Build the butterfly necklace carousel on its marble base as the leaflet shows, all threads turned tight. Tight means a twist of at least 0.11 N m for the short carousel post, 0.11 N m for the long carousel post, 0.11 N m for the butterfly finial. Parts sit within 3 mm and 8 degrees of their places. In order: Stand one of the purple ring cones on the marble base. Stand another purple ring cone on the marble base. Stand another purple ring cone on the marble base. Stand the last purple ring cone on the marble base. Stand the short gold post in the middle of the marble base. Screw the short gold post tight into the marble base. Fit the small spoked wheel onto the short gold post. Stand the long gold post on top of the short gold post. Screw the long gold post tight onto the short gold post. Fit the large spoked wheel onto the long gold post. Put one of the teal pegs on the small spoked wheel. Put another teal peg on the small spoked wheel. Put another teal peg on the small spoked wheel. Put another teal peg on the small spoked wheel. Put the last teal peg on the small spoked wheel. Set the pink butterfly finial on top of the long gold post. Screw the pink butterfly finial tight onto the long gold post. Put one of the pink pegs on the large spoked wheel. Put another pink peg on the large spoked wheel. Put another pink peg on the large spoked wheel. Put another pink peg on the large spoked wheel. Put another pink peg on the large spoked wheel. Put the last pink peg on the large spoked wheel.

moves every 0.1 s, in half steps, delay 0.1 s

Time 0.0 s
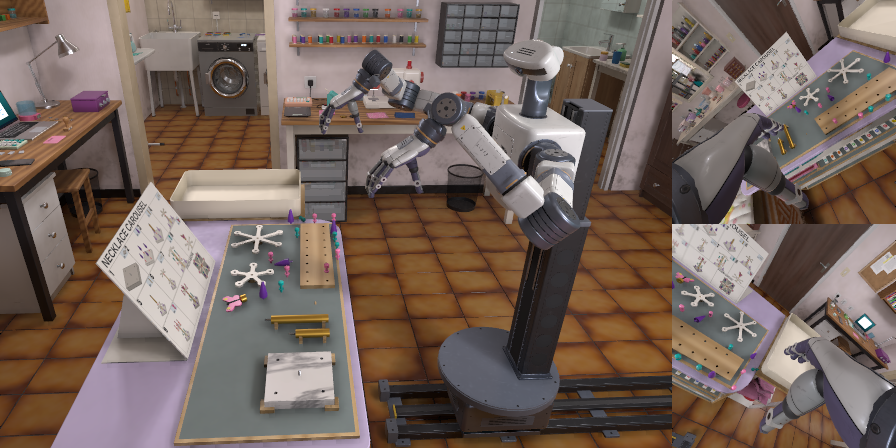C528 R508623640500600500400500495096t515488623i521606624m504606625r487607622l472604602e564611709 L538624526500600500600500505096t515512623i521394624m504394625r487393622l472396602e616625488

hold
Lm500502500
Li498500500m500519499r500511501l500502501
Li496500500m500544485r500542494l502524507
Li495500500m501556462r502564467l506554496
Lm502542456r503552448l507562468
Li498500500m502519468r502524453l504539454
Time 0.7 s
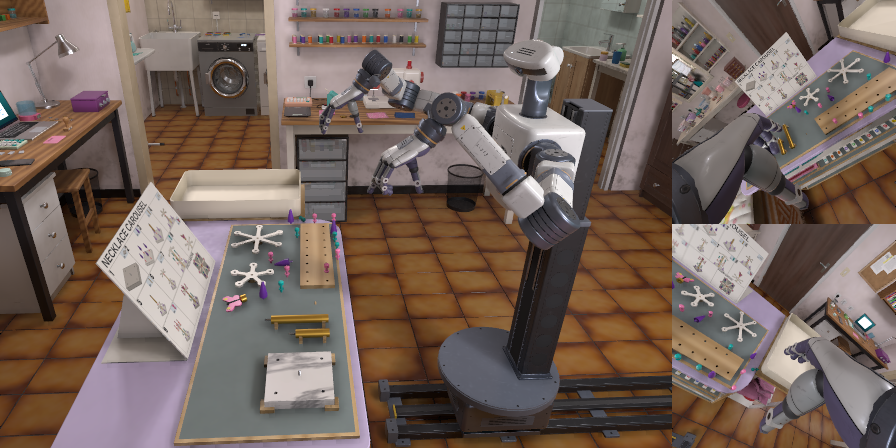C528 R508623640500600500400500495096t515488623i521606624m504606625r487607622l472604602e564611709 L538624526500600500600500505077t515512623i517395624m505447600r488449604l476436606e616625488

Lm501504487l502512463
Lm501501494r500500493l500499483
Lm500500495r500500498
R500494500 L500494500r500500498
R500482500e500482500 L500482500l501500499e500482500
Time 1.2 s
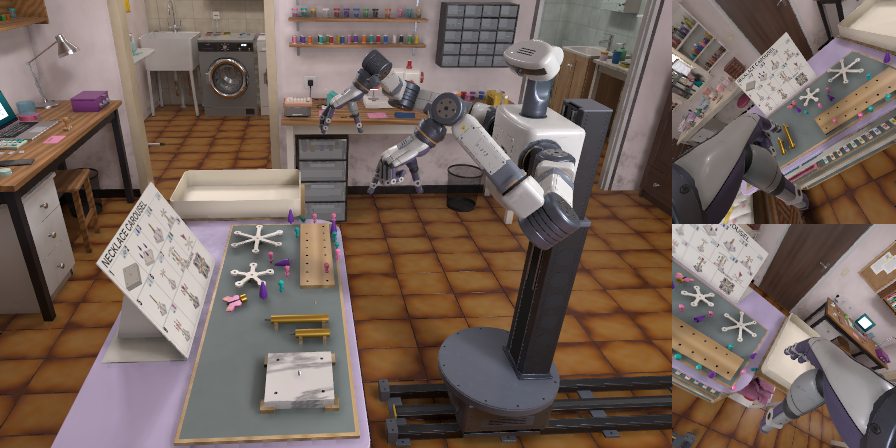C528 R508622640500600500400500495096t515488623i521606624m504606625r487607622l472604602e564611709 L538623526500600500600500505072t515512623i516395624m506456575r490460567l478461560e616625488

R500464500e500464500 L500464500e500464500
R500450500e500450500 L500450500e498452499
R502442501e501446498 L502442501e495448502
R500448500e501450498 L500448500e497452501
R500456500e500458500 L500456500e500456500
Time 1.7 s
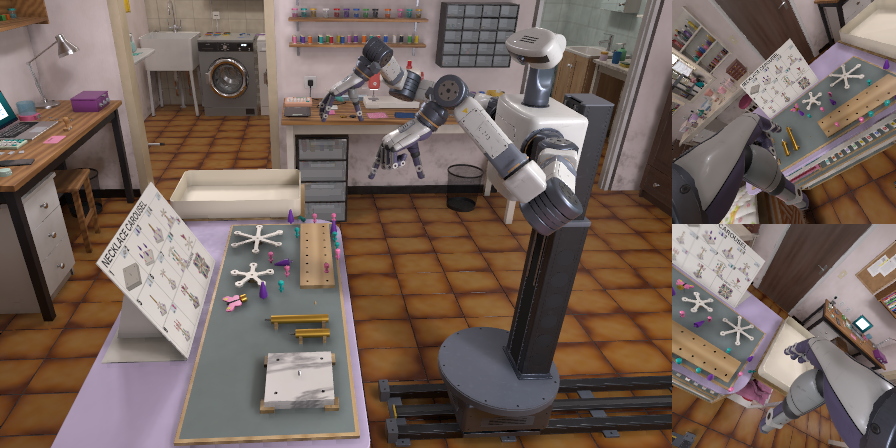C528 R508610640500600500400500495096t515488623i521606624m504606625r487607622l472604602e565600708 L538612526500600500600500505072t515512623i516395624m506456574r490460566l479461560e615614488

R500460500e500458500 L500458500e500458500
R500458500e500458500 L500458500e500458500
R500470500e499466502 L500470500e505464498
Re499482504 Le509476499
hold
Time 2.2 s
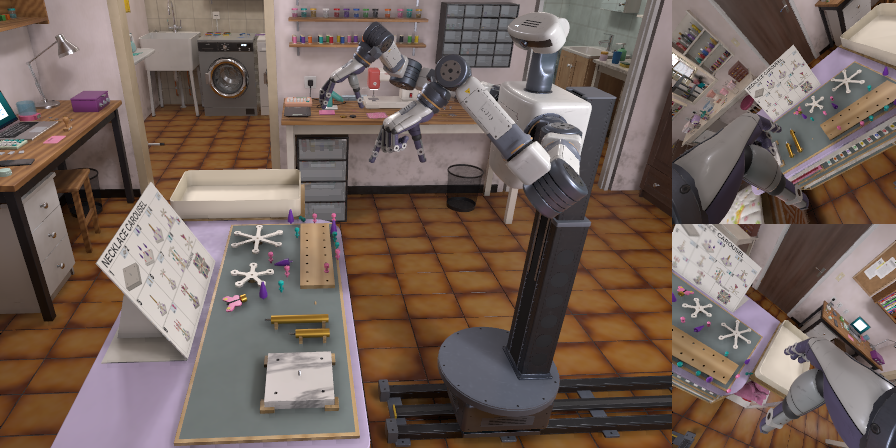C528 R508602640500600500400500495096t515488623i521606624m504606625r487607622l472604602e565592708 L538604526500600500600500505072t515512623i516395624m506456574r490460566l479461560e615606488

hold
hold
hold
hold
B505500495
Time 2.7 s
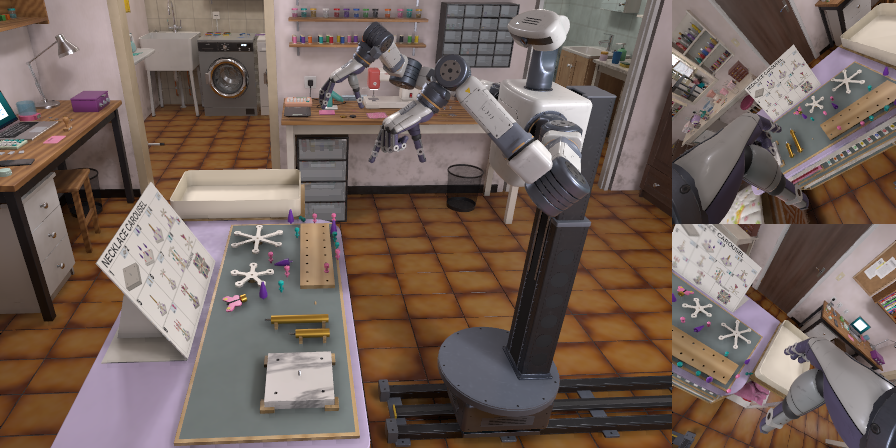C528 R508603640500600500400500495096t515488623i521606624m504606625r487607622l472604602e564592709 L538604526500600500600500505072t515512623i516394624m506456574r490460566l479461560e616605488

B515500482
B530500465
B543501450
B554503439
B561506430
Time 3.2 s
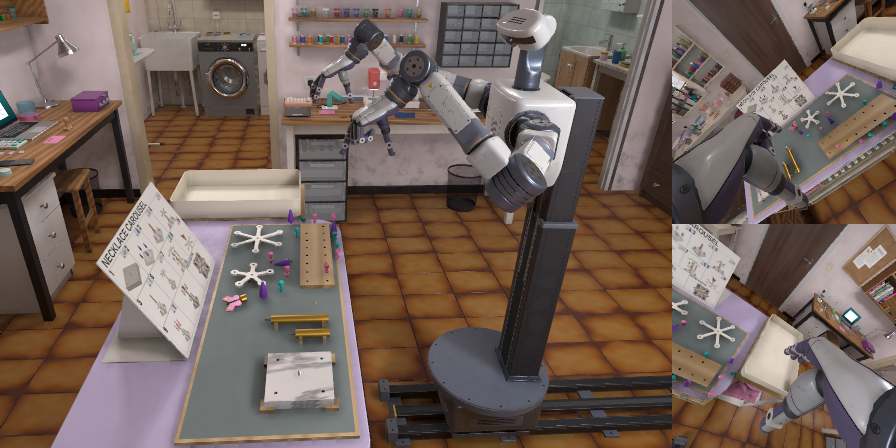C528 R498602656500600500400500506096t515488623i521606624m504606625r487607622l472604602e562592716 L516604539500600500600500494072t515512623i516395624m506456574r490460566l479461560e594605492

B564509427
B562511429
B556513434
B546514443
B534512457
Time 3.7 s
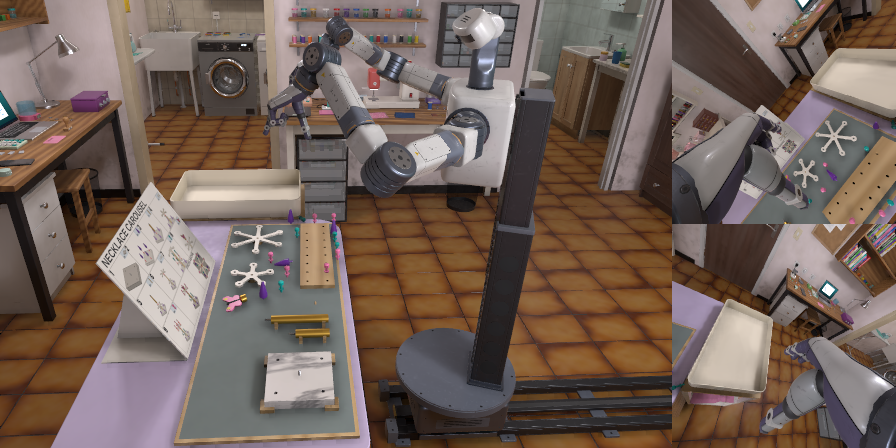C528 R477603694500600500405500532096t515488623i521606624m504606625r487607622l472604602e556592736 L463604577501600500595499468072t515512623i516394624m506456574r490460566l479461560e522605512

B521508473
B509504488
hold
hold
hold
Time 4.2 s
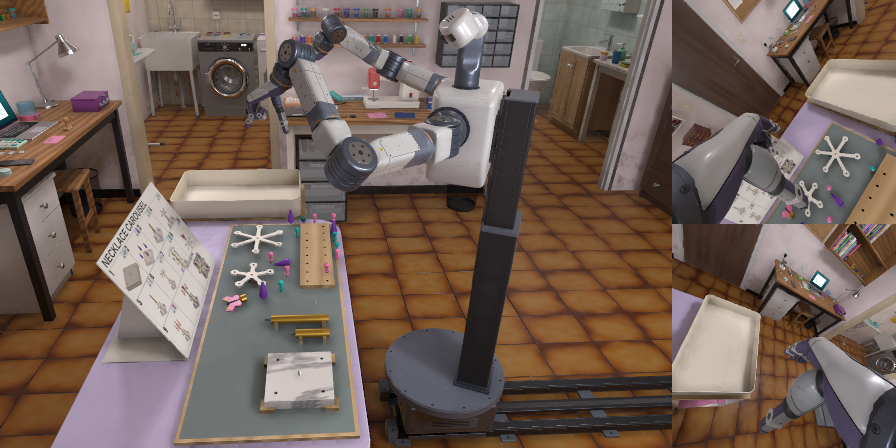C528 R476602700500600500407500536096t515488623i521606624m504606625r487607622l472604602e556592739 L456604583500600500593500464072t515512623i516394624m506456574r490460566l479461560e511605517

hold
hold
hold
hold
hold
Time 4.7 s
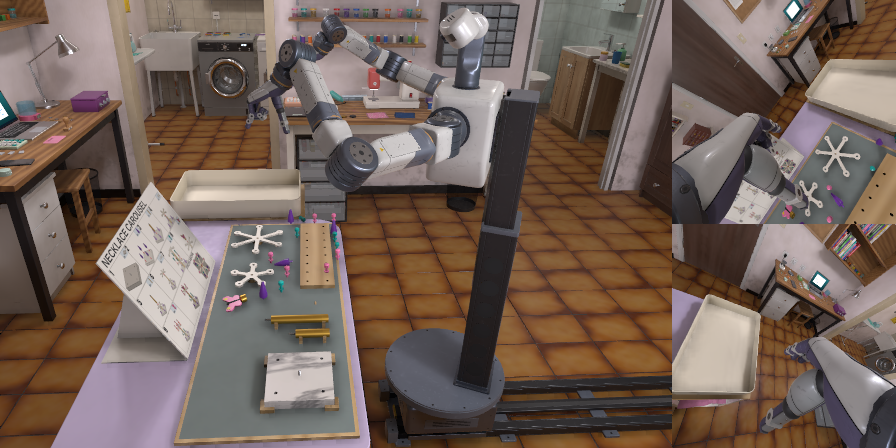C528 R475603700500600500407500536096t515488623i521606624m504606625r487607622l472604602e555592739 L456604583500600500593500464072t515512623i516394624m506456574r490460566l479461560e511605516

hold
hold
E503500
E521502
E551504
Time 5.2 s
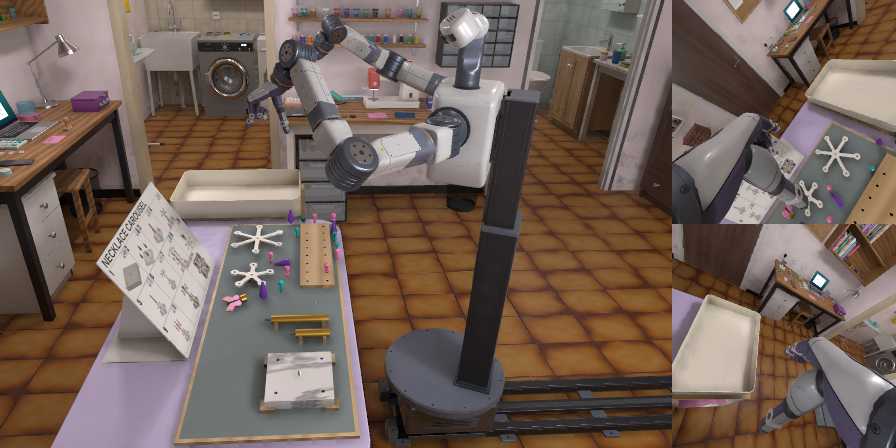C528 R475603700500600500407500536096t515488623i521606624m504606625r487607622l472604602e555592739 L456604583500600500593500464072t515512623i516394624m506456574r490460566l479461560e511605517

E583506
E602508
E601508
E580506
hold
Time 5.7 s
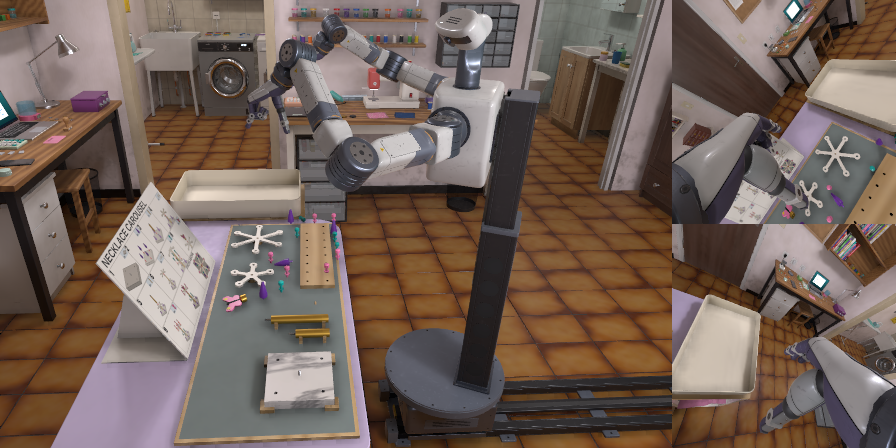C528 R475603700500600500407500536096t515488623i521606624m504606625r487607622l472604602e555592739 L456604583500600500593500464072t515512623i516394624m506456574r490460566l479461560e511605517

hold
hold
hold
hold
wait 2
L499492497500498500500t500490501i500510501
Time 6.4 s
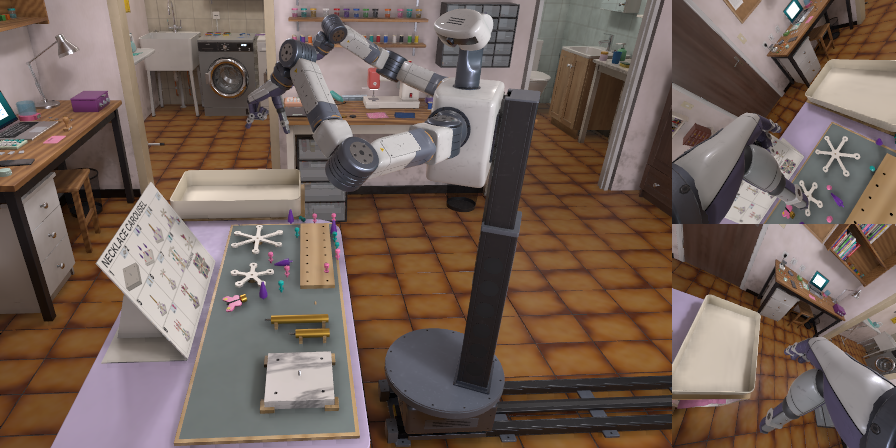C528 R475603700500600500407500536096t515488623i521606624m504606625r487607622l472604602e555592739 L456604583500600500593500464072t515512623i516394624m506456574r490460566l479461560e511605517

L501484494500496500500t500488501i500511501
L500486487500496500500t500487501i500513501
L501498480500494500500t500488500i500513500
L499524459500488500500t500487500i500514500
L500548437500480500500t500487500i500512500
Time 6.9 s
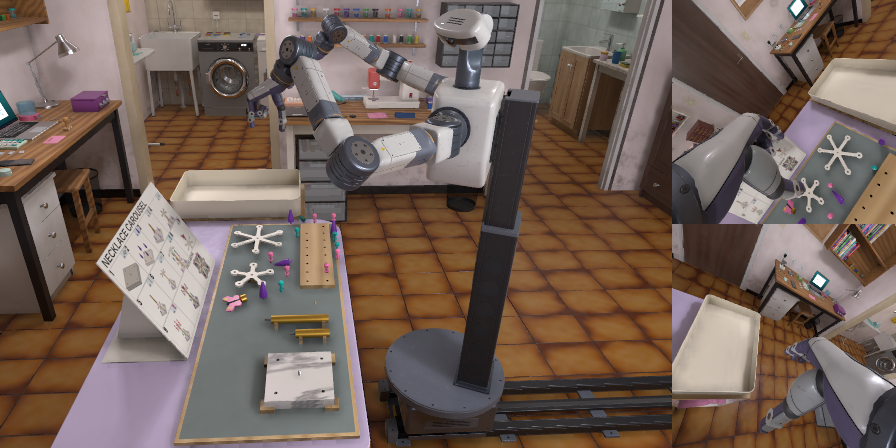C528 R475603700500600500407500536096t515488623i521606624m504606625r487607622l472604602e555592739 L456602581500600500594500467046t515496624i516413625m506456574r490460566l479461560e512604516

L499576419500468500500t500488500i500505500
L500592412500458500500t500496500i500505500
L500602412500448500500t500498500i500504500
L501598420500442500500t500498500
L501594428500438500500t500493499i500508499m500500499r500500499l500500499
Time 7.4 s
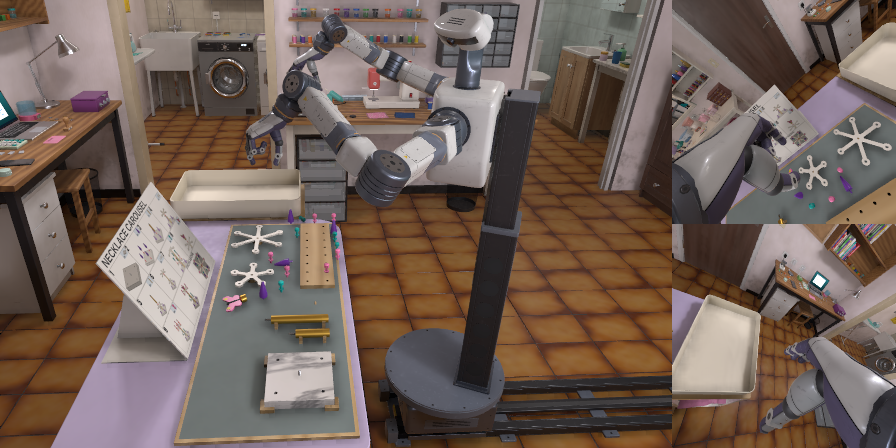C528 R475603700500600500407500536096t515488623i521606624m504606625r487607622l472604602e555592739 L456625559500600500600500505029t515484624i516424625m506456574r490460566l479461560e531607501

L498590434500436500500t500498500i499501500m500500501r500499500l500500499
L499586436500438500500t500492499i500508499m500500499r500500499
L498586438498438499500t500502500i500497500m500500501r500500501l500500501
L499592436498436499500i500497500
L498598434498436499500
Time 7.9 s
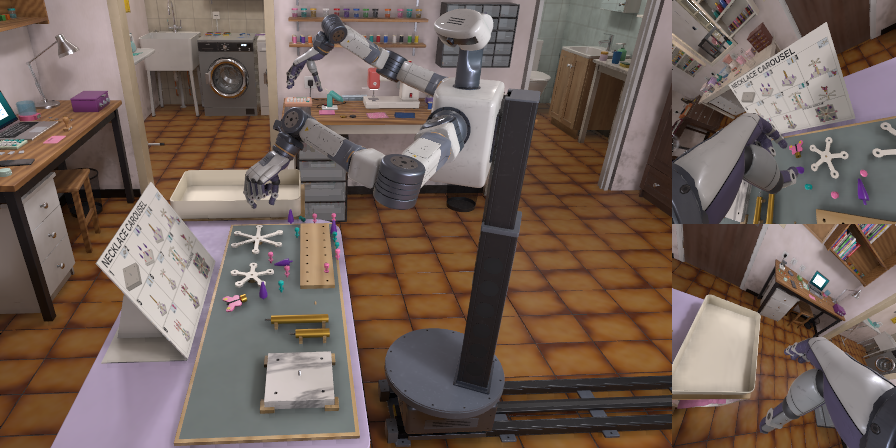C528 R475603700500600500407500536096t515488623i521606624m504606625r487607622l472604602e555592739 L455647543500600500583499556023t515480624i515427625m506457574r490460566l478461560e536608498

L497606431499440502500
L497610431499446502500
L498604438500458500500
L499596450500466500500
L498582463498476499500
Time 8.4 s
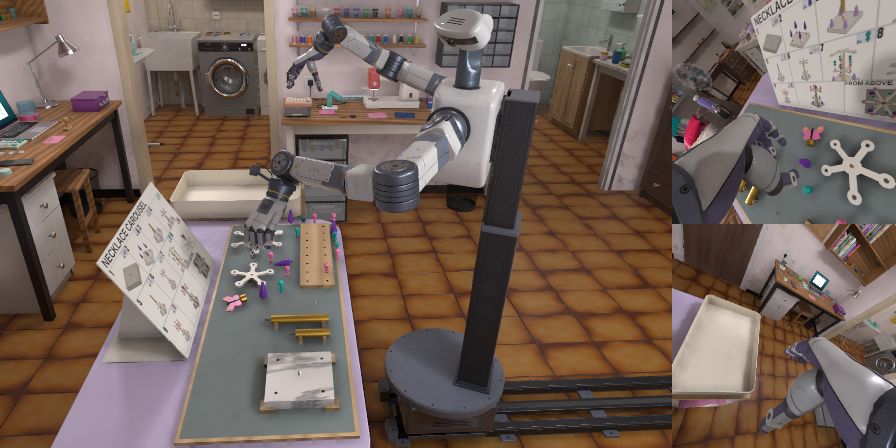C528 R475603700500600500407500536096t515488623i521606624m504606625r487607622l472604602e555592739 L455670528500600501555499583026t515481624i515425625m506456575r490460566l478461560e535610499

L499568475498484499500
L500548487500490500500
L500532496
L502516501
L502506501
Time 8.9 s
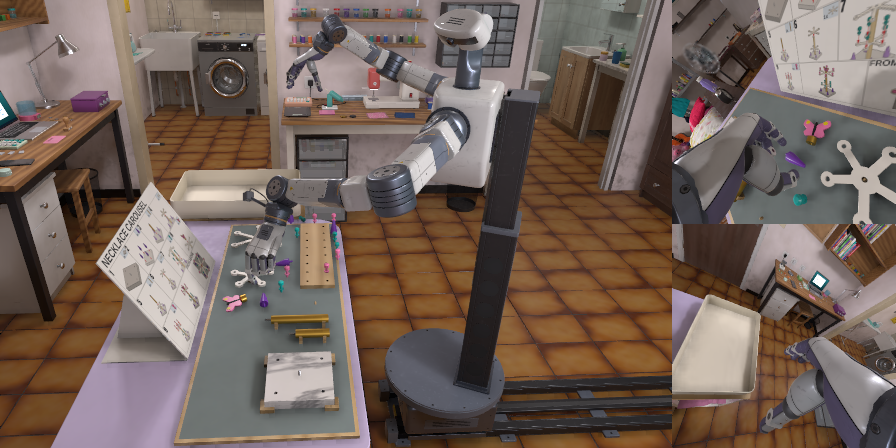C528 R475603700500600500407500536096t515488623i521606624m504606625r487607622l472604602e555592739 L455684524500600500545500589026t515481624i515425625m506456575r490460566l478461560e533614500

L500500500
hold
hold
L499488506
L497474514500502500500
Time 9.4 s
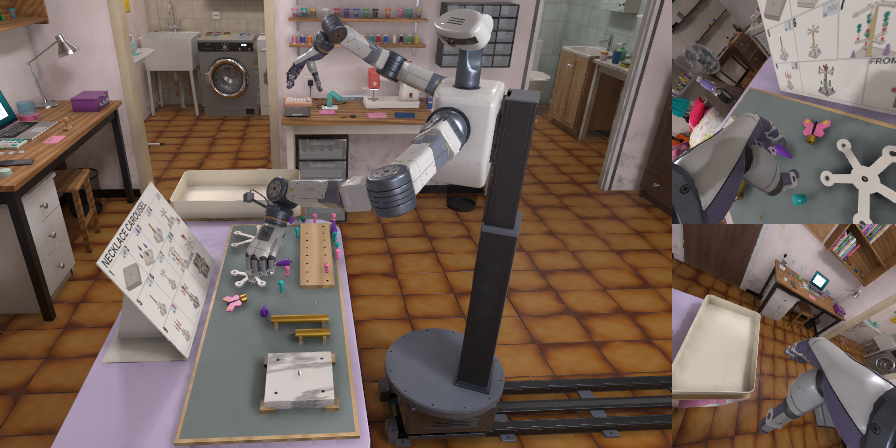C528 R475603700500600500407500536096t515488623i521606624m504606625r487607622l472604602e555592739 L455684524500600500545500589026t515481624i515425625m506456575r490460566l478461560e533613500

L496460538500504500500
L494456564500506500500
L495456594500508500500e457512527
L494460614500512500500
L496464626498514499500
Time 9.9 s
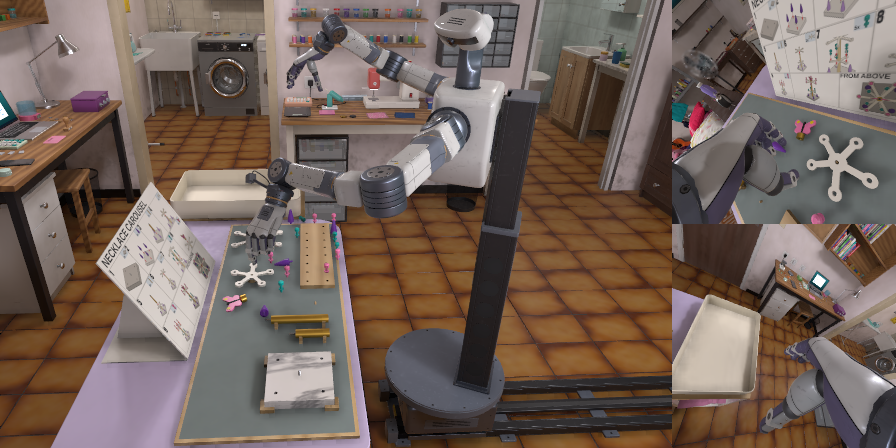C528 R475603700500600500407500536096t515488623i521606624m504606625r487607622l472604602e555592739 L454675538500600500549500587026t515481624i515425625m506456575r490460566l478461560e528615503

L499474630498516499500
L503478632500518500500
L505482631500522500500
L507486632500524500500
L512492632500524500500e441518576
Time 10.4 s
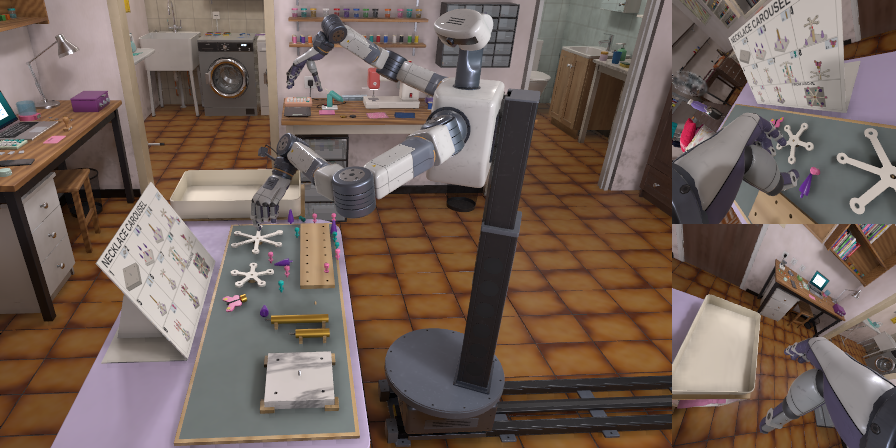C528 R475603700500600500407500536096t515488623i521606624m504606625r487607622l472604602e555591739 L454668570500600499563501578026t515481624i515425625m506456575r490460566l478461560e513622516

L513498632501524498500
L516500632501524498500
L519506631500522500500e448494588
L521510630502520501500e447462590
L523518626502516501500e450448598
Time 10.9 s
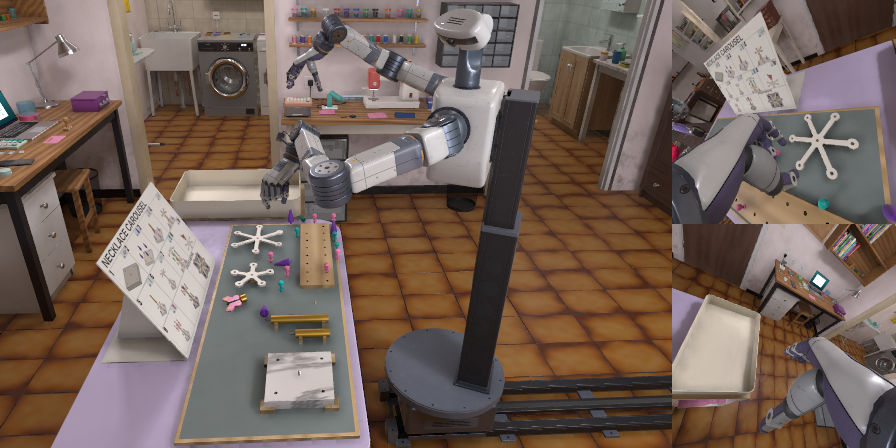C528 R475603700500600500407500536096t515488623i521606624m504606625r487607622l472604602e555591739 L458669606500600500578500563026t515481624i515425625m506456575r490460566l478461560e496623541

L526528621500514500500e459456598
L525538605500512500500e471476593
L522546585500508500500e483504577
L517550556501506498500e493522553
L510548532e499526533
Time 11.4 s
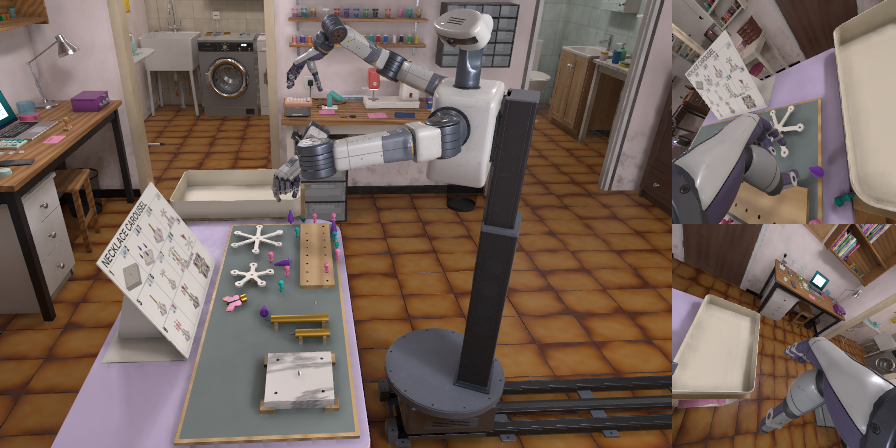C528 R475603700500600500407500536096t515488623i521606624m504606625r487607622l472604602e555591739 L464678630500600499583501556026t515481624i515425625m506456575r490460566l478461560e490619563

L504542513e501518512
L502530505502502501500e502516505
L500516500
L500506500
hold
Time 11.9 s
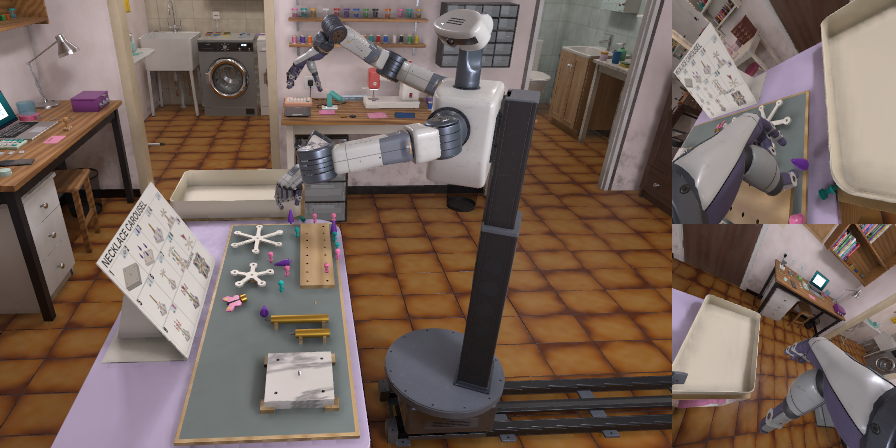C528 R475603700500600500407500536096t515488623i521606624m504606625r487607622l472604602e555592739 L465685632500600500584500554026t515481624i515425625m506456575r490460566l478461560e490622564

L500500500
hold
L500514500t500495500i500504500
L503536499
L504552500
L503550499t500497500i500503500
L500534500t500497500i500503500
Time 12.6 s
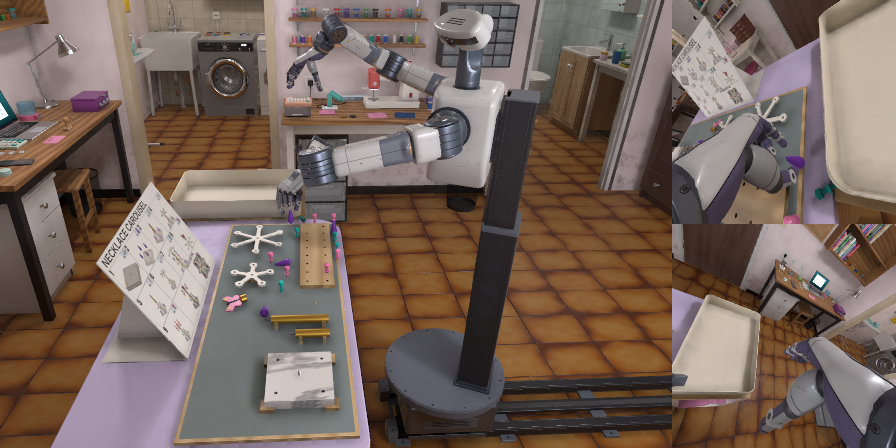C528 R475603700500600500407500536096t515488623i521606624m504606625r487607622l472604602e555592739 L465692632500600500584500554020t515477624i515428625m506457575r490460566l478461560e491627565

L500518500i500503500
Lt500497500i500503500
Lt500497500i500503500
Lt500497500i500503500
Lt499497500i499503500
Lt499497500i499503500
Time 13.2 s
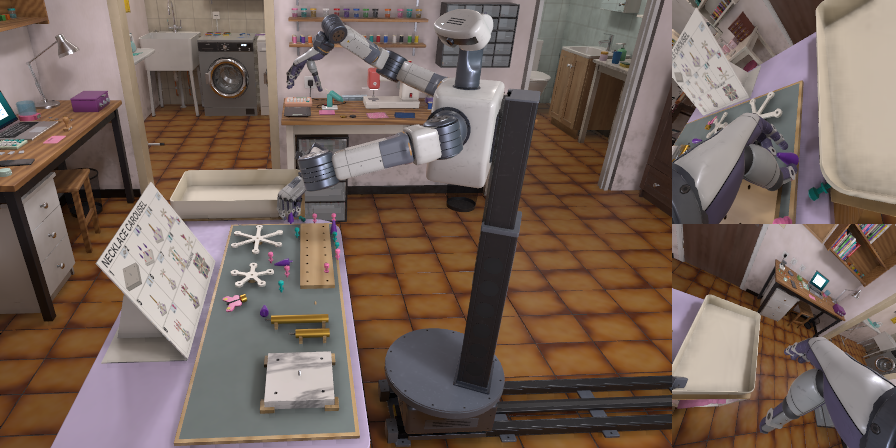C528 R475603700500600500407500536096t515488623i521606624m504606625r487607622l472604602e555592739 L465695632500600500584500554013t515472624i516433625m506457575r490460566l478461560e491628565

Lt500497500i500504500
Lt500502500i500504500
Li500504500
Li500504500
Li500504500
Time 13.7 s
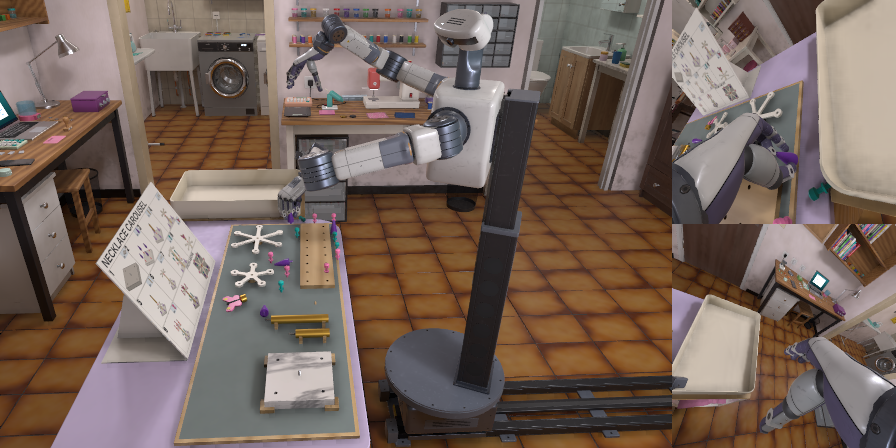C528 R475603700500600500407500536096t515488623i521606624m504606625r487607622l472604602e555592739 L465695632500600500584500554010t515471624i515438625m506457575r490460566l478461560e491628565

Li500505500
Li500505500
Lt500497500i500502499l500500499
Lt501491498i501506497m500500498r500500498l501500498
Lt502485496i502510495m500500497r500500497l501500497
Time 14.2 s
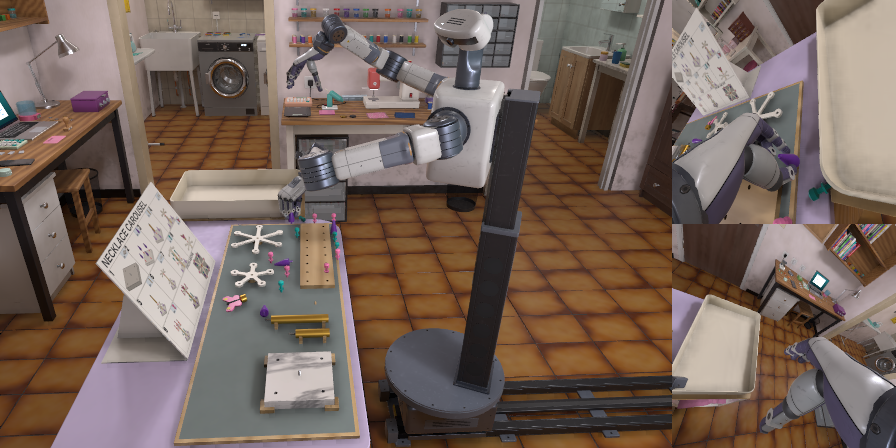C528 R475603700500600500407500536096t515488623i521606624m504606625r487607622l472604602e555592739 L465695632500600500584500554009t515473624i516443626m506457575r490460566l478461560e491628565

Lt502485496i502512495
Li502512496m500500497r500500497l501500497
Lm500500497r500500497
Lm500500497l501500498
Lm500500497r500500497l500500498
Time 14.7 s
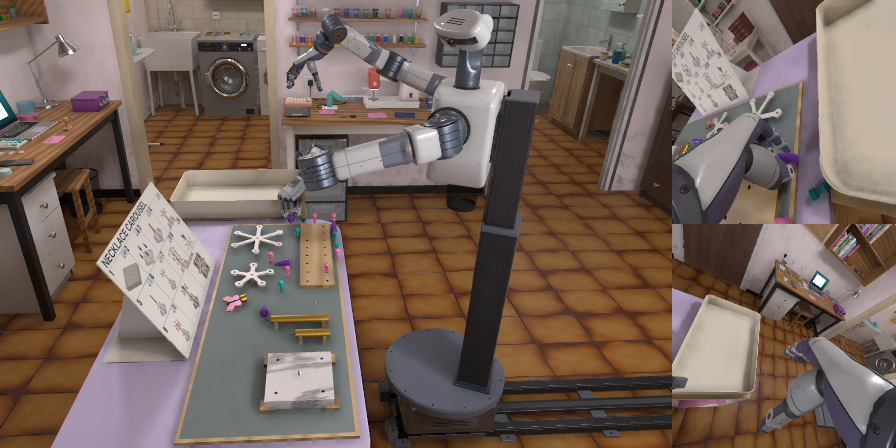C528 R475603700500600500407500536096t515488623i521606624m504606625r487607622l472604602e555592739 L465695632500600500584500554006t515470624i516442625m506456571r490460562l479461556e491628565

L500490500
L501474498500498500500m500500497r500499497l500500498e496482498
L501458489500496500500
L504452475500494500500m500500497r500499498l500499498
L506452445500490500500
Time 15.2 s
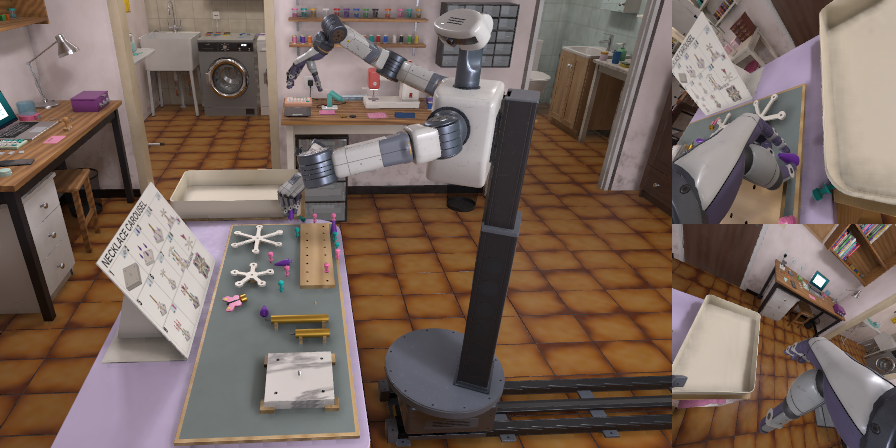C528 R475603700500600500407500536096t515488623i521606624m504606625r487607622l472604602e555591739 L465690631500600500583500555007t515471624i516443625m506456567r490460558l479461553e491625564

L507452407500486500500m500500497r500499498
L508458378500482500500e522470395
L508468365500478500500m500499498r499499499l500499499e533472387
L507478362498474499500e542476387
L505484363499470497500e551484391
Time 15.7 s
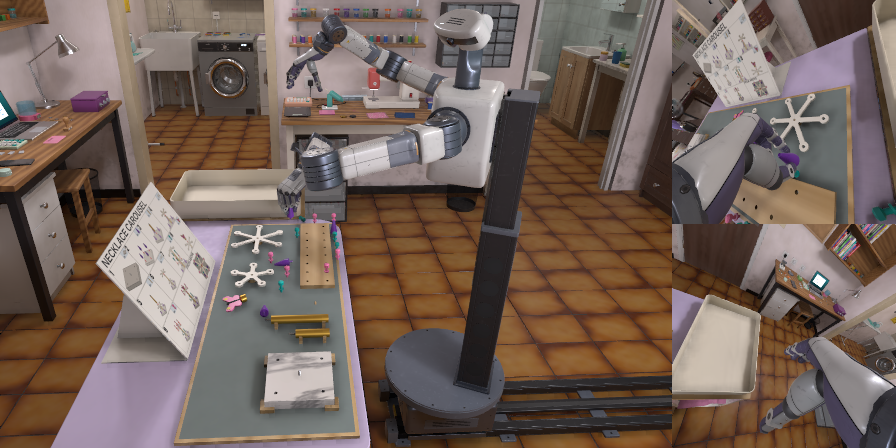C528 R475603700500600500407500536096t515488623i521606624m504606625r487607622l472604602e555592739 L467680609499600500576500565007t515471624i516443625m507456563r490459556l478460552e495619544

L502490364499466497500r500498499l500499500e555484400
L502494364500464500500e561484407
L501498361500460500500e564482414
L501500361498456499500
L499500360498454499500
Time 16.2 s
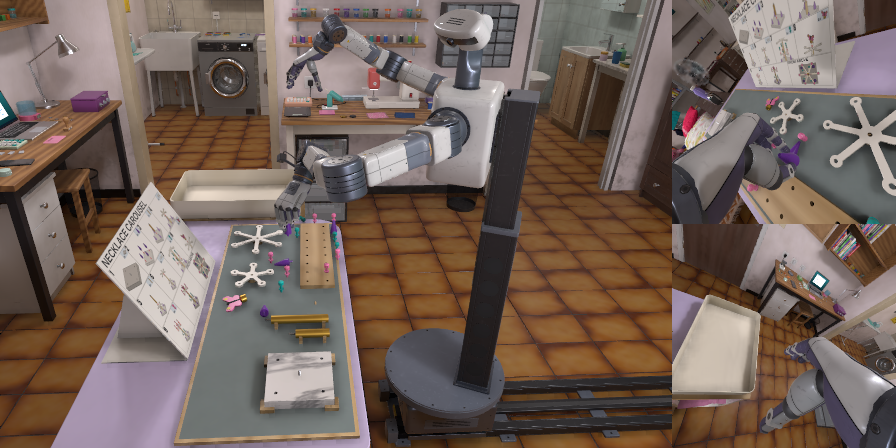C528 R475603700500600500407500536096t515488623i521606624m504606625r487607622l472604602e555592739 L468677575500600501554500584007t515471624i516443625m507455563r490457556l478458551e509615519

L497500364498452499500
L497504364500452500500
L497506364498452499500
L497506361497454501500
L497506361497456501500
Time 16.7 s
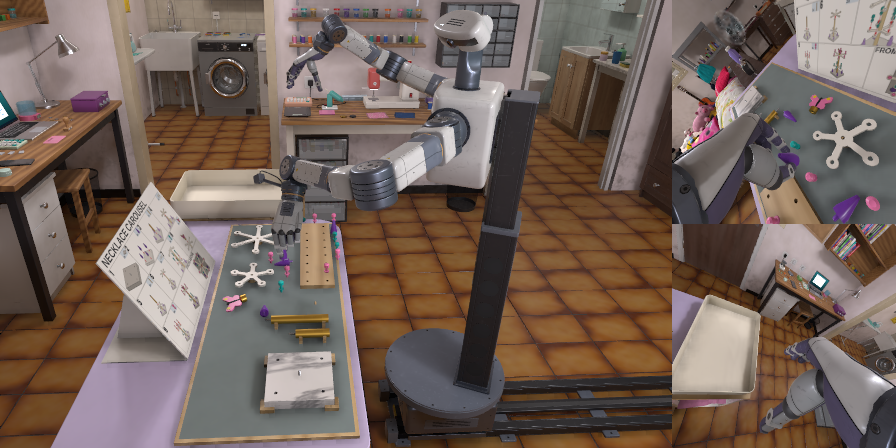C528 R475603700500600500407500536096t515488623i521606624m504606625r487607622l472604602e555592739 L467678537501600500512500599007t515470624i516443625m507455563r490457556l478458551e527612503

L497508361499458502500
L497508361500462500500
L498510362500466500500
L500512363500470500500
L501514361497472501500
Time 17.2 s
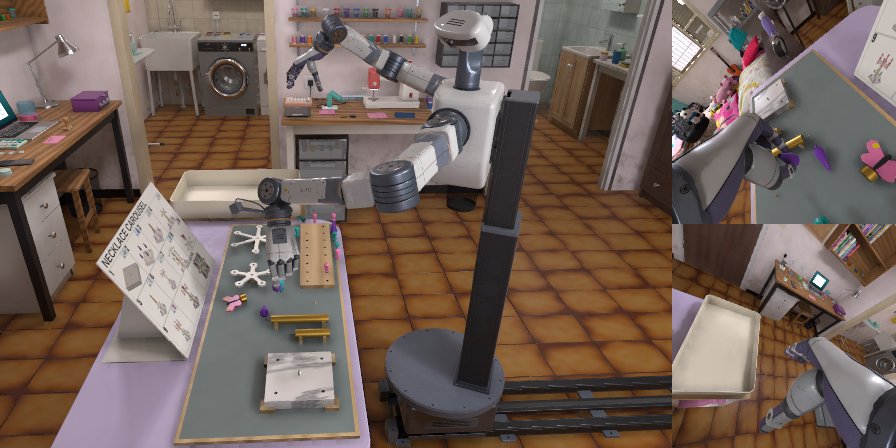C528 R475603700500600500407500536096t515488623i521606624m504606625r487607622l472604602e555592739 L466680506501600500481500598007t515470624i516443625m507455563r490457556l478458551e535610499

L504516365497476501500
L507516371499480502500
L513518383500484500500
L516518398500488500500
L518518420
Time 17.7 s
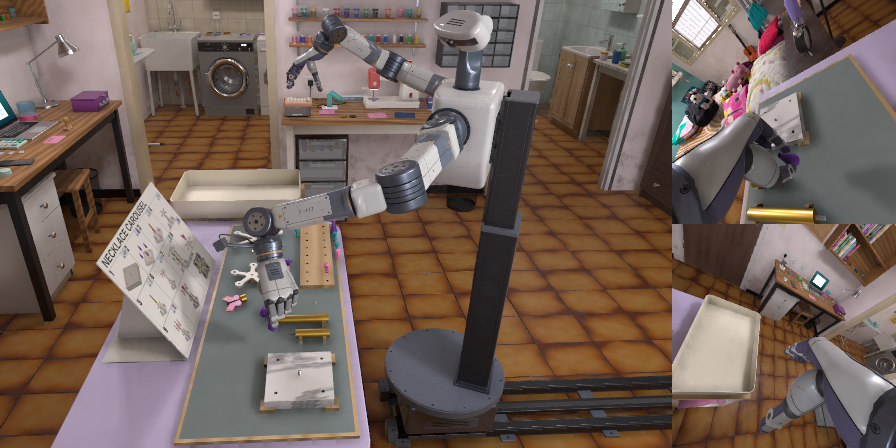C528 R475603700500600500407500536096t515488623i521606624m504606625r487607622l472604602e555592739 L468684471501600500461500592007t515470624i516443625m507455563r490457556l478458551e537610498

L517514439497498501500
L515510458
L510506476
hold
hold
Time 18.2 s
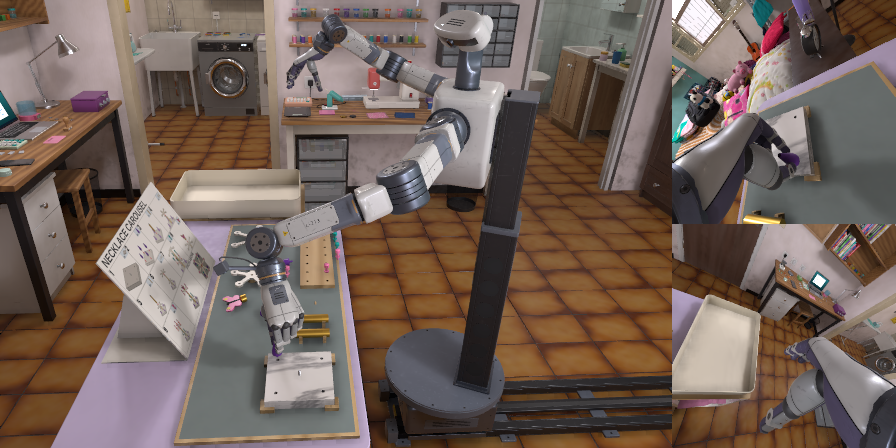C528 R475603700500600500407500536096t515488623i521606624m504606625r487607622l472604602e555592739 L472687459500600500459500591007t515470624i516443625m507455563r490457556l478458551e538610497

hold
hold
L500502500499500502500
L500506500500498504500
L500510500
L500512500501500503500
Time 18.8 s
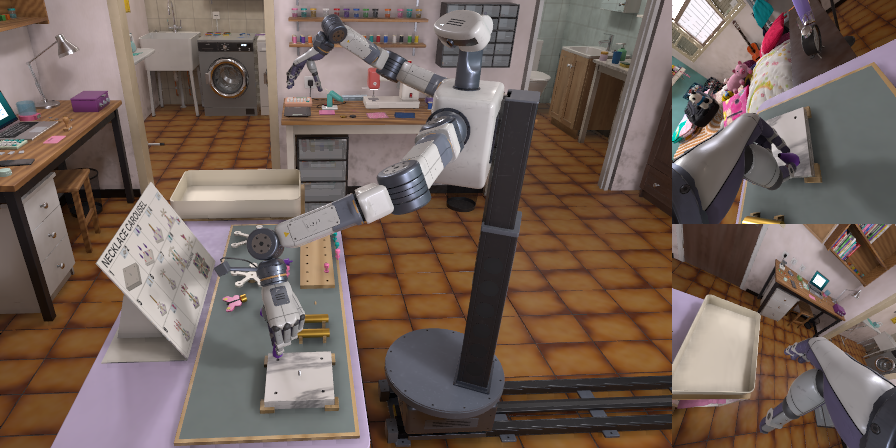C528 R475603700500600500407500536096t515488623i521606624m504606625r487607622l472604602e555592739 L472688459499600499459500591007t515470624i516443625m507455563r490457556l478458551e539610497

L500514500
L500514500
L500510500
hold
hold
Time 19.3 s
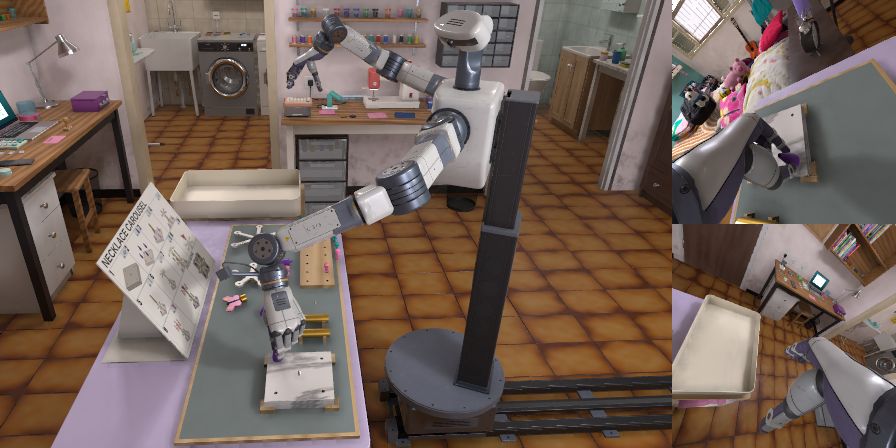C528 R475603700500600500407500536096t515488623i521606624m504606625r487607622l472604602e555592739 L472691459498600500459499591007t515470624i516443625m507455563r490457556l478458551e538610497

hold
Lt501494498i501506498
L500502500t500501500i500499500
L500504500t500502500i500498500
Lt500504500i499496500
Lt500511500i499485500m500501503r500502502l500501502
L500496500t500512500i499484500m500500504r500501504l500501503
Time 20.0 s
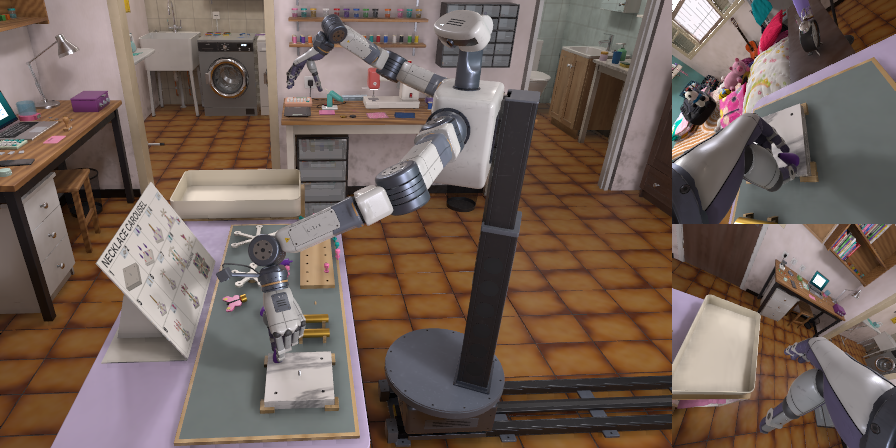C528 R475603700500600500407500536096t515488623i521606624m504606625r487607622l472604602e555592739 L472691459498600500459499591015t515476624i515437625m507455563r490457556l478458551e538610497

L500480500t500506500i500488500m500501508r500502507l501502505
L499458502499504497500m500501507l501501503
L497432510497518492500m500501507r500501503l501502504
L491416522493534487500r500500502
L486418540488546483500r500500502l501501503
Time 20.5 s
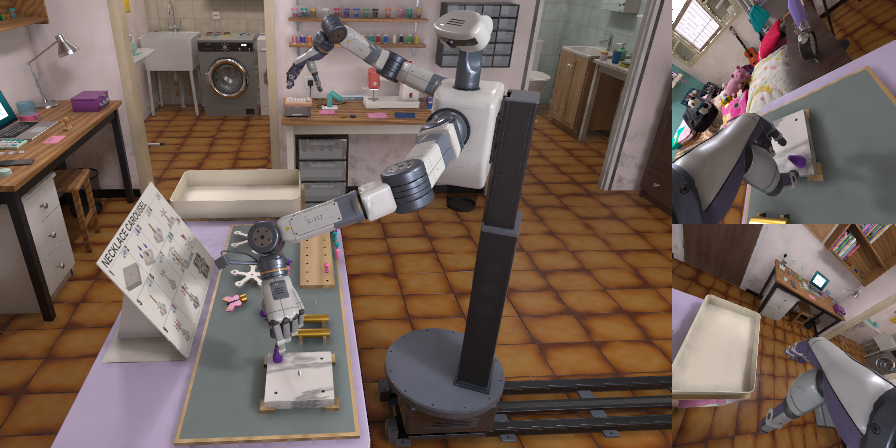C528 R475603700500600500407500536096t515488623i521606624m504606625r487607622l472604602e555592739 L471680461502600498470503595026t515482624i515425625m507457573r490459563l479461557e542608496

L480436557488552480500r500500502
L477458567488556476500r500500502
L477474567486558475500
L479488563486558475500
L481498560487558478500
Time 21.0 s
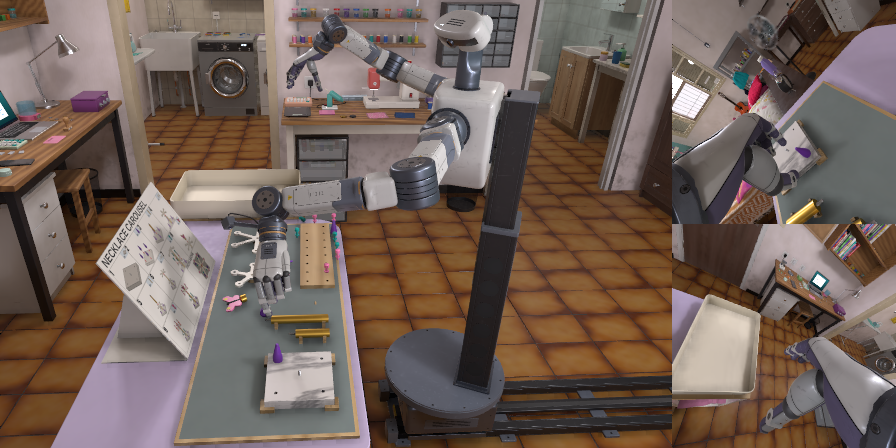C528 R475603700500600500407500536096t515488623i521606624m504606625r487607622l472604602e555592739 L467669474515597483513515598026t515482624i515425625m507457574r490459565l479461559e544607495

L482504558487558478500
L484506557487558478500
L484510557488558476500
L484514557488558476500
L486520558488558476500
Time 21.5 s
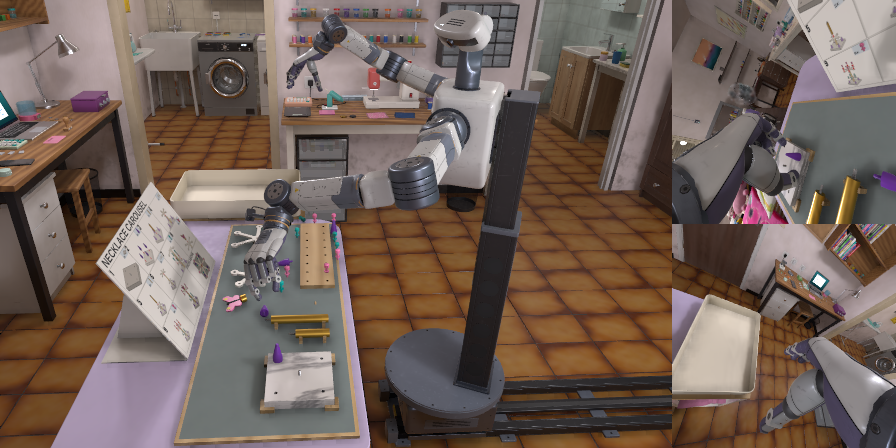C528 R475603700500600500407500536096t515488623i521606624m504606625r487607622l472604602e555592739 L463670487521590463561517577026t515482624i515425625m507457574r490459565l479461559e543607495

L485524560487558478500
L485530564489558478500
L484538566489556478500
L484548566489552478500
L486558563489548481500
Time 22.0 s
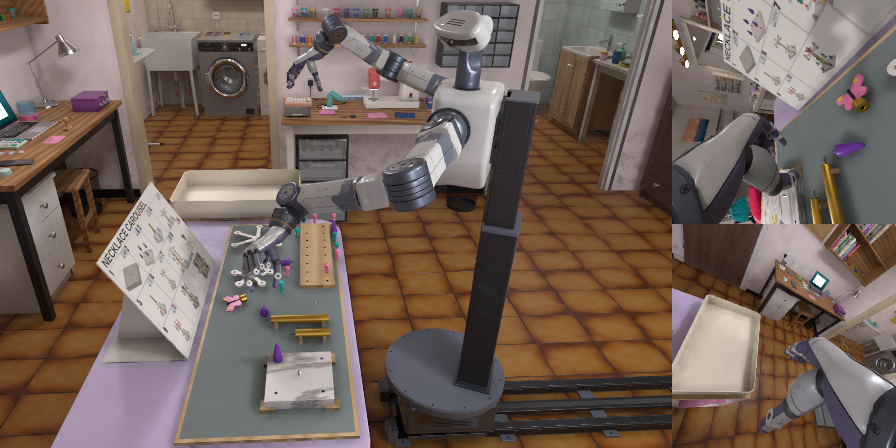C528 R475603700500600500407500536096t515488623i521606624m504606625r487607622l472604602e555592739 L459677502515581444592509537026t515482624i515425625m507457574r490459565l479461559e541608496

L491564549492538485500
L495564531495528488500e478512509
L497550514496516494500e482506509
L500534504e488504505
L500518500e495504502
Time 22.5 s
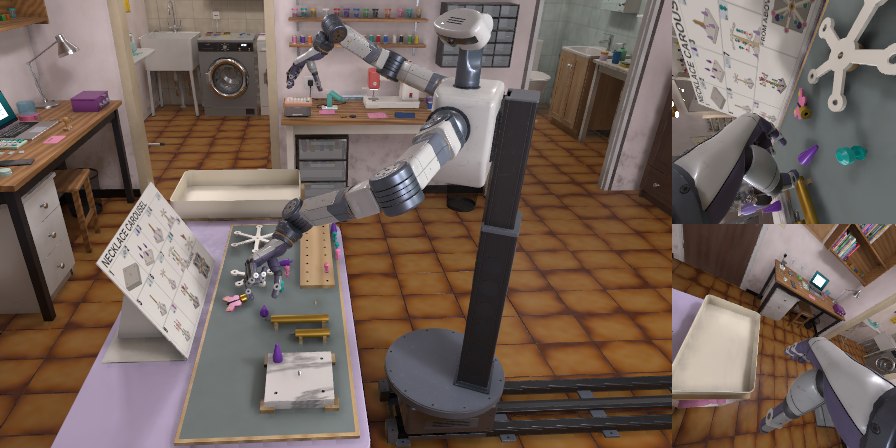C528 R475603700500600500407500536096t515488623i521606624m504606625r487607622l472604602e555591739 L457691511508576436599500512026t515482624i515425625m507457574r490459565l479461559e535612499

Le496502500
hold
hold
hold
L501518498t500496500i500504500
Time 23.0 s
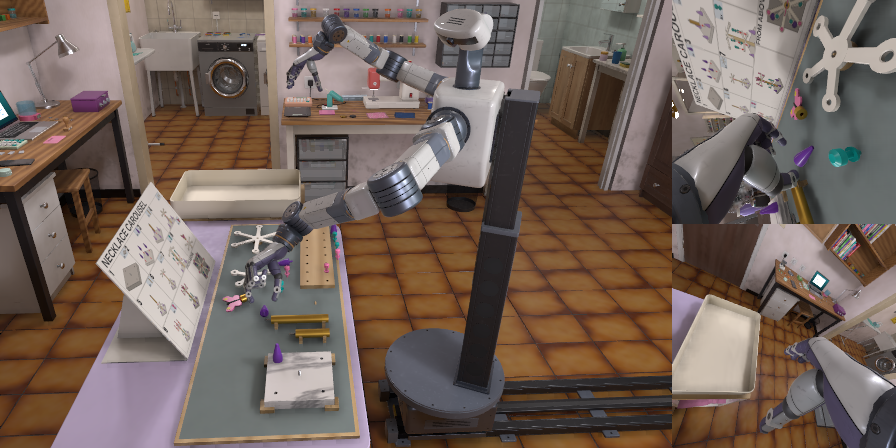C528 R475603700500600500407500536096t515488623i521606624m504606625r487607622l472604602e555592739 L457692511508577436599500512026t515482624i515425625m507457574r490459565l479461559e534612499

L501536498
L501542498t500496500i500504500
L501532498t500497500i500504500
L502518501t500497500i500504500
L502506501t500497500i500504500
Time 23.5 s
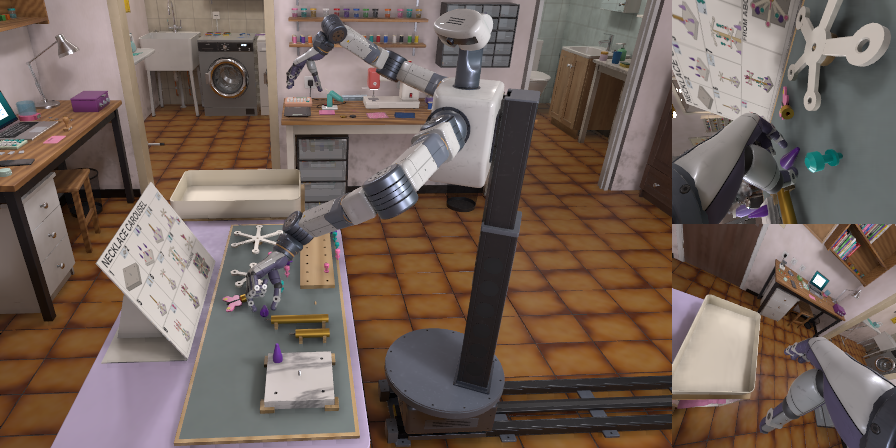C528 R475603700500600500407500536096t515488623i521606624m504606625r487607622l472604602e555592739 L457699510508577436599500513019t515477624i515430625m507457574r490459565l479461559e532614501

L500500500t500497500i500504500
Lt500497500i500504500
Lt500497500i500504500
Lt500502500i500504500
Li500505500
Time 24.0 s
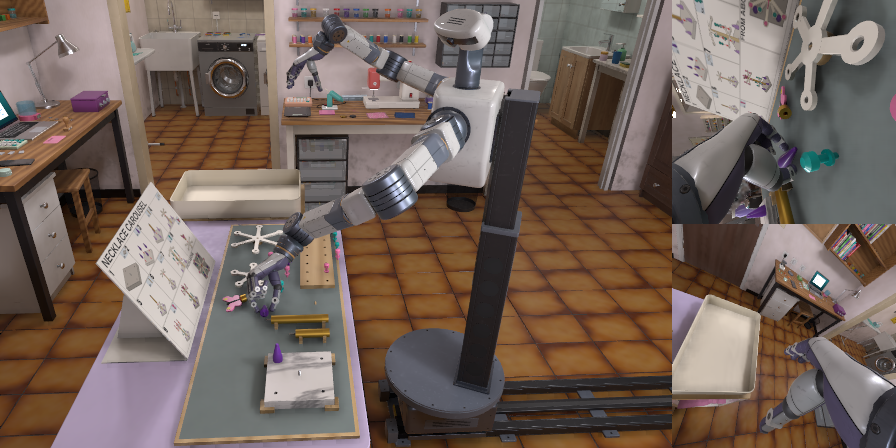C528 R475603700500600500407500536096t515488623i521606624m504606625r487607622l472604602e555592739 L458700510508577436599500513012t515473624i516436625m507457574r490459565l479461559e532615501

Li500505500
Li500505500
Li501505500
Li501505500
Li501505500
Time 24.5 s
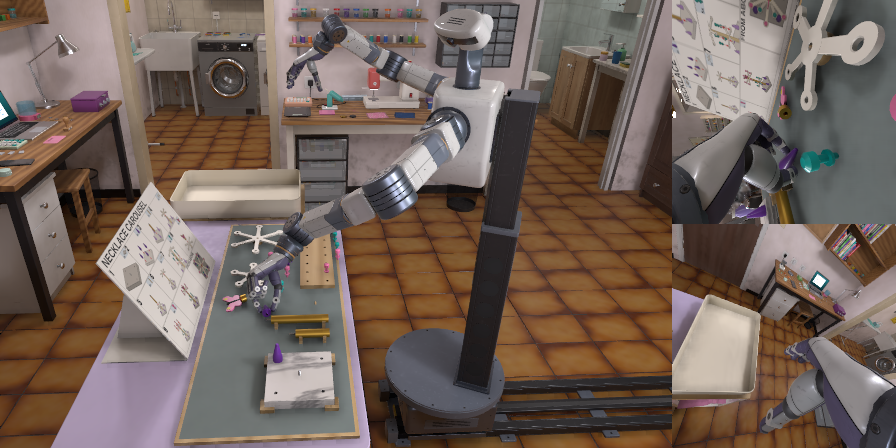C528 R475603700500600500407500536096t515488623i521606624m504606625r487607622l472604602e555592739 L458700510508577436599500512011t515476624i516444626m507457574r490459565l479461559e532615501

Li500505500
Lt500497500i500503499
Lt501492499i501506497m500500499r500500499l500499499
Lm500500497r500500497l500500497
Lt500490498i501507497
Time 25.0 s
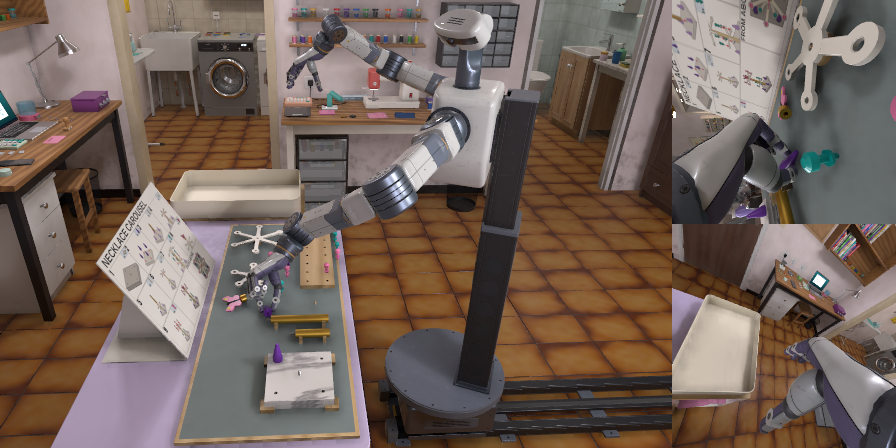C528 R475603700500600500407500536096t515488623i521606624m504606625r487607622l472604602e555592739 L458700510508577436599500512009t515476624i516447626m507457573r490459565l479461559e532615501

Li501508498m500500497r500500497l501500497
Lm500500497r500500497l501499498
Lt501491499i501509497m500500497l501499498
Lt502491499i502510497m500500497r500500497l500499498
L500494500m500500497
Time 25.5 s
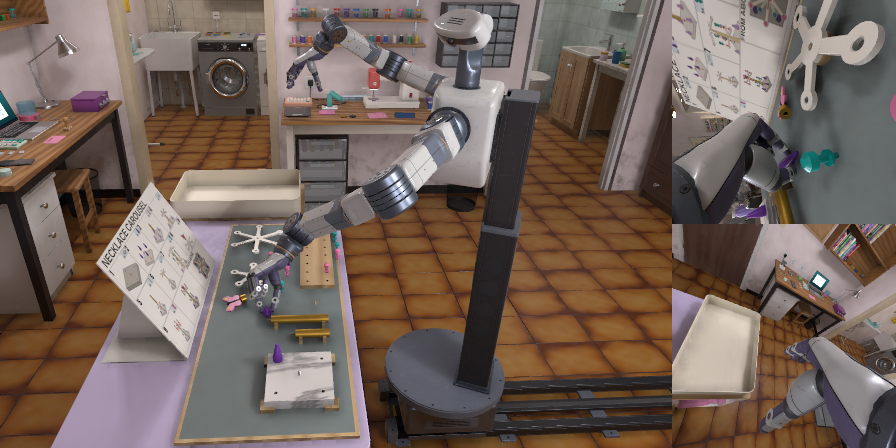C528 R475603700500600500407500536096t515488623i521606624m504606625r487607622l472604602e555592739 L458700510508577436599500512008t514475624i516447626m507456568r490459560l479460555e532615501

L500478500t502490498m500500497r500499497l500499498
L498456499496502498500t502490498i501510496m500500497
L498426495484512492500t502489497m500499498l500499498
L499406488470522485500m500499498r499499498
L499396475460530477500
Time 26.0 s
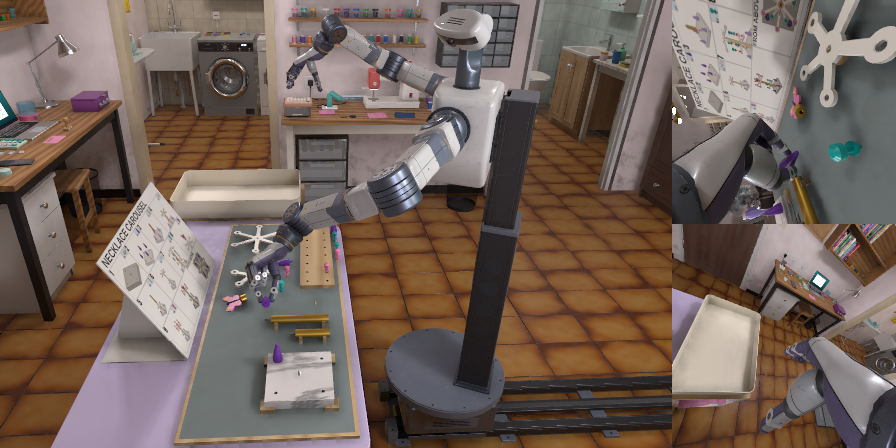C528 R475603700500600500407500536096t515488623i521606624m504606625r487607622l472604602e555592739 L457686509507570429600496505008t515474624i516447626m507456564r490458557l479459551e536611498

L498402463455532475500t502488498i502511496
L499418457454532472500t502487497i502512495r500499499
L500434455452532471500
L501444453452534471500
L502454456453532469500t502486497i502513496
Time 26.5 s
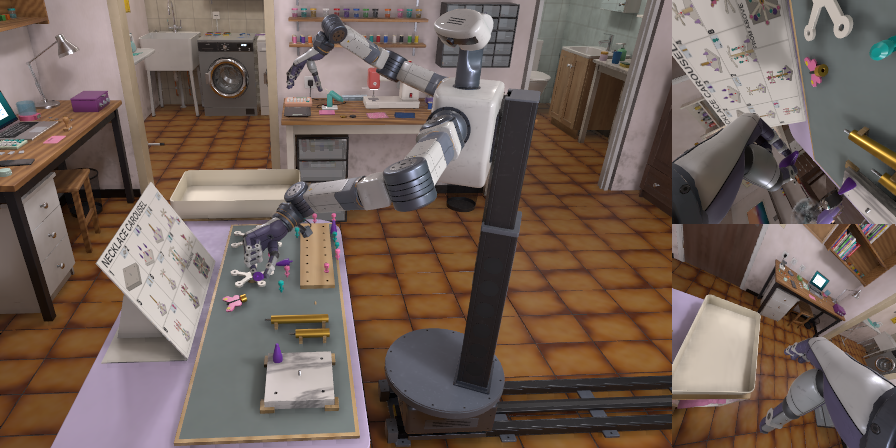C528 R475603700500600500407500536096t515488623i521606624m504606625r487607622l472604602e555592739 L457665498496536407594471484008t515474624i516447625m507455563r490457556l478459551e543607495

L503460454451532468500e529492488
L505466455451530468500i502514495e528492489
L507472456451530468500t502486496i503515494e530492490
L508474457451528468500t502485496
L509478455452528467500
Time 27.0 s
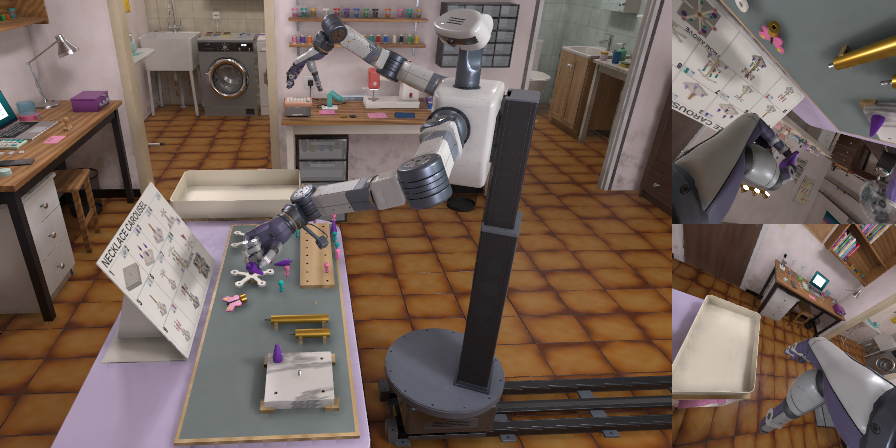C528 R475603700500600500407500536096t515488623i521606624m504606625r487607622l472604602e555591739 L457656488478503403579442480008t515474625i517447626m507455563r490457556l478459551e549605493

L509478455452528467500t503484496i502515494
L512480454452526467500
L514482455452526467500
L514484455452526467500
L515486454452526467500
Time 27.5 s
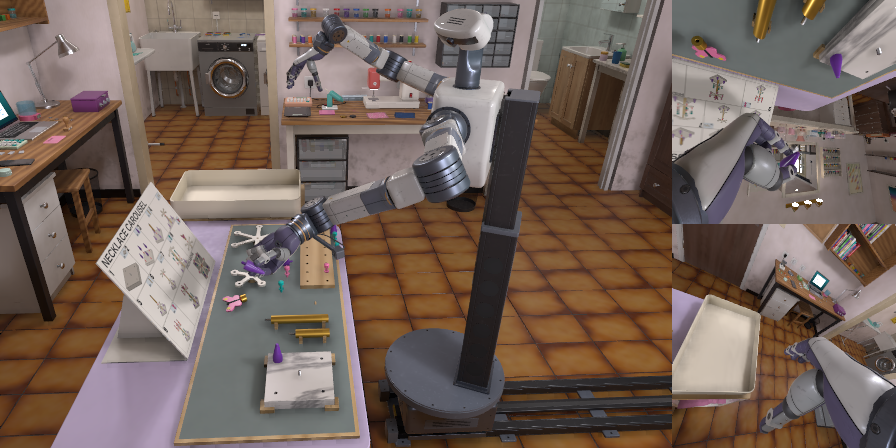C528 R475603700500600500407500536096t515488623i521606624m504606625r487607622l472604602e555592739 L459650478453475415555417494007t514473624i519447626m507455563r490457556l478459551e557600492

L518490455452524467500
L521492455450524466500
L521492455450524466500e531472500
L525494452451524464500t504484496
L527498455453524465500
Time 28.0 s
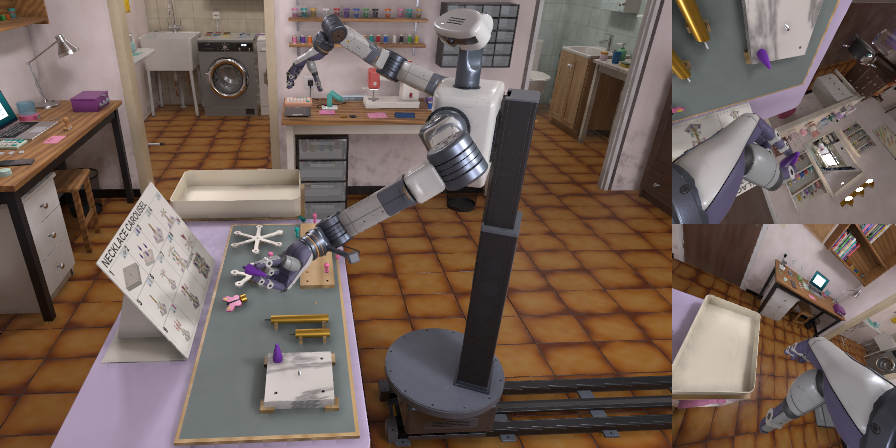C528 R475603700500600500407500536096t515488623i521606624m504606625r487607622l472604602e555591739 L462647467428462442531408523007t514473624i519447626m507455563r490457556l478459551e564593491

L531504457452524467500
L532506460452524467500
L535510462452524467500t505484496
L537516467450524466500
L542520470450522466500
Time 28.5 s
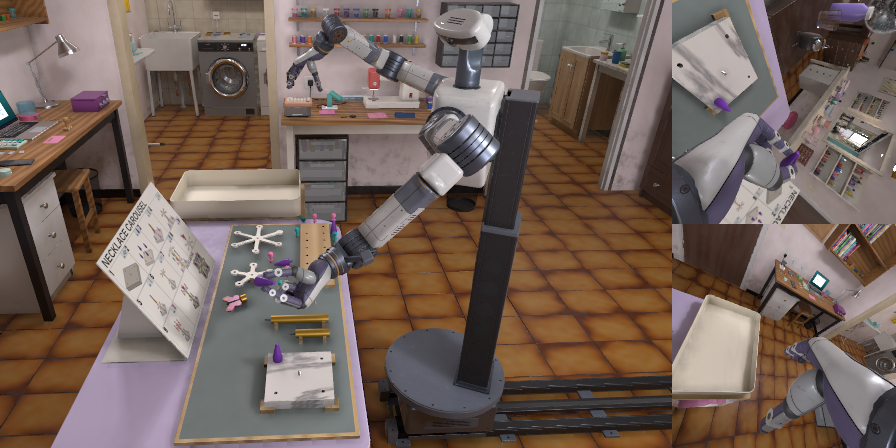C528 R475603700500600500407500536096t515488623i521606624m504606625r487607622l472604602e555591739 L470649458407470478511420559008t516474625i519447626m507455563r490457556l478459551e569584493

L541526476452522467500
L541528481452524467500e500488504
L542532488452524467500e496492503
L543536490450524466500
L545542496450524466500
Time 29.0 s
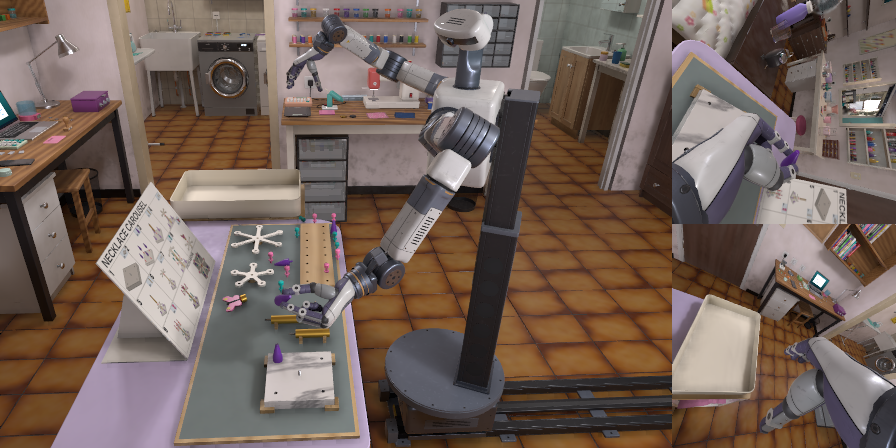C528 R475603700500600500407500536096t515488623i521606624m504606625r487607622l472604602e555592739 L480657455400492503507446584008t517474625i519447626m507455563r490457556l478459551e568581494

L545548500452524467500
L546556506452526467500
L544564511454526467500
L543570513457524469500
L535572515462520474500
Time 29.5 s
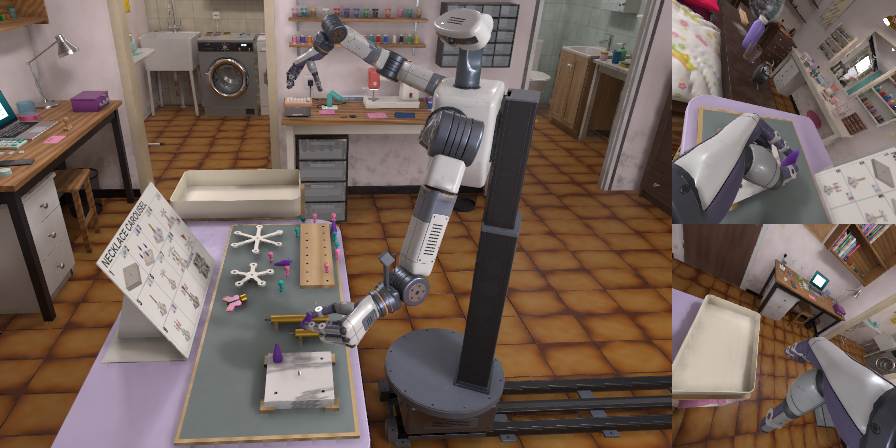C528 R475603700500600500407500536096t515488623i521606624m504606625r487607622l472604602e555591739 L492673457407529522518483597008t517474625i519447626m507455563r490457556l478459551e560583494

L525568513469518477500
L516560508475514483500
L507546504483508489500
L504532502490504493500
L499516502
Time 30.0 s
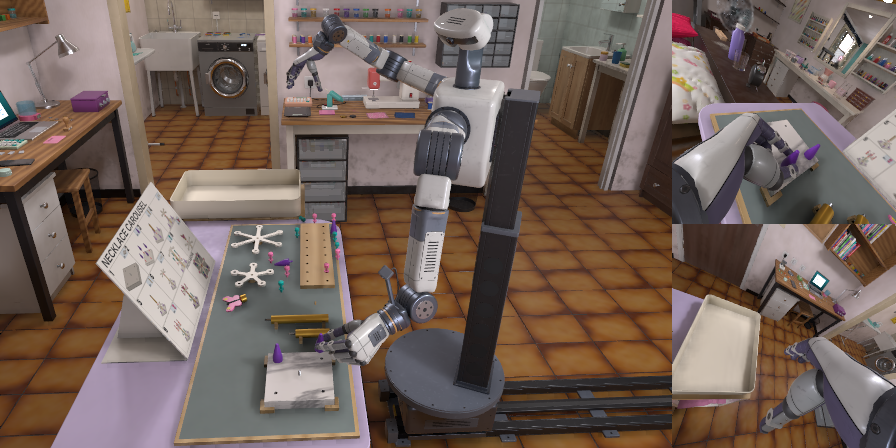C528 R475603700500600500407500536096t515488623i521606624m504606625r487607622l472604602e555591739 L496687459414545524527499596008t517474625i519447626m507455563r490457556l478459551e554590493

hold
L500500500500500500500
hold
hold
L502502501496500498500t504483495i500514494
L504504500492500494500
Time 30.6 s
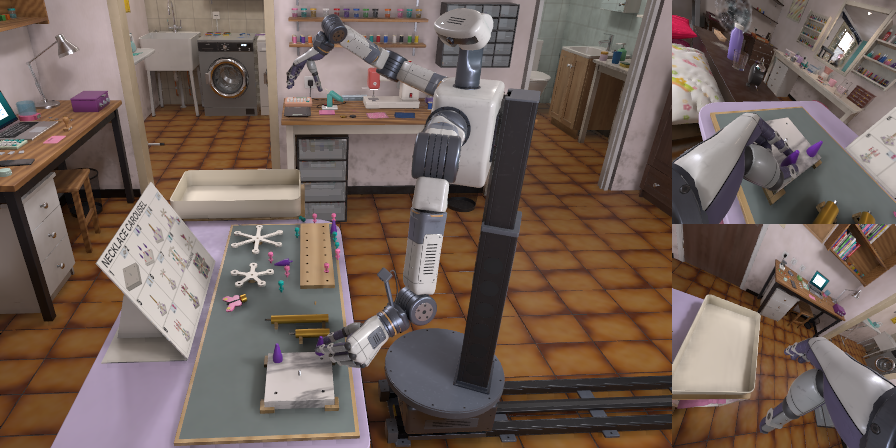C528 R475603700500600500407500536096t515488623i521606624m504606625r487607622l472604602e555591739 L496688459415547524527500596008t517474625i518447626m507455563r490457556l478459551e553592493

L504506500491500491500
L503508499i502514495
L499512502t500484496
L499514502
L500512500
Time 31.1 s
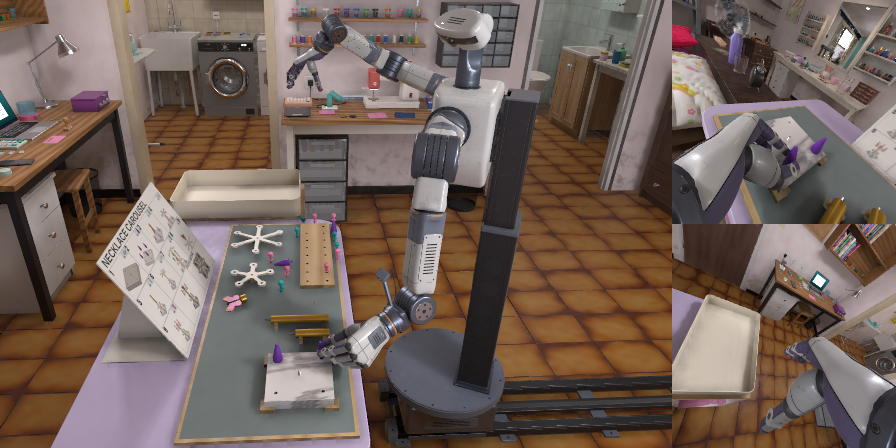C528 R475603700500600500407500536096t515488623i521606624m504606625r487607622l472604602e555591739 L497690459417551522527503596006t521471624i516445626m507455563r490457556l478459551e553592493

L500500500t497487496
L499498502
hold
Lt497487496i503517493
hold
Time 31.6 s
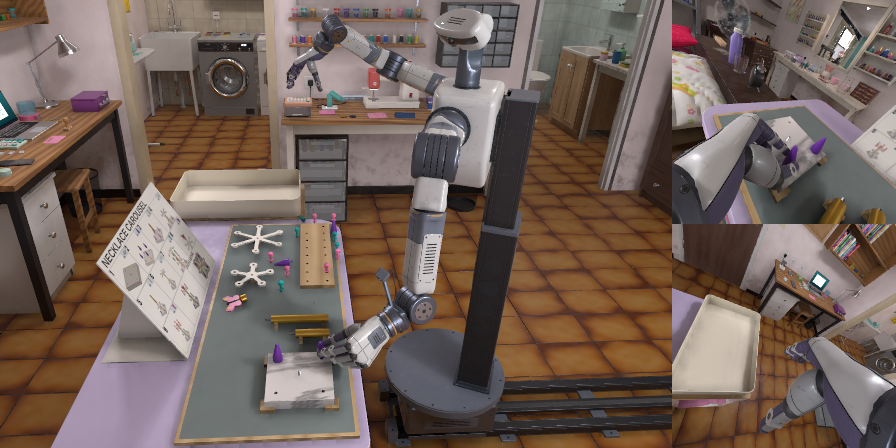C528 R475603700500600500407500536096t515488623i521606624m504606625r487607622l472604602e555591739 L497690459417551522527503596007t519472624i516445626m507455563r490457556l478459551e553592493

hold
L500500500
L500496500497500501500t497485496i503515495
L500496500488500505500
L501496503479500510500
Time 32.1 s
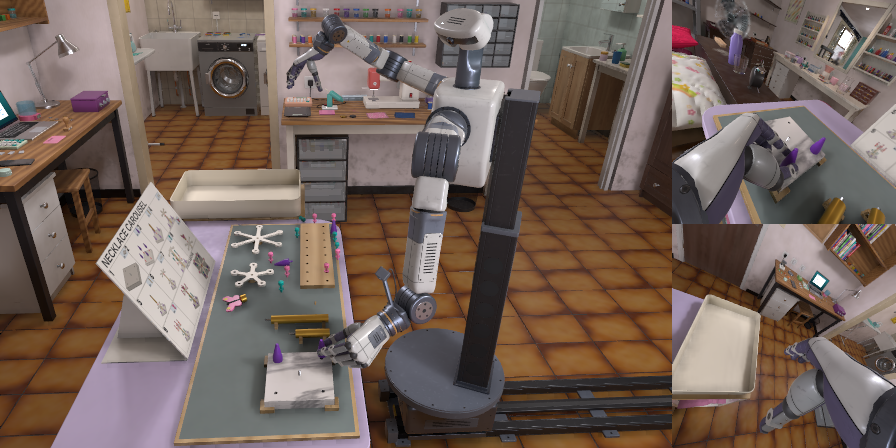C528 R475603700500600500407500536096t515488623i521606624m504606625r487607622l472604602e555591739 L497689459416551521527506596007t515472624i518446626m507455563r490457556l478459551e553592493

L502498505473500513500i501516493
L502498505471500512500
L501500503480500508500t504485496i501515494
hold
hold
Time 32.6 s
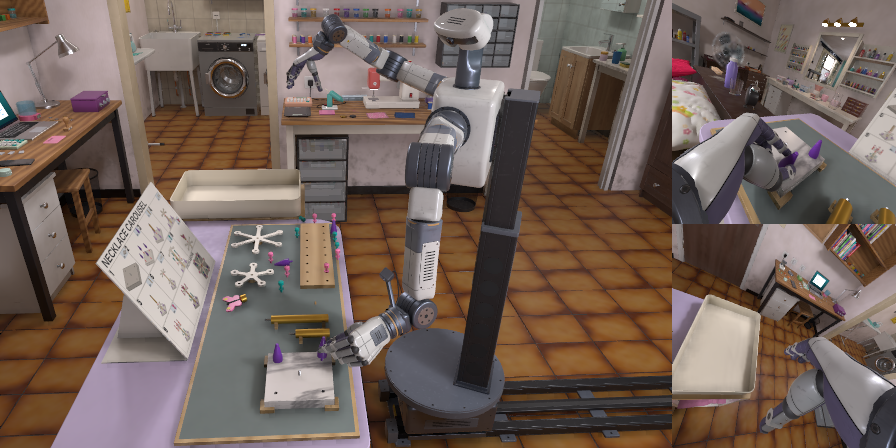C528 R475603700500600500407500536096t515488623i521606624m504606625r487607622l472604602e555591739 L497689459413547512526525593007t514473624i516447626m507455563r490457556l478459551e550597493

hold
L500500500509500500500
L498500499521500497500
L497500496531500496500
L496500494535500493500
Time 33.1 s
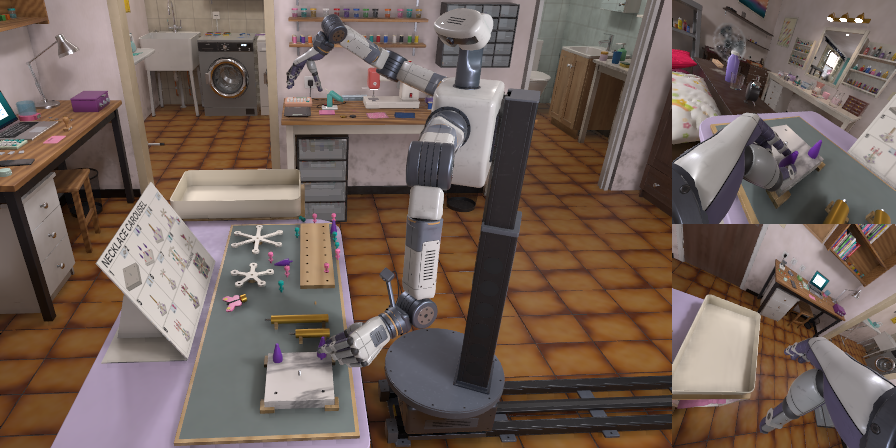C528 R475603700500600500407500536096t515488623i521606624m504606625r487607622l472604602e555591739 L497689459413547516526516595007t514473624i516447626m507455563r490457556l478459551e551596493

L498502495529500492500
L499506497515500497500
L500510500
L499514502
L500510500
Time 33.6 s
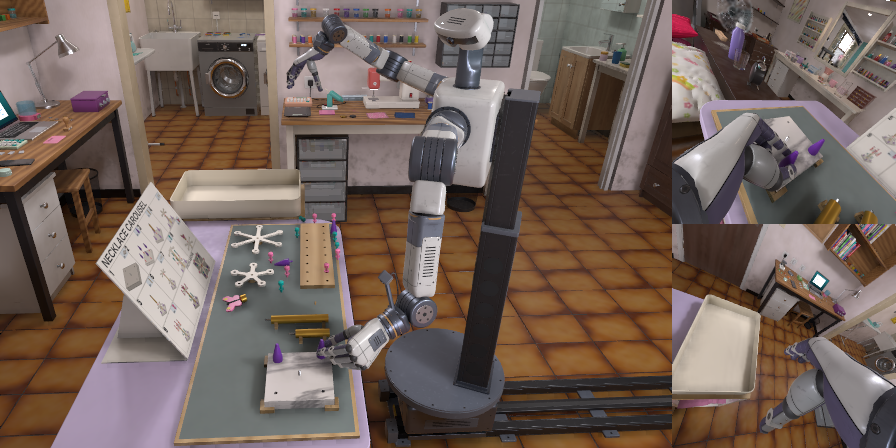C528 R475603700500600500407500536096t515488623i521606624m504606625r487607622l472604602e555591739 L497690459414546524527500596007t514473624i516447626m507455563r490457556l478459551e552593493

hold
hold
L500500500
hold
hold
Lt504485496e515498497
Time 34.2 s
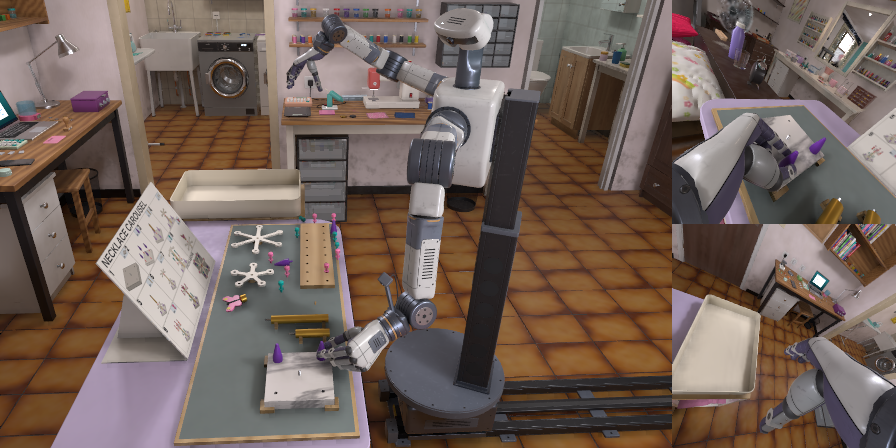C528 R475603700500600500407500536096t515488623i521606624m504606625r487607622l472604602e555591739 L497691459414546524527500596007t514473624i516447626m507455563r490457556l478459551e551595493

Le526502493
Le530500493
Le530502493
Le535502493
Le539502493
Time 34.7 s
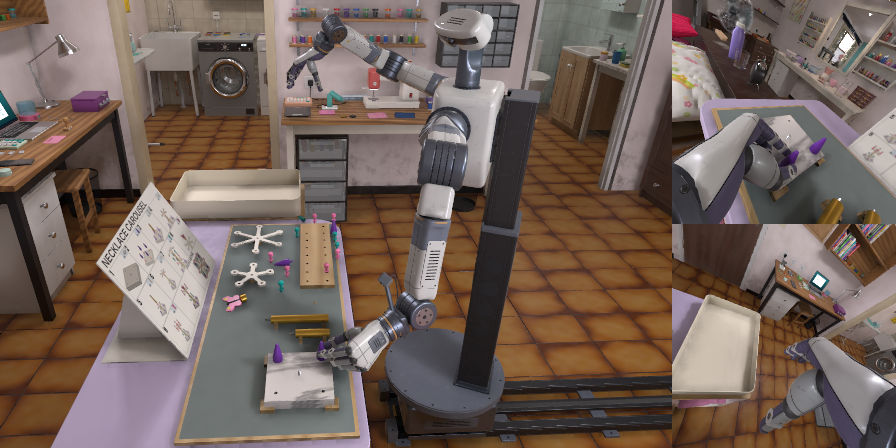C528 R475603700500600500407500536096t515488623i521606624m504606625r487607622l472604602e555592739 L497691459414546524527500596007t515473624i516447626m507455563r490457556l478459551e557595492

Le539506493
Le541506494
Le543506495
Le547512495
hold
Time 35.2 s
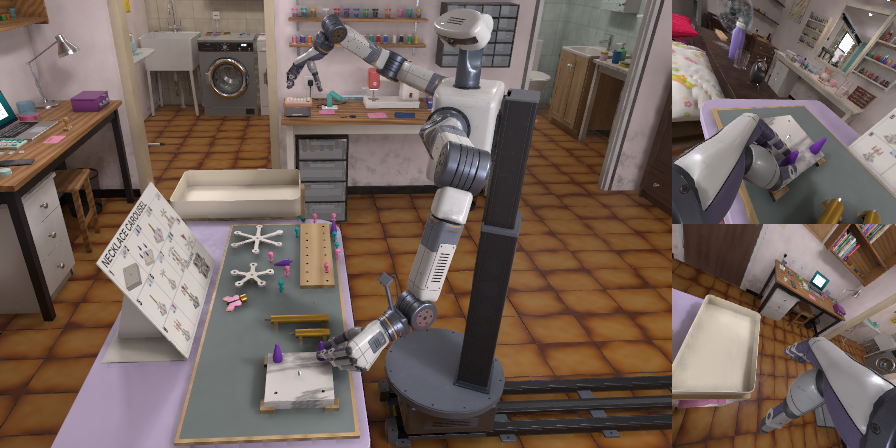C528 R475603700500600500407500536096t515488623i521606624m504606625r487607622l472604602e555591739 L497691459414546523526500596007t515473624i516447626m507455563r490457556l478459551e566596491

L500500500501500498500e523504498
Le509498500
hold
hold
hold
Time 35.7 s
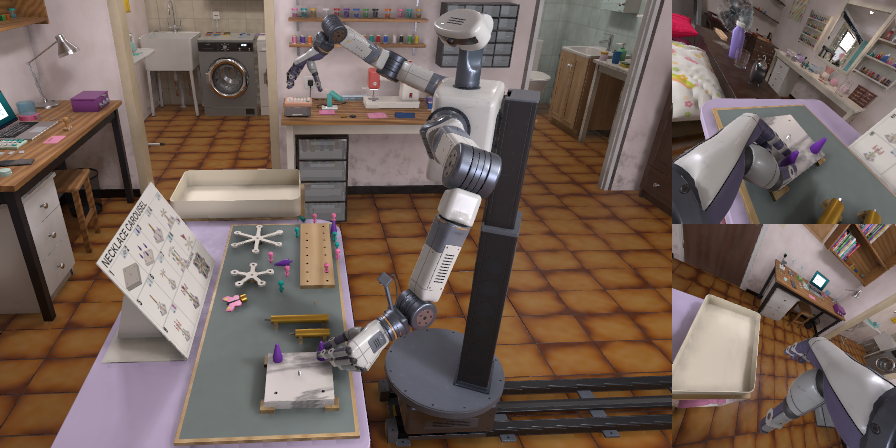C528 R475603700500600500407500536096t515488623i521606624m504606625r487607622l472604602e555592739 L497691459415547524527500596007t515473624i516447626m507455563r490457556l478459551e571597490

L500500500t502488497i502511496
L502502501499500502500t501496499i501504499
Lt500501500i500499500
L500502500t500503500i499497500
Lt500505500i499495500
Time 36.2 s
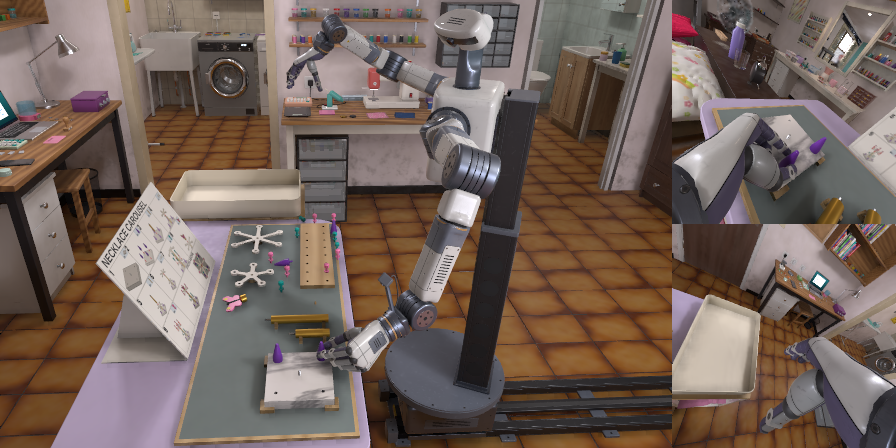C528 R475603700500600500407500536096t515488623i521606624m504606625r487607622l472604602e555592739 L497691459414546524527500596009t515474624i516445626m507455563r490457556l478459551e571598490

L500496500t501516500i499476499m500500502r500502504l500500503
L500480500502500501500t500512500i499479499m500501507r500501504l500501503
L499462497504498505500t500505500i499486499m500501505r500502507l501502506
L493438487515490514500t500496500m500500506l500501503
L484422474528482523500m500500505r500500504l500500503
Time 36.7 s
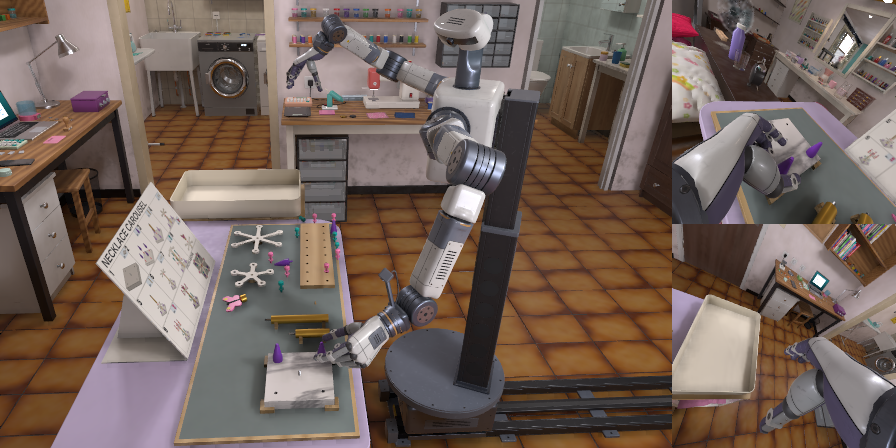C528 R475603700500600500407500536096t515488623i521606624m504606625r487607622l472604602e555592739 L496686459413544524526499597031t515486624i515424625m507456569r490459562l479460556e573596490

L471416465537476532500r500500502l500500502e549488505
L462418460542472537500r500500502
L454424463544470541500m500500501
L452432471544472541500r500500502l500500501
L450438484544474541500
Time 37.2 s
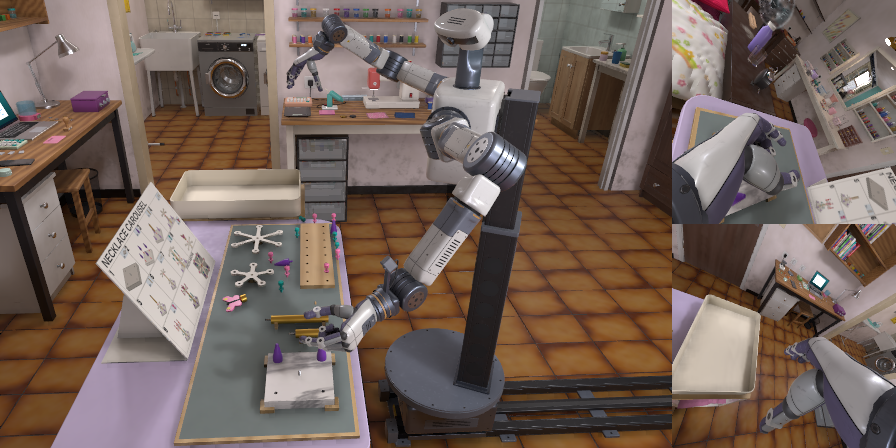C528 R475603700500600500407500536096t515488623i521606624m504606625r487607622l472604602e555591739 L488665450401510512509471595027t515482624i514424625m507456574r490459565l478460558e583593491

L450444497544474541500
L453452512543474540500
L453458526544474541500l501501501
L459468537542474541500e487528495
L462474548544474542500e482532495
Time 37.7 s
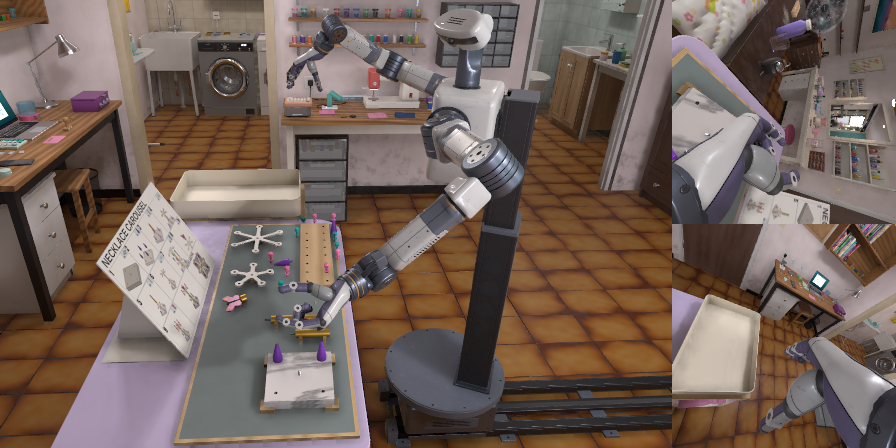C528 R475603700500600500407500536096t515488623i521606624m504606625r487607622l472604602e555591739 L476652451404476487505439579027t515482624i514424625m507457574r490459566l479461560e582596491

L467482553543476544500e478538495
L473488553543476544500e473536495
L475492554541476543500e462540496
L478494556541476543500
L478498556540476545500
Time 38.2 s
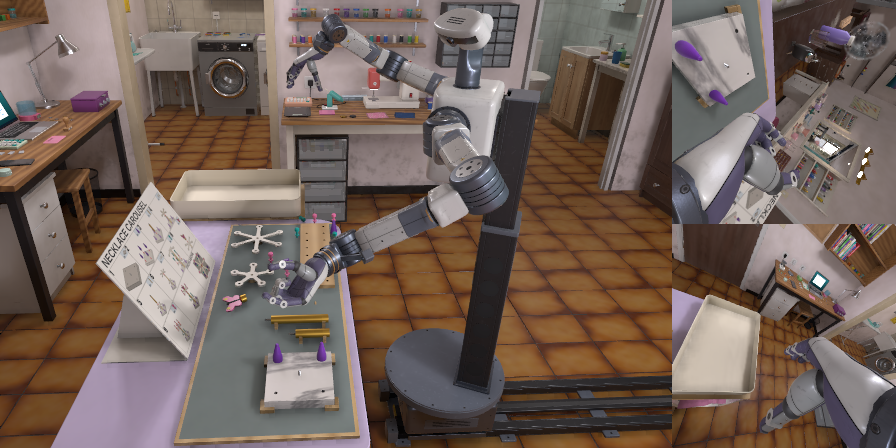C528 R475603700500600500407500536096t515488623i521606624m504606625r487607622l472604602e555591739 L469647464426453452519417553027t515482624i514424625m507457574r490459566l479461560e574607490

L481498555540474545500
L481498555540474545500
L483500554538474544500
L484500553537474546500
L486500549535476545500
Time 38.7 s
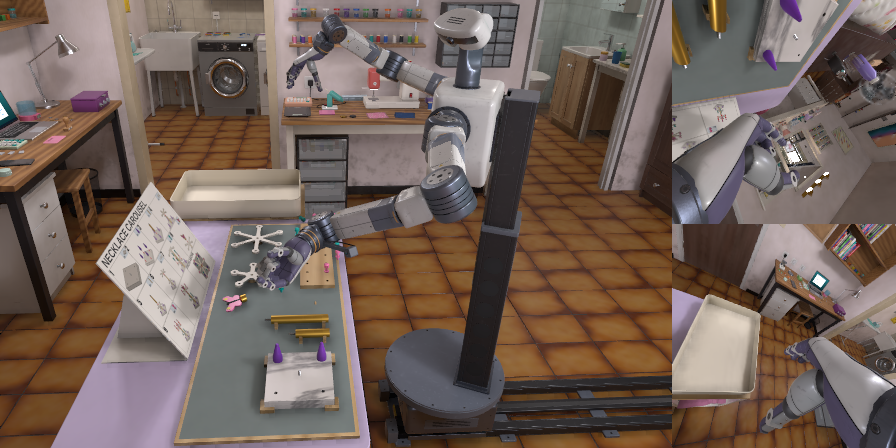C528 R475603700500600500407500536096t515488623i521606624m504606625r487607622l472604602e555591739 L466646475456451425540414532027t515482624i514424625m507457574r490459567l479461560e561611490

L491500531523484530500
hold
L500500500
hold
L500500500
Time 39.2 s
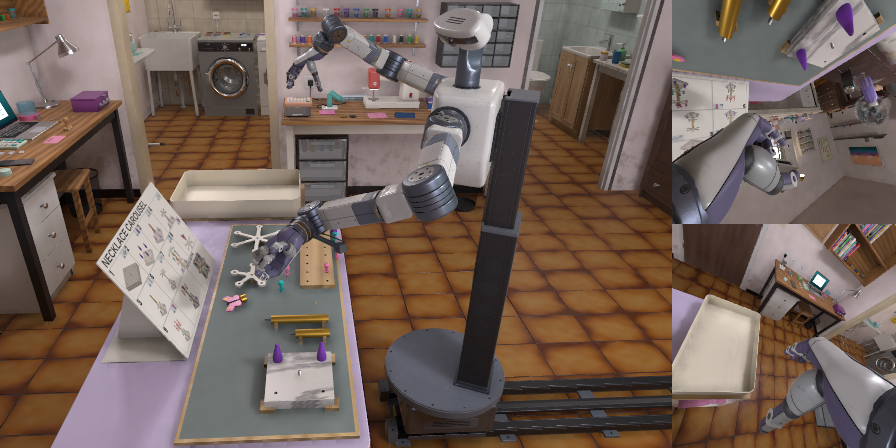C528 R475603700500600500407500536096t515488623i521606624m504606625r487607622l472604602e555591739 L465647480472456415552418525027t515482624i514424625m507457574r490459567l479461560e552611492

L497500510509494509500
L492500529520484526500
L488500546531476540500
L485502551535472547500
L486502549535470547500
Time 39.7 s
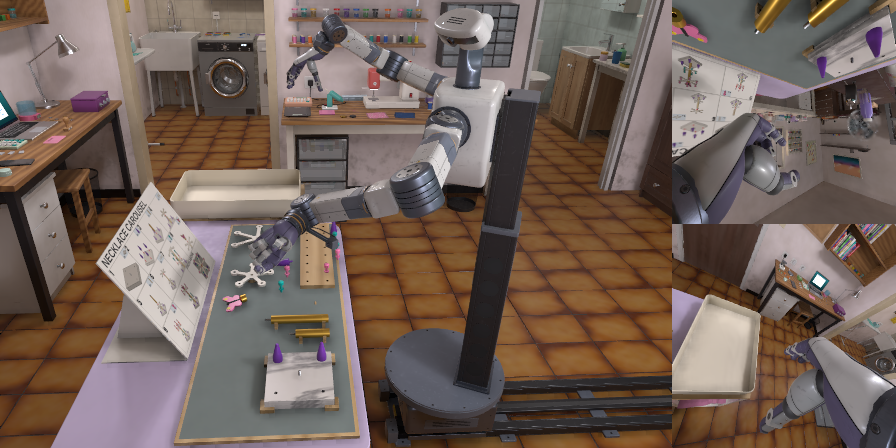C528 R475603700500600500407500536096t515488623i521606624m504606625r487607622l472604602e555591739 L464647487493468406567428519027t515482624i514424625m507457574r490459567l479461560e542610496

L489502548535468547500
L491502549533468546500
L491502549532466548500
L491502549530466547500
L492504547530464547500
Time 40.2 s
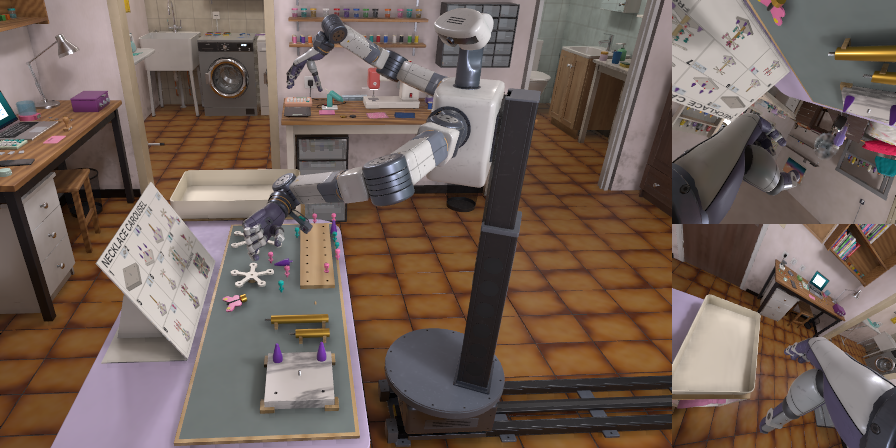C528 R475603700500600500407500536096t515488623i521606624m504606625r487607622l472604602e555591739 L463649497524496403584451523027t515482624i514424625m507457574r490459567l479461560e530607501

L493504548529464544500
L493506548529460544500
L494506551526458545500
Re500502500 L494508551525456544500e461476532
L495510554524456541500e462460535
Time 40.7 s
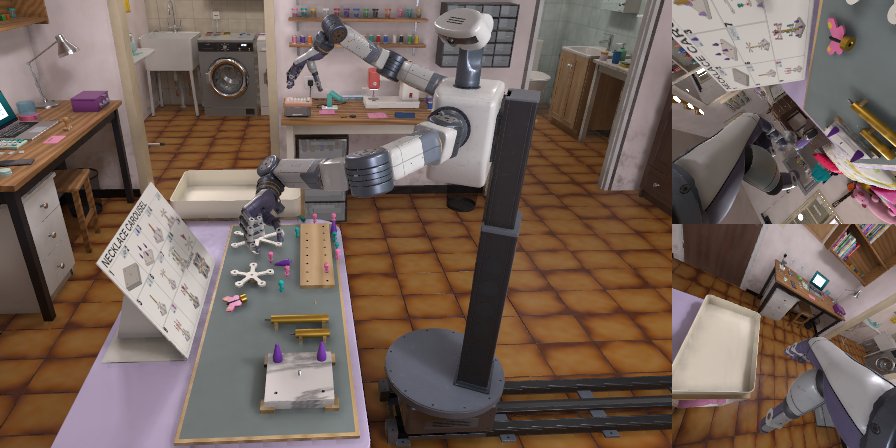C528 R475603700500600500407500536096t515488623i521606624m504606625r487607622l472604602e555591739 L463652510549532419587477543027t515482624i514424625m507457574r490459567l479461560e521606508

L495510554522456540500e463454537
L498514557520454540500e466466536
L499518560518450539500e468474537
L499522567518448536500e467482539
L499526572516446535500e469486538
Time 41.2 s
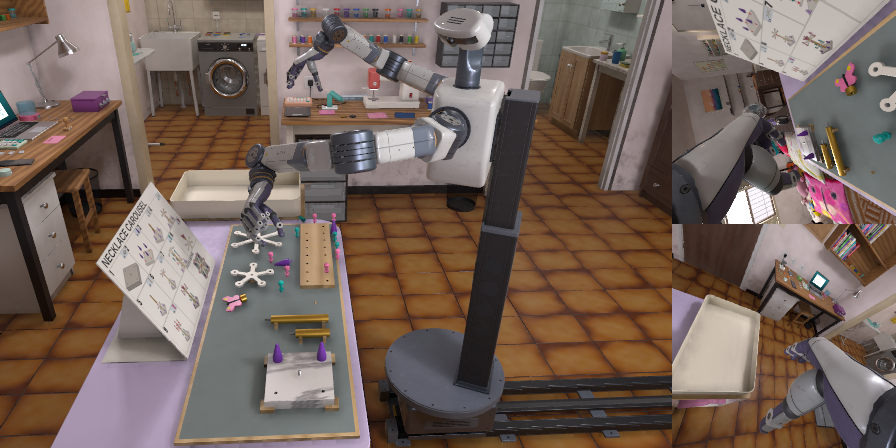C528 R475603700500600500407500536096t515488623i521606624m504606625r487607622l472604602e555592739 L463657525559563449569494572027t515482624i514424625m507457574r490459567l479461560e512597517

L502532580514444534500e465496543
L504542589511442530500e463508546
L505554597507442526500e458518555
L506566602505446521500
L506576598503450517500
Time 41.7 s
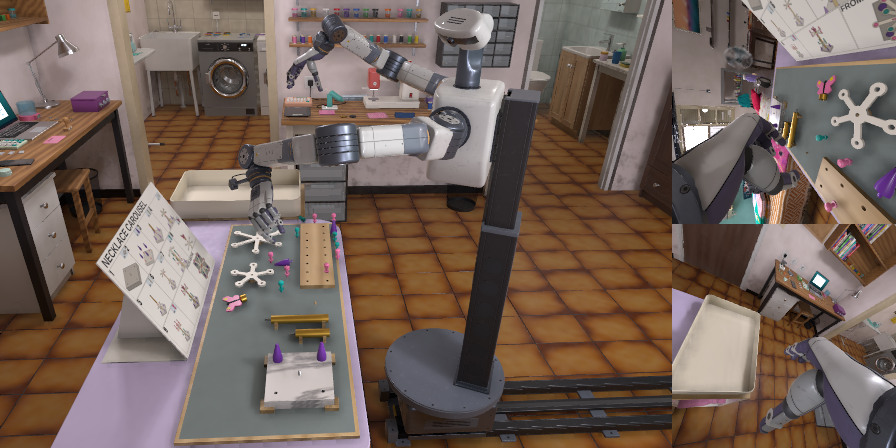C528 R476603700500600500407500536096t515488623i521606624m504606625r487607622l472604602e555591739 L463668548556581484528499596027t515482624i514424625m507457574r490459567l479461560e503597528

L505582583501458512500
L503582560500466509500
L503576538501474507500
L503562517500482504500
L502544505501492503500
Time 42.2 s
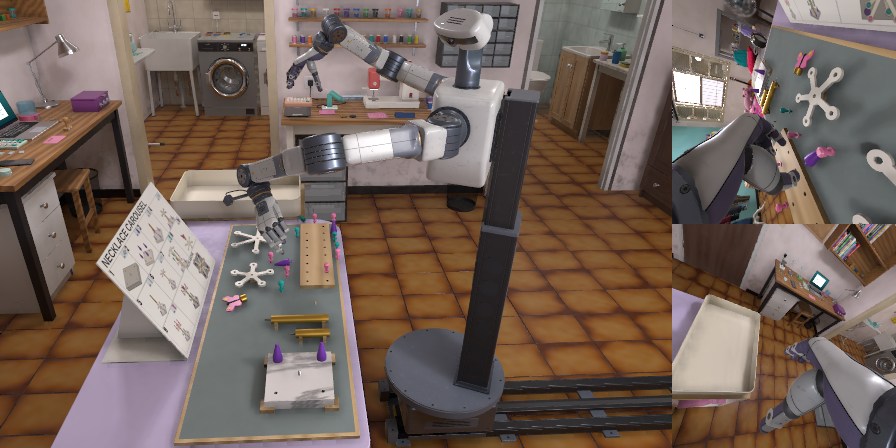C528 R475603700500600500407500536096t515488623i521606624m504606625r487607622l472604602e555592739 L464687565551586501498500600027t515482624i514424625m507457574r490459567l479461560e495608541

L501526503e495508511
L500512500
hold
hold
hold
L499516497t500495500i501505500
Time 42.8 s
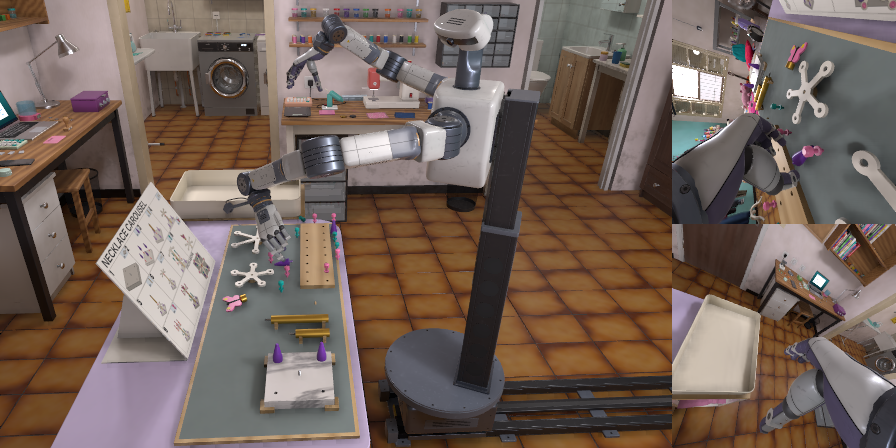C528 R475603700500600500407500536096t515488623i521606624m504606625r487607622l472604602e555592739 L464692566550586502496500600027t515482624i514424625m507457574r490459567l479461560e494610543

L499534497
L500540500i501505500
L499532502t500496500i500505500
L500518500t500496500i500505500
Lt500496500i500505500
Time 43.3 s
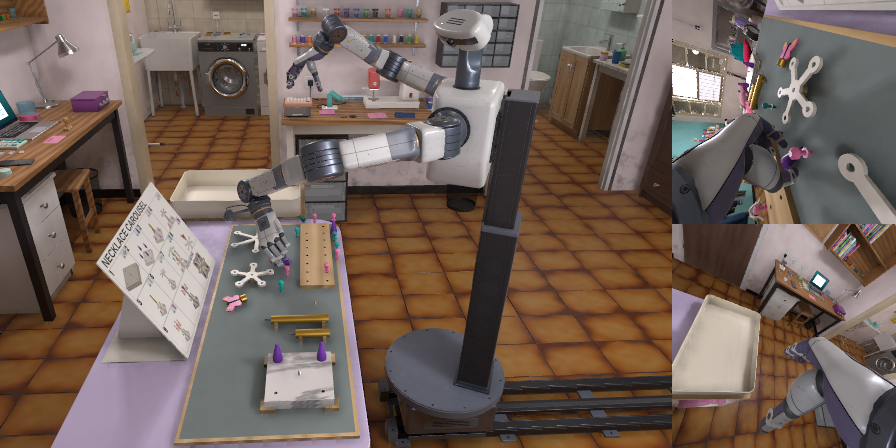C528 R475603700500600500407500536096t515488623i521606624m504606625r487607622l472604602e555592739 L464699566550586502496500600018t515476624i515431625m507457574r490459567l479461560e494615545

Lt500496500i500505500
Lt500496500i500505500
Lt500495500i500505500
Lt499495500i500505500
Lt499496500i500505500
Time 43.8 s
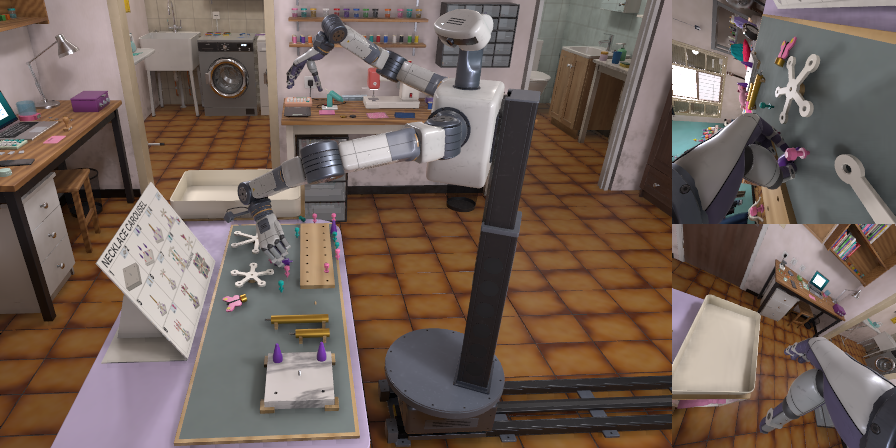C528 R475603700500600500407500536096t515488623i521606624m504606625r487607622l472604602e555592739 L464699565550586502496500600008t516470625i516438626m507456574r490459567l479461560e494615545

Lt500498499i500503499
Lt501493498i501507497m500500499r500500498l500499498
Lt502488496i502511495m500500497r500500497l501500497
Lt502487496i502512496
L500496500t501487496m500500497r500500497l501500497
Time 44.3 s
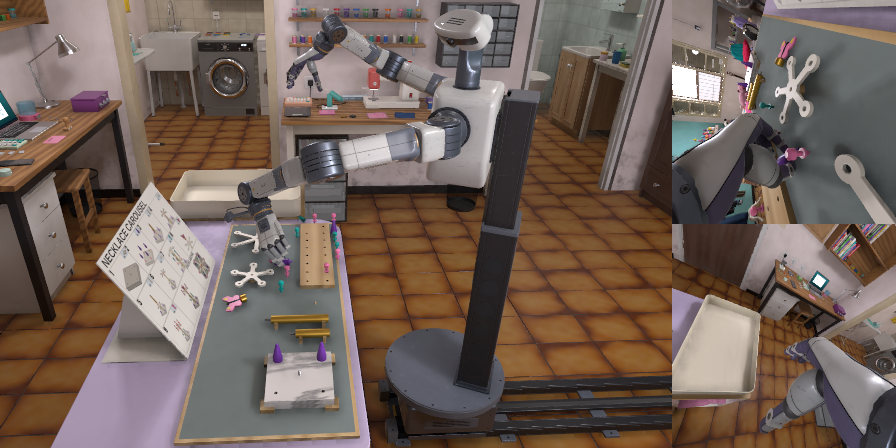C528 R475603700500600500407500536096t515488623i521606624m504606625r487607622l472604602e555592739 L464699565550586502496500600006t515469624i516440625m507456573r490459565l479461558e494615545

L500488500t501487496i502512496m500500497r500500497
L498478495i502513496m500500497l500500497
L499470484m500500497r500500497l500500498
L498456465500500504500t501487496m500500497l500500498
L494438441501502512500m500500497r500499497l500499498
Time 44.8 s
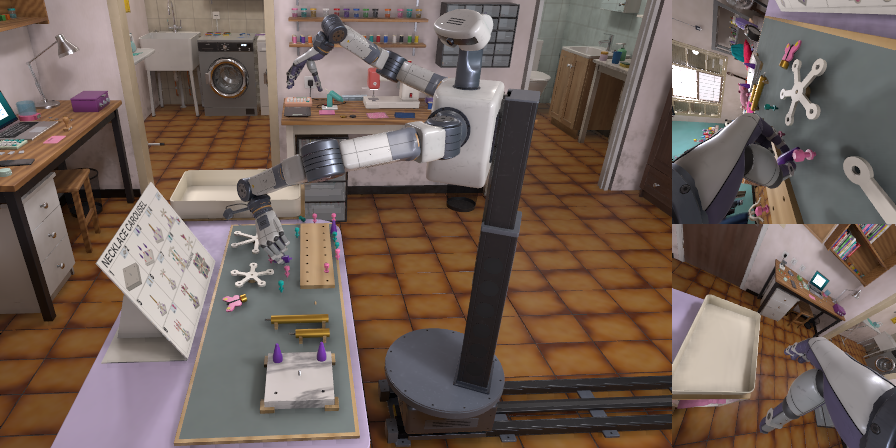C528 R475603700500600500407500536096t515488623i521606624m504606625r487607622l472604602e555592739 L464696564550586502497500600005t515468624i516440625m507456568r490460561l479461554e495613543

L492424419502502519500m500500497e546450414
L492420402502502526500e562450399
L495422392503504533500i502513495m500499498r500499498l500499499e577460393
L496424388505506538500
L500426386505506543500
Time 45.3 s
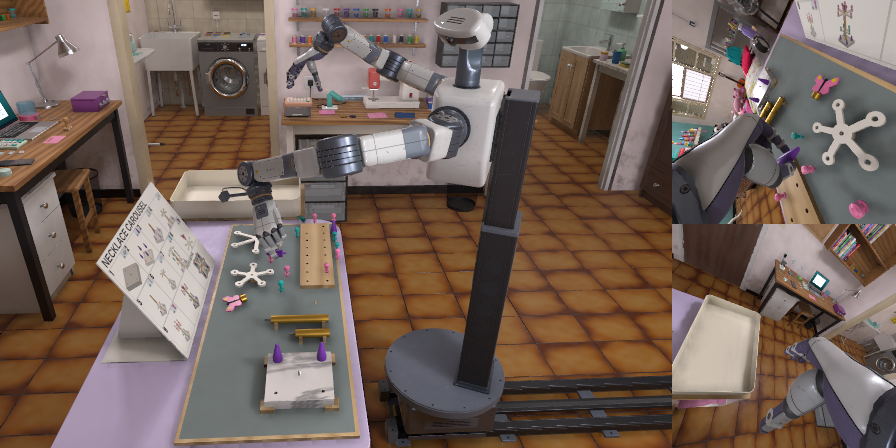C528 R475603700500600500407500536096t515488623i521606624m504606625r487607622l472604602e555591739 L462678544534594503499498600006t515468624i516440625m507456564r490459558l479460552e507602522

L505428384506506550500m500500499r499499499l500499499
L511432386505506556500
L516434389507508562500
L518438395507508562500
L521442396508508563500e663584457
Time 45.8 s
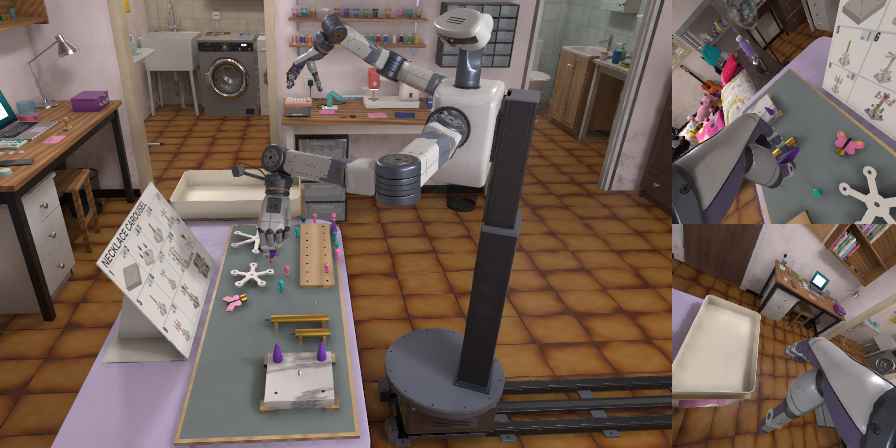C528 R475603700500600500407500536096t515488623i521606624m504606625r487607622l472604602e555592739 L461661517491599508507493600006t515468624i516441625m507455563r490457556l478458551e539608497

L523446397507508562500e654586480
L528448397507508562500e648590499
L534446394506508564500
L542444391508506563500
L547442389508506560500
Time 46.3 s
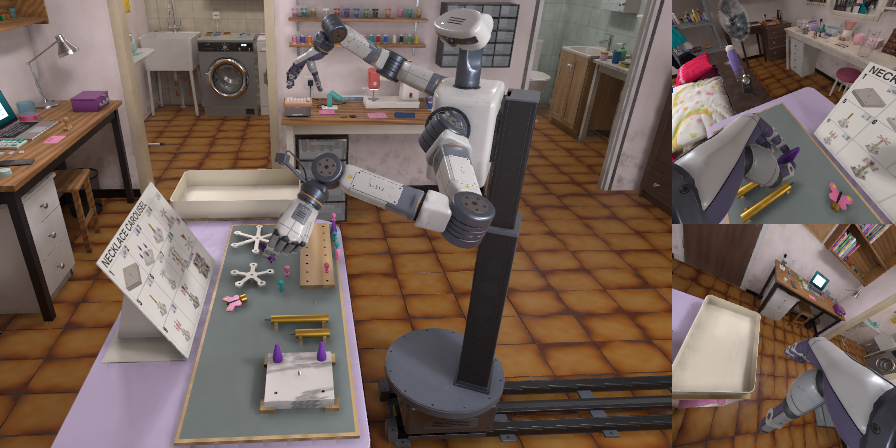C528 R475603700500600500407500536096t515488623i521606624m504606625r487607622l472604602e555592739 L466646491443581516518493598006t515468624i516441625m507455563r490457556l478458551e577628492

L552444389506506555500
L555446391504506549500e567550536
L561446394505504543500e550536530
L566446397505504538500e538520522
L571448399504504531500e530508515
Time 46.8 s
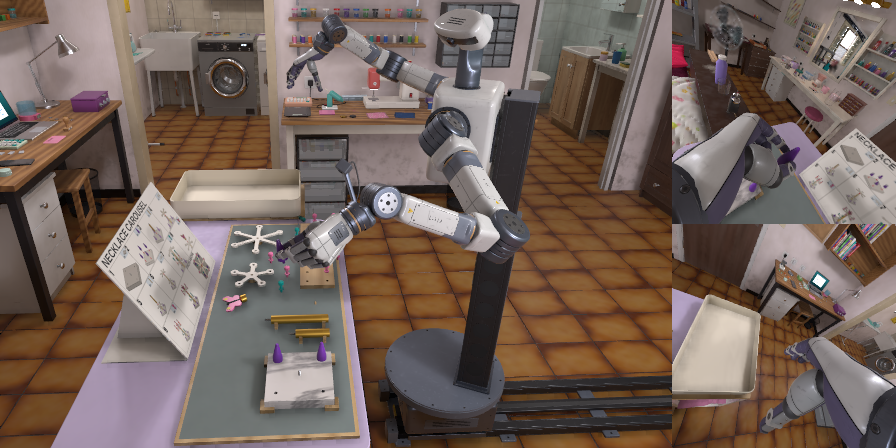C528 R475603700500600500407500536096t515488623i521606624m504606625r487607622l472604602e555592739 L479629462414545524526498597006t515468624i516441625m507455563r490457556l478458551e599642502

L573454409502502523500e518504509
L567460422502502514500
L554470438501500507500
L542478449
L529486461
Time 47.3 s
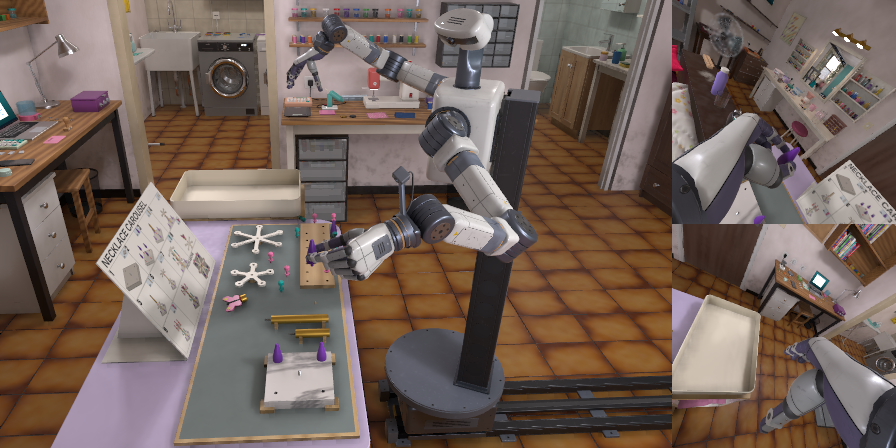C528 R475603700500600500407500536096t515488623i521606624m504606625r487607622l472604602e555592739 L495619442409531526528500596006t515468624i516441625m507455563r490457556l478458551e602641502

L515496471
L505500482
hold
hold
hold
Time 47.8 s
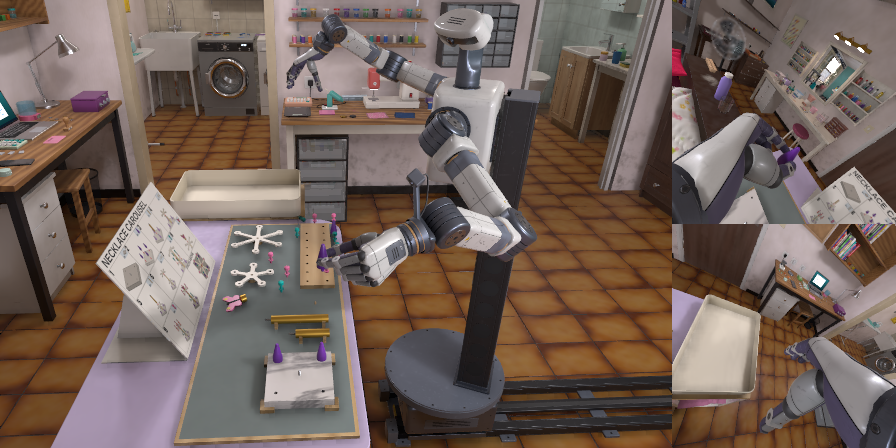C528 R475603700500600500407500536096t515488623i521606624m504606625r487607622l472604602e555592739 L498618437409531526527500596006t515468624i516441625m507455563r490457556l478458551e601641501

hold
R500510500e500508500 L500510500e497512501
R500524500e500524500 L500526500e497528501
R500544500e502542501 L500544500e499544502
R500554500e501550503 L500554500e501550503
R500554500e501548503 L500552500e501548503
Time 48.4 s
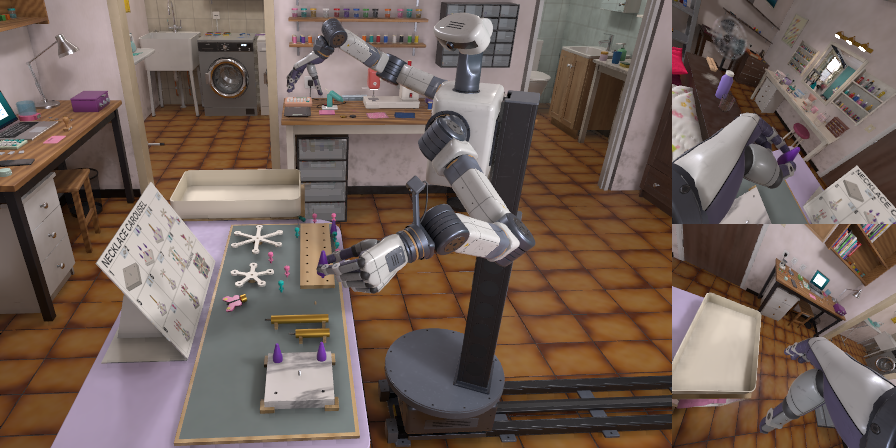C528 R475607700500600500407500536096t515488623i521606624m504606625r487607622l472604602e555596739 L498623437409531526527500596006t515468624i516441625m507455563r490457556l478458551e601645502

R500546500e500544500 L500544500e500544500
R500546500e500546500 L500544500e500544500
R500542500e500544500 L500544500e500544500
R500538500e498540499 L500540500e500542500
R500526500e497532496 L500526500e500534496
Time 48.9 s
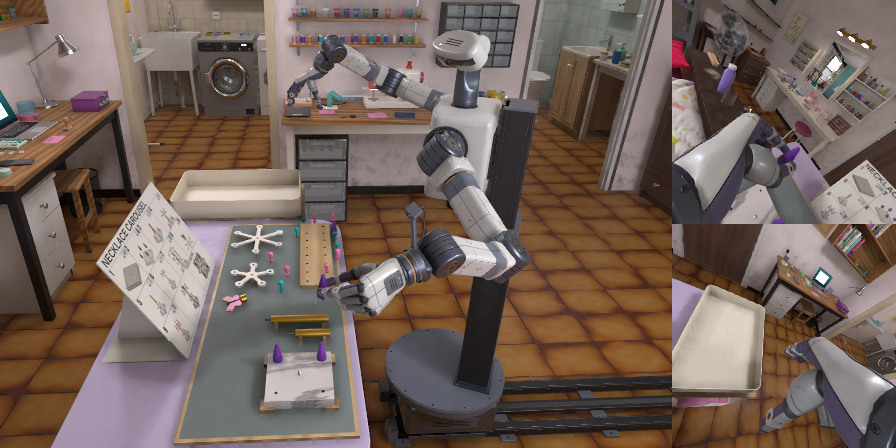C528 R475620700500600500407500536096t515488623i521606624m504606625r487607622l472604602e556609739 L498636437409531526527500596006t515468624i516441625m507455563r490457556l478458551e601659502

Lt502486496e500516496
L500502500
R500498500
hold
hold
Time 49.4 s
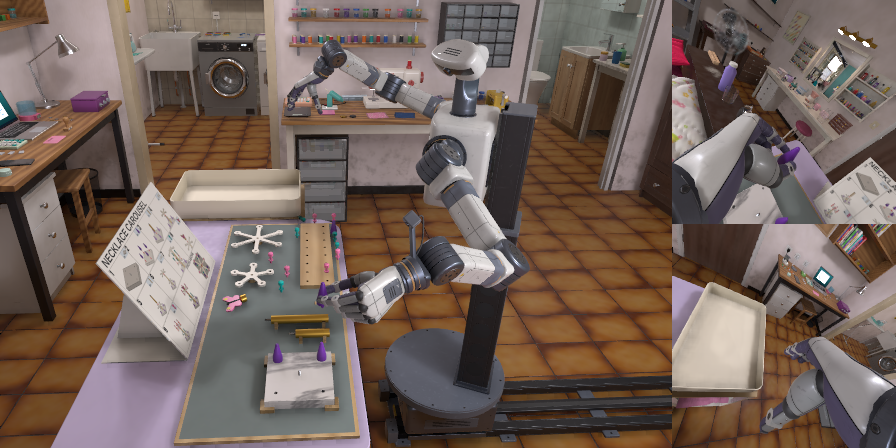C528 R475623700500600500407500536096t515488623i521606624m504606625r487607622l472604602e555612739 L498638437409531526527500596006t516469624i516441625m507455563r490457556l478458551e601661501

hold
Le515480497
L499500502e534454495
Le546434494
Le541428494
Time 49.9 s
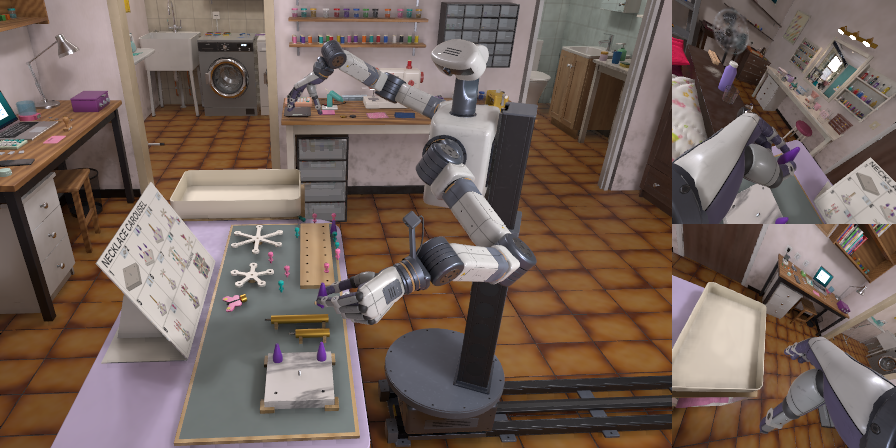C528 R475623700500600500407500536096t515488623i521606624m504606625r487607622l472604602e555612739 L498638437409531526527500596006t516469624i516441625m507455563r490457556l478458551e604657501

Le534430495
Le529428497
Le523432498
Le513432496
Le510440498
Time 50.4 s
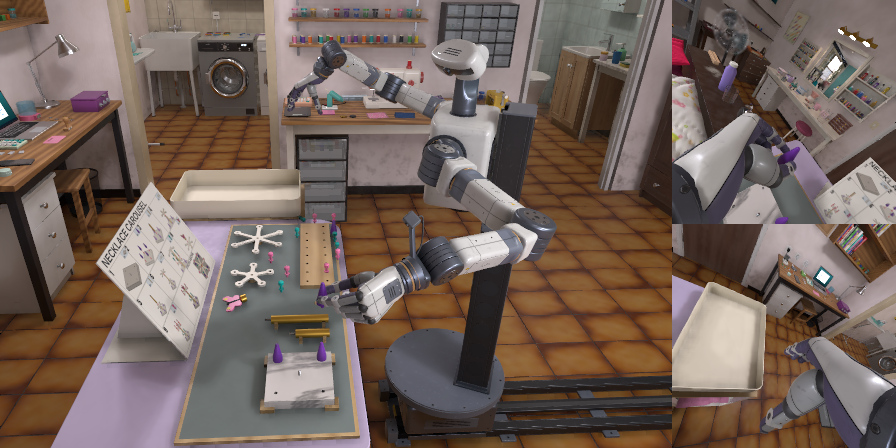C528 R475623700500600500407500536096t515488623i521606624m504606625r487607622l472604602e555612739 L498638437409531526527500596006t516469624i516441625m507455563r490457556l478458551e612639500

Le504448497
Le504454500
hold
Le501488498
L500500500
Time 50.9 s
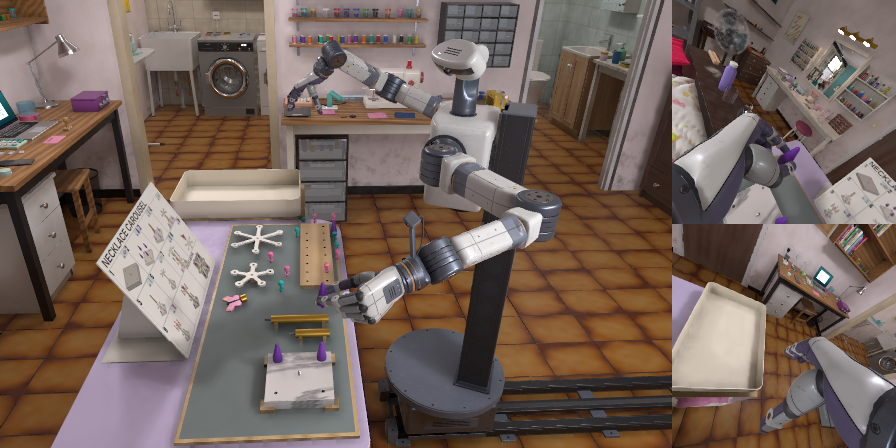C528 R475623700500600500407500536096t515488623i521606624m504606625r487607622l472604602e555612739 L498638437409531526527500596006t516469624i516441625m507455563r490457556l478458551e613627499

hold
hold
L502498496
L506502492
L512528486
L519560480
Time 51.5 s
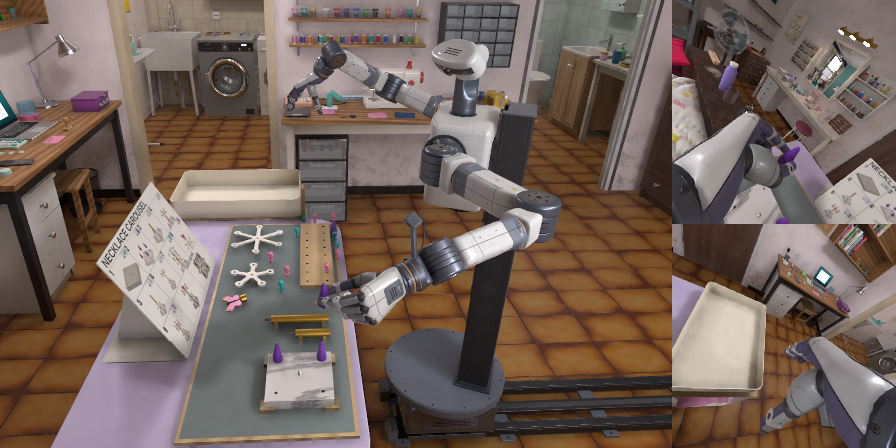C528 R475623700500600500407500536096t515488623i521606624m504606625r487607622l472604602e555612739 L499638436409531526527500596006t516469624i516441625m507455563r490457556l478458551e613628499

L528596481e502586510
L532616485501500503500e503600517
L529630492
L520630501
L503620508
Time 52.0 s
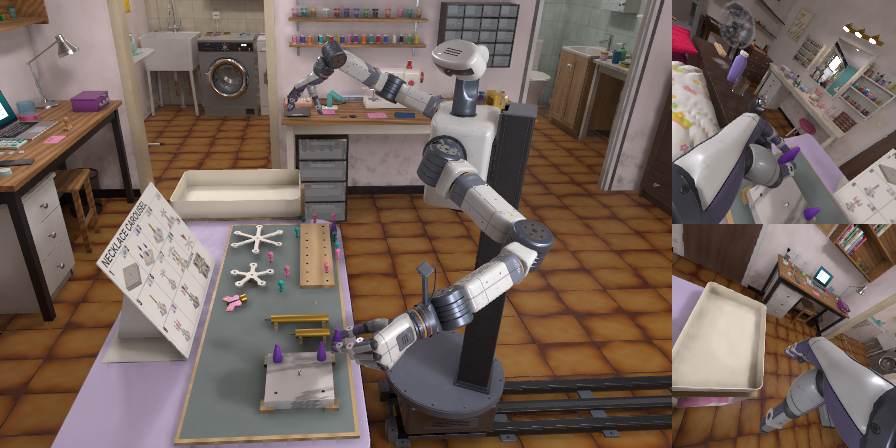C528 R475623700500600500407500536096t515488623i521606624m504606625r487607622l472604602e555612739 L505664433408530526527500596006t516469624i516441625m507455563r490457556l478458551e613649502

L486606513e478564516
L473582513
L470562511
L470540510
L477526506
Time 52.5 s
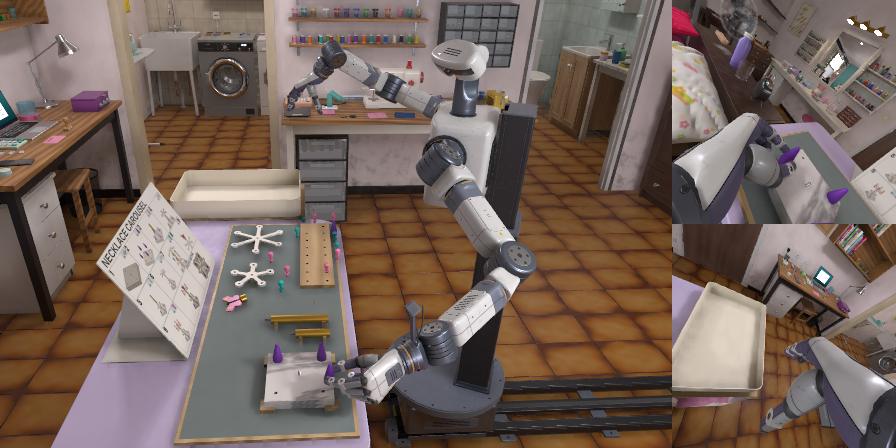C528 R475623700500600500407500536096t515488623i521606624m504606625r487607622l472604602e555612739 L500686436408530526528500596006t516469624i516441625m507455563r490457556l478458551e608665506

L487512504
hold
hold
hold
L500502500
L500508500499500497500
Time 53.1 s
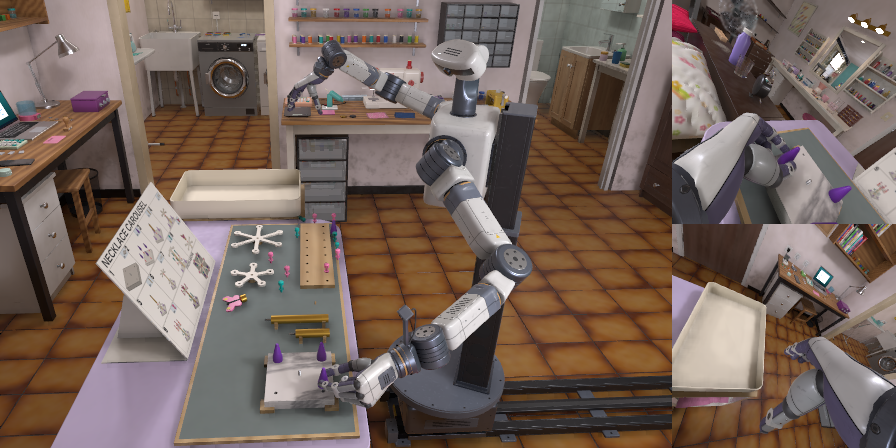C528 R475623700500600500407500536096t515488623i521606624m504606625r487607622l472604602e555612739 L498688436408530526527500596006t516469624i516441625m507455563r490457556l478458551e605667507

L499512502
L499512502
L500512500
L500514500
L500512500
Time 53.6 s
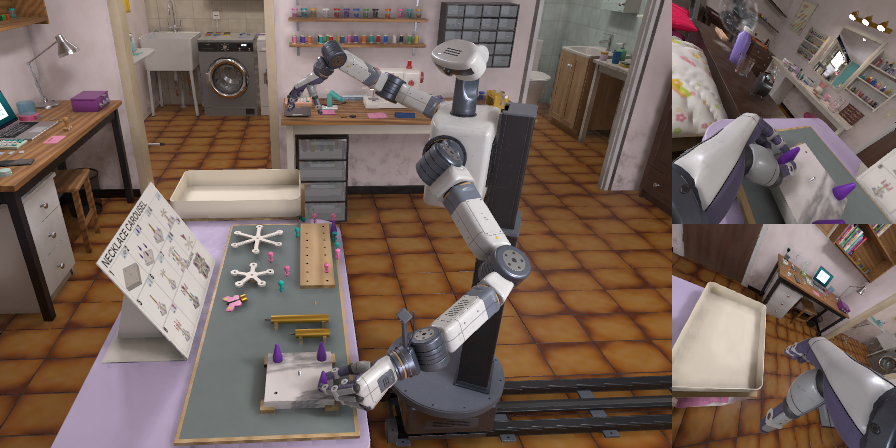C528 R475623700500600500407500536096t515488623i521606624m504606625r487607622l472604602e555612739 L498691436409531526527500596006t516469624i516441625m507455563r490457556l478458551e605668507

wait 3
Lt501489497i501509497
L500502500t500496499i500503499
Lt500501500i500499500
L500504500t500503500i500497500
L500500500t500505500i500496500
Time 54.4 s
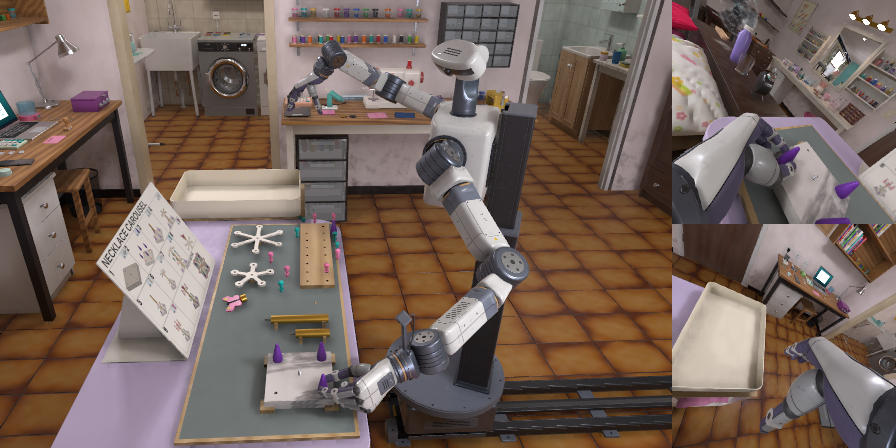C528 R475623700500600500407500536096t515488623i521606624m504606625r487607622l472604602e555612739 L498692436409531526527500596007t516469624i515439625m507455563r490457556l478458551e604670507

L500496500t500514500i500485500m500501505r500501502l500502504
L500480500t500511500i500487500m500501504r500502506l500501503
L498462504498502499500m499502508r500500505l501502506
L492438516492510498500t500502500m499500506r500501503l501500503
L483420534484520496500m499500506r500500502l500500503
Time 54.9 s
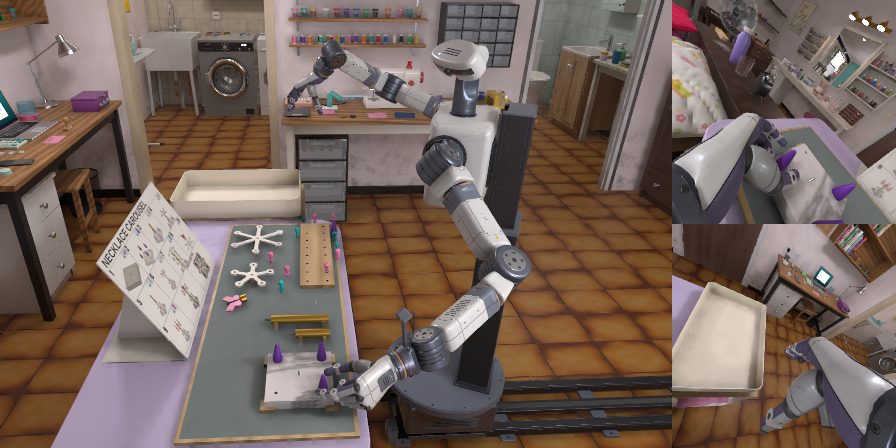C528 R475623700500600500407500536096t515488623i521606624m504606625r487607622l472604602e555612739 L498689437409531526528501596026t515482624i516425625m507457568r490459561l478460555e605667507

L472410560478528495500r500500502l500500502
L464410585474532494500m500500502r500500502e519444485
L459416603470538494500r500500502e517450489
L460424610467542494500r500500502l501500501e506460488
L462434611462546494500r500500502
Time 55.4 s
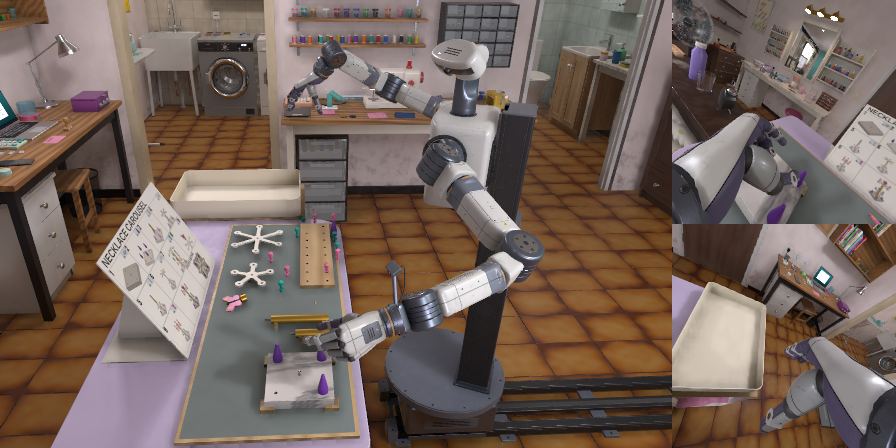C528 R475623700500600500407500536096t515488623i521606624m504606625r487607622l472604602e555612739 L491667456420543541552518583027t515482624i516424625m506457574r490459564l478460558e610653502

L464440610461548493500
L469448605460550495500r500501501l500501501
L472456600461552498500
L475462593461552498500
L477464589461552498500
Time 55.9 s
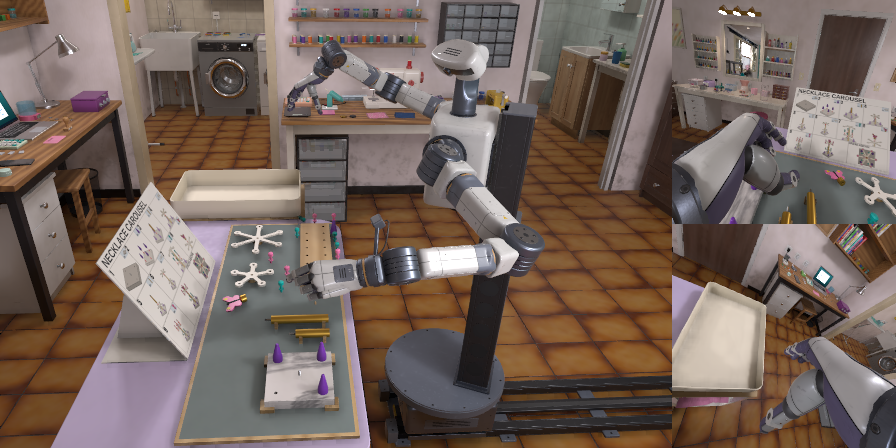C528 R475623700500600500407500536096t515488623i521606624m504606625r487607622l472604602e555612739 L484656480439561551579536550027t515482624i516424625m506457574r490460566l478461560e606650499

L481470585461552498500
L484472584462552501500
L485474582463554502500
L486478580463554502500
L488480577465554502500
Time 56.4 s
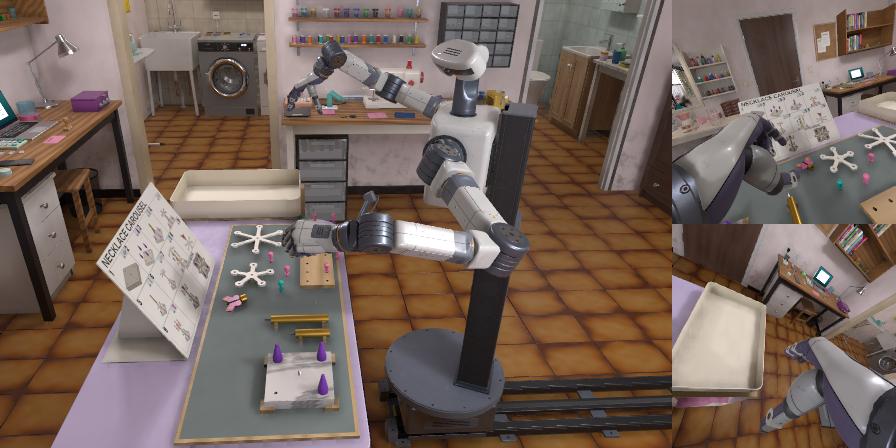C528 R475623700500600500407500536096t515488623i521606624m504606625r487607622l472604602e555612739 L480649502463579549590544497027t515482624i516424625m506457574r490460566l478461560e595646495

L490482578465554502500
L492482577467556503500
L494486573469554504500
L496492547480536503500
hold
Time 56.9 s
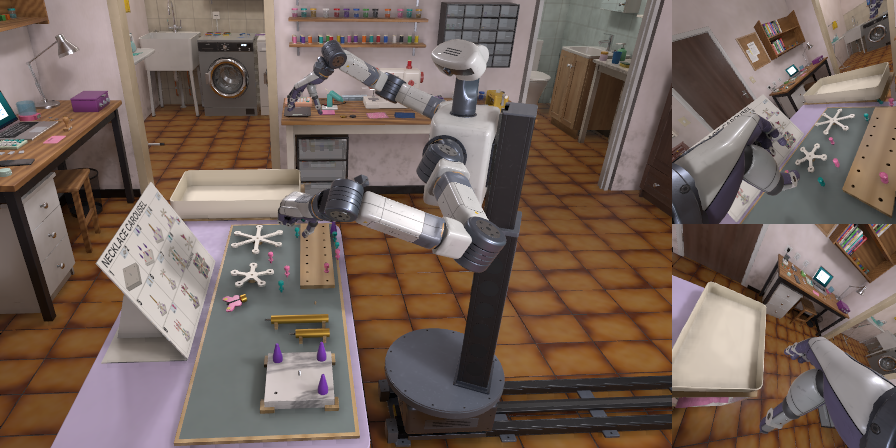C528 R475623700500600500407500536096t515488623i521606624m504606625r487607622l472604602e555612739 L479644522482592535572537441027t515482624i516424625m506457574r490460566l478461560e577640491

hold
hold
hold
L498496530490522502500
L497492559478544504500
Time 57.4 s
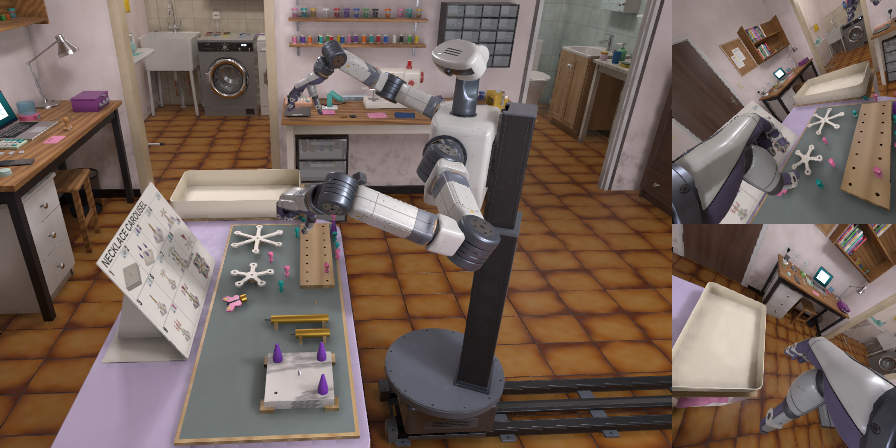C528 R475623700500600500407500536096t515488623i521606624m504606625r487607622l472604602e555612739 L479645522483592535570536439027t515482624i516424625m506457574r490460566l478461560e576639490

L496490579472558506500
L499492578472558506500
L501492577475560505500
L506494577477560506500
L505496579479562505500
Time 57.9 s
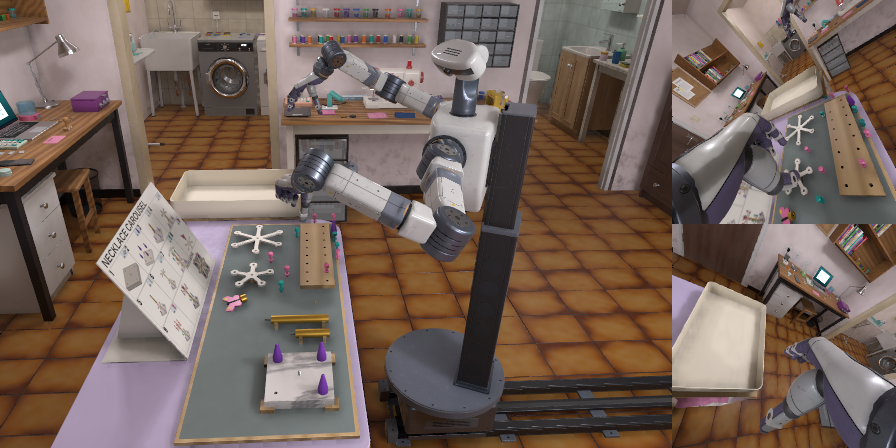C528 R475623700500600500407500536096t515488623i521606624m504606625r487607622l472604602e555612739 L479643540491598519530521407027t515482624i516424625m506457574r490460566l478461560e557632491

L507498580479562505500
L507502582482562504500
L512504582484562505500
L515508584485564503500
L516508587487564503500
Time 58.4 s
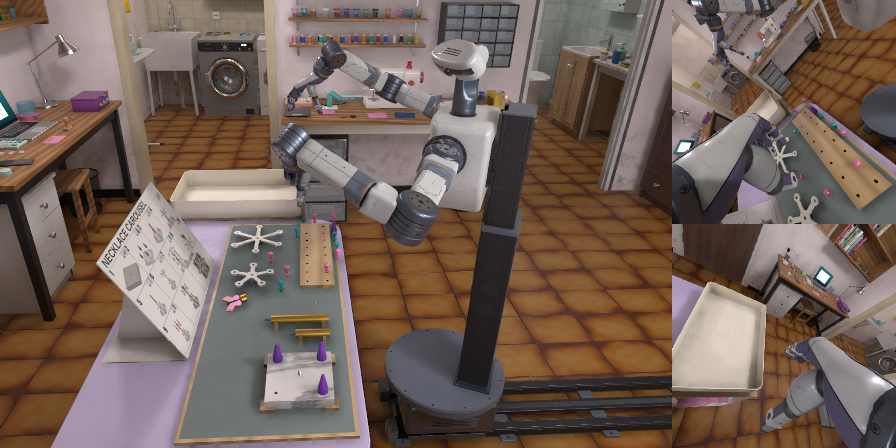C528 R475623700500600500407500536096t515488623i521606624m504606625r487607622l472604602e555612739 L481643558493599508483507402027t515482624i516424625m506457574r490460566l478461560e542627496

L520514589488562501500
L523518592490562502500e426470548
L529524598491564500500
L533530602494566499500
L539546605495564497500
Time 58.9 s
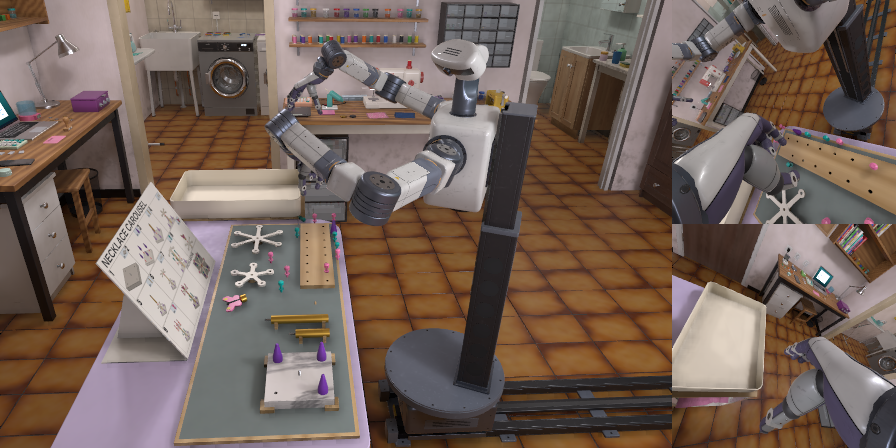C528 R475623700500600500407500536096t515488623i521606624m504606625r487607622l472604602e555612739 L486646580494600501434497425027t515482624i516424625m506457574r490460566l478461560e522620507

L543558605496562498500
L548572601497560496500
L550584591498554495500e436510582
L544594572498546495500e448516575
L536594552500538496500
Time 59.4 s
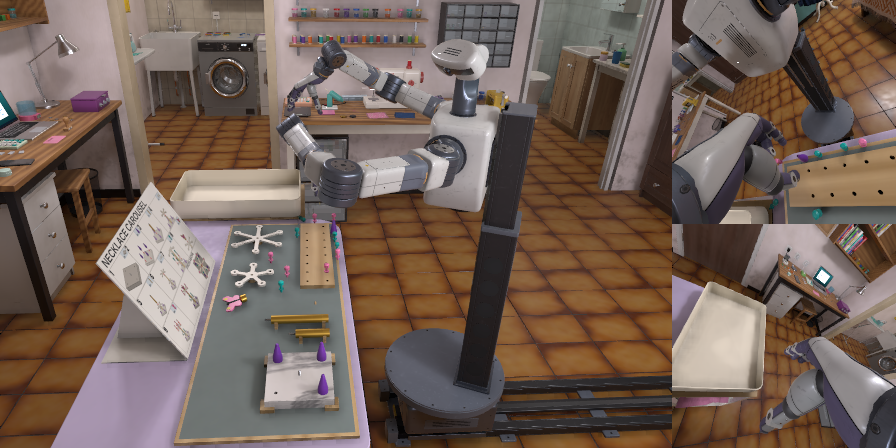C528 R475623700500600500407500536096t515488623i521606624m504606625r487607622l472604602e555612739 L498664607497600500404497473027t515482624i516424625m506457574r490460566l478461560e501620530

L522584531502530496500
L513572518502524496500
L506556505501516498500
L504538502
L500520500
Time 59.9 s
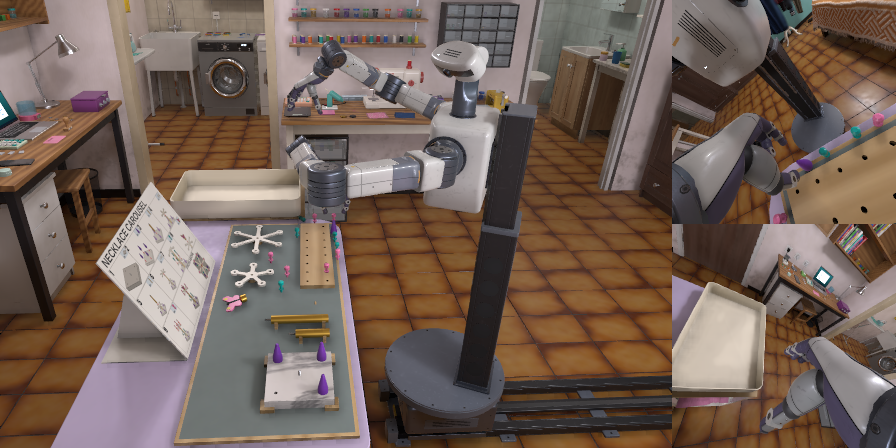C528 R475623700500600500407500536096t515488623i521606624m504606625r487607622l472604602e555612739 L503682613500600500400500494027t515482624i516424625m506457574r490460566l478461560e497627538

L500506500500500500500
hold
hold
hold
L497524501t500495500i500504500
L497548501
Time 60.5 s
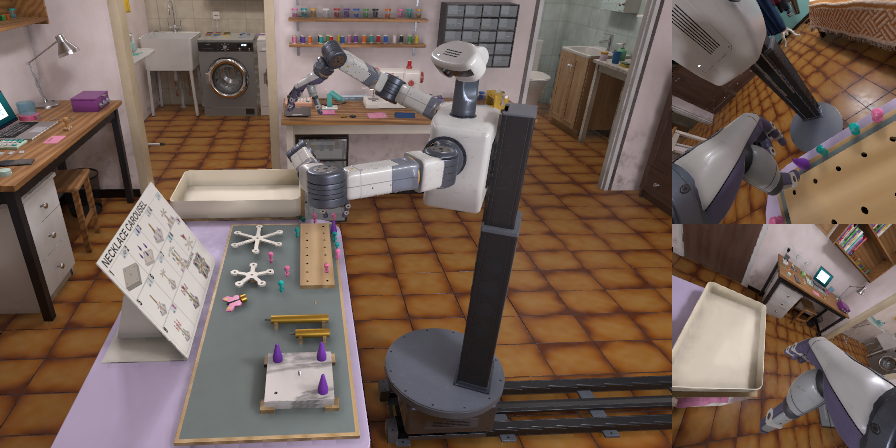C528 R475623700500600500407500536096t515488623i521606624m504606625r487607622l472604602e555612739 L503684613500600500400500495027t515482624i516424625m506457574r490460566l478461560e497628538

L500558500i499504500
L500544500t499496500i499504500
L500526500t499496500i499504500
L500510500t500496500i500504500
Lt500496500i500505500
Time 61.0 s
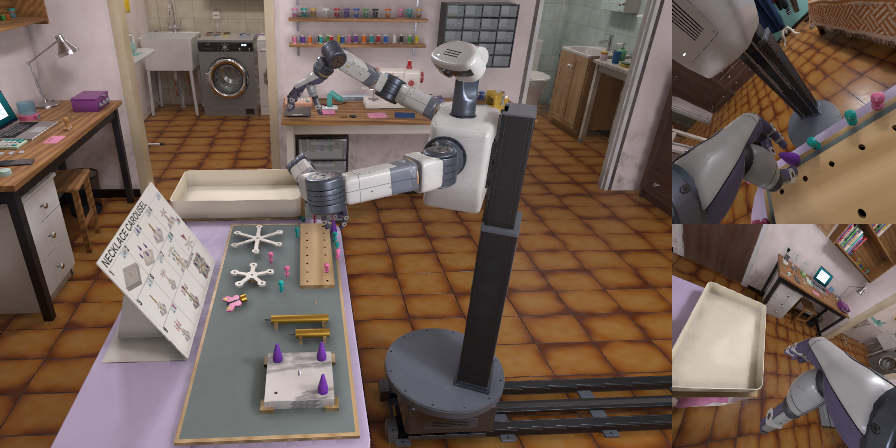C528 R475623700500600500407500536096t515488623i521606624m504606625r487607622l472604602e555612739 L502694613500600500400500495017t515475624i515430625m506457574r490460566l478461560e496633539

Lt500496500i500505500
Lt500496500i500505500
Lt500496500i500505500
Lt500496500i500505500
Lt500496500i501505500
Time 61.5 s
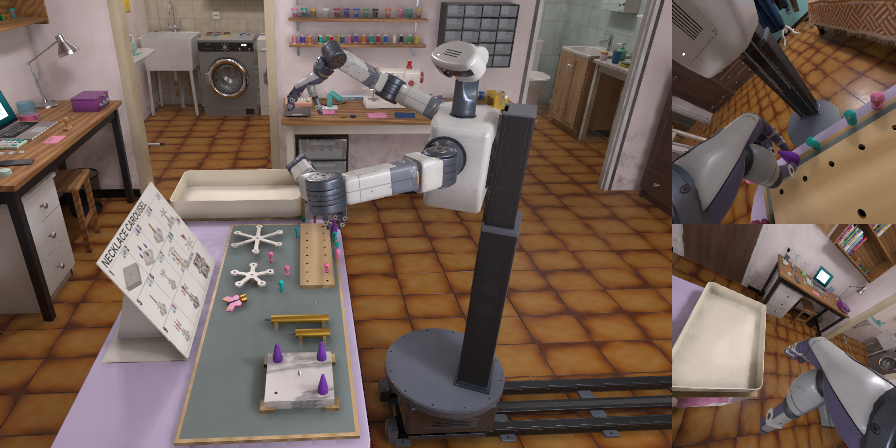C528 R475623700500600500407500536096t515488623i521606624m504606625r487607622l472604602e555612739 L503694613500600500400500495007t515469624i515438626m506457574r490460566l478461560e496633539

Lt500495500i501506500
Lt501496498i501505498
Lt501490497i501510497m500500497r500500497l501499498
L501492498t501486495i502514495
L501476498499496502500i502513495m500500497r500500497l501499497
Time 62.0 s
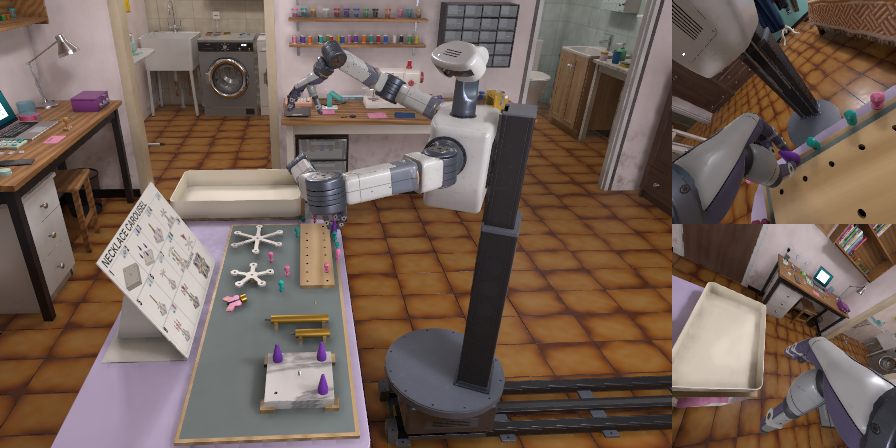C528 R475623700500600500407500536096t515488623i521606624m504606625r487607622l472604602e555612739 L503694613500600500400500495005t515468624i516440625m506457573r490460565l479461559e496633539

L498454490495490504500t501484495i502513495m500500497r500500497l501500497e506472483
L495440475491480504500m500500497e513466471
L489432447487470507500m500500497r500500497l500500498e530462446
L483434415481460511500m500500497r500500497l500500498e548466419
L480442393478452511500e564474409
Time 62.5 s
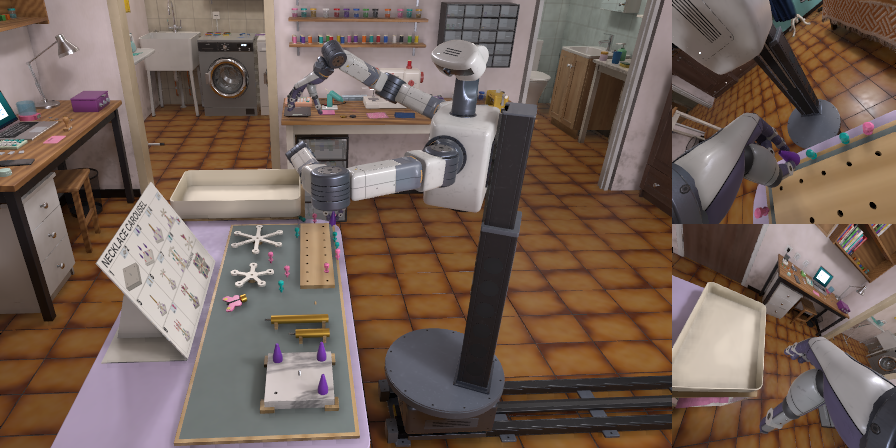C528 R475623700500600500407500536096t515488623i521606624m504606625r487607622l472604602e555612739 L500680603495600491403493476004t515468624i516441625m506456568r490460560l479460555e502625529

L478452385478446513500t502485496m500500497r500499497l500499498e571484408
L479464391478444513500e572494420
L478470399476442512500m500500497l500499498
L482482408476442512500
L481484414478442511500m500499498r500499499l500499499
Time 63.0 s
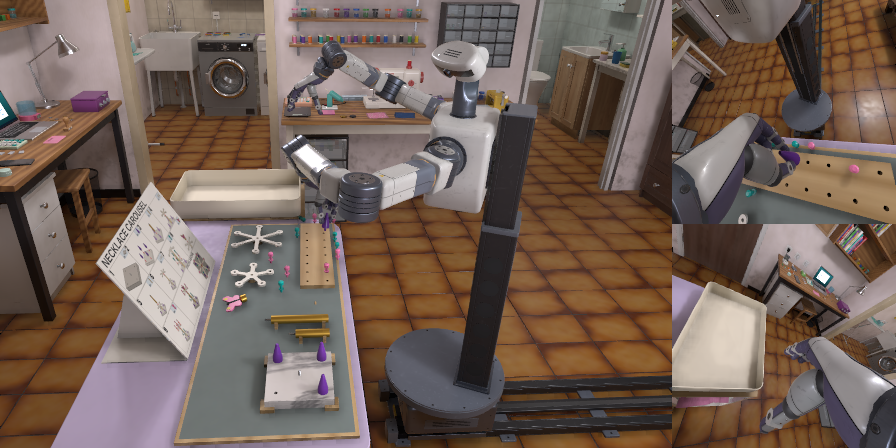C528 R475623700500600500407500536096t515488623i521606624m504606625r487607622l472604602e555612739 L496672578494596472423477440004t515467624i516440625m506456564r490459557l478459552e516623512

L483488419478442511500
L483488424479440510500
L484490429481440511500r500499499
L484492431481440511500
L484494434483442511500
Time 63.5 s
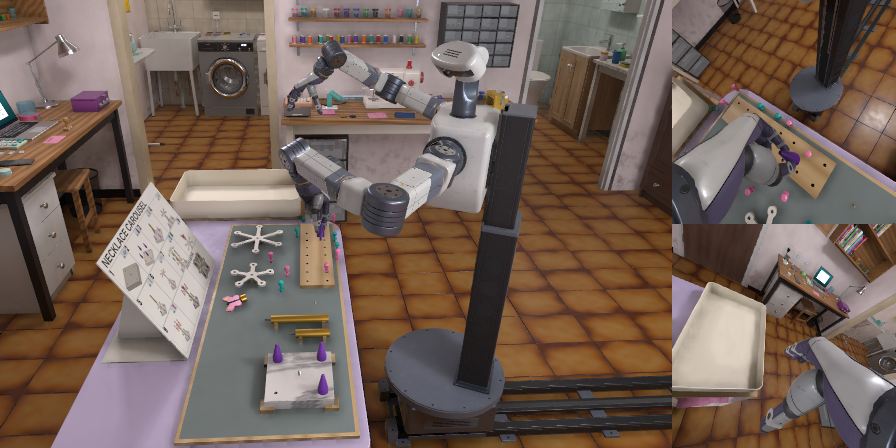C528 R475623700500600500407500536096t515488623i521606624m504606625r487607622l472604602e555612739 L492668556506589454469458415005t515467624i516440625m506455563r490458556l478458551e532626500

L484494434483440512500
L485494436483440512500
L485494436483440512500
L486496439486440511500
L486496439487440512500t503485495r499499500
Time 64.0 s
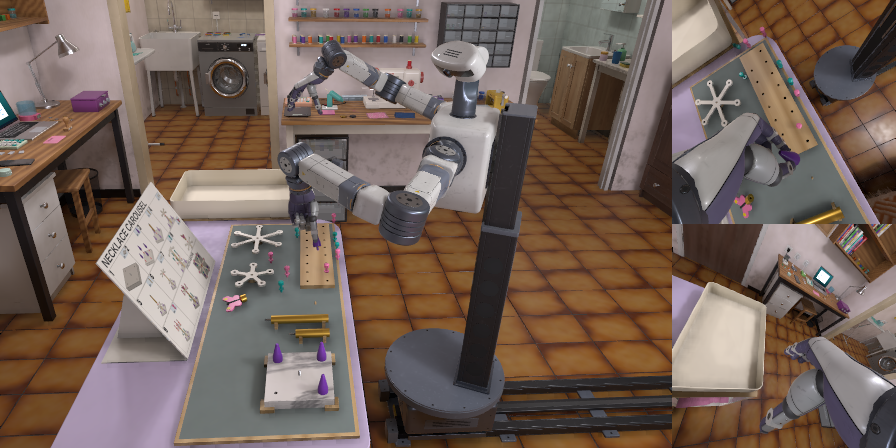C528 R475623700500600500407500536096t515488623i521606624m504606625r487607622l472604602e555612739 L489667542522584450513446417005t515467624i516440625m506455563r490458556l478458551e540628496

L487496437487440512500
L487496437487440512500
L489498452490452511500
L493500474495474506500
L498500495497494501500e501506503
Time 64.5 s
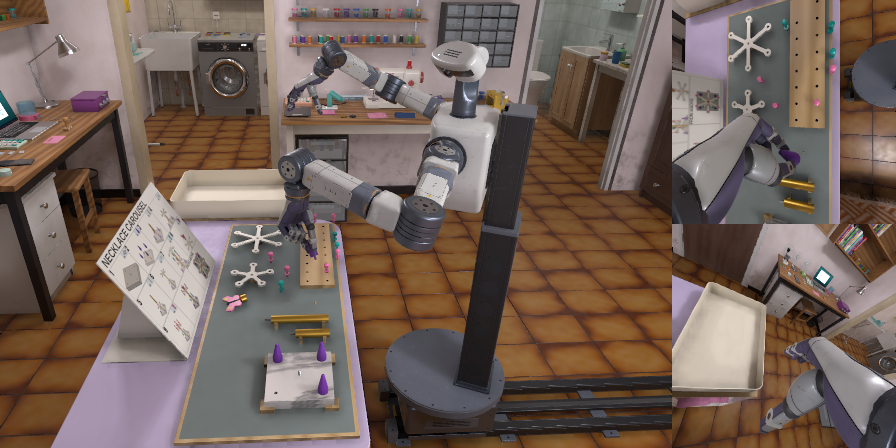C528 R475623700500600500407500536096t515488623i521606624m504606625r487607622l472604602e555612739 L486666528537582457554443438005t516467624i516440625m506455563r489457556l478458551e548630493

Le498508504
hold
hold
hold
L497498476497478505500
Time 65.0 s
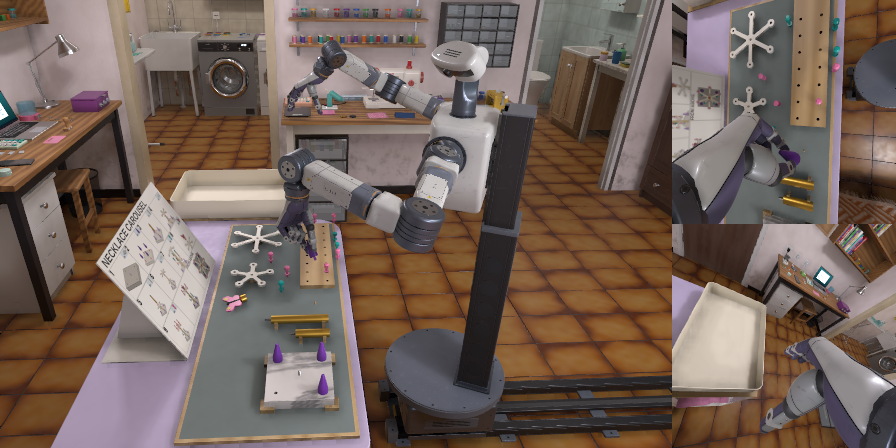C528 R475623700500600500407500536096t515488623i521606624m504606625r487607622l472604602e555612739 L486666528537582456554442439005t516467624i516440625m506455563r489457556l478458551e548631494

L491498453493454510500
L488498436491440513500
L488498436491438513500
L488498436490438515500
L488498436490440515500
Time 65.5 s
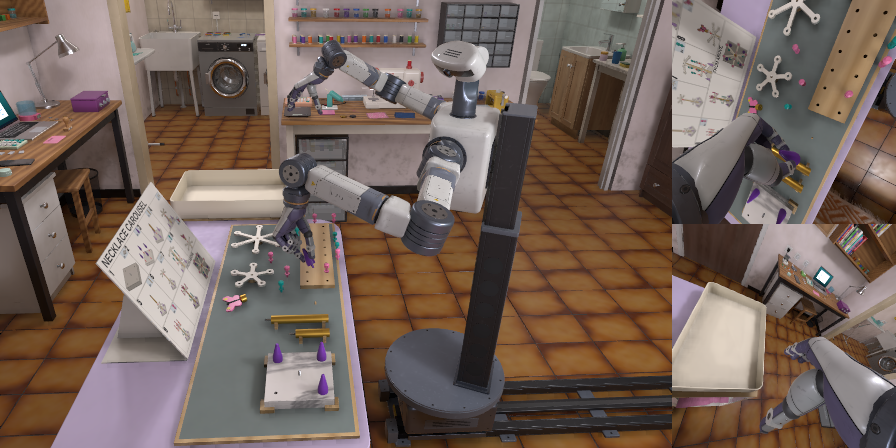C528 R475623700500600500407500536096t515488623i521606624m504606625r487607622l472604602e555612739 L484665515546584471580446474005t516467624i516440625m506455563r489457556l478458551e553632492

L489498434490440515500
L490498432490440515500e520512497
L491500430491440518500
L492500428491440518500
L491500426491440518500
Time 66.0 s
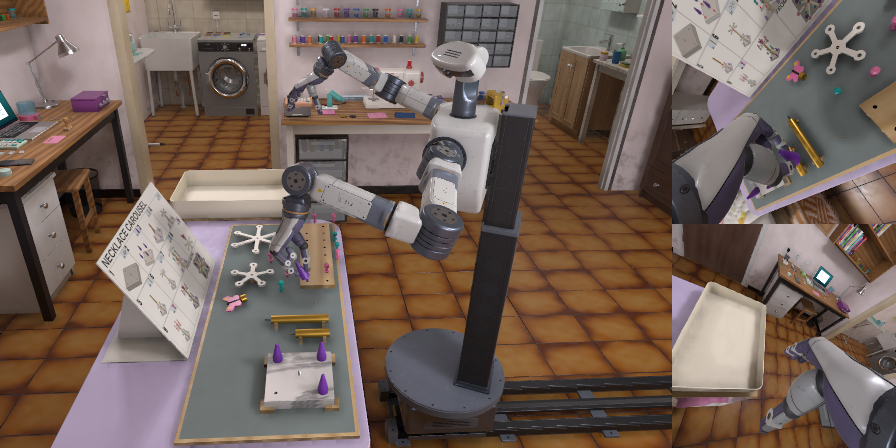C528 R475623700500600500407500536096t515488623i521606624m504606625r487607622l472604602e555612739 L482665500546588487588457518005t516467624i516440625m506455563r489457556l478458551e557634491

L489502425491442518500
L490504419490442520500
L491504417489442521500e512508499
L492506410489442521500e507506499
L490508405491442522500e500504500
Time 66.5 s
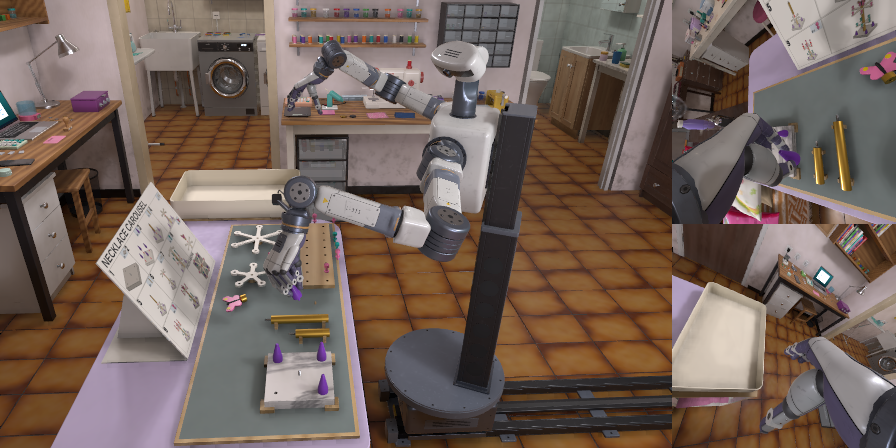C528 R475623700500600500407500536096t515488623i521606624m504606625r487607622l472604602e555612739 L479666481534594501573473563005t516467624i516440625m506455563r489457556l478458551e561634491

L488514395491440522500e497502501
L487516388488442523500e490502502
L487526381488444523500
L485534380488450523500
L486544392488456519500
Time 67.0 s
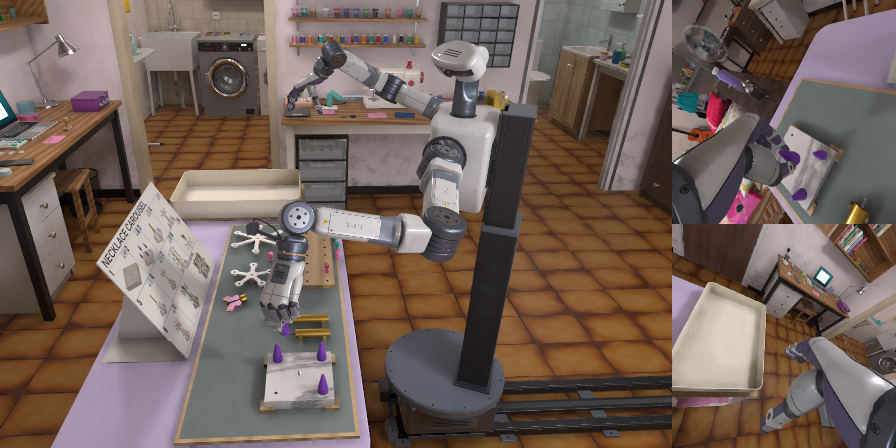C528 R475623700500600500407500536096t515488623i521606624m504606625r487607622l472604602e555612739 L475671454513599505537490592005t516467624i516440625m506455563r489457556l478458551e559635491

L490552410490464515500
L492556436491472513500
L498556461493480510500
L497546483496488507500
L498532495498494504500
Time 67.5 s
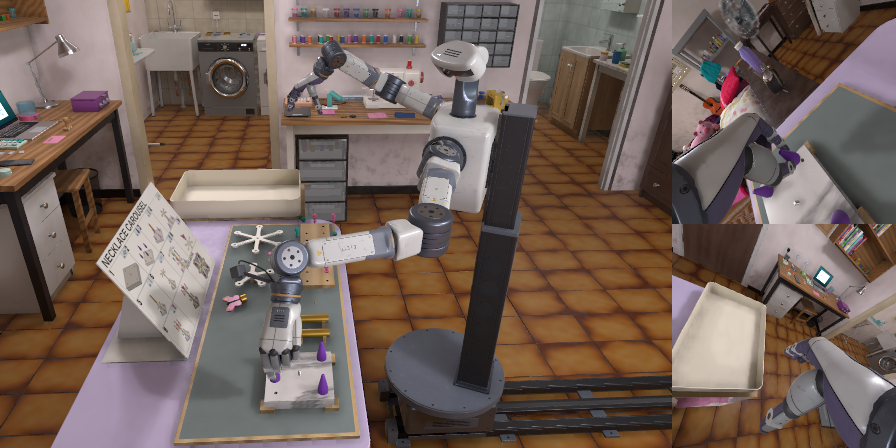C528 R475623700500600500407500536096t515488623i521606624m504606625r487607622l472604602e555612739 L473684436501600500512499599005t516467624i516440625m506455563r489457556l478458551e553633492

L498518499
hold
hold
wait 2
L500500500499500502500
L502504501493500501500
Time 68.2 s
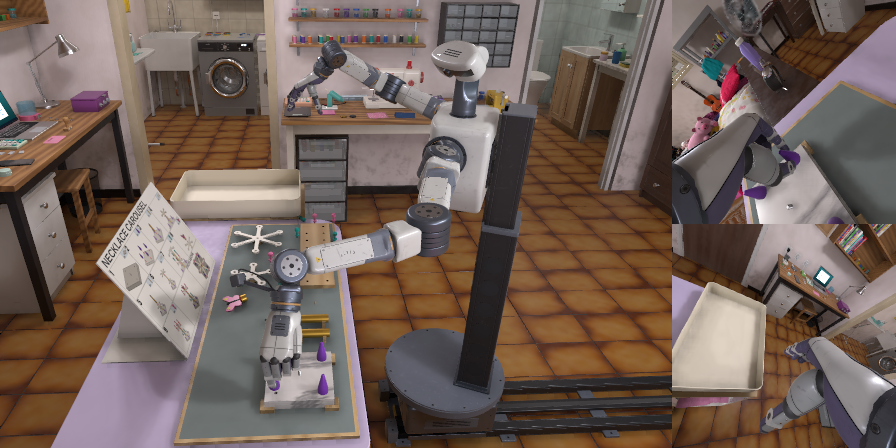C528 R475623700500600500407500536096t515488623i521606624m504606625r487607622l472604602e555612739 L473687436500600500511500599005t516467624i516440625m506455563r489457556l478458551e553633492

L503508504489500503500
L504512505490500502500
L504512502
L500512500
L498512499
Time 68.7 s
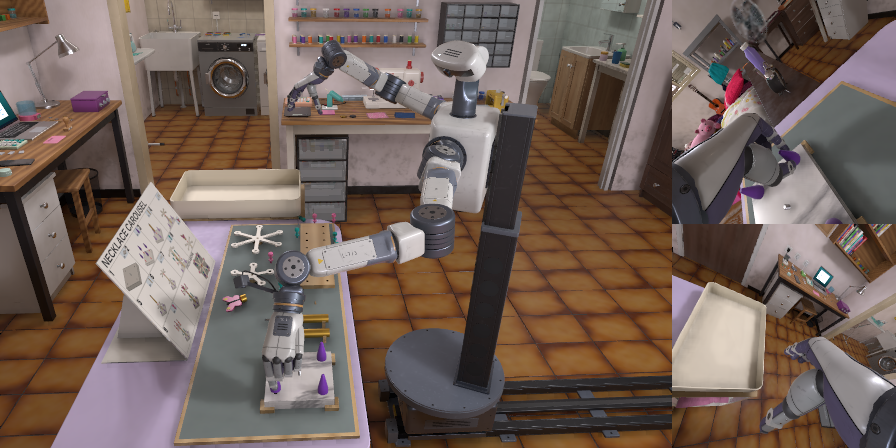C528 R475623700500600500407500536096t515488623i521606624m504606625r487607622l472604602e555612739 L473689436499600494511506599005t516467624i516440625m506455563r489457556l478458551e555633492

hold
Lt500485495
hold
hold
L500502500t501493498i501507498
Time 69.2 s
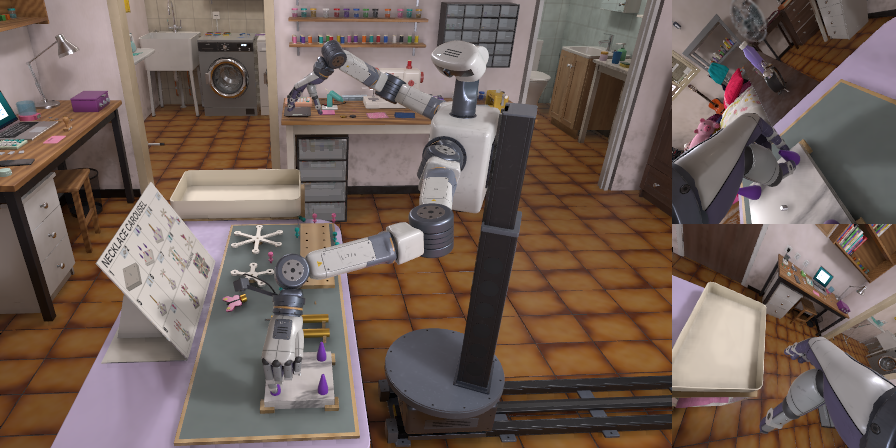C528 R475623700500600500407500536096t515488623i521606624m504606625r487607622l472604602e555612739 L473690436499600494511506599004t515467624i516440625m506455563r489457556l478458551e555633492

Lt501500500i500501500
L500504500t501502500i500498500
Lt501504500i500496500
Lt500507500i499493500m500500502r500501502l500500501
L500498500i500493500m500500504r500500504l500502504
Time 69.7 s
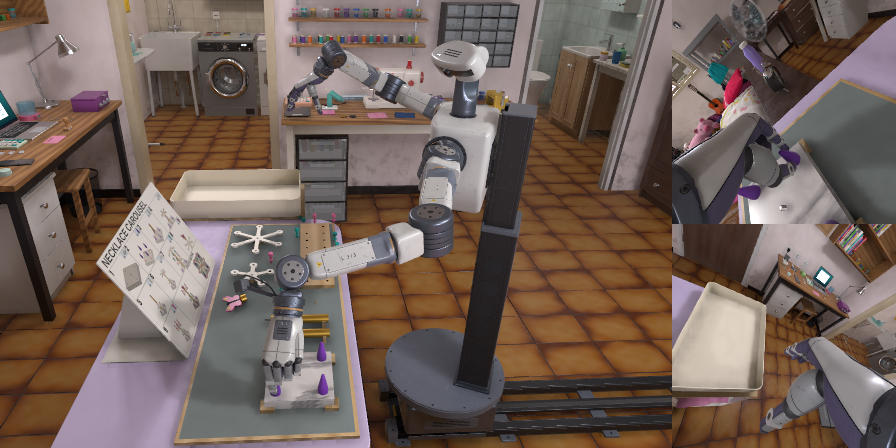C528 R475623700500600500407500536096t515488623i521606624m504606625r487607622l472604602e555612739 L473691436499600494511506599008t515469624i516438625m506455563r489457556l478458551e555633492

L500490500t500504500i500496500m500501504r500501504l500501503
L500482500t500501500i500499500m500501507l501502505
L500476500m500500504r501503504l501501504
L500472500m500499504r501502504
L500476500m500500502r500501504
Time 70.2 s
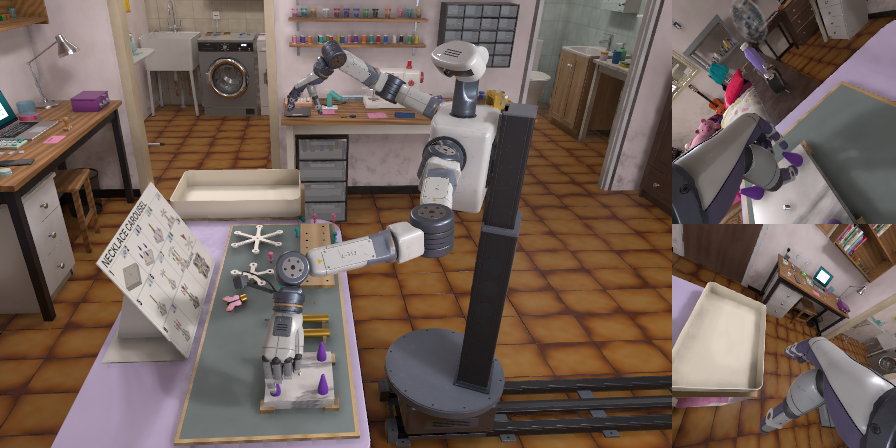C528 R475623700500600500407500536096t515488623i521606624m504606625r487607622l472604602e555612739 L473687436499600494511506599017t515475625i515431626m506456570r490460562l478461558e555633492

L500484500m500500502r500500502l501500502e500508500
Lm500500502r500500502
L500498500m500500502
hold
hold
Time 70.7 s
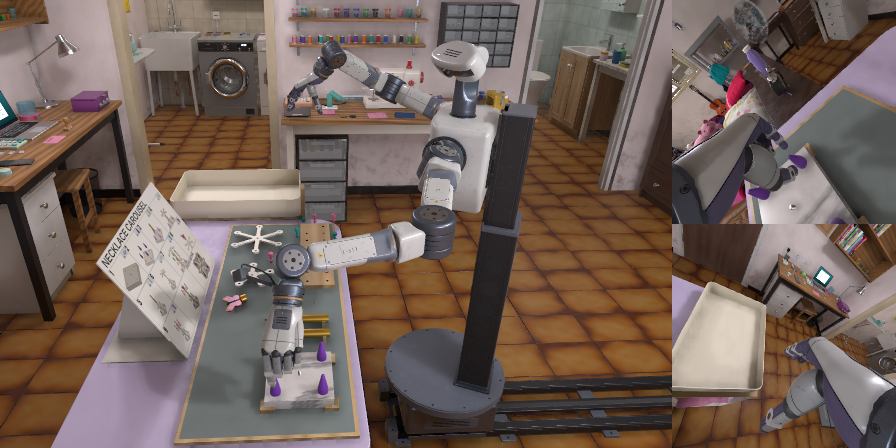C528 R475623700500600500407500536096t515488623i521606624m504606625r487607622l472604602e555612739 L473684436499600494511506599017t515475625i515431626m507456573r490460566l479461560e555634492

Lt500501500i500498500m500500501
Lt500508502i501489502m499499511
Lt499522502i501477502m498487534
Lt500531499i504470499m497460547
Lt500528496i508475496m500441538
Li507485497m502455518
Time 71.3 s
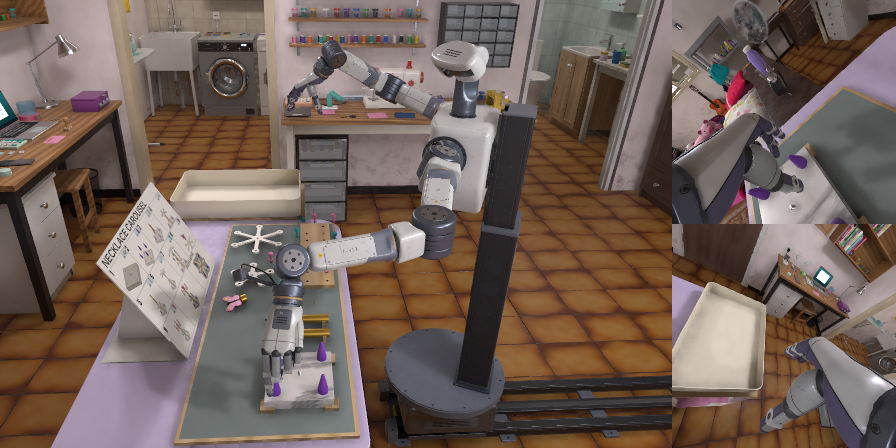C528 R475623700500600500407500536096t515488623i521606624m504606625r487607622l472604602e555612739 L473684436499600494511506599078t515504625i519401626m504422622r490460566l479461560e555634492

Lm502472503
hold
Lt500502500
hold
hold
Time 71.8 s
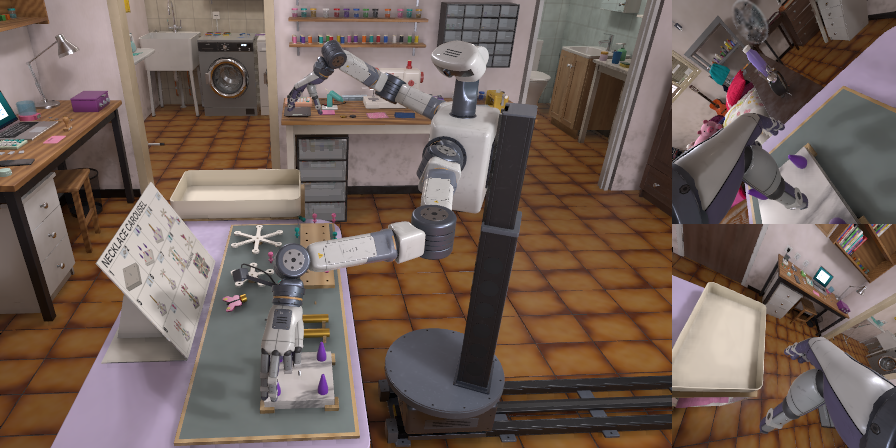C528 R475623700500600500407500536096t515488623i521606624m504606625r487607622l472604602e555612739 L473684436499600494511506599096t515513623i523394624m506394625r490460566l479461560e555634492

hold
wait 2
Le503486499
Le496478498
Le496474498
Le498476499
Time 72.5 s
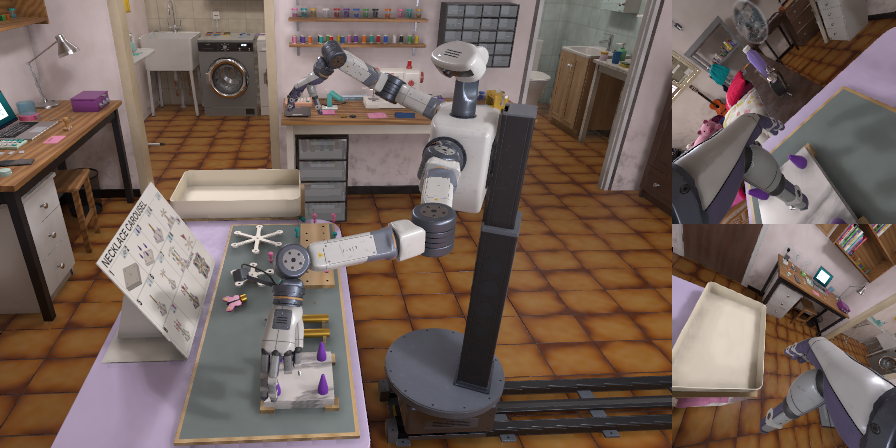C528 R475623700500600500407500536096t515488623i521606624m504606625r487607622l472604602e555612739 L473684436499600494511506599096t515513623i523394624m506394625r490460566l479461560e555632492

Re504498502 Le498476499
Le496480503
Le496480503
Le496478503
Le496476503
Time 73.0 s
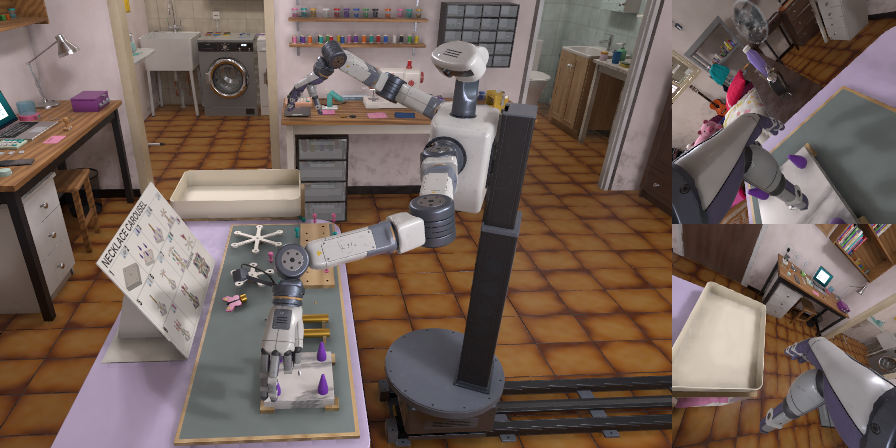C528 R475623700500600500407500536096t515488623i521606624m504606625r487607622l472604602e556611739 L473684436499600494511506599096t515513623i523394624m506394625r490460566l479461560e555626492

Le496478503
Le496480503
Le494476504
hold
Le491476504
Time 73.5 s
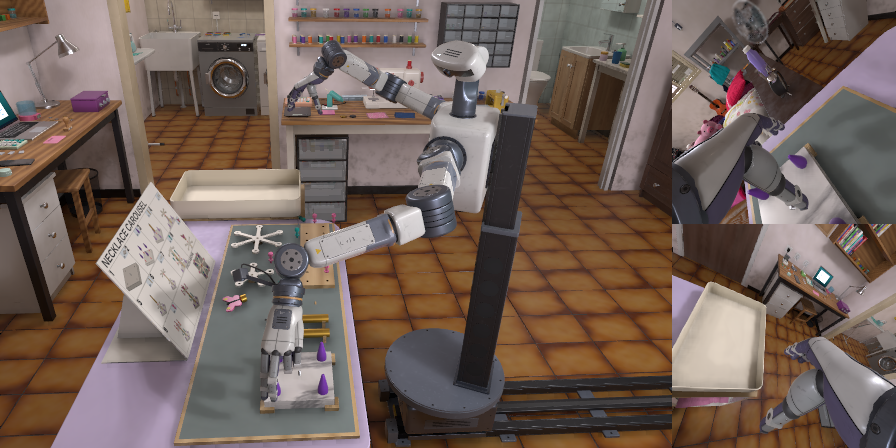C528 R475623700500600500407500536096t515488623i521606624m504606625r487607622l472604602e556611739 L473684436499600494511506599096t515513623i523394624m506394625r490460566l479461560e553620492

Le493476505
Le492472507
Le490476506
Le487474507
Le489474508
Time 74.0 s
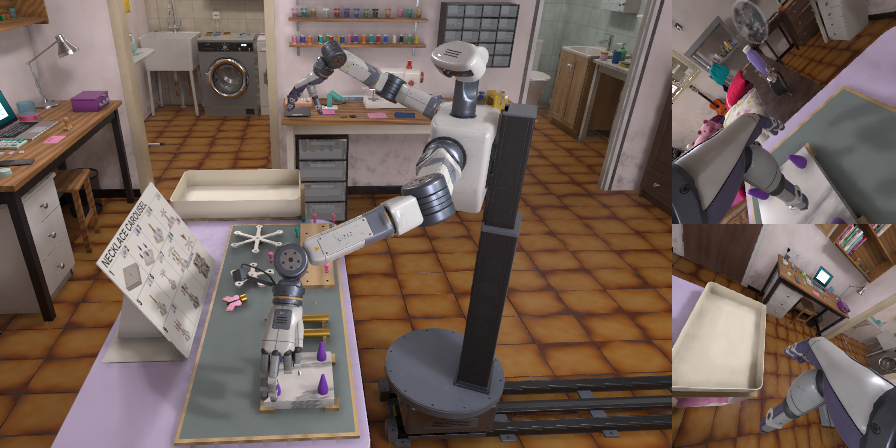C528 R475623700500600500407500536096t515488623i521606624m504606625r487607622l472604602e556612739 L473684436499600494511506599096t515513623i523394624m506394625r490460566l479461560e551615494

Le487474509
Le486474511
Le486474511
hold
hold
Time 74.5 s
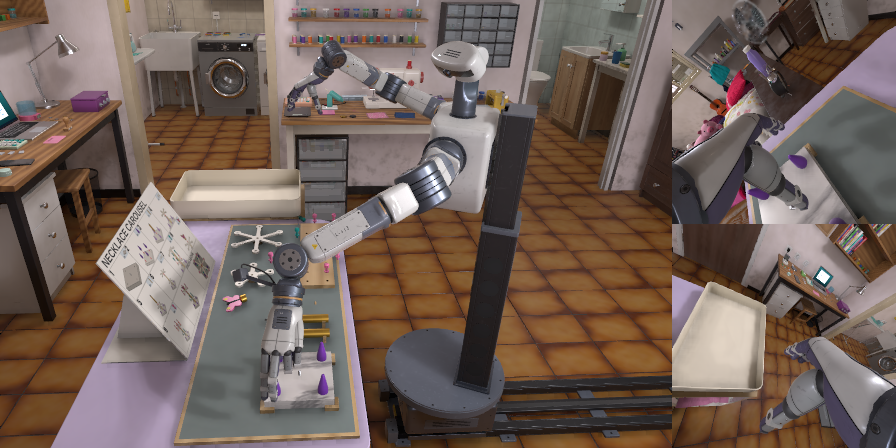C528 R475623700500600500407500536096t515488623i521606624m504606625r487607622l472604602e556612739 L473684436499600494510506599096t515513623i523394624m506394625r490460566l479461560e548609496

hold
hold
L501484503501498498500t500490502i500512501m500509500
L503466513501498494500t500488502i500515501m500512500
L506446532501498489500t500485501i500513500m500512500
L512440556502496483500t500489500i500511500m500512500e505458512
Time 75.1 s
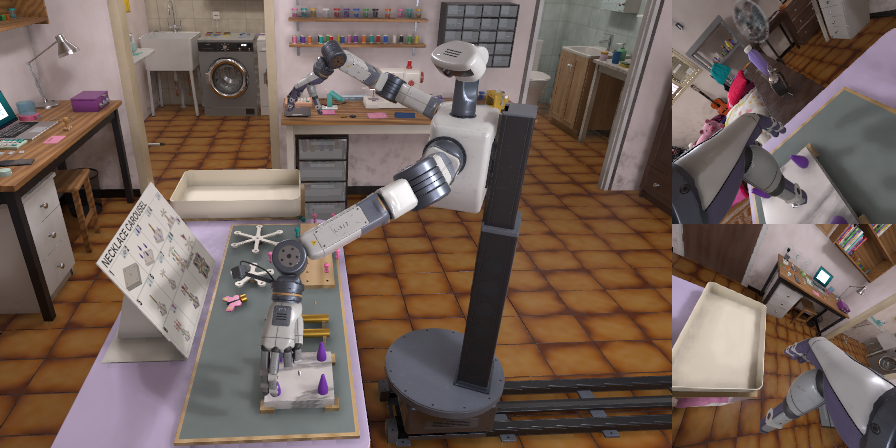C528 R475623700500600500407500536096t515488623i521606624m504606625r487607622l472604602e556612739 L473680437501600494510505599083t515503625i523407625m506403625r490460566l479461560e549605496

L518444583503492472500t500491500i500512500m500512500
L523456604503490463500t500489500i500512500m500512500
L526478616503488454500t500489500i500505500m500511500
L528498617504488448500i500504500m500505500
L529524616504488448500t500498500m500504500e447524511
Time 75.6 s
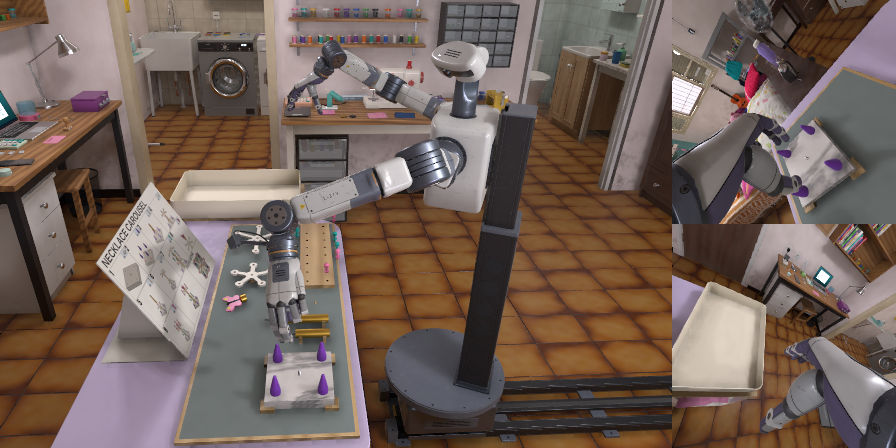C528 R475623700500600500407500536096t515488623i521606624m504606625r487607622l472604602e556612739 L479669457525597496504503600053t515488625i523421625m506419625r490460566l479461560e547599499

L530542605505488455500t500501500i500501500m500501500e448532509
L528560586505490464500t500496499i500503499m500504499r500500499l500500499e451528513
L522570563504492475500t500498500i501500500m500501500r499500500l500500499e451522518
L514572539502496483500t500495500i500502500m500502500e454516519
L507564522501496489500t500501500i500499500m501499500r500500501l500500501e464522513
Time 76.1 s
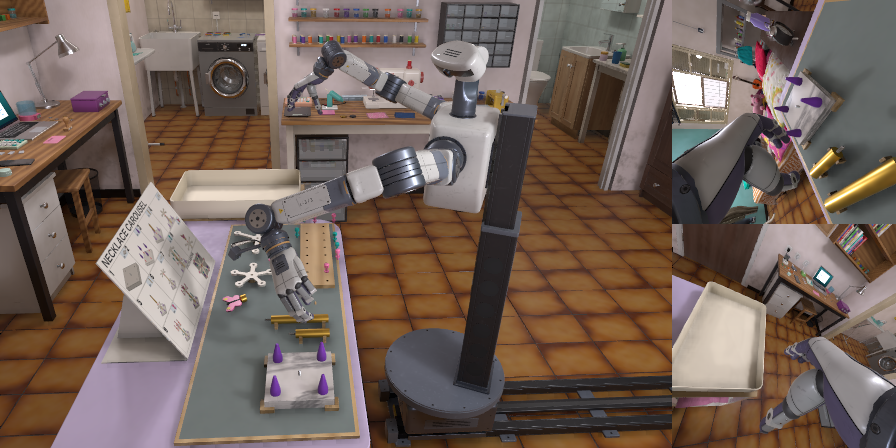C528 R475623700500600500407500536096t515488623i521606624m504606625r487607622l472604602e556612739 L487679481555583502496500600044t515483624i524424625m506424625r490460565l479461559e535604503

L503548508501498494500t500501500
L502532501i500499500
L501516498m500499500
L500506500
hold
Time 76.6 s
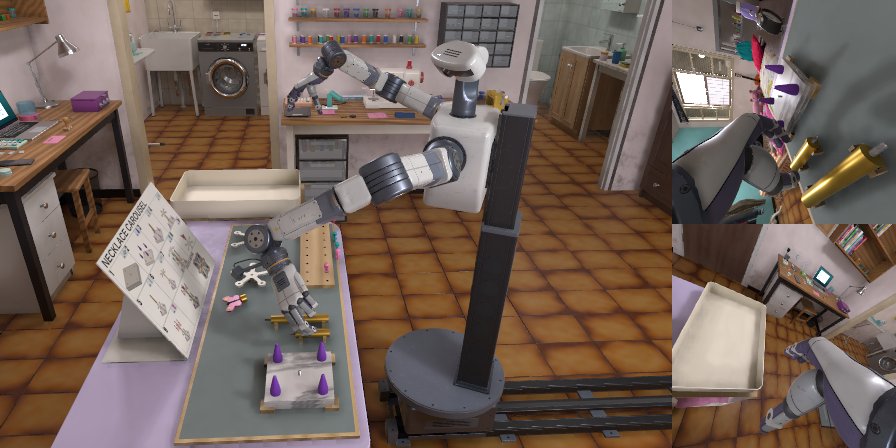C528 R475623700500600500407500536096t515488623i521606624m504606625r487607622l472604602e556611739 L488690484560580503495500600045t515483624i524423625m507423625r490460566l479461560e530609504

hold
hold
L500518500t500495500i500504500m500505500
L500536500
L501542498t500495500i500505500
L498534499t500495500i500504500m500505500
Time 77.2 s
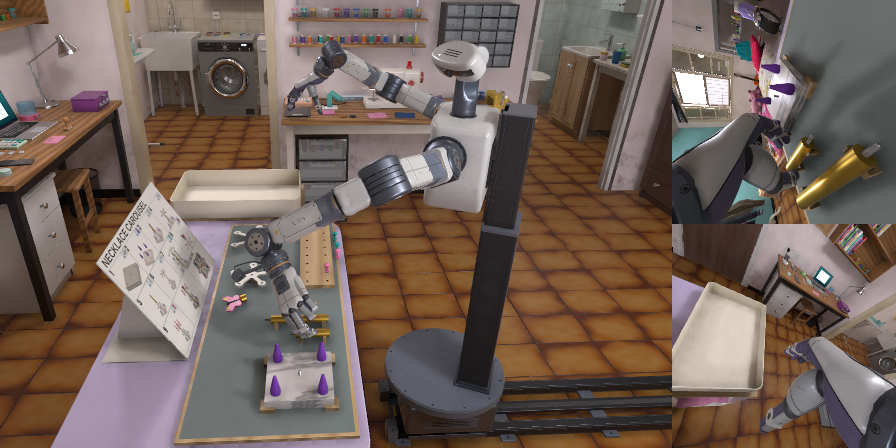C528 R475623700500600500407500536096t515488623i521606624m504606625r487607622l472604602e556611739 L488694484560580503495500600038t515479625i524427625m507427625r490460566l479461560e528612505

L500518500t500496500i500504500
L500506500t500496500i500504500m500505500
Lt500495500i500504500m500505500
Lt500495500i500504500m500505500
Lt500495500i500504500m500505500
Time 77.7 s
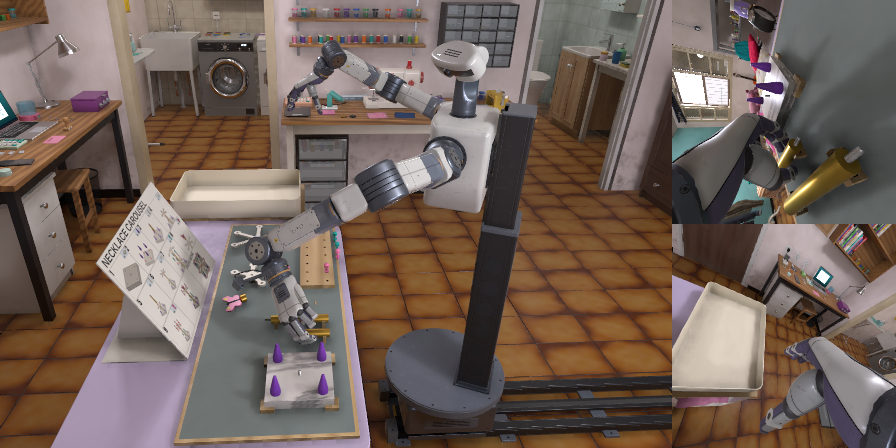C528 R475623700500600500407500536096t515488623i521606624m504606625r487607622l472604602e556611739 L488698484560580503495500600027t515474625i524432625m506433625r490460566l479461560e527613505

Lt500495500i500504500m500505500
Lt500495500i500504500m500505500
Lt500500499i500504500m500499500
Lt500500499i500505500
Lt500492498i500502499m500504498r500500499l500500499
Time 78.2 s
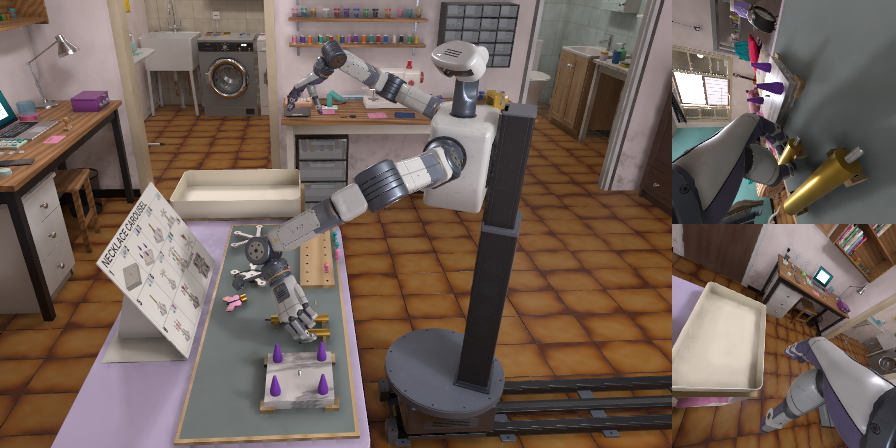C528 R475623700500600500407500536096t515488623i521606624m504606625r487607622l472604602e556611739 L488698484560580503495500600018t515471625i524438626m507437626r490460566l479461560e527613505

Lt501482495i499505498m499509497r500500497l500500497
L500490500t502483496i499504498l501500497
L500472500t502483495i499506498m499508497r500500497
L496446498500500504500t502483495i499507498m500509497r500500497l501499497
L490422497499500511500i498508497r500500497e527456496
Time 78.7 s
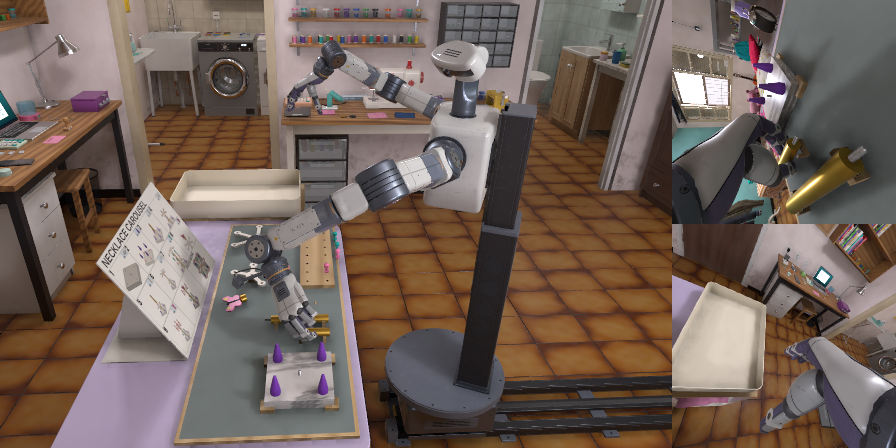C528 R475623700500600500407500536096t515488623i521606624m504606625r487607622l472604602e556611739 L488696484560580503495500600015t515468624i524438625m506438625r490460563l479461557e528612504

L476402494497502523500t501483494i498509497m500510496r500500497e534438499
L461390489497502537500t501480493m499511495r500500497l500500498e542428501
L450390488495502549500t502478492i499510497m499512495l500500498
L446400486493502557500t502477492i499511497r500499497l500500498
L446418488494502560500l500499498
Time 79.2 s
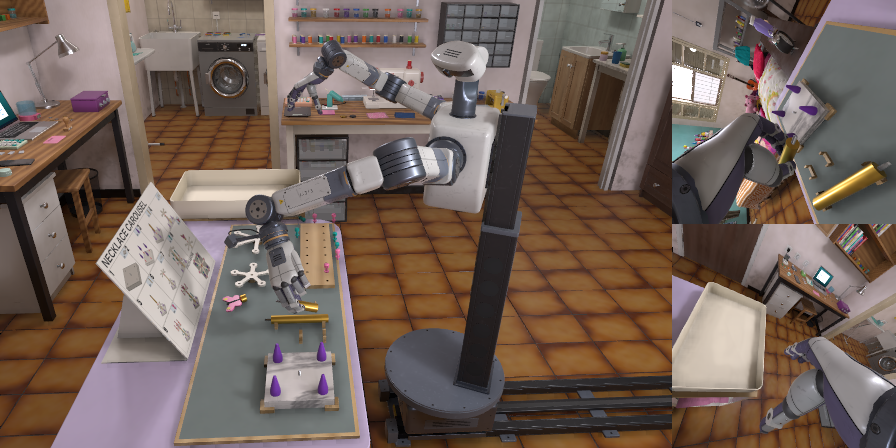C528 R475623700500600500407500536096t515488623i521606624m504606625r487607622l472604602e556612739 L478670481534594500496501600015t516467624i524438625m506438625r491460559l479460553e541595503

L445432490495502563500i498511496
L434442493495502563500r499499499
L424450495493502562500
L416468498493502557500r499499499l500499499
L414490501493502548500e488524494
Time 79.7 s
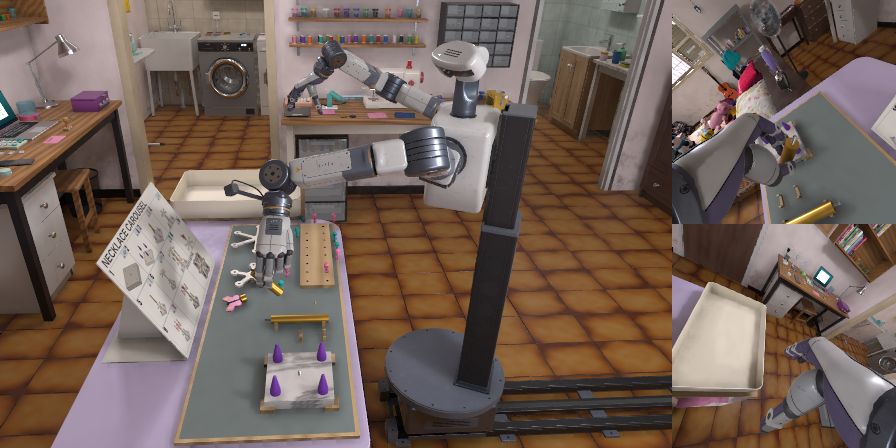C528 R476623700500600500407500536096t515488623i521606624m504606625r487607622l472604602e556612739 L460655479483598495496505600014t516467624i524438625m506438626r490459557l478459552e549593501

L421514505497502537500e471534494
L436532506498502526500m500512494r500498499
L457538505497500519500
L476536503498500513500
L490524502
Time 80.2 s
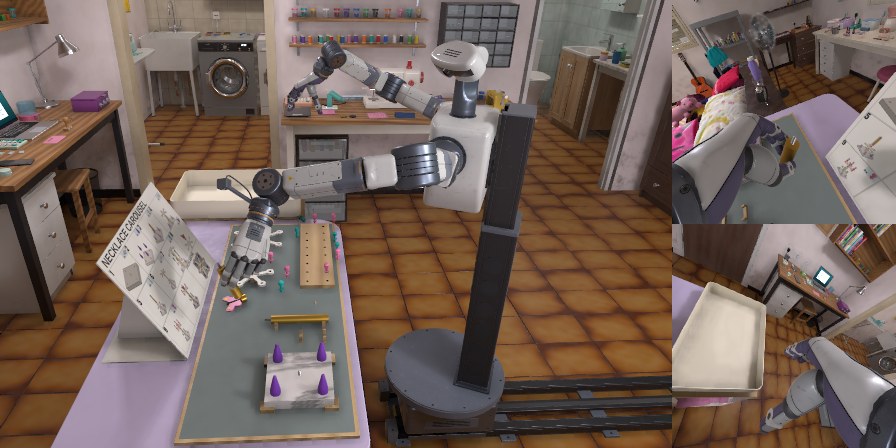C528 R475623700500600500407500536096t515488623i521606624m504606625r487607622l472604602e556611739 L443660480458591492496506600014t516468624i524439625m507438625r490457555l478458551e543601500

hold
L502502501499500502500
hold
hold
R504486505
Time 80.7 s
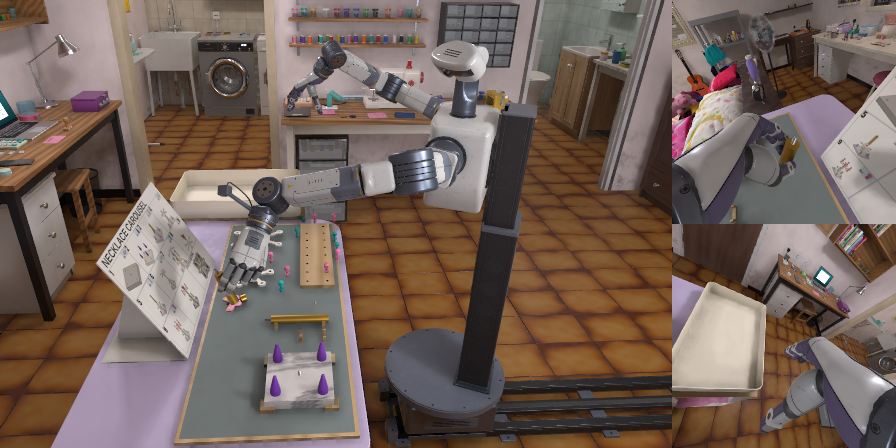C528 R475623700500600500407500536096t515488623i521606624m504606625r487607622l472604602e556612739 L443662480456590492496506600014t516468624i524439625m507438625r490457555l478458551e543602499

R510472512
R526456529500502500500
R543450547
R566452569500504500500
R581464584500506500500e576488554
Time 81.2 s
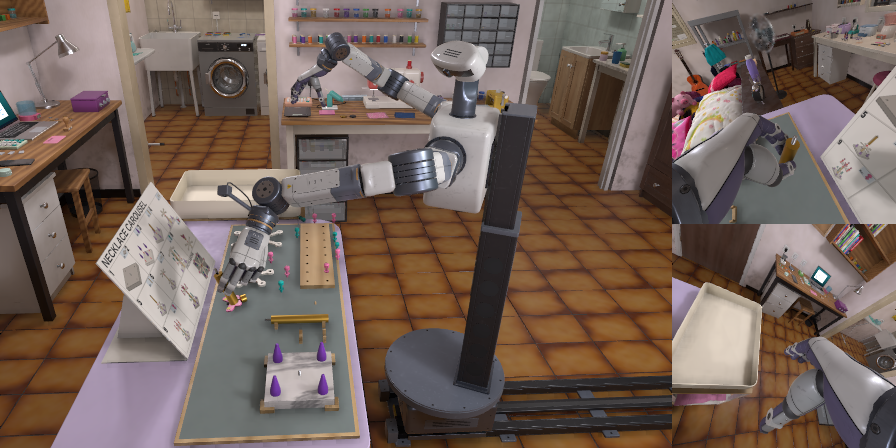C528 R480616705500600500407500537096t515488623i521606624m504606625r487607622l472604602e559608741 L443662480456590493496506600014t516468624i524439625m507438625r490457555l478458551e543602499

R589482590500508500500e592498562
R593498590500508500500e595510560
R595514587500508500500e599526557
R595530582501510498500e600536551
R592542579501510498500e605540545
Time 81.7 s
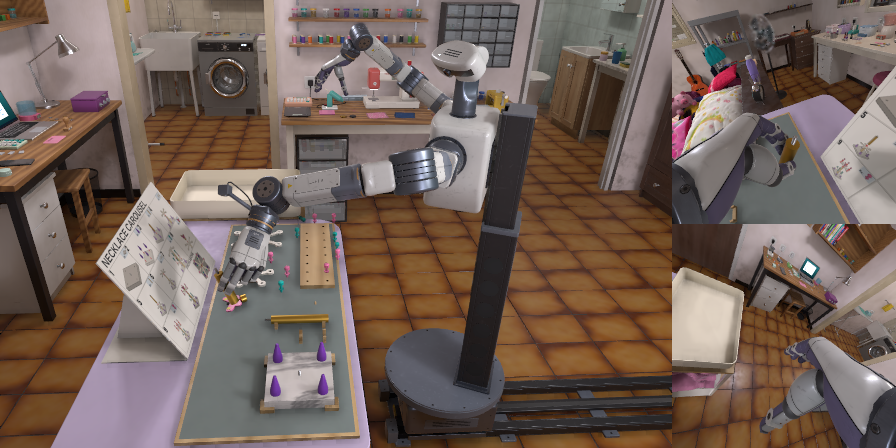C528 R501612726499600500410499543096t515488623i521606624m504606625r487607622l472604602e581609755 L443662480456590493496506600014t516468624i524439625m507438625r490457555l478458551e543602499

R592550576499508497500e612538537
R588562570498508499500 L500500500
R583568562500508500500
R572572552500506500500
R560570544
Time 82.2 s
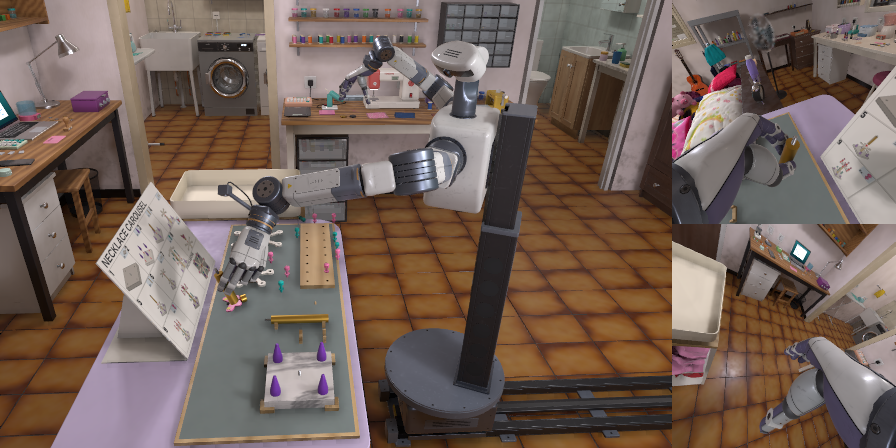C528 R523625744499600500413499549096t515488623i521606624m504606625r487607622l472604602e609620764 L443662480456590493496506600014t516468624i524439625m507438625r490457555l478458551e543602499

R546564533
R533556524501502498500
R520544514
R511532505500502500500
R505518503
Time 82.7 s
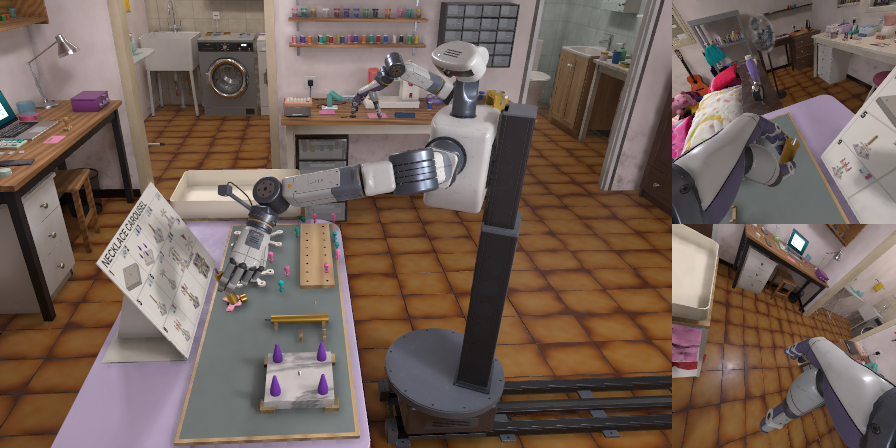C528 R535641752500600500414500551096t515488623i521606624m504606625r487607622l472604602e629626763 L443662480456590492496506600014t516468624i524439625m507438625r490457555l478458551e543602499

hold
hold
hold
B497498505
B487494519
B474489538
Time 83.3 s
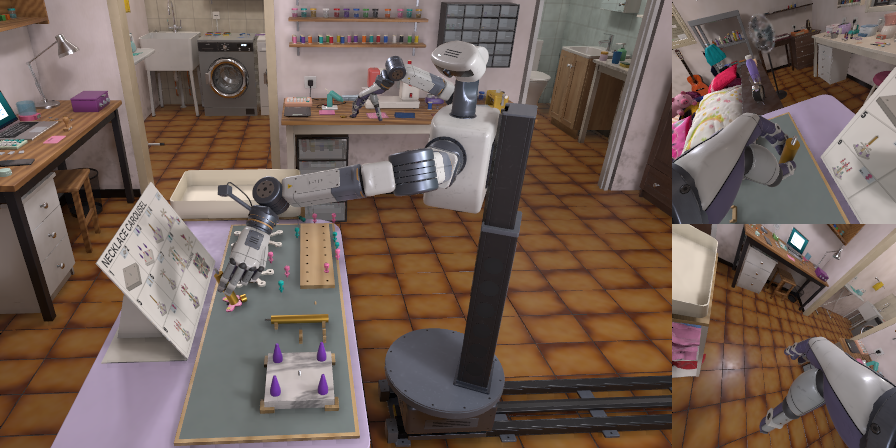C528 R535643751500600500414500551096t515488623i521606624m504606625r487607622l472604602e629626763 L443662480456590492495506600014t516468624i524439625m507438625r490457555l478458551e544602499

B463484553
B459483559
B461487554
B471492541
B485496521
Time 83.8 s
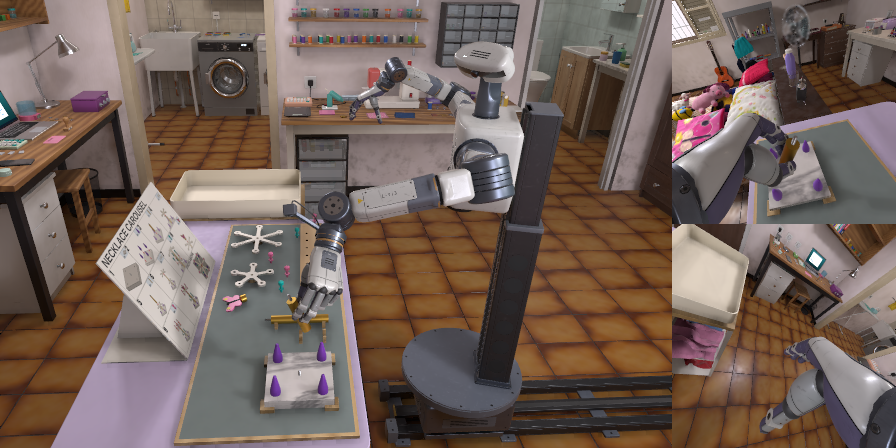C528 R533642736499600500406499534096t515488623i521606624m504606625r487607622l472604602e622626765 L494661452458589484477506597014t516468624i524439625m507438625r490457555l478458551e591602490

hold
Lt501478492m498513494
hold
hold
hold
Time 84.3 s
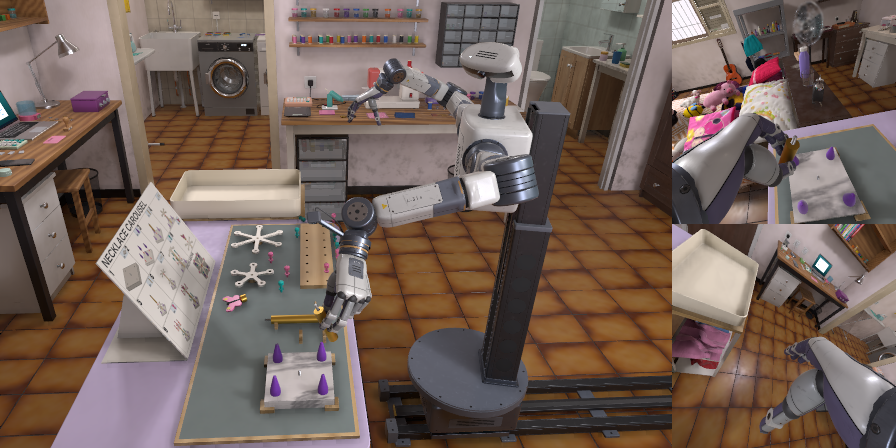C528 R531643734500600500405500533096t515488623i521606624m504606625r487607622l472604602e622626765 L498662450459590483475506597014t515468624i524439625m506439625r490457555l478458551e593602489

hold
hold
hold
hold
hold
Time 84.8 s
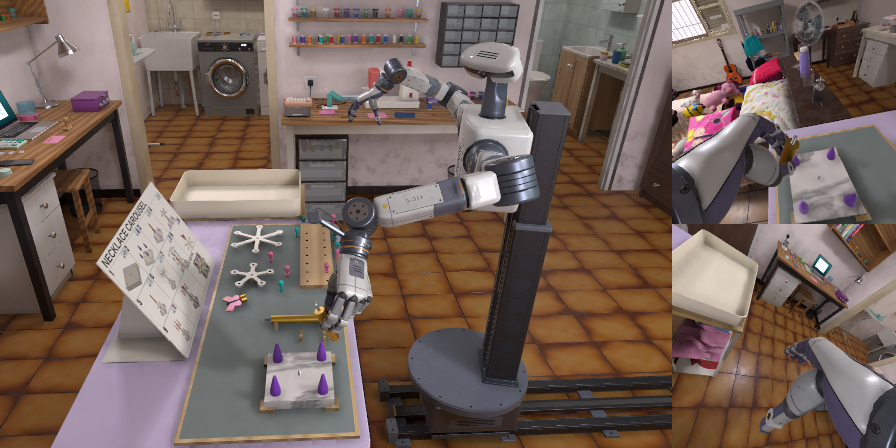C528 R532643734500600500405500533096t515488623i521606624m504606625r487607622l472604602e622626765 L498662449459590483475506597014t515468624i524439625m505439625r490457555l478458551e593602489

L502498501500500503500
L503500503498500509500
L502522504497500523500
L503550505495502535500
L498570506495502545500
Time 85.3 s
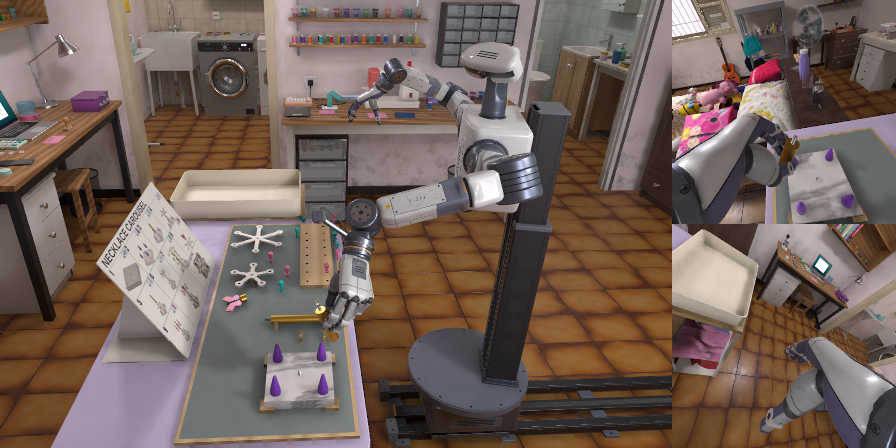C528 R532643734500600500405500532096t515488623i521606624m504606625r487607622l472604602e622626765 L499663450453586482475506597014t515468624i524439625m505439625r490457555l478458551e595601489

L492570504496502549500
L482560503496502543500
L472546500496502533500
L460532496498500522500
L454522491500500513500
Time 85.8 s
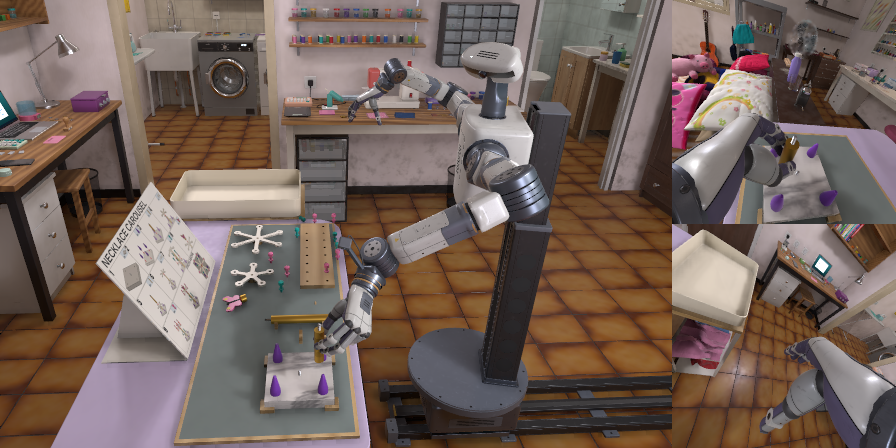C528 R532642734500600500405500532096t515488623i521606624m504606625r487607622l472604602e622626765 L494677450426564481475501597014t515468624i524439625m505439625r490457555l478458551e596610487

L459512490
L469508490
L484502495
hold
hold
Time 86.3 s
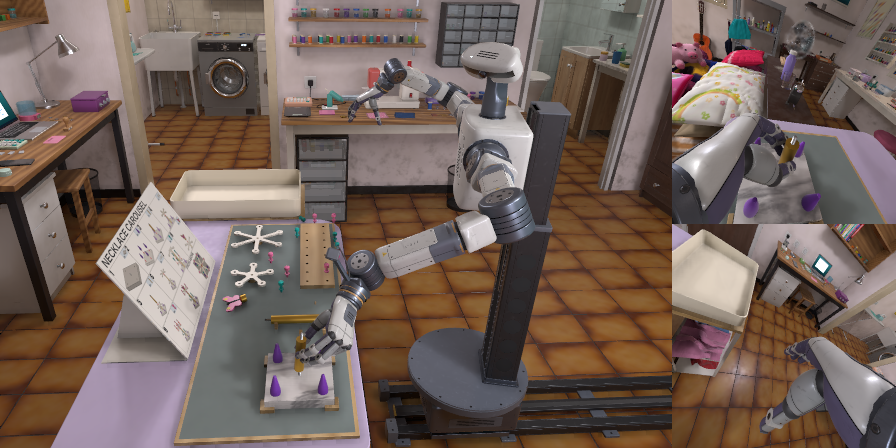C528 R532643734500600500405500533096t515488623i521606624m504606625r487607622l472604602e622626765 L485681448422560481476500597014t515468624i524439625m505439625r490457555l478458551e592621486

hold
hold
L500502503t500478492
L499504504
L499504504
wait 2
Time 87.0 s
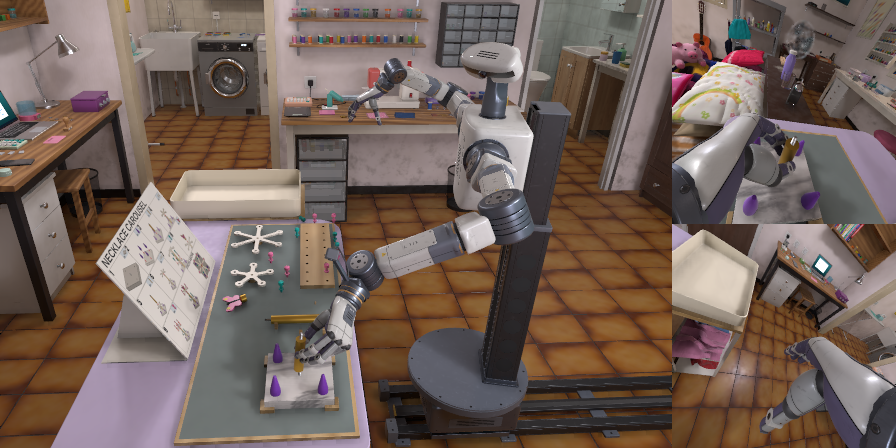C528 R532643734500600500405500532096t515488623i521606624m504606625r487607622l472604602e622626765 L485681449422560481475500597014t514468624i524439625m505438625r490457555l478458551e592621486

L499502504
L499504507
L499504507
hold
hold
hold
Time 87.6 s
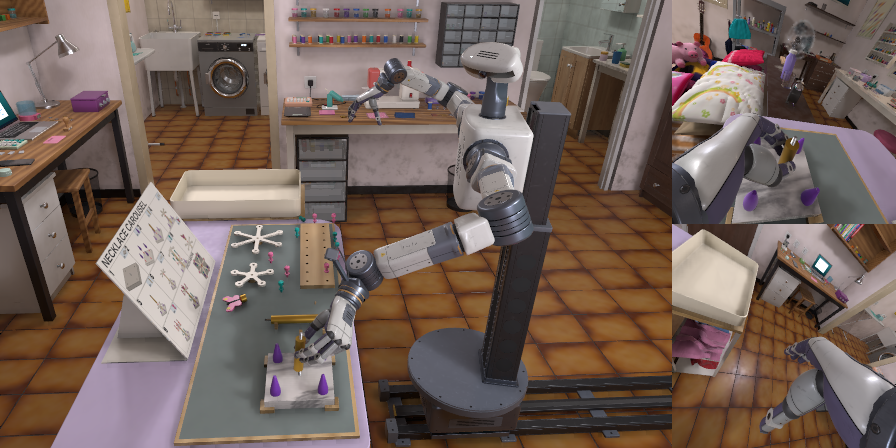C528 R532643734500600500405500533096t515488623i521606624m504606625r487607622l472604602e622626765 L485682450422560481475500597014t514468624i524439625m505438625r490457555l478458551e591622486

L499502502
L499504504
L498506509
L499508507
L499512504
L500518503
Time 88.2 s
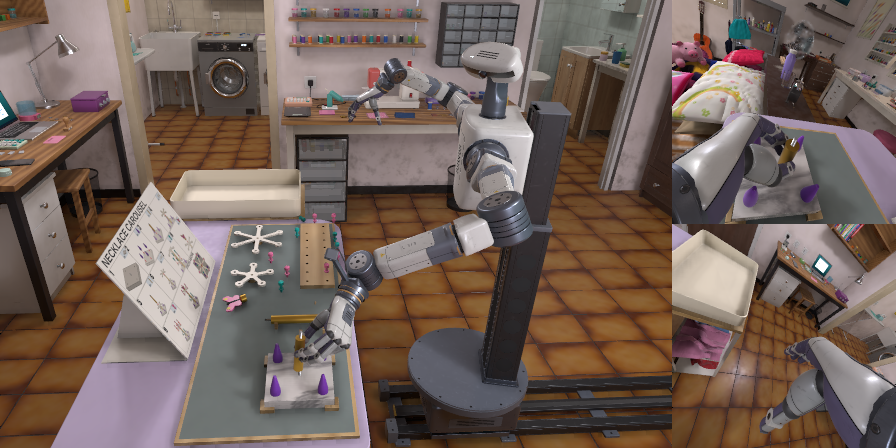C528 R532642734500600500405500532096t515488623i521606624m504606625r487607622l472604602e622626765 L485682451422559480475500597014t514468624i524439625m505438625r490457555l478458551e591623486

L499500502
hold
Lt502478493m500514494
hold
hold
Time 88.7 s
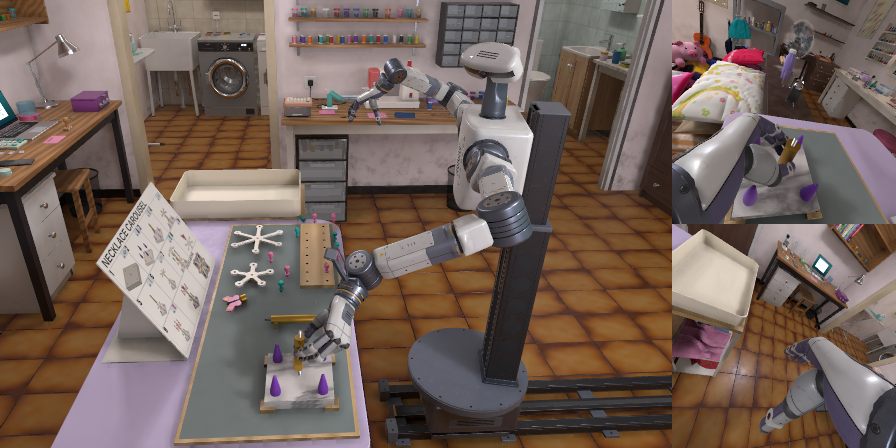C528 R532643734500600500405500532096t515488623i521606624m504606625r487607622l472604602e622626765 L485682451422560481475500597014t514468625i524439625m506439625r490457555l478458551e591623486

hold
L500498500
L500492500
L500490500t503477492m499513494
hold
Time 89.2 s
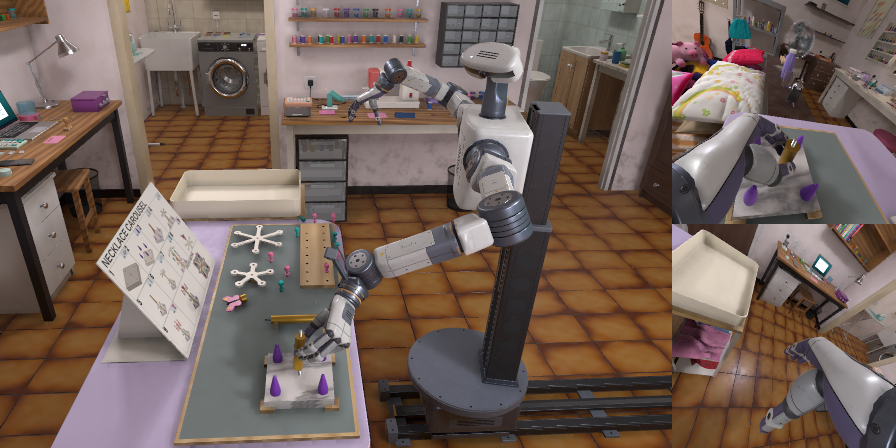C528 R532643734500600500405500533096t515488623i521606624m504606625r487607622l472604602e622626765 L485681451422560481475500597014t514468625i524440625m506439625r490457555l478458551e591622486

hold
hold
hold
L500504500
L500510500498500499500
L500514500
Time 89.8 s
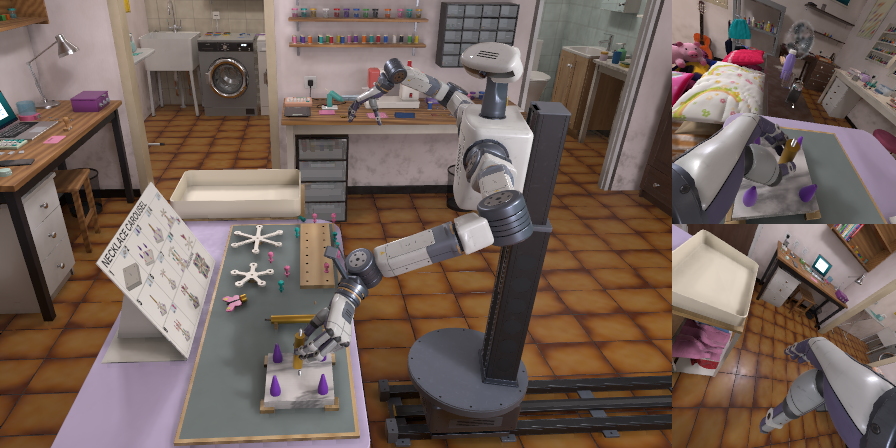C528 R532642734500600500405500532096t515488623i521606624m504606625r487607622l472604602e622626765 L485682451422560481475500597014t514468625i524440625m506439625r490457555l478458551e591622486

L500514500
L500514500
L500500500
hold
hold
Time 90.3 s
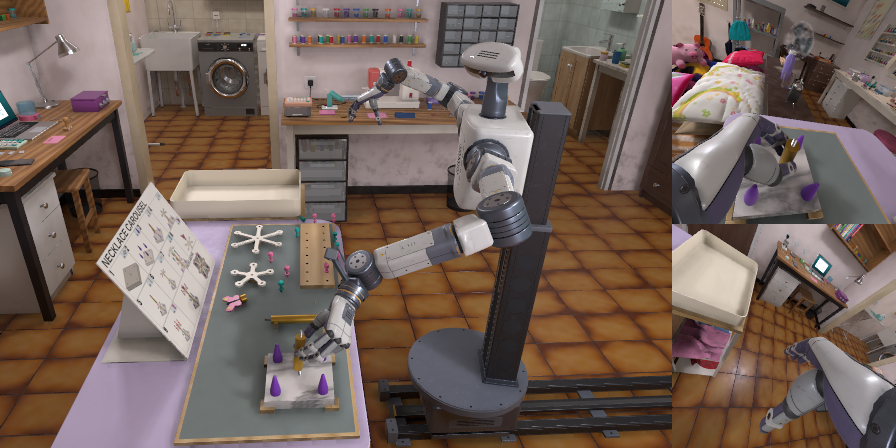C528 R532643734500600500405500533096t515488623i521606624m504606625r487607622l472604602e622626765 L485682451423560480475501597014t515469625i524440625m506439624r490457555l478458551e591623486

hold
hold
hold
L500500500
L500494500
L500492500
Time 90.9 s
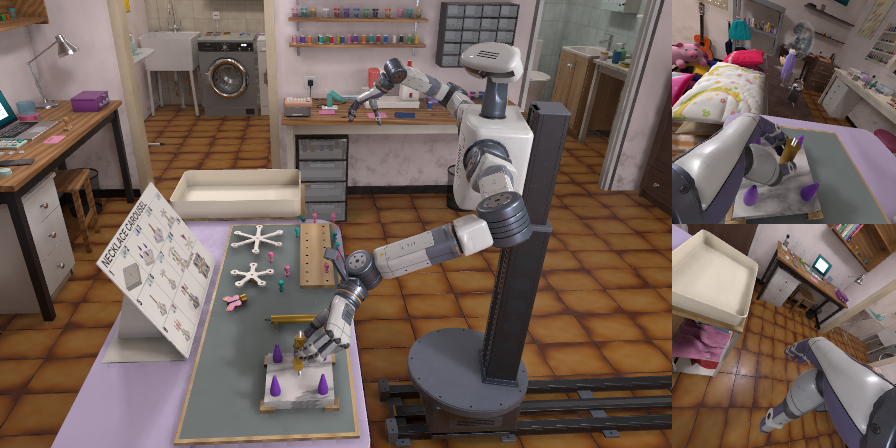C528 R532643734500600500405500533096t515488623i521606624m504606625r487607622l472604602e622626765 L485682451423560480475500597014t515469625i524440625m506439624r490457555l478458551e591623486

L500492500
L500496500
hold
hold
hold
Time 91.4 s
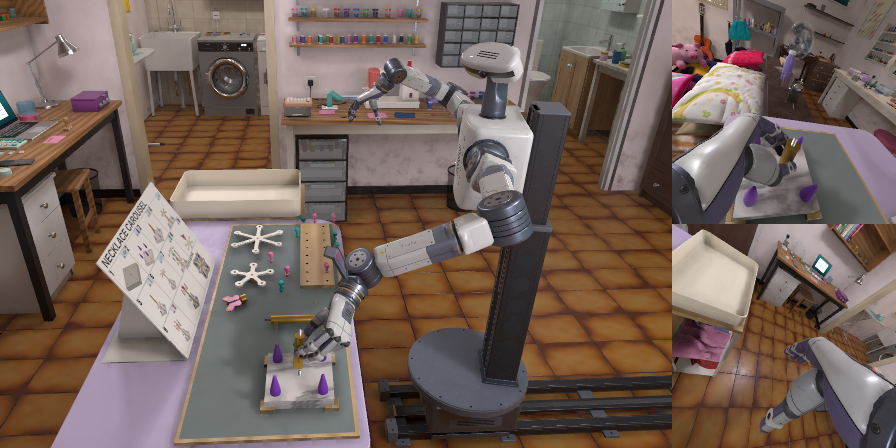C528 R532642734500600500405500532096t515488623i521606624m504606625r487607622l472604602e622626765 L485681451423560480475500597014t515469625i523440625m506439624r490457555l478458551e591622486

L500502500t500477491m500512495
L502508501
L502512501502500501500
L500512500
L501512498
L500500500
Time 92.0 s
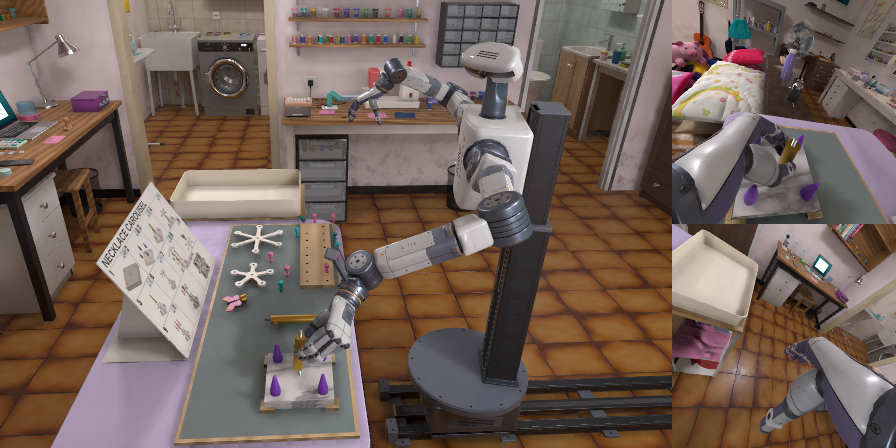C528 R532642734500600500405500532096t515488623i521606624m504606625r487607622l472604602e622626765 L485683451422560480475500597014t515469625i524440625m507439625r490457555l478458551e591623486

hold
hold
hold
hold
hold
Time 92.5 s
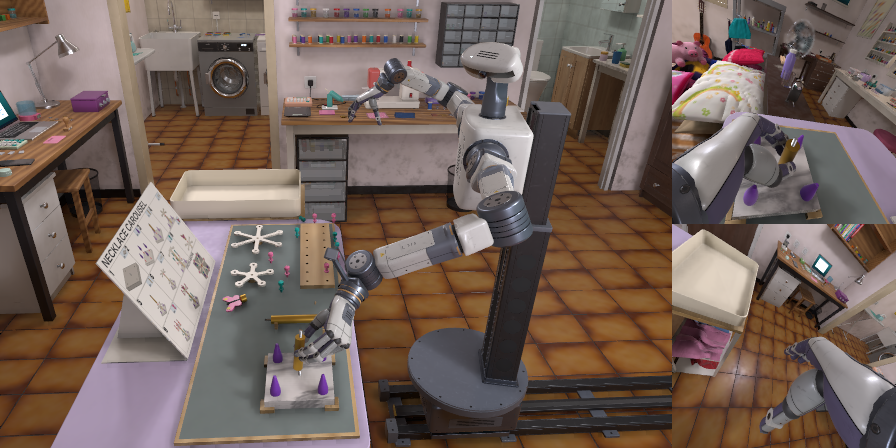C528 R532643734500600500405500533096t515488623i521606624m504606625r487607622l472604602e622626765 L485682451422560481475500597014t514468624i524440625m507439625r490457555l478458551e591623486

hold
L500494500t502477492i498509497
L500492500
L500492500
L500496500
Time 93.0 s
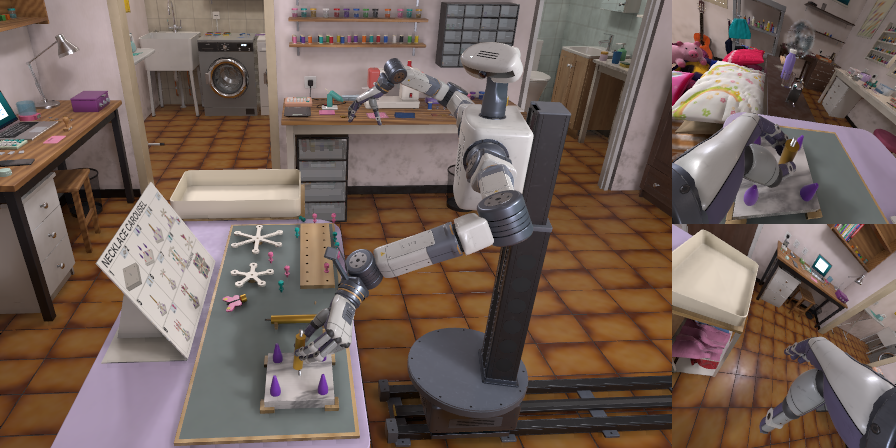C528 R532643734500600500405500533096t515488623i521606624m504606625r487607622l472604602e622626765 L485682451422560481475500597014t514468625i523439625m507439625r490457555l478458551e591622486

hold
hold
L500500497
L501498493499500494500
L499498489500500487500
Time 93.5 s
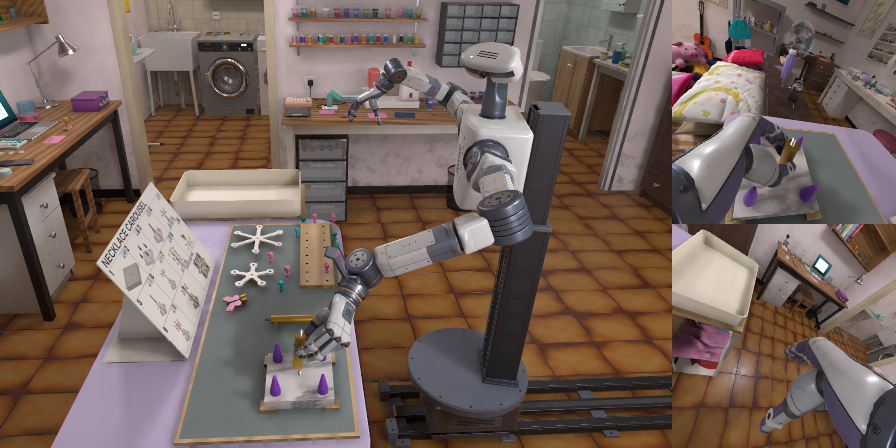C528 R532643734500600500405500532096t515488623i521606624m504606625r487607622l472604602e622626765 L485681451423561481476500597014t515468625i523439625m507439625r490457555l478458551e591622486

L497498487500500487500
L496498489500500490500
L498498493501500493500
hold
hold
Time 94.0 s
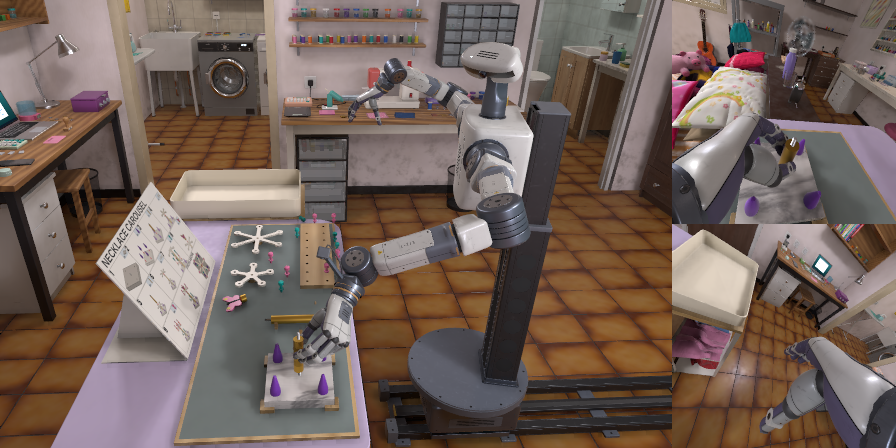C528 R532643734500600500405500532096t515488623i521606624m504606625r487607622l472604602e622626765 L485681449428567481476502597014t515468625i523439625m507439625r490457555l478458551e591624486

hold
L500502500
L500504500
L500506500
L500508500
L502512501
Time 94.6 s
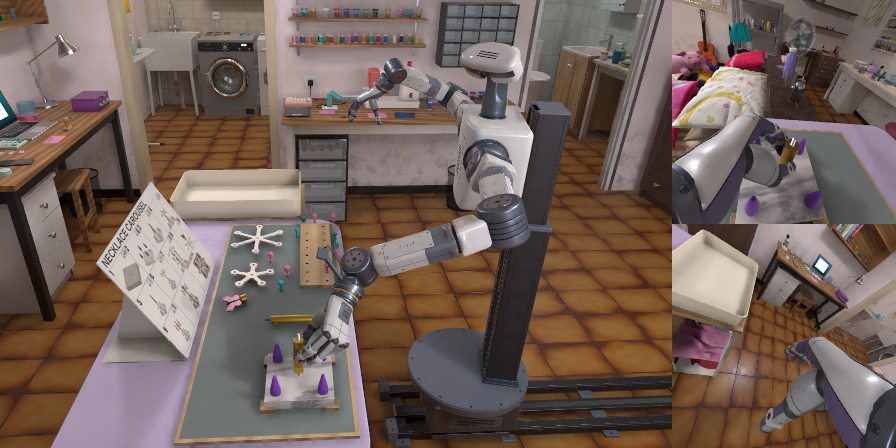C528 R532643734500600500405500533096t515488623i521606624m504606625r487607622l472604602e622626765 L485682449428567481476502597014t515468625i523439625m507439625r490457555l478458551e590624486

L502514501
L500514500
L500510500
hold
L500500500
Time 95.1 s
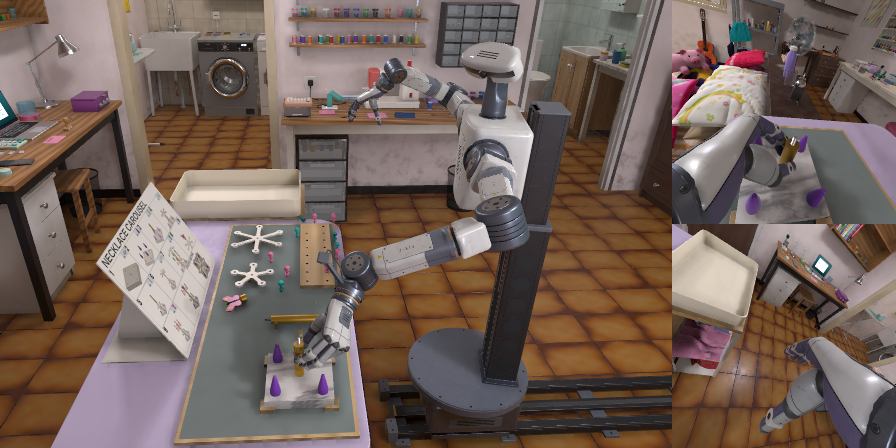C528 R532642734500600500405500533096t515488623i521606624m504606625r487607622l472604602e622626765 L485684449428567481476502597014t515468625i523439625m506439625r490457555l478458551e590625486

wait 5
Lt501487496i499505498m500507497
L498498499t500499500i500501500m500501500
Lt500502500i500498500m500498500
L499500502t500504500i500496500m500496500
L499500502t500509500i500491500m500491500r500501502l500501501
L500496500t500508499i500491500m500490500r500502504l500502504
L504482501t500505499i500495500m500494500r500503505l501503504
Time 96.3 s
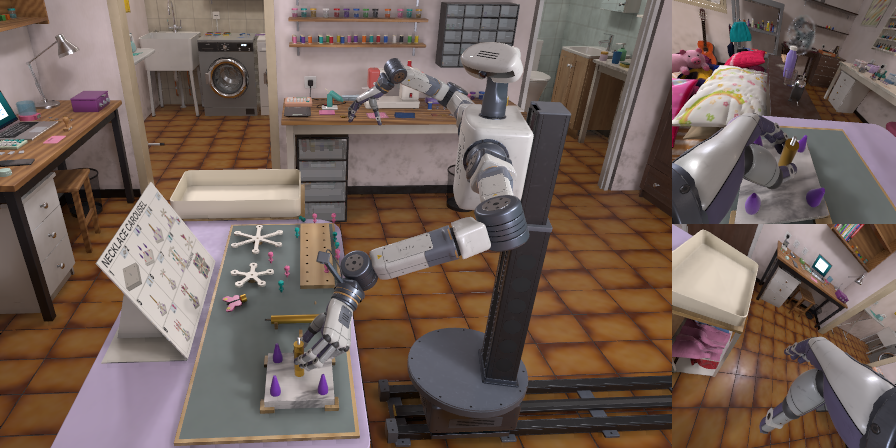C528 R532643734500600500405500533096t515488623i521606624m504606625r487607622l472604602e622626765 L485684449428567481476502597024t515473625i523434625m507434625r490457556l478458551e590625486

L512464502t500501500m500499500r500501506l501501505
L526440503504492501500t500499500
L540424502509484502500r500500502l500500503
L559414497517472501500r500500502l500501502
L574416488523460500500r500500502l500500502
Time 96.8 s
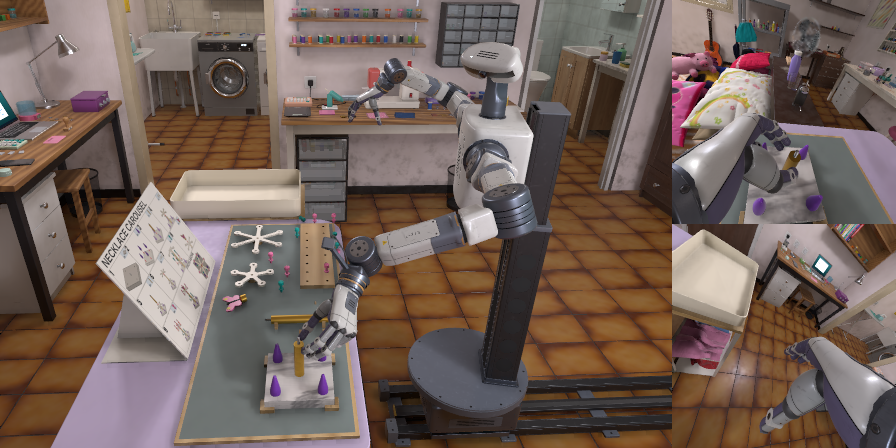C528 R532643734500600500405500533096t515488623i521606624m504606625r487607622l472604602e622626765 L491672449429567478469498595033t515477624i523429625m507429625r490459563l478461557e596612486

L578424481528452500500r500500502
L573438477530448501500r500500502l501500501
L567452472533448501500
L564460469533448501500
L562464465533448501500
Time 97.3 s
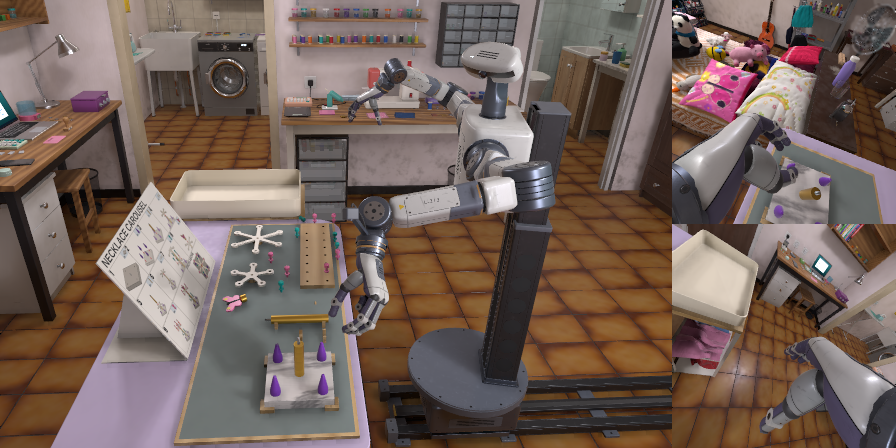C528 R532643734500600500405500533096t515488623i521606624m504606625r487607622l472604602e622626765 L507657444438572468437479575033t515477624i523429625m507429625r490459566l479461559e601605488

L564468462532446502500
L569476453530448501500
L571484444528452500500
L567496436526458500500
L559510440520466501500
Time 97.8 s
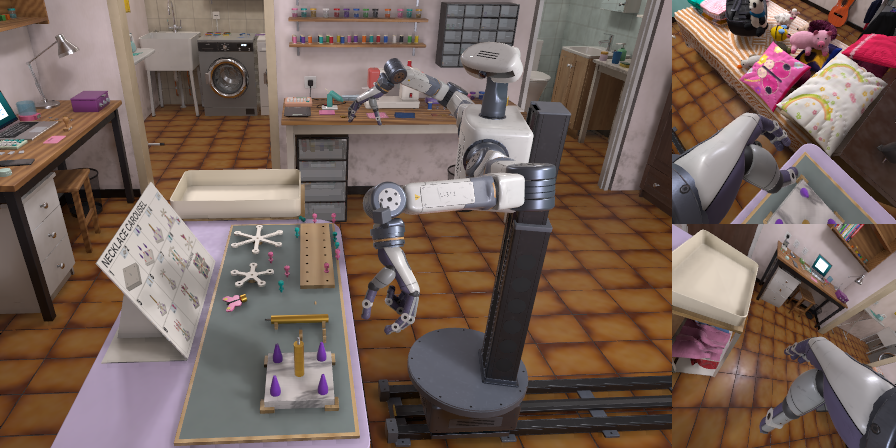C528 R532643734500600500405500533096t515488623i521606624m504606625r487607622l472604602e622626765 L524650434452580464413463533033t515477624i523429625m507429625r490459566l479461560e602605487

L543522450513476500500
L529526464507484501500
L515526479506490499500
L508522491503494500500
L503514497
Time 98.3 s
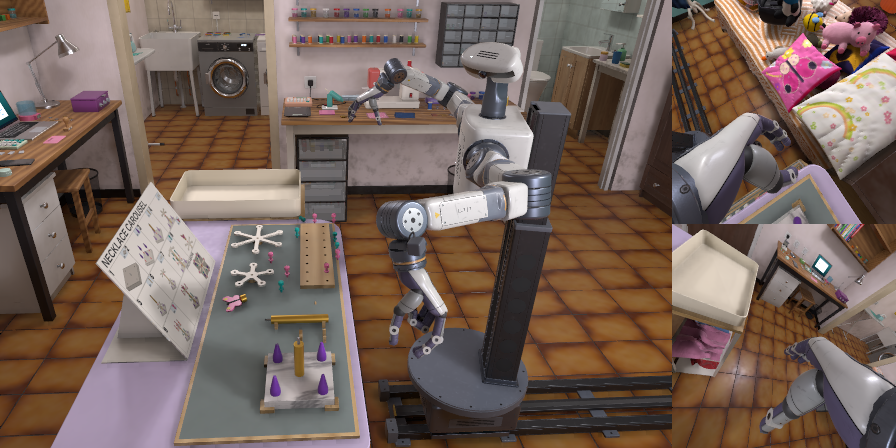C528 R532643734500600500405500533096t515488623i521606624m504606625r487607622l472604602e622626765 L535655422458584466409459510033t515477624i523429625m507429625r490459566l479461560e600609486

L501506498500498500500
hold
hold
B501500499
B508502489
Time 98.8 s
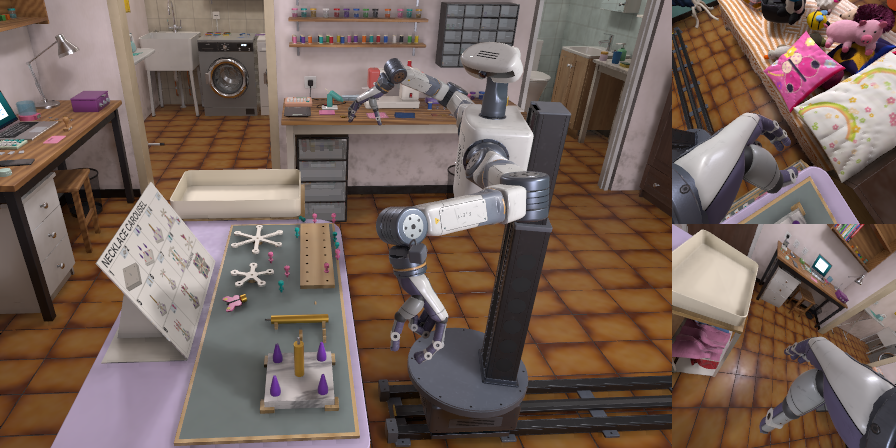C528 R532642734500600500405500533096t515488623i521606624m504606625r487607622l472604602e622626765 L535656422459584465409459509033t515477624i523429625m507429625r490459566l479461560e599610486

B520504472
B533507454
B541511444
B541513442
B535512450
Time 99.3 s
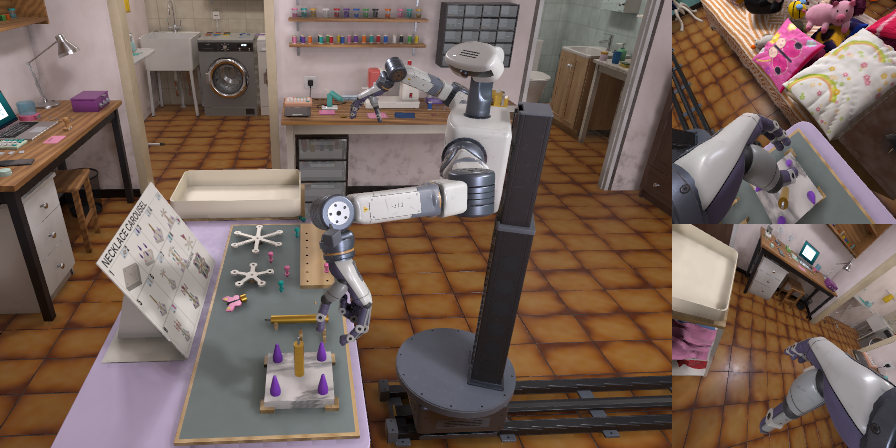C528 R533643746500600500411500545096t515488623i521606624m504606625r487607622l472604602e626626765 L494656437455584471411459521033t515477624i523429625m507429625r490459566l479461560e573610490

B522508468
hold
hold
hold
hold
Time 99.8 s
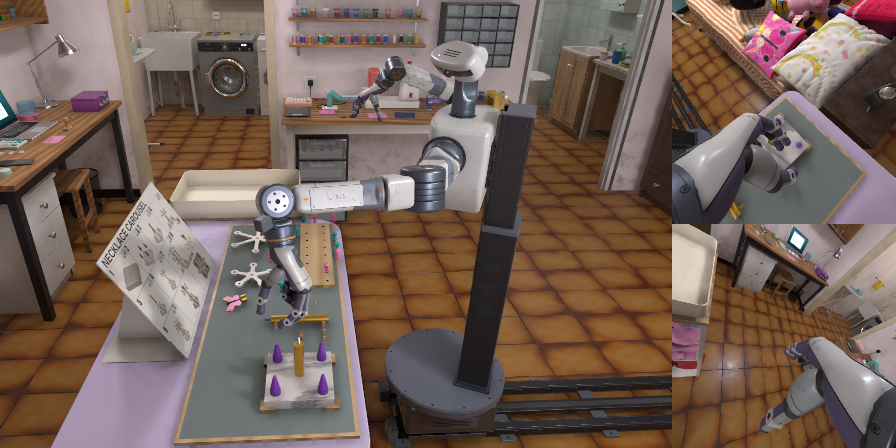C528 R535643752500600500414500552096t515488623i521606624m504606625r487607622l472604602e630626763 L473656446453584474413460528033t515477624i523429625m507429625r490459566l479461560e549610495

hold
hold
hold
hold
hold
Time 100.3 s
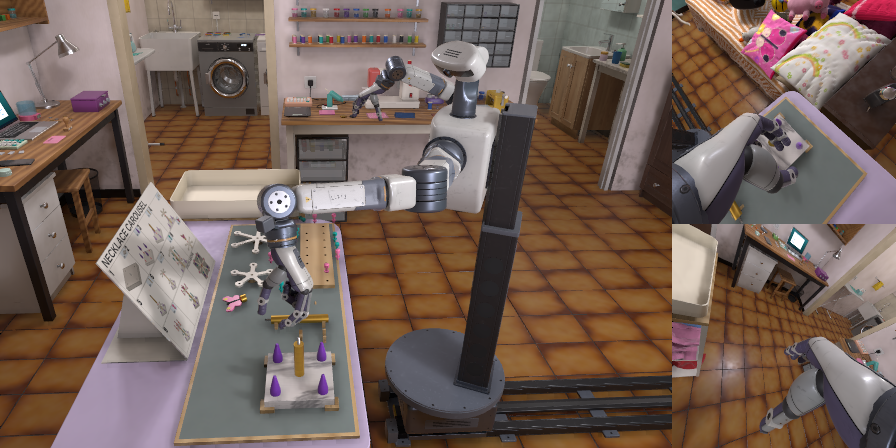C528 R535642752500600500414500552096t515488623i521606624m504606625r487607622l472604602e630626763 L473656446452584475413459528033t515477624i523429625m507429625r490459566l479461560e549610495

hold
L500492500502498501500
L504484502504496500500
L510482503506494501500
L513488505506494501500
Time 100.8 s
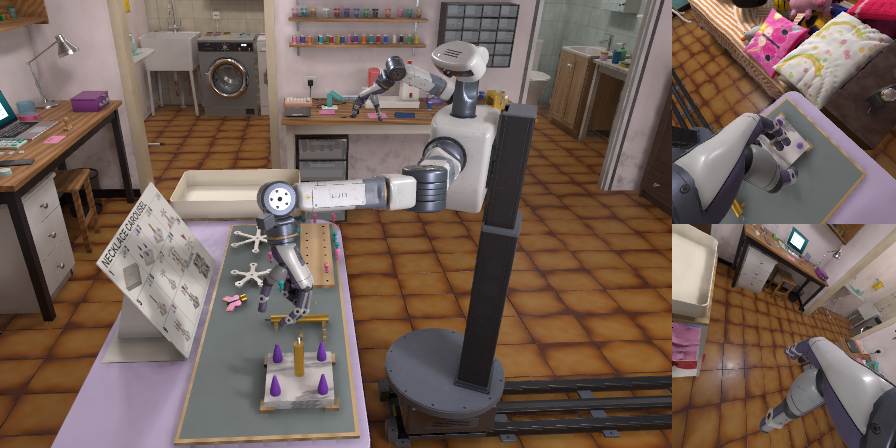C528 R535643752500600500414500552096t515488623i521606624m504606625r487607622l472604602e630626763 L473654446453585475413459526033t515477624i523429625m507429625r490459566l479461560e549610495

L521498506511490501500
L528506507517484502500
L535518507525476504500
L539530507533470506500
L536544505536468505500
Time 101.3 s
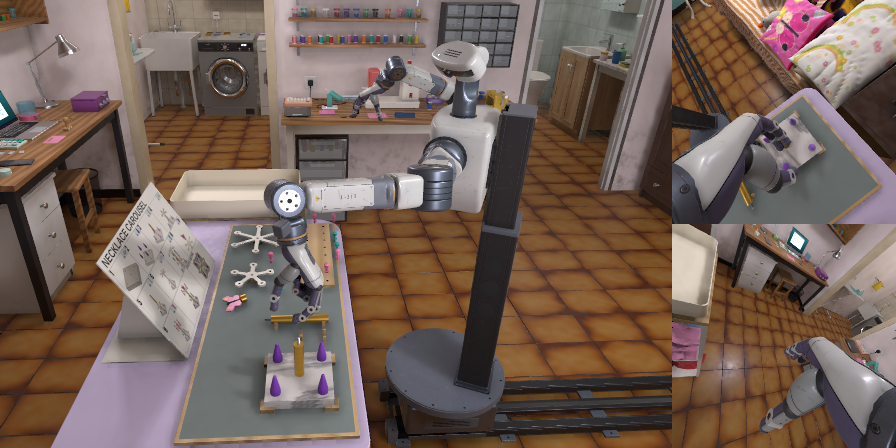C528 R535643752500600500414500552096t515488623i521606624m504606625r487607622l472604602e630626763 L480656448454587481411454508033t515477624i523429625m507429625r490459566l479461560e552609495

L528552503532470503500
L516558504521480502500
L508558502513488502500
L502546501
L501532498
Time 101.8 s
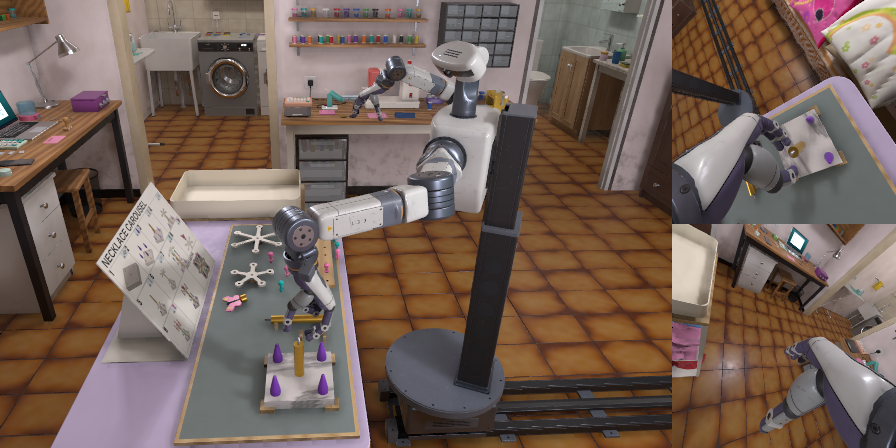C528 R535643752500600500414500552096t515488623i521606624m504606625r487607622l472604602e630626763 L485669449454588490414453482033t515477624i523429625m507429625r490459566l479461560e553613494

L500518500
hold
hold
hold
L501514498t500497500i501503500m500503500
L501528498t501495499i500501500
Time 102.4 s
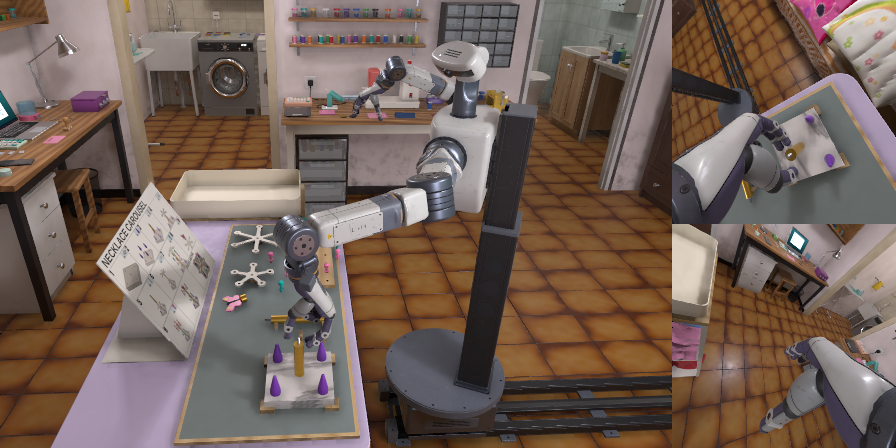C528 R535643752500600500414500552096t515488623i521606624m504606625r487607622l472604602e630626763 L485672449454588490414453482033t515477624i523429625m507429625r490459566l479461560e553614493

L501534498501500498500t500498500i500502500
L500528500t500494499i500502500m500503499r500500499
L502516501t500502500i500499500m499500500r500501500
L502506501t500495499i500502500m500503499r500500499l500500499
Lt500501501i500500501m500499501r500500501l500500501
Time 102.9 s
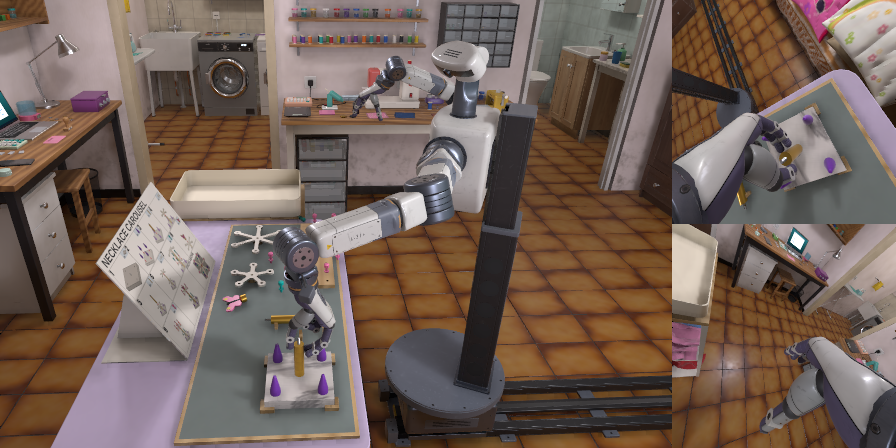C528 R535643752500600500414500552096t515488623i521606624m504606625r487607622l472604602e630626763 L485678449454589490413453482026t515473624i524432625m506433625r490460565l479461559e552615493

Ll500500501
Lt500501501
Lt500501500i500506500m500505500
L500500500500504500500i500507500l500500499
L501500498500510500500i500507500m500506500
L499500497500516500500i500507500m500505500
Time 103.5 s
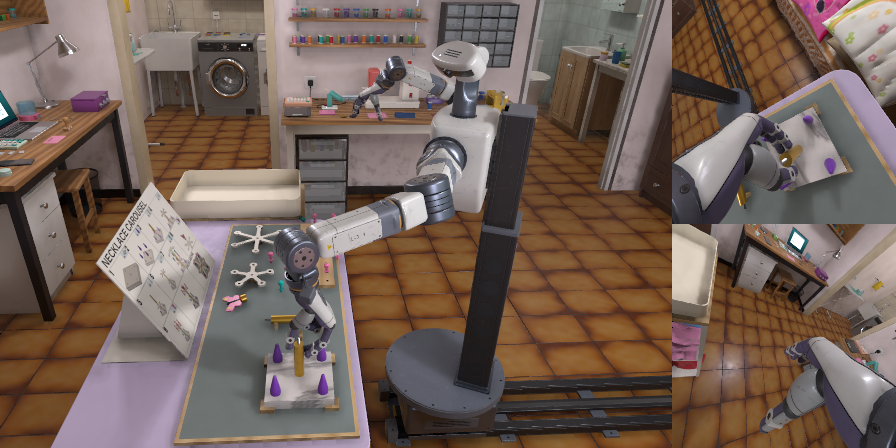C528 R535643752500600500414500552096t515488623i521606624m504606625r487607622l472604602e630626763 L485678449454589491413454482024t515476625i524436626m506436625r490460566l479461560e552615493

L499500497499530502500i500502499m500503500
L498500495499548502500t501492498i499505498m500503498r500500499
L497500492500572500500t501486497i499507497m500505497r500500497l501499498
L495500488500596500500t501481495i498510497m499508496
L495500488500612500500t501483496r500500497l501500497
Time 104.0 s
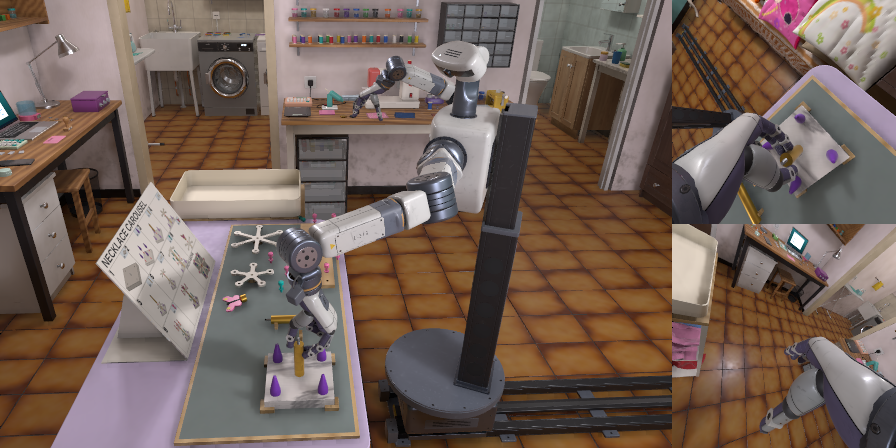C528 R535643752500600500414500552096t515488623i521606624m504606625r487607622l472604602e630626763 L485678449454588506412453511020t515474624i524439626m506438626r490460565l479461559e553614493

L492500489499620502500m500509496r500500497l500500498
L490500493500622500500t501488497i499509497m500508497r500500497l500500498
L489500495500620500500t501490497i499508497m500507497r500500497l500500498
L486500497502620501500r500500497l500499498
L487500500501620503500t501488497l500499498
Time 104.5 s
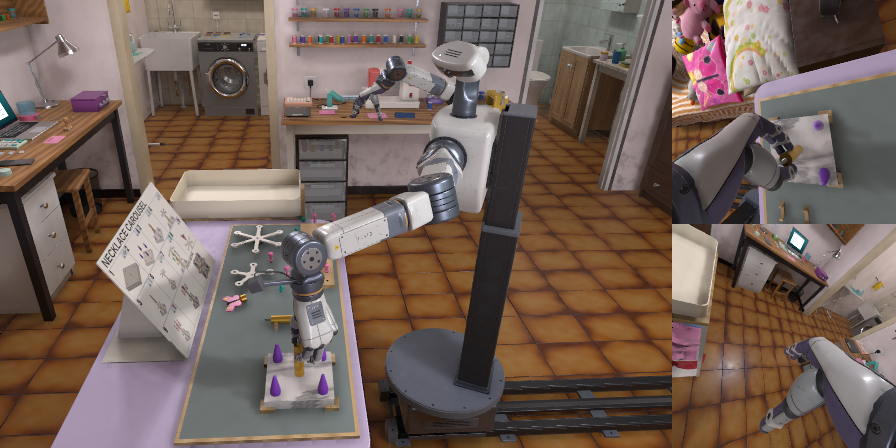C528 R535642752500600500414500552096t515488623i521606624m504606625r487607622l472604602e630626763 L485678448480589542461454580019t515473624i524440626m506438625r490460561l479460555e554615493

L487500504501620503500t501488497r500499497l500499498
L487500507500620500500t501486497l500499498
L489500508500620500500t501485496i498509497m500508496l500499498
L490500511502620501500t501484496m500509496r500499499
L492500512502622501500
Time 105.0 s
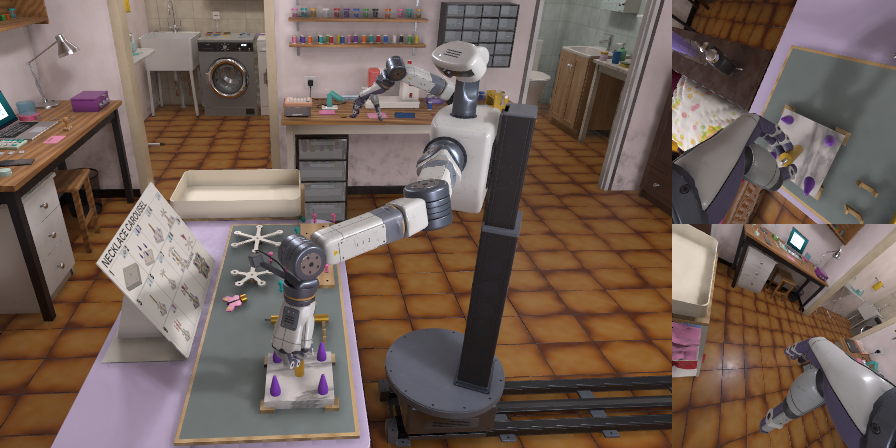C528 R535642752500600500414500552096t515488623i521606624m504606625r487607622l472604602e630626763 L483679448530588536555453569019t515473624i524440625m505438625r490459557l478459552e550619493

L494500512503620499500r499499499
L497500514501620498500
L499500515501620498500t500490498i499507498m501506498r499499499
L503500515500620500500t500488497i499508498m501507498r500499499
L506500514503620499500t501486496i499509497m500508497
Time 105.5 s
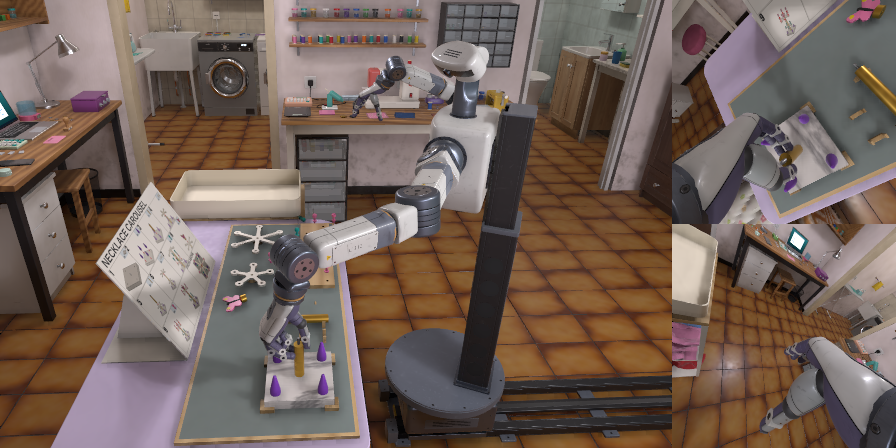C528 R535642752500600500414500552096t515488623i521606624m504606625r487607622l472604602e630626763 L483679448547588498588453498019t515473624i524440625m506438625r490458556l478458551e546623494

L509500513501620498500t501484495i498509497
L511500510501620498500
L512500508501622498500
L513500505501620498500t501486497i499507498m501507497
L514500503499620497500t501489497i499506498m501505497
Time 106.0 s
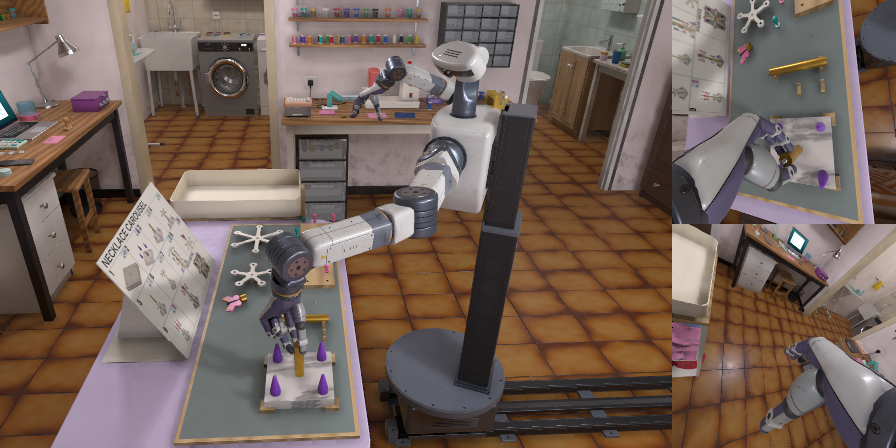C528 R535643752500600500414500552096t515488623i521606624m504606625r487607622l472604602e630626763 L483679450523589459544453423019t514473624i524441625m505439625r490457556l478458551e546623494

L513500500498618499500
L513500497498620499500t501488497m500506498
L512498495500620500500
L510500494499596497500t501489498
L505500496499552497500t501487497i498507498
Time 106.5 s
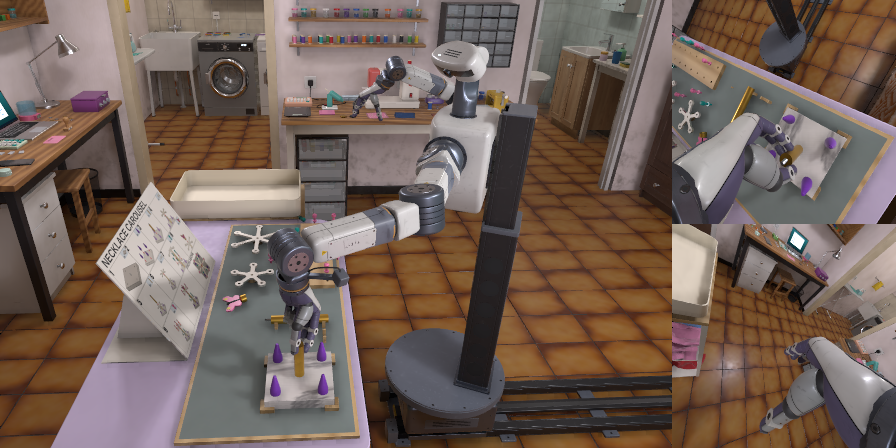C528 R535643752500600500414500552096t515488623i521606624m504606625r487607622l472604602e630626763 L485679450473588462451453427019t515474624i524440625m506438625r490457556l478458551e550620493

Lt501488498i498506498
Lt501486497i498507498
Lt501485496i499508497m500507497
L501500498499498502500t501488497i499507498m500506498
L501500498499496502500t500496499i500502499m500502499
L500500500499492502500t500501500i499498500m500499500
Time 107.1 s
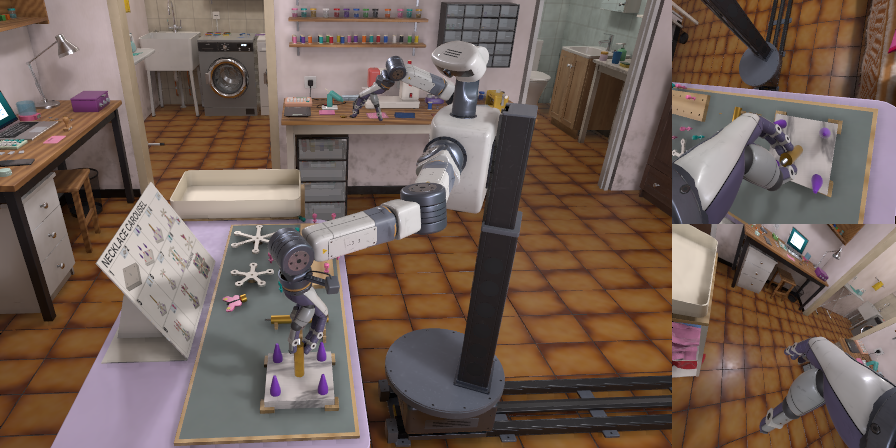C528 R535643752500600500414500552096t515488623i521606624m504606625r487607622l472604602e630626763 L485679450469589465441454434019t515473624i524440625m506438625r490457556l478458551e550620493

L498500499499482502500t500503500i499496500m500497500
L497500501499464502500t500504500i499496500m500495500
L494500504500430500500i500497500
L488500505500400500500t501500500i500495500m500496500r500501502l500501501
L487502504500382500500t501498500r500502504l501502503
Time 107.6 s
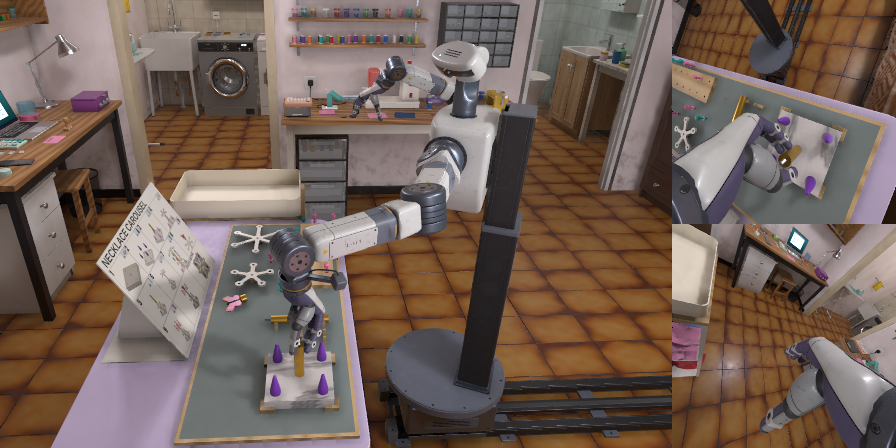C528 R535642752500600500414500552096t515488623i521606624m504606625r487607622l472604602e630626763 L485679449479588458460453421028t514478624i523436625m506434625r490457556l478458551e549621493

L488502501500378500500t500497500r500501503l501502505
L490500497500376500500t500498500r500501506l500501503
L489498495500376500500l500500502
L489500495500376500500r500500504l500500502
L491500491499376502500r500500502
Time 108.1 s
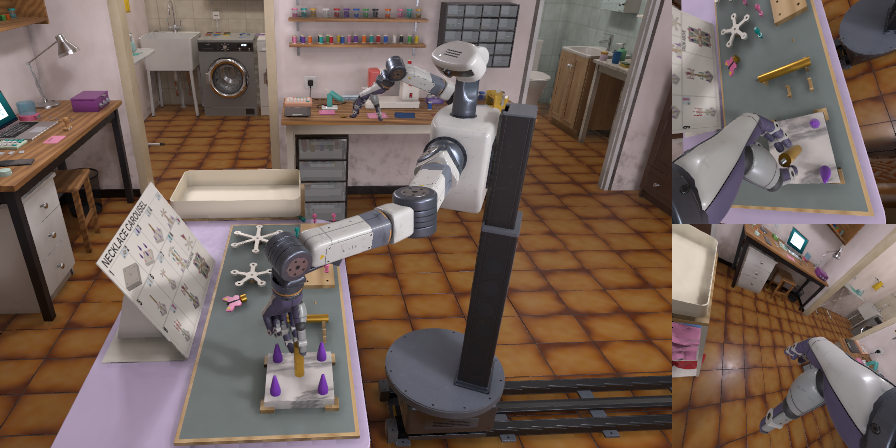C528 R535642752500600500414500552096t515488623i521606624m504606625r487607622l472604602e630626763 L484679449525588460547453425028t515475624i523432625m506432625r490459562l478460555e545623495

L494500490499376502500r500500502
L496498489499376502500l501500502
L499500488500378500500r500500502
L501500489500376500500
L502500487500374500500l500500501
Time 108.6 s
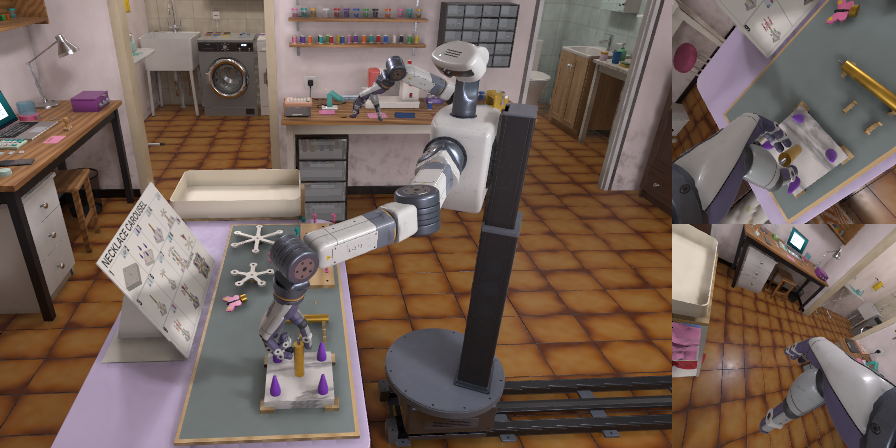C528 R535642752500600500414500552096t515488623i521606624m504606625r487607622l472604602e630626763 L483679449547588502588453504028t515475624i523432625m506432625r490459565l479461558e547622494

L505498489500376500500e525488495
L506500492500378500500e522488496
L508500493499376502500
L511500496500376500500
L511498496500376500500
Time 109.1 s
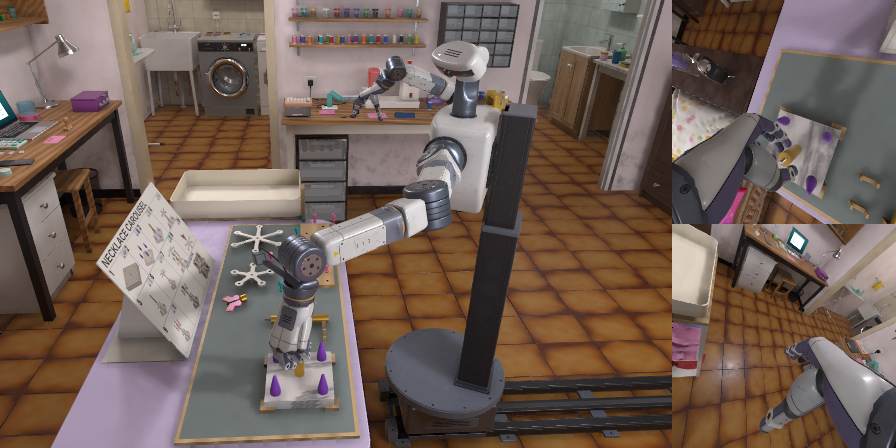C528 R535643752500600500414500552096t515488623i521606624m504606625r487607622l472604602e630626763 L484679448516588544532453583028t515475624i523432625m506432625r490459566l478461559e553617493

L512500499500374500500
L511500501500374500500
L511500505500374500500
L510500507502376501500
L509500509502378501500
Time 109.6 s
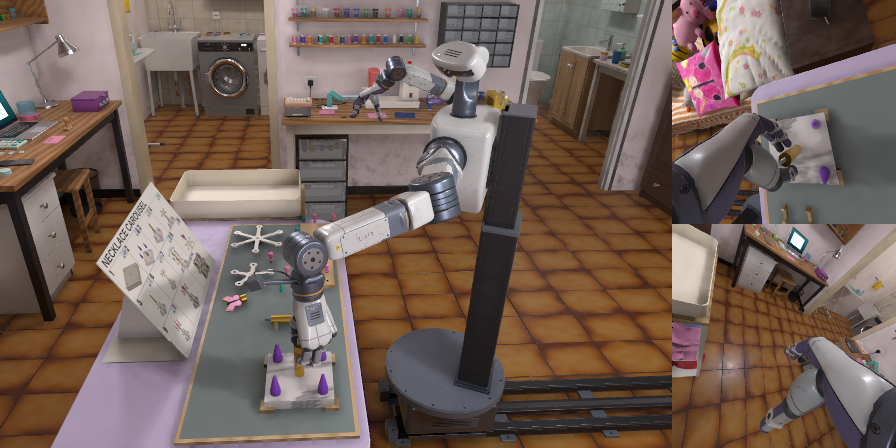C528 R535642752500600500414500552096t515488623i521606624m504606625r487607622l472604602e630626763 L484679448473588538450453573028t515475624i523432625m506432625r490459566l478461559e555614493

L506500510502378501500
L504500511501376498500
L501502512501384498500
L499500506500422500500
L499500502500466500500
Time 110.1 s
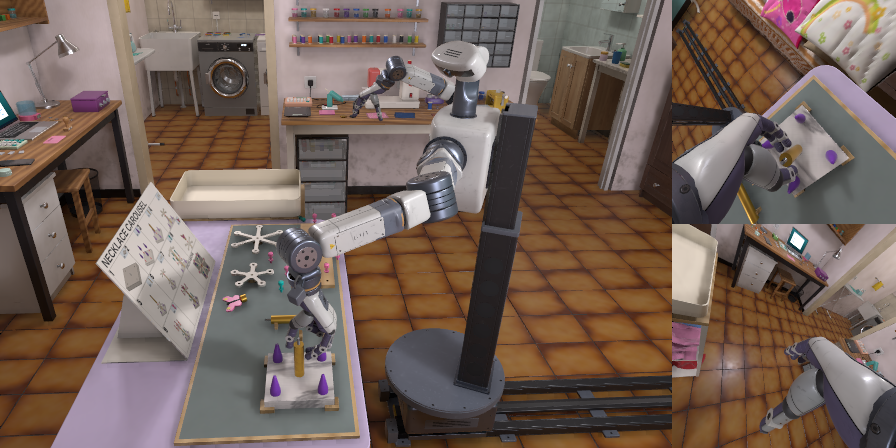C528 R535643752500600500414500552096t515488623i521606624m504606625r487607622l472604602e630626763 L485679449453588497412453495029t515475624i523432625m506432625r490459566l478461559e553614493

L500500500
hold
hold
L500500500502504501500t500495500i501505500m500505500
L500500500502508501500
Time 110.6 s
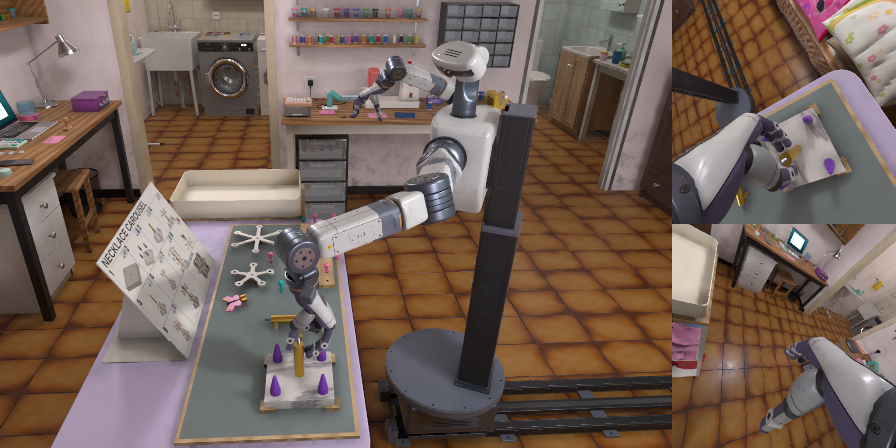C528 R535643752500600500414500552096t515488623i521606624m504606625r487607622l472604602e630626763 L485679449454588490414453482028t515475624i523432625m506432625r490459566l478461559e552615493

L501500498500514500500t500495500i500505500m500505500
L501500498500522500500t500501500i500506500m500505500
L502500496500538500500i500506500m500501500
L501500494500558500500t500494499i500502499m500502499
L498500490500584500500t500485496i499503498m500504497r500500497l500500498
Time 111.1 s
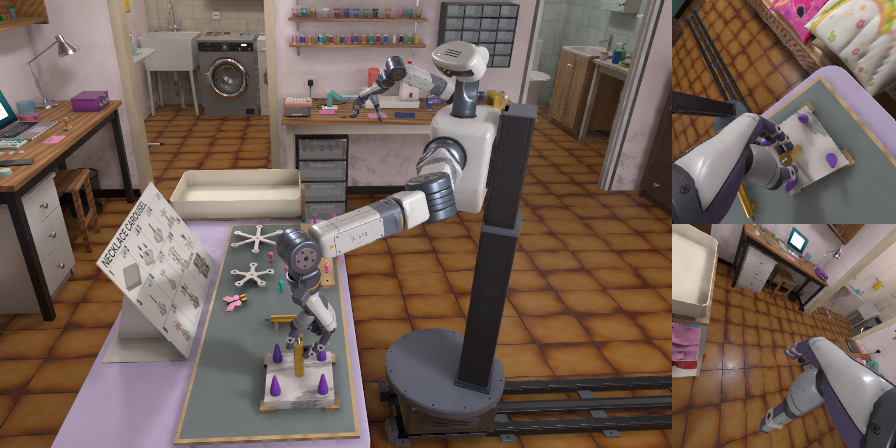C528 R535643752500600500414500552096t515488623i521606624m504606625r487607622l472604602e630626763 L485679448453588503412453505021t516475625i524439626m506438626r490459566l478461559e553614493

L496500491500606500500t500483496i499503498m500505498l501500497
L494500490499618502500t500486496r500500497
L491500491499620502500t500486496i499505498m500507497r500500497l501499498
L490502493499620502500t499486496i499506498m500508497r500500497l501499498
L489500495499620502500t499485496l500500498
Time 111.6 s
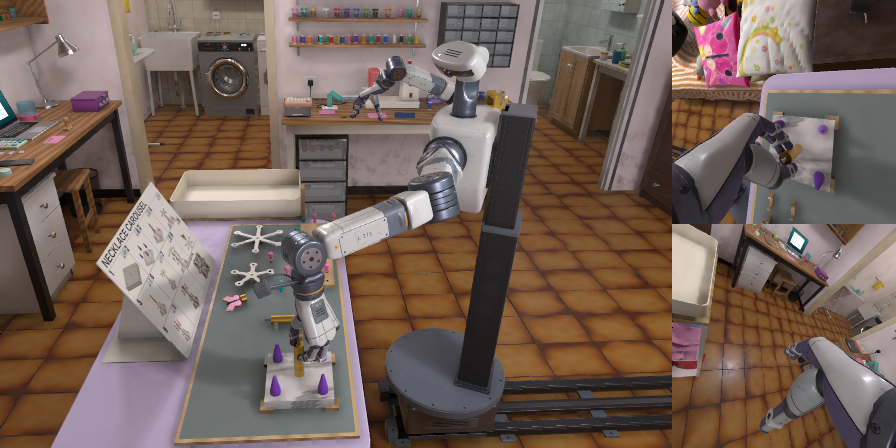C528 R535643752500600500414500552096t515488623i521606624m504606625r487607622l472604602e630626763 L485679448472588538446453570019t516471624i524438625m506437625r490459562l479460556e554614493

L488500496499618502500t499484496r500500497l500500498
L487500500499620502500t499484495l500500498
L487500503499622502500i498506498m500509496r500499497l500499498
L488502505502622501500r500499497l500499498
L490502506502620501500t499484495i499507498m500510496
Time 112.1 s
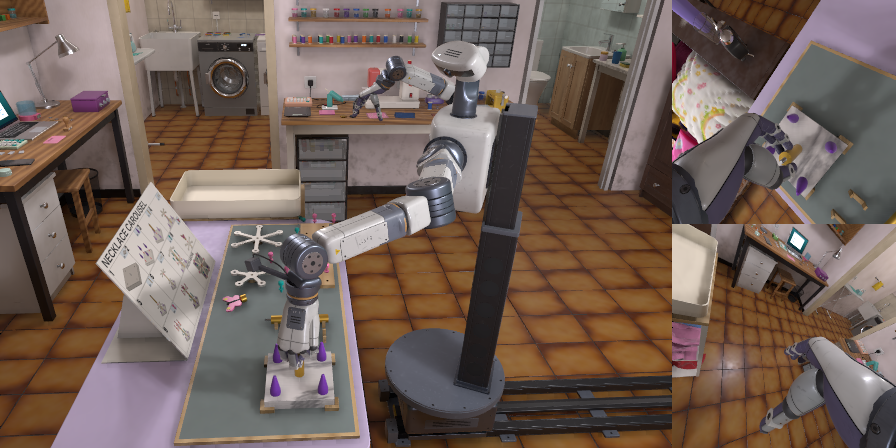C528 R535642752500600500414500552096t515488623i521606624m504606625r487607622l472604602e630626763 L484679448521588542540453579019t516471624i523438625m506436625r490459558l479459552e552618493

L491500509502620501500t499483495i499507498r500499498l500499499
L492500512500620500500l500499499
L494500512500620500500
L498500513500620500500
L500500513503620499500
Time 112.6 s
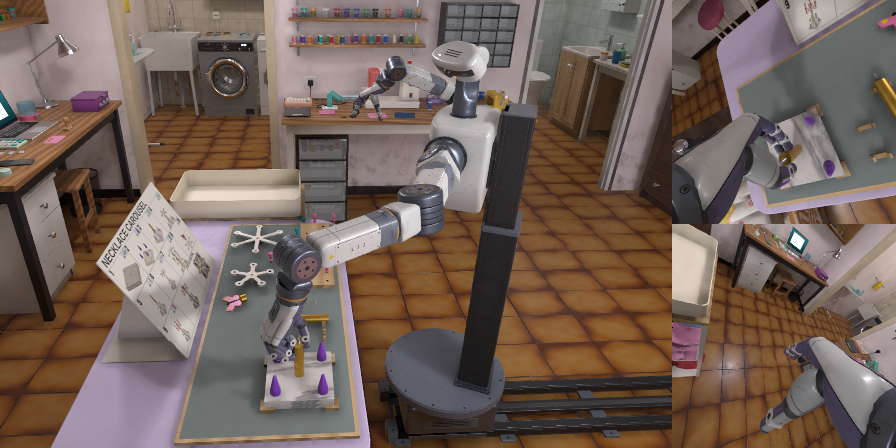C528 R535642752500600500414500552096t515488623i521606624m504606625r487607622l472604602e630626763 L483679448546589503588454508019t515471624i524439625m506437625r490458556l478458551e548622494

L503500513501620498500
L504502513501622498500
L507500513501622498500
L509500509501620498500
L510500507499620497500
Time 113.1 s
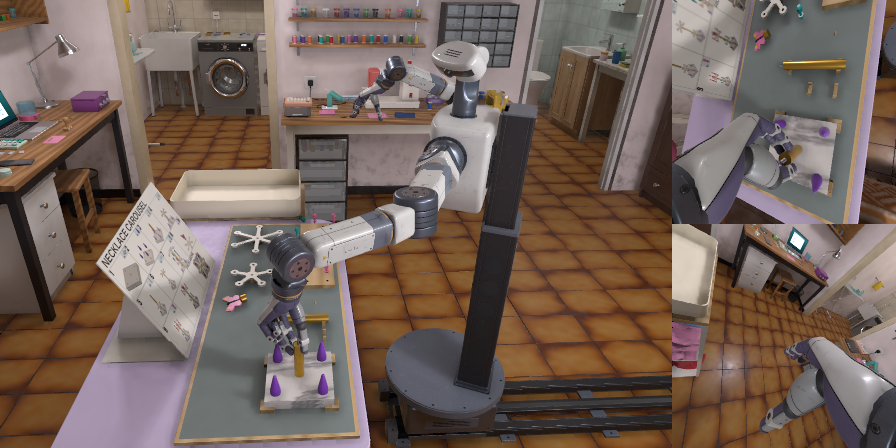C528 R535642752500600500414500552096t515488623i521606624m504606625r487607622l472604602e630626763 L483679449527589462552454428019t515472624i524439625m506437625r490458556l478458551e545623494

L512500506498620499500
L512500504499622497500
L513500500499620497500
L513500497499620497500
L511500496498612499500
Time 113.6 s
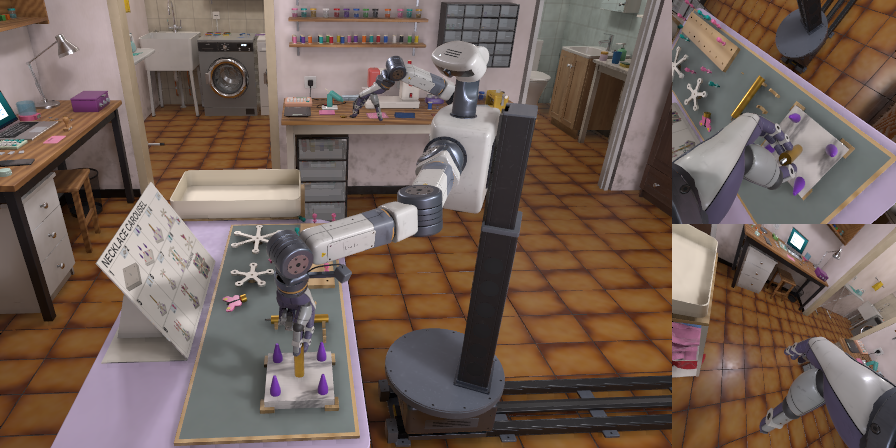C528 R535642752500600500414500552096t515488623i521606624m504606625r487607622l472604602e630626763 L484679449486588456475453415019t515472624i524439625m506437625r490458556l478458551e548622494

L508500497498576499500
L503500499
hold
hold
L500500500500500500500
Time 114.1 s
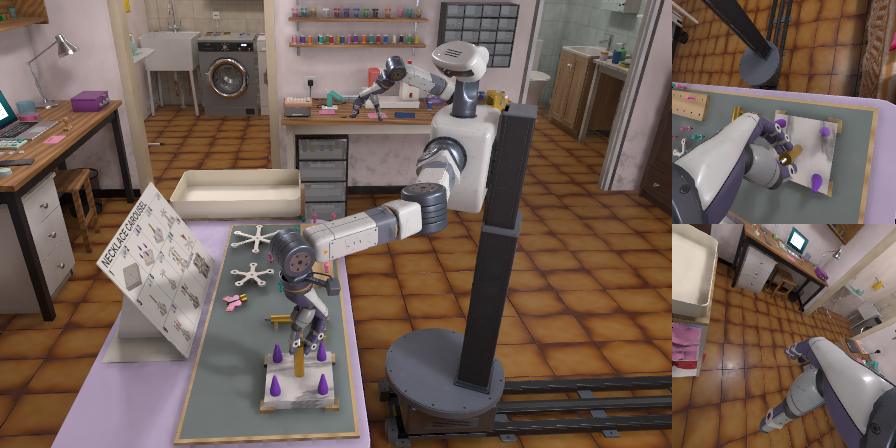C528 R535642752500600500414500552096t515488623i521606624m504606625r487607622l472604602e630626763 L485679449468588466441453434019t515472625i524439625m506437625r490458556l478458551e550620493

hold
hold
hold
L502500501497496501500t500484495i499504499m500507497r499499500
L502500501497490501500t500493499i500502500m500503499r500499500
L499500502498478499500t500501500i500499500m500499500r500501500
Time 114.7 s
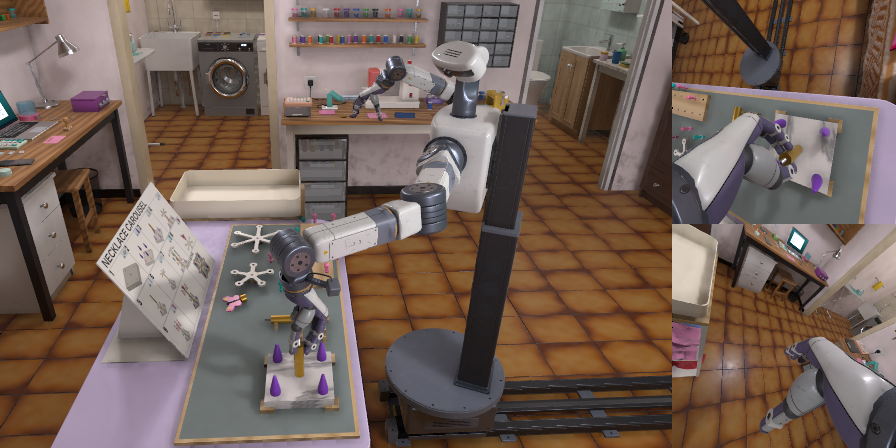C528 R535642752500600500414500552096t515488623i521606624m504606625r487607622l472604602e630626763 L485679449468589466441454434019t515472624i523439625m506437625r490457556l478458551e550620493

L498500504498462499500t500503500i500497500m500497500r500501500
L494500504498430499500t500503500i500496500m500496500
L492498503497400501500
L488500501499380502500m500498500
L489500499500376500500t501499500i500498500r500500502l500501502
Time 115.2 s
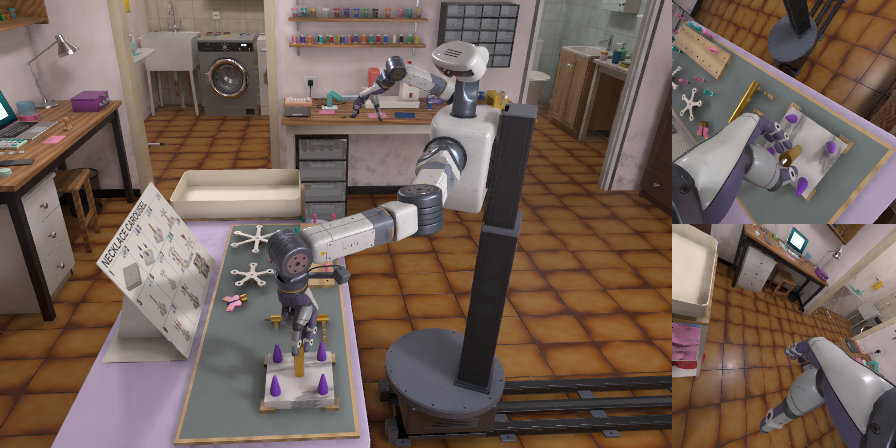C528 R535643752500600500414500552096t515488623i521606624m504606625r487607622l472604602e630626763 L484679450491588454484453413027t515476625i524435625m506434625r490458556l478458551e548622494

L488500496500374500500i500498500m500499500r500501504l500501503
L488500496500374500500i500498500l501502506
L490500493500376500500i500498500r500501506l500501504
L493500492500376500500l500500503
L494500490500376500500r500500504l500500502
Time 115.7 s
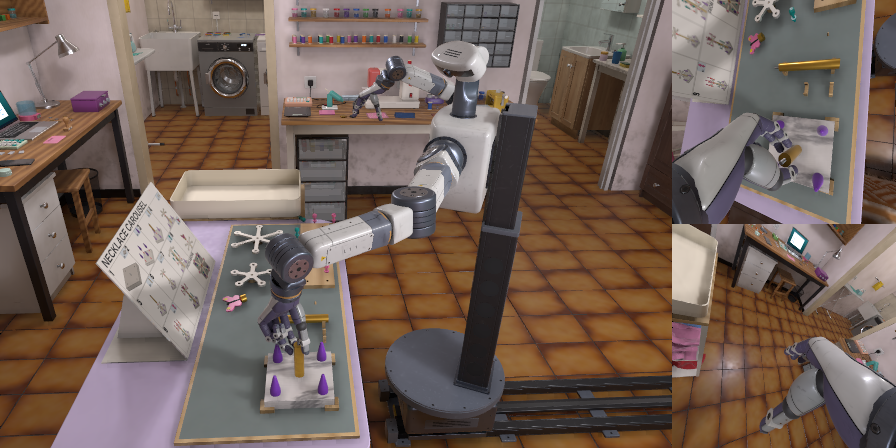C528 R535643752500600500414500552096t515488623i521606624m504606625r487607622l472604602e630626763 L483679449536588471568453444028t515475625i524433625m506433625r490460562l478460556e545624495

L496498489499378502500r500500502
L497498487499376502500r500500502
L502498487500376500500l501500501
L504500488500376500500
L505500489500374500500
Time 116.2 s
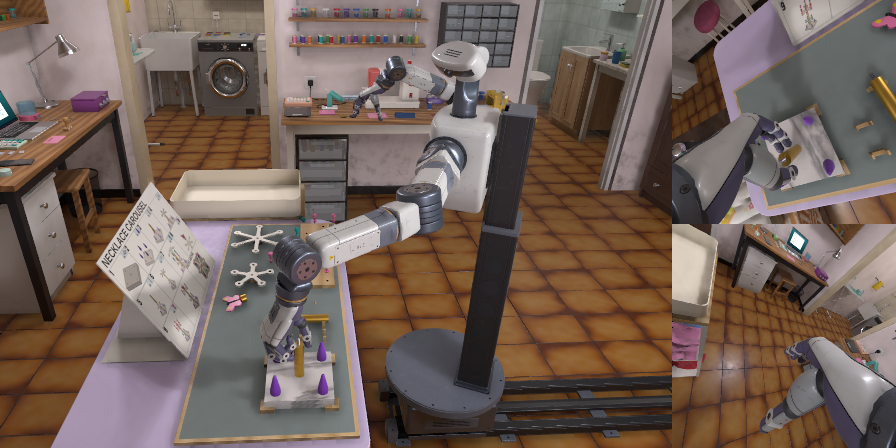C528 R535643752500600500414500552096t515488623i521606624m504606625r487607622l472604602e630626763 L483679448544588517583453531028t515475625i524432625m506433625r490460566l479460558e548621494

L506500492500376500500l500501501
L508500493500376500500
L509500496500376500500
L512500499500376500500
L513500500500374500500
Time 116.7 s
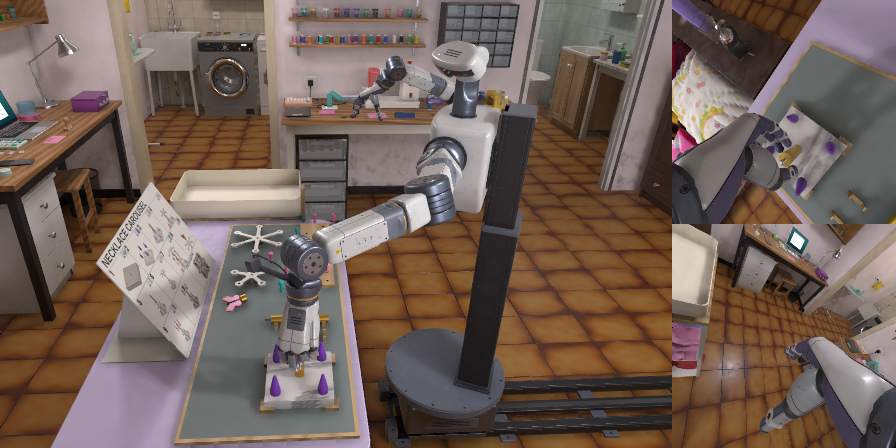C528 R535643752500600500414500552096t515488623i521606624m504606625r487607622l472604602e630626763 L484679448502588547504453588028t515475625i524432625m506433625r490460566l479461559e553614493

L513500502501376498500
L509500505502376501500
L508500506500376500500
L507500508500378500500
L506500510501376498500
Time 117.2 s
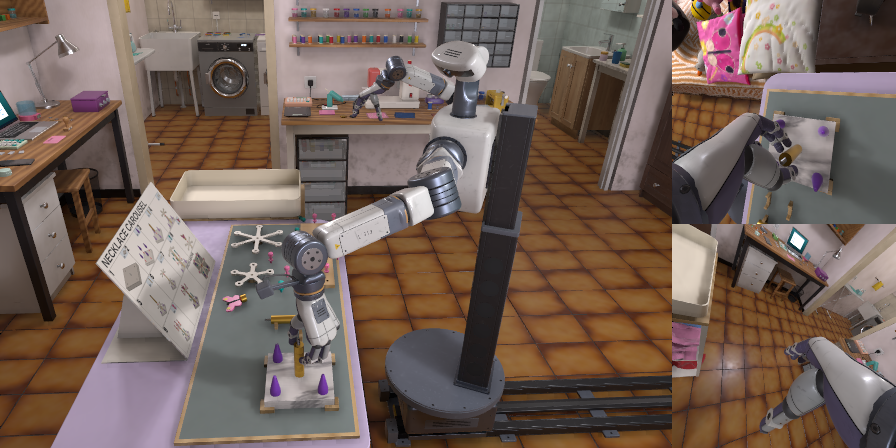C528 R535643752500600500414500552096t515488623i521606624m504606625r487607622l472604602e630626763 L485679448460588524425453547028t515475625i524432625m506433625r490460566l479461559e554612494

L504500511503376499500
L502502510503384499500
L499502506500422500500
hold
L500498500500494500500
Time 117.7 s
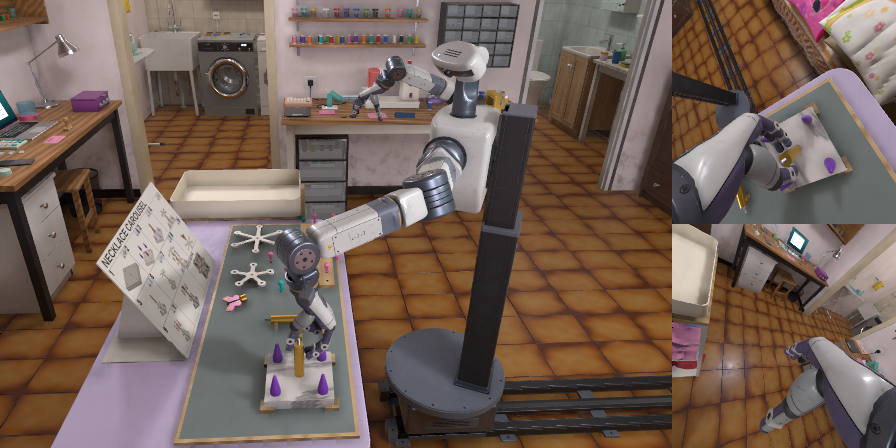C528 R535643752500600500414500552096t515488623i521606624m504606625r487607622l472604602e630626763 L485679449454588490414453482028t515475625i524432625m506433625r490460566l479461559e552613494

hold
hold
L500500500500504500500t500493499i500504500m500504500
L500500500500508500500
L501500498500514500500t499499499i500504500m500504500
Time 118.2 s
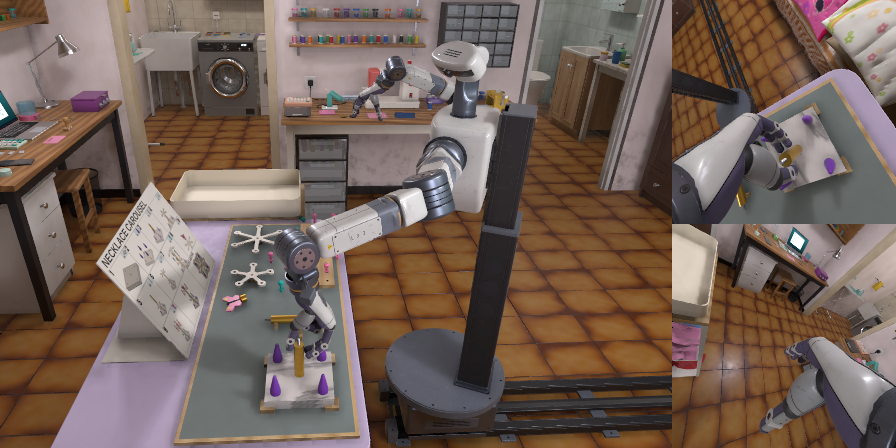C528 R535643752500600500414500552096t515488623i521606624m504606625r487607622l472604602e630626763 L485679449454588491413453483025t516473625i524434625m506434625r490460566l479461559e552613494

L501500498500522500500t499500500i500504500m500504500
L502500496500538500500i500504500m500504500
L501500494500558500500i500504500m500499500
L498500490499584502500t500496499i500501500m500501499
L496500489499606502500t500489497i499503499m500504498r500500498l500500499
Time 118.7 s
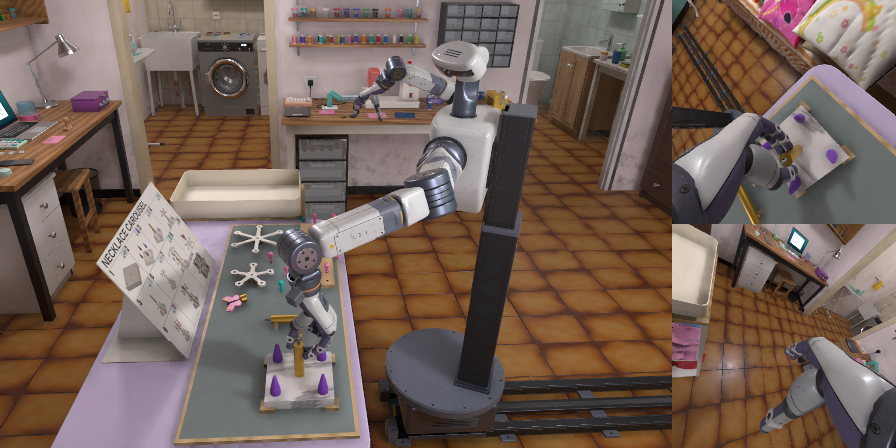C528 R535643752500600500414500552096t515488623i521606624m504606625r487607622l472604602e630626763 L485679448454588506412453511022t515474625i524439625m506437625r490460566l479461559e552613494

L494500490500618500500t501483495i499505498m500507497r500500497l501500497
L493500492500620500500t500487497i499504498m500507498
L490500493500620500500r500500497l501499497
L489500495499618502500t499489497r500500497l501499498
L487500498499620502500l501500498
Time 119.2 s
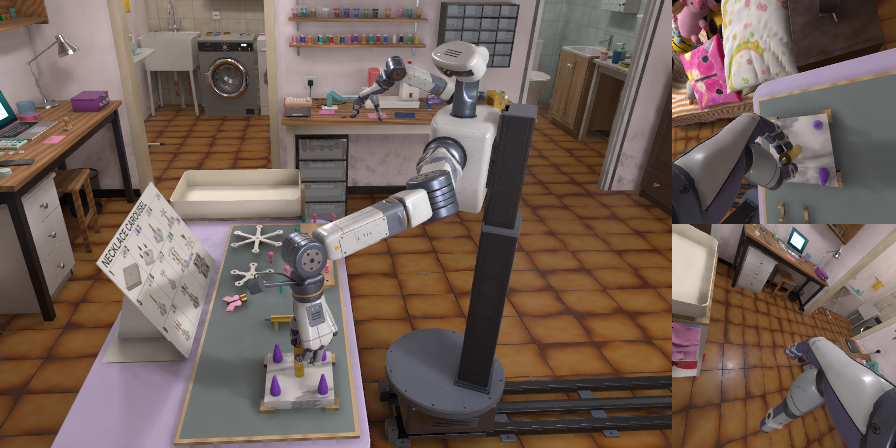C528 R535643752500600500414500552096t515488623i521606624m504606625r487607622l472604602e630626763 L484679448480588543461453579019t517472624i524439625m506437625r490460562l479460556e554613493

L488500501499620502500t498489497r500500497l500500498
L487500503499620502500l500500498
L488500505502620501500t498488497m500507497r500499497l500500498
L490500506502622501500
L491500509502622501500t498487497i499505499m500508497l500499498
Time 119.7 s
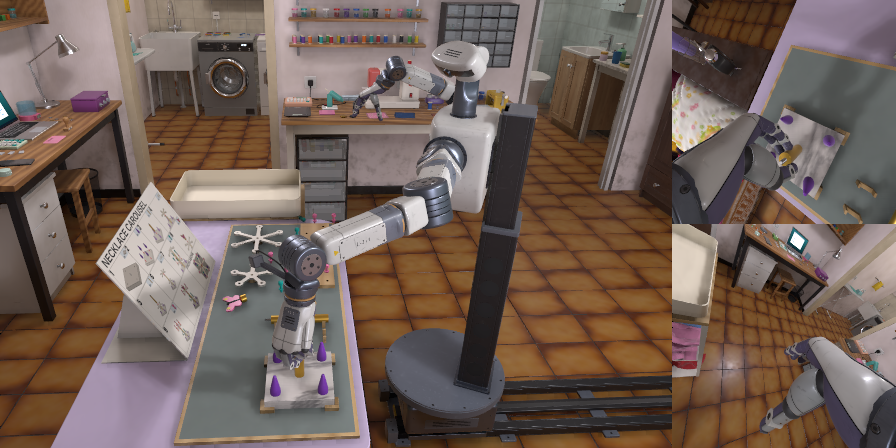C528 R535642752500600500414500552096t515488623i521606624m504606625r487607622l472604602e630626763 L483679448526588540547453574019t516472624i524439625m505437625r491459558l479460553e551617493

L495500511499620502500t498487496r499499498
L496500512500620500500
L498500513500620500500r499499499l500499499
L501500512503620499500t499486496i499505498m501509496r500498499
L504500511503620499500t499484495i499506498m501510496
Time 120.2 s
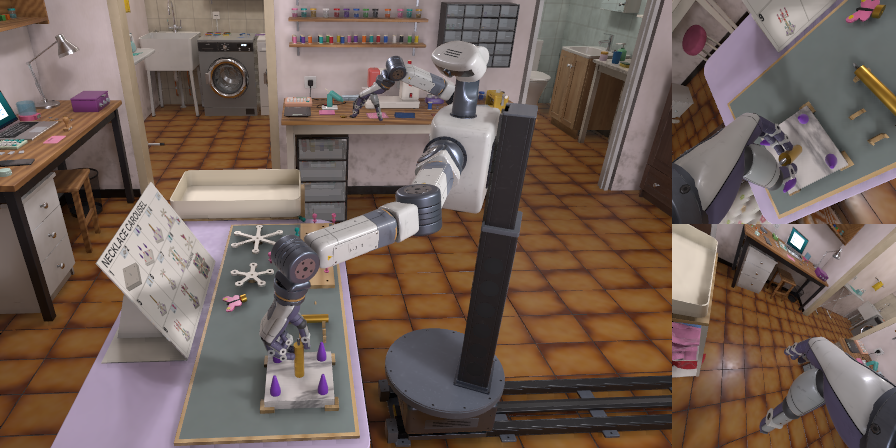C528 R535642752500600500414500552096t515488623i521606624m504606625r487607622l472604602e630626763 L483679449546589498589453498019t516472624i523439625m505437625r490458556l478459551e547622494

L505500512501622498500
L508500511500620500500
L511500510500620500500
L512500506499620497500
L513500505499620497500
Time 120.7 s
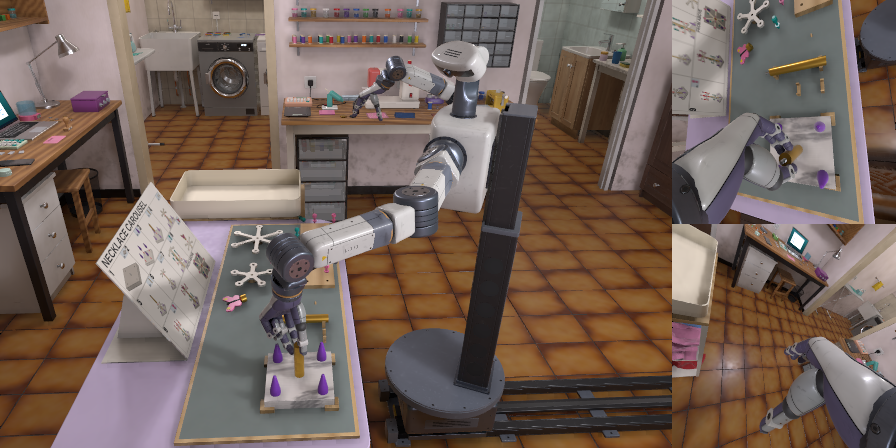C528 R535642752500600500414500552096t515488623i521606624m504606625r487607622l472604602e630626763 L483679449522589460545454423019t516472624i524440625m506437625r490457556l478458551e546623494

L513500502499620497500
L513500500498620499500
L513500497498620499500
L512500495498612499500
L507500495499574497500
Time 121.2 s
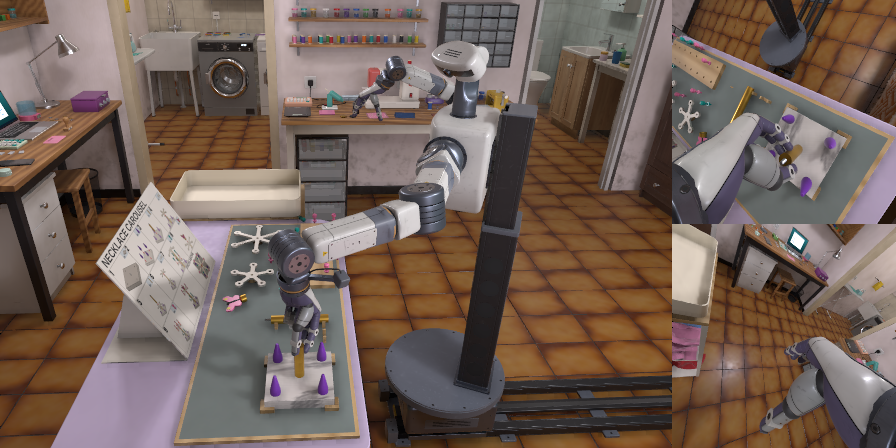C528 R535643752500600500414500552096t515488623i521606624m504606625r487607622l472604602e630626763 L484679449477588459458453422019t516472624i524440625m506437625r490457556l478458551e549620494

L504500497498534499500
L500500500498506499500t499483495i499504499
hold
hold
L500500500500496500500t499491498i500502499m500505498
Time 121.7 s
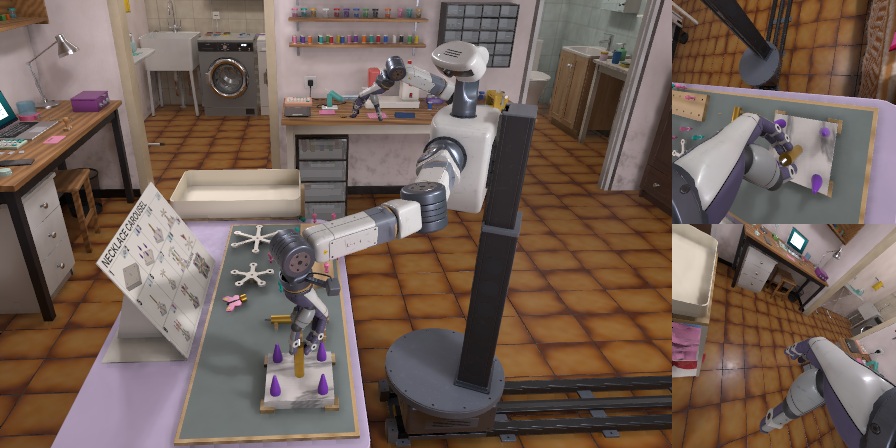C528 R535643752500600500414500552096t515488623i521606624m504606625r487607622l472604602e630626763 L485679449469589466441454434019t515473624i523440625m506437625r490457556l478458551e550620493

L500500500499492502500t501500500i500500499m500501500
L499500502497480501500t500502500i500498500m500498500
L499498502497464501500t500503500i500496500m500496500
L494500504500432500500
L489500504500400500500i500498500
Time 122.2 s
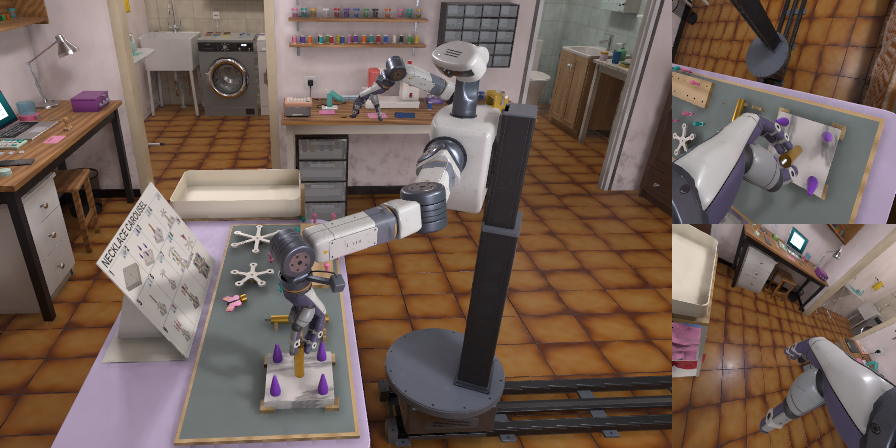C528 R535643752500600500414500552096t515488623i521606624m504606625r487607622l472604602e630626763 L485679449475588460454453425025t515476624i524437624m506435625r490457556l478458551e550620493

L487500503500380500500t500499500i500497501m500498500r500501502l500501501
L488500501500376500500i500497501r500504503l501502505
L490500497500376500500r500501505l500501504
L488500496500376500500t500499500i500498500r500501504l501502504
L489500495500376500500r500499505l500501504
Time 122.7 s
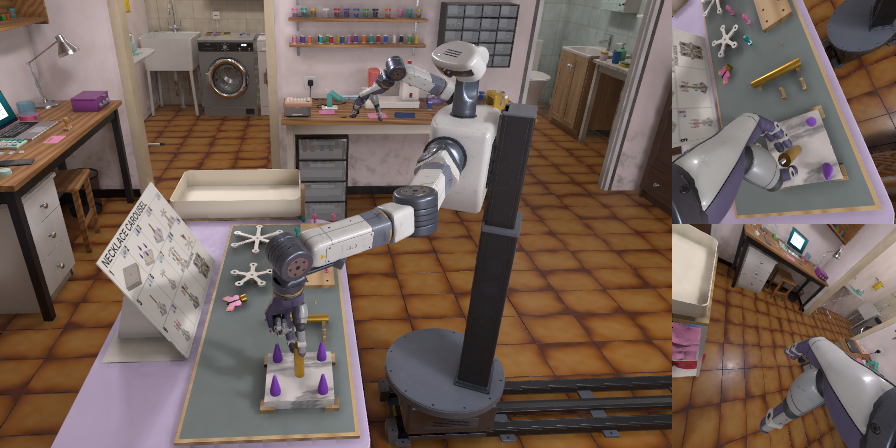C528 R535642752500600500414500552096t515488623i521606624m504606625r487607622l472604602e630626763 L484679449525588461547453425028t515475624i524433625m506432625r490459560l478460555e545623495

L491500491500376500500r500501505l501501504
L494498490500376500500l500499503
L496498489500376500500r500500502l500500502
L499498488498376499500r500500501l500500501
L500500487498378499500
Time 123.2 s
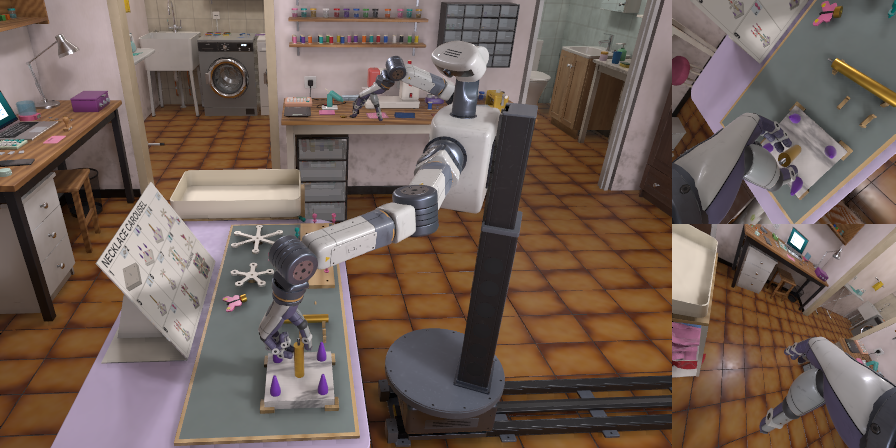C528 R535643752500600500414500552096t515488623i521606624m504606625r487607622l472604602e630626763 L483679449547588503588453504028t515475624i524432625m506432625r490460565l478461559e546622494

L502500487499378502500
L505500489499376502500e524482492
L508500493500374500500e525484495
L509500496500376500500
L510500494500376500500
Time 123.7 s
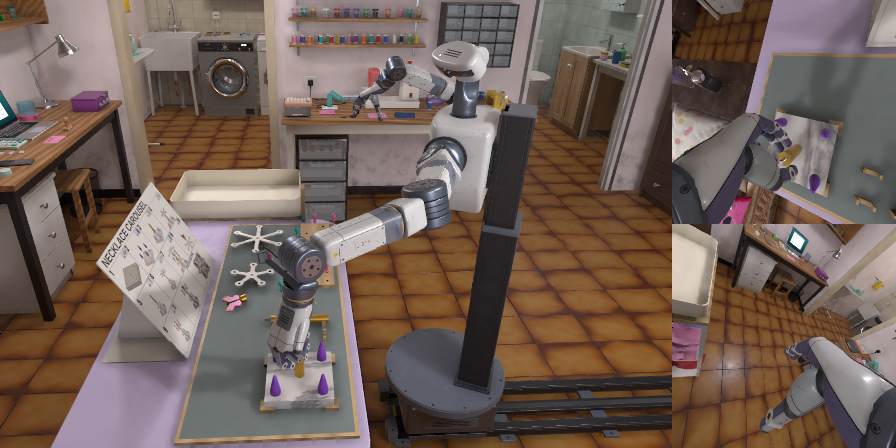C528 R535643752500600500414500552096t515488623i521606624m504606625r487607622l472604602e630626763 L484679448525588540548453574028t515475624i524432625m506432625r490460566l478461560e551618493

L511500496500376500500
L512500499500376500500
L512500504500376500500
L511500505500376500500
L508500506502374501500
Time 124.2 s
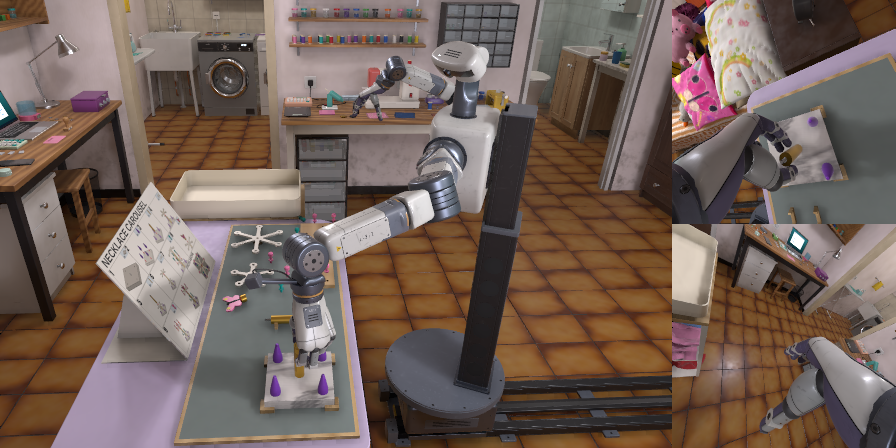C528 R535642752500600500414500552096t515488623i521606624m504606625r487607622l472604602e630626763 L485679448478588541459453578028t515475624i524432625m506432625r490460566l478461560e555613493

L507500508503376499500
L504500509503376499500
L504500511501376498500
L502502510500384500500
L501500507500422500500
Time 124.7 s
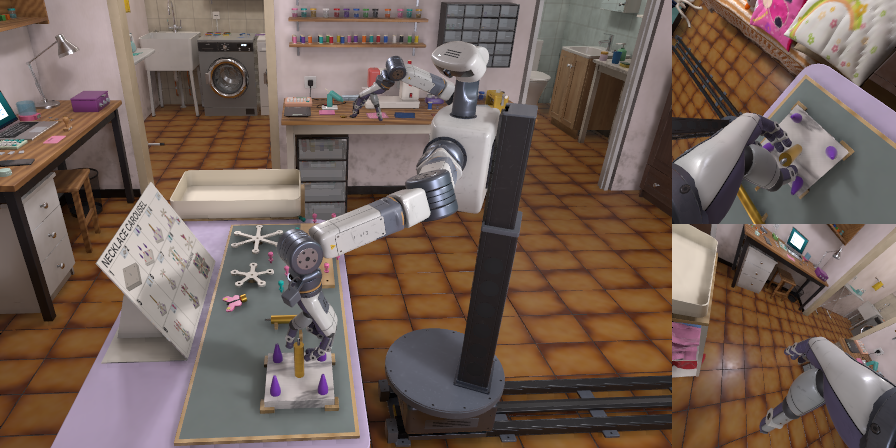C528 R535643752500600500414500552096t515488623i521606624m504606625r487607622l472604602e630626763 L485679449453588497412453494028t515475624i524432625m506432625r490460566l478461560e553613494

L501500503500466500500
hold
hold
hold
L500500500500504500500i500504500m500505500
L498500499500508500500
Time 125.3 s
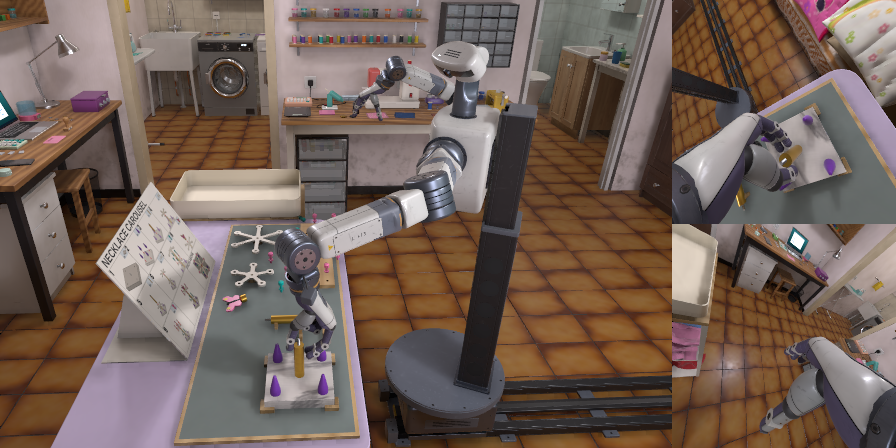C528 R535643752500600500414500552096t515488623i521606624m504606625r487607622l472604602e630626763 L485679449454588490414453482027t515475624i524433625m506433625r490460566l478461560e552614494

L499500497500514500500i500504500
L501500498500522500500i500505500m500505500
L500500496500540500500m500499500
L499500493500558500500i500505500m500499500
L498500490500584500500t500498500i500501500m500501500
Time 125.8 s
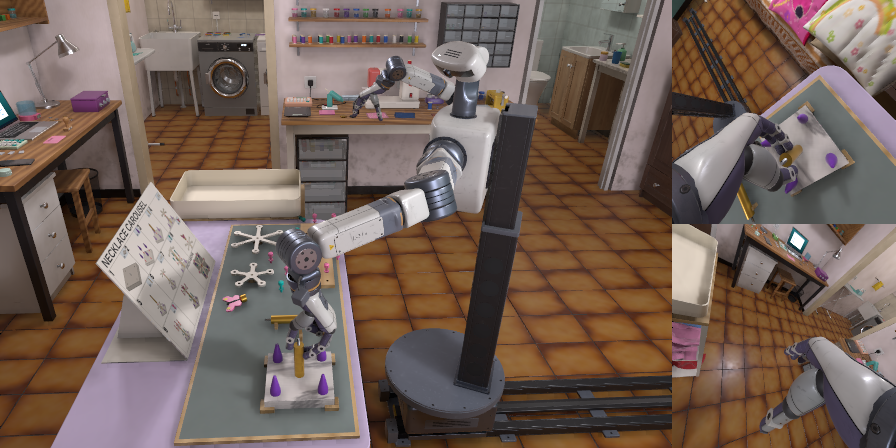C528 R535643752500600500414500552096t515488623i521606624m504606625r487607622l472604602e630626763 L485679449453588500412453501023t515475624i524438626m506437625r490460566l478461560e553613494

L496500491500604500500t500492499i499503499m500505499r500500499l500500499
L493500492500616500500t500489497i499503498m500506498r500500497l501500497
L492500494500620500500t500488497i499505498m500507497
L489500495499622502500t500488497i499506498m500508497r500500497l501499497
L488500496499622502500t499487496i499507498m500509496r500500497l501499497
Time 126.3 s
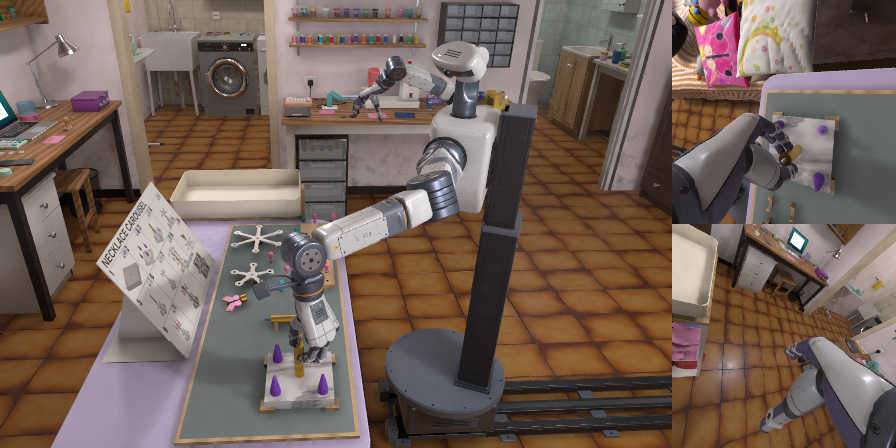C528 R535642752500600500414500552096t515488623i521606624m504606625r487607622l472604602e630626763 L485679448472588538446453570020t516473624i524439625m506437626r490460563l479461557e554613493

L487500498499622502500t499485496m499510496
L488500501500620500500t499484496i499507498r500500497l500500498
L487500503502620501500r500500497l500500498
L490500506502618501500m500510496l500500498
L492500507501620503500
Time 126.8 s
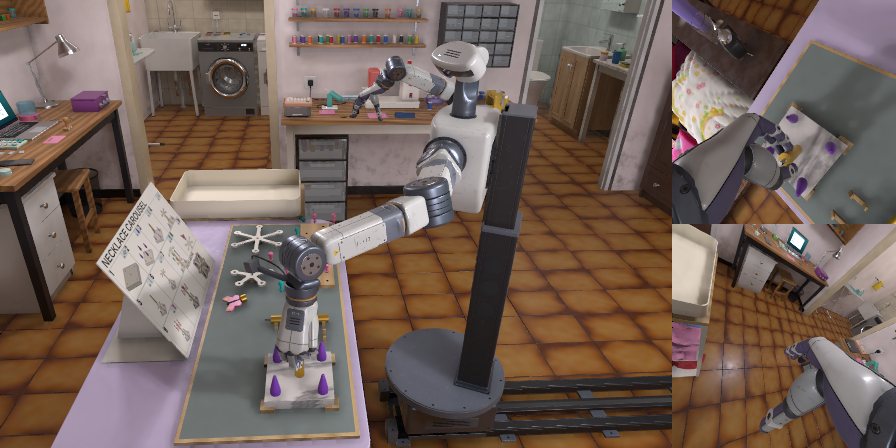C528 R535643752500600500414500552096t515488623i521606624m504606625r487607622l472604602e630626763 L483679448518588544532453582019t516472624i524440625m505437626r490460559l479460553e552617493

L493500510502620501500r499499498l500499499
L495500511500620500500
L496500512500620500500
L498500513502620501500r500498499l500499499
L503500513503622499500
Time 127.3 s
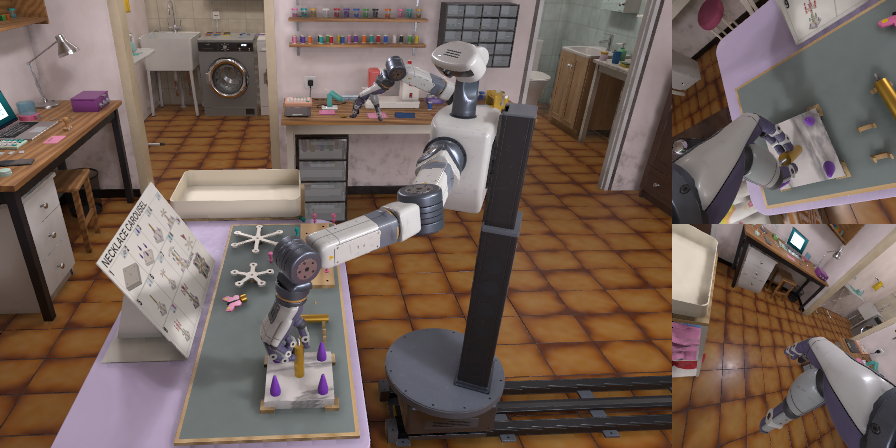C528 R535643752500600500414500552096t515488623i521606624m504606625r487607622l472604602e630626763 L483679448546589508587454516019t516472624i524440625m506437625r490459557l478459552e548621494

L504500511501620498500
L505500512501620498500
L508500511500620500500
L510500507500620500500
L511500505498620499500t498485495m500510496
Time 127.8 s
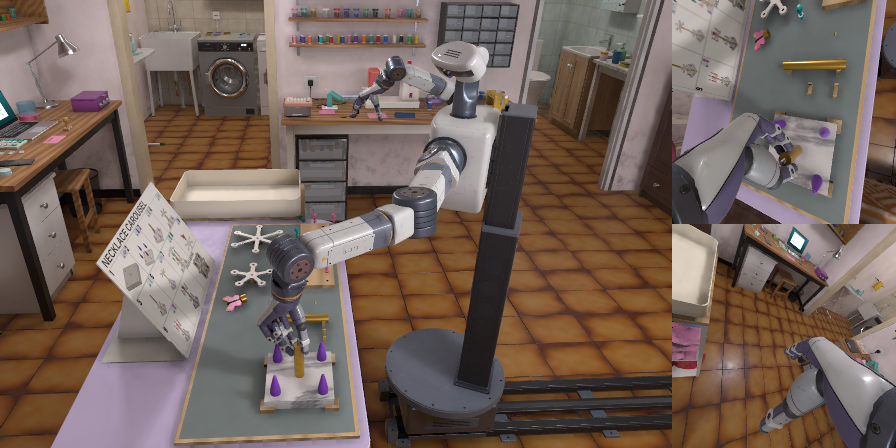C528 R535642752500600500414500552096t515488623i521606624m504606625r487607622l472604602e630626763 L483679449530589465559454433018t516472624i524441625m506437625r490458556l478458551e545624495

L512500504499620497500
L513500502499620497500
L512500499498620499500
L511500496498620499500
L510500494498614499500
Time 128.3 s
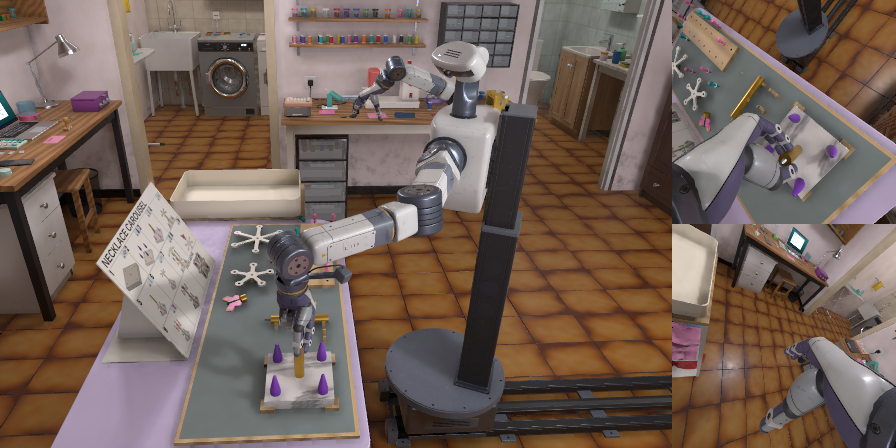C528 R535642752500600500414500552096t515488623i521606624m504606625r487607622l472604602e630626763 L484679449486588456475453415019t516473624i524441625m506437625r490458556l478458551e548622494

L506500496498576499500
L503498499498532499500
L500498500
hold
hold
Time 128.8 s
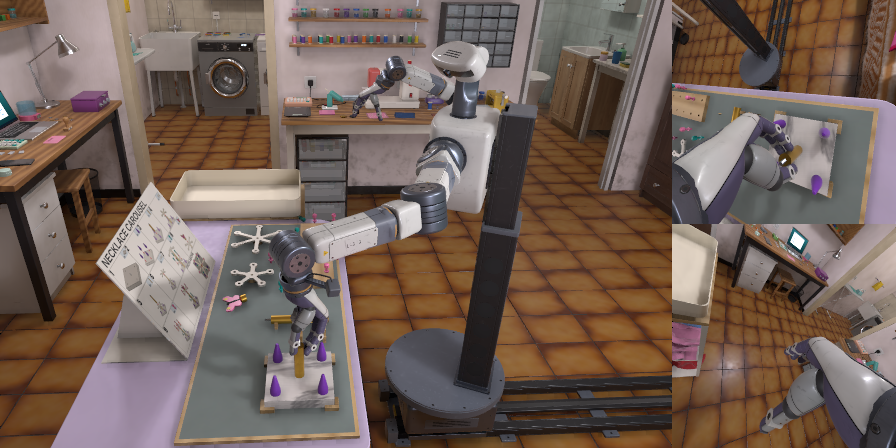C528 R535642752500600500414500552096t515488623i521606624m504606625r487607622l472604602e630626763 L485679449469589466440454434019t516473624i524441625m506438625r490458556l478458551e550620493

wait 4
L499496502497498501500t499492498i499502499m500505498
L497496501497492501500t501500500i500501500m500501500
L496496503497482501500t500502500i500498500m500498500
L496496503499464502500t500504500i500497500m500496500
L494498504499432502500
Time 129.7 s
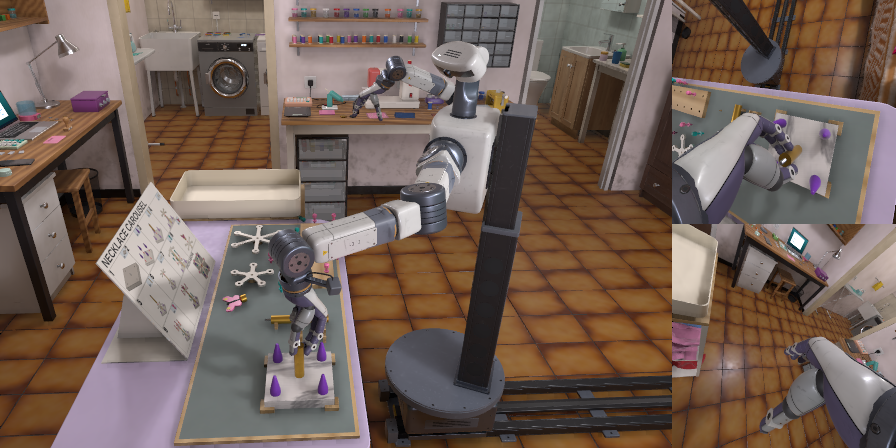C528 R535642752500600500414500552096t515488623i521606624m504606625r487607622l472604602e630626763 L485679449471588464445453431021t516474624i524439625m506437626r490458556l478458551e550620493

L491500504499400502500
L489502504500382500500t500499500i500499500
L488502501500376500500t500498500i500496500m500499500r500501502l500501501
L487500498500376500500r500501504l500501503
L489500495500374500500i500496500
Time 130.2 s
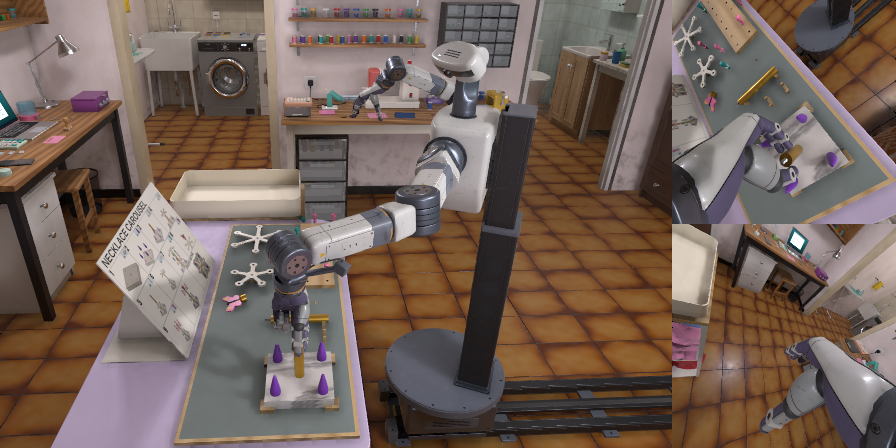C528 R535643752500600500414500552096t515488623i521606624m504606625r487607622l472604602e630626763 L484679450511588454521453414027t516476624i524435625m506433626r490458557l478459552e546623494

L490500493500376500500r500501506l501502506
L493500492499376502500l501501504
L494498490499376502500r500501504l501501504
L496498489500376500500r500500502
L497500487500376500500
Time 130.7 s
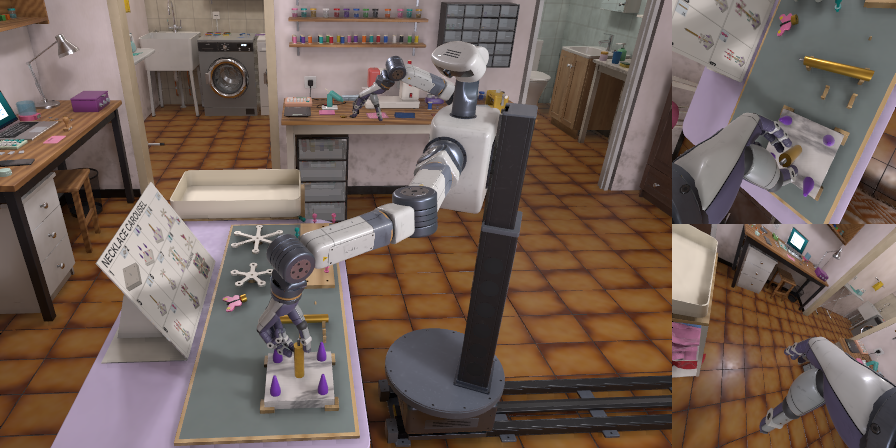C528 R535643752500600500414500552096t515488623i521606624m504606625r487607622l472604602e630626763 L483679449544588483582453468028t516475624i524432625m506432626r490460564l479461558e546623494

L499500488500378500500r500500501l500500501
L504500488499376502500r500500501
L505498489499376502500
L508500493500376500500
L508500493500376500500
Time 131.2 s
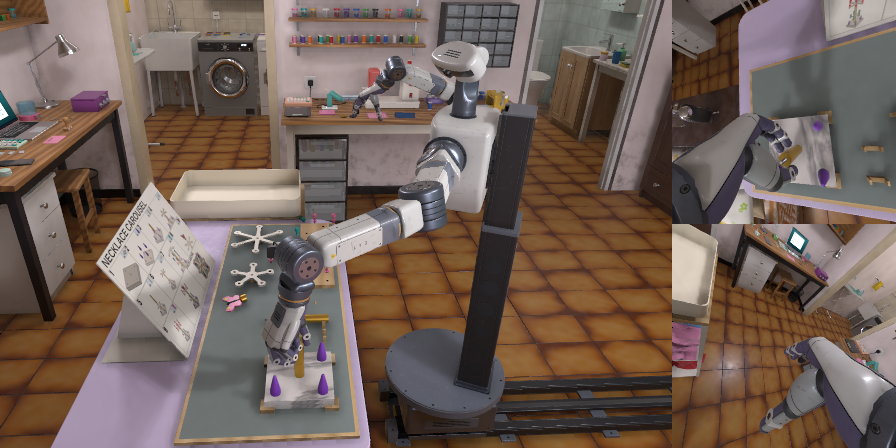C528 R535643752500600500414500552096t515488623i521606624m504606625r487607622l472604602e630626763 L483679448536588529569453555028t516475624i524432625m506432626r490460565l479461559e550619494

L510500494500376500500
L511500496500376500500
L513500502500376500500
L512500504500374500500
L511500505500376500500e506492501
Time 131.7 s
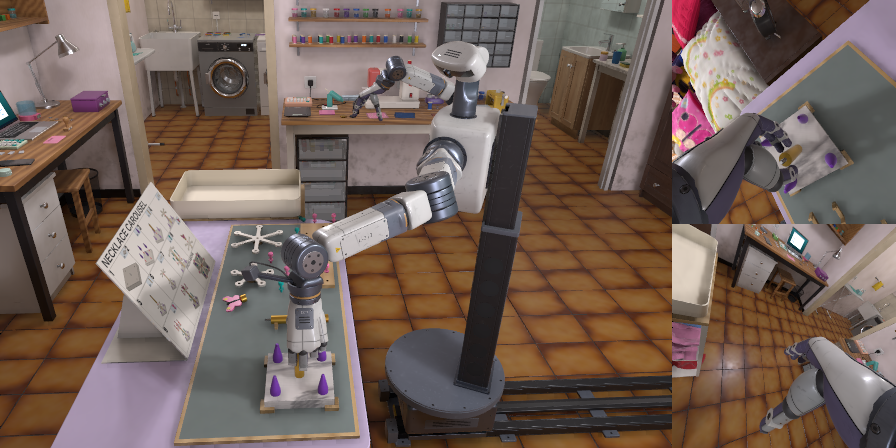C528 R535643752500600500414500552096t515488623i521606624m504606625r487607622l472604602e630626763 L484679448488588545477453585028t516475624i524432625m506432626r490459566l479461559e554613493

L508500506502376501500e498500499
L507500508502376501500e497500501
L504500509500376500500e495506502
L504500511500376500500e488506501
L501500512502384501500
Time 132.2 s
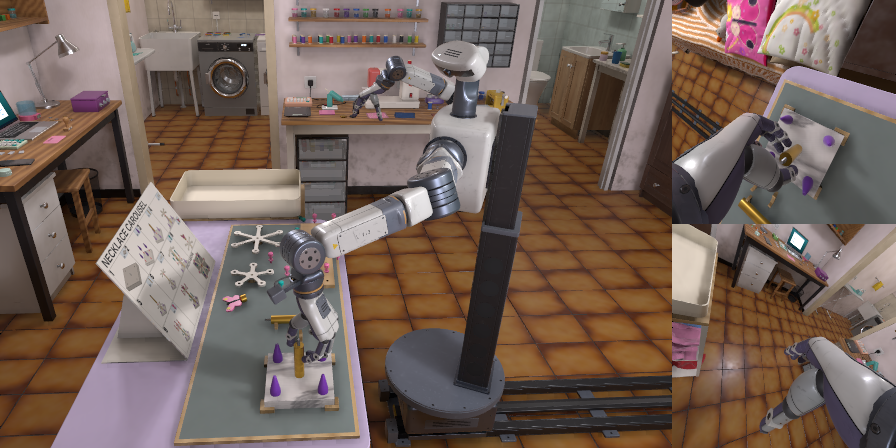C528 R535642752500600500414500552096t515488623i521606624m504606625r487607622l472604602e630626763 L485679448455588516417453531028t516475624i524432625m506432626r490459566l479461559e554612493

L502500505500422500500
L501500503500466500500
hold
hold
hold
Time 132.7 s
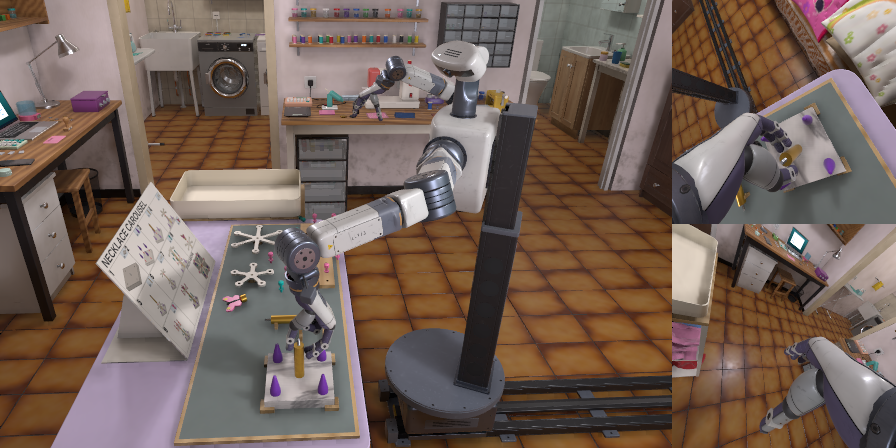C528 R535643752500600500414500552096t515488623i521606624m504606625r487607622l472604602e630626763 L485679449454588490414453482028t516475624i524432625m506432626r490459566l479461559e552613494

hold
Lt499499500
L500502500
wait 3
L500502500501502498500t500495500i500504500m500505500
L500502500501506498500
L501500498500512500500t500501500m500505500
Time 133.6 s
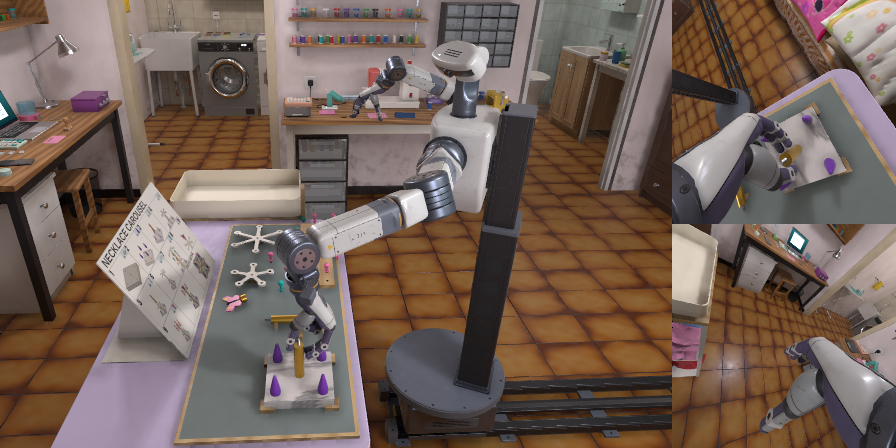C528 R535643752500600500414500552096t515488623i521606624m504606625r487607622l472604602e630626763 L485679449454588491413453484023t515473625i524435625m506436626r490459566l479461559e552614494

L501500498500522500500t500501500i500504501m500506500
L500500496500538500500m500501500
L499500493500558500500i500505500
L498500490500584500500t500496499i499503499m500503498
L495500488500608500500t501489498i499505498m500507498r500500499l500500499
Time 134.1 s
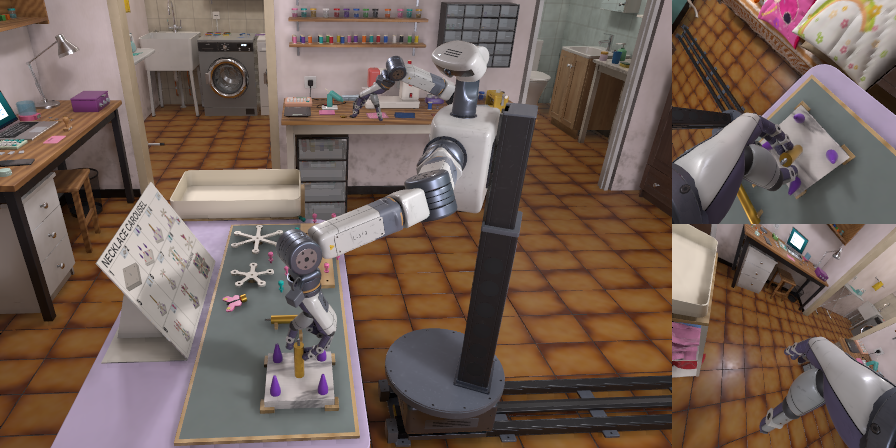C528 R535643752500600500414500552096t515488623i521606624m504606625r487607622l472604602e630626763 L485679448454588510413453518022t515475625i524439626m506438626r490459566l479461559e553613493

L492500489500620500500t501486497i499506498m500508497r500500497l501500497
L491500491499622502500t501485497i499507498m500509497
L488500492499624502500t501484496i499508498m500510496r500500497
L487500495499624502500t500487496i498507498r500500497l501499497
L486500497500624500500t500489497i499506498m500509496
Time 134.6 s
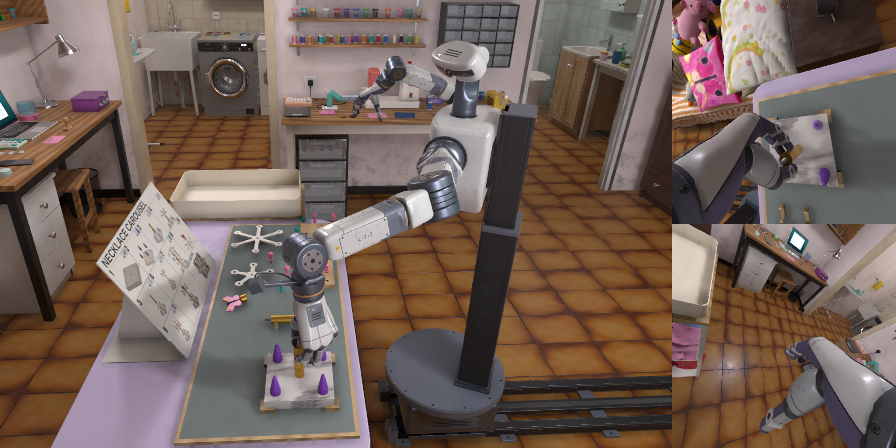C528 R535642752500600500414500552096t515488623i521606624m504606625r487607622l472604602e630626763 L485679448481588543463453580019t516472625i524439626m506438626r490460562l479461556e554613493

L487500500502614501500t500488496r500500497
L490500502502576501500t500486496m500510496r500499497l500500498
L496500503501532503500t500487496i499505498m500509496l500500498
Lt500485496r500499497
Lt500483495i498506498m500510496l500499499
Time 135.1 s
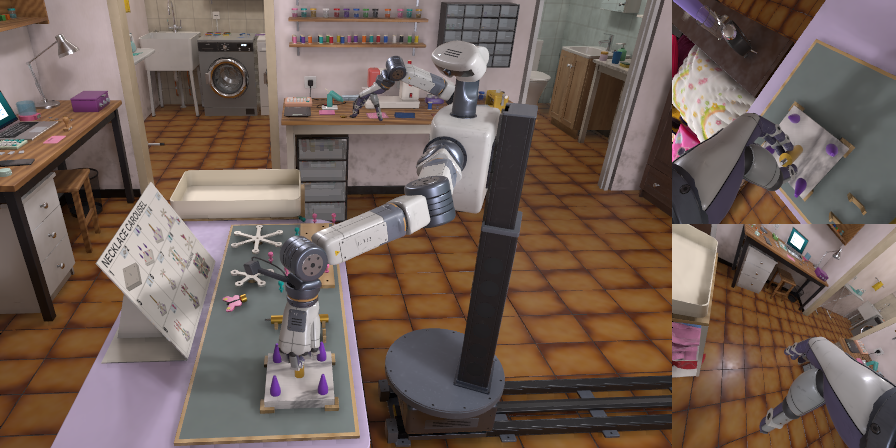C528 R535642752500600500414500552096t515488623i521606624m504606625r487607622l472604602e630626763 L484679447510589545520454586019t516473624i524440625m506438626r490459558l479460552e553616493

Li498507498r499499498
L496500503500508500500t501475492i498511497m500514494
L495500504501524498500t501473491i498512496m500516493r499499499l500499499
L495500504503536499500t501472490
L494500504504542500500
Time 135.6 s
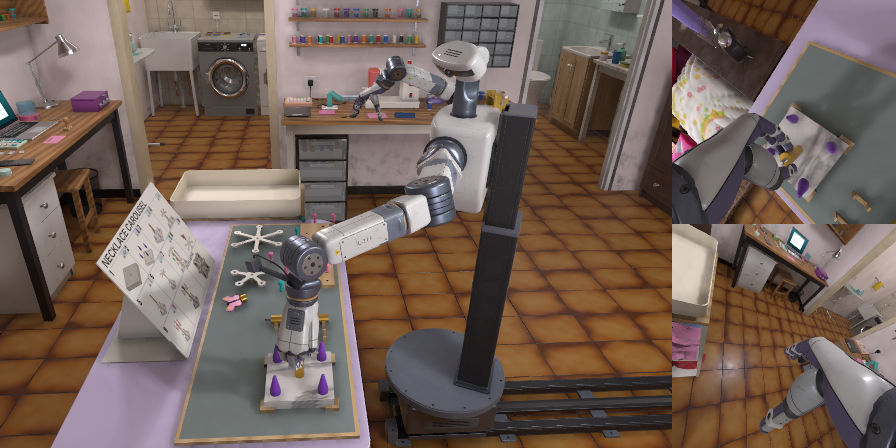C528 R535642752500600500414500552096t515488623i521606624m504606625r487607622l472604602e630626763 L484679447515589543528454584018t515472624i524440625m506438626r490458556l478459551e553616493

L495500504502544501500m499516492r500499500
L495500506502544501500
L495500506503542499500
L495500504503542499500
L497500505503542499500
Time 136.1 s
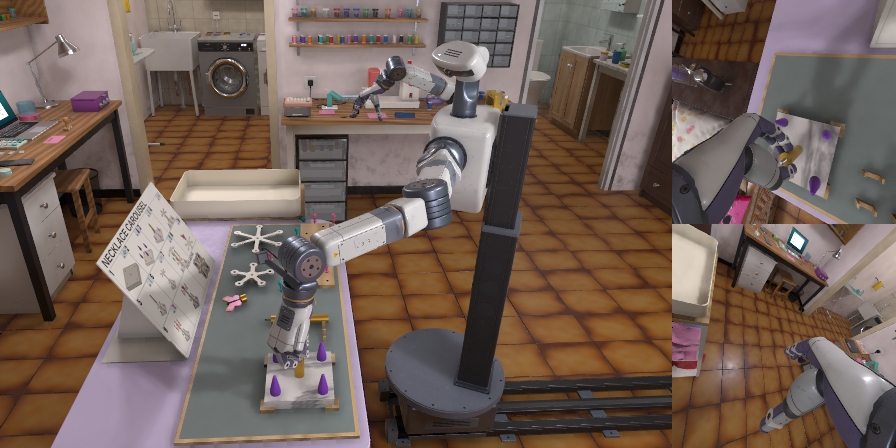C528 R535642752500600500414500552096t515488623i521606624m504606625r487607622l472604602e630626763 L483679448531589534559454566018t515472624i524440625m505438626r490457556l478458551e551618493

L497500505503542499500
L497500505503542499500
L497500505503542499500
L497500505501542498500
L497500505501542498500
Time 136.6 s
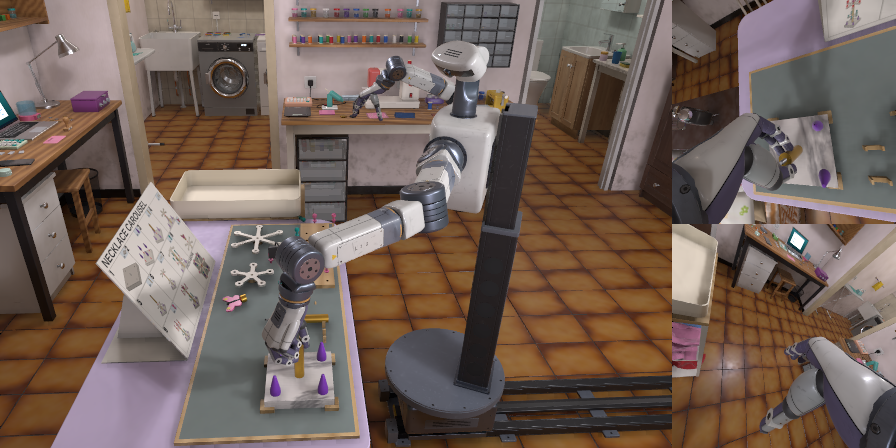C528 R535642752500600500414500552096t515488623i521606624m504606625r487607622l472604602e630626763 L483679448541589521579454541018t515472624i524440625m505438626r490457556l478458551e549620494

L499500506502542496500
L499500506502542496500
L499500506501542498500
L499500506501542498500
L501500507501542498500
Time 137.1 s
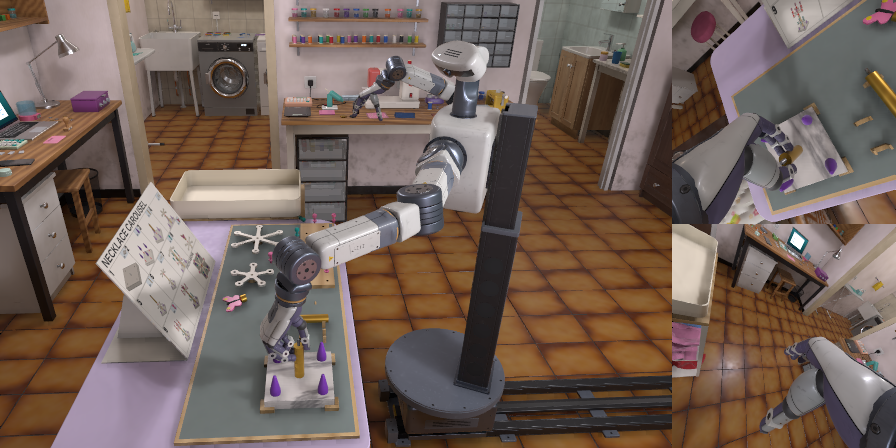C528 R535642752500600500414500552096t515488623i521606624m504606625r487607622l472604602e630626763 L483679448545589506588454514018t515472624i524440625m505438626r490457556l478458551e548621494

L501500507502542496500
L502500505501542498500
L502500505501542498500
L502500505499542497500
L502500505500542496500
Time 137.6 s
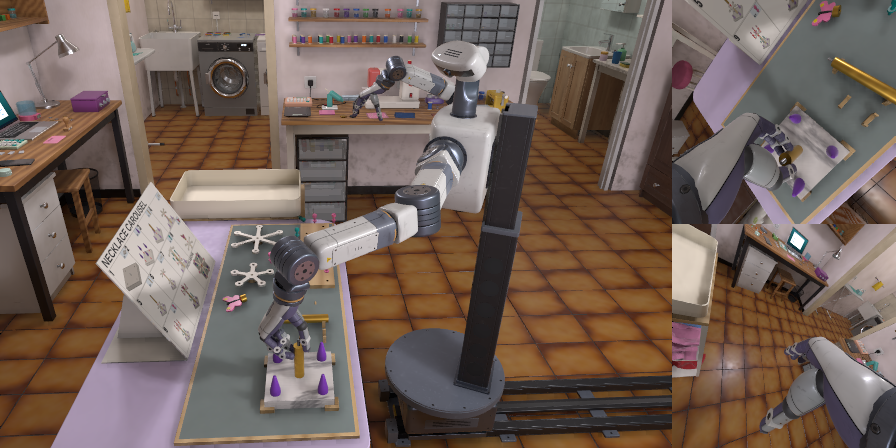C528 R535642752500600500414500552096t515488623i521606624m504606625r487607622l472604602e630626763 L483680449544589490587454481018t515472624i524440625m505438626r490457556l478458551e547622494

L502500505500534496500
L501500503501518498500
hold
hold
L503500504499516497500t501474491i498510496
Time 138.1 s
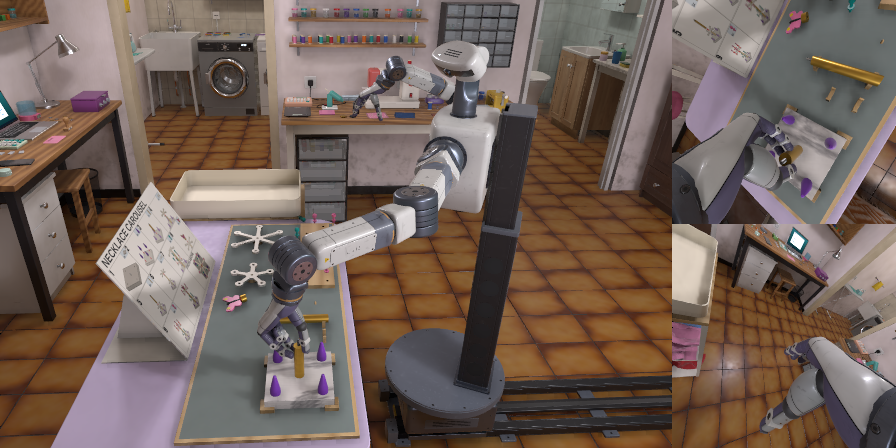C528 R535642752500600500414500552096t515488623i521606624m504606625r487607622l472604602e630626763 L483680449542589482582454465018t515472624i524440625m505438626r490457556l478458551e546623494

L502500505498532495500t501473490i498511496m500517492
L504500506498542495500
L504500506499542497500
L504500505499544497500
L504498505499544497500
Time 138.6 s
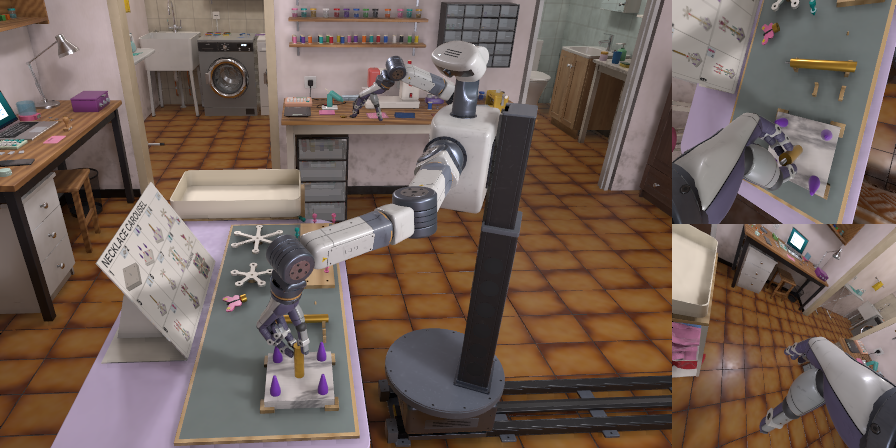C528 R535642752500600500414500552096t515488623i521606624m504606625r487607622l472604602e630626763 L483680449536589470569454444018t516472624i524440625m505439626r490457556l478458551e545623495

L504500505499542497500
L504498505499542497500
L506498505499542497500
L506500505499542497500t497473490
L502498501500500500500
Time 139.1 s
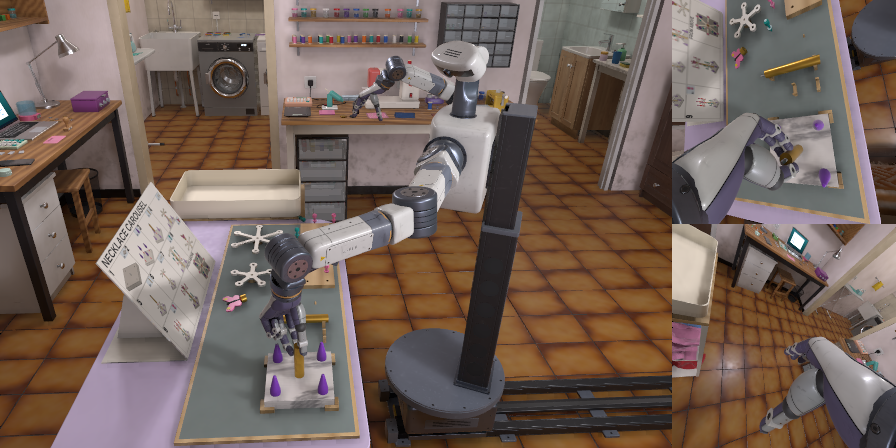C528 R535642751500600500414500552096t515488623i521606624m504606625r487607622l472604602e630626763 L483680449523588459544453423017t518472624i523440625m504441625r490457556l478458551e545623495

Lt495472490m501513493
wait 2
Lt495473490
hold
L502500501497510496500
L504500502498526495500
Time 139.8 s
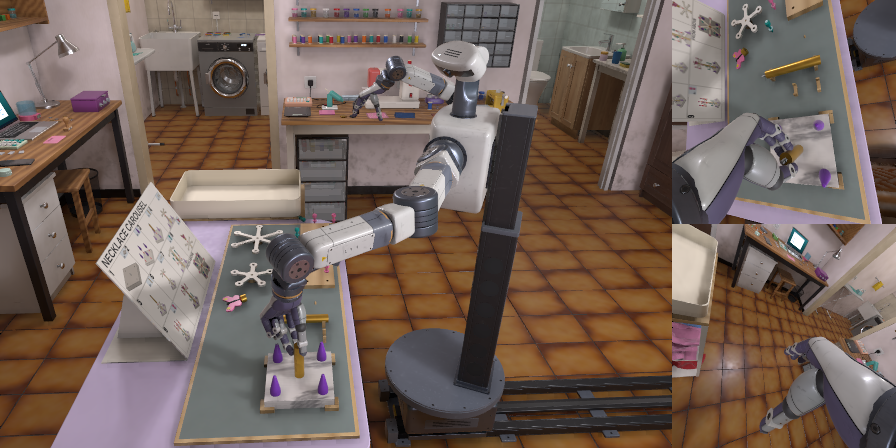C528 R535642752500600500414500552096t515488623i521606624m504606625r487607622l472604602e630626763 L483679449523589461548454425017t517472624i524440625m505440625r490457556l478458551e546623494

L504500502496528494500t494473490m501515493
L502500501498518495500
L502500501
hold
Lt492473490
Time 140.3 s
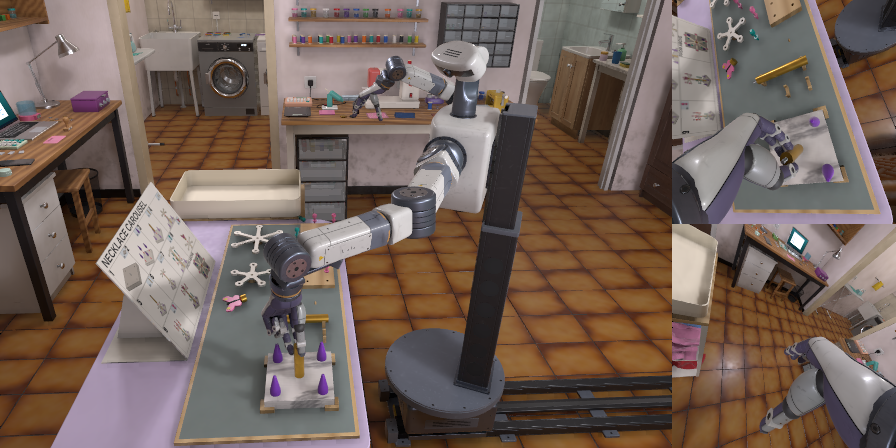C528 R535643752500600500414500552096t515488623i521606624m504606625r487607622l472604602e630626763 L483679449518588457535453419017t518472624i524439625m505440625r490457556l478458551e545624495

L504500502497502496500
L504500500497512496500
L504500500497520496500
L504500500499516497500t491473489m500514493
hold
hold
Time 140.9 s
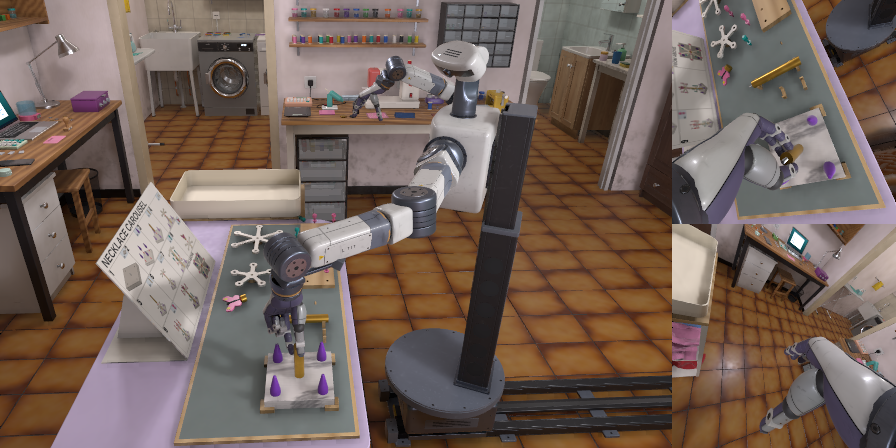C528 R535643752500600500414500552096t515488623i521606624m504606625r487607622l472604602e630626763 L483679449514588455528453416017t517472624i524439625m505440626r490457556l478458551e545623495

L503500499497502496500
hold
L503500499497506496500
L503500499497510496500
L503500499497512496500
Lt490474489m501514492
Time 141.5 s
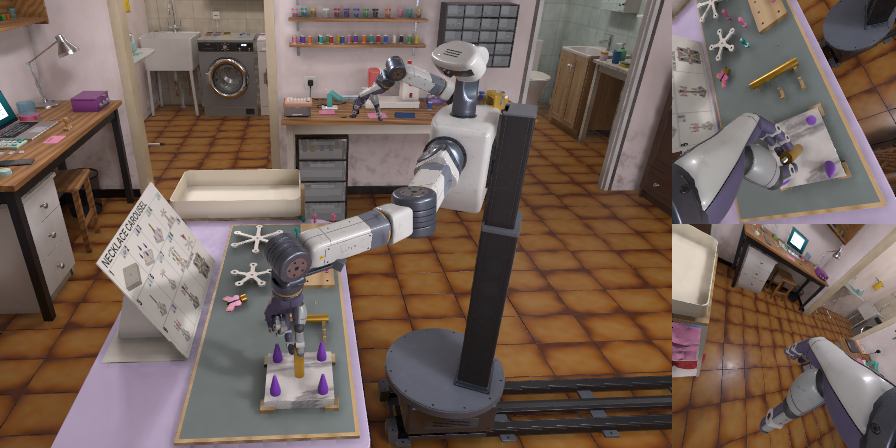C528 R535643752500600500414500552096t515488623i521606624m504606625r487607622l472604602e630626763 L483679449513588455526453415017t517471624i524439625m505440625r490457556l478458551e545623495

hold
hold
hold
Lt513481494i497515495m499511495
L506498496498504499500t513495500i498511496m499507498
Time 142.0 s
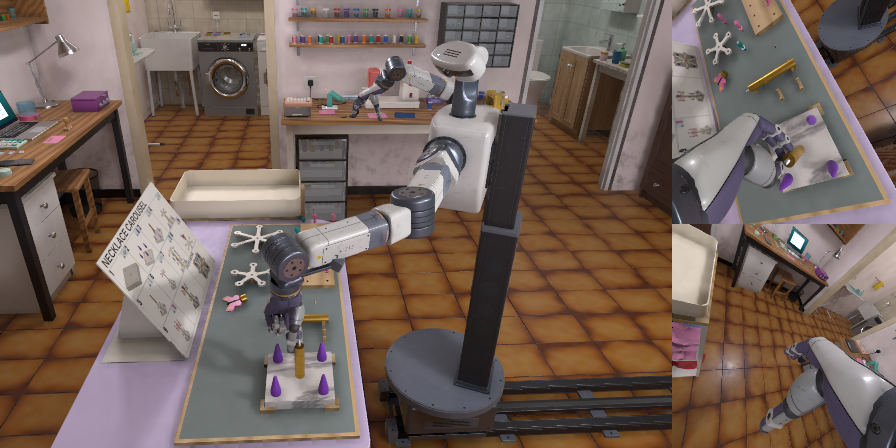C528 R535643752500600500414500552096t515488623i521606624m504606625r487607622l472604602e630626763 L483680450512588455522453415000t503455617i524441625m506446622r490457556l478458551e544624495

L506498496498518499500t512500503i499508498m499504500r500500501l500500501
L506498496498528499500t512505504i499505499m500502500r500501502l500501502
L507498495498522499500t511507504i499504499m500500501r500501503l501501503
Lr500501504l501501503
Lr500501503l501501503
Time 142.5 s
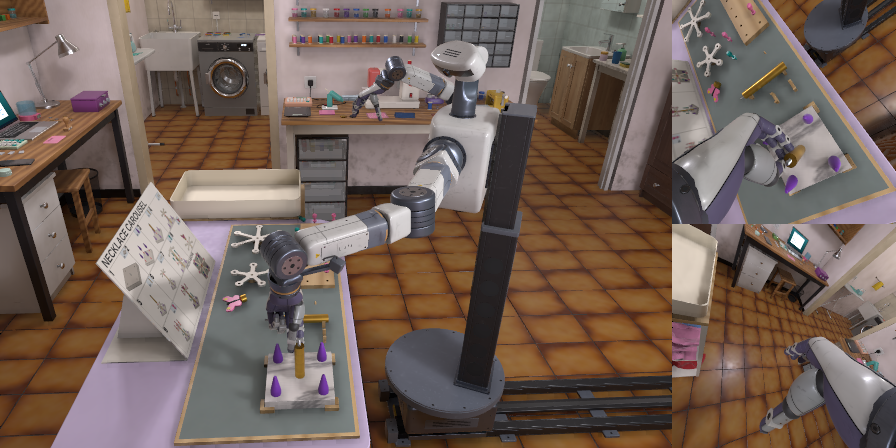C528 R535643752500600500414500552096t515488623i521606624m504606625r487607622l472604602e630626763 L482679450506588453509452413000t506459620i524441626m506446625r490458559l478459553e545624495

Lt510502502i499506499m500503499r500501502
L503500499500500500500
hold
hold
hold
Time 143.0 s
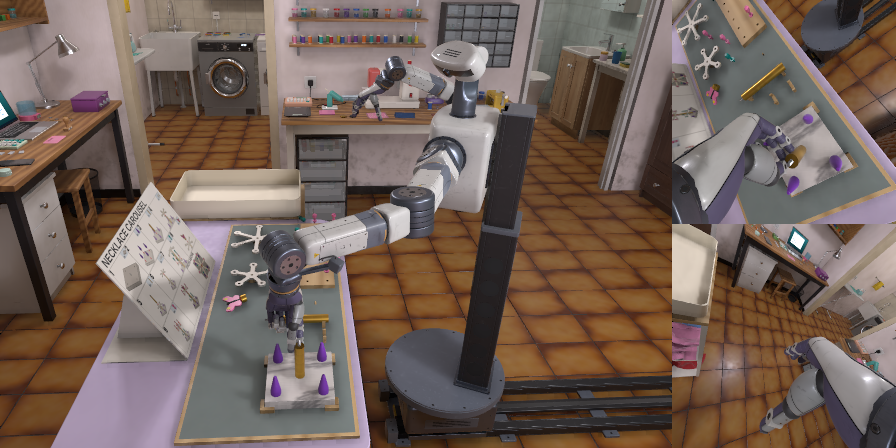C528 R535643752500600500414500552096t515488623i521606624m504606625r487607622l472604602e630626763 L482680451506588453508452412000t507460621i524443626m506447624r490459561l479460556e544624495

hold
L509500491499496502500r500500501l500500501
L510498489499490502500t508506502i500498499m500494500r500500502l500500502
L508498488500478500500t508512503i500492500m500487501r500501503l500501503
L505500489500462500500t508515503i500490500m500486501r500501503
L501500489497428501500t509517504i500491500r500500502l500500502
L498500490497398501500t511515503r500500502
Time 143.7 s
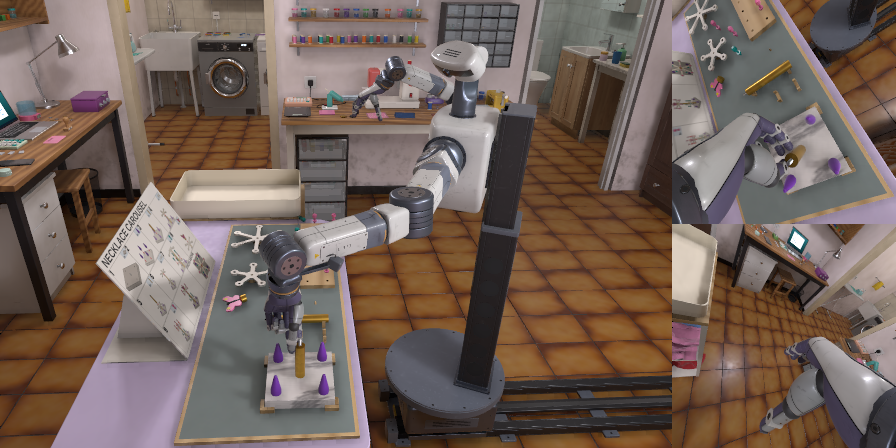C528 R535643752500600500414500552096t515488623i521606624m504606625r487607622l472604602e630626763 L482679450512588454519452414014t507465622i524436626m506436625r490460564l478461558e544624495

L492498494498378504500t509508501i500499500
L489500495499376502500t501500500
L491500491499376502500t498496500
L494500490499376502500
L499498488496378503500
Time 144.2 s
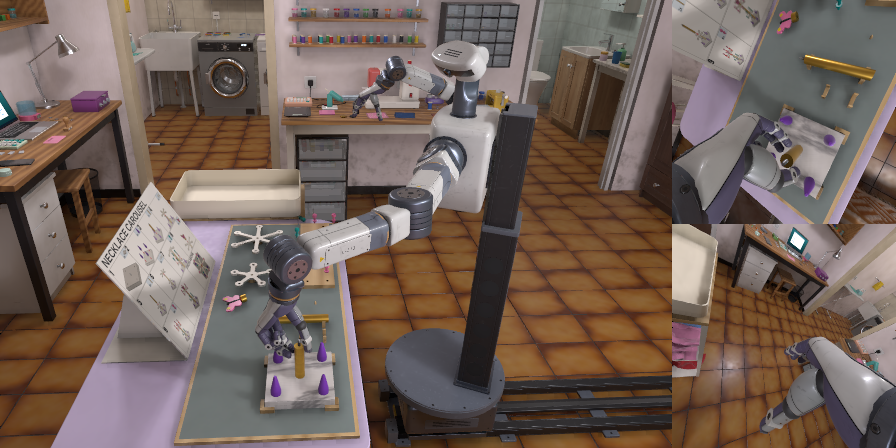C528 R535643752500600500414500552096t515488623i521606624m504606625r487607622l472604602e630626763 L482680449545587482581451468031t517478625i524432626m506432625r490460566l478461560e543624495

L501500489497376501500t499497499
L503500490497378501500t500497499
L503500490499376502500t500497499
L505500491496376503500
L508500493497376501500t501497499
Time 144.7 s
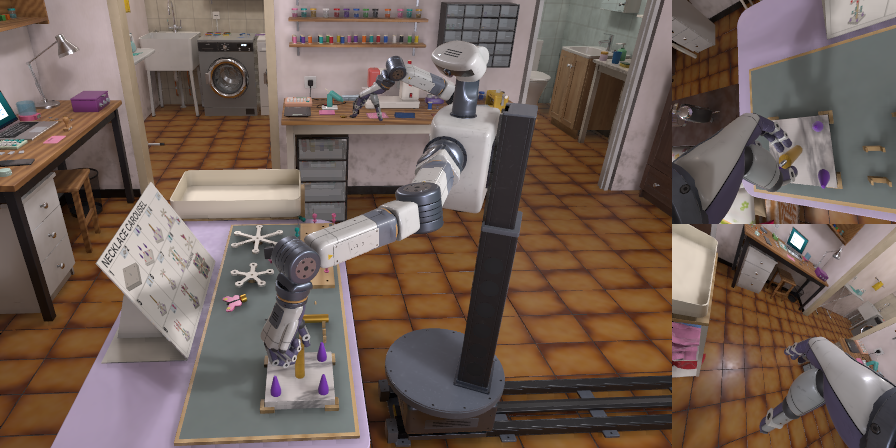C528 R535643752500600500414500552096t515488623i521606624m504606625r487607622l472604602e630626763 L483679448538588529568452556029t514476624i524432626m506432625r490460566l478461560e548620494

L510500494499374502500
L511500496499374502500t501497500
L510500498499376502500
L511500501499376502500
L511500505499376502500t501500500
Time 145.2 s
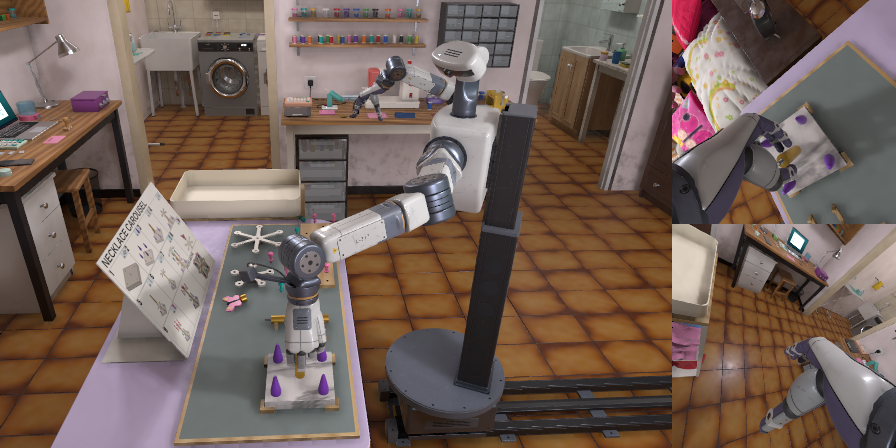C528 R535643752500600500414500552096t515488623i521606624m504606625r487607622l472604602e630626763 L483679447493589545485454588026t515473624i524432626m506432625r490460566l478461560e552615493

L510500507500376500500t500501500
L507498508500376500500t500502500
L504500509500376500500
L504502511500378500500
L501502512499384502500
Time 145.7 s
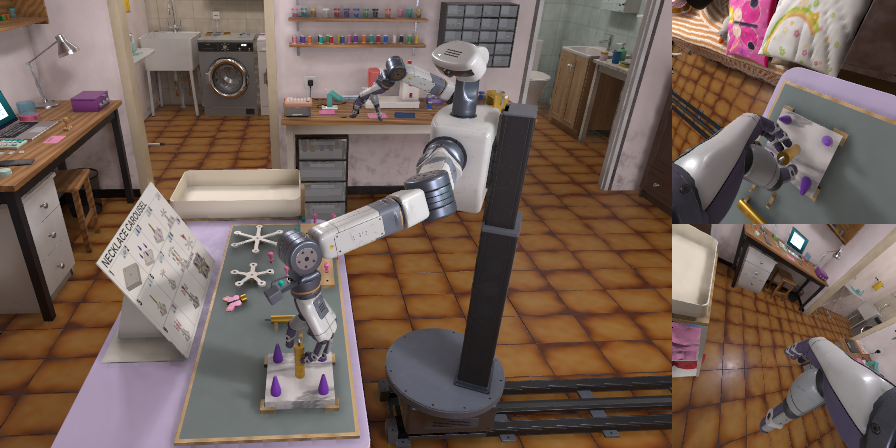C528 R535643752500600500414500552096t515488623i521606624m504606625r487607622l472604602e630626763 L484679448455589510414454521028t515474624i524432626m506432625r490460566l478461560e552614494

L501500507498424499500
L501500503500466500500
hold
L500500500
hold
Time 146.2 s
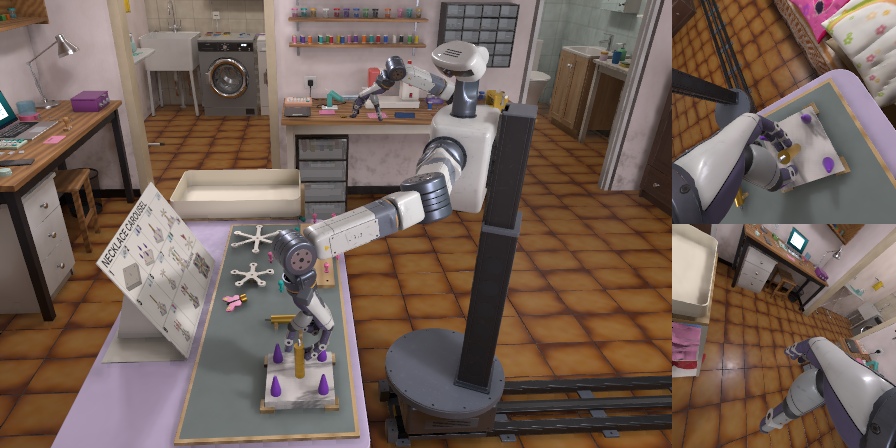C528 R535643752500600500414500552096t515488623i521606624m504606625r487607622l472604602e630626763 L484679448455589490413454482028t515475624i524432626m506432625r490460566l478461560e551615494

Lt500495500i500506500m500505500
L500500500500502500500
Li500504500m500502500
L498500499500504500500i499500499m500500499
L498500499500508500500t501491497i499508497m500506497r500500499l501500499
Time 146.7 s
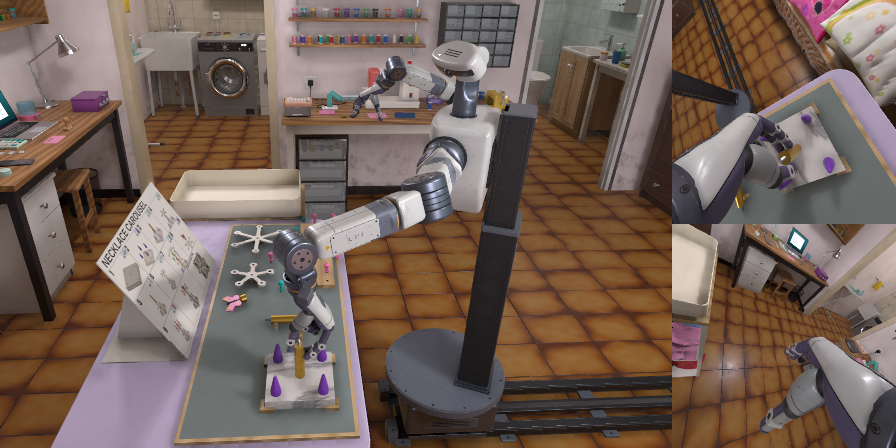C528 R535642752500600500414500552096t515488623i521606624m504606625r487607622l472604602e630626763 L484679448455589490413454483022t515471625i524435626m506434626r490460566l478461560e551615494

L498500499500514500500t502481494i498514496m500512496r500500497l501500497
L499500497500522500500t502474490i498518495m499516494
L500500496499532502500i497516495r500500497
L500500500500498500500r500500497l501500498
Ll501500498
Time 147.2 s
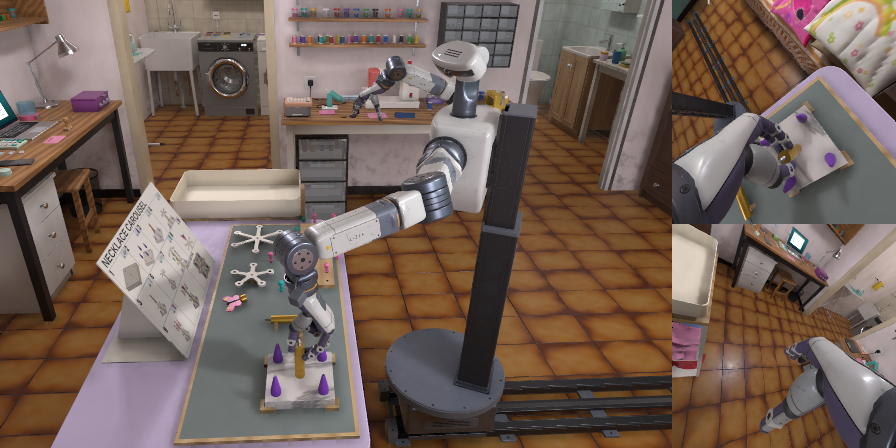C528 R535642752500600500414500552096t515488623i521606624m504606625r487607622l472604602e630626763 L485680448455589497411455495017t516468624i524438625m505436625r490460562l479461556e551614494

Lm501514494r500500497l500500498
Lr500500497l500500498
hold
Lr500499497l500499498
L498500499500514504500
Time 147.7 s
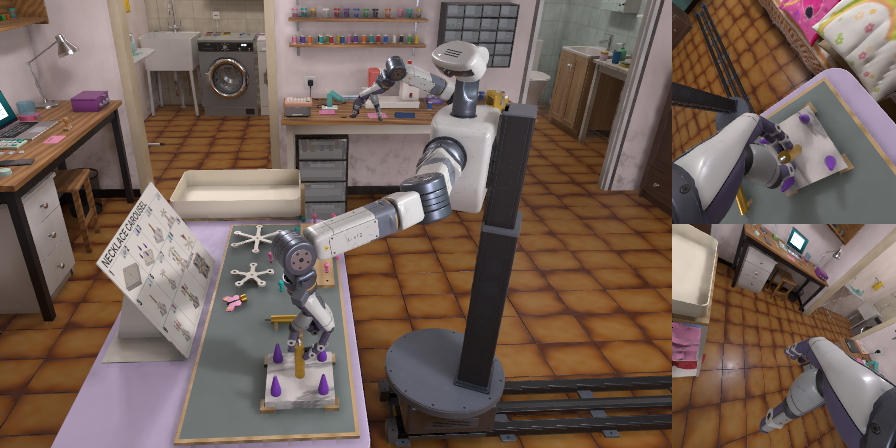C528 R535642752500600500414500552096t515488623i521606624m504606625r487607622l472604602e630626763 L485680449456589494411455490018t515469624i524438625m506435625r490460559l479460553e550615494

L500500496501528507500
L502500496501526507500r500499499l500499499
hold
L499498497498504504500
Lt499474489m500513494r499499499l500499499
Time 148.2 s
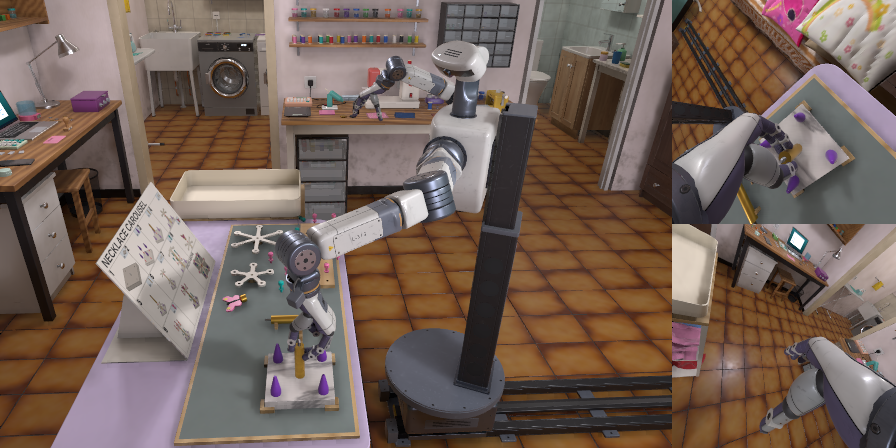C528 R535643752500600500414500552096t515488623i521606624m504606625r487607622l472604602e630626763 L485680449453588502412453502018t518469624i524438625m505436625r490459557l478459552e552614494

hold
L499498497499506502500
L501498498499520502500
L502498496498528504500t498474490r500499500
L502498496498522504500
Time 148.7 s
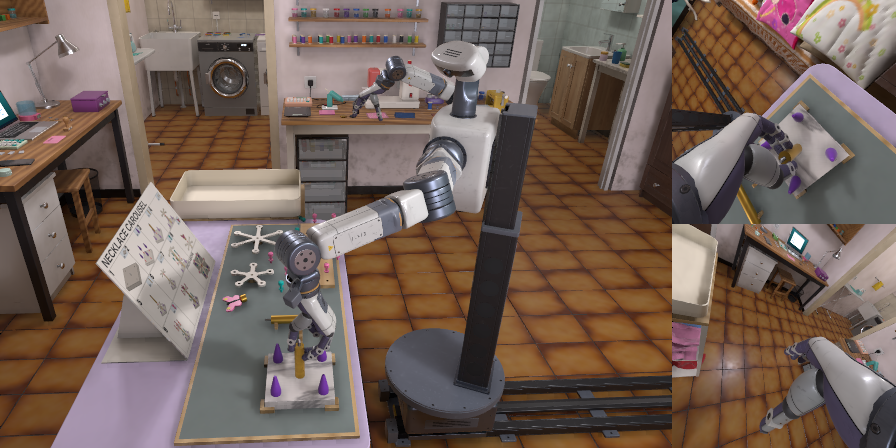C528 R535643752500600500414500552096t515488623i521606624m504606625r487607622l472604602e630626763 L485680449454589505412454509017t518469624i524437625m505437625r490458556l478458551e552614494

L501498498
Lt495474490m501511495
hold
Lt496478492i499512496m501509496
L501502498498498504500t497490497i499505498m500504498
L501506498498492504500t500501500i500499500m500499500
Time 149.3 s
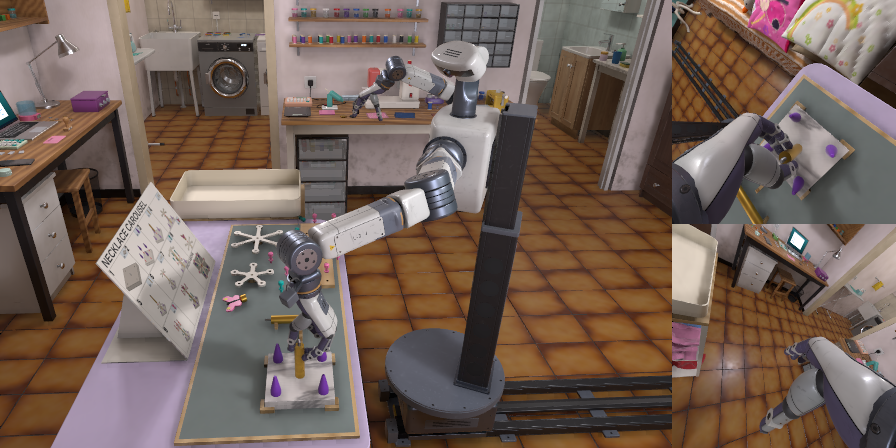C528 R535643752500600500414500552096t515488623i521606624m504606625r487607622l472604602e630626763 L485680449454588508413453514018t519470624i524437625m505437625r490457556l478458551e553613494

L501506498501490503500t500503500i499497500m500497500
L500504500501488503500t500504500i500495501m500494501
L500504500499488502500t498512500i500485500m500486501r500501504l501502502
L500500500500490500500t497512500i500488500m501489500l500501503
L501488503500494500500t497508500r500502507l501502506
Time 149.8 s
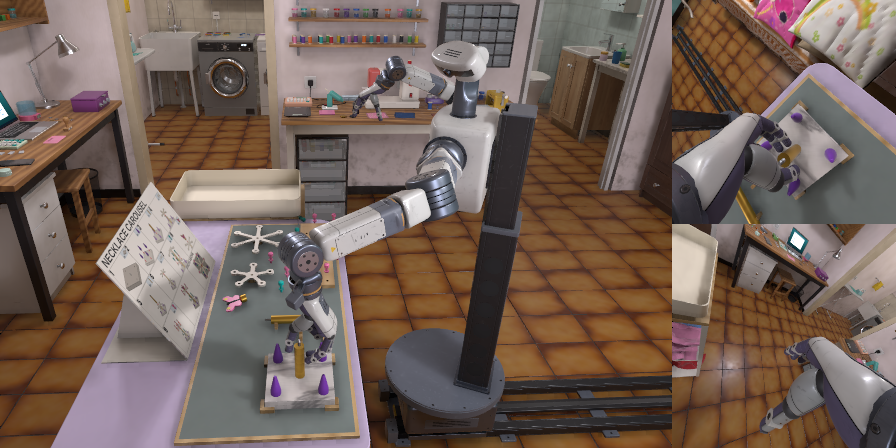C528 R535642752500600500414500552096t515488623i521606624m504606625r487607622l472604602e630626763 L485681448452588503413452507036t518479624i523427626m505428626r490458558l478459552e553613493

L499476502t498502500i500498500l500501504
L500460500m501499500r500499503
L500452500r500500502l500500502
L502450501r500500502
L502456501r500501503
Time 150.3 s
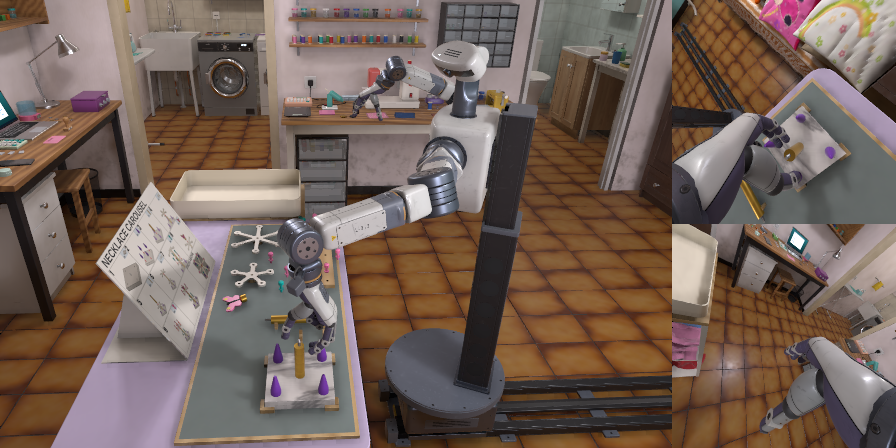C528 R535642752500600500414500552096t515488623i521606624m504606625r487607622l472604602e630626763 L485672448452588502412452505046t516484624i523423626m506423625r490459564l478460557e554611494

L500470500r500501501l501500501
Lr500501501
Ll500500501
Ll500501501
Lt499500500
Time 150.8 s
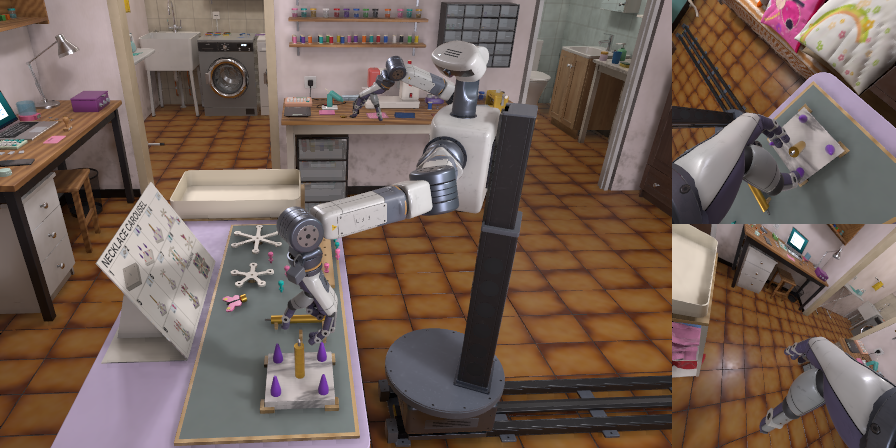C528 R535643752500600500414500552096t515488623i521606624m504606625r487607622l472604602e630626763 L485667448452588502412452505046t516484624i523423626m506423625r490460566l478461559e554610494

hold
Lt499505501i499494501m499507497
Lt500515501i496483501m499525482
Lt500523499i495476499m499529466
Lt500523497i494479497m500524455
Lm500508470
Li497495499m501501486
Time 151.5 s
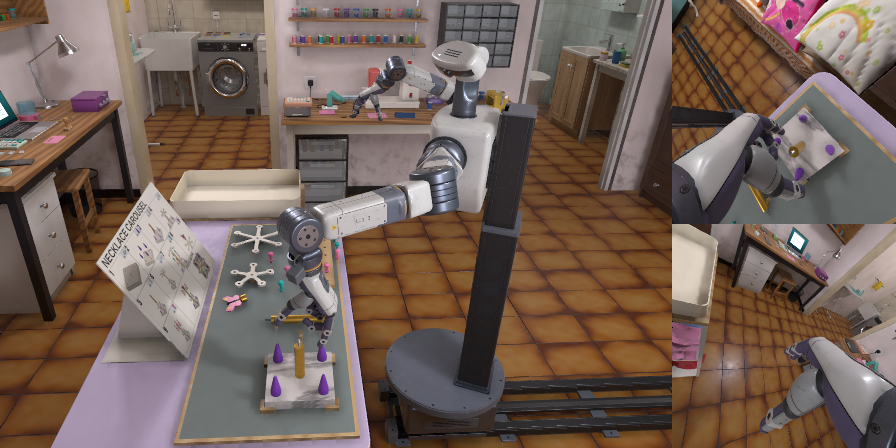C528 R535643752500600500414500552096t515488623i521606624m504606625r487607622l472604602e630626763 L485667448452588502412452505063t515505624i518399625m505454591r490460566l478461559e554610494

Lm501501495
hold
hold
R500498500 L500498500m500500499
R500490500e500490500 L500490500e500490500
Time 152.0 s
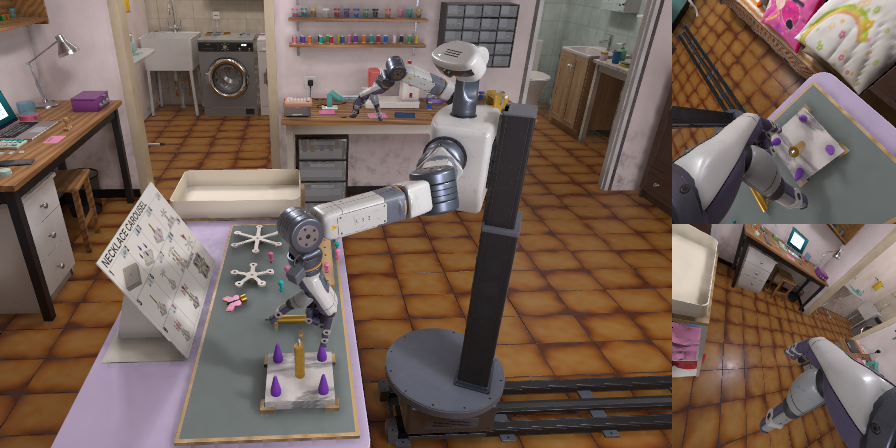C528 R535643752500600500414500552096t515488623i521606624m504606625r487607622l472604602e630626763 L485667448452588502412452505070t515512622i516396624m506457575r490460566l478461559e554610494

R500478500e500478500 L500478500e500478500
R500466500e500464500 L501466498e500464500
R500456500e500456500 L500456500e500456500
R500444500e497450501 L500444500e500450500
R500438500e496448500 L500438500e500448500
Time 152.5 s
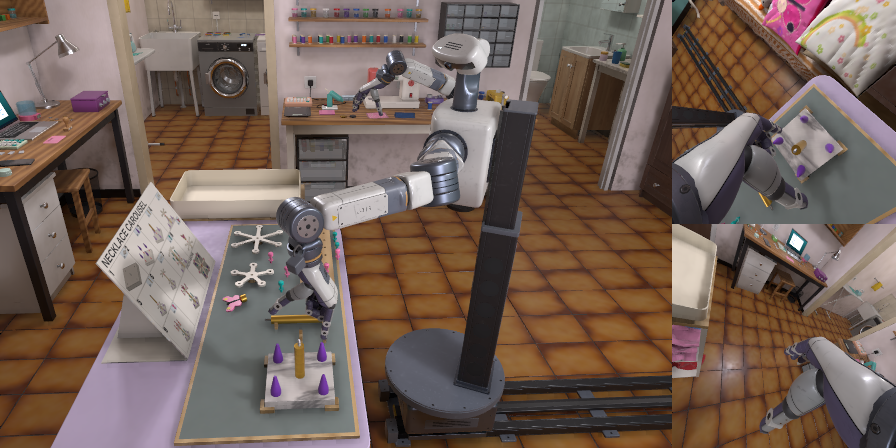C528 R535636752500600500414500552096t515488623i521606624m504606625r487607622l472604602e630620763 L485661448452588502412452505071t515512622i516396624m506456574r490460566l478461559e554604494

R500444500e497450501 L500444500e500450500
R500448500e500450500 L500448500e500450500
R500452500e500452500 L500452500e500452500
R500452500e500452500 L500452500e500452500
R500454500e500452500 L500454500e500452500
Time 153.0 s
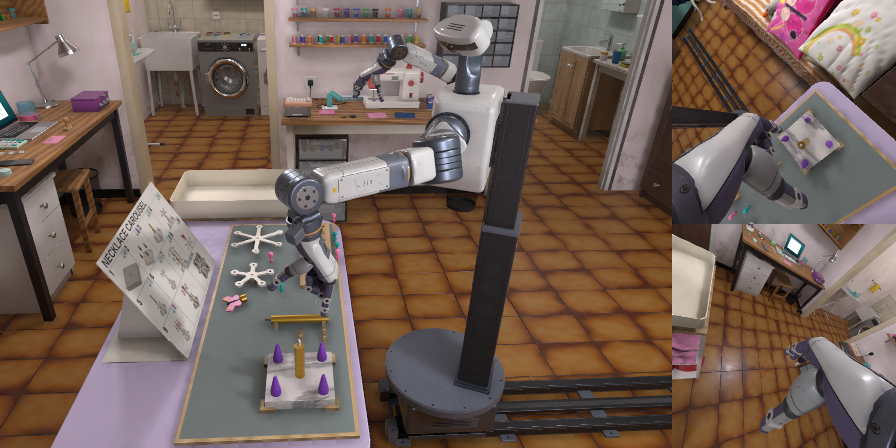C528 R535622752500600500414500552096t515488623i521606624m504606625r487607622l472604602e629607763 L485647448452588502412452505071t515512622i516396624m506456574r490460566l478461559e554591494

R500456500e500452500 L500456500e500452500
R500454500e500452500 L500454500e500452500
R500454500e500452500 L500452500e500452500
R500452500e500452500 L500452500e500454500
R500454500e500454500 L500454500e500454500
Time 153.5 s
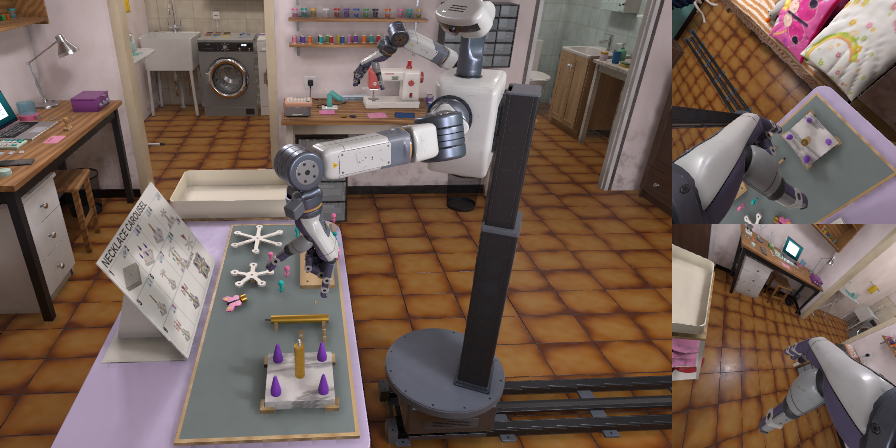C528 R535611752500600500414500552096t515488623i521606624m504606625r487607622l472604602e629595763 L485636448452588502412452505071t515512622i516396624m506456574r490460566l478461559e554580494

R500456500e500456500 L500456500e500456500
R500462500e503458499 L500462500e500456500
R500472500e505460498 L500472500e500462500
R500486500 L500486500e498476499
hold
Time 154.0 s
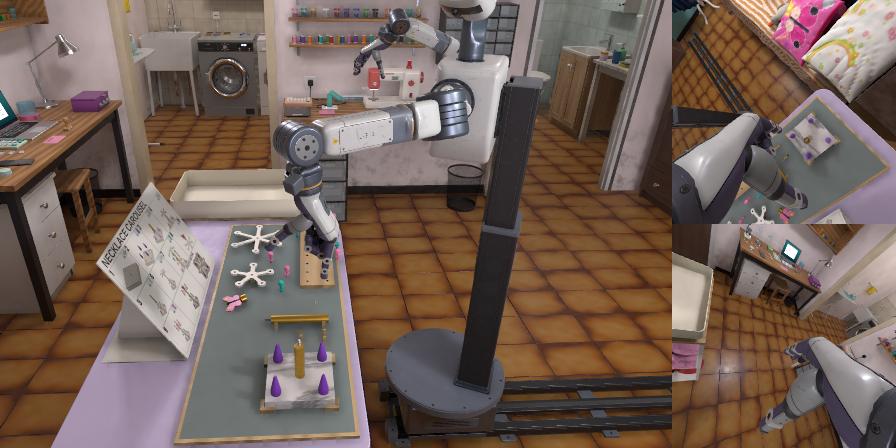C528 R535601752500600500414500552096t515488623i521606624m504606625r487607622l472604602e630583763 L485625448452588502412452505071t515512622i516396624m506456574r490460566l478461559e554568494

hold
hold
hold
hold
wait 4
L498490504t500492502i499504501
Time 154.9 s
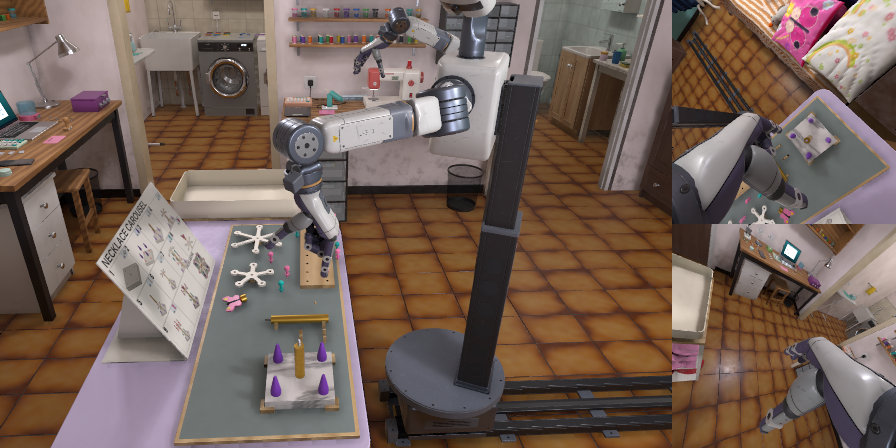C528 R535600752500600500414500552096t515488623i521606624m504606625r487607622l472604602e630583763 L485625448452588502412452505071t515512622i516396624m506456574r490460566l478461559e554568494

L495482506500502500500t500481502i499512501
L491478513498504499500i500512501
L486484524499504497500t500487500i500509499
L470496550497508496500t500491500i500508499
L454510577496514494500i500509500
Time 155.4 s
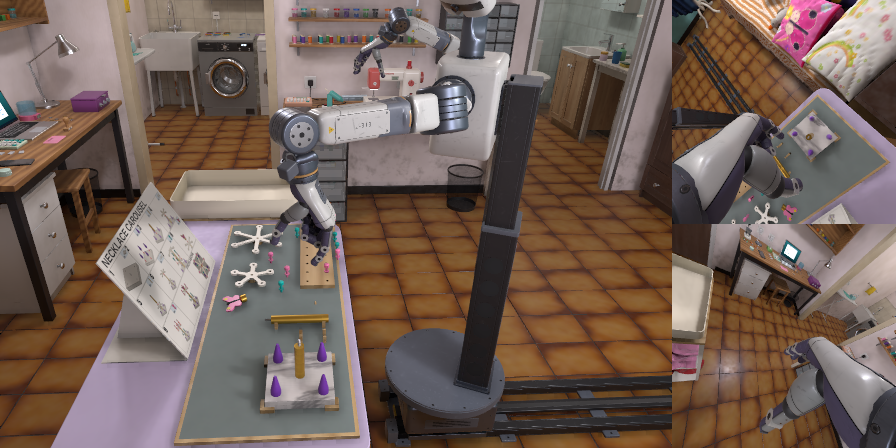C528 R535600752500600500414500552096t515488623i521606624m504606625r487607622l472604602e630583763 L483622452453588503412453507044t515493624i515410625m506456574r490460566l478461559e554567494

L443526599495520493500t500494500i500504500
L439540610494524490500t501486499i501512500m500500497r500499498l500499498
L439552615492530489500t500497500i500505500m500500499r500499500l501500500
L442558614491536487500t501489498i501515498m500500498r500499498l501499498
L443564612489540486500t500507500i500496500m500500502r500500501l500500501
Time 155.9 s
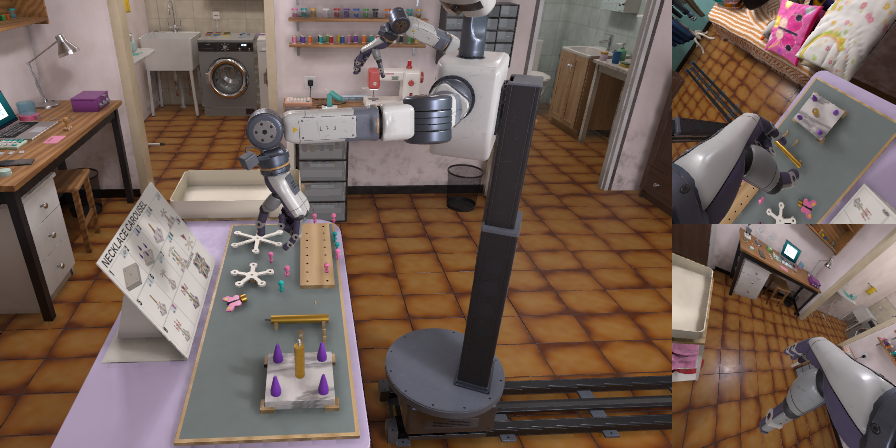C528 R535600752500600500414500552096t515488623i521606624m504606625r487607622l472604602e630583763 L468632480463592507413462531025t515481624i515425625m506456573r490459565l479461559e545575495

L446566611488544483500l500500501
L446570610488548483500i499491501
L448572611487550482500e425608550
L451574610487548482500e429580556
L453576611487548482500e429556560
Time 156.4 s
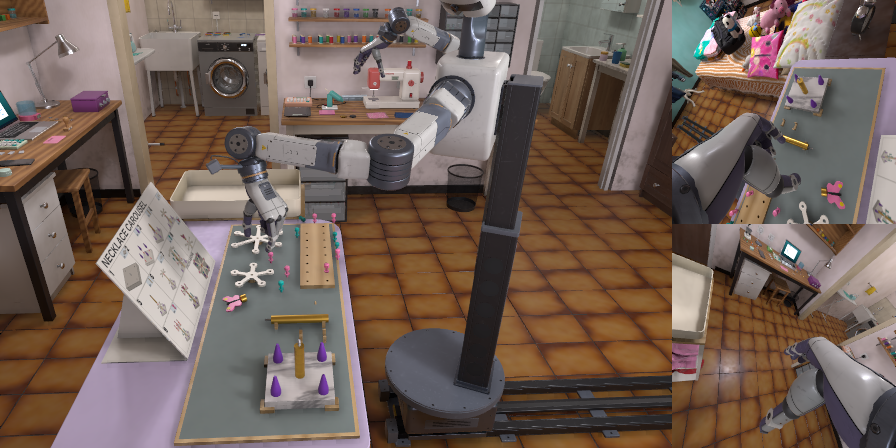C528 R535600752500600500414500552096t515488623i521606624m504606625r487607622l472604602e630583763 L457647505479597509426478563035t515487624i515419626m506456574r490460566l479461559e531597502

L455580610487544482500e435552566
L459584607488540485500e437552571
L462588602491534487500e446556576
L464590598492532489500e451554578
L472590587493524492500
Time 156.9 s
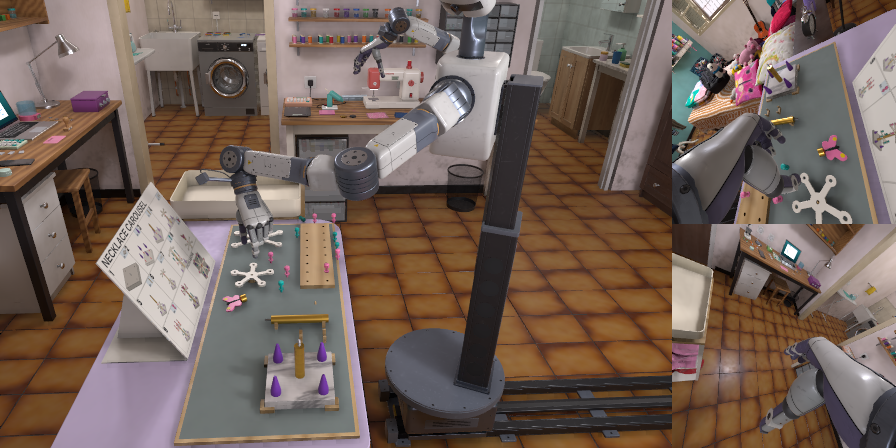C528 R535600752500600500414500552096t515488623i521606624m504606625r487607622l472604602e630583763 L446670533496600503453495588035t515487624i515419626m506456574r490460566l479461559e512614523

L478586574494520495500
L485578551497514496500
L490566533497510496500
L495550515
L498534508500502500500
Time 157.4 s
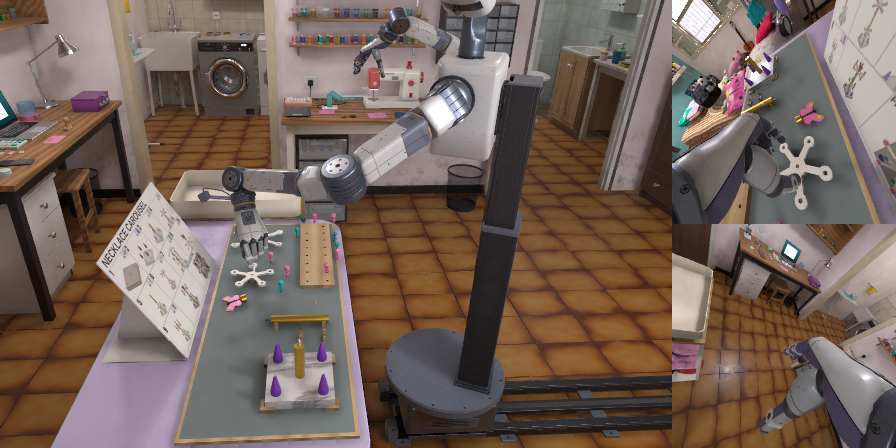C528 R535600752500600500414500552096t515488623i521606624m504606625r487607622l472604602e630583763 L443687545500600500463500593035t515487624i515419626m506456574r490460566l479461559e507622535

L500518500
hold
hold
hold
L502518501t500494500i500505500
L502534501498502499500
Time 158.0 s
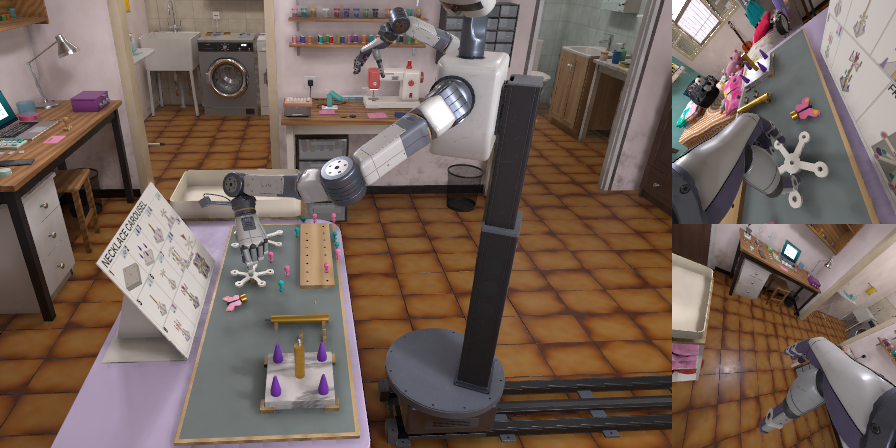C528 R535600752500600500414500552096t515488623i521606624m504606625r487607622l472604602e630583763 L443690545500600500463500593035t515487624i515419626m506456574r490460566l479461559e507624537

L502542501i500505500
L501532498500500500500t500496500i500506500
L500518500t500497500i500506500
Lt500497500i500506500
Lt500497500i500506500
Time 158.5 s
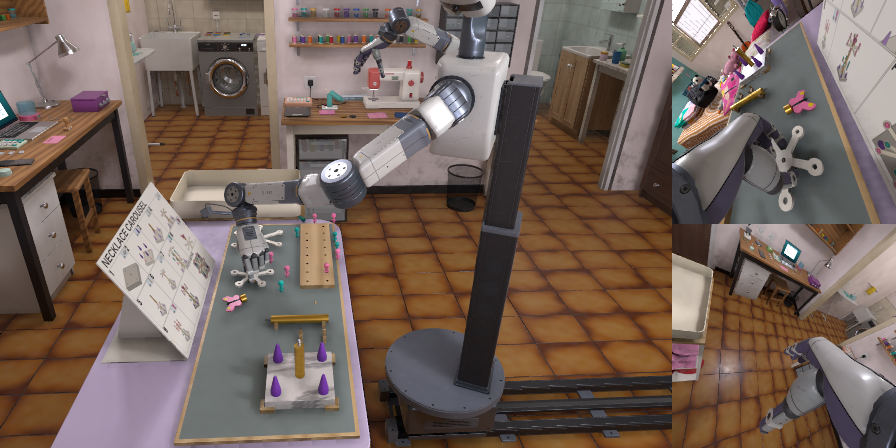C528 R535600752500600500414500552096t515488623i521606624m504606625r487607622l472604602e630583763 L443698545500600500464500593024t515480624i515427626m506456574r490460566l479461559e507627540

Lt500496500i500506500
Lt500496500i500506500
Lt500496500i501507500
Lt500498500i501504499
Lt500495499i501507498m500500497r500500498l500500498
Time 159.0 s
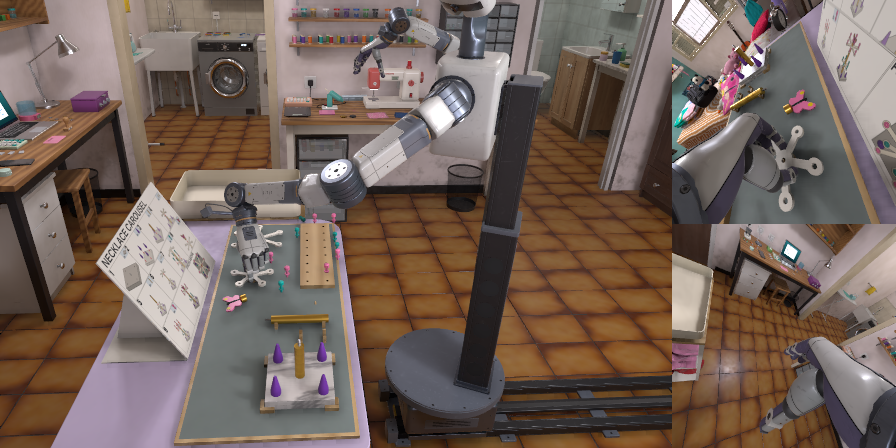C528 R535600752500600500414500552096t515488623i521606624m504606625r487607622l472604602e630583763 L443698545500600500464500593017t515477625i515434626m506456574r490460566l479461559e507627540

Lt500494499r500500497
Lt500492498i500508498m500500497l501500497
Lm500500497r500500497
L500490500m500500497r500500497l501499498
L500474500i501508498m500500497l500500498
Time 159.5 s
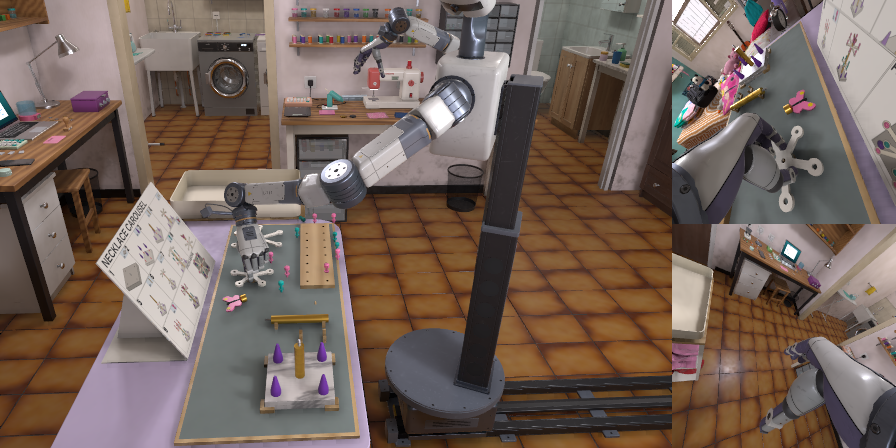C528 R535600752500600500414500552096t515488623i521606624m504606625r487607622l472604602e630583763 L443698545500600500464500593016t515476624i515435626m507456571r490460563l479461557e507627540

L504454493m500500497r500500497l500500498
L512440486e507470459
L526430462
L540428435m500500499r500499499l500499499
R501500498 L549436408
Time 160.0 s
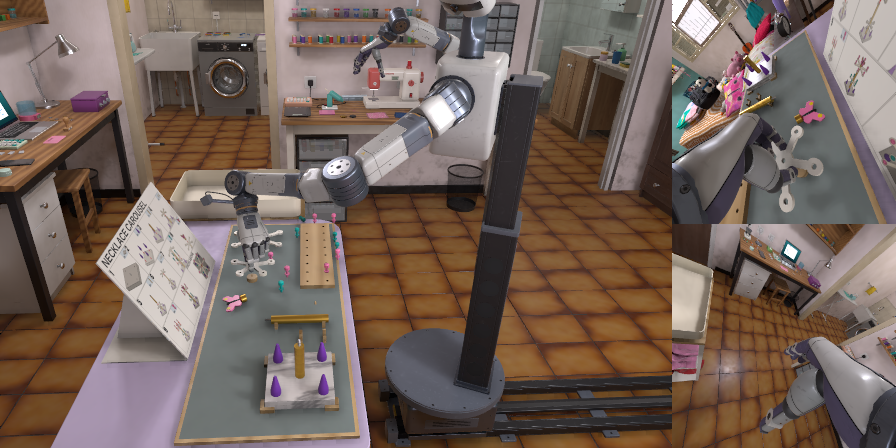C528 R535600752500600500414500552096t515488623i521606624m504606625r487607622l472604602e630583763 L445686543500600500464500593016t515476624i515435626m507456567r490460560l479461554e509621532

L548446392
L546458382
L540464377
L535470374
L529472373
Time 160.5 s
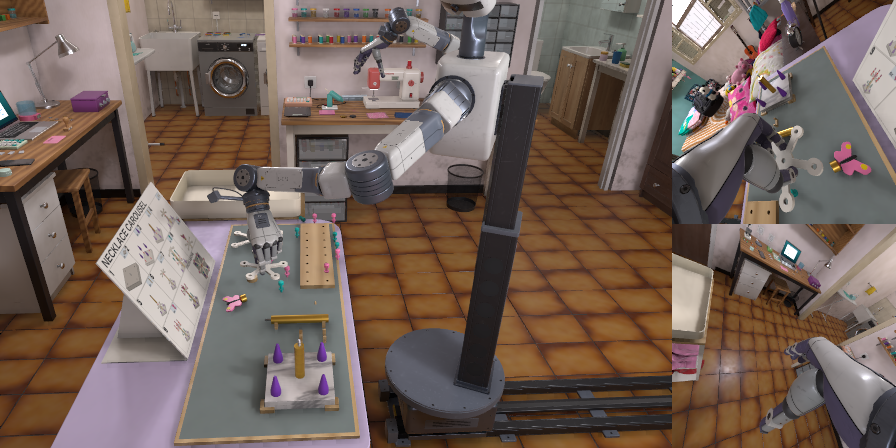C528 R535600752500600500414500552096t515488623i521606624m504606625r487607622l472604602e630583763 L457674516500600500464500593016t515476624i515435626m507456566r490459559l479460553e523609510

L526476370
L522478368
L520482369
L518482368
L521486370
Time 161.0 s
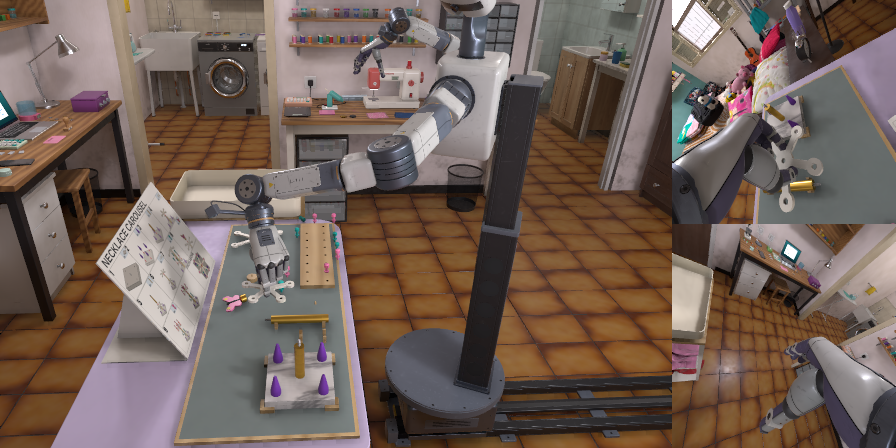C528 R535600752500600500414500552096t515488623i521606624m504606625r487607622l472604602e630583763 L463668481500600500464500593016t515476624i515435626m507456566r490459559l479460553e534595500

L528490370
L537496382
L547500403
L553506431
L558510456
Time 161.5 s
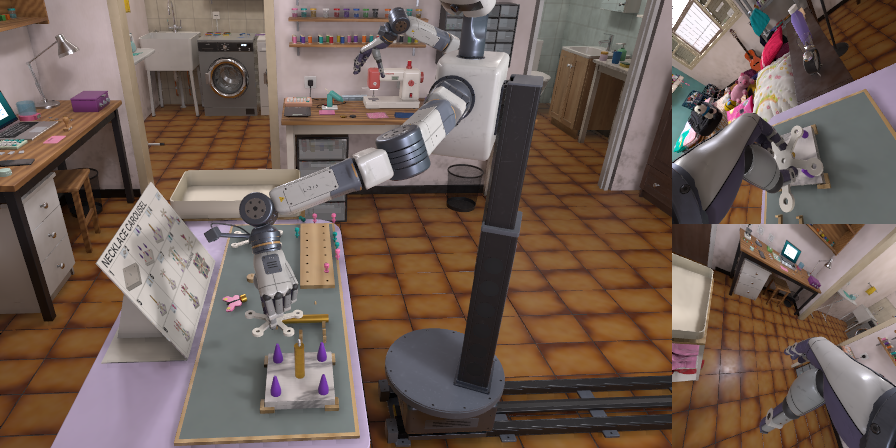C528 R535600752500600500414500552096t515488623i521606624m504606625r487607622l472604602e630583763 L470666455500600501464500593016t515476624i515435626m507456566r490459559l479460553e537590498

L553512475
L541510485
L524506492
L511504496
hold
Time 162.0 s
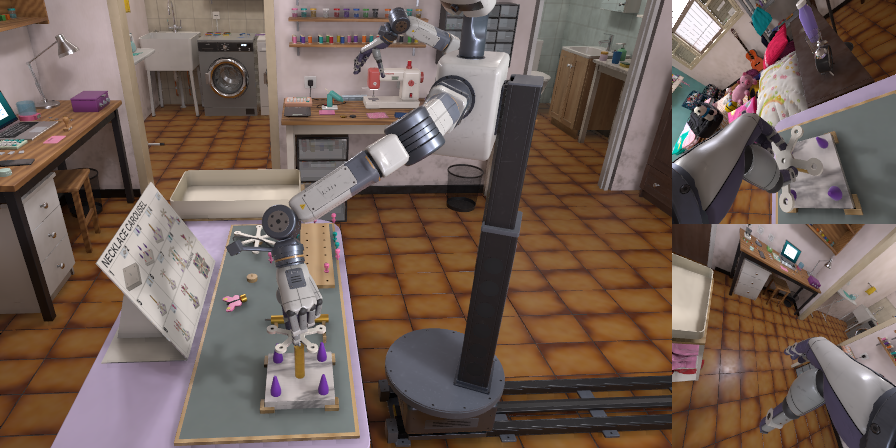C528 R535600752500600500414500552096t515488623i521606624m504606625r487607622l472604602e630583763 L482669447500600500464500593016t515476624i515435626m507456566r490459559l479460553e542581496

L500500500
hold
hold
L498504499500502496500
L499508497502502492500
L499514497502502492500
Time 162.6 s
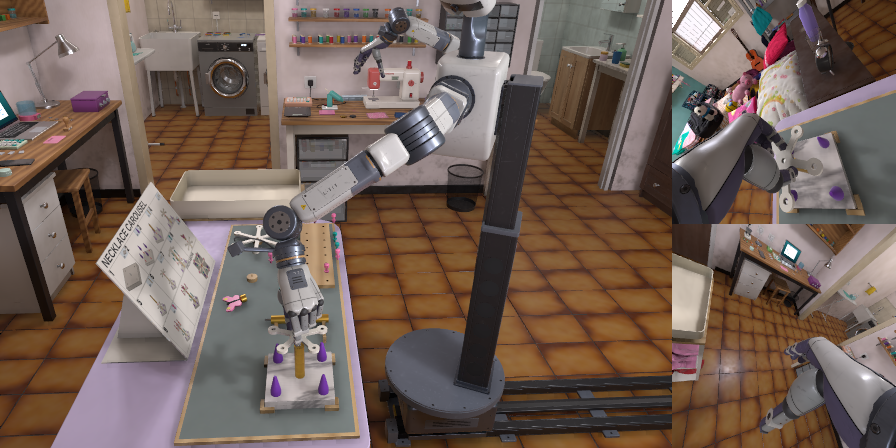C528 R535600752500600500414500552096t515488623i521606624m504606625r487607622l472604602e630583763 L482669447501600500464500593016t515476624i515435626m507456566r490459559l479460553e542581496

L499512497
L500512500
L500508500
hold
hold
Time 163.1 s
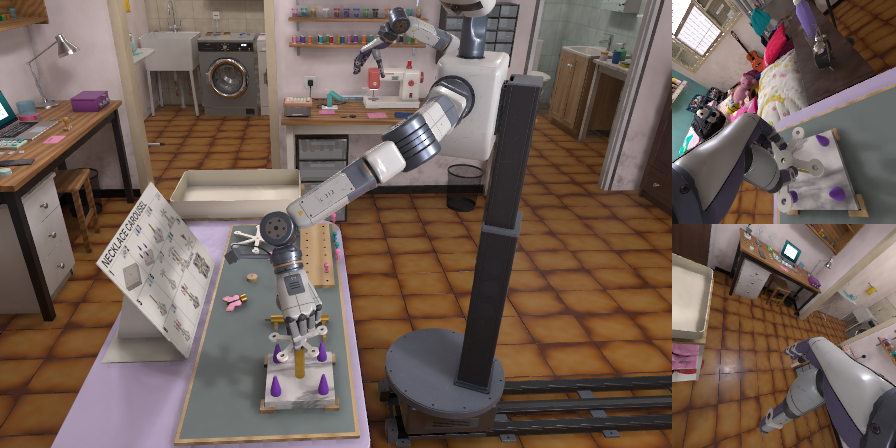C528 R535600752500600500414500552096t515488623i521606624m504606625r487607622l472604602e630583763 L482672447505600501465501594016t515476624i515435626m507456566r490459559l479460553e540585496

hold
hold
L500494500
L500488500499500502500
L502488501496500512500
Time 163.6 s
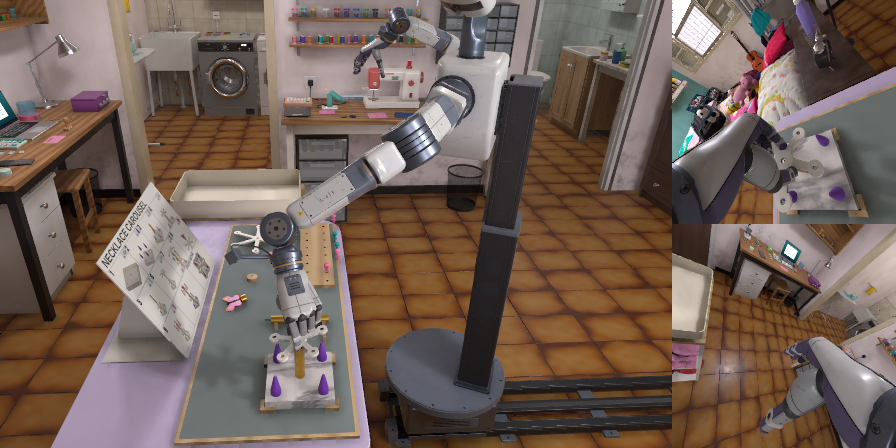C528 R535600752500600500414500552096t515488623i521606624m504606625r487607622l472604602e630583763 L482671447504600501465501594016t515476624i515435626m507456566r490459559l479460553e541584496

L504494500492498521500
L508496502490498524500t502493499r499499500e525458495
L507498504490498524500
L504498505495498518500
L502500501
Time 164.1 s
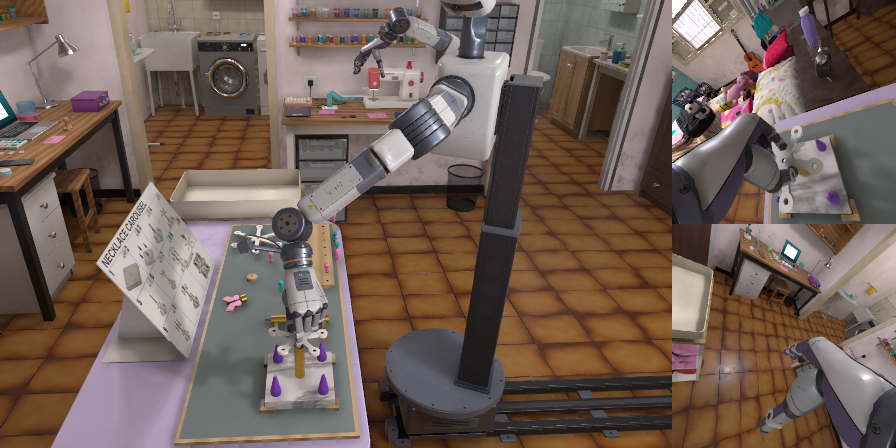C528 R535600752500600500414500552096t515488623i521606624m504606625r487607622l472604602e630583763 L482670447489599494464501593016t516476624i515435626m507456566r490458559l479460553e544577495

hold
hold
hold
L500500500503502495500
L498500499505504485500
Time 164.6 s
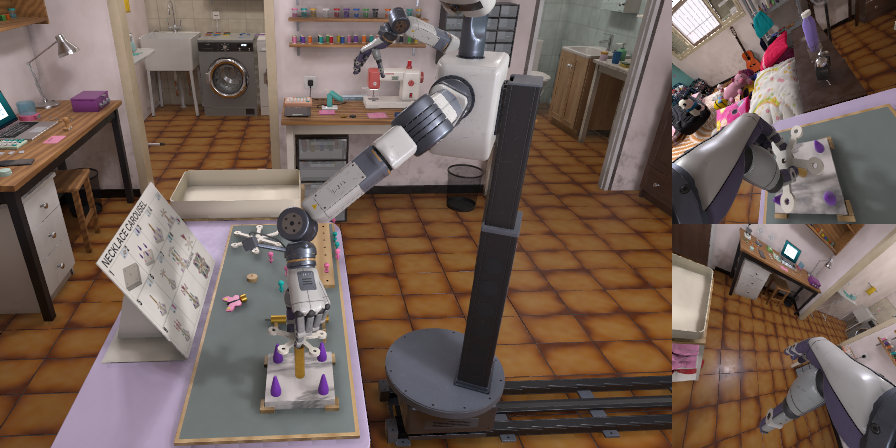C528 R535600752500600500414500552096t515488623i521606624m504606625r487607622l472604602e630583763 L482670447486599494463500593016t516477624i515435626m507456566r490458559l478460553e545575495

L495502497509506478500
L495504497510506476500t499493499
L496506498507506481500
L500508500
L500510500
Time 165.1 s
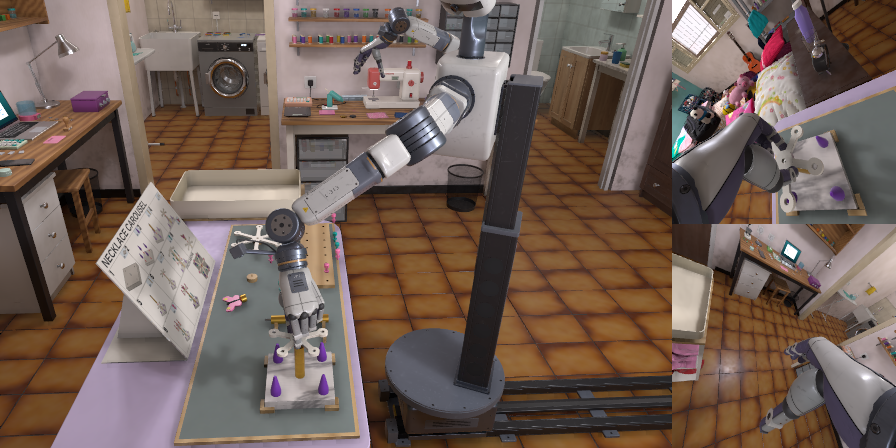C528 R535600752500600500414500552096t515488623i521606624m504606625r487607622l472604602e630583763 L482671447501600501467500594016t515477624i515435626m507456566r490458559l478460553e542582496

L502508501
L500504500
hold
L500500500501500498500
L500500500
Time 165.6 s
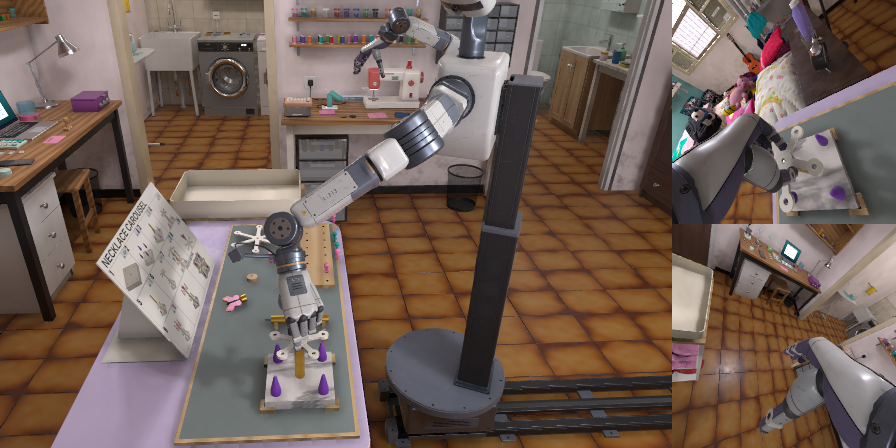C528 R535600752500600500414500552096t515488623i521606624m504606625r487607622l472604602e630583763 L482672447502600501468500595016t515477624i515435626m507456566r490458559l478460553e541583496

hold
hold
L500506500
L500512500
L500514500
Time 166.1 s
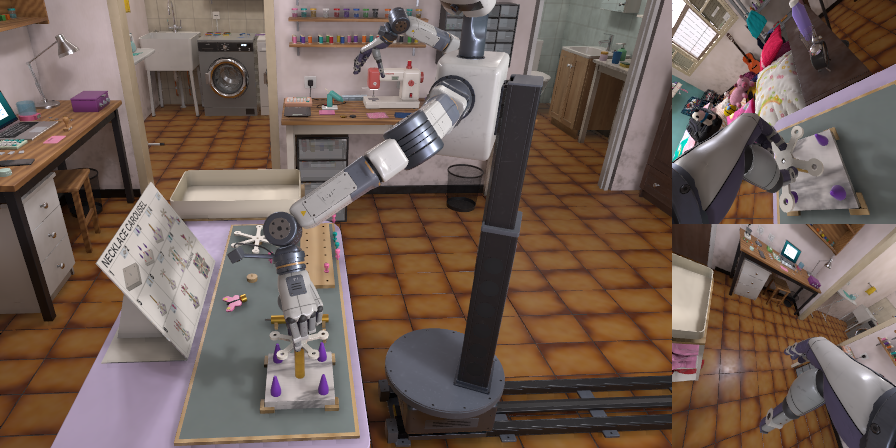C528 R535600752500600500414500552096t515488623i521606624m504606625r487607622l472604602e630583763 L482672447503600501468500595016t515477624i515435626m507456566r490458559l478460553e541584496

L500512500
hold
hold
hold
hold
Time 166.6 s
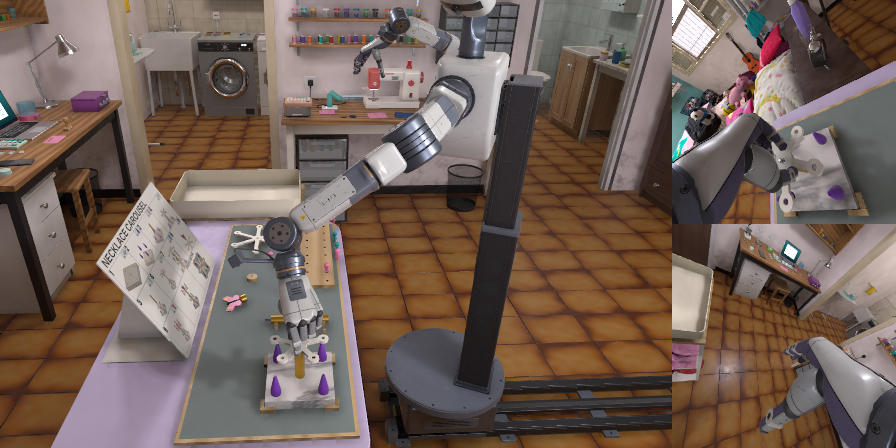C528 R535600752500600500414500552096t515488623i521606624m504606625r487607622l472604602e630583763 L482675447503600501468500595016t515477624i515435626m507456566r490458559l478460553e541585496

hold
L500502500t500496499i500504499
Lt500499500i500501500
Lt500502500i500498500
L500496500t500504500i500496500
L500482500t500510500i500487500m500500502r500500502l500500502
L499468502t500508500m500499503r500500503l500500503
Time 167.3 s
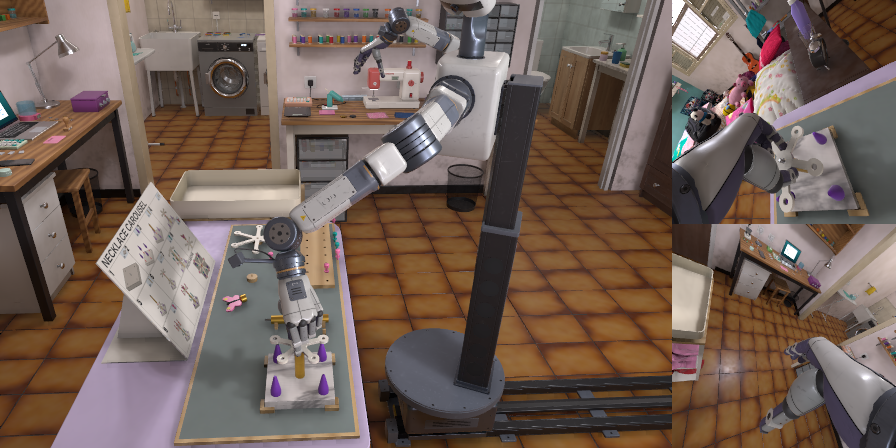C528 R535600752500600500414500552096t515488623i521606624m504606625r487607622l472604602e630583763 L482674447503600501468500595021t515480624i515432626m507456566r490458559l478460553e541584496

L497462505t500503500i500493500m500501505r500499503l500500503
L494464512t500498500m500501505r500500502
L485464529502504496500m500501504r500500502l500500502
L479468550501506494500r500500502
L472480582501510489500m499499502r500500502
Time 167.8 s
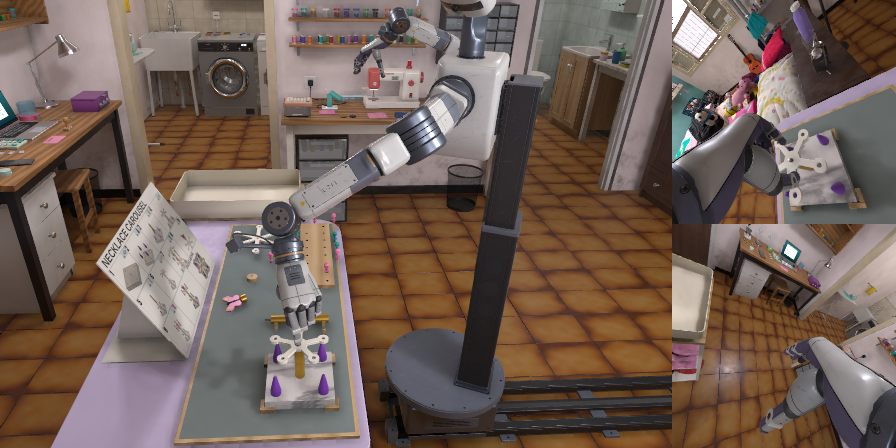C528 R535600752500600500414500552096t515488623i521606624m504606625r487607622l472604602e630583763 L481666449504600501469500595029t515484624i515423626m507457573r490458563l478460557e542581496

L470494608503514486500l501500501
L475516624506518480500m500500501r500501501
L484536624505522478500
L496556619505522478500r500501501l500501501
L505566610504520479500
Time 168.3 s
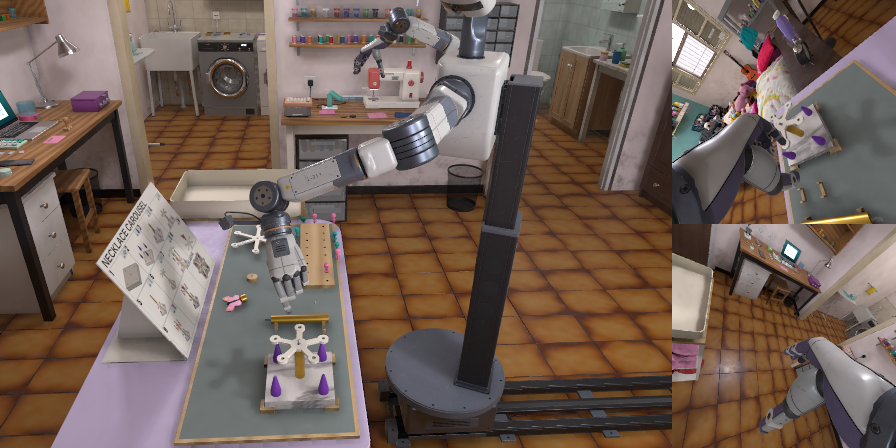C528 R535600752500600500414500552096t515488623i521606624m504606625r487607622l472604602e630583763 L476667475517599502481501598029t515483624i515423626m506457574r490459565l479460558e539586497

L514572592504516484500r500501501
L517572572504512488500
L514566548502506492500
L508558529502504496500
L504546511501502498500
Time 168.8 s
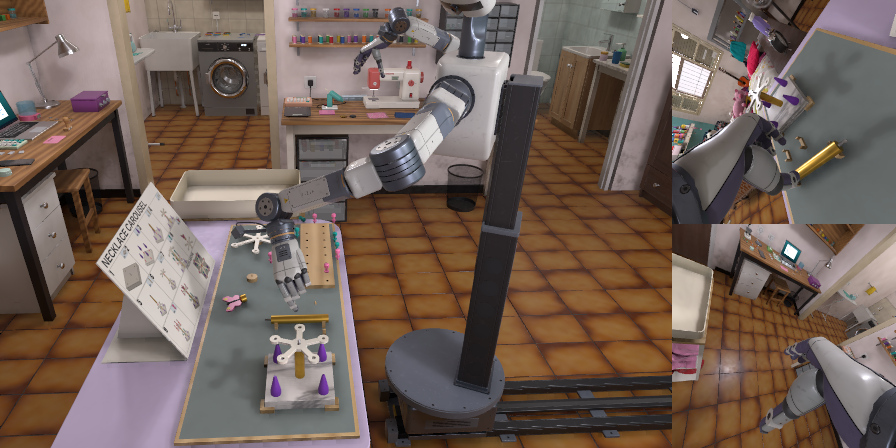C528 R535600752500600500414500552096t515488623i521606624m504606625r487607622l472604602e630583763 L479683496530595501494500600029t515483624i515423626m506457575r490460566l478461559e534598500

L503532504
L502518501
L500506500
hold
hold
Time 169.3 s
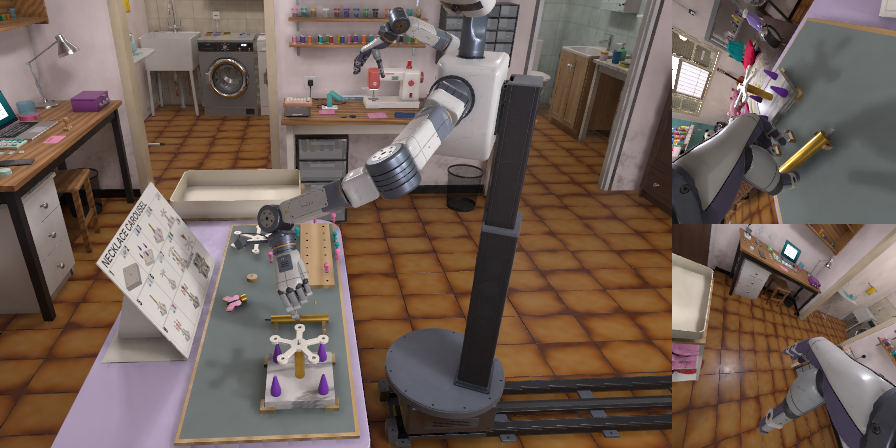C528 R535600752500600500414500552096t515488623i521606624m504606625r487607622l472604602e630583763 L479690497530595501495500600029t515483624i515423626m506457575r490460566l478461559e533603502

Lt500501500i500499500
Lt500507501i502492501m499499511
Lt500517501i504484501m498485535
Lt500524499i505477499m499463547
Lt500522498i506480498m501442538
Li505487498m502457518
Lm501472502
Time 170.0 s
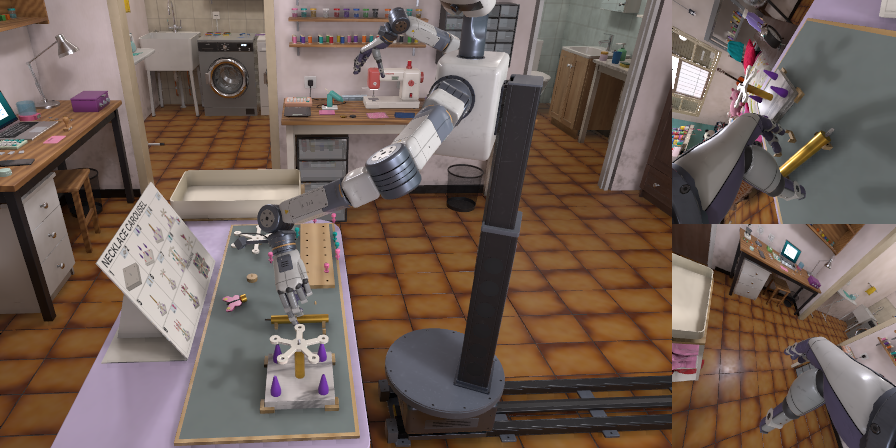C528 R535600752500600500414500552096t515488623i521606624m504606625r487607622l472604602e630583763 L479690497530595501495500600089t515509624i521397625m505412626r490460566l478461559e533603502

Lm500488499
hold
hold
hold
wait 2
Lt500490502i500506501m500506500
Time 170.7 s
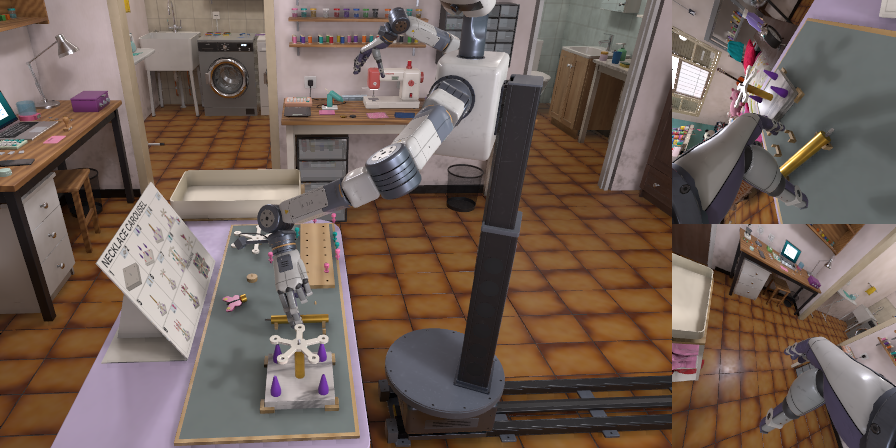C528 R535600752500600500414500552096t515488623i521606624m504606625r487607622l472604602e630583763 L479690497530595501495500600096t515512623i523396625m506394626r490460566l478461559e533603502

Lt500484501i500512500m500512499
Lm500511500
Lt500490500m500512500
Lt500488500i501508499m500512500
Lt500487500i501513500m500512500
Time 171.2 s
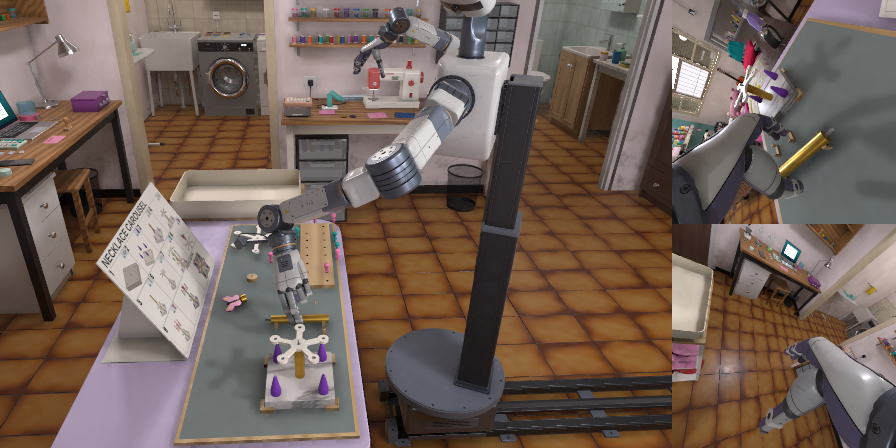C528 R535600752500600500414500552096t515488623i521606624m504606625r487607622l472604602e630583763 L479690497530595501495500600068t515493625i523409625m506411625r490460566l478461559e533603502

Lt500495500i500513501m500512500
Lt500497500i500506500m500505500
Lt500498500i500504500m500505500
Li500501500m500501500r500500499l501500500
Li500502500m500502500r501500500
Lt500497500i500503500m500502500r500500499
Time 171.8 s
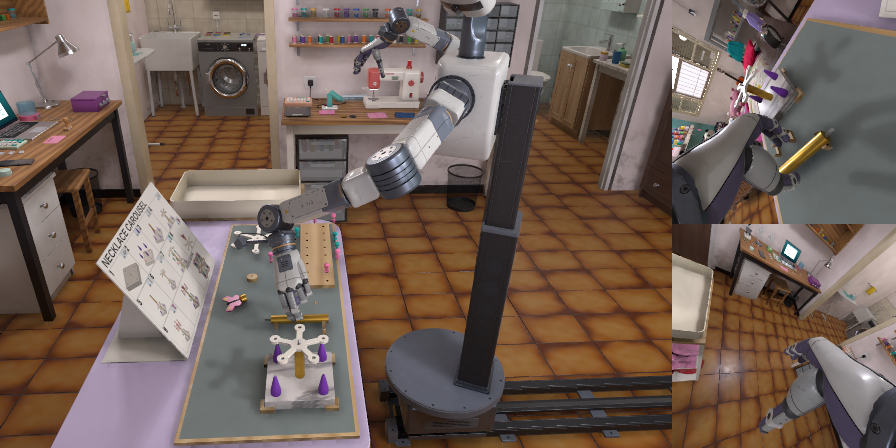C528 R535600752500600500414500552096t515488623i521606624m504606625r487607622l472604602e630583763 L479690497530595501495500600047t515484625i524422625m506422625r490460566l478461559e533603502

Lt500499500i500501500m500501500r500500501
hold
Li500499500
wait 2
L500518500t500495500i500505500m500505500
L501534498
L501540498t500495500i500505500m500505500
L499530497t500495500i500505500m500505500
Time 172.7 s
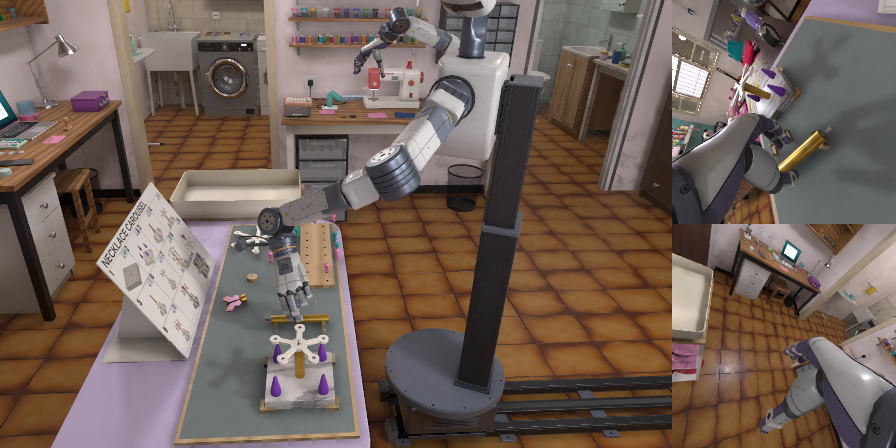C528 R535600752500600500414500552096t515488623i521606624m504606625r487607622l472604602e630583763 L479693497530595502495500600038t515480625i524427625m506427625r490460566l479461559e533605502

L500518500t500496500i500505500m500505500
Lt500495500i500505500m500505500
Lt500495500i500506500m500505500
Lt500495500i500505500m500505500
Lt500495500i500506500m500505500
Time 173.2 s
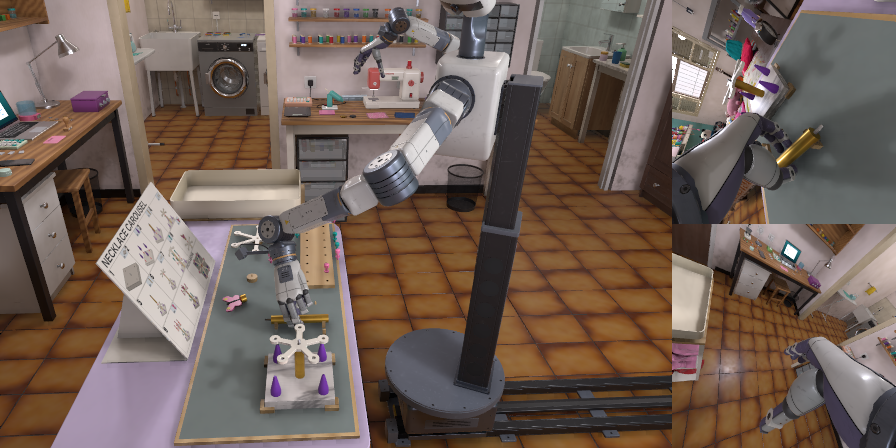C528 R535600752500600500414500552096t515488623i521606624m504606625r487607622l472604602e630583763 L479697497530595502495500600022t515472625i524436626m506435625r490460566l479461559e532607503

Lt500495500i500506500m500505500
Lt500500499i500501500m500505500
Lt501490497i499505498m500504498r500500499
L499502502t502479493i498509496m500507496r500500497l500500498
Lt503472490i498513495m500511494
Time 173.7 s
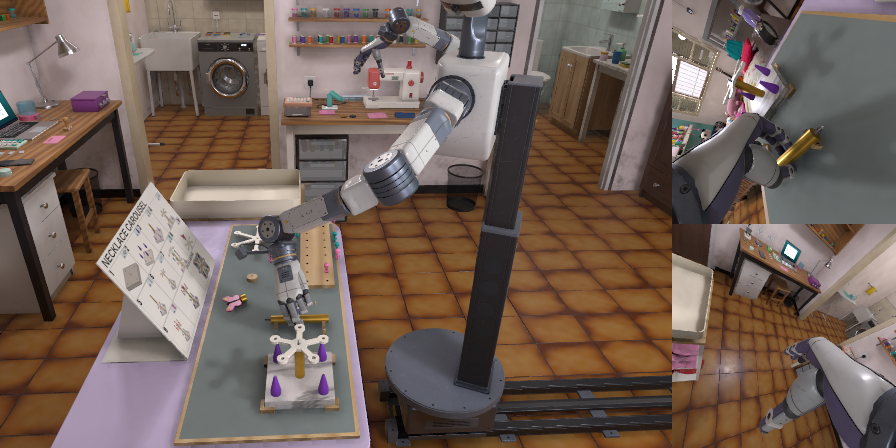C528 R535600752500600500414500552096t515488623i521606624m504606625r487607622l472604602e630583763 L479697497530595501495500600017t515471624i524439626m506439626r490460566l479461559e532607503

Lr500500497l501500497
L500490500r500500497
L500472500r500500497l501499498
L501442498504502502500r500500497l500500498
L504410497508504502500
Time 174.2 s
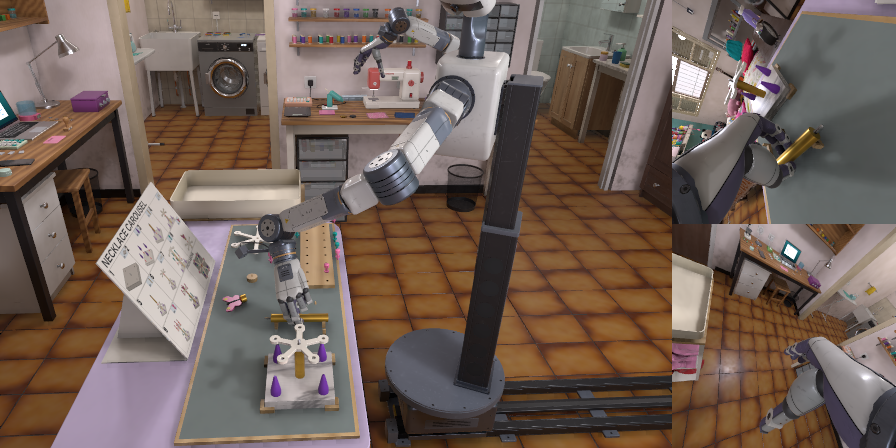C528 R535600752500600500414500552096t515488623i521606624m504606625r487607622l472604602e630583763 L479695497530595502495500600015t515469624i524439625m507439625r490460562l479460556e532606503

L514392489522508505500r500500497l500500498
L530388481538514508500
L542396474552520513500e576330474
L546410472557522516500r500499498l500499498e582348488
L545426469557522520500e585384496
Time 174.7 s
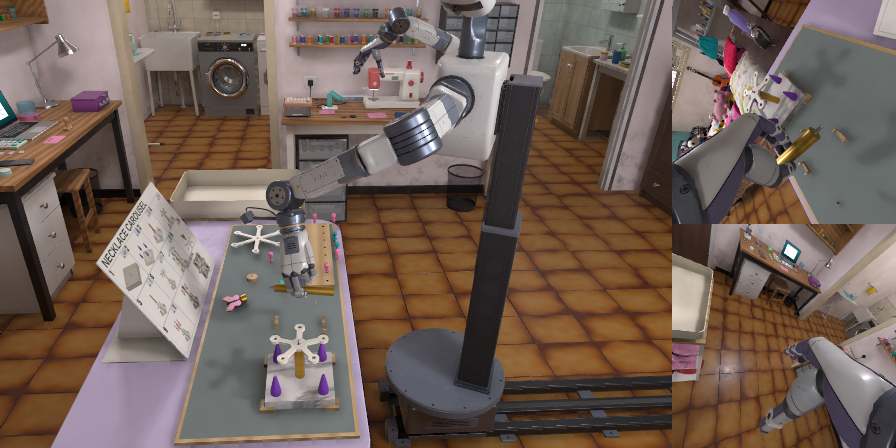C528 R535600752500600500414500552096t515488623i521606624m504606625r487607622l472604602e630583763 L484672495526594520505478597015t515469624i524439625m507439625r490460558l479460553e543577496

L540436466556522526500
L536446464553520532500r499499499l500499499
L534452464550518534500
L535456462548514538500
L535458462545512543500r500498499
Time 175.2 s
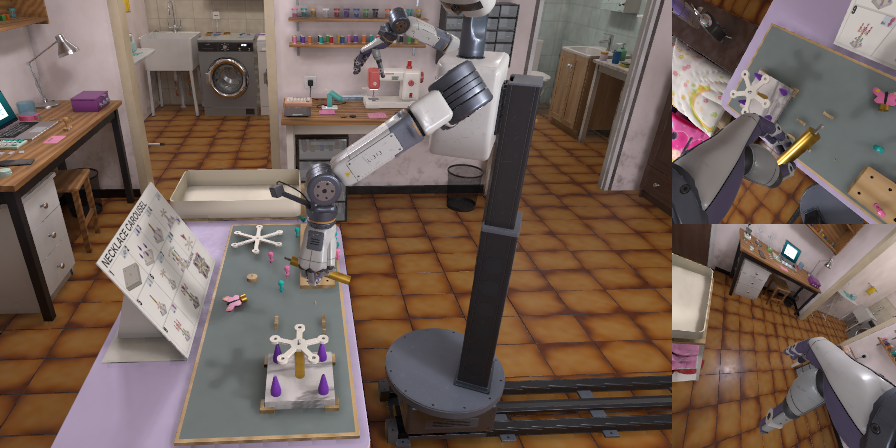C528 R535600752500600500414500552096t515488623i521606624m504606625r487607622l472604602e630583763 L493656489514581558530441575015t515469624i524439625m507439625r490459556l478459551e564559495

L533460461541508548500
L532462460536502552500
L529464456529496553500
L525464450523490557500e590584503
L521468446516484557500e589606510
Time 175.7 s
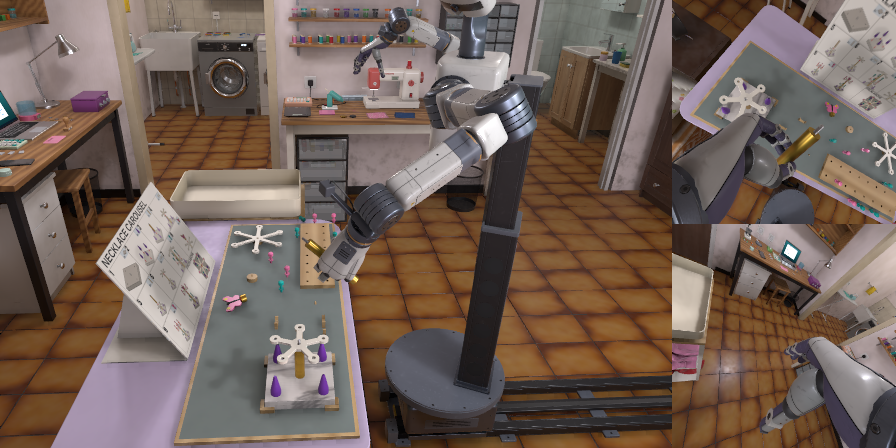C528 R535600752500600500414500552096t515488623i521606624m504606625r487607622l472604602e630583763 L501644479485556582561440552015t515469624i524439625m507439625r490457556l478458551e591575492

L515474440509478556500e582626519
L503482437501472555500e559622521
L487494433494466551500
L471506434488460546500
L458516436483456538500
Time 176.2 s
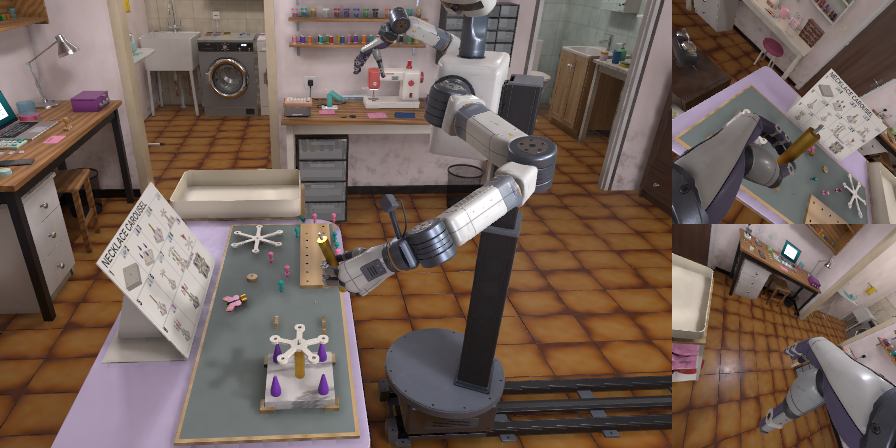C528 R536600752500600500414500552096t515488623i521606624m504606625r487607622l472604602e630583763 L501639465449539577571468563015t515469624i524439625m507439625r490457556l478458551e604598496

L451528442480456530500
L448538449481460524500
L453542460483468516500
L462540474486474511500
L476534486490482506500t504475490
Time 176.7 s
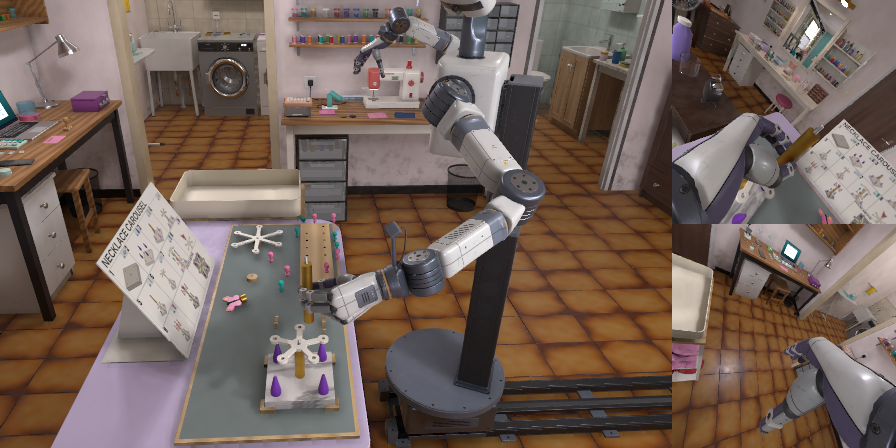C528 R535600752500600500414500552096t515488623i521606624m504606625r487607622l472604602e630583763 L488647449418531548549496587015t515469624i524439625m507439625r490457556l478458551e599621502

L489524495
L498516499497496501500
hold
L500502500
hold
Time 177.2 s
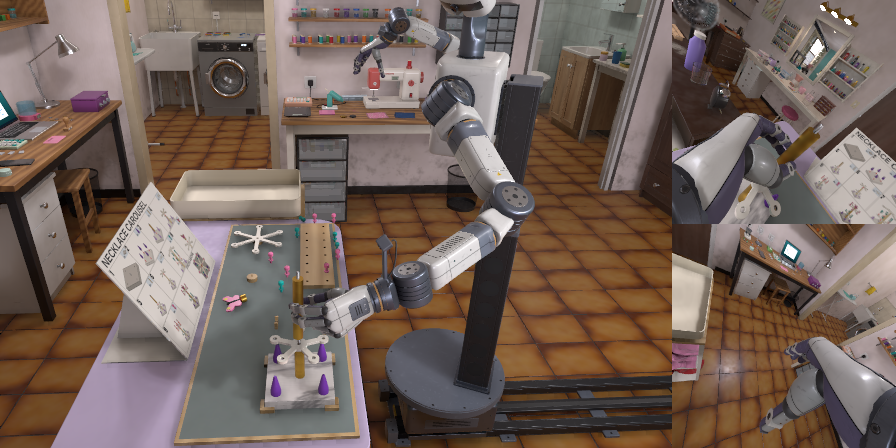C528 R535600752500600500414500552096t515488623i521606624m504606625r487607622l472604602e630583763 L485652448414531542544500590015t516469624i525439625m507439625r490457556l478458551e598625503

hold
L500500500
L500502500499500497500
hold
hold
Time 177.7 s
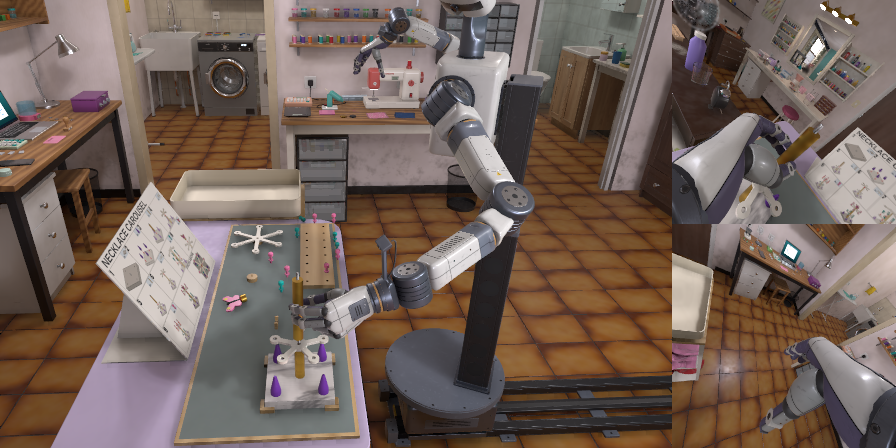C528 R535600752500600500414500552096t515488623i521606624m504606625r487607622l472604602e630583763 L485653448415532541544500590015t516469624i525439625m507439625r490457556l478458551e598625503

hold
L501502498
L501504498
L500508500
L501510503
L502512501501500498500
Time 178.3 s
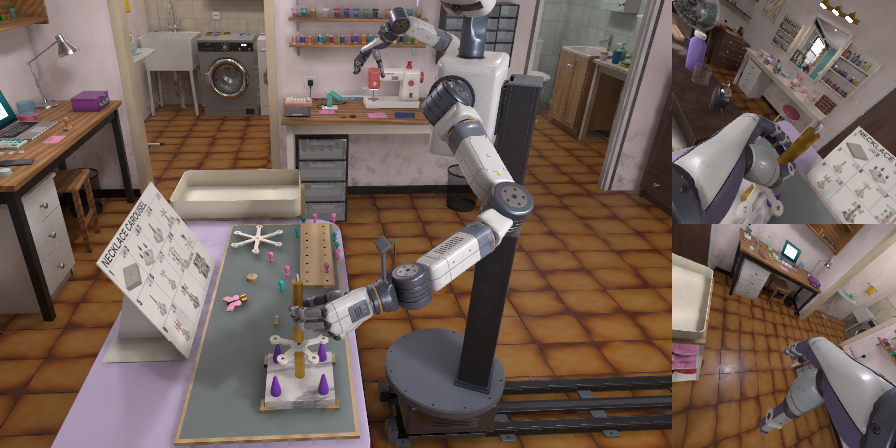C528 R535600752500600500414500552096t515488623i521606624m504606625r487607622l472604602e630583763 L485654448415532541544500590015t516469624i525439625m507439625r490457556l478458551e597626503

L500512500
L500508500
L500504500
L500500500
hold
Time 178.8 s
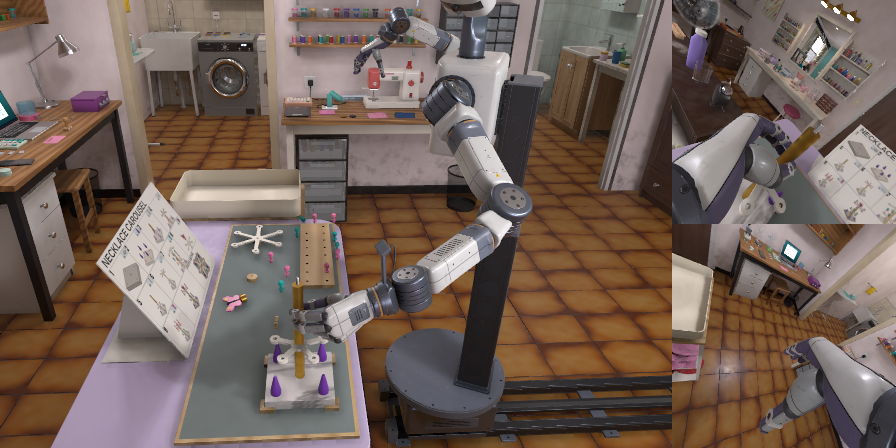C528 R535600752500600500414500552096t515488623i521606624m504606625r487607622l472604602e630583763 L485656448415532542544499590015t516469624i525439625m507439625r490457556l478458551e597626503

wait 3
Lt504475491m499512494
Lt503482494i498509497m499509496
L500498500t501495499i499503499m500503499
Lt500501500i500499500m500499500
Lt500503500i500497500m500497500
L500500500t500505500i500494500m500495500
Lt500508500i500490500m500491500r500501502l500501501
L504498497t500506500i499493500m500493500r500502506l501502505
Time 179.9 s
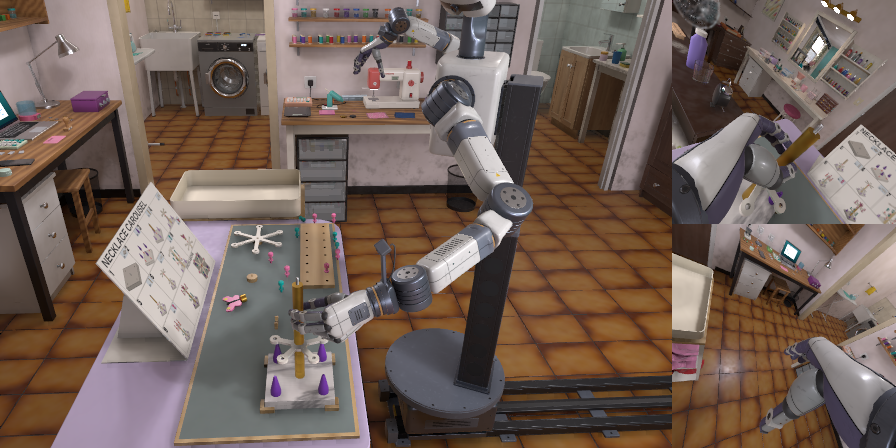C528 R535600752500600500414500552096t515488623i521606624m504606625r487607622l472604602e630583763 L485655448415533542544499590022t516472624i525436625m507435625r490457556l478458551e597626503

L519498494t500503500r500502505l500502504
L539496489m499500500r500503505l501502504
L553496484504502500500r500502503l501502503
L551492483510504498500r500501503l501501503
L539490484517506497500
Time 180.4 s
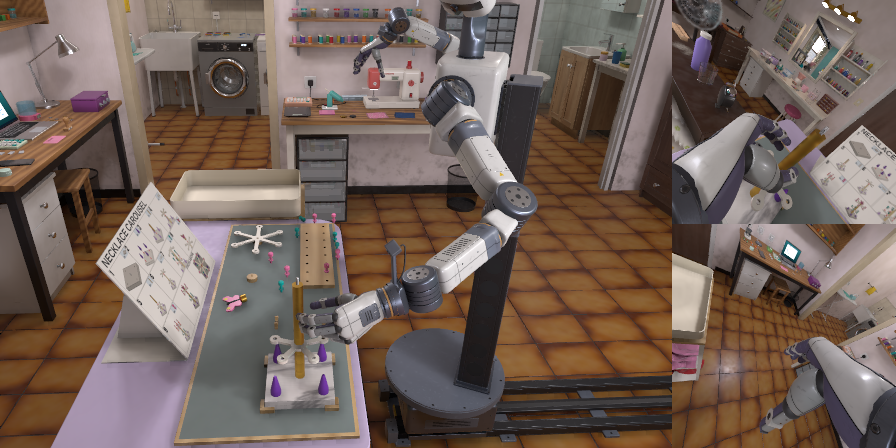C528 R535600752500600500414500552096t515488623i521606624m504606625r487607622l472604602e630583763 L491655446415532542544499590034t515478624i524429625m506429625r490461562l479462556e600626504

L522484489522510496500r500500502
L507478490532512489500r500499501l500499501
L500472491542512483500r500499501e473444466
L495470493548510477500r500499501l500499501e462446465
L494472495551508470500e455440466
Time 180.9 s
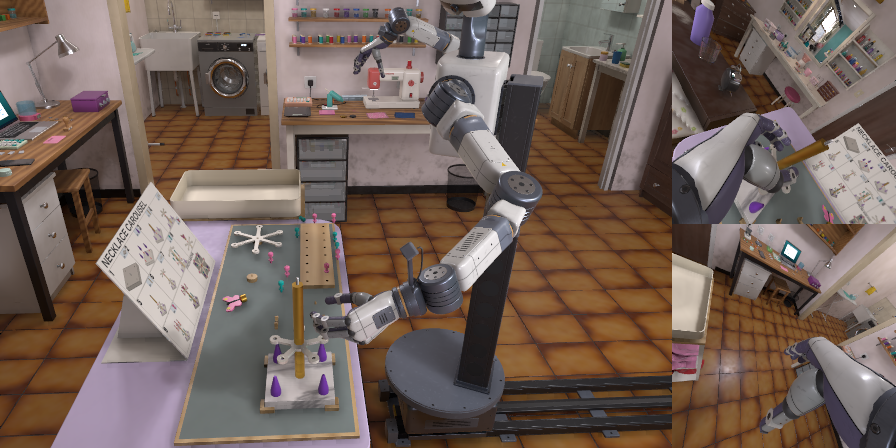C528 R535600752500600500414500552096t515488623i521606624m504606625r487607622l472604602e630583763 L497650443421527555550475583034t515478624i524429625m506430625r490460565l479461559e599616499

L490474497550502463500e455434468
L490478497548496459500e458438476
L491478500544490457500e463438481
L492480503541484456500
L492480503537480454500
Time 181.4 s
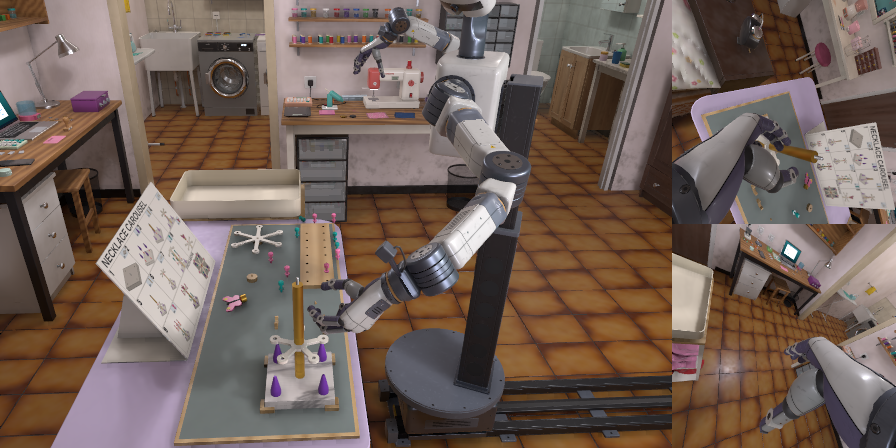C528 R535600752500600500414500552096t515488623i521606624m504606625r487607622l472604602e630583763 L496644443428524565535431563034t515478624i524429625m506430625r490460566l479461559e589602492

L491480504533476452500
L491482504529470452500
L490482506524466452500
L490482506519464454500
L490480506516462454500
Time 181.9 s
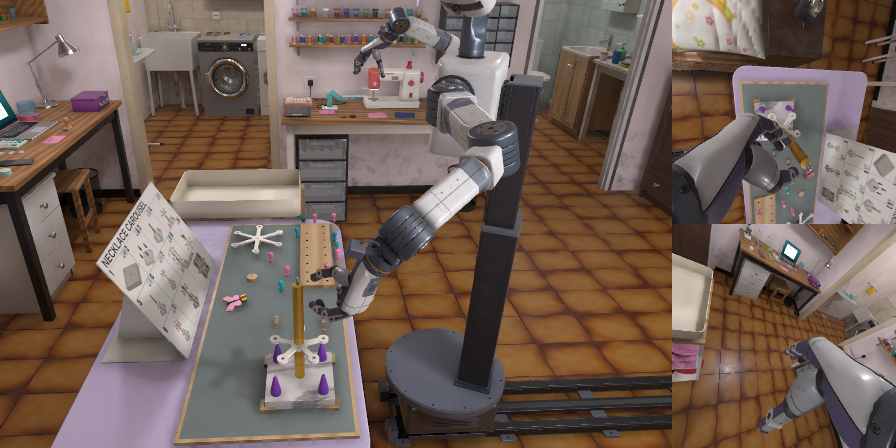C528 R535600752500600500414500552096t515488623i521606624m504606625r487607622l472604602e630583763 L493639443426539555484410541034t515478624i524429625m506430625r490460566l479461559e578581490

L489482508512458454500
L488482510509456455500
L487482512507454456500
L487480509503452459500
L483480512499450462500
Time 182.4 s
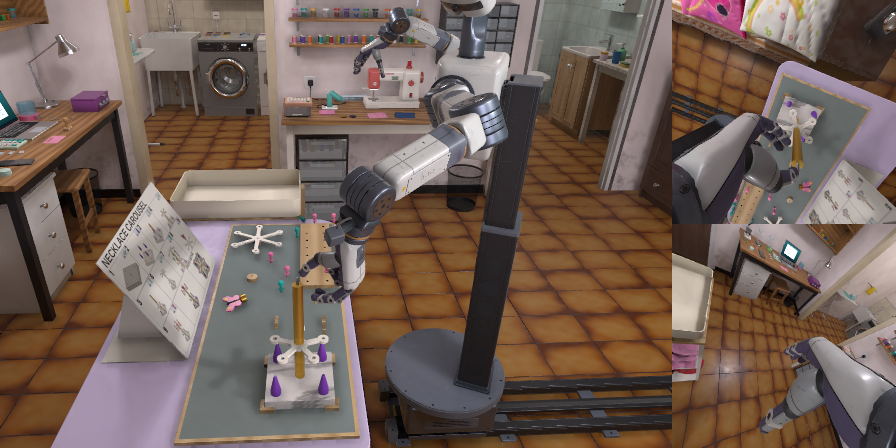C528 R535600752500600500414500552096t515488623i521606624m504606625r487607622l472604602e630583763 L491635445429563532440423520034t515478624i524429625m506430625r490460566l479461559e568570491

L482480513497450462500e448468514
L478480516493450465500e446476513
L478484518491454469500
L479490514491464478500
L486496511495476484500
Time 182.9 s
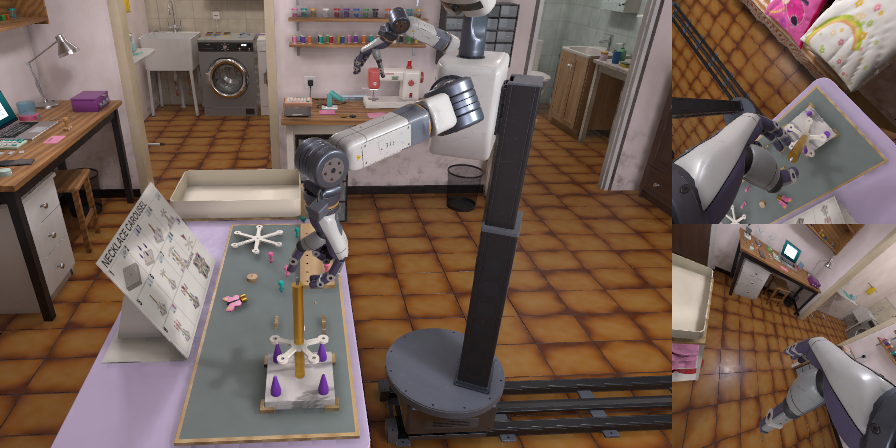C528 R535600752500600500414500552096t515488623i521606624m504606625r487607622l472604602e630583763 L487632447443582505418443495034t515478624i524429625m506430625r490460566l479461559e558565494

L492500507496484491500
L495502506496488494500
L495506504496488494500
L495510504497488492500
L496518503
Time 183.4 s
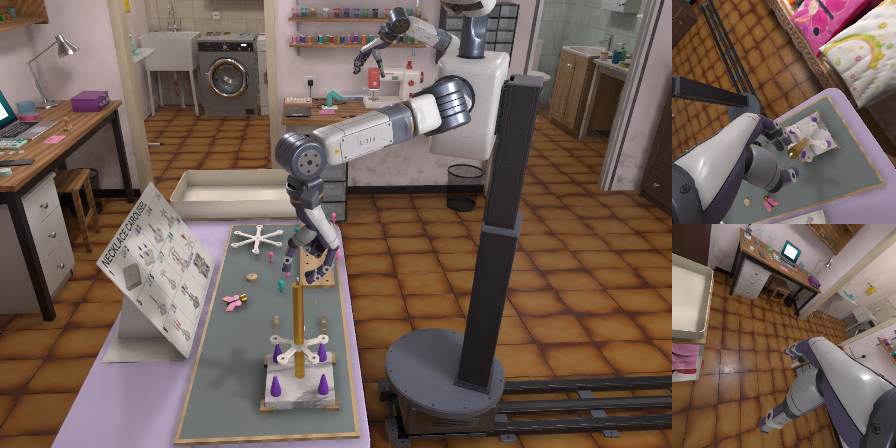C528 R535600752500600500414500552096t515488623i521606624m504606625r487607622l472604602e630583763 L485632448452587492414451483034t515478624i524429625m506430625r490460566l479461559e552567495

L498520499
L500516500
L500506500498500499500
hold
hold
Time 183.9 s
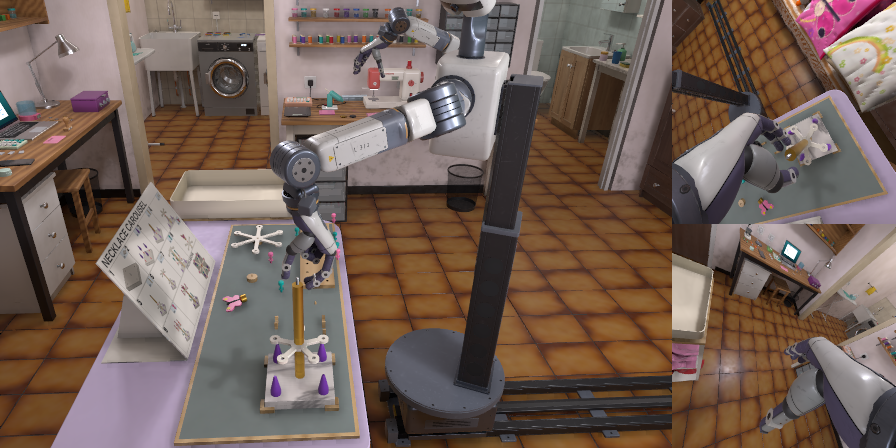C528 R535600752500600500414500552096t515488623i521606624m504606625r487607622l472604602e630583763 L485636449454588490414453482034t515478624i524429625m506430625r490460566l479461559e551568494

L500502500t500499500i500501500m500501500
L500516500t500496500i500502500
L503530499t500488498i500506499m500505499r500500498l500500499
L502534501t500496499i500502499m500502499r499500500l501500500
L502528501502500501500t500489497i499506499m500506498r500500498l500500498
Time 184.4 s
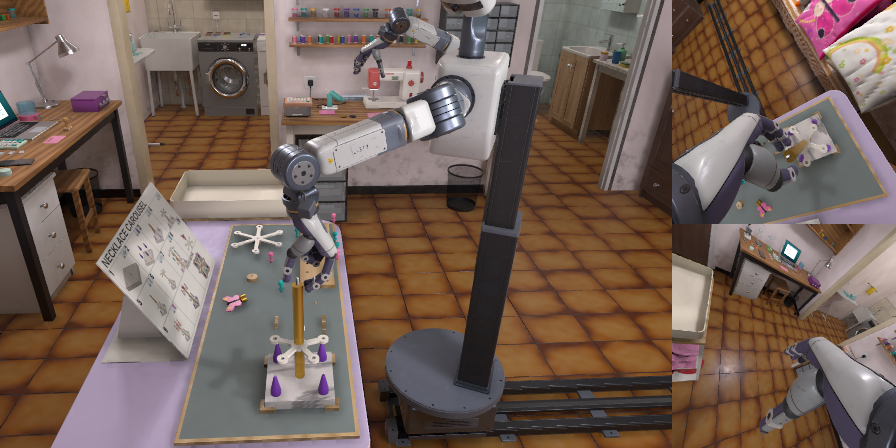C528 R535600752500600500414500552096t515488623i521606624m504606625r487607622l472604602e630583763 L485638449454588490414453482028t516474624i524431625m506431625r490460566l479461559e551569494

Lt500504501i500499501m500499501r500500501l500500501
L500508500
L501502498t500503501
hold
hold
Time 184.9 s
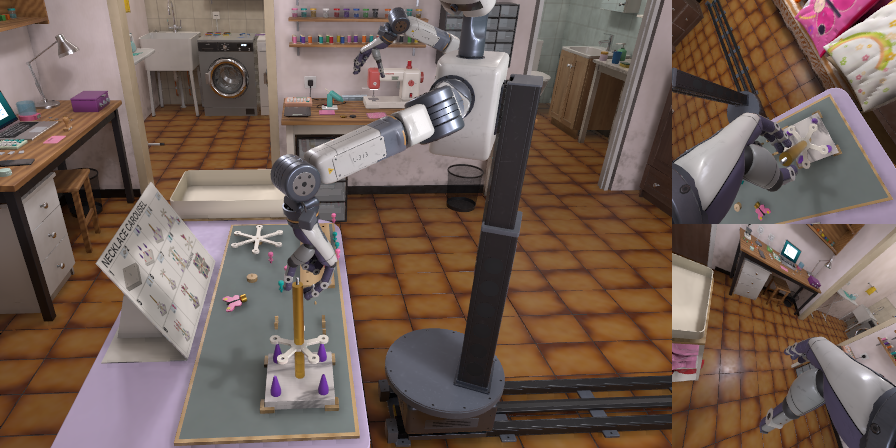C528 R535600752500600500414500552096t515488623i521606624m504606625r487607622l472604602e630583763 L485642449454588490414453482028t515475624i523432626m506432625r490460566l478461560e551570494

L500500500500502500500t500494500i500506500m500505500
L500500500499506497500
L501500498499514497500t500496500i500506500m500505500
L501500498500522500500t500500499i500504500m500505500
L502500496500538500500t500498499i500502499m500501499
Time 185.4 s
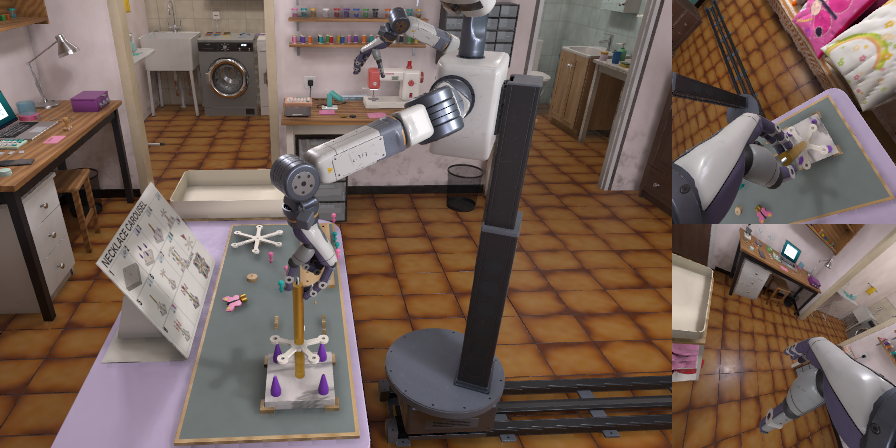C528 R535600752500600500414500552096t515488623i521606624m504606625r487607622l472604602e630583763 L485642449454589493412454487021t515473625i524437626m506437626r490460566l478461560e551570494

L501500494500558500500t500490498i500504499m500502499l501500499
L498500490500584500500t500482496i499507498m500504498r500500497l501500497
L496498489500606500500t501479494i499509497m500507497
L495500488500616500500i498509497m500508497r500500497
L494500490499620502500t500482494m500509496r500500497l501500498
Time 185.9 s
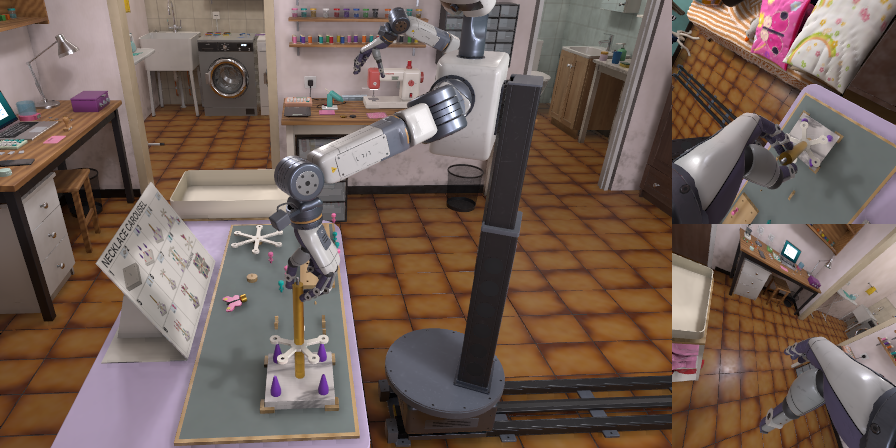C528 R535600752500600500414500552096t515488623i521606624m504606625r487607622l472604602e630583763 L485642448457589518418454534019t516472625i524438626m506437625r490460564l479461557e552569494

L491500491501620503500l501500498
L489500495501620503500r500500497l500500498
L488500496500620500500r500500497l500500498
L488500501500620500500
L487500503502620501500r500499497l500499498
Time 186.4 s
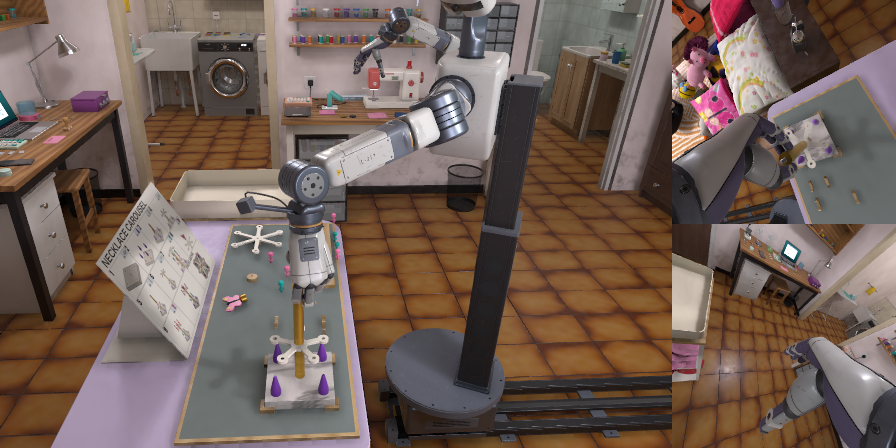C528 R535600752500600500414500552096t515488623i521606624m504606625r487607622l472604602e630583763 L485642447494588546487453588019t516471624i524438626m506437625r490460560l479461554e552572494

L489500504502620501500
L490500506502620501500
L491500509502620501500r500499499l500499499
L495500511502620501500
L496500512503620499500
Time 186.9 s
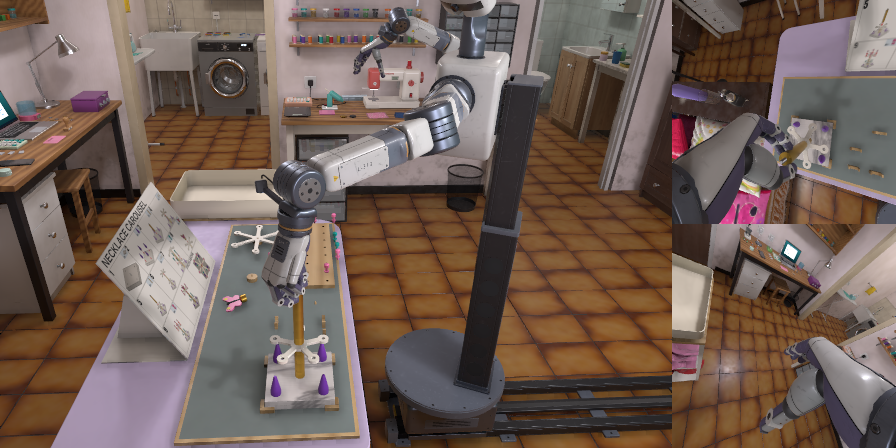C528 R535600752500600500414500552096t515488623i521606624m504606625r487607622l472604602e630583763 L483642448539588526573453550019t516471624i524439626m506437625r490459557l478459552e549578494

L498500513501620498500r499499499l500499499
L500500513501622498500
L504500513501620498500
L507500513501620498500
L508500511501622498500
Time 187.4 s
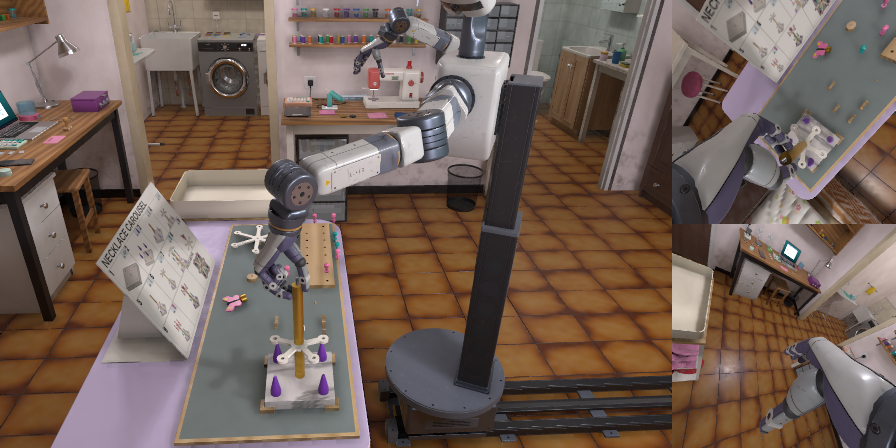C528 R535600752500600500414500552096t515488623i521606624m504606625r487607622l472604602e630583763 L483642449542588480581453463019t516471624i524439626m506437625r490458556l478458551e545581495

L509500509501620498500
L512500508499620497500
L513500505498620499500
L514500503499620497500
L513500500499620497500
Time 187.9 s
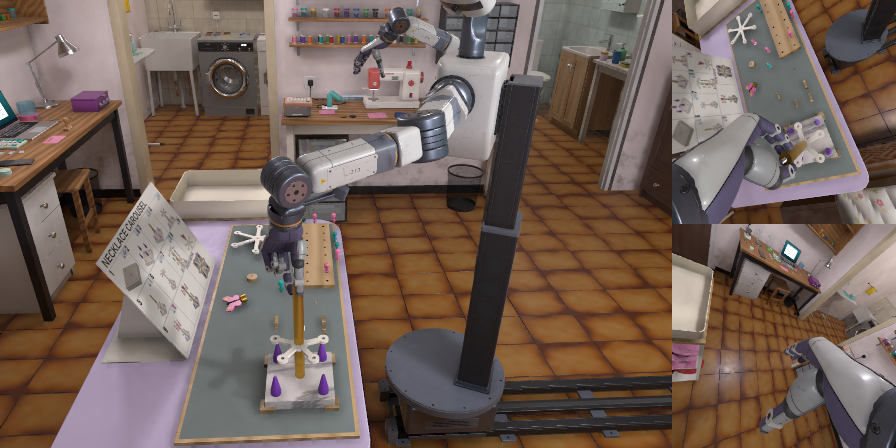C528 R535600752500600500414500552096t515488623i521606624m504606625r487607622l472604602e630583763 L484642449510588454520453414019t516472624i524439625m506437625r490458556l478458551e546580494

L513500497499620497500
L512498495500614500500
L508498497500574500500
L505498498498532499500
hold
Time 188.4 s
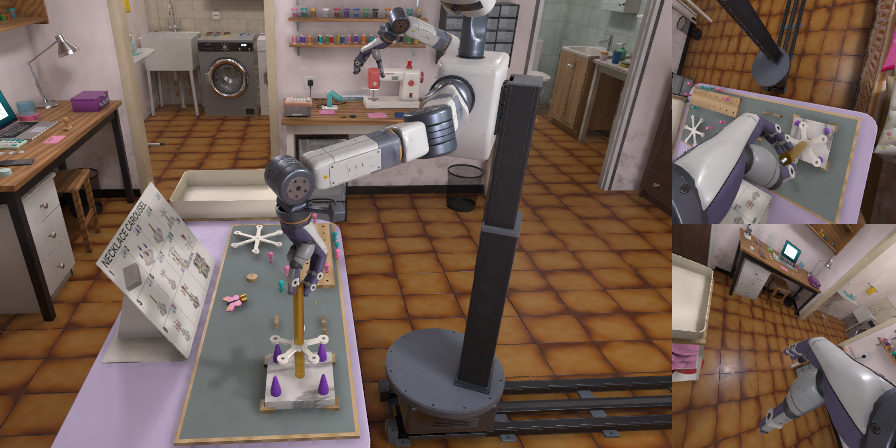C528 R535600752500600500414500552096t515488623i521606624m504606625r487607622l472604602e630583763 L485642449470589465443454432019t515472624i524439625m506437625r490458556l478458551e549578493

hold
L500498500499496502500t499486497i499506498m500506498r500499500
L500498500499492502500t500495499i500502499m500502499
L499498502499480502500t500501500i500499500m500499500r500501500
L496498503497462501500t501503500i500497500m500497500r500501500
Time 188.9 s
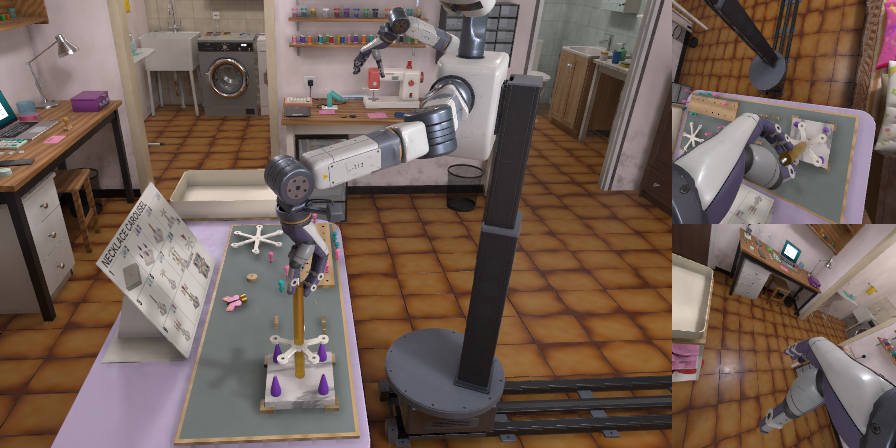C528 R535600752500600500414500552096t515488623i521606624m504606625r487607622l472604602e630583763 L485642449470589465443454432020t515473625i524439625m506437625r490457556l478458551e549578494

L494500504497430501500t501503500i500496500m500496500
L491500504500400500500
L487500503500380500500i500498500
L487500500500374500500i500497500m500499500r500500501l500501501
L488500496500376500500t500499500m500499500r500502503
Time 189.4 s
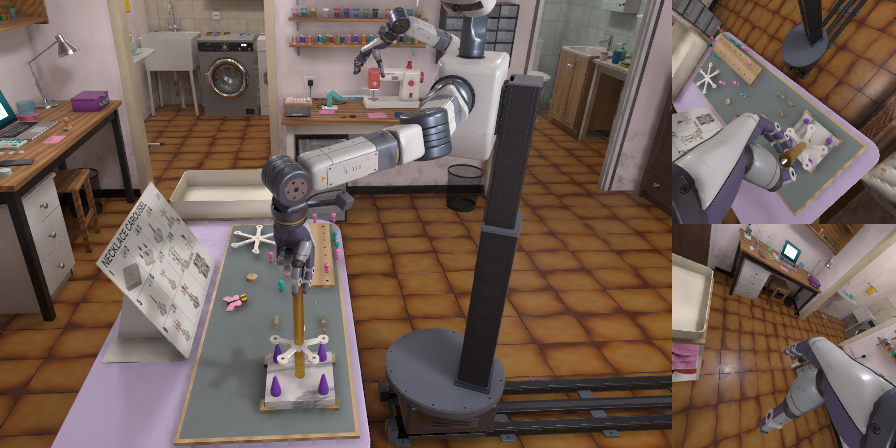C528 R535600752500600500414500552096t515488623i521606624m504606625r487607622l472604602e630583763 L484642449502588453503453412027t515476625i524434625m506433625r490458556l478458551e545581495

L489500495499376502500r500501506l501502505
L492500494499376502500r500501504l501501503
L493500492499374502500r500500503l501501506
L494500490500376500500r500500502
L495500488500378500500r500500502l500501504
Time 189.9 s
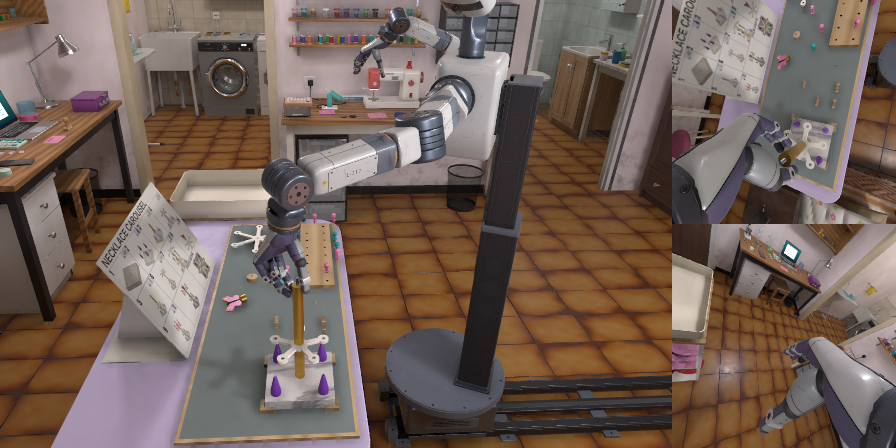C528 R535600752500600500414500552096t515488623i521606624m504606625r487607622l472604602e630583763 L484642449539588475574453452028t515475625i524432625m506432625r490460561l478460555e545581495

L497500487500378500500r500500502l500500502
L502498487500376500500r500500502
L505498491500376500500r500500502
L507498490498376499500r500500502
L508500493498378499500
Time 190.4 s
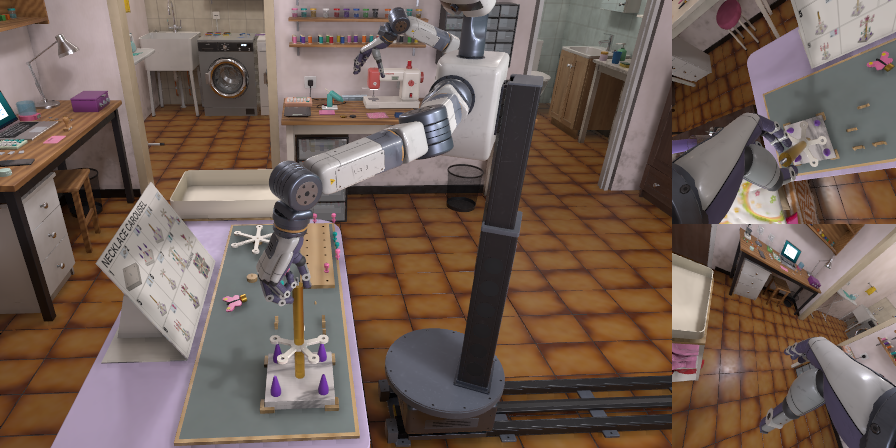C528 R535600752500600500414500552096t515488623i521606624m504606625r487607622l472604602e630583763 L484642448539588526574453548028t515475625i524432625m506432625r490460565l478461559e549577494

L508500493500376500500
L509500496499376502500
L511500496500376500500
L512500499500374500500
L512500504500374500500
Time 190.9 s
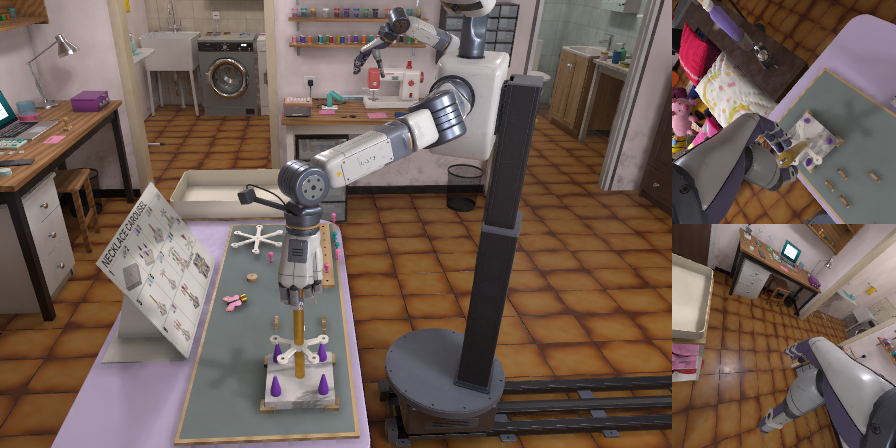C528 R535600752500600500414500552096t515488623i521606624m504606625r487607622l472604602e630583763 L484642447497588547495453588028t515475625i524432625m506432625r490460566l478460559e552571494

L511500505500376500500
L510500507500376500500
L506500510500376500500
L504500511500376500500
L502500510502376501500
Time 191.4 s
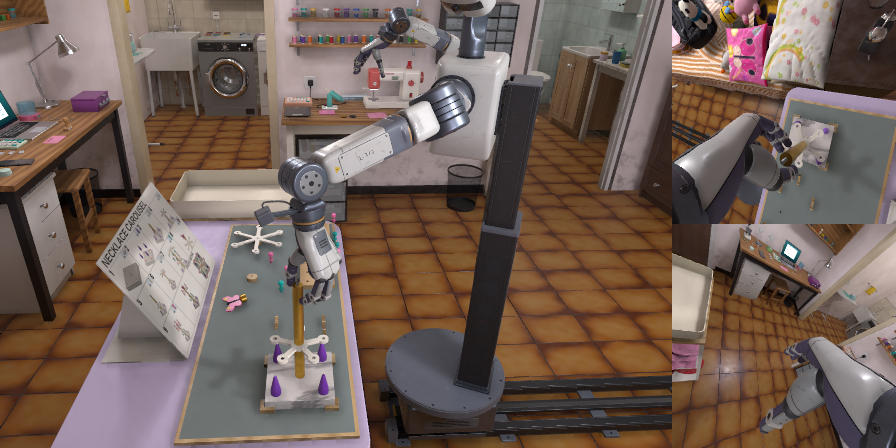C528 R535600752500600500414500552096t515488623i521606624m504606625r487607622l472604602e630583763 L485642448457588520420453538028t515475625i524432625m506432625r490460566l478460559e552568494

L502502510502384501500
L501502507501424498500
L500500504501466498500
hold
hold
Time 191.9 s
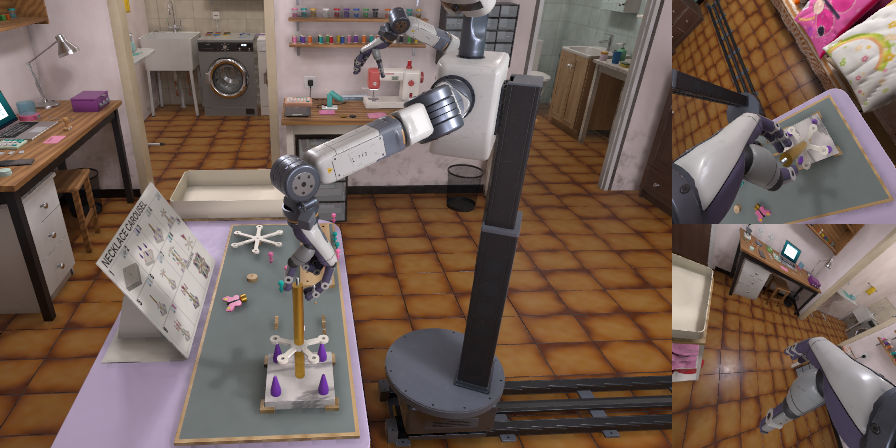C528 R535600752500600500414500552096t515488623i521606624m504606625r487607622l472604602e630583763 L485642449455589490413453481028t515475625i524432625m506432625r490460566l478460559e550570495

L501500498
L501500498500504500500t500494500i500505500m500504500
L499500497500506500500
L499500497500510500500t500499500i500505500m500504500
L501502498500516500500i500505500m500504500
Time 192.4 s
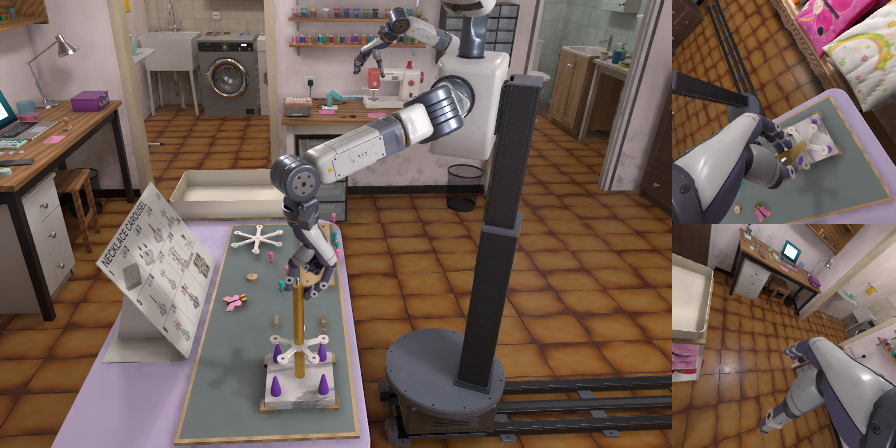C528 R535600752500600500414500552096t515488623i521606624m504606625r487607622l472604602e630583763 L485642448454588491413453483022t515472625i524436625m506436625r490460566l478460559e550570495

L501502498499530502500i500505500m501500500
L500500496499548502500t500497499i500501500
L499500493500572500500t500490498i499502499m500501499r500500499
L498500490500596500500t500485496i499504498m499505498r500500497l501500497
L496500489500612500500t500487497
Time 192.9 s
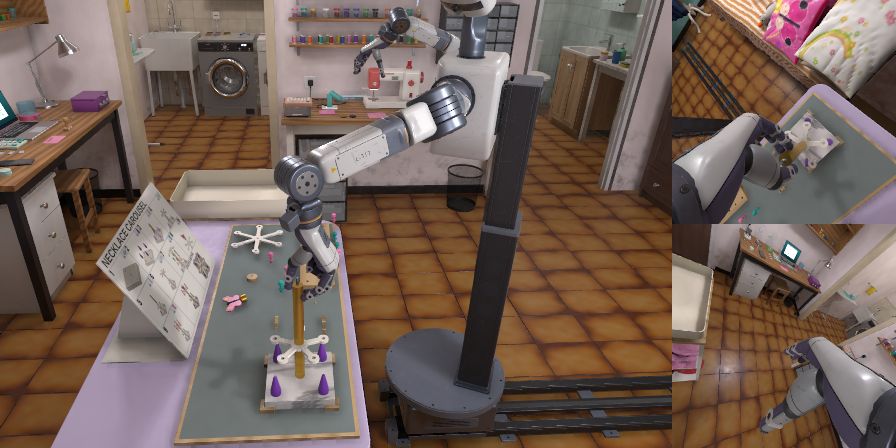C528 R535600752500600500414500552096t515488623i521606624m504606625r487607622l472604602e630583763 L485642448454588510414453519021t516473625i524438626m506436625r490460565l478460559e551569494

L494500490500618500500t500487497i499505498m500506498r500500497
L493500492500620500500t499486496i499506498m500507497r500500497l501500498
L490500493499620502500t499484495i499507498m500508497l500500498
L488500496499622502500t499483495r500500497l500500498
L489500499499620502500m500509497r500500497l500500498
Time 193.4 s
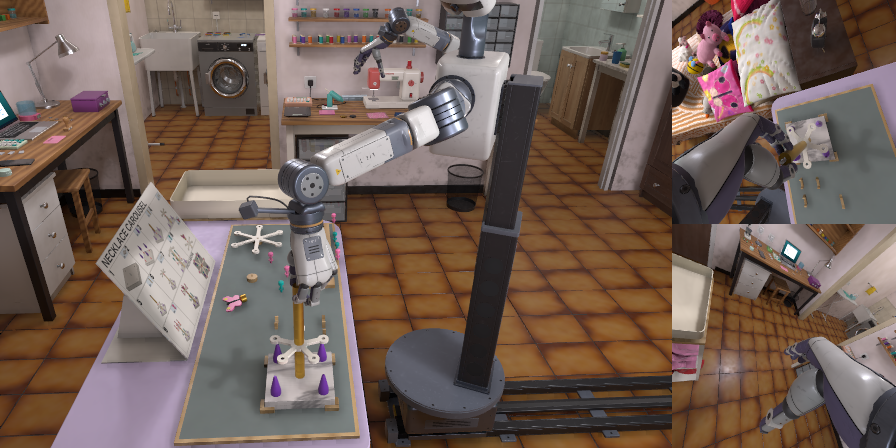C528 R535600752500600500414500552096t515488623i521606624m504606625r487607622l472604602e630583763 L484642447489588546479453586019t516471624i524439625m506436625r490460561l479460555e552571494

L488500501500620500500i498507498l500499498
L489500504500618500500r500499498l500499498
L491500504500620500500
L492500507502620501500t498483495r500499498l500499498
L494500508502620501500
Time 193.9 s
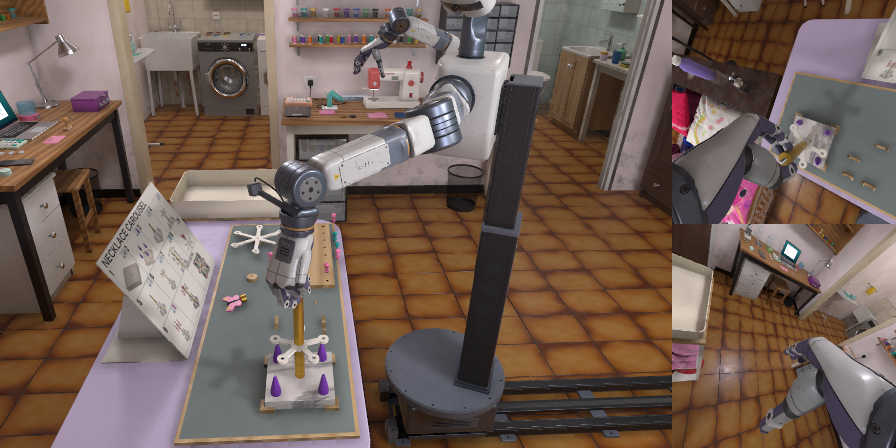C528 R535600752500600500414500552096t515488623i521606624m504606625r487607622l472604602e630583763 L484642448530588536555453569019t516471624i524439625m505437625r490459558l478459552e550575494

L495500511502620501500
L496500512500622500500r499498499
L499500511501622498500
L502500510501620498500
L504500511501618498500
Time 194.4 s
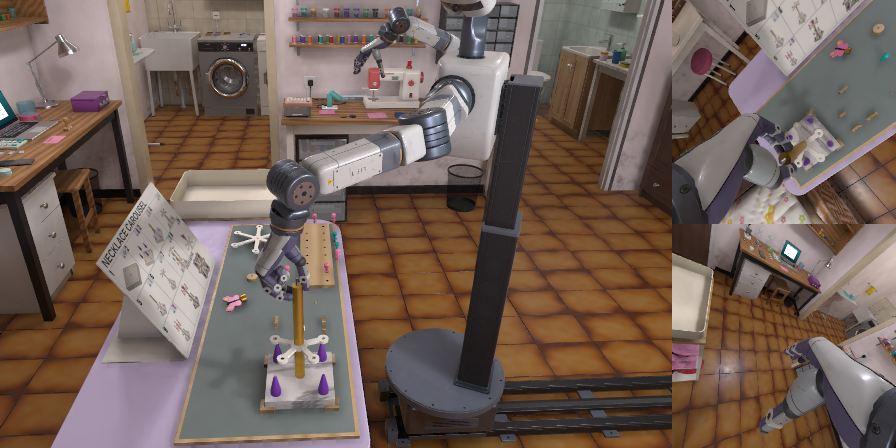C528 R535600752500600500414500552096t515488623i521606624m504606625r487607622l472604602e630583763 L483642448546588493588453488019t516471624i524439625m505437625r490458556l478458551e546580494

L506500510501620498500
L509500509501620498500
L510500507501620498500
L511500505499620497500
L512500504498620499500
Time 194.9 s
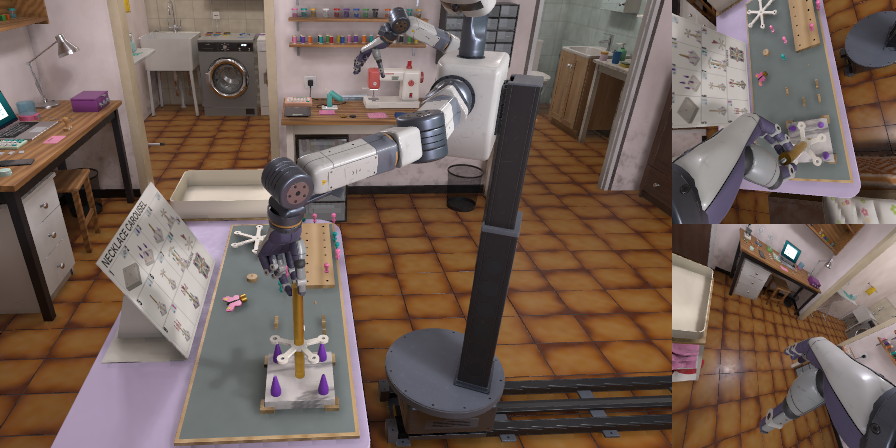C528 R535600752500600500414500552096t515488623i521606624m504606625r487607622l472604602e630583763 L484642449514589456528454416019t516471624i524439625m505437625r490458556l478458551e546581494

L511500501498620499500
L512500499499620497500t497483495
L511500496499622497500
L509500496498596499500
L504500497498552499500
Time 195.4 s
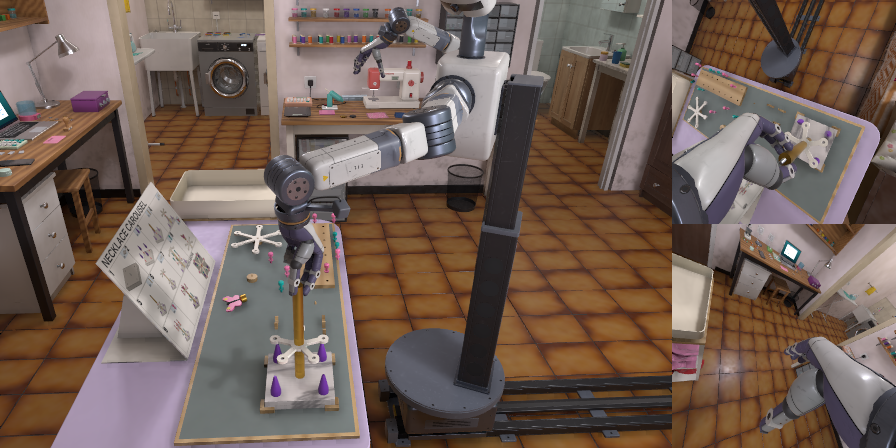C528 R535600752500600500414500552096t515488623i521606624m504606625r487607622l472604602e630583763 L485642449473589462451453427019t515471624i523439625m505437625r490458556l478458551e548578494

hold
hold
hold
L499500502497498501500t499491498i500503499m500505498
L499500502497492501500t501500500i500500501m500501500
L498500504497480501500t500502500i500498500m500498500
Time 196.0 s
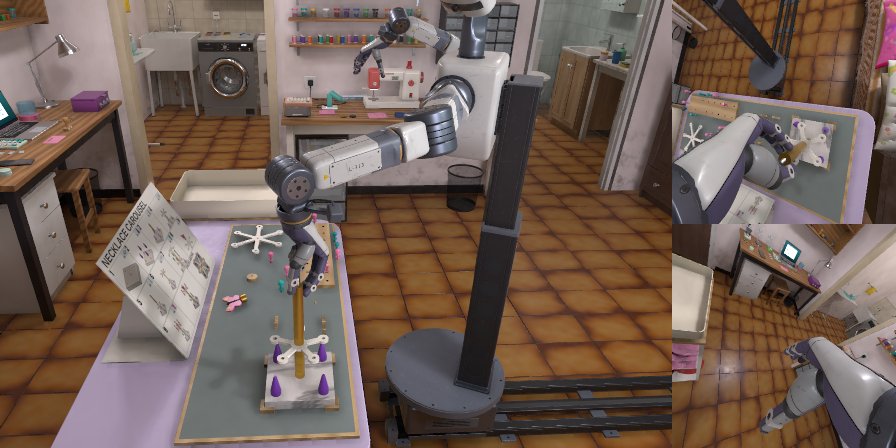C528 R535600752500600500414500552096t515488623i521606624m504606625r487607622l472604602e630583763 L485642449469588465442453434019t515472625i524440625m505437625r490458556l478458551e549578493

L495500504498464499500t500504500i500496500m500495500
L493500505500432500500m500496500
L490500502500400500500
L488500501499380502500i500497500
L487502500499376502500t500499500i500497500r500502503l500501504
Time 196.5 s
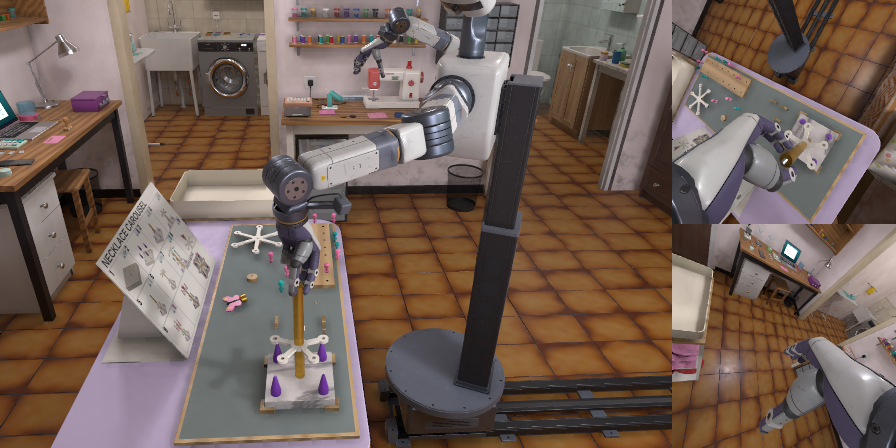C528 R535600752500600500414500552096t515488623i521606624m504606625r487607622l472604602e630583763 L484642449487588455475453415027t515476625i524436625m505433625r490457556l478458551e547579494

L490500497500376500500m501499500r500502506l500501503
L489500495500376500500t500498500r500501505l501502506
L490498493500376500500i500499500r500500503l501501504
L493500492499376502500r500500502l500500503
L494500490499378502500r500500502l500500502
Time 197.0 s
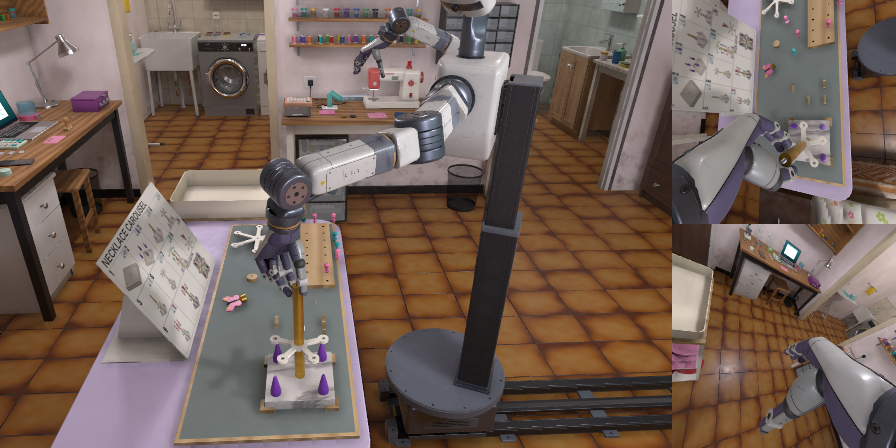C528 R535600752500600500414500552096t515488623i521606624m504606625r487607622l472604602e630583763 L483642449536588470568453443028t515475625i524432625m506432625r490459562l478461557e544581495

L497500487499376502500r500500502
L499498488500376500500r500500502
L501498489500376500500r500500502l501500501
L503500490500376500500
L505500489499376502500
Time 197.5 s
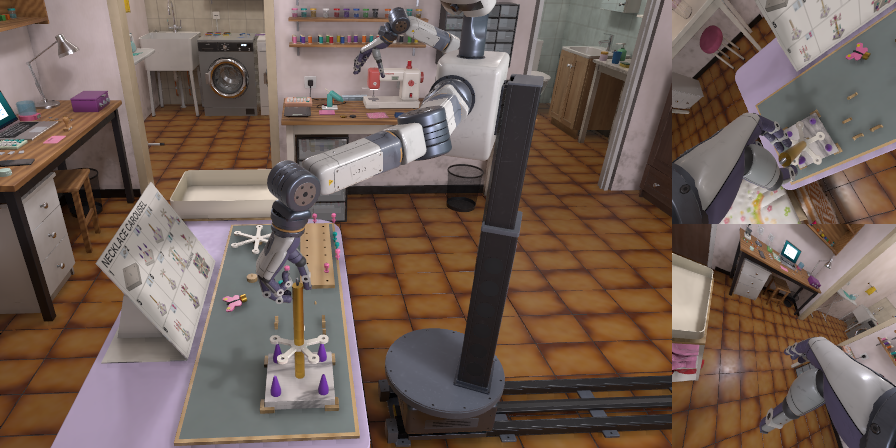C528 R535600752500600500414500552096t515488623i521606624m504606625r487607622l472604602e630583763 L483642448546588512585453522028t515475625i524432625m506432625r490459565l478461559e547579494

L509500491499376502500r500500501
L510498494500376500500
L511500496500376500500e517484497
L510500498500374500500e512484499
L509500500500374500500e508484502
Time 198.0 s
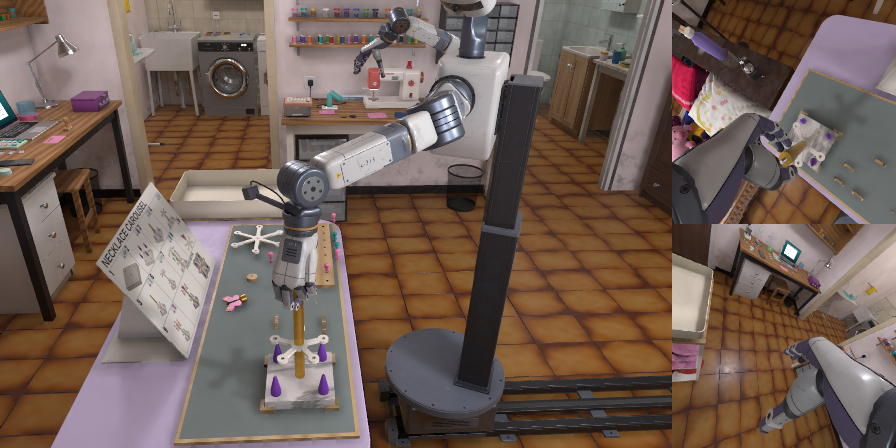C528 R535600752500600500414500552096t515488623i521606624m504606625r487607622l472604602e630583763 L484642448512588545523453585028t515475625i524432625m506432625r490459566l479461559e551573494

L511500501500376500500
L511500505500376500500
L510500507500376500500
L506500510500376500500
L504500509502376501500
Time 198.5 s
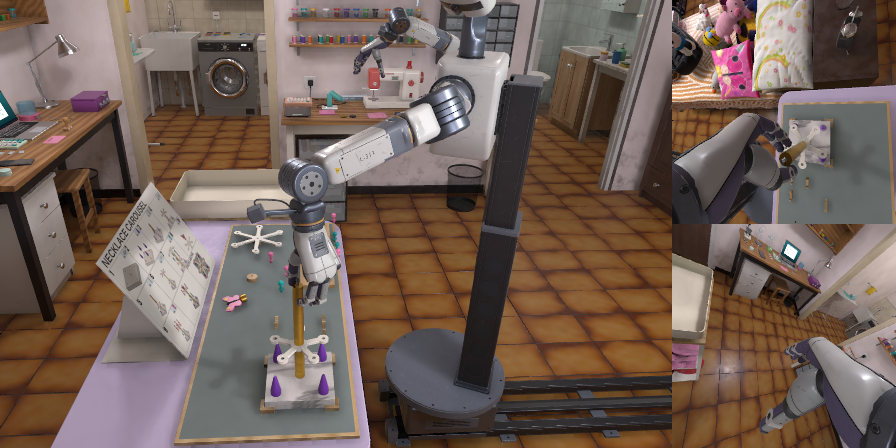C528 R535600752500600500414500552096t515488623i521606624m504606625r487607622l472604602e630583763 L485642448466589532436454562028t515475625i524432625m506432625r490459566l479461559e553569494

L504500511502376501500
L502502510500384500500
L501500507500422500500
hold
hold
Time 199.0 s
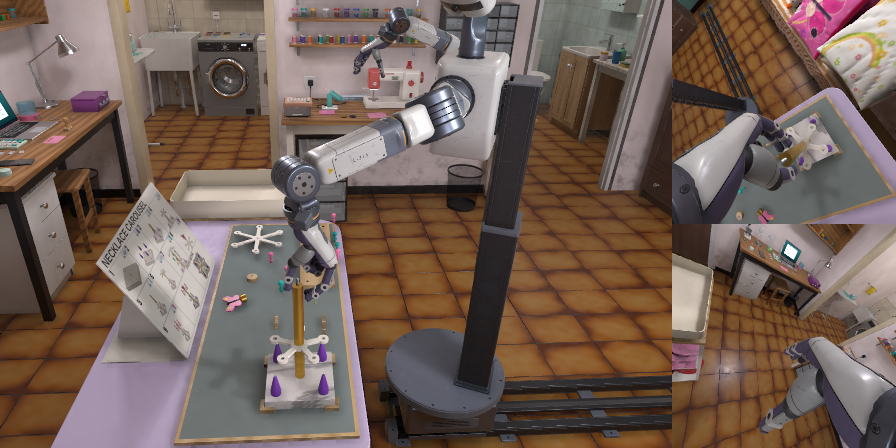C528 R535600752500600500414500552096t515488623i521606624m504606625r487607622l472604602e630583763 L485642449454588490413453482028t515475625i524432625m506432625r490459566l479461559e551570494

L500500500
L500500500500500500500
hold
Lt501500499
L500500500500502500500t500494500i500505500m500505500
L500500500500504500500
L498500499500510500500t500501500i500505500m500505500
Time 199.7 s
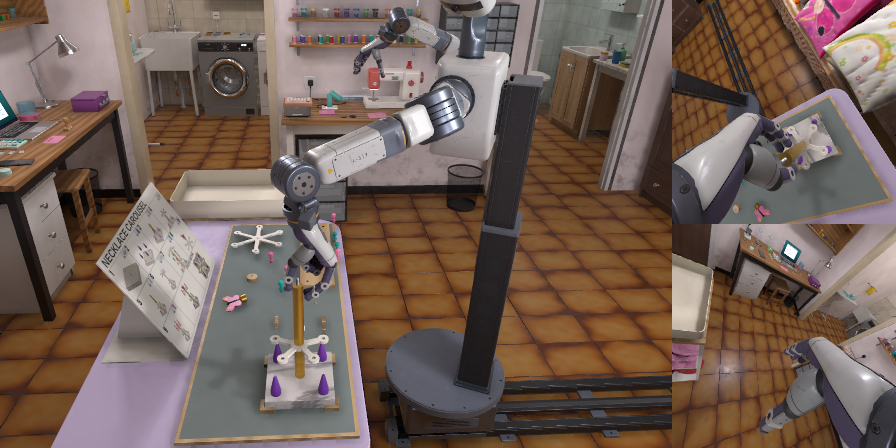C528 R535600752500600500414500552096t515488623i521606624m504606625r487607622l472604602e630583763 L485642449454588490413453482024t515473625i524434625m506434625r490459566l479461559e550570494

L501500498500516500500t500502499i500505500m500505500
L502502496500530500500i500503500m500501500
L501500494500548500500t500489498i499502499m500501499r500500499
L497500492500572500500t501483497i499504498m500504498r500500497l500500497
L496500489500596500500t501481496i499506498m500506497
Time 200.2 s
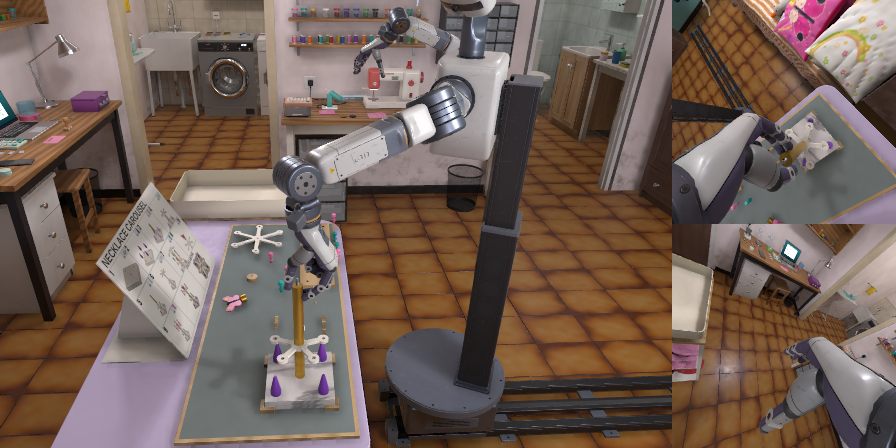C528 R535600752500600500414500552096t515488623i521606624m504606625r487607622l472604602e630583763 L485642448453588502412453505021t515473624i524437626m506437625r490459565l479461559e551570494

L496500489500612500500t501485496i499508497m500508496r500500497l501500497
L494502490500618500500r500500497l501499498
L492502489499620502500t500485496m499509496l501499498
L488500492499620502500r500500497l500500498
L489500495500622500500t501484495l500500498
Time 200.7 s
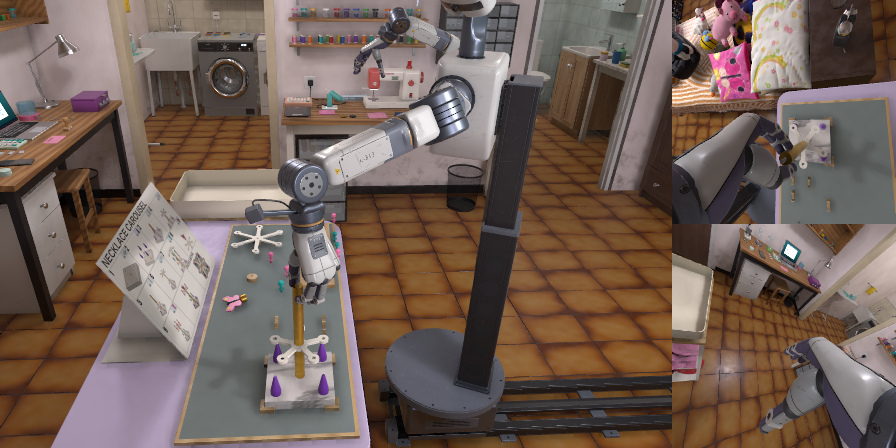C528 R535600752500600500414500552096t515488623i521606624m504606625r487607622l472604602e630583763 L485642448475588540453453575019t515471624i524438625m506437625r490459561l479460555e552570494

L487500498500620500500t501483495r500499497l500500498
L487500500500620500500l500499498
L487500503499620502500r500499498l500499498
L488500505500620500500
L490502506500620500500r500499498l500499499
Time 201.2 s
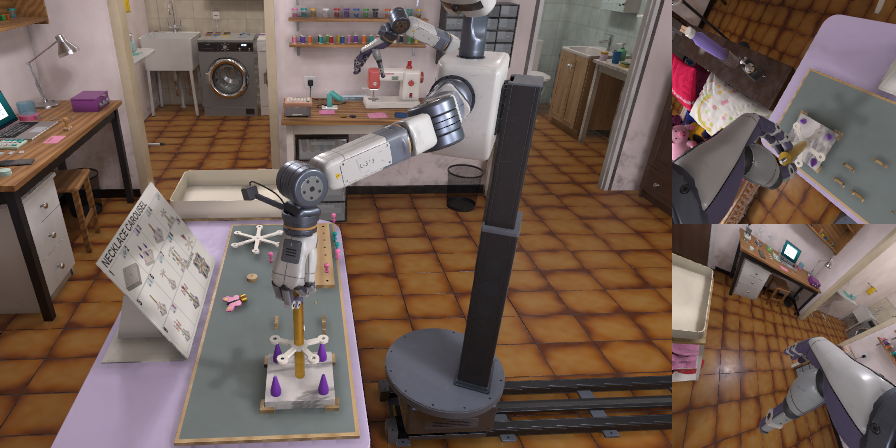C528 R535600752500600500414500552096t515488623i521606624m504606625r487607622l472604602e630583763 L484642448521589541540454579019t515471624i524438625m505437625r490459557l478459552e551574493

L491502509502620501500
L493500510502622501500
L496500512501620498500
L498502513501620498500
L500502513501620498500
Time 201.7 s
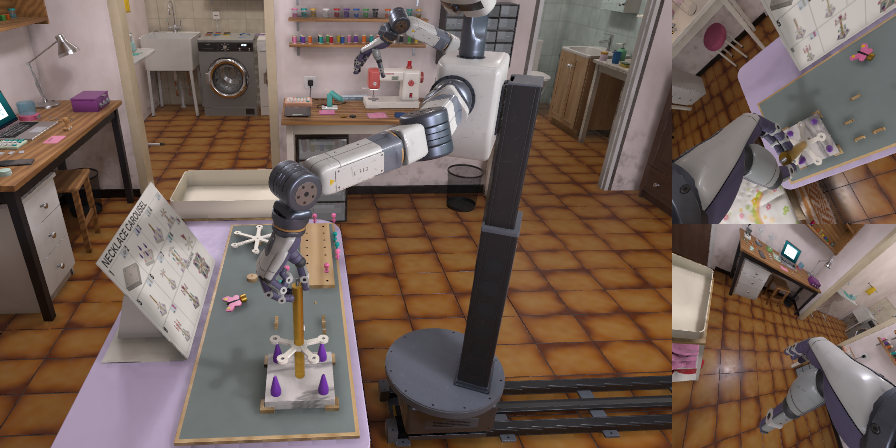C528 R535600752500600500414500552096t515488623i521606624m504606625r487607622l472604602e630583763 L483642448546589503588453507019t515471624i524438625m505437625r490458556l478458551e547579494

L503502513501620498500
L505500512501620498500
L508500511501622498500
L509502509499620497500
L510500507498620499500
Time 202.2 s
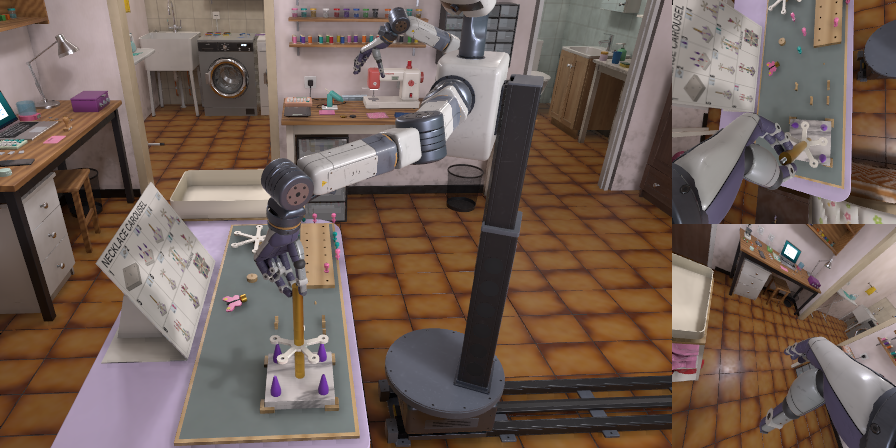C528 R535600751500600500414500552096t515488623i521606624m504606625r487607622l472604602e630583763 L484642449527588462551453428018t515471624i524438625m505437625r490458556l478458551e545581495

L512500504498620499500t500482494r500499500
L513500502501620498500
L512500499499620497500
L511500496499620497500
L509500496498594499500
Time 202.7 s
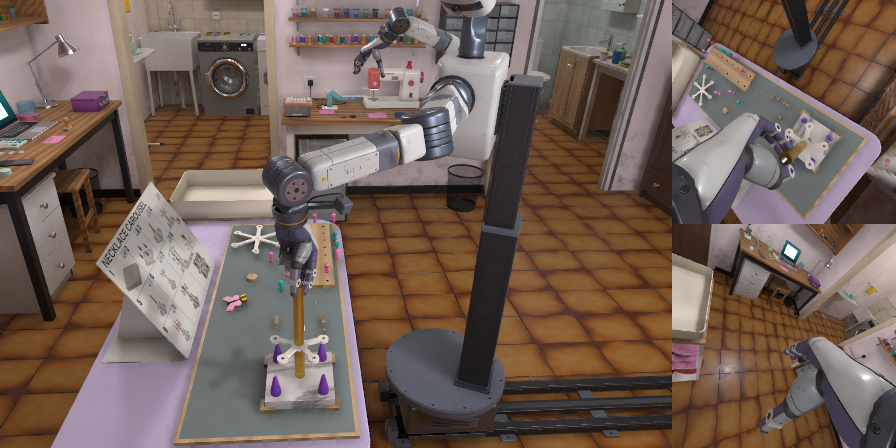C528 R535600752500600500414500552096t515488623i521606624m504606625r487607622l472604602e630583763 L484642449481588457466453419019t515471624i524439625m505437624r490457556l478458551e548579494

L505500498500552500500
hold
hold
hold
L500500500498496499500t499486496i499505499m501506498
L500500500498492499500t500495499i500502500m500502500
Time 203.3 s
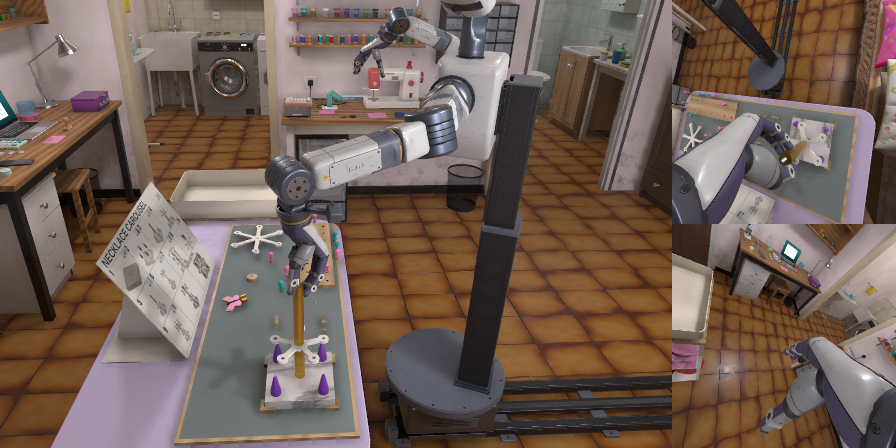C528 R535600752500600500414500552096t515488623i521606624m504606625r487607622l472604602e630583763 L485643449468588466441453434018t515471624i524439624m505437624r490457556l478458551e549578493

L499500502497480501500t500501500i500499500m500499500
L497500501499464502500t500503500i500497500m499497500
L495500502499430502500
L489500504500398500500m500497500
L487500503500380500500i500499500
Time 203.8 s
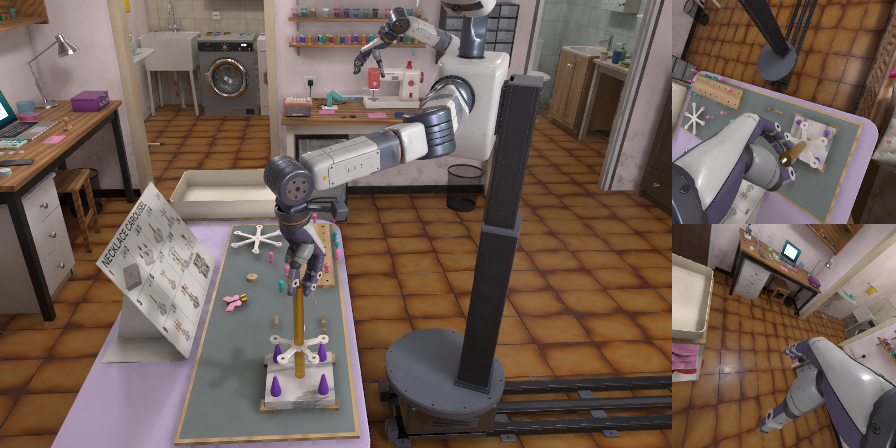C528 R535600752500600500414500552096t515488623i521606624m504606625r487607622l472604602e630583763 L485642449478588458459453422024t515475624i524436625m505435625r490457556l478458551e548579494

L487500500499378502500i500499500r500501502l500501501
L488500496499376502500i500499500
L488500496500376500500i500498500m500499500r500502503l501502503
L492500494500374500500r500502503l501502503
L493500492500376500500
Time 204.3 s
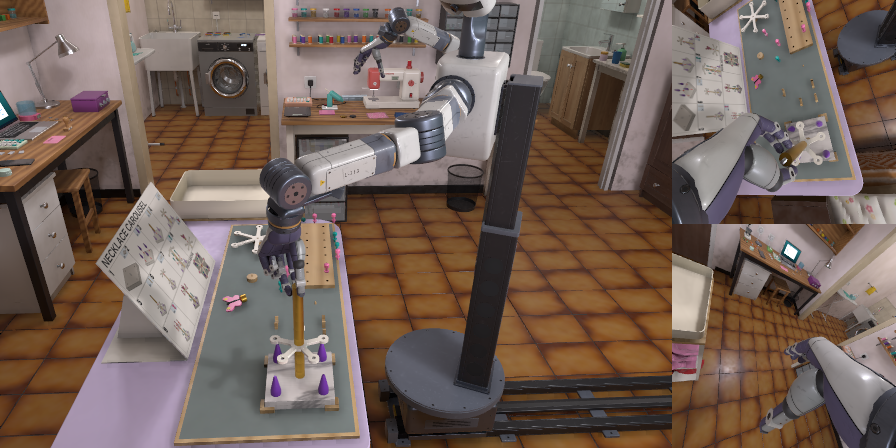C528 R535600752500600500414500552096t515488623i521606624m504606625r487607622l472604602e630583763 L484643449525588460547453425026t515475624i524434625m505434625r490458558l478459553e544582495

L494500490499376502500r500500502l500500502
L495498488499376502500r500500503l500500503
L499498488499376502500i500499500r500500502l500500502
L502500487500376500500r500500502
L503500490500378500500
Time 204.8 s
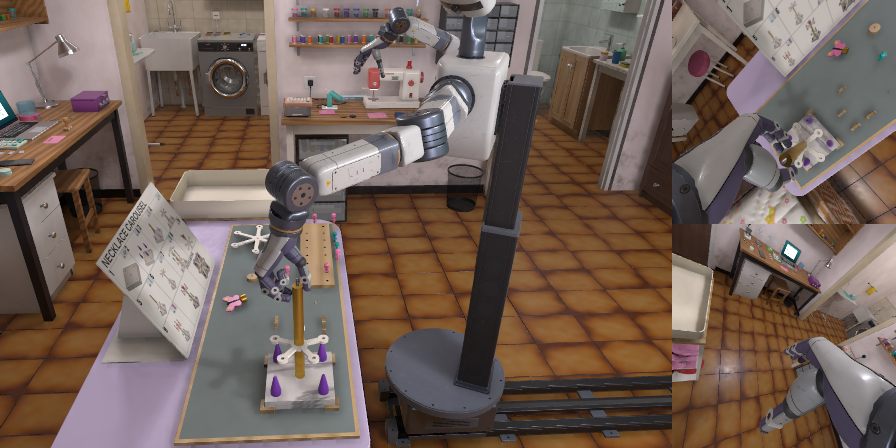C528 R535600752500600500414500552096t515488623i521606624m504606625r487607622l472604602e630583763 L483643448546588507587453514027t515475624i524433625m505433625r490460563l478461557e547579494

L505500489500376500500r500500502l501500501
L508500493500376500500m501499501l501500502
L510500494500376500500
L511500496500376500500r500500501l500500501
L511500496500376500500
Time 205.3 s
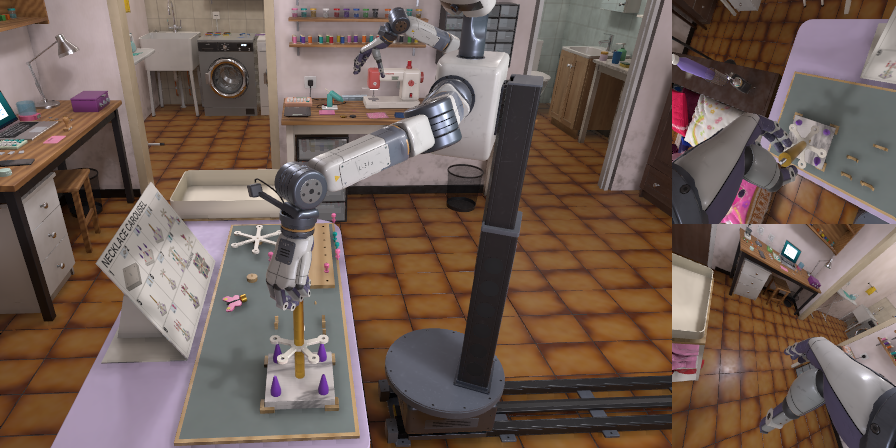C528 R535600752500600500414500552096t515488623i521606624m504606625r487607622l472604602e630583763 L484643448517588544531453583028t515475624i524432625m506432625r490460565l479461559e551573494

L512500499500376500500r500500501l500500501
L510500503500376500500
L511500505500376500500
L508500506500376500500
L507500508500376500500
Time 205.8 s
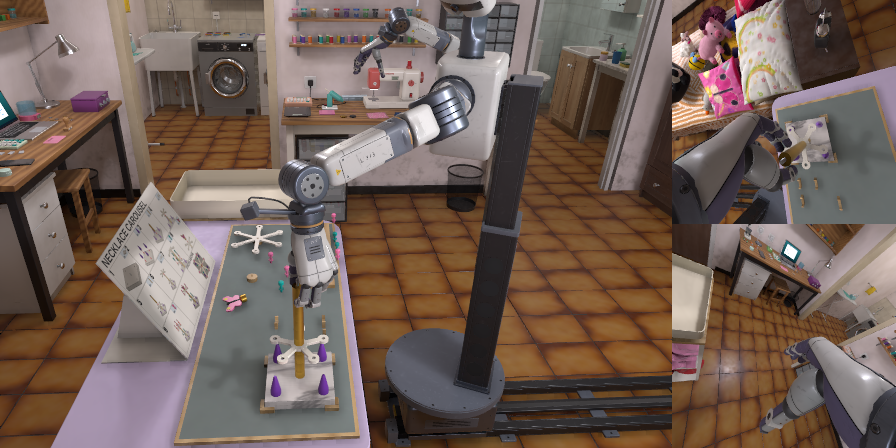C528 R535600752500600500414500552096t515488623i521606624m504606625r487607622l472604602e630583763 L485643448474588539451453573028t515475624i524432625m506432626r490460566l479461560e552569494

L504500511500376500500
L503500513500376500500
L501500512500384500500
L501500507502422501500
hold
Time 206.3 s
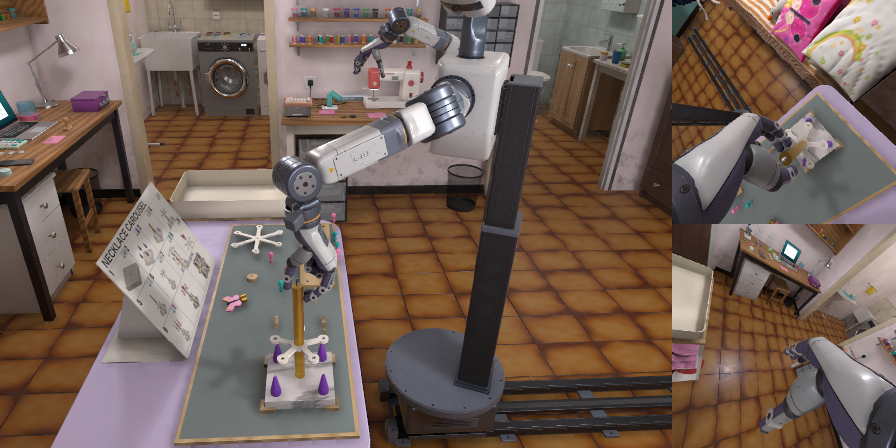C528 R535600752500600500414500552096t515488623i521606624m504606625r487607622l472604602e630583763 L485642449454588492413453488028t515475624i524432625m506432626r490460566l479461560e550570495

hold
L501500498500500500500
hold
L500500500
L500500500500502500500t500495500i500503501m500506500
L500500500500504500500
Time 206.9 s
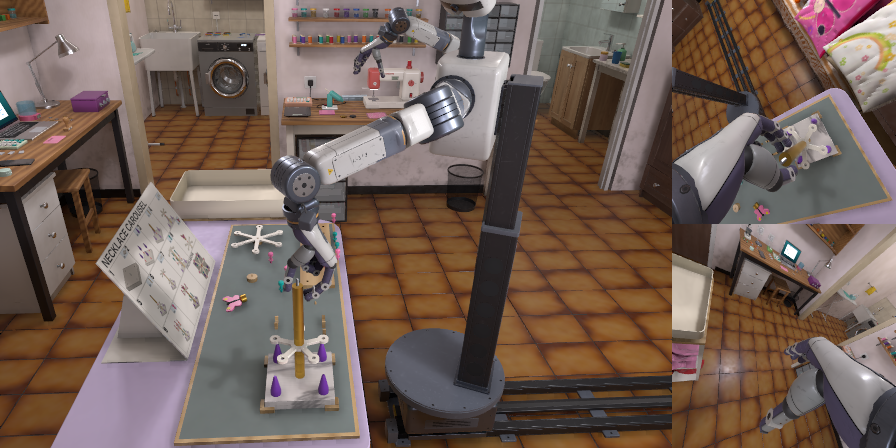C528 R535600752500600500414500552096t515488623i521606624m504606625r487607622l472604602e630583763 L485642449454588490414453482028t515475624i524432625m506432626r490460566l479461560e550570495

L501500498501510498500t500495500i500504500m500506500
L501500498501518498500t500501500i500506500m500501500
L500502496500530500500i500506500
L500502496499546502500i500503500m500500499
L499500493500570500500t500491498i499501499m500505498l500500499
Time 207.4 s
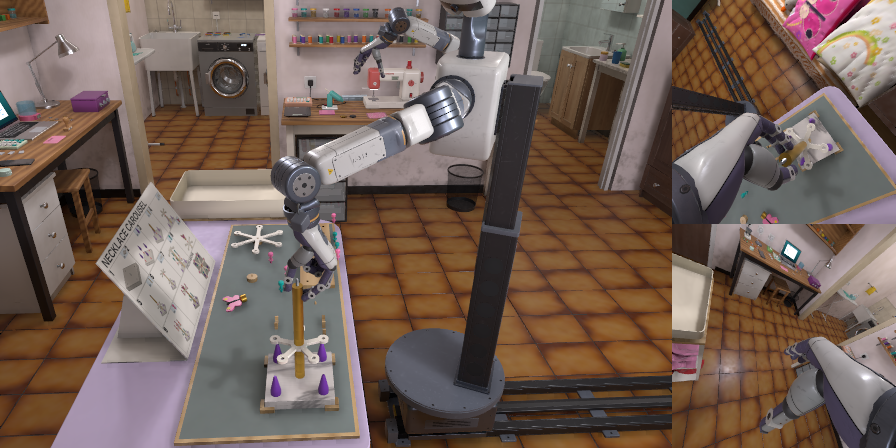C528 R535600752500600500414500552096t515488623i521606624m504606625r487607622l472604602e630583763 L485643448453588500412453500022t515474625i524439626m506436626r490460566l479461560e551570494

L497500492500596500500t501486497i499502498m500507498r500500497l500500497
L494500490500612500500t500488497m500506498l501500497
L494500490500620500500t500488497i499504499m500507498
L491500491500620500500t499487497i499505499m500508497r500500497l501499498
L490500493499622502500t499486497l500500498
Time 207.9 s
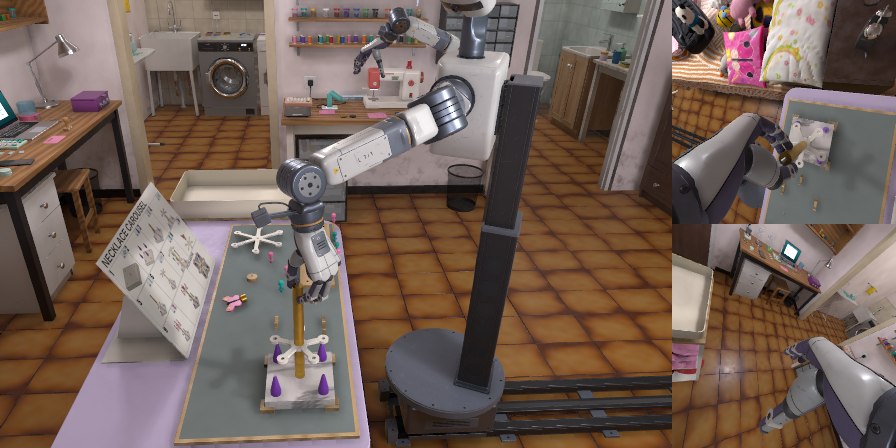C528 R535600752500600500414500552096t515488623i521606624m504606625r487607622l472604602e630583763 L485643448469588534439453564020t516472624i524438625m506436626r491460563l479461557e552570494

L488500496499620502500t499487497r500500497l500500498
L487500498499620502500r500500497l500500498
L487500500500618500500t499487496l500499498
L487502503502620501500m500509496r499499497l500499498
L488502505502622501500
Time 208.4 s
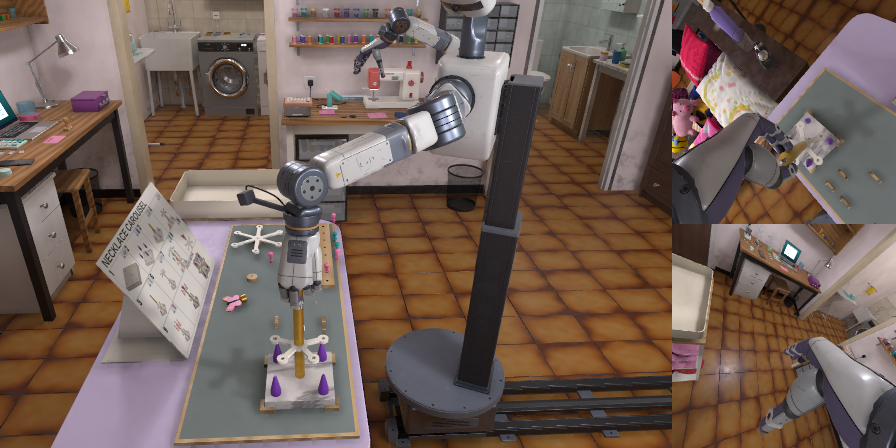C528 R535600752500600500414500552096t515488623i521606624m504606625r487607622l472604602e630583763 L484643447518588543532453583020t516472625i524438625m506436626r490460558l479460553e551574494

L489500508502620501500
L493500510500622500500t499485496i499505498r500499499l500499499
L495500511500620500500
L496500512500620500500r500499499l500499499
L498500513501620498500t499484495m499510496r500499499
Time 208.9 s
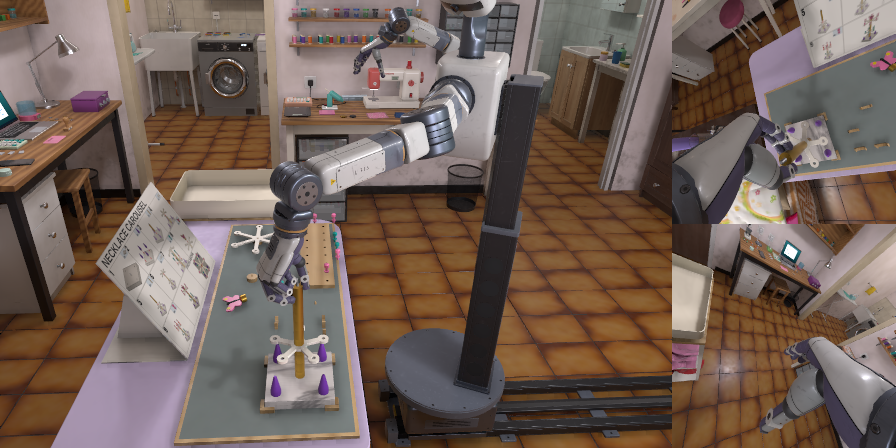C528 R535600752500600500414500552096t515488623i521606624m504606625r487607622l472604602e630583763 L483643448546589508587453516019t516472624i524439625m507437625r490458557l478458552e547579494

L501500512501620498500t499482495i499506498
L503500513501622498500r500499499
L505500512501622498500
L509500509501622498500m500510496
L510500507501620498500
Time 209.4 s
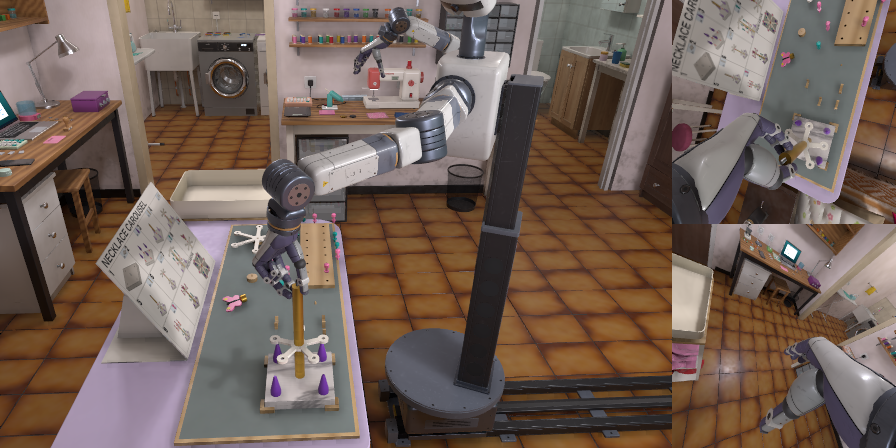C528 R535600752500600500414500552096t515488623i521606624m504606625r487607622l472604602e630583763 L483643449534588468565453441019t516471624i524439625m506437625r490457556l478458551e545581495

L511500505499620497500
L512500504499620497500
L513500502499620497500
L513500497499622497500t498483495m500511496
L511500496499620497500
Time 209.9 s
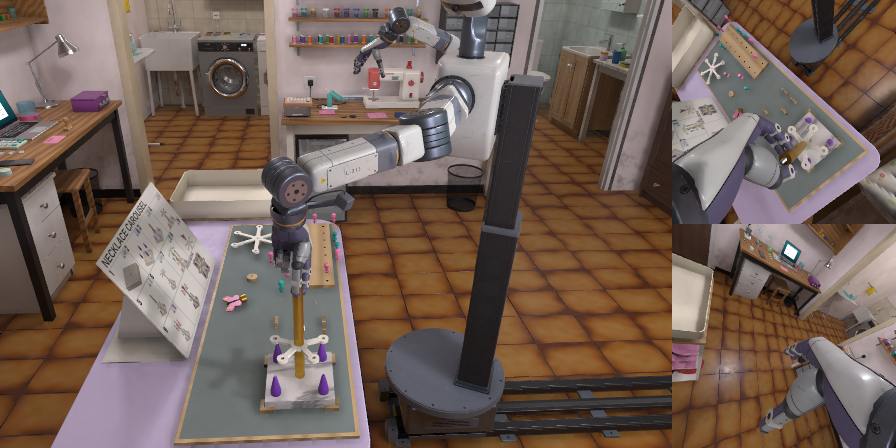C528 R535600752500600500414500552096t515488623i521606624m504606625r487607622l472604602e630583763 L484643449490588454483453413019t516472624i524439625m506437625r490457556l478458551e547580494

L509500496498596499500
L504500497498552499500
L501500498498516499500
hold
Lt497483495
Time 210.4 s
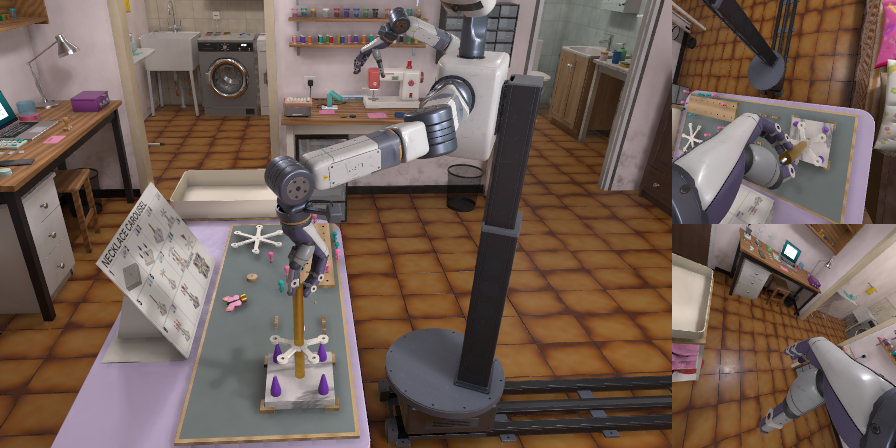C528 R535600752500600500414500552096t515488623i521606624m504606625r487607622l472604602e630583763 L485643449469589466441453434019t516472624i524439625m506437626r490457556l478458551e549578494

Lt498487496i499504499m500508497
L500500500499496502500t499496499i500501500m500503499
L500500500499492502500t500501500i500499500m500499500
L499500502497482501500t500503500i500497500m500497500
L496500503498466499500t500503500i500496500m500496500
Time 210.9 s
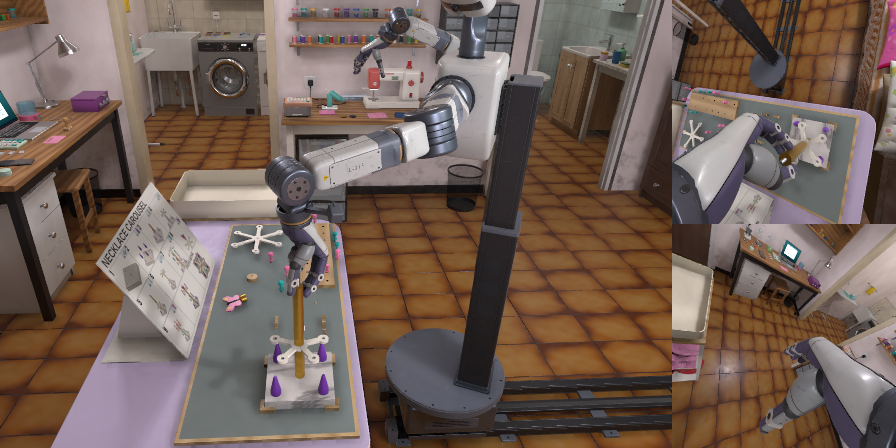C528 R535600752500600500414500552096t515488623i521606624m504606625r487607622l472604602e630583763 L485643449470588464443453432021t515473625i524438625m506436626r490457556l478458551e549578494

L494500504500430500500
L490500502500398500500m500498500
L488500501499382502500t500499500i500498500m500498500r500502502l500501502
L487500500499376502500m500499500r500501503l501502503
L489500499500376500500i500498500r500502507l501502506
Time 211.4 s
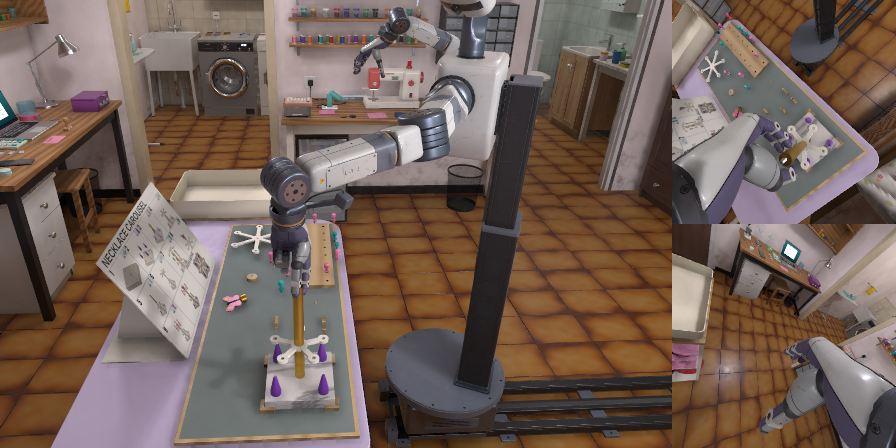C528 R535600752500600500414500552096t515488623i521606624m504606625r487607622l472604602e630583763 L484643449501588453503453412028t515475625i524434625m506432626r490458557l478459552e546580494

L488500496500376500500
L490500493500378500500
L491500491499376502500r500500502l500500502
L494500490499376502500r500500502l500500502
L497498487500376500500r500500502
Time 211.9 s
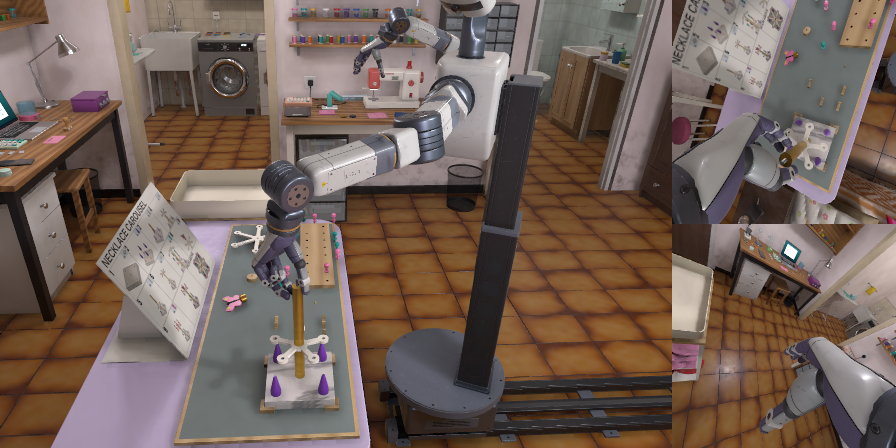C528 R535600752500600500414500552096t515488623i521606624m504606625r487607622l472604602e630583763 L483643449542588478578453459028t515475625i524432625m506432626r490460563l479461558e544582495

L499498488500376500500r500500502
L501500489499376502500
L505500491499376502500
L507500490500376500500
L509500491500376500500
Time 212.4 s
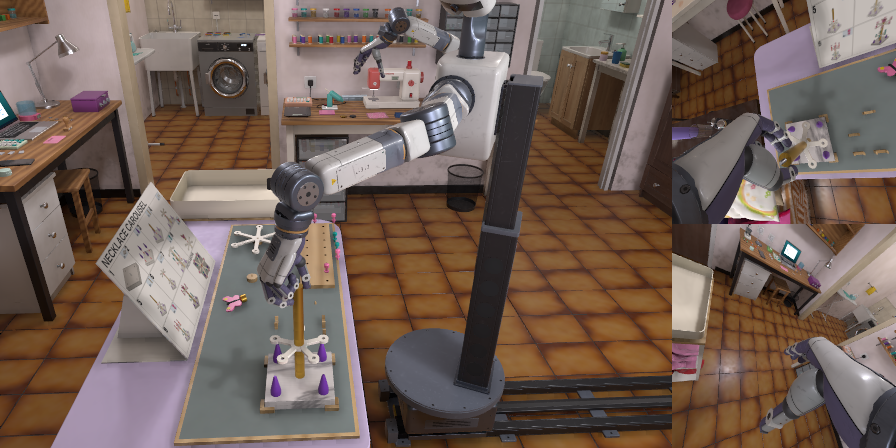C528 R535600752500600500414500552096t515488623i521606624m504606625r487607622l472604602e630583763 L484643448536588529569453556028t515475625i524432625m506432626r490460566l479461559e549576494

L508500493500376500500e517482497
L509500496500376500500e514482498
L510500498500376500500e513484500
L512500499500374500500
L513498502500376500500
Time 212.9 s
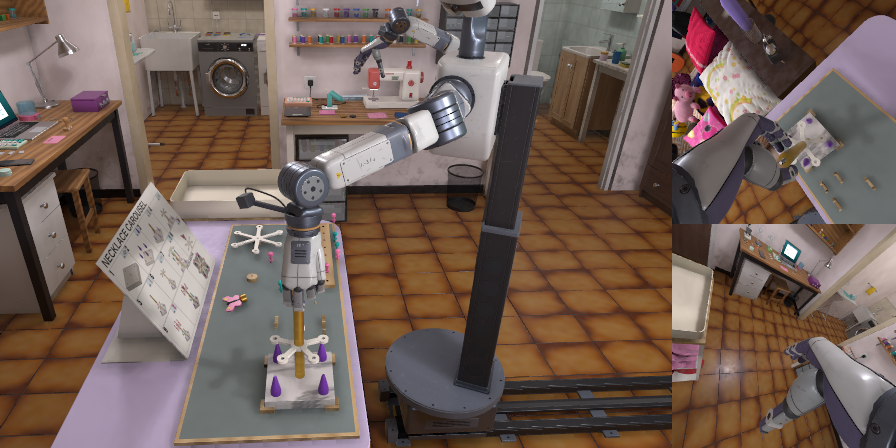C528 R535600752500600500414500552096t515488623i521606624m504606625r487607622l472604602e630583763 L484643447497588547495453588028t515475625i524432625m506432626r490460566l479461559e552573494

L511500505500376500500
L508500506500376500500
L506500510500376500500
L504500511500376500500
L504500511500376500500
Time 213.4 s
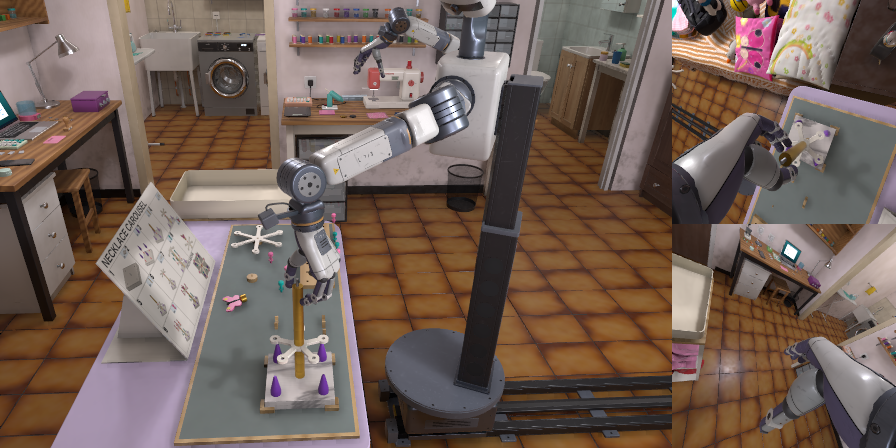C528 R535600752500600500414500552096t515488623i521606624m504606625r487607622l472604602e630583763 L485643448458588520420453539028t515475625i524432625m506432626r490460566l479461559e552570494

L502502510502384501500
L501500507502424501500
hold
L500500500500494500500
hold
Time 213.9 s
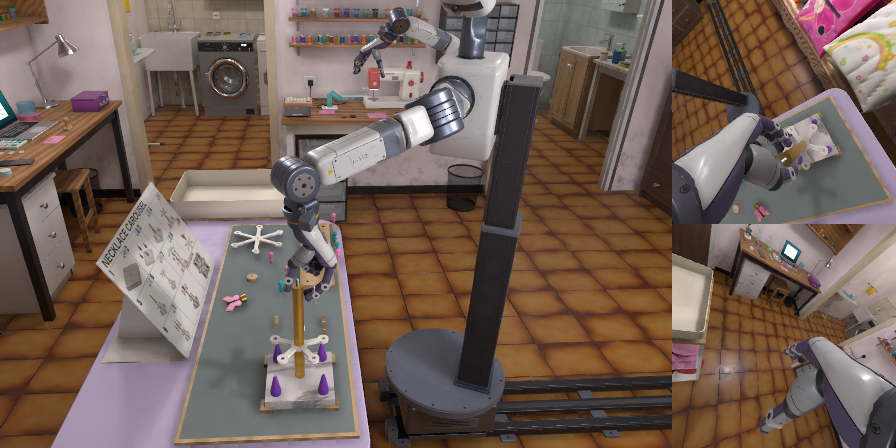C528 R535600752500600500414500552096t515488623i521606624m504606625r487607622l472604602e630583763 L485643449454588490414453482028t515475625i524432625m506432626r490460566l479461559e550571494

hold
L498500499500504500500t500494500i500504501m500506500
L498500499500508500500
L501500498500514500500t500494500i500505500m500506500
L501500498500522500500t500500499i500507499m500501499
L500500496500538500500i500507499
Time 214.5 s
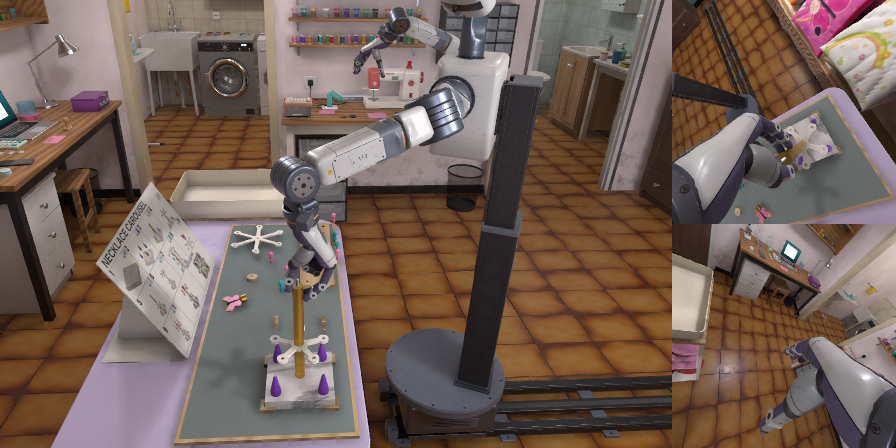C528 R535600752500600500414500552096t515488623i521606624m504606625r487607622l472604602e630583763 L485643449454588492413453486022t515472625i524436626m506436626r490460566l479461559e550571494

L499500493500558500500t499494498i499502499m500503498
L500500491500584500500t500486497i499503498m500506498r500500498l500500499
L497500492500606500500t500483496i498504498m500507498r500500497l501500497
L494500490500618500500m500508498
L492500489500624500500t500486496i499505499r500500497
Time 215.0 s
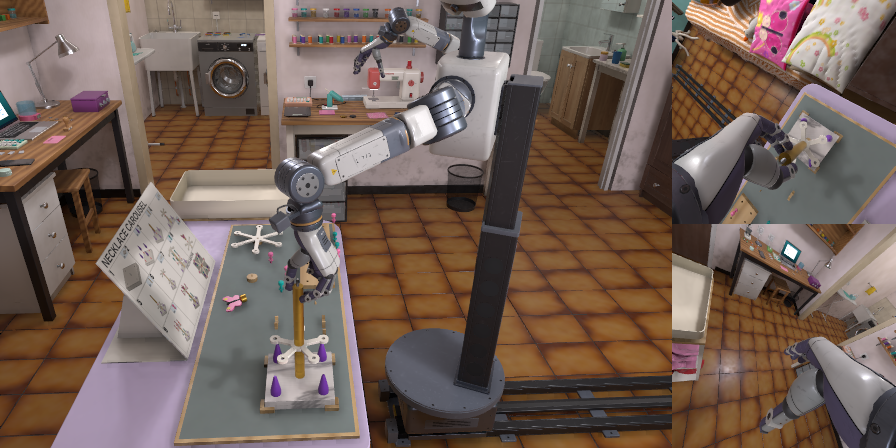C528 R535600752500600500414500552096t515488623i521606624m504606625r487607622l472604602e630583763 L485643448457588519419453535019t516471624i524438625m506436625r490460564l479460558e552570494

L491502491499624502500t499485496i499506499m500510497r500500497l500500498
L489502495499624502500t499484495i499507498l500500498
L488500496499624502500t499483495r500500497l500500498
L487502498500614500500t499482495m500510496l500499498
L491502500500576500500t499484495i499505498m500509496r500499497l500499498
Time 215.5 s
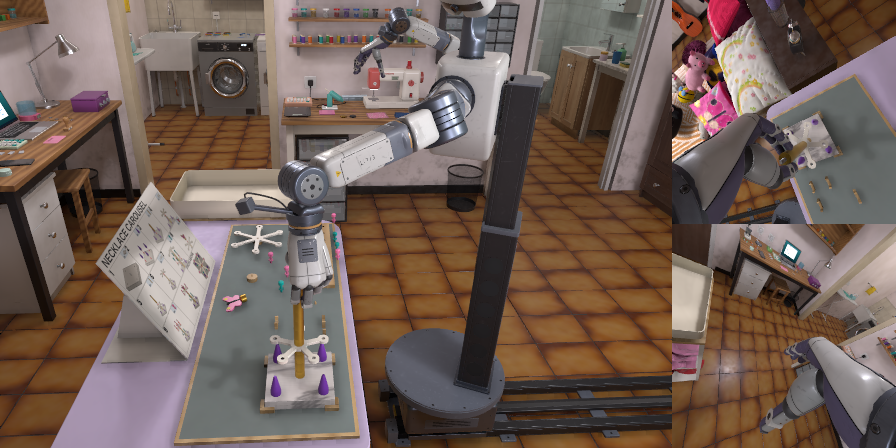C528 R535600752500600500414500552096t515488623i521606624m504606625r487607622l472604602e630583763 L484643447495589546490454588019t517471625i524439625m506437626r490460560l479460554e552573493

L497500501t498485496i499504499l500499498
Lt498483495i499505498l500499498
Lt499481495m500510496r499499499
L501500498502500501500t499481494i499507498l500499499
Lr499499499
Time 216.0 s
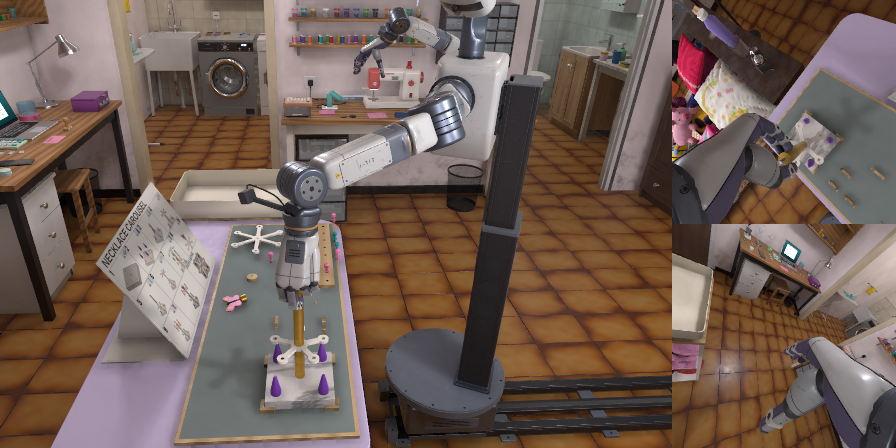C528 R535600752500600500414500552096t515488623i521606624m504606625r487607622l472604602e630583763 L484643447511589545520454587019t516471625i524439625m505437626r490458557l478458551e552574493

Lm500511495r500499499
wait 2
L498502499502516501500t499478493i499508498m500513495r500499500
L497502501502532501500t500471489i498511496m500516492
L496502500502542501500
L496502500503542499500
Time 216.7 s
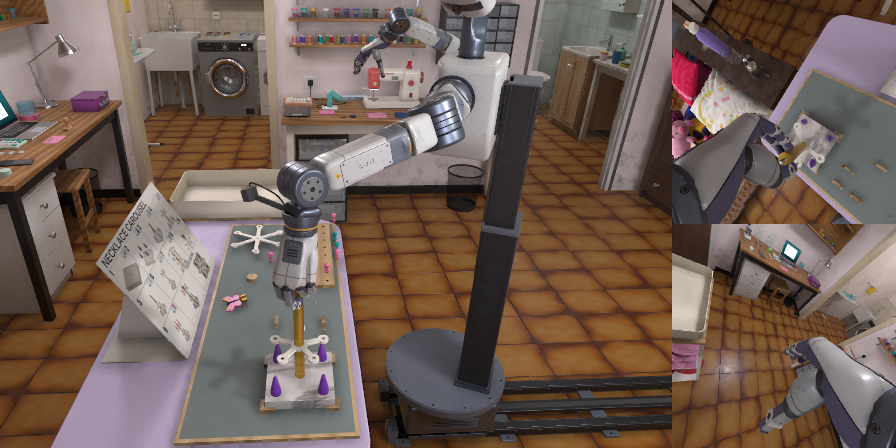C528 R535600752500600500414500552096t515488623i521606624m504606625r487607622l472604602e630583763 L484643447518589542534454582018t516471625i524440625m505437625r490457556l478458551e551575493

L497500501503542499500
L497500501503542499500
L497500501502542501500
L496500503503544499500
L496500503503544499500
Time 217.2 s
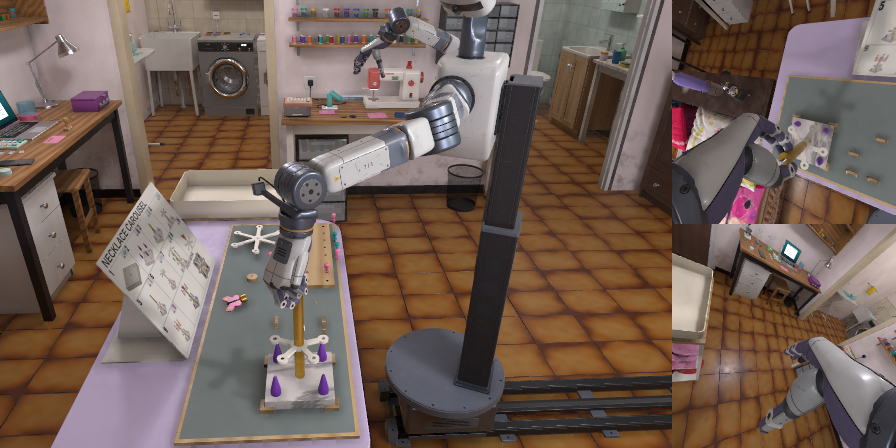C528 R535600752500600500414500552096t515488623i521606624m504606625r487607622l472604602e630583763 L484643448531589534559454567018t516471625i524440625m505437625r490457556l478458551e550576493

L496502503503542499500
L496502503502542501500t499471489m500517492
L498500504503542499500
L498500504501544498500
L496502503501542498500
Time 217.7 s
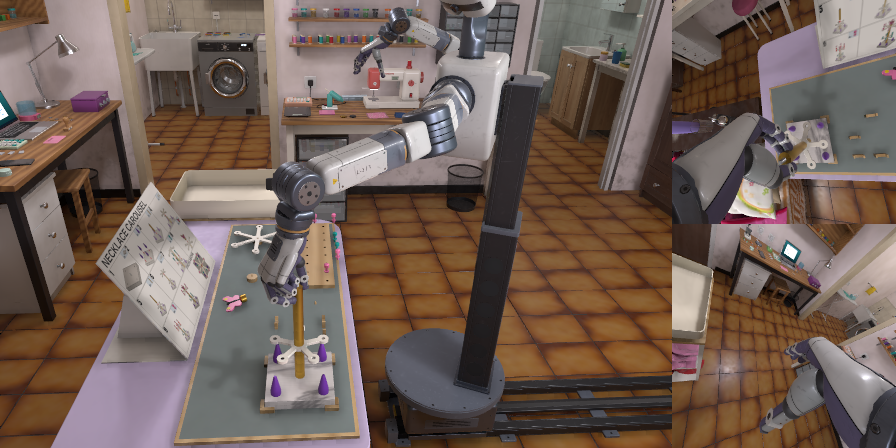C528 R535600752500600500414500552096t515488623i521606624m504606625r487607622l472604602e630583763 L483643448542589520580454538018t516471625i524440625m505437625r490457556l478458551e548579494

L498500504501542498500
L498500504503542499500
L498502504503542499500
L498502504501542498500
L498502504501544498500
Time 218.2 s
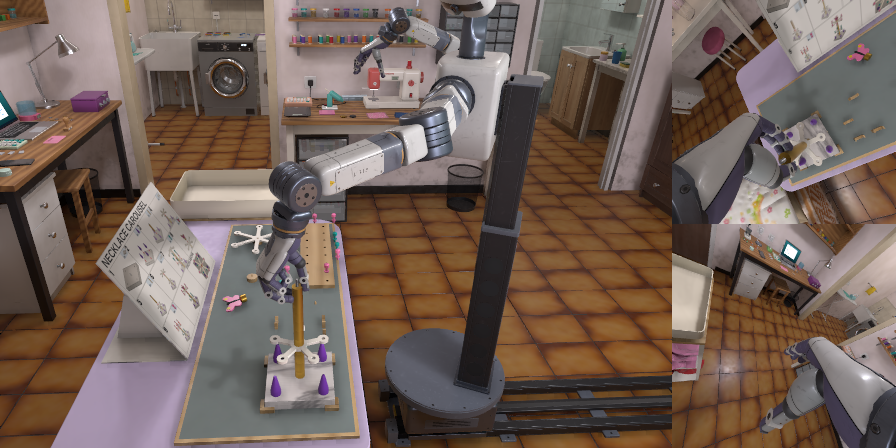C528 R535600752500600500414500552096t515488623i521606624m504606625r487607622l472604602e630583763 L483643448546589505588454510018t516471625i524440625m505437625r490457556l478458551e547580494

L498502504501544498500
L498502504501542498500
L500502504501542498500
L500502504501542498500t498471489
L500502504501540498500
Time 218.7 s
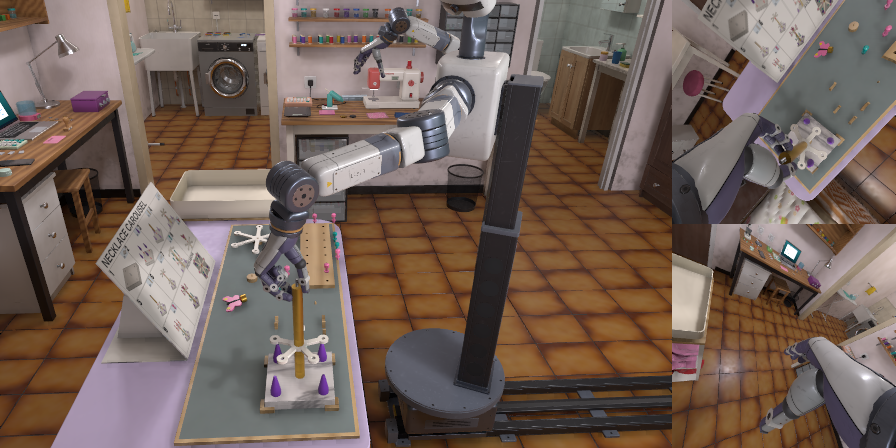C528 R535600752500600500414500552096t515488623i521606624m504606625r487607622l472604602e630583763 L483643448544589488586454478017t517470625i524439625m505437625r490457556l478458551e546581494

L500500504501528498500
L499500502
hold
hold
L499502502499516497500t495472489
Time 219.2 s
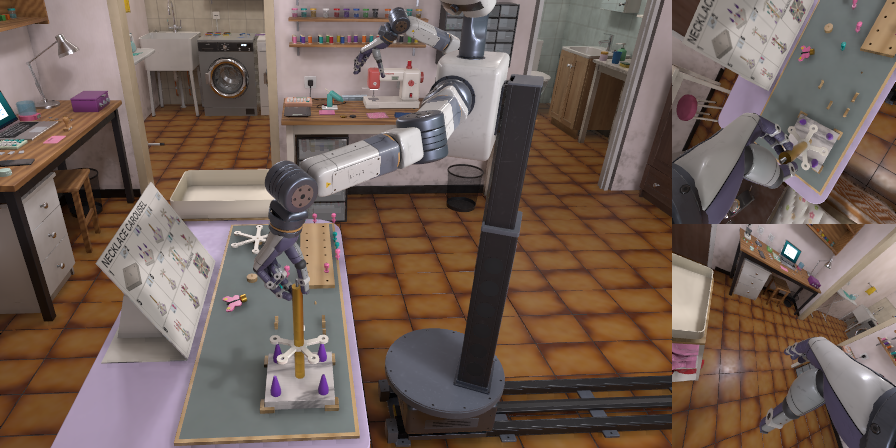C528 R535600752500600500414500552096t515488623i521606624m504606625r487607622l472604602e630583763 L483643448542589482582455465017t517470625i523439625m505437625r490457556l478458551e545581495

L500502504499532497500
L502502505499542497500
L502500505502544496500
L502500505502544496500
L502502505499542497500
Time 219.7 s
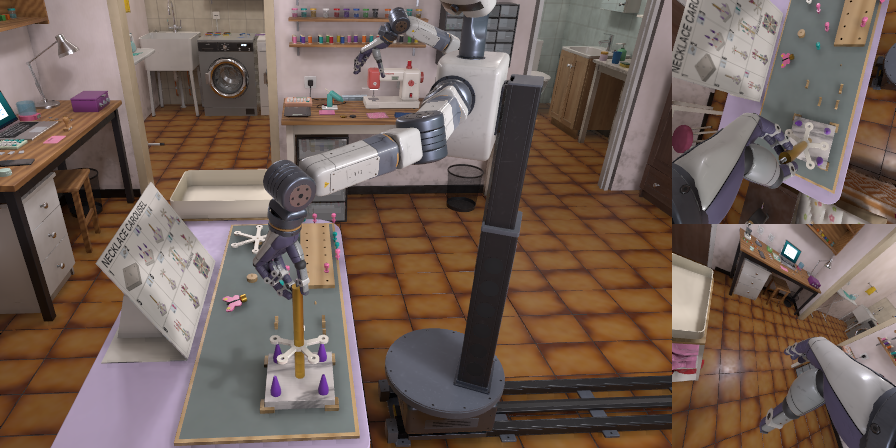C528 R535600752500600500414500552096t515488623i521606624m504606625r487607622l472604602e630583763 L483643449534589469567454441017t518470625i523439625m505438625r490457556l478458551e545582495

L503502504499532497500t493472489
L503500504499522497500
L500500500500500500500t490472489m501515492
hold
hold
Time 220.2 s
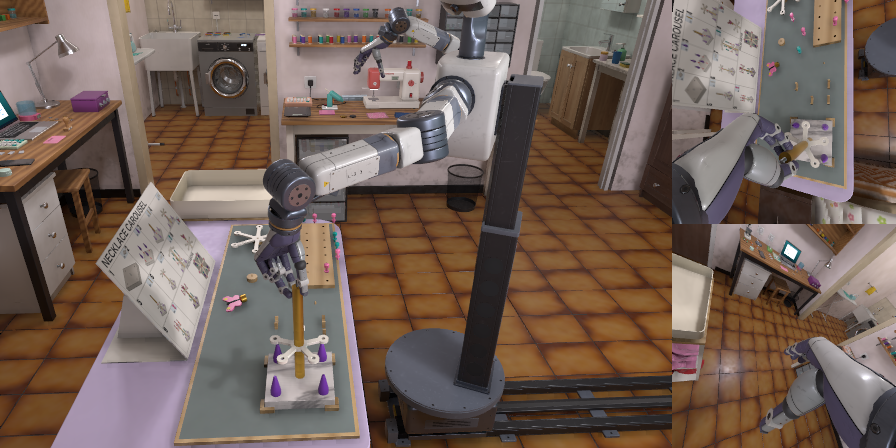C528 R535600752500600500414500552096t515488623i521606624m504606625r487607622l472604602e630583763 L483643449529589465560455434016t520470625i523438625m505438625r490457556l478458551e546581494

Lt489472488
hold
Lt491473490i499510497
L499504502500498496500t494487496i500505498m501508496
L497508501500494491500t500501500i499500500m500499500
L497510501500490491500t500502500i499497500m500497500
L498508499501488494500t499503499i499495500m500495500
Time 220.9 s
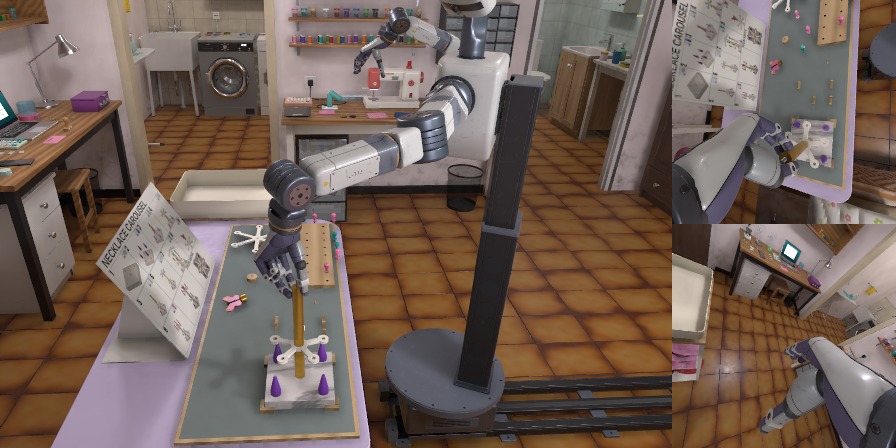C528 R536600752500600500414500552096t515488623i521606624m504606625r487607622l472604602e630583763 L483643449532588466561453436019t520472625i524438625m505439625r490457556l478458551e544582495

L498506499502488496500t498509499i500487500m500487500r500501502l500501502
L498502499501490498500t496513499i500487500m500487500r500503504l501502503
L500492500498492499500t495511500m501490501r500502506l501502506
L501478498t497504500r500500504l500501503
L502462501t498499500m501499500r500500503
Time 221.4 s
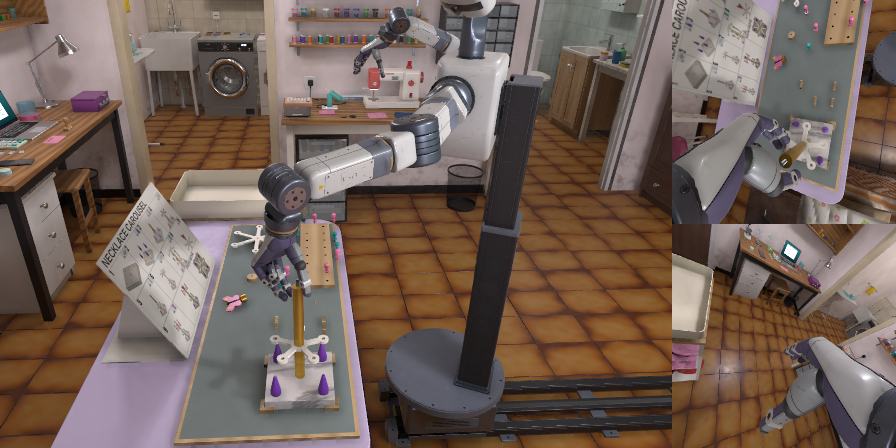C528 R535600752500600500414500552096t515488623i521606624m504606625r487607622l472604602e630583763 L483644449536588469565452441045t517484624i523424625m505424625r490460560l479460554e543583495

L500452500r500500502l500500502
L500448500r500500502
L498454499r500500502
L500468500r500500502l500500502
hold
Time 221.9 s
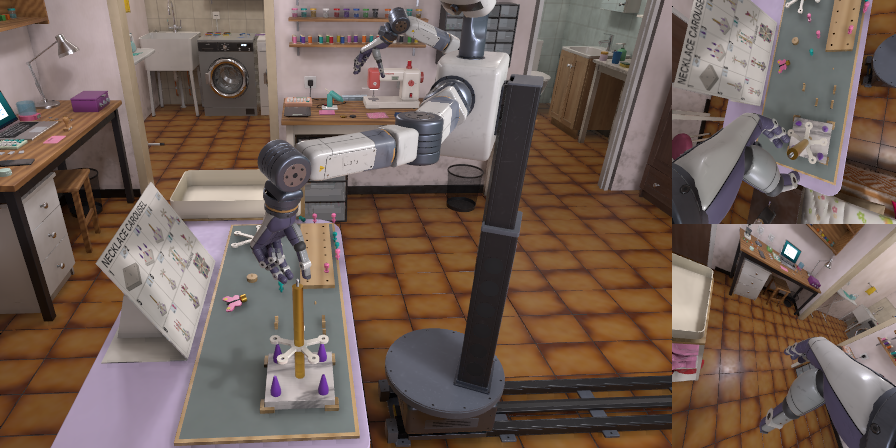C528 R535600752500600500414500552096t515488623i521606624m504606625r487607622l472604602e630583763 L483633449536588469566452442046t515483624i523423625m506423625r490459564l478460558e543582495

L500496500
L500500500l501501501
hold
hold
Lt500503501i499495501m500505498
Lt500513502i497485502m499518487
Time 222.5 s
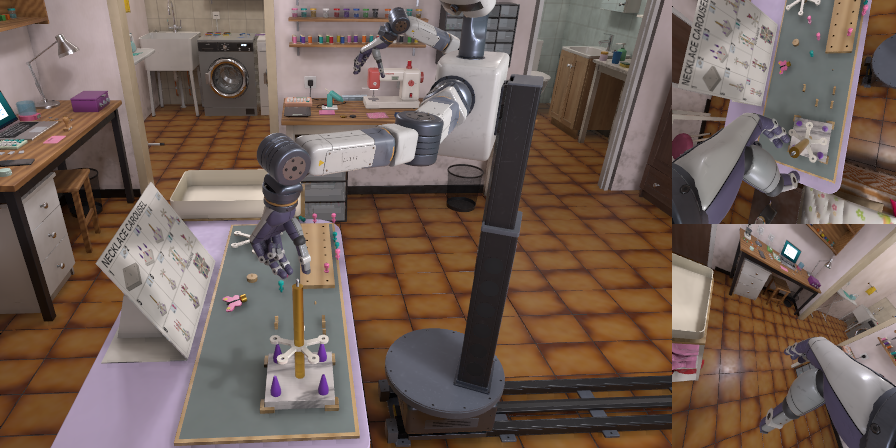C528 R535600752500600500414500552096t515488623i521606624m504606625r487607622l472604602e630583763 L483631449537588469566452442046t515484624i523422625m506424625r490459566l479461560e543582495

Lt500522500i495478500m499530469
Lt500524498i494480498m500525459
Lt500517497i494486497m501514467
Lm501504480
hold
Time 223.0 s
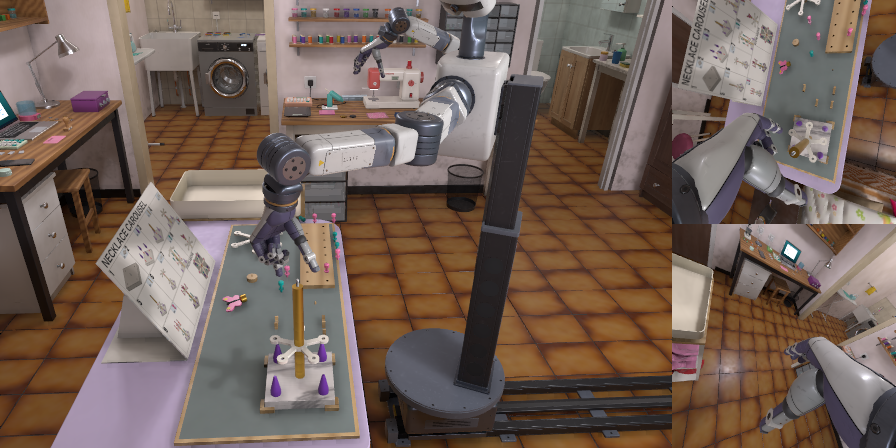C528 R535600752500600500414500552096t515488623i521606624m504606625r487607622l472604602e630583763 L483631449537588469566452442071t515511623i515395624m506456579r490459566l479461560e543582495

Lm500501495
R500498500 L500498500m500500498
R500490500e500490500 L500490500e497492501
R500474500e500474500 L500474500e497478501
R500456500e497464501 L500458500e497466501
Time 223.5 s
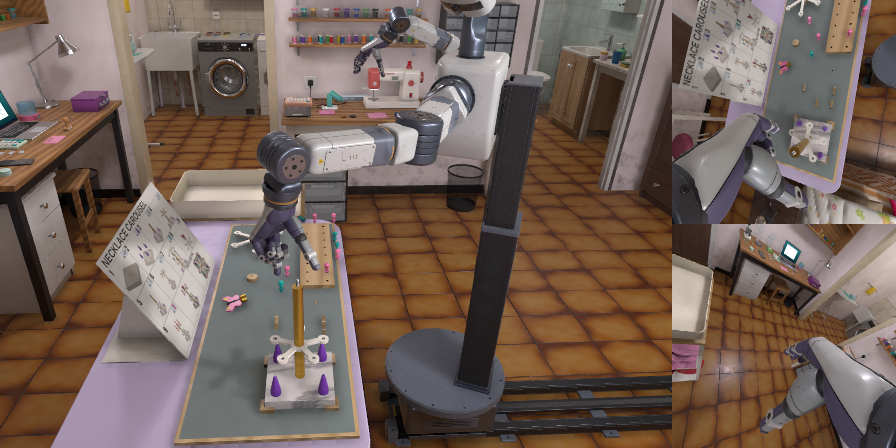C528 R535599752500600500414500552096t515488623i521606624m504606625r487607622l472604602e630583763 L483630449537588469566452442072t515512623i515395624m506456574r490459566l479461560e543582495

R500452500e495462502 L500452500e497464501
R500460500e497464501 L500458500e497466501
R500466500e500466500 L500466500e498466499
R500468500e500466500 L500470500e498466499
R500466500e500466500 L500466500e500466500
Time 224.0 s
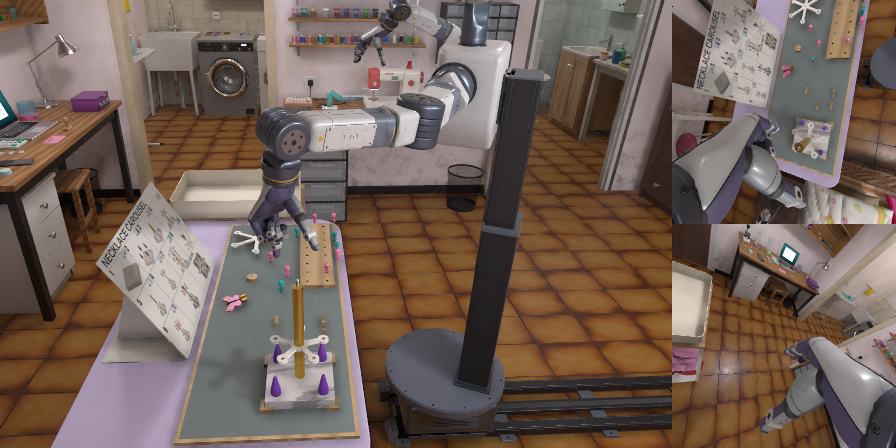C528 R535589752500600500414500552096t515488623i521606624m504606625r487607622l472604602e629574763 L483619449537588469566452442072t515512623i515395624m506456574r490459566l479461560e542573496

R500464500e500464500 L500464500e497466501
R500468500e500466500 L500468500e500466500
R500470500e500468500 L500470500e500468500
R500472500e500470500 L500470500e499466497
R500480500e504470500 L500480500e501466498
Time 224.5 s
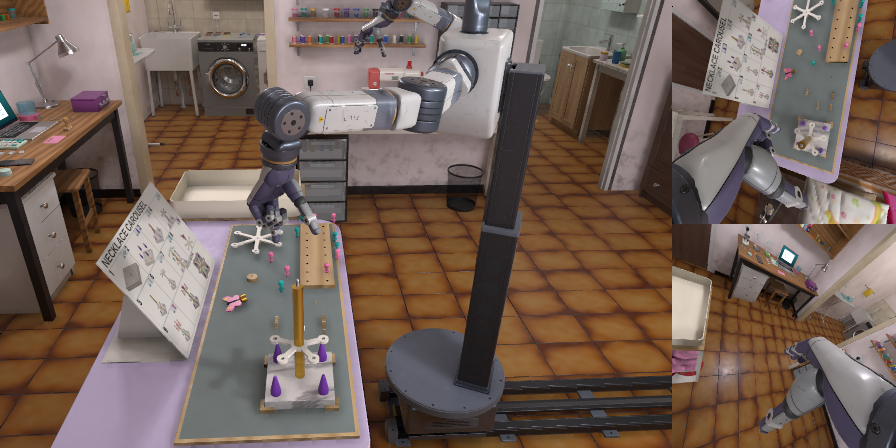C528 R535581752500600500414500552096t515488623i521606624m504606625r487607622l472604602e629566763 L483611449537588469566452442072t515512623i515395624m506456574r490459566l479461560e542565496

hold
L500500500
hold
hold
hold
hold
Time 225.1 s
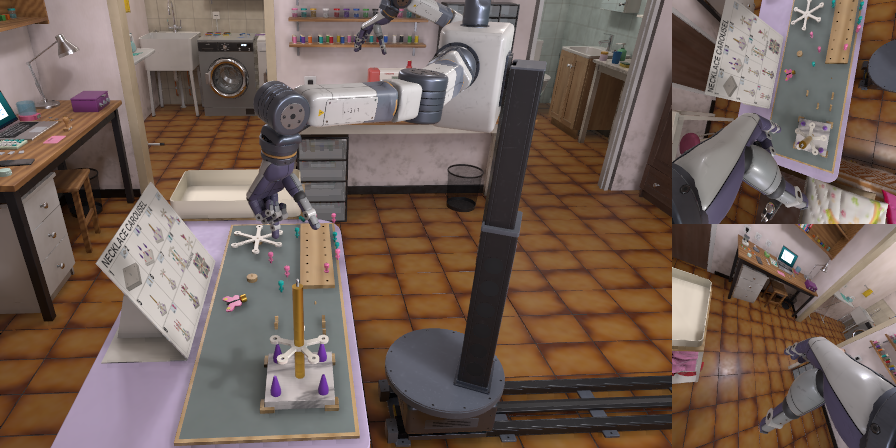C528 R535579752500600500414500552096t515488623i521606624m504606625r487607622l472604602e630562763 L483610449537588469566452442072t515512623i515395624m506456574r490459566l479461560e543561495

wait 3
L498488504502500501500t500486502i500507502
L496476512t500483502i500511502
L490470529502502501500t500484501i500511501
L484472550502502501500t500489500i500511500
L472478582503502504500t500496500i500510500
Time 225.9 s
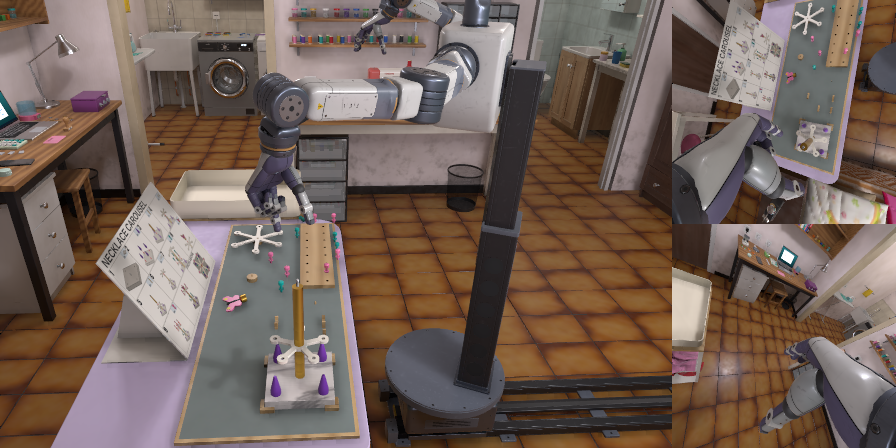C528 R535579752500600500414500552096t515488623i521606624m504606625r487607622l472604602e630562763 L482606451536588469566453441051t515497625i515405626m506456574r490459566l479461560e543560495

L464488610504502505500t500495500i500503500
R500500500 L461504626505504503500t501486499i501511500m500500498r500500499l500499498
L459516629507504504500t500497500i500502500m500500499r500501500l500499500
L459528629508504506500t501487499i501515499m500500498r500500498l500499498
L461532626510504507500t500507500i500497500m500500501r500500501l500500501
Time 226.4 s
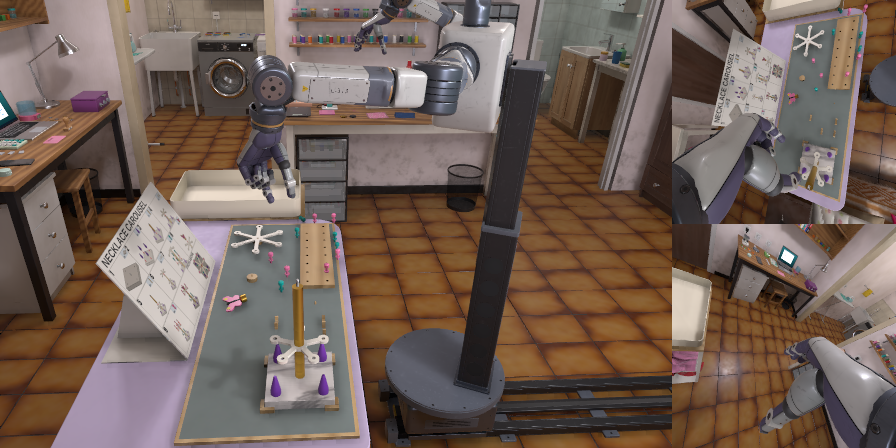C528 R535579752500600500414500552096t515488623i521606624m504606625r487607622l472604602e630562763 L473605480532590471565457438033t515485624i515418626m506456573r490460565l479461559e549556494

L463538625510506507500
L463542625511506510500
L466548624511506510500
L467552622511506510500
L466554620512508511500
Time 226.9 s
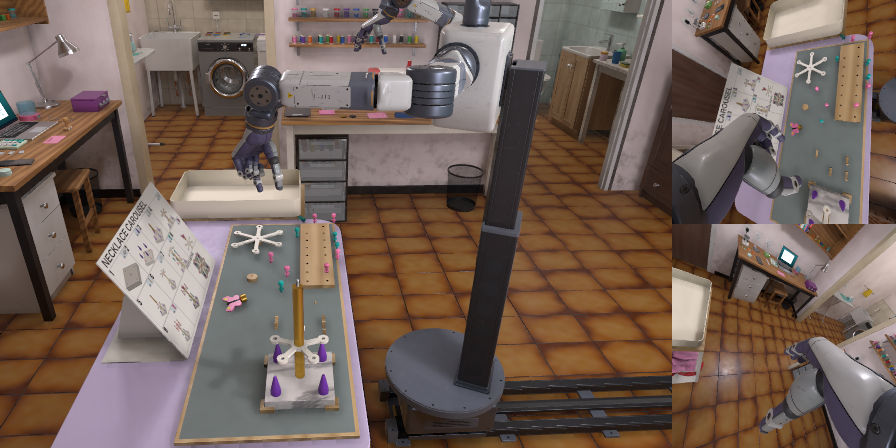C528 R535579752500600500414500552096t515488623i521606624m504606625r487607622l472604602e630562763 L465614508526594476565465432040t515490624i515416626m506456574r490460566l479461560e546559494

L467558618512508511500
L471562615512508511500
L472564616512508511500
L471566613512508511500
L471570613512508511500
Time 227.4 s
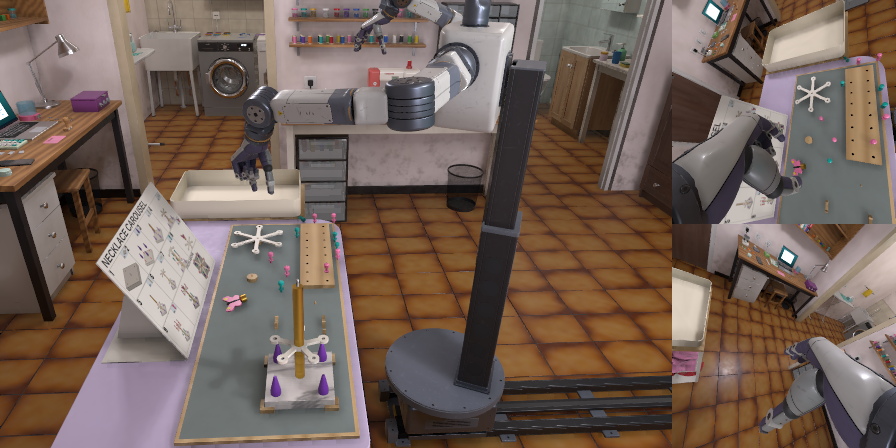C528 R535579752500600500414500552096t515488623i521606624m504606625r487607622l472604602e630562763 L456629537516597484563477425040t515491624i515416626m506456574r490460566l479461560e538566498

L472572612512508511500e451542531
L474574608511508510500
L475576606511506510500
L478582605509506509500
L478586605507506508500
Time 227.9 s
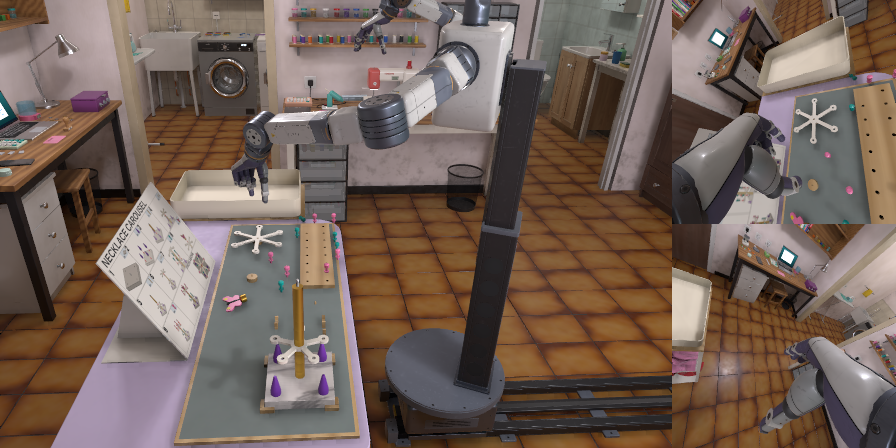C528 R535579752500600500414500552096t515488623i521606624m504606625r487607622l472604602e630561763 L449647565508599493559490420040t515491624i515416626m506456574r490460566l479461560e525578506

L478588601507504508500
L481592596506504505500
L481594591506504505500e461562568
L484592579
L488590563504502506500
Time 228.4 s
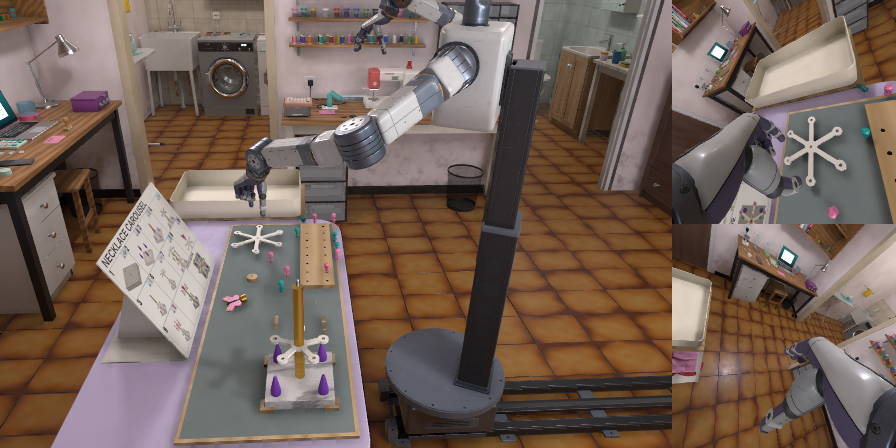C528 R535579752500600500414500552096t515488623i521606624m504606625r487607622l472604602e630562763 L444669590503600499555497417040t515491624i515416626m506456574r490460566l479461560e515594521

L493582541
L496570521
L497550505
L500536500
L500518500
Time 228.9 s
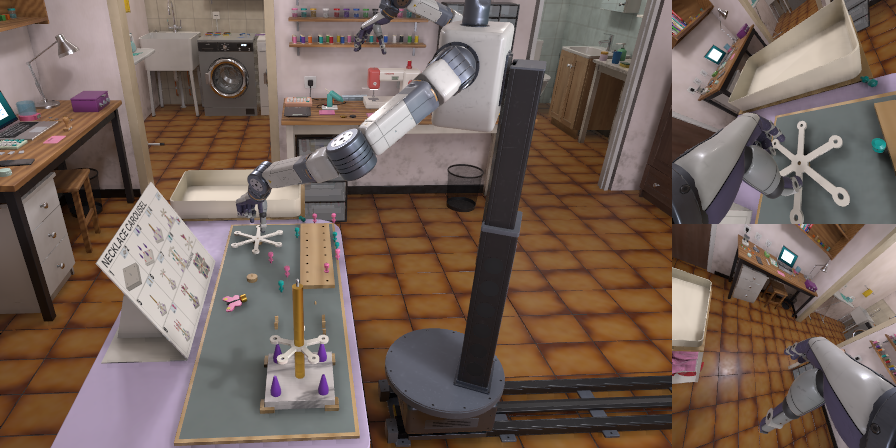C528 R535579752500600500414500552096t515488623i521606624m504606625r487607622l472604602e630562763 L442688600500600500555500416040t515491624i515416626m506456574r490460566l479461560e512606533

L500508500
hold
hold
hold
L500520500t500494500i500504500
L501538498
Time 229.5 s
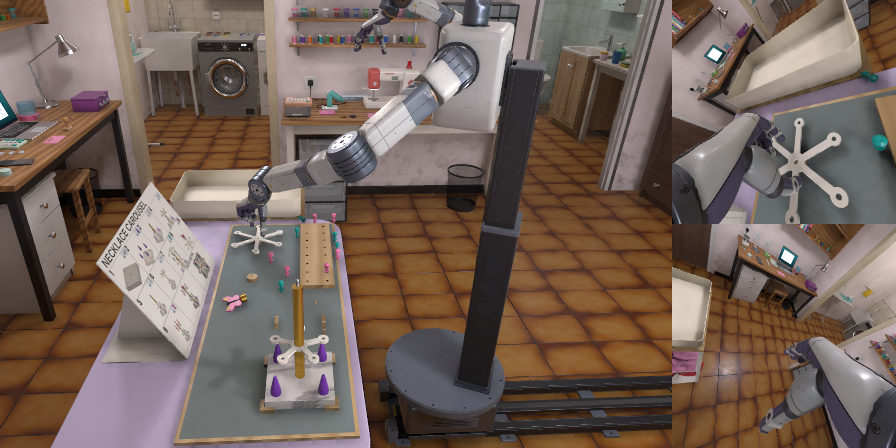C528 R535579752500600500414500552096t515488623i521606624m504606625r487607622l472604602e630562763 L442690600500600500555500416040t515491624i515416626m506456574r490460566l479461560e512607534

L500544500t500494500
L498534499t500496500i500505500
L500520500t500497500
Lt500497500i500505500
Lt500497500i500506500
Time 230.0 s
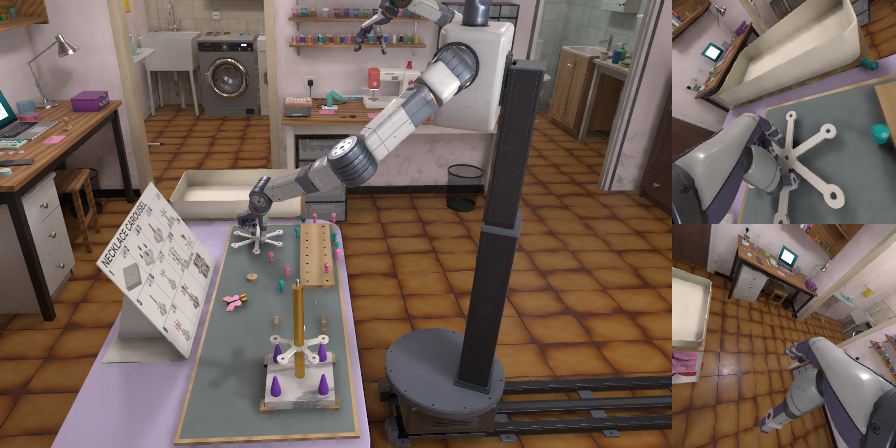C528 R535579752500600500414500552096t515488623i521606624m504606625r487607622l472604602e630562763 L442698599500600500555500416029t515483624i515423626m506456574r490460566l479461560e513611538

Lt500496500i500506500
Lt500496500i500506500
Lt500496500i500507499
Lt500501500i500507499
Lt500499500i500503499
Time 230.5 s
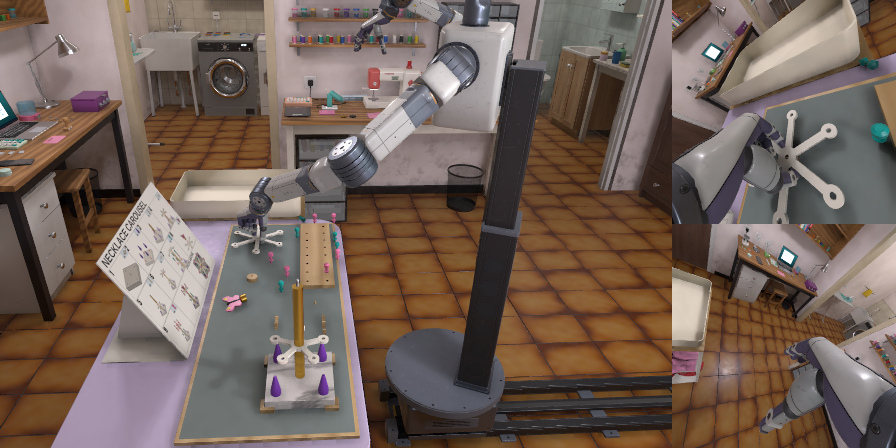C528 R535579752500600500414500552096t515488623i521606624m504606625r487607622l472604602e630562763 L442698599500600500555500416022t515480625i515429626m506456574r490460566l479461560e513611537

Lt500495499i500505499m500500498r500500498l500500498
Lm500500497r500500497
Lm500500497l501500497
L500490500i501505499m500500497r500500497
L500476500m500500497l500499498
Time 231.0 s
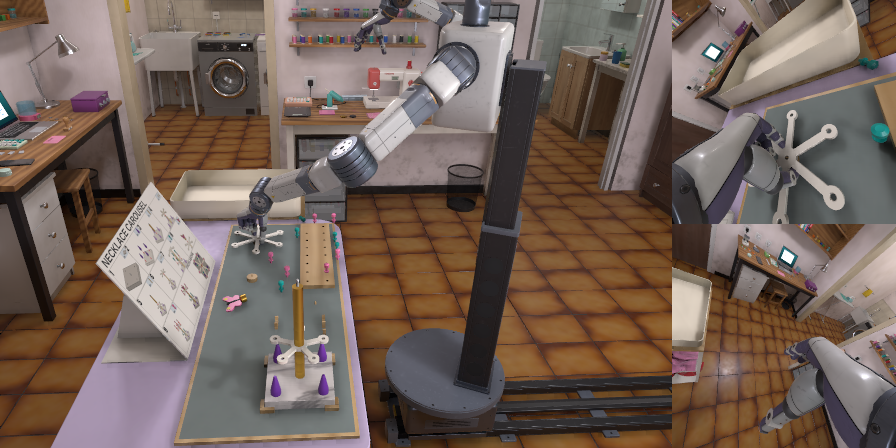C528 R535579752500600500414500552096t515488623i521606624m504606625r487607622l472604602e630562763 L442698599500600500555500416022t515480624i515431625m506456571r490460563l479461557e513611537

L499456493r500499498e496470473
L501440476500496500500e499458457
L501424449502492501500e509446437
L506420422501488498500
L509420399501486498500
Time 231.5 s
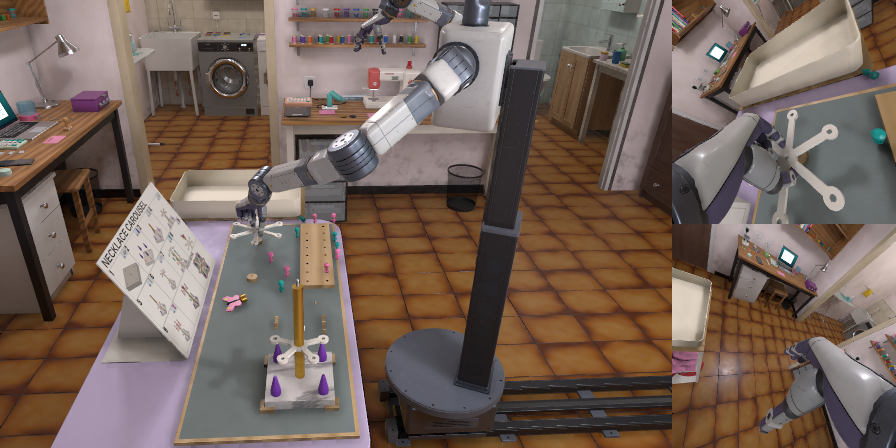C528 R535579752500600500414500552096t515488623i521606624m504606625r487607622l472604602e630562763 L442687595500600500557500418021t514480624i515431625m506456568r490459561l478460556e513604529

L512424389501484498500
L514432384500482500500
L516436385500478500500t501495499i500506499m500500499r500500499l501500499
L518440381500476500500i500505499
L520442382501472498500t501496499
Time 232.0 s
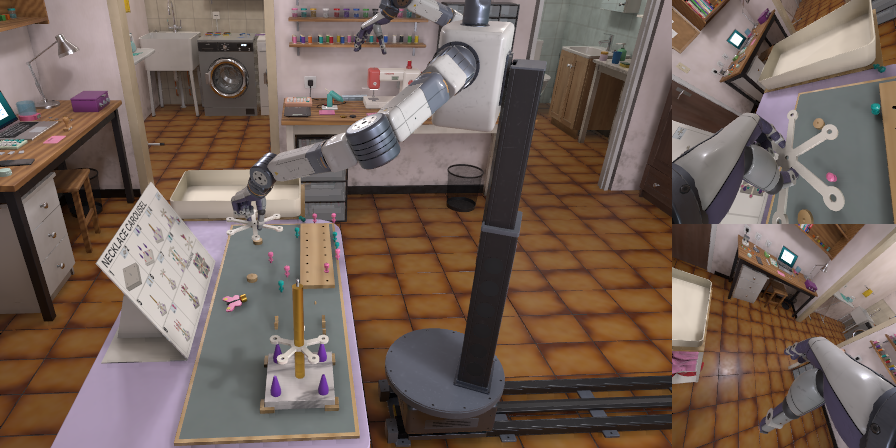C528 R535579752500600500414500552096t515488623i521606624m504606625r487607622l472604602e630561763 L445669568500600500568501427021t515480624i515431625m506456568r490459561l478460555e524588510

L521444379501470498500t501496500
L523446379500468500500
L525450380498468499500
L525450380498466499500
L528452379501464498500
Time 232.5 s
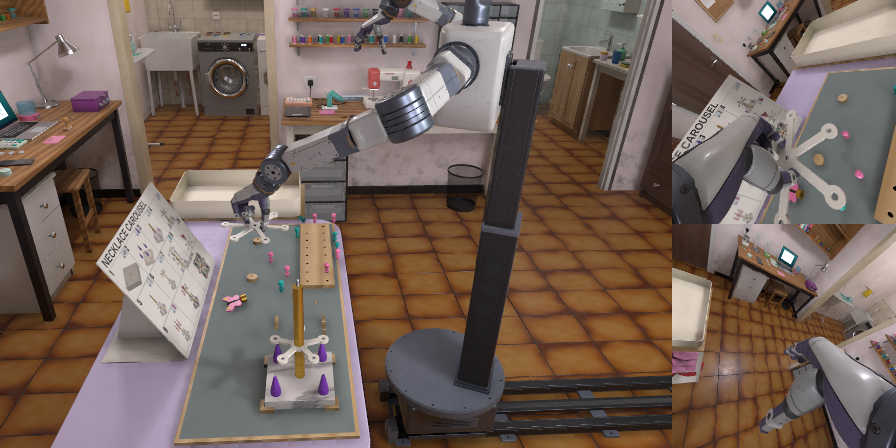C528 R535579752500600500414500552096t515488623i521606624m504606625r487607622l472604602e630561763 L451654536500600500586500449022t515480625i515431625m506456567r490459560l479460555e540565497

L531452377500464500500e554432482
L533456378500466500500
L533456378500468500500
L537458375501470498500
L538460378498472499500t499495499m500500501
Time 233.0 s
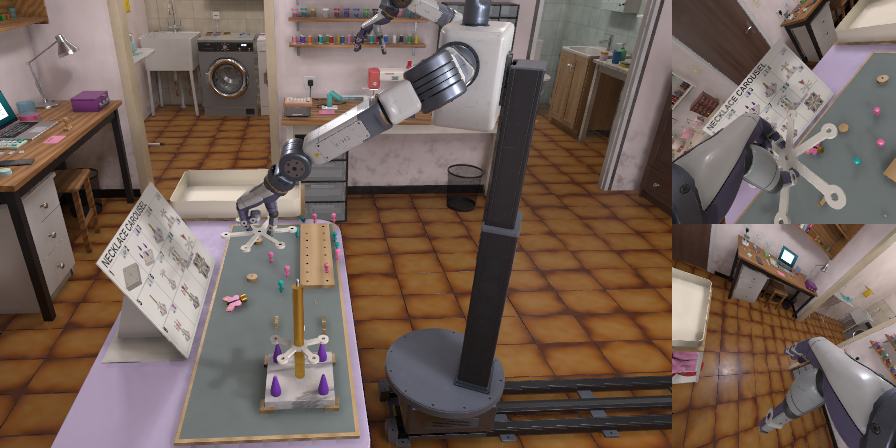C528 R535579752500600500414500552096t515488623i521606624m504606625r487607622l472604602e630561763 L458644508500600501597500474021t515480625i515431625m506456567r490459560l479460555e550553494

L539462379498474499500
L543464380498478499500
L546468380500480500500
L548472379500482500500
L550480384500486500500
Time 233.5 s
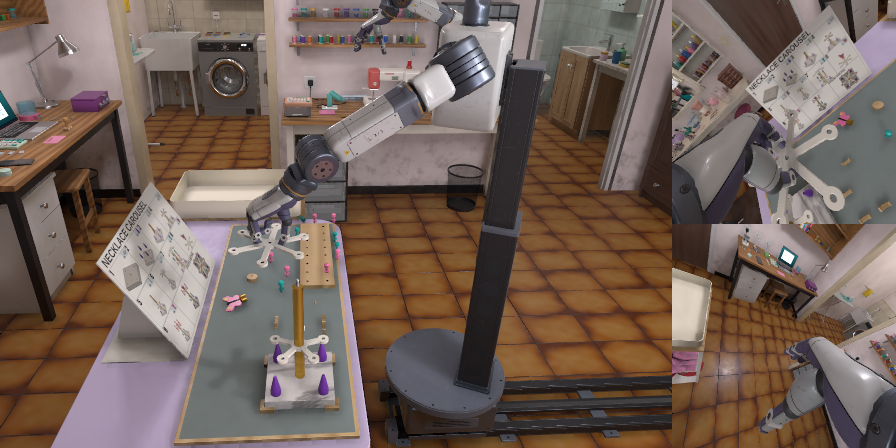C528 R535579752500600500414500552096t515488623i521606624m504606625r487607622l472604602e630561763 L468634478500600500600500495021t514480624i515431625m506456568r490459560l479460555e562547492

L549488395500488500500
L544498410498492499500
L537504427498494499500
L529510447
L524510463
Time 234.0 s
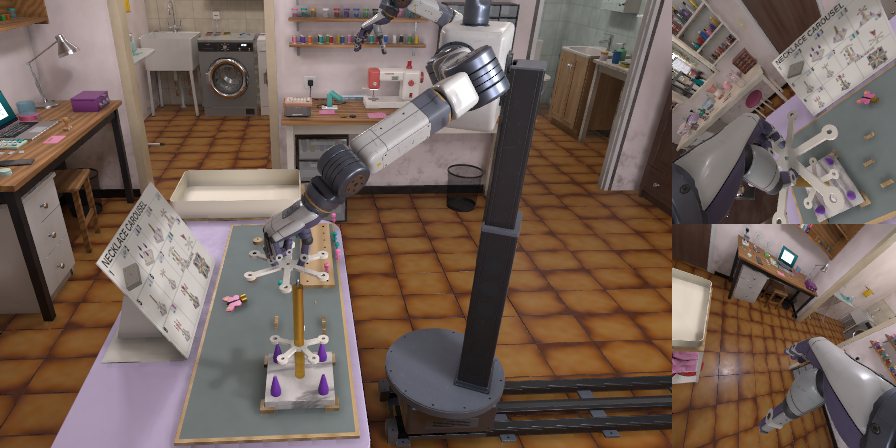C528 R535579752500600500414500552096t515488623i521606624m504606625r487607622l472604602e630561763 L480632452500600500600500505021t514480624i515431625m506456568r490459560l479460555e568553491

L514508478e505518498
L507502490e505512498
hold
L500498500
hold
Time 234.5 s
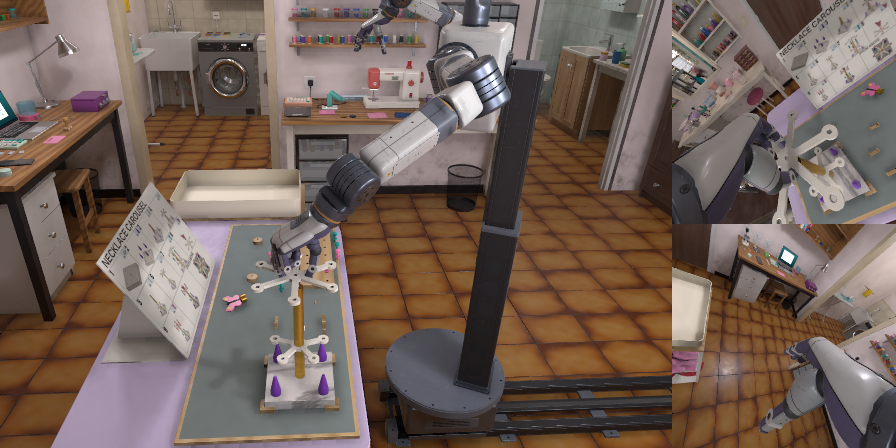C528 R535579752500600500414500552096t515488623i521606624m504606625r487607622l472604602e630562763 L483633448500600500600500505021t514480624i515431625m506456568r490459560l479460555e569555490

hold
L502502501501498498500
L506504501501496498500
L506508501
L504510500
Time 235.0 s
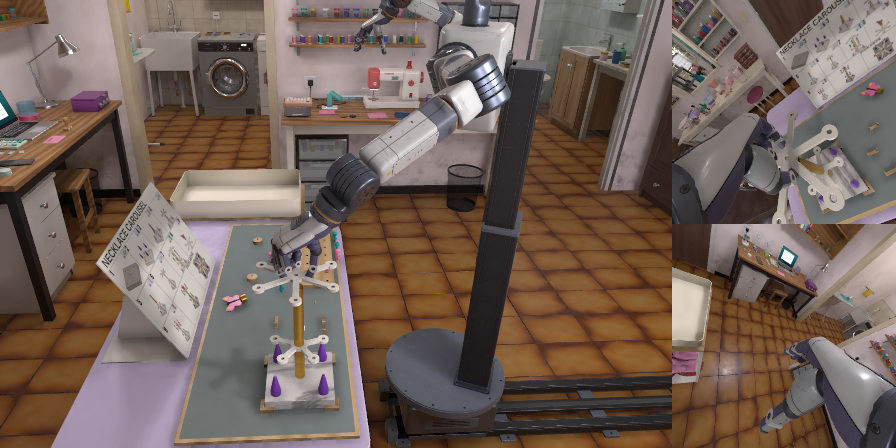C528 R535579752500600500414500552096t515488623i521606624m504606625r487607622l472604602e630562763 L483634448501600500600499507021t514480624i515431625m506456568r490459560l479460555e569555490

L500510500
L498508499
hold
hold
hold
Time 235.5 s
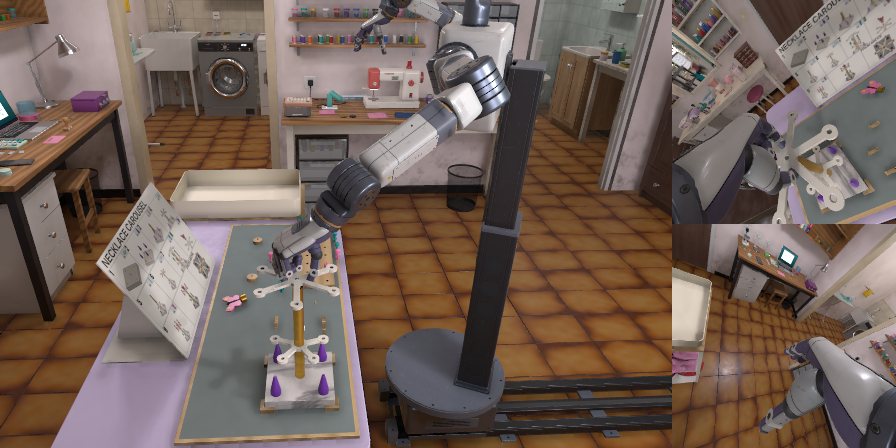C528 R535579752500600500414500552096t515488623i521606624m504606625r487607622l472604602e630562763 L484636448501600500600499507021t514480624i515431625m506456568r490459560l479460555e569556490

L502504501
L502510501
L501512503
L500512500498498499500
hold
hold
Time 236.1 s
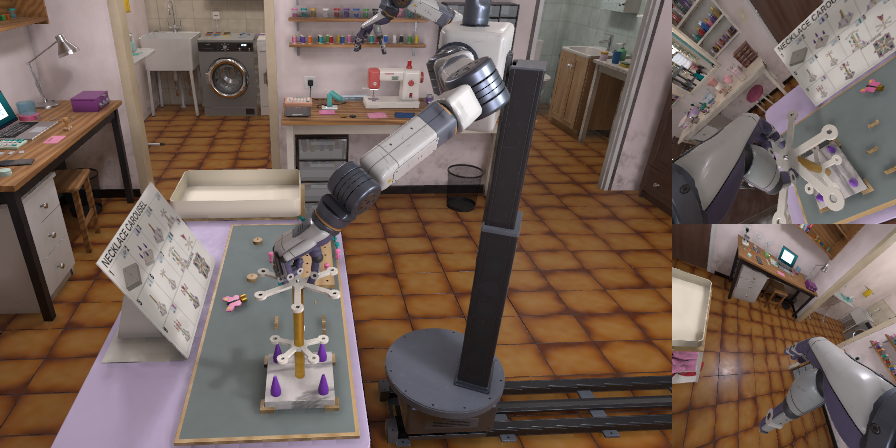C528 R535579752500600500414500552096t515488623i521606624m504606625r487607622l472604602e630562763 L484638448501600500600499507021t514480624i515431625m506456568r490459560l479460555e568556490

hold
L500500500t501496500i501504500
L500502500t500499500i500501500
Lt500501500i500499500
L497496501t500503500i500497500
L489484504t500505500i500495500
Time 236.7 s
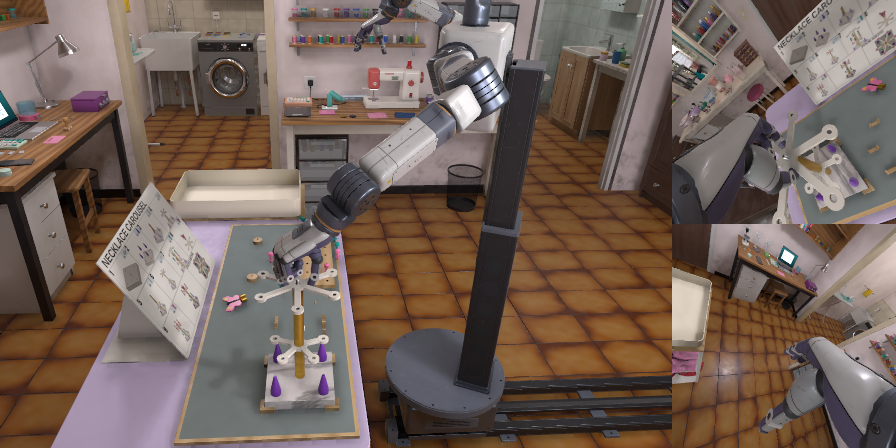C528 R535579752500600500414500552096t515488623i521606624m504606625r487607622l472604602e630562763 L484639448501600500600499508023t514481624i515430625m506456568r490459560l479460555e568556490

L476468508t500505500i500492500m500500502r500500502l500500502
L457448514t501504500i500494500m500500504l500501503
L440438521i500497500m500500505l500502503
L429444533t501498500r500500502l500501503
L428462549
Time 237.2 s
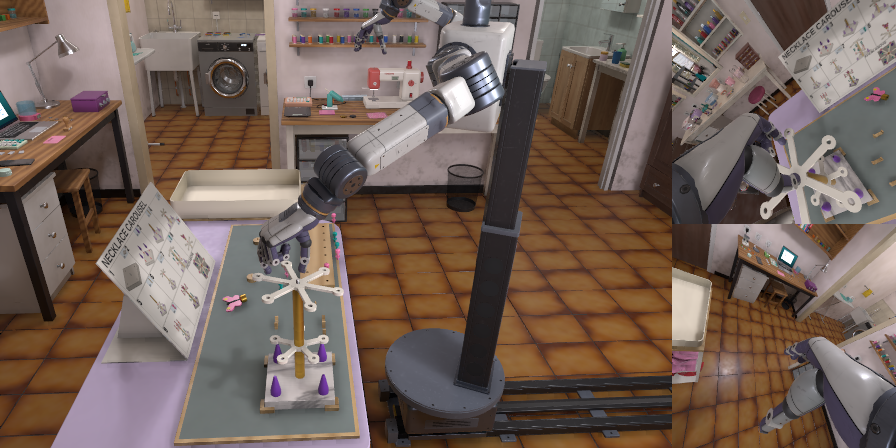C528 R535579752500600500414500552096t515488623i521606624m504606625r487607622l472604602e630562763 L476629451501600500600499507032t515486624i515422626m506456572r491459562l479461557e565554491

L429488574t500498500m500500501r499500502
L430510593r499500502
L440534609491500500500t500499500
L455548611483496498500
L471554606478496495500r500501501
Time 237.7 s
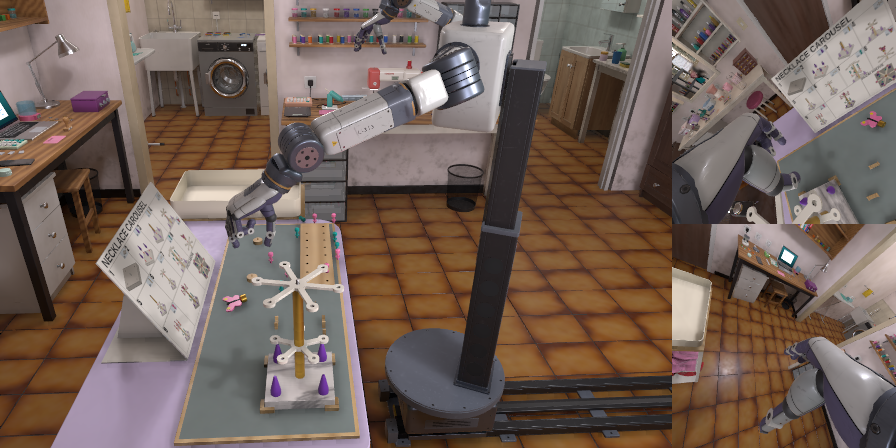C528 R535579751500600500414500552096t515488623i521606624m504606625r487607622l472604602e630562763 L458629472502600496600498508030t515484624i515422626m506456574r490459565l479461559e555550493

L482554596478494495500e457486514
L490554587473494495500
L495558585469494495500
L496560583464492495500
L499566587456490493500
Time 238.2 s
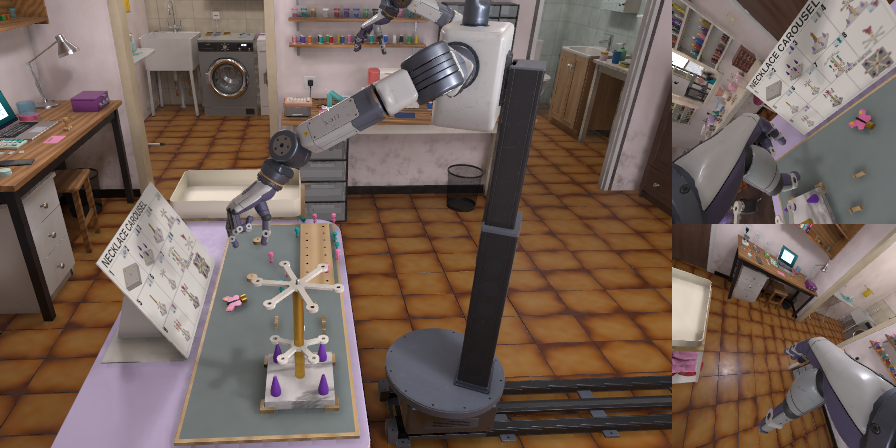C528 R535579752500600500414500552096t515488623i521606624m504606625r487607622l472604602e630562763 L455641492507597477599496512030t515484624i515422626m506456574r490460566l479461559e547551495

L503576596448488492500
L509584601442488491500
L516592605440488490500
L523594601445488490500
L526596594453490492500
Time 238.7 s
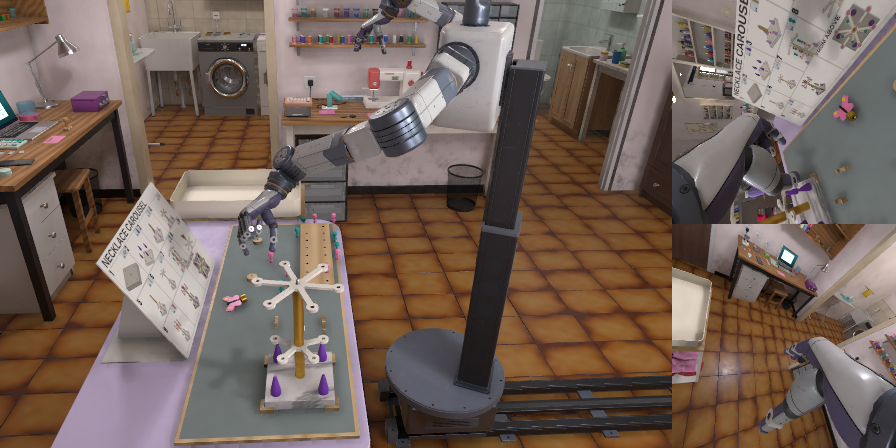C528 R535579752500600500414500552096t515488623i521606624m504606625r487607622l472604602e630562763 L457659514517578440597497523030t515484624i515422626m506456574r490460566l479461559e532583503

L530592582463492493500
L530586569471494494500
L526572547479496496500
L519562528486498497500e491544549
L512548511492498498500
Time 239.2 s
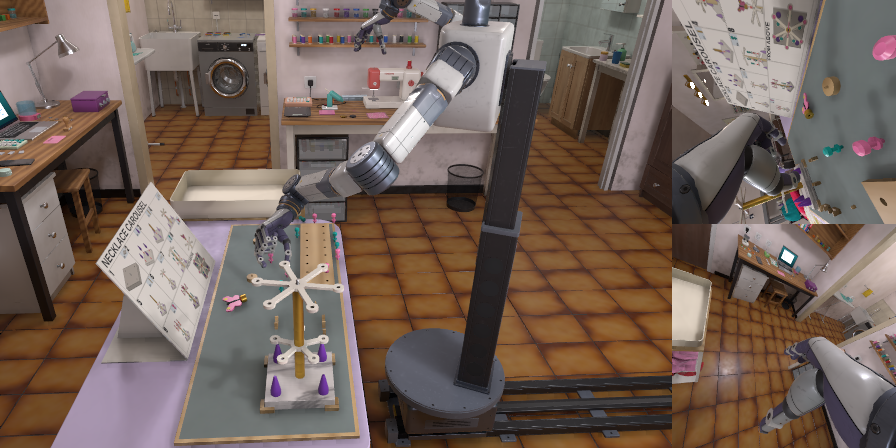C528 R535579752500600500414500552096t515488623i521606624m504606625r487607622l472604602e630562763 L464681533525555421595500530030t515484624i515422626m506456574r490460566l479461559e523613526

L509534500
L505520496
hold
hold
hold
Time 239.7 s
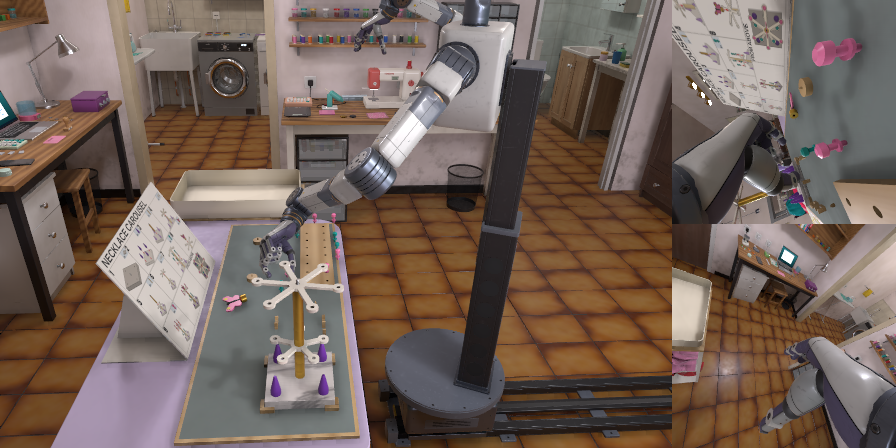C528 R535579752500600500414500552096t515488623i521606624m504606625r487607622l472604602e630562763 L466687533526553420595500531030t515484624i515422626m506456574r490460566l479461559e523615528

L500518500t500495500i500505500
L500536500
L500542500499500497500t500495500i500505500
L500532500t500496500i500506500
L500518500t500496500
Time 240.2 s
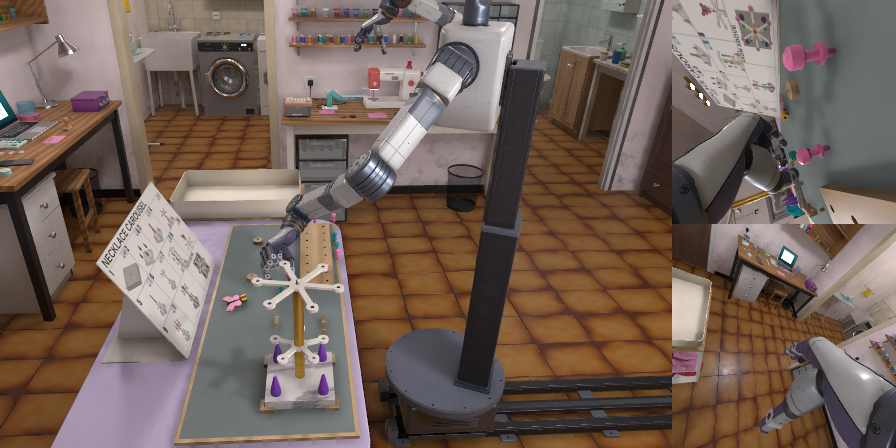C528 R535579752500600500414500552096t515488623i521606624m504606625r487607622l472604602e630562763 L466693533527553419595500531022t515479625i515427626m506456574r490460566l479461559e523618531

Lt500496500i500506500
Lt500495500i500506500
Lt500495500i500506500
Lt499495500i500506500
Lt499495500i500506500
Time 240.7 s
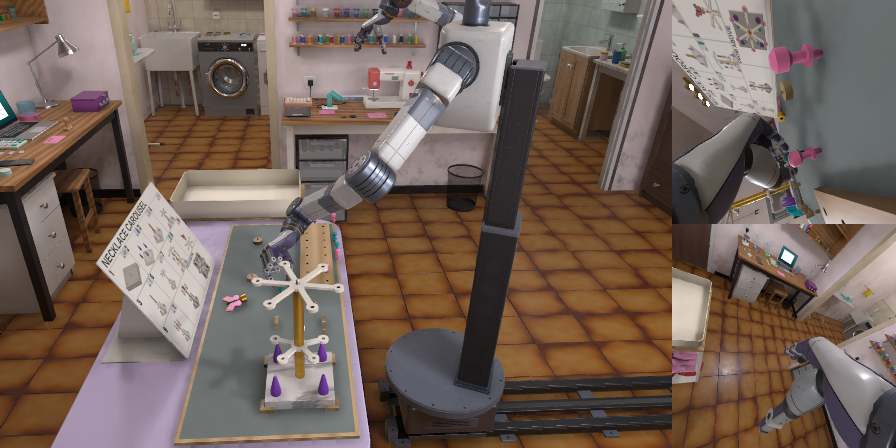C528 R535579752500600500414500552096t515488623i521606624m504606625r487607622l472604602e630562763 L466695533527553419595499531011t516473625i515436626m506456574r490460566l479461559e523619532

Lt500495500i501506500
Lt500495500i501506500
Lt500497500i501505500
Lt501494498i501507497
Lt501489496i502512495m500500497r500500497l500500498
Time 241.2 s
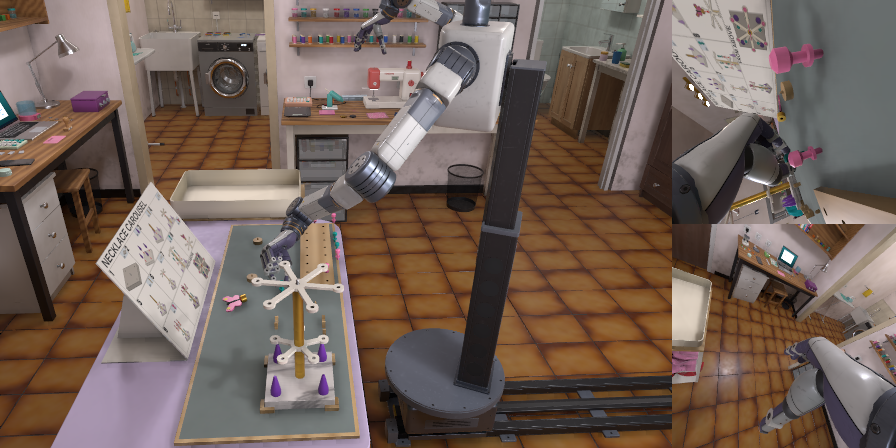C528 R535579752500600500414500552096t515488623i521606624m504606625r487607622l472604602e630562763 L466695533527553419595500531005t515469625i516442627m506456574r490460566l479461559e523619532

Lt502484495i502515494l501500497
Li502513495m500500497
L500490500i502514495m500500497r500500497l501499497
L501474498m500500497
L505450491m500500497r500500497l500499498
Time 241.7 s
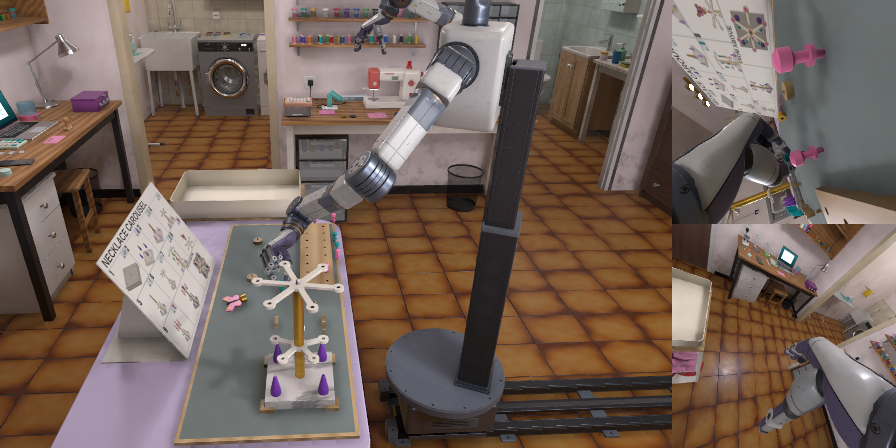C528 R535579752500600500414500552096t515488623i521606624m504606625r487607622l472604602e630562763 L466694533527553419595499531003t515467624i516443625m506456570r490460562l479460556e523618532

L512428477500496500500m500500497r500499497l500500498
L518412455500492500500
L526408432500490500500m500500497r500499497l500499498e513428426
L528414413501488498500
L529424398501484498500m500500497r500499498l500499498
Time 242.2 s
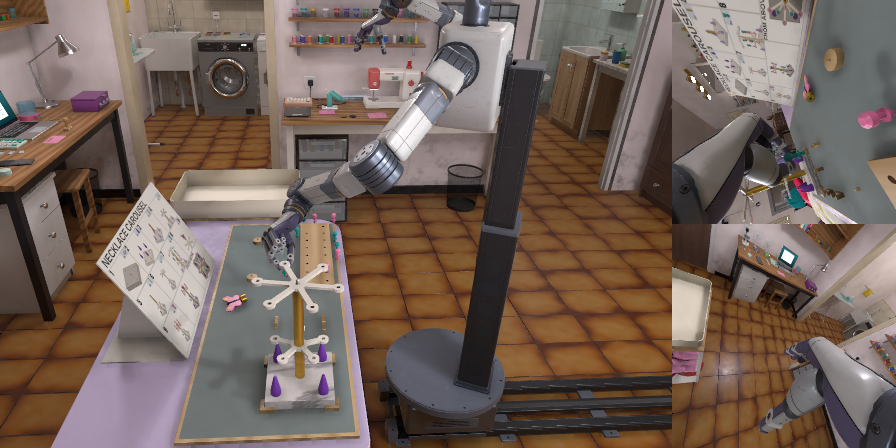C528 R535579752500600500414500552096t515488623i521606624m504606625r487607622l472604602e630562763 L470675523530553421594500535003t515467624i516443626m507456566r490459558l478459553e525607519

L525436389501482498500
L519448384498480499500
L512460376498482499500m500499499r500499499
L504472372501484498500
L498486371501486498500
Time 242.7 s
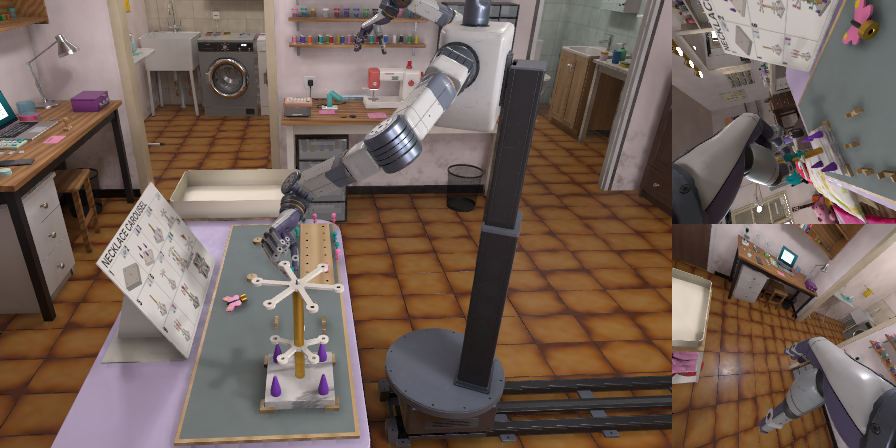C528 R535579752500600500414500552096t515488623i521606624m504606625r487607622l472604602e630562763 L476661495542553426587499549003t515467624i516443626m507455563r490458556l478459551e532589504

L490498369500488500500
L484508377500492500500
L480516389500496500500
L482522408500498500500
L483522424
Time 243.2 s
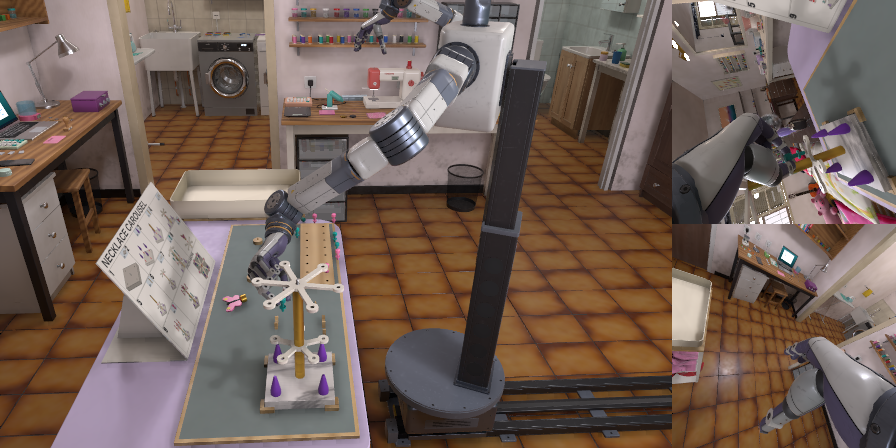C528 R535579752500600500414500552096t515488623i521606624m504606625r487607622l472604602e630562763 L473663463549553430583498556004t515467624i516443626m507455563r490458556l478459551e534584502

L486516439
L489514456
L494510472
L496506489
hold
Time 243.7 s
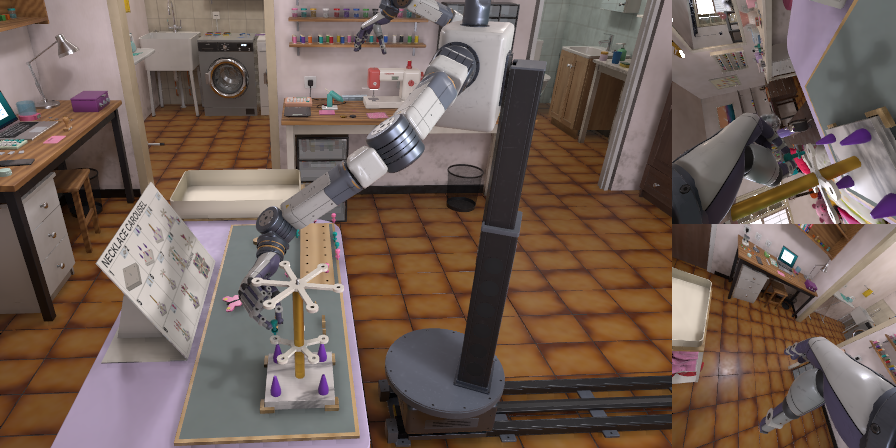C528 R535579752500600500414500552096t515488623i521606624m504606625r487607622l472604602e630562763 L470666453549553430583498556004t515467624i516443626m507455563r490458556l478459551e533588503

L499500502
hold
L500500500
L500504500504500502500
L501508498505500503500
L501512498505500503500
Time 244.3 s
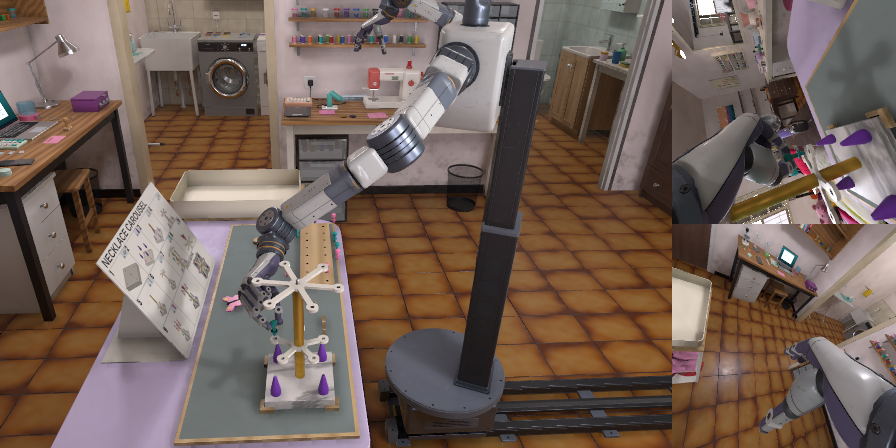C528 R535579752500600500414500552096t515488623i521606624m504606625r487607622l472604602e630562763 L470666453548554431583498556004t515467624i516443626m507455563r490458556l478459551e533588503

L501512498
L500514500
L500512500
hold
hold
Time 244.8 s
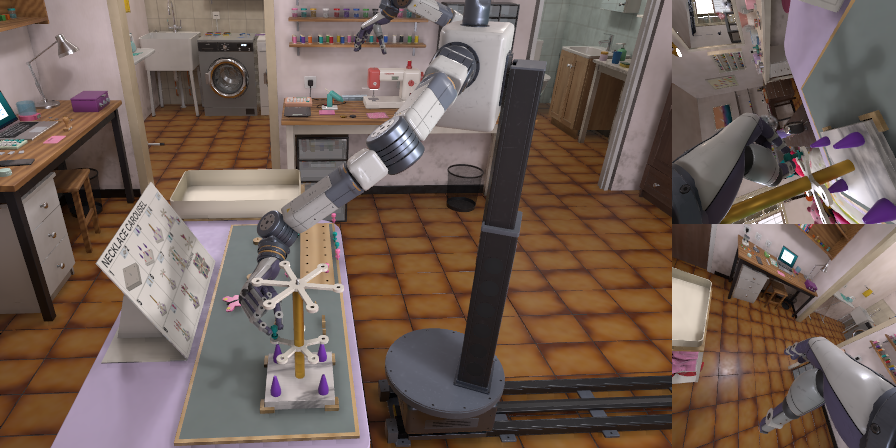C528 R535579752500600500414500552096t515488623i521606624m504606625r487607622l472604602e630562763 L470669453548555432583498556004t515467624i516443626m507455563r490458556l478459551e533589504

hold
L500502500t502489496i502511496
Lt501496499i501504499
L499504502t500501500i500499500
Lt500503500i500497500
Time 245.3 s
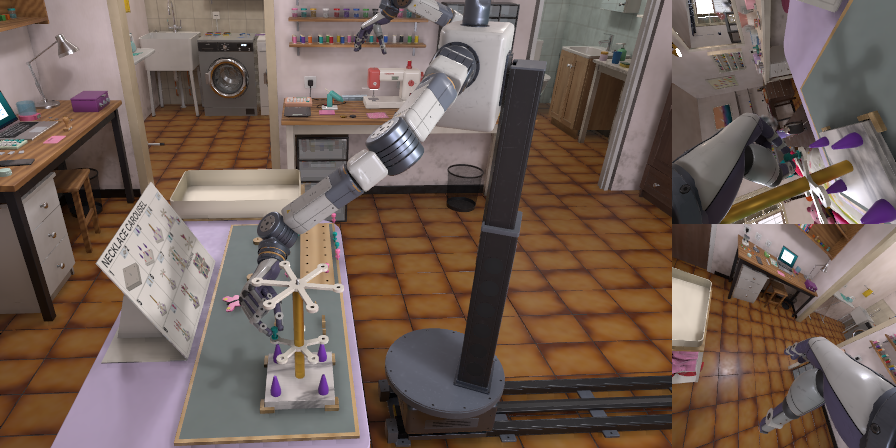C528 R535579752500600500414500552096t515488623i521606624m504606625r487607622l472604602e630562763 L470669453548555432583498556005t515468624i516442626m507455563r490458556l478459551e533590504

Lt500505500i499495500
L499498502t500515499i499483499m500502503r500500503l500500503
L492494516t500511500i499485500m500501504r500501504l500501503
L482488536500502500500t500507500i499490500m500501508r500502507l501502506
L474482570501510498500i500498500m500501507r500500504l500501504
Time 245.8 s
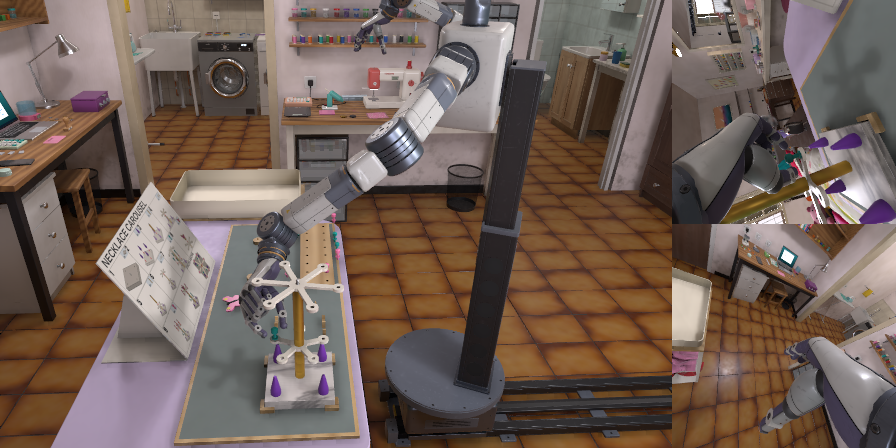C528 R535579752500600500414500552096t515488623i521606624m504606625r487607622l472604602e630562763 L469669455547556432583498556025t515481624i515427625m507456566r490458559l478459554e533590504

L471478597502518496500t500499500m500500506r500500504l500500503e495480497
L476478622505528496500r500500502l500500502
L487482632505534494500m500499502r500500502
L497486638506540492500r500500502
L503488640505544491500l501500501
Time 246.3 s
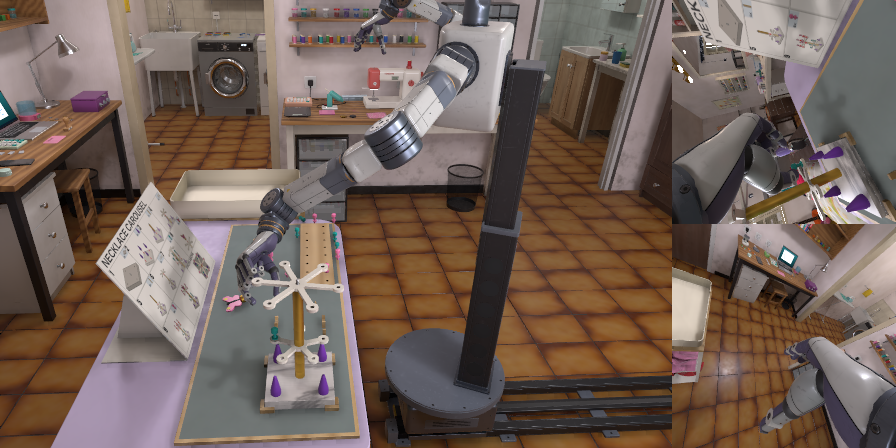C528 R535579752500600500414500552096t515488623i521606624m504606625r487607622l472604602e630562763 L463665478536556426591494540024t515480624i515426625m507456573r490459564l478460558e532586503

L507492640505550489500r500501501
L510496640508556488500
L512496632508560488500
L513496624510562489500
L515500615510562489500
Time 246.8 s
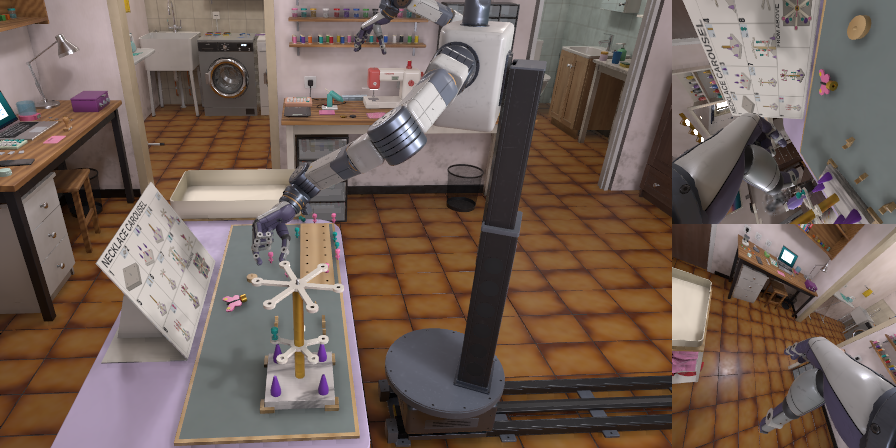C528 R535579752500600500414500552096t515488623i521606624m504606625r487607622l472604602e630562763 L464662512506559419599485497024t515480624i515426625m507456574r490460566l479461559e534583502

L516502609511564488500
L515502602508566488500
L514502597508566488500
L513504594508564488500
L513504590510564489500
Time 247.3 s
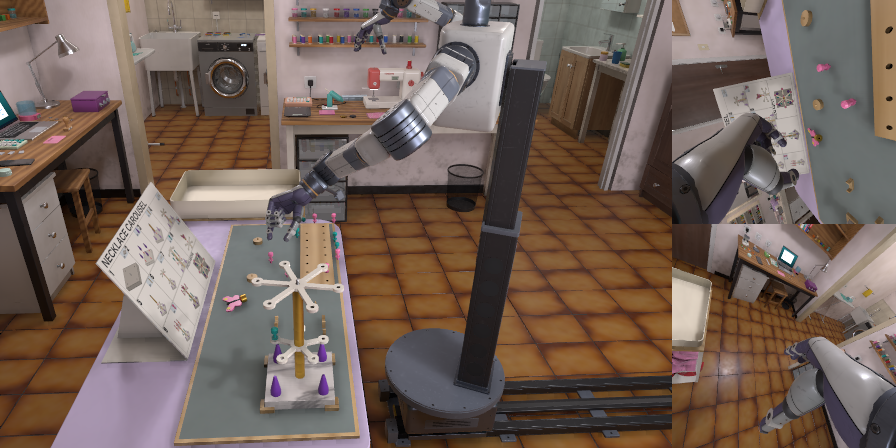C528 R535579752500600500414500552096t515488623i521606624m504606625r487607622l472604602e630562763 L466663542467566433578478441024t515480624i515426625m507456574r490460566l479461559e536579500

L512504587511564488500
L512506587511566488500
L511506589510566489500
L513508590510566489500
L512512591509564487500
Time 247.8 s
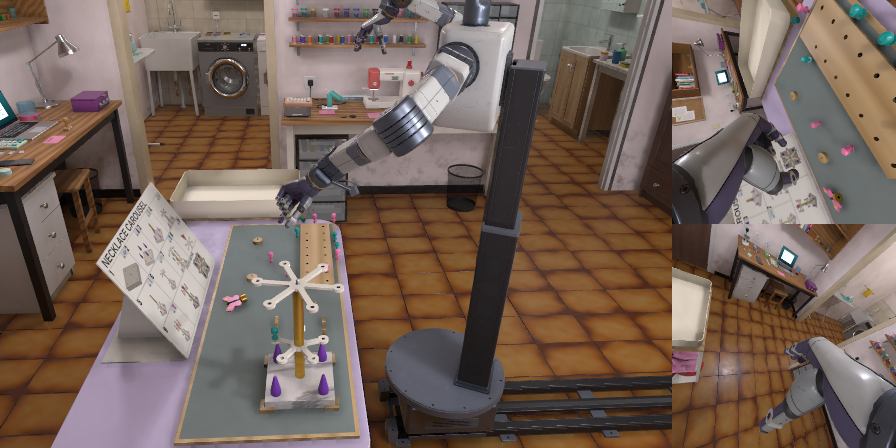C528 R535579752500600500414500552096t515488623i521606624m504606625r487607622l472604602e630562763 L469664565444574463533479408024t515480624i515426625m507456574r490460566l479461559e535578500

L509512592509564487500
L506512590510560489500e462518526
L507510587509554491500e455514531
L507512589509552491500e447514538
L508518594507552490500
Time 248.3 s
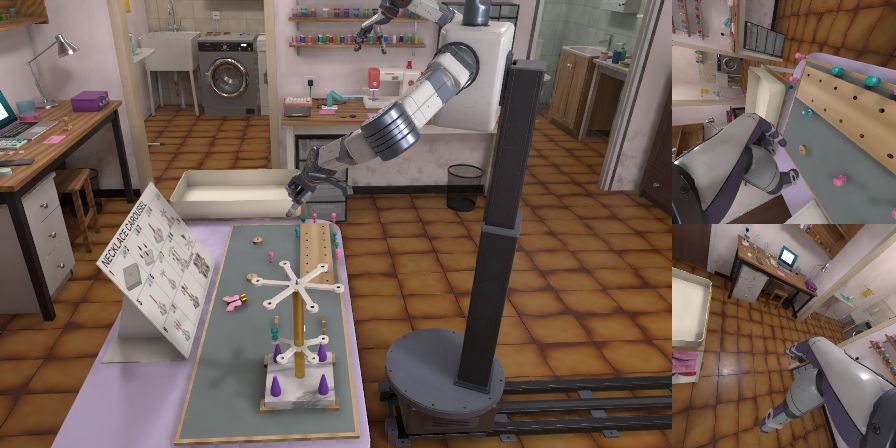C528 R535579752500600500414500552096t515488623i521606624m504606625r487607622l472604602e630562763 L471667586441581494487484402024t515480624i515426625m507456574r490460566l479461559e529582504

L509520601509554491500
L512526614509554491500
L513534624509554491500
L513542628506550492500
L513550624506546492500
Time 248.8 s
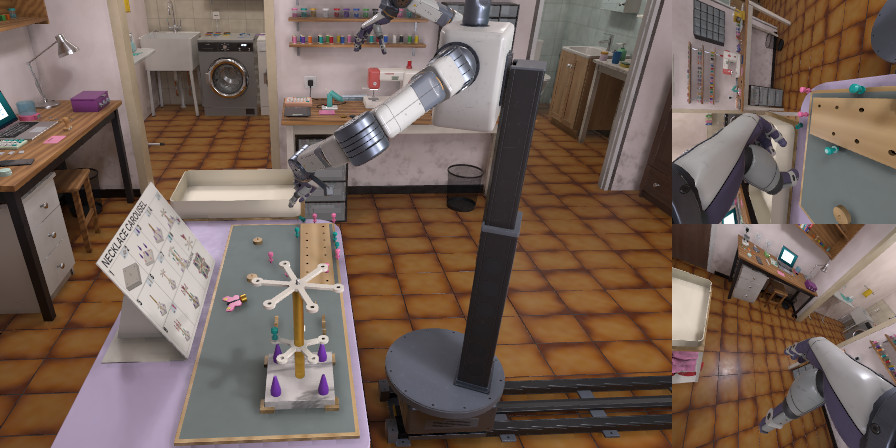C528 R535579752500600500414500552096t515488623i521606624m504606625r487607622l472604602e630562763 L474674616454584527441493420024t515480624i515426625m507456574r490460566l479461559e512595524

L512558609505538494500
L509562588505528496500e479560595
L507564562502522496500e489548580
L504558536502516496500e496540561
L502548514501510498500
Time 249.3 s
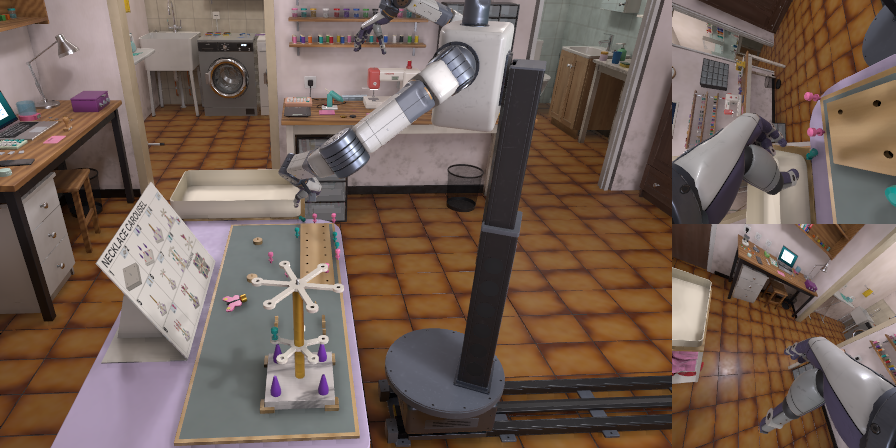C528 R535579752500600500414500552096t515488623i521606624m504606625r487607622l472604602e630561763 L477687639466585541422499438024t515480624i515426625m507456574r490460566l479461559e508608543

L500534504502506501500
hold
L500506500500500500500
hold
hold
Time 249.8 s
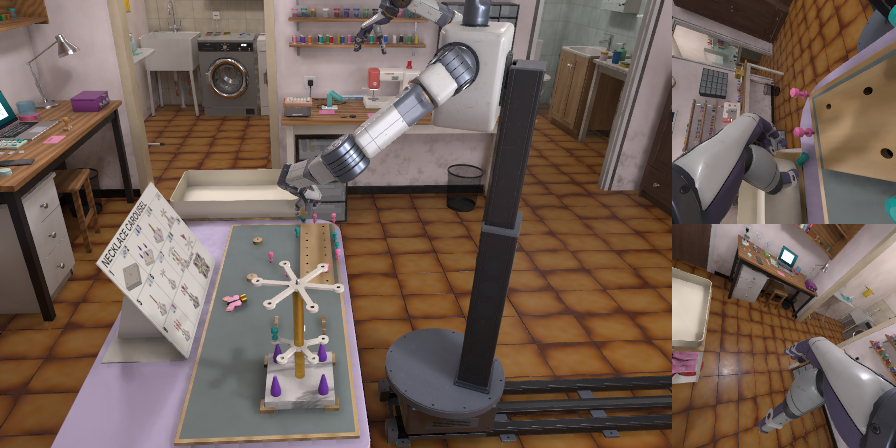C528 R535579752500600500414500552096t515488623i521606624m504606625r487607622l472604602e630562763 L477694641469585543419500442024t515480624i515426625m507456574r490460566l479461559e508613549

L500502500t500499500i500501500
L498518499t500495500i500505500
L498534499502502501500
L498540499t500496500i500505500
L500532500t500496500i500505500
L500518500t500496500i500505500
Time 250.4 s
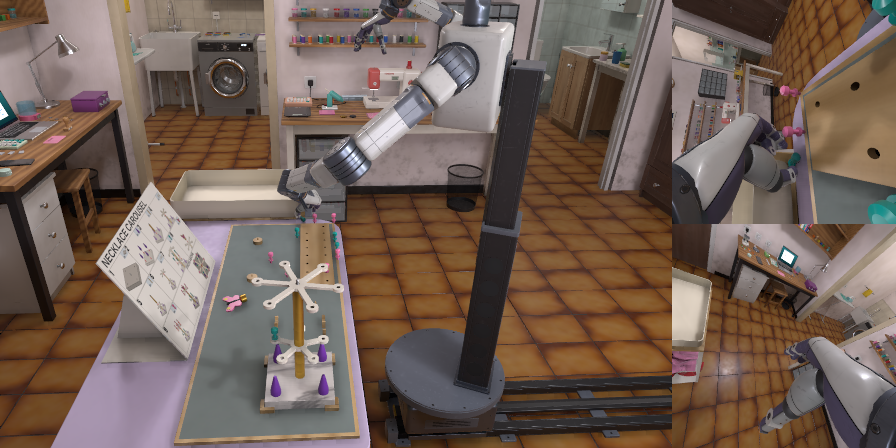C528 R535579752500600500414500552096t515488623i521606624m504606625r487607622l472604602e630562763 L477699641470585544418500442018t515476624i515431625m507456574r490460566l479461559e510616551

Lt500496500i500505500
Lt500496500i500505500
Lt500496500i500505500
Lt500496500i501505500
Lt500496500i501506500
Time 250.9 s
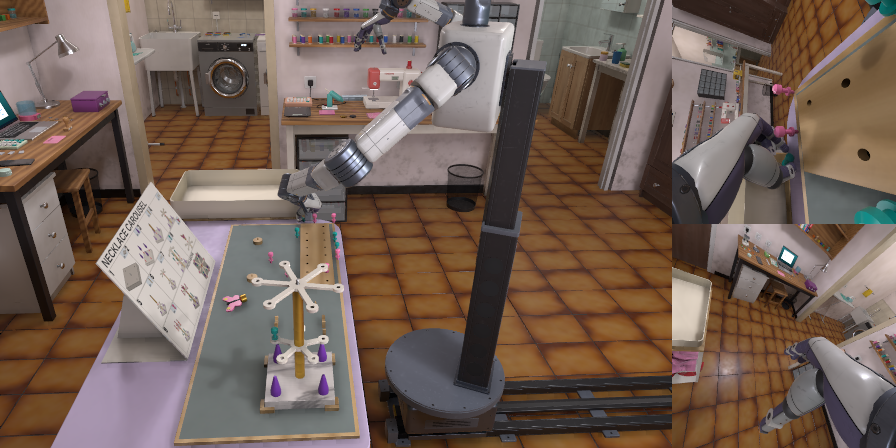C528 R535579752500600500414500552096t515488623i521606624m504606625r487607622l472604602e630562763 L477702641469585544418500442008t515470624i515438626m507456574r490460566l479461559e511618552

Lt500496500i501506500
Lt500498499i500503499
Lt501493498i501507497m500500499r500500499l500500499
Lt501487496i502512495m500500497r500500497l500500497
Lt501485495i502513495
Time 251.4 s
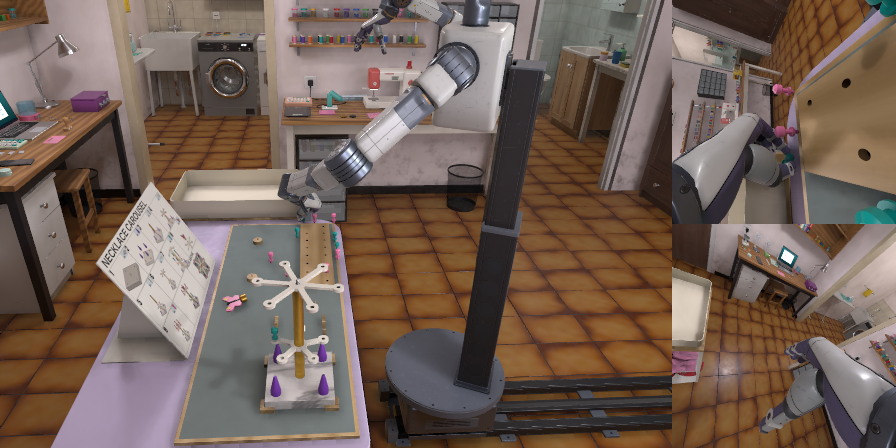C528 R535579752500600500414500552096t515488623i521606624m504606625r487607622l472604602e630562763 L477702641469585544418500442004t515468624i516442626m507456574r490460566l479461559e511618552

L500496500t501485495i502513495m500500497r500500497
L500488500m500500497r500500497l501499498
L499476497m500500497l501499498
L497464492m500500497r500500497l501499498
L496452482497502501500m500500497r500500497l500500498e487466469
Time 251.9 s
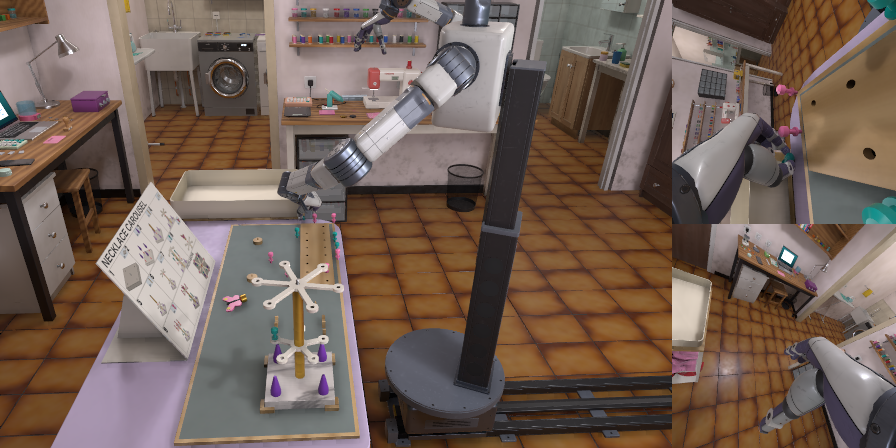C528 R535579752500600500414500552096t515488623i521606624m504606625r487607622l472604602e630562763 L477699640469585544418500442003t515467624i516443625m507456569r490460561l479460555e510615550

L498442470495504502500e485454459
L499434445492506503500m500500497r500499498l500500498e489444443
L504432417489508504500e498438425
L504432394485510503500m500500497r499499498
L506438382480512503500m500499498r499499499l500499499
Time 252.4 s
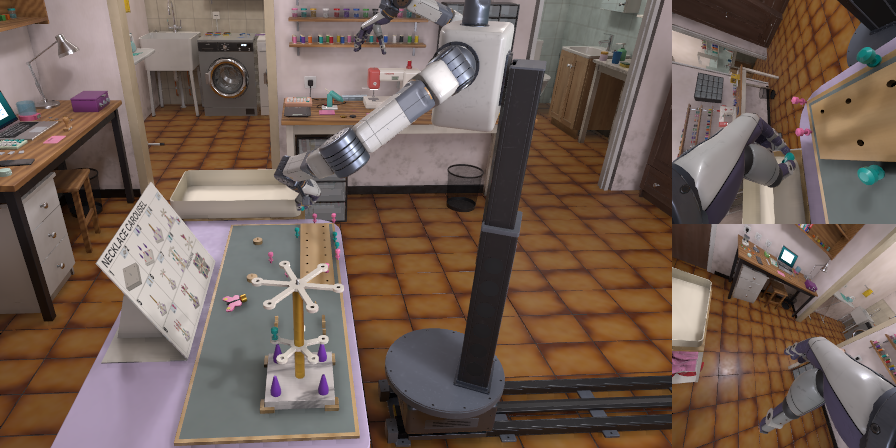C528 R535579752500600500414500552096t515488623i521606624m504606625r487607622l472604602e630562763 L476685630469586540416495445003t515467624i516443625m507456565r491459558l479459552e508605539

L505446379479512503500
L507452376476514503500
L507456376471516503500r500499499
L509460377467518503500e519442454
L507464376462518501500
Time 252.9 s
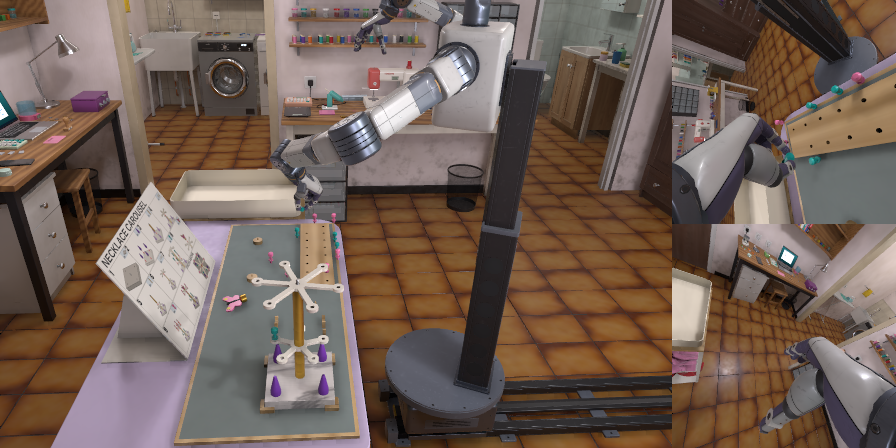C528 R535579752500600500414500552096t515488623i521606624m504606625r487607622l472604602e630562763 L478671596469592525411481459003t515467624i516443625m507455563r490458556l478458551e514587517

L508468374458520499500
L506472373454520497500
L506474373450518497500
L506476373449516494500
L508478374446516491500
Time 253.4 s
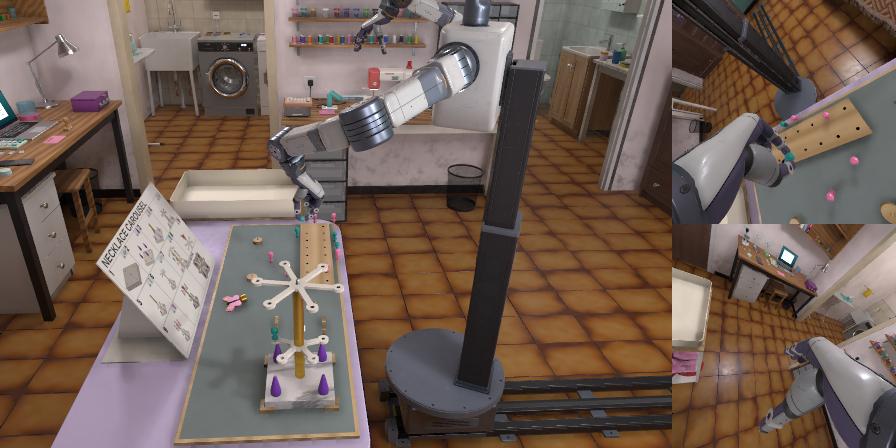C528 R535579752500600500414500552096t515488623i521606624m504606625r487607622l472604602e630562763 L480664568471596499406472480003t515467624i516443625m507455563r490458556l478458551e519579511

L505482375446514491500
L504484372446512488500
L504488372448508487500
L504490372451506486500e501494498
L507494371454504485500
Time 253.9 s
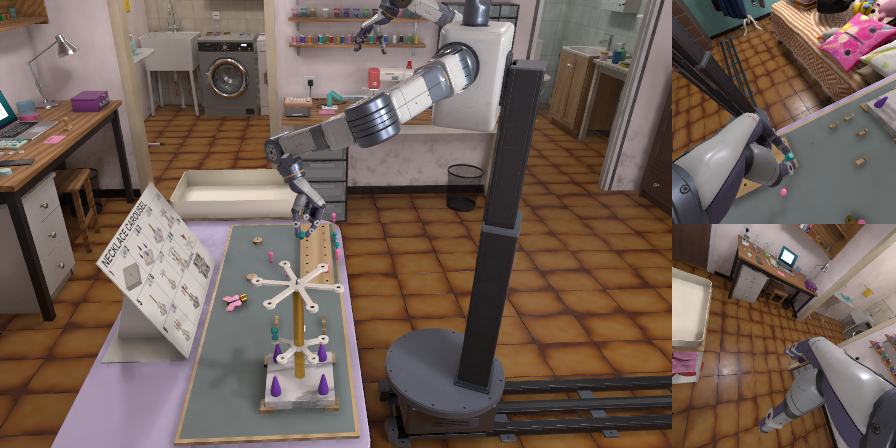C528 R535579752500600500414500552096t515488623i521606624m504606625r487607622l472604602e630562763 L482659535477589461403476502003t515467624i516443625m507455563r490458556l478458551e521577509

L504496368455504486500
L504498368460502486500
L504502368463500488500
L505506370470500489500
L504510368473500491500
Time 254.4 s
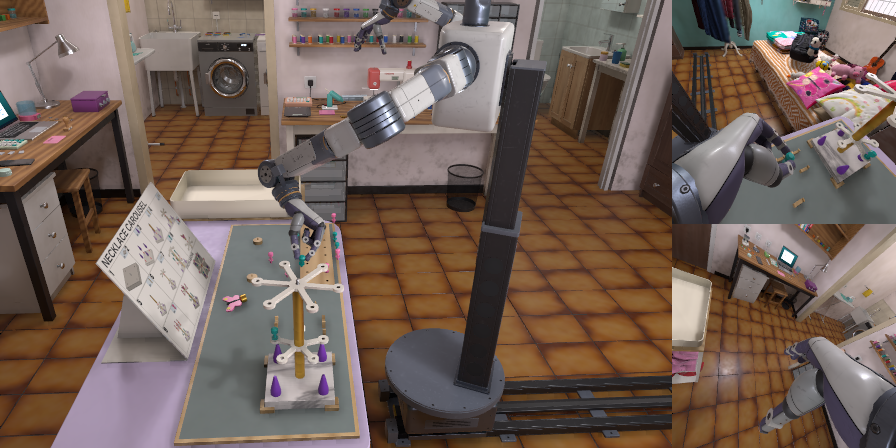C528 R535579752500600500414500552096t515488623i521606624m504606625r487607622l472604602e630562763 L484658498486571431401490510003t515467624i516443625m507455563r490458556l478458551e524577507

L504512374478500491500
L503518383479498492500
L500524403485498495500
L498528425488500496500
L496528446493502496500
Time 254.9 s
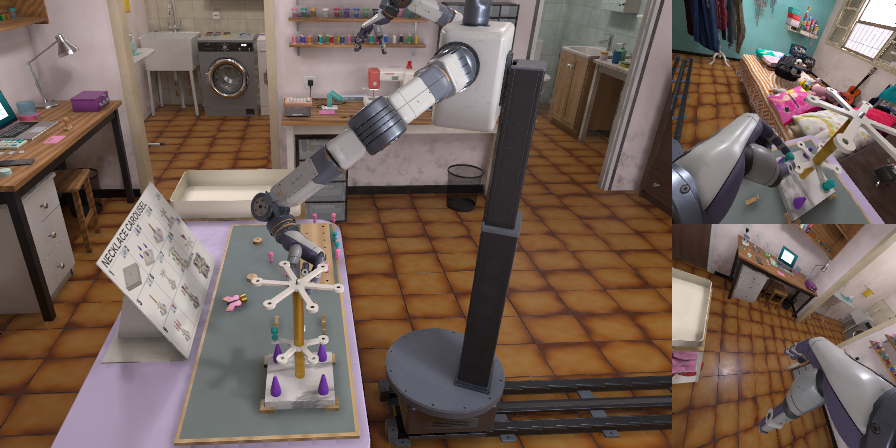C528 R535579752500600500414500552096t515488623i521606624m504606625r487607622l472604602e630562763 L485660472491560421401498510003t515467624i516443625m507455563r490458556l478458551e523580508

L497524467496502498500
L498516481
hold
L499504497
hold
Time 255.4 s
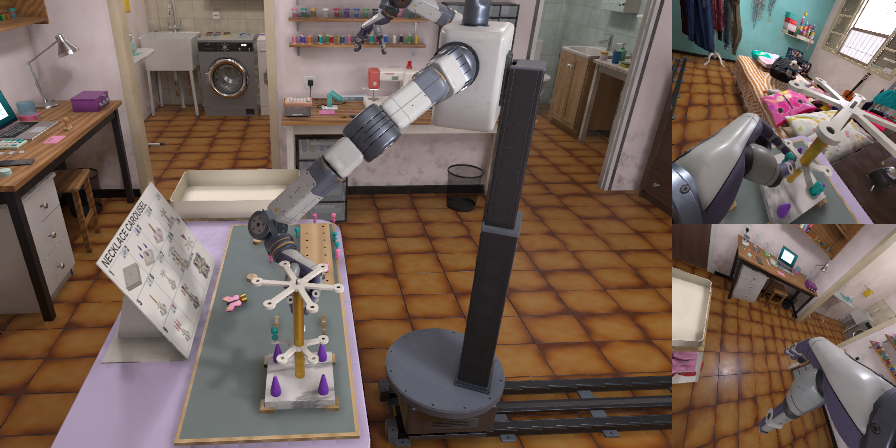C528 R535579752500600500414500552096t515488623i521606624m504606625r487607622l472604602e630562763 L485665463491557419401500511003t515467624i516443625m507455563r490458556l478458551e521585511

Lt502486496r500499500
hold
L500504500496500503500
L498508499495500504500
L497512501e491506509
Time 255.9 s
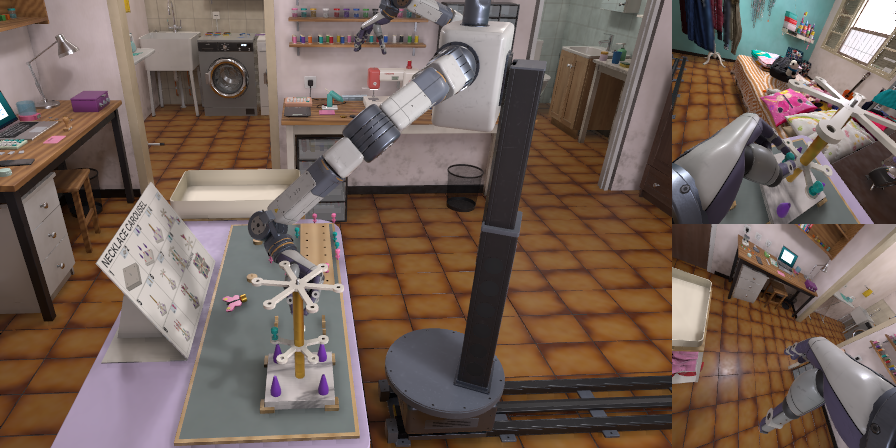C528 R535579752500600500414500552096t515488623i521606624m504606625r487607622l472604602e630562763 L485666463491557418401499511003t515467624i516443625m507455563r490457556l478458551e521585511

L497514501499500502500e490506511
L499514502
L503512499
hold
L498498499
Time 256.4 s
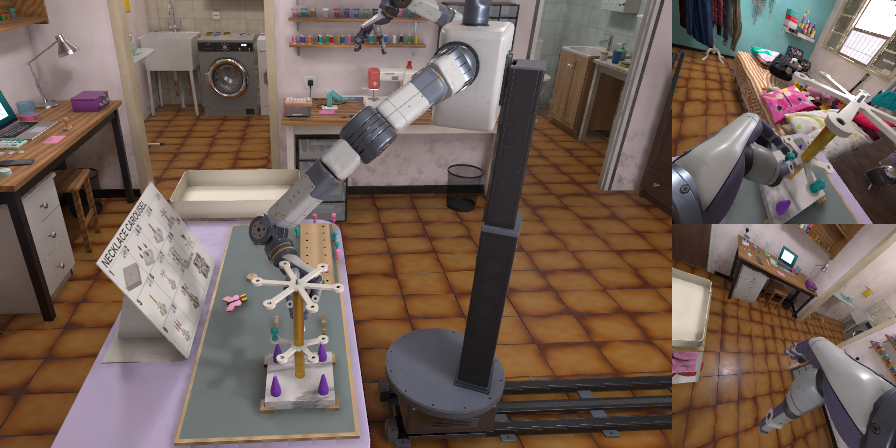C528 R535579752500600500414500552096t515488623i521606624m504606625r487607622l472604602e630561763 L485668463490555417401498511003t517467624i516443625m507455563r490457556l478458551e520587513

hold
hold
hold
hold
hold
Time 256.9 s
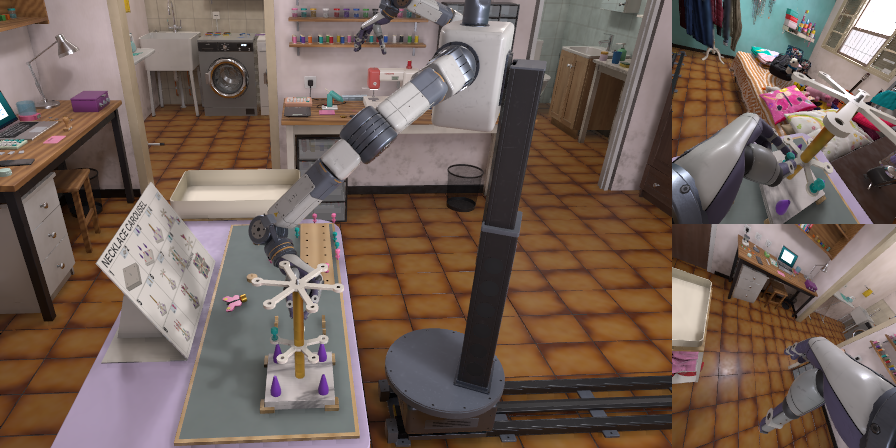C528 R535579752500600500414500552096t515488623i521606624m504606625r487607622l472604602e630561763 L484668463490555417401498511003t517467624i516443625m507455563r490457556l478458551e520586512

L500498500
L500496500498500499500
L500494500497500492500
L501494503496500487500
L501496503496500489500
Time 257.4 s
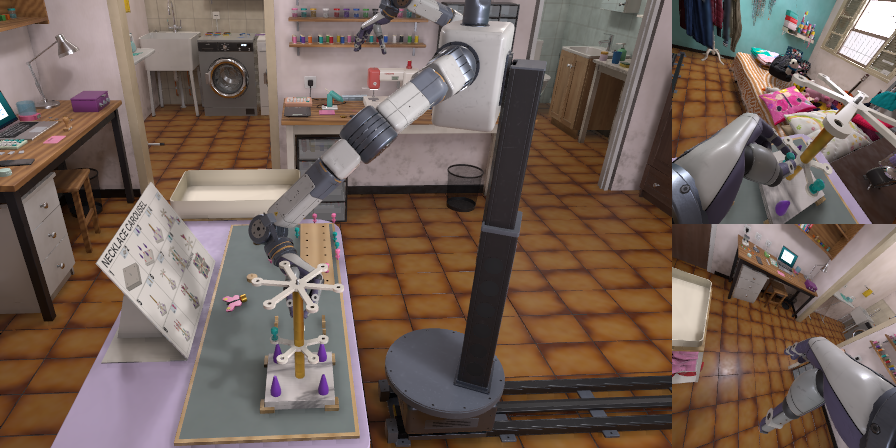C528 R535579752500600500414500552096t515488623i521606624m504606625r487607622l472604602e630561763 L484667463491555417401499511003t516467624i516443625m507455563r490457556l478458551e519586513

hold
L500500500498498499500
Lt499486495
hold
L500500500
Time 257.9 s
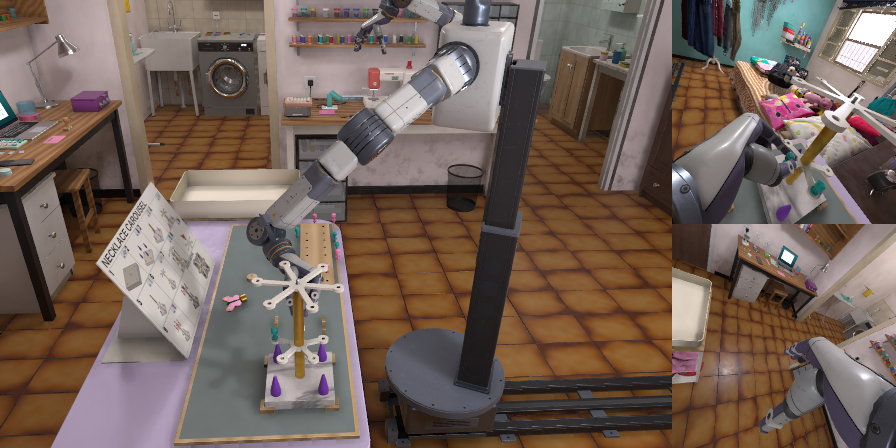C528 R535579752500600500414500552096t515488623i521606624m504606625r487607622l472604602e630561763 L485667464494554416401504510003t516467624i516443625m507455563r490457556l478458551e518588514

hold
L501500498504502502500
L501504498
L501508498
L500512500
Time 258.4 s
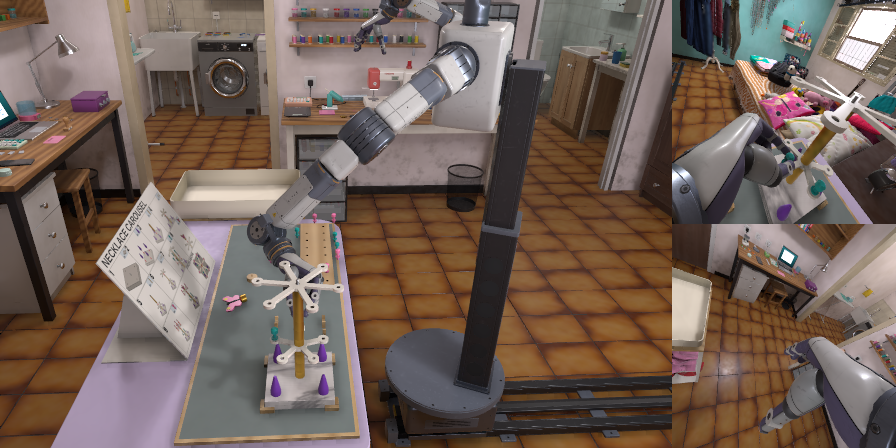C528 R535579752500600500414500552096t515488623i521606624m504606625r487607622l472604602e630561763 L485667463493555417401503511003t514467624i516443625m507455563r490457556l478458551e519588514

L500512500t502486496
L500500500
hold
hold
L498502499
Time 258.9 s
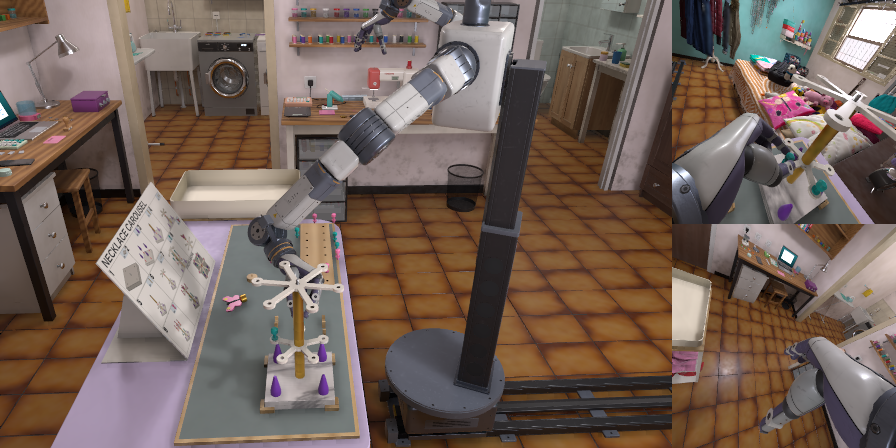C528 R535579752500600500414500552096t515488623i521606624m504606625r487607622l472604602e630561763 L485668464493555417401503511003t515467624i516443625m507455563r490457556l478458551e519588514

hold
hold
hold
L500498500
L500496500
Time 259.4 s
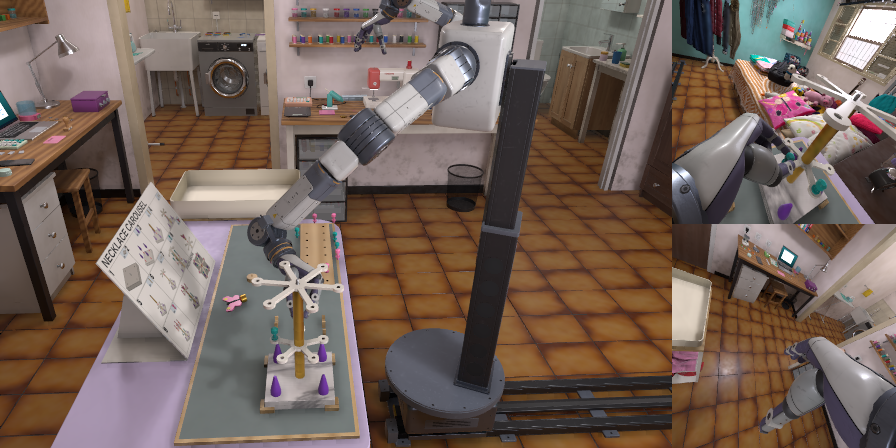C528 R535579752500600500414500552096t515488623i521606624m504606625r487607622l472604602e630561763 L485668464493555417401503511003t514467624i516443625m507455563r490457556l478458551e519588514

L501494498499498511500
L501496498496498521500
L503496499497500519500t503486495
hold
hold
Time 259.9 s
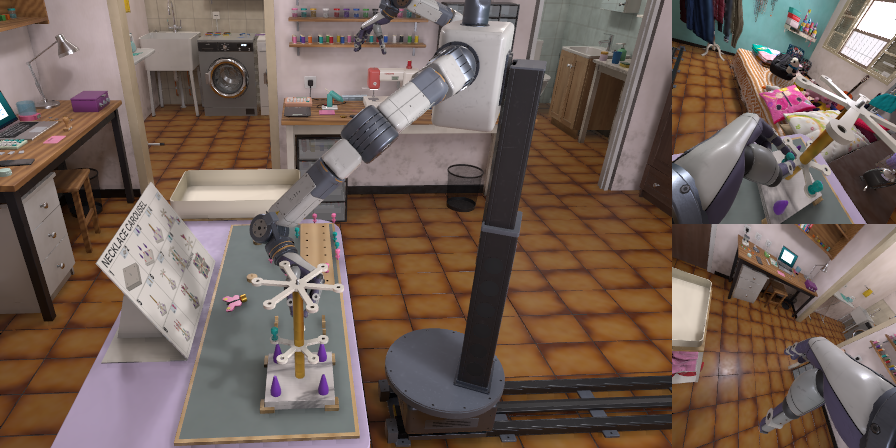C528 R535579752500600500414500552096t515488623i521606624m504606625r487607622l472604602e630561763 L485667463488553416401494510003t515467624i516443625m507455563r490457556l478458551e520585511

hold
hold
L500502500502500496500
L500502500504500493500
L502504501505500491500
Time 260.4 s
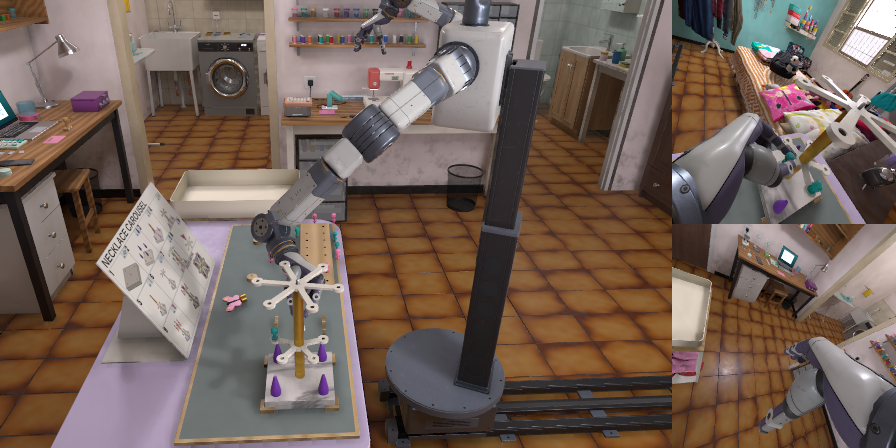C528 R535579752500600500414500552096t515488623i521606624m504606625r487607622l472604602e630561763 L485667463488553416401494511003t515467624i516443625m507455563r490457556l478458551e521585511

L500508500
L500512500
L500514500
L500510500
hold
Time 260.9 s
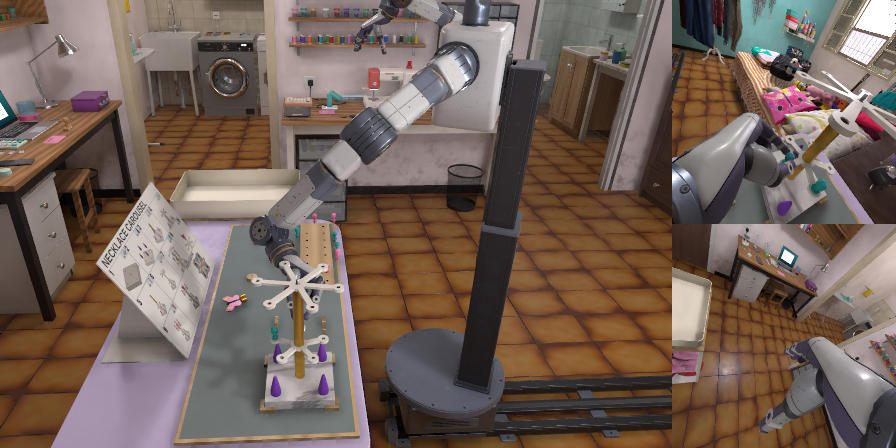C528 R535579752500600500414500552096t515488623i521606624m504606625r487607622l472604602e630561763 L485669463490555417401498511003t515467624i516443625m507455563r490457556l478458551e520588513

hold
hold
L500502500t501493498i501506498
L500504500t499500500i500501500
Lt500502500i500498500
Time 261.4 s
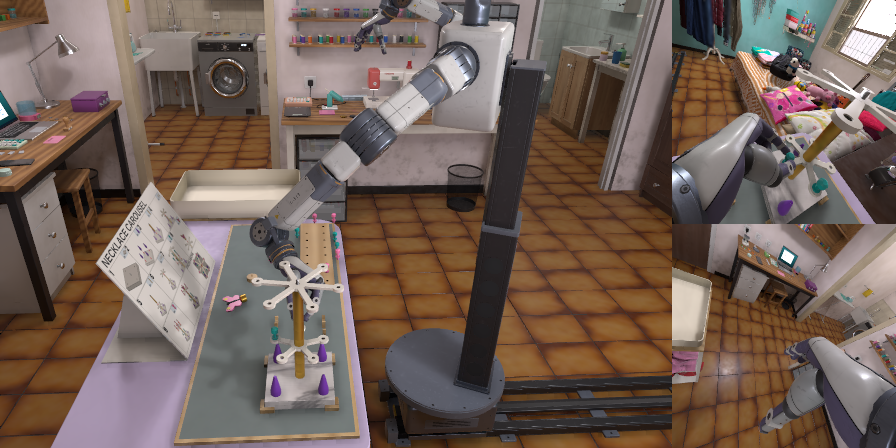C528 R535579752500600500414500552096t515488623i521606624m504606625r487607622l472604602e630561763 L485670463490555417401498511004t515467624i516442625m507455563r490457556l478458551e519588513

L500502500t500504500i499496500
Lt500510500i499488500m500500502r500501502l500501501
L501498503t500514500i499484500m500502506r500500504l501503503
L503488517t500509500i500488500m500501504r500501504l500502505
L504476536i500495500m499501507r500503504l500501503
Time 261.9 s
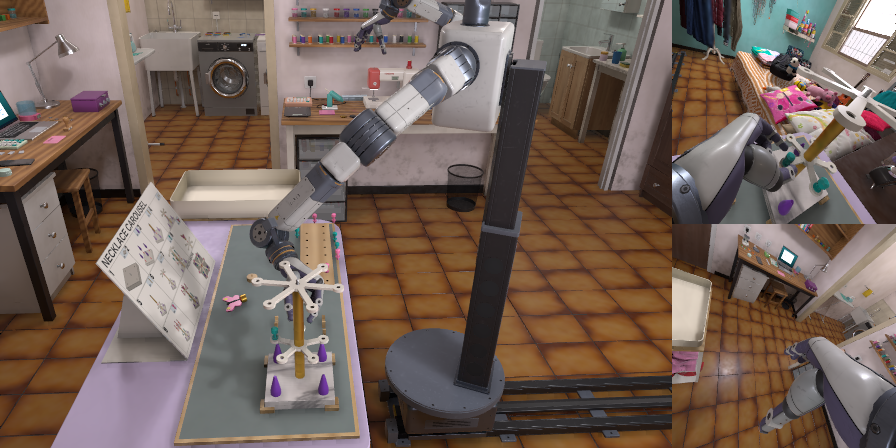C528 R535579752500600500414500552096t515488623i521606624m504606625r487607622l472604602e630561763 L485670464490555417401498511019t515477624i515432625m507455565r490458558l478460552e519588513

L508466567m499500506r500502504l500500502
L515460593r500501505l500500502
L521466618503502499500
L526476630504502497500m500500501r500500502
L527488637505502498500m500500501r500500501l501500502
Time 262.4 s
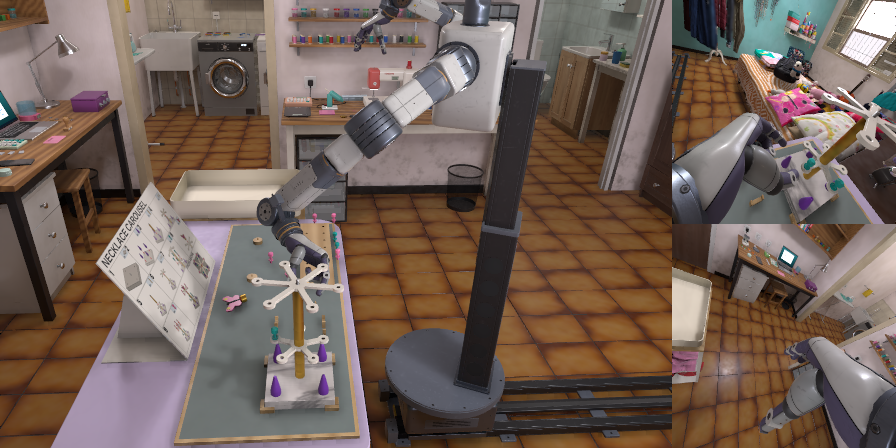C528 R535579752500600500414500552096t515488623i521606624m504606625r487607622l472604602e630561763 L488662481489556418401498511025t515481624i515426625m506456573r490460565l478461557e522582509

L526494639505502498500e479504519
L526500639506502496500
L526506639506502496500l500500501
L527510642509504496500e458522548
L525514641511504496500e443508563
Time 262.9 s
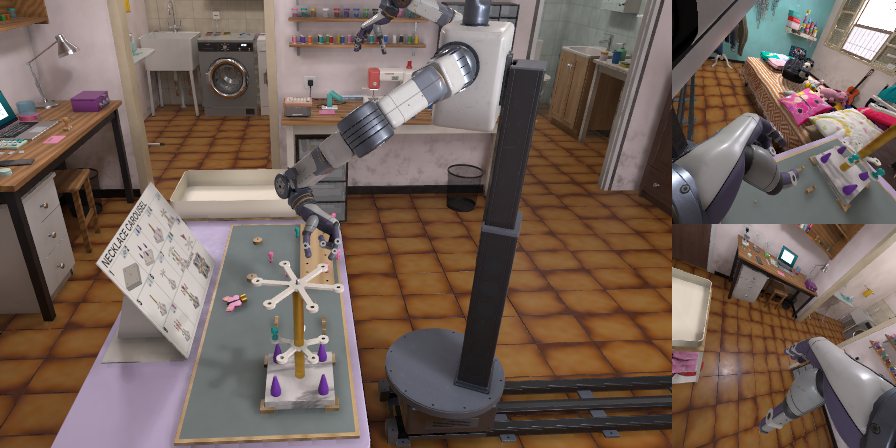C528 R535579752500600500414500552096t515488623i521606624m504606625r487607622l472604602e630561763 L494661515488560421401499514025t515481624i515426625m506457574r490460566l479461559e517584514

L524516638511504496500e433498578
L524518638508502497500e430498593
L521522639508504497500e434502603
L520528638508502497500e446518605
L519536635508502497500e462536606
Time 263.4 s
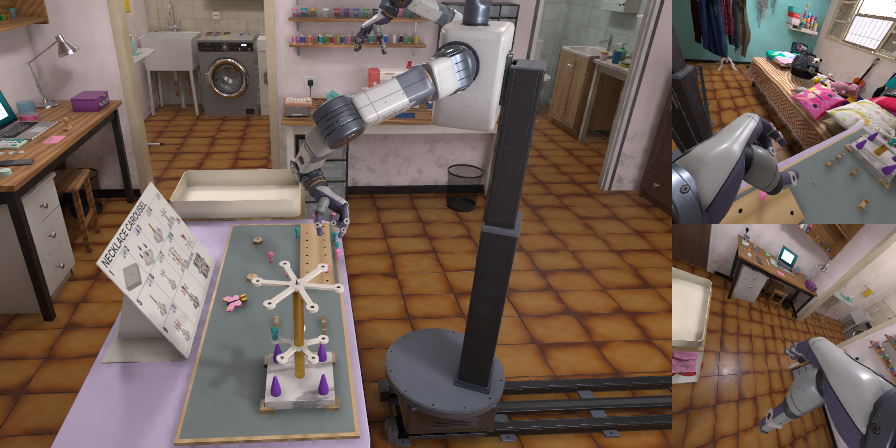C528 R535579752500600500414500552096t515488623i521606624m504606625r487607622l472604602e630561763 L500665550486566426402500518025t515481624i515426625m506457574r490460566l479461559e502585534

L519544631508502497500e475550606
L516552618e486552603
L513558598504502500500e496552592
L509562570e505546574
L505560543503502499500
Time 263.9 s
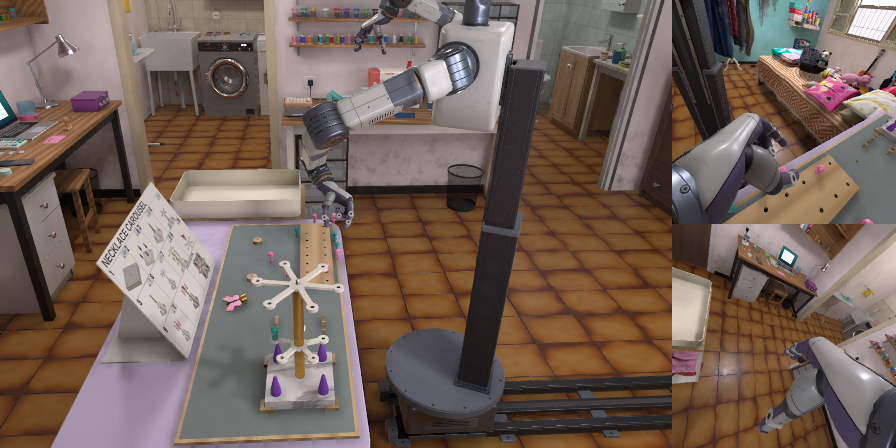C528 R535579752500600500414500552096t515488623i521606624m504606625r487607622l472604602e630562763 L504678582486570430402500520025t515481624i515426625m506457574r490460566l479461559e496599563

L502548519
L501536507
L500518500
L500506500502500501500
L498500499
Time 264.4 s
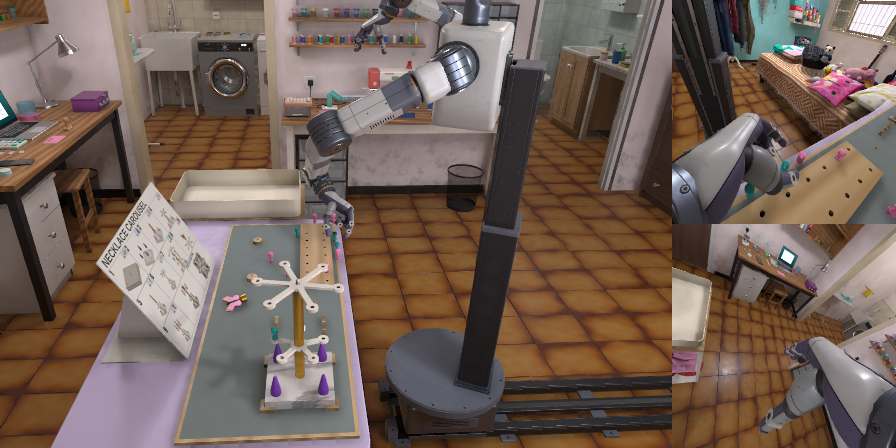C528 R535579752500600500414500552096t515488623i521606624m504606625r487607622l472604602e630561763 L505687586486570430402501520025t515481624i515426625m506457574r490460566l479461559e498603568

hold
hold
L501518498t500495500i500505500
L501536498
L503542499i500506500
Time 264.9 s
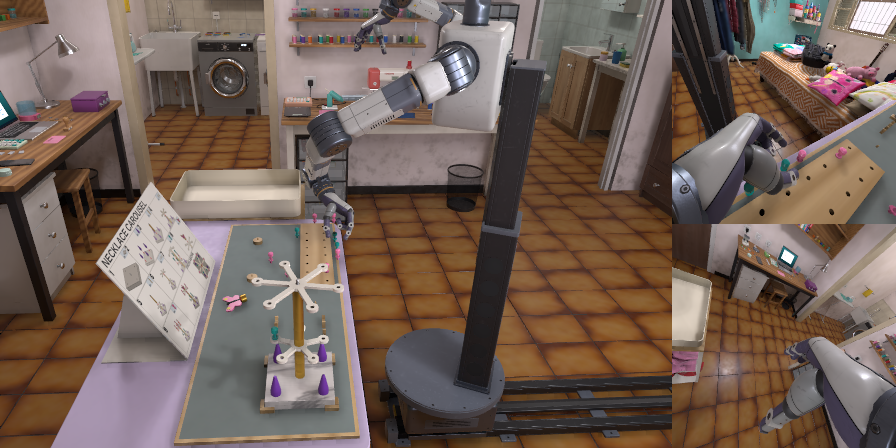C528 R535579752500600500414500552096t515488623i521606624m504606625r487607622l472604602e630561763 L505689586486571431402500520022t515479624i515428626m506457574r490460566l479461559e498604568

L500532500t500496500i500506500
L502518501i500506500
Lt500497500i500506500
Lt500497500i500506500
Lt500496500i501506500
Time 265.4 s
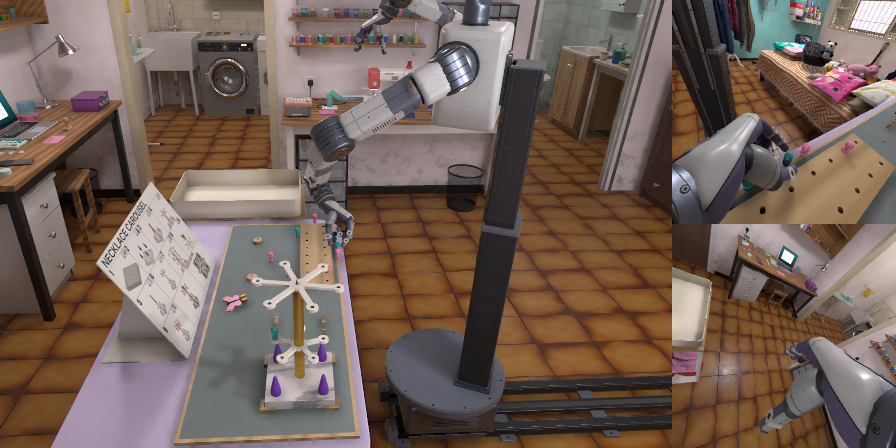C528 R535579752500600500414500552096t515488623i521606624m504606625r487607622l472604602e630561763 L505695586486571431402500520012t515473624i515437626m506457574r490460566l479461559e500608571

Lt500496500i501506500
Lt500496500i501506500
Lt500496500i501506500
Lt500498499i500504498
Lt500492498i501509496m500500498r500500498l500500499
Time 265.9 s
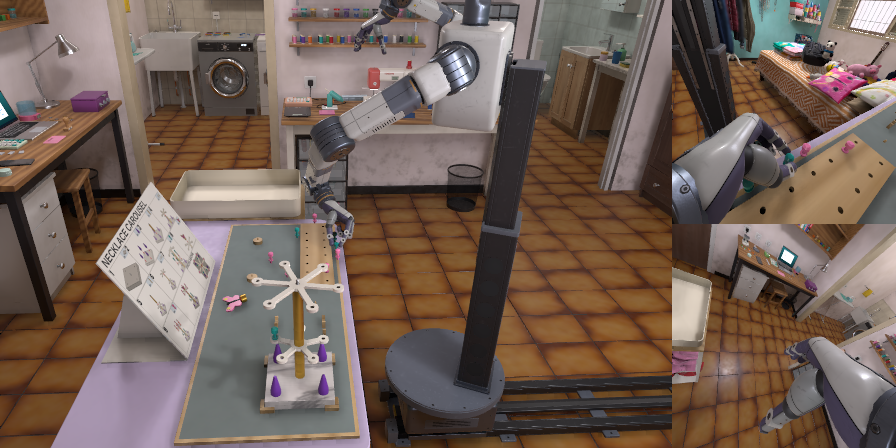C528 R535579752500600500414500552096t515488623i521606624m504606625r487607622l472604602e630561763 L505695586486571431402500520005t515470625i516443627m506456574r490460566l479461559e500608571

Lt501487496i502513494m500500497r500500497l501500497
Lt501485496i502513495m500500497
L498492499i502513495m500500497r500500497l501499497
L499474497m500500497r500500497l501500498
L498452486m500500497l500500498
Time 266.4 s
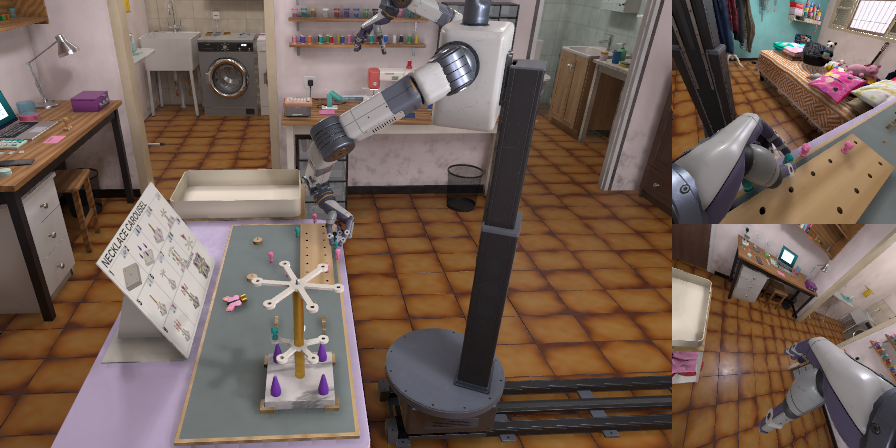C528 R535579752500600500414500552096t515488623i521606624m504606625r487607622l472604602e630561763 L505694586486571431402500520004t515469624i516445625m506456571r490460562l479460556e500608570

L499432466m500500497r500500497l500500498e480448443
L498422434
L497422404m500500497r500499497l500499498
L496432384
L495442374
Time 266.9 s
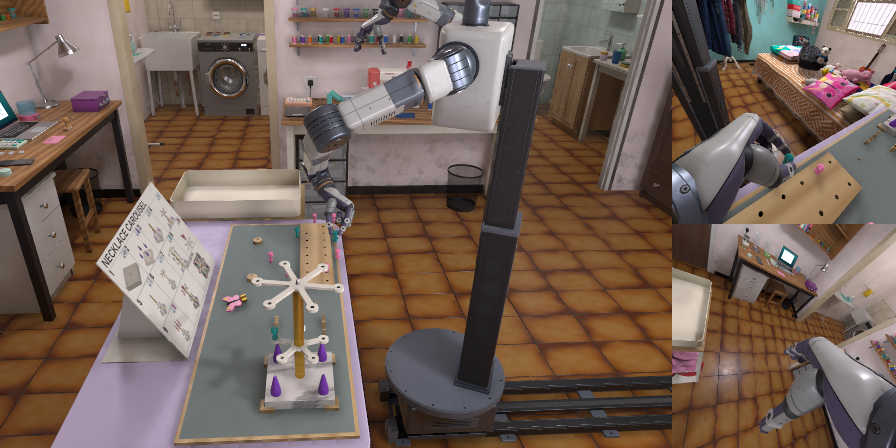C528 R535579752500600500414500552096t515488623i521606624m504606625r487607622l472604602e630562763 L504677571485571431402500521004t515469624i516445625m506456566r490460558l479460553e497596554

L495452369m500500497r499499498l500499499e531444390
L496460368e539444397
L496466368498502499500e547448403
L495472365499506497500
L496474363499510497500t502485495m500499499r500498499l500499499
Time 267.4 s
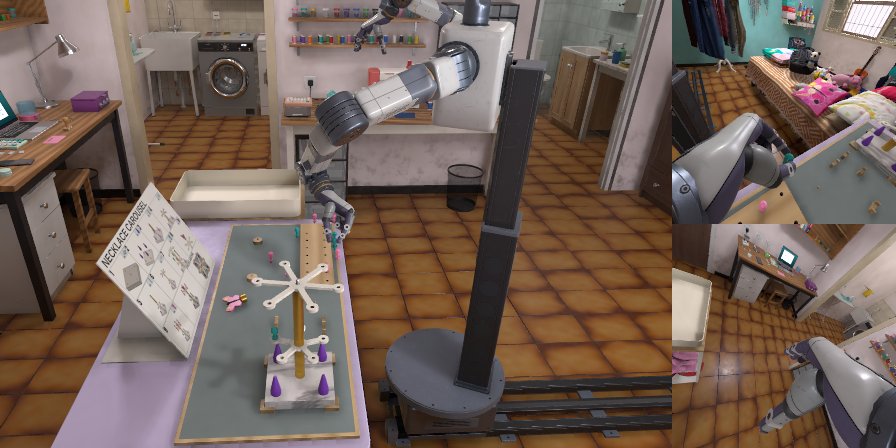C528 R535579752500600500414500552096t515488623i521606624m504606625r487607622l472604602e630561763 L503666539485571431402500521004t515469624i516445625m506456563r490458556l478459552e505582527

L496478363499510497500
L494482362498508499500
L493486364
L492488361
L492490361
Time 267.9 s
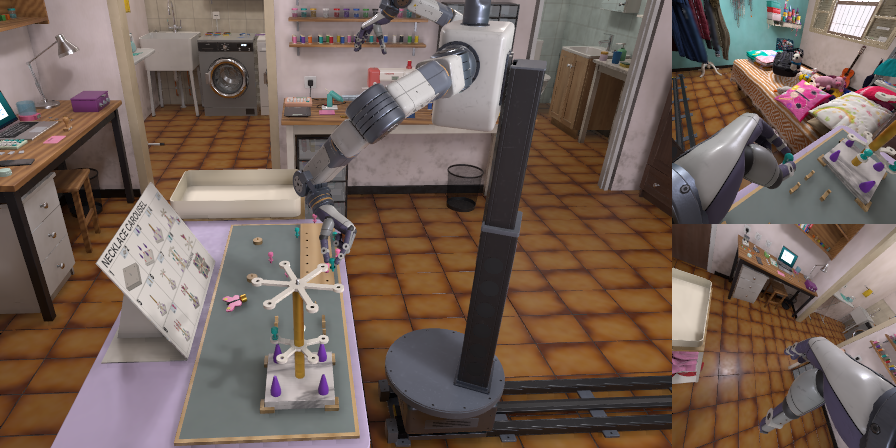C528 R535579752500600500414500552096t515488623i521606624m504606625r487607622l472604602e630561763 L502661505482571432404502527004t515469624i516444625m506455563r490457556l478458551e522573507

L491496363
L491500363
L491504368
L490508378
L487512397
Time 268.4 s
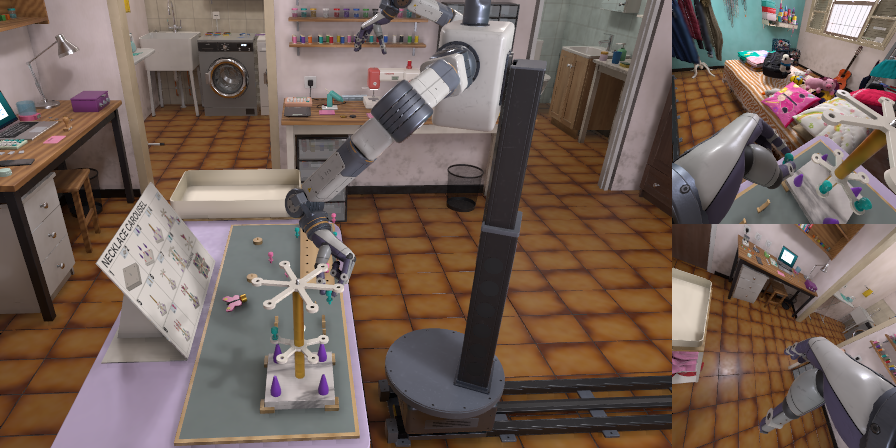C528 R535579752500600500414500552096t515488623i521606624m504606625r487607622l472604602e630561763 L500661471482571432404502527004t515469624i516444625m506455563r490457556l478458551e535570499

L487518415
L488520440
L491520460
L495514479
L497506492
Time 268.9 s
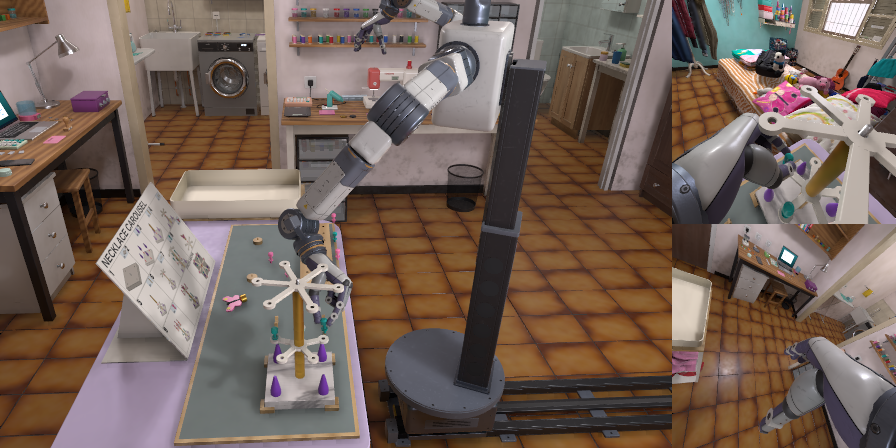C528 R535579752500600500414500552096t515488623i521606624m504606625r487607622l472604602e630561763 L497665454482571432404502527004t515469624i516444625m506455563r490457556l478458551e533572500

hold
L500500500
hold
L502500501
L518496505
L538490506501500503500
L563480505500492513500
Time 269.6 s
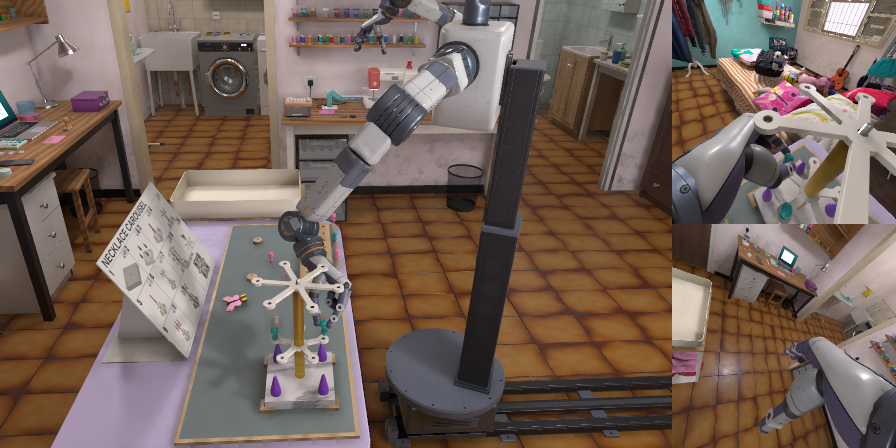C528 R535579752500600500414500552096t515488623i521606624m504606625r487607622l472604602e630561763 L498665454482571432404502527004t515469624i516444625m506455563r490457556l478458551e533572500

L577472499497480528500
L581468492495470540500e595464463
L577468485495464549500e604468468
L567470483496462552500e602476476
L559472481497460550500
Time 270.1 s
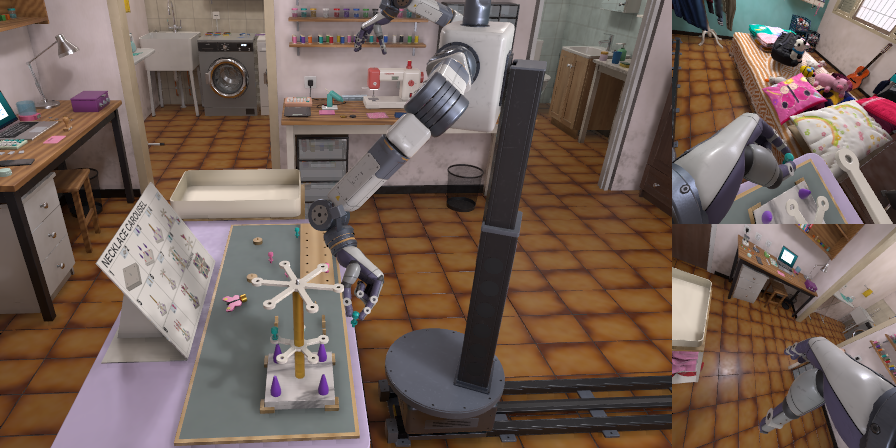C528 R535579752500600500414500552096t515488623i521606624m504606625r487607622l472604602e630562763 L515659453477564427403478510004t515469624i516444625m506455563r490457556l478458551e553564492

L550474481497460550500
L543474482499458551500
L539476481500458549500e581494499
L536478482501456547500e580502502
L534480481501456546500e578506506
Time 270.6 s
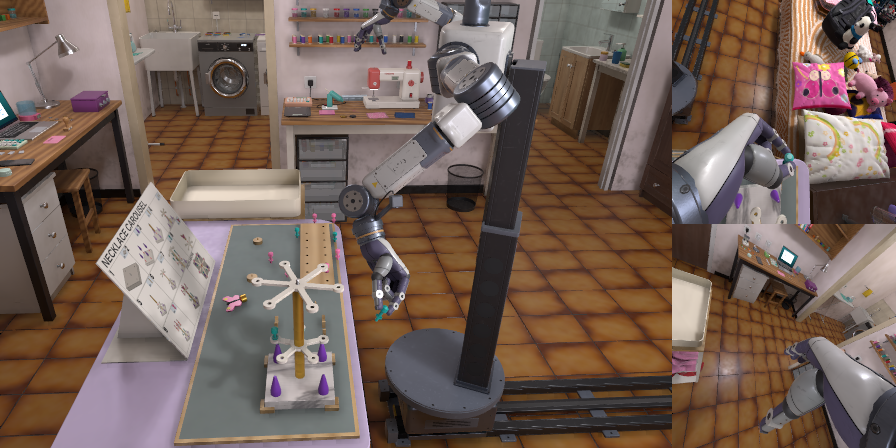C528 R535579752500600500414500552096t515488623i521606624m504606625r487607622l472604602e630561763 L529651447481552417427436477004t515469624i516444625m506455563r490457556l478458551e579559490

L530480481501456546500e574508509
L525480481501456546500e571510511
L524480483504454545500e565514513
L523480480506452546500e566522516
L522480480507452544500
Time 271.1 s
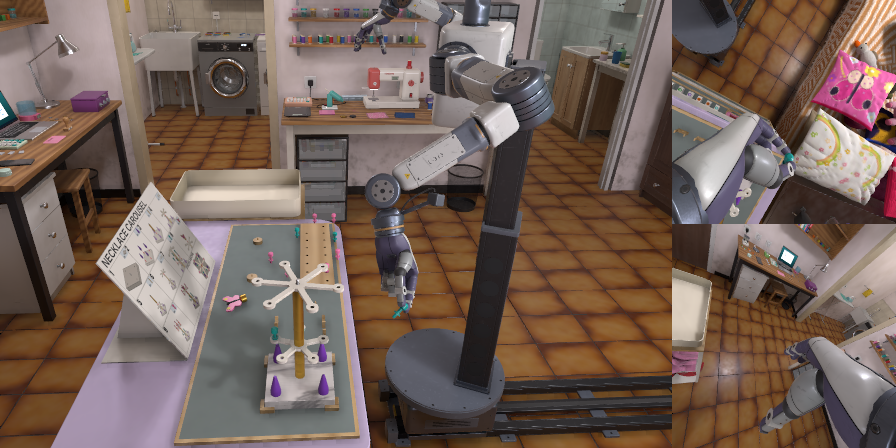C528 R535579752500600500414500552096t515488623i521606624m504606625r487607622l472604602e630561763 L536646443495549413470416454004t515469624i516444625m506455563r490457556l478458551e596563493

L520482479507452544500
L520480479508452542500
L518480478510452541500
L516480477511452539500e537530516
L513480475513452540500e530536515
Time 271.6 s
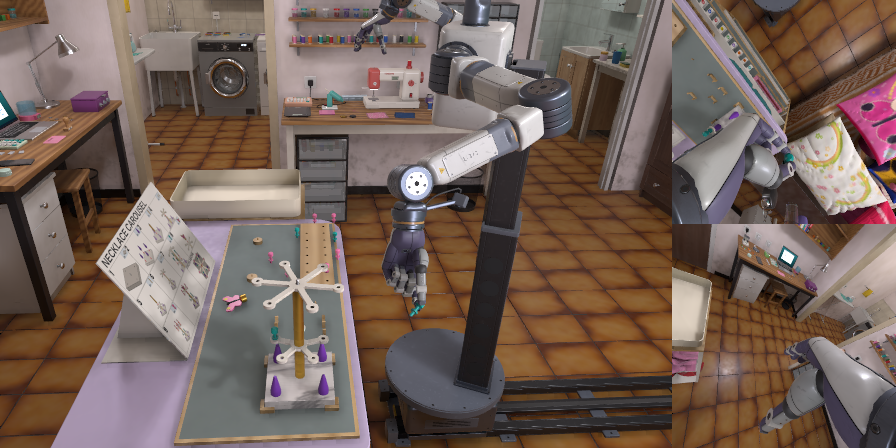C528 R535579752500600500414500552096t515488623i521606624m504606625r487607622l472604602e630562763 L542641438512557419523419446004t515469624i516444625m506455563r490457556l478458551e608568497

L512480472514452539500e526538515
L508480471514452539500e513530509
L502482470517452538500e504526505
L495484470518452536500e496528503
L489488472518456531500
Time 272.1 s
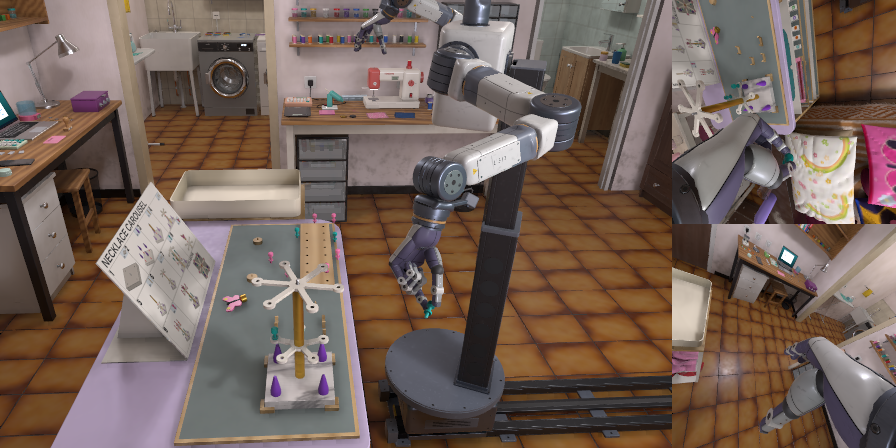C528 R535579752500600500414500552096t515488623i521606624m504606625r487607622l472604602e630562763 L544637431521573435568441456004t515469624i516444625m506455563r490457556l478458551e611576499

L490492484510472521500
hold
hold
hold
hold
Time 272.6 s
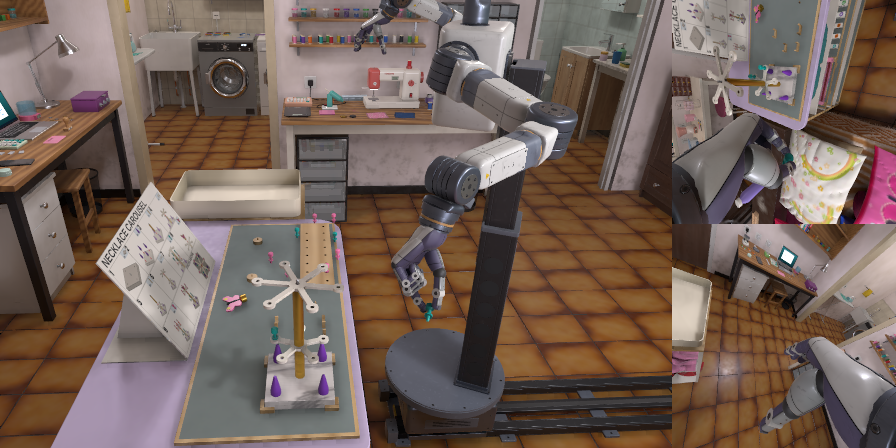C528 R535579752500600500414500552096t515488623i521606624m504606625r487607622l472604602e630561763 L543636429522579443581452466004t515469624i516444625m506455563r490457556l478458551e610579499

L489500490509482513500
L480498483519462525500
L472500479525452535500
L471502483525452535500
L470504485527452536500
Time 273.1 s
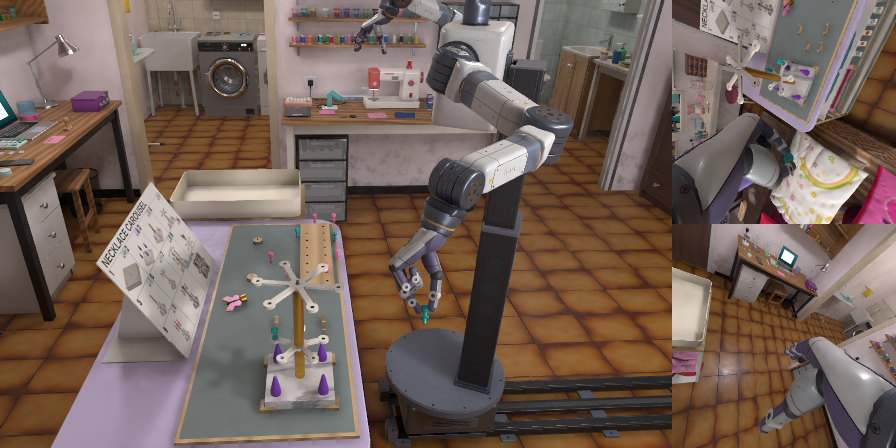C528 R535579752500600500414500552096t515488623i521606624m504606625r487607622l472604602e630561763 L539636427521587456592467479004t515468624i516444625m506455563r490457556l478458551e607582498

L468504488527452534500
L469508491528452532500
L468510493531452532500
L466512492531454532500
L465512493531454532500
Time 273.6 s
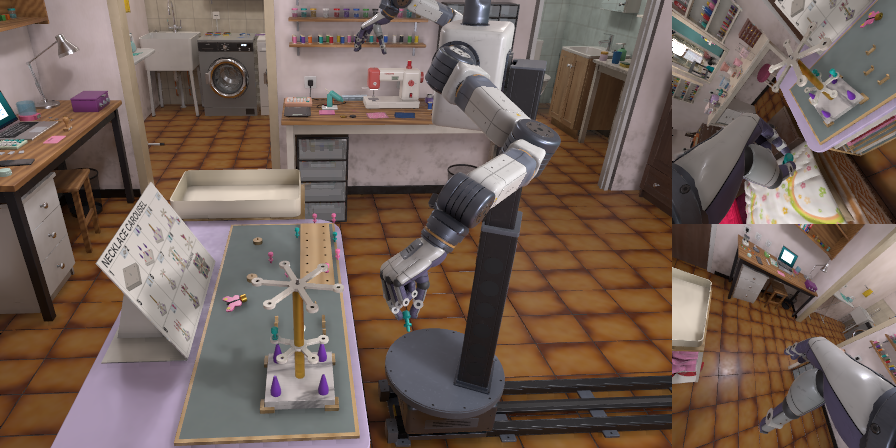C528 R535579752500600500414500552096t515488623i521606624m504606625r487607622l472604602e630561763 L530639425504599488598498519004t515468624i516444625m506455563r490457556l478458551e600590498

L464516495533454532500
L463518497533456532500
L461520498536456532500
L458522499536456530500
L454526501538456531500
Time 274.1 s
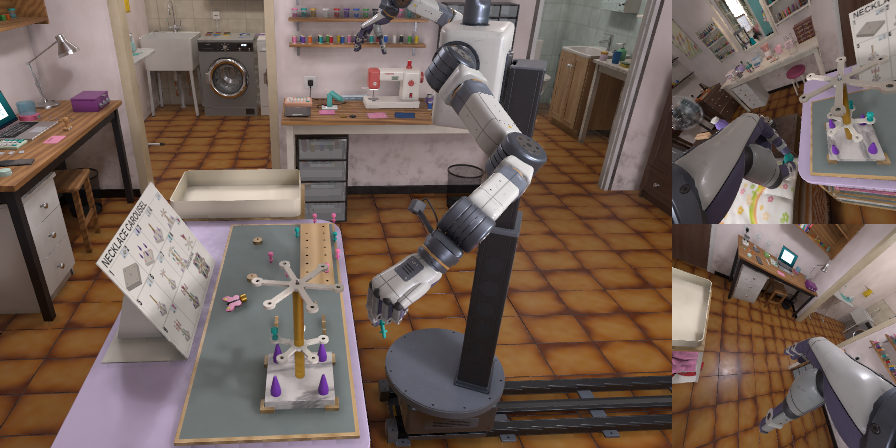C528 R535579752500600500414500552096t515488623i521606624m504606625r487607622l472604602e630561763 L521642425480597511584511553004t515468624i516444625m506455563r490457556l478458551e596596499

L450530506538458531500
L444534508538458531500
L439538509538460531500
L432546515537464528500
L429550520532470525500
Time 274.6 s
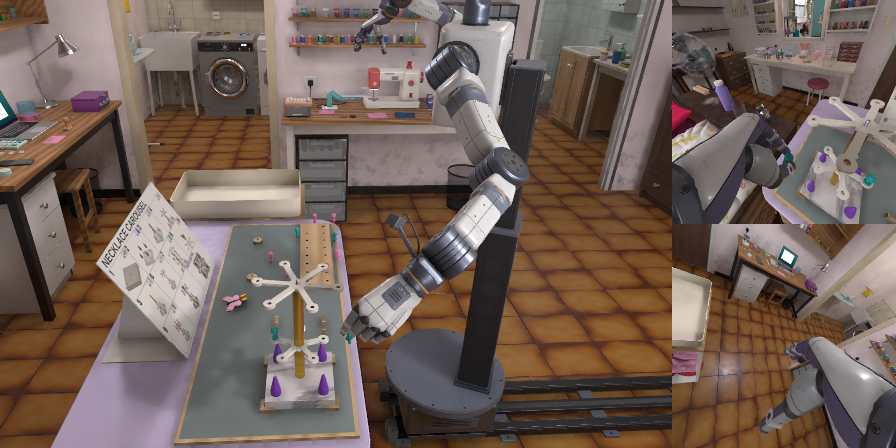C528 R535579752500600500414500552096t515488623i521606624m504606625r487607622l472604602e630561763 L507649427448581529557507582004t515468624i516444625m506455563r490457556l478458551e589606502

L434550525520482514500
L448550527t503486496i502513496
L469542527500498500500
L490536524
L503530521
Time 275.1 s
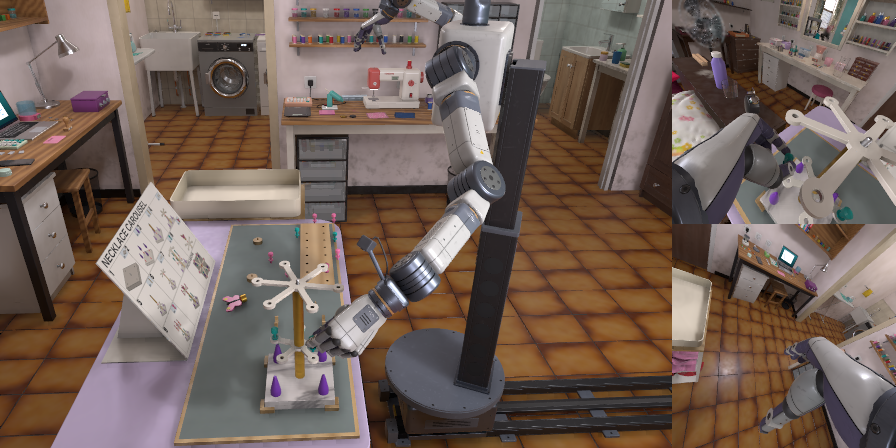C528 R535579752500600500414500552096t515488623i521606624m504606625r487607622l472604602e630561763 L492661434435569532544500590004t516468624i516443626m506455562r490457556l478458551e580615507

L504526518
L503516513
hold
hold
hold
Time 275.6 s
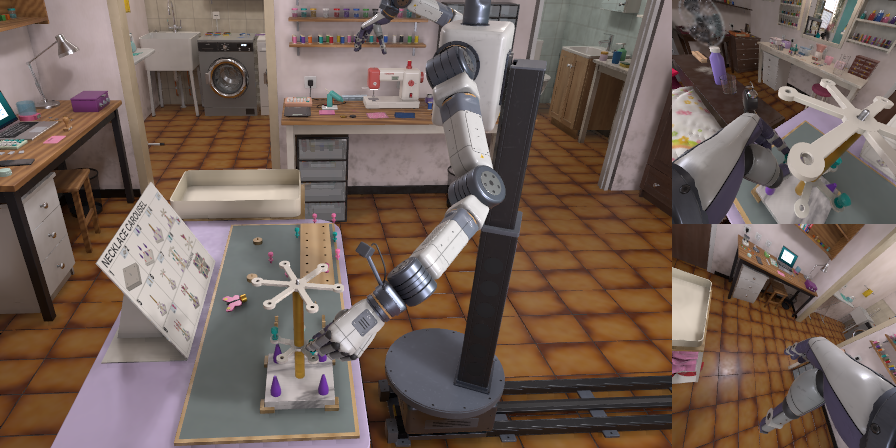C528 R535579752500600500414500552096t515488623i521606624m504606625r487607622l472604602e630561763 L492666437435570532544500590004t516468624i516443626m506455562r490457556l478458551e581618509

Lt501487496i503515494
hold
hold
L500504500497500501500
L502510501495500502500
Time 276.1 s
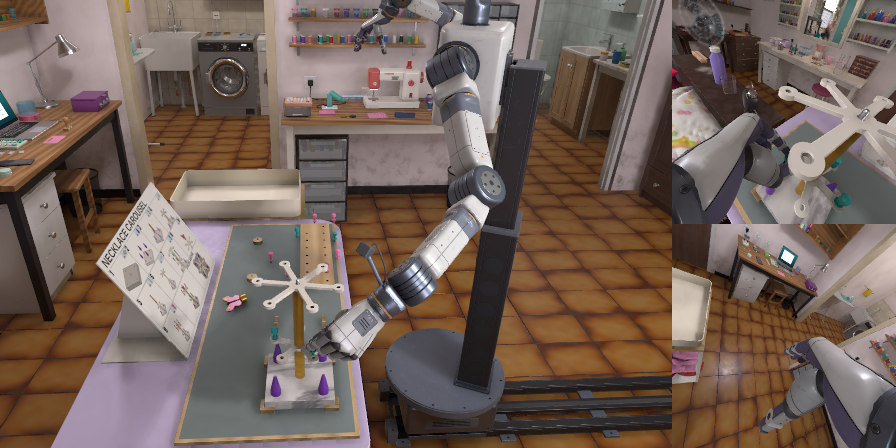C528 R535579752500600500414500552096t515488623i521606624m504606625r487607622l472604602e630561763 L493666437435570532544500590004t516468624i517444626m506455562r490457556l478458551e581617509

L502514501496500503500
L502512501
L500510500
L500510500
L498508499
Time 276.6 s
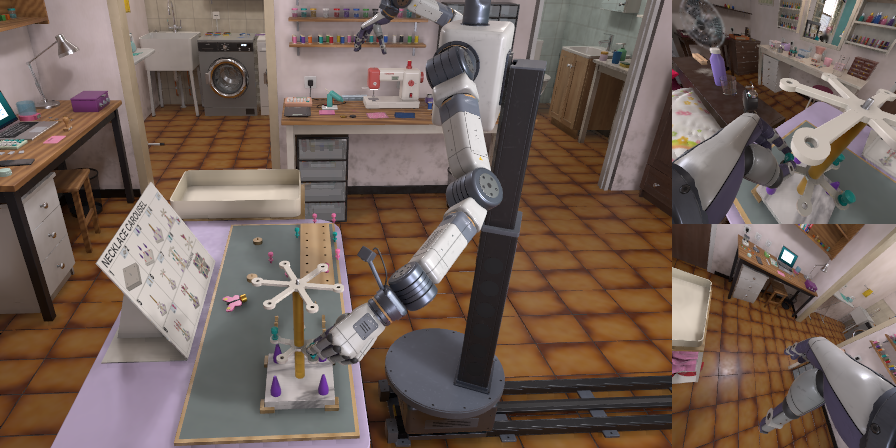C528 R535579752500600500414500552096t515488623i521606624m504606625r487607622l472604602e630561763 L493668437435569530544502590004t516468624i517444626m506455562r490457556l478458551e581619510

hold
hold
hold
L508500506500498500500
L517500515500494500500
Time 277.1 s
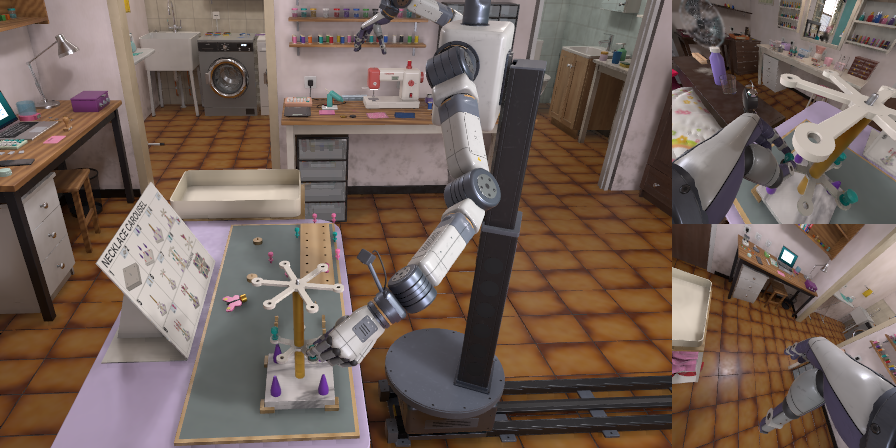C528 R535579752500600500414500552096t515488623i521606624m504606625r487607622l472604602e630561763 L493669437435569530544502590004t516468624i517444626m506455562r490457556l478458551e580620510

L525502526500490500500
L525498535500488500500e575496511
L521498542500486500500e585466492
L515500546500486500500e578444479
L507502544500488500500e556442474
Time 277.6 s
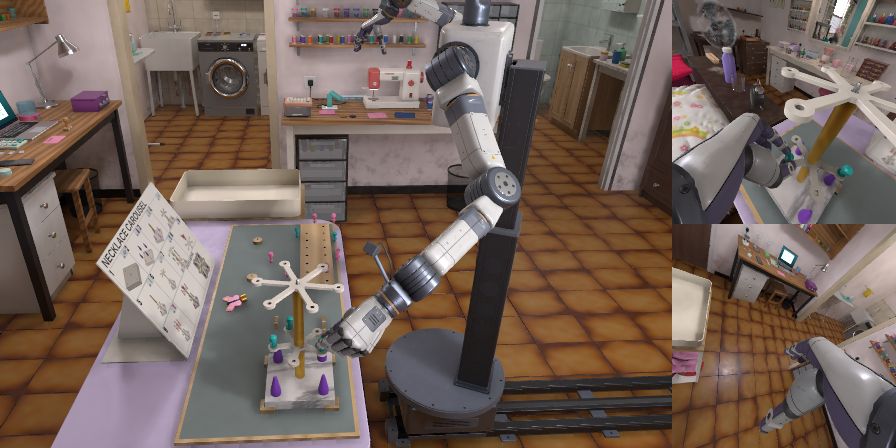C528 R535579752500600500414500552096t515488623i521606624m504606625r487607622l472604602e630562763 L497669443433570524536502593004t516468624i517444626m506455562r490457556l478458551e594618512

L499500538502490501500e534458481
L494500530502492501500e519480494
L494498521502494501500e512498506
L496500512e506502505
L500500504e502500501
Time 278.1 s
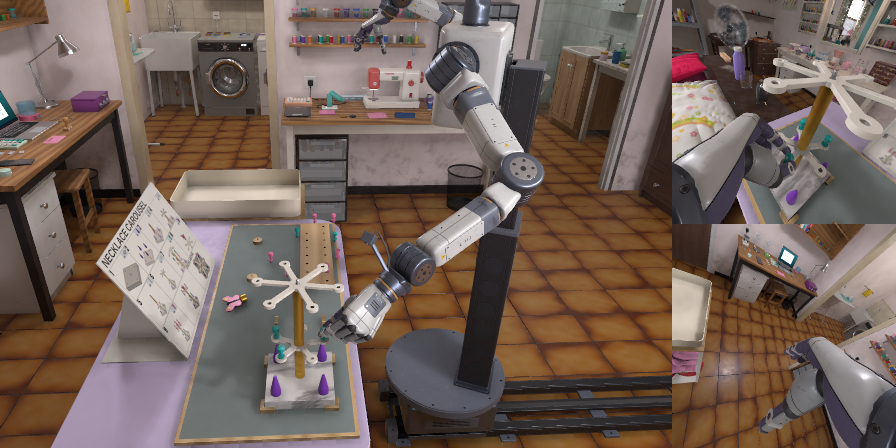C528 R535579752500600500414500552096t515488623i521606624m504606625r487607622l472604602e630561763 L498669451431570519528502596004t516468624i517444626m506455562r490457556l478458551e603610509

Le501498498
L500500500
hold
Le499488493
Le498472481
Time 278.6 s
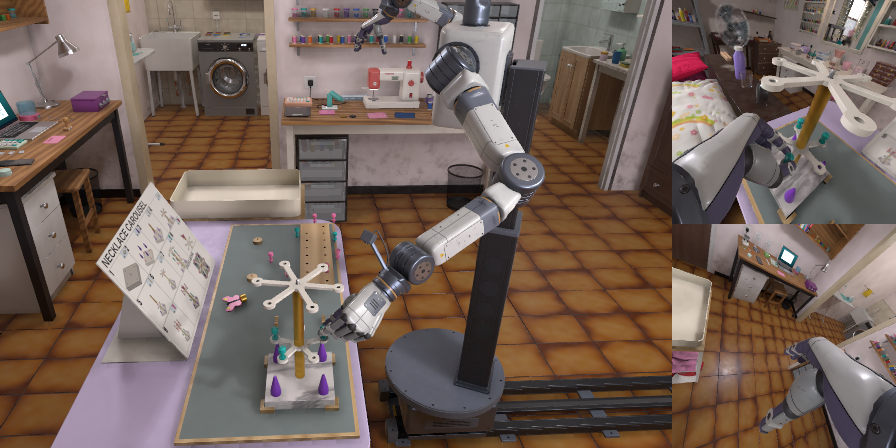C528 R535579752500600500414500552096t515488623i521606624m504606625r487607622l472604602e630562763 L498669452431570519528502596004t516468624i517444626m506455562r490457556l478458551e603611509

Le497462476
Le497464476
Le497470480
Le497476485
Le495478488
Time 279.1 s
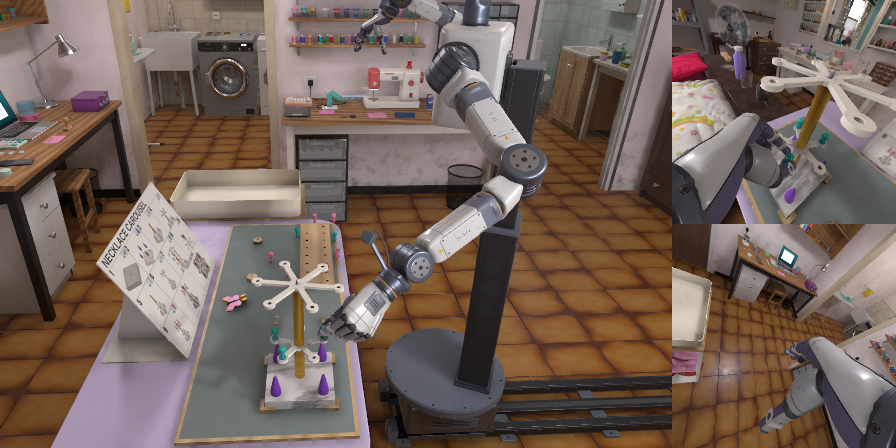C528 R535579752500600500414500552096t515488623i521606624m504606625r487607622l472604602e630562763 L498669452431570519528502596004t516468624i517444626m506455562r490457556l478458551e603603504

Le495480488
Le496484491
Le497488492
Le499494497
Le497496496
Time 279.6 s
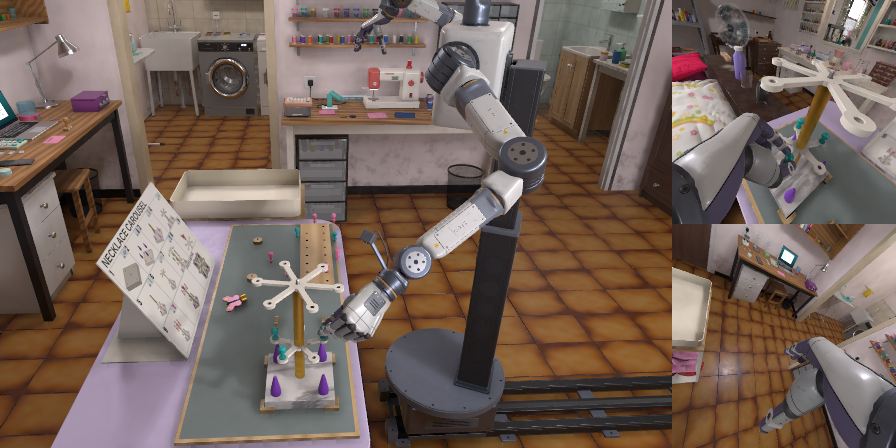C528 R535579752500600500414500552096t515488623i521606624m504606625r487607622l472604602e630561763 L498669452431570519528502596004t516468624i517444626m506455562r490457556l478458551e601599502

hold
hold
hold
L500500500499498502500t501490497i501511496
L500502500t500497499i500504499
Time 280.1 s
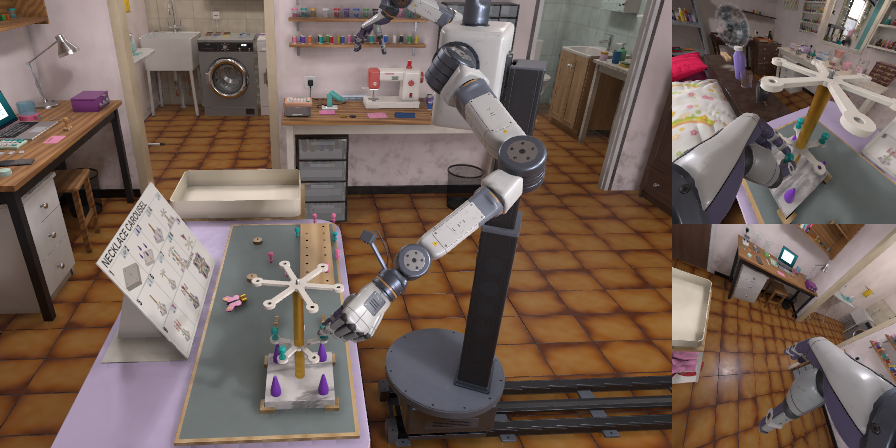C528 R535579752500600500414500552096t515488623i521606624m504606625r487607622l472604602e630562763 L497669452431570519528502596004t516468624i517444626m506455562r490457556l478458551e601598502

Lt500501500i500499500
L500502500t500503500i500497500
Lt500505500i500495500
L503498499t500515500i499482499m500501505r500502504l500502503
L517486493t500512500i499484499m500501504l501503505
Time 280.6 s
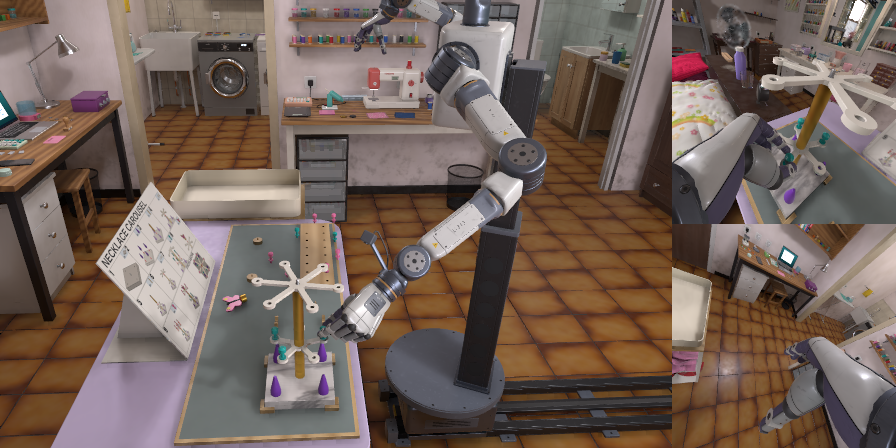C528 R535579752500600500414500552096t515488623i521606624m504606625r487607622l472604602e630562763 L497670452430569518527503596009t516471624i517441626m506455562r490457556l478458551e602600502

L534472486t500505500i499489499m500501508r500502507l500501503
L558454478498500499500t499499500i499498500m500500506r500500504l501501505
L572442474496502498500m500500506r500500502
L563438478495502497500m500500504r500500502l501501504
L541438490492502494500m500500502r500500502
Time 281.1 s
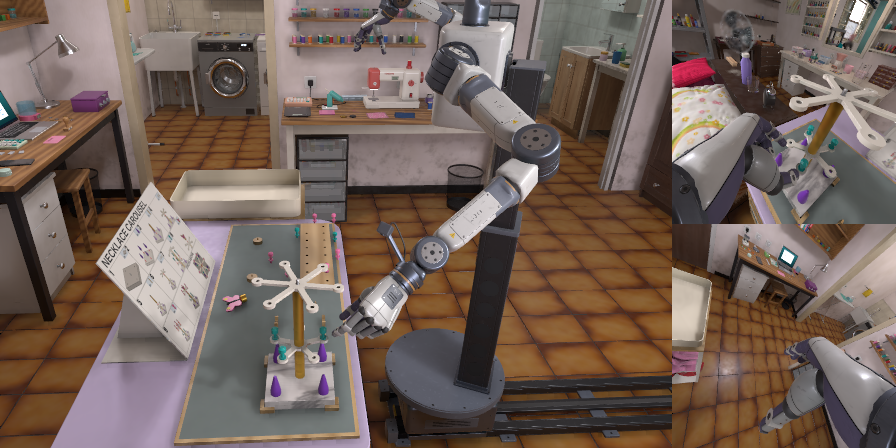C528 R535579752500600500414500552096t515488623i521606624m504606625r487607622l472604602e630562763 L508662448431570517527504596024t515480624i515426625m506456572r490459562l479461557e609590501

L514430512488504492500m500500501
L495418531485506490500r500500502l500500501e528438503
L474406556480508487500m500500501e528446507
L457402579475508483500e514452503
L450410598472512479500r500501501e504454497
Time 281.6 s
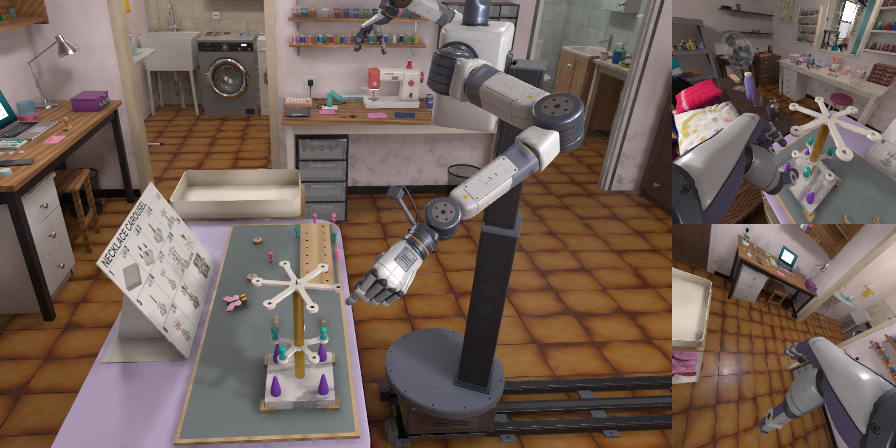C528 R535579752500600500414500552096t515488623i521606624m504606625r487607622l472604602e630561763 L510641454438578510532514594024t515480624i515426625m506456574r490459565l479461560e617572502

L449424609472516477500e487444486
L446436619471522474500
L448444624472526470500
L453454628473532466500
L459464629476538463500
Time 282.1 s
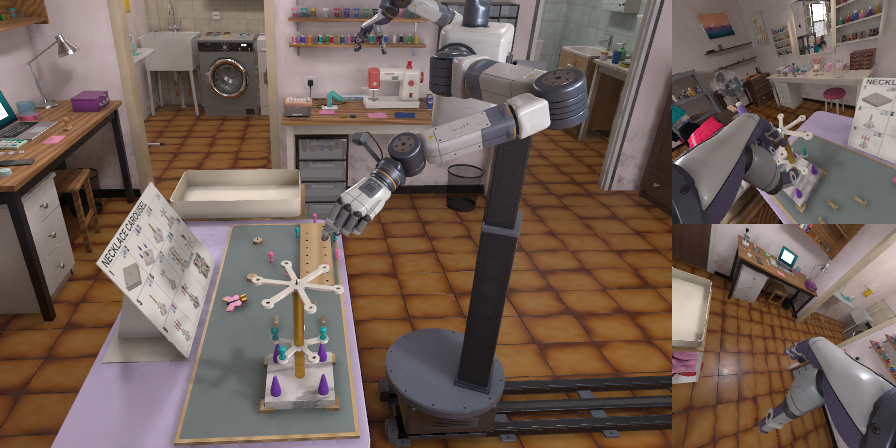C528 R535579752500600500414500552096t515488623i521606624m504606625r487607622l472604602e630562763 L500625478455589499549526583024t515480624i515426625m506456574r490460566l479461560e612561499

L466474629480544461500
L471482624485548459500
L476490618491552460500
L480496611498554461500e423464492
L485502605505554464500
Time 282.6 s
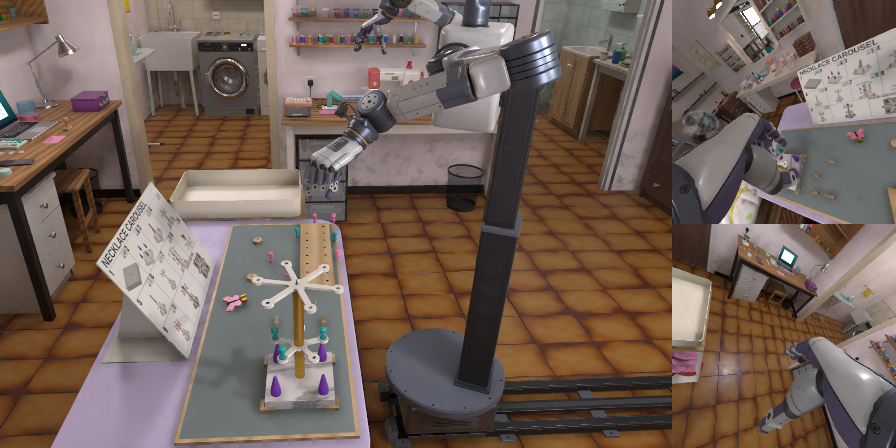C528 R535579752500600500414500552096t515488623i521606624m504606625r487607622l472604602e630562763 L493619509485599494582516555024t515480624i515426625m506456574r490460566l479461560e591543494

L489506602508554466500
L492512599514556469500
L492514599519556472500
L496520601525556472500e439526492
L499526603531554475500
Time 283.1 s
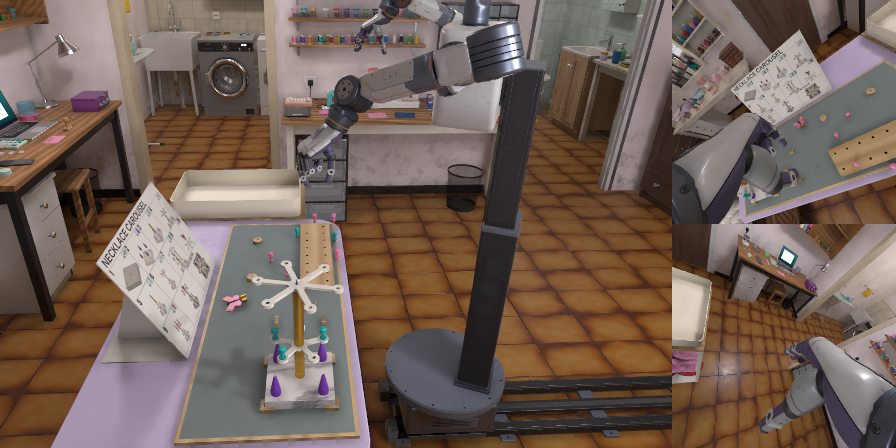C528 R535579752500600500414500552096t515488623i521606624m504606625r487607622l472604602e630561763 L491621535513599502599487511024t515480624i515426625m506456574r490460566l479461560e574540493

L502536606537550481500
L506544611542546483500
L510554613547538488500
L514564615547530492500
L517576612545520496500
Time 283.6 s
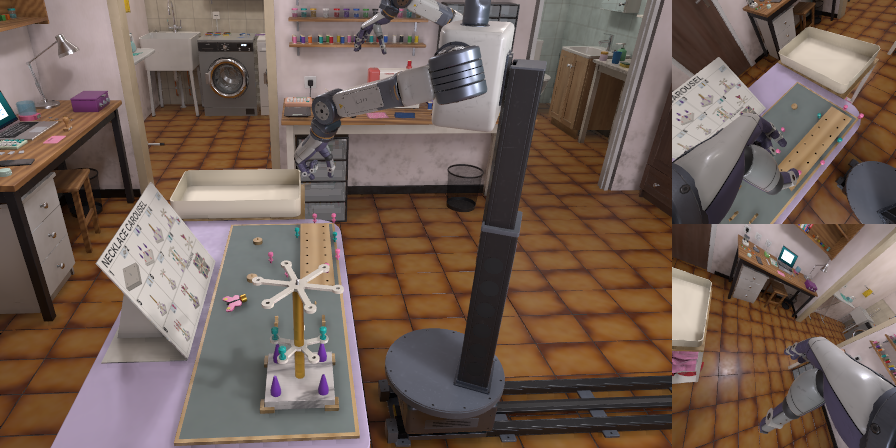C528 R535579752500600500414500552096t515488623i521606624m504606625r487607622l472604602e630561763 L493631566535590525589476461024t515480624i515426625m506456574r490460566l479461560e554554493

L522586607543512499500
L523596595538504501500
L524602584532498503500
L519594564523496503500
L516580544514494503500
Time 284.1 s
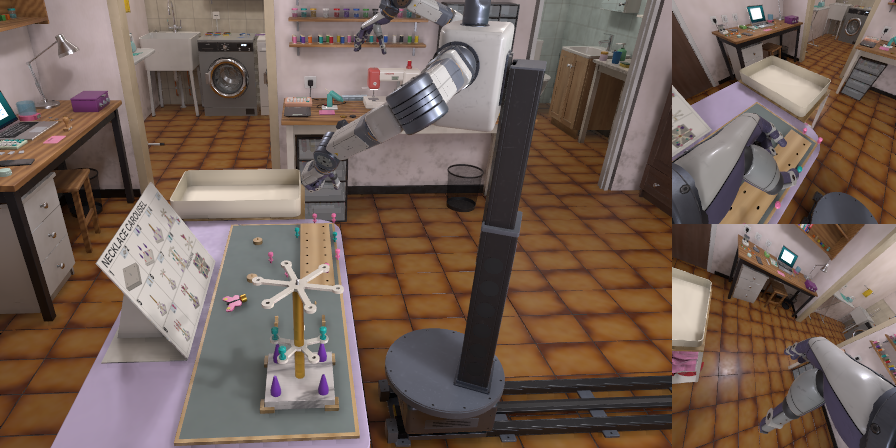C528 R535579752500600500414500552096t515488623i521606624m504606625r487607622l472604602e630561763 L498650589538579548585490449024t515480624i515426625m506456574r490460566l479461560e540567496

L511568532510494503500
L511566528510494503500
L510564521508494502500
L509562513508494502500
L506558510505496503500
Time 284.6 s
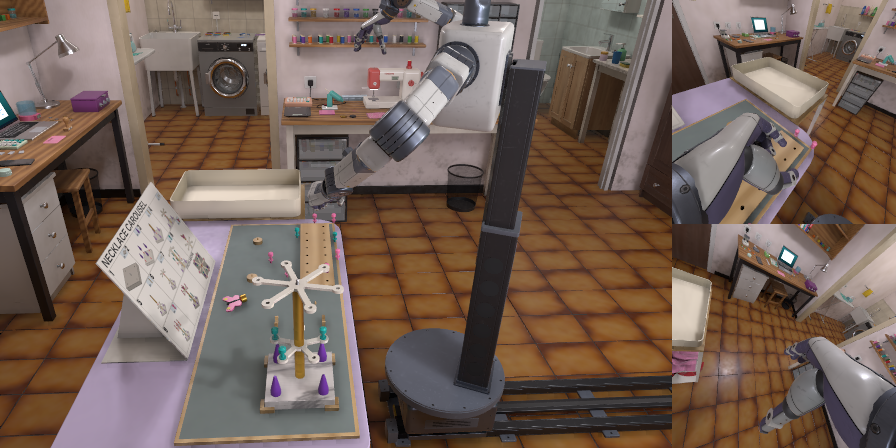C528 R535579752500600500414500552096t515488623i521606624m504606625r487607622l472604602e630561763 L501668598535574558587496452024t515480624i515426625m506456574r490460566l479461560e535582501

L505560507506496501500
L504566506506496501500
L504568502504496500500
L502554501
L500534500
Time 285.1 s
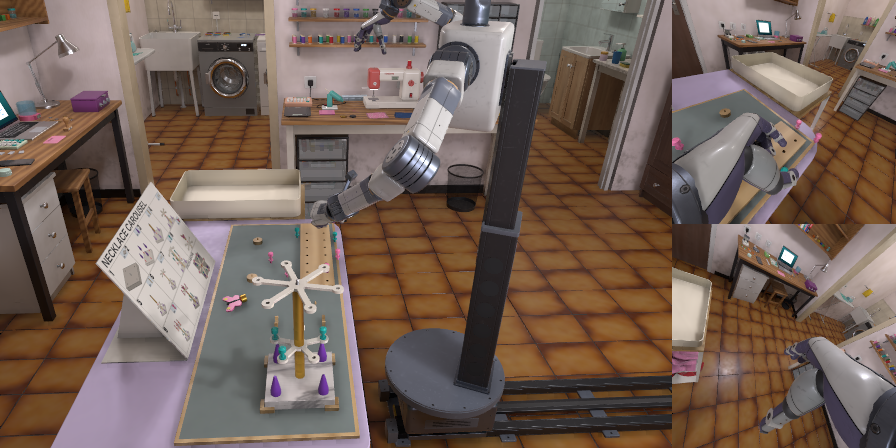C528 R535579752500600500414500552096t515488623i521606624m504606625r487607622l472604602e630562763 L502683600532571563589500455024t515480624i515426625m506456574r490460566l479461560e543601504

L500516500
hold
hold
L502516501502500501500t500497500i500504500
L504534502t500496500i500505500
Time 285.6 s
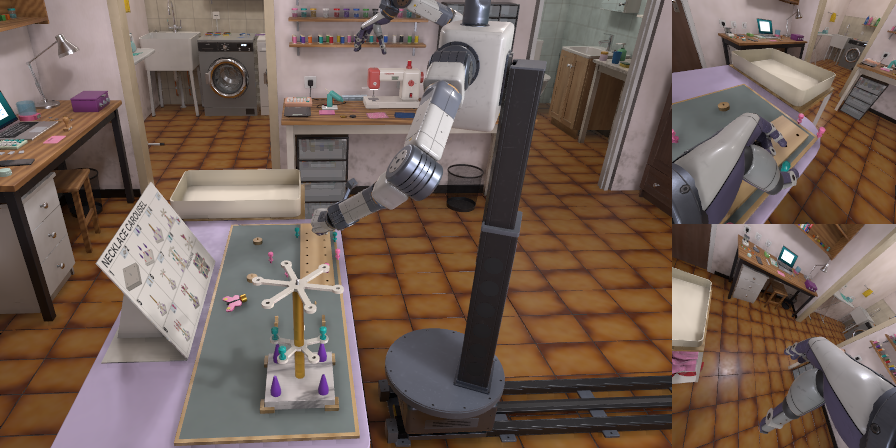C528 R535579752500600500414500552096t515488623i521606624m504606625r487607622l472604602e630561763 L502688600532571563589500455024t515480624i515426625m506456574r490460566l479461560e545606506

L505540503i500505500e523540516
L502530501t500496500i500505500e516528513
Li500505500e510516507
L500506500t500497500i500506500
Lt500497500i500506500
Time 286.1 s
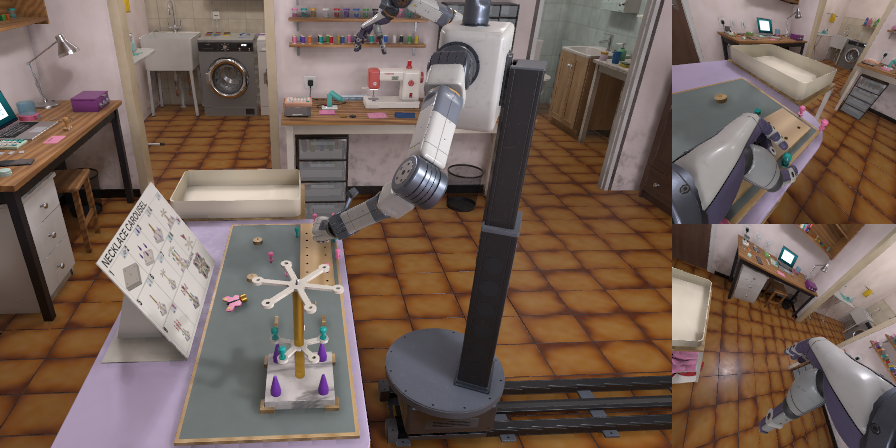C528 R535579752500600500414500552096t515488623i521606624m504606625r487607622l472604602e630562763 L502695601532571563589501455015t515474624i515434626m506456574r490460566l479461560e549612508

Lt500496500i500506500
Li501506500
Lt500496500i501506500
Lt500496500i501506500
Lt500496500
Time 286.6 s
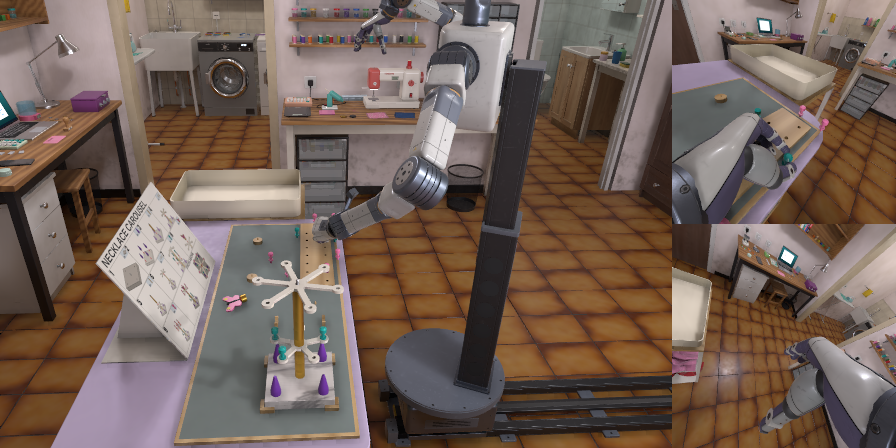C528 R535579752500600500414500552096t515488623i521606624m504606625r487607622l472604602e630562763 L502695601532571563589500455007t515470624i516442626m506456574r490460566l479461560e549612509

Lt500496499i501506498m500500499r500500499
Lt501491497i502511495m500500497r500500497l500500498
Lt501486495i502515493l501500497
L500490500i502513495m500500497r500500497
L500472500t501485495i502513495m500500497r500500497l501499497
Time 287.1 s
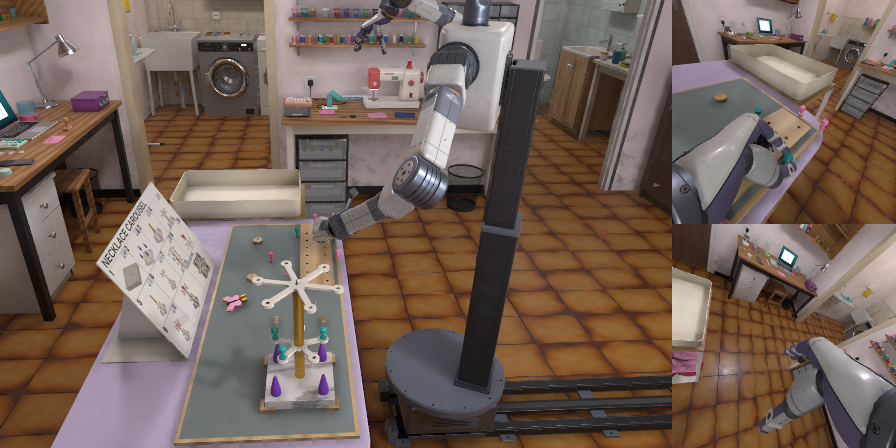C528 R535579752500600500414500552096t515488623i521606624m504606625r487607622l472604602e630562763 L502695601532571563589500455004t515470624i516445625m506456572r490460564l479461558e549612508

L503454495500496500500t501485496m500500497r500500497
L507444486500494500500i502514495m500500497r500500497l500500498
L515446467500492500500m500500497r500500497l500500498
L523456446500490500500e555460463
L532472429500488500500m500500497r500499497l500499498e585472465
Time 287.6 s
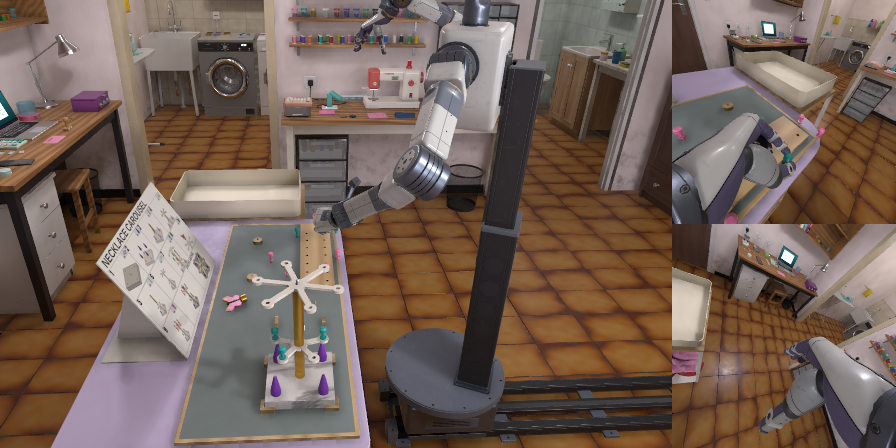C528 R535579752500600500414500552096t515488623i521606624m504606625r487607622l472604602e630562763 L503684598529571564591500458004t515468624i516444626m506456568r490460560l479460554e549603503

L537488413501486498500e602480471
L537498405503484499500t502486496m500500497l500499498e613488481
L537506388502480501500e636498493
L538510373500474500500m500499498r500499499l500499499e654508511
L537514362500470500500e660516530
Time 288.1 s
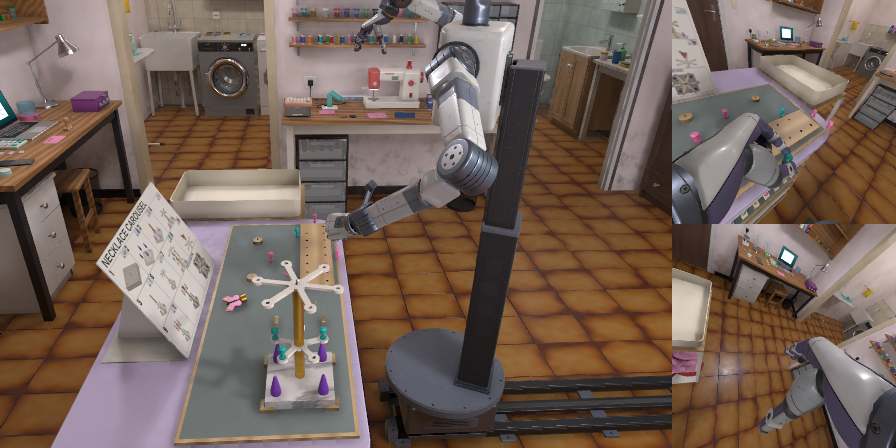C528 R535579752500600500414500552096t515488623i521606624m504606625r487607622l472604602e630562763 L511681577521570568595501470004t515469624i516444626m507456564r490459557l478459552e574598496

L537514357500466500500e651524548
L534512358500462500500r499498499e633532561
L528510362501458498500e611534568
L522506363501454498500e586536569
L519504361501452498500e565538567
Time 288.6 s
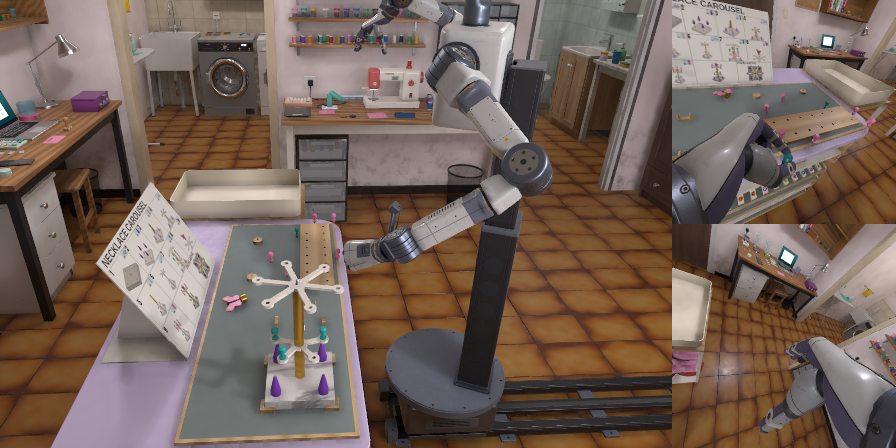C528 R535579752500600500414500552096t515488623i521606624m504606625r487607622l472604602e630562763 L519683539497570571600500504004t515469624i516444626m507455563r490457556l478458551e613606511

L516498362500452500500e545534557
L511494364500450500500
L505488366500450500500e513514522
L499484365500450500500e504512513
L495480365500452500500
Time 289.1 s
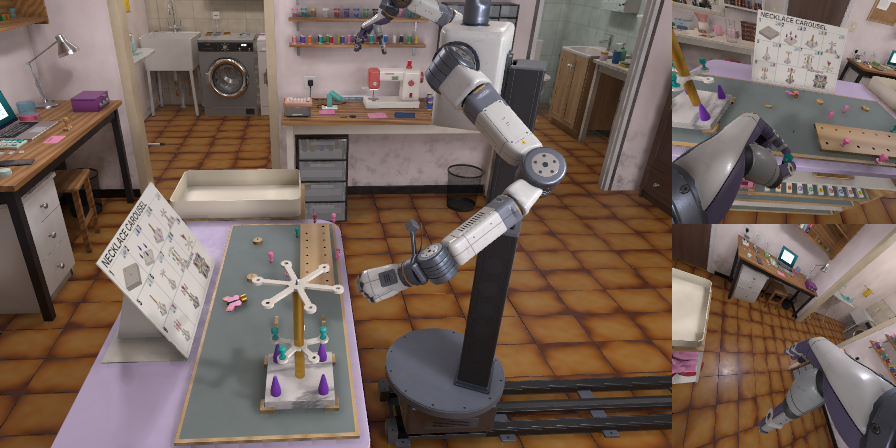C528 R535579752500600500414500552096t515488623i521606624m504606625r487607622l472604602e630561763 L521682508471570565591500540004t515469624i516444626m507455563r490457556l478458551e620610520

L489476367500454500500
L484468368500458500500
L478464367500460500500
L470460373500464500500
L465458375500466500500
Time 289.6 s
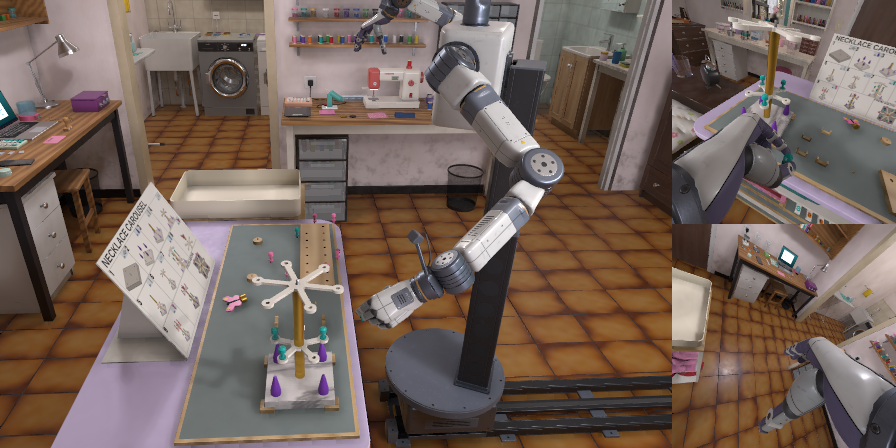C528 R535579752500600500414500552096t515488623i521606624m504606625r487607622l472604602e630561763 L518676475449570551570499571004t515469624i516444626m507455563r490457556l478458551e616610516

L457454377498470499500
L450452382498474499500
L442454394498480499500
L436462409500482500500
L441476439500488500500
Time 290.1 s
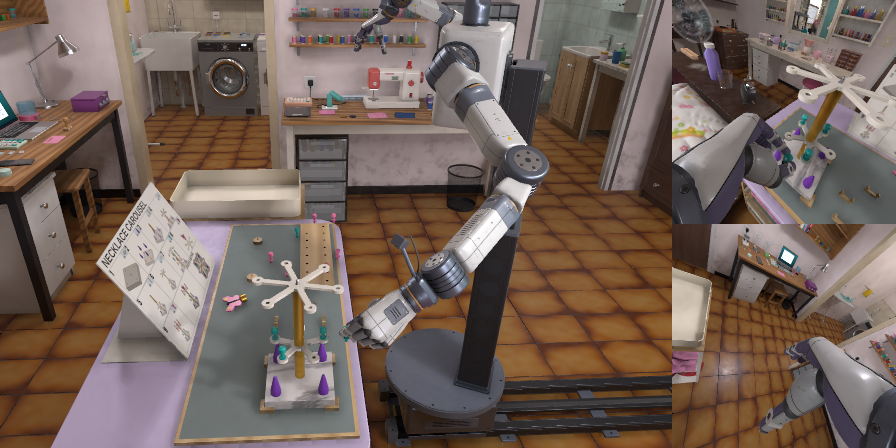C528 R535579752500600500414500552096t515488623i521606624m504606625r487607622l472604602e630561763 L506664442438570537550499587004t515469624i516444626m507455563r490457556l478458551e597604503

L452490467498492499500
L463506490498494499500
L466514501498494499500
L471520508
L478518509
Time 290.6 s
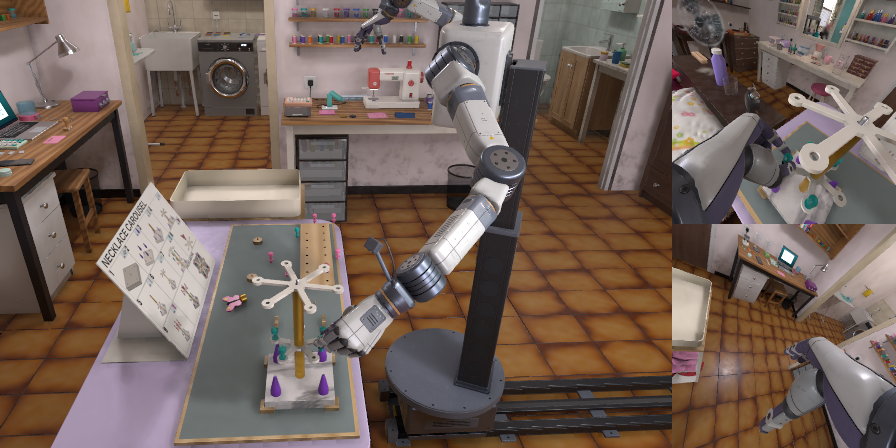C528 R535579752500600500414500552096t515488623i521606624m504606625r487607622l472604602e630561763 L495663436436570532544499590004t515469624i516444626m507455563r490457556l478458551e587604501

L486512506
L494506504
hold
hold
hold
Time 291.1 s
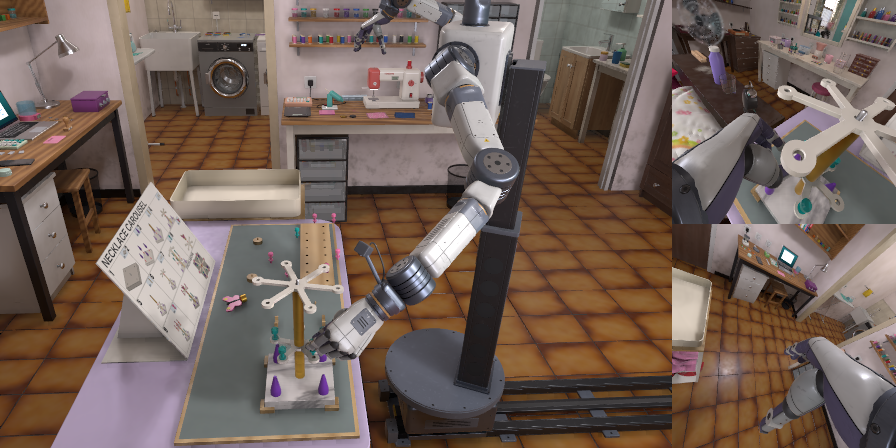C528 R535579752500600500414500552096t515488623i521606624m504606625r487607622l472604602e630561763 L492665437436570532544499590004t515469624i516444626m507455563r490457556l478458551e586605501

L500502500503500499500
L501508498507500499500
L501510498512500499500
L503514499
L500512500504500500500
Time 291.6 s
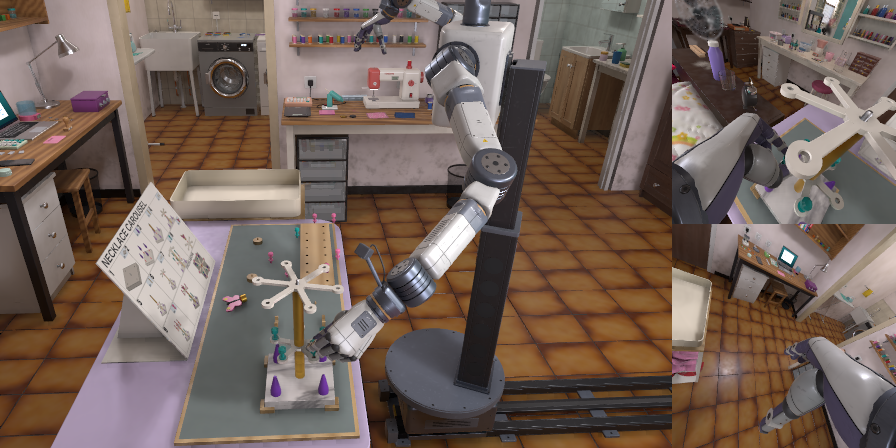C528 R535579752500600500414500552096t515488623i521606624m504606625r487607622l472604602e630561763 L492667437436568536544494590004t515469624i516444626m507455563r490457556l478458551e583606501

L500512500
L500510500
L500508500
hold
hold
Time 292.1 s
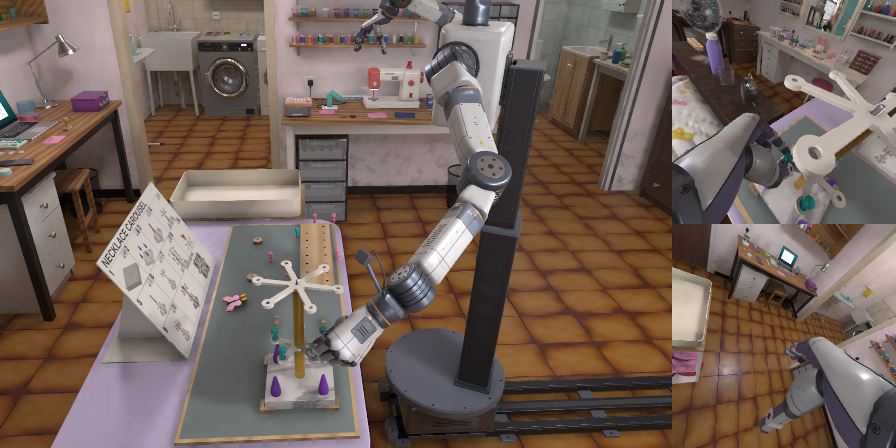C528 R535579752500600500414500552096t515488623i521606624m504606625r487607622l472604602e630561763 L492669437436568536544493590004t515469624i516444626m507455563r490457556l478458551e582607501

hold
hold
Le501506503
Le499518511
Le495530518
Le491532522
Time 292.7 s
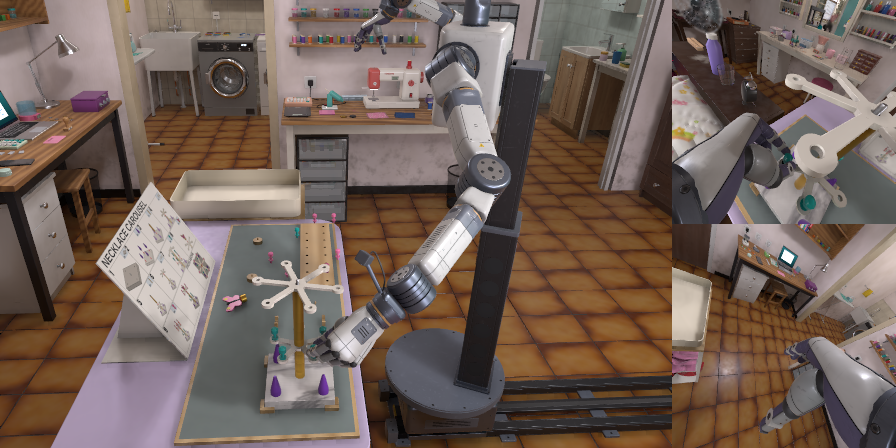C528 R535579752500600500414500552096t515488623i521606624m504606625r487607622l472604602e630562763 L493669437436568536544493590004t515469624i516444626m507455563r490457556l478458551e582609502

Le486532522
Le485532521
L501500503e486532522
L507502508500496500500e505528521
L513500514500494500500e527518518
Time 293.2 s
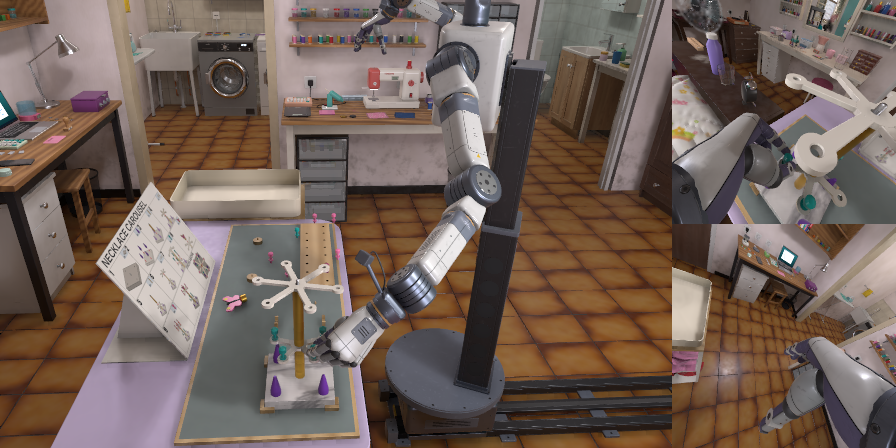C528 R535579752500600500414500552096t515488623i521606624m504606625r487607622l472604602e630561763 L493669438436568536543493590004t515469624i516444626m507455563r490457556l478458551e579618509

L521500524500490500500
L523498534500488500500
L521500542500486500500
L513498545500488500500
L505500543500488500500
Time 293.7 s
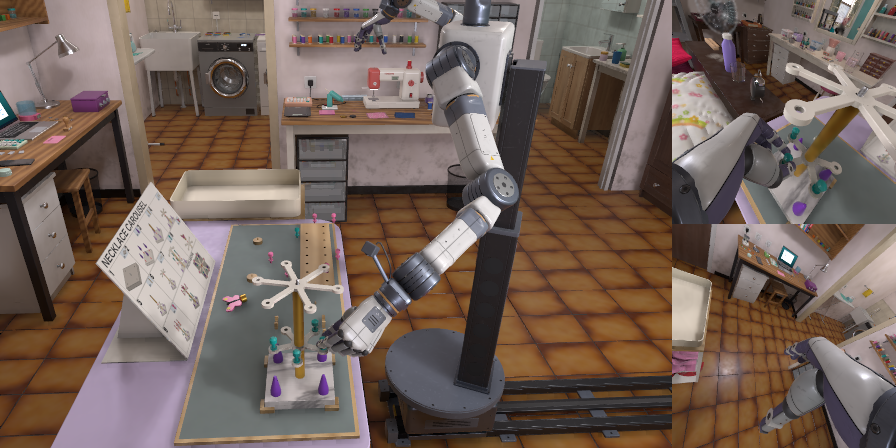C528 R535579752500600500414500552096t515488623i521606624m504606625r487607622l472604602e630561763 L498669445433568529534493594004t515469624i516444626m507455563r490457556l478458551e594621514

L499500538500490500500
L496500529502492501500
L495500522502494501500
hold
hold
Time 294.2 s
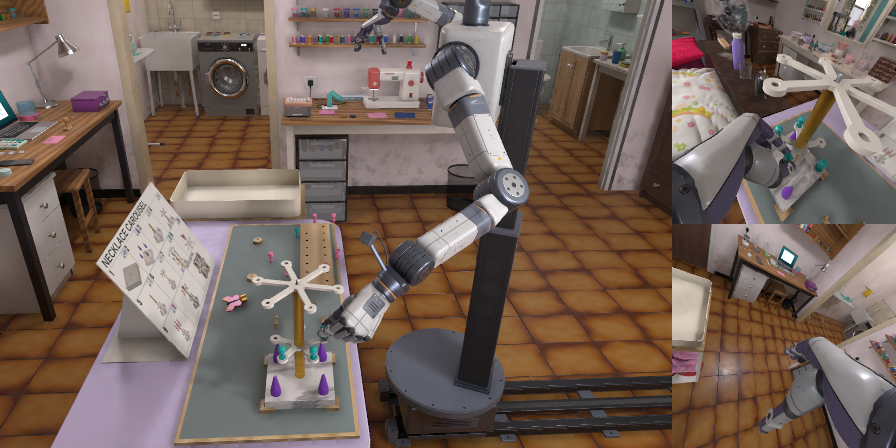C528 R535579752500600500414500552096t515488623i521606624m504606625r487607622l472604602e630561763 L497669452431568525528493596004t515469624i516444626m507455563r490457556l478458551e598622517

L500500500
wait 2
L500502500t501492498i501508497
Lt500499500i500501500
L499504502t500502500i500498500
Lt500504500i499496500
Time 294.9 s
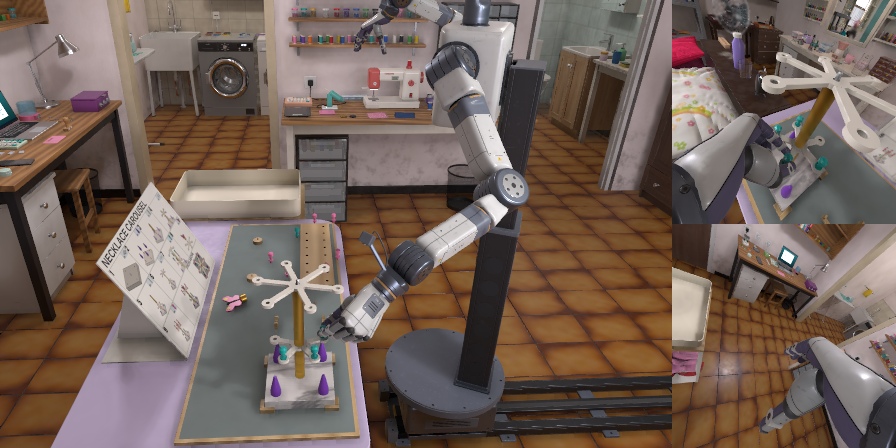C528 R535579752500600500414500552096t515488623i521606624m504606625r487607622l472604602e630561763 L497670452431568525528493596006t515469624i516443626m507455563r490457556l478458551e598623518

L500502500t500509500i499488499m500500502r500501502l500500501
L503496499t500514500i499482499m500502504r500502504l501502503
L510482503t500508500i499486500m500501508r501503505l501502505
L521466511t500503500i500493500m500500505r500501506l500501503
L536444523500504500500i500499500m500500506l500500502
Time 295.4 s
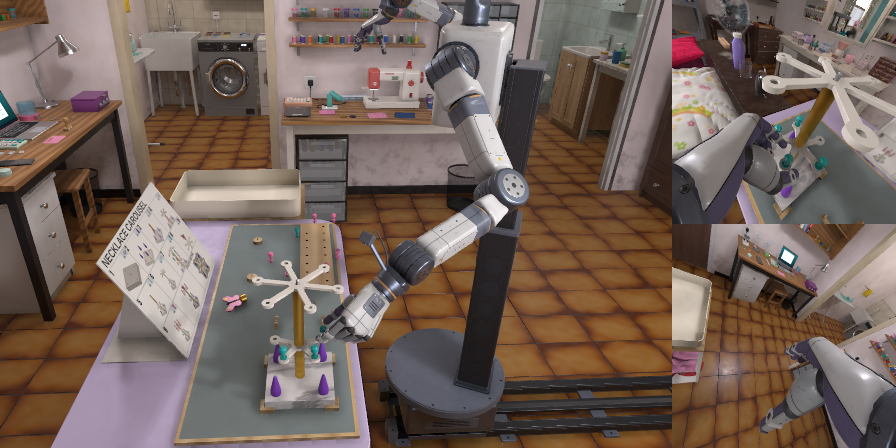C528 R535579752500600500414500552096t515488623i521606624m504606625r487607622l472604602e630561763 L497669452431568525528493596025t515482624i515427625m507456567r490459559l479460554e599622518

L544430538500510500500r500500504l500500502
L541426566499518502500t500499500m500501503r500500502
L532438592499522502500r500500502
L515456615499526502500m500500501r500500502l500500502e552506547
L501472626500528500500e536516548
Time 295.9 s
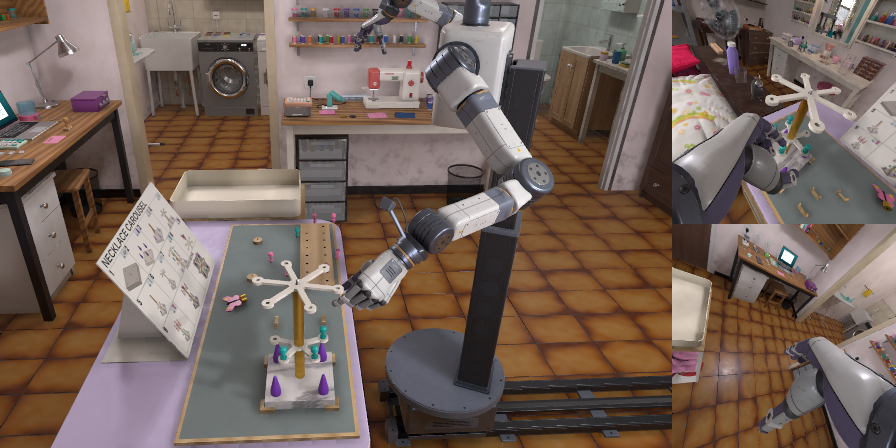C528 R535579752500600500414500552096t515488623i521606624m504606625r487607622l472604602e630561763 L507653465434568531537494593024t515480624i515426625m507457573r490460565l478460557e615617522

L487488635500534500500
L481500634499540502500l501500501
L475508633499546502500
L471512631501548503500l501501501
L464516632499552502500
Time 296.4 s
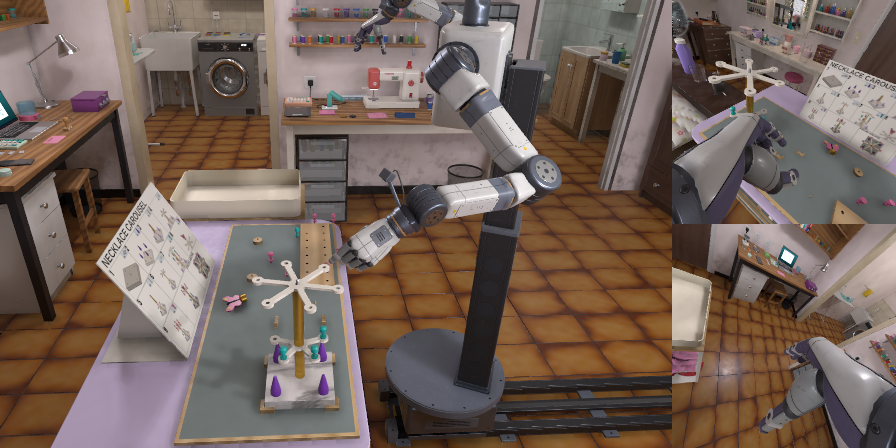C528 R535579752500600500414500552096t515488623i521606624m504606625r487607622l472604602e630562763 L504651501447569550565496576024t515480624i515426625m507457574r490460566l479460559e621619529

L462520629499556502500
L459524629499560502500
L459526629499560502500
L457526629499560502500
L455528628499560502500
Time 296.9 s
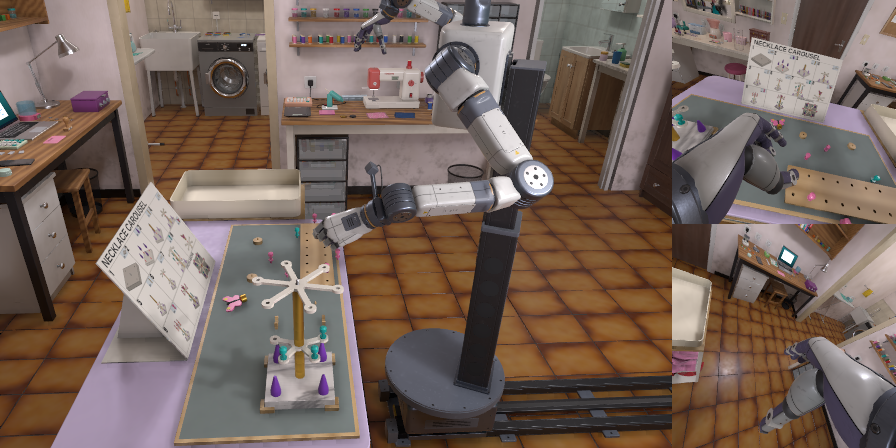C528 R535579752500600500414500552096t515488623i521606624m504606625r487607622l472604602e630562763 L497655530471568567591497542024t515480624i515426625m507457574r490460566l479461560e614620524

L454530627499558502500
L454532627497554501500
L453534628496550503500
L454536625498546504500
L454540625499540502500
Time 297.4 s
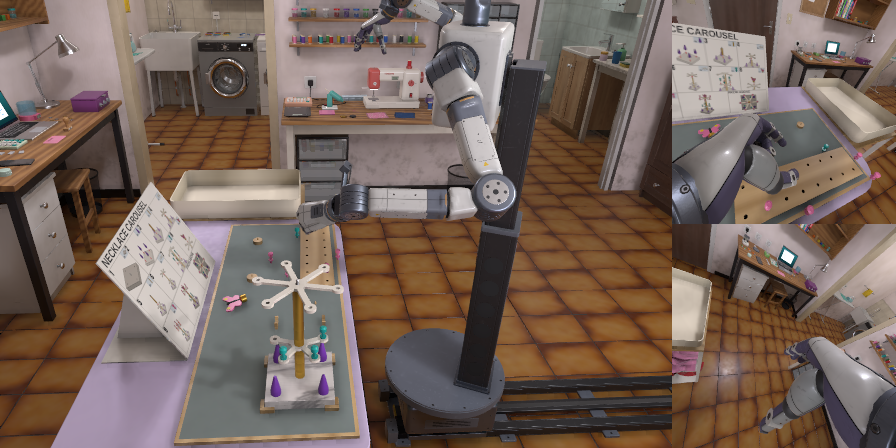C528 R535579752500600500414500552096t515488623i521606624m504606625r487607622l472604602e630562763 L487663562504570572600499495024t515480624i515426625m507457574r490460566l479461560e591626519

L454542625497536501500
L454544620497530501500
L454548616499526502500
L460552605500522500500
L466552588500518500500
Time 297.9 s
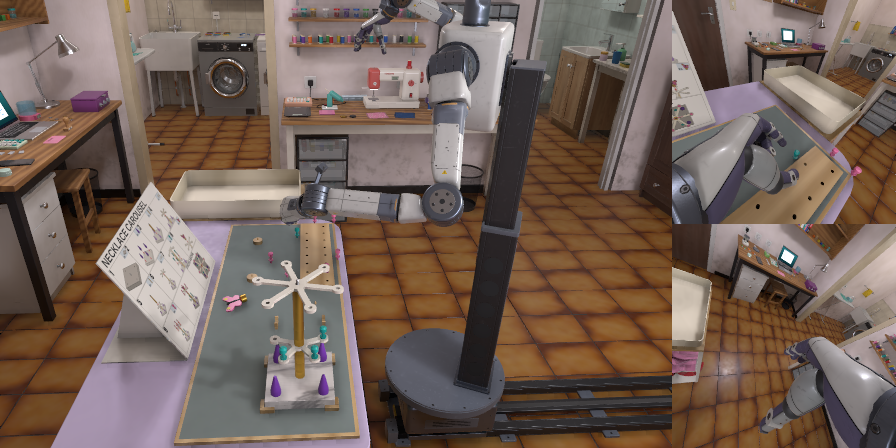C528 R535579752500600500414500552096t515488623i521606624m504606625r487607622l472604602e630562763 L476675595526570566593500463024t515480624i515426625m507457574r490460566l479461560e561636530

L476550564499512502500
L485546542499508502500
L492538521499504502500
L496528507500502500500
L500516500
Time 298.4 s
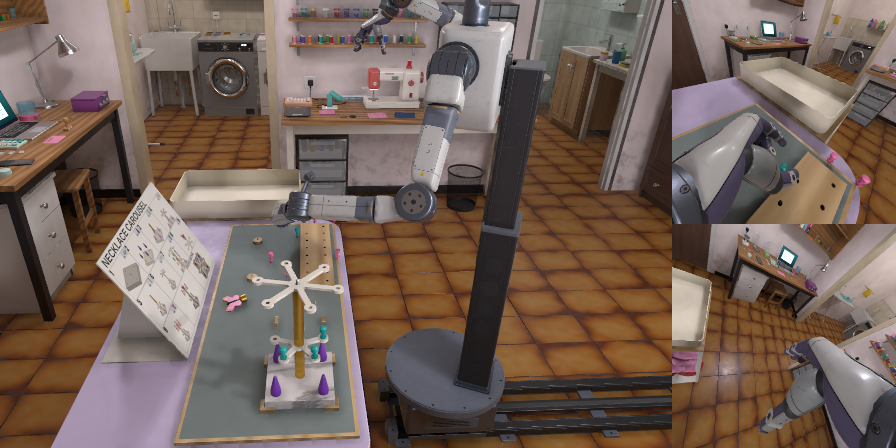C528 R535579752500600500414500552096t515488623i521606624m504606625r487607622l472604602e630562763 L472685607532571563589500455024t515480624i515426625m507457574r490460566l479461560e554639539

hold
hold
L500500500
hold
L500510500t500495500i500504500
L500526500
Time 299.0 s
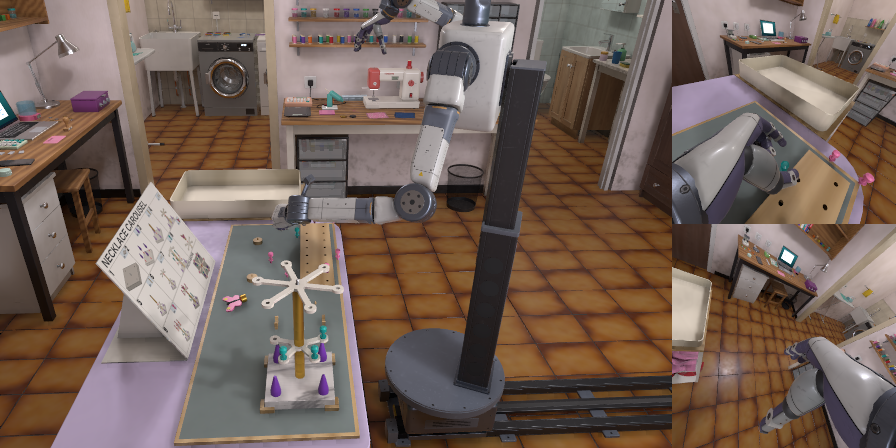C528 R535579752500600500414500552096t515488623i521606624m504606625r487607622l472604602e630562763 L472687607532571563589500455024t515480624i515426625m507457574r490460566l479461560e554640540

L499536502t500495500i500504500
L499536502t500496500i500504500
L499524502t500496500i500504500
L502512501t500496500i500504500
Lt500496500i500504500
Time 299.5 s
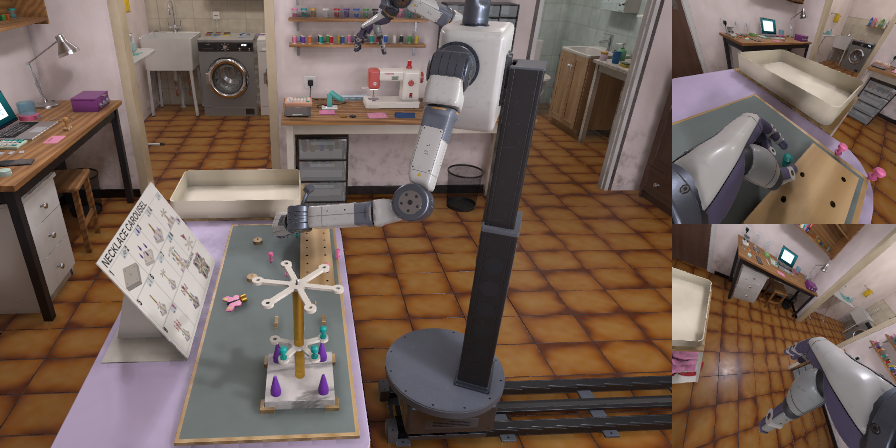C528 R535579752500600500414500552096t515488623i521606624m504606625r487607622l472604602e630562763 L471695607532570563589500455013t515472624i515433625m507457574r490460566l479461560e553641543

Lt500496500i500504500
Lt500496500i500504500
Lt500496500i501505500
Lt500496500i501505500
Lt500496500i501505500
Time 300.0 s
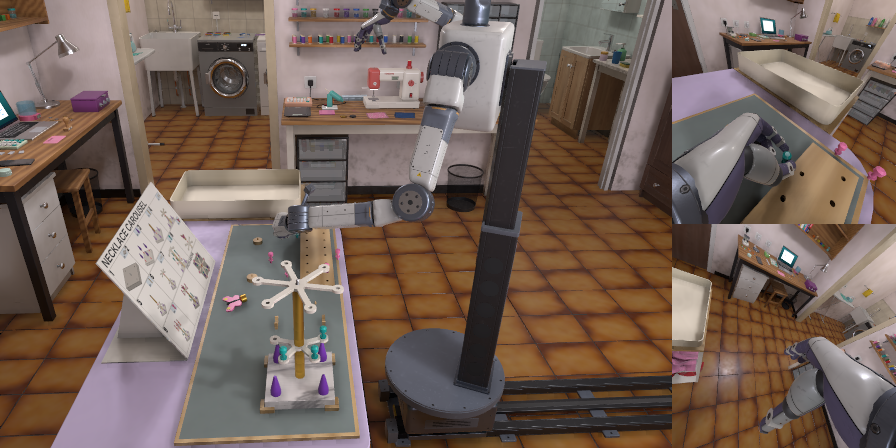C528 R535579752500600500414500552096t515488623i521606624m504606625r487607622l472604602e630562763 L472695607532571563589500455004t515467625i516439625m507457574r490460566l479461560e553641543

Lt499500500i500501500
Lt500495498i500505498r500500499l500500499
Lt501489496i501510496m500500497r500500497l500500497
L499498497t502485495i502513495l501500497
L498488486m500500497r500500497
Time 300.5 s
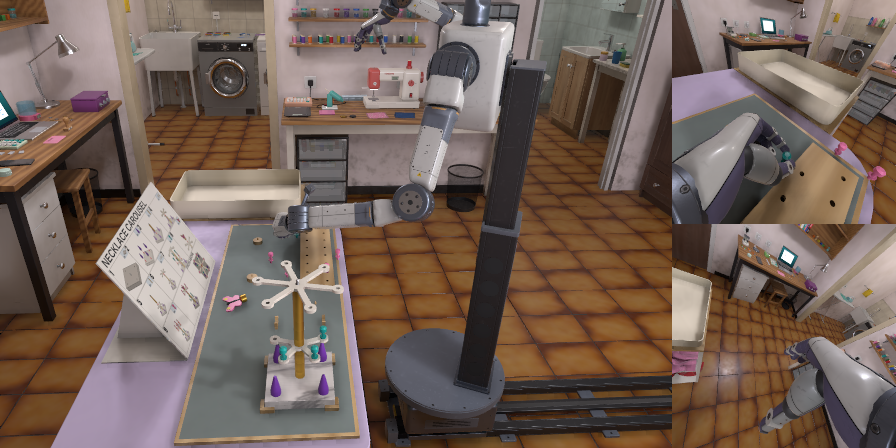C528 R535579752500600500414500552096t515488623i521606624m504606625r487607622l472604602e630562763 L472695607532571563589500455002t515465624i516441625m507456573r490460565l479461558e553641543

L500474469m500500497r500500497l501499497
L507458443500498500500m500500497r500500497
L513444421500494500500m500500497r500500497
L524438400500488500500m500500497r500500497l500500498
L533440391500482500500
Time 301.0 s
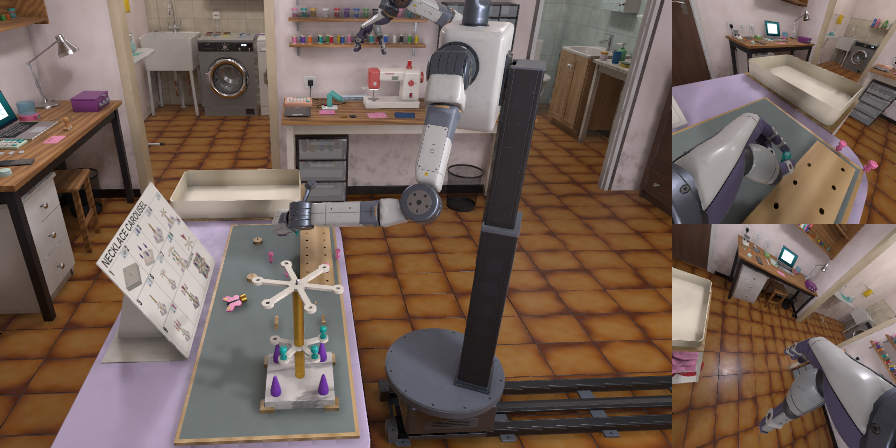C528 R535579752500600500414500552096t515488623i521606624m504606625r487607622l472604602e630562763 L473686595530571564591500458002t515465624i516441625m507456568r490460561l479460555e556638535

L541446384500478500500m500500497r500499497l500500498
L546448382500474500500
L547454380501470498500m500500497l500499498e600466459
L547458380503466499500e601468473
L548462379503460499500m500499498r499499499e607470485
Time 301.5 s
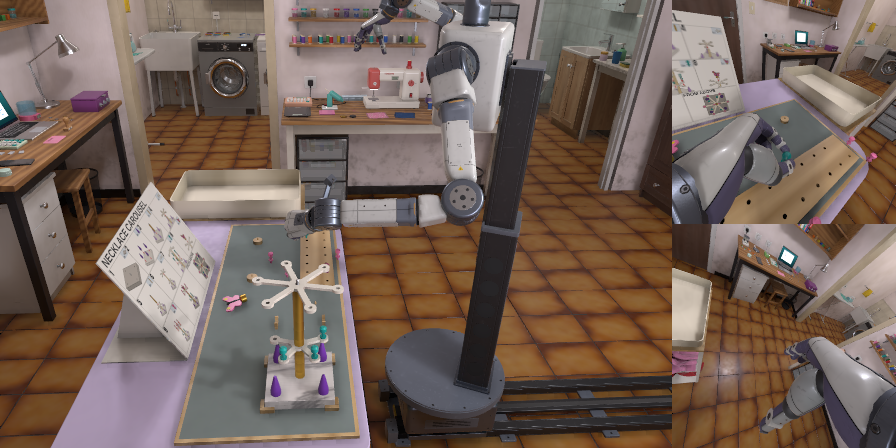C528 R535579752500600500414500552096t515488623i521606624m504606625r487607622l472604602e630562763 L483673566515571569598500478002t515465624i516441625m507456564r491459557l479460552e577629519

L550466380500456500500
L549468377500450500500r499499499l500499500
L549470377500448500500
L549472377501446498500
L547474376501444498500
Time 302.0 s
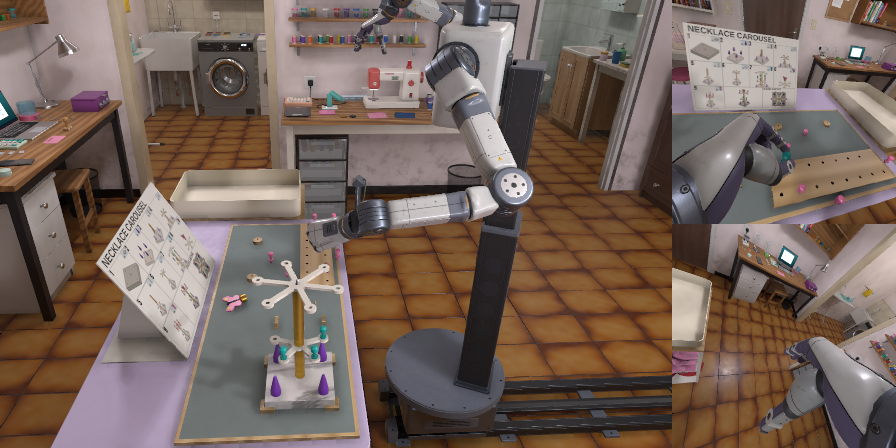C528 R535579752500600500414500552096t515488623i521606624m504606625r487607622l472604602e630562763 L494664536487571569598500519002t515465624i516441625m507455563r490458556l478459551e602622519

L544478379502444501500
L542480378502444501500
L540480377500446500500e540492527
L537482375500450500500e523508530
L532486375500454500500e508510520
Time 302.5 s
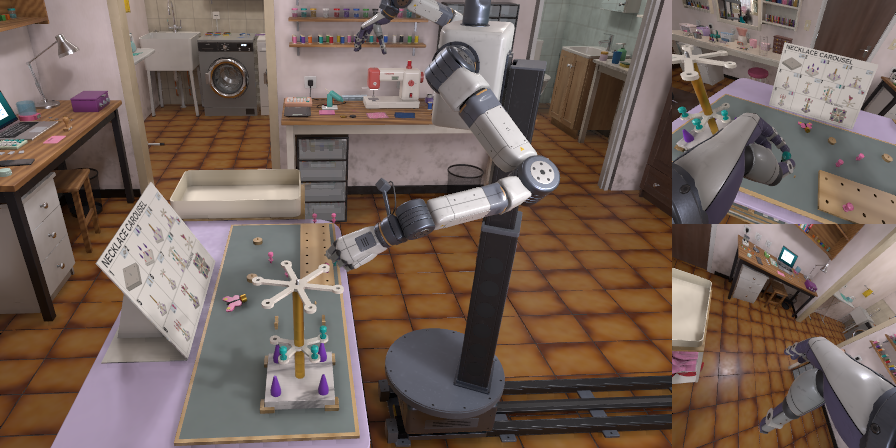C528 R535579752500600500414500552096t515488623i521606624m504606625r487607622l472604602e630561763 L504658502454570555576500565002t515465624i516441625m507455563r490458556l478458551e619618526

L529490373500458500500e499504502
L525490371500464500500
L519494370500468500500
L513498369500472500500
L504502369498476499500
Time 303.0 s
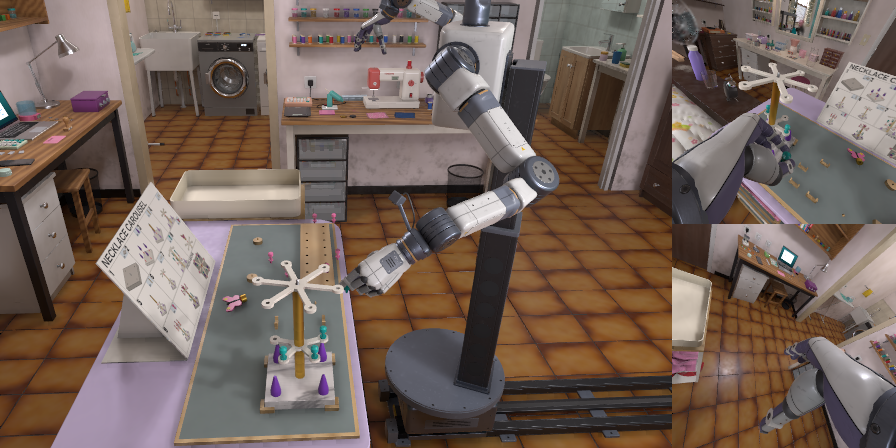C528 R535579752500600500414500552096t515488623i521606624m504606625r487607622l472604602e630562763 L509656472441570540555499583002t515465624i516441625m507455563r490458556l478458551e618618525

L489510376498480499500
L474516384498484499500
L459524408
L449528433
L442532459
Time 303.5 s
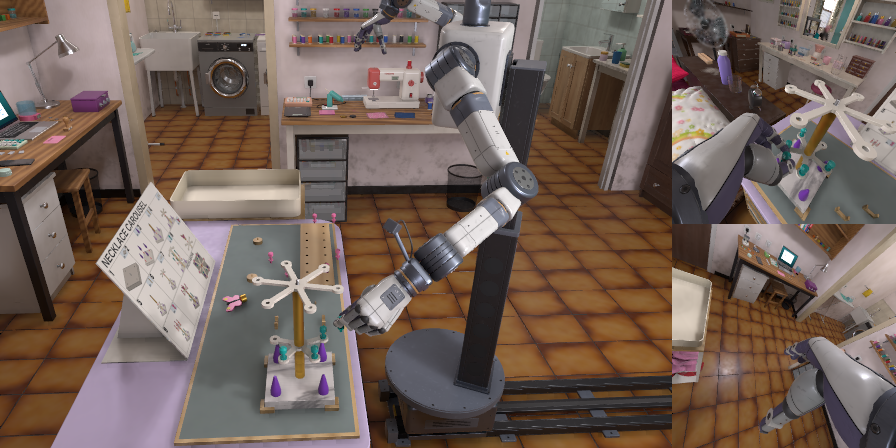C528 R535579752500600500414500552096t515488623i521606624m504606625r487607622l472604602e630562763 L503660443436570532544499590002t515465624i516441625m507455563r490458556l478458551e597618513

L443530471
L452524480
L467516485
L481510493
hold
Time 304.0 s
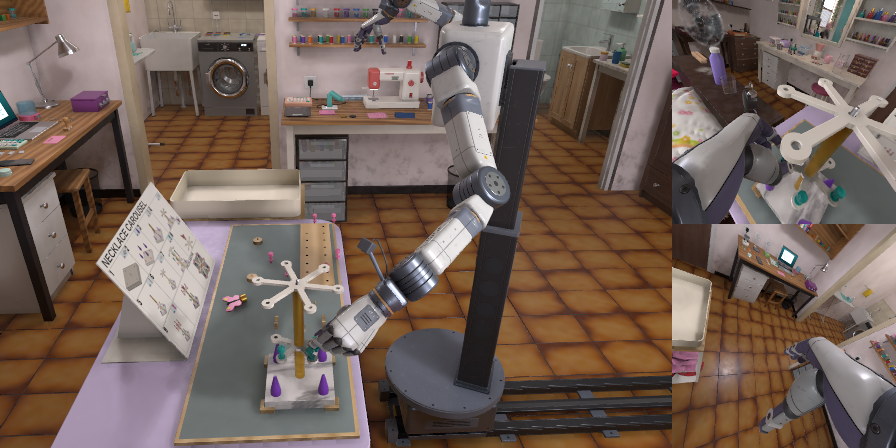C528 R535579752500600500414500552096t515488623i521606624m504606625r487607622l472604602e630562763 L493665438436570532544500590002t515465624i516441625m507455563r490458556l478458551e583618509

hold
hold
hold
hold
hold
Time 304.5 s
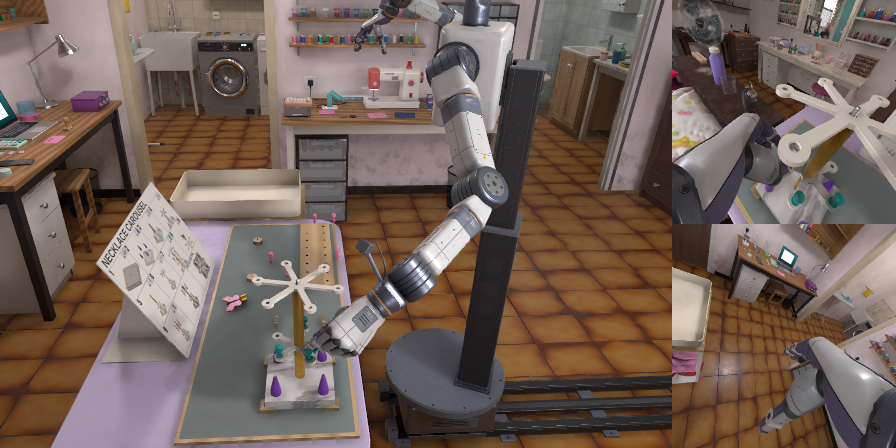C528 R535579752500600500414500552096t515488623i521606624m504606625r487607622l472604602e630562763 L493665438436570531544500590002t515465624i516441625m507455563r490458556l478458551e583618509

hold
hold
L503498499
L513490496
L526478489
L534466481
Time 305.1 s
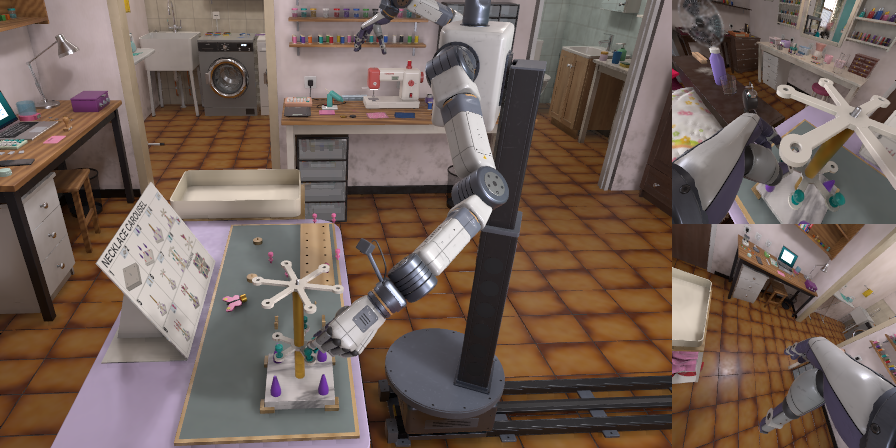C528 R535579752500600500414500552096t515488623i521606624m504606625r487607622l472604602e630562763 L494664438436570531544500590002t515465624i516441625m507455563r490458556l478458551e585618509

L535452475
L533426465502500501500
L533400454
L527382451e517434462
L523380455
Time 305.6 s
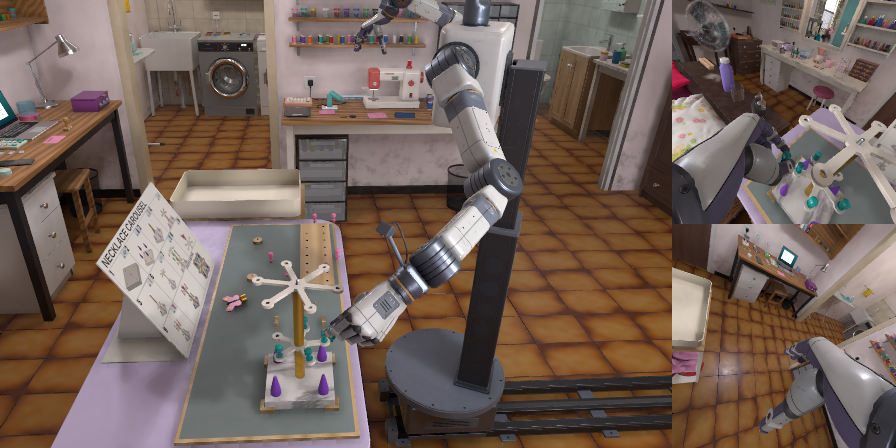C528 R535579752500600500414500552096t515488623i521606624m504606625r487607622l472604602e630562763 L502649431436570532544500590002t515465624i516441625m507455563r490458556l478458551e590611505

L514374464e501446471
L507372472e483466480
L499370484e474478485
L491372495e470480485
L480372512e473480486
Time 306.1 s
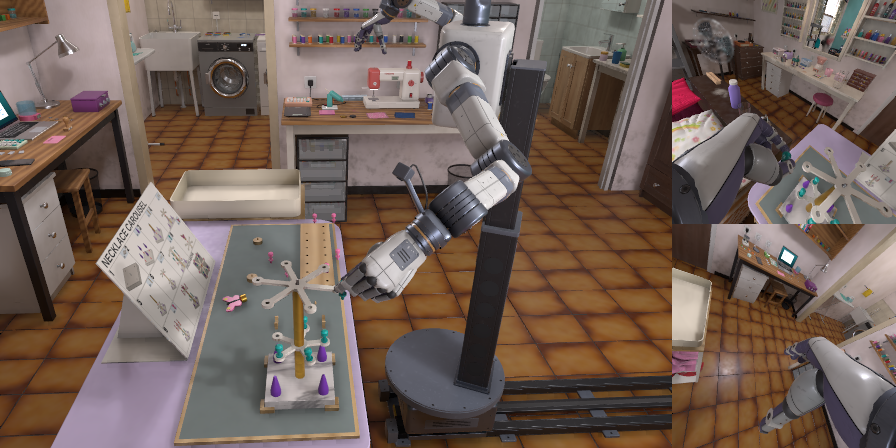C528 R535579752500600500414500552096t515488623i521606624m504606625r487607622l472604602e630562763 L505615422436570532544499590002t515465624i516441625m507455563r490458556l478458551e587598498

L472380528e470486489
L466402545e478494495
L461426554
L463458551
L469484543
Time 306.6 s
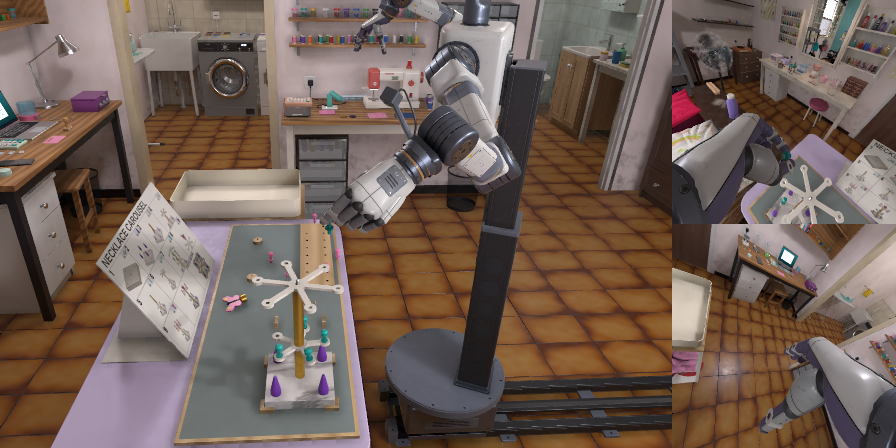C528 R535579752500600500414500552096t515488623i521606624m504606625r487607622l472604602e630561763 L499592430436570531544500590002t515465624i516441625m507455563r490458556l478458551e583597496

L478502529
L486510520
L489514512
L493516510
L495512506
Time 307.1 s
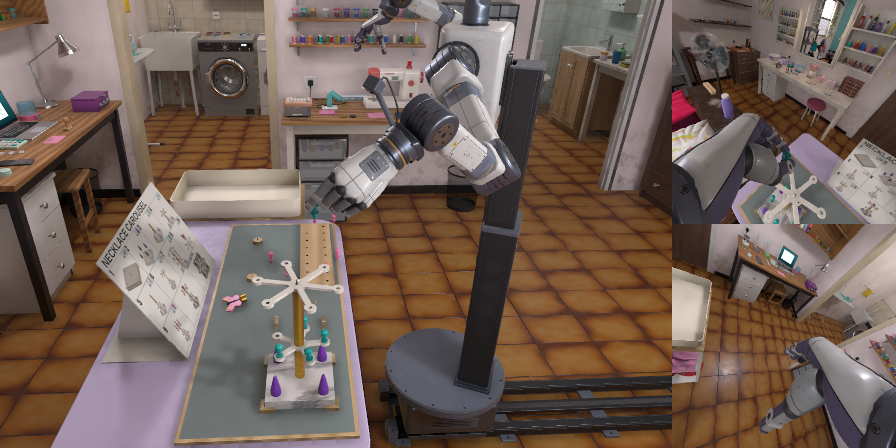C528 R535579752500600500414500552096t515488623i521606624m504606625r487607622l472604602e630561763 L493591437436570532544499590002t515465624i516441625m507455563r490458556l478458551e583599497

hold
hold
hold
R500504500 L500504500
R500516500e500518500 L500516500e503514499
R500534500e500534500 L500532500e503532499
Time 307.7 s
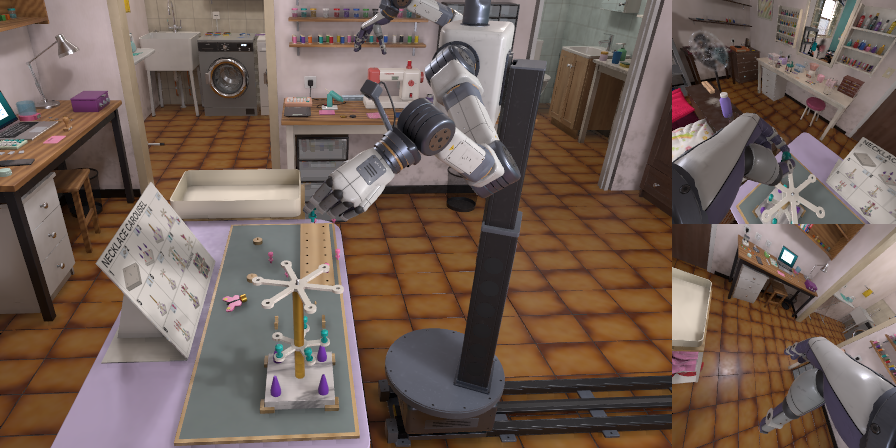C528 R535580752500600500414500552096t515488623i521606624m504606625r487607622l472604602e630562763 L492594438436570532544499590002t515465624i516441625m507455563r490458556l478458551e584600498

R500548500e500548500 L502548501e503546499
R500558500e503550499 L500558500e501552503
R500554500e503546499 L500554500e501548503
R500546500e503542499 L501544498e500544500
R500542500e500544500 L500542500e500544500
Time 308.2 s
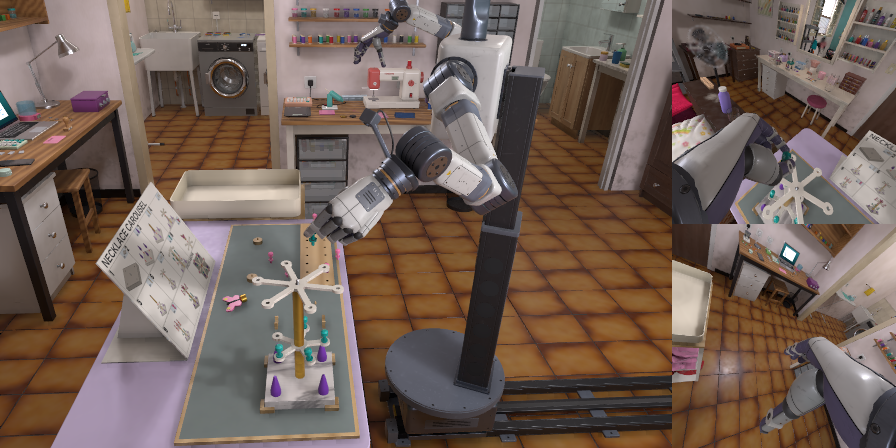C528 R535592752500600500414500552096t515488623i521606624m504606625r487607622l472604602e631572763 L493605438436570532544499590002t515465624i516441625m507455563r490458556l478458551e584610498

R500542500e498544499 L500542500e500544500
R500540500e497544501 L500540500e500542500
R500528500e495540502 L500530500e497536496
R500514500
hold
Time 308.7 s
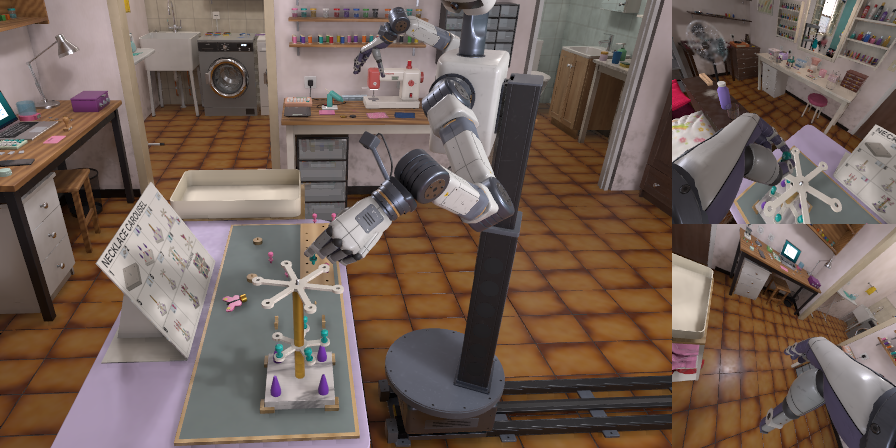C528 R535601752500600500414500552096t515488623i521606624m504606625r487607622l472604602e630583763 L493614438436570532544499590002t515465624i516441625m507455563r490458556l478458551e584621498

hold
hold
hold
R500502500
Le490510502
Le475520505
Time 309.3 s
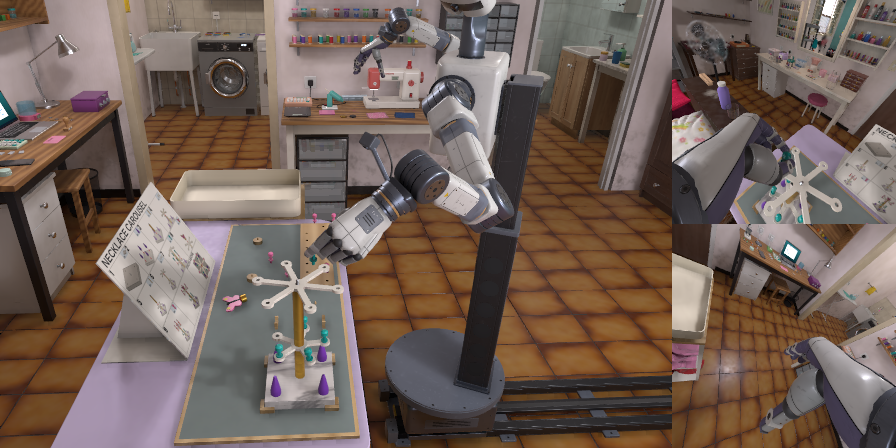C528 R535600752500600500414500552096t515488623i521606624m504606625r487607622l472604602e630583763 L493614438436570532544499590002t515465624i516441625m507455563r490458556l478458551e583621498

Le461528510
Le456528511
Le456526511
Le454522510
Le464516509
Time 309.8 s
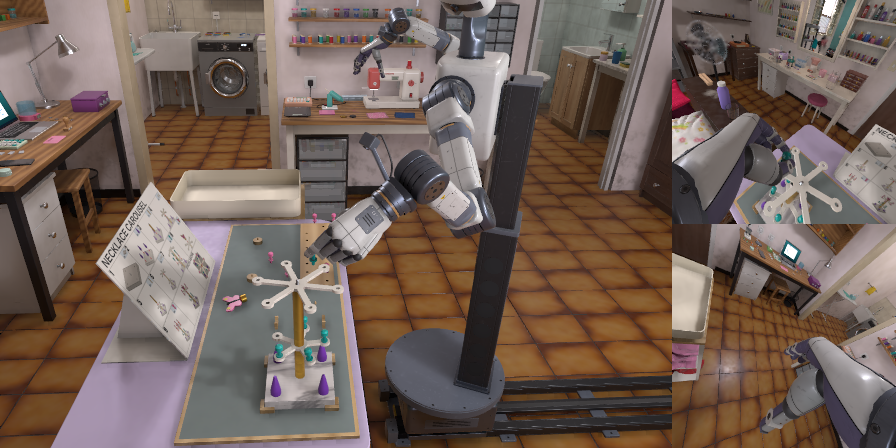C528 R535601752500600500414500552096t515488623i521606624m504606625r487607622l472604602e630583763 L493614438436570532544499590002t515465624i516441625m507455563r490458556l478458551e575627500

hold
hold
hold
L500486500500498500500
L499472502500496500500
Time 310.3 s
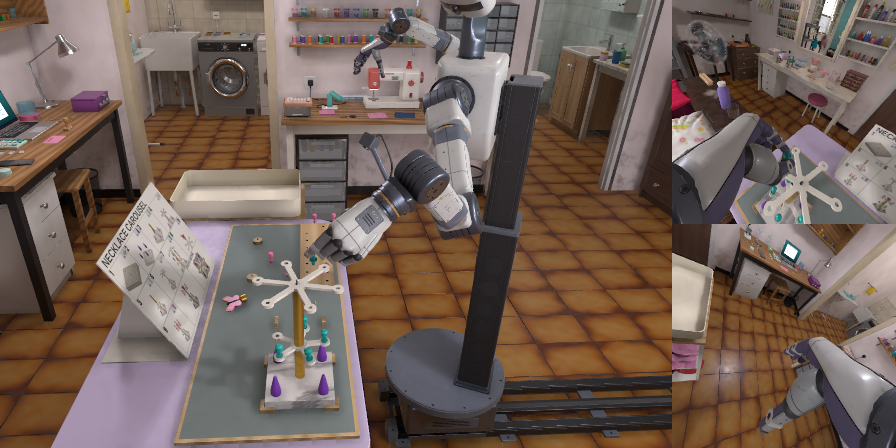C528 R535601752500600500414500552096t515488623i521606624m504606625r487607622l472604602e630583763 L493614438436570532544499590002t515465624i516441625m507455563r490458556l478458551e571629501

L493466505500494500500
L487472509500492500500
L477480515500488500500
L466486523500484500500
L443504541501470498500
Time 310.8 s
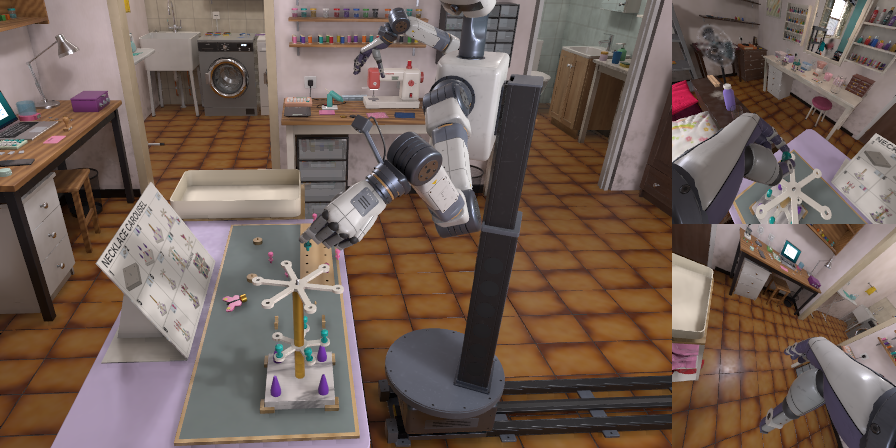C528 R535601752500600500414500552096t515488623i521606624m504606625r487607622l472604602e630583763 L488607441433570526536499593002t515465624i516441625m507455563r490458556l478458551e569627500

L424522558501456498500
L417538566499444497500
L426546561500440500500
L439548554500438500500
L449550548500438500500
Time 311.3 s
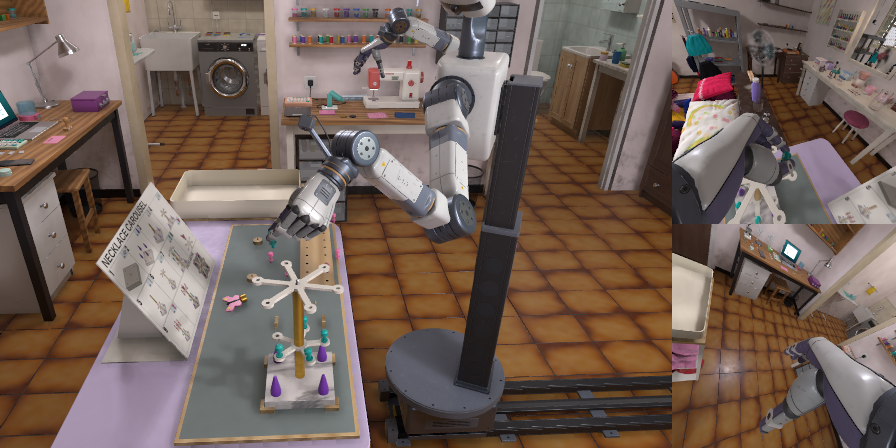C528 R535601752500600500414500552096t515488623i521606624m504606625r487607622l472604602e630583763 L472615452430571498497499600002t515465624i516441625m507455563r490458556l478458551e567632503

L453548544500438500500e452484498
L457550541500436500500e439474496
L459552540500436500500e427468499
L460554538500436500500
L464556536501438498500
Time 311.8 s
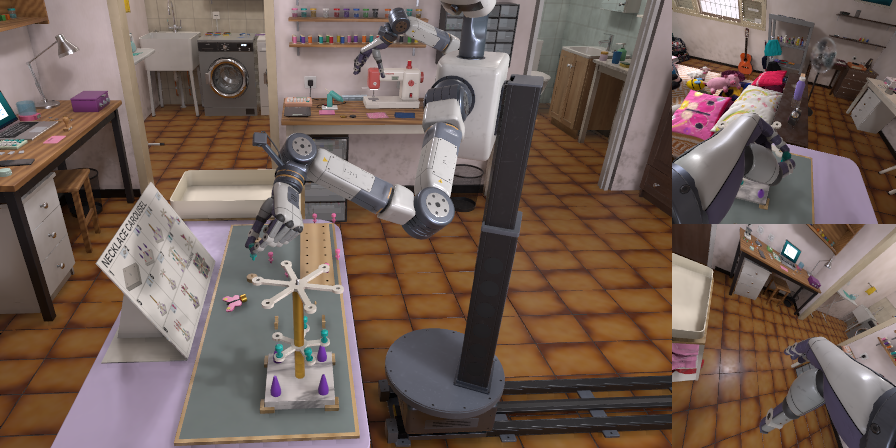C528 R535601752500600500414500552096t515488623i521606624m504606625r487607622l472604602e630583763 L461628463443571459441499581002t515465624i516441625m507455563r490458556l478458551e549627504

L468560533501440498500
L470570532501440498500
L472582533501440498500
L479588528501444498500
L490590520500450500500e420522587
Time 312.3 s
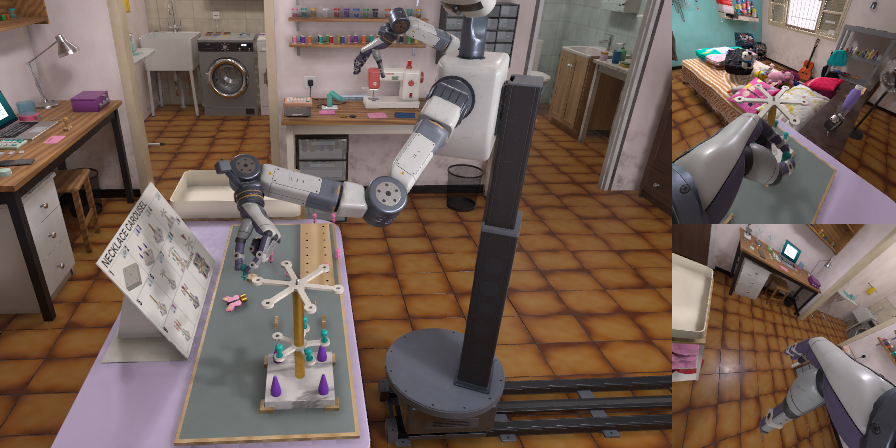C528 R535601752500600500414500552096t515488623i521606624m504606625r487607622l472604602e630583763 L455646469471571436409500541002t515465624i516441625m507455563r490458556l478458551e525628518

L508580502500460500500e444522575
L524566488500470500500e468522553
L544550466500478500500e495524527
L558540451500482500500e512526511
L562530444e523532503
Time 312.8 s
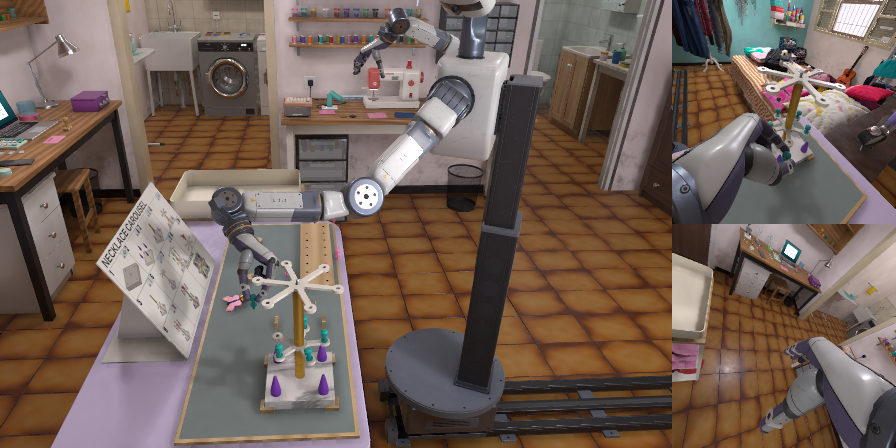C528 R535601752500600500414500552096t515488623i521606624m504606625r487607622l472604602e630583763 L463662464489571431401500516002t515465624i516441625m507455563r490458556l478458551e519633530

L557522450e528532498
L544516462e524528501
L532510472e513520502
L517506484
hold
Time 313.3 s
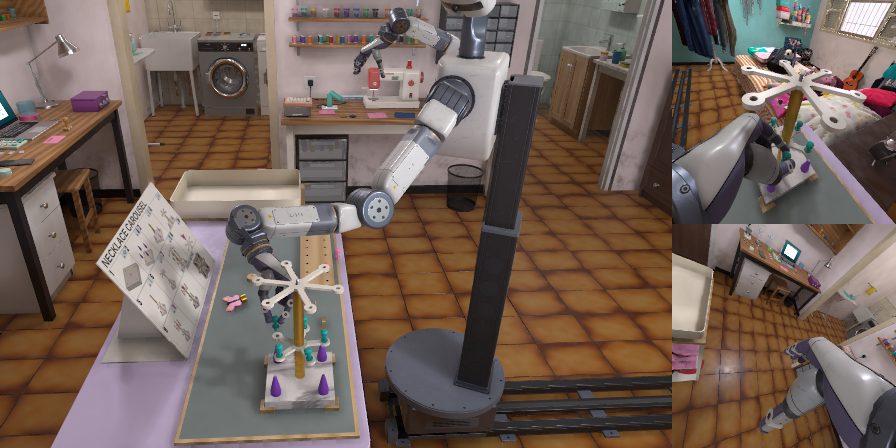C528 R535601752500600500414500552096t515488623i521606624m504606625r487607622l472604602e630583763 L472665455490571431401500515002t515465624i516441625m507455563r490458556l478458551e523639530

L501500498498498499500
hold
hold
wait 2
L500504500
L498508499t503486495i502511496r500499499
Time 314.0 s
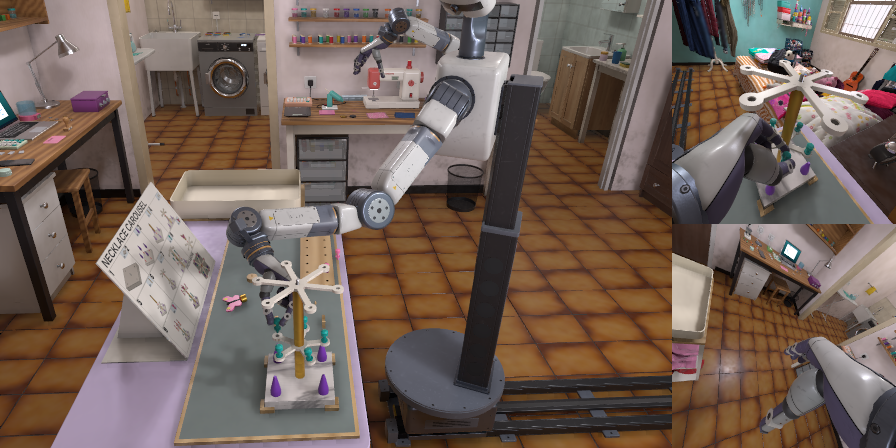C528 R535601752500600500414500552096t515488623i521606624m504606625r487607622l472604602e630583763 L473666455491571430401501514002t515465624i516441625m507455563r490458556l478458551e524639530

L497512501
L499512502
L501512503
L500510500
hold
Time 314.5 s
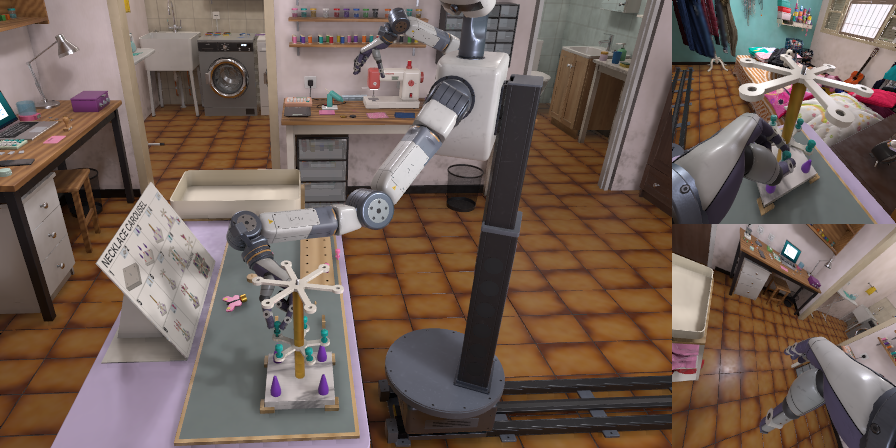C528 R535601752500600500414500552096t515488623i521606624m504606625r487607622l472604602e630583763 L473669455491571430401501514002t517464624i516440625m507455563r490457556l478458551e523639531

L500502500502500501500
hold
L500500500
Lt501488496
L496500494500490500500
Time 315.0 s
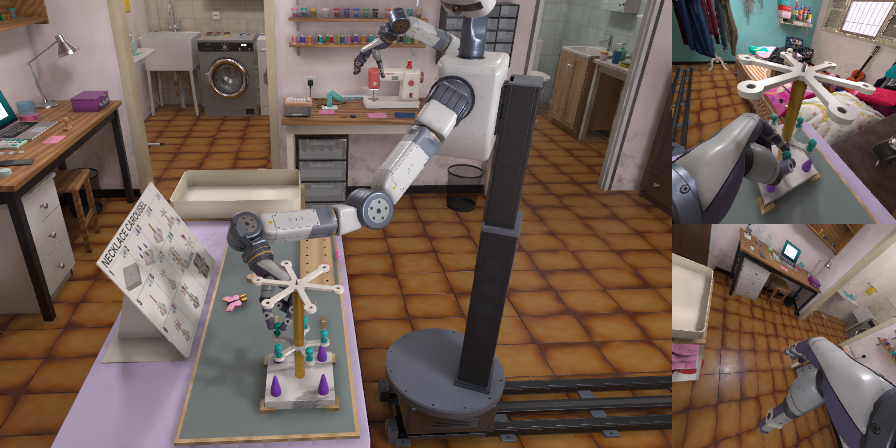C528 R535601752500600500414500552096t515488623i521606624m504606625r487607622l472604602e630583763 L473669455491571431401500514002t516464624i516440625m507455563r490457556l478458551e523639531

L493500487500480500500
L489498486500474500500
L492500489501476498500
hold
L501500498500494500500
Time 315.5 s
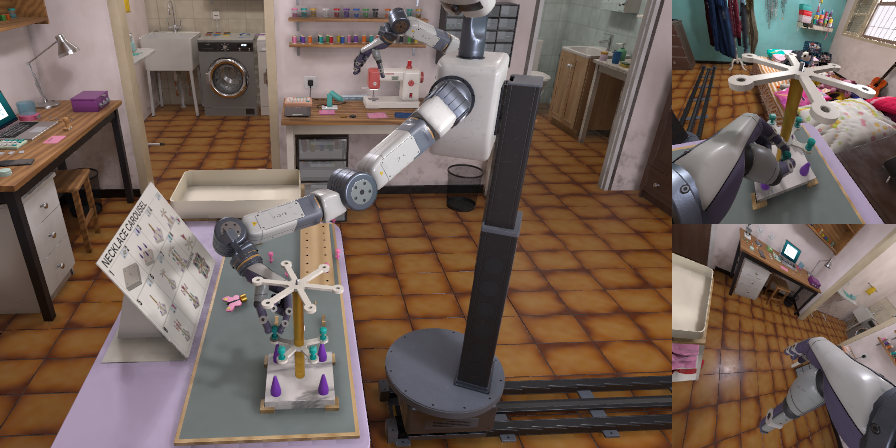C528 R535601752500600500414500552096t515488623i521606624m504606625r487607622l472604602e630583763 L471669452503571430400501497002t516464624i516440625m507455563r490457556l478458551e512626531

hold
hold
hold
L498502499t501493498i501507498
Lt500499500i500501500
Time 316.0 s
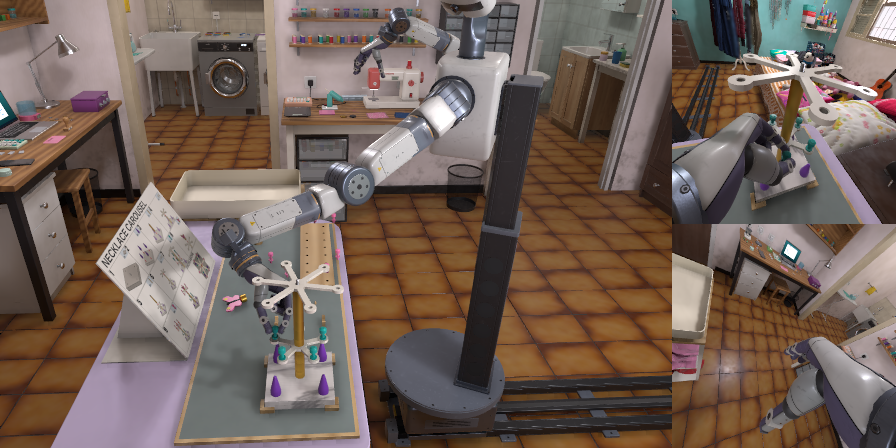C528 R535601752500600500414500552096t515488623i521606624m504606625r487607622l472604602e630583763 L472669452503571430400501496002t516464624i516440625m507455563r490457556l478458551e510622530

L500502500t500502500i500498500
Lt500504500i500496500
Lt500510500i500491500m500500502r500501502l500501502
L498498504t499518500i499484500m500501505r500501504
L492494516t499514500i499488500m499500506l501502505
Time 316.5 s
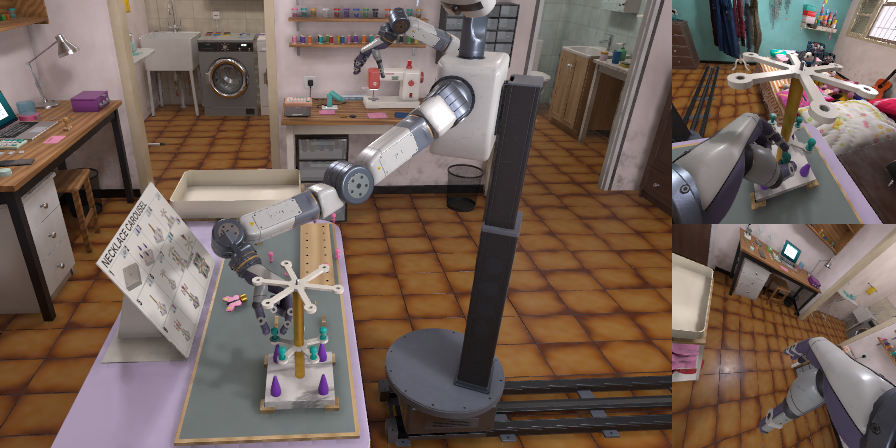C528 R535601752500600500414500552096t515488623i521606624m504606625r487607622l472604602e630583763 L472669452503571430400501496013t516472624i516433625m507455564r490458557l478459552e510621530

L484488532503502499500m499500506r500501506l500501503
L478484547511514496500m499500506
L475482554523526494500m500501505r500501505l500500502
L478488552533538492500r500501503
L478494547539544490500r500500502
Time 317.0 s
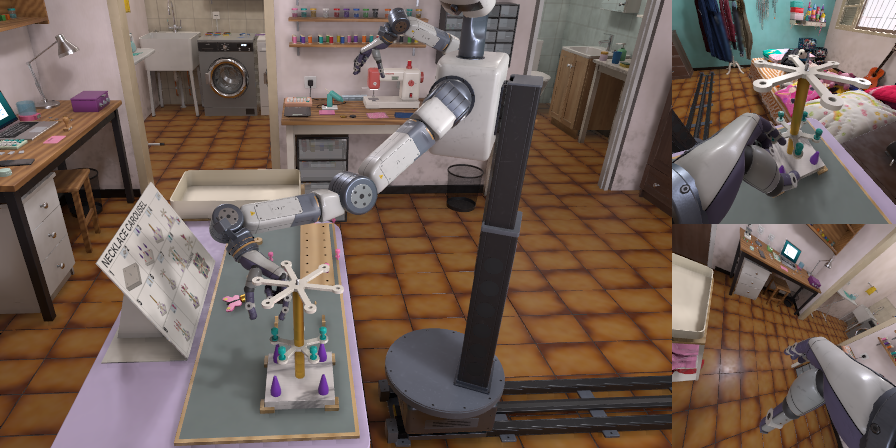C528 R535601752500600500414500552096t515488623i521606624m504606625r487607622l472604602e630583763 L467666462497578438400503508029t515483624i515423625m506456573r490460565l478460556e513630534

L482502540539550490500m500500501r500500501l501500502
L481504533537552490500
L485506530532556489500
L486506527530556489500l500500501
L487508525528558489500
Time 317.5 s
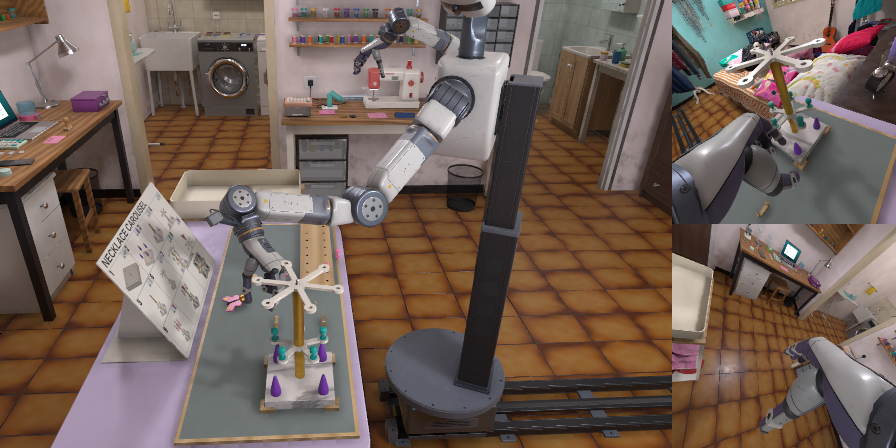C528 R535601752500600500414500552096t515488623i521606624m504606625r487607622l472604602e630583763 L462667473484594469414502551028t515483624i515423625m506457574r490460566l479460559e520639534

L488508523528558489500
L489510521525560490500
L491510518522560491500
L491510518518562491500e533510479
L493508519516562490500
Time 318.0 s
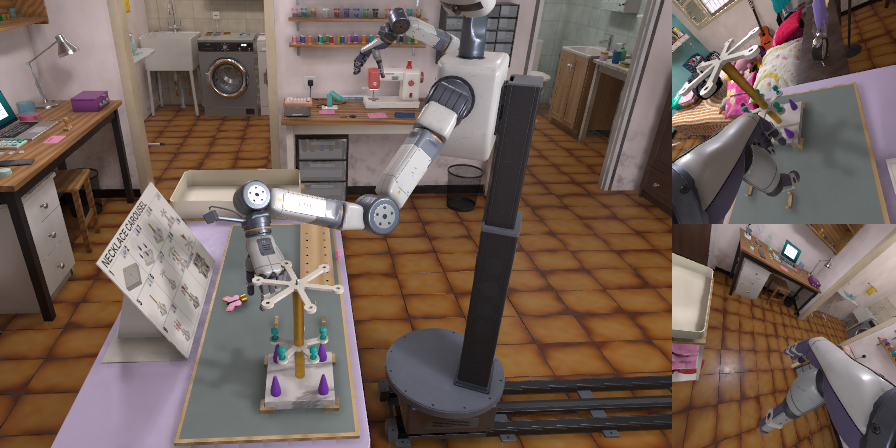C528 R535601752500600500414500552096t515488623i521606624m504606625r487607622l472604602e630583763 L459670480485599500454493589028t515483624i515423625m506457574r490460566l478461559e529644531

L493508519513564491500
L491510518513564493500
L491510518510564494500
L493508519508564493500
L493508519505564494500
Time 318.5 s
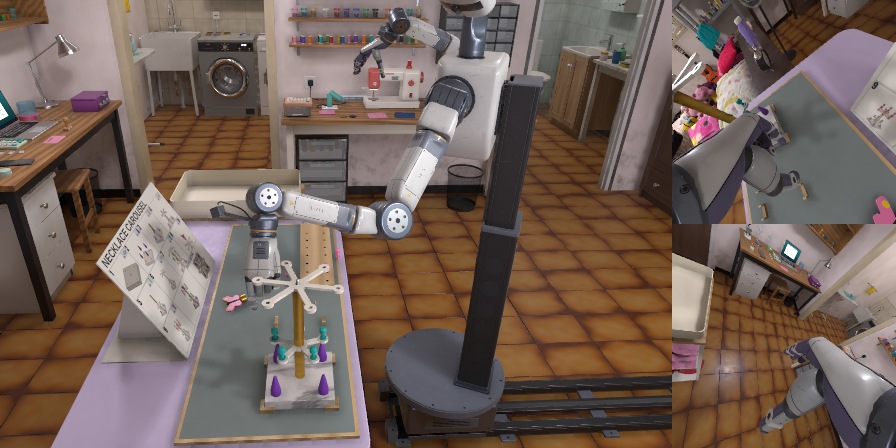C528 R535601752500600500414500552096t515488623i521606624m504606625r487607622l472604602e630583763 L457672484496599514501486599028t515483624i515423625m506457574r490460566l478461559e535645527

L494508517503560495500
L496506512502540496500
hold
hold
hold
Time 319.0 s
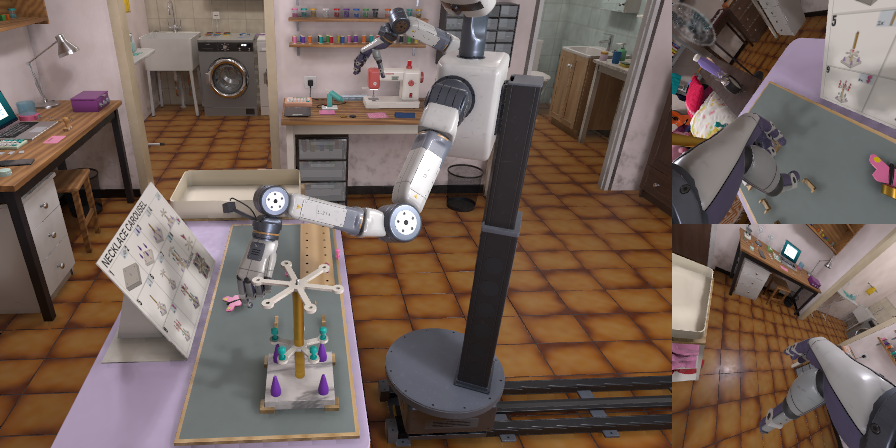C528 R535601752500600500414500552096t515488623i521606624m504606625r487607622l472604602e630583763 L457673487505599516533483593028t515483624i515423625m506457574r490460566l478461559e540646524

L496502507500524500500
L495506515499548497500e523496480
L494506520497562496500
L495506522496564498500
L495508522496566500500
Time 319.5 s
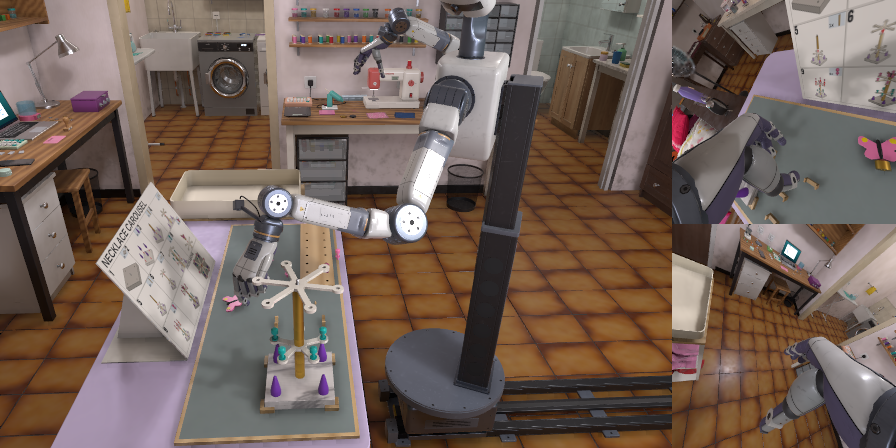C528 R535601752500600500414500552096t515488623i521606624m504606625r487607622l472604602e630583763 L456674490511599512560483578028t515483624i515423625m506457574r490460566l478461559e543645521

L495508522494566499500
L495508522493564501500
L497508523492564503500
L497508523491564504500
L497506523489564504500
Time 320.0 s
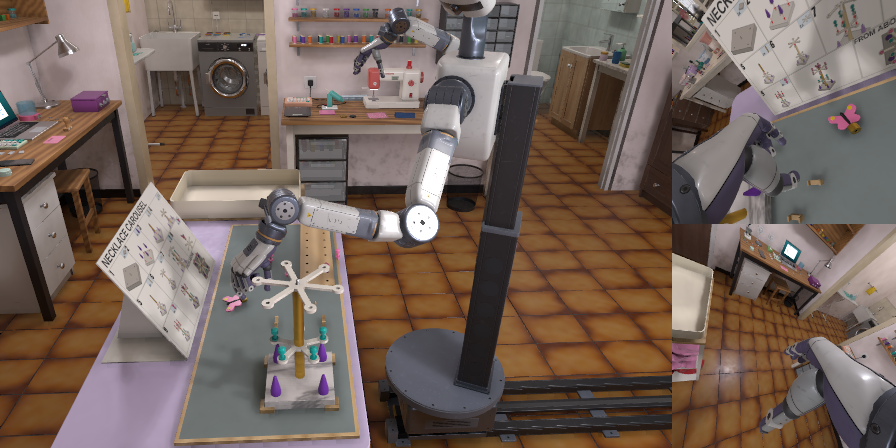C528 R535601752500600500414500552096t515488623i521606624m504606625r487607622l472604602e630583763 L455676496514599497595488530028t515483624i515423625m506457574r490460566l478461559e551644516

L498508526488562505500
L498508526487562507500
L497508528487562509500
L497506528486562511500
L499510529485562512500
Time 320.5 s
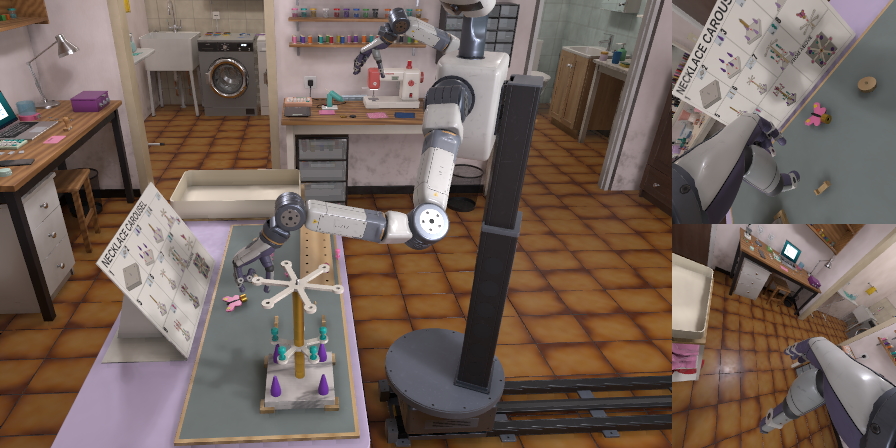C528 R535601752500600500414500552096t515488623i521606624m504606625r487607622l472604602e630583763 L454678501504598482598493483028t515483624i515423625m506457574r490460566l478461559e555642514

L498510530486562515500
L495510531485560517500
L493510535485560517500
L492512538484560519500
L489512539483560520500
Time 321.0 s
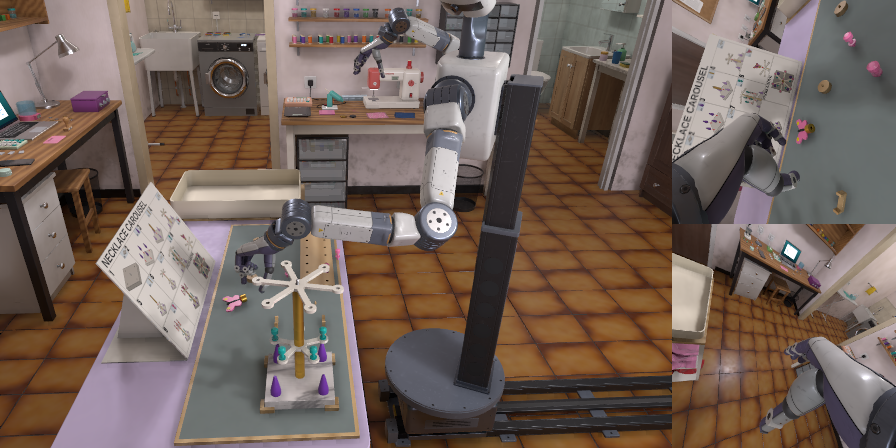C528 R535601752500600500414500552096t515488623i521606624m504606625r487607622l472604602e630583763 L452680510476593473574500433028t515483624i515423625m506457574r490460566l478461559e560641511

L484512541484554523500
L481512542486548522500
L479512541488540519500
L478510534489534517500
L480508526494526512500
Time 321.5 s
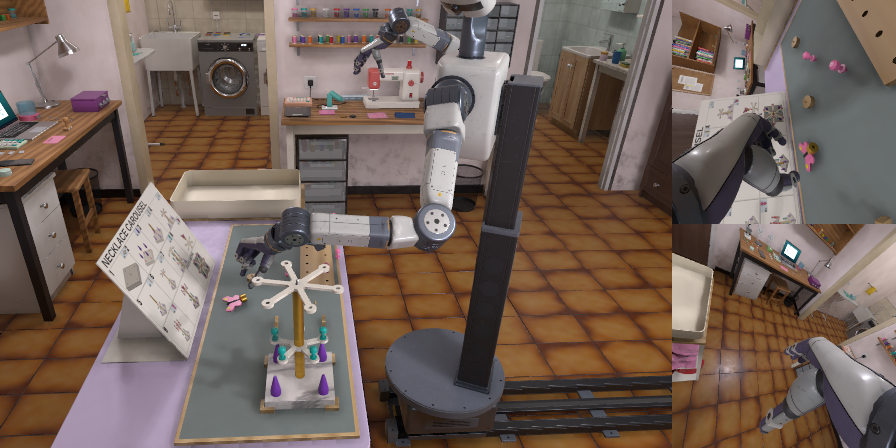C528 R535601752500600500414500552096t515488623i521606624m504606625r487607622l472604602e630583763 L447683519452584476545500411028t515483624i515423625m506457574r490460566l478461559e559643513

L484506519495518509500
hold
hold
L500500500
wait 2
R500496500 L500496500
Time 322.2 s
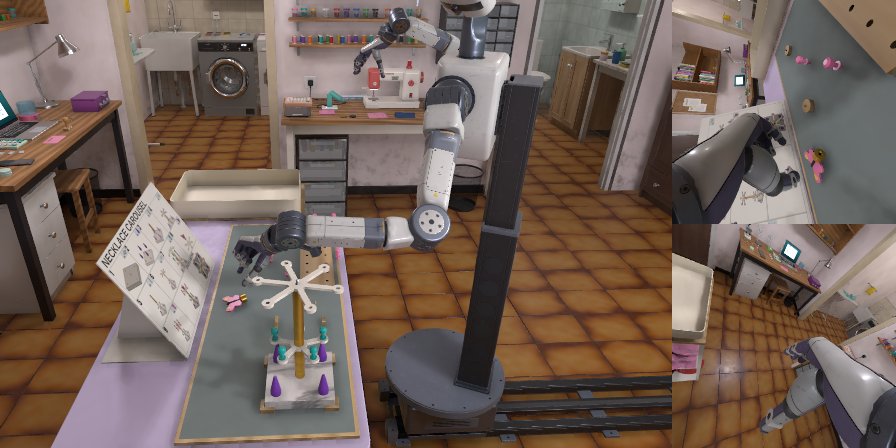C528 R535601752500600500414500552096t515488623i521606624m504606625r487607622l472604602e630583763 L444683522445581479535500406028t515483624i515423625m506457574r490460566l478461559e557643514

R500484500e500482500 L500484500e501488503
R500466500e500466500 L500466500e501470503
R500450500e500452500 L500450500e502456501
R500444500e496452500 L502444501e502452496
R500450500e497456501 L500450500e501454498
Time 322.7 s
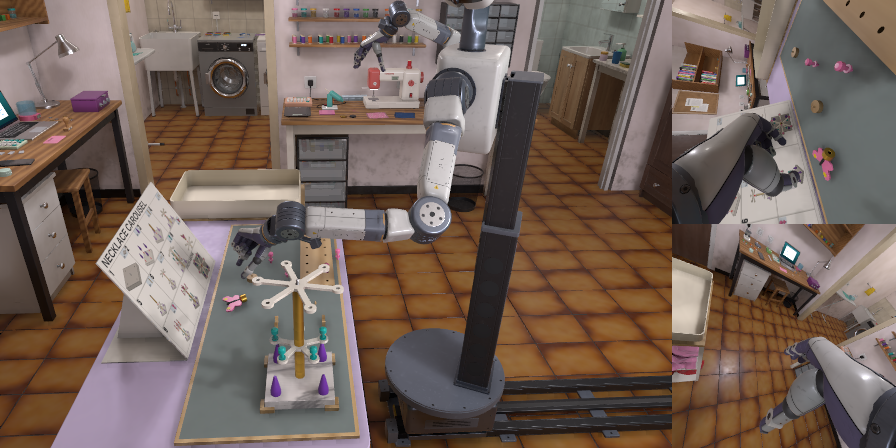C528 R535592752500600500414499552096t515488623i521606624m504606625r487607622l472604602e630575763 L444675523445581479535500407028t515483624i515423625m506457574r490460566l478461559e557636514

R500456500e500458500 L500456500e500456500
R500460500e502456501 L500460500e500456500
R500458500e500456500 L500458500e502456501
R501460498e503456499 L500460500e501456503
R500470500e504460500 L500470500e500462504
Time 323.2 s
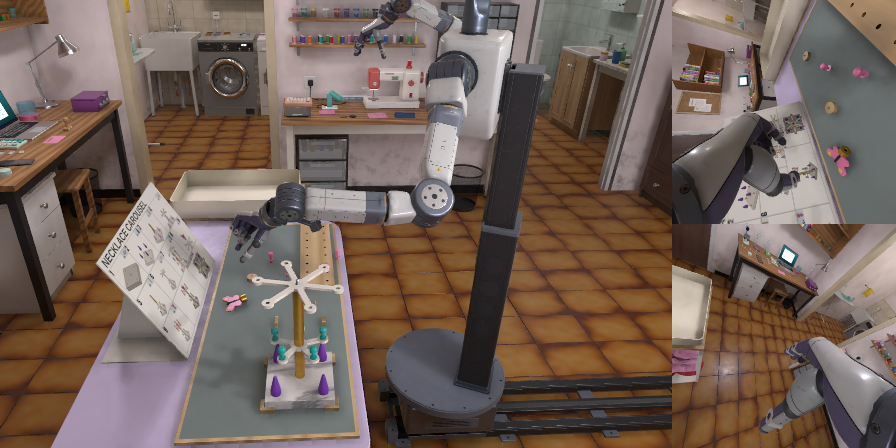C528 R535581752500600500414500552096t515488623i521606624m504606625r487607622l472604602e630565763 L444664522445581479535500407028t515483624i515423625m506457574r490460566l478461559e557625514

L500486500
hold
R500500500
hold
hold
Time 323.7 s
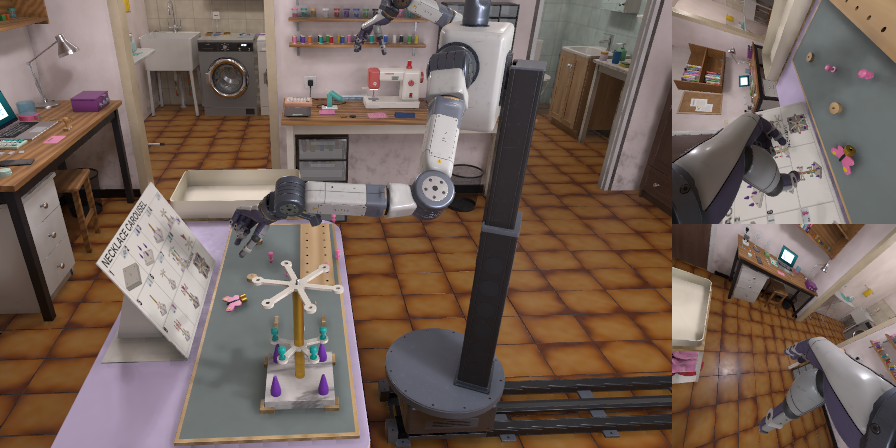C528 R535579752500600500414500552096t515488623i521606624m504606625r487607622l472604602e630562763 L444662523445581479535500406028t515483624i515423625m506457574r490460566l478461559e557623514

hold
Le502480483
Le503454459
Le499430444
Le494424445
Le489420452
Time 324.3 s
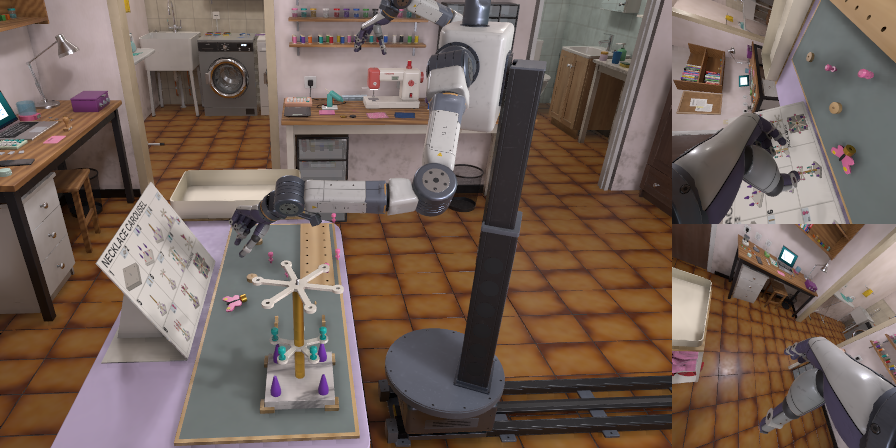C528 R535579752500600500414500552096t515488623i521606624m504606625r487607622l472604602e630562763 L444662522445581479536500407028t515483624i515423625m506457574r490460566l478461559e556611505

Le485422459
Le481422466
Le478426473
Le480442483
hold
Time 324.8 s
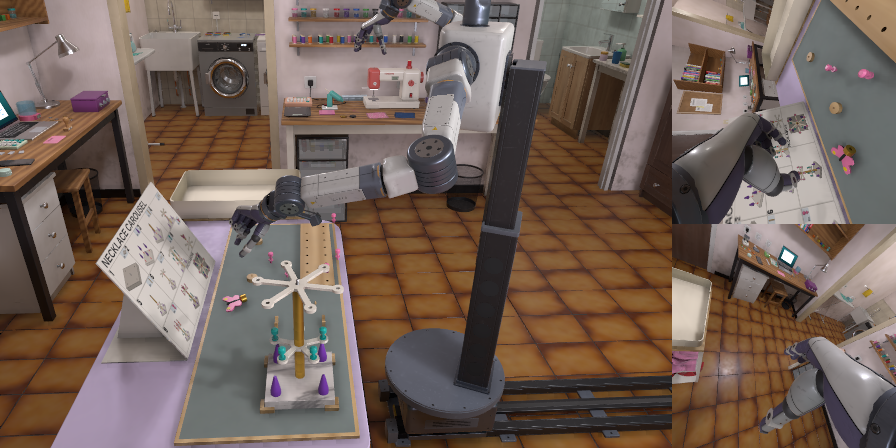C528 R535579752500600500414500552096t515488623i521606624m504606625r487607622l472604602e630562763 L444662522445581479536500407028t515483624i515423625m506457574r490460566l478461559e552596498

Le496490498
hold
hold
hold
L503488504
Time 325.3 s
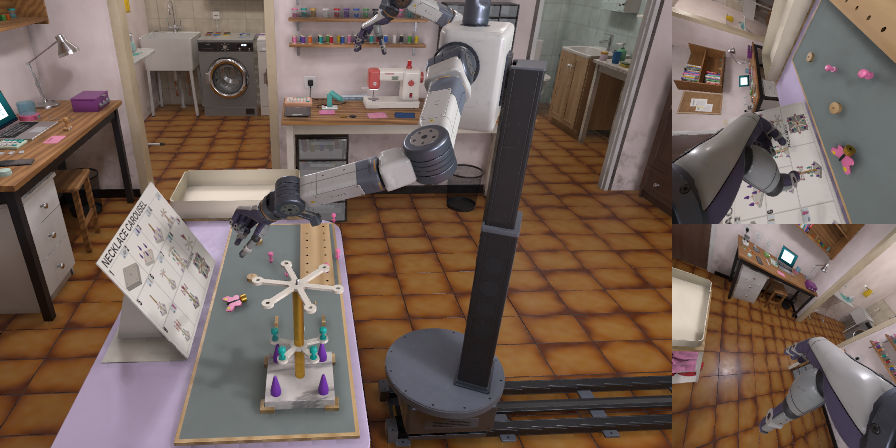C528 R535579752500600500414500552096t515488623i521606624m504606625r487607622l472604602e630562763 L444662522445581479535500407028t515483624i515423625m506457574r490460566l478461559e551592497

L505482503
R500500500 L503506499
L496548494e499540515
L495586493e495574531
L494600495e497588541
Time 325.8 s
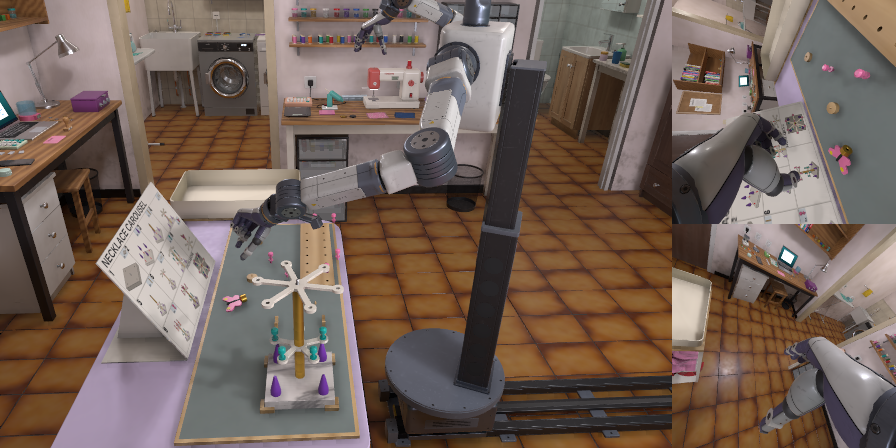C528 R536579752500600500414500552096t515488623i521606624m504606625r487607622l472604602e630562763 L444666522445581479535500407028t515483624i515423625m506457574r490460566l478461559e551593498

L499600497499500502500e498586544
L501586498e497570541
L503568499e497554537
L502554501e494542533
L502540501500500500500e494530524
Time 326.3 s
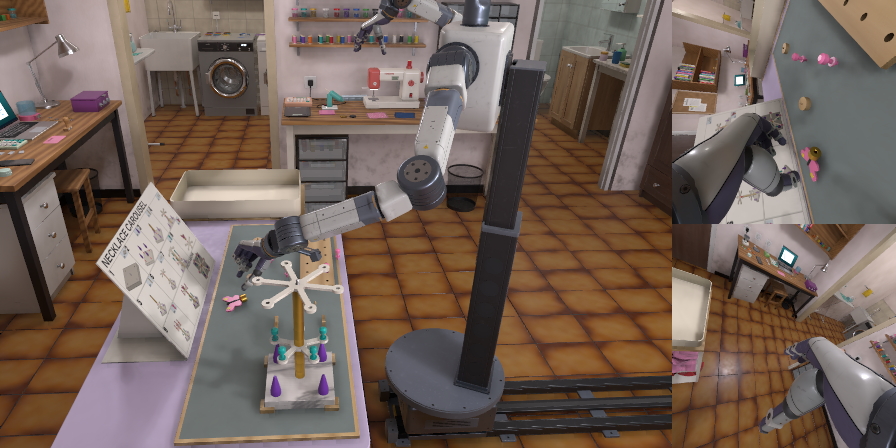C528 R535579752500600500414500552096t515488623i521606624m504606625r487607622l472604602e630562763 L444688522445581479535500406028t515483624i515423625m506457574r490460566l478461559e550614509

L502528501e496520516
L500514500e498510508
Le499504502
hold
hold
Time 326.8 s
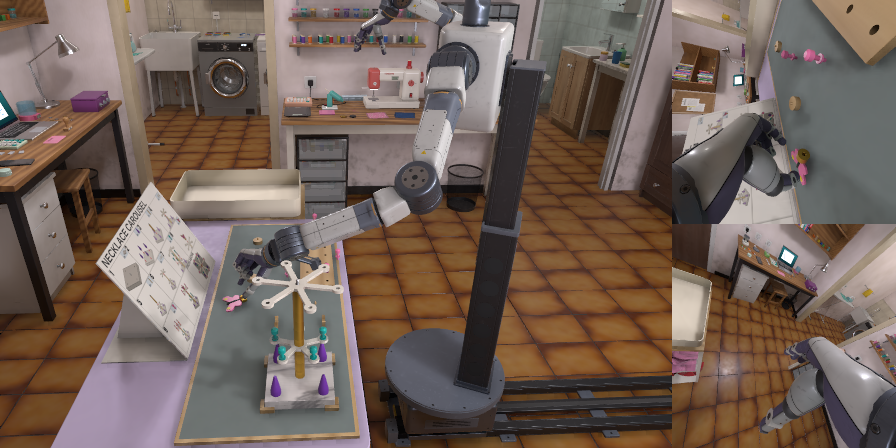C528 R535579752500600500414500552096t515488623i521606624m504606625r487607622l472604602e630562763 L444692522445581479535500406028t515483624i515423625m506457574r490460566l478461559e549617511

L500500500
L501510498t500495500i500504500
L501528498
L501538498i500504500
L499536502t500497500i500504500
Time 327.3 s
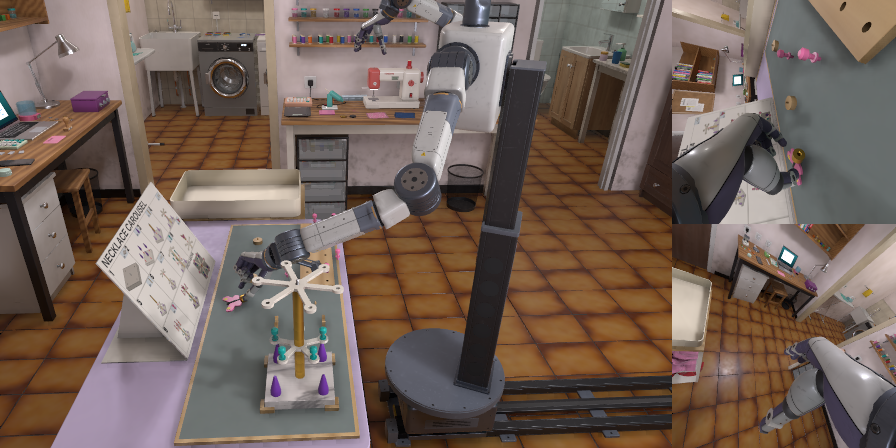C528 R535579752500600500414500552096t515488623i521606624m504606625r487607622l472604602e630562763 L444695521445581479535500406023t515479624i515427625m506457574r490460566l478461559e549618513

L499524502t500497500i500504500
L500512500i500504500
Lt500497500i500504500
Lt500497500i500504500
Lt500497500i500504500
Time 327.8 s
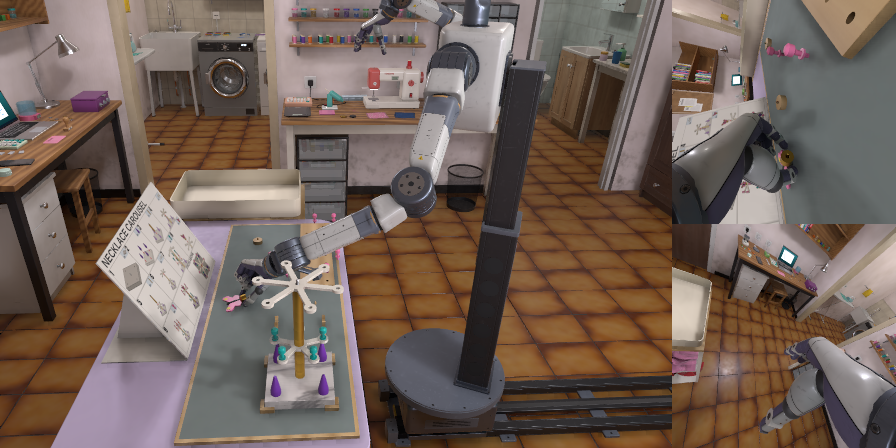C528 R535579752500600500414500552096t515488623i521606624m504606625r487607622l472604602e630562763 L444700521445581479535500406017t515476624i516432625m506457574r490460566l478461559e548622517

Lt500497500i500504500
Lt500497500i500504500
Lt500496500i500504500
Lt500502500i500505500
Li500505500
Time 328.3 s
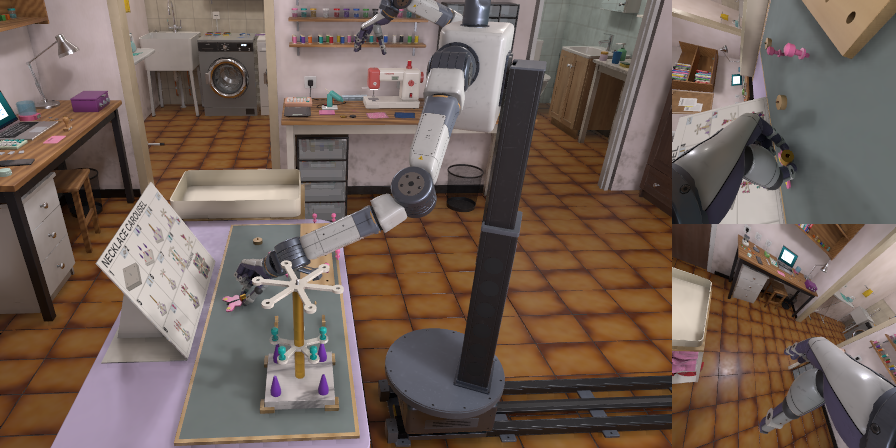C528 R535579752500600500414500552096t515488623i521606624m504606625r487607622l472604602e630562763 L444700521445581479535500406010t515472624i516438626m506457574r490460566l478461559e548622517

Lt500499500i500502500
Lt500493499i500504498m500500498r500500498l501500499
L500498500500496500500m500500497r500500497l500500497
L500496500500490500500i501505498
L499496502501480498500m500500497r500500497
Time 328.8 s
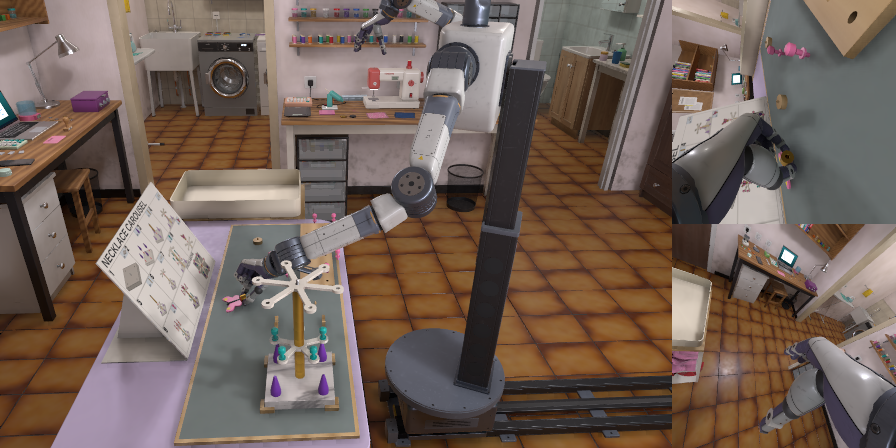C528 R535579752500600500414500552096t515488623i521606624m504606625r487607622l472604602e630562763 L444699521445581478537500407009t515471624i516440625m506456572r490460564l479460557e548622517

L499498502501472498500m500500497r500500497l501499498
L497498501500466500500t501494499m500500497l501499498e497468474
L498498499499466502500m500500497r500499498
L497500505502472501500i501506499m500500497r500499498l500500498e490474484
L498500508502478501500t501493499m500500497e512516508
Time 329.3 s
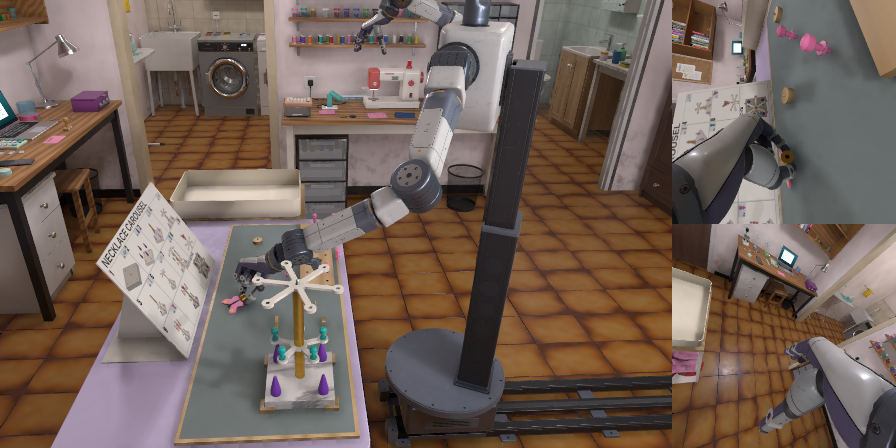C528 R535579752500600500414500552096t515488623i521606624m504606625r487607622l472604602e630562763 L444699521452581465559500419008t515471624i516440625m506456568r490459560l479459554e548616511

L497500505502478501500i501507498r500499498l500499498e530548529
L500500496500478500500t500492498i500508497m500499498r500499498
L498498495500474500500t500491498m500499498
L497500496498468499500i501508498r500499498l500500499
L496502498498460499500t501490498i501509498
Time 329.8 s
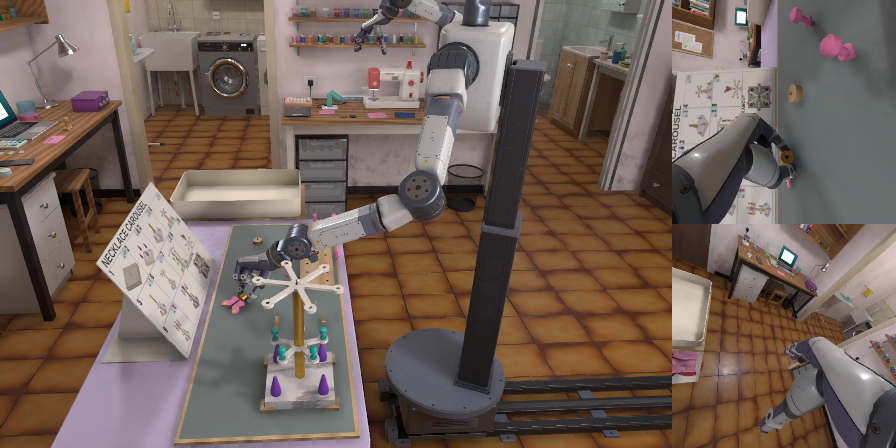C528 R535579752500600500414500552096t515488623i521606624m504606625r487607622l472604602e630562763 L443699521461581456575501434008t515471625i516441625m506455564r490458558l478459552e554628521

L496500498498458499500t502489497i502510497m500500499
L496500498498458499500t502488497i502512496
L496500498497458501500t501488497m500500499
L496500500497458501500l500499499
L496500500498458499500
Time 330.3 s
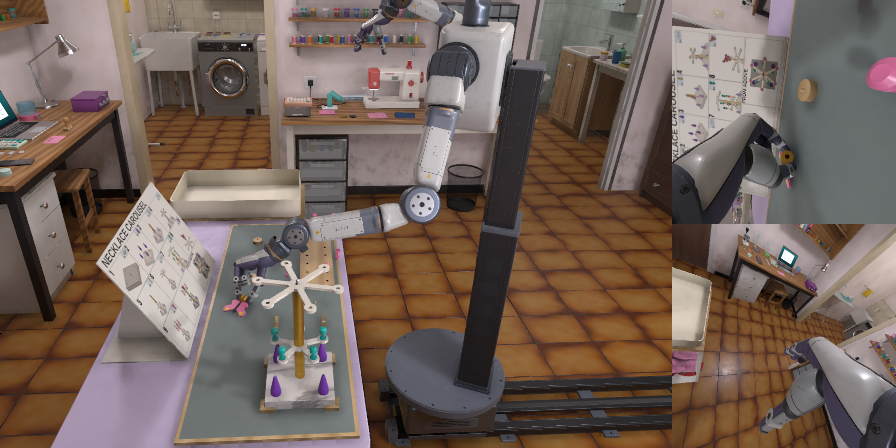C528 R535579752500600500414500552096t515488623i521606624m504606625r487607622l472604602e630562763 L443699520477581446592500462008t515470625i516441625m506455563r490458557l478459552e556640539

L496500500498460499500
L496500500498460499500
L494500499500460500500
L493498501500460500500
L493498501498460499500e459492546
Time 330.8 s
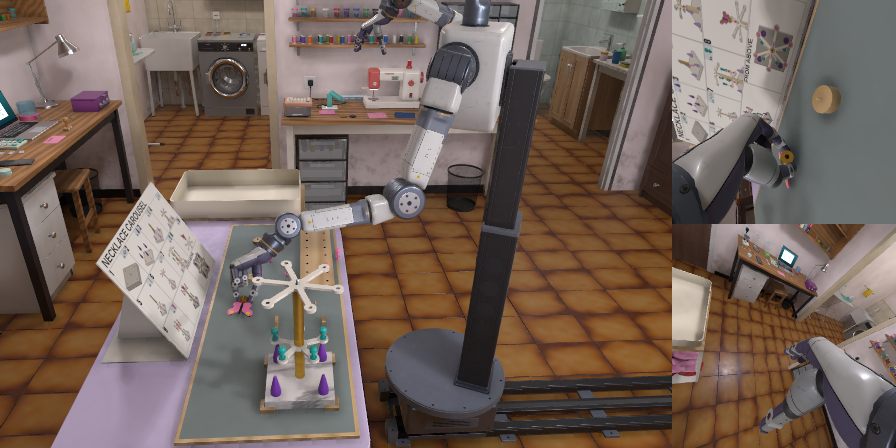C528 R535579752500600500414500552096t515488623i521606624m504606625r487607622l472604602e630562763 L443699519499582442600500499008t515470625i516441625m506455563r490457556l478458551e547645562

L495498502498464499500e464490522
L495498497498468499500
L495498497500474500500
L496500498500480500500
L498502499498488499500
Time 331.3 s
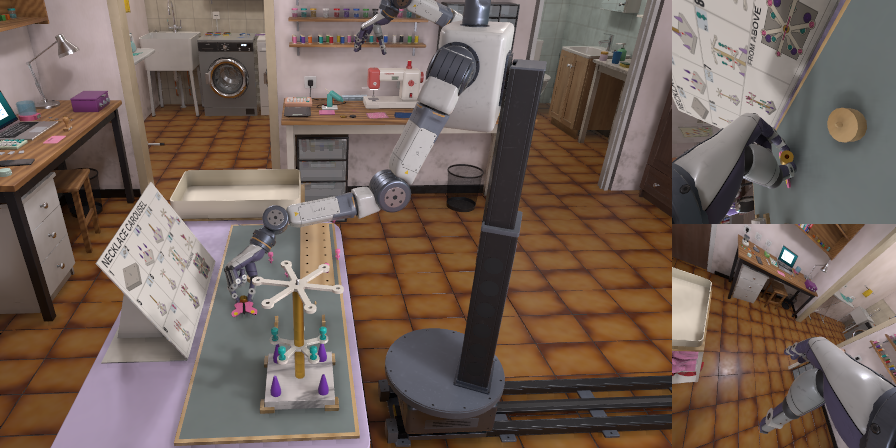C528 R535579752500600500414500552096t515488623i521606624m504606625r487607622l472604602e630562763 L443699519513581443597500523007t515470625i516441625m506455563r490457556l478458551e540643566

L500504500498494499500
hold
hold
hold
Le502500483
Le507498461
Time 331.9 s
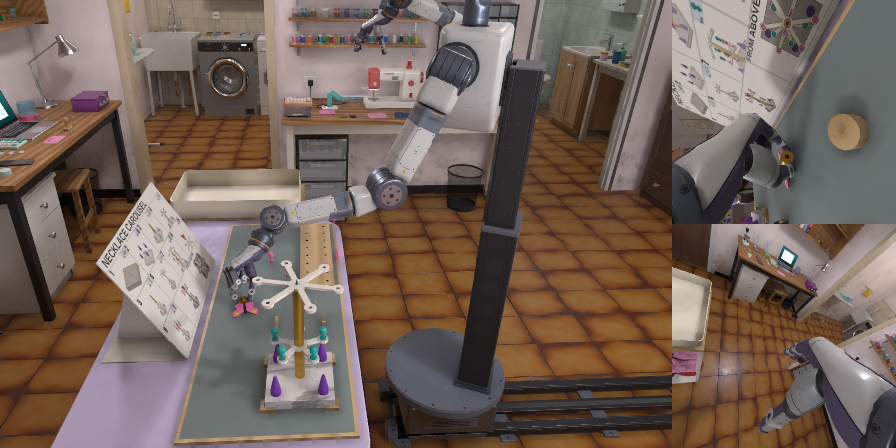C528 R535579752500600500414500552096t515488623i521606624m504606625r487607622l472604602e630562763 L443699519516581443596500527007t515470625i516441625m506455563r490457556l478458551e538642568

Le508494445
L501500498e505492442
Le503488441
L500500500e500486442
Le496480442
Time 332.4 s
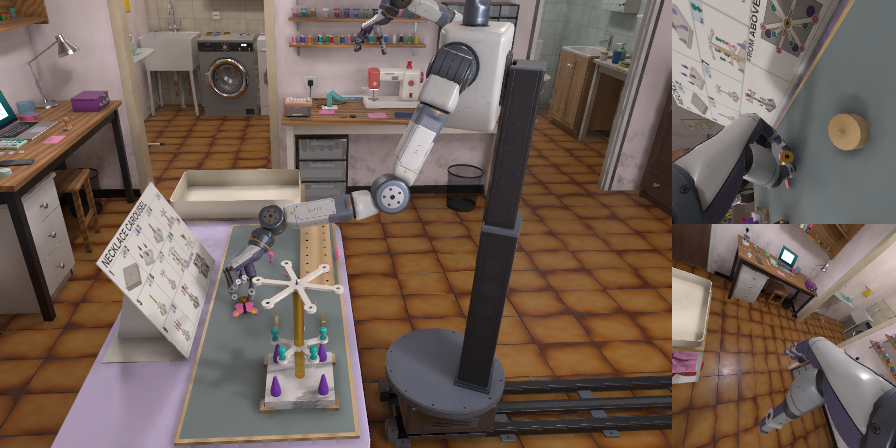C528 R535579752500600500414500552096t515488623i521606624m504606625r487607622l472604602e630562763 L443699519516581443596500527008t515470625i516441625m506455563r490457556l478458551e539640556

Le492478444
Le491476448
Le491480460
hold
hold
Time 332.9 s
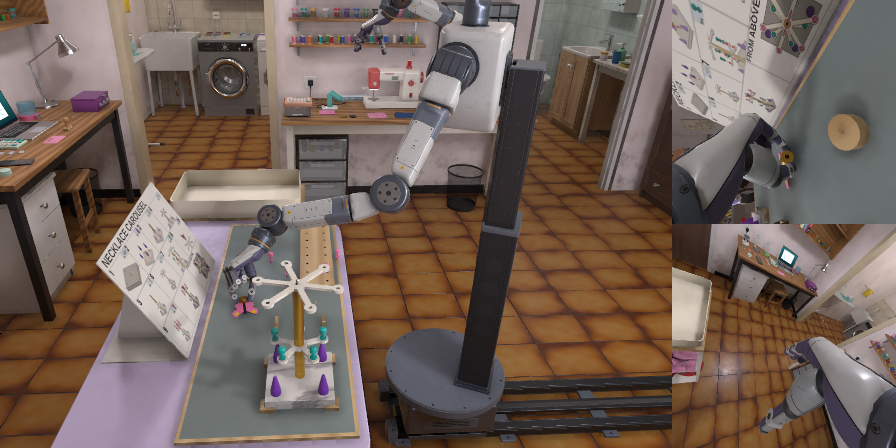C528 R535579752500600500414500552096t515488623i521606624m504606625r487607622l472604602e630562763 L443699519516581443596500527008t515470625i516441625m506455563r490457556l478458551e537635542

hold
L499498502502498501500t501492498i501507498
L501498503t500498500i500502500
Lt500502500i500498500
L502502501t500504500i500497500
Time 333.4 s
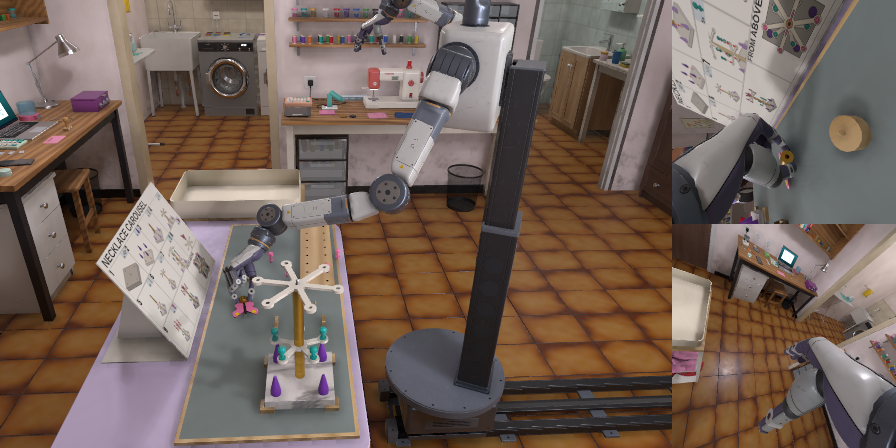C528 R535579752500600500414500552096t515488623i521606624m504606625r487607622l472604602e630562763 L443699519516581444596500528008t515470625i516440626m506455563r490457556l478458551e537635542

Lt500506499i500492499m500500501r500500501l500501501
L500496500t500515499i499482499m500502504r500501502l500502503
L501480503t500510500i499486500m500503505r500502506l501502505
L503464504504500502500m500502508r500501504l501501503
L504458502520500506500m500500506l501501505
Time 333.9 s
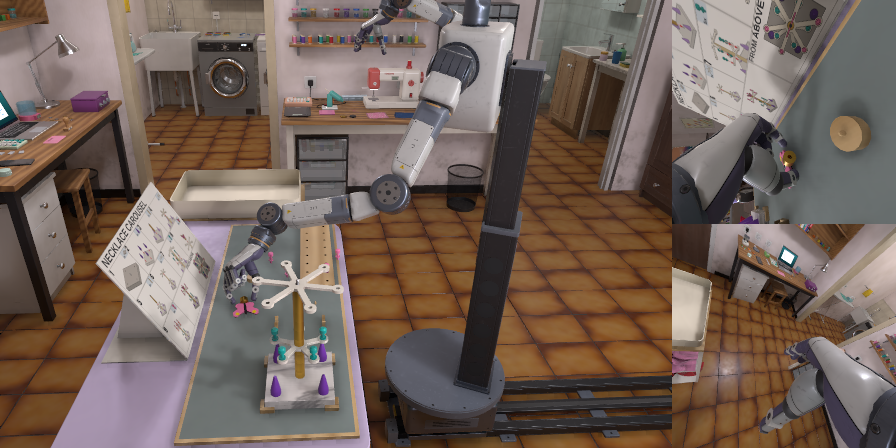C528 R535579752500600500414500552096t515488623i521606624m504606625r487607622l472604602e630562763 L443697519516581444596500528029t515484624i515423625m506458567r490459560l478460554e539635541

L502460496537500510500m500499505r500500502l500501504
L500466491552502513500m500499503
L498474490560502515500r500500502l500500502
L496478489563502517500r500500502
L496482491562502516500
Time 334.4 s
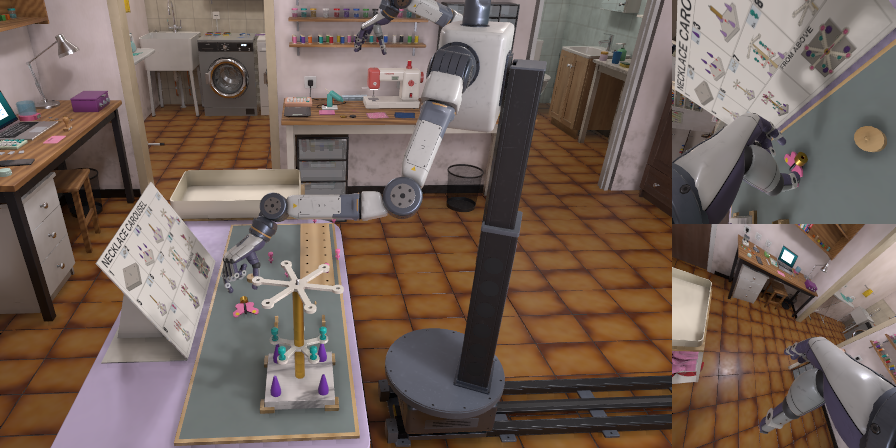C528 R535579752500600500414500552096t515488623i521606624m504606625r487607622l472604602e630562763 L443690520508596472596500527030t515484625i515423625m506457574r490459563l478461559e545633533

L496486491549502514500r500500502
L498492495539500511500
L503504495537500510500r500501501
L508514493542500510500
L510518489541502512500
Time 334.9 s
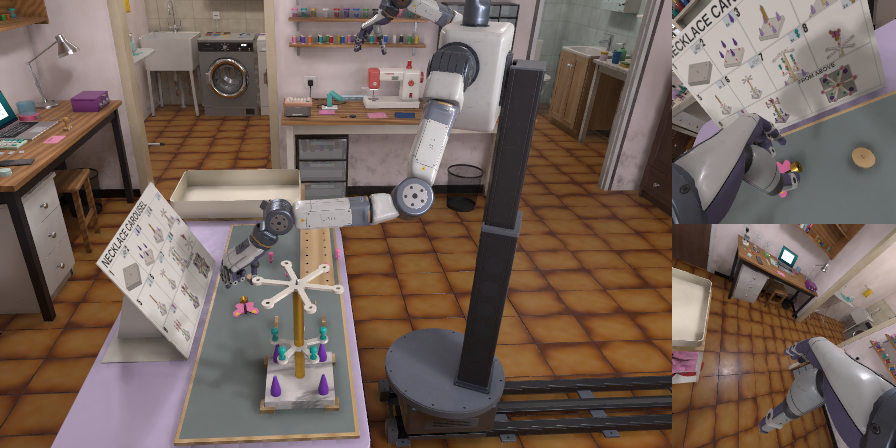C528 R535579752500600500414500552096t515488623i521606624m504606625r487607622l472604602e630562763 L442688520496599517597499525030t515484625i515423625m506457574r490460566l478461559e549631527

L508518488535500511500
L505518489521500506500
L505516491512500504500
L501510494
L501506498502500501500
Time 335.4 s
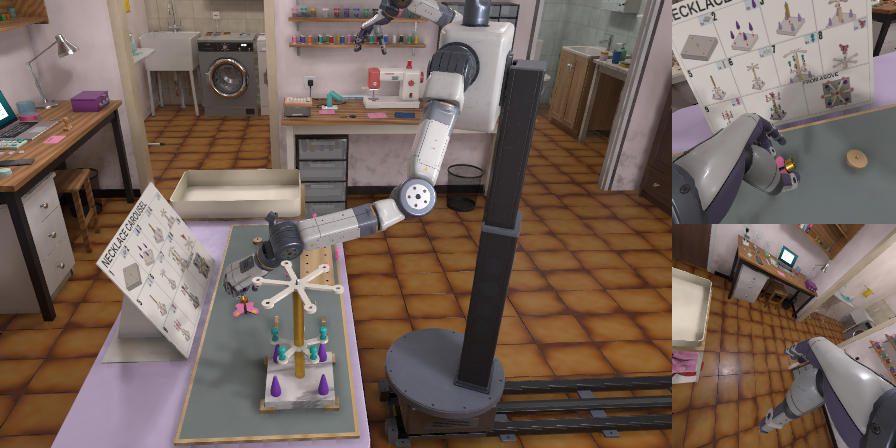C528 R535579752500600500414500552096t515488623i521606624m504606625r487607622l472604602e630562763 L443691518490592537597500525030t515484625i515423625m506457574r490460566l478461559e549631527

hold
hold
hold
L500516500498500499500t500495500i500505500
L501534503496500498500
L501540503t500495500i500506500
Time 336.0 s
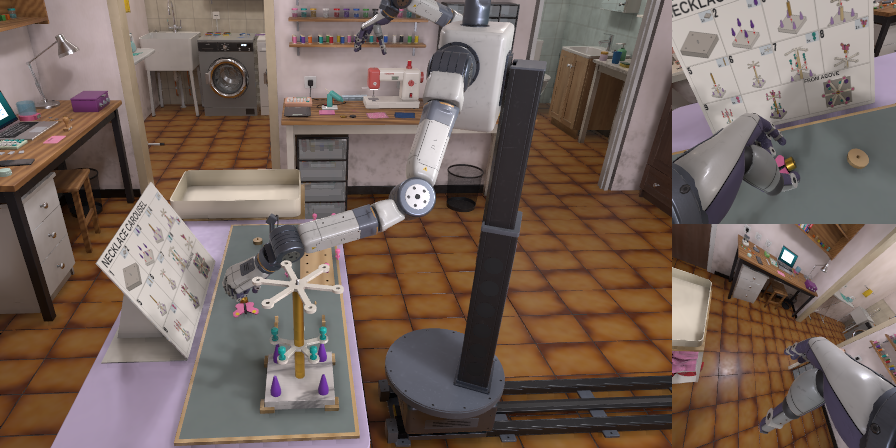C528 R535579752500600500414500552096t515488623i521606624m504606625r487607622l472604602e630562763 L443693517490592537597500525029t515483625i515423626m506457574r490460566l478461559e548631527

L501532503t500495500i500506500
L500518500t500496500i500506500
Lt500496500i500506500
Lt500495500i500506500
Lt500495500i500506500
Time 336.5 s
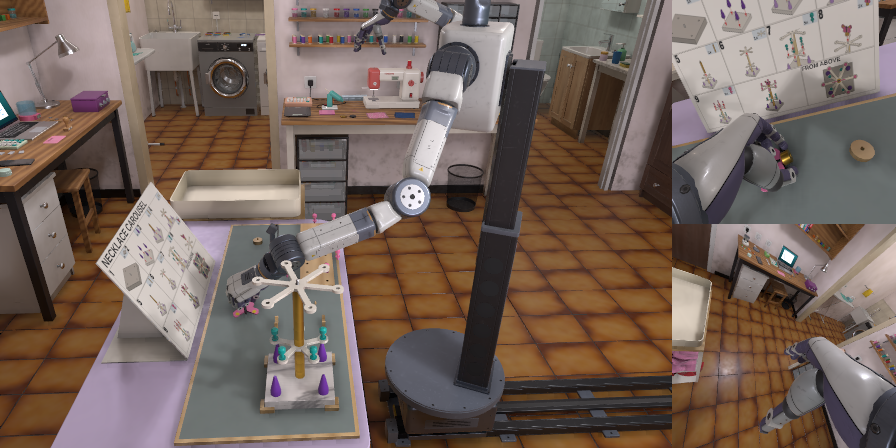C528 R535579752500600500414500552096t515488623i521606624m504606625r487607622l472604602e630562763 L444699518491593536597500525017t515476625i515433626m507457574r490460566l478461559e546632530

Lt500495500i501506500
Lt500495500i501506500
Lt500498500i500502500
Lt500495498i500506498
Lt501489497i502511496m500500497r500500498l501500497
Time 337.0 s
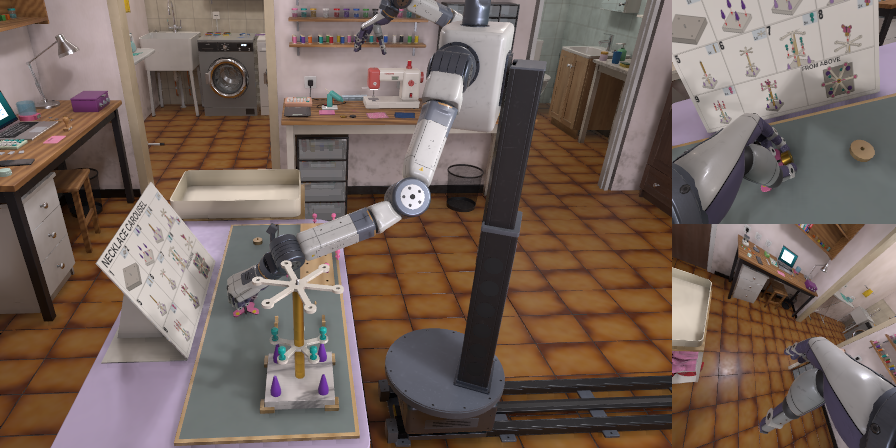C528 R535579752500600500414500552096t515488623i521606624m504606625r487607622l472604602e630562763 L444699518491593536597500525009t515471625i515439626m507457574r490460566l478461559e546632530

Lt501485495i503515494r500500497
Lm500500497
L500490500t501485496m500500497r500500497l501500498
L500474500496500498500m500500497r500500497l501500498
L502448496491498495500m500500497l500500498
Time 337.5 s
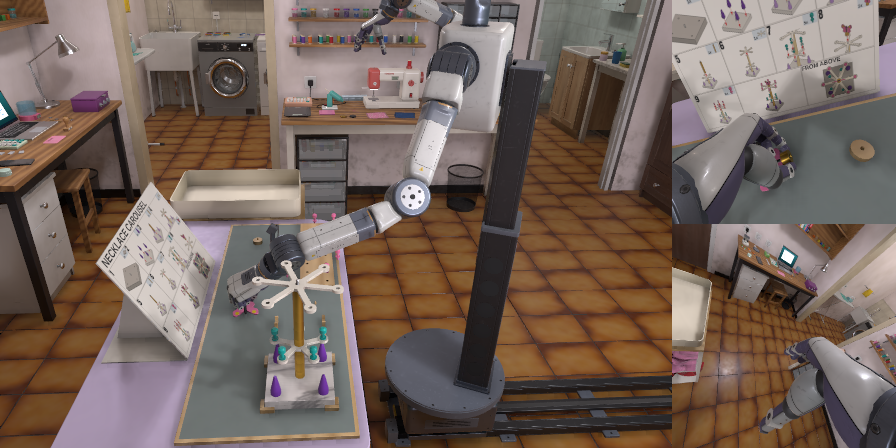C528 R535579752500600500414500552096t515488623i521606624m504606625r487607622l472604602e630562763 L444699518491593536597500525006t515470624i516441625m507457571r490460563l479461556e546632530

L507420495484496492500t502486496m500500497r500500497l500500498
L517398488478494486500
L525384481469492482500i501513496m500500497r500499497l500499498
L529382470460490477500
L530386464453488474500m500500497l500499498
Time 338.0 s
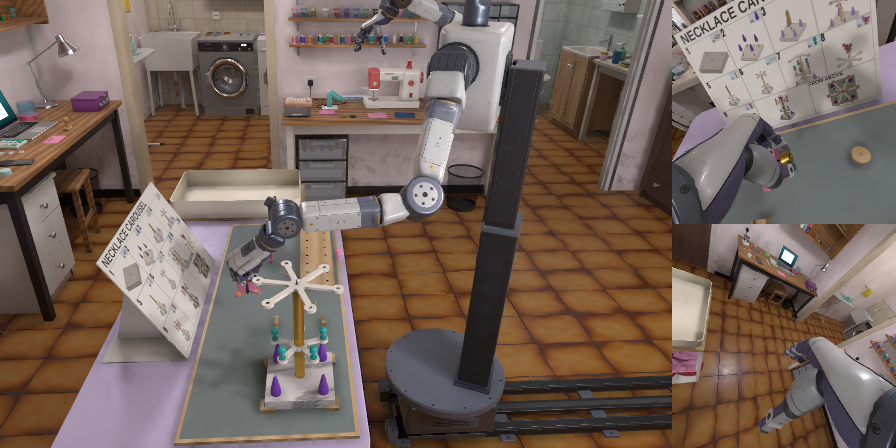C528 R535579752500600500414500552096t515488623i521606624m504606625r487607622l472604602e630562763 L448676514499598518595495530006t515470624i516440625m507456566r491460558l479460553e554625518

L529398461450488470500m500499498r499499499
L525410459448488469500
L523422455448488469500
L521432455448486469500m500499499r500499499l500499499
L521436450447486468500
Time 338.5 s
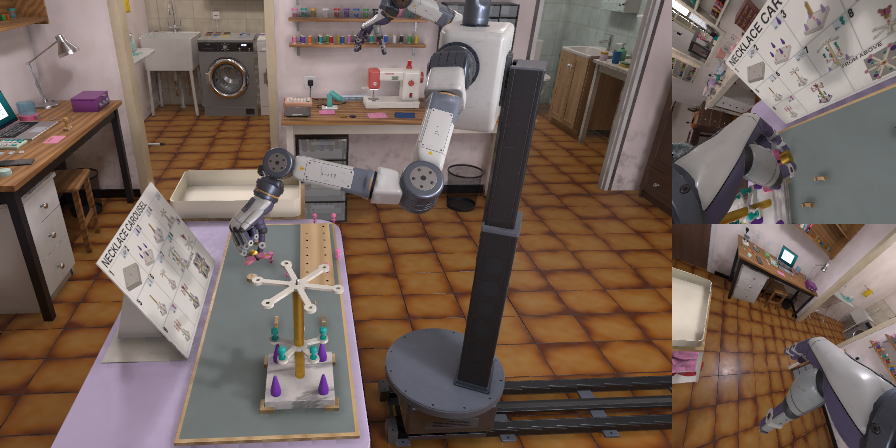C528 R535579752500600500414500552096t515488623i521606624m504606625r487607622l472604602e630562763 L455655504520596481590490542007t515469624i516441625m507455563r490459557l479459551e549615510

L520442447447486468500
L519444440447488468500r500498499
L520448434448488469500
L523452424448486469500
L529456412448486469500
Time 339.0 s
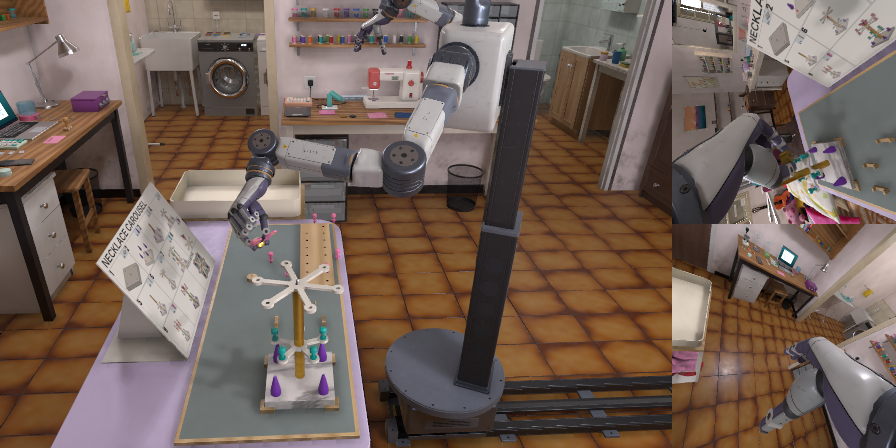C528 R535579752500600500414500552096t515488623i521606624m504606625r487607622l472604602e630562763 L461638487548567444581490558007t516469624i516441625m507455563r490457555l478458551e537601507

L536464402449488472500
L545476395455490475500
L551488396463492479500
L555500405471492483500
L553510422479496489500
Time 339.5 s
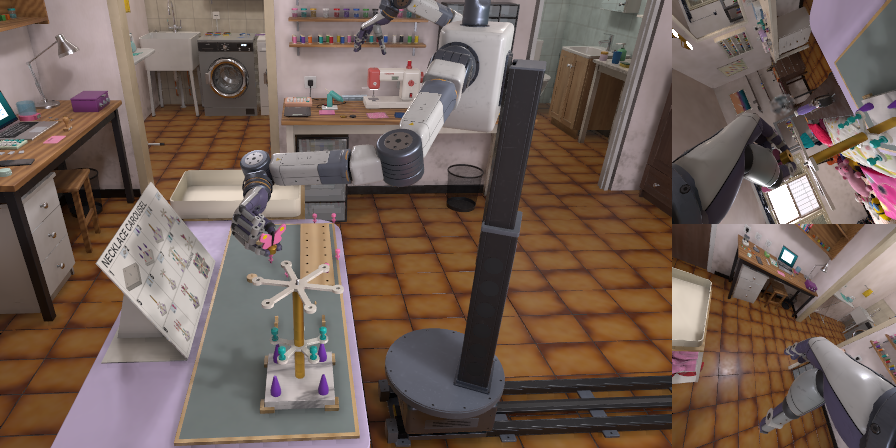C528 R535579752500600500414500552096t515488623i521606624m504606625r487607622l472604602e630562763 L472630462565530431573498568007t516469624i516441625m507455563r490457555l478458551e539594503

L549516440486498493500
L540514457
L529510470
L518506482500500500500e507482490
Le500488496
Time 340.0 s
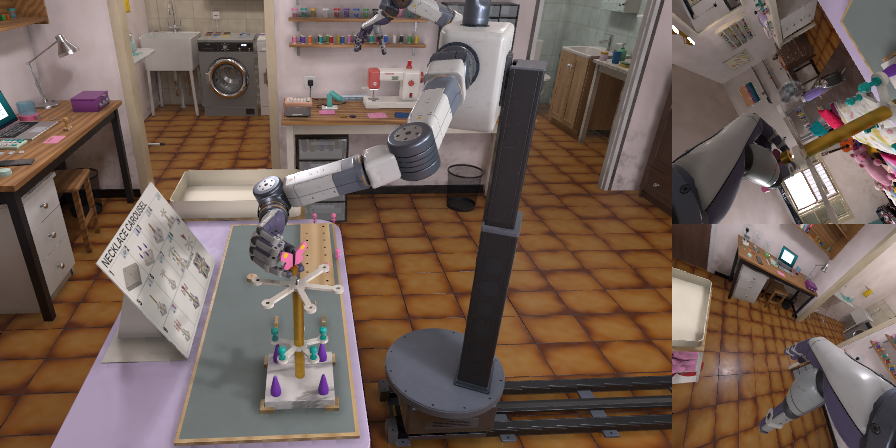C528 R535579752500600500414500552096t515488623i521606624m504606625r487607622l472604602e630562763 L482633450568521430572500569007t516469624i516441625m507455563r490457555l478458551e543590499

hold
hold
hold
hold
L503504499503500504500
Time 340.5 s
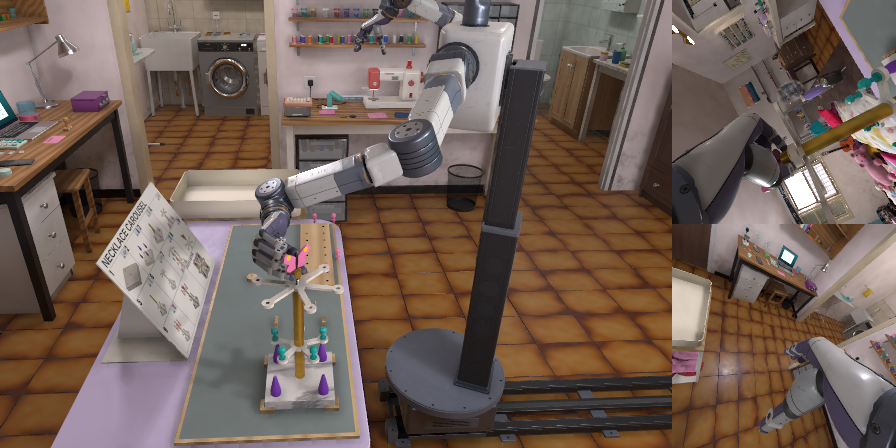C528 R535579752500600500414500552096t515488623i521606624m504606625r487607622l472604602e630562763 L483633449568521430572500569007t516469624i516441625m507455563r490457555l478458551e543589499

L503508499504500506500
L501510498504500506500
L500512500
L500512500
L499514502
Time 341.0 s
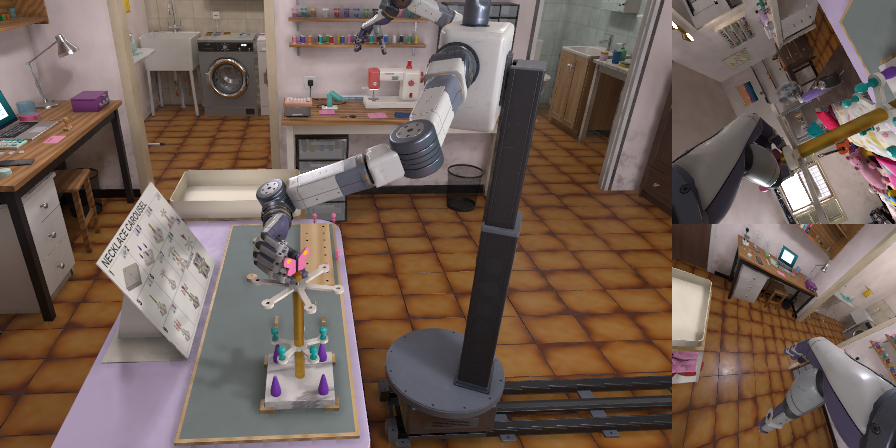C528 R535579752500600500414500552096t515488623i521606624m504606625r487607622l472604602e630562763 L483635449567525430572501569007t515469624i516441625m507455563r490457555l478458551e544589499

L500500500
hold
Lt505487496i502514495
hold
L500500500
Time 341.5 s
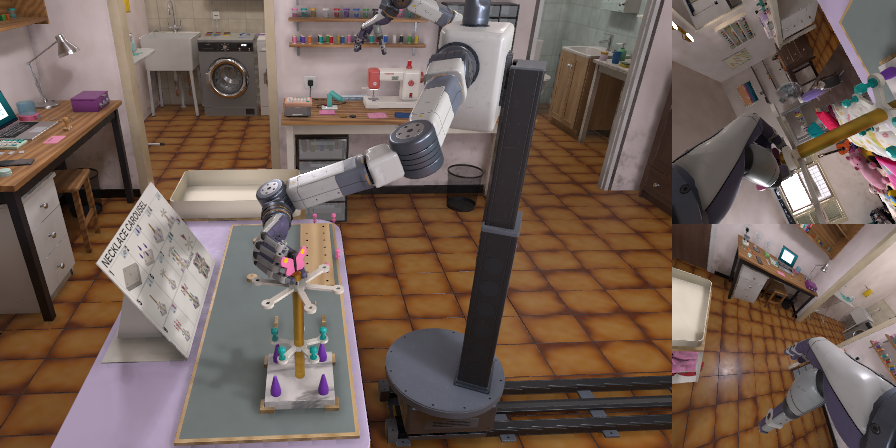C528 R535579752500600500414500552096t515488623i521606624m504606625r487607622l472604602e630562763 L483635449567525430572501569006t515469624i516441625m507455562r490457555l478458551e544589499

hold
L500500500t501492498i501508497
L500496500t501495499i501505498m500500501r500500501l500500501
L500492500m500501501r500501501
Lm500501502r500501502
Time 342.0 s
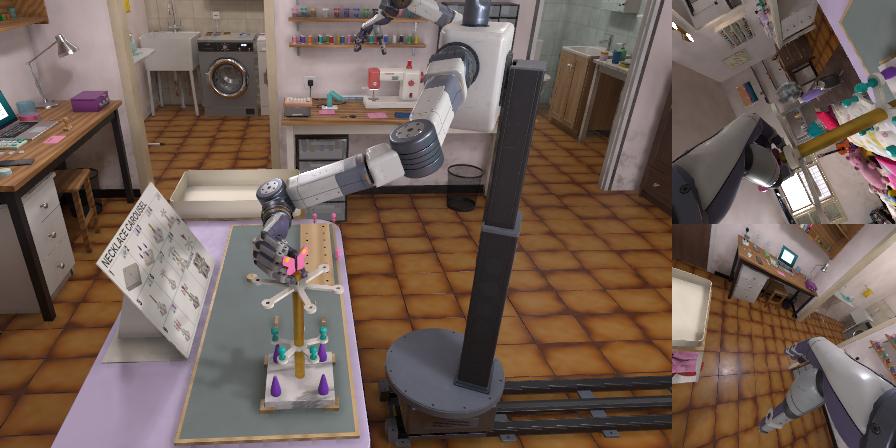C528 R535579752500600500414500552096t515488623i521606624m504606625r487607622l472604602e630562763 L483635449567525430572501569007t516470624i516440625m507455563r490457556l478458551e544589499

Ll501500501
L500498500
hold
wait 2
L500500500504500502500
L503500499513500505500
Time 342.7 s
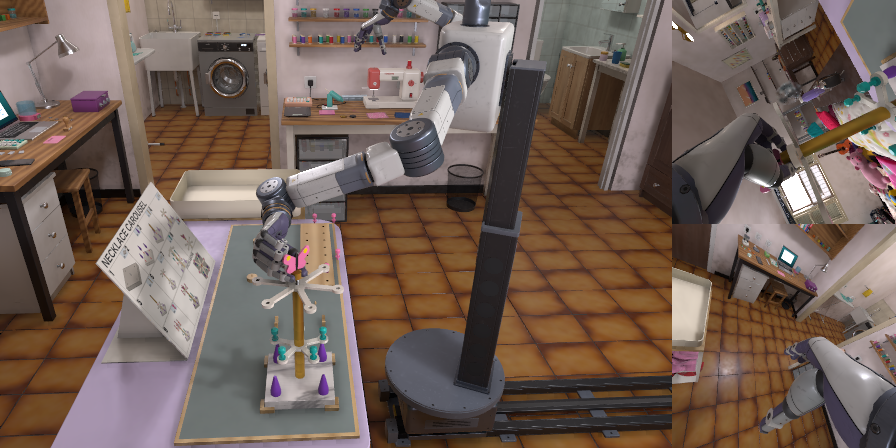C528 R535579752500600500414500552096t515488623i521606624m504606625r487607622l472604602e630562763 L483634449567525430572501569007t517470624i516440625m507456564r490458558l479458552e544588498

L503500499519500507500
L502506501513500505500t500494499i501506499m500500501l500501501
L500510500t500493498i501507498
L500514500502500501500
L500514500t501493498i501508498m500500499l500500499
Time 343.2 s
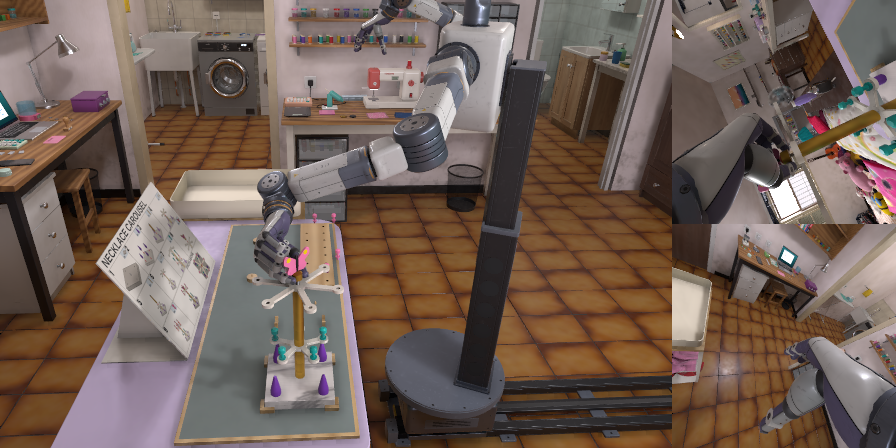C528 R535579752500600500414500552096t515488623i521606624m504606625r487607622l472604602e630562763 L483635449566533433572497569007t516470624i516440625m507456565r490458558l478459553e545585497

L498500499500500500500t502491498i501509498r499500499l500499499
Lt503491498m500499498
Li502510497r500499498l500499499
L500500500t501491498
hold
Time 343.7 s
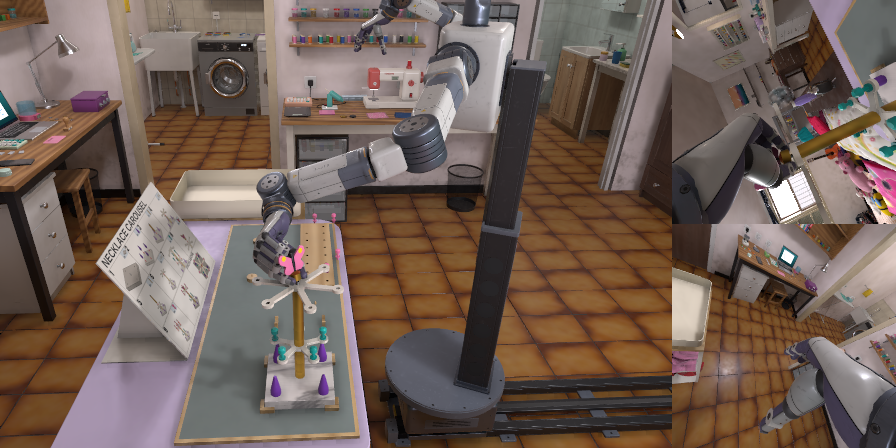C528 R535579752500600500414500552096t515488623i521606624m504606625r487607622l472604602e630562763 L483635449566533433572497569006t516469624i516441625m507455563r490457556l478458551e545585497

L502500501
Lt500494499i500506498
L500496500m500501501r500500501
L500492500r500501501l501501501
L500492500t501494498
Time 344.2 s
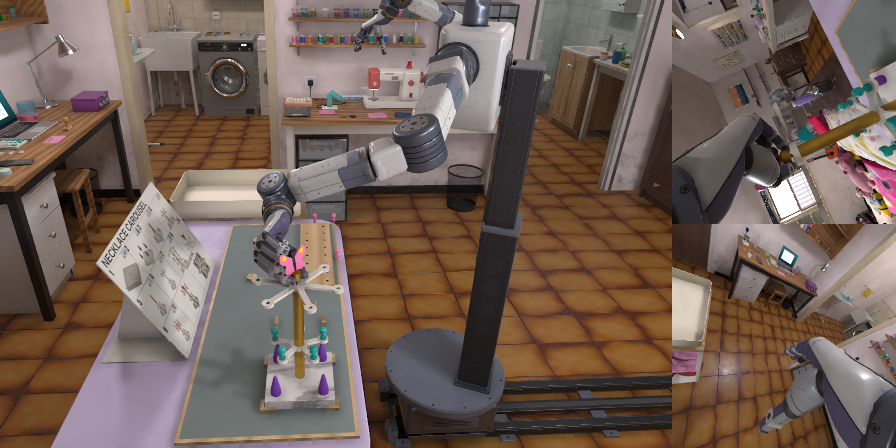C528 R535579752500600500414500552096t515488623i521606624m504606625r487607622l472604602e630562763 L483635449566533433572497569007t516469624i516441625m507455563r490457556l478458551e545585497

hold
hold
L500498500
hold
hold
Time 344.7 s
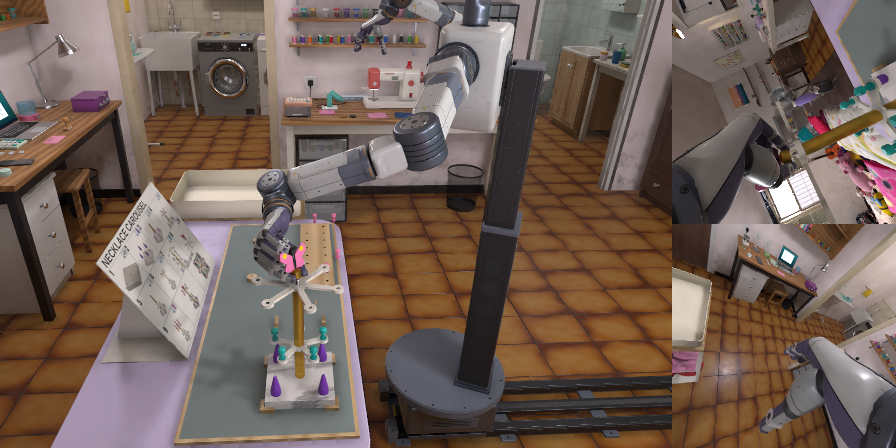C528 R535579752500600500414500552096t515488623i521606624m504606625r487607622l472604602e630562763 L483634449566533433572497569006t516469624i516441625m507456564r490458557l478459552e545584497

L503500499506500505500
L503500499516500513500
L504498500522500518500
L505498498524500519500
L505500498517500515500
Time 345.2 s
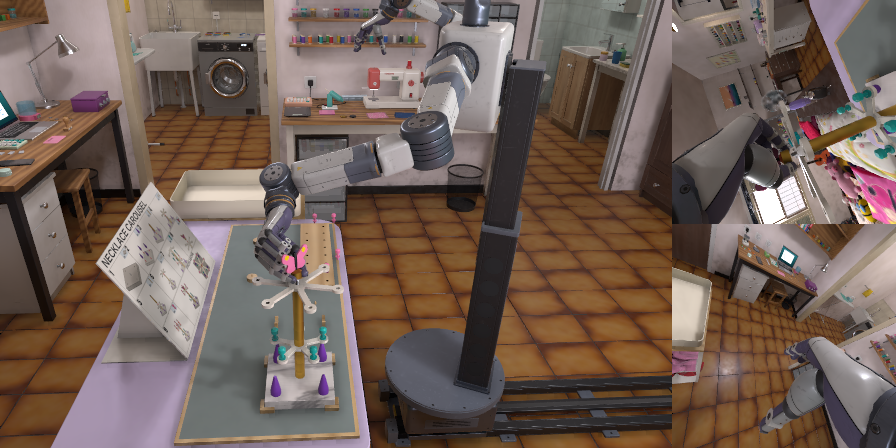C528 R535579752500600500414500552096t515488623i521606624m504606625r487607622l472604602e630562763 L484634449562548438572496569006t516469624i516441625m507456564r490458557l478459552e551585495

L504506497
L500512500
L497514501
L500500500t501493499i501507498m499500501r500500501
Lt502491498i501508497r499500500
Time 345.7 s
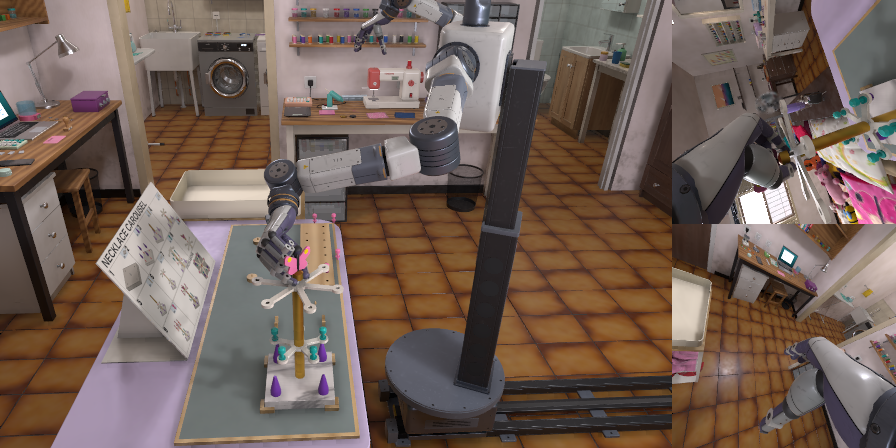C528 R535579752500600500414500552096t515488623i521606624m504606625r487607622l472604602e630562763 L484636449560552440572496569006t515469624i516441625m507456564r490458557l479459552e553586495

L499496497m500499499l500499500
Lt501492498r500499499l500499499
Li501508498
hold
Lt500494499i501507499r500500499
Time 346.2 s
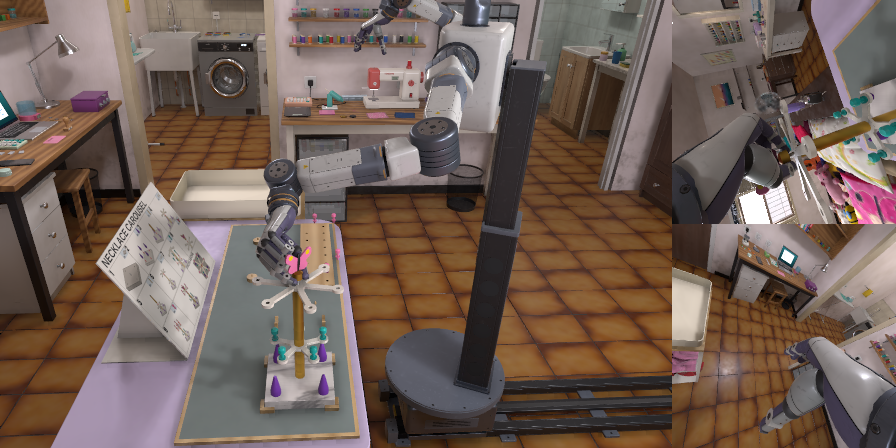C528 R535579752500600500414500552096t515488623i521606624m504606625r487607622l472604602e630562763 L484635449560552440572496569006t516469624i516441625m507455563r490457557l478458551e553586495

L500496500t500495499i501506498
L500492500m500501501r500500501l501501501
hold
hold
hold
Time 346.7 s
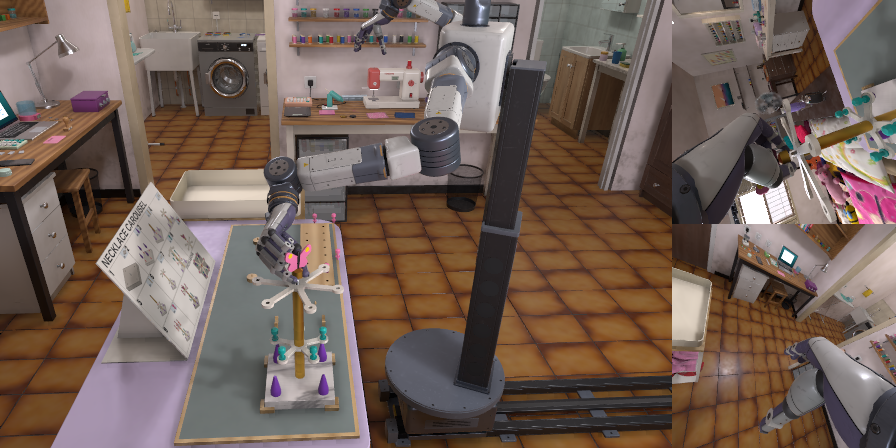C528 R535579752500600500414500552096t515488623i521606624m504606625r487607622l472604602e630562763 L484634449560552440572496569006t516469624i516441625m507456564r490457557l479459552e553586495

L500498500e504508502
Le507534508
L500500500e509564518
Le509578527
Le505582534
Le501580538
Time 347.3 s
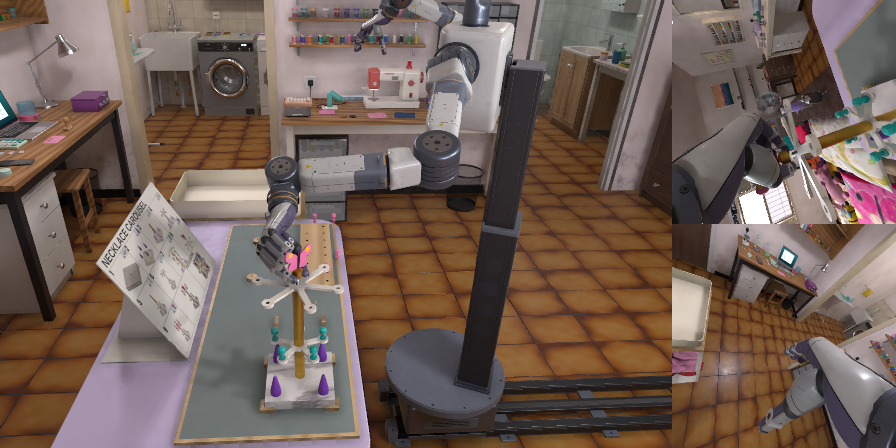C528 R535579752500600500414500552096t515488623i521606624m504606625r487607622l472604602e630562763 L484634449560553440572496569006t516469624i516441625m507456564r490457558l479459552e555596498

Le493576544
Lt501494498m500500501r500501500l500500501e489572548
Lt501493498i501507498e484570554
Lt501492498i501508498l500499500e479566559
Lt501492498i501509497m500499499r499499499l500499499e478552552
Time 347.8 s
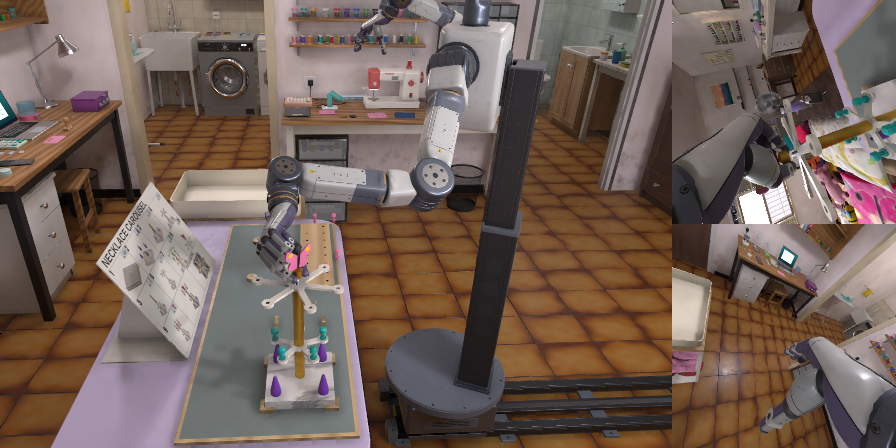C528 R535579752500600500414500552096t515488623i521606624m504606625r487607622l472604602e630562763 L484634449560553440572496569006t516469624i516441625m507456565r490458558l478459553e552618512

hold
Lt501491498i502510497m500499498r500499498l500500499
Lr500500499
hold
hold
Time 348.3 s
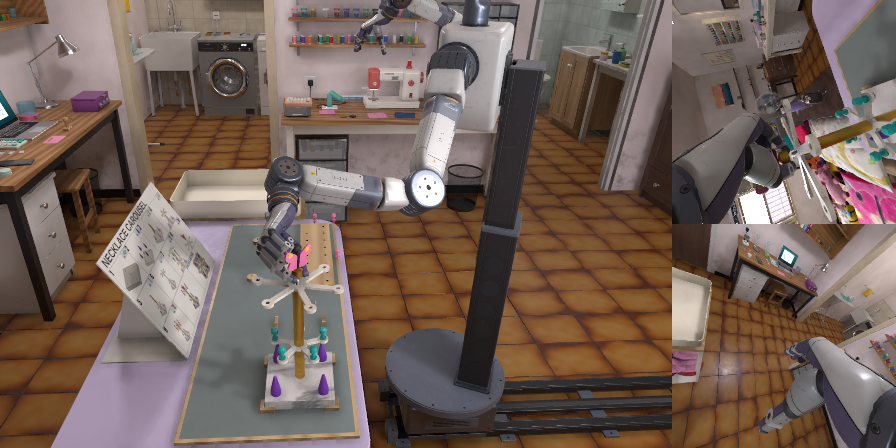C528 R535579752500600500414500552096t515488623i521606624m504606625r487607622l472604602e630562763 L484634449560552440572496569006t516469624i516441625m507455563r490457556l478458551e550622516

L501502498499500497500
L500504496501500494500
L498506495502500492500
L498506495501500494500
L500504496500500496500
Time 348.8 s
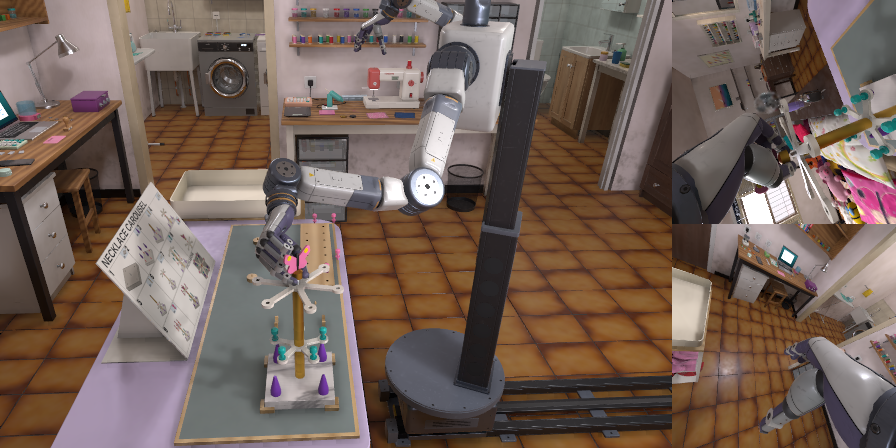C528 R535579752500600500414500552096t515488623i521606624m504606625r487607622l472604602e630562763 L484635448562550440572493569006t516469624i516442625m507455563r490457556l478458551e549621515

hold
hold
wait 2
L500502500
L499506502
L501508503
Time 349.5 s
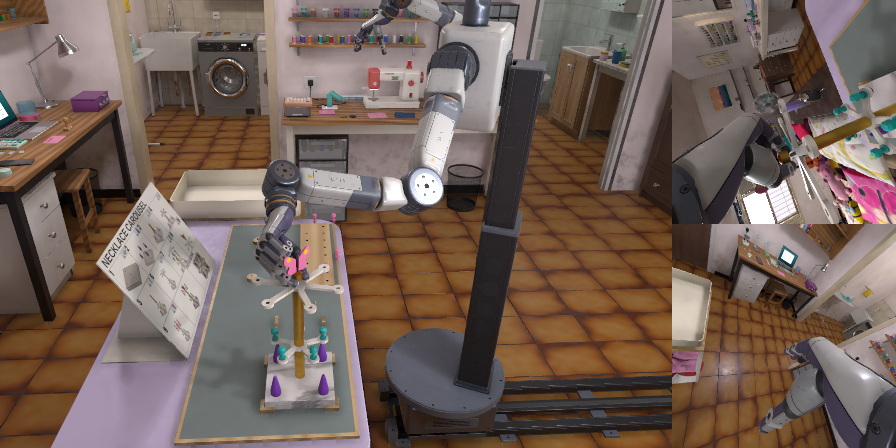C528 R535579752500600500414500552096t515488623i521606624m504606625r487607622l472604602e630562763 L484635447563549440572492569006t516469624i516442625m507455563r490457556l478458551e549620515

L502508501
hold
hold
L500500500t502495499i500505498
Lm500501501r500500501
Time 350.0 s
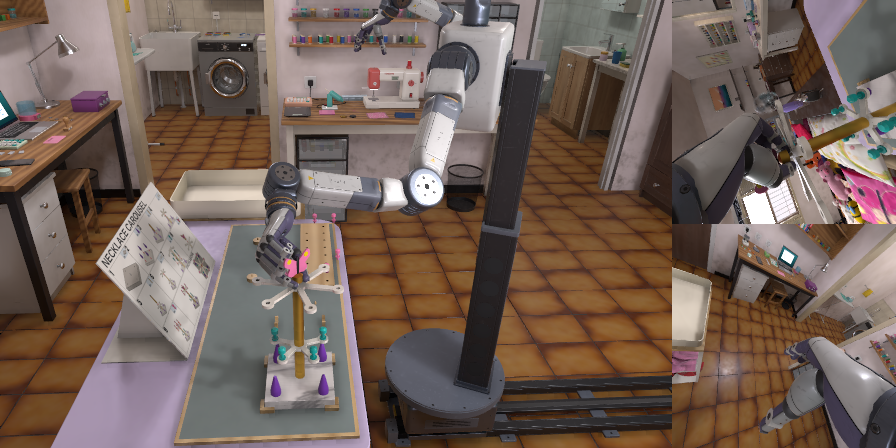C528 R535579752500600500414500552096t515488623i521606624m504606625r487607622l472604602e630562763 L484636448563549440572492569006t516469624i516442625m507455563r490457556l478458551e549621515

Ll501500501
Lt500496499i500504499
Lt499499500i500501500m500499500r500500499l500501500
Lt499501500i500499500m500499499r500500499l500500499
Lt500503500i500497500
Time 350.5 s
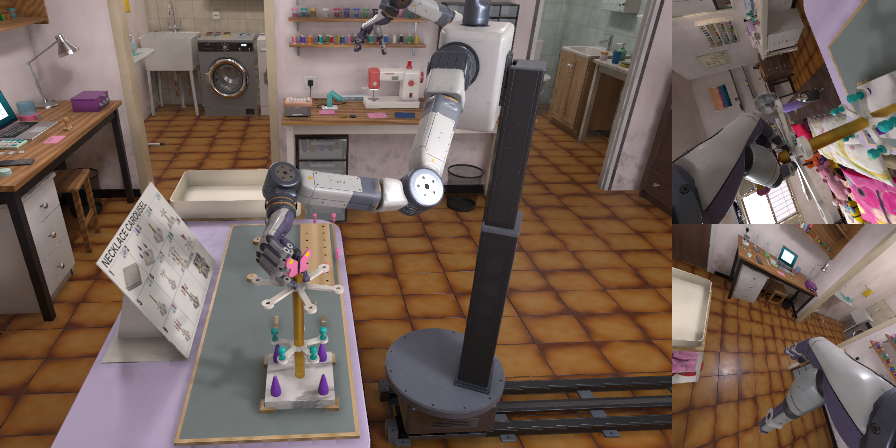C528 R535579752500600500414500552096t515488623i521606624m504606625r487607622l472604602e630562763 L484636448563549440572492569007t516470625i516441625m507455564r490457557l478459552e549621515

Lt500505500i500494500l500499500
Lt500510500i500487500m500502504r500500503l500501502
Lt499508500i499487500m500503505r500501504l501502505
Lt499503500i499488500m499500507r500503505l500501503
Lm499500506r500502505l501502503
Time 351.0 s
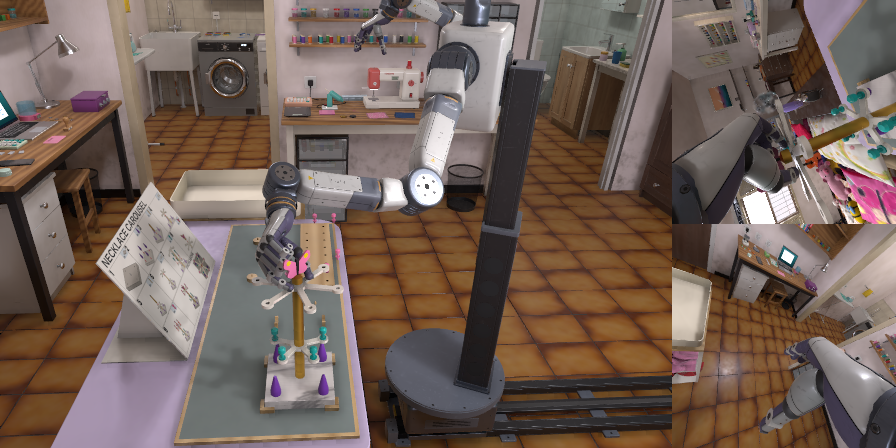C528 R535579752500600500414500552096t515488623i521606624m504606625r487607622l472604602e630562763 L484636448563549440572492569022t516479625i515428625m507457567r490458560l478460554e549621515

Li500498500m499500506r500501505l501502503
Li500503500l501501503
Li500504500m500500502r500500502
Li500505500r500500501l500500501
Lr500500501l500500501
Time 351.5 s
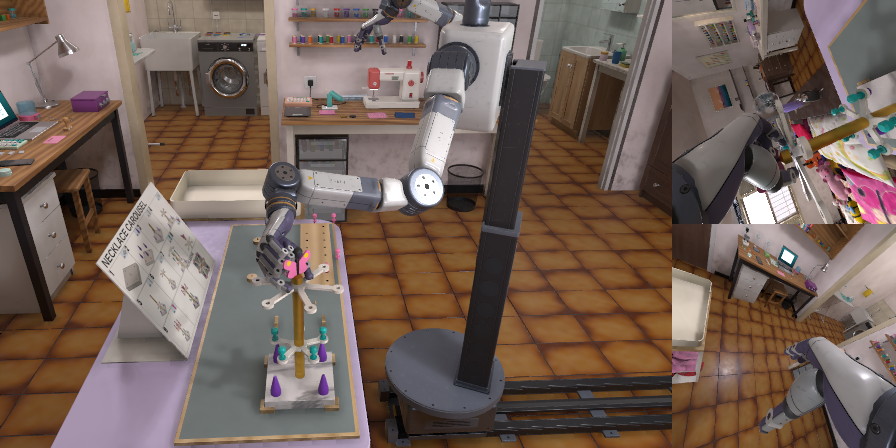C528 R535579752500600500414500552096t515488623i521606624m504606625r487607622l472604602e630562763 L484636448563549440572492569021t515478625i515428625m506457574r490460566l479462559e549621515

Li500502500
Lt500502500i500499500l500499501
L499498511t499509500i500490500
L498492530
L496482556i500494500
L493468580t500502500
L490448585506492510500
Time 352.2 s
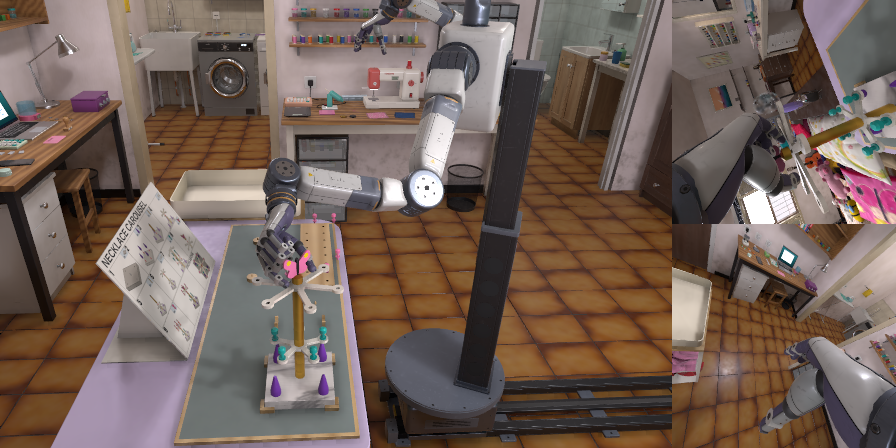C528 R535579751500600500414500552096t515488623i521606624m504606625r487607622l472604602e630562763 L484635453563550440572492569033t514486625i515419625m506457574r490460566l478461559e550622517

L490430573518480527500t501500500
L487420547527472540500
L489426521530470547500
L492438498528470546500
L496450482529472544500
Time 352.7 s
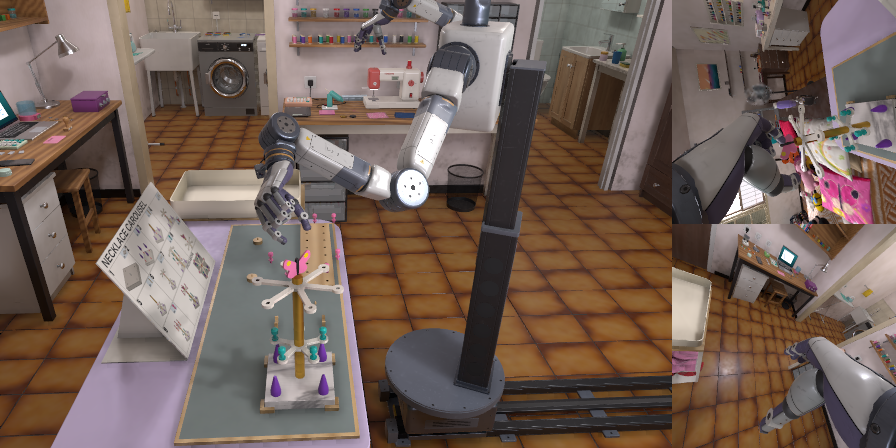C528 R535579752500600500414500552096t515488623i521606624m504606625r487607622l472604602e630562763 L481620469556571458562497578034t515486625i515420625m506457574r490460566l478461559e540622521

L498462470528472541500
L498470459527472543500
L501482449527470543500
L503492441527470545500
L506506436526474542500
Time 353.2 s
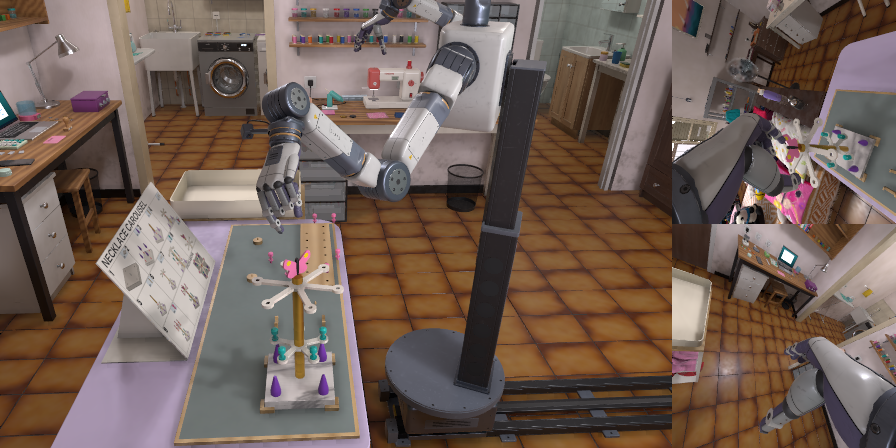C528 R535579752500600500414500552096t515488623i521606624m504606625r487607622l472604602e630562763 L479612461528596493540495591034t515486625i515420625m506457574r490460566l478461559e528614522

L508518432521476538500
L507526438516482526500
L507530452510488516500
L505528469504496509500
L504522484
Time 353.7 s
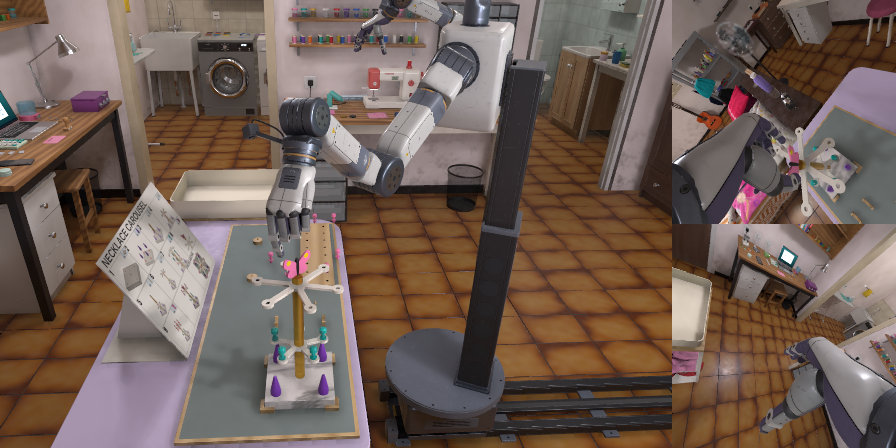C528 R535579752500600500414500552096t515488623i521606624m504606625r487607622l472604602e630562763 L480616448504599510527489596034t515486625i515420625m506457574r490460566l478461559e526611521

L504514493
hold
hold
hold
L500516500
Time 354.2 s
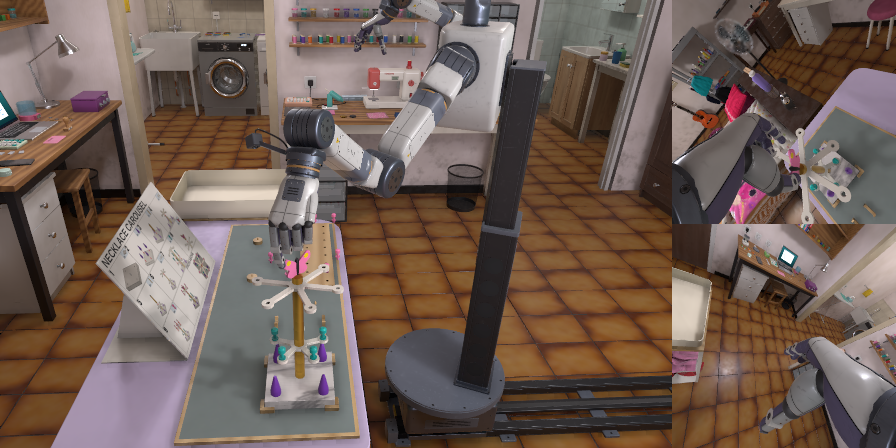C528 R535579752500600500414500552096t515488623i521606624m504606625r487607622l472604602e630562763 L481619446502599510527489596034t515486625i515420625m506457574r490460566l478461559e527612521

L498530499
L497538501
L500532500498500499500
L509520500
L518508500
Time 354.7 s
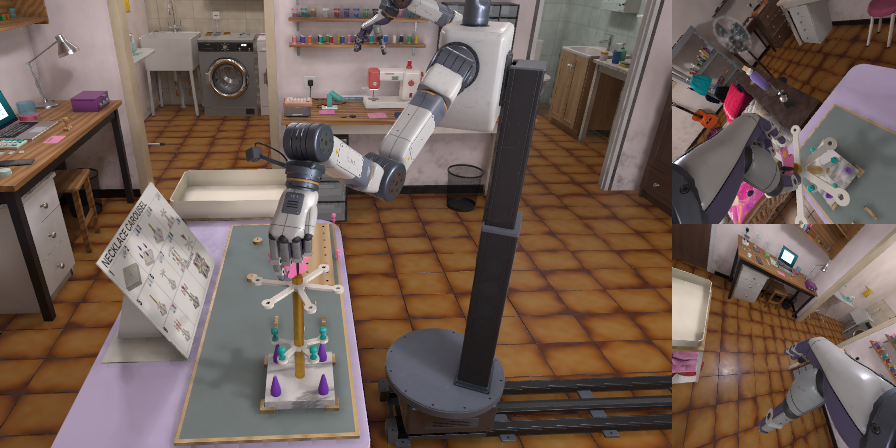C528 R535579752500600500414500552096t515488623i521606624m504606625r487607622l472604602e630562763 L480626446503599510527490596034t515486625i515420625m506457574r490460566l478461559e528614523

L524500497
L530500490
L527498478
L522500466
L510500458t498500500
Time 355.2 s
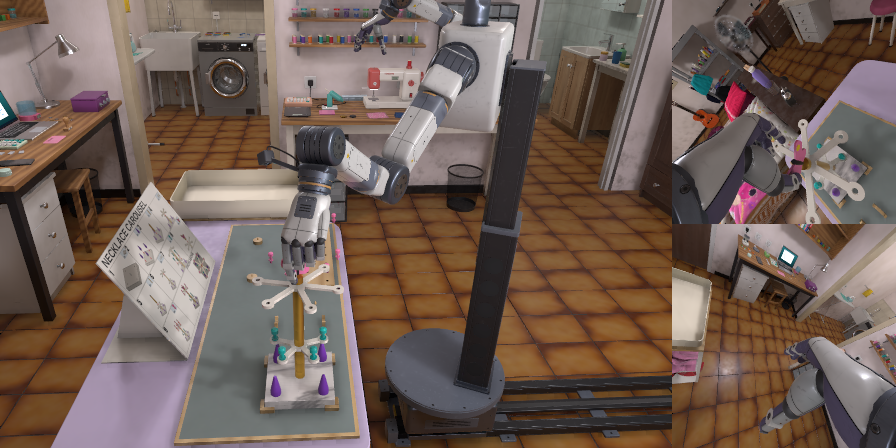C528 R535579752500600500414500552096t515488623i521606624m504606625r487607622l472604602e630562763 L486627443503599510527490596034t517487625i515420625m506457574r490460566l478461559e531616522

L497500458
L480498465t497499499
L468500475t498497499
L460500491
L458500503
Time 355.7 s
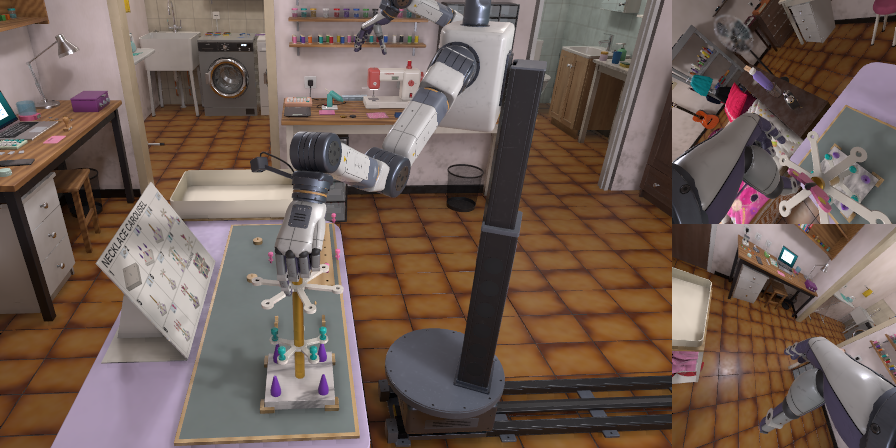C528 R535579752500600500414500552096t515488623i521606624m504606625r487607622l472604602e630562763 L483627435503599510527489596036t513489624i515420625m506457574r490460566l478461559e530609517

L462500521t502496500
L472500533
L488502541t504498501
L503502542t504501501
L522502536
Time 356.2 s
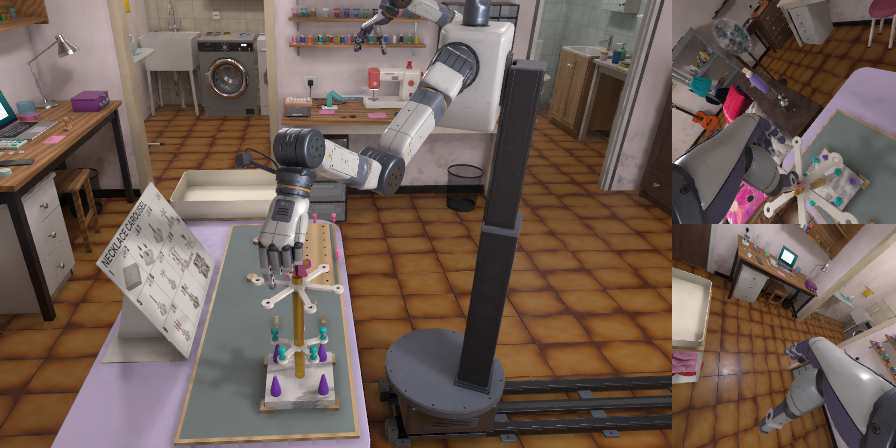C528 R535579752500600500414500552096t515488623i521606624m504606625r487607622l472604602e630562763 L477627442503599510527490596030t515483624i515420625m506457574r490460566l478461559e527611521

L533500528t502504500e519532512
L541500512t501504500
L543500495t500504500
L536500478t498503500
L526500466t497503500
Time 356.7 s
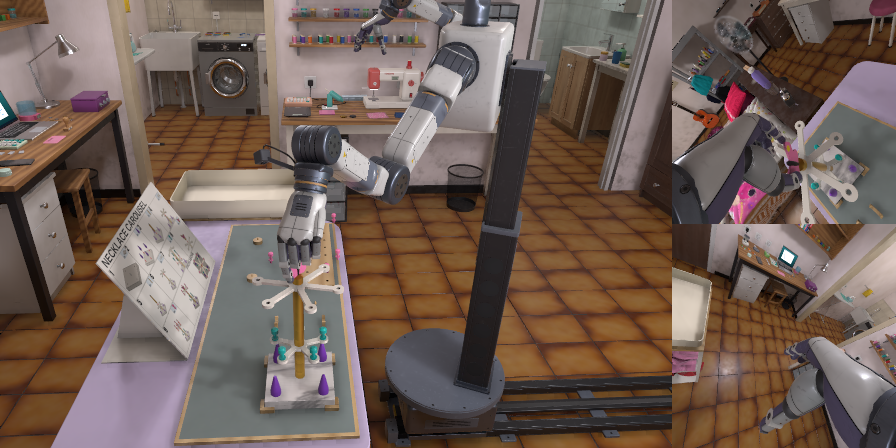C528 R535579752500600500414500552096t515488623i521606624m504606625r487607622l472604602e630562763 L485627445503599510527490596033t518486624i515420625m506457574r490460566l478461559e531617522

L511498461
L498500459t496500500
L481500463
L469500473t497497500
L459500488t498495500
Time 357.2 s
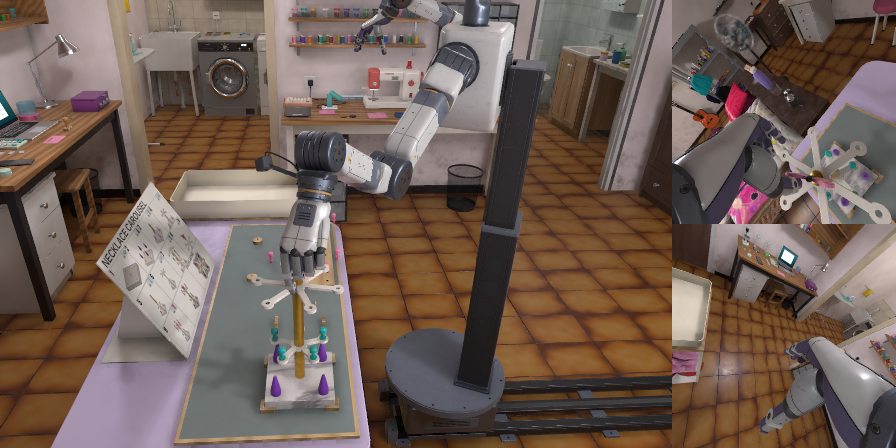C528 R535579752500600500414500552096t515488623i521606624m504606625r487607622l472604602e630562763 L484627435503599510527489596038t514491624i515420625m506457574r490460566l478461559e531610517

L459500502
L461500519t502494500
L472500533
L486502540t505497500
L499502542
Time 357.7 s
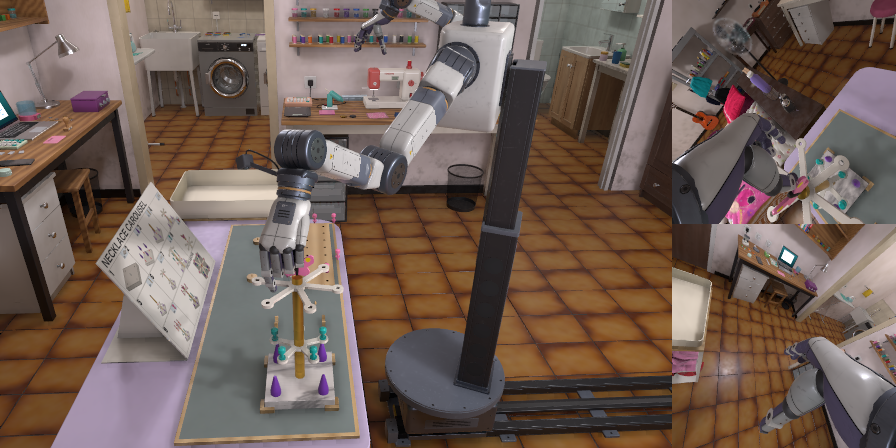C528 R535579751500600500414500552096t515488623i521606624m504606625r487607622l472604602e630562763 L477627439503599510527490596031t512484624i515420625m506457574r490460566l478461559e528608517

L506500528t504502500
L504500513
Lt501504500
Lt500504500
Lt500504500
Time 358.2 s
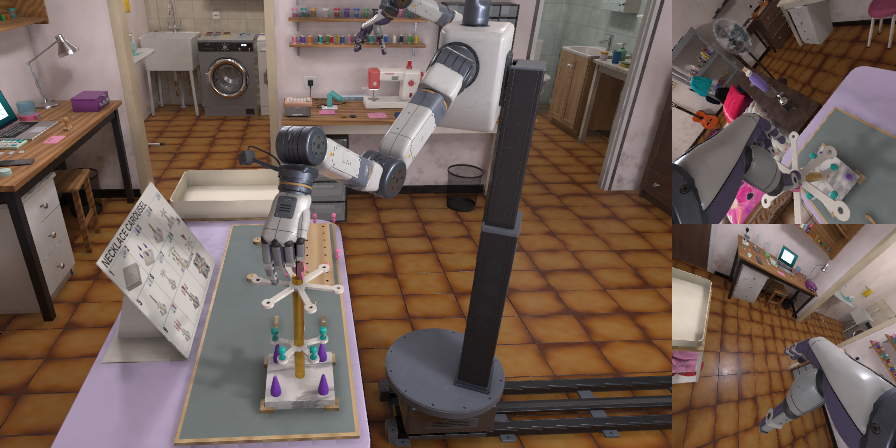C528 R535579752500600500414500552096t515488623i521606624m504606625r487607622l472604602e630562763 L477627443503599510527490596031t517484624i515420625m506457574r490460566l478461559e528612521

Lt499504500
L510500507
L524500514t499503500
L536500514
L541498503t498503500
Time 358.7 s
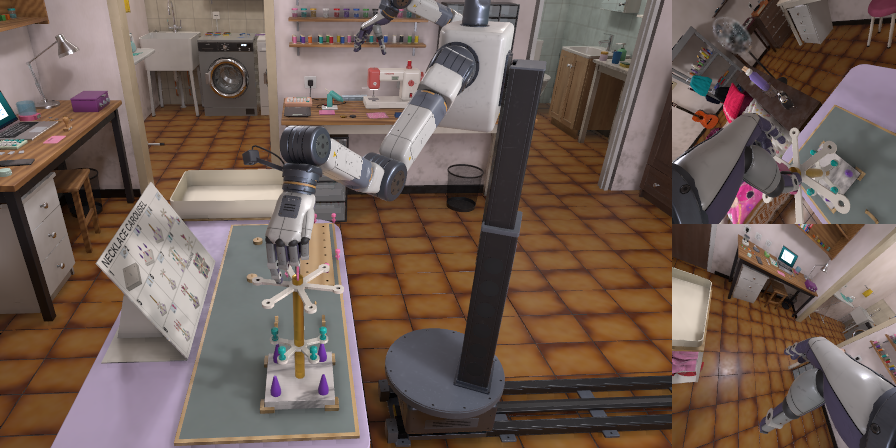C528 R535579752500600500414500552096t515488623i521606624m504606625r487607622l472604602e630562763 L480627445503599510527490596034t516487624i515420625m506457574r490460566l478461559e529614522

L539500489t498502500
L531500473
L519500463
L504500457t497499500
L489500461
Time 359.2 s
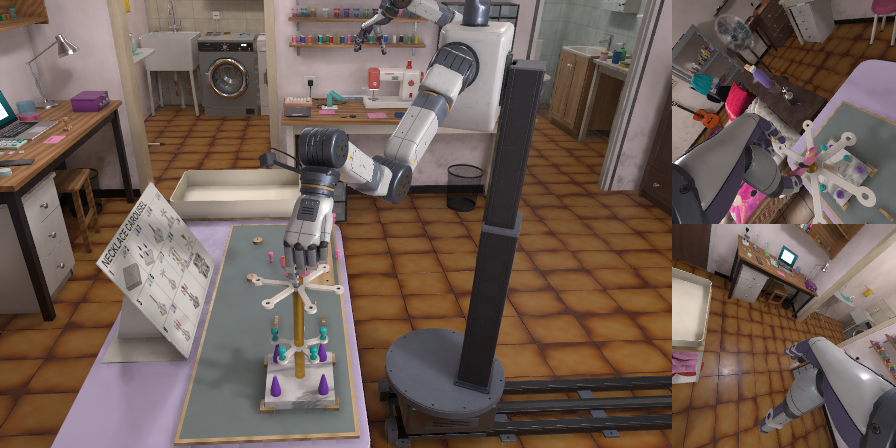C528 R535579752500600500414500552096t515488623i521606624m504606625r487607622l472604602e630562763 L487627440503599510527490596037t516490624i515420625m506457574r490460566l478461559e532615520

L474498467500500500500t497497500
L465498480t499496500
L458500494t500495500
L461500511t501495500
L467500526t503494500
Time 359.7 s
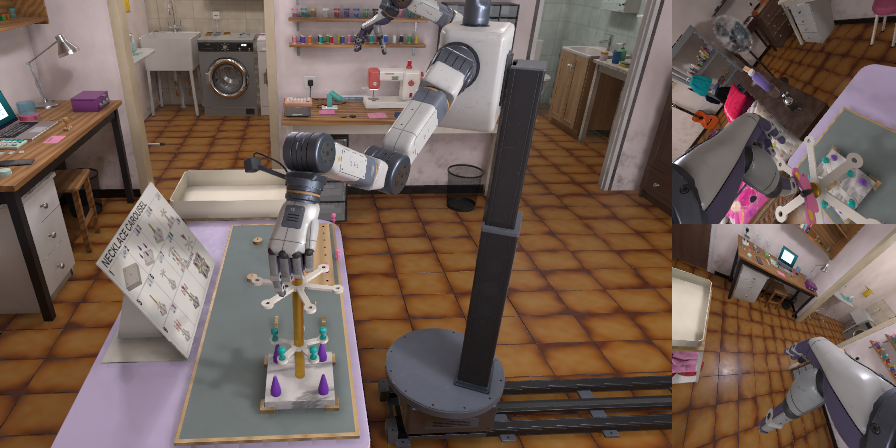C528 R535579752500600500414500552096t515488623i521606624m504606625r487607622l472604602e630562763 L479627436503599510527489596035t511488624i515420625m506457574r490460566l478461559e529607516

L479502537
L493502544t504498501
L513502540500492500500t504501501
L531500532500482500500t504503501
L545500518500474500500t502504500
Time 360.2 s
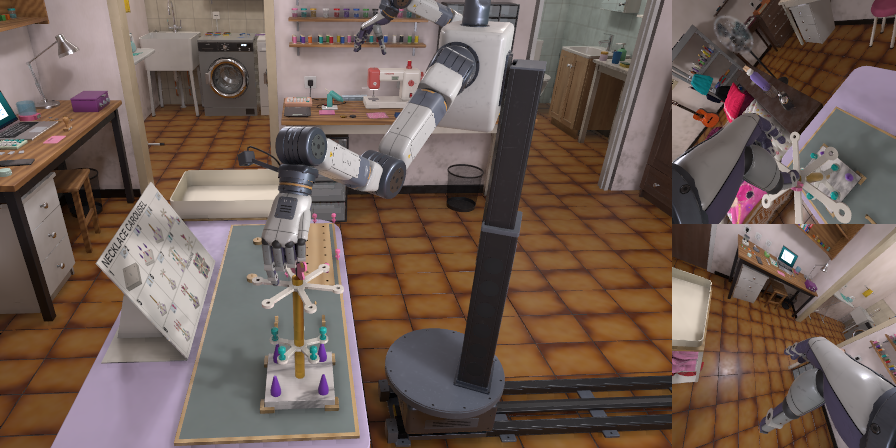C528 R535579752500600500414500552096t515488623i521606624m504606625r487607622l472604602e630562763 L478627444503599510524490597029t516482625i515420625m506457574r490460566l478461559e528612520

L550500503500472500500t501505500
L549500487501472498500t499505500
L542500474501472498500t498504500
L530498464500472500500t496503499
L515500458500472500500
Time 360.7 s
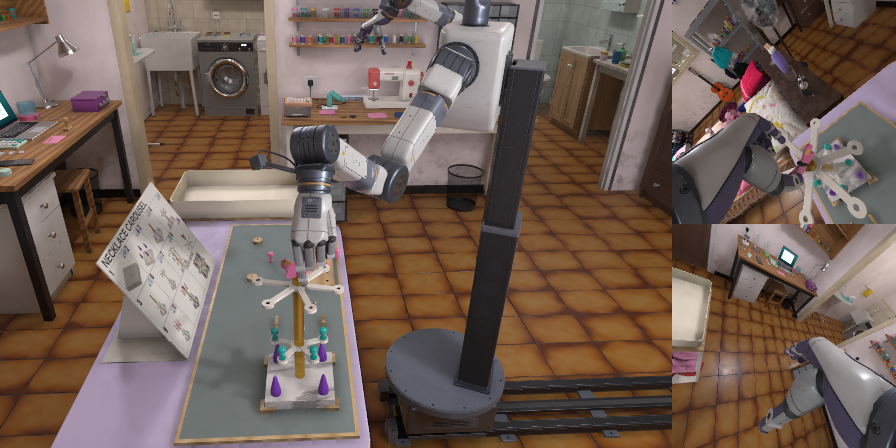C528 R535579752500600500414500552096t515488623i521606624m504606625r487607622l472604602e630562763 L490627441500599510498490599037t518490625i515420625m506457574r490460566l478461559e530615521

L498500461500472500500t496498499
L483500467500472500500t497496500
L474500480500472500500t498495500
L467500494500474500500t500494500
L467500512498472499500t502495500
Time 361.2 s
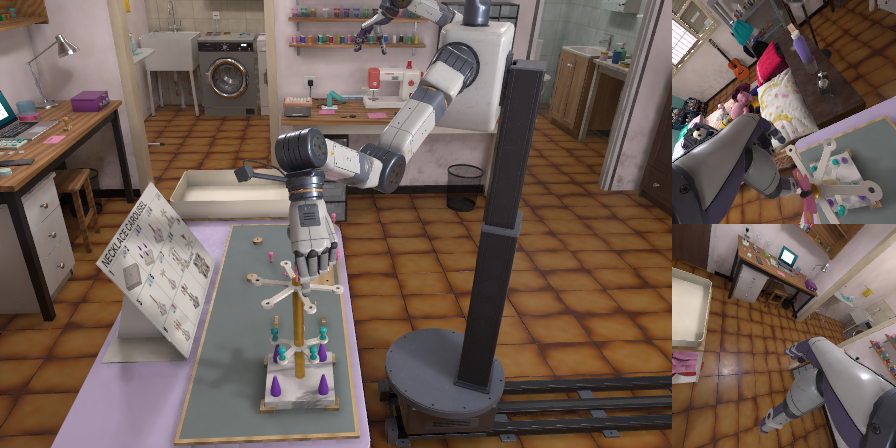C528 R535579752500600500414500552096t515488623i521606624m504606625r487607622l472604602e630562763 L487627435498599511477489597036t511489624i515420625m506457574r490460566l479461559e527607518

L472500528498472499500t504496500
L486500540500472500500t505499501
L501502547500472500500t505501501
L512502542500472500500t503503501
L520502535500472500500t501504500
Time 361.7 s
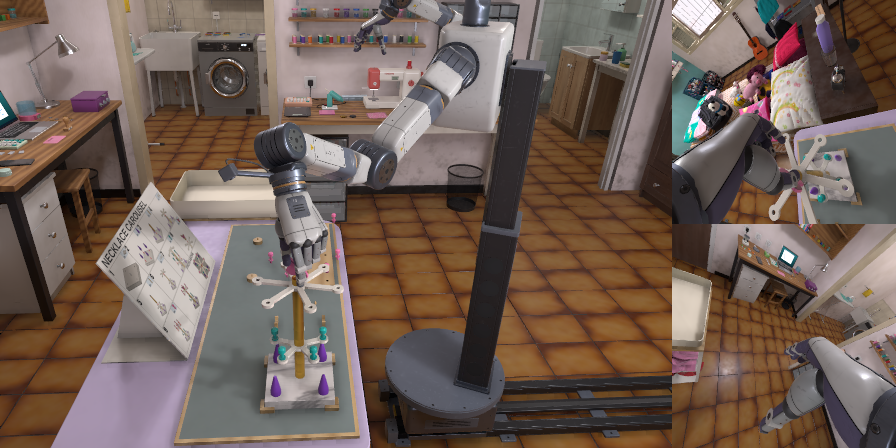C528 R535579752500600500414500552096t515488623i521606624m504606625r487607622l472604602e630562763 L483627442495599509454490588030t517483624i515420625m506457574r490460566l479461559e522606521

L520498519500478500500t500504500
Lt499504500
L504500502t498504500
Lt497503500
hold
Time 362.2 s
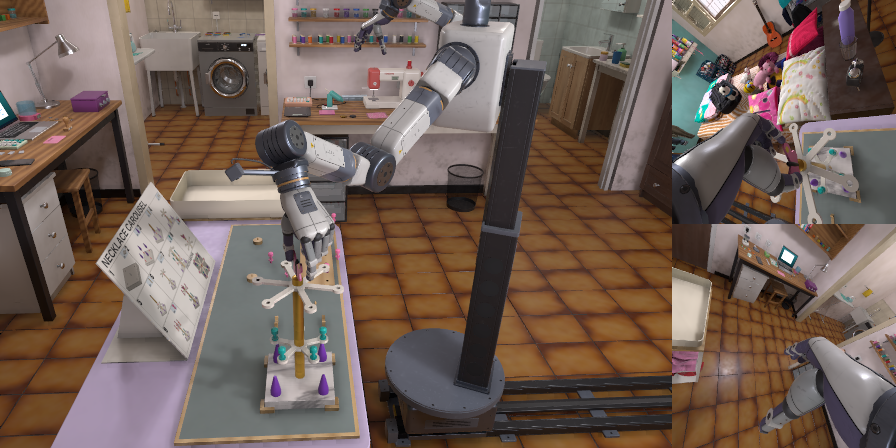C528 R535579752500600500414500552096t515488623i521606624m504606625r487607622l472604602e630562763 L486627446494599508444490582034t518487625i515420625m506457574r490460566l479461559e522609523

L500500500503498499500t497493500i500507500
L501500503505486503500t498498500i500502500
L503502504507474504500t499493499i501506499m500500498r500500498l500500498
L502502505508468506500t500492499i501507499m500500497r500500497l501500497
L500502504508472506500t500492499m500500497r500500497
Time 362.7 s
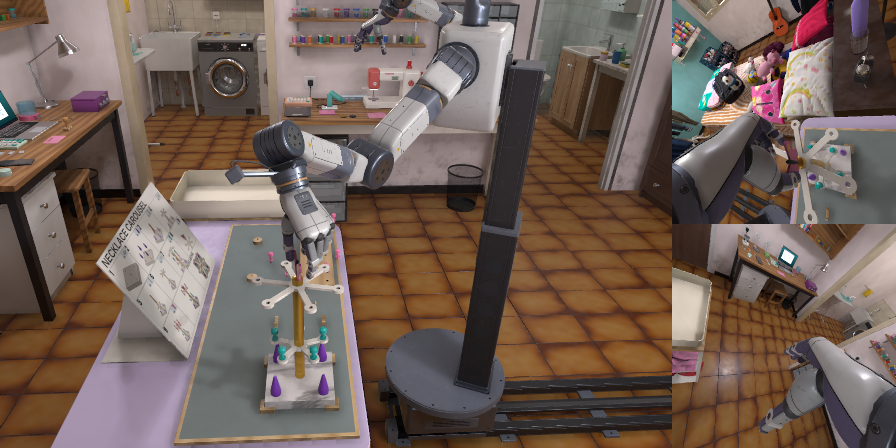C528 R535579752500600500414500552096t515488623i521606624m504606625r487607622l472604602e630562763 L486627447491599511435486575027t516483624i515425625m506457573r490460565l478461558e520607523

L498500504507482508500t499494500i500505500m500500497r500500497l501499497
L498500504507494508500t499495500i500504500m500500497r500500497
L496500503507500508500t500495499i500504499m500500497r500500497l500500498
L496500503507500508500t500495499i500505499m500500497r500500497l500500498
L496502503505500507500t500495499m500500497l500500498
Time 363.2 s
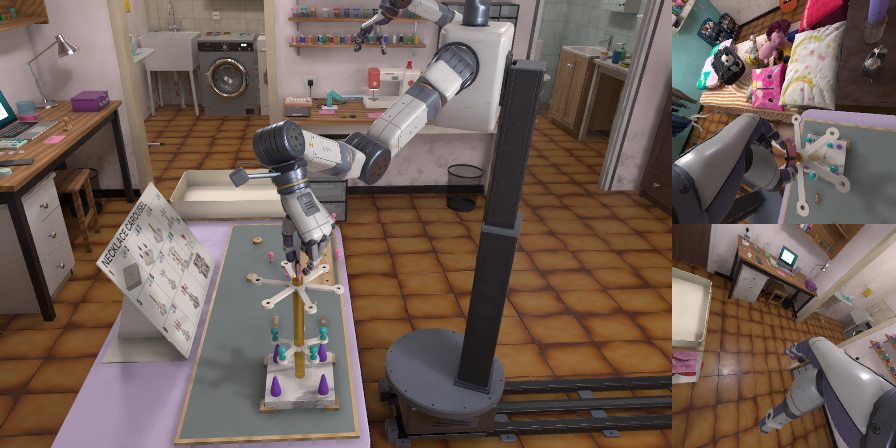C528 R535579752500600500414500552096t515488623i521606624m504606625r487607622l472604602e630562763 L485627448484597516429477567014t516474624i516433624m506457568r490460561l479460555e518603522

L499502502506500505500i500503500r500499498l500499498
Lt500497500i500502500m500499498
Lt499505501i499495501m500500505r500500504l500501504
Lt499507501l500501504
Lt498507501i499495501
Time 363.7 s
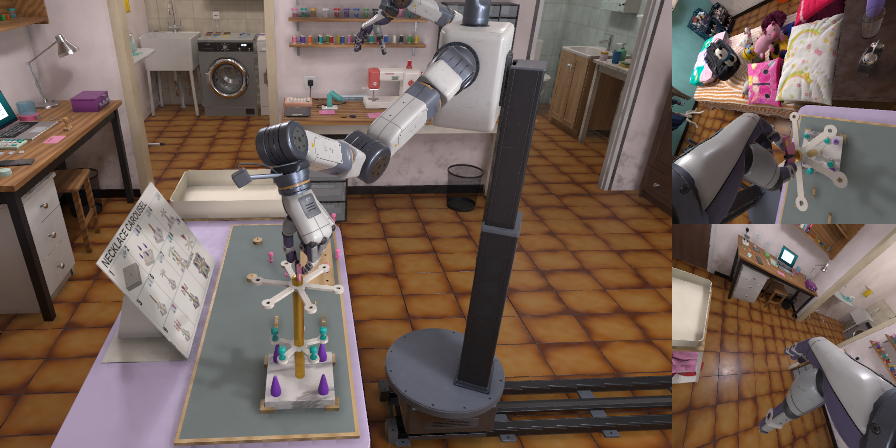C528 R535579752500600500414500552096t515488623i521606624m504606625r487607622l472604602e630562763 L485627448480596519430473566013t516473624i516434624m506457568r490460560l479460555e518602522

Lt500502501m500500502r500500502l500500502
L500500500499508502500m500500502r500500502
L498500499499522502500t500498500m500500502l500500502
L498500499500534500500m500500502r500500502
L498500499500540500500m500500502r500500502l500500502
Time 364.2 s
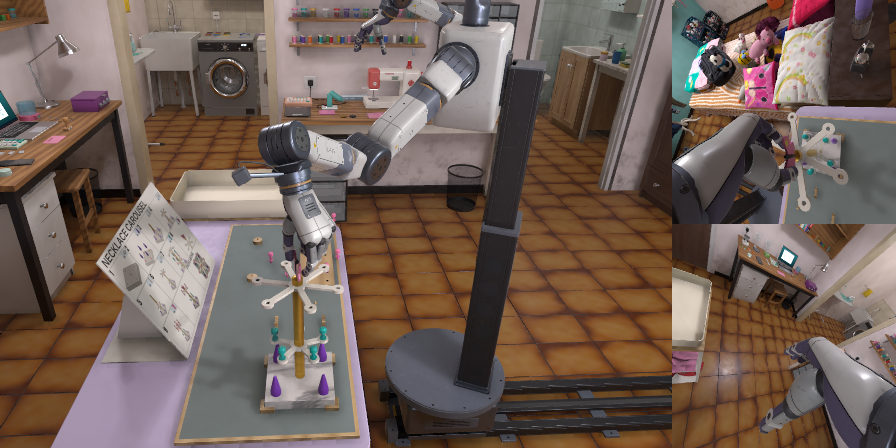C528 R535579752500600500414500552096t515488623i521606624m504606625r487607622l472604602e630562763 L485627448482596521436472572018t515476625i515430625m506457572r490460564l478461558e519603522

L498500499500540500500e518518496
L498500499500540500500m500499502
L500500500500538500500l501500500
L500500500500534500500
L498500499500530500500
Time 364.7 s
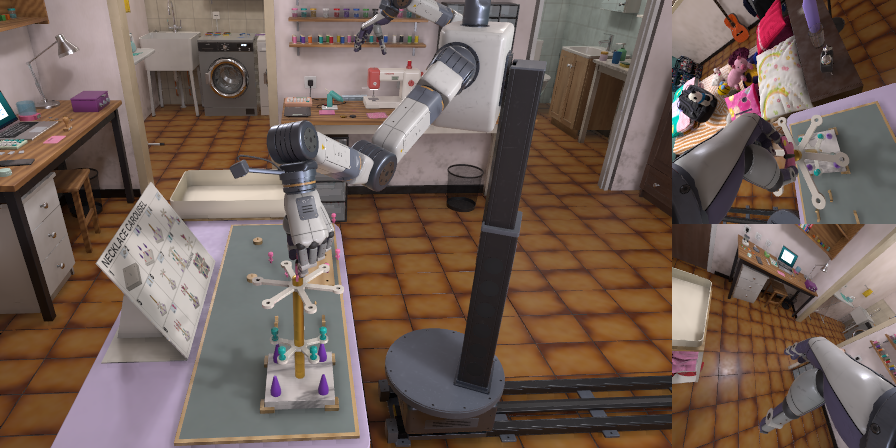C528 R535579752500600500414500552096t515488623i521606624m504606625r487607622l472604602e630562763 L485627448490596526464472589018t515476625i515430625m506456574r490460566l479461560e522607521

L498500499500528500500
L498498499501528503500
L500500500499528502500
L500500500500528500500i500501500
L500500500500528500500
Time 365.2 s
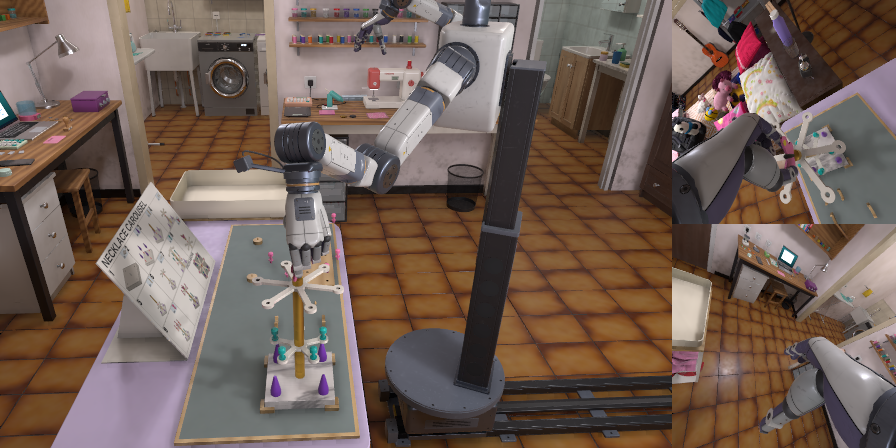C528 R535579752500600500414500552096t515488623i521606624m504606625r487607622l472604602e630562763 L484627448496596527486473595018t515476625i515430625m506456574r490460566l479461559e524609521

L498498499500528500500t499500499
L498500499500528500500
L498500499500528500500
L500500500500528500500t499499500i501502500
L500498500500528500500t499494499i501506499m500500499r500500499l500500499
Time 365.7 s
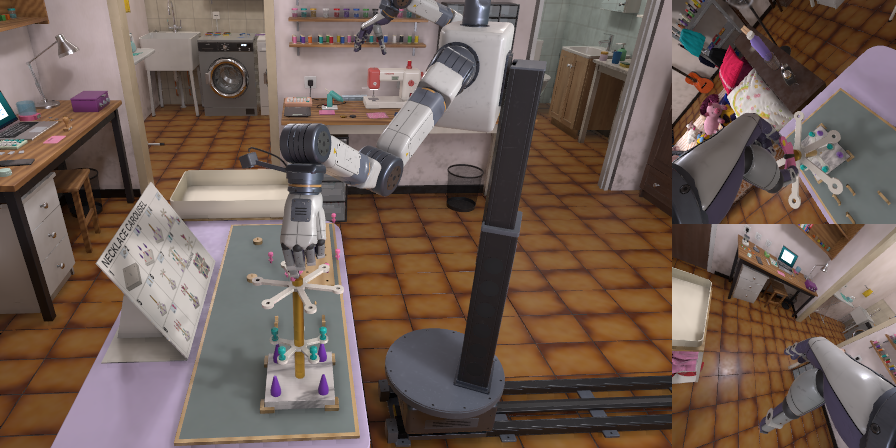C528 R535579752500600500414500552096t515488623i521606624m504606625r487607622l472604602e630562763 L484627448503596527509472596018t516476624i515430625m506456574r490460566l479461559e526610520

L500498500500528500500t500489498i502511498m500500497r500500497l500500497
L498500499502524501500t500487497i502513497
L497500501501518503500t499489498m500500497r500500497
L500500500500496500500t498493499i501508498m500500497r500500497l501500498
Lm500500497l501499498
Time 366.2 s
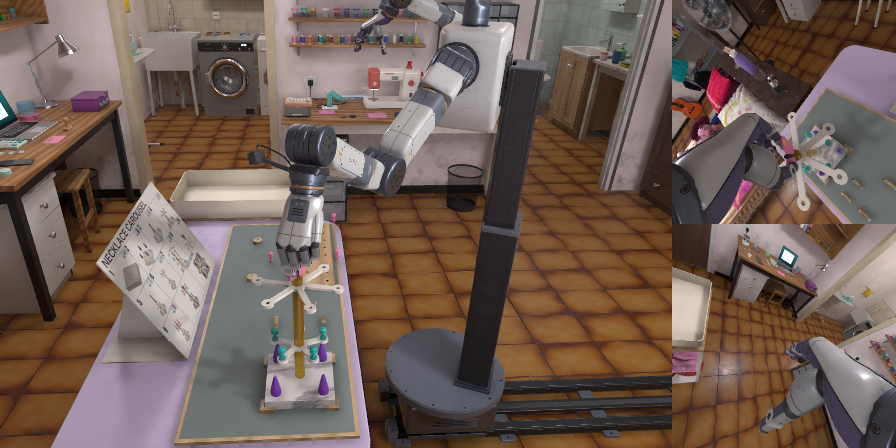C528 R535579752500600500414500552096t515488623i521606624m504606625r487607622l472604602e630562763 L484627448508596527527472592011t519471623i515433625m507456571r491460563l479460557e528610519

Lm500500497r500500497l500499498
Lm500500497r500500497l500500498
Lm500500497l500500498
L500500500500502500500
Lt498498499i501504499m500500501r499500501l500500501
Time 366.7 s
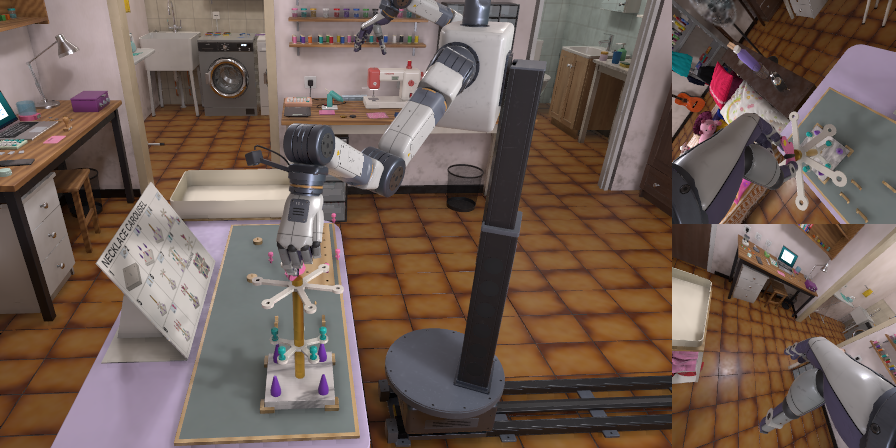C528 R535579752500600500414500552096t515488623i521606624m504606625r487607622l472604602e630562763 L484627448507596527522472593010t518470624i515434625m507456566r491460559l479460553e527610519

Lt497503500i500499500m500499504r500500502
Lt497506501i500496501m500500505r499499505l500501505
Lt497506501i500496501m500500503
Lt496506501i500496501m500500502r500500504l500500503
Lt496505500i500497500m500500502r500500502l500500502
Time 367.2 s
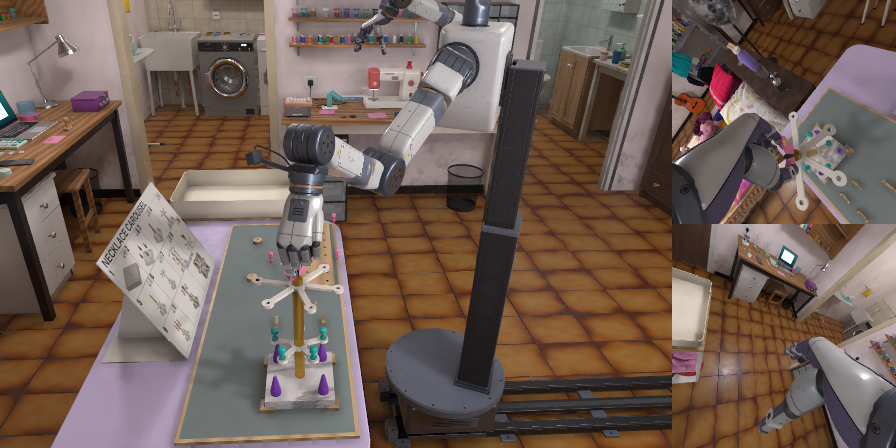C528 R535579752500600500414500552096t515488623i521606624m504606625r487607622l472604602e630562763 L484627448507596527523472593018t516476625i515430625m507456570r490460564l479461558e527610519

Lr500500502
Lm499500502
Lm499500502
hold
Lt500496500i501503500m500500501
L500498500500508500500t501491499i501507499m500500499r500500498l501500499
L500498500499524502500t501487497i501512497m500500497r500500497l501500497
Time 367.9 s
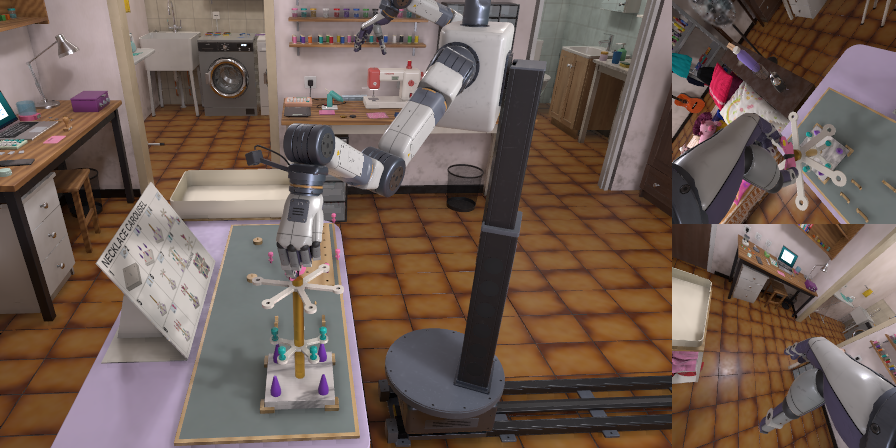C528 R535579752500600500414500552096t515488623i521606624m504606625r487607622l472604602e630562763 L484627448507596527523472593020t515477624i515429625m506456573r490460566l478461559e527610519

L500500500499528502500t500488497
L500500500499518502500t498493498i501509498m500500497r500500497
Lt497496499i501505499m500500497r500500497l500500498
L500498500502502501500t497498500i501504500m500500497l500500498
Lt497498500i501503500m500500497r500499497l500499498
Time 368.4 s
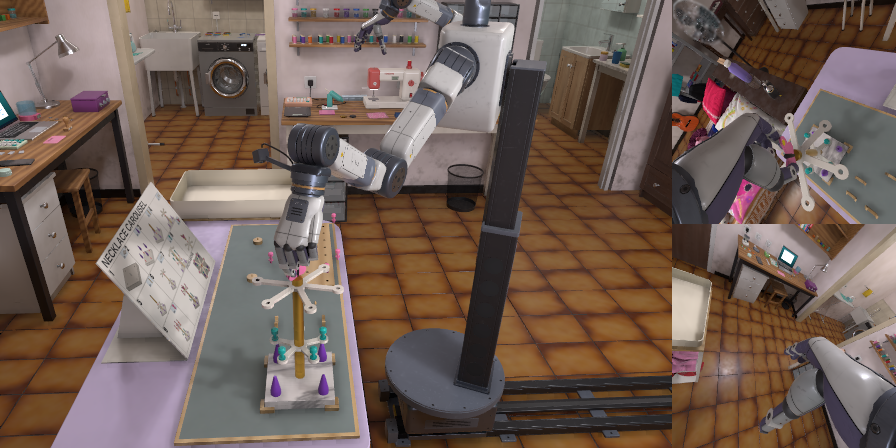C528 R535579752500600500414500552096t515488623i521606624m504606625r487607622l472604602e630562763 L484627448510596525536473589015t518473624i515431625m506456568r490460561l479461555e528610519

Lt497499500i501503500r500499499
L500500500500500500500t497499500m500499500
L500500500500488500500t497501500i501501500m500500502r500500501l500500501
L502500501500474500500t497504500i501498500m500501504r500500502
L502500501500464500500t497506500i500496500m500502505l501502503
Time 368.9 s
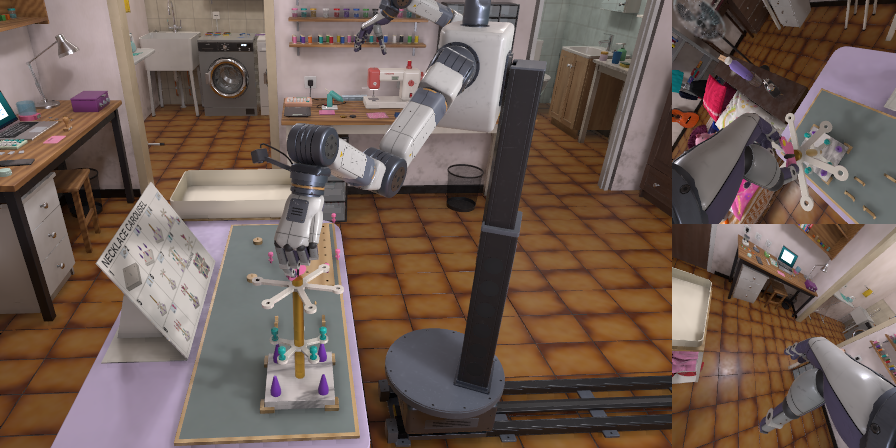C528 R535579752500600500414500552096t515488623i521606624m504606625r487607622l472604602e630562763 L484627448509596526531472591016t518474624i515431625m506456568r490459560l478460554e528610519

L503498499500462500500i500496500r500502504l501502503
L501496498500462500500t499504500m500500502l501502503
L503490499500464500500m500499503r500501503l500500502
L502476501500470500500
L502462501500478500500m500499502r500499501l500499501
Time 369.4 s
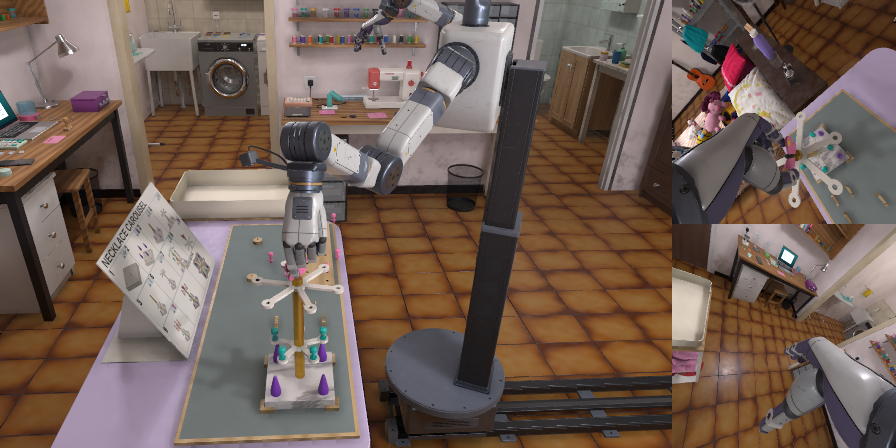C528 R535579752500600500414500552096t515488623i521606624m504606625r487607622l472604602e630562763 L485626448500596528502472596024t515480624i515426625m506457573r490461565l479462558e526609520

L500454500500488500500r500499501
L500454500
L500468500
L500488500
hold
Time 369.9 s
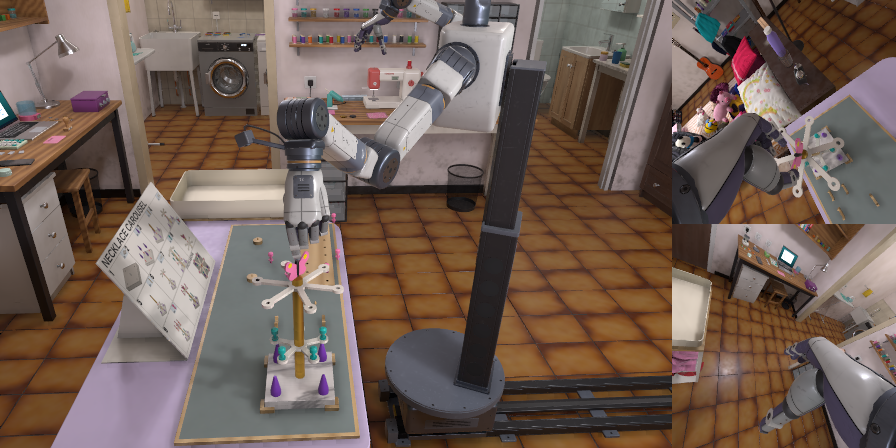C528 R535579752500600500414500552096t515488623i521606624m504606625r487607622l472604602e630562763 L485617448498596527494472596025t515481624i515426625m506457574r490460566l479461559e523604518

hold
L500494504498500499500
L499488511496500500500
L499488524493500501500
L498498539490500502500
L494516569483502503500
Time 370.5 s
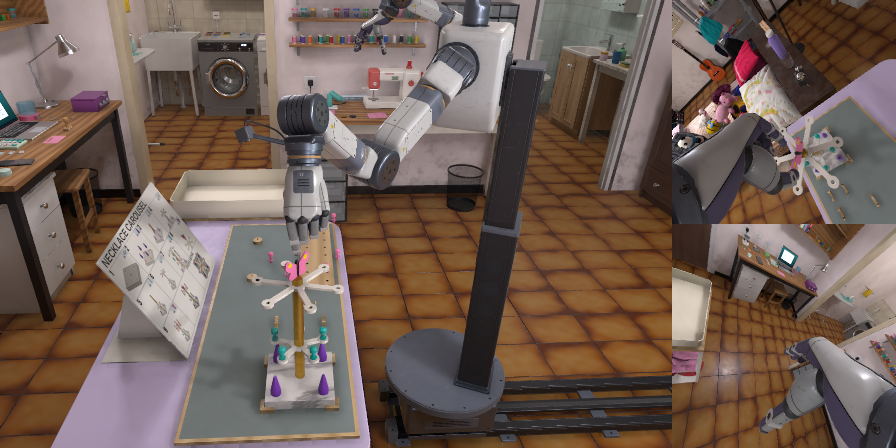C528 R535579752500600500414500552096t515488623i521606624m504606625r487607622l472604602e630562763 L484615450498597525494475597025t515481624i515426625m506457574r490460566l479461559e523606520

L490534598474504503500
L488550620466506505500
L489558627460508509500e562618608
L489564627456516511500e590614611
L490568625455524513500e613602609
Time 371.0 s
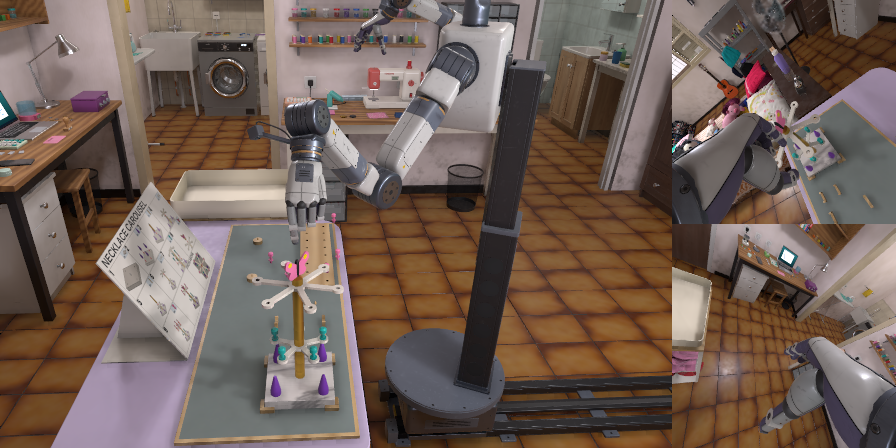C528 R535579752500600500414500552096t515488623i521606624m504606625r487607622l472604602e630562763 L482623472494600501498499600025t515481624i515426625m506457574r490460566l479461559e530629540

L490572621458532517500e633584601
L489574618462540517500e662562553
L487576614473548513500e675530486
L486578612485554508500e657504452
L484580606498552499500e607492462
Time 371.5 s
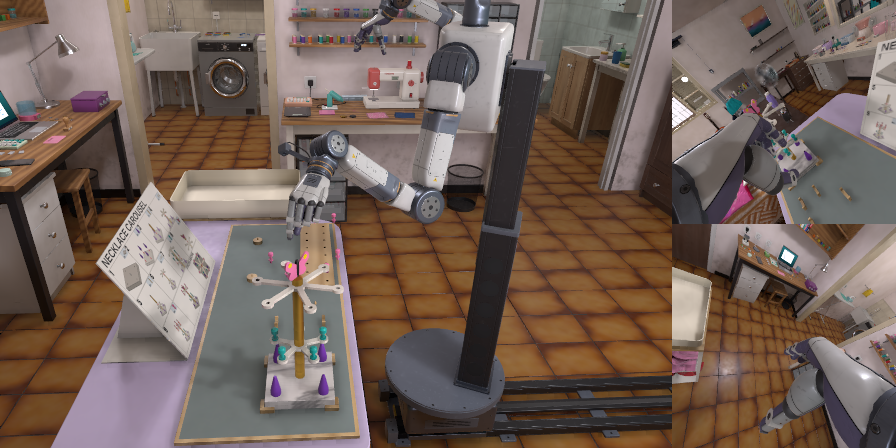C528 R535579752500600500414500552096t515488623i521606624m504606625r487607622l472604602e630562763 L479640501477593471524534591025t515481624i515426625m506457574r490460566l479461559e565648556

L482580605508548488500e561490473
L477580603514540480500e519494485
L474582604520532474500e490498493
L474584599521522472500e469504504
L475584593518514473500e460506518
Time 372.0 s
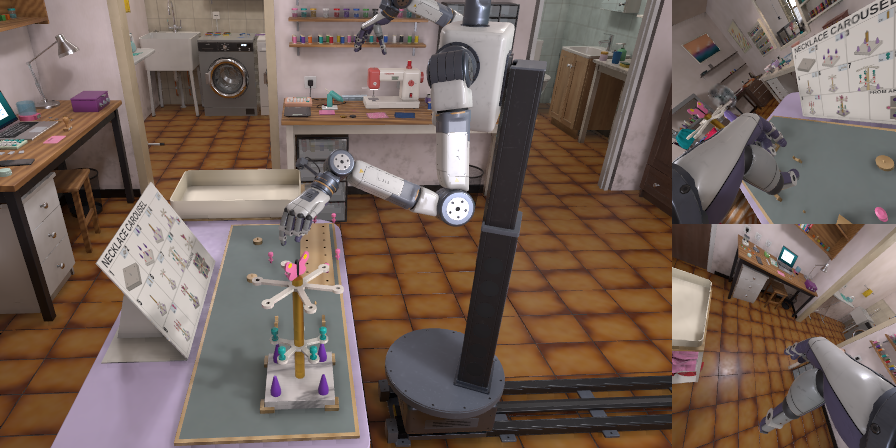C528 R535579752500600500414500552096t515488623i521606624m504606625r487607622l472604602e630562763 L474660528478597486559524577025t515481624i515426625m506457574r490460566l479461559e579646550

L479582581513508475500e459510528
L480576571511504479500e461506523
L484568553508502484500e471502512
L489558535506502488500e479498498
L495546518e488498492
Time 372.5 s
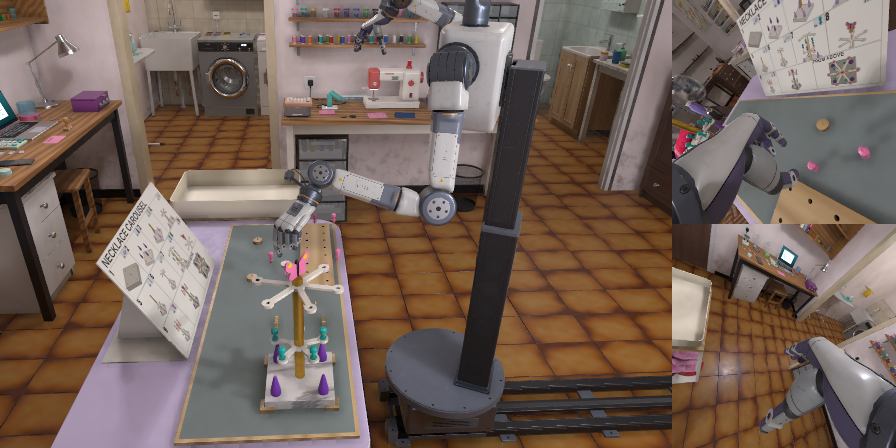C528 R535579752500600500414500552096t515488623i521606624m504606625r487607622l472604602e630562763 L470681549498600499567503574025t515481624i515426625m506457574r490460566l479461559e569648555

L500532504502500496500
L501516498
hold
hold
L500500500
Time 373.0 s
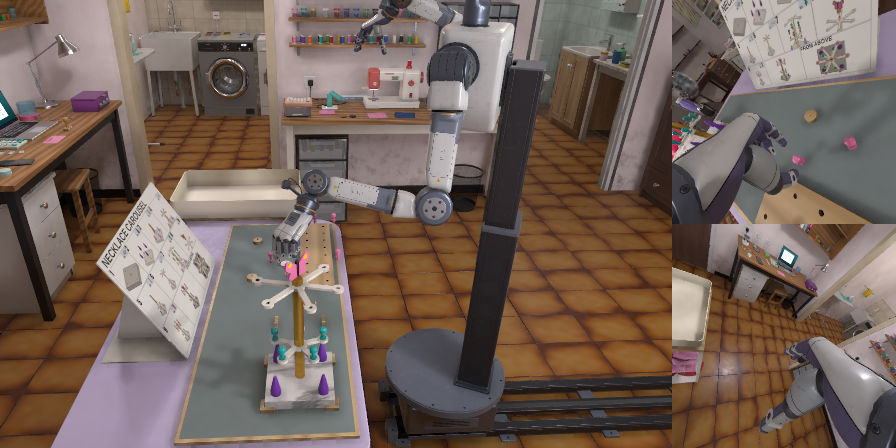C528 R535579752500600500414500552096t515488623i521606624m504606625r487607622l472604602e630562763 L469687550500600500567500574025t515481624i515426625m506457574r490460566l479461559e568647554

hold
L500510500t500495500i500504500
L500528500
L499538502i500504500
L499536502t500496500i500504500
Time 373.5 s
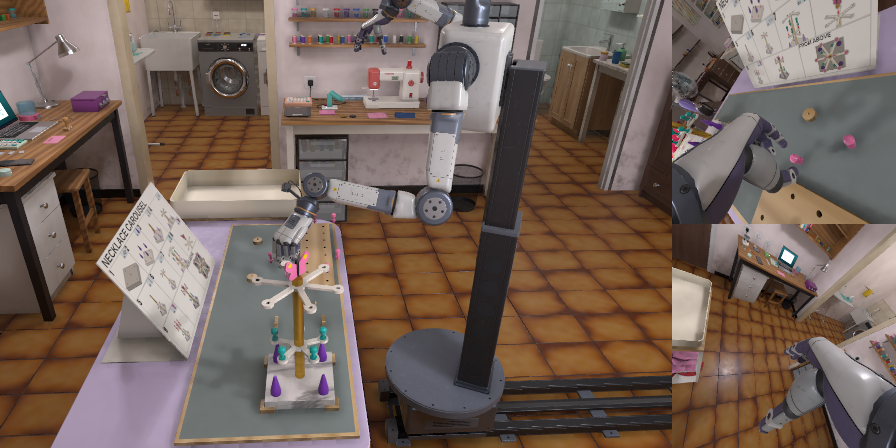C528 R535579752500600500414500552096t515488623i521606624m504606625r487607622l472604602e630562763 L469691550501600500567500574018t515476624i515429625m506457574r490460566l479461559e568648555

L499524502t500497500i500504500
L500514500t500496500i500504500
Lt500496500i500505500
hold
Lt500496500i500505500
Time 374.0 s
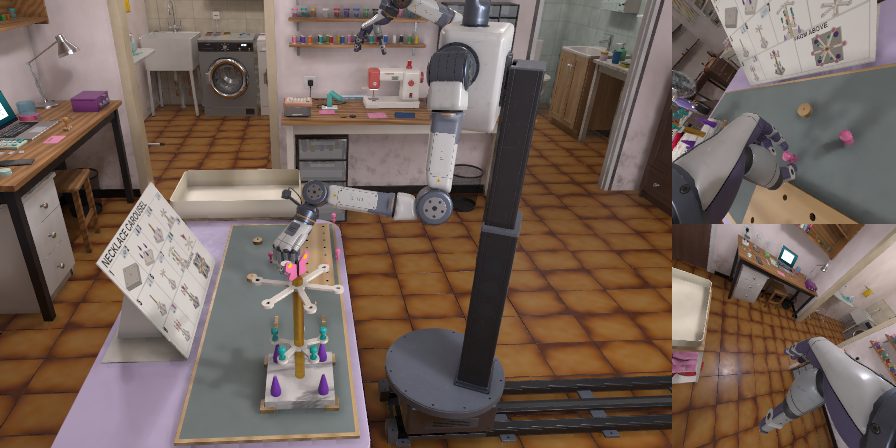C528 R535579752500600500414500552096t515488623i521606624m504606625r487607622l472604602e630562763 L469694550500600500567500574011t516472624i516435625m506457574r490460566l479461559e569648555

Lt499496500i500505500
Li500505500
Lt499496500i500505500
Lt500498500i500502500
Lt501495498i501505498m500500499
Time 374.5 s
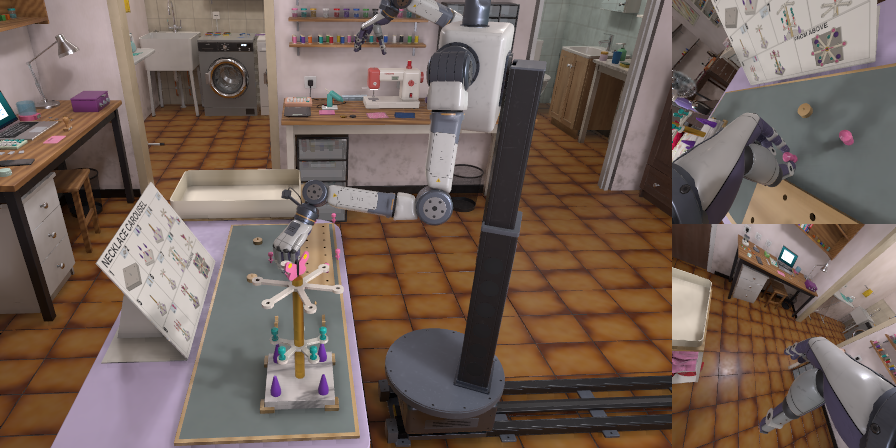C528 R535579752500600500414500552096t515488623i521606624m504606625r487607622l472604602e630562763 L469694550500600500567500574004t515468625i515440626m506457574r490460566l479461559e569648555

Lt502490497i502510496m500500497r500500497l500499498
L500496500t502486495i503514494l501500497
L500480500m500500497r500500497l501500497
L499458497i502513496m500500497r500500497l501500498
L498428490t501487496m500500497r500500497l500500498
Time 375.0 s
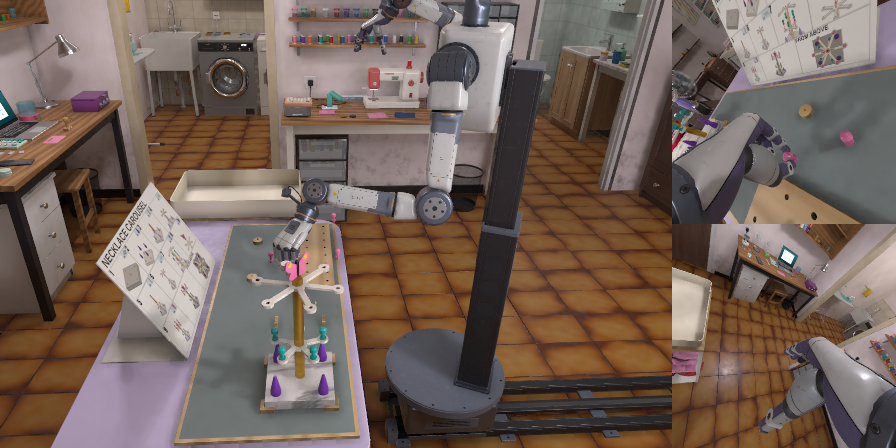C528 R535579752500600500414500552096t515488623i521606624m504606625r487607622l472604602e630562763 L469691550500600500567500574002t515466624i517442625m506456571r490460562l479461556e568648555

L497404476m500500497l500500498e484490474
L495390453m500500497r500500497l500500498e478486460
L494386432e471482451
L493390416500492500500m500500497r500499497l500499498e463480454
L494396410500482500500e456478459
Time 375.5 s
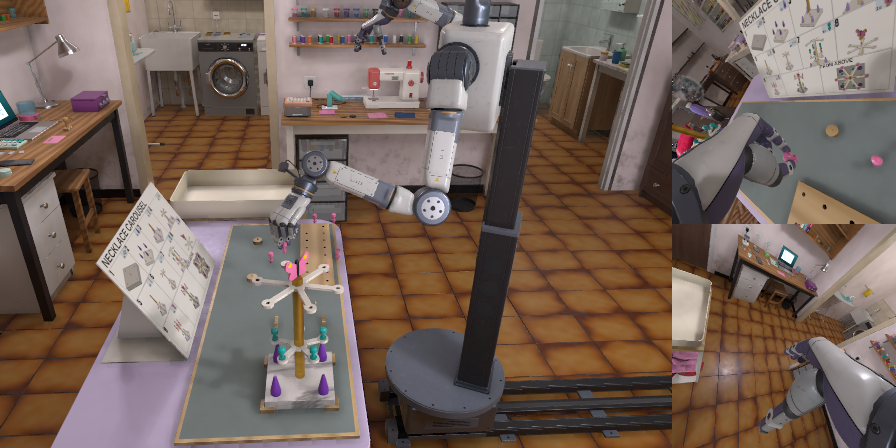C528 R535579752500600500414500552096t515488623i521606624m504606625r487607622l472604602e630562763 L468668540500600500567500575003t515466624i517442626m506456567r491460559l479460553e565645548

L498402402501472498500m500500497l500499498e448476465
L502408398501464498500m500499498r499499499l500499499e443474467
L505414393501456498500e440470467
L508420387500450500500e439466466
L512426385501450498500t502487496m500499499r500498499l500499499e445462463
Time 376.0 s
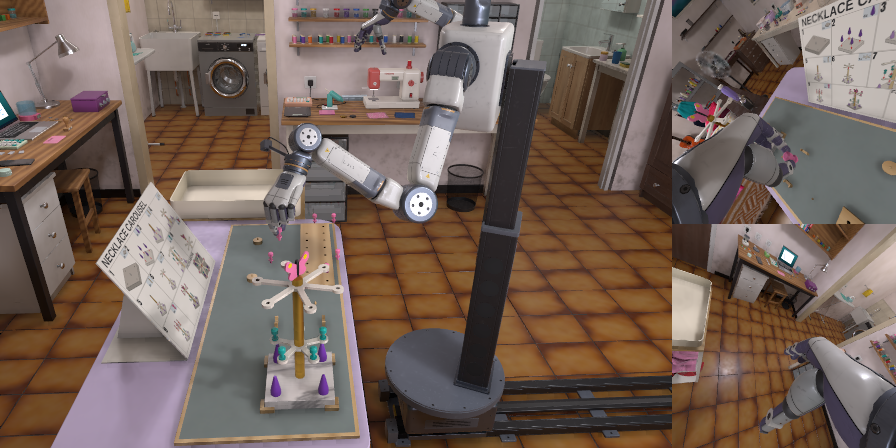C528 R535579752500600500414500552096t515488623i521606624m504606625r487607622l472604602e630562763 L469645515500600501543499590003t515466624i517442626m506455564r490459557l478459551e552639539

L518432381501454498500e455458457
L525440380500464500500
L530452379498474499500
L533466387498486499500
L531478395498494499500
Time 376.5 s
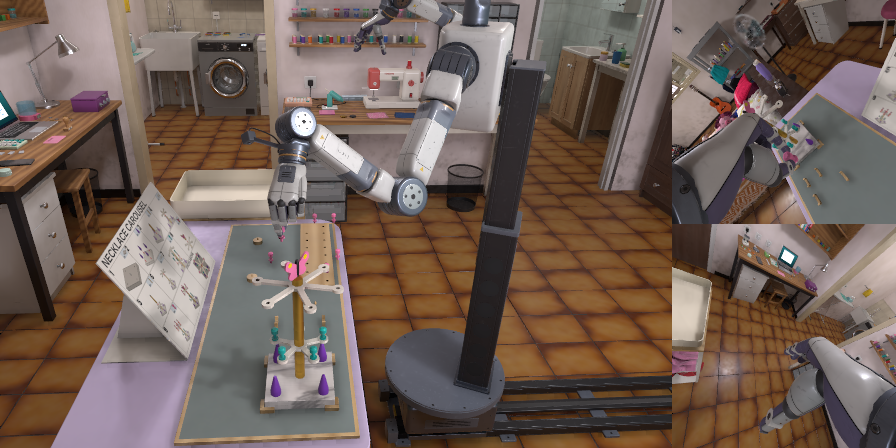C528 R535579752500600500414500552096t515488623i521606624m504606625r487607622l472604602e630562763 L474630486500600502512498599003t515466624i517442626m506454563r490457556l478458551e543630529

L522492412
L514500429
L503504450
L497504467
L495502484
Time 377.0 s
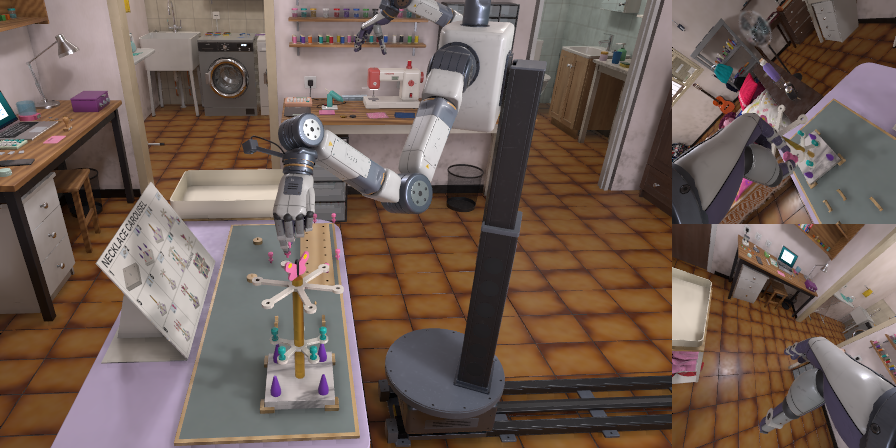C528 R535579752500600500414500552096t515488623i521606624m504606625r487607622l472604602e630562763 L478629467501600502511498599003t515466624i517442626m506454563r490457556l478458551e544625522

hold
hold
hold
L499502502497500501500
L499506502495500502500
L499510502495500502500
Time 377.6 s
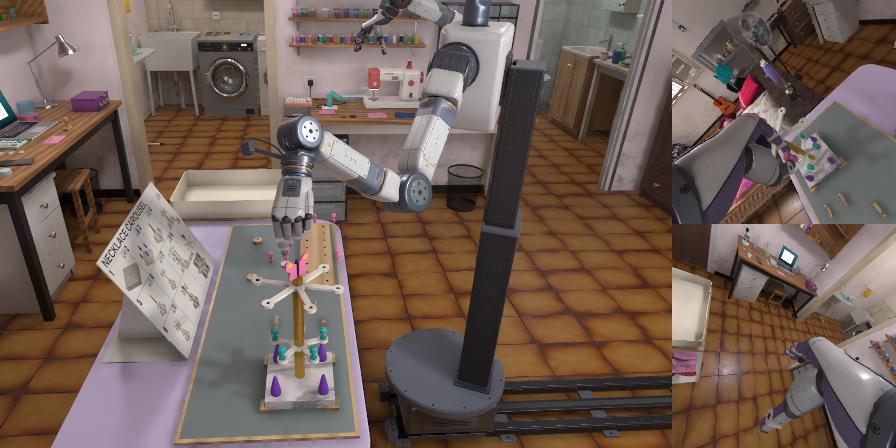C528 R535579752500600500414500552096t515488623i521606624m504606625r487607622l472604602e630562763 L478629466500600501511499599003t515466624i517442626m506454563r490457556l478458551e544624521

L499512502
L499512502
L500514500
L500512500
hold
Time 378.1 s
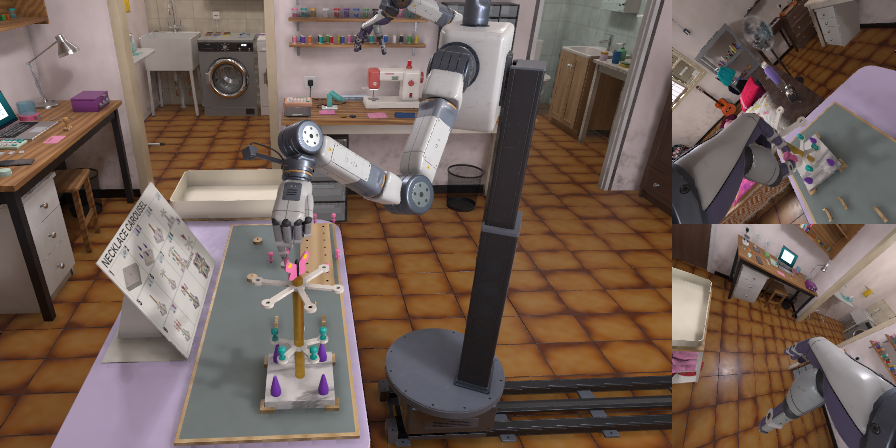C528 R535579752500600500414500552096t515488623i521606624m504606625r487607622l472604602e630562763 L477631466500600498511502599003t515466624i517442626m506454563r490457556l478458551e545626523

hold
hold
L508498502498488499500e502498496
L516498504498476499500
L523500507500466500500
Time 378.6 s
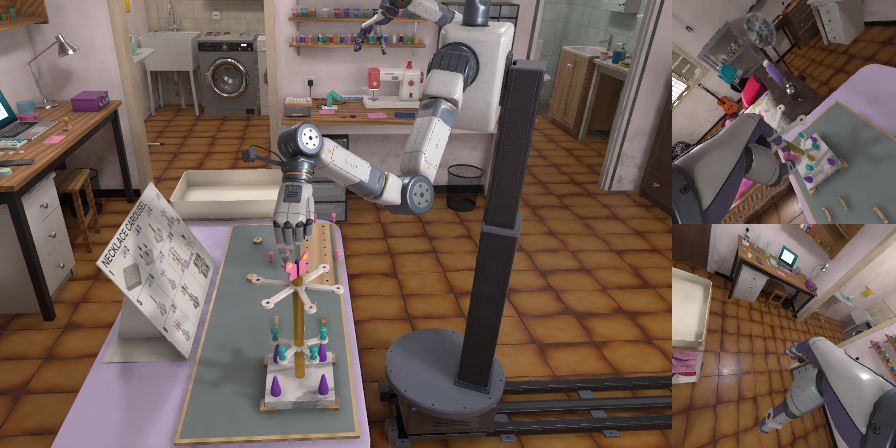C528 R535579752500600500414500552096t515488623i521606624m504606625r487607622l472604602e630562763 L479632466500600498503502600003t515466624i517442626m506454563r490457556l478458551e545626523

L525502508502462501500
L522500505500466500500t503487496i501513495
L515500501500474500500
L509500500
hold
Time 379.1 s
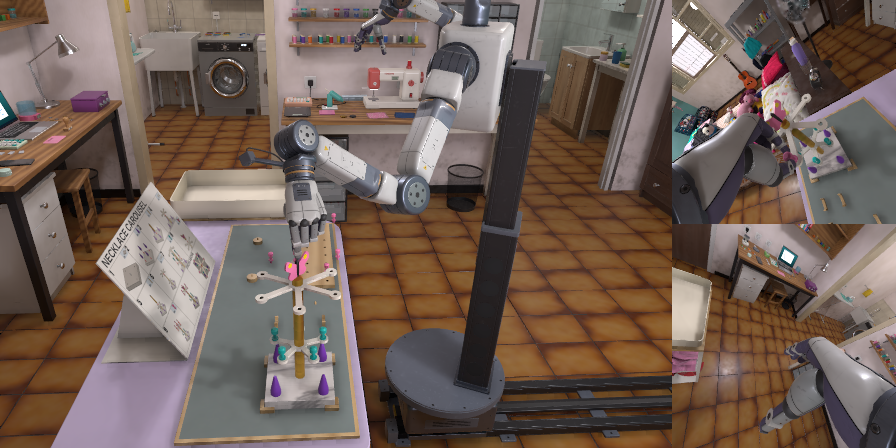C528 R535579752500600500414500552096t515488623i521606624m504606625r487607622l472604602e630562763 L483632468500600498480502598004t517466624i516442625m506454563r490457556l478458551e543627524

hold
hold
L500502500t500490497i501510496
Lt500497499i500503499
L500504500t500501500i500499500
Lt500503500i499497500
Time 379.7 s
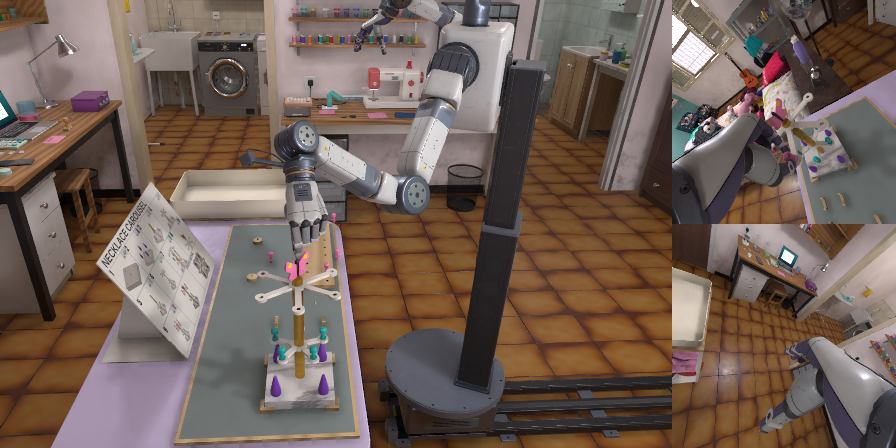C528 R535579752500600500414500552096t515488623i521606624m504606625r487607622l472604602e630562763 L484632468500600498480502598005t517467624i516441625m506454563r490457556l478458551e543627525

Lt500505500i499495500
L499496502t499514500i499485500m500502504r500502504l500502504
L498486513t499511500i500487500m500503505r500501504l500501503
L498474526i500491500m500501505r500502507l501502506
L497468537t499502500m500500506r500500504
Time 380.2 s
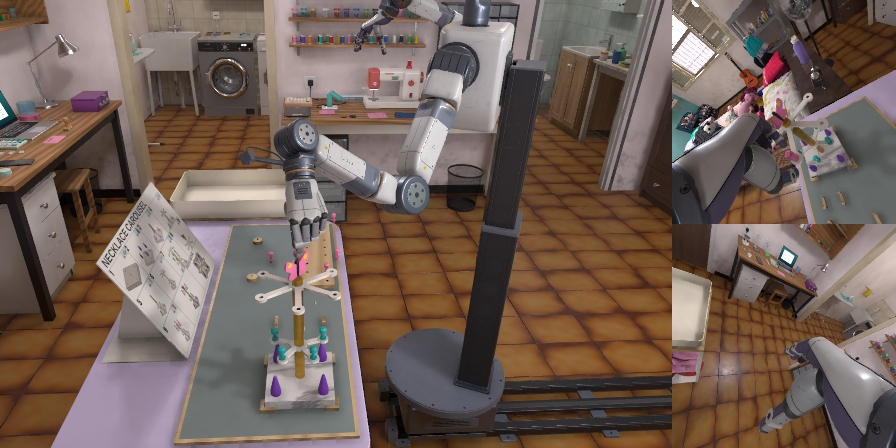C528 R535579752500600500414500552096t515488623i521606624m504606625r487607622l472604602e630562763 L483630470500600498480502598024t516480624i515426625m506457567r490459560l478460554e542627525

L495470545m500500506r500500504l500500503e465510538
L493482566501504498500m500500505r500500502l500500502e448528579
L490500591501508498500m500500503r500500502l500500502e449540609
L492518613501514498500e471546618
L496534622500518500500r500501501e487550637
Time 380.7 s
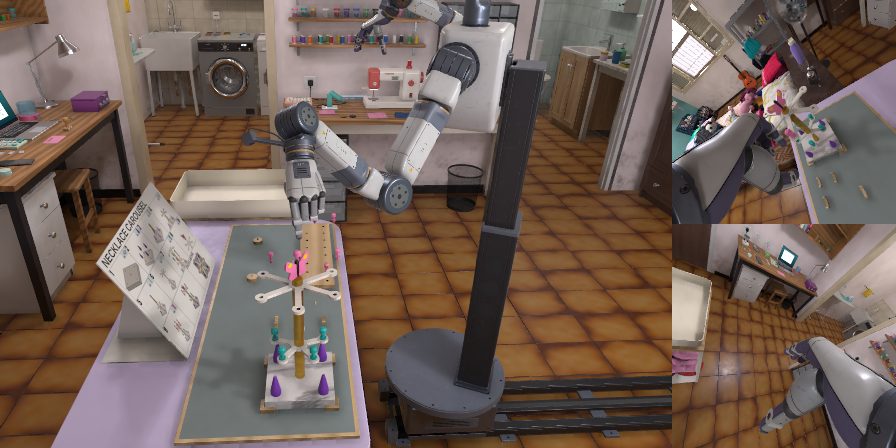C528 R535579752500600500414500552096t515488623i521606624m504606625r487607622l472604602e630562763 L482628488500600498485502599024t515481624i515426625m506457574r490459565l478460559e534633544

L504546621500522500500r500501501e501548653
L509554619501526498500l501501501e527544642
L515560615501530498500r500500501
L519568613501532498500
L523574608501534498500e605538558
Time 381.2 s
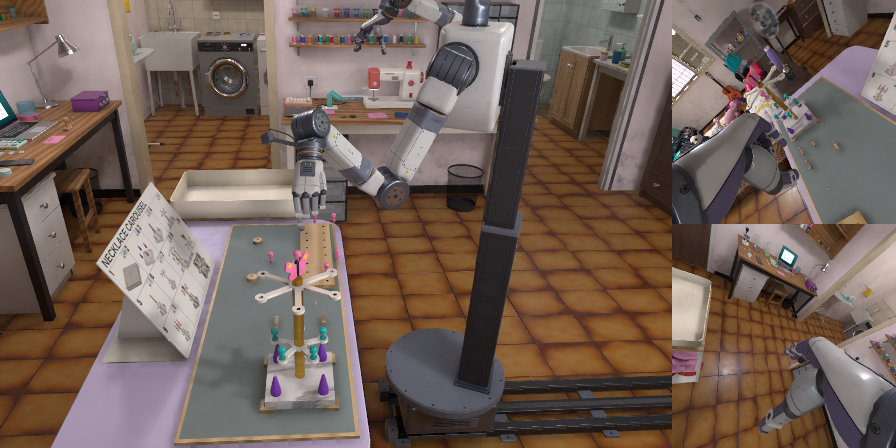C528 R535579752500600500414500552096t515488623i521606624m504606625r487607622l472604602e630562763 L484639515500600498505502600024t515481624i515426625m506457574r490460566l479461560e538642570

L525576605503534499500e615532538
L528580599502532501500e630526501
L531586594502530501500e633518469
L532592586503526499500e626508445
L533596577503524499500e611496428
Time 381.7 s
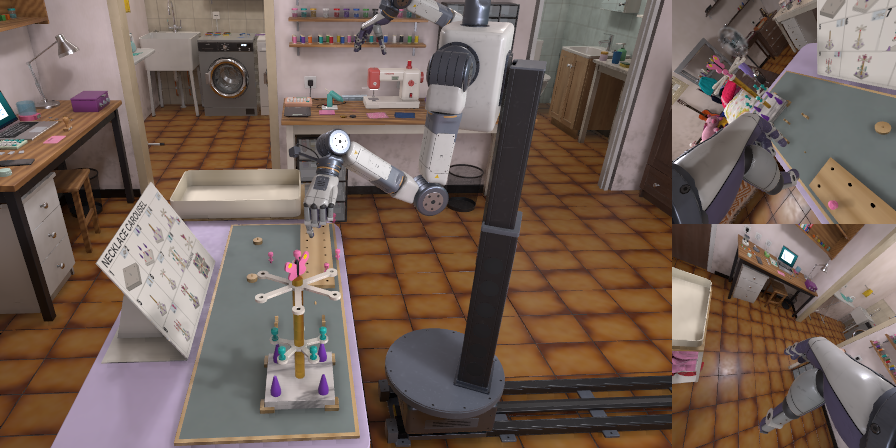C528 R535579752500600500414500552096t515488623i521606624m504606625r487607622l472604602e630562763 L490659540500600498532502595024t515481624i515426625m506457574r490460566l479461560e568650576

L529594562503518499500e586486418
L525592548503514499500e563482415
L516580531502510501500e536484429
L512568517e520486443
L505548507502504501500e509490460
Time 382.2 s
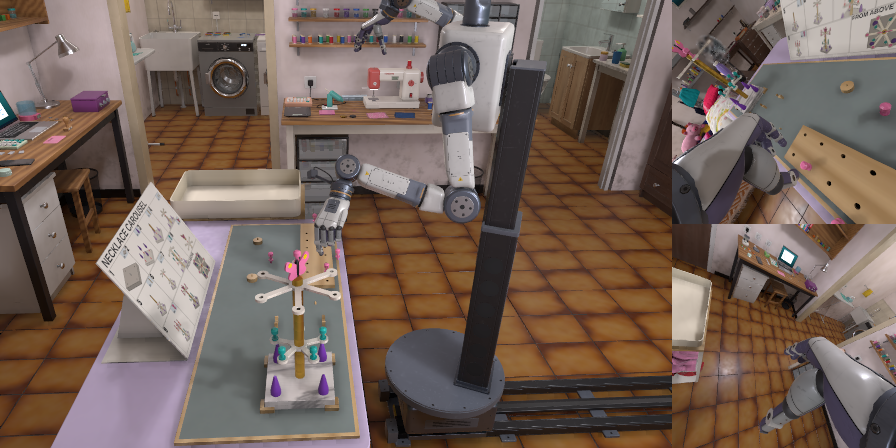C528 R535579752500600500414500552096t515488623i521606624m504606625r487607622l472604602e630562763 L496680553500600499544501590024t515481624i515426625m506457574r490460566l479461560e587647558

L502532501e501492471
L500516500e498496486
hold
hold
hold
L498518499t500495500i500505500e495496484
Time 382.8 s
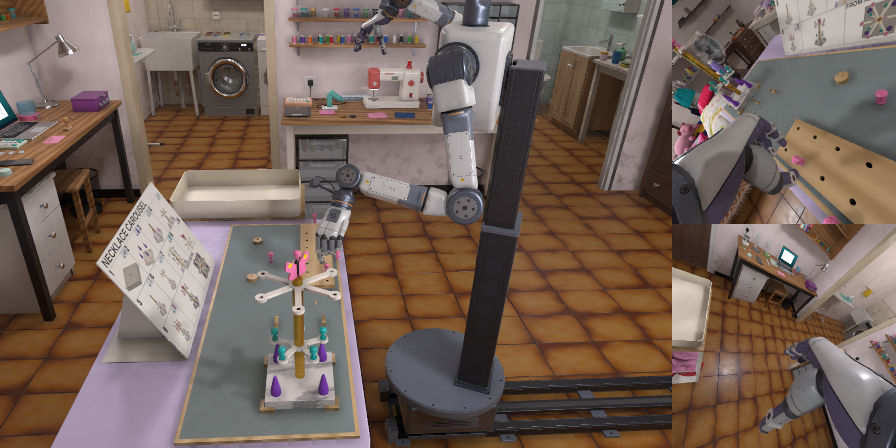C528 R535579752500600500414500552096t515488623i521606624m504606625r487607622l472604602e630562763 L497686553500600500545500589024t515481624i515426625m506457574r490460566l479461560e589646552

L498536499e492492471
L501542498i500505500e494494477
L501532498t500496500i500506500
L502518501
Lt500496500i500506500
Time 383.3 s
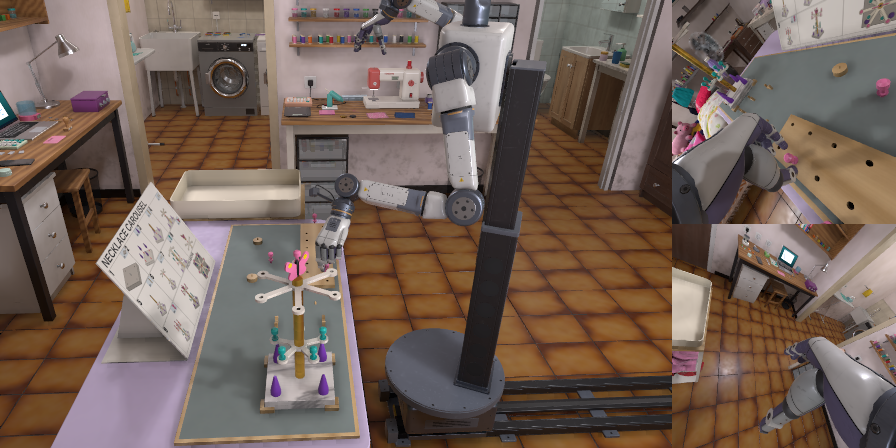C528 R535579751500600500414500552096t515488623i521606624m504606625r487607622l472604602e630562763 L497694553500600500545500589015t515475624i515433626m507457574r490460566l479461560e588645549

Lt500496500i501506500
Lt500496500i501506500
Lt500496500i501506500
Lt499496500i500506500
Lt499496500i500506500
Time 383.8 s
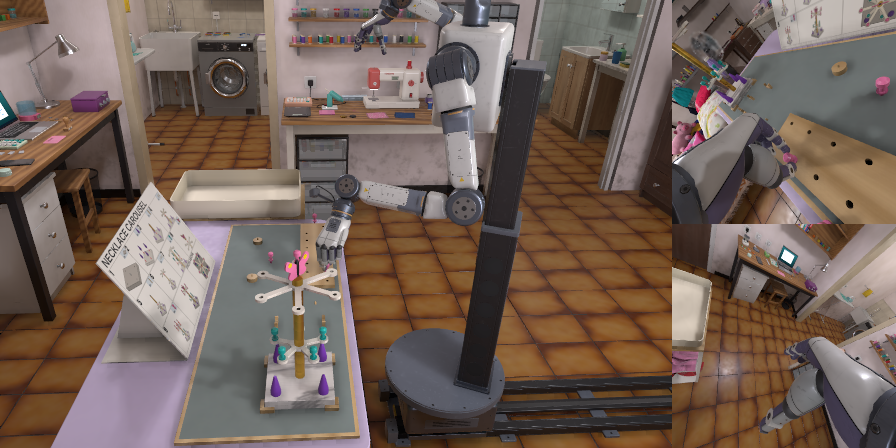C528 R535579752500600500414500552096t515488623i521606624m504606625r487607622l472604602e630562763 L497694553500600500545500589006t515470624i516441626m507457574r490460566l479461560e588645549

Lt500498500i500504499
Lt501493498i501509497m500500498r500500498l500499498
Lt502487496i503513494m500500497r500500497l500500497
Lt502485495i503514494m500500497
L498500499t502484495i503515494m500500497r500500497l501500497e490494479
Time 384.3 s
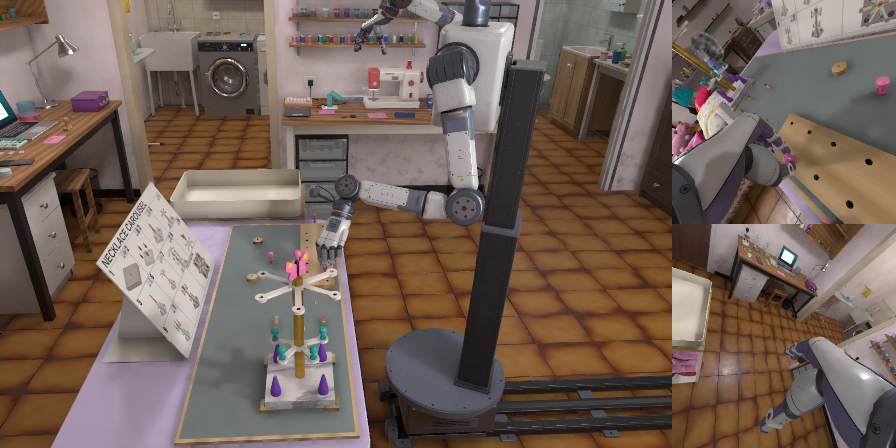C528 R535579752500600500414500552096t515488623i521606624m504606625r487607622l472604602e630562763 L497694553500600500545500589004t515468624i516443626m507457572r490460564l479461558e588645549

Lm500500497r500500497e475484447
L498500499m500500497l501499498e463474423
Lm500500497r500500497l500500498e457468417
L500500500e450464421
Lm500500497r500500497l500500498e446460425
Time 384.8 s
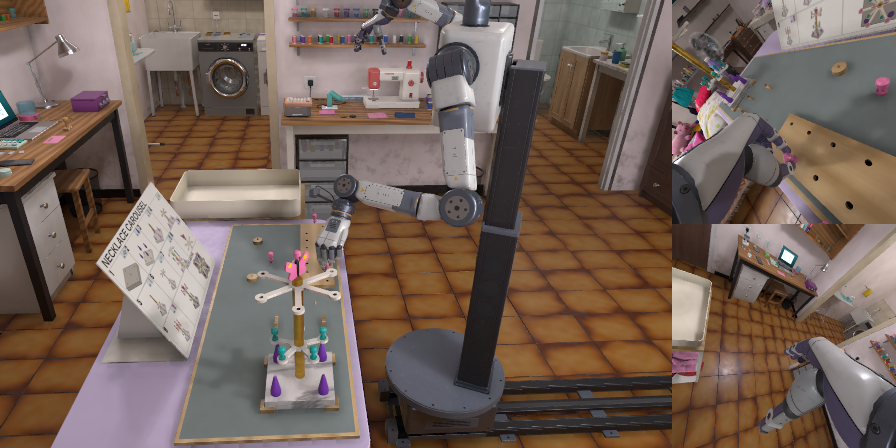C528 R535579752500600500414500552096t515488623i521606624m504606625r487607622l472604602e630562763 L497694553500600500545500589003t515467624i517443626m507457567r490460560l479460554e582641536

Le442456433
Lm500500497r500499498l500499498e441454439
Le439454444
Le437454452
Lt503485496m500499499r499499499l500499499e448460465
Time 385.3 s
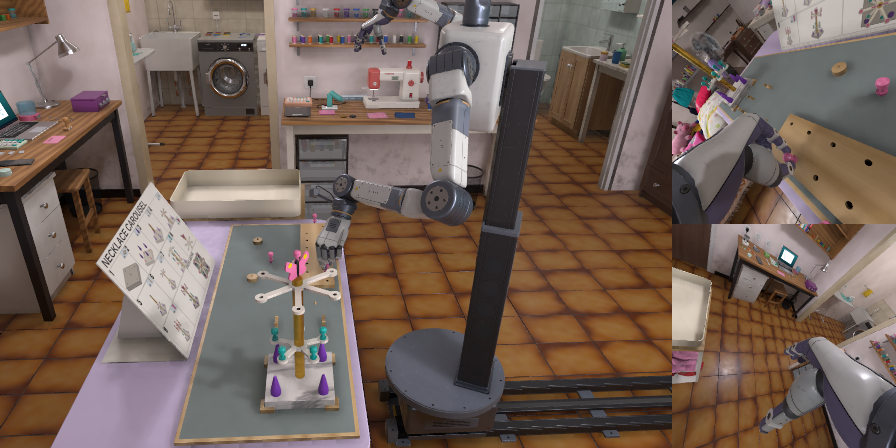C528 R535579752500600500414500552096t515488623i521606624m504606625r487607622l472604602e630562763 L497694553500600500545501589003t515467624i517443626m507456564r491459557l479460552e568630520

L500498500501500498500
L500500500
Lr500498499l500499500
hold
hold
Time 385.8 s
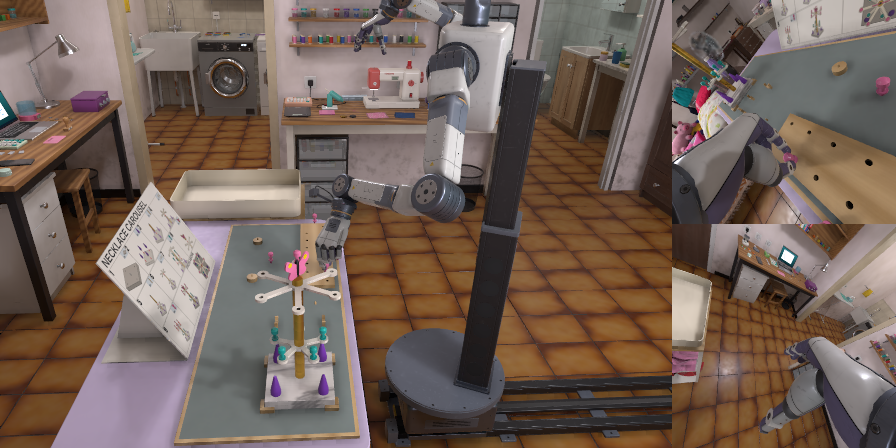C528 R535579752500600500414500552096t515488623i521606624m504606625r487607622l472604602e630562763 L497694553500600500545500589003t515467624i517443626m507456563r490457556l478458551e562625516

L500478500
L500454500
L500424500
L497408496e484468474
L485404486500496500500e479464471
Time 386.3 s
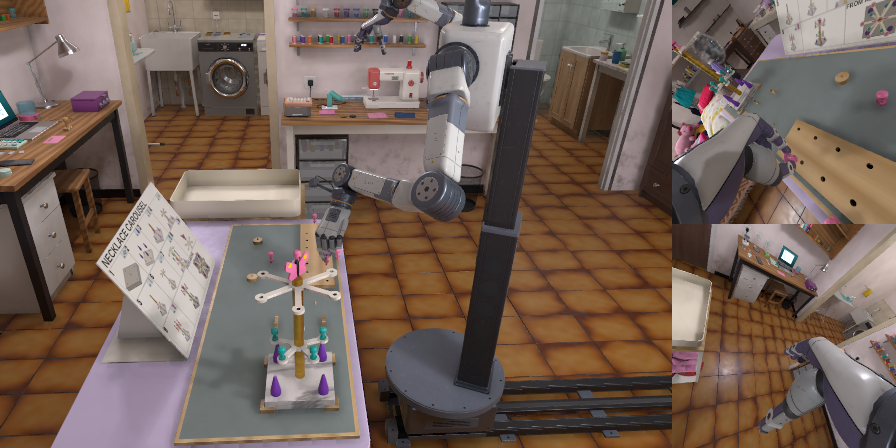C528 R535579752500600500414500552096t515488623i521606624m504606625r487607622l472604602e630562763 L497681553500600500545500589003t515467624i517443626m507456563r490457556l478458551e561621512

L471416469500494500500e475462474
L450426443500490500500t504485495
L433428419500486500500
L426434402500480500500
L427440396500478500500e477458479
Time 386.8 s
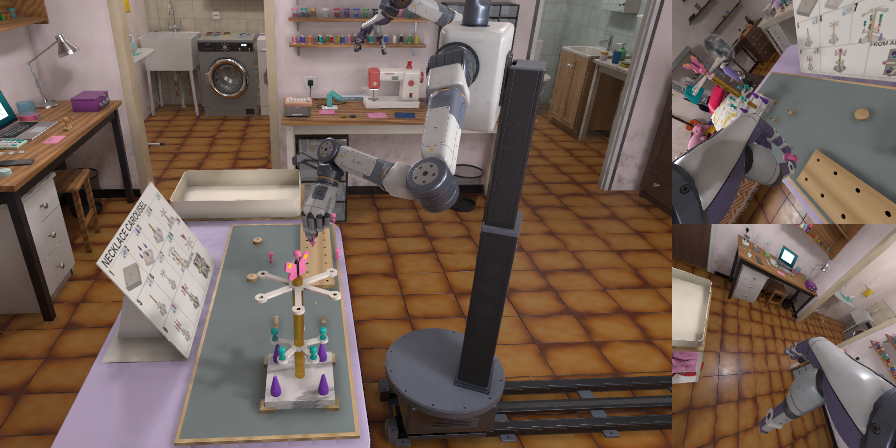C528 R535579752500600500414500552096t515488623i521606624m504606625r487607622l472604602e630562763 L486663541500600500538500593003t517467624i517443626m507456563r490457556l478458551e556613506

L433444390500474500500e476458481
L436446387500472500500
L443448383500470500500
L448448382500470500500
L457446377498472499500e476464490
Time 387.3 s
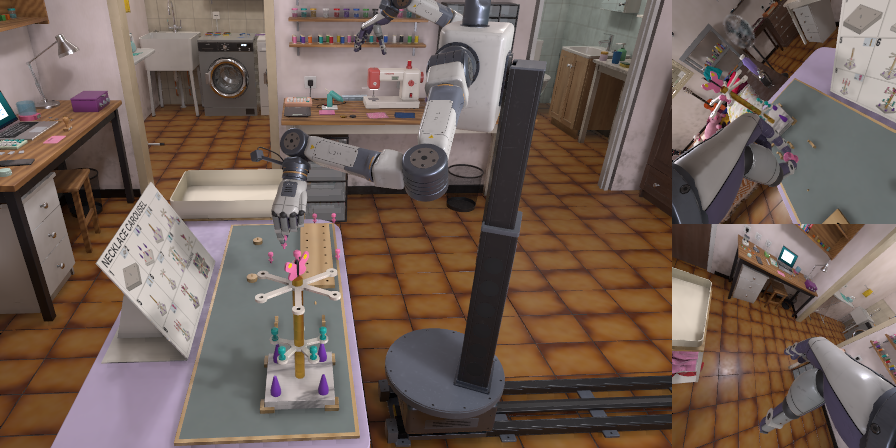C528 R535579752500600500414500552096t515488623i521606624m504606625r487607622l472604602e630562763 L470650513500600501515499599003t517467624i517443626m507456563r490457556l478458551e550604502

L464448376498476499500e479460489
L474446375497480501500e484458487
L483444375499482502500e488460487
L494444376499486502500e493462487
L502448382500490500500e496466489
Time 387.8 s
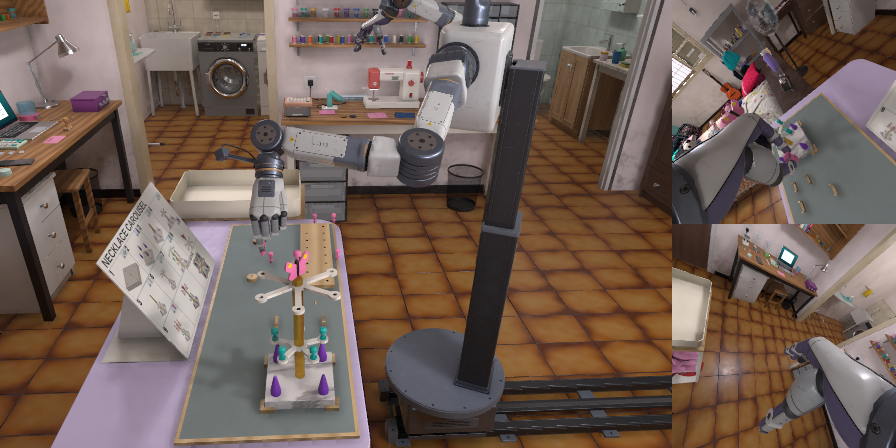C528 R535579752500600500414500552096t515488623i521606624m504606625r487607622l472604602e630562763 L463635479500600502495498600003t517467624i517443626m507456563r490457556l478458551e545592499

L510454393
L515462409497498501500
L517476432
L514488451
L510504471
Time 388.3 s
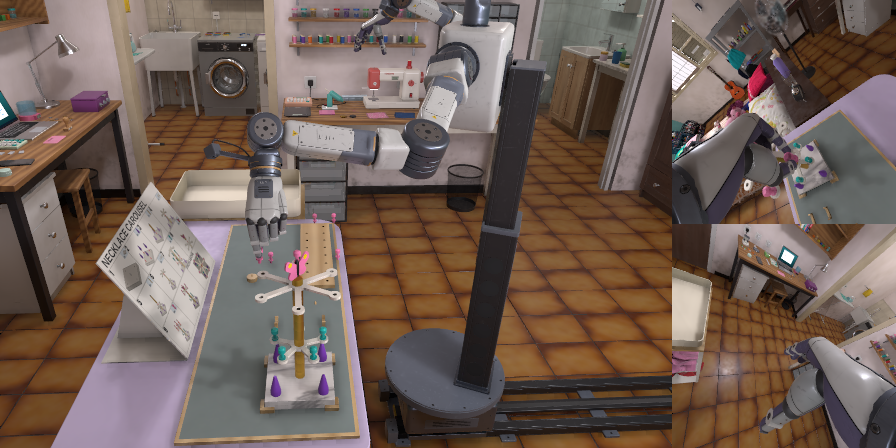C528 R535579752500600500414500552096t515488623i521606624m504606625r487607622l472604602e630562763 L466627459500600502493498600003t517467624i517443626m507456563r490457556l478458551e546589498

L504510484
L501510494
L499504497t501485495
hold
hold
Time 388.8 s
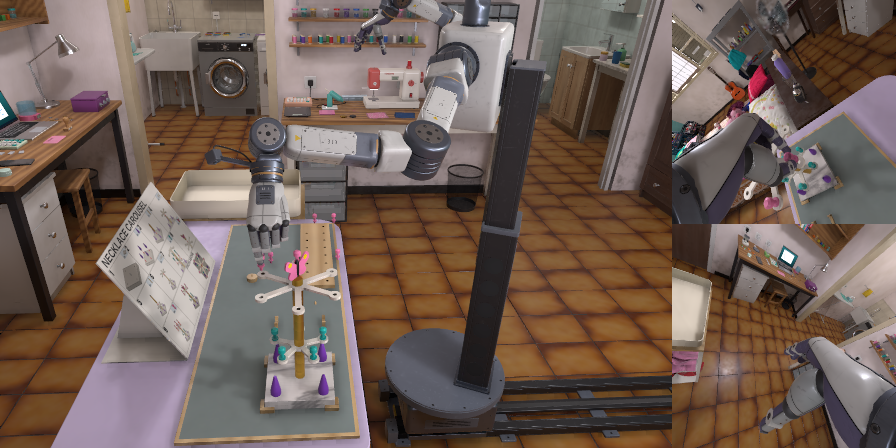C528 R535579752500600500414500552096t515488623i521606624m504606625r487607622l472604602e630562763 L467628456500600501493499600003t517467624i517443626m507456563r490457556l478458551e547589498

hold
L500502500501500498500
L502506501
L502510501502500496500
L503512499
L501512498
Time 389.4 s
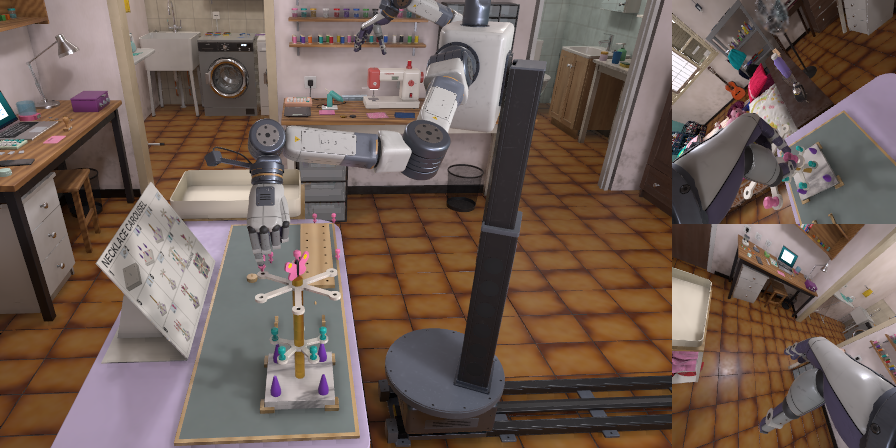C528 R535579752500600500414500552096t515488623i521606624m504606625r487607622l472604602e630562763 L467630456502600502493498600003t517467624i517443626m507456563r490457556l478458551e546589498

L500514500
L500512500
hold
hold
hold
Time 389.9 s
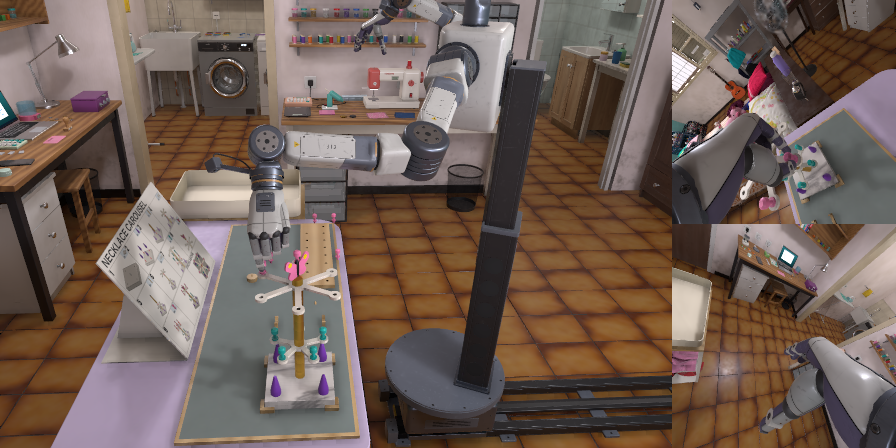C528 R535579752500600500414500552096t515488623i521606624m504606625r487607622l472604602e630562763 L467632456502600502493498600003t517467624i517443626m507456563r490457556l478458551e546590498

Lt501491497i500510497
L500502500t500498500i500502500
L500504500t500502500i500498500
Lt500504500i501497500
Lt500508500i500491499m500500502r500501501l500501501
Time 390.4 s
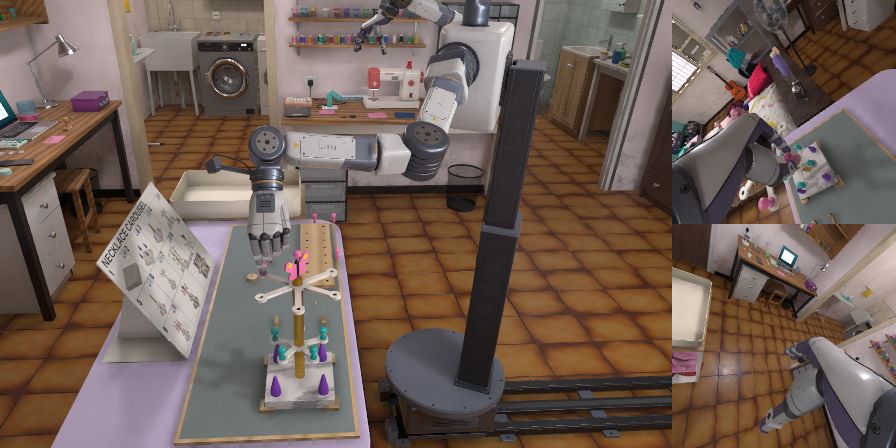C528 R535579752500600500414500552096t515488623i521606624m504606625r487607622l472604602e630562763 L467633456502600502493498600007t516470625i517440626m507456563r490457556l478458551e546590498

L500496500t499514500i499484499m500502504r500500503l500500503
L499482502t499509500i498487500m500502507r500502506l500501504
L499466502m500501507r500501503l501502506
L497462505500502500500i499499500m500499506r500502505
L498468513500504500500m500499504r500501505l500501502
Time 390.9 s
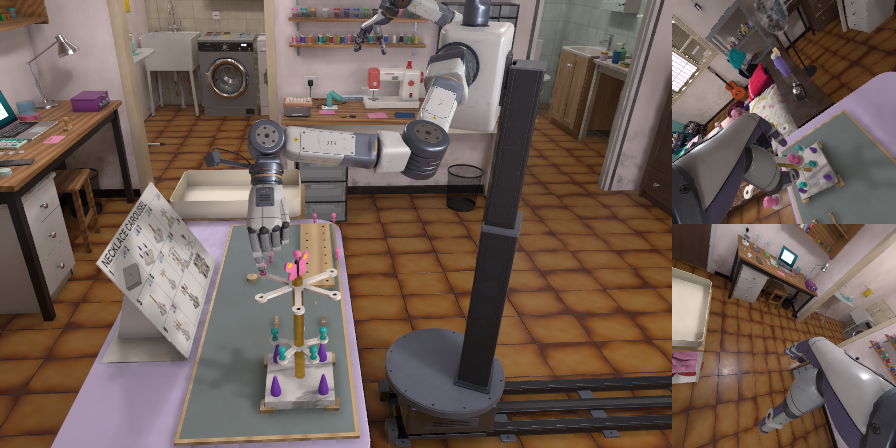C528 R535579752500600500414500552096t515488623i521606624m504606625r487607622l472604602e630562763 L467628456502600502493498600024t515480624i515426626m507457571r490459561l478460556e546589498

L493474528500506500500l500500502e502490496
L487480547500508500500e499490497
L477490580500514500500e498494499
L470502612502522501500m500500501
L470518630502528501500l501501501
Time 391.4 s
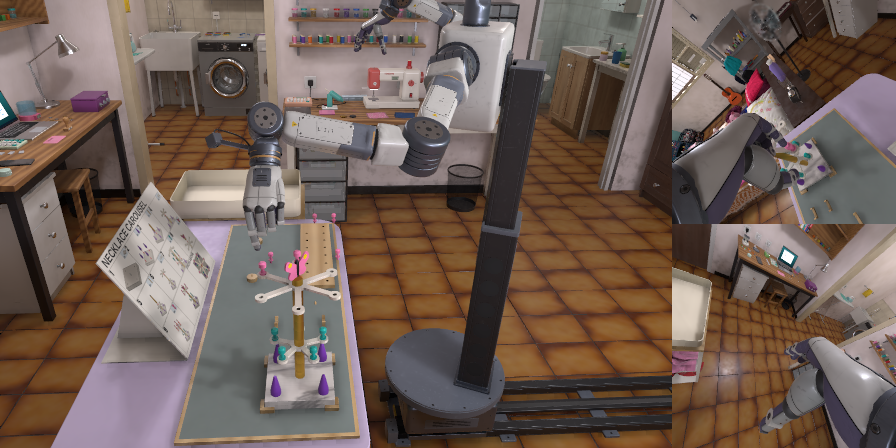C528 R535579751500600500414500552096t515488623i521606624m504606625r487607622l472604602e630562763 L463624472501600501504499600024t515481624i515426625m507457574r490459566l478460559e546588497

L472530634502532501500
L476542631500538500500e495508504
L479548630502546501500e494506504
L482554628502550501500
L485558627502554501500
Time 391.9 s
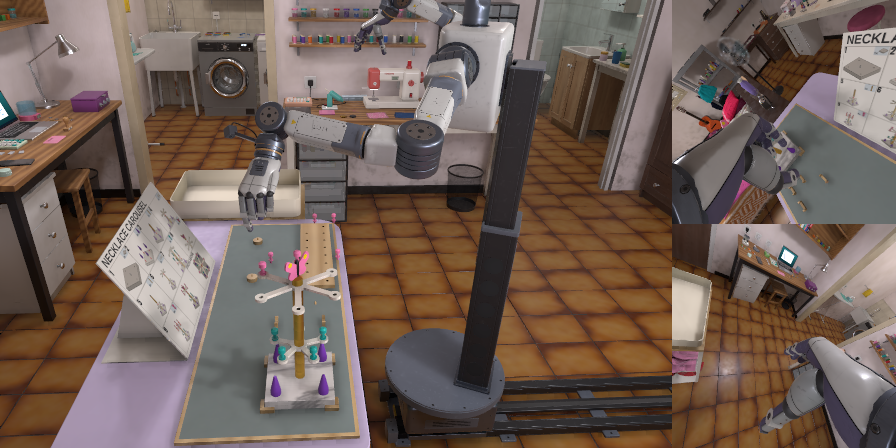C528 R535579752500600500414500552096t515488623i521606624m504606625r487607622l472604602e630562763 L457634504501600501537499593024t515481624i515426625m507457574r490460566l479461560e544590499

L485560627502556501500
L488564624502558501500
L489568622501556503500
L494574622501554503500
L496576619502550501500
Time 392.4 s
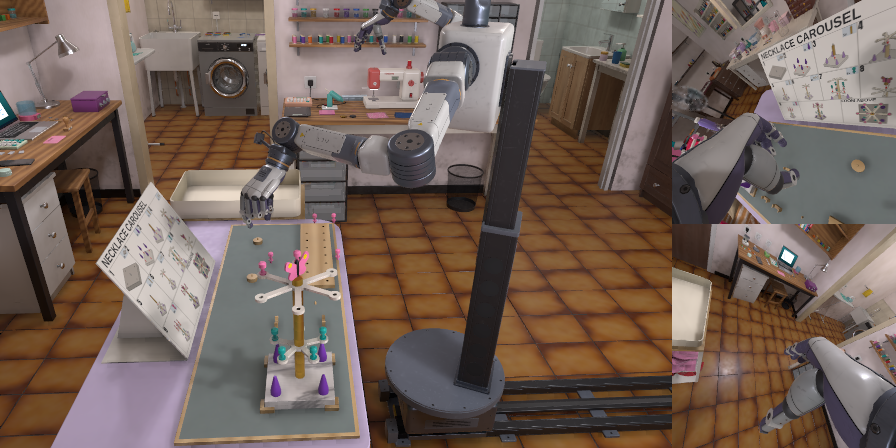C528 R535579752500600500414500552096t515488623i521606624m504606625r487607622l472604602e630562763 L455648532501600500572500569024t515481624i515426625m507457574r490460566l479461560e542595501

L497582615502546501500
L499584612502540501500
L502590606501534503500
L504588594501526503500
L506586577499520502500
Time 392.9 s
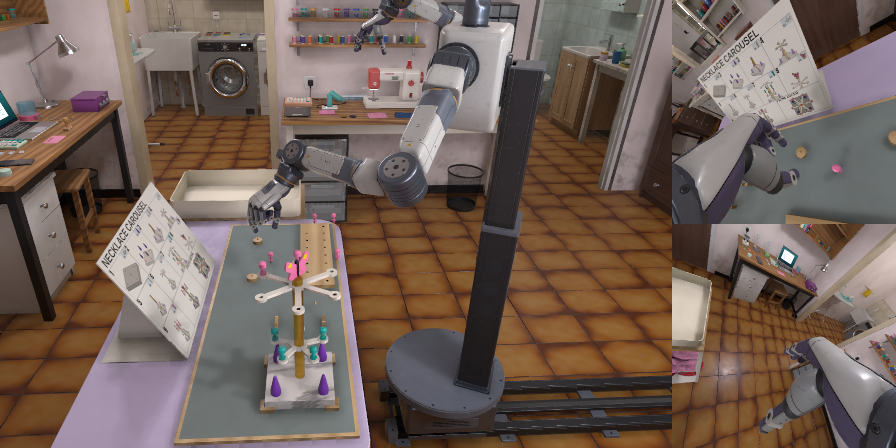C528 R535579752500600500414500552096t515488623i521606624m504606625r487607622l472604602e630562763 L455668559500600500591500540024t515481624i515426625m507457574r490460566l479461560e540612512

L506578555500516500500e499540538
L505570534500512500500e502526528
L502552514
L502536505
L500518500
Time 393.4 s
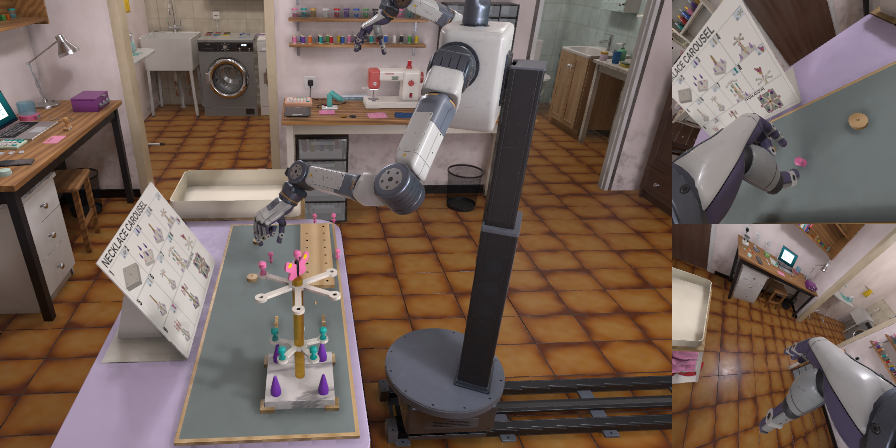C528 R535579752500600500414500552096t515488623i521606624m504606625r487607622l472604602e630562763 L455685569500600500595500531024t515481624i515426625m507457574r490460566l479461560e540622521

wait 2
L500500500
hold
L498510499t500495500i500505500
L498528499
L500538500t500495500i500505500
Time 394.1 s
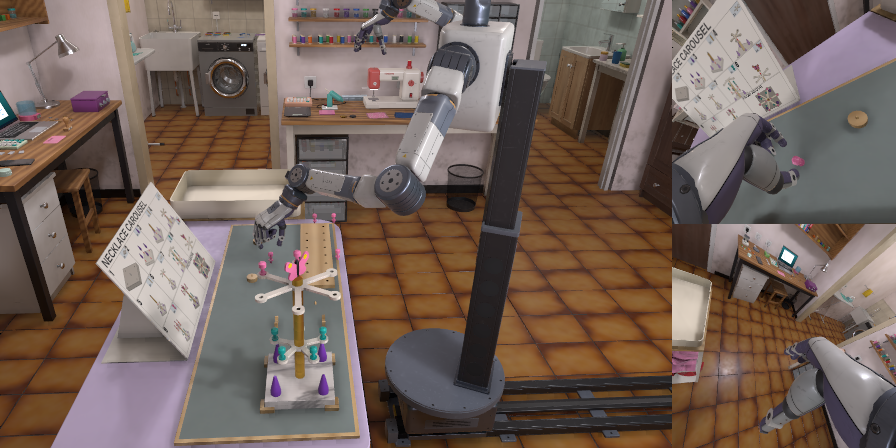C528 R535579752500600500414500552096t515488623i521606624m504606625r487607622l472604602e630562763 L455687569500600500595500531023t515480624i515427626m507457574r490460566l479461560e540623522

L500538500t500496500i500505500
L500526500t500496500i500505500
L500512500t499496500i500505500
Lt499495500i500506500
Lt499495500i500506500
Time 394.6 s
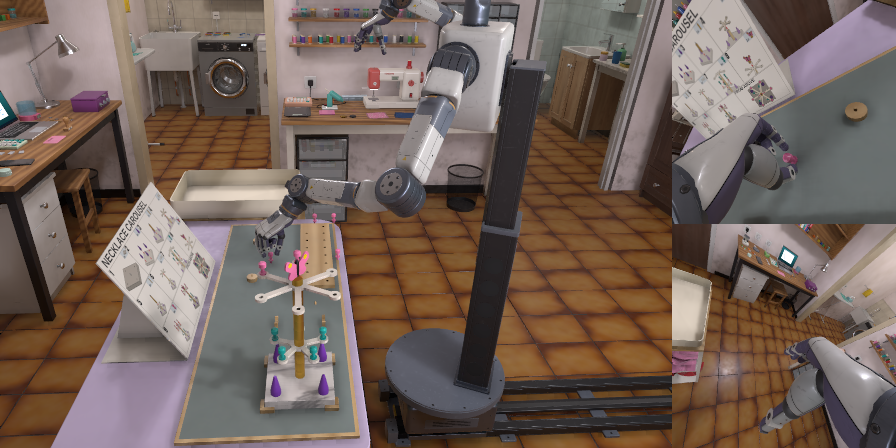C528 R535579752500600500414500552096t515488623i521606624m504606625r487607622l472604602e630562763 L455694569500600500595500531012t515473625i515435626m507457574r490460566l479461560e541625525

Lt500495500i501506500
Lt500495500i501506500
Lt500499499i500502499
Lt501494498i501507497m500500499r500500499l500500499
Lt501488496i502512495m500500497r500500497l500500497
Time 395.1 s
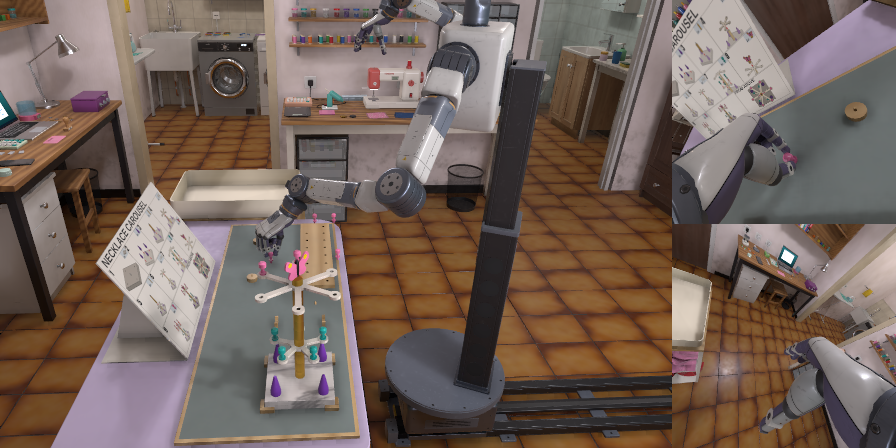C528 R535579752500600500414500552096t515488623i521606624m504606625r487607622l472604602e630562763 L455694569500600500595500531005t515468625i516441626m507457574r490460566l479461560e541626525

Lt502485495i503514495l501500497
Lm500500497r500500497
Lm500500497r500500497l501499497
L499500502t501487496i501514495m500500497e484482487
Lm500500497r500500497e470466480
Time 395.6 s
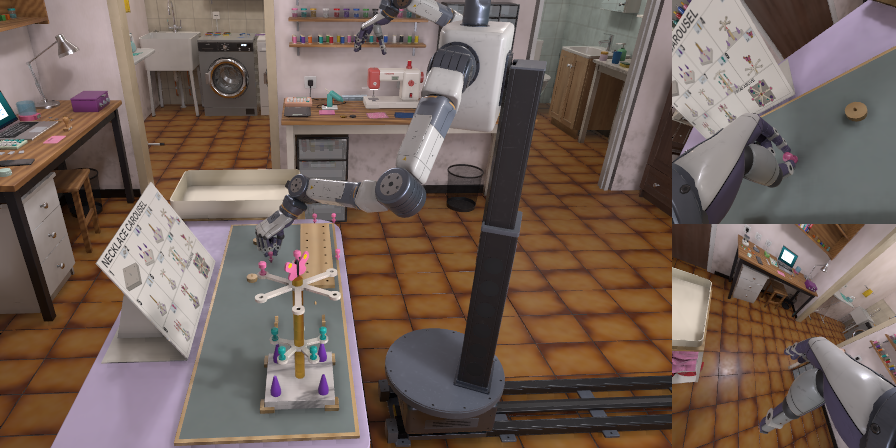C528 R535579752500600500414500552096t515488623i521606624m504606625r487607622l472604602e630562763 L455694569500600500595500531002t515466624i517442625m507456570r490460562l479461556e541626525

Lm500500497r500500497l500500498e463456476
Le467458481
Lt502487496m500500497r500499497l500500498e465458485
Le466460487
Lm500500497l500499499e469462491
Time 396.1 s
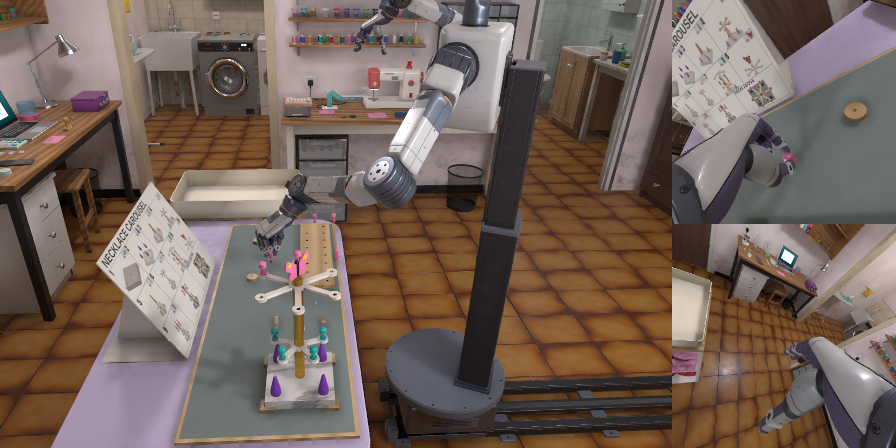C528 R535579752500600500414500552096t515488623i521606624m504606625r487607622l472604602e630562763 L455694569500600500595500531003t515467624i516442625m507456566r491460558l479460553e533616520

hold
Lm500499498r499499499l500499499
hold
hold
L501480498
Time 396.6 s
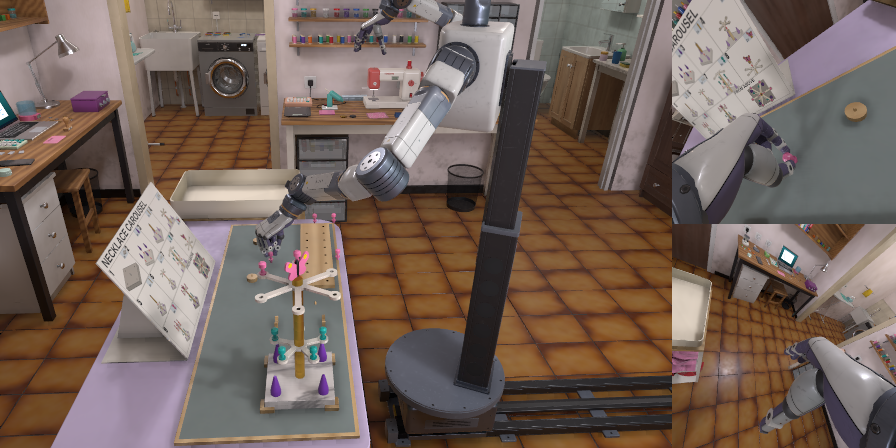C528 R535579752500600500414500552096t515488623i521606624m504606625r487607622l472604602e630562763 L455694569500600500595500531003t515467624i516442625m507455563r490458556l478459551e529612519

L502456496
L501424485
L503404472e499432453
L503388445
L507390425501498498500
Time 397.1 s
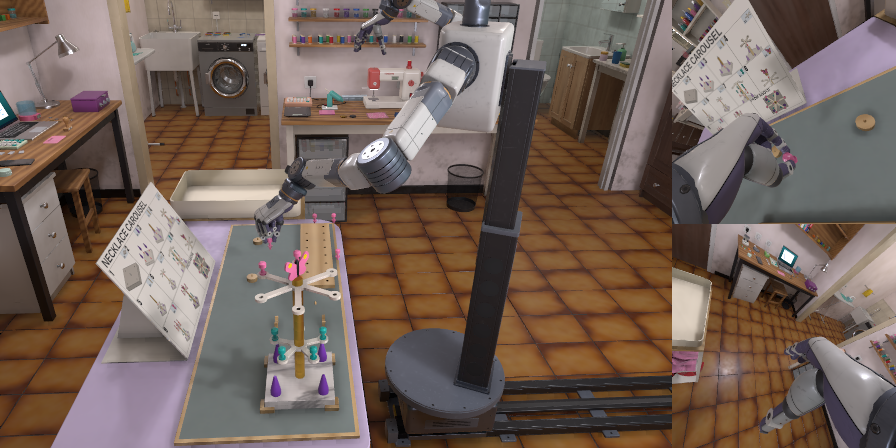C528 R535579752500600500414500552096t515488623i521606624m504606625r487607622l472604602e630562763 L456678566500600500595500531003t515467624i516442625m507455563r490458556l478459551e529604513

L507396407503490499500
L510404397501482498500
L511414391500474500500
L510420388500468500500
L509424381501460498500
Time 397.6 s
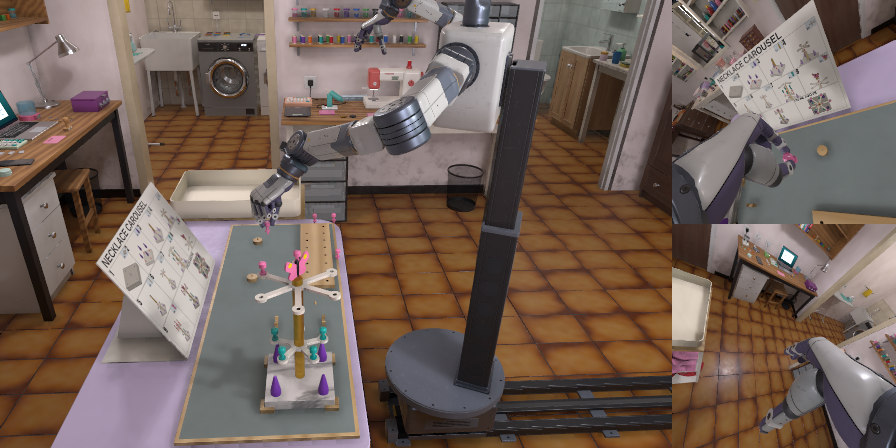C528 R535579752500600500414500552096t515488623i521606624m504606625r487607622l472604602e630562763 L458654541499600500590500544003t515467624i516442625m507455563r490458556l478459551e535577500

L509428381501456498500
L510432375501448498500
L512438376501444498500
L511438373499442497500
L512442371499442497500
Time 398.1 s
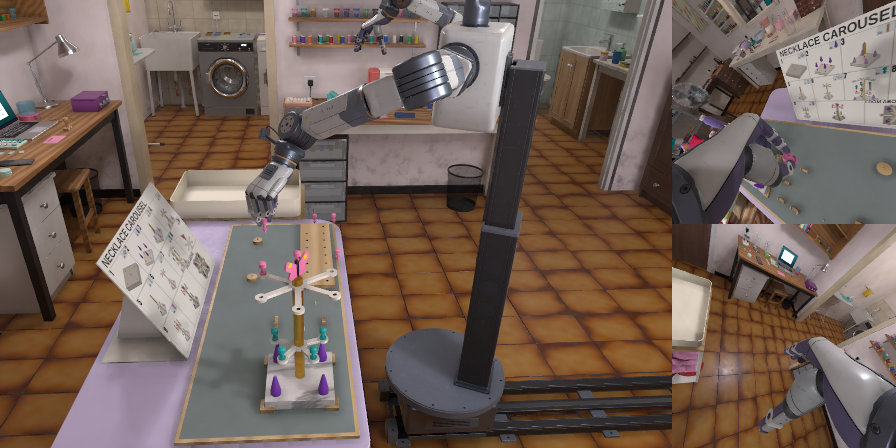C528 R535579752500600500414500552096t515488623i521606624m504606625r487607622l472604602e630562763 L460637511500600502564499577003t515467624i516442625m507455563r490458556l478459551e543554496

L512446371500446500500
L513448369500450500500
L513452368498456499500
L514456366499462497500
L514464366501470498500
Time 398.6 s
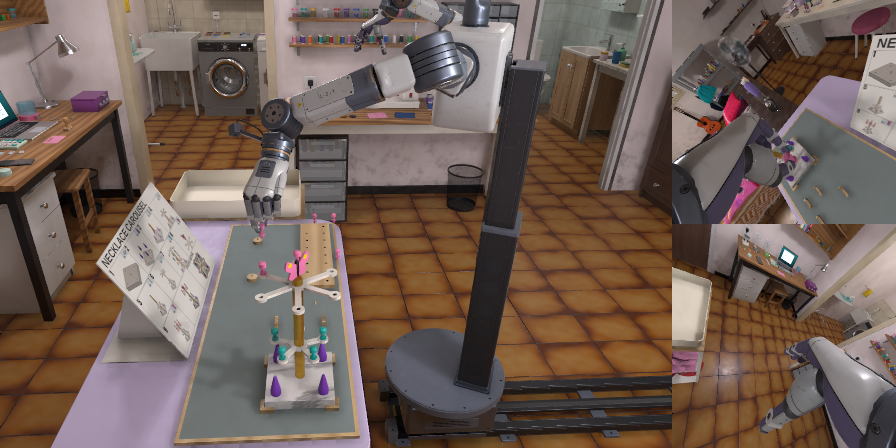C528 R535579752500600500414500552096t515488623i521606624m504606625r487607622l472604602e630562763 L463624479500600502526498597003t515467624i516442625m507455563r490458556l478459551e548545496

L513468365500476500500
L513480365498484499500
L513490372498490499500
L512508392
L509522417
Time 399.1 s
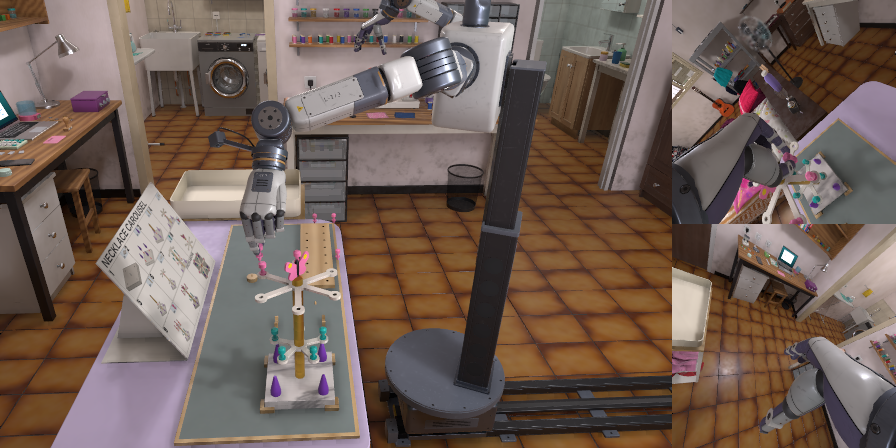C528 R535579752500600500414500552096t515488623i521606624m504606625r487607622l472604602e630562763 L467619447501600503510497599003t515467624i516442625m507455563r490458556l478459551e547548496

L505536446
L502540470
L499538488
L500530496
L500518500
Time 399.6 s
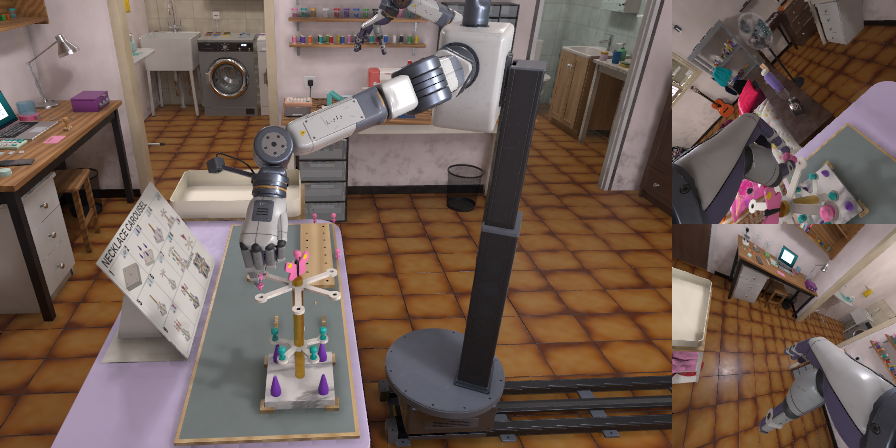C528 R535579752500600500414500552096t515488623i521606624m504606625r487607622l472604602e630562763 L468627437501600503510497599003t515467624i516442625m507455563r490458556l478459551e543556496

hold
hold
hold
L500502500497500501500
L501506503495500502500
L500512504495500502500
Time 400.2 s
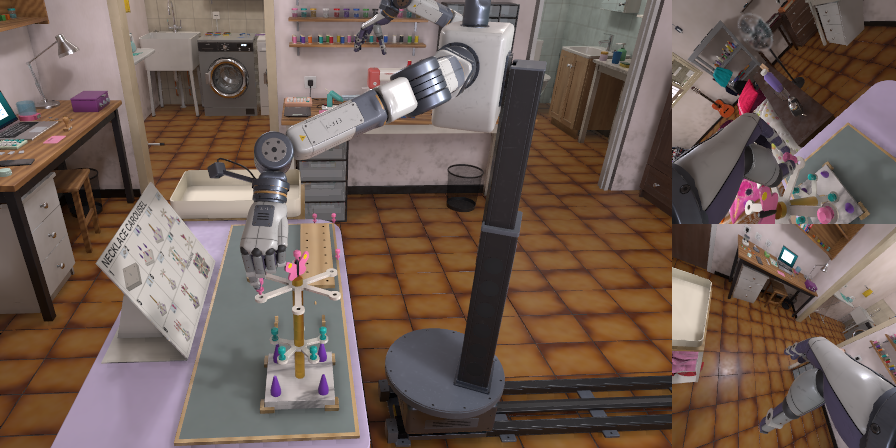C528 R535579752500600500414500552096t515488623i521606624m504606625r487607622l472604602e630562763 L468629436500600500510500599003t515467624i516442625m507455563r490458556l478459551e543556496

L501512503
L500514500
L500512500
L500510500
hold
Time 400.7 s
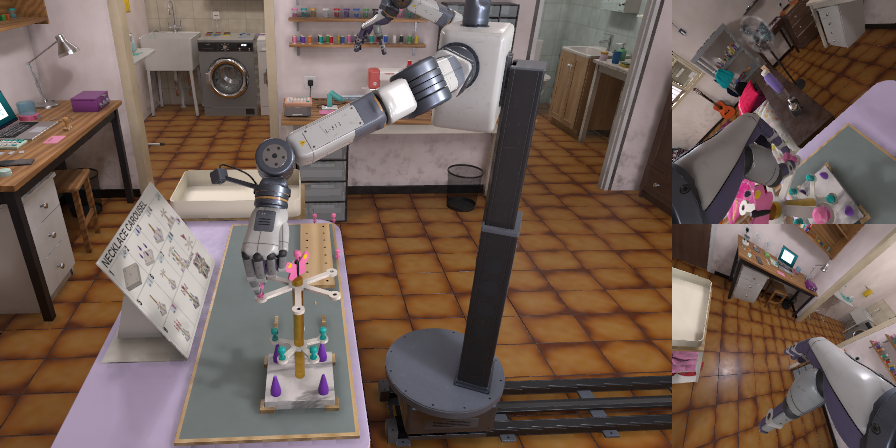C528 R535579752500600500414500552096t515488623i521606624m504606625r487607622l472604602e630562763 L468632437500600499510501599003t515467624i516442625m507455563r490458556l478459551e543557496

L500502500
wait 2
L500502500t501494499i501507498
Lt499500500i500501500
L500504500t500502500i500498500
Lt500504500i499496500
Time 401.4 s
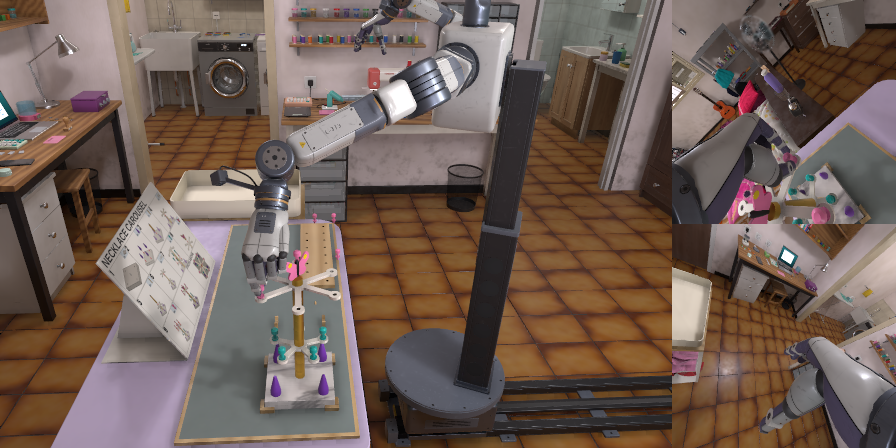C528 R535579752500600500414500552096t515488623i521606624m504606625r487607622l472604602e630562763 L468633437500600499510501599005t515468624i516442626m507455563r490458556l478459551e543557496

Lt500510500i499488500m500500502r500501502l500501502
L500496500t500513500i499485500m500503504r500503503l501502503
L500480500t500509500i500489500m499501507r500501506l500501505
L501458503500502500500t500504500m499500506
L501430512498508499500m500500506r500500503l500500502
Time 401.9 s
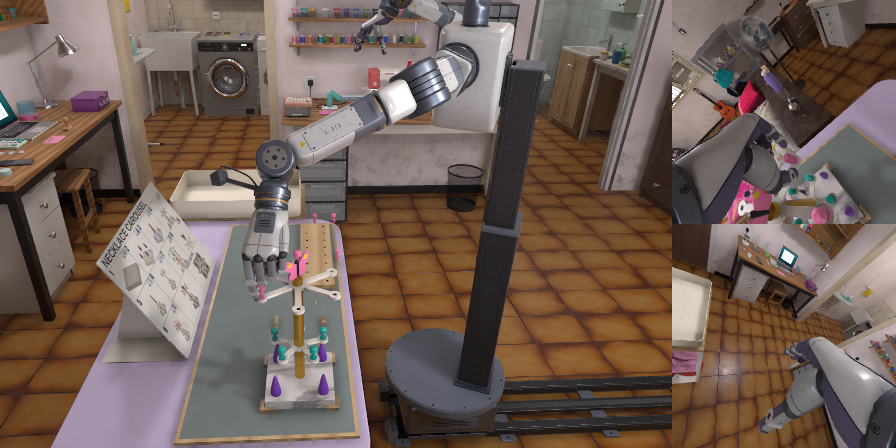C528 R535579752500600500414500552096t515488623i521606624m504606625r487607622l472604602e630562763 L468632437500600499510501599023t515480624i515427626m507457567r490460560l479461554e543557496

L504412527496516498500m500500505r500500502l501500502
L509410554496524500500m500500502r500500502
L516424580497526501500m500499502r500500502
L519448608498532499500r500500502l500500502
L523472626496538498500r500500502
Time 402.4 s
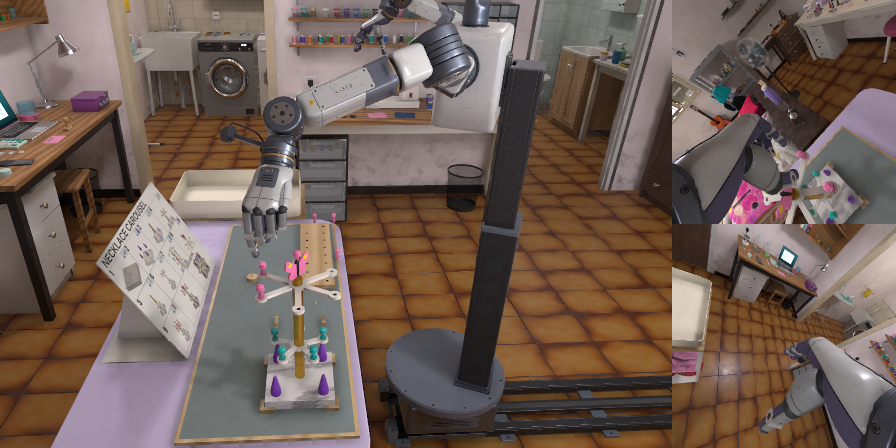C528 R535579752500600500414500552096t515488623i521606624m504606625r487607622l472604602e630562763 L470611449499600496527504596025t515481624i515426626m506457574r490460564l479461558e555536497

L526496634495544497500
L528514635495550497500
L530528634495556497500
L530536630493560496500
L529544625493564496500
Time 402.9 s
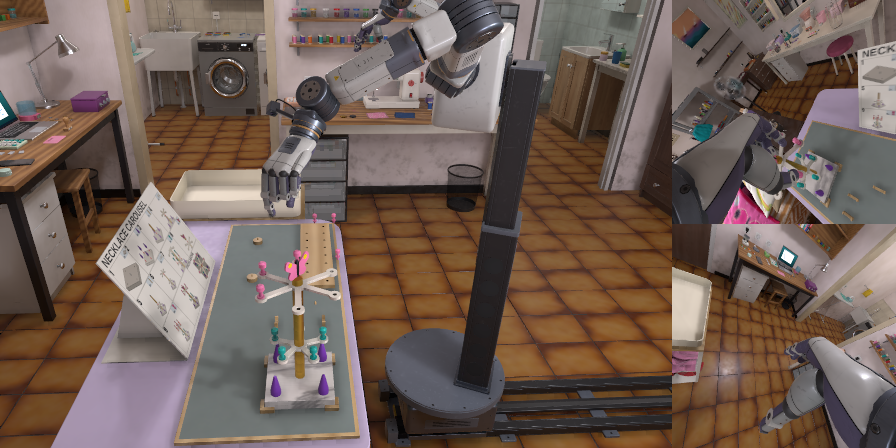C528 R535579752500600500414500552096t515488623i521606624m504606625r487607622l472604602e630562763 L476611478499600491559508580025t515481624i515426626m506456574r490460566l478461559e565525500

L529548616493564496500
L527548606493564496500
L526550603493566496500
L526552599493566496500
L529556598493564496500
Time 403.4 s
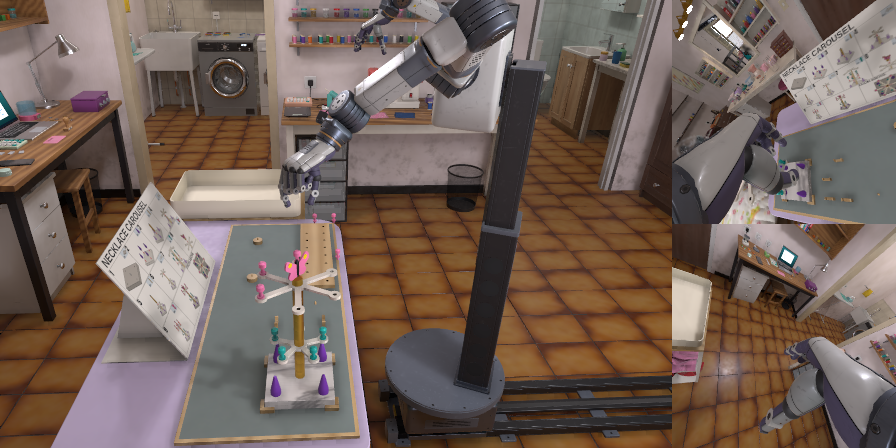C528 R535579752500600500414500552096t515488623i521606624m504606625r487607622l472604602e630562763 L483622506495599485592510537025t515481624i515426626m506456574r490460566l478461559e569526499

L529556593493564496500
L529560593493564496500
L529564593492564498500
L531572599492564498500
L532576600493562496500
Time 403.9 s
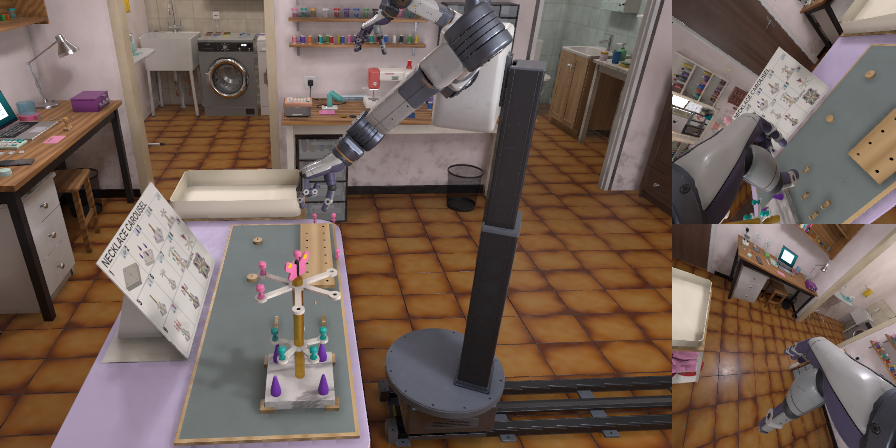C528 R535579752500600500414500552096t515488623i521606624m504606625r487607622l472604602e630562763 L490639532487598482597508476025t515481624i515426626m506456574r490460566l478461559e564538495

L533582602493560496500
L534588600495556497500
L534592600495552497500
L535594594495544497500
L535596590496538500500
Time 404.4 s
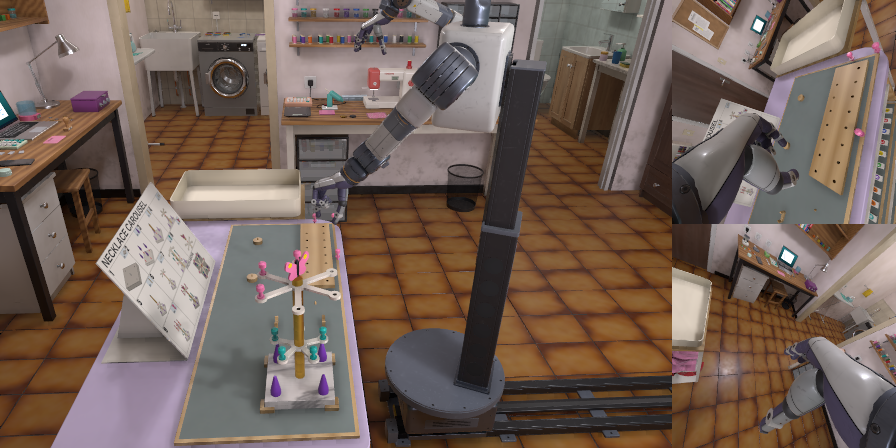C528 R535579752500600500414500552096t515488623i521606624m504606625r487607622l472604602e630562763 L498657554482597484577504436025t515481624i515426626m506456574r490460566l478461559e551553493

L532594579496532498500
L525588565496526498500
L518576548498520499500
L514566534498514499500
L507548517500508500500
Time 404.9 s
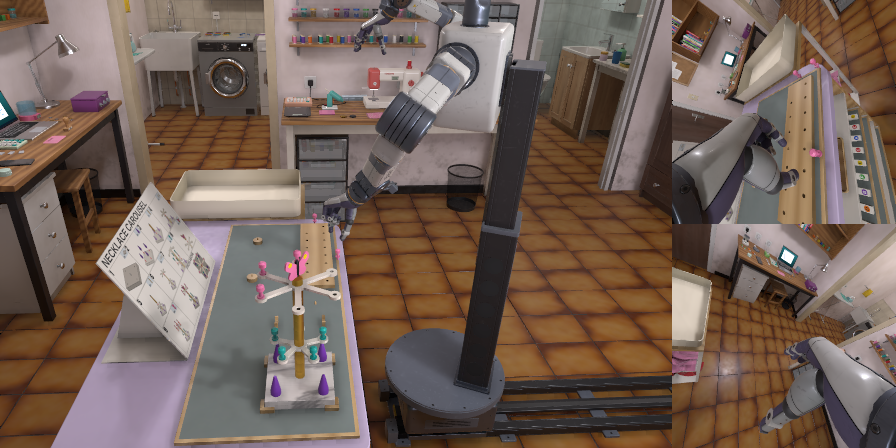C528 R535579752500600500414500552096t515488623i521606624m504606625r487607622l472604602e630562763 L505681573479597486557500418025t515481624i515426626m506456574r490460566l478461559e535579500

L504534506500504500500
L503516499500502500500
L500504500
L500500500
hold
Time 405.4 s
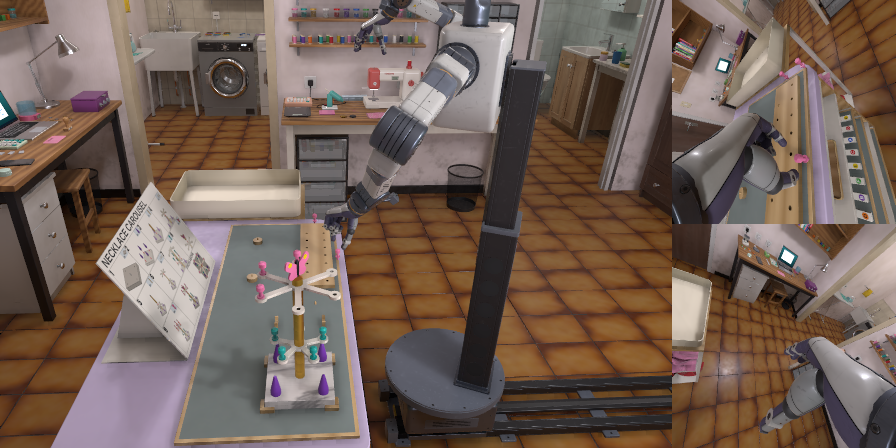C528 R535579752500600500414500552096t515488623i521606624m504606625r487607622l472604602e630562763 L506687575478597486554500416025t515481624i515426626m506456574r490460566l478461559e534583501

hold
L498518499t501495500i500506500
L497534501
L499540502t500495500i500506500
L500530500t500496500i500506500
L500518500t500496500i500506500
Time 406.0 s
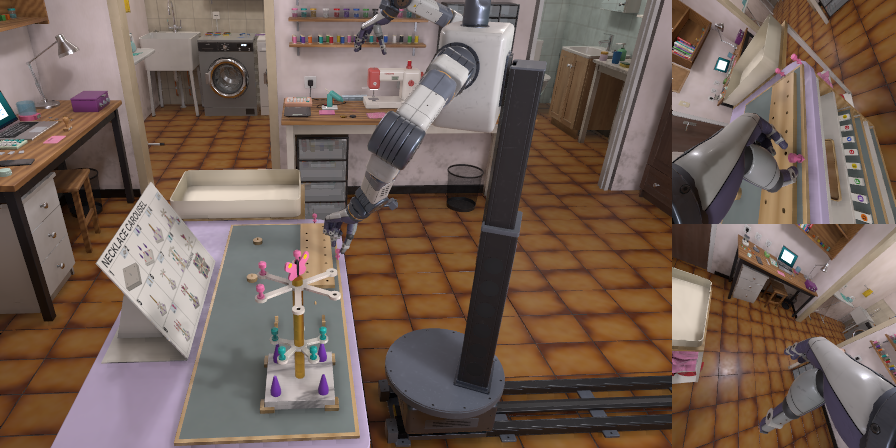C528 R535579752500600500414500552096t515488623i521606624m504606625r487607622l472604602e630562763 L505692575478597486554500416018t515476624i515431626m506456574r490460566l478461559e533587503

Lt500496500i500506500
Lt500496500i501506500
Lt500495500i501506500
Li501506500
Lt499495500i500506500
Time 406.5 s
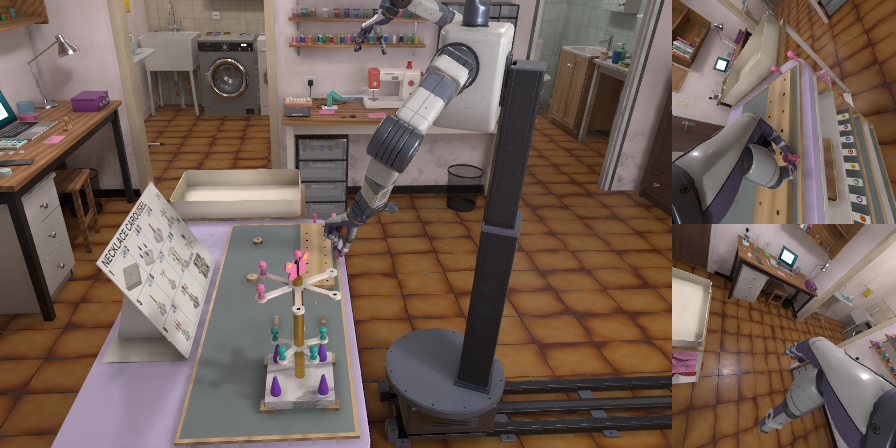C528 R535579752500600500414500552096t515488623i521606624m504606625r487607622l472604602e630562763 L505695575478597486554500416008t515470624i516440626m506456574r490460566l478461559e533588503

Lt500498500i500504499
Lt501492498i501508497m500500498r500500499l501500499
Lt502487495i503513494m500500497r500500497l501500497
Lt502485495i503514494
Lt501485495i502515494m500500497r500500497
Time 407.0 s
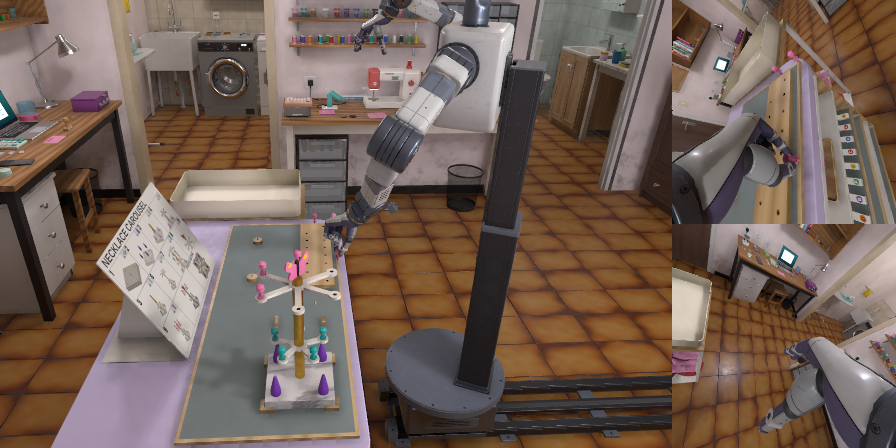C528 R535579752500600500414500552096t515488623i521606624m504606625r487607622l472604602e630562763 L505695575478597486554500416004t515468625i516443626m506456573r490460565l479461558e533588503

L502490501m500500497r500500497l500500498
L504474502m500500497l501500498
L504446500497498501500t502485496m500500497r500500497l500499498
L505418496494492499500m500500497r500499497l500499498
L501396485490488497500
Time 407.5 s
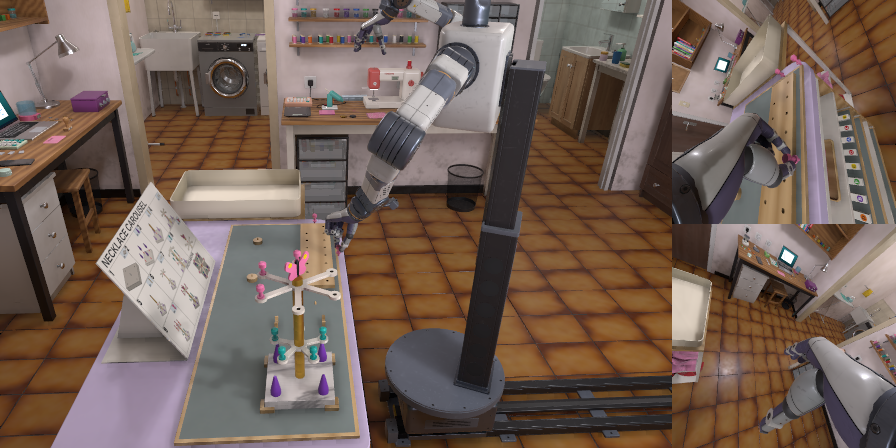C528 R535579752500600500414500552096t515488623i521606624m504606625r487607622l472604602e630562763 L506688575478596485555499417003t515468624i516444625m507456568r490460560l479460554e535582501

L498386465487484495500m500500497r500499497l500499498
L490386445487482495500
L484394429485478495500
L480404416484474496500m500499498r500499499l500499499
L476412407482470495500e571420484
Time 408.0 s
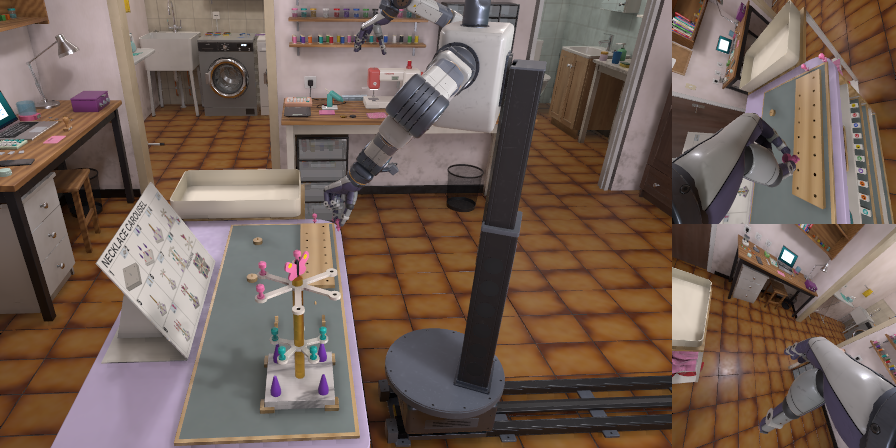C528 R535579752500600500414500552096t515488623i521606624m504606625r487607622l472604602e630562763 L505663565484595473566490425003t515468624i516443625m507456565r490459557l478459552e543564495

L474420401482466495500e567428492
L471426398482460495500m500500499r499499499e561436495
L472430392482456495500e554442500
L472434392486452497500
L472436387489448499500
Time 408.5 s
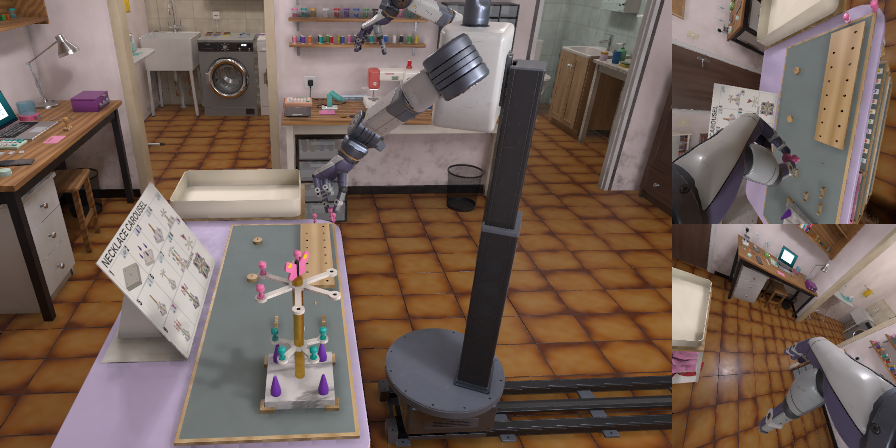C528 R535579752500600500414500552096t515488623i521606624m504606625r487607622l472604602e630562763 L498641537501589455586477455004t515468624i516443625m507455563r490458556l478458551e562543493

L474440384492446503500
L473442381495444504500
L476446380498444508500
L478448376500446509500
L483452375503450513500e533484506
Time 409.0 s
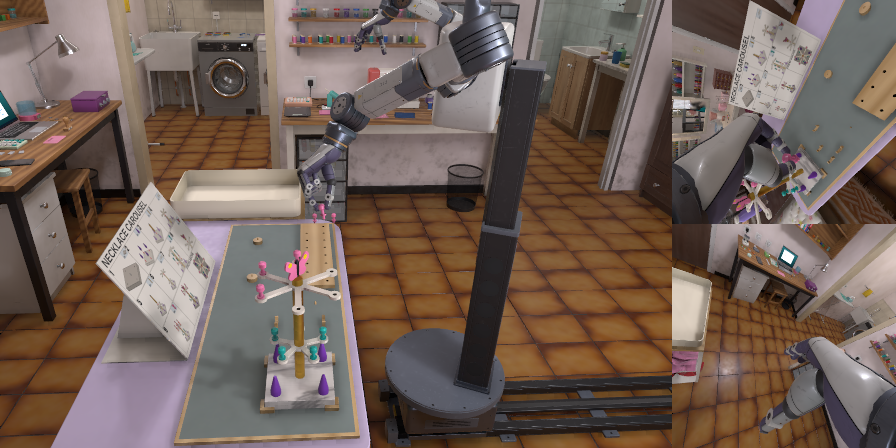C528 R535579752500600500414500552096t515488623i521606624m504606625r487607622l472604602e630562763 L493627508519588457598479500004t515468624i516443625m507455563r489458556l478458551e571535495

L487456372506452514500e532494503
L492460370507456517500
L497466368507462517500
L503474367505466516500
L512488367505470516500
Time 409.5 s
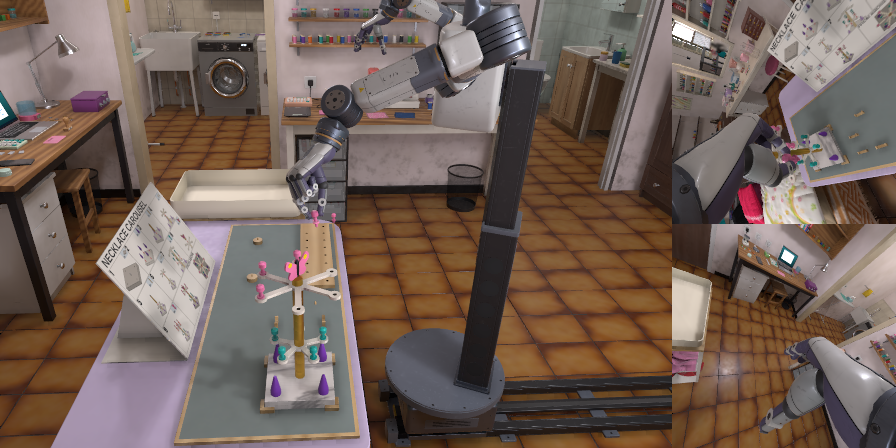C528 R535579752500600500414500552096t515488623i521606624m504606625r487607622l472604602e630562763 L490617480522592469594489533004t515468624i516443625m507455563r489458556l478458551e577533496

L521506370505474516500
L530522383504480513500
L536538399504484511500
L534546421503488508500
L533546440503490508500
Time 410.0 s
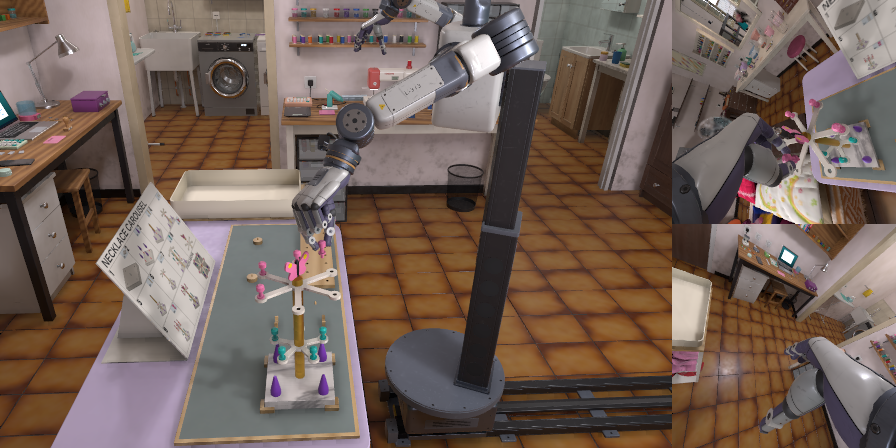C528 R535579752500600500414500552096t515488623i521606624m504606625r487607622l472604602e630562763 L497621448516596478585497552004t515468624i516443625m507455563r489458556l478458551e580537494

L524538461502492505500
L517528475
L509518487
hold
L501502498
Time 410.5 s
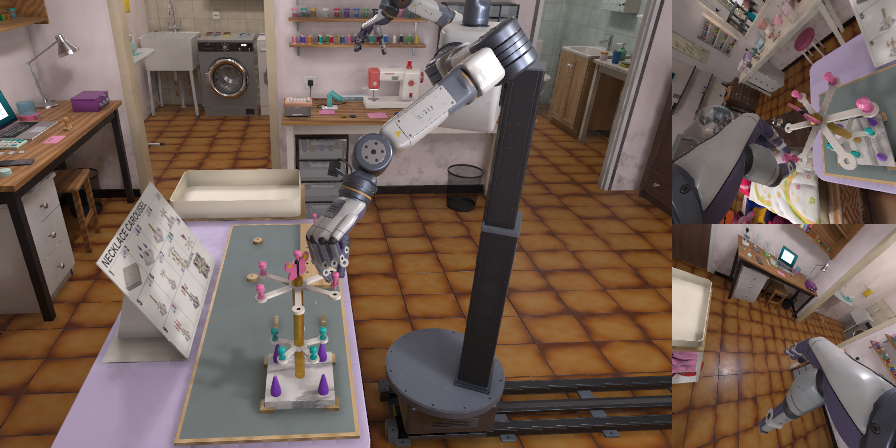C528 R535579752500600500414500552096t515488623i521606624m504606625r487607622l472604602e630562763 L501628440514597480583499556004t515468624i516443625m507455563r489458556l478458551e579540494

hold
hold
L500502500
L498508499500500496500
L497512501
L497512501
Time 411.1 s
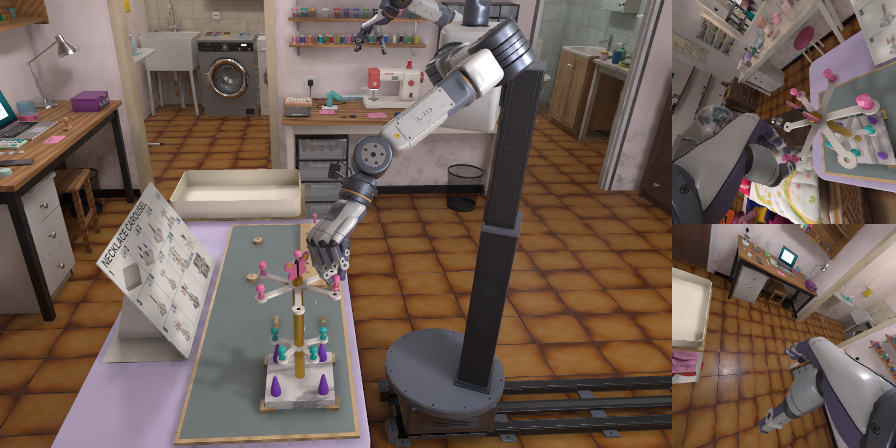C528 R535579752500600500414500552096t515488623i521606624m504606625r487607622l472604602e630562763 L501630440516597480583498556004t515468624i516443625m507455563r489458556l478458551e579540493

L499512502
L500512500
L500510500
hold
hold
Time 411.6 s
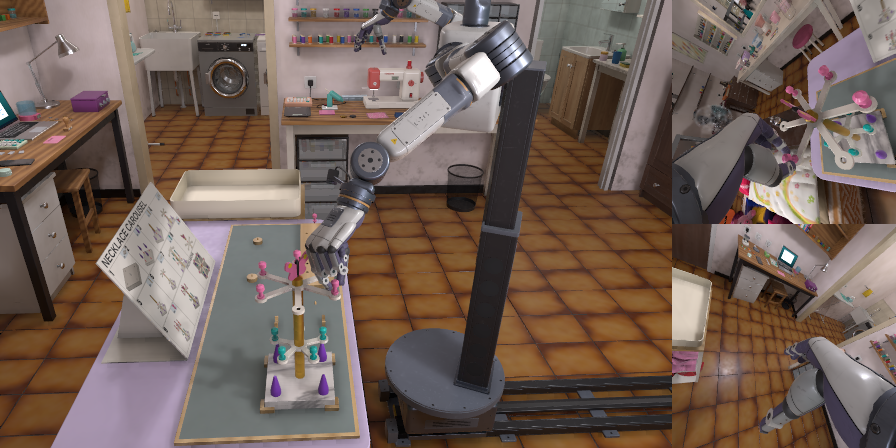C528 R535579752500600500414500552096t515488623i521606624m504606625r487607622l472604602e630562763 L501632440516597480583498556004t515468624i516443625m507455563r489458556l478458551e577541493

hold
L502502501t501492498i501508498
Lt500499500i500501500
L500504500t500502500i500498500
Lt500504500i500497499
Lt500509499i499489499m500500502r500501502l500501501e504508497
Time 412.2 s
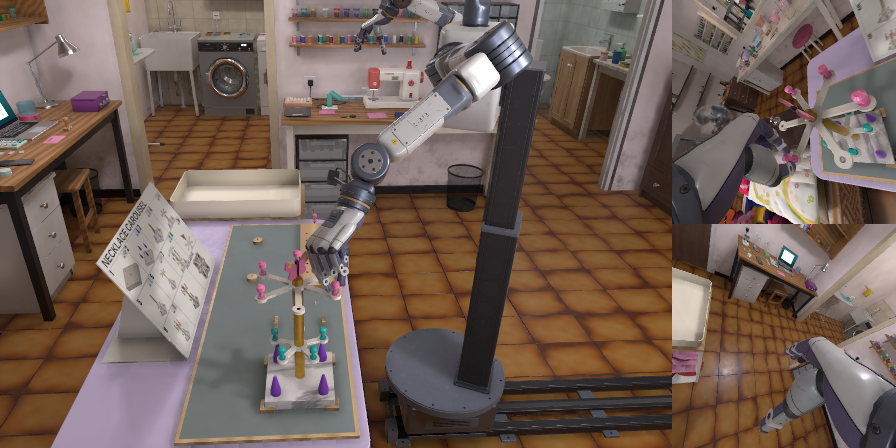C528 R535579752500600500414500552096t515488623i521606624m504606625r487607622l472604602e630562763 L501633440516597480583498556007t515469625i516441626m507455563r489458556l478458551e577542493

L500496500t500514499i499483499m500501505r500501504l500502503
L498480504t500509500i499487500m500503506l501502506
L494460508501500498500t500504500m500501506r500501506l501501504
L489442521501502498500m500500506
L485434537502502496500m499499505r500501505l500500502
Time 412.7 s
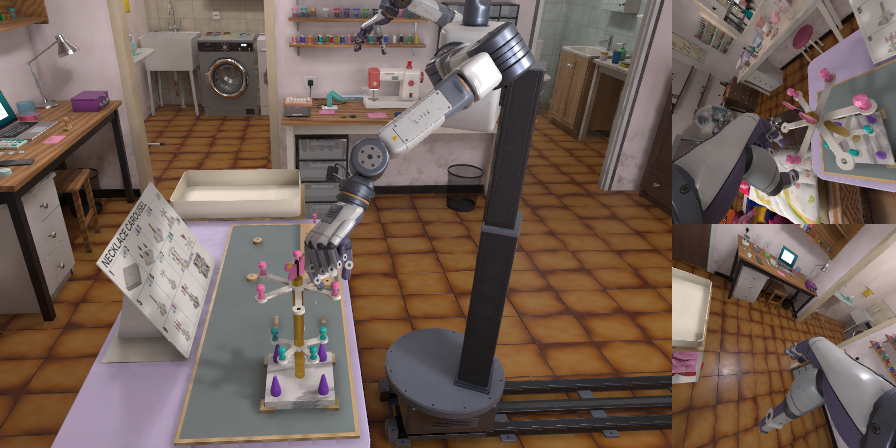C528 R535579751500600500414500552096t515488623i521606624m504606625r487607622l472604602e630562763 L501629441517597480583497556025t515481624i515426625m507457569r490459561l478460556e578541493

L483438565503504495500r500500502
L481450591504506493500r500500502
L481472616505506491500m500500501l501500501
L483488630505506489500
L485504636506508488500
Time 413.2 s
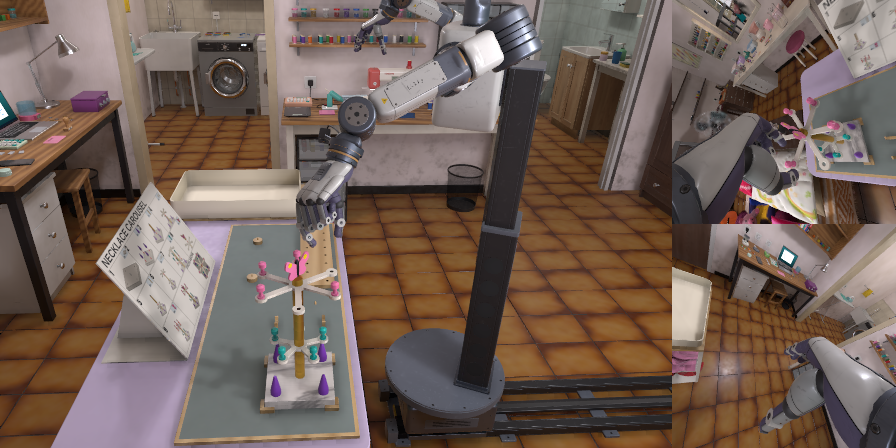C528 R535579752500600500414500552096t515488623i521606624m504606625r487607622l472604602e630562763 L497616458520596481585492553025t515481624i515426625m506456574r490460565l478460558e581533496

L485512636506510488500l500501501
L485522636505510487500
L487528635505510487500e455520491
L487532635503512486500e446532488
L487534635503514486500
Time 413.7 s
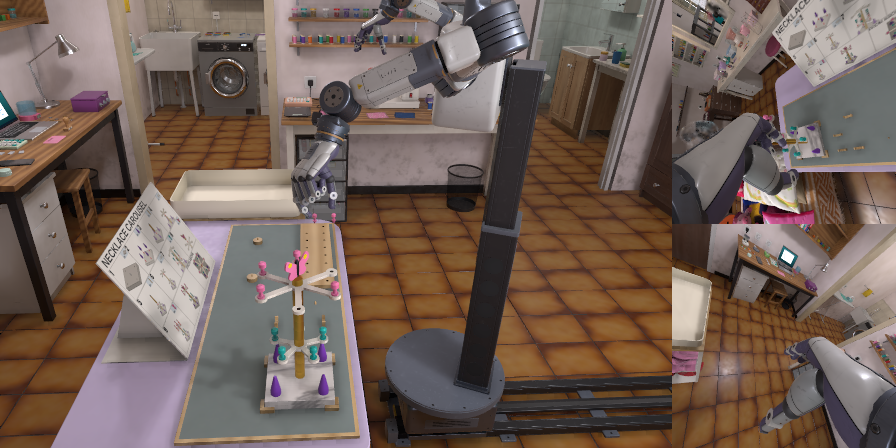C528 R535579752500600500414500552096t515488623i521606624m504606625r487607622l472604602e630562763 L494619492529594483587482546025t515481624i515426625m506457574r490460566l478461559e575533496

L490536634502516487500
L490540634503516490500
L491542632501516494500
L492544631500518496500
L491544632500518500500
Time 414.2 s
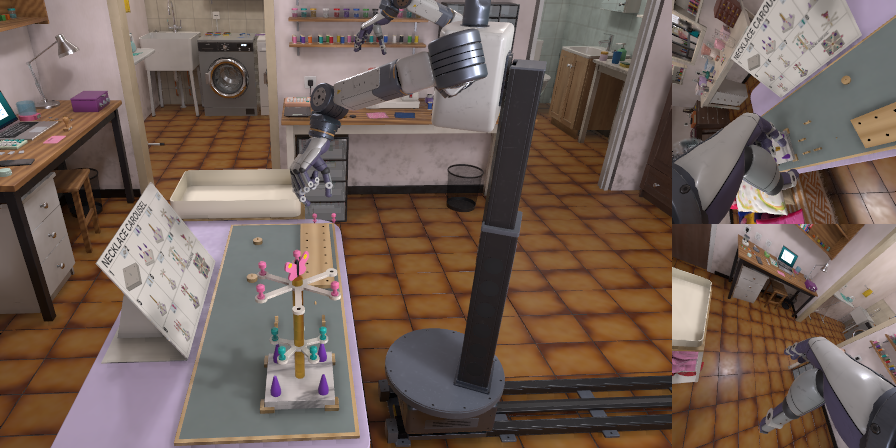C528 R535579752500600500414500552096t515488623i521606624m504606625r487607622l472604602e630562763 L491628525535591480590473534025t515481624i515426625m506457574r490460566l478461559e556545494

L494546631501518503500
L494548631504516506500
L496550628504516509500
L495552630507514513500
L496552628509512513500e430606563
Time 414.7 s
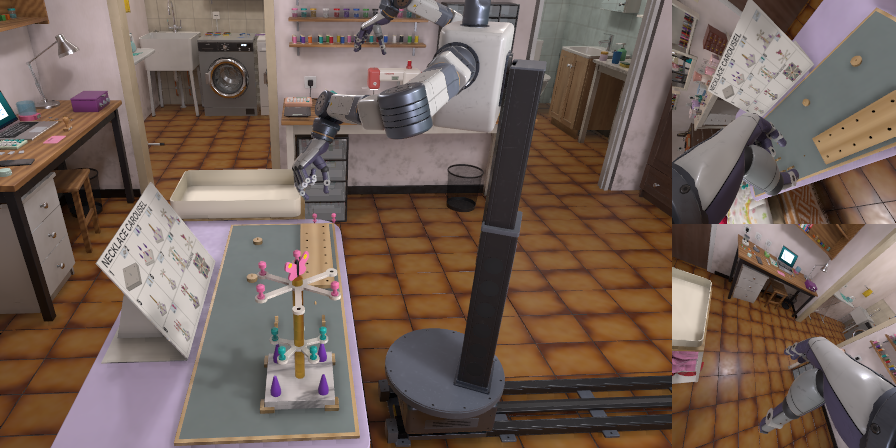C528 R535579752500600500414500552096t515488623i521606624m504606625r487607622l472604602e630562763 L489640557529593476595476520025t515481624i515426625m506457574r490460566l478461559e534572499

L496554626511512514500
L496554623512510515500
L498558623512508515500
L498560623512506515500
L498564623513504514500
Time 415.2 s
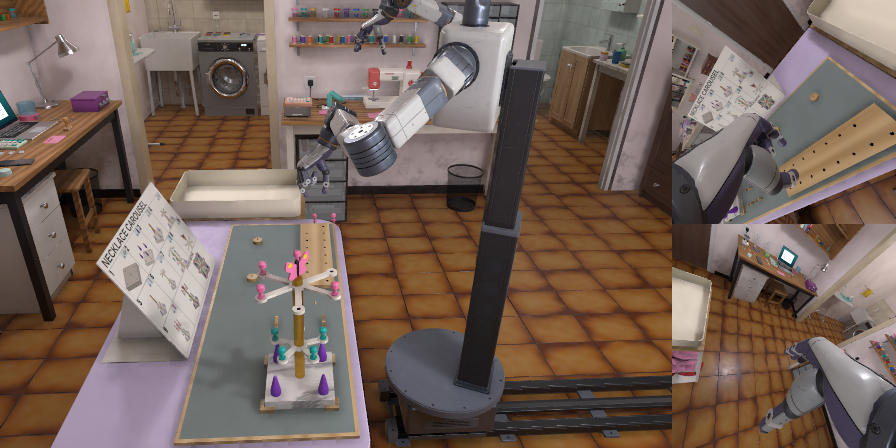C528 R535579752500600500414500552096t515488623i521606624m504606625r487607622l472604602e630562763 L488653588515597482599486510025t515481624i515426625m506457574r490460566l478461559e520597517

L497566620514504512500
L497568615514502512500e487568588
L496570610514502512500e494560587
L497572599513502509500e500552579
L498568584510502507500e508546569
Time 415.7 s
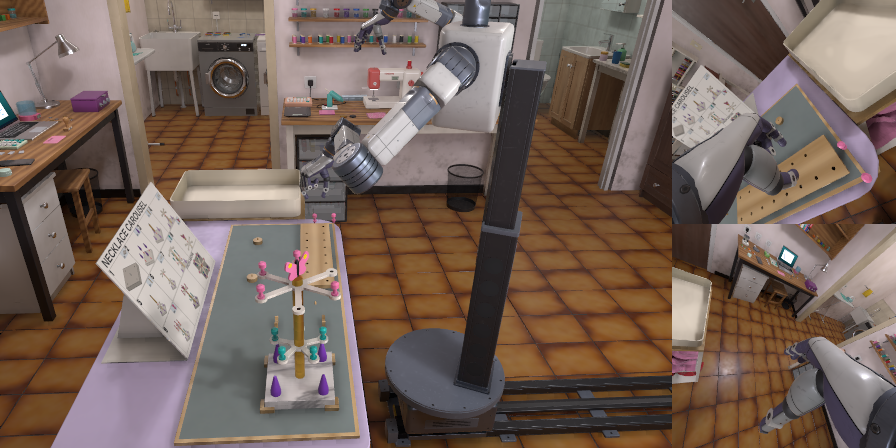C528 R535579752500600500414500552096t515488623i521606624m504606625r487607622l472604602e630562763 L487670618505600493600496506025t515481624i515426625m506457574r490460566l478461559e516617539

L498564562508500506500e509536552
L499558542506500505500
L499546520505500503500
L499532506
L500518500502500501500
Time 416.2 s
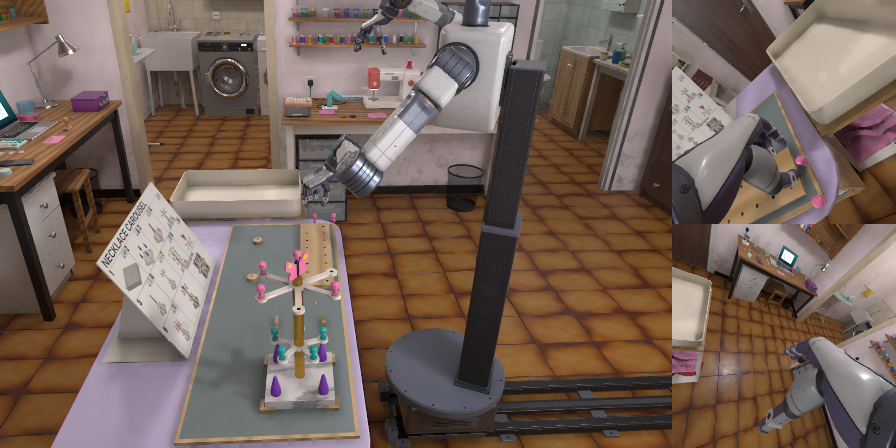C528 R535579752500600500414500552096t515488623i521606624m504606625r487607622l472604602e630562763 L486685633500600499600500505025t515481624i515426625m506457574r490460566l478461559e518625552

hold
hold
hold
L500516500t500496500i500504500
L498534499
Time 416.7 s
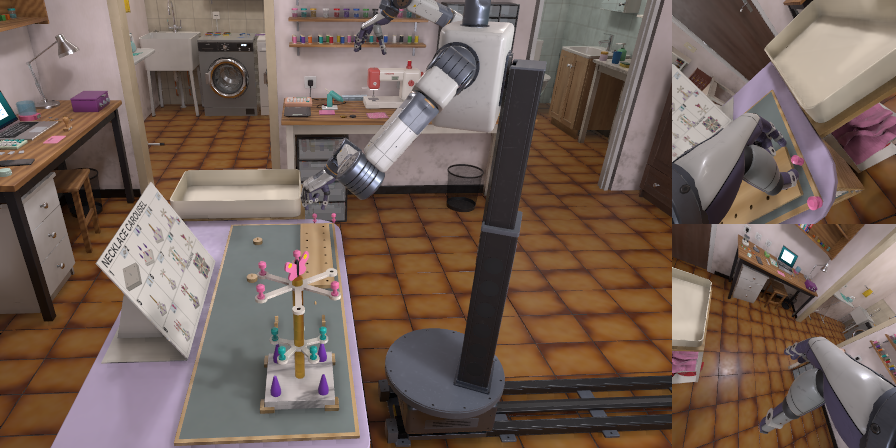C528 R535579752500600500414500552096t515488623i521606624m504606625r487607622l472604602e630562763 L486688633500600500600500505024t515480624i515426625m506457574r490460566l478461559e519626552

L500540500t500496500i500504500
L500532500t500497500i500504500
L500518500t500497500i500504500
Lt500497500i500504500
Lt500497500i500504500
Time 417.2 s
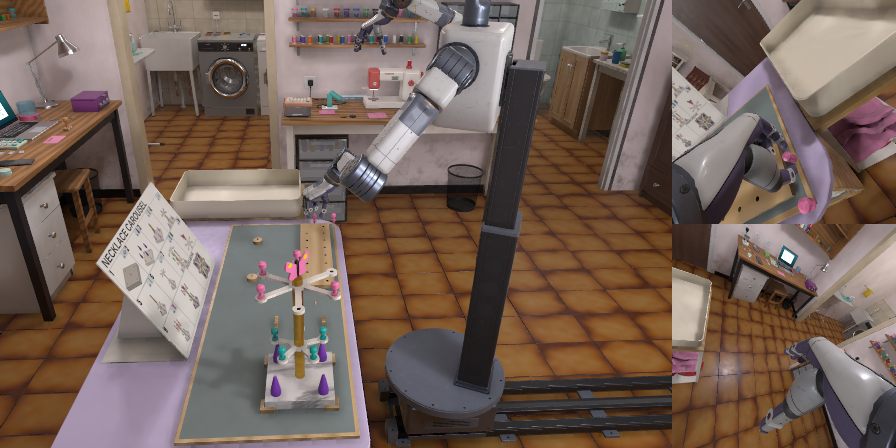C528 R535579752500600500414500552096t515488623i521606624m504606625r487607622l472604602e630562763 L486694633500600500600500505016t515475624i515432625m506457574r490460566l478461559e521628553

Lt500497500i500504500
Lt500497500i500504500
Lt500502500i500505500
Li500505500
Li500505500
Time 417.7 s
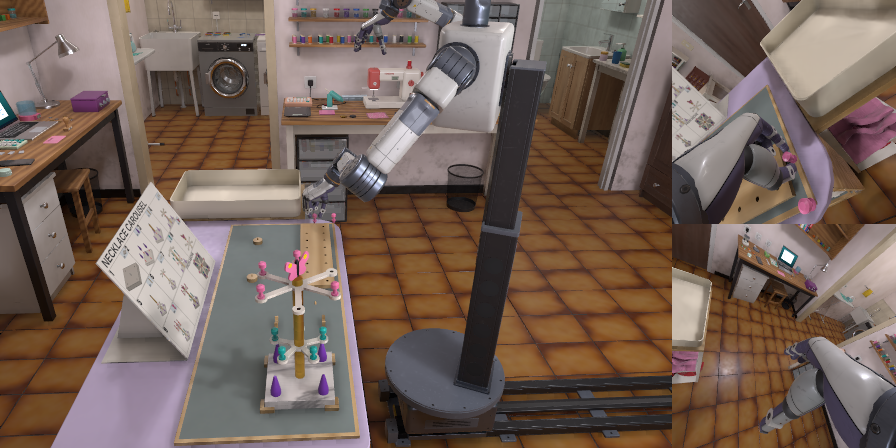C528 R535579752500600500414500552096t515488623i521606624m504606625r487607622l472604602e630562763 L486694633500600500600500505012t515474624i515438625m506456574r490460566l478461559e521628553

Li500505500
Li501505500
Li501505500
Li501505500
Li500505500
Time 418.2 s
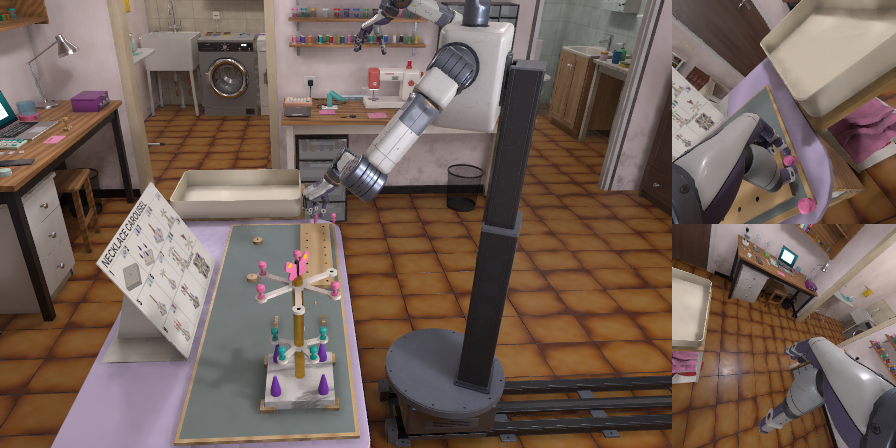C528 R535579752500600500414500552096t515488623i521606624m504606625r487607622l472604602e630562763 L486694633500600500600500505010t515475624i516445626m506456574r490460566l478461559e521628553

Lt500495499i500504498
Lt501489498i501509496m500500497r500500498l501499498
Lt501483496i502512494r500500497
Lt501485497m500500497l501499497
Li502513495m500500497r500500497
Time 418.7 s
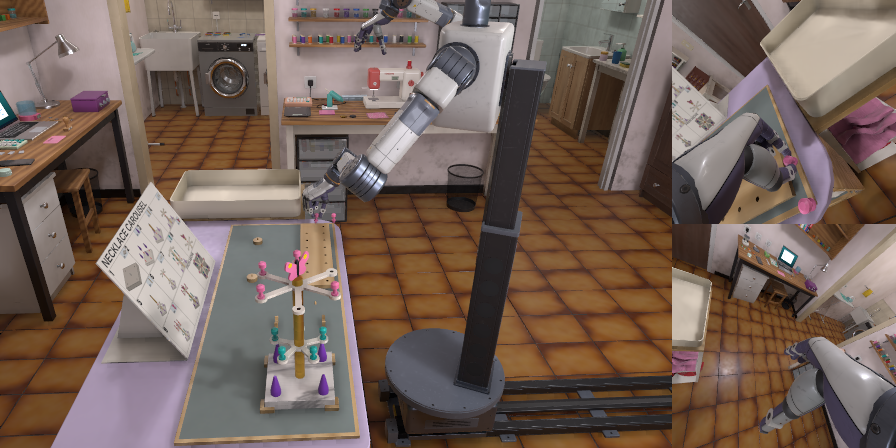C528 R535579752500600500414500552096t515488623i521606624m504606625r487607622l472604602e630562763 L486694633500600500600500505006t514472624i516447625m506456571r490460563l479460557e521628553

Lt502487497m500500497r500500497l501500498
Lm500500497l500500498
Lm500500497r500500497l500500498
L500496500
L500480500m500500497r500499497l500499498
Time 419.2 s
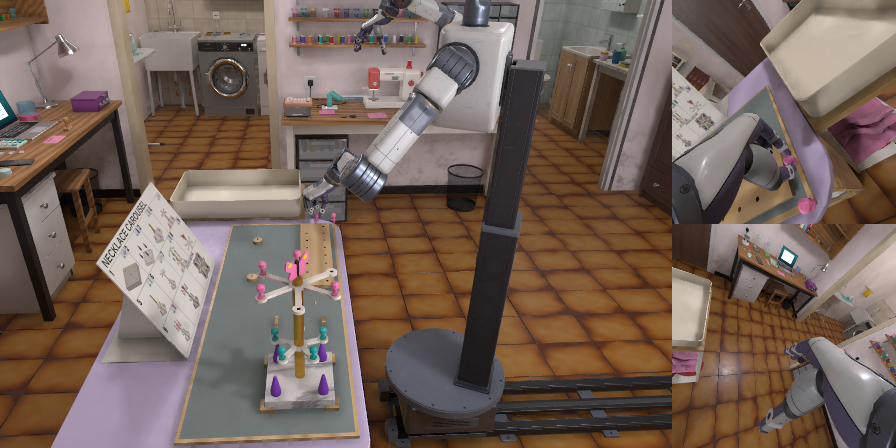C528 R535579752500600500414500552096t515488623i521606624m504606625r487607622l472604602e630562763 L486694633500600500600500505006t515472624i516447625m506456567r490460560l479460554e521628553

L499462497e488486494
L501448485500496500500m500500497r500499498l500499498e487480482
L506438467500492500500e489476468
L508426437500488500500
L509418408500486500500m500499499r500499499l500499499
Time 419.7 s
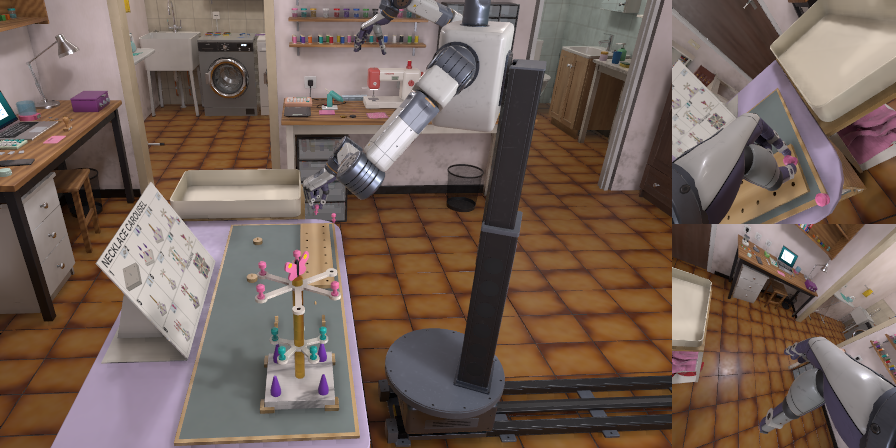C528 R535579752500600500414500552096t515488623i521606624m504606625r487607622l472604602e630562763 L486683629500600500600500509006t515472624i516447625m506456564r490459557l478459552e519625549

L511416386498484499500
L512422383498482499500e512440401
L512428380500478500500r500499499e517432401
L510432379501476498500e523422402
L509432377499474497500e531414404
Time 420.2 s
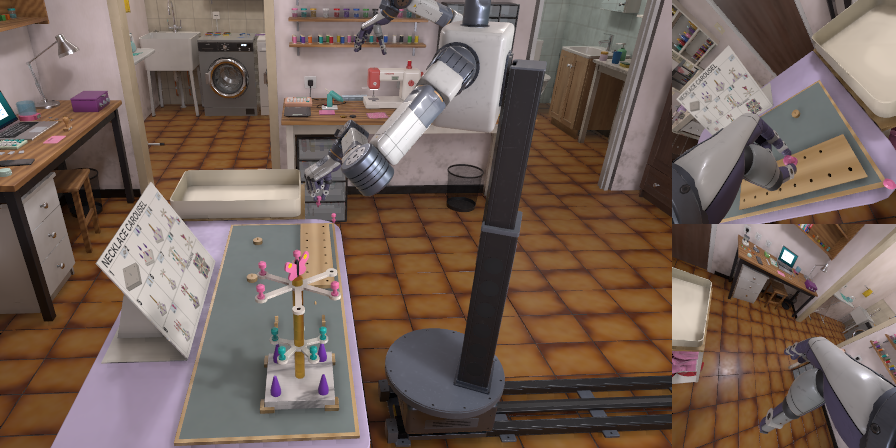C528 R535579752500600500414500552096t515488623i521606624m504606625r487607622l472604602e630562763 L489662599500600501596500526006t515472624i516447625m506455563r490458556l478458551e522608522

L507434376498472499500e536404411
L506438373498468499500e541390415
L507440371500466500500
L506440373501462498500
L504442372499460497500
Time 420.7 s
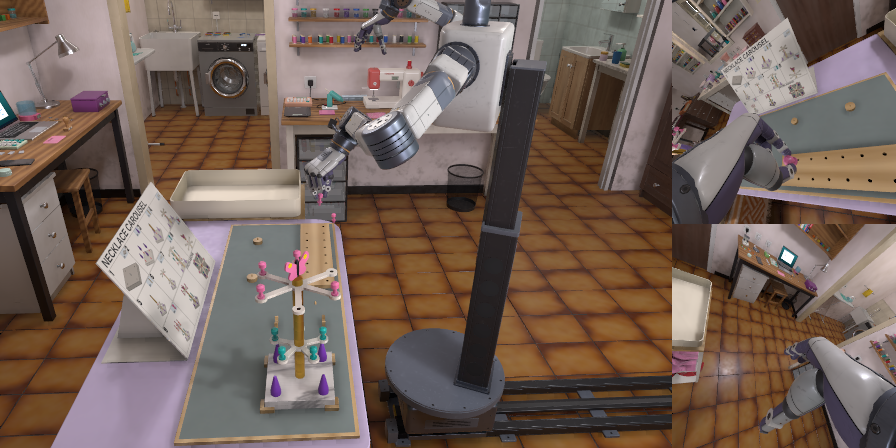C528 R535579752500600500414500552096t515488623i521606624m504606625r487607622l472604602e630562763 L491646567500600501586500551006t515472624i516447625m506455563r490457556l478458551e533579501

L504444374498458499500
L503444371498458499500
L501444370500456500500
L500446368500456500500e579382495
L501450370500456500500
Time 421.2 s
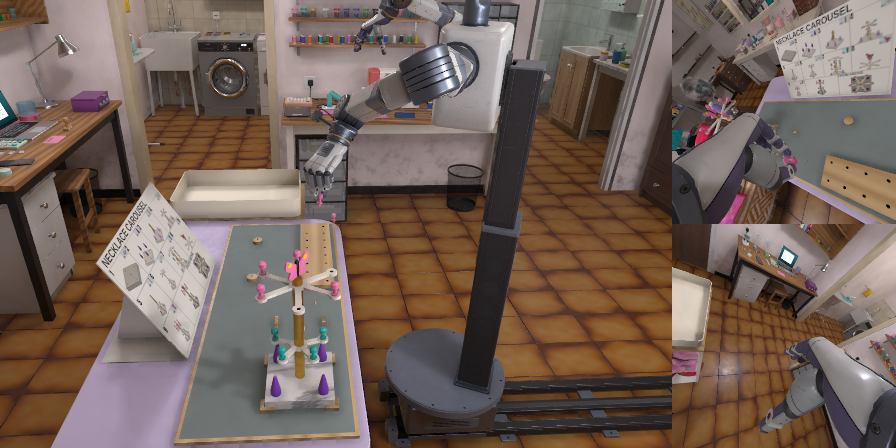C528 R535579752500600500414500552096t515488623i521606624m504606625r487607622l472604602e630562763 L492633536500600501562499579006t515472624i516447625m506455563r490457556l478458551e550545495

L501452366501454498500
L498452367501454498500
L497454364500456500500
L496456368498460499500
L497460364498462499500
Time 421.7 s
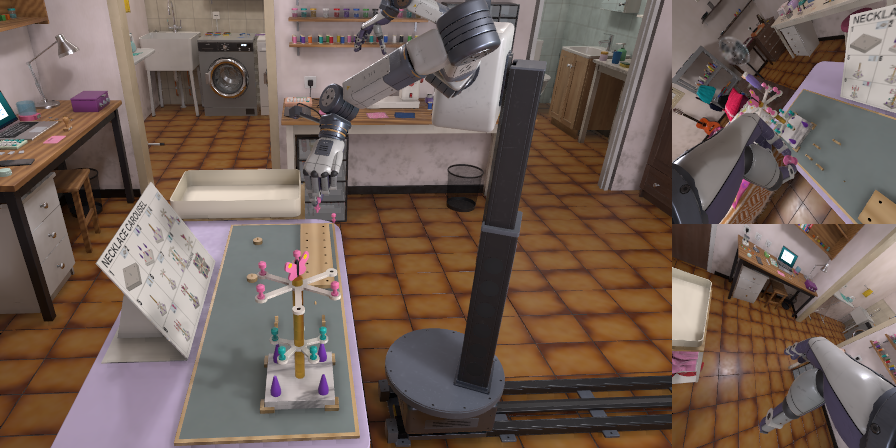C528 R535579752500600500414500552096t515488623i521606624m504606625r487607622l472604602e630562763 L491622506500600502531499595006t515472624i516447625m506455563r490457556l478458551e563532497

L496464366498464499500
L496466363500466500500
L493470364500468500500
L491474363500470500500
L489482362498474499500
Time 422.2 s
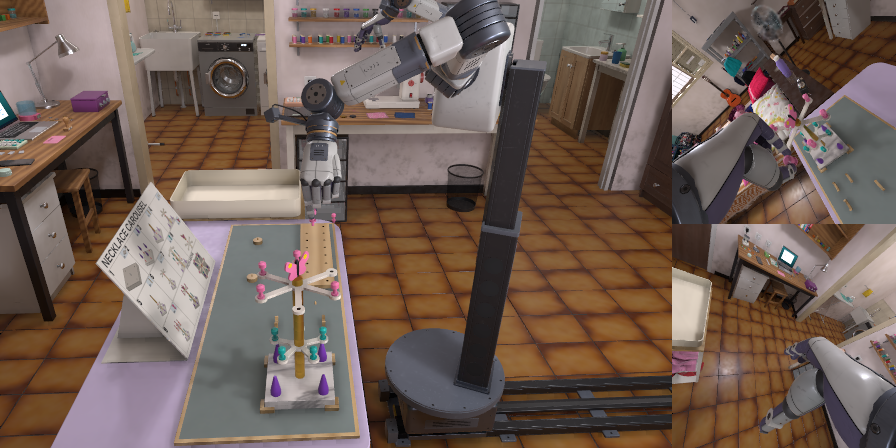C528 R535579752500600500414500552096t515488623i521606624m504606625r487607622l472604602e630562763 L490613469500600502499498600006t515472624i516447625m506455563r490457556l478458551e566530498

L489490362498478499500
L488502361497480501500
L488516368497482501500
L488536386498484499500
L489552411498486499500
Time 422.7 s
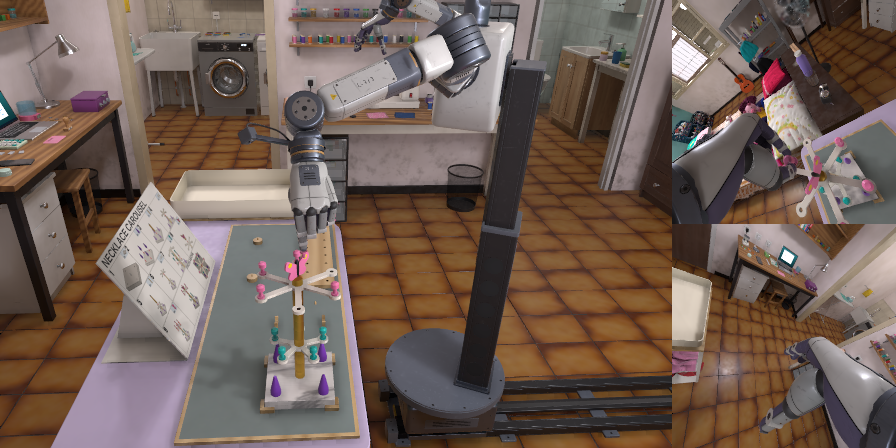C528 R535579752500600500414500552096t515488623i521606624m504606625r487607622l472604602e630562763 L488614436500600502482498598006t515472624i516447625m506455563r490457556l478458551e555542495

L492564444498490499500
L496562469497492501500
L497552487
L499536497
L499520502498498499500
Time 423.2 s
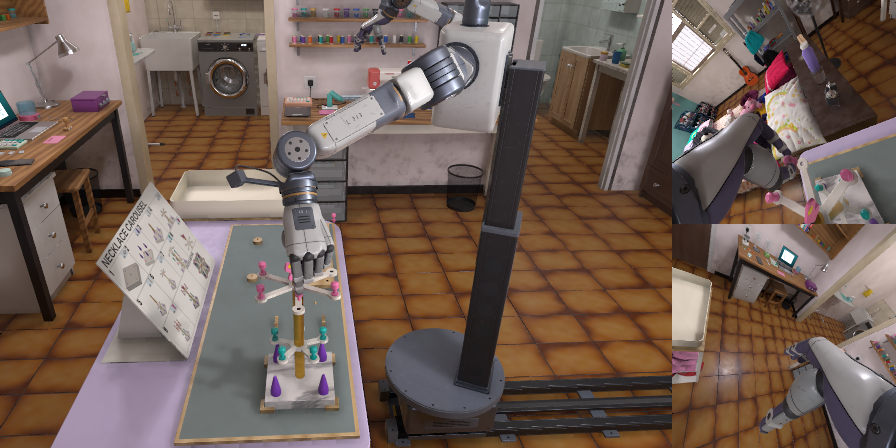C528 R535579752500600500414500552096t515488623i521606624m504606625r487607622l472604602e630562763 L486627428500600502476498597006t515472624i516447625m506455563r490457556l478458551e548553494

hold
hold
hold
L501502498504502502500
L500508496511500505500
L501510494517500506500
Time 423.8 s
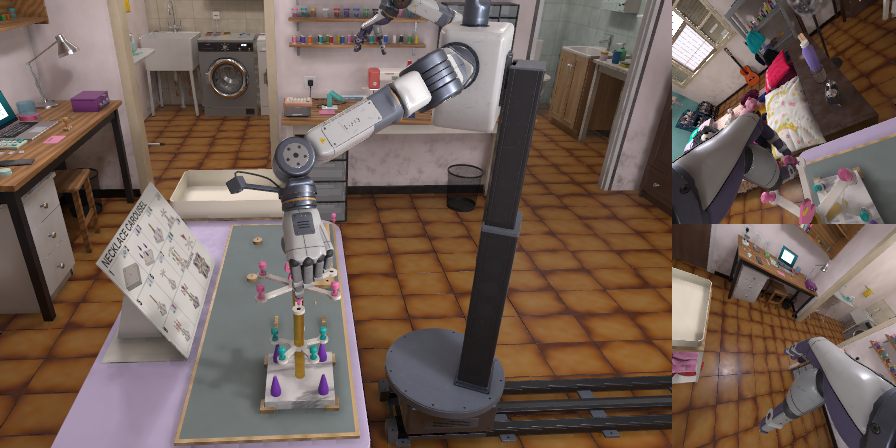C528 R535579752500600500414500552096t515488623i521606624m504606625r487607622l472604602e630562763 L486629428500600502476498597006t515472624i516447625m506455563r490457556l478458551e547554495

L499514497
L499512497
L500514500
L500510500
L502508501
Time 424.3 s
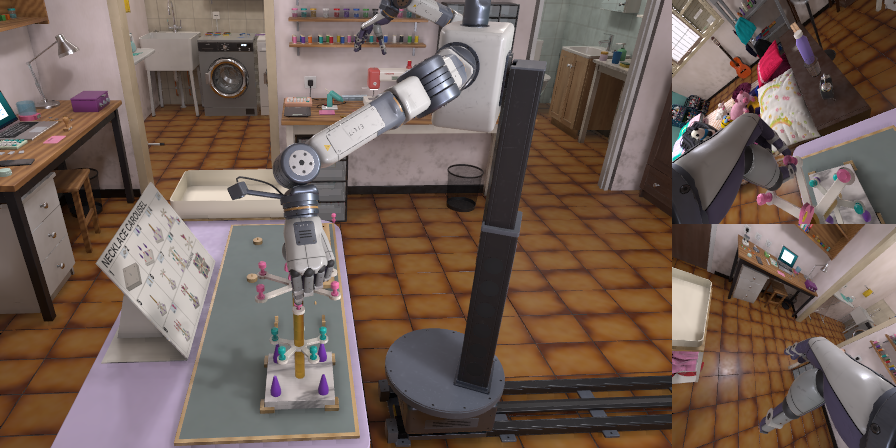C528 R535579752500600500414500552096t515488623i521606624m504606625r487607622l472604602e630562763 L486631427497599510476490597006t515472624i516447625m506455563r490457556l478458551e546556495

hold
hold
hold
Lt501493499i501507498
L499502502t500499500i500501500
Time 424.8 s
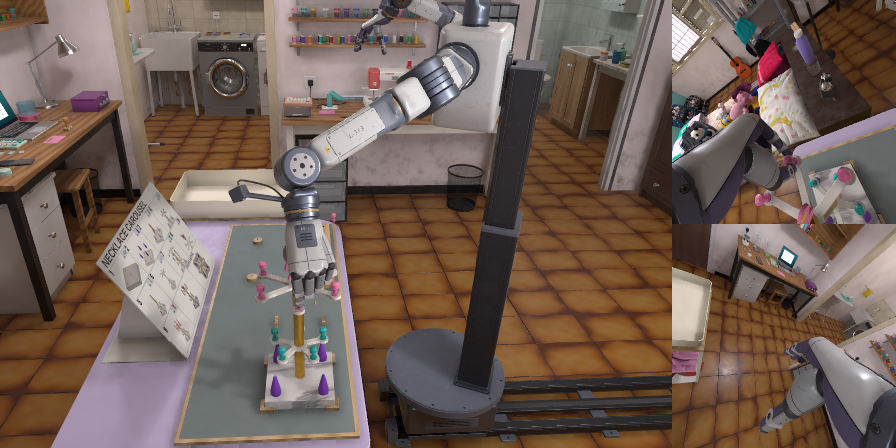C528 R535579752500600500414500552096t515488623i521606624m504606625r487607622l472604602e630562763 L486632427497600509476490597006t515472624i516447625m506455563r490457556l478458551e546556495

Lt500502500i500498500
L500504500t500504500i500496500
Lt501510500i499484499m500500502r500501502l500501501
L500496500502500501500t501514500i499479499m500499504r500503503l501502505
L500478500t501507500i499484500m500501507r500502506l500501503
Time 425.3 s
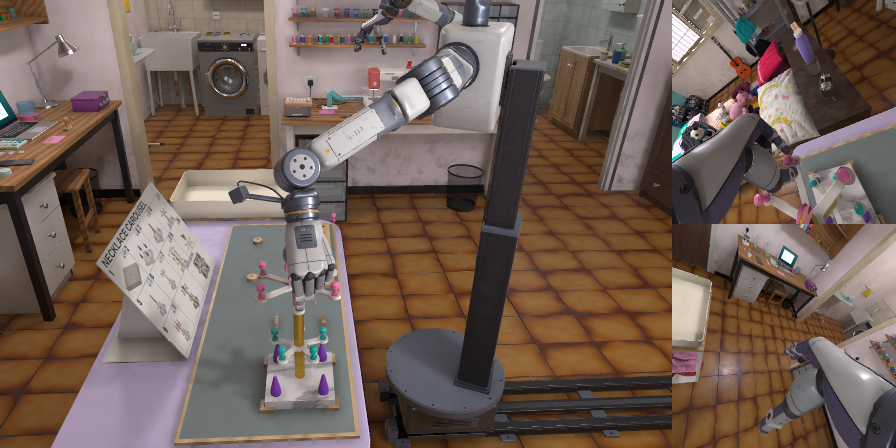C528 R535579752500600500414500552096t515488623i521606624m504606625r487607622l472604602e630562763 L486633427497600509476490597018t515479624i516437625m506455564r490458557l478458551e546557495

L499458502t500499500i499493500m500501504r500501504l501502505
L500440513500504500500m500502507r500500503l501501504
L500432527498506499500r500500502
L500432558497510501500m500500504r500500502l500500502
L500442588499512502500r500500502l500500502
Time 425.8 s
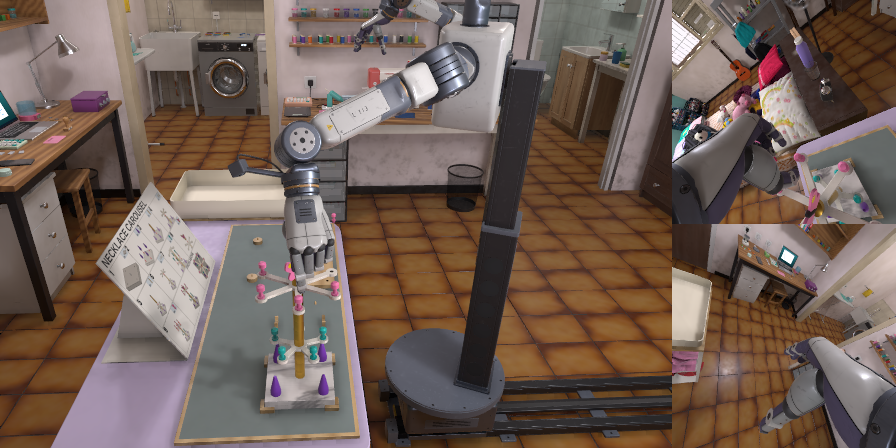C528 R535579752500600500414500552096t515488623i521606624m504606625r487607622l472604602e630562763 L486621431497600509478490597025t515481624i515426625m506457573r490460563l479461558e550550494

L502458615500514500500r500500502
L503476632500516500500r500500502
L503494640500518500500r500500502
L503504643502520501500
L504512641502522501500
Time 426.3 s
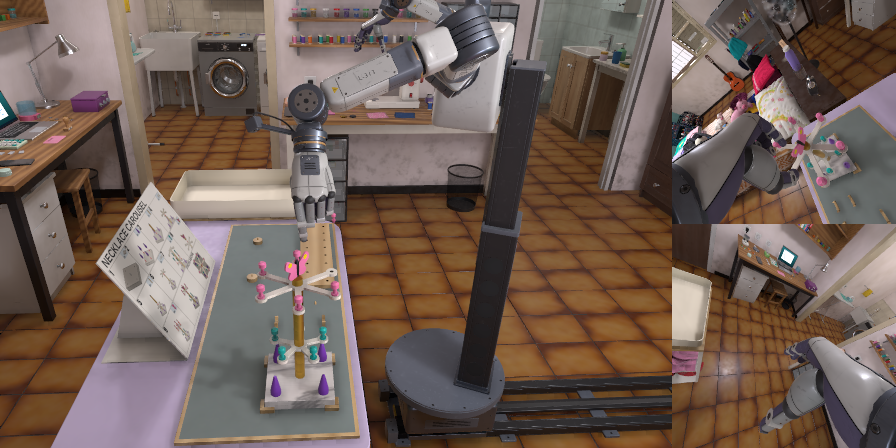C528 R535579752500600500414500552096t515488623i521606624m504606625r487607622l472604602e630562763 L487613460497600508492492599025t515480624i515426625m506456574r490460566l479461560e562534496

L504518641500524500500
L505524640500526500500
L506528642500528500500
L507530640500532500500
L507532640500534500500
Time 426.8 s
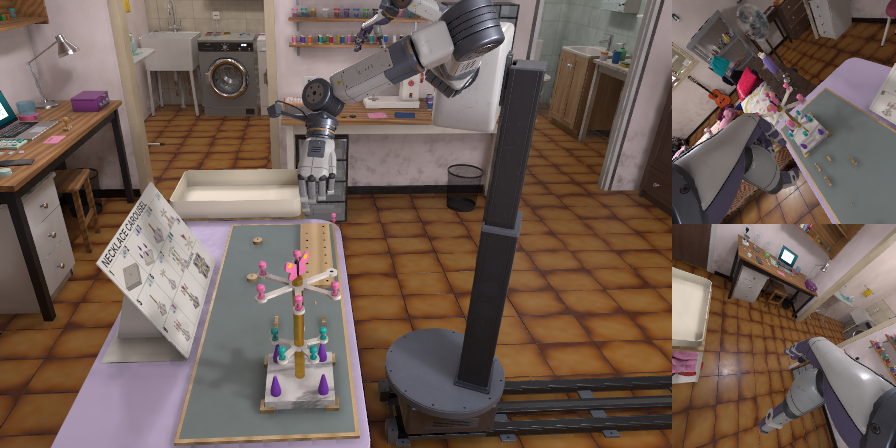C528 R535579752500600500414500552096t515488623i521606624m504606625r487607622l472604602e630562763 L488618495498600507513493599025t515480624i515426625m506456574r490460566l479461560e565530498

L507534636500534500500
L507538636499536502500
L508540634499538502500
L510542635500538500500
L510542635498538499500
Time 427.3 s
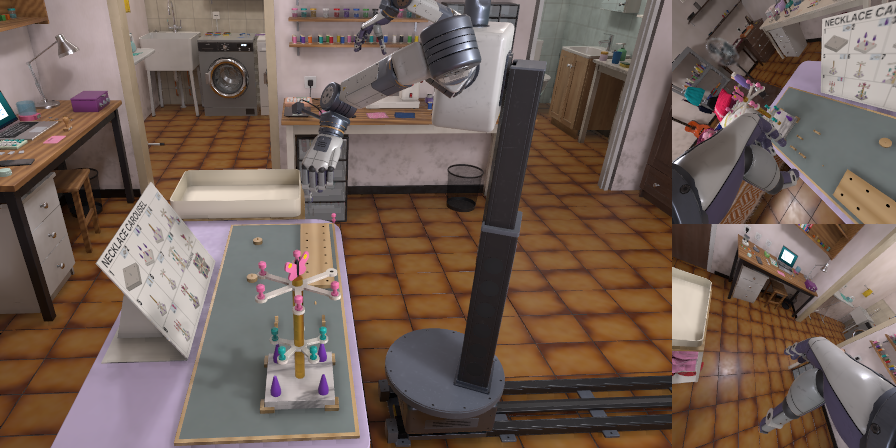C528 R535579752500600500414500552096t515488623i521606624m504606625r487607622l472604602e630562763 L491628532500600506546495589025t515480624i515426625m506456574r490460566l479461560e552542496

L510544635497538501500
L511546633497538501500
L512548632499536502500
L512550632499536502500e432670555
L513552632499534502500e437662576
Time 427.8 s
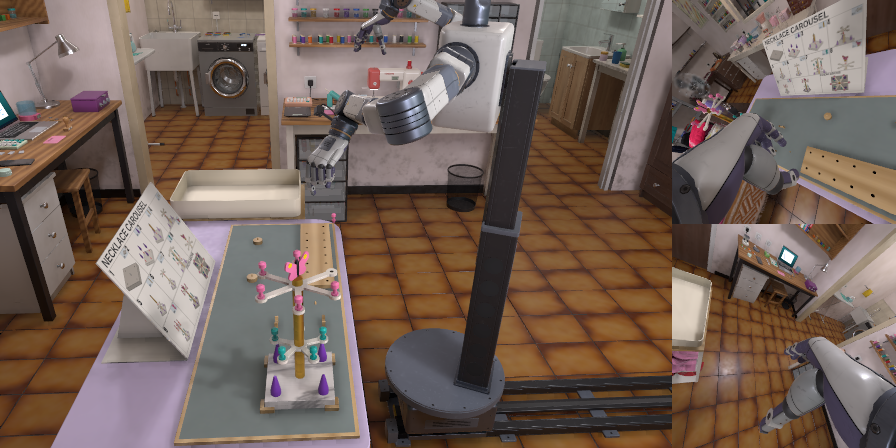C528 R535579752500600500414500552096t515488623i521606624m504606625r487607622l472604602e630562763 L493638562500600504569497572025t515480624i515426625m506456574r490460566l479461560e536572499

L512552634497532501500e440648591
L514554631497530501500
L514558631497528501500
L516562627499524502500
L516566627500522500500e473580610
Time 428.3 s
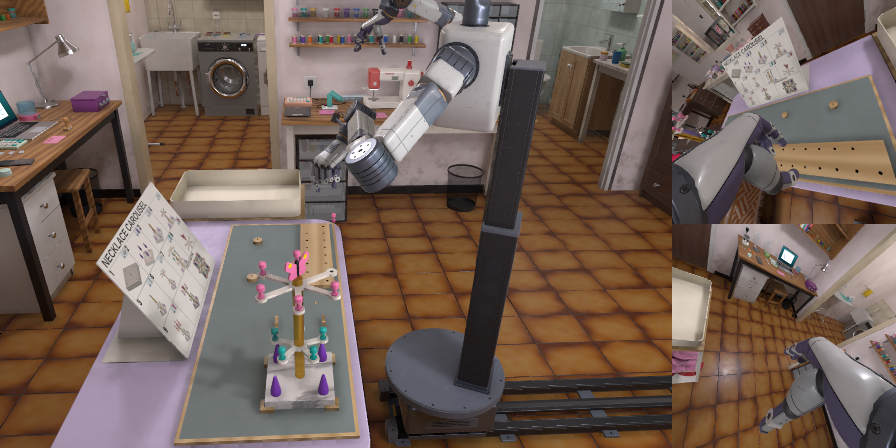C528 R535579752500600500414500552096t515488623i521606624m504606625r487607622l472604602e630562763 L497653597500600501586499550025t515480624i515426625m506456574r490460566l479461560e521612526

L516568623500520500500e480566606
L515572620499520502500e488558604
L515576611499518502500e498552597
L515578599500514500500e505542583
L512578582502512501500e509534570
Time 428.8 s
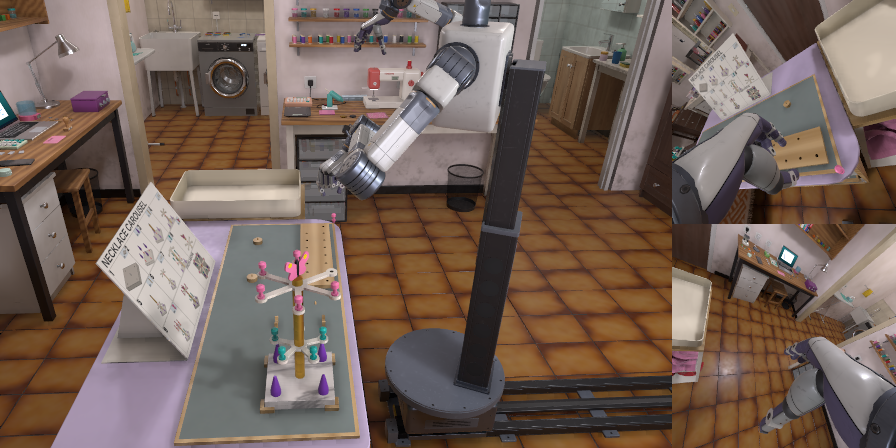C528 R535579752500600500414500552096t515488623i521606624m504606625r487607622l472604602e630562763 L500669623500600500593500537025t515480624i515426625m506456574r490460566l479461560e519624547

L509574558502510501500e514526548
L507566535e513520527
L503550515500504500500
L502536505
L500518500
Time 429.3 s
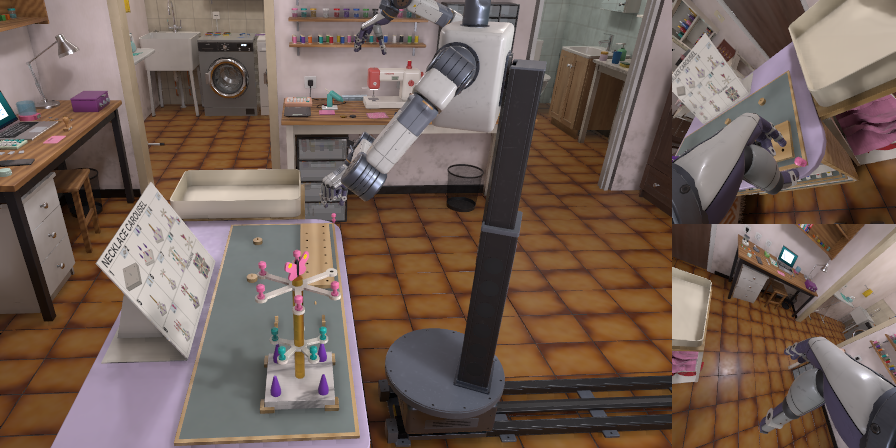C528 R535579752500600500414500552096t515488623i521606624m504606625r487607622l472604602e630562763 L502686634500600499595500531025t515480624i515426625m506456574r490460566l479461560e521631560

hold
hold
hold
L498518499t500495500i500505500
L498536499
L500542500t500495500i500505500
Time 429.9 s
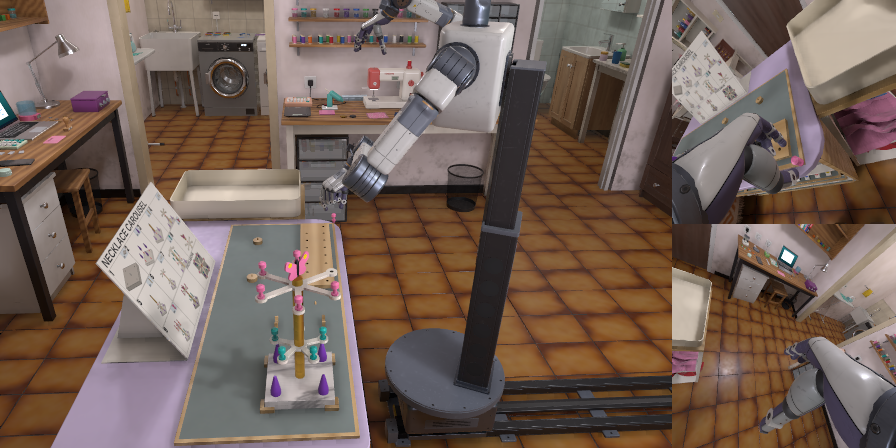C528 R535579752500600500414500552096t515488623i521606624m504606625r487607622l472604602e630562763 L502689634500600500595500531022t515478624i515428625m506456574r490460566l479461560e522631559

L500532500t500496500i500505500
L500518500t500496500i500505500
Lt500496500i500505500
Lt499496500i500505500
Lt500496500i501505500
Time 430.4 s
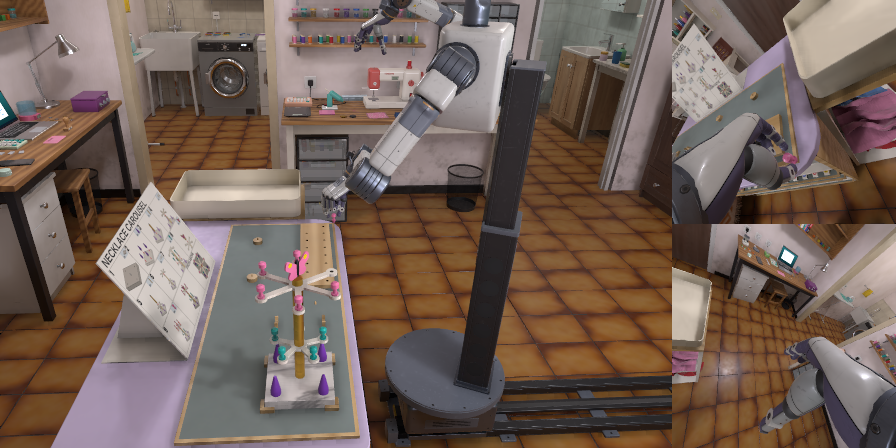C528 R535579752500600500414500552096t515488623i521606624m504606625r487607622l472604602e630562763 L502694634500600500595500531012t515472624i515435625m506456574r490460566l479461560e524633560

Lt500496500i501505500
Lt500495500i500505500
Lt500495500i500505500
Lt500497500
Lt501495498i501506498r500500499l500500499
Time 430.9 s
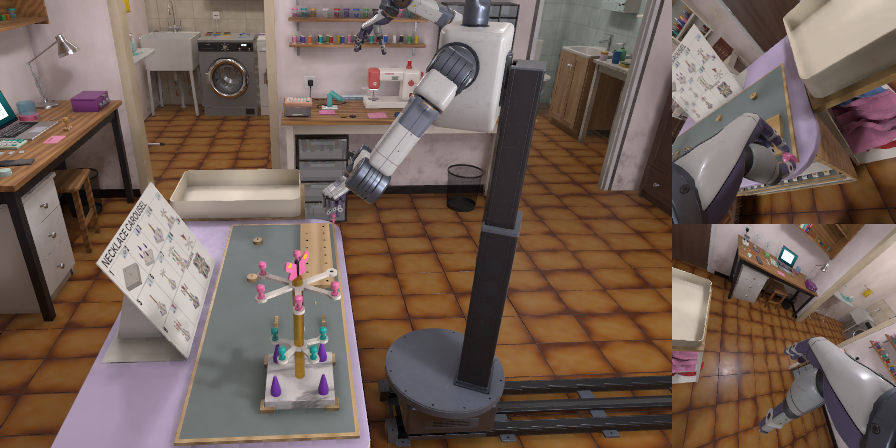C528 R535579752500600500414500552096t515488623i521606624m504606625r487607622l472604602e630562763 L502694634500600500595500531004t515467625i515440626m506456574r490460566l479461560e524633560

Lt501490496i502511496m500500497r500500497l500500497
Lt501485494i502514494l501500497
L500492500t501485495i502513495m500500497r500500497
L501474498i502513495m500500497r500500497l501499498
L499448488498500499500m500500497l500500498e482484486
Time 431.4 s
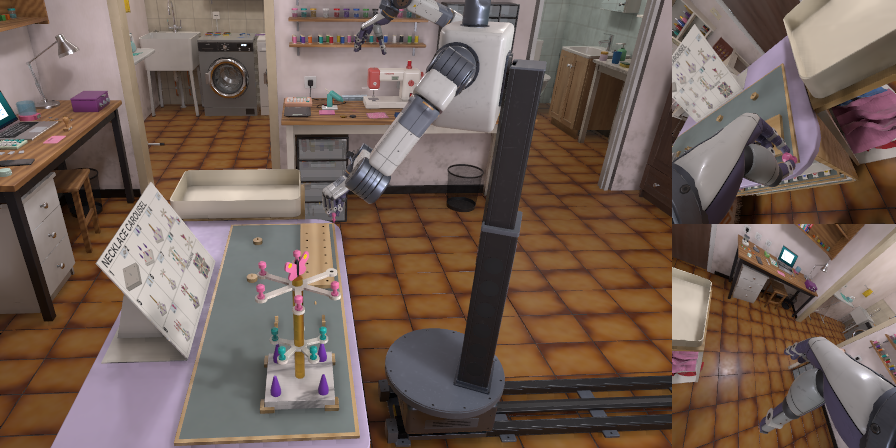C528 R535579752500600500414500552096t515488623i521606624m504606625r487607622l472604602e630562763 L502693634500600500595500531003t515466624i516442625m506456571r490460563l479461557e524633560

L498424470496500498500m500500497r500500497l500500498e476474472
L495410444493500496500m500500497r500500497l500500498e474466453
L496408419491498495500e481460436
L496414402489498495500m500500497r500499497l500499498e485454423
L494418392488498494500e490446414
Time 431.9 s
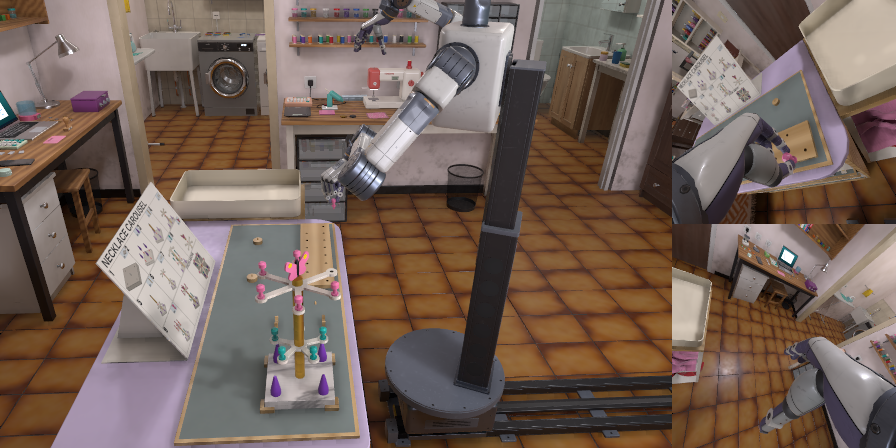C528 R535579752500600500414500552096t515488623i521606624m504606625r487607622l472604602e630562763 L501674622502600495595500532003t515466624i516442625m506456567r491460559l479460554e519626551

L495424387486496493500m500500497l500499498e495442412
L495430383486496493500r499499499e497428409
L495436381486494493500e500416408
L495438378487490491500e510410406
L496440379488488489500t502486496m500499499r500498499l500499499e522408408
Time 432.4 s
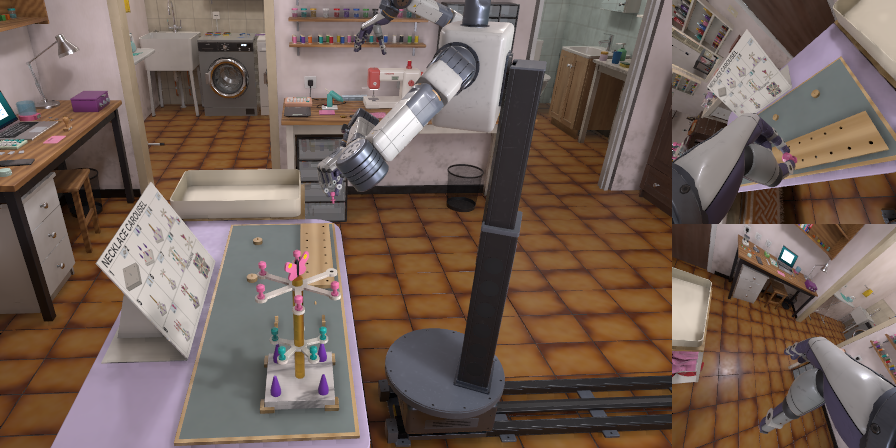C528 R535579752500600500414500552096t515488623i521606624m504606625r487607622l472604602e630562763 L500656593508599485594498535003t515466624i516442625m507456564r490459557l478459551e518610528

L495444377488486489500e535404410
L495446377488482492500e544396413
L495446377492478494500
L496448375494476495500
L497450373496474495500
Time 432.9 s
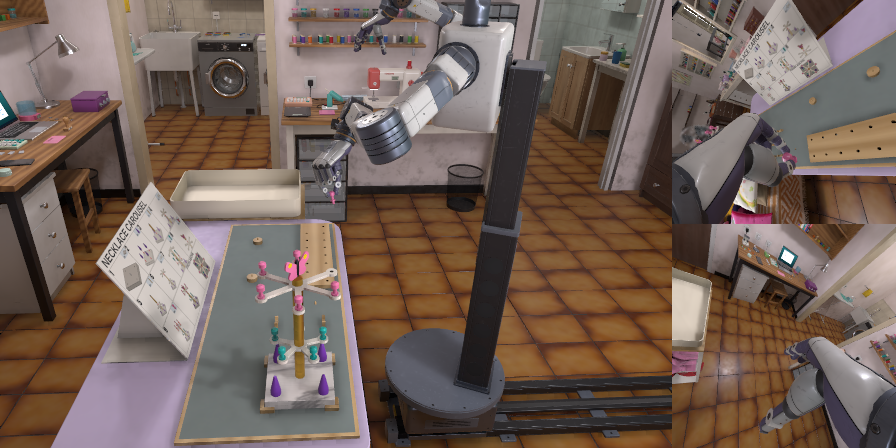C528 R535579752500600500414500552096t515488623i521606624m504606625r487607622l472604602e630562763 L500642562518596479587495549003t515466624i516442625m507455563r490457556l478458551e527585506

L499452369499472497500
L501452370502472501500
L500452368504470505500
L499454369505472507500e609380493
L500458368506472510500e609400502
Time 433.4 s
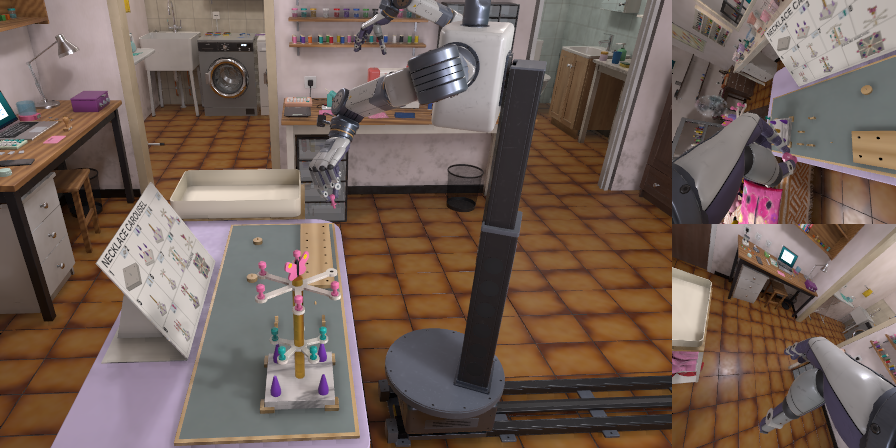C528 R535579752500600500414500552096t515488623i521606624m504606625r487607622l472604602e630562763 L500629527522596485571494570003t515466624i516442625m507455563r490457556l478458551e555545494

L501460366507474513500e605418511
L504462365509474513500e596436515
L505466363507476513500
L504470365506480514500
L505474363504482513500
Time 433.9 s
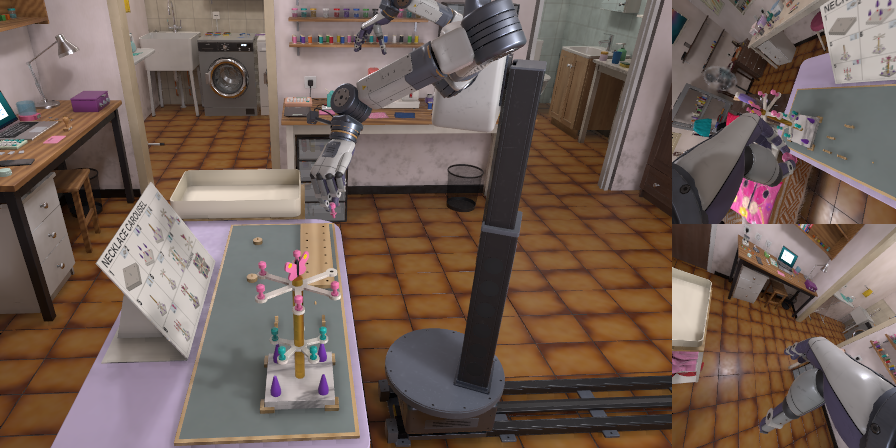C528 R535579752500600500414500552096t515488623i521606624m504606625r487607622l472604602e630562763 L500621498515599495557496582003t515466624i516442625m507455563r490457556l478458551e574531496

L504482365504484513500
L504494368503486513500
L504508381502488510500
L503522405503492508500
L501532436501494507500
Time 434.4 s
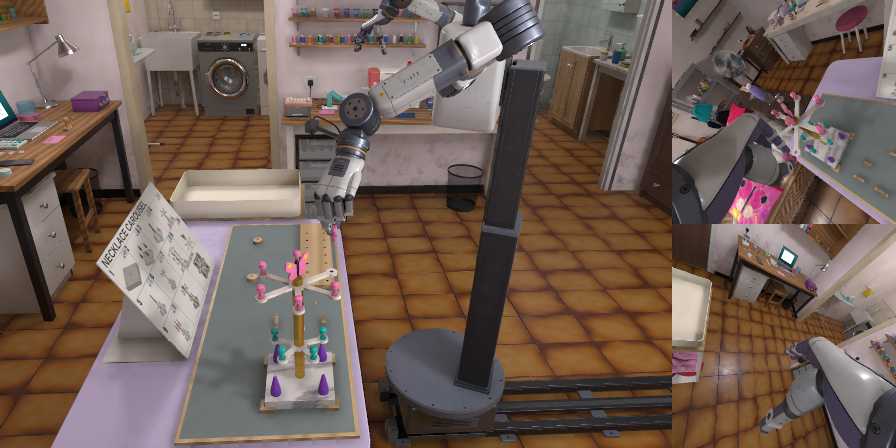C528 R535579752500600500414500552096t515488623i521606624m504606625r487607622l472604602e630562763 L501619466505600500547498588003t515466624i516442625m507455563r490457556l478458551e582529498

L502540461499494506500
L501540480
L501536494499498502500
L501524498
hold
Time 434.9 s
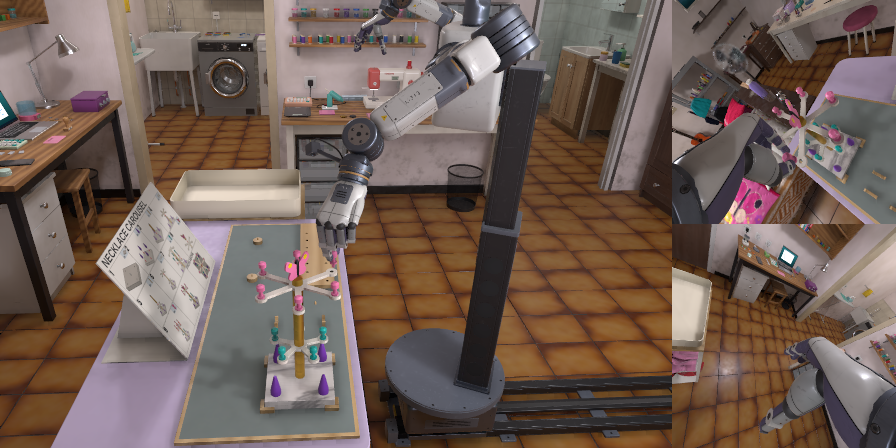C528 R535579752500600500414500552096t515488623i521606624m504606625r487607622l472604602e630562763 L501628459501600501544499590003t515466624i516442625m507455563r490457556l478458551e580534496

hold
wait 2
L499502502501500503500
L501506503502500505500
L501510503
L502512501
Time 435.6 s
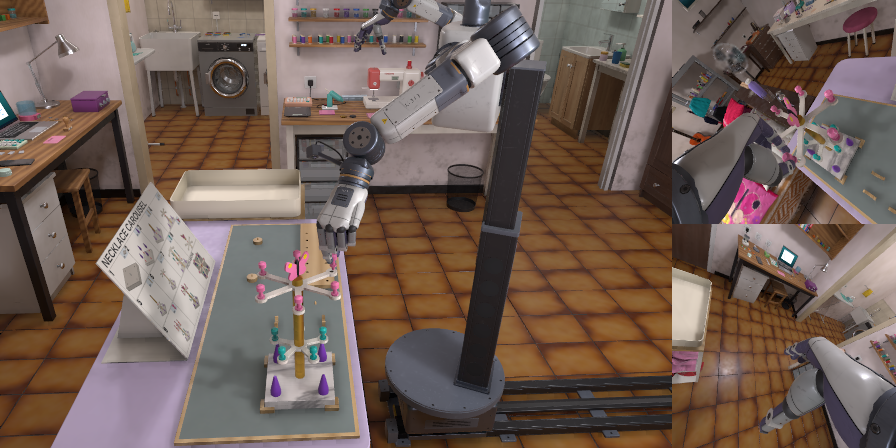C528 R535579752500600500414500552096t515488623i521606624m504606625r487607622l472604602e630562763 L501630459500600501544499590003t515466624i516442625m507455563r490457556l478458551e580535495

L500512500
L498512499
L500500500
hold
hold
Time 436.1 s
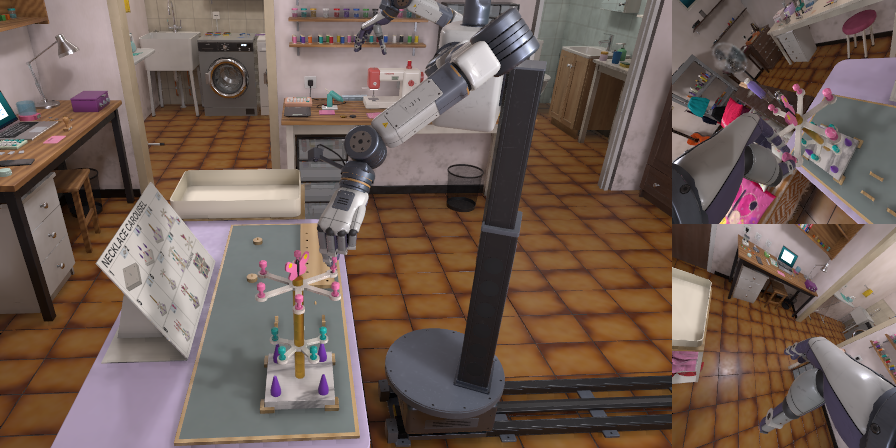C528 R535579752500600500414500552096t515488623i521606624m504606625r487607622l472604602e630562763 L501631459499600501544500590003t515466624i516442625m507455563r490457556l478458551e580536495

hold
hold
hold
L498498499
L498496499
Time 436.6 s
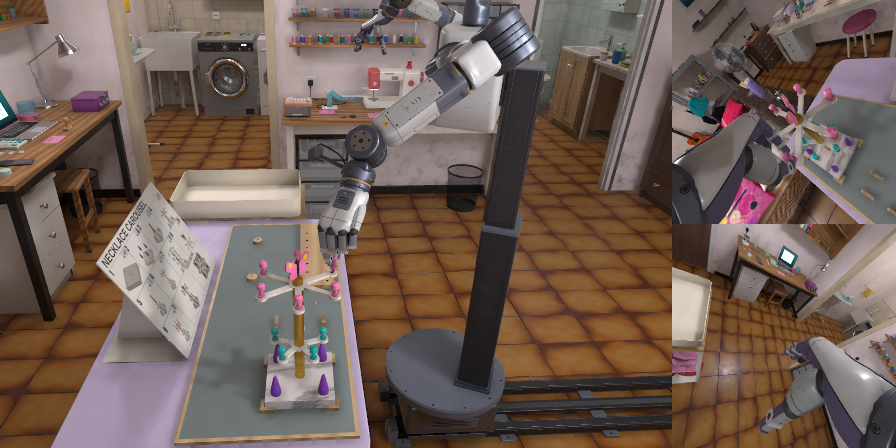C528 R535579752500600500414500552096t515488623i521606624m504606625r487607622l472604602e630562763 L501631459499600501544500590003t515466624i516442625m507455563r490457556l478458551e580535495

L496494500497500501500
L497496501496500503500
L496496503496500503500
hold
hold
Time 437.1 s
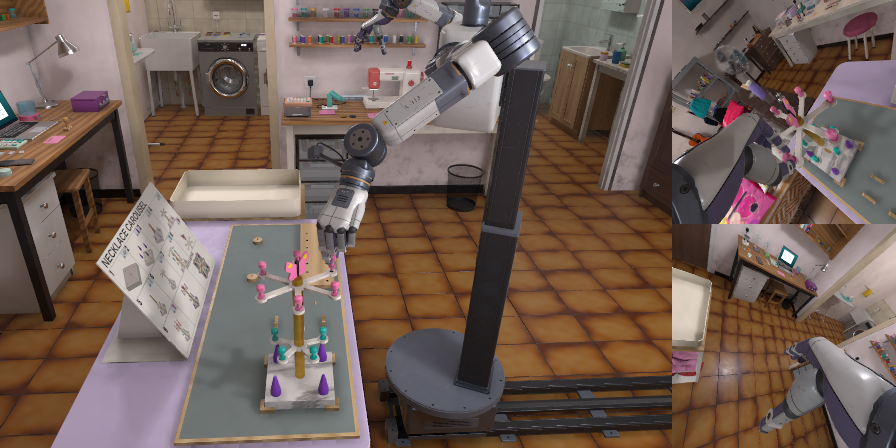C528 R535579752500600500414500552096t515488623i521606624m504606625r487607622l472604602e630562763 L500630459498600499544502590003t515466624i516442625m507455563r490457556l478458551e580535495

hold
hold
L501502498501500498500
L501504498502500496500
L498506499
L498510499
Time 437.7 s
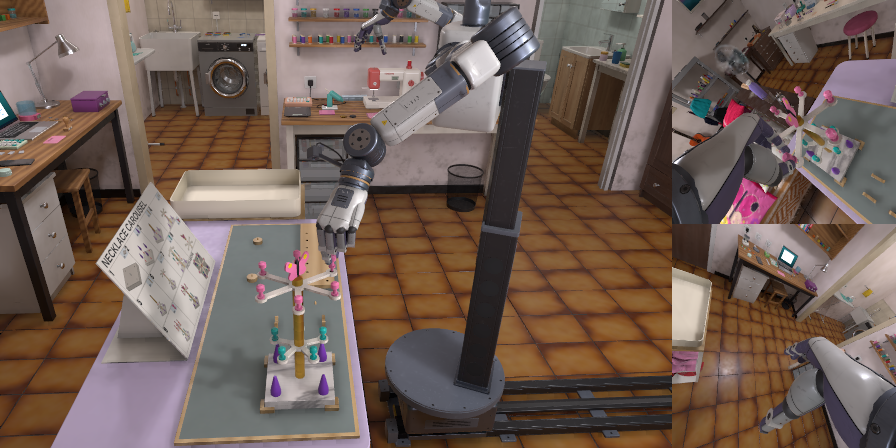C528 R535579752500600500414500552096t515488623i521606624m504606625r487607622l472604602e630562763 L500630459499600500544501590003t515466624i516442625m507455563r490457556l478458551e580535495

L500512500
L501512498
L500508500
hold
hold
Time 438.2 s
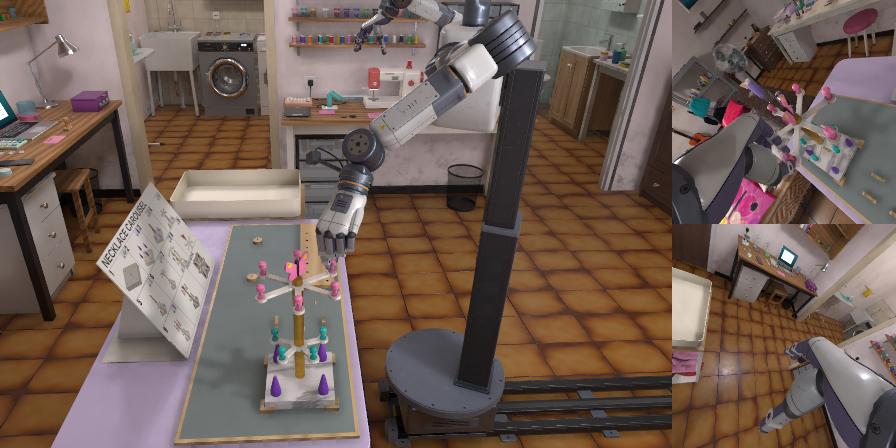C528 R535579752500600500414500552096t515488623i521606624m504606625r487607622l472604602e630562763 L500633459499600500544501590003t515466624i516442625m507455563r490457556l478458551e579537495

hold
Lt500493498i501507498
L500502500t501500500i500501500
L500504500t500502500i500498500
Lt500504500i499496500
Lt500510500i500489500m500500502r500501502l500501501
L500496500t500519500i500480500m500502506r500503503l501503503
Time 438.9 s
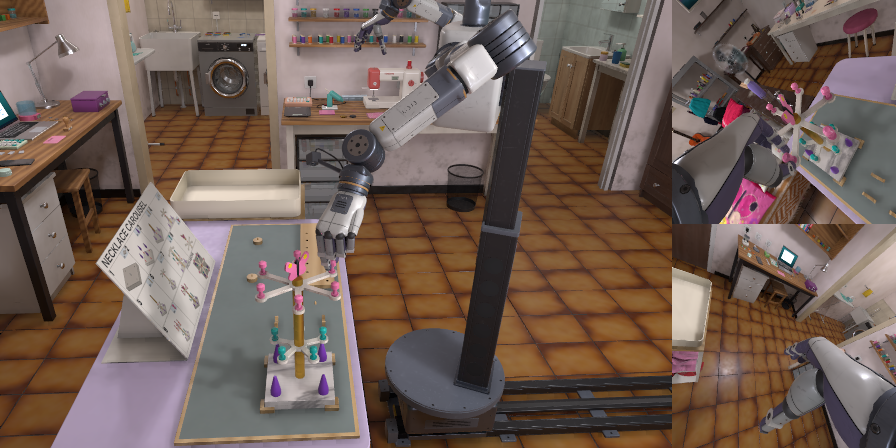C528 R535579752500600500414500552096t515488623i521606624m504606625r487607622l472604602e630562763 L500633459499600500544501590007t515469624i516440625m507455563r490457556l478458551e578537495

L500482500t500515500i500484500m500501505r500502506l500501504
L500466500t500509500m500501508r500501504l500501503
L494444508r500500503l500501506
L485430517m500500505r500500502
L464418536r500500502
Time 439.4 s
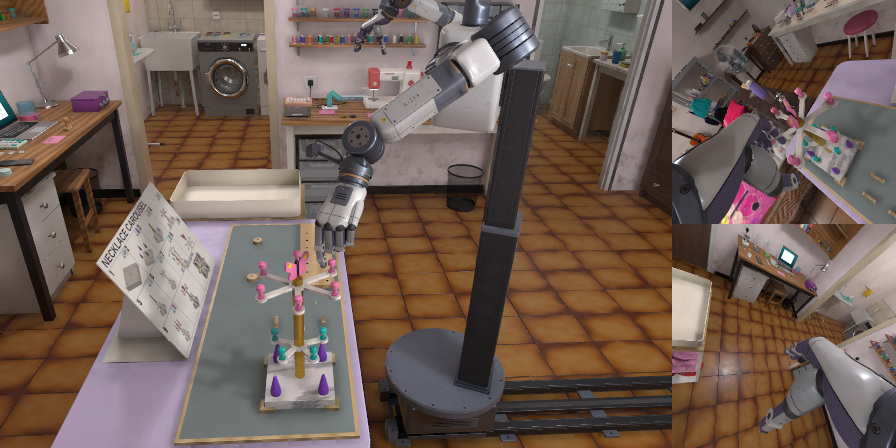C528 R535579752500600500414500552096t515488623i521606624m504606625r487607622l472604602e630562763 L500627459499600500544501590032t515486624i515421625m507457572r490459561l478460555e580534496

L444418552r500500502
L429424565r500500502l501500501
L420434569r500500502
L419446567r500500502
L421456563
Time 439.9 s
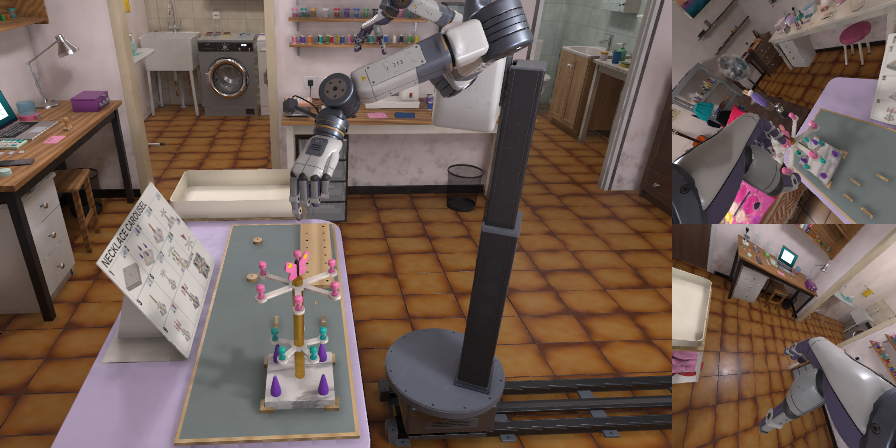C528 R535579752500600500414500552096t515488623i521606624m504606625r487607622l472604602e630562763 L484606474499600499544501590033t515486625i515421625m507456574r490460565l479461560e573531496

L430468554
L439478545
L451490535
L462500526
L477506515
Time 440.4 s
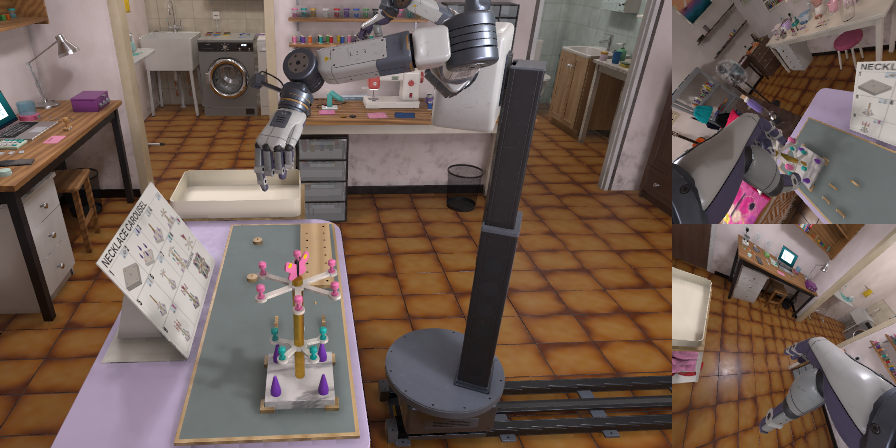C528 R535579752500600500414500552096t515488623i521606624m504606625r487607622l472604602e630562763 L470600485499600500544501590033t515486625i515421625m507456574r490460566l479461560e563536495

L487510507
hold
hold
hold
hold
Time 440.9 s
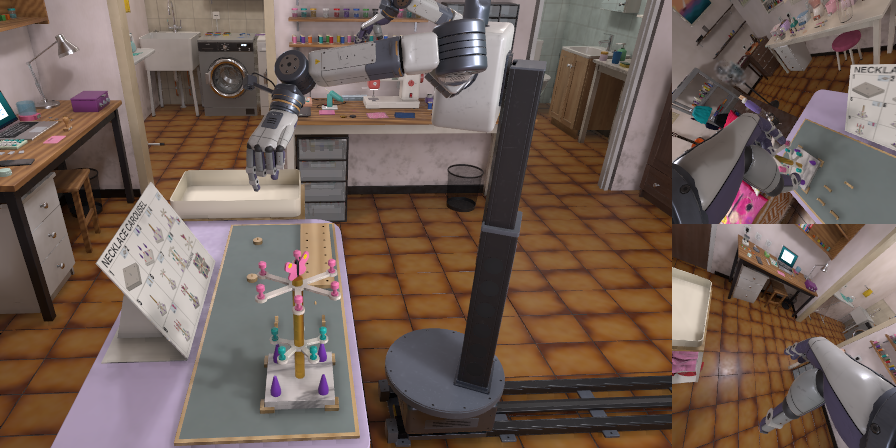C528 R535579752500600500414500552096t515488623i521606624m504606625r487607622l472604602e630562763 L466602487499600500544501590033t515486625i515421625m507456574r490460566l479461560e559539495

hold
hold
hold
hold
hold
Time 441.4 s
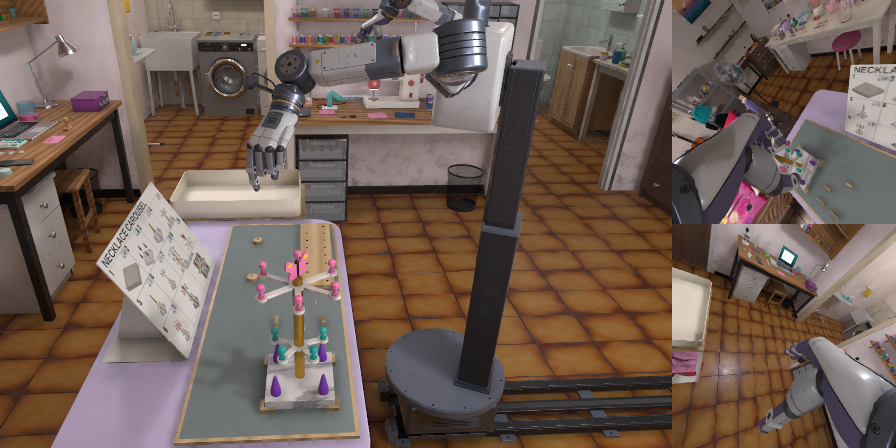C528 R535579752500600500414500552096t515488623i521606624m504606625r487607622l472604602e630562763 L466602487499600500544501590033t515486625i515421625m507456574r490460566l479461560e559539495

hold
hold
hold
hold
hold
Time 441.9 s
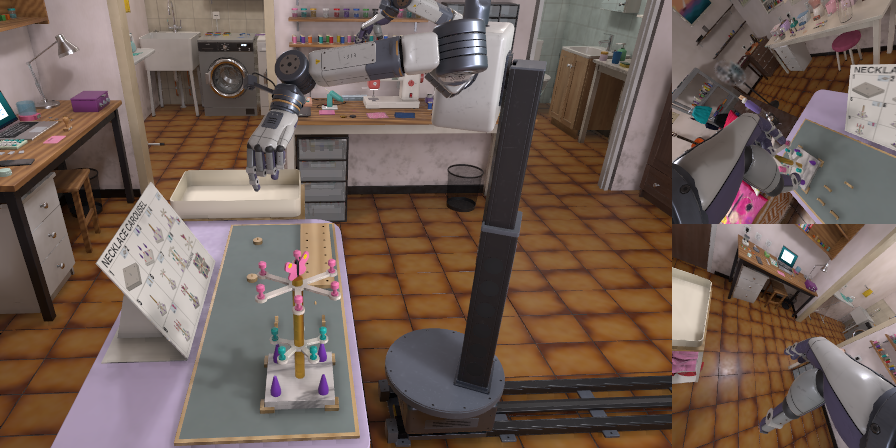C528 R535579752500600500414500552096t515488623i521606624m504606625r487607622l472604602e630562763 L467602487499600500544501590033t515486625i515421625m507456574r490460566l479461560e559539495

done
